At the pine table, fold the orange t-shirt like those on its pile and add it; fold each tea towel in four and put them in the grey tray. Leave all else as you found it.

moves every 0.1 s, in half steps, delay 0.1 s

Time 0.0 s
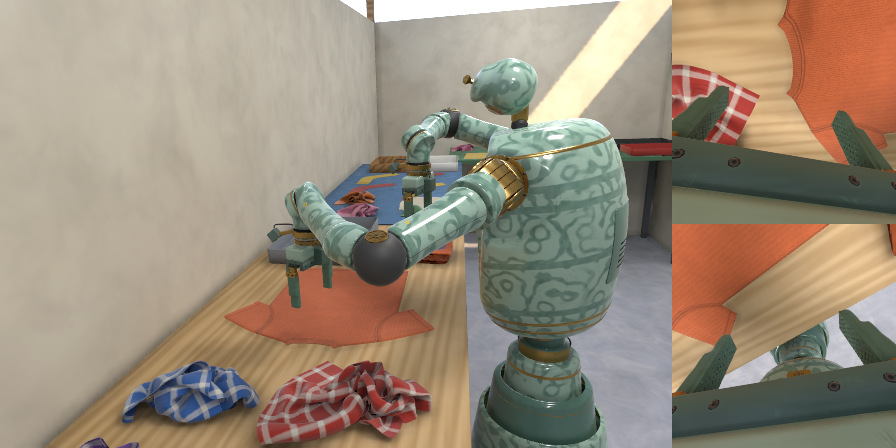C515 R552592582499600500556500583110e587532646 L480613509501600501556499583110e513569445

hold
B500500505
B500500518
B500500535
L501500497 B500500551
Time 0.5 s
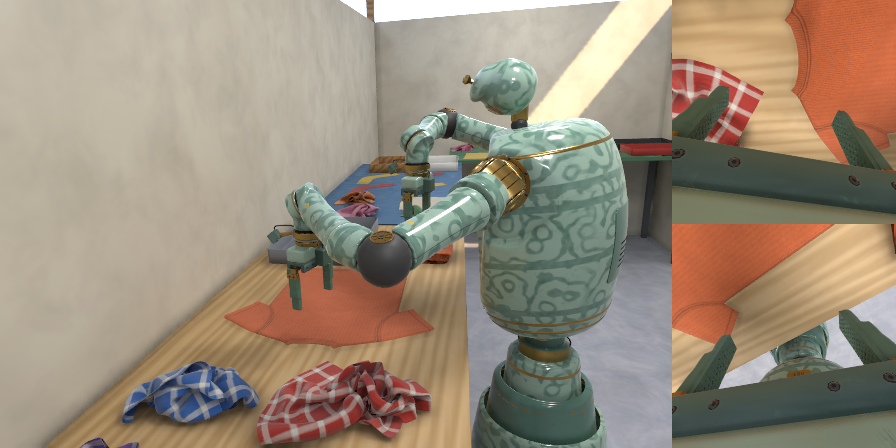C515 R549592579499600500551500586110e582532644 L481613502501600501552499585110e518569440

B500500562
R502498499 B500500568
B500500568
B500500563
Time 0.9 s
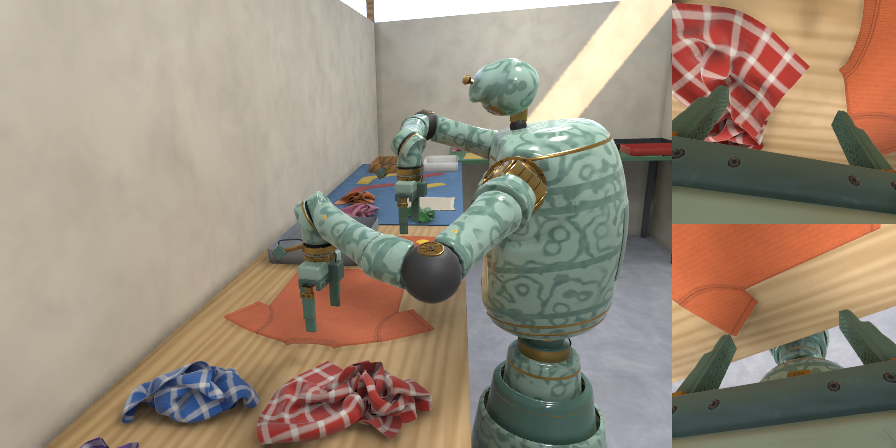C515 R542592564499600500534500594110e561532634 L489613476500600501535499594110e537569422

B500500552
L501498502 B500500537
R501500502 B500500519
hold
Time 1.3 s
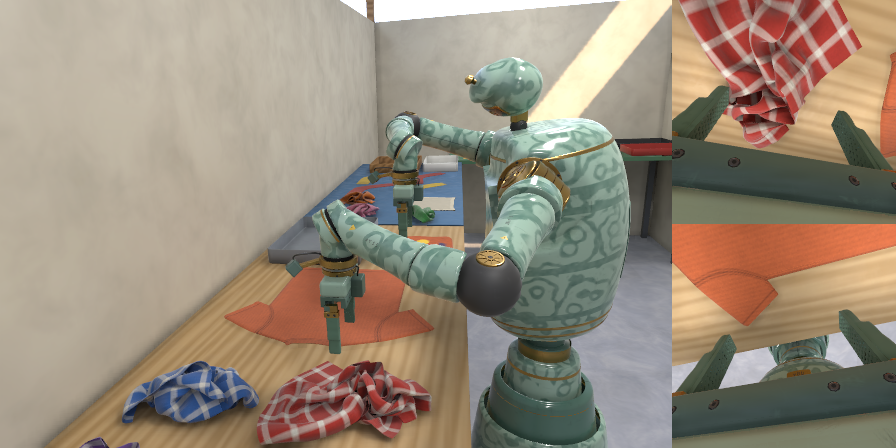C515 R539592555499600500524500597110e551532627 L496613461500600501524499597110e549569413

hold
hold
hold
hold
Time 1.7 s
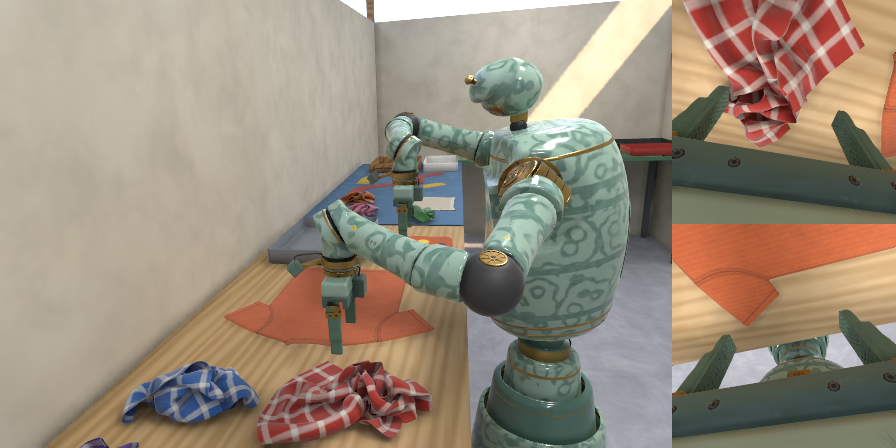C515 R539592555499600500523500597110e550532626 L497613461500600501524499597110e550569413

hold
R505500497496502498500
R511498491491506494500
R518496484486510490500e501512509
R524494478482514486500e503512512
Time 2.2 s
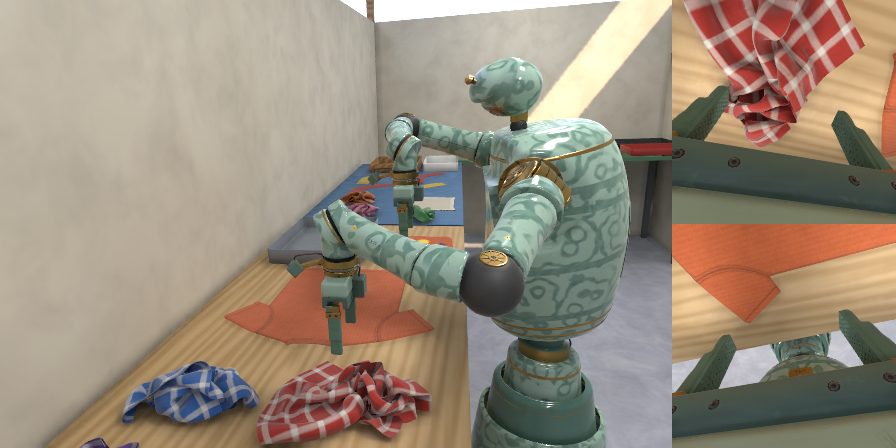C515 R540592554502600496526503596110e550533627 L496613461500600501524499597110e550569413

R531492474478520480500e503518517
R537486468473524475500e505522520
R540478461469530470500e506528525
R542468458465534463500e508534528
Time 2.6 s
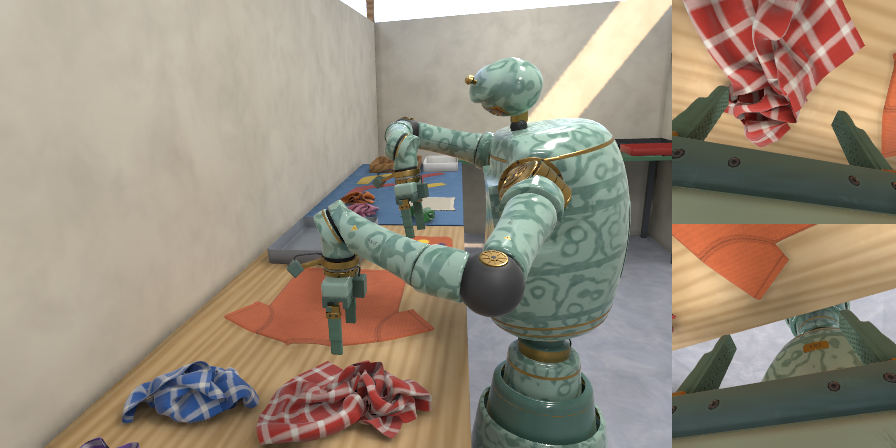C515 R547590547515596478542514590110e551538632 L496613461500600501524499597110e550569413

R541458456464540457500e510540531
R540444454461544449500e514540534
R535428455459548441500e518544536
R527414460457552435500e524550542
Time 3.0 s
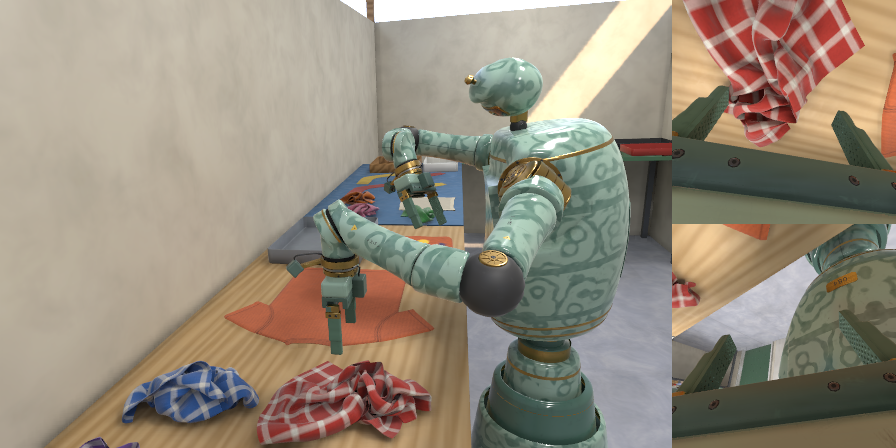C515 R555580538533578447571516569110e554546638 L496613461500600501524499597110e550569413

R512400469458554425500e526554542
R496388479457554416500e531556542
R479382489458554406500e534556540
R463382504458552399500e539552540
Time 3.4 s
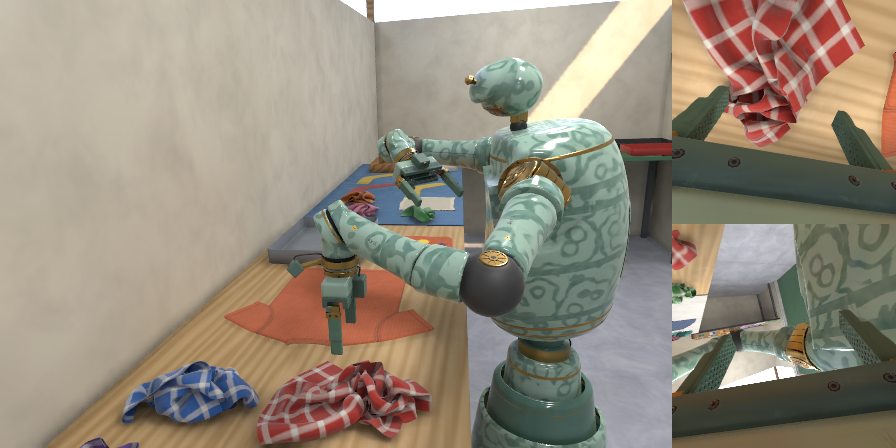C515 R557559532538537415592485535110e560556647 L496613461500600501524499597110e550569413

R447390517460550393500e540550539
R430406524463546387500e539546532
R420430531464542381500e537540526
R408456538465540378500e536536524
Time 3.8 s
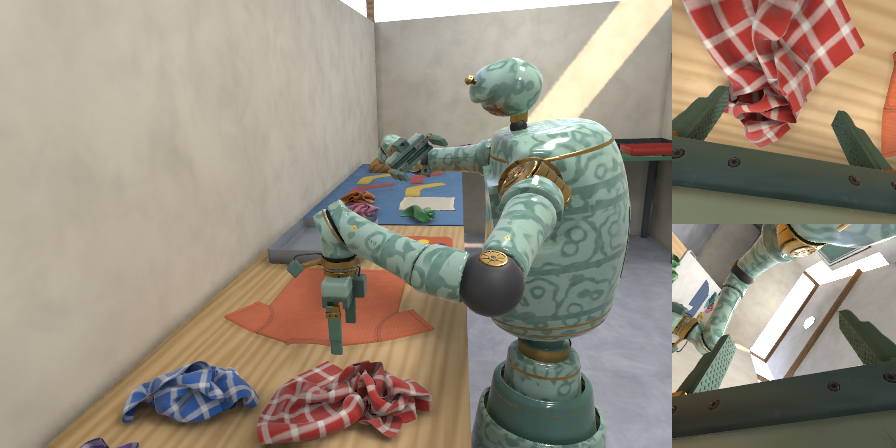C515 R547540535519494402572433518110e566562652 L496613461500600501524499597110e550569413

R393484548465540376500
R381510562467542375500
R371536580468546376500
R374558600468552381500
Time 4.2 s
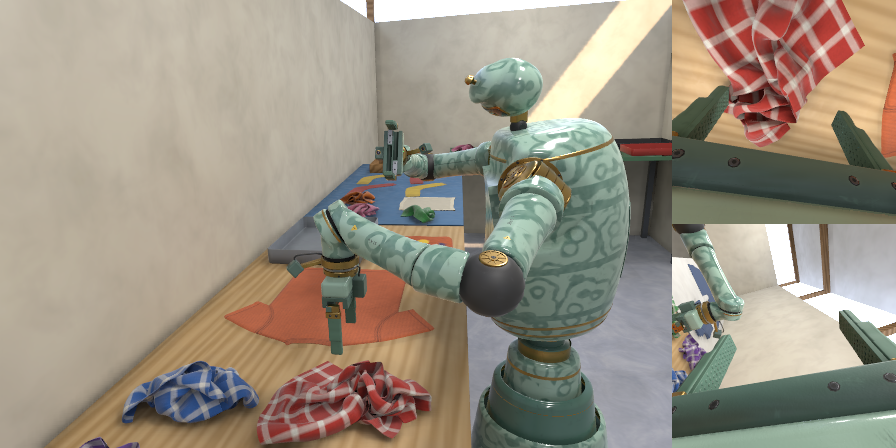C515 R522535547467473410492405531110e575569659 L496613461500600501524499597110e550569413

R386578613470556387500e540514522
R407598624470558391500e540514520
R437614626472558395500e540510520
R468622626476558400500e540502520
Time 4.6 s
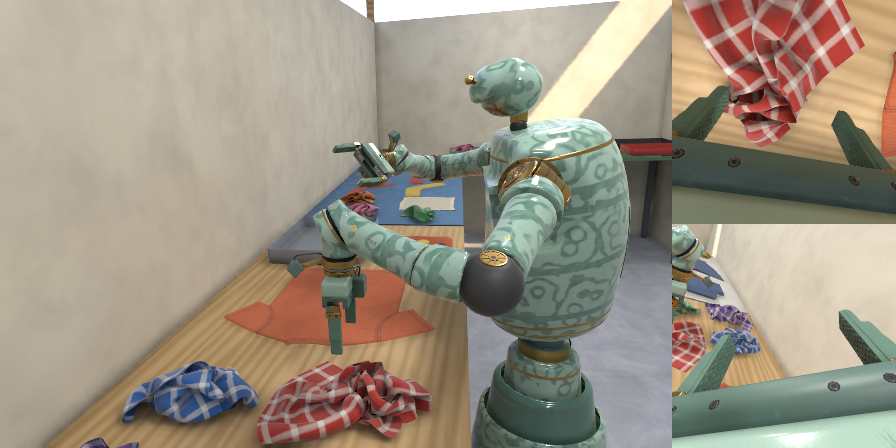C515 R502549567428496431448438558110e582571662 L496613461500600501524499597110e550569413

R497626620479556402500e538500519
R523622613482554407500e537498517
R548614604486552412500e536496516
R567602597490548419500e535494514
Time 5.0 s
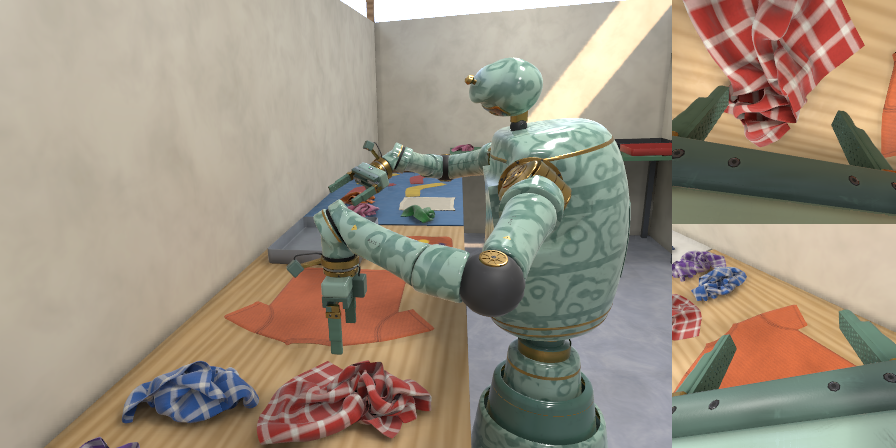C515 R500578594421548462454494588110e592571667 L496613461500600501524499597110e550569413

R583590588494546426500e533494512
R589574579498542433500e531494512
R594560571500538436500e527494509
R593546562505532443500e524492509
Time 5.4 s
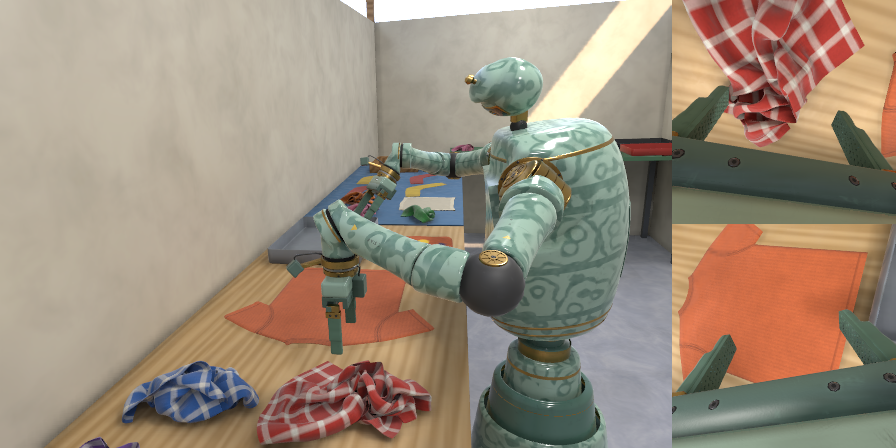C515 R517596612445581480487515598110e600570670 L497613461500600501524499597110e550569413

R590534557506528449500e523492507
R584524552508524455500e519492505
R576516547508520460500e519492505
R569510542508516464500e517492504
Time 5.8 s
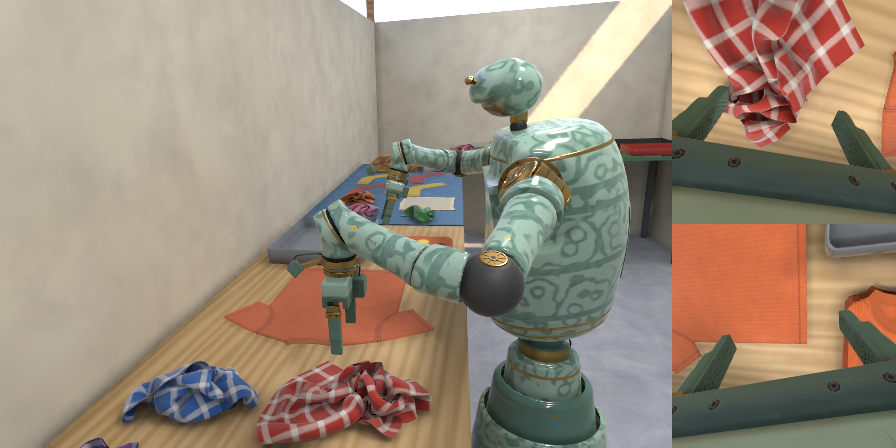C515 R534603623474596491511513599110e605568671 L497613461500600501524499597110e550569413

R560504536508512471500e514494503
R550500530509510476500e512496504
R540498527507508481500e511496503
R532498520505506485500e508496502
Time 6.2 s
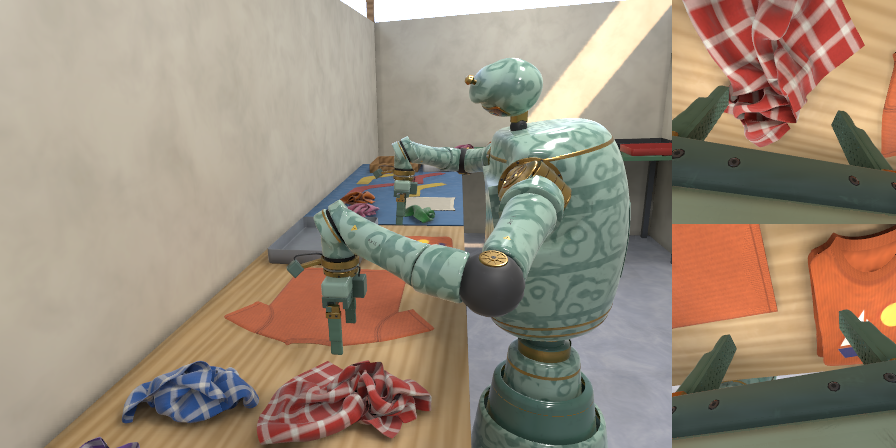C515 R546604630492600497522505598110e608567672 L497613461500600501524499597110e550569413

R526498515504504488500e506498501
R516498511505502492500
R509498506502502496500
hold
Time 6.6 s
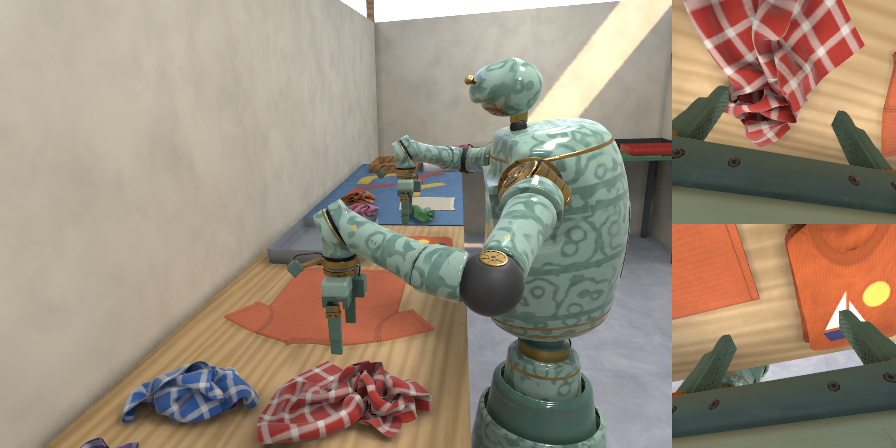C515 R550603633499600500524500597110e609566672 L496613461500600501524499597110e550569413

R503500501
hold
hold
R499502494500500500460 L516500523500498500460
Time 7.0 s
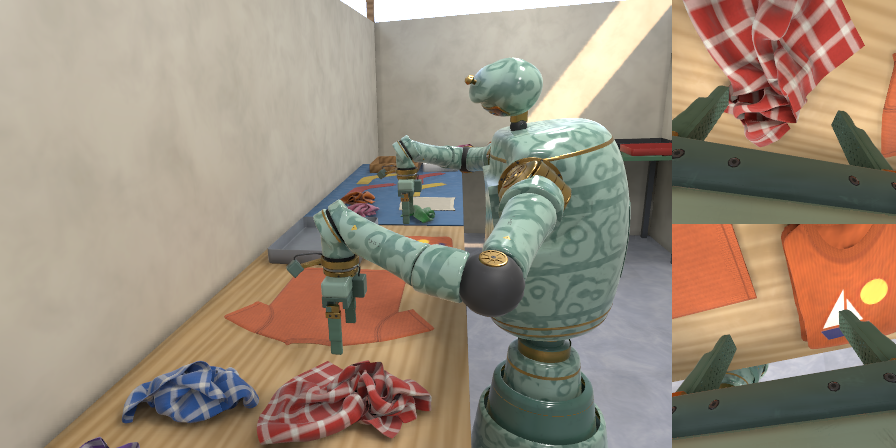C515 R551604633500600500525500597110e610566672 L497613461500600501524499597110e550569413

R495506489500500500460 L531500547500496500460
R494512483500500500460 L546500570500494500460
R495518480500500500463 L555504581500492500463
R495522477 L559506584500490500500
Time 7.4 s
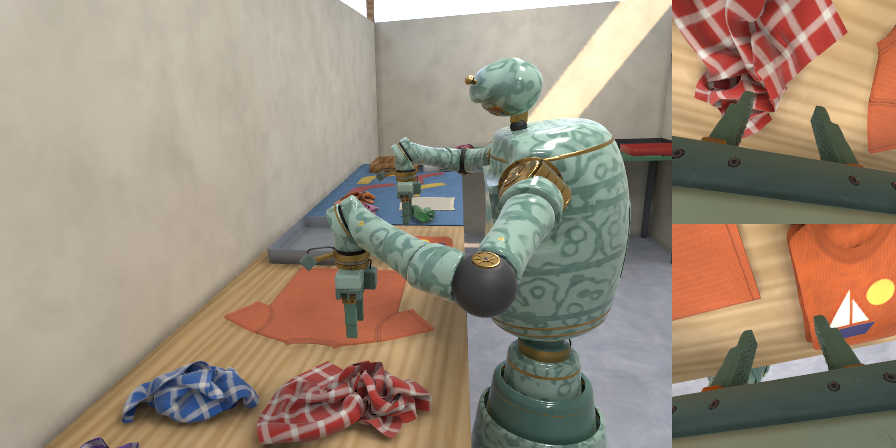C515 R550605631500600500525500597047e608567672 L504614472500600501521499598047e548570414

R495524477 L559508584500490500500
R492528476 L558508582500492500500
R493530478 L554510579502492499500
R493534478 L554512575502492499500e461526548
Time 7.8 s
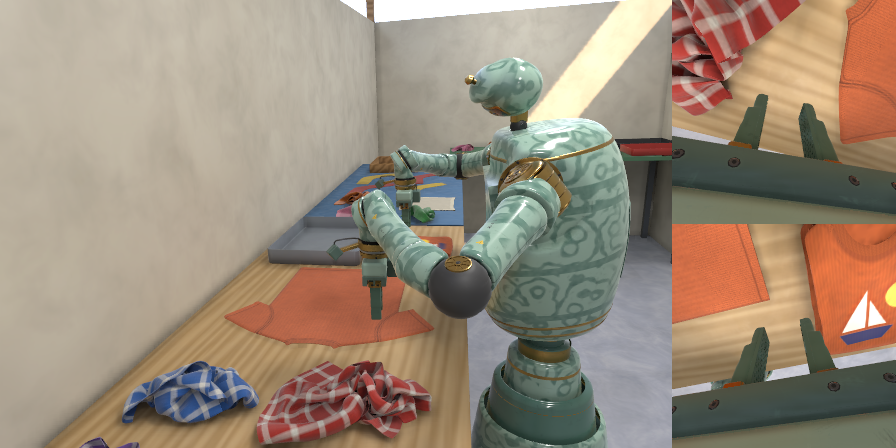C515 R548611626500600500525500597034e604571670 L516615489500600500514500599034e541573421

R495534477 L553514573502490499500e462528552
R495536477 L553516571500490500500e460526558
R496538479 L551516567501490502500
R496540479 L550520565503492501500
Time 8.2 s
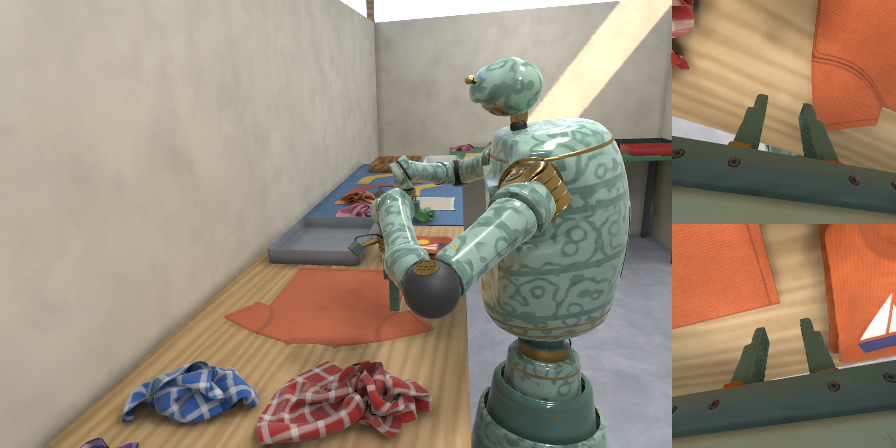C515 R547619621500600500525500597034e601576668 L527619504500600499508501600034e532579432

R496542479e492538484 L549524564502490499500
R496546479e496542482 L547536560502488499500
R496550479 L545550557500488500500
R496554479 L544564553500486500500
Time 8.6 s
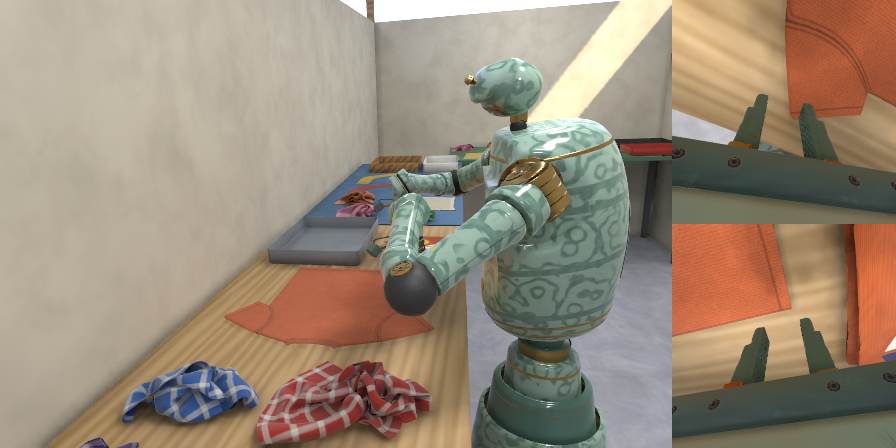C515 R546630616500600500525500597034e599586664 L538627518500600500499500600034e525586448

R497558480 L544572548502486499500e519566549
R497550483 L535564537502490499500e525564536
R497536488 L526548526500494500500e522546524
R499518494 L513524513501496502500
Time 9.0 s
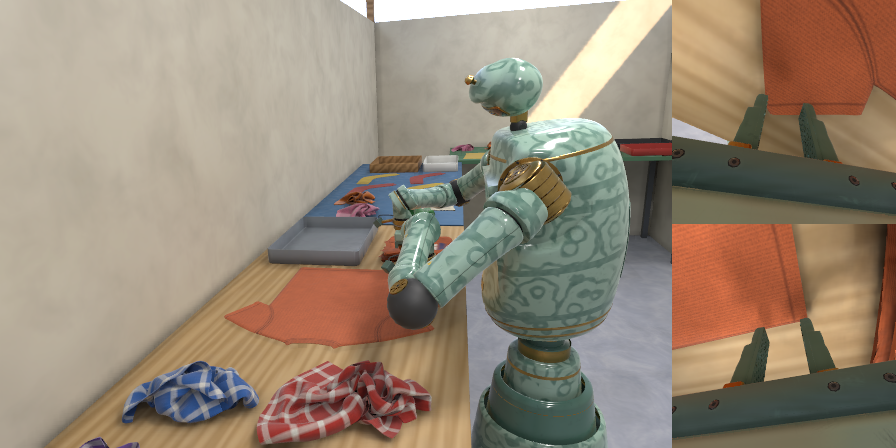C515 R545640613500600500525500597034e600593660 L545640526500600499491501600034e529598457

R501506497 L505508504
hold
hold
hold
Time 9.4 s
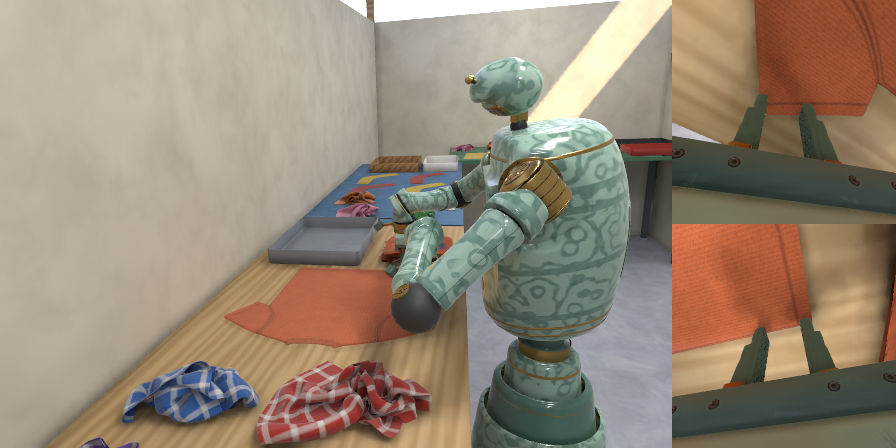C515 R545641613500600500525500597034e600594660 L546641527500600500490500600034e530599457

hold
hold
R500496500
hold
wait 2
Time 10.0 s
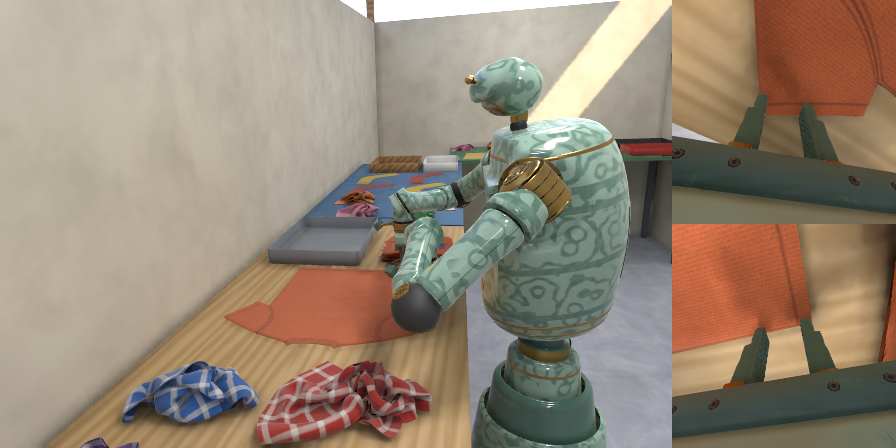C515 R545641613500600500525500597034e600593660 L546641527500600500490500600034e530599457

R500504500 L500504500
R500508500 L501508502
R499512498 L503512501
R497514499 L503514501
R499516498 L503514501
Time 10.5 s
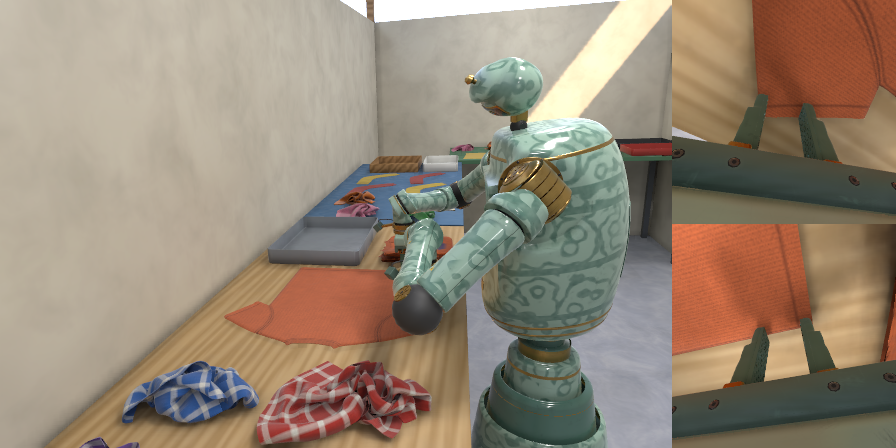C515 R545643613500600500525500597034e600595659 L546643527500600500490500600034e531600457

R499514498 L504514502
R497512499 L504512502
R497512499500498500500 L501510502
hold
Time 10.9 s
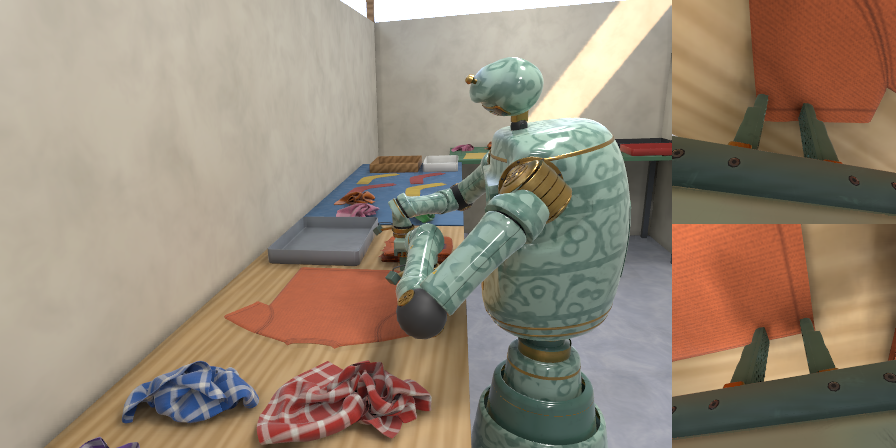C515 R544645613500600500525500597034e600595658 L546645527499600500490500600034e532602457

hold
R500508500502500499490 L500504500499500498490
R500504500502500499490 L500504500499500498490
R500502500500500500490 L500504500500500500490
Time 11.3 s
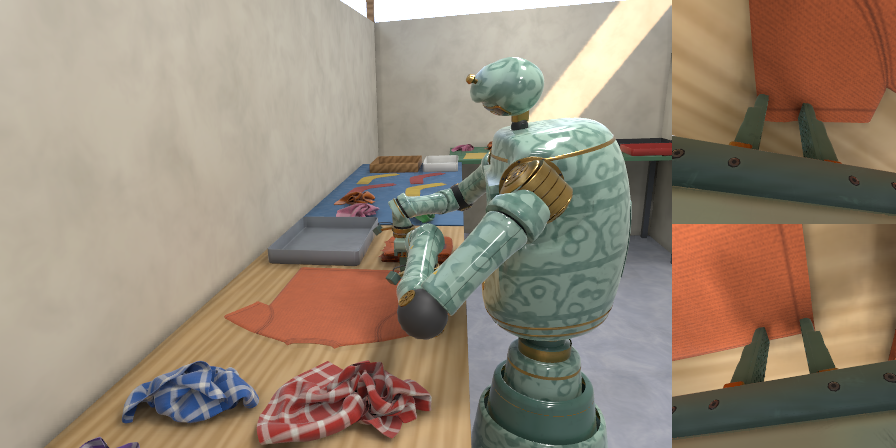C515 R544645612500600500524500597030e600596658 L546645528500600501490499600025e532602457

R501502502500500500490 L500502500498500501490
R500502500500500500490 L502502499498500501493
R500504500502500499490 L502504499499500498493
R500502500502502499493
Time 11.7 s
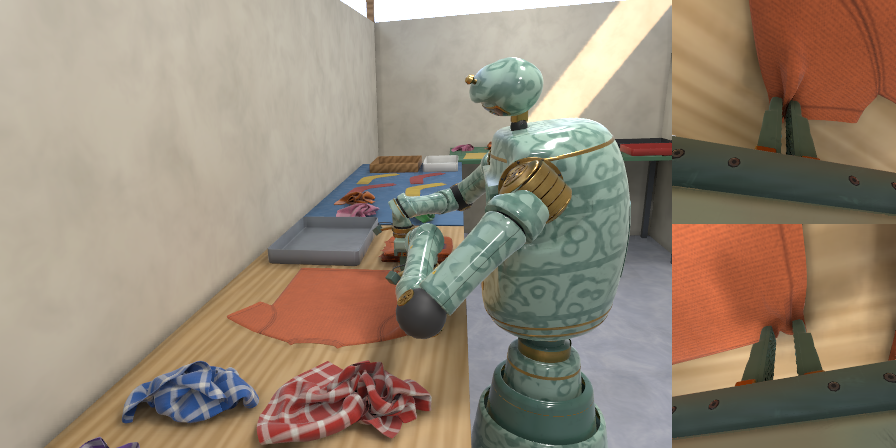C515 R544645612499600500524500597015e600596658 L546645528499600500490500600006e532602457

R501502502499502498493 L501504497500500500495
R501504502499500498495
hold
hold
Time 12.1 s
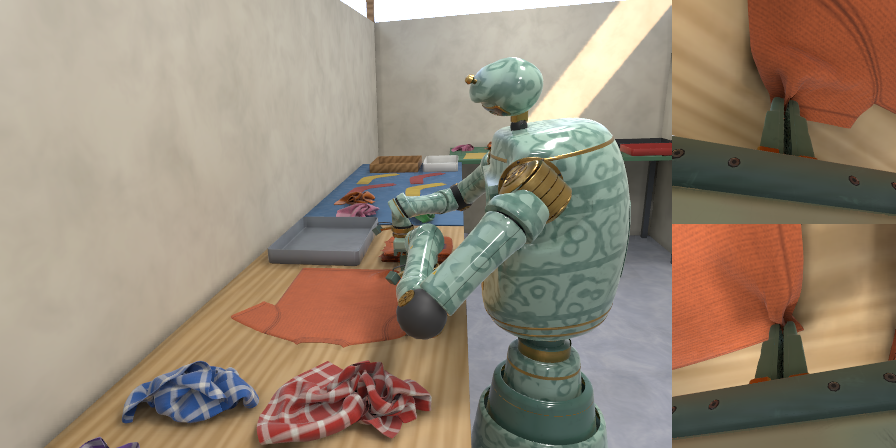C515 R544644612500600500525500597002e600595658 L546645528500600501490499600003e532602457

hold
R500494500 L496488500
R497486502500500496500 L488472500497502499500
R492476503499500494500 L479456504499504498500
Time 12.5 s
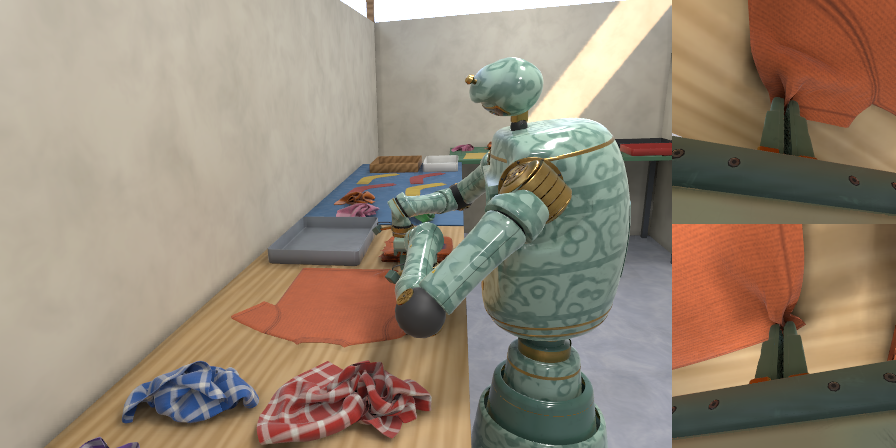C515 R544643613501600500525500597002e599595659 L545643528500600500491500600003e530599458

R490472504497500492500 L475448506500506500500e472466508
R490472504499500491500 L471446506500508500500
R488472503499500491500 L466448507500510500500
R483474503498500489500 L463448509500510500500
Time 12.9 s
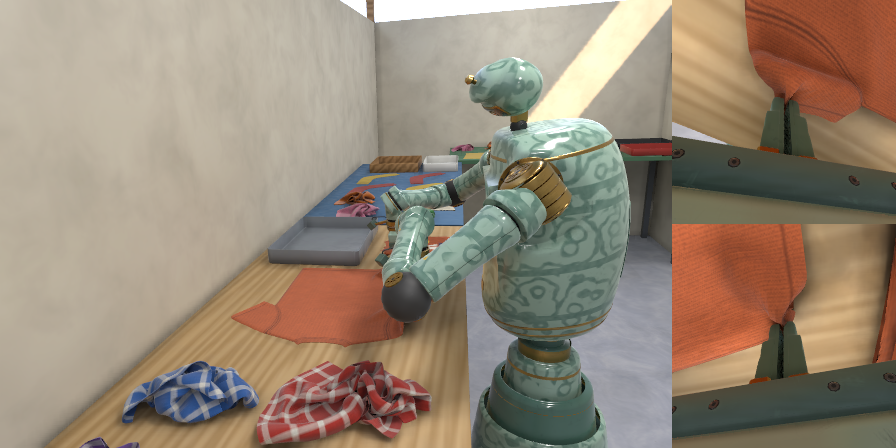C515 R541637613507600498525500597002e594591659 L539632529500600500496500600003e524591459

R482478504498500489500 L460450508500512500500
R480480505496500490500 L459452509500512500500e482468509
R480480505496500490500 L456456509500512500500
R479482504498500489500 L454458510499514498500
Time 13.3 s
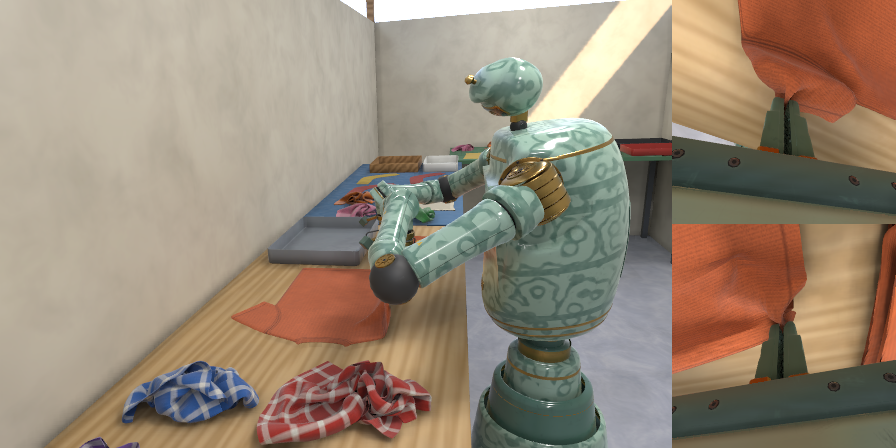C515 R537633614515599496525500597002e588587659 L530622531500600500505500600003e520584461

R477482505498500489500e469490488 L451460509499514498500
R475484506498500489500 L450462510500514496500
R473484505498500489500 L450464510500514496500
R473486505498500489500 L448466511500514496500e490482518
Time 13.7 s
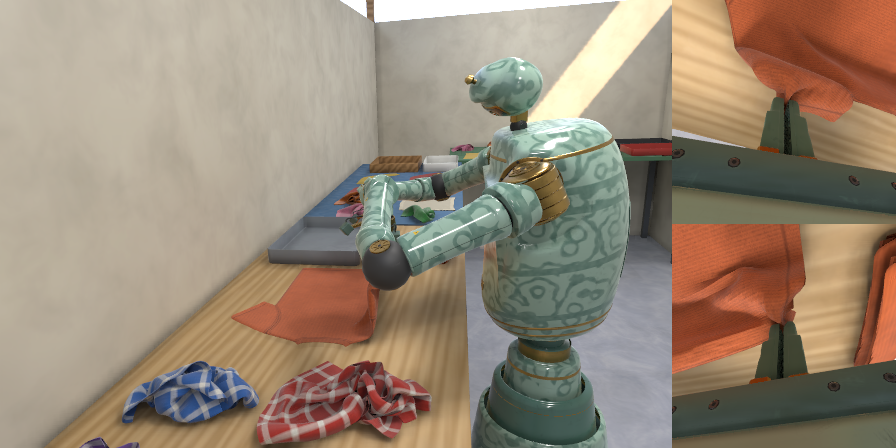C515 R532630615523597494525500597002e581584656 L520614533503600499515500599003e517578463

R473488505498500489500 L445472510500514496500
R474492507498500489500 L447482509499514494500
R473496505498500489500 L447492509500514496500e492482517
R474502504496500490500e469482484 L447504509500514496500
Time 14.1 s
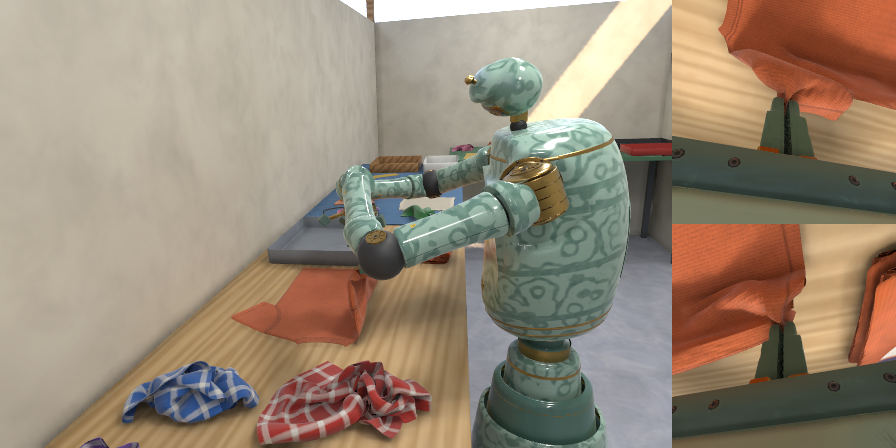C515 R526628616531595492524500597002e574581653 L508610536507600498525500597003e515574467

R475506506496500490500 L445516510500512496500
R475508506496500490500 L445526510500512496500
R475514506498498489500 L447534509501512497500
R475516506499498491500 L447538509501512497500
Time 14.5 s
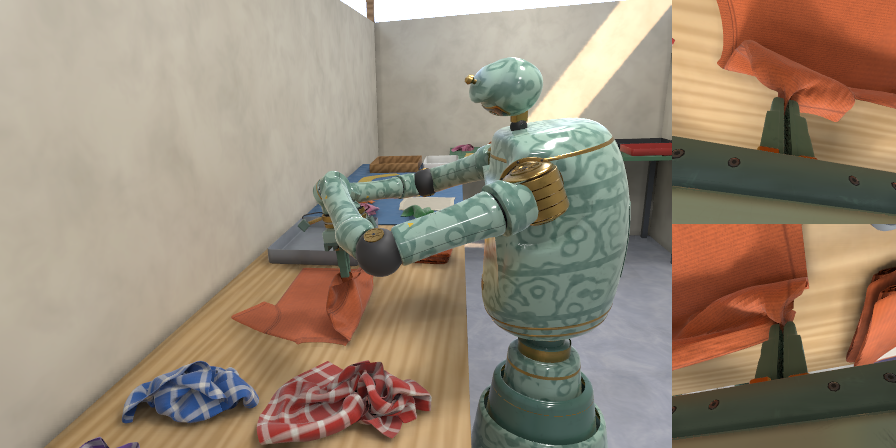C515 R521630617538592490524501597002e568579648 L497615538511599498534499594003e516577473

R477516505499498491500 L450538510501512497500e503518536
R479516504497500492500 L452538511501512497500
R479514504497500492500e472492470 L453538508499512498500
R480514505497498492500 L455540507499510498500
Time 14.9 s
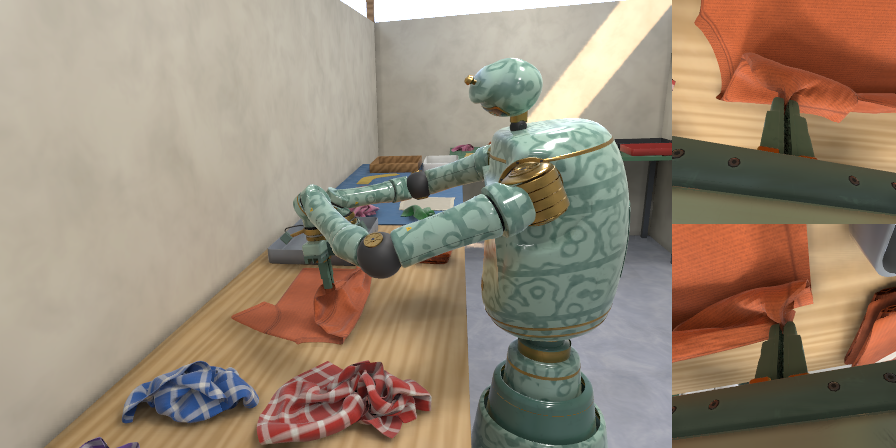C515 R516634618544589488524501597002e562579642 L486622540514599497542497591003e517581482

R480514505499498494500 L456542509502510499500
R482516504499500494500 L459544509502510499500
R482516504499500494500 L460546508500510500500
R483518503499498494500 L460548508500510500500
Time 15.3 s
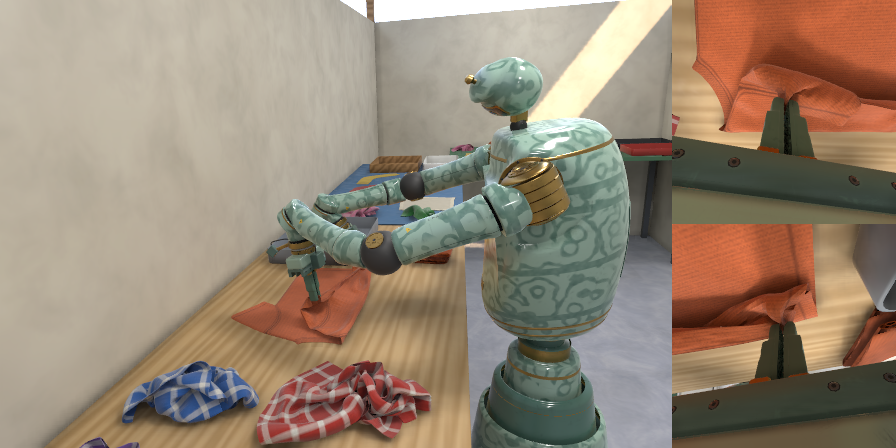C515 R512637619549586487523501597002e557579636 L478630542516599496547495588003e518582490

R486516504500498496500 L462548507502510499500
R488514503500498496500 L471542506500508500500
R492510503 L480530505501506502500
L488516503
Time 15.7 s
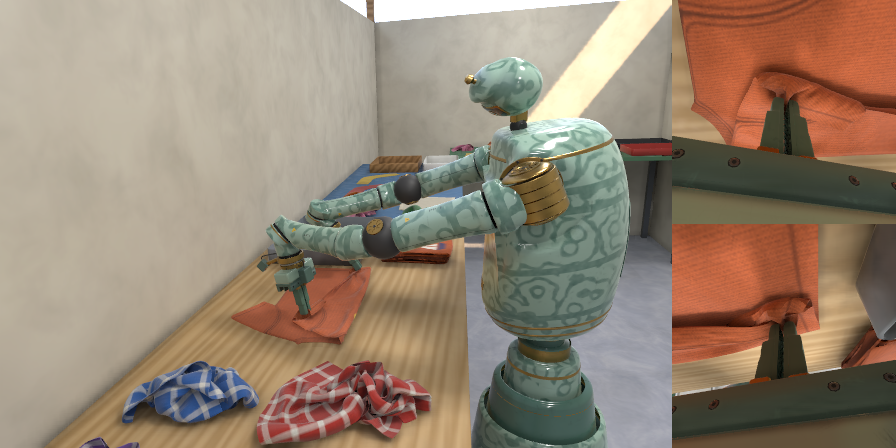C515 R509641620552584487522502598002e551579624 L471640544517598496553494585003e521577505

R500500500500500500500 L494504499
hold
hold
hold
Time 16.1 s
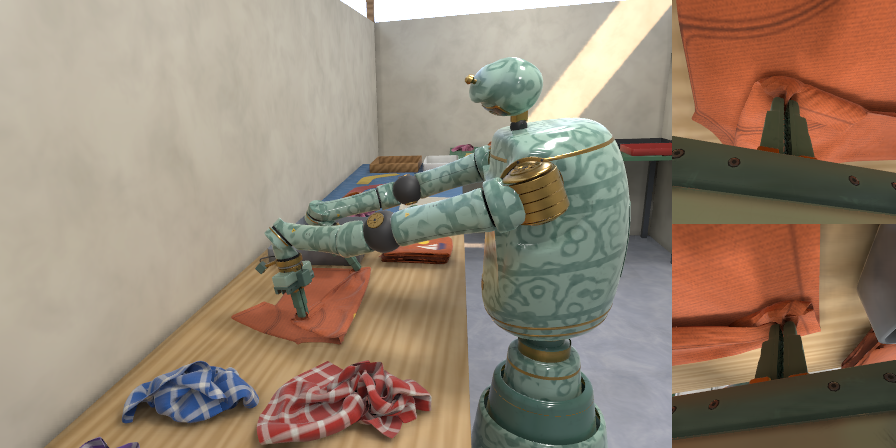C515 R509641620552584486522502598002e551579624 L470641544517599496553494585003e521576506

R503500501
hold
hold
hold
R506500499 L506498499 B502500500
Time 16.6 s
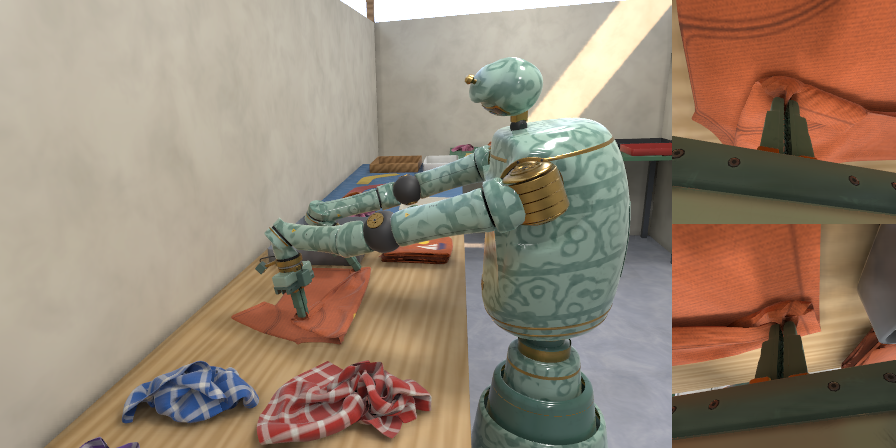C515 R509641620552584486522502598002e551579624 L470641544517599496553494585003e521576506

R512500497 L512498497 B505500500
R517500497 L516500495 B508500500
R521500496 L520500495 B511500500
R526500493 L525500494 B513500500
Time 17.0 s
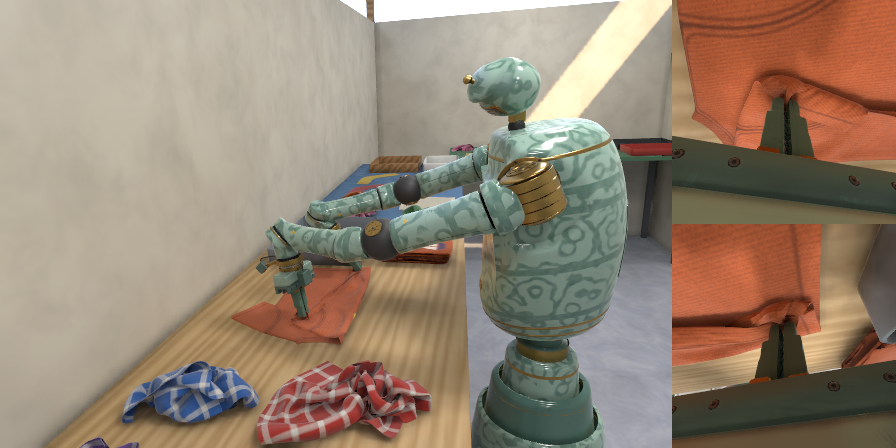C515 R509641620552584487522502598002e551581631 L470641544516599496553494585003e518582500

R529500494 L526500493 B514500500
R531500493 L528500492 B515500500
R531498493 L530500491 B515500500
R528500492 L529500494 B515500500
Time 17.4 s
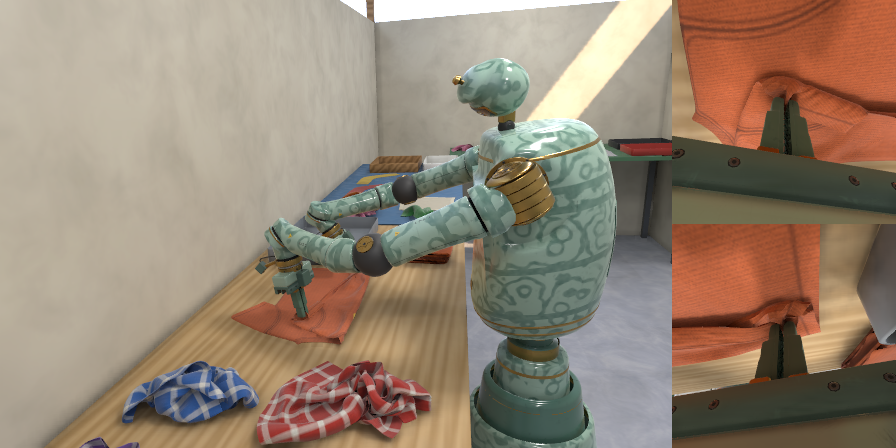C515 R509641620552584487522502598002e551582640 L470641544516599496553494585003e512588494

R526500493 L526498493 B513500500
R525500494 L524498492 B512500500
R520498495 L520498495 B509500500
R513498499 L512500497 B507500500
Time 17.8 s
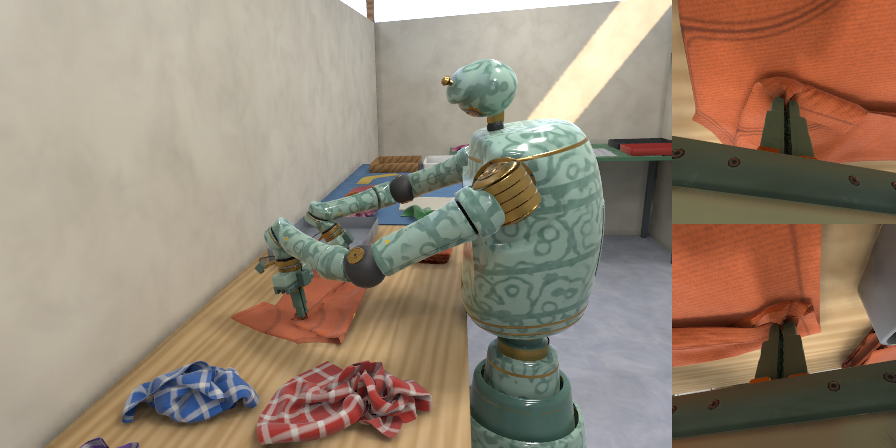C515 R509641620552584487522502598002e549583645 L470641544517599496553494585003e508591491

R509500499 L508500497
L503498498498500501500
hold
hold
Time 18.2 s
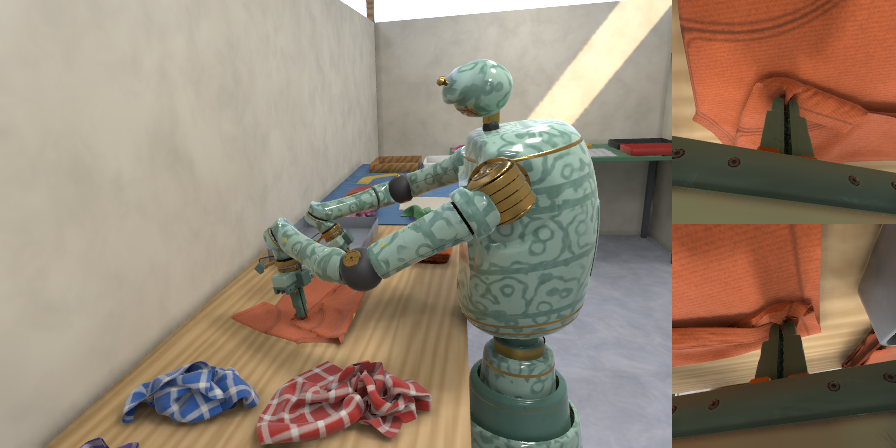C515 R509641620552584486522502597002e549583646 L470641544517598496553495585003e508591491

L500500500
hold
hold
R509490499 L511484498499498498500
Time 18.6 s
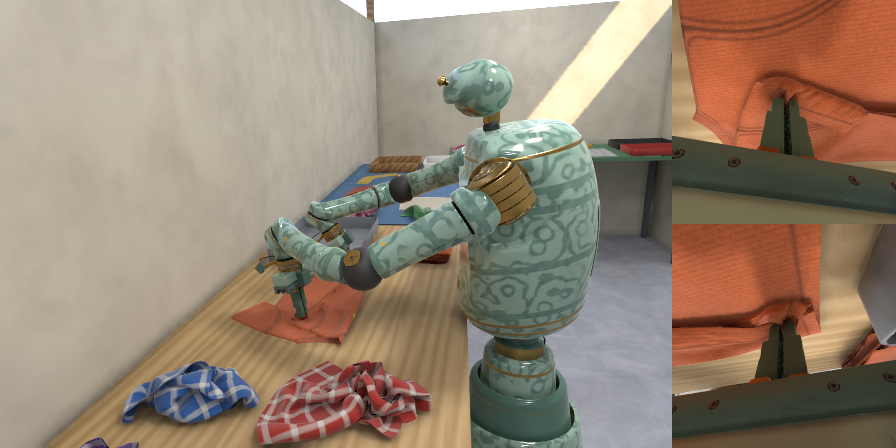C515 R509641620552584486522502597002e549583646 L470641544517598496553495585003e508591491

R518482496499500498500 L520470495497496495500
R529474494500500496500 L531456493496494490500
R535470492499500494500 L540450492495492489500
R537470491499500494500 L544446491494490487500
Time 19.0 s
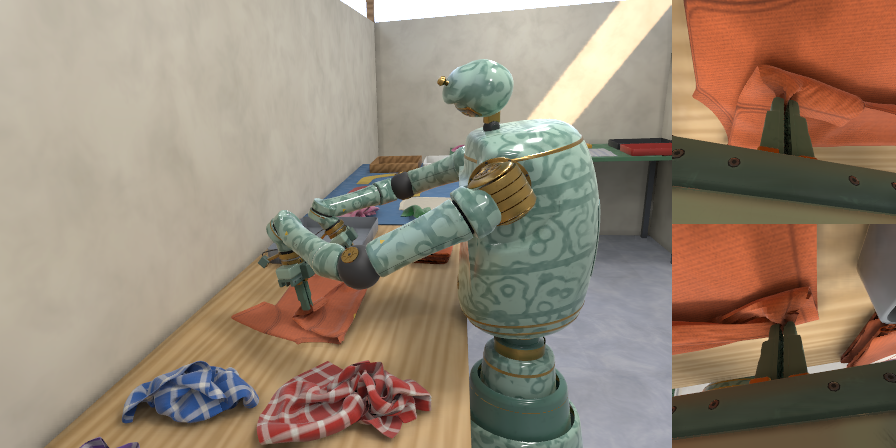C515 R514636619554583486522502598002e552580650 L476633542522597494549494587003e505587486

R538474493499500494500 L547446492494490487500
R538478493499500494500e512476523 L550446490495490484500
R540480492497500492500 L556448489495492484500e480446468
R544480491497500492500 L564448489493492485500
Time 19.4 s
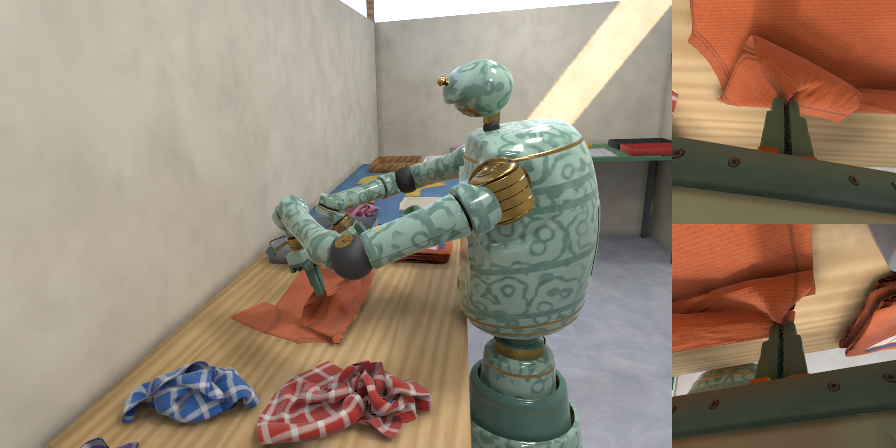C515 R522632617557581485522502597002e555575656 L486623540531595492542494590003e501578480

R547482492499500494500 L570446487493492485500
R545484493499500494500 L568450488492492484500
R538488493499500494500 L559458489492492484500
R523492495497500492500 L538474493494494483500
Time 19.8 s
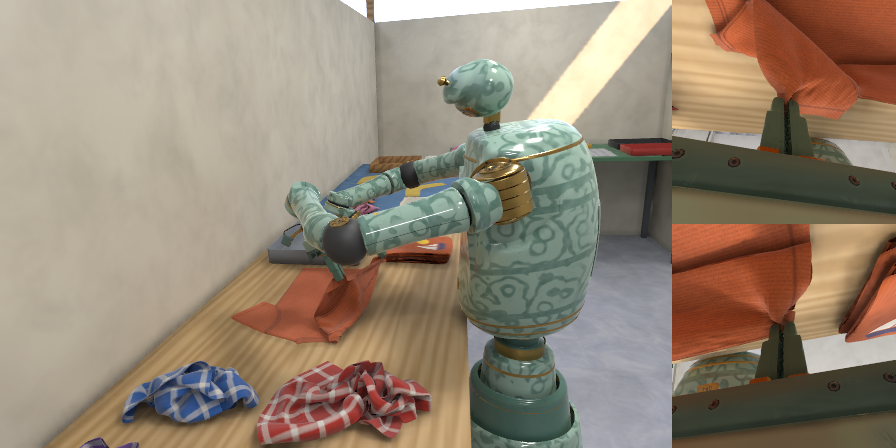C515 R531628616560578485522502597002e559573660 L499613538541591489536495593003e499569475

R511498498497500492500 L517490497497496483500
R498506501497500492500 L492516503498500485500
R492514503497500492500 L474538504498504485500
R488520503499500491500 L462554507499506484500
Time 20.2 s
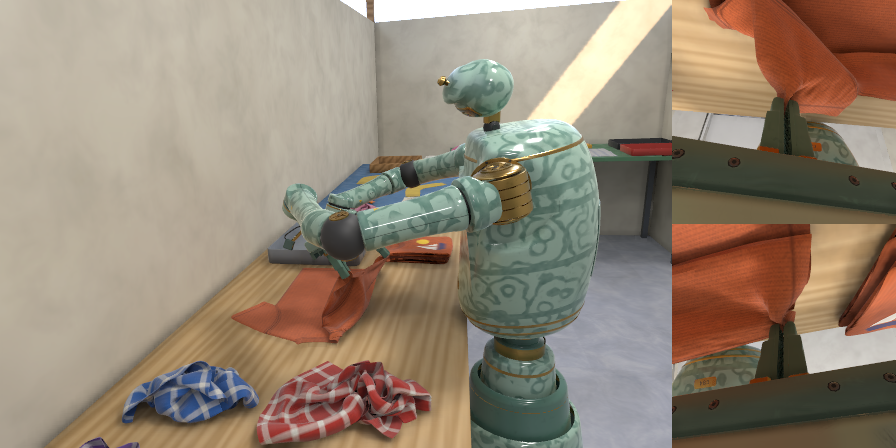C515 R531630615565574483522503597002e558574658 L498616538551585487535493593003e499569478

R484522505499500491500 L458560507500508486500
R483522503497498492500 L461562505503508489500
R486522504499500494500e480504479 L467558504502506492500
R486522504500500496500 L470556505503506493500
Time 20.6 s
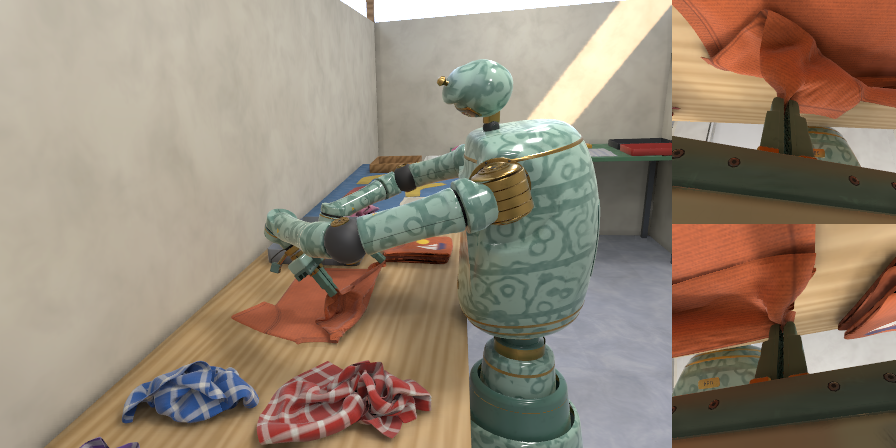C515 R528635616570569482522503597002e553576654 L490628539559579485539488591003e501576490

R485522502500500496500 L473554505503506493500
R487520501 L479546504503506493500
R492514503501500497500 L488534503502506496500
R497506502499500498500 L494518501
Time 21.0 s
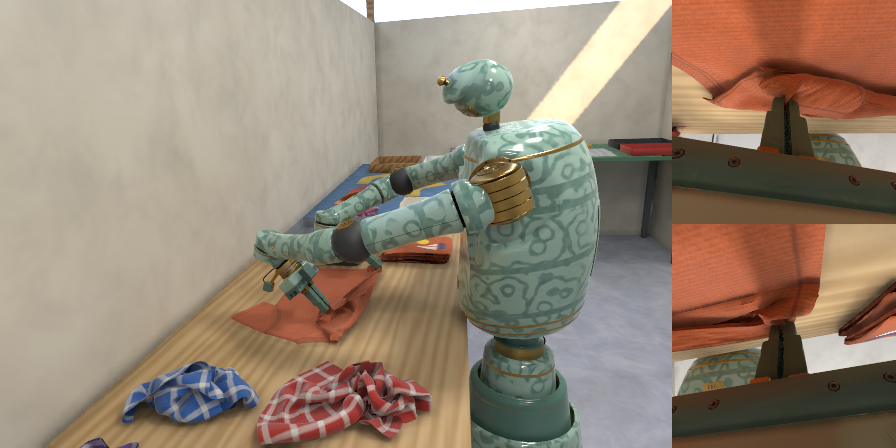C515 R525639617572567482523502597002e550577650 L485638541563576485541484590003e505579503

hold
hold
hold
hold
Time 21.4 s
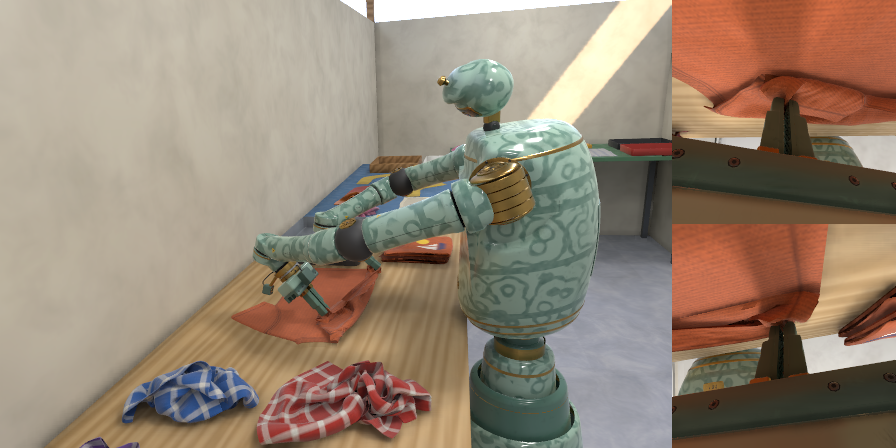C515 R525639617572567481523503597002e550578649 L485638541562577484542484589003e505579504

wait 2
R498490501502500503500 L503482498499498503500
R496480500504500510500 L506466499498496508500
R494472501504500514500 L511448498498494513500
R497468502503500517500 L515440498500492514500
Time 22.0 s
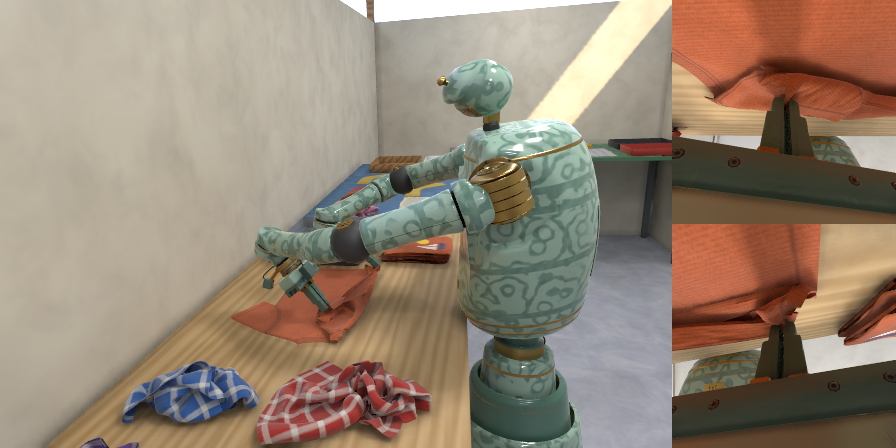C515 R524636617568571483522502597002e551575652 L486633541558580485541488591003e502577496

R495468503503500517500 L518436496500492514500
R497468502504500518500 L520436495500492514500
R498470501506500517500 L523438495500492514500
R500472500505500516500 L527438495500492514500
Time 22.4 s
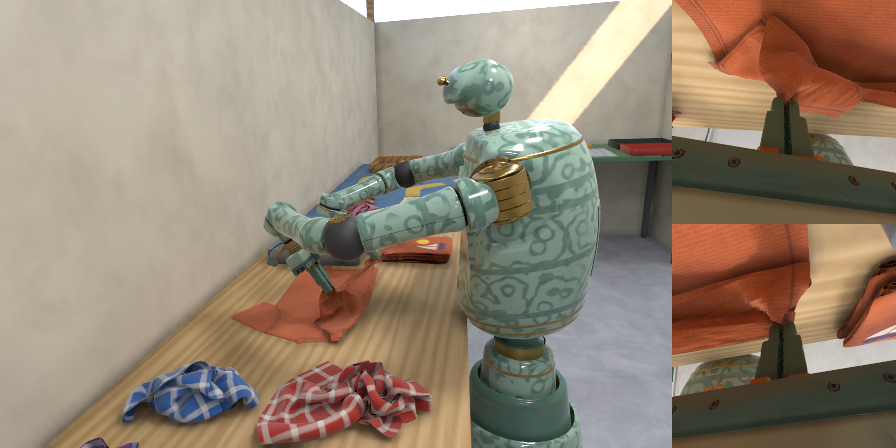C515 R523629618558580485522502597002e555571657 L490620540549586488537492593003e499570483

R502472499503500517500 L530434495498490515500
R506472501505500516500 L534432493500490514500e494458464
R510474501505500516500 L538432493498490513500e497460464
R512476497504502514500 L540438492498490513500
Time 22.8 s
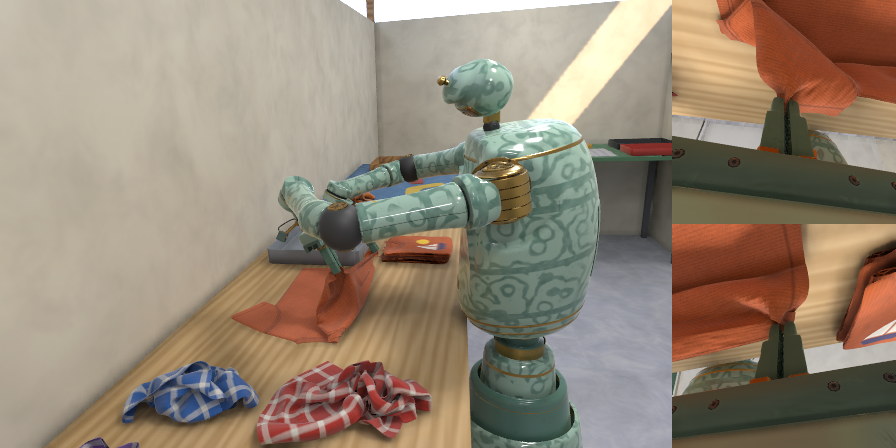C515 R523624618549586488522501597002e558568660 L496608538541590490532496595003e498564477

R517482497504502514500 L542454493498490513500
R518490498505502516500 L544470491498490513500
R521502496505500516500 L549492491497490511500
R525512494504500514500 L549510491498490508500
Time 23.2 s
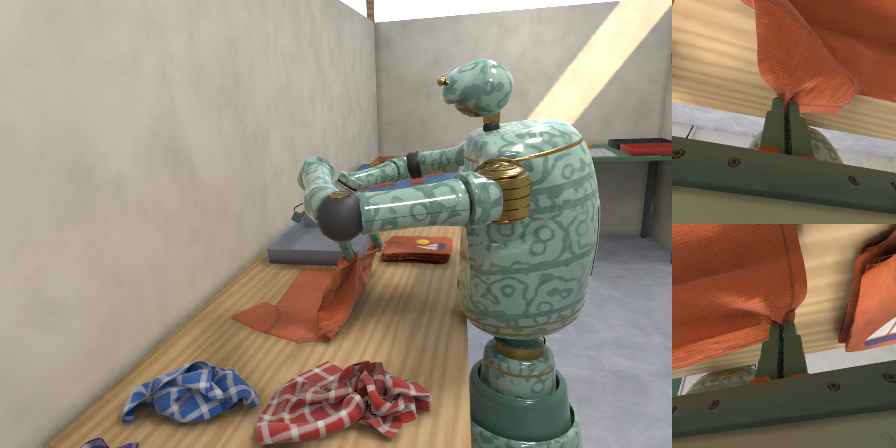C515 R526621617539592490524500597002e563567664 L505600537533594492525500597003e498557471

R531522493504502514500 L550530490500490507500
R535530492502502515500 L552542489500490507500e507536481
R537532491503502517500 L554546488499490506500e508540486
R535532492505500516500 L552548489499490506500e507538489
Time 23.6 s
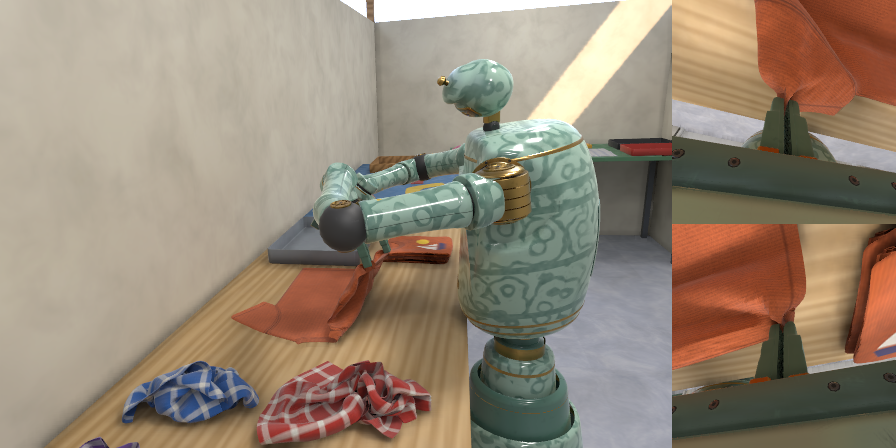C515 R533626616529596492524501597002e570569667 L515607535528596493518502598003e499560466

R532530492504500514500 L552548489499492506500e506534491
R529528494502500511500 L548546489499492506500e507532493
R527526495502500511500 L548544489499492506500e508532495
R526526493504500510500 L545544489499494503500e510534494
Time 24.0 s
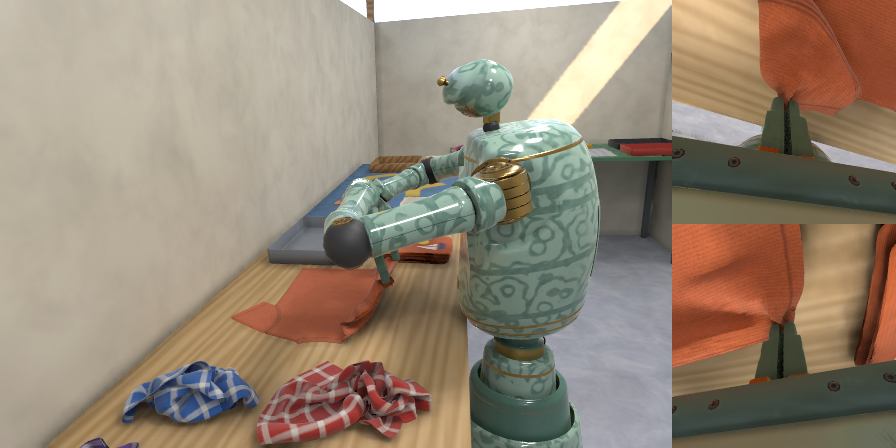C515 R539633614519598495524500597002e577573670 L525617532525597494512503599003e501568464

R521522496504500510500 L537536491499494503500e508530495
R515516498501500506500 L525526494
L514514496
hold
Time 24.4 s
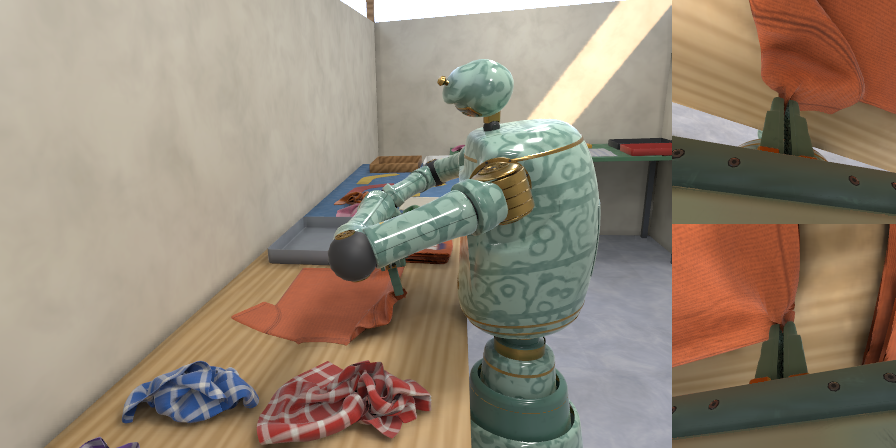C515 R543637613514599496524500597002e582575670 L532624531523597494509504600003e502574463

L502500499500498500500
hold
hold
L500498500
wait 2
R496496500500500496500 L489492502500502496500
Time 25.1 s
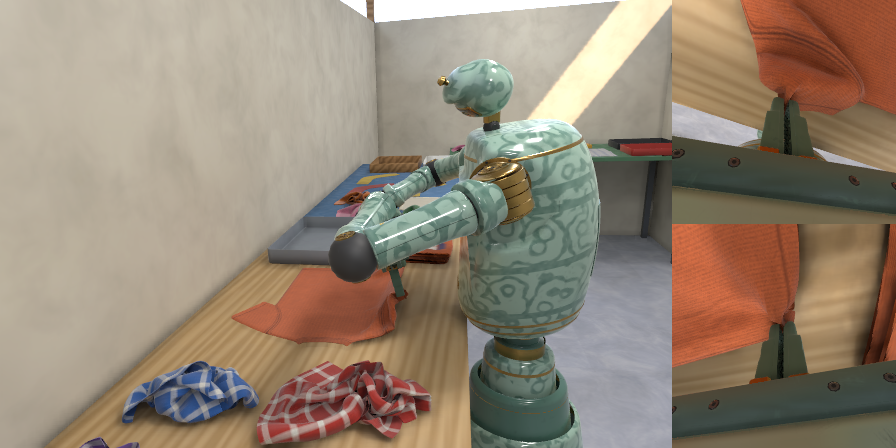C515 R543637614514599496524500597002e582575671 L532625531524597494508504600003e503574463

R491492501498500489500 L477482505500506493500
R485488502497500483500 L465476508500508488500
R482486504495500480500 L459474509499510487500
R478488507493500478500 L454478510499510484500
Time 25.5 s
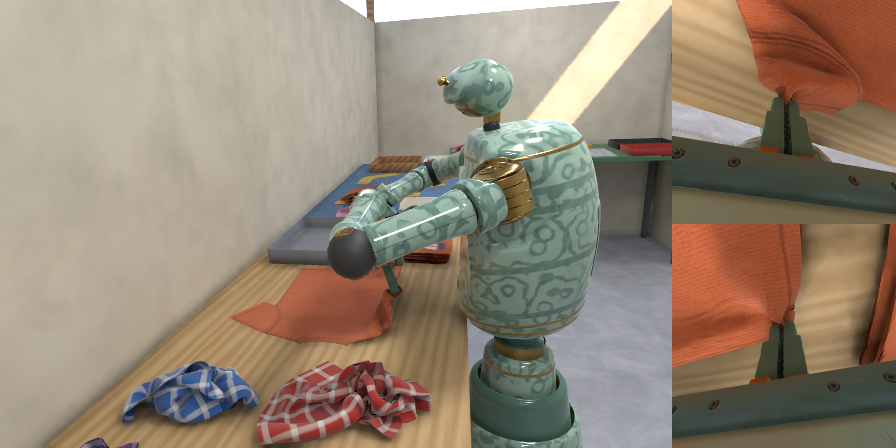C515 R540635614522597494524500597002e577574669 L527621532529595493513503599003e501571464

R477492505495500477500 L453486508499510484500
R477494505495500477500e462504481 L450492507500512486500
R474494504495500477500 L451496509502514485500
R475494506493498478500 L450498510501514483500e497506525
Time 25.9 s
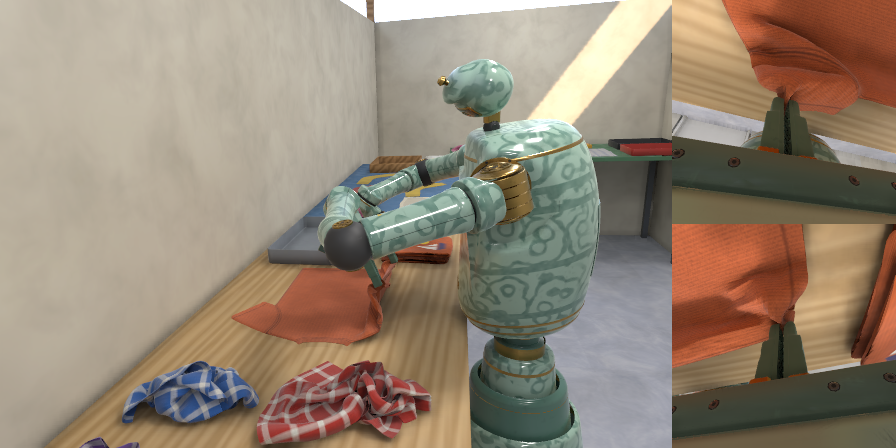C515 R536634615538592490524500597002e569575665 L517618534540591490521501598003e500569467

R474494507493498478500 L450498510501512483500
R477498505493498478500 L451502509502510485500
R479500504495498480500 L454508510504510488500
R482502504496498482500 L456518509503510489500
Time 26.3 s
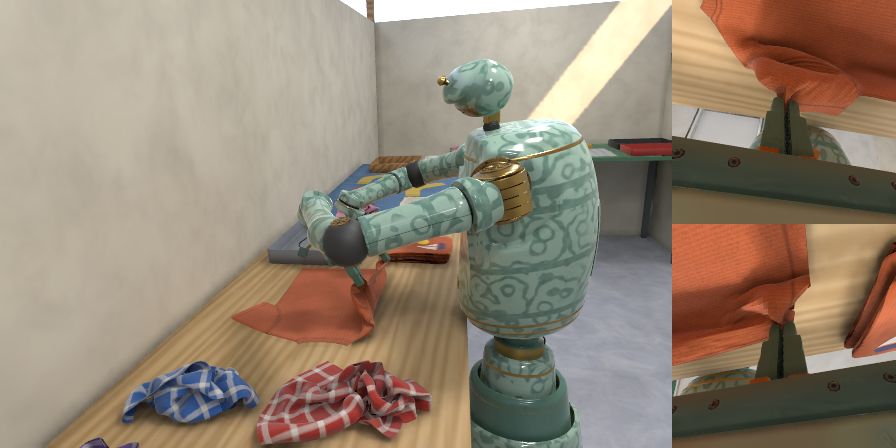C515 R530633616553584486523501597002e561574661 L506618536550586488529497596003e500570474

R483504503495498484500 L456528509503510489500
R485508502495498484500 L459534509503510489500
R486508504496500486500 L462538507504508491500
R486508504497500488500 L465538505505508492500
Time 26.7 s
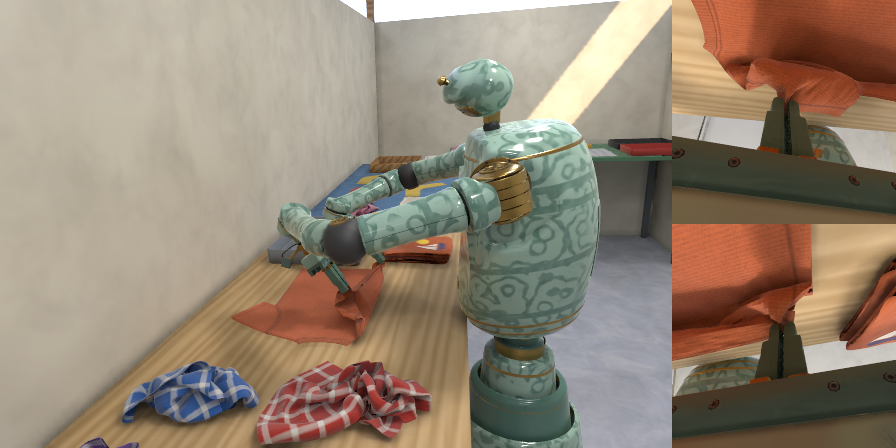C515 R527634617563576484522502597002e555574655 L497624538557581486536492593003e500573483

R486508504498500489500 L468540506503508493500
R488510503498500489500 L468542506503508493500
R489510502498500489500 L471544506503508493500
R493510500497498492500 L479538504502506496500
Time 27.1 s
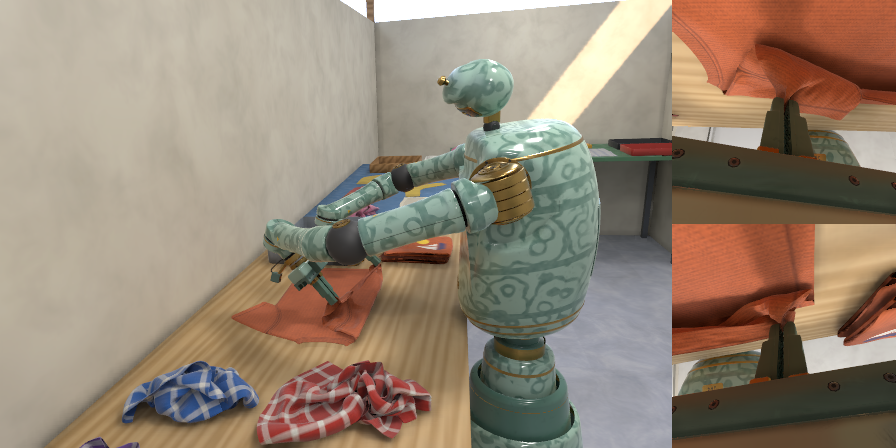C515 R524636618569570482523503597002e550575650 L490633540561578485540486591003e502577494

R494506501500500496500e483496484 L487526501501504497500
R498504501e489492493 L493514500
R500500500500500500500
hold
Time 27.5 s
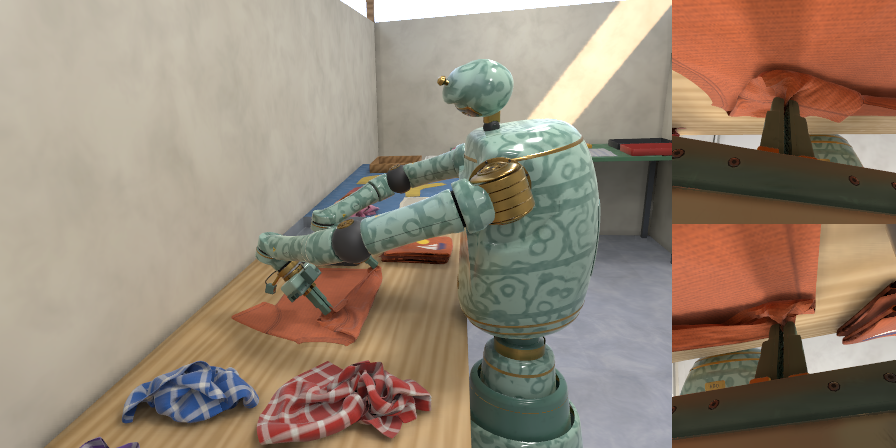C515 R523638618572567482523502597002e548575648 L487638540562577484541485590003e504579500

R501498502
L502498499502502499500
hold
L502500499500500500500
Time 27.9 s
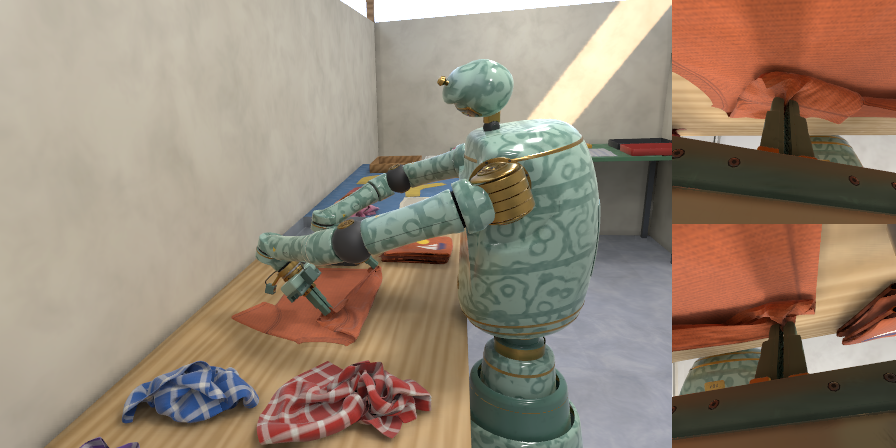C515 R523638618571567482523503597002e548575648 L487638540562577484542484589003e504579500

R502498499500500500527 L502500499500500500527
L502498499500500500500
L500498500
hold
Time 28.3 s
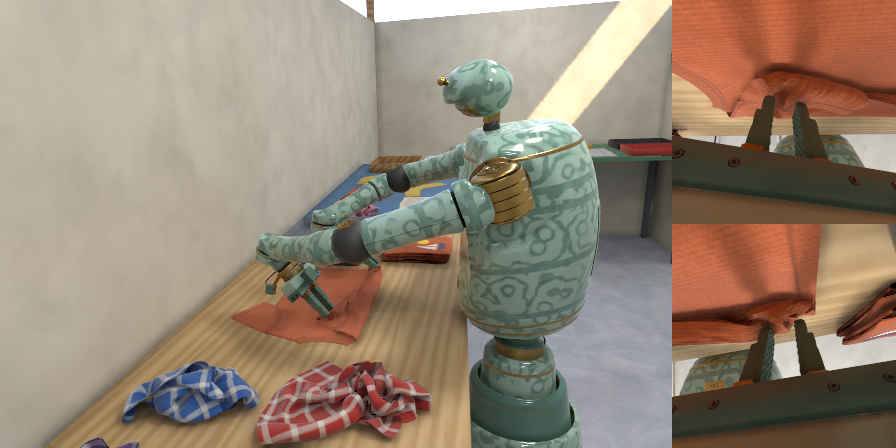C515 R523638618572567482523503597029e548574648 L487638540562576484542484589031e504579500

hold
hold
R500500500
R494502501500500504500 L494500501500500504500
R485506502503500512500 L483502503502500511500
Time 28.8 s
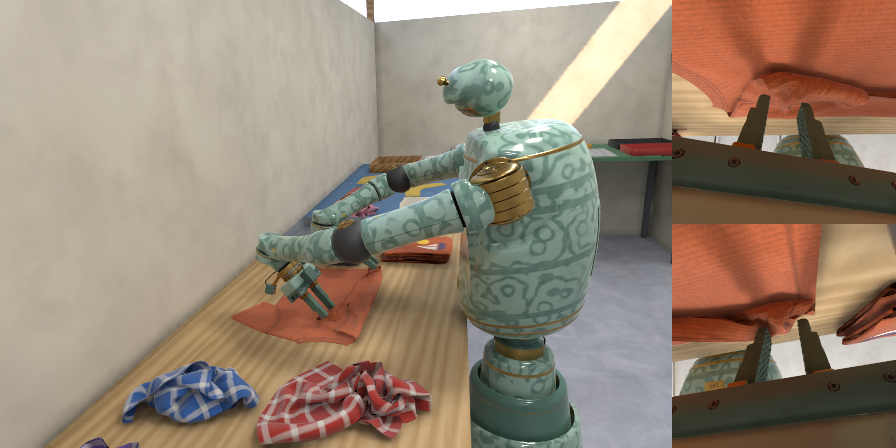C515 R522638618571568482522503597029e548575648 L487638540562577484542485589030e504579500

R474506507505500520500 L472502508504498518500
R463506509507500526500 L461502510505496527500
R457502510506500529500 L452500511504494533500e497502483
R454500510507500531500 L449496513504492533500
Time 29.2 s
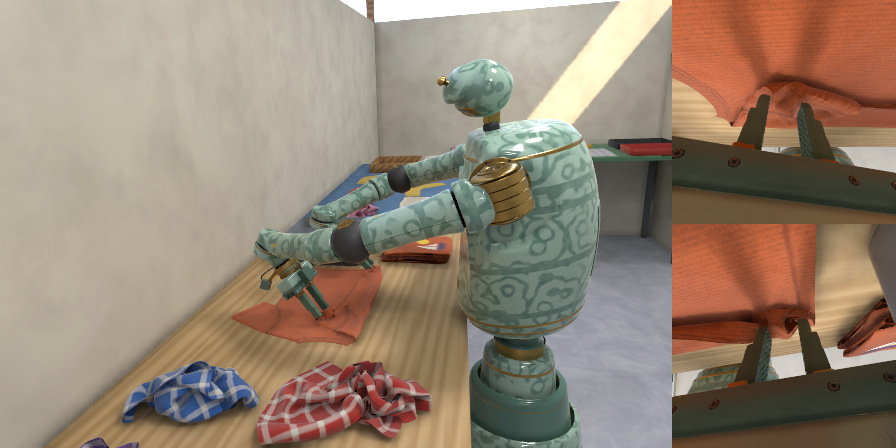C515 R517639619562577484522502597029e549575649 L482639542553584487542488590030e504578499

R455496511507500531500 L449494513506492532500
R454494512507500531500 L451490512506494532500
R452486511509500530500 L451484509507496534500
R451476509509500530500 L453476508507498534500
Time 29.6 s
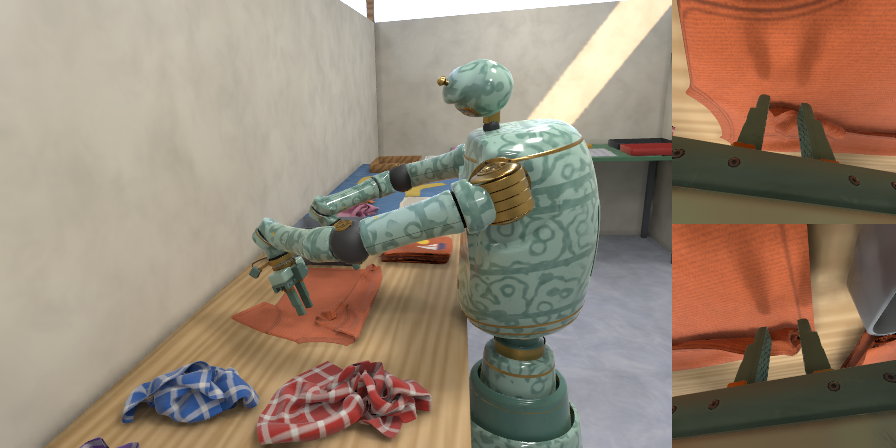C515 R506638622542590489522502598029e550574652 L470637545530595493540495592030e502577495

R449466508508500532500 L452468506508498532500
R450458507508500532500 L455462507507496531500
R458458507507500526500 L461462505507496526500
R468464506505500520500 L472468504505498520500
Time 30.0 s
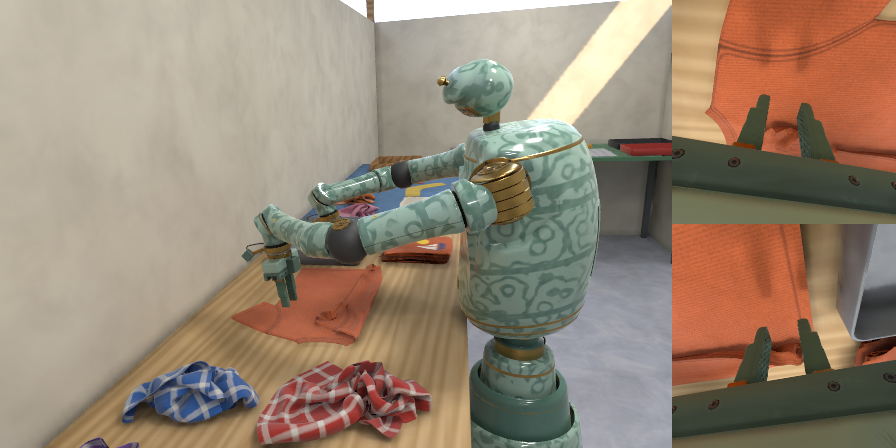C515 R497632624523597494522501598029e551571653 L461632546510599497539498592030e501575491

R480478503503500512500 L483480499503500512500
hold
L500498500
hold
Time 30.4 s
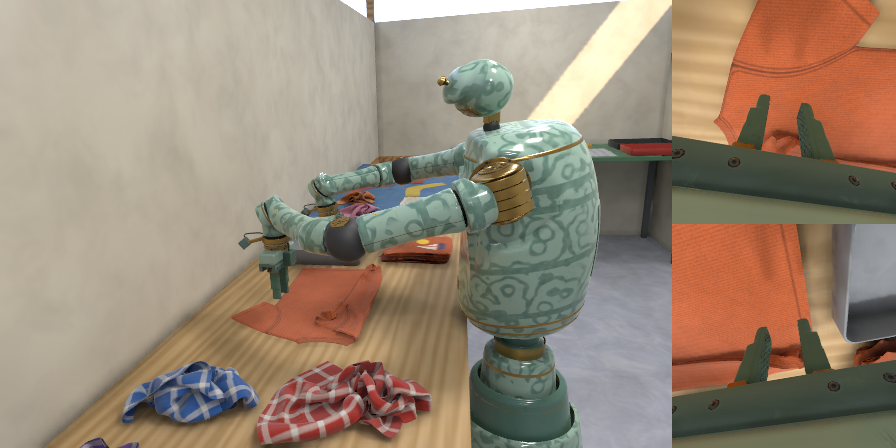C515 R492627624514599497522500598029e551569654 L457627546500600500538500592030e500574488

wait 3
R503500501 L502498499
hold
hold
R516496495499500503500 L527494498
R534494491500500504500 L552490496
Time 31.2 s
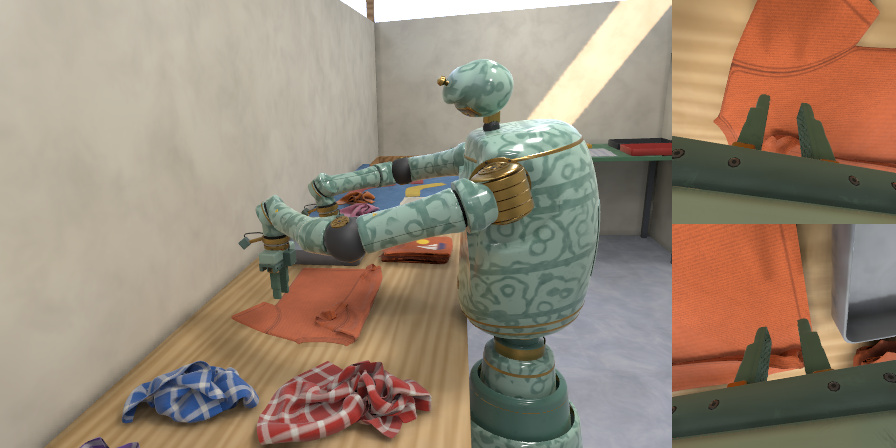C515 R492627624514599497522500598029e552569654 L457627546500600500538500592030e500574488

R554494485500502504500 L577488495
R563494484502504503500 L590488494
R568496484503504505500e543502532 L595492493500500500500
R567496482501502506500 L590496494
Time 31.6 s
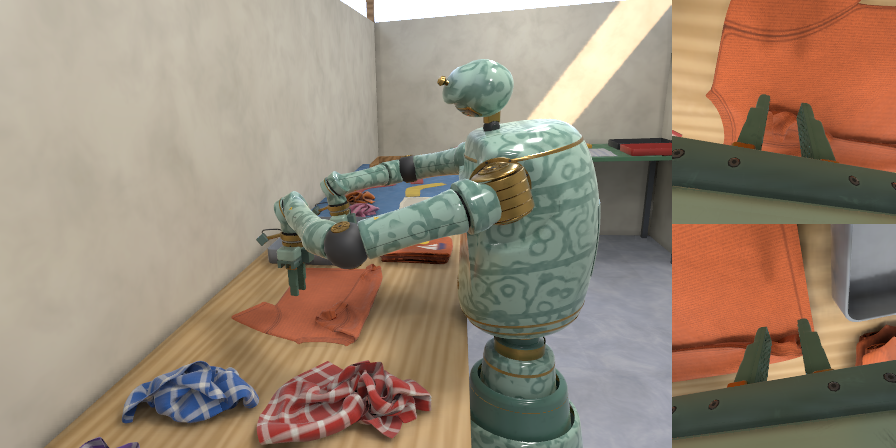C515 R503626622510599498523500597029e561569662 L473625545499600500538500592030e500574476

R569500483501502506500 L590500494
R569504483501502506500 L589506492
R570514480501502509500 L586518491
R567526479501500509500 L579534491
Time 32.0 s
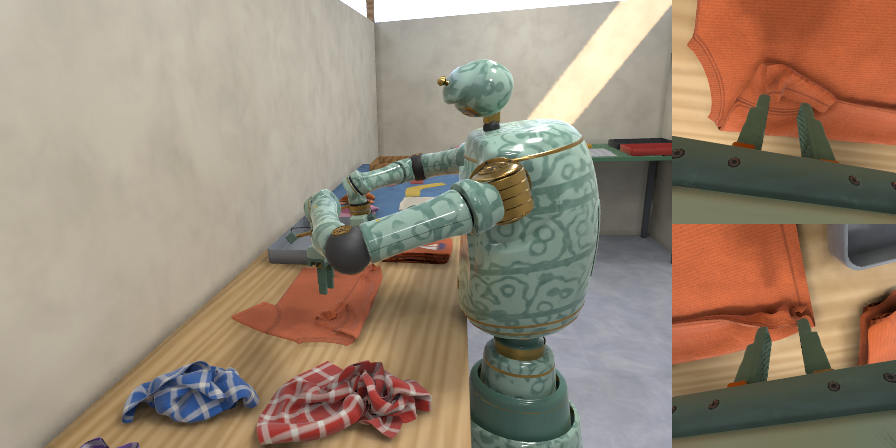C515 R517627618504600499525500597029e570569668 L491626543499600500538500592030e501575471

R545540486501500506500 L552548493
R519548493 L522554498e515542498
R503548498500500500500 L503552501e515542502
R497542499 L494542501
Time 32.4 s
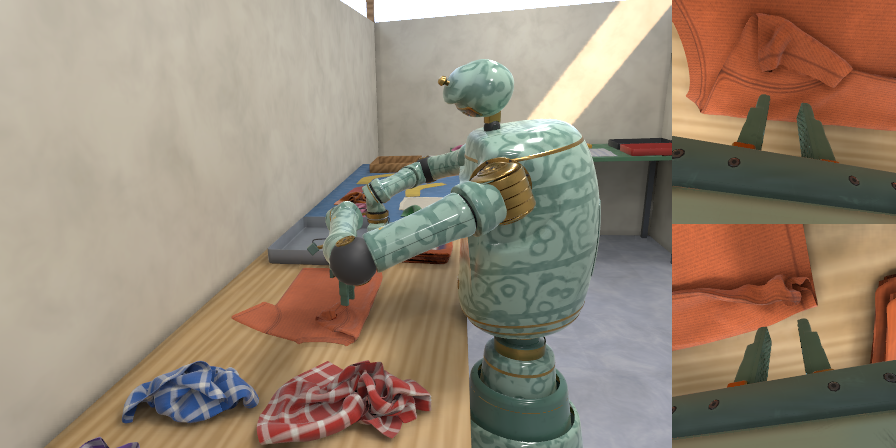C515 R525634615500600500525500597029e574573668 L500634542500600500538500592030e503580469

R490524504 L483524503
R480510505 L473510505
R468502508 L460500508
R460502508 L450498510
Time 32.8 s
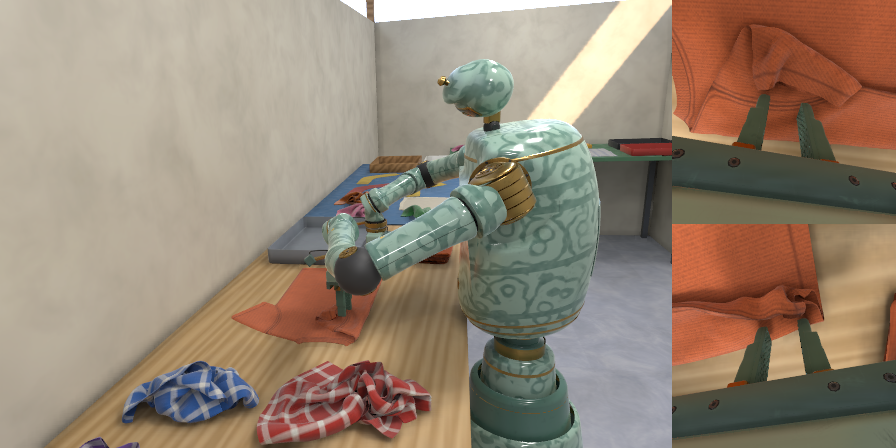C515 R522640616500600500525500597029e572576667 L496640543500600500538500592030e504584471

R459500509 L448498511
R461500510 L448500511
R464500510 L450500510
R466500509 L454500510500500504500
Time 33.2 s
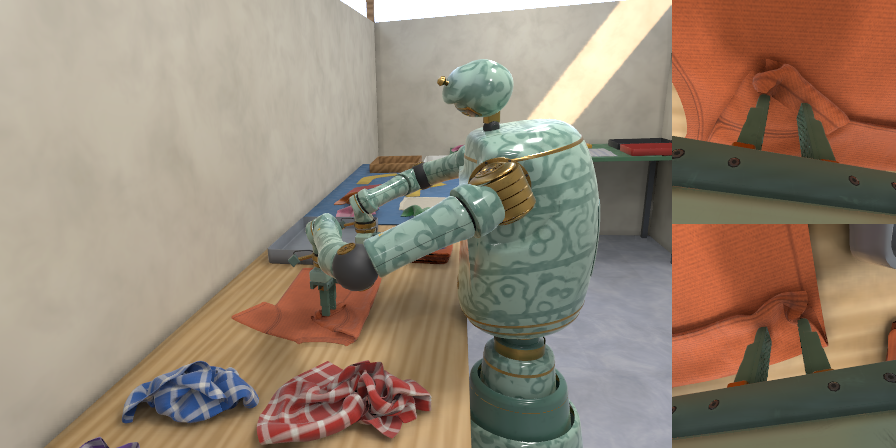C515 R514641618501600500525500597029e568576664 L485640546500600500538500592030e504583476

R466500507 L456500509
R468500508 L456500509501500506500
R468500508 L454500510
R468500508 L454500510500500504500
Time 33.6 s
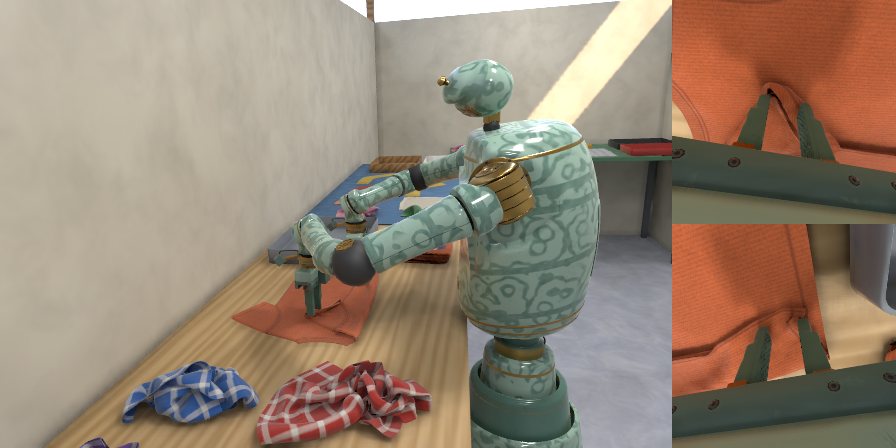C515 R507641620500600500525500597029e565577662 L476641547498600500538500592030e503583479

R468500508501496502500 L453500508501500506500
R468498508501492502500 L456498509504502510500
R466490507500482500500 L455492507504504514500
R468482508500474500500 L453486508503506517500
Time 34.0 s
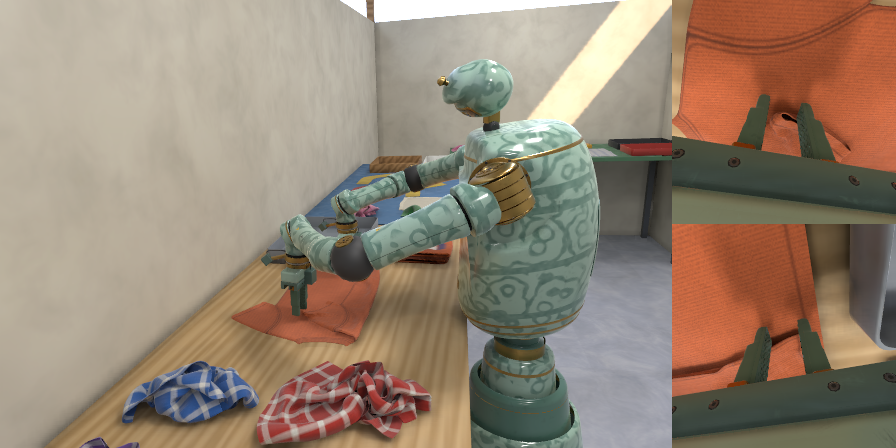C515 R499641622500600500521500598029e560577659 L465641550493600502539501592030e503582485

R468474508498468501500 L453480508503506520500
R468466508500468500500 L455474507503508520500
R466458507500468500500 L455470507503508520500
R466454507500470500500 L455466504503508520500
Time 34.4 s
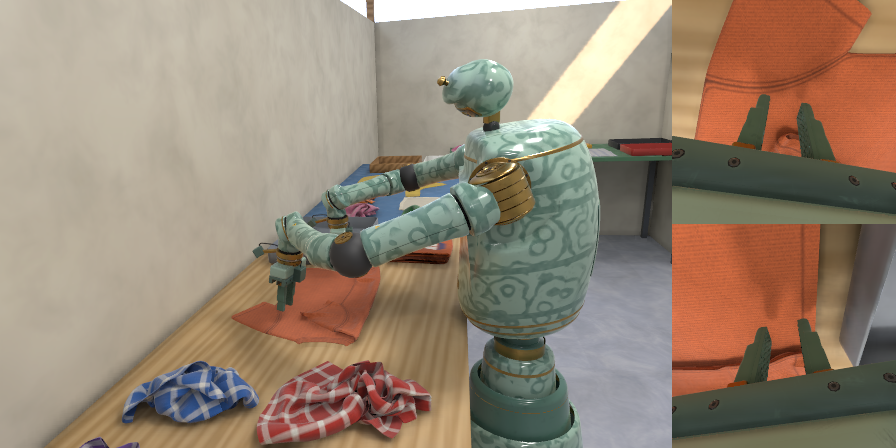C515 R493636624500600500501500600029e557576657 L456637551482598504543504590030e502581486

R474460507500474500500 L464470503503506517500
R480468505500482500500 L474476504503504512500
R490482504500490500500 L488488503
hold
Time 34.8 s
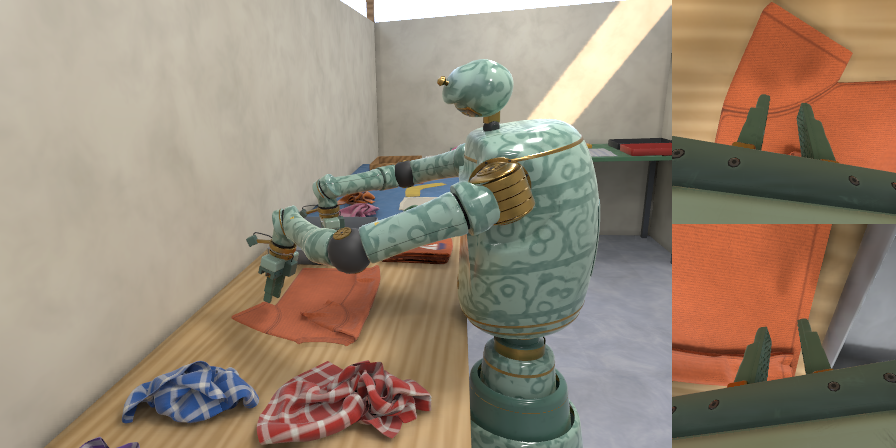C515 R487627625500600500482500598029e553572655 L448631552470595508546507588030e502578486

hold
R494500501500494500500 L494498499501500502504
R484500505500484500500 L490498499502502503500
R475500506500474500500 L484500501505504504500
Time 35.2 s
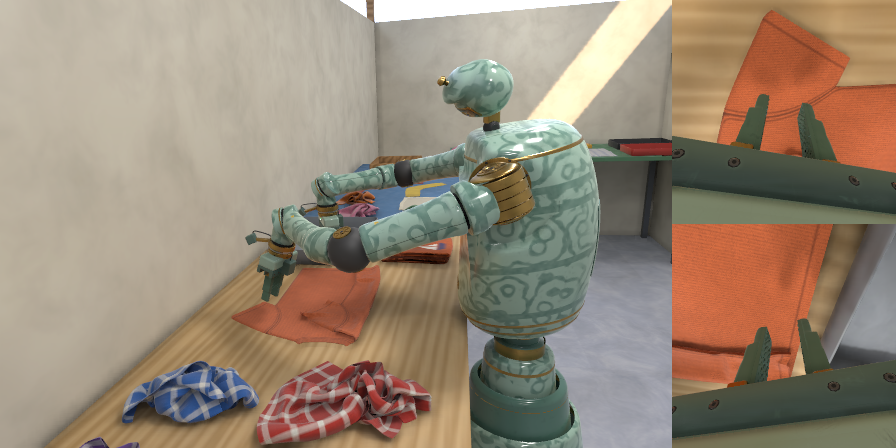C515 R486627626500600500478500598029e552572654 L447631552470595508546507588034e502578486

R472502508500470500500 L479502501505504504500
R472502508500468500500 L478502499505502504500
R472502508498466501500 L479502501505504504500
R474502507498466501500 L480504503506504506500
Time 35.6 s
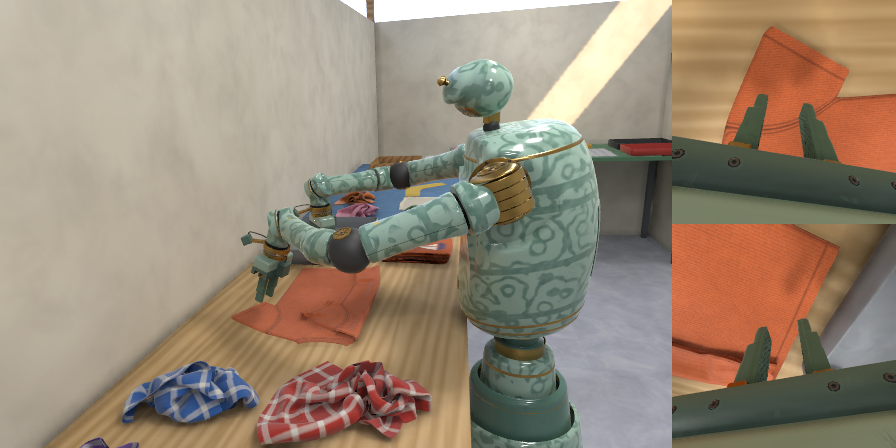C515 R480628627501600500457500590029e548573650 L443631553467594512548506587034e502579486

R476504508500468500500 L482504504506504506500
R479506508501468502500 L482504502505504504500
R479506508501468502500 L482504502507504503500
R481508507500466500500 L483506503508504505500
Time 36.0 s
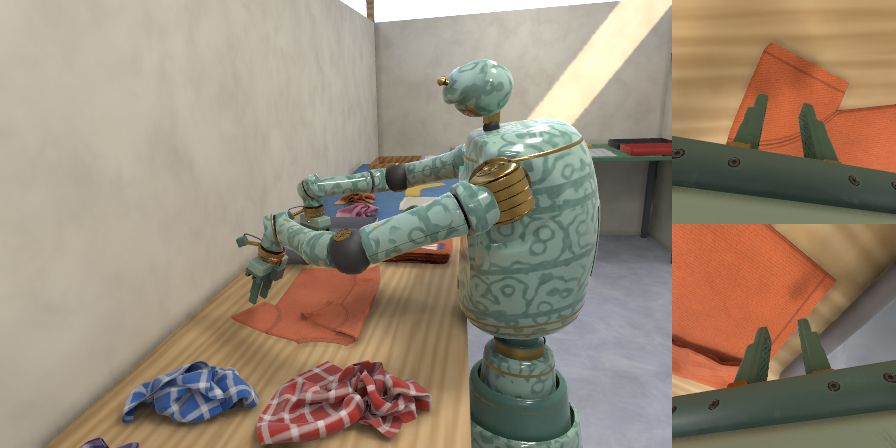C515 R476629629500600500439500579029e546574647 L439632553465592516551504586034e502580486

R482508504500466500500 L483506503506504506500
R484508505500468500500 L483506503505502504500
R487508506498468501500 L484508505505502504500
R487510506498468501500 L484508505505504504500
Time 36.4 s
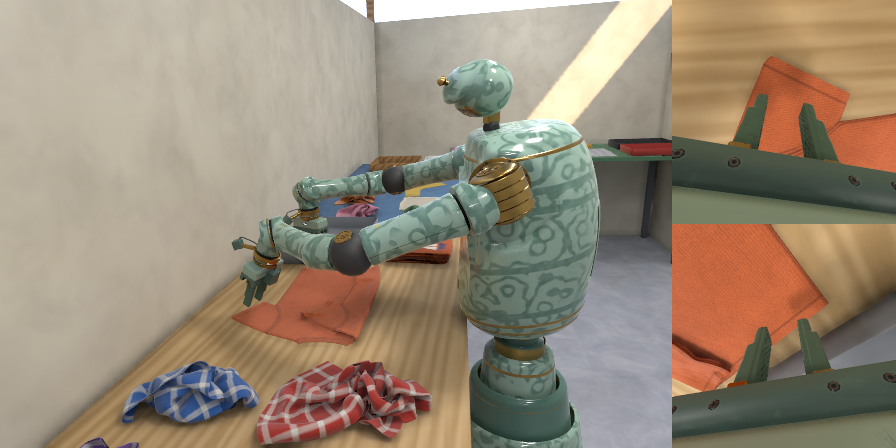C515 R471631630501600500420501560029e543575642 L435634554463590522553501585034e503581487

R489512505500468500500 L486510504506504506500
R492514503500470500500 L486510504505504504500
R493516504501474502500 L488512503504502502500
R496522505501478502500 L487514506502502503500
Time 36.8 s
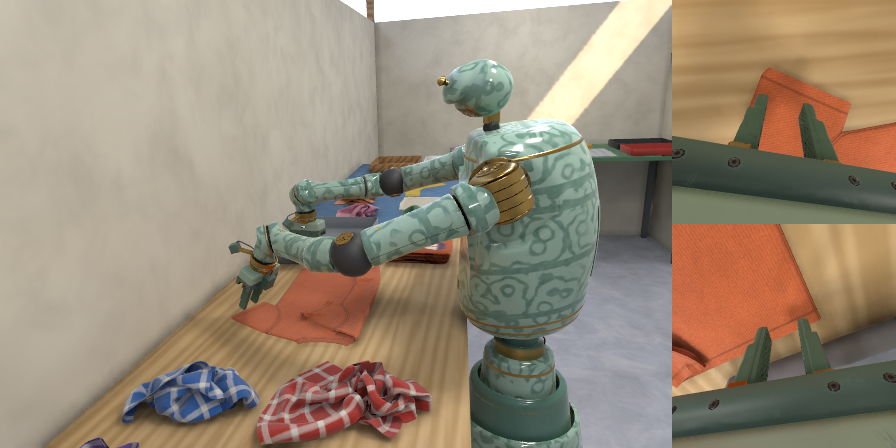C515 R469634631500600500409500541029e541576639 L432636555461588526555500583034e503582489

R496530505500482500500 L489522505502502503500
R495536503500482500500 L489526505502502503500
R497536502500482500500 L489526505
R499532503500486500500 L492522505501500502500
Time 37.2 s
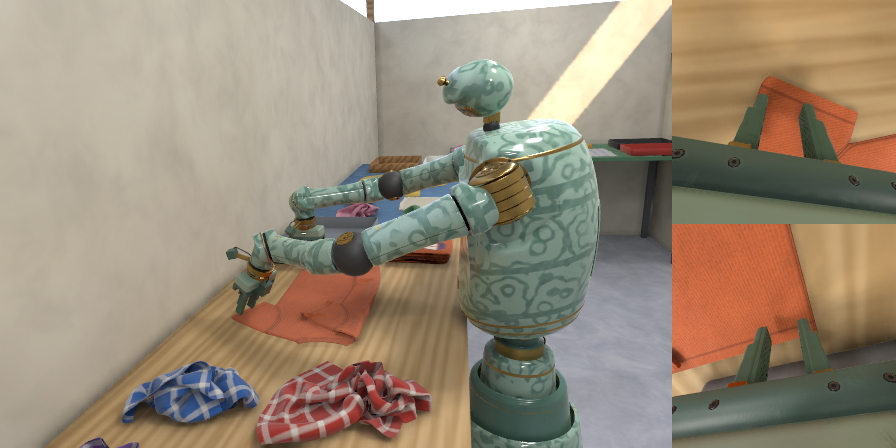C515 R468640632500600500404500529029e540578636 L429640556460587527556500583034e504583492

R501524502500490500500 L495514503501500502500
R501512502 L498508501
L500502500501500502497
R501506502500500500500 L500502500500500500509
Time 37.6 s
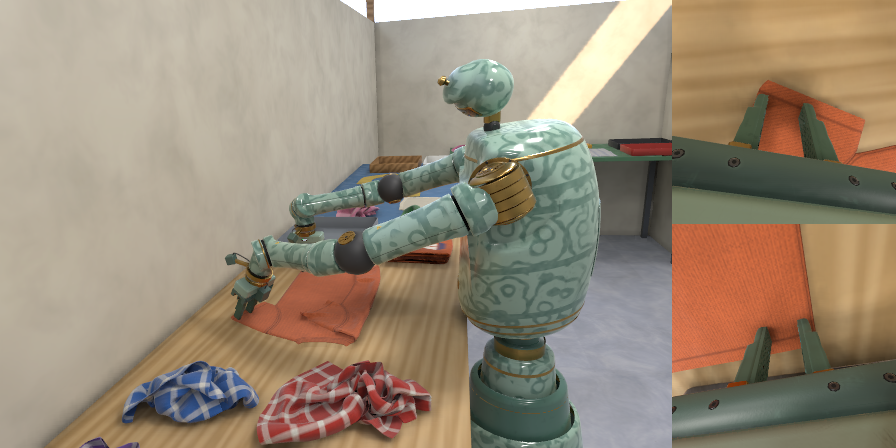C515 R468644633500600500402500521029e540580634 L428644557459587528556500583034e505584495

L500502500500500500490
hold
hold
L500502500498500501509
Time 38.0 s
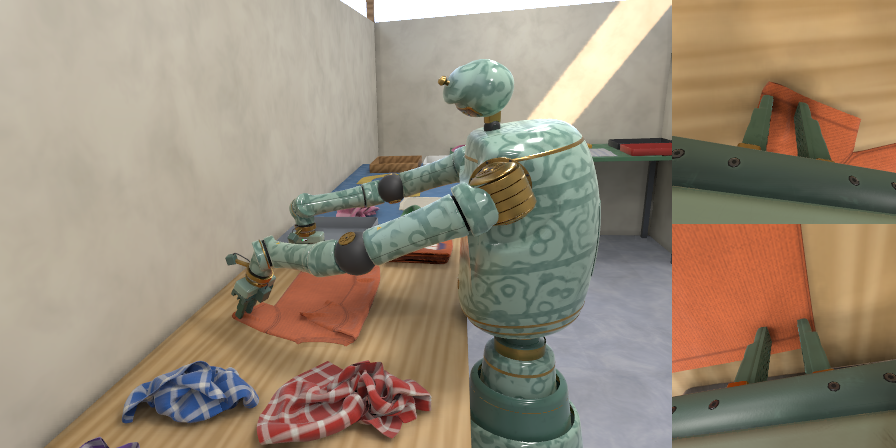C515 R468644633500600500402500521029e540580634 L428644557458586529556500583025e505584495

hold
L502502499499500498500
hold
hold
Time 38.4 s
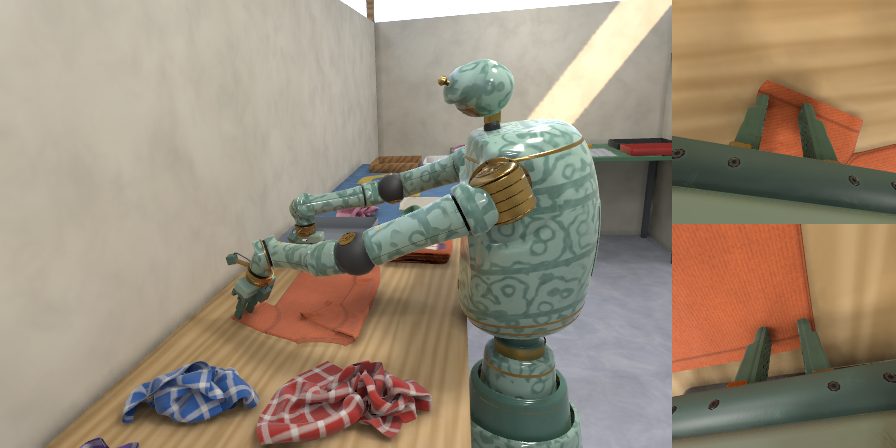C515 R468644633500600500402500521029e540580634 L428644557459587528556500583034e505584495

R503506501500500500490 L500502500500500500490
R501506502500500500490 L500502500500500500490
R501506502500500500490 L499502498500500500490
R503506501502502499490 L499502498500500500490
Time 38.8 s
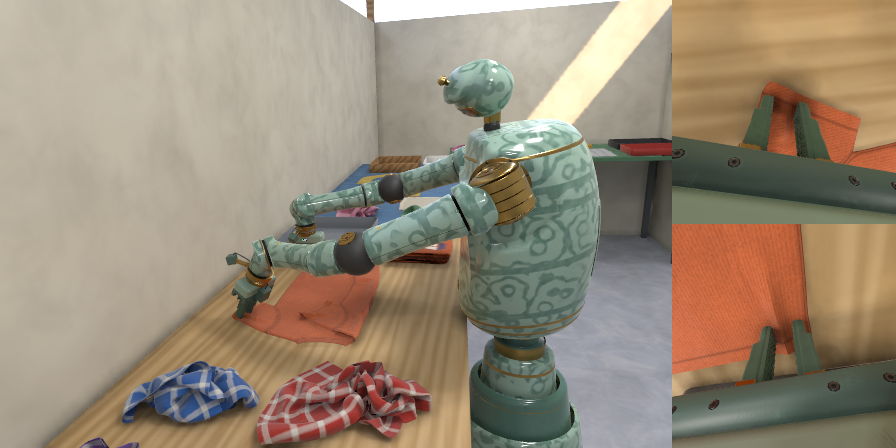C515 R468644633499600500402499521016e540580634 L428644557458586528556500583014e505584495

R503506501502502499492 L500502500500500500493
R503506501499500498495 L500502500499500498493
hold
hold
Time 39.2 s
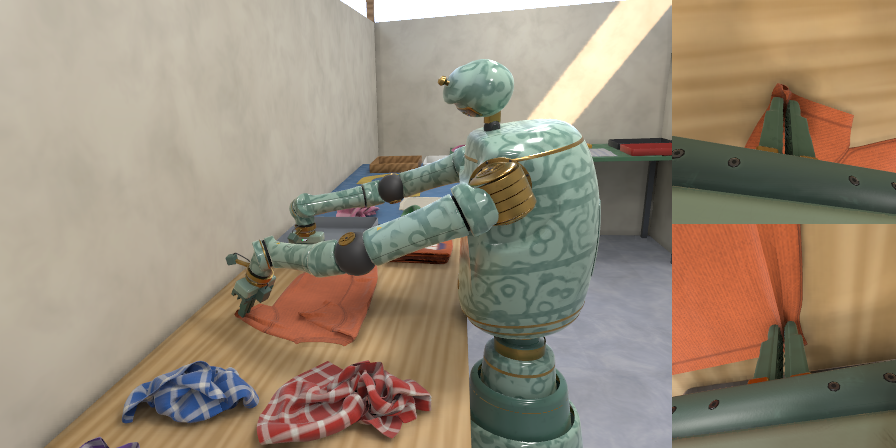C515 R468644633500600500402500521004e540580634 L428644557459587528556500583005e505584495

hold
hold
R501506502502502499490
hold
hold
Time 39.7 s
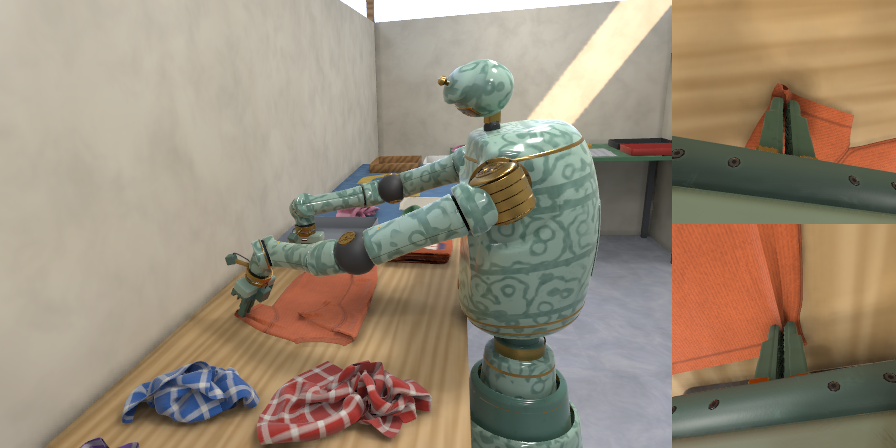C515 R468644633500600500402500521003e540580634 L428644557459587528556500583005e505584495

R503506501500500500500
hold
hold
hold
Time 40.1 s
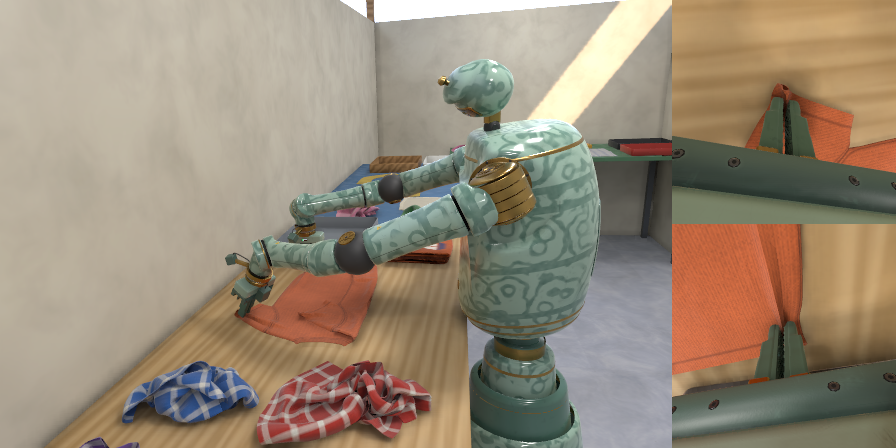C515 R468644633500600500402500521003e540580634 L428644557459587528556500583005e505584495

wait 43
R503500501501500502500 L508490497499498503500
R504492500501500506500 L516478495499494503500
R509484499503500508500 L525464494501492502495
R511478498502500511500 L530454495501492502500
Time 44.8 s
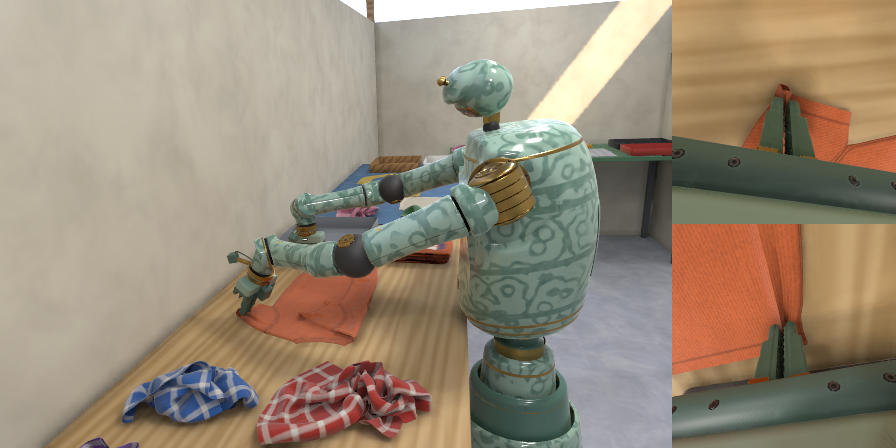C515 R468643632497600501402497521003e543581638 L430641556457586527554500584004e504584489

R511480498503500512500 L535452492502490503500
R511484498503500512500 L537454491502488503500
R512486497502500511500 L539454490503488505500
R511486495500500512500 L540454492503488505500
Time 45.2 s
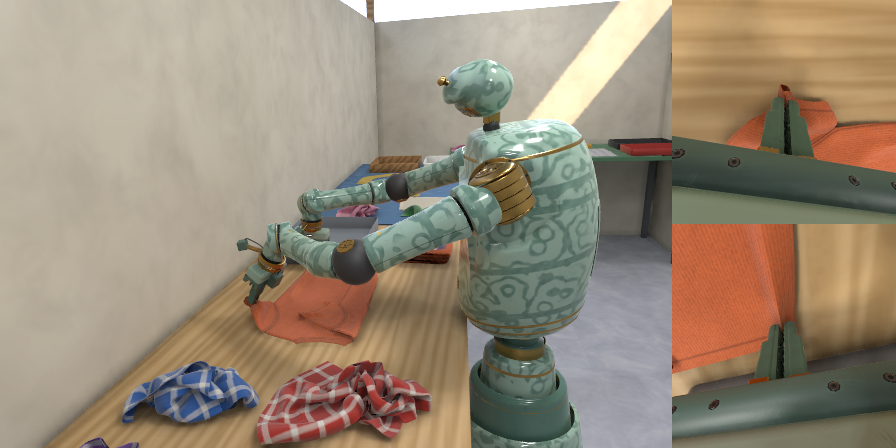C515 R470640632488599503403488521003e548581646 L437631555453585525548500588003e504584480

R511488495503500512500 L541458491503488505500
R512490497503500512500 L542462493503486505500e499492472
R515494498503500512500 L544470491501486506500
R517494497502500515500 L547476492501486506500
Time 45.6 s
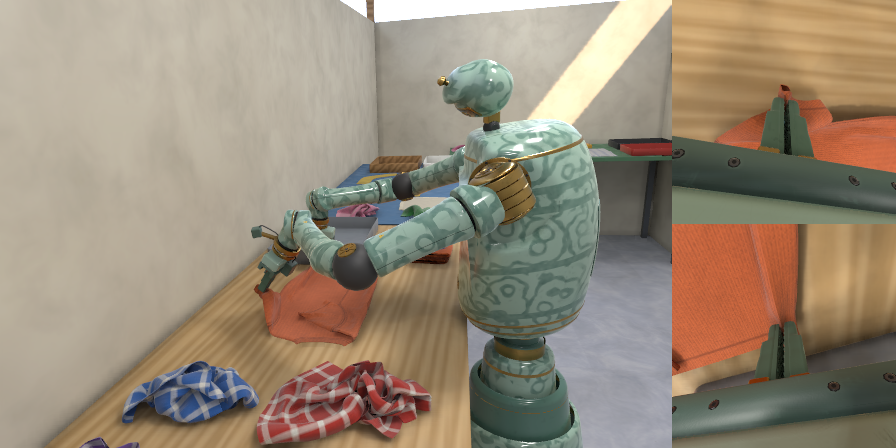C515 R472637632481598505404480521003e552582650 L445624553448582523541500591003e504583475

R518496496503500517500 L553480491501486506500
R518496496503500517500 L555482490503484508500
R518496496503500517500 L555488490503484508500
R518496496503500517500 L553494491503484508500
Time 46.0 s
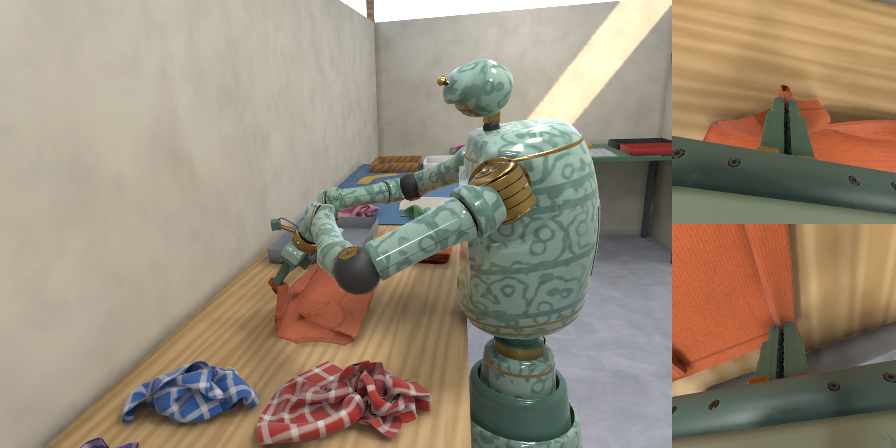C515 R476636631470595507407469520003e559583655 L455620551442579519531500595003e505584471

R517500497503500517500 L552504489501484506500
R517502497502500515500 L552516489501482506500
R515504498502500515500 L549526491501484506500
R515506498502500515500 L547532492501484509500e514530508
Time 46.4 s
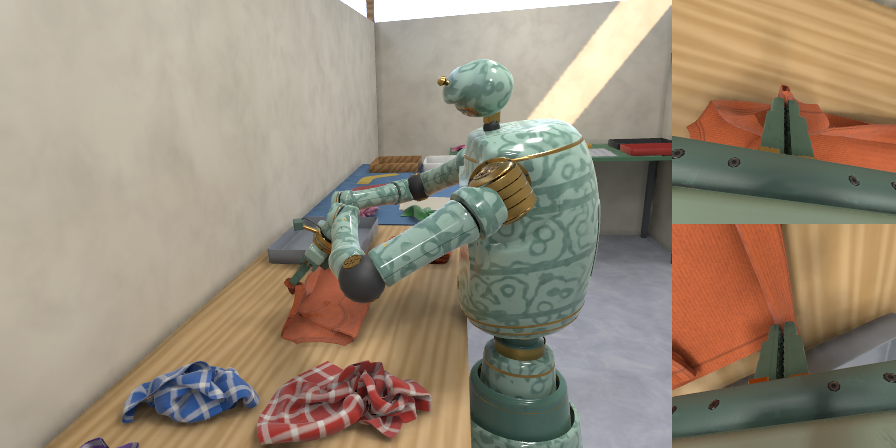C515 R479636630458590509412457520003e567585660 L468621549436576512518500598003e508590470

R515506498502500515500 L547536492500484507500e517530508
R514506496504500514500 L542536493500486507500
R512508497503500512500 L540540492500486504500
R511510495502498511500 L537542491500486504500
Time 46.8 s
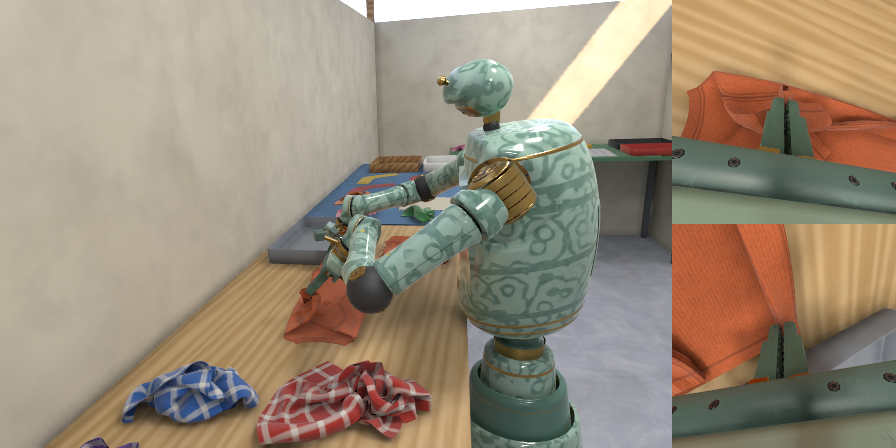C515 R482637630450586511416449519003e572587661 L476627547431572506509500600003e511595471

R510508496501500509500 L527536495499488503500
R508504497503500508500 L518528496499492503500
L510516496
hold
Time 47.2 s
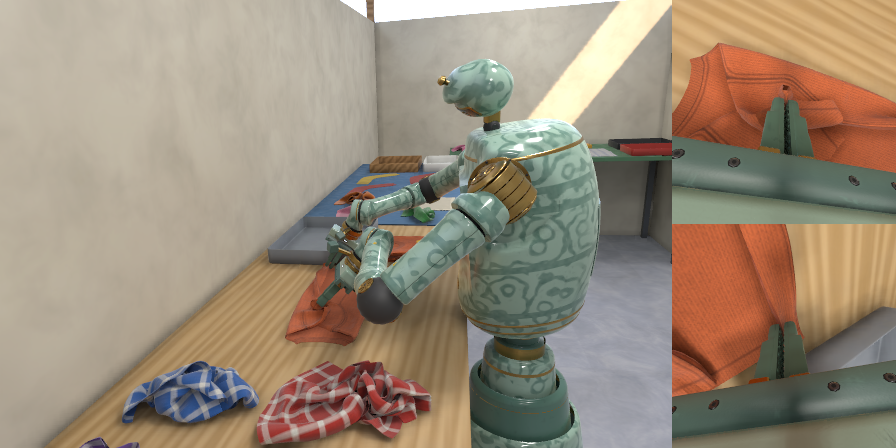C515 R484639629444582512420443518003e575589662 L482636546429571500501500600003e516602473

hold
hold
hold
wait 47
R500498500500500500521 L502498499500500500527
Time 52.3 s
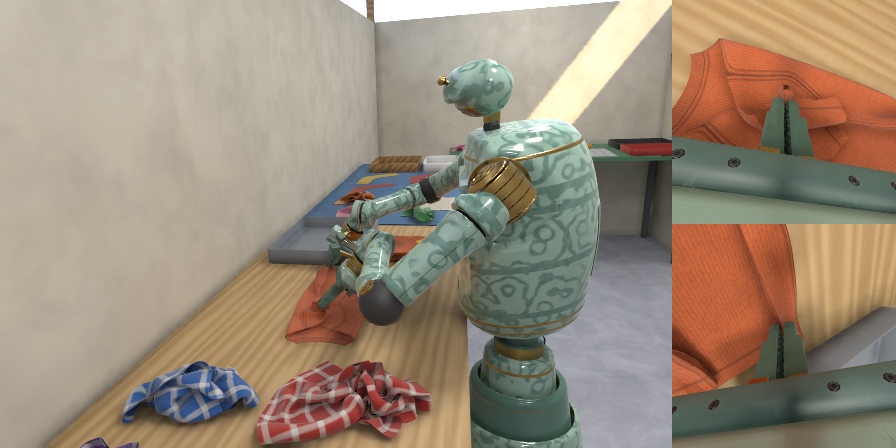C515 R484639629444582512420443517003e575589662 L482636546429571500501500600003e515602473

hold
hold
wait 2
R502500499
R500492500498500497500 L500494500501500497500
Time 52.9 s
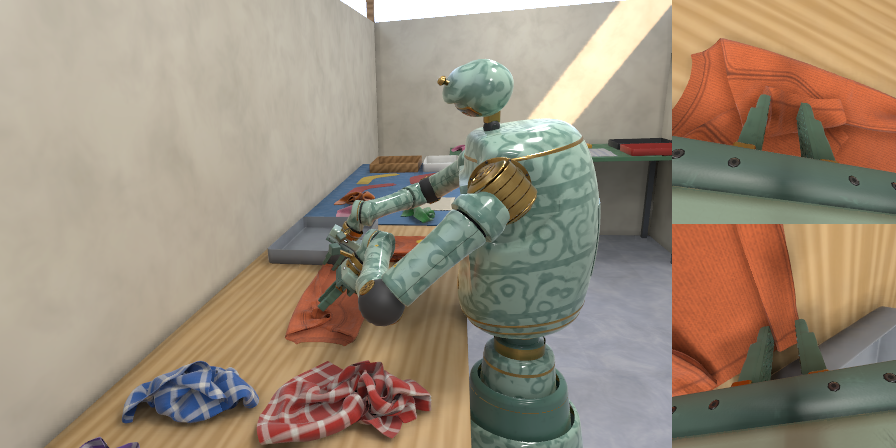C515 R484639629444582512420443517024e575588662 L482636546429571500501500600030e516602473

R497478499498500489500 L498484501501500490500
R490466499498500482500 L495474503500502481500e483482503
R483466496496500474500 L490472504500504474500e477474505
R473470498494500471500 L480476505498504471500
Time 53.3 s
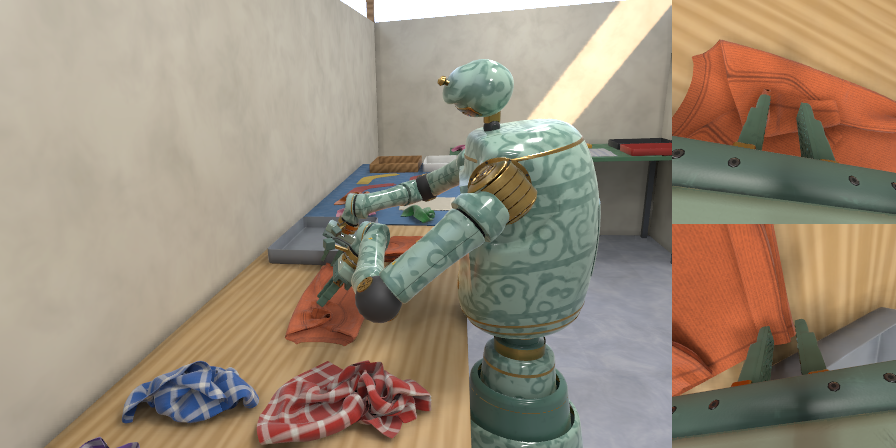C515 R483635629452587511415450518024e572586662 L481632546436577501502500600030e514601473

R461476501493500469500 L469482510499506468500
R453486503493500469500 L463488513499506468500
R454492502493500469500 L465496515499506468500
R465506501494500471500 L472508512500506469500
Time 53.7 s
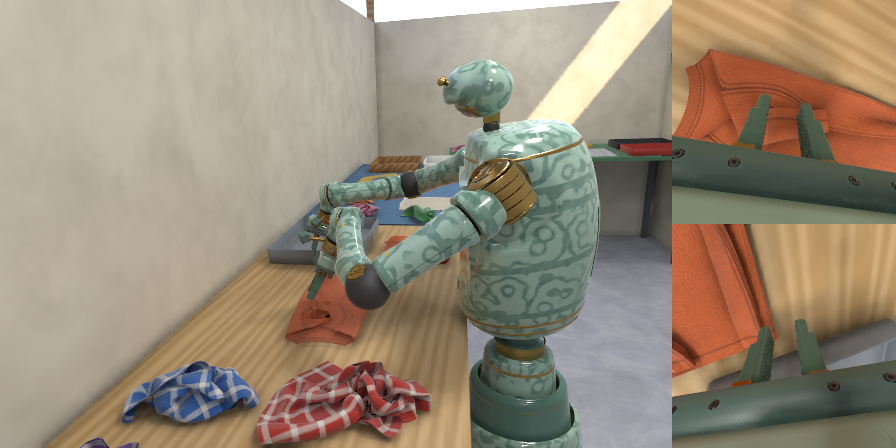C515 R474631629472596506406472520024e558582656 L475629548455589502506501600030e509595476

R477534500496500474500 L480530510500506474500
R488548500496500479500 L492542505498506478500
R500540500497502483500 L501536502498504482500
R517522497499502487500 L515520498499504487500
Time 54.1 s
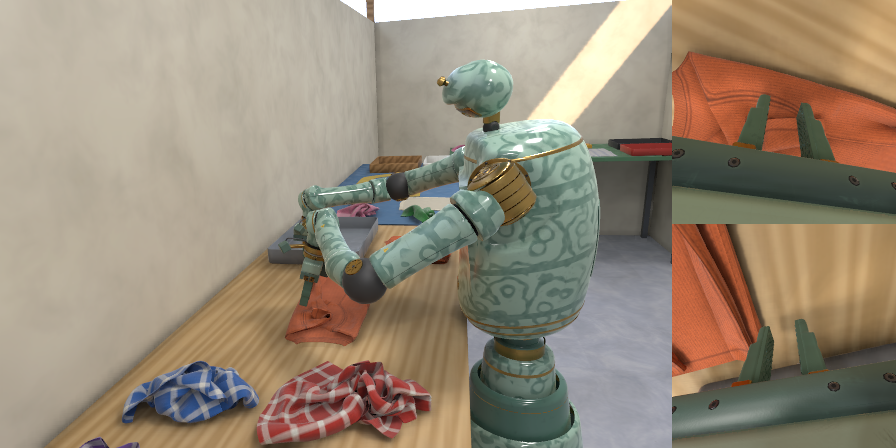C515 R470639629492600501403492521024e546581643 L471636550474597502510500599030e508594481

R537510491498500489500 L534510493500502488500
R549504488499500491500 L546504488499500491500
R556502489500500493500 L555502487499500494500
R555500487499500494500 L555502487499500494500
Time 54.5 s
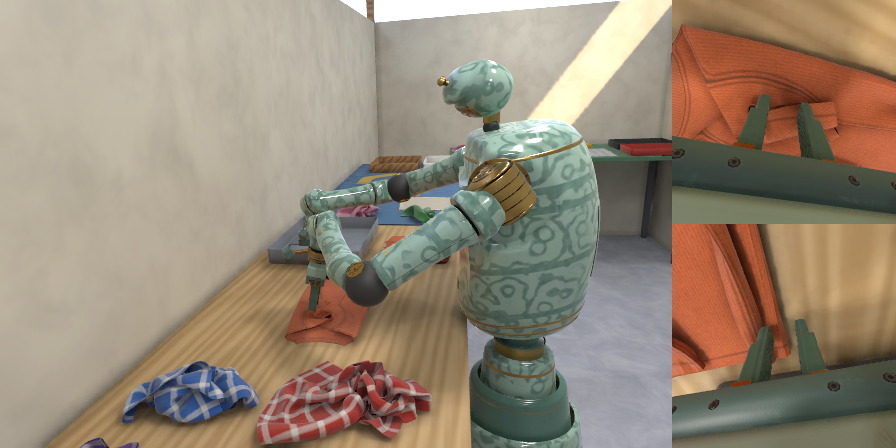C515 R477640627498600501402498521024e548582645 L478638549481598502511500599030e509594479

R551500487 L553502486499500494500
R545502489 L551502487500500496500
R543502490 L552500489500500496500
R540498489 L552500489500500496500
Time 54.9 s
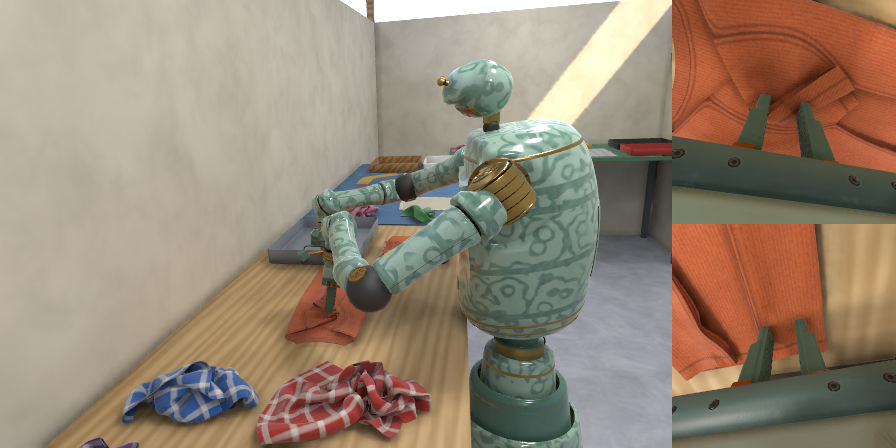C515 R488641624500600500402500521024e555583652 L491638546484599502511500599030e510595474

R540498489 L550500490500500496500
R539500490 L549502488500500496500
R539500490 L548502489500500496500e505504490
R537500491 L543500490499500494500e506504491
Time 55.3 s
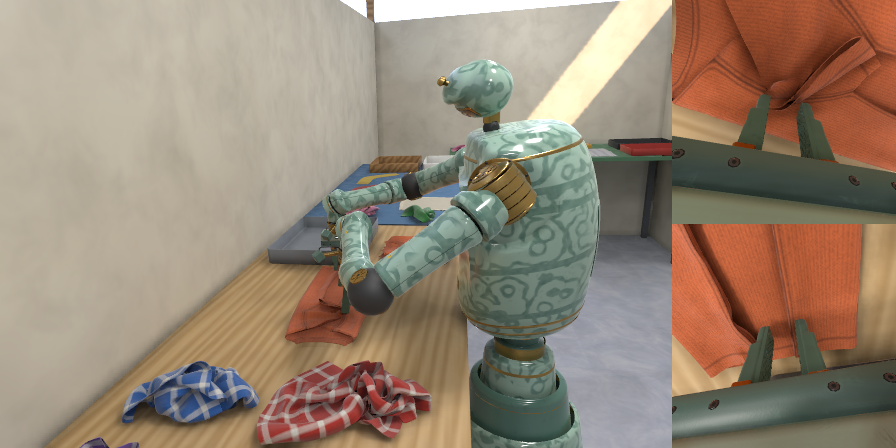C515 R496641622500600500402500521024e561583657 L501639543487599502511500599030e511596471

R539498490500502500500 L537498491499502494500
R538490488500508500500 L531490490499504494500
R534472483500514500500 L527474486499508491500
R530448477500518500500 L523454481498512489500
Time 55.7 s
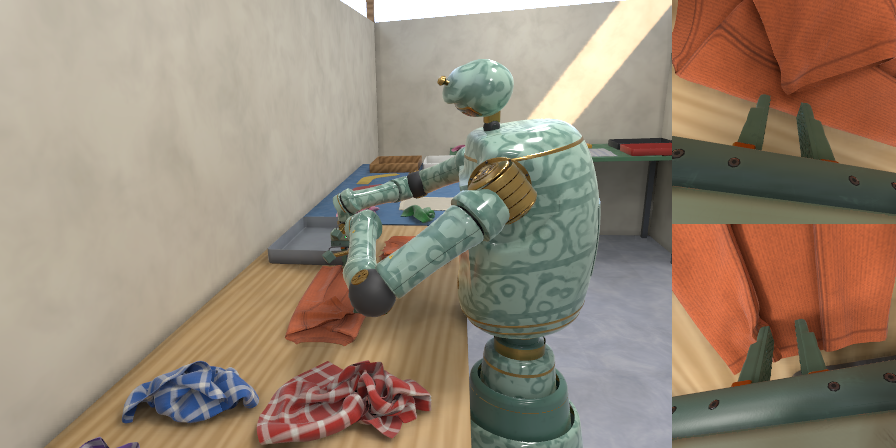C515 R504638620499600500404499527024e565581660 L508636541492600501514500599030e510594469

R529428470502522499500 L517436475498514489500
R523422469502520499500 L513430475498514489500
R517432475499516498500 L508438479499510491500e480454487
R513452483499510498500 L506458487499506494500e488470491
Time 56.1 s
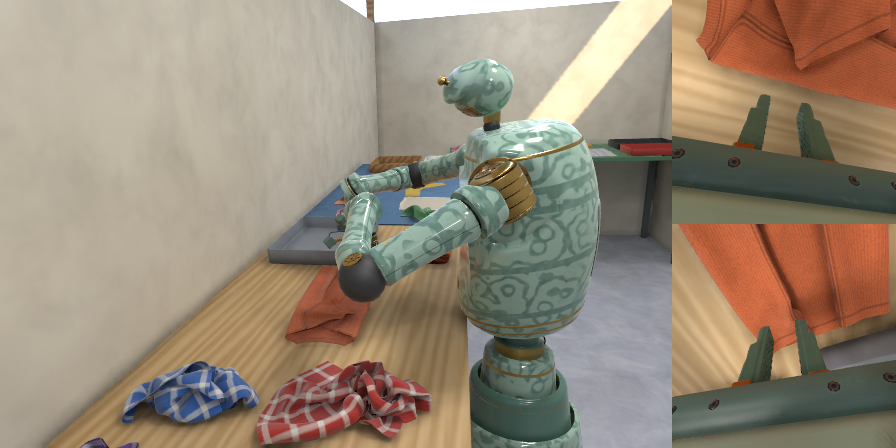C515 R509625614499600501408499538024e564575662 L510625536498600501523500597030e506586465

L501480494
hold
R502500499
L502498499500502500500
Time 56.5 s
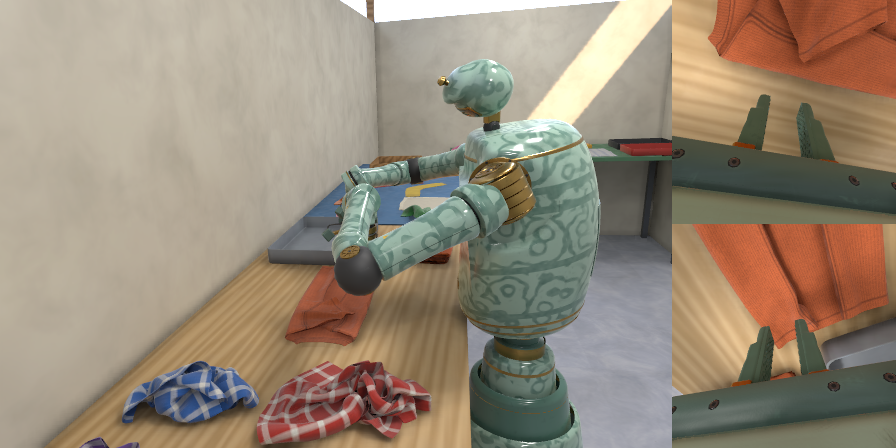C515 R510621613500600500409500541024e562571662 L511621535500600500524500597030e505582464

L502498499
hold
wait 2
R500498500
R497498499
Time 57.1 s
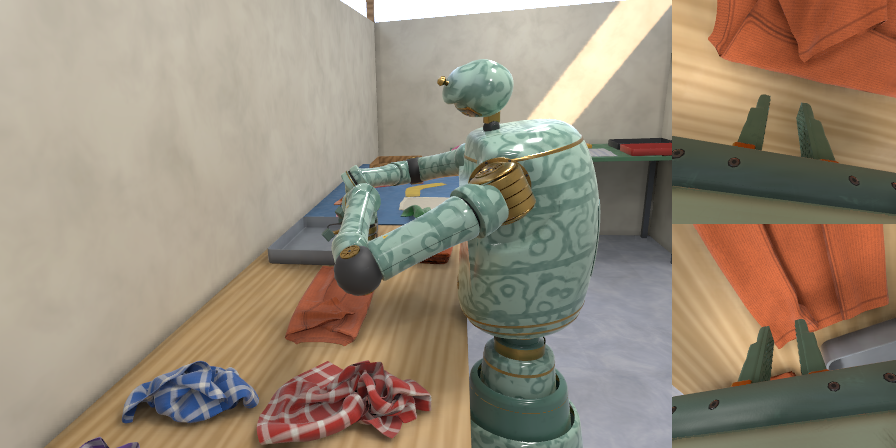C515 R510621613500600500409500541024e562571662 L511621535500600500525500597030e505582464

hold
hold
hold
R506500482499510503511 L483500496500500500506
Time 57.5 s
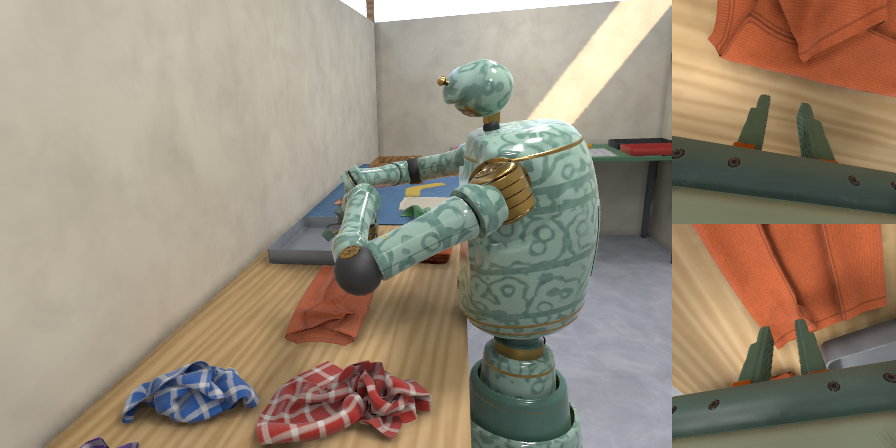C515 R509621613500600500409500541024e562571662 L511621535500600500525500597030e505582464

R506500461498518504500 L464500492
R508498441494526506500 L448500485
R508498429495530508500 L439500481e506508487
R509498424495532508500 L436502483e506510491
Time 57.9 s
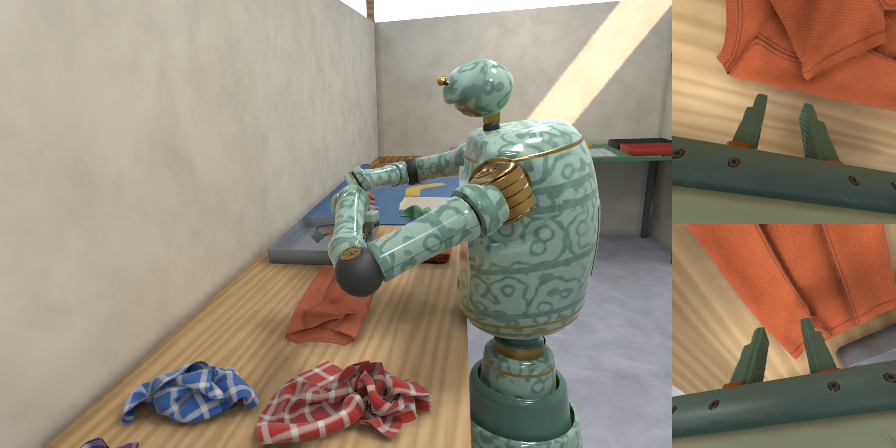C515 R511621602496600497417498556035e558571660 L501621533500600500525500597036e505582462

R505498421493534507500 L438502484e504508495
R504500422493534507500 L441502485e503504498
R504500422494534509500 L444504485e503504501
R499498423494534509500 L449504487e502506503
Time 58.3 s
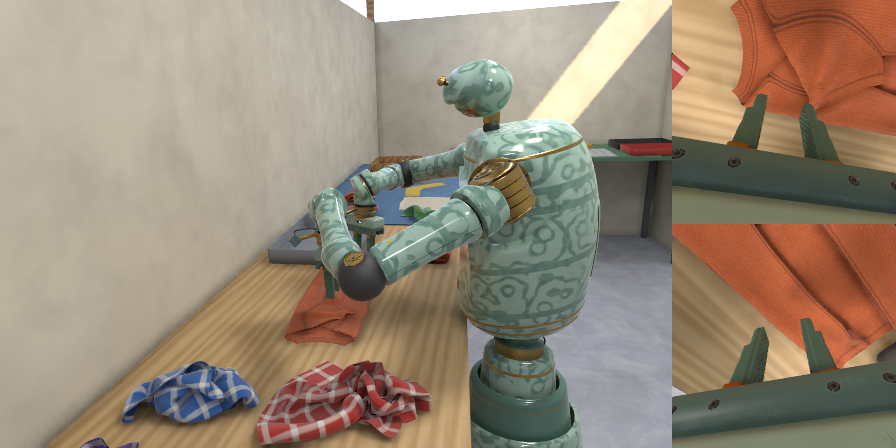C515 R512621585490599494433498575035e551572653 L488622530500600500525500597036e506583461

R498498421494534509500 L453504489e501506506
R495500423493534507500 L456504490e500506507
R492500423493534507500 L460504492e500504507
R489500422494534509500 L467506492e499506510
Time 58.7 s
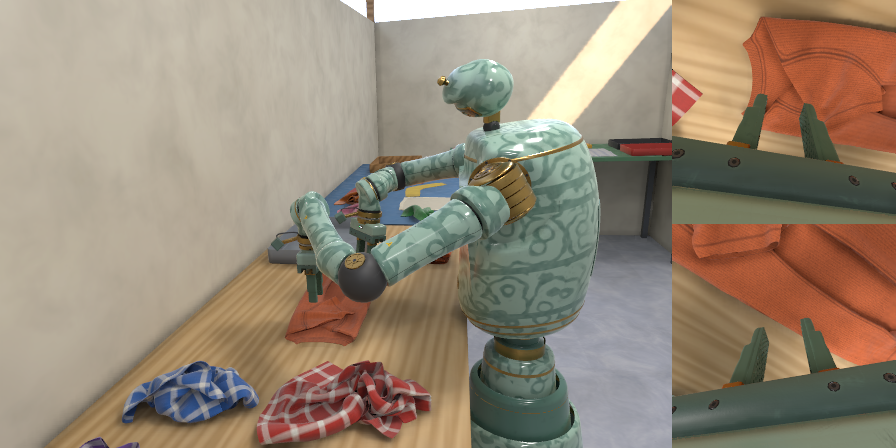C515 R511621569484598493454499589035e542572642 L478623528500600500525500597036e506585463

R486498421496534509500 L469504496
R483502416496532509500 L473508498
R477506410497532511500 L475512497
R476512404498534513500 L476516496
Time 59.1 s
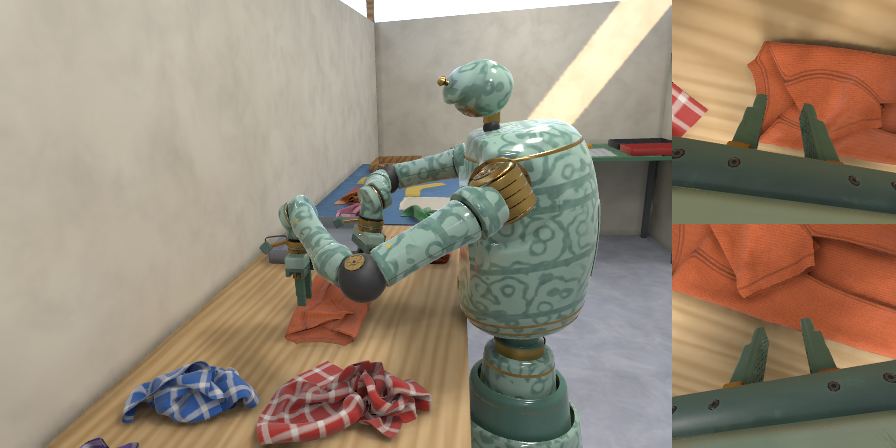C515 R508622554478597495473499596035e535571630 L473624527500600500525500597036e506585464

R476516400498534513500 L477518498
R477520402500534512500 L480520498
R478524408500532512500e492512392 L481522500
R478526419498532513500e501518403 L485524498
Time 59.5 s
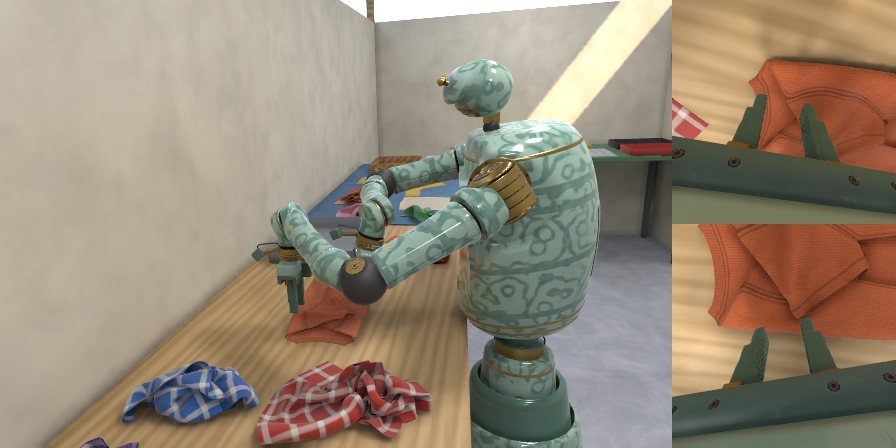C515 R502626533470595502498498600035e528570607 L468628527500600500525500597036e507588467

R482526433497532511500 L490526499
R489526455497530511500 L493526500
R493530474498524508500 L496526500
R496532486499514506500 L498528501
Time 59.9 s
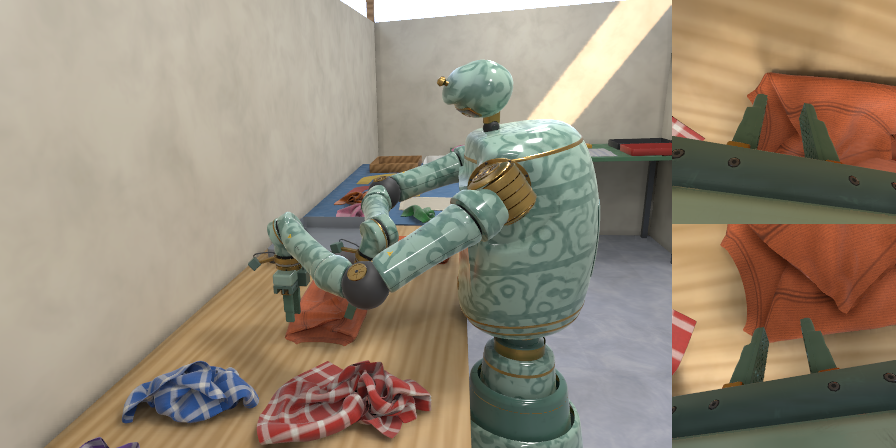C515 R499632521464593509522500597035e530574587 L465635527500600500525500597036e508591469

R499534494 L500530500
R501538497 L503534501
R501540497 L503534501e514522510
R501534497 L502530499
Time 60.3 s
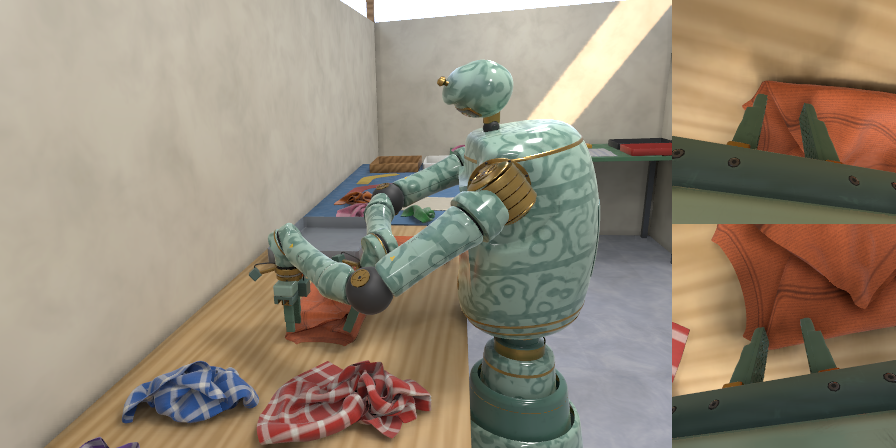C515 R498640519464593509525500597035e532578585 L465642527500600500525500597036e511595470

R500526500 L502522499
L500512500
L500504500499500498500
L500502500
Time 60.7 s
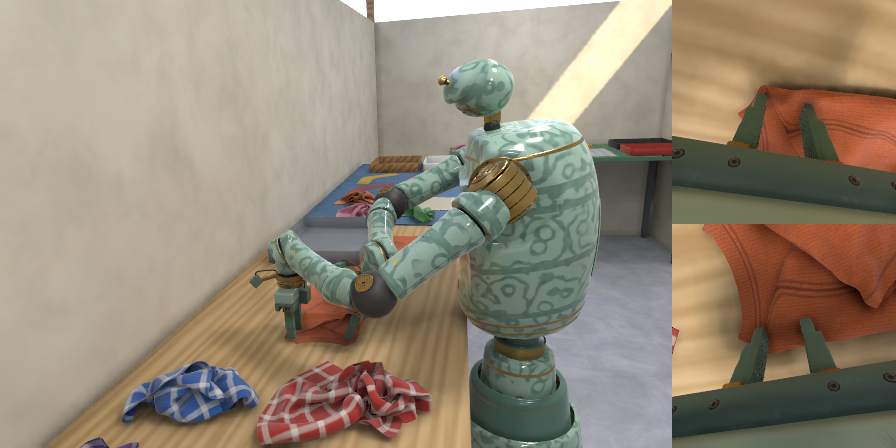C515 R498643519463593509524500597035e532580584 L465645527500600501525499597036e512597471

hold
L502502499498500501500
R500506500500500500490 L502502499498500501490
R501506502500500500490 L500502500500500500490
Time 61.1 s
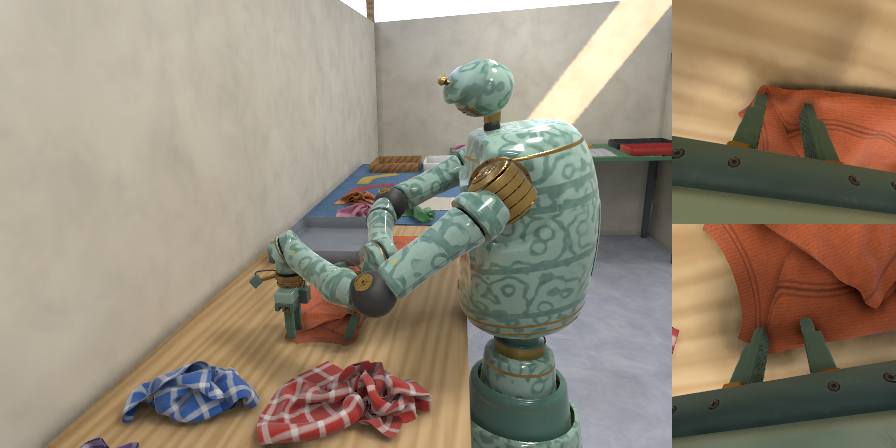C515 R498643519463592509524500597026e532580584 L465645527500600500525500597026e512597471

R501506502499500498490 L500502500500500500490
R499506503501500497490 L500502500500500500490
R499506503502502499492 L501502497498500501492
R500504500500500500492 L501502497498500501492
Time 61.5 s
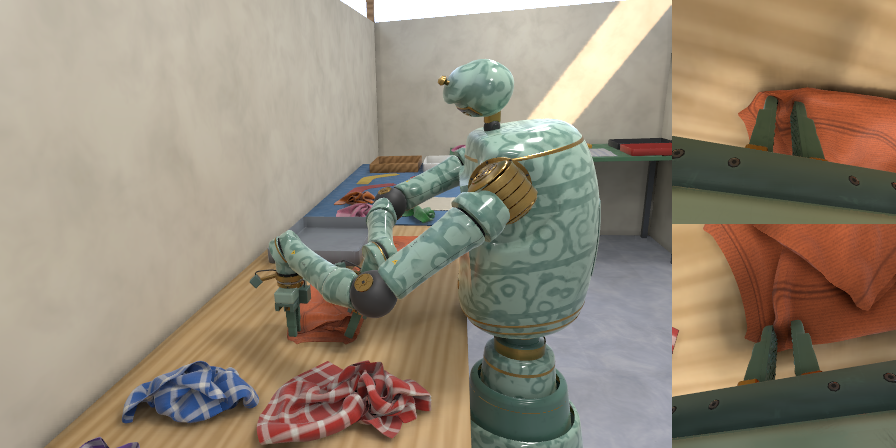C515 R498643519463593509525500597010e532580584 L465644527500600501525500597008e512597471

R501504502500500500495
L500502500499500498495
hold
R500506500
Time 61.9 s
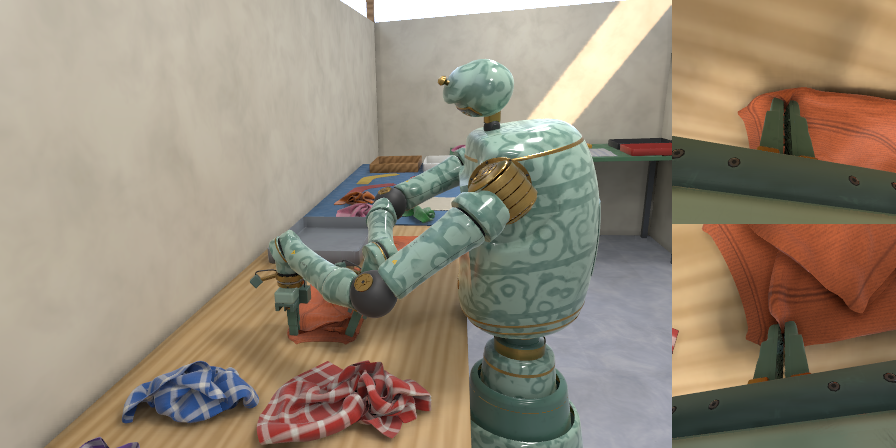C515 R498643519463592509525500597004e532580584 L465645527500600500525500597004e512597471

hold
R500506500499500498490
hold
hold
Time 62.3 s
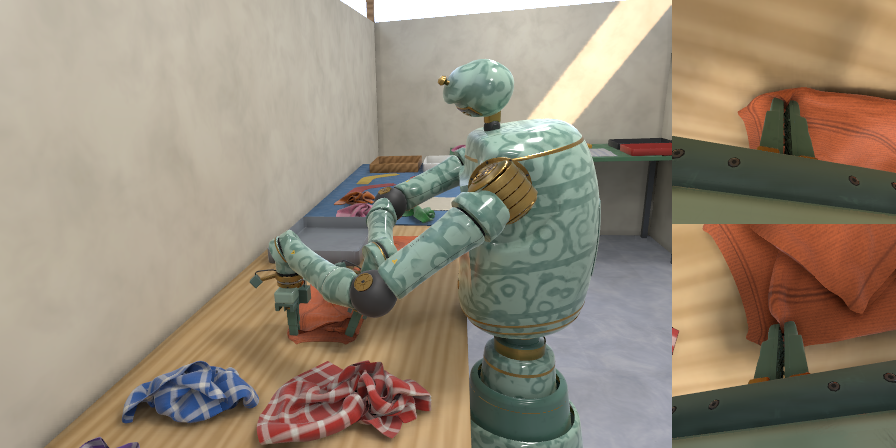C515 R498643519463593509525500597004e532580584 L466644527500600500525500597004e511597471

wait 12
R501490506 L499488503
R502474511 L501472509
R502458518 L502454518
R505448523 L503444524
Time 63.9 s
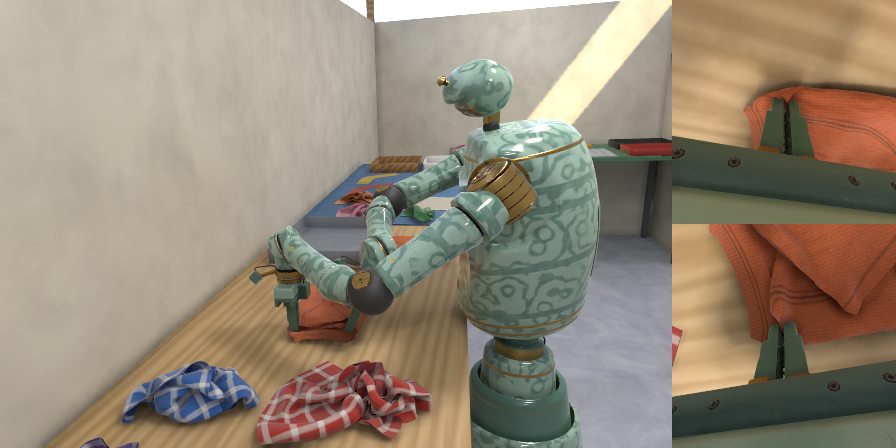C515 R499639521463593509524501597004e531578587 L466640529500600500525500597004e510594472

R507446526 L506444529
R507448531502500499500 L507448534
R508450535 L507450538500498500500
R508452540501500497500 L506450541
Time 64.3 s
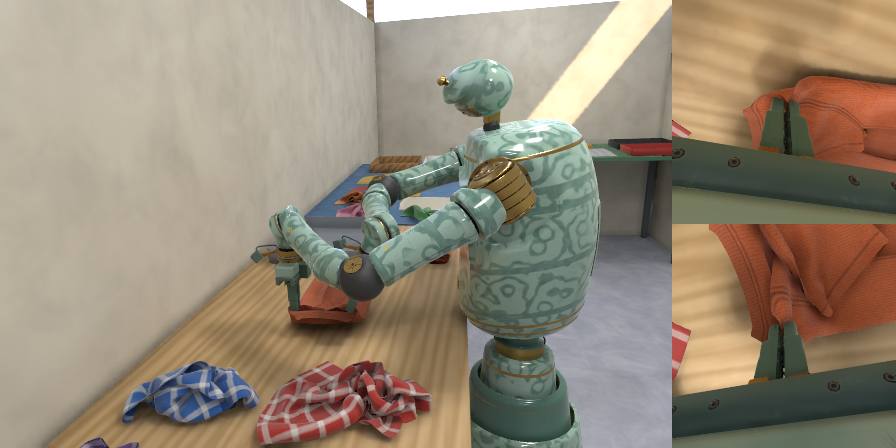C515 R500628528463593509524500597004e528570594 L467629535500600500524500597004e506588476

R510456543 L509452544
R510458546 L510454546
R510460546501498497500 L509456549501498502500
R511460548 L510458550
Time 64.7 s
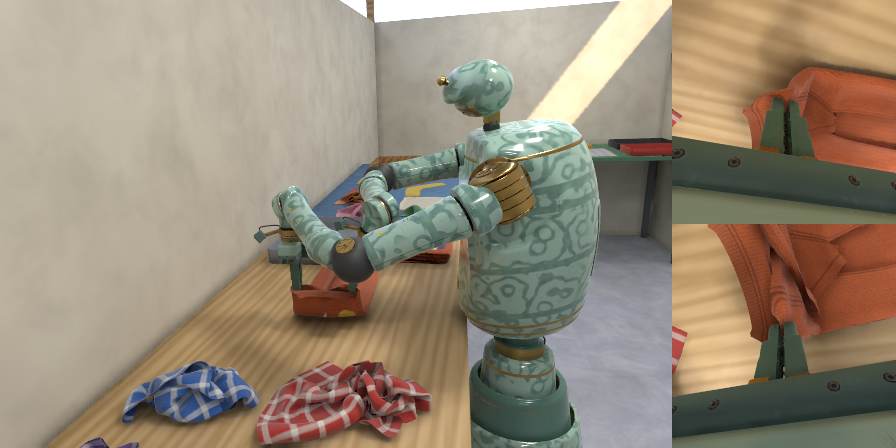C515 R502620536464593508524501597004e527565602 L468620543500600500524500597004e503582481

R511462548499498498500 L510462550e494476544
R510464550 L510464550e495478545
R510466550497498499500 L510464550500498500500e496474547
R511466552494498499500 L509464553
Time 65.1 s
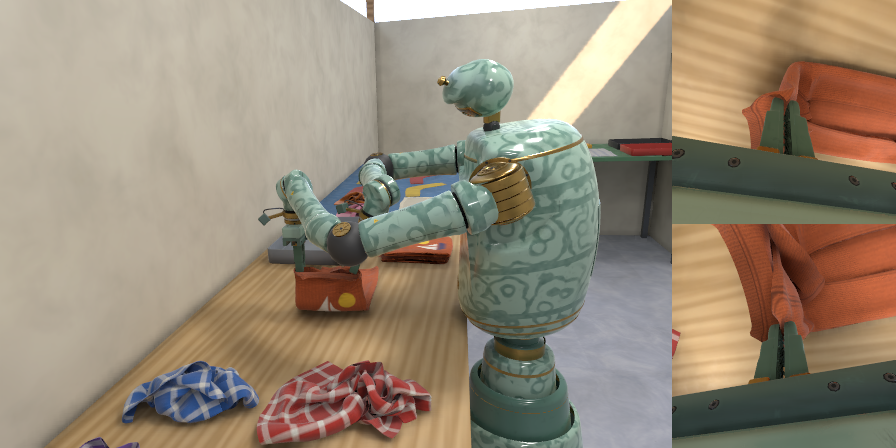C515 R504611547464593506522502598004e528558616 L471611555500600500523500597004e501575492

R511466552494498499500e517490562 L510466555
R511472556496498498500 L511470556
R511480556494496499500 L510478555501498502500
R510488555494496499500 L510486555
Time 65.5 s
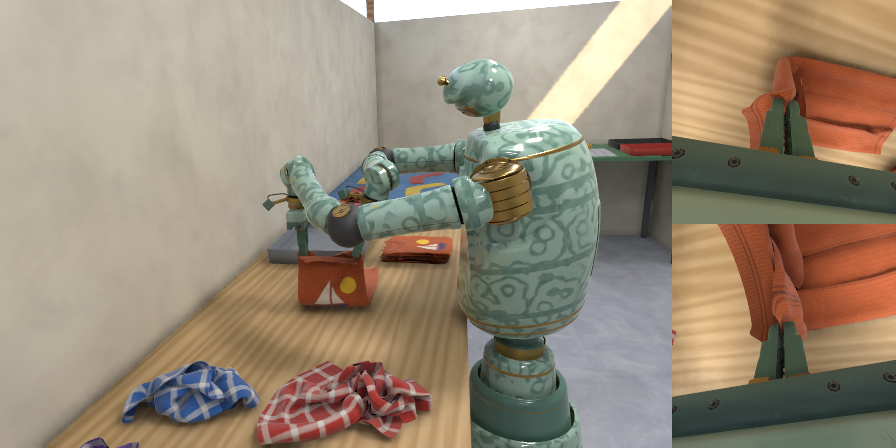C515 R506605559465594501520506598004e533557630 L473605567500600500522500598004e502569503

R511496556493496500500 L511496556500498500500
R510502555491494501500 L510502555500498500500
R510506546491494501500e541534559 L508504547501498502500
R508506532494496501500 L507504534
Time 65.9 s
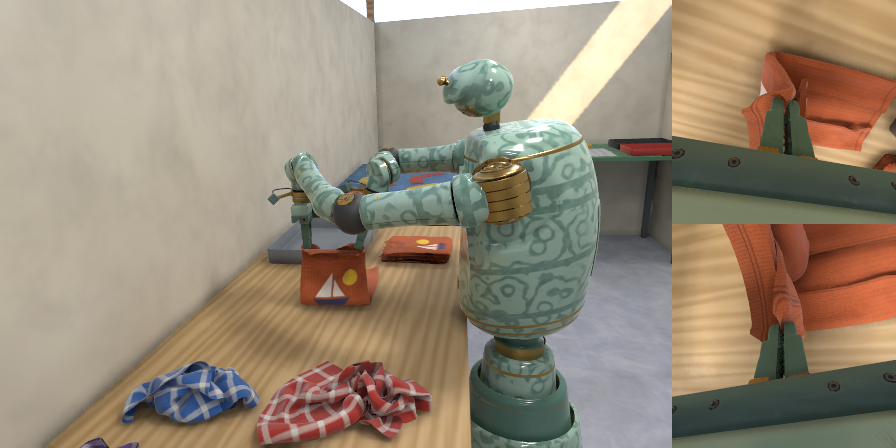C515 R508605570464593494516512598003e541561644 L475605578500600500520500598004e506566514

R505504516 L503502517
hold
hold
L502500499500498500500
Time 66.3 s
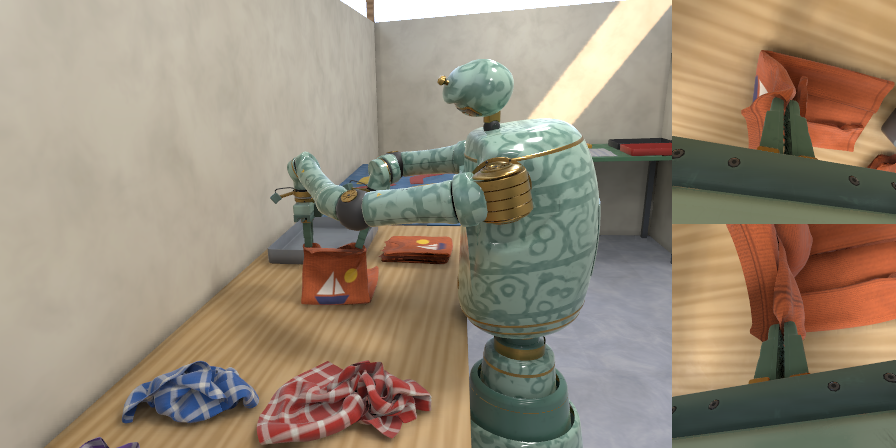C515 R508605572464593493515513598003e543563646 L475606580499600500520500598004e507566517

hold
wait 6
L501498497 B500499500
R501498497 L500498496 B500498500
R500498493 L499500494 B500497500
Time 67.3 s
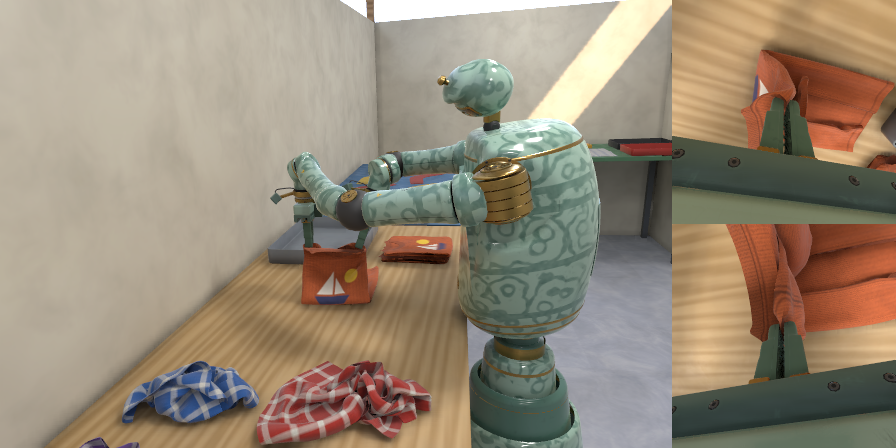C515 R508605572464593493515513598003e543563646 L475606580499600500519500598004e507566517

R499500491 L497500492 B500496500
R498500489 L498498489 B500495500
R498498489 L500498488 B500494500
R499498487 L499498487 B500494500
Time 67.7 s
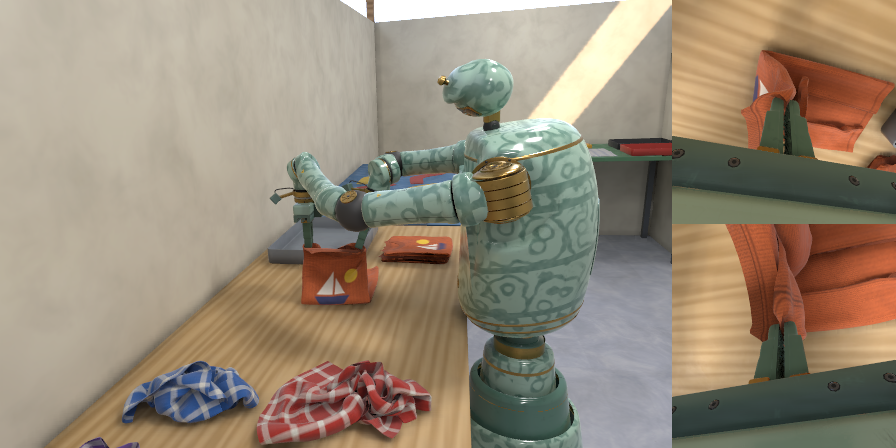C515 R508606572464593493515513598003e542563646 L475606580500600500519500598004e506566516

R499498484 L497500483 B500493500
R496498482 L496498482 B500491500
R496500482 L496498482 B500490500
R497500480 L496498482 B500490500
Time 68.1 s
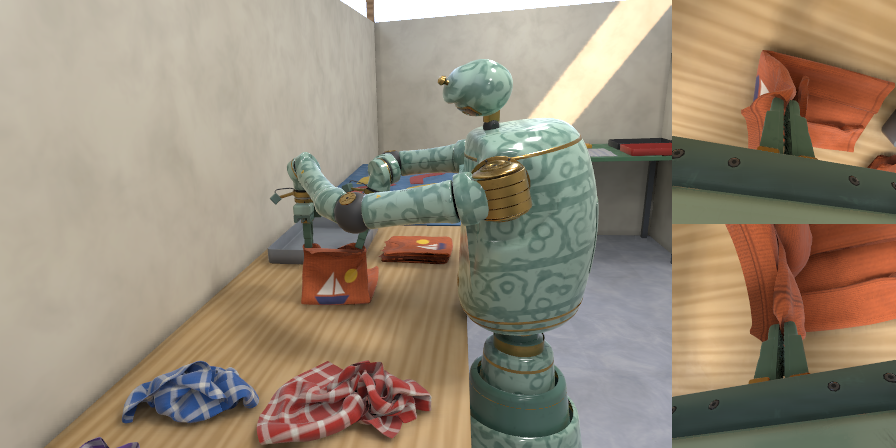C515 R508605572464593494515513598003e540562647 L475606580500600500519500598004e506567516

R496498479 L495500477e494512483 B500489500
R496498474 L496500474 B500488500
R494500475 L496500474 B500487500
R496498474 L494498475 B500487500
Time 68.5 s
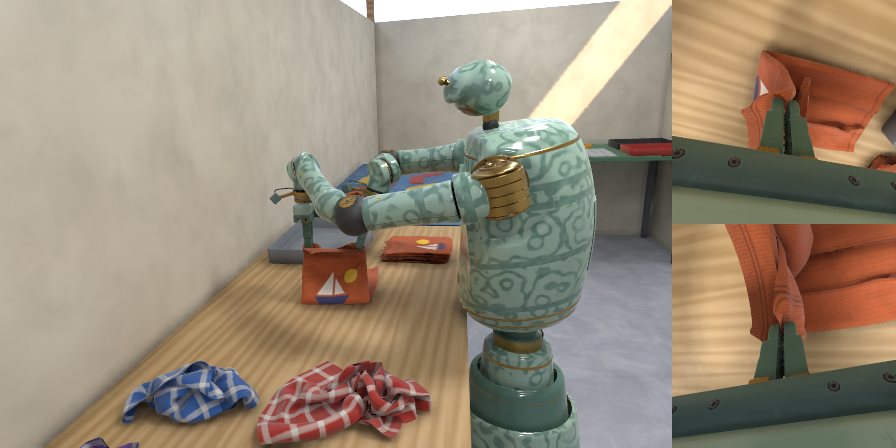C515 R508605572464593493515513598003e539562647 L475606580500600500519500598004e506569516

R495498473 L494498471 B500486500
R495498470 L494498471 B500485500
R493500469 L494498471 B500484500
R493500469 L493498469 B500484500
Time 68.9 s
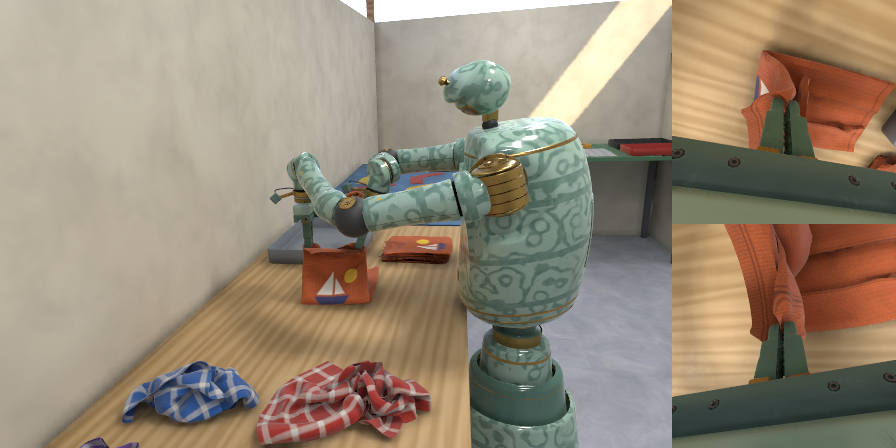C515 R508605572464593493515513598003e537561647 L475606580500600500519500598004e505570517

R493498466e488506470 L493500466 B500484500
R493498466 L493500466 B500484500
R493498466 L492498465 B500483500
R493498466 L493498466 B500483500
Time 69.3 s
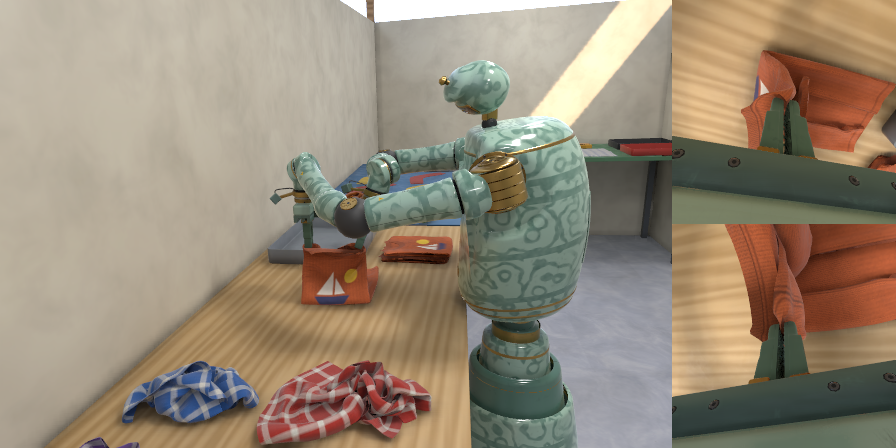C515 R508606572464593493515513598003e536561647 L475606580500600500519500598004e506570517

R494498464 L493498466 B500482500
R492500465 L492500465 B500482500
R492500465 L491500463e499508472 B500482500
R492498465 L492498465 B500482499
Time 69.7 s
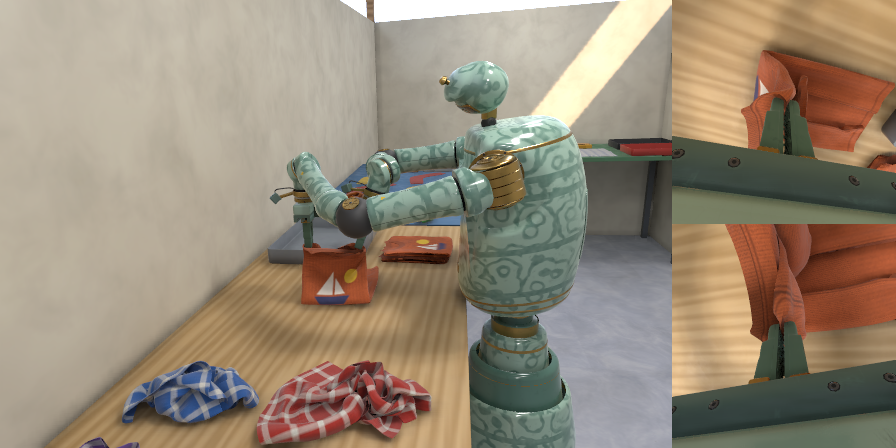C515 R508606572464593493515513598003e536561647 L475606580500600500519500598004e507571517

R494498464 L492498465 B500482499
R492498465 L492498465 B500482500
R492498465 L492500465 B500482500
R492498465 L492498465 B500482500
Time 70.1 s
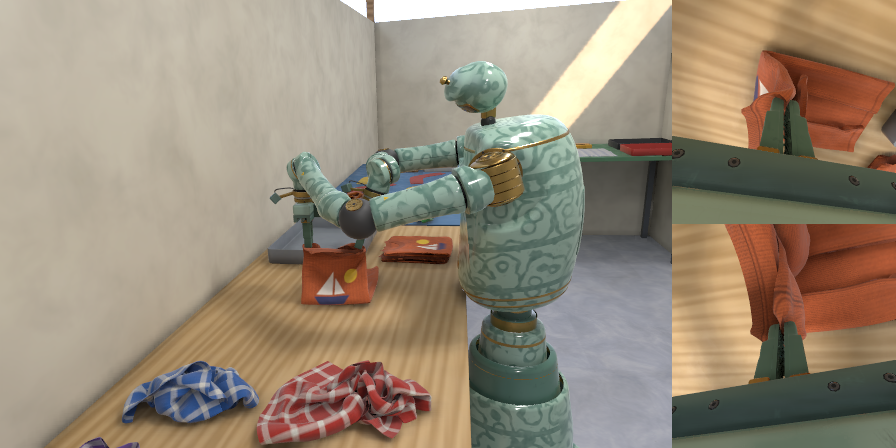C515 R508605572464593493515513598003e536560647 L475606580500600500520500598004e508571518

R493500466e498508466 L493498466 B500483500
R493500466e498510466 L492498465 B500483500
R493498466 L493500466 B500483500
R493498466 L493500466 B500483500
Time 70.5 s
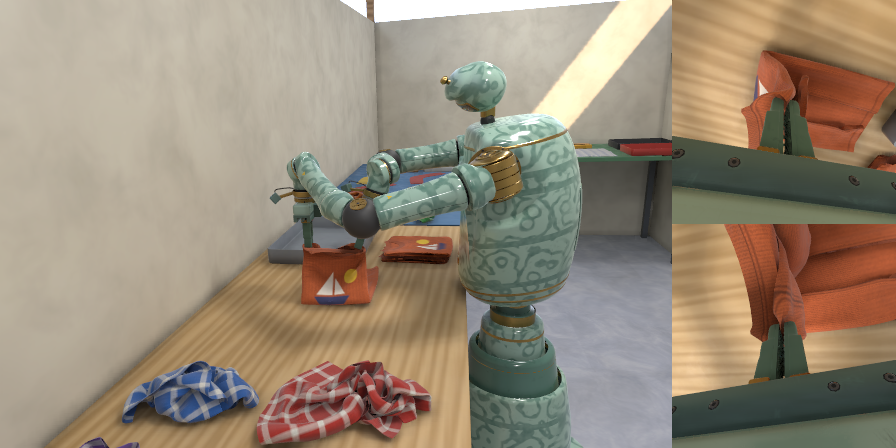C515 R508606572465593493515513598003e537561647 L475606580499600500520500598004e510572520

R494498468 L494498468 B500484500
R494498468 L494498468e505506481 B500484500
R494498471 L494498471 B500485500
R495498473 L495500473 B500486500
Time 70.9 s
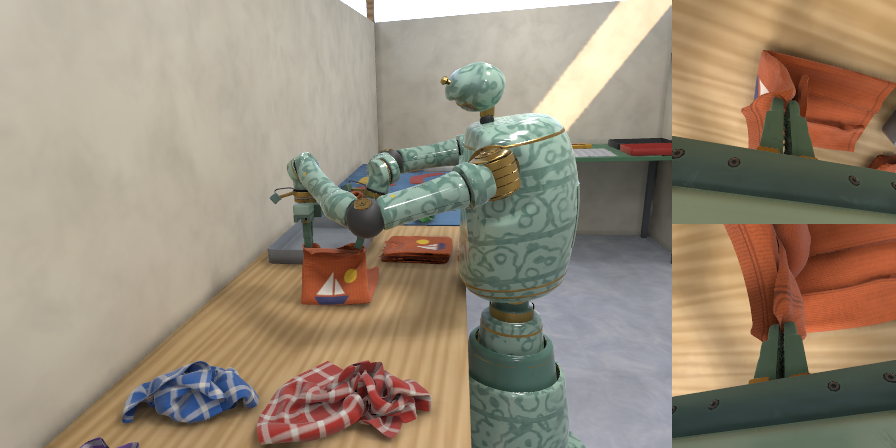C515 R508605571465593493515513598003e539561646 L475606580500600500520500598004e513572521

R495500473 L495500473 B500486500
R495500473 L495500473 B500487500
R496498474 L494498475 B500487500
R495498477 L495498477 B500488500
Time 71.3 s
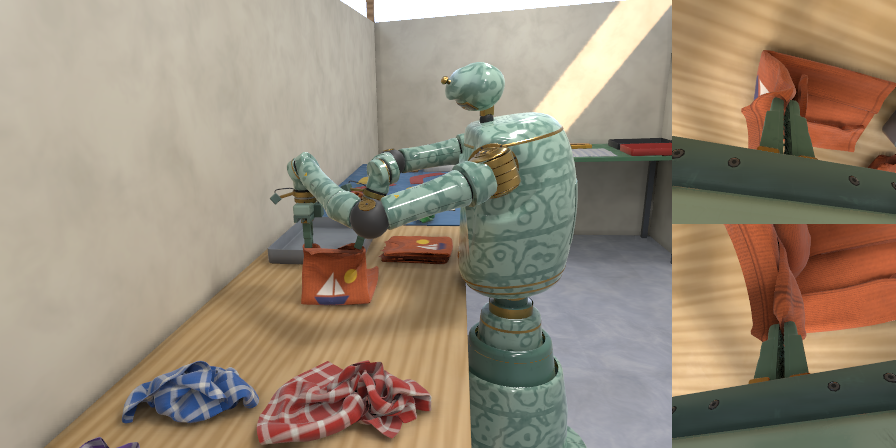C515 R508606571465593493515513598003e541561646 L475606580500600500520500598004e515573523

R496498479 L496498479 B500489500
R497498480 L497498480 B500490500
R497498480 L497498480 B500491500
R497498483 L498500485 B500492500
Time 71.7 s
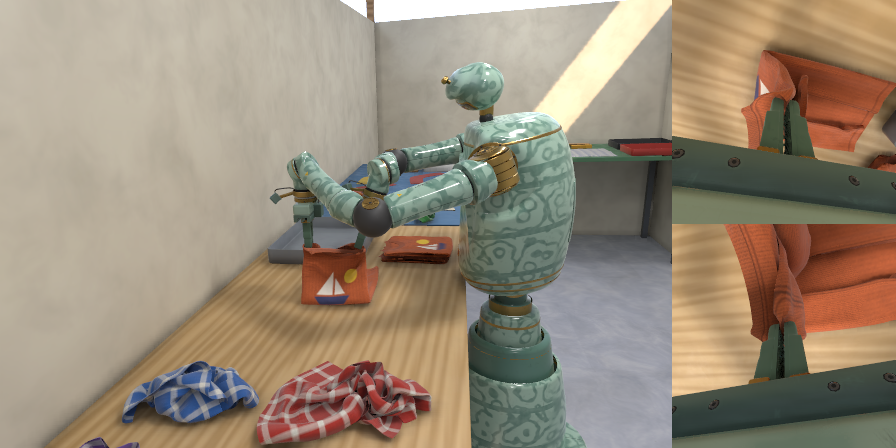C515 R508605571465593493515513598003e543561646 L475606580500600500520500598004e517573524

R499500487 L496500486 B500493500
R498500489 L497498488 B500493500
R500500488 L498498489 B500494500
R499498491499500503500 L499498491 B500495500
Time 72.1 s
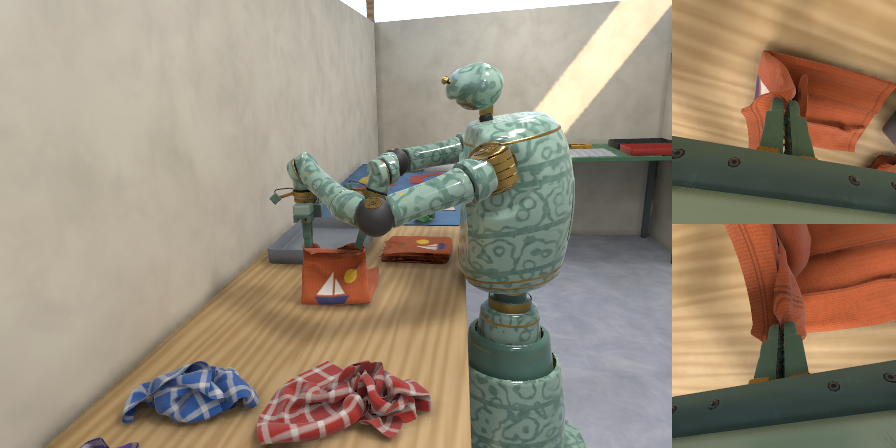C515 R508606572465593493515513598003e544561645 L475606580500600500520500598004e518572525

R500498493 L500500493
R500498496 L500498496 B500498500
R500498496 L501498497
hold
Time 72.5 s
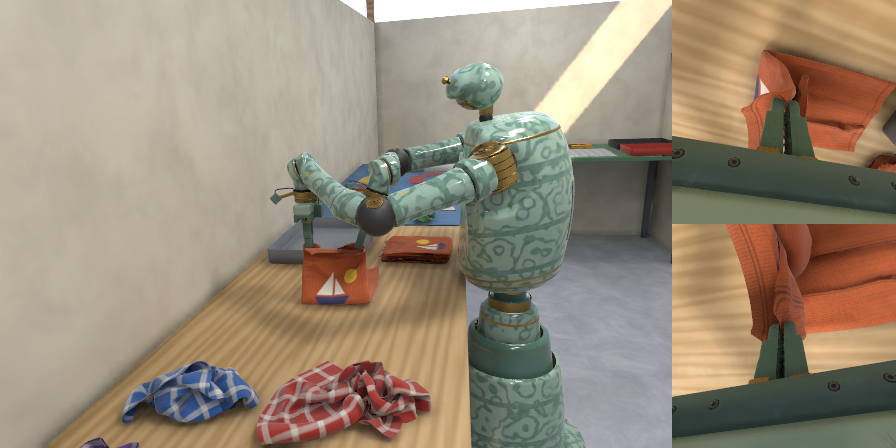C515 R508606571464593493515513598003e545561645 L475606580500600500520500598004e518572525

hold
hold
hold
hold
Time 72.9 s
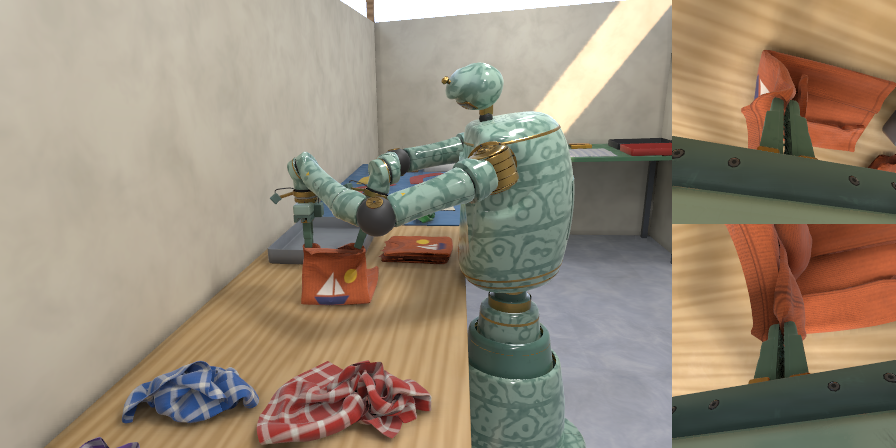C515 R508605571464593493515513598003e545561645 L475606580500600500520500598004e518572525

R504504514496498500500 L503502512494500501500
R507508526494496501500 L507508526489500502500
R509514541489496502500 L507514542483500503500
R512518549487496501500 L508518547480500505500e484480550
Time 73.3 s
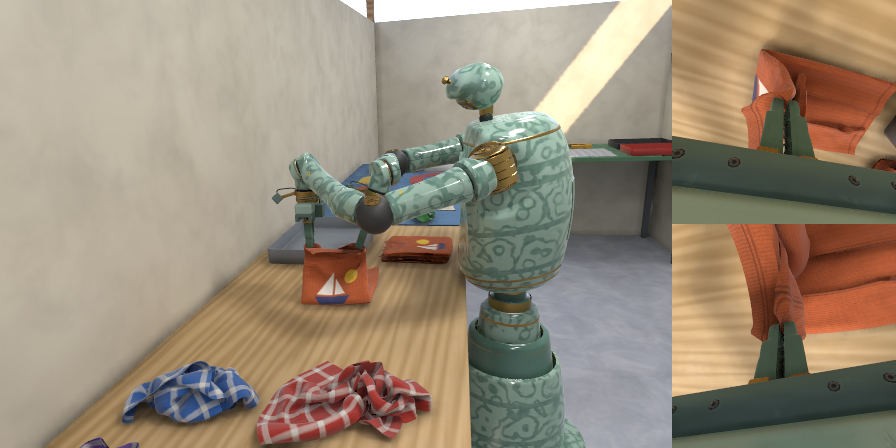C515 R509607576462592488513518598003e544563653 L476608584499600493519507598004e517571530

R513524551486494500500 L509520549477500505500
R512526549487494501500 L510522546477500505500
R510526546487494501500 L510524546479500504500
R511528545487494501500 L509526544480500505500
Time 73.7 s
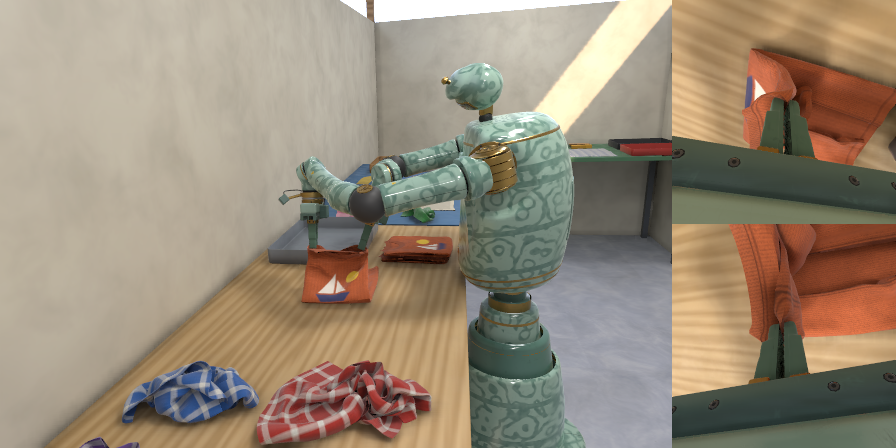C515 R511612586462590477509528596003e544571670 L477613594496597477519524595004e515568543

R511530545485494502500 L509528544480502505500
R512534542485494502500 L509532541480502505500e502494572
R511536540482494502500 L508534540479500504500
R510538539482494502500 L507534538480500505500
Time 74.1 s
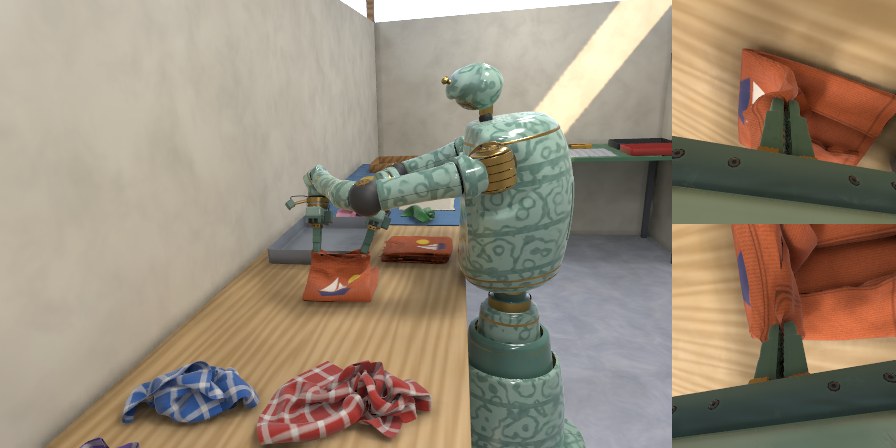C515 R512619595461586466504539592003e550581684 L479620603493592462518539590004e516568558

R510538539483494503500 L507538538482500504500
R510538536483494503500 L507540538482500504500
R510540536485494502500 L508540535480500505500
R509542534485494502500 L508540532482502504500
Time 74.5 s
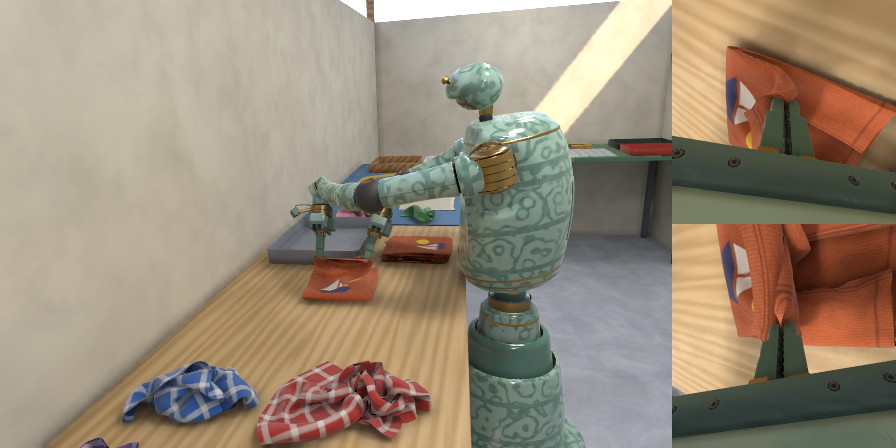C515 R514627603461580455499549587003e560590696 L480628610490586449516552584004e521572576

R507534526487494501500 L507534526485502502500
R506524517489496502500 L504524518488500503500
R505512508
R504504502 L501502502
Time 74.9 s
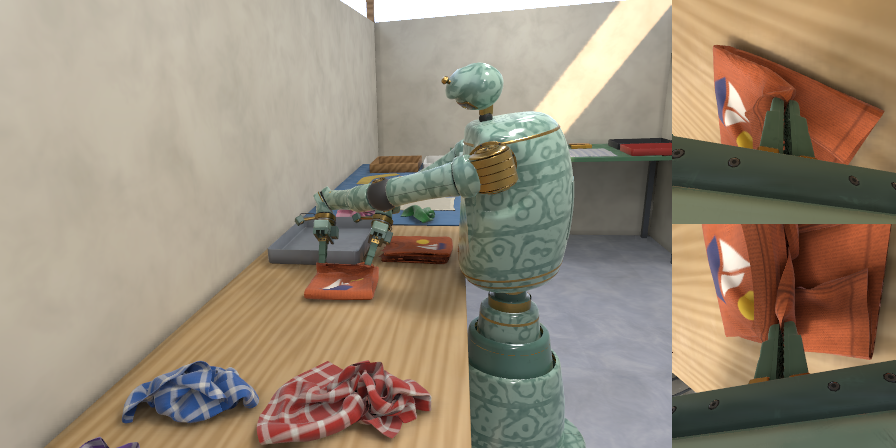C515 R515633608461576448496555583003e567594702 L481633615489581442516559579004e530574590

hold
hold
hold
hold
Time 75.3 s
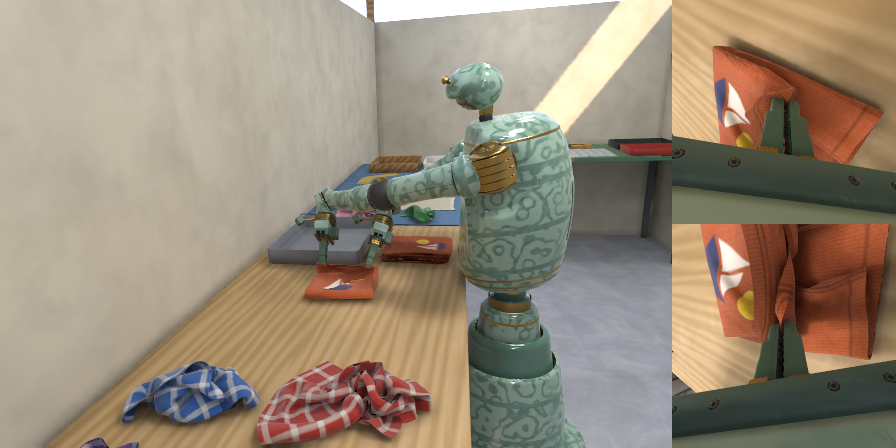C515 R515633608461576448496555583003e567594702 L481633615489581442516559579004e529574589

R502498499500500500521 L500498500500502500520
hold
hold
R500500500
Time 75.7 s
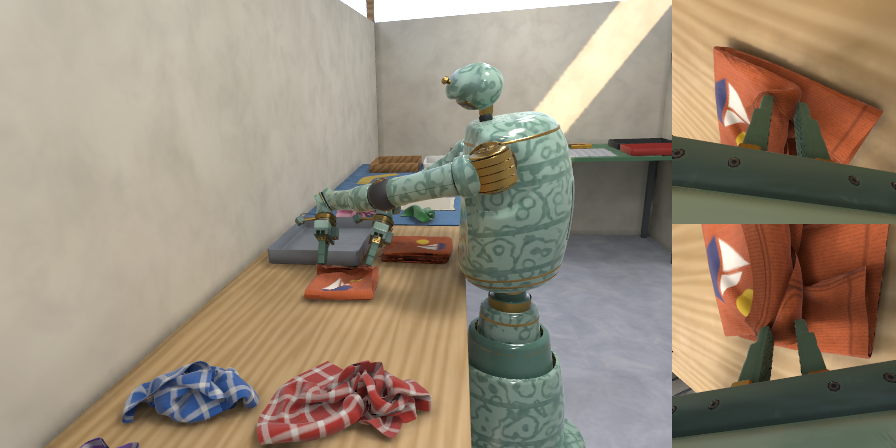C515 R515633608461576448496555583024e567594702 L481633615488581442516559579024e529574589

hold
hold
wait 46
R501494502502500499500 L501494502503500501500
R500478504508502497500 L502480503509500499500
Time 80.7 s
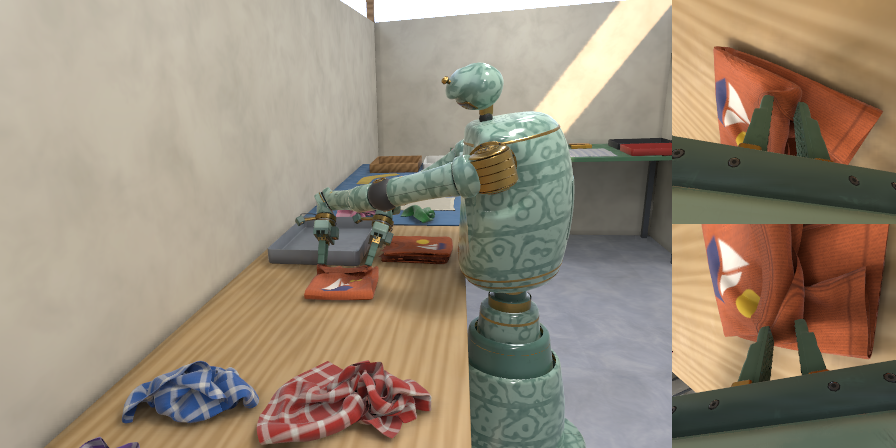C515 R515633608461576448497555584024e566594702 L481633615488581443516558580024e529574588

R501462506515506498500 L501464506517500497500
R501456506524508497500 L501456506525498494500
R498460501528510496500 L504460500529498494500
R491472482528512496500 L501472476529500494500
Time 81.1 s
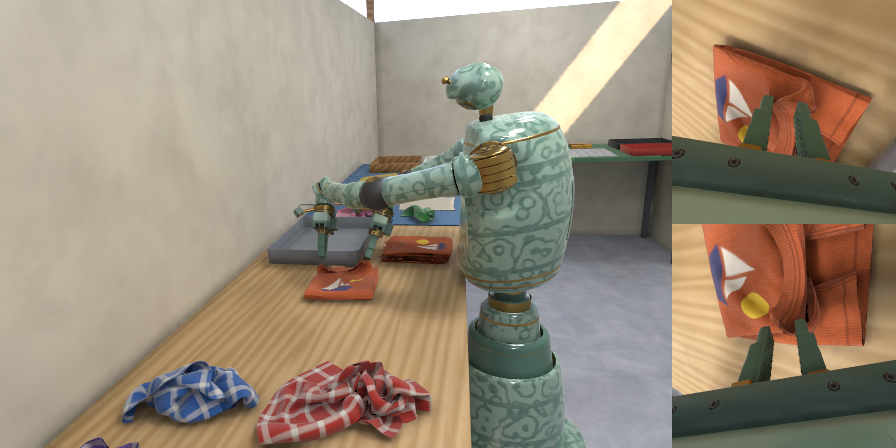C515 R515625609461584462502542591024e559586698 L482625616491589456517545588024e521570576

R485484457529512498500 L499484449529500494500
R482490436528510499500 L496492429529500494500
R482496433528510499500 L497500427527500495500
R486510447524508501500 L496514441525500494500
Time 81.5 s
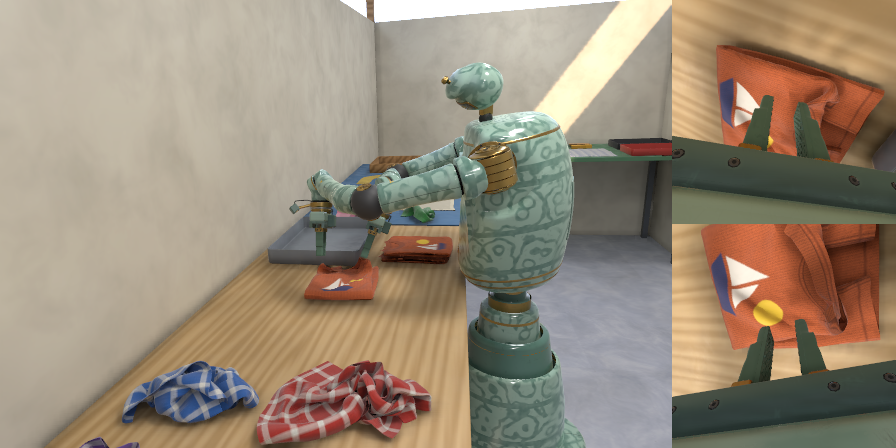C515 R512623598460590483511523597024e548578678 L481623604494597476519525595024e516572552

R490526464522508501500 L498530459520500495500
R493548478518506498500 L500552474518498496500e518552453
R498556485516506499500 L501560483517498497500e522556467
R501542494512506500500 L503546493514500496500
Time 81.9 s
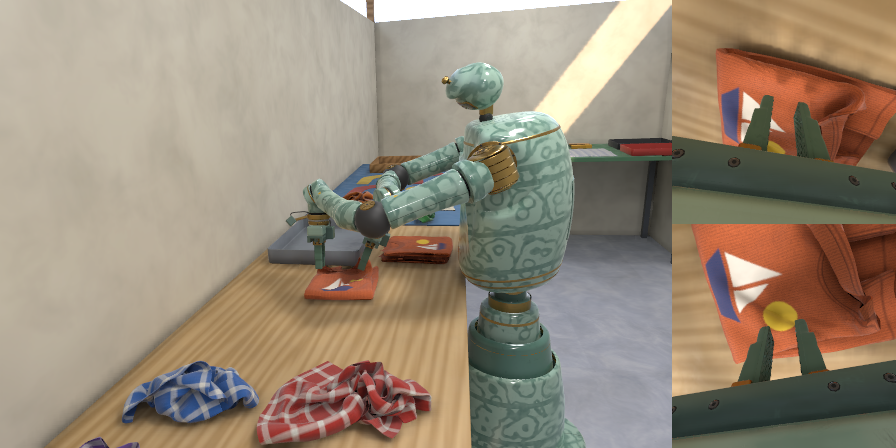C515 R510632592461592498516509598024e547579664 L481633597498599490519510598024e519582541

R504522510509504499500 L504524510511500498500
R508510528507502500500 L507510526507500500500
R510506543504502500500 L510506543506500499500
R512504554504502500500 L510504555504500500500
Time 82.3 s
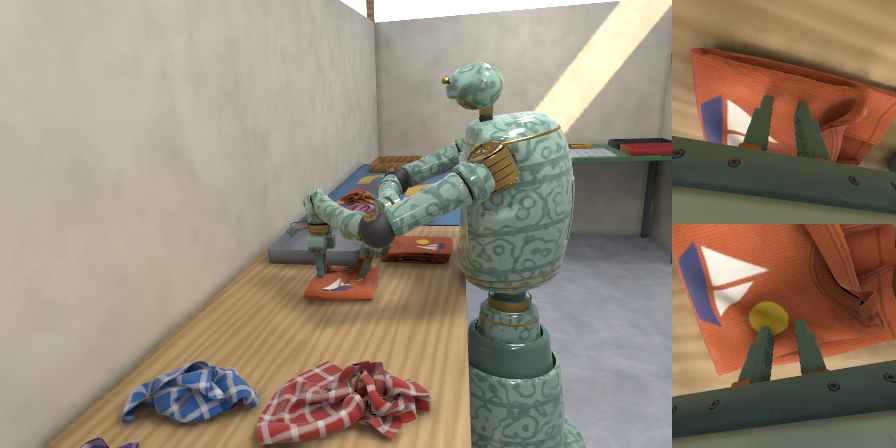C515 R511635596461592504518504598024e547579665 L482636602499600496520504598024e520585542

R513504558504502500500 L511502559504500500500
R514502557504502500500 L513502558504500500500
R513502555503502498500 L513502555504500500500
R511502552 L513502555
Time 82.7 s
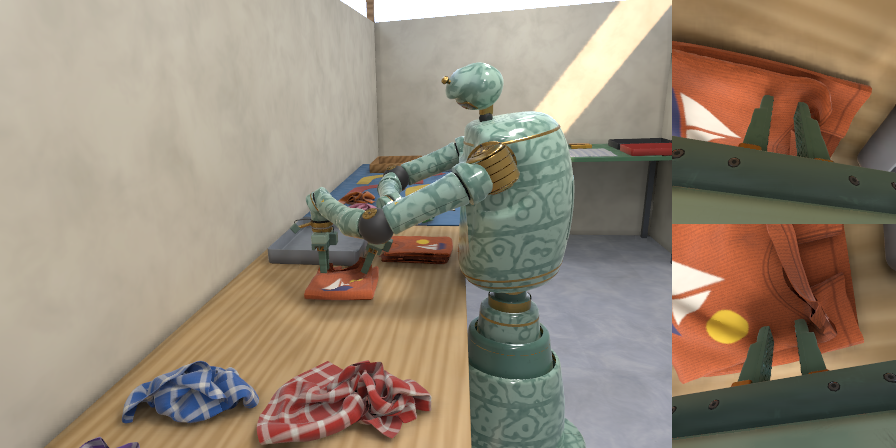C515 R514636608461592507519501598024e548579676 L484637614500600499520501598024e520585551

R511502552 L513502555
R510502550 L513502555
R510502550 L513502555
R511502548 L511500552
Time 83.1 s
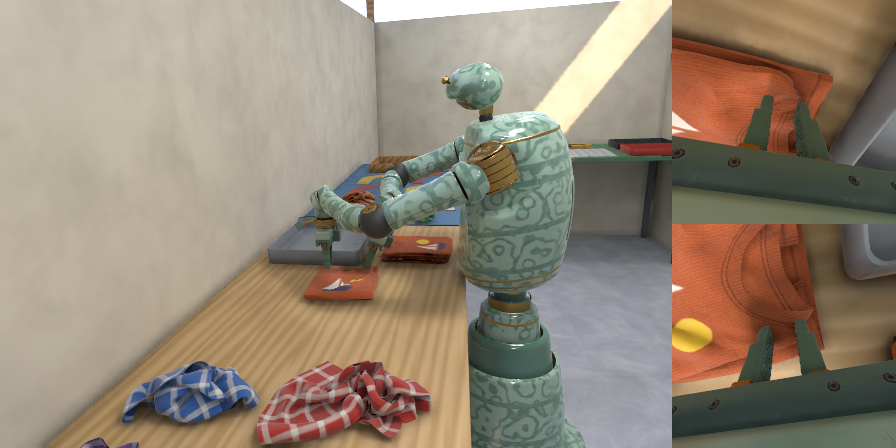C515 R516637619462592507520501598024e550579686 L487638626500600499520501598024e522584562

R511502545502500499500 L509500544
R511502540 L505500530501502502500
R514494534501496494500 L502494518503508501500
R524480527500488488500 L500480507502520499500
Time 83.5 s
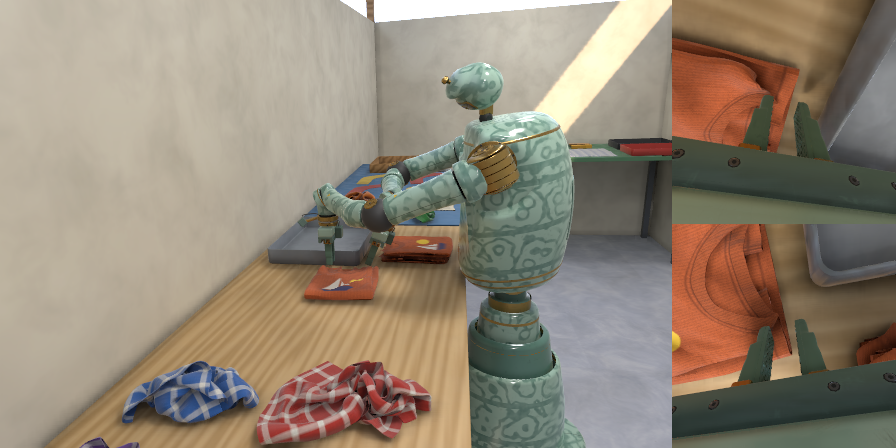C515 R518637628463593507518500598024e553578694 L488638633500600500522500598024e523583569

R536460520498482482500 L497460502500528500500
R551440511497480480500 L494440499500532500500
R555428506499480479500 L495430496500530500500
R550436502499482484500 L496438493500524500500
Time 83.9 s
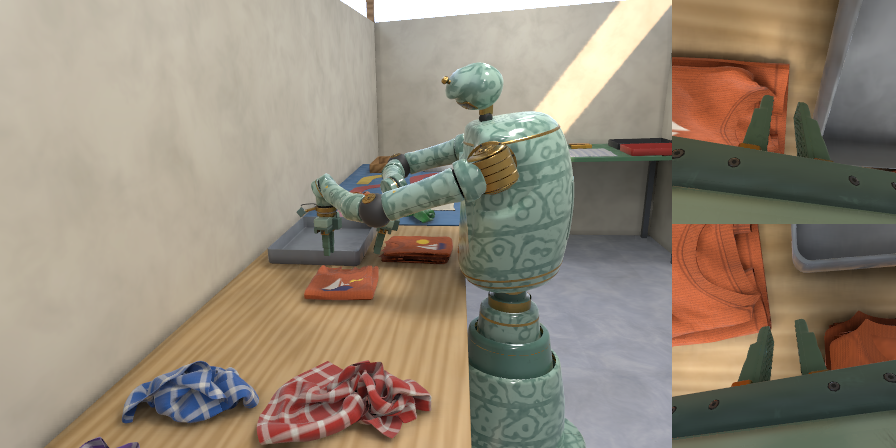C515 R527626631474597501504500600024e554570701 L487627633500600500542500591024e521578569

R537454498500488488500 L497456495500518500500
R519476500 L499478498
L500492500
R502498499
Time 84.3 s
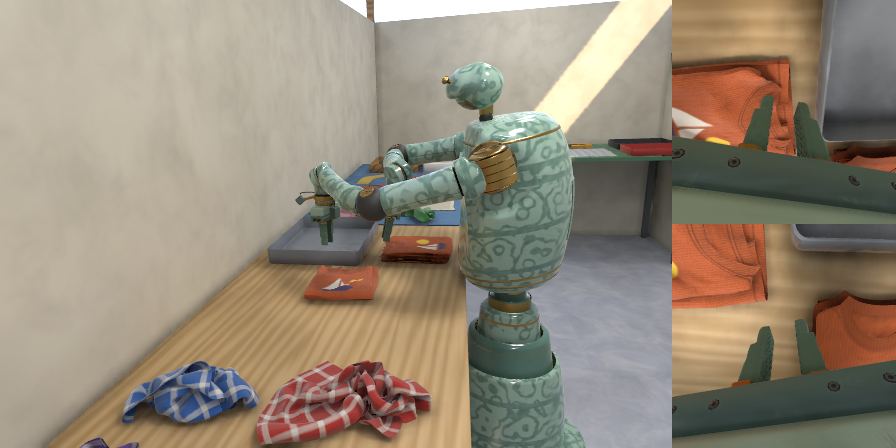C515 R532620631479598500499500600024e554565702 L486621632500600500549500587024e520575568

hold
R502500499499500498528 L502500499500502500529
R501500497 L502500499500510500500
R498498497500502500500 L499500498500520500500
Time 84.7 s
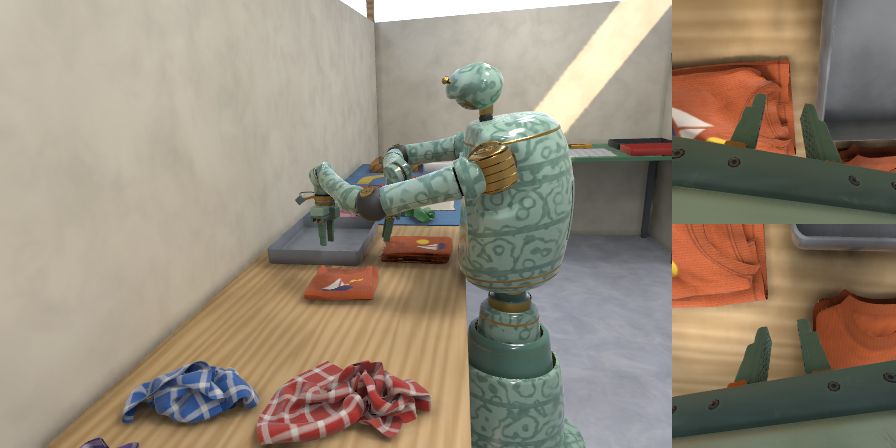C515 R532620630480598500499500600052e554565702 L486621632500600500552500586053e520576568

R499498494 L498498497500530500500
R499500494501502502500 L499500494500536500500
R499500494 L500500496500538500500
R497500495501504502500 L498500497500538500500
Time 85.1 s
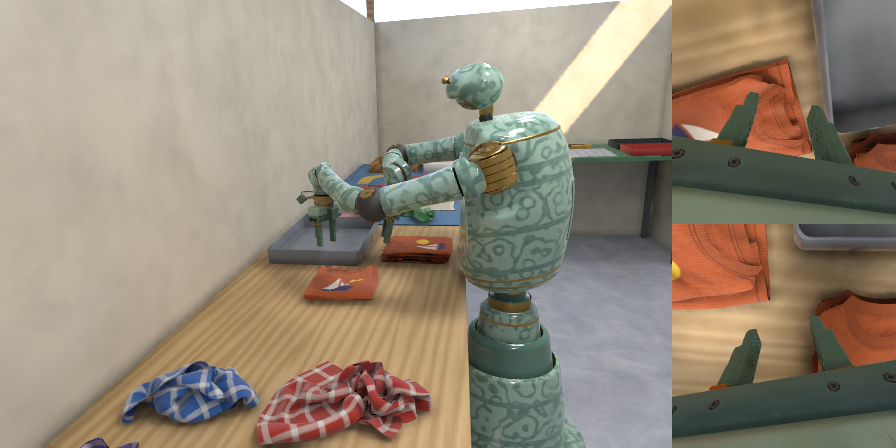C515 R532620629479598500500500600052e553564701 L485621631500600500571500571053e520576568

R497500495 L498500497500538500500
R497500495 L500500496500538500500
R499500494498502501500 L500500496500538500500
R499500494 L498500497500536500500
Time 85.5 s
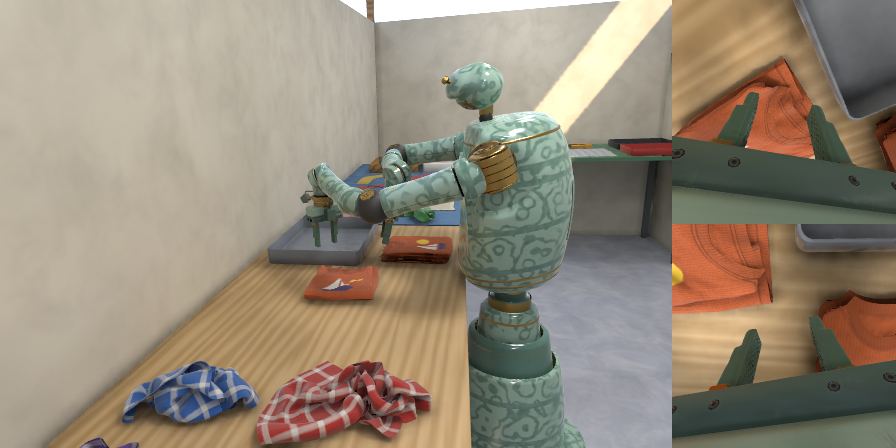C515 R531620628478598501502500600052e552564700 L485621630500600500587500548053e520577567

R496500493500504500500 L498500497500536500500
R496500493 L498500497500538500500
R496500493501502502500 L499500494500538500500
R496500493499502503500 L500500496500538500500
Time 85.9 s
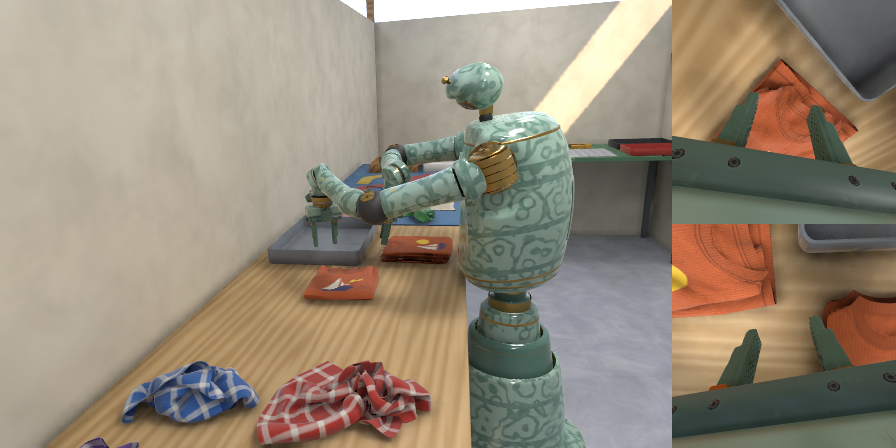C515 R530620627478598501504500600052e551564698 L484621629500600500597500523053e520578567

R496500493 L500500496500536500500
R497502495500502500500 L498502497500536500500
R494502494500504500500 L498502497500538500500
R494502494 L501500497500538500500
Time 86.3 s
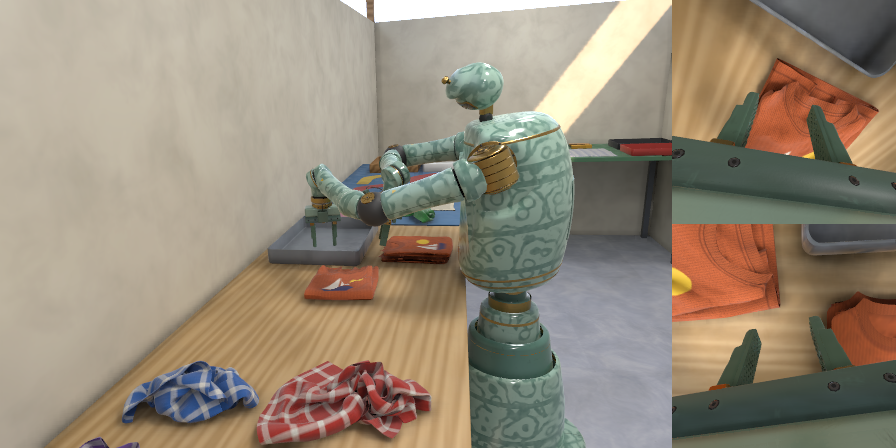C515 R529621626478597501506500600052e551564697 L484622629500600500600500499053e520579567

R496500493501502502500 L501500497498538501500
R496502493501502502500 L500502496498536501500
R494502494 L500502496500536500500
R494502494498502501500 L498502497500538500500
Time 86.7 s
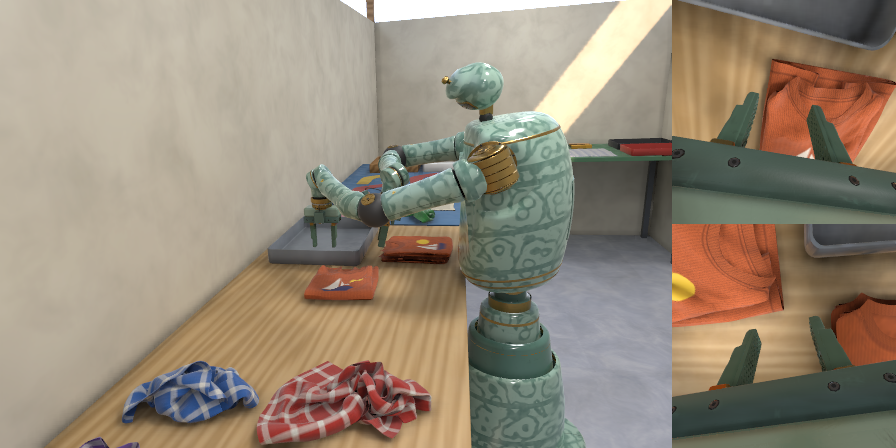C515 R528621624477597502508500600052e550564695 L484622628500600500596500472053e521579567

R493500493 L498502497500538500500
R493502493501504502500 L501502497500538500500e506512501
R493502493 L501502497500536500500
R495502492 L501502497500536500500
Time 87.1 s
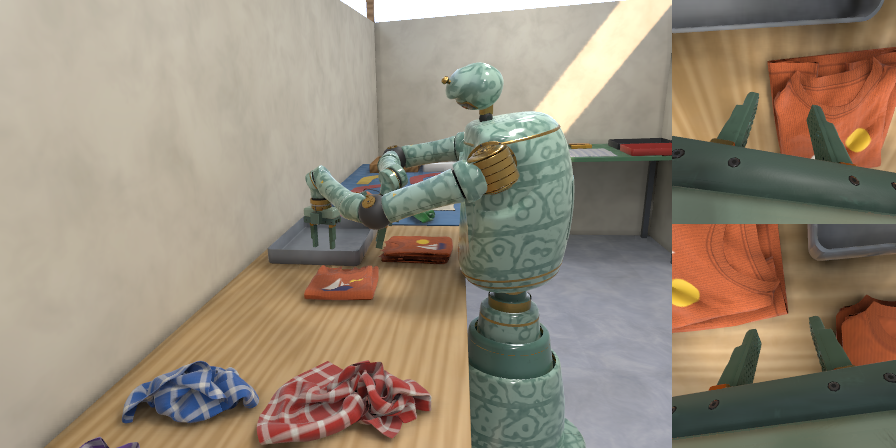C515 R526622623476597503510499600052e549565693 L483623627500600500583500444053e522581567

R494502494498502501500 L501502497500538500500
R494504494498504501500 L500502496500538500500
R491504494 L500504496500538500500
R490504492501504502500 L500504496500538500500
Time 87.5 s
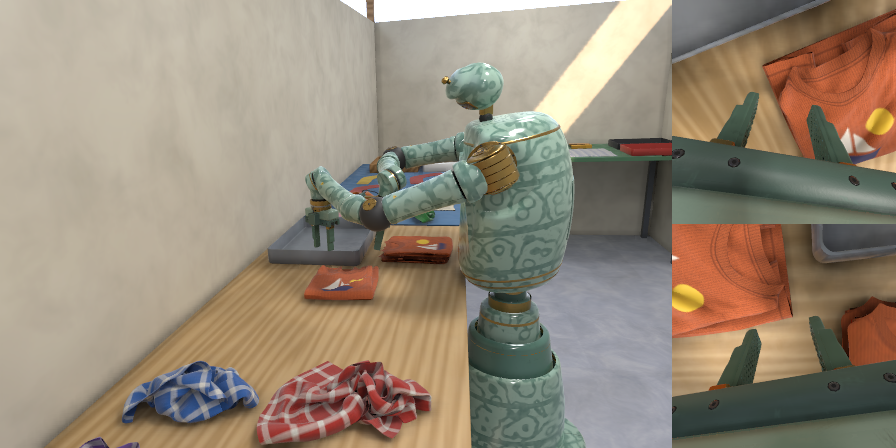C515 R524622622476597503512500599052e549565692 L483624627500600500567500426053e522582567

R488506491 L501506497500536500500
R485508491501504502500 L501508497500536500500
R483510492 L501510497500538500500
R483510492500504500500e500518488 L500510496500538500500
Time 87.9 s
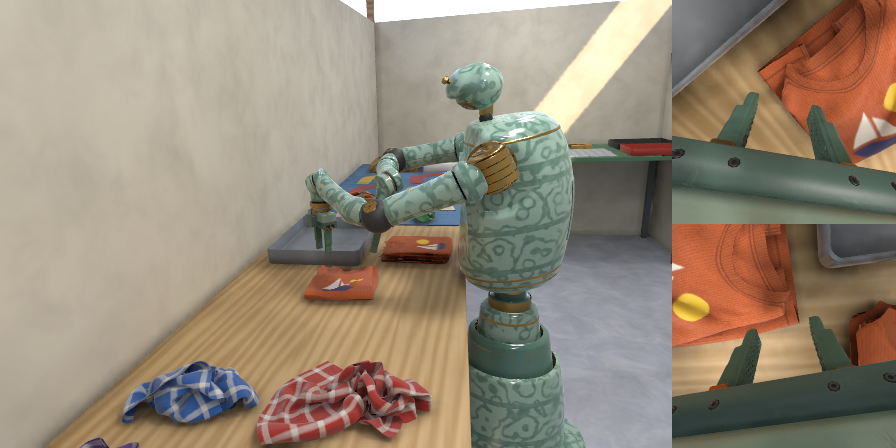C515 R521624620475597504514500599052e548566689 L483625626500600500545500411053e522583566

R483512492e501518490 L500510496500538500500
R484514493498502501500 L501512497500536500500
R484516493499502503500 L501514497500536500500
R484516493501504502500 L501516497500538500500
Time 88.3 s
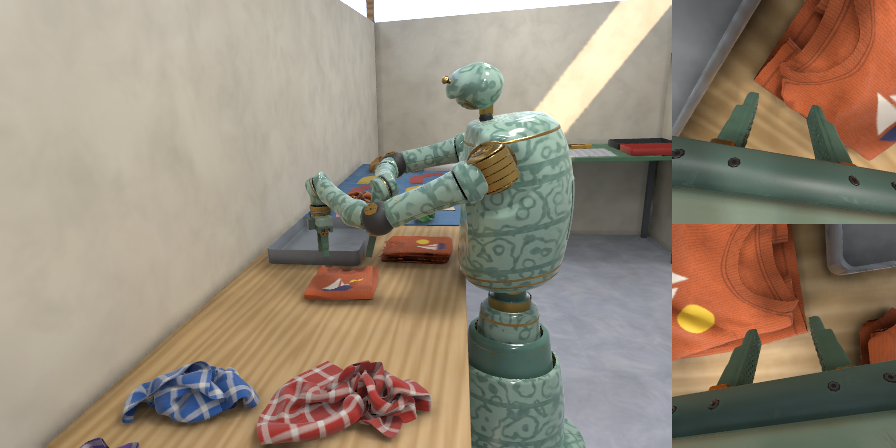C515 R517627619475597504516500599052e548569687 L483628626500600500519500402053e523585566

R487518494501504502500 L501516497500538500500
R491518496 L501518497500538500500
R494518499498502501500 L502518499500536500500
R497520499500504500500 L502520499500530500500
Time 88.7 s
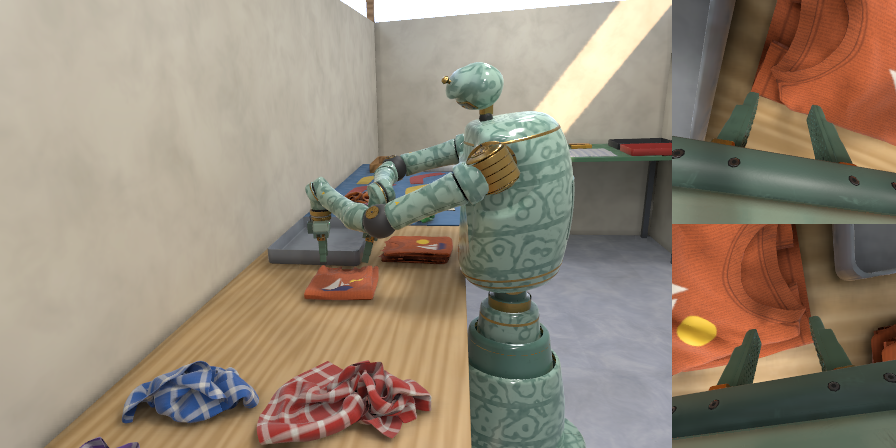C515 R515631618475597505519500598052e548573685 L483632625500600500488500401053e524587566

R497526499 L502526499500518500500
R499532498 L502534499
R500540500 L501540502
R503542501 L501540502
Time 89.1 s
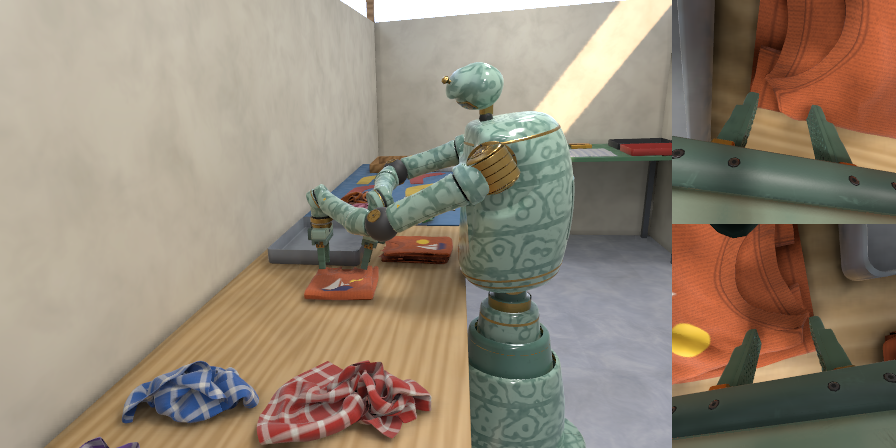C515 R514638618475597506520500598052e549577683 L483639625500600500480500402053e526590567

R503534501 L502534499
R502524499 L501526497
hold
hold
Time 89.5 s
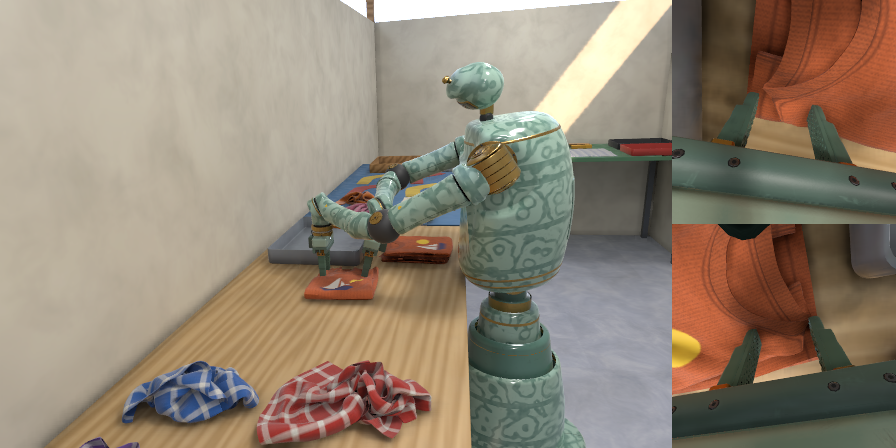C515 R514642618474596505520500598052e550580683 L483644625499600500480500402053e527591567

hold
hold
R501510502502498499500
hold
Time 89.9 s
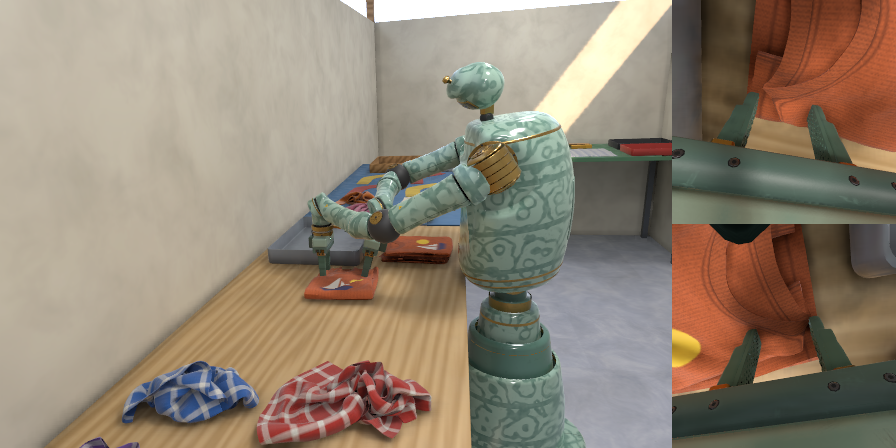C515 R514643618474596504520501598052e550580683 L483644625499600499480499402053e527591567

R501510502502500499490 L500508500502500499490
R500510500502500499490 L500506500502500499490
R501508502503500498490 L502504499502500499490
R501508502503500498490 L501506502502500499490
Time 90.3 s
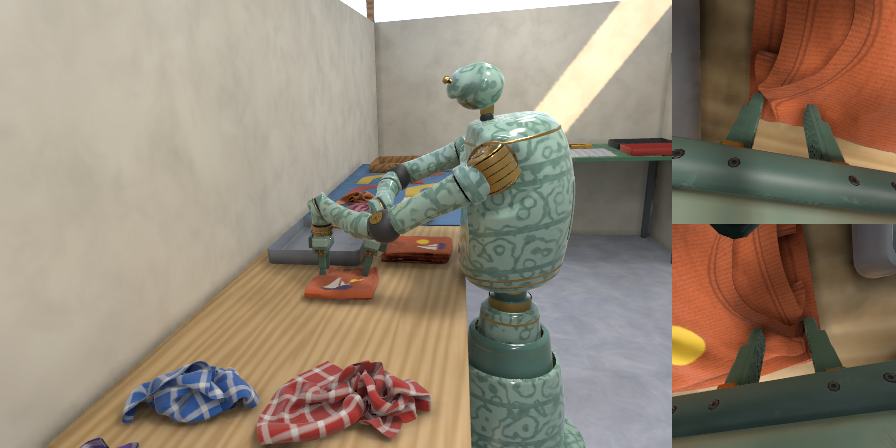C515 R514643617474596504520501598042e550580684 L483644625499600499480499402036e527591567

R501508502503500498490 L501506502502500499490
R500508504502500499490 L501504502502500499490
R501508506502500499490 L501506502502500499490
R501508506502500499490 L501506502502500499490
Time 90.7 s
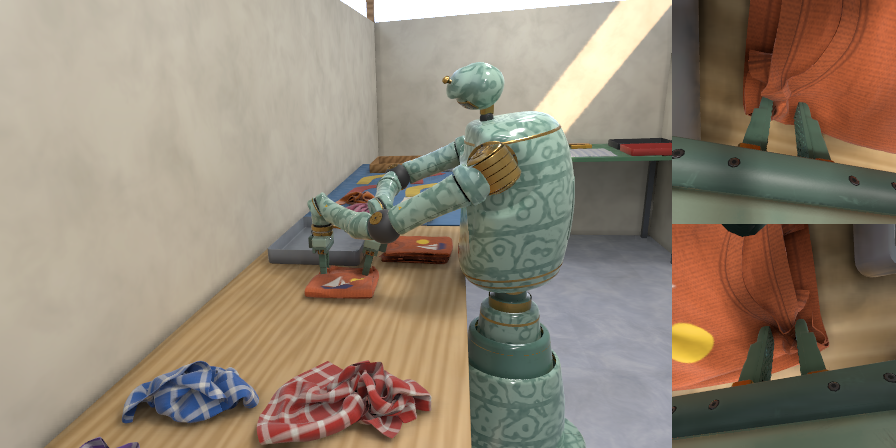C515 R514642617474596504520501598020e550580683 L483644625499600499480499402017e527591567

R500508504503500498490 L501506502502500499491
R499508503503500498492 L500506500502500499492
R499508503502500499494 L500506500501498497495
R500508504502500499495
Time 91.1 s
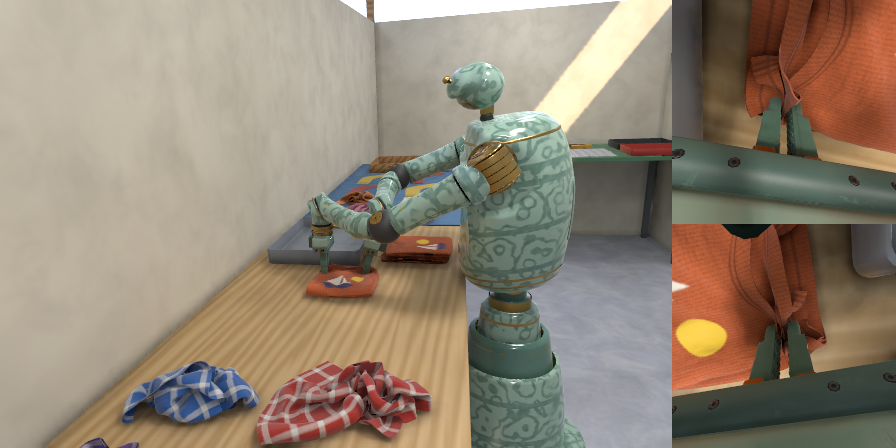C515 R514642617474597505520500598009e550580683 L483644625499600500480500402005e527591567

L500506500500500500500
hold
hold
hold
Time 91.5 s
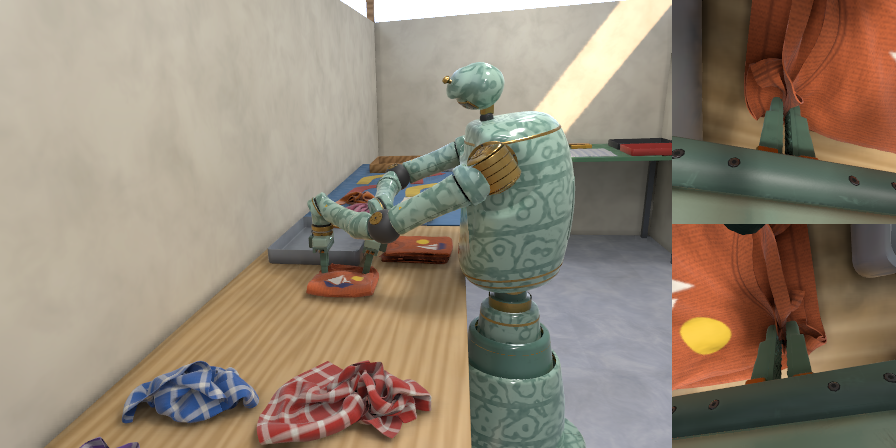C515 R514642617474596505520500598007e550580683 L483643625500600500480500402005e527591567

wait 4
R499510503
R499506503 L499504498
R500496500 L498494497
R499484498 L497482495
R500470496 L497468492500500500490
R499458494 L499456491
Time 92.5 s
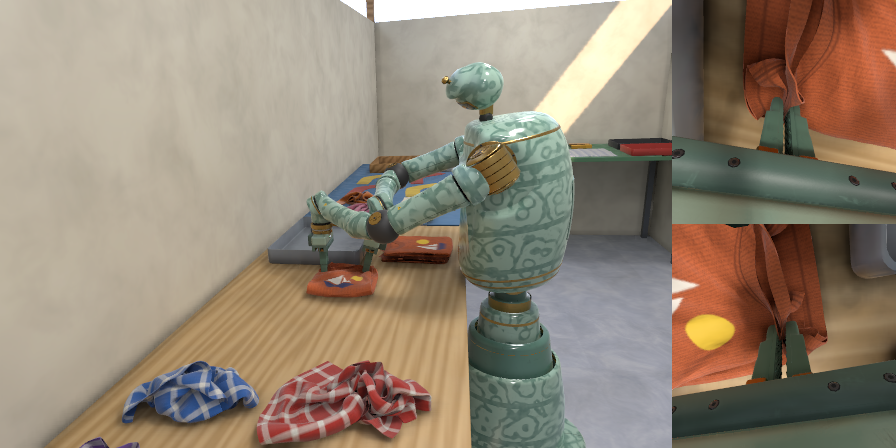C515 R514639617475597505520500598006e549577683 L482640624500600500480500402004e526591566

R499452491 L500452493
R499452491 L499452491
R499454491 L499452491
R499456491 L499456491
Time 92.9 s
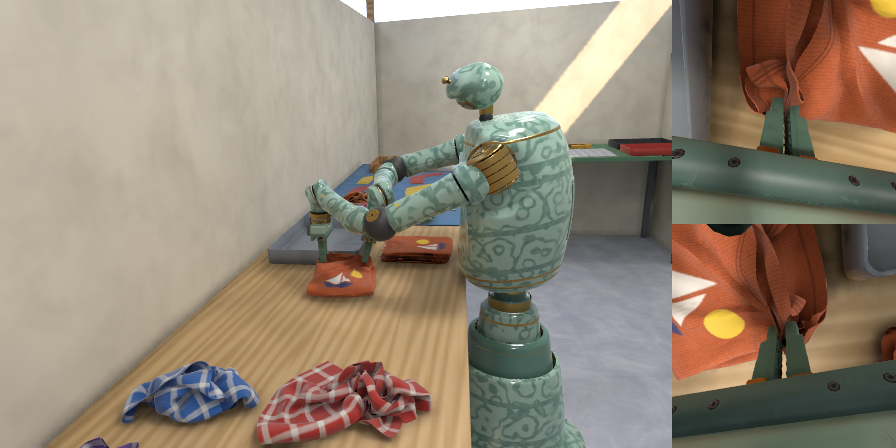C515 R514629615475597505520500598006e547571682 L482630622500600500480500402004e523587563

R500462493 L499464494
R501474494 L500474496
R501488497
hold
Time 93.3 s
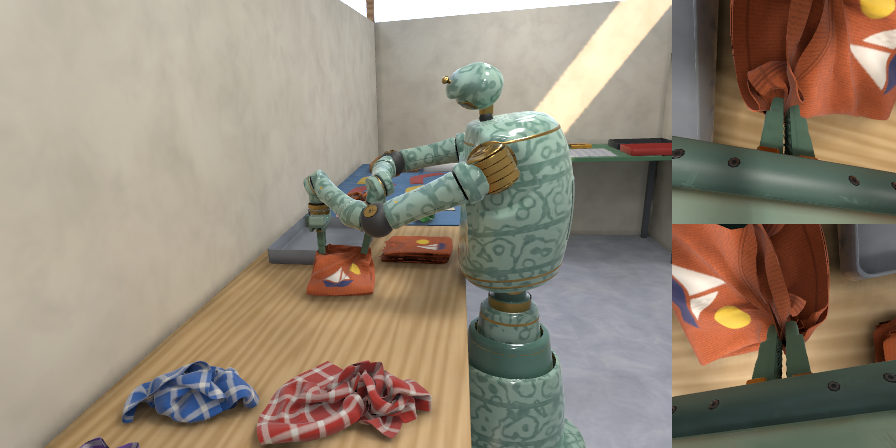C515 R514624614475597505520500598006e546567681 L482625621500600500480500402004e522585562

hold
L500498500
hold
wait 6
R497484488 L499486491
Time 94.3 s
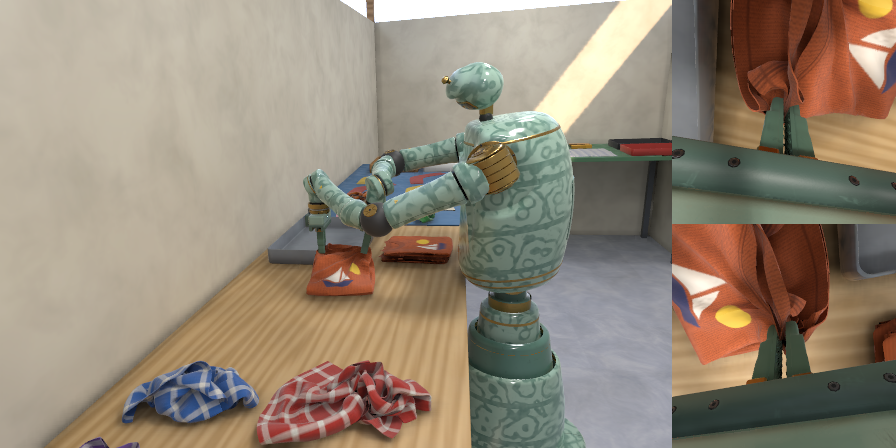C515 R514624614475597505520500598006e546567681 L482625621500600500480500402004e522585563

R494470475 L496470479
R493454462 L494454468
R493446458e489472460 L494446464
R494440459 L494440464
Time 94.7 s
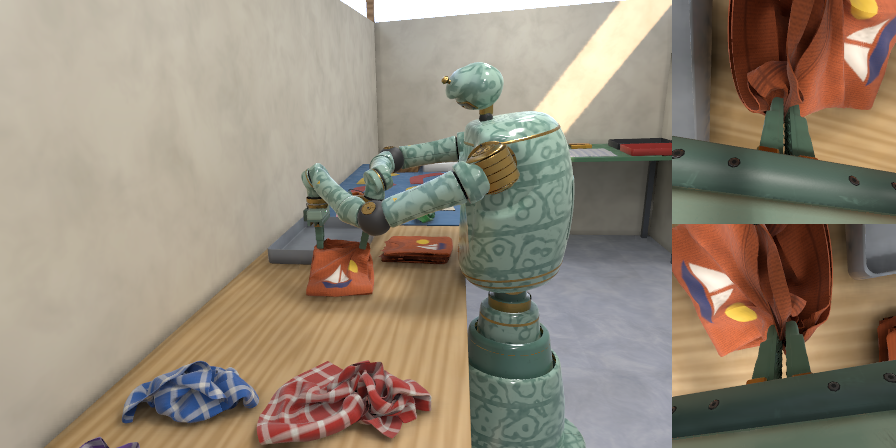C515 R512615607475597505520500598006e543561674 L481616616500600500480500402004e519581557

R494440464 L493440466e480452461
R495438470 L494438468
R498438478 L495436470500498500500
R502434485498496501500 L499434472500496500500e486440466
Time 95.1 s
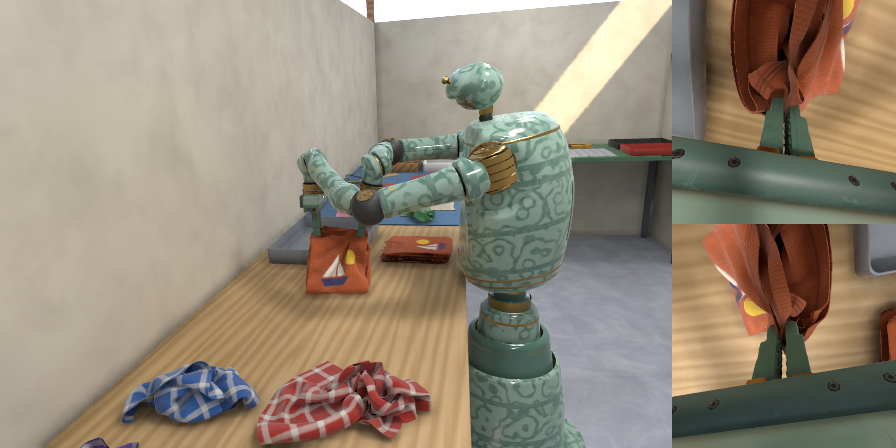C515 R511603601475597505519500598006e542552668 L479604609500600500480500402004e515571550

R504430488498494501500 L500430474500492500500e487432468
R507424489500490500500 L501424476500490500500
R508424490500490500500 L501422476500490500500
R509432492500488500500 L506430480500488500500
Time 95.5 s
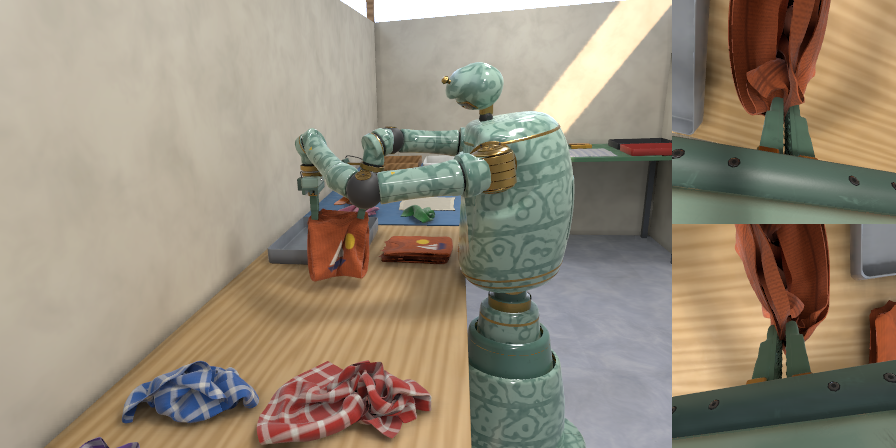C515 R512588598475597503513500599006e543542667 L479589603499600500486500401004e513557543

R508444495500488500500e503472498 L509444485500486500500e501440478
R509460499500482500500 L511462491500482500500e501450483
R512474504500476500500 L513474494500478500500
R515482512500474500500 L518480498500474500500
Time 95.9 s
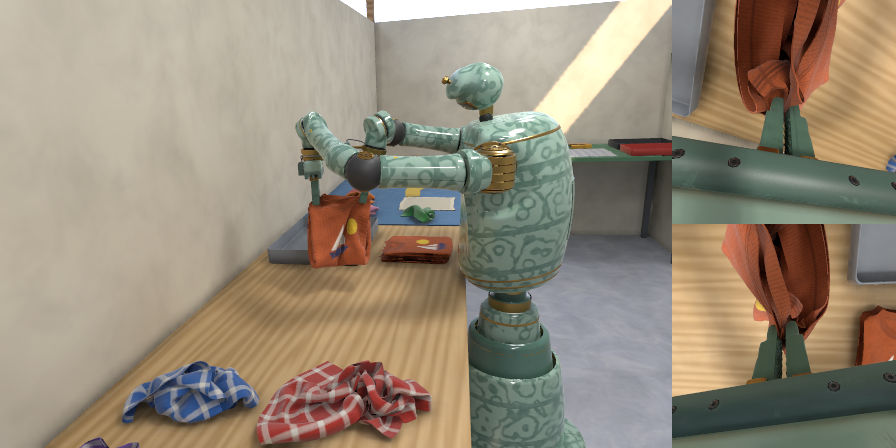C515 R514579598474597500500500600006e544539668 L481580601499600500499500400004e514547540

R517484520500472500500 L522482501502472499500
R518486529500472500500 L523484500500470500500
R521488534500470500500 L524486501500470500500
R523490540502470499500 L527488502499470498500
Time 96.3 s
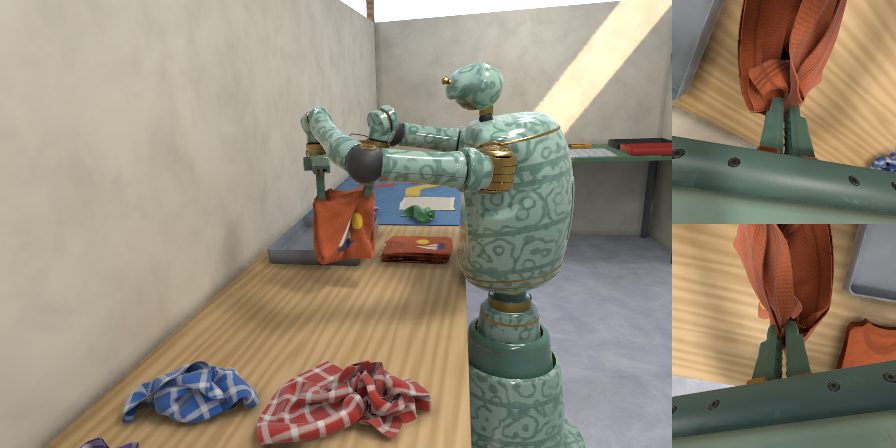C515 R517576603474596495483500599006e544539673 L485577601499600500518500402004e514543538

R524490542501470497500e507518550 L529490501499472498500
R523490545501472497500e509522549 L531490500500472500500
R524494542499472498500 L532492502500470500500
R523494540500472500500 L534494502502470499500
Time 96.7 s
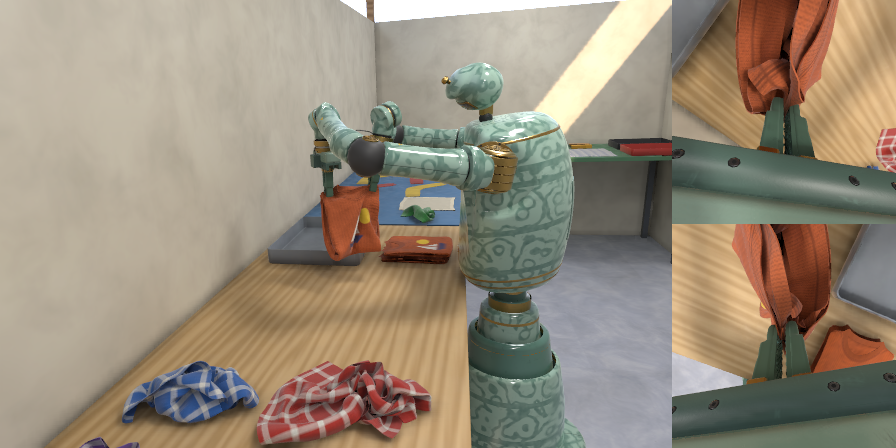C515 R523574613476597489460500592006e546544687 L492575601500600500540500408004e515538535

R522496538502470499500 L534496502502472499500
R521498534502470499500 L532496502500472500500
R519500531500470500500 L532498502500470500500
R521500530499472498500 L535500504500470500500
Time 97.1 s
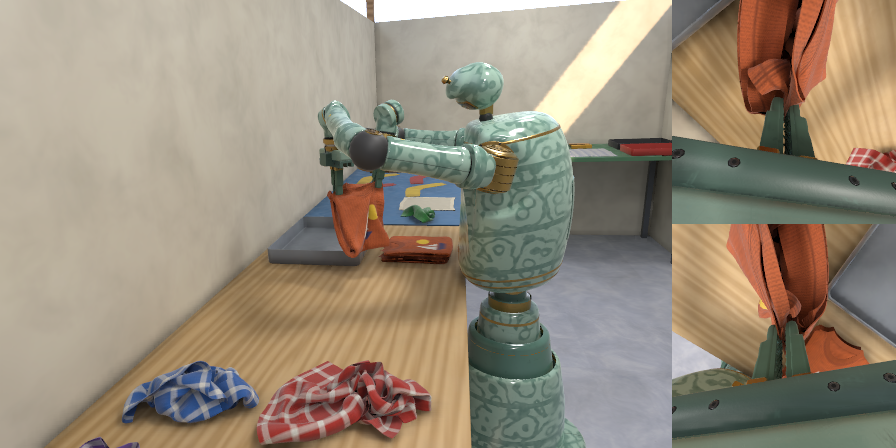C515 R526574619478596485443500582006e548547693 L498575602500600500556500417004e516535533

R520498528501472497500 L538498505500472500500
R519498526502470499500e510522524 L538498505500472500500
R517500527500470500500e512526523 L540498504500472500500
R517500527500472500500e513524525 L541498505500470500500
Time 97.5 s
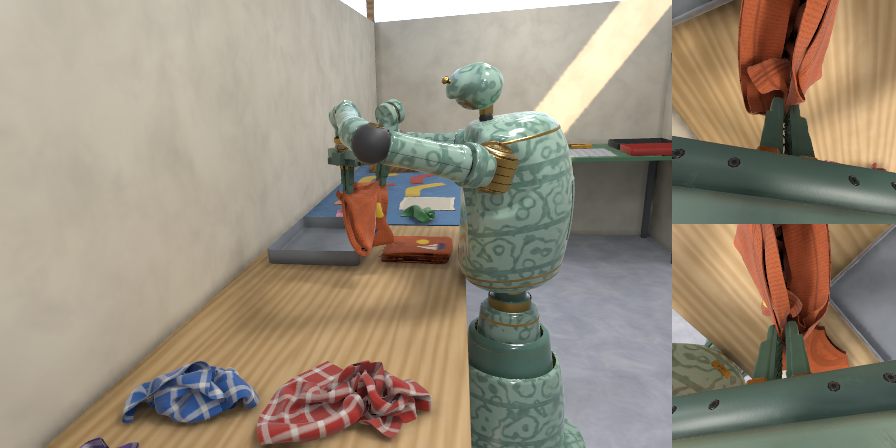C515 R530574626482596481426500567006e552553701 L507575602499600500574501433004e518530531

R520498528500472500500 L543498509500470500500
R520498528501470497500 L546498509501472497500
R519498526501470497500 L546498509501472497500
R516500525502472499500 L547498508500470500500
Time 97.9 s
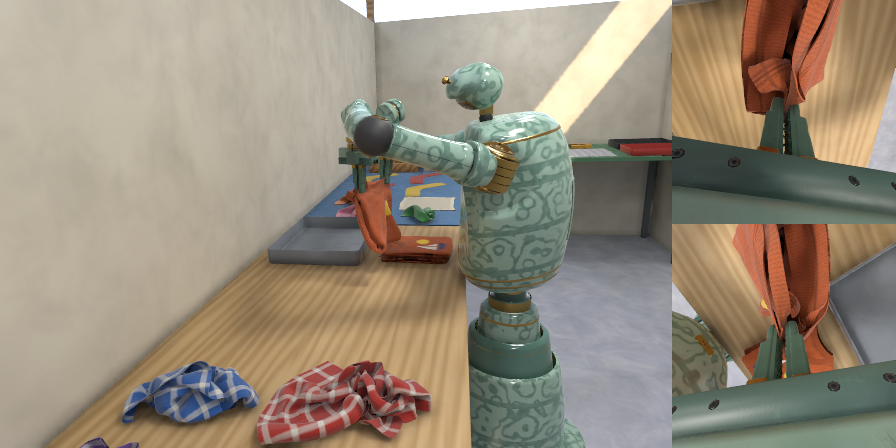C515 R534574632487597477413500550006e555556706 L516575604500600500587500450004e519526532

R518500524500472500500 L549500510500470500500
R519498526500470500500e519504526 L550498509500472500500
R518498524499470498500e518500524 L549498510500472500500
R513500520501476497500e514498519 L540500508500478500500
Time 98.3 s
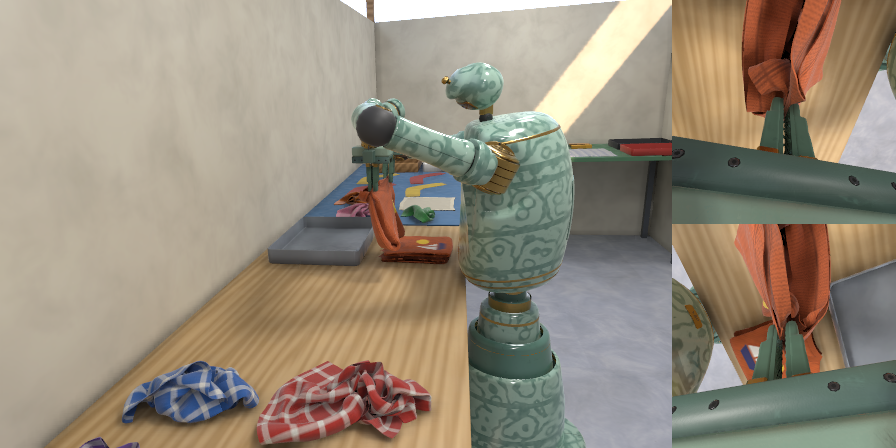C515 R537574637492597475405500530006e558557711 L526575606499600500595501469004e521520534

R508500514502484499500e510496513 L529500505502484499500
R506498506500492500500 L515498502502490499500
L507498500
hold
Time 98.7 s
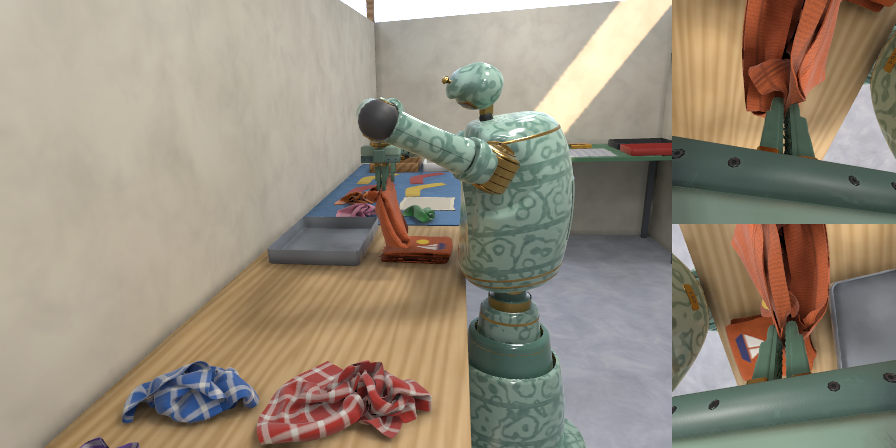C515 R539574639494597475403500523006e560557713 L530575607500600500597500477004e522518534

hold
R500500500
hold
hold
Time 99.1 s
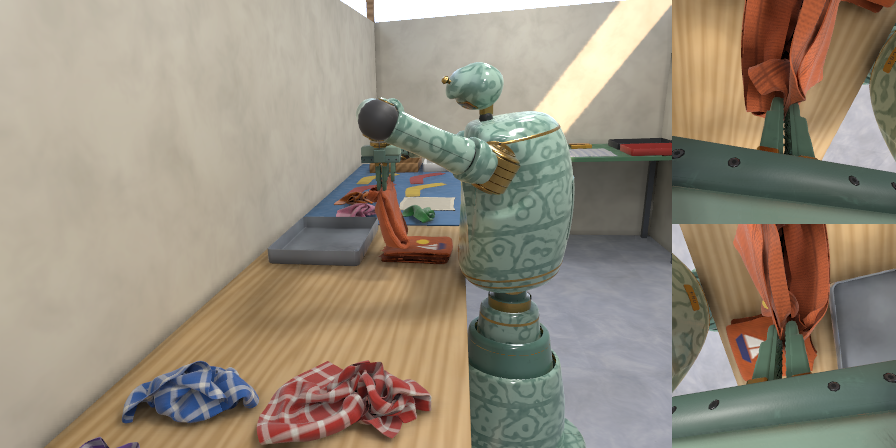C515 R538574639494597475403500524006e560557713 L530575607500600500597500477004e522518534

B498498500
B493494500
B486488500
B479482500
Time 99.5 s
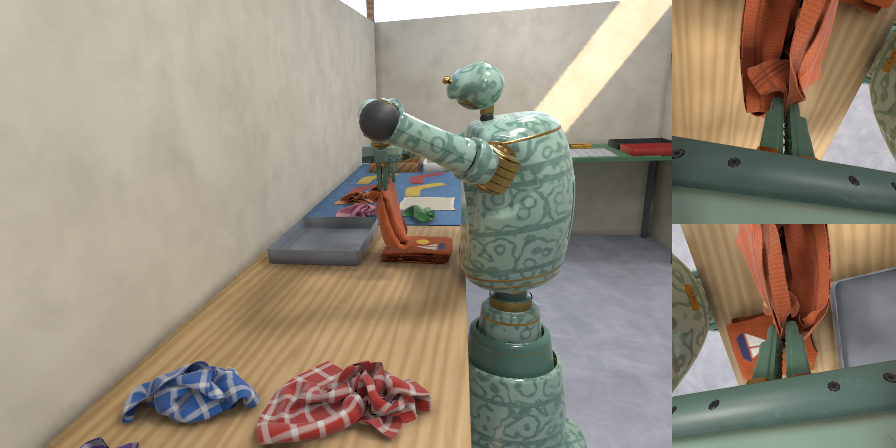C515 R541574640495597475403501524006e563557714 L532575608500600501597500477004e525518536

L506496501498500501500 B473477500
B467472500
B463468500
B461466500
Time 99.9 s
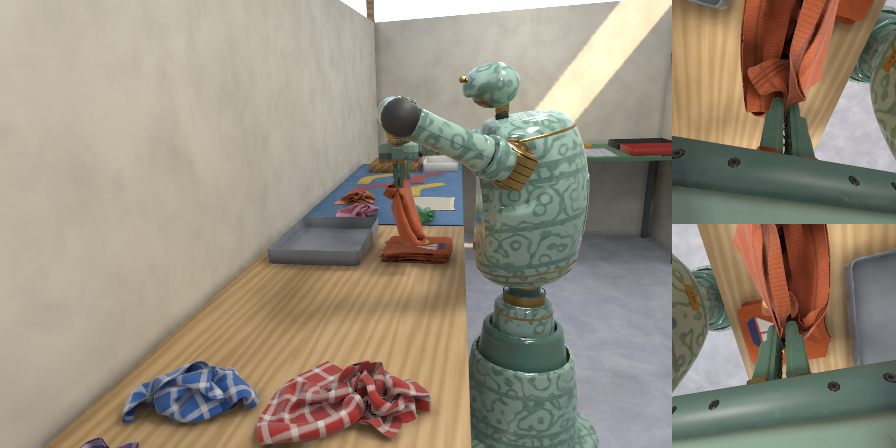C515 R557574648494597475403500524006e579557722 L548575616500600500597500477004e541518544

B459465500
L500500500 B458465500
B459466500
B462468499
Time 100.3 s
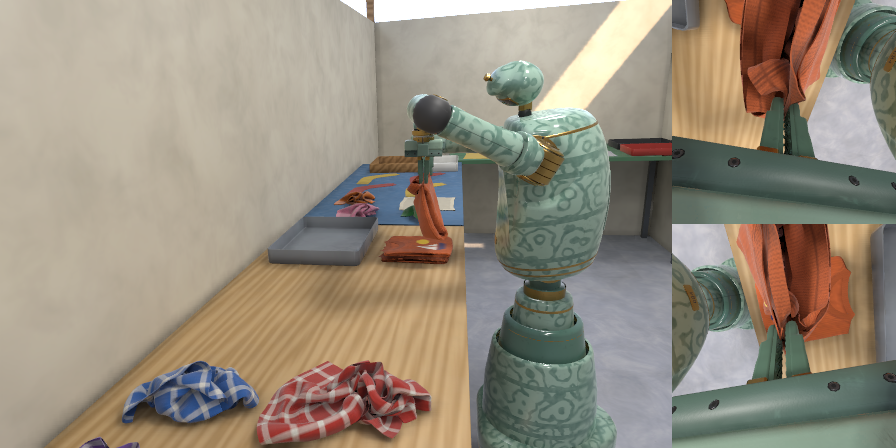C515 R575574657494597475403500524006e594557730 L566575625500600500597500477004e556518552

B466470499
B471475500
B476480500
B483486500
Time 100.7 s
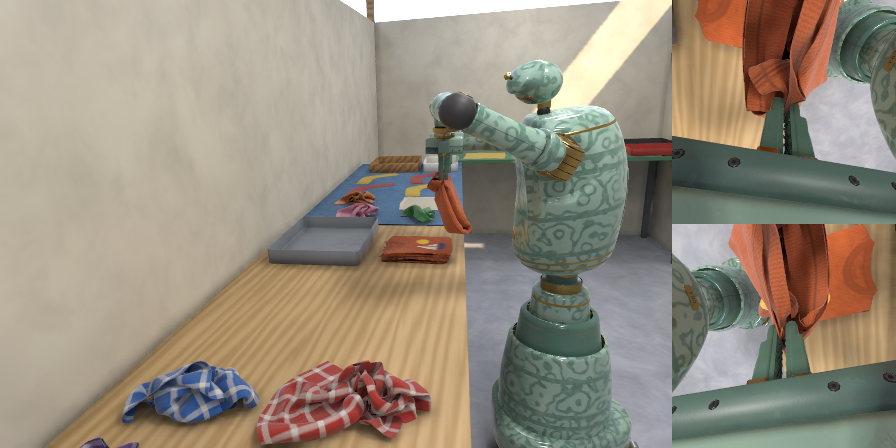C515 R591574666494597475403500524006e611557738 L582575634499600500597500477004e573518560

B490491500
hold
hold
hold
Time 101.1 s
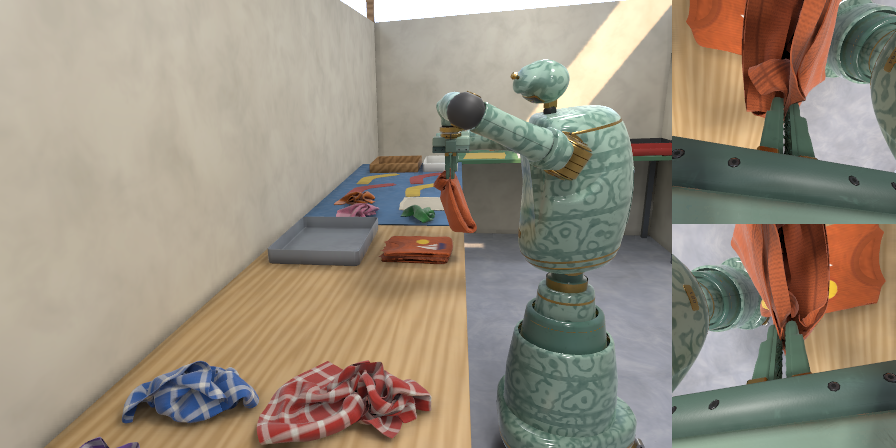C515 R595574668494597475403500524006e617557741 L587575636500600500597500477004e579518563

hold
hold
hold
hold
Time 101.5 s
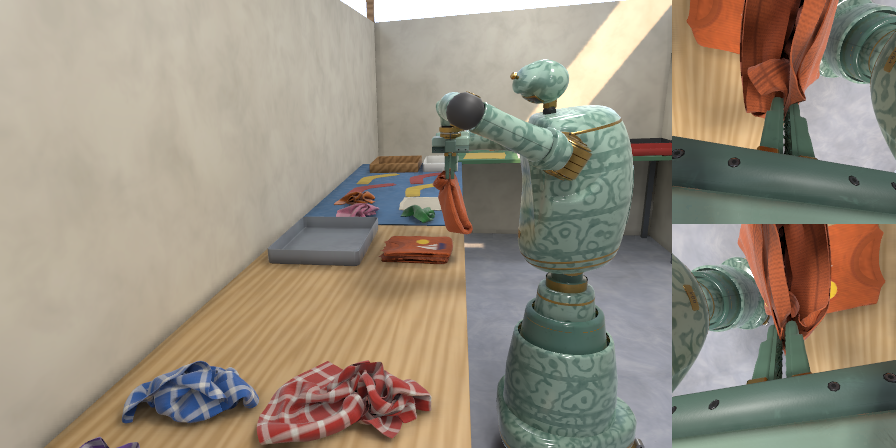C515 R595574668494597475403500524006e617557741 L586575635500600500597500477004e579518563

hold
hold
hold
hold
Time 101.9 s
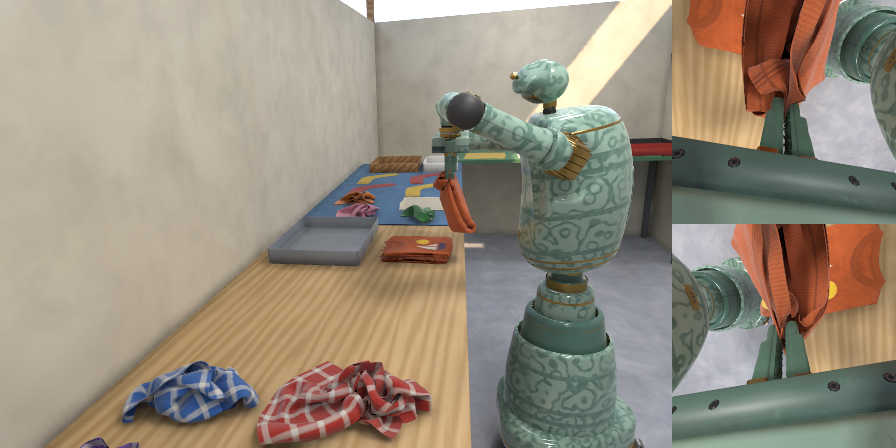C515 R595574668494597475403500524006e617557741 L586575635500600500597500477004e579518563

hold
hold
hold
hold
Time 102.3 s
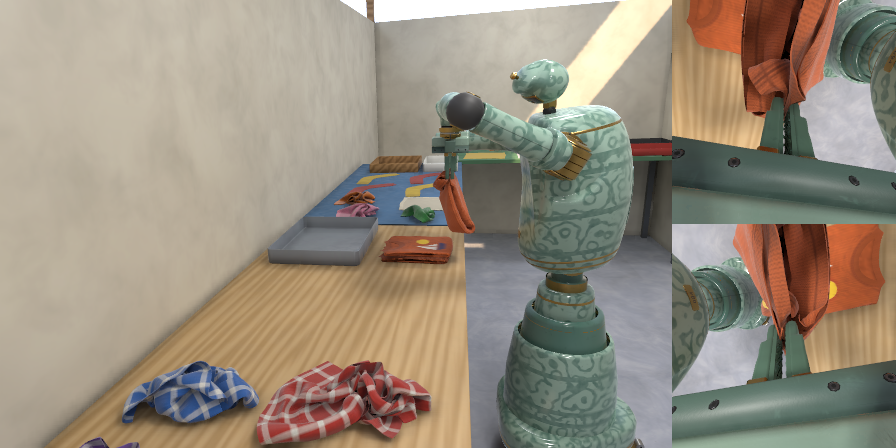C515 R595574668494597475403500524006e617557741 L586575635500600500597500477004e579518563

hold
hold
hold
hold
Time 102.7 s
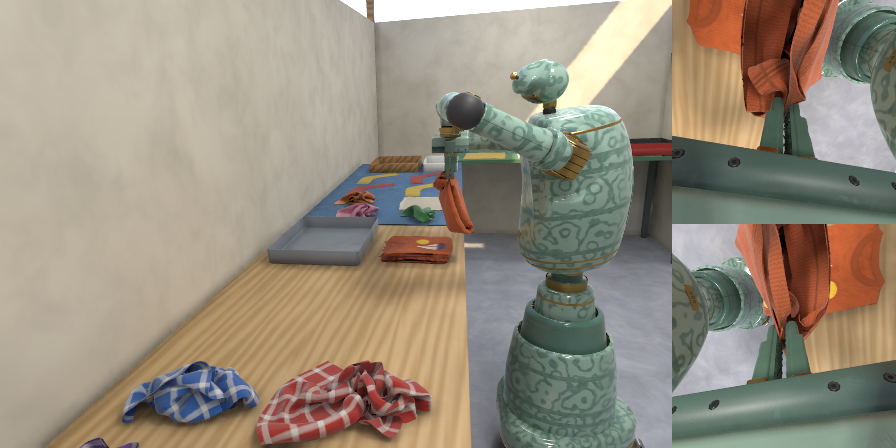C515 R595574668494597475403500524006e617557741 L586575635500600500597500477004e579518563

hold
hold
hold
hold
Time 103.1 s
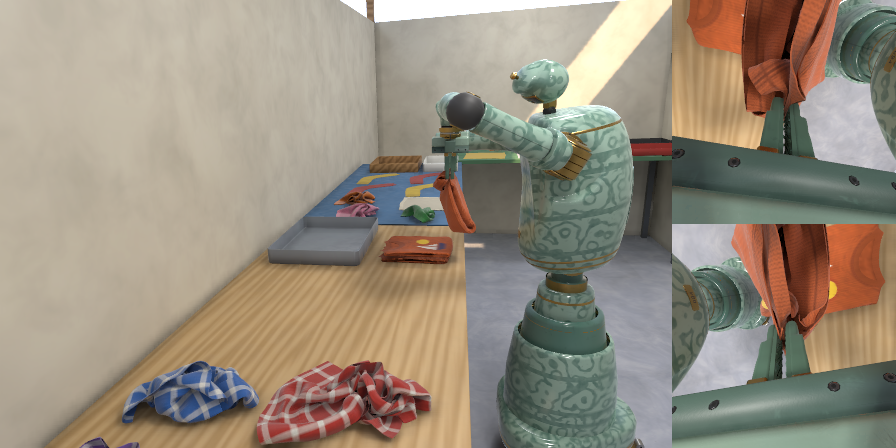C515 R595574668494597475403500524006e617557741 L586575635500600500597500477004e579518563

hold
hold
hold
hold
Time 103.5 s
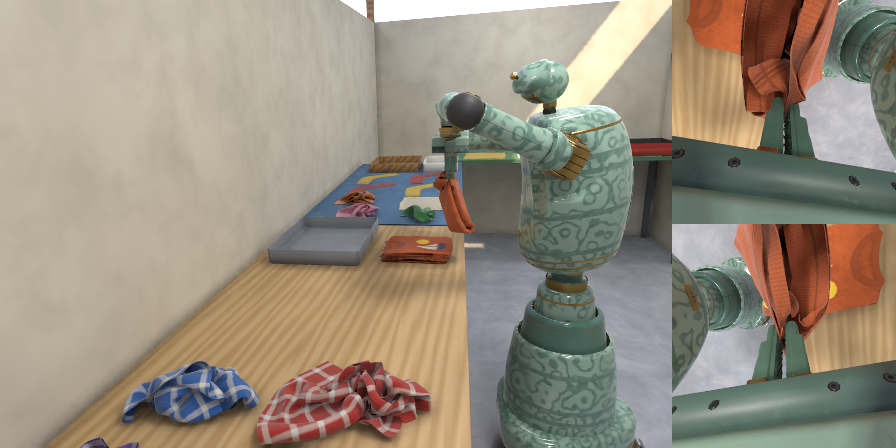C515 R595574668494597475403500524006e617557741 L586575635500600500597500477004e579518563

hold
hold
hold
hold
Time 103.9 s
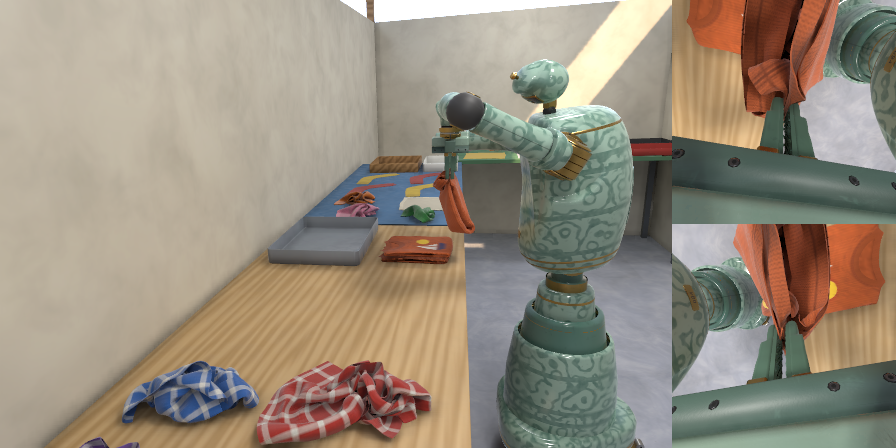C515 R595574668494597475403500524006e617557741 L586575635500600500597500477004e579518563

hold
hold
hold
hold
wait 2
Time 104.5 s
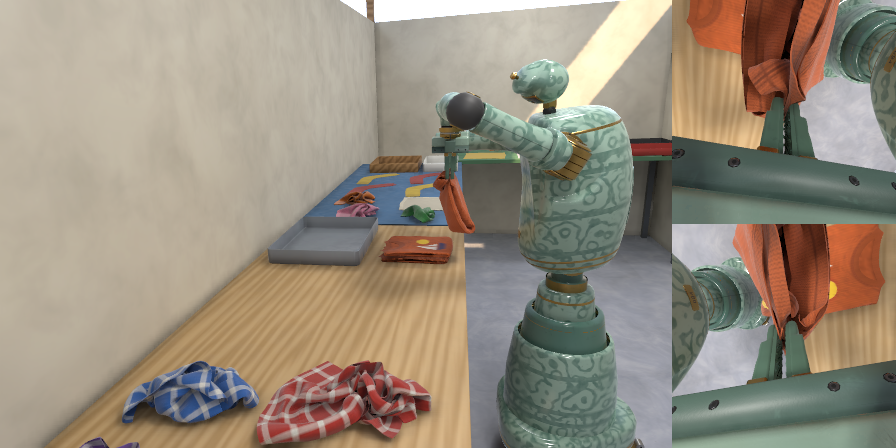C515 R595574668494597475403500524006e617557741 L586575635500600500597500477004e579518563

hold
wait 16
R499514498 L499514498
R497530499 L496530500
R491544501 L490544499
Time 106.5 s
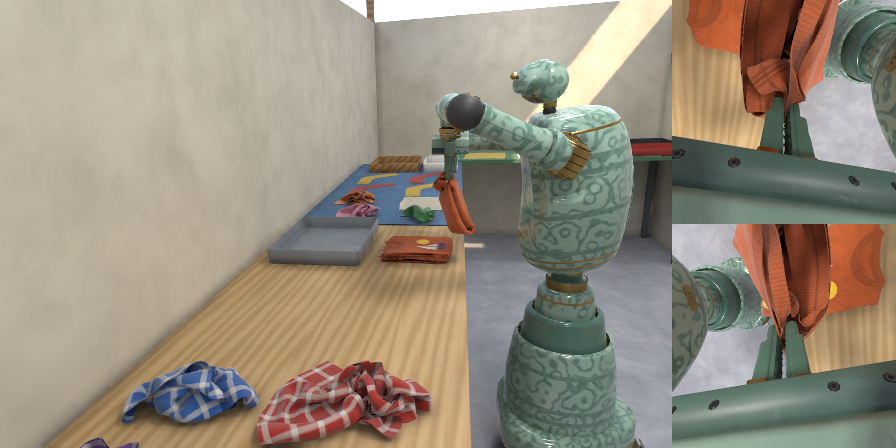C515 R595577667494597475403500524006e617560741 L586578635500600500597500477004e578520563

R487548501 L486550500
R484552501500498500500 L482552502
R482550502e505554490 L480550503
R479546504 L476546503
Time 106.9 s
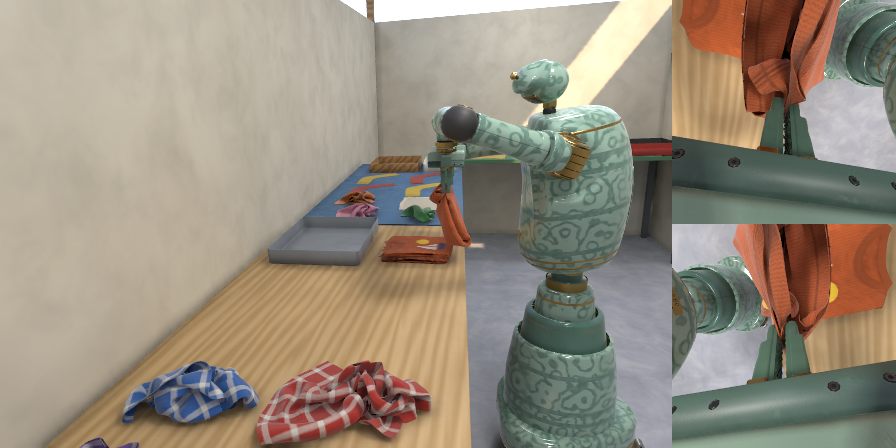C515 R591588668495597475403501523006e618570740 L582588636500600500597500477004e575528564

R474542504 L474542504
R468538506 L468538506
R463536509 L463538509
R459534509 L459536509
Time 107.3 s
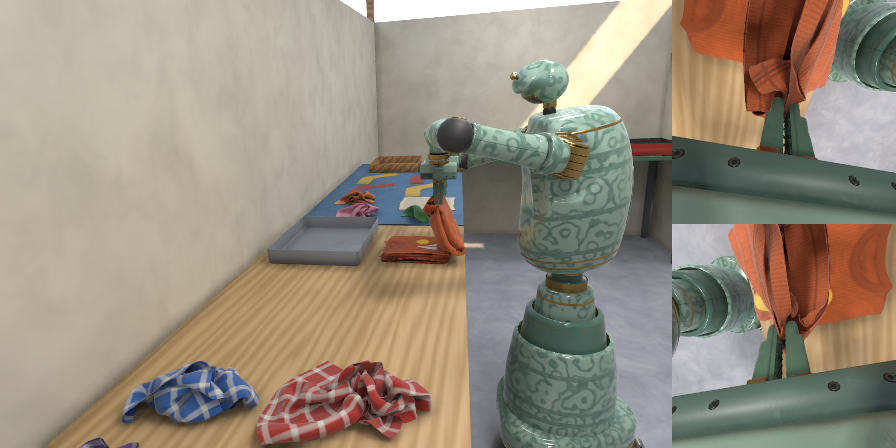C515 R584596669495597475403501523006e619578738 L575597637500600500597500477004e572535565

R457534510 L456534509
R457534510e502536477 L456532509
R457534510e503538475 L459534509
R459534509 L460536511
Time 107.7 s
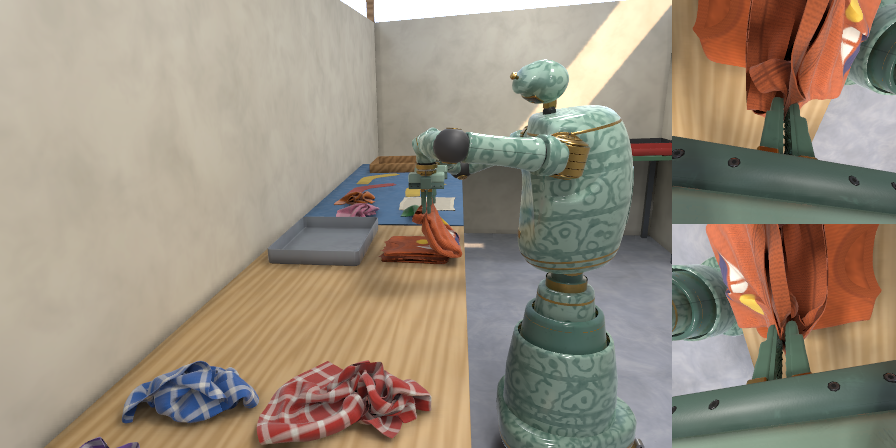C515 R575604672495597475403501523006e620585733 L566604639500600500597500476004e571541567

R461536510 L461538510500498500500
R463538509 L461538510
R463538509 L463538509
R465538508 L463538509
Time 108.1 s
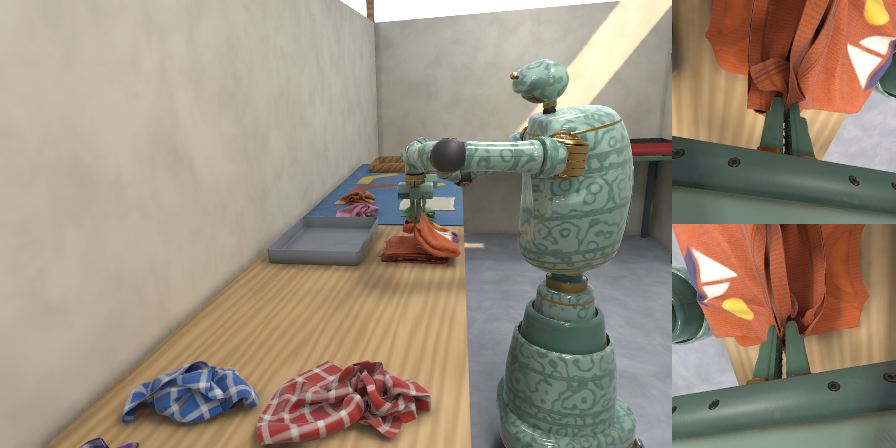C515 R566612674495597475403501523006e620591728 L558613641501600500597499477004e570548571

R465538508 L465538508
R465538508 L465540508
R468540508e502530466 L466542507
R468542508 L468542508
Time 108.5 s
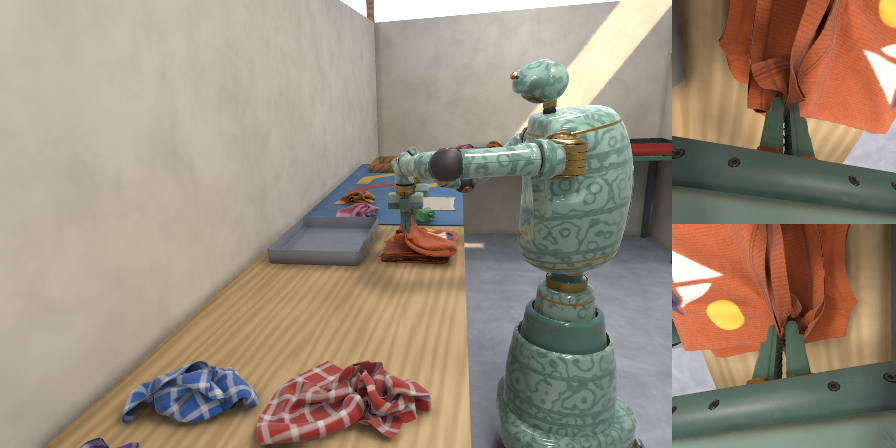C515 R559620676495597475403501523006e620596722 L550621643501600500597499477004e570555574

R469542507 L470542509
R475534506501498502500 L475534506
R483524503 L483524503
R492512503 L492512503
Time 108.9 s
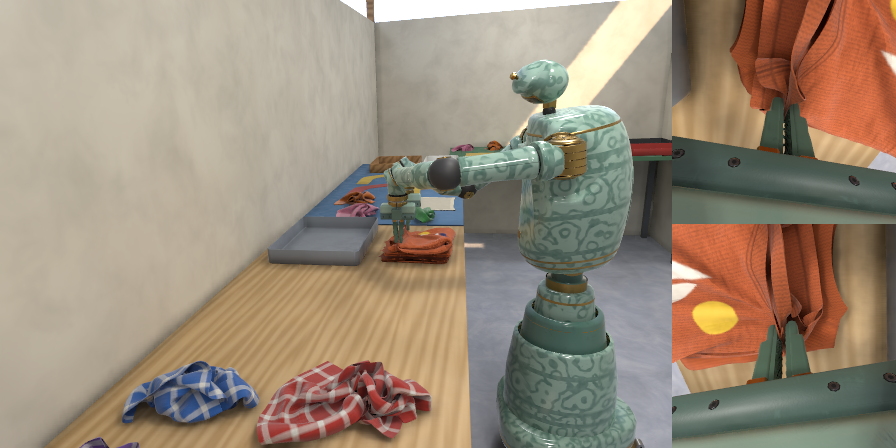C515 R554628677495597475403501523006e620600717 L545629645500600500597500477004e570560578

L498504501
hold
hold
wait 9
R499500506 L498500504
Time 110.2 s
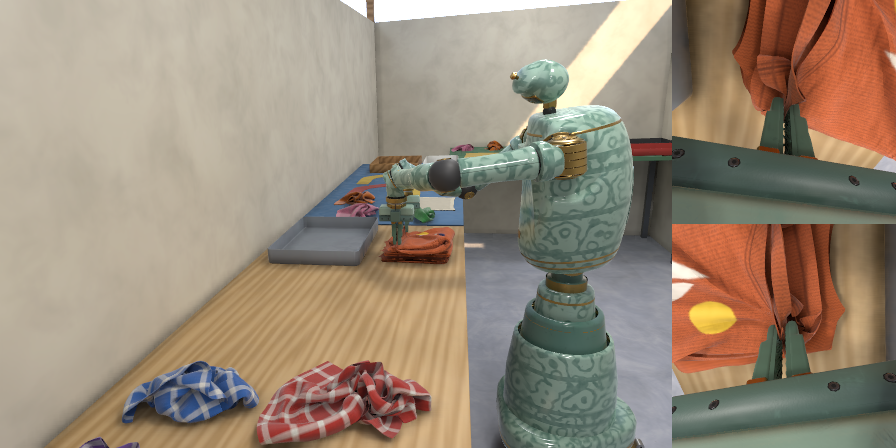C515 R553628677494597475403500523006e620600717 L544629645500600500597500477004e570561578

R496500512 L496500509
R494502518 L496502512
R496506517 L493506511
R497510511 L494510506
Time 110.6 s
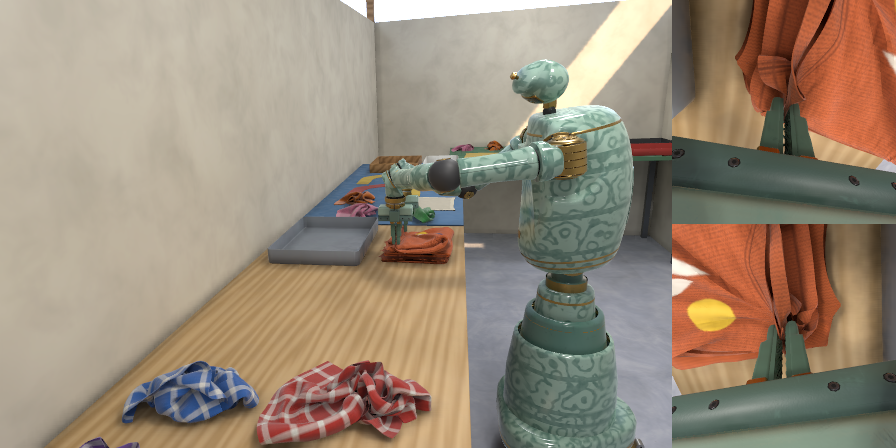C515 R552629680494597475403500523006e620600717 L544630647500600500597500477004e570561580

R498512508 L497512502
R500514504 L498512501
R501514502 L500512500
R501510502
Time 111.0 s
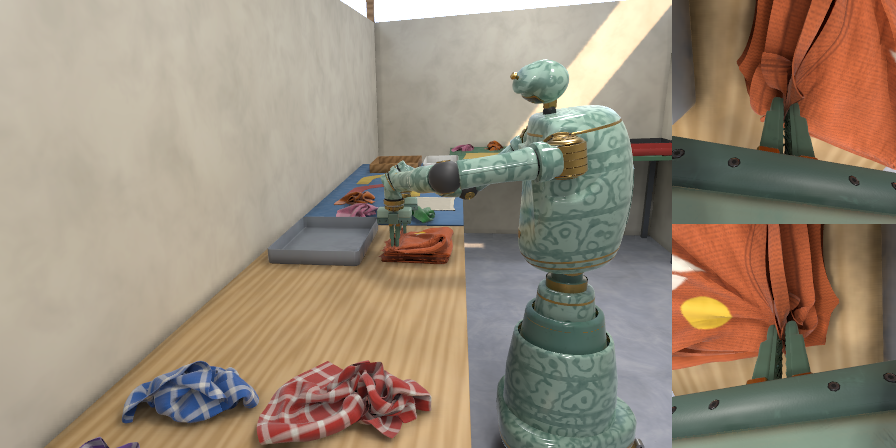C515 R552631681494597475403500523006e621601717 L543632647500600500597500477004e571563582

hold
hold
L500506500
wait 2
R490504504500500500522 L491504501500500500524
R483502506 L482502502
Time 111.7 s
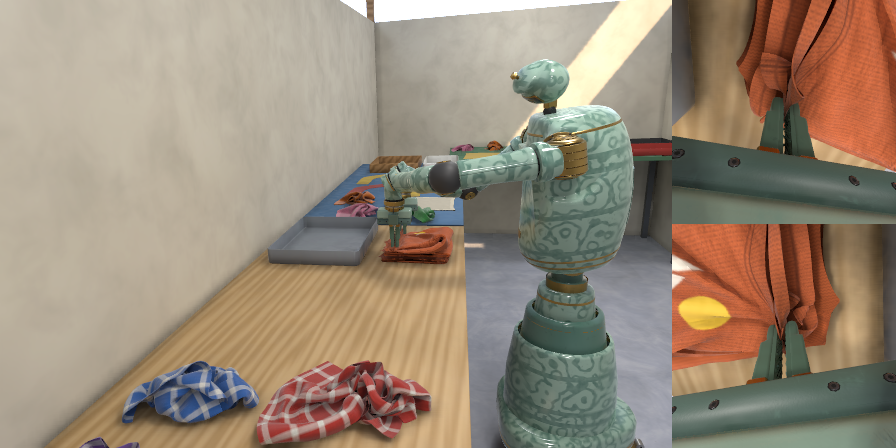C515 R551631681494596474403500523006e620600717 L542632648500600500597500477004e571563582

R486502504 L485502502
R494502501 L494500501
hold
hold
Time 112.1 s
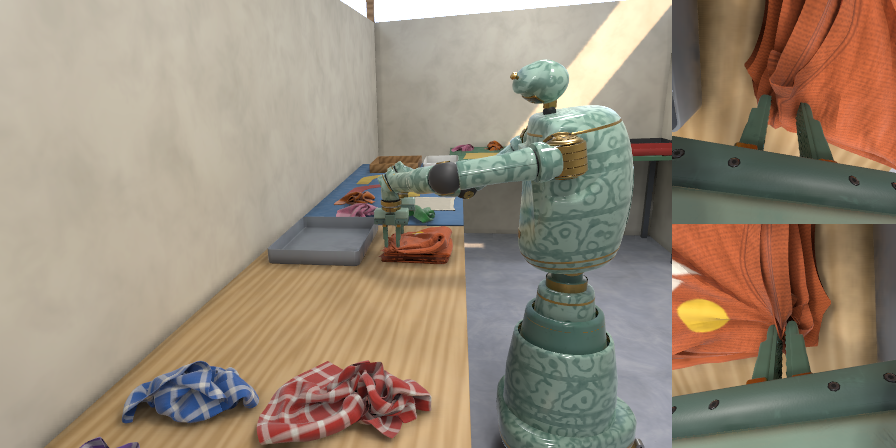C515 R550631682494596474403500523026e619599716 L540633648500600500597500477028e571563584

hold
L500500500
hold
R500500500
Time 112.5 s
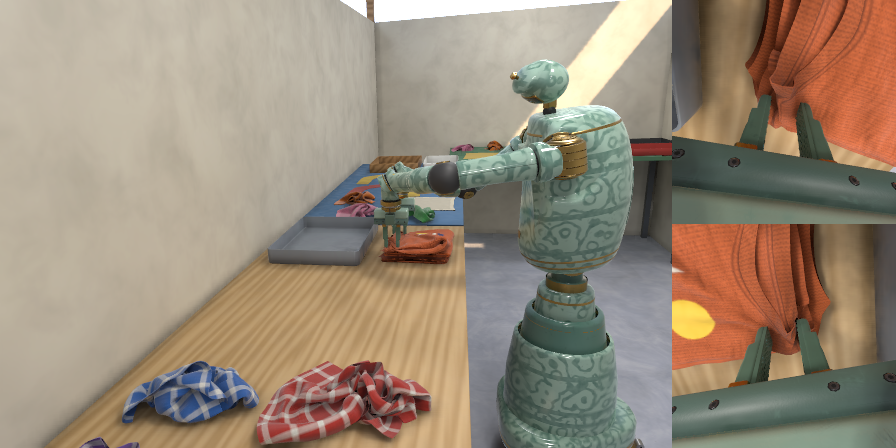C515 R549632682494597475403500523028e619600716 L540633648500600500597500477028e571564584

hold
hold
R491500501500500500520 L492500503500500500520
R483500503 L483500503
R486500504 L488500503
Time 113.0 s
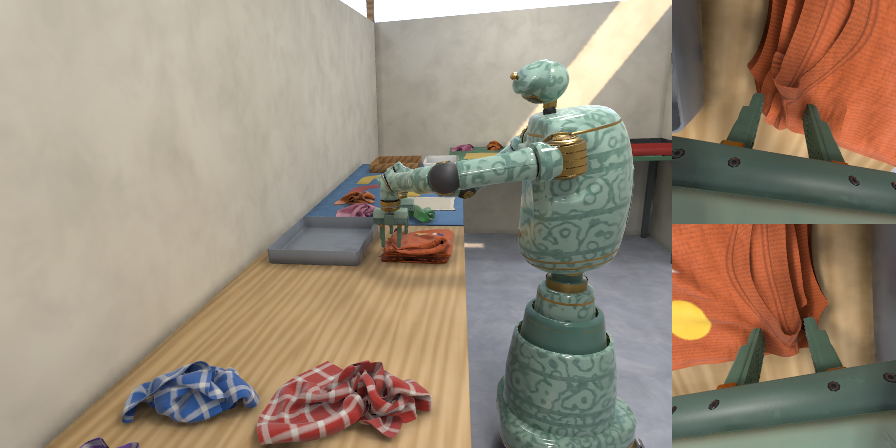C515 R548632682494597474403500523048e618598715 L538633648500600500597500477048e571564585

L496500500
hold
hold
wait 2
R500496500500500500522 L500496500500500500522
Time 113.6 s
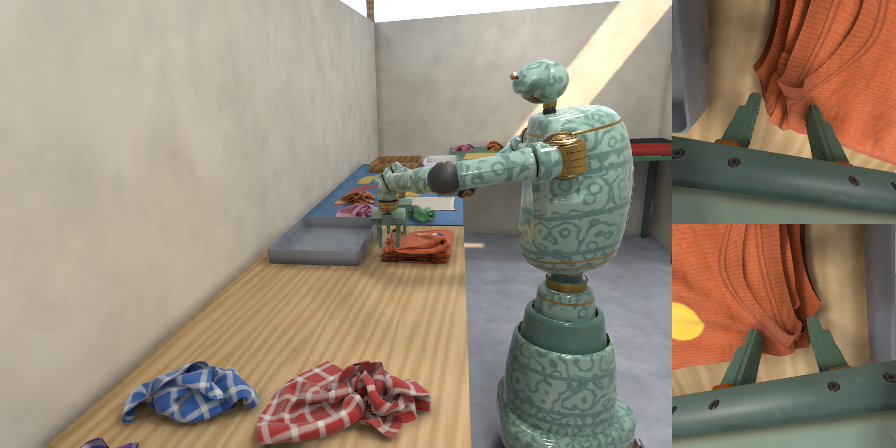C515 R547632682494597474403500523048e618598715 L538633649500600500597500477048e571564585

R498480501 L497480502
R497462502 L496462500
R498444504e486476504 L497444499
R499434506 L500434496
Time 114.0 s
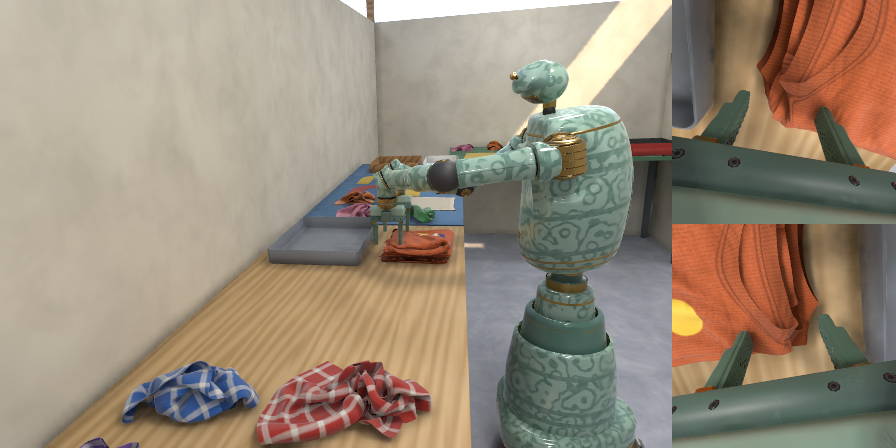C515 R546627683494596474403500523070e616595716 L537628649500600500597500477070e571560585

R504432507 L502430492
R514434510 L505432485
R525436513 L515436479
R533436515 L523436472
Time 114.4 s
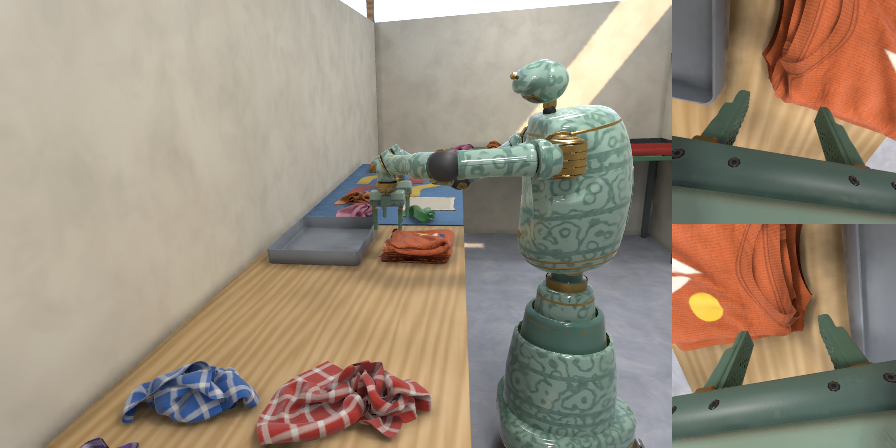C515 R548613684494596474403500523070e614588722 L538614646500600500597500477070e570552580

R544440518e511456564 L530438465
R549444519 L532442461
R546456516 L530456465
R536468513 L524468471
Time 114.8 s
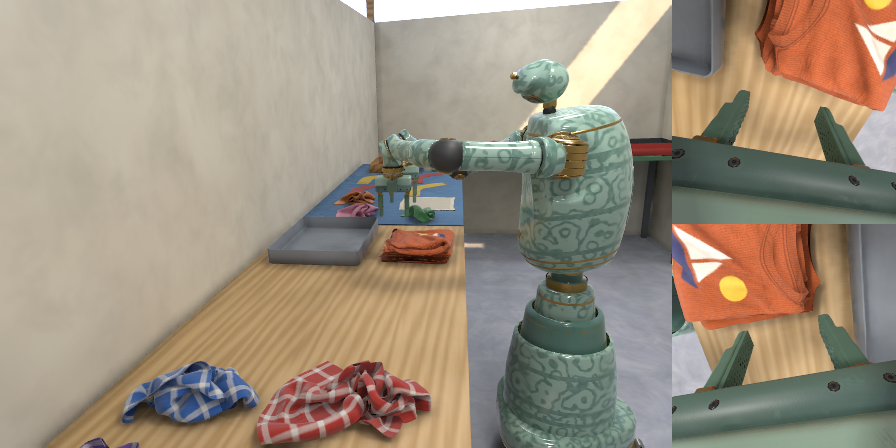C515 R557600688494596475403499523070e617580734 L543601639500600500597500477070e570544570

R521482508 L516484483
L506494494
R500500500502502499500 L502500499500500500500
R500500500
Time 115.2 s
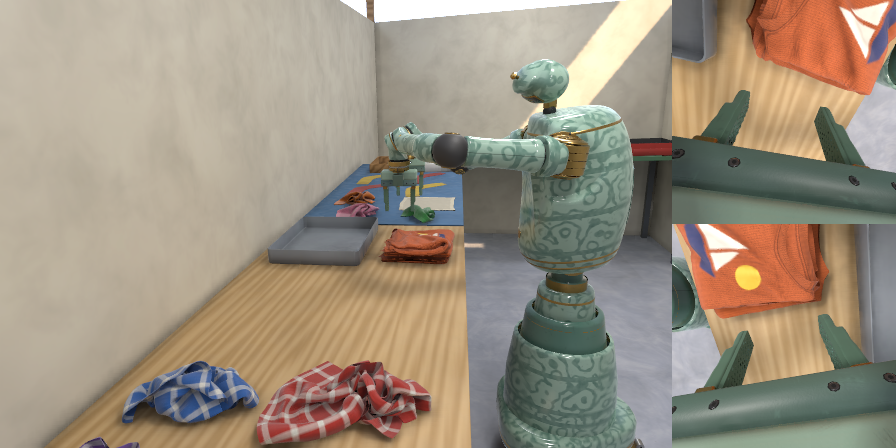C515 R561597689494596474403500523070e619578737 L546598636500600500597500477070e571543568

R502498499500500500500
R505500497498500501475 L504500500500500500475
R522508482 L527506502
R542518465498500501500 L552514501
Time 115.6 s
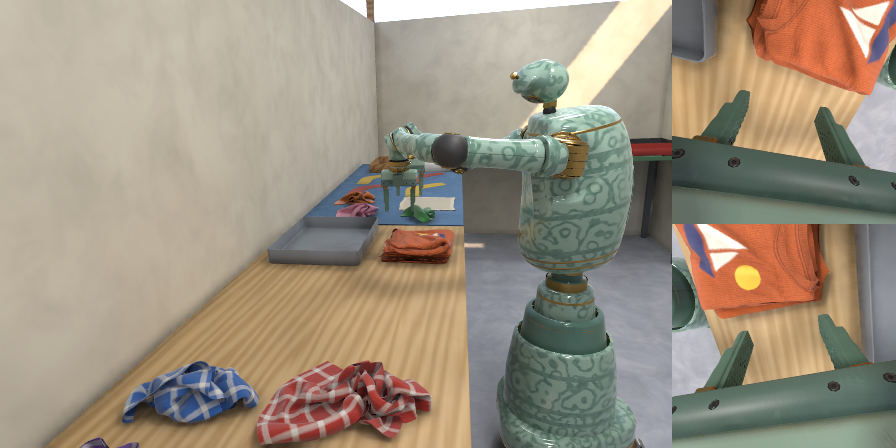C515 R561598689494596475403500524050e619579737 L547599636500600500597500477047e571543567

R560528449e520536502 L575524500
R567536442496500500500 L585532501
R563542442 L582540503
R554546447494498499500 L570544503
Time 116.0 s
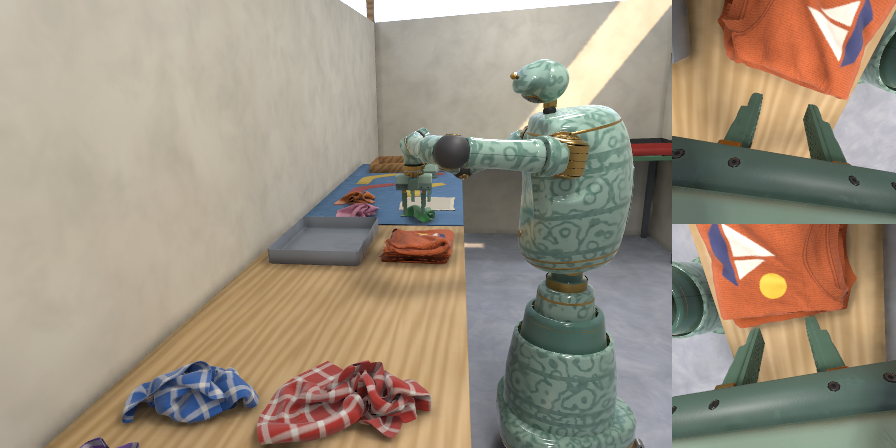C515 R573604678493596473403499524045e624587737 L562605636499600500597501477045e571544564

R543548455496498500500 L555548506
R532552461494500501500e527558479 L544552506
R523556469494500501500e531562474 L533558508
R516558473493500500500e534562472 L523562507
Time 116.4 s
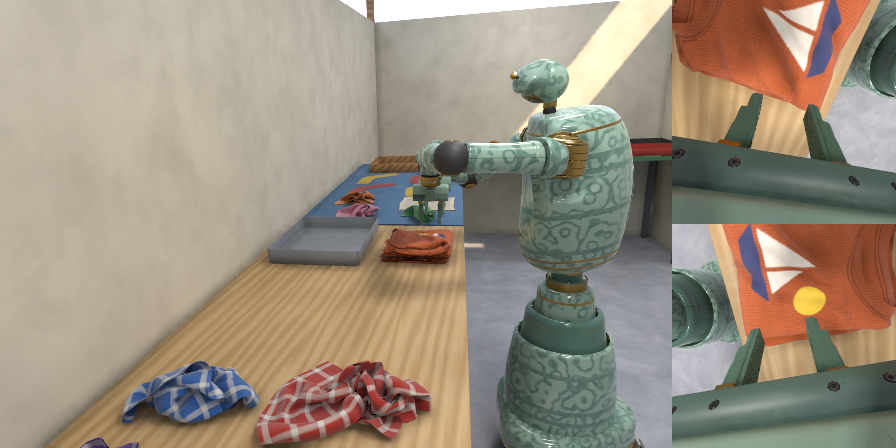C515 R581615669492595469403500523045e629598733 L573615637500600500597500477045e570550566

R510554482 L513558506
R505546492498500501500 L506550501
R502538499 L502540499
R502532499 L500534500
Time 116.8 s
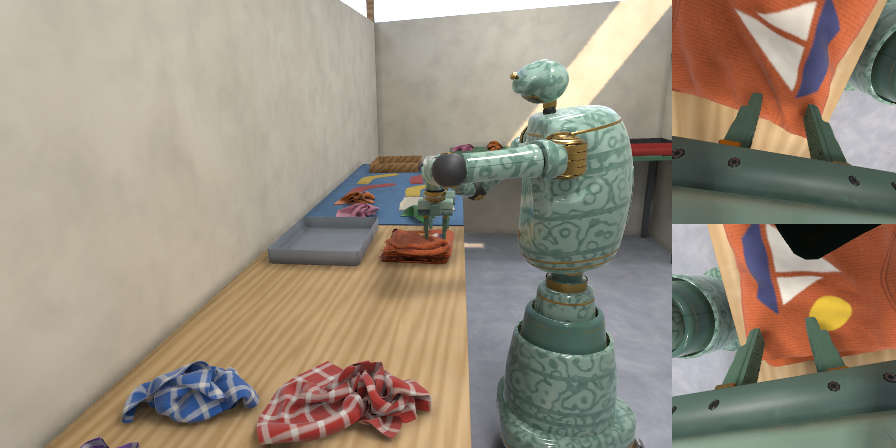C515 R582626666492594467403500523045e635607729 L575627638500600500597500477045e570558567

R502524499 L500524500
R500514500 L502514499
hold
hold
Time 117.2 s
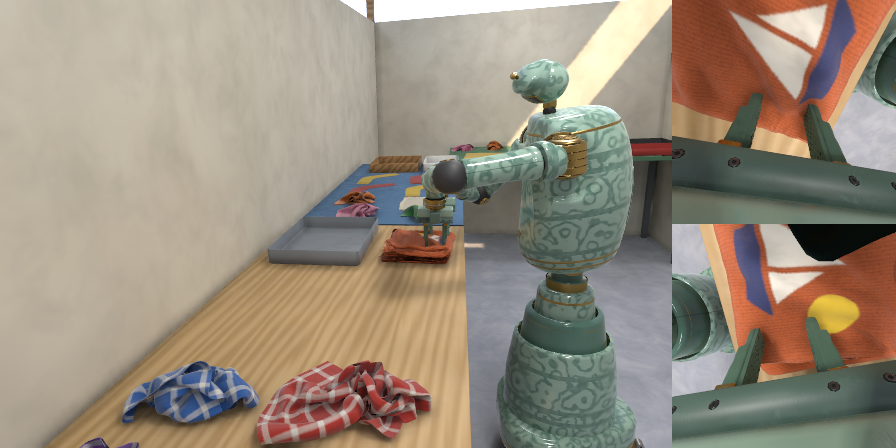C515 R582630666492594467403500523045e636609728 L575631638500600500597500477045e570560568

L500500500
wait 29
R503504501 L502504499
R501508502 L502506499
R502508503 L500506500
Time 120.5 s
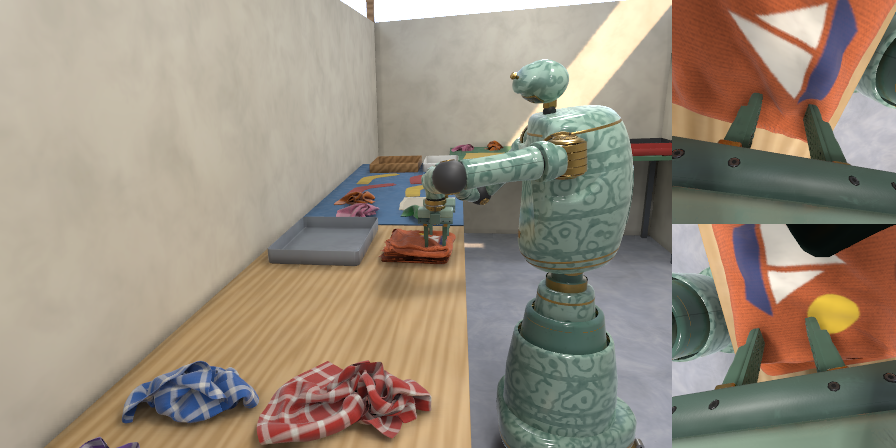C515 R583631666492594467403500523045e637609728 L575632638500600500597500477045e570560568

R503504508 L501502502
R505500511 L502502503
R504500514 L502500503
R504500518e511504507 L503500505
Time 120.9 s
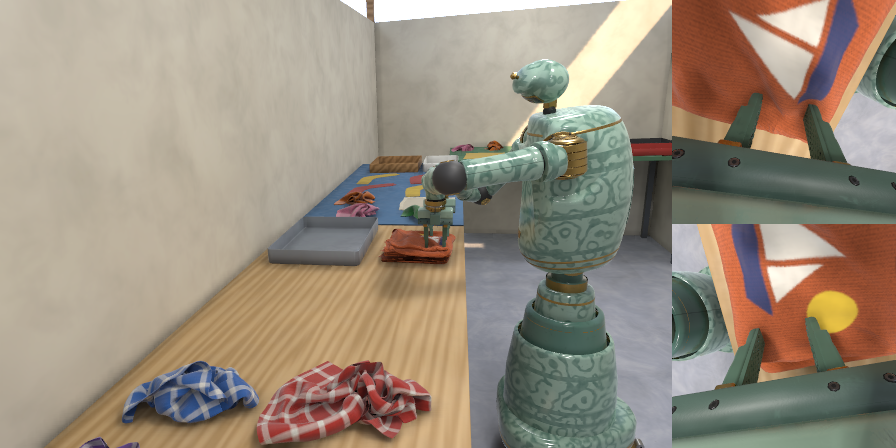C515 R583631668492594467403500523045e638609729 L575632639500600500597500477045e570561568

R507502522 L503500508
R505502520
R505500516 L503500505
R503500508
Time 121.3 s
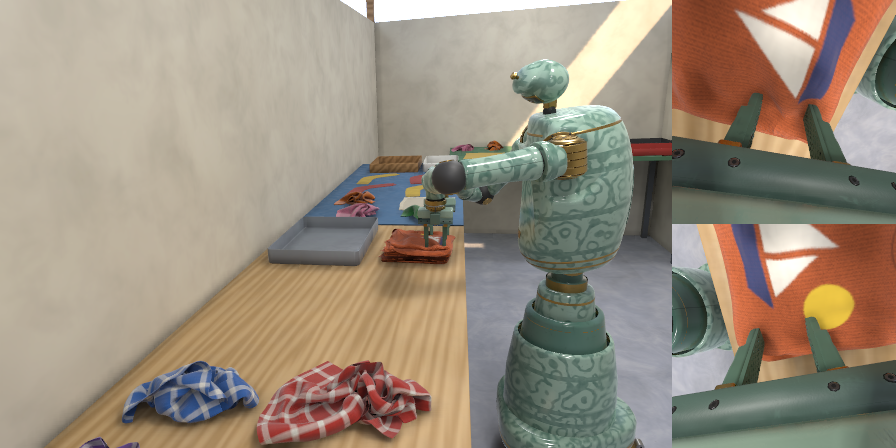C515 R584631672492594467403500523045e641610731 L576632640500600500597500477045e570561569

L501502502
hold
hold
hold
R501480502499500498540 L500478500500500500540
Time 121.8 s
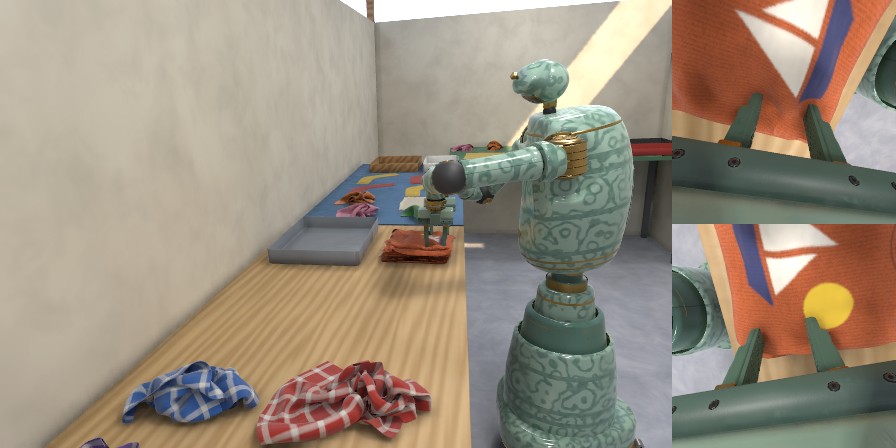C515 R584632672492594467403500523045e641609731 L576632640500600500597500477045e570561569

R501456502500500500540 L500452500500500500540
R499436503502502499524 L498430501500498500540
R498424504503506498500e455442523 L497420499500494500500
R491420512510512496500e449430524 L491416496500490500500
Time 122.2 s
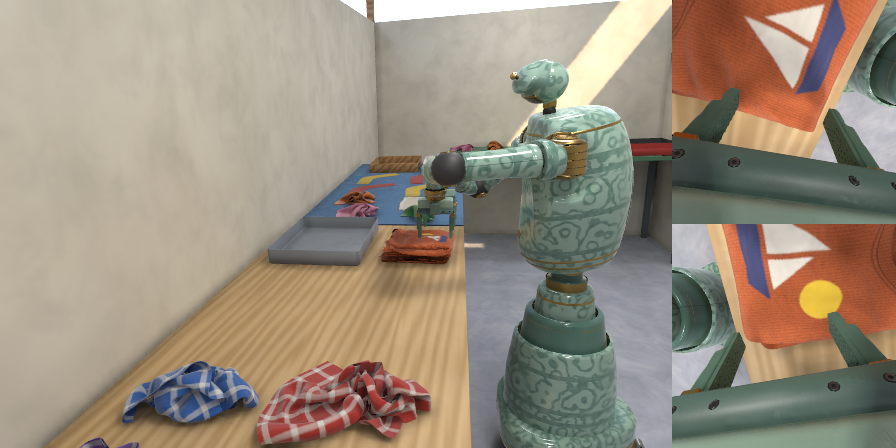C515 R584622673492594468403500524089e637604735 L576622640500600500598500478090e570555569

R483420522514516496500 L480418494500486500500
R475424532514516496500 L466422491500484500500
R468426543513516494500 L455424488500482500500
R460426553513516494500 L446426484500482500500
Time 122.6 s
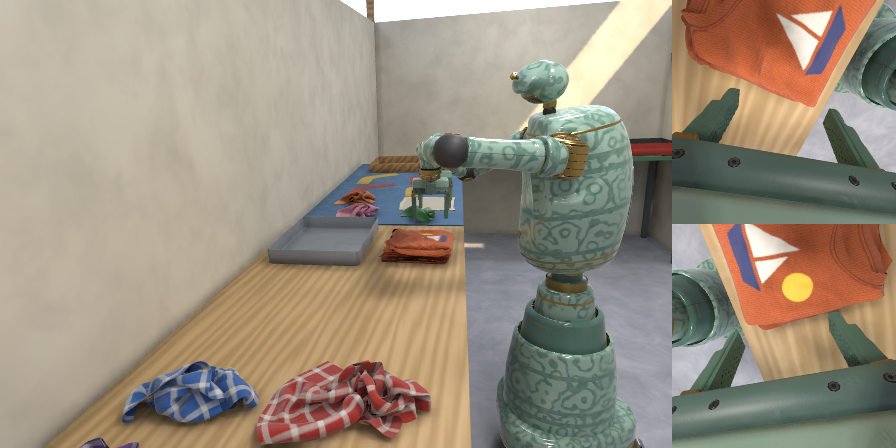C515 R579604679492597478407500536089e625582742 L569603638500600500600500490090e571540566

R456430558513518494500e475418513 L440432483500484500500
R461444550512514497500 L446446484500486500500
R471460537508510497500 L457462487500490500500
R485478521504506500500 L476480491
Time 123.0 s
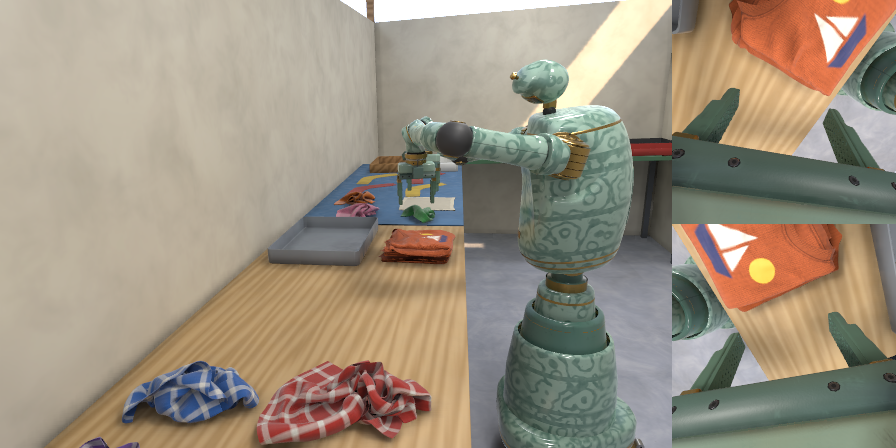C515 R571592689494599487411500545089e621568744 L557592635500600500600500500090e573534564

R495492508 L492494498500498500500
hold
hold
hold
B501504500
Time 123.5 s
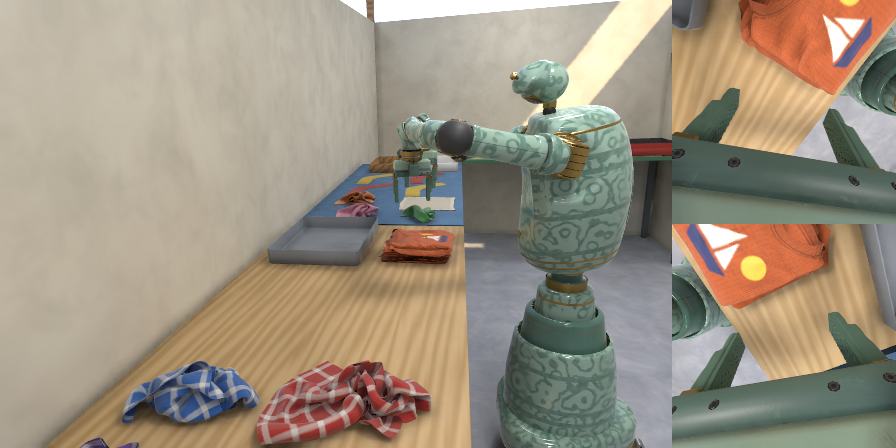C515 R571591691493599488411500546089e621567744 L556591635500600500600500501090e573534564

B503510500
B505518500
B507525500
B508532499
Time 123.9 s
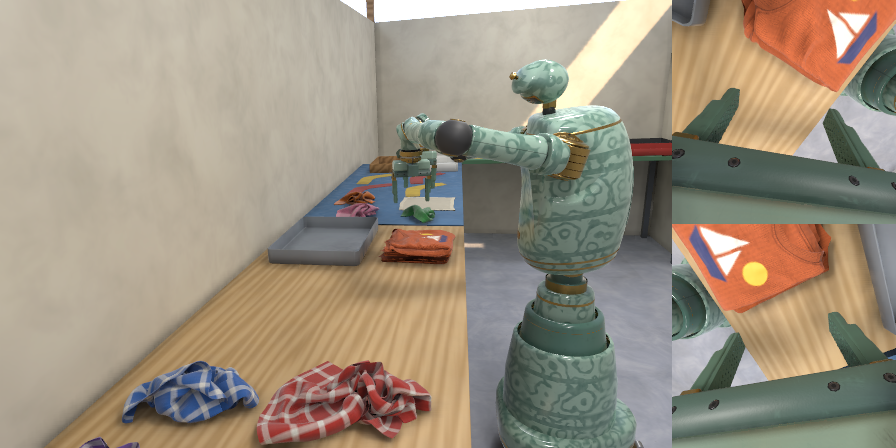C515 R568591686493599487411500546089e617567738 L554591631500600500600500501090e569534558

L501498497 B510539499
B512545499
B514551500
B515555500
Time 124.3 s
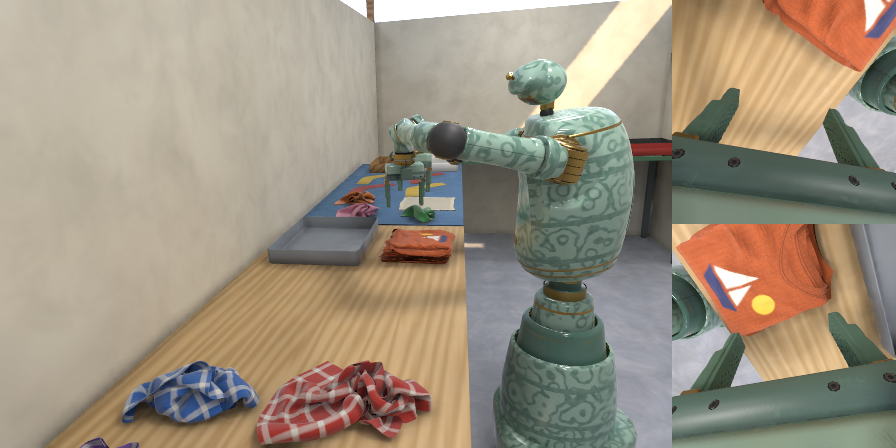C515 R560591671493599487411500546089e608567722 L545591615500600500600500501090e560534542

B516560499
B517564499
B519568499
B519570499
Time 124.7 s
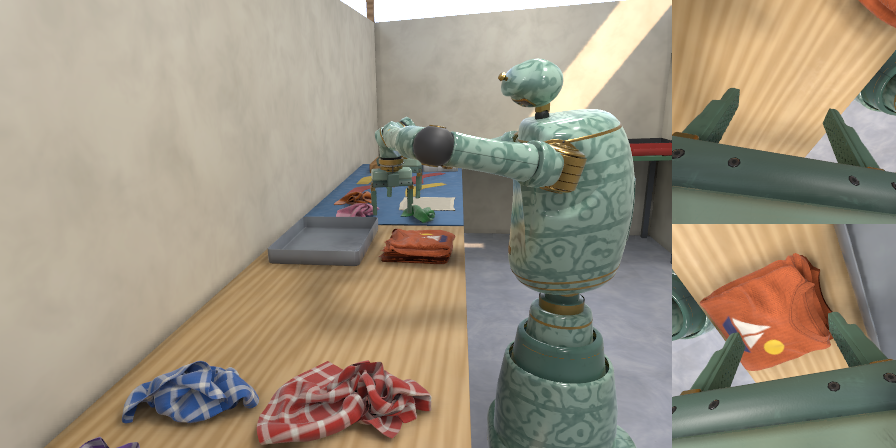C515 R549591651493599487412500547089e599567704 L534591596500600500600500501090e550534524

B520572499
B519572499
B520572499
B519571499
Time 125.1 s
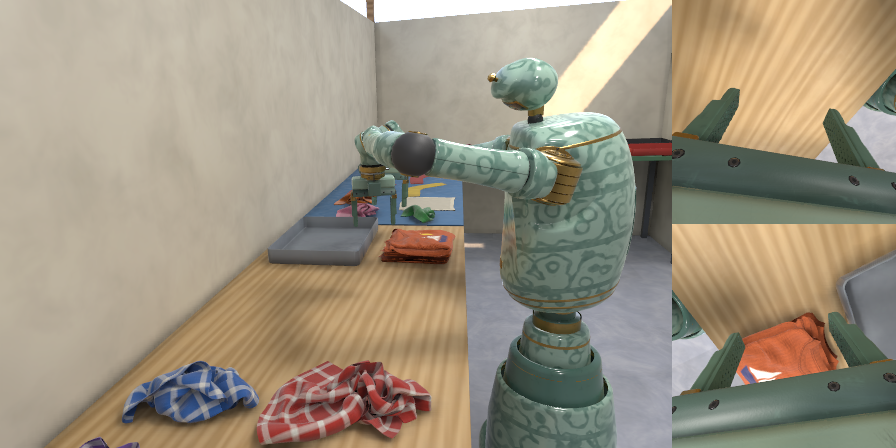C515 R532591621493599487412500547089e580567671 L517591566500600500600500500090e531534491

B519570499
B518568499
B518565500
B516560500
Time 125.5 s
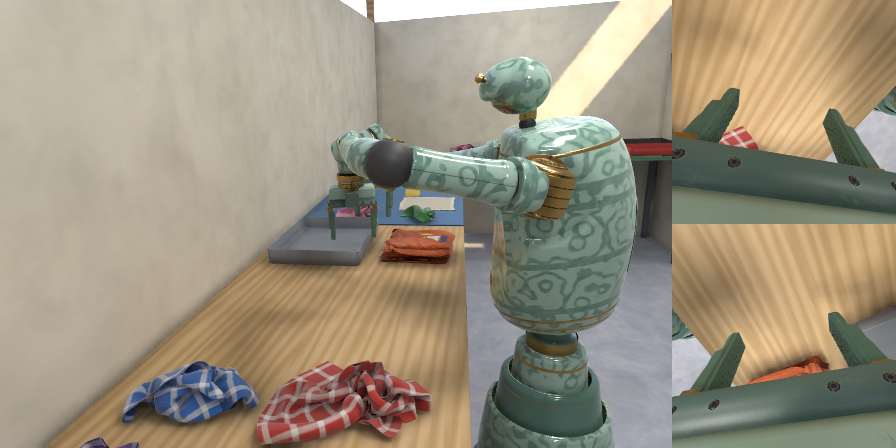C515 R517591595493599488412500547089e566567645 L502591539500600501600500500090e516534466

B515556499
B514551499
B512545500
B510539500
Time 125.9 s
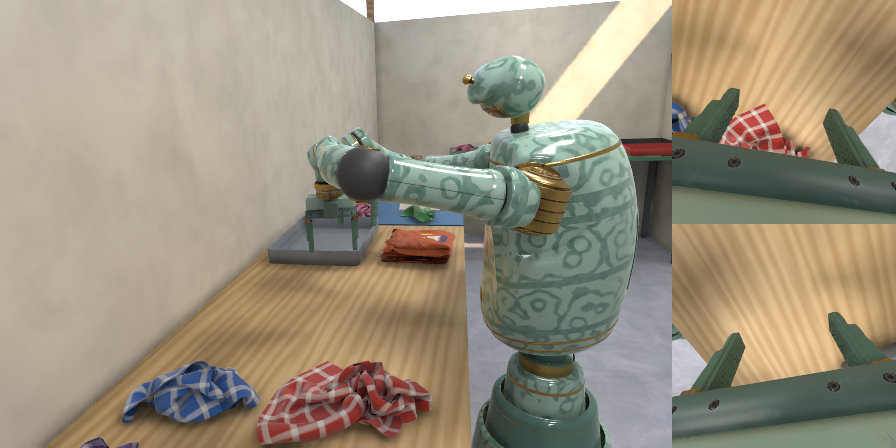C515 R507591577493599488412500547089e557567630 L492591521500600501600500500090e507534450

B509533499
B507526499
B505519500
B503511500
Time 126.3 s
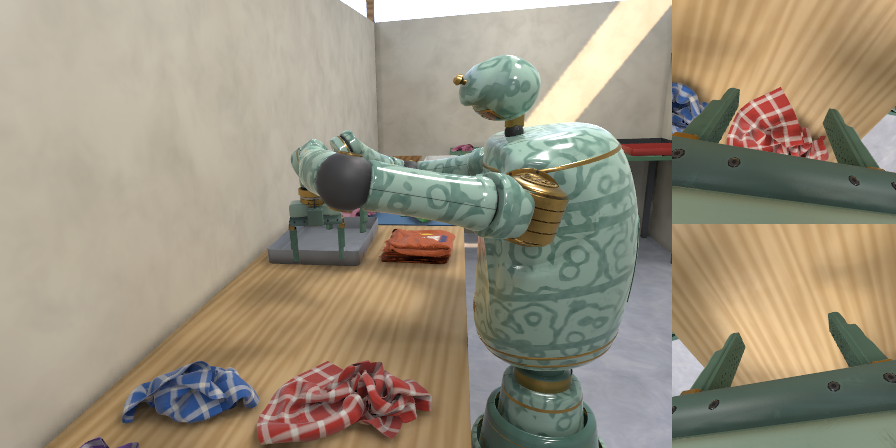C515 R499591563493599488412500547089e549567615 L484591508500600501600500500090e499534436

hold
hold
hold
hold
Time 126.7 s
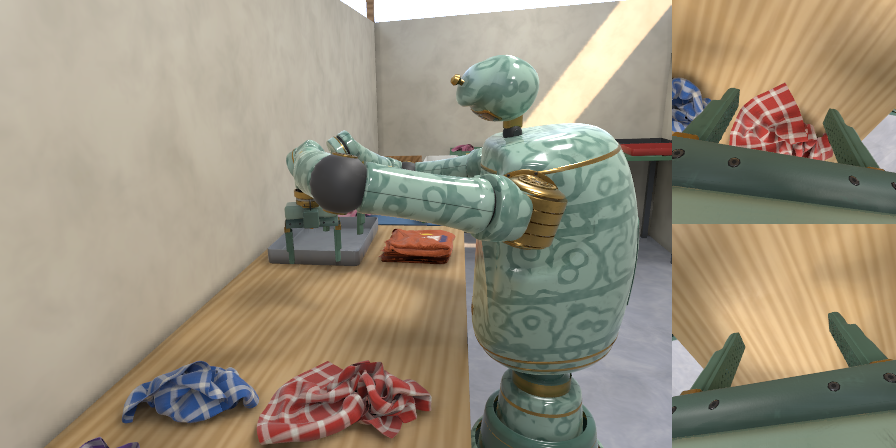C515 R498591562493599488412500547089e549567615 L483591506500600500600500500090e498534435

hold
hold
hold
R499504479502504499460 L493498478500492500500
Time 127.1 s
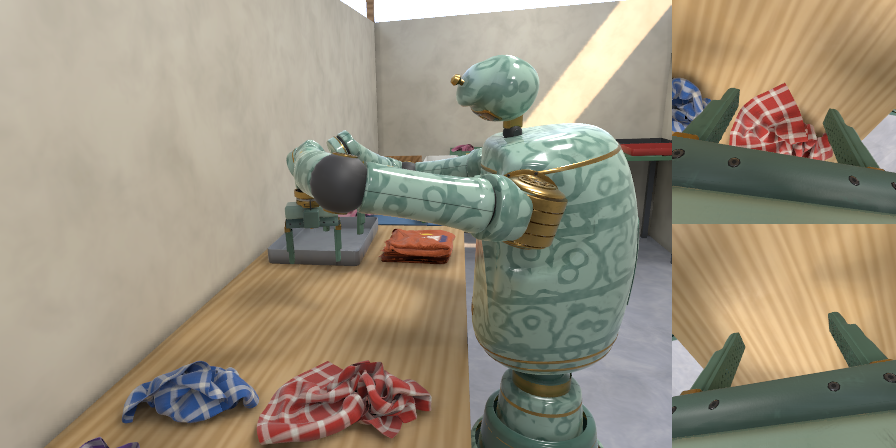C515 R498591562493599488412500547089e549567615 L483591506500600500600500500090e498534435

R494510457503508498460 L486500455500484500500
R489516434505510497460 L477500429500476500500
R489520425507512496479 L474500417500472500500
R490524419507514496500e457500438 L471498412500470500500
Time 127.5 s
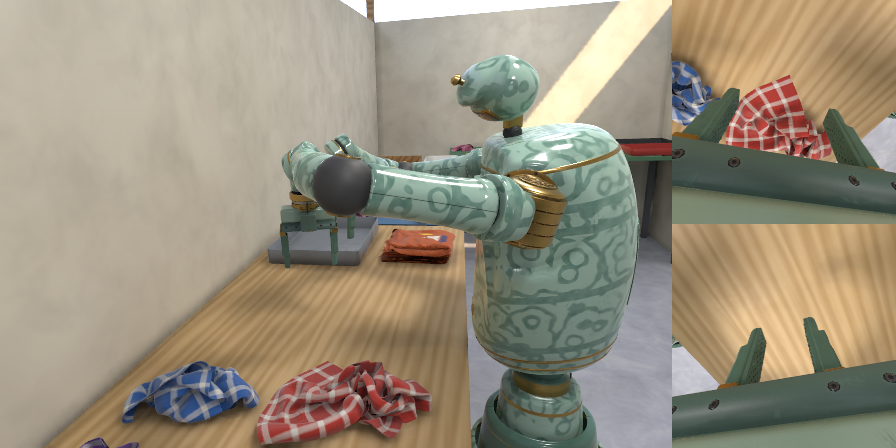C515 R496594552495599490415501552030e542566607 L479591496500600500599500513090e501534424

R490526419508514497500e459504434 L472498414500470500500
R490530419508514497500e463508429 L474500413498470501500
R489532422507514496500 L474500413497468499500
R489534422505514497500 L477498413497468499500
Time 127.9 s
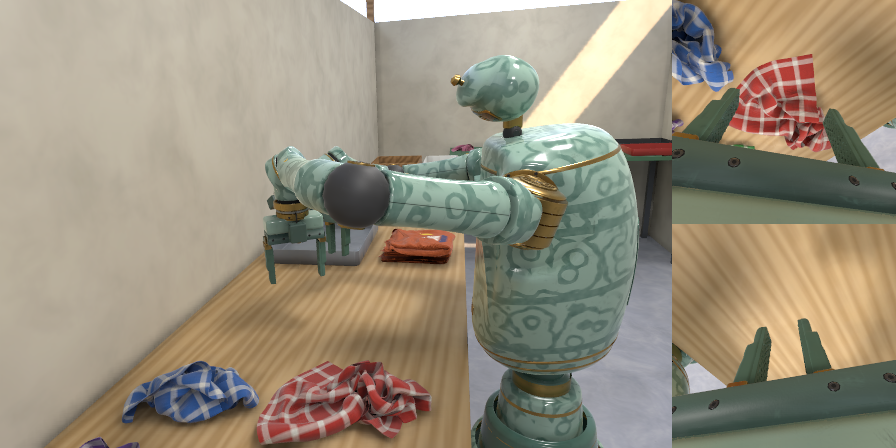C515 R494599537497600496420500560030e535566596 L474591480500600501595500531090e504535414

R489536422505514497500 L477498413500470500500
R489538422503512498500 L478500412500472500500
R489540422502512499500e488526423 L478502412500472500500
R489544422501510502500 L481504416498472501500
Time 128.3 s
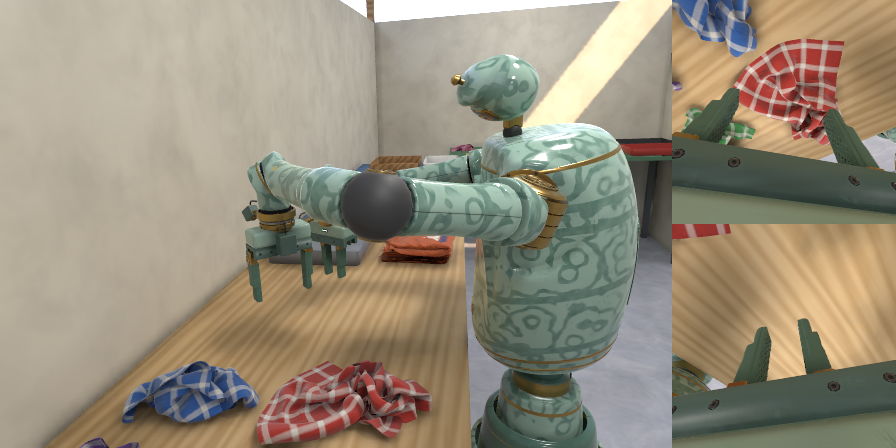C515 R491608519501600500427500568030e529569576 L468591459500600500584500554090e512537400

R489548422499510503500 L481506416498472501500
R490552424498510501500 L481508416498472501500
R489554425498510501500 L481512416500472500500
R489556425499510503500 L481514416500472500500
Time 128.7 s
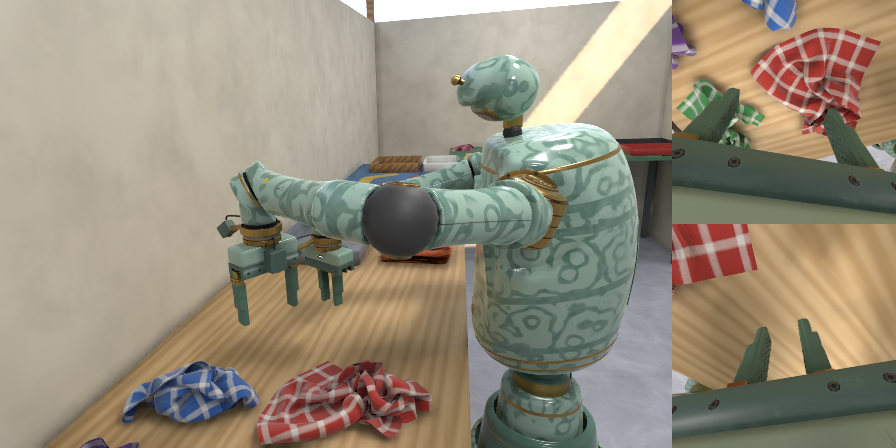C515 R489617504501600501432500573030e529574563 L464592444500600500573500568090e517539393

R491558428499508503500 L480514418500474500500
R492548441498506501500 L485510434498480501500
R493536458498506501500 L489508452498484501500
R496520479 L495502477
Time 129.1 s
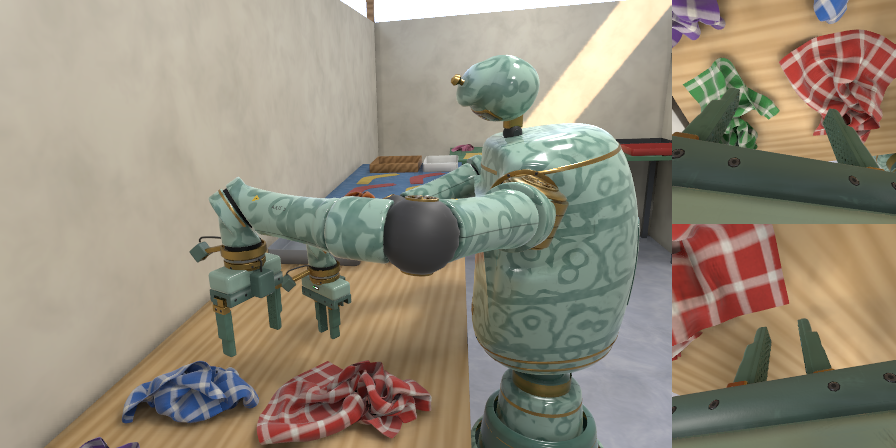C515 R487629489501600501437500578030e533577543 L460595426500600500559500581090e522542387

L500500493
L500498500
hold
R500502500498498501503
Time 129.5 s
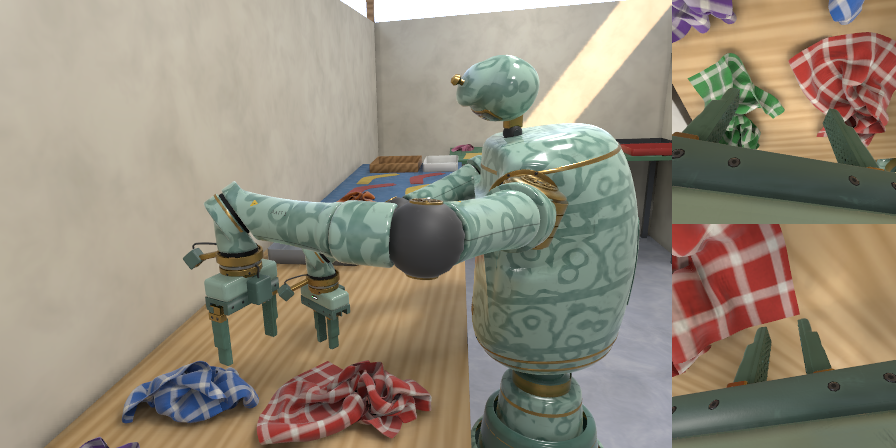C515 R486631487500600500438500578030e533578542 L459596424500600500557500582090e522543387

R502516496500492500500
R504532495500486500500
R506544494500484500500e501504494
R505546497500486500500e494480501
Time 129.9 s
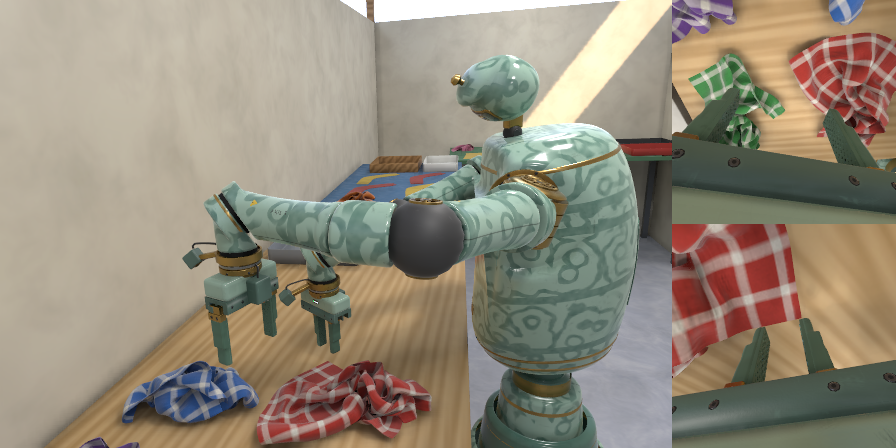C515 R487636486500600500433500574033e534579541 L459596424499600500557500582090e522543387

R501534502
R500516504
hold
hold
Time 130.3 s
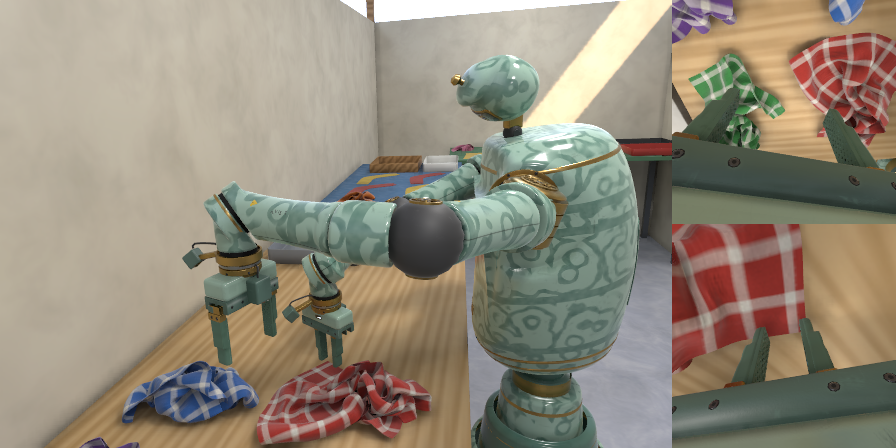C515 R487642486500600500429500571033e533577541 L459596424499600500557500582090e522543387

hold
R500500500500500500467
hold
hold
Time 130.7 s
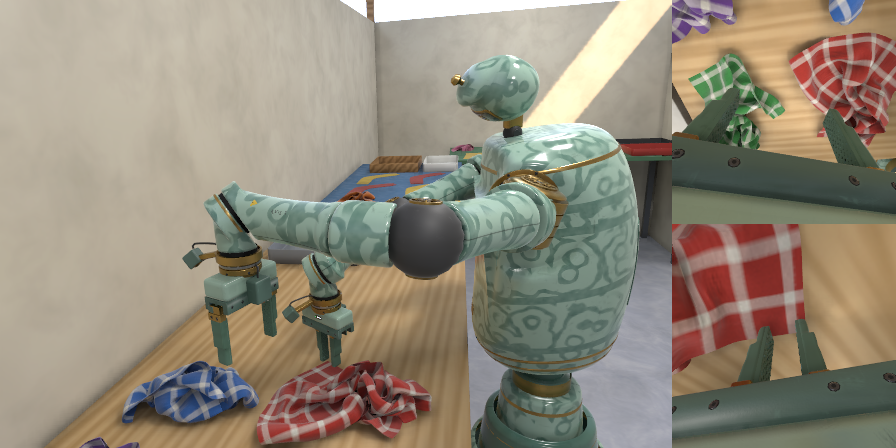C515 R487642486500600500429500571009e533577541 L459596424499600500557500582090e522543387

hold
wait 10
R502494499494500506532
R501490497489500512500
R499490498483500518500
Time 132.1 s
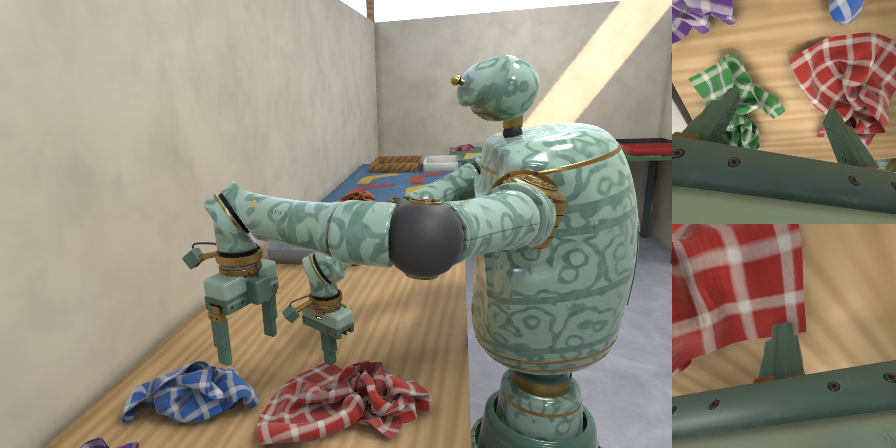C515 R487641486497600498429500571018e532578546 L459596424500600500557500582090e522543387

R498494497479500520500
R500496496478500521500
R499498494478498521500
R500506496482498516500
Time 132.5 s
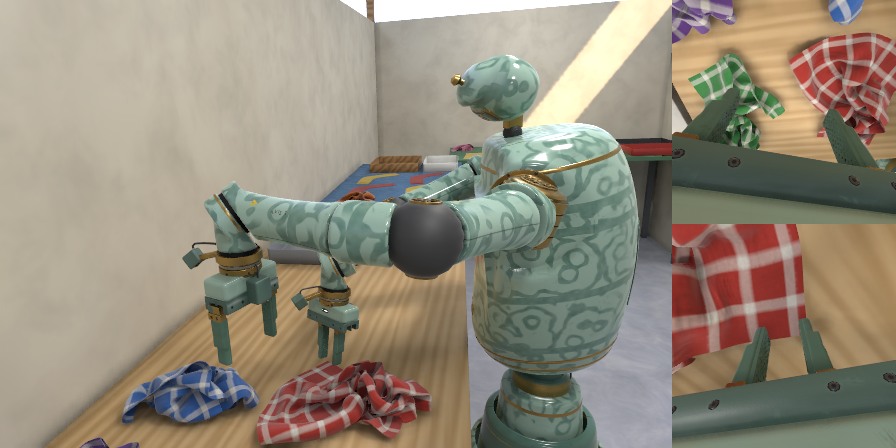C515 R486640485485598485429500571032e532581556 L459596424500600500557500582090e522543387

R502516499487500510500
R502522499
R500522500497500502500
R500514500
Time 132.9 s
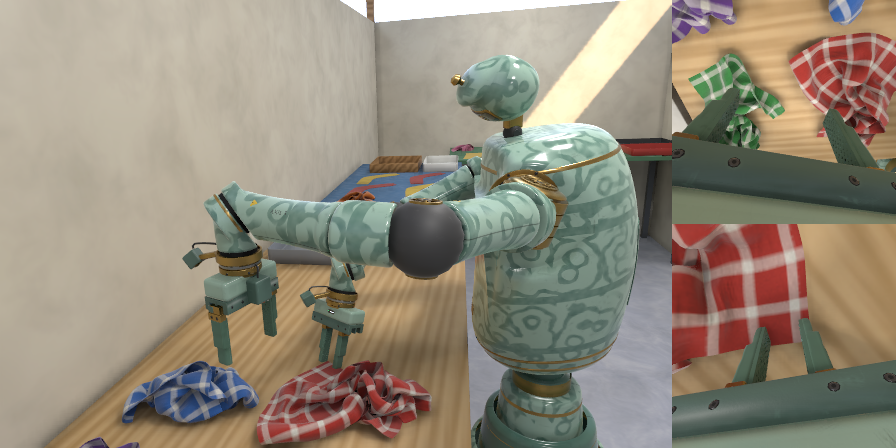C515 R486643485476594476429500571032e534586562 L459596424500600500557500582090e522543387

R501508502
R501508502
hold
R501508502502500499490
R501506502502500499490
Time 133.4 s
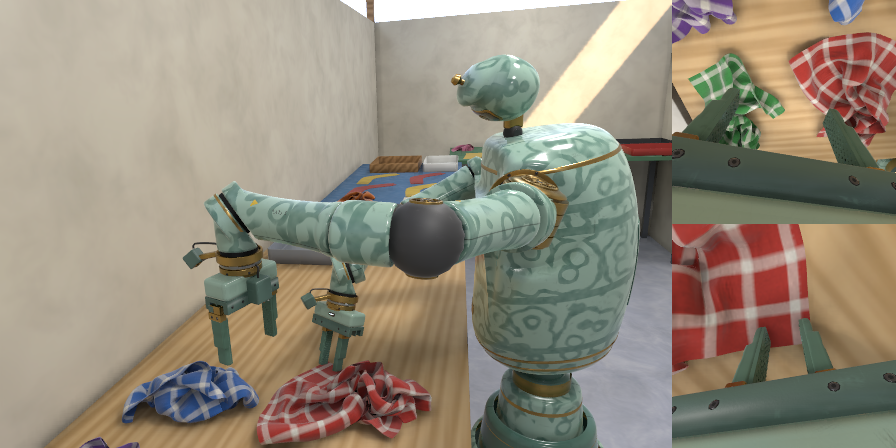C515 R486643485476594475429501570023e534586562 L459596424499600500557500582090e522543387

R501506502503500501490
R499504503501500502490
R499504503500500500493
R499506503502500499494
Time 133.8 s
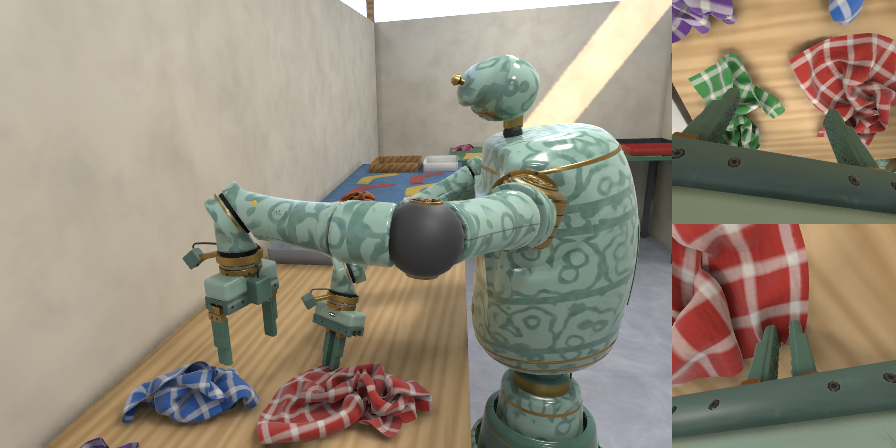C515 R486643485475594475429500570004e534586562 L459596424499600500557500582090e522543387

R501504502502500499495
hold
hold
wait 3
R501482506 L501500502500502500500
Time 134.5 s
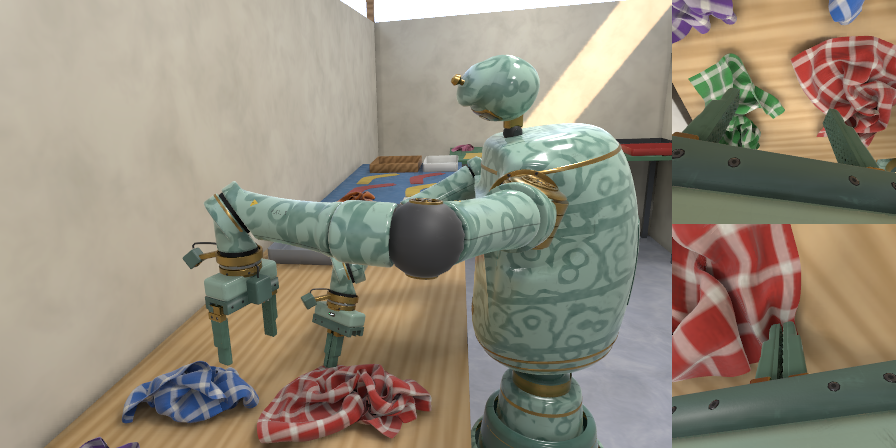C515 R486643485476594475429500570002e534586562 L459596424499600500557500582090e522543387

R503458512502498499500 L502500503501506502500
R503430517502496499500 L503498505502510503500
R505414520503496498500 L503498505505512504500
R505408523502496496500 L503498508506512506500
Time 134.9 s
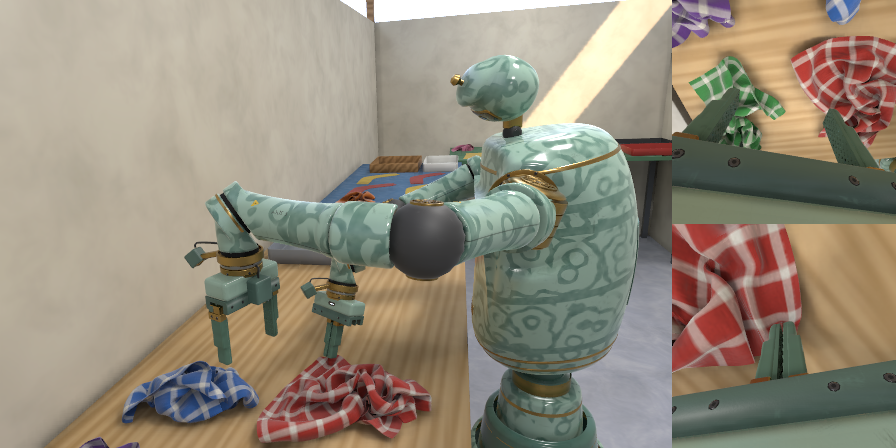C515 R487636487476594476428500570002e532582565 L459596425498600501560500580090e522543387

R506410525504496495500 L504500510504514507500
R505408527506496499500 L505498511506514506500
R506408529509494504500 L504498514506516506500
R506408532513492506500 L505498516508518505500
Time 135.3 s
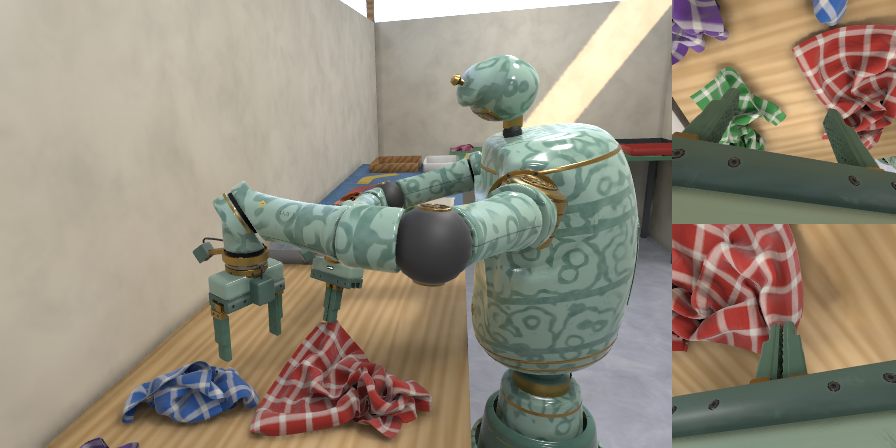C515 R488614493478595478426498567002e528568572 L460596427494600506568500573090e524544385

R508410535514492508500 L505498520509518506500
R509412537514492508500 L508496524510518505500
R508412540514494508500 L509496525509518506500
R508410540514494508500 L508494528509518506500
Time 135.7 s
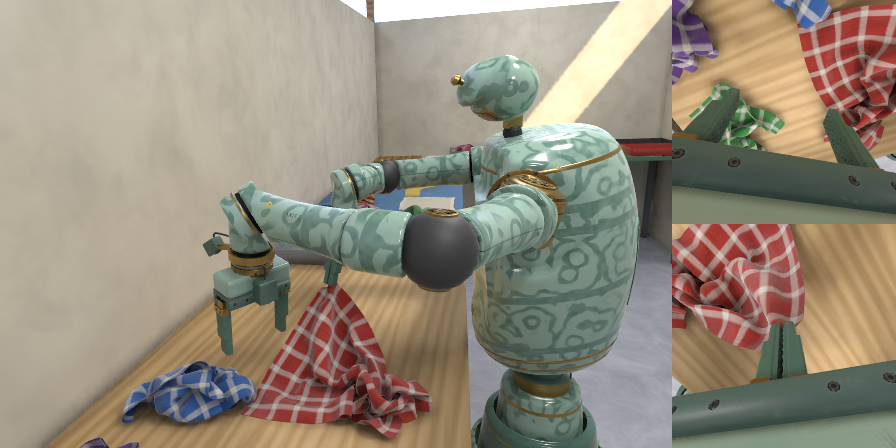C515 R490596500474595486423488562002e528553576 L461595432491599513578499563090e526546383

R509410541516492507500 L507494531509518506500
R509412541516492507500 L508494532510520505500
R509414544514492508500 L509496534510518505500
R509414544514492508500 L510496536509518506500
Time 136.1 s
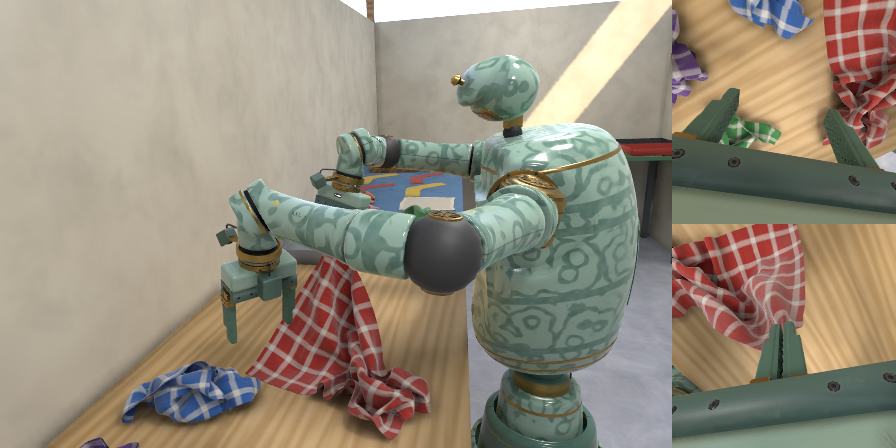C515 R491580507469595493421479557002e529541579 L462594437489597520585498553090e526546383

R510414546514492508500 L510494536510518508500
R510412546515494509500e525438517 L512494538511520507500e500496500
R510414546515494509500 L512496538510518505500
R509416544515494509500 L511496540510518505500
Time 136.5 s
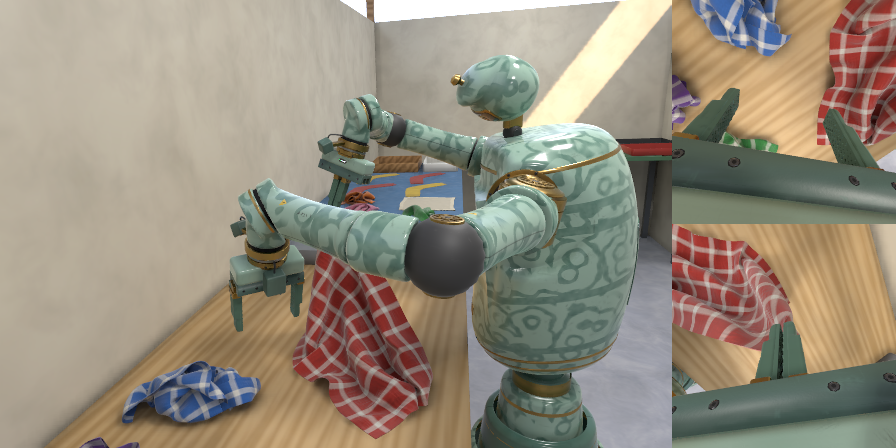C515 R494560518463593502420467549002e535524585 L464594446488595529592499540090e526546383

R507414545514492510500 L514496541514520503500
R507414545510492513500 L515496543515520502500
R507416545511494514500 L515496547517520501500
R506416548511494514500e532466520 L514496550518520503500
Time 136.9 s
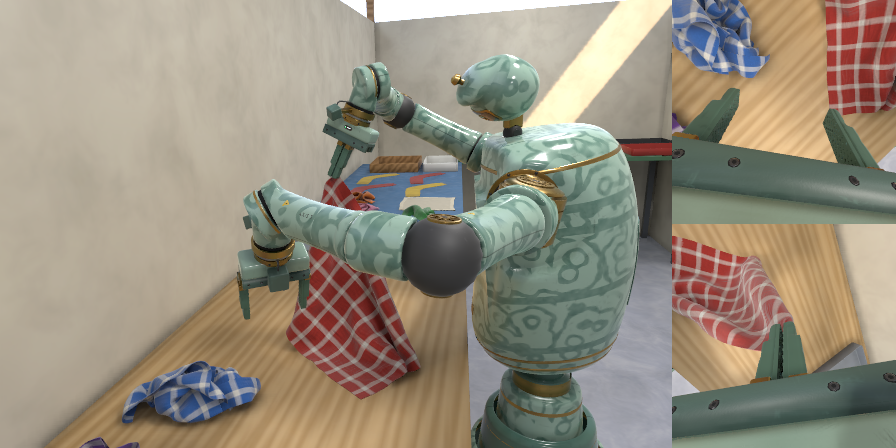C515 R495545526456590507420457542002e541516588 L467593453490592538596499528090e526547383

R503416547511494514500 L517496551518518503500
R502418548511494514500 L518496552517518501500
R503416550512494516500 L518494555517520501500
R504416552511494514500 L520494558517520501500
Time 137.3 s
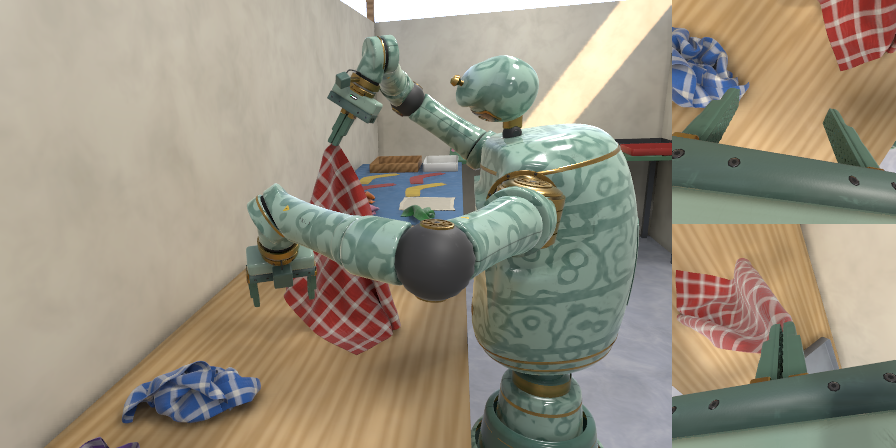C515 R496527536447584512423446535002e548509593 L470593464495586550599497514090e524549385

R502416553511494514500 L521496560517520501500
R502418553511494514500 L520496563517520501500e482504516
R501420551511494514500 L520496563515520502500e479502520
R502418553512494516500e528482515 L521494565517520504500e479506523
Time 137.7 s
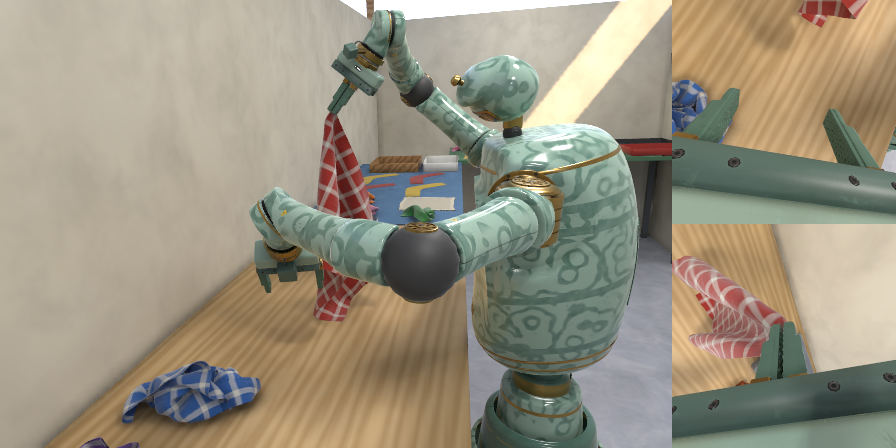C515 R496510547438577515428436527002e555504597 L474592476503580561600497499090e520550388

R502422553511494514500 L520496563517518501500e477510524
R501434544510494513500 L518498552514514500500
R498454532508496509500 L514498538510510501500
R501474516 L508498521506506501500
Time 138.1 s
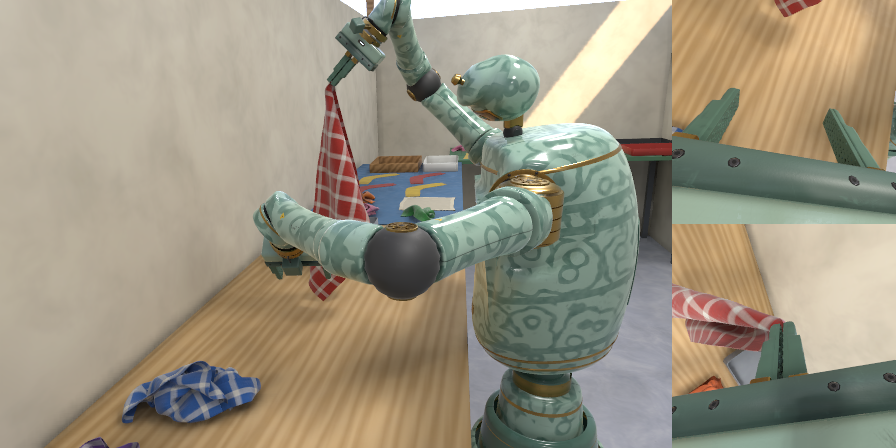C515 R497494558430569518433428519002e559501599 L478591489510573568599499486090e515552393

hold
hold
hold
hold
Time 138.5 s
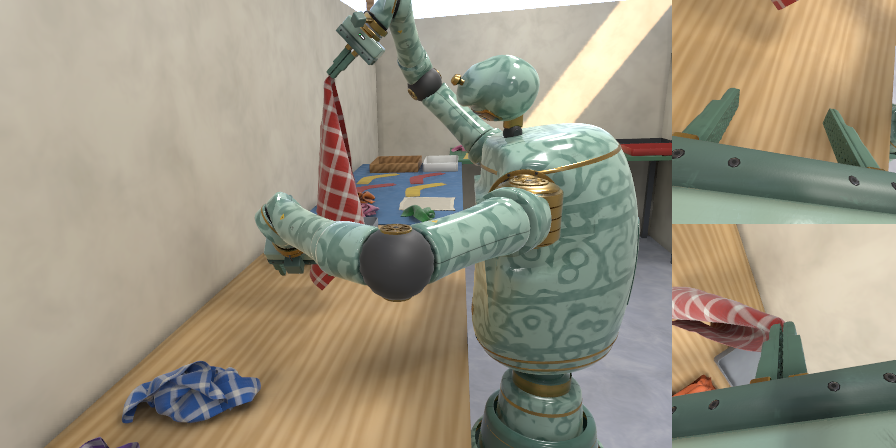C515 R496491560428567519435426517002e560501600 L479591492511571570599500484090e514552394

hold
hold
hold
hold
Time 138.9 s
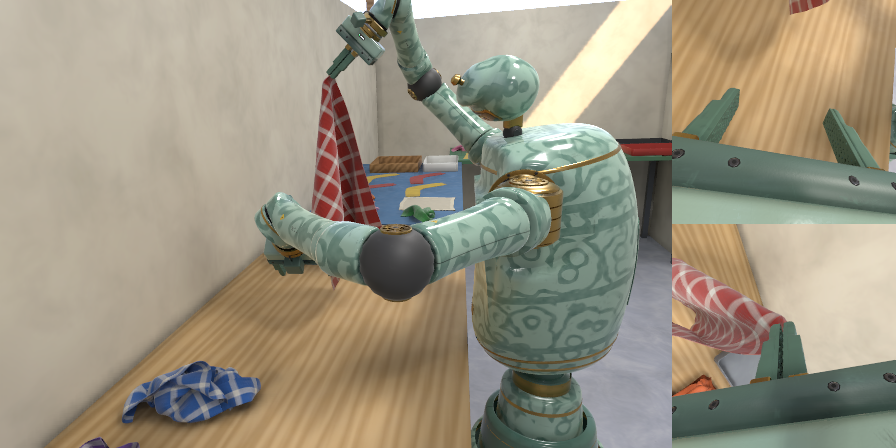C515 R496491560428567519435426517002e560501600 L479591492511571570599500484090e514552394

hold
hold
hold
hold
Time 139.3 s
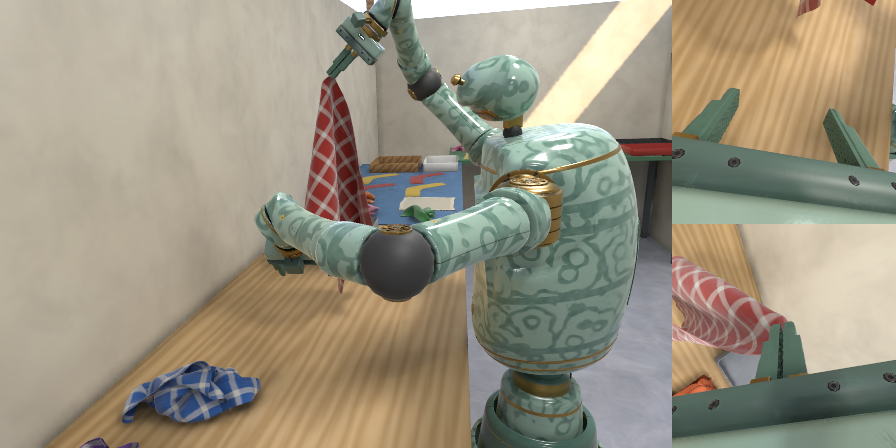C515 R496491560428567519435426517002e560501600 L479591492511571570599500484090e514552394

hold
hold
hold
hold
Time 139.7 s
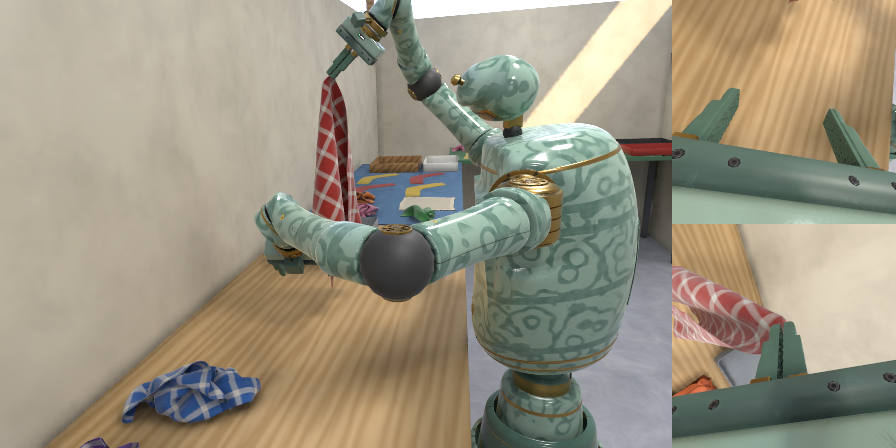C515 R496491560428567519435426517002e560501600 L479591492511571570599500484090e514552394

hold
hold
hold
hold
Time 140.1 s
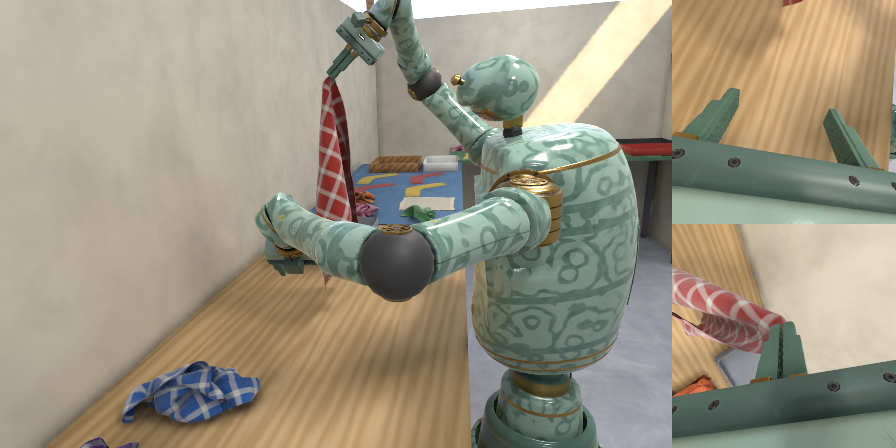C515 R496491560428567519435426517002e560501600 L479591492511571570599500484090e514552394

hold
hold
hold
hold
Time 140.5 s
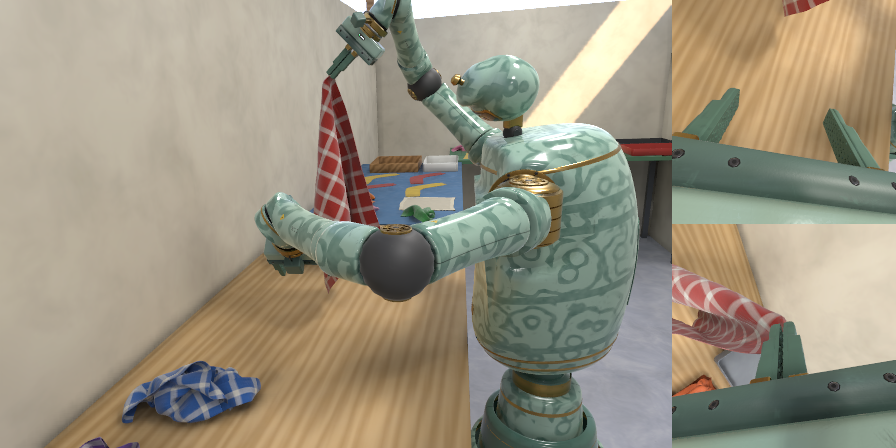C515 R496491560428567519435426517002e560501600 L479591492511571570599500484090e514552394

hold
hold
hold
hold
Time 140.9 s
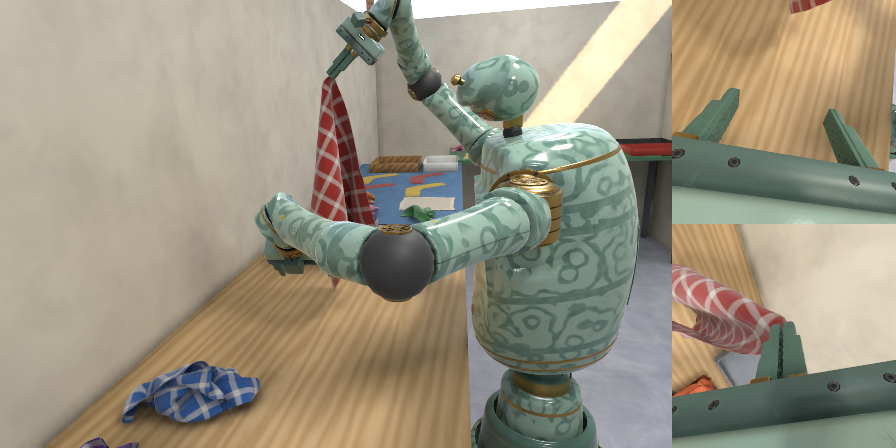C515 R496491560428567519435426517002e560501600 L479591492511571570599500484090e514552394

hold
hold
hold
hold
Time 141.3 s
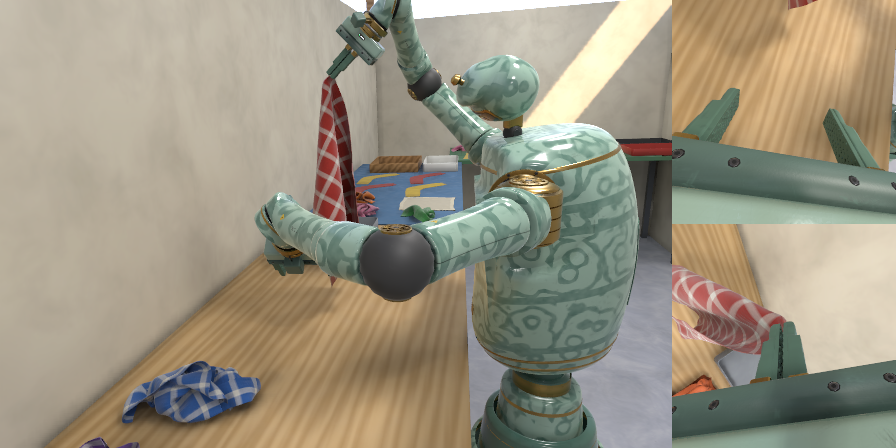C515 R496491560428567519435426517002e560501600 L479591492511571570599500484090e514552394

hold
hold
hold
hold
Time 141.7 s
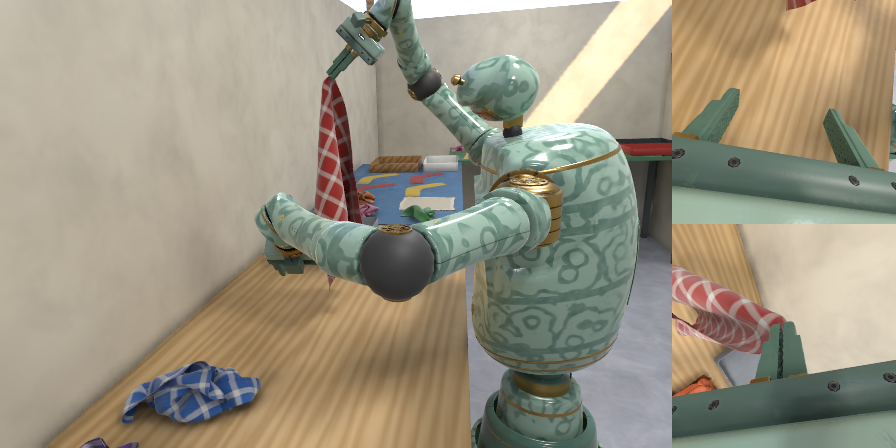C515 R496491560428567519435426517002e560501600 L479591492511571570599500484090e514552394

hold
hold
hold
hold
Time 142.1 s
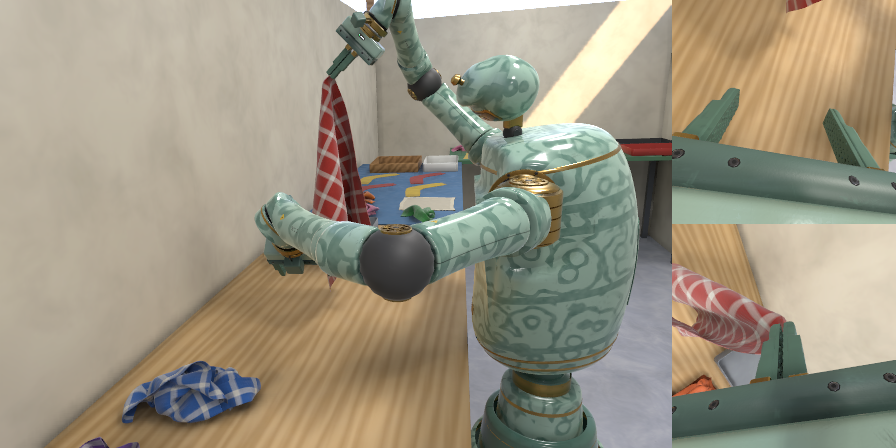C515 R496491560428567519435426517002e560501600 L479591492511571570599500484090e514552394

hold
hold
hold
hold
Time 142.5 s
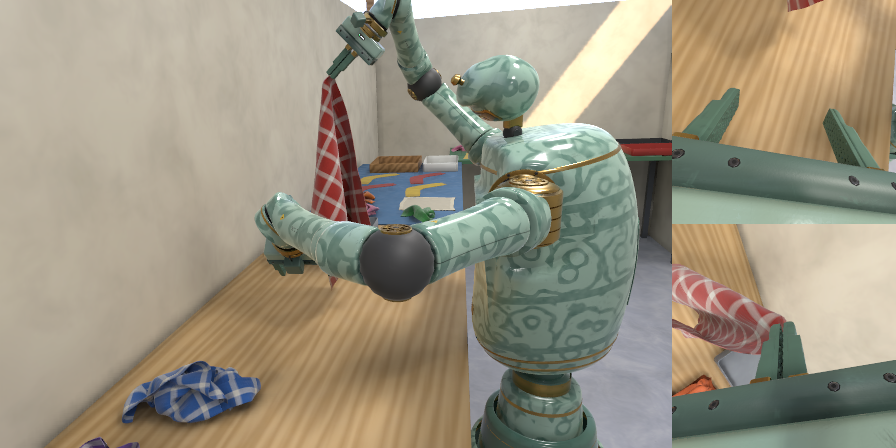C515 R496491560428567519435426517002e560501600 L479591492511571570599500484090e514552394

hold
hold
hold
hold
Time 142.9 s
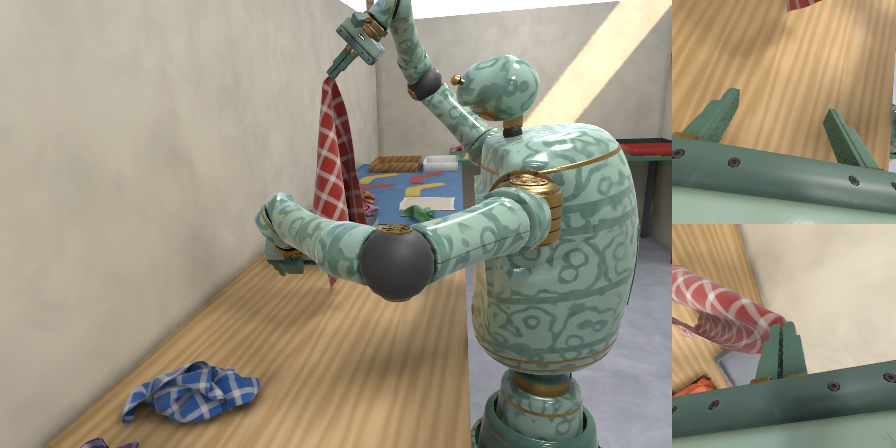C515 R496491560428567519435426517002e560501600 L479591492511571570599500484090e514552394

hold
hold
hold
hold
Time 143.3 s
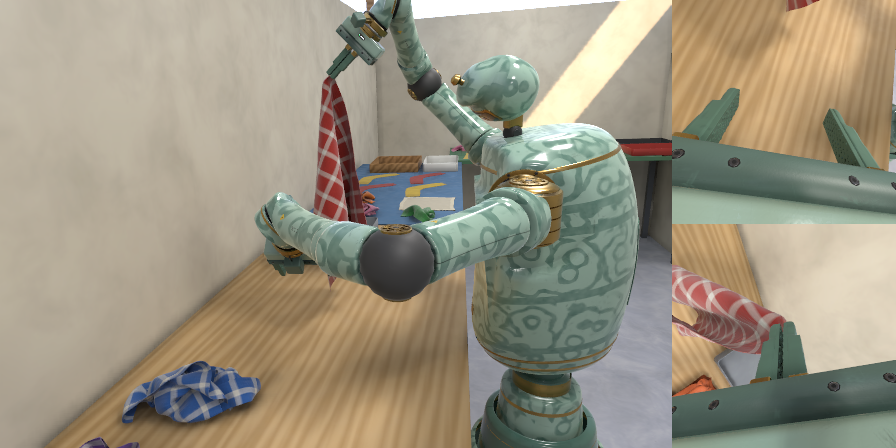C515 R496491560428567519435426517002e560501600 L479591492511571570599500484090e514552394

hold
hold
hold
hold
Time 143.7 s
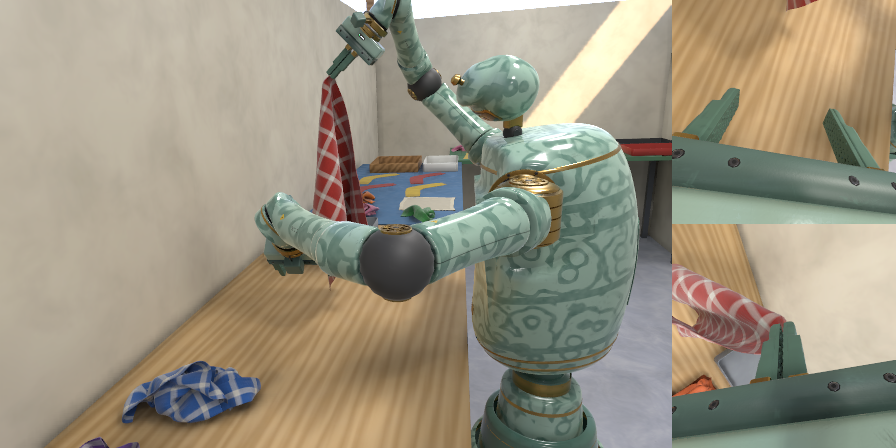C515 R496491560428567519435426517002e560501600 L479591492511571570599500484090e514552394

hold
hold
hold
hold
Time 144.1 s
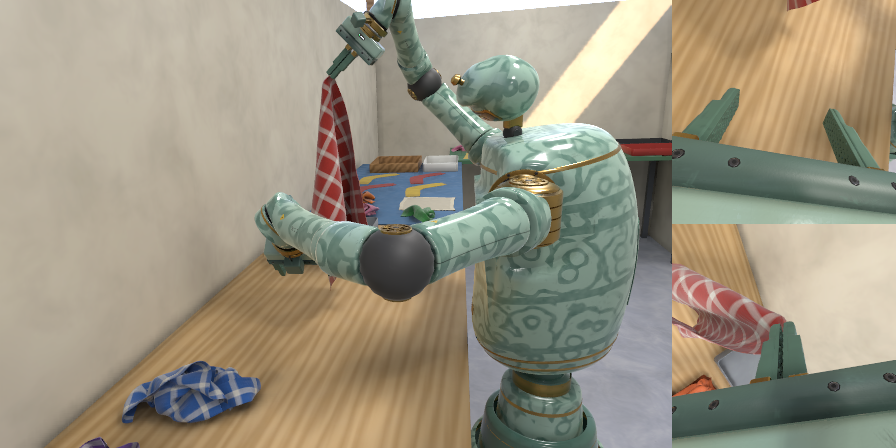C515 R496491560428567519435426517002e560501600 L479591492511571570599500484090e514552394

hold
hold
hold
hold
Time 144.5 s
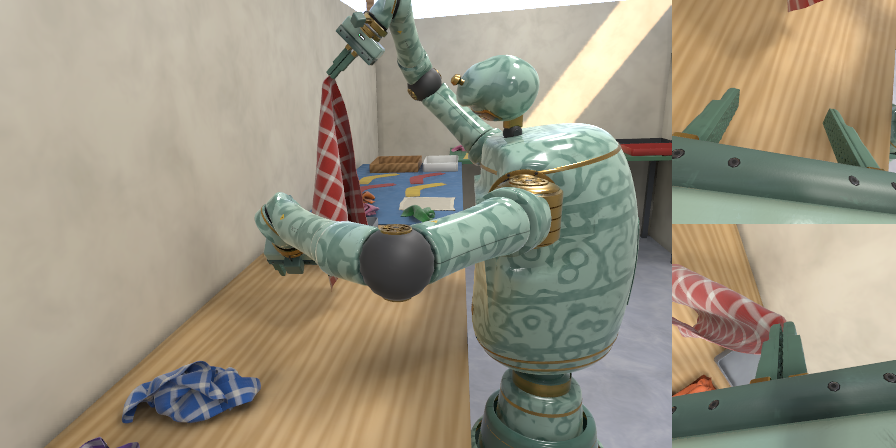C515 R496491560428567519435426517002e560501600 L479591492511571570599500484090e514552394

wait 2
L522494505500496500470
L547488511502492499500
L569484516503488501500
L579482521501486502500
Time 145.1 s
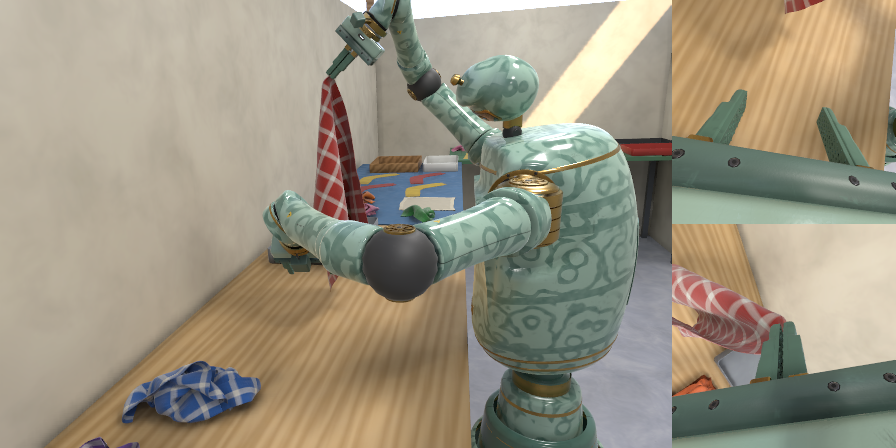C515 R496491560428567519435426517002e560501600 L485590493509571570599500488060e517551391

L583484528500486500500
L578486534502486499500
L571490538502486499500
L561492542502484499500e482478521
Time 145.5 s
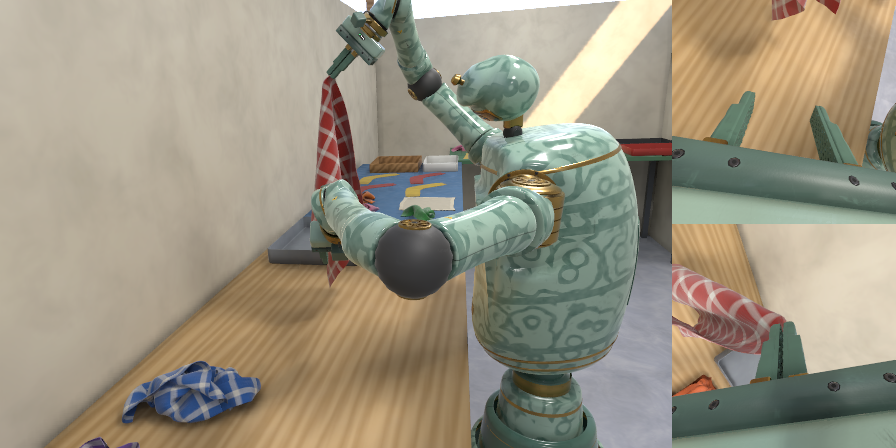C515 R496491560428567519435426517002e560501600 L502587499501570571600500498060e518549390

L550494547502484499500e472476534
L542496552503484501500
L533498557504484500500
R500498500 L526500561506484501500
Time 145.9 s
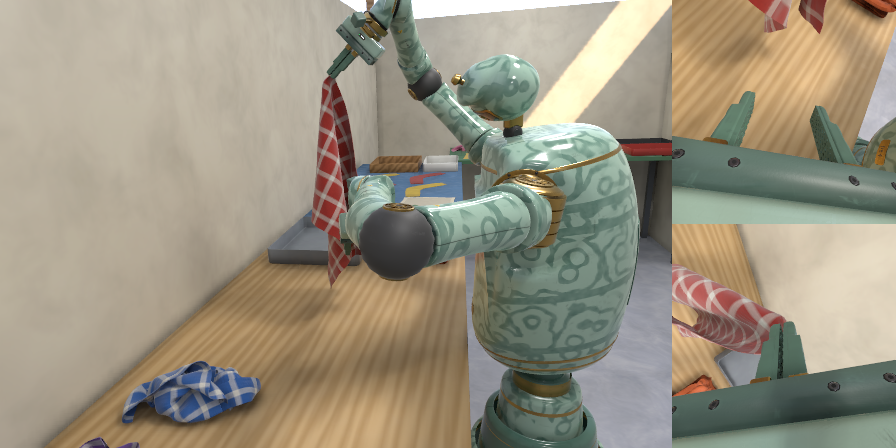C515 R496491560428567519435426517002e560501600 L512586509493569572600500510060e511545399

L521504565506484501500
L522508569507484500500
L522510573507484500500
L521512576508482502500
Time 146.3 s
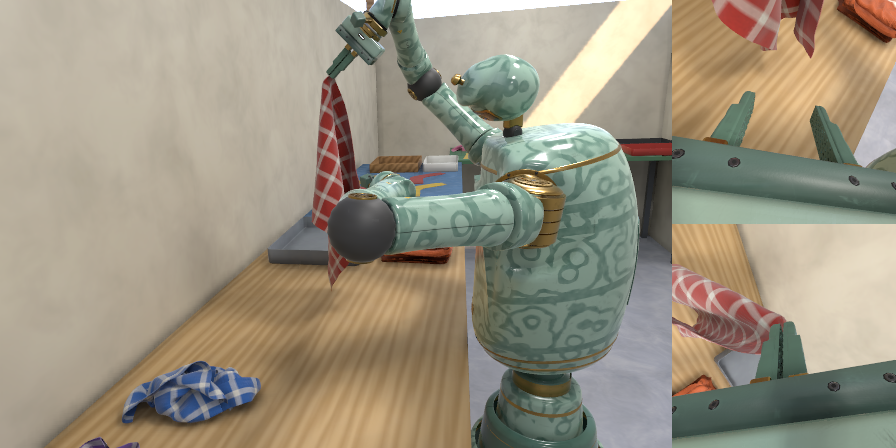C515 R496491560428567519435426517002e560501600 L517588523484567573598500521060e501546417

L521514579508482502500
L521516579508484502500
L518516567506488501500
L513512548504490500500
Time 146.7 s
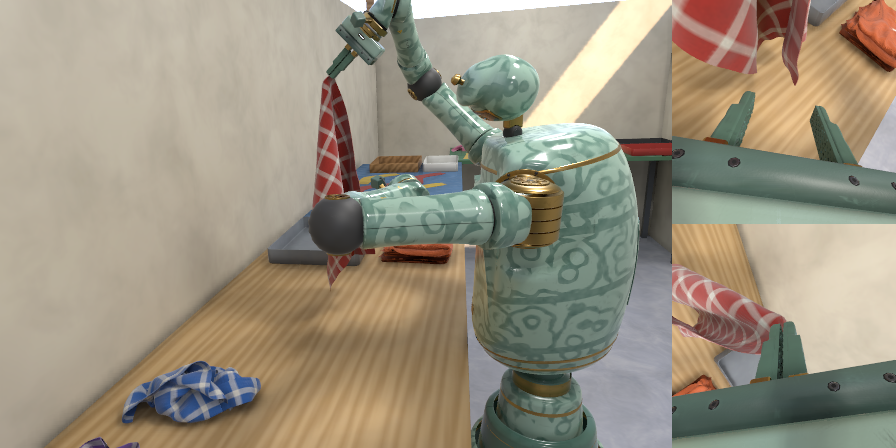C515 R496491560428567519435426517002e560501600 L521591539475563574595500532060e496552439

L506506525503494501500
Le500498514
hold
hold
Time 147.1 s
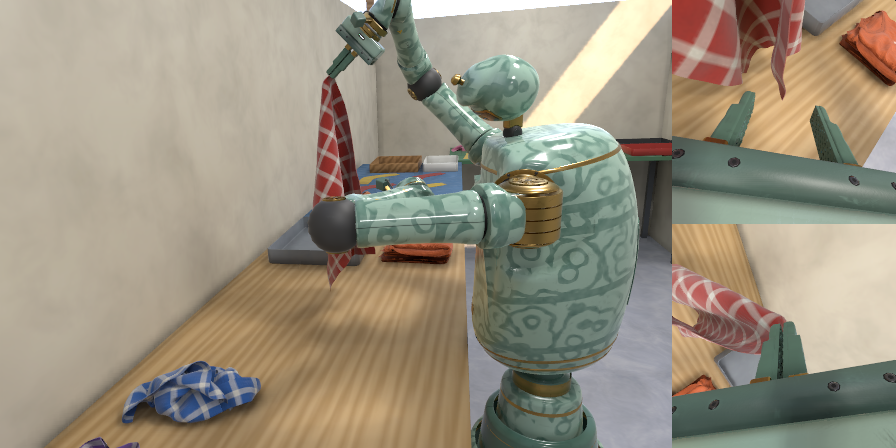C515 R496491560428567519435426517002e560501599 L522592544472561574594500535060e495553444

hold
hold
L500500500
L497506507503500501500
L495512515507498503500
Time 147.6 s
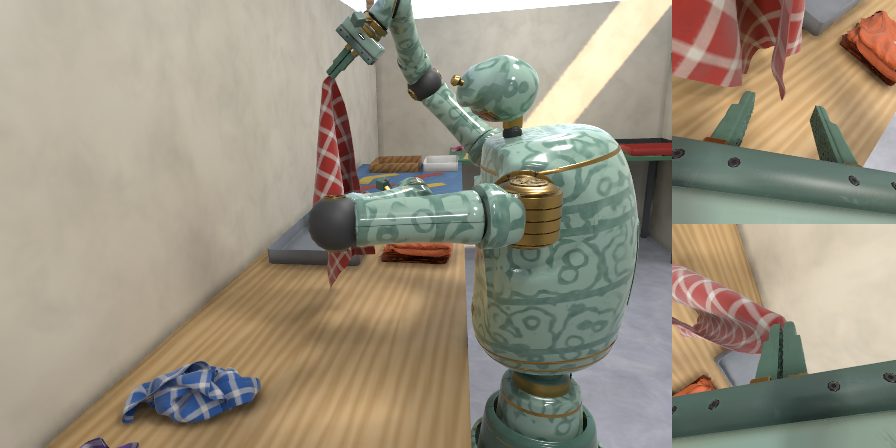C515 R496491560428567519435426517002e560501599 L522592544472561574594500535060e496553444

L491520524509498504500
L490522530512498504500
L488524531513498506500
L488524531513498506500
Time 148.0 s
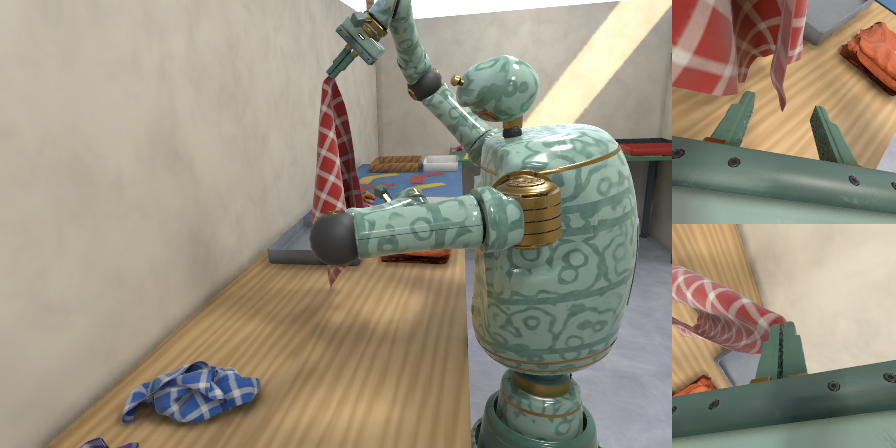C515 R496491560428567519435426517002e560501599 L519597550469554578593500536060e496562447

L488524531513498506500
L488524531513498506500
L490520525510498505500
L494514518508498502500
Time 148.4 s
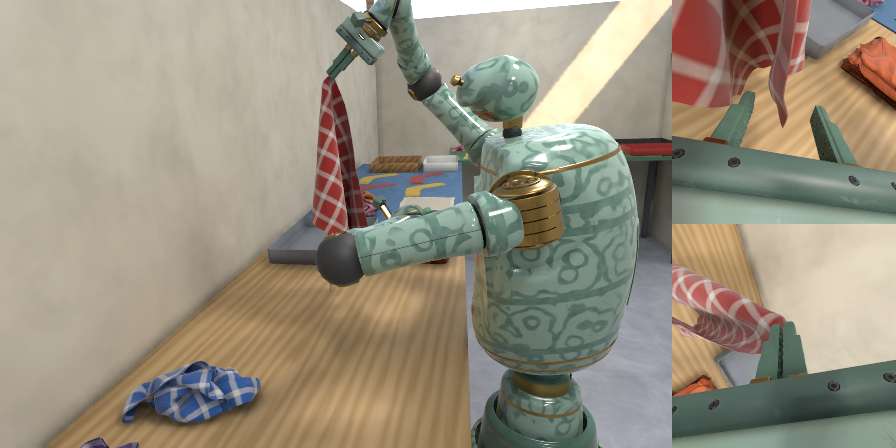C515 R496491560428567519435426517002e560501599 L517602557466546582593500538060e498572450

L498506508506498501500
hold
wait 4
L498498501
hold
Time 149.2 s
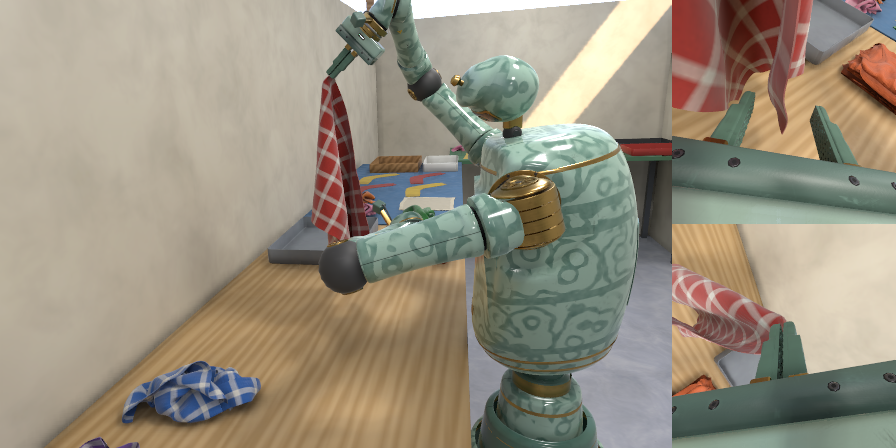C515 R496491560428567519435426517002e560501599 L517603558465544583592500539060e498574450

hold
L502500499
hold
L502500499500500500460
L502498499500500500460
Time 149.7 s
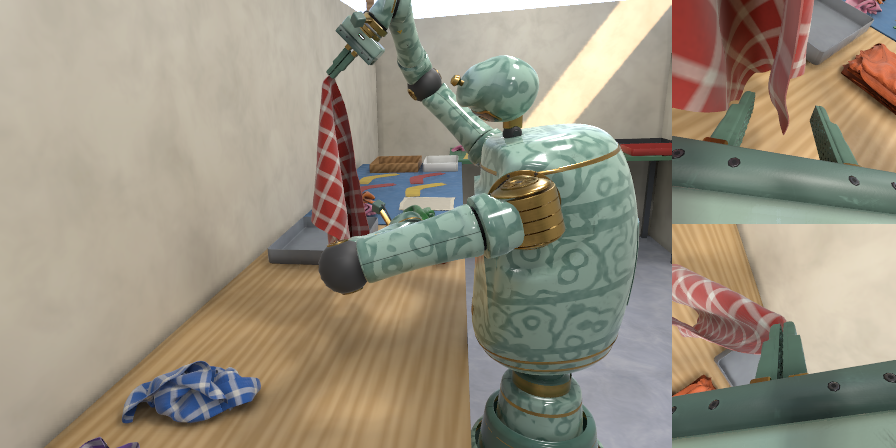C515 R496491560428567519435426517002e560501599 L516603558465544583592500539048e498574450

L502498499500500500460
L500498500500500500480
hold
hold
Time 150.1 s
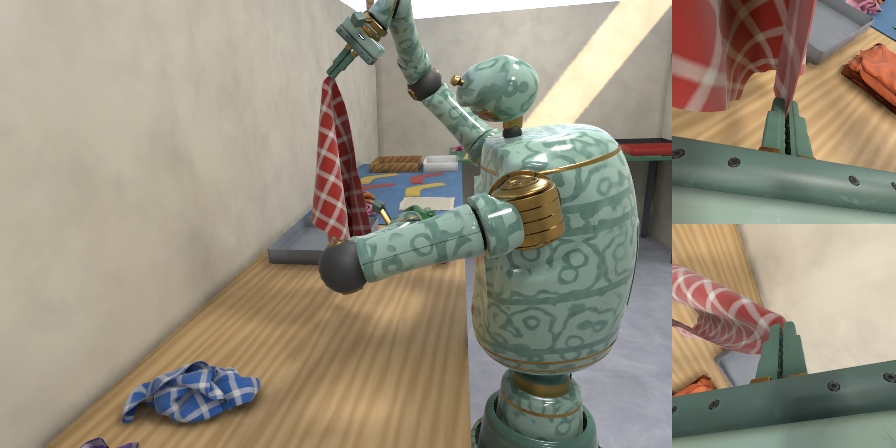C515 R496491560428567519435426517002e560501599 L516603558465544583592500539002e498574450

hold
hold
hold
hold
hold
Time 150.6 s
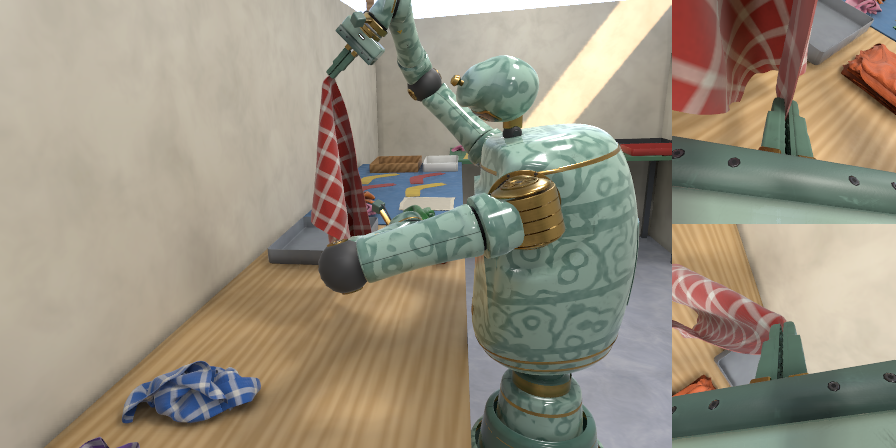C515 R496491560428567519435426517002e560501599 L516603558465544583592500538002e498574450

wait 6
R503498501 L501498497498500501500
R506496510496506500500 L498494482494502501500e494474487
R508492521491512501500 L492486465489504502500e490456473
R515490531487518501500 L489478448483504503500e486438459
R516492537483520499500 L487474437480506505500e489430452
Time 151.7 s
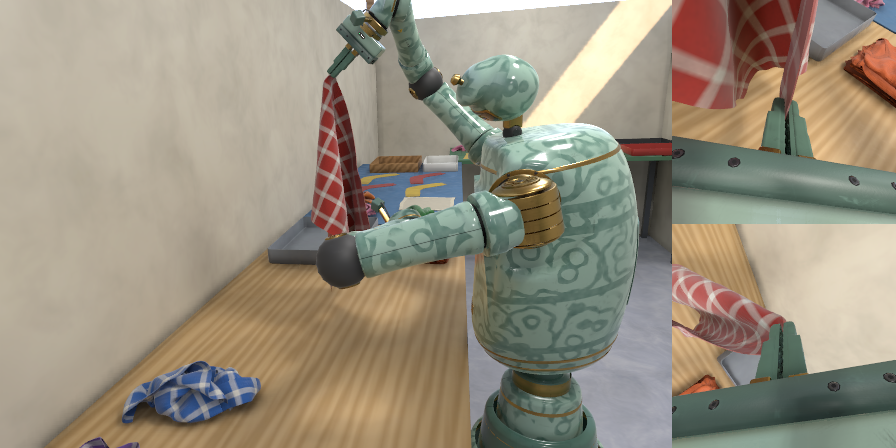C515 R497490563429568520436427524002e563500601 L515601553466548581593503537002e497566445

R517492539483522499500 L485470434478506507500e493422448
R517496539483524499500 L485468434478506507500
R518498536483524499500 L485466434477506505500
R518502536483524499500 L486464436475506506500
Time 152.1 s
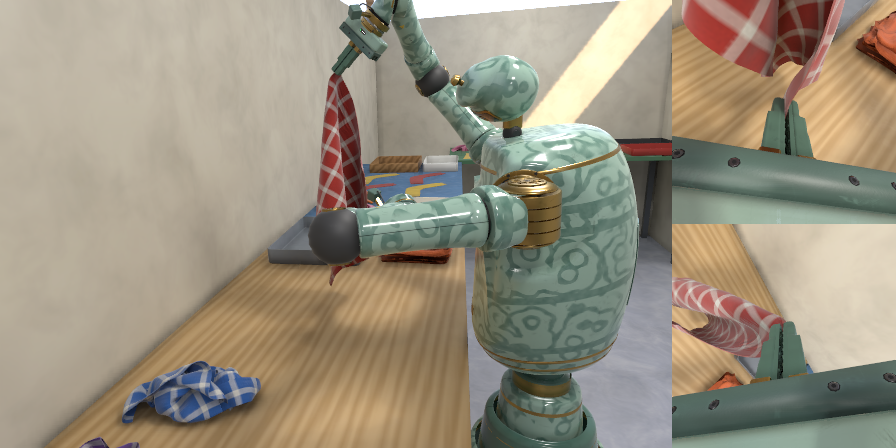C515 R500489570433571521440431540002e567498603 L512596541467557576594511532002e496554436

R518506533483524499500 L484464437475506506500
R518510533483524499500 L485464438475506506500
R519514531482524497500 L484462440477506505500
R519518531480524498500 L484460440478506507500
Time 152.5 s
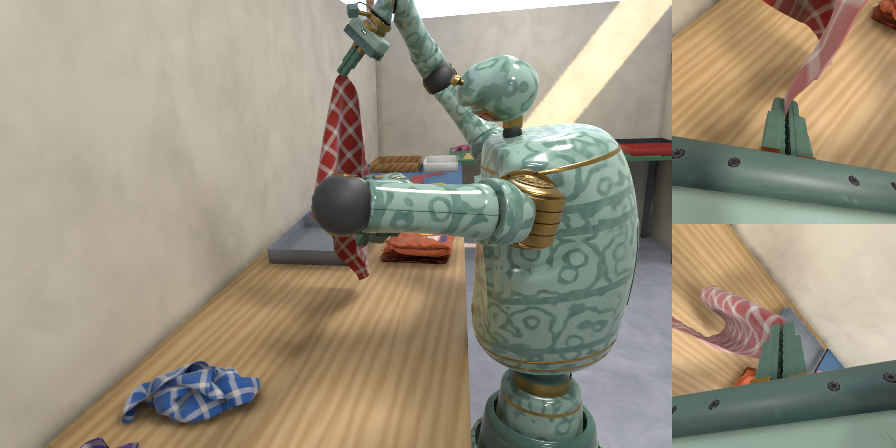C515 R504491578438575523449439561002e574498608 L508588526468568565595521525002e501536422

R518522529483522499500 L485460441478506507500
R517524527483522499500 L484462444475506506500
R518528524483524499500 L483462447475506506500
R519534523482524497500 L483462447475506506500
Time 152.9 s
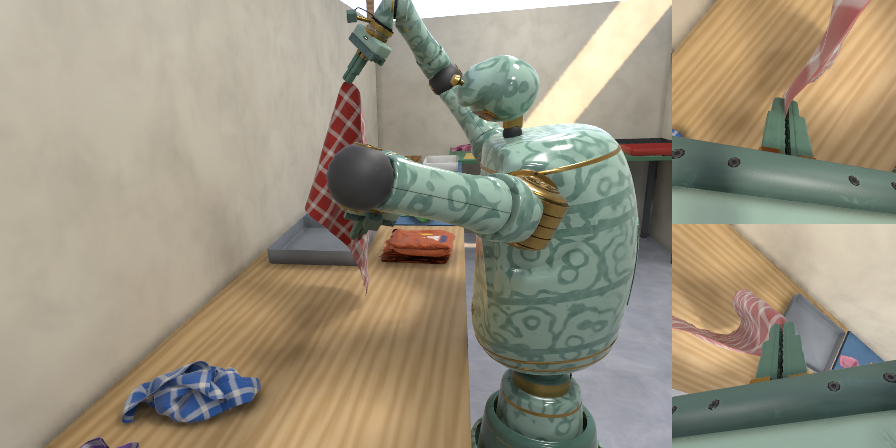C515 R507495583442578523458447574002e577499611 L505581516467575557594527518002e506528415

R518538522482522497500 L484462448477506505500e533462470
R517540520483522499500 L484462451478506507500
R517544520483524499500 L482462452476506508500
R518548517483524499500e517524527 L483464454475506506500
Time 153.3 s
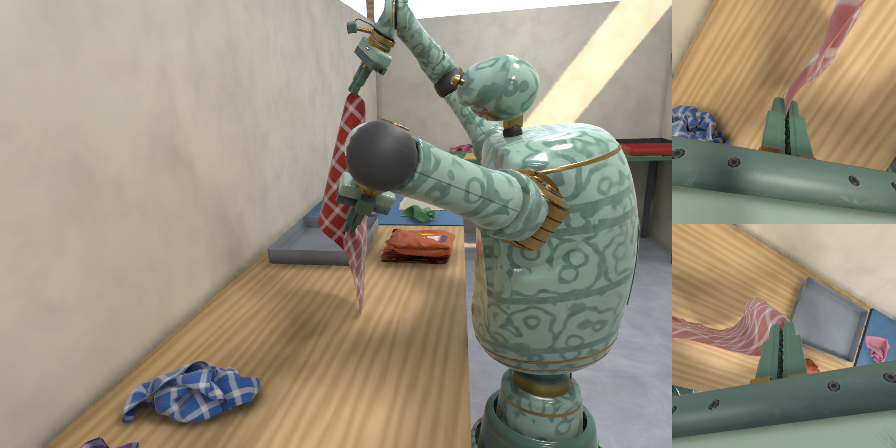C515 R510503588447582522471458586002e582501616 L502573505466582546594533509002e513520408

R517552516480524498500e515528528 L484464456475506506500
R517554513480522498500 L486464459477506505500
R517556513483522499500 L486464459478506507500
R517560508483524499500 L486464462478506507500
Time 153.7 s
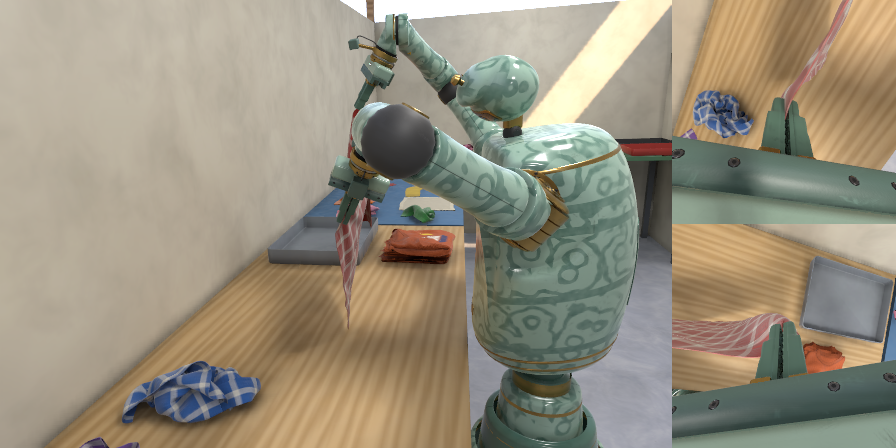C515 R514516592451585519488472595002e587508623 L498565495464588532592538498002e519515404

R517564504482524497500 L485466465476506508500
R514566500482522497500 L487466468475506506500
R513568499482522497500 L487464471475506506500
R515570498483524499500 L488464472478506507500
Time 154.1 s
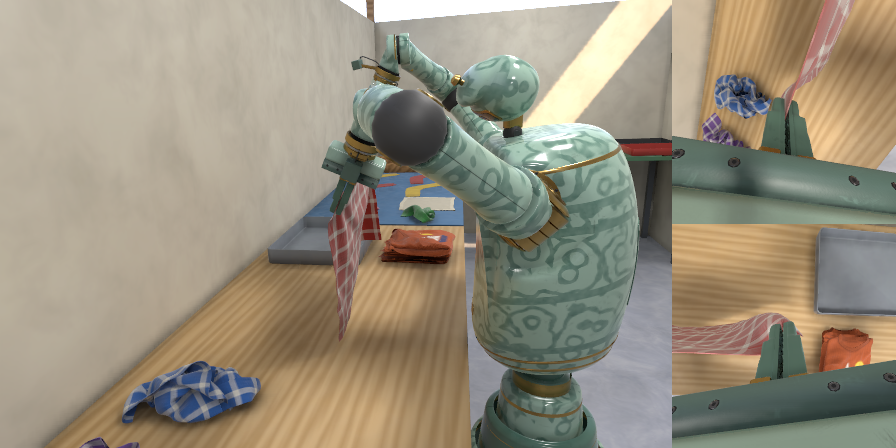C515 R516528593455588516503483598002e589512627 L495558488462590521590541488002e521512405

R516572495483524499500 L489464474478506507500
R516570495483522499500 L490466476478504507500
R511558495486518500500 L491472482482504504500
R508544497490512499500 L494480490486504504500
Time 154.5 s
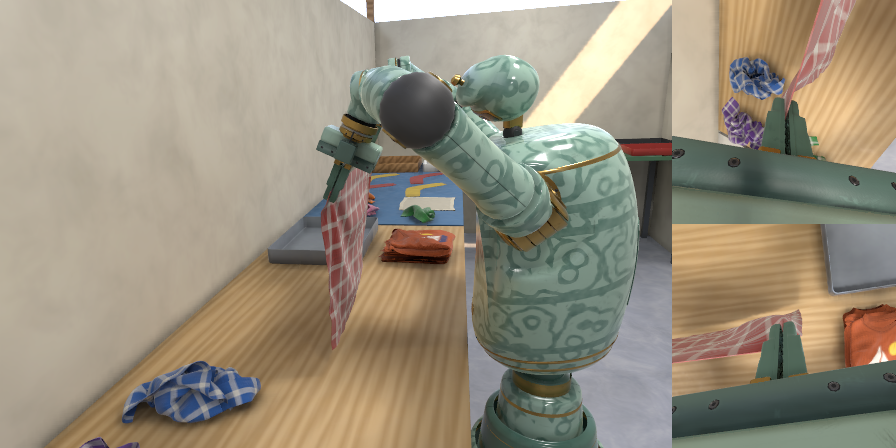C515 R519544592458590512521497598002e592520632 L492550482458591506588542477002e524506407

R504522500494506499500 L496488493
R503508501
hold
hold
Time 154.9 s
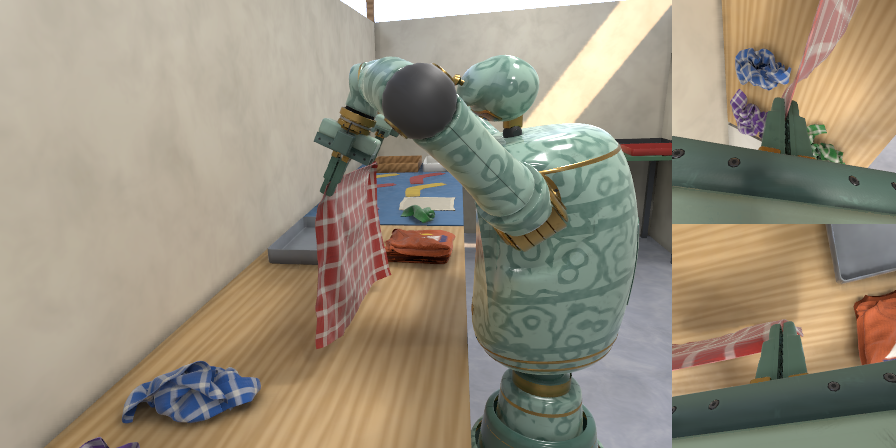C515 R520549591459591510525501597002e593522633 L492548481457590503587542474002e524505408

hold
hold
hold
hold
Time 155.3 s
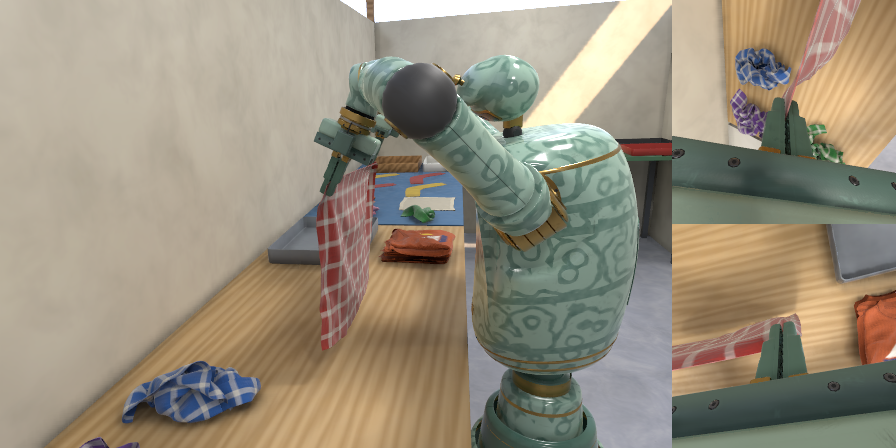C515 R520549591459591510525501597002e593522633 L492548481457590503587542474002e524505408

hold
hold
hold
hold
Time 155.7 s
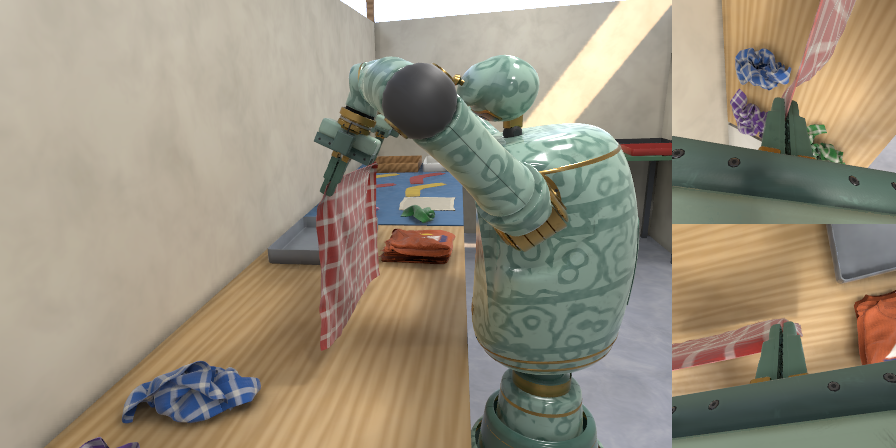C515 R520549591459591510525501597002e593522633 L492548481457590503587542474002e524505408

hold
hold
hold
hold
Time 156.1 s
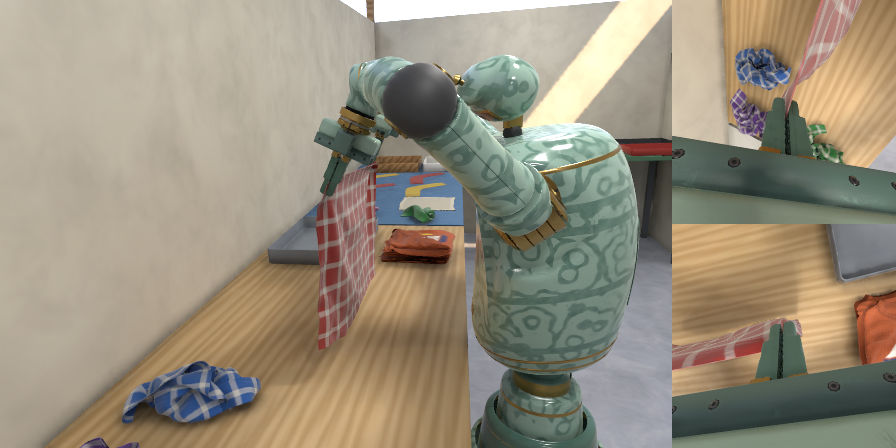C515 R520549591459591510525501597002e593522633 L492548481457590503587542474002e524505408

hold
hold
hold
hold
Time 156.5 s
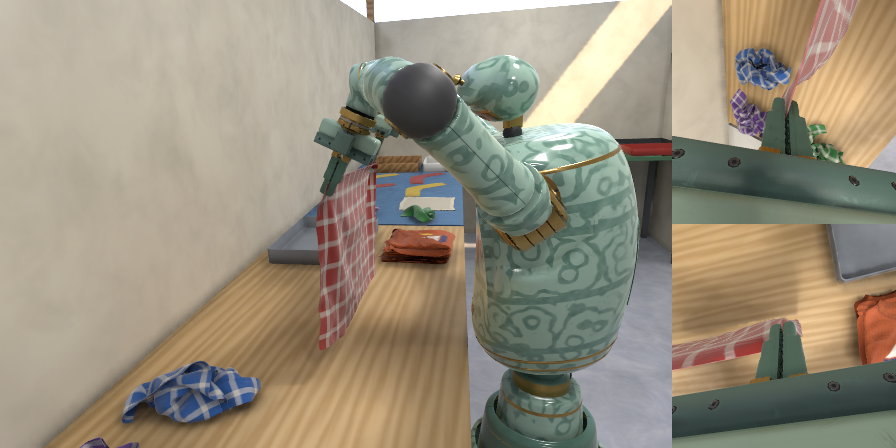C515 R520549591459591510525501597002e593522633 L492548481457590503587542474002e524505408

hold
hold
hold
hold
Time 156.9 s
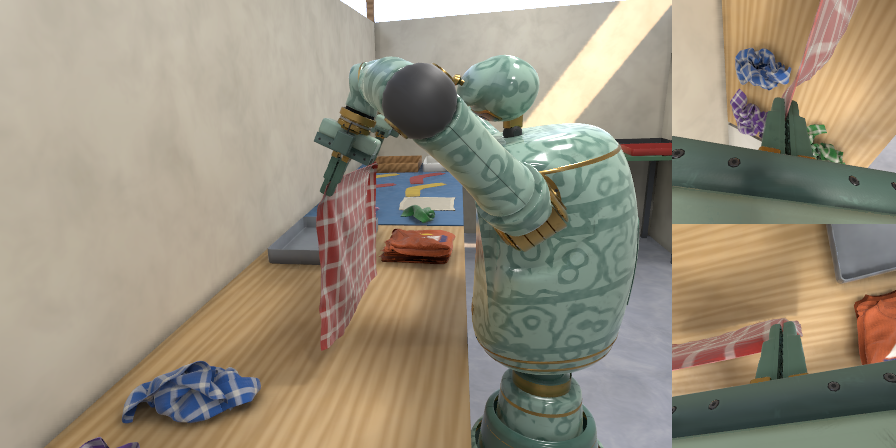C515 R520549591459591510525501597002e593522633 L492548481457590503587542474002e524505408

hold
hold
hold
R503496501 L503500498
R515500498501500497500 L516506495499500498500
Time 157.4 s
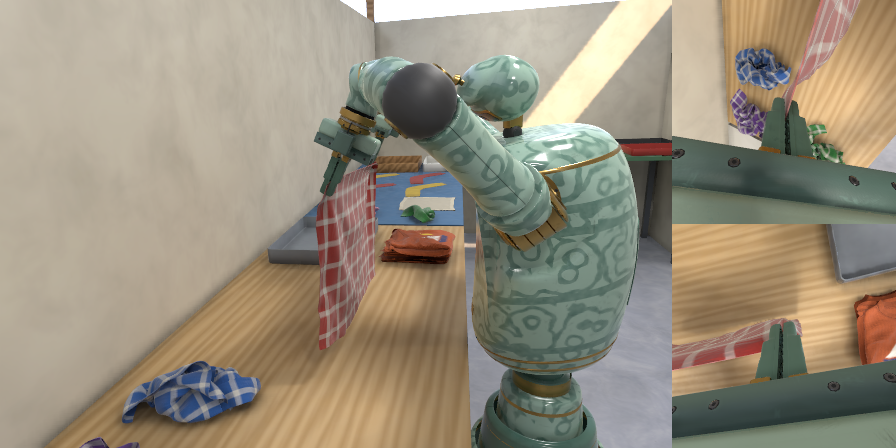C515 R520549591459591510525501597002e593522633 L492548481457590503587542474002e524505408

R530504495500500496500 L530516491500500496500
R541512494500500496500 L540528489499500494500
R541520494500500493500 L539536487497498492500
R530530495499500487500 L529546489497498488500
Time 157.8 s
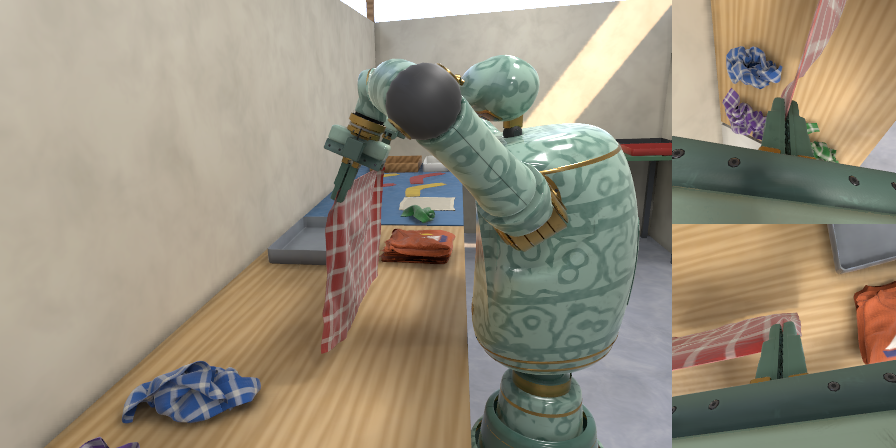C515 R526551590461592509525501597002e595523633 L498552480460591502588539473002e525505407

R518538498496500482500 L516554492497498483500
R510542501496500482500 L507558496496498482500
R504542502497498483500 L502556499496498482500
R490540506498498485500 L489546502498498485500
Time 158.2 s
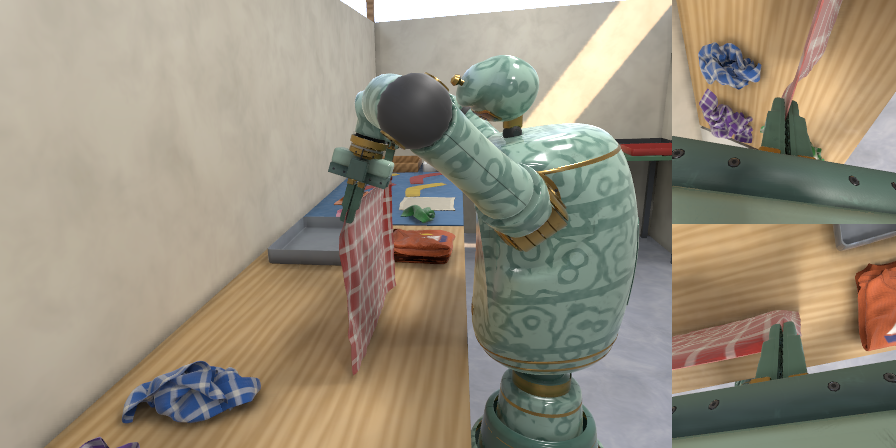C515 R530561589474596506525501597002e595526634 L501565479472596498593527474002e521508407

R473536510498498489500 L473538505498500489500
R456532513499500491500 L456536509497500492500
R448530516500500493500 L448534511499498494500
R447532517500498493500 L446532512499498494500
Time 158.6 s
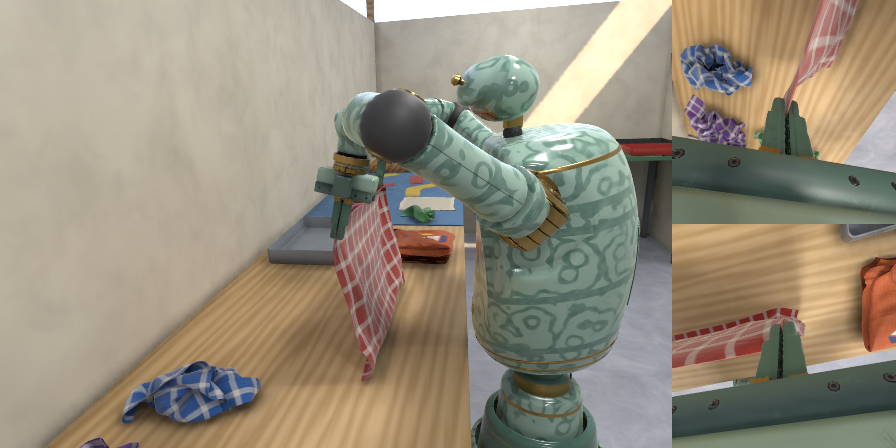C515 R523567591480598504526501597002e590527634 L494571480478597496594521473002e517512410

R448532516500498496500 L448534511499500494500
R455534514500500496500 L454536510499500494500
R458534512501500494500 L458538507500500496500
R459536514501498494500 L459538506500498496500
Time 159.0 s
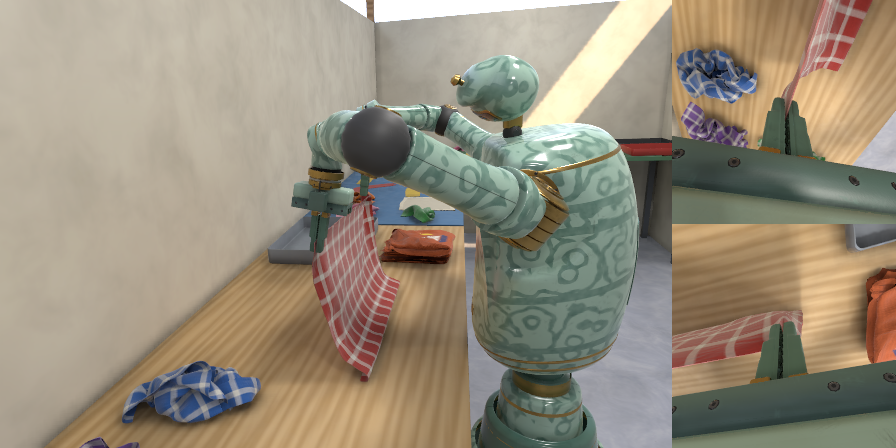C515 R513574594485599503526501597002e582528633 L484578483482598495595516474002e511517415

R461536513500498496500 L458538507500498496500
R461538513 L459540509500500496500
R461538513501500497500 L460540508500500496500
R461538513501500494500 L462540507500500496500
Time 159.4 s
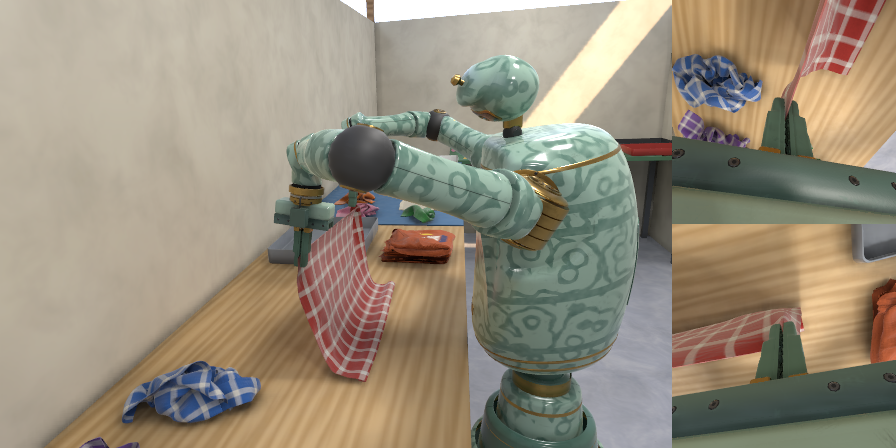C515 R504583596488599502525501597002e575532631 L476586485486599494596512474002e506523419

R461536513501498494500 L460540508500498496500
R461536513501498497500 L460540508
R460538515 L460540508499500498500
R460538515502500499500 L460540508e487526525
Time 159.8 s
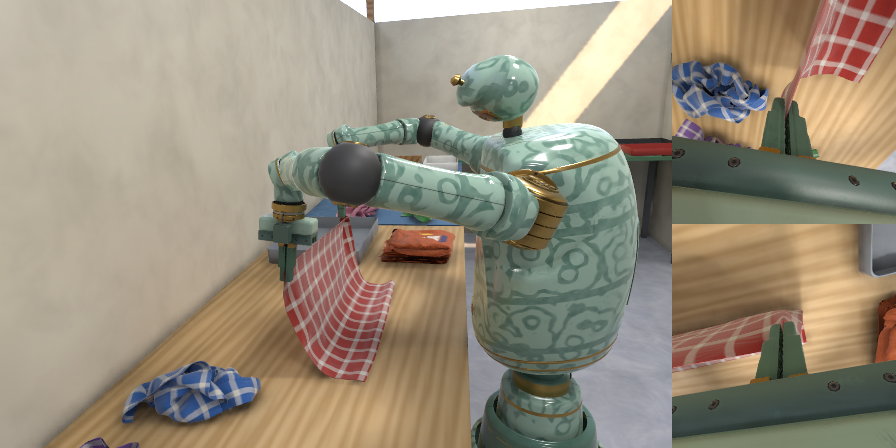C515 R495592598491600501526501597002e566536628 L466596487489599493596509474002e501531425

R461536513 L458540507e487526525
R459536514 L458540507e486528527
R458536512501498502500 L459538506
R459536514 L460538508
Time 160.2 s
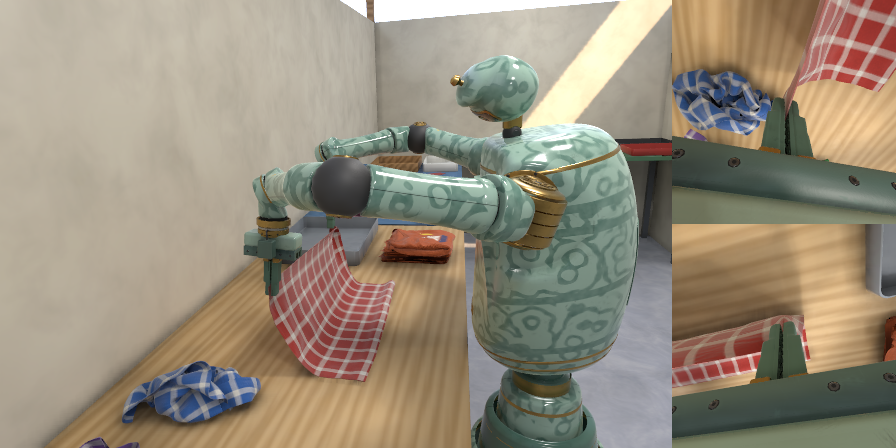C515 R486600600492600501526501597002e559541624 L458603490490599493596508474002e499536431

R463538513 L461540505
R467530511 L465534505
R476520508 L476524503
R488508507 L488512500
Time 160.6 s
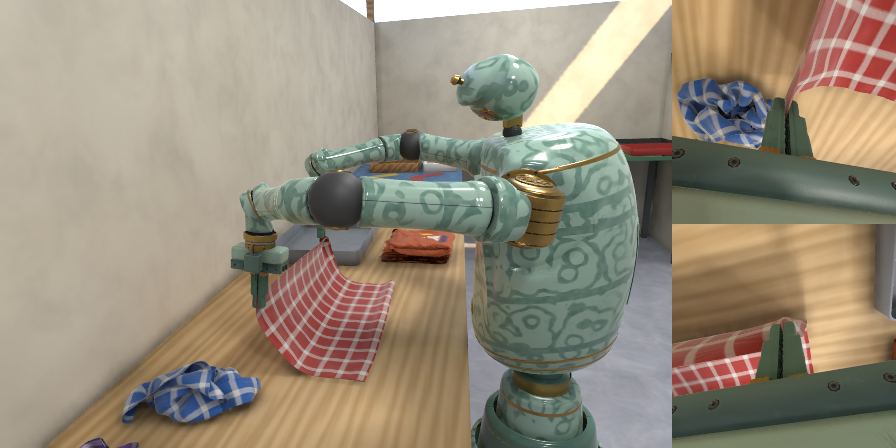C515 R480606602492600501526501597002e554545621 L451610491490599493596508474002e497542436

hold
R499498503
L500500496500498500500
hold
hold
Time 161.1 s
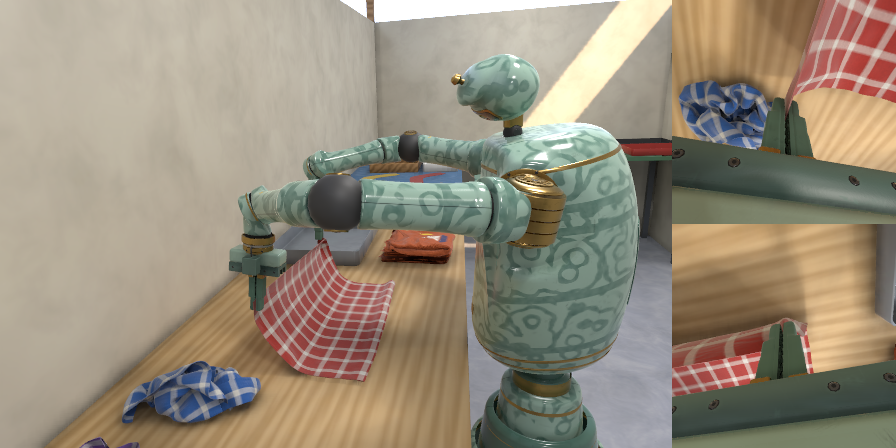C515 R479607602491600501526501597002e553545620 L451611492489599494596509474002e497542436

hold
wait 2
R514484500 L513486494
R528468496 L527470490499500503500
R544450491502500503500 L543454485500500504500
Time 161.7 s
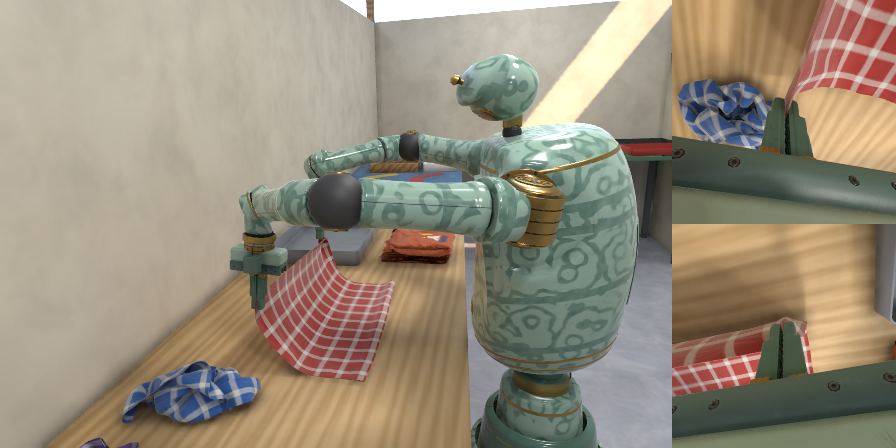C515 R481606602491600501526501597002e554545621 L452609491489599494596509474002e497542436

R553442491 L552446484
R557440490502498503500 L555442482501500502500
R556440489 L556442484501500502500
R556440489501500502500 L558442483501500502500
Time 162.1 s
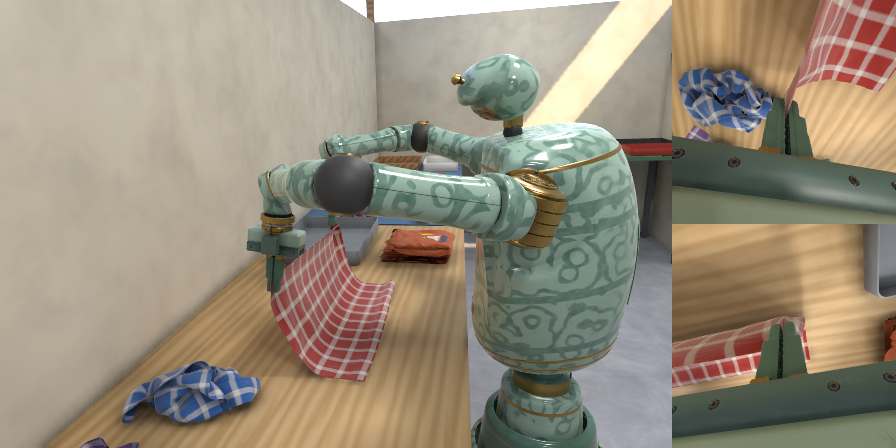C515 R493593599488599502525501597002e565538628 L464597488486599495596512474002e501532426

R556438489503500501500 L558440483501500502500
R557440490502498503500 L558442483500500504500
R556440489502498503500 L556442484500500504500
R556440489503500505500 L556442484501500506500
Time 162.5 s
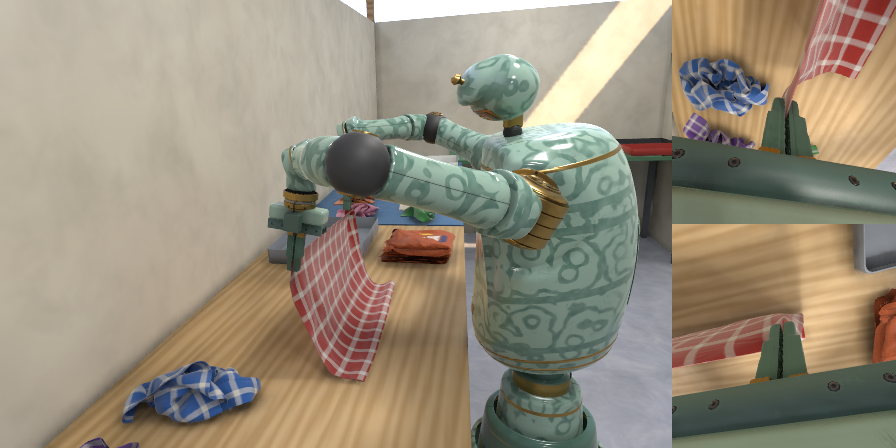C515 R504581596485599503525501597002e575532631 L476585485483598495595515473002e506523419

R555438490504500507500 L556440484501500506500e536454471
R554438488503500508500 L556440484503500508500
R555438490503498508500 L556440484503500508500
R556438489504498507500 L556442484503500508500
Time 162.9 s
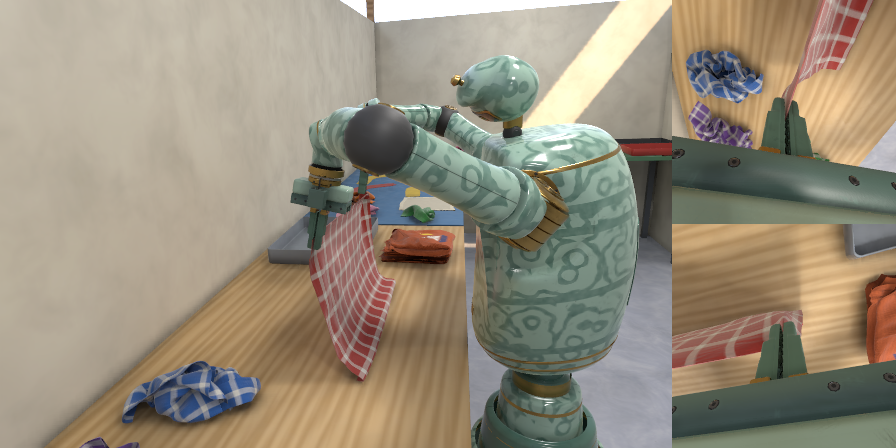C515 R514570593480598504526501597002e582529633 L485574483477597497594521473002e512516414

R556440489505500508500 L556442484503500508500
R556440489505500508500 L558444483501500509500
R558442487503498508500 L560446484501500509500
R560444486503498508500 L560446484503500508500
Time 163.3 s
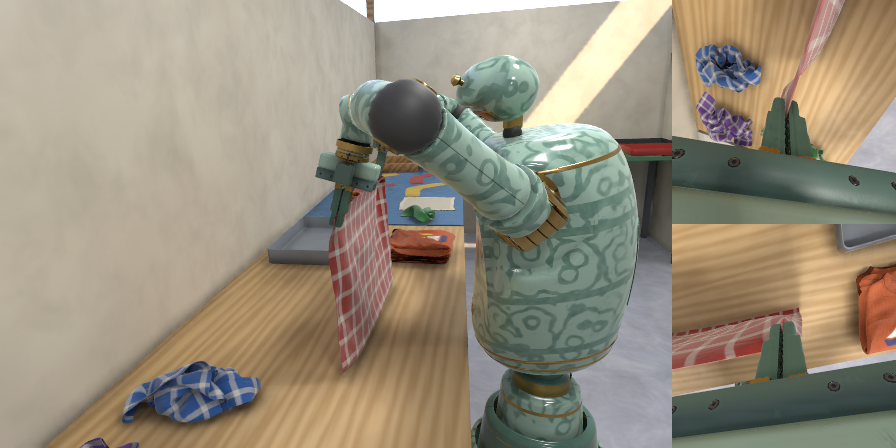C515 R526559590474596506526501597002e591525634 L497563479471596498593527474002e520509409

R558448487504500510500 L560450484504500510500e539478476
R549458488505500508500 L552460484503500508500e525490480
R537468491 L538472488501502506500
R520482497501498502500 L520486495
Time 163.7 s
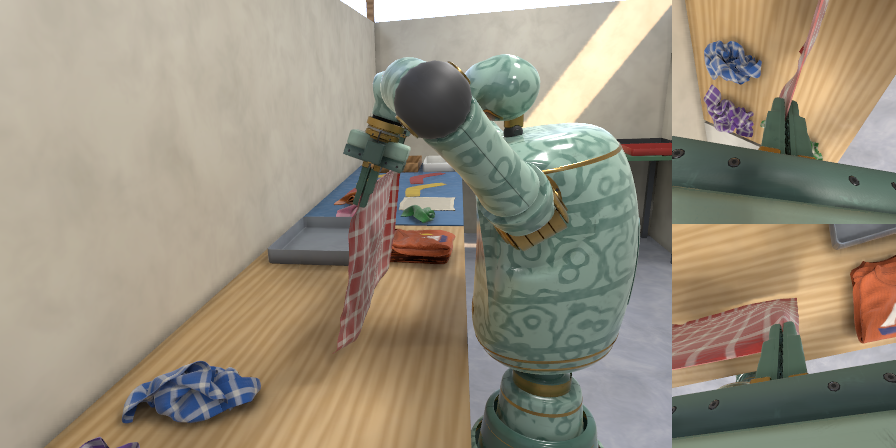C515 R538549587467594508526501597002e601522634 L509553476465594500590534473002e528504404

hold
hold
R501496502503500501500
hold
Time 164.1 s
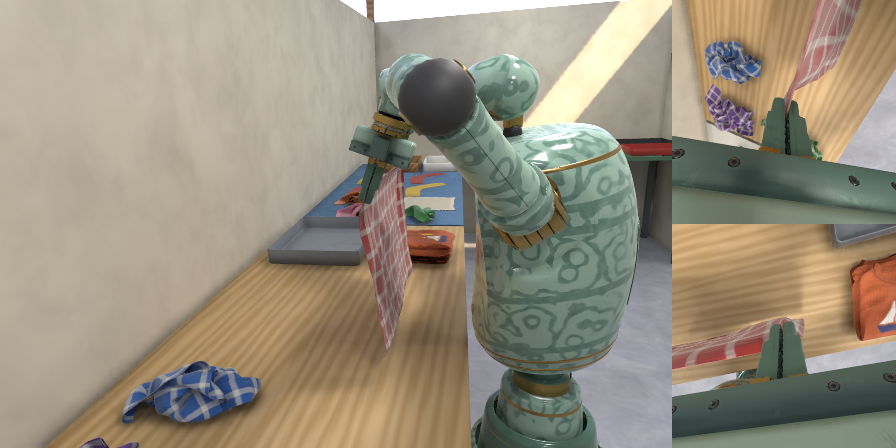C515 R538548587467594507526501597002e601522634 L510552476465594500590534473002e529504403

hold
hold
hold
hold
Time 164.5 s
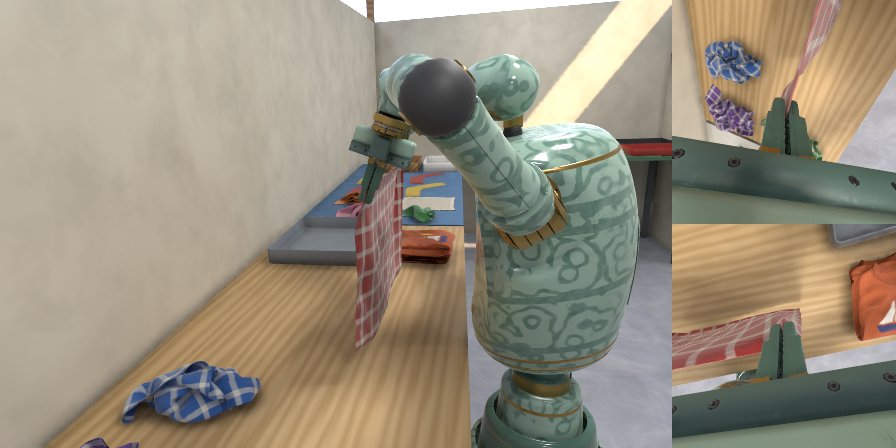C515 R538548587467594508526501597002e601522634 L510552476465594500590534473002e529504403

hold
hold
hold
hold
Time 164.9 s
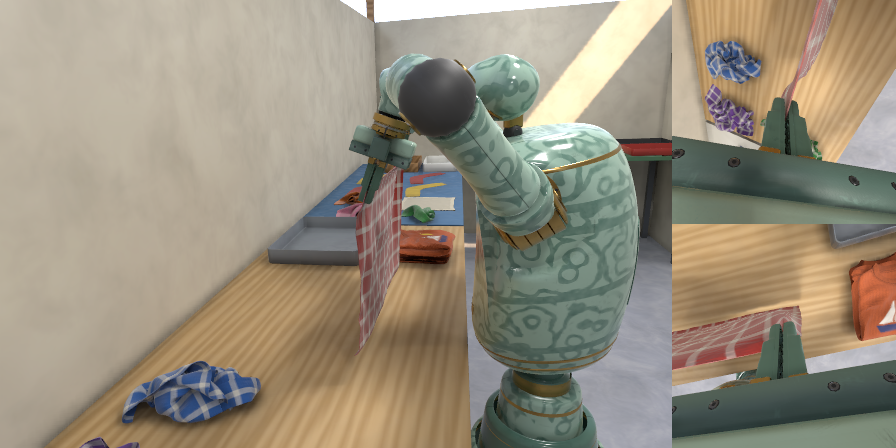C515 R538548587467594508526501597002e601522634 L510552476465594500590534473002e529504403

hold
hold
hold
hold
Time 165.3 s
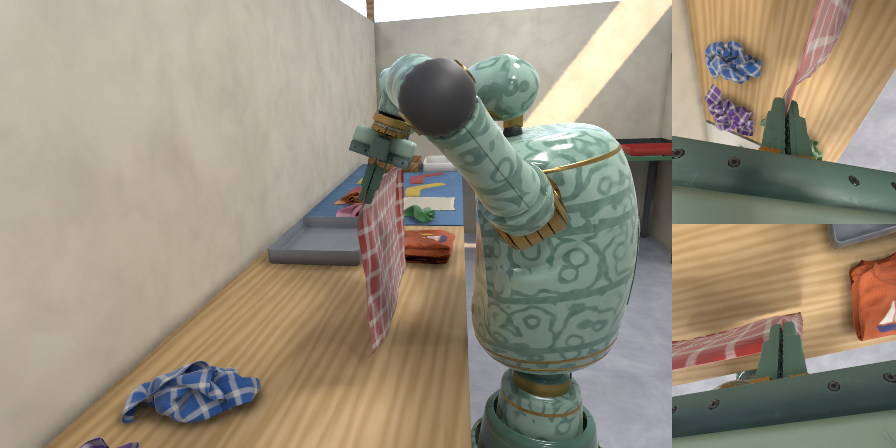C515 R538548587467594508526501597002e601522634 L510552476465594500590534473002e529504403

hold
hold
hold
hold
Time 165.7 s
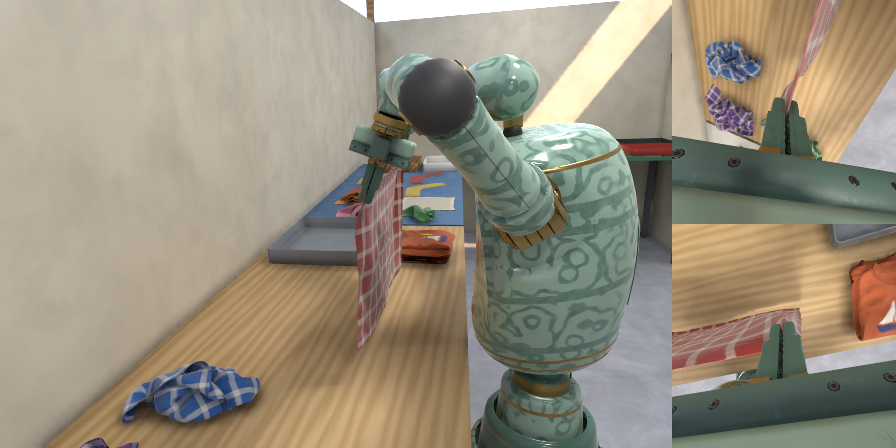C515 R538548587467594508526501597002e601522634 L510552476465594500590534473002e529504403

hold
hold
hold
hold
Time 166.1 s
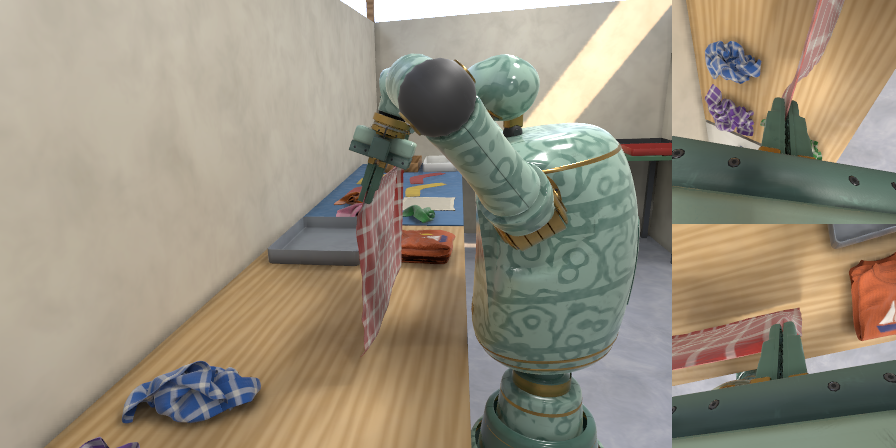C515 R538548587467594508526501597002e601522634 L510552476465594500590534473002e529504403

hold
hold
hold
hold
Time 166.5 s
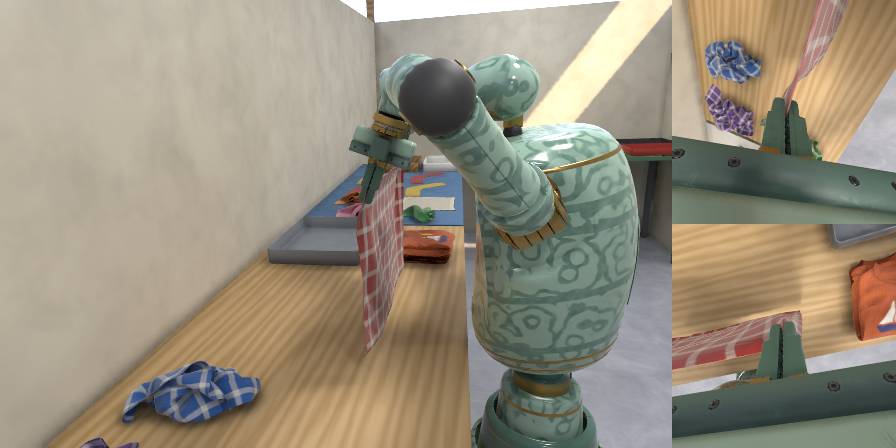C515 R538548587467594508526501597002e601522634 L510552476465594500590534473002e529504403

hold
hold
hold
hold
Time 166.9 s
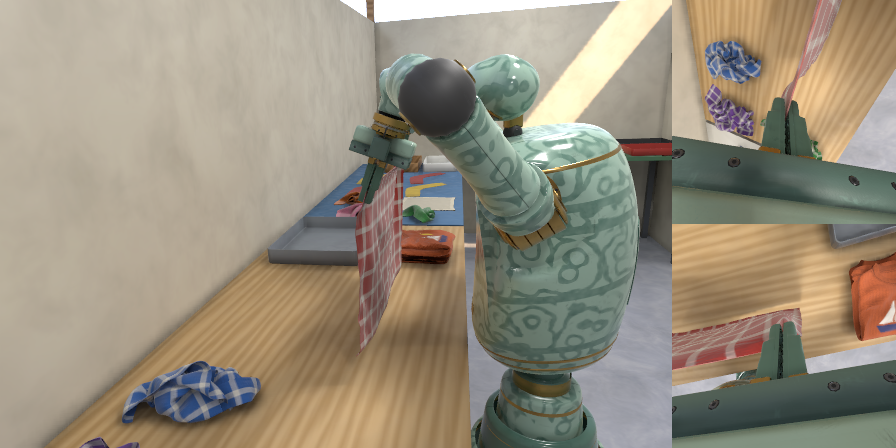C515 R538548587467594508526501597002e601522634 L510552476465594500590534473002e529504403

hold
hold
hold
hold
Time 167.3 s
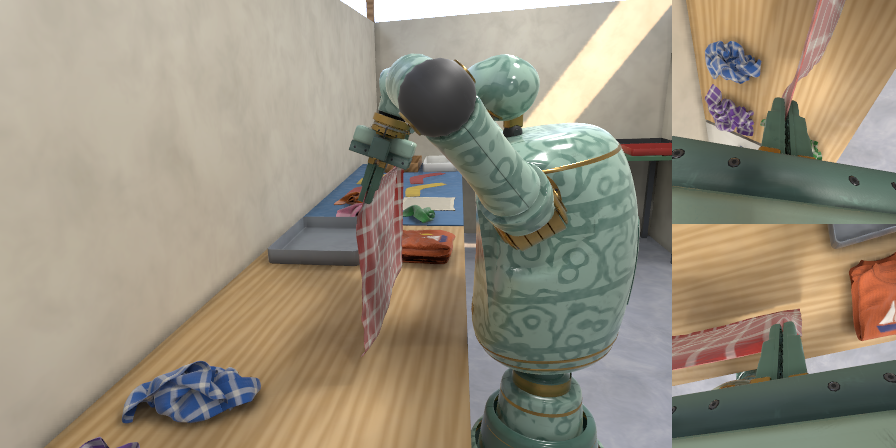C515 R538548587467594508526501597002e601522634 L510552476465594500590534473002e529504403

hold
hold
hold
hold
hold
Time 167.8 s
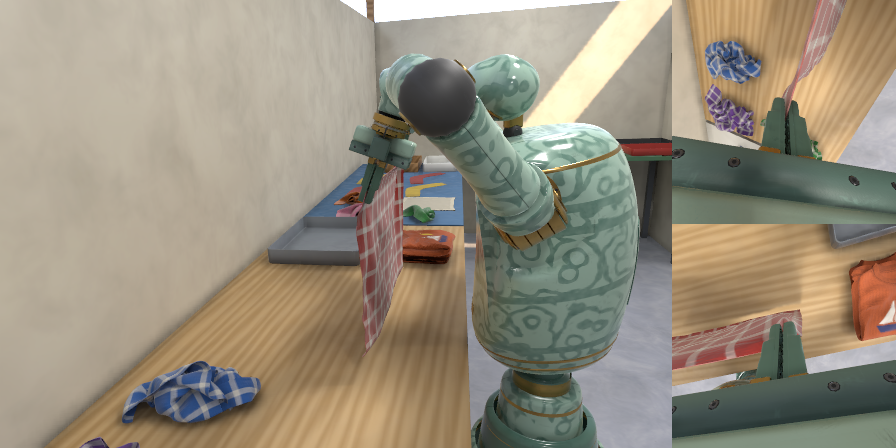C515 R538548587467594508526501597002e601522634 L510552476465594500590534473002e529504403

hold
hold
hold
hold
R487508506501498497500 L487510501499498498500
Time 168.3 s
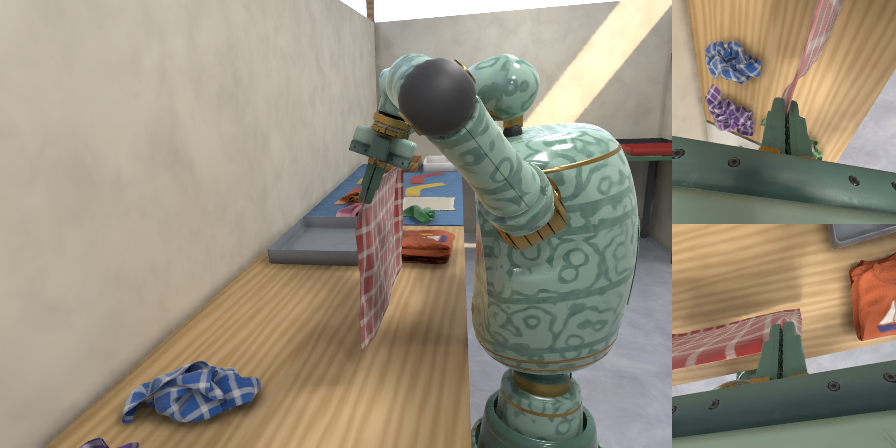C515 R538548587467594508526501597002e601522634 L510552476465594500590534473002e529504403

R470520509501498494500 L470522505500498496500
R455532514500498493500 L452534511499498494500
R446536515499500491500 L444538511499500491500
R441538518498500489500 L440540514498500489500
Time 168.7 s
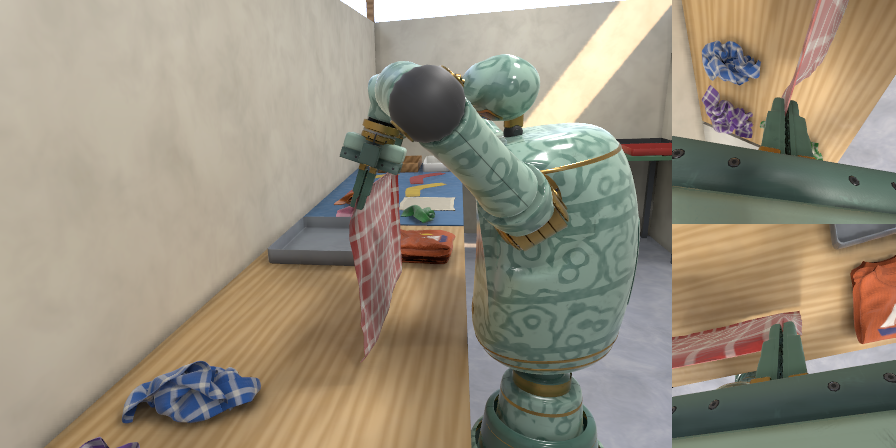C515 R533552588470595507525501597002e597523634 L504556477468595499591531474002e525506405

R441536518498498489500 L438538515498498489500
R441536518498498489500 L438540515496498490500
R441538518499500491500 L440540514496498490500
R442542517499500491500 L444544511497500492500
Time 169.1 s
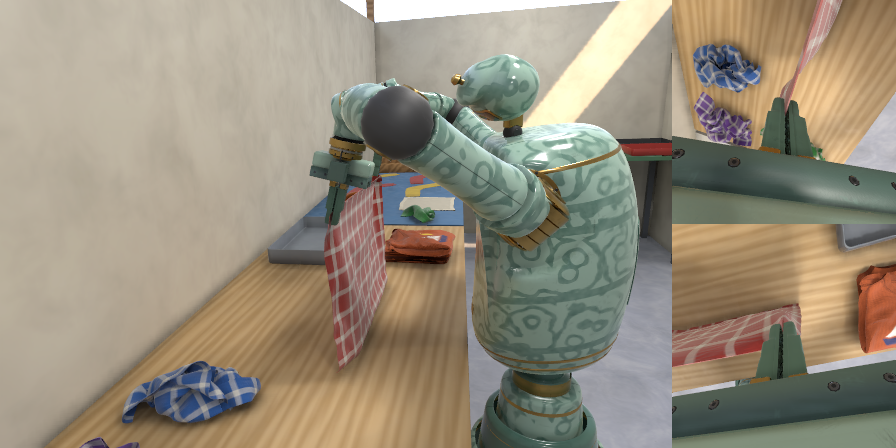C515 R521560592478598504525501597002e588524633 L492564481476597497594523474002e517512411

R444546516500498493500 L444548511500500493500
R448548516500498493500 L445552510499498494500
R448550516501498494500 L448554511499498494500
R449552517500498496500 L448554511499500494500
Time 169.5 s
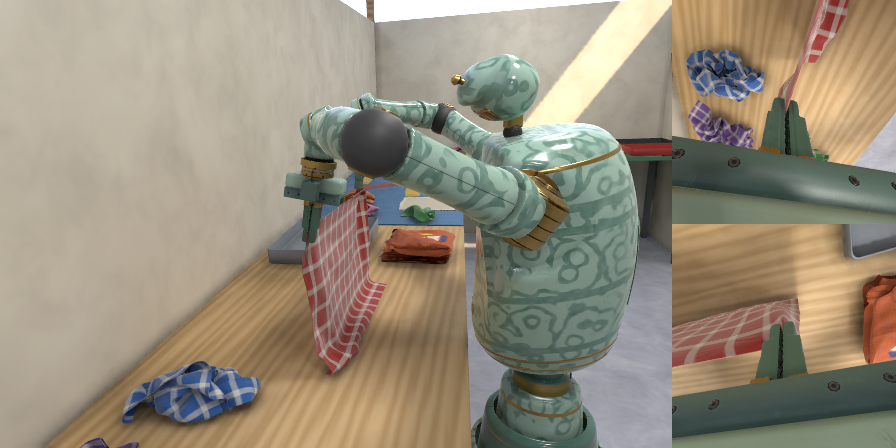C515 R508571595485599503525501597002e576528630 L479575484483598495595515474002e508520418

R451552516500500496500 L448554511500500496500
R450552514500500496500 L450556510500498496500
R450552514502498496500 L451556509500498496500
R451554516502498496500 L450556510
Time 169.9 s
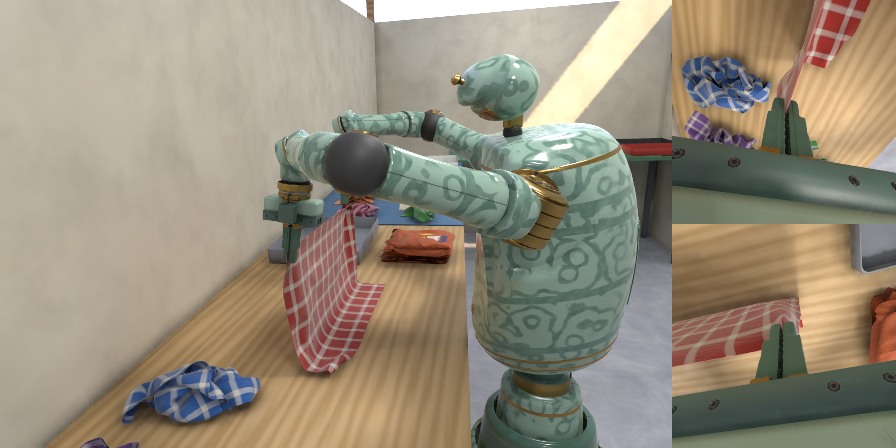C515 R497582598489599502526501597002e567534628 L468586487487599494596511474002e503528424

R451554516501498497500 L450556510499500498500
R453554515501498497500 L451556509499500498500
R453554515 L451558509
R451554516 L450556510
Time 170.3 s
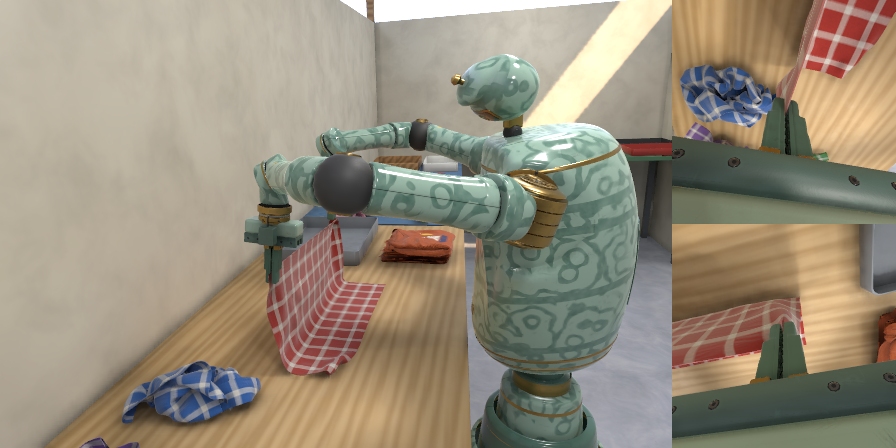C515 R487594600492600501525501597002e558540624 L458598490489599493596509474002e499537431

R453552515501500502500 L451554509
R461542513 L461546505
R471530511 L472534504
R485514507 L484518501
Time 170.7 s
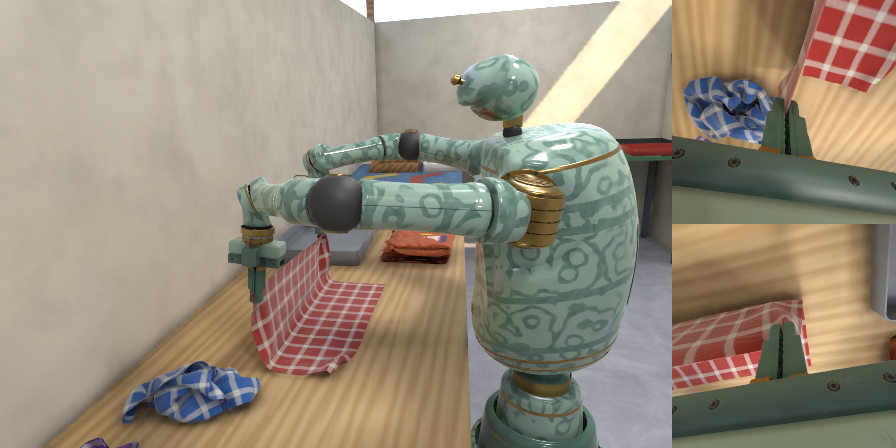C515 R478604602492600501526501597002e552546619 L449608492489599493596509474002e496544437

hold
hold
hold
hold
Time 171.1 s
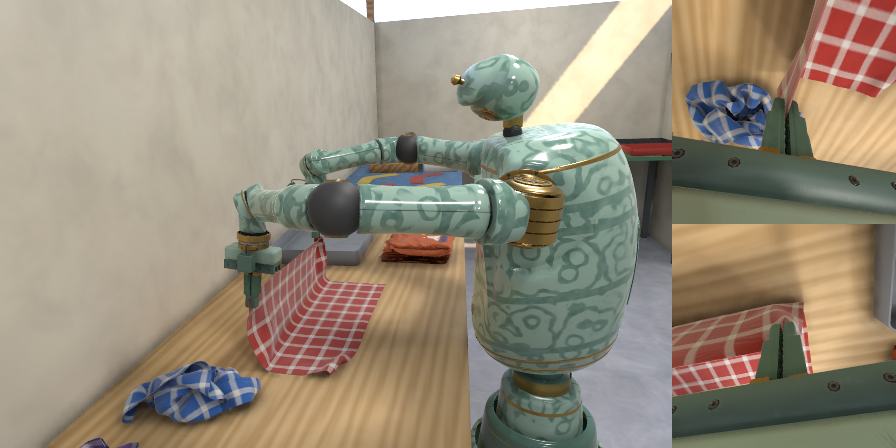C515 R477606603491600501526501597002e552546619 L448609492489599494596509474002e496545437

hold
hold
hold
hold
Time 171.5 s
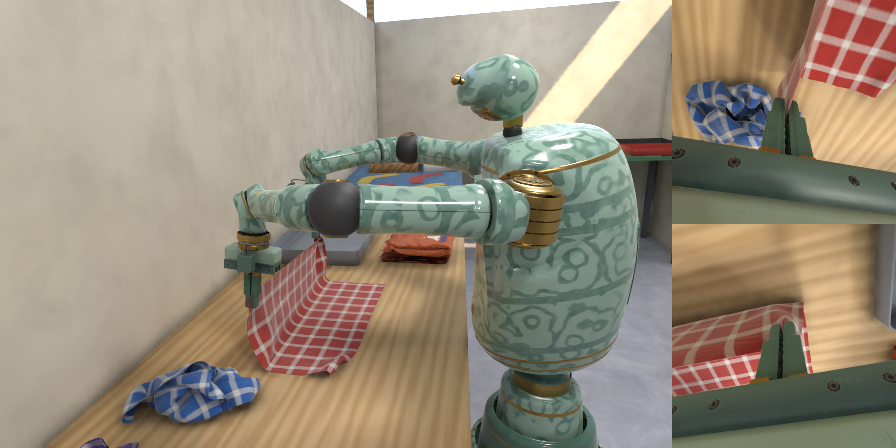C515 R477606603491600501526501597002e552546619 L448609492489599494596509474002e496545437

hold
R515498498502498503500 L515498493501500506500
R532498494503498505500 L530494488503500512500
R548498489504500510500 L547492485504500518500
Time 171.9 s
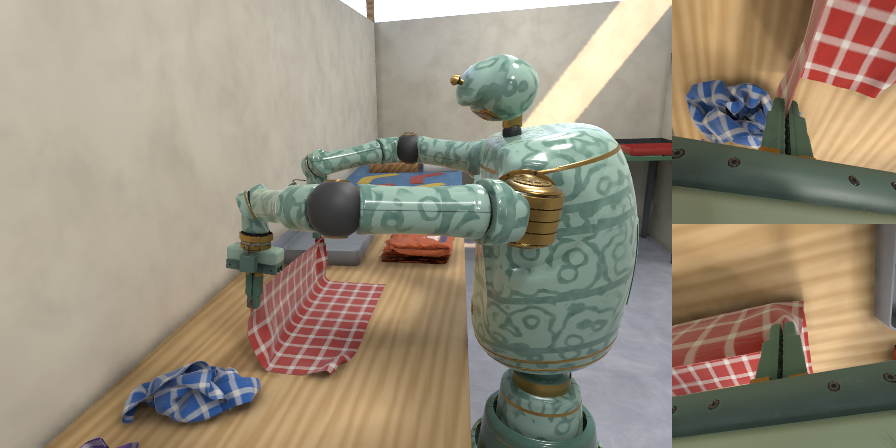C515 R478606602490599502525501597002e553546620 L450609492486599494596512474002e497544436

R555502487505500511500 L555494482507502522500
R557510486504498510500 L555502482508502524500e517484440
R555516487503498508500 L552510484507502522500e516488450
R554526488503500508500 L550524486504500518500e512504462
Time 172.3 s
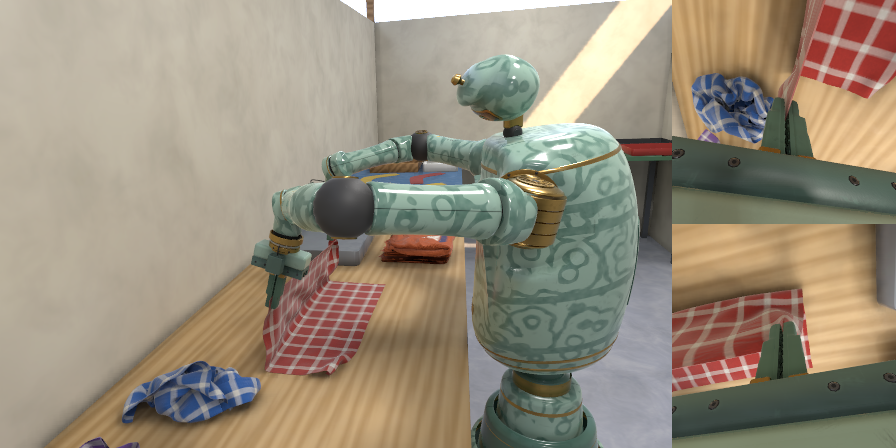C515 R489607599482598504525501597002e563546627 L460609489470596499592528473002e499541424

R551538487501500506500 L548536487504500518500
R550548486503500505500 L545546486504502518500
R548552487504500507500 L544550487506502517500
R546550488503498508500 L544548487506502517500
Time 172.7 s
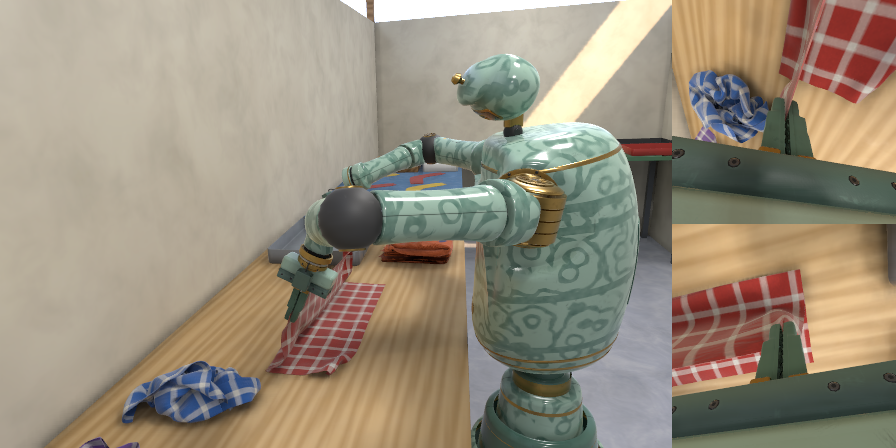C515 R500617595477597506526500597002e572551633 L471618486457590502587542473002e501545416

R548548489501498506500 L544548487506502517500
R546546490501500506500 L544548487504502518500
R542548488504500507500 L544548487505500520500
R542548488504500507500 L545548489507500519500
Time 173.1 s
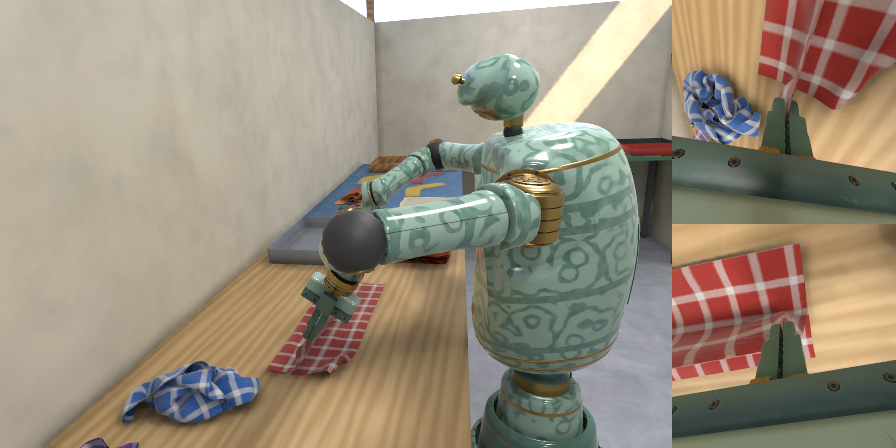C515 R510627593472596507525501597002e578556635 L479628483446584506580554474002e502554414

R542548488503500508500 L543546490506502517500
R542548488501498506500 L542544488505502516500
R542548488503498505500 L540540489504502514500
R534540491 L534532491503500512500
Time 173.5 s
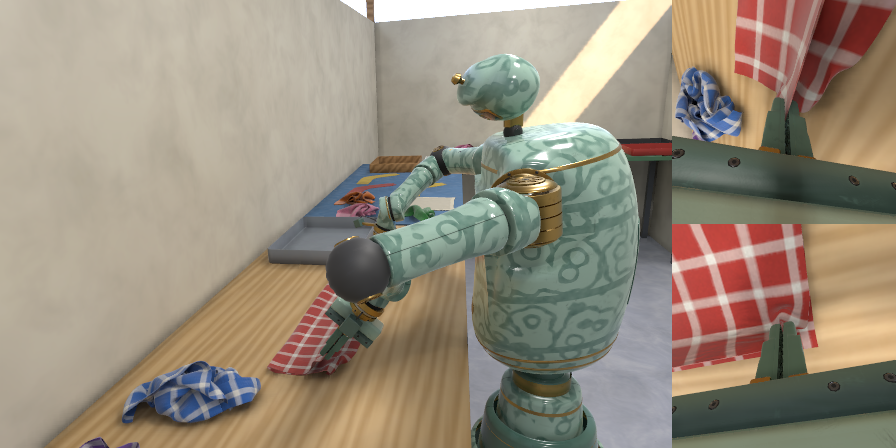C515 R517636590468595507525501597002e581560636 L487636481437577509574563475002e503562413

R524530492501500502500 L525522494503500508500
R512516497 L514512496
L506504499501500502500
hold
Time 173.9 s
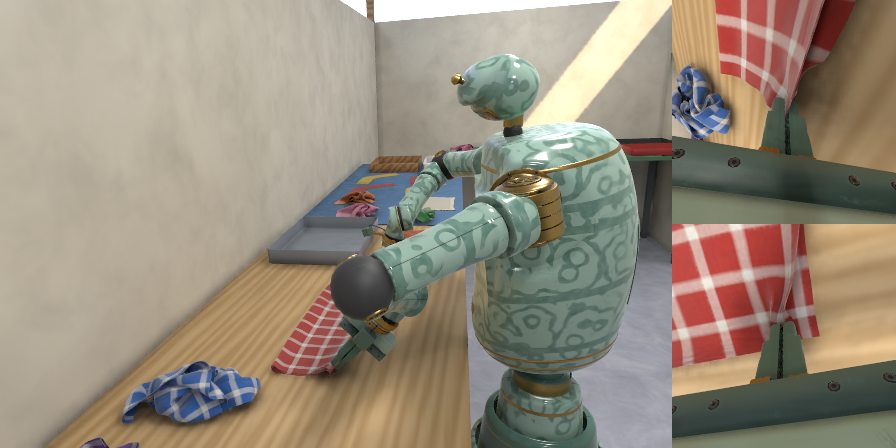C515 R521642589467594508525500597002e583564636 L491640480434574510571566476002e504568413

hold
R500506500 L502500499
R502514499 L503502498
R503512501
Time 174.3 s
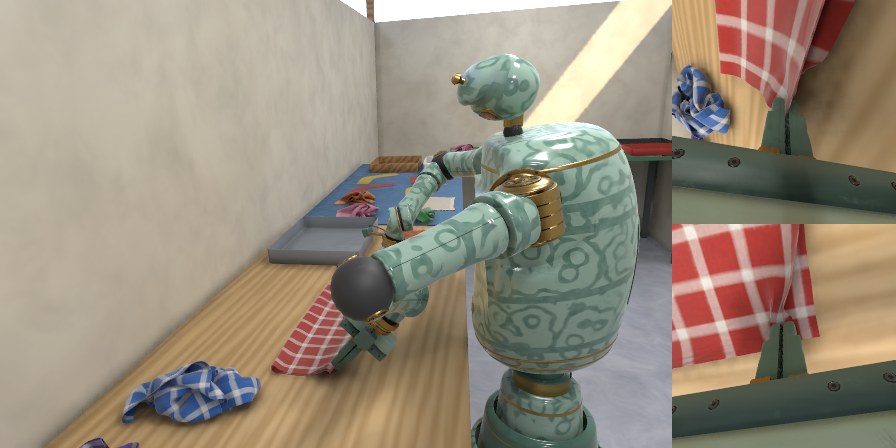C515 R521643589467594508525500597002e583564636 L491640480434574510571567476002e504569413

hold
hold
hold
R505506511500500500530 L502496499500500500513
R505504520 L506494499e497494502
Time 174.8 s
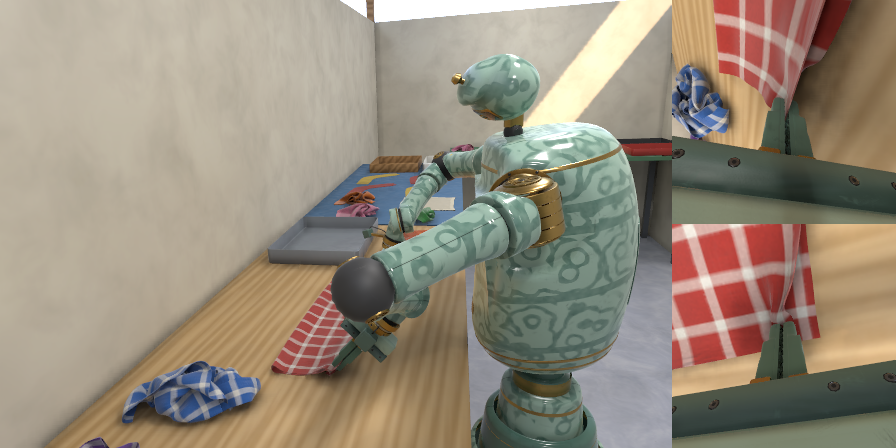C515 R521643589466594508525501597004e584564636 L492641480434574510571567476002e504569413

R507504519 L511492498
R504504514e504492502 L512490497
Re497494499
hold
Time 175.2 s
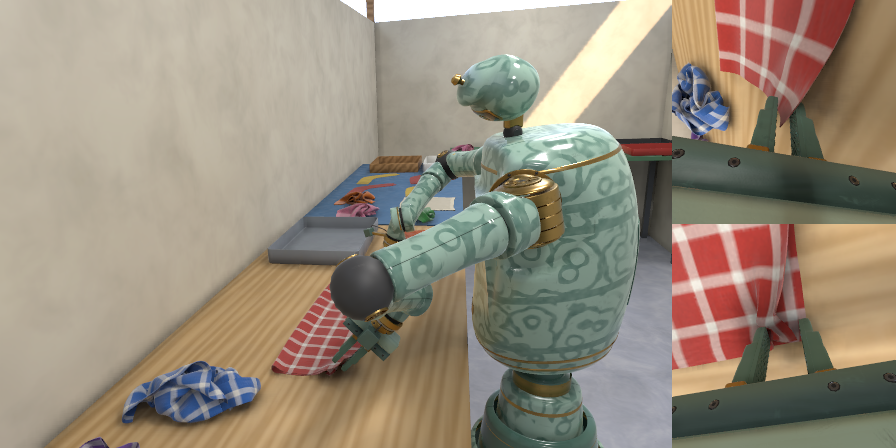C515 R522643592466594508525501597032e586563637 L494639479434574510571567476015e504568413

R502504503 L501500502
hold
hold
L500498500
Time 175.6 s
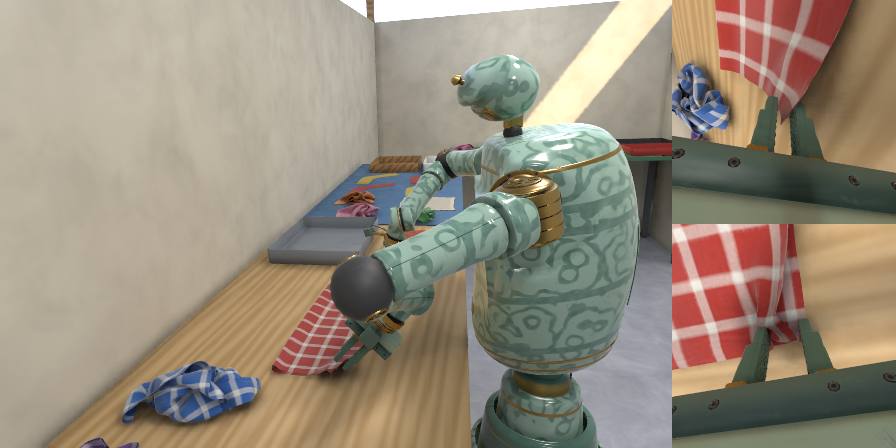C515 R522643592466594508525501597032e586563637 L494639479434574510571567476015e504569413

R502496503 L508494497499500498500
R501476502 L531484493499500494500
R500456500502500499500 L542472493497502488500
R501444497501500497500 L531458497494510483500
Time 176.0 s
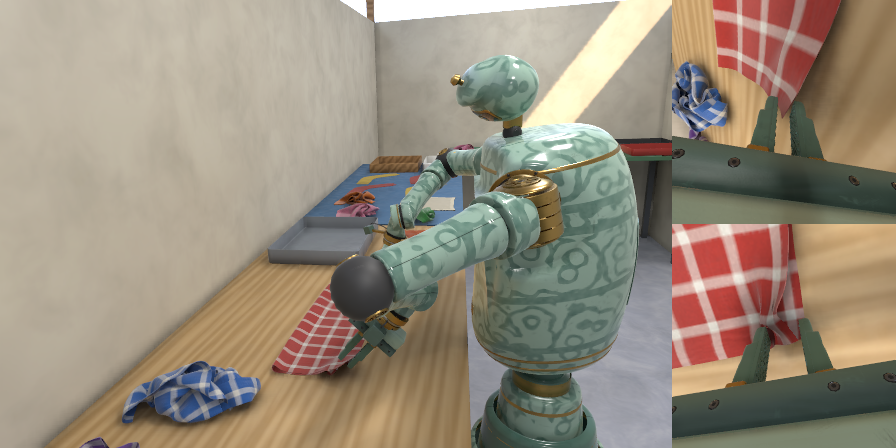C515 R522639593467594508525500597032e587561638 L499636478437577510573563475015e504567412

R499444491 L509448506492516479500
R495450484 L492438514492522476500
R495456477501500497500 L483432525491524475500
R495462473500500496500 L475436532491526475500
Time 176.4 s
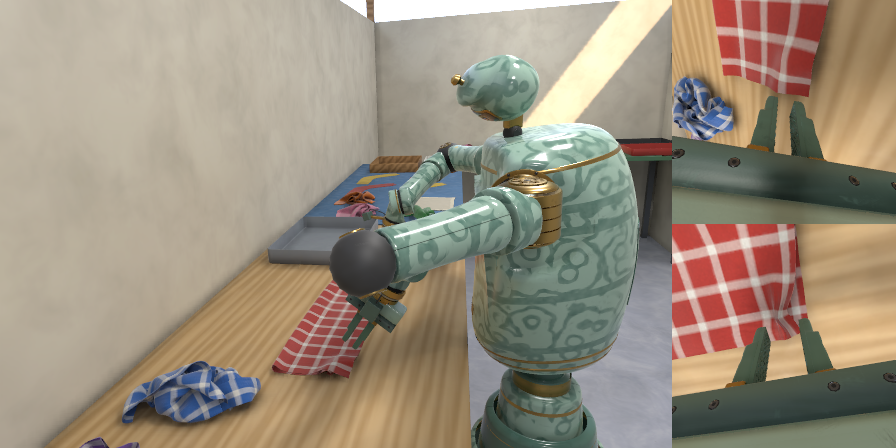C515 R522629590468594508525500597032e587558638 L499626480450586513578551463015e504558409

R495472470 L471448537492526476500
R494480471499500498500 L471466537493528478500
R494486471499500498500 L476482536491530482500
R493490474 L476492536490532487500
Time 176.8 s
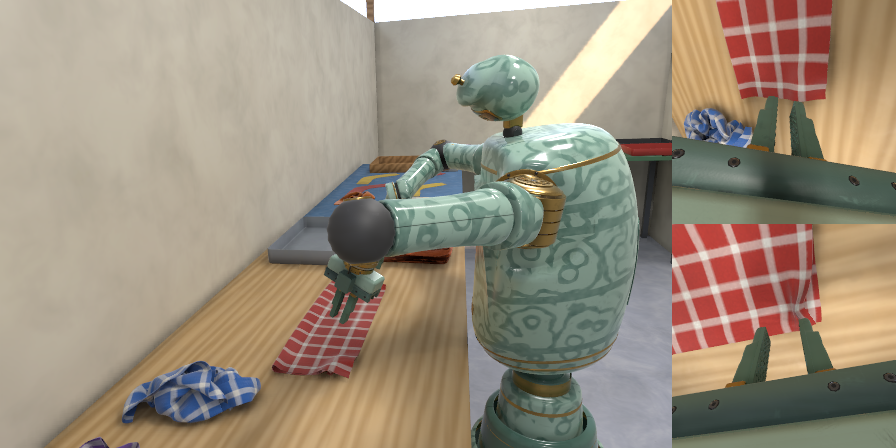C515 R521624583470595507525500597032e580555636 L493616489469594515575534443015e504545411

R494494475 L477498538490534492500e485490533
R494496475 L478502540491536494500
R494494475 L479502541490536495500
R494494475499500498500 L478502544490534495500
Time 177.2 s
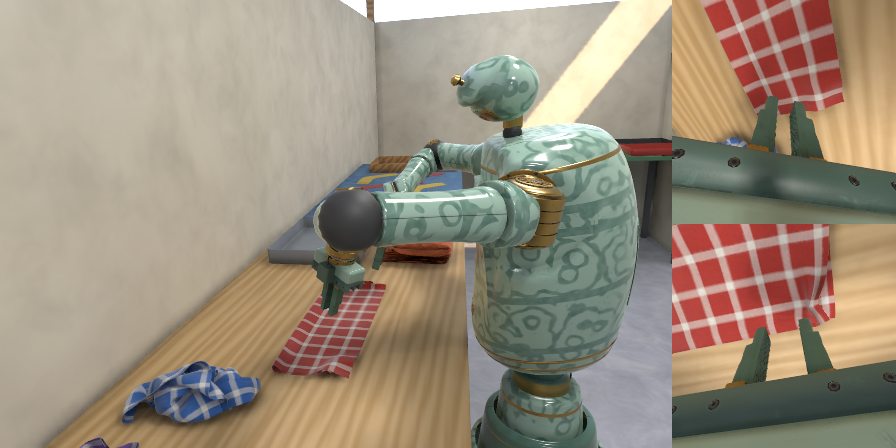C515 R519623578470595507525500597032e574555634 L488616497478596515559525424015e500544419

R494496475e469486484 L476502545490534495500
R494496475e468486482 L477502547491534494500
R493496474500500500500e471496483 L478502549491536494500
R495496473 L479502553491536494500
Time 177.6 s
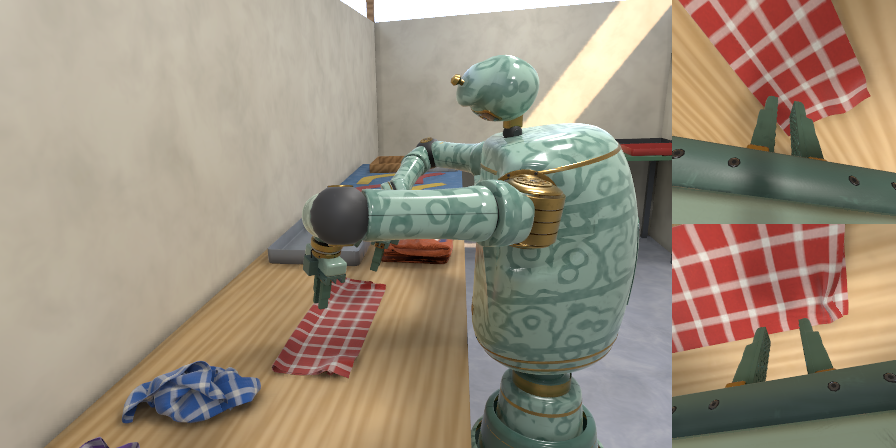C515 R518622574471596507525500597032e569553632 L483617506485598513542518411015e498545427

R495496473499500498500 L480504555490534495500
R496498474 L479506558491534496500
R493498474 L479506558492534495500
R493498474 L479508560491534494500
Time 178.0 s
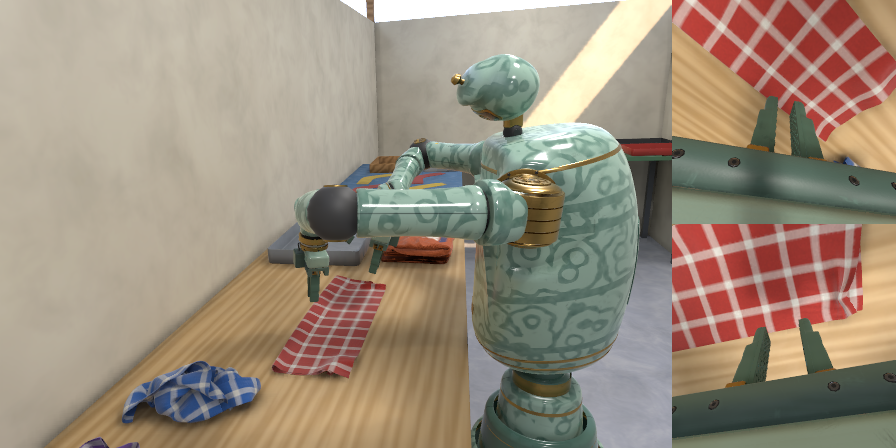C515 R517621567472596507525501597032e562552627 L478618519493599508516509402015e496549445

R493498474 L480508562490534495500
R493498474 L479510565490536495500
R493498474501500497500 L481510561492532495500
R495498480 L486508549493526497500
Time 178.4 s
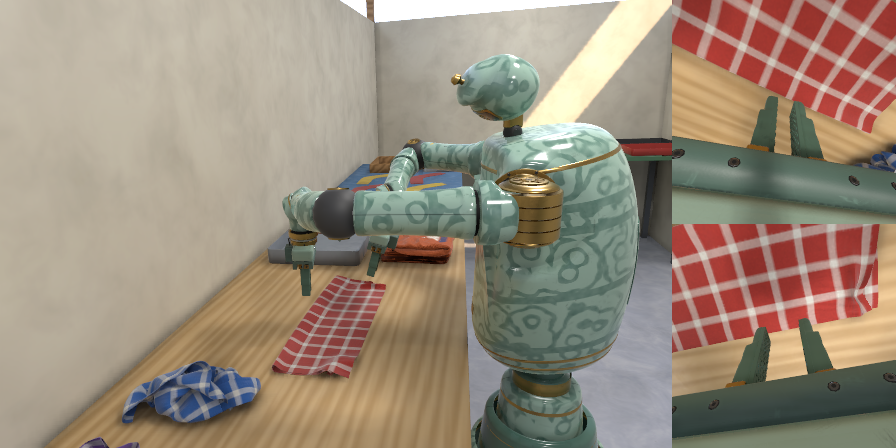C515 R515621562473596507525500597032e556552623 L474620533499600502491502400015e498554464

R496498486500500500500 L491506534497516499500
R500498493 L494502518498508501500
hold
hold
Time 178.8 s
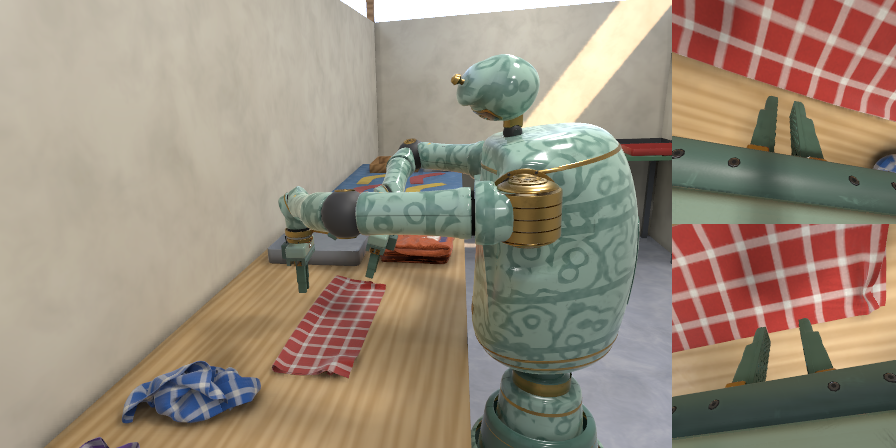C515 R514621560473596507525500597032e555552622 L472621537500600500483500401015e500556471

hold
hold
R491508477500500500506 L503506508500502500523
R480516453 L504518518500504500500
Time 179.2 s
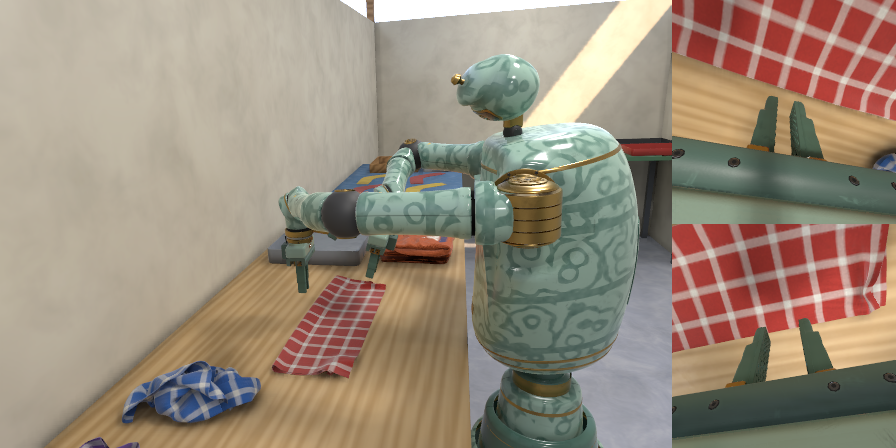C515 R514622558473596507525500597038e553552621 L473621538500600500483500401017e501556472

R471524434 L506528529500506500500
R467530428 L506532532500506500500
R471534434499500498500 L507536531500506500500
R477534444 L506536525501508502500
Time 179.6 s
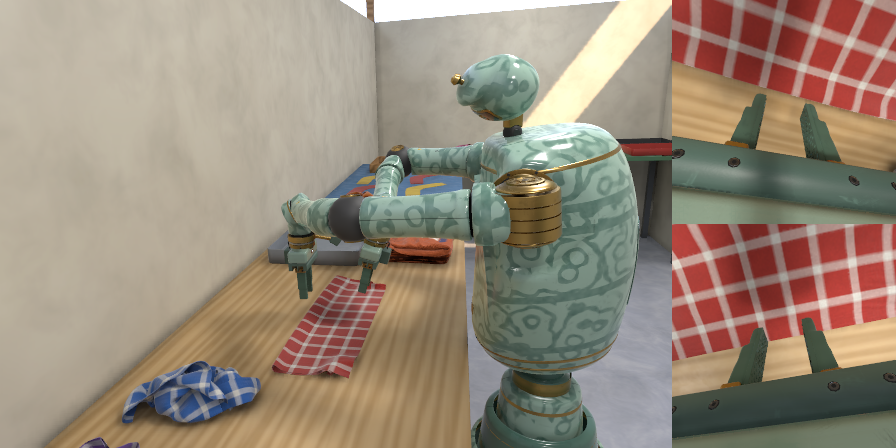C515 R508628545475596507525500597038e542556608 L474628544500600499479500402038e504561480

R485534460 L505538516
R492534476 L504536510500504500500
R497536488 L501536506
R499536494 L502538503
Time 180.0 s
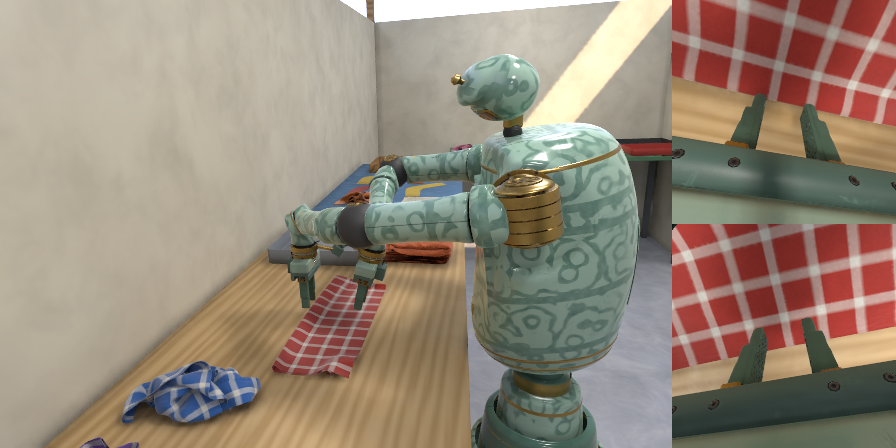C515 R505635539475597506525500597038e538562602 L474636547501600500475500403038e508567484

R501538494 L501538502
R501536497 L500536500
R502530499 L500530500
R502520499 L503522501
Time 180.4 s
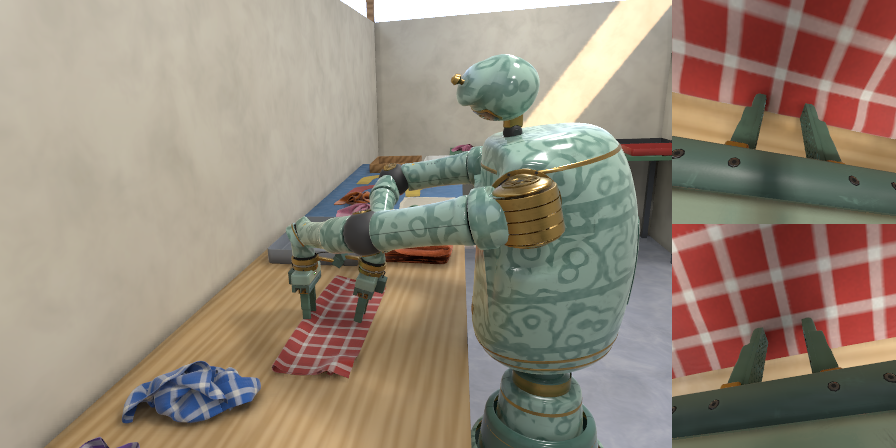C515 R505643538475597506525500597038e538567600 L474644547500600500475500403038e511571487

R502510499 L502512499
hold
hold
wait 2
R503506501502500499490 L500500500500502500490
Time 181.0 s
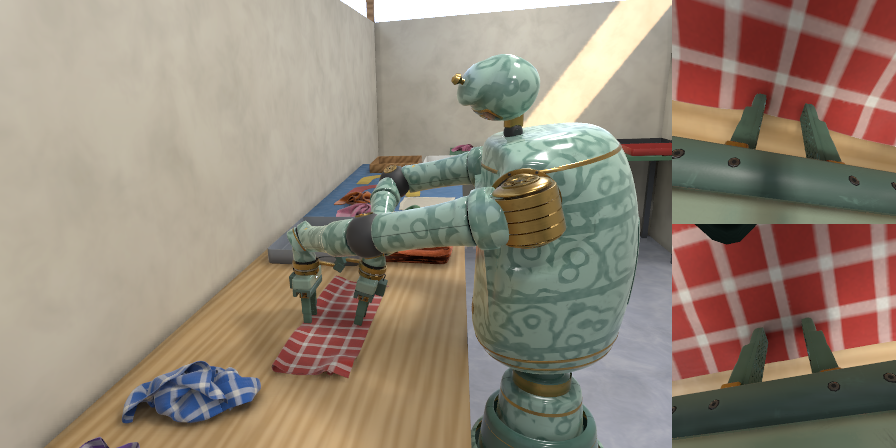C515 R505644538474596506525501597038e538568600 L474645547500600500475500403038e511572487

R503506501502500499490 L500500500500502500490
R501506502502500499490 L499500498500500500490
R501506502501500497490 L499500498500500500490
R501506502501500497491 L499502498498500501490
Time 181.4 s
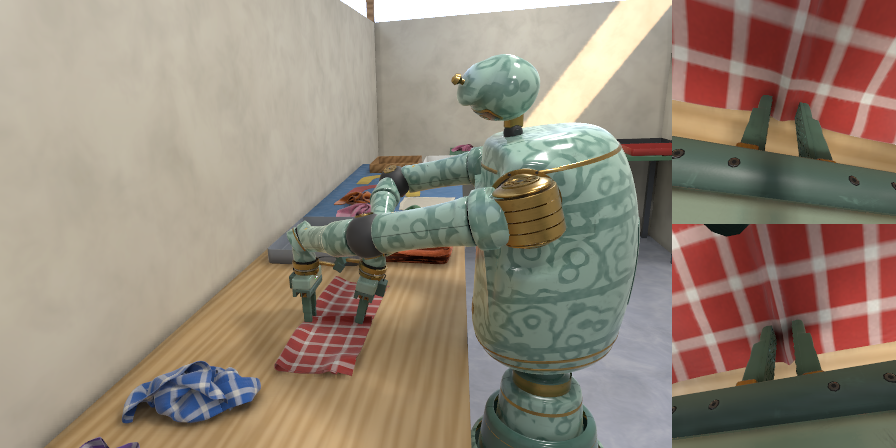C515 R505644538474596506525501597018e538568600 L474645547500600500475500403018e511572487

R501506502500500500491 L500502500498500501491
R502506503500500500495 L500502500500500500493
R502506503502500499495
hold
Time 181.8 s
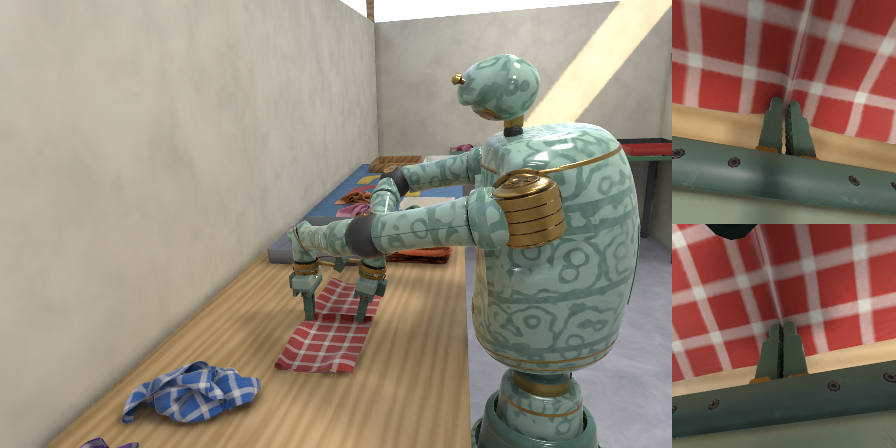C515 R505644538475597506525501597002e538568600 L474645547500600500475500403006e511572487

hold
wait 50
R501494502 L500488500
R501482502 L500476500
R499466503 L500462500e483472487
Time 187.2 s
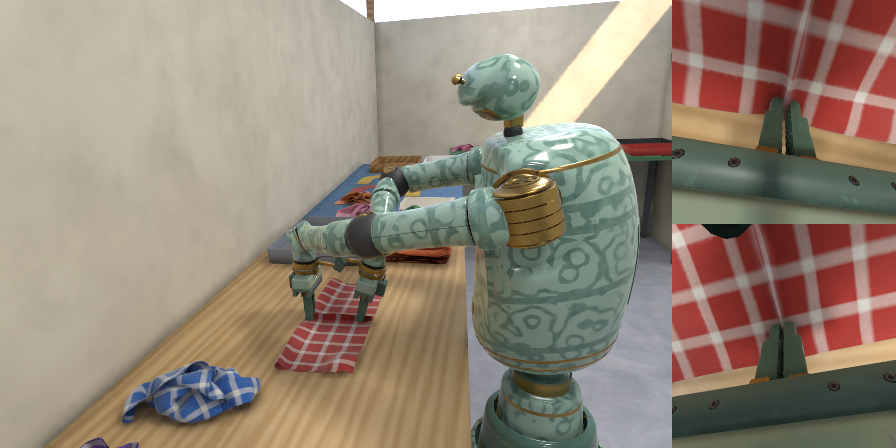C515 R505643538475597506525500597002e538567600 L474644547500600500475500403006e511572487

R500454500 L500454500
R500450500 L500450500
R500452500 L500452500
R502462499 L500460500
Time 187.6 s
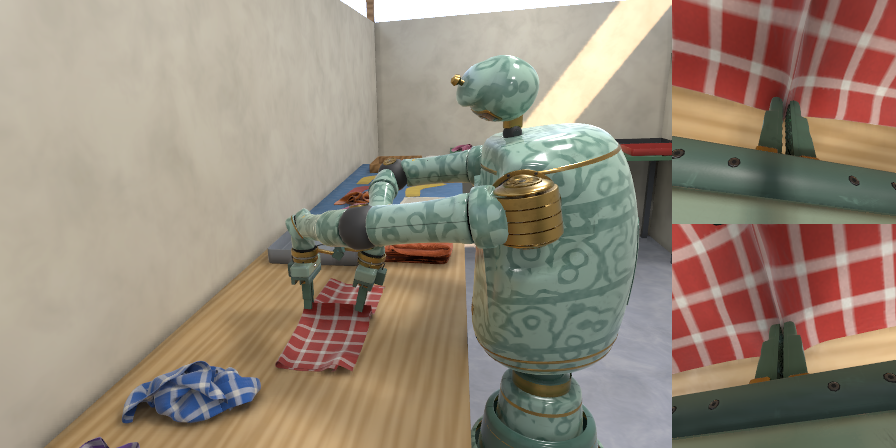C515 R505634538475597506525500597002e538560602 L474635547500600500475500403006e507565484

R502472499 L502472499
R500484500 L502486499
hold
hold
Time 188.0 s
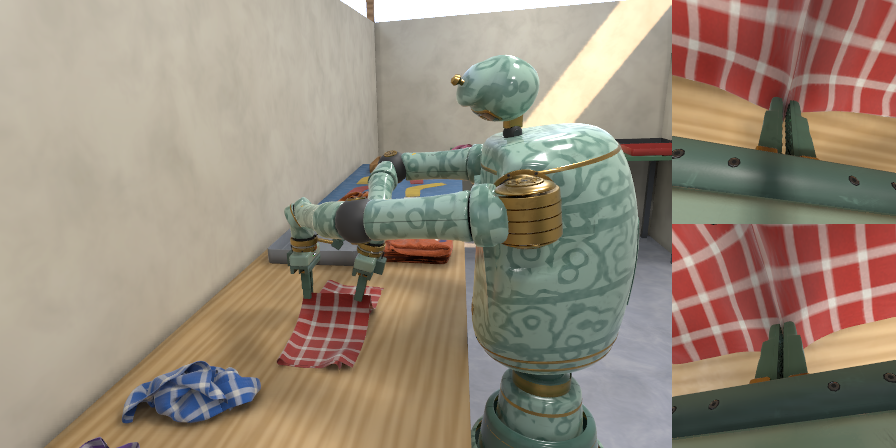C515 R505629538475597506525500597002e537557602 L474630547500600500475500403005e506563483

hold
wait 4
R502510499 L503510501
R502520499 L503522501
R501530502 L502534499
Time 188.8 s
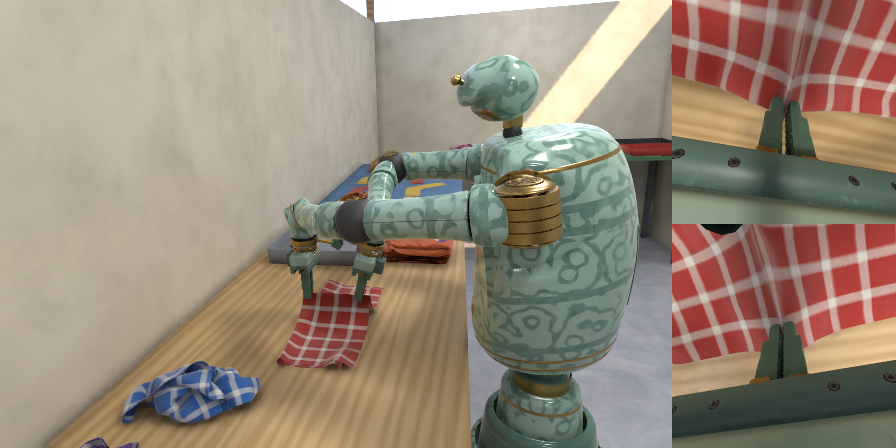C515 R505630538475597506525500597002e537558601 L474631547500600500475500403005e507564484

R498534501 L500538500
R500538500 L502542499
R500536500 L502542499
R500530500 L502534499
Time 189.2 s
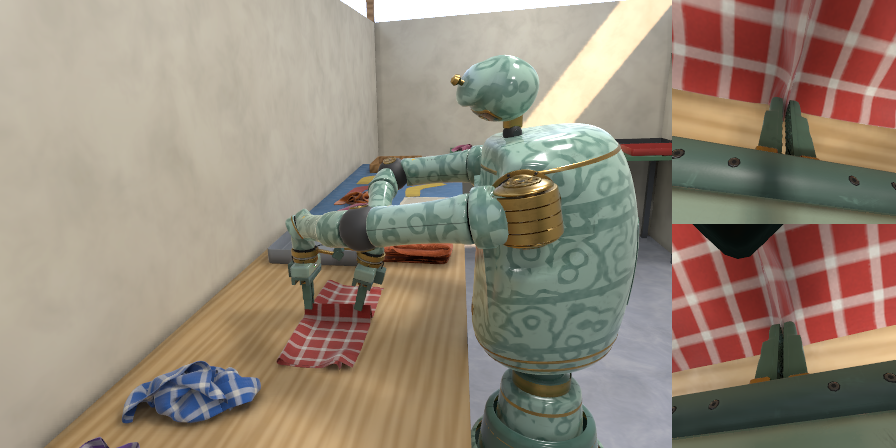C515 R505638538475597506525500597002e538564601 L475639547501600500475500403006e509569486

R500522500 L500524500
R502512499 L500512500
L503510501
L500502500501498502490
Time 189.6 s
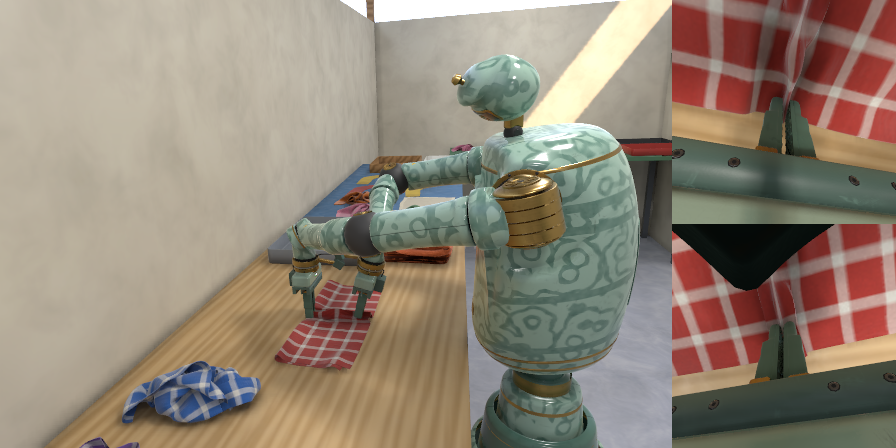C515 R504641538475597506525500597002e538566600 L474644547500600500475500403006e510571487

L500502500
L500504500500500500500
hold
hold
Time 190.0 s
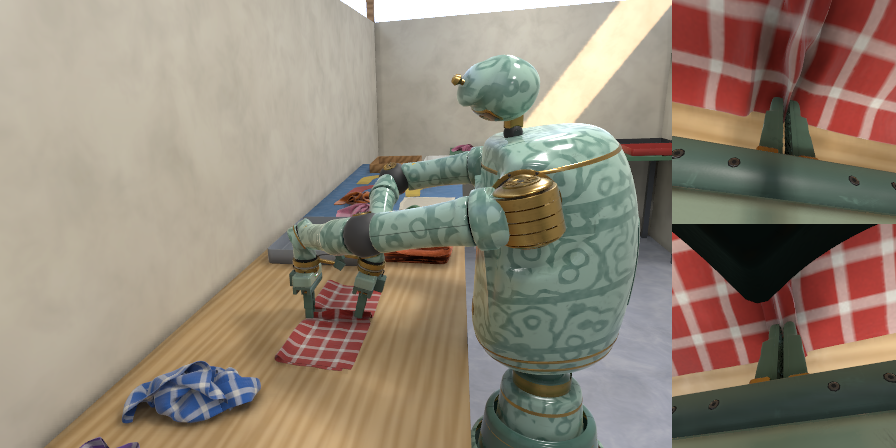C515 R504641538475597506525500597002e538566601 L474643547500600500475500403005e510571486

R503506501500500500540
R503506501500500500540
R501506502499500498540
R498500501500500500518
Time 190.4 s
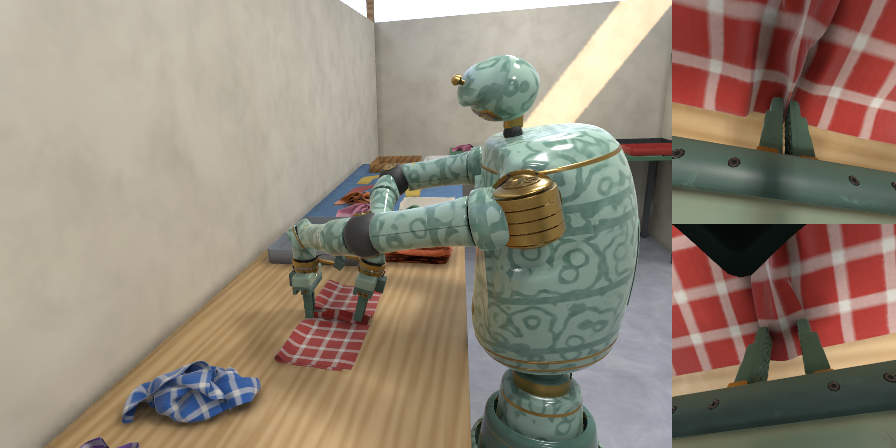C515 R505642538475597506525500597042e538566601 L474644547500600500475500403005e510571486

hold
hold
R500498500499500498500
R500496500499500494500
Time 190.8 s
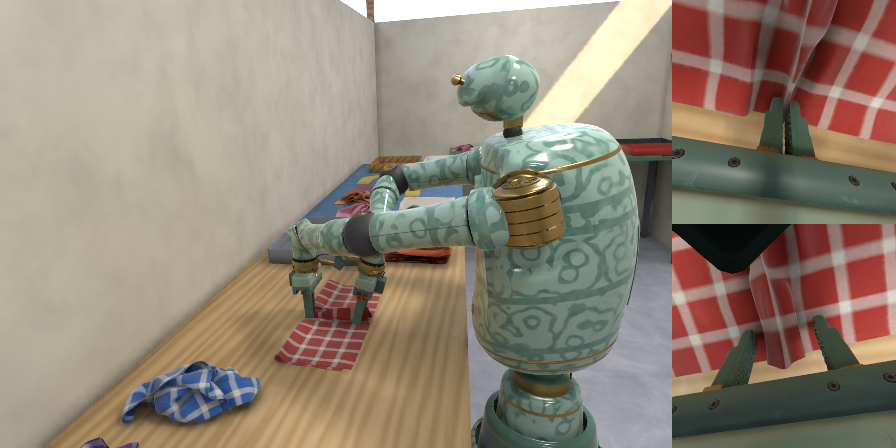C515 R505642538475597506525500597060e538566601 L474644547500600500475500403004e510571486

R498496501498500489500
R500500500498500489500
R502504499499500494500
R502508499498500497500
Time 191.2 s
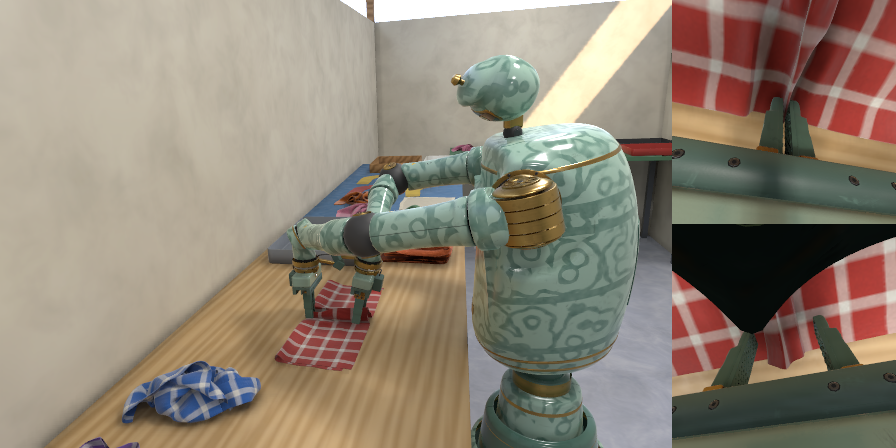C515 R504641538481598505525500597060e538566601 L474644547500600500475500403005e510571486

R502514499498500497500
R500516500
R502514499501500497500
R501510502
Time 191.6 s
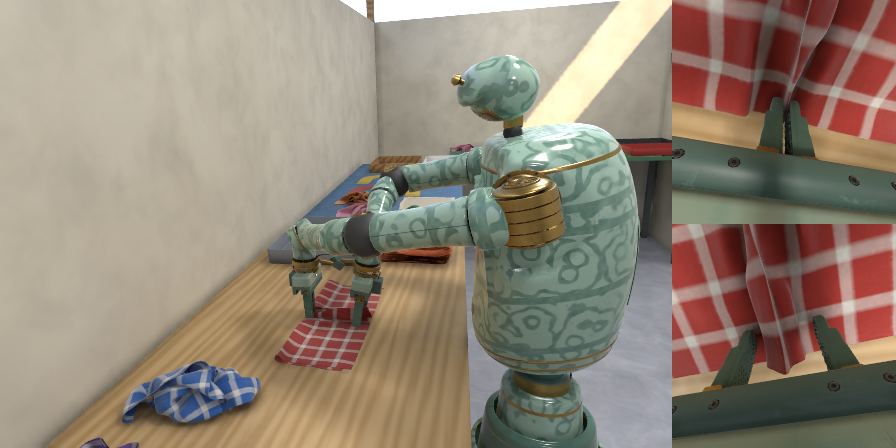C515 R504644538482598504525501597060e538567600 L474643547500600500475500403004e510571486

hold
hold
R501510502502500499490
R501508502502500499490
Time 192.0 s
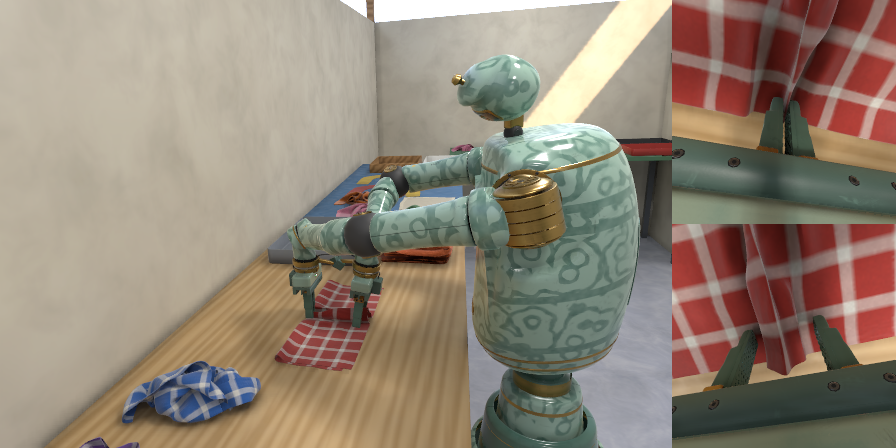C515 R504644538483598503525501597060e538568601 L474644547500600500475500403005e510571486

R501508502502500499490
R501508502502500499490
R501508502502500499490
R502508503503500501490
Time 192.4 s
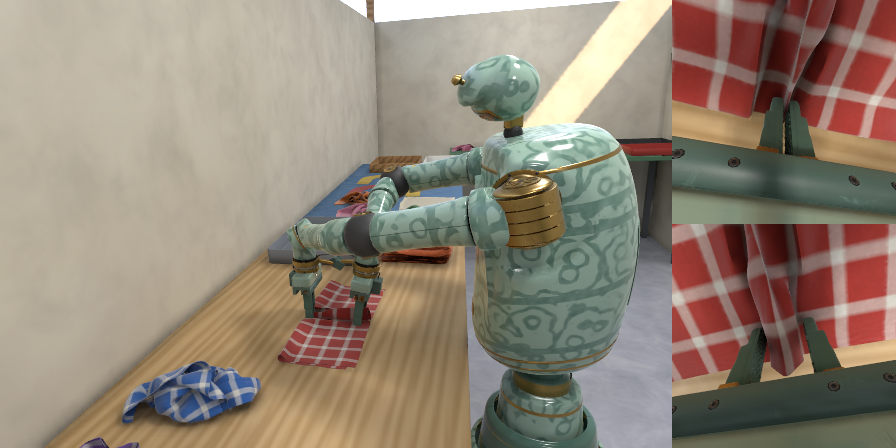C515 R504644538483599503525501597033e538568600 L474644547500600500475500403005e510571486

R502508503503500501490
R502508503502500499490
R502508503502500499490
R500508504502500499490
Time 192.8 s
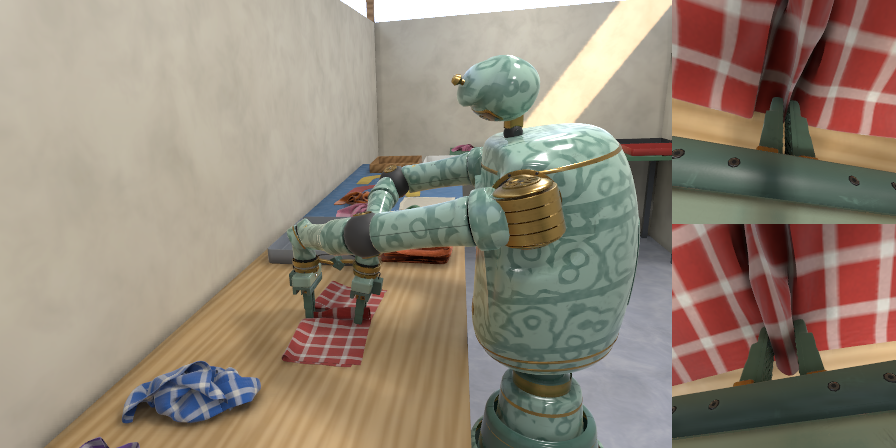C515 R505644538483598503525501597016e538568600 L474644547500600500475500403005e510571486

R500508504502500499492
R502508503502500499492
R502510503502500499493
R501510502502500499494
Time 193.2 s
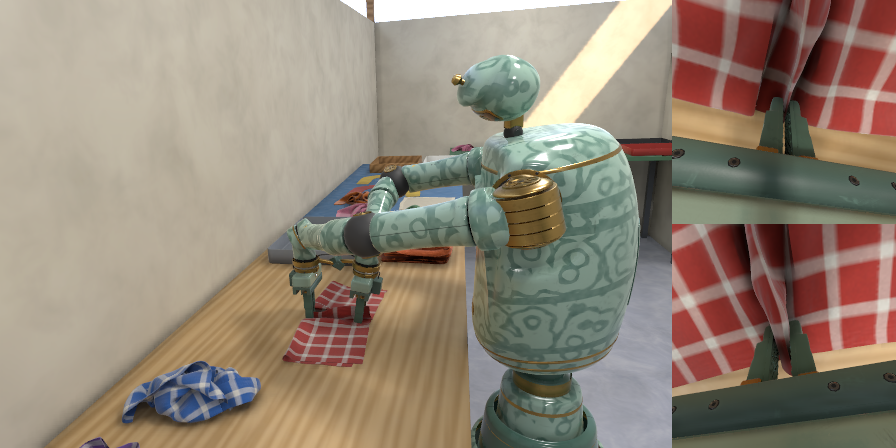C515 R504644538483598503525501597012e538567600 L474643547500600500475500403004e510571486

R502510503502500499494
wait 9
R502496503 L500486500
R502480503 L500466500
R501462502 L497446499e483462487
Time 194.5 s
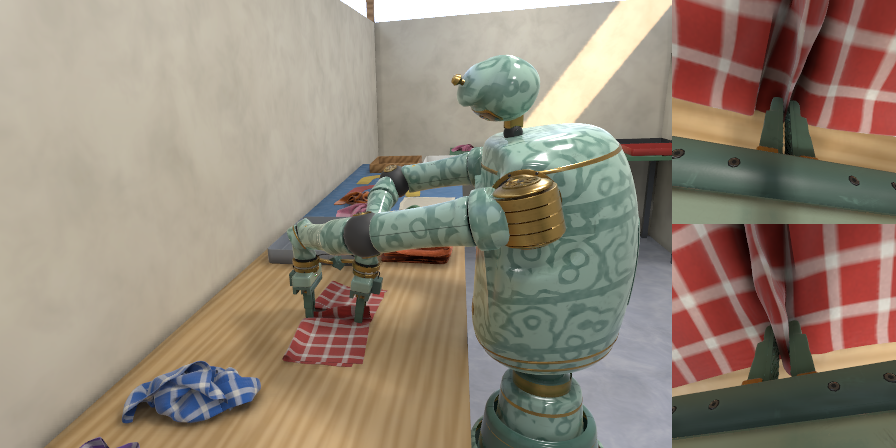C515 R505643538483599504525500597005e538567600 L475643547500600500475500403004e510571486

R500446500 L499432498
R501440502 L501426497
R501440502 L502428499
R501440502500498500500 L501428497500498500500
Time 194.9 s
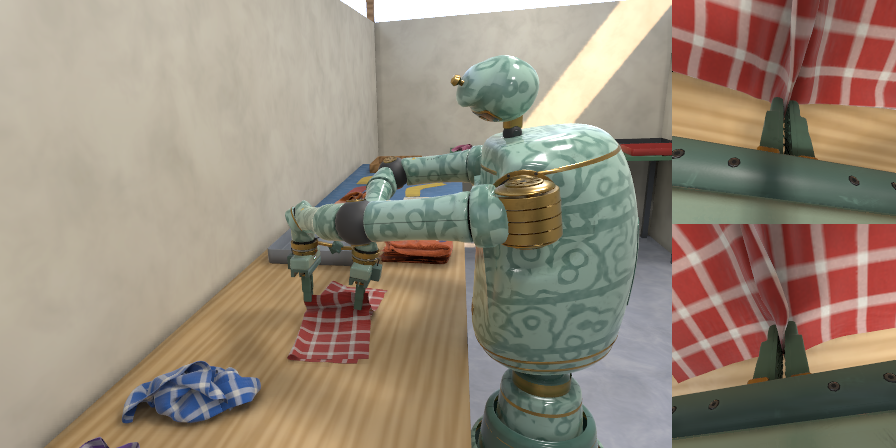C515 R505632538483598504525500597005e538558602 L474628547500600500475500403004e505560482

R501438502500496500500 L501426497500496500500
R501434502500494500500 L500424496500494500500
R501432502500494500500 L501422497500492500500
R501430502500492500500 L500420496500492500500e499448498
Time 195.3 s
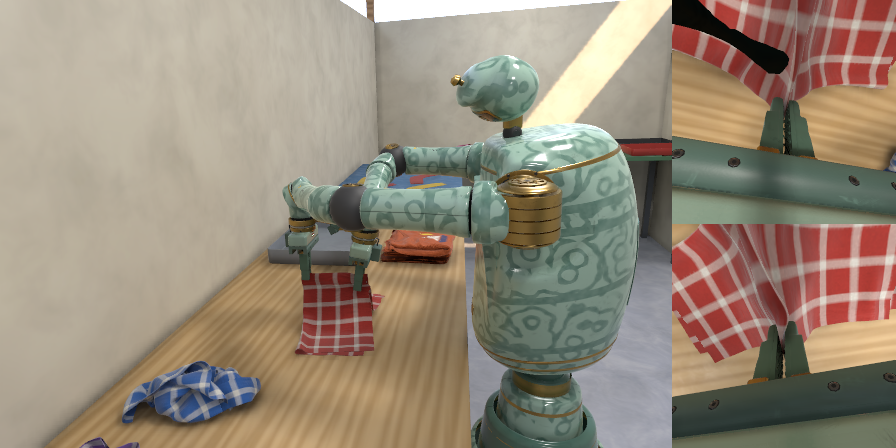C515 R505619539483598503522500598005e539549604 L474613546499600500478500402004e504552480

R502432503500492500500 L499422494500492500500
R500434504499492498500 L499424491500490500500
R502436503501490497500 L500430493500490500500
R500442504502490499500 L499438491500490500500
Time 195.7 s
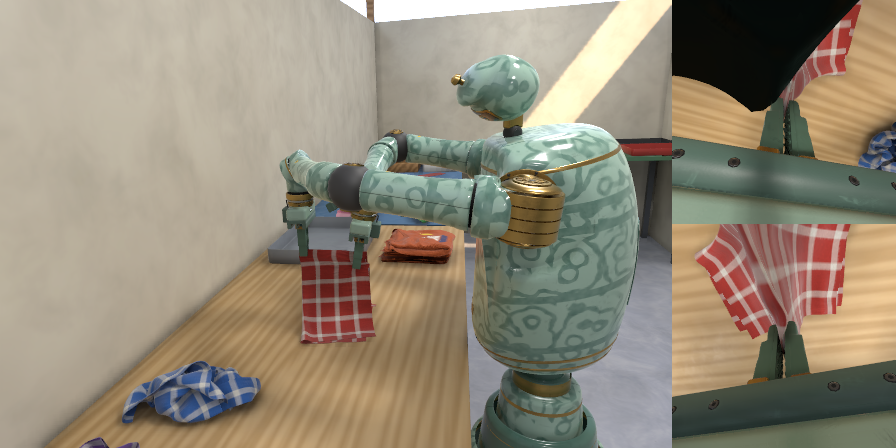C515 R505604540483598502516501599005e541539605 L474596545499600500485500401004e504542478

R501450502503488501500 L499446491502488499500
R500458504504482500500 L500454488504480500500
R499460506507474500500 L498458485508474502500
R497462507510472501500 L498462478511470503500
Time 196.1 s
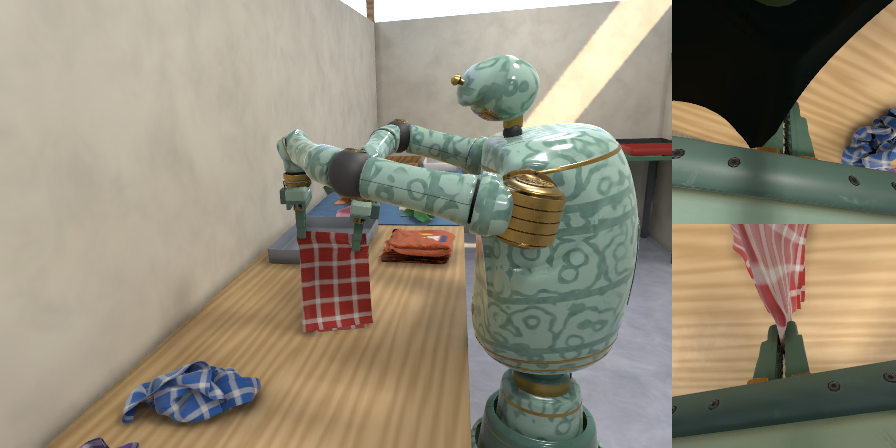C515 R505594541482598503504498600005e543534606 L474586543499600502496502400004e503536474

R496464505511470503500 L499464472510468501500
R496468505510470501500 L500466469510468501500e493464448
R495470508510470501500 L502468468510470501500e495464447
R494472509510472501500 L503470467511470503500e496470444
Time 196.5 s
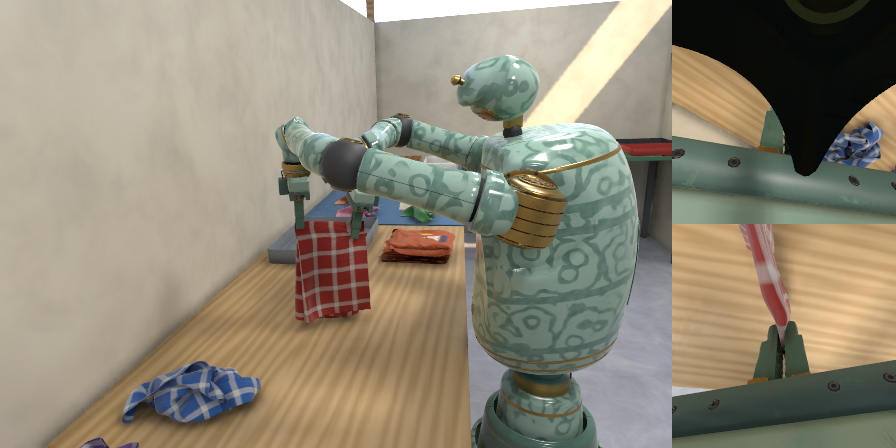C515 R504587542480598506483491598005e544531606 L473579537496599509519510402004e502529463

R493472507508472502500 L503472467511468503500e497476446
R492476505508470502500 L503476467510468501500e499480449
R492476505511470503500 L504476469508470502500
R493478504511472503500 L505478474509470504500
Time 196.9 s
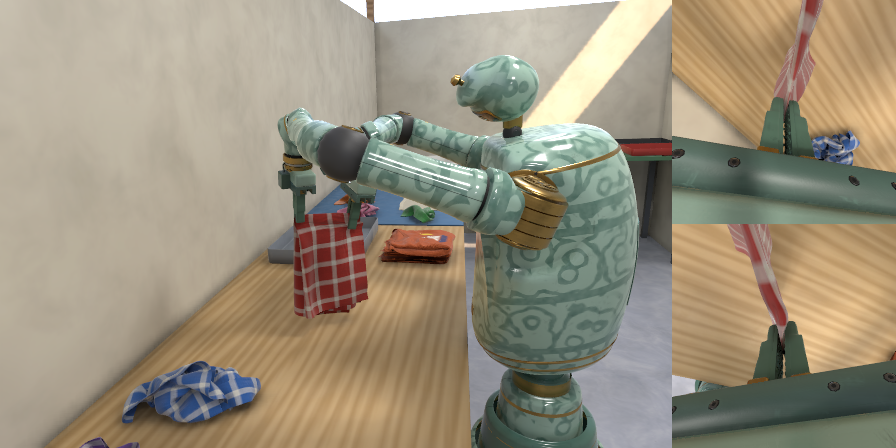C515 R502582543477597507463484591005e544530606 L474573531492598516540518410004e501524452

R492480503509472504500 L504478476508468505500
R489482502507472507500 L505480478509468506500
R488482503505470508500e499518506 L506480480507470507500
R488482503507470507500 L509480480505470508500
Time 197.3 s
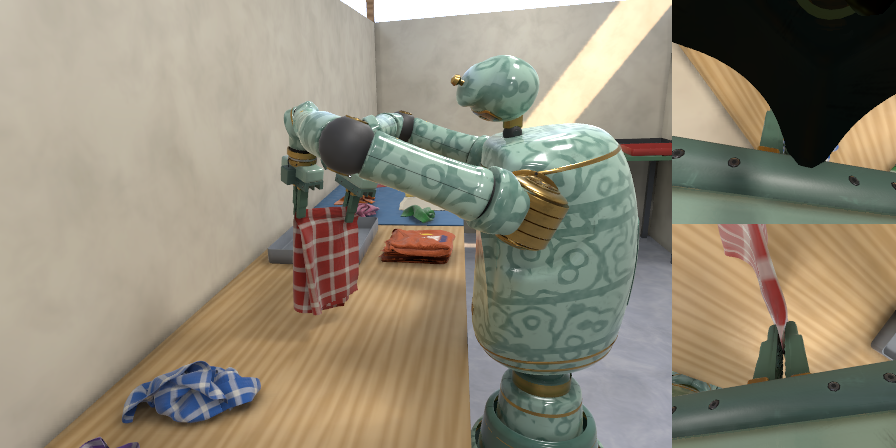C515 R500577544471595508446476580005e544531606 L475569526484597519558525423004e503520444

R488482503508472509500 L509480480506470510500
R487484501506472510500 L509484480506470510500
R487484501505472508500 L512484481507470507500
R487486501507472507500 L512484481507468507500
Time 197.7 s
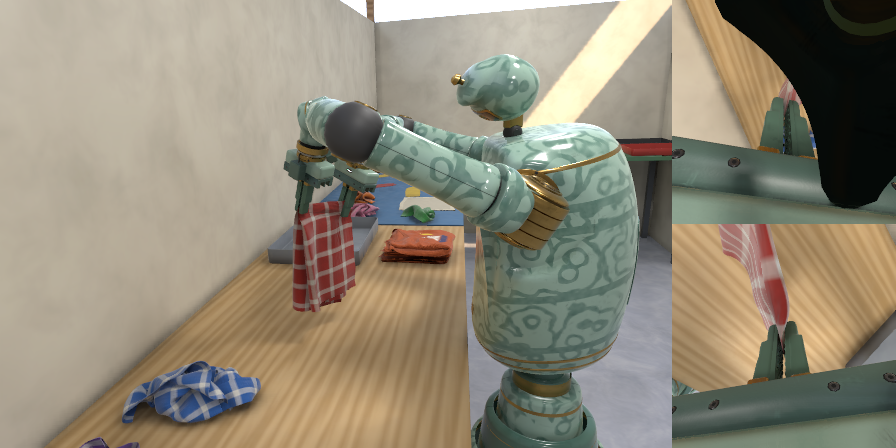C515 R498574545464593506433469568005e544533608 L476566522475595519570532436004e505515440

R485486502508472509500 L514484482506468510500
R484486501506470510500 L514486482506470510500
R484488501505470508500 L514486482508470509500
R484490501507472507500 L516488483507470507500
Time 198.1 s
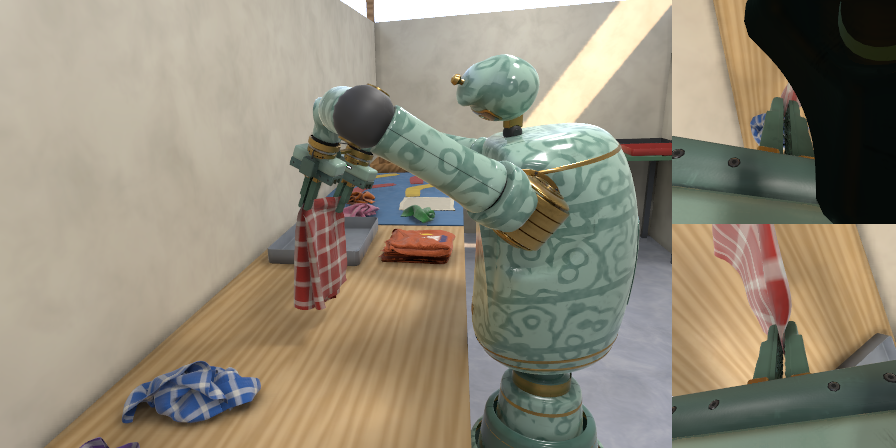C515 R494571545457590503423462551005e545536609 L478563518464592517580540455004e509509437

R484492501507472507500 L517490485505470508500
R487494501505476508500 L516492488504474507500
R492496503503484505500 L514494492503482505500
R496498500502492503500 L507496496502490503500
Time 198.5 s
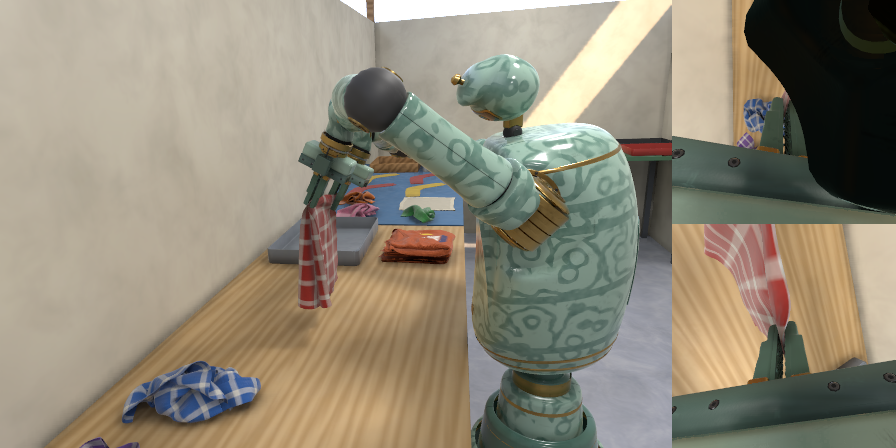C515 R491570545452588498417455534005e545541611 L481561515456589513585546474004e513504436

hold
hold
hold
hold
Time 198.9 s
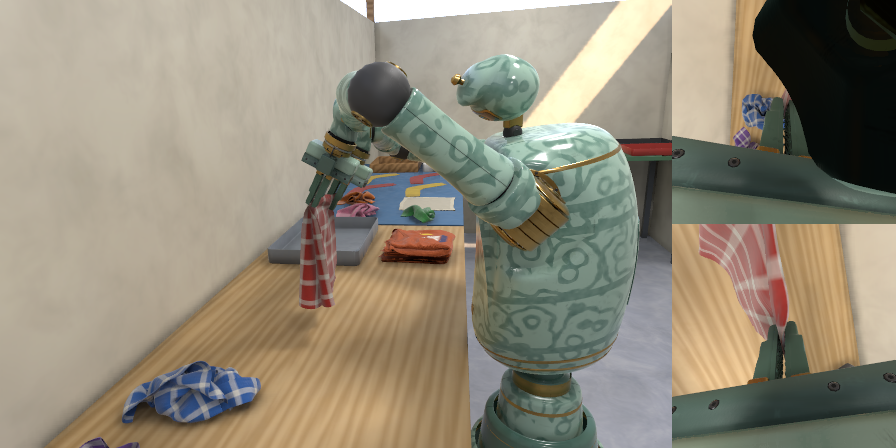C515 R490569545450587497417454530005e545542611 L482561514454588512585547478004e514502436

hold
hold
hold
hold
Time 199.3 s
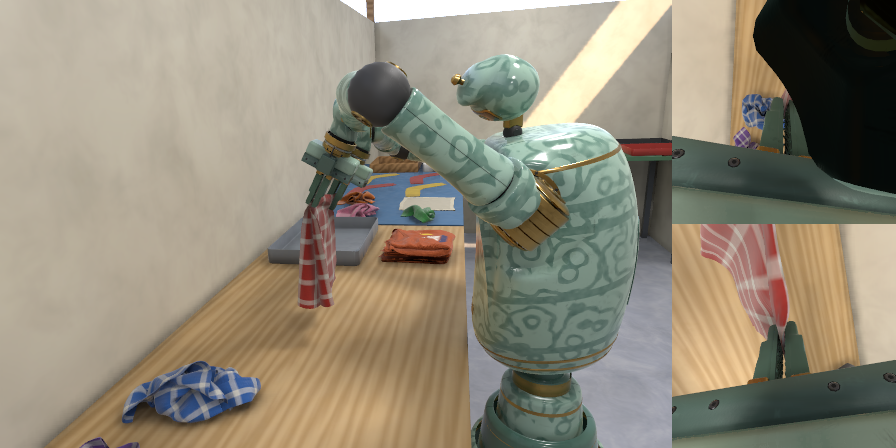C515 R490569545450587497417454530005e545542611 L482561514454588512585547478004e514502436

hold
hold
hold
hold
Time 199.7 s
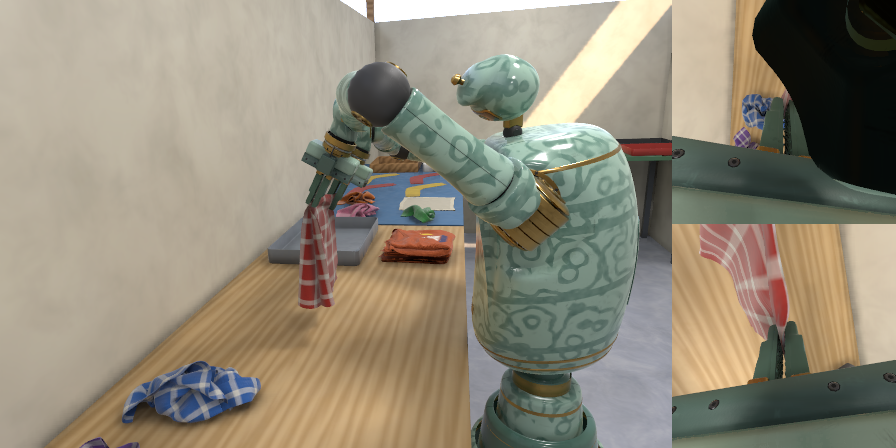C515 R490569545450587497417454530005e545542611 L482561514454588512585547478004e514502436

B500498500
B500493500
B501487500
B501480501
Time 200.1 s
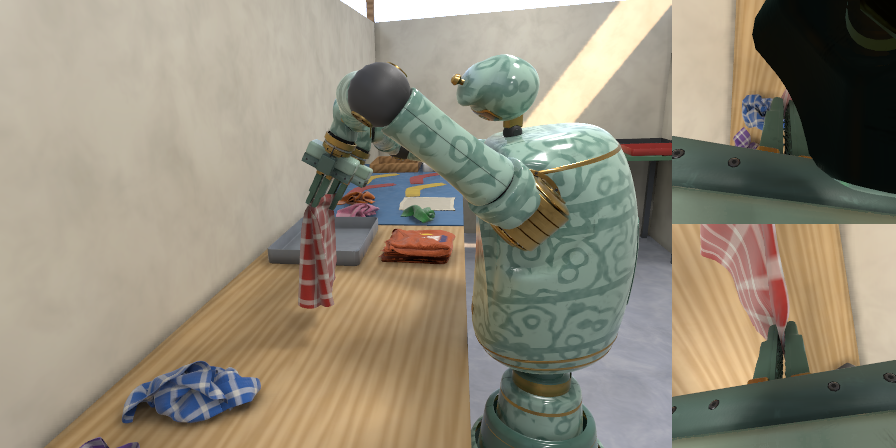C515 R490569546451587497417454530005e545542614 L482561516454588512585547478004e515502439

B501473501
R502498503 B501467501
B502462500
B502457500
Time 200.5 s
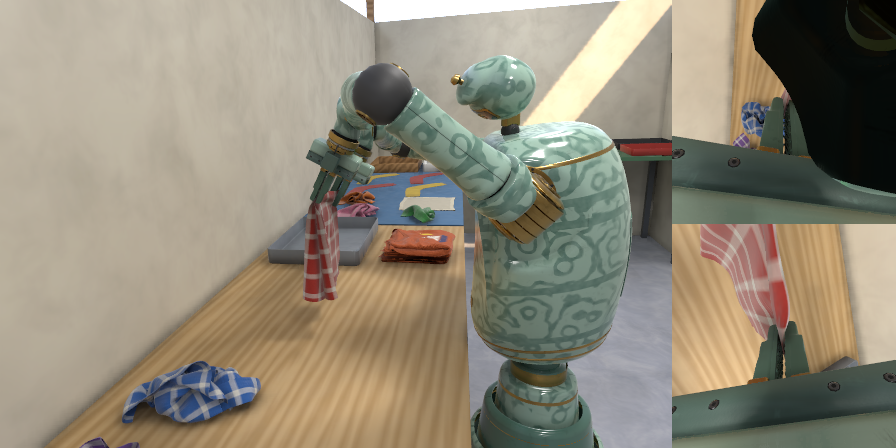C515 R493569558450587497417454530005e548542626 L485561527454588512585547478004e518502452

B502452501
B502447501
B503443501
B503440501
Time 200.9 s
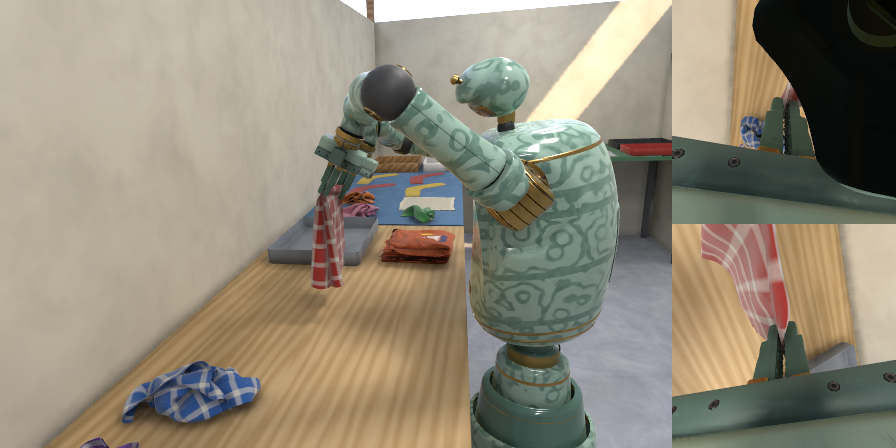C515 R497569578450587497417454530005e552542648 L489561547454588512585547478004e523502473

B503437501
B503435501
B503434501
B503434501
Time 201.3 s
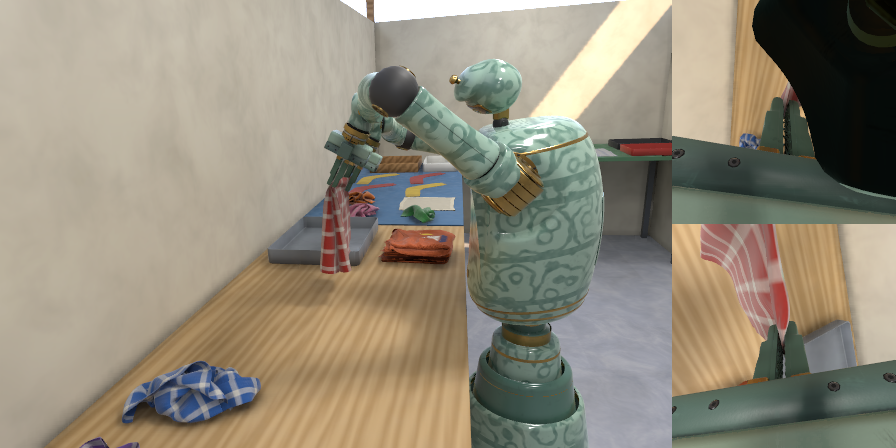C515 R502569604450587496417454530005e557542674 L495561573454588511585547478004e528502499

B503434501
B503434502
B503435502
B502437501
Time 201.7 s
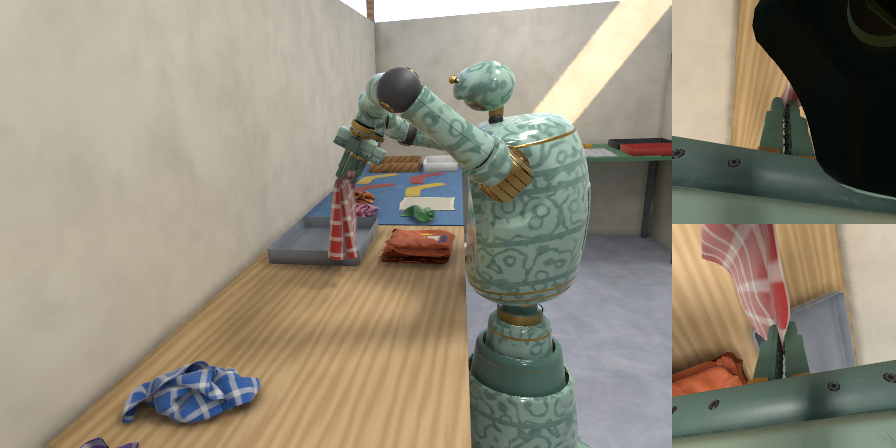C515 R508569631451587496416454529005e563542701 L500561600454588511586547479004e534502526

B502440500
B502443501
B503447501
B503451501
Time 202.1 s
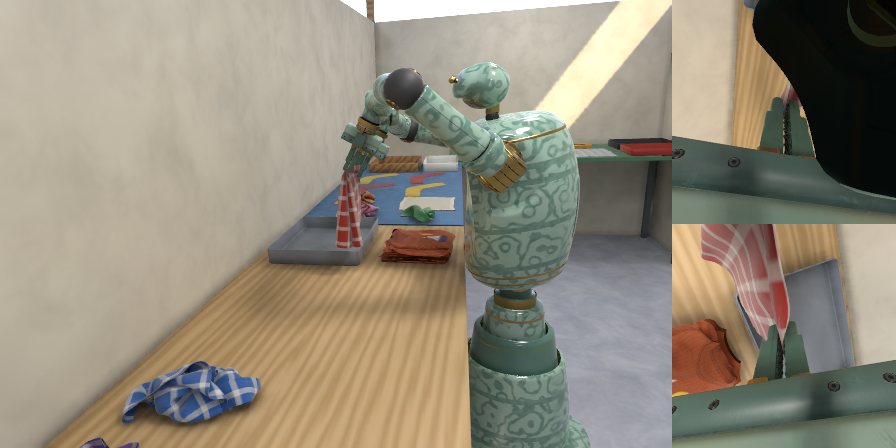C515 R512569653450587496416454529005e566542719 L505561622454588511586547479004e538502544

B502456501
B501462501
B501467500
B501473500
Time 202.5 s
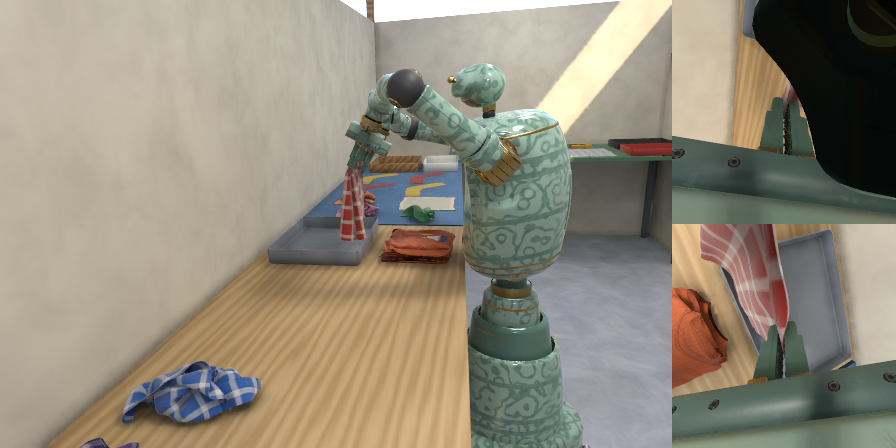C515 R516569672450587496416454529005e570542740 L509561641454588511586547479004e543502565

B501479500
B501485501
B501492500
hold
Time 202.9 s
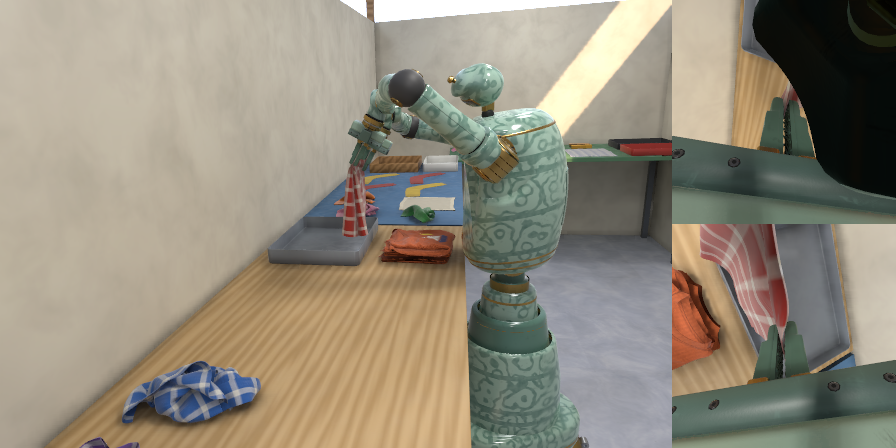C515 R518569680450587496416454529005e571542747 L510561649454588511586547479004e544502572

hold
hold
hold
hold
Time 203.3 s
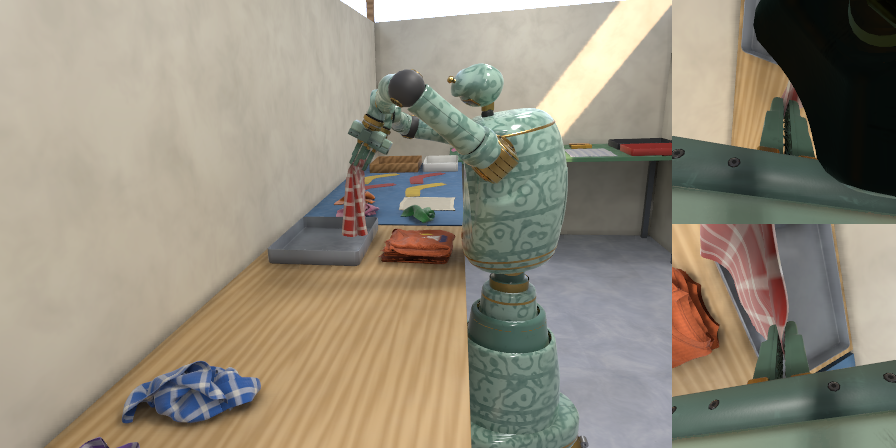C515 R518569680451587496416454529005e572542747 L510561649454588511586547479004e544502572

hold
R486498504502500503500 L486498504500500504500
R469500510501502506500 L468498508501500506500
R453500515501502509500 L450500514504500510500
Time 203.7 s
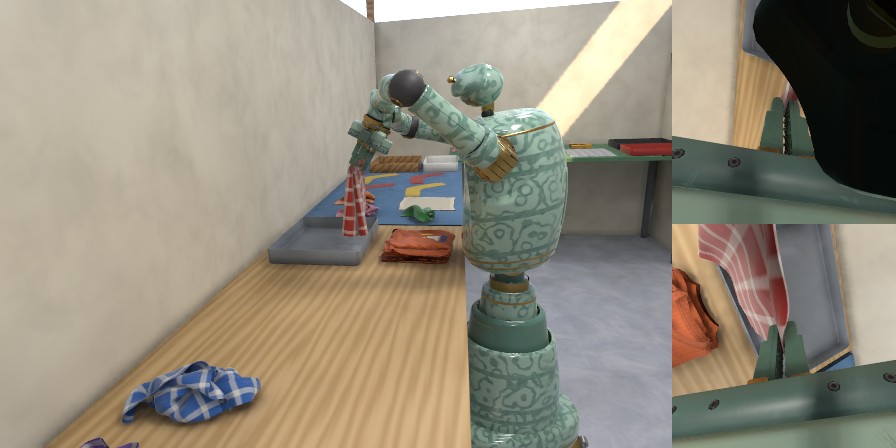C515 R517569681450586496417453529005e571542747 L509561650453588511585548479004e544503572

R442500517503502512500 L441500518503500512500
R439500519506502513500 L436500518504500514500
R439500519504504514500 L436498518504500514500
R438498517503504512500 L436498518504502514500
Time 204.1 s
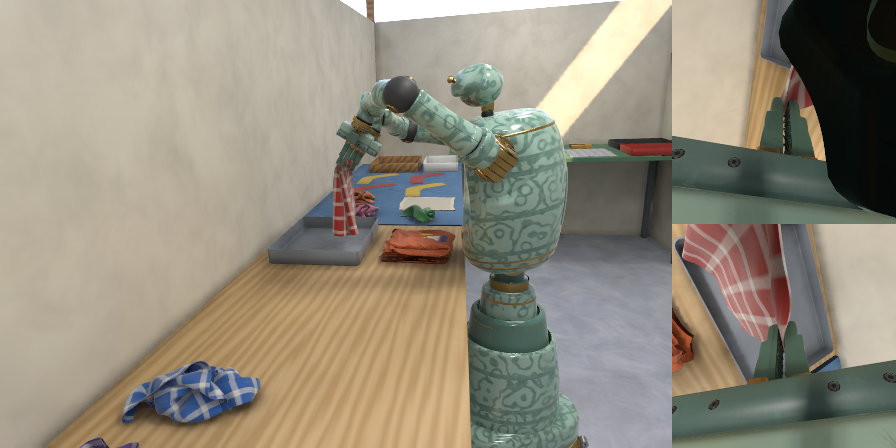C515 R504569685443582499421445529005e569547745 L496561654446583513581555480004e539508576

R436498518504502514500 L436498518504500514500
R437498520504502514500 L436496518504500514500
R441498518504502514500 L439496519504500514500
R451498516503502512500 L450498514503500512500
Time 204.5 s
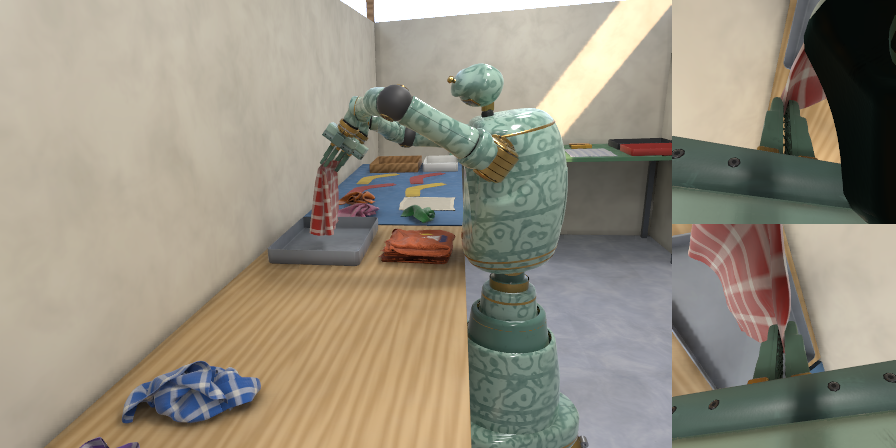C515 R492569688437577502427439530005e567550743 L484561657440579515576562481004e536512579

R464498510503502508500 L464498510502500511500
R483498506 L482498504
hold
R502498499501500502500
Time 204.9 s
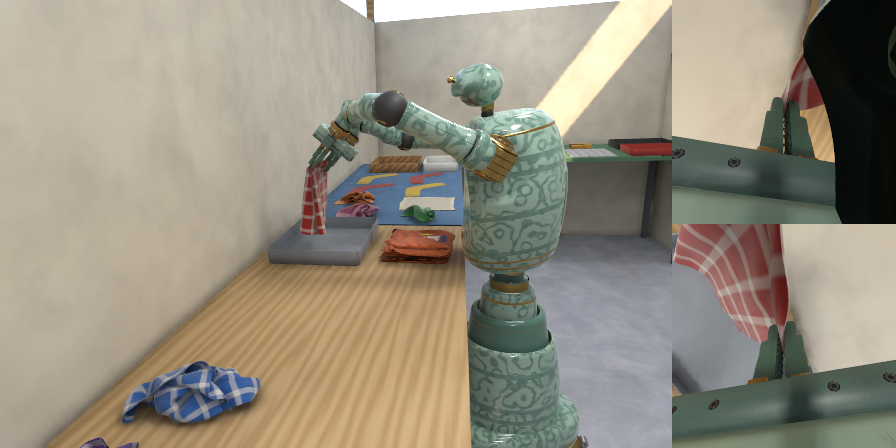C515 R484569691433574504430435530005e566552741 L476561660435574516572567481004e534515582

hold
hold
hold
hold
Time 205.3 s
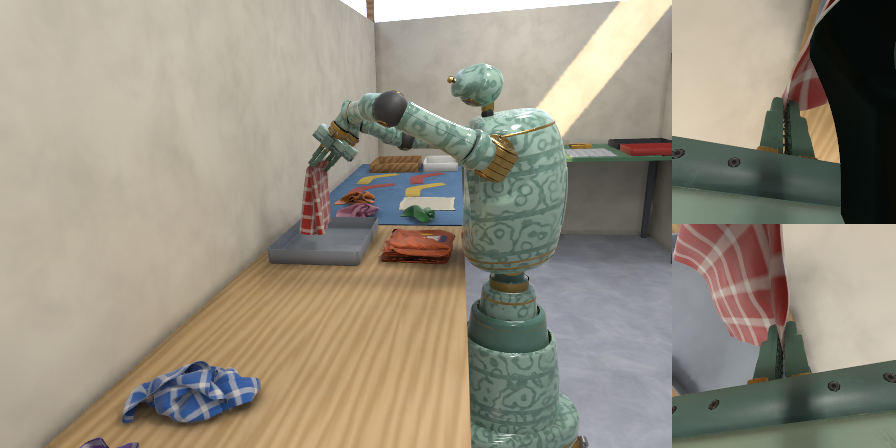C515 R484569691432573504431434529005e566552740 L476561660435574516572567482004e534515582

hold
hold
hold
hold
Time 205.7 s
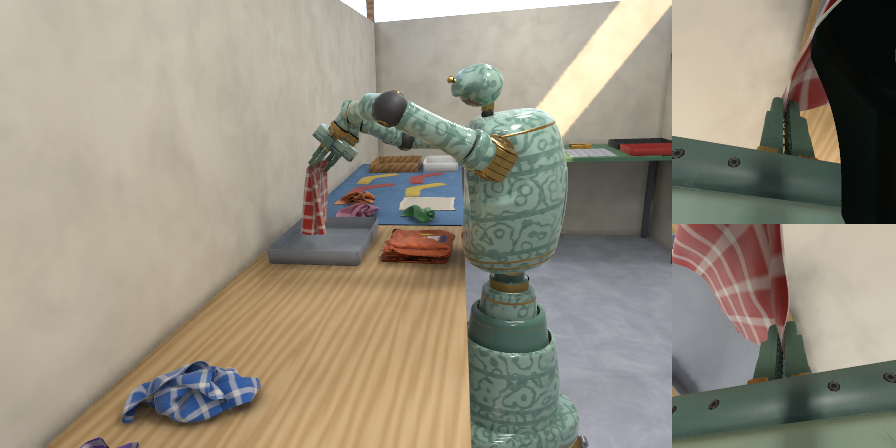C515 R484569691432573504431434529005e566552740 L476561660435574516572567482004e534515582

hold
hold
hold
hold
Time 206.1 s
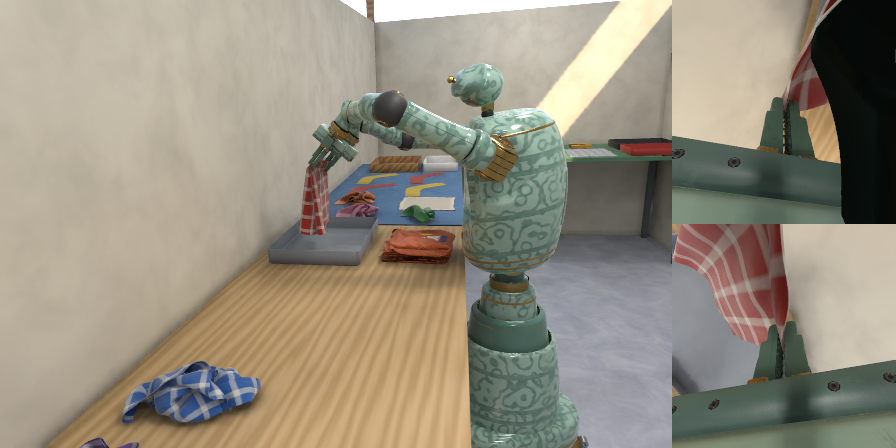C515 R484569691432573504431434529005e566552740 L476561660435574516572567482004e534515582

hold
hold
hold
hold
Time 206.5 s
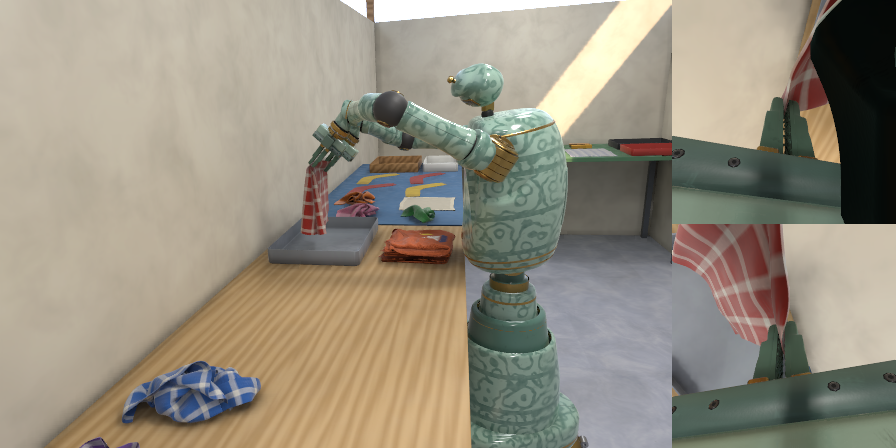C515 R484569691432573504431434529005e566552740 L476561660435574516572567482004e534515582

hold
hold
hold
hold
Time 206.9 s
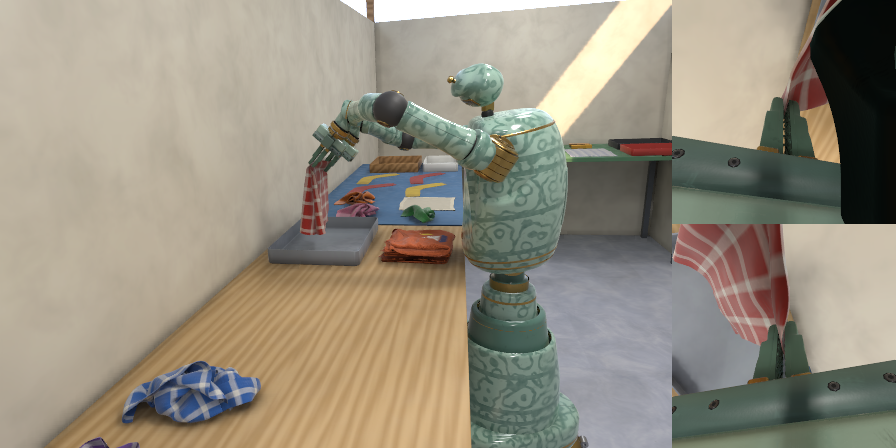C515 R484569691432573504431434529005e566552740 L476561660435574516572567482004e534515582

hold
hold
hold
hold
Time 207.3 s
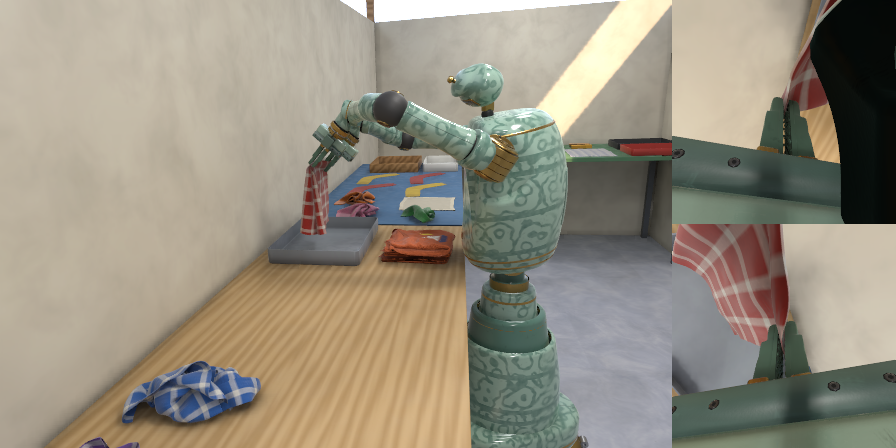C515 R484569691432573504431434529005e566552740 L476561660435574516572567482004e534515582

hold
hold
hold
hold
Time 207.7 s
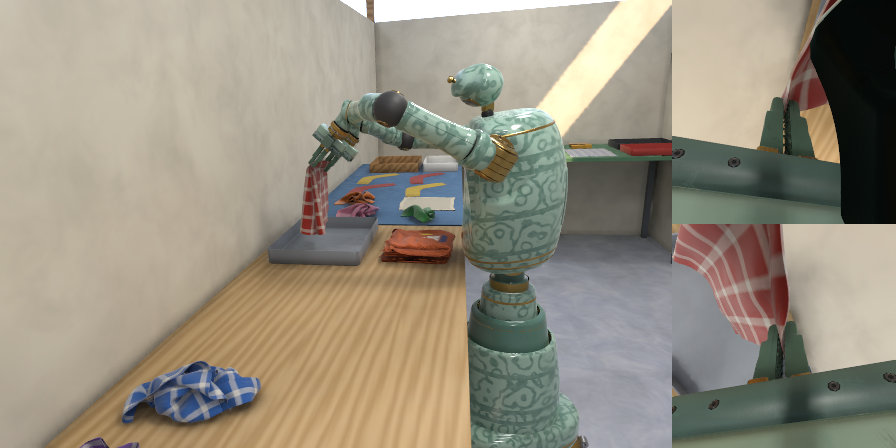C515 R484569691432573504431434529005e566552740 L476561660435574516572567482004e534515582

hold
R486500504500502504500 L488498503500500504500
R472502508501502509500 L471500506504500510500
R458506512504502514500 L455504511504500514500e494512513
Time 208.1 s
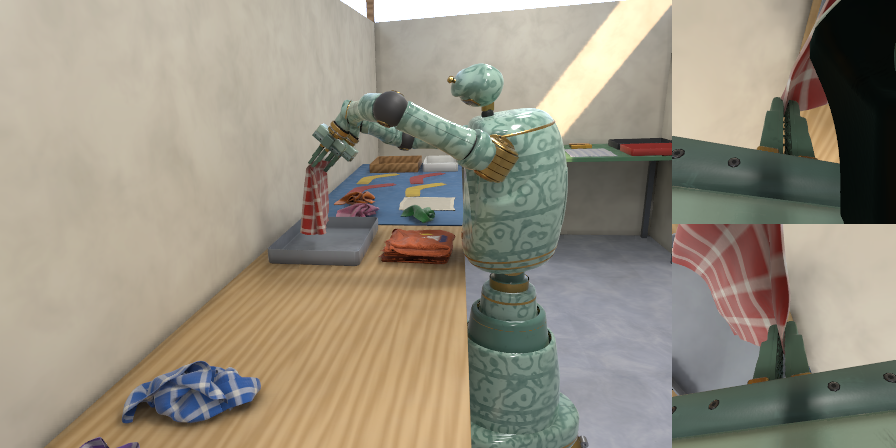C515 R482569691431572505432433530005e565553740 L474561660434573517571568482004e534516583

R449508513505502516500 L446508512505500516500
R446510515506502517500 L445508513504500518500
R446512515504504518500 L446512512504500518500
R446512512504504518500 L446512512504500518500
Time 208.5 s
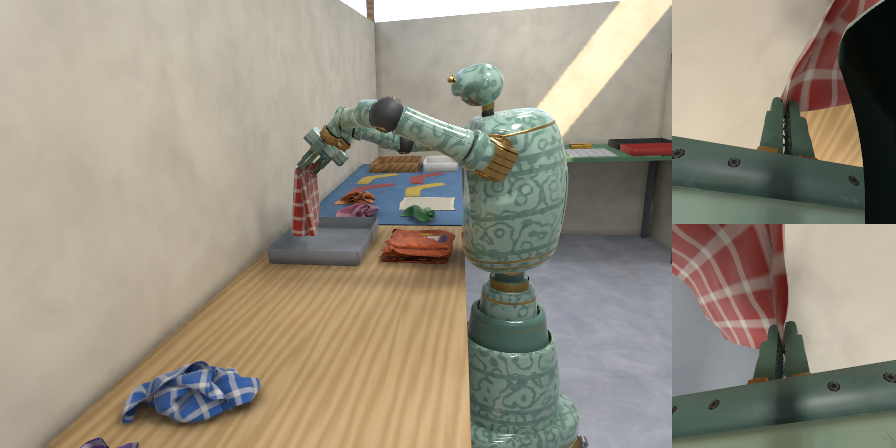C515 R471571694424564508440425528005e564557737 L463563663427565519563576484004e532521587

R447514514503502517500 L446512512504500518500
R449516513505502516500 L449516513503500517500
R450520514504502514500 L451520512505500516500
R452524513504502514500 L451522512505500516500
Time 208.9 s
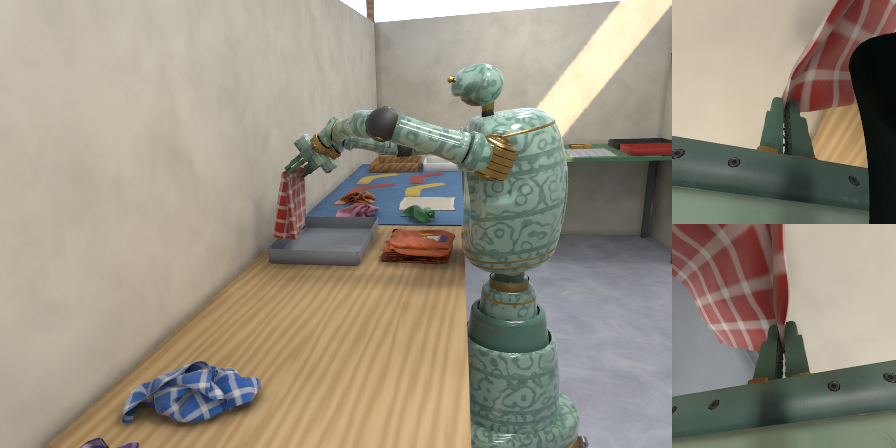C515 R461574697418556511448419528005e563560734 L453566666420557520555582485004e530526590

R455524511504502514500 L454524510504500514500
R464520510503502512500 L463520509503500512500
R475516509502502511500 L474514507502500511500
R489508505 L488506503
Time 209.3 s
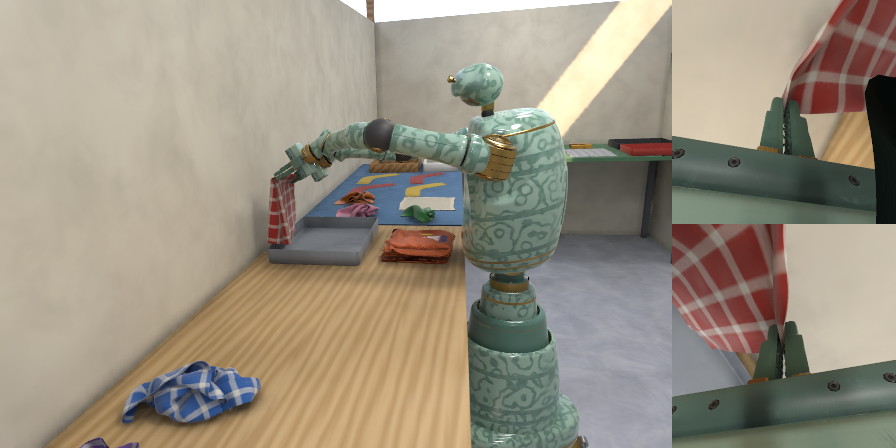C515 R451580699413548513457414526005e561564728 L443572668415548522547588488004e528535596

L497502499
hold
hold
R500498500
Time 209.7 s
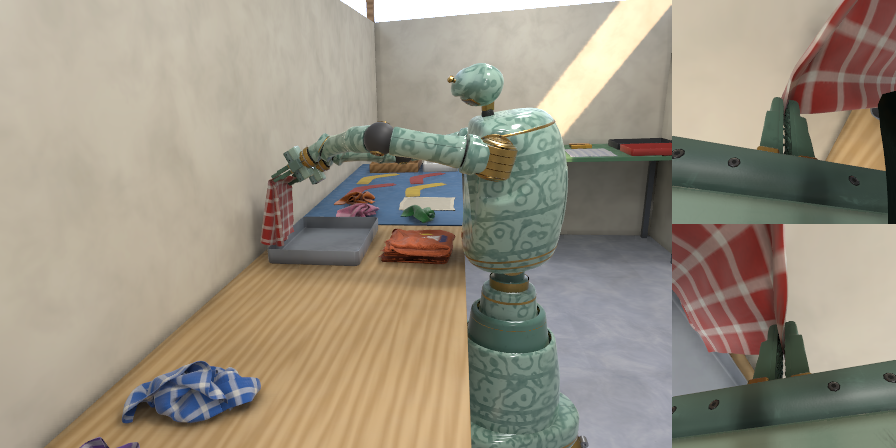C515 R450580699412546514458413526005e561564728 L442572669415547522545588488004e528536596

hold
hold
hold
hold
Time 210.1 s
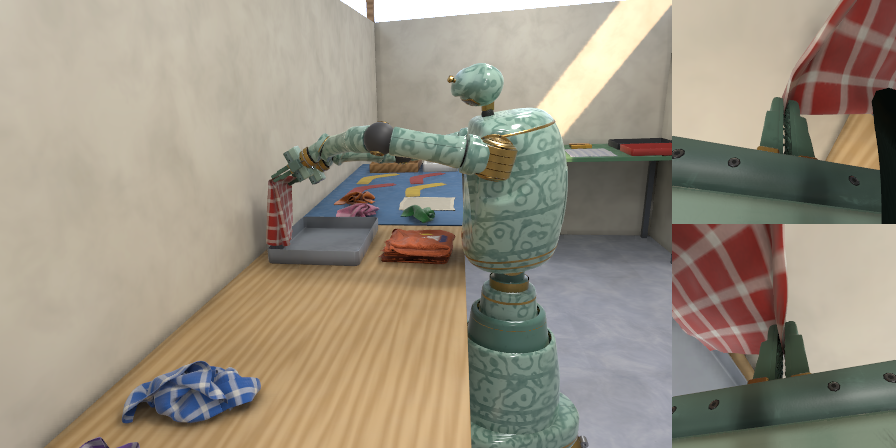C515 R450580699412546514458413526005e560564728 L442572669415547522545588488004e528536596

hold
hold
hold
hold
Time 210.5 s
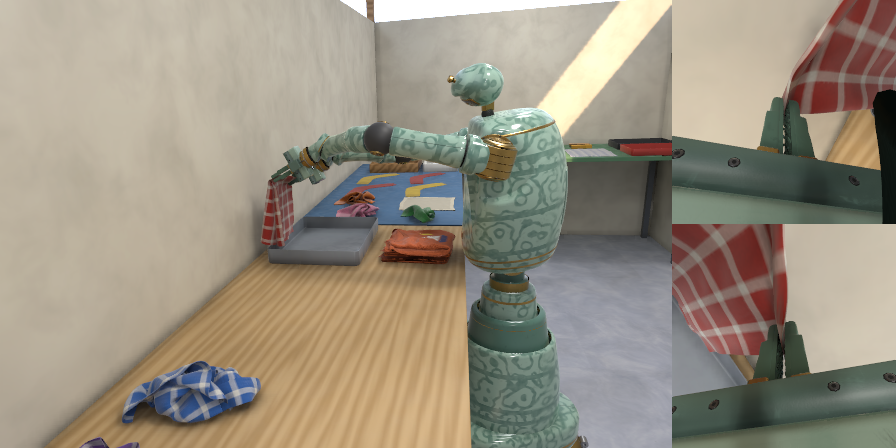C515 R450580699412546514458413526005e560564728 L442572669415547522545588488004e528536596

hold
hold
hold
hold
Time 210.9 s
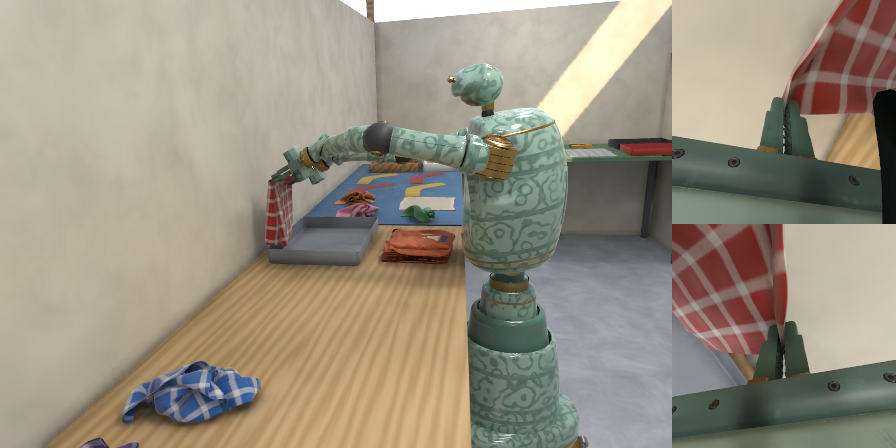C515 R450580699412546514458413526005e560564728 L442572669415547522545588488004e528536596

hold
hold
hold
hold
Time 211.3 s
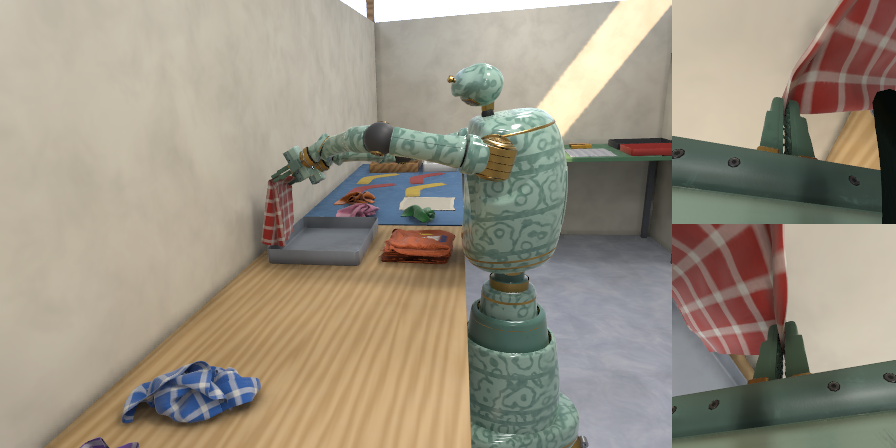C515 R450580699412546514458413526005e560564728 L442572669415547522545588488004e528536596

hold
hold
R503502501 L502500499
R503514501 L502512499
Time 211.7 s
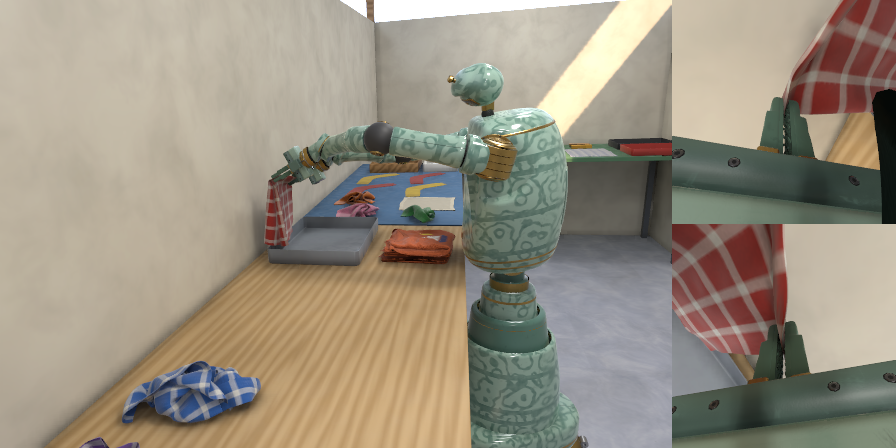C515 R450580699412546514458413526005e561564728 L442572669415547522545588488004e528536596

R503528501 L502528499e498510504
R503540501 L502540499e498514504
R506546499 L506544499
R518542496500500496500 L517542494500498496500
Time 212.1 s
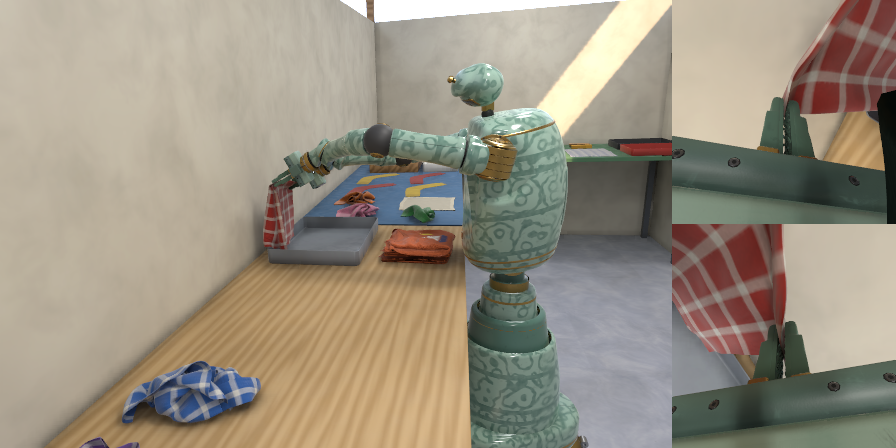C515 R450587700412546514458413526005e561568728 L442579669415547522545588488004e528539597

R531538493497500492500 L531536490500498493500
R543532490497498492500 L543530490497500492500
R549534488498498489500 L549530488496500490500
R548534489497498488500 L549534488497500488500
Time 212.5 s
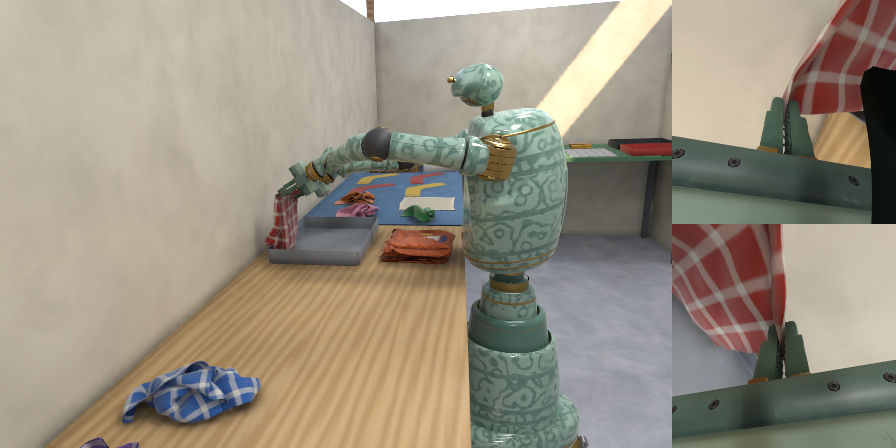C515 R457595698415551512454416527005e564573732 L449587667417551522550586487004e527539592

R541536491497498488500 L545538489497500488500e499494484
R539538490497498488500 L542540488496500486500
R537540491496498486500e510508513 L540540489496500486500
R536538490496498486500 L540540489496498486500
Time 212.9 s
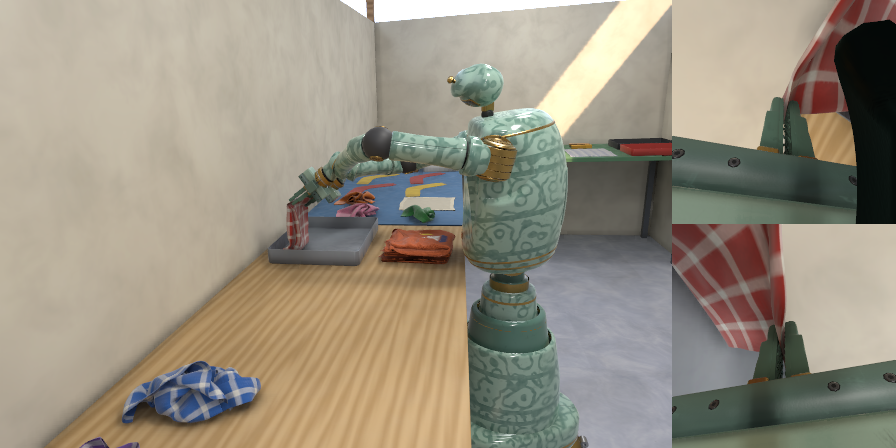C515 R464602696419557510447420528005e566575735 L457594665421558520556581485004e527538590

R537540491499498487500 L540542489497500488500
R537542491499498487500 L539544490497500488500
R537542491497498488500 L537542491497500488500
R537540491497498488500 L539542490497500488500
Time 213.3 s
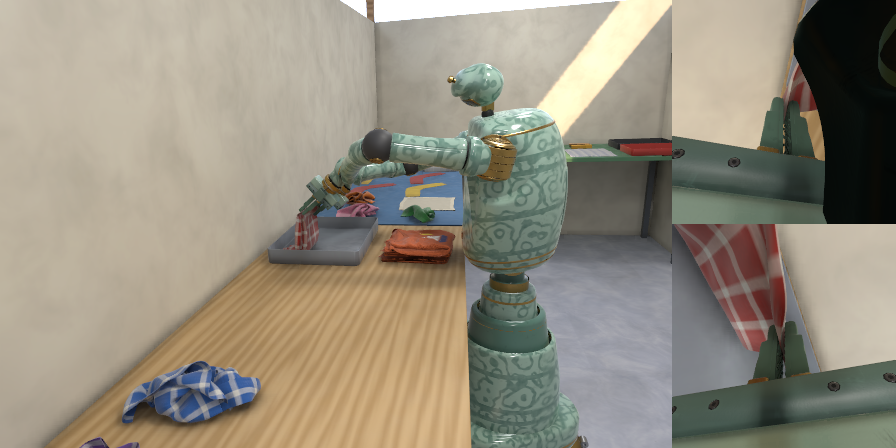C515 R473612694425566507438427529005e569579737 L466604662428567519565575483004e526540588

R537540491497498488500 L539542490497500488500
R535538492497498488500 L539542490497500488500
R532538492497498488500 L539542490497500488500
R532538492497498488500 L540542492497500488500
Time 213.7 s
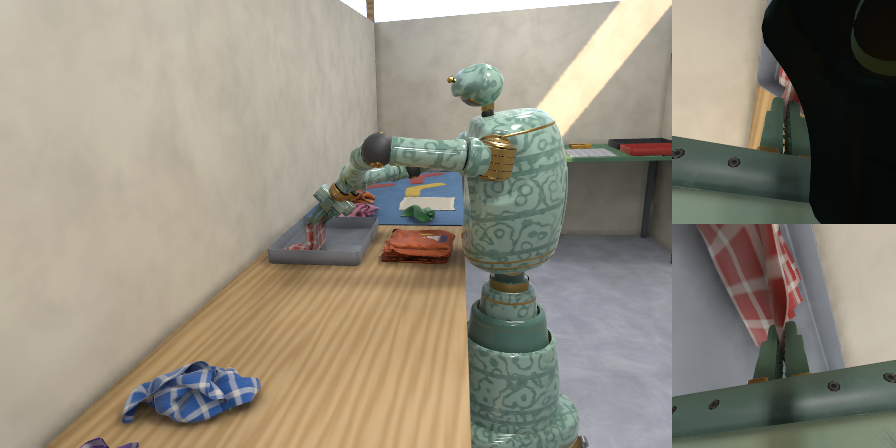C515 R480620692431572505432433530005e571582739 L474613660434573517571568482004e526543586

R532536492498498489500 L539540490497500488500e498510501
R526530493497498492500 L531534493496500490500e500504500
R520520495497498492500 L523524495499500494500
R511508498 L512512497
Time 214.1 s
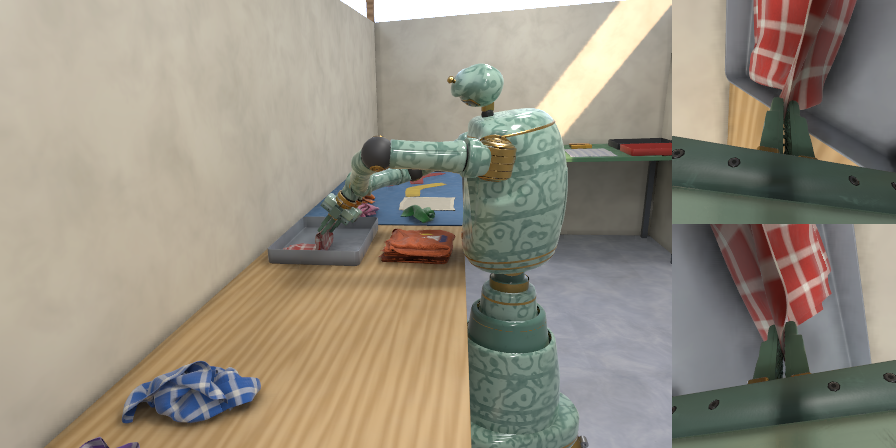C515 R485627691435576503428438530005e573584739 L480621659439578516575563481004e525545586

hold
L502498499499500498500
hold
hold
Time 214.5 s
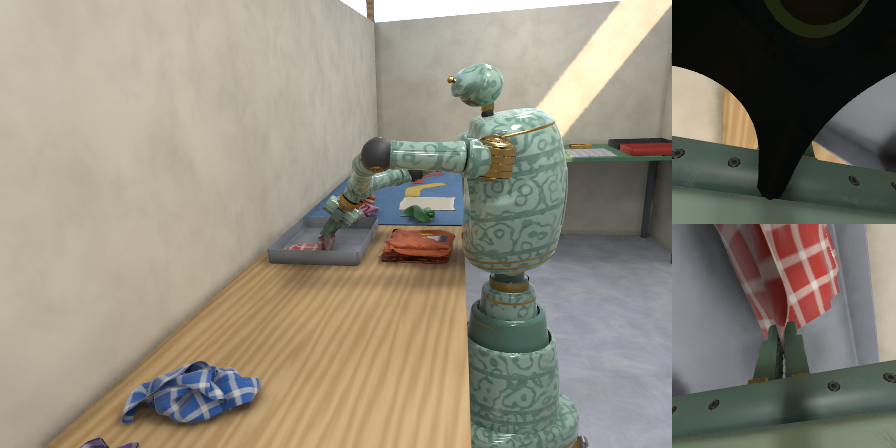C515 R486628690437578502426439530005e573584740 L482622658440579515576561480004e525545586

R508504497 L509508499
R515510498 L520518497
R524518497 L532526494
R527520495499500498500 L538530493501500497500
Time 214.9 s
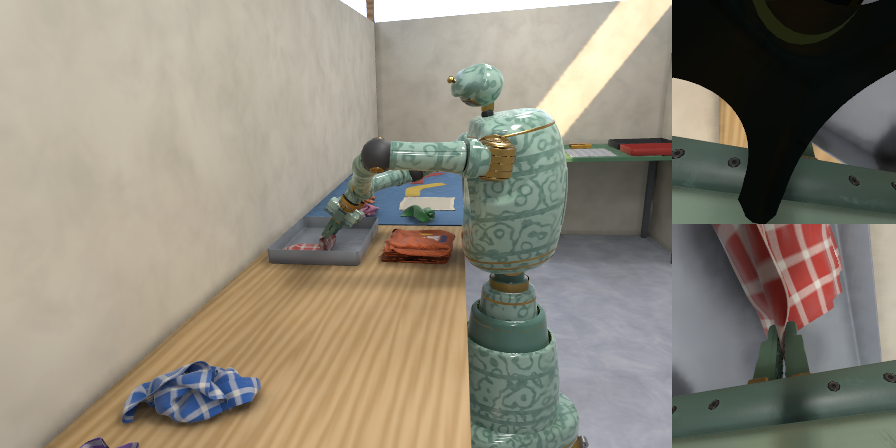C515 R488629690437578502426440530005e574585740 L484624658441579515576561480004e525546587

R531520493 L541530491
R532518494501500497500 L541528491499500498500
R534520493501500497500e511506510 L544526491498500497500
R535518492500500496500 L544522491
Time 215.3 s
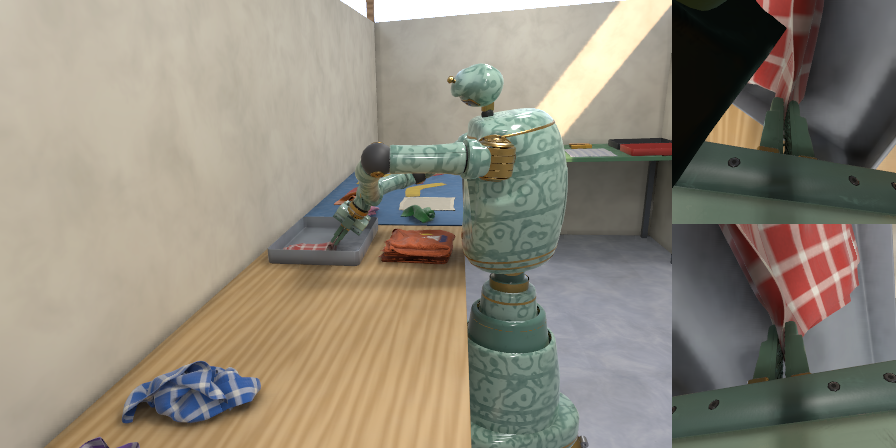C515 R494634689438579502425441530005e577588742 L493631656442580515577560480004e525550586

R531514493 L537516491
R523510495 L526510493499500498500
R512506497 L514506496
R504502500
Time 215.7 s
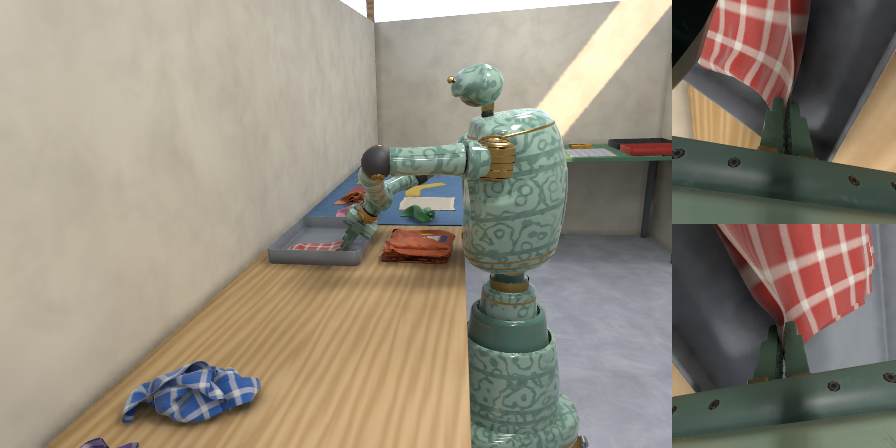C515 R500637687439580501424442530005e579589743 L499634655443581515578559480004e525551586

hold
hold
R500498500500500500523 L501498502500500500518
hold
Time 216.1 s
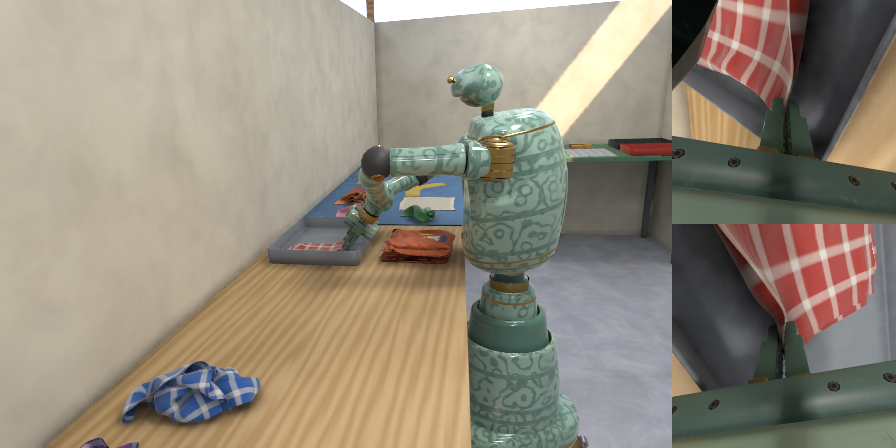C515 R500637687440580501424442530022e579589743 L500634655443581514578559480015e525551586

hold
hold
L502498499
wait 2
R508498497 L503496498
R517496497 L506492499
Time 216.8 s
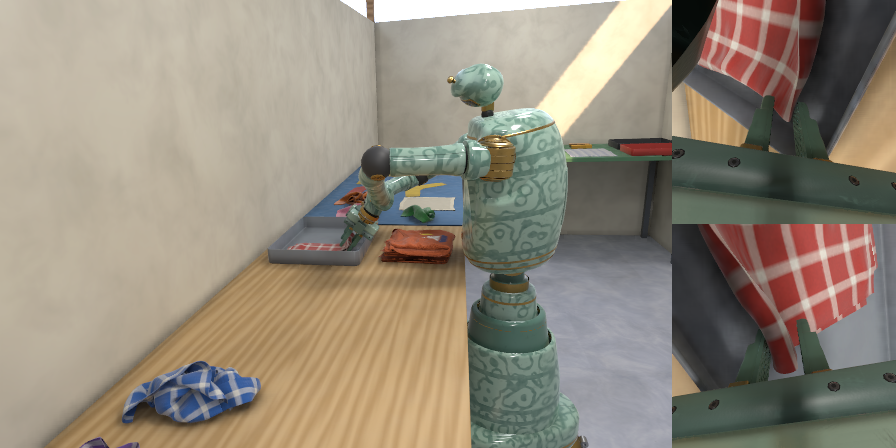C515 R500637687440580501424442530028e579589743 L500634654443581514578559480022e525551586

R523492495499498498500 L511484498501500497500e501482497
R526488493 L514478496e502476499
R528480492498500497500 L516472495500500496500
R531474493500500496500 L514468496
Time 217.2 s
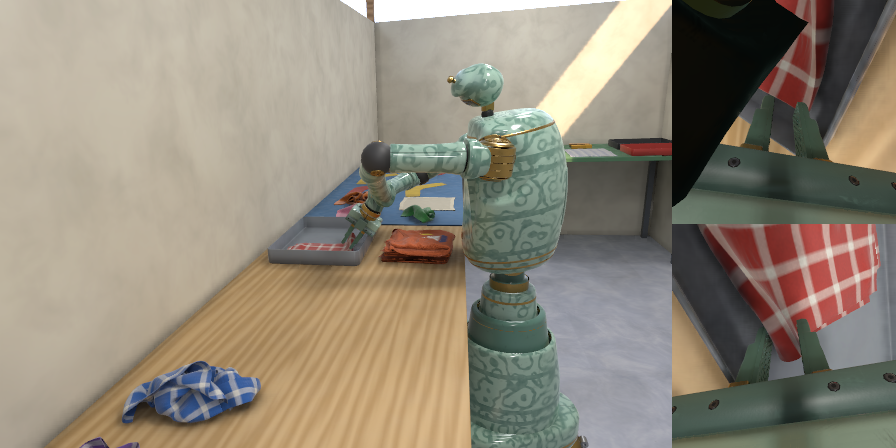C515 R505636686440580500423443530028e580589744 L502631654444582515579558480022e525548585

R526462493499500494500 L515462498499500494500
R523450495499498494500 L514458496497500492500
R518440498502498492500 L510452496495500492500
R511436503507500489500 L504446495493500493500
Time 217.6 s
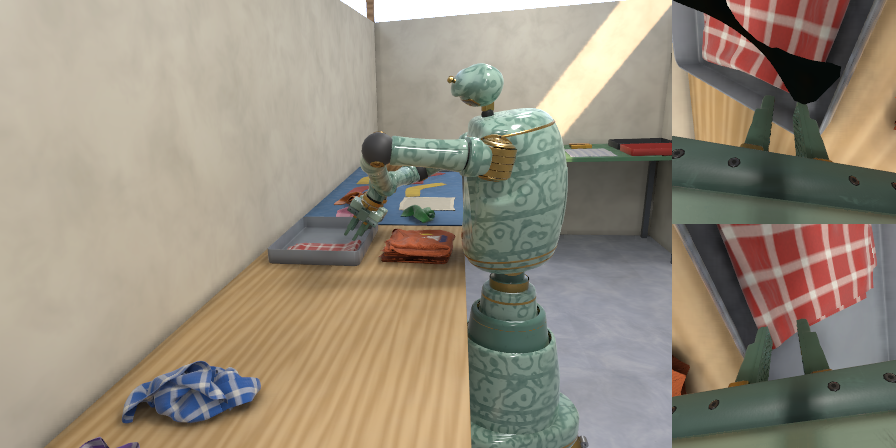C515 R511625685444583499420447529028e579584747 L505622653449585513582553478022e526539583

R504430510509500488500 L496440490493498493500
R502422518510500486500 L488434481492498491500
R500416526512500485500 L481426477490500492500
R498410532512500485500 L474422474490500492500
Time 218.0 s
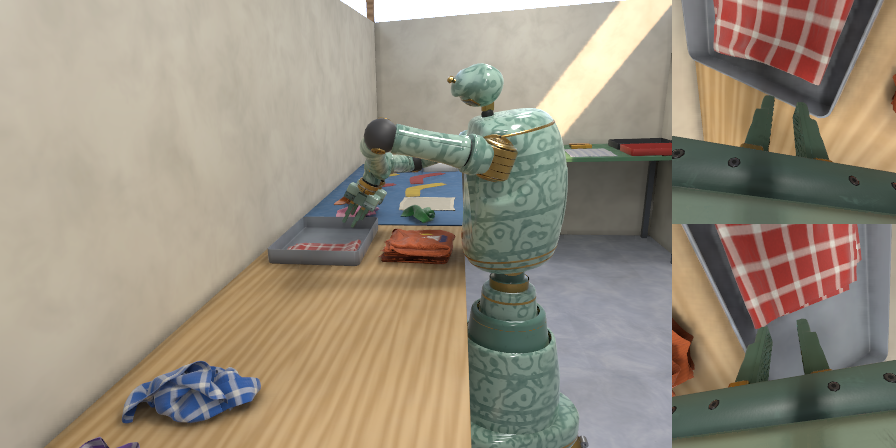C515 R511612688451587504416452526028e575576747 L503610651453588508585548477022e528532581

R497418533510500486500 L475428475491500494500
R495434526508498490500 L478444480494500494500
R496460517 L485466488495500496500
R498482508502500499500 L494486494
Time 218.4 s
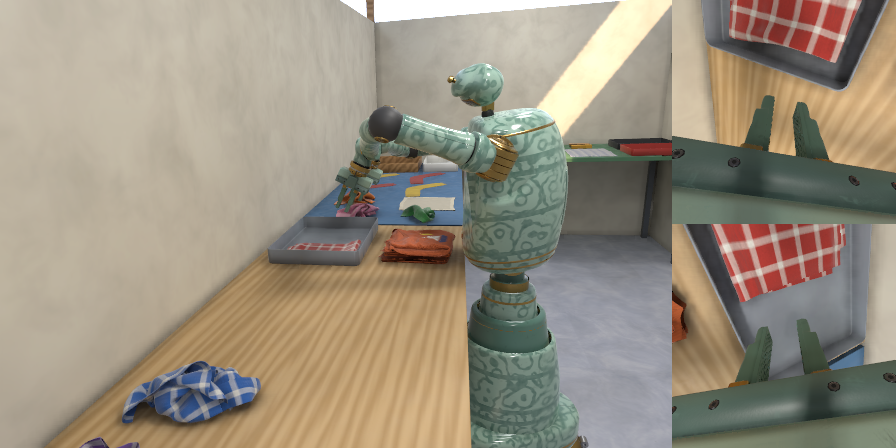C515 R511596694459590510412457522028e572561748 L498596646457590504587542474022e531524575

hold
hold
R501496497499510498504 L499494494502490499538
R500492496495518496500 L497490488504480495500
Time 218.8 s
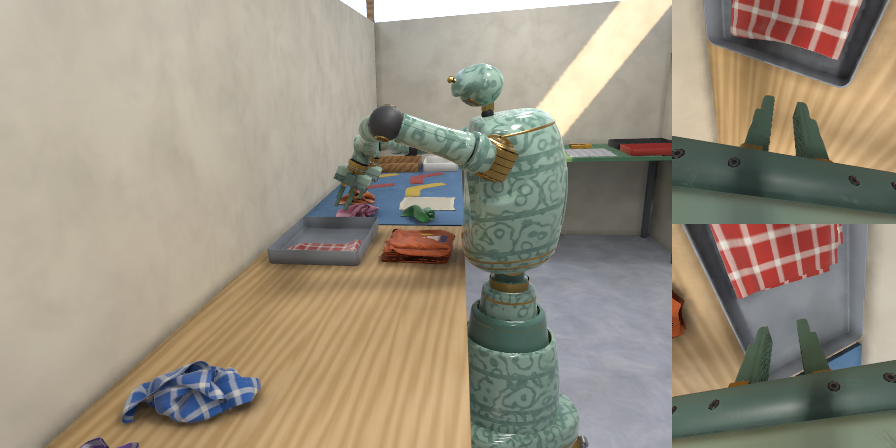C515 R511596694459591511413458525029e572560748 L498596645458591503588542476039e531523575

R499486494492526495500 L496484482507472493500
R500486496491532494500 L495484477510468489500
R501486494491536494500 L495482477510466489500
R500488493490536492500 L494484475510464489500
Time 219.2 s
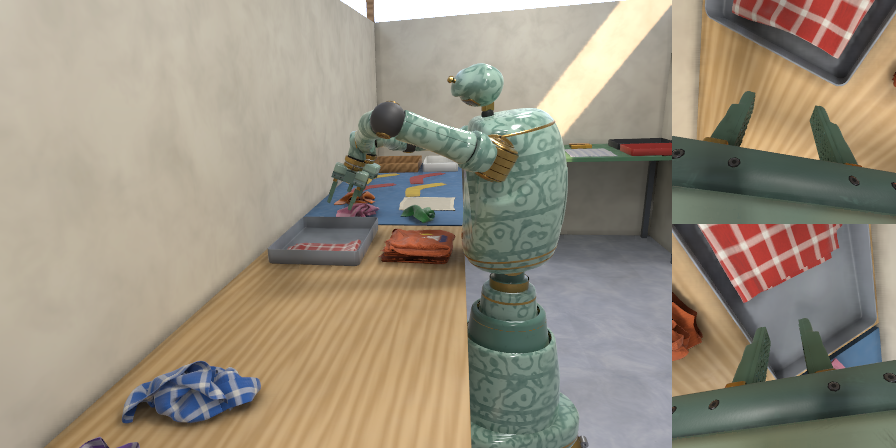C515 R510593693466593513419464546032e569554745 L497592641464593499593536498060e532521573

R499490494489534493500 L495484477510464489500
R499490494490534495500 L495486477510466489500
R500492493491534494500 L495488477510466489500
R500494493490536492500 L495490477510464489500
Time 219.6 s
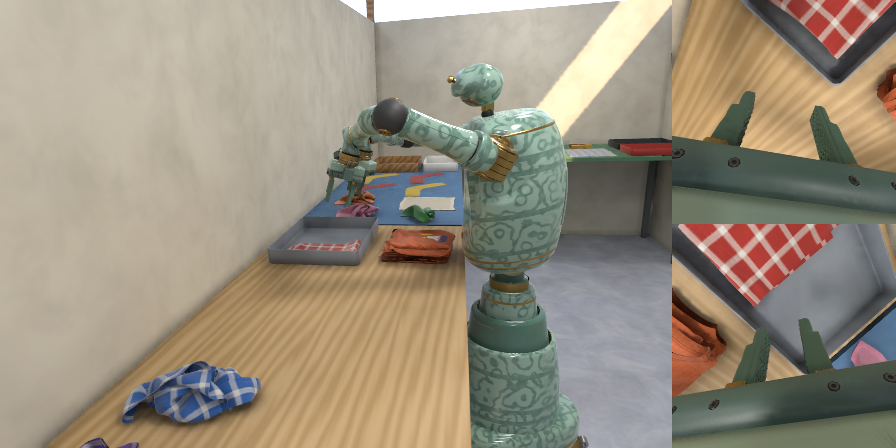C515 R510592692473596513429471565032e567550743 L496590637471596498593529521060e533519571

R499496491489536493500 L496490479510464489500
R497496492490534495500 L497492480510466489500
R497498492491534496500 L497496480510466489500
R497498492490536499500 L496500479509466492500
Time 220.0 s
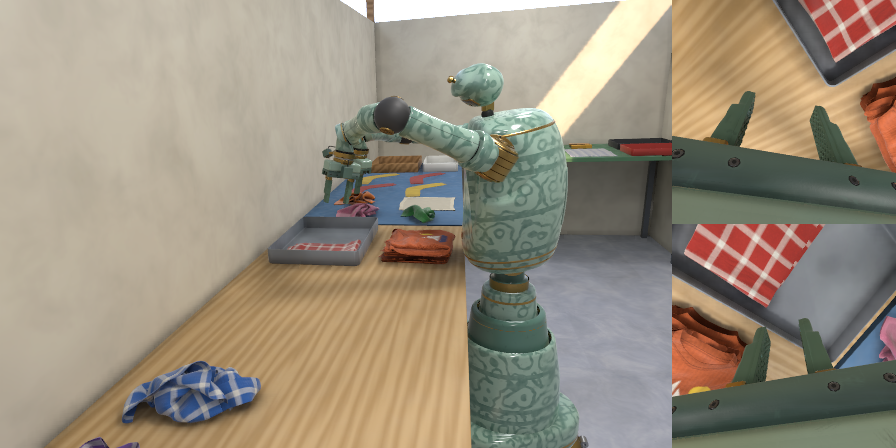C515 R509591690482598511450481584032e565546739 L494588632480598499585518549060e534518568

R497500492489536502500 L496500479510468496500e507494484
R496504493489536505500 L497498480511468498500e509488485
R495506492490536506500 L498498482511468498500e508492483
R495506492490536506500 L498498482510468496500
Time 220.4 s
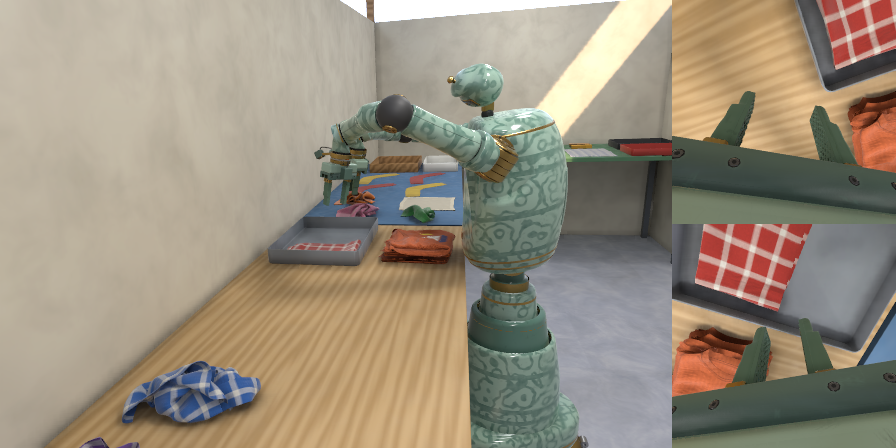C515 R508592688483598508474488596032e565545738 L493588628482598502571512569060e536517564

R495508492490536506500 L497500480510470496500
R493510493490536506500 L496498482511470498500
R495512492490536506500 L496500482511468498500e502508477
R495512492489534505500 L497500483510470496500e501512476
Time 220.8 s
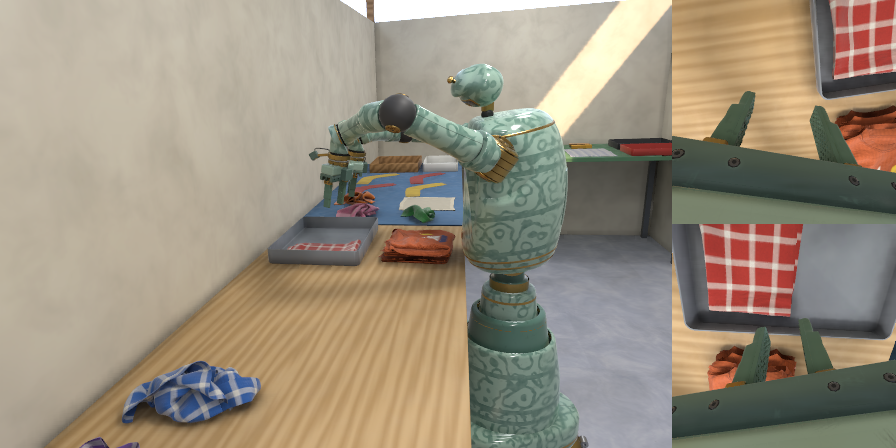C515 R507594687481598505497494600032e565545738 L493588625483599505556506583060e536517561

R496510493492528505500e500512500 L498500485508476497500e502512480
R497508495495520503500 L498498489506482499500e502506485
R501504497497510502500
R500500500 L502498499502496499500
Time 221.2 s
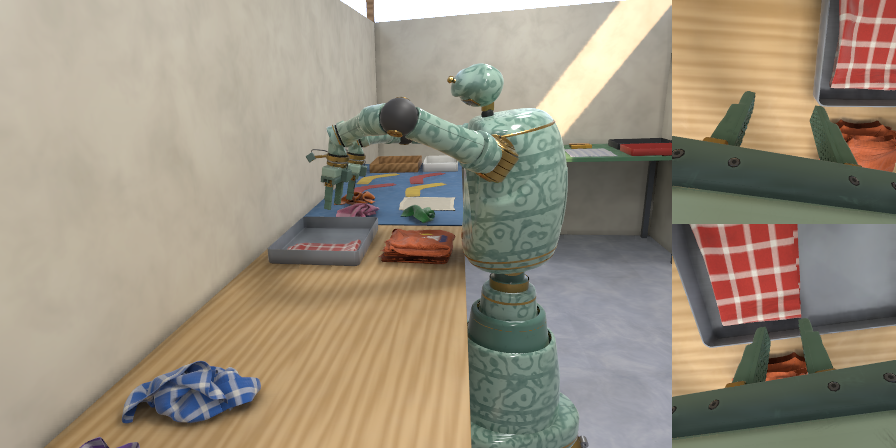C515 R506596685479598503516500599032e565546738 L492588622484598507542500591060e537519557

R501500502500500500500
hold
hold
R502498499 B500502500
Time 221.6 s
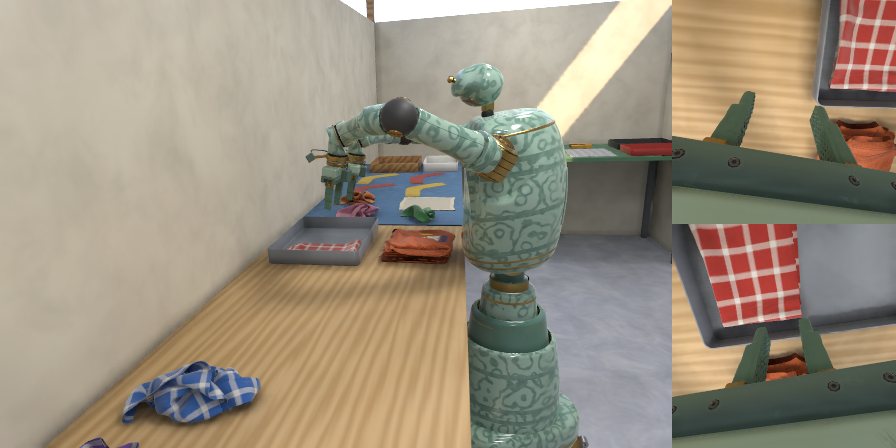C515 R506596686479598503516500599032e565547738 L492588622485599508541499591060e537519557

B500506500
B500511500
B500515500
B500520500
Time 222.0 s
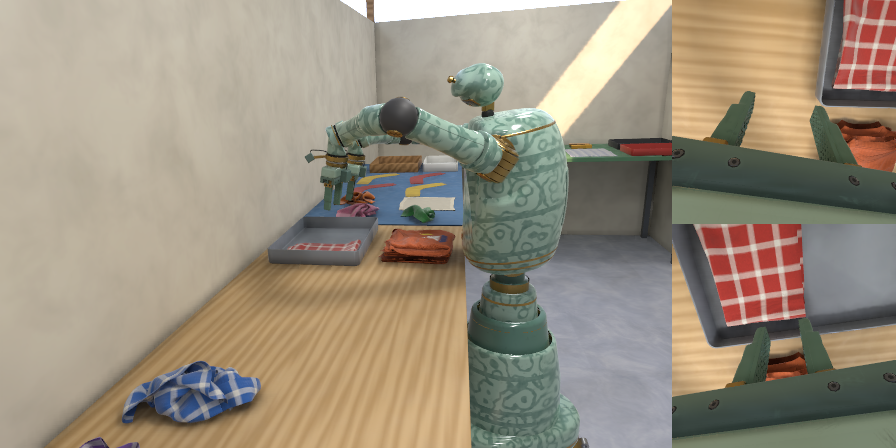C515 R505596682479598503516500599032e564546734 L491588618485599507541500591060e536519553

B501524500
B501529500
B500532501
B500536501
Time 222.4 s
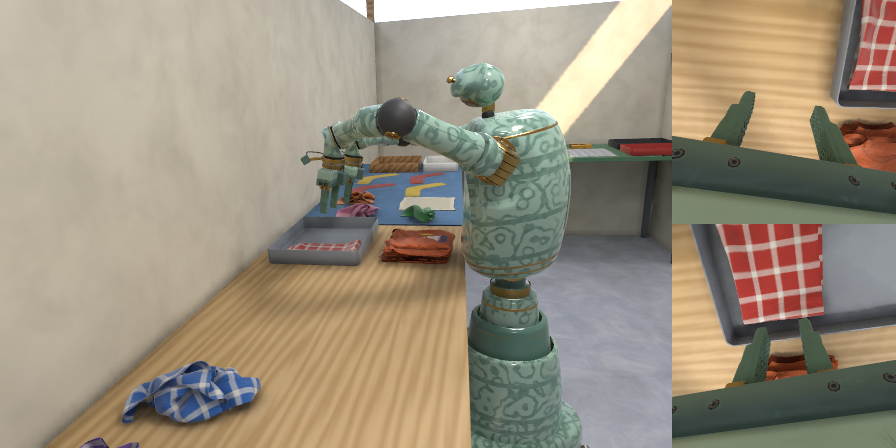C515 R502596671479598503516500599032e561546723 L488589607485599507541500591060e533519542

B500540501
B501544500
B501548500
B501550500
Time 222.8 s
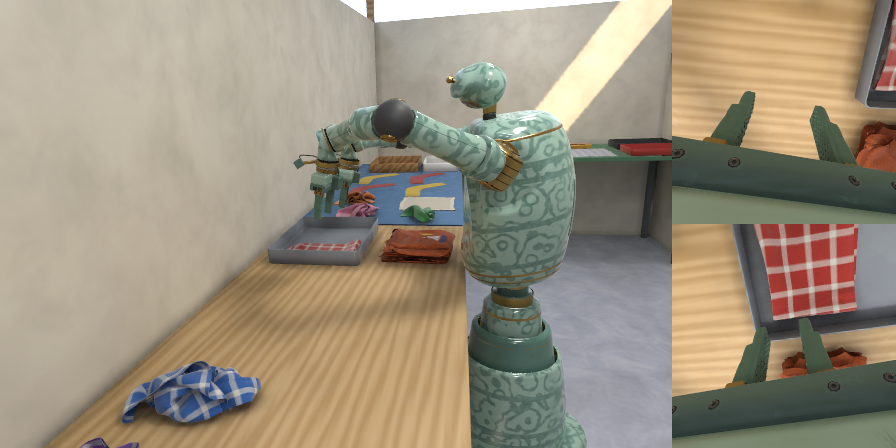C515 R497596653479598503516500599032e556546705 L484588589485599507541500591060e529519524

B500553501
B500556501
B501559501
B501561500
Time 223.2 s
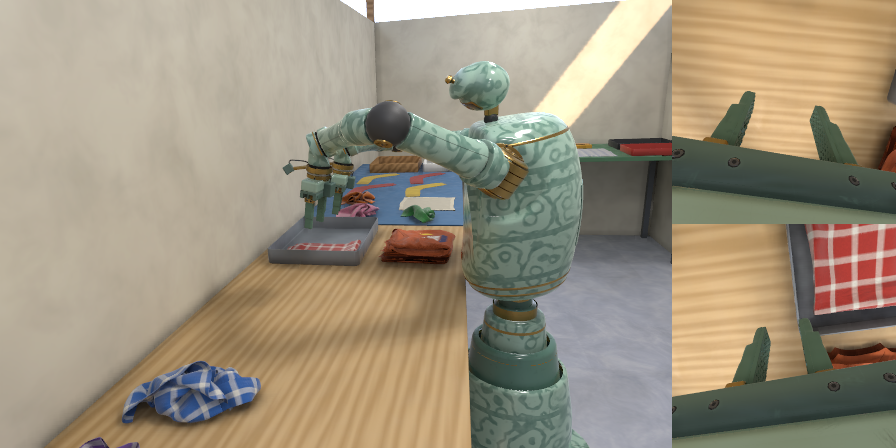C515 R492596633479598503516500599032e552546689 L479588570485599507541500591060e525519508

B501563500
B501564501
B501566501
B501567501
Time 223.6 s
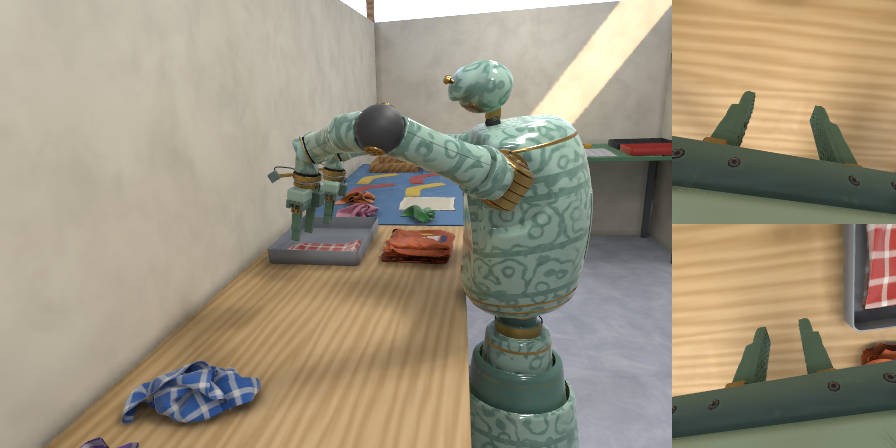C515 R486596607479598503515500599032e545546664 L472588544485599507541500591060e518519482

B501568501
B501568501
B500568500
B500568500
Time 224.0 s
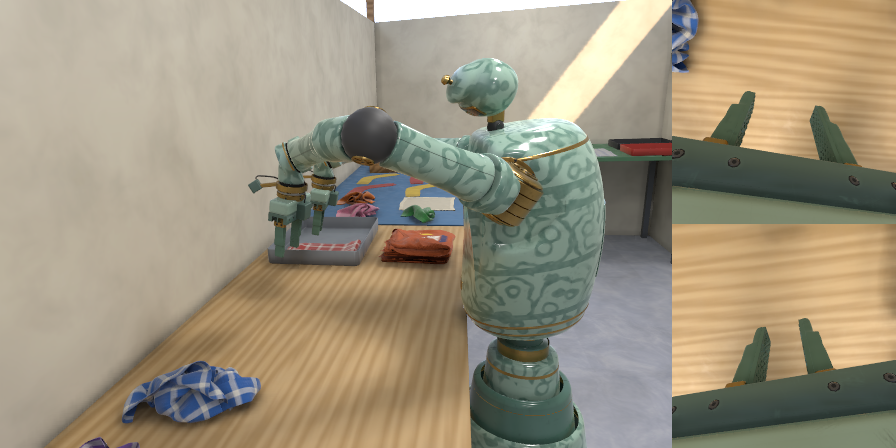C515 R478596576479598503515500599032e536546629 L464589512485599507540499591060e510519447

B501568501
B501567501
B501566501
B501564501
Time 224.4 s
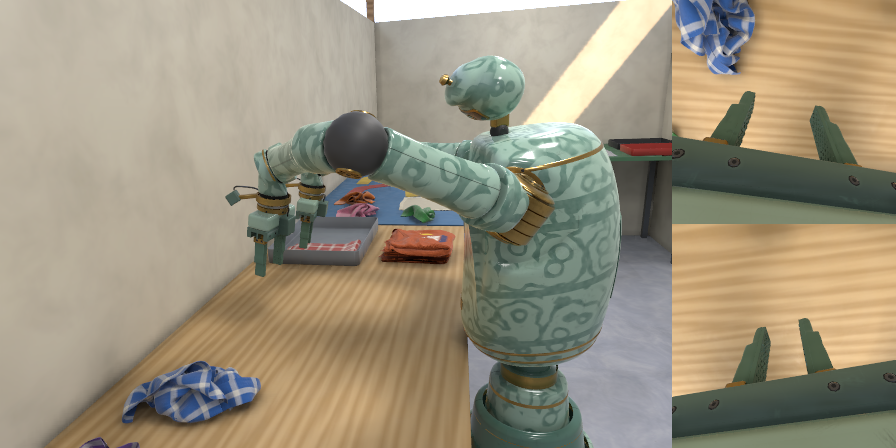C515 R471596548479598503515500599032e529546601 L458589484485599507540499592060e503519420

B501563501
B501561500
B501559500
B500556501
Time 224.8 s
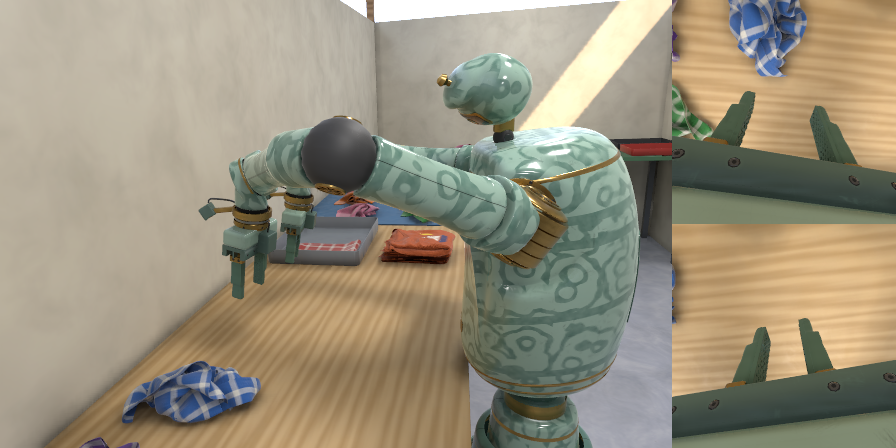C515 R464596523479598503515500599032e523546576 L451589459485599507540499592060e497519395

B500553501
B501550500
B501547500
B500544501
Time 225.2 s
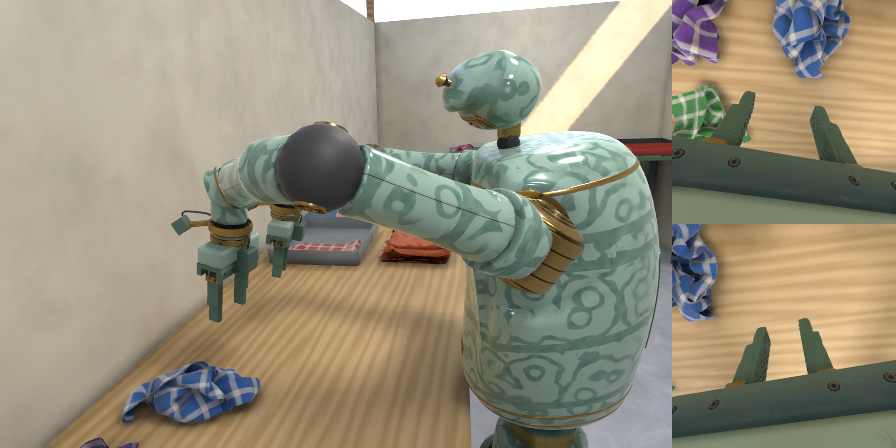C515 R460596504479598503515500599032e519546560 L447588441484599507540499592060e493519378

B500540501
B501536500
B501533500
B500529500
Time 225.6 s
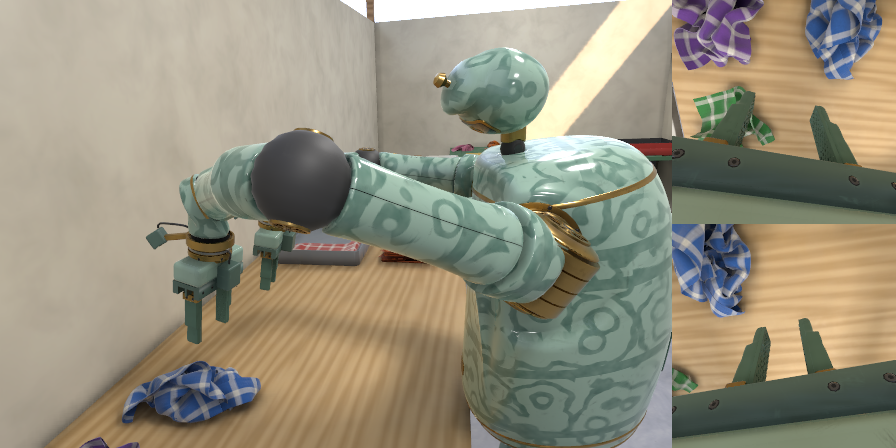C515 R455596487479598503515500599032e514546540 L443588423484599507540499592060e488519358

B500524500
B500519500
B500515501
B500511500
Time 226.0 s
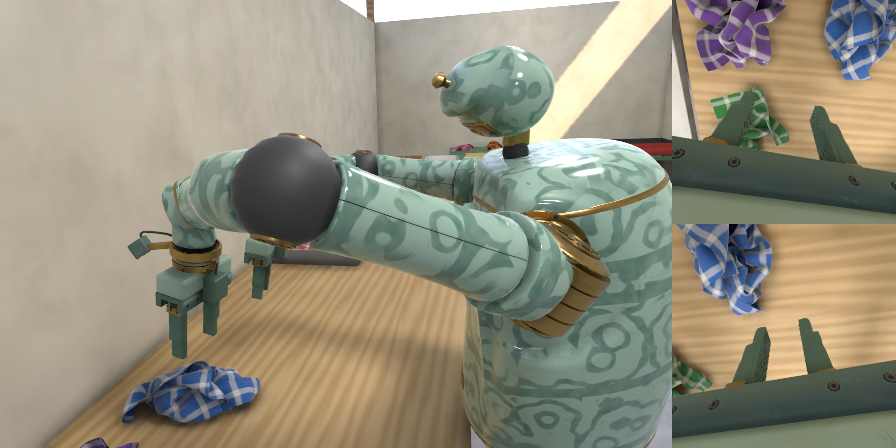C515 R454596478479598503515500599032e512546532 L441588414484599507540499592060e487519350

B500506500
hold
hold
hold
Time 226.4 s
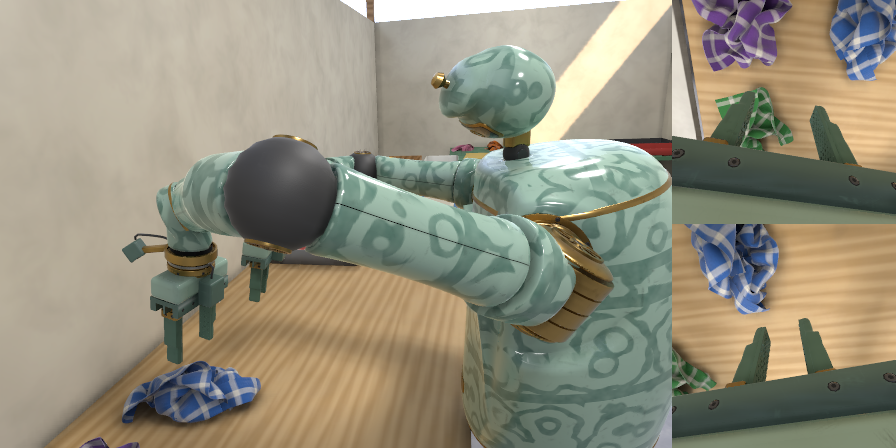C515 R453596477479598503515500599032e511546530 L441588413484599507540500592060e486519348

hold
hold
hold
hold
R501502502499492503510
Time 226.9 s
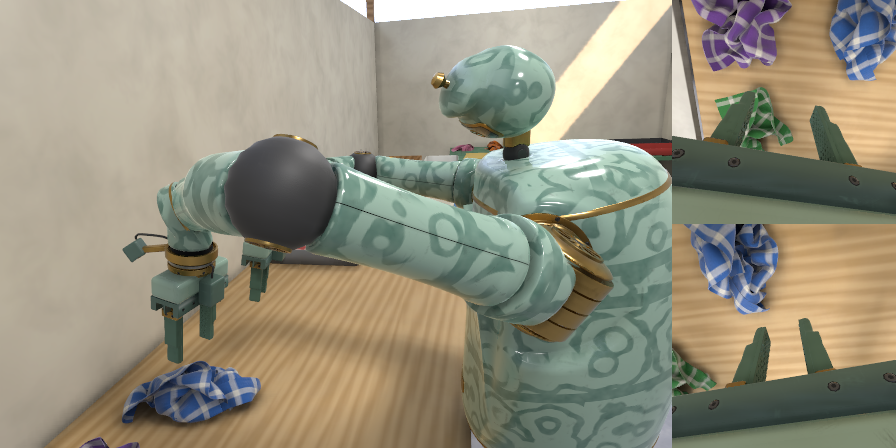C515 R453596477479598503515500599032e511546530 L440588413484599507540500592060e486519348

R502506503498482504500
R503512505497474507500
R503516508497468507500
R501516506497464507500
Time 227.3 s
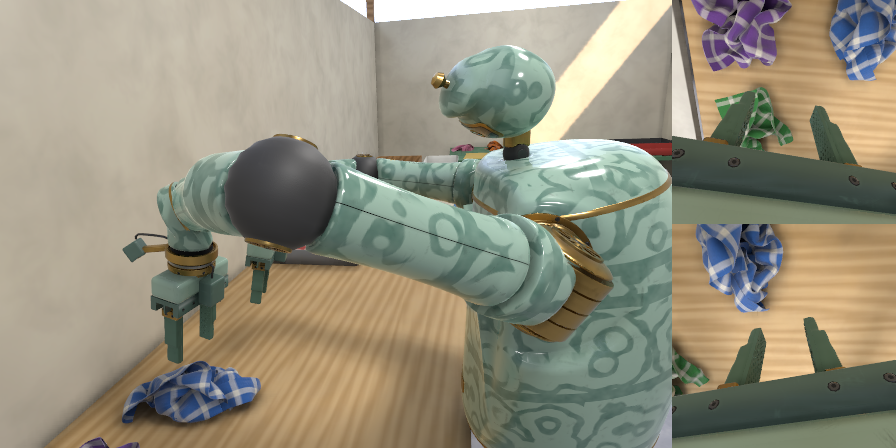C515 R453598477476597499501501600042e514551534 L440588413484599507540500592060e486519348

R502516503497464507500
R504518502496464509500
R503518501496464509500
R501520502495466508500
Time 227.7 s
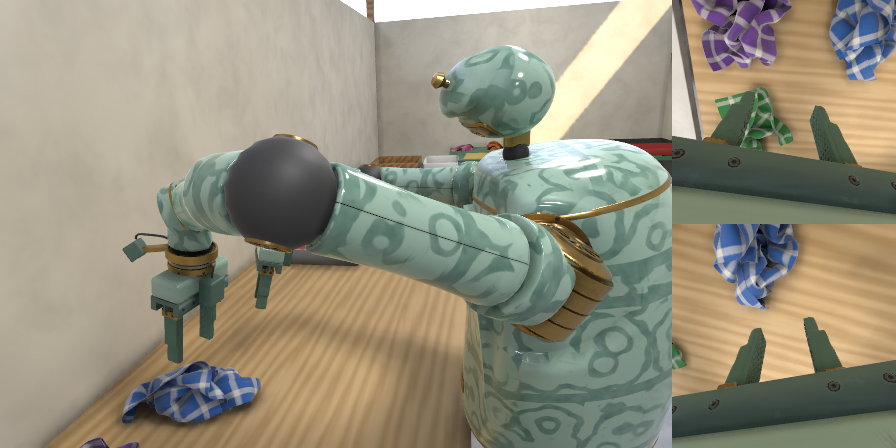C515 R454601478471595490474502597042e517558539 L440588413485599507540499592060e486519348

R502520499497466507500
R502520499497464507500
R502520499496464509500
R503522498496466509500
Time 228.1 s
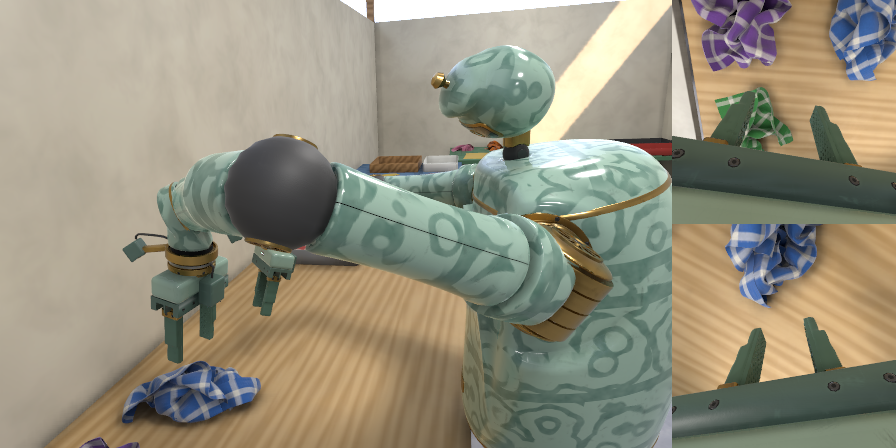C515 R454605478470594482453502588042e519563541 L440588413485599507540499592060e486519348

R502522496495466508500
R501522494495464508500
R502524496495464508500
R501524494493464507500
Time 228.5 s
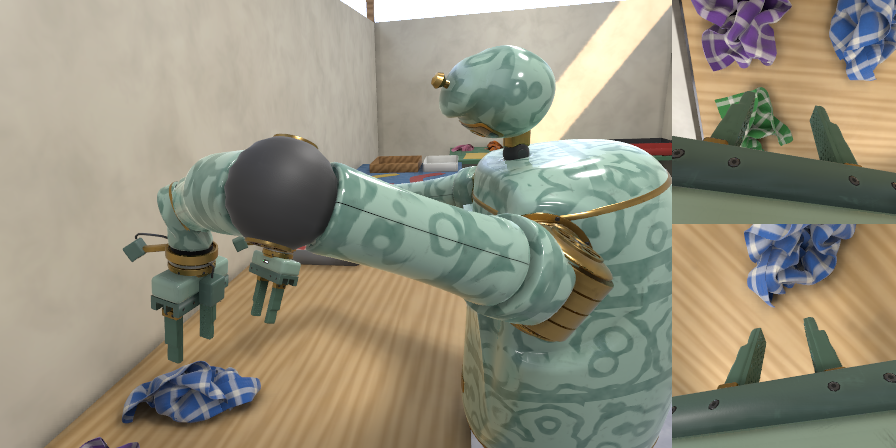C515 R454610478470591472433501574042e523569543 L440588413484599507540499592060e486519348

R502524492490466504500
R501526490490466504500
R500528488490464504500
R499528487490464504500
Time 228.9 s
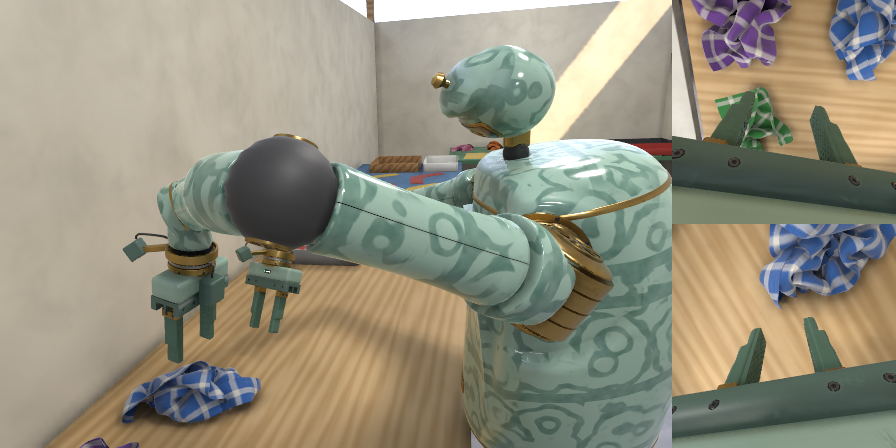C515 R453616476476588458415501552042e525577542 L440588413484599507540500592060e486519348

R498528485489466505500
R498528485490466506500
R499528487492466505500
R499522487493472504500
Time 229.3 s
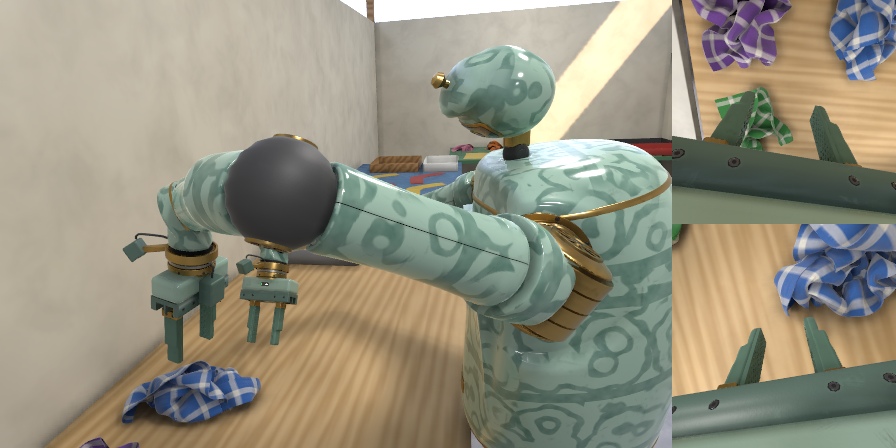C515 R453622474485584448404501529042e524582538 L440588413484599507540500592060e486519348

R499518491494480501500
R500508496497488502500
hold
R502500499
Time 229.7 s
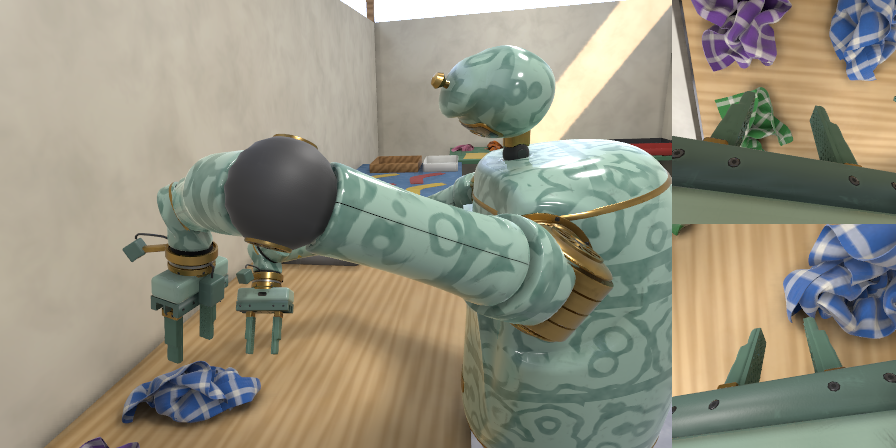C515 R452626472491582443401500516042e523584535 L440588413484599507540500592060e486519348

hold
R502502499500502500488
R501508497
R499518494500500500500
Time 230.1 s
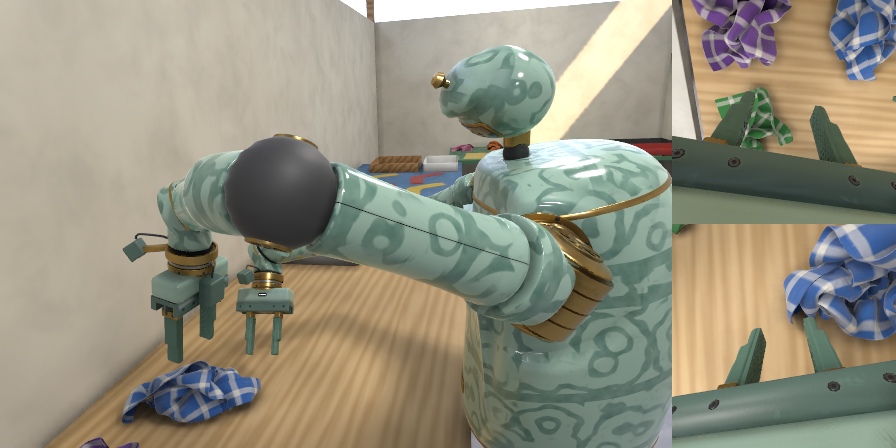C515 R452626472490582443401500517030e523585535 L440588413484599507540500592060e486519348

R498528489
R499532484
R498534482
R497534480
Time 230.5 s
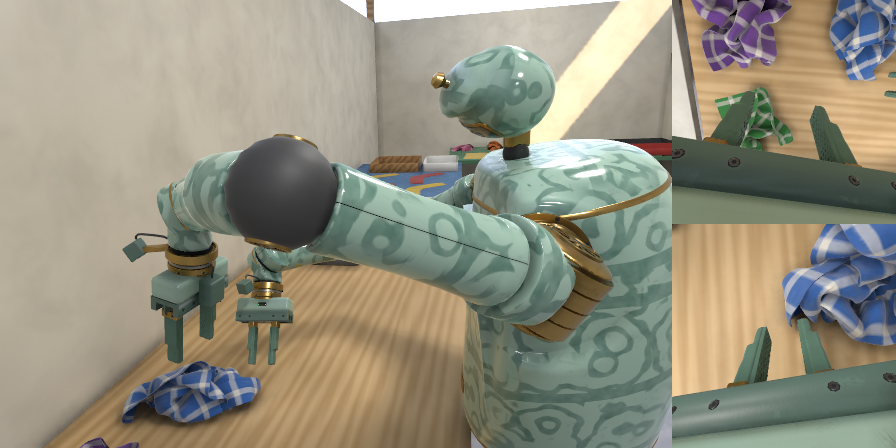C515 R452632469491582443401500516030e522588532 L440588413484599507540500592060e486519348

R498534478
R498530478
R499524479
R499518487
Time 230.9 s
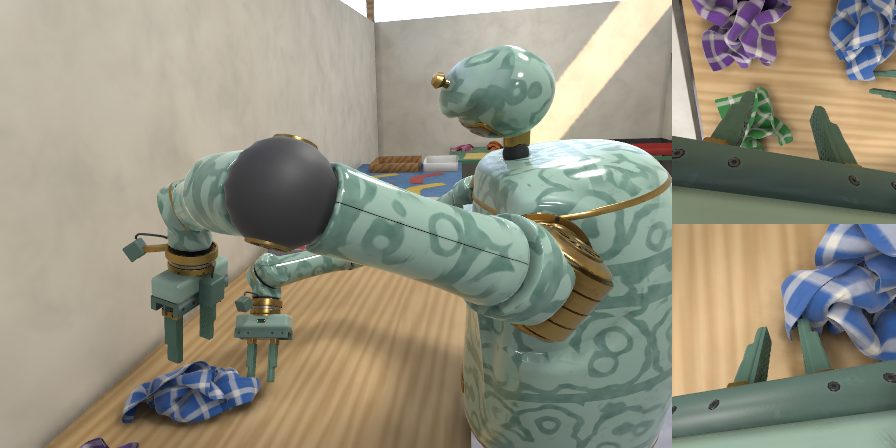C515 R451639465491582443401500516030e521591528 L440588413484599507540500592060e486519348

hold
hold
hold
R500500500
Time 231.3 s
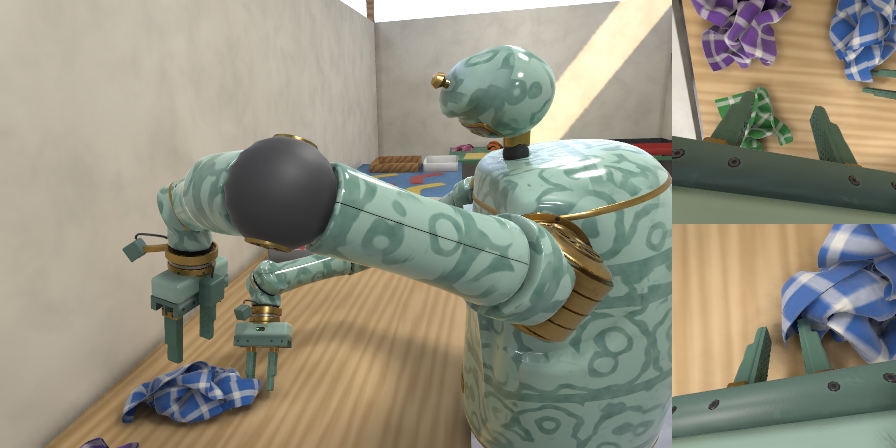C515 R451641464490582443401500516030e521592527 L440588413484599507540500592060e486519348

R500500500500500500470
hold
hold
hold
hold
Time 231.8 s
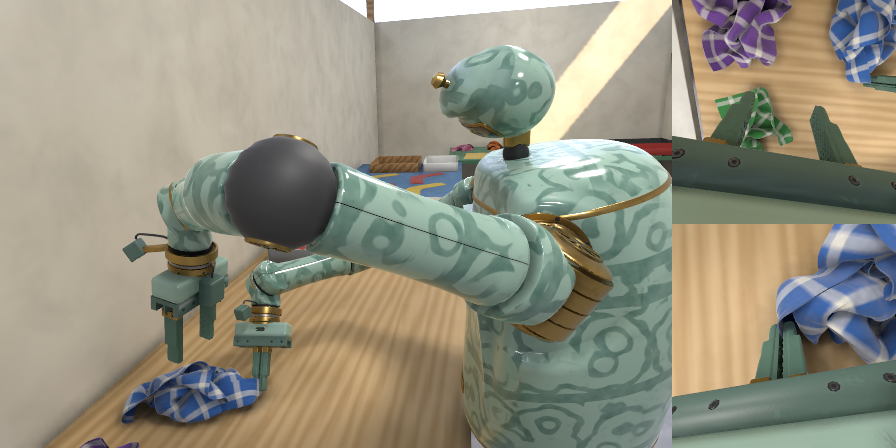C515 R451641464491582443401500516002e521592527 L440588413484599507540500592060e486519348

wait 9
R502478503504500500500 L502496499501502502500
R504452507506500499500 L502492496502506503500
R505428511509500499500 L505488492503508508500
R506418513511500498500 L506488491504510510500
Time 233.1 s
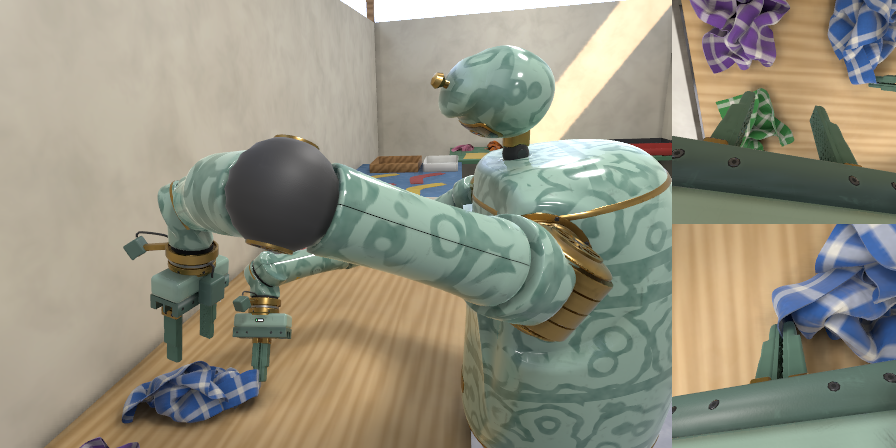C515 R451633465491584446401500516002e520587529 L441587412482598509543500590060e487519346

R504412514512502500500 L508488495504512510500
R504410514512504504500 L510488496505514508500
R505410516514506508500 L512488497506514510500
R507410515515508509500 L515488498508516509500
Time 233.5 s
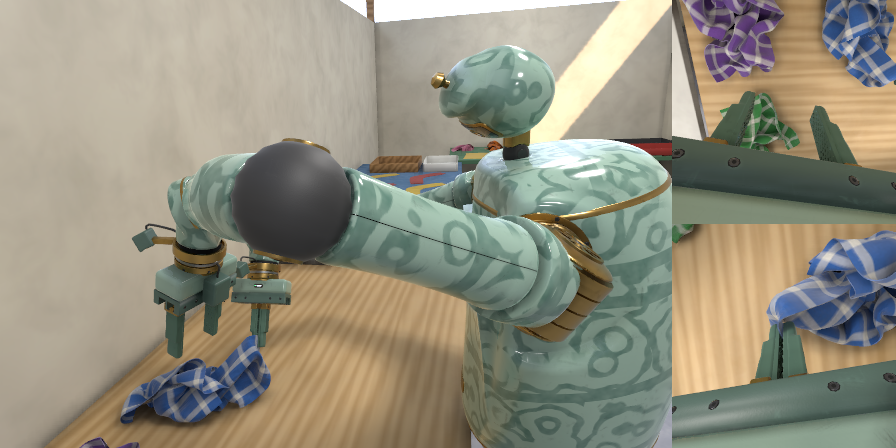C515 R452614468487588455402495519002e518576535 L443585411476596515551500586060e490520340

R509410515516508511500 L517488497508516509500
R509410515517508513500 L520490497506516510500
R511410517517508513500 L520490497506516510500
R512410516516508511500 L522490498508516509500
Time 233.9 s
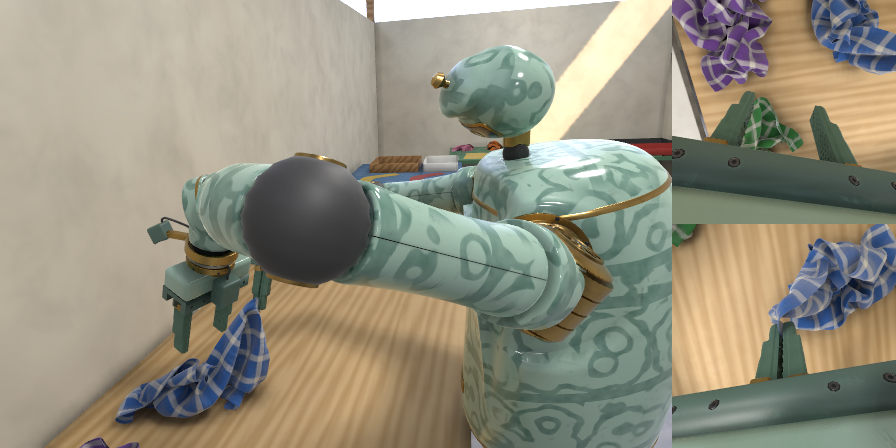C515 R454597471478591465404486523002e518566538 L446583411472594521560499580060e492521335

R512410516515508512500 L521490496508516509500
R514410515515508512500 L521490496509516511500
R514410515517508513500 L521492499509516511500
R514408515517508513500 L522494498508516509500
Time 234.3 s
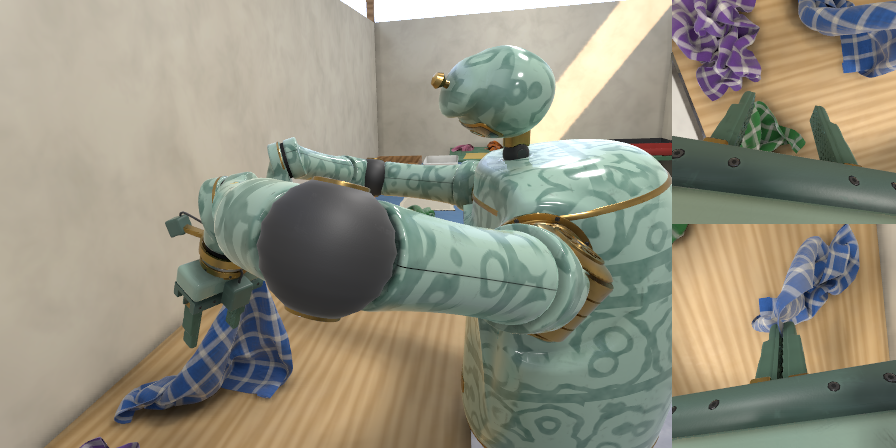C515 R457576474467592479408473527002e518548540 L451581410468589532570500571060e496525326

R513408518516508514500 L520494497510518508500
R513410518514506515500 L521494499510518508500
R515408517512504516500 L522494501511520507500
R516408518512504516500 L524494501510520505500
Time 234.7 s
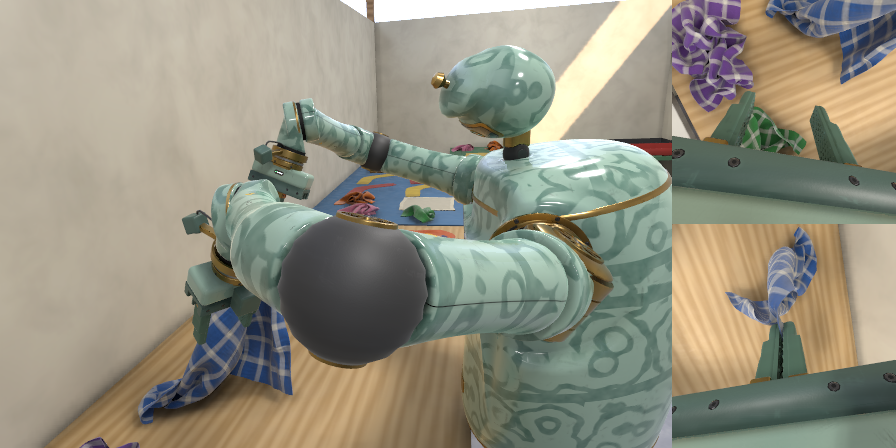C515 R461557478457590490412461528002e521534540 L455580410468585542579499561060e500530320

R516408518514504515500 L524494501511520507500
R518408517514504515500 L524496504511520507500
R518408517514506515500 L523496502511520507500
R518410517514506515500 L523496502511520507500
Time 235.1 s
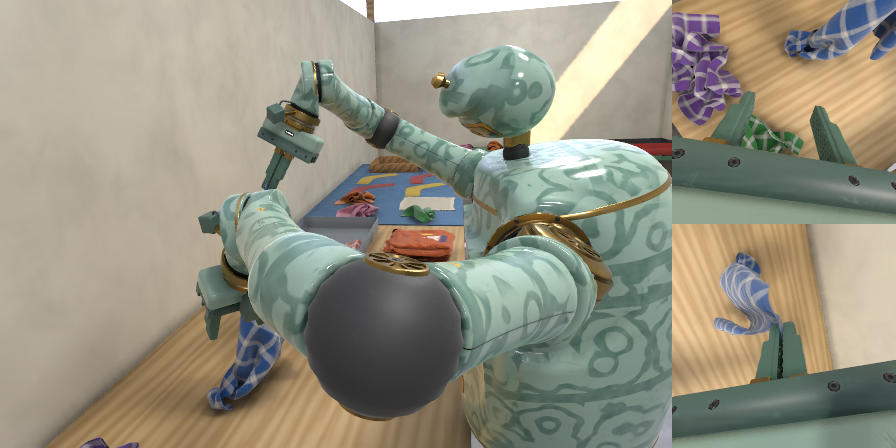C515 R464538482447585500418449526002e526521539 L459579411471579554587499549060e504535315

R518408517515504517500 L524496504511520507500
R518406517515504517500 L525496506510520505500
R519406516512504516500 L525496506510520505500
R518408514511504514500e523458484 L525496506513520506500
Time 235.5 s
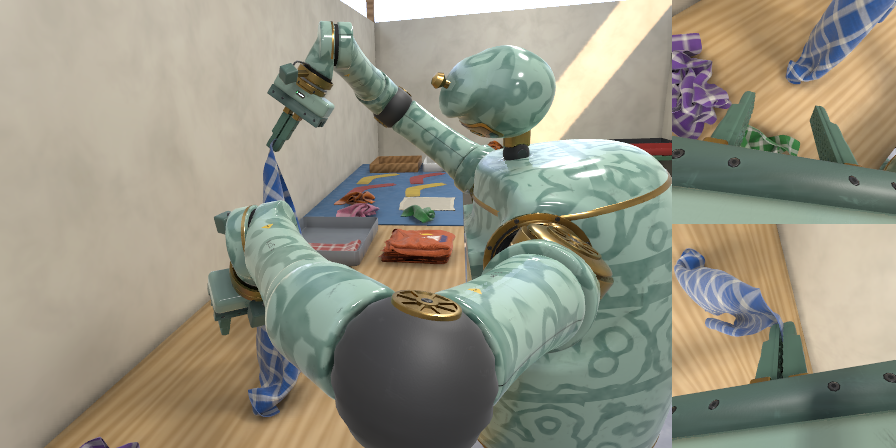C515 R468519485438578510425438523002e532509537 L464579412476574563593500536060e508540311

R517408513511502514500 L523496507515522505500
R516408511510500513500 L524500509514522503500
R518406510508500514500 L523500511513522502500
R518410510507500512500 L525500513513524502500
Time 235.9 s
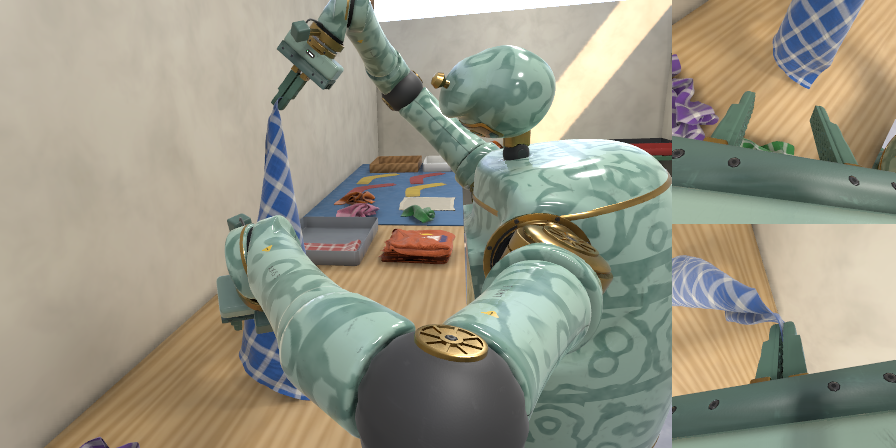C515 R471503487433572515430431519002e536503534 L469578413483567572597500523060e510543309

R517426508506500510500 L521500511511520503500
R511446507505500508500 L516500507508514502500
R507470503
hold
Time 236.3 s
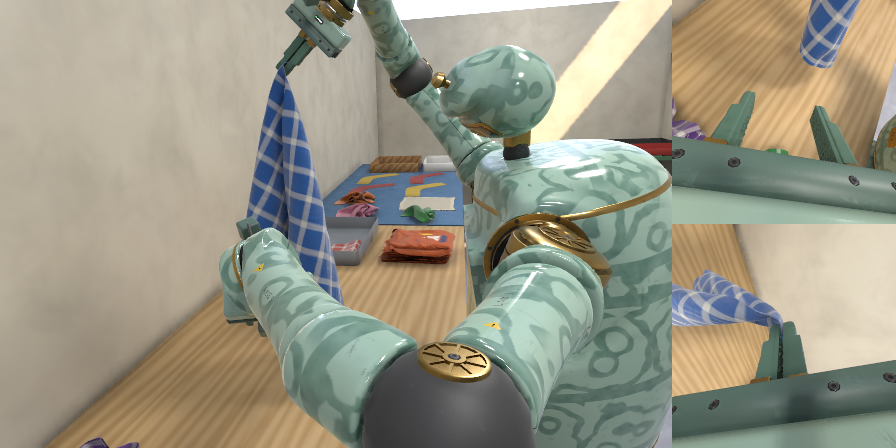C515 R474488489428567518435426516002e541496530 L472578415492561579599500510060e511545308

hold
hold
hold
hold
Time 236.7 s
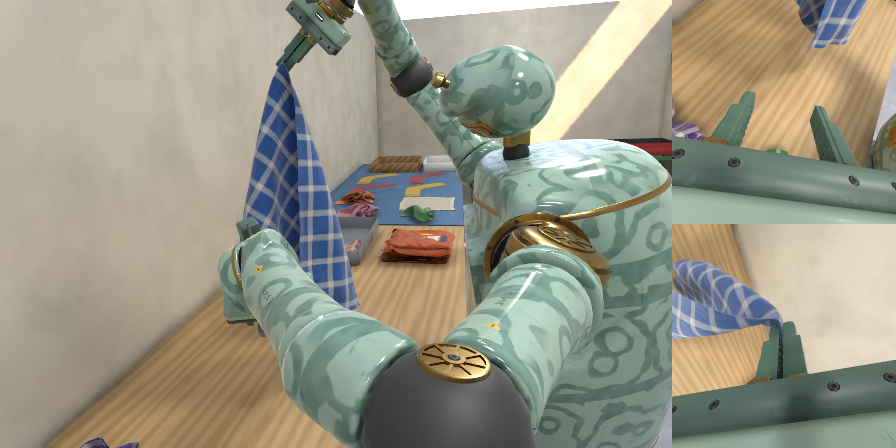C515 R474488489428567518435426516002e541496530 L472578415492561579599500510060e511545308

hold
hold
hold
hold
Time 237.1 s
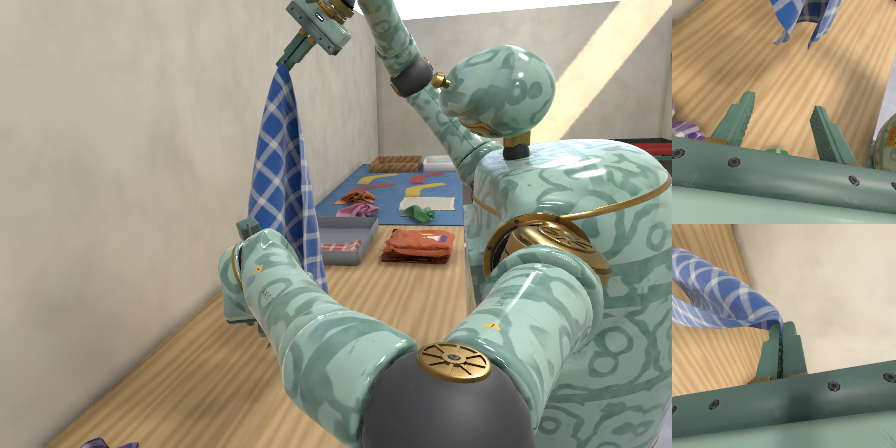C515 R474488489428567518435426516002e541496530 L472578415492561578599500510060e511545308

hold
B500496500
B499488500
B499478499
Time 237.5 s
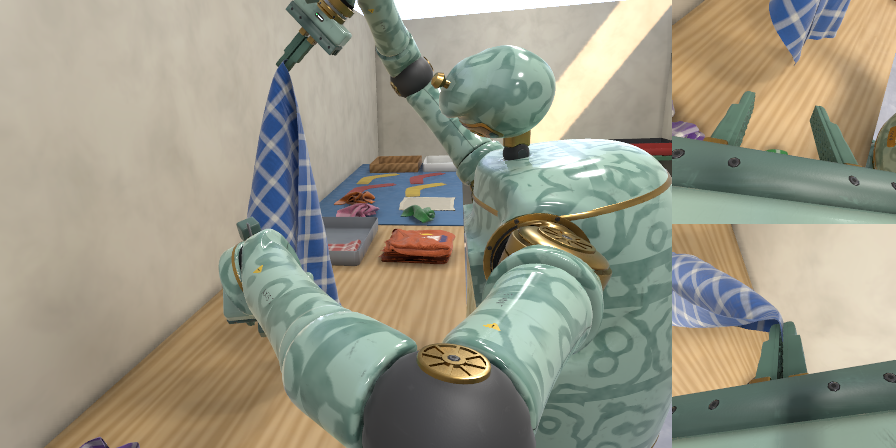C515 R475488490428567518435426516002e541496531 L473578416492561579599500510060e511545310

B498469498
B498460498
B497453498
B497448498
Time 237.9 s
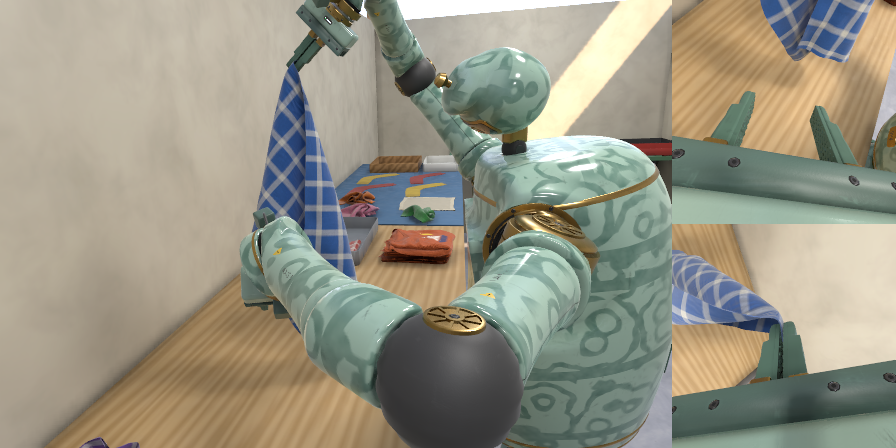C515 R479488506428567519435426517002e546496547 L477578432493561579600500510060e515545325

B496444497
B496441497
B496440497
B497441497
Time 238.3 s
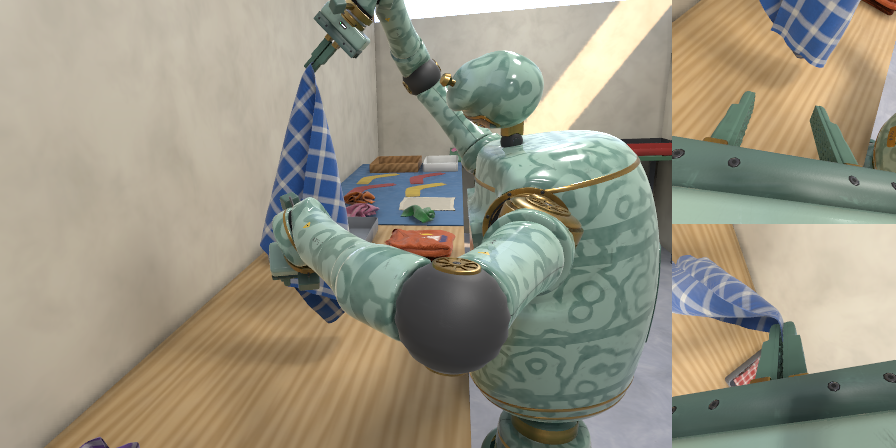C515 R487488531428567519435426517002e554496570 L484578457493561579600500509060e521545349

B497445498
B497450498
B497456498
B498464498
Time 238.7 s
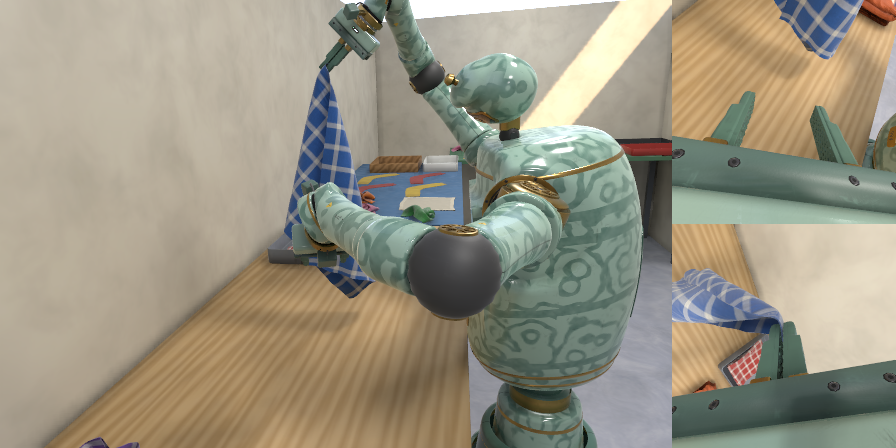C515 R493489550428567519435426518002e560496587 L490578476494562579600500508060e526545366

B499472499
B499482499
B499492499
hold
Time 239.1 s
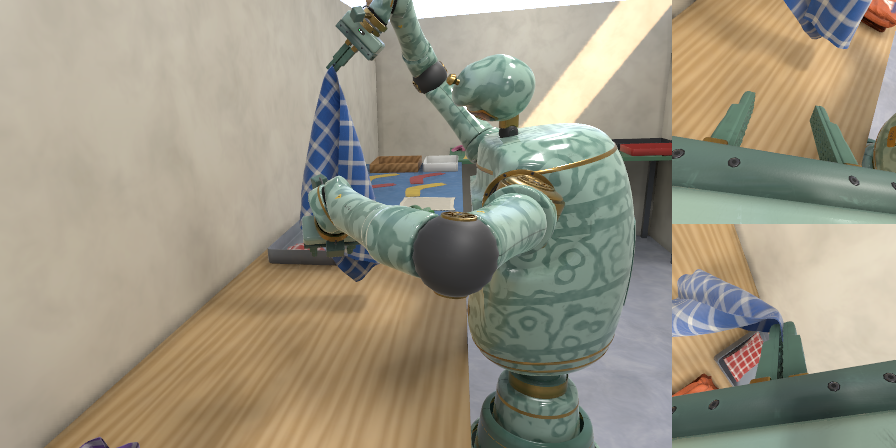C515 R497489561428567519435426518002e564496599 L493578487494562578600500508060e529545378

hold
hold
hold
hold
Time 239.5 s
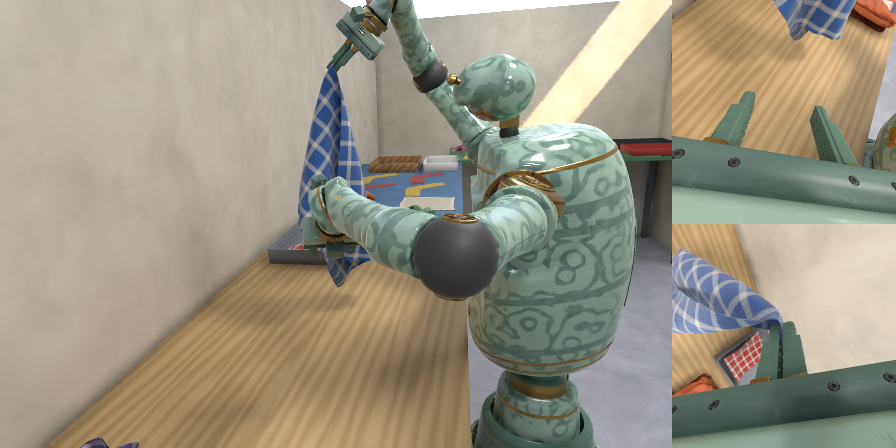C515 R497489560428567520435426518002e564496599 L493578486494562579600500508060e529545378

hold
hold
hold
hold
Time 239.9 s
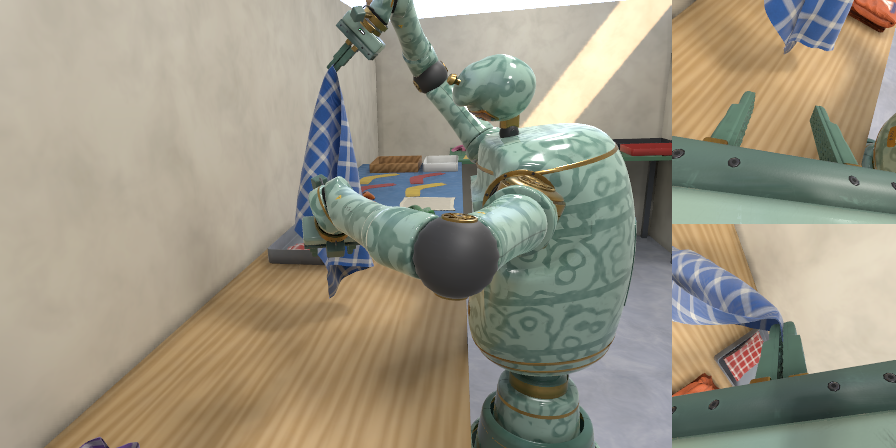C515 R497488560428567520435426518002e564496599 L493578486494561579600500508060e529545378

hold
hold
hold
hold
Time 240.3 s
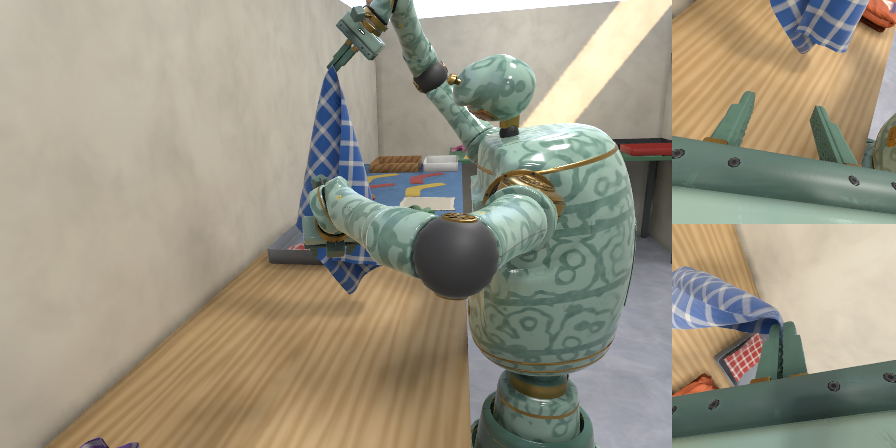C515 R497488560428567520435426518002e564496599 L493578486494561579600500508060e529545378

hold
hold
hold
hold
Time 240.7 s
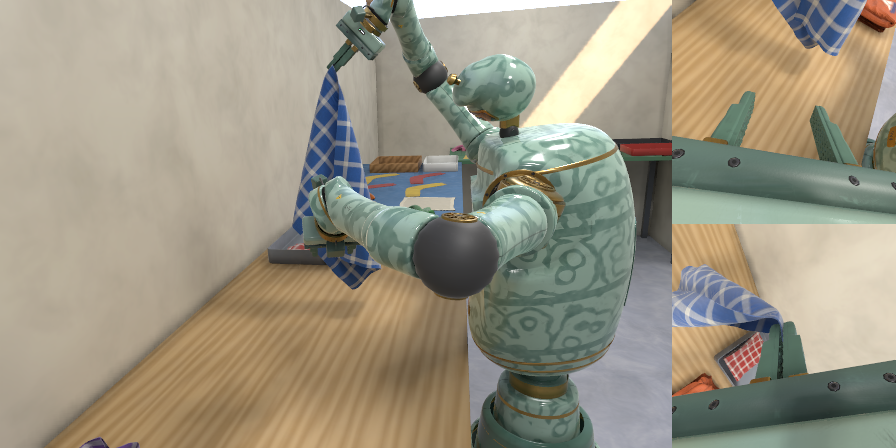C515 R497488560428567520435426518002e564496599 L493578486494561579600500508060e529545378

hold
hold
hold
hold
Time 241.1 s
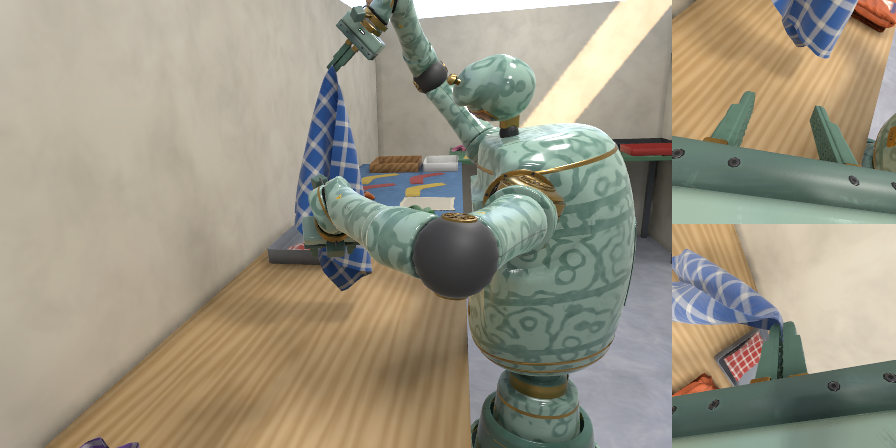C515 R497488560428567520435426518002e564496599 L493578486494561579600500508060e529545378

hold
hold
hold
hold
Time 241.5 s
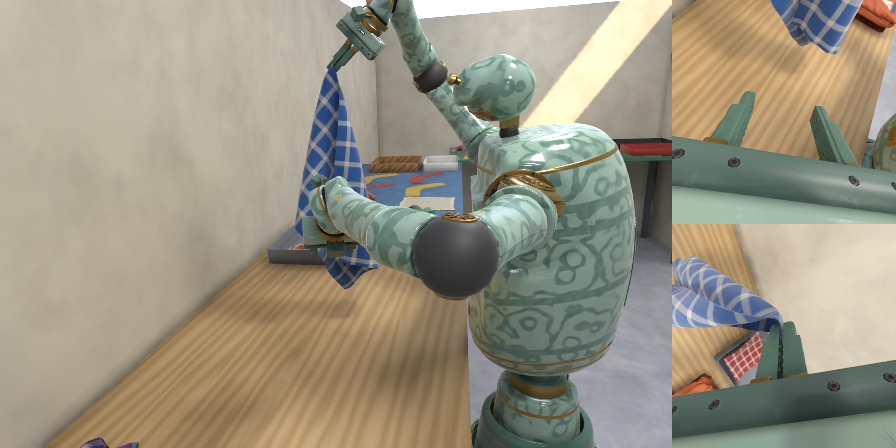C515 R497488560428567520435426518002e564496599 L493578486494561579600500508060e529545378

hold
hold
hold
hold
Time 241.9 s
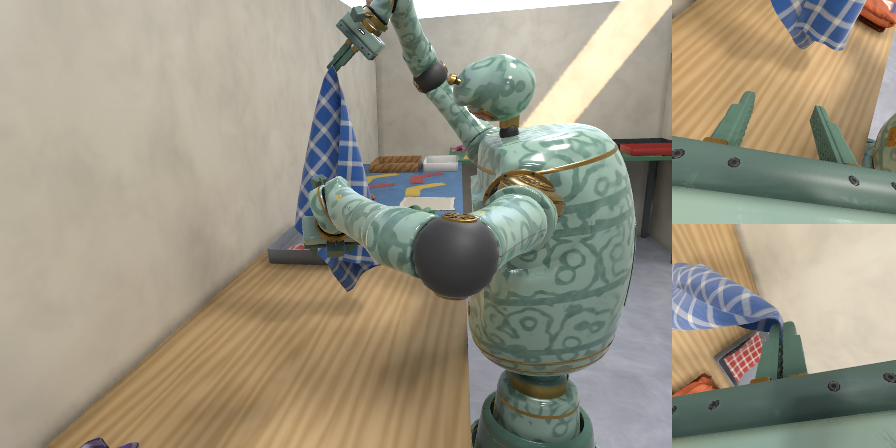C515 R497488560428567520435426518002e564496599 L493578486494561579600500508060e529545378

hold
hold
hold
hold
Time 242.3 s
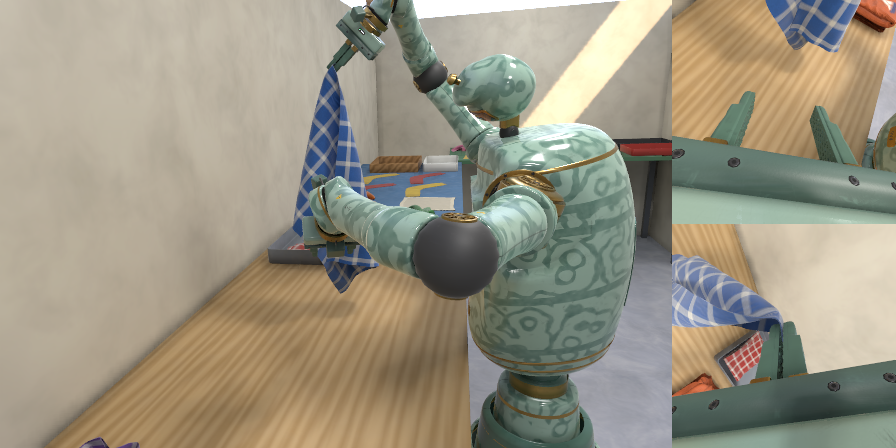C515 R497488560428567520435426518002e564496599 L493578486494561579600500508060e529545378

hold
hold
hold
hold
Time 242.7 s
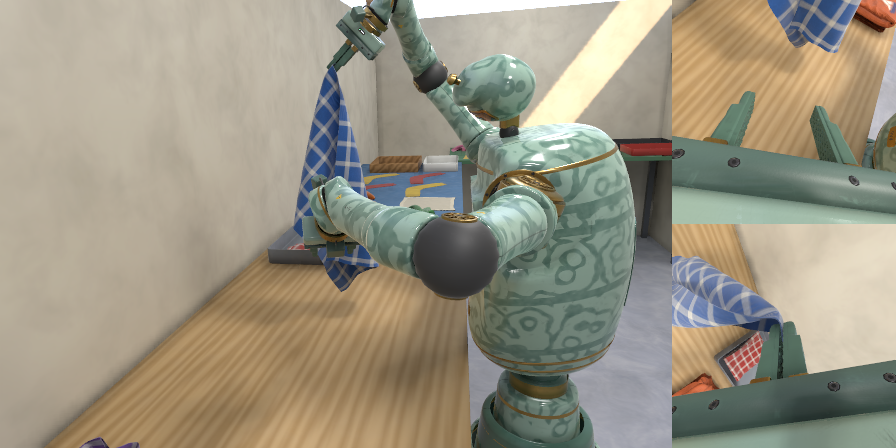C515 R497488560428567520435426518002e564496599 L493578486494561579600500508060e529545378

hold
hold
hold
hold
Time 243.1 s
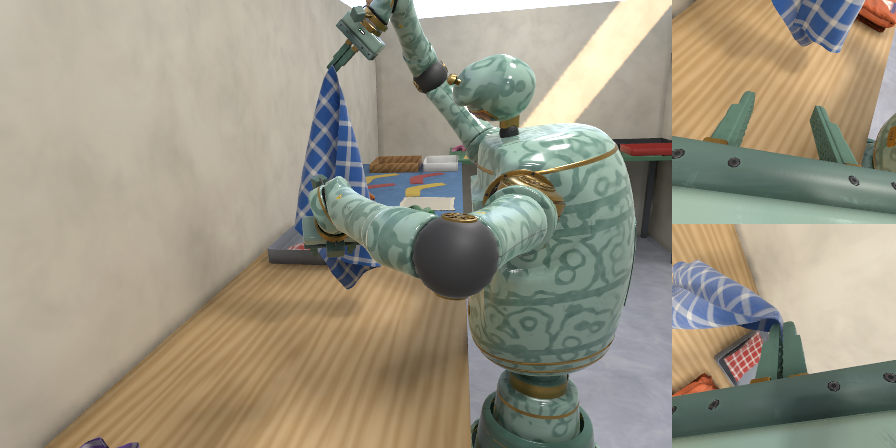C515 R497488560428567520435426518002e564496599 L493578486494561579600500508060e529545378

hold
hold
hold
hold
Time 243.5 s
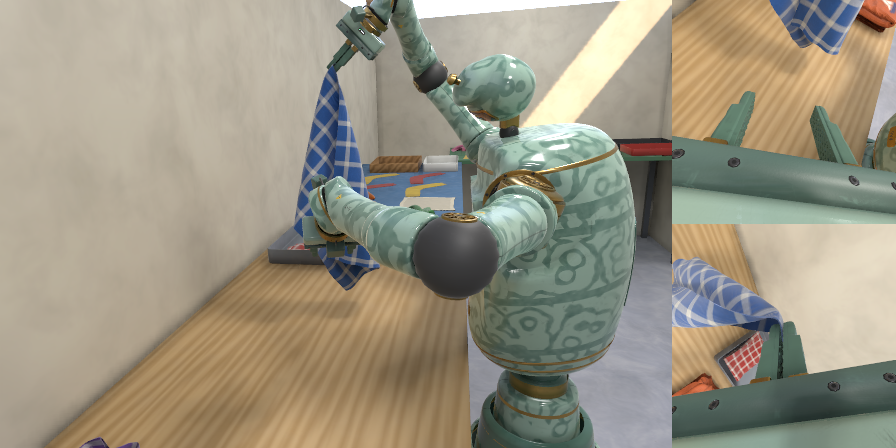C515 R497488560428567520435426518002e564496599 L493578486494561579600500508060e529545378

hold
hold
hold
hold
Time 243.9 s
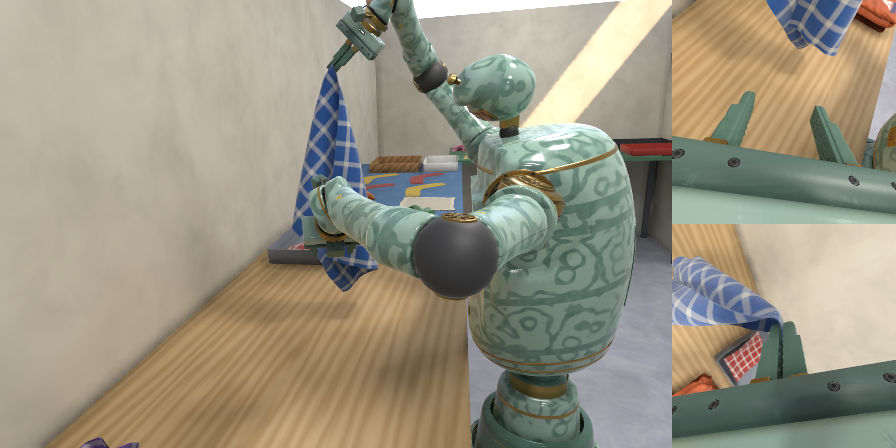C515 R497488560428567520435426518002e564496599 L493578486494561579600500508060e529545378

hold
hold
hold
hold
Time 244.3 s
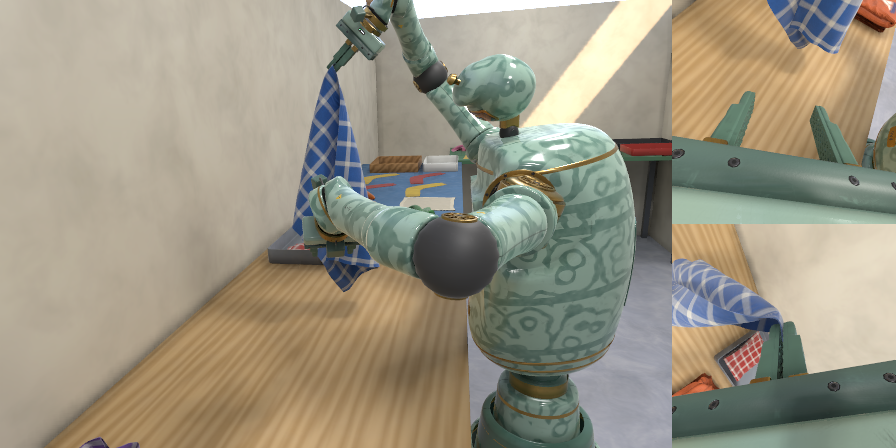C515 R497488560428567520435426518002e564496599 L493578486494561579600500508060e529545378

hold
hold
hold
hold
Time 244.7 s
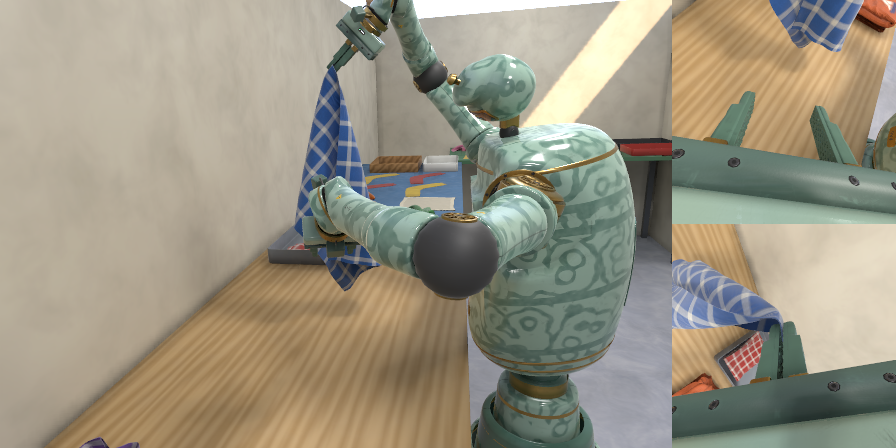C515 R497488560428567520435426518002e564496599 L493578486494561579600500508060e529545378

hold
hold
hold
hold
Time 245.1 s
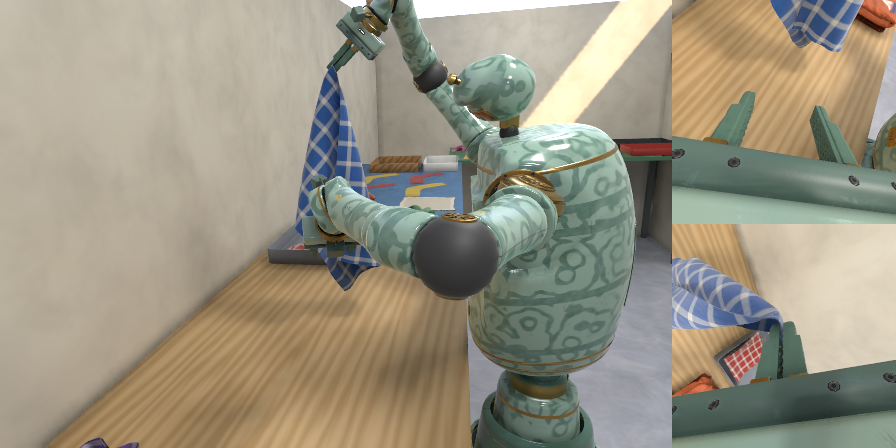C515 R497488560428567520435426518002e564496599 L493578486494561579600500508060e529545378

hold
hold
hold
hold
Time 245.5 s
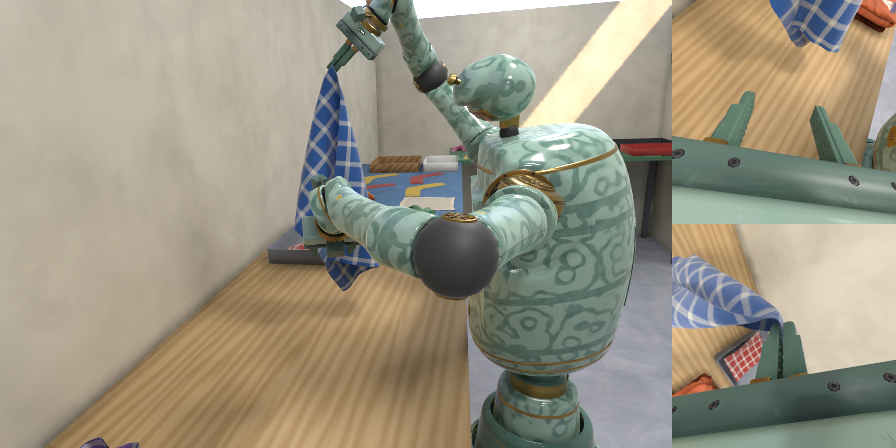C515 R497488560428567520435426518002e564496599 L493578486494561579600500508060e529545378

hold
hold
hold
hold
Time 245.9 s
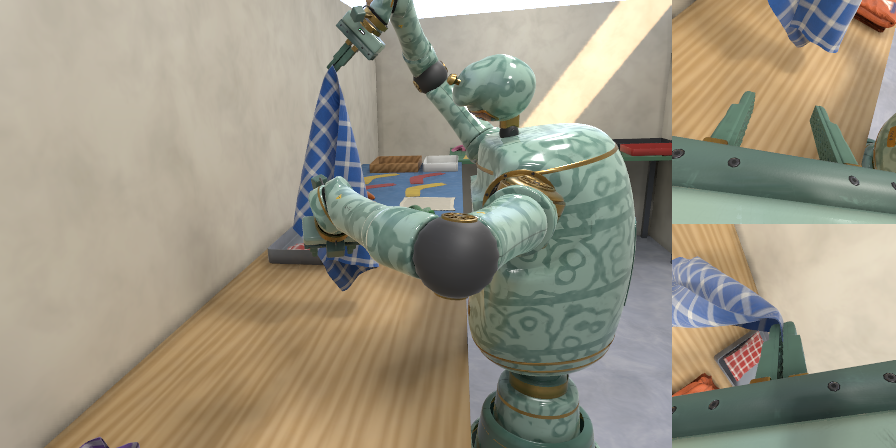C515 R497488560428567520435426518002e564496599 L493578486494561579600500508060e529545378

hold
hold
hold
hold
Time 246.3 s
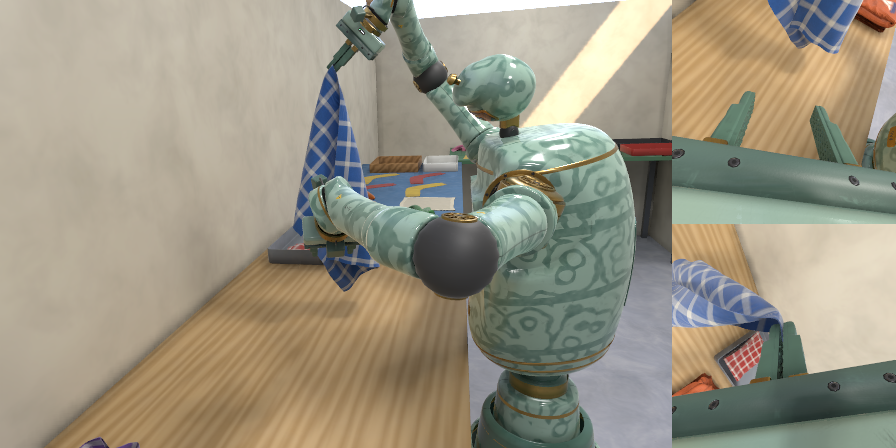C515 R497488560428567520435426518002e564496599 L493578486494561579600500508060e529545378

hold
hold
hold
hold
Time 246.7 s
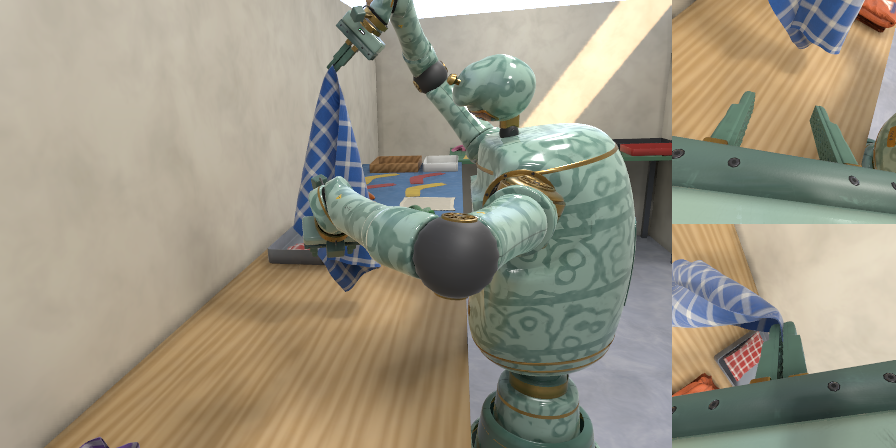C515 R497488560428567520435426518002e564496599 L493578486494561579600500508060e529545378

hold
hold
hold
hold
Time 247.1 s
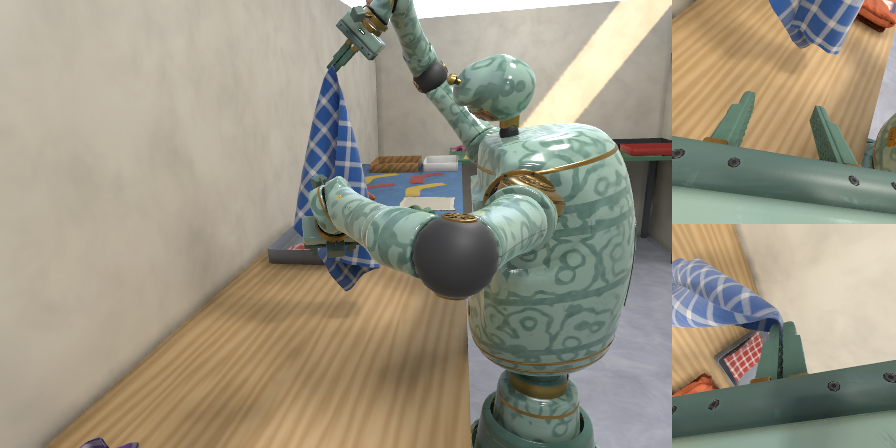C515 R497488560428567520435426518002e564496599 L493578486494561579600500508060e529545378

hold
hold
hold
hold
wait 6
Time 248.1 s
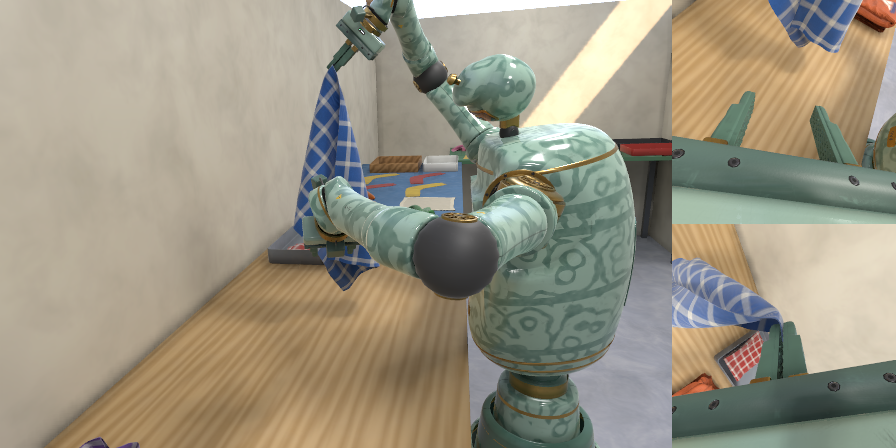C515 R497488560428567520435426518002e564496599 L493578486494561579600500508060e529545378

hold
hold
hold
hold
L495502510502508499490
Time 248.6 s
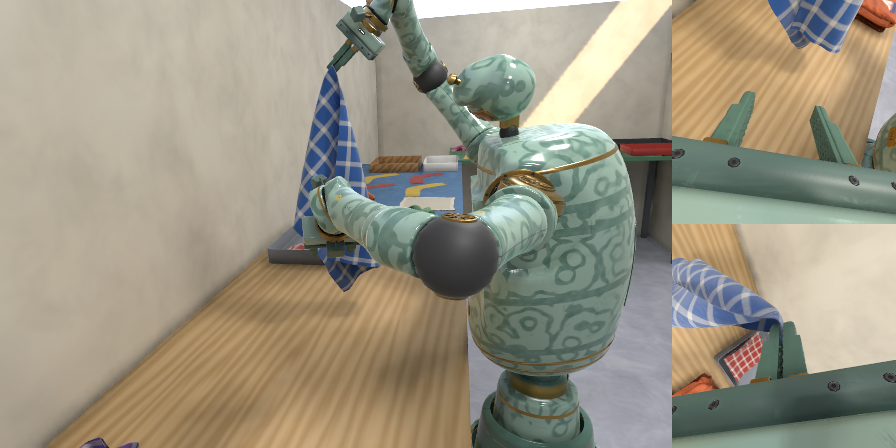C515 R497488560428567520435426518002e564496599 L493578486494561579600500508060e529545378

L489506523503516501500
L483510534504522500500
L481512542506526499500
L485514547506530499500
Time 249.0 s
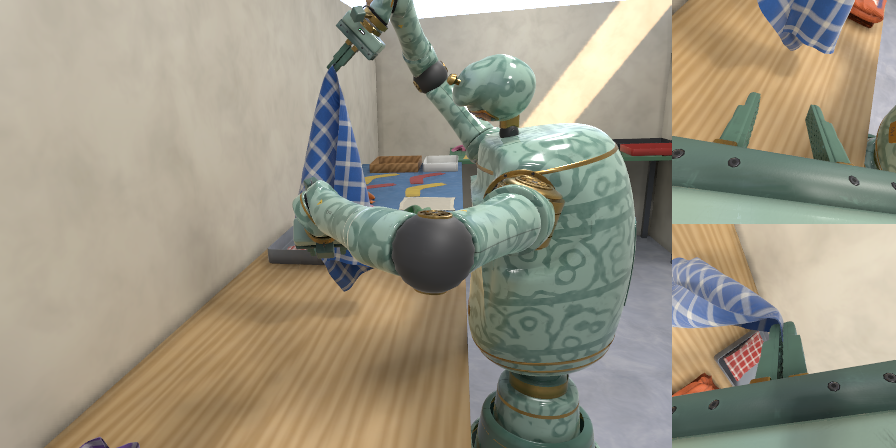C515 R497488560428567520435426518002e564496599 L490580493506559580600499493050e521546384

L488516550507532500500
L491516550507530500500
L496516550506528499500
L500514549506528499500e456532558
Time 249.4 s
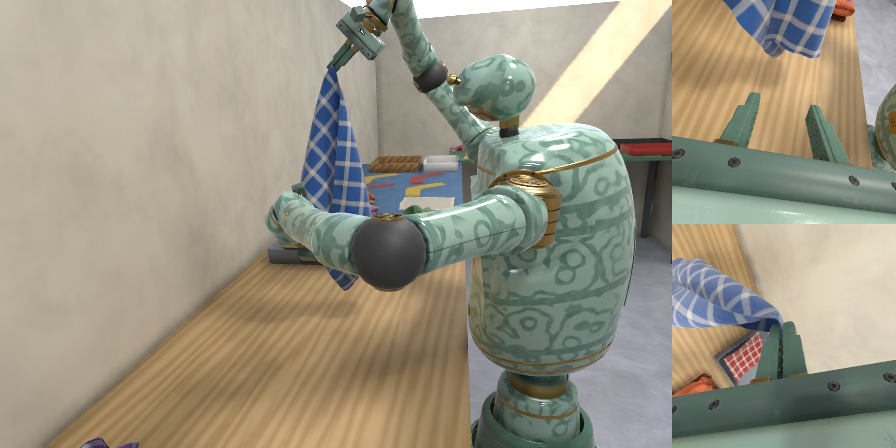C515 R497488560428567520435426518002e564496599 L488583502523556580596499473050e512548393

L506516551507530500500e460542560
L509520553506530499500e463550565
L513522555505530497500e466552570
L515522559505528497500e470558577
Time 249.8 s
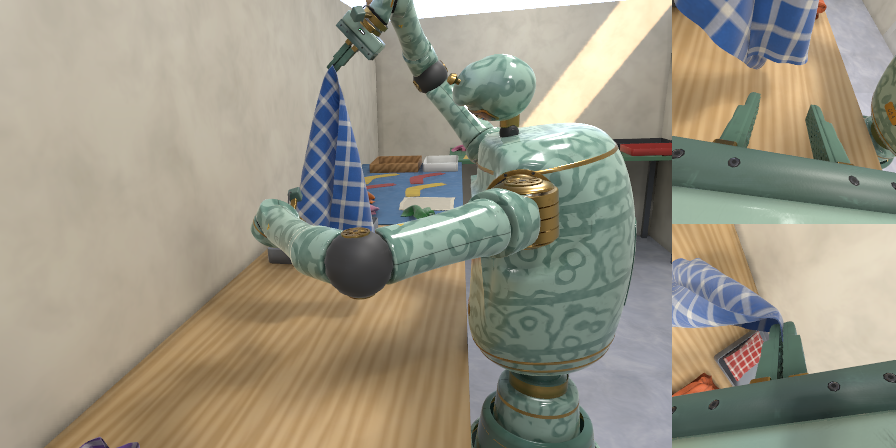C515 R497488560428567520435426518002e564496599 L489587513541552575588500453050e503556406

L516522560505528497500e476558583
L517520558505526497500e482550582
L519518554505524497500e487542578
L516514549503514498500e495536560
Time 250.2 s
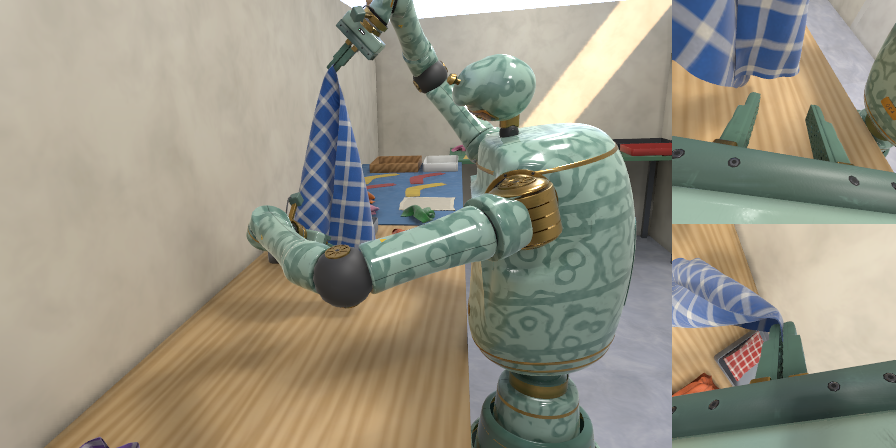C515 R497488560428567520435426518002e564496599 L492592525557548567577500436050e498568423

L515512543e500530542
L512508530e502524527
L510504520e503518517
L505502511
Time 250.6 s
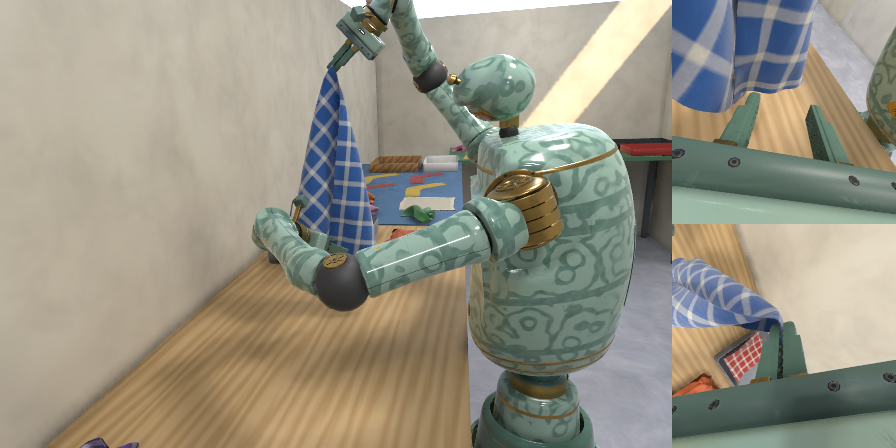C515 R497488560428567520436426518002e564496599 L495594533560547565574500433050e498575434

hold
hold
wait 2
L498500504
L492500510e501508516
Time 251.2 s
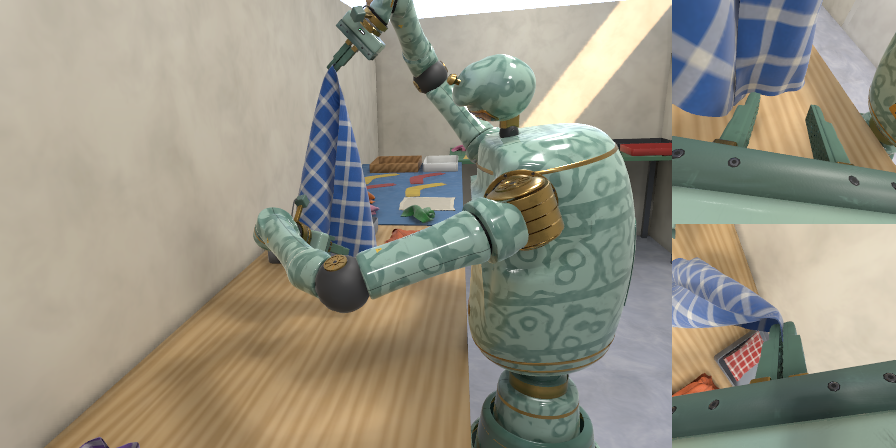C515 R497488560428567520435426518002e564496599 L495594534560547565574500433050e498575435

L487502517e501510528
L484502519e500508531
L484502519e500502531
L485502521e499500529
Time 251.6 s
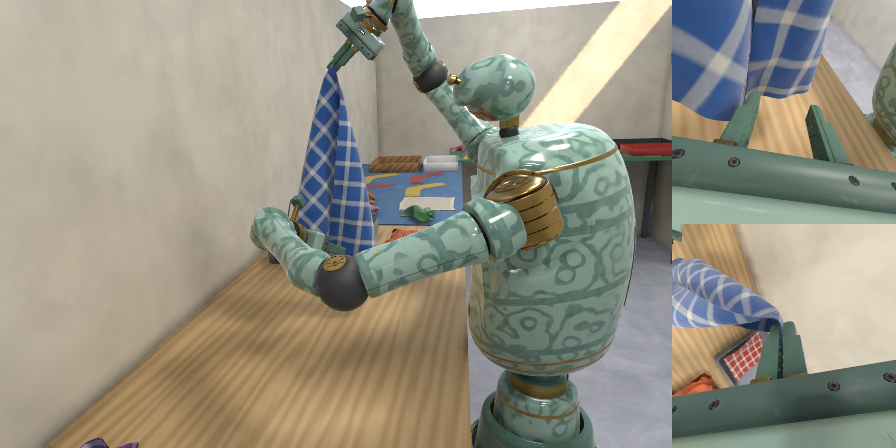C515 R497488560428567520435426518002e564496599 L492595538560547565574500433050e498577441

L487500517e500500526
L491500512e501504521
hold
L498500501
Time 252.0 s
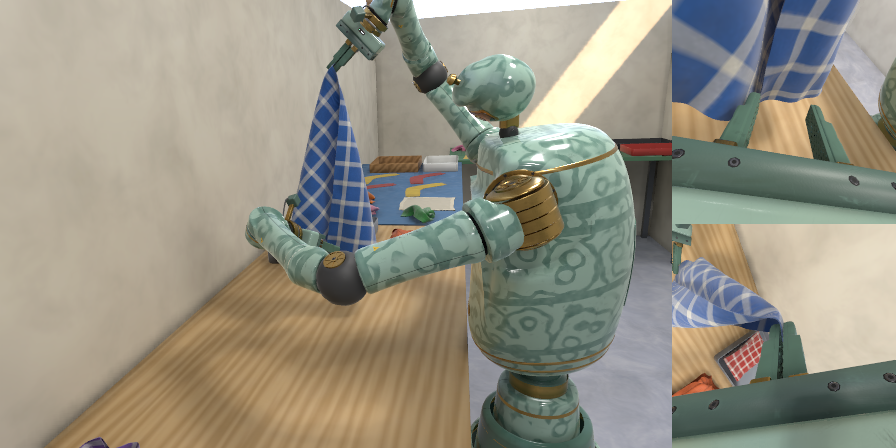C515 R497488560428567520435426518002e564496599 L490595541560547565574500433050e498577445

hold
hold
hold
hold
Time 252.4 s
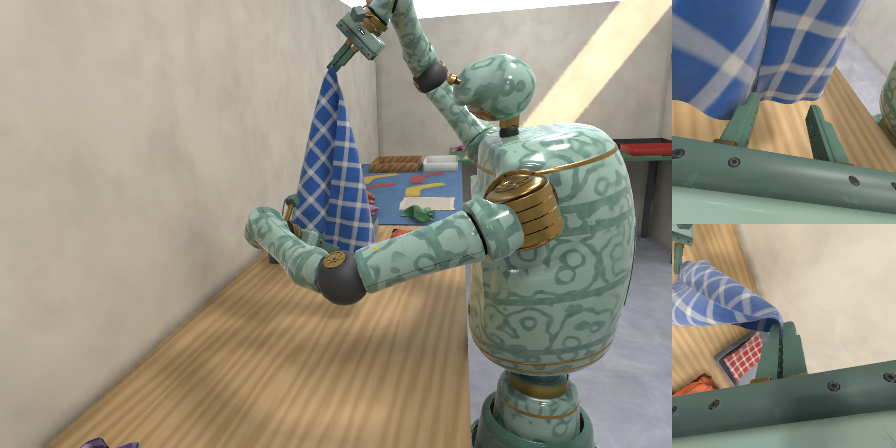C515 R497488560428567520435426518002e564496599 L489595541559547565574500433050e498577445

hold
hold
hold
hold
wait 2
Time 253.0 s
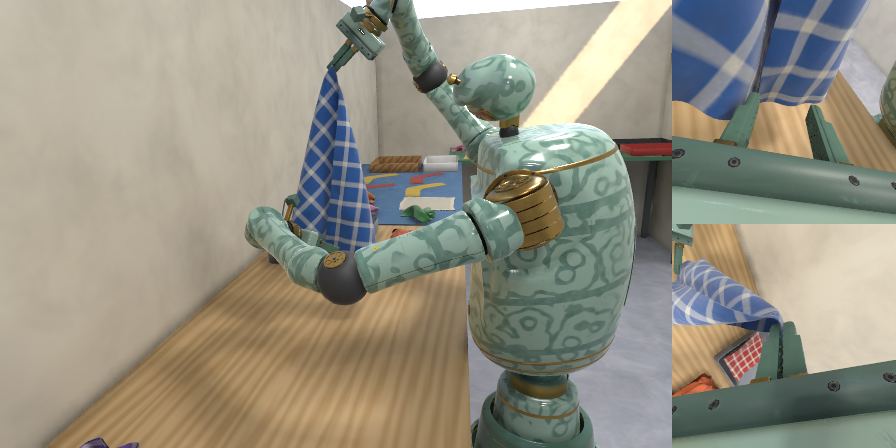C515 R497488560428567520435426518002e564496599 L489595541559547565574500433050e498577445

hold
hold
hold
hold
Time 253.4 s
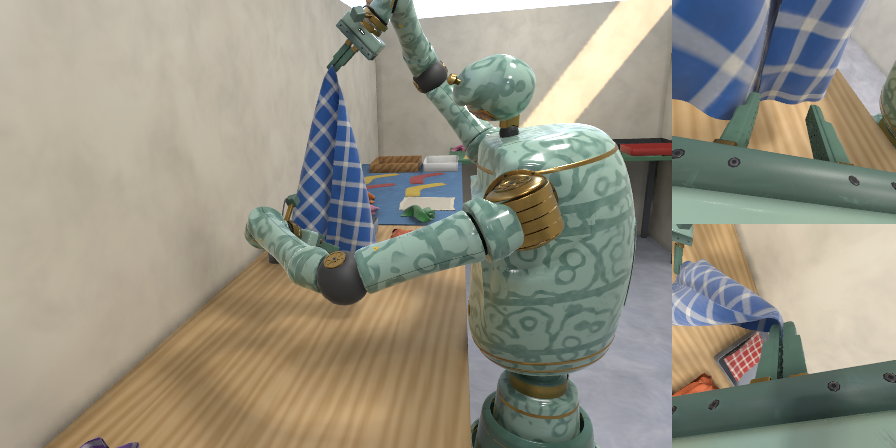C515 R497488560428567520435426518002e564496599 L489595541559547565574500433050e498577445

hold
hold
hold
hold
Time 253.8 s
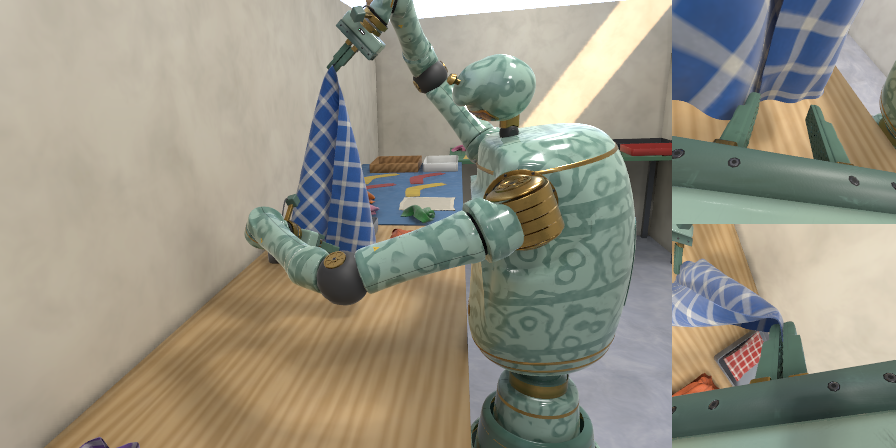C515 R497488560428567520435426518002e564496599 L489595541559547565574500433050e498577445

hold
L500500504500494500500
L500500507500490500500
L499502510500484500500
L497502511500480500500
L497502514500478500500
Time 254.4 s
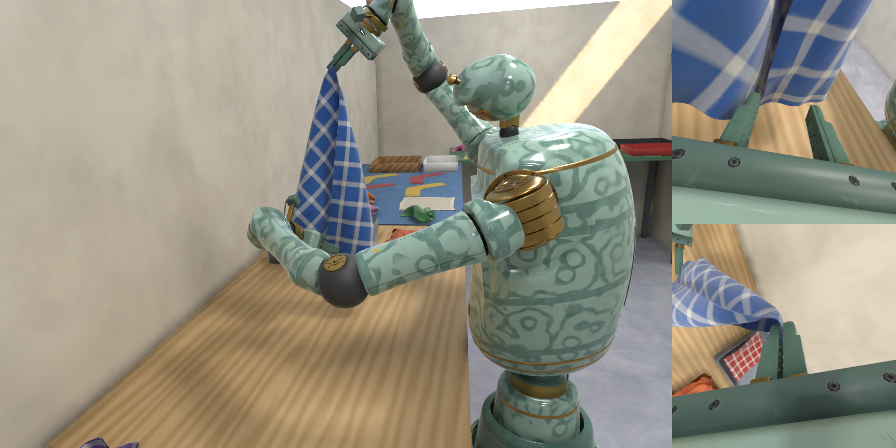C515 R497488560428567520435426518002e564496599 L489596543554547570580500439050e498579442

L497502514501480502500
L497502511501482502500
L497500507500486500500
hold
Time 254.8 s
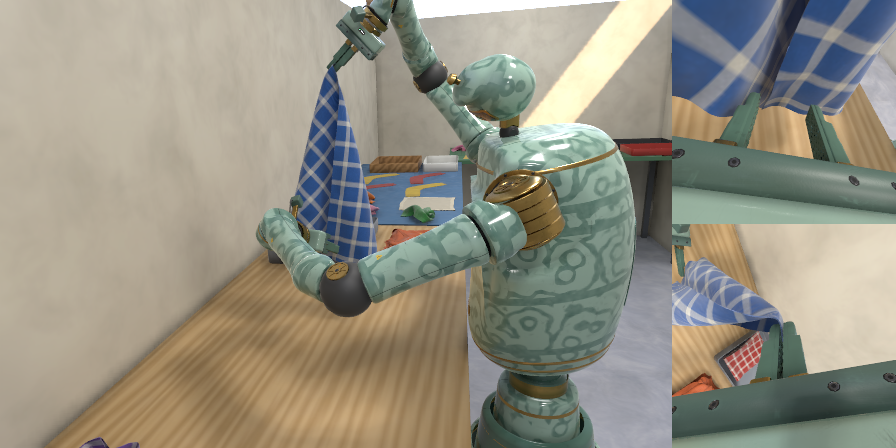C515 R497488560428567520435426518002e564496599 L488596545543547577587500451050e499581439

hold
hold
hold
hold
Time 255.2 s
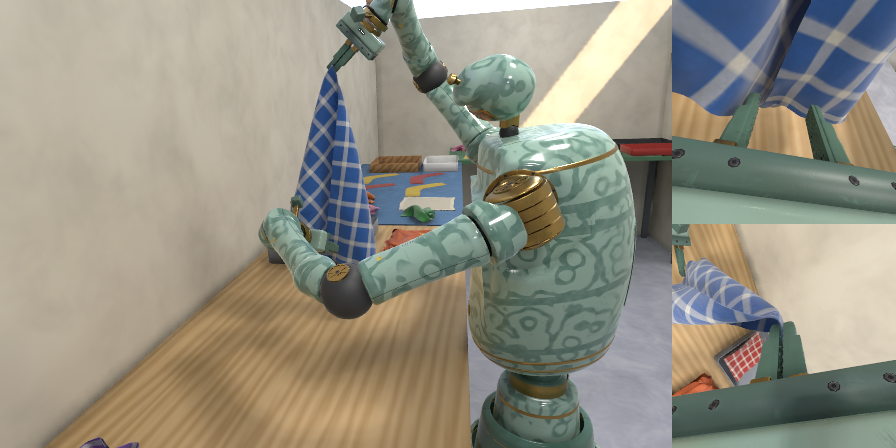C515 R497488560428567520435426518002e564496599 L488596545542547578588500452050e499581439

L501498502
hold
hold
hold
hold
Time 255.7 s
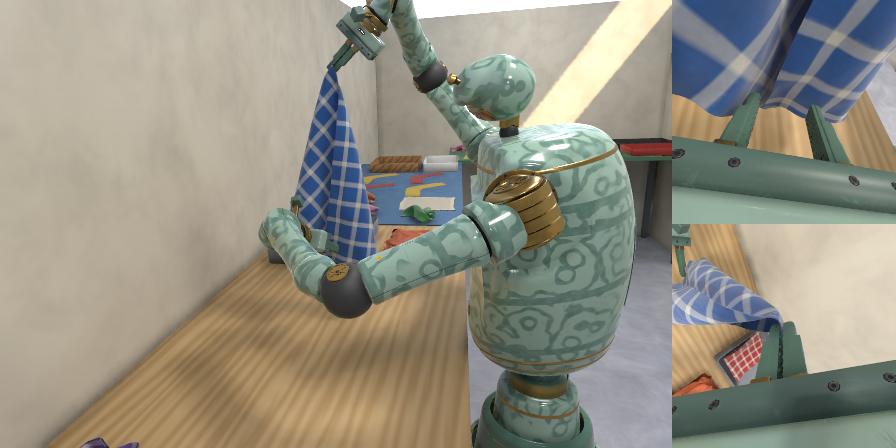C515 R497488560428567520435426518002e564496599 L488596546542547578588500452050e499581439

hold
hold
hold
hold
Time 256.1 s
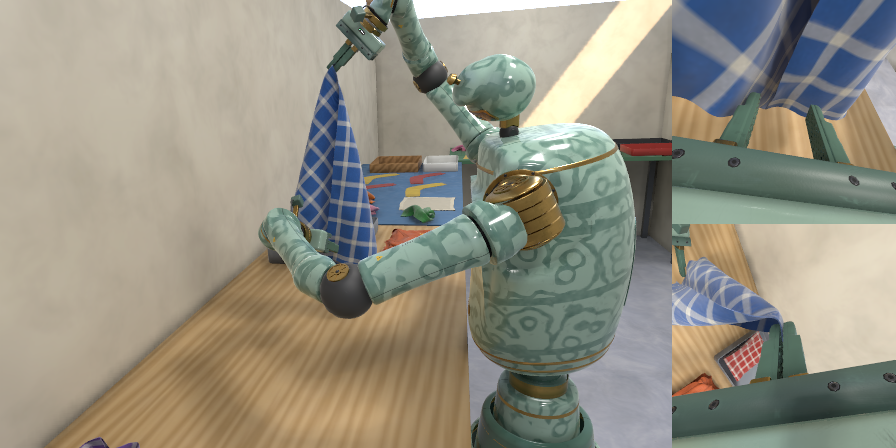C515 R497488560428567520435426518002e564496599 L488596546542547578588500452050e499581439

hold
hold
hold
L502502503500504500490
L504506507500510500500
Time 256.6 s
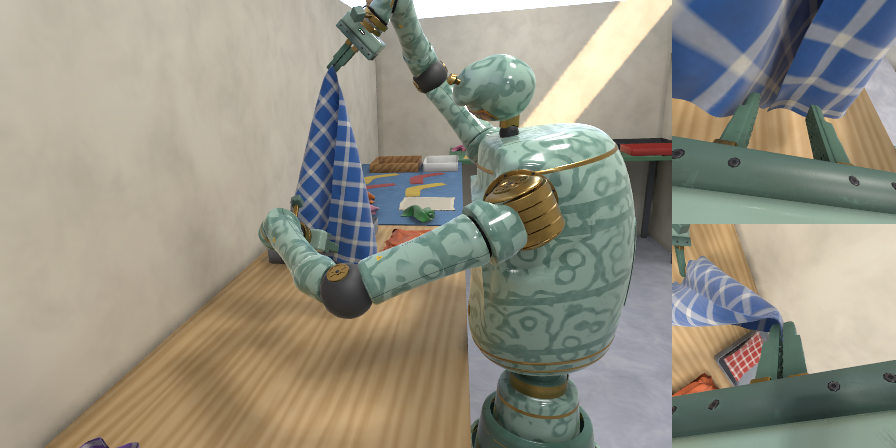C515 R497488560428567520435426518002e564496599 L488596546543547577588500452040e499581440

L505508511500516500500
L504510514500520500500
L506510513500520500500
L508510509500520500500
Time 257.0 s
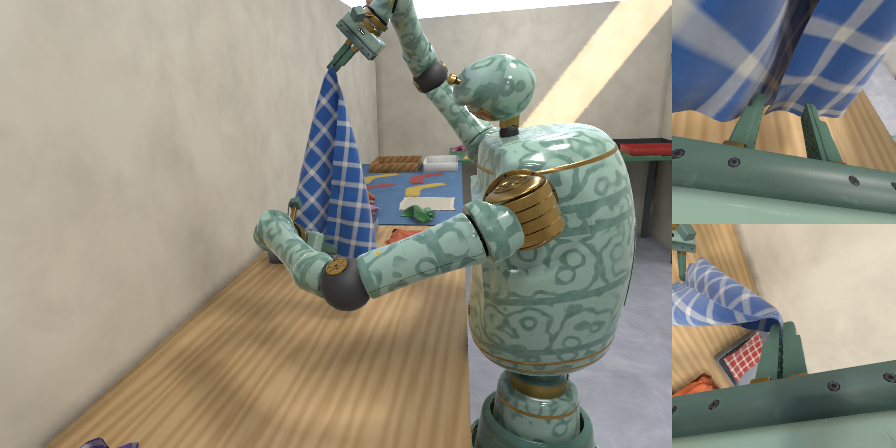C515 R497488560428567520435426518002e564496599 L489598548553547571580500441040e499580448

L508508505500520500500
L508508505498520501500
L508506505498520501500e507498545
L509506504500520500500e511504548
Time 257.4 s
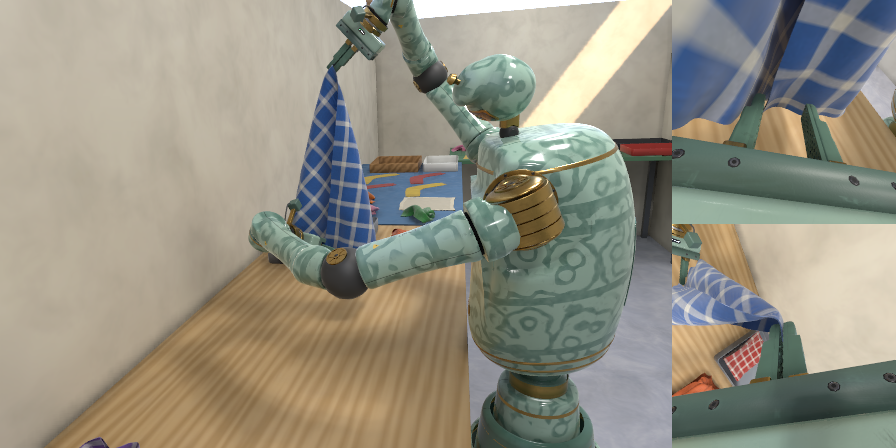C515 R497488560428567520435426518002e564496599 L490600550562547562571500429040e500579457

L510506501500520500500e512502546
L509506499500520500500e511496545
L509504499500516500500e509496537
L506502499500512500500e507496526
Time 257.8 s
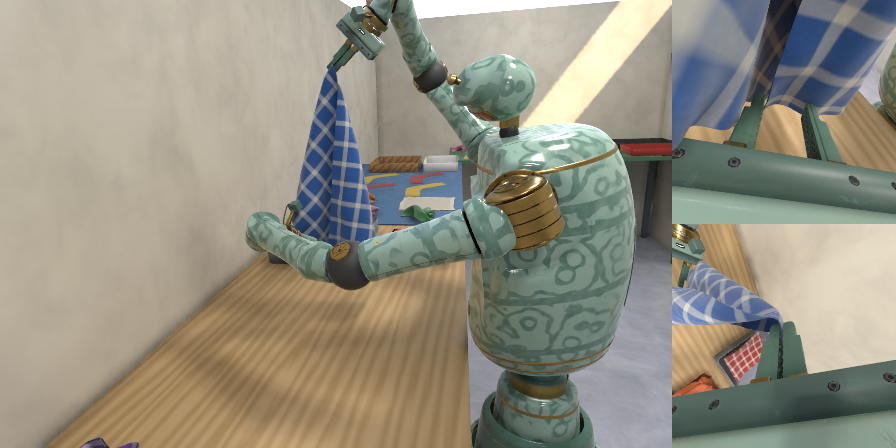C515 R497488560428567520435426518002e564496599 L492602550570547554561500421040e501579464

L503500498
hold
hold
hold
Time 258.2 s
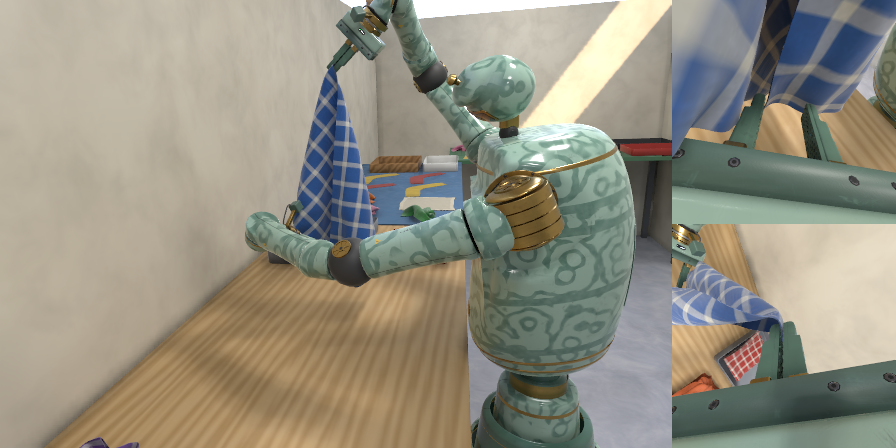C515 R497488560428567520435426518002e564496599 L492602549572547552558500419040e502578468

hold
hold
hold
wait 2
L501498502503500498500
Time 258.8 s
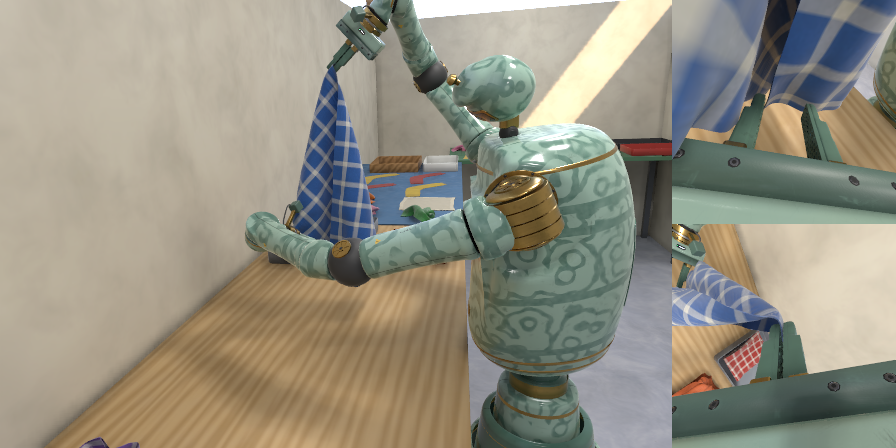C515 R497488560428567520435426518002e564496599 L492602549572547552559500419040e502578468

L502498503506498494500
L502500503506496491500e510518505
L502500503507496489500
L502500503509496488500
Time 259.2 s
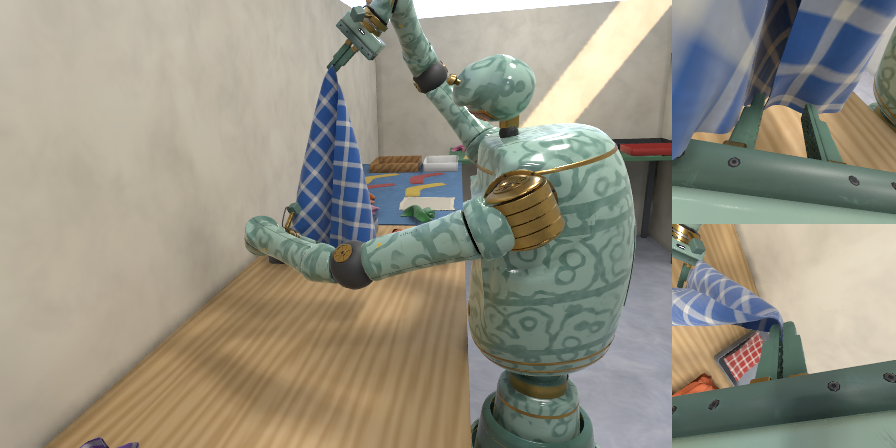C515 R497488560428567520436426518002e564496599 L492602550573540555560500420040e504581469

L503498505511496488500
L503498505511494488500e511524503
L503498505510494489500
L502498503509496488500
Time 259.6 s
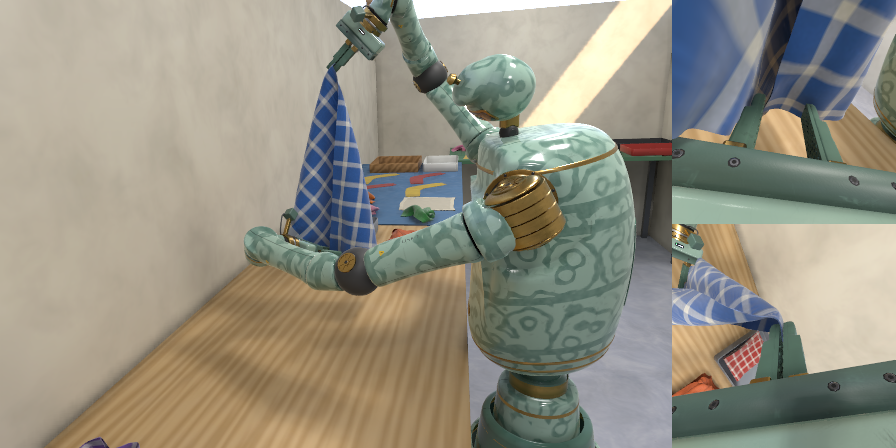C515 R497488560428567520435426518002e564496599 L493601551574529560563501422040e506585469

L502496503510496486500e511518507
L502498503510496486500
L502500503510496489500
L501498502508496490500
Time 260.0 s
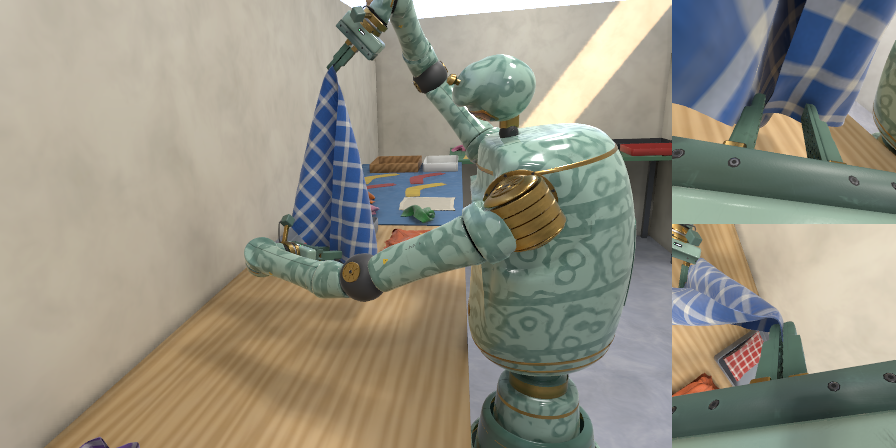C515 R497488560428567520435426518002e564496599 L493601552574518564565500424040e508588470

L501498502506496494500e510512505
hold
hold
hold
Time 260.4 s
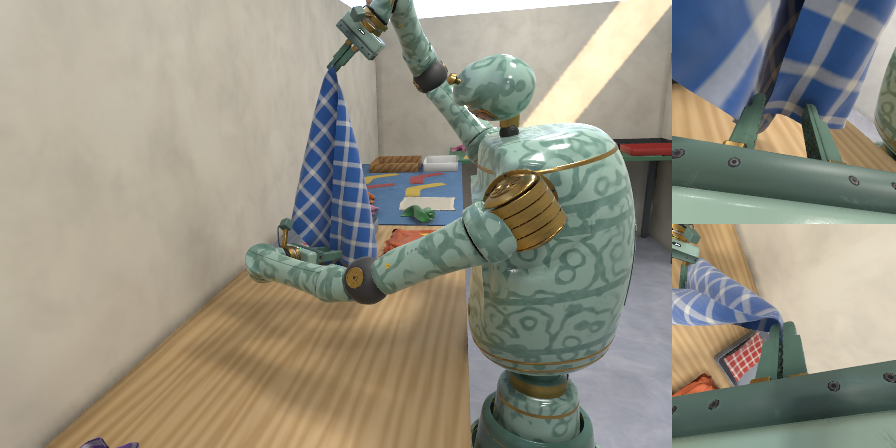C515 R497488560428567520436426518002e564496599 L493601552574514566567500425040e509589471

hold
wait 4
L504498495500504500540
L507498489500508500500
L509500488500510500500e502496511
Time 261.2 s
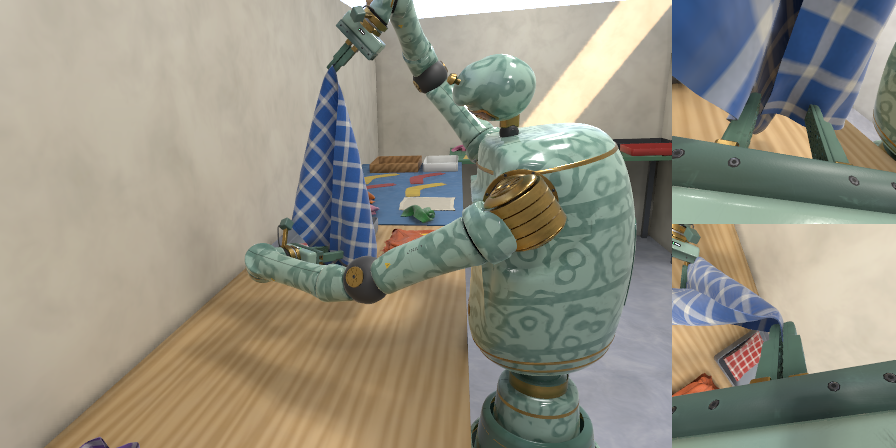C515 R497488560428567520435426518002e564496599 L493601551576514564565500424078e509589471

L509500488500510500500e503496512
L509500488500510500500
L509498488500510500500
hold
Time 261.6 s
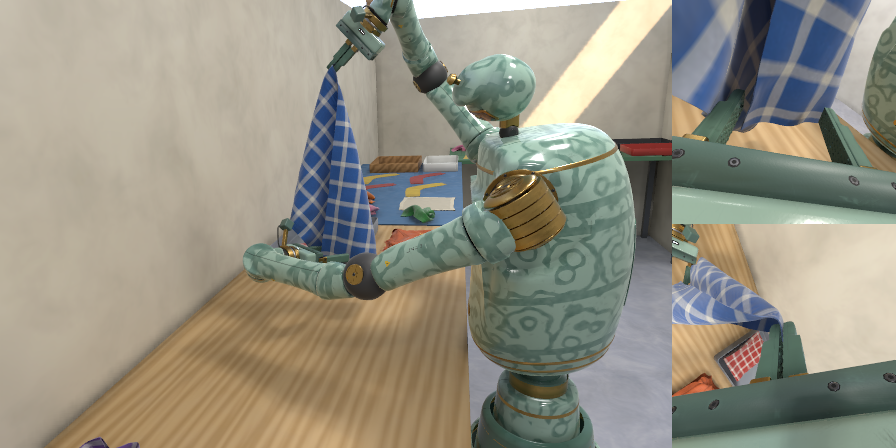C515 R497488560428567520435426518002e564496599 L494601549579514559560500420080e509588473

hold
hold
hold
hold
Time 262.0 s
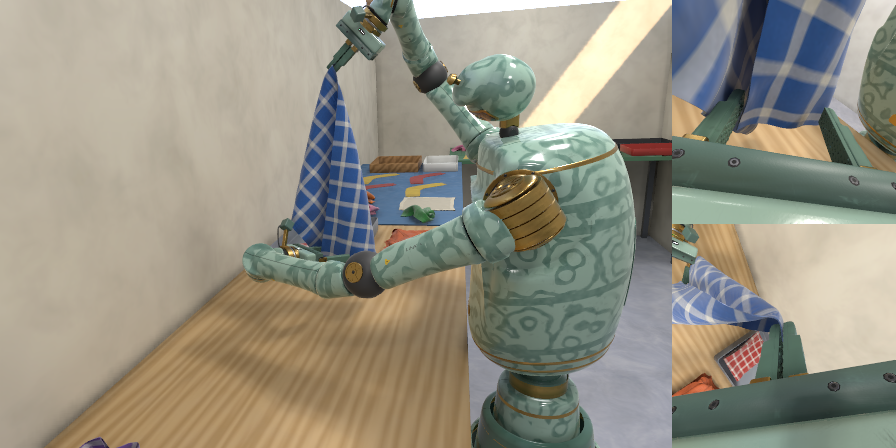C515 R497488560428567520435426518002e564496599 L495601548580514558558500419080e509587473

hold
hold
hold
hold
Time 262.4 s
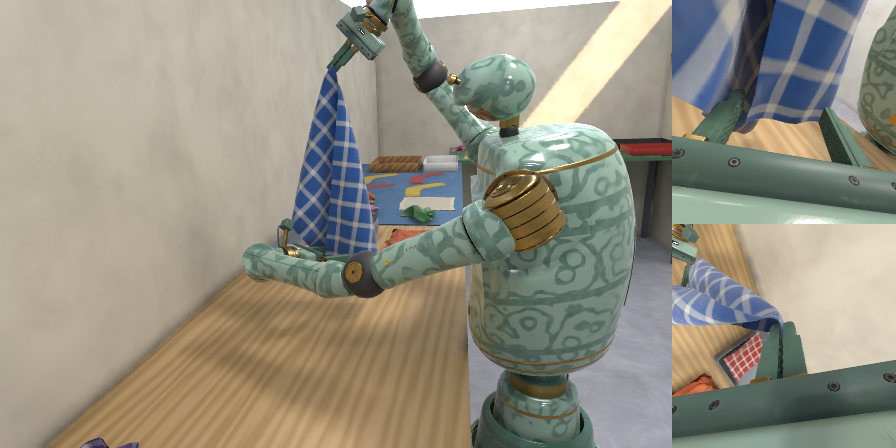C515 R497488560428567520435426518002e564496599 L495601549580514558558500419080e509587473

hold
hold
hold
hold
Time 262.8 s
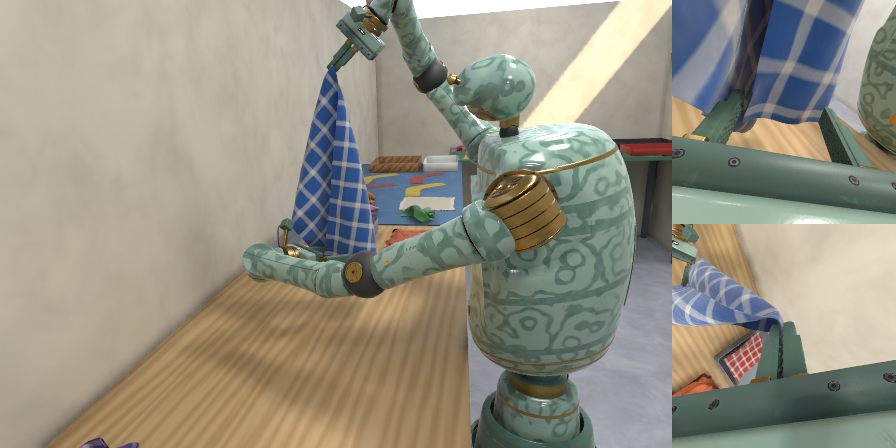C515 R497488560428567520435426518002e564496599 L495601549580514558558500419080e509587473

hold
hold
hold
hold
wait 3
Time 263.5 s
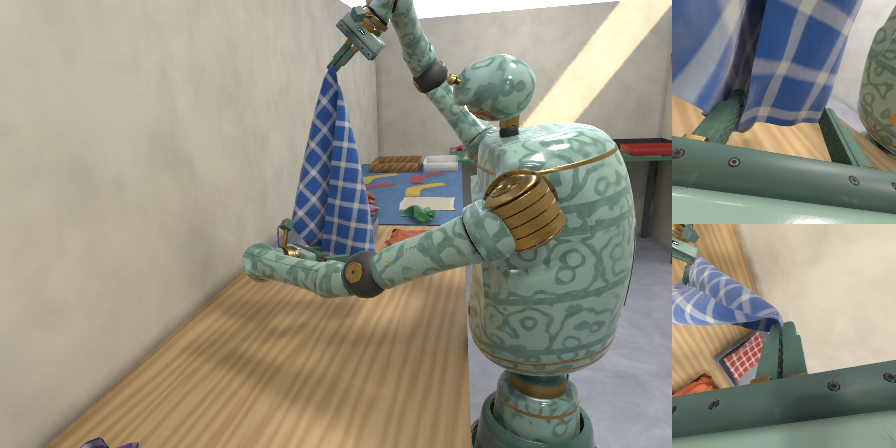C515 R497488560428567520435426518002e564496599 L495601549580514558558500419080e509587473

hold
hold
hold
hold
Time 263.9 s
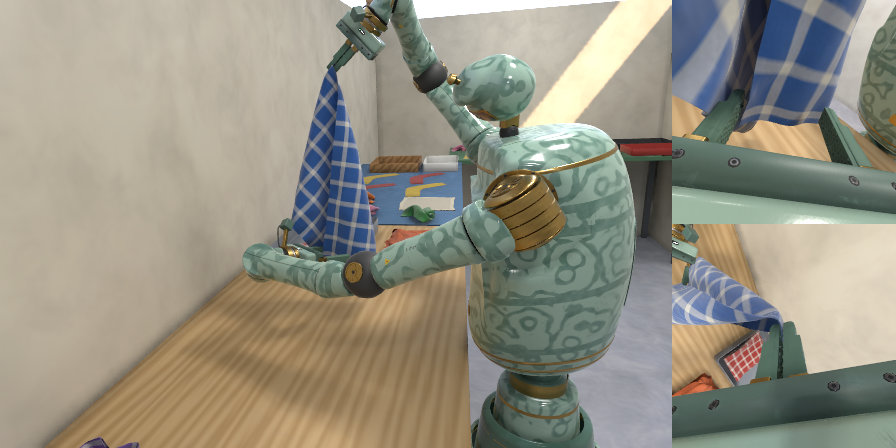C515 R497488560428567520435426518002e564496599 L495601548580514558558500419080e509587473

hold
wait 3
L501498502500500500460
L501498506500500500460
L502498511500500500460
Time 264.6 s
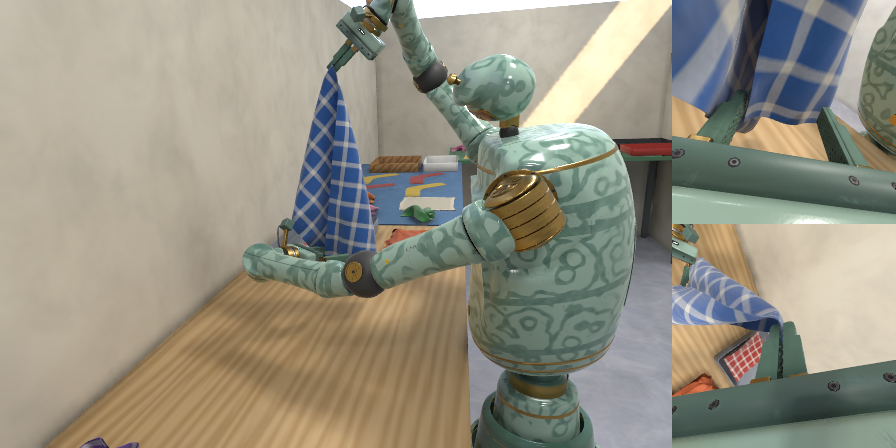C515 R497488560428567520435426518002e564496599 L495601549580514558558500419044e509587474

L502500511500500500460
L503500508500500500460
L503500505
hold
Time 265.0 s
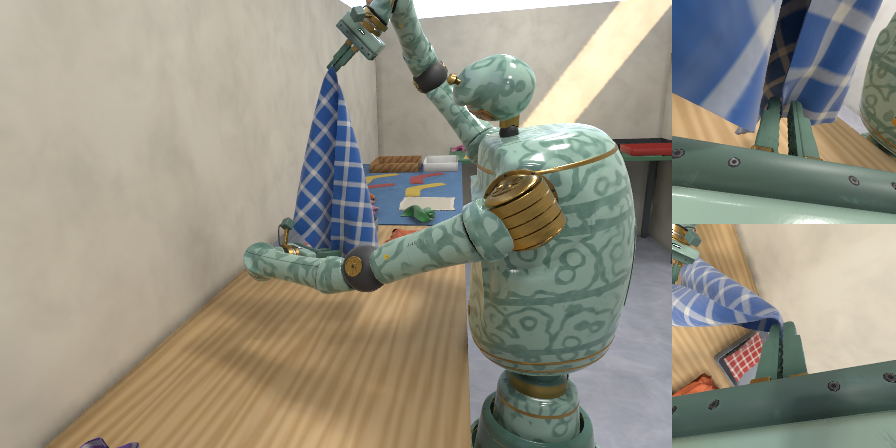C515 R497488560428567520435426518002e564496599 L495601551580514558558500419002e509585476

hold
hold
hold
hold
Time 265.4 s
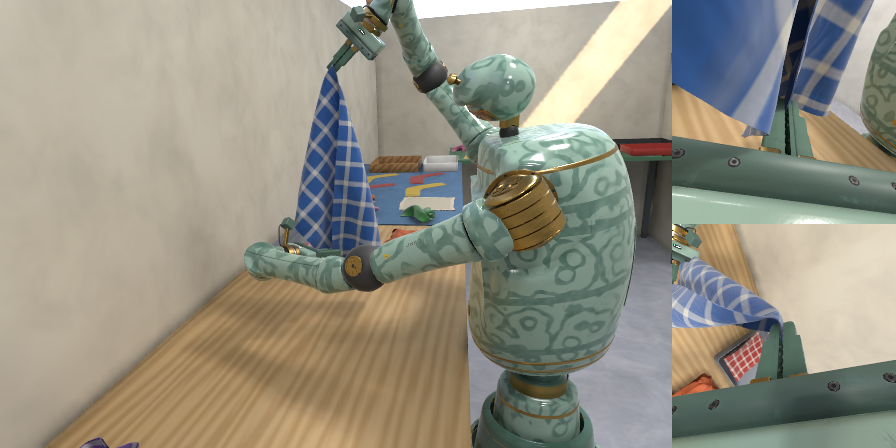C515 R497488560428567520435426518002e564496599 L495601551580514558558500419002e509585476

hold
hold
hold
hold
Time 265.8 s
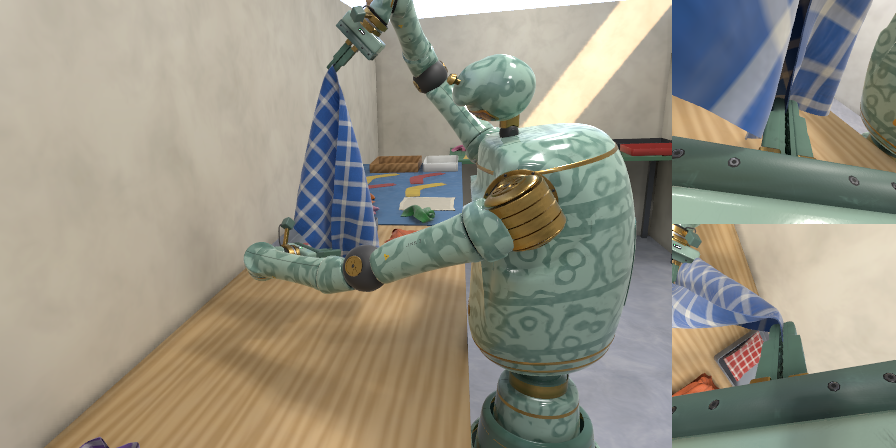C515 R497488560428567520435426518002e564496599 L495601551580514558558500419002e509585476

hold
hold
R509494506499500498500 L499488484496496505500
R515490517 L499478468492492510500
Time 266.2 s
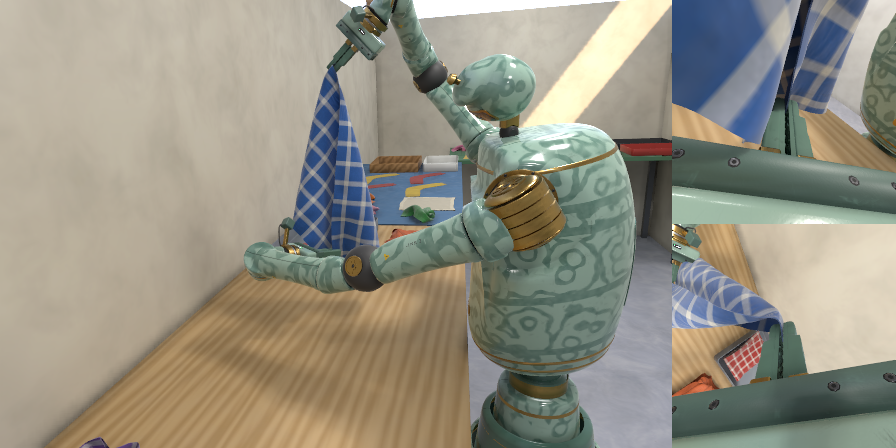C515 R497488561429567520435426518002e564496599 L495600550580516558559500419002e509587474

R522486524500500496500 L503470451488488515500
R527486528499500494500 L503462444484488517500
R529490531497500492500 L504458441483486518500
R526492531499500494500 L504458441484486519500
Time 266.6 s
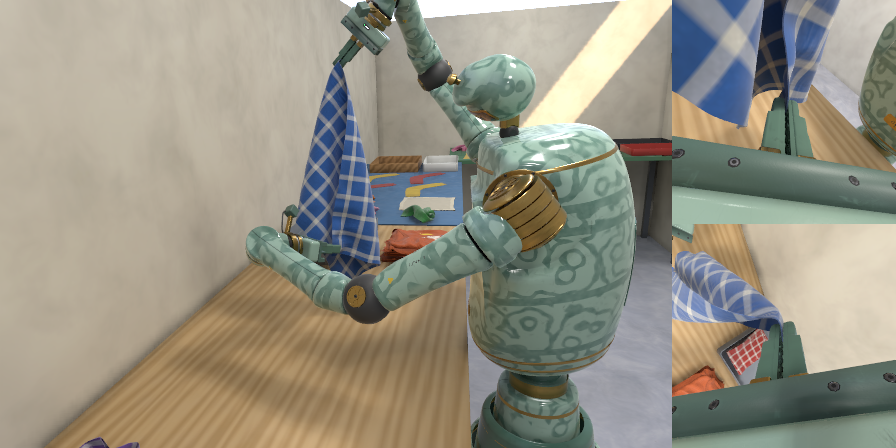C515 R502486566431570519432429519002e569495602 L495593539571532563567499426002e508595457

R526496531499500494500 L506460442484486519500
R527498528499500494500 L505458443484486519500
R527502528499500494500 L506456445483486518500
R526506526497500492500 L504456446483486518500
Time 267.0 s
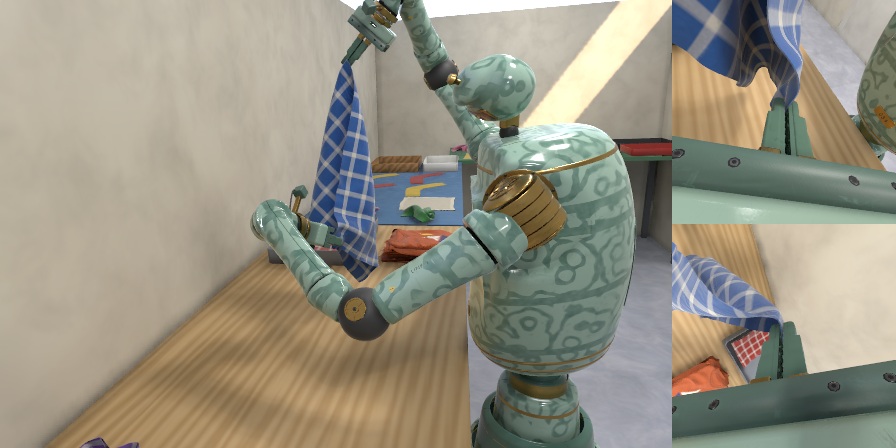C515 R507486573435573518429432520002e574495606 L496585527558548565575500433002e505593442

R526510526497500492500 L504456446484486519500
R526514524499500494500 L505456447484486519500
R526516524499500494500 L505458447483486518500
R525516522499500494500 L504460450483486518500e489456455
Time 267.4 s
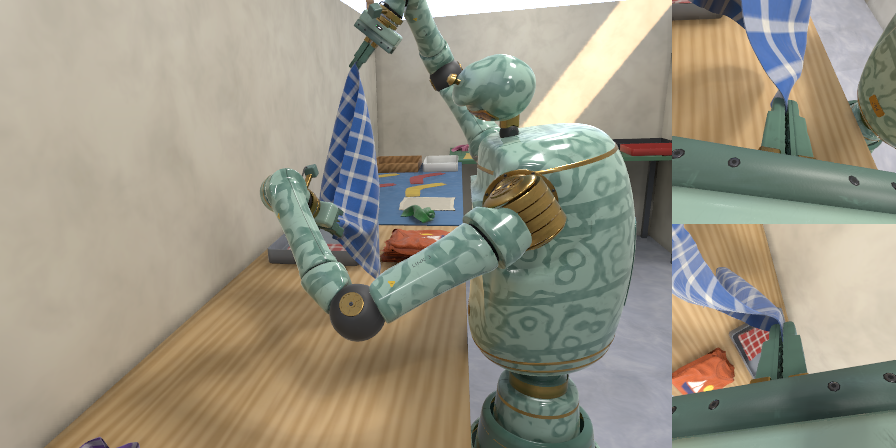C515 R512489578438577517426436520002e578497610 L497576516543564564581503442002e502585430

R524520520499500491500 L505462452484486519500
R524526520499500491500 L505462452484486519500
R525532517497500492500 L507464454483486518500
R525538517497500492500 L507464454483486518500
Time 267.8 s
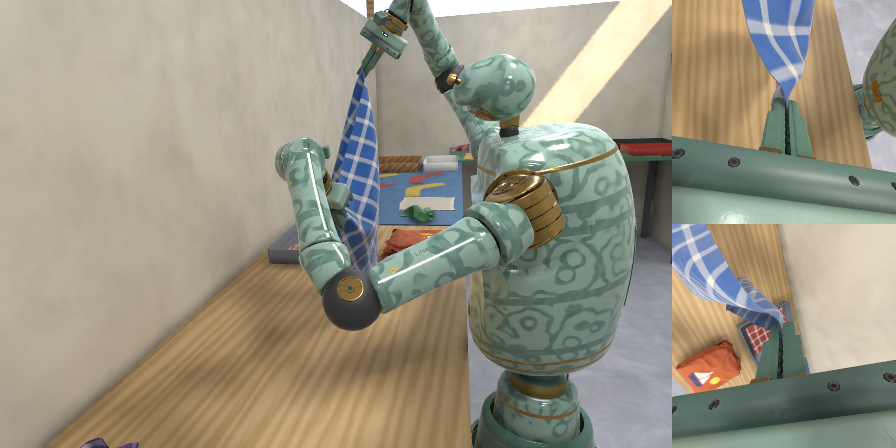C515 R517494582442580516423440521002e583499615 L498569506527576559586509450002e500574421

R524540516497498492500 L508466455483486518500
R524542516499498494500 L507468458484486519500
R523546514499500494500 L508470460484486519500
R522550512497500492500 L508472460482486521500
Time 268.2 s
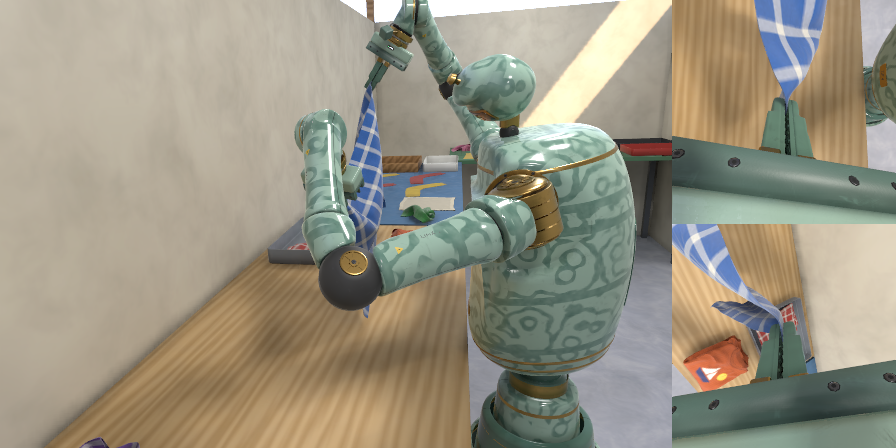C515 R522503586445582515420443521002e587505620 L499563497510585552589515458002e500562413

R522554510497500492500 L509472461483484518500
R522560510497500492500 L509474461483484518500
R524562509497500492500 L510474463483486518500
R522564505497500492500 L509476466482486521500
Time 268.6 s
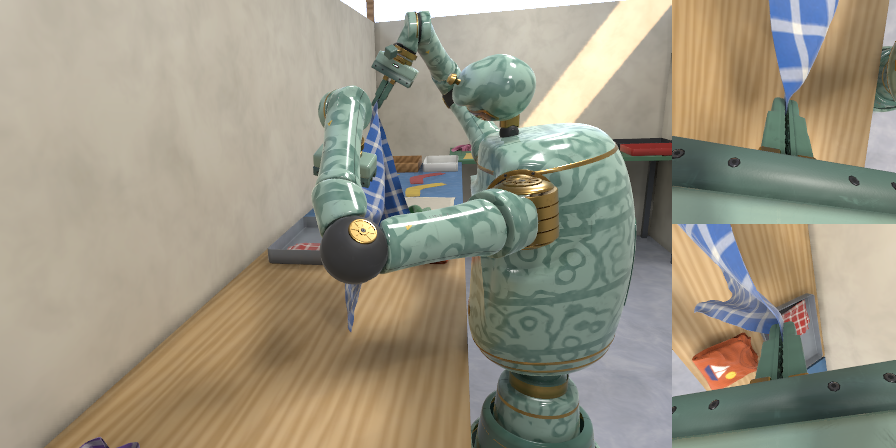C515 R526516588450585513418448522002e590512626 L501557489493591541591523465002e502549407

R521566503497498492500 L509476469482486521500
R519568500497498492500 L510478470484484519500
R520568497497500492500 L511478472483484518500
R520572497497500492500 L512478474483486518500
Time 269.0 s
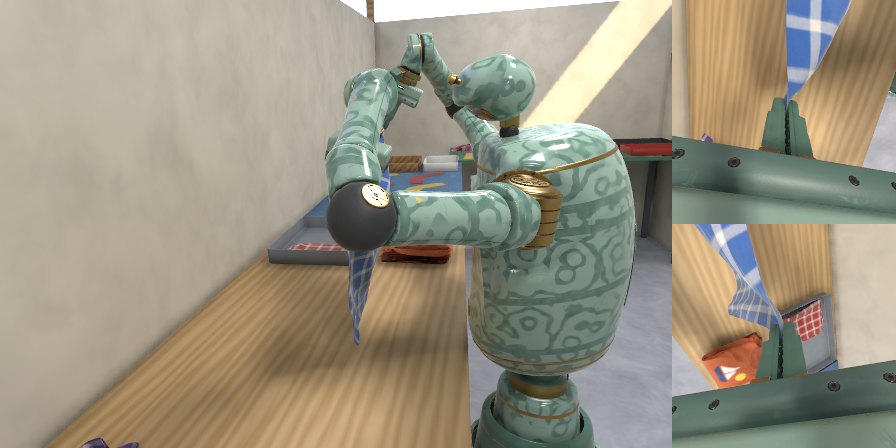C515 R530530588454588512415452522002e593519631 L503553483475593527591532472002e505537405

R520574497497500492500 L513478475483486518500e521436496
R520574497497500492500 L512480478484486519500e527432495
R517562497499500494500 L510482482486488516500e527440495
R512544497500498496500 L508486486490492511500e522456501
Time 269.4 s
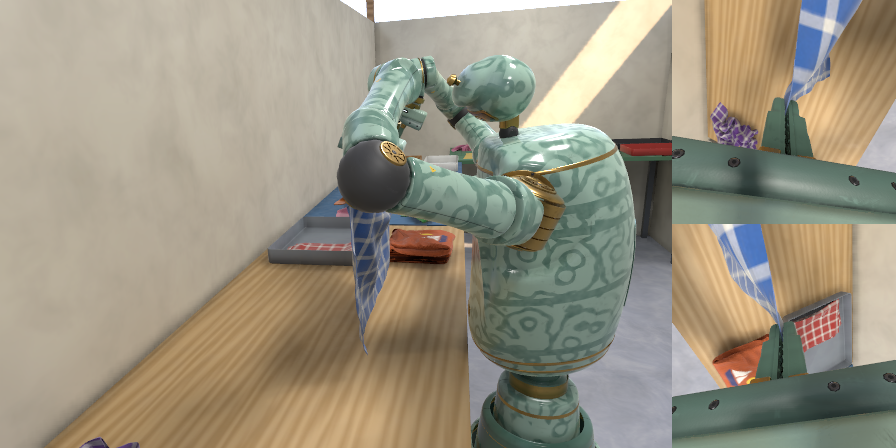C515 R533545588458590511413457523002e596527634 L505549478462591513588541477002e510524404

R508524497 L505494492494494506500
hold
hold
hold
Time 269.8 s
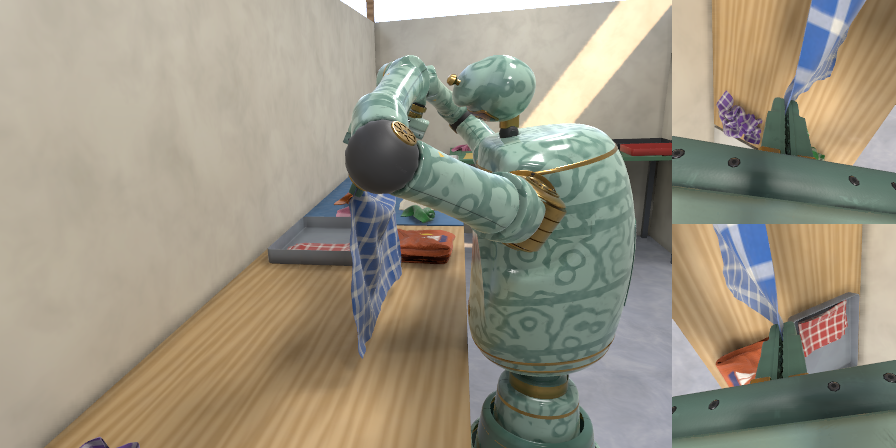C515 R534548587459591510412458522002e596528635 L506548477459591510588542478002e512521404

hold
hold
R500500500
hold
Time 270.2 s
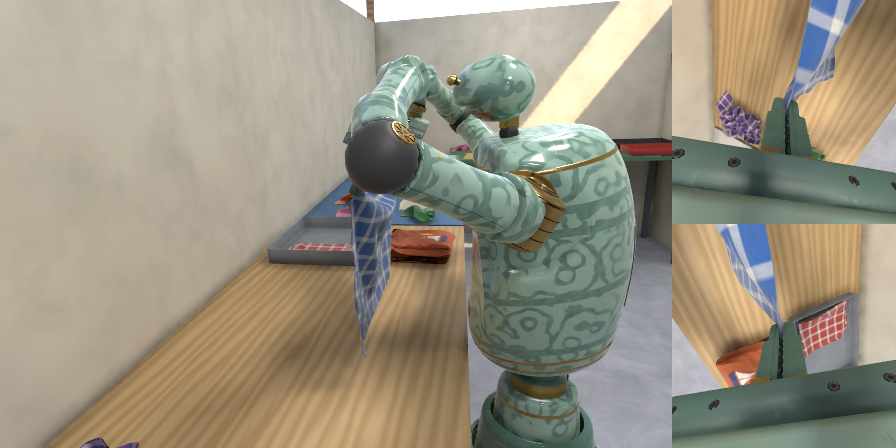C515 R534548587459591511412457522002e596528634 L506548477459591510588542478002e512521404

hold
hold
hold
hold
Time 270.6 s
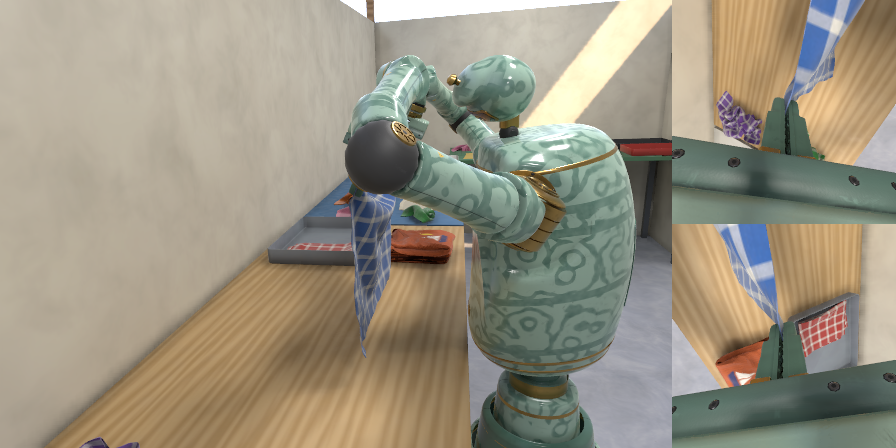C515 R534549587459591511412457522002e596528635 L506548477459591510588542478002e512521404

hold
hold
hold
hold
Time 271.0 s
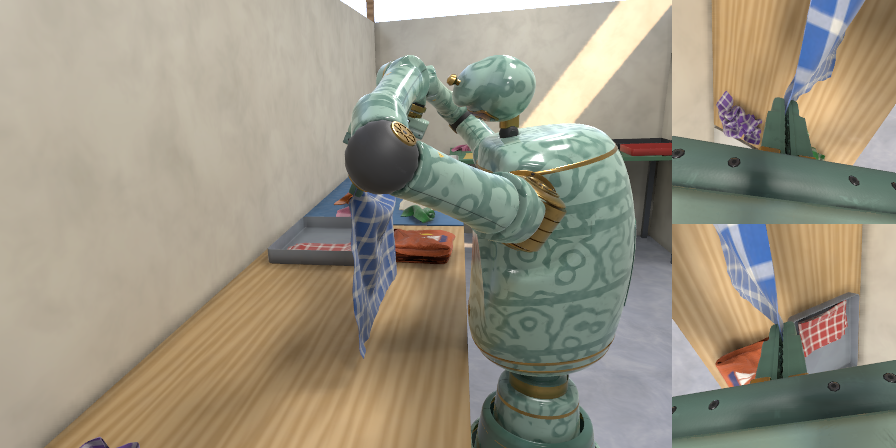C515 R534548587459591511412457522002e596528635 L506548477459591510588542478002e512521404

hold
hold
hold
hold
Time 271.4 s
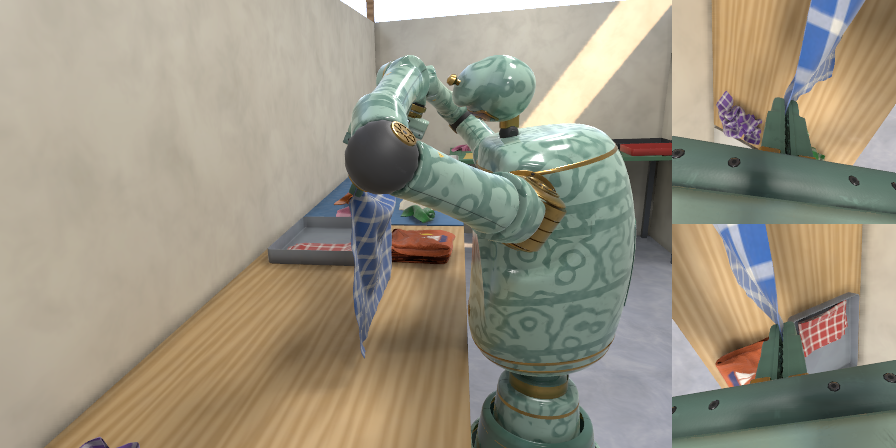C515 R534548587459591511412457522002e596528635 L506548477459591510588542478002e512521404

hold
hold
hold
hold
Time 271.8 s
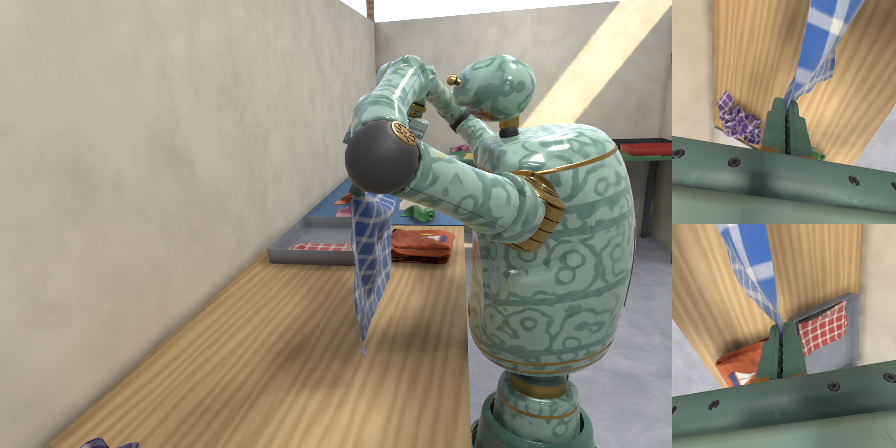C515 R534548587459591511412457522002e596528635 L506548477459591510588542478002e512521404

hold
hold
hold
R501516502 L499516498
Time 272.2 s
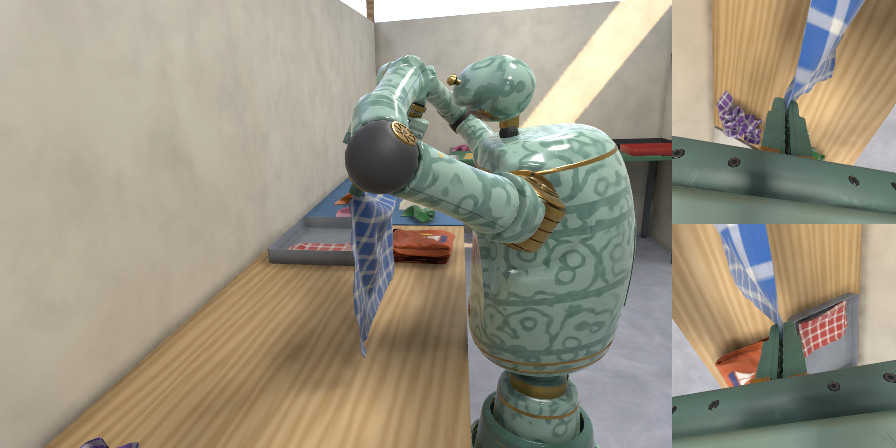C515 R534548587459591511412457522002e596528635 L506548477459591510588542478002e512521404

R498534504 L495534496
R490544506 L487544498
R479544508 L478542502
R462540512 L462538507
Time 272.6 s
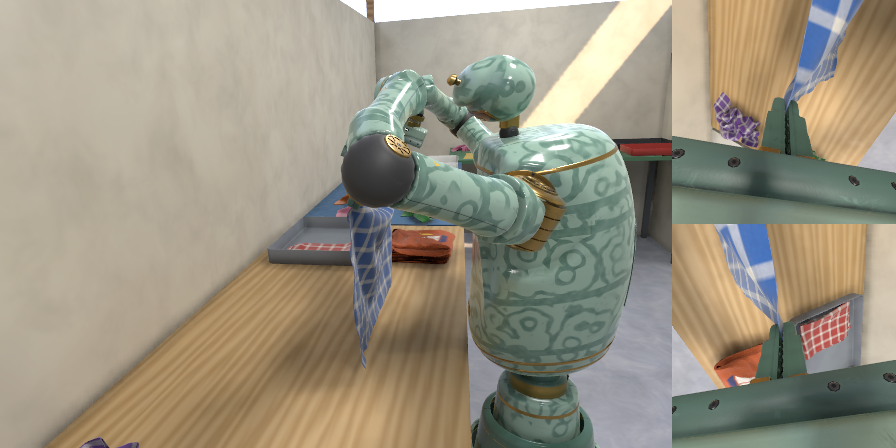C515 R532556588459591511412458522002e597532636 L504555477459591510588542478002e510525404

R447532514 L446532512
R443528514 L440530514
R446530515500500500500 L443530514
R447530514 L446530512
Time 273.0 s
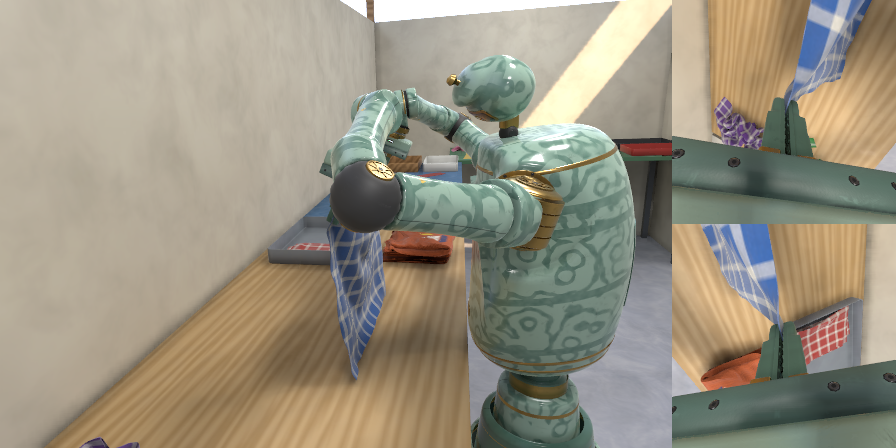C515 R520563592459591510412458522002e590536636 L491563480460591510588542478002e505536406

R449532513 L449530513e482548513
R449534513 L449534513
R451538512 L451538512
R454540512e477512498 L454540510
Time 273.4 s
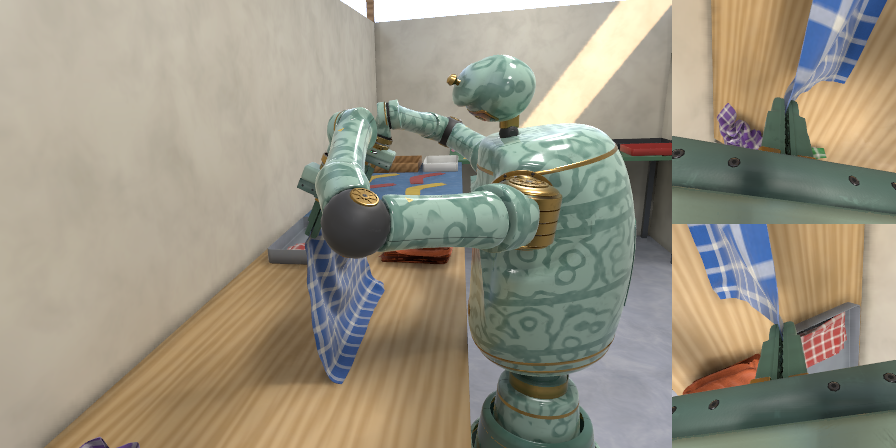C515 R509571595459591510412458522002e584539635 L481571483459591510588542478002e502545409

R457542510e477510498 L457542510
R458544512 L457544510
R460546511 L457544510
R460546511 L459546509
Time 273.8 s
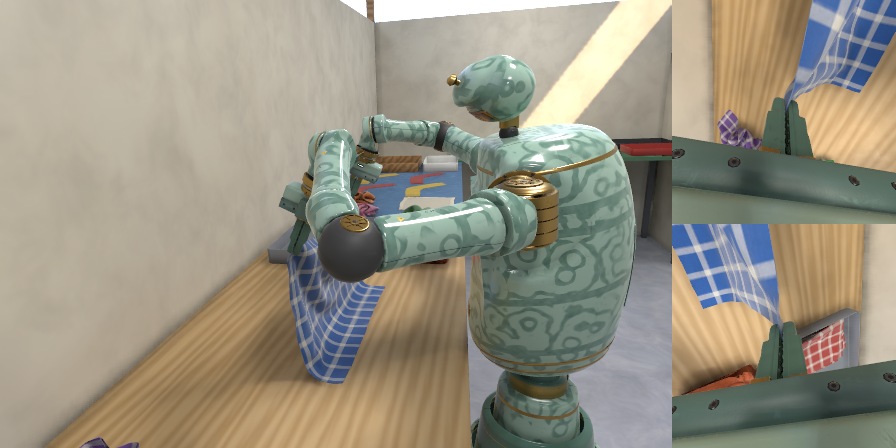C515 R501579597459591511412458522002e581541635 L472579485459591510588542478002e501553411

R460546508 L460546511
R460548508 L461548510
R461548510 L461548510
R463548509500500500500 L463548509e502546518
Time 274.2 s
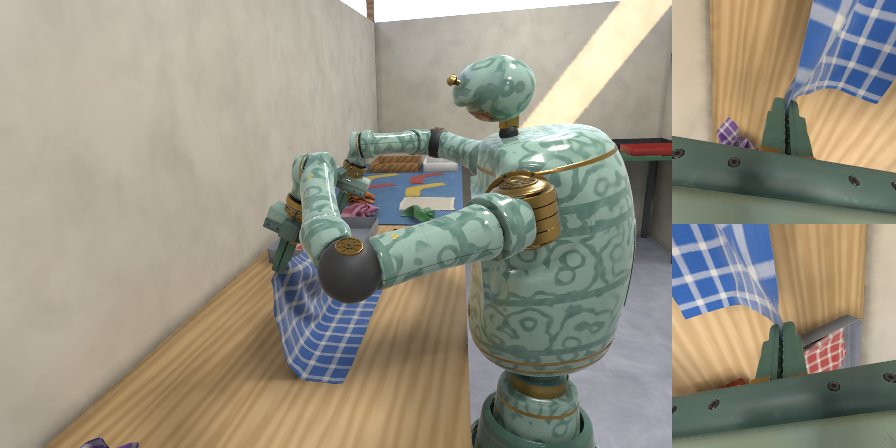C515 R491590599459591510412458522002e574546633 L463590487459591511588542478002e500564414

R464548510 L462548507e503546520
R463548509 L463548509
R461548510 L463548509
R461548510 L461548510
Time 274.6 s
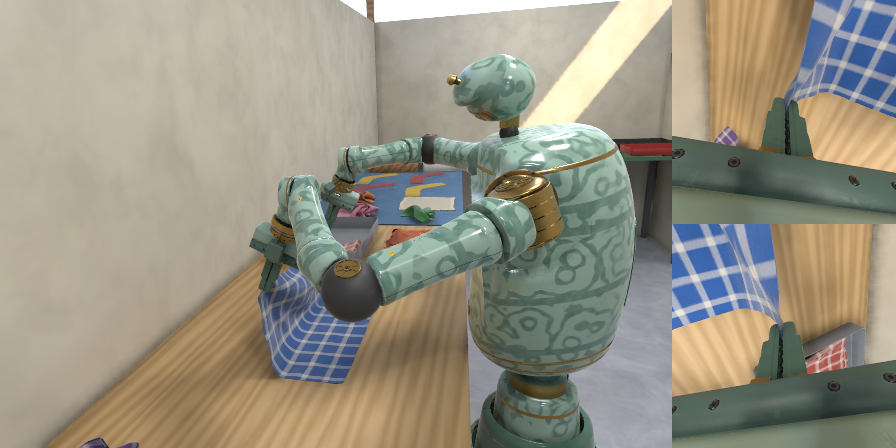C515 R484600601459591510412458522002e570550632 L455599489459591511588542478002e500571417

R464546510 L463546509
R472538508 L469538507498500501500
R479526504 L479526504
R489512502 L490512504
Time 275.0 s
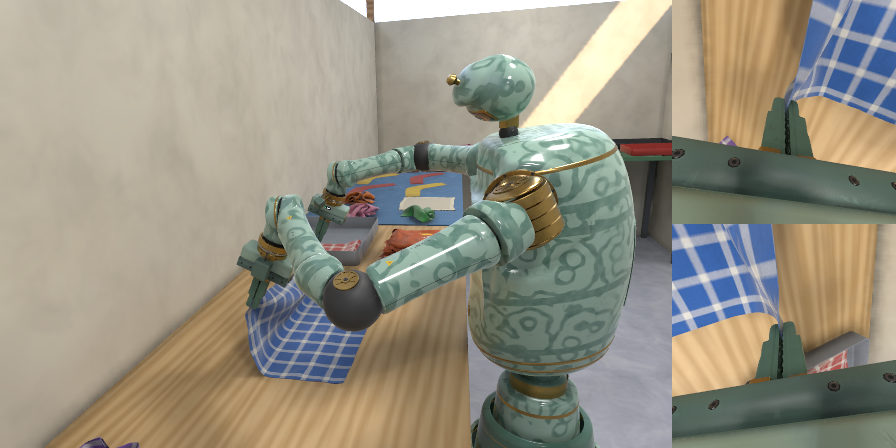C515 R476609603459591510412458522002e564555629 L448609491459591510588542477002e501577422

hold
R502498499
hold
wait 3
R512496497497500502500 L510496494506500501500
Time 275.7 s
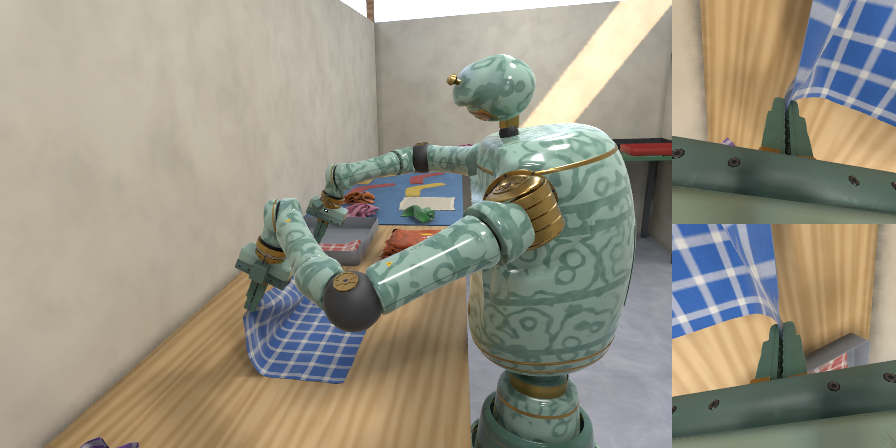C515 R476610603459591511412458522002e564555629 L447610491459591510588542477002e501578422

R522492493493500507500 L519492486511500503500
R534490491489502512500 L531490481515500505500
R540492489487502513500 L537490480518498506500
R542496488487500513500 L541496482519498507500
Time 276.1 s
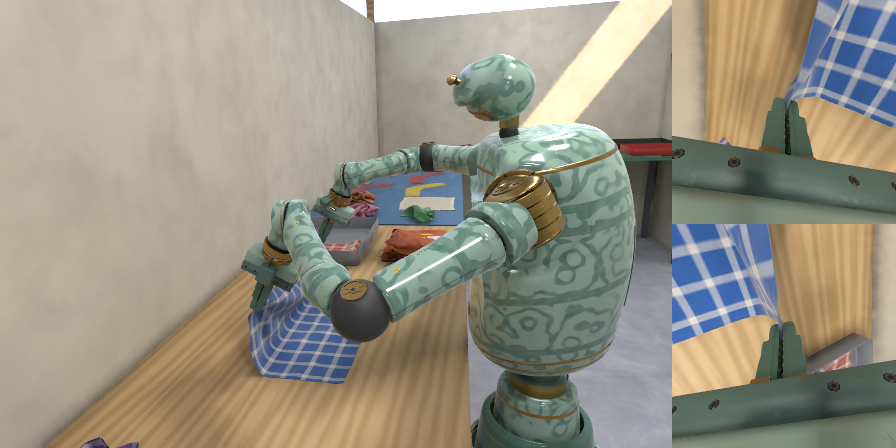C515 R482608601452588505416453526002e572556633 L453608488456588519587547482002e505579413

R542498488490500514500 L540498485517500508500
R540504489492502514500 L540504485512500509500
R540512489494502513500 L538510486511498510500
R540518489497502514500 L539518487509498511500
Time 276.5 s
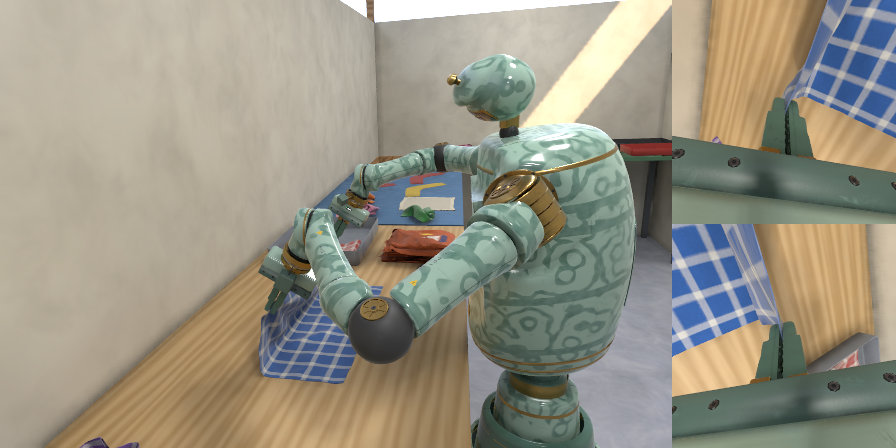C515 R489609599445583500420447529002e581557636 L460609485451583526584553487002e510581405

R540520489497502514500 L540522489509498511500
R539522490497504514500 L539522490509498511500
R539524490497502511500 L537522491506498510500
R536526490498502508500 L537526491503498508500
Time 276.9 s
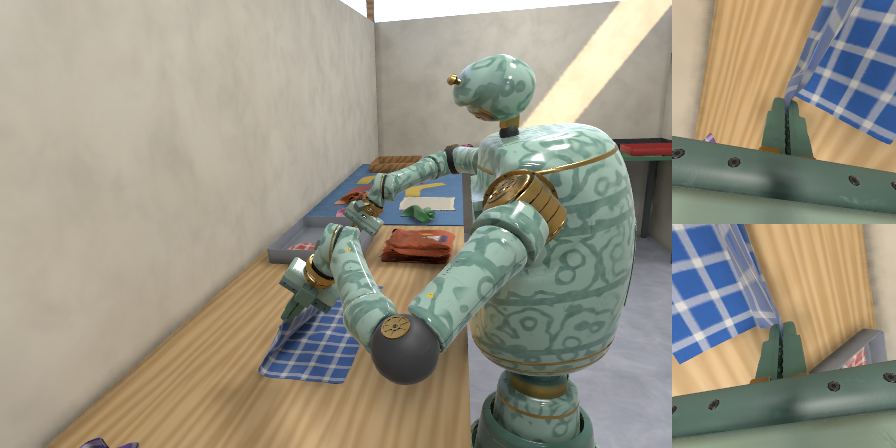C515 R499614597436577500427440532002e593560638 L469614482444577531579561493002e518585396

R534528491500502507500 L535530492501498506500
R532532492501502506500 L532532492501498506500
R531532493501500506500 L530532491501498506500
R525526494501500506500 L524528492501500506500
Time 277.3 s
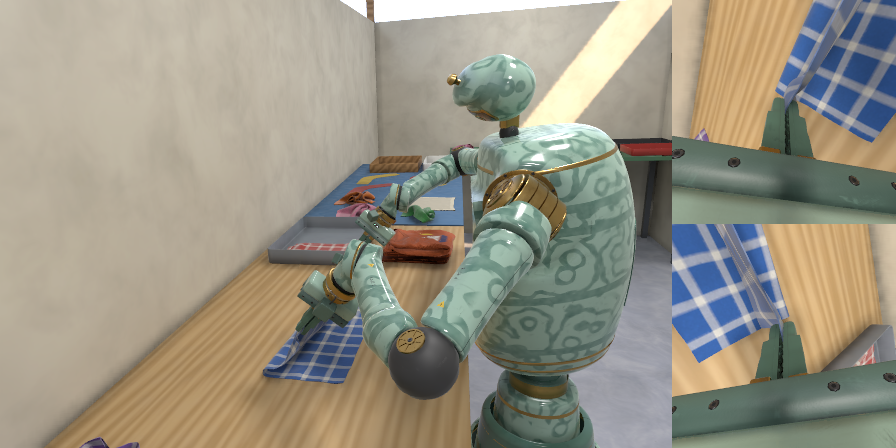C515 R504620595433574501430437532002e597561638 L475619481441574531577564494002e522588394

R518520496 L518522496
R510510496501502502500
hold
L500500500
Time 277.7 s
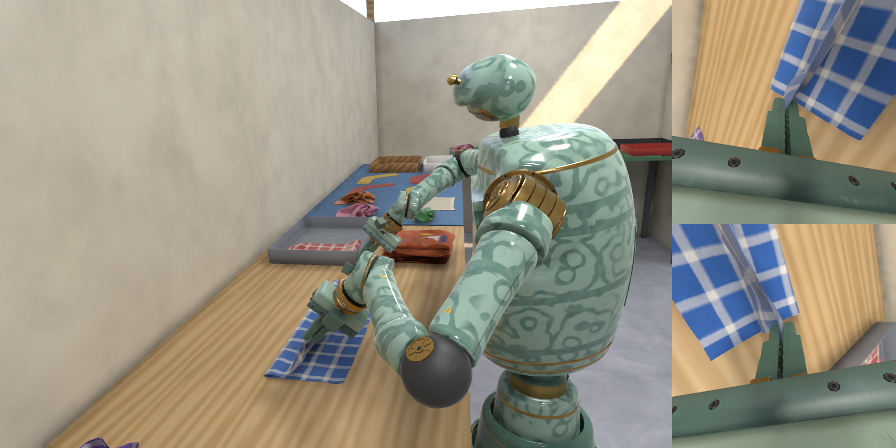C515 R508623595432573502431435532002e599563638 L478623480439573532575565495002e526590392

hold
hold
R500500500
hold
hold
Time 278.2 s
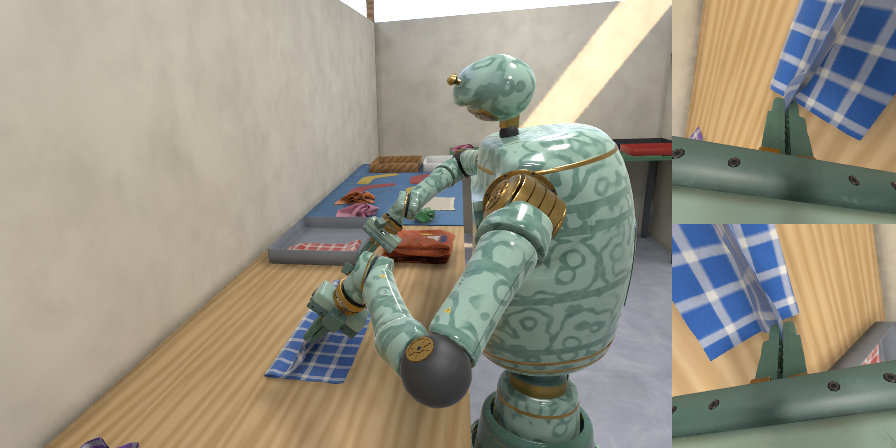C515 R508624595432573502431435532002e599563638 L478623480439573532576565495002e526590392

R506502499502500499500 L504502500499500498500
R515510498503498493500 L511510498495500496500
R523518495504498488500 L518518496491500494500
R529524494505498485500 L522524493488502491500
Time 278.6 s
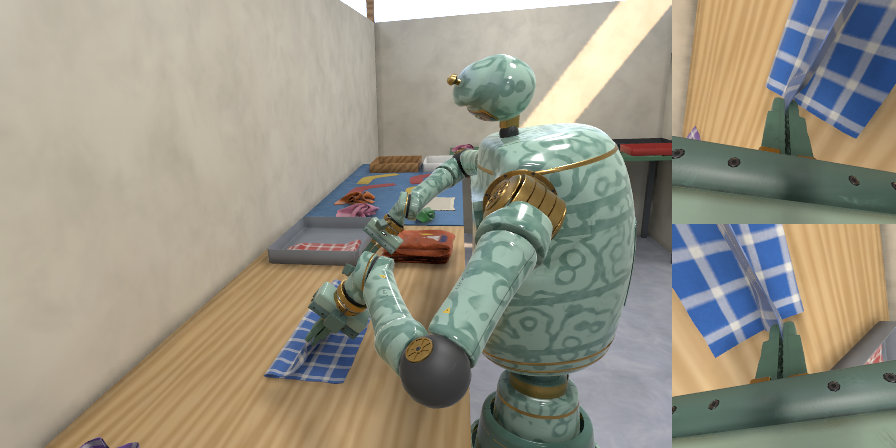C515 R510626594435576502428437530002e599563638 L480625480441575529577563492002e526590392

R532528492507498484500 L526528493485502488500
R532530492506498482500 L526530493484502486500
R528530492506498482500 L525532494487502487500
R526532493505498485500e486502500 L522532493489502490500
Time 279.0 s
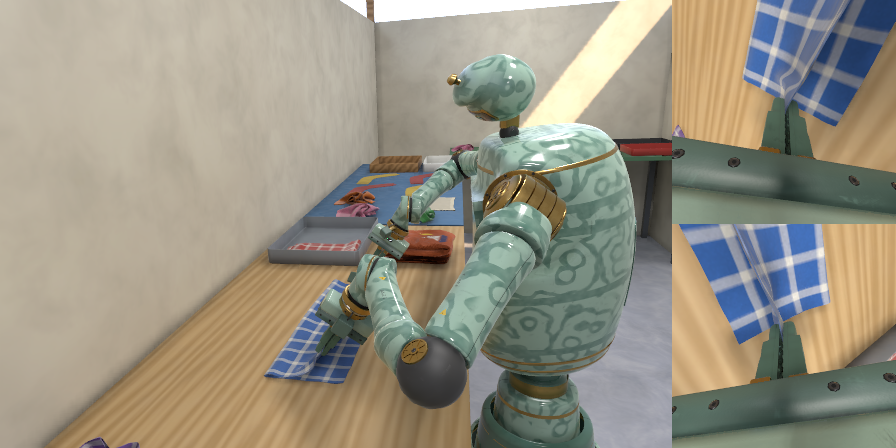C515 R516632593444583505421445527002e597564637 L485632479449583522582555485002e525592395

R525532494504498488500 L522534493490500492500
R523532495504500488500 L522534493492500491500
R518532496503500489500 L520530495493500493500
R514524496502500492500 L517524497494502494500
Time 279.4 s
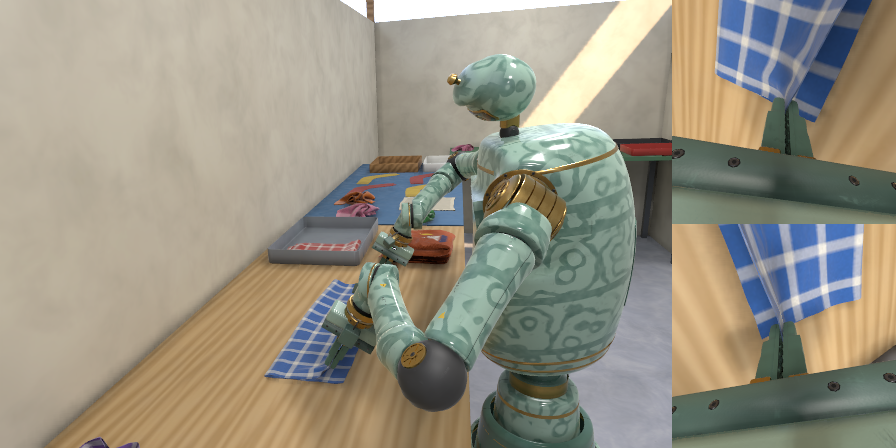C515 R520638591451587507417451525002e595565637 L489638477453587518585549482002e525594396

R509514499501500494500 L511516498495500496500
L503506498498500497500
hold
hold
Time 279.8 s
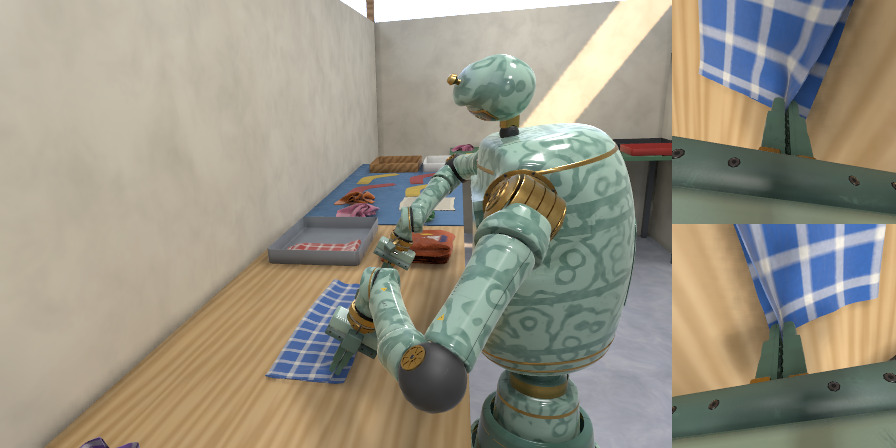C515 R522641591454588507415453525002e593567637 L490641477456588516586547480002e526595396

R502500499500500500528 L502500499500500500528
hold
hold
L500498500
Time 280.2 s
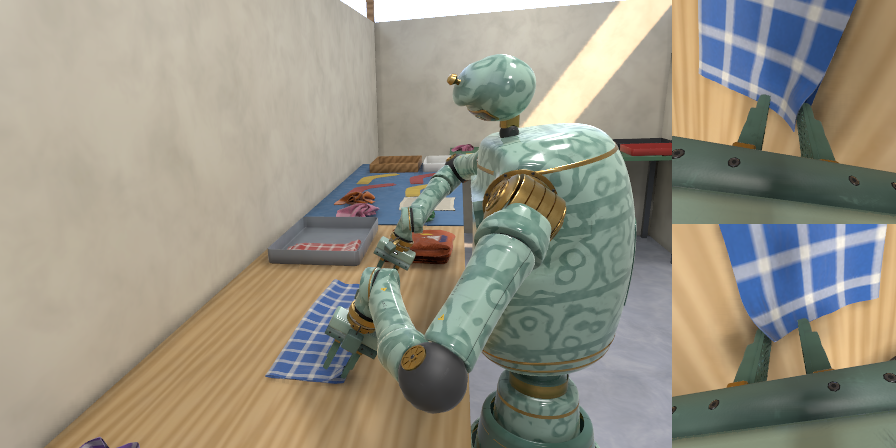C515 R522641591454588507415453525030e593567637 L491641477456588516586547480030e526595396

hold
R503496498501498497500 L504496500499500498500
R510492496502498492500 L510494496495500496500
R515488498504500488500 L513488494492500491500
R517484497504500483500 L515484493490500487500
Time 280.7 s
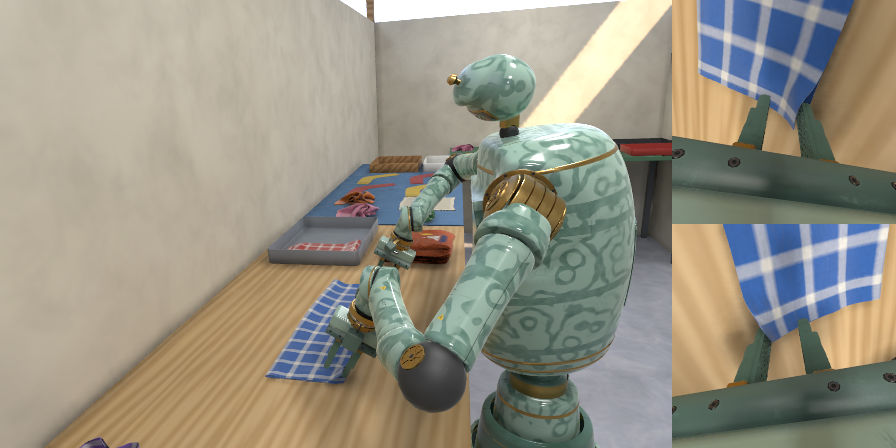C515 R523640591456589507414455524030e593566637 L491640477457589515587545480030e525595397

R512478497502500485500 L512478497490500487500
R509474499500500488500 L511474498494500490500
R504472500499500491500 L508472497496500490500
R504468500499500491500 L505468497497500492500
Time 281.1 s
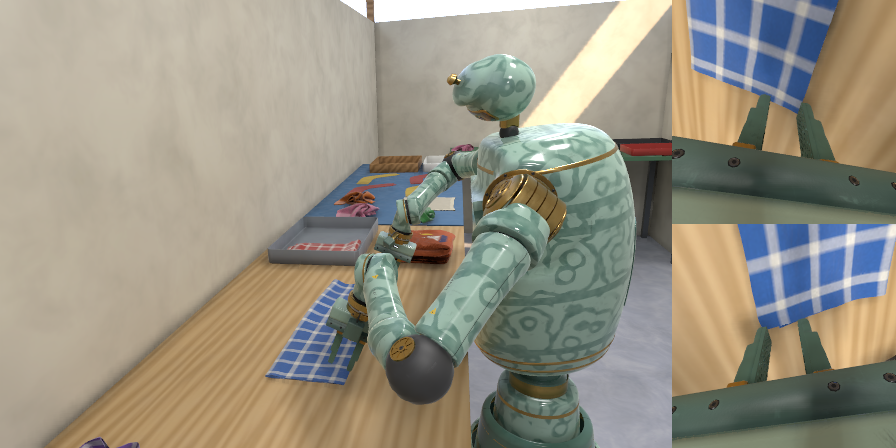C515 R525636591466593509409465523030e591564637 L494636476465593509591536477030e521592399

R502470499499500494500 L502470499499500494500
R500476500500500496500 L503476501500500496500
R502486499498500497500 L503484501500500496500
R502492499499500498500
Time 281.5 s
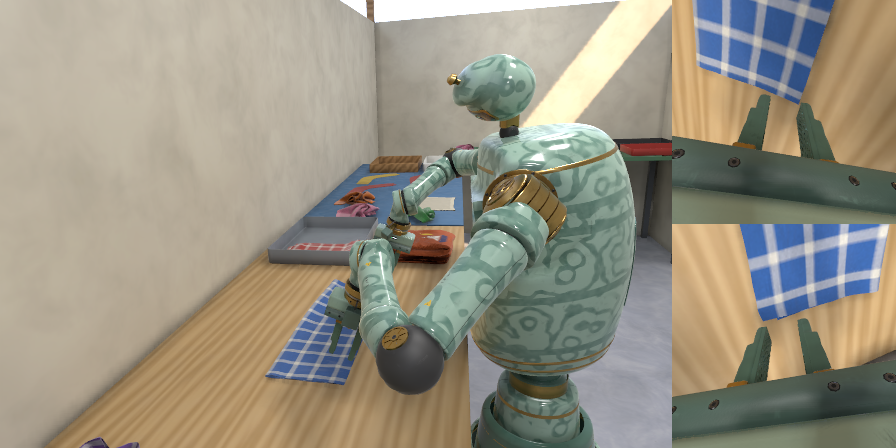C515 R526630590470595508408469523030e591562637 L495630475469595508592532476030e518589400

hold
hold
R499498498500502500522 L498498501500502500522
R496490493499508498500 L492488510499508498500
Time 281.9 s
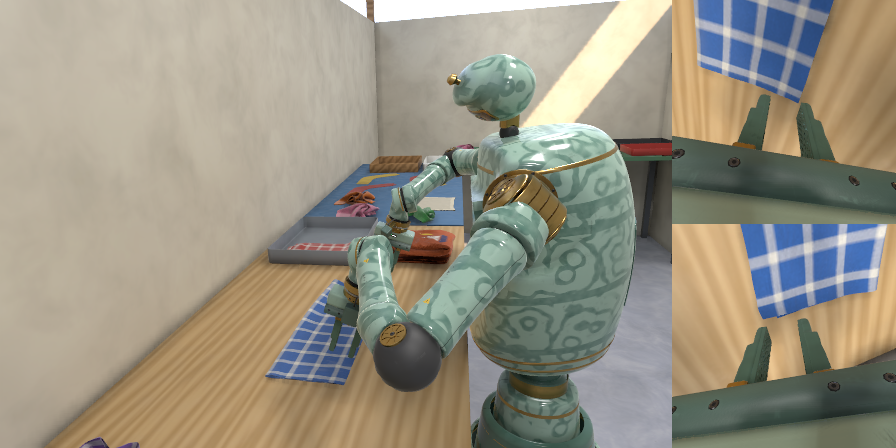C515 R526630590470595508408469524030e591562637 L495630475470595508592531477030e518589400

R493480488495516496500 L483476522497516495500
R488472481492526495500 L473466533496526493500
R487468475491532494500 L470460542495532492500
R485466469493534493500 L467458546494534490500
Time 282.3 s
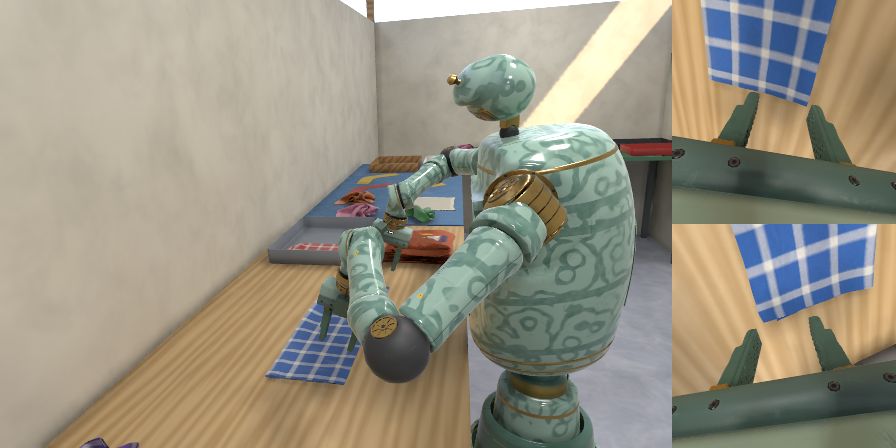C515 R524625587474596508411473538052e585560636 L491624480475596509589527463052e512586406

R484470467492534491500 L468462548495534489500
R486476466490534492500 L472470546495534489500
R486480466491534494500 L475476546495534492500e473494555
R486488462491534494500 L477484547495536492500
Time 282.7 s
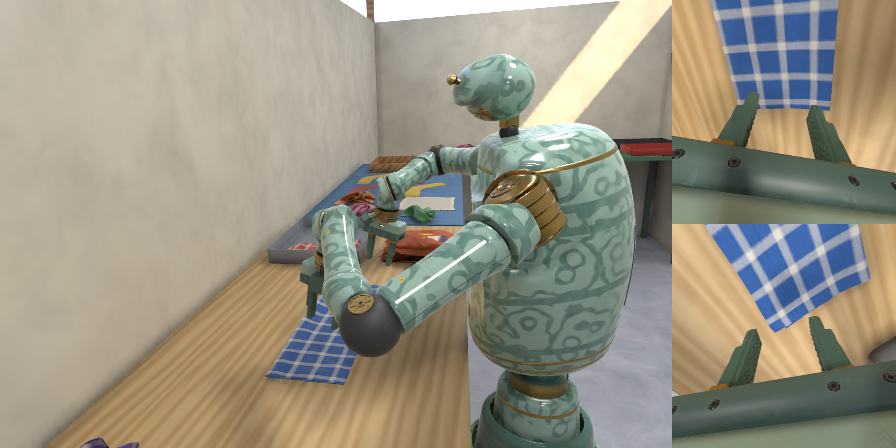C515 R521620581481598507420481557052e577559634 L485618489484598510580519443052e506583414

R487494461491534496500e455488481 L478494549495536492500
R488500458493534500500 L480498548495534496500
R488502458494536501500 L483502548494534499500
R487504456492536503500 L484504550494536499500
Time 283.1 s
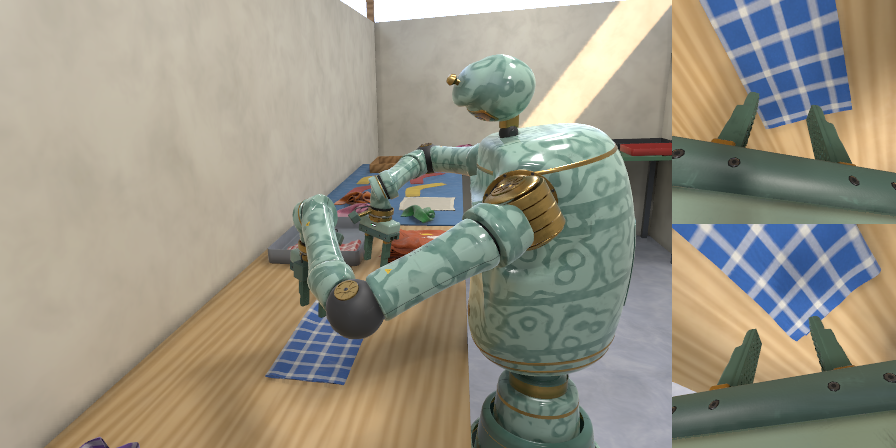C515 R518619572485599505439487578052e564556629 L480616500492599509562511422052e501582430

R485504453492536503500 L482504551494536499500
R485506453492534503500 L483506553494536499500
R486506450492534503500 L485506552494534499500
R486508447492534503500 L488508552494534499500e504508571
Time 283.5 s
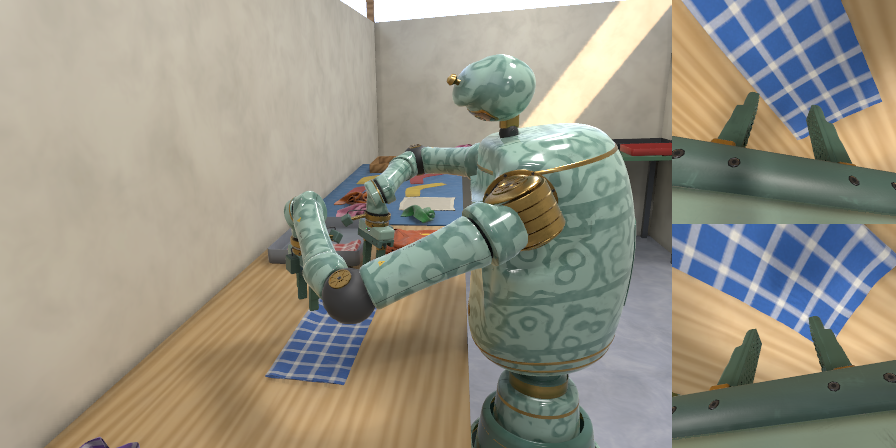C515 R515620562485599502461492592052e556557623 L476617511496600506539507408052e500582443

R484508448492536503500 L489508554494536499500
R484510448492536503500 L492512555494536499500
R483512447494536501500 L494512555494536499500
R484514444495534503500 L498516553496536498500
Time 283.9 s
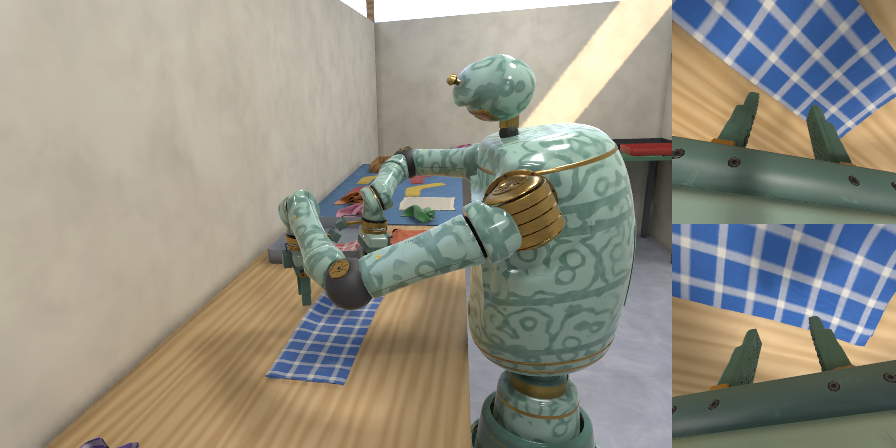C515 R512622552485599501483497599052e549557618 L474619521499600502517502402052e501583455

R482516445495534503500 L499520555497536499500
R481524443498536504500 L500532557498536501500
R481532443500534504500 L504542559501534502500
R485530453500528504500 L505542549501528502500
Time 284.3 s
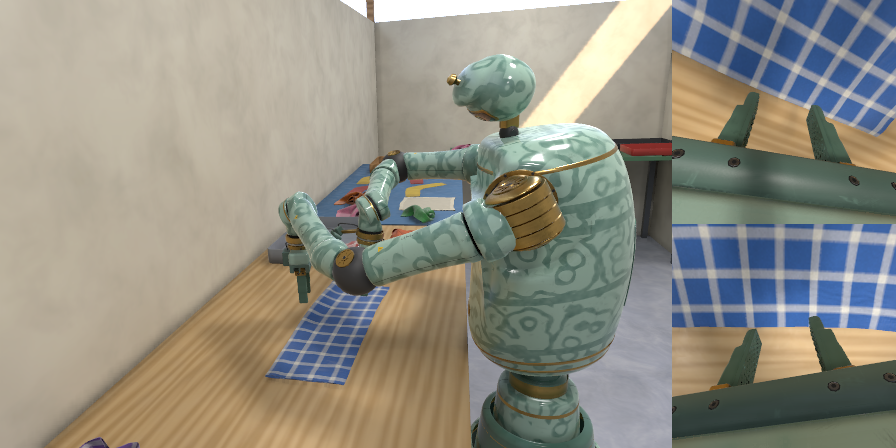C515 R508627539484599503512499599052e537559604 L474625535501600499488499401052e506583473

R489522467499520503500 L505534535501520502500
R494512483498512501500 L502518518501512502500
hold
R501500497 L500500500
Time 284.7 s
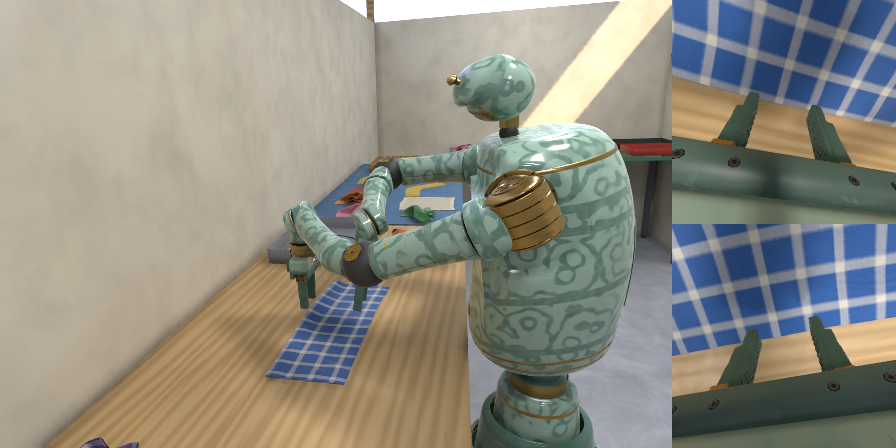C515 R505631533484599504525500597052e534561599 L474631541500600500475500403052e509583478

R502498499
hold
hold
R498512497 L503512501
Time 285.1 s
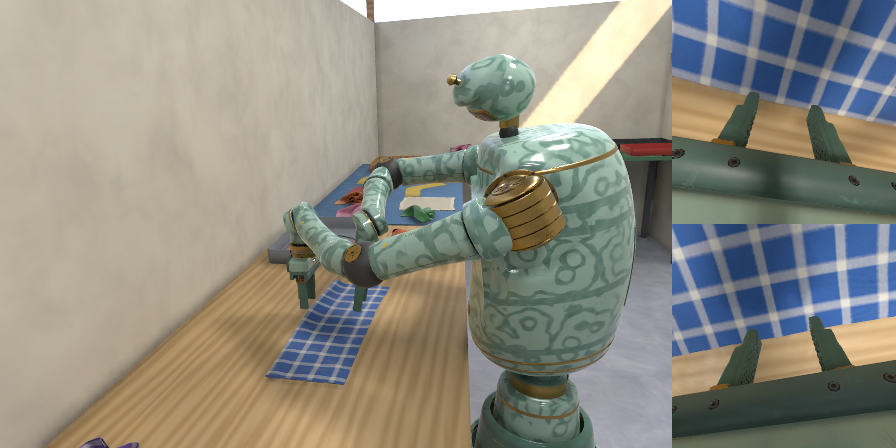C515 R505631533484599504525500597052e534561599 L474631541500600500475500403052e509584478

R497526492501500497500 L504526502
R496538490500500496500 L505536504
R496540490 L505540504
R500538493498500497500 L504538502
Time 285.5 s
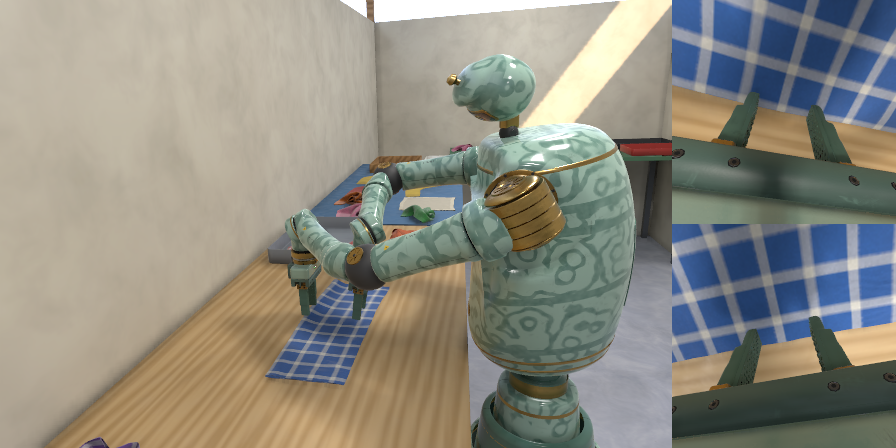C515 R504637532486599504525500597052e533564597 L475637542500600500475500403052e510585478

R501530497 L500532500
R502524499 L500526500
R502520499 L502522499
R502514499 L502514499
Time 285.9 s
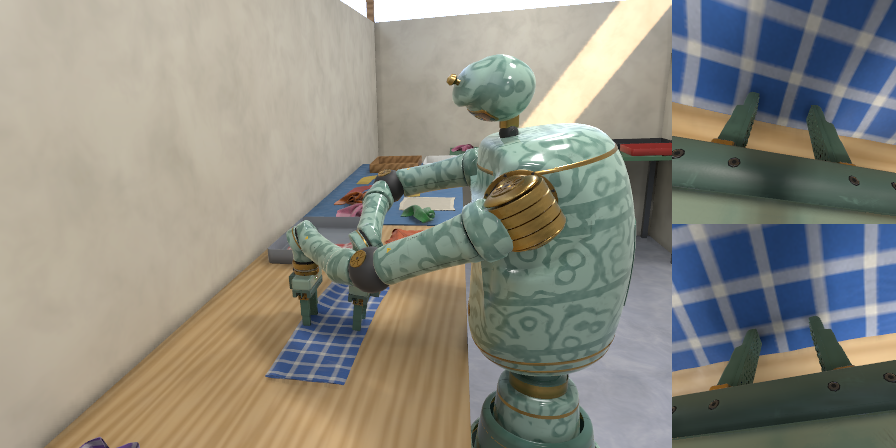C515 R504644531487599503525500597052e534570595 L475644542500600500475500403052e512588479

R500510500 L502508499
hold
L500502500
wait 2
R501510502502500499490 L500502500500500500490
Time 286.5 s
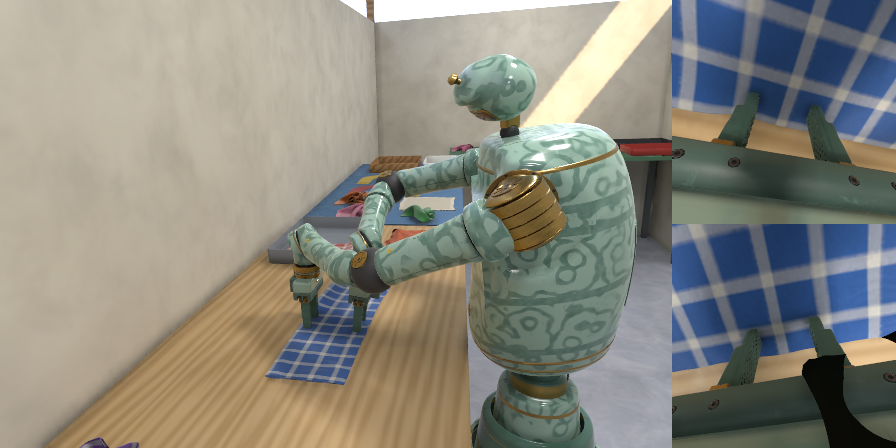C515 R504644531486599502525501597051e534570596 L475645542500600500475500403052e512588479

R501510502502500499490 L500502500500500500490
R501510502503500501490 L499502498499500498490
R501508502503500501490 L499502498499500498490
R501510502502500499490 L500502500498500501490
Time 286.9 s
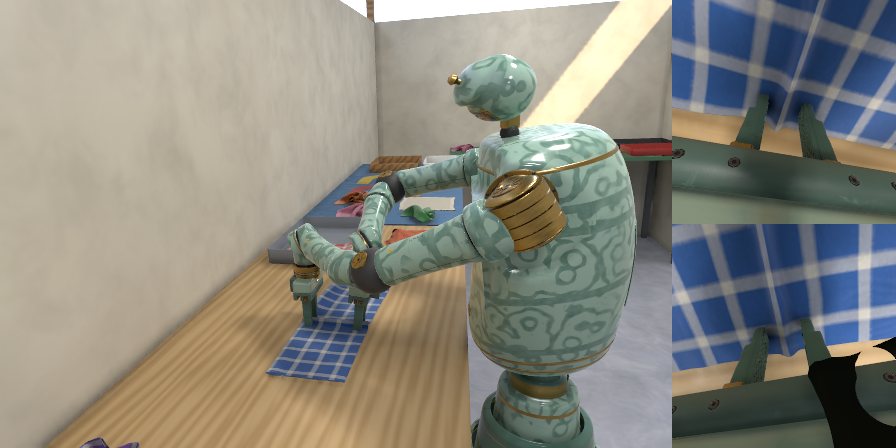C515 R504644531486599502525501597033e534570596 L475645542500600500475500403032e512588480

R501510502502500499490 L500502500498500501490
R502510503502500499490 L500504500500500500490
R502508503502500499490 L500504500500500500490
R502508503502500499492 L500504500500500500493
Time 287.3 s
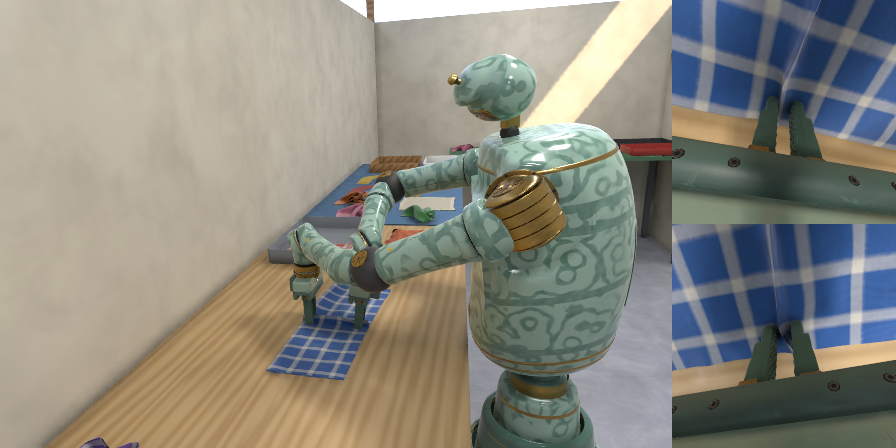C515 R504644531486599502525501597014e534570595 L475645542500600500475500403013e512588480

R502510503502500499493 L500504500500500500493
hold
hold
hold
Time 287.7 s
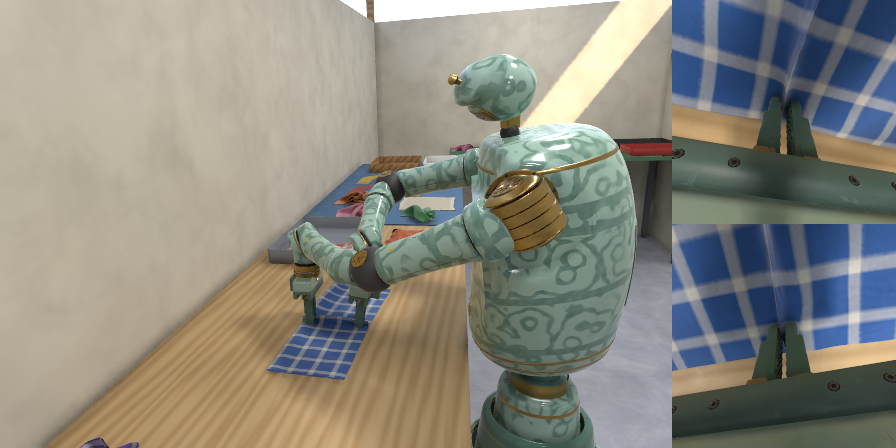C515 R504644531486599503525501597006e534570595 L475644542500600500475499403008e512588480

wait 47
R501502502 L500500500
R501496502 L500494500
R500486500500500500495 L499484498
R500474500 L499474498
R500468500 L500468500
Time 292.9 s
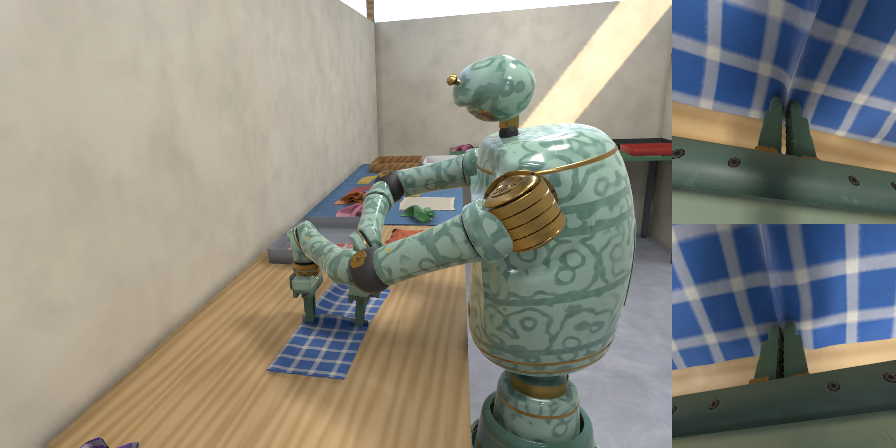C515 R504642531487599503525500597003e534568596 L475642542500600500475500403005e511587479

R500466500 L500464500
R501464502 L499462498
R501462502 L499460498
R501458502 L502458499
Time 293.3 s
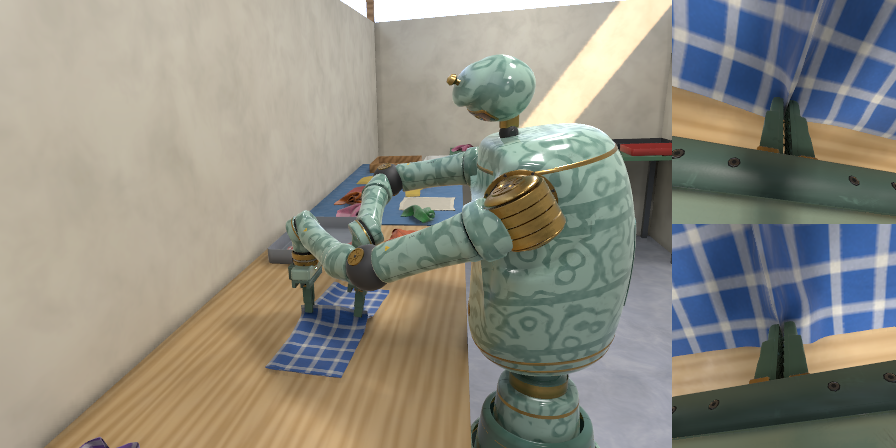C515 R504636531486599503525500597003e533564597 L475636542500600500475500403004e510586478

R502458499 L502456499
R502454499 L499452498
R501450502502502499500 L499450498
R502444503e500466504 L499446498
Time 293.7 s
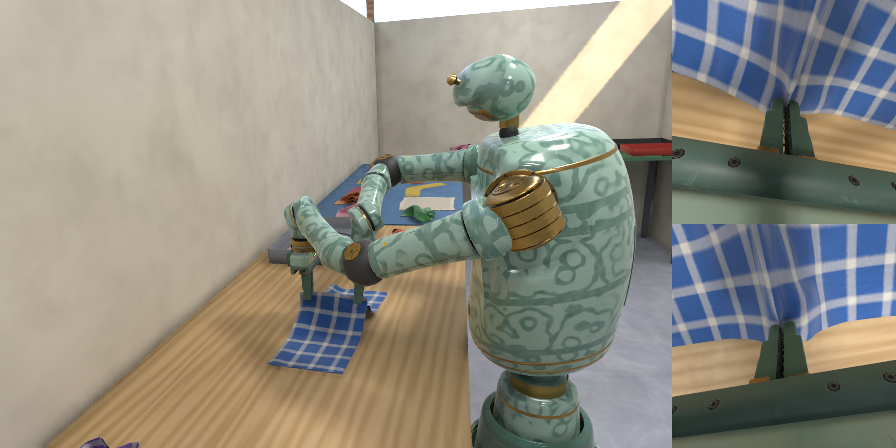C515 R504627531486599503525501597003e533558597 L475626541500600500475500403004e508582478

R502442503 L501440497500502500500
R501440502 L501440497
R501438502500502500500 L499438498
R501440502 L499438498
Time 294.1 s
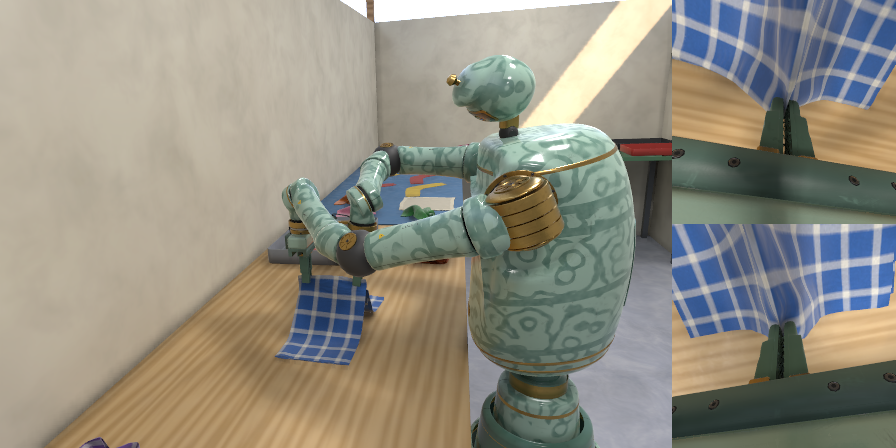C515 R505615532487599504526500597003e533550598 L475615541500600500474500403004e506577478

R501442502 L499440498500502500500
R501442502 L502442499e484450493
R501442502 L502442499500500500500e486448492
R500442500 L501442497500498500500e490446495
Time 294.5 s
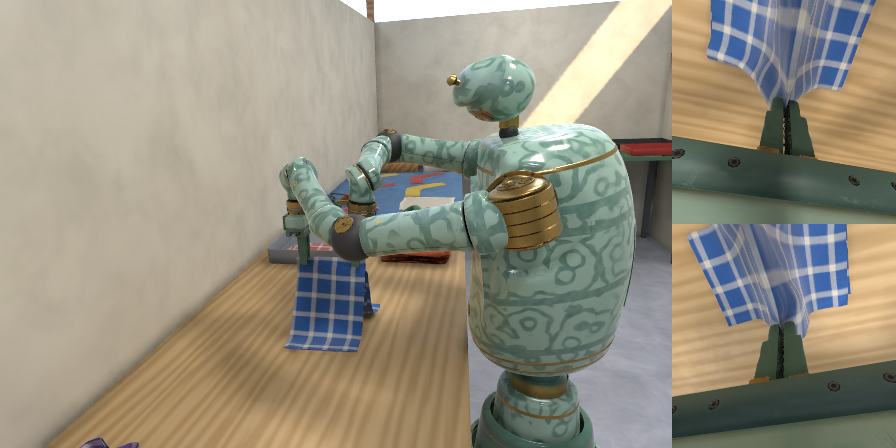C515 R505601533487599503526500597003e535538599 L474601541500600500473500404004e502565477

R500444500 L500444500e493446497
R502444499 L500442500
R500444500500498500500 L502442499
R500442500 L502442499500498500500
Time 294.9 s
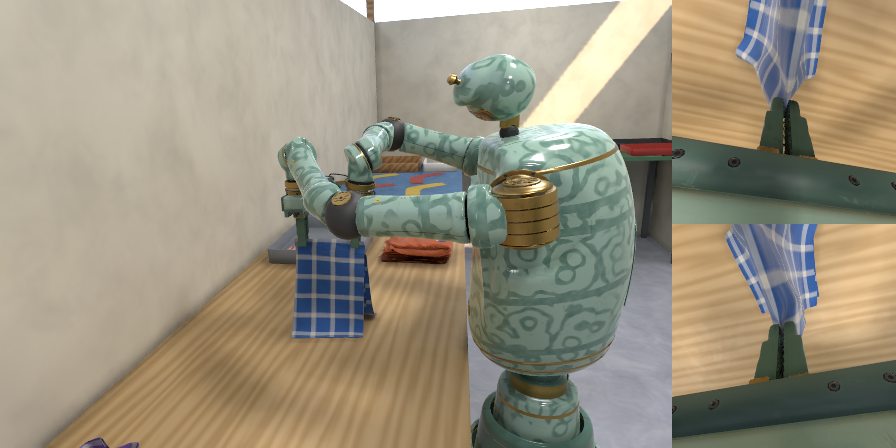C515 R505590533487599504526500597003e537532599 L474590541500600500474500403004e501557477

R500444500 L502444499
R500454500e508478497 L500454500e504458500
R502468499 L501468502e503462498
R502484499 L500484500e502480499
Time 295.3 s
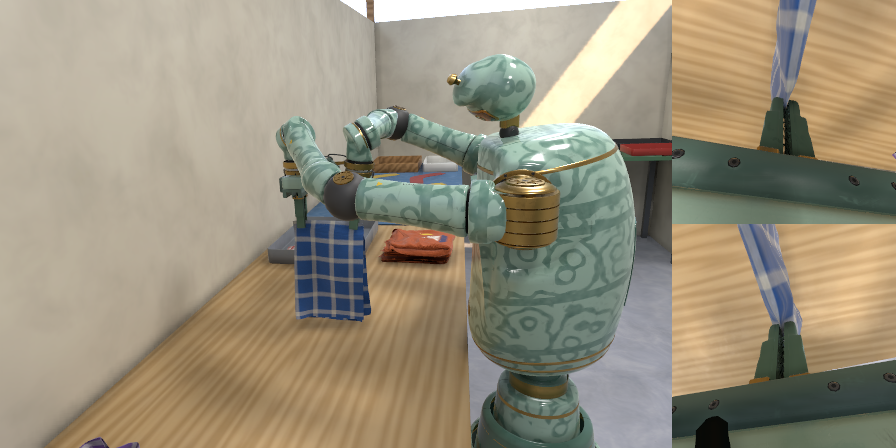C515 R505578533487599503525500597003e539525598 L475578540500600500475500403004e502546477

hold
L502498499
hold
hold
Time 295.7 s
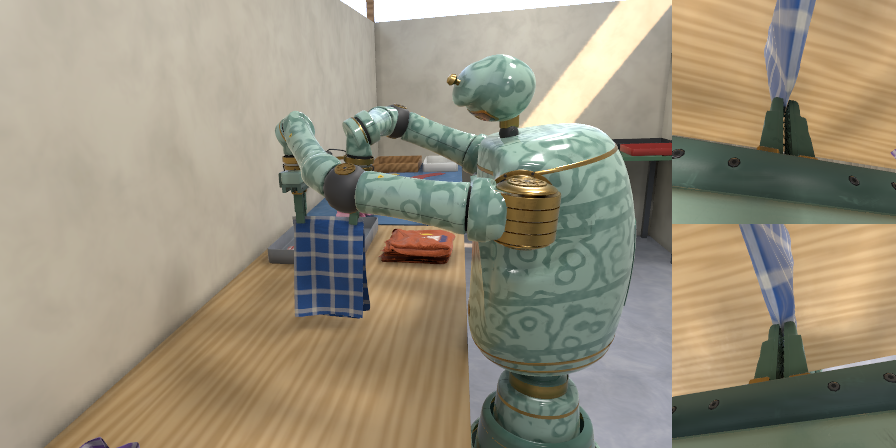C515 R505577533487599503525500597003e539524598 L474577540500600500475500403004e502545477

hold
hold
hold
hold
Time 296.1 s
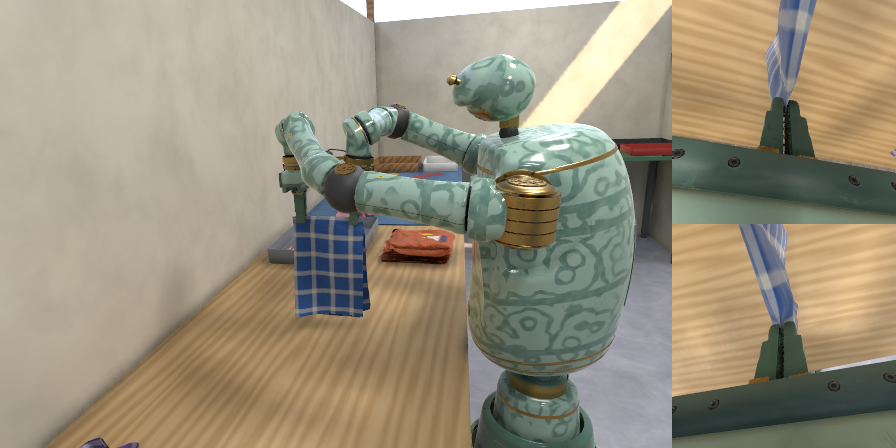C515 R505577533487599503525500597003e539524598 L474577540500600500475500403004e502545477

hold
hold
hold
hold
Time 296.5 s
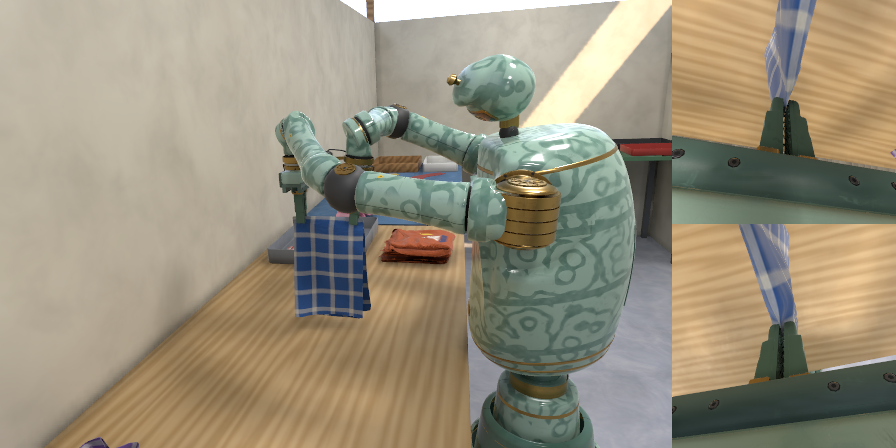C515 R505577533487599503525500597003e539524598 L474577540500600500475500403004e502545477

R499492506502492499500 L496492498503492501500
R496486512504486500500 L492486495504484500500
R492480517507480500500 L489480490507478500500
R490478518509476499500 L486478490509474499500
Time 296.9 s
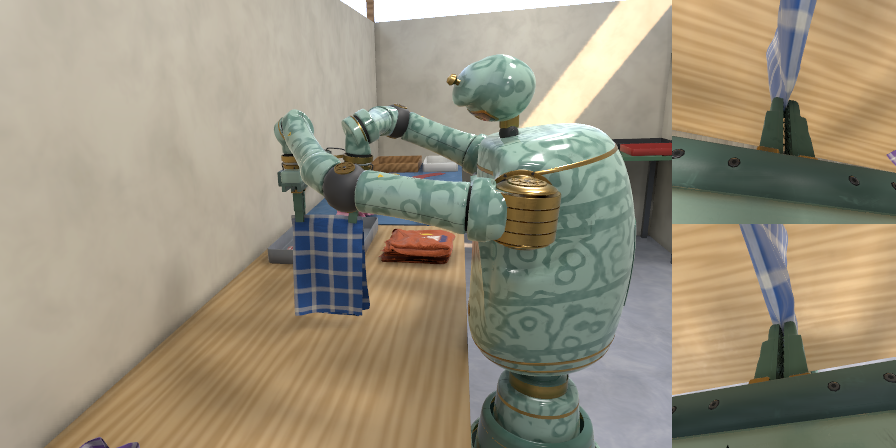C515 R504576534487599504520499598003e540524598 L474576540500600501480501402004e502544476

R489476521509472499500 L484476489510472501500
R488478522509472499500 L485476491510472501500
R485480521509472499500 L486478492509472499500
R485482521509474499500 L486482492509472499500
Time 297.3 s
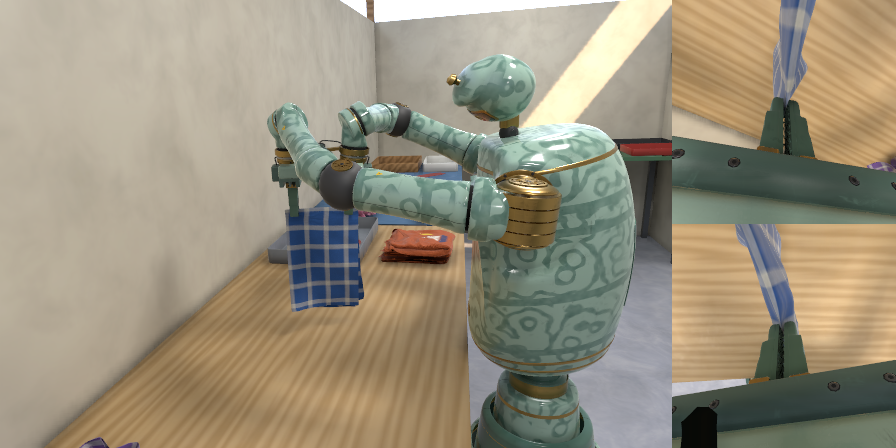C515 R501571539485599508499492600003e541523599 L470571538499600509502509400004e500542471

R483484522510474501500 L486486492510472501500
R481486523511474503500 L487486494511472503500
R479488523512474504500 L484488493510472505500
R478490521512474504500 L482488494511474507500
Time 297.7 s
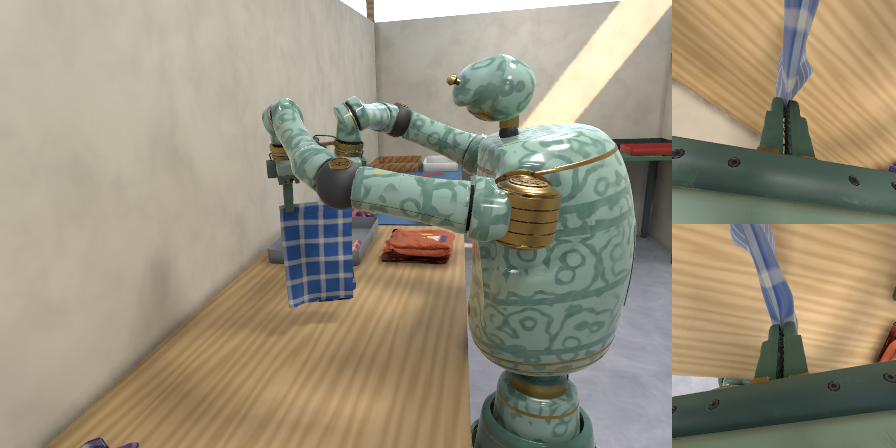C515 R497568544482598512481484597003e541524600 L467568537496599515522516404004e498541467

R476490522512474504500 L482490494511474507500
R474490523511474507500 L485490495511474507500
R473490521511476507500e494522506 L485490495511474507500
R472490522511476507500 L483490496511474507500
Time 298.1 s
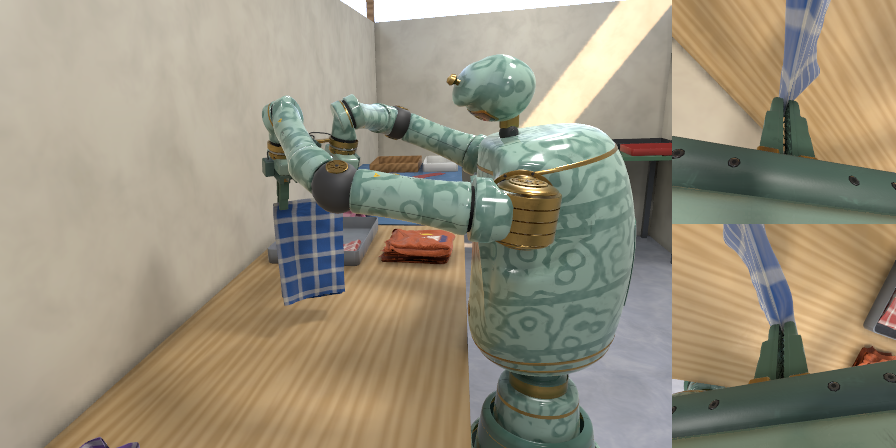C515 R492566548475595516464475590003e540527602 L463566536487597522539525411004e497542462

R469492522510476505500 L482490494511474507500
R470494523513474506500 L483492496511474507500
R469494522513474506500 L485492498511472507500
R469494522511476507500 L485494498511472507500
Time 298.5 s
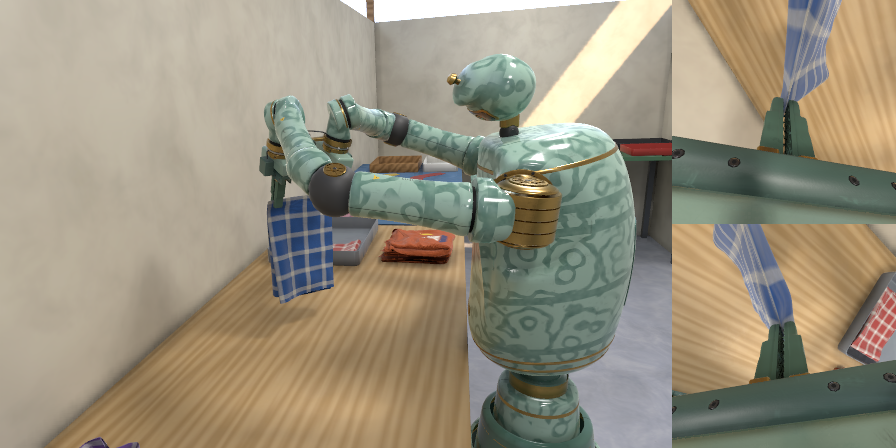C515 R486565553469593519451467581003e539531602 L460565535479594526552533421004e496542459

R467494523511476507500 L485494498511474507500
R467496523511476507500 L486494500511474507500
R466496521510474508500 L486494500510474508500
R465496519508474509500 L485496502508472509500
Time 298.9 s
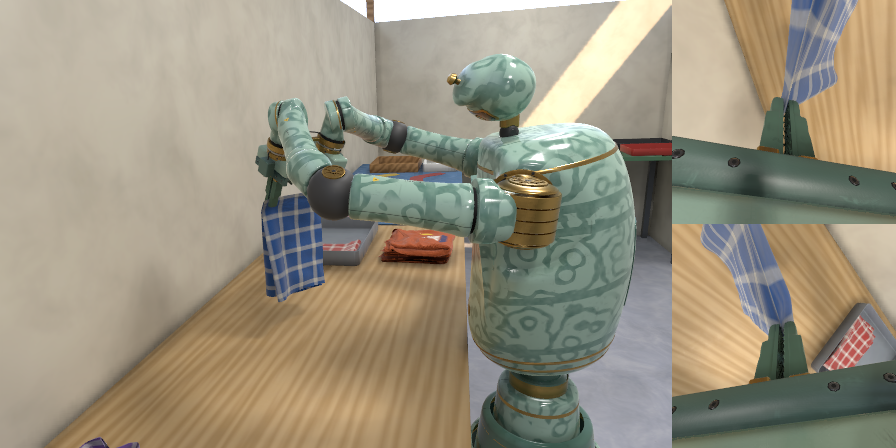C515 R479564557461590520440459568003e539536604 L457564535470591529564542436004e495542456

R467498518506474510500 L485496502505472511500
R464498518505474511500 L487496501505474511500
R464498518505474511500e499552506 L488496503506474513500
R464498518505476511500e500552504 L488498503506472513500
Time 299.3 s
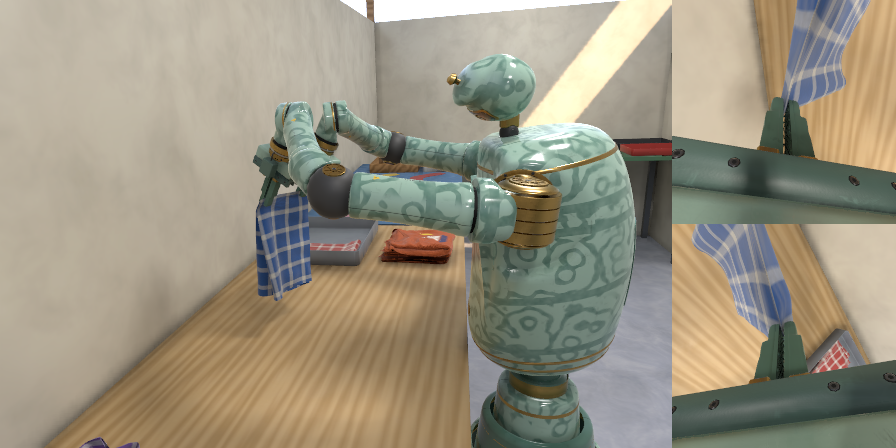C515 R471563561451586516431451554003e538545605 L453563536458587526572550452004e496542456

R461498517505476511500 L487496506505472511500
R461496517506474513500 L487496506505474511500
R461498517506474513500 L490496506505474511500
R461498517506474513500 L490496506505472511500
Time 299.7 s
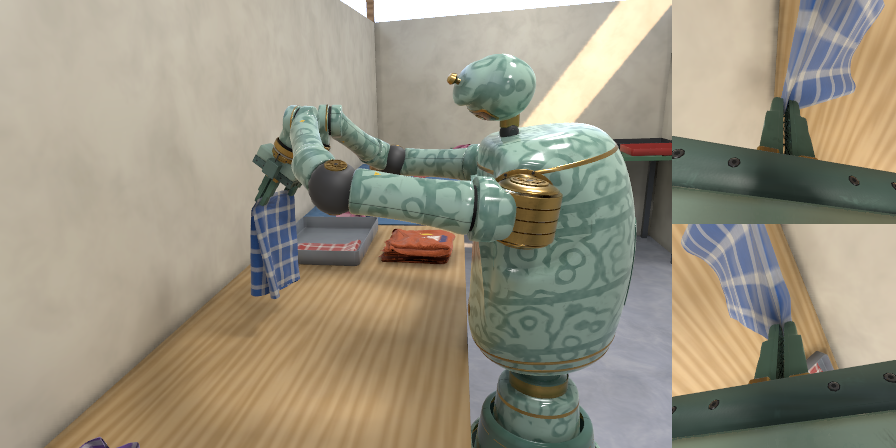C515 R463563565442581509427444539003e538554605 L450563537446582520576557468004e496540458

R460496515505474511500 L491496508505472511500
R460496515505476511500 L491496508503474512500
R468498513504480510500 L493496507504480510500
R476498508503484508500 L496496505503484508500
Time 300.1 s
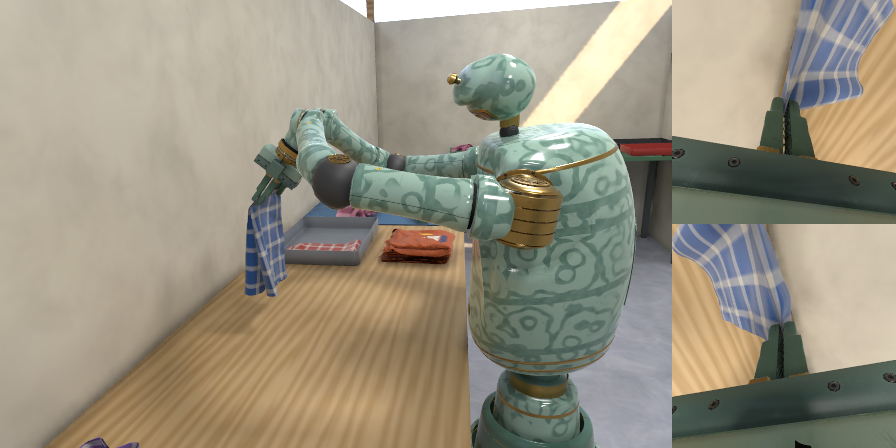C515 R453563569434576500426436522003e538561605 L448562539436576510575565487004e498538465

R488498503 L499498503
hold
R502496499501500502500
hold
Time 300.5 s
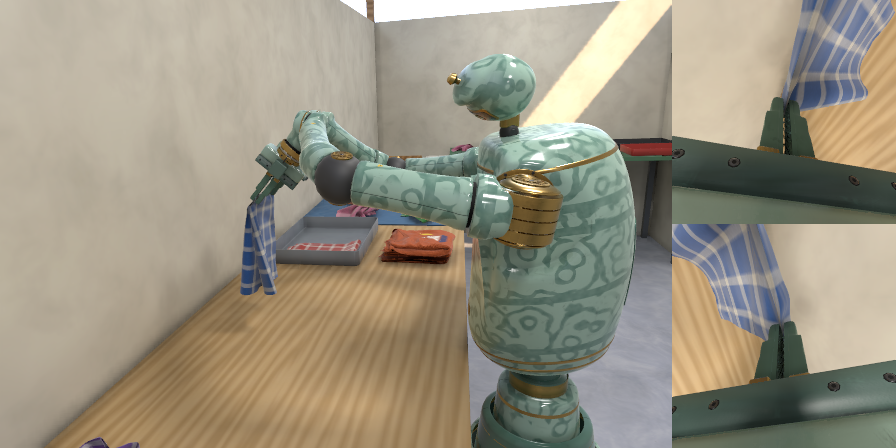C515 R451562570432574497427434518003e539562605 L447562539434574507574567491004e499538466

hold
hold
B500496499
B501490499
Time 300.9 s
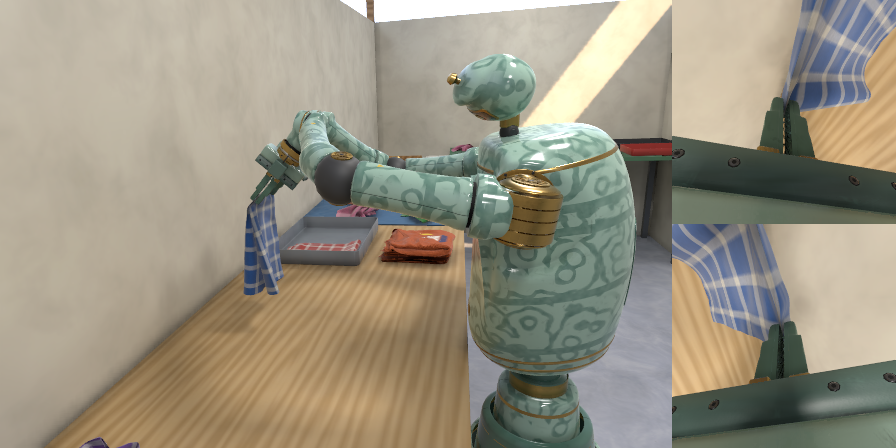C515 R451562570432573498427434518003e539562606 L447562539434574507574567491004e499538467

B502483498
B502477497
B503471496
B503465495
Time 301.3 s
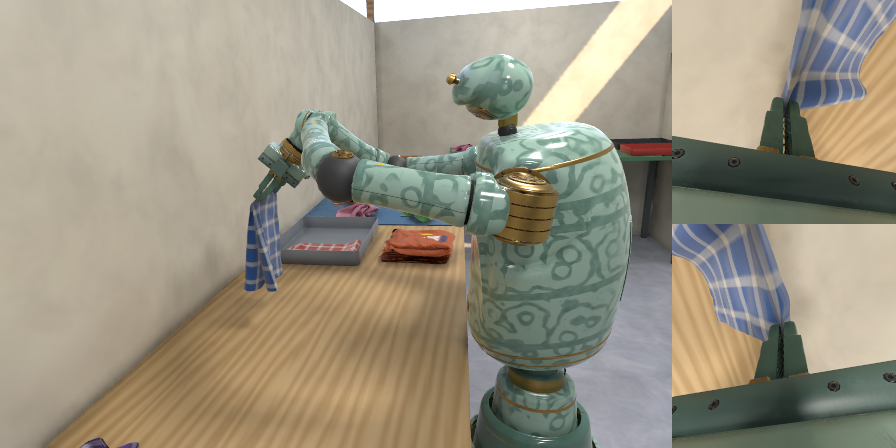C515 R452562577432574498427434518003e540562612 L448562546434574508574567491004e499538473

B504459494
R502500503 B504454494
B505449494
B505445493
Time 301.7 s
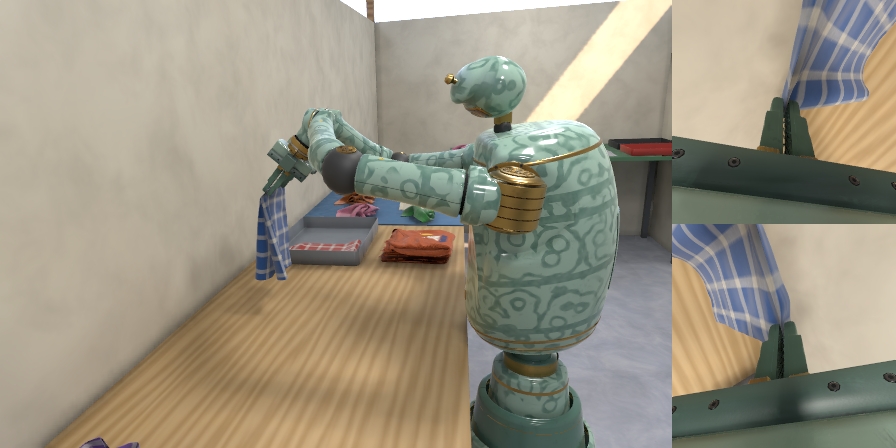C515 R457562599432574499428434520003e546562635 L452562568434574509574567489004e502538497

B506441492
B506439491
B506436491
B506433491
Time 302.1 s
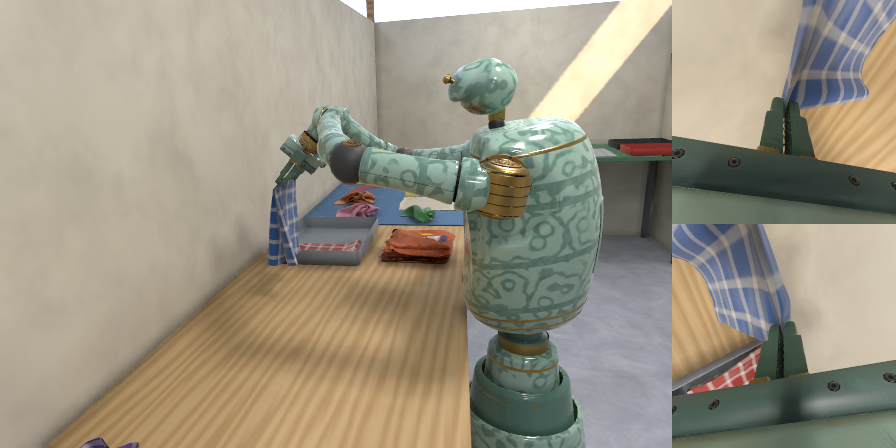C515 R463562627432574501428434521003e554562662 L458562597434574511573567488004e506538525

B506431491
B506431491
B506431491
B507431491
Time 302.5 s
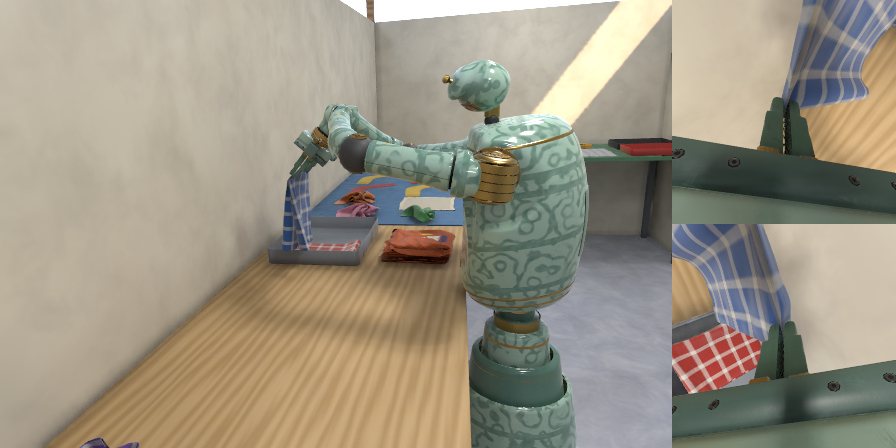C515 R472562660432573502429434523003e563562692 L466562629434574512573567486004e512538556

B506432491
B506433491
B506435491
B506439491
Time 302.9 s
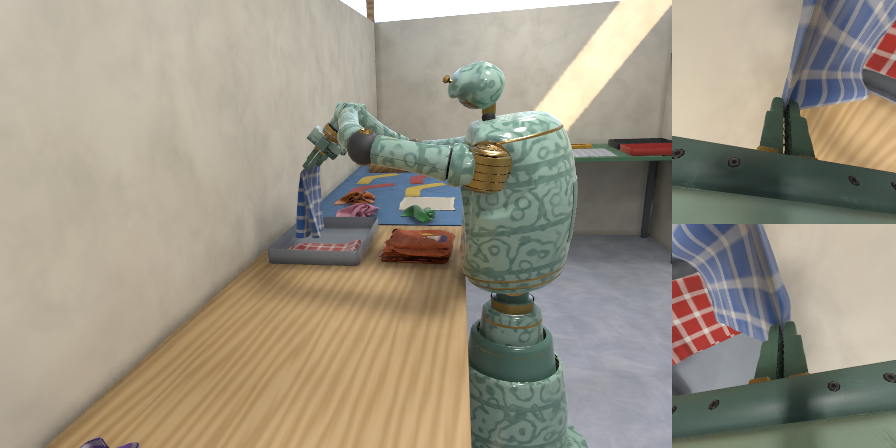C515 R481562691432573504430434525003e572562721 L474562661435574514573567484004e518538586

B505442492
B505446493
B505450494
B504455494
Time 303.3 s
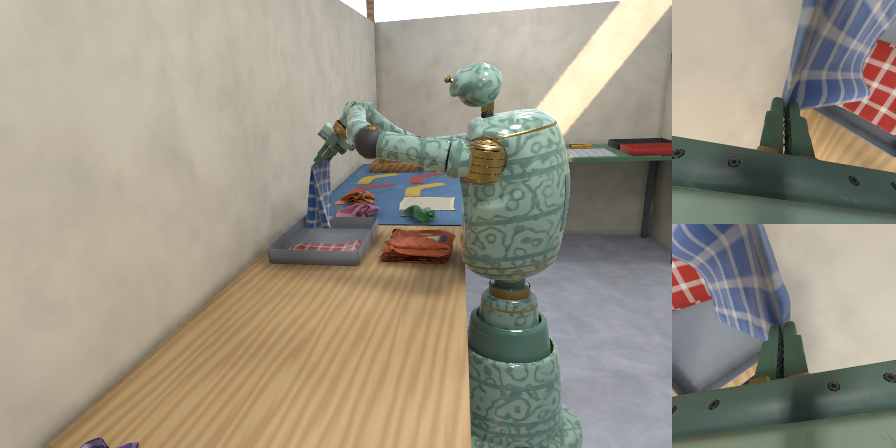C515 R489562718432573506430434527003e581562744 L481562687435574515572567482004e524538611

B504460494
B503465495
B503471496
B502478497
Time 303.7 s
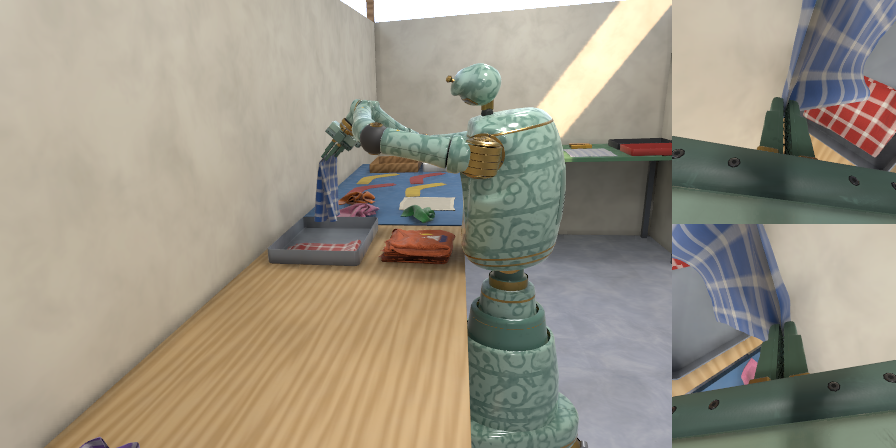C515 R494562734433573507430434528003e586562757 L486562704435574516572567481004e527538624

B502484498
B501491499
hold
hold
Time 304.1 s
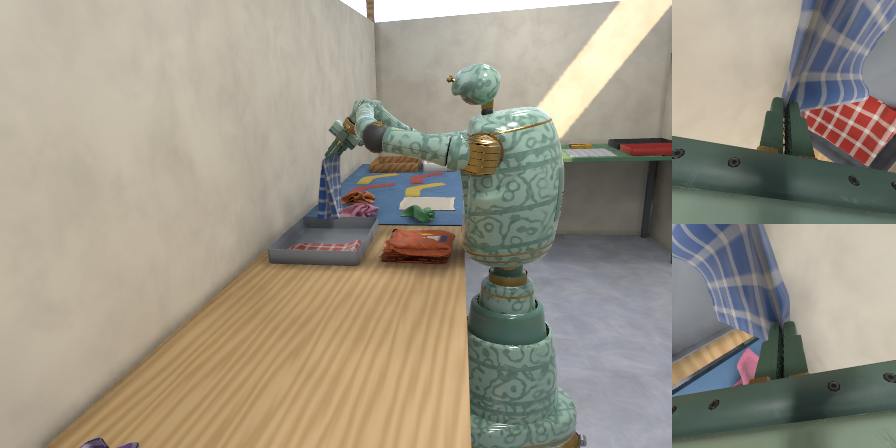C515 R497562742433573507431434528003e589562764 L489562712435574517572567481004e529538632

hold
hold
hold
hold
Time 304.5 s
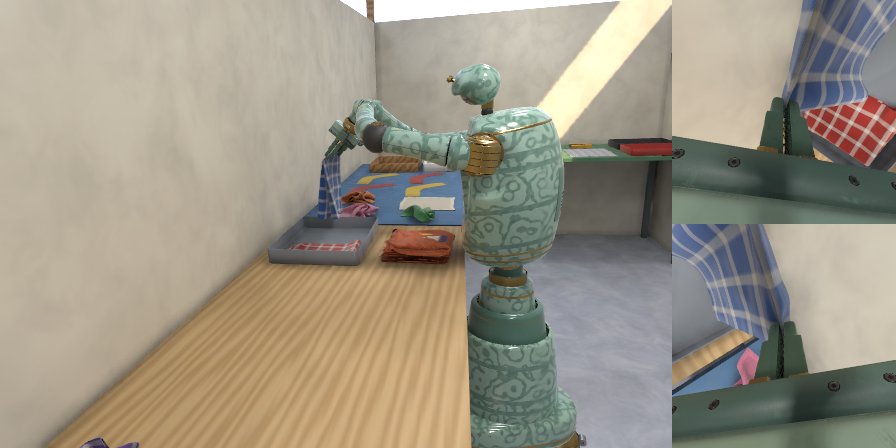C515 R497562742433574507431434528003e589562764 L489562712435574517572567481004e529538632

hold
hold
hold
hold
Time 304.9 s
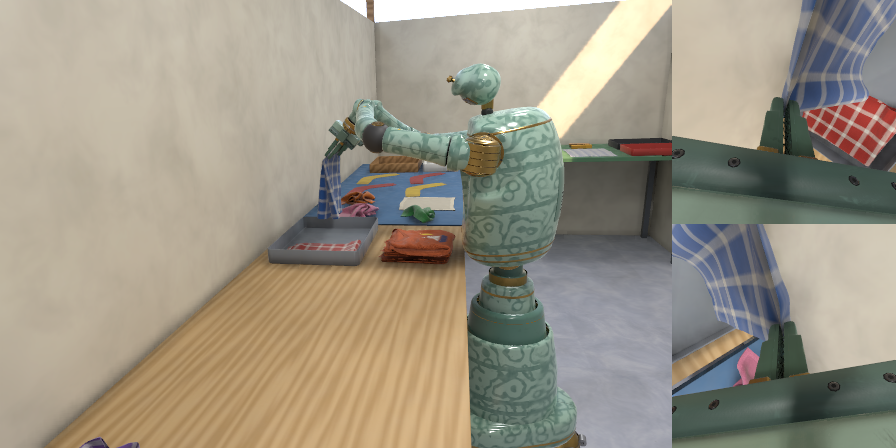C515 R497562742433574507431434528003e589562764 L489562712435574517572567481004e529538632

hold
hold
hold
hold
R487498501502500503500 L487498501500500504500
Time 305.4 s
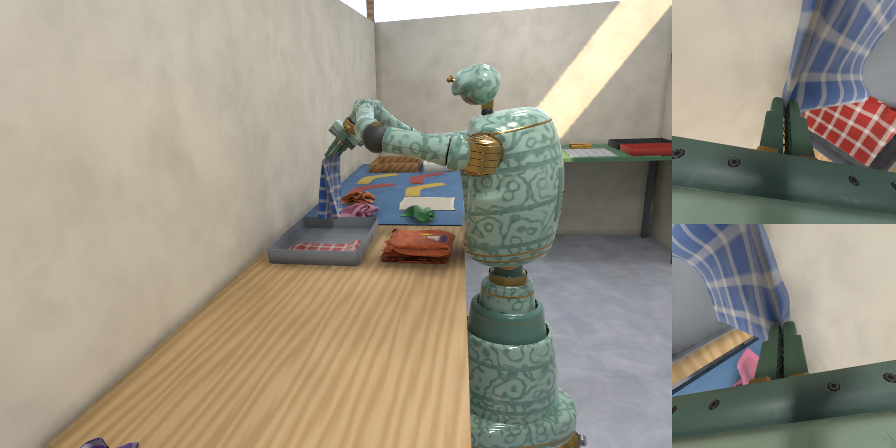C515 R497562742433574507431434528003e589562764 L489562712435574517572567481004e529538632

R471498506503500508500 L471498506503500508500
R456500509503502512500 L456500509503500512500
R448500511503502517500 L450500510505500516500
R445502510504502518500 L446502512504500518500
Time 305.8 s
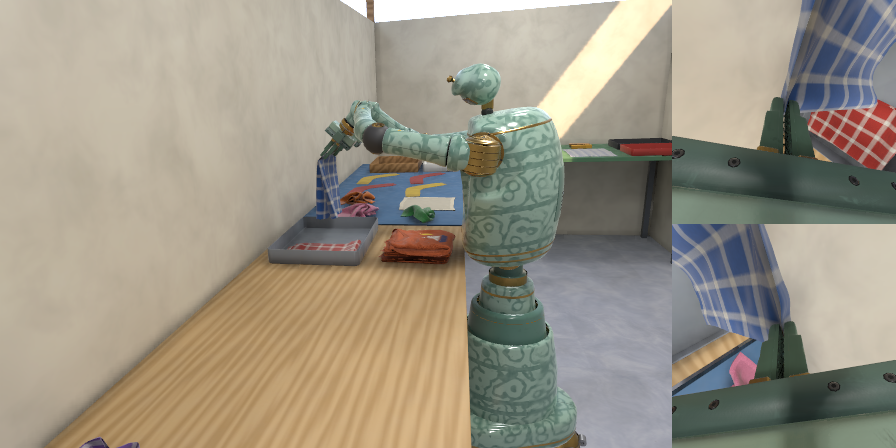C515 R490562743429569509435429527003e586563761 L482562713431570518568571482004e529540633

R445502513504502518500 L445504510504498518500
R446504512506502517500 L446504512506498517500
R446506512506502517500 L448506511505500516500
R448510511503502517500 L450508510503500517500
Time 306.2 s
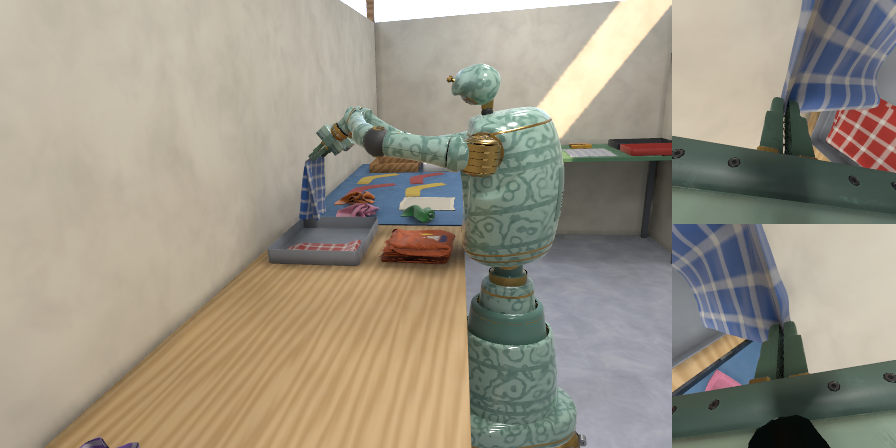C515 R478563746421560512444421526003e583565756 L470563716423561519559580485004e530543636

R451514512503502517500 L451514512503500517500
R452518513505502516500 L452520513505502516500
R454522512504502514500 L454522512504500514500
R462520507503502512500 L461520510503500512500
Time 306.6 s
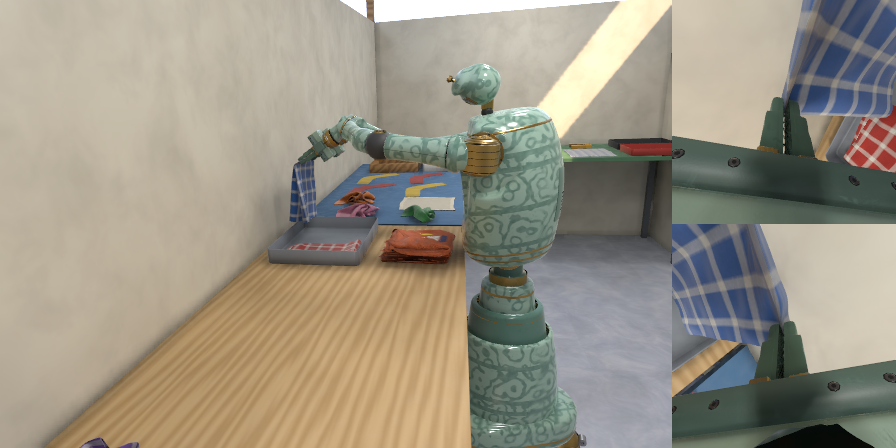C515 R468567749415551514453415524003e580566752 L460567719417552521550586487004e533547641

R475516506502500511500 L474514507504500510500
R488508503501500506500 L487506501
hold
hold
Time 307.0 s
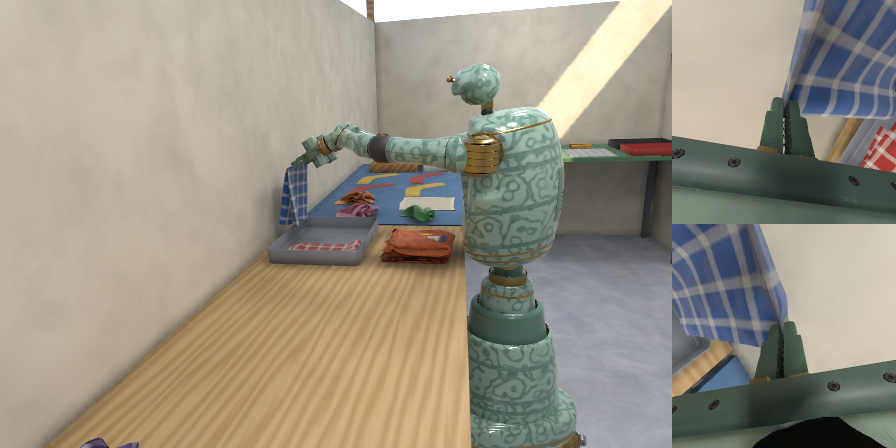C515 R463570750413547515457413523003e579567750 L455570720414547522546588489004e534548643

hold
hold
hold
hold
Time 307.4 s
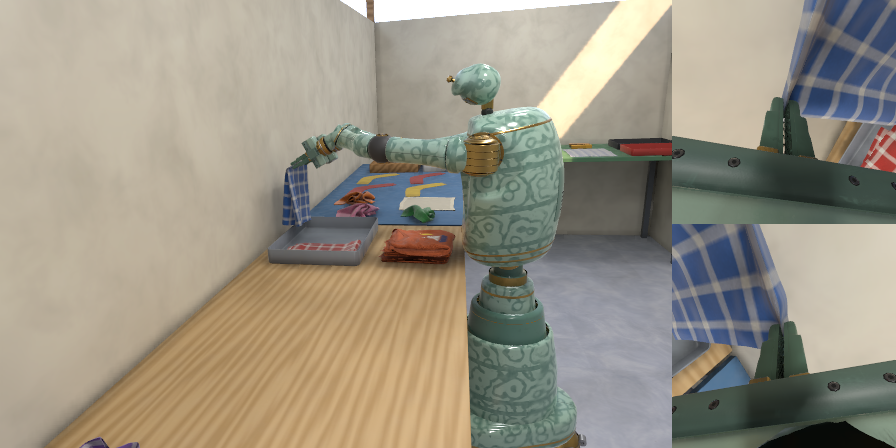C515 R463570750413547515457413523003e579567750 L455570720414547522545588489004e534548643

R500514500 L502514499
R501530502 L502530499
R502544499 L502544499
R506546499499500498500 L504546500499500498500
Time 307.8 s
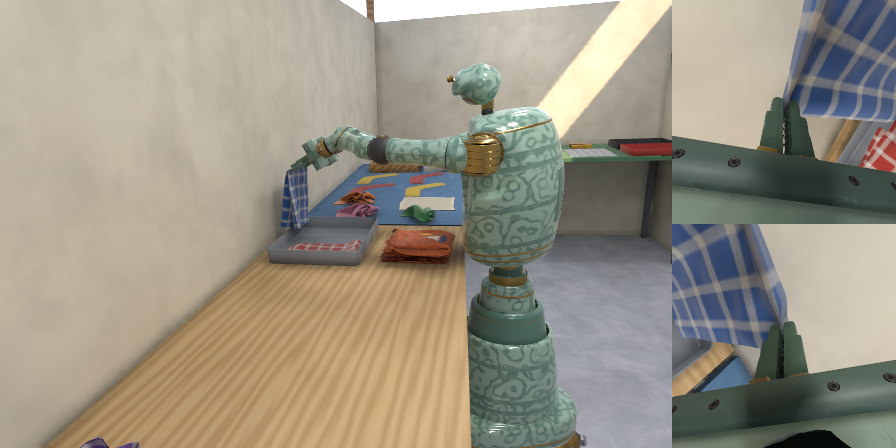C515 R462574750413547515457413523003e580570750 L455574720414547522546588489004e534551642

R522544493500500496500 L520544495497500495500
R539538490499500491500 L539538490497500492500e483510473
R551536487498498489500 L548536487499500491500
R553538486496498490500 L553536486498500489500
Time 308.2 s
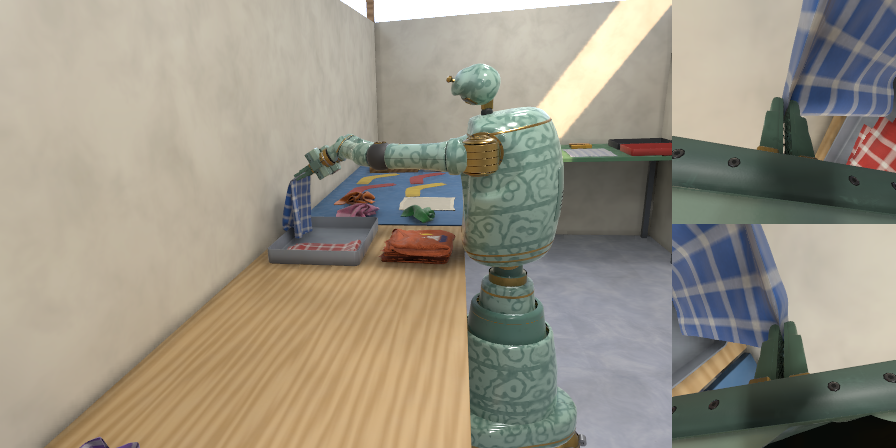C515 R468583749415550515454415524003e584576754 L460583719416551521549586487004e531555638

R549540488497498488500 L549540488497500488500
R545542489496498486500 L545542489496500486500
R543544490496498486500 L542544488495500484500
R542546488496498486500 L542544488496500486500
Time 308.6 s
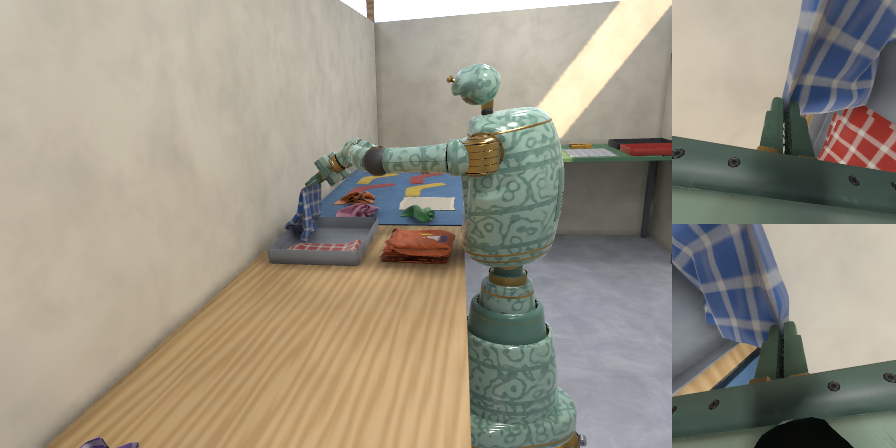C515 R477592746419558512446420525003e590582758 L470592716421558520557581485004e529559634

R543544490498498485500 L541544491496500486500
R542544488498498485500 L541546491497500488500
R541546491496498486500 L540544489497500488500e497514492
R540546489497498488500 L540546489497498488500
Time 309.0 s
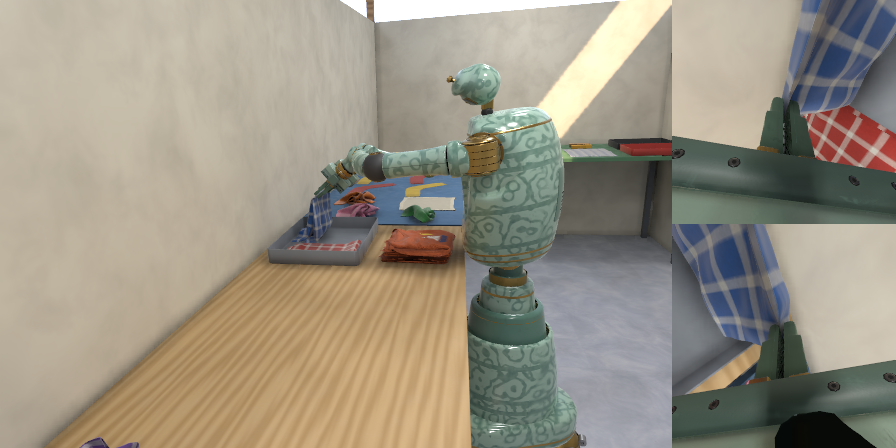C515 R486602744425566510438426526003e594586760 L478602714427566519564575483004e528563631

R541546491497498488500 L539544490497498488500
R540544489497498488500 L540546489496500486500
R540546489496498486500 L540546489496500486500
R540546489497498488500 L539546490497500488500
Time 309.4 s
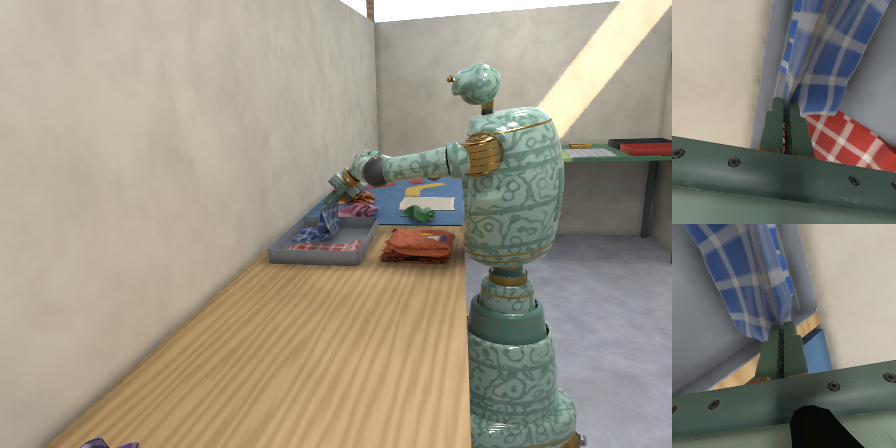C515 R494612742431572507432432527003e599589762 L486612712434573517571568482004e528567630

R541546491497498488500 L540546489497500488500
R541544491497498488500 L540544489497500488500
R542542488 L541542491
R542540488500500496500 L540540489498500497500
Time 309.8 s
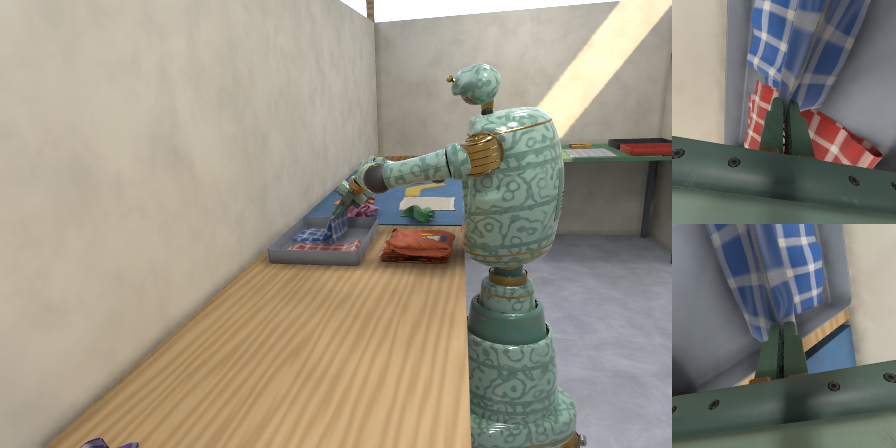C515 R501620740437577505427438528003e603592763 L494620710440578516576562481004e529570629

R543538490498500497500 L545540489e503516493
R545536489 L545536489501500497500
R548534489500500496500 L546534488500500496500
R548530487 L546530488
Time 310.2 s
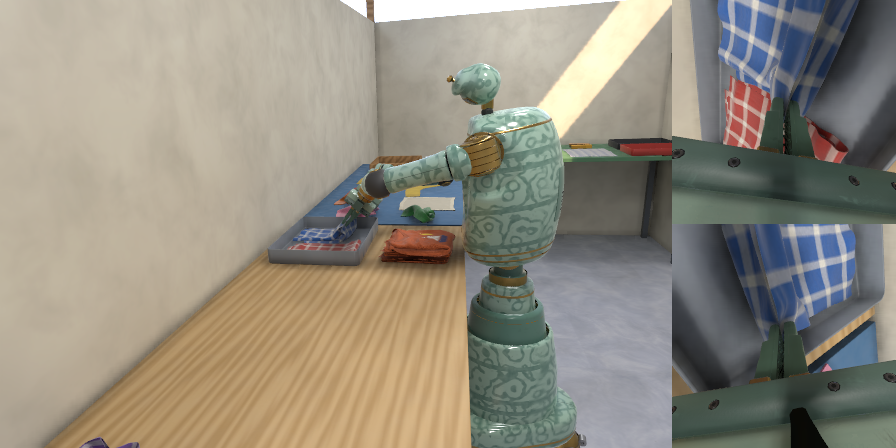C515 R511629738439579504425440528003e612597765 L504630707441580515577561480004e529575627

R540524489 L539522490
R530516491499500498500 L531516493499500498500
R517508497 L517508497
L506502499
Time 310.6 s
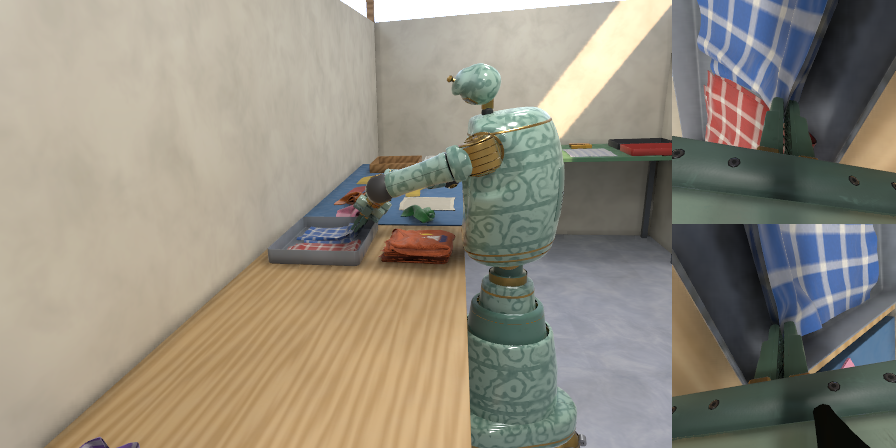C515 R519634736440580504424441528003e616599766 L511634705443581515578559480004e530578627

hold
hold
hold
R506496499501498497500 L503498498499500498500
R511496498 L508496497
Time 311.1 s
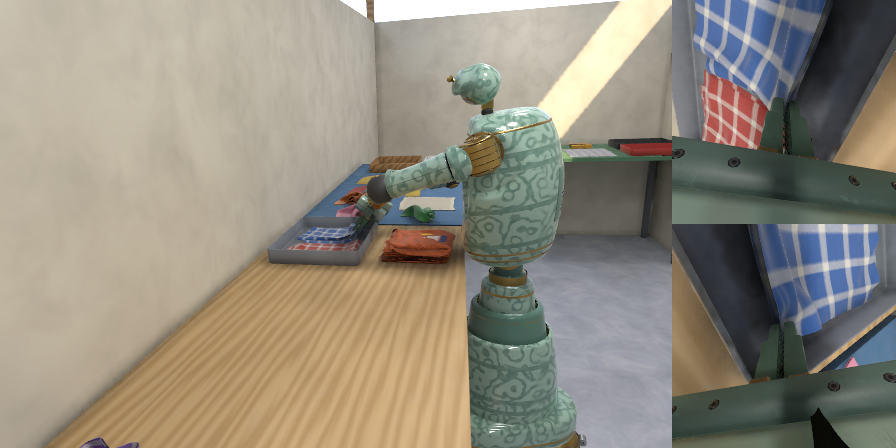C515 R519634736440580504424442528003e616599766 L511634705443581514578559480004e530578627

R514496496499500498500 L508494497501500497500
R514496496499500498500 L508494497
L506496499
R503498501501500497500
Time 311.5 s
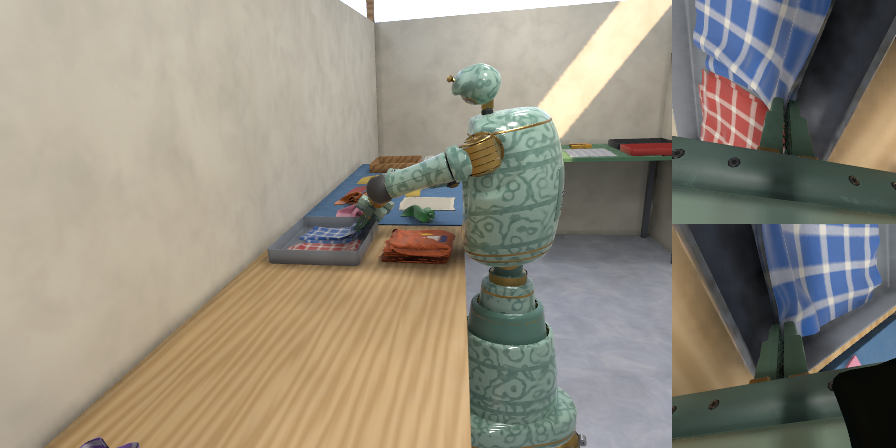C515 R522633735441581503423443528003e618598767 L513633705444582515579558480004e530578626

hold
hold
hold
R502498499500500500519 L500500500500500500518
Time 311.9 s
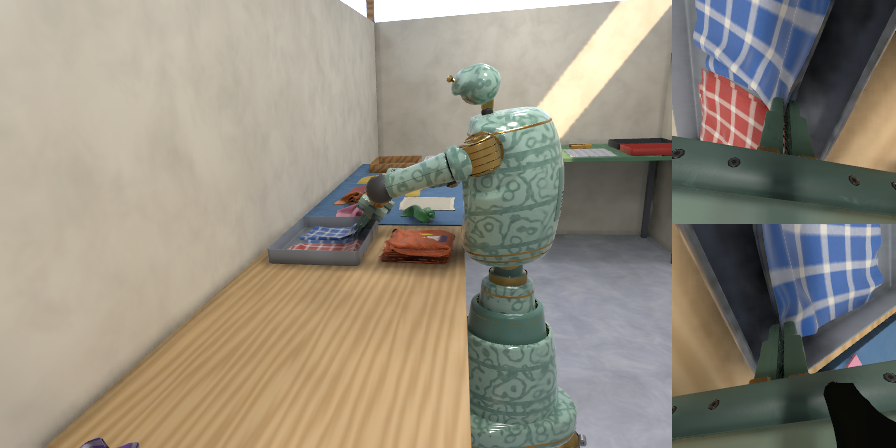C515 R522634735442581503422443528003e617598767 L513633705444582515579558480004e530578626

hold
hold
L502498499
hold
hold
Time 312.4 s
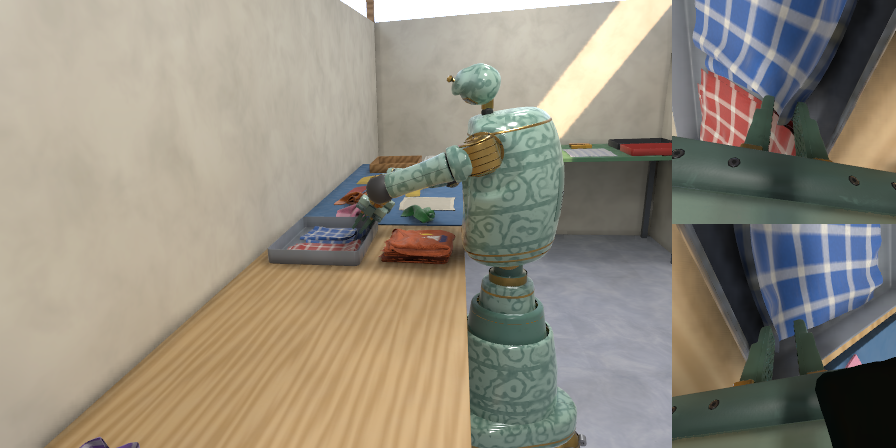C515 R522633735442581503422443528022e617598767 L513633705444582515579558480022e530578626

R502498499 L502498499
R503494498 L506492499499500498500
R508486497 L510486496
R511476498499500498500 L512476497499500498500
R512466497498500497500 L514468496498500497500
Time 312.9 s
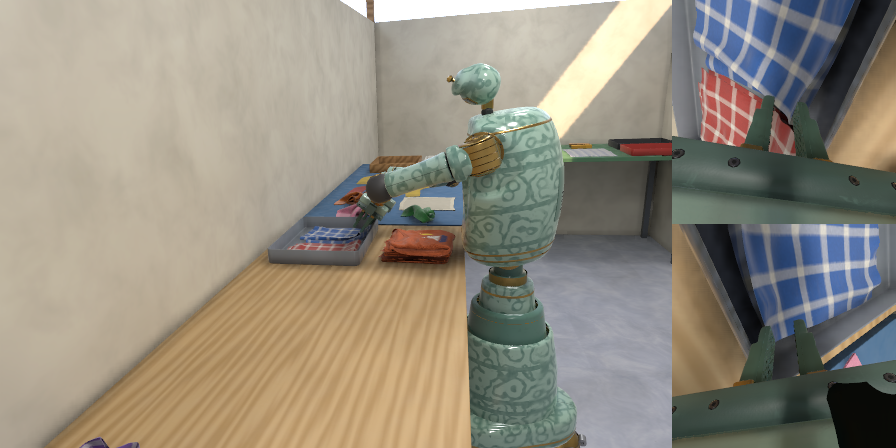C515 R523631735442582503422444528022e617597768 L514631704445582514580557479022e530577626

R511458495499500494500 L515458498500500496500
R510452496500498493500 L514452496499500494500
R506444501502498492500 L508444495496500493500
R503438508504500491500 L502438492493498493500
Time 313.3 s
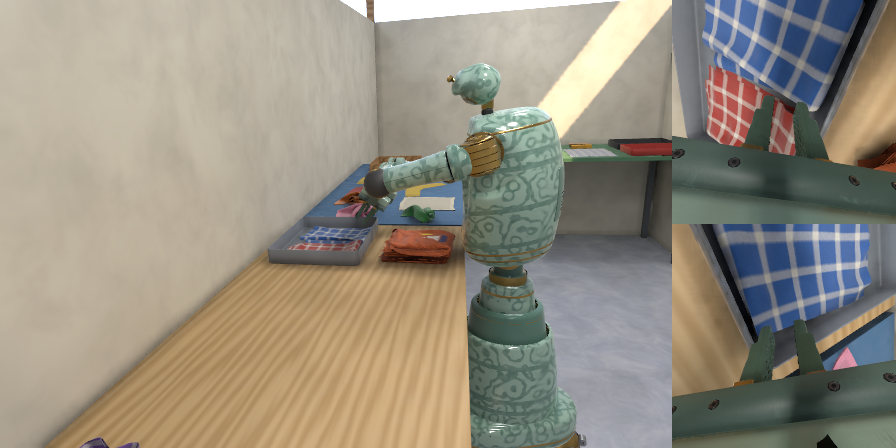C515 R525621734446584502419448527022e614592770 L517621704449585513582553478022e528571626

R501432516507500489500 L493432488492498491500
R496428524510500486500 L486428481490500492500
R491422534510498486500 L479422473490500492500
R488422538509498488500 L475422471490500492500
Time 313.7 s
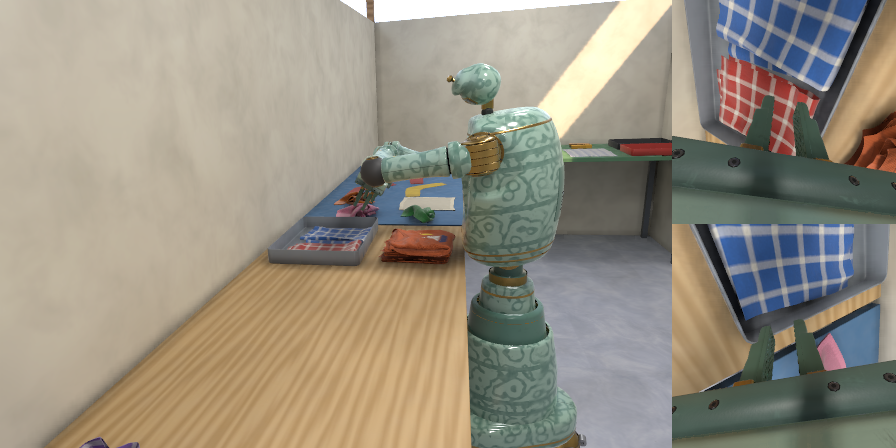C515 R524606739454588507415454524022e607581772 L514606700454588507585547475022e525561625

R491432534507500489500 L474434474491498494500
R491452524505500492500 L481452481494498494500
R496474512502500496500 L489474490
hold
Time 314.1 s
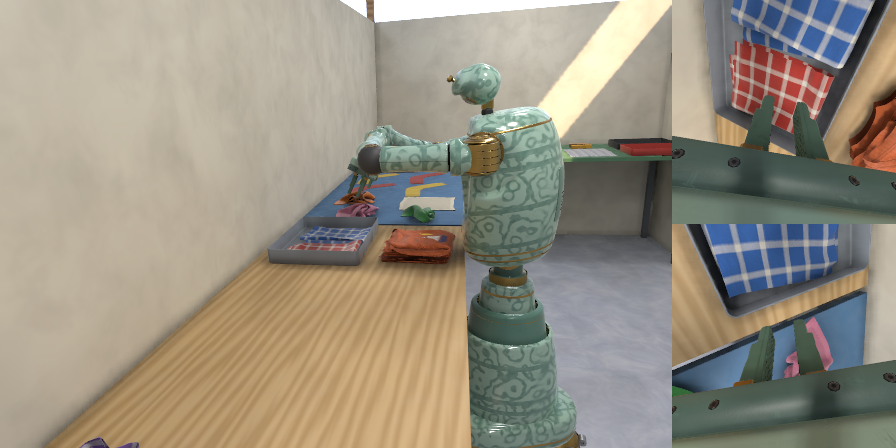C515 R523596744459591510412458522022e603573773 L510596696457590503587542474022e524553623

hold
hold
R505500485497502499538 L501500478499502498510
R510500470495506496500 L498500454499502494500
R516498454491508494500 L493500432498502489500
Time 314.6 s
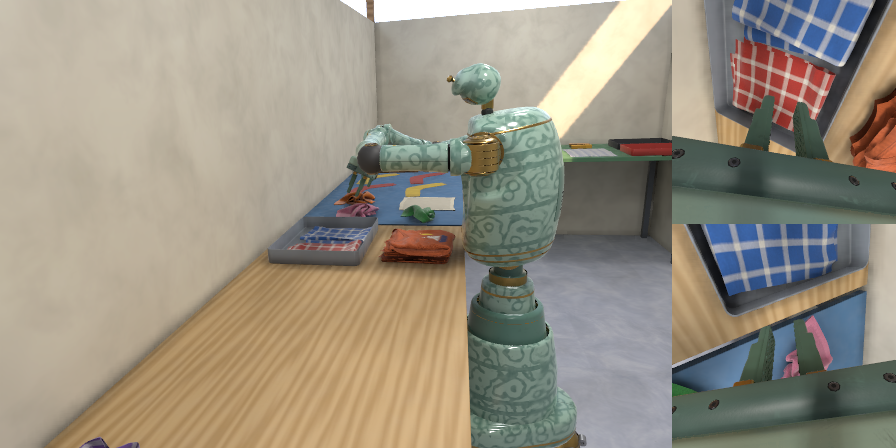C515 R523596743460591509412459524039e602572773 L510596693458591503587541473032e523553618

R518498446489510493500 L492500418499504487500
R521500442488510491500 L493500413499504487500
R521500440488510491500 L493500413499504487500
R521498442488510491500 L493500413499502487500
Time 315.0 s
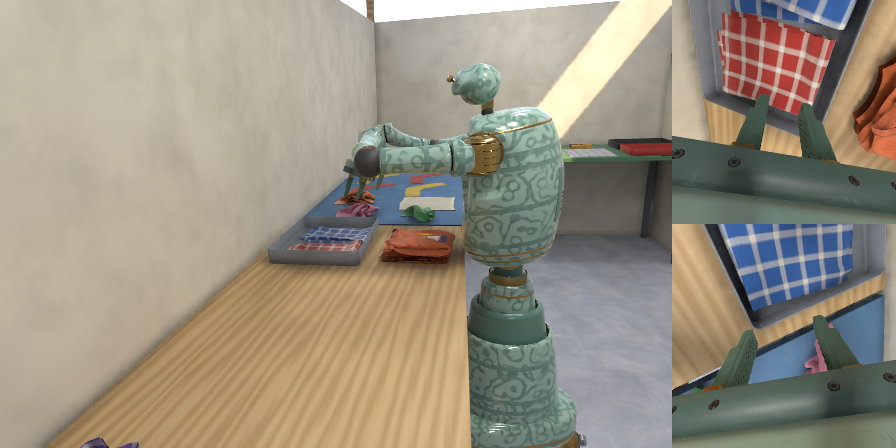C515 R526596733465593505412465532060e600570772 L508596679465594503589534471032e521553605

R521498442488510491500 L492500411498502485500
R520500441488510491500 L492500411496504486500
R520500441488510491500 L493500413496504486500
R521498442488510491500e481496484 L493498413497504488500e517510421
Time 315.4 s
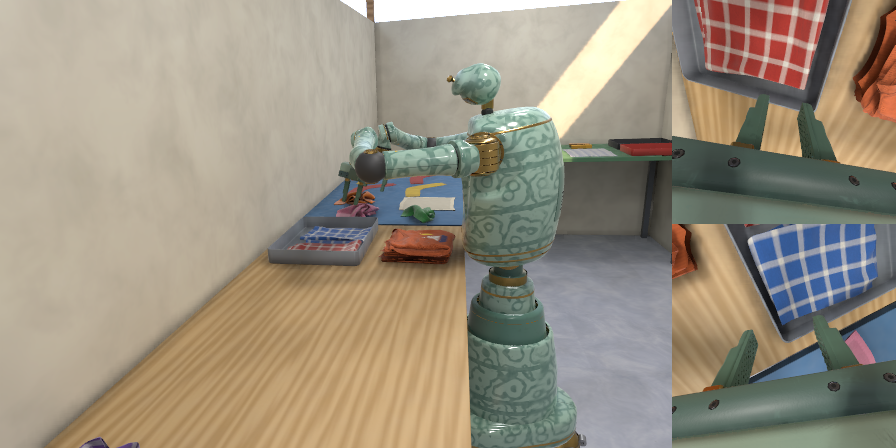C515 R531596719472596498413475542060e594566768 L506596658476597503592524468032e522554583

R521498442486510492500 L492498411499504487500
R520500441486510492500 L494500410498504485500
R520500441488512491500 L493500413496502486500
R521498440488510491500 L493500413496502486500
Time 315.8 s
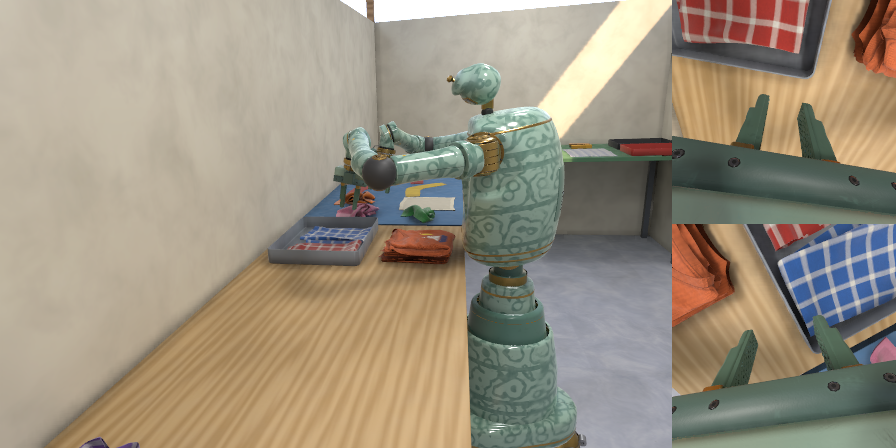C515 R535596707477597491415485551060e590566765 L504596640486599502593514465032e527555567

R521498442488510491500 L493498413497504488500
R521498442488510491500 L492498411499504487500
R519498443489510493500 L494498414497502488500
R515498453490508495500 L494498430498502489500
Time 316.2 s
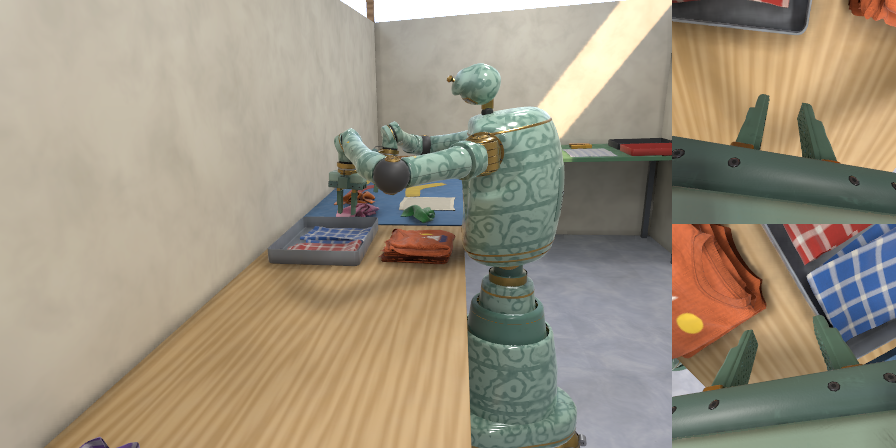C515 R539596696482597485418494557060e587564762 L503596624494600501593506463032e532555557

R512498467492506495500 L497498450497502492500
R508498483 L498500473
R503500493497500499500 L499500491
R502500499
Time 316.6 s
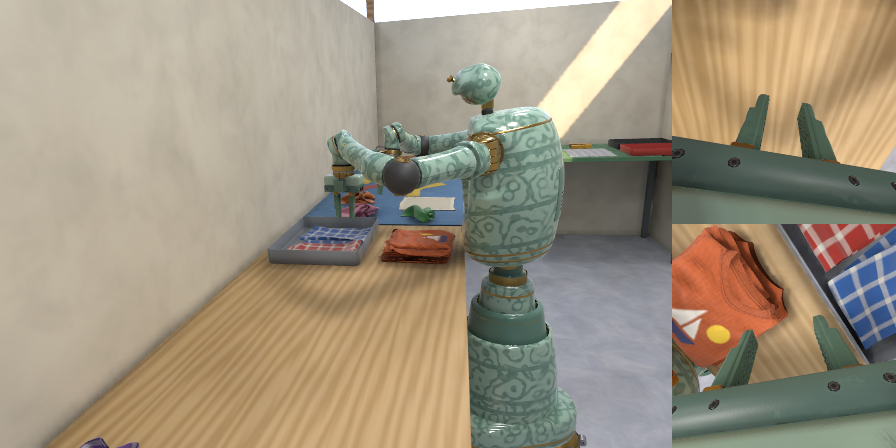C515 R541596688484597480421500561060e585564759 L501596613500600500592500462032e537555550

L501498502500500500500
hold
hold
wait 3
B500501500
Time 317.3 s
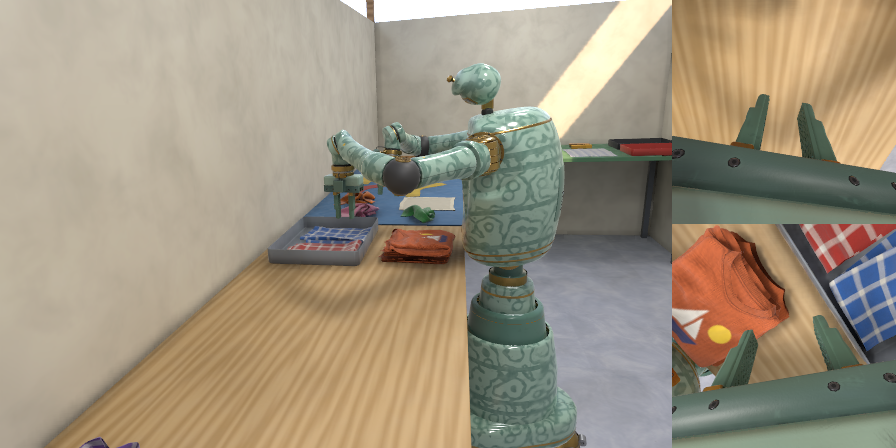C515 R541596688484597479420500561060e585564759 L501596613500600500592500462032e537554551

B500503500
B499506501
B499510501
B499513501
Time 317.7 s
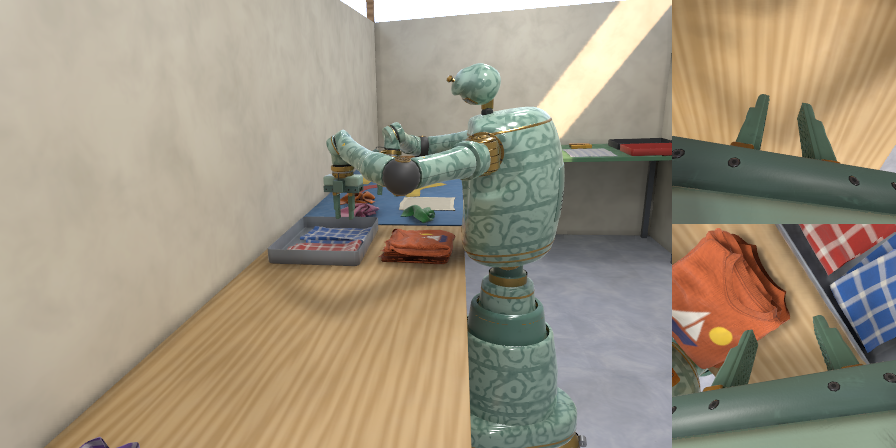C515 R540596686484597479420500560060e584564757 L501596610500600500592500462032e536554548

B499516501
B499519502
B498523502
B498526502
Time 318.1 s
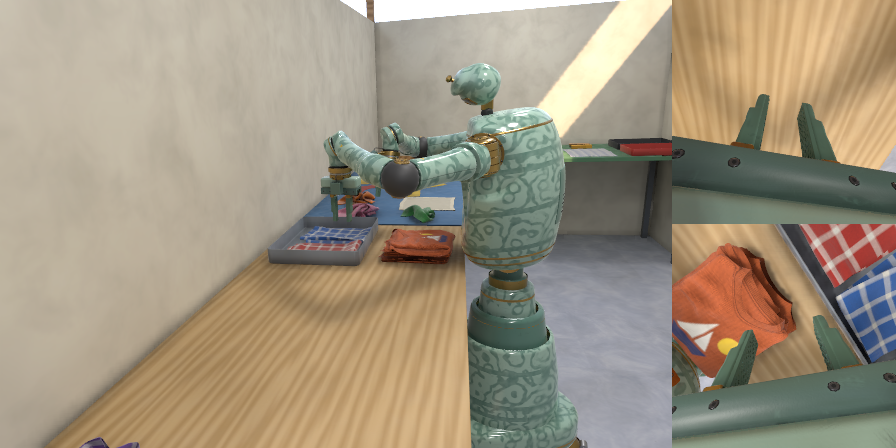C515 R538596678484597479420500560060e581564749 L499596602500600500593500462032e534554540

B498529502
B497532503
B497535503
B497538503
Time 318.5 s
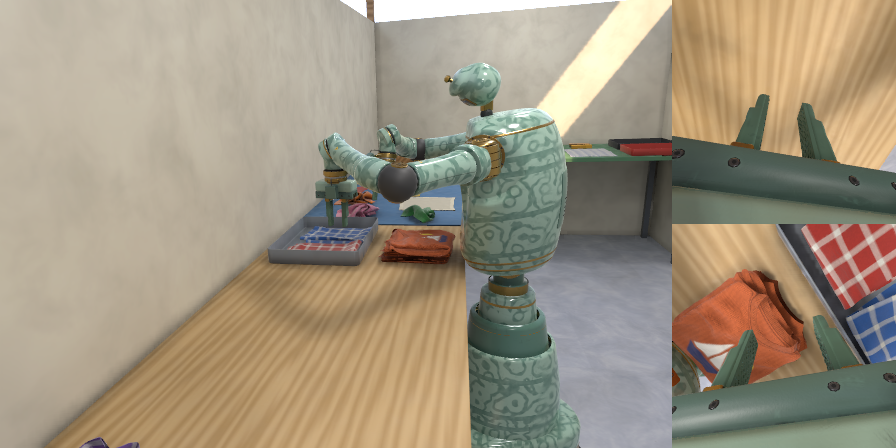C515 R533596665485597479420500559060e576564736 L495596589500600500593500463032e531554527

B497540503
B496543503
B496545504
B496547504
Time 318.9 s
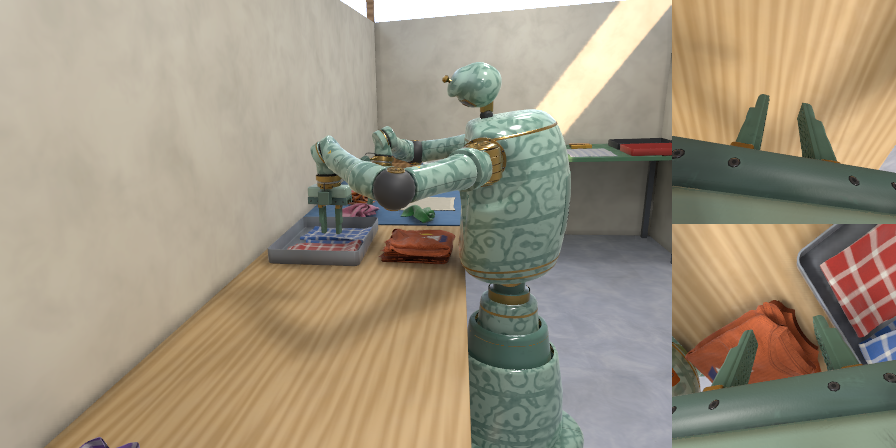C515 R529596649485597479419500559060e572564723 L491596573500600500593500464032e528554514

B496549504
B496552504
B496553505
B496555505
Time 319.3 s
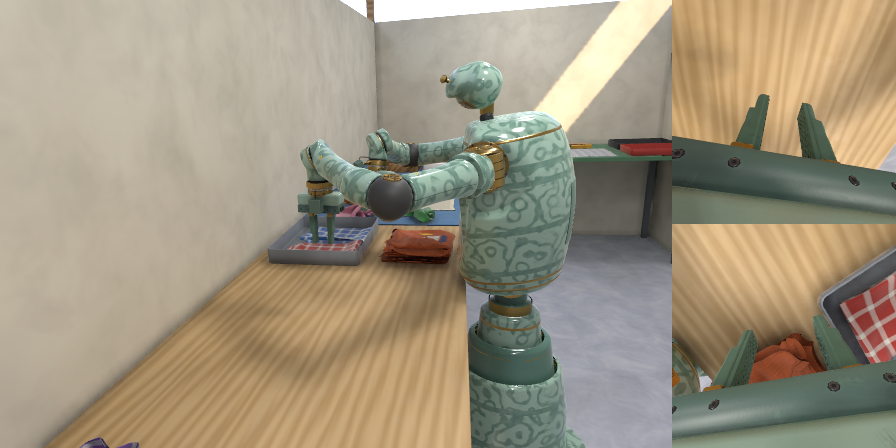C515 R522596628485597479418500558060e565564703 L485596551500600500594500465032e523554493

B496556505
B495558504
B495558505
B495559505
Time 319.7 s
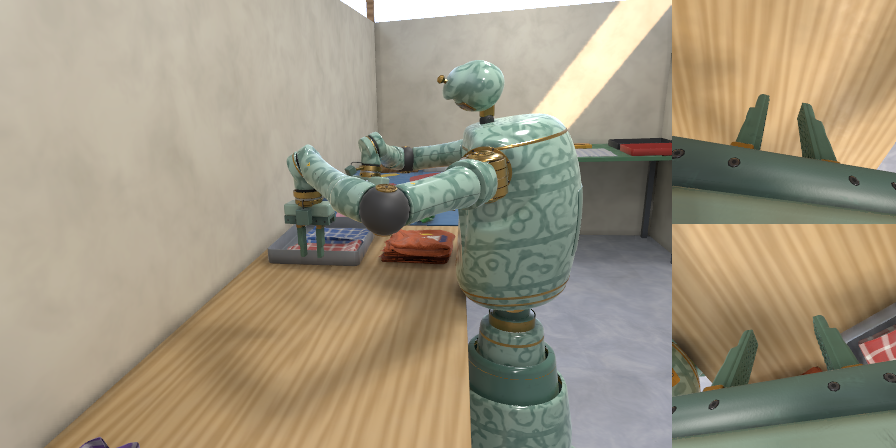C515 R514596600485597479418500557060e555564673 L478596523500600500594500466032e517554463

B495560505
B495561505
B495561505
B495562505
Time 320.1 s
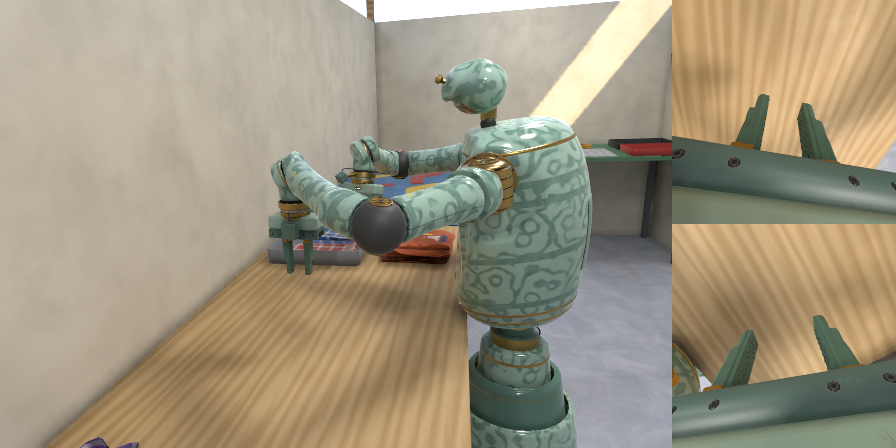C515 R507596574486597478417500555060e547564648 L473596496500600500595500468032e512554436

B495562505
B495561505
B495560505
B495560505
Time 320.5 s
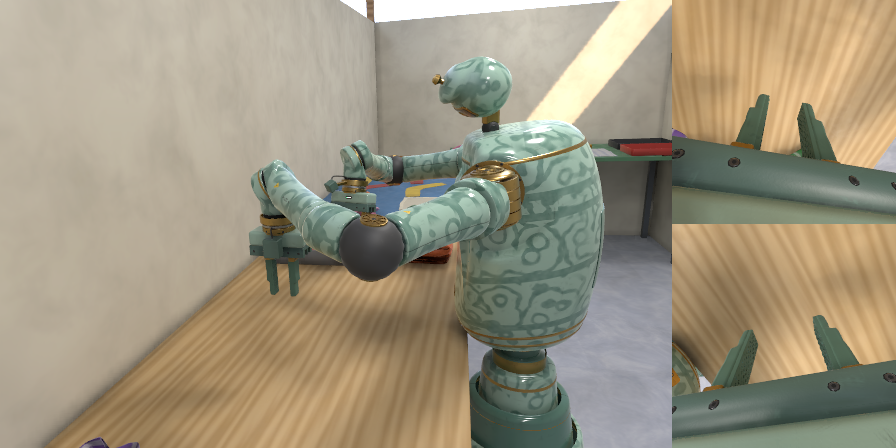C515 R501596551486597478416500554060e541564628 L468596473500600500595500469032e508554417

B495560505
B495559505
B495557505
B496556504
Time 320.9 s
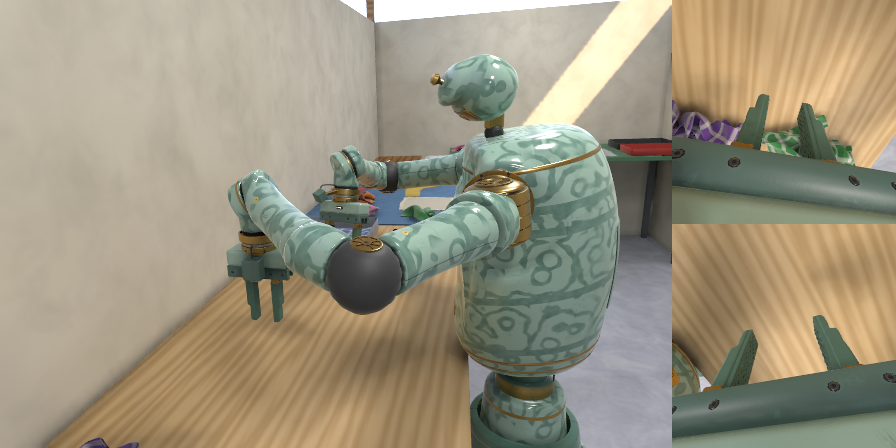C515 R494596522486597478415500553060e532564597 L462596443500600500596500471032e503554385

B496554504
B496553504
B496551505
B496549504
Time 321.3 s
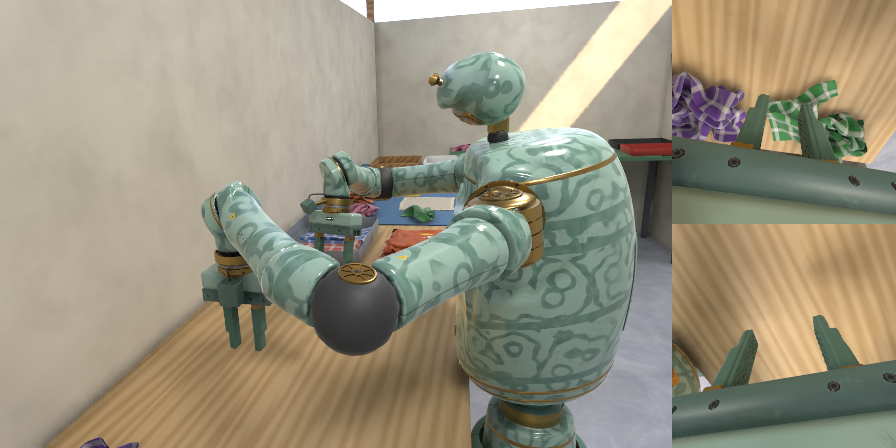C515 R489596499487597478414500552060e525564574 L458596420500600500596500472032e499554362

B496547504
L501498502 B496545504
B496542504
B497540503
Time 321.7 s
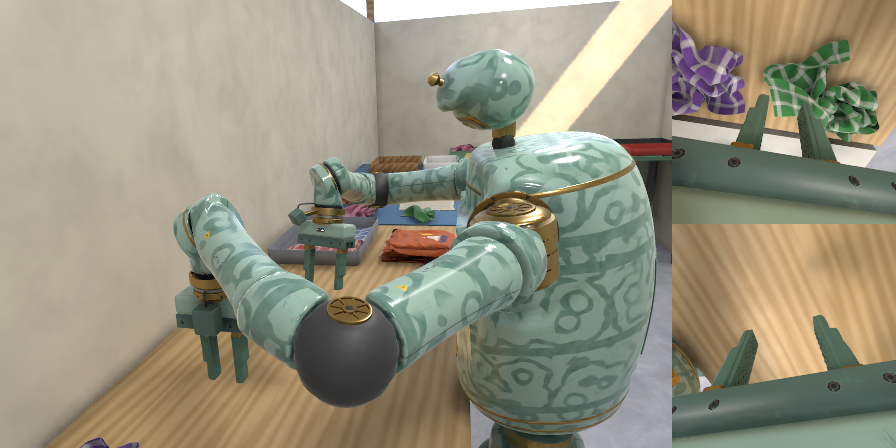C515 R485596479487597478414500551060e521564555 L455596399500600500596500473032e497554342

B497537503
B497534503
B497531503
B498528502
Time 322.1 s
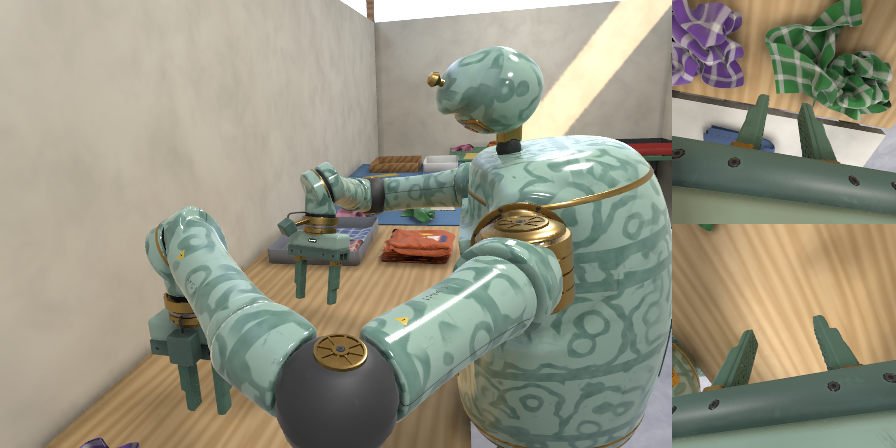C515 R482596464487597478413500550060e517564540 L452596384500600500596500474032e495554327

B498525502
B499522502
B499519501
B499516501
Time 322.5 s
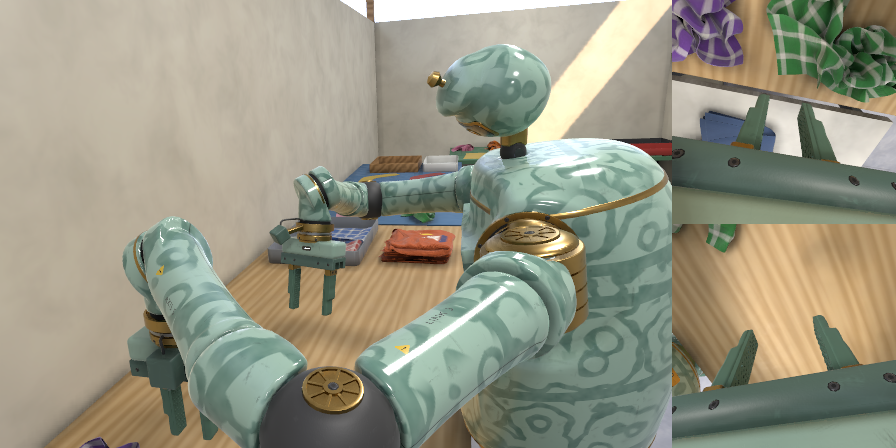C515 R480596454487597478413500550060e514564530 L451596374500600500597500474032e494554317

B499513501
B499509501
B499506500
hold
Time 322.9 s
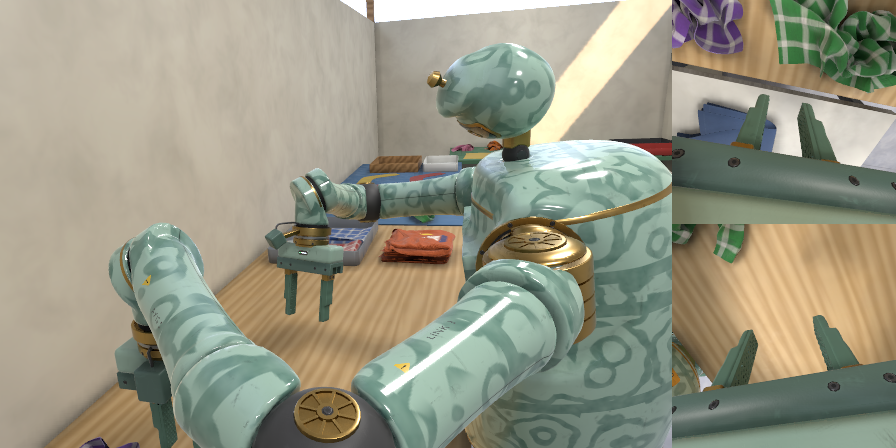C515 R479596450487597478413500549060e514564526 L450596369500600500597500474032e493554313

hold
hold
L505516504500508500500
L507534507500516500500
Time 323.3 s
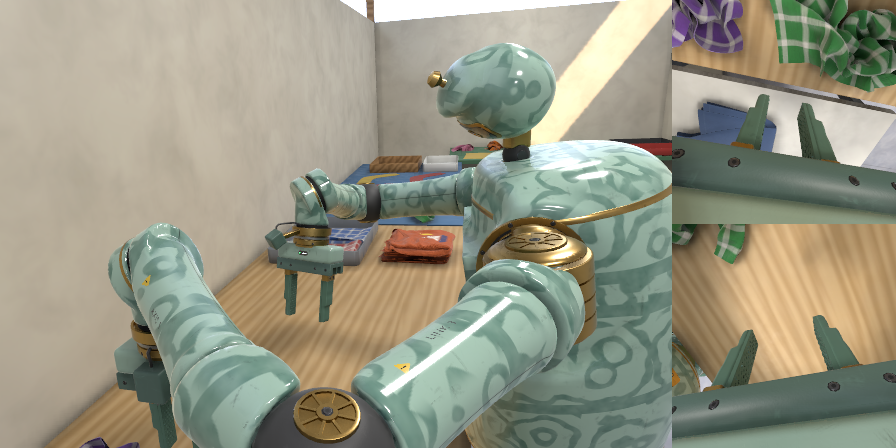C515 R479596450487597477413500550060e514564526 L450597370500600500596500472032e493555312

L509552511500524500500
L510564513500530500500
L512572511500532500500
L509572511500530500500
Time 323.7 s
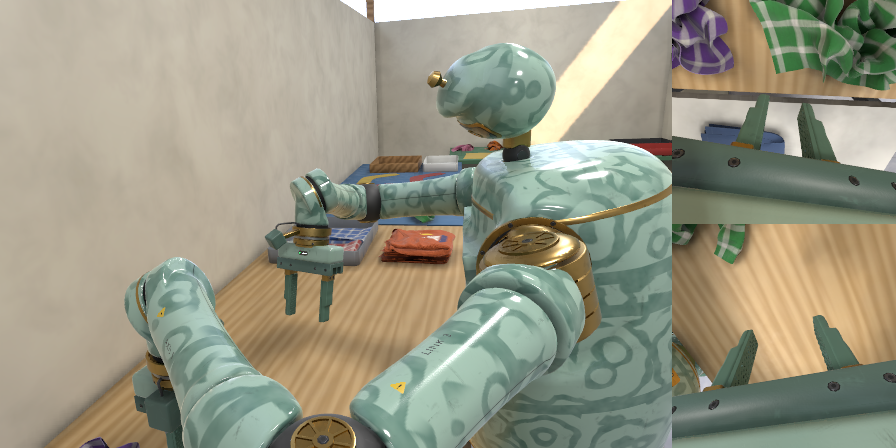C515 R479596450487597477413500550060e514564526 L452610372500600500589500454032e494561313

L506572510500530500500
L505574508500528500500
L504576507500524500500
L503574505501520502500
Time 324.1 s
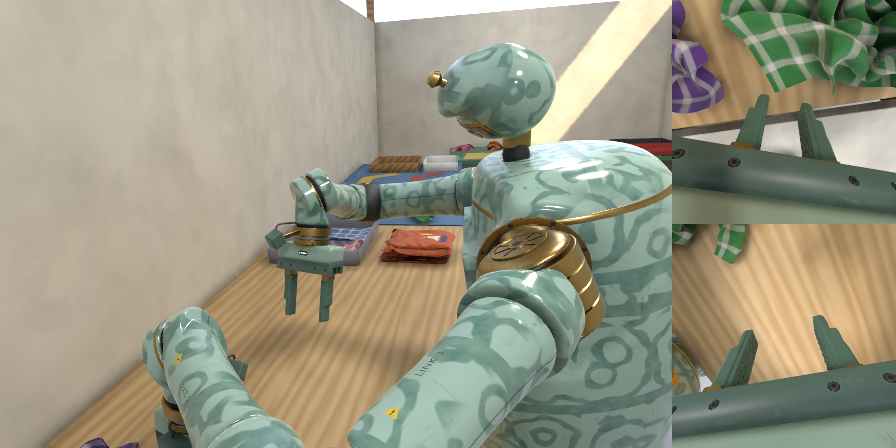C515 R479596450487597478413500550060e514564526 L453626374500600500578500437032e494569314

L502562503501514502500
L501546502500510500500
L501524502
hold
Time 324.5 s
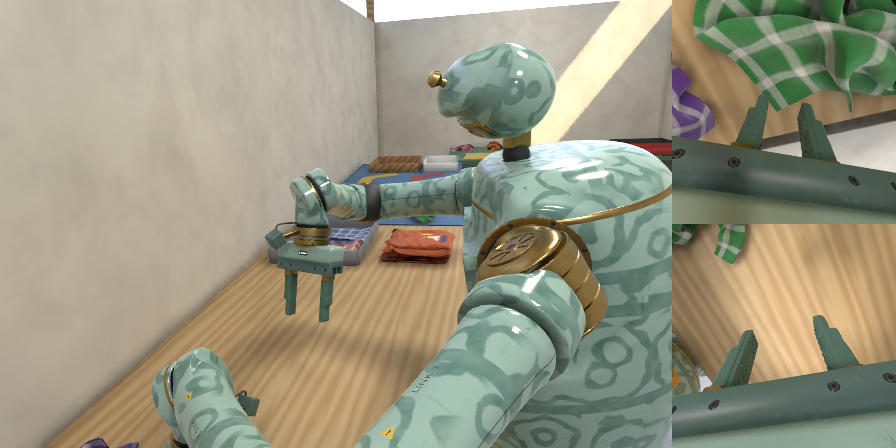C515 R479596450487597478413500550060e514564526 L453636375501600500572500431032e495574315

hold
hold
L498508497
L495520496
L493528497
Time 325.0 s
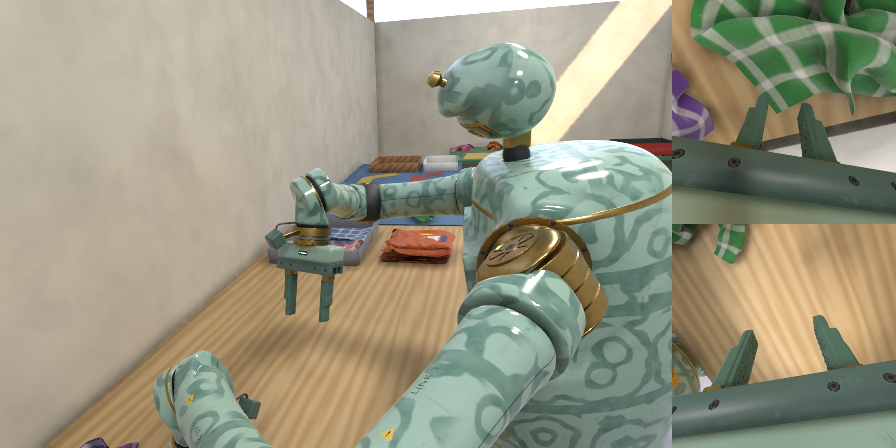C515 R479596450487597478413500550060e514564526 L453637374500600500573500431032e495575316

L493530497
L497526499
L500522500
L500514500
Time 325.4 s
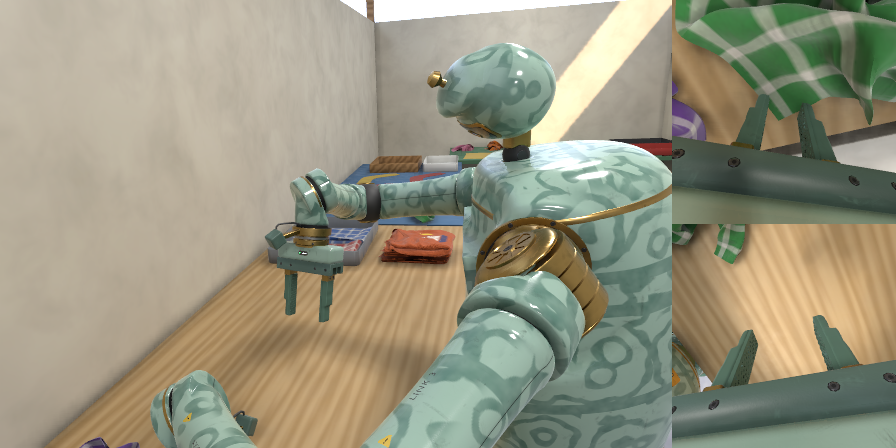C515 R479596450487597478413500550060e514564526 L452643374500600500573500431032e495577317

L502508499
hold
hold
L500500500
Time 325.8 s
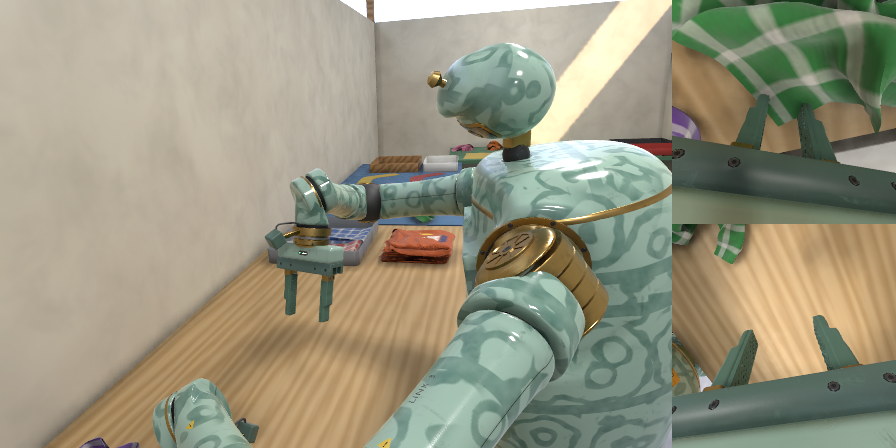C515 R479596450487597478413500550060e514564526 L452645374500600500573500431032e495578317

hold
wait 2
L502500499500502500468
L502504499
hold
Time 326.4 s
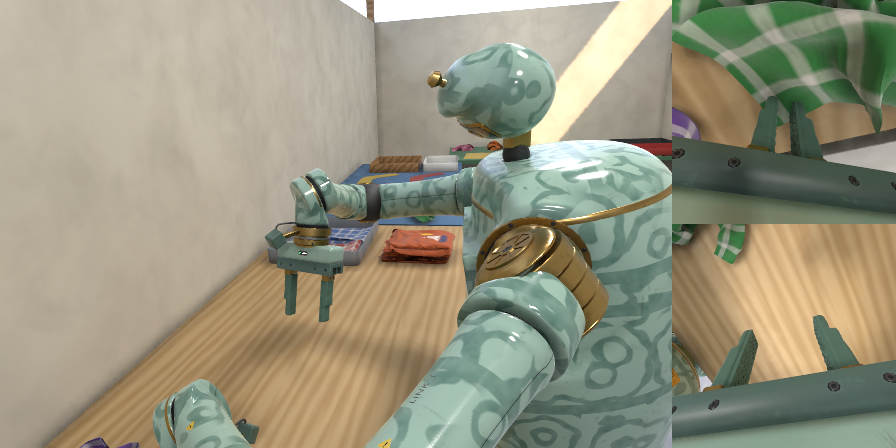C515 R479596450487597478413500550060e514564526 L452645374500600500572500431000e495578317

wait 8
L500496500
L500490500
L501486502
L501484502
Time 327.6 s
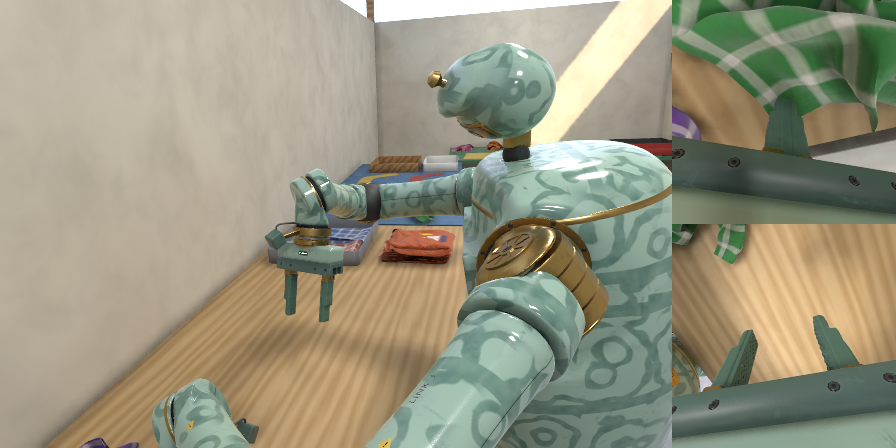C515 R479596450487597478413500550060e514564526 L452645374500600500572500431000e495578317

hold
hold
L502498499
hold
L500498500500500500532
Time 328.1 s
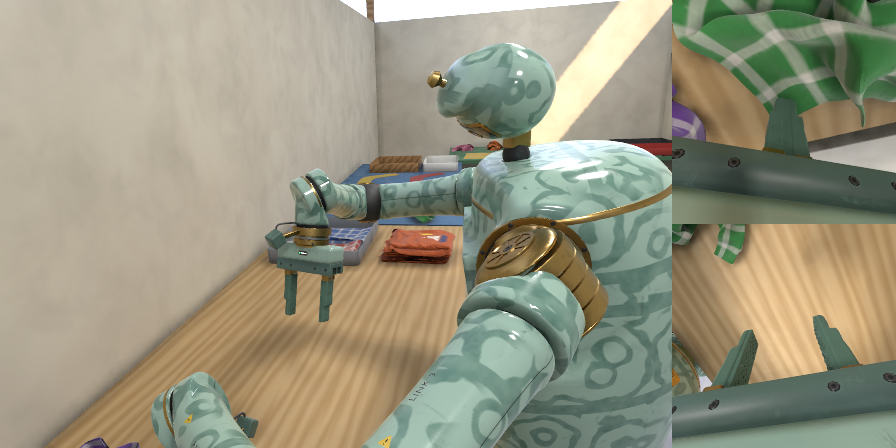C515 R479596450487597478413500550060e514564526 L452643374500600500572500431000e495577316

hold
hold
hold
hold
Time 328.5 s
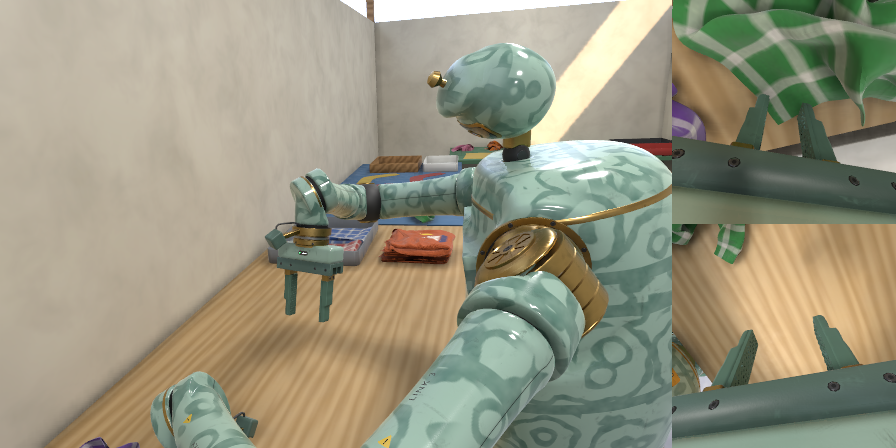C515 R479596450487597478413500550060e514564526 L452643374500600500572500431032e495577316

L503500501
hold
L503500501
L501502502
L501508502
L502512499
L502514499
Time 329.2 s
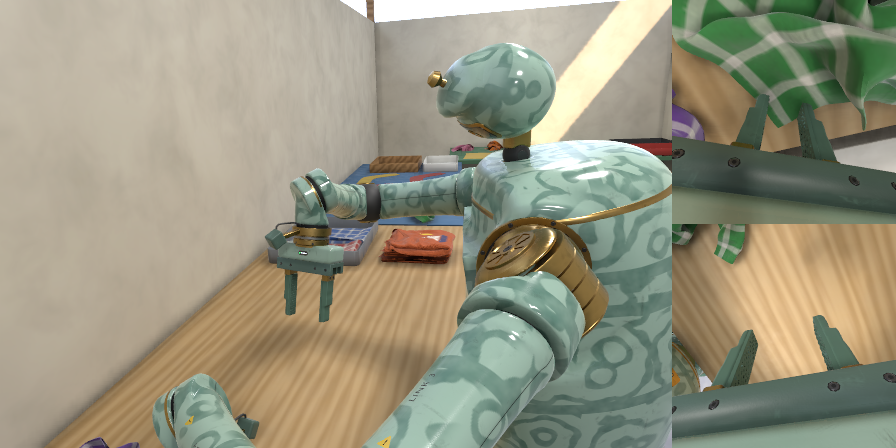C515 R479596450487597478413500550060e514564526 L452644374500600500572500431032e495578317

L502512499
hold
L500504500
hold
hold
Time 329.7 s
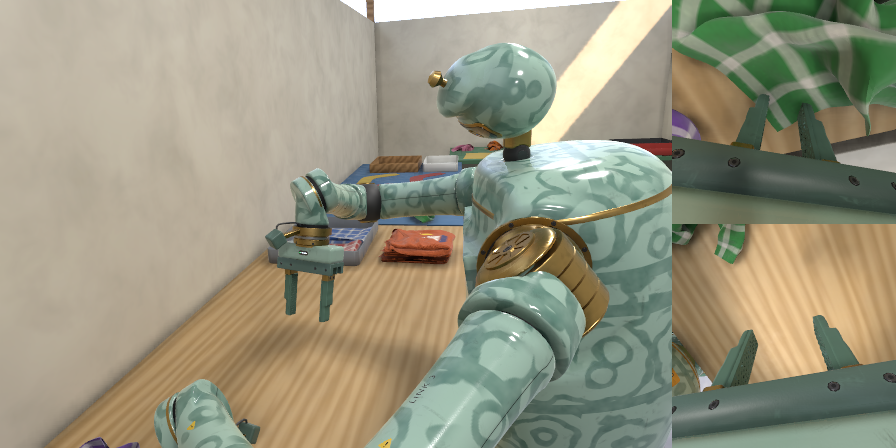C515 R479596450487597478413500550060e514564526 L452645374500600500572500431032e495578317

L502504499500498500490
L502504499500498500490
L502504499500500500490
L502504499500500500490
L502504499500500500493
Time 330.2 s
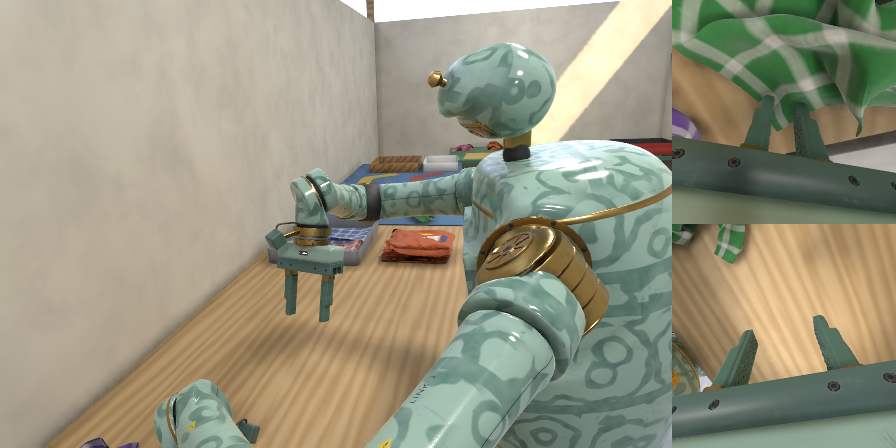C515 R479596450487597477413500550060e514564526 L452645374500600500572500431012e495578317

L502504499500500500494
hold
L502504499500500500495
hold
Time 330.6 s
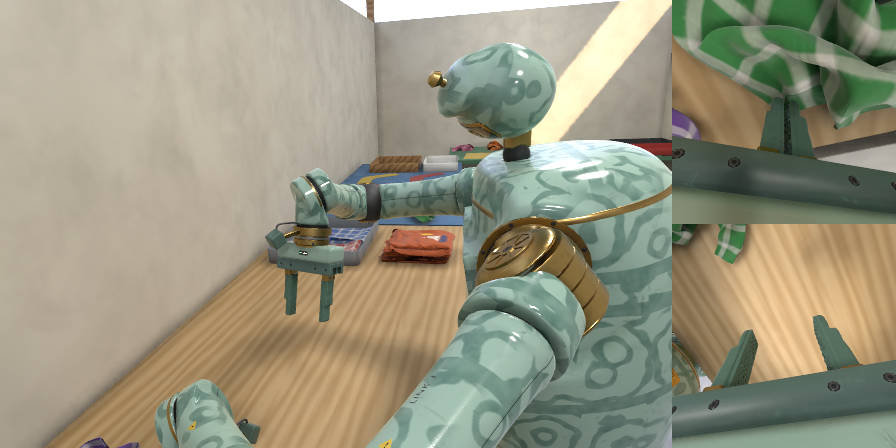C515 R479596450487597477413500550060e514564526 L452645374500600501572501431003e495578317

hold
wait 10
L501496497
L502488499
L500480500
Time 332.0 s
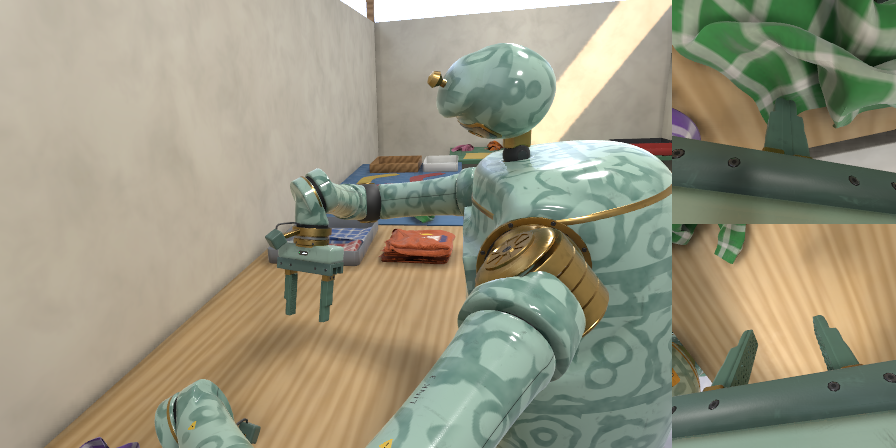C515 R479596450487597478413500550060e514564526 L452645374500600501572501431000e495578316

L501478502
L500478500
L500480500
L500486500
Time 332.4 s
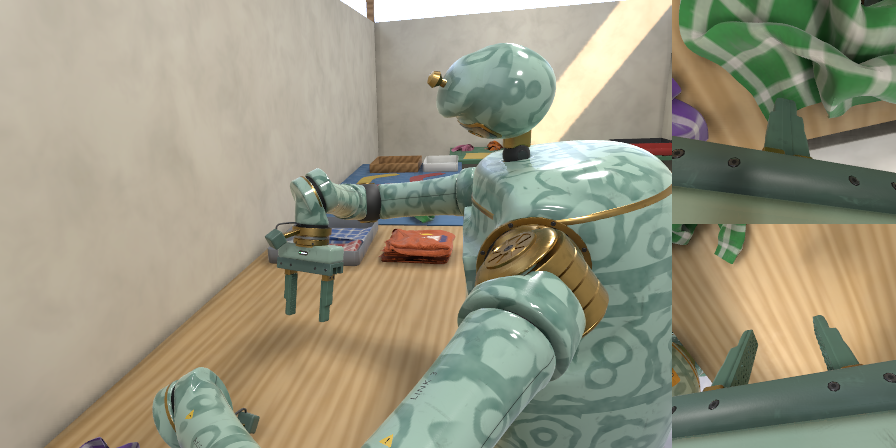C515 R479596450487597478413500550060e514564526 L452640374500600501572501431000e495576316

hold
hold
L502500499
hold
hold
hold
L502500499
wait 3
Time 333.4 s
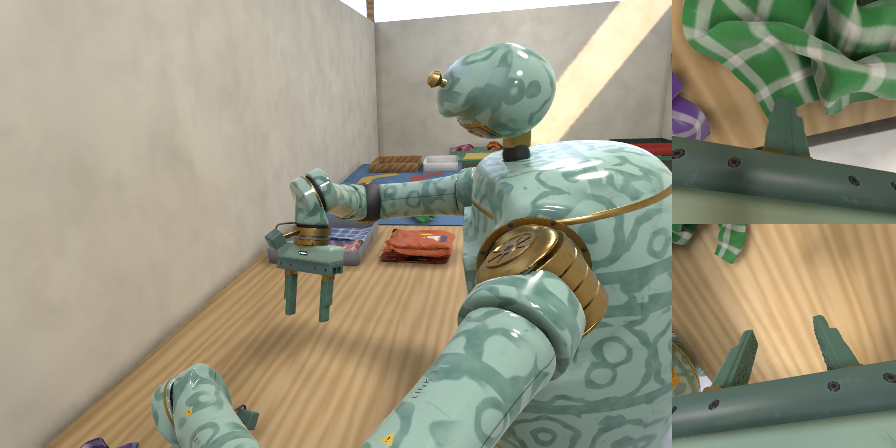C515 R479596450487597478413500550060e514564526 L452640374500600501572501431000e495576316

L499498498500490500540
L501496497500480500540
L502494496500472500536
L502494496500468500500
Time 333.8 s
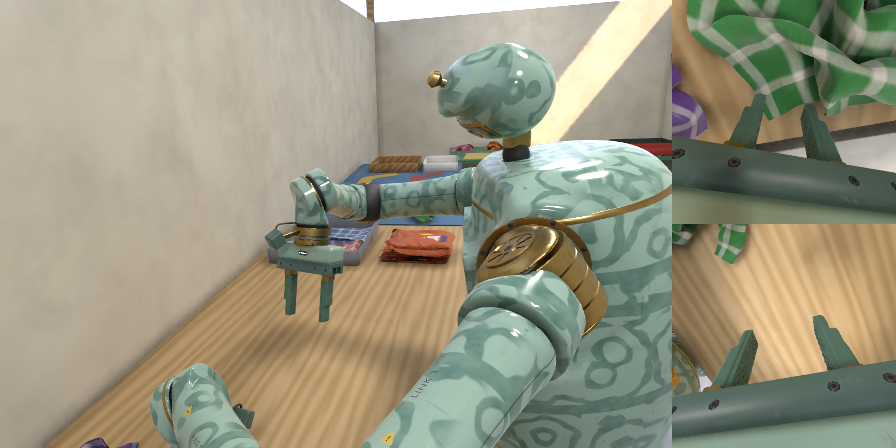C515 R479596450487597478413500550060e514564526 L452639374500600500580500440045e495575315

L500496496500464500500
L500496496500464500500
L501496497500464500500
L502498499500464500500
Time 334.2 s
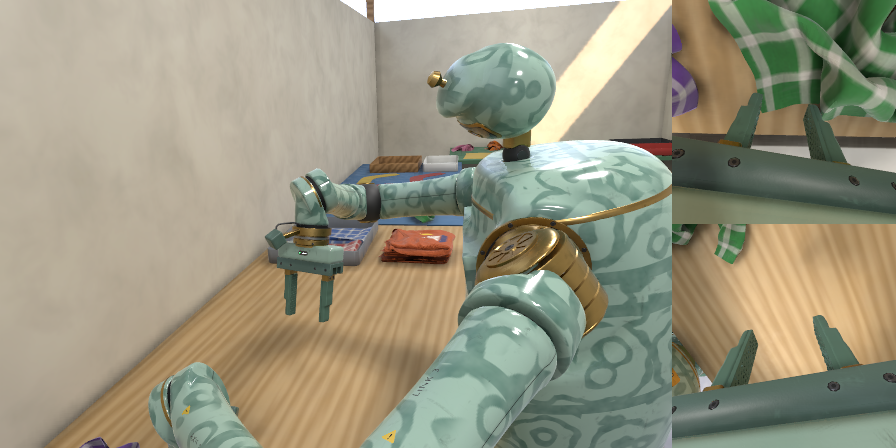C515 R479596450487597478413500550060e514564526 L452639373500600500593500463045e495574315

L502500499500464500500
L502502499500464500500
L502510499500464500500
L500520500500466500500
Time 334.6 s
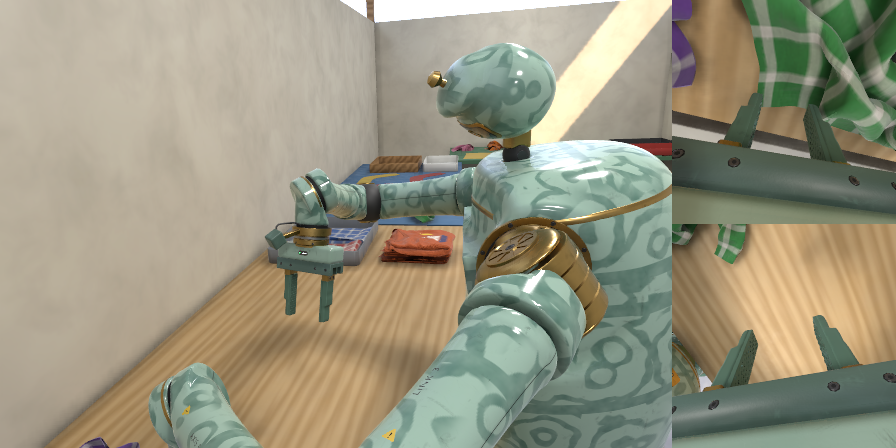C515 R479596450487597478413500550060e514564526 L452639372500600500599500488045e495574315

L500522500500478500500
L500520500
L502518499500498500500
L503518501
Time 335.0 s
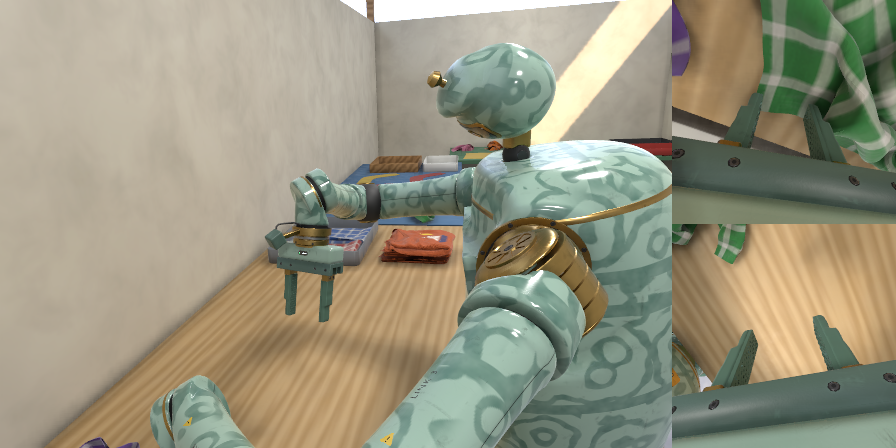C515 R479596450487597478413500550060e514564526 L452644373500600500600500499045e495576316

L500512500
L500508500
hold
hold
hold
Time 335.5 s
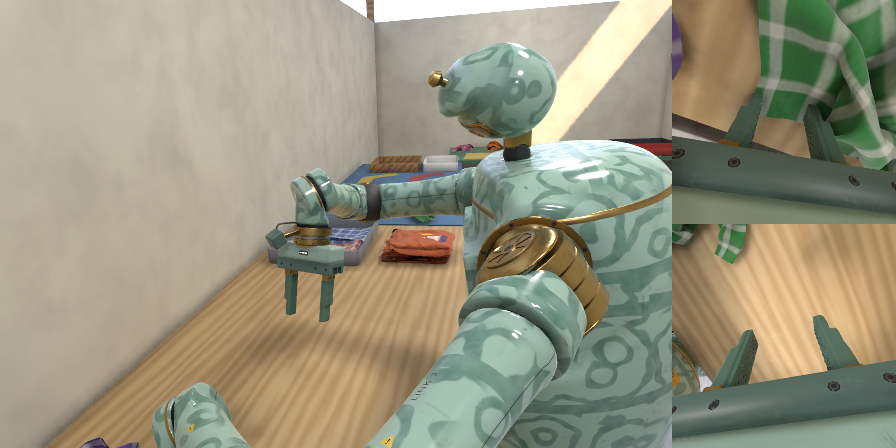C515 R480596450487597477413500550060e514564526 L452645373500600500600500499045e496577316

L502504499500500500490
L502504499500500500490
L500504500500500500490
L500504500500500500490
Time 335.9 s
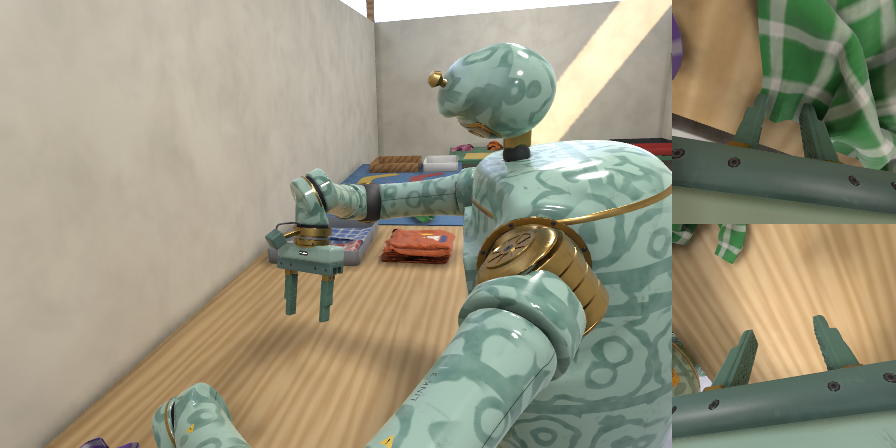C515 R479596450487597477413500550060e514564526 L452645373500600500600500499026e496577316

L502504499500500500490
L502504499500500500490
L500504500500500500490
L500504500500500500492
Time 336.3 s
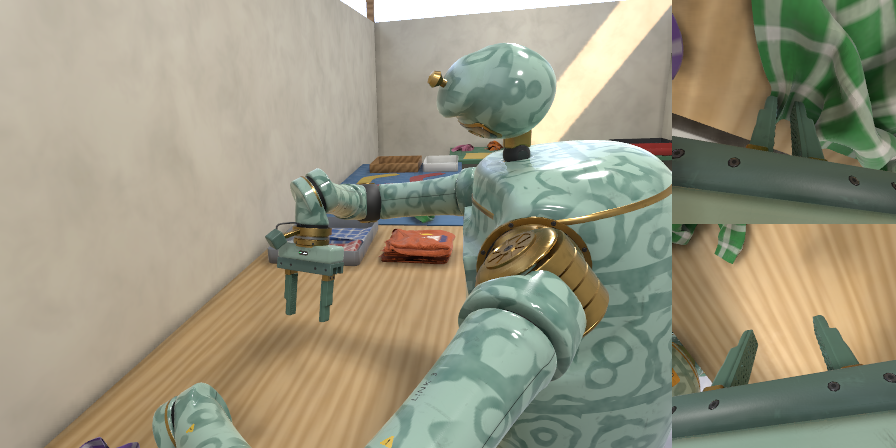C515 R479596450487597477413500550060e514564526 L452645373500600500600500499014e496577316

L502504499500500500493
hold
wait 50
R503500501 L502494499
R505500504498500501500 L502480499500498500500
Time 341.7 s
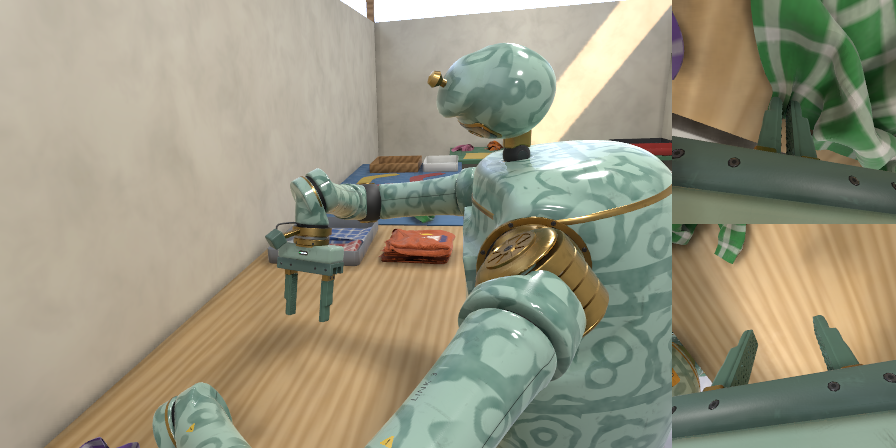C515 R479596450487597477413500550060e514564526 L452645373500600500600500499006e496577316

R507498507497500502500 L501460502503498501495
R509498511497500502500 L503446505504496500500
R508500514497500502500 L504438507504496500500
R507500515497500502500 L506434506506494501500
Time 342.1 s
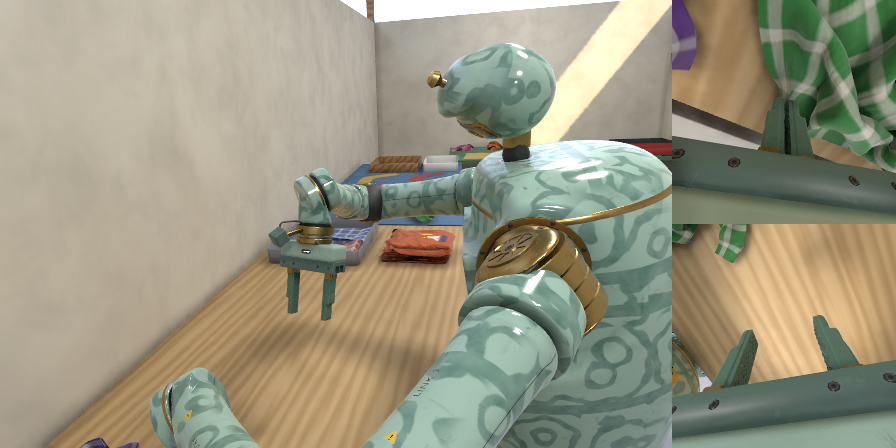C515 R481596451486596476413500549060e516566529 L453637373500600502600500501002e496572314

R507498519493502504500 L507428507508488502500
R509492523492502505500 L507424512511480503500
R508490528490502506500 L509418515513478502500
R507488531489504505500 L511412517513478502500
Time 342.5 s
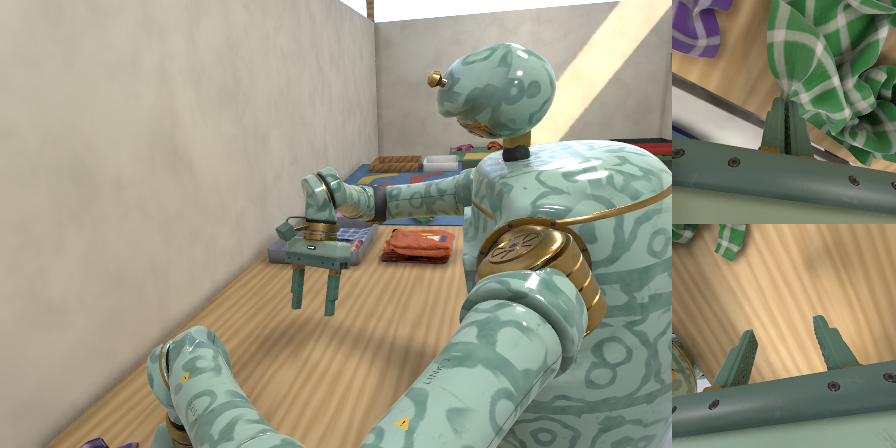C515 R482595455483594472414499550060e519567533 L454624375498600508600501510002e497568311

R508484532489504505500 L512408519513478502500
R509482534490502506500 L511404521511476503500
R510482536490502506500 L512404523513476502500
R510482536490502506500 L510402524513478502500
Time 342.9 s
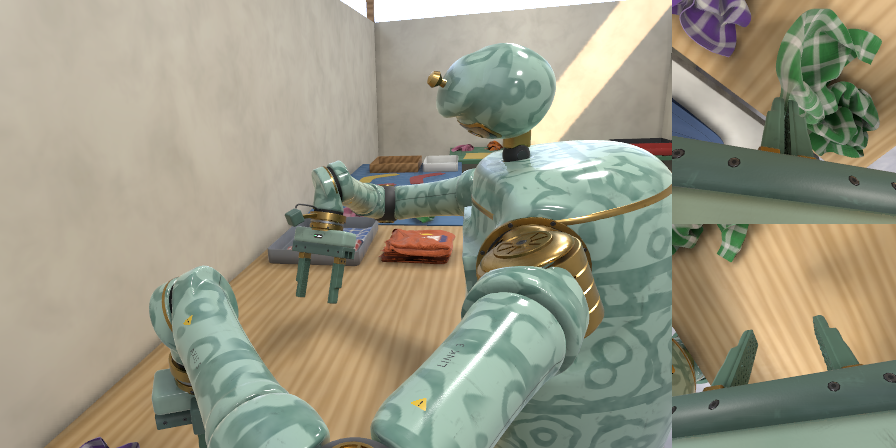C515 R484592463477591464415499552060e529569543 L456602379494598516596502528002e497559309

R510482536490504506500e542514530 L509404525514478503500
R509484534490504506500e543516527 L507408526512478504500
R508486532490502506500e542510526 L505410527513476506500
R507488531490502506500 L504410528511476507500
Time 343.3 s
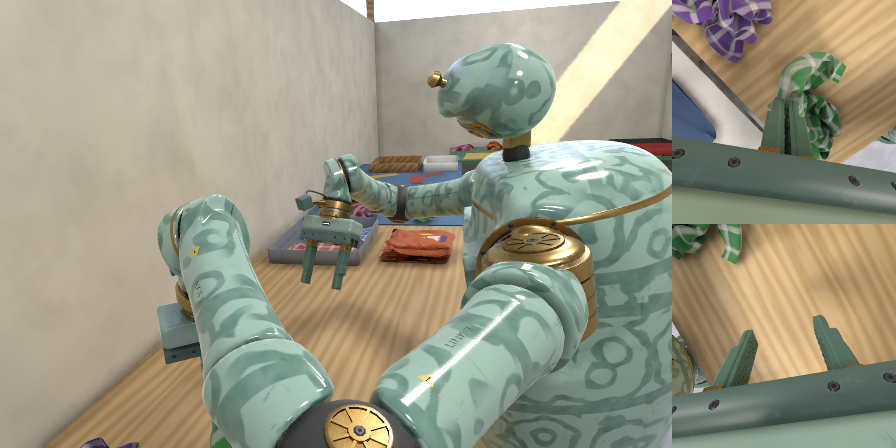C515 R485589469473587459416499554060e536572547 L458585383489597523591501542002e496554310

R507488531492504505500 L503410531511478510500
R507486531492504505500 L501410532511478510500
R509486530492502505500 L502412534512478509500
R509488530492502505500 L503412536512478509500
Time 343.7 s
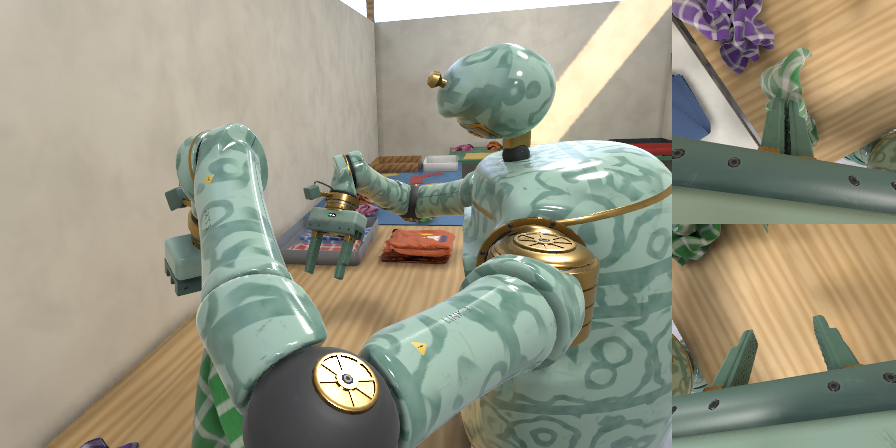C515 R487585477467582453417499556060e547572554 L458564391477593528581502558002e492544314

R509488530492504505500 L502412537512478511500
R508488528490504506500 L502412537512476511500
R510488527490502506500 L502412537512476509500
R510490527492502505500 L502412537512478509500
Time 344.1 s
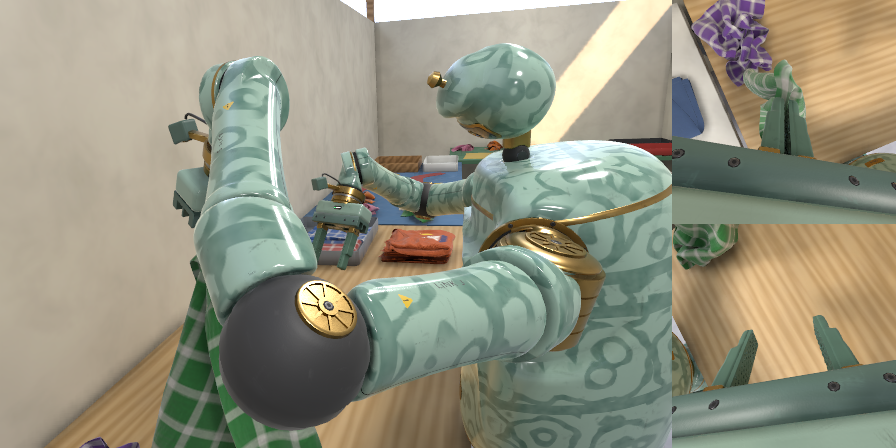C515 R489583483463577449419499558060e557572557 L459545398466589531570502571002e489533321

R508490528492504505500 L501414539511478510500
R507490526492504505500 L501414539512478511500
R509492525492502505500 L501414539510478513500
R509494523492502505500 L500414538508478514500
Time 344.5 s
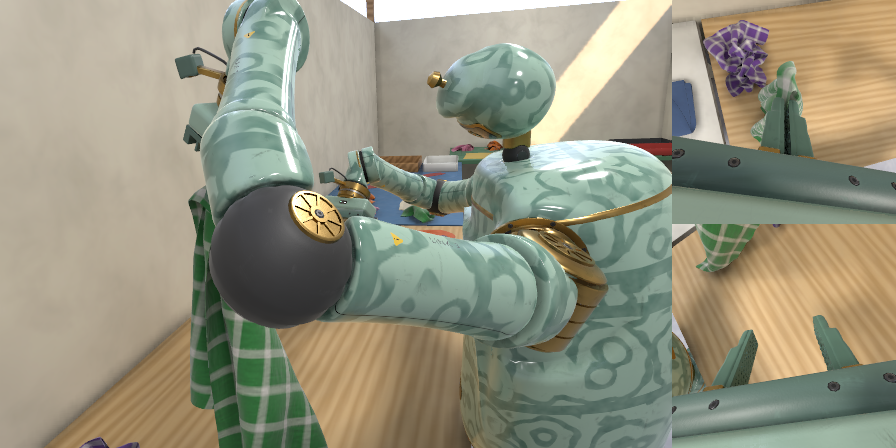C515 R490581489459573445420500560060e566571560 L459527406455584532558500581002e488520330

R508494524492504505500 L498414539508478514500
R508492524492504505500 L498414542508478516500
R509492523492504505500 L498416542508478516500
R509494523494504506500e540488504 L496416543508478516500
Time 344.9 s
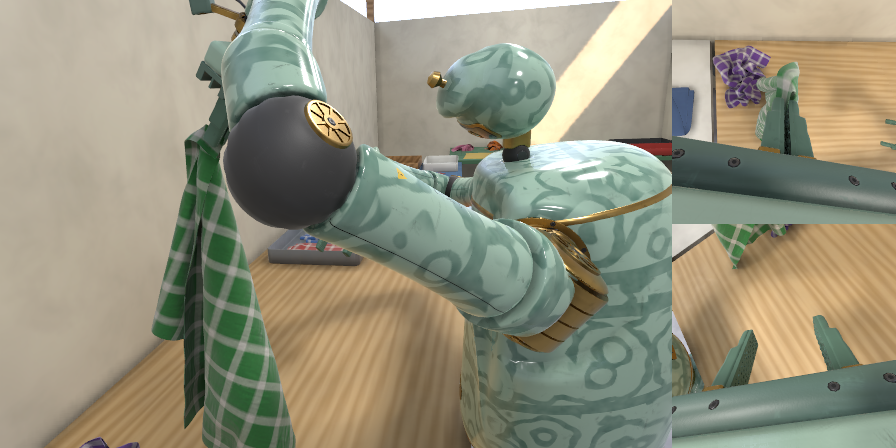C515 R492580494455568442421500562060e575568562 L458510415442577528544501590002e491506341

R508496521494504506500 L494416544507478515500
R507496519493504504500 L494420544507480515500e519452568
R505496516493502504500 L494434536506482513500
R505496511495502503500 L497454525504488510500
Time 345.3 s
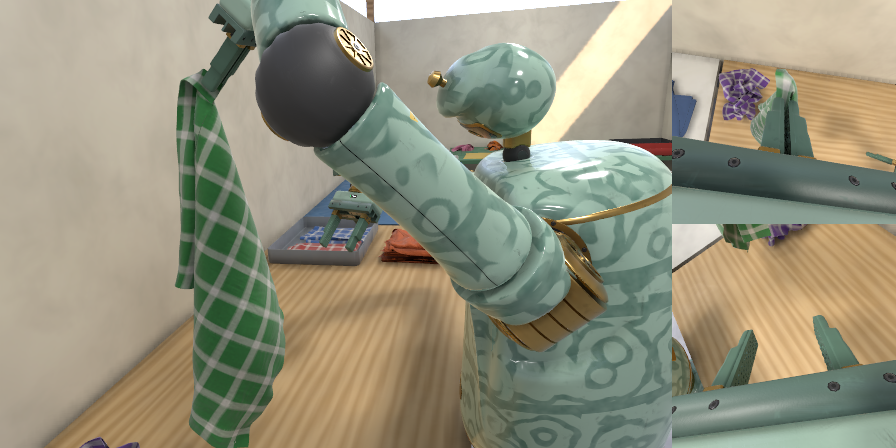C515 R493579498451563440423500564060e583565562 L457493424432570521530500595002e496496354

L498474513501494506500
R501498502 L499490503502498503500
hold
hold
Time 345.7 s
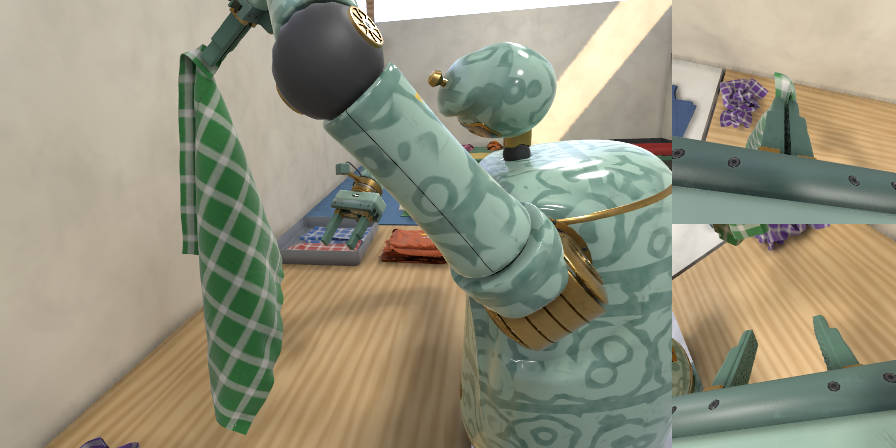C515 R494578500450562440423500564060e585563562 L456488427428567519526500597002e497494357

hold
hold
L502500499 B500495500
B499489500
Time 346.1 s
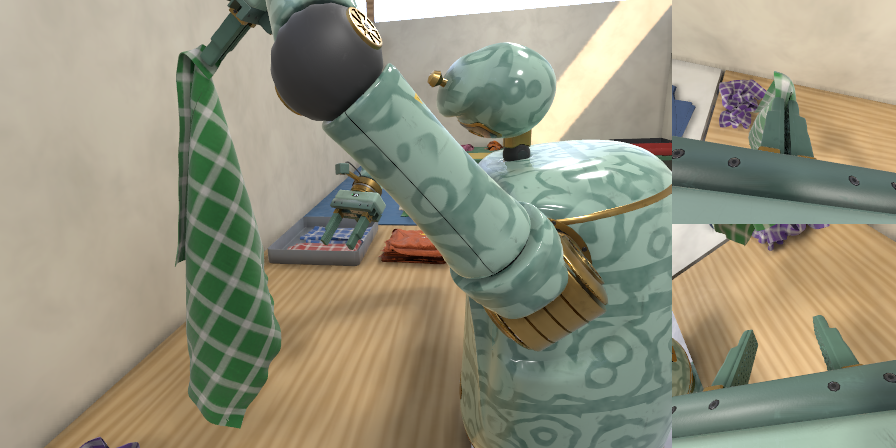C515 R494578500450562440423500564060e585563563 L456488427428567519526500597002e497494357

B499481500
B499475500
B499469500
B498463500
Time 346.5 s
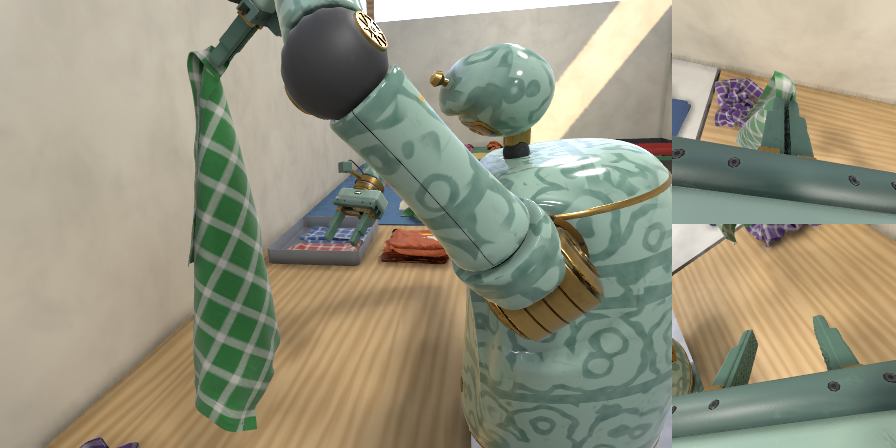C515 R496578508449562440423500564060e588563572 L459488435428567520526500597002e500494366

B498458500
B498454500
B497451500
B497448500
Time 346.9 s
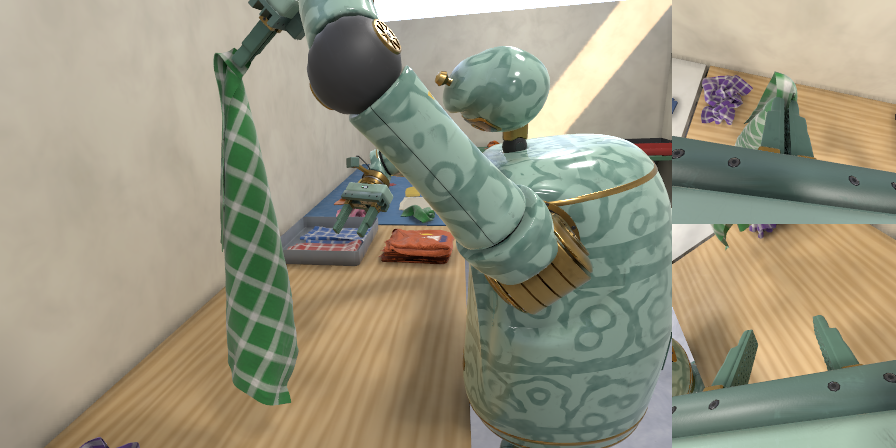C515 R502578525449562440423500564060e594563590 L464488452428567519526500597002e506494385

B497446500
B498444500
B497444500
B497446500
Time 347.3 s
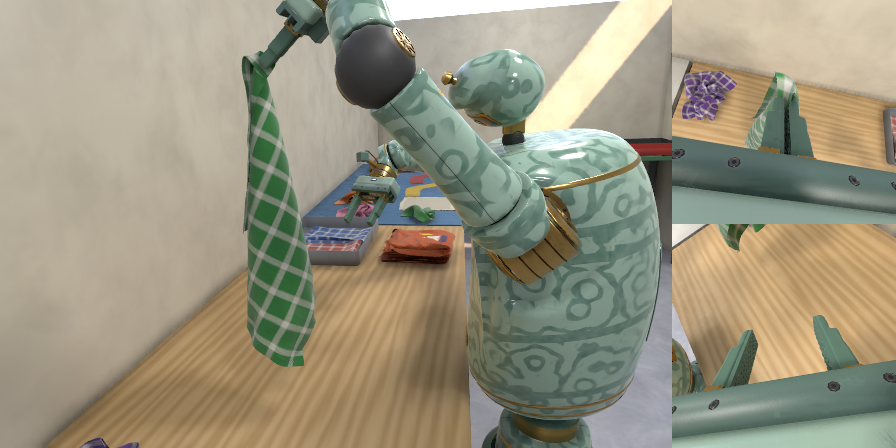C515 R509578547449562440423500564060e601563612 L471488474428567519526500597002e513494407

B497448500
B498450500
B498453500
B498457500
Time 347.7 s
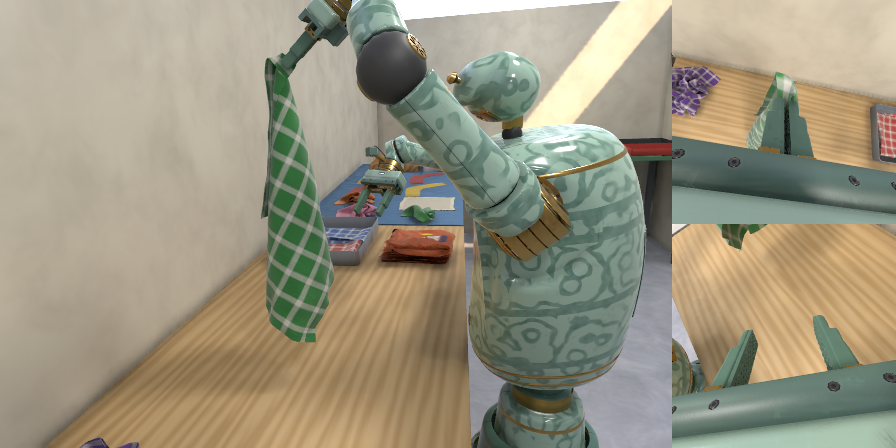C515 R515578567449562440423500564060e607563632 L478488494428567519526500597002e519494427

B498462500
B498468500
B499474500
B499480500
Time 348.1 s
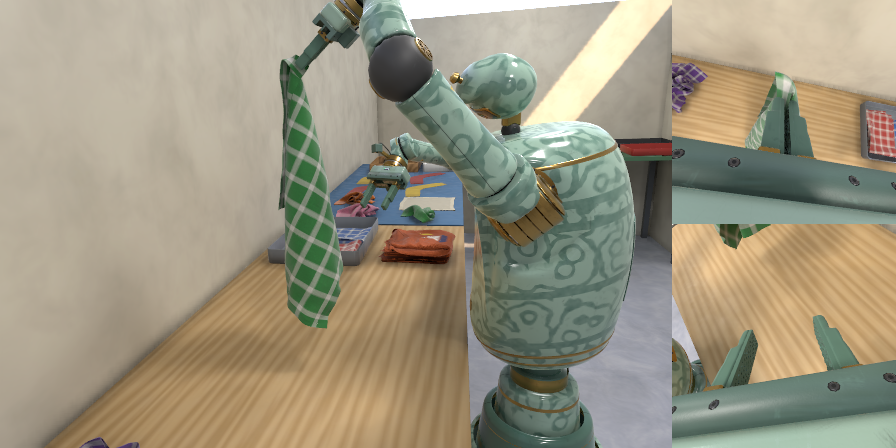C515 R520578582449562439423500564060e611563646 L483488509428567519526500597002e523494440

B500487500
B500494500
hold
hold
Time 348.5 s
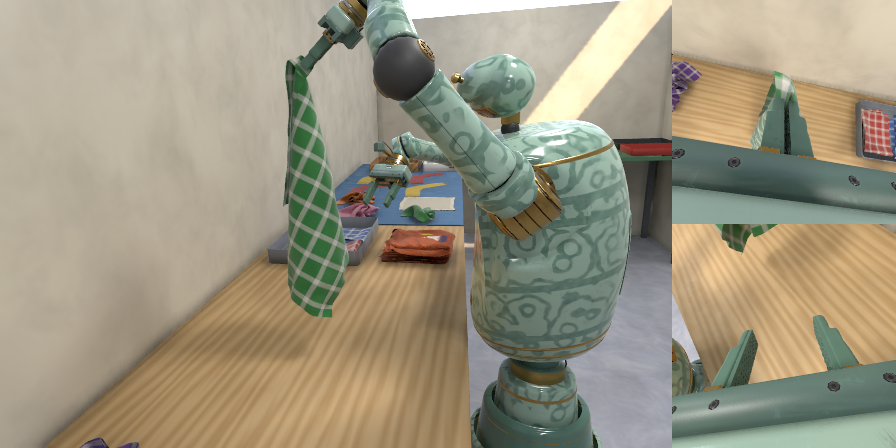C515 R521578587449561439423500564060e612563649 L484488514428567519526500597002e524494443

hold
hold
hold
hold
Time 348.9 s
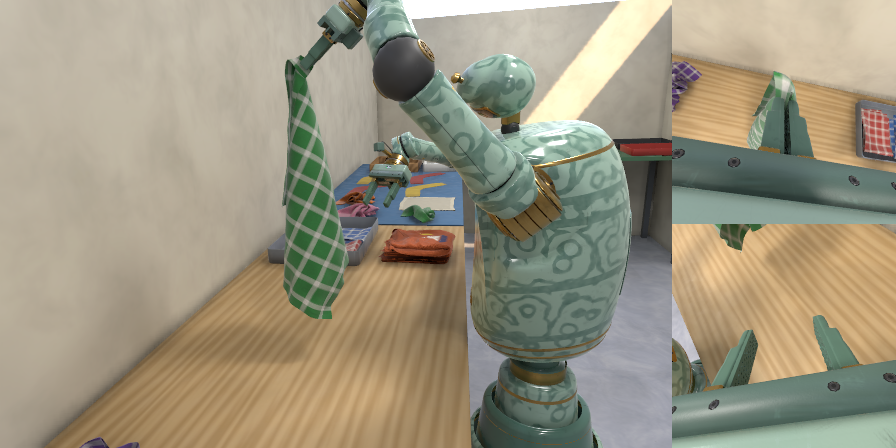C515 R521578586450562440423500564060e612563649 L484488513428567519526500597002e524494443

hold
hold
hold
hold
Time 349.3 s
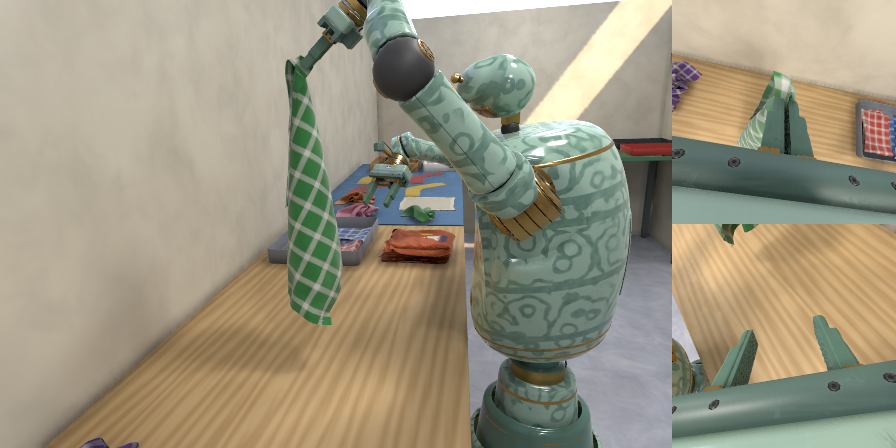C515 R521578586450562440423500564060e612563649 L484489513428567519526500597002e524494443

hold
hold
hold
hold
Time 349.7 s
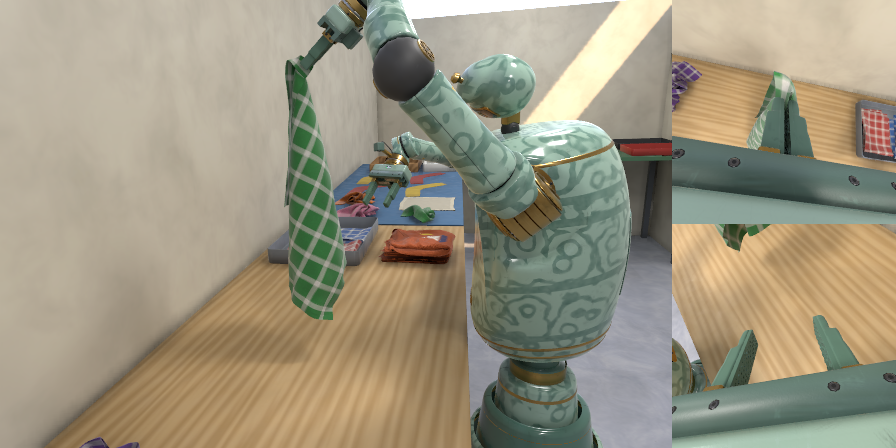C515 R521578586450562440423500564060e612563649 L484489513428567519526500597002e524494443

hold
hold
hold
hold
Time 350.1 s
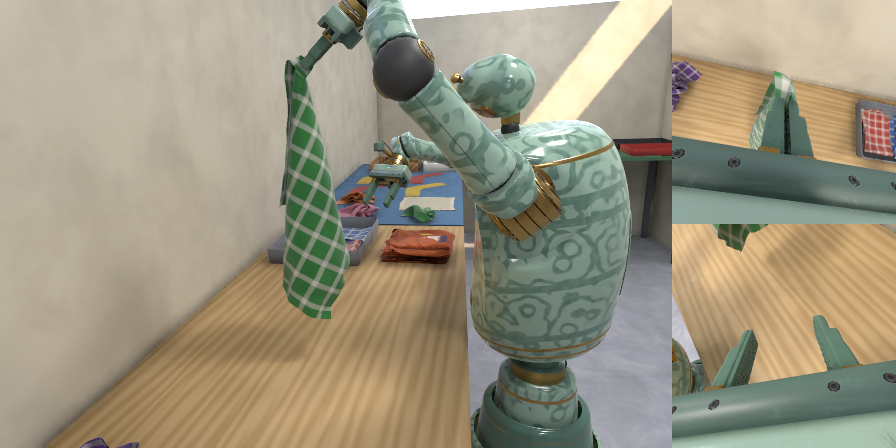C515 R521578586450562440423500564060e612563649 L484489513428567519526500597002e524494443

hold
hold
hold
hold
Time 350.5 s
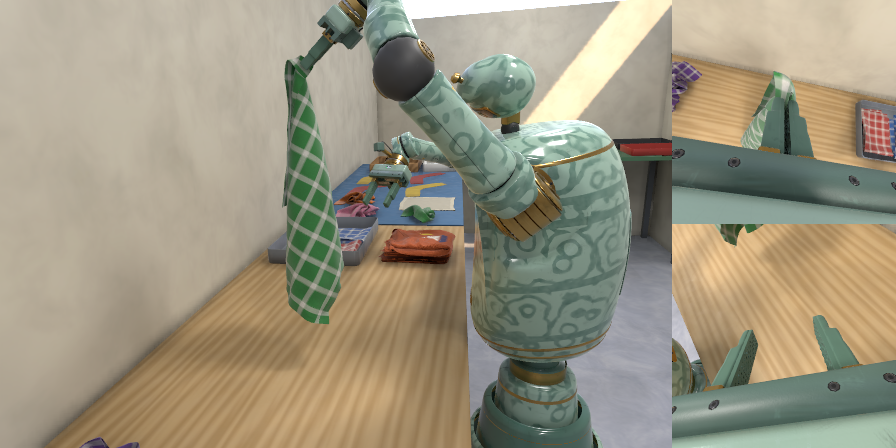C515 R521578586450562440423500564060e612563649 L484489513428567519526500597002e524494443

hold
hold
hold
hold
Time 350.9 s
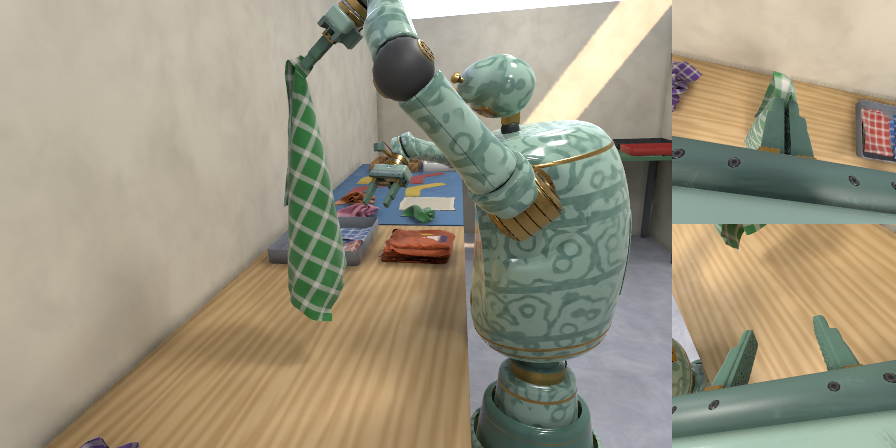C515 R521578586450562440423500564060e612563649 L484489513428567519526500597002e524494443

hold
hold
hold
hold
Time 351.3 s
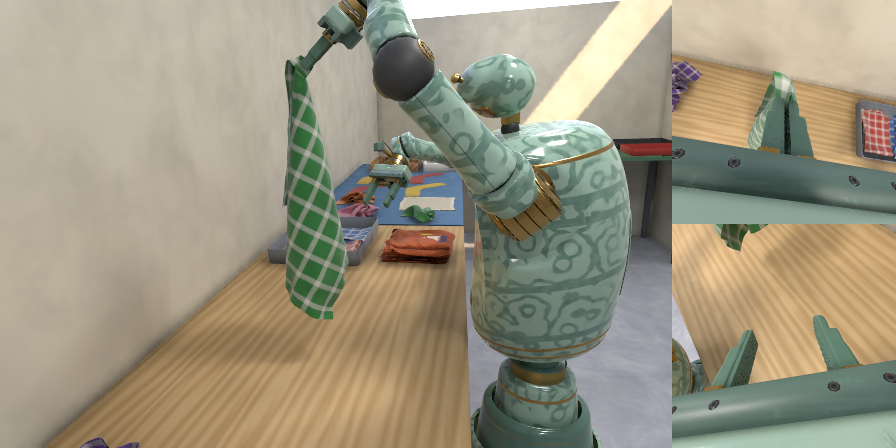C515 R521578586450562440423500564060e612563649 L484489513428567519526500597002e524494443

hold
hold
hold
hold
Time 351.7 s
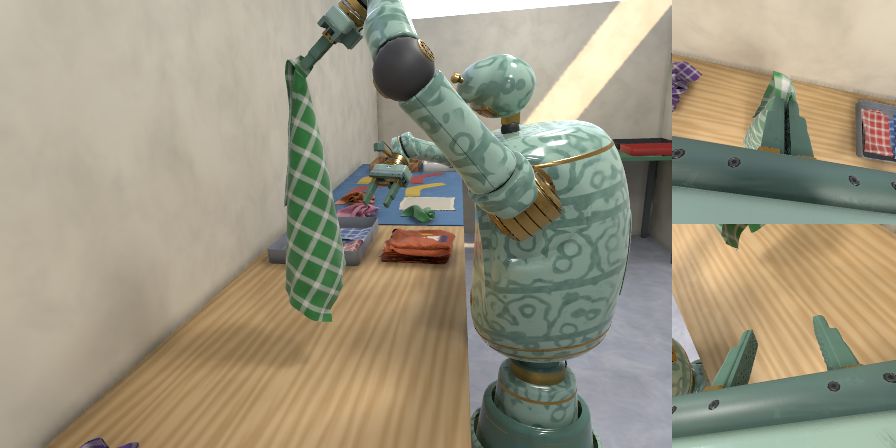C515 R521578586450562440423500564060e612563649 L484489513428567519526500597002e524494443

hold
hold
hold
hold
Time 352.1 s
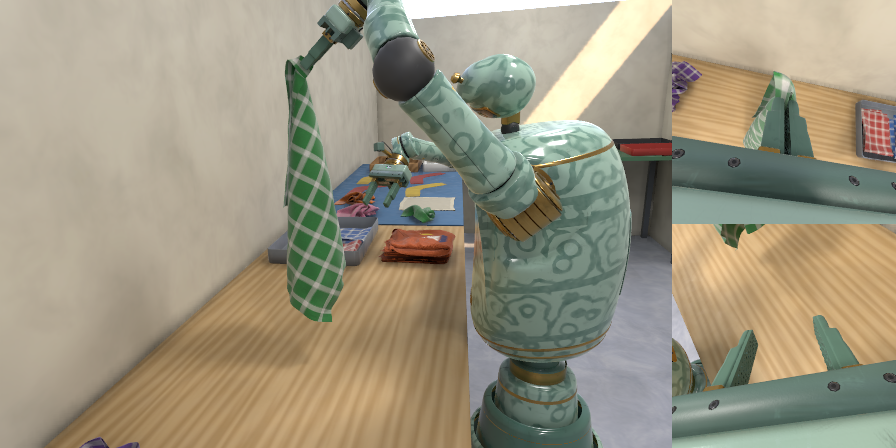C515 R521578586450562440423500564060e612563649 L484489513428567519526500597002e524494443

hold
hold
hold
hold
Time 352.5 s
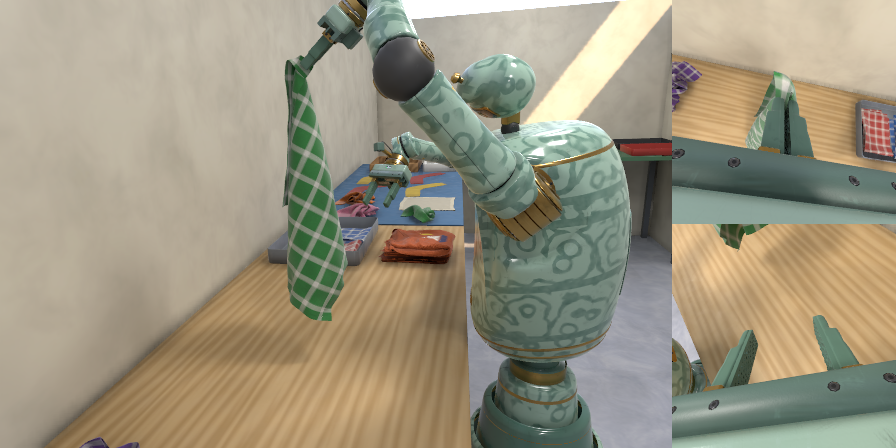C515 R521578586450562440423500564060e612563649 L484489513428567519526500597002e524494443

hold
hold
hold
hold
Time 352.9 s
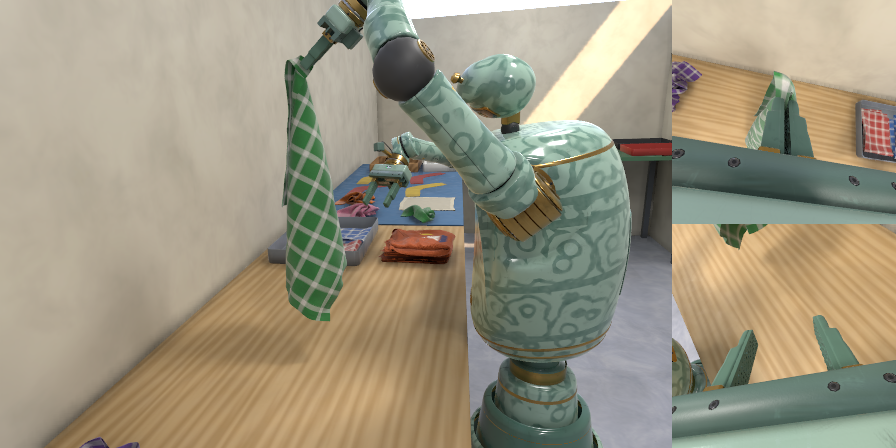C515 R521578586450562440423500564060e612563649 L484489513428567519526500597002e524494443

hold
hold
hold
hold
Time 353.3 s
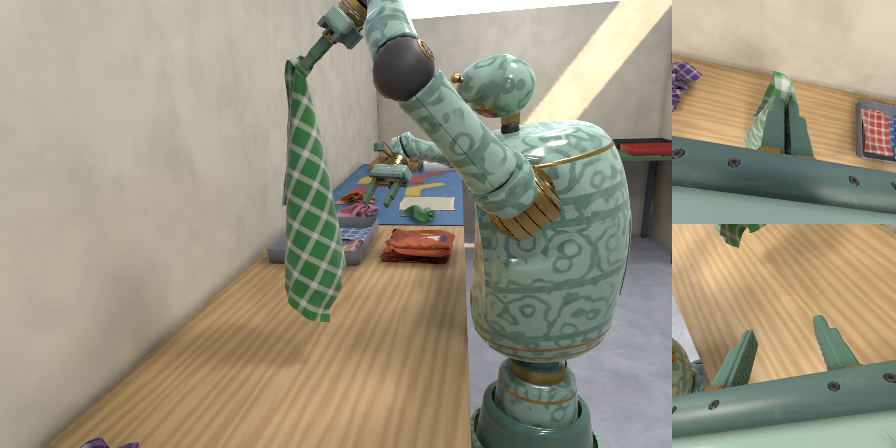C515 R521578586450562440423500564060e612563649 L484489513428567519526500597002e524494443

hold
hold
hold
hold
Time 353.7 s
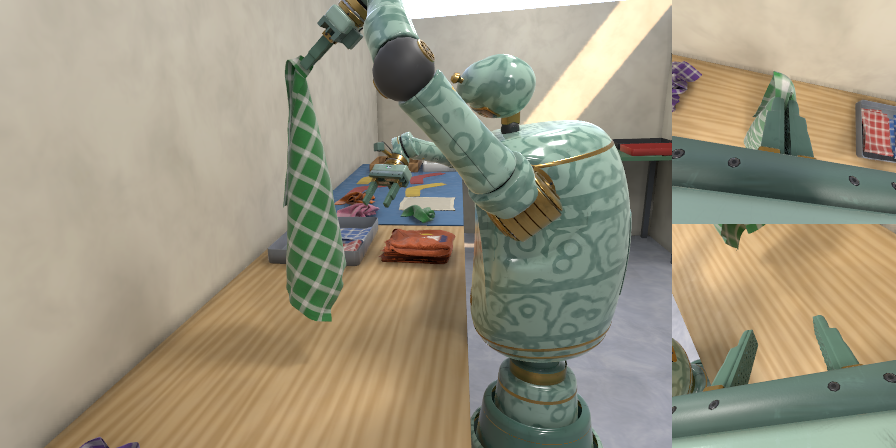C515 R521578586450562440423500564060e612563649 L484489513428567519526500597002e524494443

hold
hold
hold
hold
R500500496498498501490 L502498499500506500500
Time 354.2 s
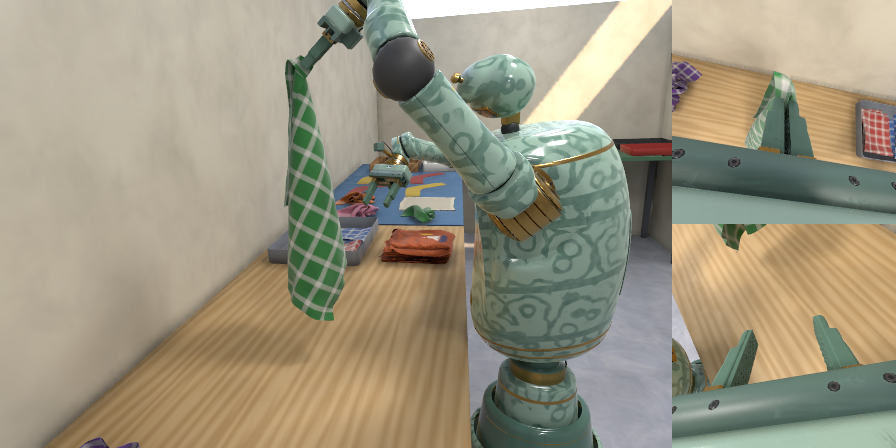C515 R521578586450562440423500564060e612563649 L484489513428567519526500597002e524494443

R497502492498496501500 L500500500500512500500
R495504489497494502500 L500502500498518501500
R493506488497492502500 L500502500498520501500
R494508487495490503500 L501500502498522501500
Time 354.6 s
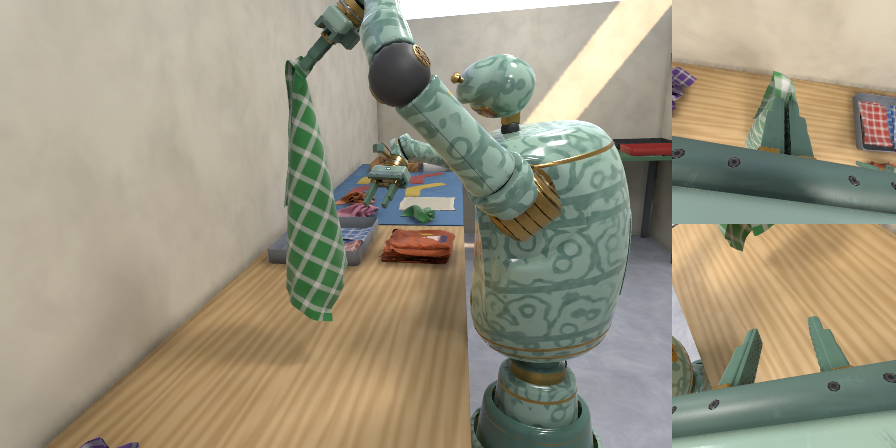C515 R520579584451560436421501561050e610567649 L484489513431567527537501593002e522497441

R493508485495490503500 L501500502498524501500
R493508485495492503500 L501500502498524501500
R493506485496492505500 L500502500498524501500
R494508483498490504500 L500502500498524501500
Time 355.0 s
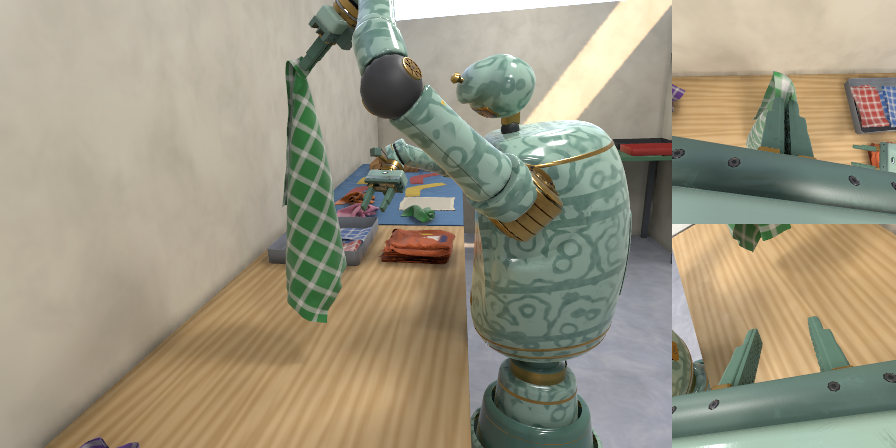C515 R519581582454557432417501556050e608571648 L484489514435567536550502586002e519500440

R494508483497490502500 L501502502498524501500
R492510484495492503500 L501502502500524500500
R492510484495492503500 L500502500498522501500
R493510481495492503500 L500500500498522501500
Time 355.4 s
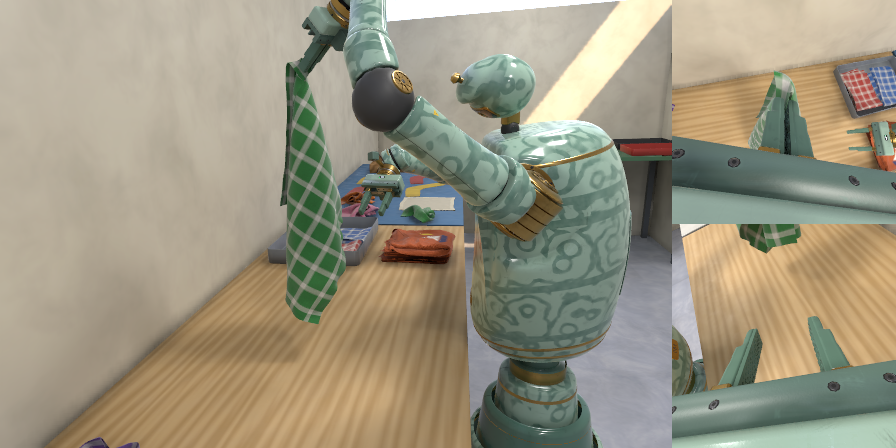C515 R517583578458553427413500550050e603577646 L484490514443567547566503575002e515505438

R493510481495492503500 L500500500499524503500
R491512482493492504500 L498502501499524503500
R492512479493490504500 L498502501499524503500
R492512479494490501500 L500502500499524503500
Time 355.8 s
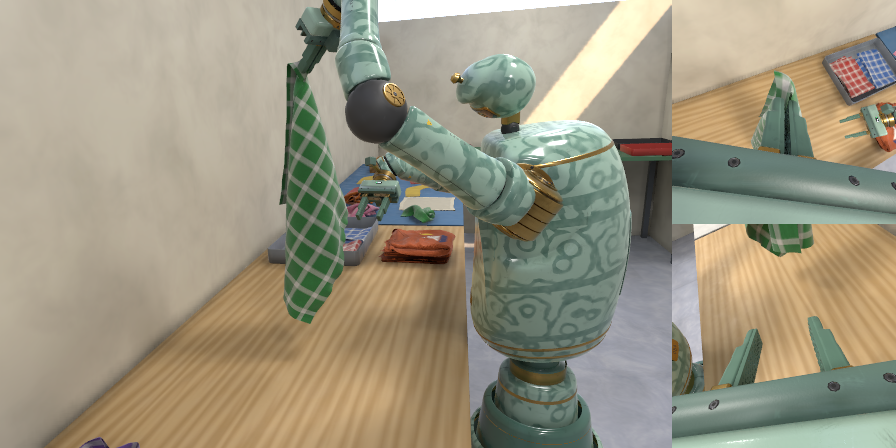C515 R515586574461549422410500544050e600582643 L483490514451566556578505563002e512510437

R492512479494492501500 L500500500500522504500e483524503
R492512479493492504500 L499502498499522503500
R492514479493492504500 L500502500499524503500
R491514477492490503500 L500502500499524503500
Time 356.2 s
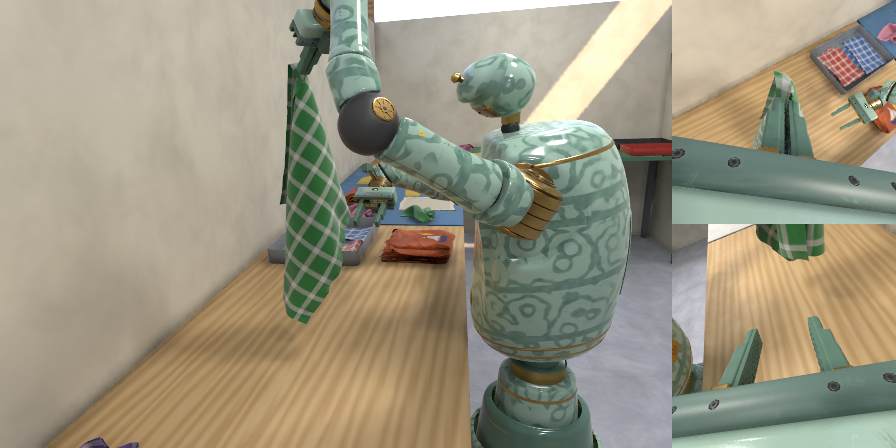C515 R513588570465545418408500539050e597586641 L483490514458566563586507551002e510513437

R491512477494490501500 L498502501499524503500
R491510477495492503500 L498502501499524503500
R492510479495494503500 L500502500500522504500
R492510479494494501500 L500502500500522504500
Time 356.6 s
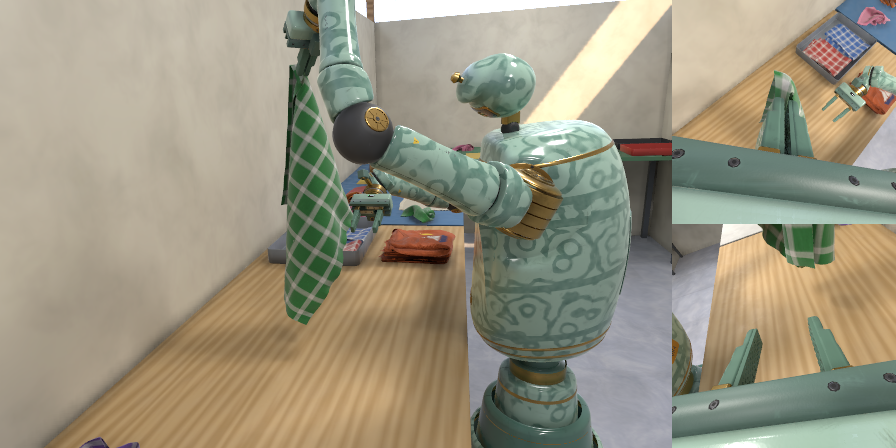C515 R511591565470540413406500533050e592592637 L483491514469565570594509533002e508517438

R492508479494494501500 L500500500501524502500
R491508477494494501500 L498502501501524502500
R491510477495492503500 L500502500501524502500
R491508477495492503500 L500502500501524502500
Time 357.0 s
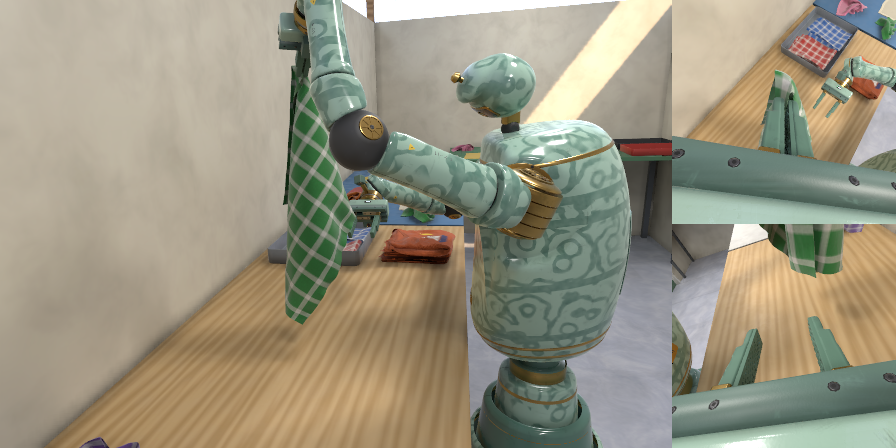C515 R509593561473536411404500529050e589595634 L482492515479564574598511519002e506519439

R492508479494494501500 L500500500501522502500
R492508479496494500500 L500502500502522503500
R492506479496494500500 L500502500500522504500
R491504482497496502500 L500500500499520503500
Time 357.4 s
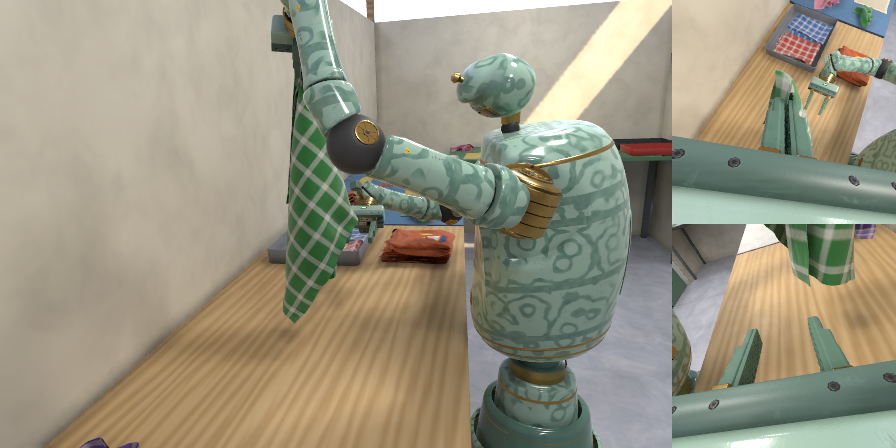C515 R506595556478532408403500523050e584599630 L482492514491563577599513501002e505521442

R494504487497498502500 L501500502500514500500
R499502494498498501500
L502500499501502502500
hold
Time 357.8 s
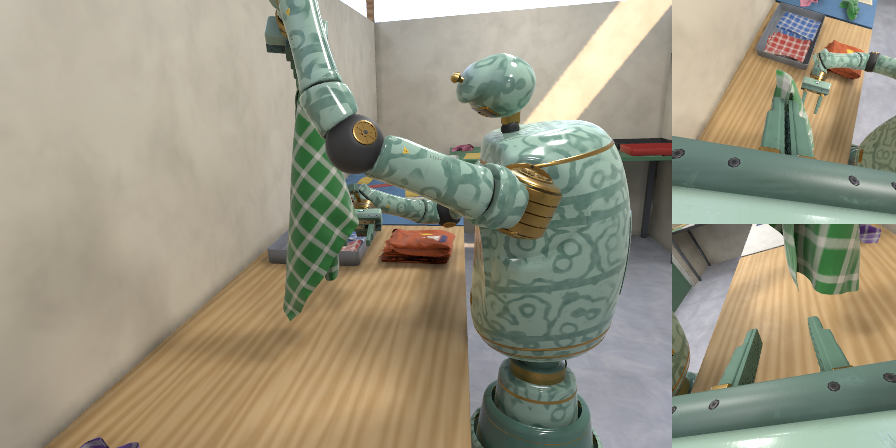C515 R505596555479531407402500522050e583600628 L482492515496563578599513494002e505521443

hold
hold
hold
hold
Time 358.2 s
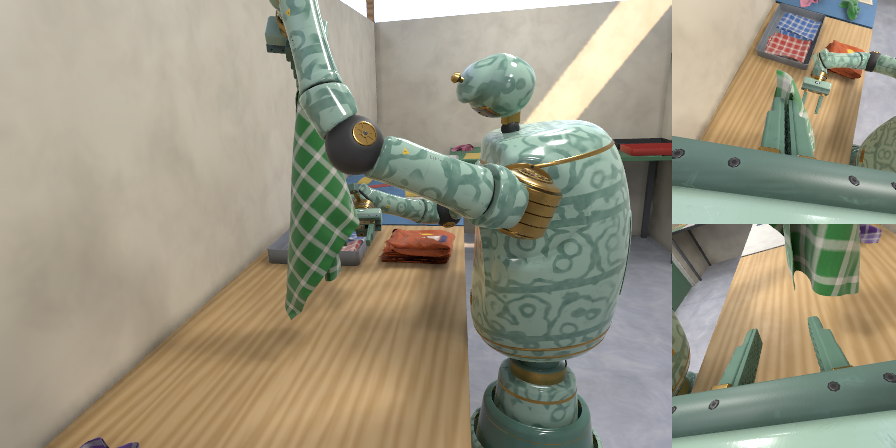C515 R505596555479531407402500522050e583600628 L482492515496563578599514494002e505521443

hold
hold
hold
hold
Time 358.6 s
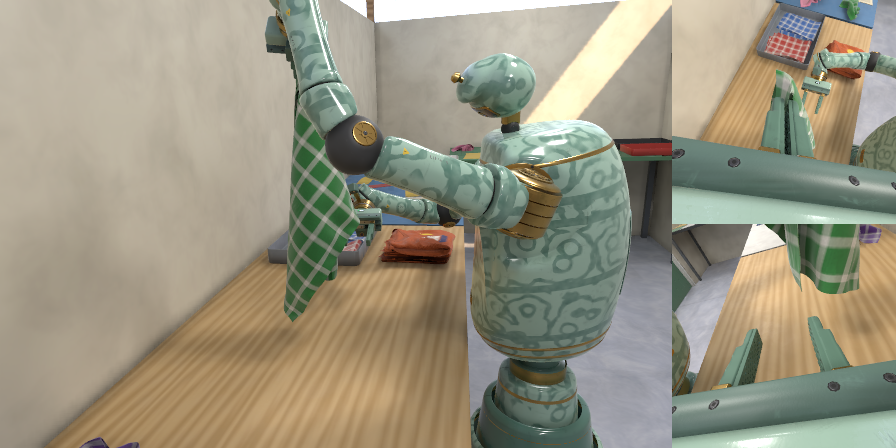C515 R505596555479531407402500522050e583600628 L482492515496563578599514494002e505521443

hold
hold
hold
hold
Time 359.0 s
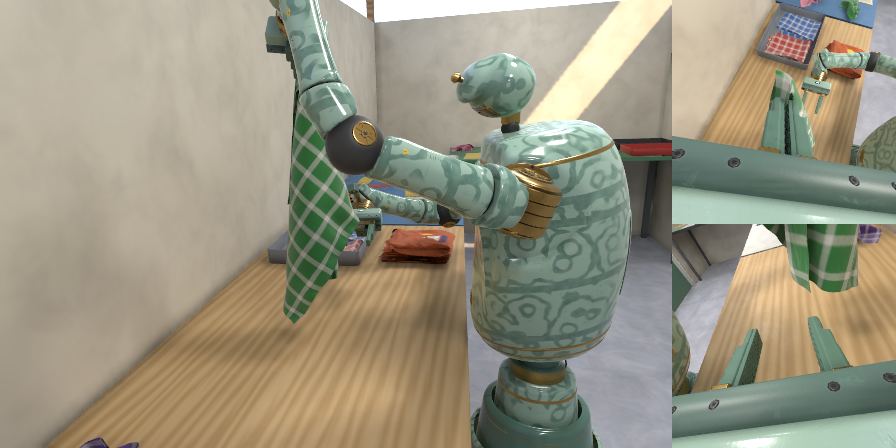C515 R505596555479531407402500522050e583600628 L482492515496563578599514494002e505521443

hold
hold
R482498494498494501490
R463500485496488500500
R450502477496480500500
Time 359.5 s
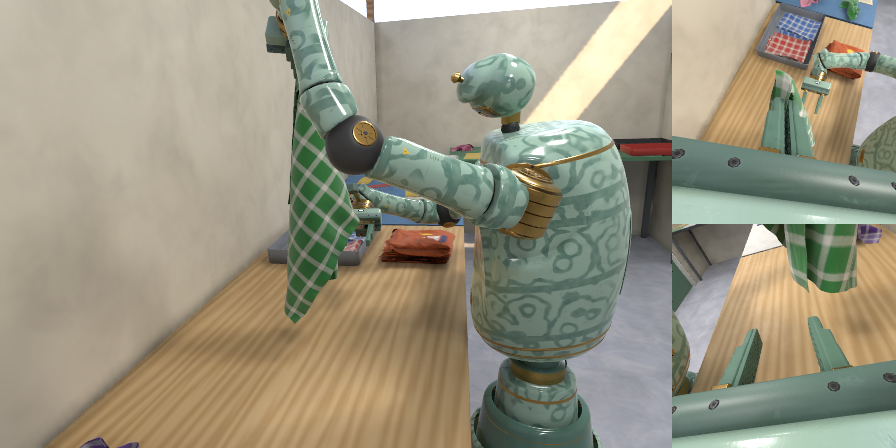C515 R504596554481530407402500520040e581600627 L482492515496563578599514494002e505521443

R446502470496476500500
R451500467494476501500
R462502465494476501500
R477504463496480500500
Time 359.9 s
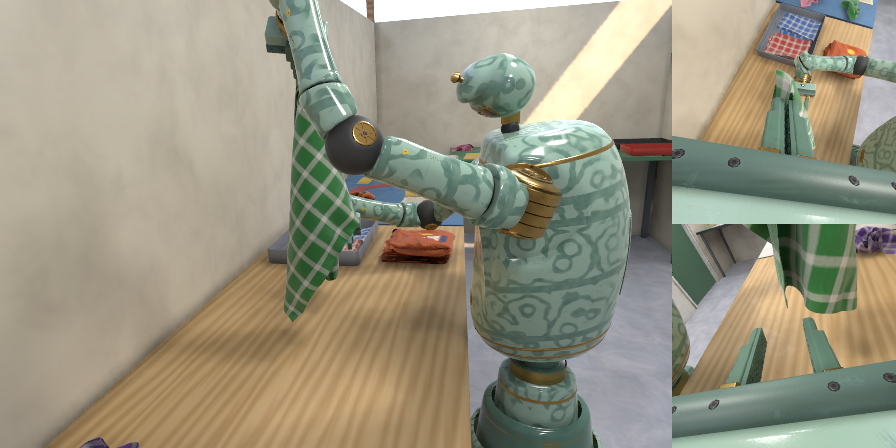C515 R493597548498526403400500502040e561598615 L482492515496563578599514494002e505521443

R489504460497486499500
R495506458498490501500
R498506459498492501500
R504508457498494501500
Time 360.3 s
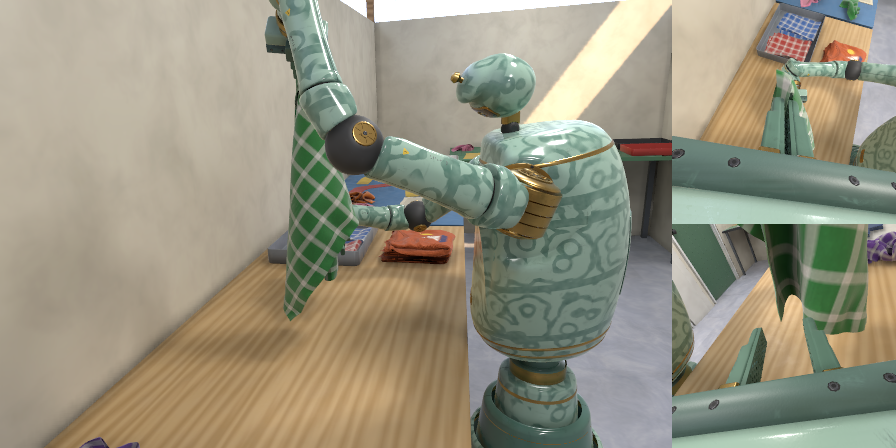C515 R490598540508524403400500492040e555597609 L482492515496563578599514494002e505521443

R510510456499496498500
R515508463500496500500
R515506472
hold
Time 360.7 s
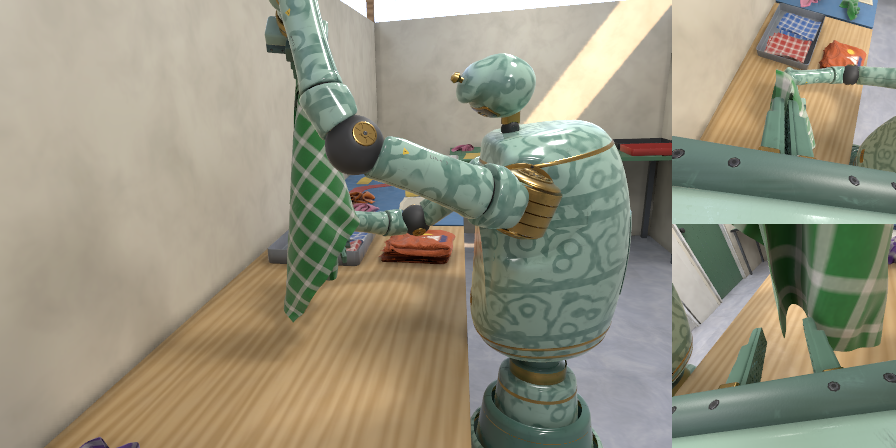C515 R492600531512523403401500487040e554599604 L482492514496563578599514494002e505521443

R504500495
hold
hold
hold
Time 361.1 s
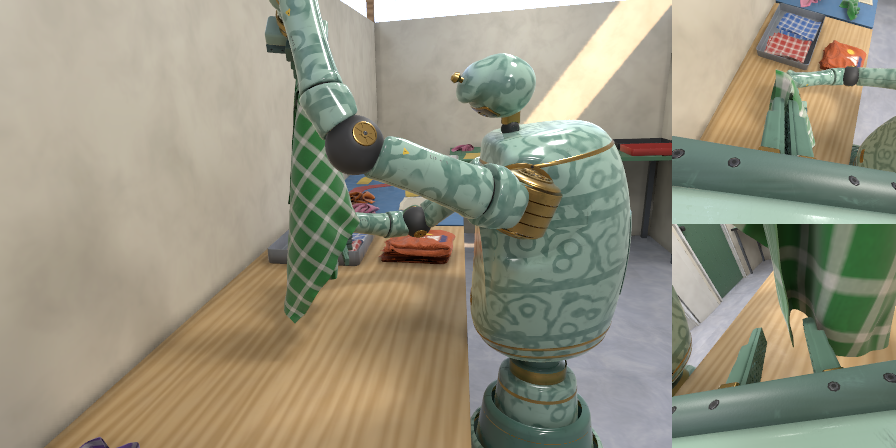C515 R492600530512523403401500488040e554600604 L482492515496563578599514494002e505521443

R501500502499500498460
hold
hold
R502498499
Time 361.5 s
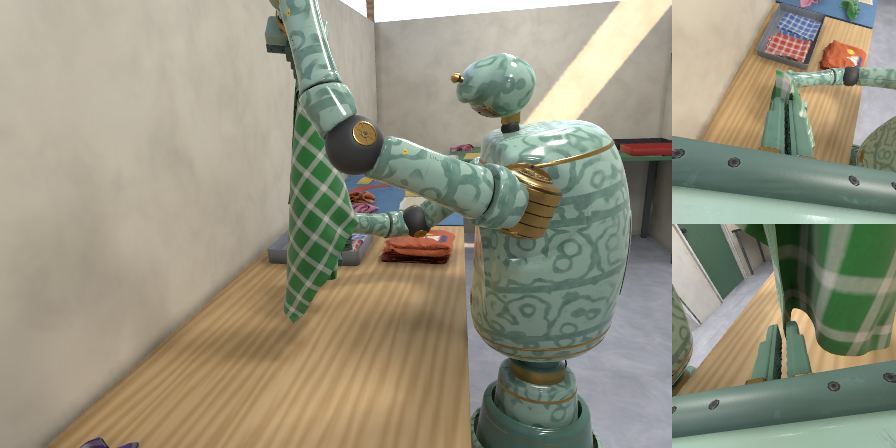C515 R492600530512522403401501488002e554600604 L482492515496563578599514494002e505521443

hold
hold
hold
hold
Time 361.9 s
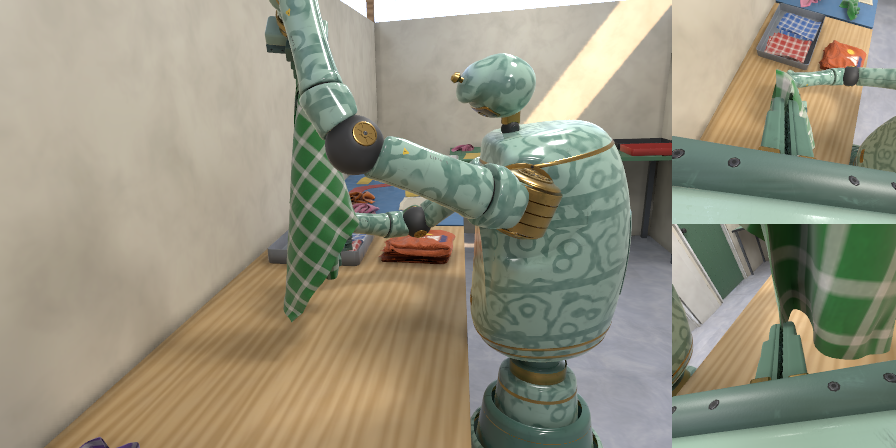C515 R492600530512522403401501487002e554600604 L482492515496563578599514494002e505521443

hold
hold
hold
hold
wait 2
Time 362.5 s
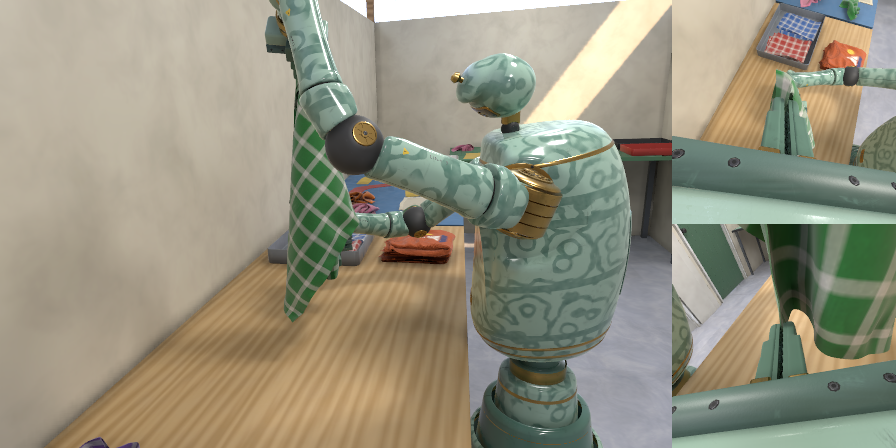C515 R492600530512522403401501488002e554600604 L482492515496563578599514494002e505521443

hold
hold
hold
hold
R502492511504500502500 L498498497501504506500
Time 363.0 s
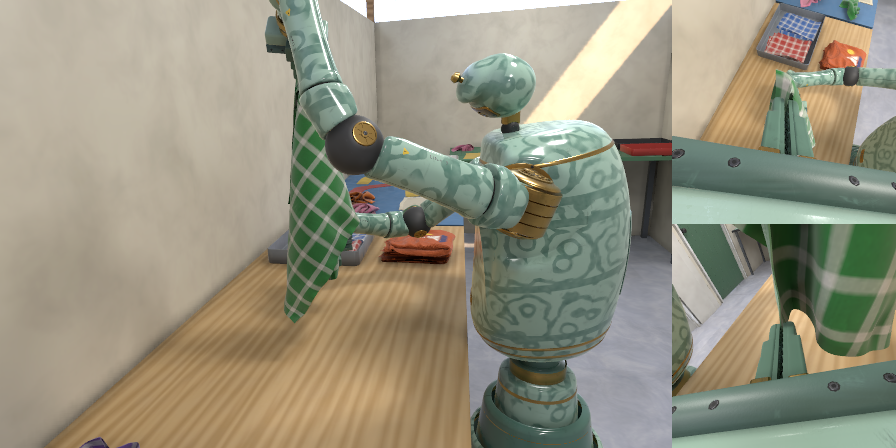C515 R492600530512522403401501488002e554600604 L482492515496563578599514494002e505521443

R502484522508502502500 L495498492501510513500
R502476537513504502500 L491498485503514520500
R502472541516506499500 L489498483503516524500
R502470546517506501500 L488498481505518527500
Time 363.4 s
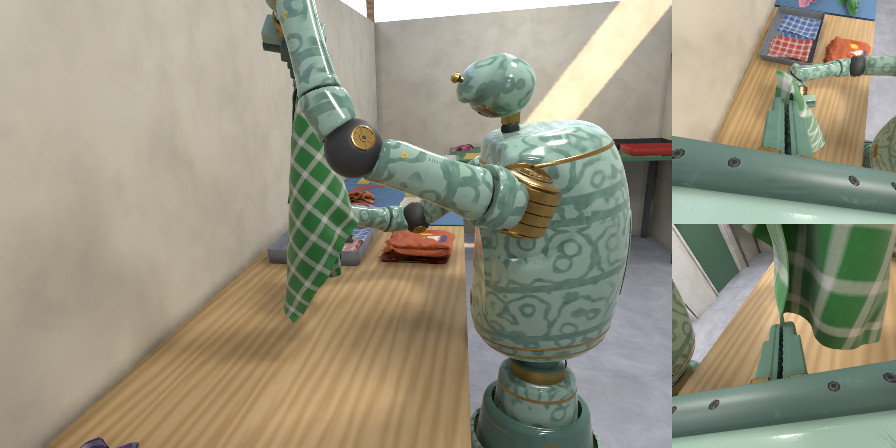C515 R493596536509531405400501490002e555596610 L480492512495561579595526486002e504523442

R501468544517506501500 L489498483505518527500
R501468544517504501500 L489498483504518526500
R501468544517504501500 L491498485504518526500
R500470542517506501500 L489500486505518527500e493520504
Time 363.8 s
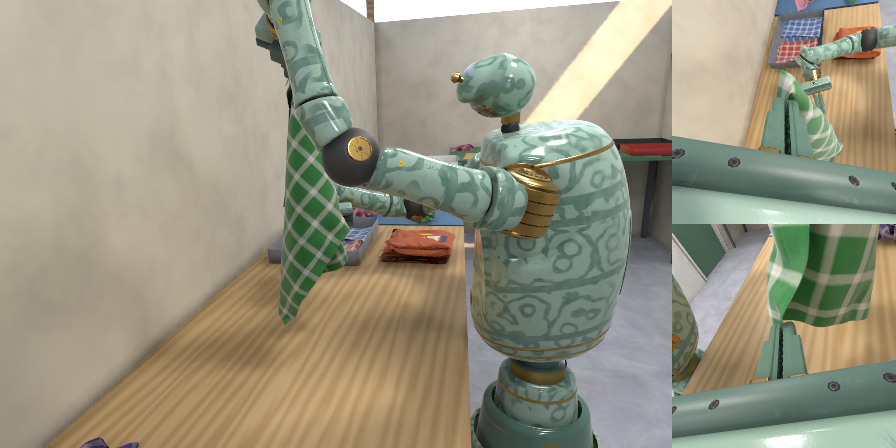C515 R493589546506542410400501494002e555588618 L477492508495557582586544475002e503526442

R500470542517506501500 L489500486505516527500e490518511
R500468542517506501500 L489502486504516526500
R499466540517506501500 L492502486504518526500
R500470538516506499500 L491510489504518526500
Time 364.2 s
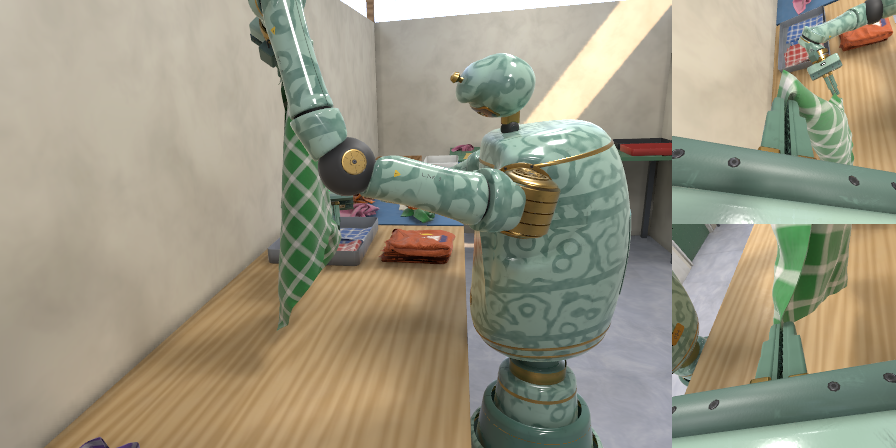C515 R493583554501553415400501499002e556580624 L475492506495552585572561467002e501530444

R499470540517506501500 L488512489505518527500
R499468540517506501500 L488514489505518527500
R500468538517506501500 L491512489504518526500
R500470538517506501500 L494514490504516526500
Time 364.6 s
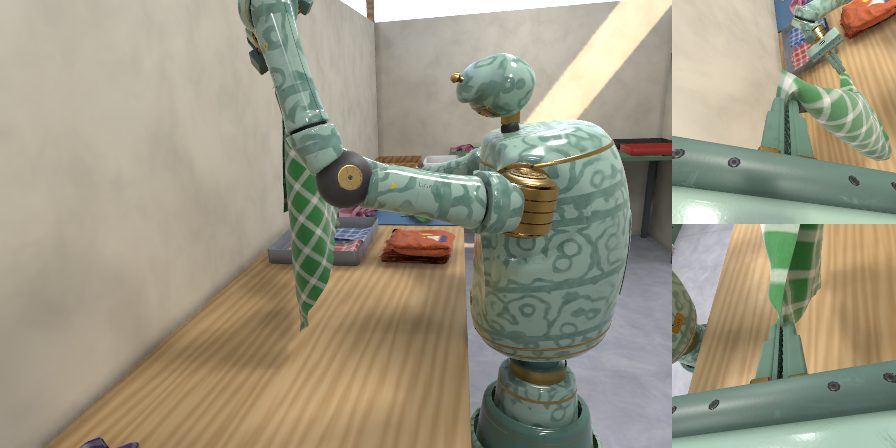C515 R493577562498563422400500503002e556572628 L472495503496548588554575461002e500536444

R500472538517506501500 L492516491502516527500
R499472536517506501500 L490518492504518528500
R499472536517506501500 L490518492505518527500
R499474536517506501500 L492520491504518526500e498528497
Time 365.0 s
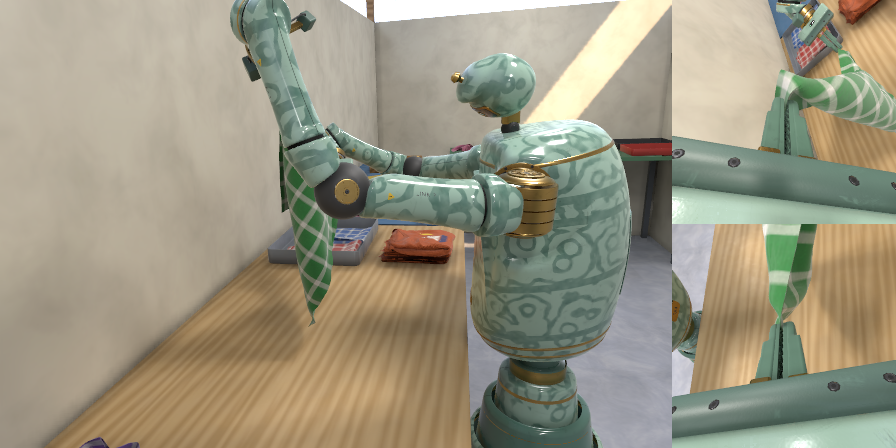C515 R492571570494572431400499507002e557564630 L470499502498545589533585458002e499541446

R498474534517506501500 L492522491504518526500e499528494
R498476534517506501500 L493526493504518526500
R498474534517506501500 L491526494505518527500
R498476534519506500500 L491528494505518527500e498528497
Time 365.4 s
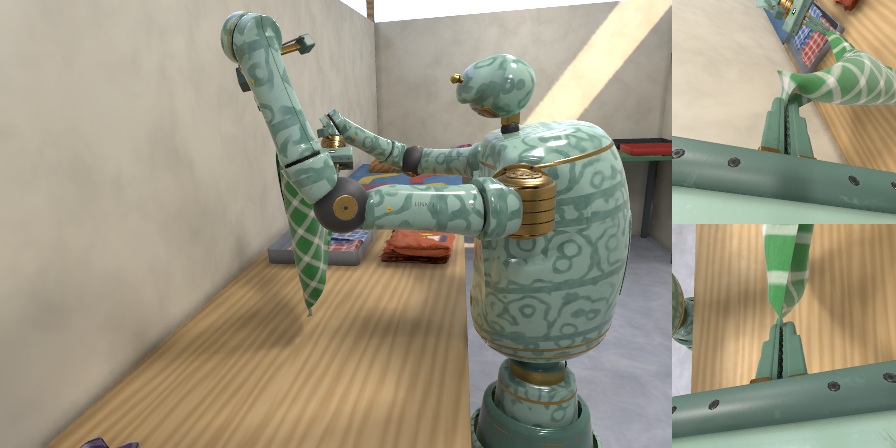C515 R492566577491580440401497511002e557557632 L468504500502542591511590459002e498547445

R499476533519506500500 L492530495504518526500e500528493
R498478532517506501500 L494532494504518526500e500528493
R498480532517506501500 L494532494504518526500e501528497
R497482533517506501500 L493534497504518526500e502530499
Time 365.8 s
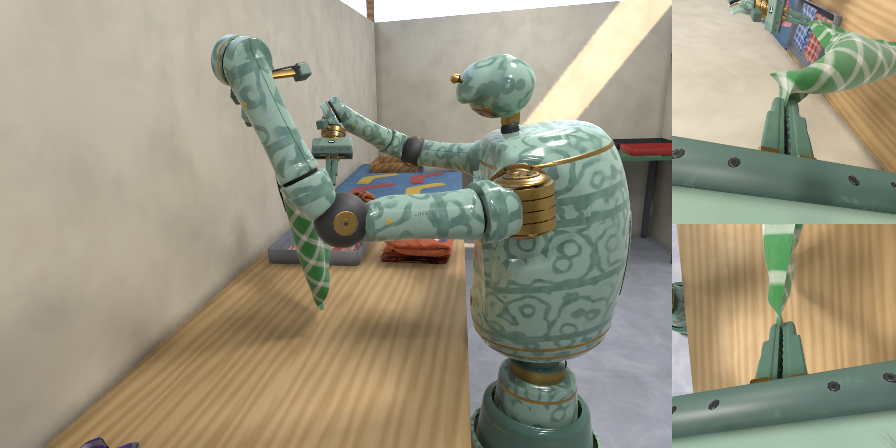C515 R491562584488587452401495515002e557550632 L466511499506539592489592462002e498553444

R497480533517506501500 L492536498505518527500e501528497
R497480530517506501500 L493538497505518527500e501530494
R499482529517506501500 L492540495504518526500e503530498
R498482527517506501500 L493540497504518526500e503528498
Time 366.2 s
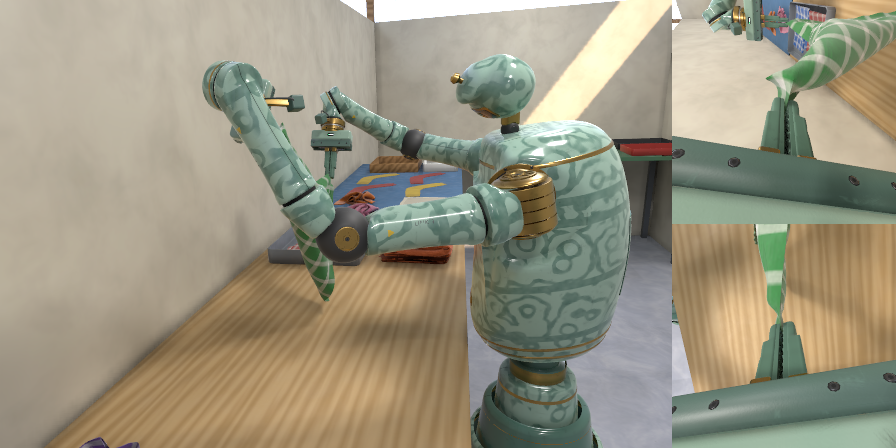C515 R491558591486592463402493518002e557544632 L464519498511537592467589468002e499559444

R496482528518506503500 L494542499504518528500e503528498
R496482528518506503500 L494544501504516528500e504530500
R497482525517506501500 L494544501504518526500e506528501
R497482525517506501500 L495546503504518526500e506526499
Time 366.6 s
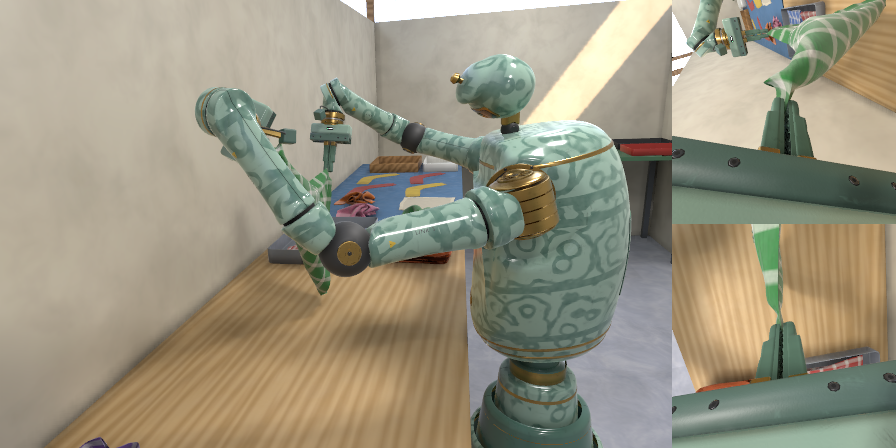C515 R490554596484596475403489522002e557539631 L462528499515537592446581477002e499565444

R494484525517506501500 L495548503504518526500e507526496
R494484525517506501500 L497548502505518527500e506526494
R496484524517506501500 L497548502505518527500
R496482524518506503500 L495550503504518526500
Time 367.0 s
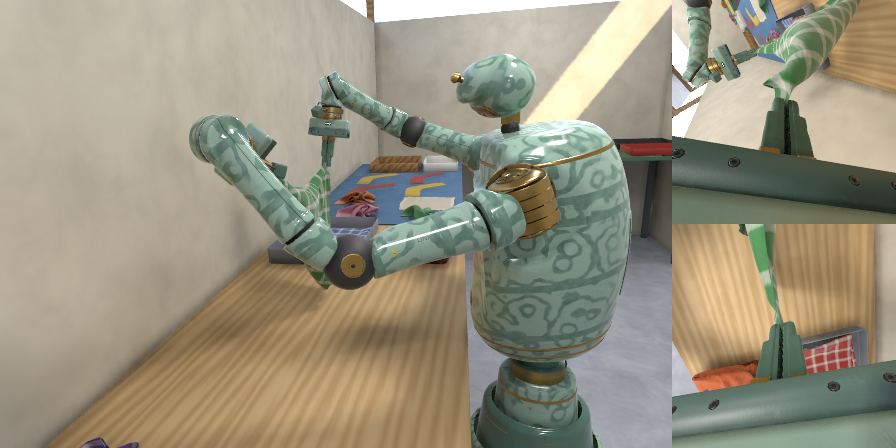C515 R488551602483598488404486524002e557534629 L461539499520536591429570488002e501571443

R497482521517506501500 L496550505504518526500e506522501
R498486515514504500500 L496542505504514521500
R497490511510504501500 L497530502502510515500
R500494507506502501500 L500516500501506509500
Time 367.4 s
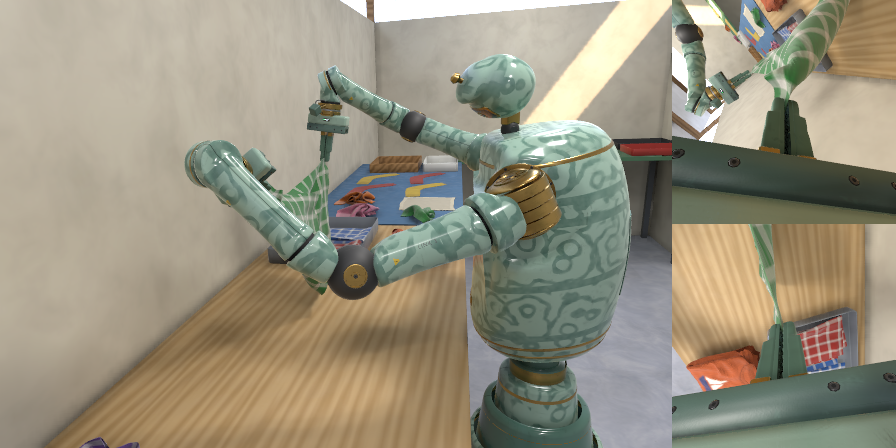C515 R488549605482598499405483526002e556531628 L460548500524537590419558497002e502575444

hold
hold
hold
hold
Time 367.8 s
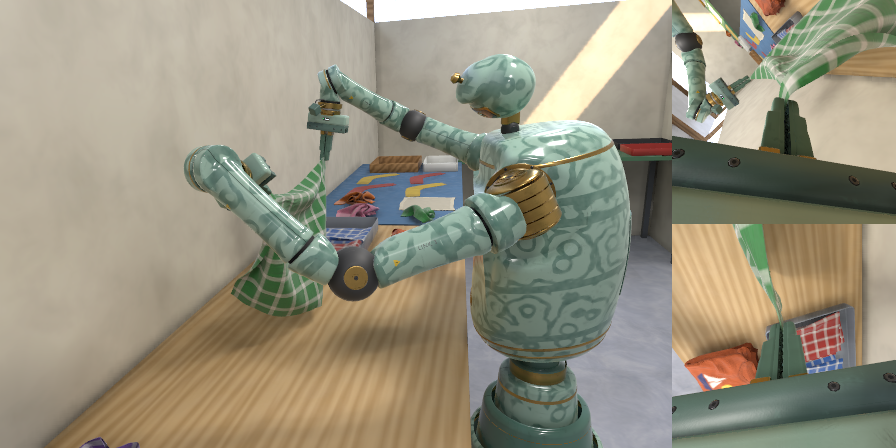C515 R488548605482598499405483526002e556531628 L460549500524537590418557498002e502575444

hold
hold
hold
hold
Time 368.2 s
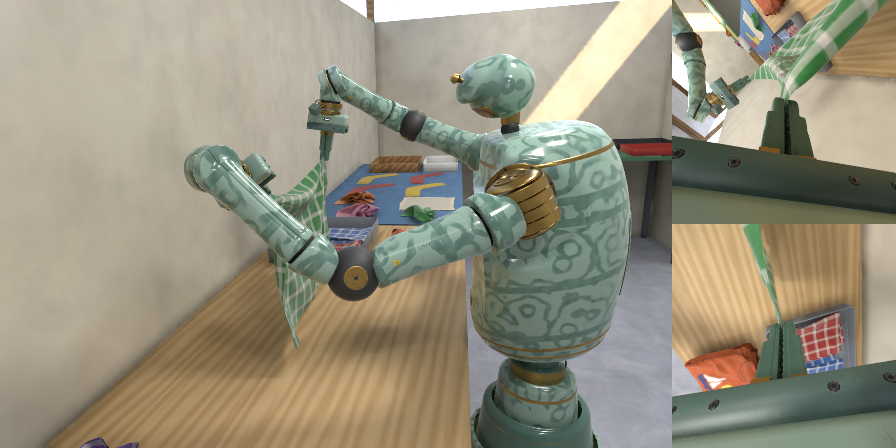C515 R488549605482598499405483526002e556531628 L460549500524537590418557498002e502575444

hold
hold
hold
hold
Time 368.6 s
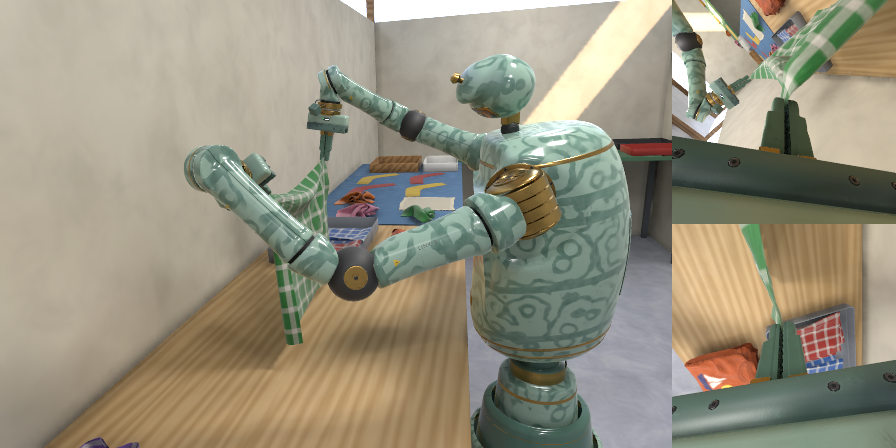C515 R488549605482598499405483526002e556531628 L460549500524537590418557498002e502575444

hold
hold
hold
hold
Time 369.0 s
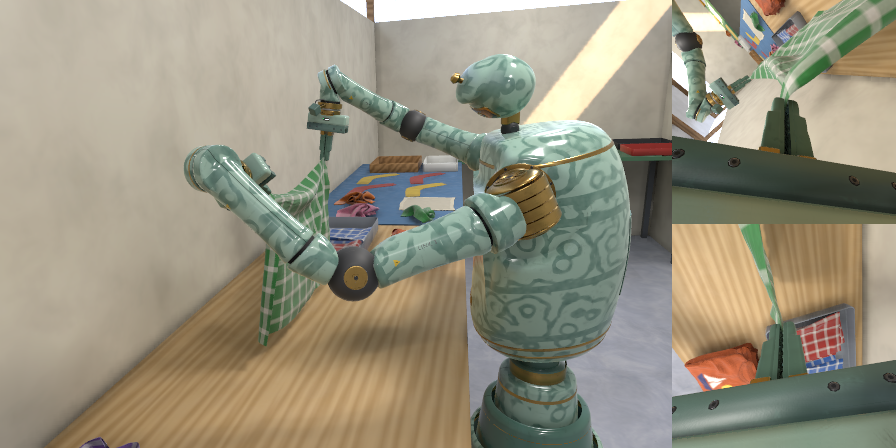C515 R488549605482598499405483526002e556531628 L460549500524537590418557498002e502575444

hold
hold
hold
hold
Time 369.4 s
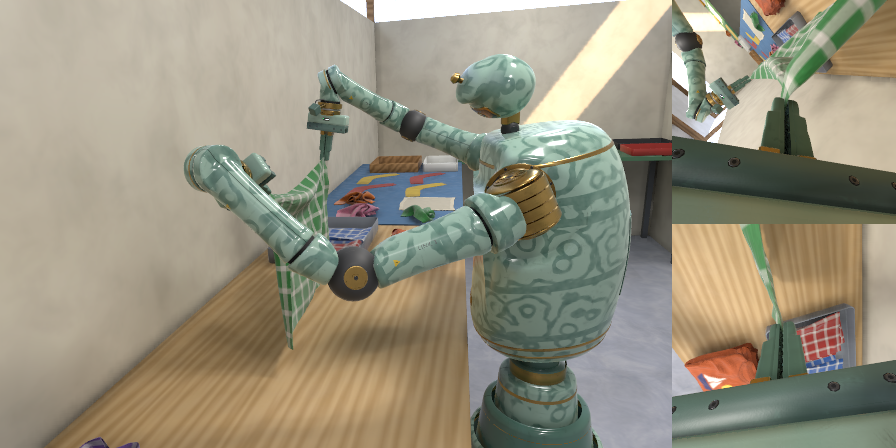C515 R488549605482598499405483526002e556531628 L460549500524537590418557498002e502575444

hold
hold
hold
hold
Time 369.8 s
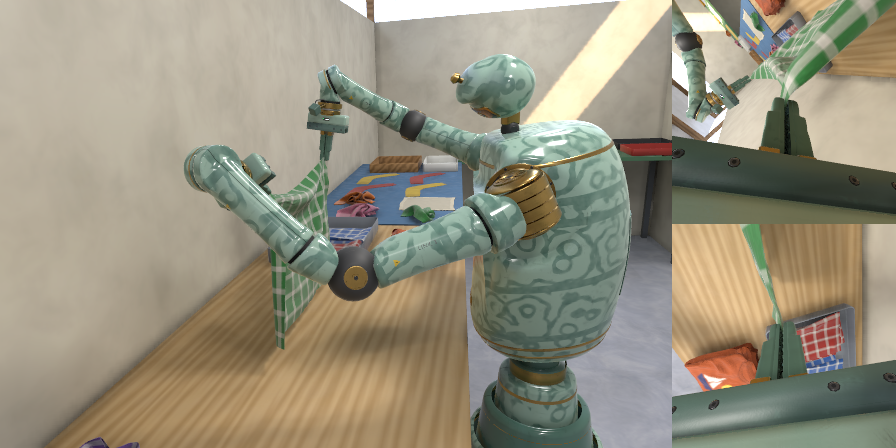C515 R488549605482598499405483526002e556531628 L460549500524537590418557498002e502575444

hold
hold
hold
hold
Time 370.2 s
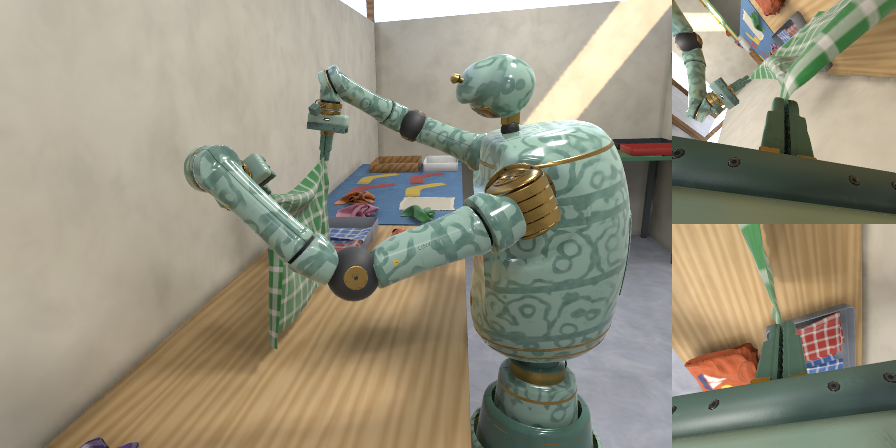C515 R488549605482598499405483526002e556531628 L460549500524537590418557498002e502575444

hold
hold
hold
hold
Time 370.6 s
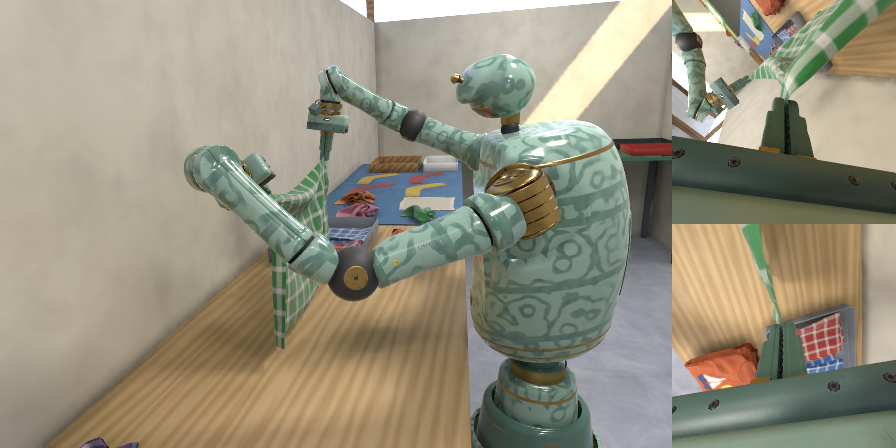C515 R488549605482598499405483526002e556531628 L460549500524537590418557498002e502575444

hold
hold
hold
hold
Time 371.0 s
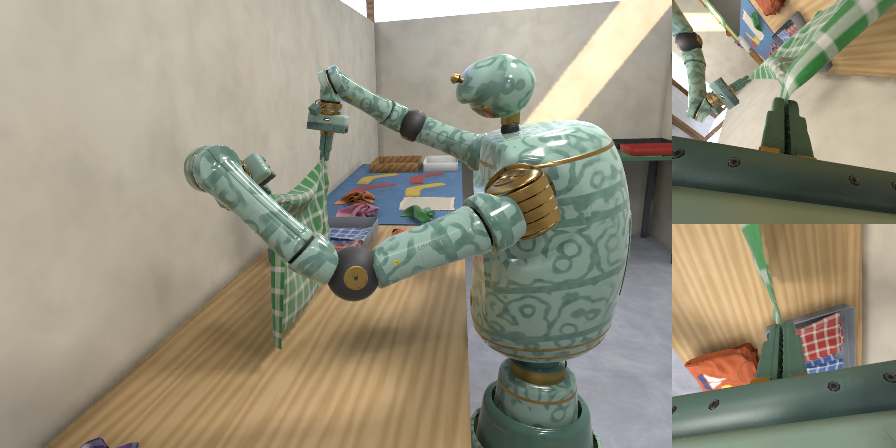C515 R488549605482598499405483526002e556531628 L460549500524537590418557498002e502575444

hold
hold
hold
hold
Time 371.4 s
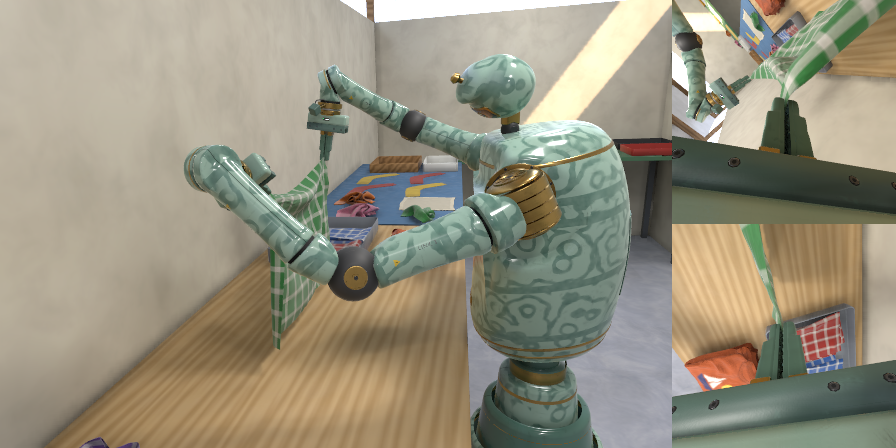C515 R488549605482598499405483526002e556531628 L460549500524537590418557498002e502575444

hold
hold
hold
hold
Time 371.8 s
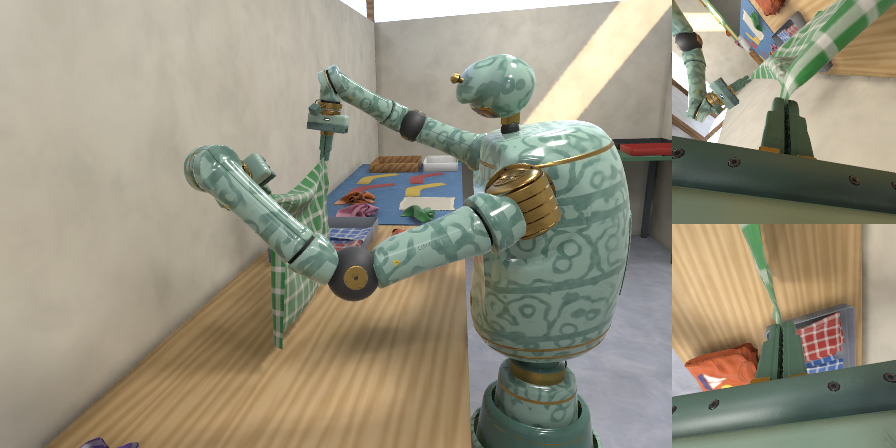C515 R488549605482598499405483526002e556531628 L460549500524537590418557498002e502575444

hold
hold
hold
hold
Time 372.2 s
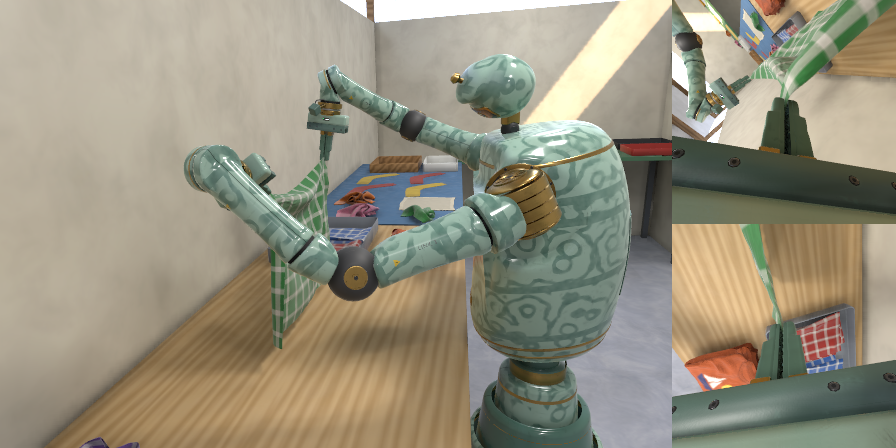C515 R488549605482598499405483526002e556531628 L460549500524537590418557498002e502575444

hold
hold
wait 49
R501516502494500499500 L502514499503500501500
R502532503490500499500 L501532497
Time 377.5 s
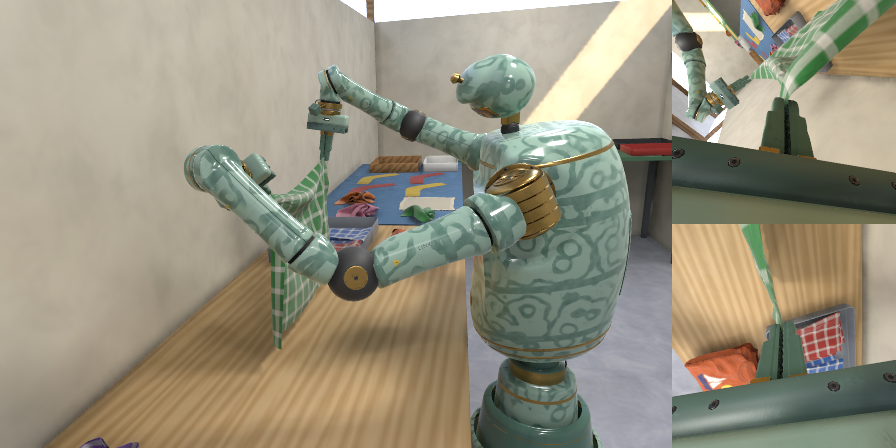C515 R488549605482598499405483526002e557532628 L460549500524537590418557498002e502576444

R507544503486500497500 L504544495504500500500
R515544498487500494500 L511544495503500498500
R535538492491500494500 L533538489
R553530486495498492500 L553530486
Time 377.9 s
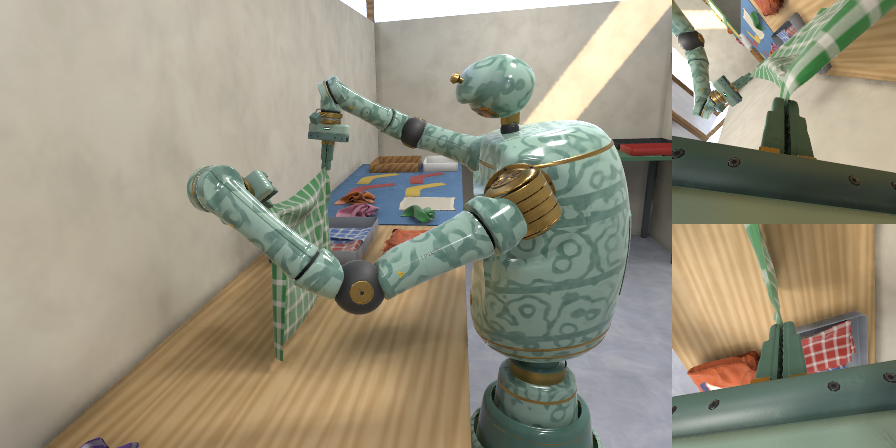C515 R489558606485598490404488527002e559538632 L461558499524535591419558499002e506585443

R562528485496498490500 L560528484502502503500
R559526485497498488500 L559528485501504506500
R555530487496498486500 L554530485501504506500e537544465
R554530485496498486500 L554530485501504506500e538540467
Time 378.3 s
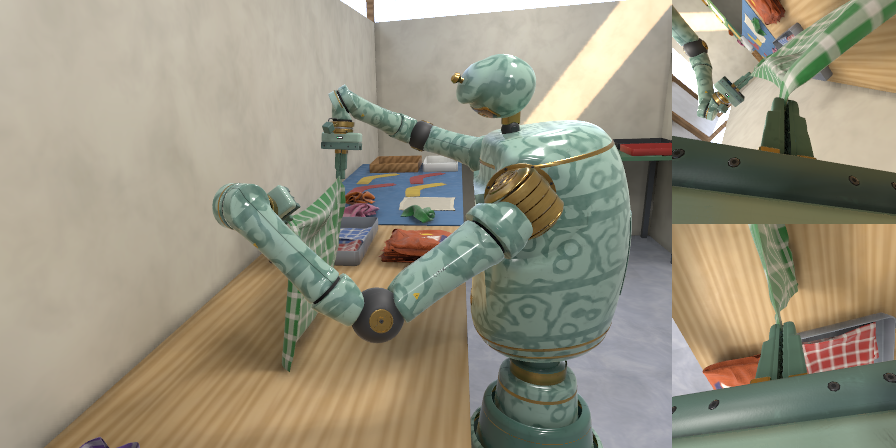C515 R501564603492599488403495526002e566540638 L473564496523535591417556500002e513596437

R553532486496500490500 L553532486501504506500
R551534487499500494500 L551534487503504508500
R548538489499500494500 L548538487503504508500
R546540488499498494500 L546542488501504506500
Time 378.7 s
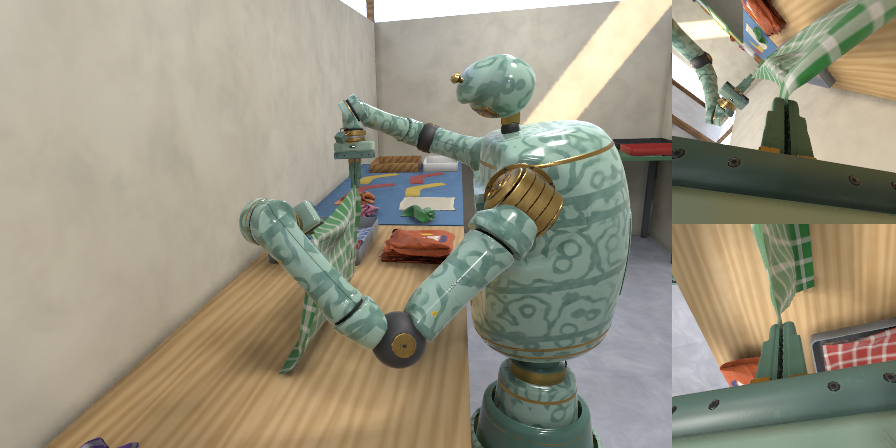C515 R512571600498599486403501525002e572544641 L484571493523534591414551503002e522605433

R546542488499498494500 L545544489500504507500
R545544489499500494500 L545544489501504506500
R543544490 L543544490500504504500
R542544488498500497500 L540546489
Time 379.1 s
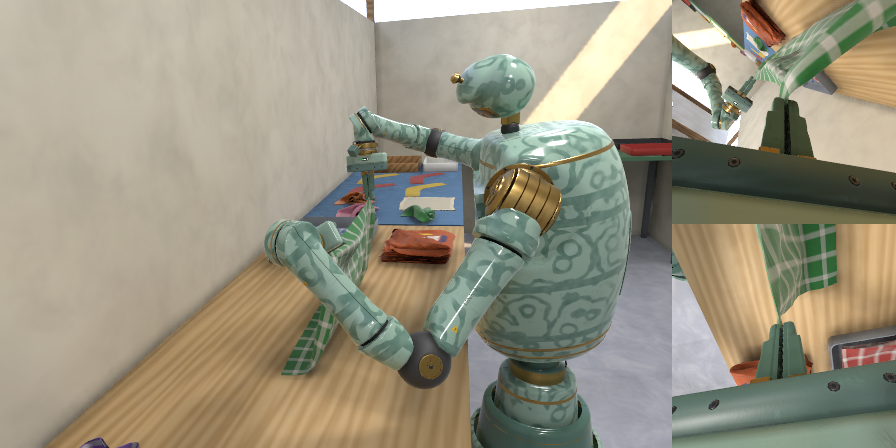C515 R521581598502599486403505525002e578548644 L493581491524534591412547505002e533613431

R540544489498498497500 L540546489
R540546489 L540548489
R540546489500500496500 L540548489e556530503
R540548489 L540548489
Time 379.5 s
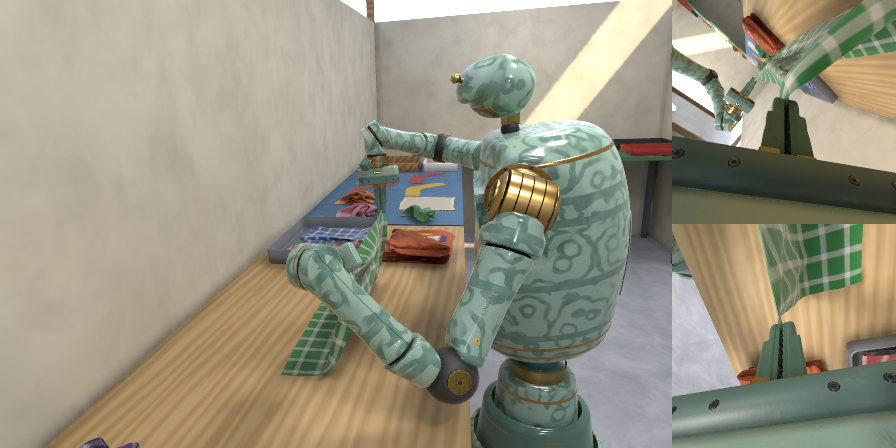C515 R529591595503599485403507524002e584553647 L501591488524534591412547505002e544619430

R540548489500500496500 L539548490
R541546491497500495500 L539548490497502502500
R541546491497498492500 L540548489496502500500
R539546490499498494500 L539546490496500500500
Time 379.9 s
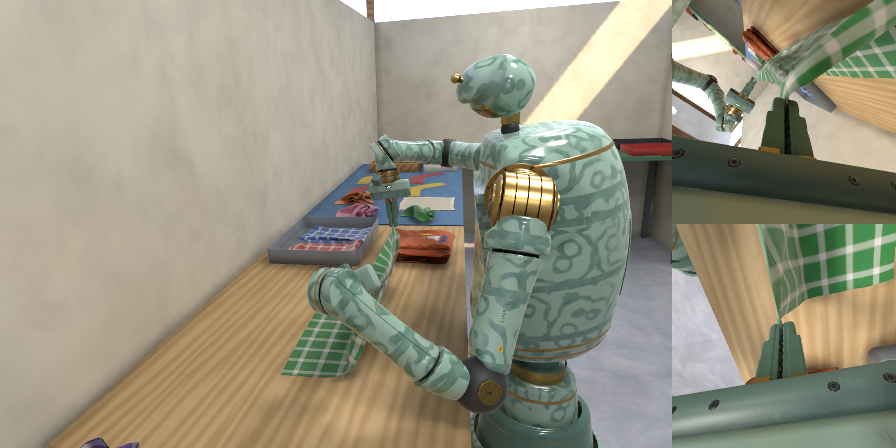C515 R536600593506599484403510524002e588556648 L508600487524535591412547505002e553623430

R530538491500500496500 L531538493496500500500
R523528495498500497500 L523528495
R512514497 L512514497
L503504498
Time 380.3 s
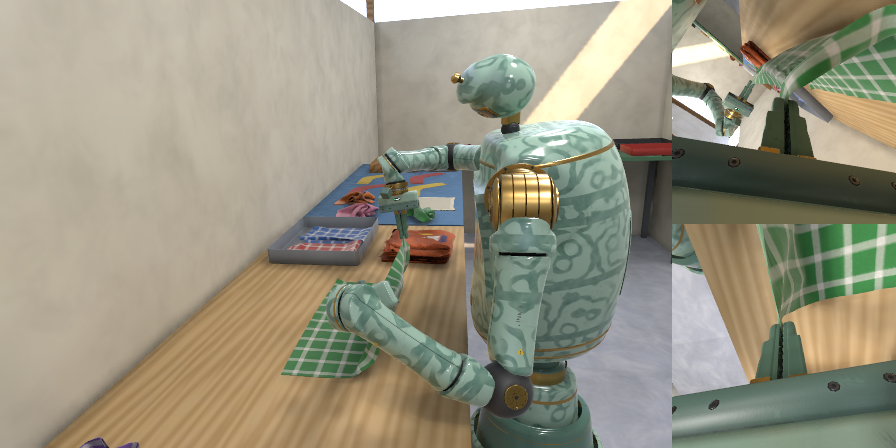C515 R543608592510598483404514523002e592560648 L515608485524537590412547504002e564625430

hold
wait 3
L502500499
hold
hold
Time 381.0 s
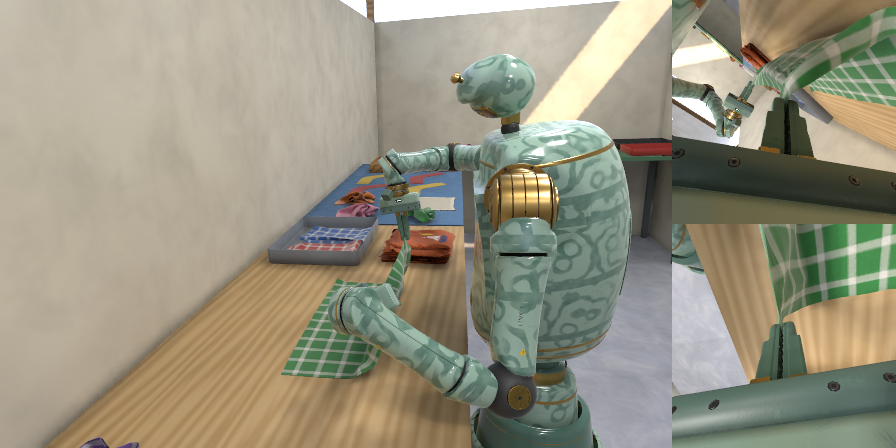C515 R543608592510598483404514523002e592560648 L515608485524537590412547504002e564625430

hold
R496500498 L494498499496498498500
R491500496501500497500 L488498496492496495500
R481500495 L481500495488494491500
R475500494501500497500 L476500496486492490500
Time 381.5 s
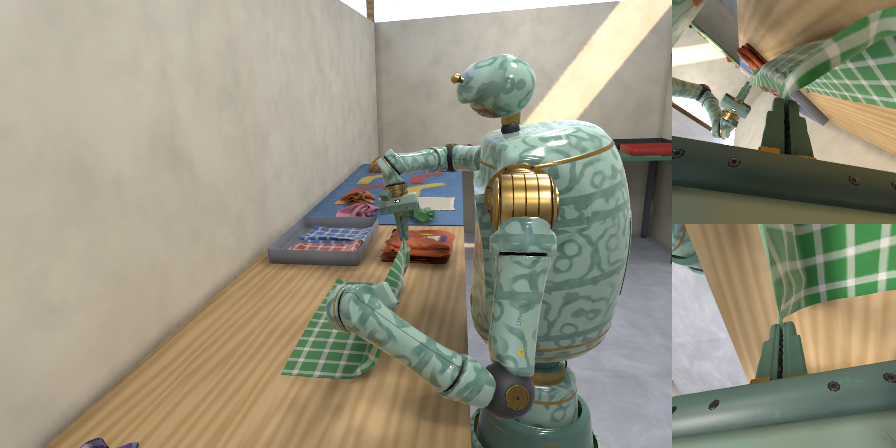C515 R541609591511598483404515523002e591560648 L513608484523540589413549501002e562625429

R473500498499500498500 L472500496485492488500
R469502500499500498500 L468502498485492488500e465488493
R467502504498500497500 L468502501484492489500
R466504507500500496500 L465502505485492491500
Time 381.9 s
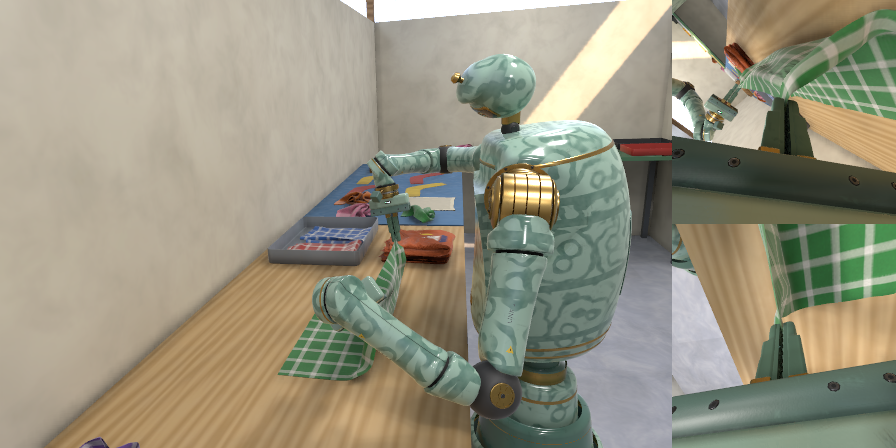C515 R535609591513598482404517523002e585561646 L507609484523547585418556491002e556622426

R463508509500498496500 L462506507486490490500
R459512509499498494500 L460512511488490491500
R457518510499500494500 L455518511486492492500e464484499
R456522513499500494500 L455522511486492492500
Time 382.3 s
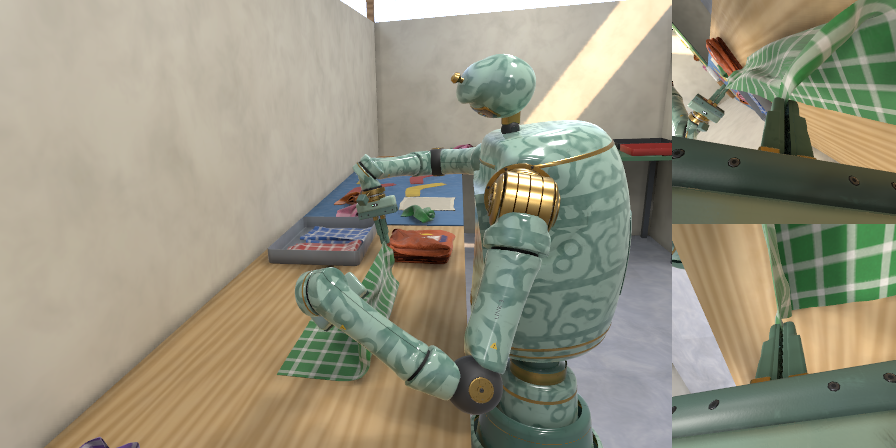C515 R526611593518597481405522522002e577562643 L498611486522555580423561479002e546618426

R458524512500500496500 L459522509488490491500
R460524511500500496500 L461524510489490493500
R461526510 L461526510489492493500
R463528509499498498500 L463528509489492493500
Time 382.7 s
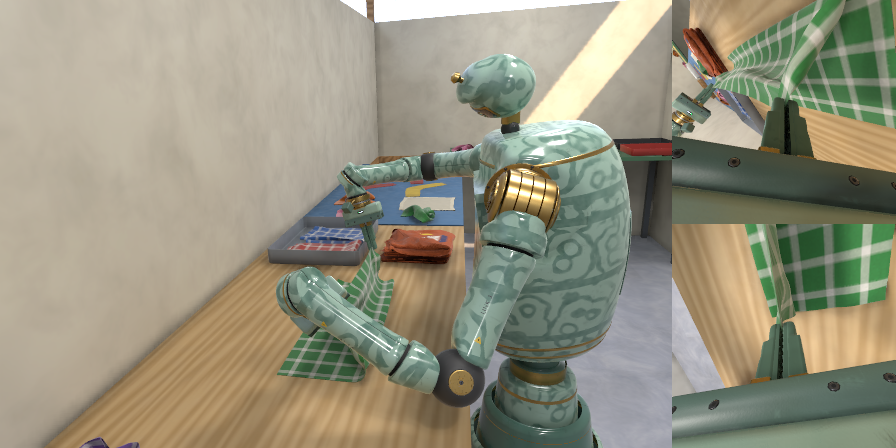C515 R517617595521596480406525521002e570565639 L489617489520561577429563469002e540616429

R465530508499498498500 L465530508488492496500
R468532508 L468532508488492496500
R474528507502500499500 L474528507491494496500
R483520503 L482522504493494497500
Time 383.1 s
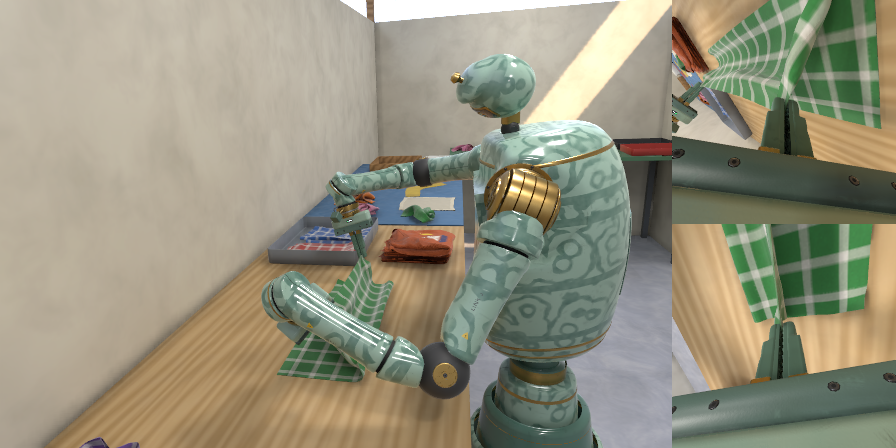C515 R511623597523595480406527520002e566568636 L483623490520566573433563461002e537616432

R492510503500500500500 L491510501496496498500
hold
hold
hold
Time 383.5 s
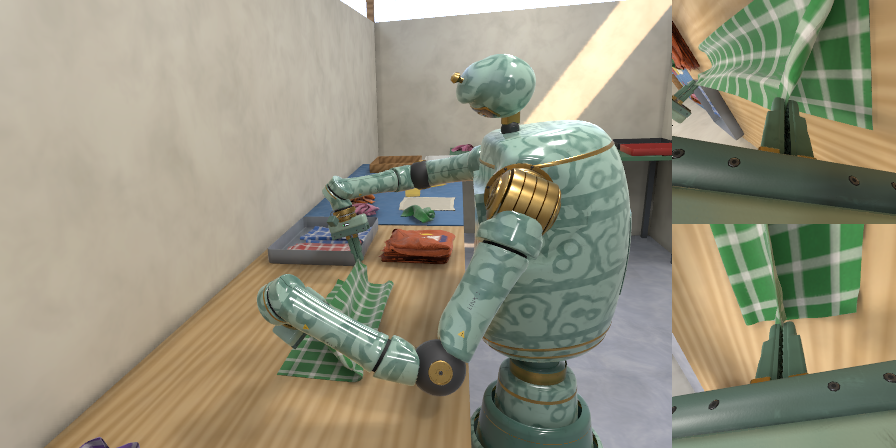C515 R509625598523595480406527520002e564570635 L481625491519567572434563459002e535615434

L500500500
hold
R498502501 L498502501
R489508502 L492508503497498499500
R482514504 L483516503494498499500
R474520507 L477522505493496497500
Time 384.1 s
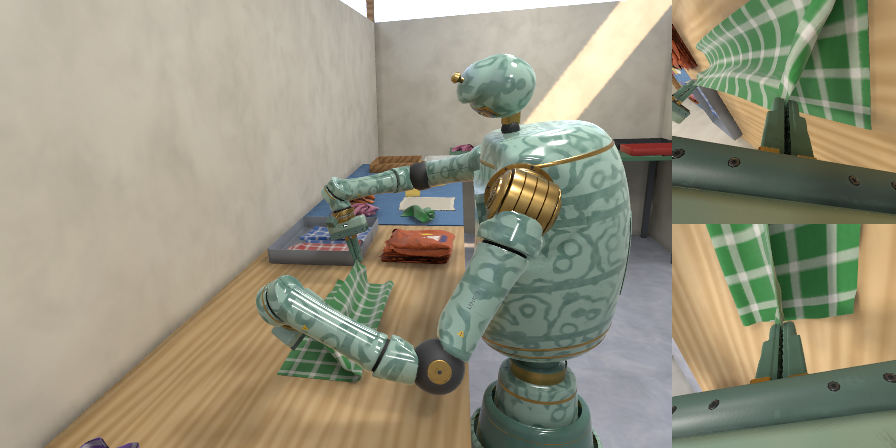C515 R507626598523595480406527520002e562571633 L479627491519568571435563457002e534615435

R472524508 L475526506493496497500e487502529
R472526508 L478526507492496498500e490502532
R474528507 L478526507492494498500e489500528
R475528506 L477526505492494498500
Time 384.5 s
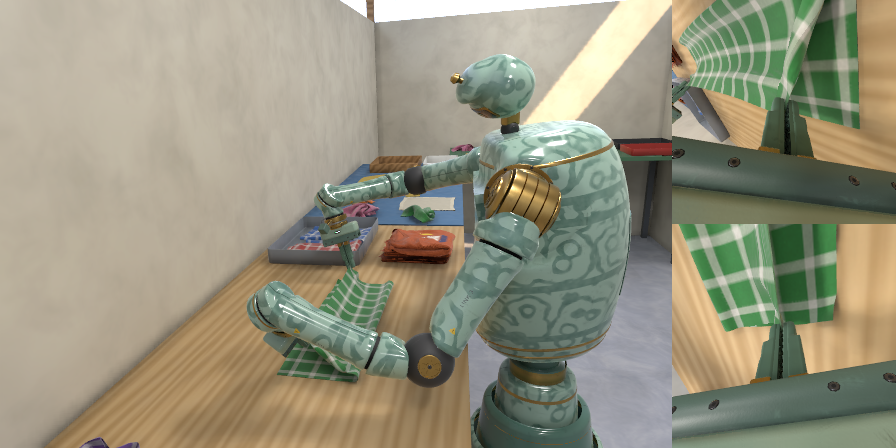C515 R501632600523595480406527520002e558574629 L474632493518571568438562452002e532615441

R479530504 L479526504494494499500
R480532505 L479524504494494499500
R482530504 L483524503493494497500
R486524504 L488518503
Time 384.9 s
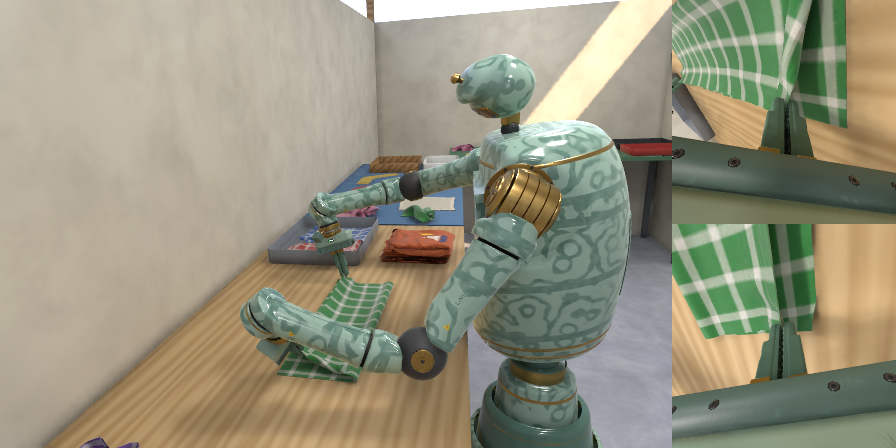C515 R496639601523595480406527520002e554577624 L469638494517573566441561447002e530615446

R492516503 L492512503497498499500
hold
hold
R502498499
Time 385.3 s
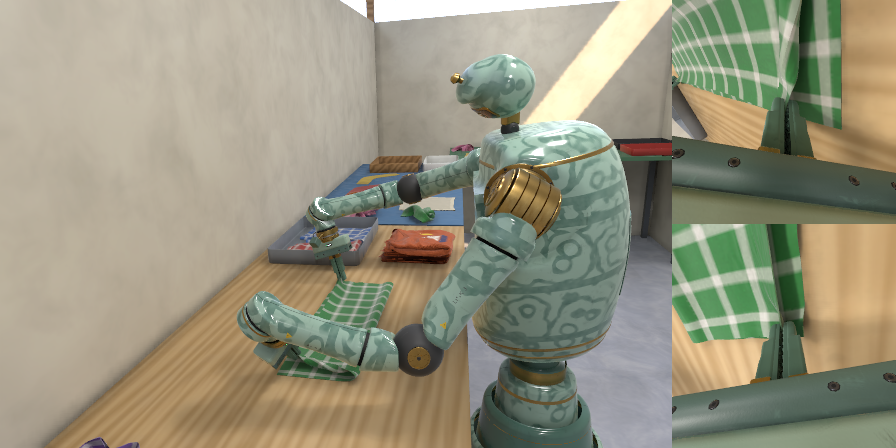C515 R495641601523595480406527520002e553578623 L468639494517574565442561446002e529614447

hold
R498500501 L497498499
R493500504 L493496500
R492498505 L492496498
hold
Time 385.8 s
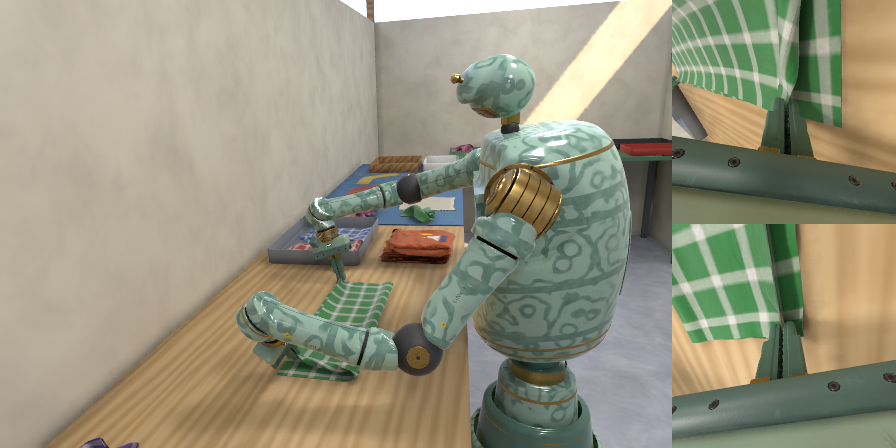C515 R494641602523595480406527520002e553578622 L468639494517574565442561446002e528614447

hold
hold
R501500502499500498528 L500498500499500498523
hold
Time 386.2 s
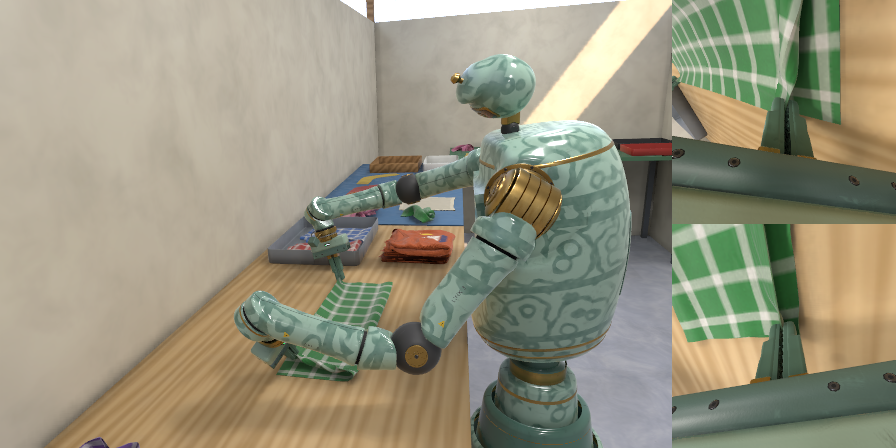C515 R494641602523595480406527520002e552578622 L467639494517574565442561446002e528613447

R502498499500500500500
hold
hold
R497498502 L500498496
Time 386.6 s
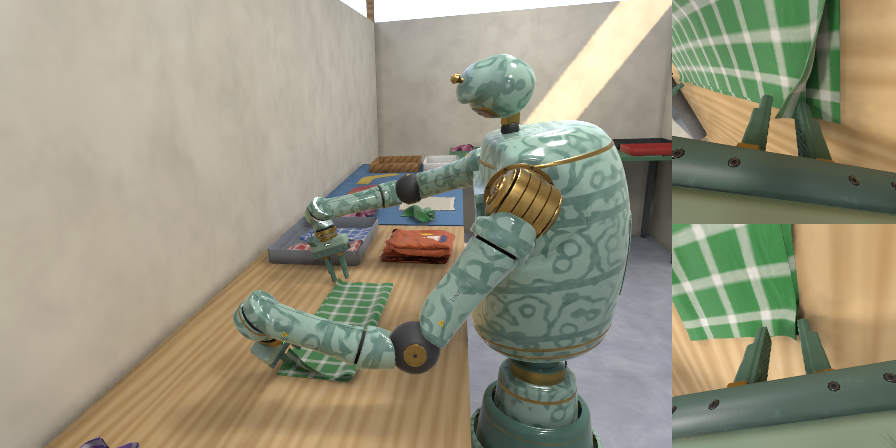C515 R494641602523595480406527520030e552578622 L467639494518574565442561446025e527613447

R492496503 L496494486498500501500
R488490503 L493488478497500502500
R489486505 L493484474497500502500
R489482505501500502500 L492480472494498501500
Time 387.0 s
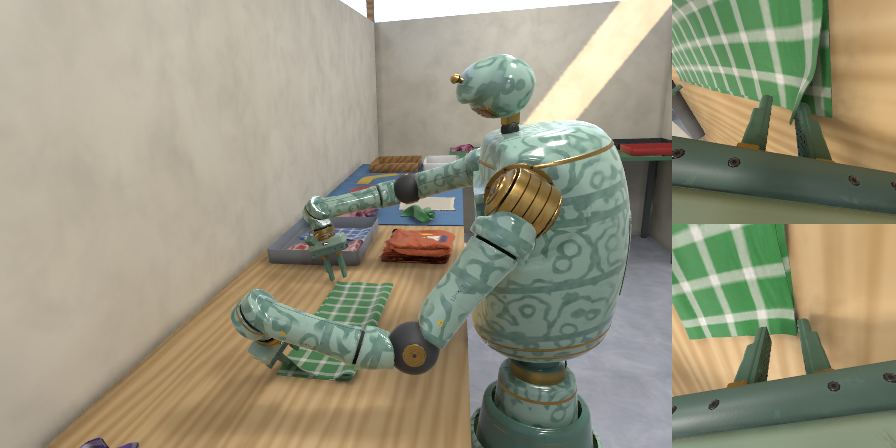C515 R492639603523595480406528520030e550577620 L466637490517576563442559445025e526612444

R493480504502500503500 L491478475491496501500
R498476501501502506500 L493476478487496501500
R501474502503502508500 L495474480486496500500
R501468502503502508500 L495470480486494500500
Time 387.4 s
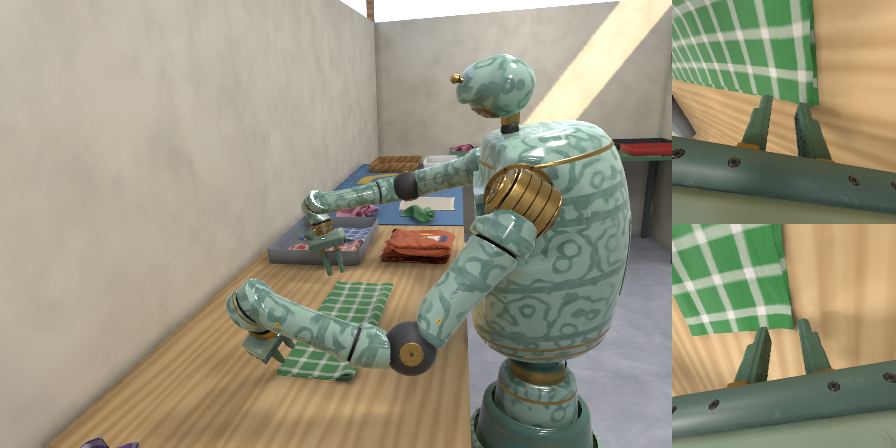C515 R491635603520596481405524522030e552575622 L464632485515581557443554438025e524609440

R500464500503500508500 L496468482486494500500
R501466497501500509500 L496470486486494500500
R503474498501502506500 L498476489488496500500e487476475
R504484500 L499484494493498500500e490482480
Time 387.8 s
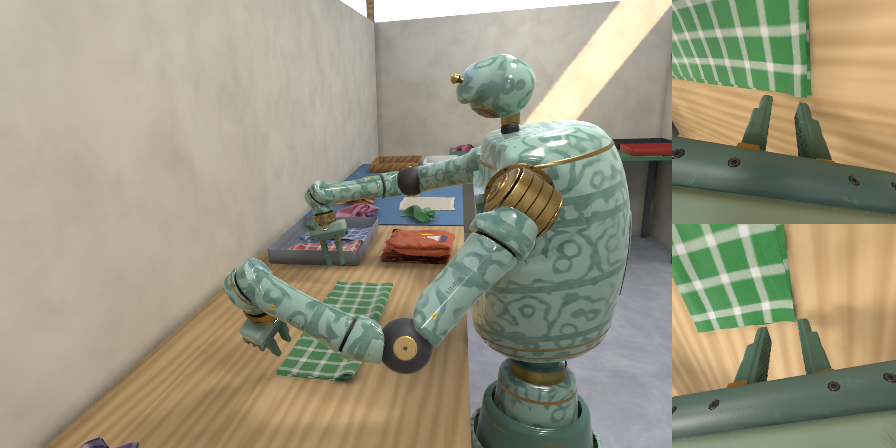C515 R491629603514597482404518522030e554573626 L463627482513586550446548431025e522605436

R503492501501500502500
R500498500
hold
R502498499499500498522 L503498501500500500527
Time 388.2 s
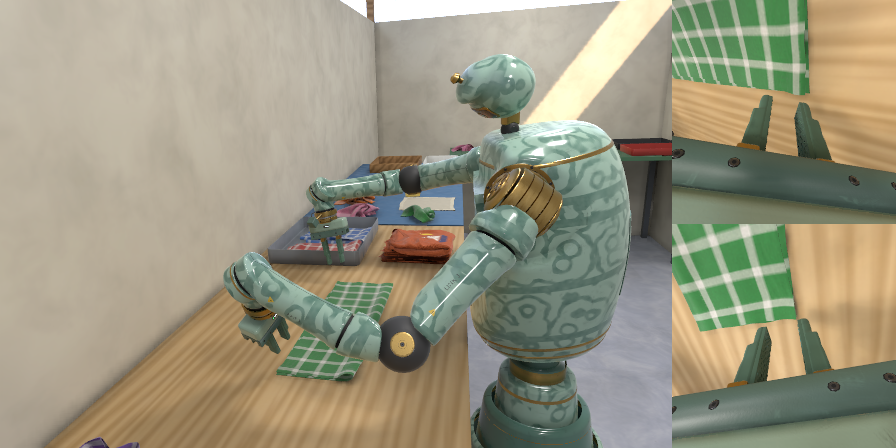C515 R491627603513598483404517523030e555572627 L463626482513587548446547430025e521603434

R506494491500506500500 L504496510498498501500
R514486482502514503500 L507492522494496501500
R526478470504522507500 L512486538491494501500
R536474459505530508500 L516480549488492500500
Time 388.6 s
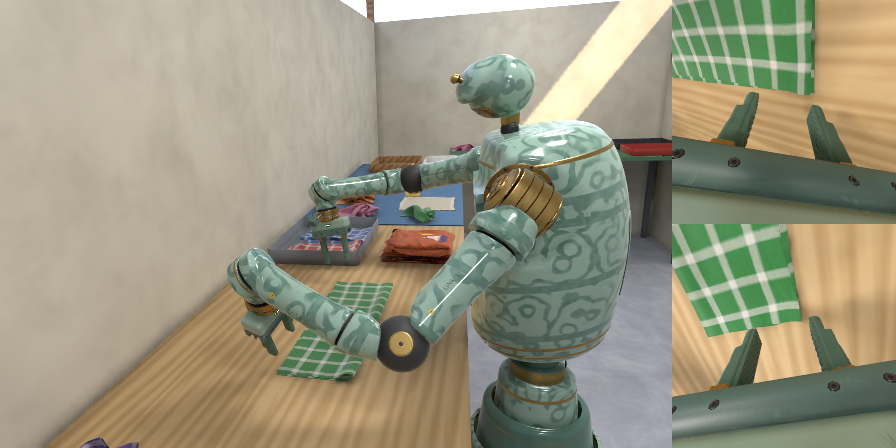C515 R494625600510598483406515531052e558571630 L464625486511589545448544427052e520603435

R537474453505534508500 L518480555486492500500
R533474451505536508500 L517484553484492501500
R532478449505536508500 L517486553486490500500
R531480448504536507500 L517486553486490500500
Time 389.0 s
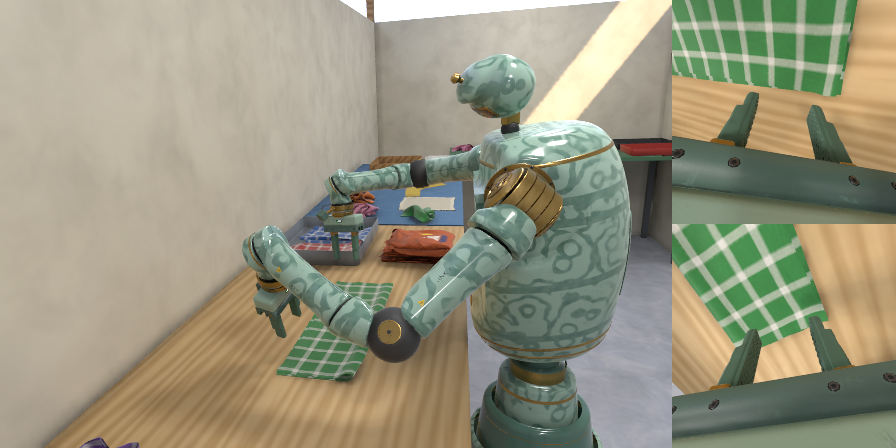C515 R501620589499599486416507555052e563568635 L468621497509593536453536419052e516600439

R528484450504536507500 L517488553486490500500e483488534
R523488450505536508500 L516492552487492501500
R522494451504536507500 L516496549487492501500
R519496448503536505500 L516498549487492501500
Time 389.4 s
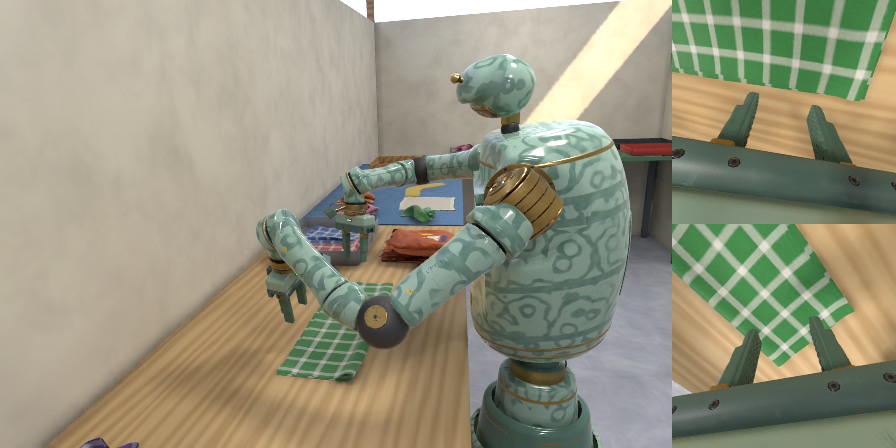C515 R505618580491599490431501572052e563566635 L471620507507596527458528414052e514598444

R518500446502536503500 L517500551487492501500
R518500446501536502500 L517502551488492503500
R517502445500536500500 L516502549489492502500
R516506443500536500500 L516504549489492502500
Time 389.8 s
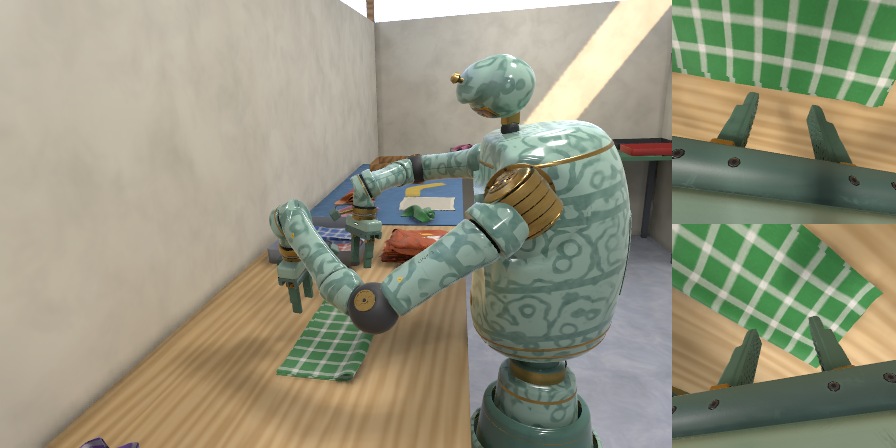C515 R510618568488599494455500589052e557564631 L475620519504598517463518409052e510594454

R512508440500538500500 L516504549488492503500e496492550
R511508442500538500500 L518506548488492503500
R509510443501538502500 L517508546489492502500
R508510441501536502500 L516510544489492502500
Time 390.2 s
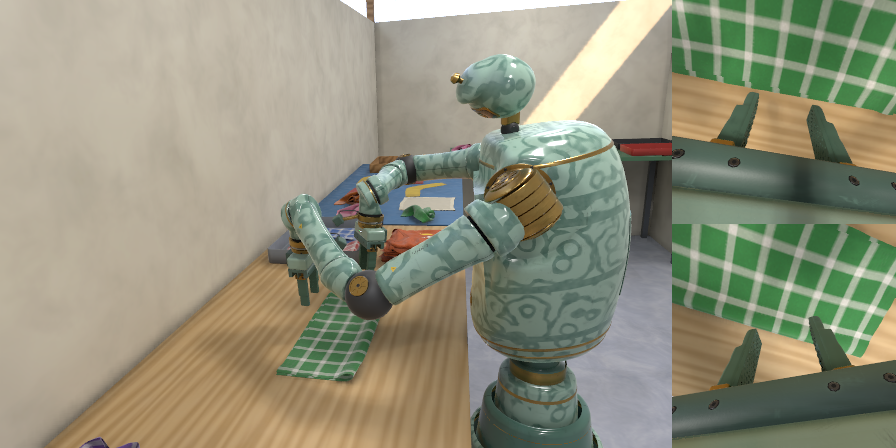C515 R512620555486599498481500598052e548563623 L478622529502600509469509405052e509592464

R506514442498536501500 L516510544489492502500
R503516444498538501500 L515512543488492503500
R502526442501536502500 L514522541489494502500
R498540440501536502500e468522437 L513534539
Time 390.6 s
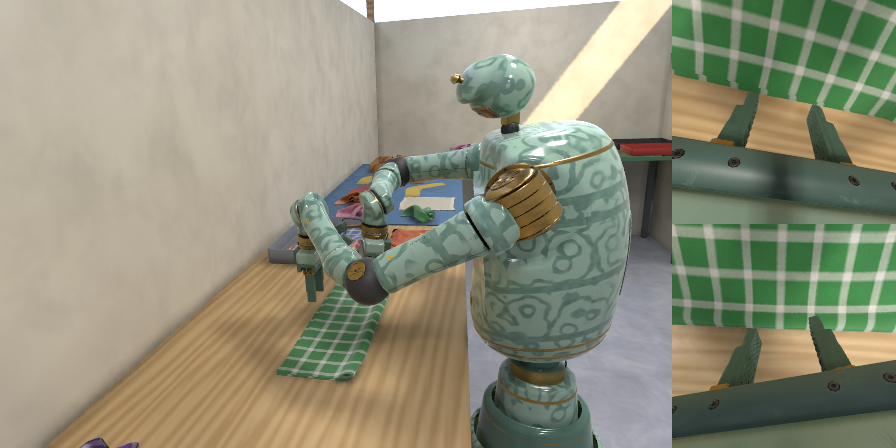C515 R512624543486599501507500600052e540562611 L481625538500600500474500404052e510590474

R498548447500530500500e478534445 L513542532500498500500
R497546462498524501500 L511540526
R498532478498514501500 L508528516
L501512506
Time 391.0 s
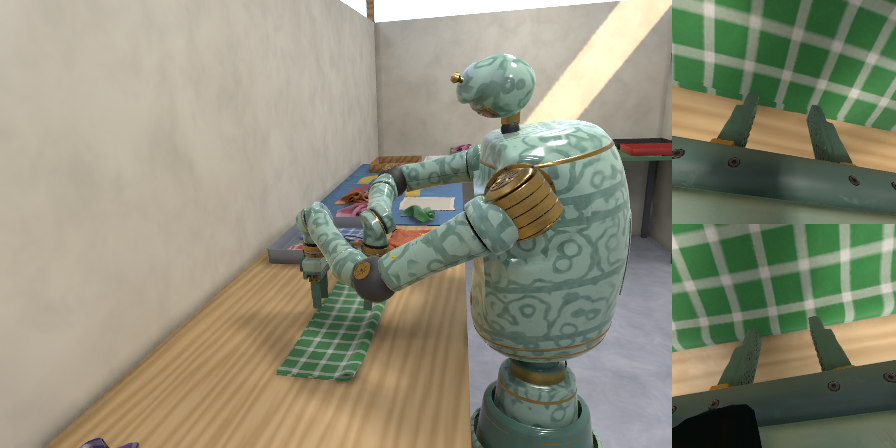C515 R512633535487599503524500597052e537567603 L483633543501600500475500403052e513592479

hold
hold
R502502499 L501500502
R499514498 L501512502
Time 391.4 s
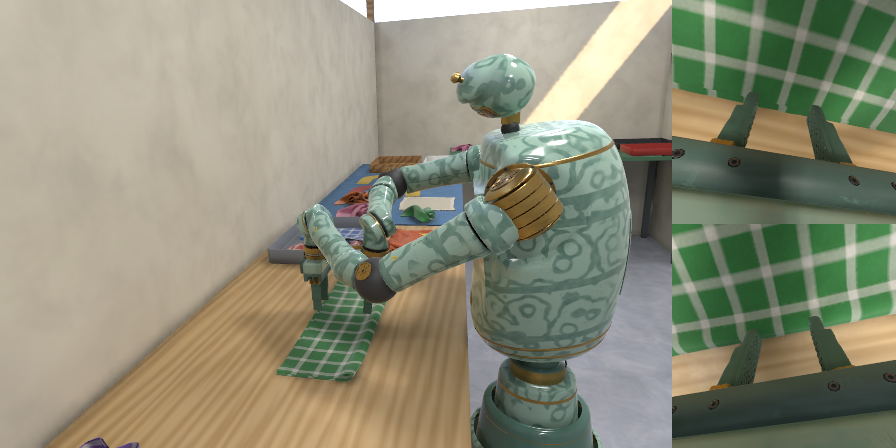C515 R512634534487599503525500597052e537569602 L482634544500600500475500403052e514593480

R496526498 L502526503
R498536497 L502536503
R498538497 L501538502
R499534498 L500536500
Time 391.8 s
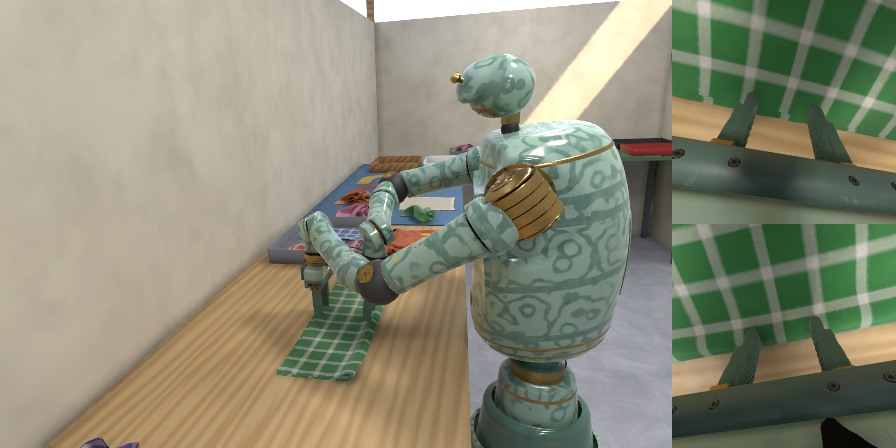C515 R511641534487599503525500597052e538574601 L483640544500600500475500403052e516595480

R500526500 L500530500
R502516499 L500520500
R502508499 L502512499
R502506499 L502506499500500500497
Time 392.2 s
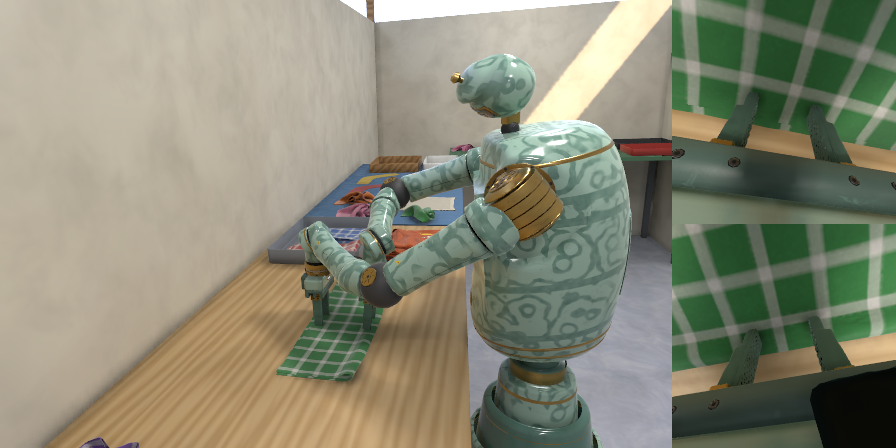C515 R511644534487599503525501597051e538576600 L482645544500600500475500403052e517597481

L502506499500500500490
hold
L501506497498500501509
hold
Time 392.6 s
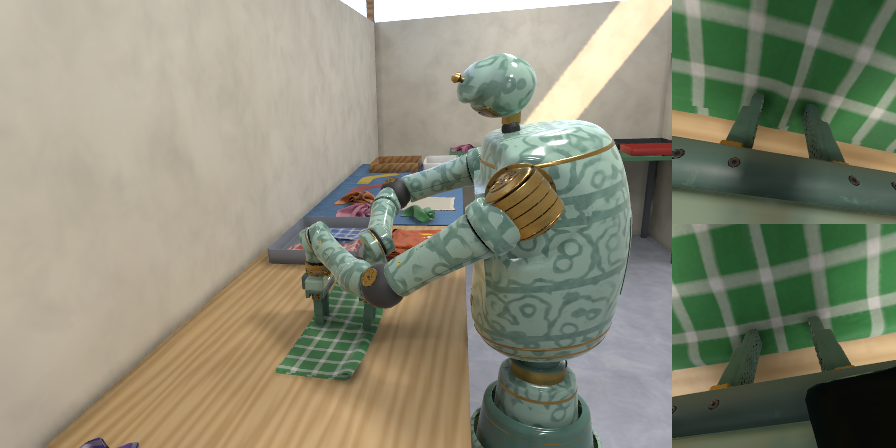C515 R511644534486599503525501597051e538576600 L483645544499600501474500403051e517597481

hold
L501506497499500498500
hold
hold
R501506502502500499490 L501506497499500498490
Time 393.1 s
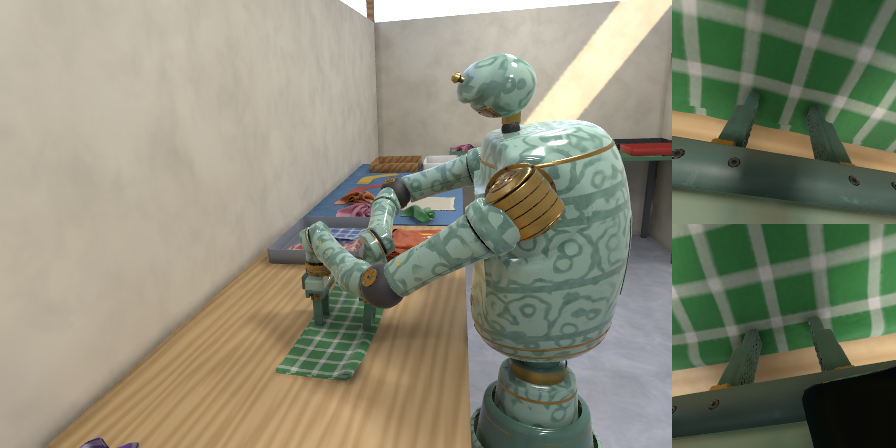C515 R511644534486599502525501597051e538576600 L483645544500600501474500403051e517597481

R501506502502500499490 L501506497499500498490
R501506502503500501490 L499506498498500501490
R501506502503500501490 L499506498498500501490
R501506502502500499490 L501506497499500498490
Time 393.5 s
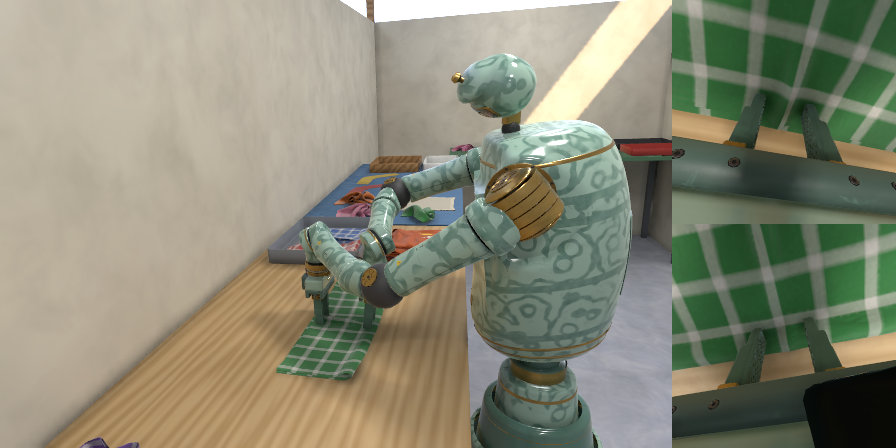C515 R511644533486599503525501597032e538576600 L482645545499600501474500403032e517597481

R501506502502500499490 L501506497499498498490
R502506503502500499490 L501506497497498499490
R500506504502500499490 L501506497498500501490
R500506504502500499491 L501506497500500500493
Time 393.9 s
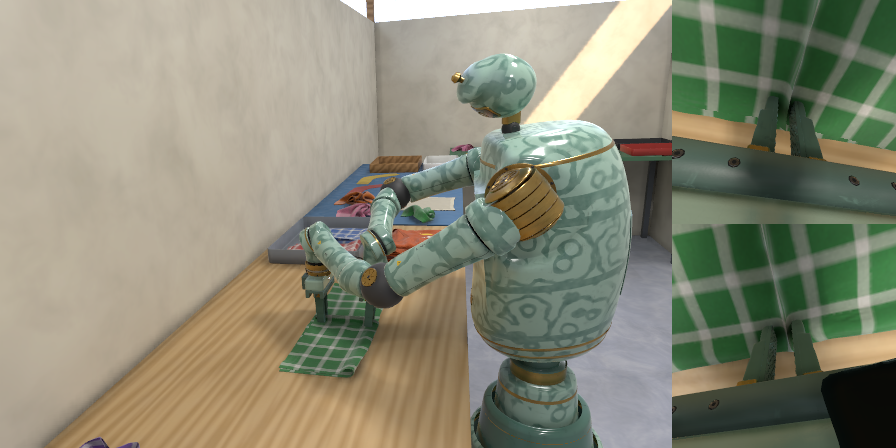C515 R511644533486599503525501597013e538576600 L483645544500600500475500403014e517597481

R499506503502500499493 L501506497499500498493
R501506502
hold
hold
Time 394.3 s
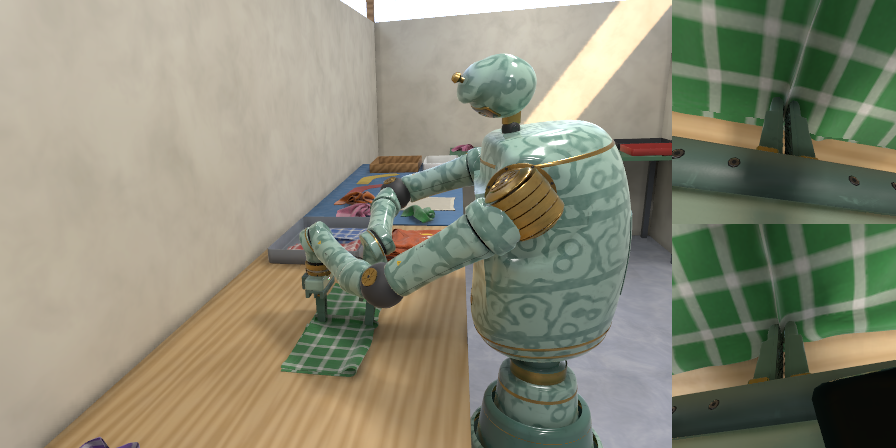C515 R511644534486599503525500597004e538576600 L483645544500600500474500403005e517597481

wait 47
R501500502 L499500498
R501494502 L499492498
R500484500500500500495 L500482500500500500495
R500472500 L502472499
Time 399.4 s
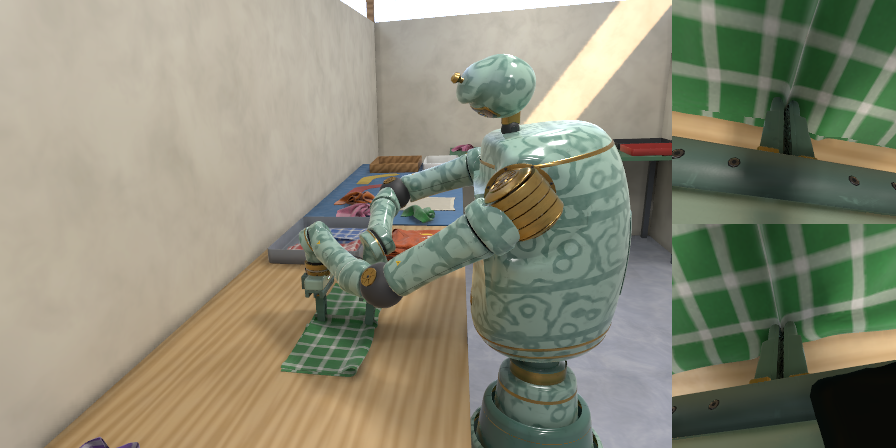C515 R511644534487599503525500597003e538576600 L482644544500600500474500403003e517596481

R500468500 L502466499
R500466500 L500464500
R500464500 L500462500
R501462502 L500460500e494490501
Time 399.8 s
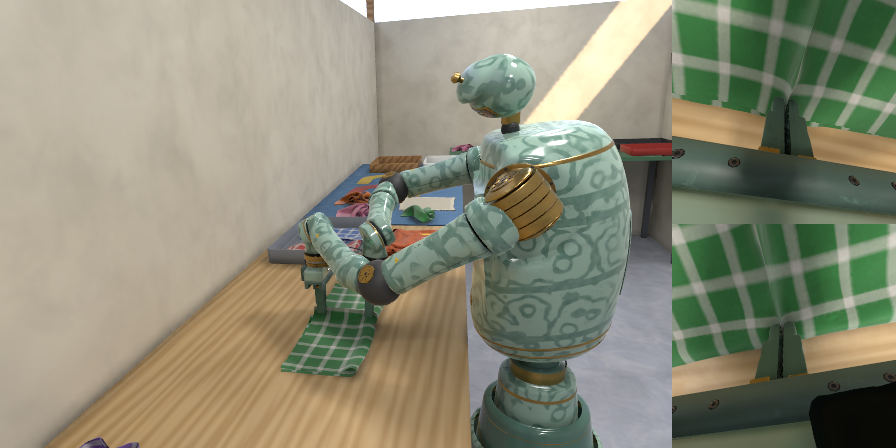C515 R511637534487599503525500597002e537570601 L482637544500600500474500403002e515594480

R501460502 L501458497e492490503
R501458502500502500500 L502456499
R500454500 L499452498
R500450500502502499500 L500448500500502500500
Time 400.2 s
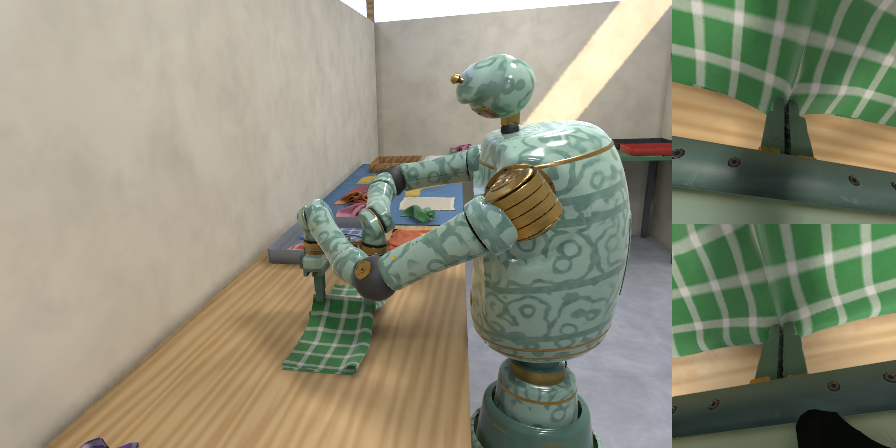C515 R511628534486599503525501597002e536564602 L482628544500600500474500403002e513591480

R501446502502502499500 L502444499e477460493
R501442502500502500500 L502442499500502500500e471448487
R501440502500504500500 L499438498500502500500e467438485
R501438502 L499438498e471438487
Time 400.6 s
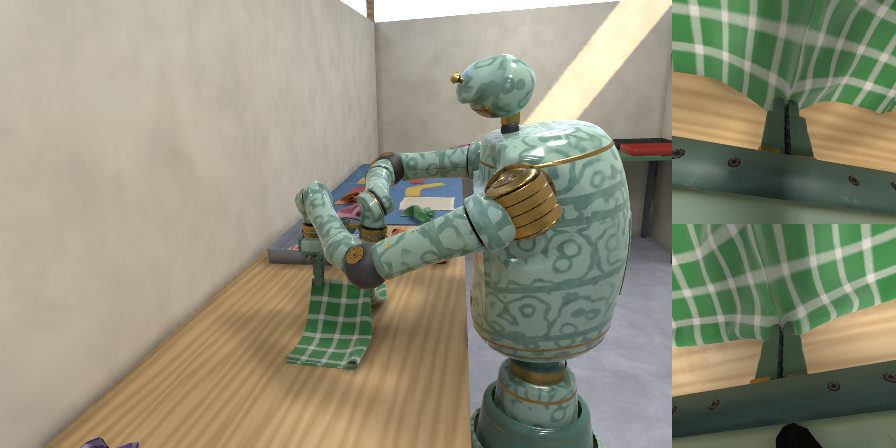C515 R511617534486599503527500596002e535554603 L482616544499600500473500404002e507580478

R500438500 L499438498500502500500
R500440500500502500500e502458499 L502440499
R501442502e503464501 L502440499e483446496
R501442502500500500500e503462501 L502442499e484440493
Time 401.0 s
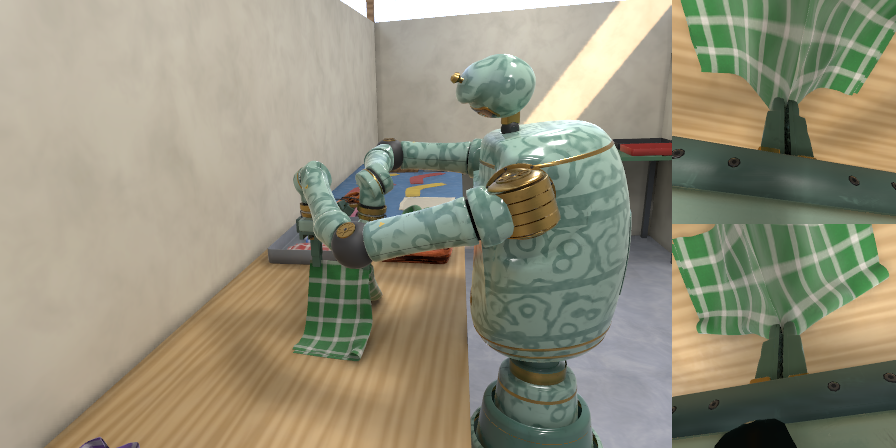C515 R511604534487599503528501596002e536545603 L482604543499600500472500404002e503569477

R501442502e506460501 L499442498
R500444500502498499500 L499442498502498499500
R500444500 L502442499
R500442500500498500500 L502442499500498500500
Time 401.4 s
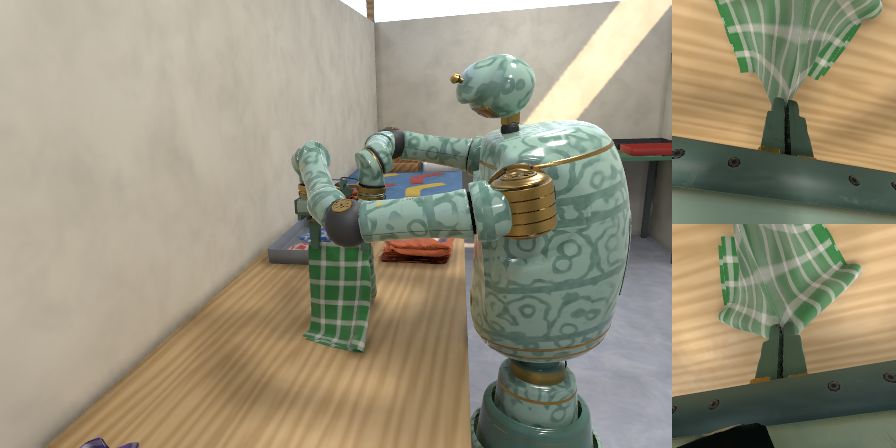C515 R511593535487599504528500596002e536539603 L482593543500600500472500404002e501561476

R501442502500498500500 L502442499
R501444502500498500500 L500444500500498500500
R500454500500498500500 L500454500e501454502
R500468500500498500500 L502466499500498500500e502460499
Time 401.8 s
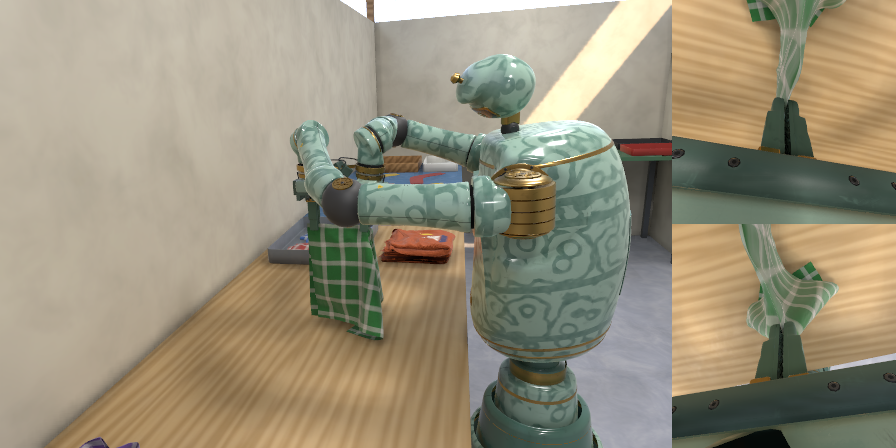C515 R511580535486599503526500597002e539528603 L482580543500600500474500403002e501548477

R502482499 L502482499e501476497
hold
hold
L500498500
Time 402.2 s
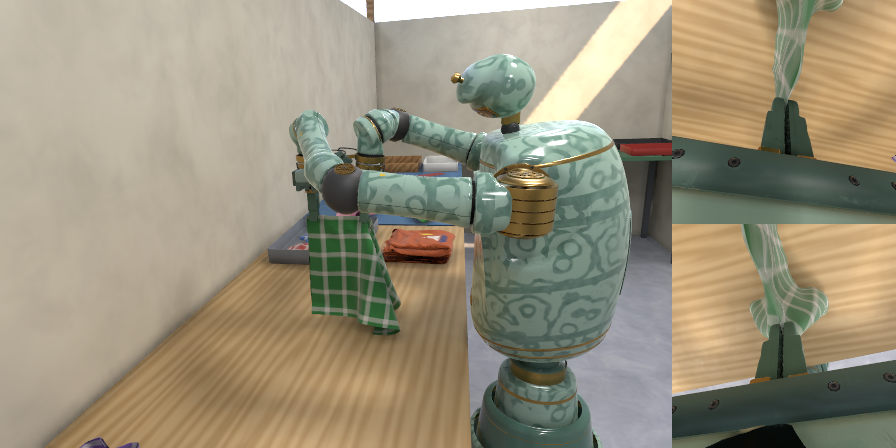C515 R511577535486599503525500597002e539527603 L482577543500600500475500403002e501545476

hold
hold
hold
hold
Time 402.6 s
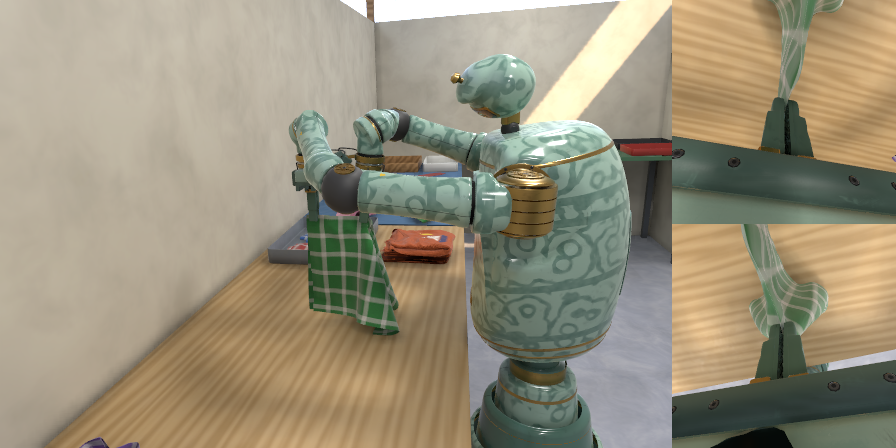C515 R511577535486599503525500597002e539527603 L482577543500600500475500403002e501545476

hold
hold
hold
hold
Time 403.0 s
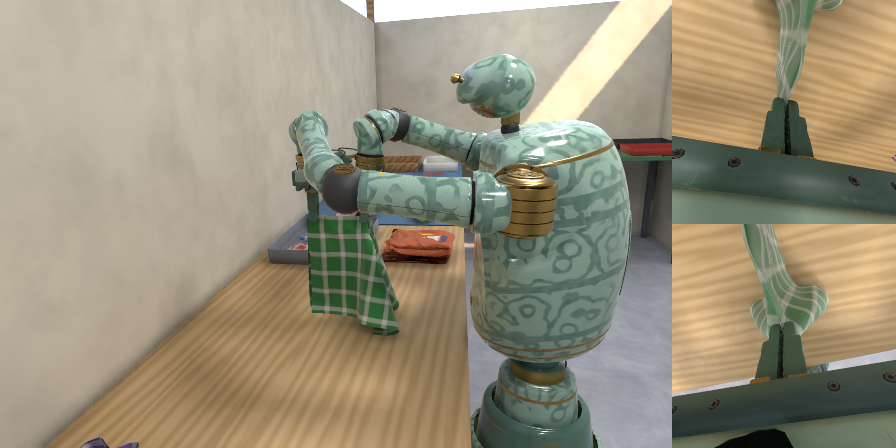C515 R511577535486599503525500597002e539527603 L482577543500600500474500403002e501545476

hold
hold
hold
hold
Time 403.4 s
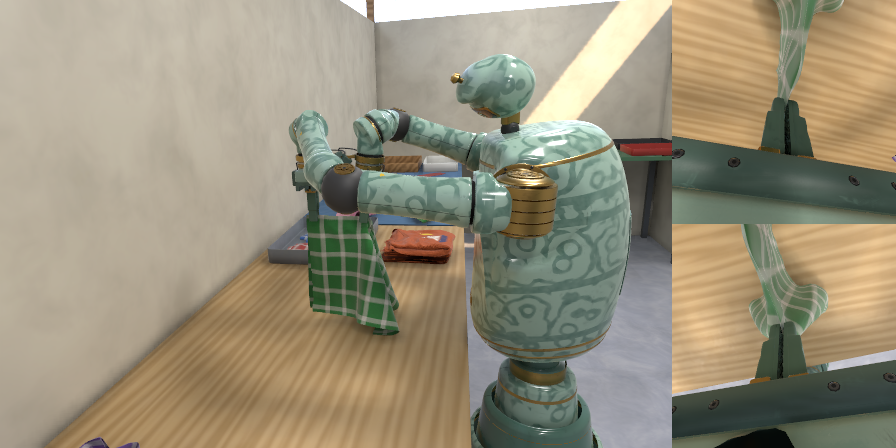C515 R511577535486599503525500597002e539527603 L482577543500600500474500403002e501545476

hold
hold
hold
hold
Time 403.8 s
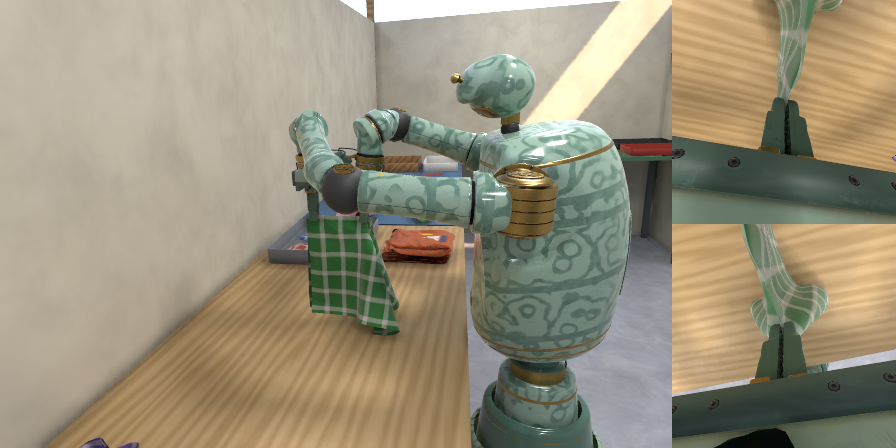C515 R511577535486599503525500597002e539527603 L482577543500600500474500403002e501545476

hold
hold
R501498502500500500540
R501498502500500500540
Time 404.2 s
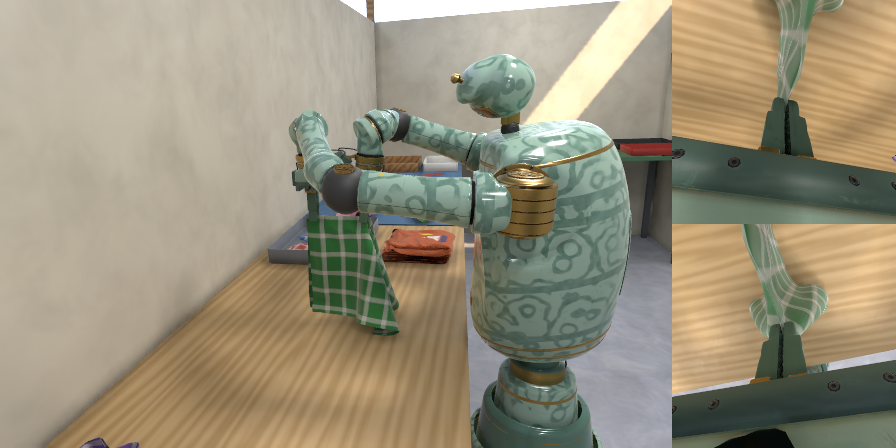C515 R511577535486599503525500597002e539527603 L482577543500600500474500403002e501545476

R502500499500500500540
R502500499500500500519
hold
hold
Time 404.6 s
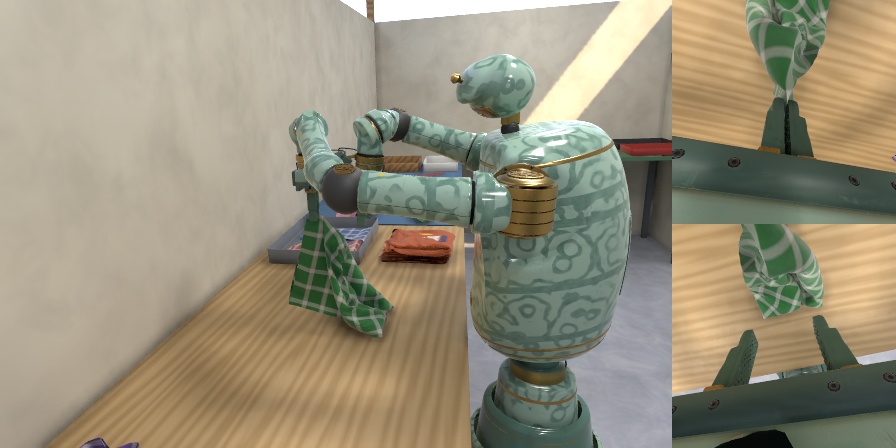C515 R511577535487599503525500597059e539527603 L482577543500600500474500403002e501545476

hold
hold
R504492500 L502496499
R514474500501494502500e506488501 L502490499
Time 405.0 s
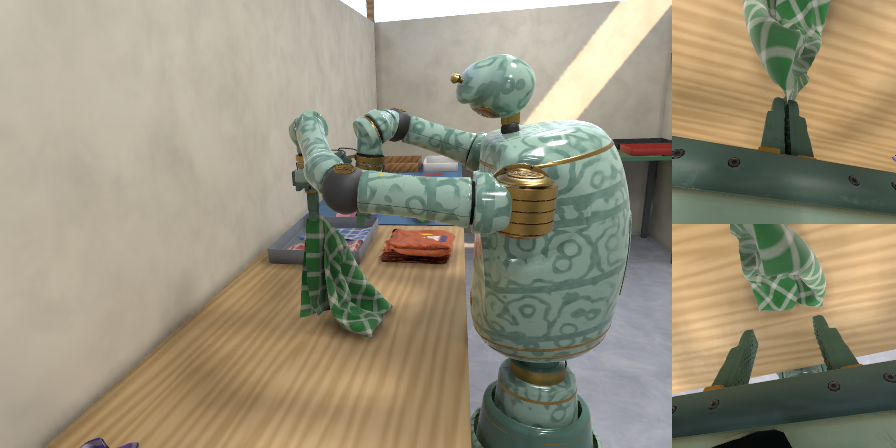C515 R511577535487599503525500597059e540527603 L482577543500600500474500403002e501545476

R524458504500488504500e512480509 L502482499
R526456512501484509500e519478519 L502474499501504502500
R523464521502480511500e521486530 L502466499502508503500
R519476531501476513500 L500458496503514508500
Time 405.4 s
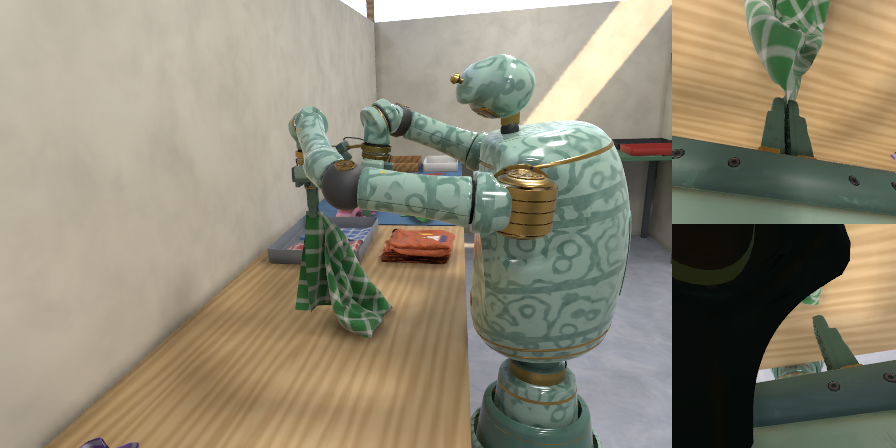C515 R516570537482598502516501599059e543523607 L482573543499600501473500404002e501542476

R517486539500474514500 L499452491505520511500
R515494547500472514500 L500450486505522511500e499470472
R514494553500472514500 L500446481505522511500e500464469
R515496554500474514500 L502446477505522511500e500468469
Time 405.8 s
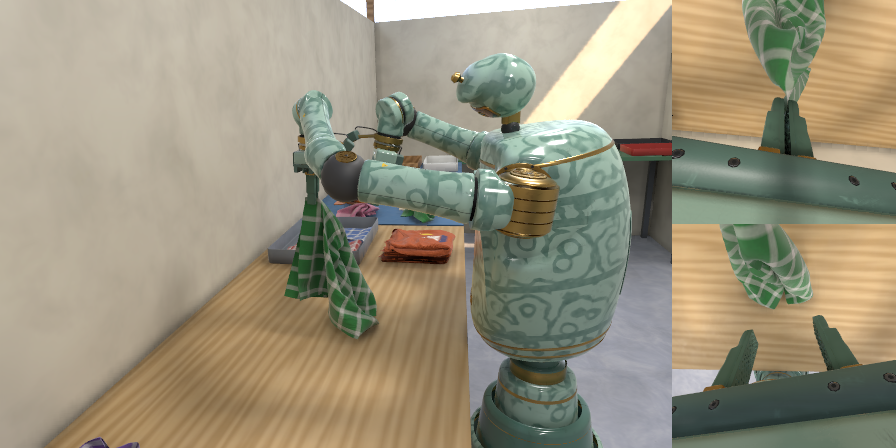C515 R519567546471596498497501600059e549528619 L482564541492600505460501408002e501536472

R516496552498474515500 L502446477505522511500e502468468
R513498548500474514500 L502450477505522511500e502470466
R510498543500474514500 L502454480506522510500
R507498534495474515500 L503458482505522508500
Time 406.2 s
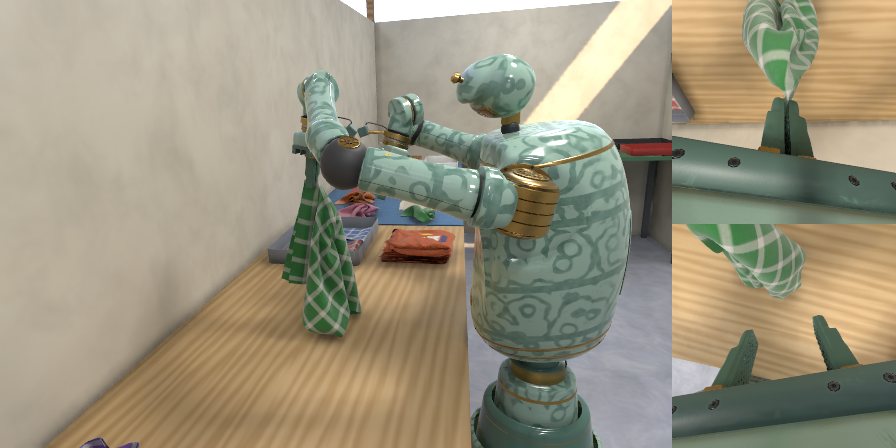C515 R521566557461592490478501597059e558537631 L482553536484598510446500416002e501530465

R506500529491474515500 L505460481506524506500e499486472
R505506527491474515500 L506464482506526506500e500486469
R502510527491474515500 L506466482506526506500
R502510527491476515500 L506466482506526506500
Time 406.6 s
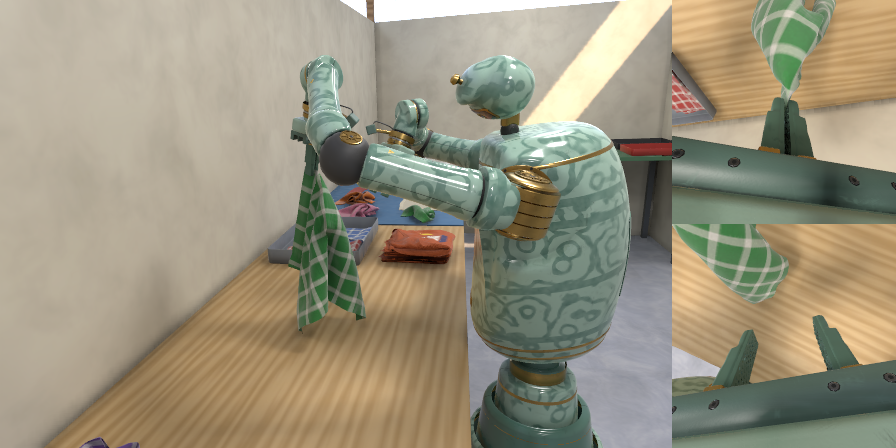C515 R522566562455587479462502592059e566547638 L483546533482597517433501425002e501528461

R502514527490476514500 L506470480505526504500
R499514524491474515500 L505470481505526504500
R497516521489474516500e565558518 L505472481508524505500e500496474
R496516517489474516500e560554512 L506474482508524505500e502494473
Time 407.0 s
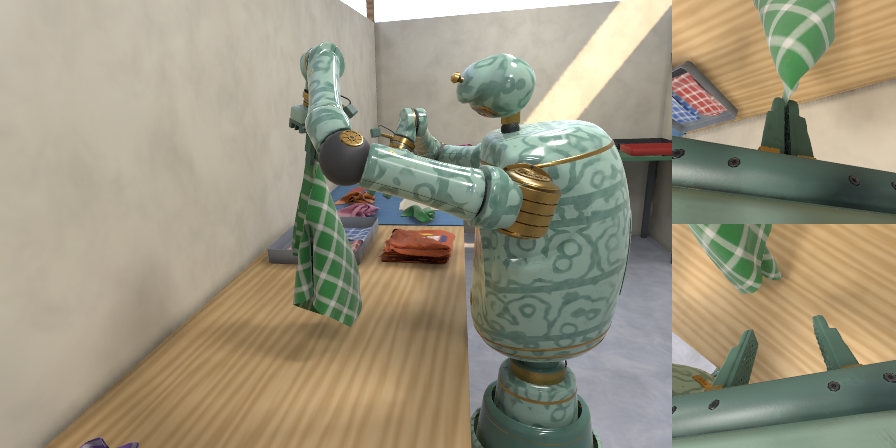C515 R522569569450578463443503582059e583562645 L484539528483595525419501441002e501528455

R496516512491474515500 L506476482506526506500
R493516507491474515500 L504478483506526506500
R490516504488474515500 L501482483507526503500
R490516499487474513500 L501484483507526503500
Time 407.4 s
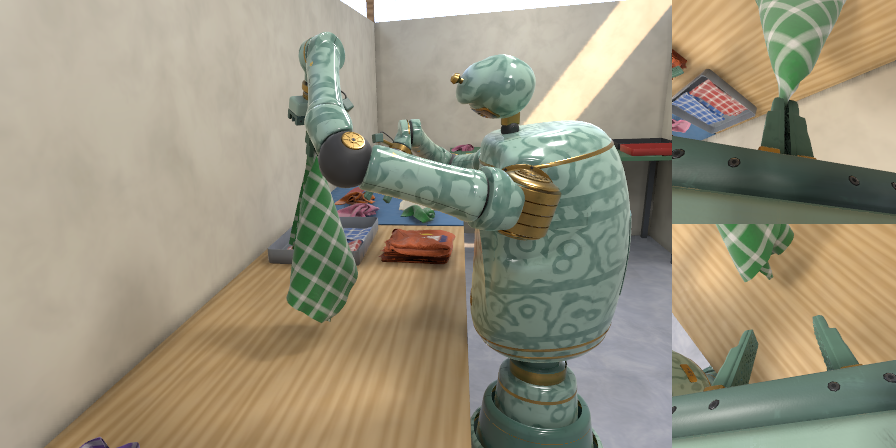C515 R521572571450570450431501572059e590569646 L484535525484593532411500455002e501528451

R489514497485474509500 L502486485506524501500e498506482
R489514497484474508500 L503488486506524501500e501500478
R488516496484474508500 L503488486507524500500
R485516495483474511500 L502488485507524500500
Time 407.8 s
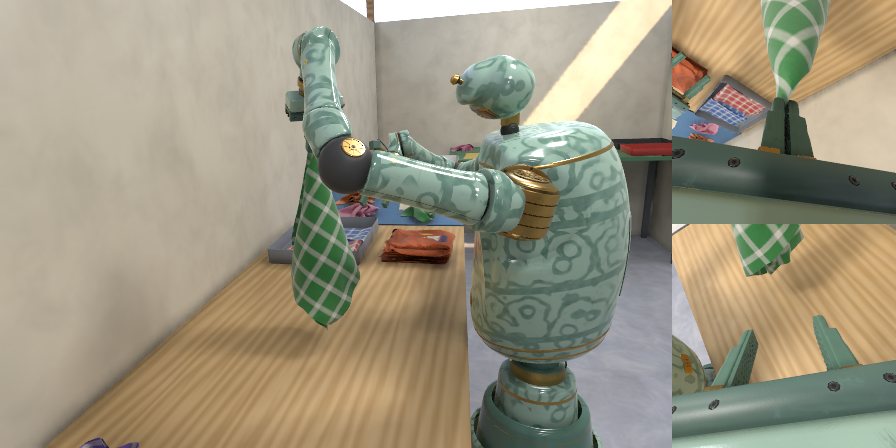C515 R518576571455561434418502558059e595576645 L484532522489592539404500472002e501530448

R482516494483474511500 L502490485507524500500
R481516495484474508500 L503490486508524502500
R480518494484474508500 L502492487506526501500
R479518492484474508500 L500494486506526501500e502504487
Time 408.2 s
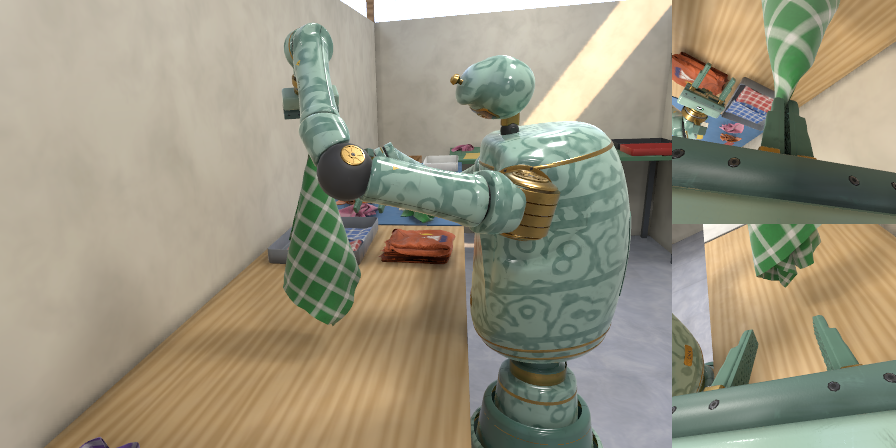C515 R514580571467548419408502539059e591587640 L485529519497589546400501491002e501533445

R480516491486476508500e469534470 L502494487507522500500e502502485
R484512493488480507500 L503494489506518501500
R489510493493488504500 L500500493503512501500
R492502498497494502500 L501498497503506501500
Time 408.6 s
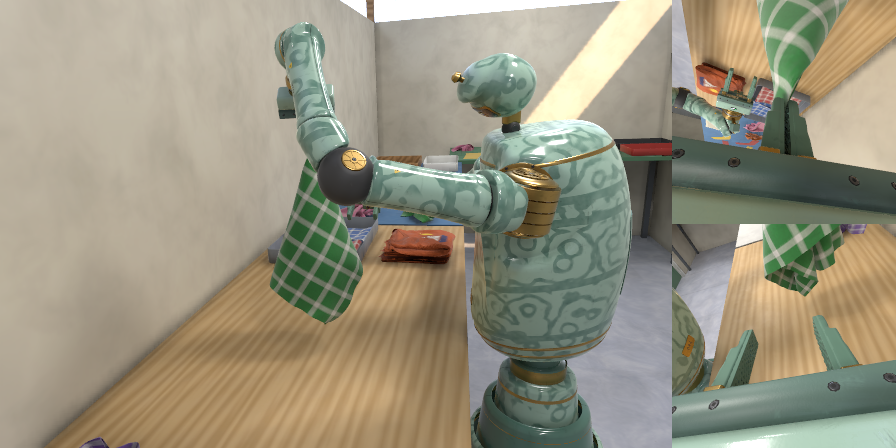C515 R510583569479538410403500523059e585592635 L485528516503587549400500507002e501533443

hold
hold
hold
hold
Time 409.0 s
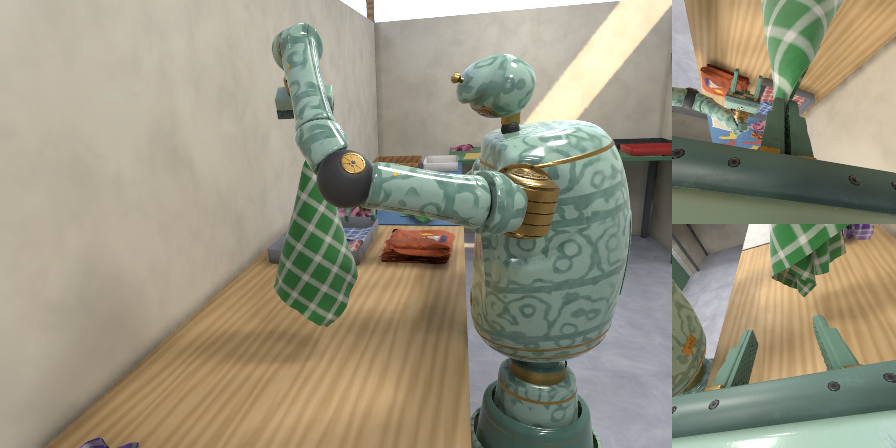C515 R509583569480537409402500522059e585592635 L485528516504586550400500508002e501534442

hold
hold
hold
hold
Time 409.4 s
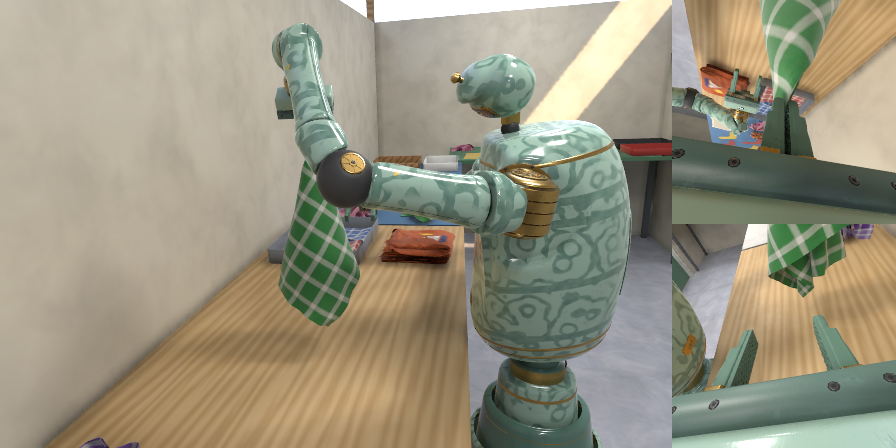C515 R509583569480537409402500522059e585592635 L485529516504586550400500508002e501534442

hold
hold
hold
hold
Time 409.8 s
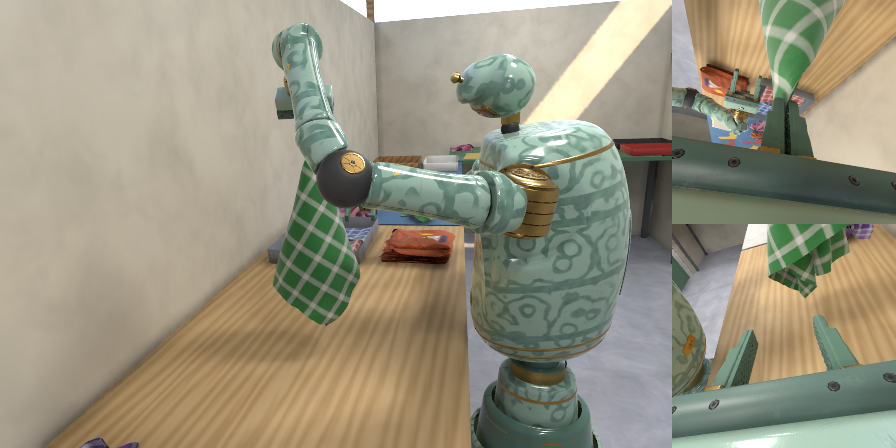C515 R509583569480537409402500522059e585592635 L485529516504586550400500508002e501534442

hold
hold
hold
hold
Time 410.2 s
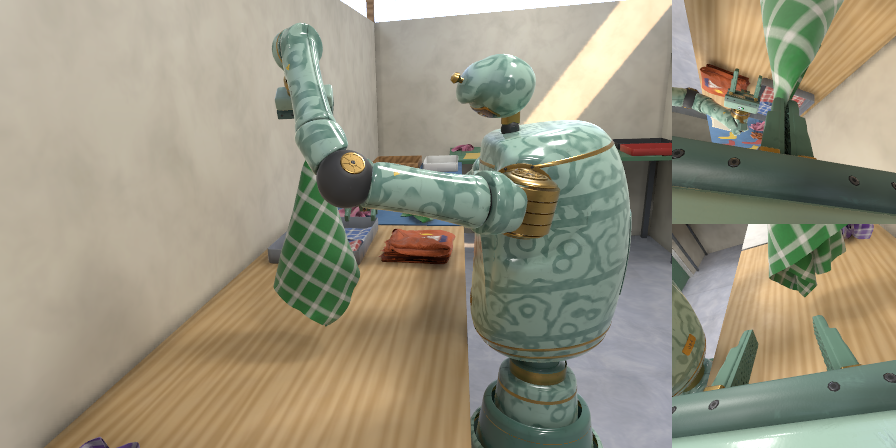C515 R509583569480537409402500522059e585592635 L485529516504586550400500508002e501534442

hold
hold
hold
hold
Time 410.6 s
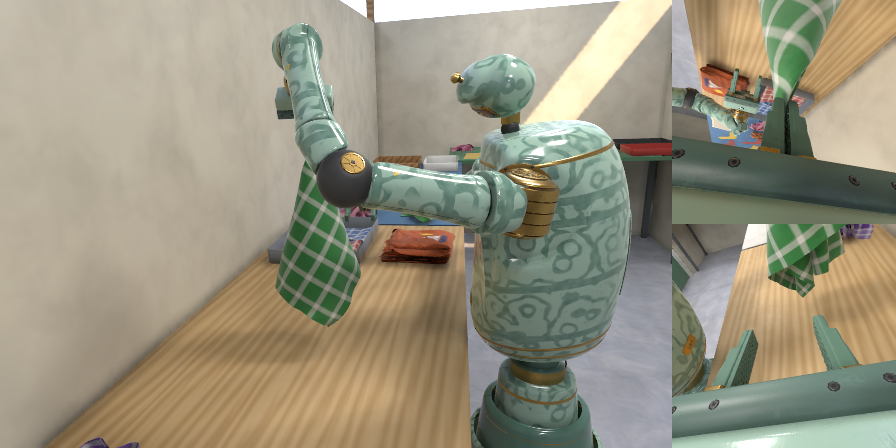C515 R509583569480537409402500522059e585592635 L485529516504586550400500508002e501534442

hold
hold
hold
hold
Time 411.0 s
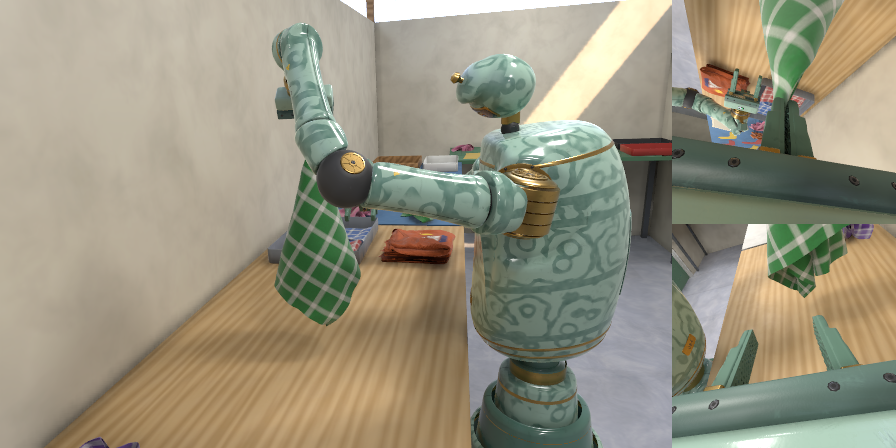C515 R509583569480537409402500522059e585592635 L485529516504586550400500508002e501534442

hold
hold
hold
hold
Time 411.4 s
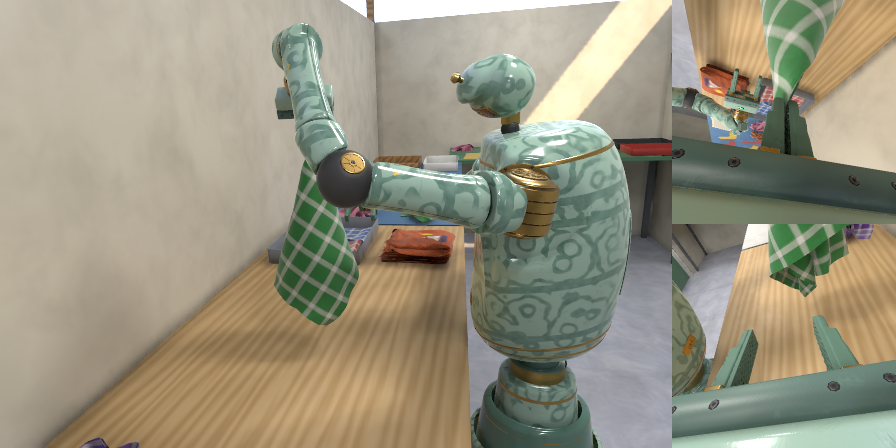C515 R509583569480537409402500522059e585592635 L485529516504586550400500508002e501534442

hold
hold
hold
hold
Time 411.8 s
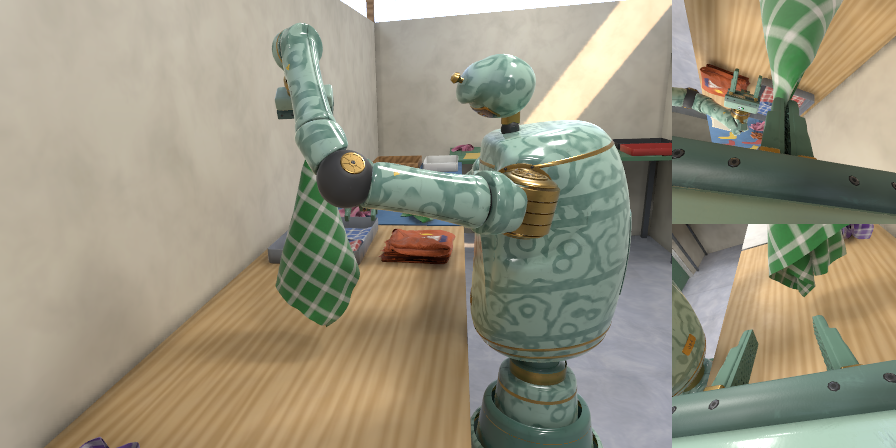C515 R509583569480537409402500522059e585592635 L485529516504586550400500508002e501534442

hold
hold
hold
hold
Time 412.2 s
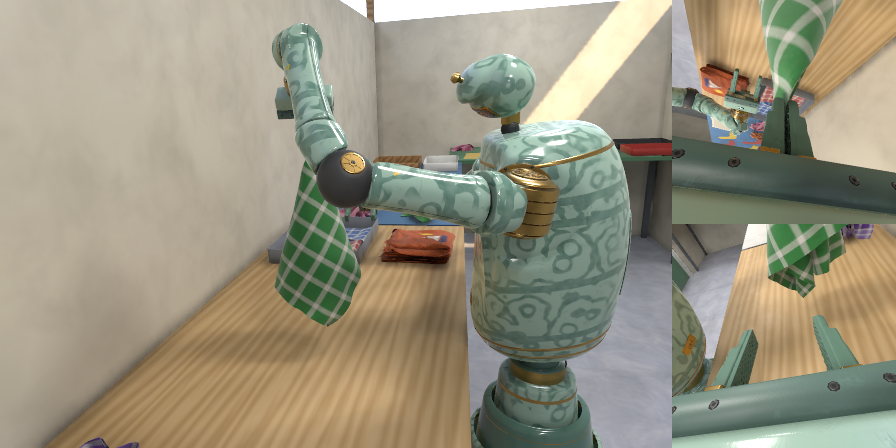C515 R509583569480537409402500522059e585592635 L485529516504586550400500508002e501534442

hold
hold
R498500508506496499520 L507500507500506500500
R494498518512494500500 L511502517500510500500
R489496528518490498500 L515504524500512500500
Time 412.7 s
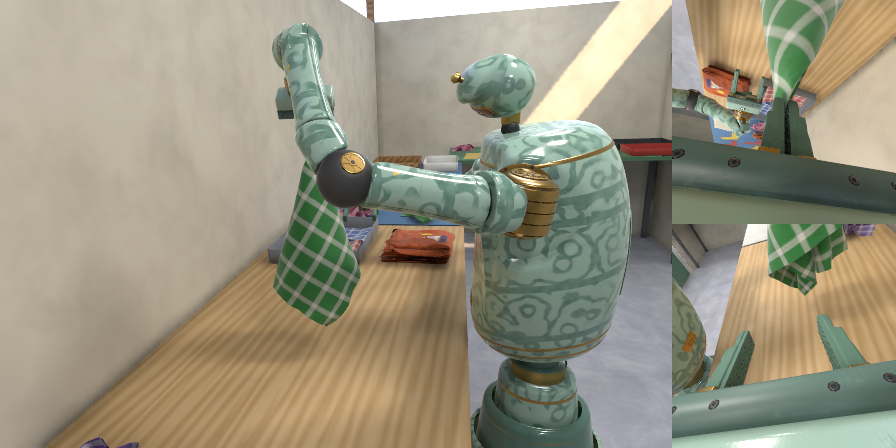C515 R509583571482541411402500519079e583590635 L486529518506586550401500511002e500534444

R487496532521488499500 L517504527500514500500
R487496532522486498500 L518504529500516500500
R487496529524486497500 L519506531500516500500
R488496526524488497500 L518506529500516500500
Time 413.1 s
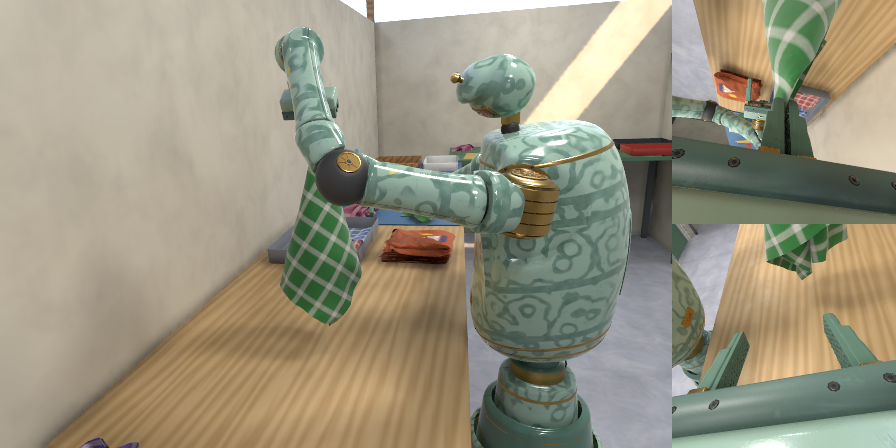C515 R506583577491555417400499510079e575583636 L489530524511587549402500522002e500535449

R489496523522488498500 L520504528500516500500
R488496519522486501500 L519504526500516500500
R486494516522484501500 L519504526500514500500
R485496514522484501500 L516504525500514500500
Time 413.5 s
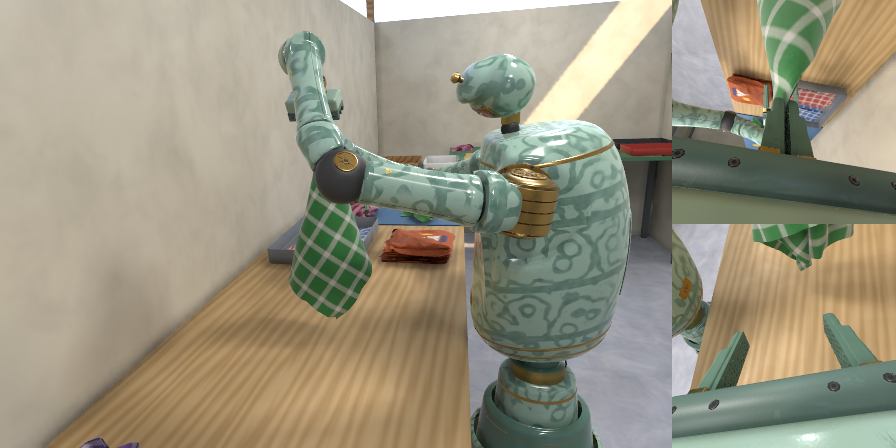C515 R503582581500567426400499500079e568575636 L493531530516587547405500532002e499535455

R487496513520482502500 L515504524500514500500
R487496513518482503500 L515504524500514500500
R486496511519482505500 L515502521501512502500
R486496511519482505500 L515502521501512502500
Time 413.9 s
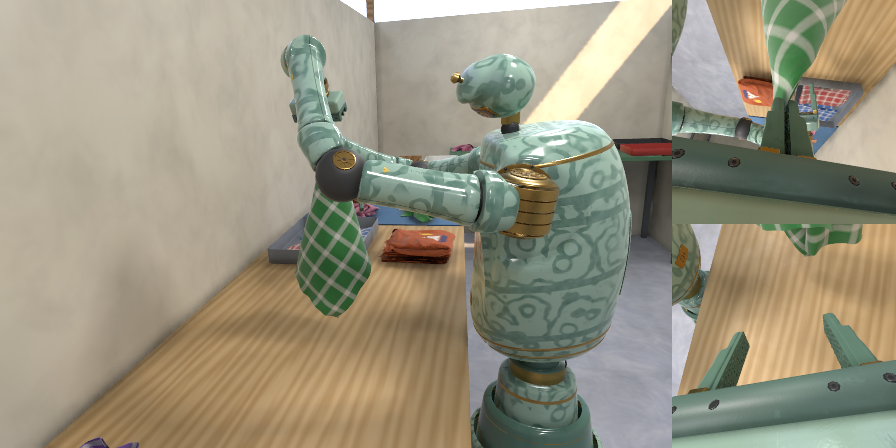C515 R500582584507576435401499488079e563570634 L495532534520587545409500541002e499535459

R487496510518482503500 L515504521502514499500
R490496511518482503500 L515504524502514499500
R491496508519482505500 L515504524500512500500
R493496507519480505500 L518504524500512500500
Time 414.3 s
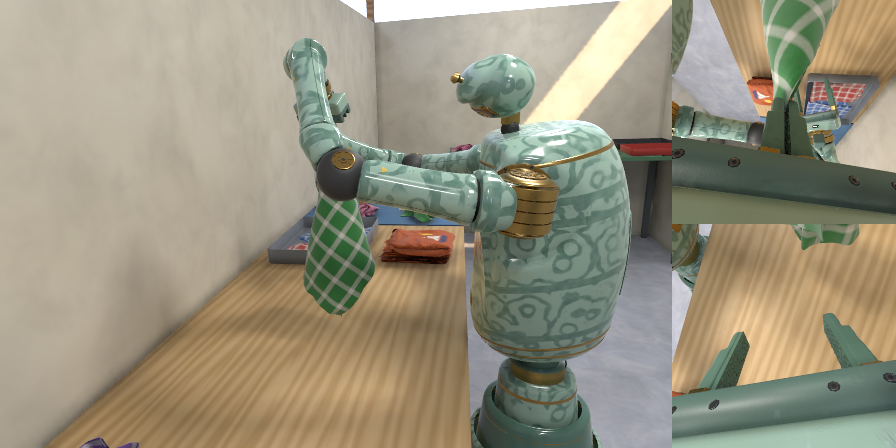C515 R498581586513584447403499475079e556564630 L498533539524586544413500549002e500536464

R496496505517480504500e485466491 L519504526500514500500
R498498504515480505500 L517504527500516500500
R498498504513478506500e492470495 L519506531500518500500
R497498499511478507500e491470494 L522506531500518500500
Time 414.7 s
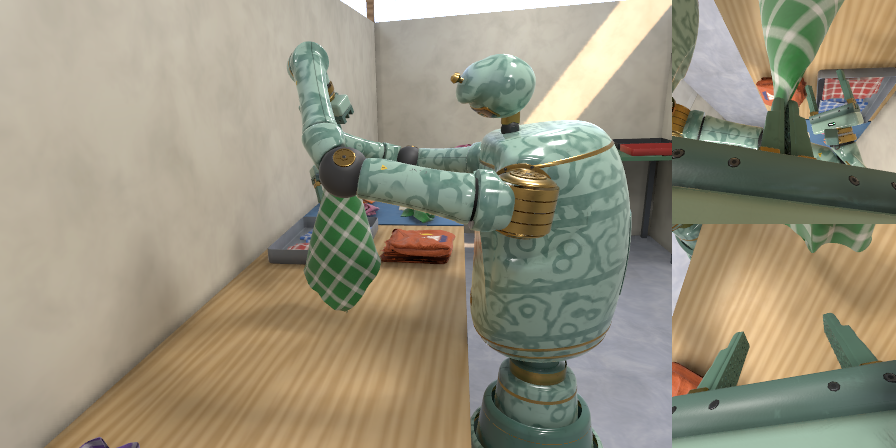C515 R497581587517590460408500461079e553558628 L501534544529587541418500558002e501536470

R498498497510478505500 L521506534500518500500
R499498494510476505500e492474491 L521506534501518502500
R499500494510478505500 L521506534501518502500
R497498495509482506500 L520504528500516500500
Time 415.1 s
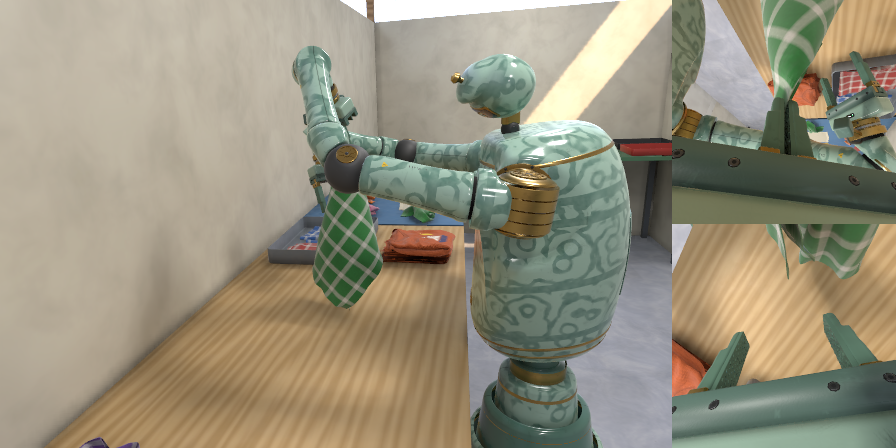C515 R496581586519594471417500444079e550551626 L506536553535587536428500569002e503536480

R499498494505486504500 L515502521500510500500
R501498497504492502500 L509500511500506500500
hold
hold
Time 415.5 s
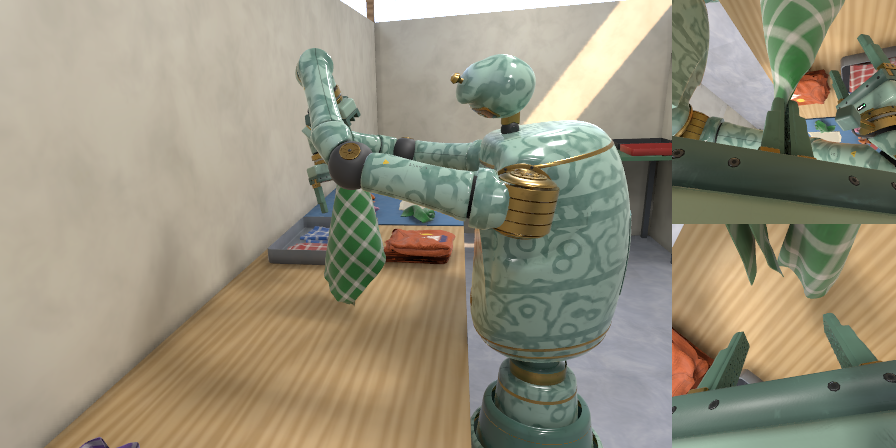C515 R495581585519595476421500439079e549550625 L508537556537587534432500573002e505535483

hold
hold
L502500499
hold
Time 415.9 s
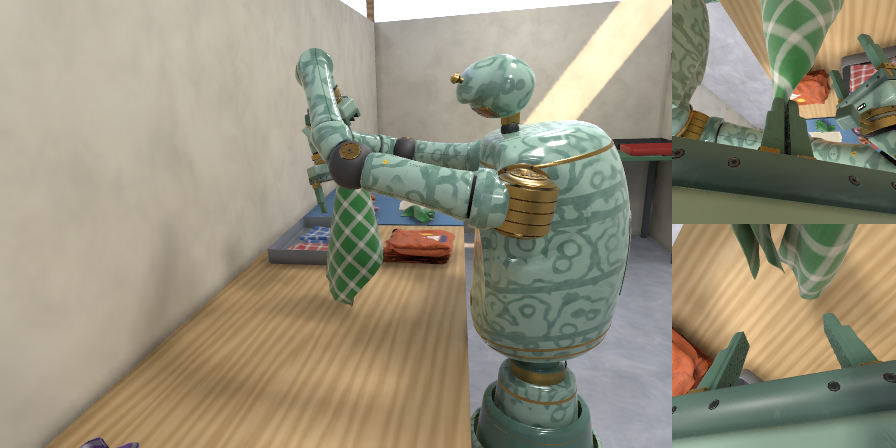C515 R495581585519595476421500439079e549550625 L508537555537587534432500573002e505535483

hold
hold
hold
hold
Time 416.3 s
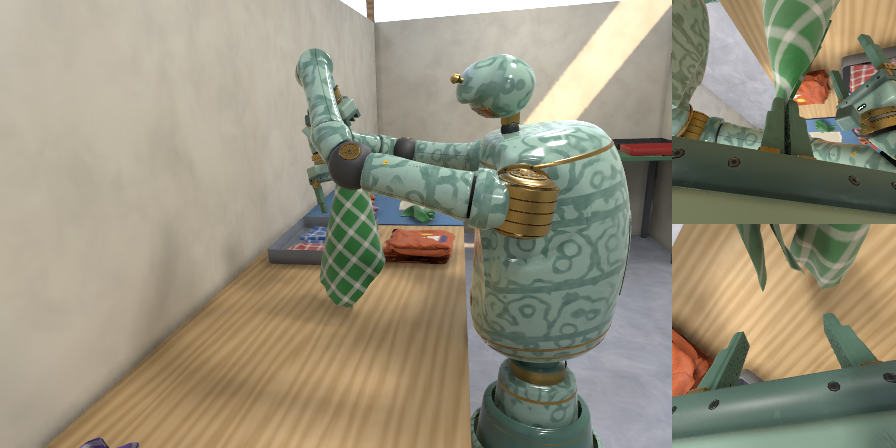C515 R495581585519595475421500439079e549550625 L508537555537587534432500573002e505536483

hold
hold
hold
hold
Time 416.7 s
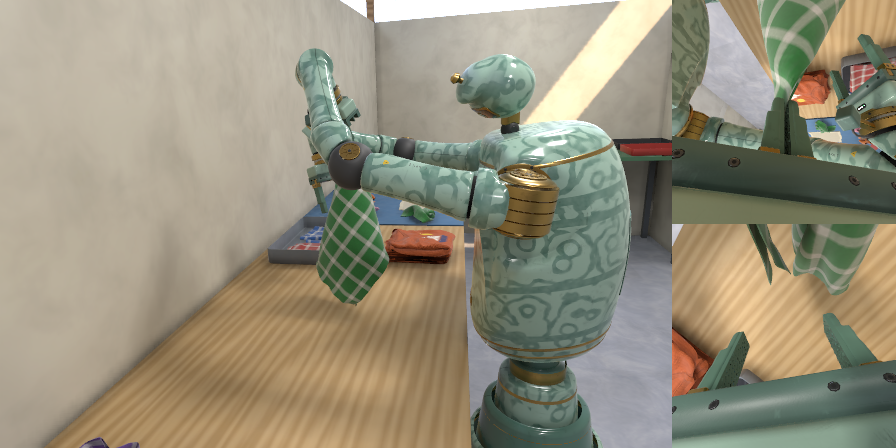C515 R495581585519595475421500439079e549550625 L508537555537587534432500573002e505536483

hold
hold
hold
hold
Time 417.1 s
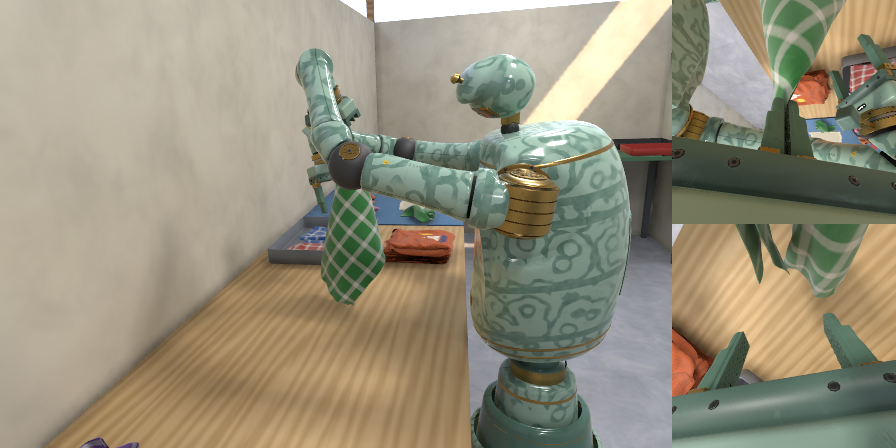C515 R495581585519595475421500439079e549550625 L508537555537587534432500573002e505536483

hold
hold
hold
hold
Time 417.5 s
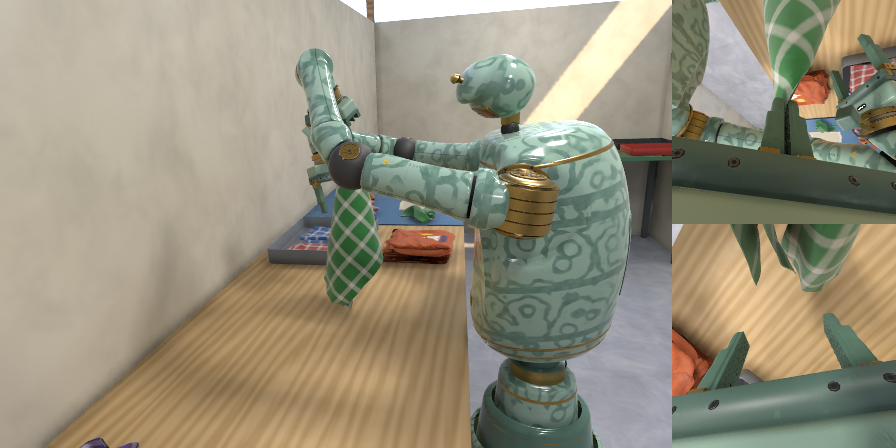C515 R495581585519595475421500439079e549550625 L508537555537587534432500573002e505536483

hold
hold
hold
hold
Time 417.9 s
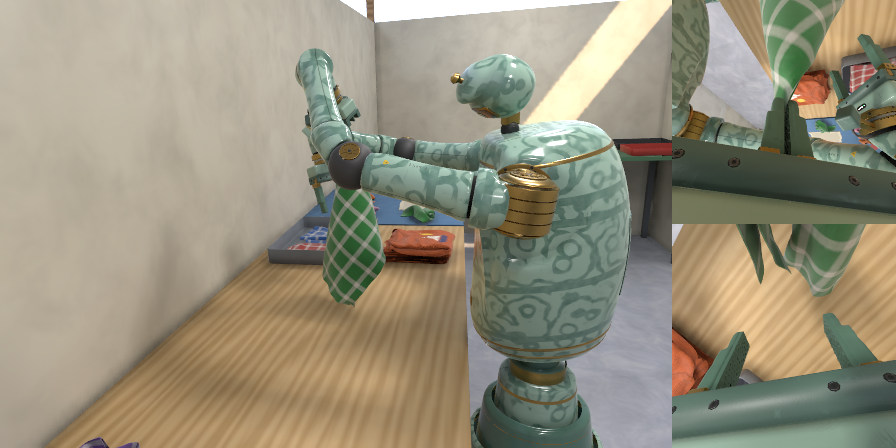C515 R495581585519595475421500439079e549550625 L508537555537587534432500573002e505536483

hold
hold
hold
hold
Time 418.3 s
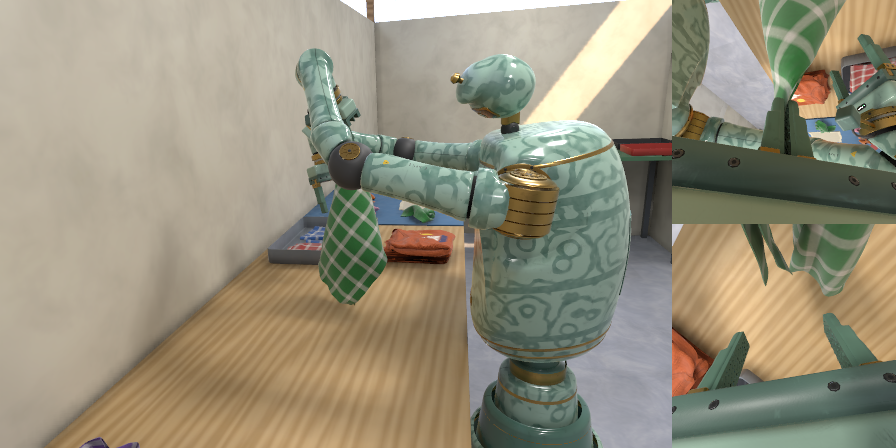C515 R495581585519595475421500439079e549550625 L508537555537587534432500573002e505536483

hold
hold
hold
hold
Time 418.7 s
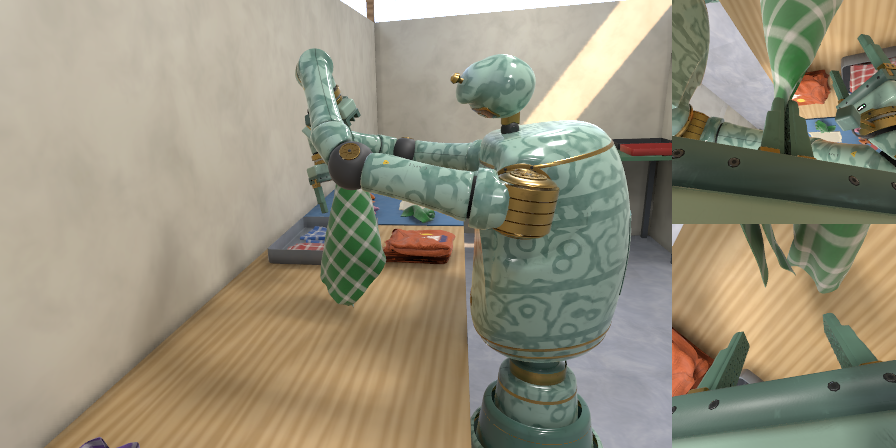C515 R495581585519595475421500439079e549550625 L508537555537587534432500573002e505536483

hold
hold
hold
hold
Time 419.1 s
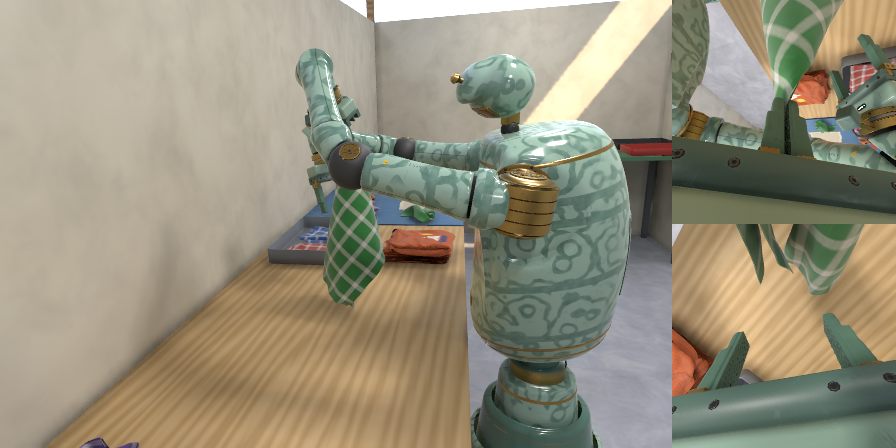C515 R495581585519595475421500439079e549550625 L508537555537587534432500573002e505536483

hold
hold
hold
hold
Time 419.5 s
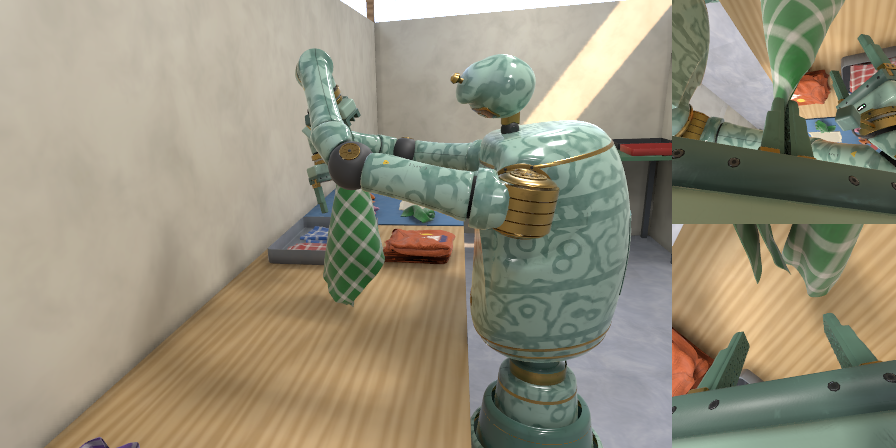C515 R495581585519595475421500439079e549550625 L508537555537587534432500573002e505536483

hold
hold
hold
hold
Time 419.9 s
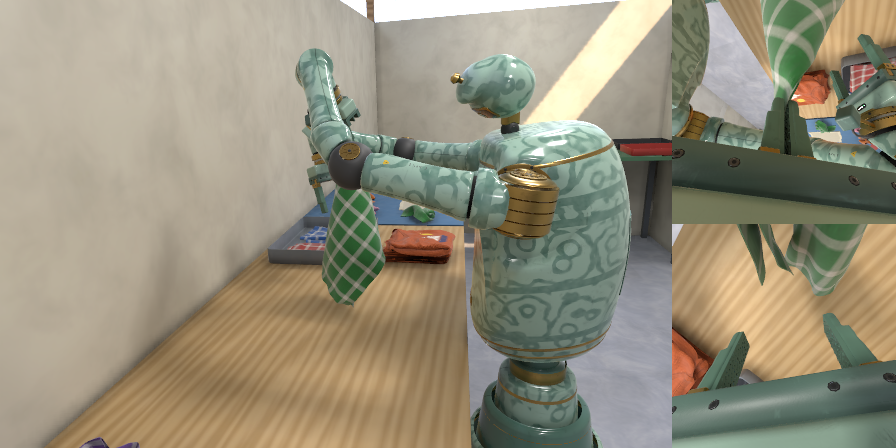C515 R495581585519595475421500439079e549550625 L508537555537587534432500573002e505536483

hold
hold
hold
hold
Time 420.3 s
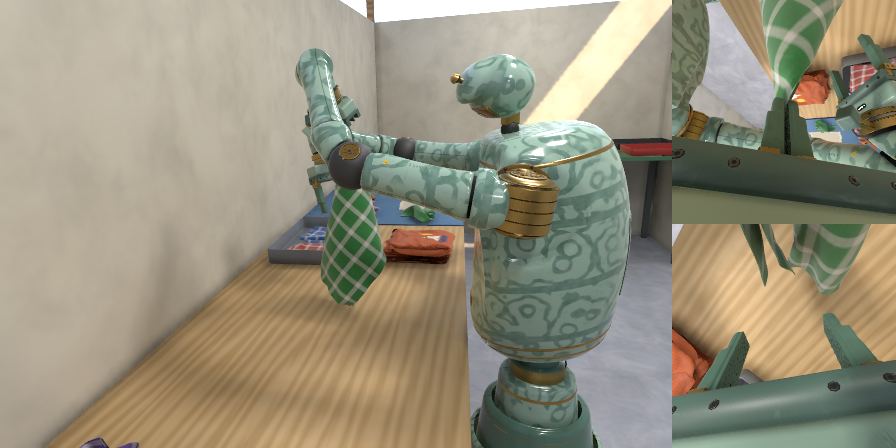C515 R495581585519595475421500439079e549550625 L508537555537587534432500573002e505536483

hold
R506508491496498498490
R512516481495496496500
R521524473493494493500
R525526468490490492500
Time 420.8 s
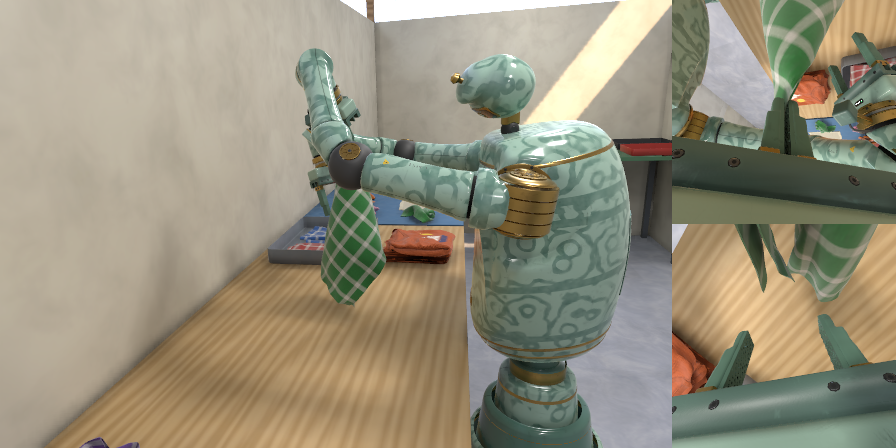C515 R497583583521594474422500438069e549552625 L508537555537587534432500573002e505536483

R528526466488490491500
R532524464489490490500
R533520463489492490500
R534518464489492490500
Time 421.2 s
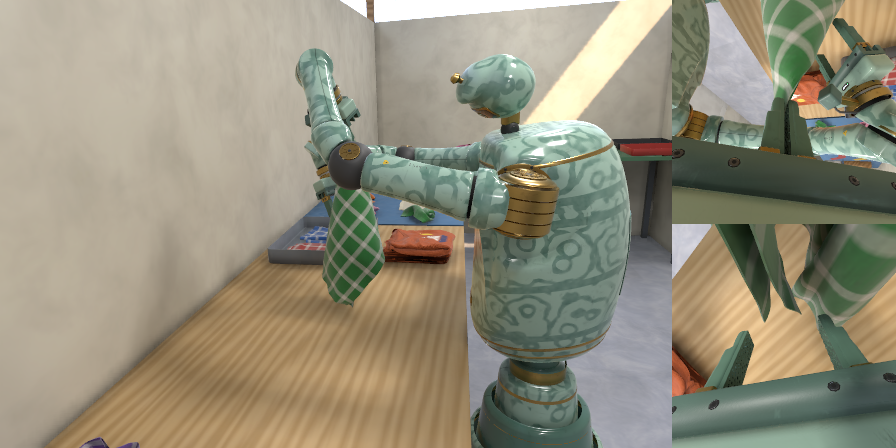C515 R503589576530590469427500432069e549557625 L508537555537587534432500573002e505536483

R530512472490494492500
R523508481494494494500
R513502490
R504500495
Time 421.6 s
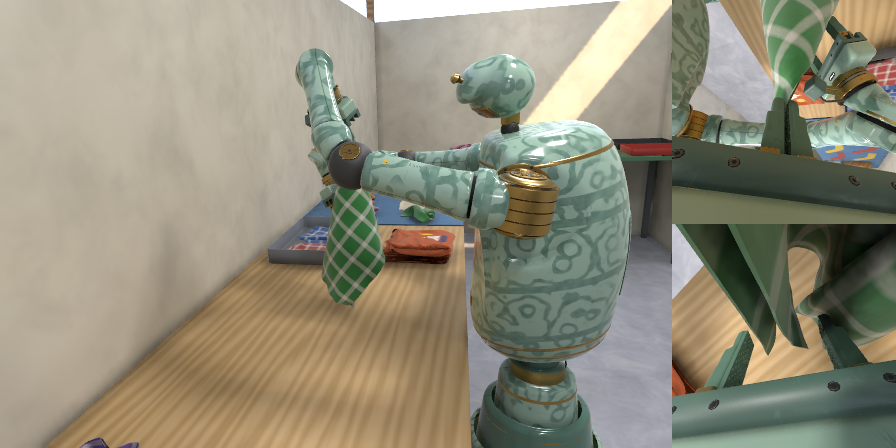C515 R508592570536587465430500429069e550560625 L508537555537587534432500573002e505536483

hold
hold
hold
hold
hold
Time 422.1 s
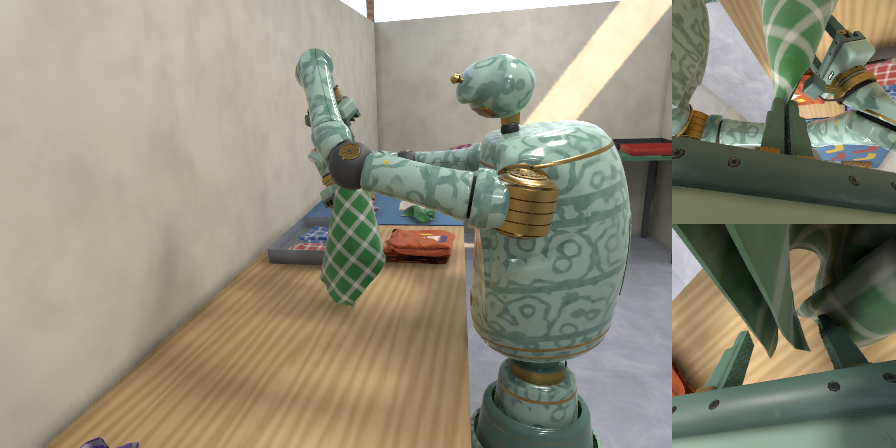C515 R508591570536587465430500429069e550560625 L508537555537587534432500573002e505536483

hold
hold
hold
hold
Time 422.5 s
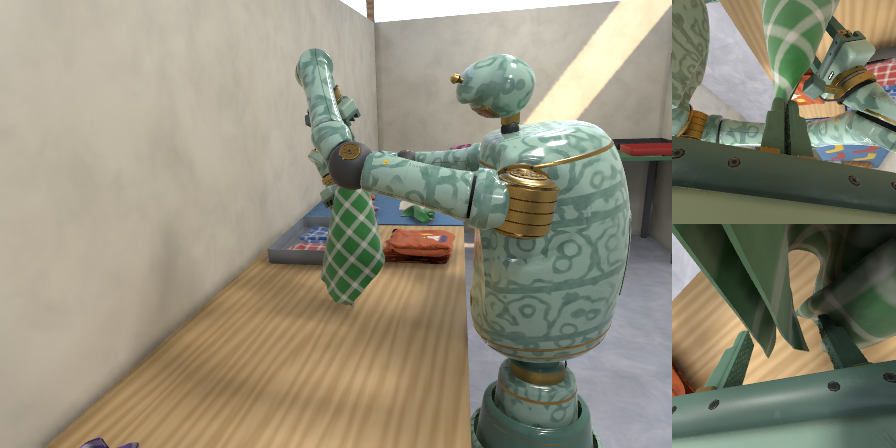C515 R508591570536587465430500429069e550560625 L508537555537587534432500573002e505536483

R500500500500500500460
R499500503500500500460
R498498504500500500460
R498498504500500500470
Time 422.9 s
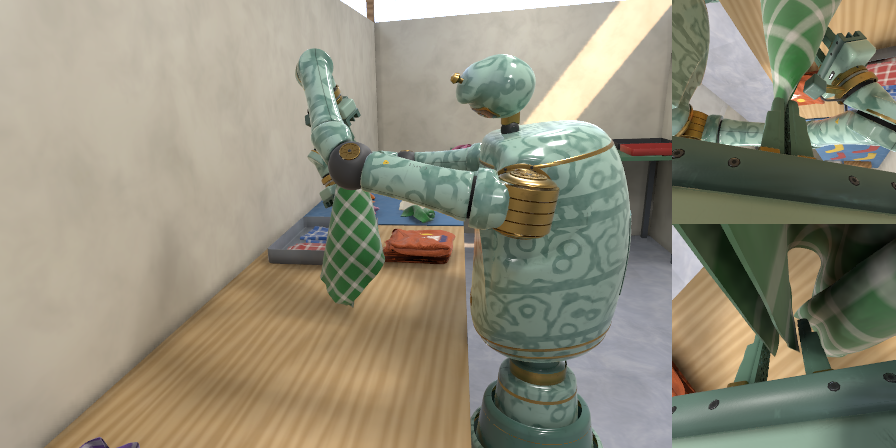C515 R508592571536587465430500429008e550560625 L508537555537587534432500573002e505536483

hold
R500500500
hold
hold
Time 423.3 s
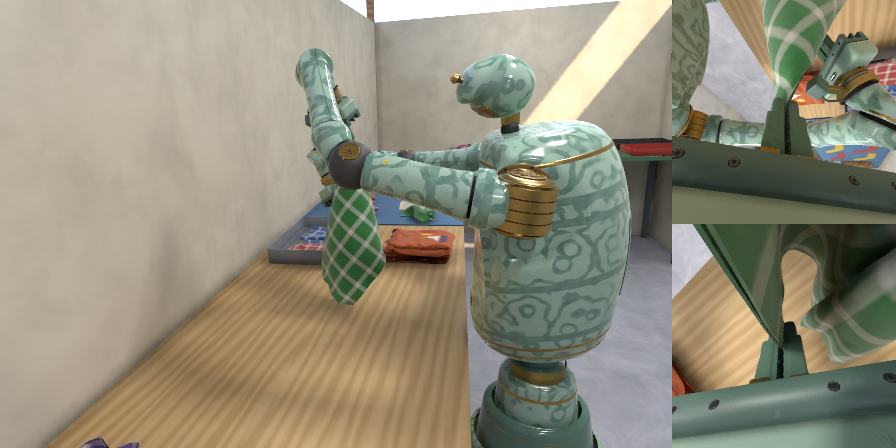C515 R507592571536587465430500429003e550560625 L508537555537587534432500573002e505536483

hold
hold
hold
hold
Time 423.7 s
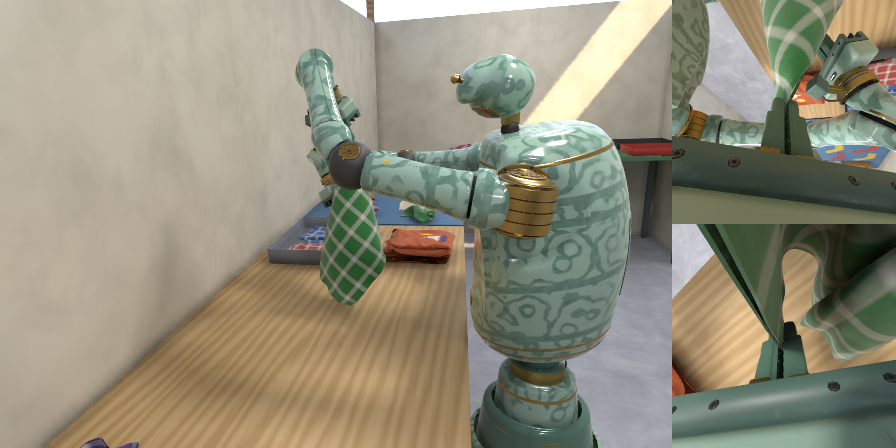C515 R507592571536587465430500429003e550560625 L508537555537587534432500573002e505536483

hold
hold
hold
hold
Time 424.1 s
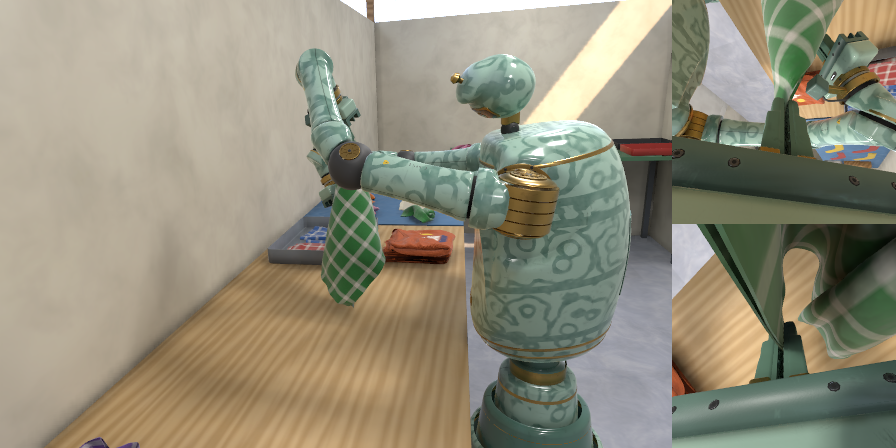C515 R507592571536587465430500429003e550560625 L508537555537587534432500573002e505536483

hold
hold
hold
hold
R499492503504506502500 L498494497501496502500
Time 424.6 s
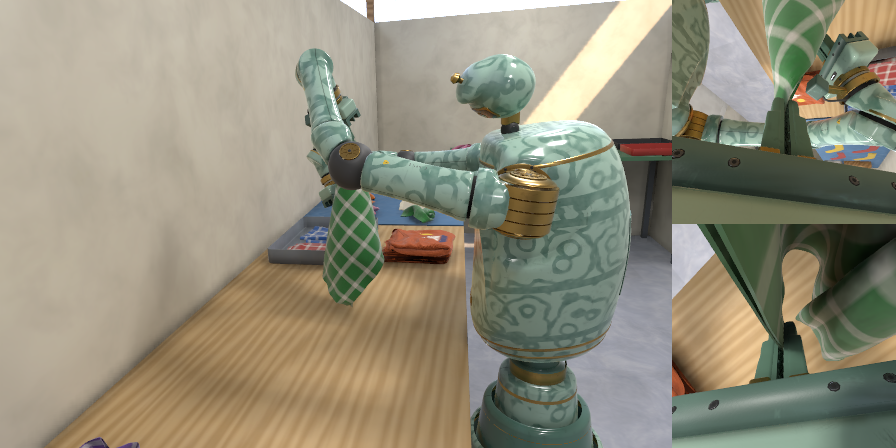C515 R507592571536587465430500429003e550560625 L508537555537587534432500573002e505536483

R496484505507512507500 L495490492503492501500
R495476508511518510500 L492486486504490502500
R492472510514522510500 L489486483504488502500
R490468511515524512500 L488484481504488502500
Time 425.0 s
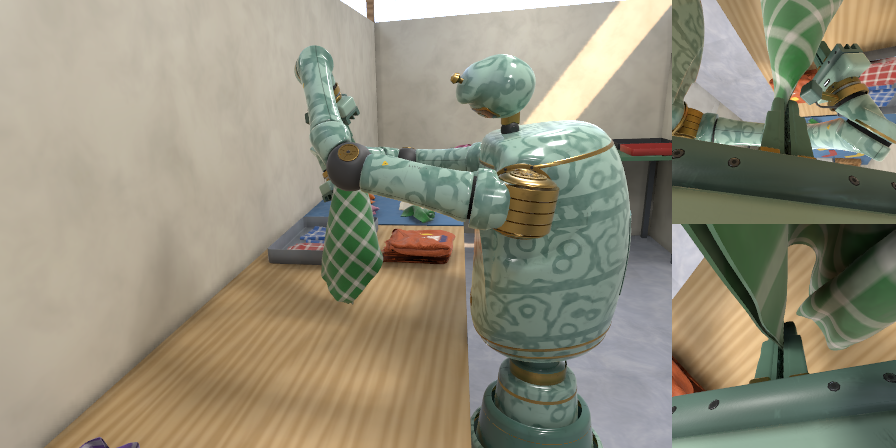C515 R506587573527591467422500437003e551557627 L506535553533586538427498568002e504536480

R490466511515524512500 L487484480504486502500
R493466511515524512500 L487484480505486504500
R490464511515524512500 L487484480504486502500
R490462511515522512500 L486486481504486502500
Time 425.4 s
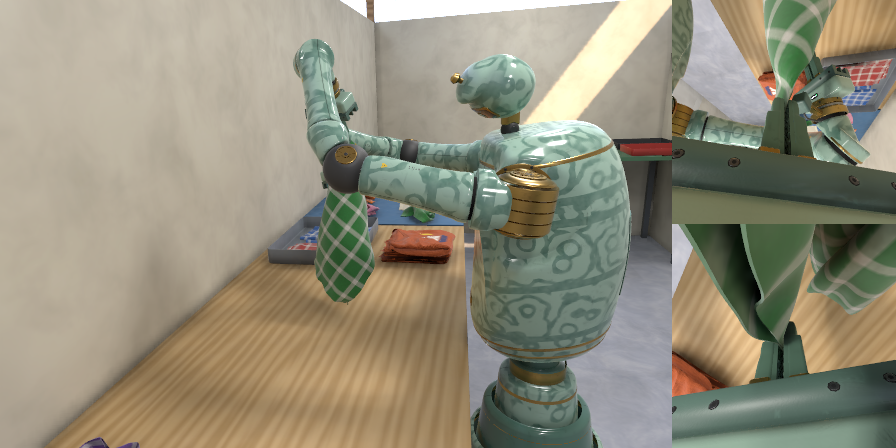C515 R504581575515595473413499450003e553552628 L504532550528586544421494561002e502536476

R489462512516522511500 L485486479505484504500
R489460512516524511500 L485486479507482503500
R487456510516524514500 L484484477507480503500
R487454510516524514500 L482486478505480504500
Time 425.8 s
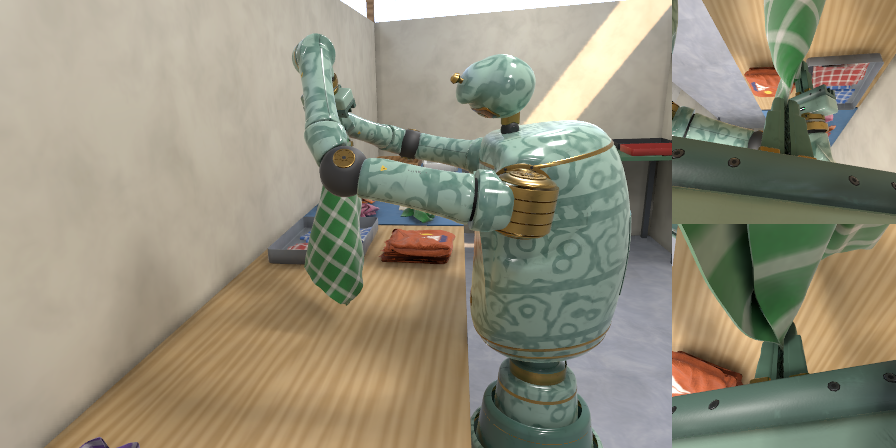C515 R501572577501599484406496467003e554543629 L500529545519584551413490549002e501536469

R487454513515524512500 L482488478505480504500
R486454511515524512500 L479492478507480503500
R483452511515522512500 L478494476508478505500
R483448511516522514500 L477496474508476505500
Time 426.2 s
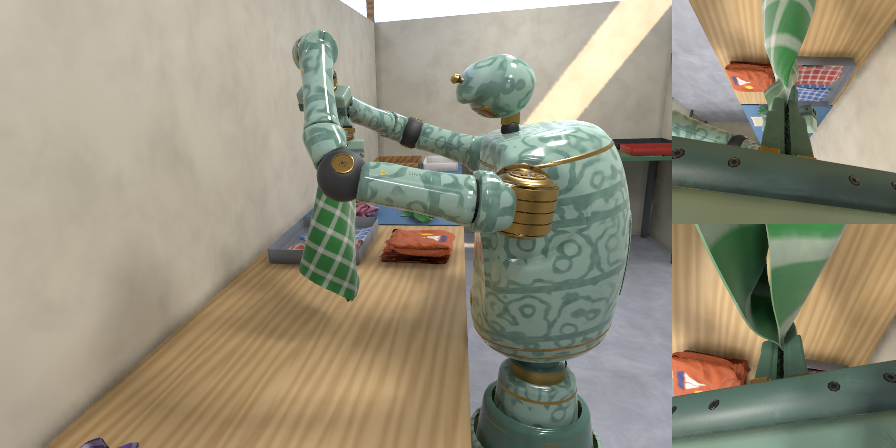C515 R499564580492599493402491481003e555536628 L496527541510582556408487537002e500537465

R483448511516524514500 L478496476508476505500
R483448511515524512500 L476498477506474506500
R480448510514520510500 L476500477506474506500
R479450508514518510500 L474504476508472505500
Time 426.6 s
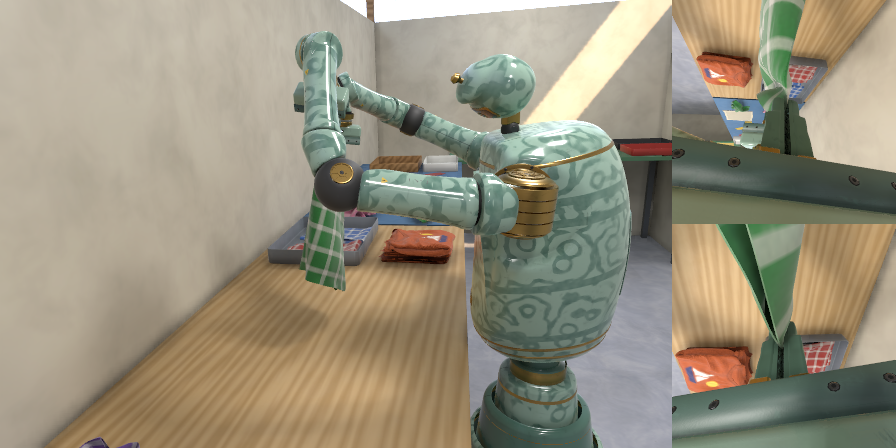C515 R494552582483598507402483498003e555524623 L490527536495579561403481517002e498540457

R481450507511518510500 L474508476510472505500
R480450505510516508500 L475512478509472506500
R480450505508512509500 L477514481509472506500
R479452504507510507500 L475518483508472505500
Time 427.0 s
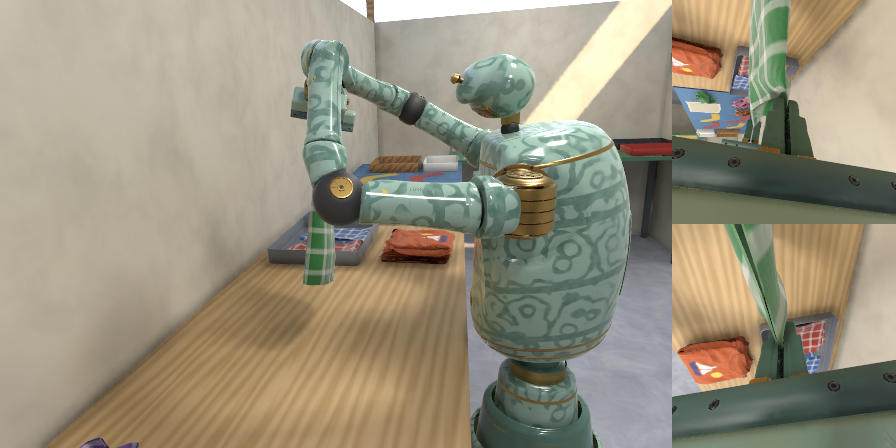C515 R490542583478596516403477507003e554516617 L484529531479574564403477495002e498546451

R480456503505508504500 L474520485508472505500e499532487
R483464499504506502500 L478518488505476504500
R488474500504504502500 L485514491505482504500
R496484500
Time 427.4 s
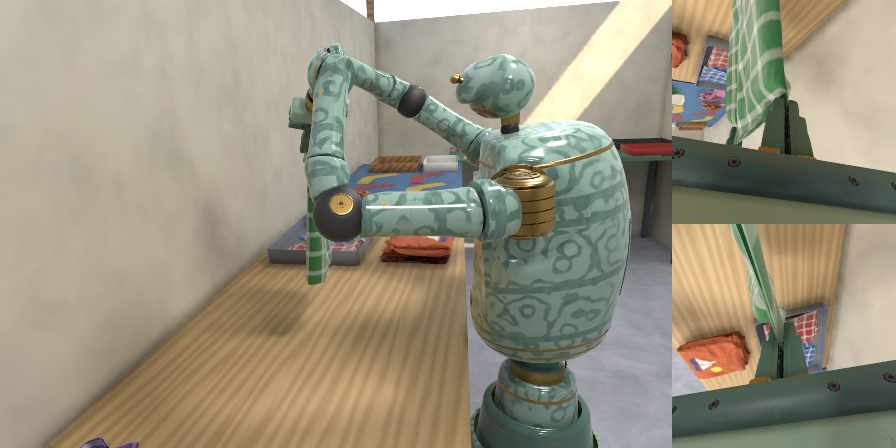C515 R486534583477595520404475511003e553511611 L480533529467570563406475478002e498551449

hold
R502498503
hold
hold
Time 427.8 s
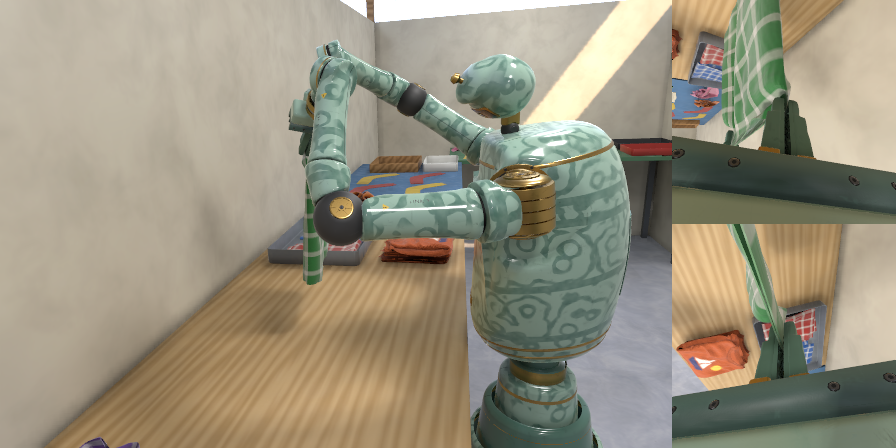C515 R486534583477595521404475511003e552511610 L480533529466570563406475477002e498552449

hold
hold
hold
hold
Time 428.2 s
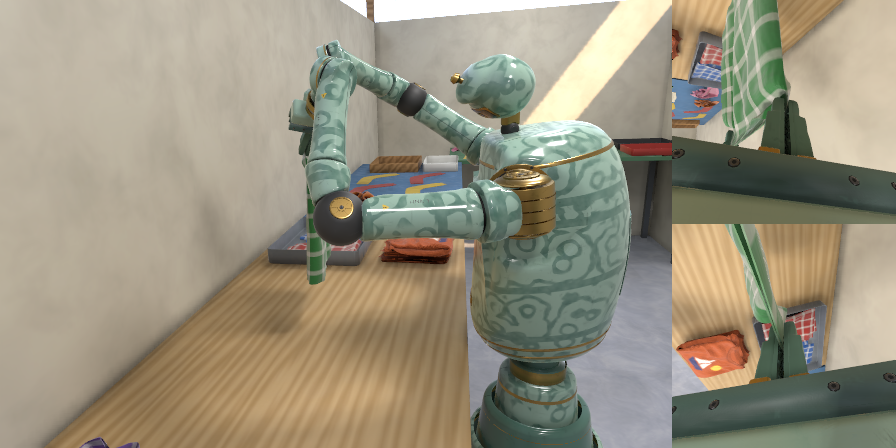C515 R486534583477595521404475511003e552511610 L480533529466570563406475477002e498552449

hold
hold
hold
hold
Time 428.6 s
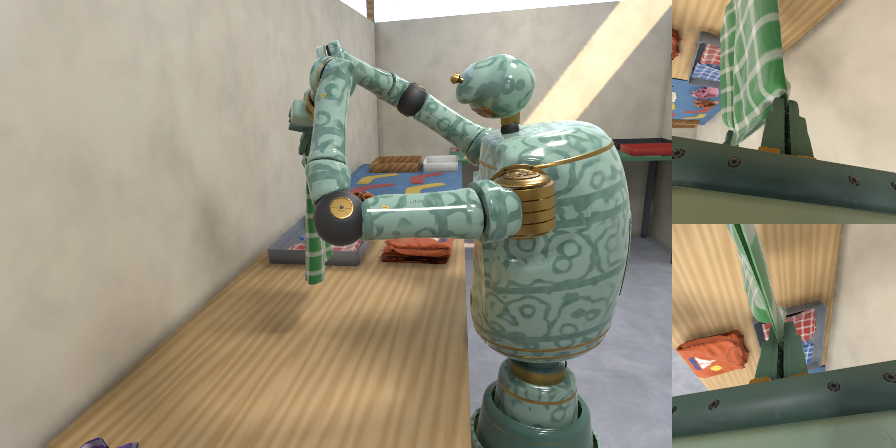C515 R486534583477595521404475511003e552511610 L480533529466570563406475477002e498552449

hold
hold
hold
hold
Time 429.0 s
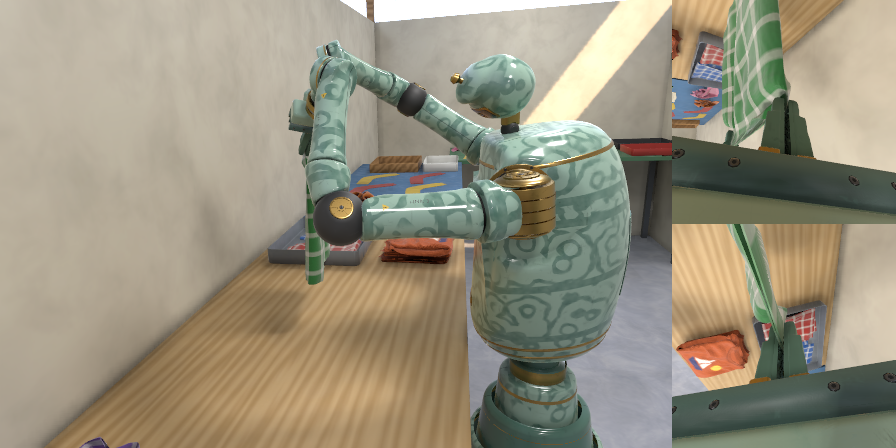C515 R486534583477595521404475511003e552511610 L480533529466570563406475477002e498552449

hold
hold
hold
hold
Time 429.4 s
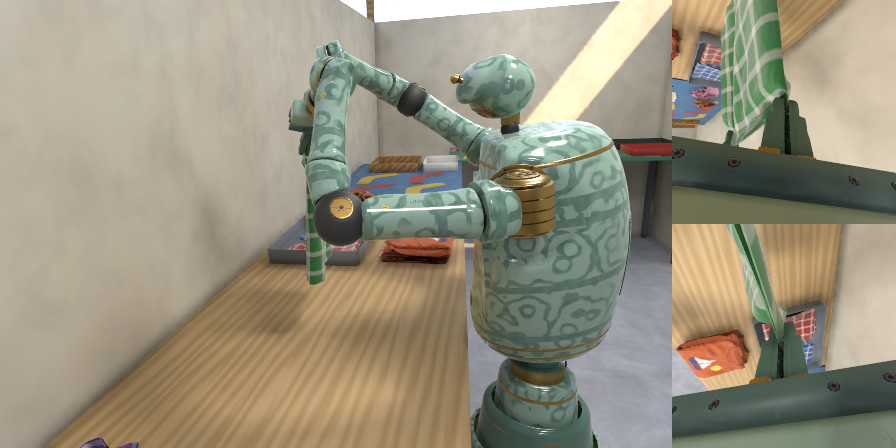C515 R486534583477595521404475511003e552511610 L480533529466570563406475477002e498552449

hold
hold
hold
hold
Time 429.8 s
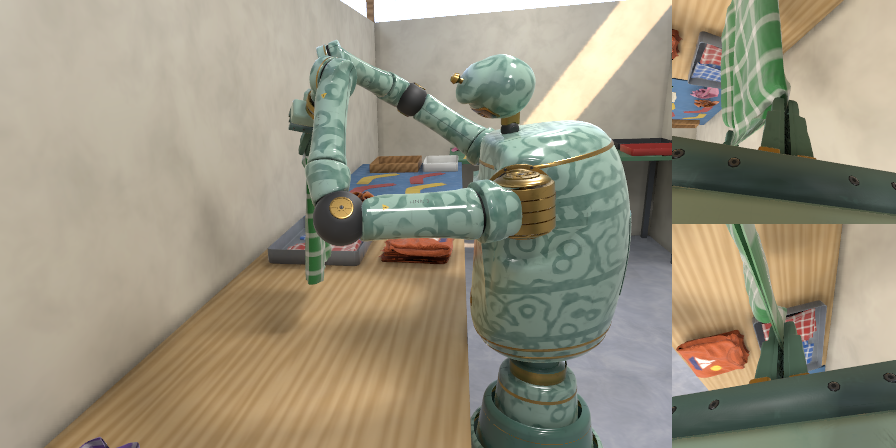C515 R486534583477595521404475511003e552511610 L480533529466570563406475477002e498552449

hold
hold
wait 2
B500499500
B501495499
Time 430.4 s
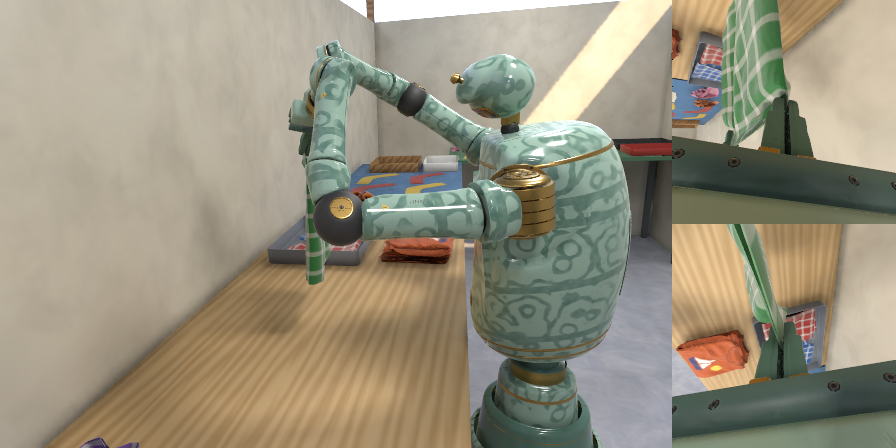C515 R486534583477595521404475511003e553511610 L480533529466570563406475477002e498552449

B501488498
R501500506498500501500 B502481498
B502474497
B503467496
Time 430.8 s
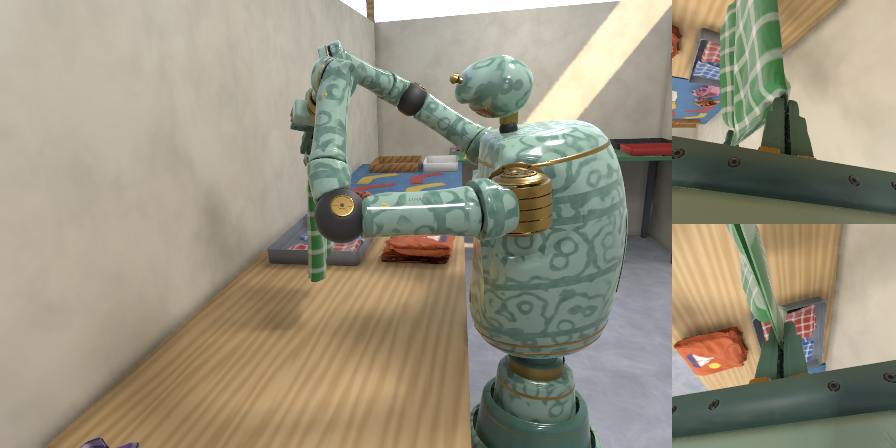C515 R487533589477595521404474512003e554511615 L481533535466570563406475477002e498552454

B504460495
B505455494
B505450493
B505445493
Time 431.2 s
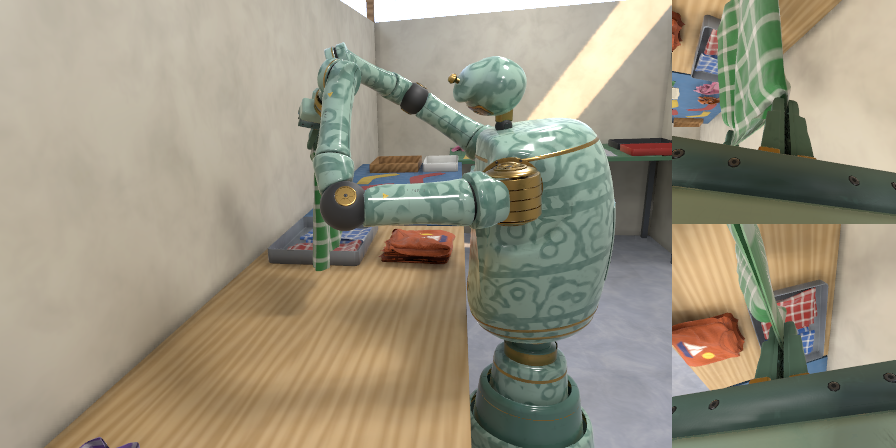C515 R492534611477595521404474513003e559511637 L484533557467570564405475479002e501552477

B506440492
B506436492
B506433491
B506432491
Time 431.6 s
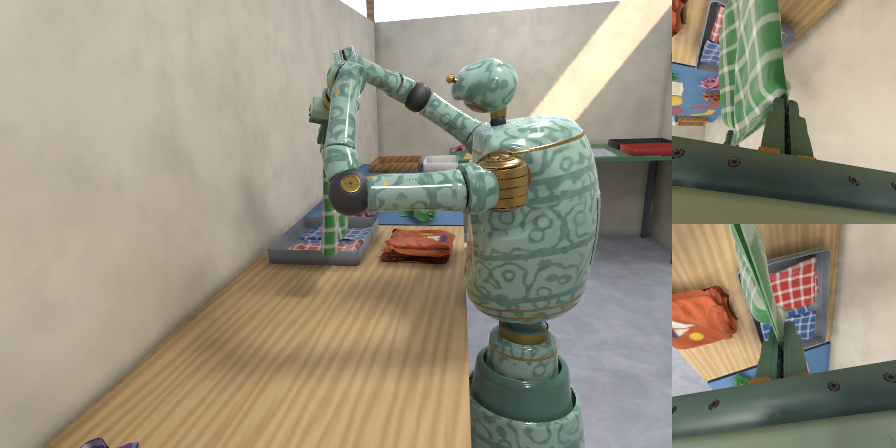C515 R499534640478595521405474516003e567511664 L490533586469570565405475481002e505552506

B507431491
B507429491
B507429491
B506431491
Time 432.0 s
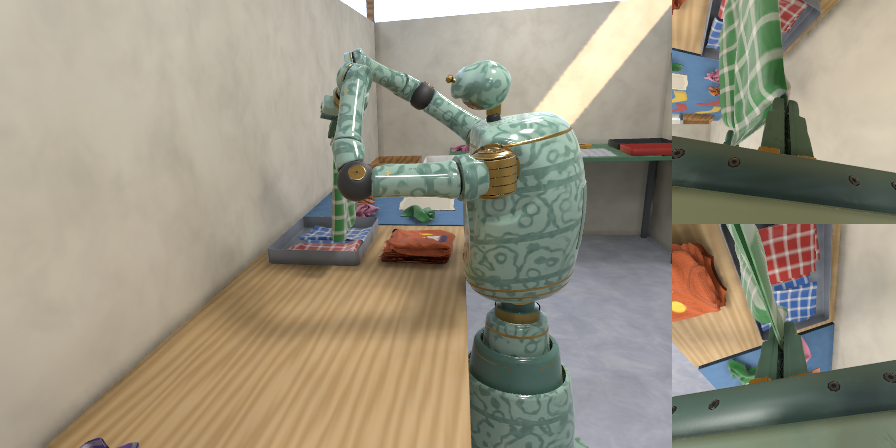C515 R507534673478595522405474518003e576511694 L497533619471570565405475484002e509552538

B506433491
B506435491
B506437492
B506441492
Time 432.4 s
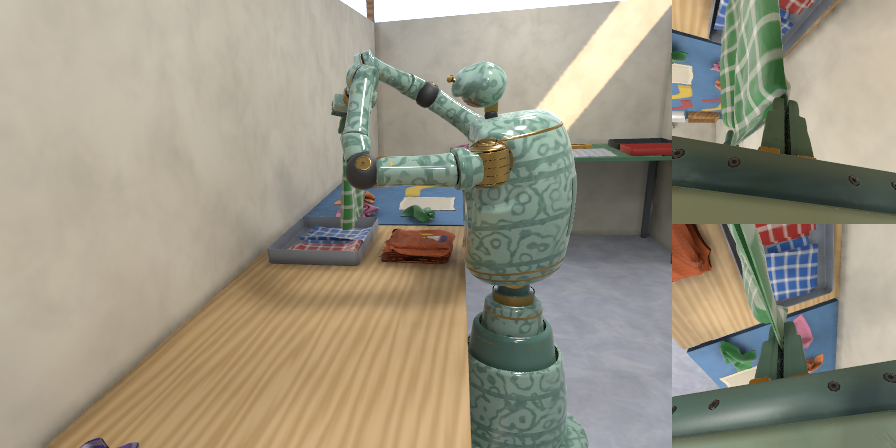C515 R516534702479595522406474521003e585511722 L505533649472570566404475486002e515552567

B505446493
B505451493
B504456494
B504463495
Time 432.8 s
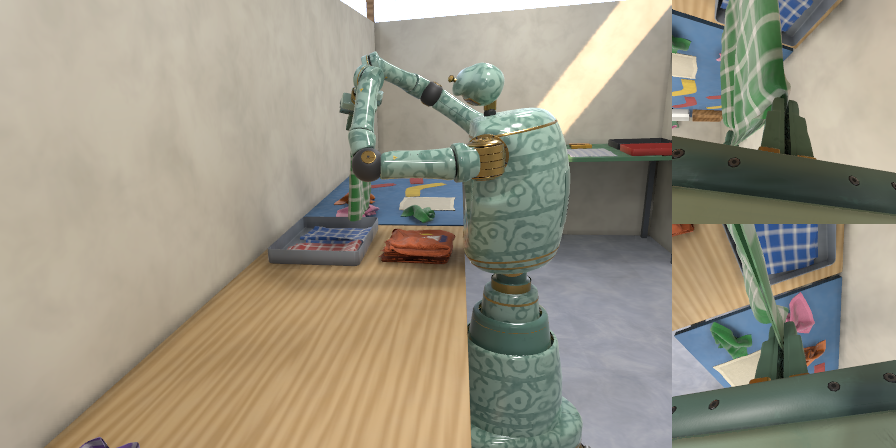C515 R524534725479595523406474523003e593511744 L511533672473570567404475488002e520552590

B503469496
B503476497
B502483498
B501490499
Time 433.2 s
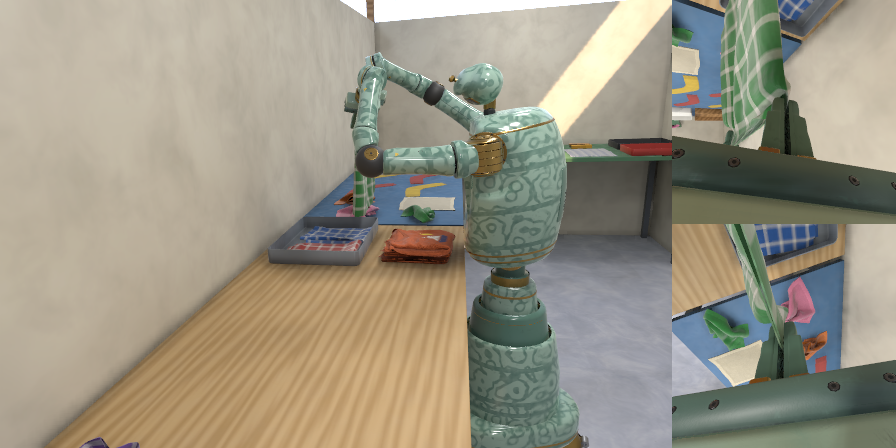C515 R527534737480595523406474523003e597511755 L514533684474570567404475489002e522552602

hold
hold
hold
hold
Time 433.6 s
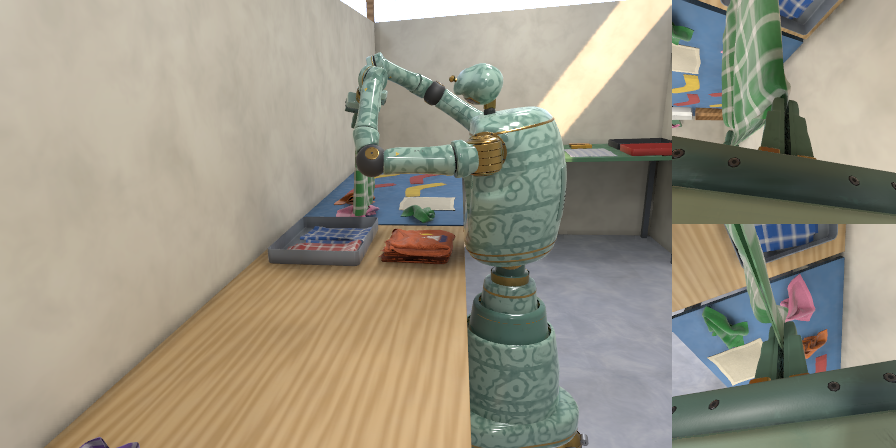C515 R528533737480595523406474523003e597511756 L515533684474570567404475489002e522552603

hold
hold
hold
R502498499 L502498499500500500500
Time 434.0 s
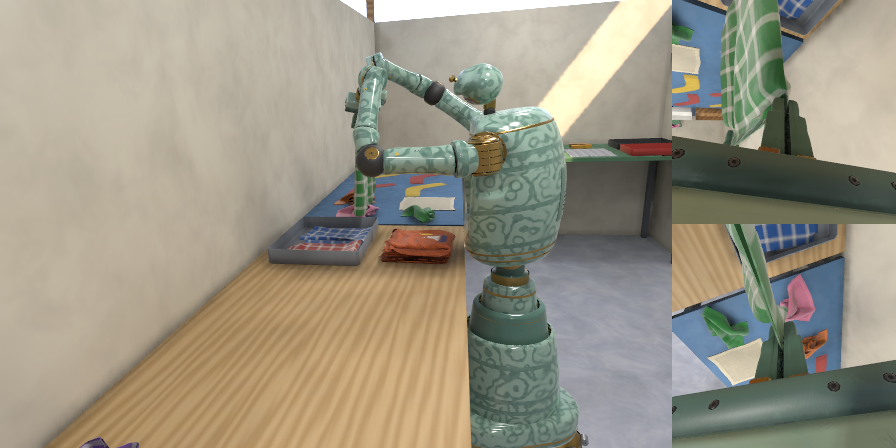C515 R528534737480595523406474523003e597511756 L515533684474570567404475489002e522552603

hold
hold
hold
hold
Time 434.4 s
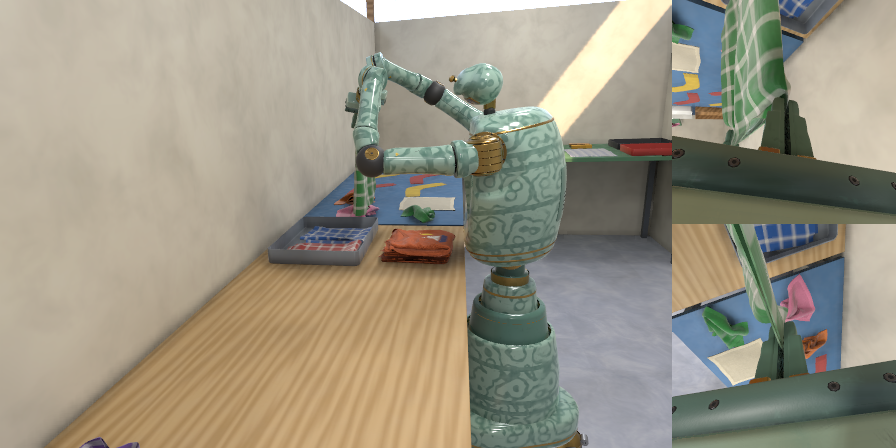C515 R528533737480595523406474523003e597511755 L515533684474569567404475489002e522552603

hold
hold
hold
hold
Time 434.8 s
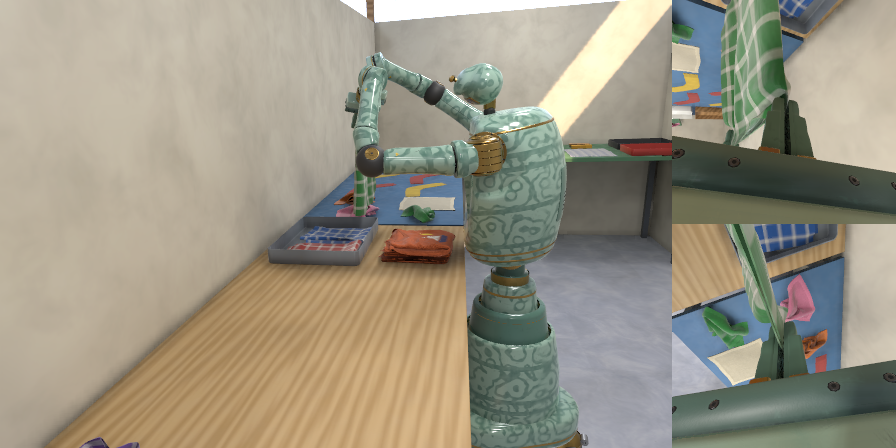C515 R528533737480595523406474523003e597511755 L515533684474569567404475489002e522552603

hold
hold
hold
hold
R498510501506502501500 L496508498498498504500
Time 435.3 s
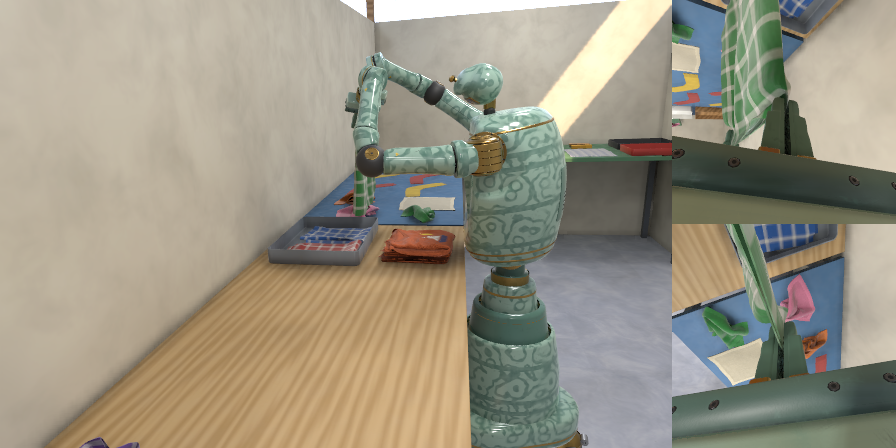C515 R528533737480595523406474523003e597511755 L515533684474569567404475489002e522552603

R494520499513504502500 L492520498
R492530498520506502500 L487530498499496506500
R489536497523508502500 L485536498498494508500
R487538498525508503500 L486540500499494510500
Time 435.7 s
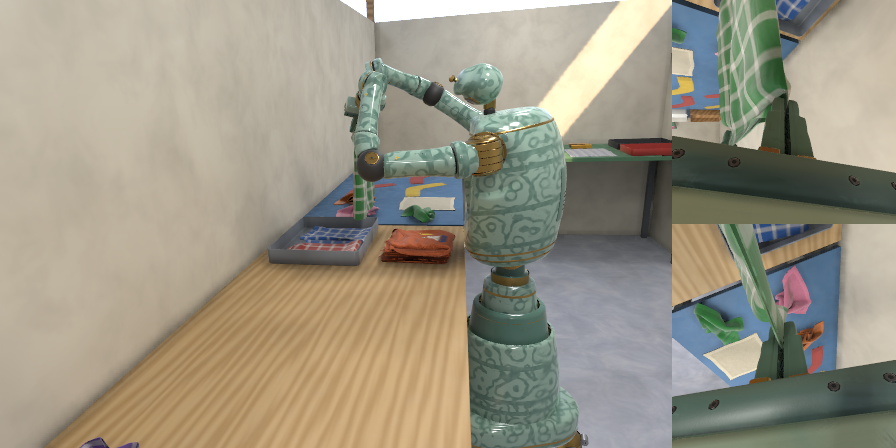C515 R526539737480591536408470524003e595512754 L512539684469569566405471486002e522557602

R488540500525508503500 L487542501499494510500
R489542502525508506500 L487544501499494510500
R489546502523508507500 L488546500499492510500
R488546503521506508500 L489544502499490510500e509546504
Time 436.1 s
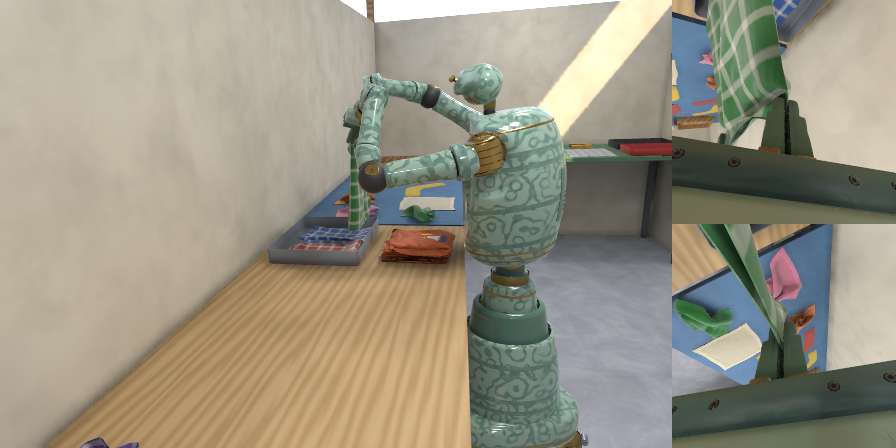C515 R523548737480583553410463524003e591514751 L509548685462566564408465482002e523566601

R486542504519506507500 L486542504499490510500
R478536507512504509500 L478538507499490510500
R470534509506502510500 L469534507499490510500
R463530509504500510500 L461530510501490509500
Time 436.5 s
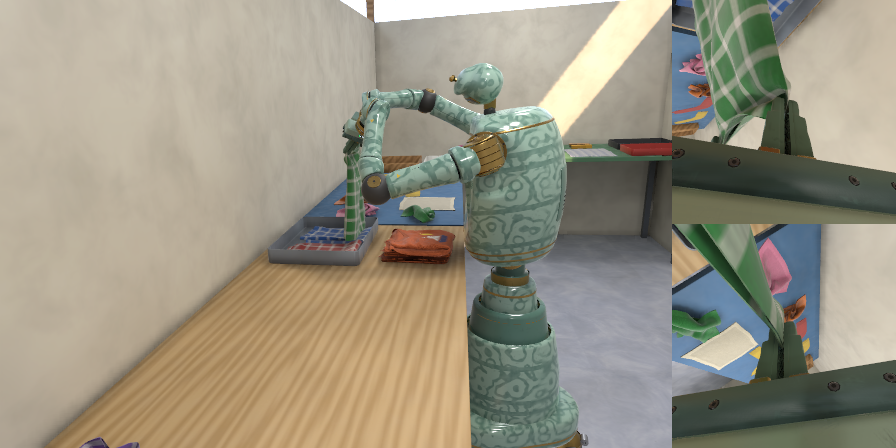C515 R519556739478576561413456523003e588518750 L505556686454564562412459477002e525573602

R457526510504500510500 L455528511501490509500
R454526510502498511500 L455526511500492507500
R455526511502498511500 L457526510500494507500e510528513
R458526512500498512500 L459526509499494510500
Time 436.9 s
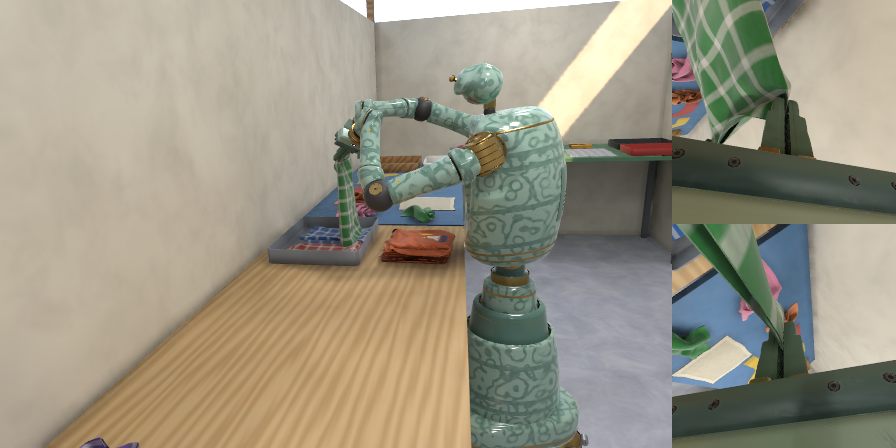C515 R509563741472573562416450522003e583527749 L495563689447561558416454471002e528580605

R460528511500498512500 L459528509499496510500
R460528511500498512500 L459526509499496510500
R460528508500498512500 L461528510498496508500
R460528508500498512500 L463530509498496508500
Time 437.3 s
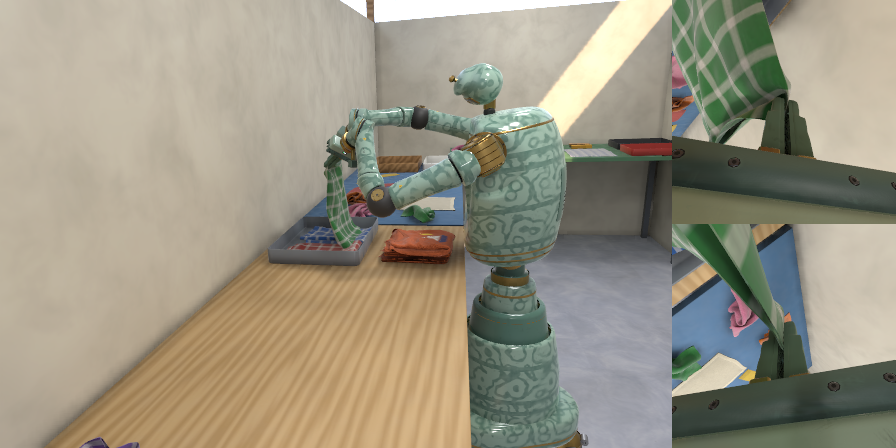C515 R501568743467571562420444521003e581533748 L487568691441558556420449469002e529583606

R461528510500496512500 L463530509499498510500
R464530510500496512500 L463530509501496509500
R464532510498496513500 L463532509501494509500
R463532509497496511500 L463532509501494509500e500500488
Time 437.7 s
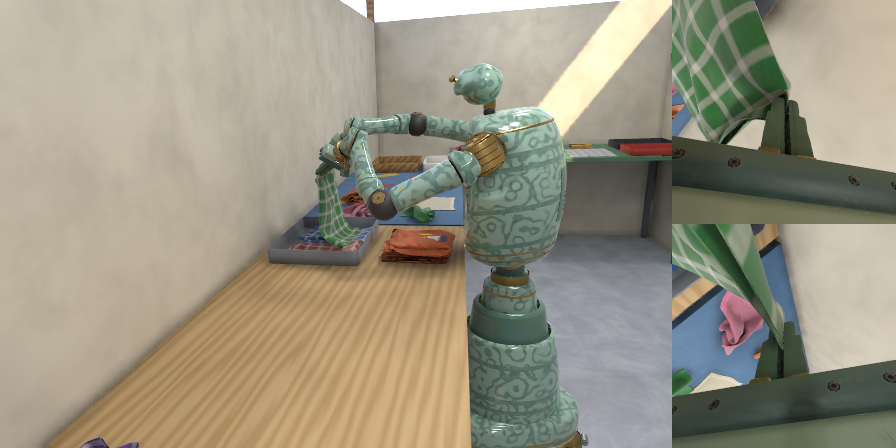C515 R493574745460568561424438520003e578540747 L479575693437555555423445467002e530586606

R463534509497496511500 L465532508503496508500e493490481
R465534508499496510500 L465532505503496508500e493488481
R468534508499496510500 L466534507503494508500e494490487
R468534508497496511500 L468534508503494508500e495488492
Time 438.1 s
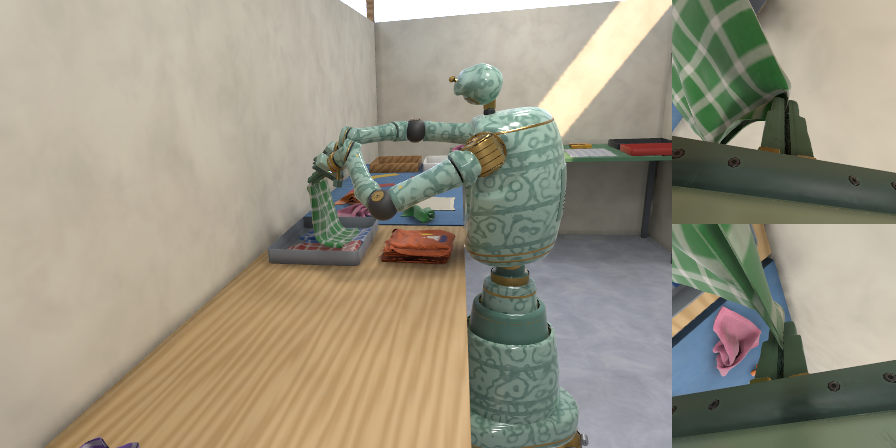C515 R484583748454566559428433519003e576547744 L470583695431550553428441463002e529584603

R468536508497494511500 L468536508503496508500e494488494
R468536508498494508500 L468536506501496506500e495488496
R470536509498496508500 L468536506503496505500e496486500
R470538509496496509500 L471536506502496503500e496488505
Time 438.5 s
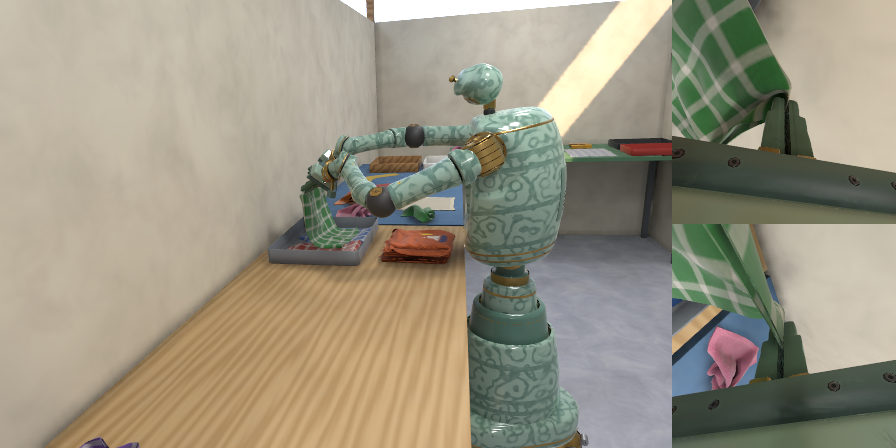C515 R477591749448564557432429518003e574552741 L463591697428546551432438460002e528582603

R472536508496494509500 L473538505500496504500e499498510
R477530505 L477532505500496504500
R484520505499496506500 L483522503502496503500
R492510503 L493510500
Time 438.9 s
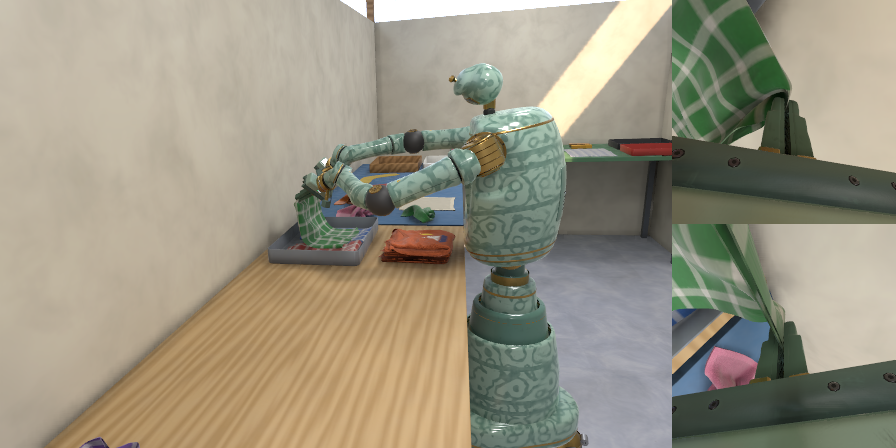C515 R472598751443562554435426517003e573556738 L458598698425544550435437458002e528582605

hold
hold
hold
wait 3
R512502497499500498500 L511502495499500498500
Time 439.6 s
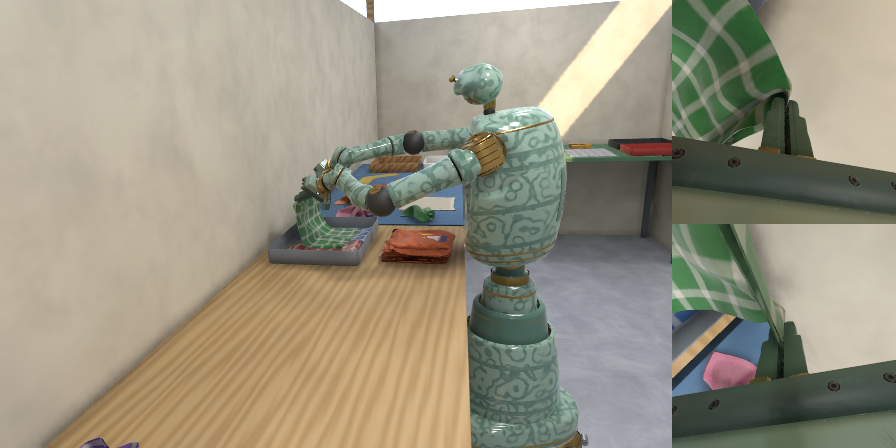C515 R471598751443562554435426517003e573556738 L458598698425544550435437458002e529582605

R525508491498500497500 L523506491498500497500
R538512488499500494500 L532512487497500495500
R544516484499500494500 L538516486497502495500
R546520483499502494500 L540520485496502493500
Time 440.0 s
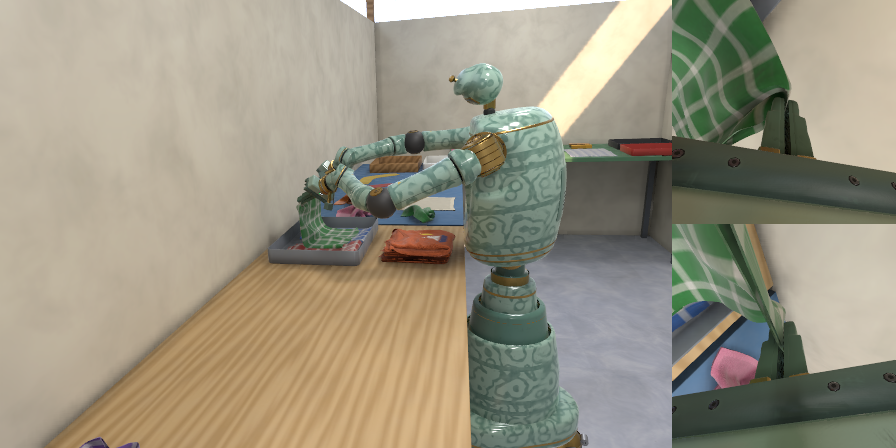C515 R476600749444564553433427517003e575556742 L462599697426546550433438459002e529584602

R547524485497502492500 L537522484496502493500
R547526485499500491500 L537524484496502493500
R544526484497500492500 L537526484496504493500
R544528484497500492500 L538528486496504493500
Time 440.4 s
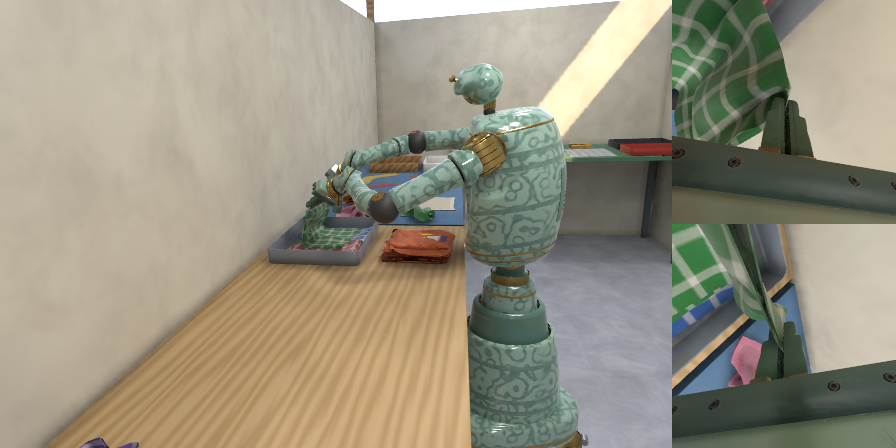C515 R486605745448567552430431518003e579558750 L471605693430551550429441462002e530587596

R543530485496500490500 L535528485496504493500
R541532486496500490500 L535530485496504493500
R541534486495498492500 L535532485496504493500
R540534485496498493500 L534534486496504493500
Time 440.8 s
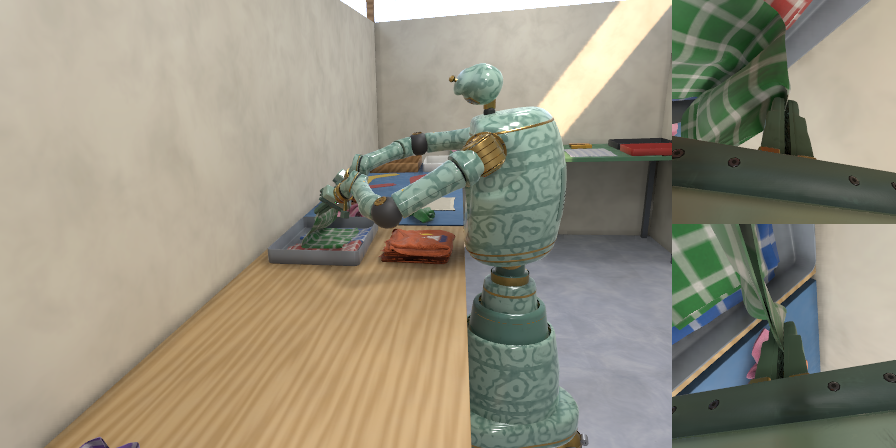C515 R495612742452572551426436520003e582561754 L478611690435556551425443466002e532589592

R541534486496498493500 L535536488496504493500
R539534487495498492500 L534534486496504493500
R539536487495498492500 L532536487496506493500
R538536488496498493500e509506511 L532536487494506494500
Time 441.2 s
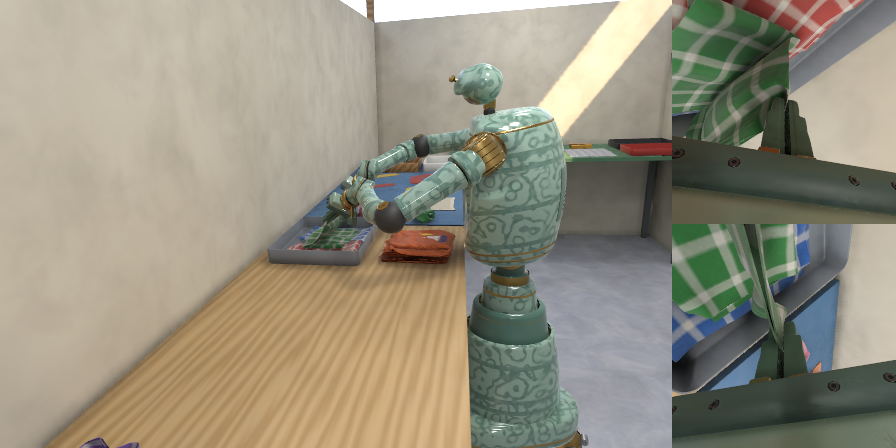C515 R502618739454575548423440520003e584563756 L484618688439560551422446469002e533591589

R537536487496498493500e509506511 L532536487494504494500
R536534490496498493500 L532536487497504495500
R536534490496498493500 L529536489497504495500
R530530491497500495500 L523530491497504495500
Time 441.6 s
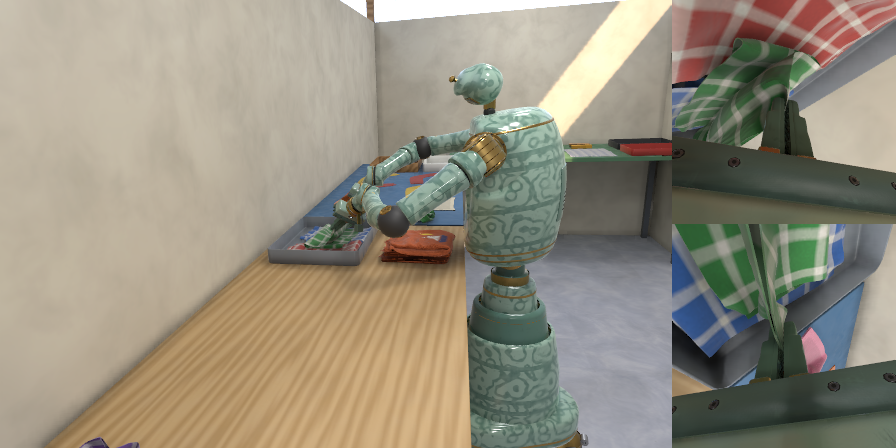C515 R509626737457579545420444521003e586565758 L491626686443564552418449474002e535594586

R520522495498500497500 L516522492
R511512498 L508512495
R506504501497500499500
hold
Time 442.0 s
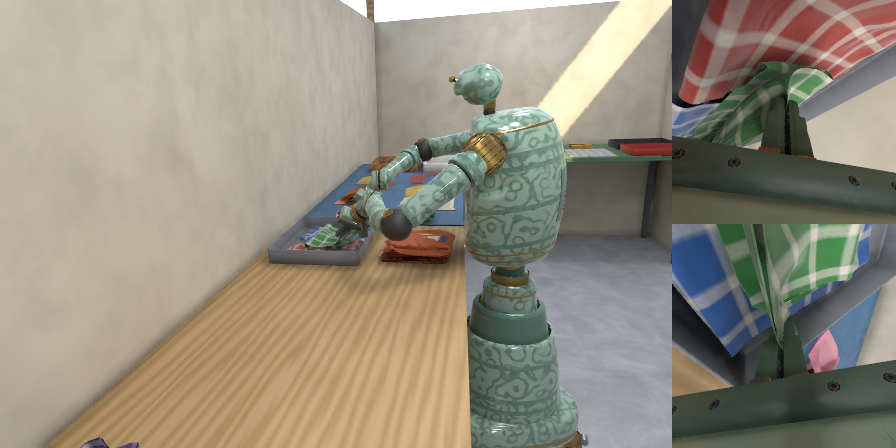C515 R514631735459580543418447521003e587567759 L495631684446566552417450476002e537595584

hold
hold
hold
R500498500500500500519 L499500498497500499520
hold
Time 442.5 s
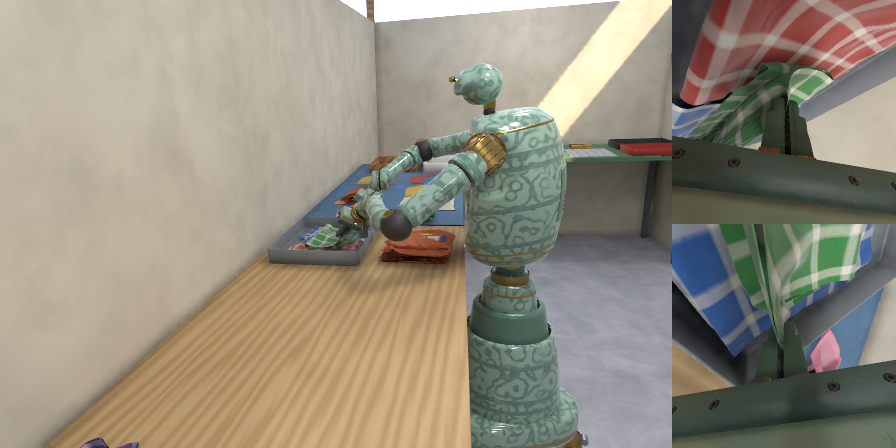C515 R514631735459581543418447522005e587567760 L495631684446566552417450476002e537595584

R500498500 L500498500500500500500
hold
R500498500
hold
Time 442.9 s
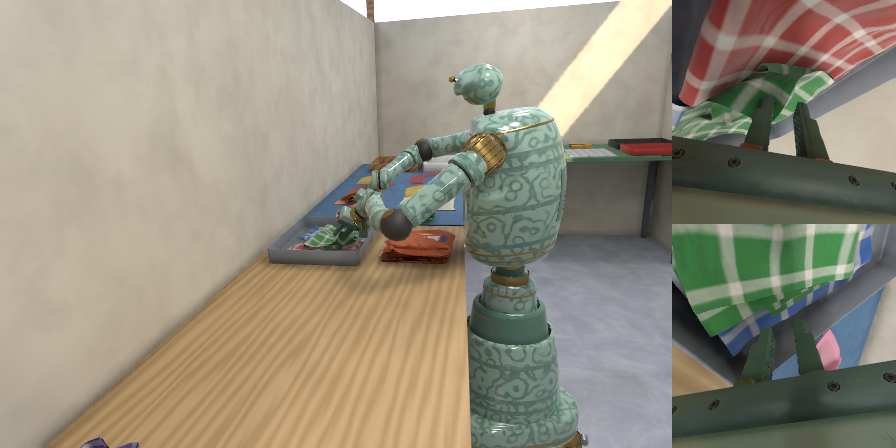C515 R514631736459581543418447522022e587567760 L495631684446566552416450476022e537595584

R502496499 L502496499
R506492499 L505492497
R511484498 L510484494
R514474496 L515474491
R517464494 L516464488e500494486
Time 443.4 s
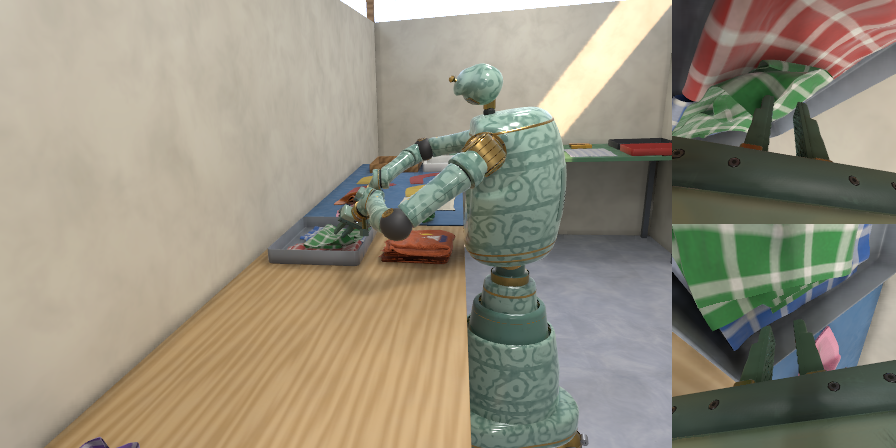C515 R515629735459581542418447522022e588566761 L496629683446566552416450476022e536595583

R520454495 L518454484
R523452495 L519450481499498498500
R518454496498500497500 L514452484496492493500
R514460496494502494500 L509460488492484486500
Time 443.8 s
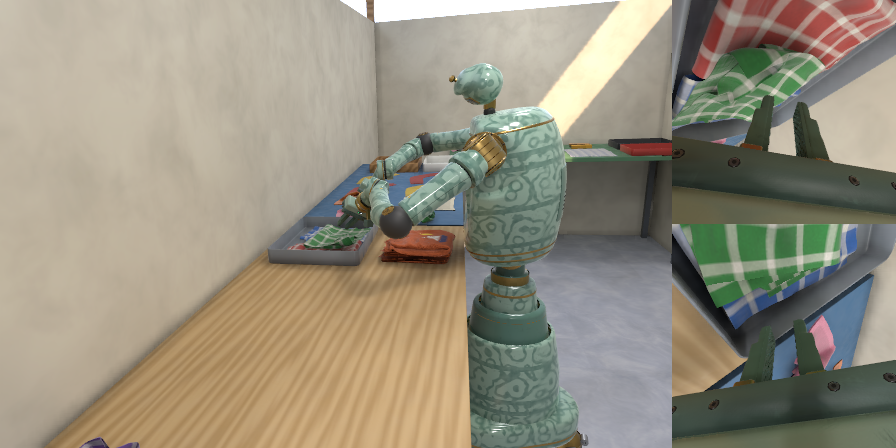C515 R520618734459581542418448522022e590560764 L500618679446568550416452475022e535591580

R512464497490502492500 L507466489488480481500
R511468498490504492500 L505468490487478480500
R511470498490504492500 L505468490487476480500
R509470499490504492500 L506470491487476480500
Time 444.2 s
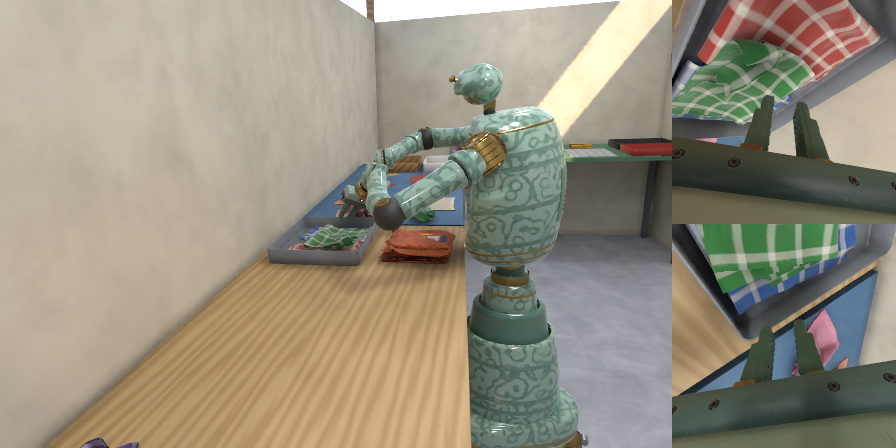C515 R522612733465586537416454527022e591555765 L501612677450579535415461466022e531586587

R510472501490502492500 L506470491487476480500
R510472501489502493500 L506472491487476480500
R509470499489502493500 L507470489487476480500
R511470498490504492500 L507468489487476480500
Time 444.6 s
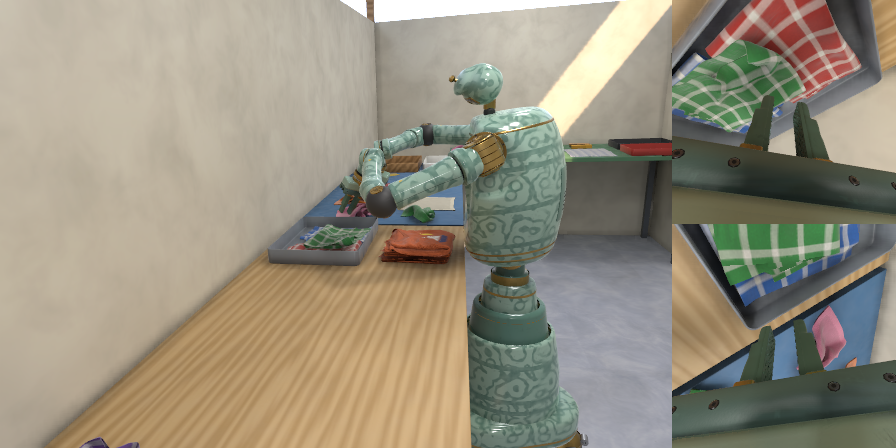C515 R524606733470590530414461532022e592551767 L502606675457588520417470454022e527578594

R512468500490504492500 L507468489488476481500
R512466500489508493500 L509466488493476481500
R513464499486514497500 L511462488497474480500
R515462498483518499500 L512460485502472480500
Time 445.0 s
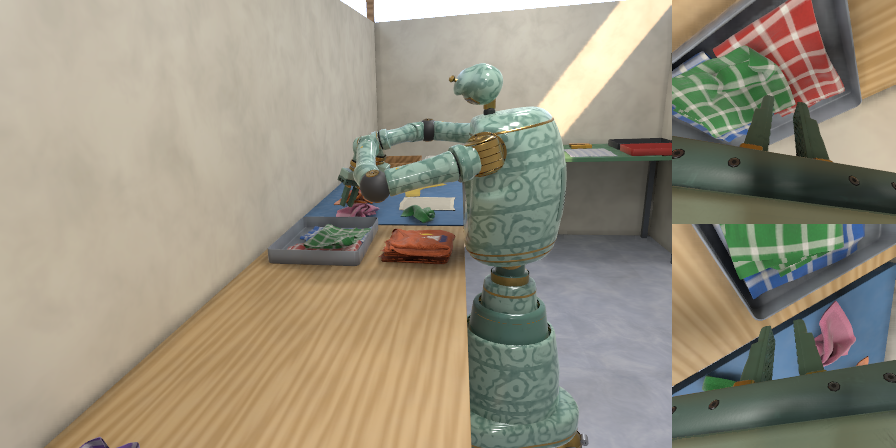C515 R526599733476594524414467540022e594547768 L504599672468594508422478441022e524567598

R518462498483520499500 L511460484503472482500
R520460497483522499500 L513460483505472481500
R520458497483522499500 L512458481505472481500
R520458497483522499500 L512456478503472482500
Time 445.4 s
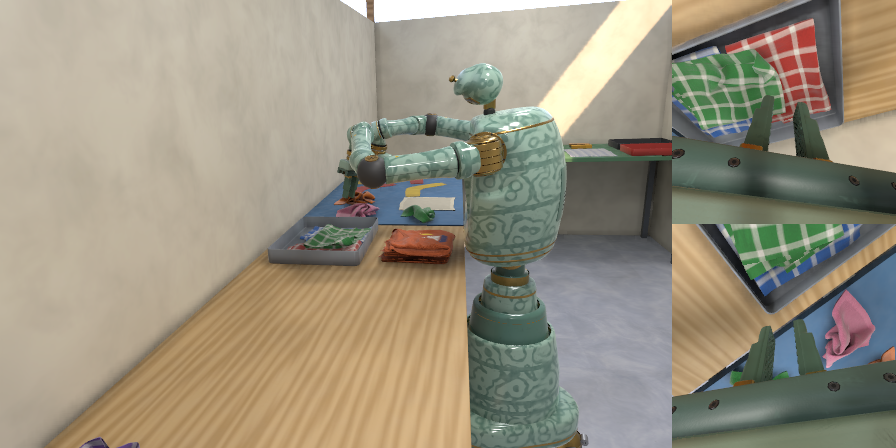C515 R530590733479597515421474556022e597541770 L506590669480598505434490425022e522557596

R520456497483520499500 L512456478503472482500
R520458497486518500500 L513458480504474483500
R517466497488516500500 L510466482503480486500
R511478498492510498500 L507478489502488492500
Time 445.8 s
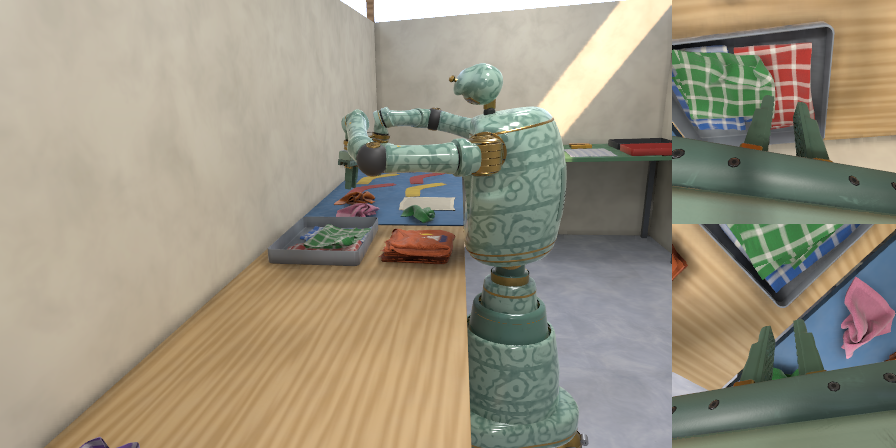C515 R534582732481598508430481568022e601536772 L508582665490599504448499415022e522548593

R504488500 L504488495501494494500
L502496499
R502500499500500500500
hold
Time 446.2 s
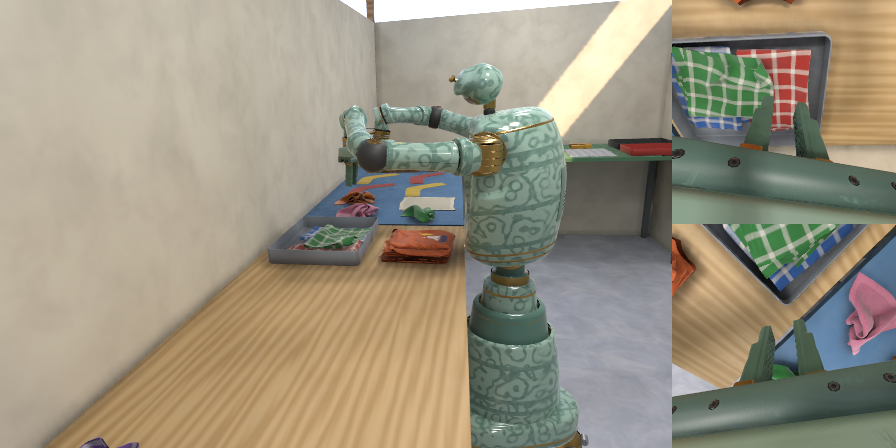C515 R534581732482598506431483570022e602536772 L509581664493600505450500413022e523547593

L499506503498498501523
L496522509499496503500
L493542519501492502500
L490558525501488502500
L488568531501486502500e500552526
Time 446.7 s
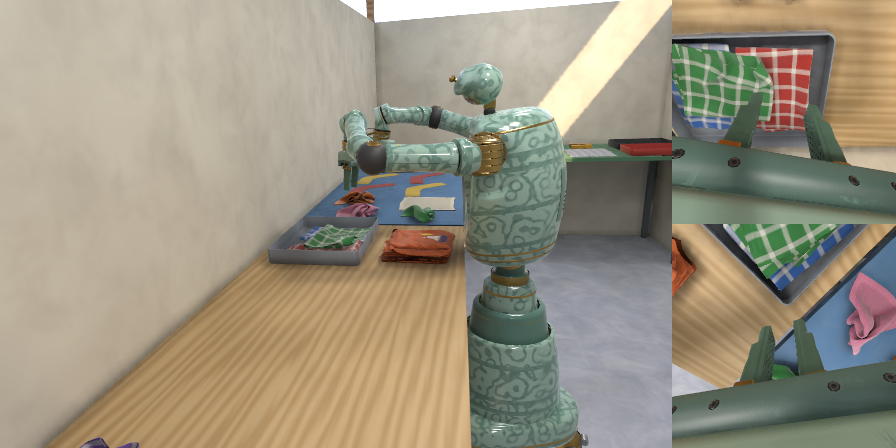C515 R534581732482598506431483570022e602536773 L508585666492600504453500412045e522550594

L488572531502486503500e502558529
L490572532502486503500
L488572531500486504500
L487572532500486504500
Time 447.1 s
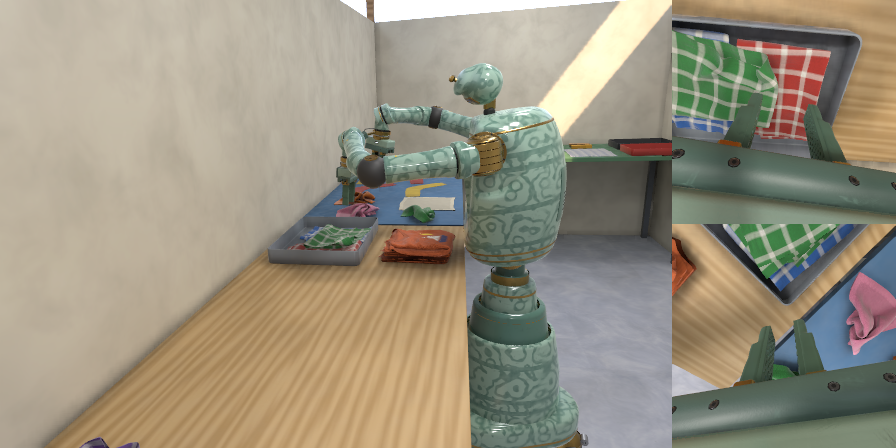C515 R534581732482598506431483570022e602536773 L505600673490599504462500407045e523560600

L487570532502486503500
L490566530502488503500
L492552521502490503500
L495534515502494503500
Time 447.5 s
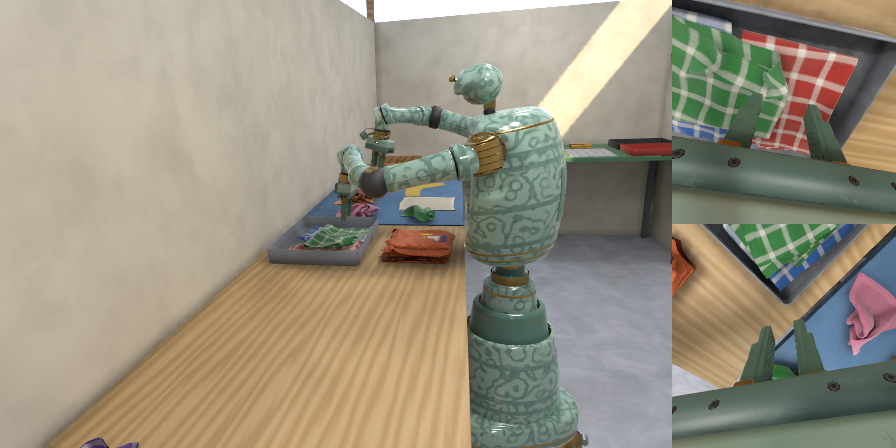C515 R534581732482598506431483570022e602536772 L502615679488599503472500404045e525569607

L498516508
hold
hold
hold
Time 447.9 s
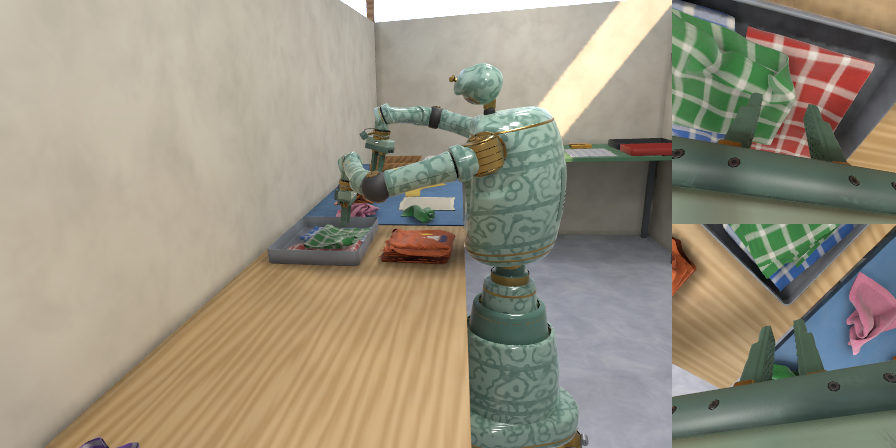C515 R534581732482598506431483570022e602536772 L502620681487599504474500403045e526572609

hold
L498500501499490498497
L497500502501480497500
L497502502500472496500
L497506502501468494500
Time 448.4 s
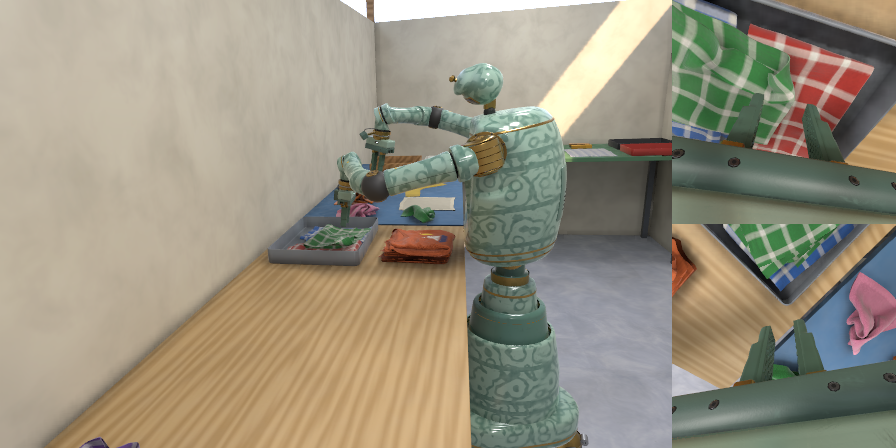C515 R534581732482598506431483570022e602536773 L501620682488599503483501401042e526571610

L498510504501466494500
L497512502501466494500
L498516501499466494500
L500518500500464493500
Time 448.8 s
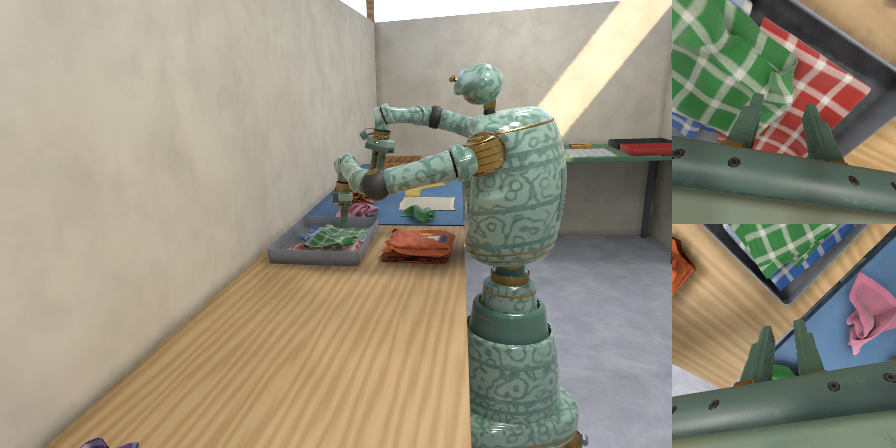C515 R534581732482598506431483570022e602536773 L500622682492600500508501400042e526571613

L501520502501464494500
L500522500501466494500
L500530500501466494500
L500534500501466494500
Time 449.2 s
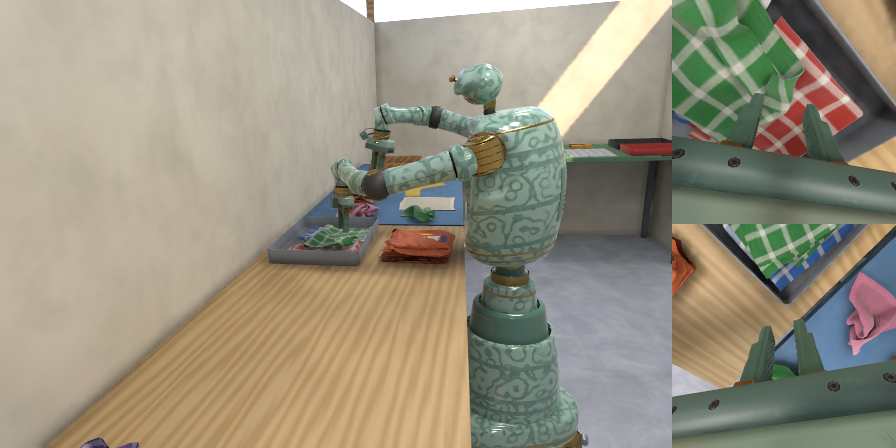C515 R534581732482598506431483570022e602536772 L500627683497600499533500406042e527573615

L500534500502472496500
L502528499502480496500
L501514497502490499500
L501504497500496500500
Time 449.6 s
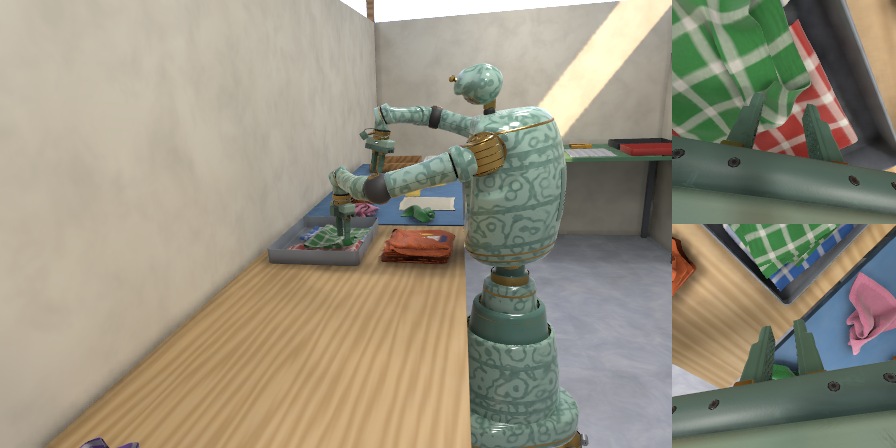C515 R534581732482598506431483570022e602536773 L500634683500600500550500413042e528576615

hold
hold
L501500502500500500460
L501500502500500500460
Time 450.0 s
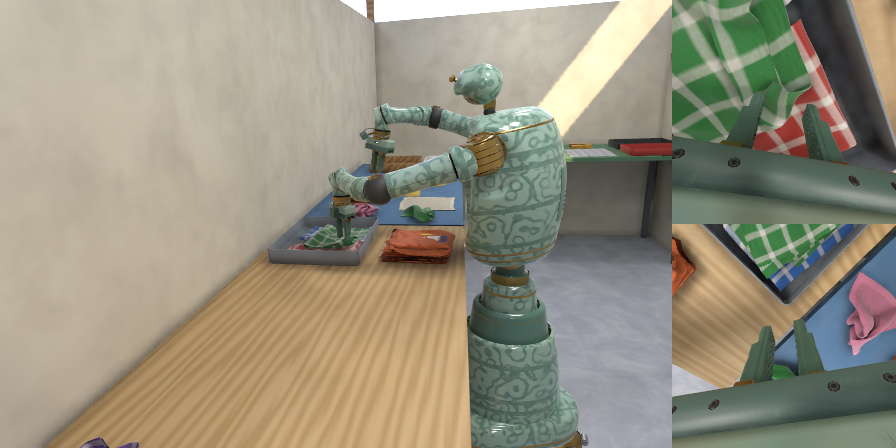C515 R534581732482598506431483570022e602536773 L500634682500600500551500414042e528576616

L500502500500500500469
hold
hold
L502500499
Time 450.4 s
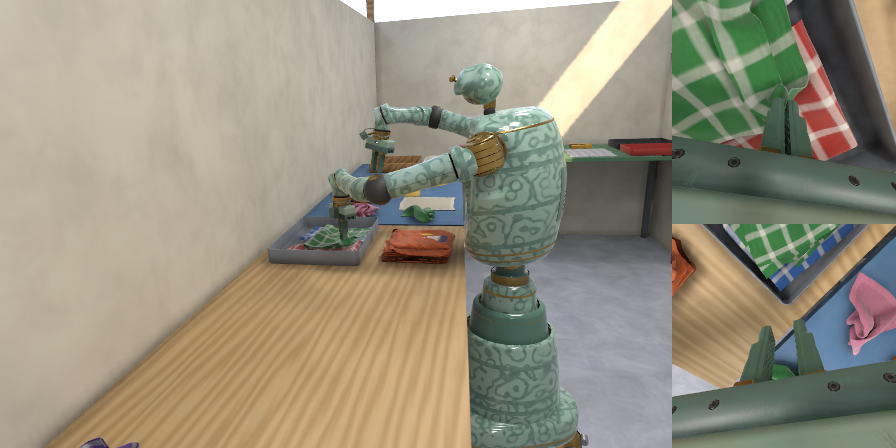C515 R534581732482598506431483570022e602536773 L500635682500600500551500414002e528576616

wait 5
R500496500495500503540 L500482504502500499500
R500496500490496506540 L496464509504498500500
R503494501485494509531 L495446515506496499500
R503494501483492511500 L494436518508494497500
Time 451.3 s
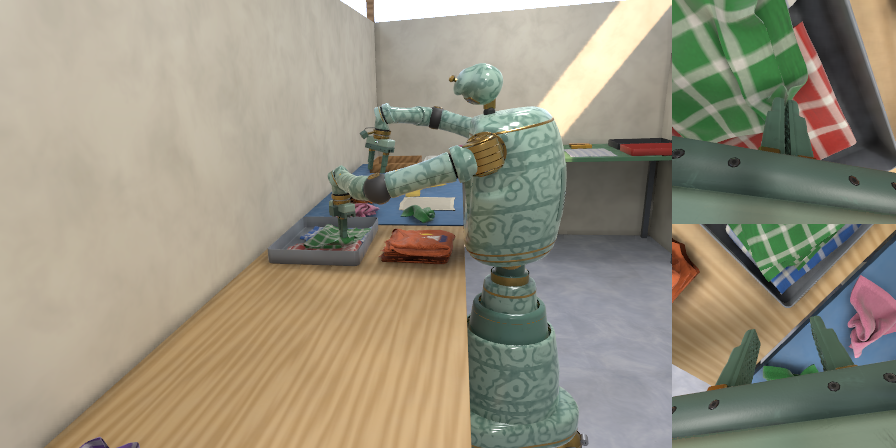C515 R534581732480598502430484570062e603537774 L499631683500600501551501414002e528574616

R502494499481492512500 L494432518510494496500
R501494497480494513500 L494432518510494496500
R498494497480494513500 L494432520512492497500
R498494497479492511500 L493430523513490499500
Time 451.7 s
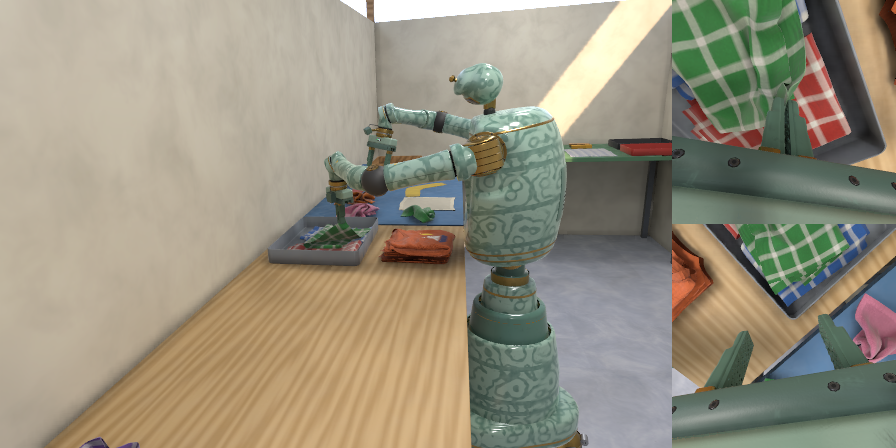C515 R534579732472595488428487568070e609542778 L498618687503600507555505416002e526568617

R498494497479492511500 L493430523512490500500
R498494497478494514500 L493430523512492500500
R498494497478494514500 L497432521513492499500
R498494497480494513500 L496432517513490499500
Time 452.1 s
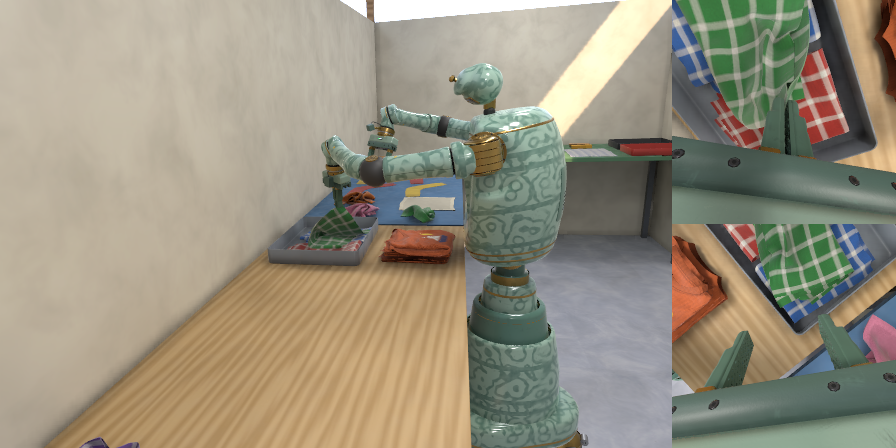C515 R533578732464588471425491566070e616549782 L496602692503598517561512421002e525560618

R497494495480492513500 L497430511512490500500
R497496495480492513500 L499430506510490501500
R497496495480494510500 L501428502511492503500
R499496494482494509500 L501428502509492504500
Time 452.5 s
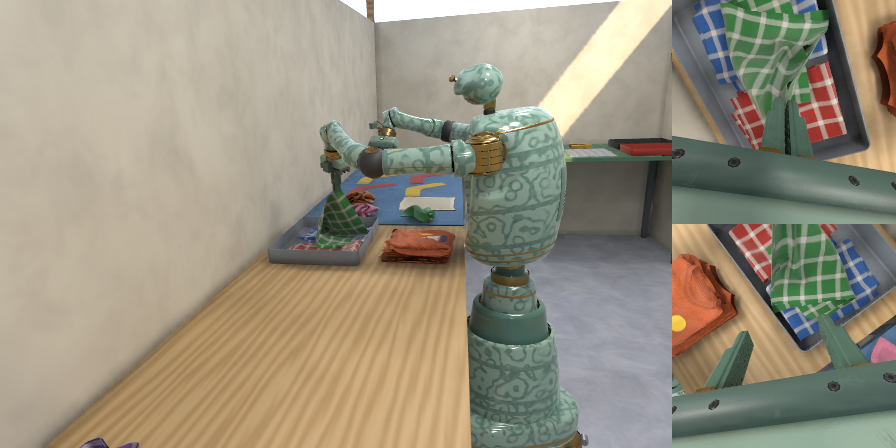C515 R533577732458580456422493563070e620554784 L496587695501597525566519427002e524553616

R499494494482494509500 L502428499508490502500
R497496495481494512500 L503428501509490504500
R497496495481494512500 L503428501509490504500
R499494494482494509500 L502428499509490504500
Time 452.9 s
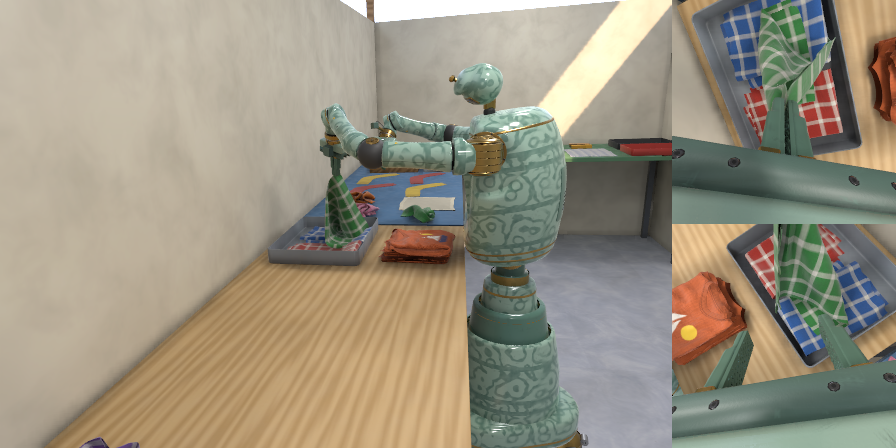C515 R532576731455570445420496560070e623559785 L496573695497595532570525433002e524546614

R500494496482494509500 L503428498509490504500
R497494495482494509500 L505428497509490504500
R497494495482494509500 L505430497509490504500
R499494494481494512500 L505430497507490503500
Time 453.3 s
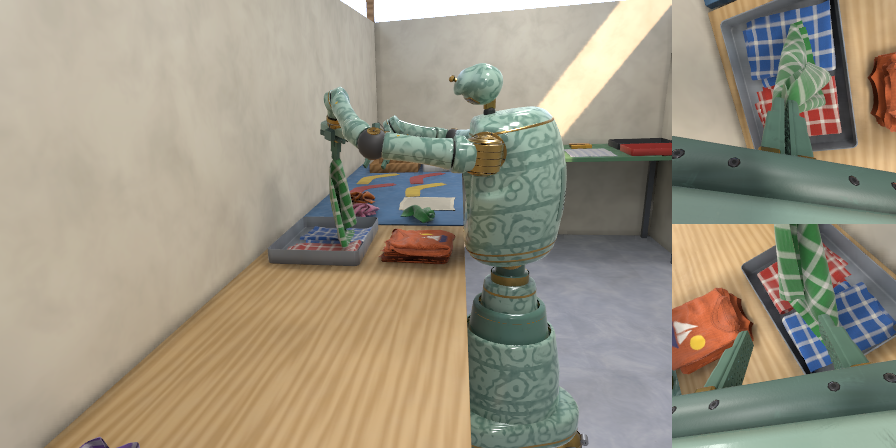C515 R531575730453559434418498557070e624563785 L497558694492592537574531440002e525538613

R499496494483494511500 L507432493506492501500
R499496494484494508500 L510434489504492502500
R497496492484494508500 L513436483504492502500
R497496492482496509500 L516436476503492501500
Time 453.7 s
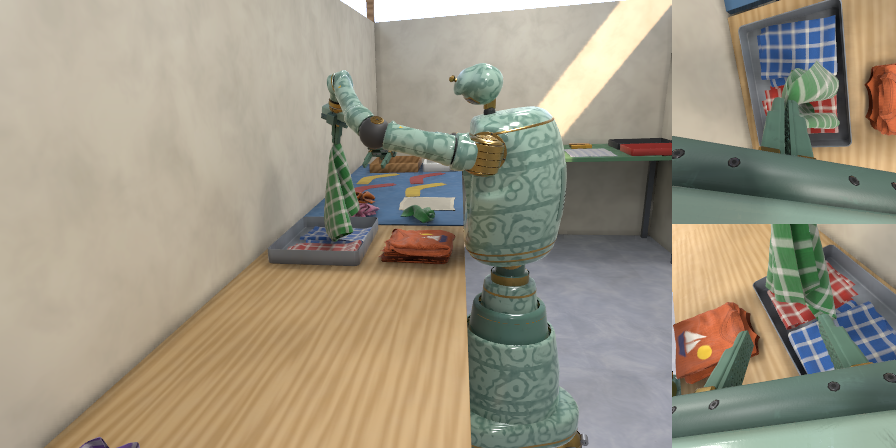C515 R531574729453549427416499554070e625566784 L498546693489591540577534446002e526532612

R497496492482496509500 L517438471503492501500
R496496490484494508500 L519438467501492502500
R495496489484494508500 L522440463501492502500
R496496490485496509500 L522442463503492501500
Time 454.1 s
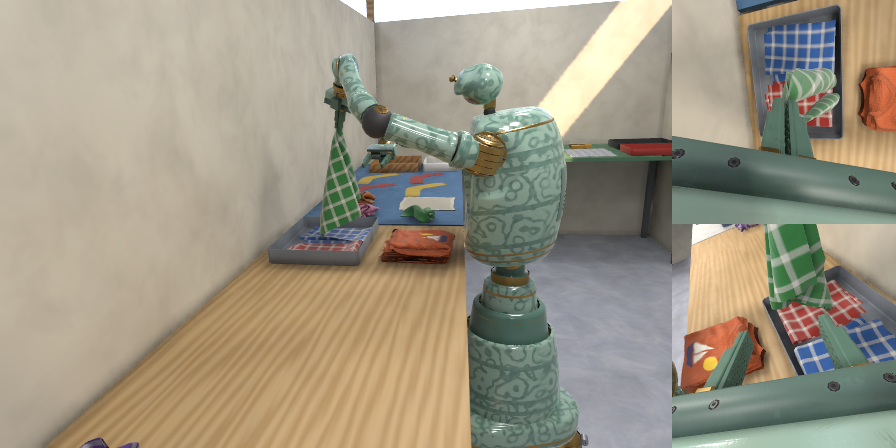C515 R530574727453535419413500550070e625572783 L502531687485590541580535451002e529522606

R497498492488496507500 L518452468503494501500
R497498495492498505500 L515464474500496500500
R498498497494498501500 L509482488500498500500
hold
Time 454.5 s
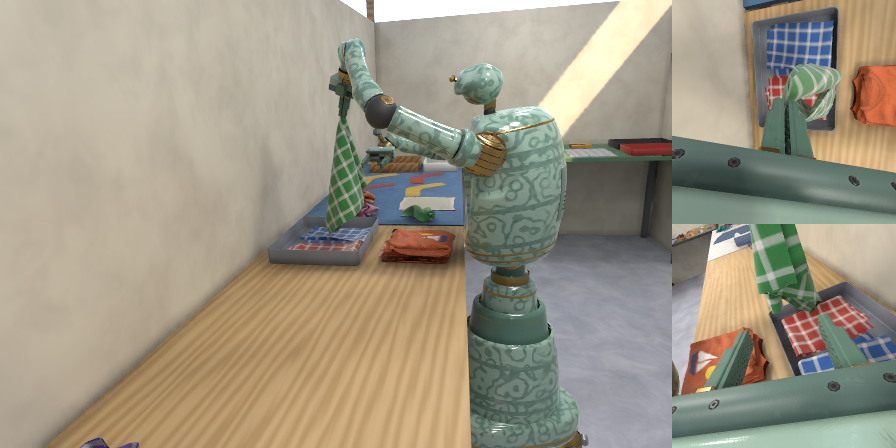C515 R529574726454527415412500548070e624576782 L505522681483590541582536455002e531517602

hold
hold
hold
hold
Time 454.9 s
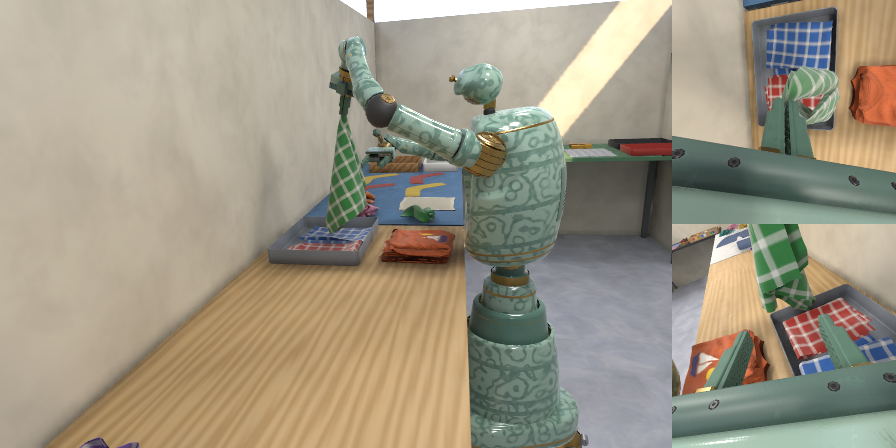C515 R529574726454526415412500548070e624576782 L505522681483590541582536455002e531517602

hold
R503498498
hold
hold
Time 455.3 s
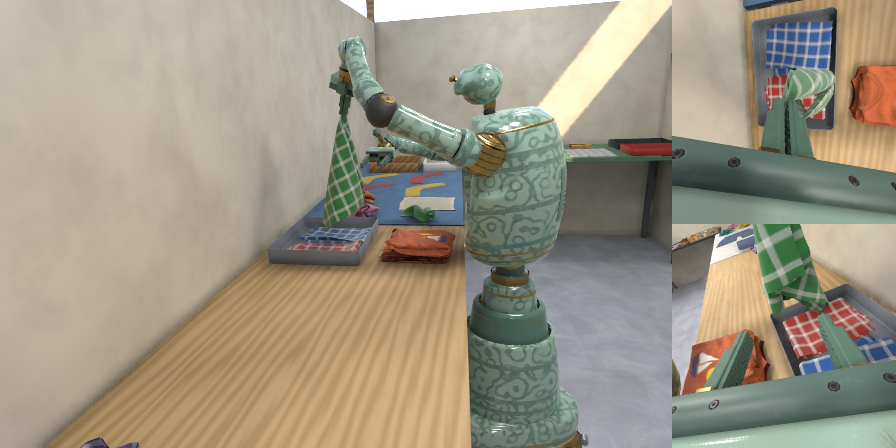C515 R529573726454526415412500548070e624576782 L505522681483590541582536455002e531517602

hold
hold
hold
hold
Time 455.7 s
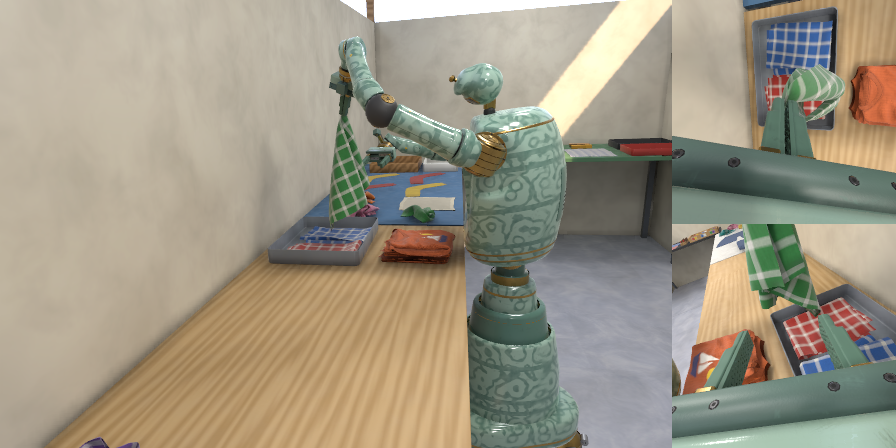C515 R529573726454526415412500548070e624575782 L505522681483590541582536455002e531517602

hold
hold
hold
hold
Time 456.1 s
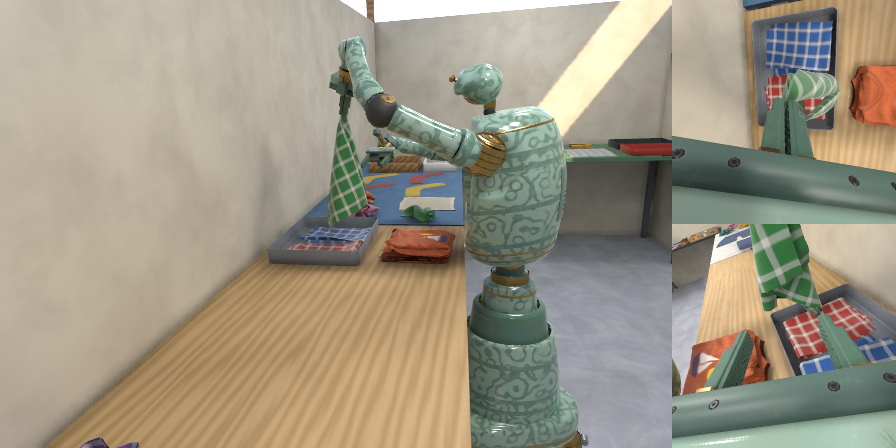C515 R529573726454526415412500548070e624576782 L505522681483590541582536455002e531517602

hold
hold
hold
hold
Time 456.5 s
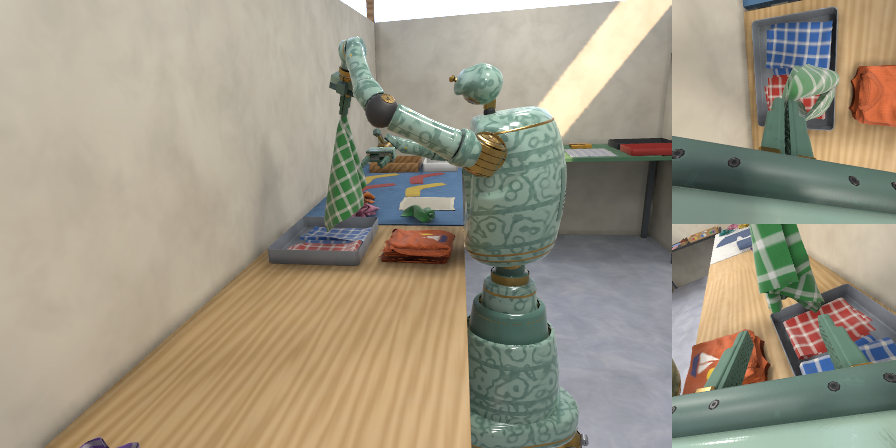C515 R529573726454526415412500548070e624576782 L505522681483590541582536455002e531517602

hold
hold
hold
hold
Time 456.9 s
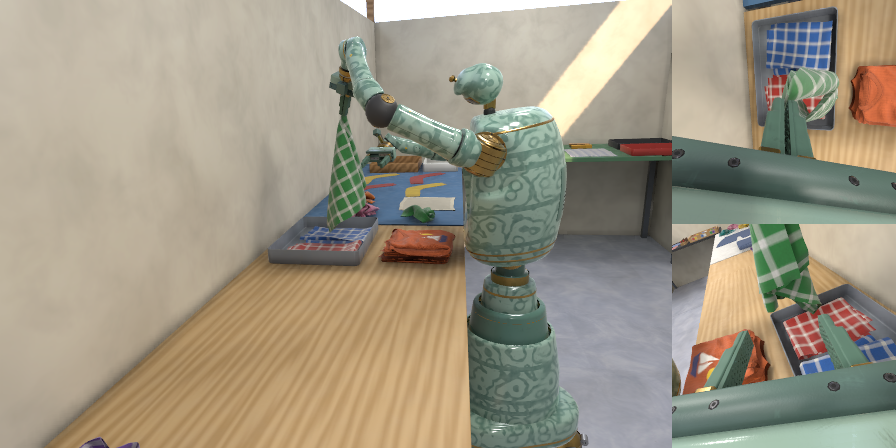C515 R529573726454526415412500548070e624576782 L505522681483590541582536455002e531517602

hold
hold
hold
hold
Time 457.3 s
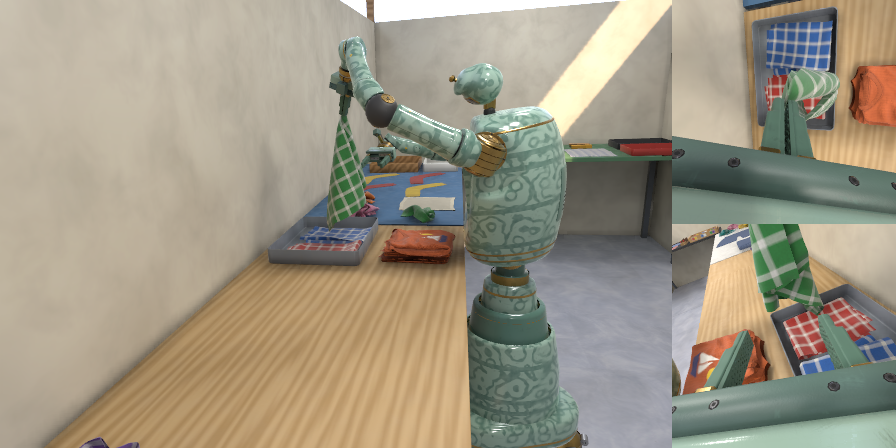C515 R529573726454526415412500548070e624576782 L505522681483590541582536455002e531517602

hold
hold
hold
hold
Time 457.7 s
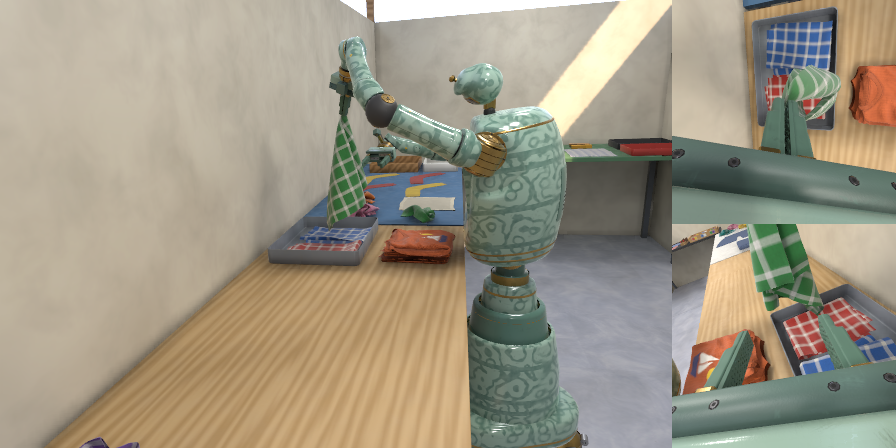C515 R529573726454526415412500548070e624575782 L505522681483590541582536455002e531517602

hold
hold
hold
hold
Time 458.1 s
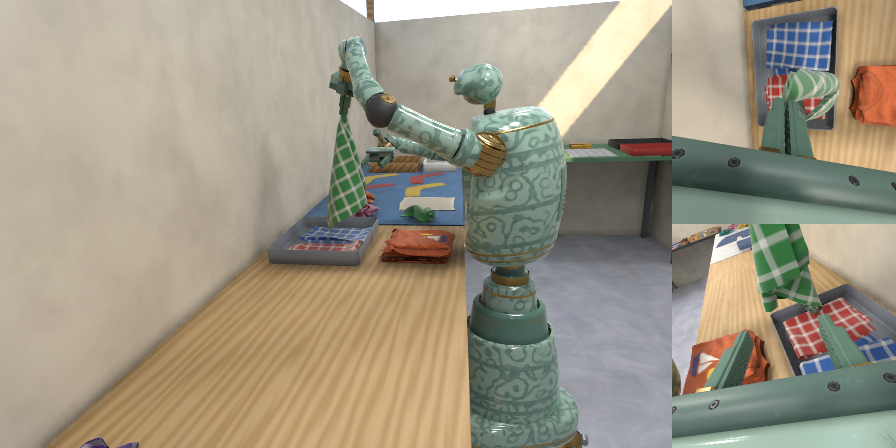C515 R529573726454526415412500548070e624576782 L505522681483590541582536455002e531517602

hold
hold
hold
hold
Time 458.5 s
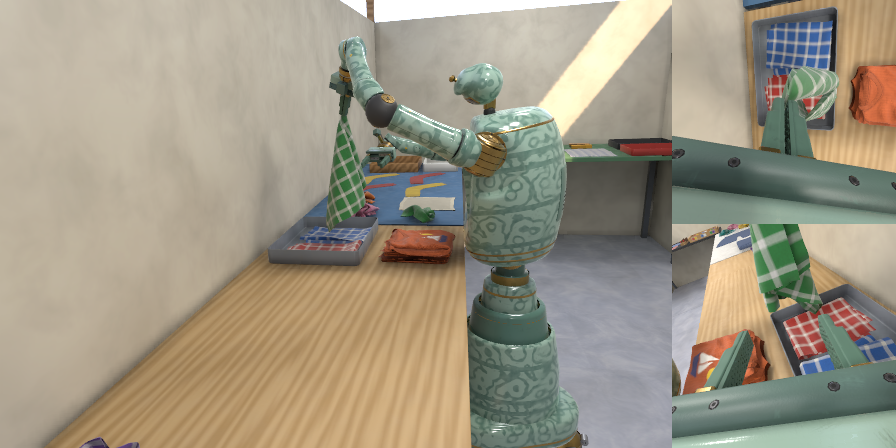C515 R529573726454526415412500548070e624575782 L505522681483590541582536455002e531517602

hold
hold
hold
hold
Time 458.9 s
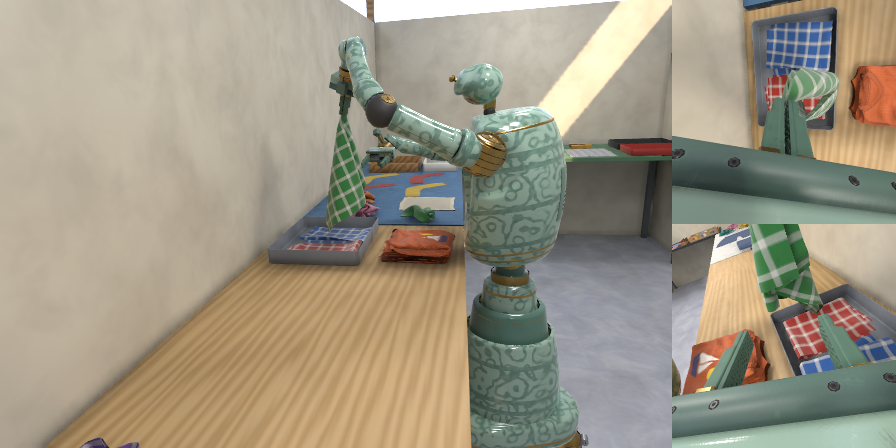C515 R529573726454526415412500548070e624576782 L505522681483590541582536455002e531517602

hold
hold
hold
hold
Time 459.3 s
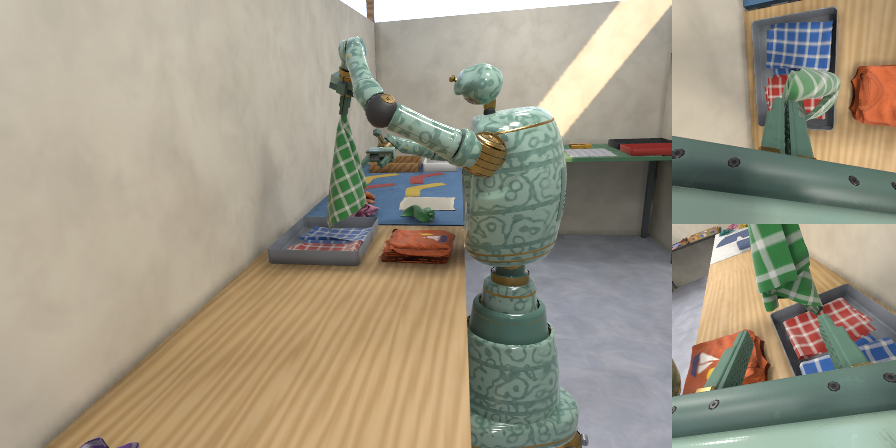C515 R529573726454526415412500548070e624576782 L505522681483590541582536455002e531517602

hold
hold
L502498499499506503500
L503498498496512505500
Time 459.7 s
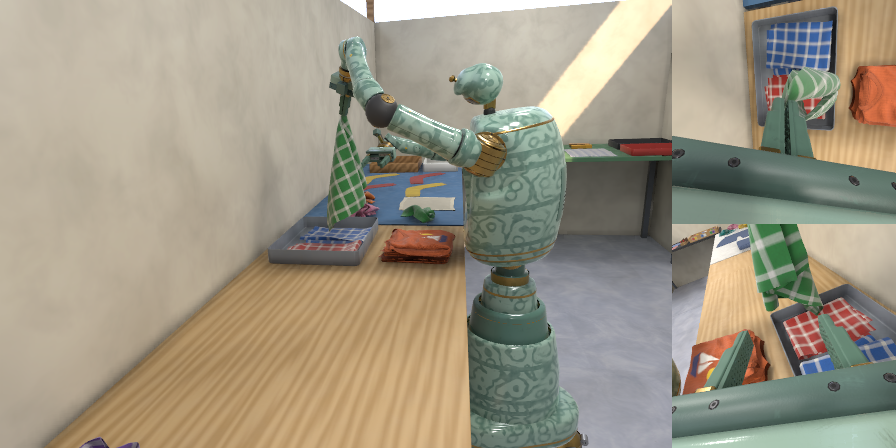C515 R529573726454526415412500548070e624575782 L505522681483590541581537454002e531517602

L503498498495518508500
L504498500494524509500
L504498500494526509500
L503498498494526509500
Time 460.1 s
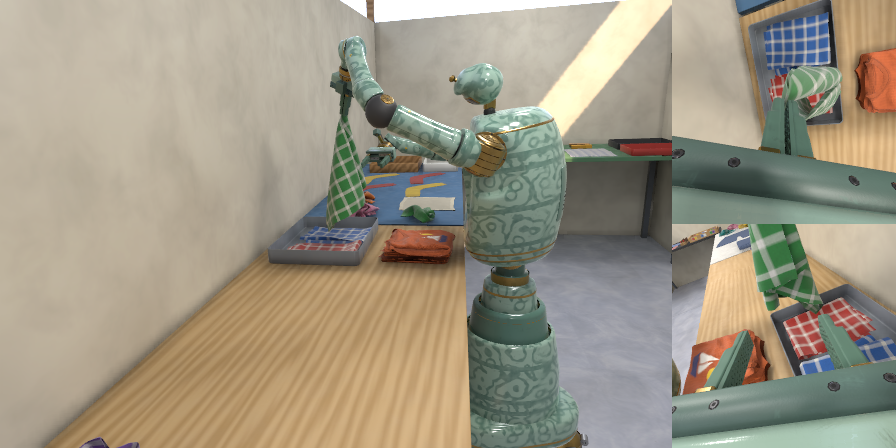C515 R529573726454526415412500548070e624575782 L506522681485590540570539440002e530518604

L503498498495526510500
L503498498493526511500
L504500500492526510500
L506500499494526509500
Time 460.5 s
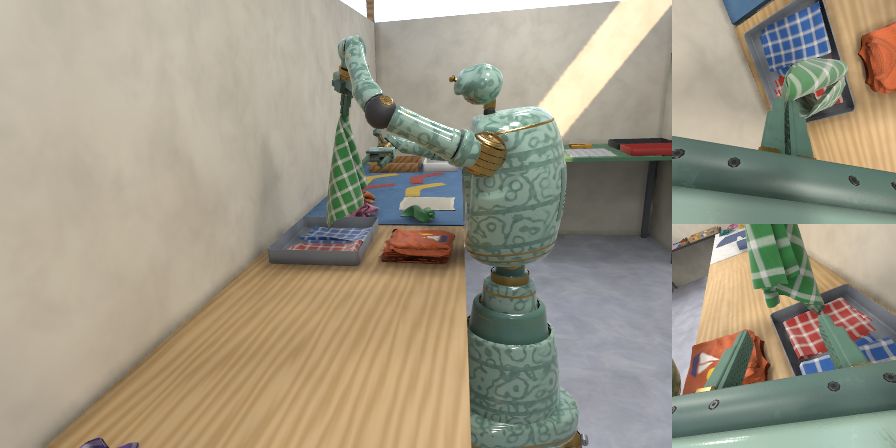C515 R529573726454526415412500548070e624576782 L506522680485591539557540428002e530518605

L506500499494528509500
L505498497494526509500
L503498498492526510500
L504498500493526511500
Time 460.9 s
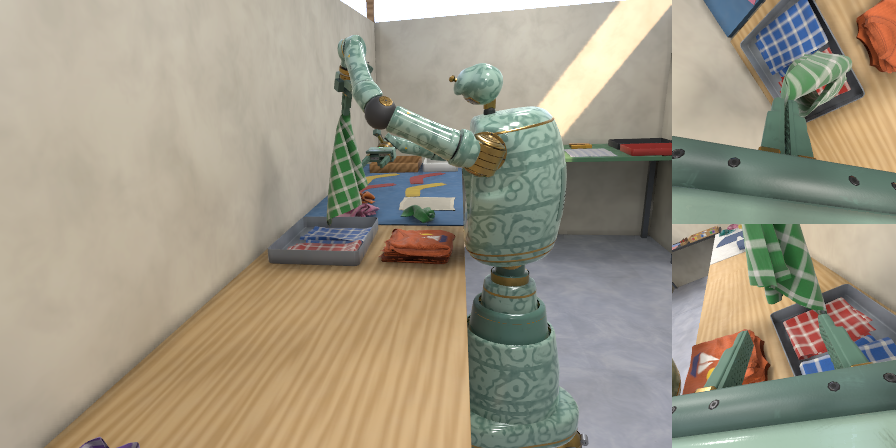C515 R529573726454526415412500548070e624576782 L507522680487592537539539417002e530519606

L506500499495526510500
L505500497494526509500
L505498497492526510500
L504498500493526511500
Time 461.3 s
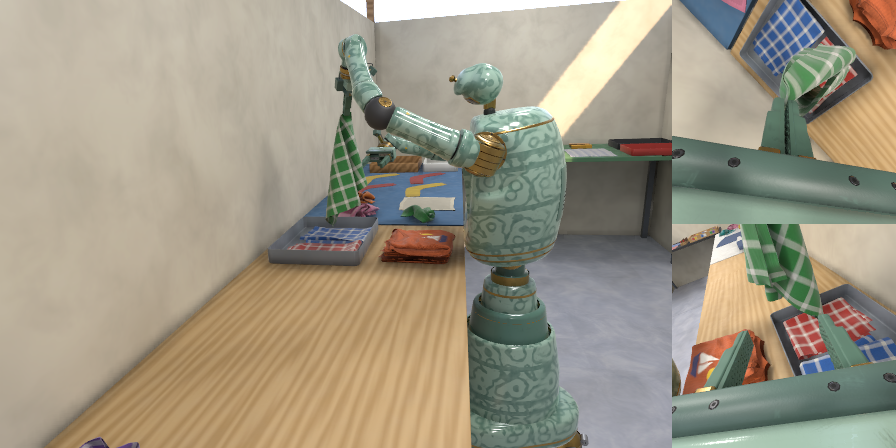C515 R529573726454526415412500548070e624576782 L508522680487593535520537409002e530519608

L506498499495526510500
L505498497495526510500e502494496
L505498497493526511500
L506498499493526511500
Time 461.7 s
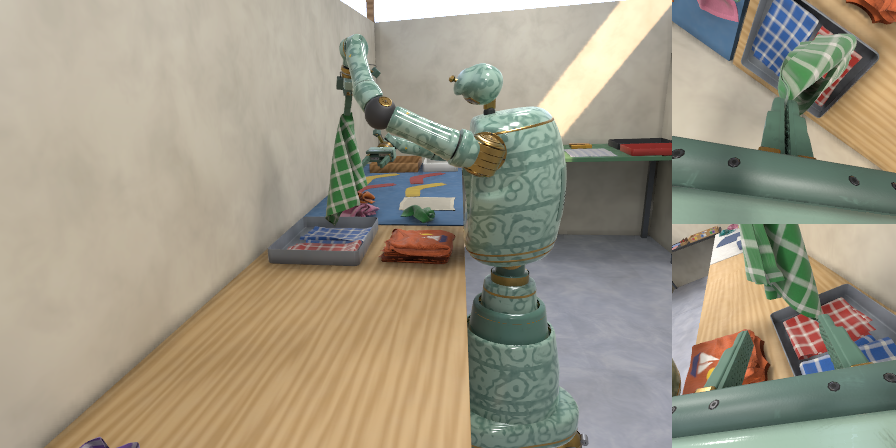C515 R529573726454526415412500548070e624576782 L509522679486593533497533406002e531518608

L507498500495526510500e502494496
L504500500495526510500
L505498497495526510500
L505500497495526510500e501498497
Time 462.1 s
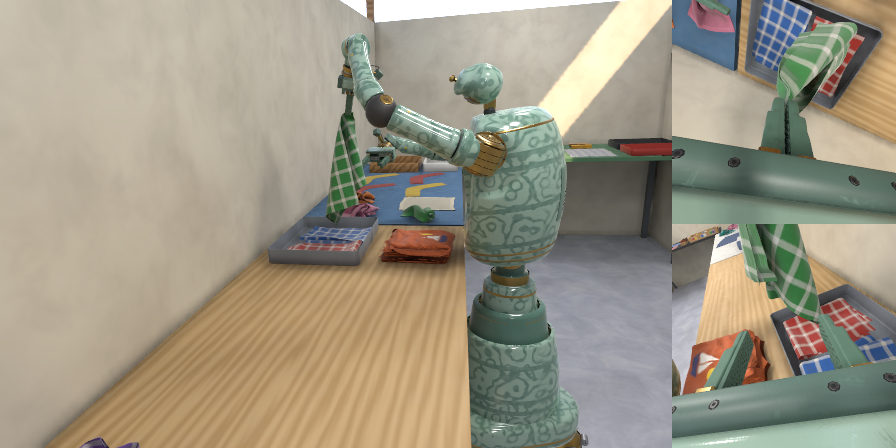C515 R529573726454526415412500548070e624575782 L510522679485594532476528407002e531518608

L506498499493526511500
L506498499493526511500
L508498497495526510500e501496497
L506498499495524510500e504492491
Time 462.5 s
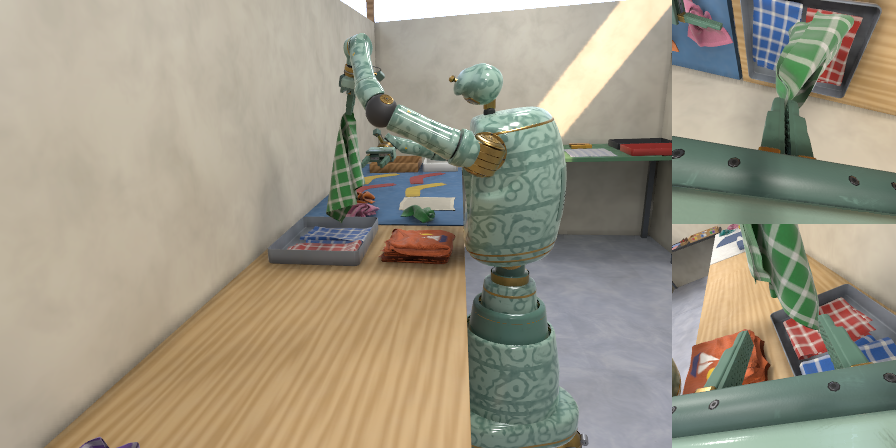C515 R529573726454526415412500548070e624575782 L511522679484594531457521412002e531517608

L505498497496520509500
L504498500497514507500
L503500501498508504500
hold
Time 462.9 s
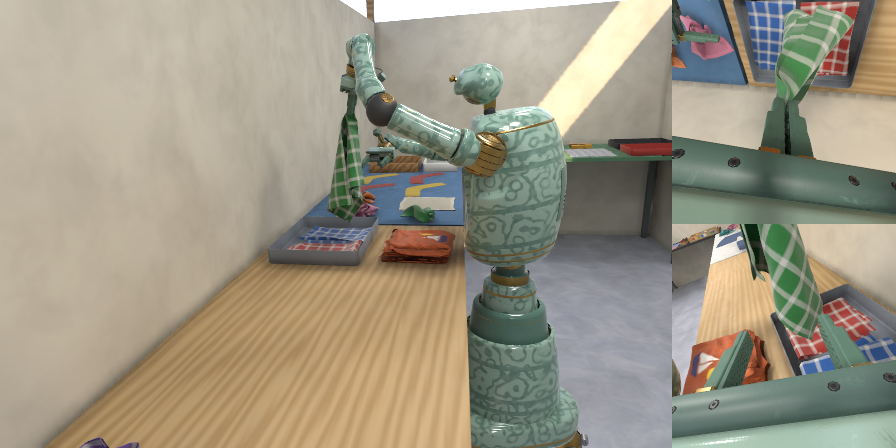C515 R529573726454526415412500548070e624575782 L511522679482594530447517417002e531517607

hold
hold
hold
hold
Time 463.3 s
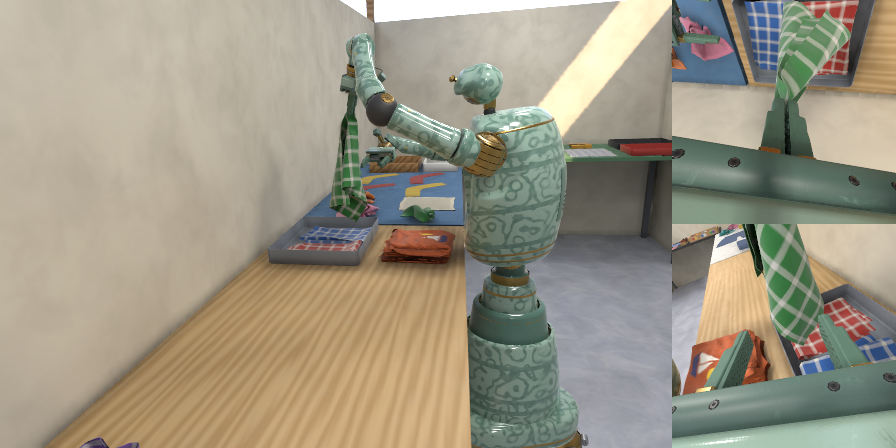C515 R529573726454526415412500548070e624575782 L511522679482594530447516417002e531517607

hold
hold
hold
hold
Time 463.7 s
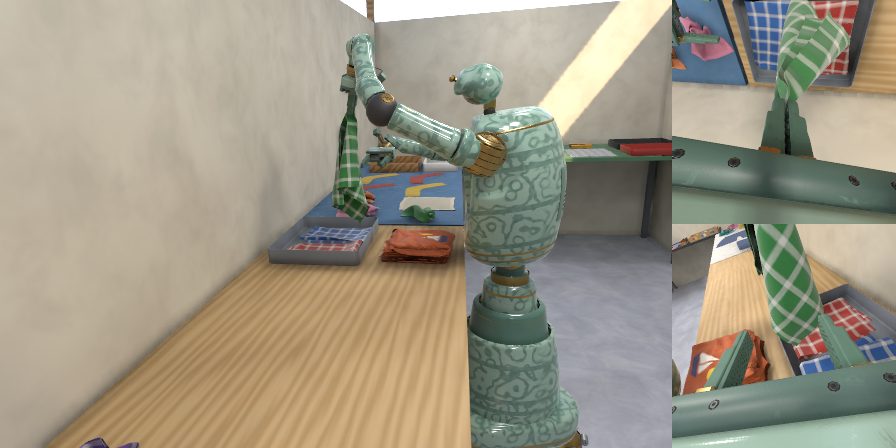C515 R529573726454526415412500548070e624575782 L511522679482594530447516417002e531517607

hold
hold
hold
hold
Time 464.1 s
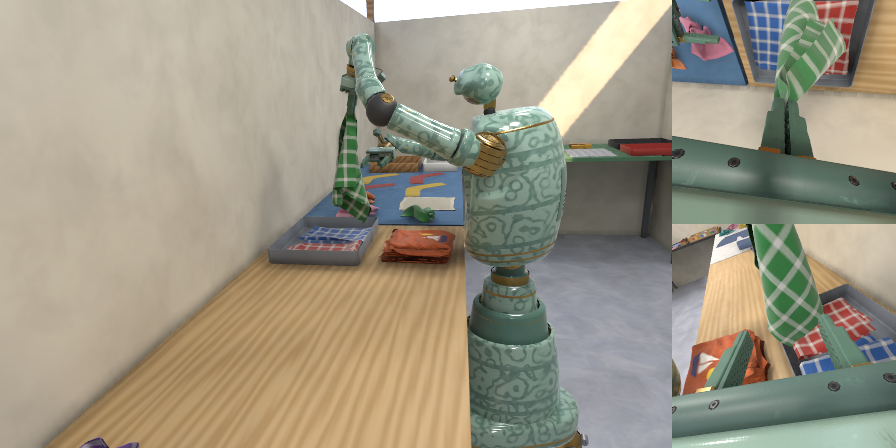C515 R529573726454526415412500548070e624575782 L511522679482594530447516417002e531517607

hold
hold
hold
hold
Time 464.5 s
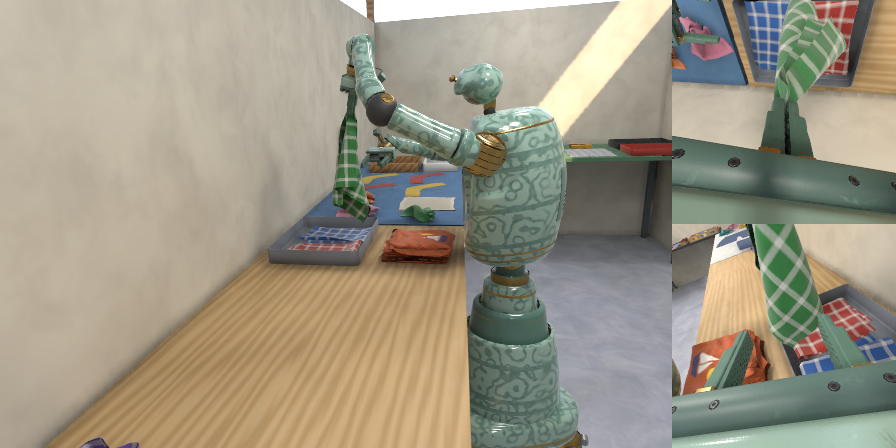C515 R529573726454526415412500548070e624575782 L511522679482594530447516417002e531517607

hold
hold
hold
hold
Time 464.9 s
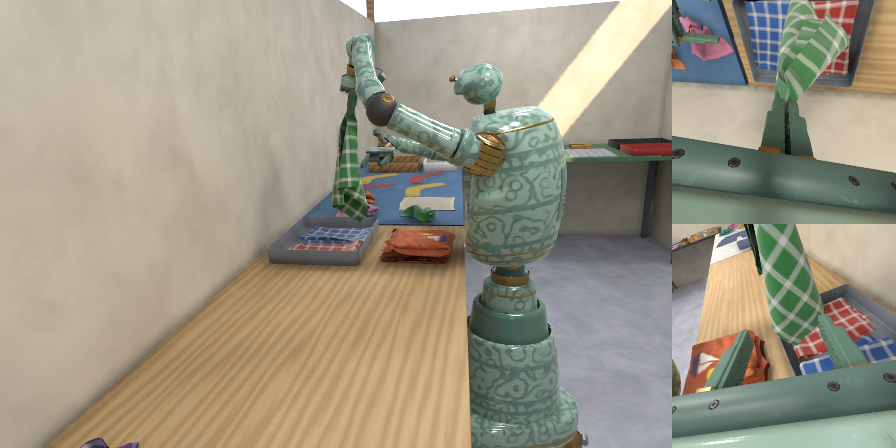C515 R529573726454526415412500548070e624575782 L511522679482594530447516417002e531517607

hold
hold
hold
hold
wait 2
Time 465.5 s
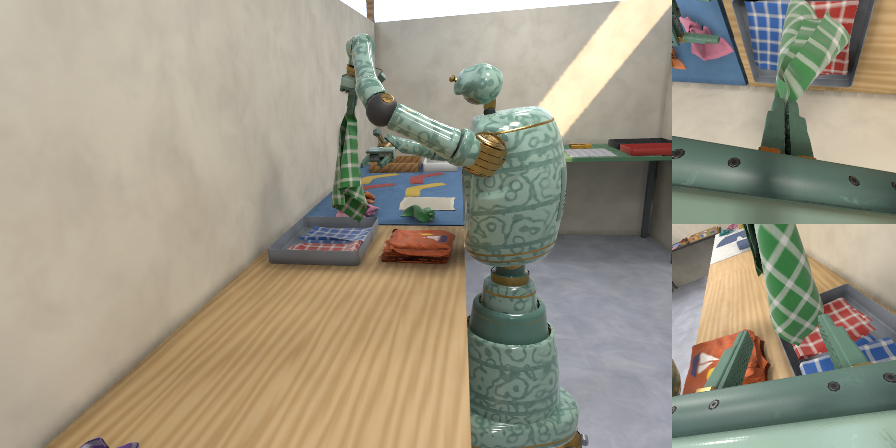C515 R529573726454526415412500548070e624575782 L511522679482594530447516417002e531517607

hold
hold
hold
hold
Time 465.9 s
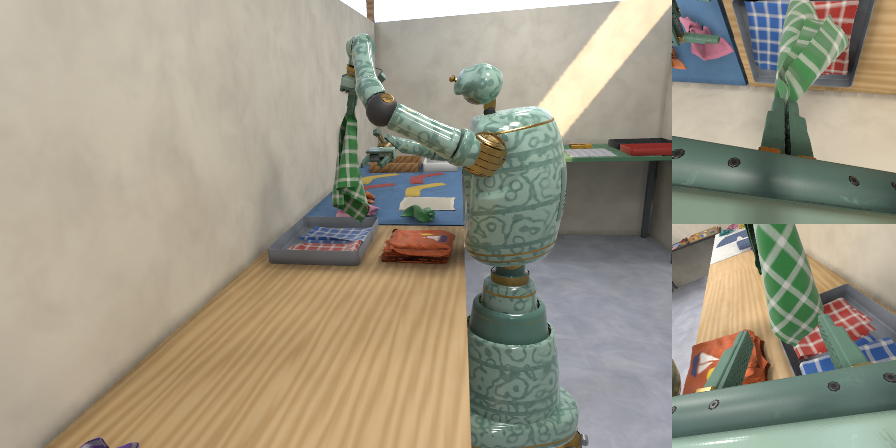C515 R529573726454526415412500548070e624575782 L511522679482594530447516417002e531517607

hold
hold
hold
hold
R498498501503498501500 L500500500501498494500
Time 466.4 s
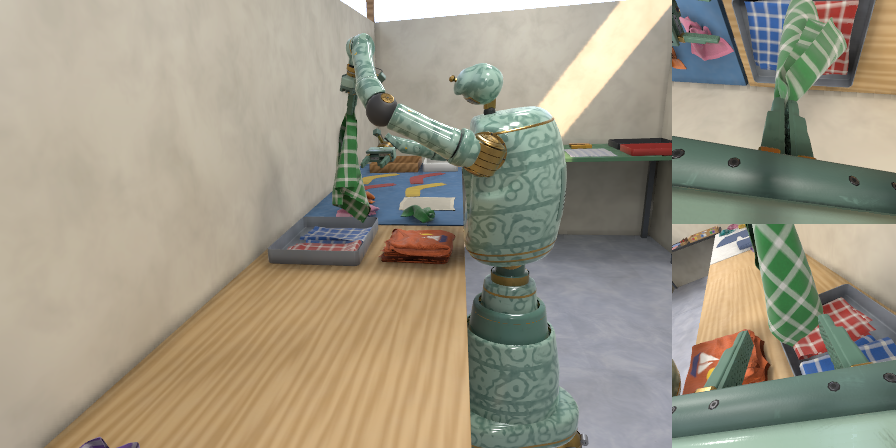C515 R529573726454526415412500548070e624575782 L511522679482594530447516417002e531517607

R495498503504494500500 L498500501504494488500
R490498504506490499500 L498500504507490481500
R489500505507490496500 L496502505507488477500
R489500505510488496500 L497502507508488474500
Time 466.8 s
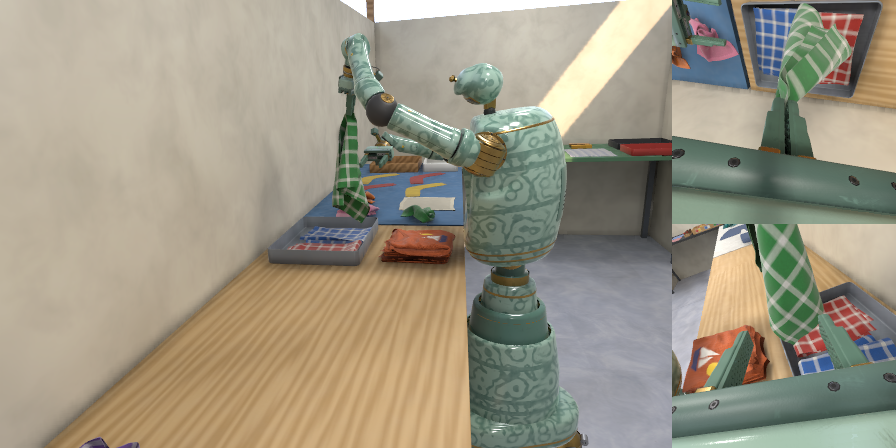C515 R527573727459530414409500542070e620574781 L510523680492594533455526415002e531517608

R490498506510488496500 L499502506509488476500
R490498506510488496500 L498502504509488476500
R490498506510488496500 L498502504509486476500
R490500506510488496500 L499500506508486474500
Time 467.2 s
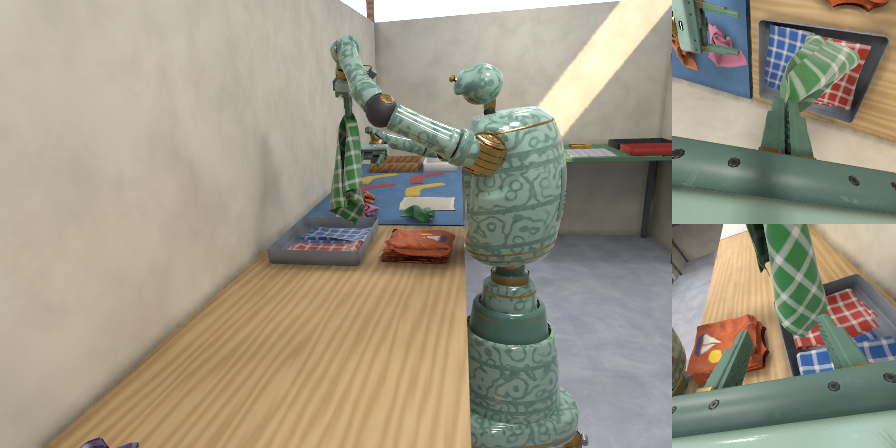C515 R525573728467536413406500535070e615572779 L510523681504593537466536413002e531517609

R490500504508488497500 L499500506506488475500
R492500505508490497500 L499502506507486477500
R490500506511490498500e469492484 L500502504505484478500e494516509
R490500506511492498500e468496482 L500502504504484476500e492526517
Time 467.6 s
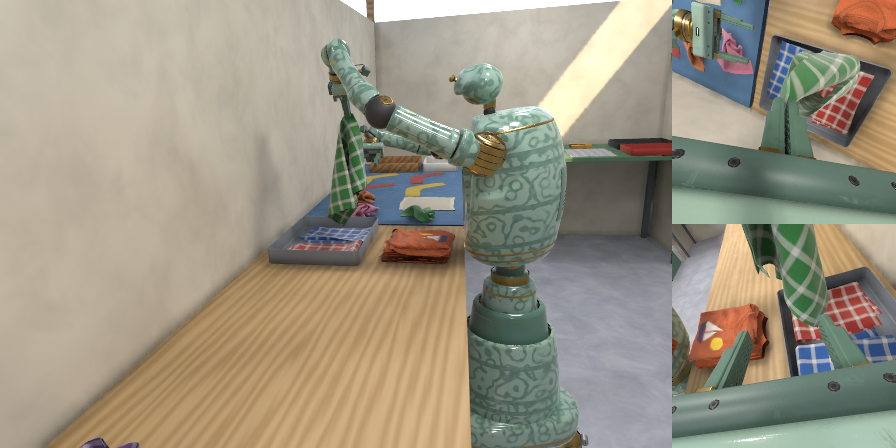C515 R523573729475542413404500527070e608568776 L509524682516589542483545412002e531518610

R490502506511492498500e471494483 L500502504503484475500e491532527
R491502508511492498500e472490482 L499504506503484475500e491536527
R493500507511490498500e471488480 L498504504502484477500
R492498505509492499500e471486483 L498502504502482477500
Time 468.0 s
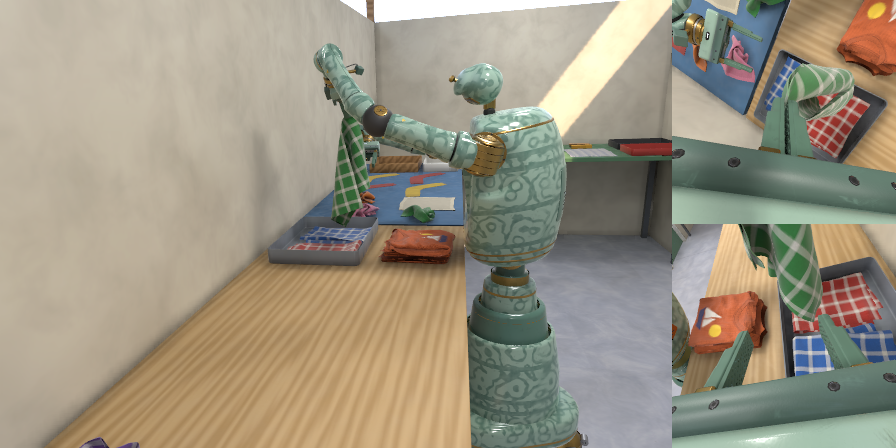C515 R521574731481549415402500521070e602567773 L509524683526584547501548412002e529525614

R492502505509492499500e472488482 L502502503502482477500e494520506
R491502508511492498500e471486480 L502502503504484476500e493532516
R491500508511492498500e473484479 L502502503502486477500
R494500506508492497500e477488481 L502502503502488480500
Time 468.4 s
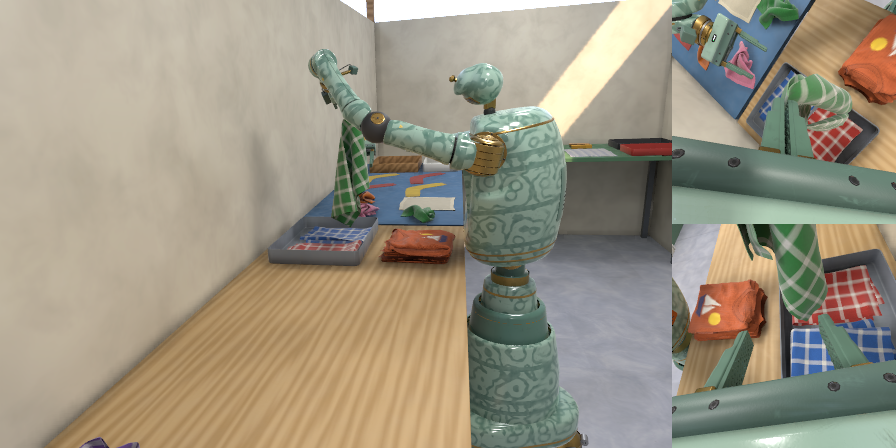C515 R518575732488555417401500514070e594564768 L509525684535578552522548415002e527530616

R497498502506494499500e483494484 L503498501502490487500
R500500500 L503498501
L502498499501498497500
L503500501
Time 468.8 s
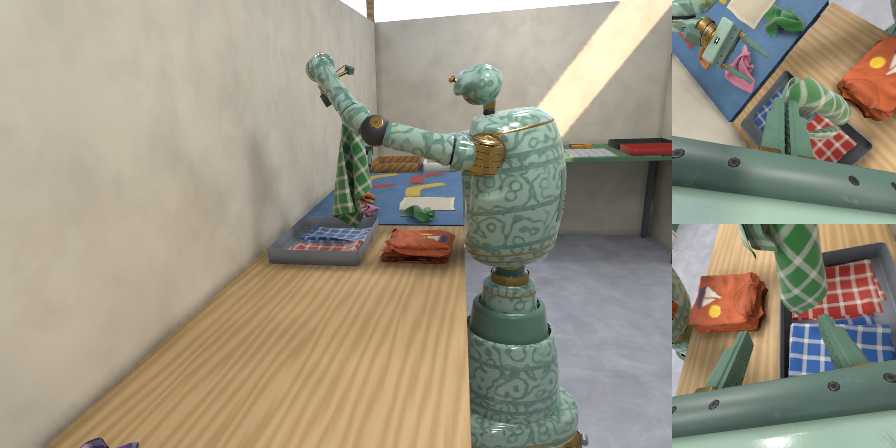C515 R518575733491557419401500512070e592563766 L509525685538575554528547416002e527532616

hold
hold
hold
hold
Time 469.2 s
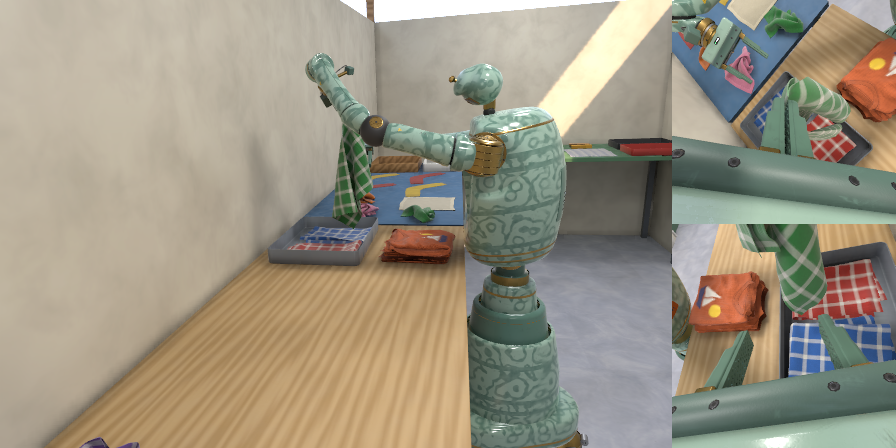C515 R518575733491557419401500512070e592563766 L509525685538575555529547416002e527532616

hold
hold
hold
hold
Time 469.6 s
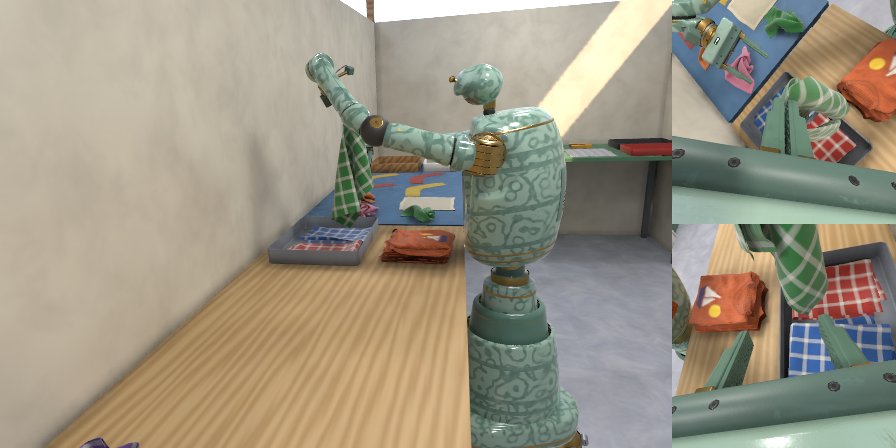C515 R518575733491557419401500512070e592563766 L509525685538575555528547416002e527532616

hold
hold
hold
hold
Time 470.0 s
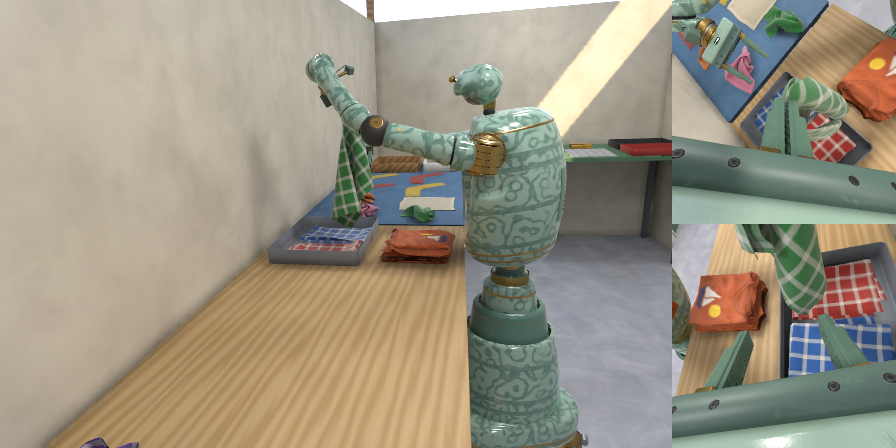C515 R518575733491557419401500512070e592563766 L509525685538575555528547416002e527532616

hold
hold
hold
hold
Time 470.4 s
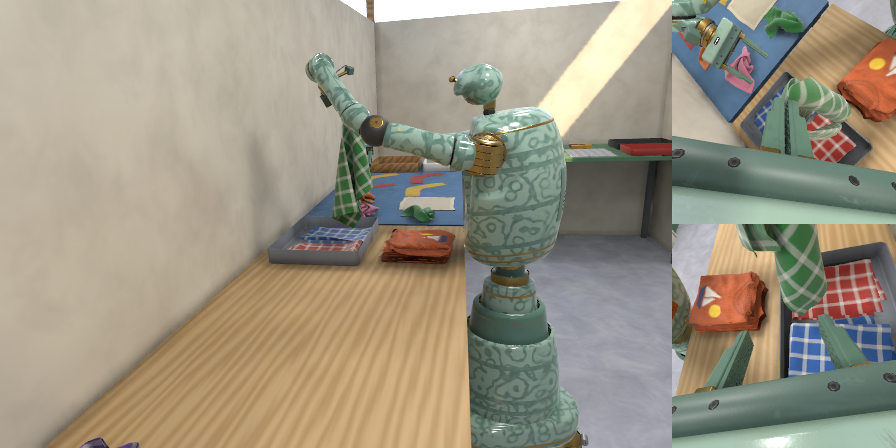C515 R518575733491557419401500512070e592563766 L509525685538575555528547416002e527532616

hold
hold
hold
hold
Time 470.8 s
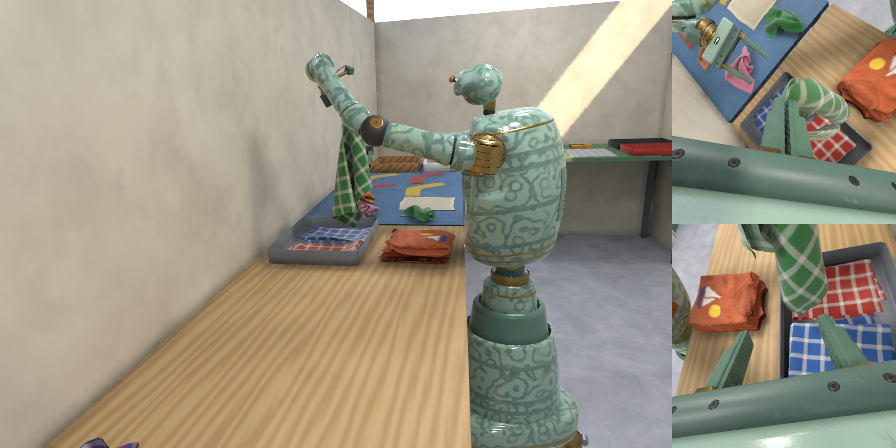C515 R518575733491557419401500512070e592563766 L509525685538575555528547416002e527532616

hold
hold
hold
hold
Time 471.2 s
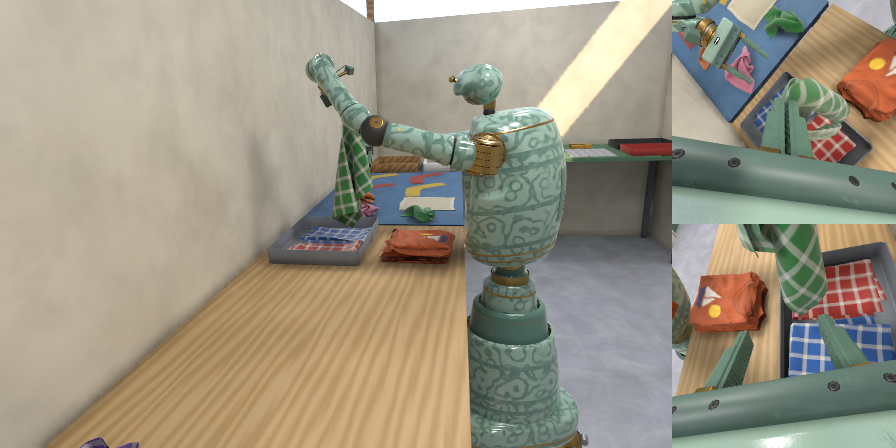C515 R518575733491557419401500512070e592563766 L509525685538575555528547416002e527532616

hold
hold
hold
hold
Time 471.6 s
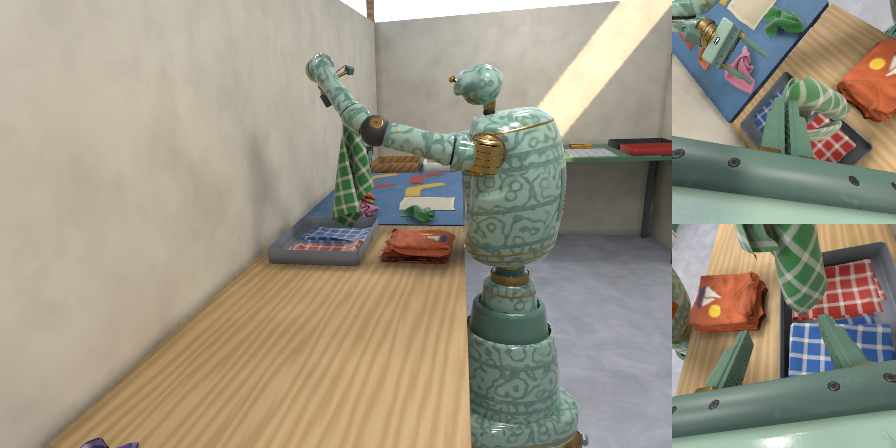C515 R518575733491557419401500512070e592563766 L509525685538575555528547416002e527532616

hold
R501502483494500501495
R501504464487500501500e502536492
R502508447480500503500e502552487
R503508437476500503500
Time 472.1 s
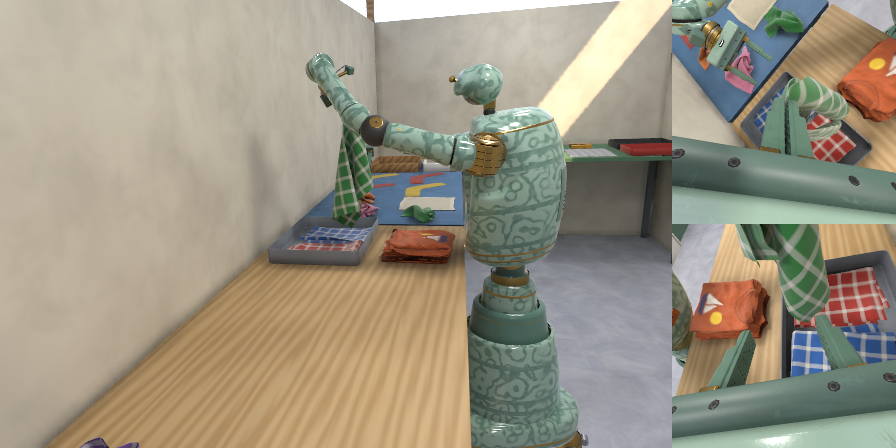C515 R518576727490550414401500512065e592569764 L509525685538575554528547416002e527532616

R503508432473500502500
R502508435473500502500
R502506447478500502500
R504504460485500502500
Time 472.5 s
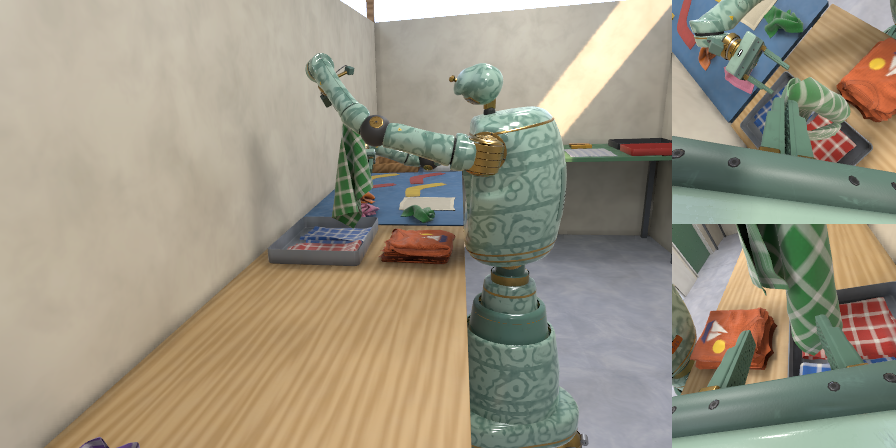C515 R518578715489536407401501512065e593577762 L509525685538575554528547416002e527532616

R503500479492500503500
hold
hold
R500500500
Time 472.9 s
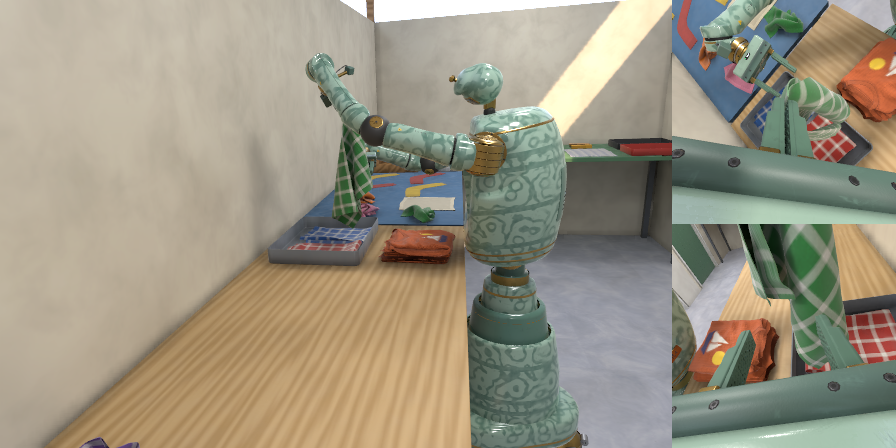C515 R518578711489531406401500512065e594581761 L509525685538575555528547416002e527532616

hold
hold
hold
hold
hold
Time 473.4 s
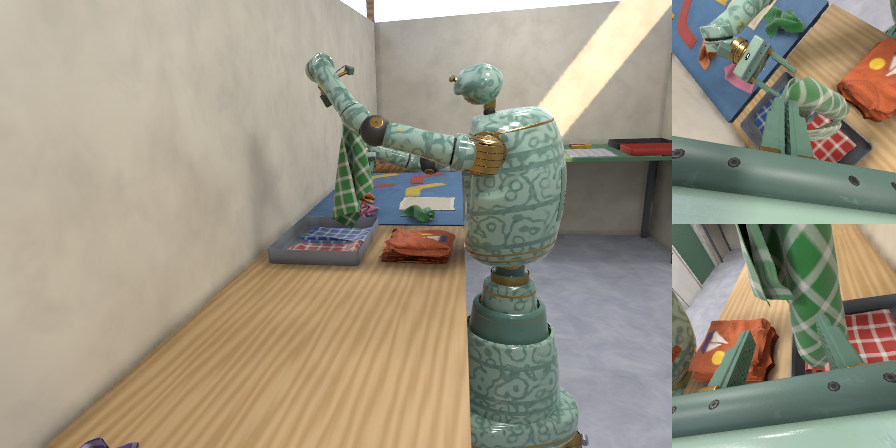C515 R518578711489531406401500512065e594581760 L509525685538575555528547416002e527532616

hold
R503498486497502499507
R503496475493504500500
R503496463491506501500
R502494454489508502500
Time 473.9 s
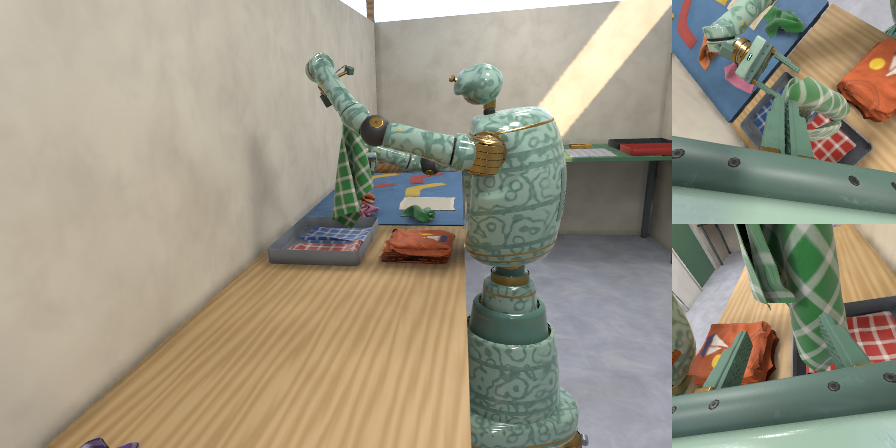C515 R518578709488529405401500513072e595583760 L509525685538575554528547416002e527532616

R500496451488508503500
R497496453489506502500
R497498453491504501500
R495498454494504501500
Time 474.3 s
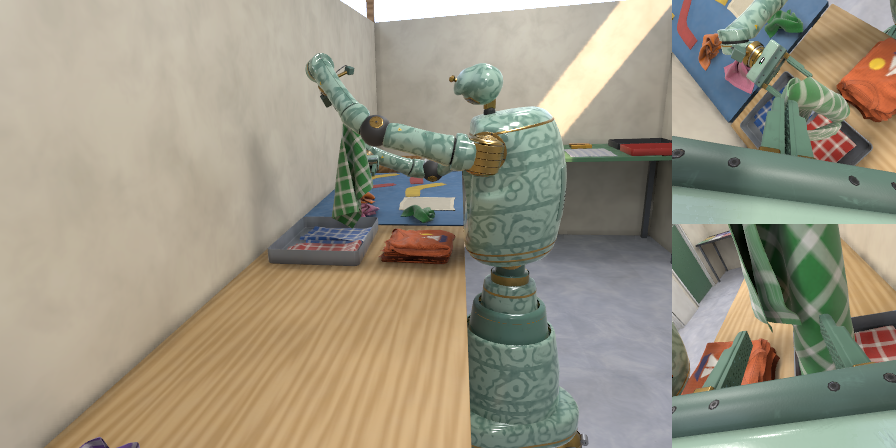C515 R518577700482522404402500518072e596589757 L509525685538575554528547416002e527532616

R495500461496502500500
R496500472496502500500
R498500485
hold
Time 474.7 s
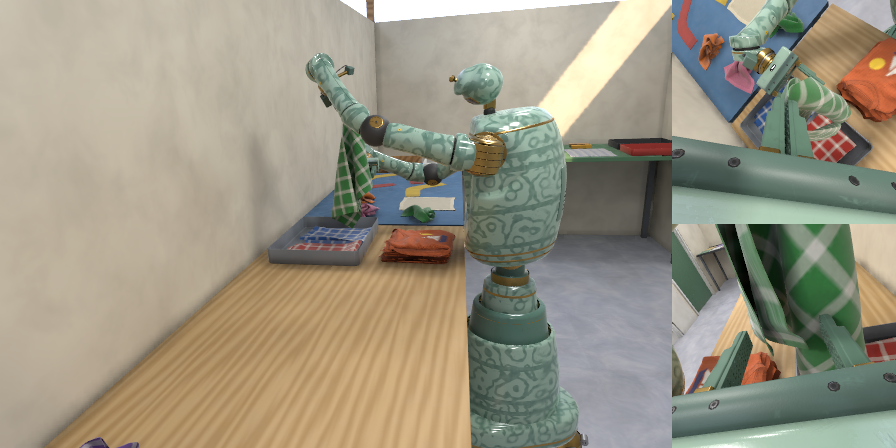C515 R516577691480517404402501520072e595593753 L509525685538575555528547416002e527532616

hold
hold
hold
hold
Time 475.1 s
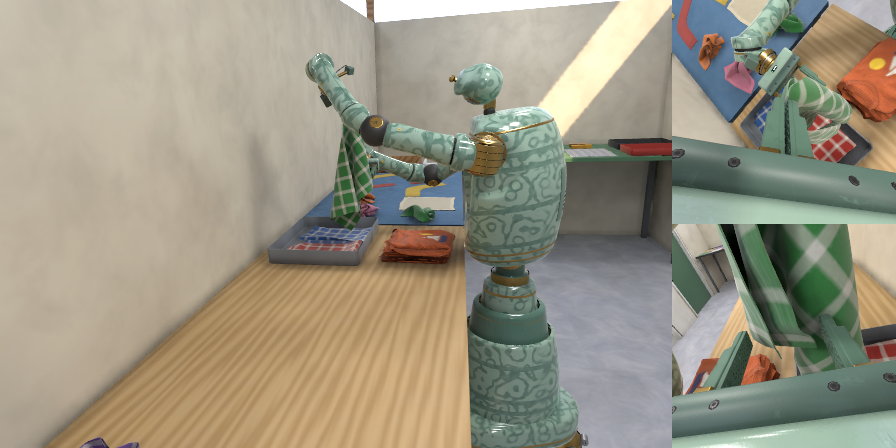C515 R516577691480517404402500520072e595593753 L509525685538575555528547416002e527532616

hold
hold
hold
hold
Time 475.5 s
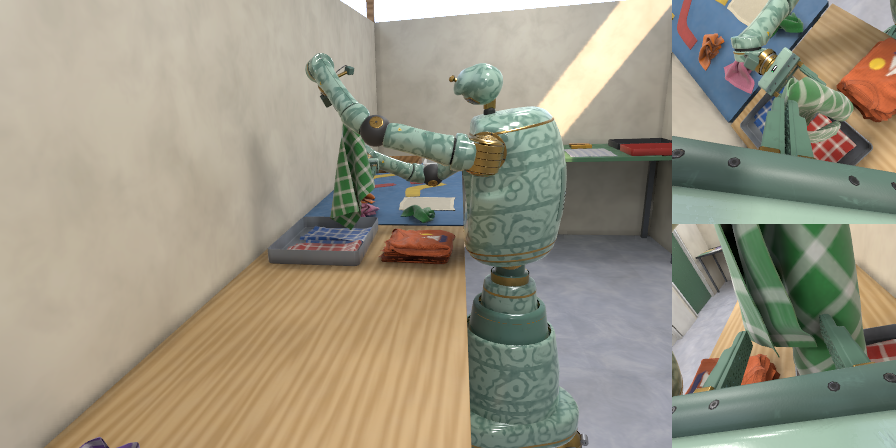C515 R516577691480517404402500520072e595593753 L509525685538575555528547416002e527532616

hold
hold
hold
hold
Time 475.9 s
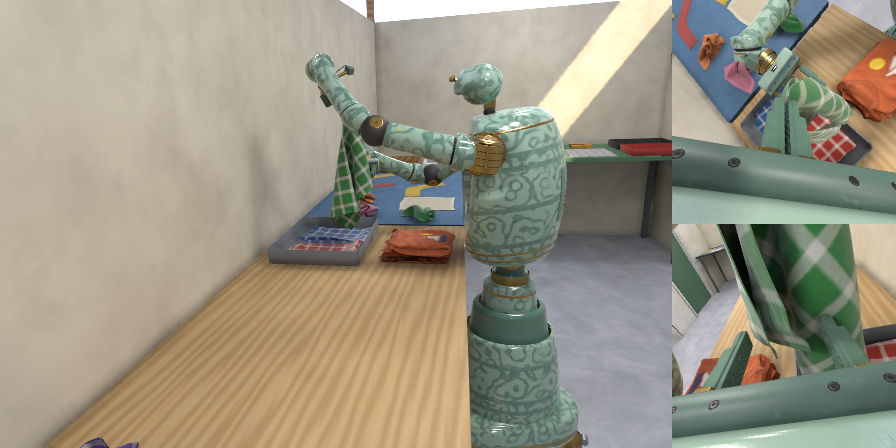C515 R516577691480517404402500520072e595593753 L509525685538575555528547416002e527532616

hold
hold
hold
hold
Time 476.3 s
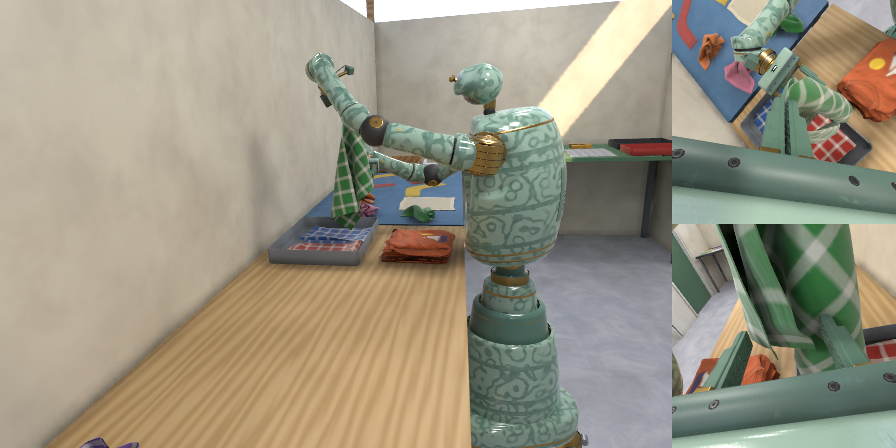C515 R516577691480517404402500520072e595593753 L509525685538575555528547416002e527532616

hold
hold
hold
hold
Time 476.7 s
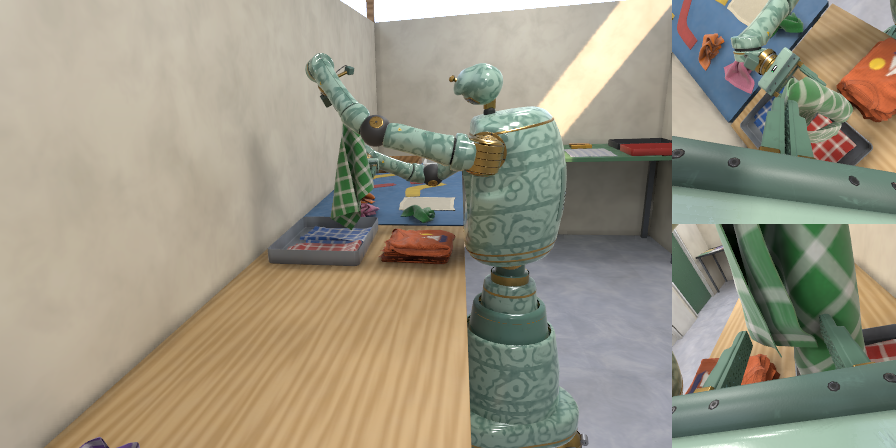C515 R516577691480517404402500520072e595593753 L509525685538575555528547416002e527532616

hold
hold
hold
hold
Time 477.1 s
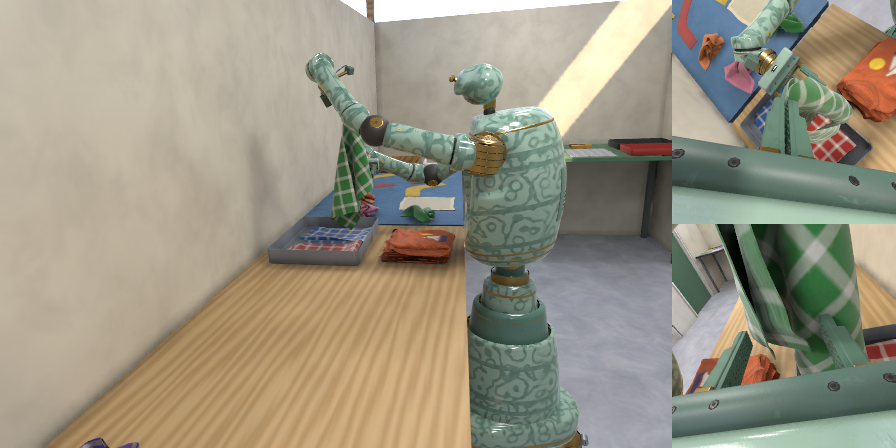C515 R516577691480517404402500520072e595593753 L509525685538575555528547416002e527532616

hold
hold
hold
hold
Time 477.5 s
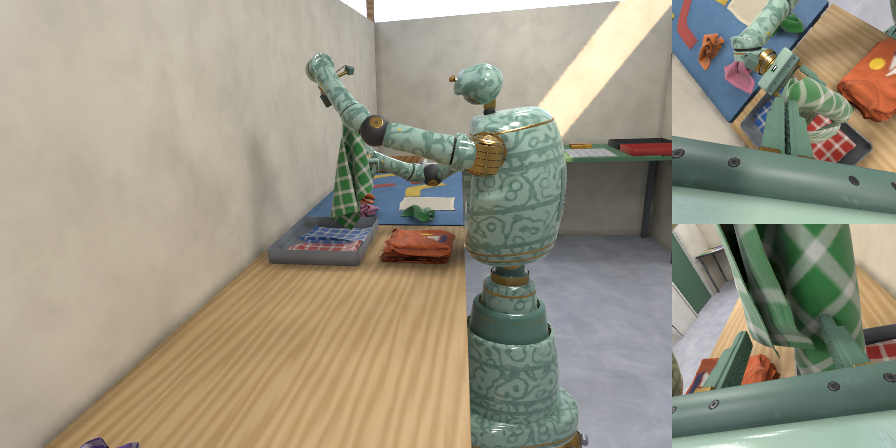C515 R516577691480517404402500520072e595593753 L509525685538575555528547416002e527532616

hold
R506500499500500500460
R511500495500500500460
R514500496500500500460
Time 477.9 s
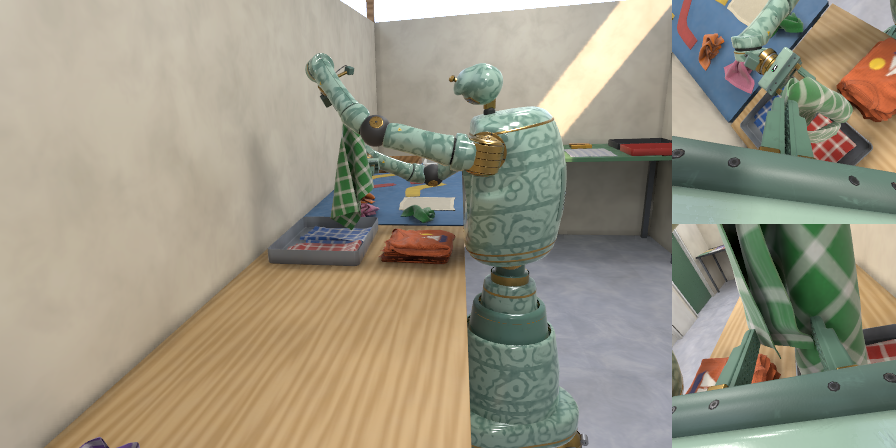C515 R517577691480517404402501520039e595593753 L509525685538575555528547416002e527532616

R514500496501500502490
R510498496501500502490
R508498497500500500492
R504498500500500500491
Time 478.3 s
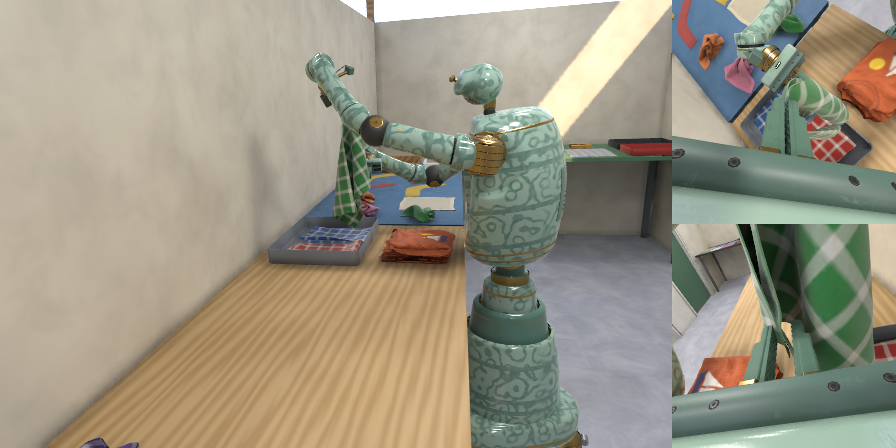C515 R519577690480517404402500520007e597594754 L509525685538575555528547416002e527532616

R502500499500500500495
hold
hold
hold
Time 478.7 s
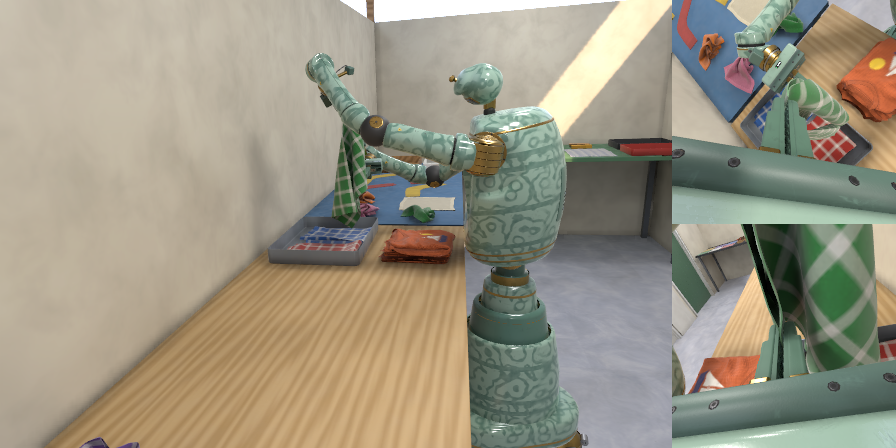C515 R519577690480517404402500520003e597594754 L509525685538575555528547416002e527532616

hold
hold
hold
hold
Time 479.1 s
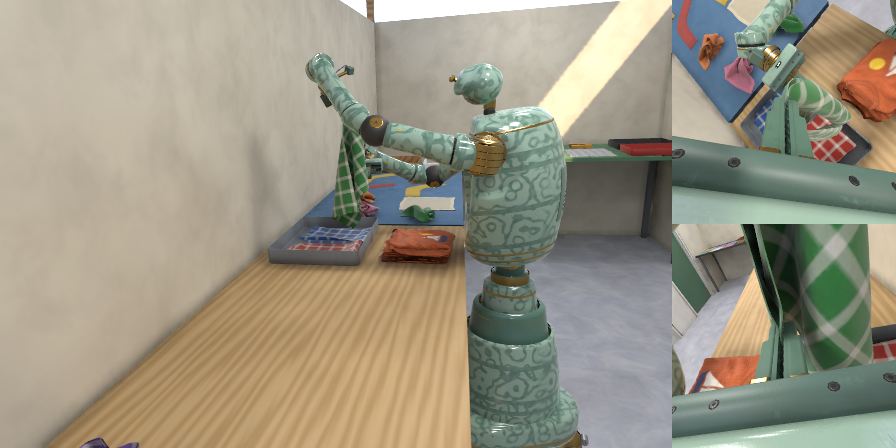C515 R519577690480517404402500520003e597594754 L509525685538575555528547416002e527532616

hold
hold
hold
hold
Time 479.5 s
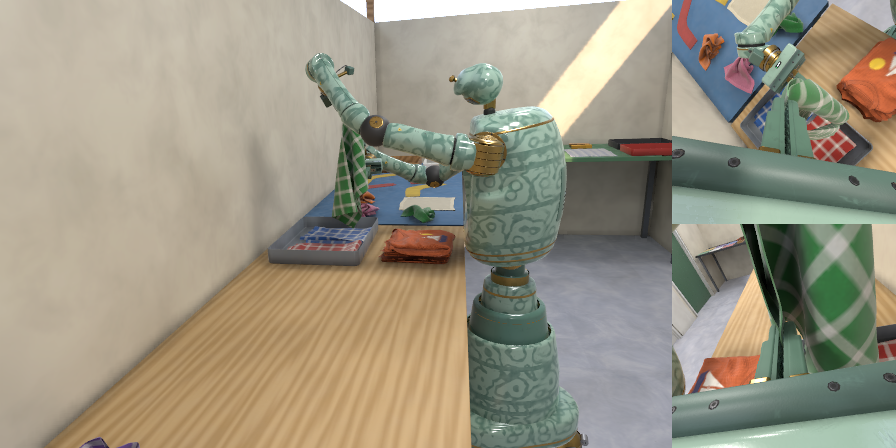C515 R519577690480517404402500520003e597594754 L509525685538575555528547416002e527532616

hold
hold
hold
hold
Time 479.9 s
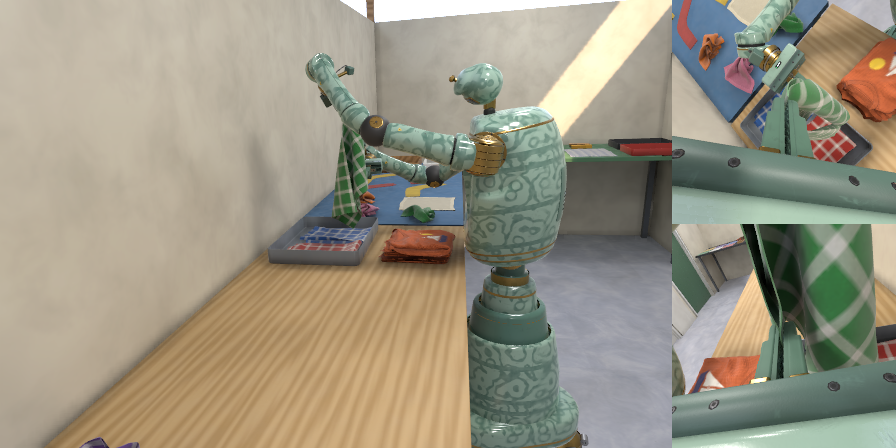C515 R519577690480517404402500520003e597594754 L509525685538575555528547416002e527532616

hold
hold
hold
hold
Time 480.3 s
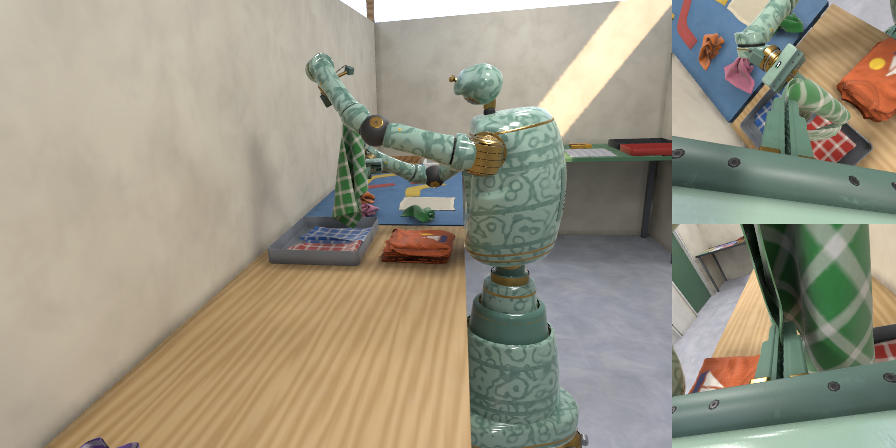C515 R519577690480517404402500520003e597594754 L509525685538575555528547416002e527532616

hold
hold
hold
hold
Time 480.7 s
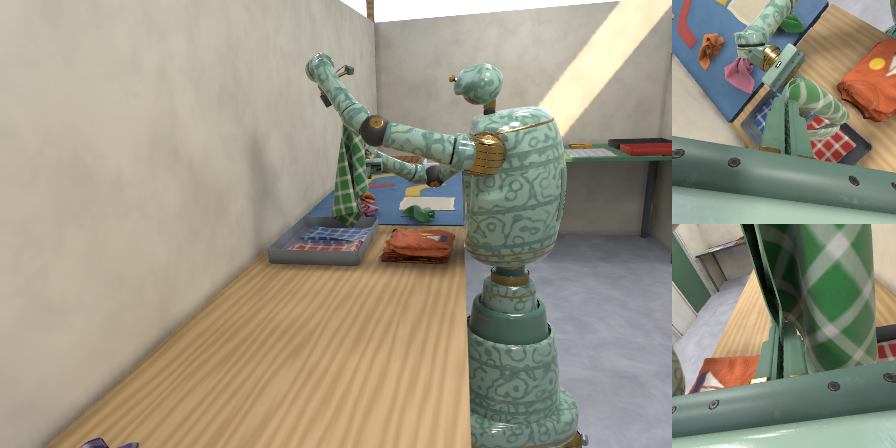C515 R519577690480517404402500520003e597594754 L509525685538575555528547416002e527532616

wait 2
R505488511507502500500 L501492497502496499500
R505478523516502499500 L500486496501490497500
R507468534525504499500 L500480493501486494500
R508464540528504499500 L500480493503484493500
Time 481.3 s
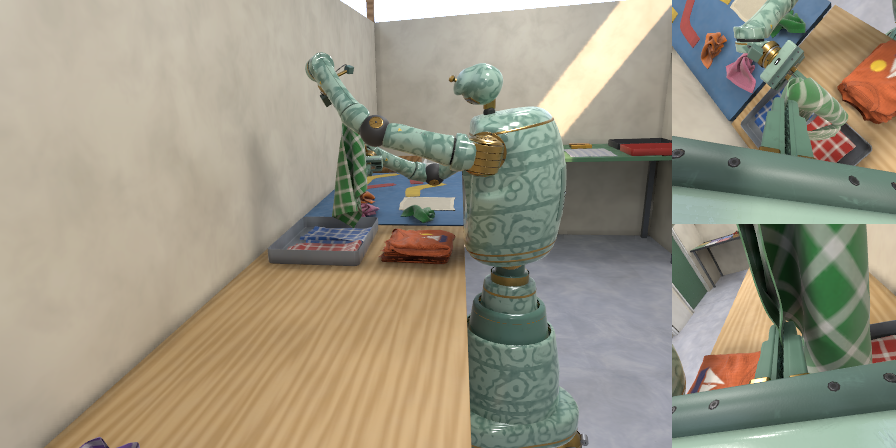C515 R520574693479525405402499522003e597589758 L509524684536574556533546418002e527531614

R509462544529506498500 L497480492503482493500
R507462542531506497500 L497484492503482493500
R506460543532506499500 L500486493502482492500
R506460543532504499500 L501488494502482492500
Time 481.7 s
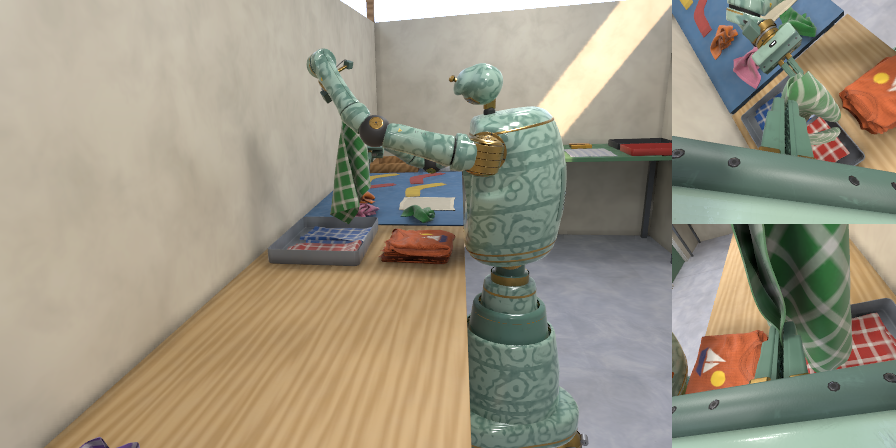C515 R521567702475545414403495525003e596576766 L508520683532571562545546424002e526532611

R505462542531506500500 L500490496503482493500
R506462541531506500500 L501492497503482493500
R506462541531506497500 L502494496503482493500e494506475
R505464539531506497500 L502496496503482493500
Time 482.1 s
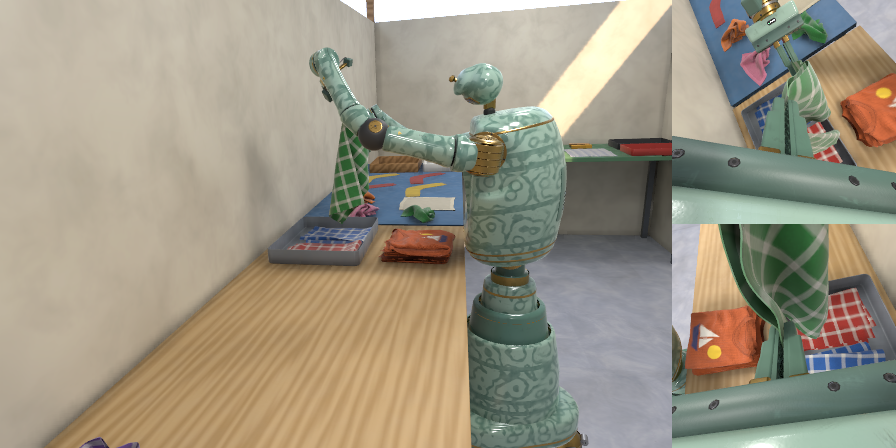C515 R523559710473563427404490527003e596562769 L508518682527569567557545431002e525534607

R504466537531504500500 L502500496502482492500
R504466537531504500500 L502504499502484492500
R504468537532506499500 L502508499501482494500
R504470537532506499500 L503510501501482494500
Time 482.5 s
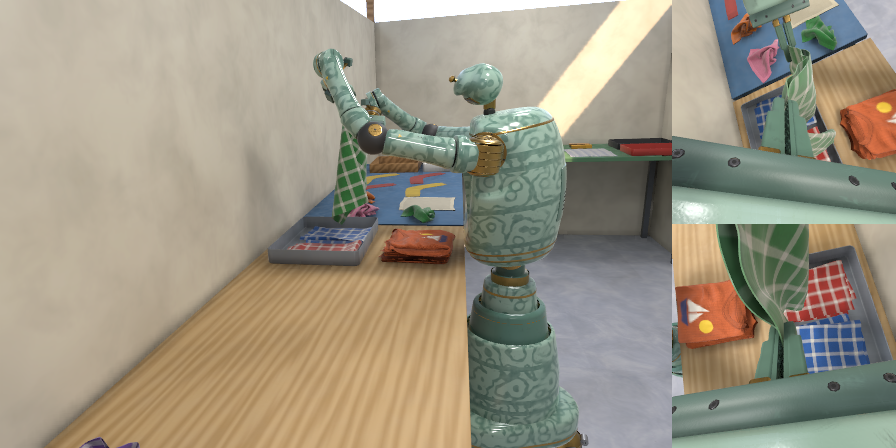C515 R523552718471577443405485528003e595549770 L508519682522566571568542440002e524537603

R505472535531506500500 L504512500503482493500
R503472536531506500500 L503514501502482492500
R502474534532506499500 L503520501502482492500
R503476531532506499500 L504522502503482493500
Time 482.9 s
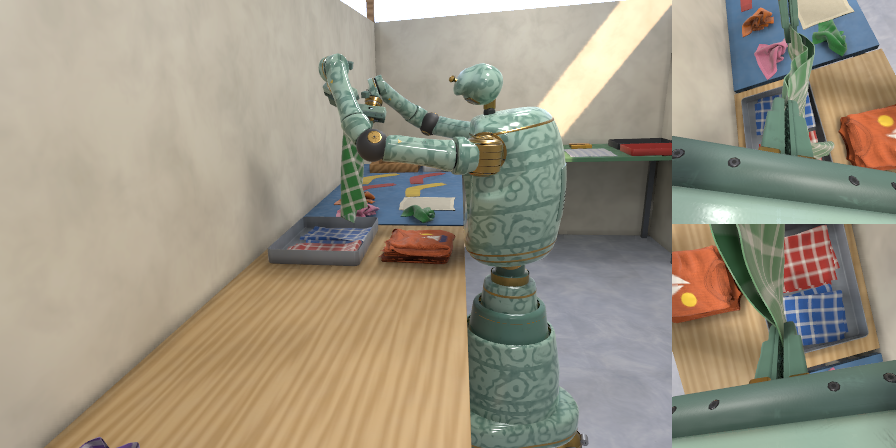C515 R524546726470588463406480528003e596538768 L508522682516565575577539450002e523542599

R503476531531506500500 L505526504503482493500
R503476531529506498500 L505528504502482492500
R503478531531504497500 L506530506502484492500
R502480527532504499500 L506530506501484494500
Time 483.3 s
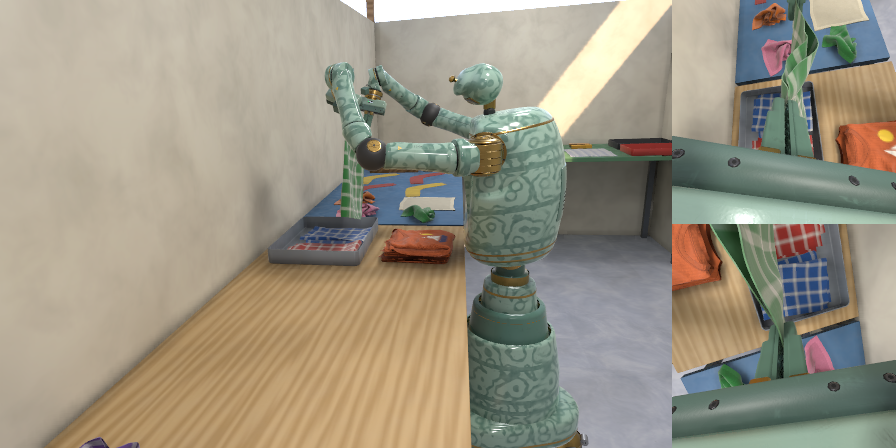C515 R524542731470594482407476528003e596531766 L509527683510563577584536460002e522547596

R501480525531506500500 L504532507501482494500
R501478525531506500500 L505532508501482494500
R501482521525504499500 L505530508501486494500
R501488513519502500500 L506522506502490496500
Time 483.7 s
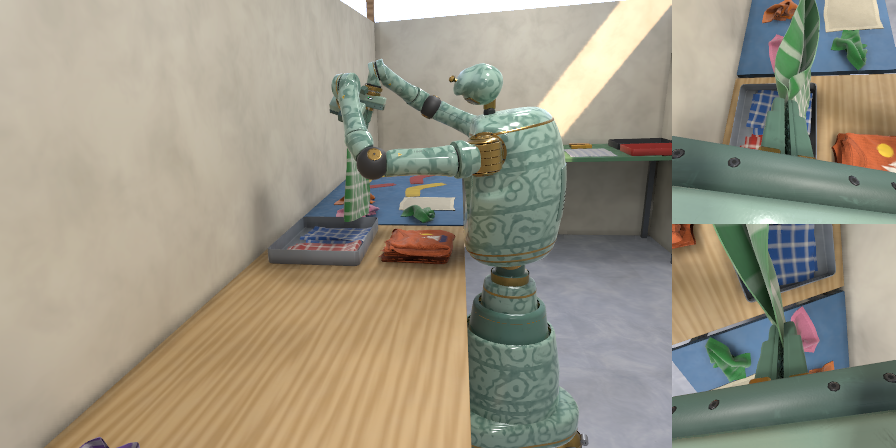C515 R525538738471596507408471525003e595522762 L510535685502562579591532472002e522554593

R500494507510502501500 L504510502501494497500
hold
hold
hold
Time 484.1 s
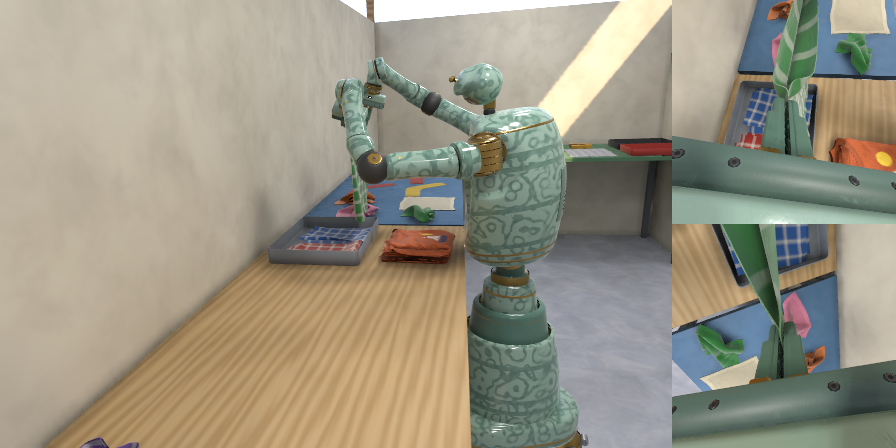C515 R524537739472595513408469524003e595521761 L510537685500561579592531476002e522555592

hold
hold
hold
hold
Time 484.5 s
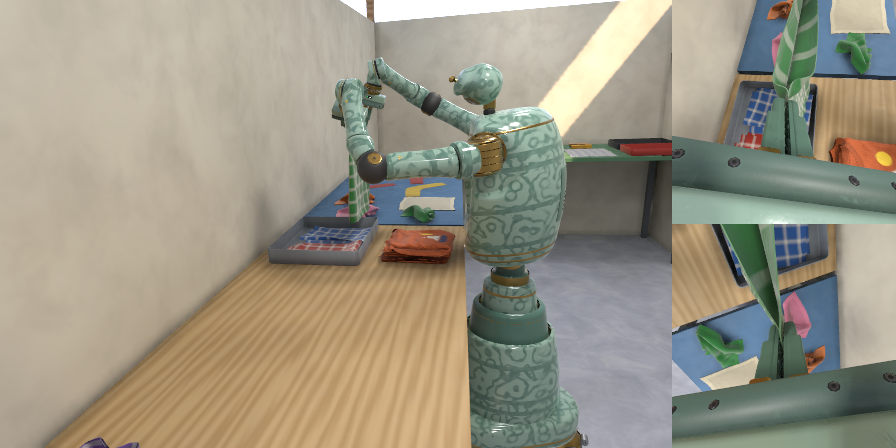C515 R524537739472595513408469524003e595521761 L510537685500561579592531476002e522555592

hold
hold
hold
hold
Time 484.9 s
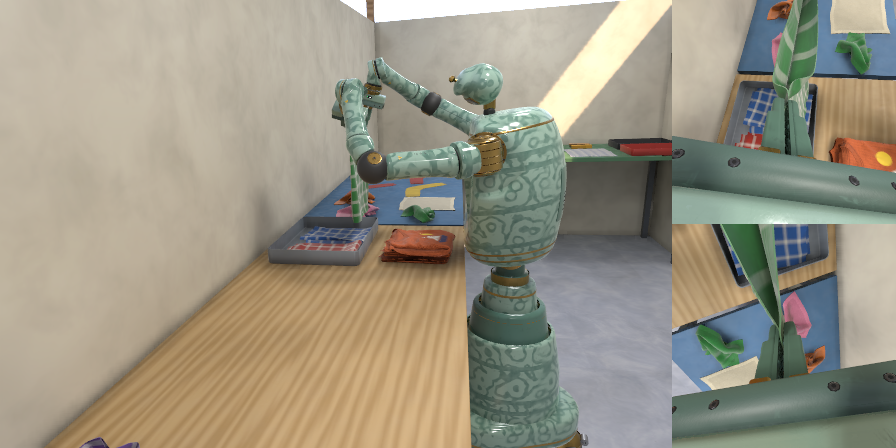C515 R524537739472595513408469524003e595521761 L510537685500561579592531476002e522555592

hold
hold
hold
hold
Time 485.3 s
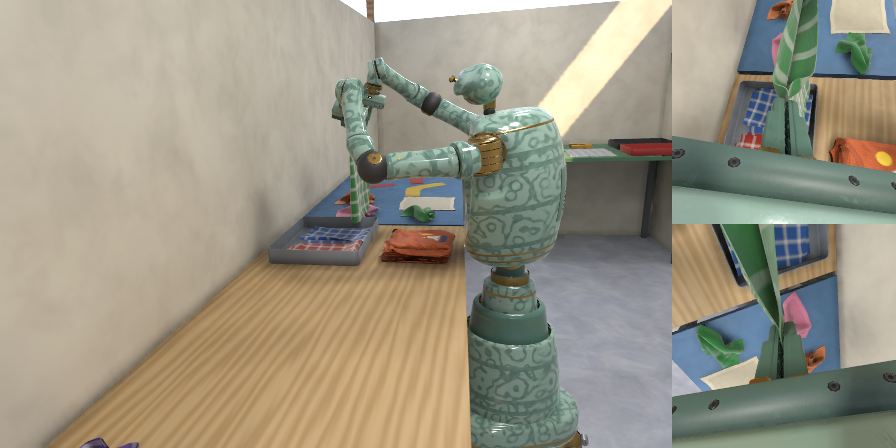C515 R524537739472595513408469524003e595521761 L510537685500561579592531476002e522555592

hold
hold
hold
hold
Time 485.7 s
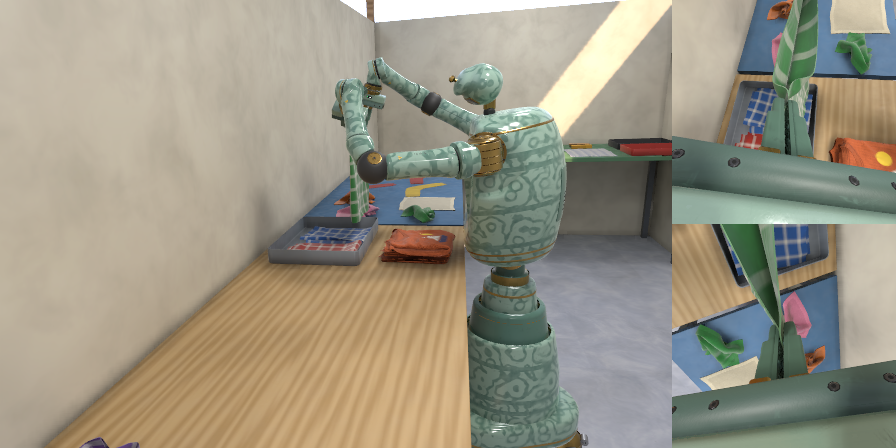C515 R524537739472595513408469524003e595521761 L510537685500561579592531476002e522555592

hold
R502500499 L501502497
R503510493501500502500 L502510492499498503500
R503522486500500504500 L500522486499498506500e503522489
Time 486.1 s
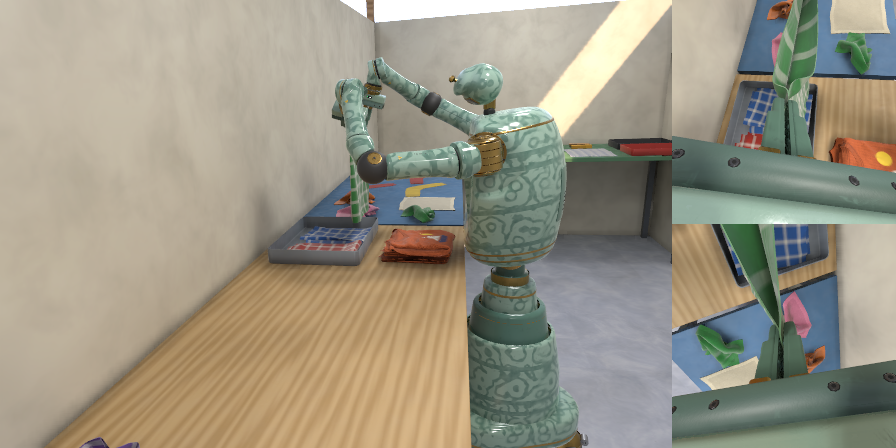C515 R524537739471595513408469524003e595522762 L510538685500561579592531476002e523556591

R502534480501500506500 L500532481499498506500
R500540481501500506500 L500542481497498507500
R495546484503500508500 L496546486496498509500
R492548491501500509500 L492548491496498509500
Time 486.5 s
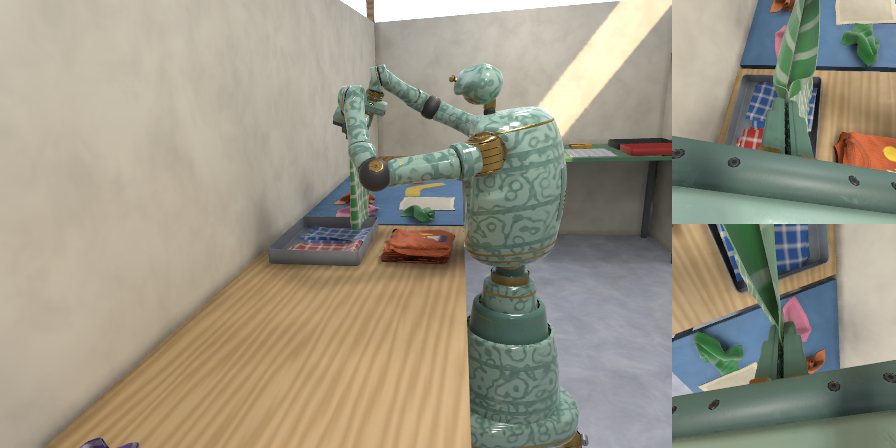C515 R524544736468594514409466524003e595526764 L510544682497562578591534477002e523560588

R489548497501500509500 L488546496496498509500
R484544501504498510500 L481544500497498511500
R474538504504498510500 L474538504498498513500
R465534508503500512500 L466534507498498513500
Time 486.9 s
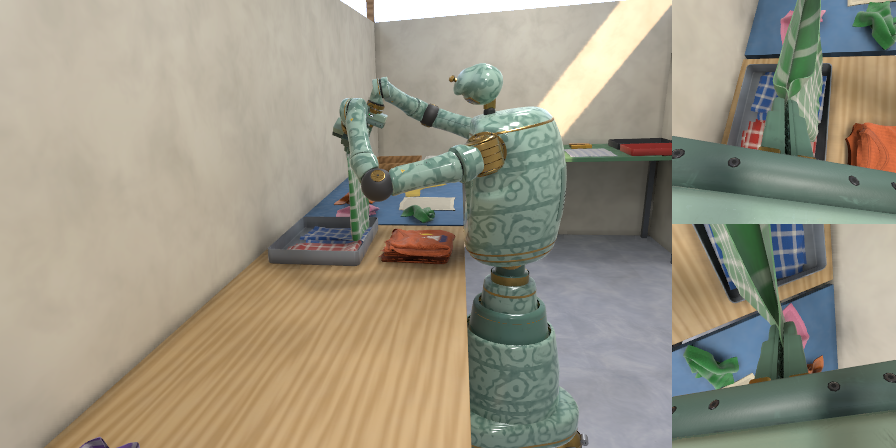C515 R521555735461591516412459523003e594536766 L507555681490563577588541477002e525569586

R459530509503500512500 L459530509498498513500
R455528511503500512500e483546492 L455528511498498513500
R457528510503500512500e482546490 L456528509498496513500
R460530511503500512500 L459528509500496512500
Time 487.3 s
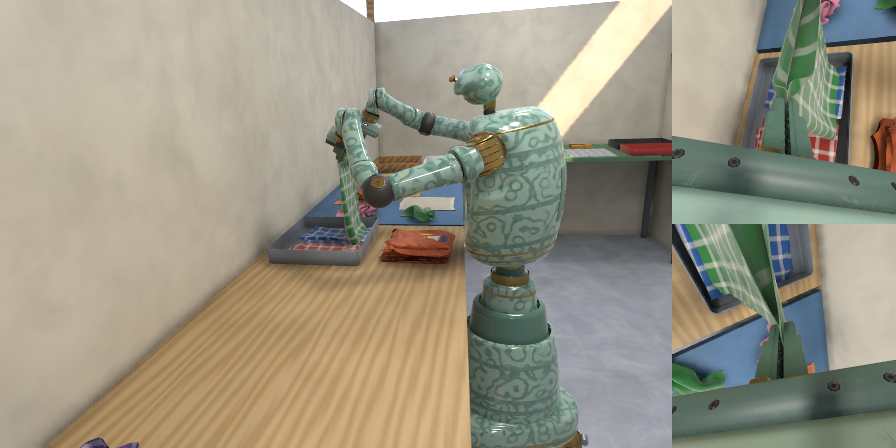C515 R512561737454587517415452522003e591545765 L498561683484563576584549477002e526573589

R461530510505500511500 L460530511500496512500
R461528510504500510500 L459530509498498513500
R461528510502500511500 L460530508497498511500e507524519
R461530510502500511500 L463530509499496510500
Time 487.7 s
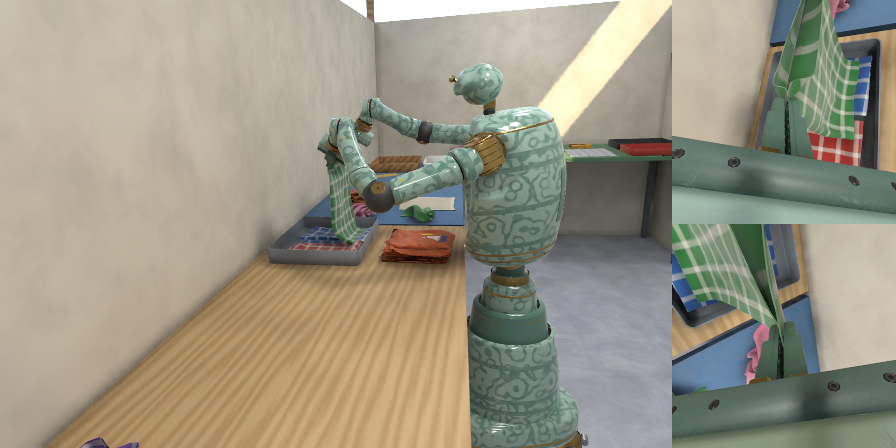C515 R504567739449584519419446521003e589551763 L490567686478562576581555479002e526576591

R463532509504500510500 L463530509499496510500
R463532509504500510500 L463532509499496510500
R465532508502500511500 L463532509499498510500
R466532509501500509500 L465534508499498510500
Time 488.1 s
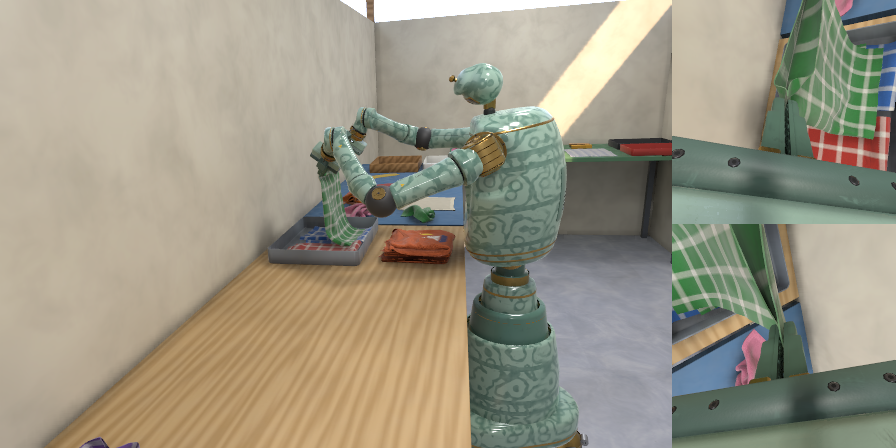C515 R495575742443580521423440520003e587558760 L481574688472561575577561480002e528581595

R466534509503500508500 L465534508499498510500
R465534508503500508500 L466534509500496507500
R466536507503500508500 L466534507500496507500
R468536508501500509500 L466536507498496508500
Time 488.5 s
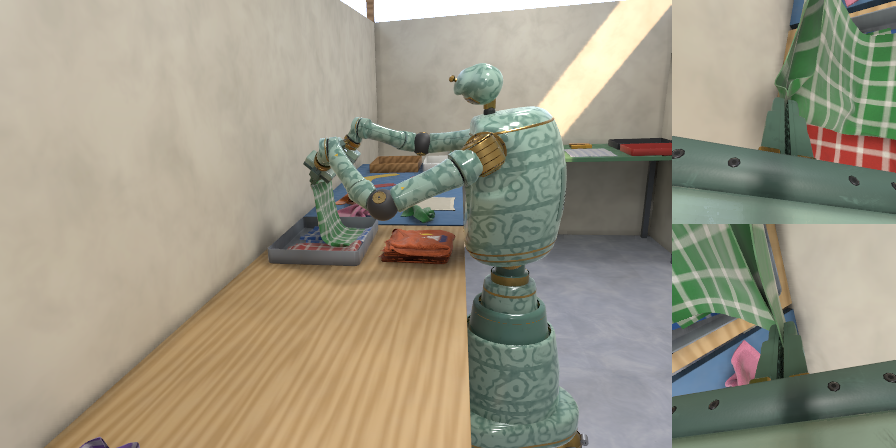C515 R487582744439576522426435519003e585563758 L473582690467559574574565481002e529584598

R469536507503500508500 L469536507498498508500
R470536509503500508500 L469538507500498507500
R472536508 L471538506500496507500
R471538506500500504500 L471538506499496506500
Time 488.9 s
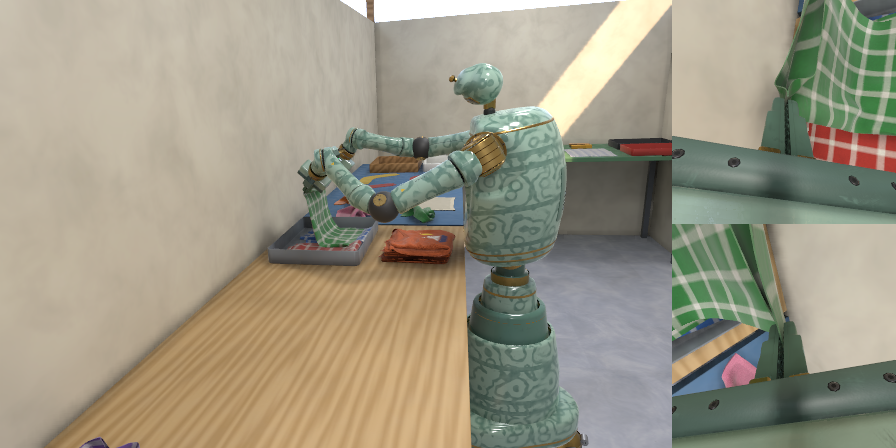C515 R481590746435573523430431518003e583566754 L466590692463558573571568481002e530587601

R472538508500500504500 L471538506498496504500
R474540507500500504500 L473540505499498506500
R474540507500500504500 L475540506499498506500
R475540506500500504500 L475540506499496506500
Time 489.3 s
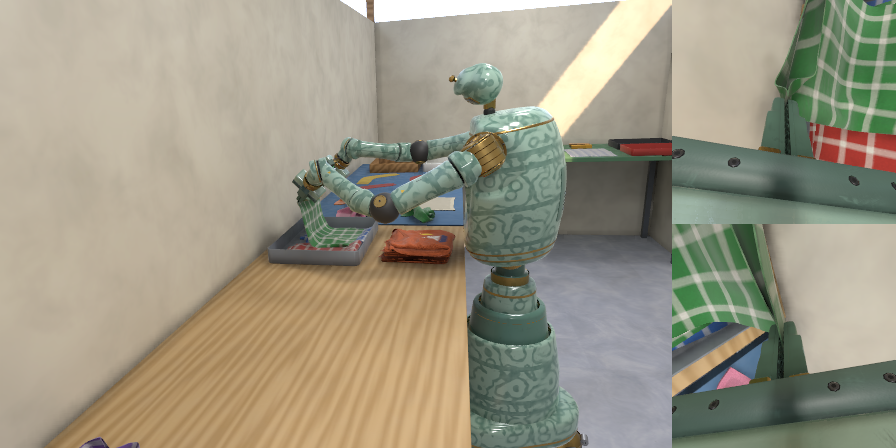C515 R474599747434571523431430518003e581569750 L460599693460557572569570482002e531588605

R480532505502500503500 L480532505
R488522503502500503500 L487524501499498503500
R494510501 L493510500
hold
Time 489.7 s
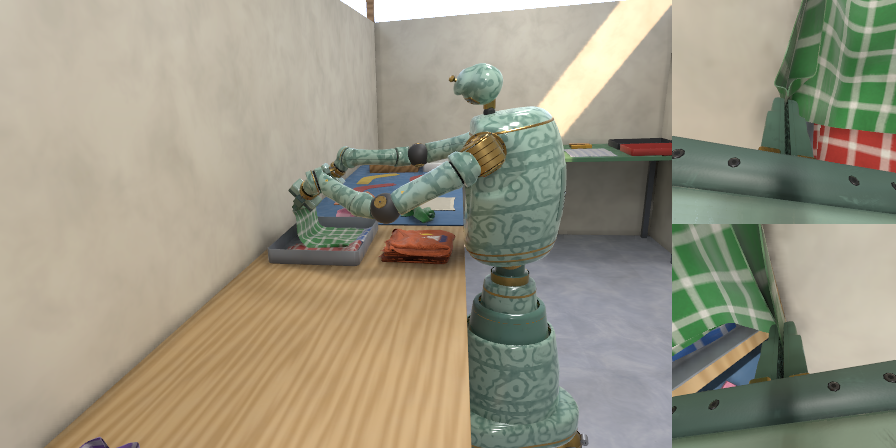C515 R470605748432570523432428517003e579571747 L456605694458557571567572482002e532589607

hold
R503498501
L502498499
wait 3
R512502497499500498500 L514500496499498498500
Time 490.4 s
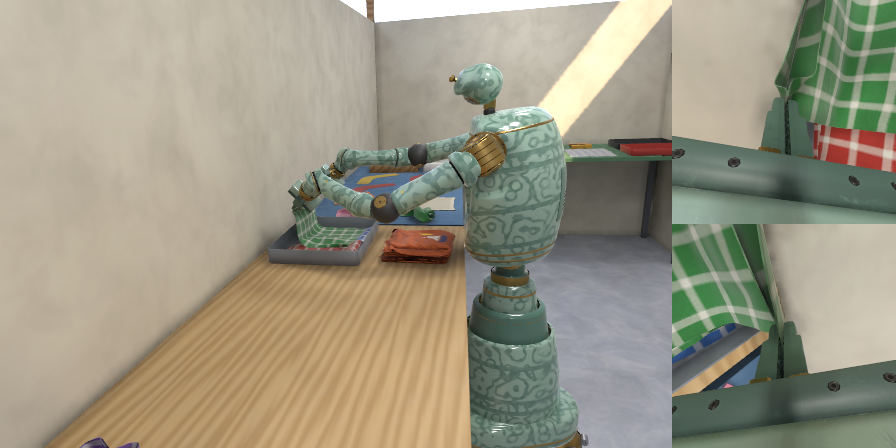C515 R470605748432569523433428517003e579571746 L456605694458557571567572482002e532589608

R526504493500500496500 L526504493498498497500
R540508492499500494500 L540508489497498495500
R546510490499500494500 L546510488496498493500
R549514488497500492500 L551514487496498493500
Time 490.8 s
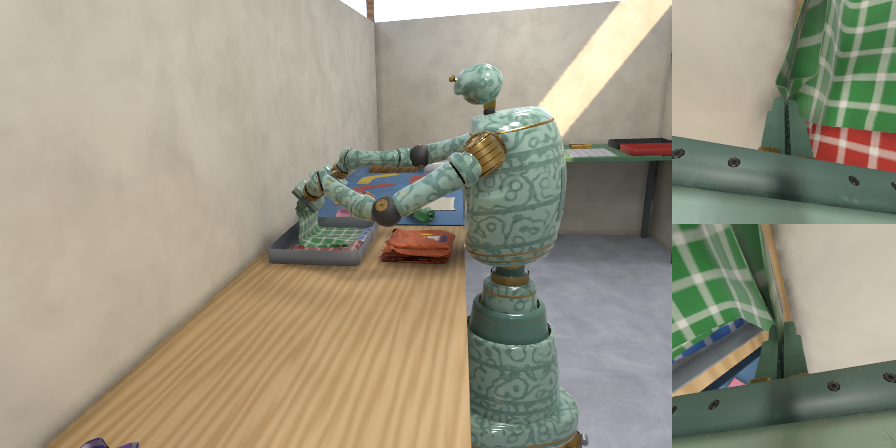C515 R475606747434571523431430518003e582573750 L461606693458559569569570482002e533591604

R549516488497500492500 L551516487496498493500
R548518487497500492500 L551518487494498494500
R548522487497500492500 L549520488494498494500
R546522488499500491500 L548522489496498493500
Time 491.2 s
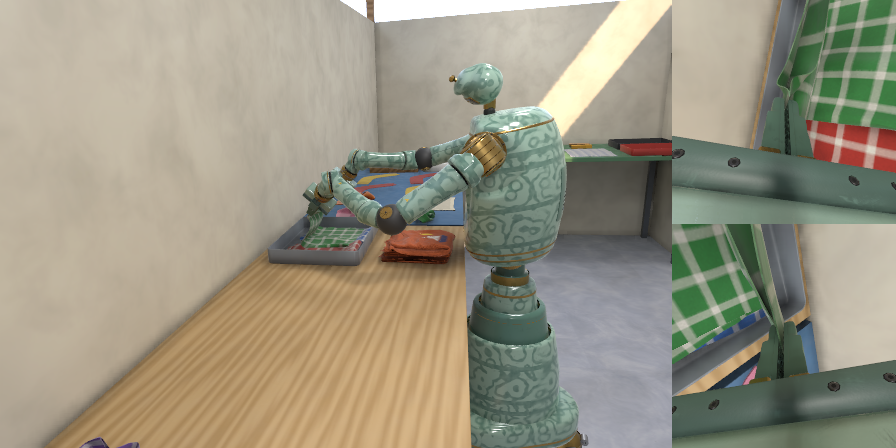C515 R486610744438575522427434519003e589577757 L472610690460563566573566481002e536597597

R546524488498500489500e519506519 L546524488495498492500
R545526489498500489500 L546526488494498490500
R545530489496500490500 L545530489494498490500
R545534489495500489500 L543534490492496491500
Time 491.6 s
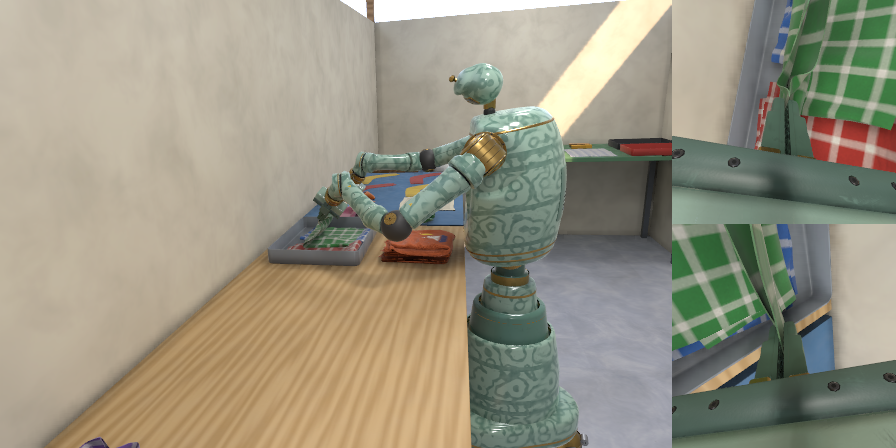C515 R494615742442579521423439520003e592579760 L481615688463568563577561480002e538599594

R543534490497500488500 L542534488492496491500e516520492
R540534489497500488500 L542534488491498489500
R540536489497500488500 L540534489491498489500
R540536492497500488500 L540536489491496489500
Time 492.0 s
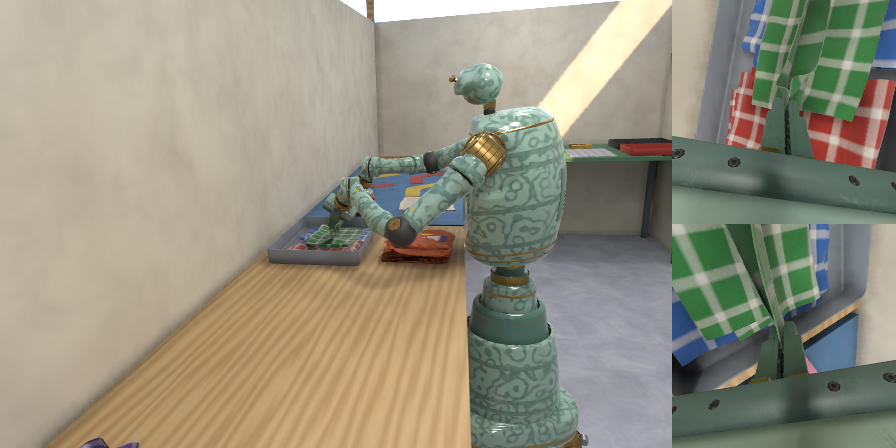C515 R504623739449584518418446521003e596582763 L491623685467574558582553478002e542604592

R539536490497500488500 L539538490493496488500
R532530492498500489500 L531532493494498490500
R523522495499500491500 L523522495494498494500
R512512497 L512512497
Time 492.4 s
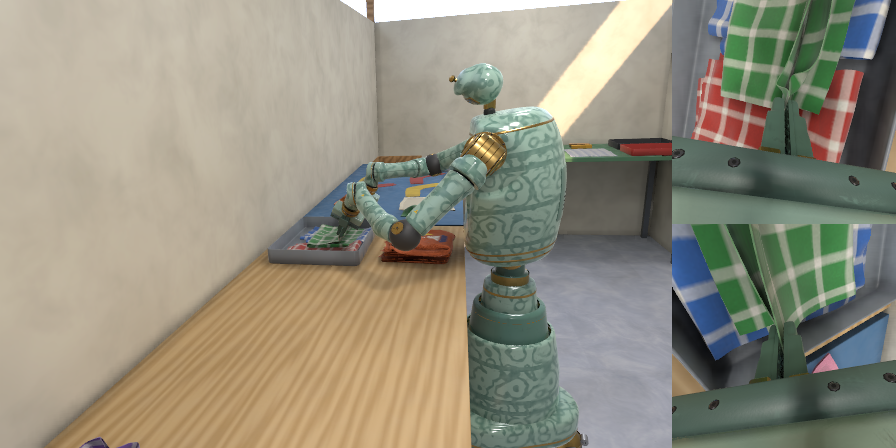C515 R511630738456588517414453522003e599585763 L498630684471579553586546478002e544606591

L504504500499500498500
hold
hold
hold
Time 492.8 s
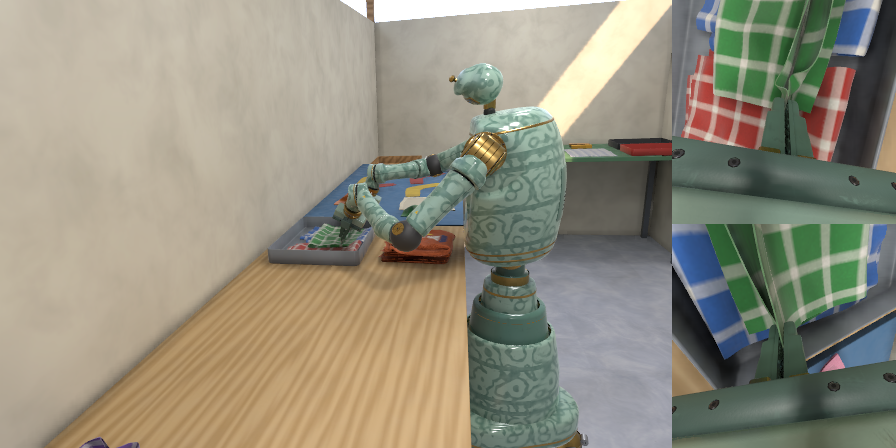C515 R512631737457589517414455522003e599585763 L499631684472580553586545477002e544606591

hold
hold
R500500500
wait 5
R501498502500500500519 L502498499500500500520
hold
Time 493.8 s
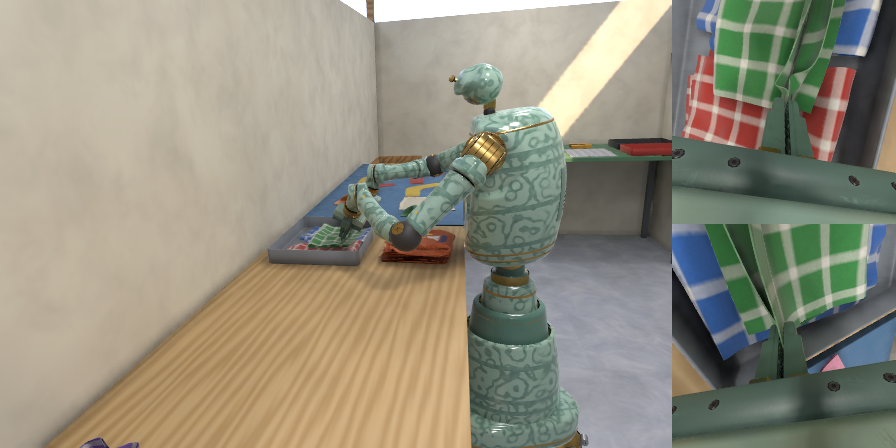C515 R512632738457589517414454522017e599585763 L499631684472580553586545477004e544606591

hold
hold
hold
hold
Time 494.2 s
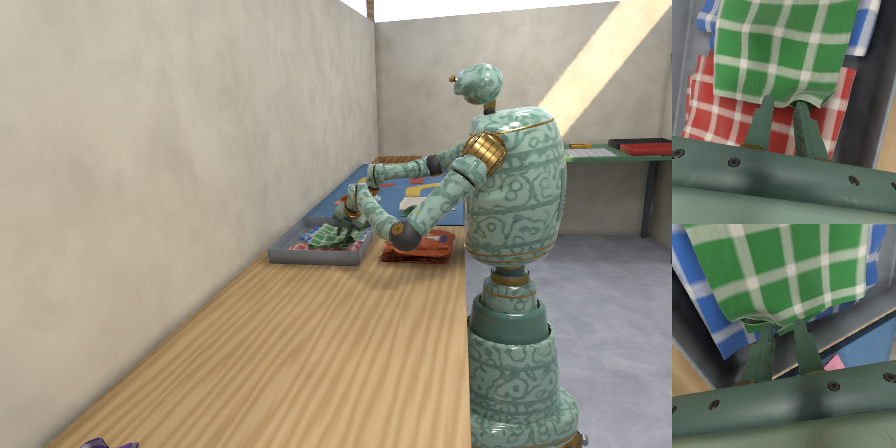C515 R512631738457589517414454522022e599585763 L499631684472580553586545477022e544606591

R502496499 L501496497
R505490497 L504492495
R510480496 L507482489
R512472497 L511472484
R517462497 L511464479
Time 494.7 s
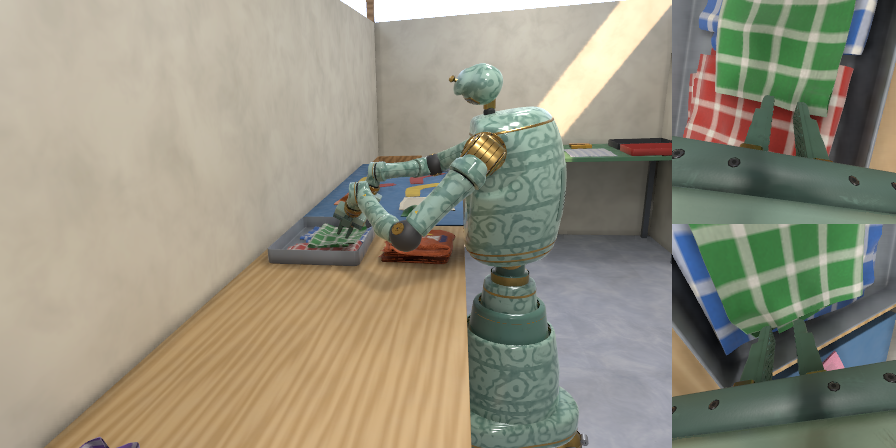C515 R513628737457589517414454522022e599584764 L500628681472580553586545477022e544605589

R518454496 L510456475
R520448495498504497500 L510450475499496498500
R519448493496506493500 L509448476492488495500
R517450494495510492500 L508450479488480491500
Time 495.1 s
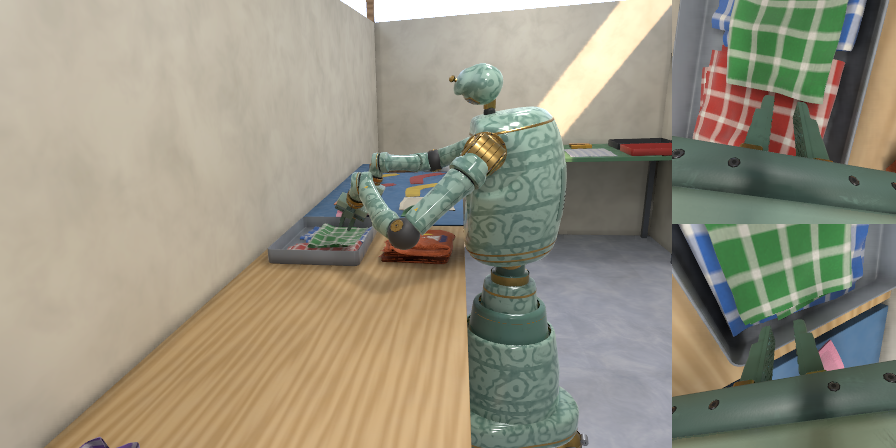C515 R517618736459590516413456524022e599579767 L502619676471582550588544480022e541601585

R517452497492512491500 L508450479485474488500
R517452497491514489500 L508450479484472486500
R516452495493514488500 L507450481484472486500
R515458493494512490500 L508454486486476490500
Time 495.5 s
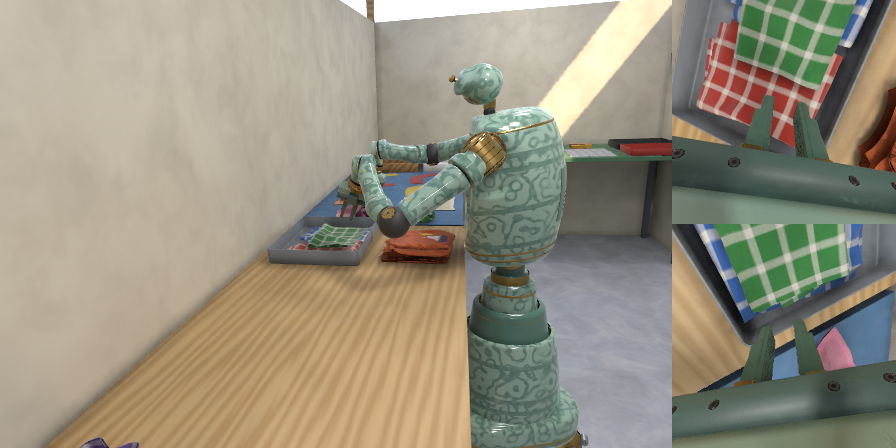C515 R521608735468593514413464535022e597571768 L503608672470589535594534493022e533591589

R511468495495508492500 L505464490490482492500
R508478497497506495500 L503476493492488495500e485474514
hold
hold
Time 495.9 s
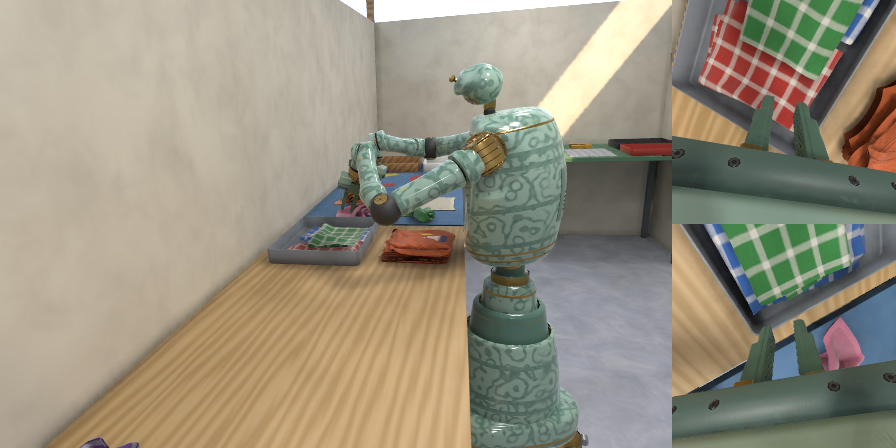C515 R522603734472595513414469540022e595567768 L504603670471592527595530500022e530585591

hold
hold
R504488500499504498540 L500490493497494495538
R509478499498506497540 L499480487495486492500
R513466499497510495537 L496468479491480489500
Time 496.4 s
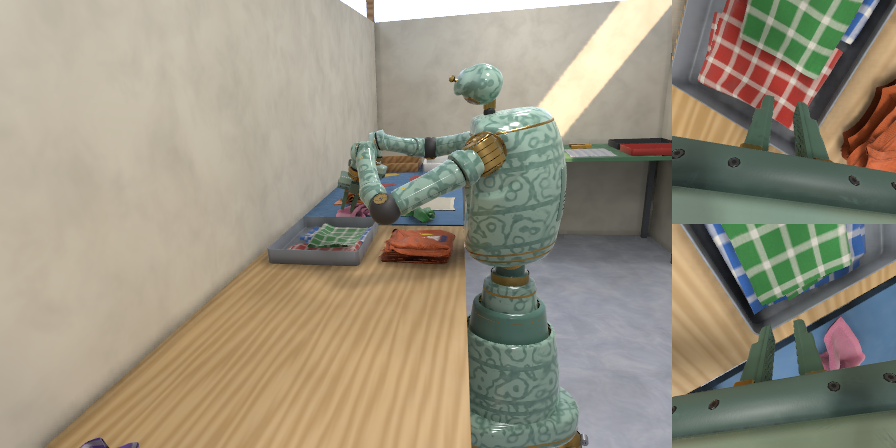C515 R523602734473595513414470541048e595565768 L504602670472593525596528503040e529582591

R518460498497514495500 L496464474490476487500
R520456497497514495500 L496462472489474486500
R520456497496514493500 L496462472489474486500
R521456499496514493500 L496460472489474486500
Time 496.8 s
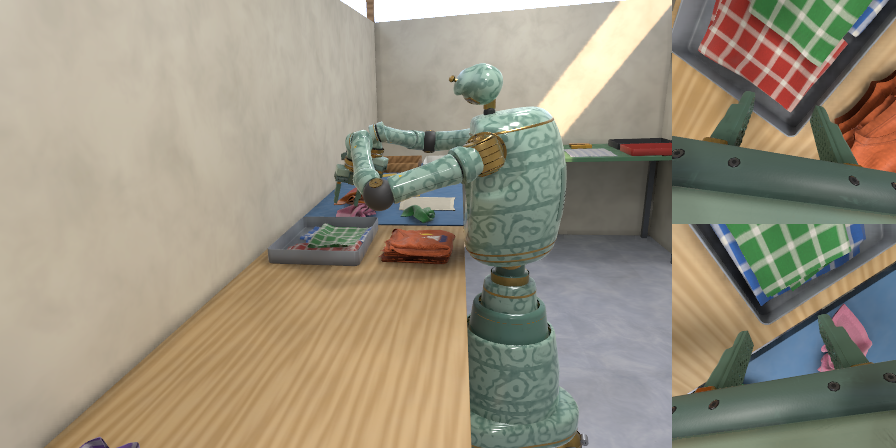C515 R526594734478597513417474549070e595557769 L503595664478597513596520518060e524569591

R519458500496514493500 L496460472489474486500
R520456497496514493500 L498460473488474484500
R518458496496514493500 L498462473489474486500
R515464498497512495500 L498468478491480489500
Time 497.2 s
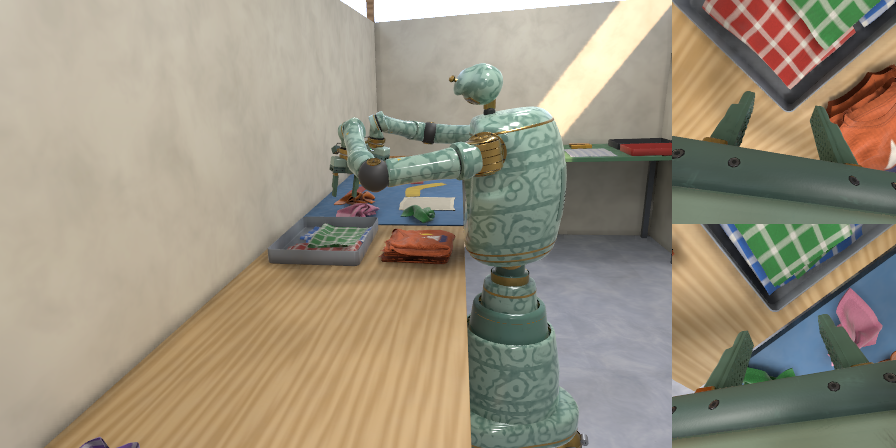C515 R530586733483598512421479558070e595550769 L502588659485599503594513532060e523558590

R512474500498508497500 L499478484494486490500
R506486499499504498500 L500488493497492495500
hold
L500498500500500500500
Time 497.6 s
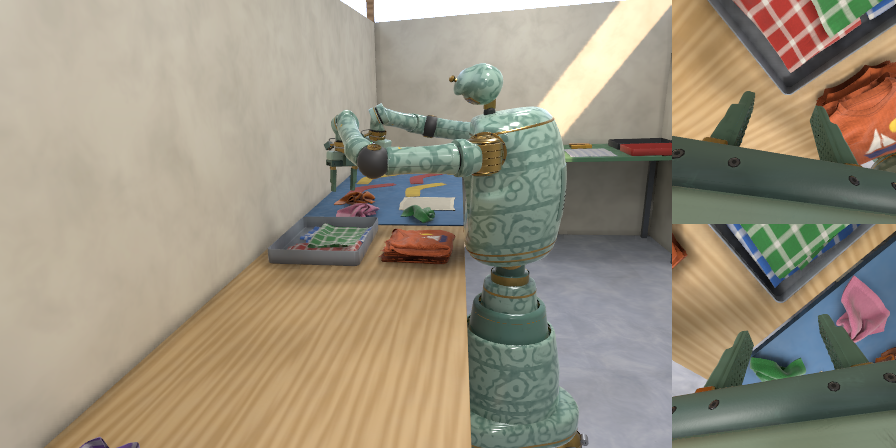C515 R532581733486598511424482563070e596545769 L501583656492600496590509543060e523550590

hold
hold
L502500499
B500502500
B500505500
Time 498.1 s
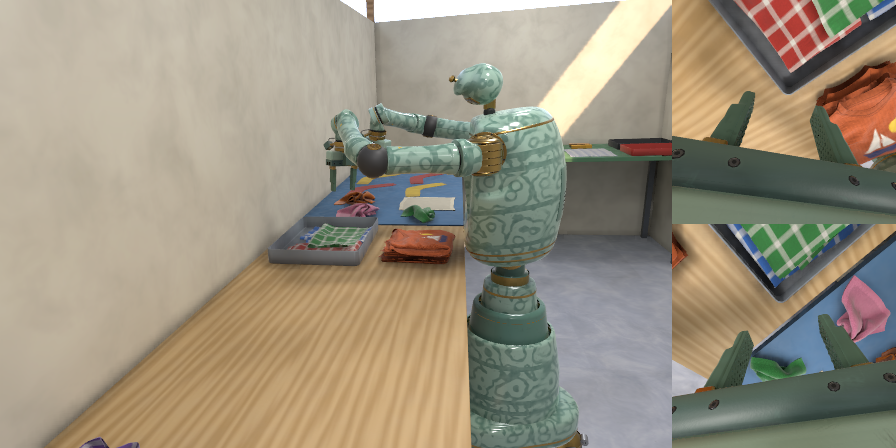C515 R532581733486598511424483563070e595544769 L501583656492600496590509543060e523550590

B499510501
B499514502
B499518502
B498522502
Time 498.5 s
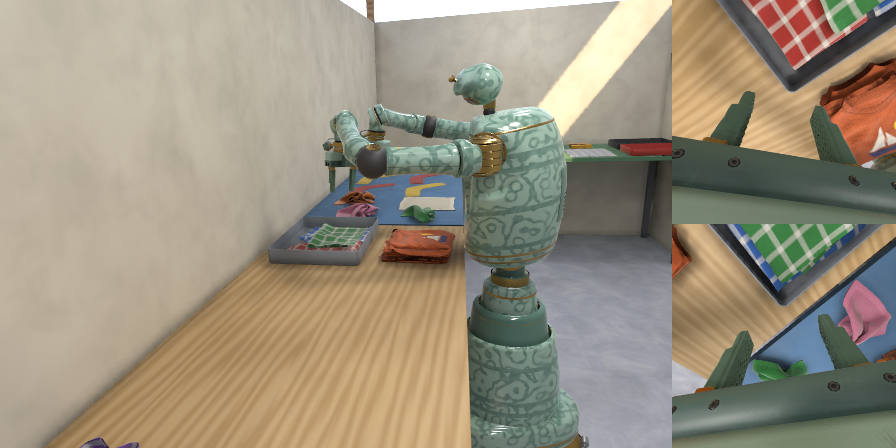C515 R530581728486598511424483562070e593545764 L500583651492600496590509543060e521550584

B498525502
B498529502
B498533503
B497537503
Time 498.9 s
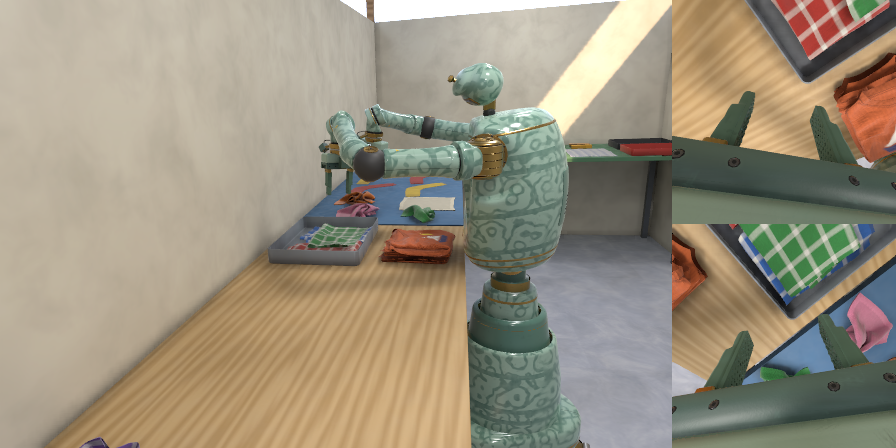C515 R526581717486598511423483562070e589545752 L496583640492600496590509543060e518550572

B497540504
B496543504
B496546504
B496549504
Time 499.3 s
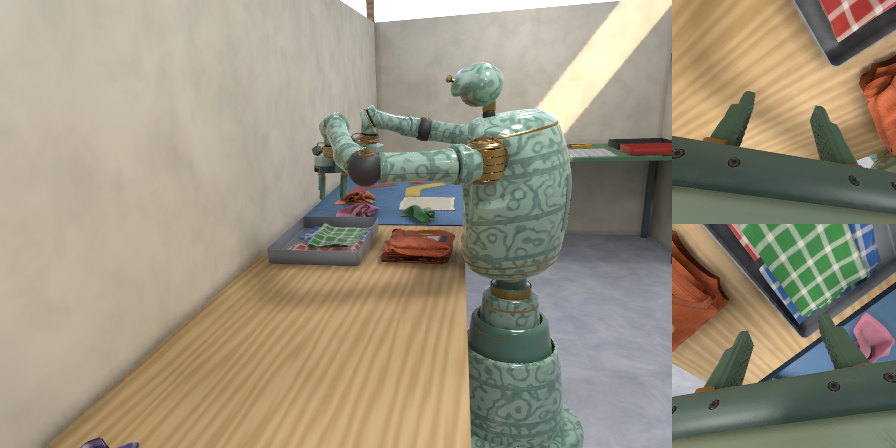C515 R521581702486598511423483561070e584545739 L492583624492600496589509544060e515550559

B496552504
B496554505
B496557505
B495559505
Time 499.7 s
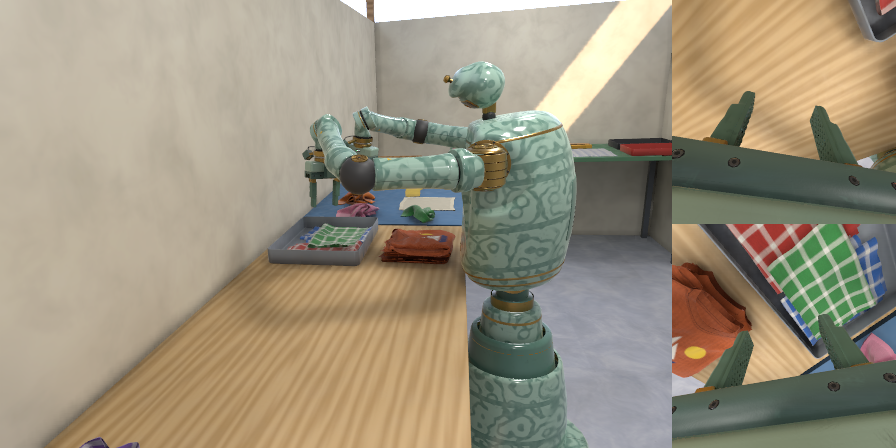C515 R513581677486598510422483560070e574545712 L485583599492600496589509546060e508550531

B495561505
B495562506
B495563506
B495565506
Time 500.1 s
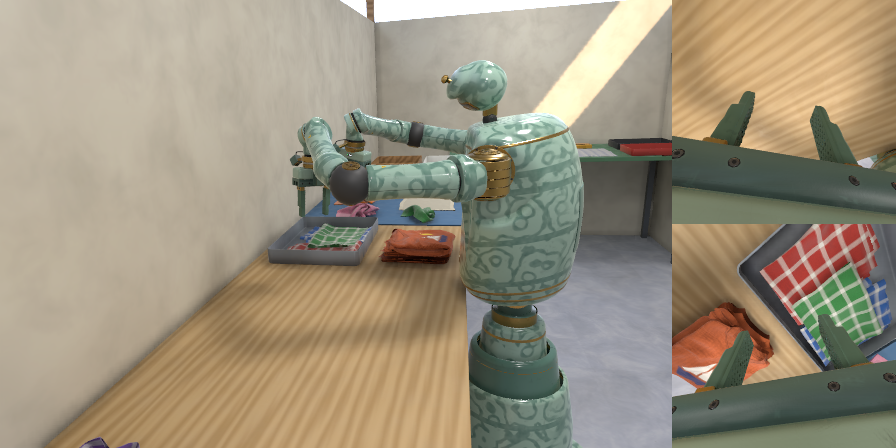C515 R505581650486598510421483559070e565545686 L478583571492600496588509547060e502550504

R502498499 B495566506
B495567506
B495567506
B495567506
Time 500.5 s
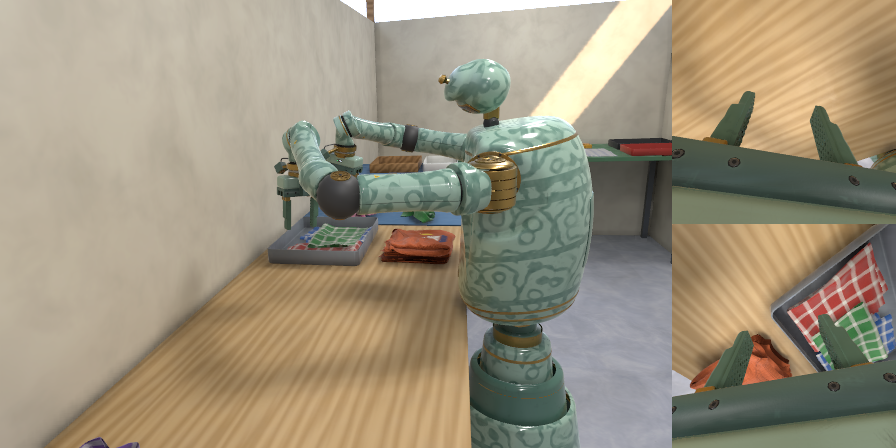C515 R497581625486598510420483558070e558544665 L472583546492600496587509548060e497550482

B494567506
B494567506
B495566506
B495566506
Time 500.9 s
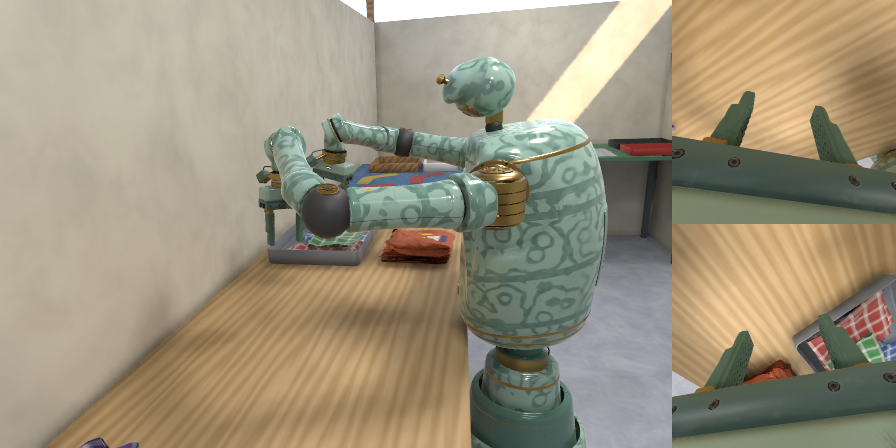C515 R488581592486598510419483556070e547544630 L464583512492600496586509550060e490550445

B495564505
B495563505
B495561505
B495559506
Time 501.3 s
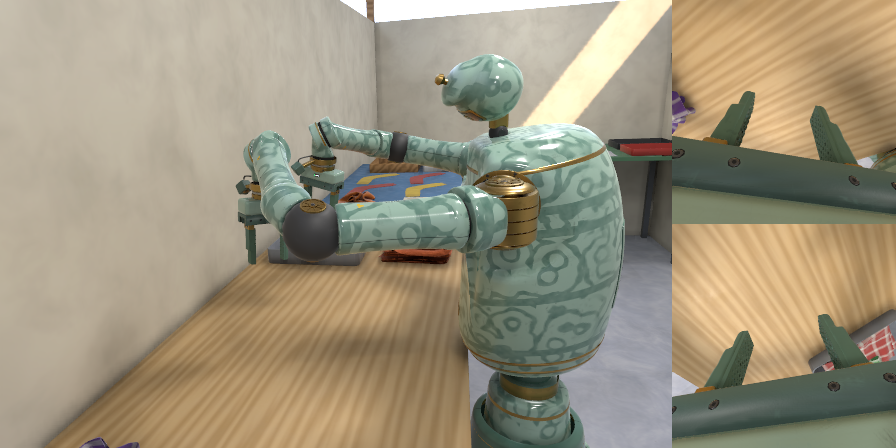C515 R482581567486598510418483555070e542544610 L459584487493600496585509551060e487550424

B496557506
B496556505
B496553504
B496550504
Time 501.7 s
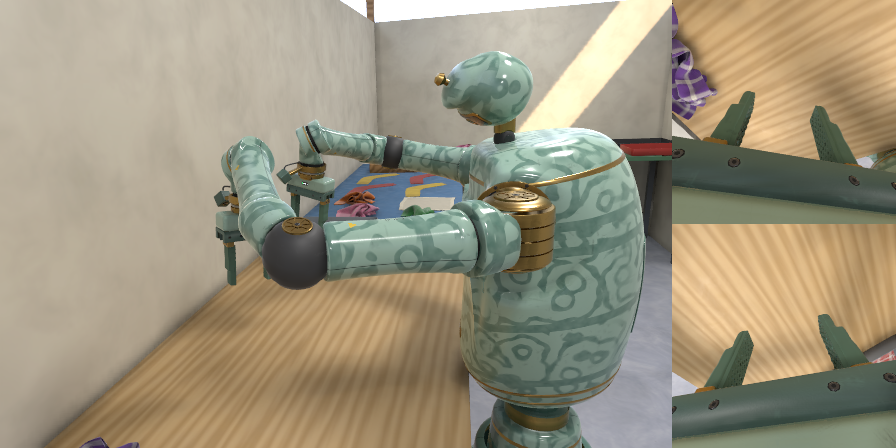C515 R476581541485598509417483554070e535544585 L454584461493600496585509553060e483550399

B496547504
B496544504
B497541504
B497538504
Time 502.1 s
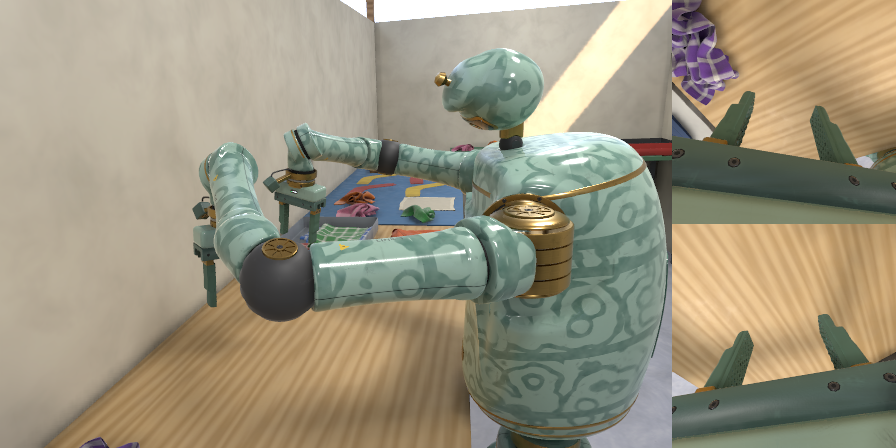C515 R471581520485598509417483553070e530544565 L450584440493600496584509554060e480550378

B497535503
B498531503
B498527502
B498523502
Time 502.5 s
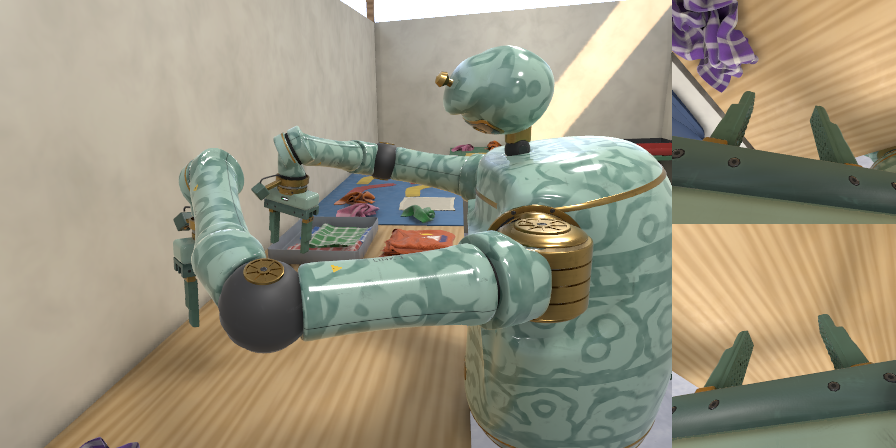C515 R468581504485598509416483552070e526544549 L448583424493600496583509554060e478550362

B499520502
B499516502
B499511501
B499507500
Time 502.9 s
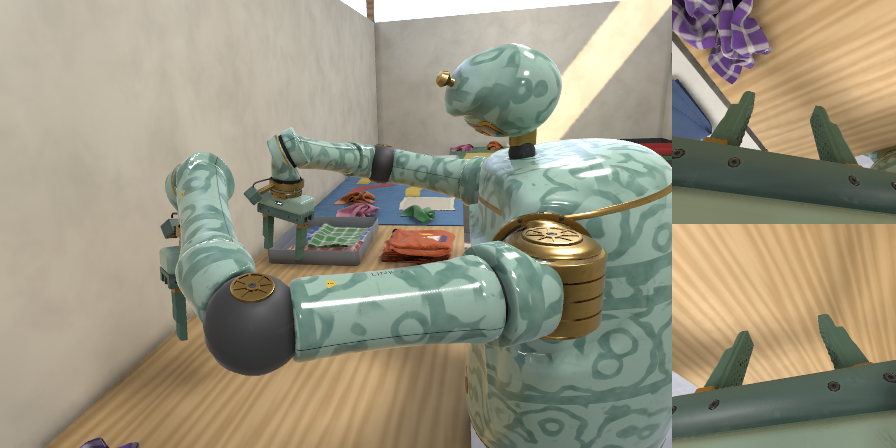C515 R466581495485598509416483551070e523544540 L446583414493600495583509555060e477550353

hold
hold
hold
L495514484500496500490
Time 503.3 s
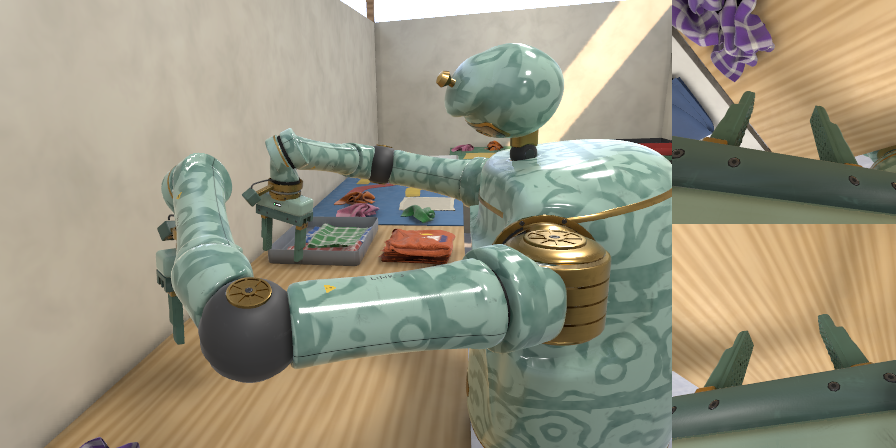C515 R465581494485598509416483551070e523544539 L446583413493600495583509555060e476550351

L487528468502490499500
L479544452503484498500
L477554444502480496500
L476558439502480496500
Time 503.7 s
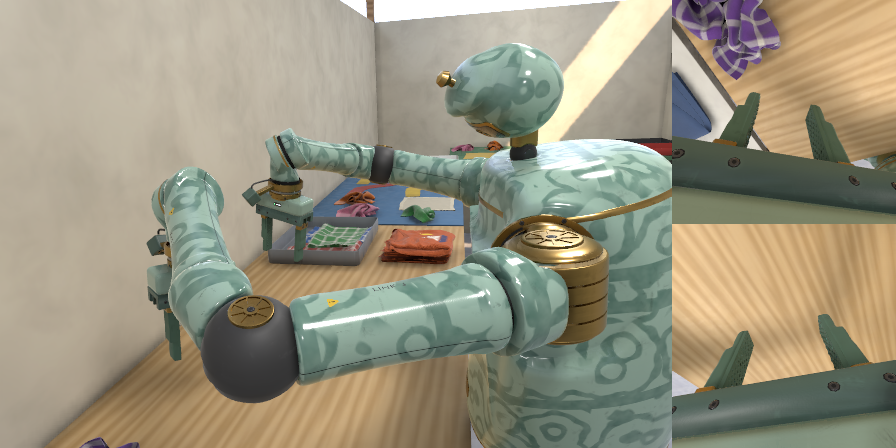C515 R465581494485598509416483551070e523544539 L443589407494600496579507560050e478554347

L475556440502480496500
L474556439503480498500e519546467
L474558439503480498500
L475560438503480498500
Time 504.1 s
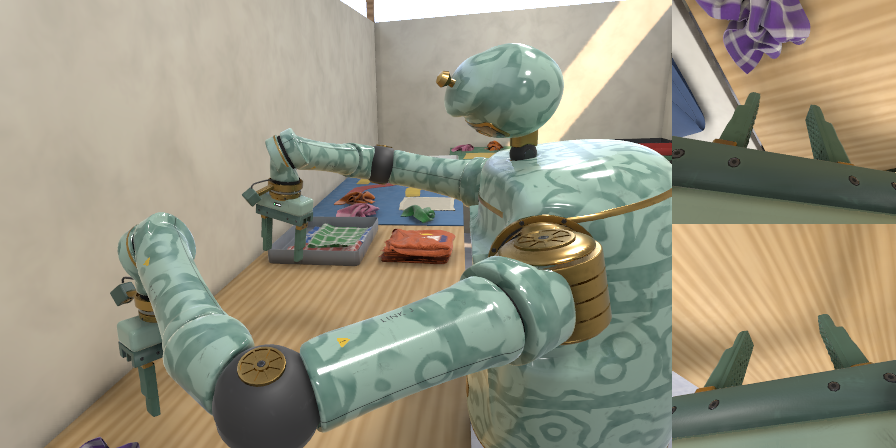C515 R465581494485598509416483551070e523545539 L437603393497600498569503573050e482566337

L476554442502480496500
L480544453502484496500
L486532466502488499500
L493516481
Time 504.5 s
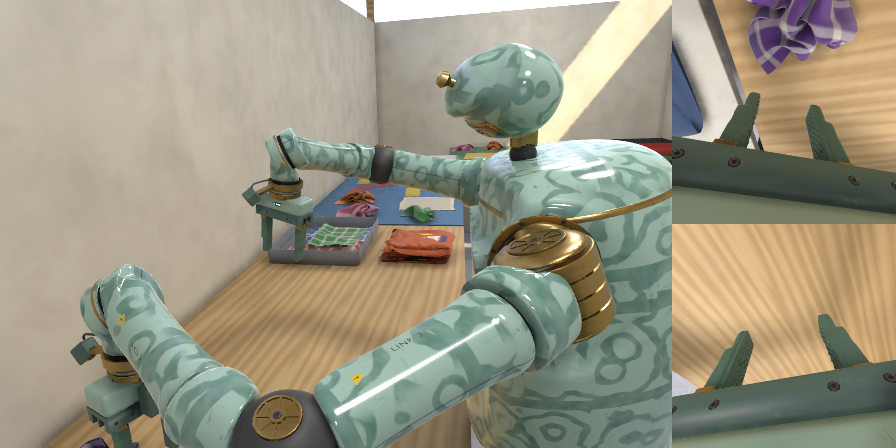C515 R465581494485598509416483551070e523545539 L432613382501600500559500581050e485570334

hold
hold
hold
hold
L497508499500492500488
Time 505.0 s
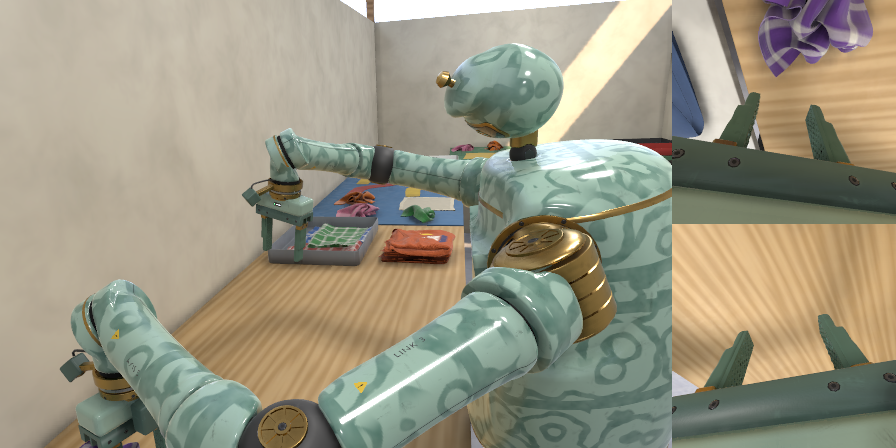C515 R465581494485598509416483551070e523545539 L431615381500600500557500582050e486571333

L493518497500482500500
L491530494500472500500
L489536493500466500500
L489540493500464500500
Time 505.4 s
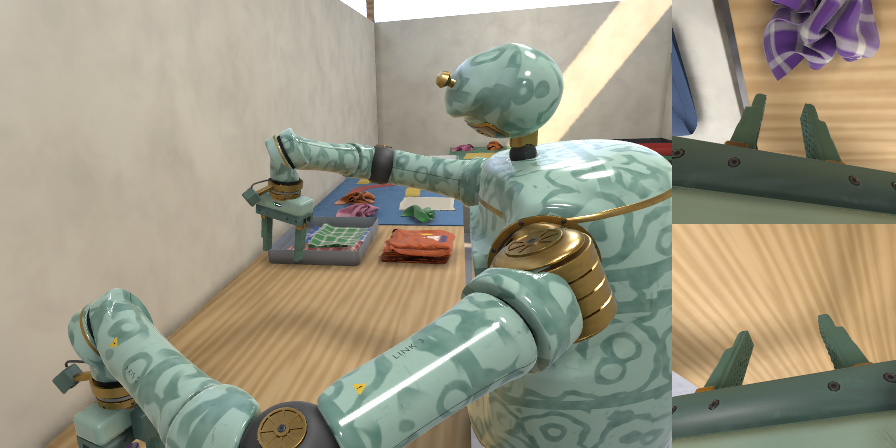C515 R465581494485598509416483551070e523545539 L430618380500600500547500588038e486572334

L491542494500462500500
L493542497499462503500
L494544499499466503500
L494544499500472500500
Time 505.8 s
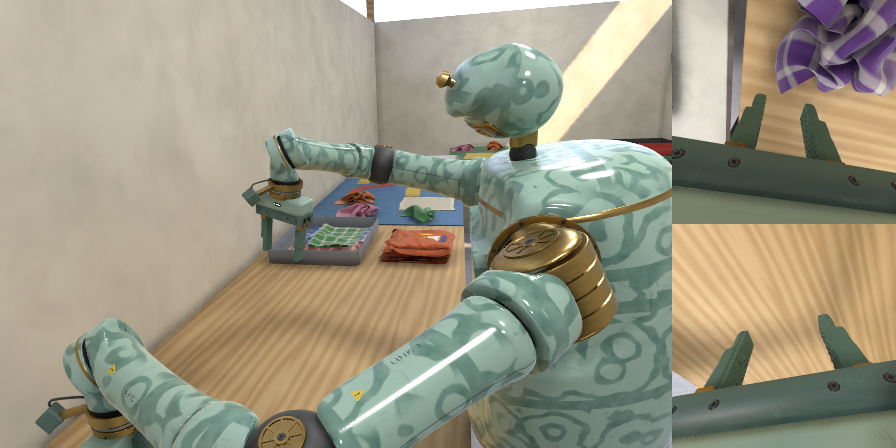C515 R465581494485598509416483551070e523545539 L428627379500600500522500598038e486575336

L497546499500480500500
L498548501501484502500
L500548500501484502500
L500540500500488500500
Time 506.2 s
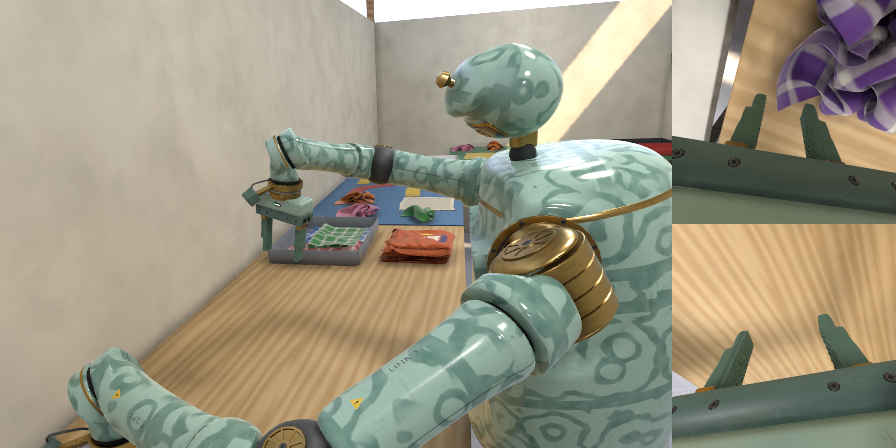C515 R465581494485598509416483551070e523545539 L427639379500600500504500600038e487581338

L500528500500492500500
L501514502
hold
L502498499
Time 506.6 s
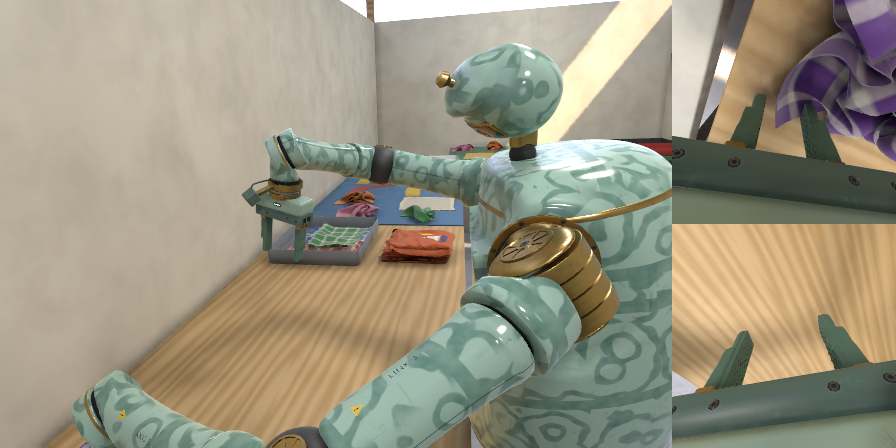C515 R465581494485598509416483551070e523545539 L426644379500600500499500600038e487582339

hold
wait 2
L500498500500500500462
hold
hold
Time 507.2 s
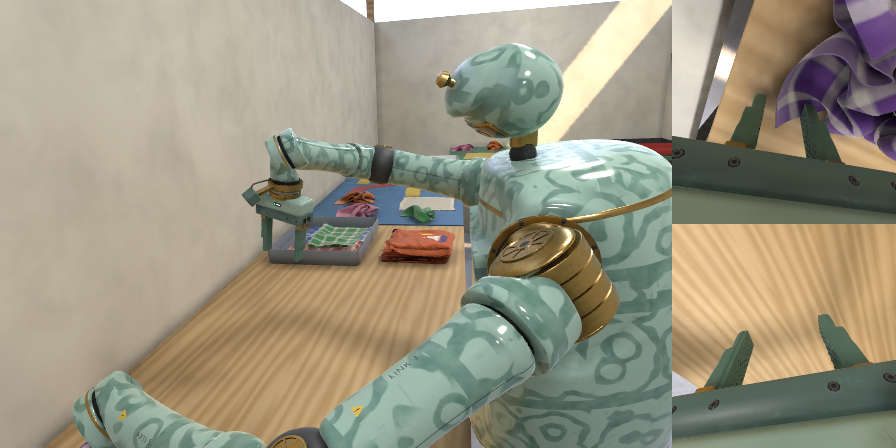C515 R465581494485598509416483551070e523545539 L426644379500600500499500600015e487582339

L502500499
hold
hold
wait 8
R504502500494500501490 L499478506499506503500
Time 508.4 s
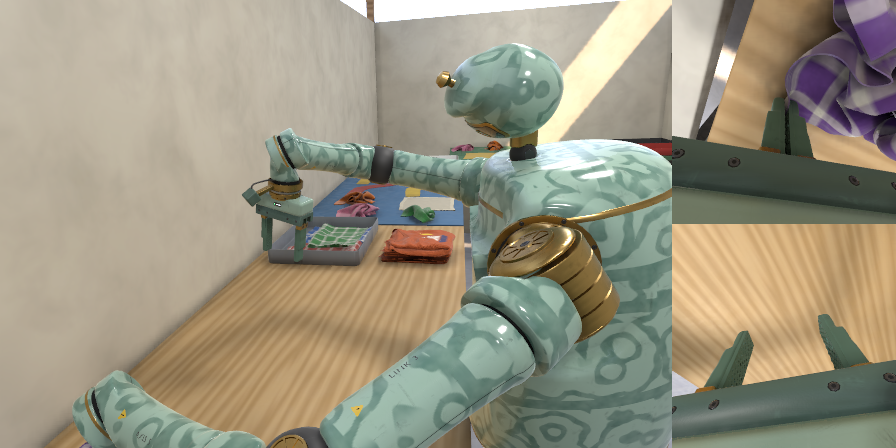C515 R465581494485598509416483551070e523545539 L427644379500600500499500600002e487582339

R509506499489498505500 L494452513500514504500
R514510500483496506500 L492428521503520508500
R515512502478496507500 L491418524501524509500
R514512500478498507500 L490414522500528512500
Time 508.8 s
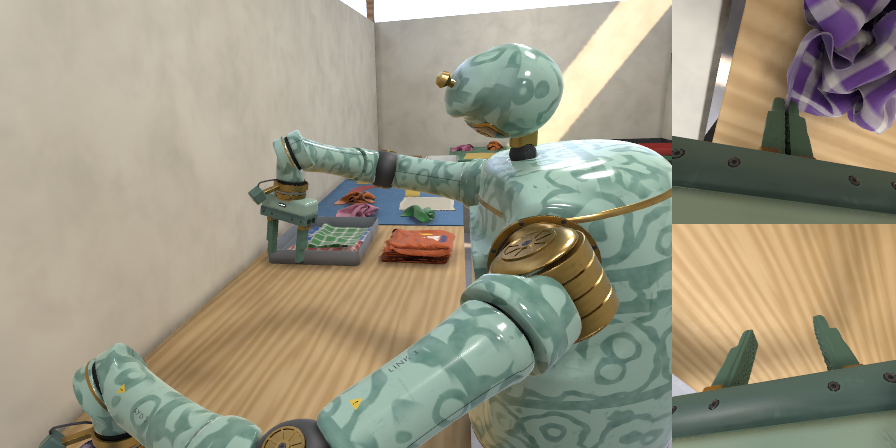C515 R467582494482598500416485551060e526548542 L425633382496600501509499600002e486579338

R512512500481498507500 L489418521498530513500
R512512500483496506500 L488422519498530513500
R512512500484496505500 L488426519497530514500
R510512501484498505500 L488428519497530514500
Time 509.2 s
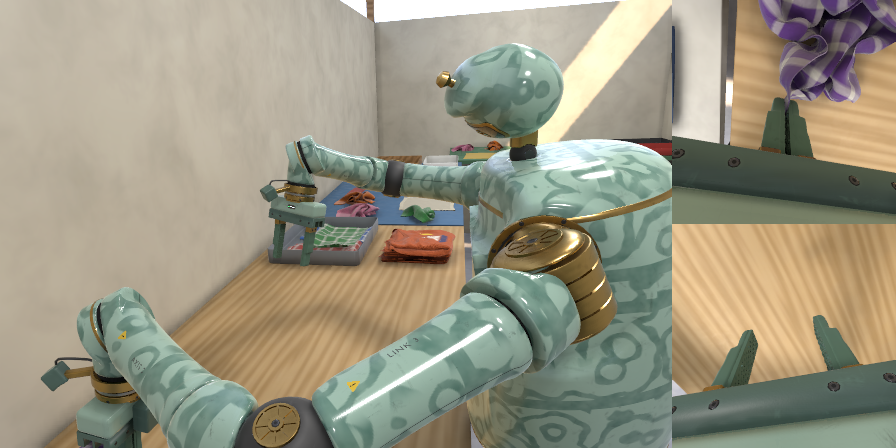C515 R470585494477596484415488551060e533557549 L423615387486599502533503594002e484571337

R510512501484498505500 L488430519497530514500
R512512500484496505500 L488432519497530514500
R510510501485496507500 L490432518495530515500
R510510501485496507500 L490432518496530517500
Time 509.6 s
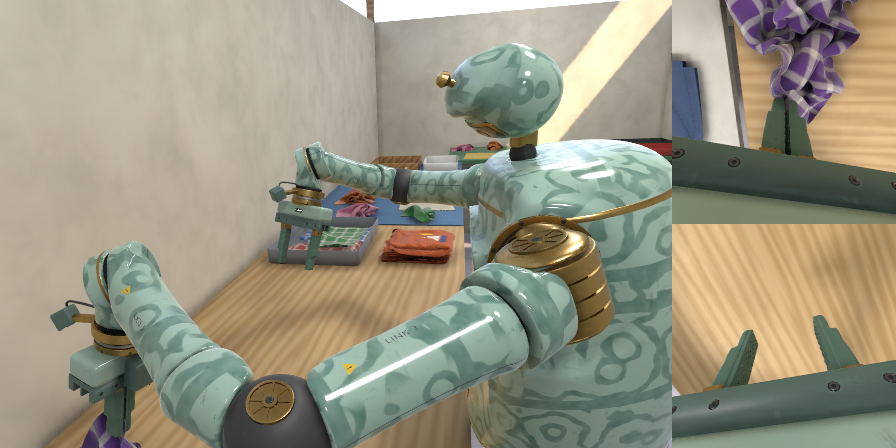C515 R471588494473593474414490550060e539562552 L420600391476597503552510585002e482566338

R510510501484498505500 L493432519498532515500e496486505
R510512501484498505500 L494432518497532514500e495486508
R509512499484496505500 L496430517497530514500
R508510502486496504500 L497428518495530515500
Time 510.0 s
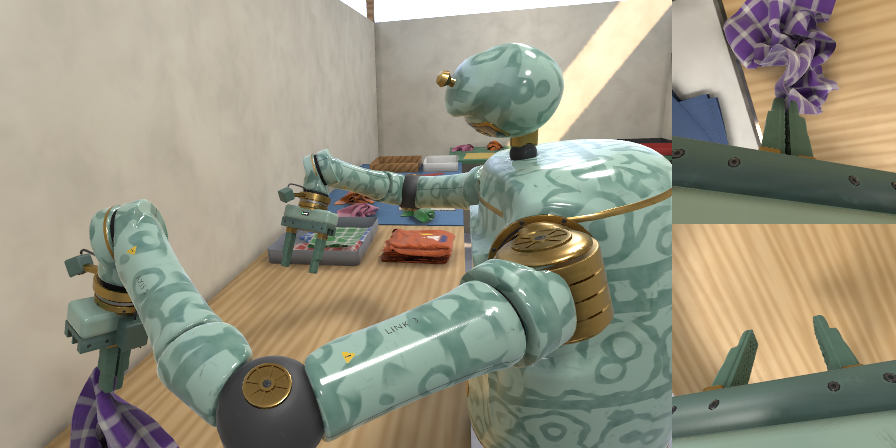C515 R473590495470588463414492550060e545567555 L419586394467594508568518571002e481563340

R510510501486498504500 L502428518492528517500
R510510501484498505500 L502426515490528518500
R510510501484496505500 L504426514489528516500
R510510501484496505500 L506426513486526516500
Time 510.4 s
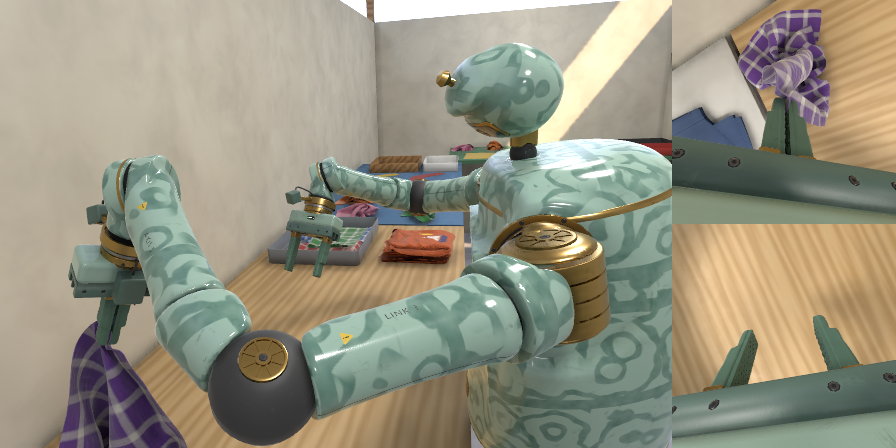C515 R475592495468583453413494548060e551571557 L419571398458590510578531554002e480557341

R509512499485498507500 L506426513487526517500
R510512501485498507500 L508426514487526517500
R510510501486498504500 L510424513487528517500
R510508501486498504500 L510424513487528517500e495474515
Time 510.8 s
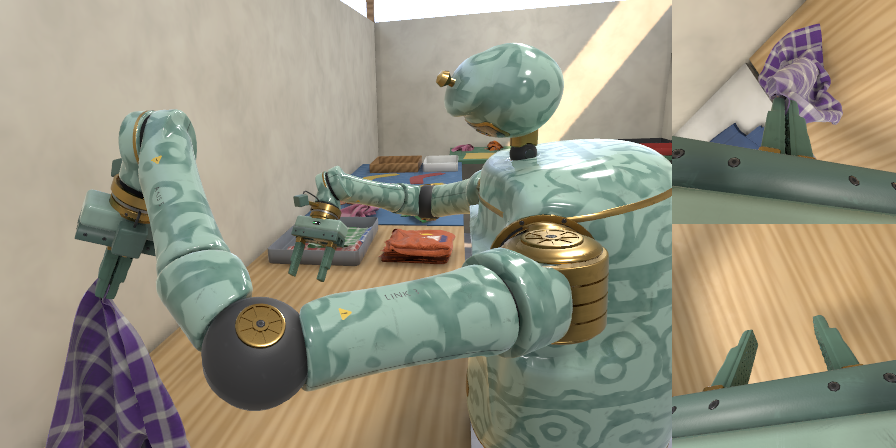C515 R476595495466576444412495547060e557575558 L420555401449585510582545535002e479550343

R508510502484498505500 L510424513487526517500
R507510500484496505500 L512426516487526517500
R509508499484496505500 L515426517487526517500
R509508499484498505500 L516428518487526517500
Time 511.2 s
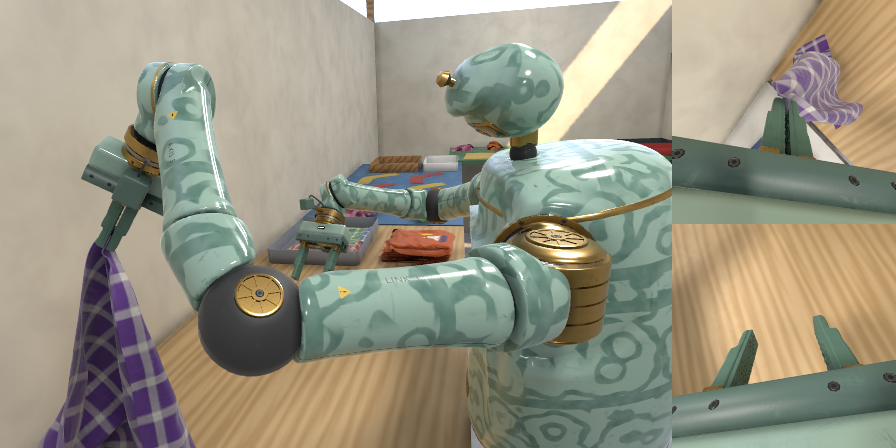C515 R478597496465569437411497546060e561577559 L422542403442580513581556516002e478545345

R509508499485498507500e523520500 L517428520487526517500
R508508502487496506500 L519428523491526515500
R508508502486496504500 L522432524491524512500
R507506500484498505500 L529432527493520511500
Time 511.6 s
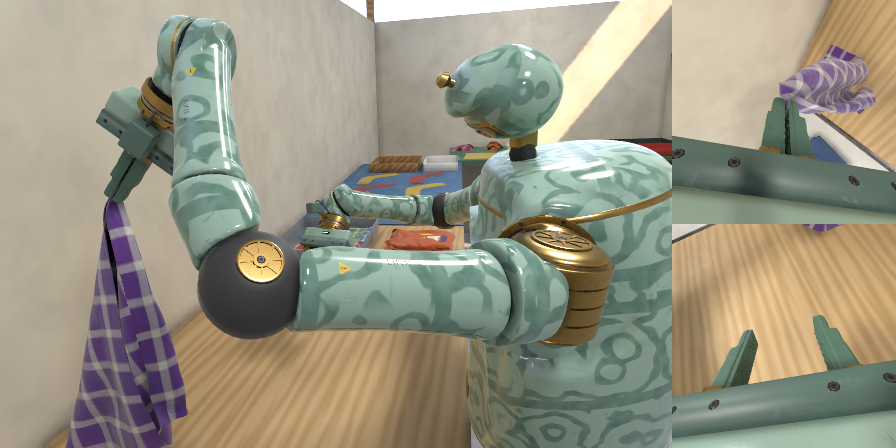C515 R479599496464560429410498544060e567581559 L427525408435574519574567495002e478537350

R508506497484498505500 L533432531495520510500
R509504499485498507500 L542432537496520509500e504460528
R507506500485498507500 L546434540495520508500
R507506500484496505500 L551434544495520510500
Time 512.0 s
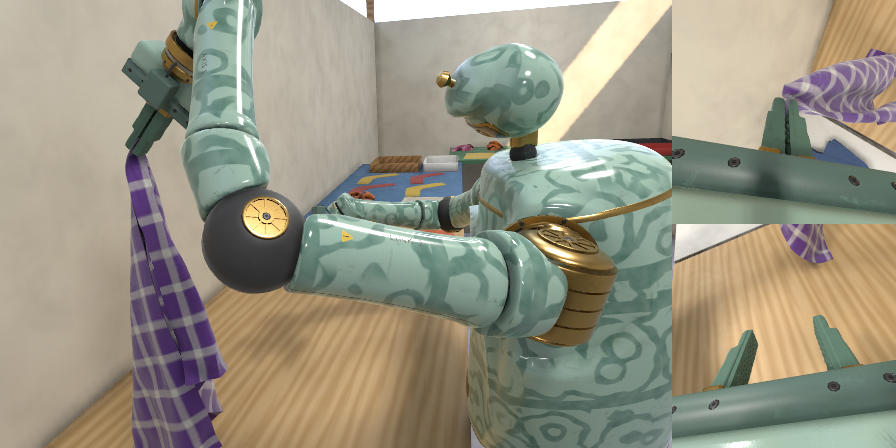C515 R481600496462550422410499543060e571584558 L435511416434570525568571482002e479528355

R508504497484496505500 L555434546495520510500e519442519
R508504497485498507500 L558436549496520509500
R507504500487498506500 L563436548495520508500
R507504500486496504500 L567436550494520509500
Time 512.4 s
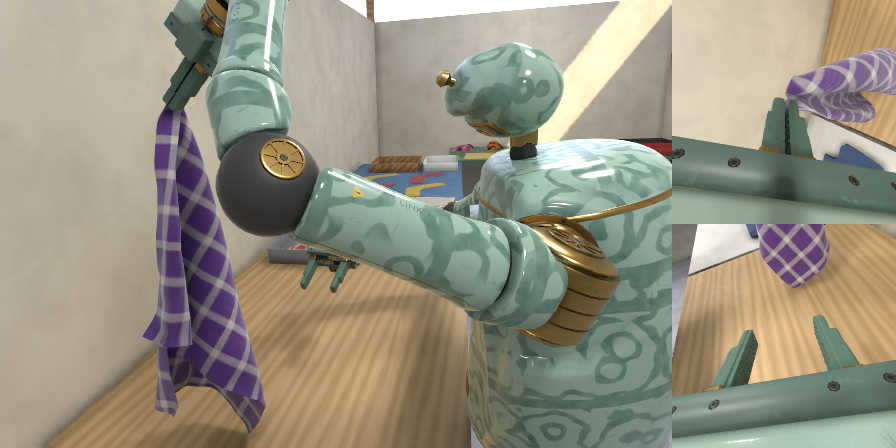C515 R482602496462540417409499541060e574587557 L447498426433567532560574470002e484516360

R506502499484496505500 L565440552495520510500
R506502499487498506500 L556450545496516509500
R504502500493500504500 L542464533499512506500
R502500499497500502500 L522480517
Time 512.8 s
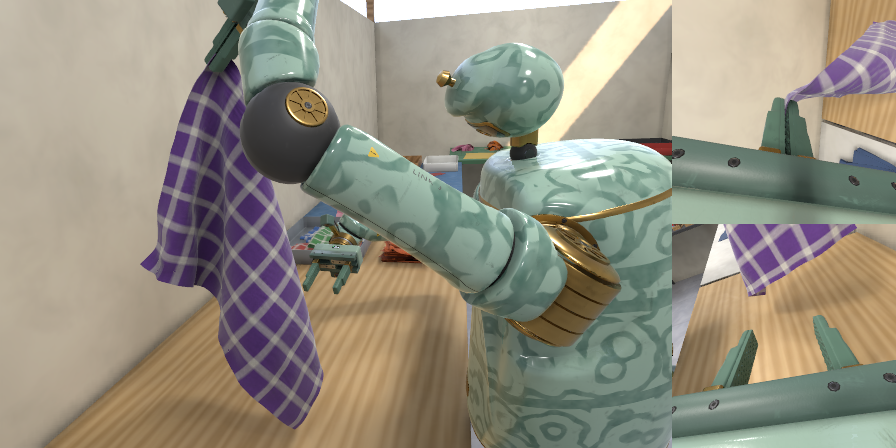C515 R483602496463532413408500539060e575590556 L457489434433565537552576461002e487508365

hold
hold
hold
hold
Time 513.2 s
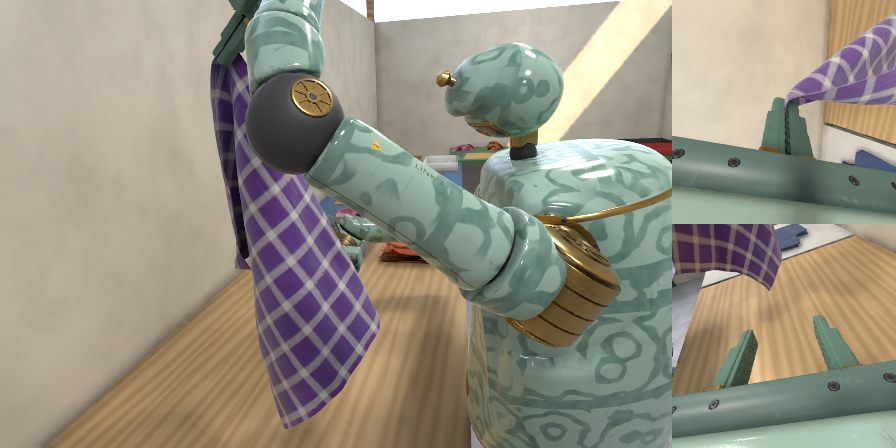C515 R483602496462531413408500539060e575590555 L459487435434564538551576461002e489507367

hold
B500496500
B499489500
L502498503498502501500 B499481500
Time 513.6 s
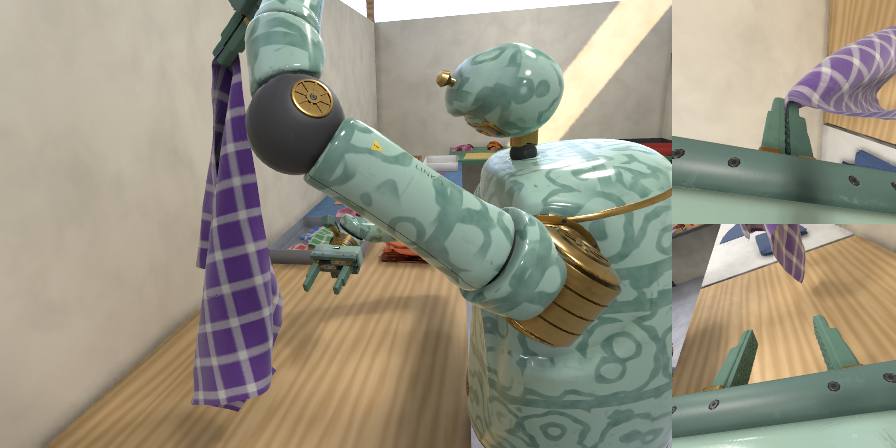C515 R483602497462531413408500539060e575590556 L459487436434564538551576461002e489507367

L504498507 B499473500
B498466500
B498461500
B497456500
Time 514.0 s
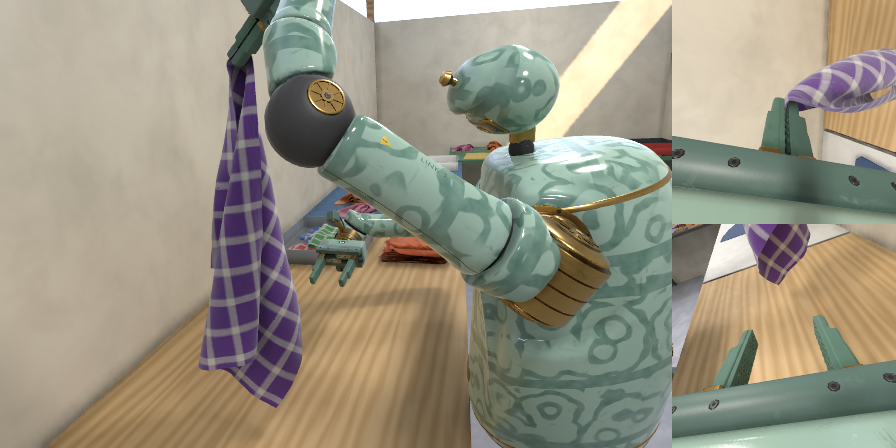C515 R487602511462531413408500539060e580590570 L463487450434564539551576460002e493507381

B497451500
B497448500
B497445500
B497444500
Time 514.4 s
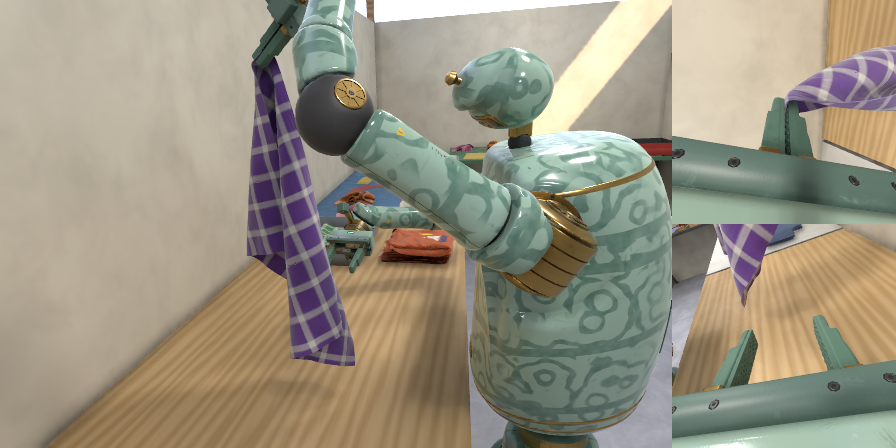C515 R493602528462531413408500539060e585590585 L469487468434564539551576460002e498507396

B497444501
B497446500
B497448500
B498451500
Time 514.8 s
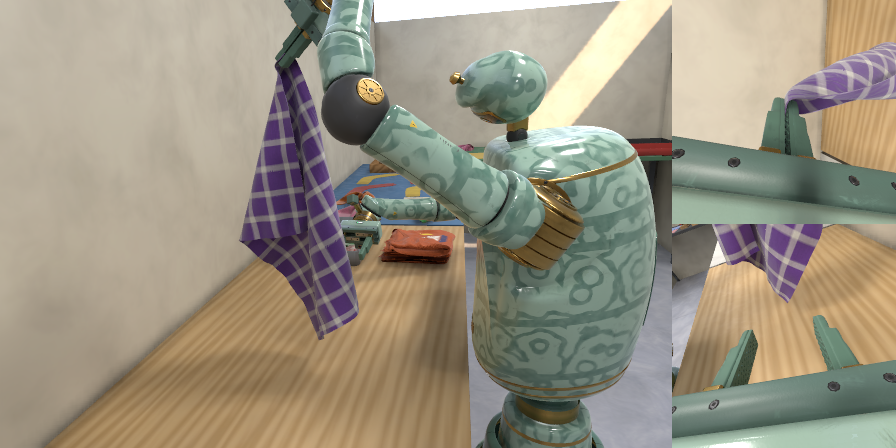C515 R501602553462531413408500539060e593590612 L477487492434564538551576460002e506507424

B498455500
B498461500
B498467500
B498473500
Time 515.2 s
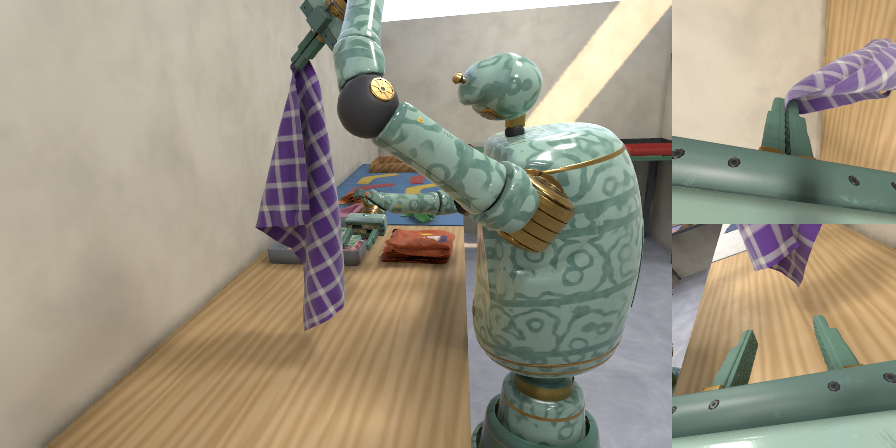C515 R506602569462531413408500539060e598590628 L482487509434564538551576460002e511507440

B499481500
B499489500
hold
hold
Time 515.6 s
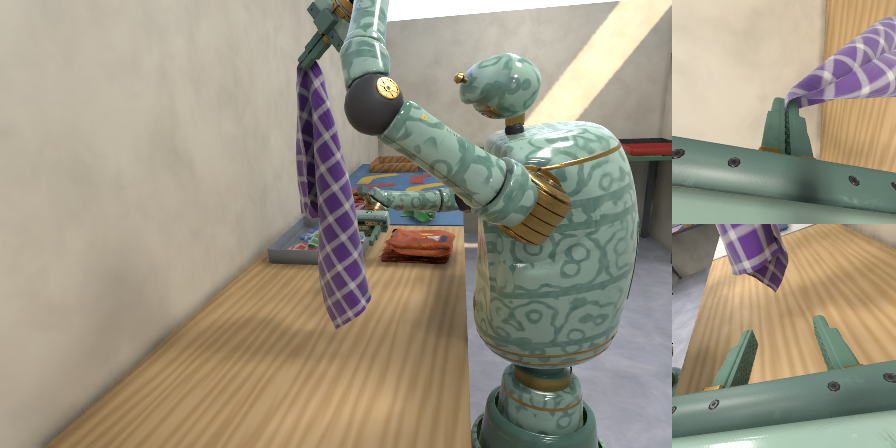C515 R508602575462531413408500539060e600590634 L483487514434564538551576460002e513507445

hold
hold
hold
hold
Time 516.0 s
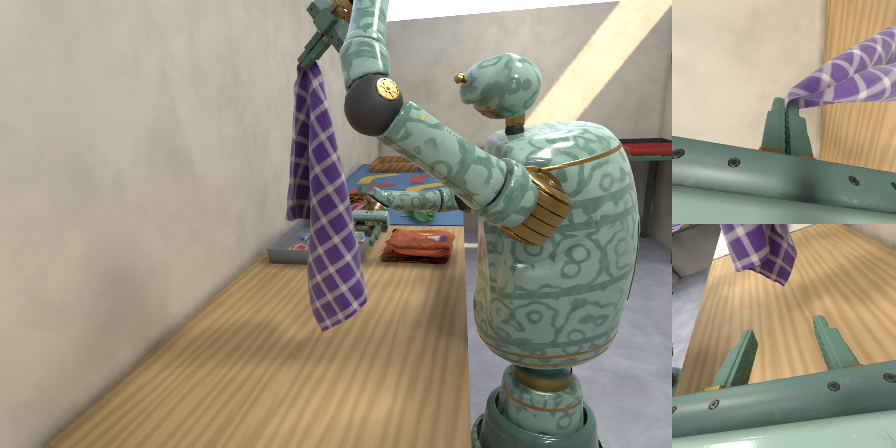C515 R507602574462531413408500539060e600590634 L483487514434564538551576460002e513507445

hold
hold
hold
hold
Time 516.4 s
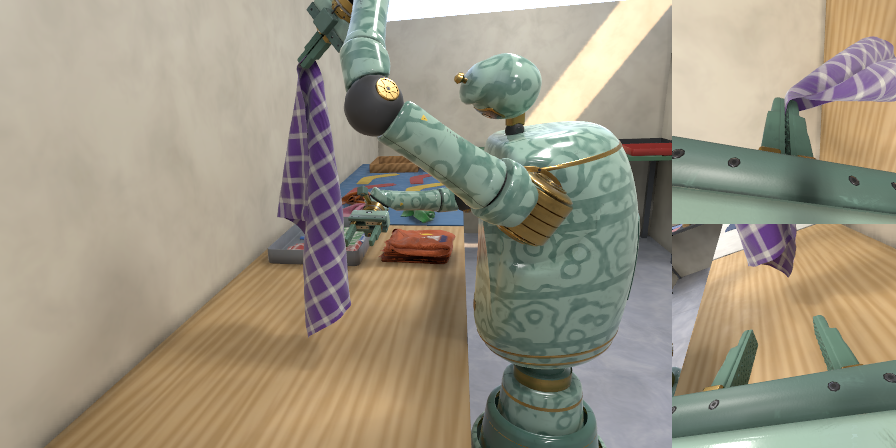C515 R507602574462531413408500539060e600590634 L483487514434564538551576460002e513507445

hold
hold
hold
hold
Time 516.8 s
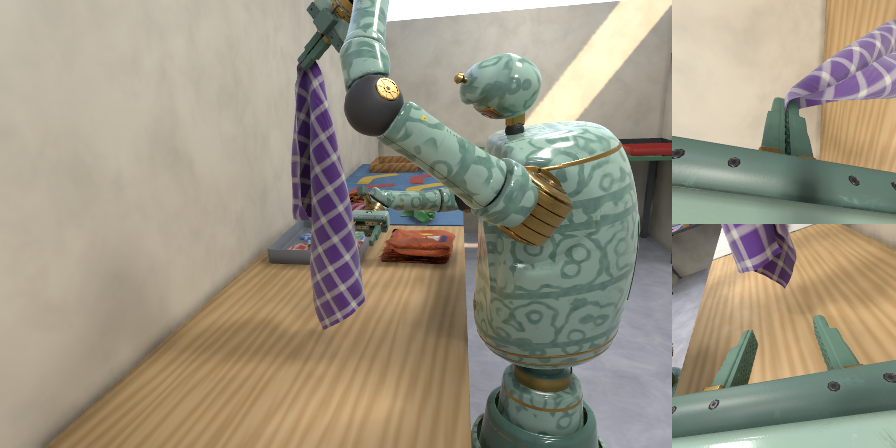C515 R507602574462531413408500539060e600590634 L483487514434564538551576460002e513507445

hold
hold
hold
hold
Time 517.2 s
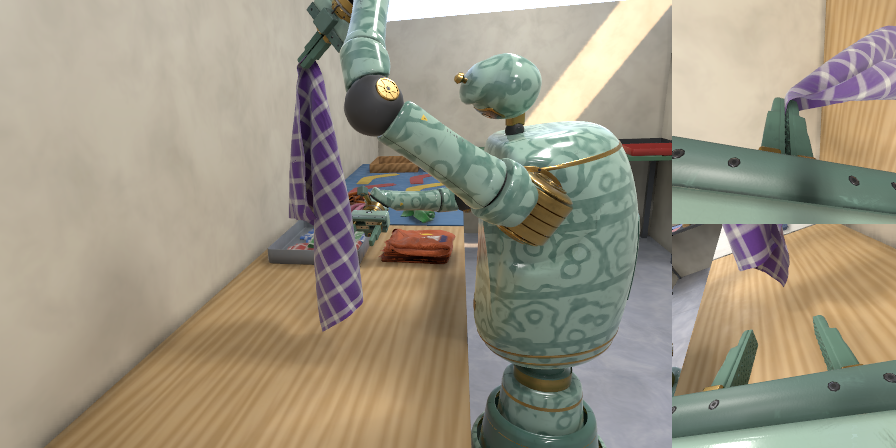C515 R507602574462531413408500539060e600590634 L483487514434564538551576460002e513507445

hold
hold
hold
hold
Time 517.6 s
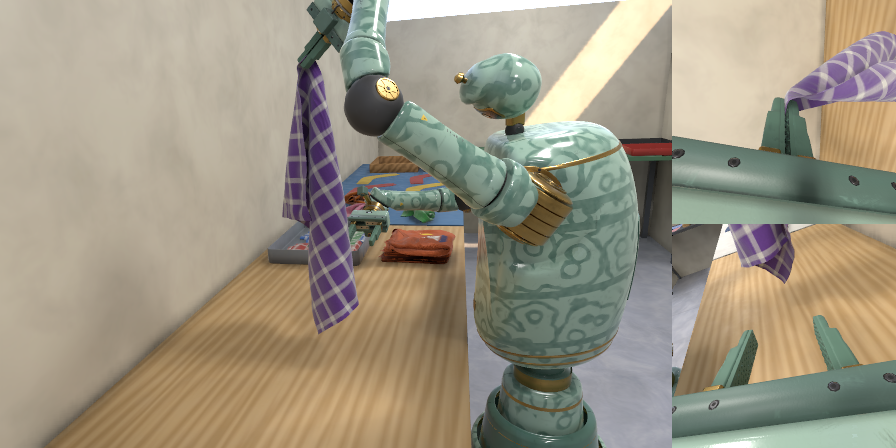C515 R507602574462531413408500539060e600590634 L483487514434564538551576460002e513507445

hold
hold
hold
hold
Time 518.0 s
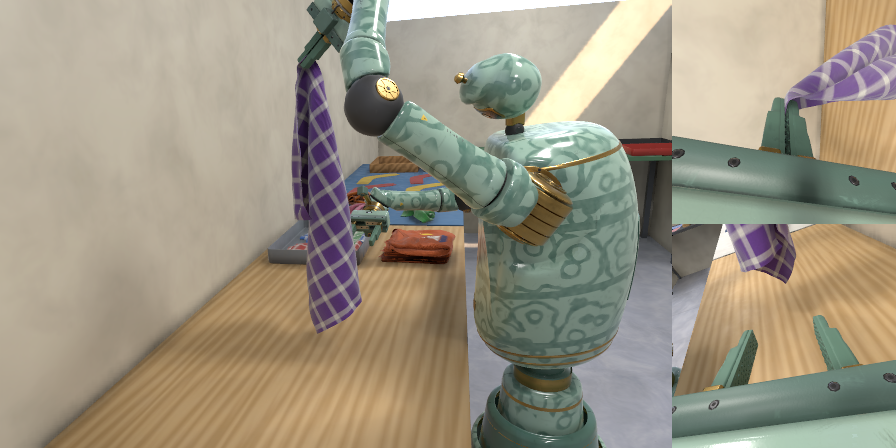C515 R507602574462531413408500539060e600590634 L483487514434564538551576460002e513507445

hold
hold
hold
hold
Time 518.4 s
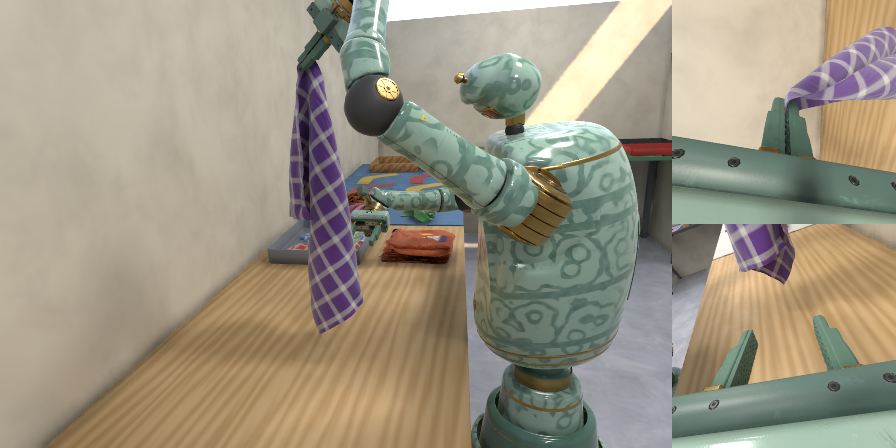C515 R507602574462531413408500539060e600590634 L483487514434564538551576460002e513507445

hold
hold
hold
hold
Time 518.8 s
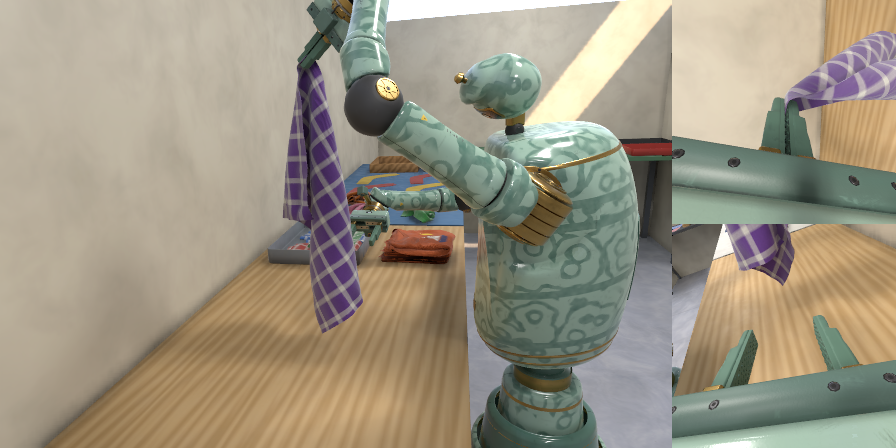C515 R507602574462531413408500539060e600590634 L483487514434564538551576460002e513507445

hold
hold
hold
hold
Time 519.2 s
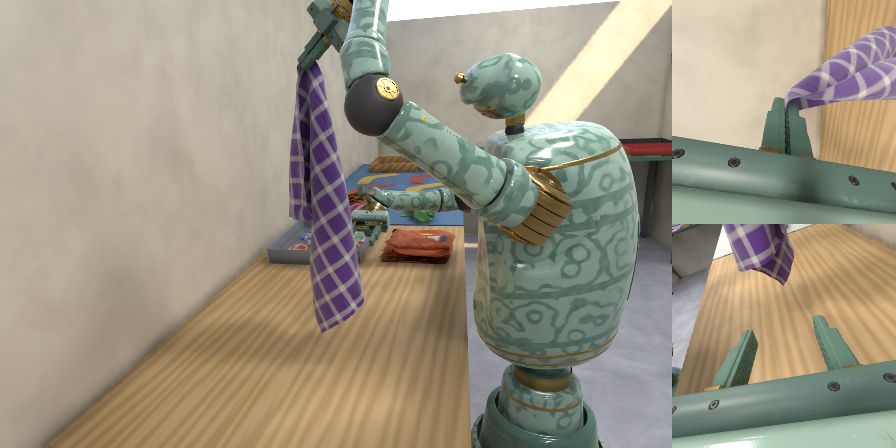C515 R507602574462531413408500539060e600590634 L483487514434564538551576460002e513507445

hold
hold
hold
hold
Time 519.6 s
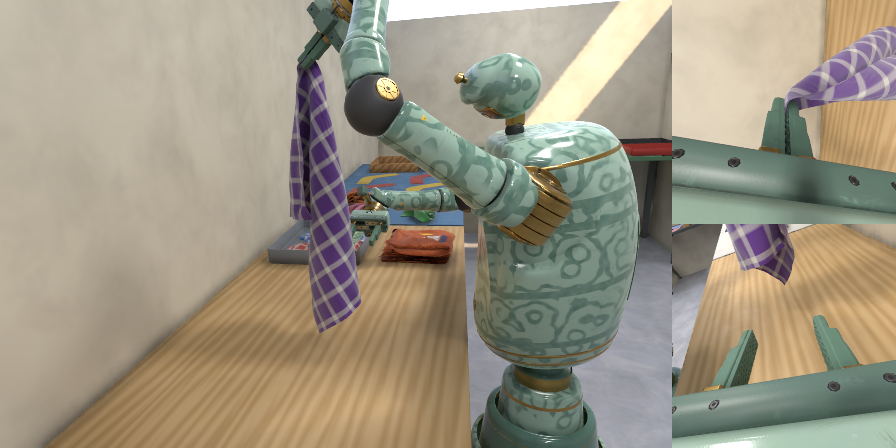C515 R507602574462531413408500539060e600590634 L483487514434564538551576460002e513507445

hold
hold
hold
hold
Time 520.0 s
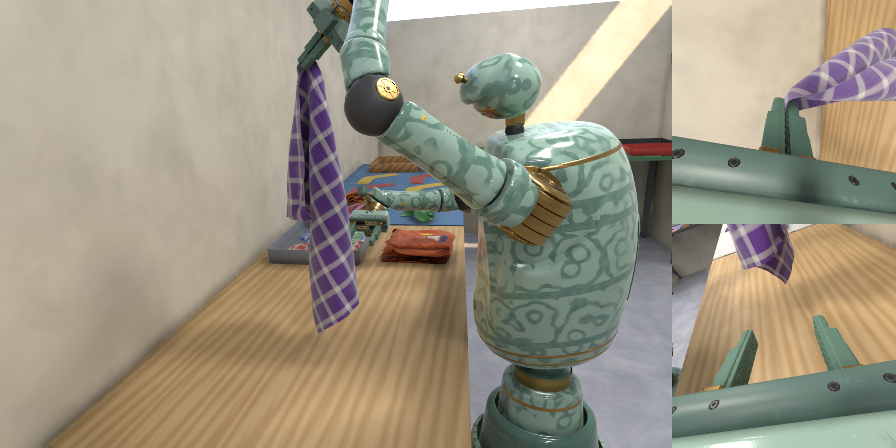C515 R507602574462531413408500539060e600590634 L483487514434564538551576460002e513507445

hold
hold
hold
hold
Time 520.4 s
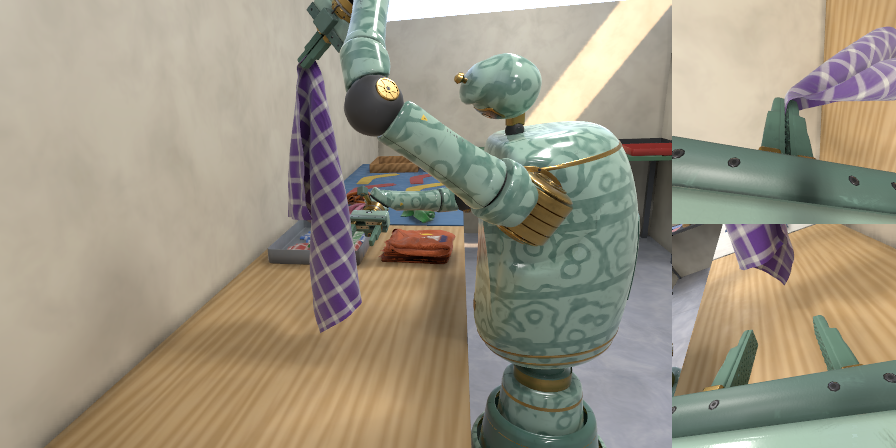C515 R507602574462531413408500539060e600590634 L483487514434564538551576460002e513507445

hold
hold
hold
hold
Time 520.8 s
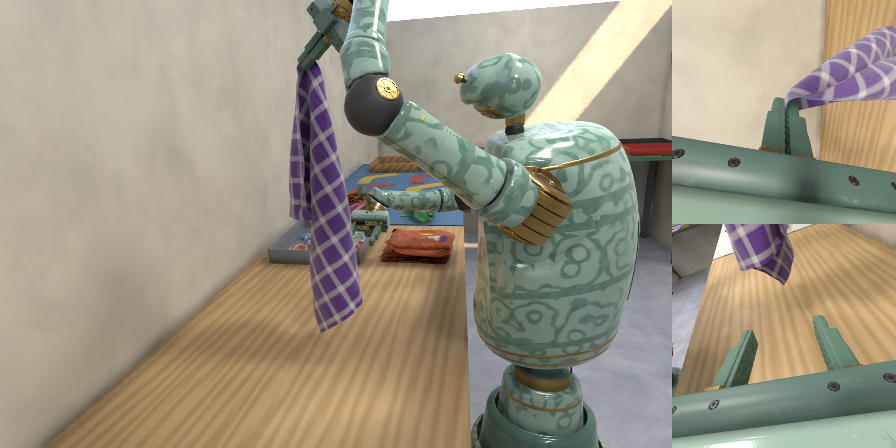C515 R507602574462531413408500539060e600590634 L483487514434564538551576460002e513507445

hold
hold
hold
hold
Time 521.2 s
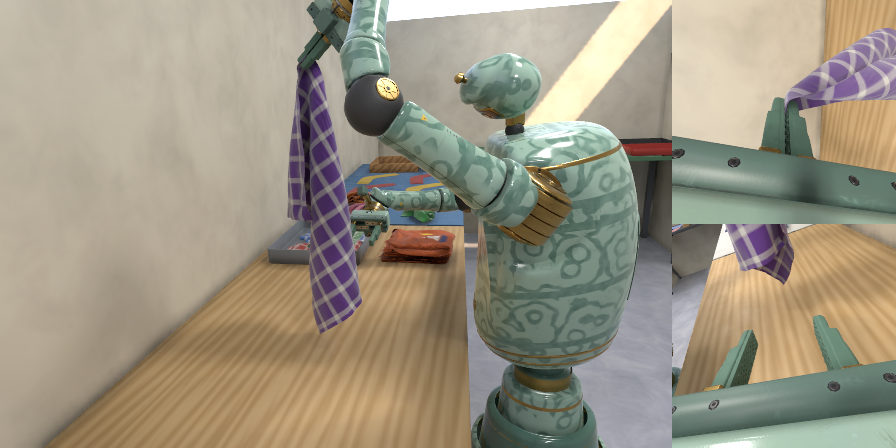C515 R507602574462531413408500539060e600590634 L483487514434564538551576460002e513507445

hold
hold
hold
hold
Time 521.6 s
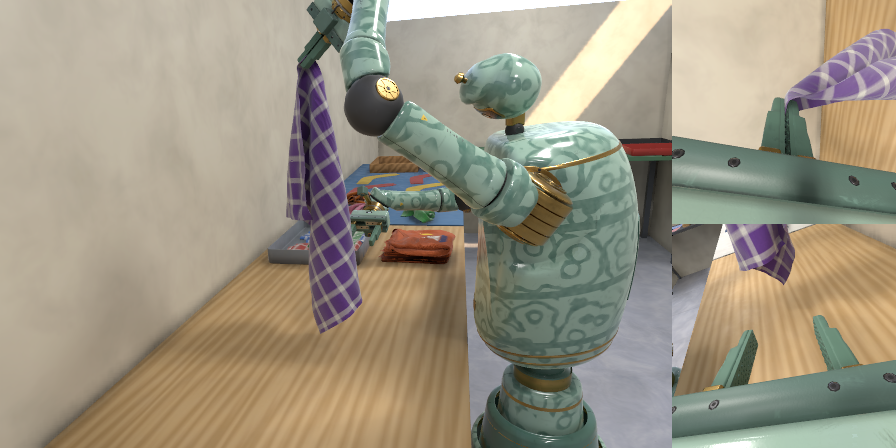C515 R507602574462531413408500539060e600590634 L483487514434564538551576460002e513507445

hold
hold
hold
hold
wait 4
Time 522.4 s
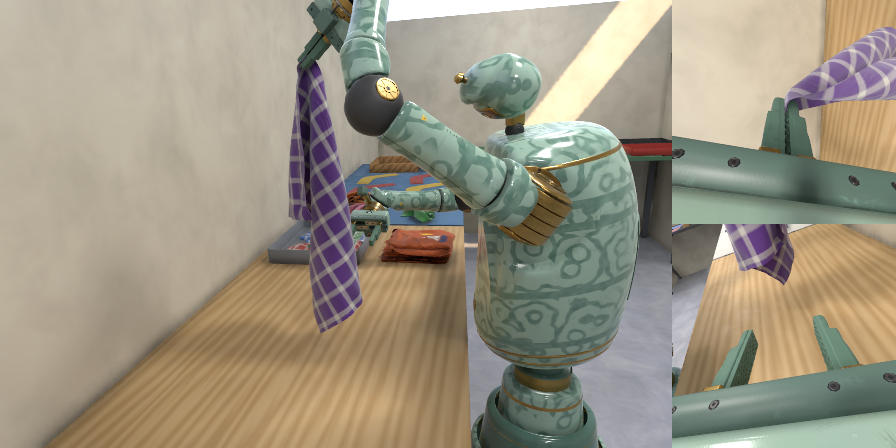C515 R507602574462531413408500539060e600590634 L483487514434564538551576460002e513507445

hold
hold
hold
L502498499495504503500
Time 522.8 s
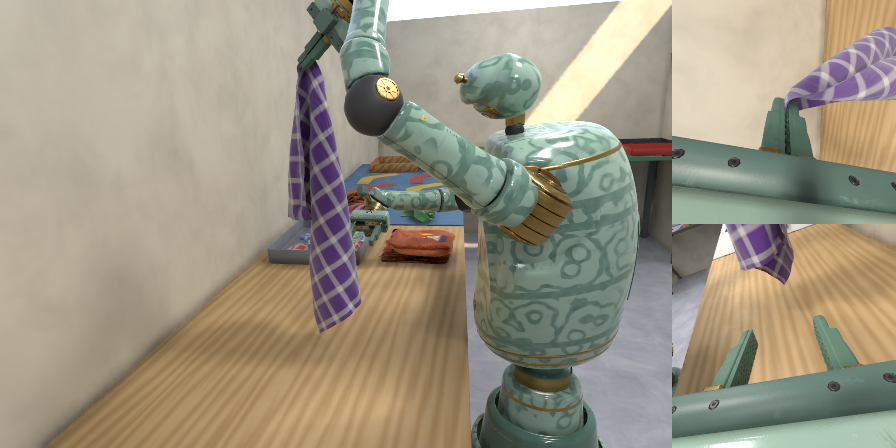C515 R507602574462531413408500539060e600590634 L483487514434564538551576460002e513507445

L502498499490510506500
L503498501484514508500
L501500502480516510500e505494497
L501498502480518513500
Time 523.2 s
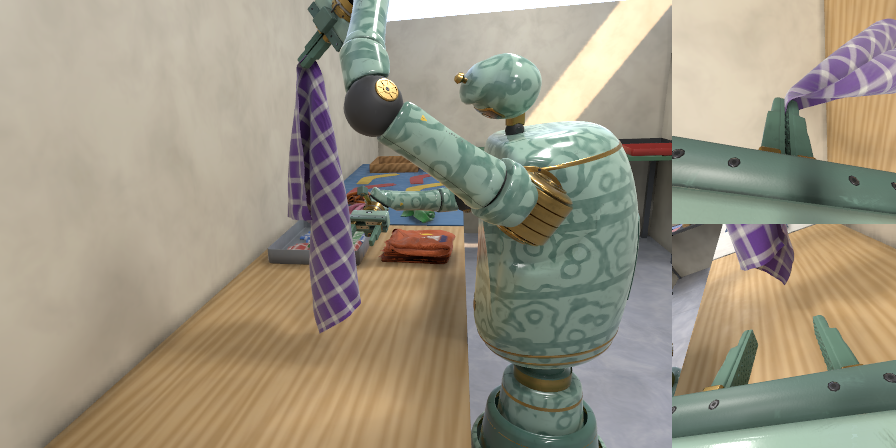C515 R507602574462531413408500539060e600590634 L483487514434565538546575452002e513507446

L502498499480518513500
L503498501479518511500e503498501
L503498501479518511500
L503496501479518511500
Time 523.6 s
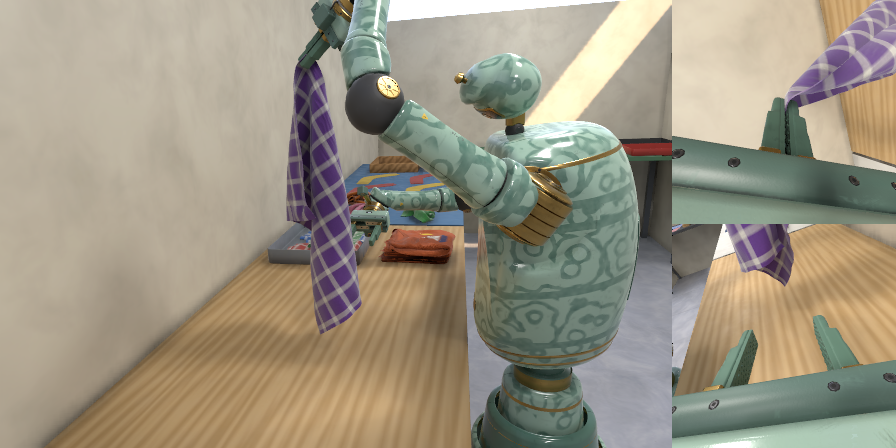C515 R507602574462531413408500539060e600590634 L483487514433565537530569434002e514506446

L503498501479518511500
L501498502480518513500e501498502
L501498502480518513500
L503498501479518511500e505494497
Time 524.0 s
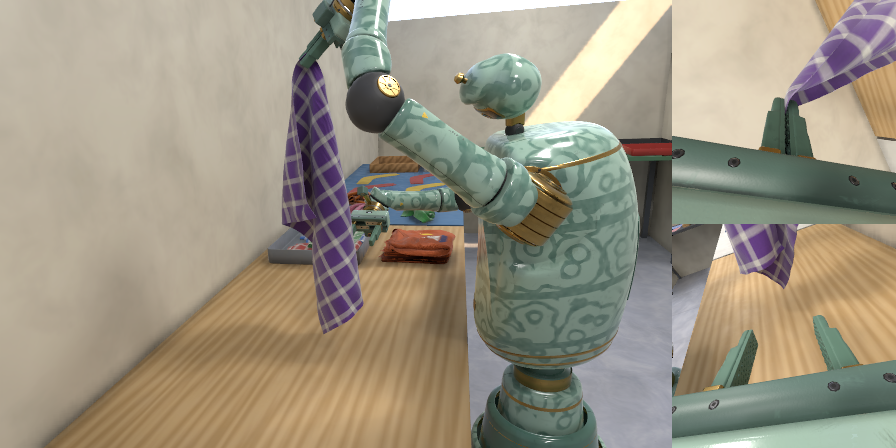C515 R507602574462531413408500539060e600590634 L484487514432564536515560421002e514505447

L503498501479518511500
L502498499479518511500
L501498502479518511500e503496501
L501498502479518511500
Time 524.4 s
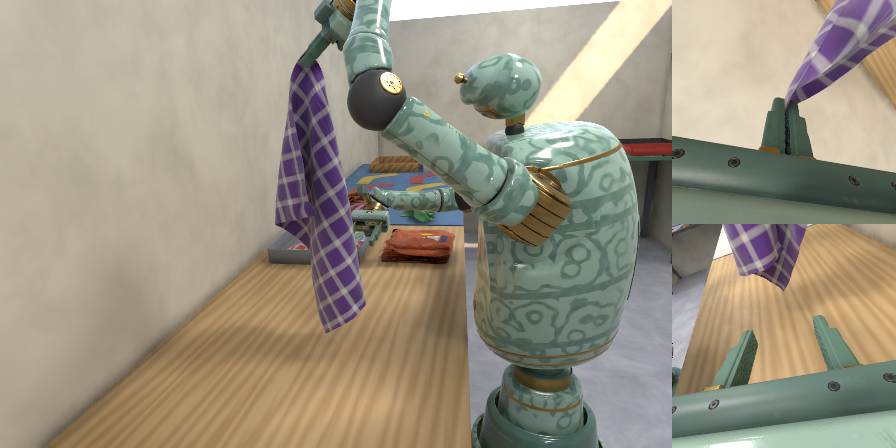C515 R508602574462531413408500539060e600590634 L484487514432564535502549413002e514505447

L503498501479518511500
L503498501477518509500
L501498502476518510500e507492500
L501498502479518511500
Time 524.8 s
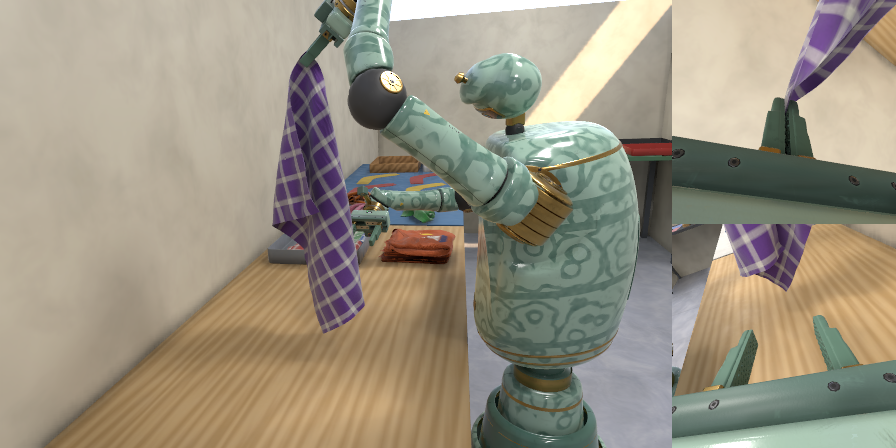C515 R507602574462531413408500539060e600590634 L484487515432565533485532406002e515504448

L503496501479518511500
L503498501477518509500e502496503
L503498501477518509500
L503498501479516511500e507492496
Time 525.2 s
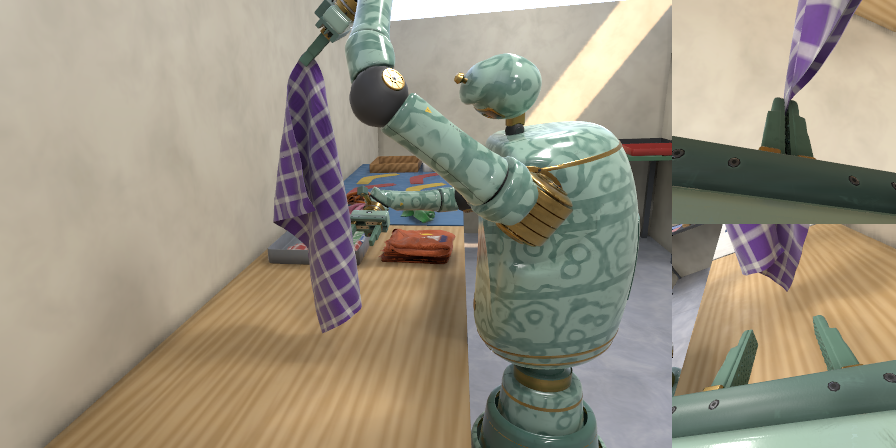C515 R507602574462531413408500539060e600590634 L484486515431565532471515406002e516503448

L501498502479516511500
L500496500482514509500
L503498501487512506500
hold
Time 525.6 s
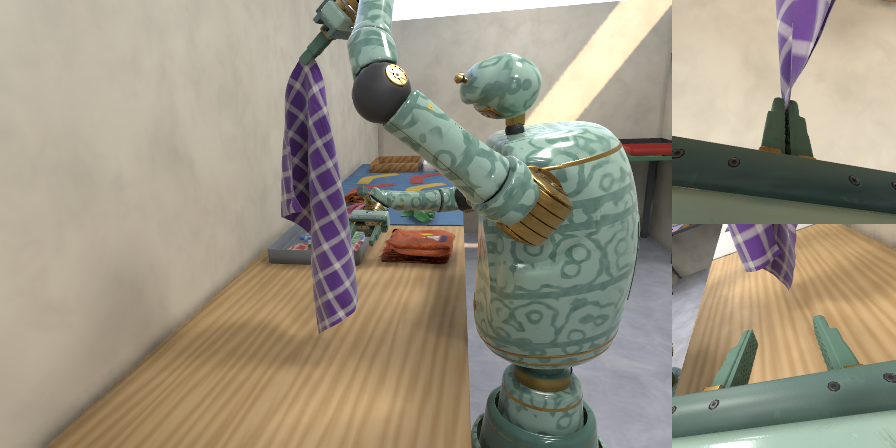C515 R507602574462531413408500539060e600590634 L484486516430564530461501408002e516502448

hold
hold
hold
hold
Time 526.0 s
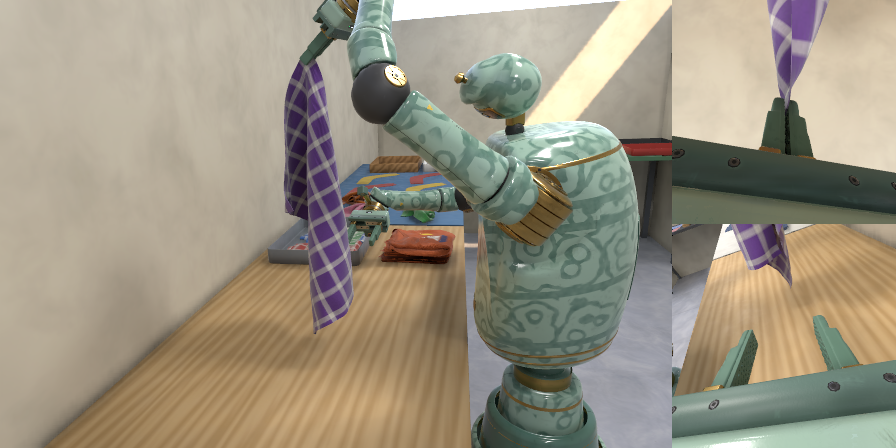C515 R507602574462531413408500539060e600590634 L484486516430564530459498409002e516502449

hold
hold
hold
hold
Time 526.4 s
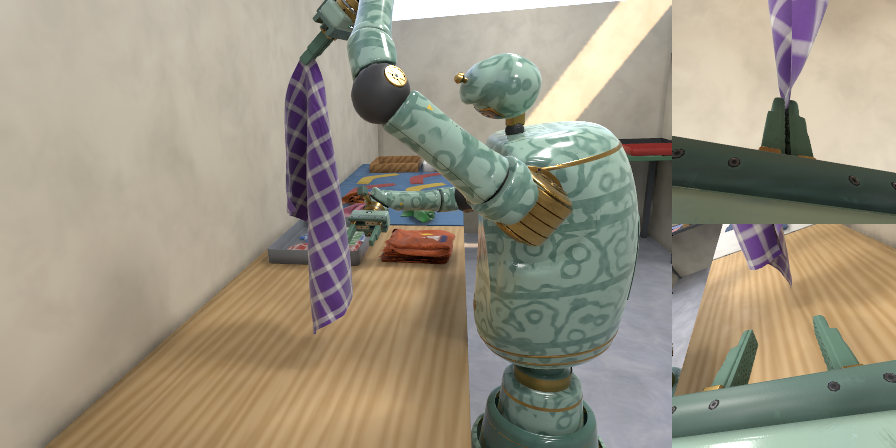C515 R507602574462531413408500539060e600590634 L484486516430564530459498409002e516502449

hold
hold
hold
hold
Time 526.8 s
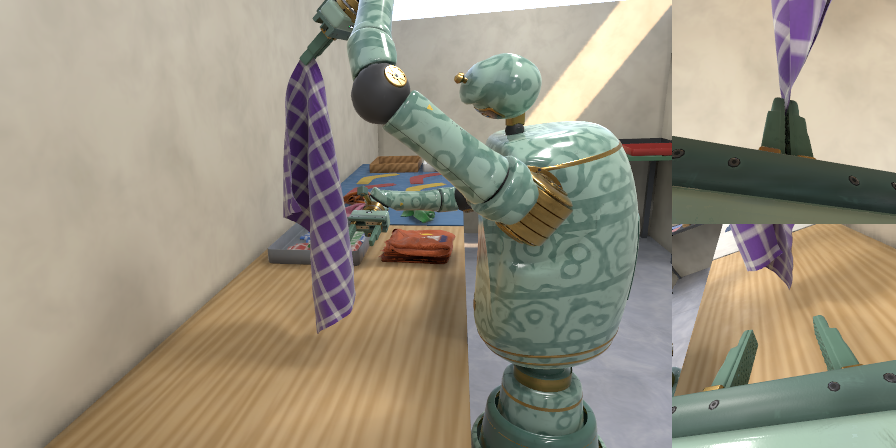C515 R507602574462531413408500539060e600590634 L484486516430564530459498409002e516502449

hold
hold
hold
hold
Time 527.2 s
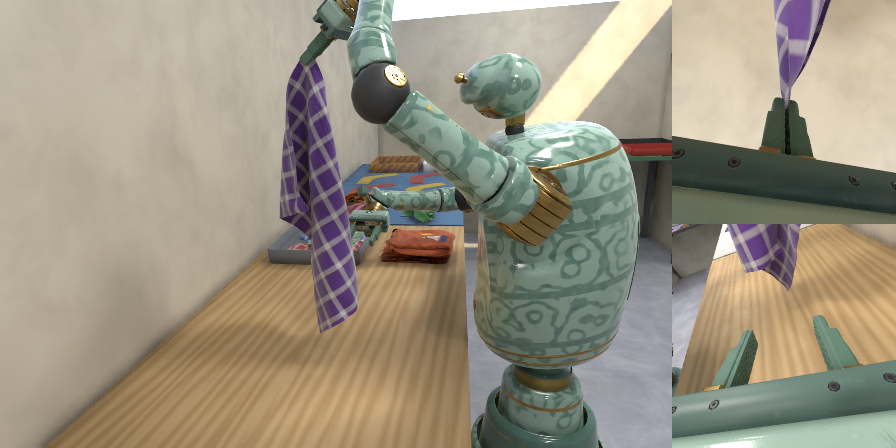C515 R507602574462531413408500539060e600590634 L484486516430564530459498409002e516502448

hold
hold
hold
hold
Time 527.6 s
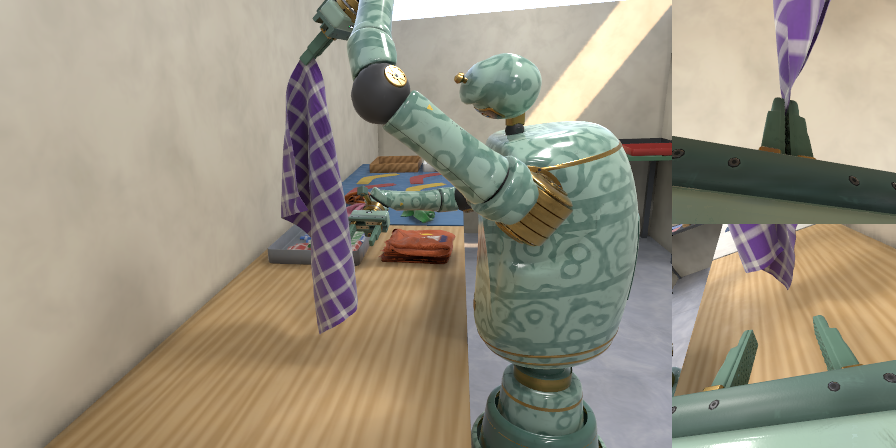C515 R507602574462531413408500539060e600590634 L484486516430564530459498409002e516502448

hold
hold
hold
hold
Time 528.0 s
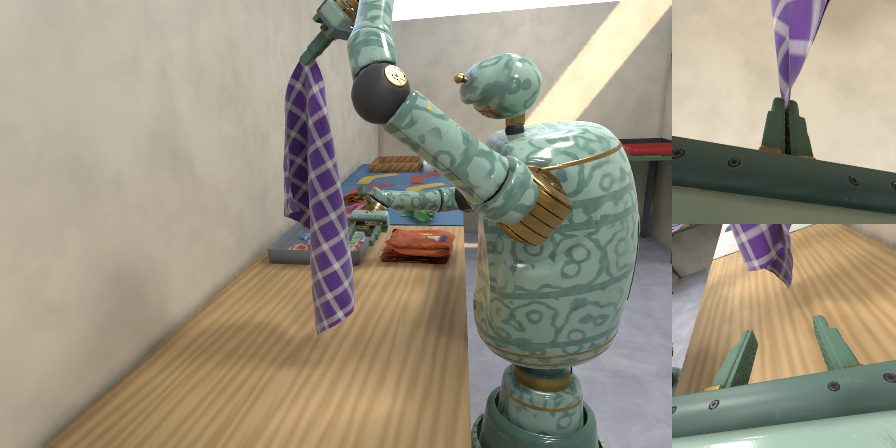C515 R507602574462531413408500539060e600590634 L484486516430564530459498409002e516502448

hold
hold
hold
hold
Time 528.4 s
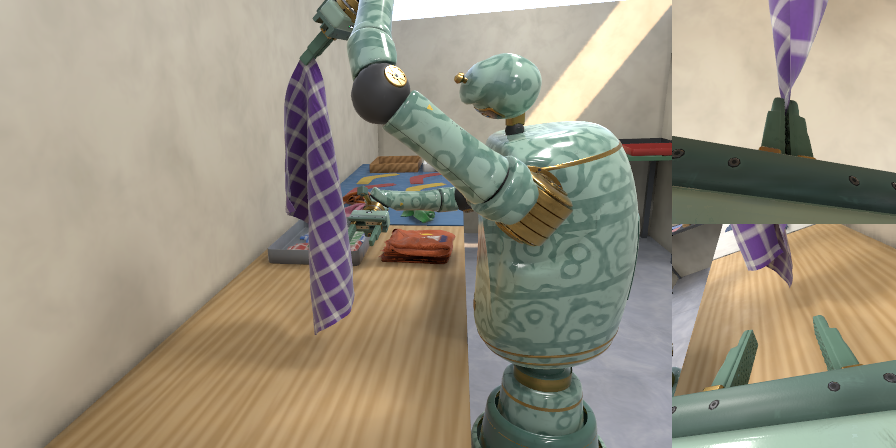C515 R507602574462531413408500539060e600590634 L484486516430564530459498409002e516502448

hold
hold
hold
hold
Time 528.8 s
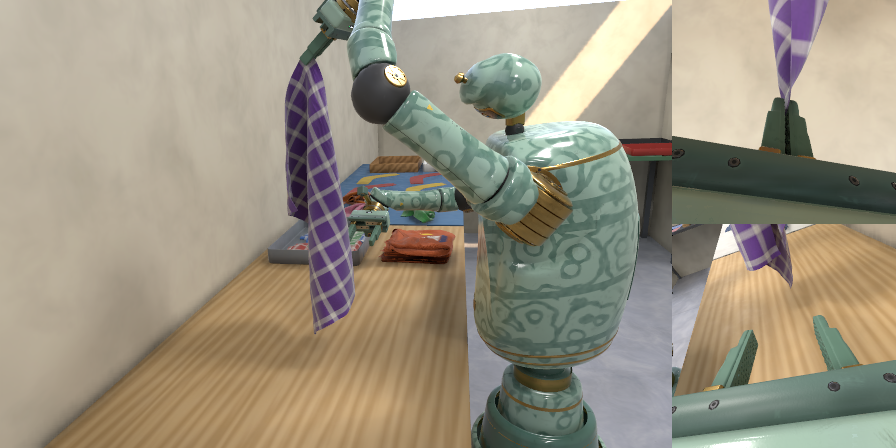C515 R507602574462531413408500539060e600590634 L484486516430564530459498409002e516502448

hold
hold
hold
hold
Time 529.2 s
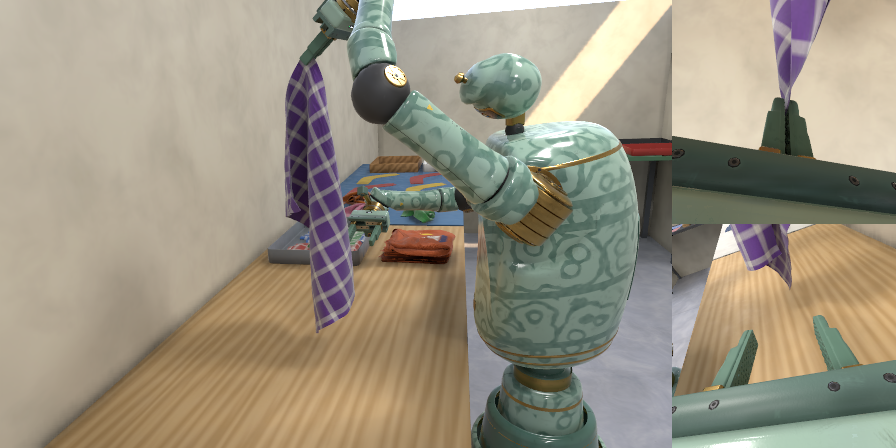C515 R507602574462531413408500539060e600590634 L484486516430564530459498409002e516502448

hold
hold
hold
hold
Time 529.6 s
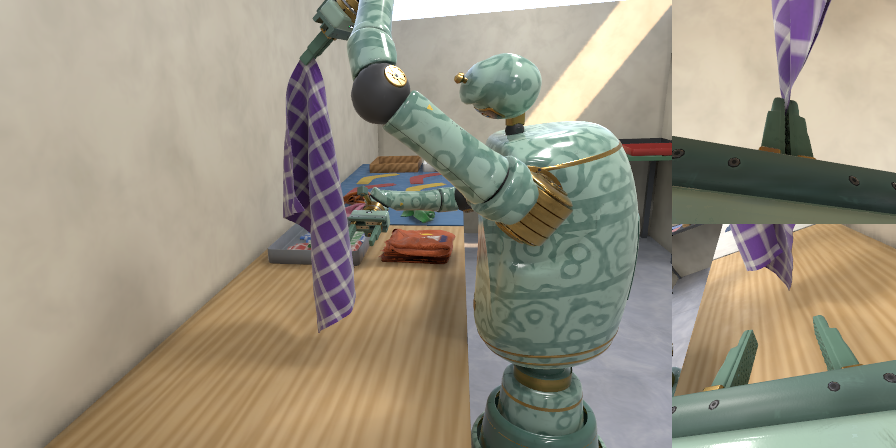C515 R507602574462531413408500539060e600590634 L484486516430564530459498409002e516502448

hold
hold
hold
hold
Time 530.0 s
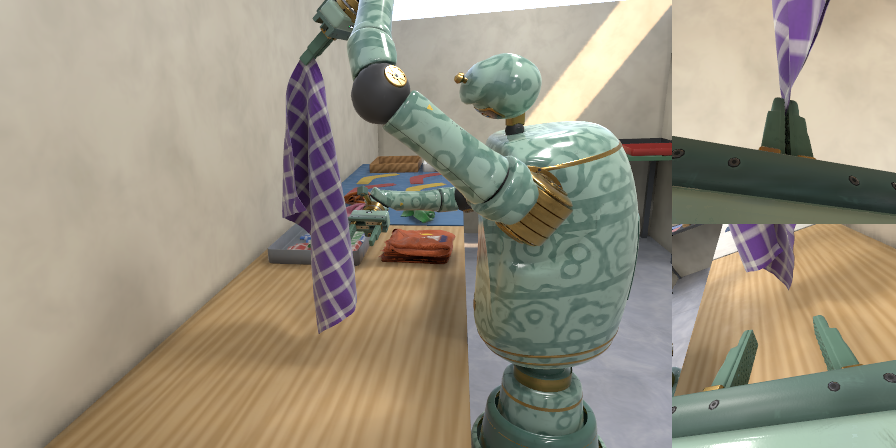C515 R507602574462531413408500539060e600590634 L484486516430564530459498409002e516502448

hold
hold
hold
hold
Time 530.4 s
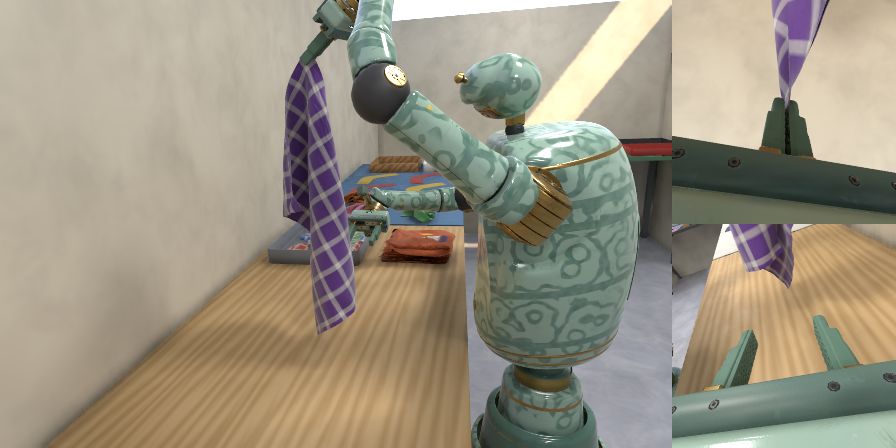C515 R507602574462531413408500539060e600590634 L484486516430564530459498409002e516502448

hold
hold
hold
hold
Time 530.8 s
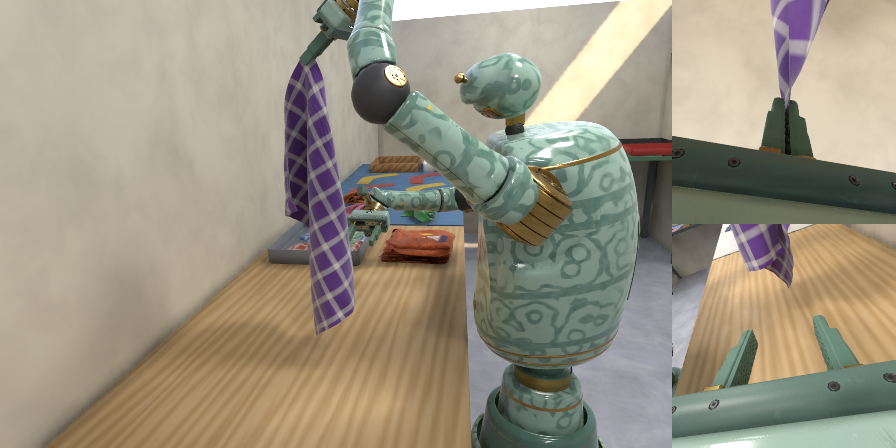C515 R507602574462531413408500539060e600590634 L484486516430564530459498409002e516502448

hold
hold
hold
hold
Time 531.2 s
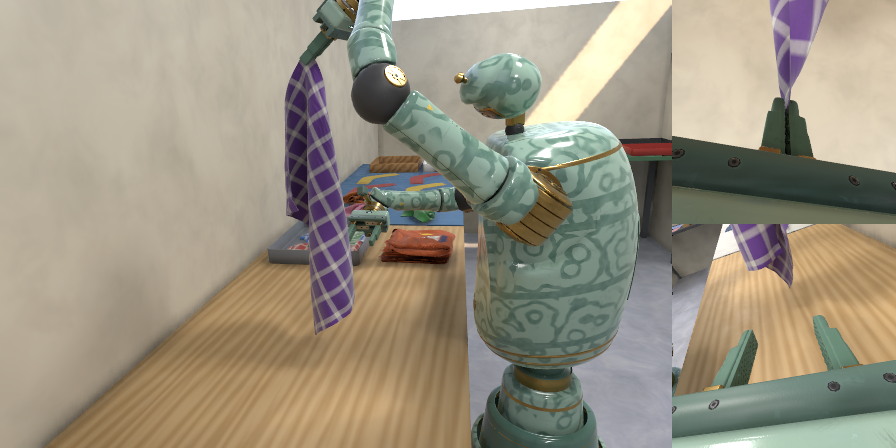C515 R507602574462531413408500539060e600590634 L484486516430564530459498409002e516502448

hold
hold
hold
hold
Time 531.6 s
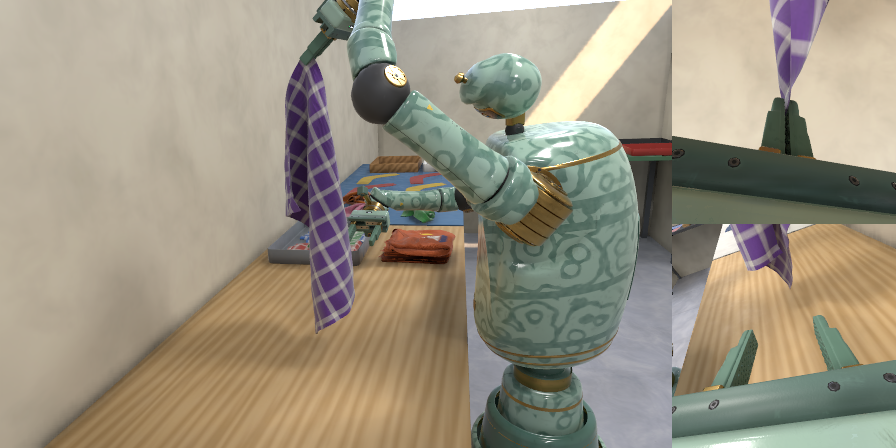C515 R507602574462531413408500539060e600590634 L484486516430564530459498409002e516502448

hold
hold
hold
hold
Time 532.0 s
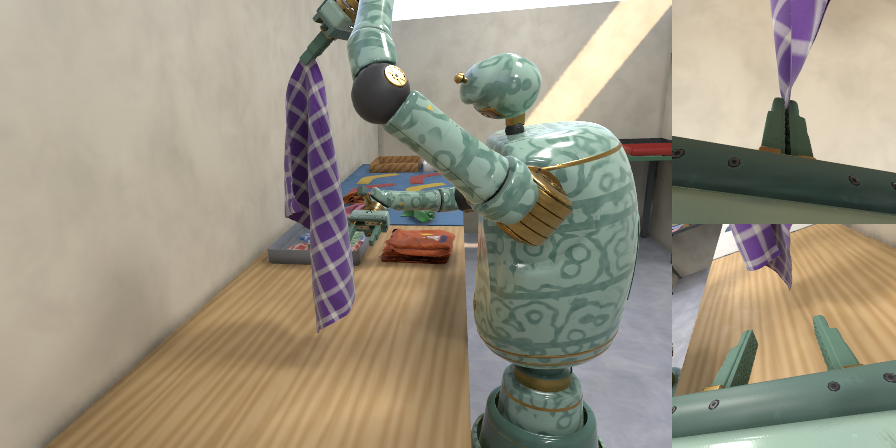C515 R507602574462531413408500539060e600590634 L484486516430564530459498409002e516502448

hold
hold
hold
hold
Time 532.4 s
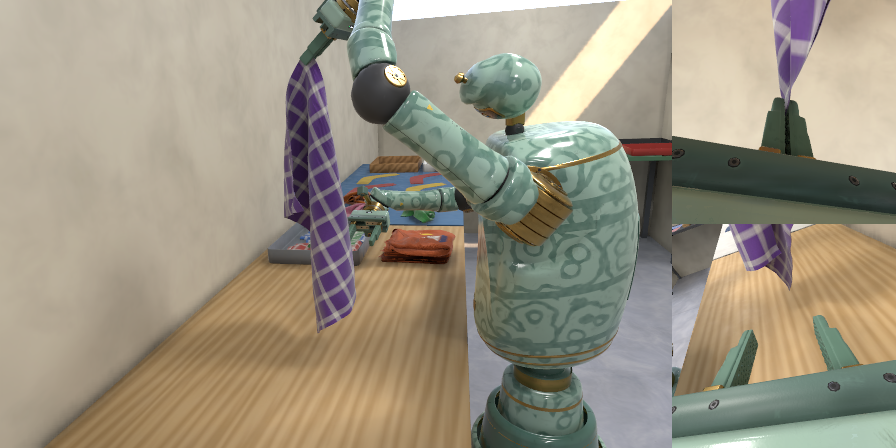C515 R507602574462531413408500539060e600590634 L484486516430564530459498409002e516502448

hold
hold
hold
hold
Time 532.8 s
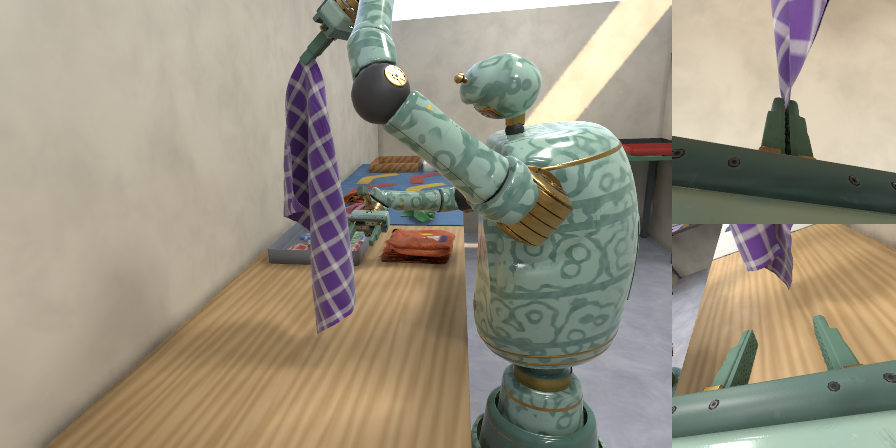C515 R507602574462531413408500539060e600590634 L484486516430564530459498409002e516502448

hold
hold
hold
hold
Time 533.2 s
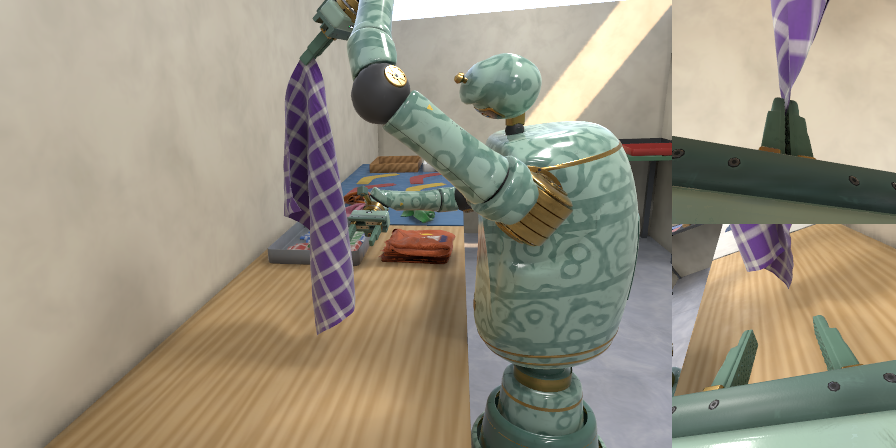C515 R507602574462531413408500539060e600590634 L484486516430564530459498409002e516502448

hold
hold
R503498512505504497490 L508498514502498499500
R507496526510506494500 L517498527506494499500
R511494540515508493500 L526500542510490496500
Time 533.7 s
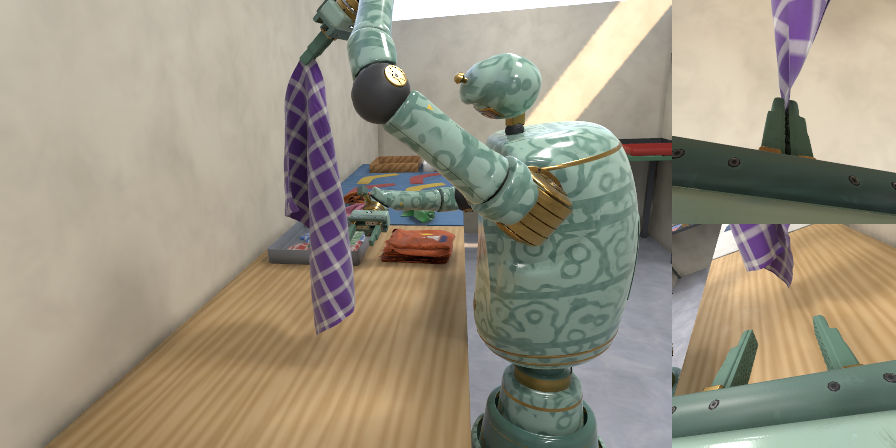C515 R508602576461534414409500541050e601588635 L485486517430565530460499408002e517501450

R515494547518512491500 L531502549511490495500
R514494550520512490500 L533504553513490494500
R513494548520512490500 L532506551514488496500
R512492546520512490500 L531508549516488495500
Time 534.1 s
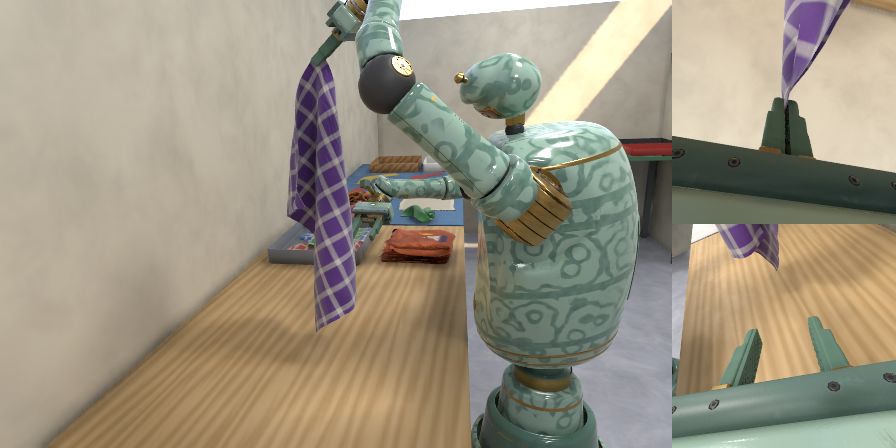C515 R510601586458546422412500548050e606578639 L491487528430565530467508406002e521498457

R514492545519514488500 L530508548515488493500
R517492546518516487500 L531508547512488493500
R518492548519518486500 L533512545512488493500
R519488549521520485500 L536514546512488493500
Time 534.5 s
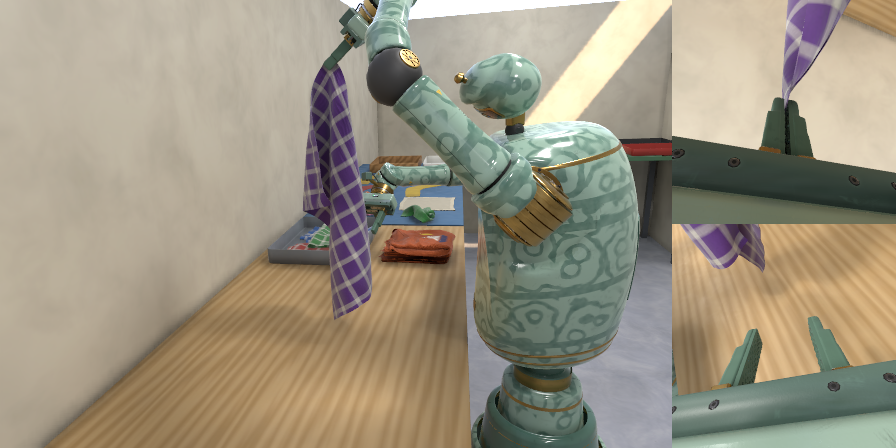C515 R513599595454560434418501557050e611568642 L497489538430565530477518404002e525495464

R519488549520520483500 L536518546514488492500
R520488547520520483500 L535520544514488492500
R519488542520520483500 L531522539511488491500
R518490533520520483500 L525524529511488491500
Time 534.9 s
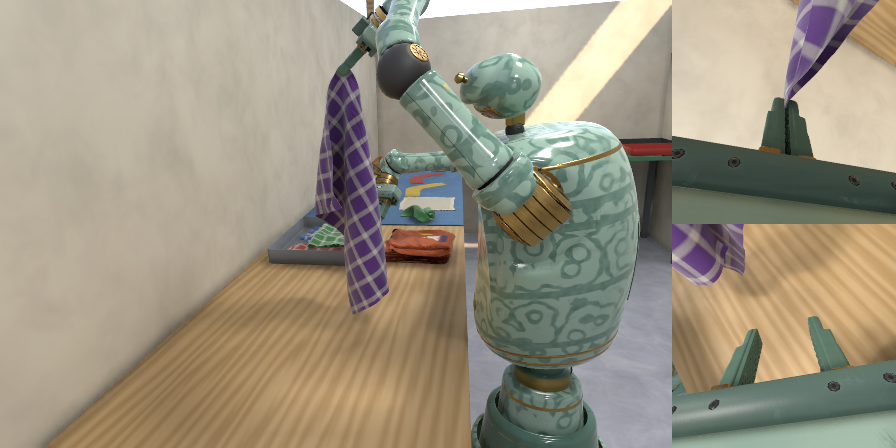C515 R517597605454574450428501569050e615559643 L504493547431566529487528405002e529494471

R516494525518520484500 L516526518513488490500
R512496516517522482500 L505528504513486490500
R510498508516524481500 L493530493511484488500
R509498506513524480500 L484532482513484487500
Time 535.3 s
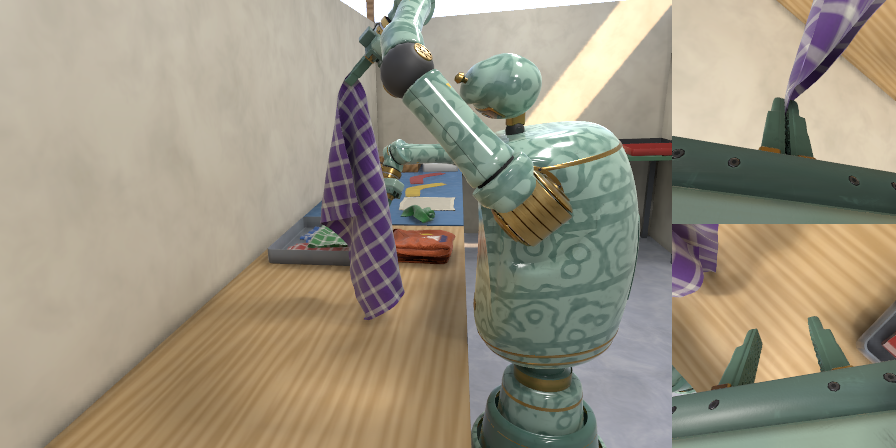C515 R520596610458584467439500580050e613558643 L507499550433569528498536407002e529494471

R509500506513522480500 L480534475513484487500
R509498504513522480500 L475536471513484487500
R508498502514522482500 L472534470511484488500
R507498500511522484500 L470534467510484489500
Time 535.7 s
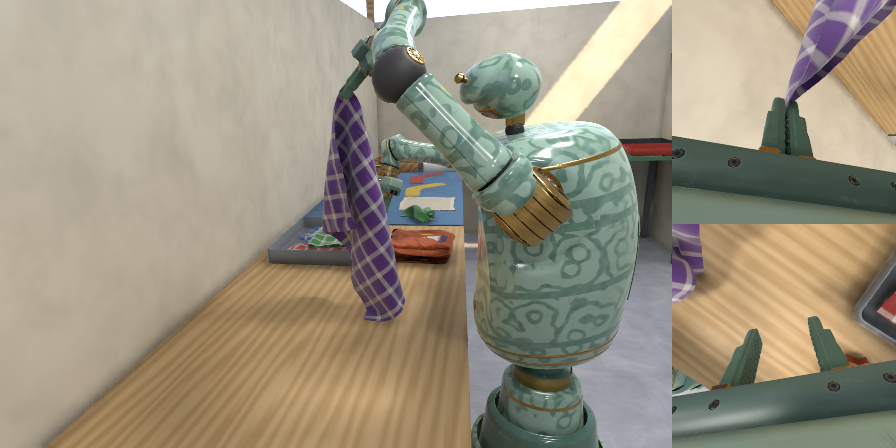C515 R522596611465591480452501587050e609562643 L503506546436572527511544411002e525496466

R507498496506522487500 L471536464509484492500
R506498491505520490500 L469534461507486493500
R504498488504520491500 L464536457507486493500
R503500482504520491500 L460536454506486491500
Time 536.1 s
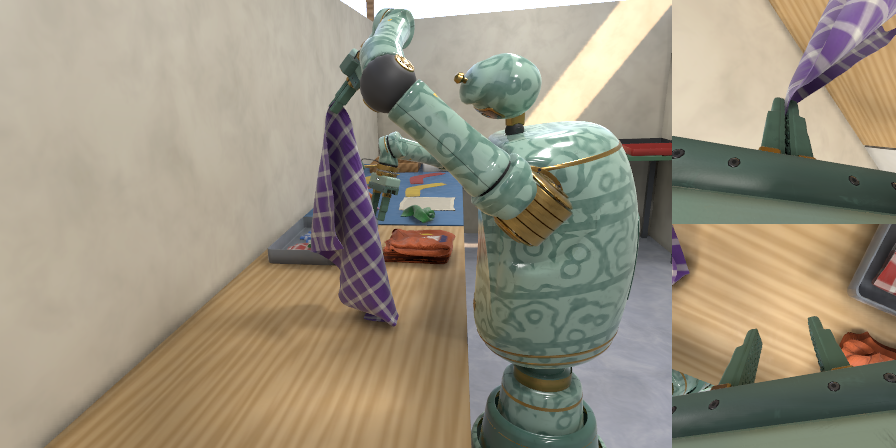C515 R524596610473596491467500595050e602564643 L495514538438574525525549416002e518501456

R502500480504520491500 L460538454506486491500e473528460
R502500480504520491500 L463536455506486494500e477528463
R502500480504520491500 L463534455506486494500e480526463
R502500480502518492500 L464536457503486493500e482526464
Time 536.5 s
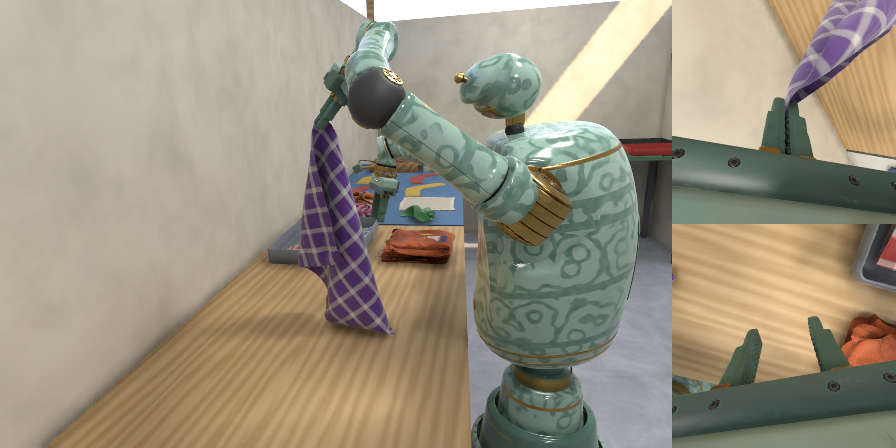C515 R524596606478598496482500598050e595565642 L487522529439576523535552422002e513507447

R501500478501518494500 L464536457503486493500
R501504476500518496500 L465538458503486493500
R500504474501516497500 L465536458503488493500
R500506474501516497500 L465536458503488493500
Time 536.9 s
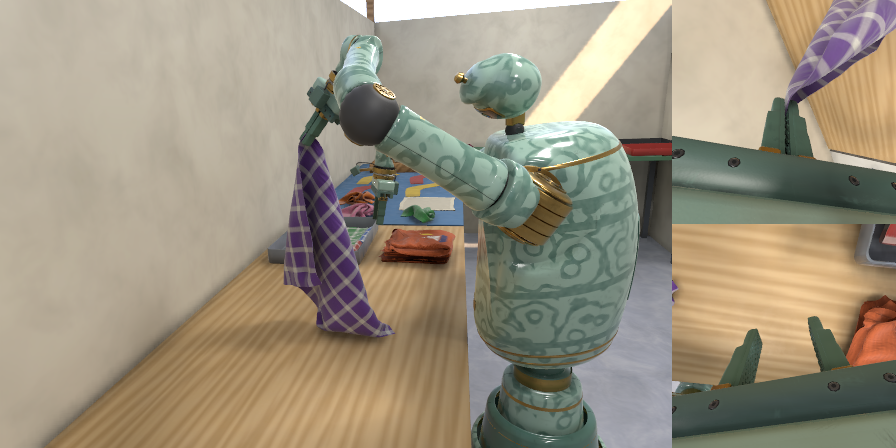C515 R524597602482598499494500600050e591565641 L480529521441578519544552427002e511511442

R500506474501518494500 L464536457504488495500
R501506476500518496500 L465538458504486495500
R499506475501516497500 L465538458503488493500
R500506474499514498500 L467538459505488492500
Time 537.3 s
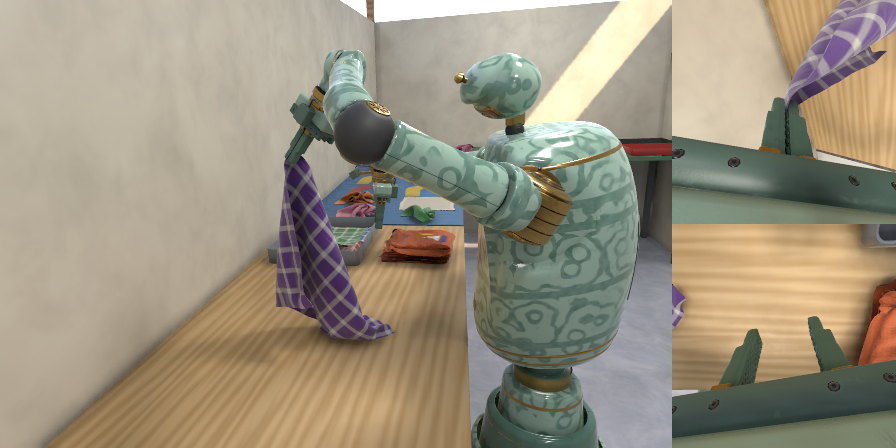C515 R524598596485599501508500600050e585565640 L471538511443581516554551433002e508518433

R500504474500512500500 L466538457506488494500
R500504474500512500500 L465540458507488496500
R500504474500512500500 L466540460507490496500
R500506474500512500500 L469540461506490494500
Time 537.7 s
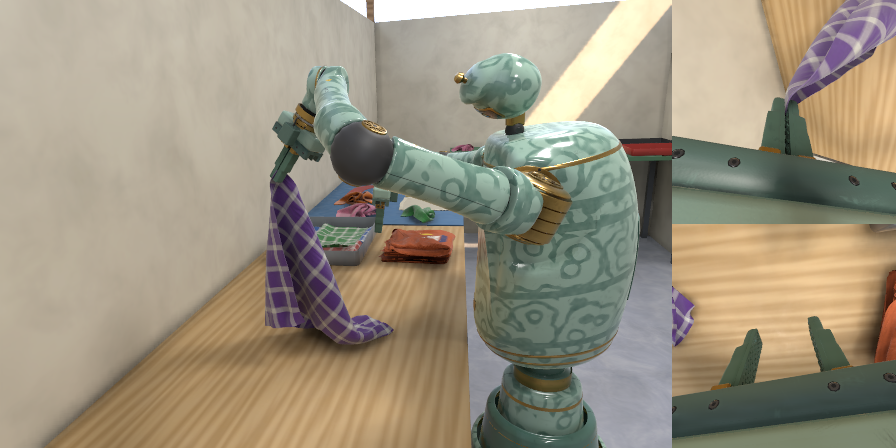C515 R523599591486599503517500599050e580564638 L463546503445582515561552440002e506526426

R500506474500512500500 L470538462504490495500
R501504478500510500500 L476532468504490495500
R502502485500508500500 L482524476
L490512487502496499500
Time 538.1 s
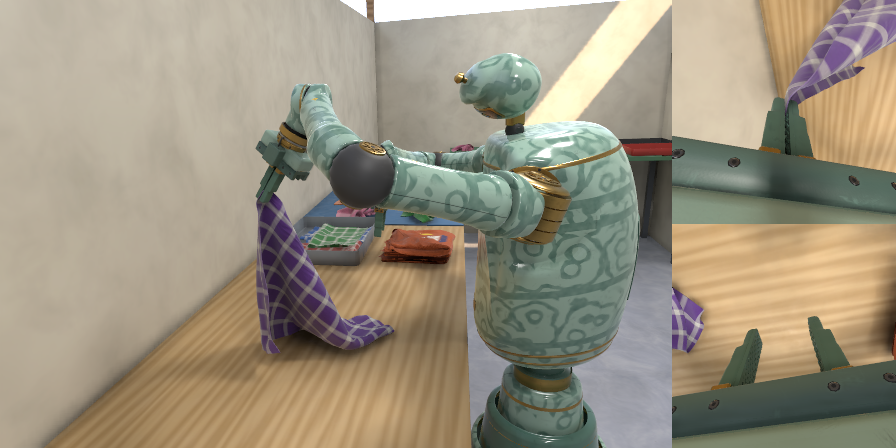C515 R523601586487599504525500597050e576564637 L457554496448584514567551446002e506531421

R501500497
hold
L503498501
hold
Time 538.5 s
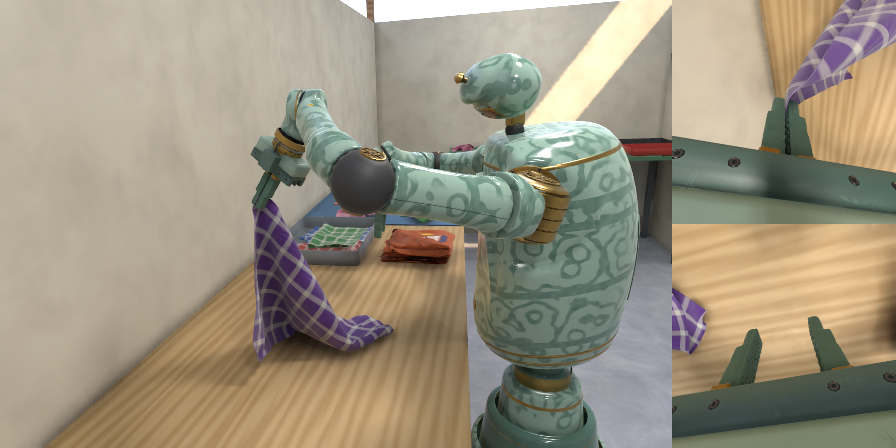C515 R523601585487599504526500597050e576564637 L456555495447584514567551447002e506532421

hold
hold
hold
hold
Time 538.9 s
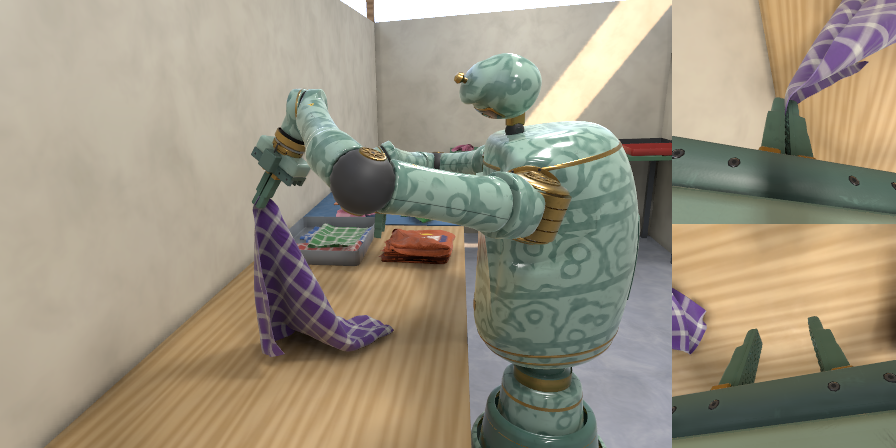C515 R523601585487599504526500597050e576564637 L456555495447584514567551447002e506532421

hold
hold
hold
hold
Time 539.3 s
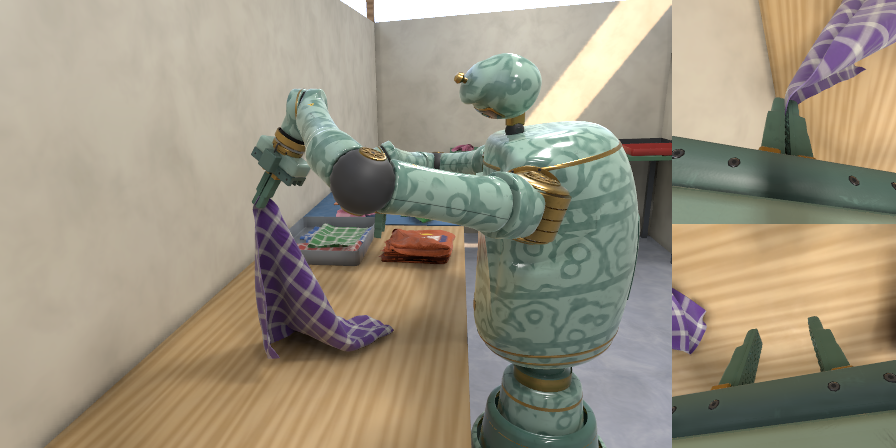C515 R523601585487599504526500597050e576564637 L456555495447584514567551447002e506531421

hold
hold
hold
hold
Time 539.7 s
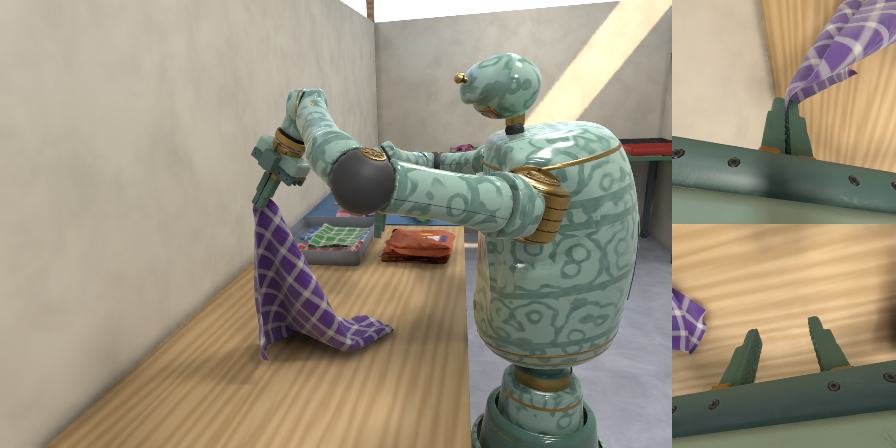C515 R523601585487599504526500597050e576564637 L456555495447584514567551447002e506531421

hold
hold
hold
hold
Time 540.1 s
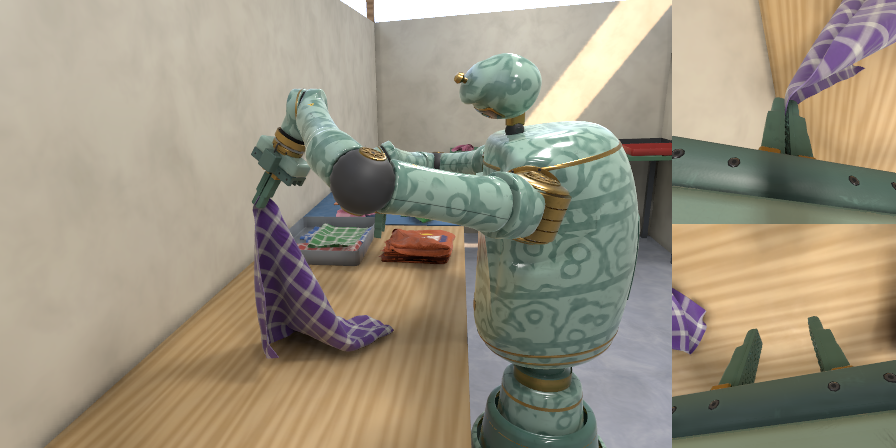C515 R523601585487599504526500597050e576564637 L456555495447584514567551447002e506531421

hold
hold
hold
hold
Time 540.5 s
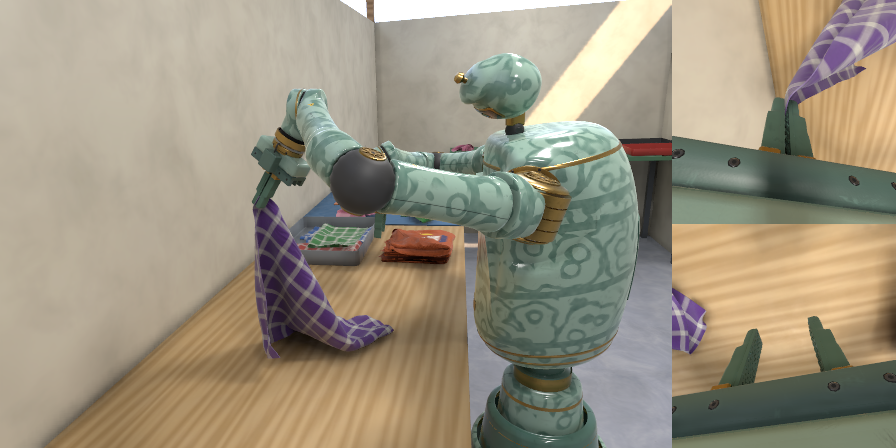C515 R523601585487599504526500597050e576564637 L456555495447584514567551447002e506531421

hold
hold
hold
hold
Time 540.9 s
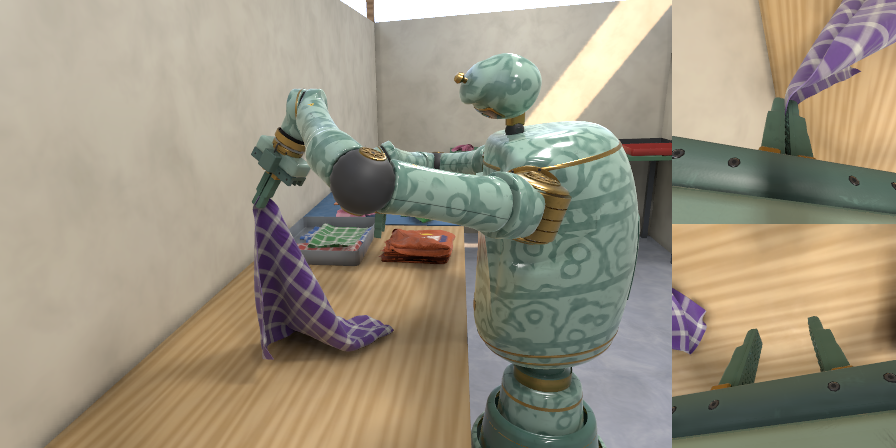C515 R523601585487599504526500597050e576564637 L456555495447584514567551447002e506531421

R494504487492502503510
R488510472482502504500
R479518459473502505500
R474522450468504508500e502550487
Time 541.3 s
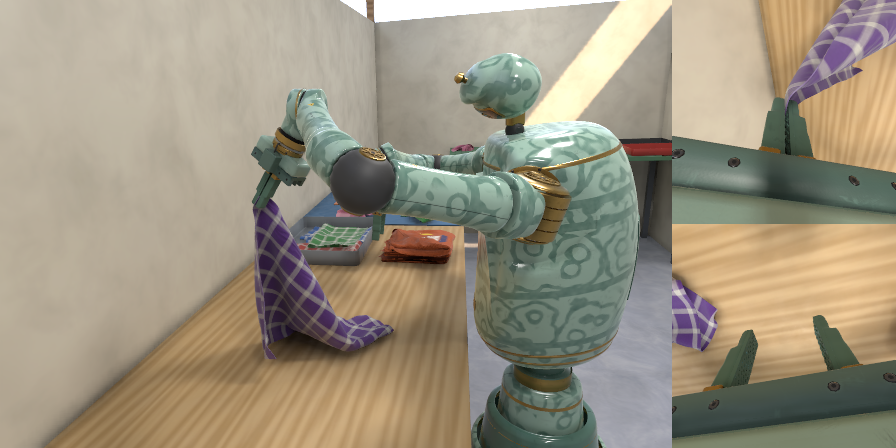C515 R521602582485599496527508596060e576566636 L456555495447584514567551447002e506531421

R472528447465504508500e505558485
R471530445465504508500e508560483
R470532444465502508500
R471534442465502508500
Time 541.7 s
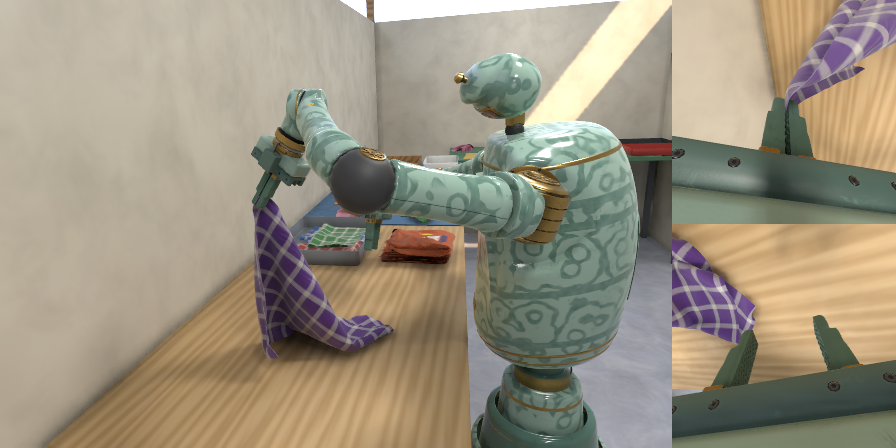C515 R515608571480594472528533590060e577577633 L456555495447584514567551447002e506531421

R470536441463504509500
R469538442463504509500
R466542441466506509500
R466548438466506509500
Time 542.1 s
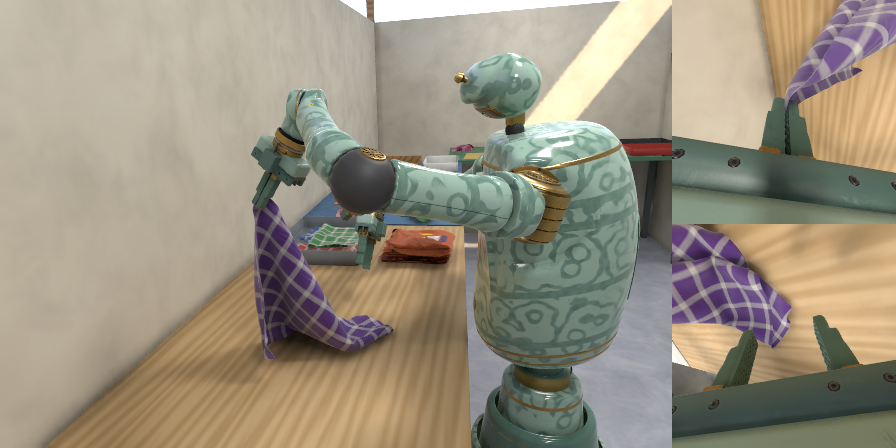C515 R507617558473581448528558576060e579593626 L456555495447584514567551447002e506531421

R464554435466506509500
R463556436466508509500
R466552441468508508500e517570440
R471546450469508507500
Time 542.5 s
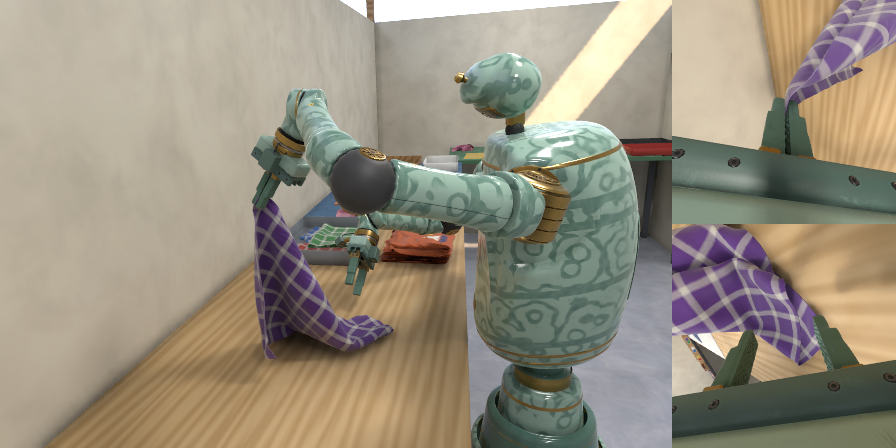C515 R499628545466565432527576559060e582607615 L456555495447584514567551447002e506531421

R477538460480504505500
R483530468
R489518479
R494510487
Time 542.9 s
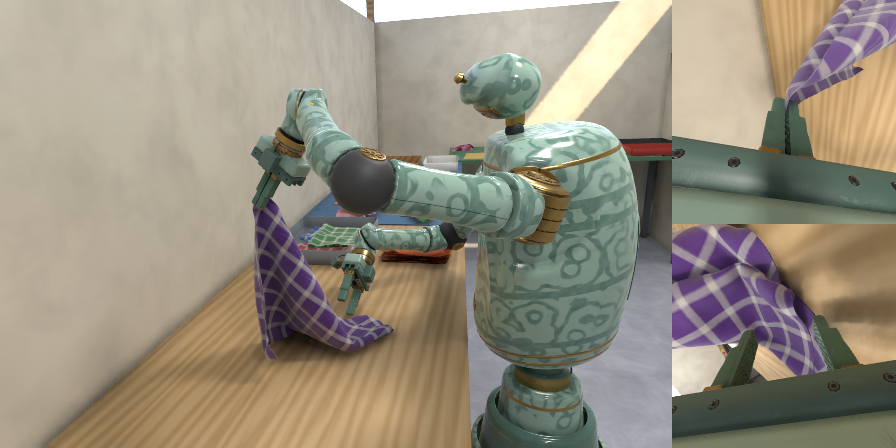C515 R495635539463557427526582551060e582613608 L456555495447584514567551447002e506531421

R497504495
hold
hold
hold
R498498497
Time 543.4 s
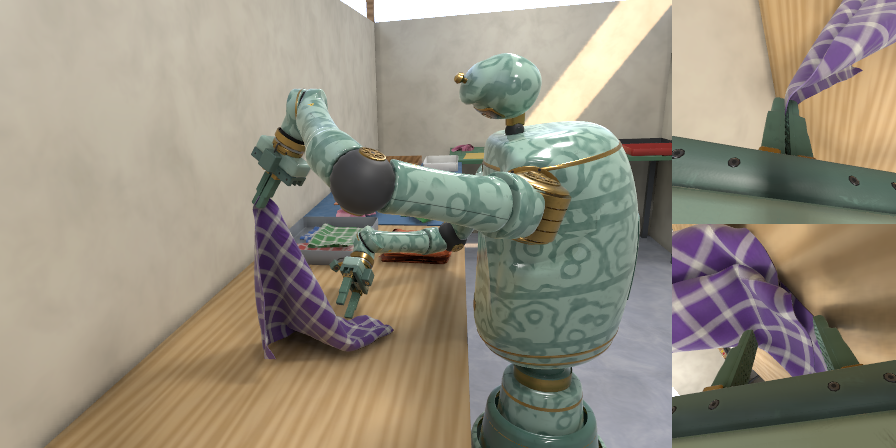C515 R495636538463558427526582551060e581613607 L456555495447584514567551447002e506532421

R491498494
R488498489
R486498485
R487498482
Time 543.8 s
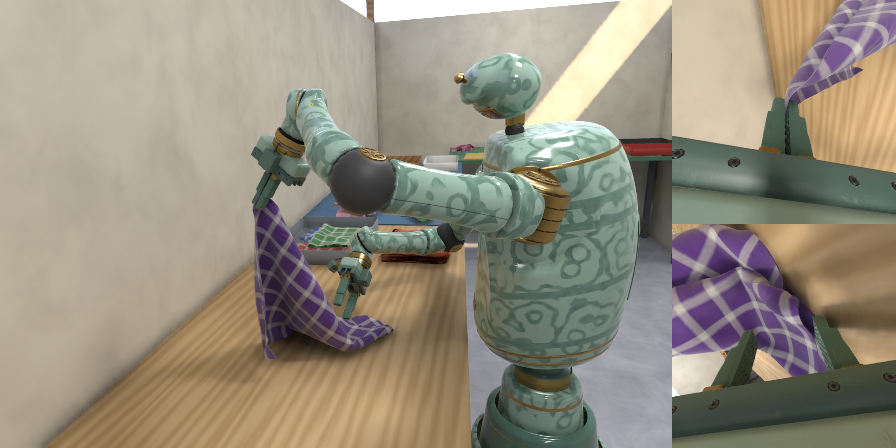C515 R492635536463558427526582551060e579614605 L456555495447584514567551447002e506532421

R488498481
R489500479
R492500479
R494498483
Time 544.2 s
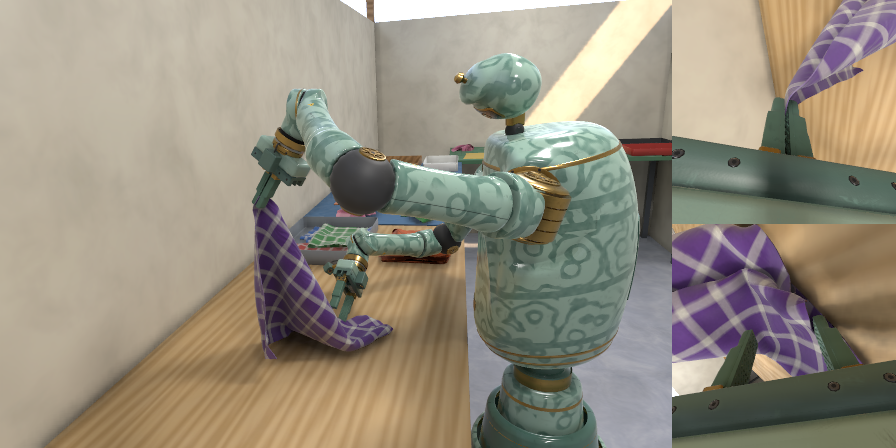C515 R490636532463558427526582551060e575614602 L456555495447584514567551447002e506532421

R497498488
R499498494
hold
hold
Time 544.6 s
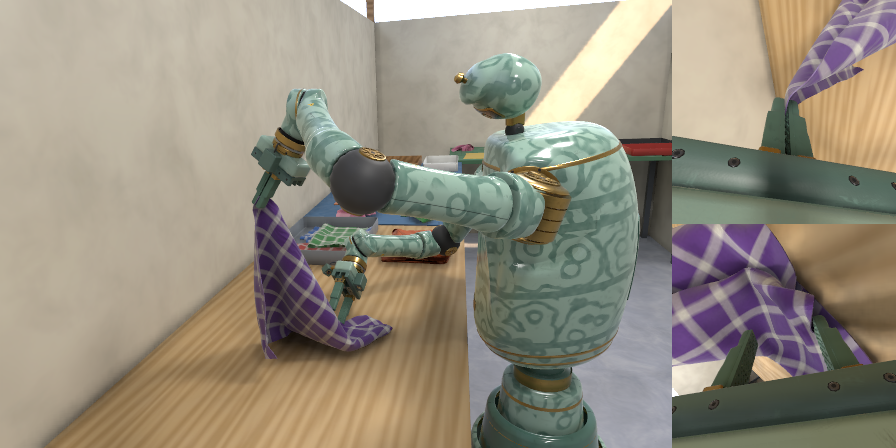C515 R489635530463558427526582551060e575614601 L456555495447584514567551447002e506532421

hold
R502500499
hold
R501496497
R500488496
R499482494
R499480494
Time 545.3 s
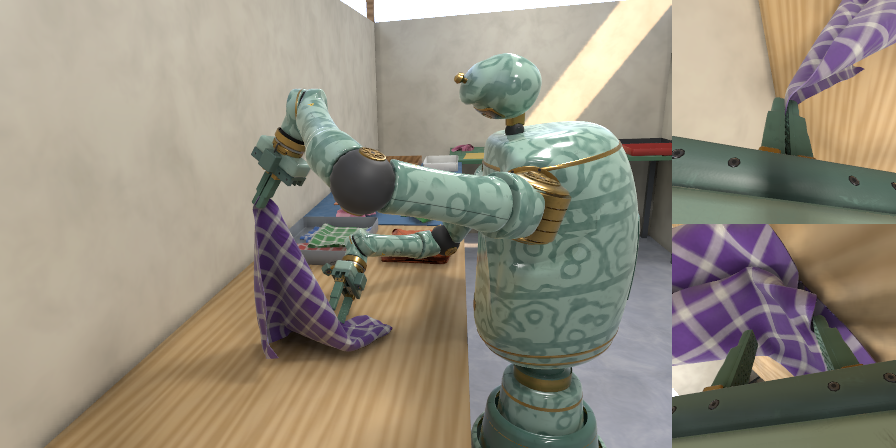C515 R489635530463557427526582551060e574614601 L456555495447584514567551447002e506532421

R500478493
R499476491
R497476492
R497476492
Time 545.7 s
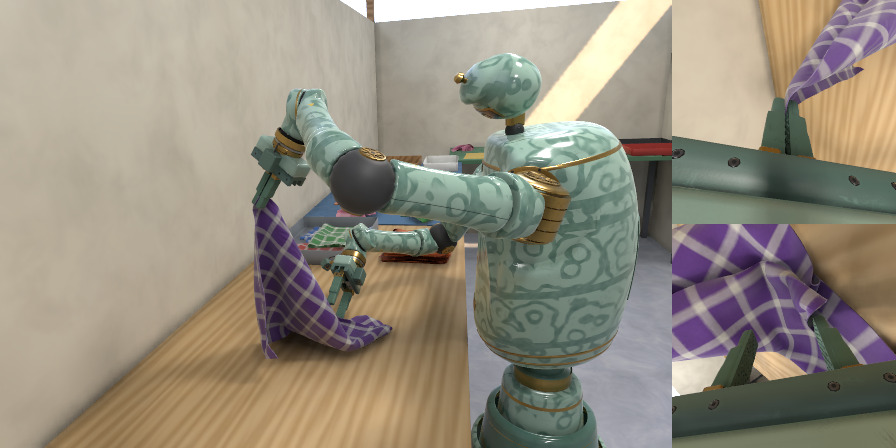C515 R489629528463557427526582551060e572612601 L456555495447584514567551447002e506532421

R499480491
R500484493
R500490496
hold
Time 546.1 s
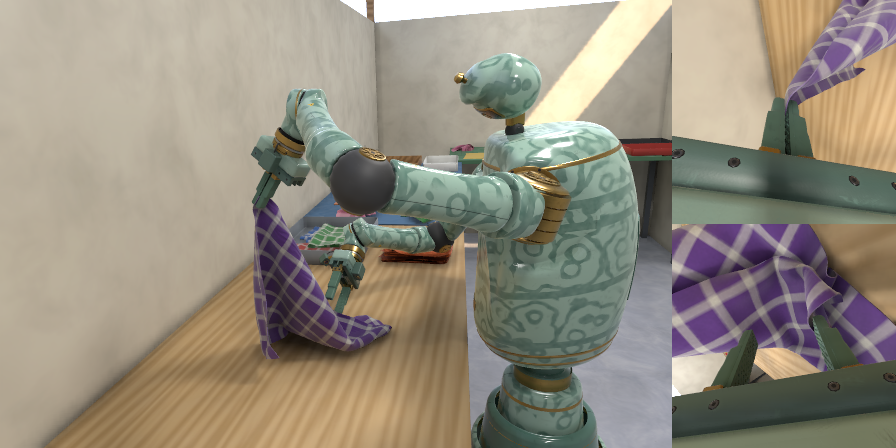C515 R488626527463557427526582551060e570611601 L456555495447584514567551447002e506532421

hold
hold
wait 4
R495500503
R488500507
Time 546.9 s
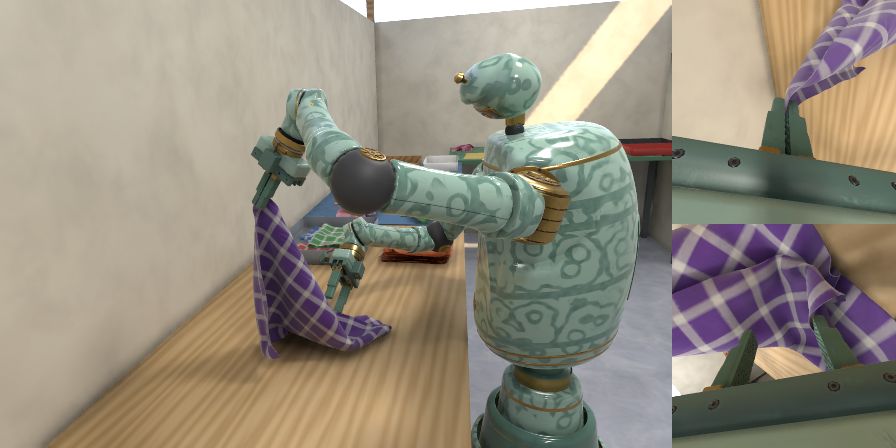C515 R488626527463557427526582551060e570611601 L456555495447584514567551447002e506532421

R480500510
R477504512
R475504513
R476504515
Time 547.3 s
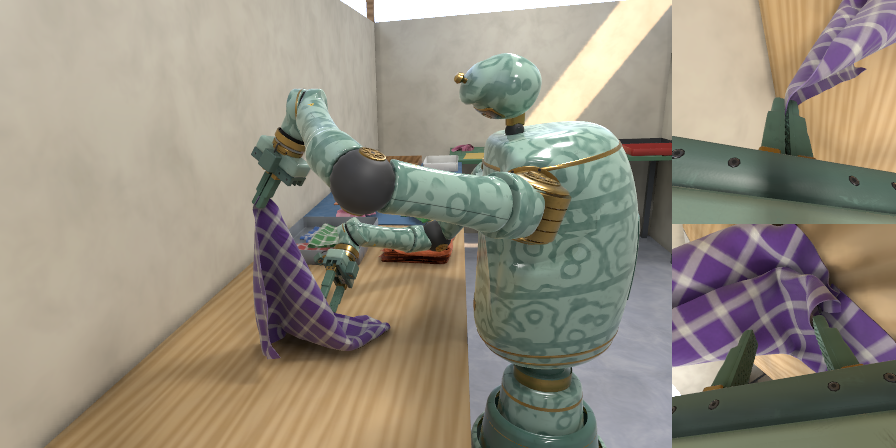C515 R483627529463557427526582551060e567610601 L456555495447584514567551447002e506532421

R477506516
R479506515
R482506513
R489504509
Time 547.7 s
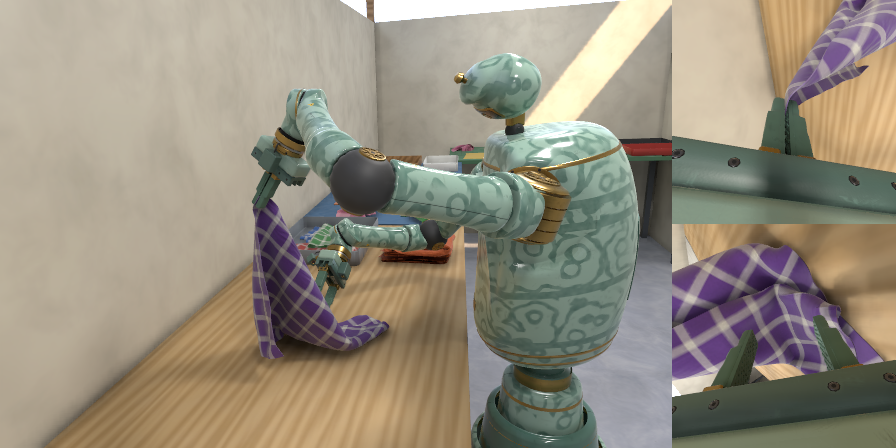C515 R479628532463557427526582551060e565609600 L456555495447584514567551447002e506532421

R494502506
hold
hold
hold
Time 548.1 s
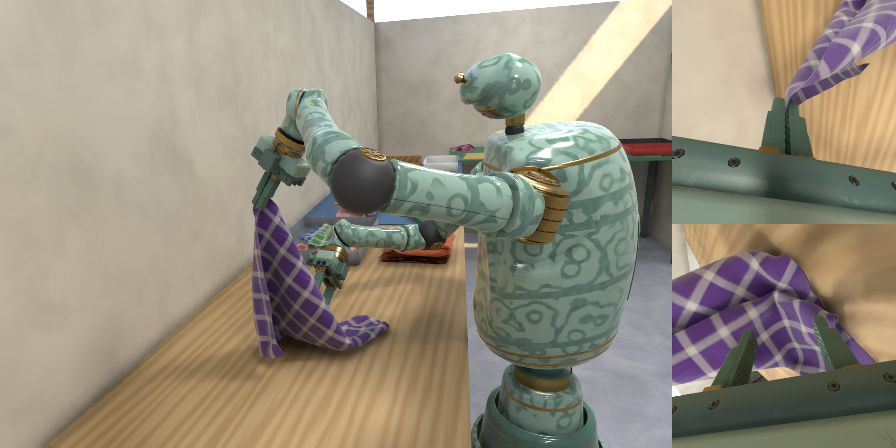C515 R478628533463557427526582551060e565609600 L456555495447584514567551447002e506532421

hold
hold
hold
hold
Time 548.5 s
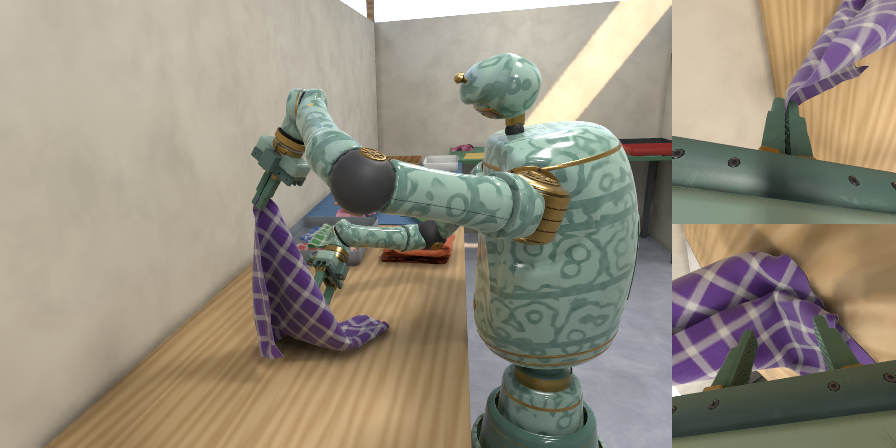C515 R478628533463557427526582551060e565609600 L456555495447584514567551447002e506532421

hold
R503496501505494504490
R505492504510486505500
R504488507515478509500
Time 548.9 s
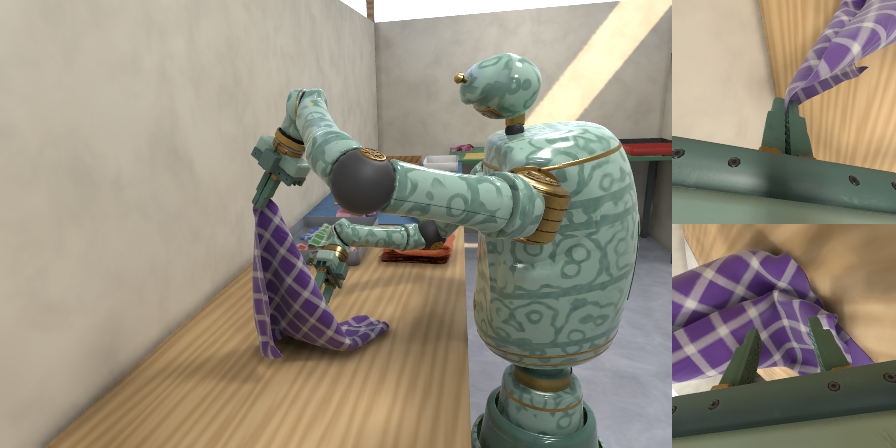C515 R478628533465559427522580555050e564608600 L456555495447584514567551447002e506532421

R504488507516472511500
R506490506519470512500
R506490506519470512500
R506492506519470512500
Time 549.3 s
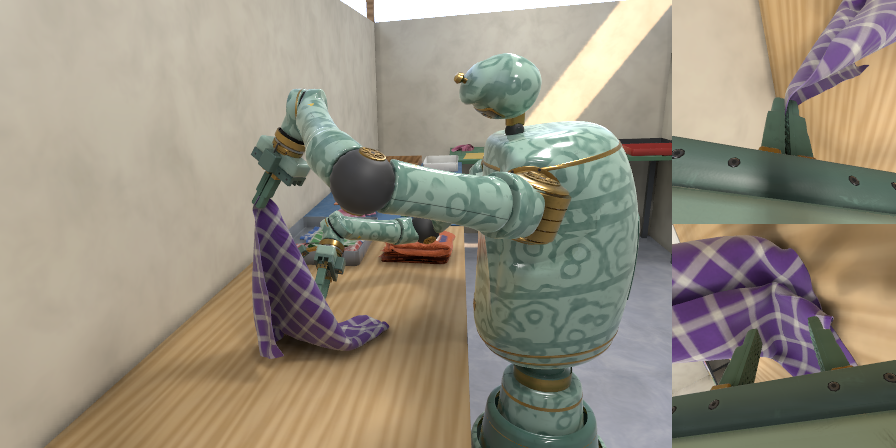C515 R479626534473565429505574567050e560604601 L456555495447584514567551447002e506532421

R506492506519468512500
R506494506519470512500e476482491
R505496504519470512500
R503498505519470512500
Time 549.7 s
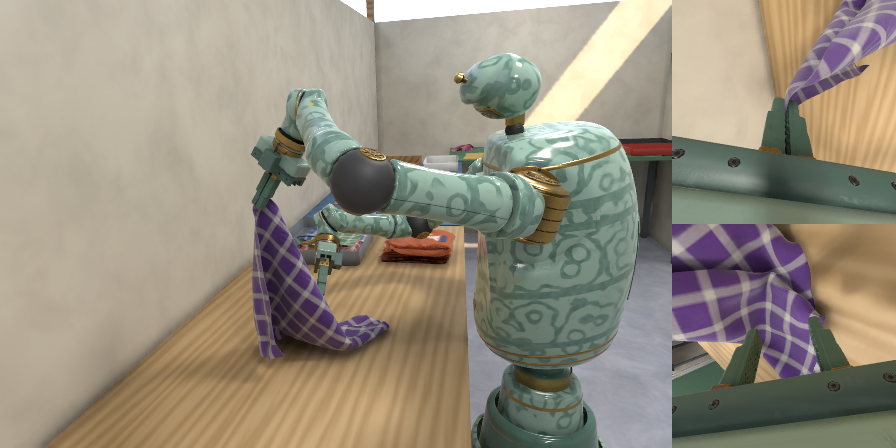C515 R480625536483574435481562576050e554599600 L456555495447584514567551447002e506531421

R503498505519470512500
R505500504519470512500
R504502502519470512500
R506504501521470511500
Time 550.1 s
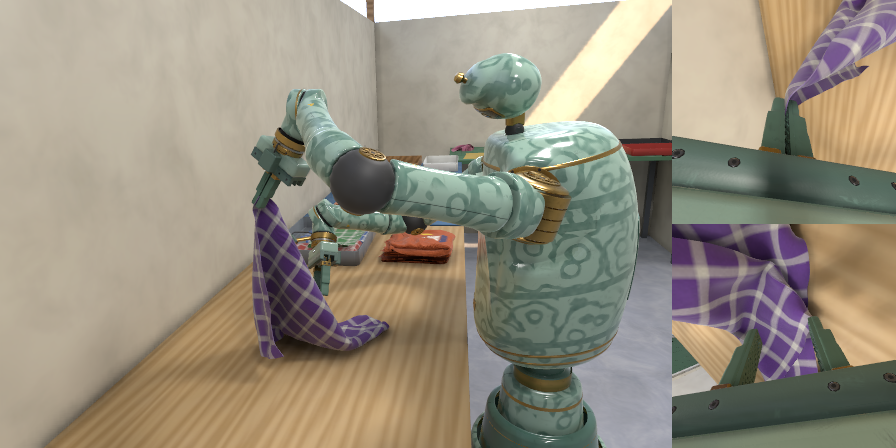C515 R481625536490582443459549577050e550595599 L456555495447584514567551447002e506531421

R504504500519470512500
R504504500519470512500
R506506499519470512500
R506506499519472512500
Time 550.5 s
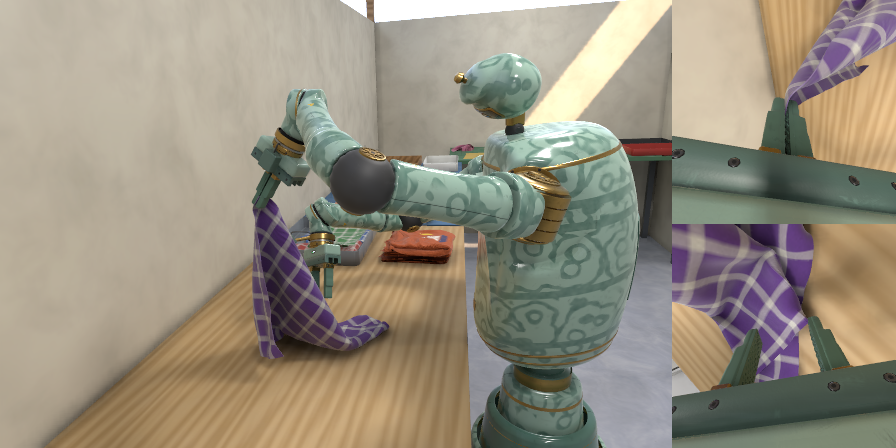C515 R482626536494588454439534572050e547592597 L456555495447584514567551447002e506531421

R505508497519472512500
R505508497519470512500
R505510497519470512500
R503510498519470512500
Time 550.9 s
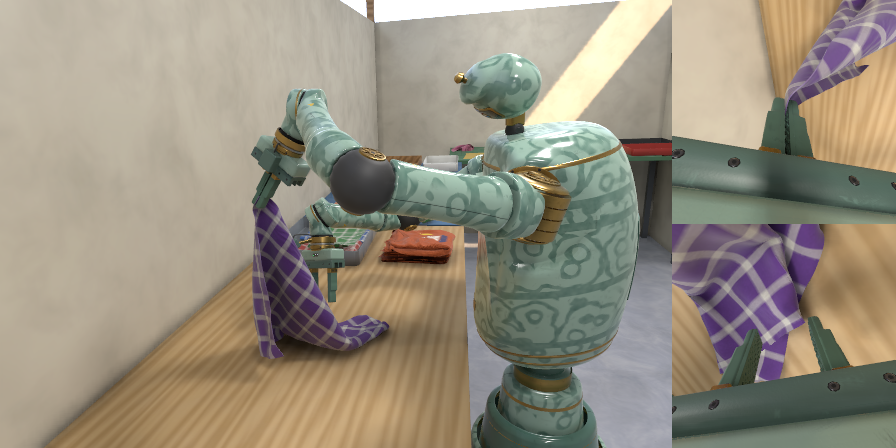C515 R482628535495593464425520563050e545591595 L456555495447584514567551447002e506531421

R503512498519470512500
R503516498518476510500
R504524495514480508500
R502536496510482505500
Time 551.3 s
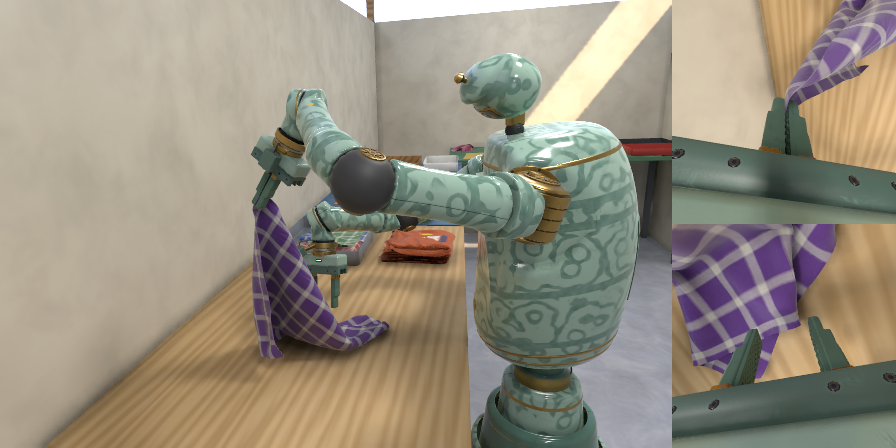C515 R483632535493597476412506547050e543591591 L456555495447584514567551447002e506531421

R501544497508486505500
R501540497506490506500
R502530496505492504500
R501516497
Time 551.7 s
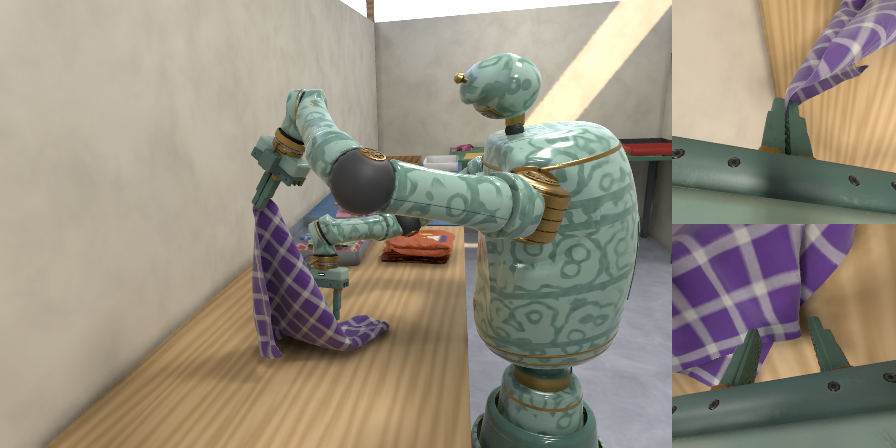C515 R483640534492598480408501540050e544594589 L456555495447584514567551447002e506532421

R502506499
hold
hold
R500498500500500500460
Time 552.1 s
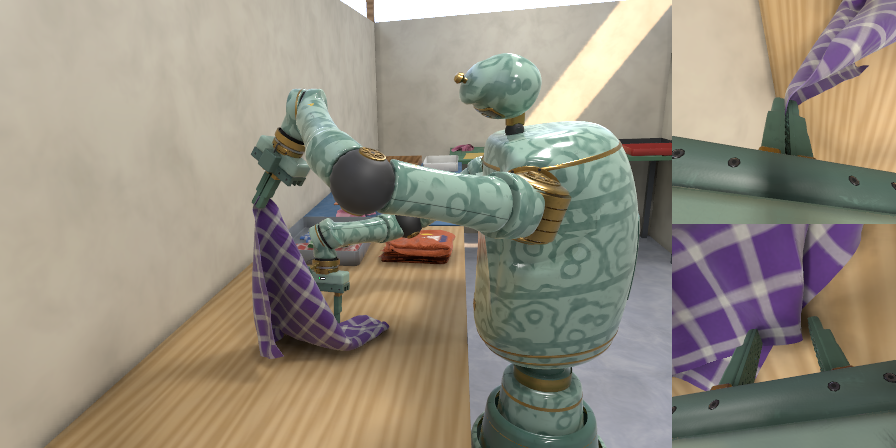C515 R483641534492598481408500539050e545595588 L456555495447584514567551447002e506531421

R500498500500500500460
R500498500500500500470
hold
hold
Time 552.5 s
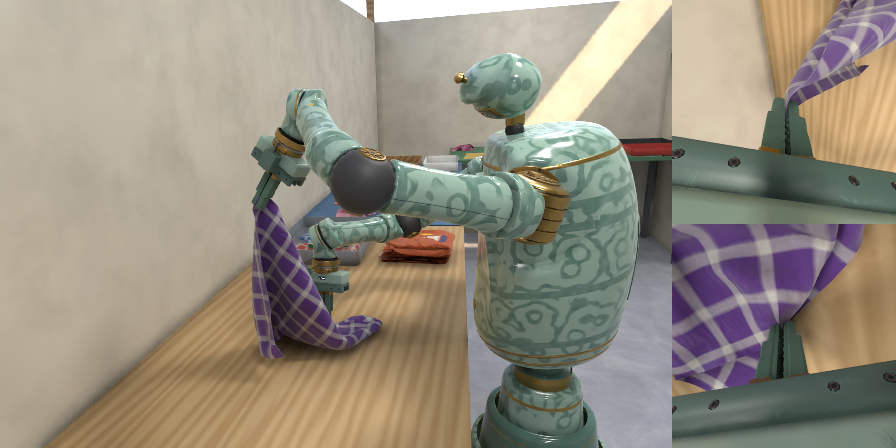C515 R483641534492598481408500539003e545595588 L456555495447584514567551447002e506531421

hold
hold
hold
hold
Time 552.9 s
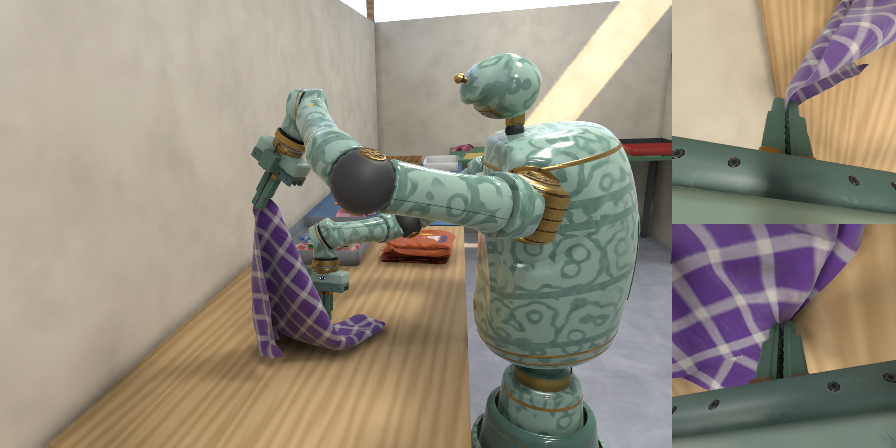C515 R483641534492598481408500539003e545594588 L456555495447584514567551447002e506532421

hold
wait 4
R499484503 L502504499
R499468506 L502508499
R496454512 L499514498
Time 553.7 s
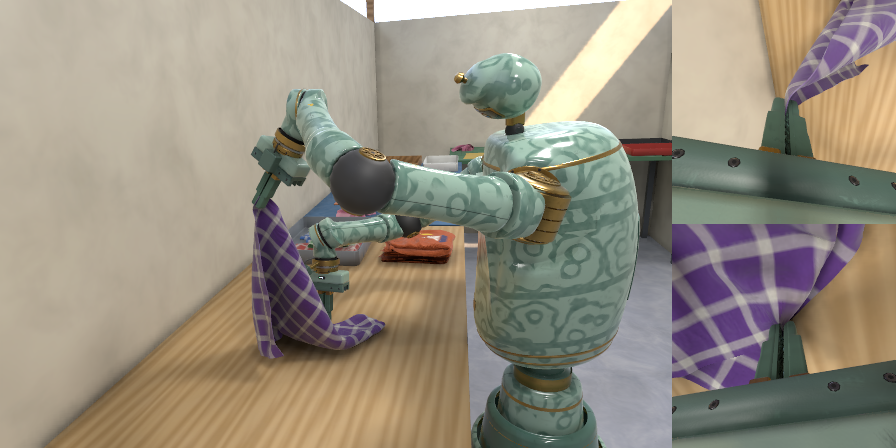C515 R483640534492598481408500539003e544594589 L456555495447584514567551447002e506532421

R493450519 L499518498
R488450526502498499500e490478511 L498520497
R485454533 L500518496
R483460541504496500500 L498518497
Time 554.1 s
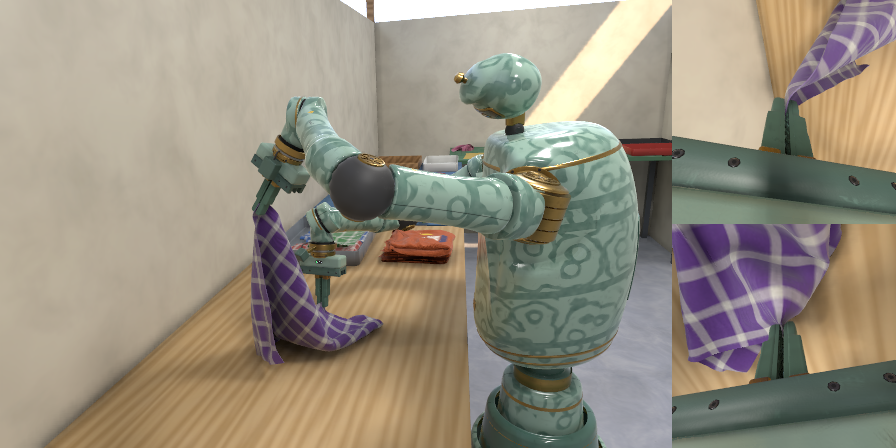C515 R481629539493598481408500538003e542588592 L456559494447584514567551447002e506535420

R482466551504496500500 L498520497
R483478553503496498500 L498522497
R484490554503496498500 L500522496
R484498554506496499500 L500524496
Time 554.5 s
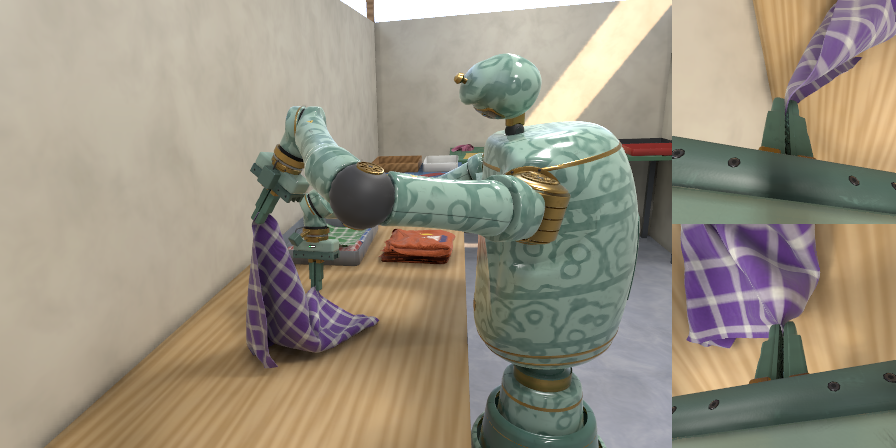C515 R477624549494598484407500536003e541584596 L455564493447584514567551447002e506537419

R487502555506496499500 L498526497
R490504549504496500500 L498522497
R492504536 L499518498
R497504518502498499500
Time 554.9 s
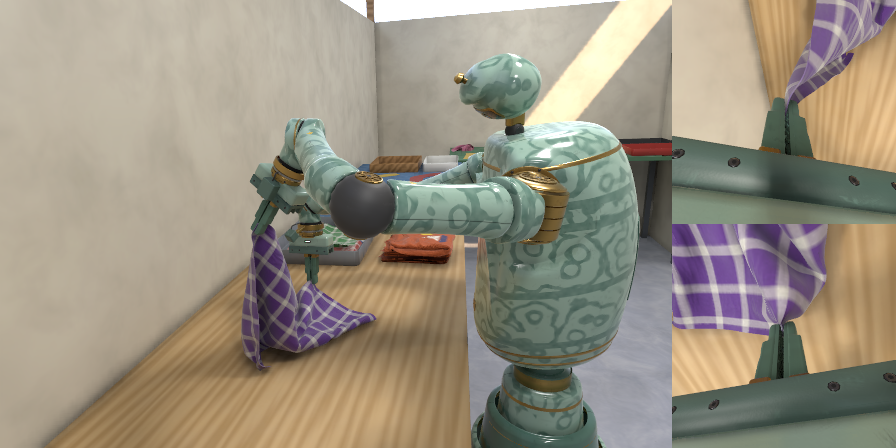C515 R475624559495599487406500533003e542583598 L455569493447584514567551447002e506540418

L502502499
hold
hold
R500498500
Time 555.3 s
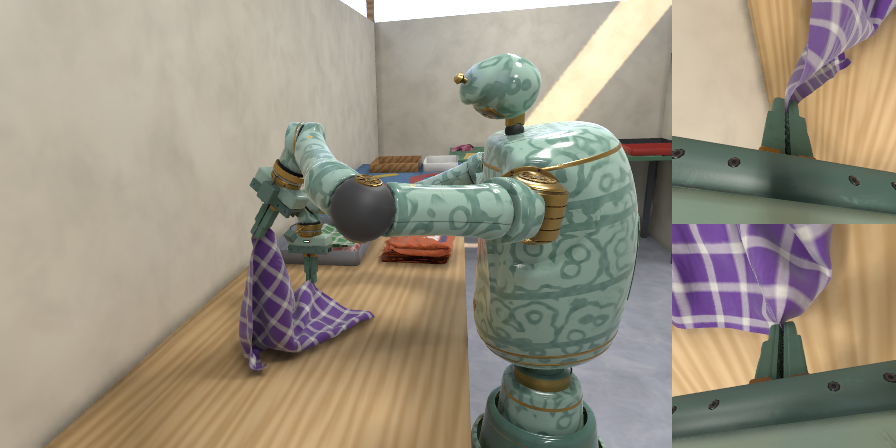C515 R474625561496599487406500533003e542582598 L454570493447584514567551447002e506540418

hold
hold
R502498499
hold
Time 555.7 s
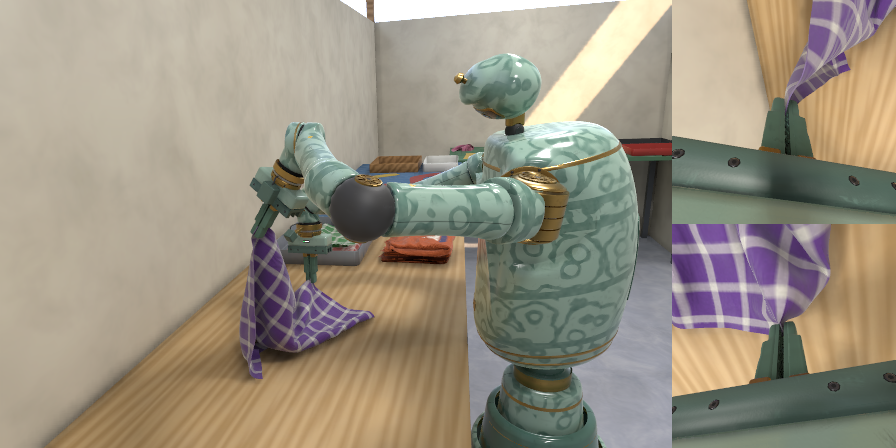C515 R474625561496599487406500533003e542582598 L454570493447584514567551447002e506540418

hold
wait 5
R500500507503500508500
R498500515505502516500
R496500524508502521500
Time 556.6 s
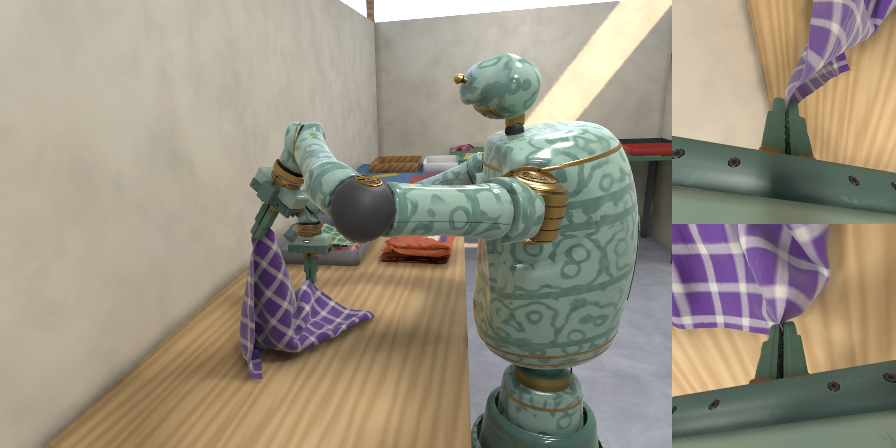C515 R474625562492599489406496533003e543584600 L454570493447584514567551447002e506540418

R495502529509502525500
R494504532510504527500
R495506534511504529500
R495504534512504528500
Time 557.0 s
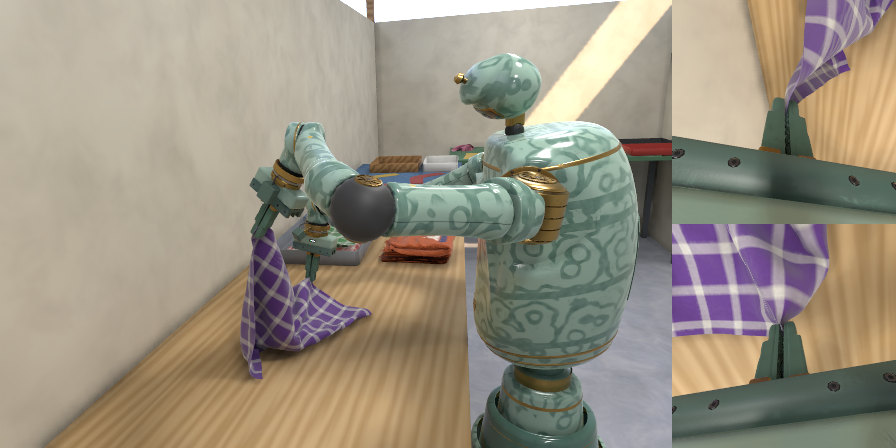C515 R473625568474597496409478535003e550588606 L454570493447584514567551447002e506540418

R497504533512502528500
R497508533512502528500
R498512534512504528500
R498514534512504528500
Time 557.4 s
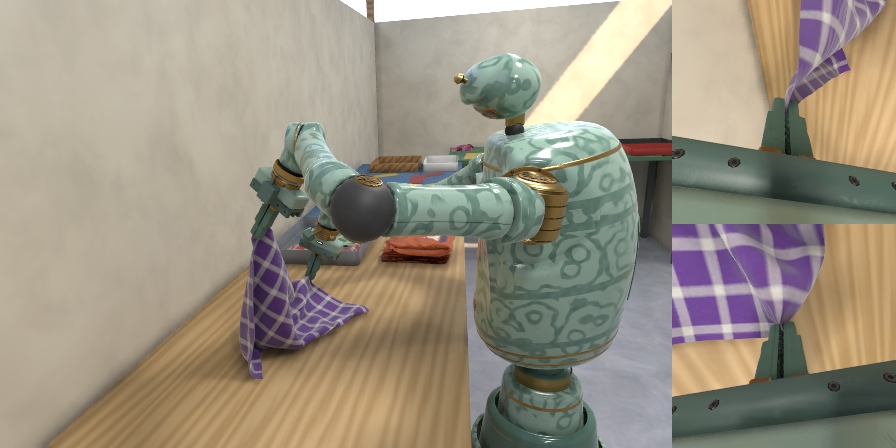C515 R472627574458591504415459534003e555591610 L454570493447584514567551447002e506540418

R497516533511502526500
R498514527509502523500
R500510519508502516500
R501506509
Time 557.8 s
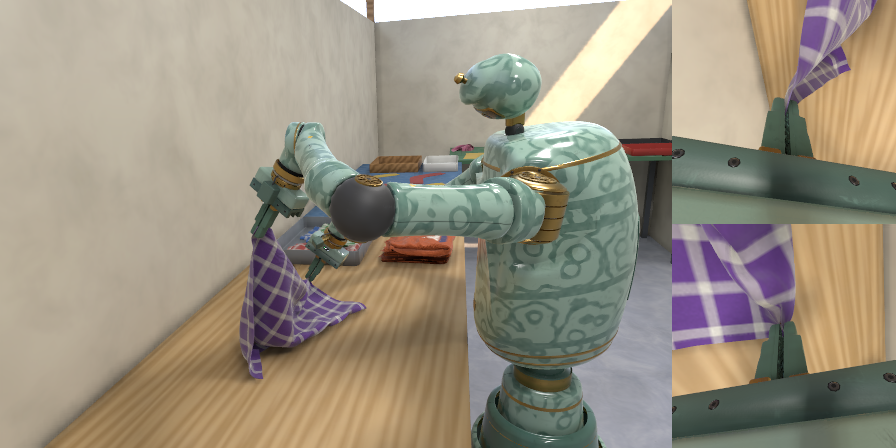C515 R471630582441580513426441531003e564595615 L454570493447584514567551447002e506540418

R500500504502500503500
hold
hold
hold
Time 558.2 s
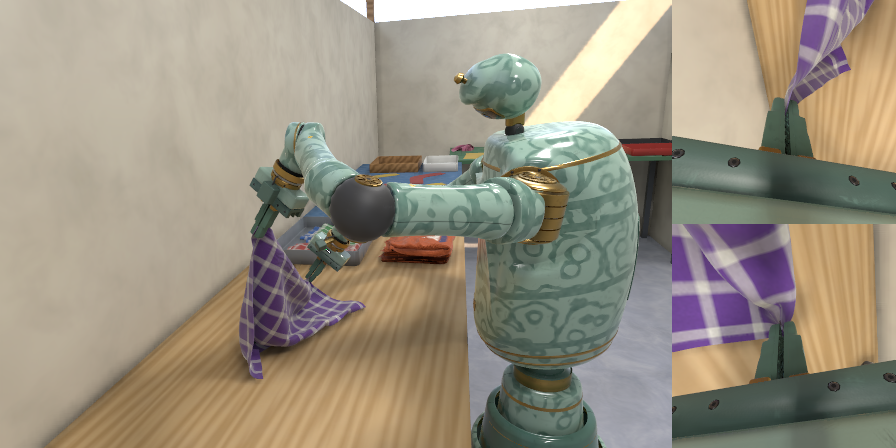C515 R471630583440578514427439530003e564596615 L454570493447584514567551447002e506540418

hold
hold
hold
hold
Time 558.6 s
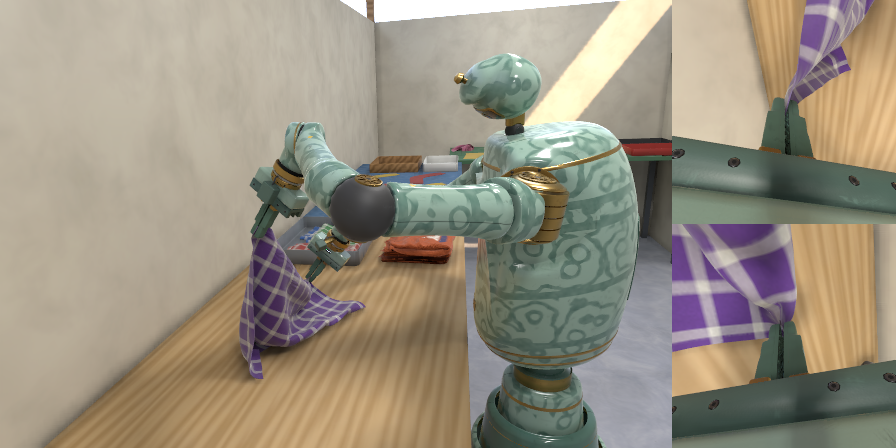C515 R471630583440579514427439530003e564596615 L454570493447584514567551447002e506540418

hold
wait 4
R500502500499500494500 L501506497
R497506499496500486500 L500516496
R494510499493498478500 L497526492
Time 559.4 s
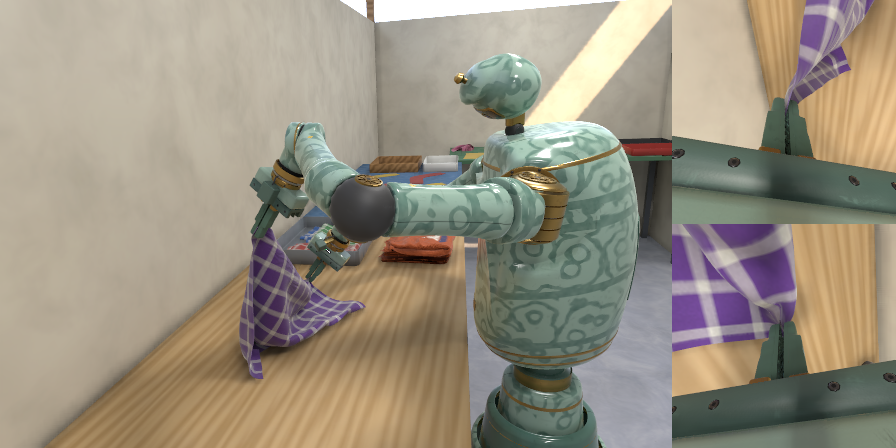C515 R471631583442580513425441531003e563595614 L454571492447584514567551447002e506541417

R494514499493498474500 L496532490
R494516499492498472500 L498534489
R494516499492498472500 L498536489
R494516499492498472500 L498538489
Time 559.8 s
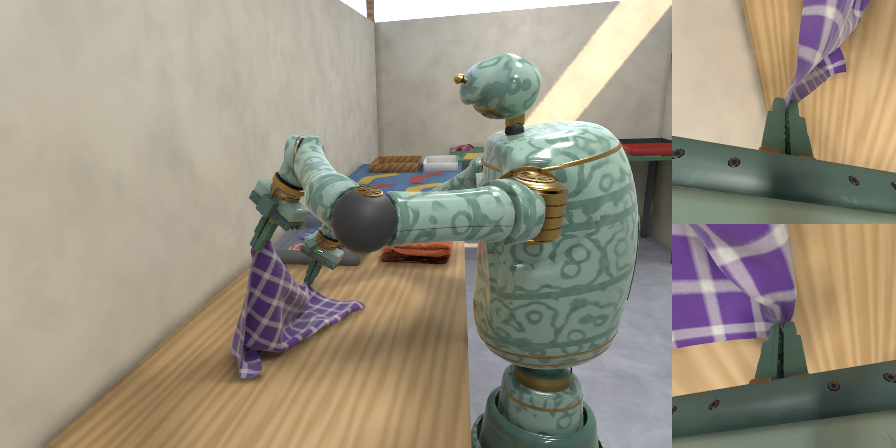C515 R469634582458590508415458533003e556592610 L454578491447584514567551447002e506546415

R493520497491498470500 L496540490
R492522498491498470500 L496540490
R492522498492498472500 L496542490
R492524498493498474500 L496544490
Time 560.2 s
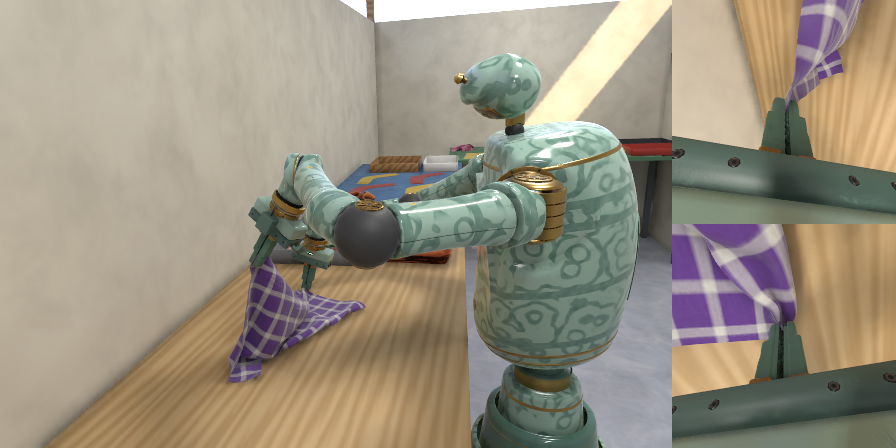C515 R468639582478598501408479533003e548588603 L453586489447584514567551447002e507551413

R493524497493500474500 L497544492
R494520499495500477500 L499536494
R497518499497500483500 L500528496
R500518500496500490500 L499516498
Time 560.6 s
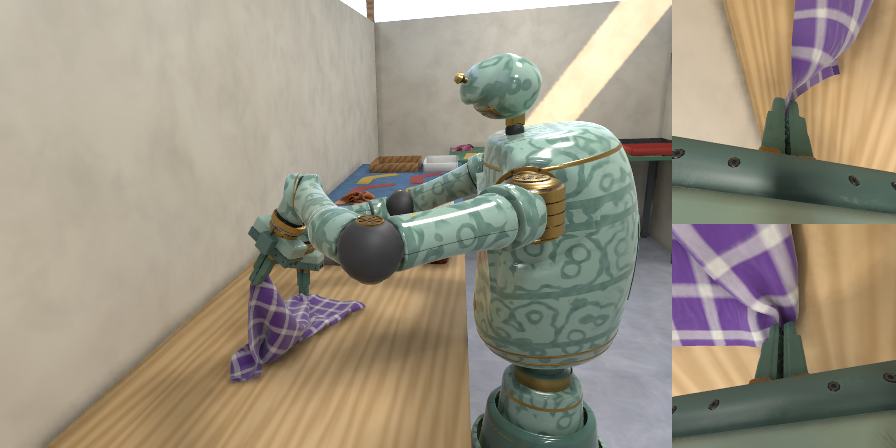C515 R466643581496600496406497533003e540583592 L452594487447584514567551447002e508555412

R500518500498500497500
hold
hold
hold
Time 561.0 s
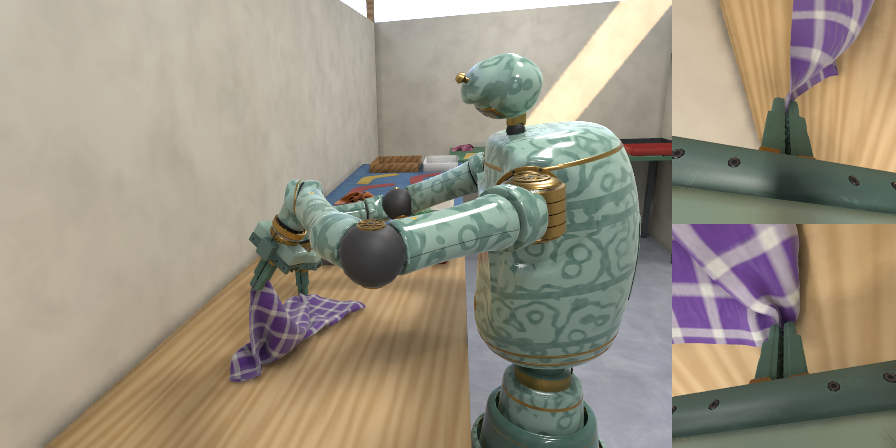C515 R466643581498600495405500532003e539582591 L452596487447584514567551447002e508555412

hold
L494500501
L492500503
hold
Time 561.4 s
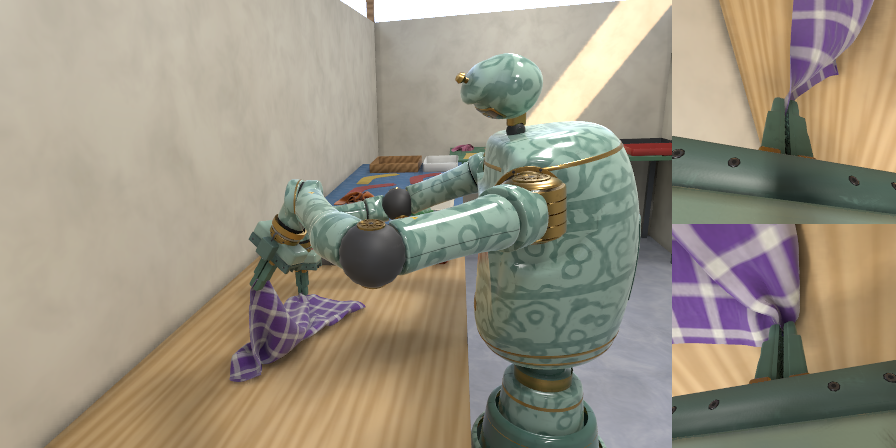C515 R466643581498600495405500532003e539582591 L452596487447584514567551447002e508555412

hold
hold
R500510500
R500506500
hold
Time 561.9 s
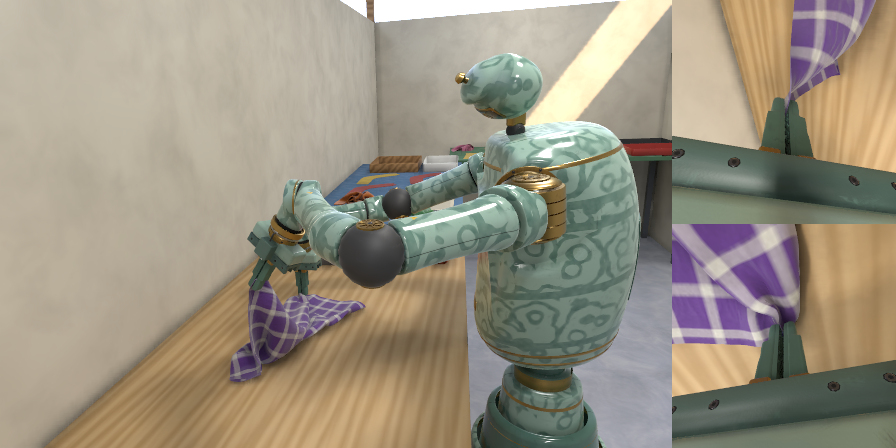C515 R466643581499600495405500532003e539582591 L451596487447584514567551447002e507555412

R503506501
hold
hold
R503506501500500500537
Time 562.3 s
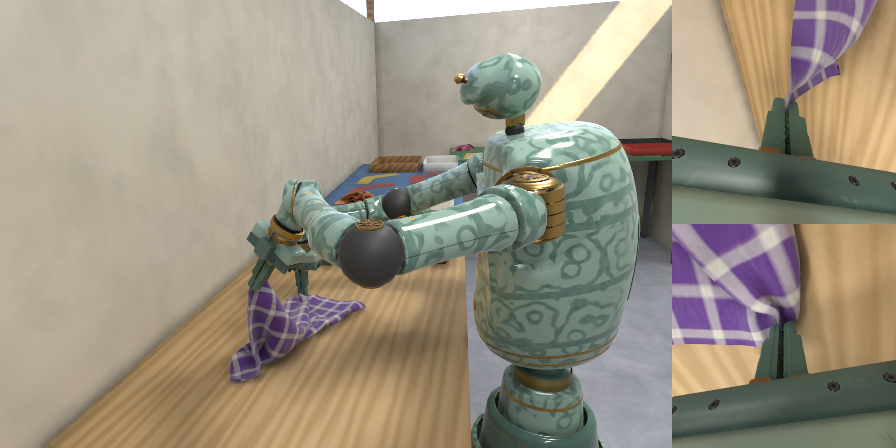C515 R466643581498600495405500532003e539583591 L451596487447584514567551447002e507555412

hold
hold
hold
hold
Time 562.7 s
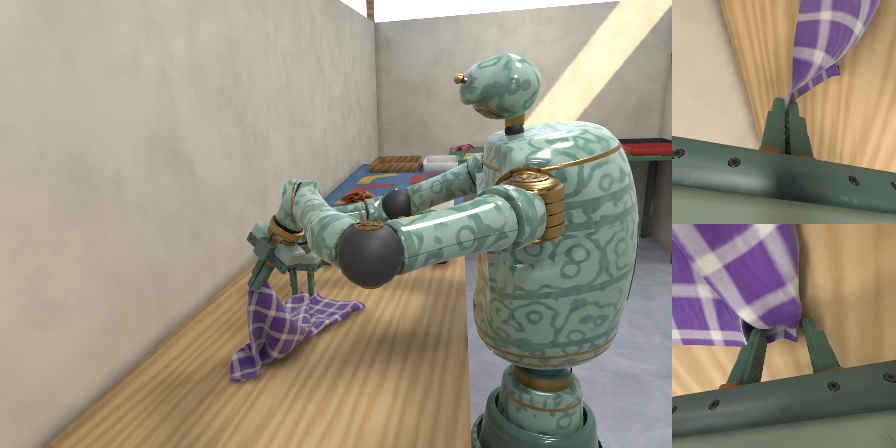C515 R466644581498600495405500532040e539583591 L451596487447584514567551447002e507555412

hold
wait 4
R501484502500500500505
R502468503
R506460501500504500500
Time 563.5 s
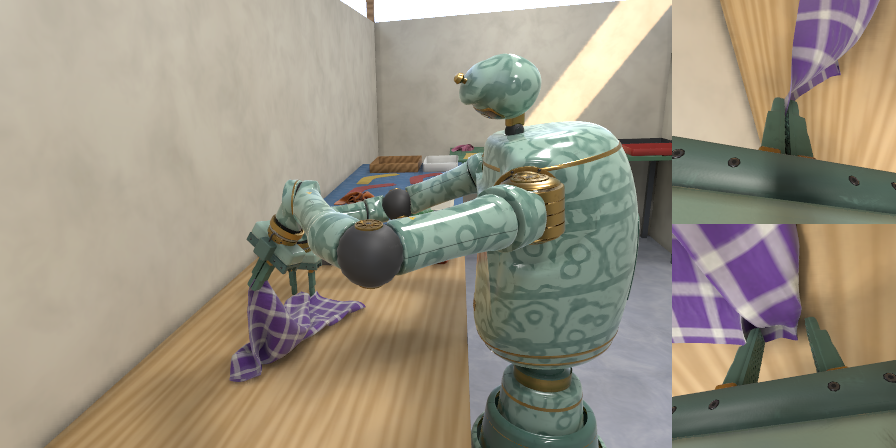C515 R466641582498600495405500533045e539582593 L451596487447584514567551447002e507555412

R512462497500508500500
R529470487502512499500
R546482479502516499500
R554496473500520500500
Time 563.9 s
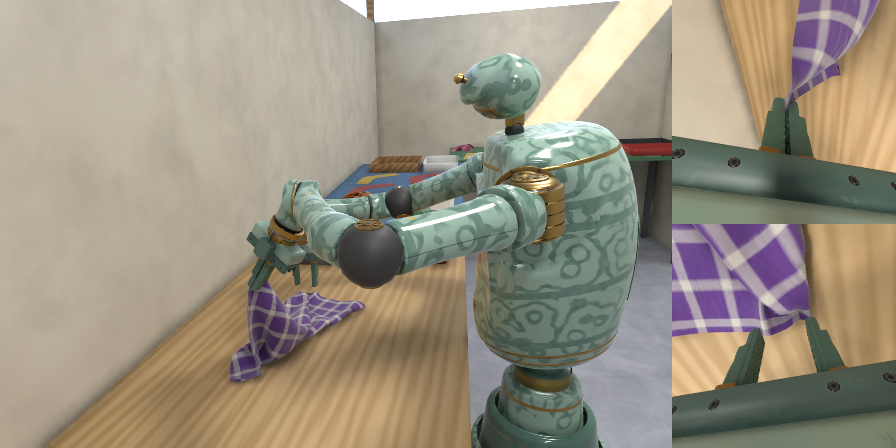C515 R470635580498600496408500539045e541583597 L451596487447584514567551447002e507555412

R553506472500522500500
R549514472500524500500
R545520474499524498500
R537532480499516498500
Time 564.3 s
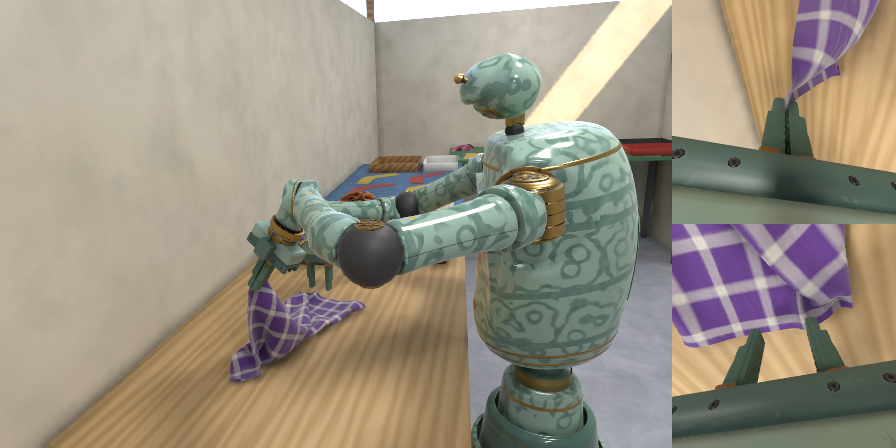C515 R481636574497600496417499555045e549589605 L451596487447584514567551447002e507555412

R528540485
R515538491
R505528497
R502516499
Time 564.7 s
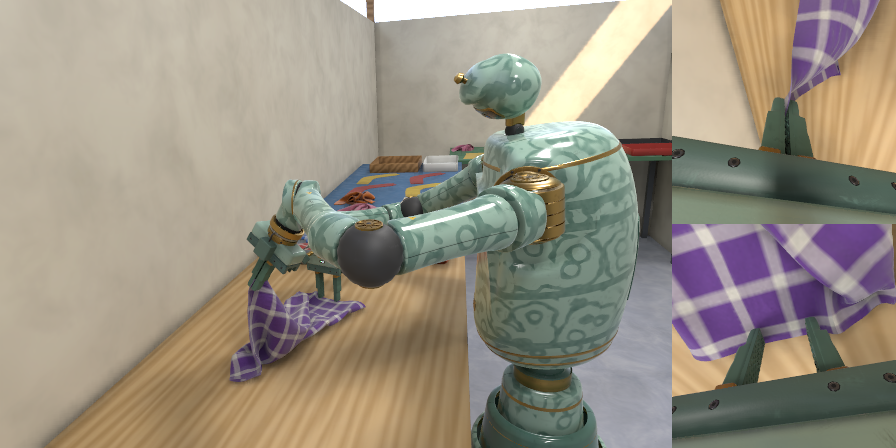C515 R485643572497600496418500557045e552592605 L451596487447584514567551447002e507555412

hold
hold
hold
R502502499500500500490
R502502499500500500490
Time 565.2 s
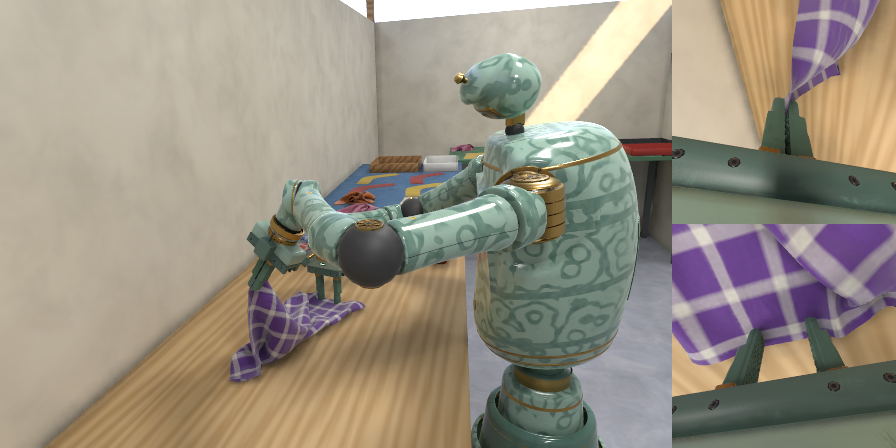C515 R485644572497600496418500557037e552593605 L451596487447584514567551447002e507555412

R500502500500500500490
R500502500500500500490
R502502499500500500490
R502502499499500498490
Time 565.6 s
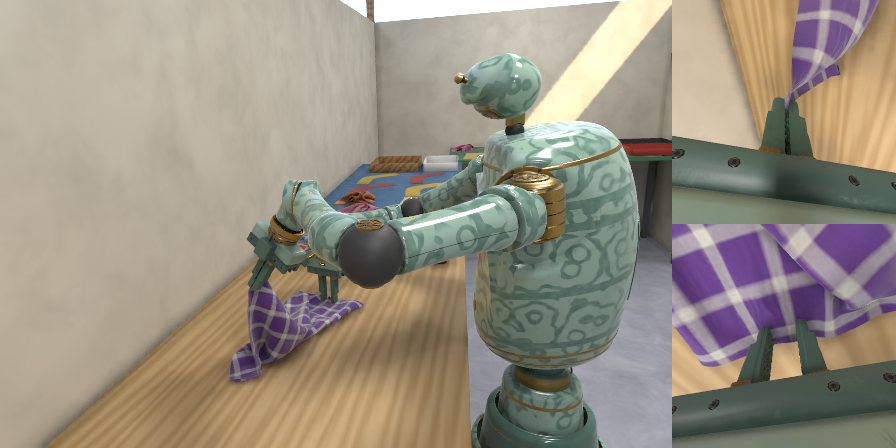C515 R485644572497600496418499557018e552593605 L451596487447584514567551447002e507555412

R501502502499500498491
R501502502500500500492
hold
R502502499500500500495
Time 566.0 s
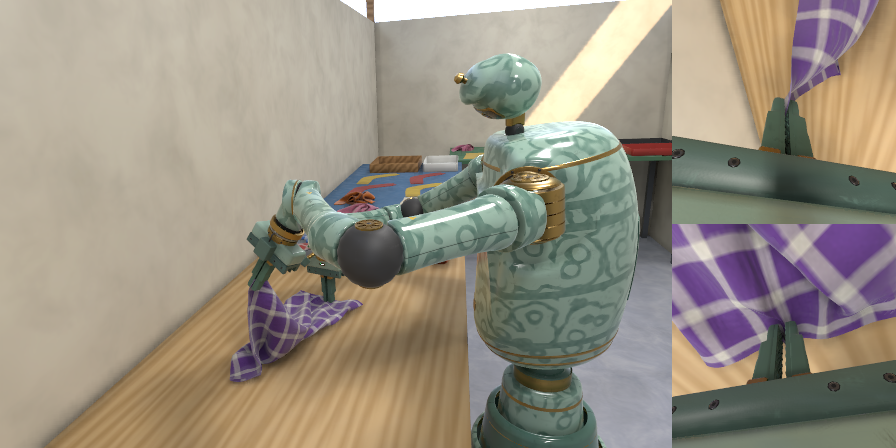C515 R485644572497600496418500557006e552593605 L451596487447584514567551447002e507555412

hold
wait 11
R503488501
R504470500
R506452499
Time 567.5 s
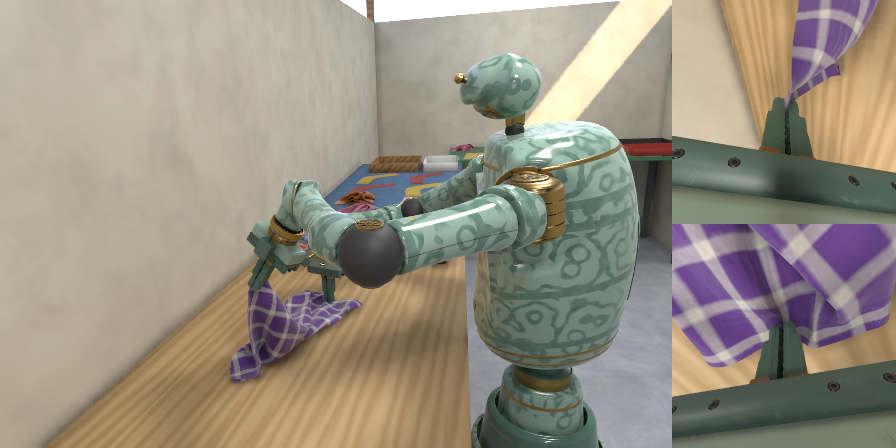C515 R485643572497600496418500557002e552592606 L451596487447584514567551447002e507555412

R510444496500498500500
R517440497500496500500
R525442494500494500500
R531446493499492498500
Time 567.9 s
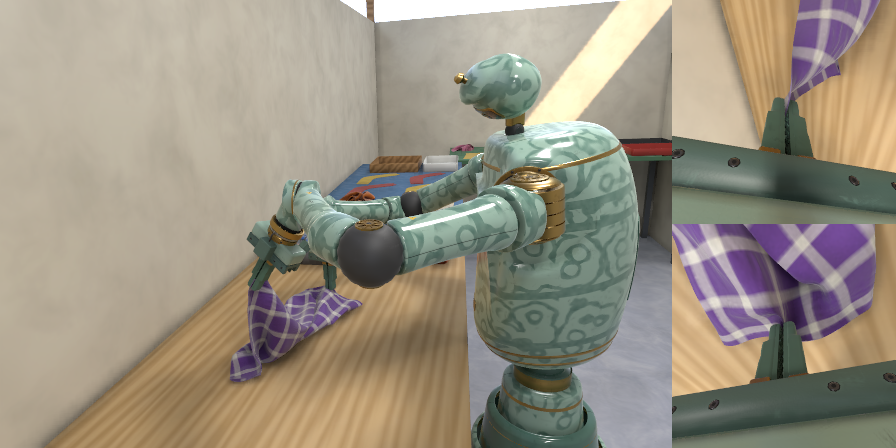C515 R488631571497600496417499556002e552587610 L451596487447584514567551447002e507555412

R536452490499490498500
R544460487499490498500
R550468486500490500500
R556478484500490500500
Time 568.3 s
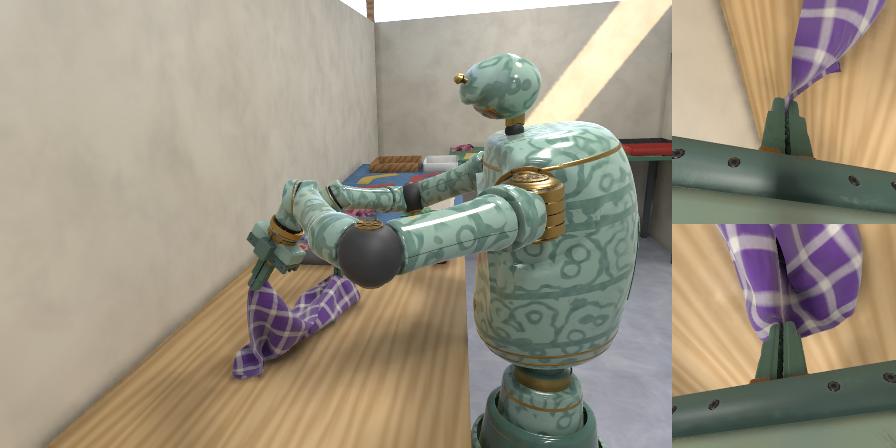C515 R496622568497600495413500550002e554582615 L451596487447584514567551447002e507555412

R560488484499490498500e519498519
R559498482499492498500
R557506481499494498500
R547510485501494497500
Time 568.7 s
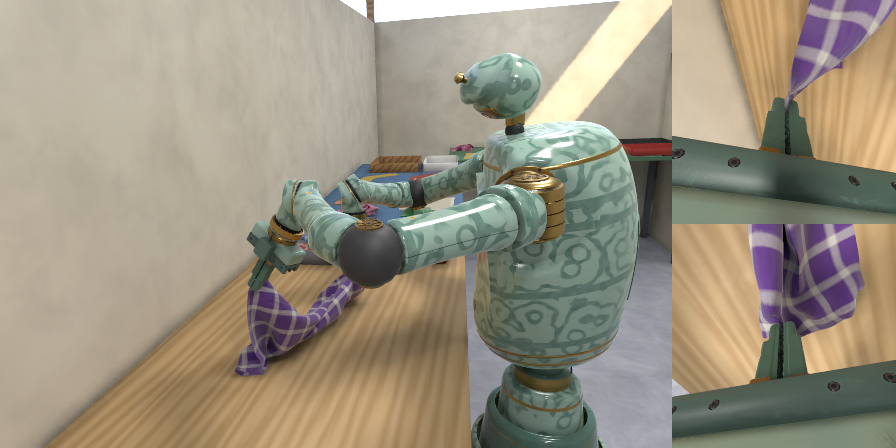C515 R508620565497600495411499545002e558582619 L451596487447584514567551447002e507555412

R535510488
R519506493500498500500
hold
R501500502
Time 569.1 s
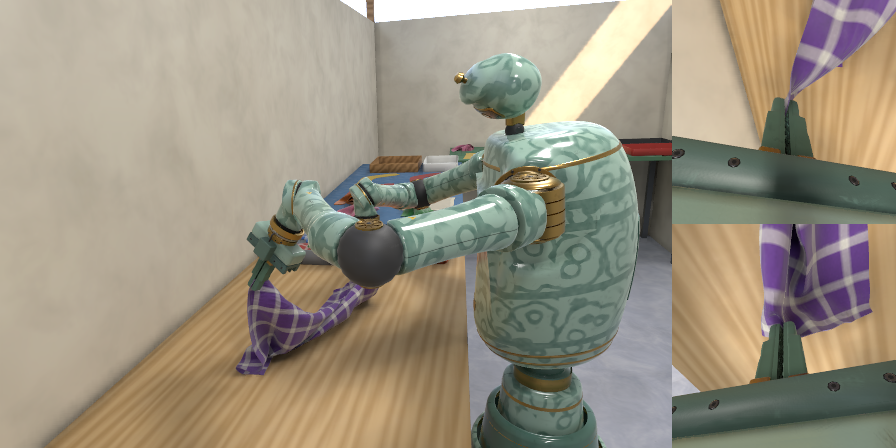C515 R514622563498600496410500543002e560583620 L451596487447584514567551447002e507555412

hold
hold
hold
R512512497
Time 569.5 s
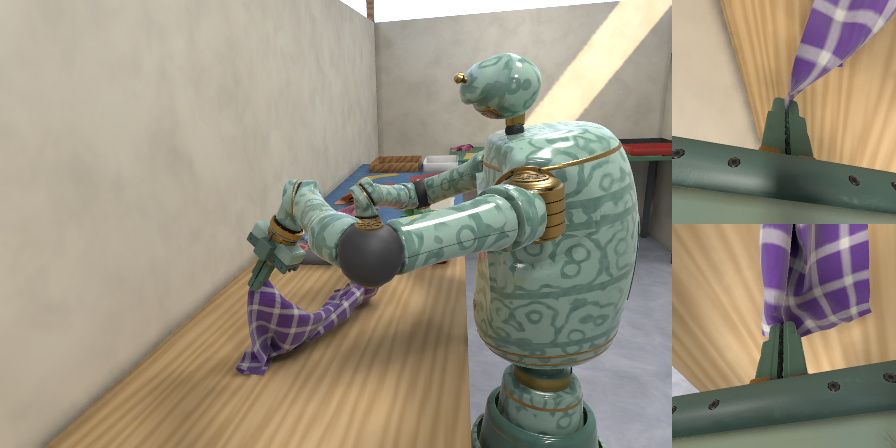C515 R514622563498600495410500543002e560583620 L451596487447584514567551447002e507555412

R522526493
R531540493
R535548492e529540498
R538554493
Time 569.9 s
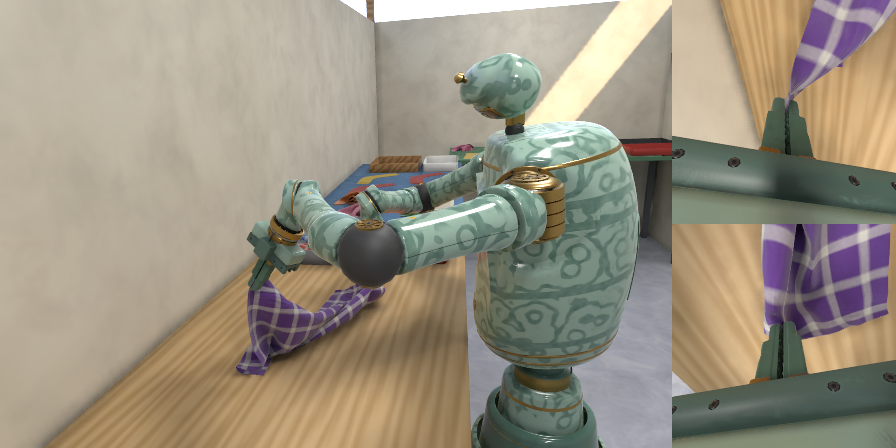C515 R519630562498600496410500543002e564588621 L451596487447584514567551447002e507555412

R536554494
R527544495
R520532497
R511518498
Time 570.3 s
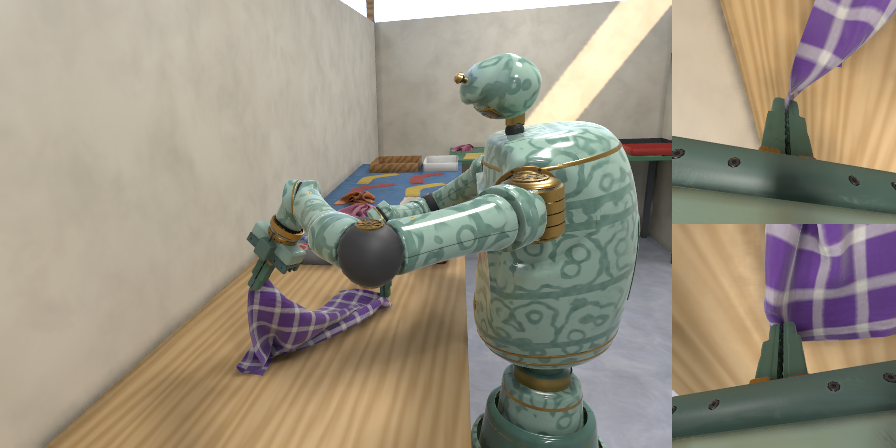C515 R525640561498600496410500543002e570595620 L451596487447584514567551447002e507555412

hold
hold
hold
R502498499500498500540
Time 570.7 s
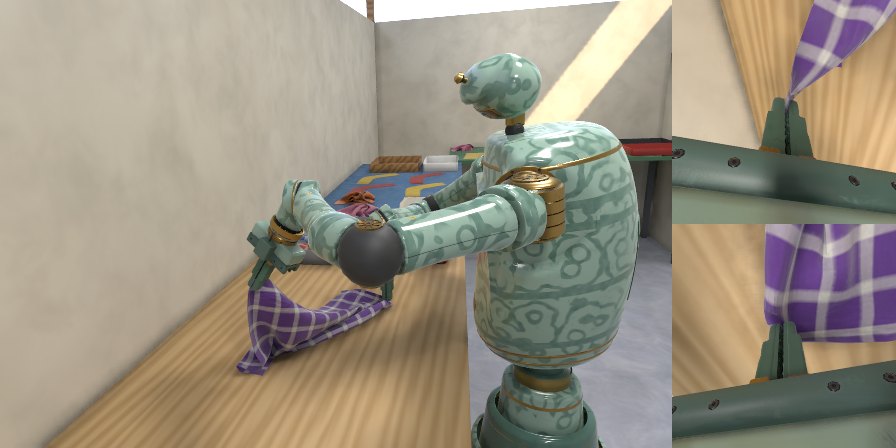C515 R525641561498600496410500543002e570595620 L451596487447584514567551447002e507555412

R502498499500500500540
R500500500500500500538
R500500500
hold
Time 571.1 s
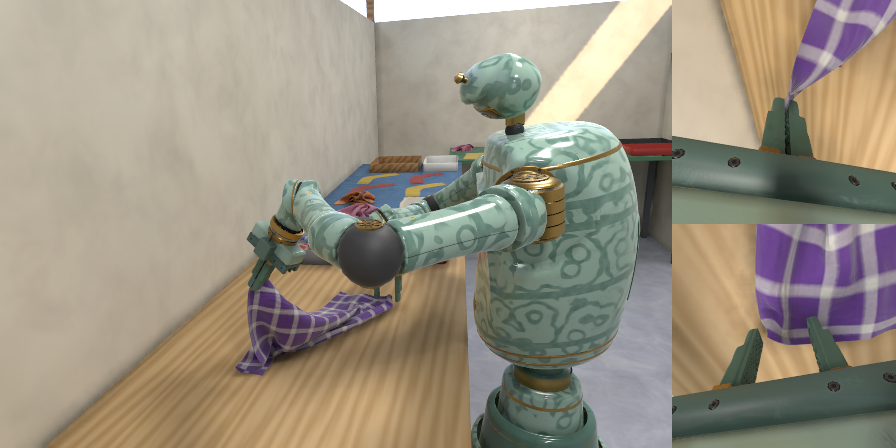C515 R525641561498600496409500542048e570595620 L451596487447584514567551447002e507555412

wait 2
R501484502
R500464504
R496454509500508500500
R491458512498518501500
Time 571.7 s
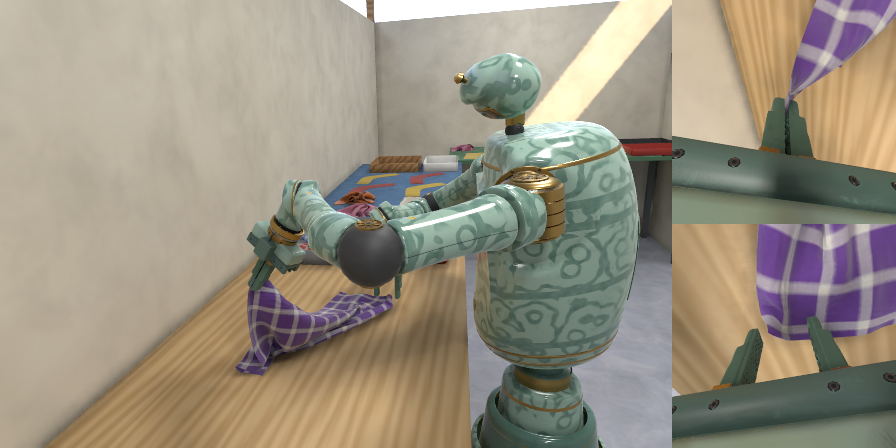C515 R525637561497600496409500542048e569593621 L451596487447584514567551447002e507555412

R486466516498528501500
R481472519498534501500e498482508
R475478520498538501500e499488506
R470484521497538502500
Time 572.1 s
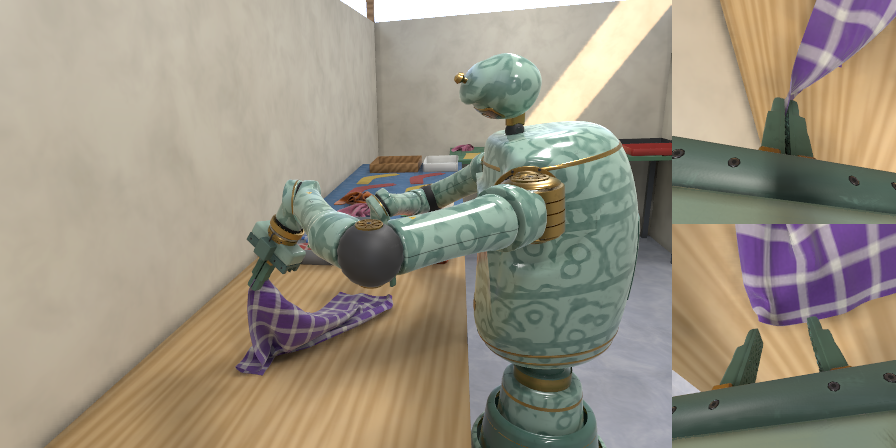C515 R522629565496600495421500561048e568587624 L451596487447584514567551447002e507555412

R469490519498536504500
R468494517499538503500
R467498516499538503500
R469500515500536504500
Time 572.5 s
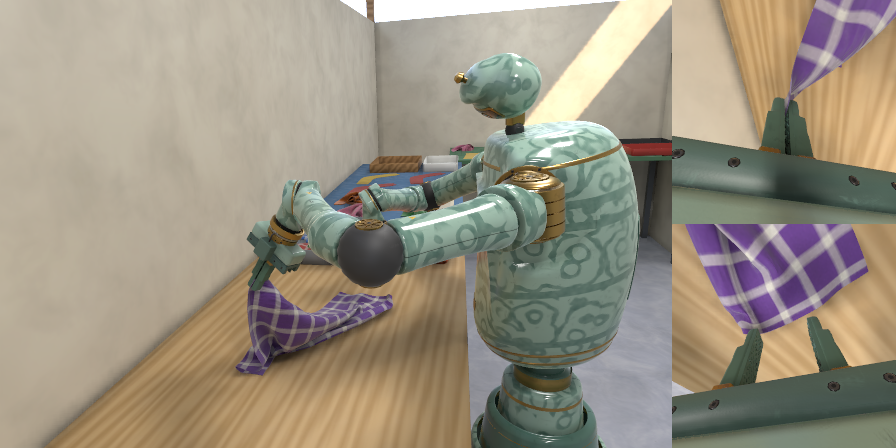C515 R515627569493600495440500580048e567585624 L451596487447584514567551447002e507555412

R467498516500536504500
R467498516500538504500
R466500514498538504500
R466500514498536504500
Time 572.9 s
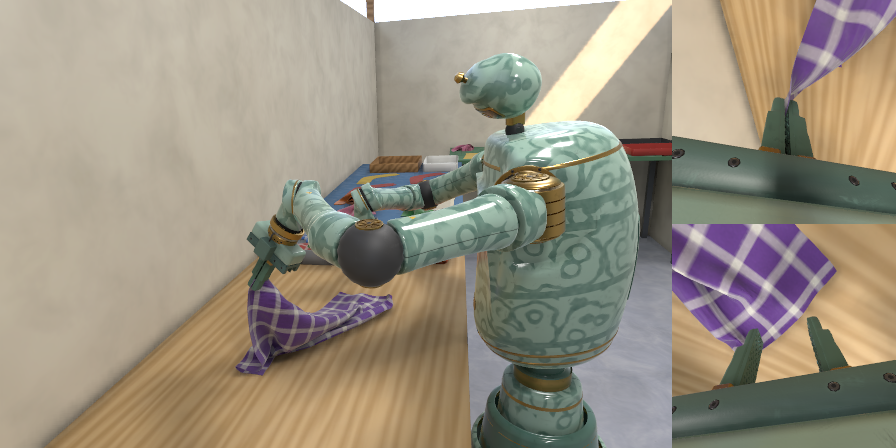C515 R508627572489599497464499593048e565584624 L451596487447584514567551447002e507555412

R465498515500536504500
R465498512500538504500
R466502509500538504500
R466508507501536502500e482508483
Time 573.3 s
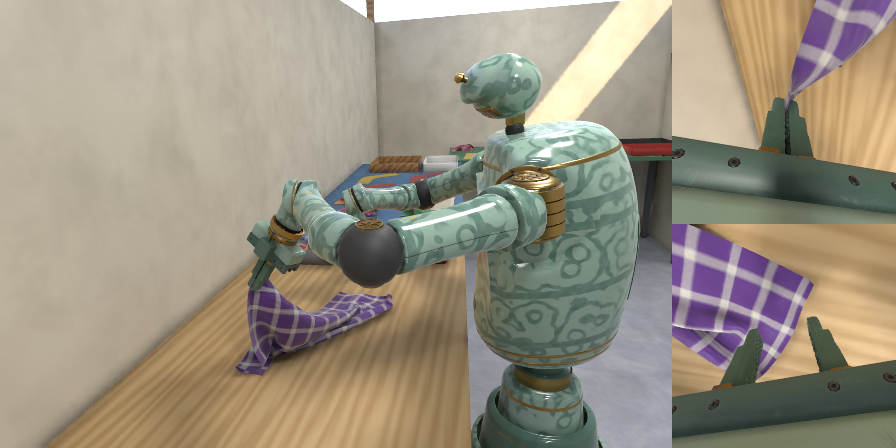C515 R500627575487599499490500600048e562583622 L451596487447584514567551447002e507555412

R465512508501536502500
R465518505501538502500
R471518502501532502500
R478514499500524500500
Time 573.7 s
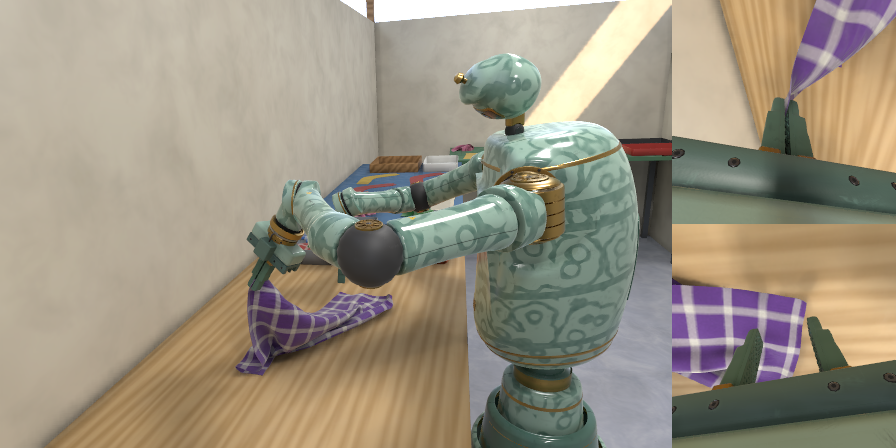C515 R493631576487599503517500599048e558585617 L451596487447584514567551447002e507555412

R487508501501516502500
hold
R500500500
hold
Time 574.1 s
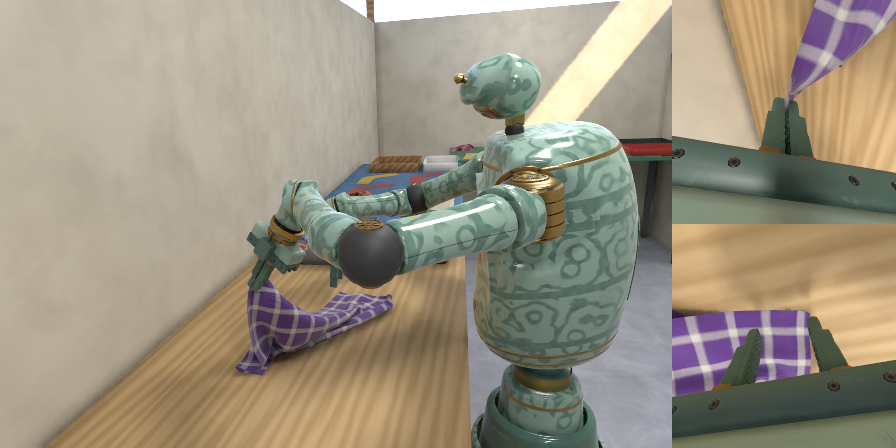C515 R491632576487599504526499596048e556585616 L451596487447584514567551447002e507555412

R500500500500500500497
R503504501500504500500
R504512500500510500500
R507522500500516500500
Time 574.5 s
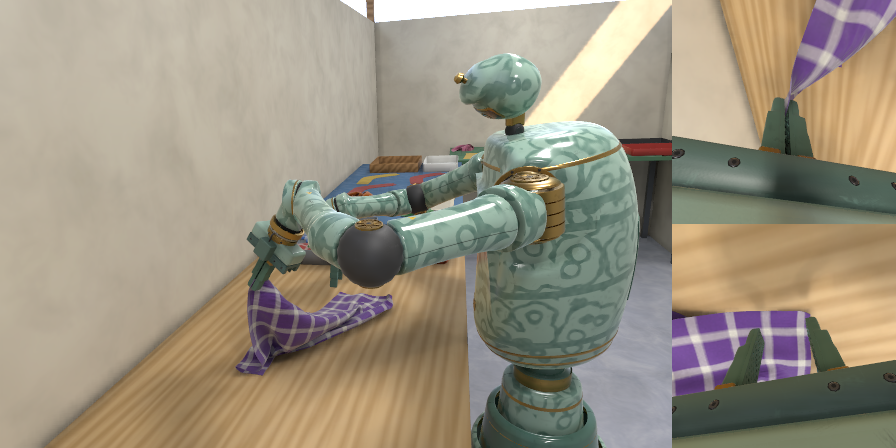C515 R491633576487599504527499596045e556585616 L451596487447584514567551447002e507555412

R507532500500522500500
R507538500500522500500
R504538500500518500500
R502532499501512502500
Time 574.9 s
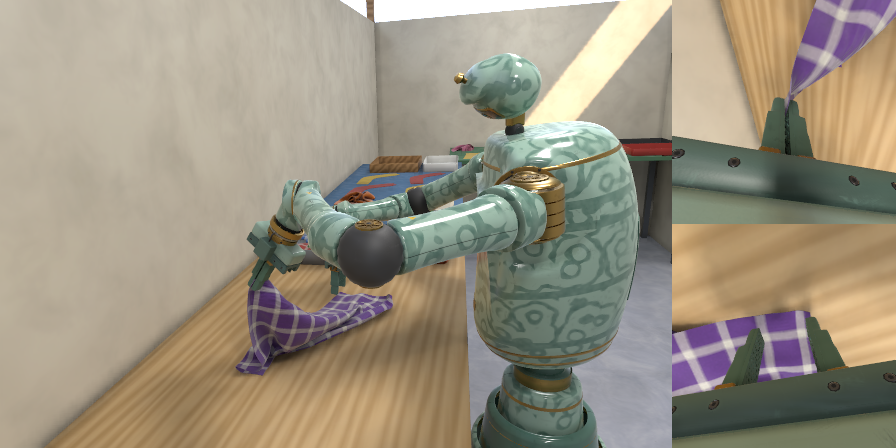C515 R492640576488599506542499591045e558589615 L451596487447584514567551447002e507555412

R502526499
R500516500498502501500
hold
hold
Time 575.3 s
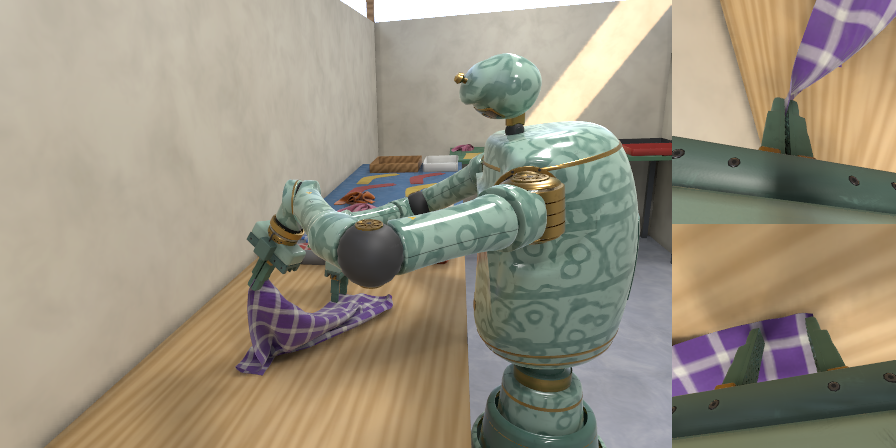C515 R492644576487599506546500589045e558590614 L451596487447584514567551447002e507555412

hold
hold
R501506502502500499490
R501506502502500499490
R501504502502500499490
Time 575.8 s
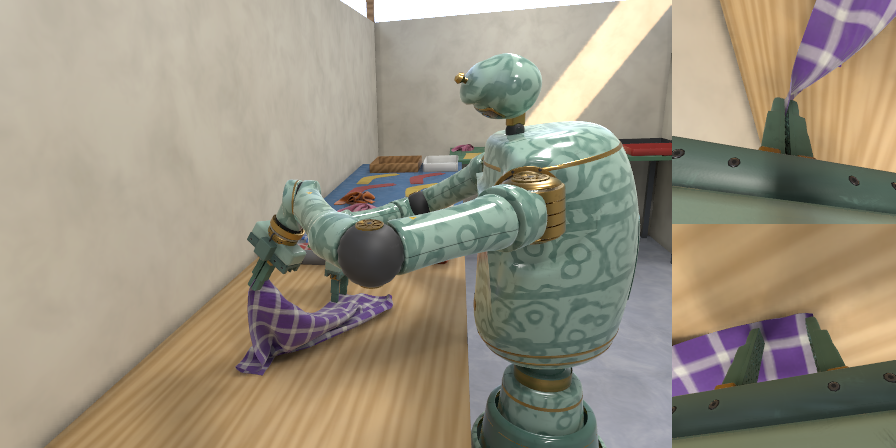C515 R492644576487599506545501589035e558590614 L451596487447584514567551447002e507555412

R502504503502500499490
R501504502502500499490
R501504502503500501490
R501504502503500501492
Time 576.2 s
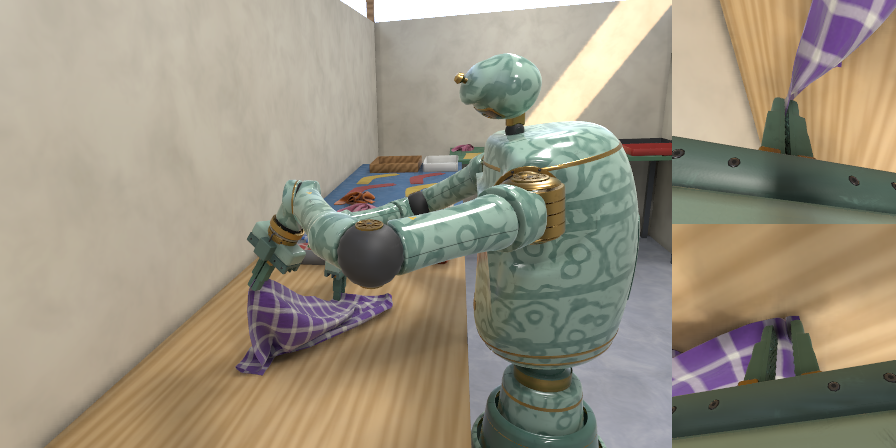C515 R492644576488599506546500589016e558590614 L451596487447584514567551447002e507555412

R502504503500500500492
hold
R503504501500500500495
hold
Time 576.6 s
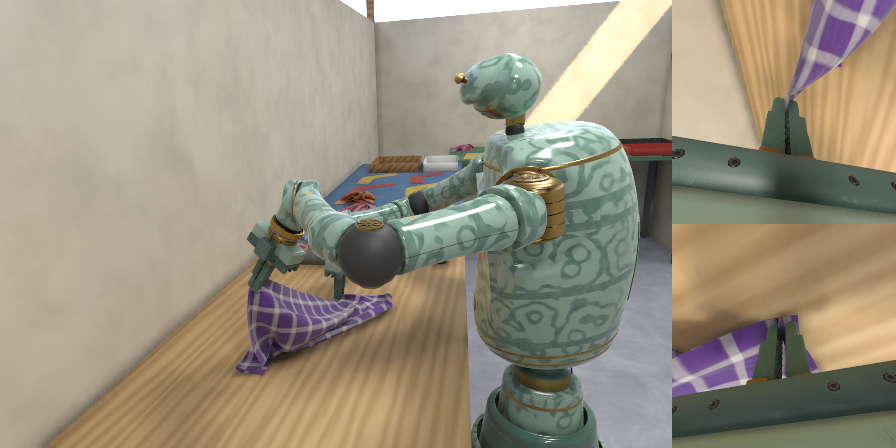C515 R492644576487599506546500589002e558590614 L451596487447584514567551447002e507555412

hold
hold
hold
hold
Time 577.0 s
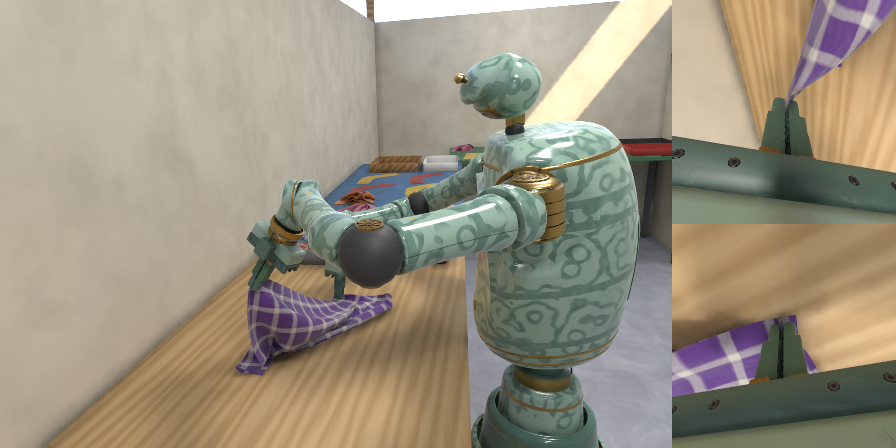C515 R492644576487599506546500589002e558590614 L451596487447584514567551447002e507555412

hold
hold
hold
hold
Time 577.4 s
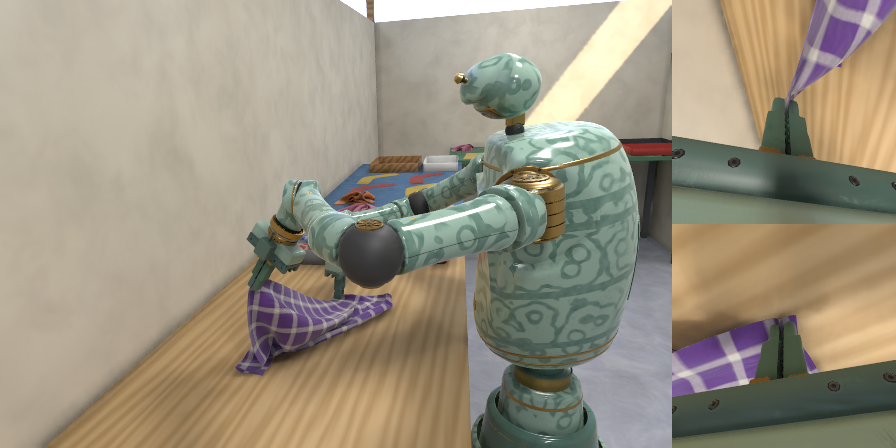C515 R492644576487599506546500589002e558590614 L451596487447584514567551447002e507555412

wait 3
R499486503500498500500 L500488500
R497466507501498502500 L500474500501498497500
R494440509503496505500 L501462502501496494500
R492426510504496507500 L504458502501494494500
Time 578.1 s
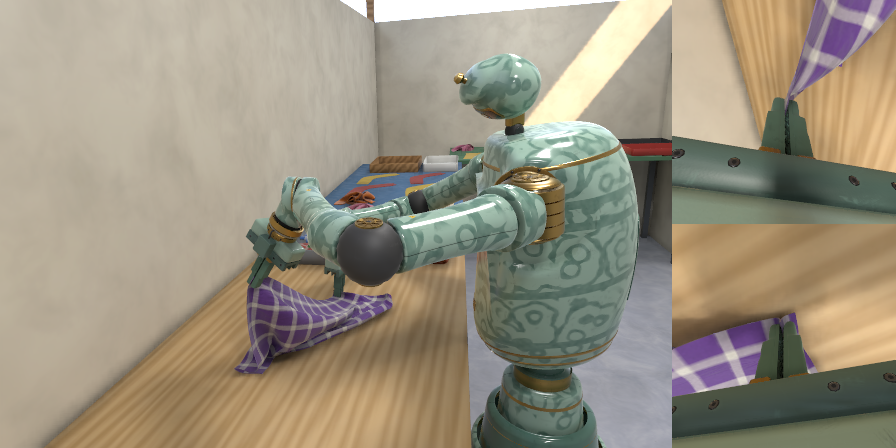C515 R491640577486599507545500589002e558587616 L451593487448584514568551447002e507553413

R491422512503496505500 L501454502502494496500
R491422512501496506500 L500454500502494496500
R493420511501496506500 L501454502501494494500
R493422511504496507500 L501454502501494494500
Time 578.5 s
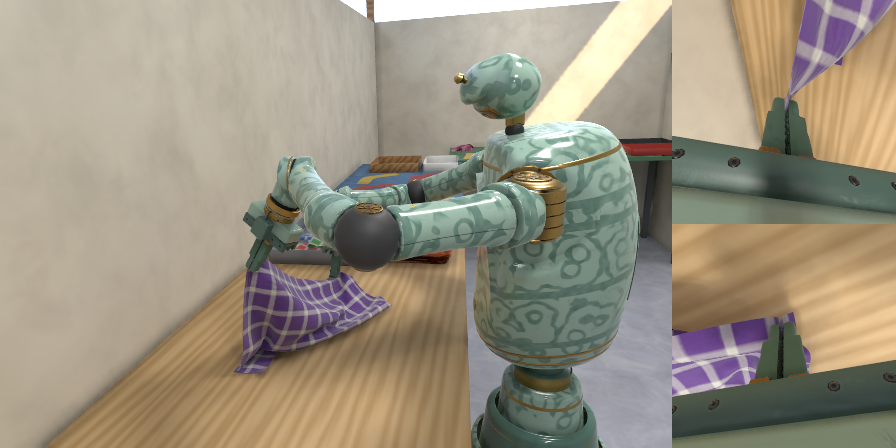C515 R489625579481598508542501591002e557581619 L451585487450586513572549451002e506549414

R490422511504496507500e494466509 L502456503501492494500
R490422511503496508500 L501456502501492494500
R491422512501496506500 L501456502502494496500
R491422512504496507500 L499456503504494495500
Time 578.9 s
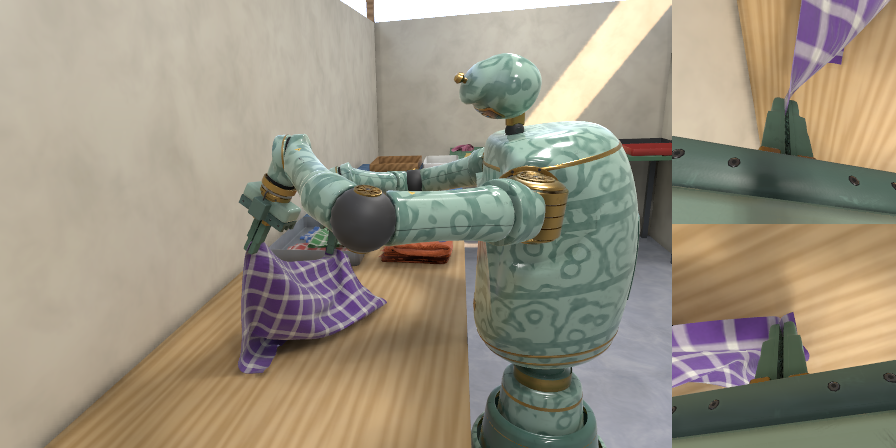C515 R488607582475596509539501592002e555571622 L451574488453588511576546455002e506542417

R490422514503496508500 L499460503503492493500
R490422514503494508500 L501460502503492493500
R490422514503494508500 L501462502501492494500
R490422514504494510500e497466502 L501464502501492494500
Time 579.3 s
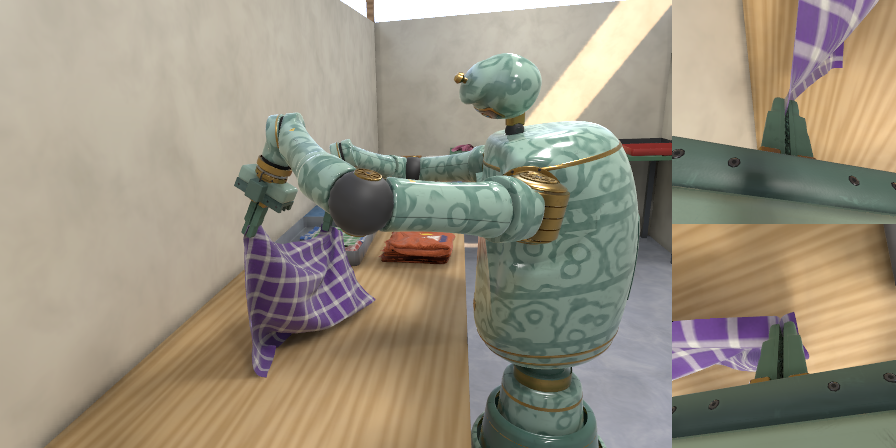C515 R486593584470595510537501593002e554564623 L451567489456589511580544459002e505538419

R489422516505494511500 L501466502503492493500
R488424519505494511500 L501470502503490493500
R487422520505494511500 L499472503502490492500
R487422520505494511500 L499476503502490492500
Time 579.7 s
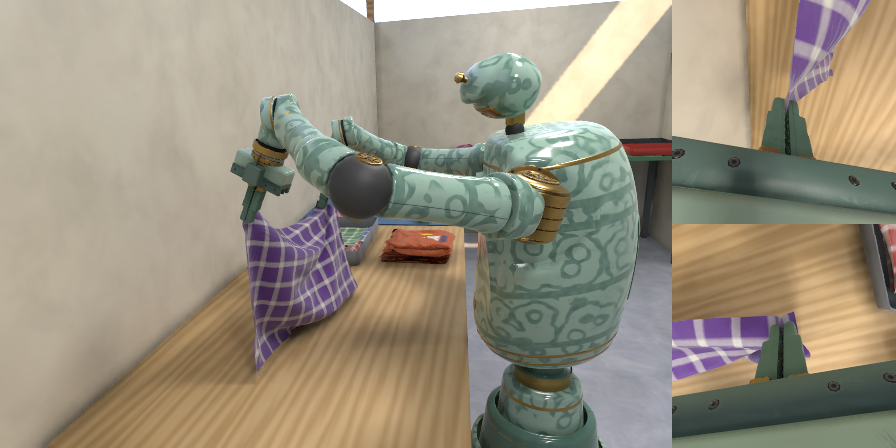C515 R483577588463592512532501595002e554556624 L451560489460591510584541465002e505533422

R487424520505494511500 L501480502504490491500
R487426520505494511500e495476496 L500482500505490492500
R487438517505494511500 L501486502503490493500
R490456511503494508500 L501492502501492494500
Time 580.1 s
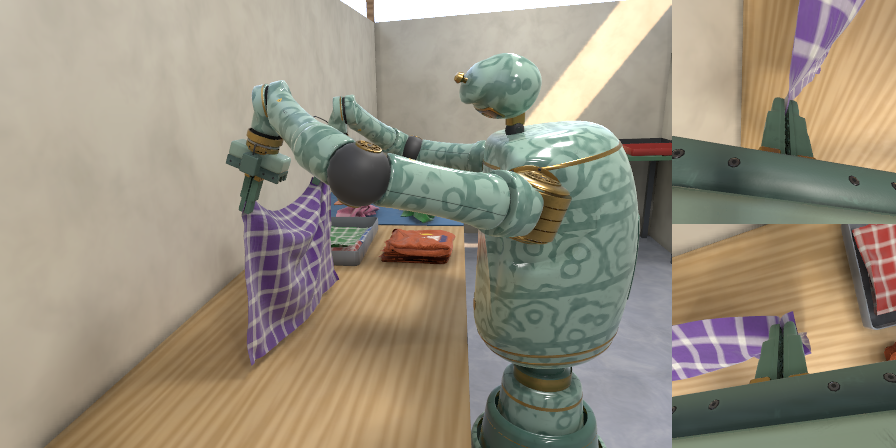C515 R481560592455589513528500596002e554549624 L451556489465593510589536472002e505529426

R494474506
R499490503501500502500
hold
R502500499
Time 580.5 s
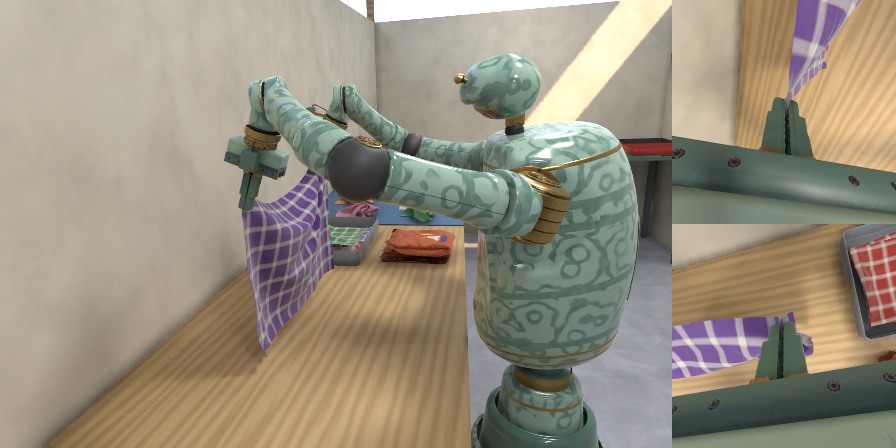C515 R479554594452587513526500597002e553547623 L451555490467594509591534475002e505528427

hold
hold
L503498498
R503500498
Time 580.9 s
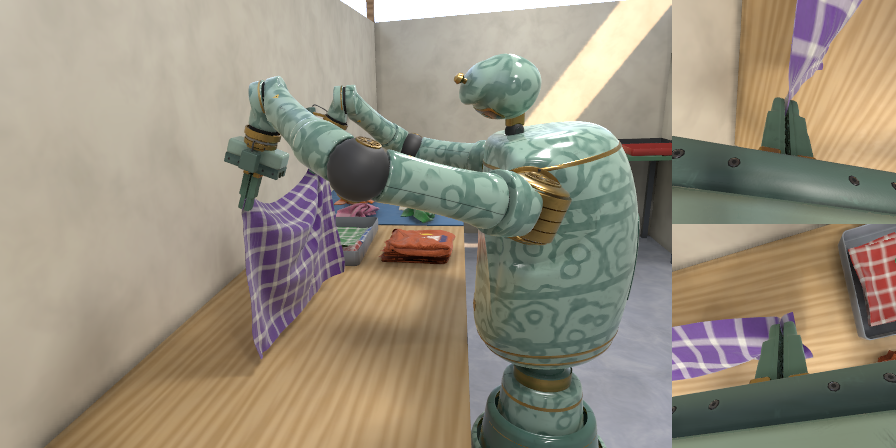C515 R479555594452587513526500596002e553547623 L451555490467594509591534475002e505528427

L503498498
hold
hold
hold
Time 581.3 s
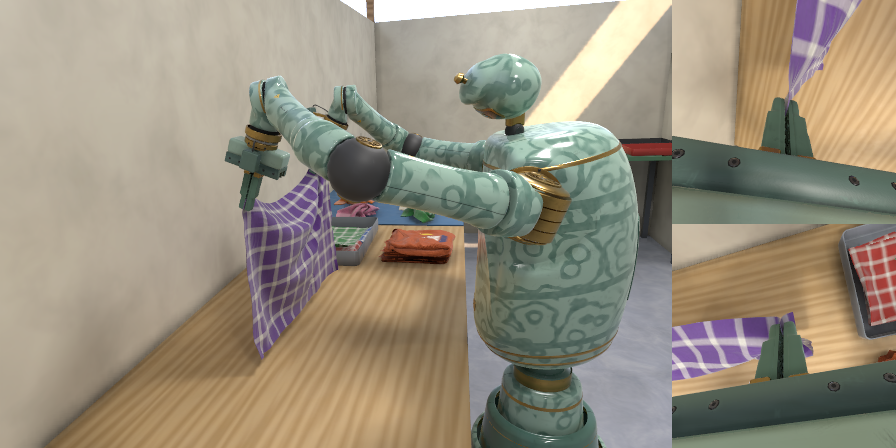C515 R479555593452587513526500596002e554547623 L451555489467594509591534475002e505528427

hold
hold
hold
hold
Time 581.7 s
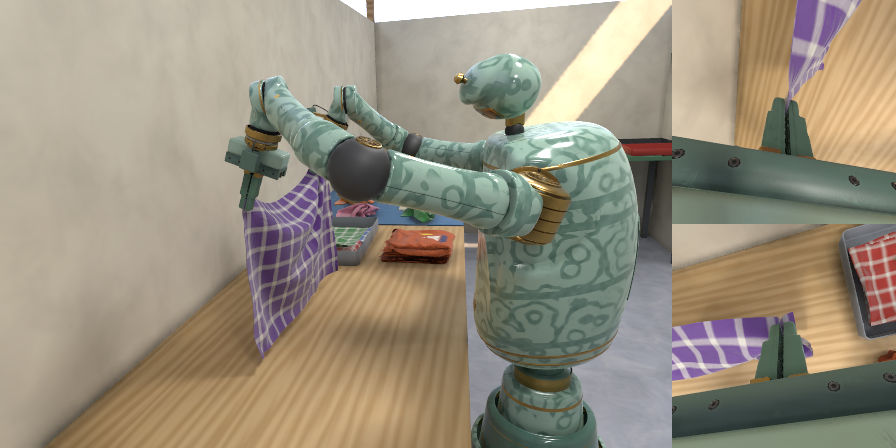C515 R479555593452587513526500596002e554547623 L451555489467594509591534475002e505528427

hold
hold
hold
hold
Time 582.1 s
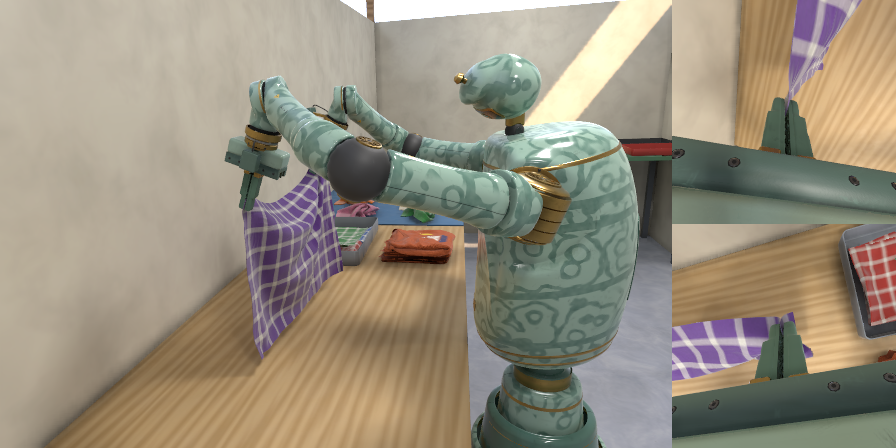C515 R479555593452587513526500596002e554547623 L451555489467594509591534475002e505528427

hold
hold
hold
hold
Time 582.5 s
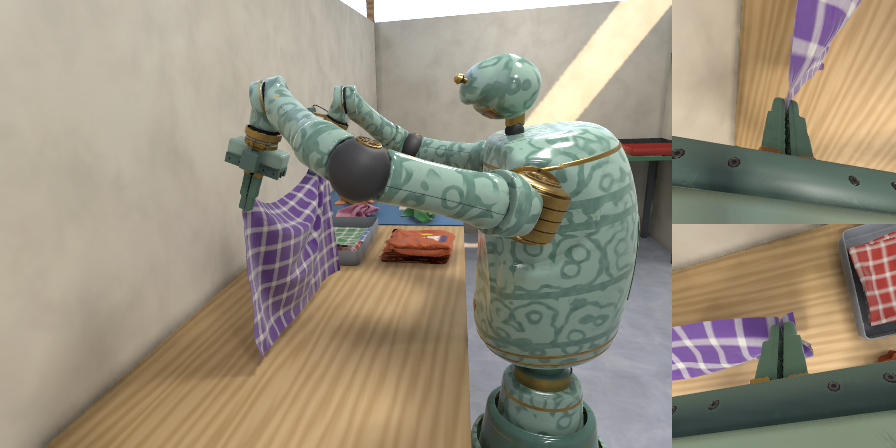C515 R479555593452587513526500596002e554547623 L451555489467594509591534475002e505528427

hold
hold
hold
hold
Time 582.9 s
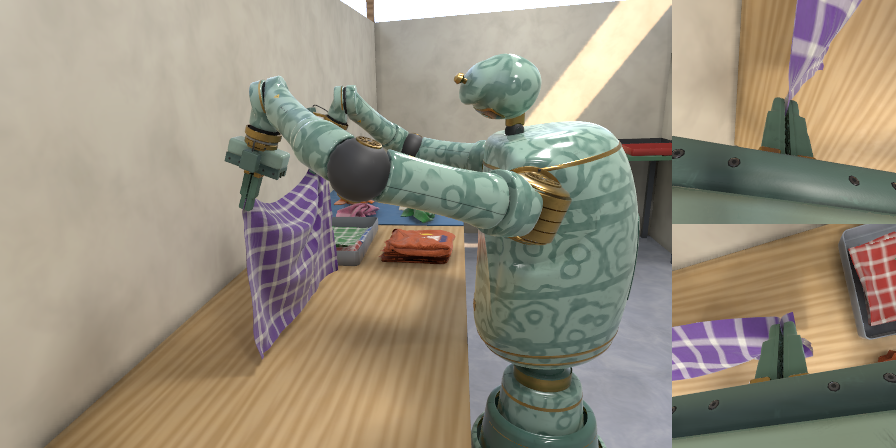C515 R479555593452587513526500596002e554547623 L451555489467594509591534475002e505528427

hold
hold
hold
hold
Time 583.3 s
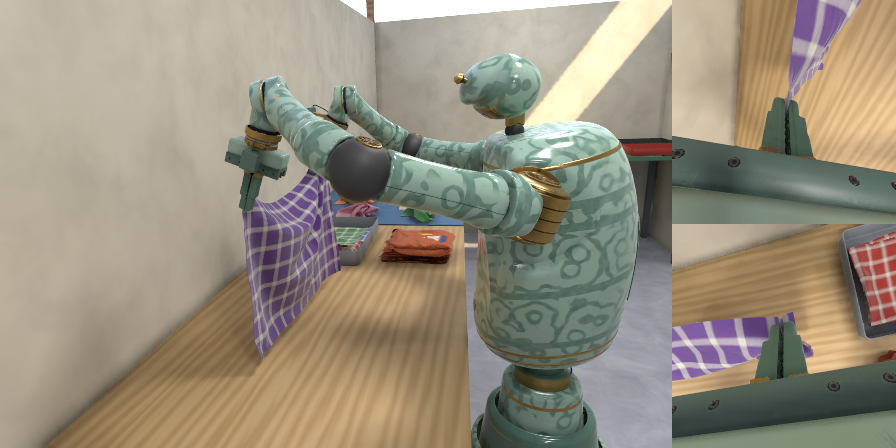C515 R479555593452587513526500596002e554547623 L451555489467594509591534475002e505528427

hold
R484510508502498503500 L501510497
R467522516501498506500 L501522494
R466534514503500508500 L501532494
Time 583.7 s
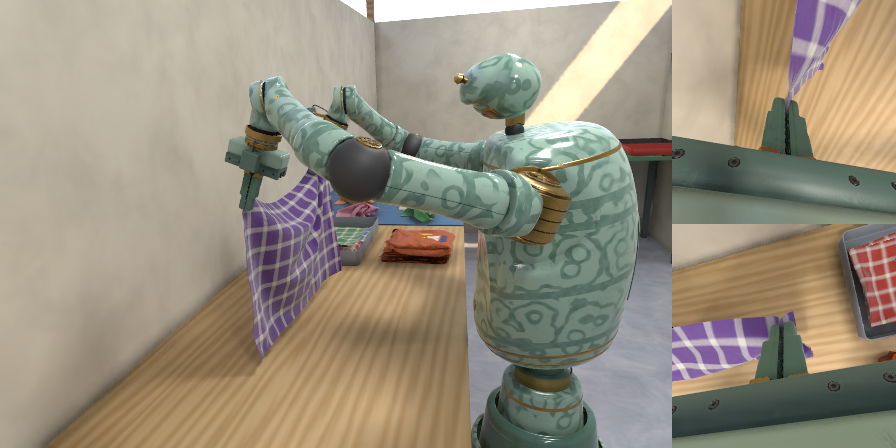C515 R477556594451586513526500597002e552551622 L451556489467594509591534475002e505530426

R480538510504500510500 L505536492
R510540501503500508500 L527540490
R537538491 L548538487
R553536486 L559536485
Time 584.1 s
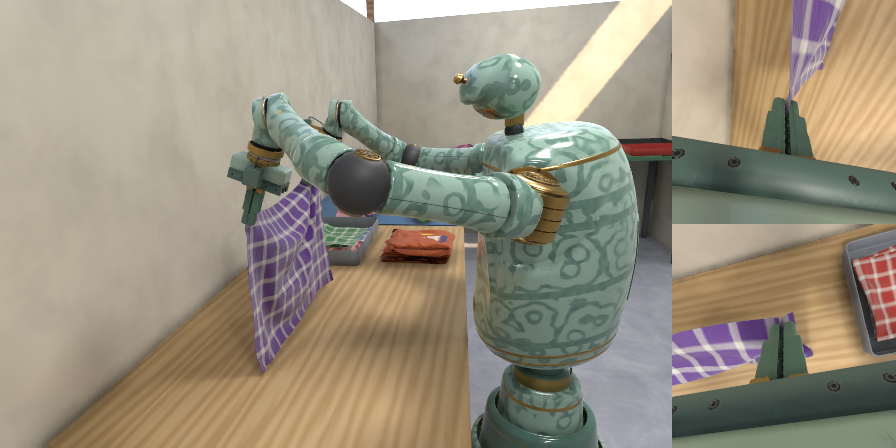C515 R475564596446583515526500597002e555558625 L454564487467594509591535475002e506534420

R557534486498500497500e531516523 L559534485
R557532486499500494500e529512520 L559532485
R559532485497500492500 L557530486
R558534483497500492500 L556532484
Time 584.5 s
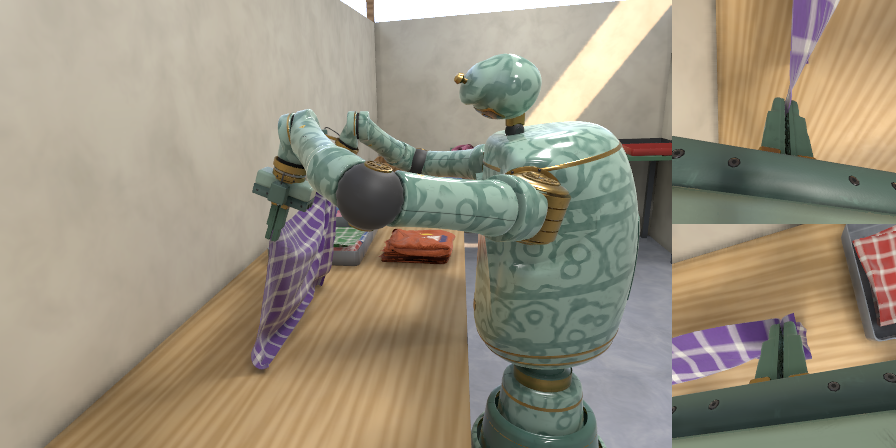C515 R486572593447584514526500597002e562560630 L466572484466594509591535476002e509536412

R554538485496500490500 L554538485
R551540487498500489500 L551542487
R551542487498498489500 L549542488
R551544487498498489500 L549542488
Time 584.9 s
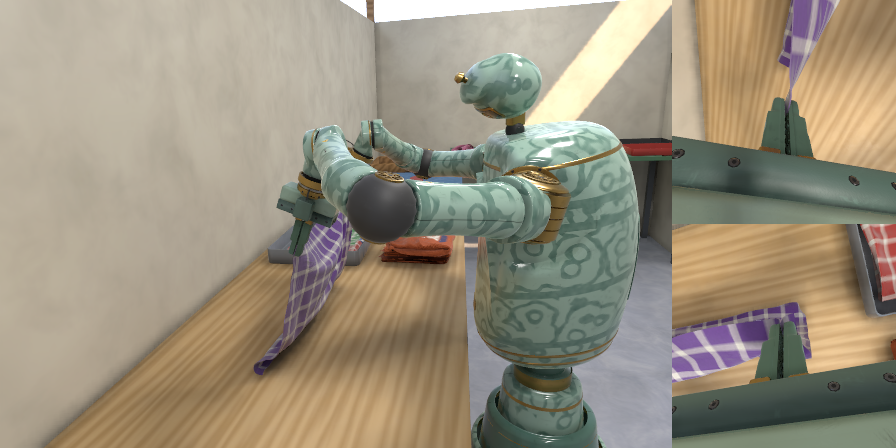C515 R497580590453587513526500597002e568561633 L477580481467594509591534475002e512539406

R549546488497500488500 L548546487500500496500
R546546488496500486500 L546550488497500492500
R545550489495500484500 L546550488498500489500
R545552489495500484500e517522504 L545550489498500489500
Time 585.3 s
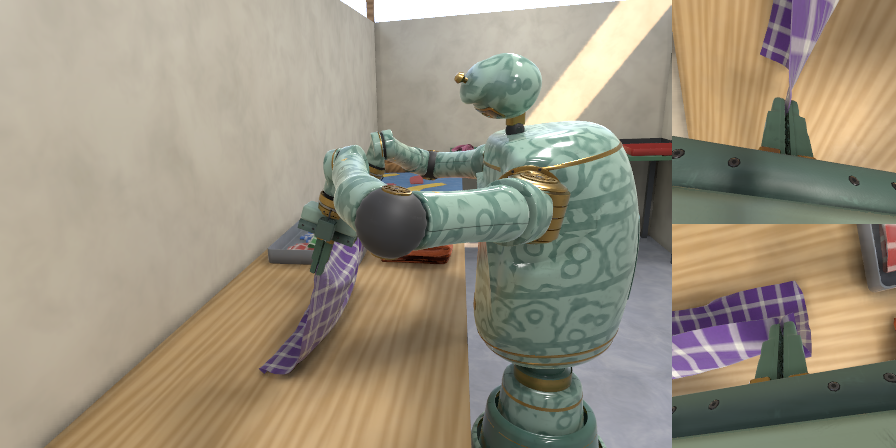C515 R506588587459591511526500597002e571563635 L486588479469595508591532475002e514542403

R545550489495500484500 L544550487498500489500
R545552489497500483500 L545554489496500486500
R545552489496500482500 L545554489495500484500
R545552489495500480500 L545554489495500480500
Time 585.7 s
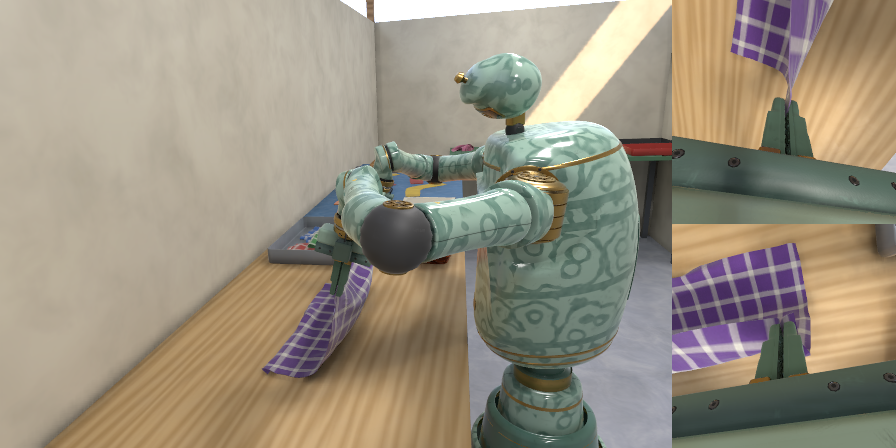C515 R516601585471595508526500597002e576568636 L496601476478597506594522475002e515548400

R545550489493500478500 L542550488495500480500
R536542490496500482500 L536542490496500482500
R526530493496500486500 L526530493496500486500
R514516496 L514516496
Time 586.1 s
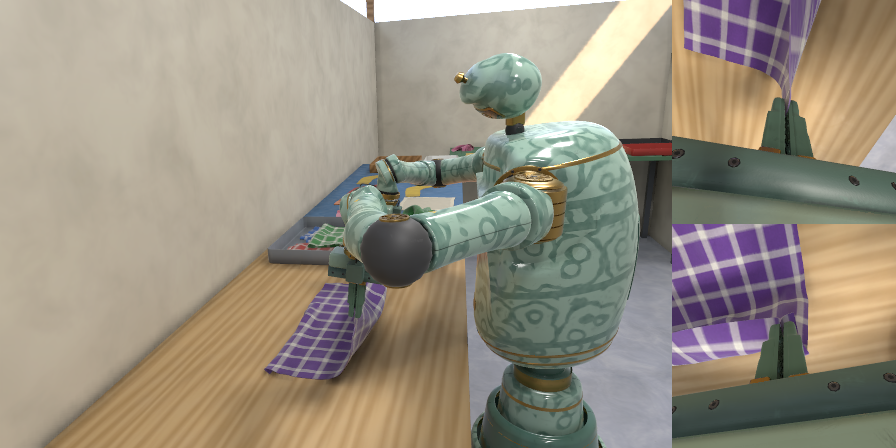C515 R524611583485599504526500597002e577570636 L504611474491600503596509474002e515552400

R506504499
hold
hold
hold
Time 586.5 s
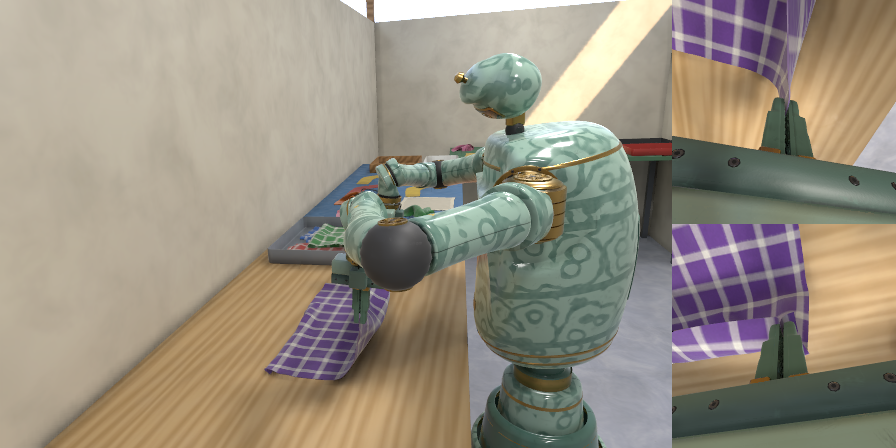C515 R526612582486599504526500597002e578571636 L505612474493600502596507474002e515552400

hold
hold
R498498501
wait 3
R503488501 L504488500
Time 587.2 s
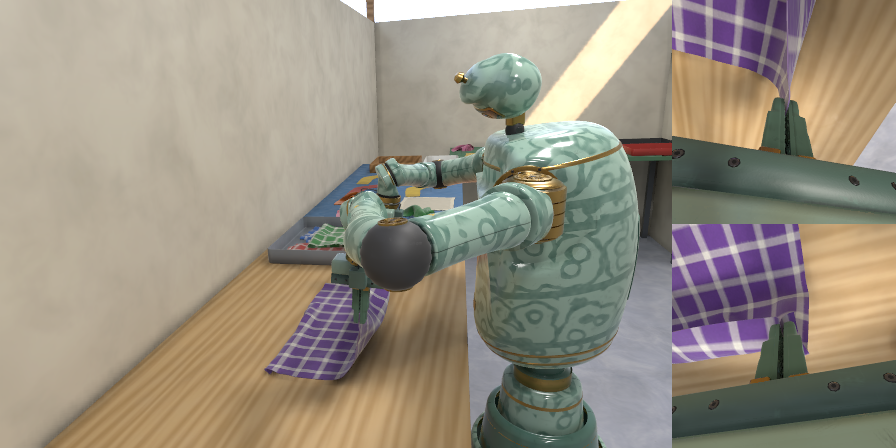C515 R525612582486599504526500597002e578571636 L505612474493600502596507474002e515552400

R504478500 L509476499499500498500
R504466500 L511464498
R503458498 L512460497500500496500
R502454499 L512456497
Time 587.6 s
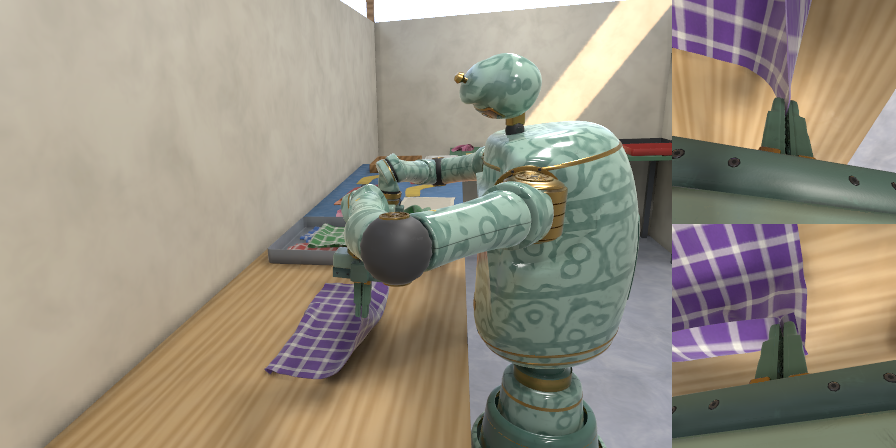C515 R526607582486599504526500597002e577566637 L507607473494600502596506474002e515548400

R502454499 L512454497
R503456501e490476499 L512454497499500498500
R503456498e490478499 L511456498
R502464499 L508464497498500497500
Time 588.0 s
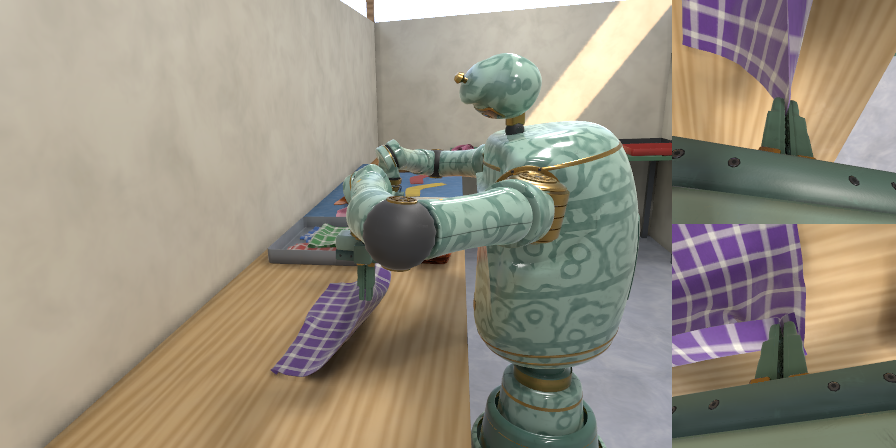C515 R526598582486599504526500597002e575561637 L509598473495600501596505474002e516543399

R502472499 L506472499
L504486500
R500496500
hold
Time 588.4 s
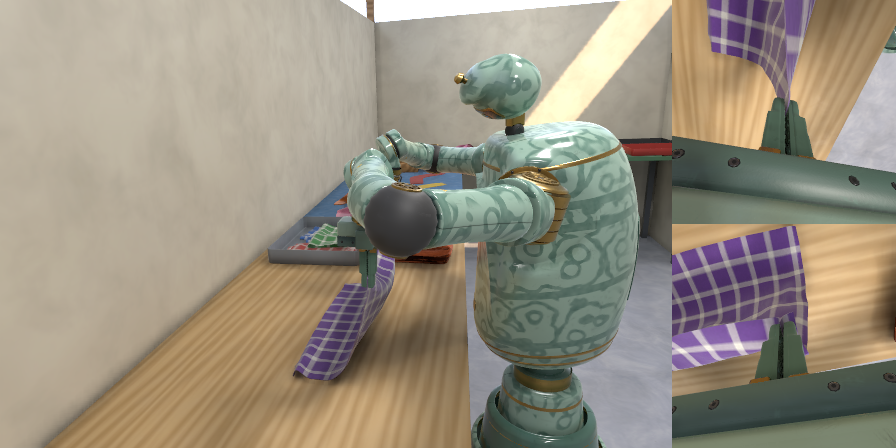C515 R527593582486599504526500597002e574558637 L510593472497600501596503474002e517540400

hold
hold
hold
hold
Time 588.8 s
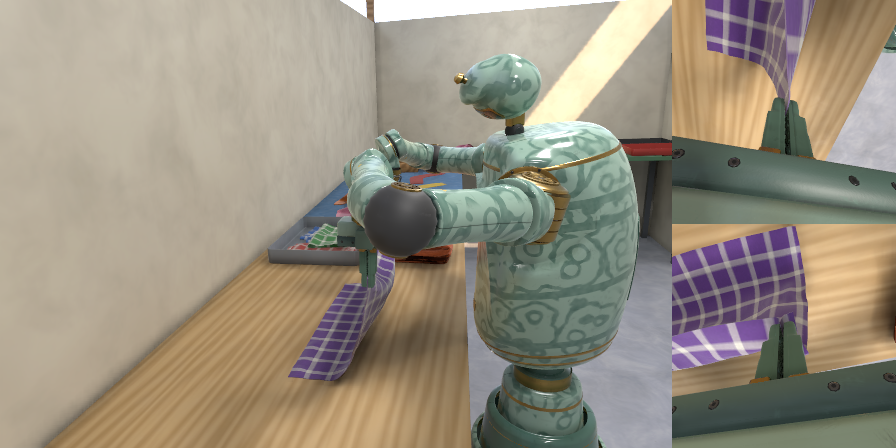C515 R526593582487599503526500597002e574558637 L510593473497600501596503474002e517540400

hold
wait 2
R504512500 L502514499
R506528499 L503530498
R508544497 L504544500
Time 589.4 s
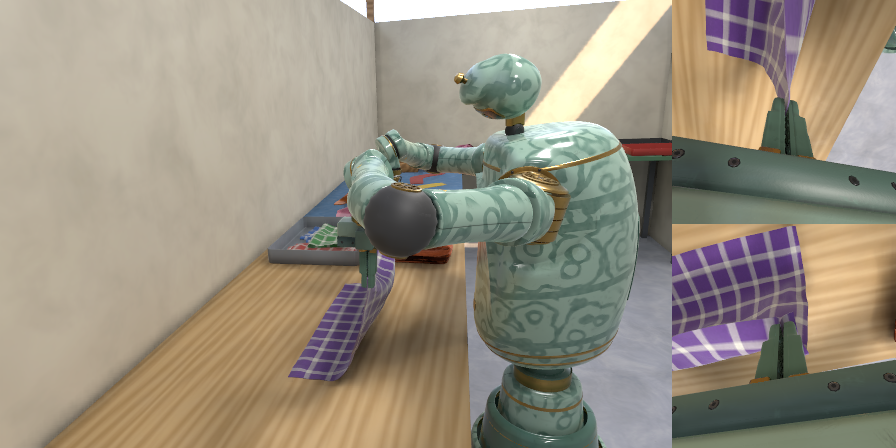C515 R527595582487599503526500597002e575560637 L510595472497600501597503474002e516542400

R509554499 L504552500
R509562499501500497500 L502562499501500497500
R509564499500500496500 L500564500500500496500
R506554499 L496554500499500494500
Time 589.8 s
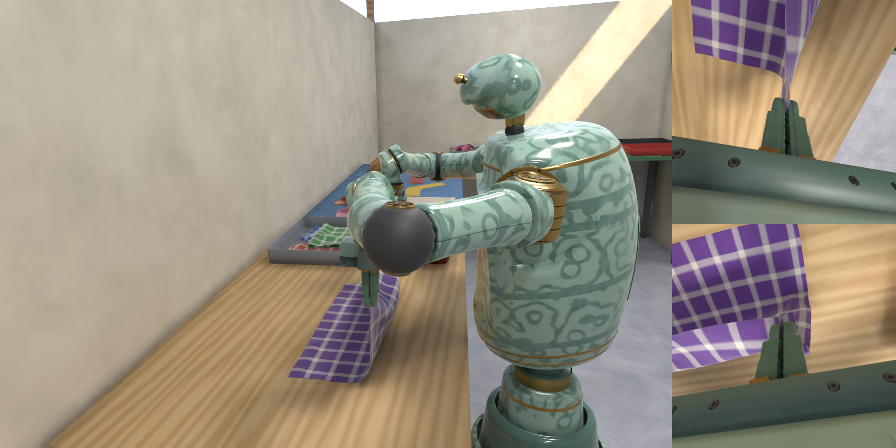C515 R528607582488599504526500596002e577568637 L511607472498600501597502474002e515549400

R501538502498498497500 L490538504497500492500
R485520507e499520494 L475520509496500486500
R469508510e489516490 L456510513496500482500
R461506513 L444506516496500482500
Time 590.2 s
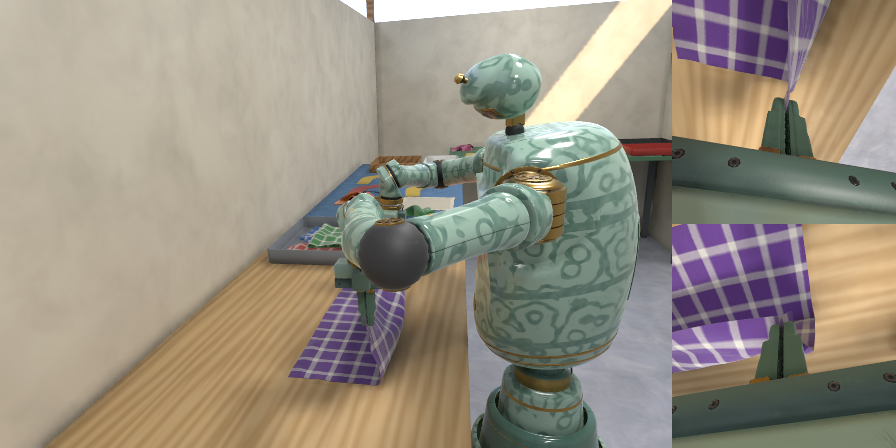C515 R527614582490599503526500597002e578571636 L508614473504600499596495474002e513552402

R459506514 L441506515496500482500
R461510513 L447508514496500482500
R461514513 L449514513496500482500
R462518512 L452518513494500483500
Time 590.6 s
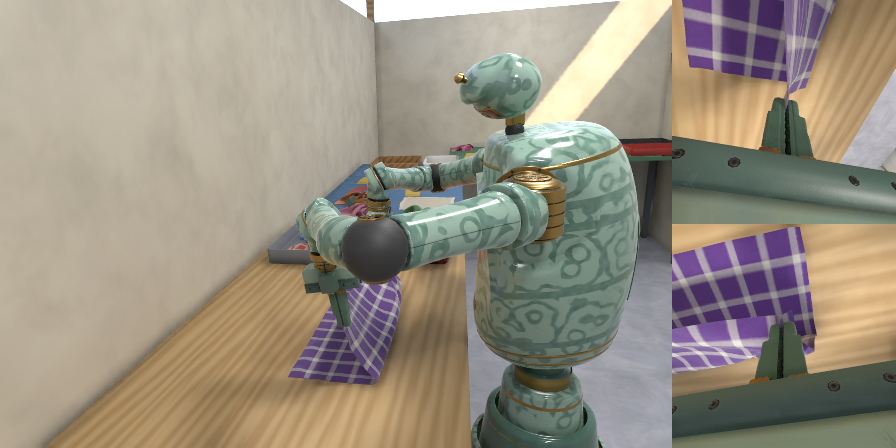C515 R519616585490599503526500597002e575573634 L496615477519598495595481474002e508553411

R462520512 L454520512496500482500
R466524509 L456524513496500482500
R469528510 L458530512495500484500
R470532509 L460534511495500484500
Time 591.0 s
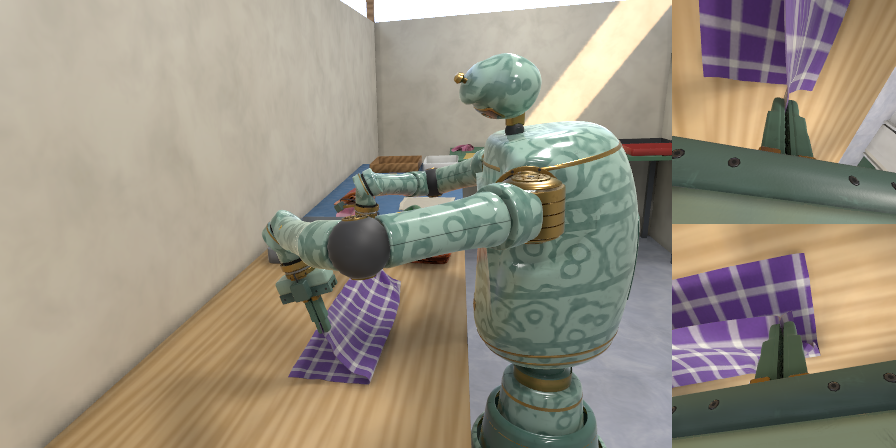C515 R511620587490599502526500597002e572577631 L486620479532594492591467475002e503556421

R472536508 L461538510495500484500
R474540507500500500500 L466540509495500484500
R478540507 L470542509495500484500
R483534506501500497500 L478536507497500488500
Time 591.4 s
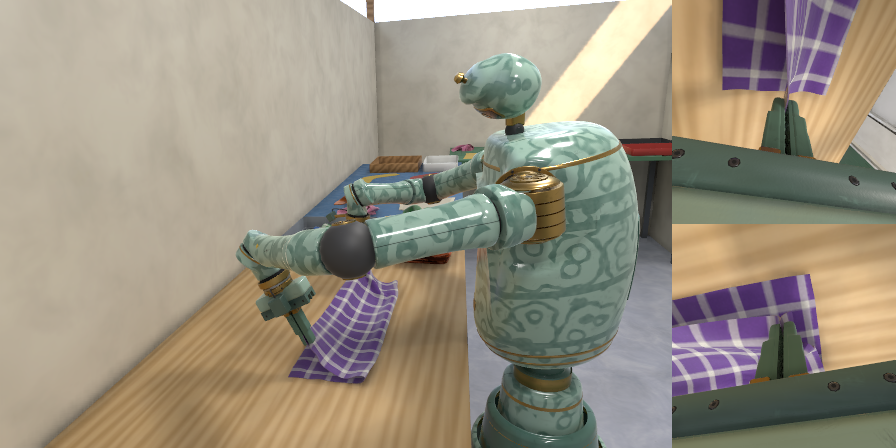C515 R504629590491600502526500597002e569583627 L477629482545588488585453477002e500563439

R489526505e497520488 L486526504497500492500
R497512502 L494512501498500497500
hold
L500500500
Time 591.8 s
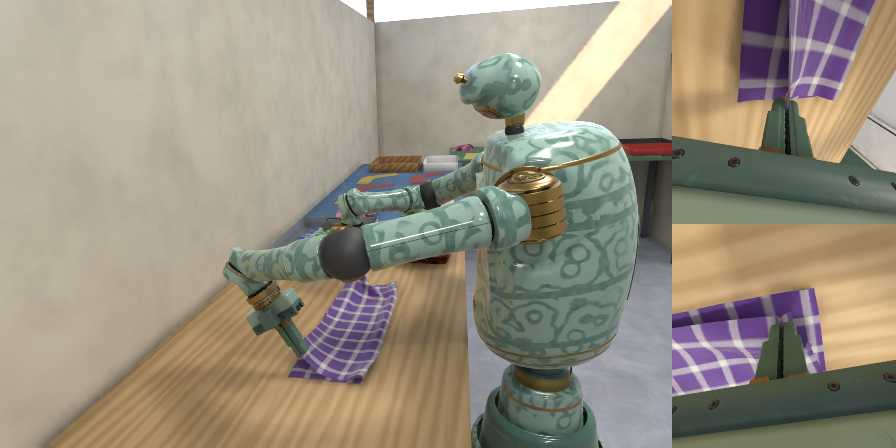C515 R502634590492600503526499597002e569585626 L474633483550586487583448478002e500566445

R502500499
hold
L502498499
R500498500
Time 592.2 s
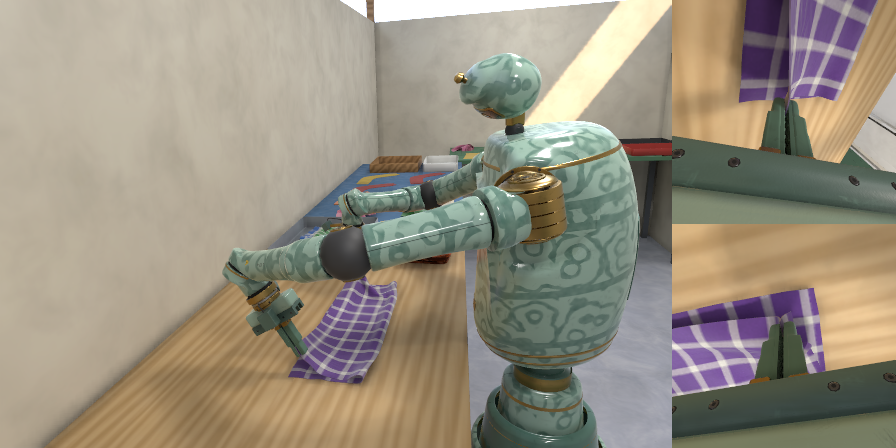C515 R502634590492600503526499597002e569585626 L474634483550586487583449478002e500566445

R498500501 L500500500
R494506501499500498500 L497506499499500498500
R490512504 L496514500499500494500
R488520503498500497500 L493520500497500492500
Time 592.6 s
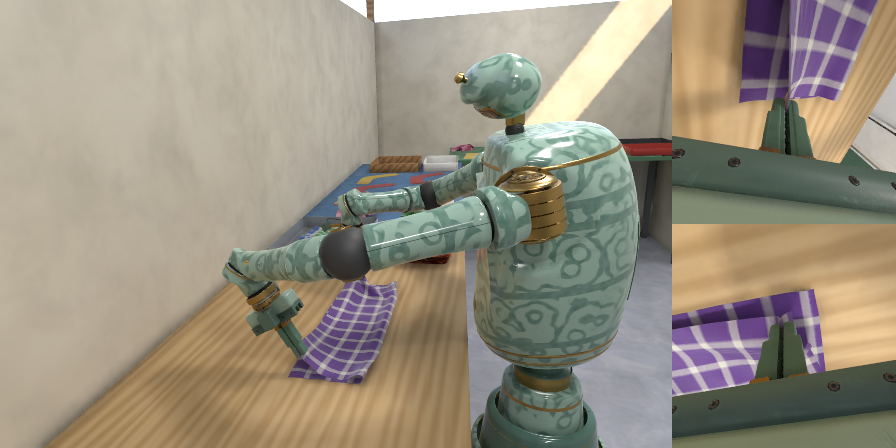C515 R501635591493600502526500597002e568586625 L473634483550585486582448478002e500568448

R486524504500500496500 L492522503499500494500
R488528503 L494522501498500497500
R491526501 L497520499498500497500
R496522500 L499516498498500497500
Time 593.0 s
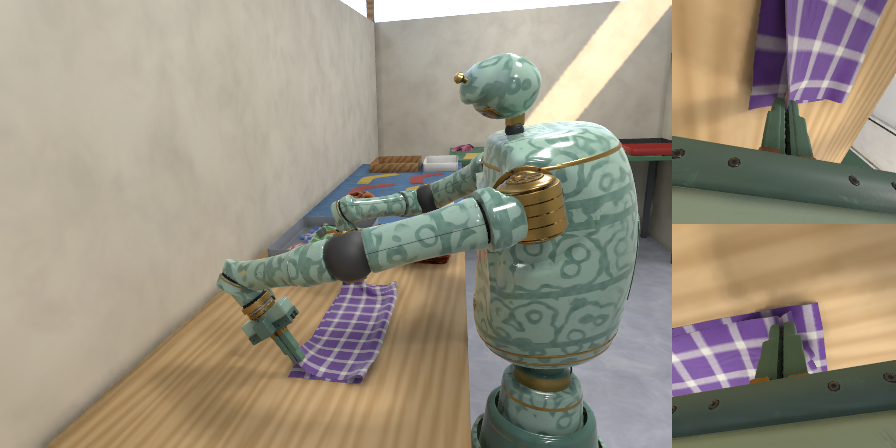C515 R498640591495600502526500596002e566588622 L472639483554583486580444479002e502572457

R498514501 L502510499
R500508500
L500500500
L500500500
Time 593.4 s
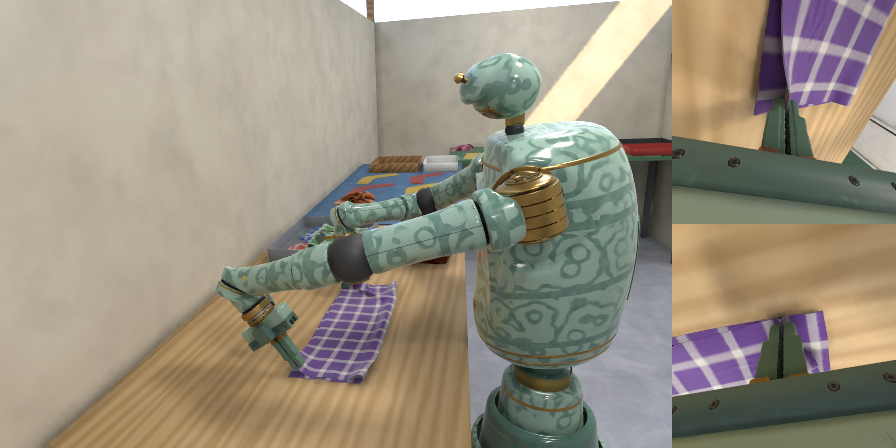C515 R498643592495600502526500596002e566589622 L472641483555582485579443479002e502573459

R500498500
R501498502499500498528 L502498499500500500516
R502498503
R503498505 L500498500e504508502
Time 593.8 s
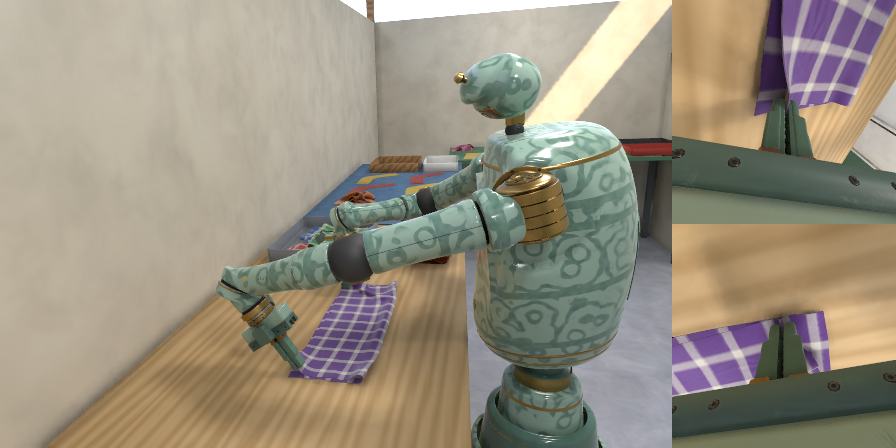C515 R498643592495600501526500596026e566589622 L472641483555582485579443479015e502573459

R503500508 Le503510505
R504500510 L502498499
R504500510 L500496500
R503498508 L500496500
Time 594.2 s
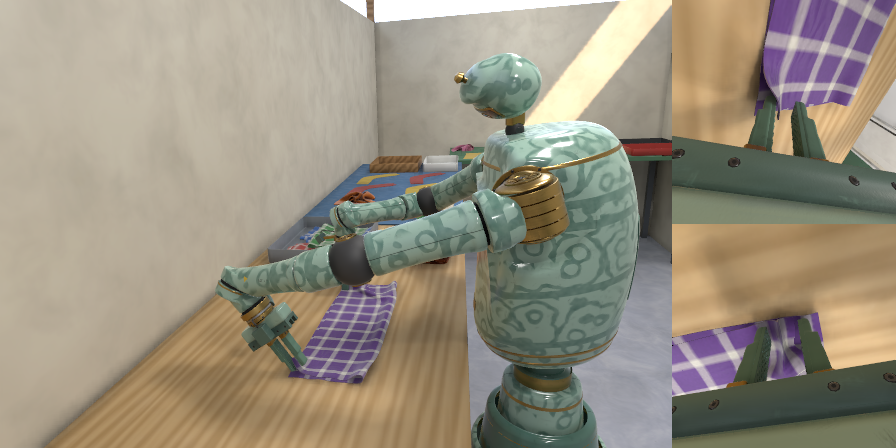C515 R498643594495600502526500596030e567589622 L472641483555582485579443479018e503574459

R503500508
hold
L500498500
R501498502
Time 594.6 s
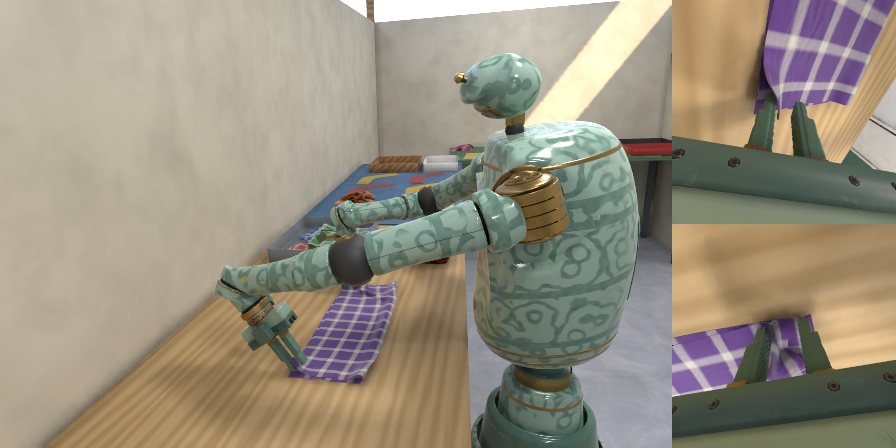C515 R498643595495600502526500597030e568589623 L471641483555582485579443479018e503574459

hold
hold
hold
R502490499 L489492502501500506500
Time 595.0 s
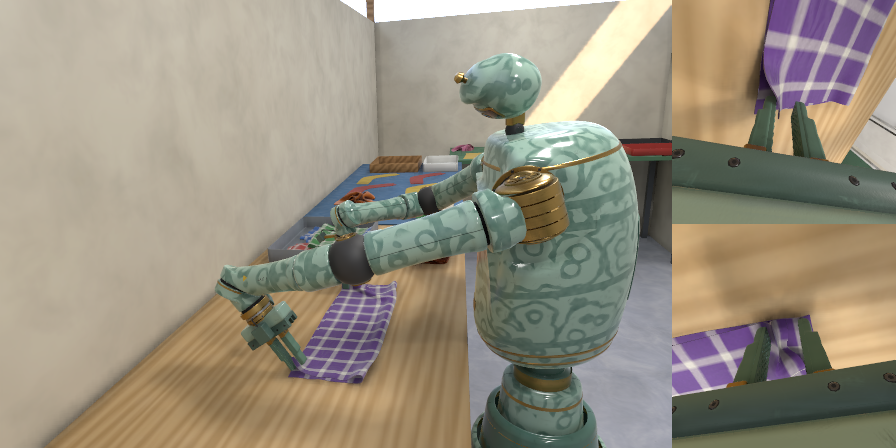C515 R498643595495600502526500596030e568589623 L471641483555582485579443479018e503574460

R502480499 L479486504504500514500
R501468502501500502500 L471478506507502522500
R502462499 L472474508507502526500
R502460496500500504500 L473468510508504528500
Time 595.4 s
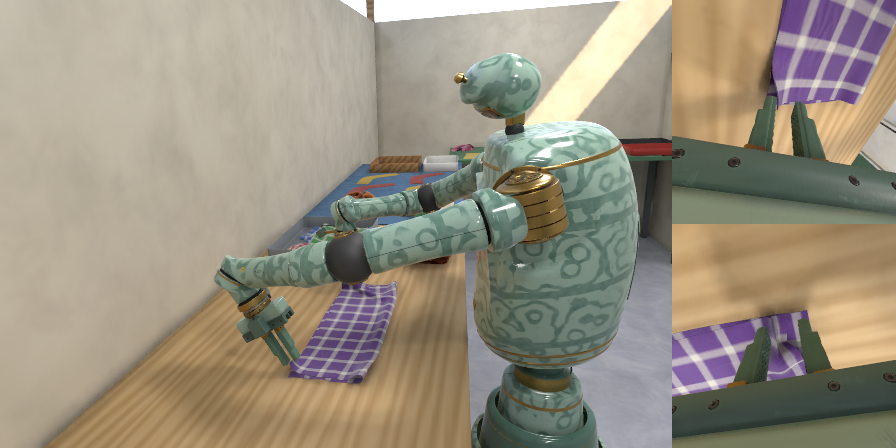C515 R498637595495600502526500596030e567586624 L466637485543589488586455476018e501570452

R504462495 L479468508510504527500
R504468495500500504500 L485470507508504524500
R504478495 L493478504506502517500
R502488496 L497486502
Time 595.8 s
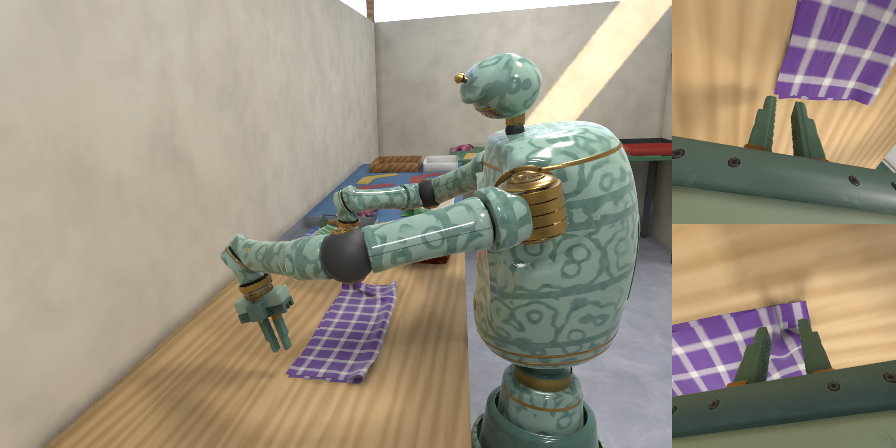C515 R499631594492600502526500597030e568584626 L463631486528595491591470472018e500566444

L500494500501500502500
hold
hold
R510496489500500500522 L505496508502508503534
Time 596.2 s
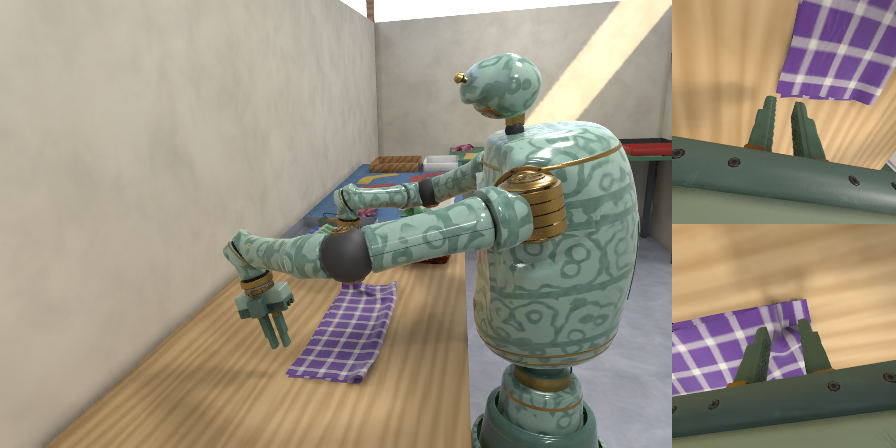C515 R499631594492600502526500597030e568583626 L463630486526596492592472472018e500565441

R519492477 L509494518504518507500
R527490467501500502500 L515490528505528508500
R531488459 L517488534506532510500
R531488455501500502500 L517488539507534512500
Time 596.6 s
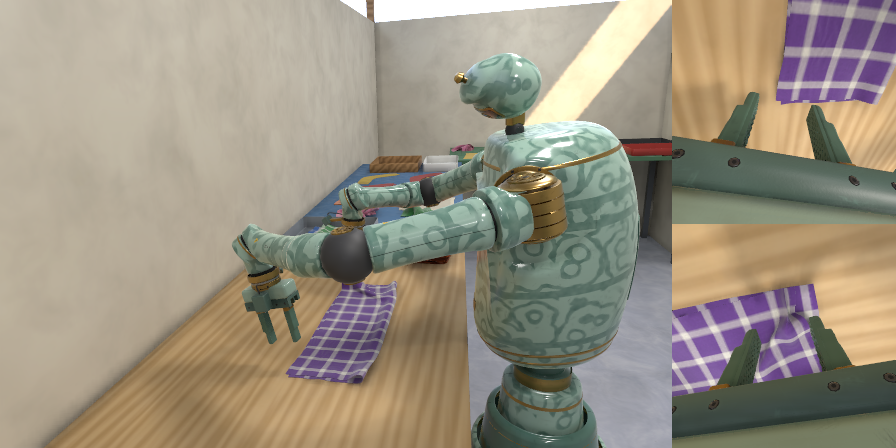C515 R504629587491600503526500597052e568582627 L465629492519598491587479455052e500565441

R528490454 L517490539507536512500
R527492453e494506494 L517494539507536512500
R525496454 L518494541507536512500
R524498455501500502500 L518496541506536510500
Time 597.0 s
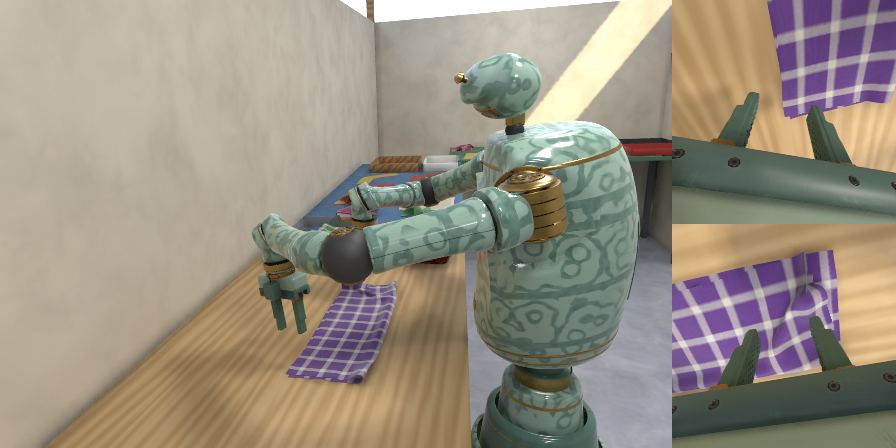C515 R509627579490600503526500597052e567582626 L468628499510599493576488436052e500566441

R522498456 L518498541506536506500
R521498454499500503500 L520500539507536503500
R519500455 L521500541506538501500
R518502453499500503500 L521502541504538502500
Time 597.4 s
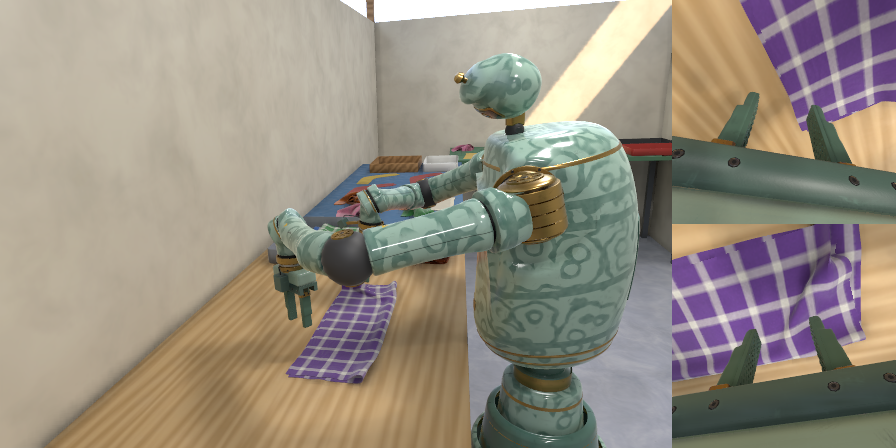C515 R514627568489599503526500596052e564583623 L473627508504600496553494416052e500568445

R516500454 L520502544504538502500
R515500453501500502500 L520502544504538502500
R513502452 L520502544506538501500
R512504450501498502500 L520502544506536501500
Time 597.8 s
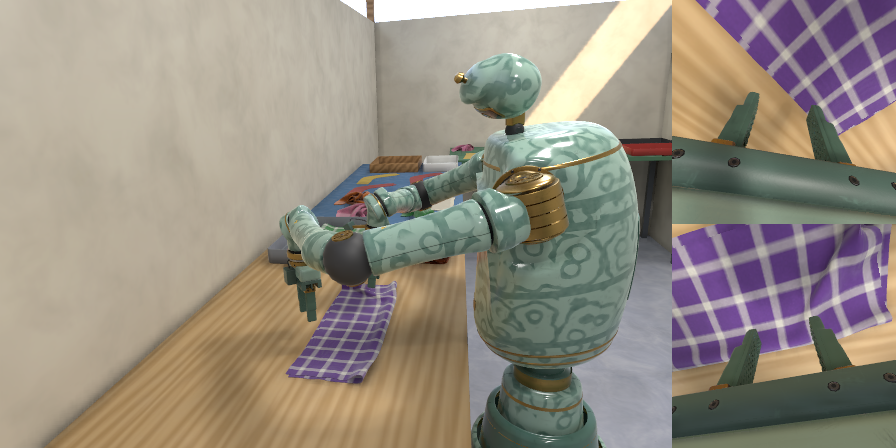C515 R517628558488599504526500596052e559584619 L477628518502600498528497404052e501571451

R509504450e473512467 L521502546504536502500
R505504443499500503500e470512460 L523504549504538502500
R501506438e466512453 L525508552503538501500
R499510430e462510446 L527512554502538499500
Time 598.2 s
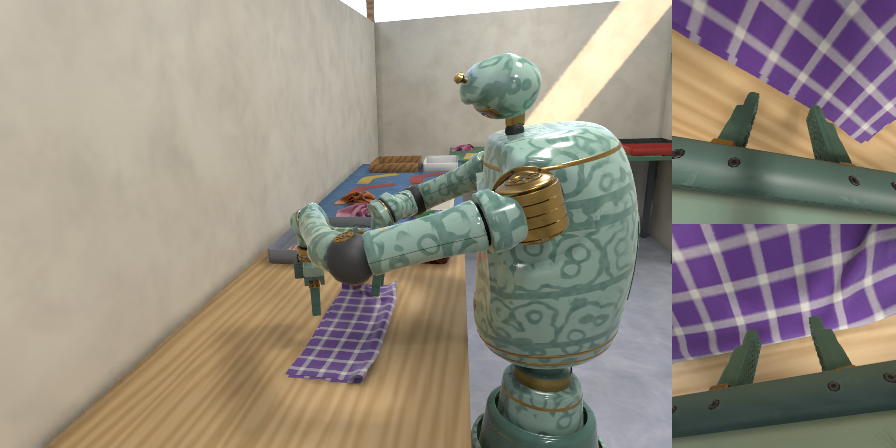C515 R518629547486599504526500597052e552586611 L481629528500600500501500400052e502573458

R498516428e466514441 L526516557500536500500
R494524438e476520447 L522524550501534502500
R497532453e490528457 L517532539501528502500
R498538471e503532470 L510538524500518500500
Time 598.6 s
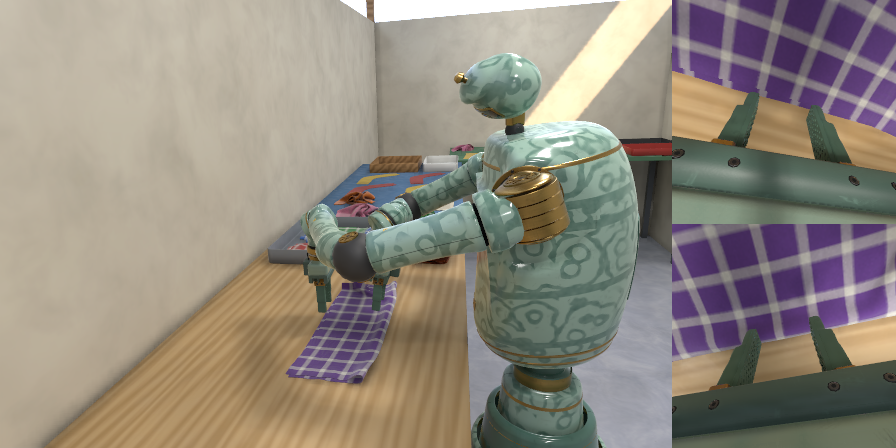C515 R517634534487599504526500596052e547590600 L486634538500600500476500403052e505577468

R499538484 L504538514
R500526496 L503526505
hold
R500500500
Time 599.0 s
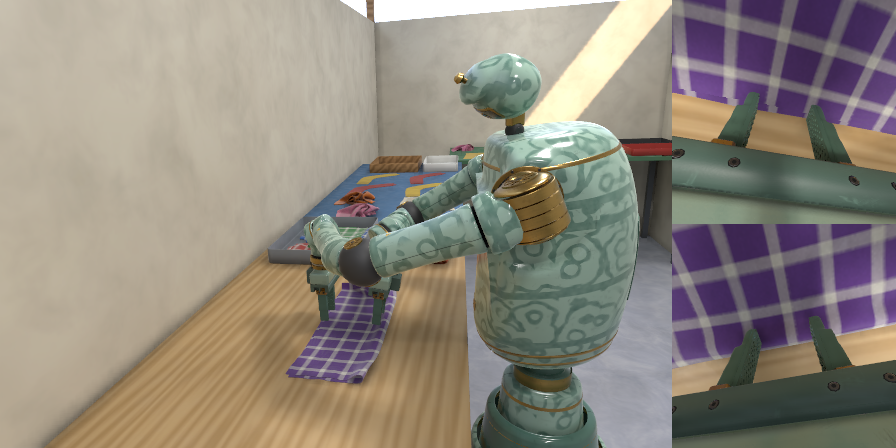C515 R517640532487599504526500597052e548594598 L487640540500600500474500404052e507580471

hold
R502500499 L500500500
R504506500 L504506502
R507512500 L509512504
R507514500 L509516504
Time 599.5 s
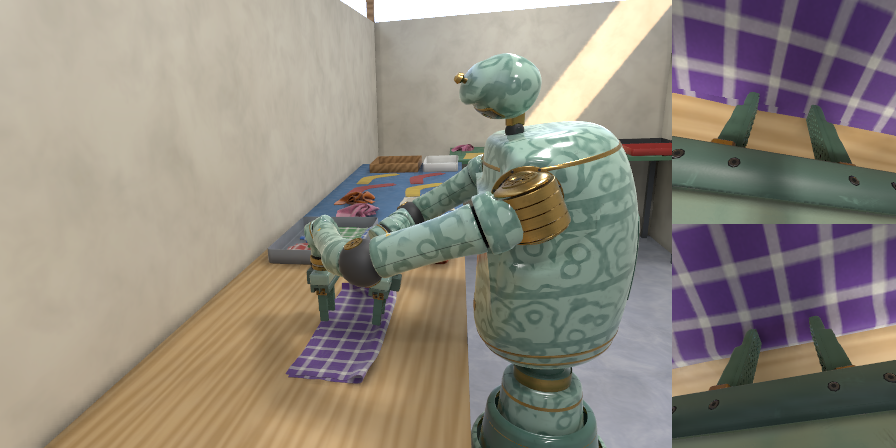C515 R517641532487599504526500597052e549595598 L487641540500600500474500404052e507581471

R504514500 L507516503
R503516501 L503518501
R503516501 L502518499
R502510499
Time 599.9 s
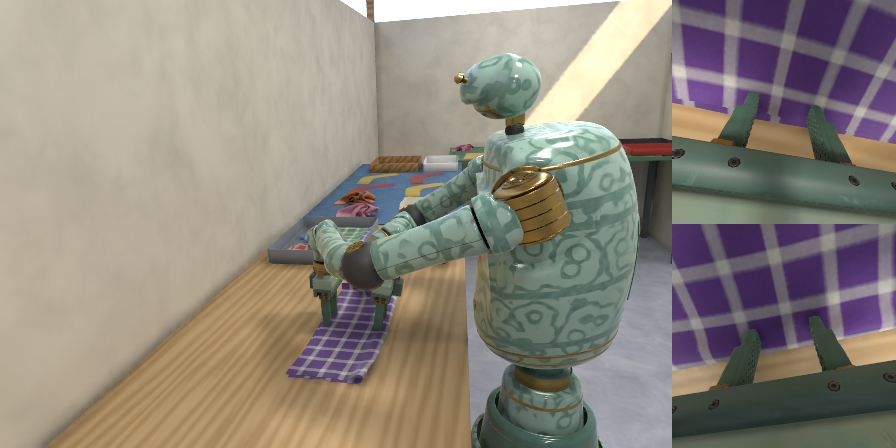C515 R518644532487599504526500597052e551597598 L488644541500600500474500404052e509583471

L500504500
hold
hold
L500504500
L500506500
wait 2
R500508500502500499490 L500506500500500500490
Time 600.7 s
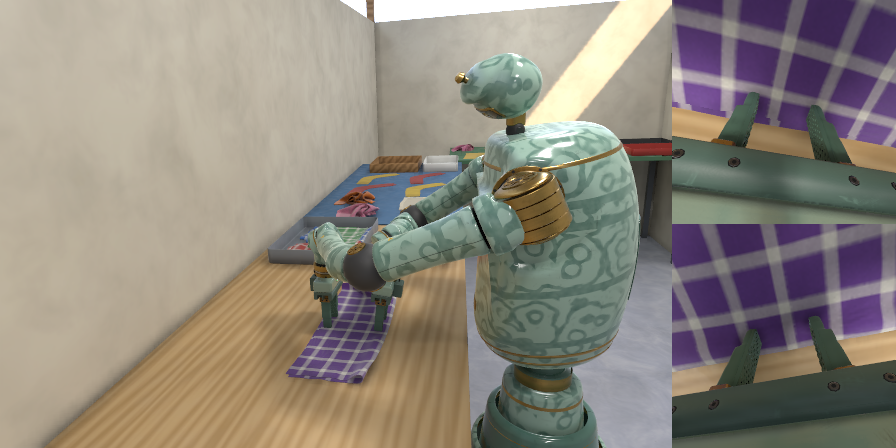C515 R518644532486599503526501597052e551597598 L488645541500600500474500404052e509583472

R500508500502500499490 L500506500500500500490
R501508502502500499490 L499506498500500500490
R501508502502500499490 L499506498500500500490
R502508503502500499490 L499506498500500500490
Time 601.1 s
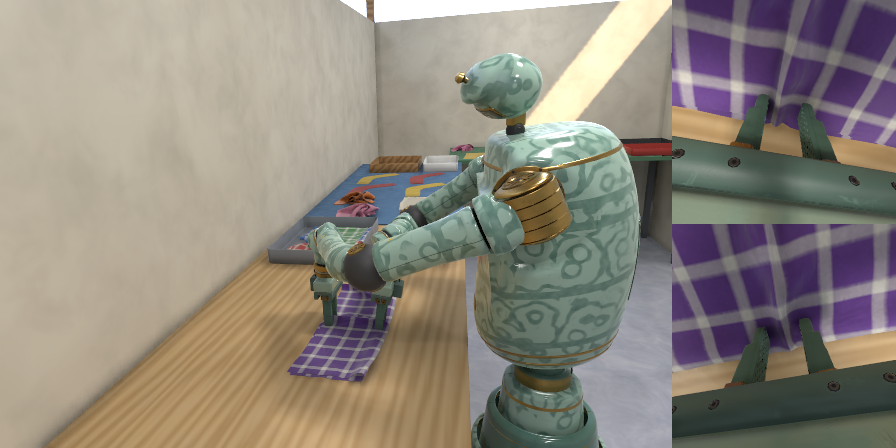C515 R518644531486599503526501597033e551597598 L488645541500600501474501404032e509583471

R502508503502500499490 L499506498499500498490
R500508504502500499490 L499506498499500498490
R500508504502500499490 L500506500500500500490
R500508504502500499493 L499506498498500501490
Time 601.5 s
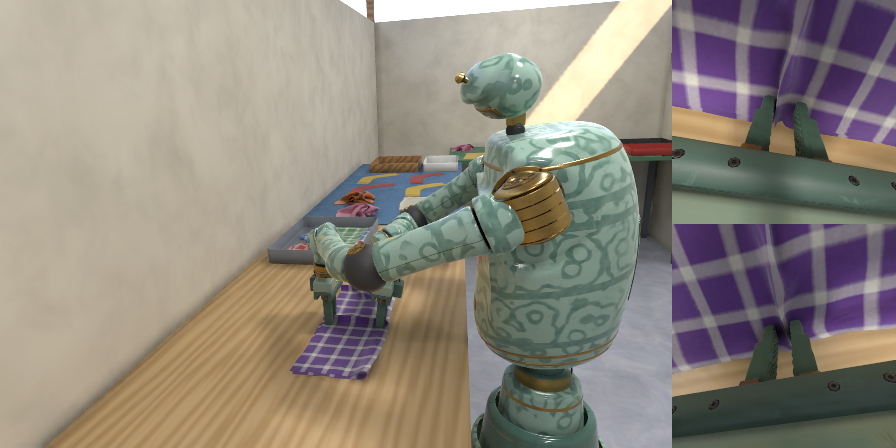C515 R518644532486599503526501596014e551597598 L488645541500600500473501404014e509583472

R501508502502500499493 L499506498500498500493
L500506500500498500494
hold
hold
hold
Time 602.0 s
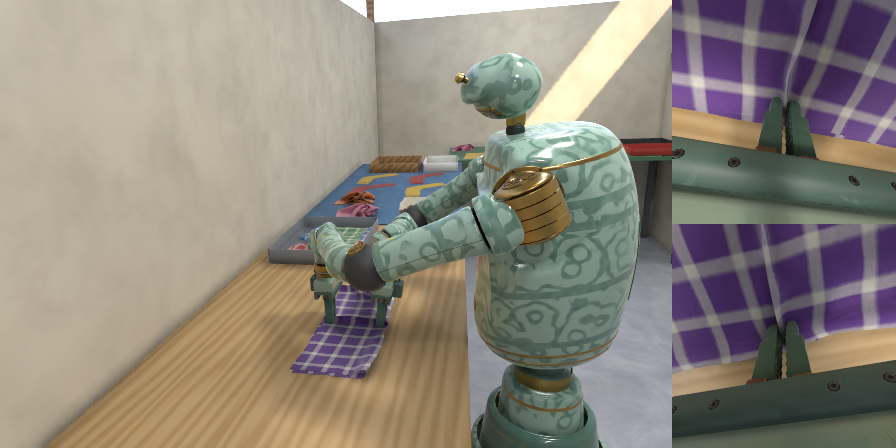C515 R518644532486599503526501596006e551597597 L488645541500600500474500403006e509583471

L499506498499500498490
hold
L499508498500500500500
hold
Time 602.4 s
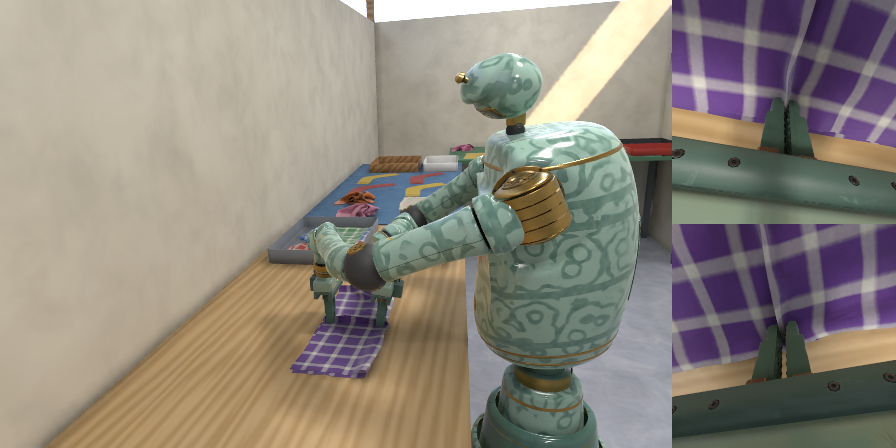C515 R518644532486599503526501596006e551597597 L488645541500600500474500404003e509583472

hold
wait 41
R500500504 L499498498
R500490504 L499490498
R498478501503500501495 L500478500
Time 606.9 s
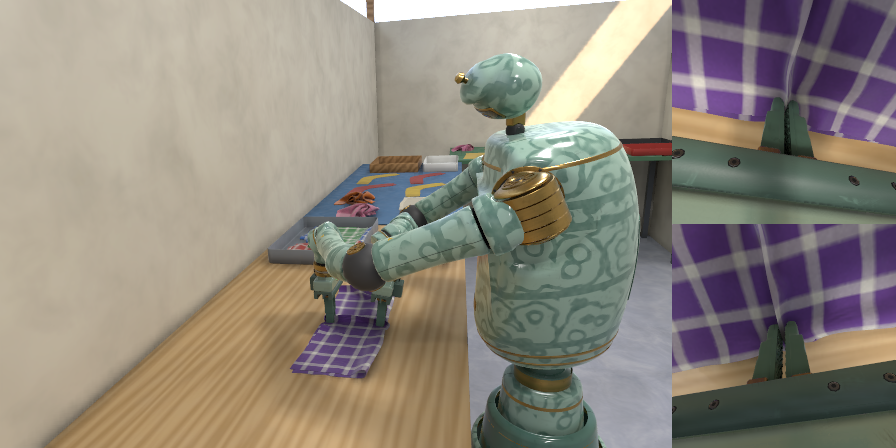C515 R518644532487599503526500597005e550596598 L488644541500600500474500404002e508582471

R500468500 L501468502
R502466499 L500464500
R502468499e489484502 L500466500
R500472500 L500472500
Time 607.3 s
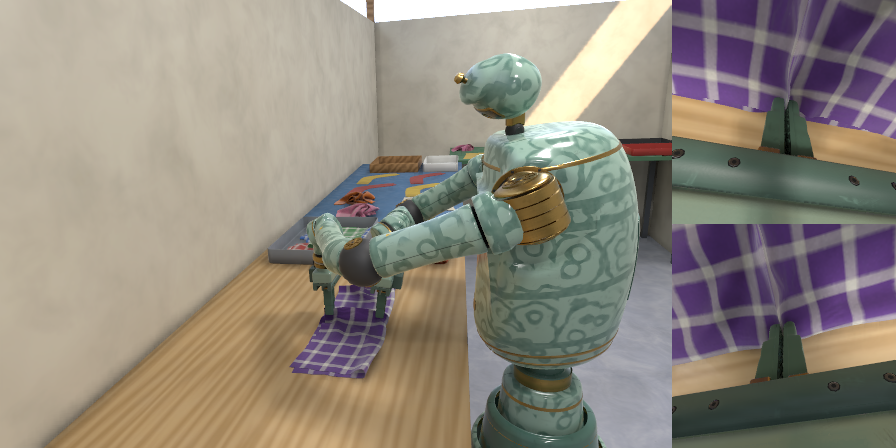C515 R518637532486599504526500597002e547592598 L488637541500600500474500403002e507579470

R500480500 L502480499
R500490500
hold
hold
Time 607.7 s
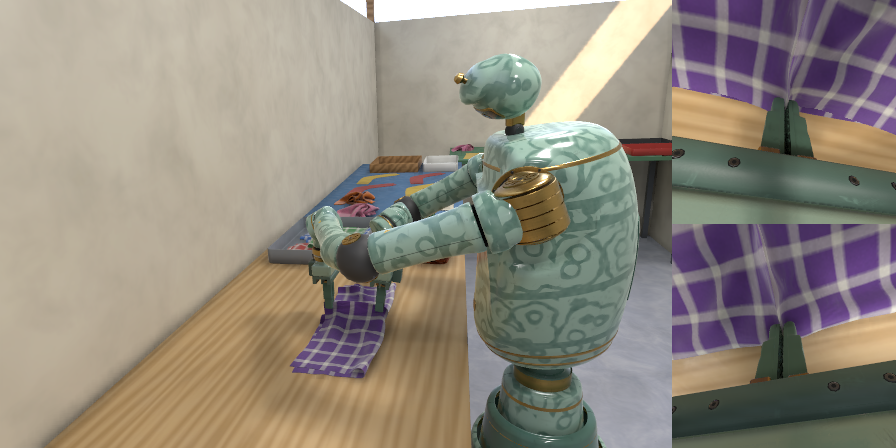C515 R518634532487599504526500597002e546590598 L488635541500600500474500403002e506578470

hold
R502510499 L500508500
R502522499 L500518500
R502528499 L500526500
R500524500 L500524500
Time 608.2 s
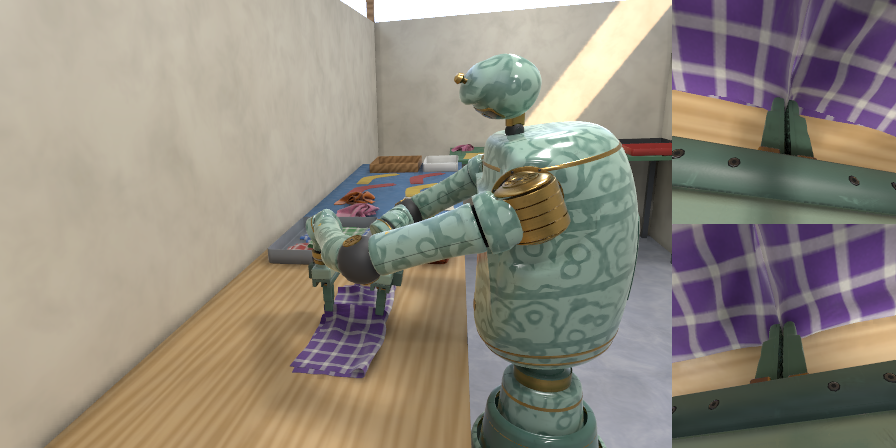C515 R518638532487599504526499596002e548593598 L488638541500600500474500403002e507579471

R502516499 L502514499
hold
L500500500
L500500500
hold
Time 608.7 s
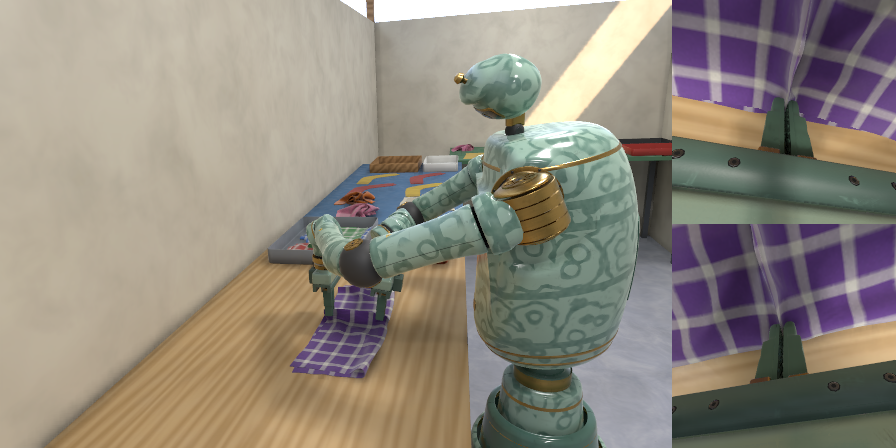C515 R518640532486599504526500597002e548594598 L488640541500600500474500404002e507580471

hold
R500500500500500500540 L500502500500500500540
R500500500500500500540 L500504500500500500540
R500502500500500500540 L502506499500500500536
R502504499500500500515 L502506499
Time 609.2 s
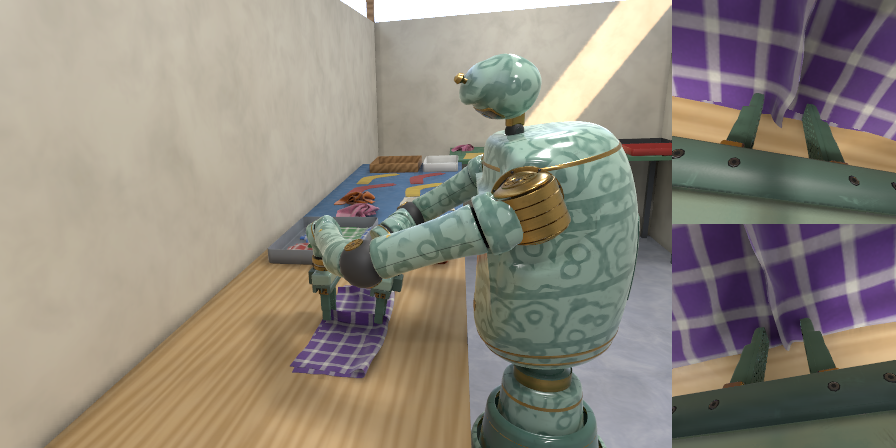C515 R518640532487599504526500597044e549594598 L488641541500600500474500403050e508581471

R502506499 L502508499
R502506499 L500508500
R501506502 L500506500
L502504499
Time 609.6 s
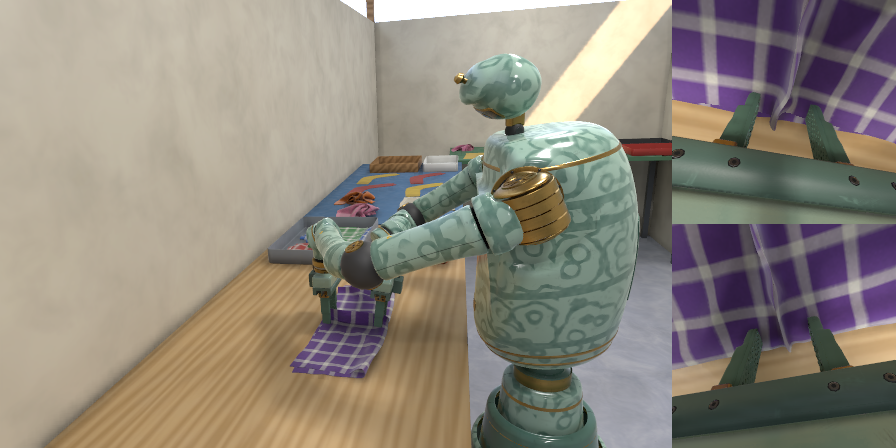C515 R518642532487599504526500597050e549595598 L488642541500600500474500403050e508582471

R500502500
hold
hold
hold
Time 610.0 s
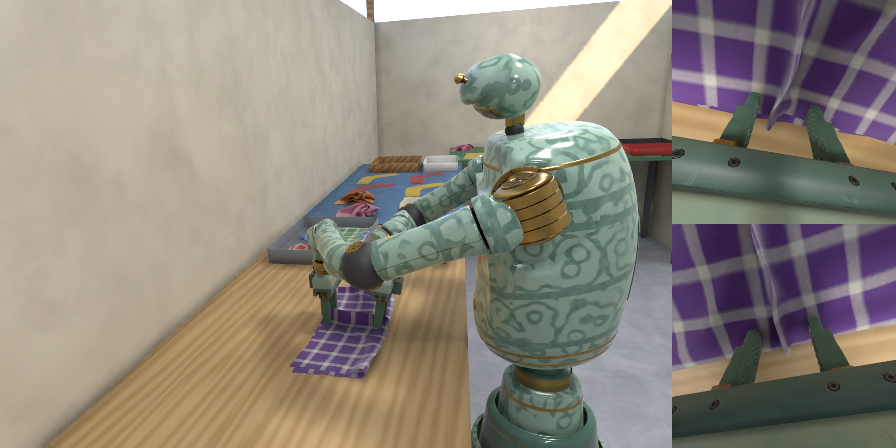C515 R518642532487599504526500597050e549595598 L488643541500600500474500404050e508582471

hold
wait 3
R502500499500500500490 L501502502500500500490
R502504499 L501504502
R502506499 L500506500
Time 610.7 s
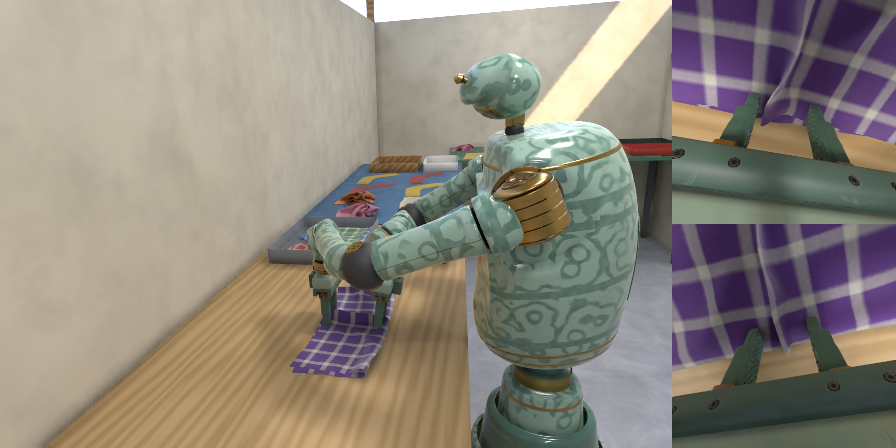C515 R518642532487599504526500597040e549595598 L488643541500600500474500404048e508582471

R501508502 L500506500
R501508502 L502508499
R502508499 L502508499
R502506499 L499506498
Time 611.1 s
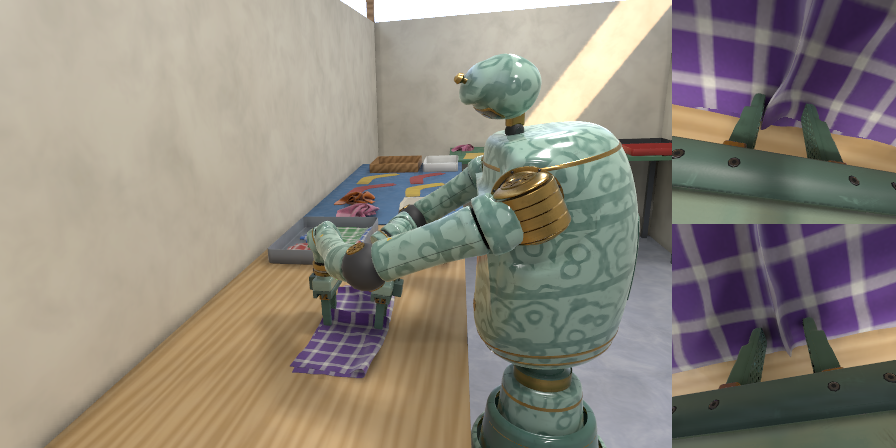C515 R518644532487599504526500596040e550597597 L488645541500600500474500404040e509583471

R502506499 L500504500
hold
hold
R502506499500500500490 L499504498500500500490
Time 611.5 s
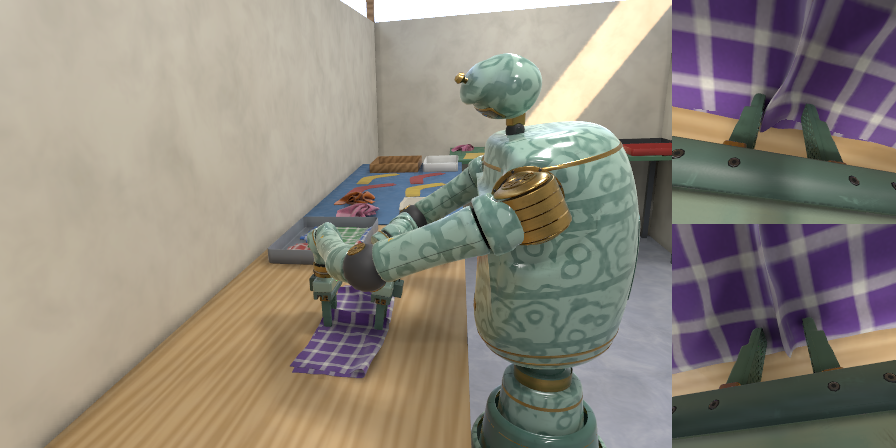C515 R518644532486599504526500596039e550597597 L488645541500600500474500403040e509583472

R502506499500500500490 L499504498500500500490
R501506502502500499490 L502504499500500500490
R501506502502500499490 L502504499500500500490
R501506502502500499490 L500504500500500500490
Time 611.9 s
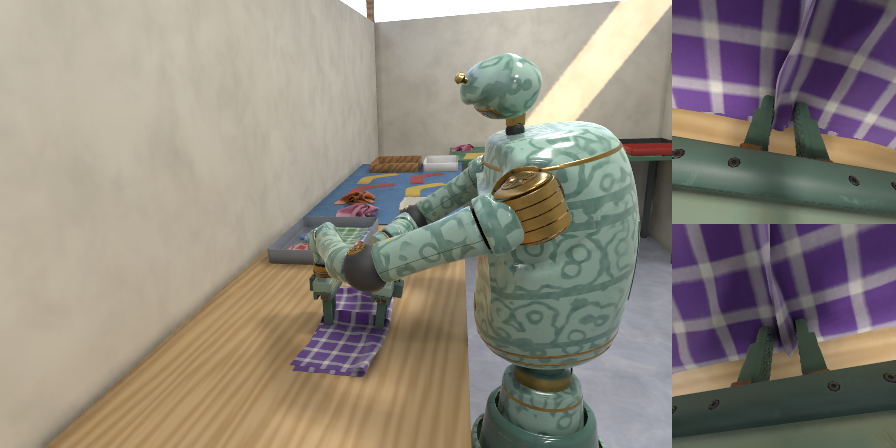C515 R518644532486599503526500597020e550597597 L488645541500600501474501403020e509583471

R501506502502500499490 L499504498498500501490
R501506502502500499492 L500504500498500501493
R501506502500500500494 L500504500500500500493
L500504500500500500494
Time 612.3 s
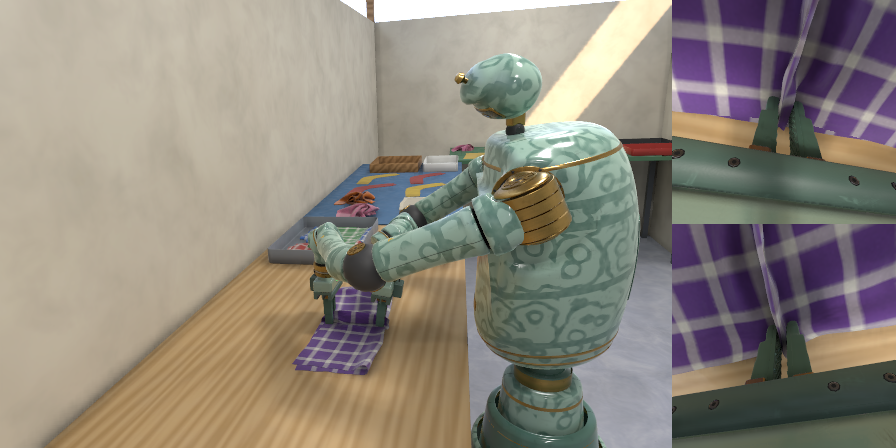C515 R518644532486599504526500597004e550597598 L488645541500600500474500404012e509583472

L500504500500500500494
L500504500500500500494
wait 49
R500496500 L500494500
R500486500 L500482500
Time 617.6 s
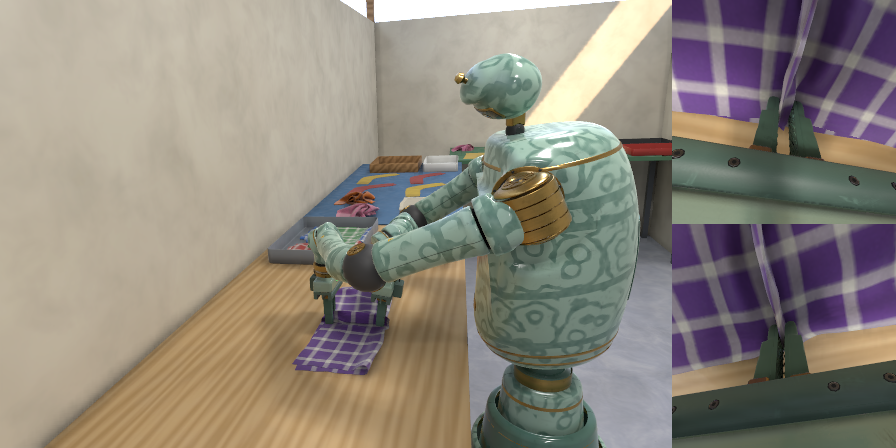C515 R518644532486599504526500597004e550597598 L488645541500600500474500403012e509583471

R500472500e491486501 L499470498
R502462499e487480501 L502462499
R500458500e484474501 L502458499
R500460500 L501460502
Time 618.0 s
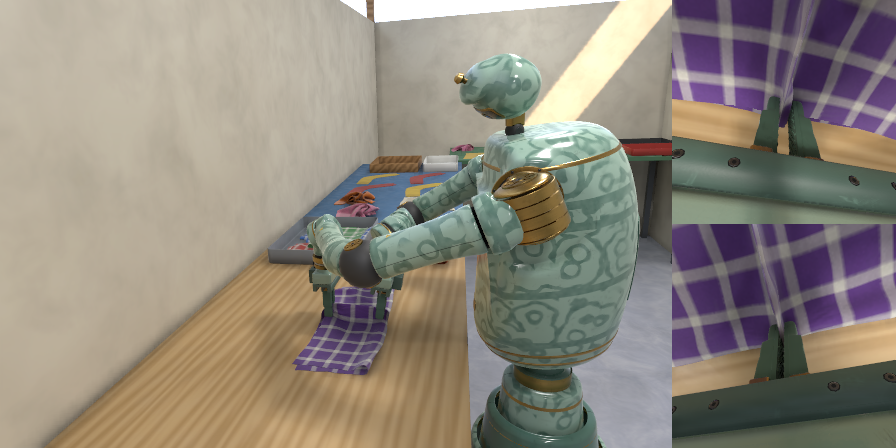C515 R518637532486599504526500597003e548593598 L488637541500600500474500403011e507579470

R500466500 L500466500
R502476499 L502476499
R500488500 L502486499
R500496500
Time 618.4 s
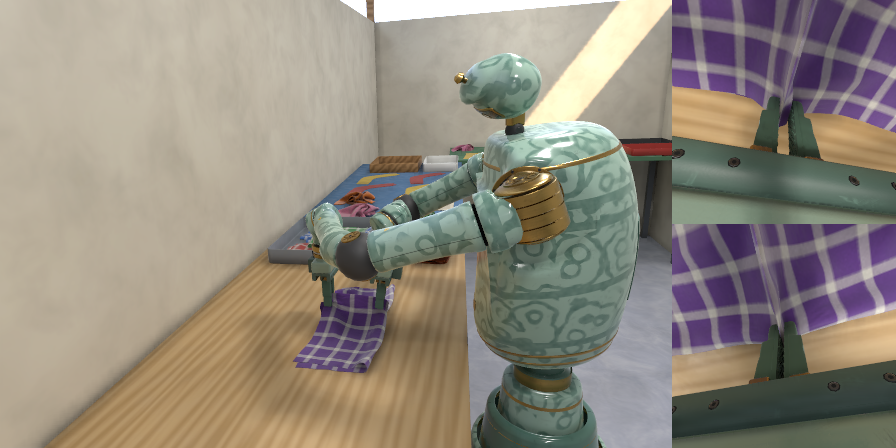C515 R518632532486599504526500597003e545588599 L488632541500600500474500404011e506576470

hold
L500500500
hold
L500502500500500500515
R502502499 L500504500
R502506499 L500508500
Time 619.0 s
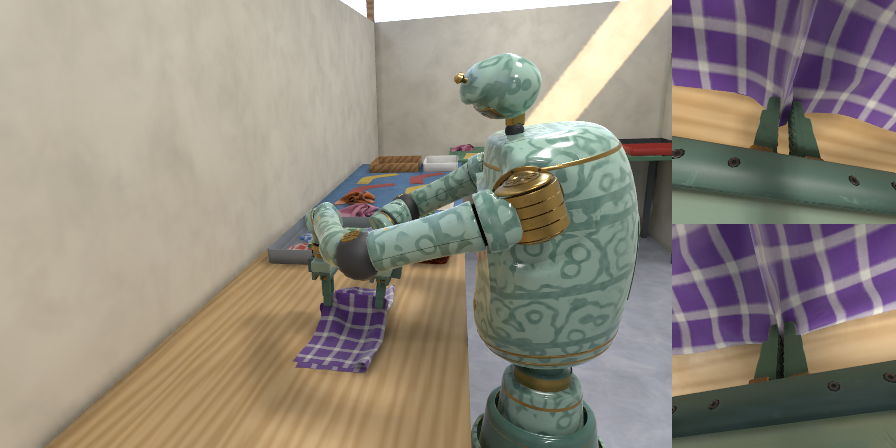C515 R518632532486599504526500597003e545588599 L488632541500600500474500403026e506577470

R500510500 L500512500
R500512500 L500516500
R500514500 L500516500
R500516500 L500516500
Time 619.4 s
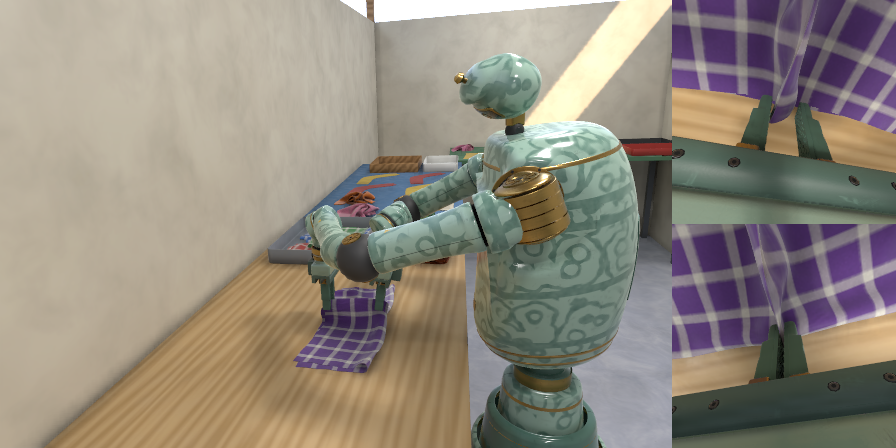C515 R518634532486599504526500596003e546590598 L487635541500600500474500403026e506578471

R500516500 L500516500
R500514500 L500516500
R500514500 L500516500
R502514499 L500516500
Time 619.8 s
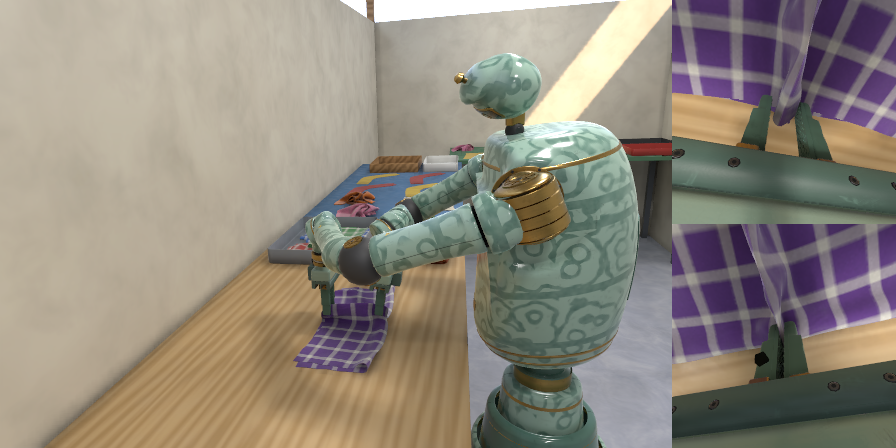C515 R517637532486599504526500597003e548592598 L487639541500600500474500404026e507580471

R500514500 L500516500
R500512500 L500514500
R502510499 L500512500
R502506499e507512496 L502508499
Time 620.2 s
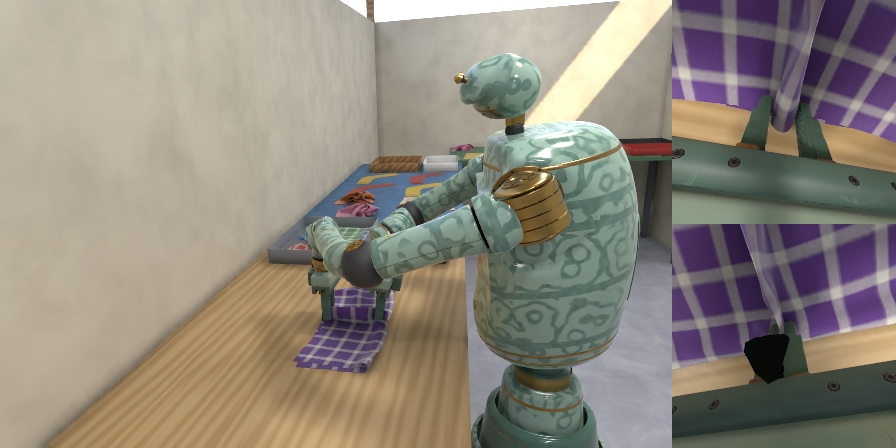C515 R517640532486599504526500597003e549594598 L487642541500600500474500403026e508581471

L502504499
R500500500
hold
hold
L496498500500500500508
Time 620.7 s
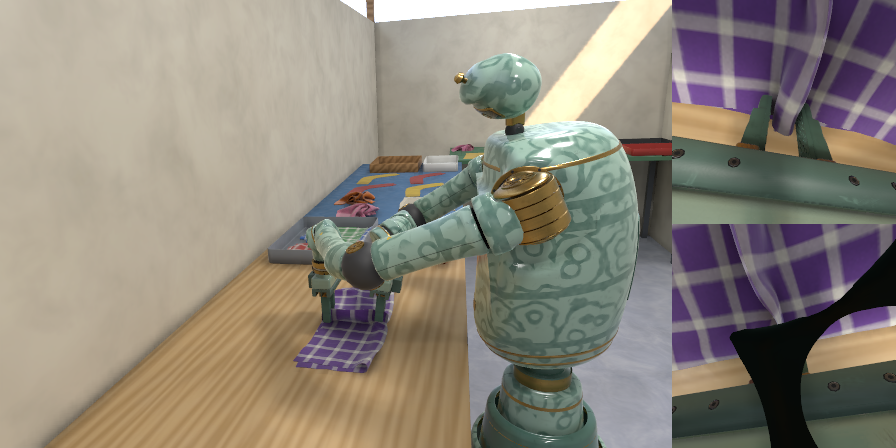C515 R517641532486599504526500597003e550595598 L487643541500600500474500403026e508582472

L491498501
L488498503
L484498505
L482498504
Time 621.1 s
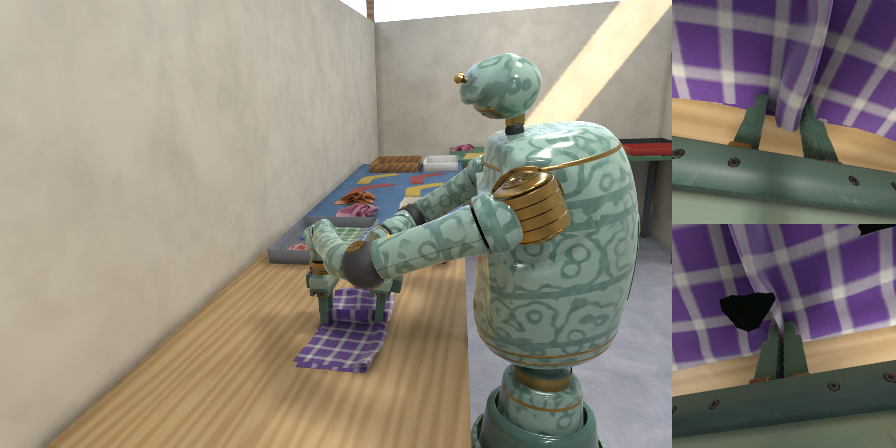C515 R517641532486599504526500596003e550595598 L485643541500600500474500403034e509581473

L483498506
L484498505
L487498506500500500500
L493500504
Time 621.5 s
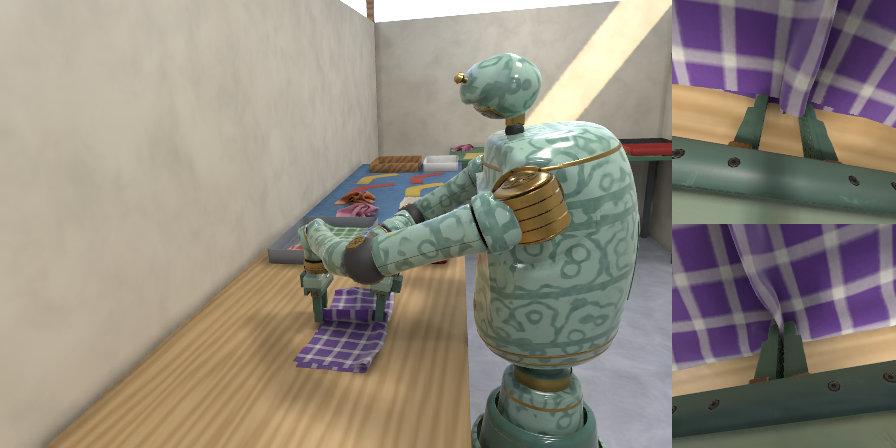C515 R517641532486599504526500596003e550595598 L482643542500600500474500403034e509581475

hold
hold
hold
L501500502500500500479
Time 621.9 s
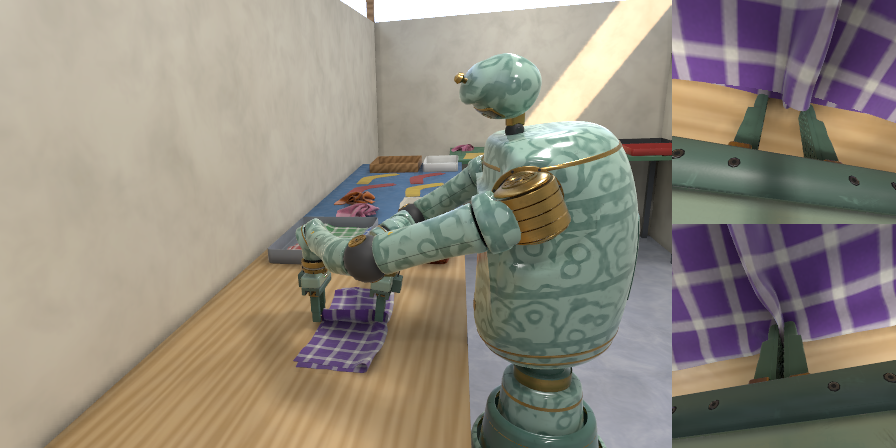C515 R517641532486599504526500596003e550595598 L481643543500600500474500403034e510580477

L500500504
hold
L504500502
hold
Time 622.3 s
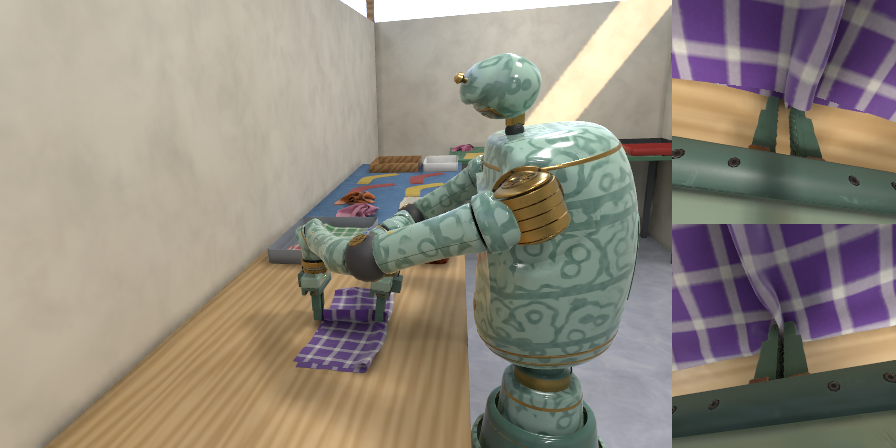C515 R517641532486599504526500596003e550595598 L481643544500600500474500403013e510580477

L506500499
L506500499
L508500497
L508500497
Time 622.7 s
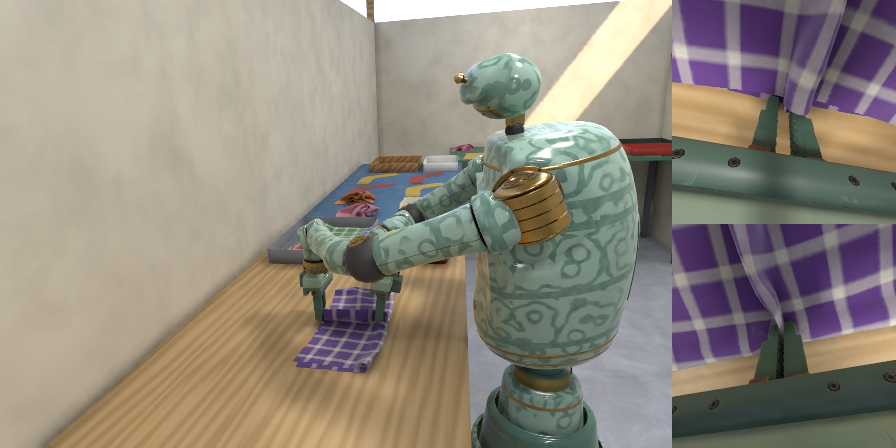C515 R517641532486599504526500596003e550595598 L482643543500600500474500403013e510581477

L506500499
L505500497
hold
hold
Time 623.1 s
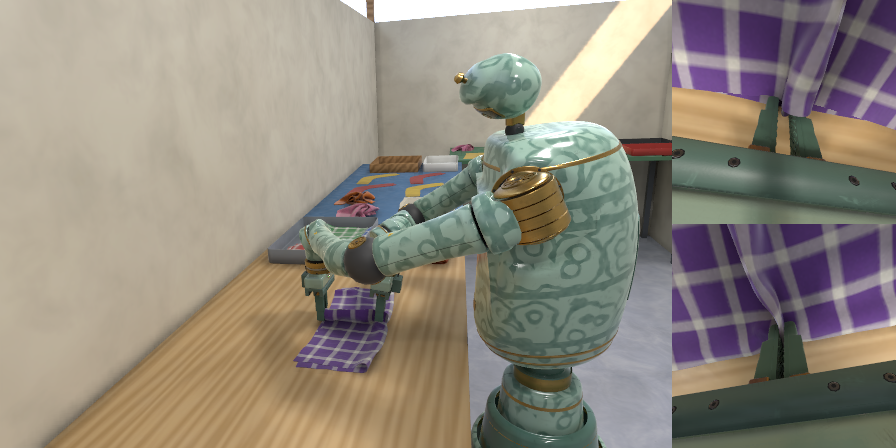C515 R517641532486599504526500596003e550595598 L483643543500600500474500403013e509581476

L503498501
hold
hold
L500500500
L500500500500500500487
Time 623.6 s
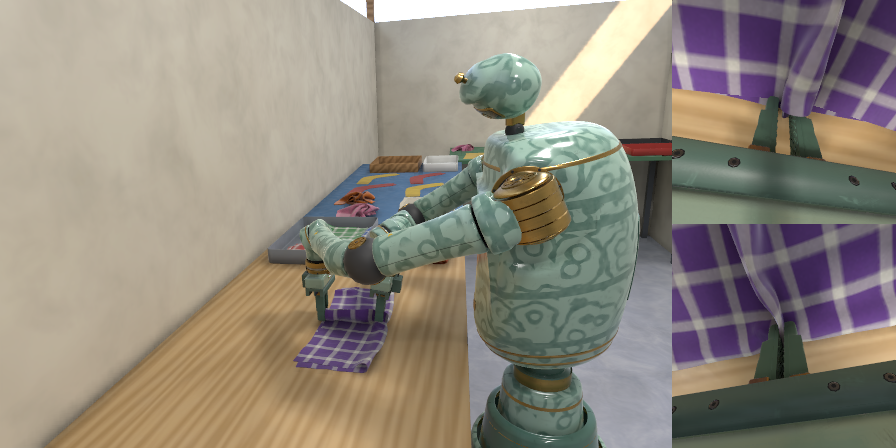C515 R517641532486599504526500596003e550595598 L483643543500600500474500403013e510581476

L501500497
hold
hold
hold
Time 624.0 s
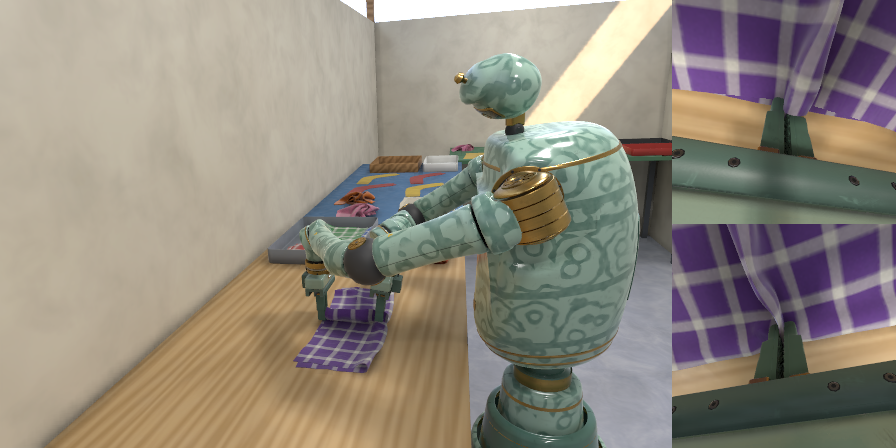C515 R517641532486599504526500596003e550595598 L483643543500600500474500404003e509581475

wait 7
R502492499 L502490499
R500482500 L502478499
R500474500 L500468500
R500468500 L500464500
R502466499 L499462498
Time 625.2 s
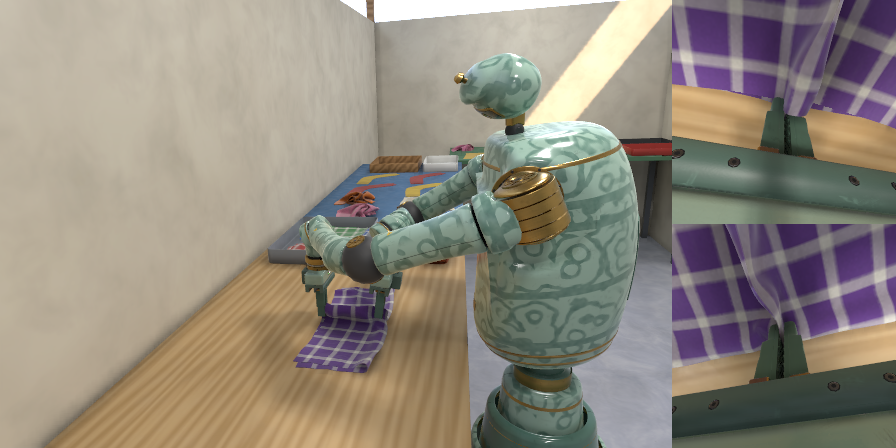C515 R517637532486599504526500597003e547592598 L483639543500600500474500404003e508579475

R500466500 L502462499
R500466500 L502462499
R500466500 L500462500
R500472500 L500470500
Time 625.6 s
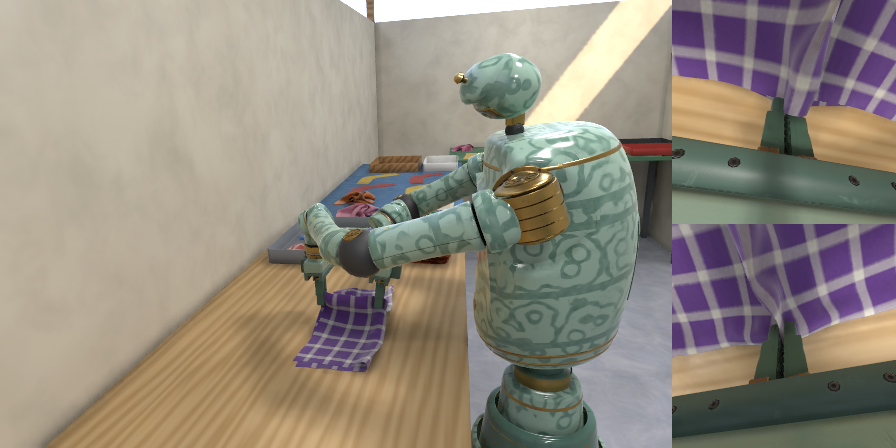C515 R517631532486599504526500597003e545588599 L483632542500600500474500404003e507576474

R500480500 L500478500
R502490499 L502488499
hold
R502498499
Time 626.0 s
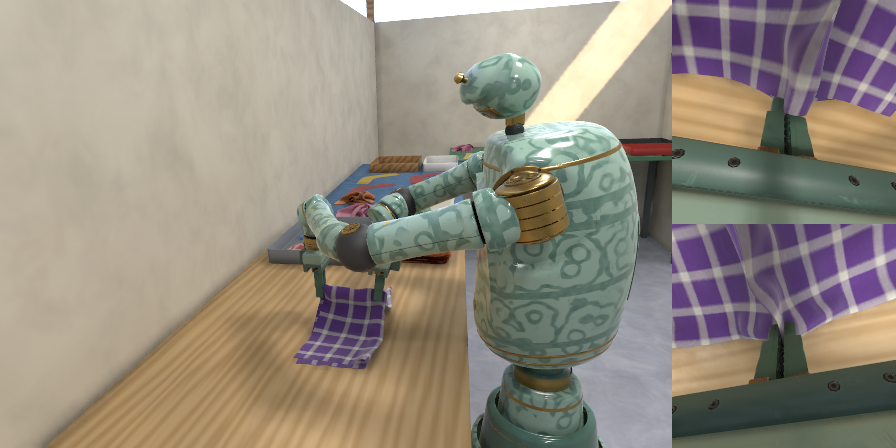C515 R517627532486599504526500597003e543584599 L483627542500600500474500403003e506573473

hold
R500496500 L500496500
R500486500e497494499 L500484500
R500470500e491482501 L500468500
R500454500e485464502 L502452499
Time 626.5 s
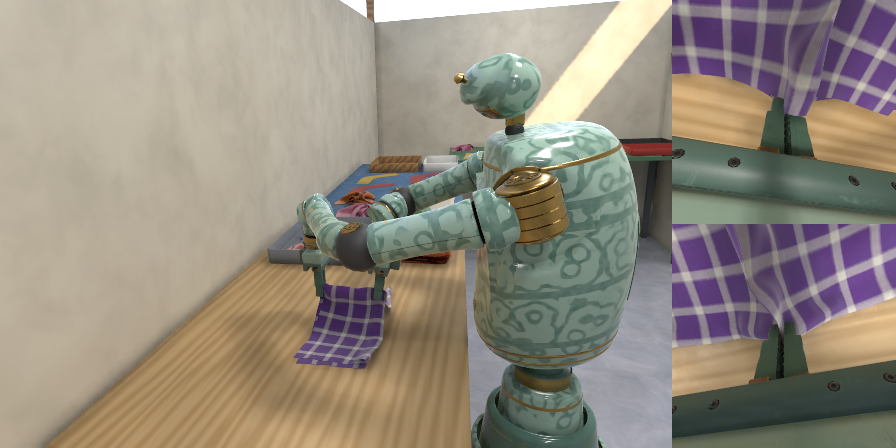C515 R517625532487599504526500597003e542582599 L483625542500600500474500404003e505572473

R500444500e480450503 L502442499
R500440500e482446502 L500436500
R500440500e484446501 L500436500
R500438500e487446501 L502436499
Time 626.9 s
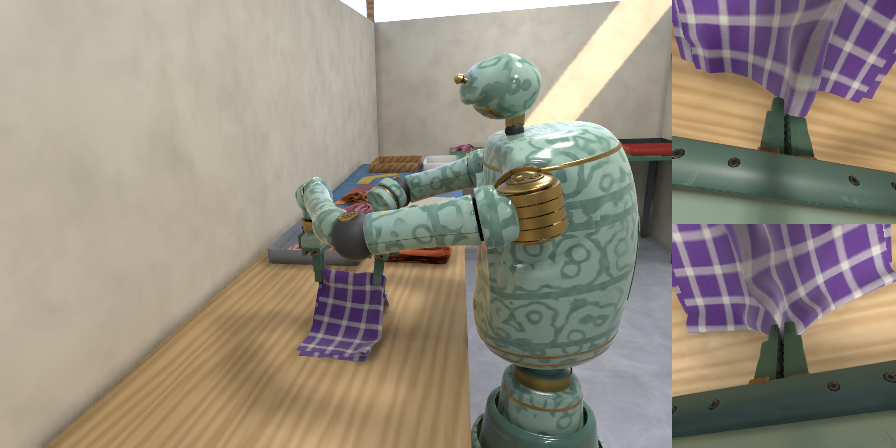C515 R517613532486599504526500597003e539571600 L483613542500600500474500404003e504564473

R501440502e488444500 L502438499
R501440502e491446501 L502438499
R500440500e492446498 L500436500
R500440500e493446497 L500436500
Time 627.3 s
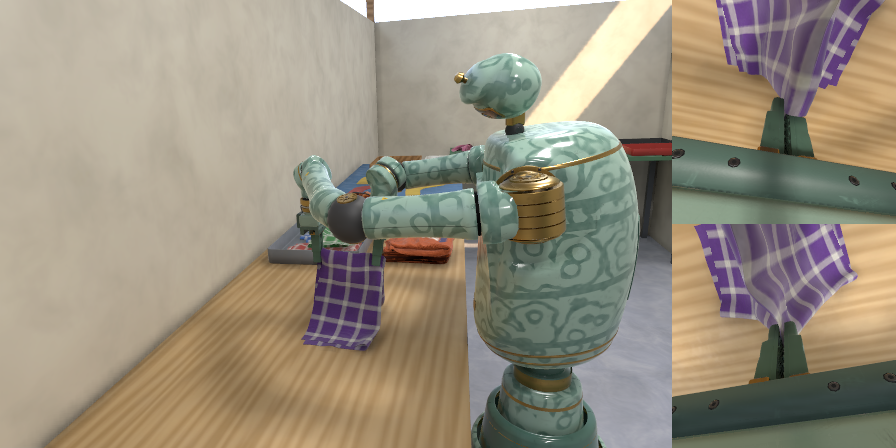C515 R517601532486599503526500597003e537560600 L483600542500600500474500404003e503556473

R500440500e495446496 L502436499
R500440500 L502436499
R500442500 L502438499
R501454502e504442500 L502450499
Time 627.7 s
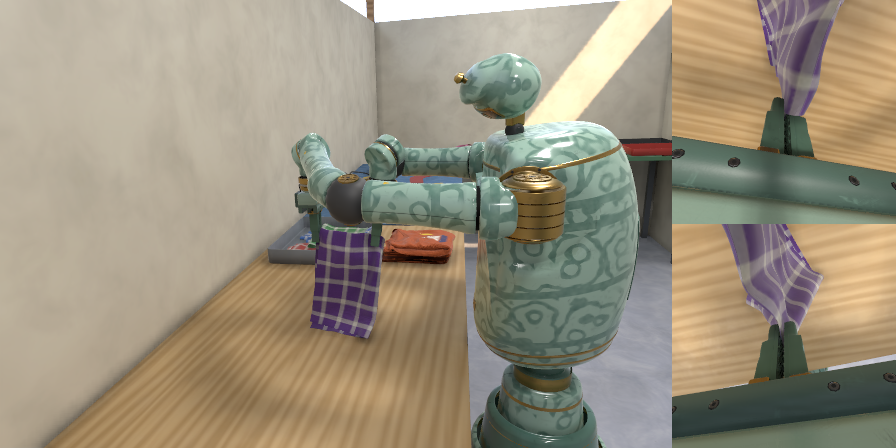C515 R517588532486599503526500597003e536548600 L483587542500600500474500403003e503546474

R501466502 L500464500
R500482500 L500480500
R502494499
hold
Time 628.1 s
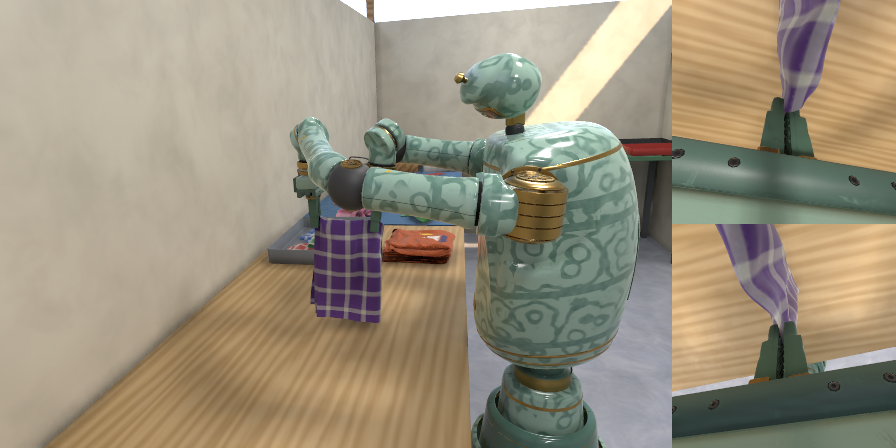C515 R517582532486599503526500597003e537543600 L483581542500600500474500404003e504543475

hold
hold
hold
hold
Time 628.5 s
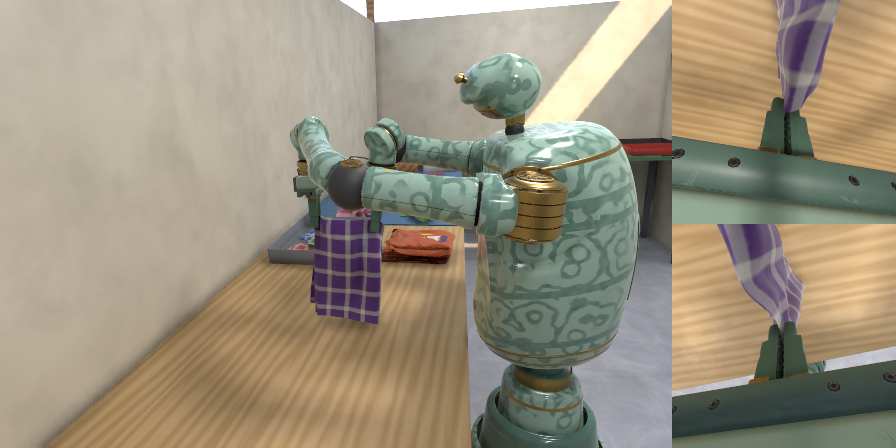C515 R517582532486599503526500597003e537543600 L483581542500600500474500404003e504543475

hold
hold
hold
hold
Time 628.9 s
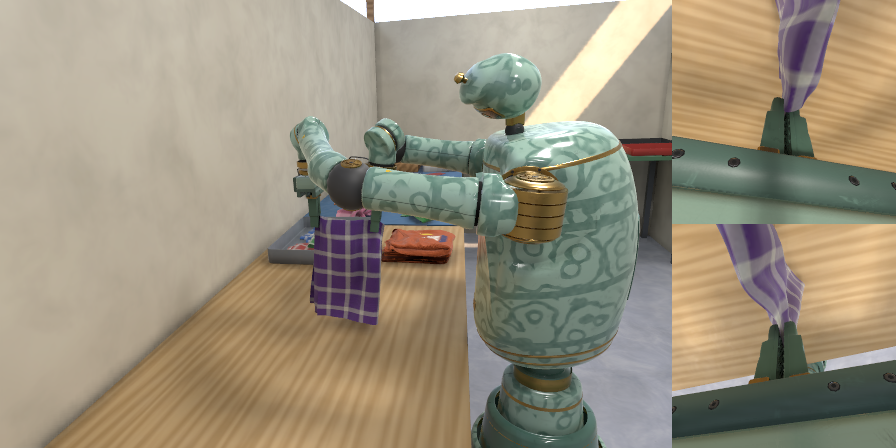C515 R517582532486599503526500597003e537543600 L483581542500600500474500404003e504543475

hold
hold
hold
hold
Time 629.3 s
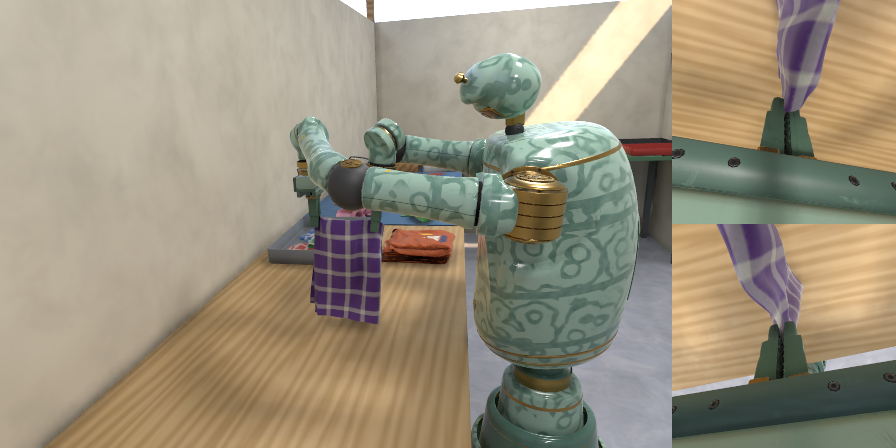C515 R517582532487599503526500597003e537543600 L483581542500600500474500404003e504543475

hold
hold
hold
hold
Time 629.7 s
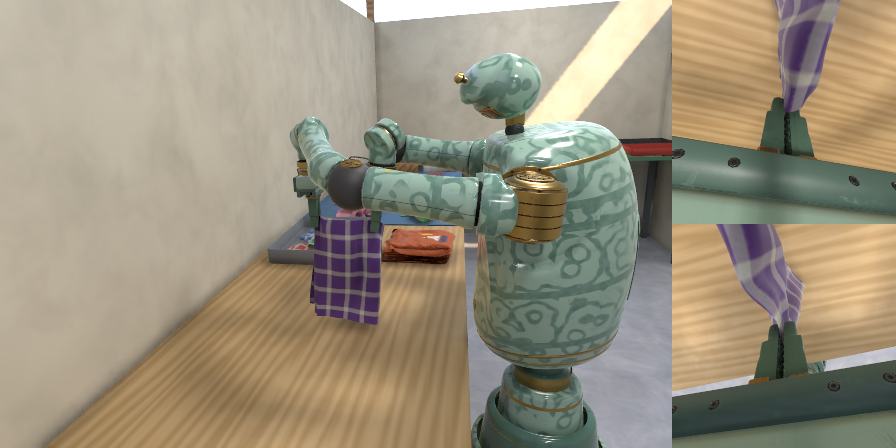C515 R517582532487599503526500597003e537543600 L483581542500600500474500404003e504543475

hold
hold
hold
hold
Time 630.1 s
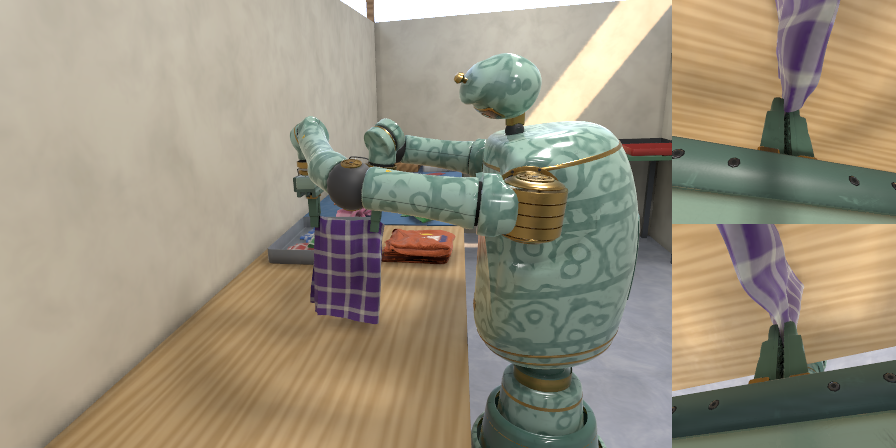C515 R517582532486599503526500597003e537543600 L483581542500600500474500404003e504543475

hold
hold
hold
R500496504504494500500 L500496496504492500500
R498492508506488499500 L496492490509486499500
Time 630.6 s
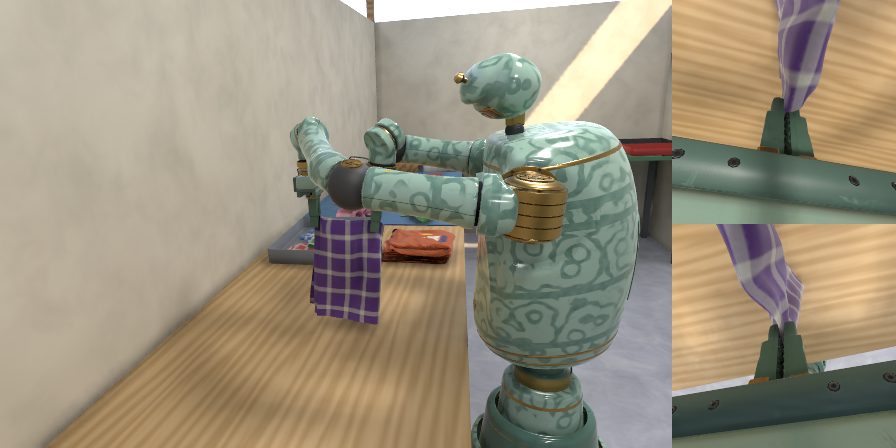C515 R517582532487599504525500597003e537543600 L483581542500600500474500403003e504543475

R497488511511480498500 L494490483512478500500
R498486515513476499500 L493488481512474500500
R496486517513474499500 L493488481513472499500
R494488518513474499500 L493486481512472497500
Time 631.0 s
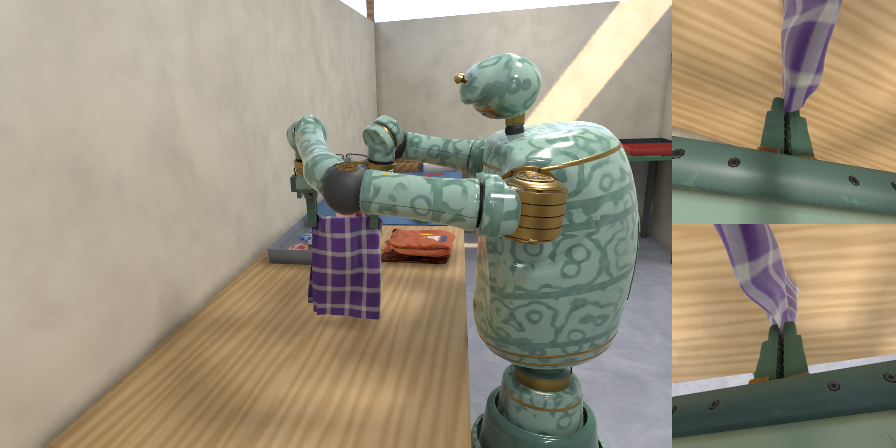C515 R517580535486599510511492599003e537540600 L481579539500600508490508401003e502543468

R494488518513472499500e504478500 L495488480513470499500
R494486518513472499500e506478501 L495486480514470500500
R492486517513474502500e507478503 L497486480513472502500
R491486515514474503500e508476505 L497486480513472502500
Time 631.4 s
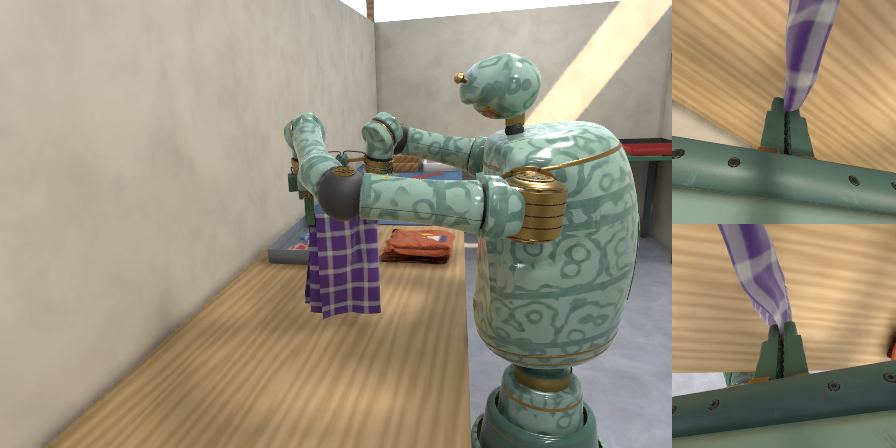C515 R515578539484597516491483598003e538536600 L480576535498598518511518402003e500543459

R491488515514474503500e506480501 L498488482513472502500
R491486515513474502500e507482503 L497486480514472503500
R489486516511474503500e508484505 L500488481512472504500
R486486516512474504500e508484505 L500486481512472504500
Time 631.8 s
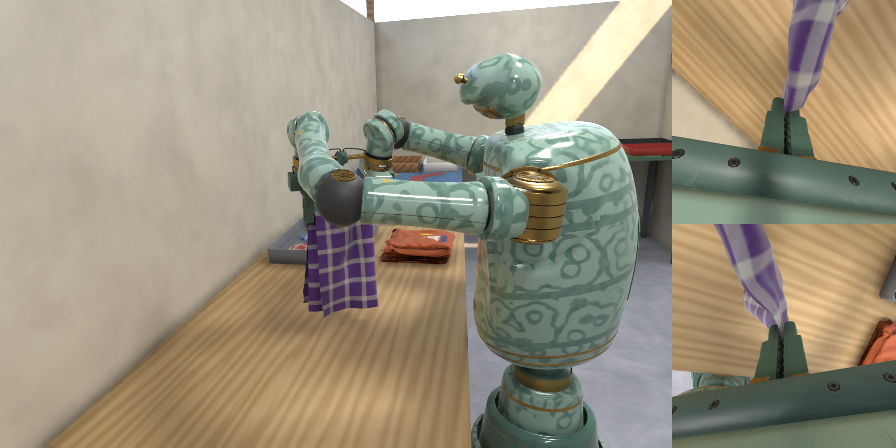C515 R513575542479595521473473593003e539532601 L479574531491596526530527409003e499544450

R488488515513474506500e506490506 L501488483512472504500
R485486514511474507500e508488505 L501486483511472507500
R485486514511472507500 L504488483511472507500
R485486514511472507500 L506486482511472507500
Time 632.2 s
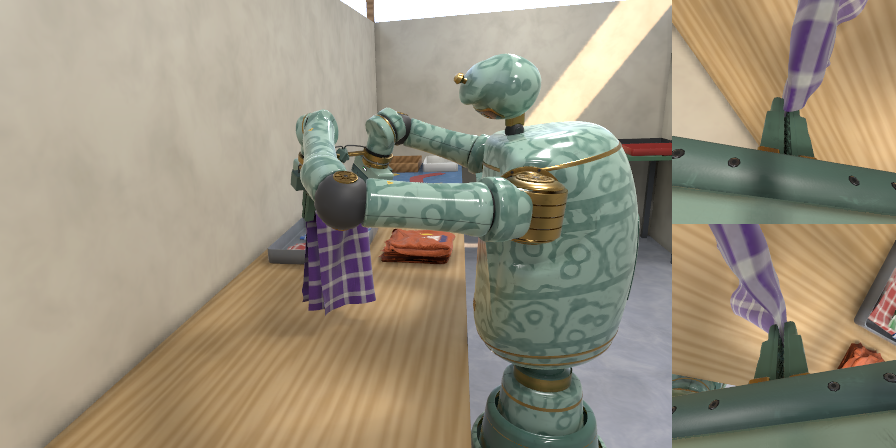C515 R510573545470592524458464583003e541530602 L479571527481593531547536419003e499543442

R484488512511474507500 L506486482511472507500
R483488511511474507500 L505486485511470507500
R481488512510474508500e507506515 L505486485510470508500
R481486512508474509500e508508516 L506486487508472509500
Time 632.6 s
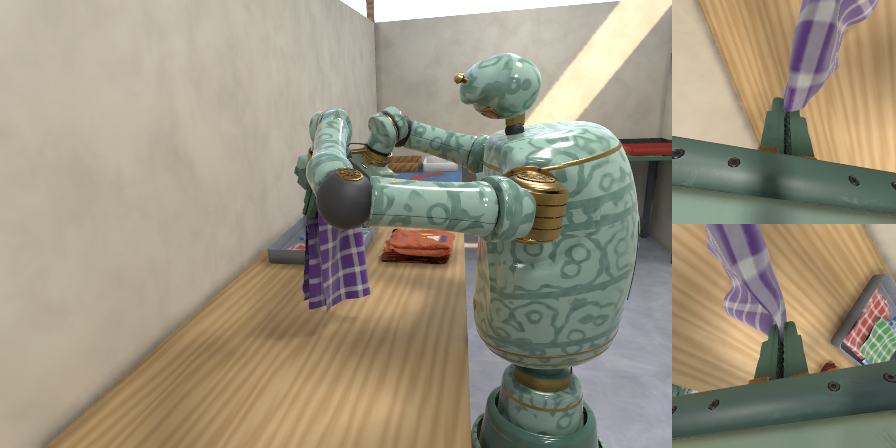C515 R505570548459588525443454568003e542532605 L480569523468589533562546436003e501540435

R481486512508474509500 L509488488509472511500
R482488509508474509500 L509486488509472511500
R479488508509472511500 L509486488508472509500
R478488507507472512500 L508486490506472510500
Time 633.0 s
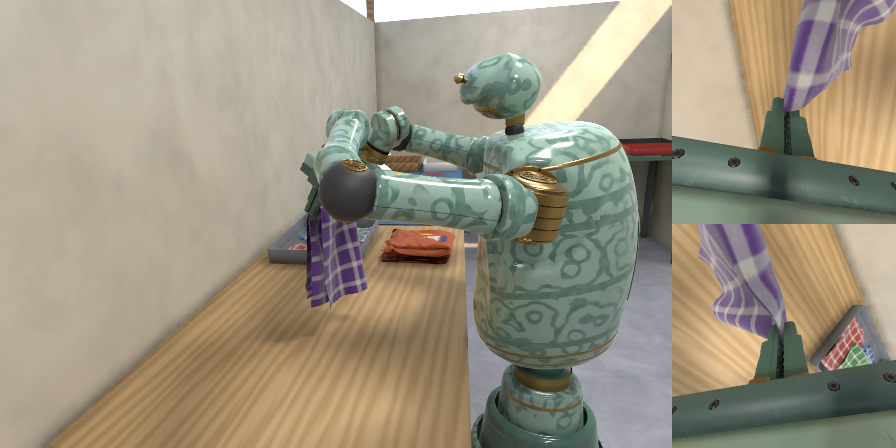C515 R501567551448583521435446554003e543537609 L481566521455584531569554452003e502536433

R478488507507474512500 L509488492506470513500
R479488504505474511500 L511486491506472513500
R479488504505474511500 L511486491506472513500
R479488504505474511500e507542515 L511486491505472511500
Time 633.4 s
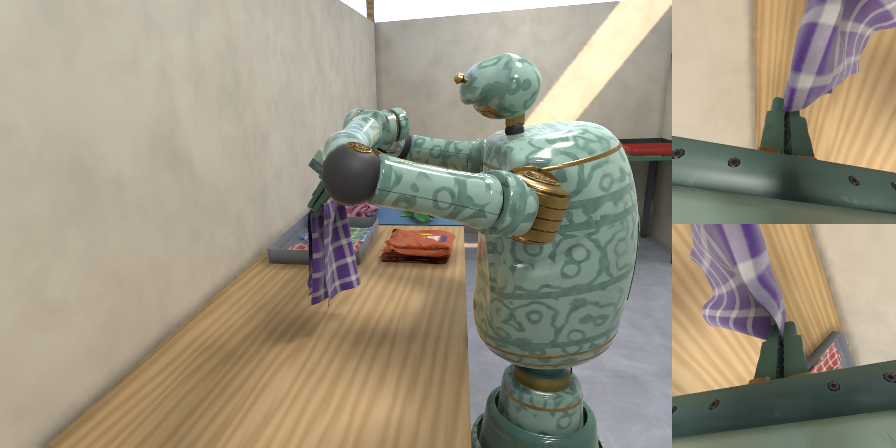C515 R496565552439578513431439538003e543546611 L483564519442578524572563470003e503529434

R480490503505478511500e506532510 L508490495504476510500
R487492501503484508500e504526507 L507492496504484507500
Re501518502 L505494497502492503500
R500498500501498502500
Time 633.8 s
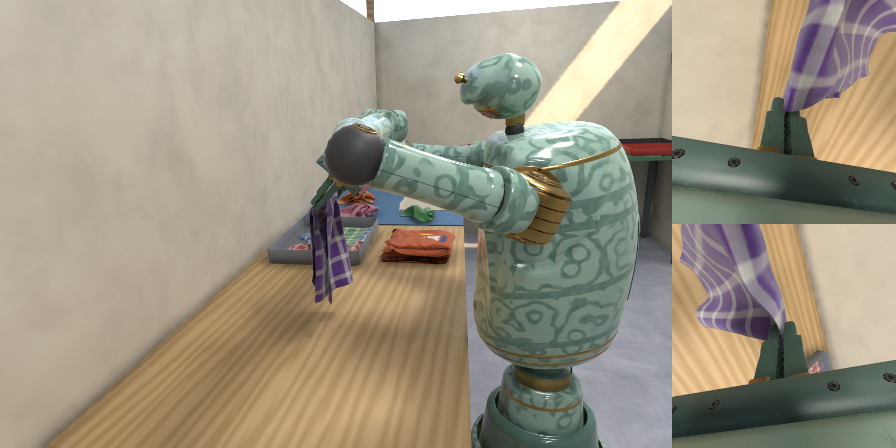C515 R493563552433574507430434529003e544552613 L485562518436574518572567480003e505524437

R502498499
hold
hold
hold
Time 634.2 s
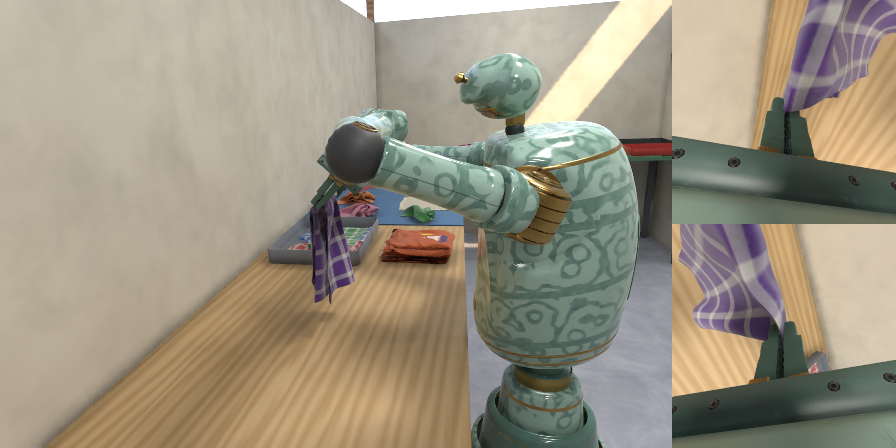C515 R493563552433574508431434528003e544552613 L485562518436574518572567480003e505523437

B500496500
B500489500
B501482500
B501476499
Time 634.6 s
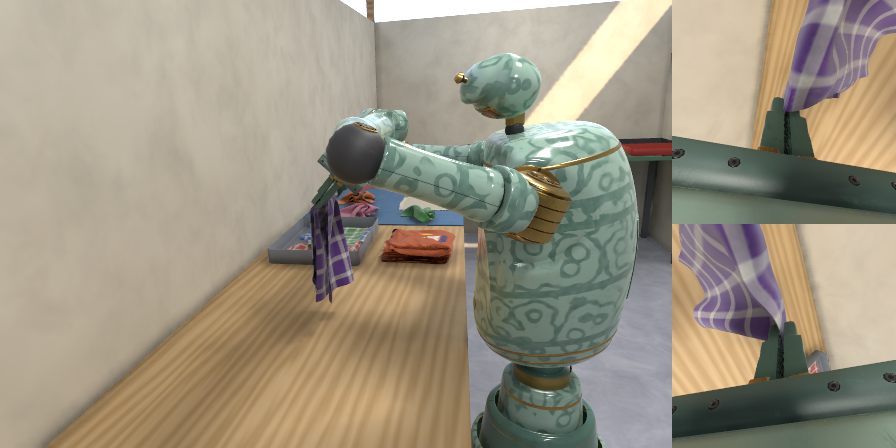C515 R494563556433574508431434528003e545552617 L485562521436574518572567480003e506524441

B502470499
B502464499
B502458499
B502452498
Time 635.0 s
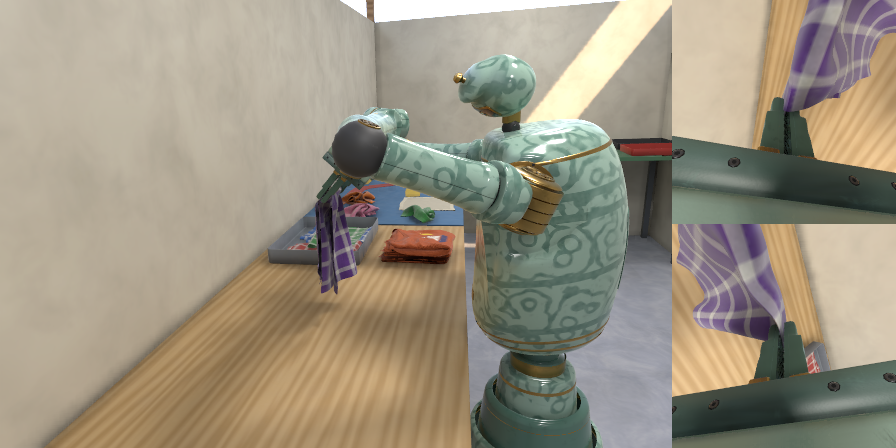C515 R497563570433574508431434529003e548552631 L488562536436575518572567480003e508524455

B502448498
B502444499
B503441499
B503437499
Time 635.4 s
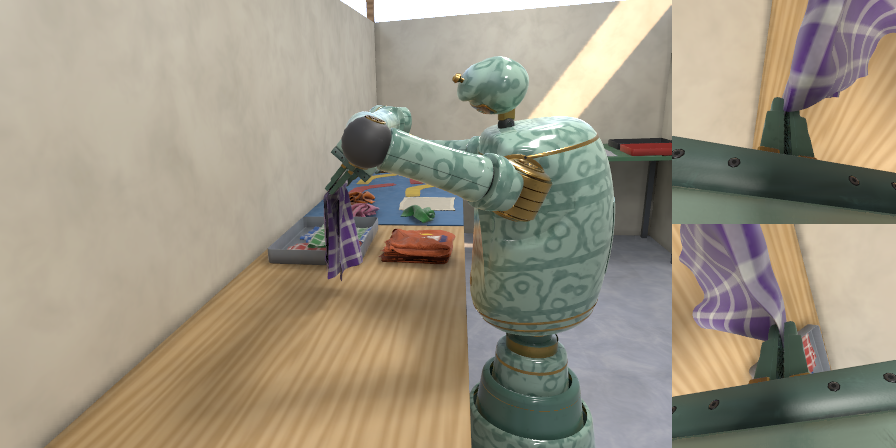C515 R502563594433574508431434529003e553552654 L493562559436574518572567480003e513524478

B503435498
L501500502 B503434498
B503433498
B503433498
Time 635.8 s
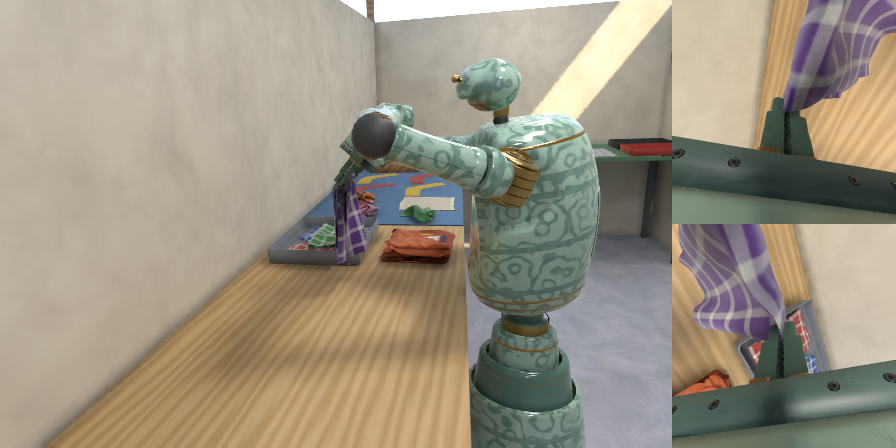C515 R507563618433574508431434529003e558552674 L498562583436574518572567479003e517524499

B503433498
B503435498
B503437499
B502439499
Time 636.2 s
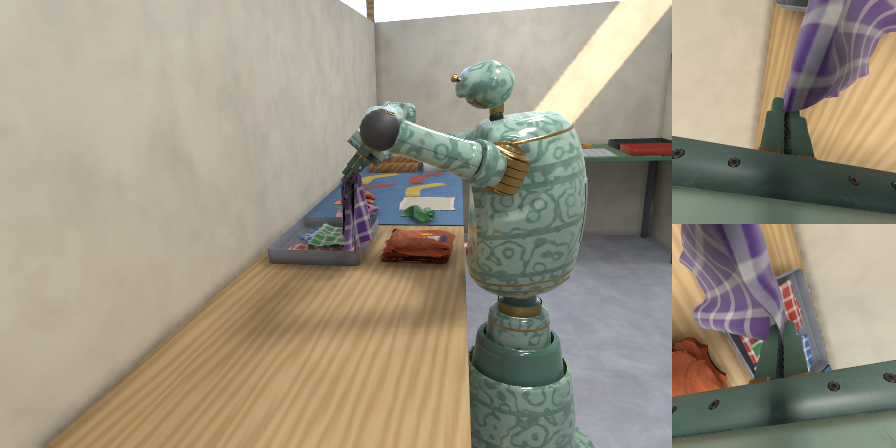C515 R513563646433574509431434530003e565552702 L504562611436575519571567479003e522524527

B502443498
B502447498
B503451498
B502456499
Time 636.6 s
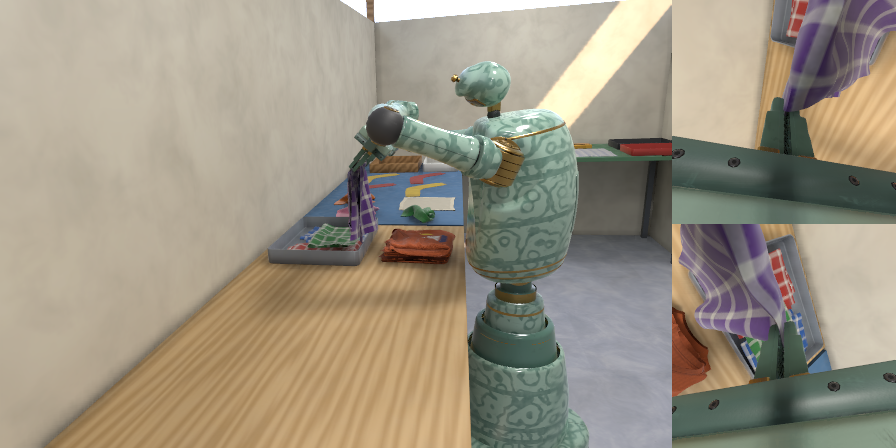C515 R519563672433574509431434530003e572552731 L510562637436574519571567478003e528524556

B502462499
B501468499
B501474499
B501480500
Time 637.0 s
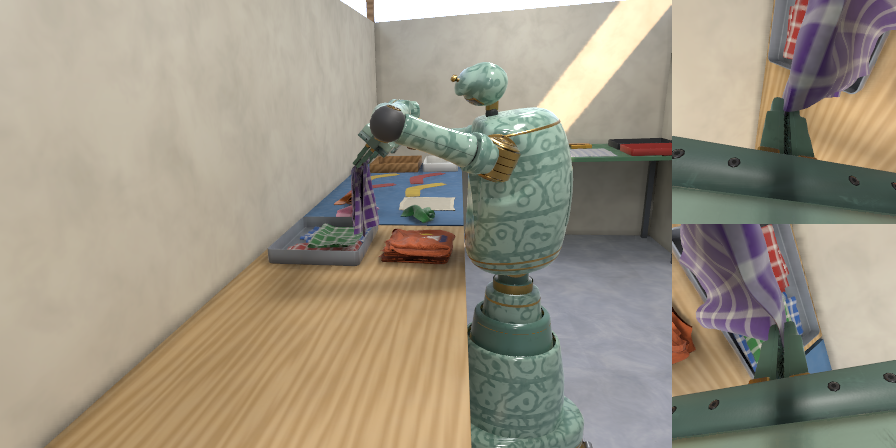C515 R523563686433574509431434530003e575552745 L513562651436574519571567478003e531524570

B501487500
hold
hold
hold
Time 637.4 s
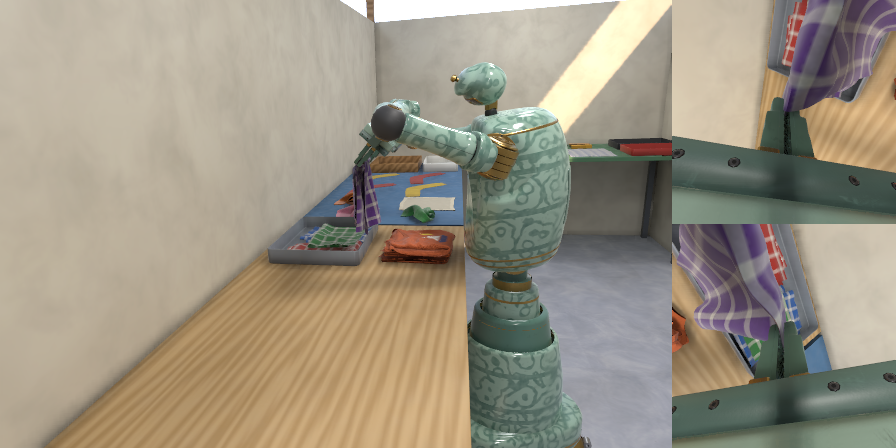C515 R523563689433574509431434530003e576552748 L514562655436575519571567478003e532524573

hold
hold
hold
hold
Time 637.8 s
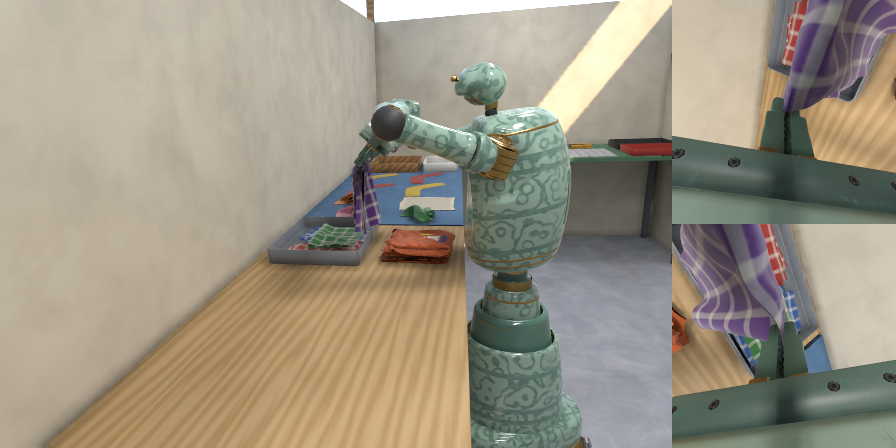C515 R523563689433574509431434530003e576552748 L514562655436575519571567478003e532524573

hold
hold
hold
hold
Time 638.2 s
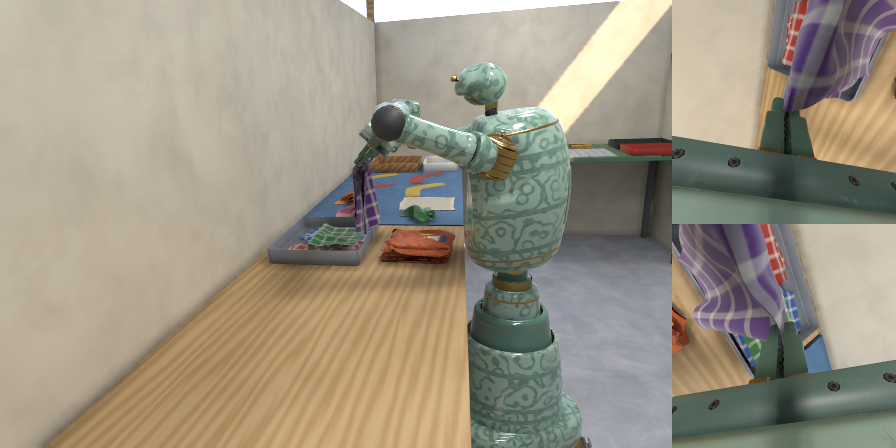C515 R523563689433574509431434530003e576552748 L514562654436574519571567478003e532524573

hold
hold
hold
hold
hold
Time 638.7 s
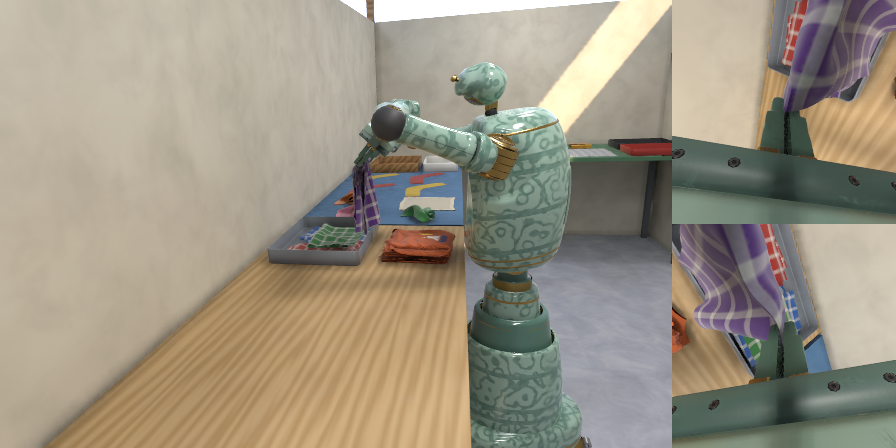C515 R523563689433574509431434530003e576552748 L514562654436574519571567478003e532524573

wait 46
R488498503 L489496502
R473494505501500502500 L474494504501498502500
R458494507502500503500 L459494506502498503500
R450492510500498504500 L451494509501498506500
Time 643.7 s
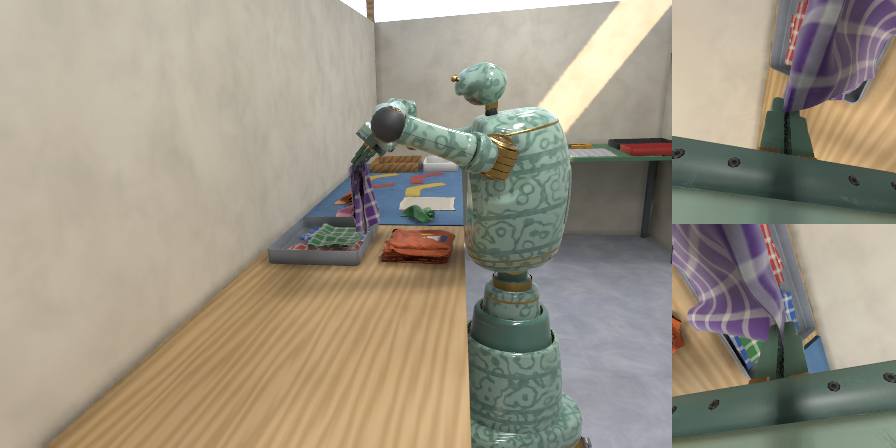C515 R518563690432573510432433530003e575554747 L509561655435574519571567479003e531525574

R445492510500498504500 L447492509501498506500
R445494510501498506500e487534475 L447494509501498506500
R445494510e487532475 L447494509
R445494510501500506500 L447494509501498506500
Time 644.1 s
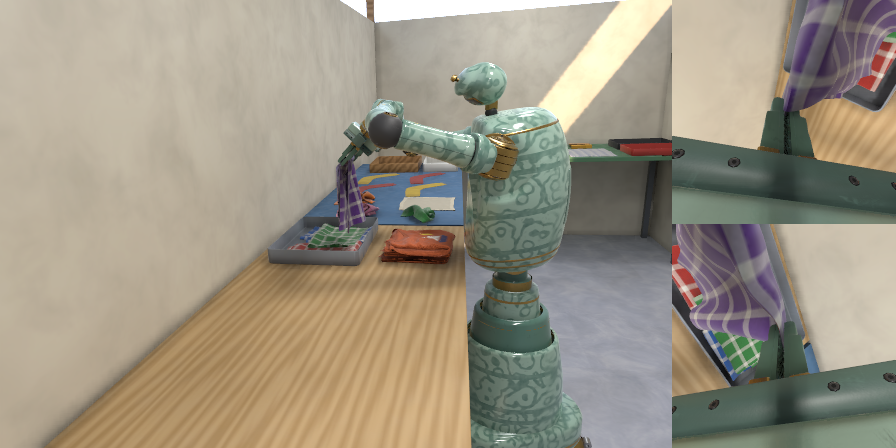C515 R506561692430571509433431529003e572561742 L498560658433572519569570480003e530529575

R446496512501500506500 L448496511
R447496509501500506500 L448496511503498505500
R445496510501498506500 L447496509504498507500
R444496509501498506500 L446498508503500508500
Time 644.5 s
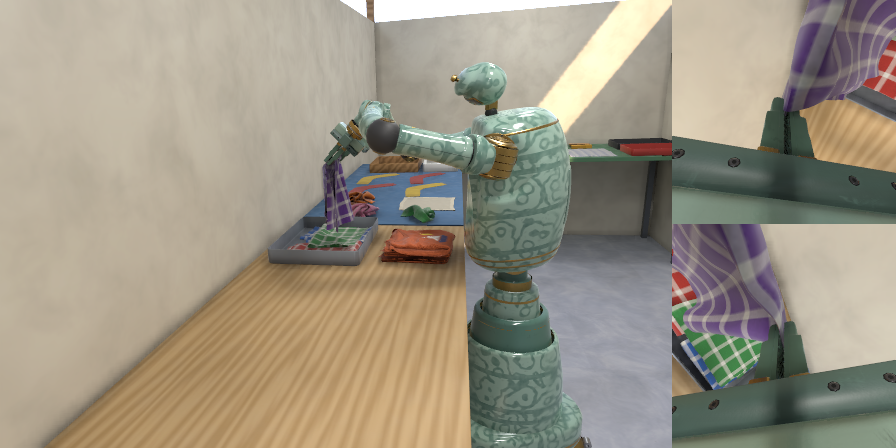C515 R495561695428569510436429528003e570564738 L486560660430569519567572482003e529533578

R445498510503500508500 L444498509503500508500
R444498509504502510500 L445498510503500508500
R444500509502502511500 L445500510503500508500
R444498509501500509500 L444502509502500511500
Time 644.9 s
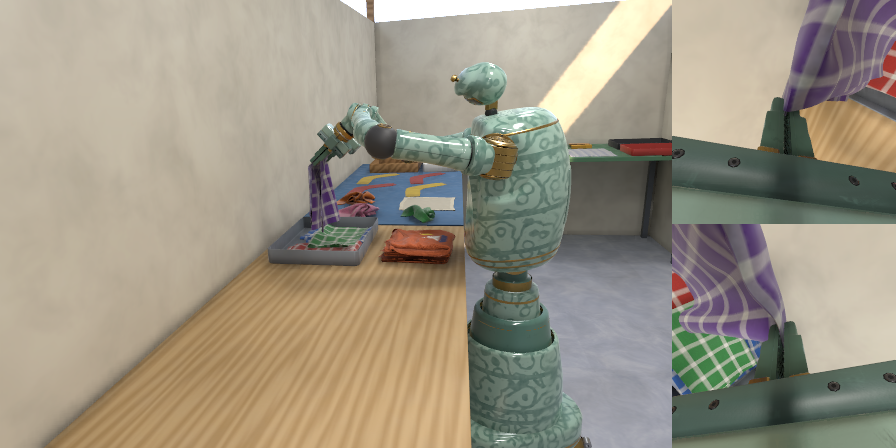C515 R484561697425565512439425527003e568564735 L476560662427566520564575483003e528536580

R445500510501500509500 L444504509502500511500
R444500509502500511500 L445504510504500510500
R445502510504500510500 L448504511503500508500
R448502511504502510500 L449504513504500510500
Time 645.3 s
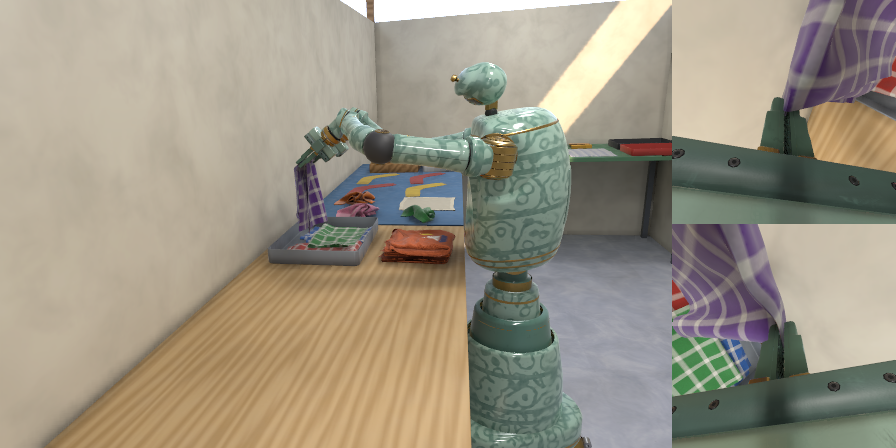C515 R471562699421560513444421526003e566563730 L462561664423561520559579484003e527541585

R448504511503502512500 L449508513503500512500
R449508513501502513500 L449514513504500514500
R449514513502500515500 L449518513504500514500
R452516513504500514500 L455520514503500512500
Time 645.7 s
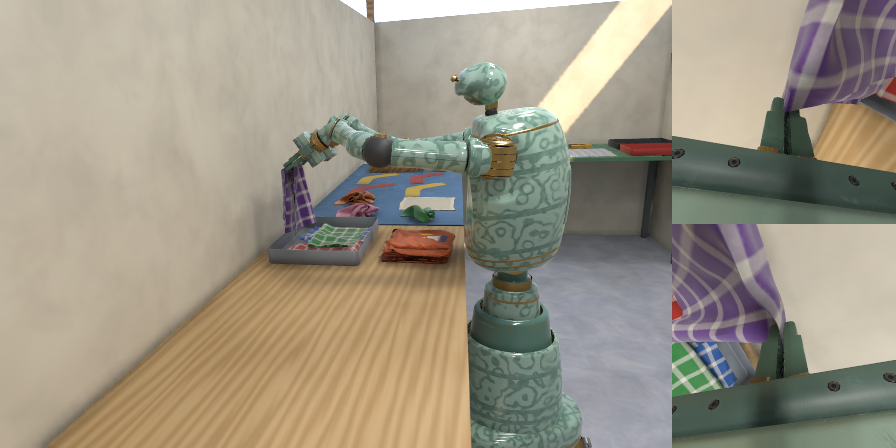C515 R460564702417554515451417525003e564563726 L451564667418554522552584486003e527545590

R461516510503500512500 L462518512503500512500
R473510505501502509500 L475514509
R487504501 L488506503503502505500
R497498499
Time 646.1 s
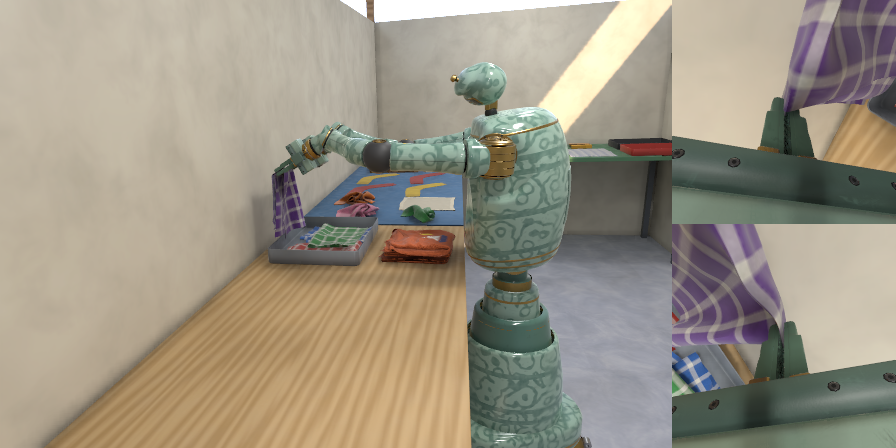C515 R453567704414549516456414525003e563563723 L445567669416549523547587487003e527548594

R502496499501500502500
hold
hold
hold
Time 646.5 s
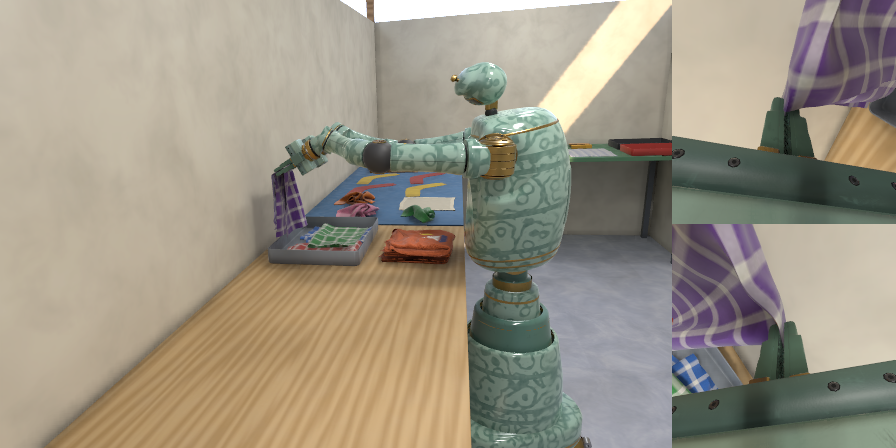C515 R453567704414548517456413524003e563563723 L445567669416548523547588488003e527548593

hold
hold
hold
hold
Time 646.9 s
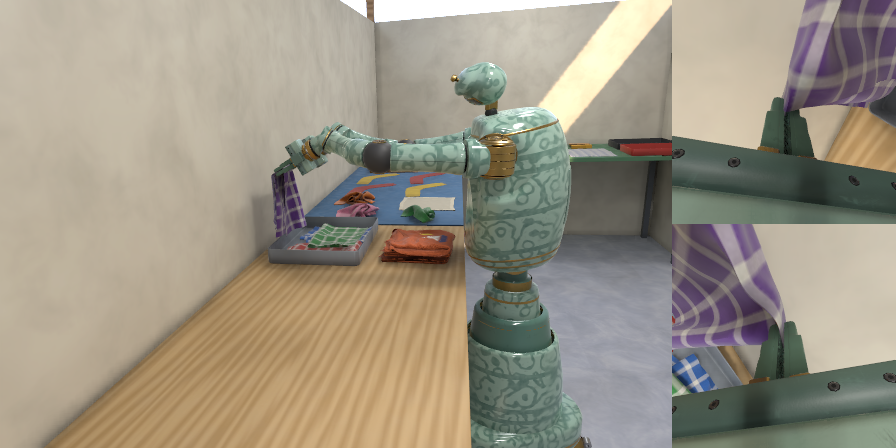C515 R453567704414548517456413524003e563563723 L445567669416548523547588488003e527548593

hold
hold
hold
hold
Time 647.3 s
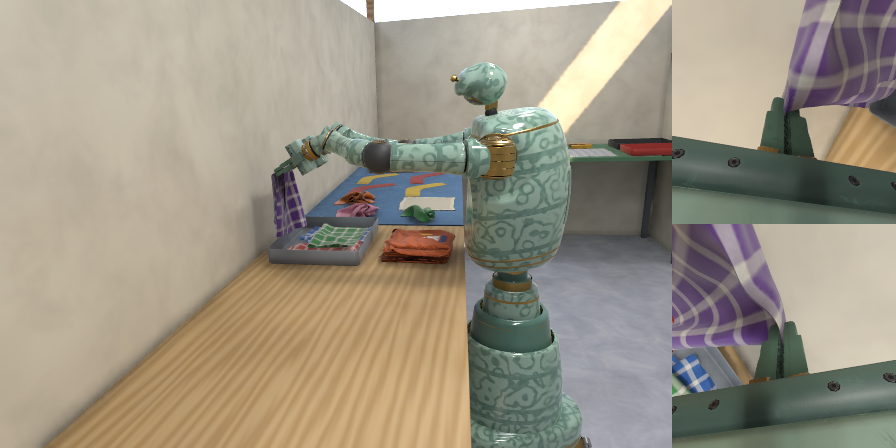C515 R453567704414548517456413524003e563563723 L445567669416548523547588488003e527548593

hold
hold
hold
hold
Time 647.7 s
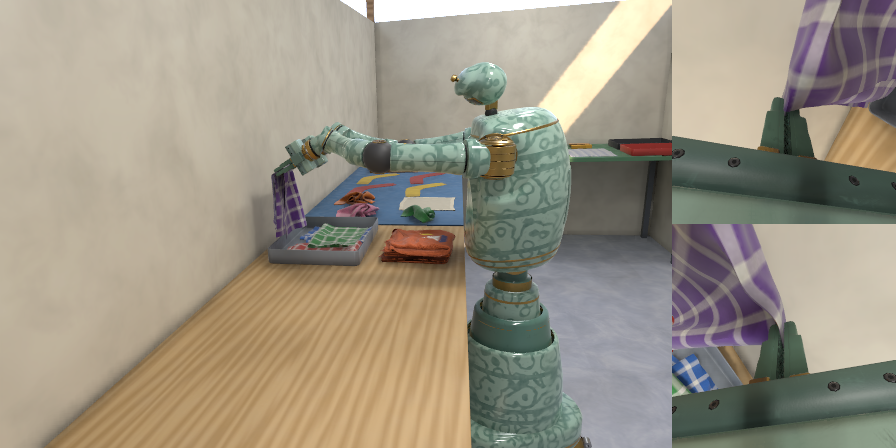C515 R453567704414548517456413524003e563563723 L445567669416548523547588488003e527548593

hold
hold
hold
hold
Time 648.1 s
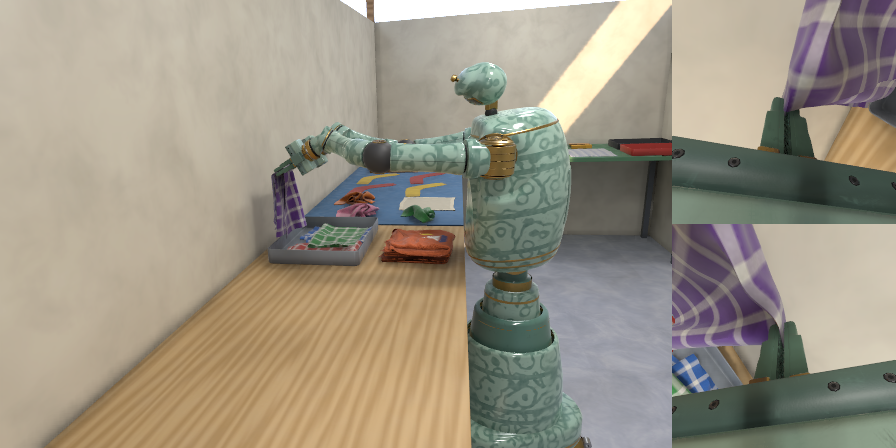C515 R453567704414548517456413524003e563563723 L445567669416548523547588488003e527548593

hold
R500500500 L500500500
R498512501 L497512502
R494526501 L494526501
R494542501 L492540503
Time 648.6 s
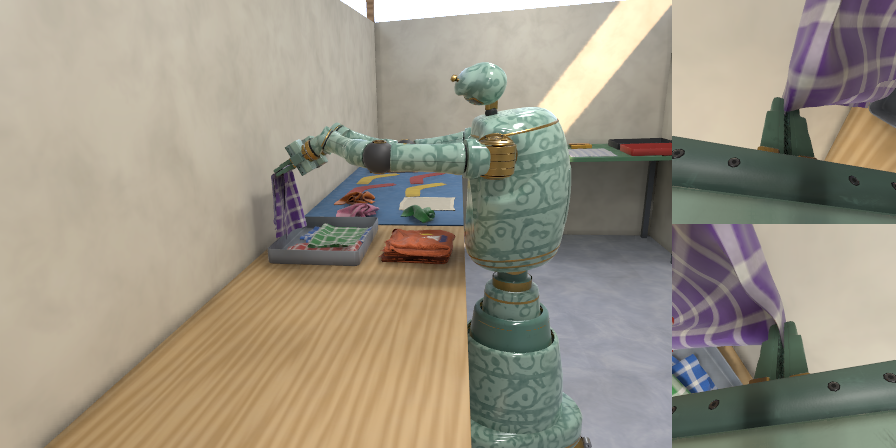C515 R453568704414548517456413524003e563564723 L444569669416548523547587488003e527549594

R496548500 L494548501
R503554501499500498500 L503554501499500498500
R509552499498498497500 L510552496498500497500
R522542493499498494500 L522540493497500495500
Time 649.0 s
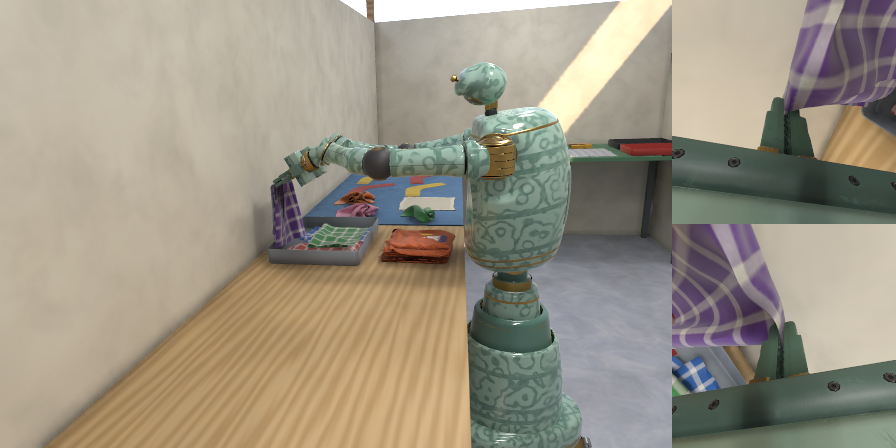C515 R452577704414549517456414524003e564568723 L443578670416549523547587487003e527553595

R537528491499498494500 L536528490499500494500e495504477
R553520486497500492500 L551520487497500492500
R560520484497500492500 L559518485497500492500
R559520485499498491500 L559520485498498489500
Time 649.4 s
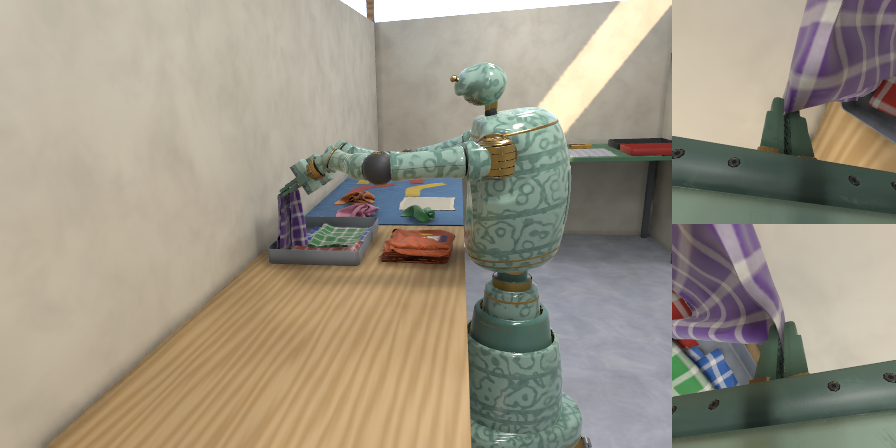C515 R458585703416553515452416525003e567574727 L450585668418553522551585486003e526555590

R554524485498498489500 L554524485498498489500
R551528487497498488500 L551528487498500489500
R549532488497498488500e516518518 L548530487497500488500
R548534487497500488500e517516516 L546532488497500488500
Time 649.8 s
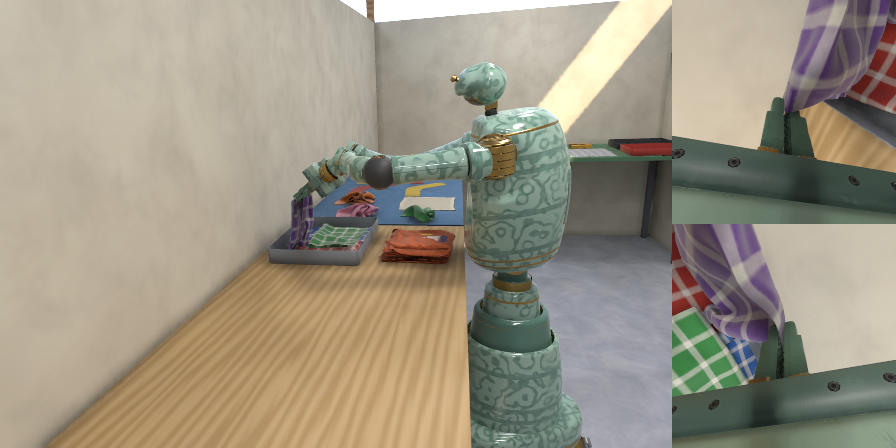C515 R470590700420559513446420526003e571580731 L461591665422559521557581485003e526557584

R548534487497500488500 L546534488495500489500
R546534488497498488500 L546536488497500488500
R546536488497498488500 L545536489496500486500
R546538488496498486500 L545536489496500486500
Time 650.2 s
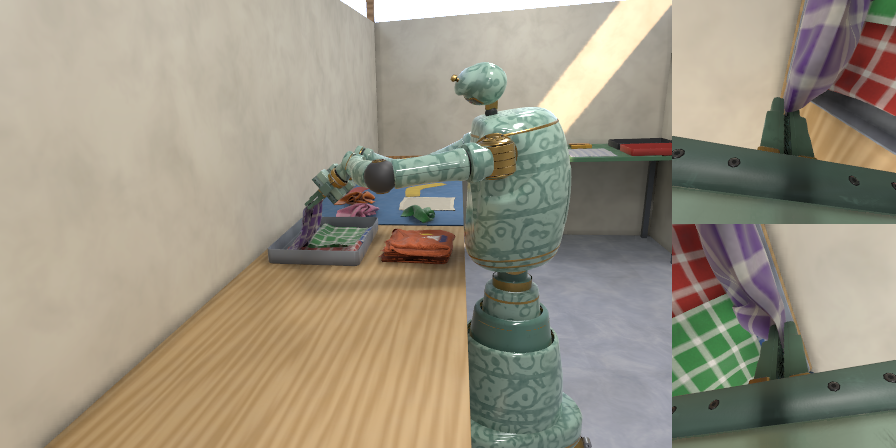C515 R481598697426566510438426527003e576585735 L472599662428567520564575483003e527560579

R546538488496498486500 L545538489496500486500
R542538488497498488500 L543538490497500488500
R542540488497498488500 L540538489497500488500
R540540489497498488500 L540542489497500488500e501510494
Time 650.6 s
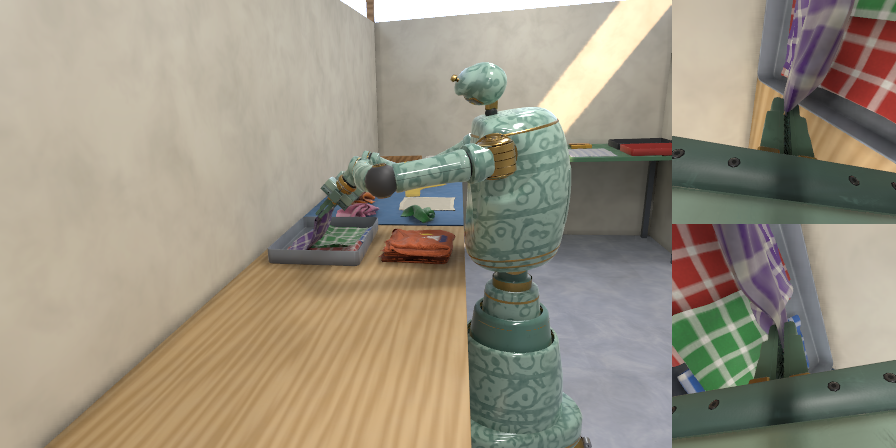C515 R490607694432573508431433528003e579589736 L481607659434573518571568481003e527563577

R540540489496500490500 L539540490496500490500e501508494
R532532492497500492500 L532532492497500492500
R525524494499498494500 L524524492499500494500
R512512497 L512514497
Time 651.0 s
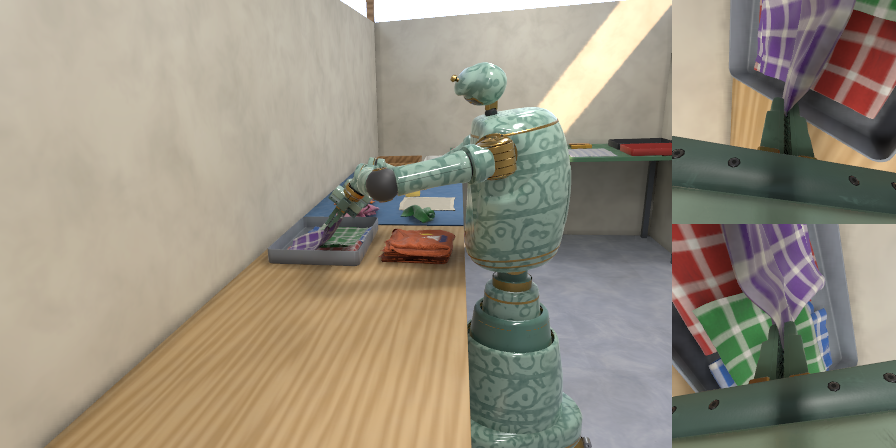C515 R496614692436577506427438529003e582593737 L488614658439577516575563480003e527565576

L504504500499500498500
hold
hold
R502500499
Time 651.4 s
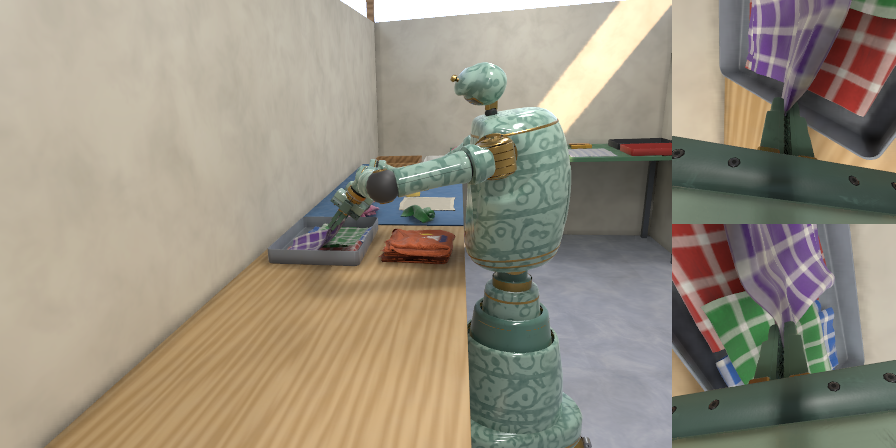C515 R498616692438578505426439528003e582593737 L489616657440579516576562479003e527565576

hold
R503502498 L502502499
R508508497 L508510497
R516516495499500498500 L516520495501500497500
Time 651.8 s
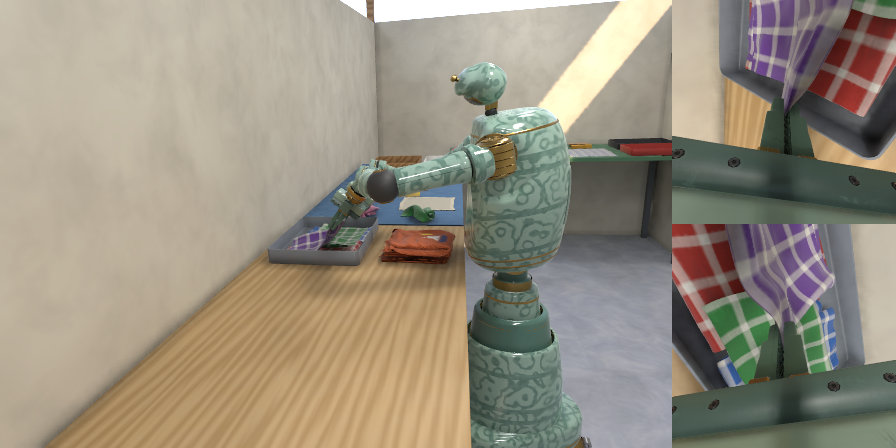C515 R498616692437578505426439528003e583593737 L489616657440579516576562479003e527565576

R522524493 L522528493
R525530491501500497500 L525532491499500498500
R526532489 L526534489499500498500
R526528489499500498500 L526534489
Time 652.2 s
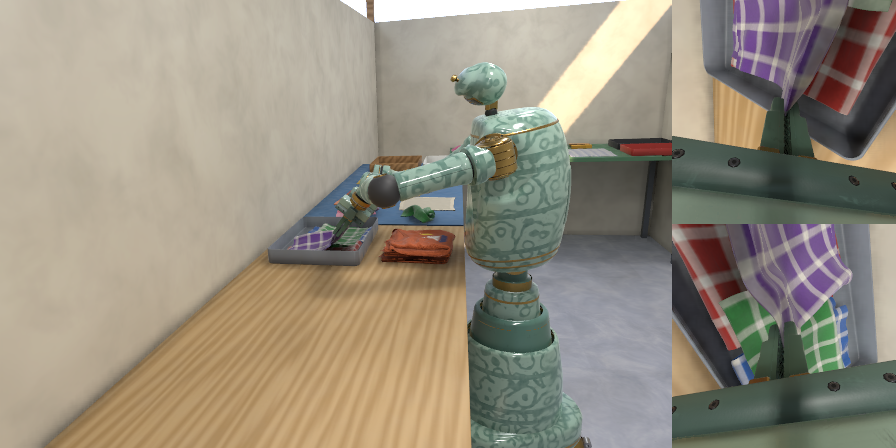C515 R503622690439579505425440529003e586597737 L494623655441579516577561479003e528569575

R526528489 L526536489
R523526491 L524534490
R516522492 L521526492
R511512495 L515518493
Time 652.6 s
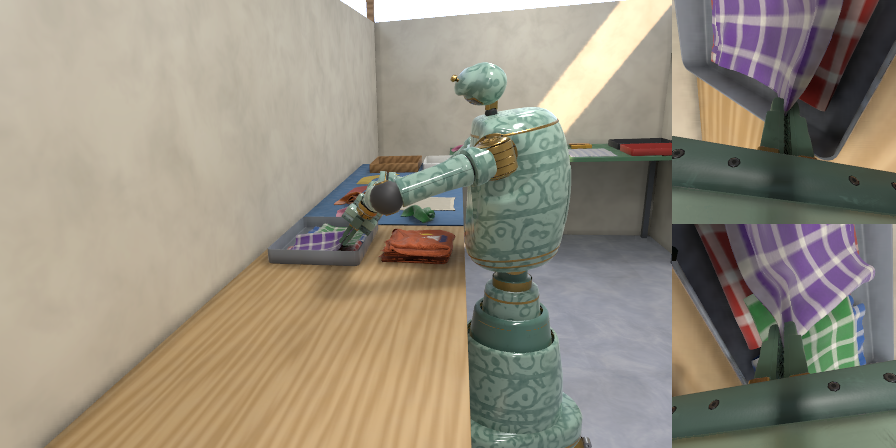C515 R507628688439579505425440529003e588600738 L499630653442580516577560479003e529573573

R507506496
hold
hold
hold
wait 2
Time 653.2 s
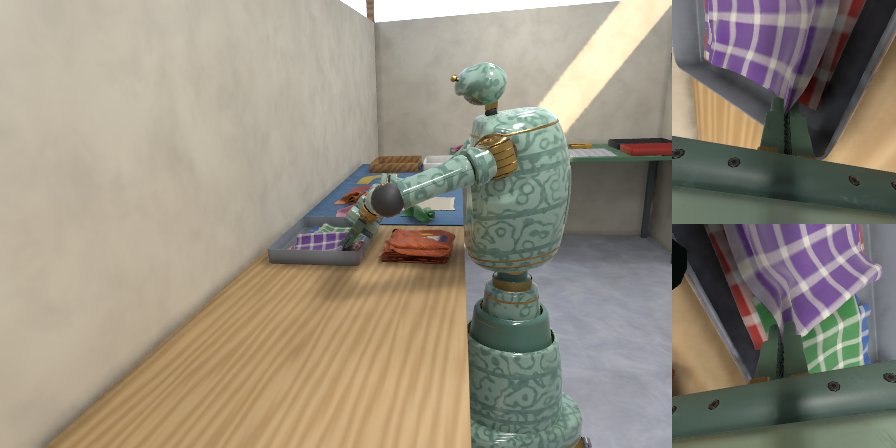C515 R508629687439579505425441529003e589601737 L500631653442580516577560479003e530574573

R501498502500500500519 L503500501500500500517
hold
hold
hold
L500498500
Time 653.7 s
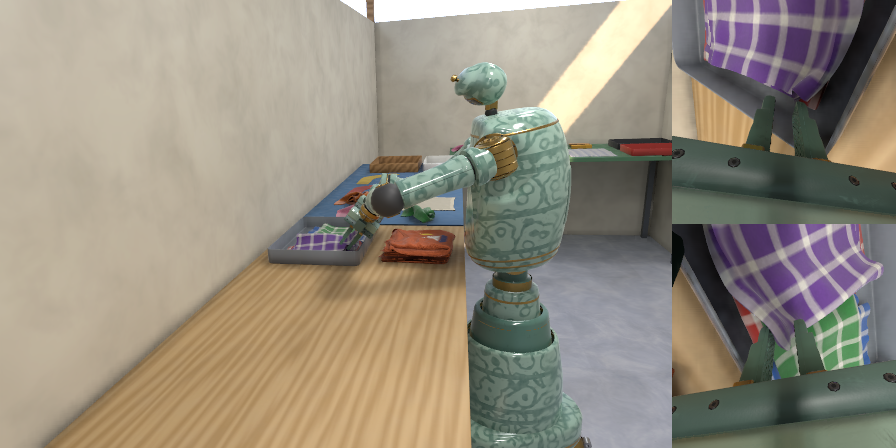C515 R508629688439579505425441529022e589601737 L500631653442580516577560479020e530574573

hold
R502498499 L502496499
R505494497 L505494497
R510490496 L508488497499500498500
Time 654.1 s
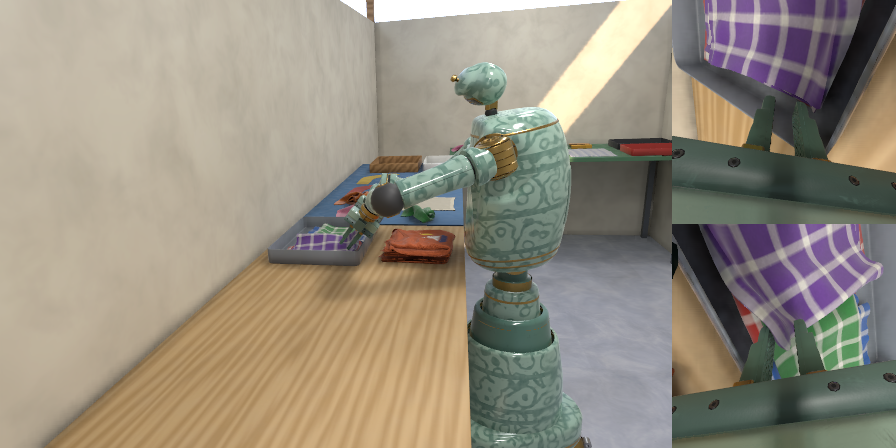C515 R508629688439579505425441529022e589601737 L500631653442580516577560479020e530574573

R512484497499500498500 L512482497
R515480498500500496500 L514478496499500498500
R517476497 L516476495500500496500
R517474494499500498500 L516472495
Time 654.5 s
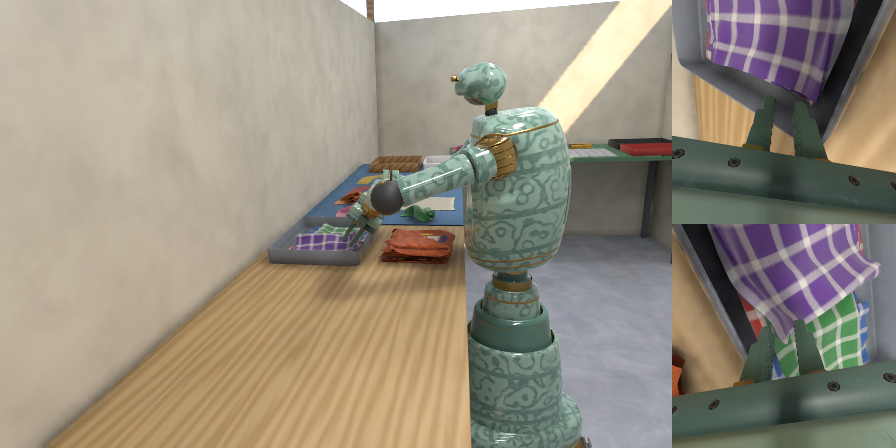C515 R511625687441580505424442529022e589600738 L503627652443581516578559479020e529572572

R516470495498500497500 L518468496500500496500
R516466495499498494500 L517462497497500495500
R514458496500498493500 L515454498497500492500
R512452500499500491500 L511446495497498492500e491456501
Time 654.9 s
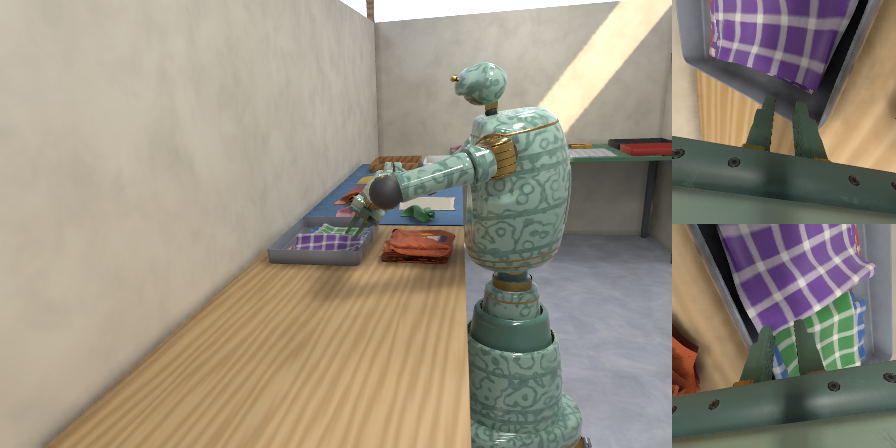C515 R514618686443582503422445529022e587598738 L506619651447583515580555478020e528567571

R506446506503500486500 L504440491494498490500e491446501
R499442517508498483500 L493434485489500490500
R492436533511498484500 L478428476488500489500
R490434544511500484500 L468428468488500489500
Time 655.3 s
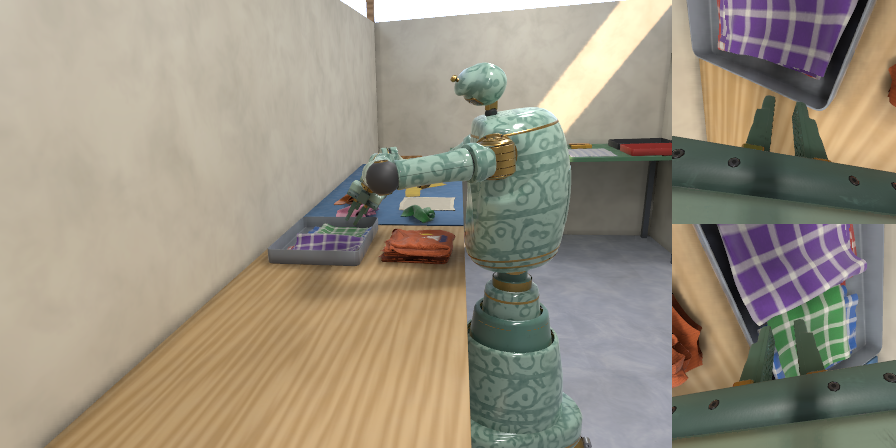C515 R515606689452588507416452526022e580588739 L505606648453588509584548475020e527555570

R489444542510500486500 L469438470489498490500
R489458535508500490500 L475454475491500494500
R495478519 L487476487
L495490496
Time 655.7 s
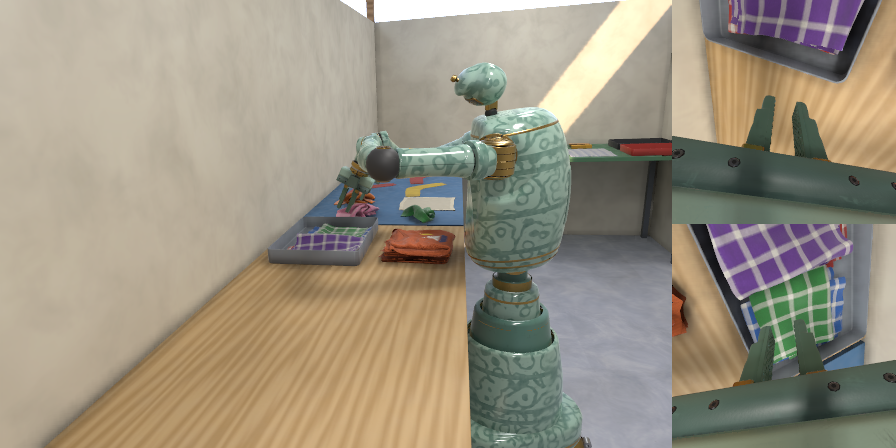C515 R513597696459590511413457523022e576578742 L499596643457590504586542472020e527549568

hold
hold
R509484511499500498540 L504486488501498497540
R521468522500500496540 L509470476504498495540
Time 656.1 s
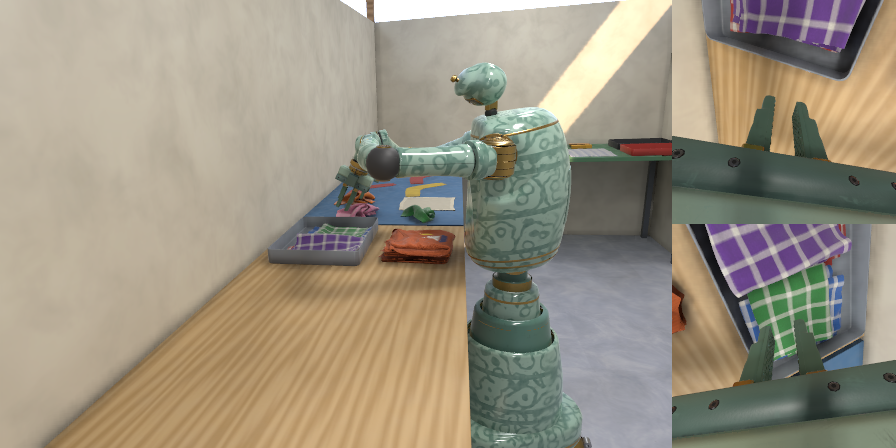C515 R513597696459591511413458523022e576578742 L499596643457590504586542473020e527548568

R533450534499500494540 L511454465507500493540
R540444541499500494540 L516448457509500492540
R543440546499500494539 L516444454508500490540
R544442548497502492500 L518446453508500490516
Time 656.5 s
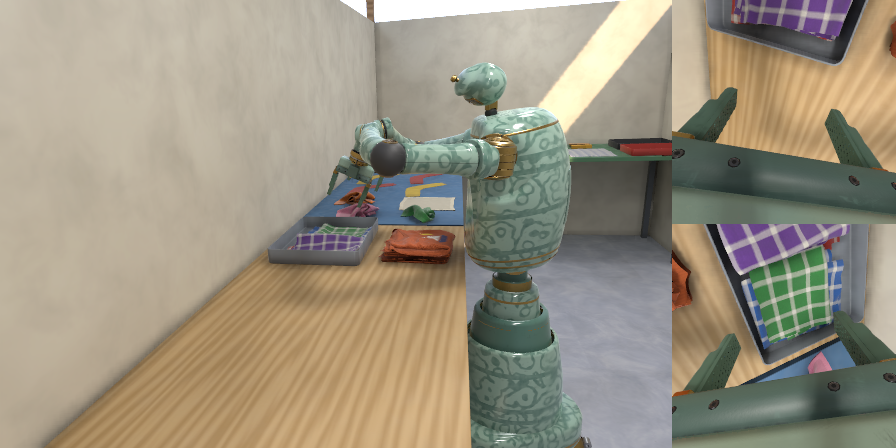C515 R521585705463592510411461524109e581566752 L502585634463592509589538476105e531543557

R547444549497502492500e534448543 L519446455508500490500
R547446549497500492500 L519448455508500490500
R548448550498502489500e544440541 L522450456507498489500
R552450553497504488500e550434539 L524452455506498487500
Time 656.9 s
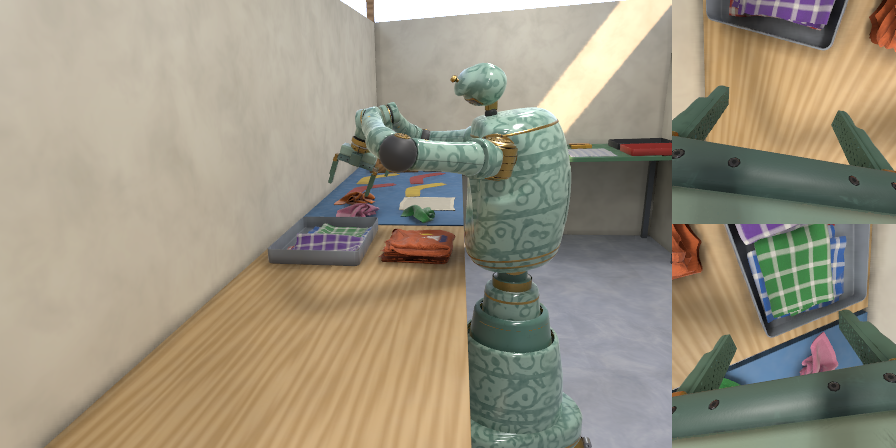C515 R529575714467594509409466524109e586558759 L506575626468594514591534477110e535540549

R553452552497504488500e560434540 L526452455506498487500
R552454550498504489500e558442532 L527456457506498487500
R544462544496504490500e551458525 L523464465505498490500
R532474532497502492500e539472518 L516474473502498492500
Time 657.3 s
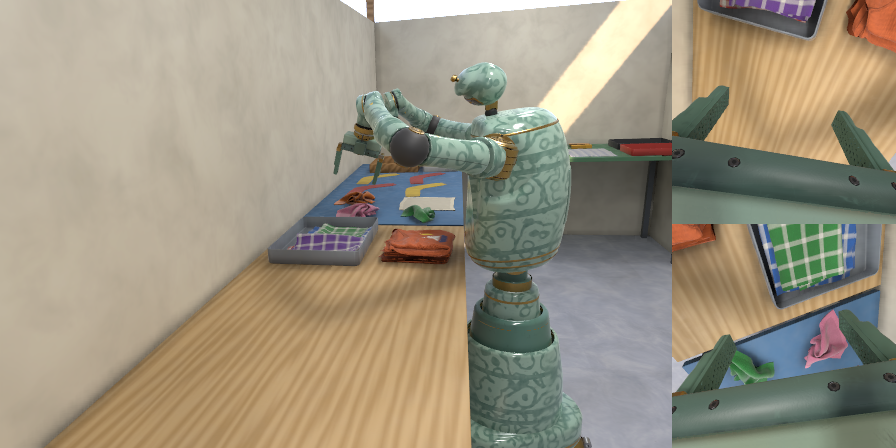C515 R541565725475597507408474528109e601543768 L511565616477596519595526481110e542535539

R518488517 L508486486
R506496506 L504496495
hold
hold
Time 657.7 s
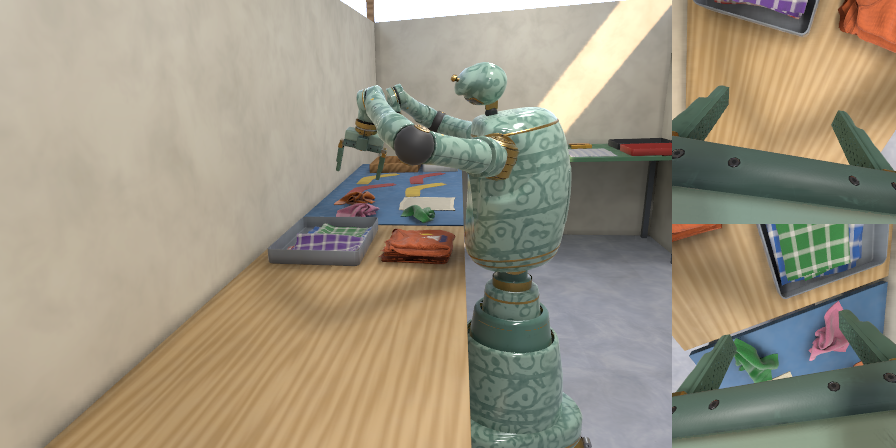C515 R543563728477597507407476528109e603541769 L513563614479596518595524481110e543534538

hold
hold
hold
hold
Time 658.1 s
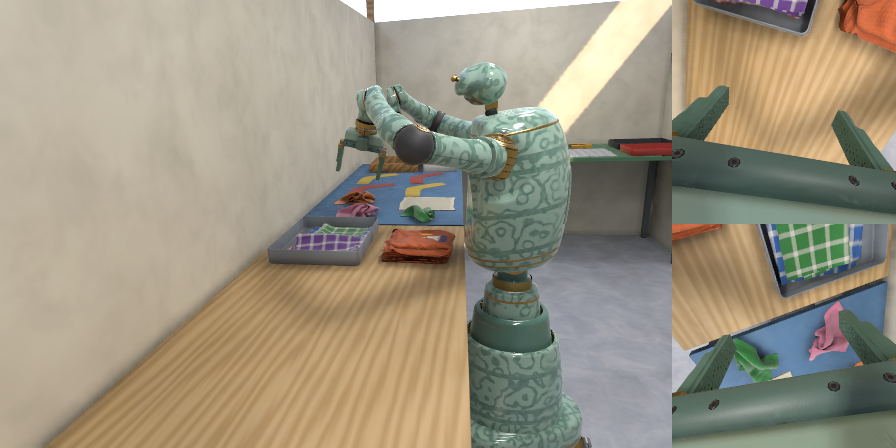C515 R543563728477597507407476528109e603541769 L512563614479596518595524481110e543534538

hold
hold
hold
hold
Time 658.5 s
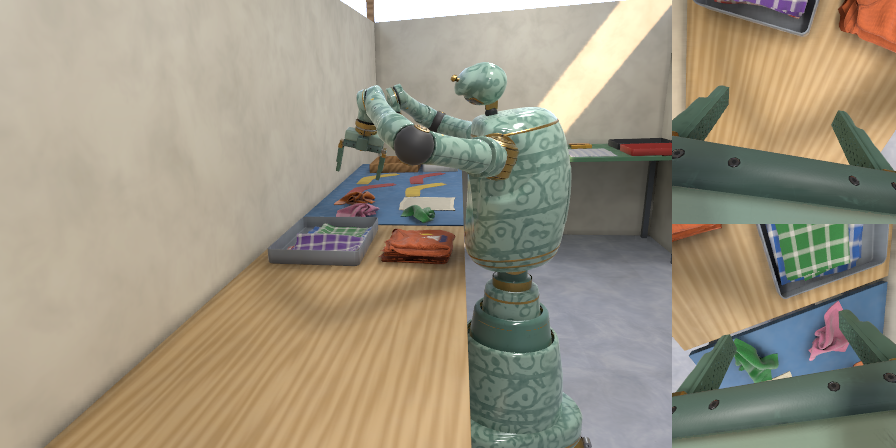C515 R543563727477597507407476528109e603541769 L512563614479596518595524481110e543534538

done
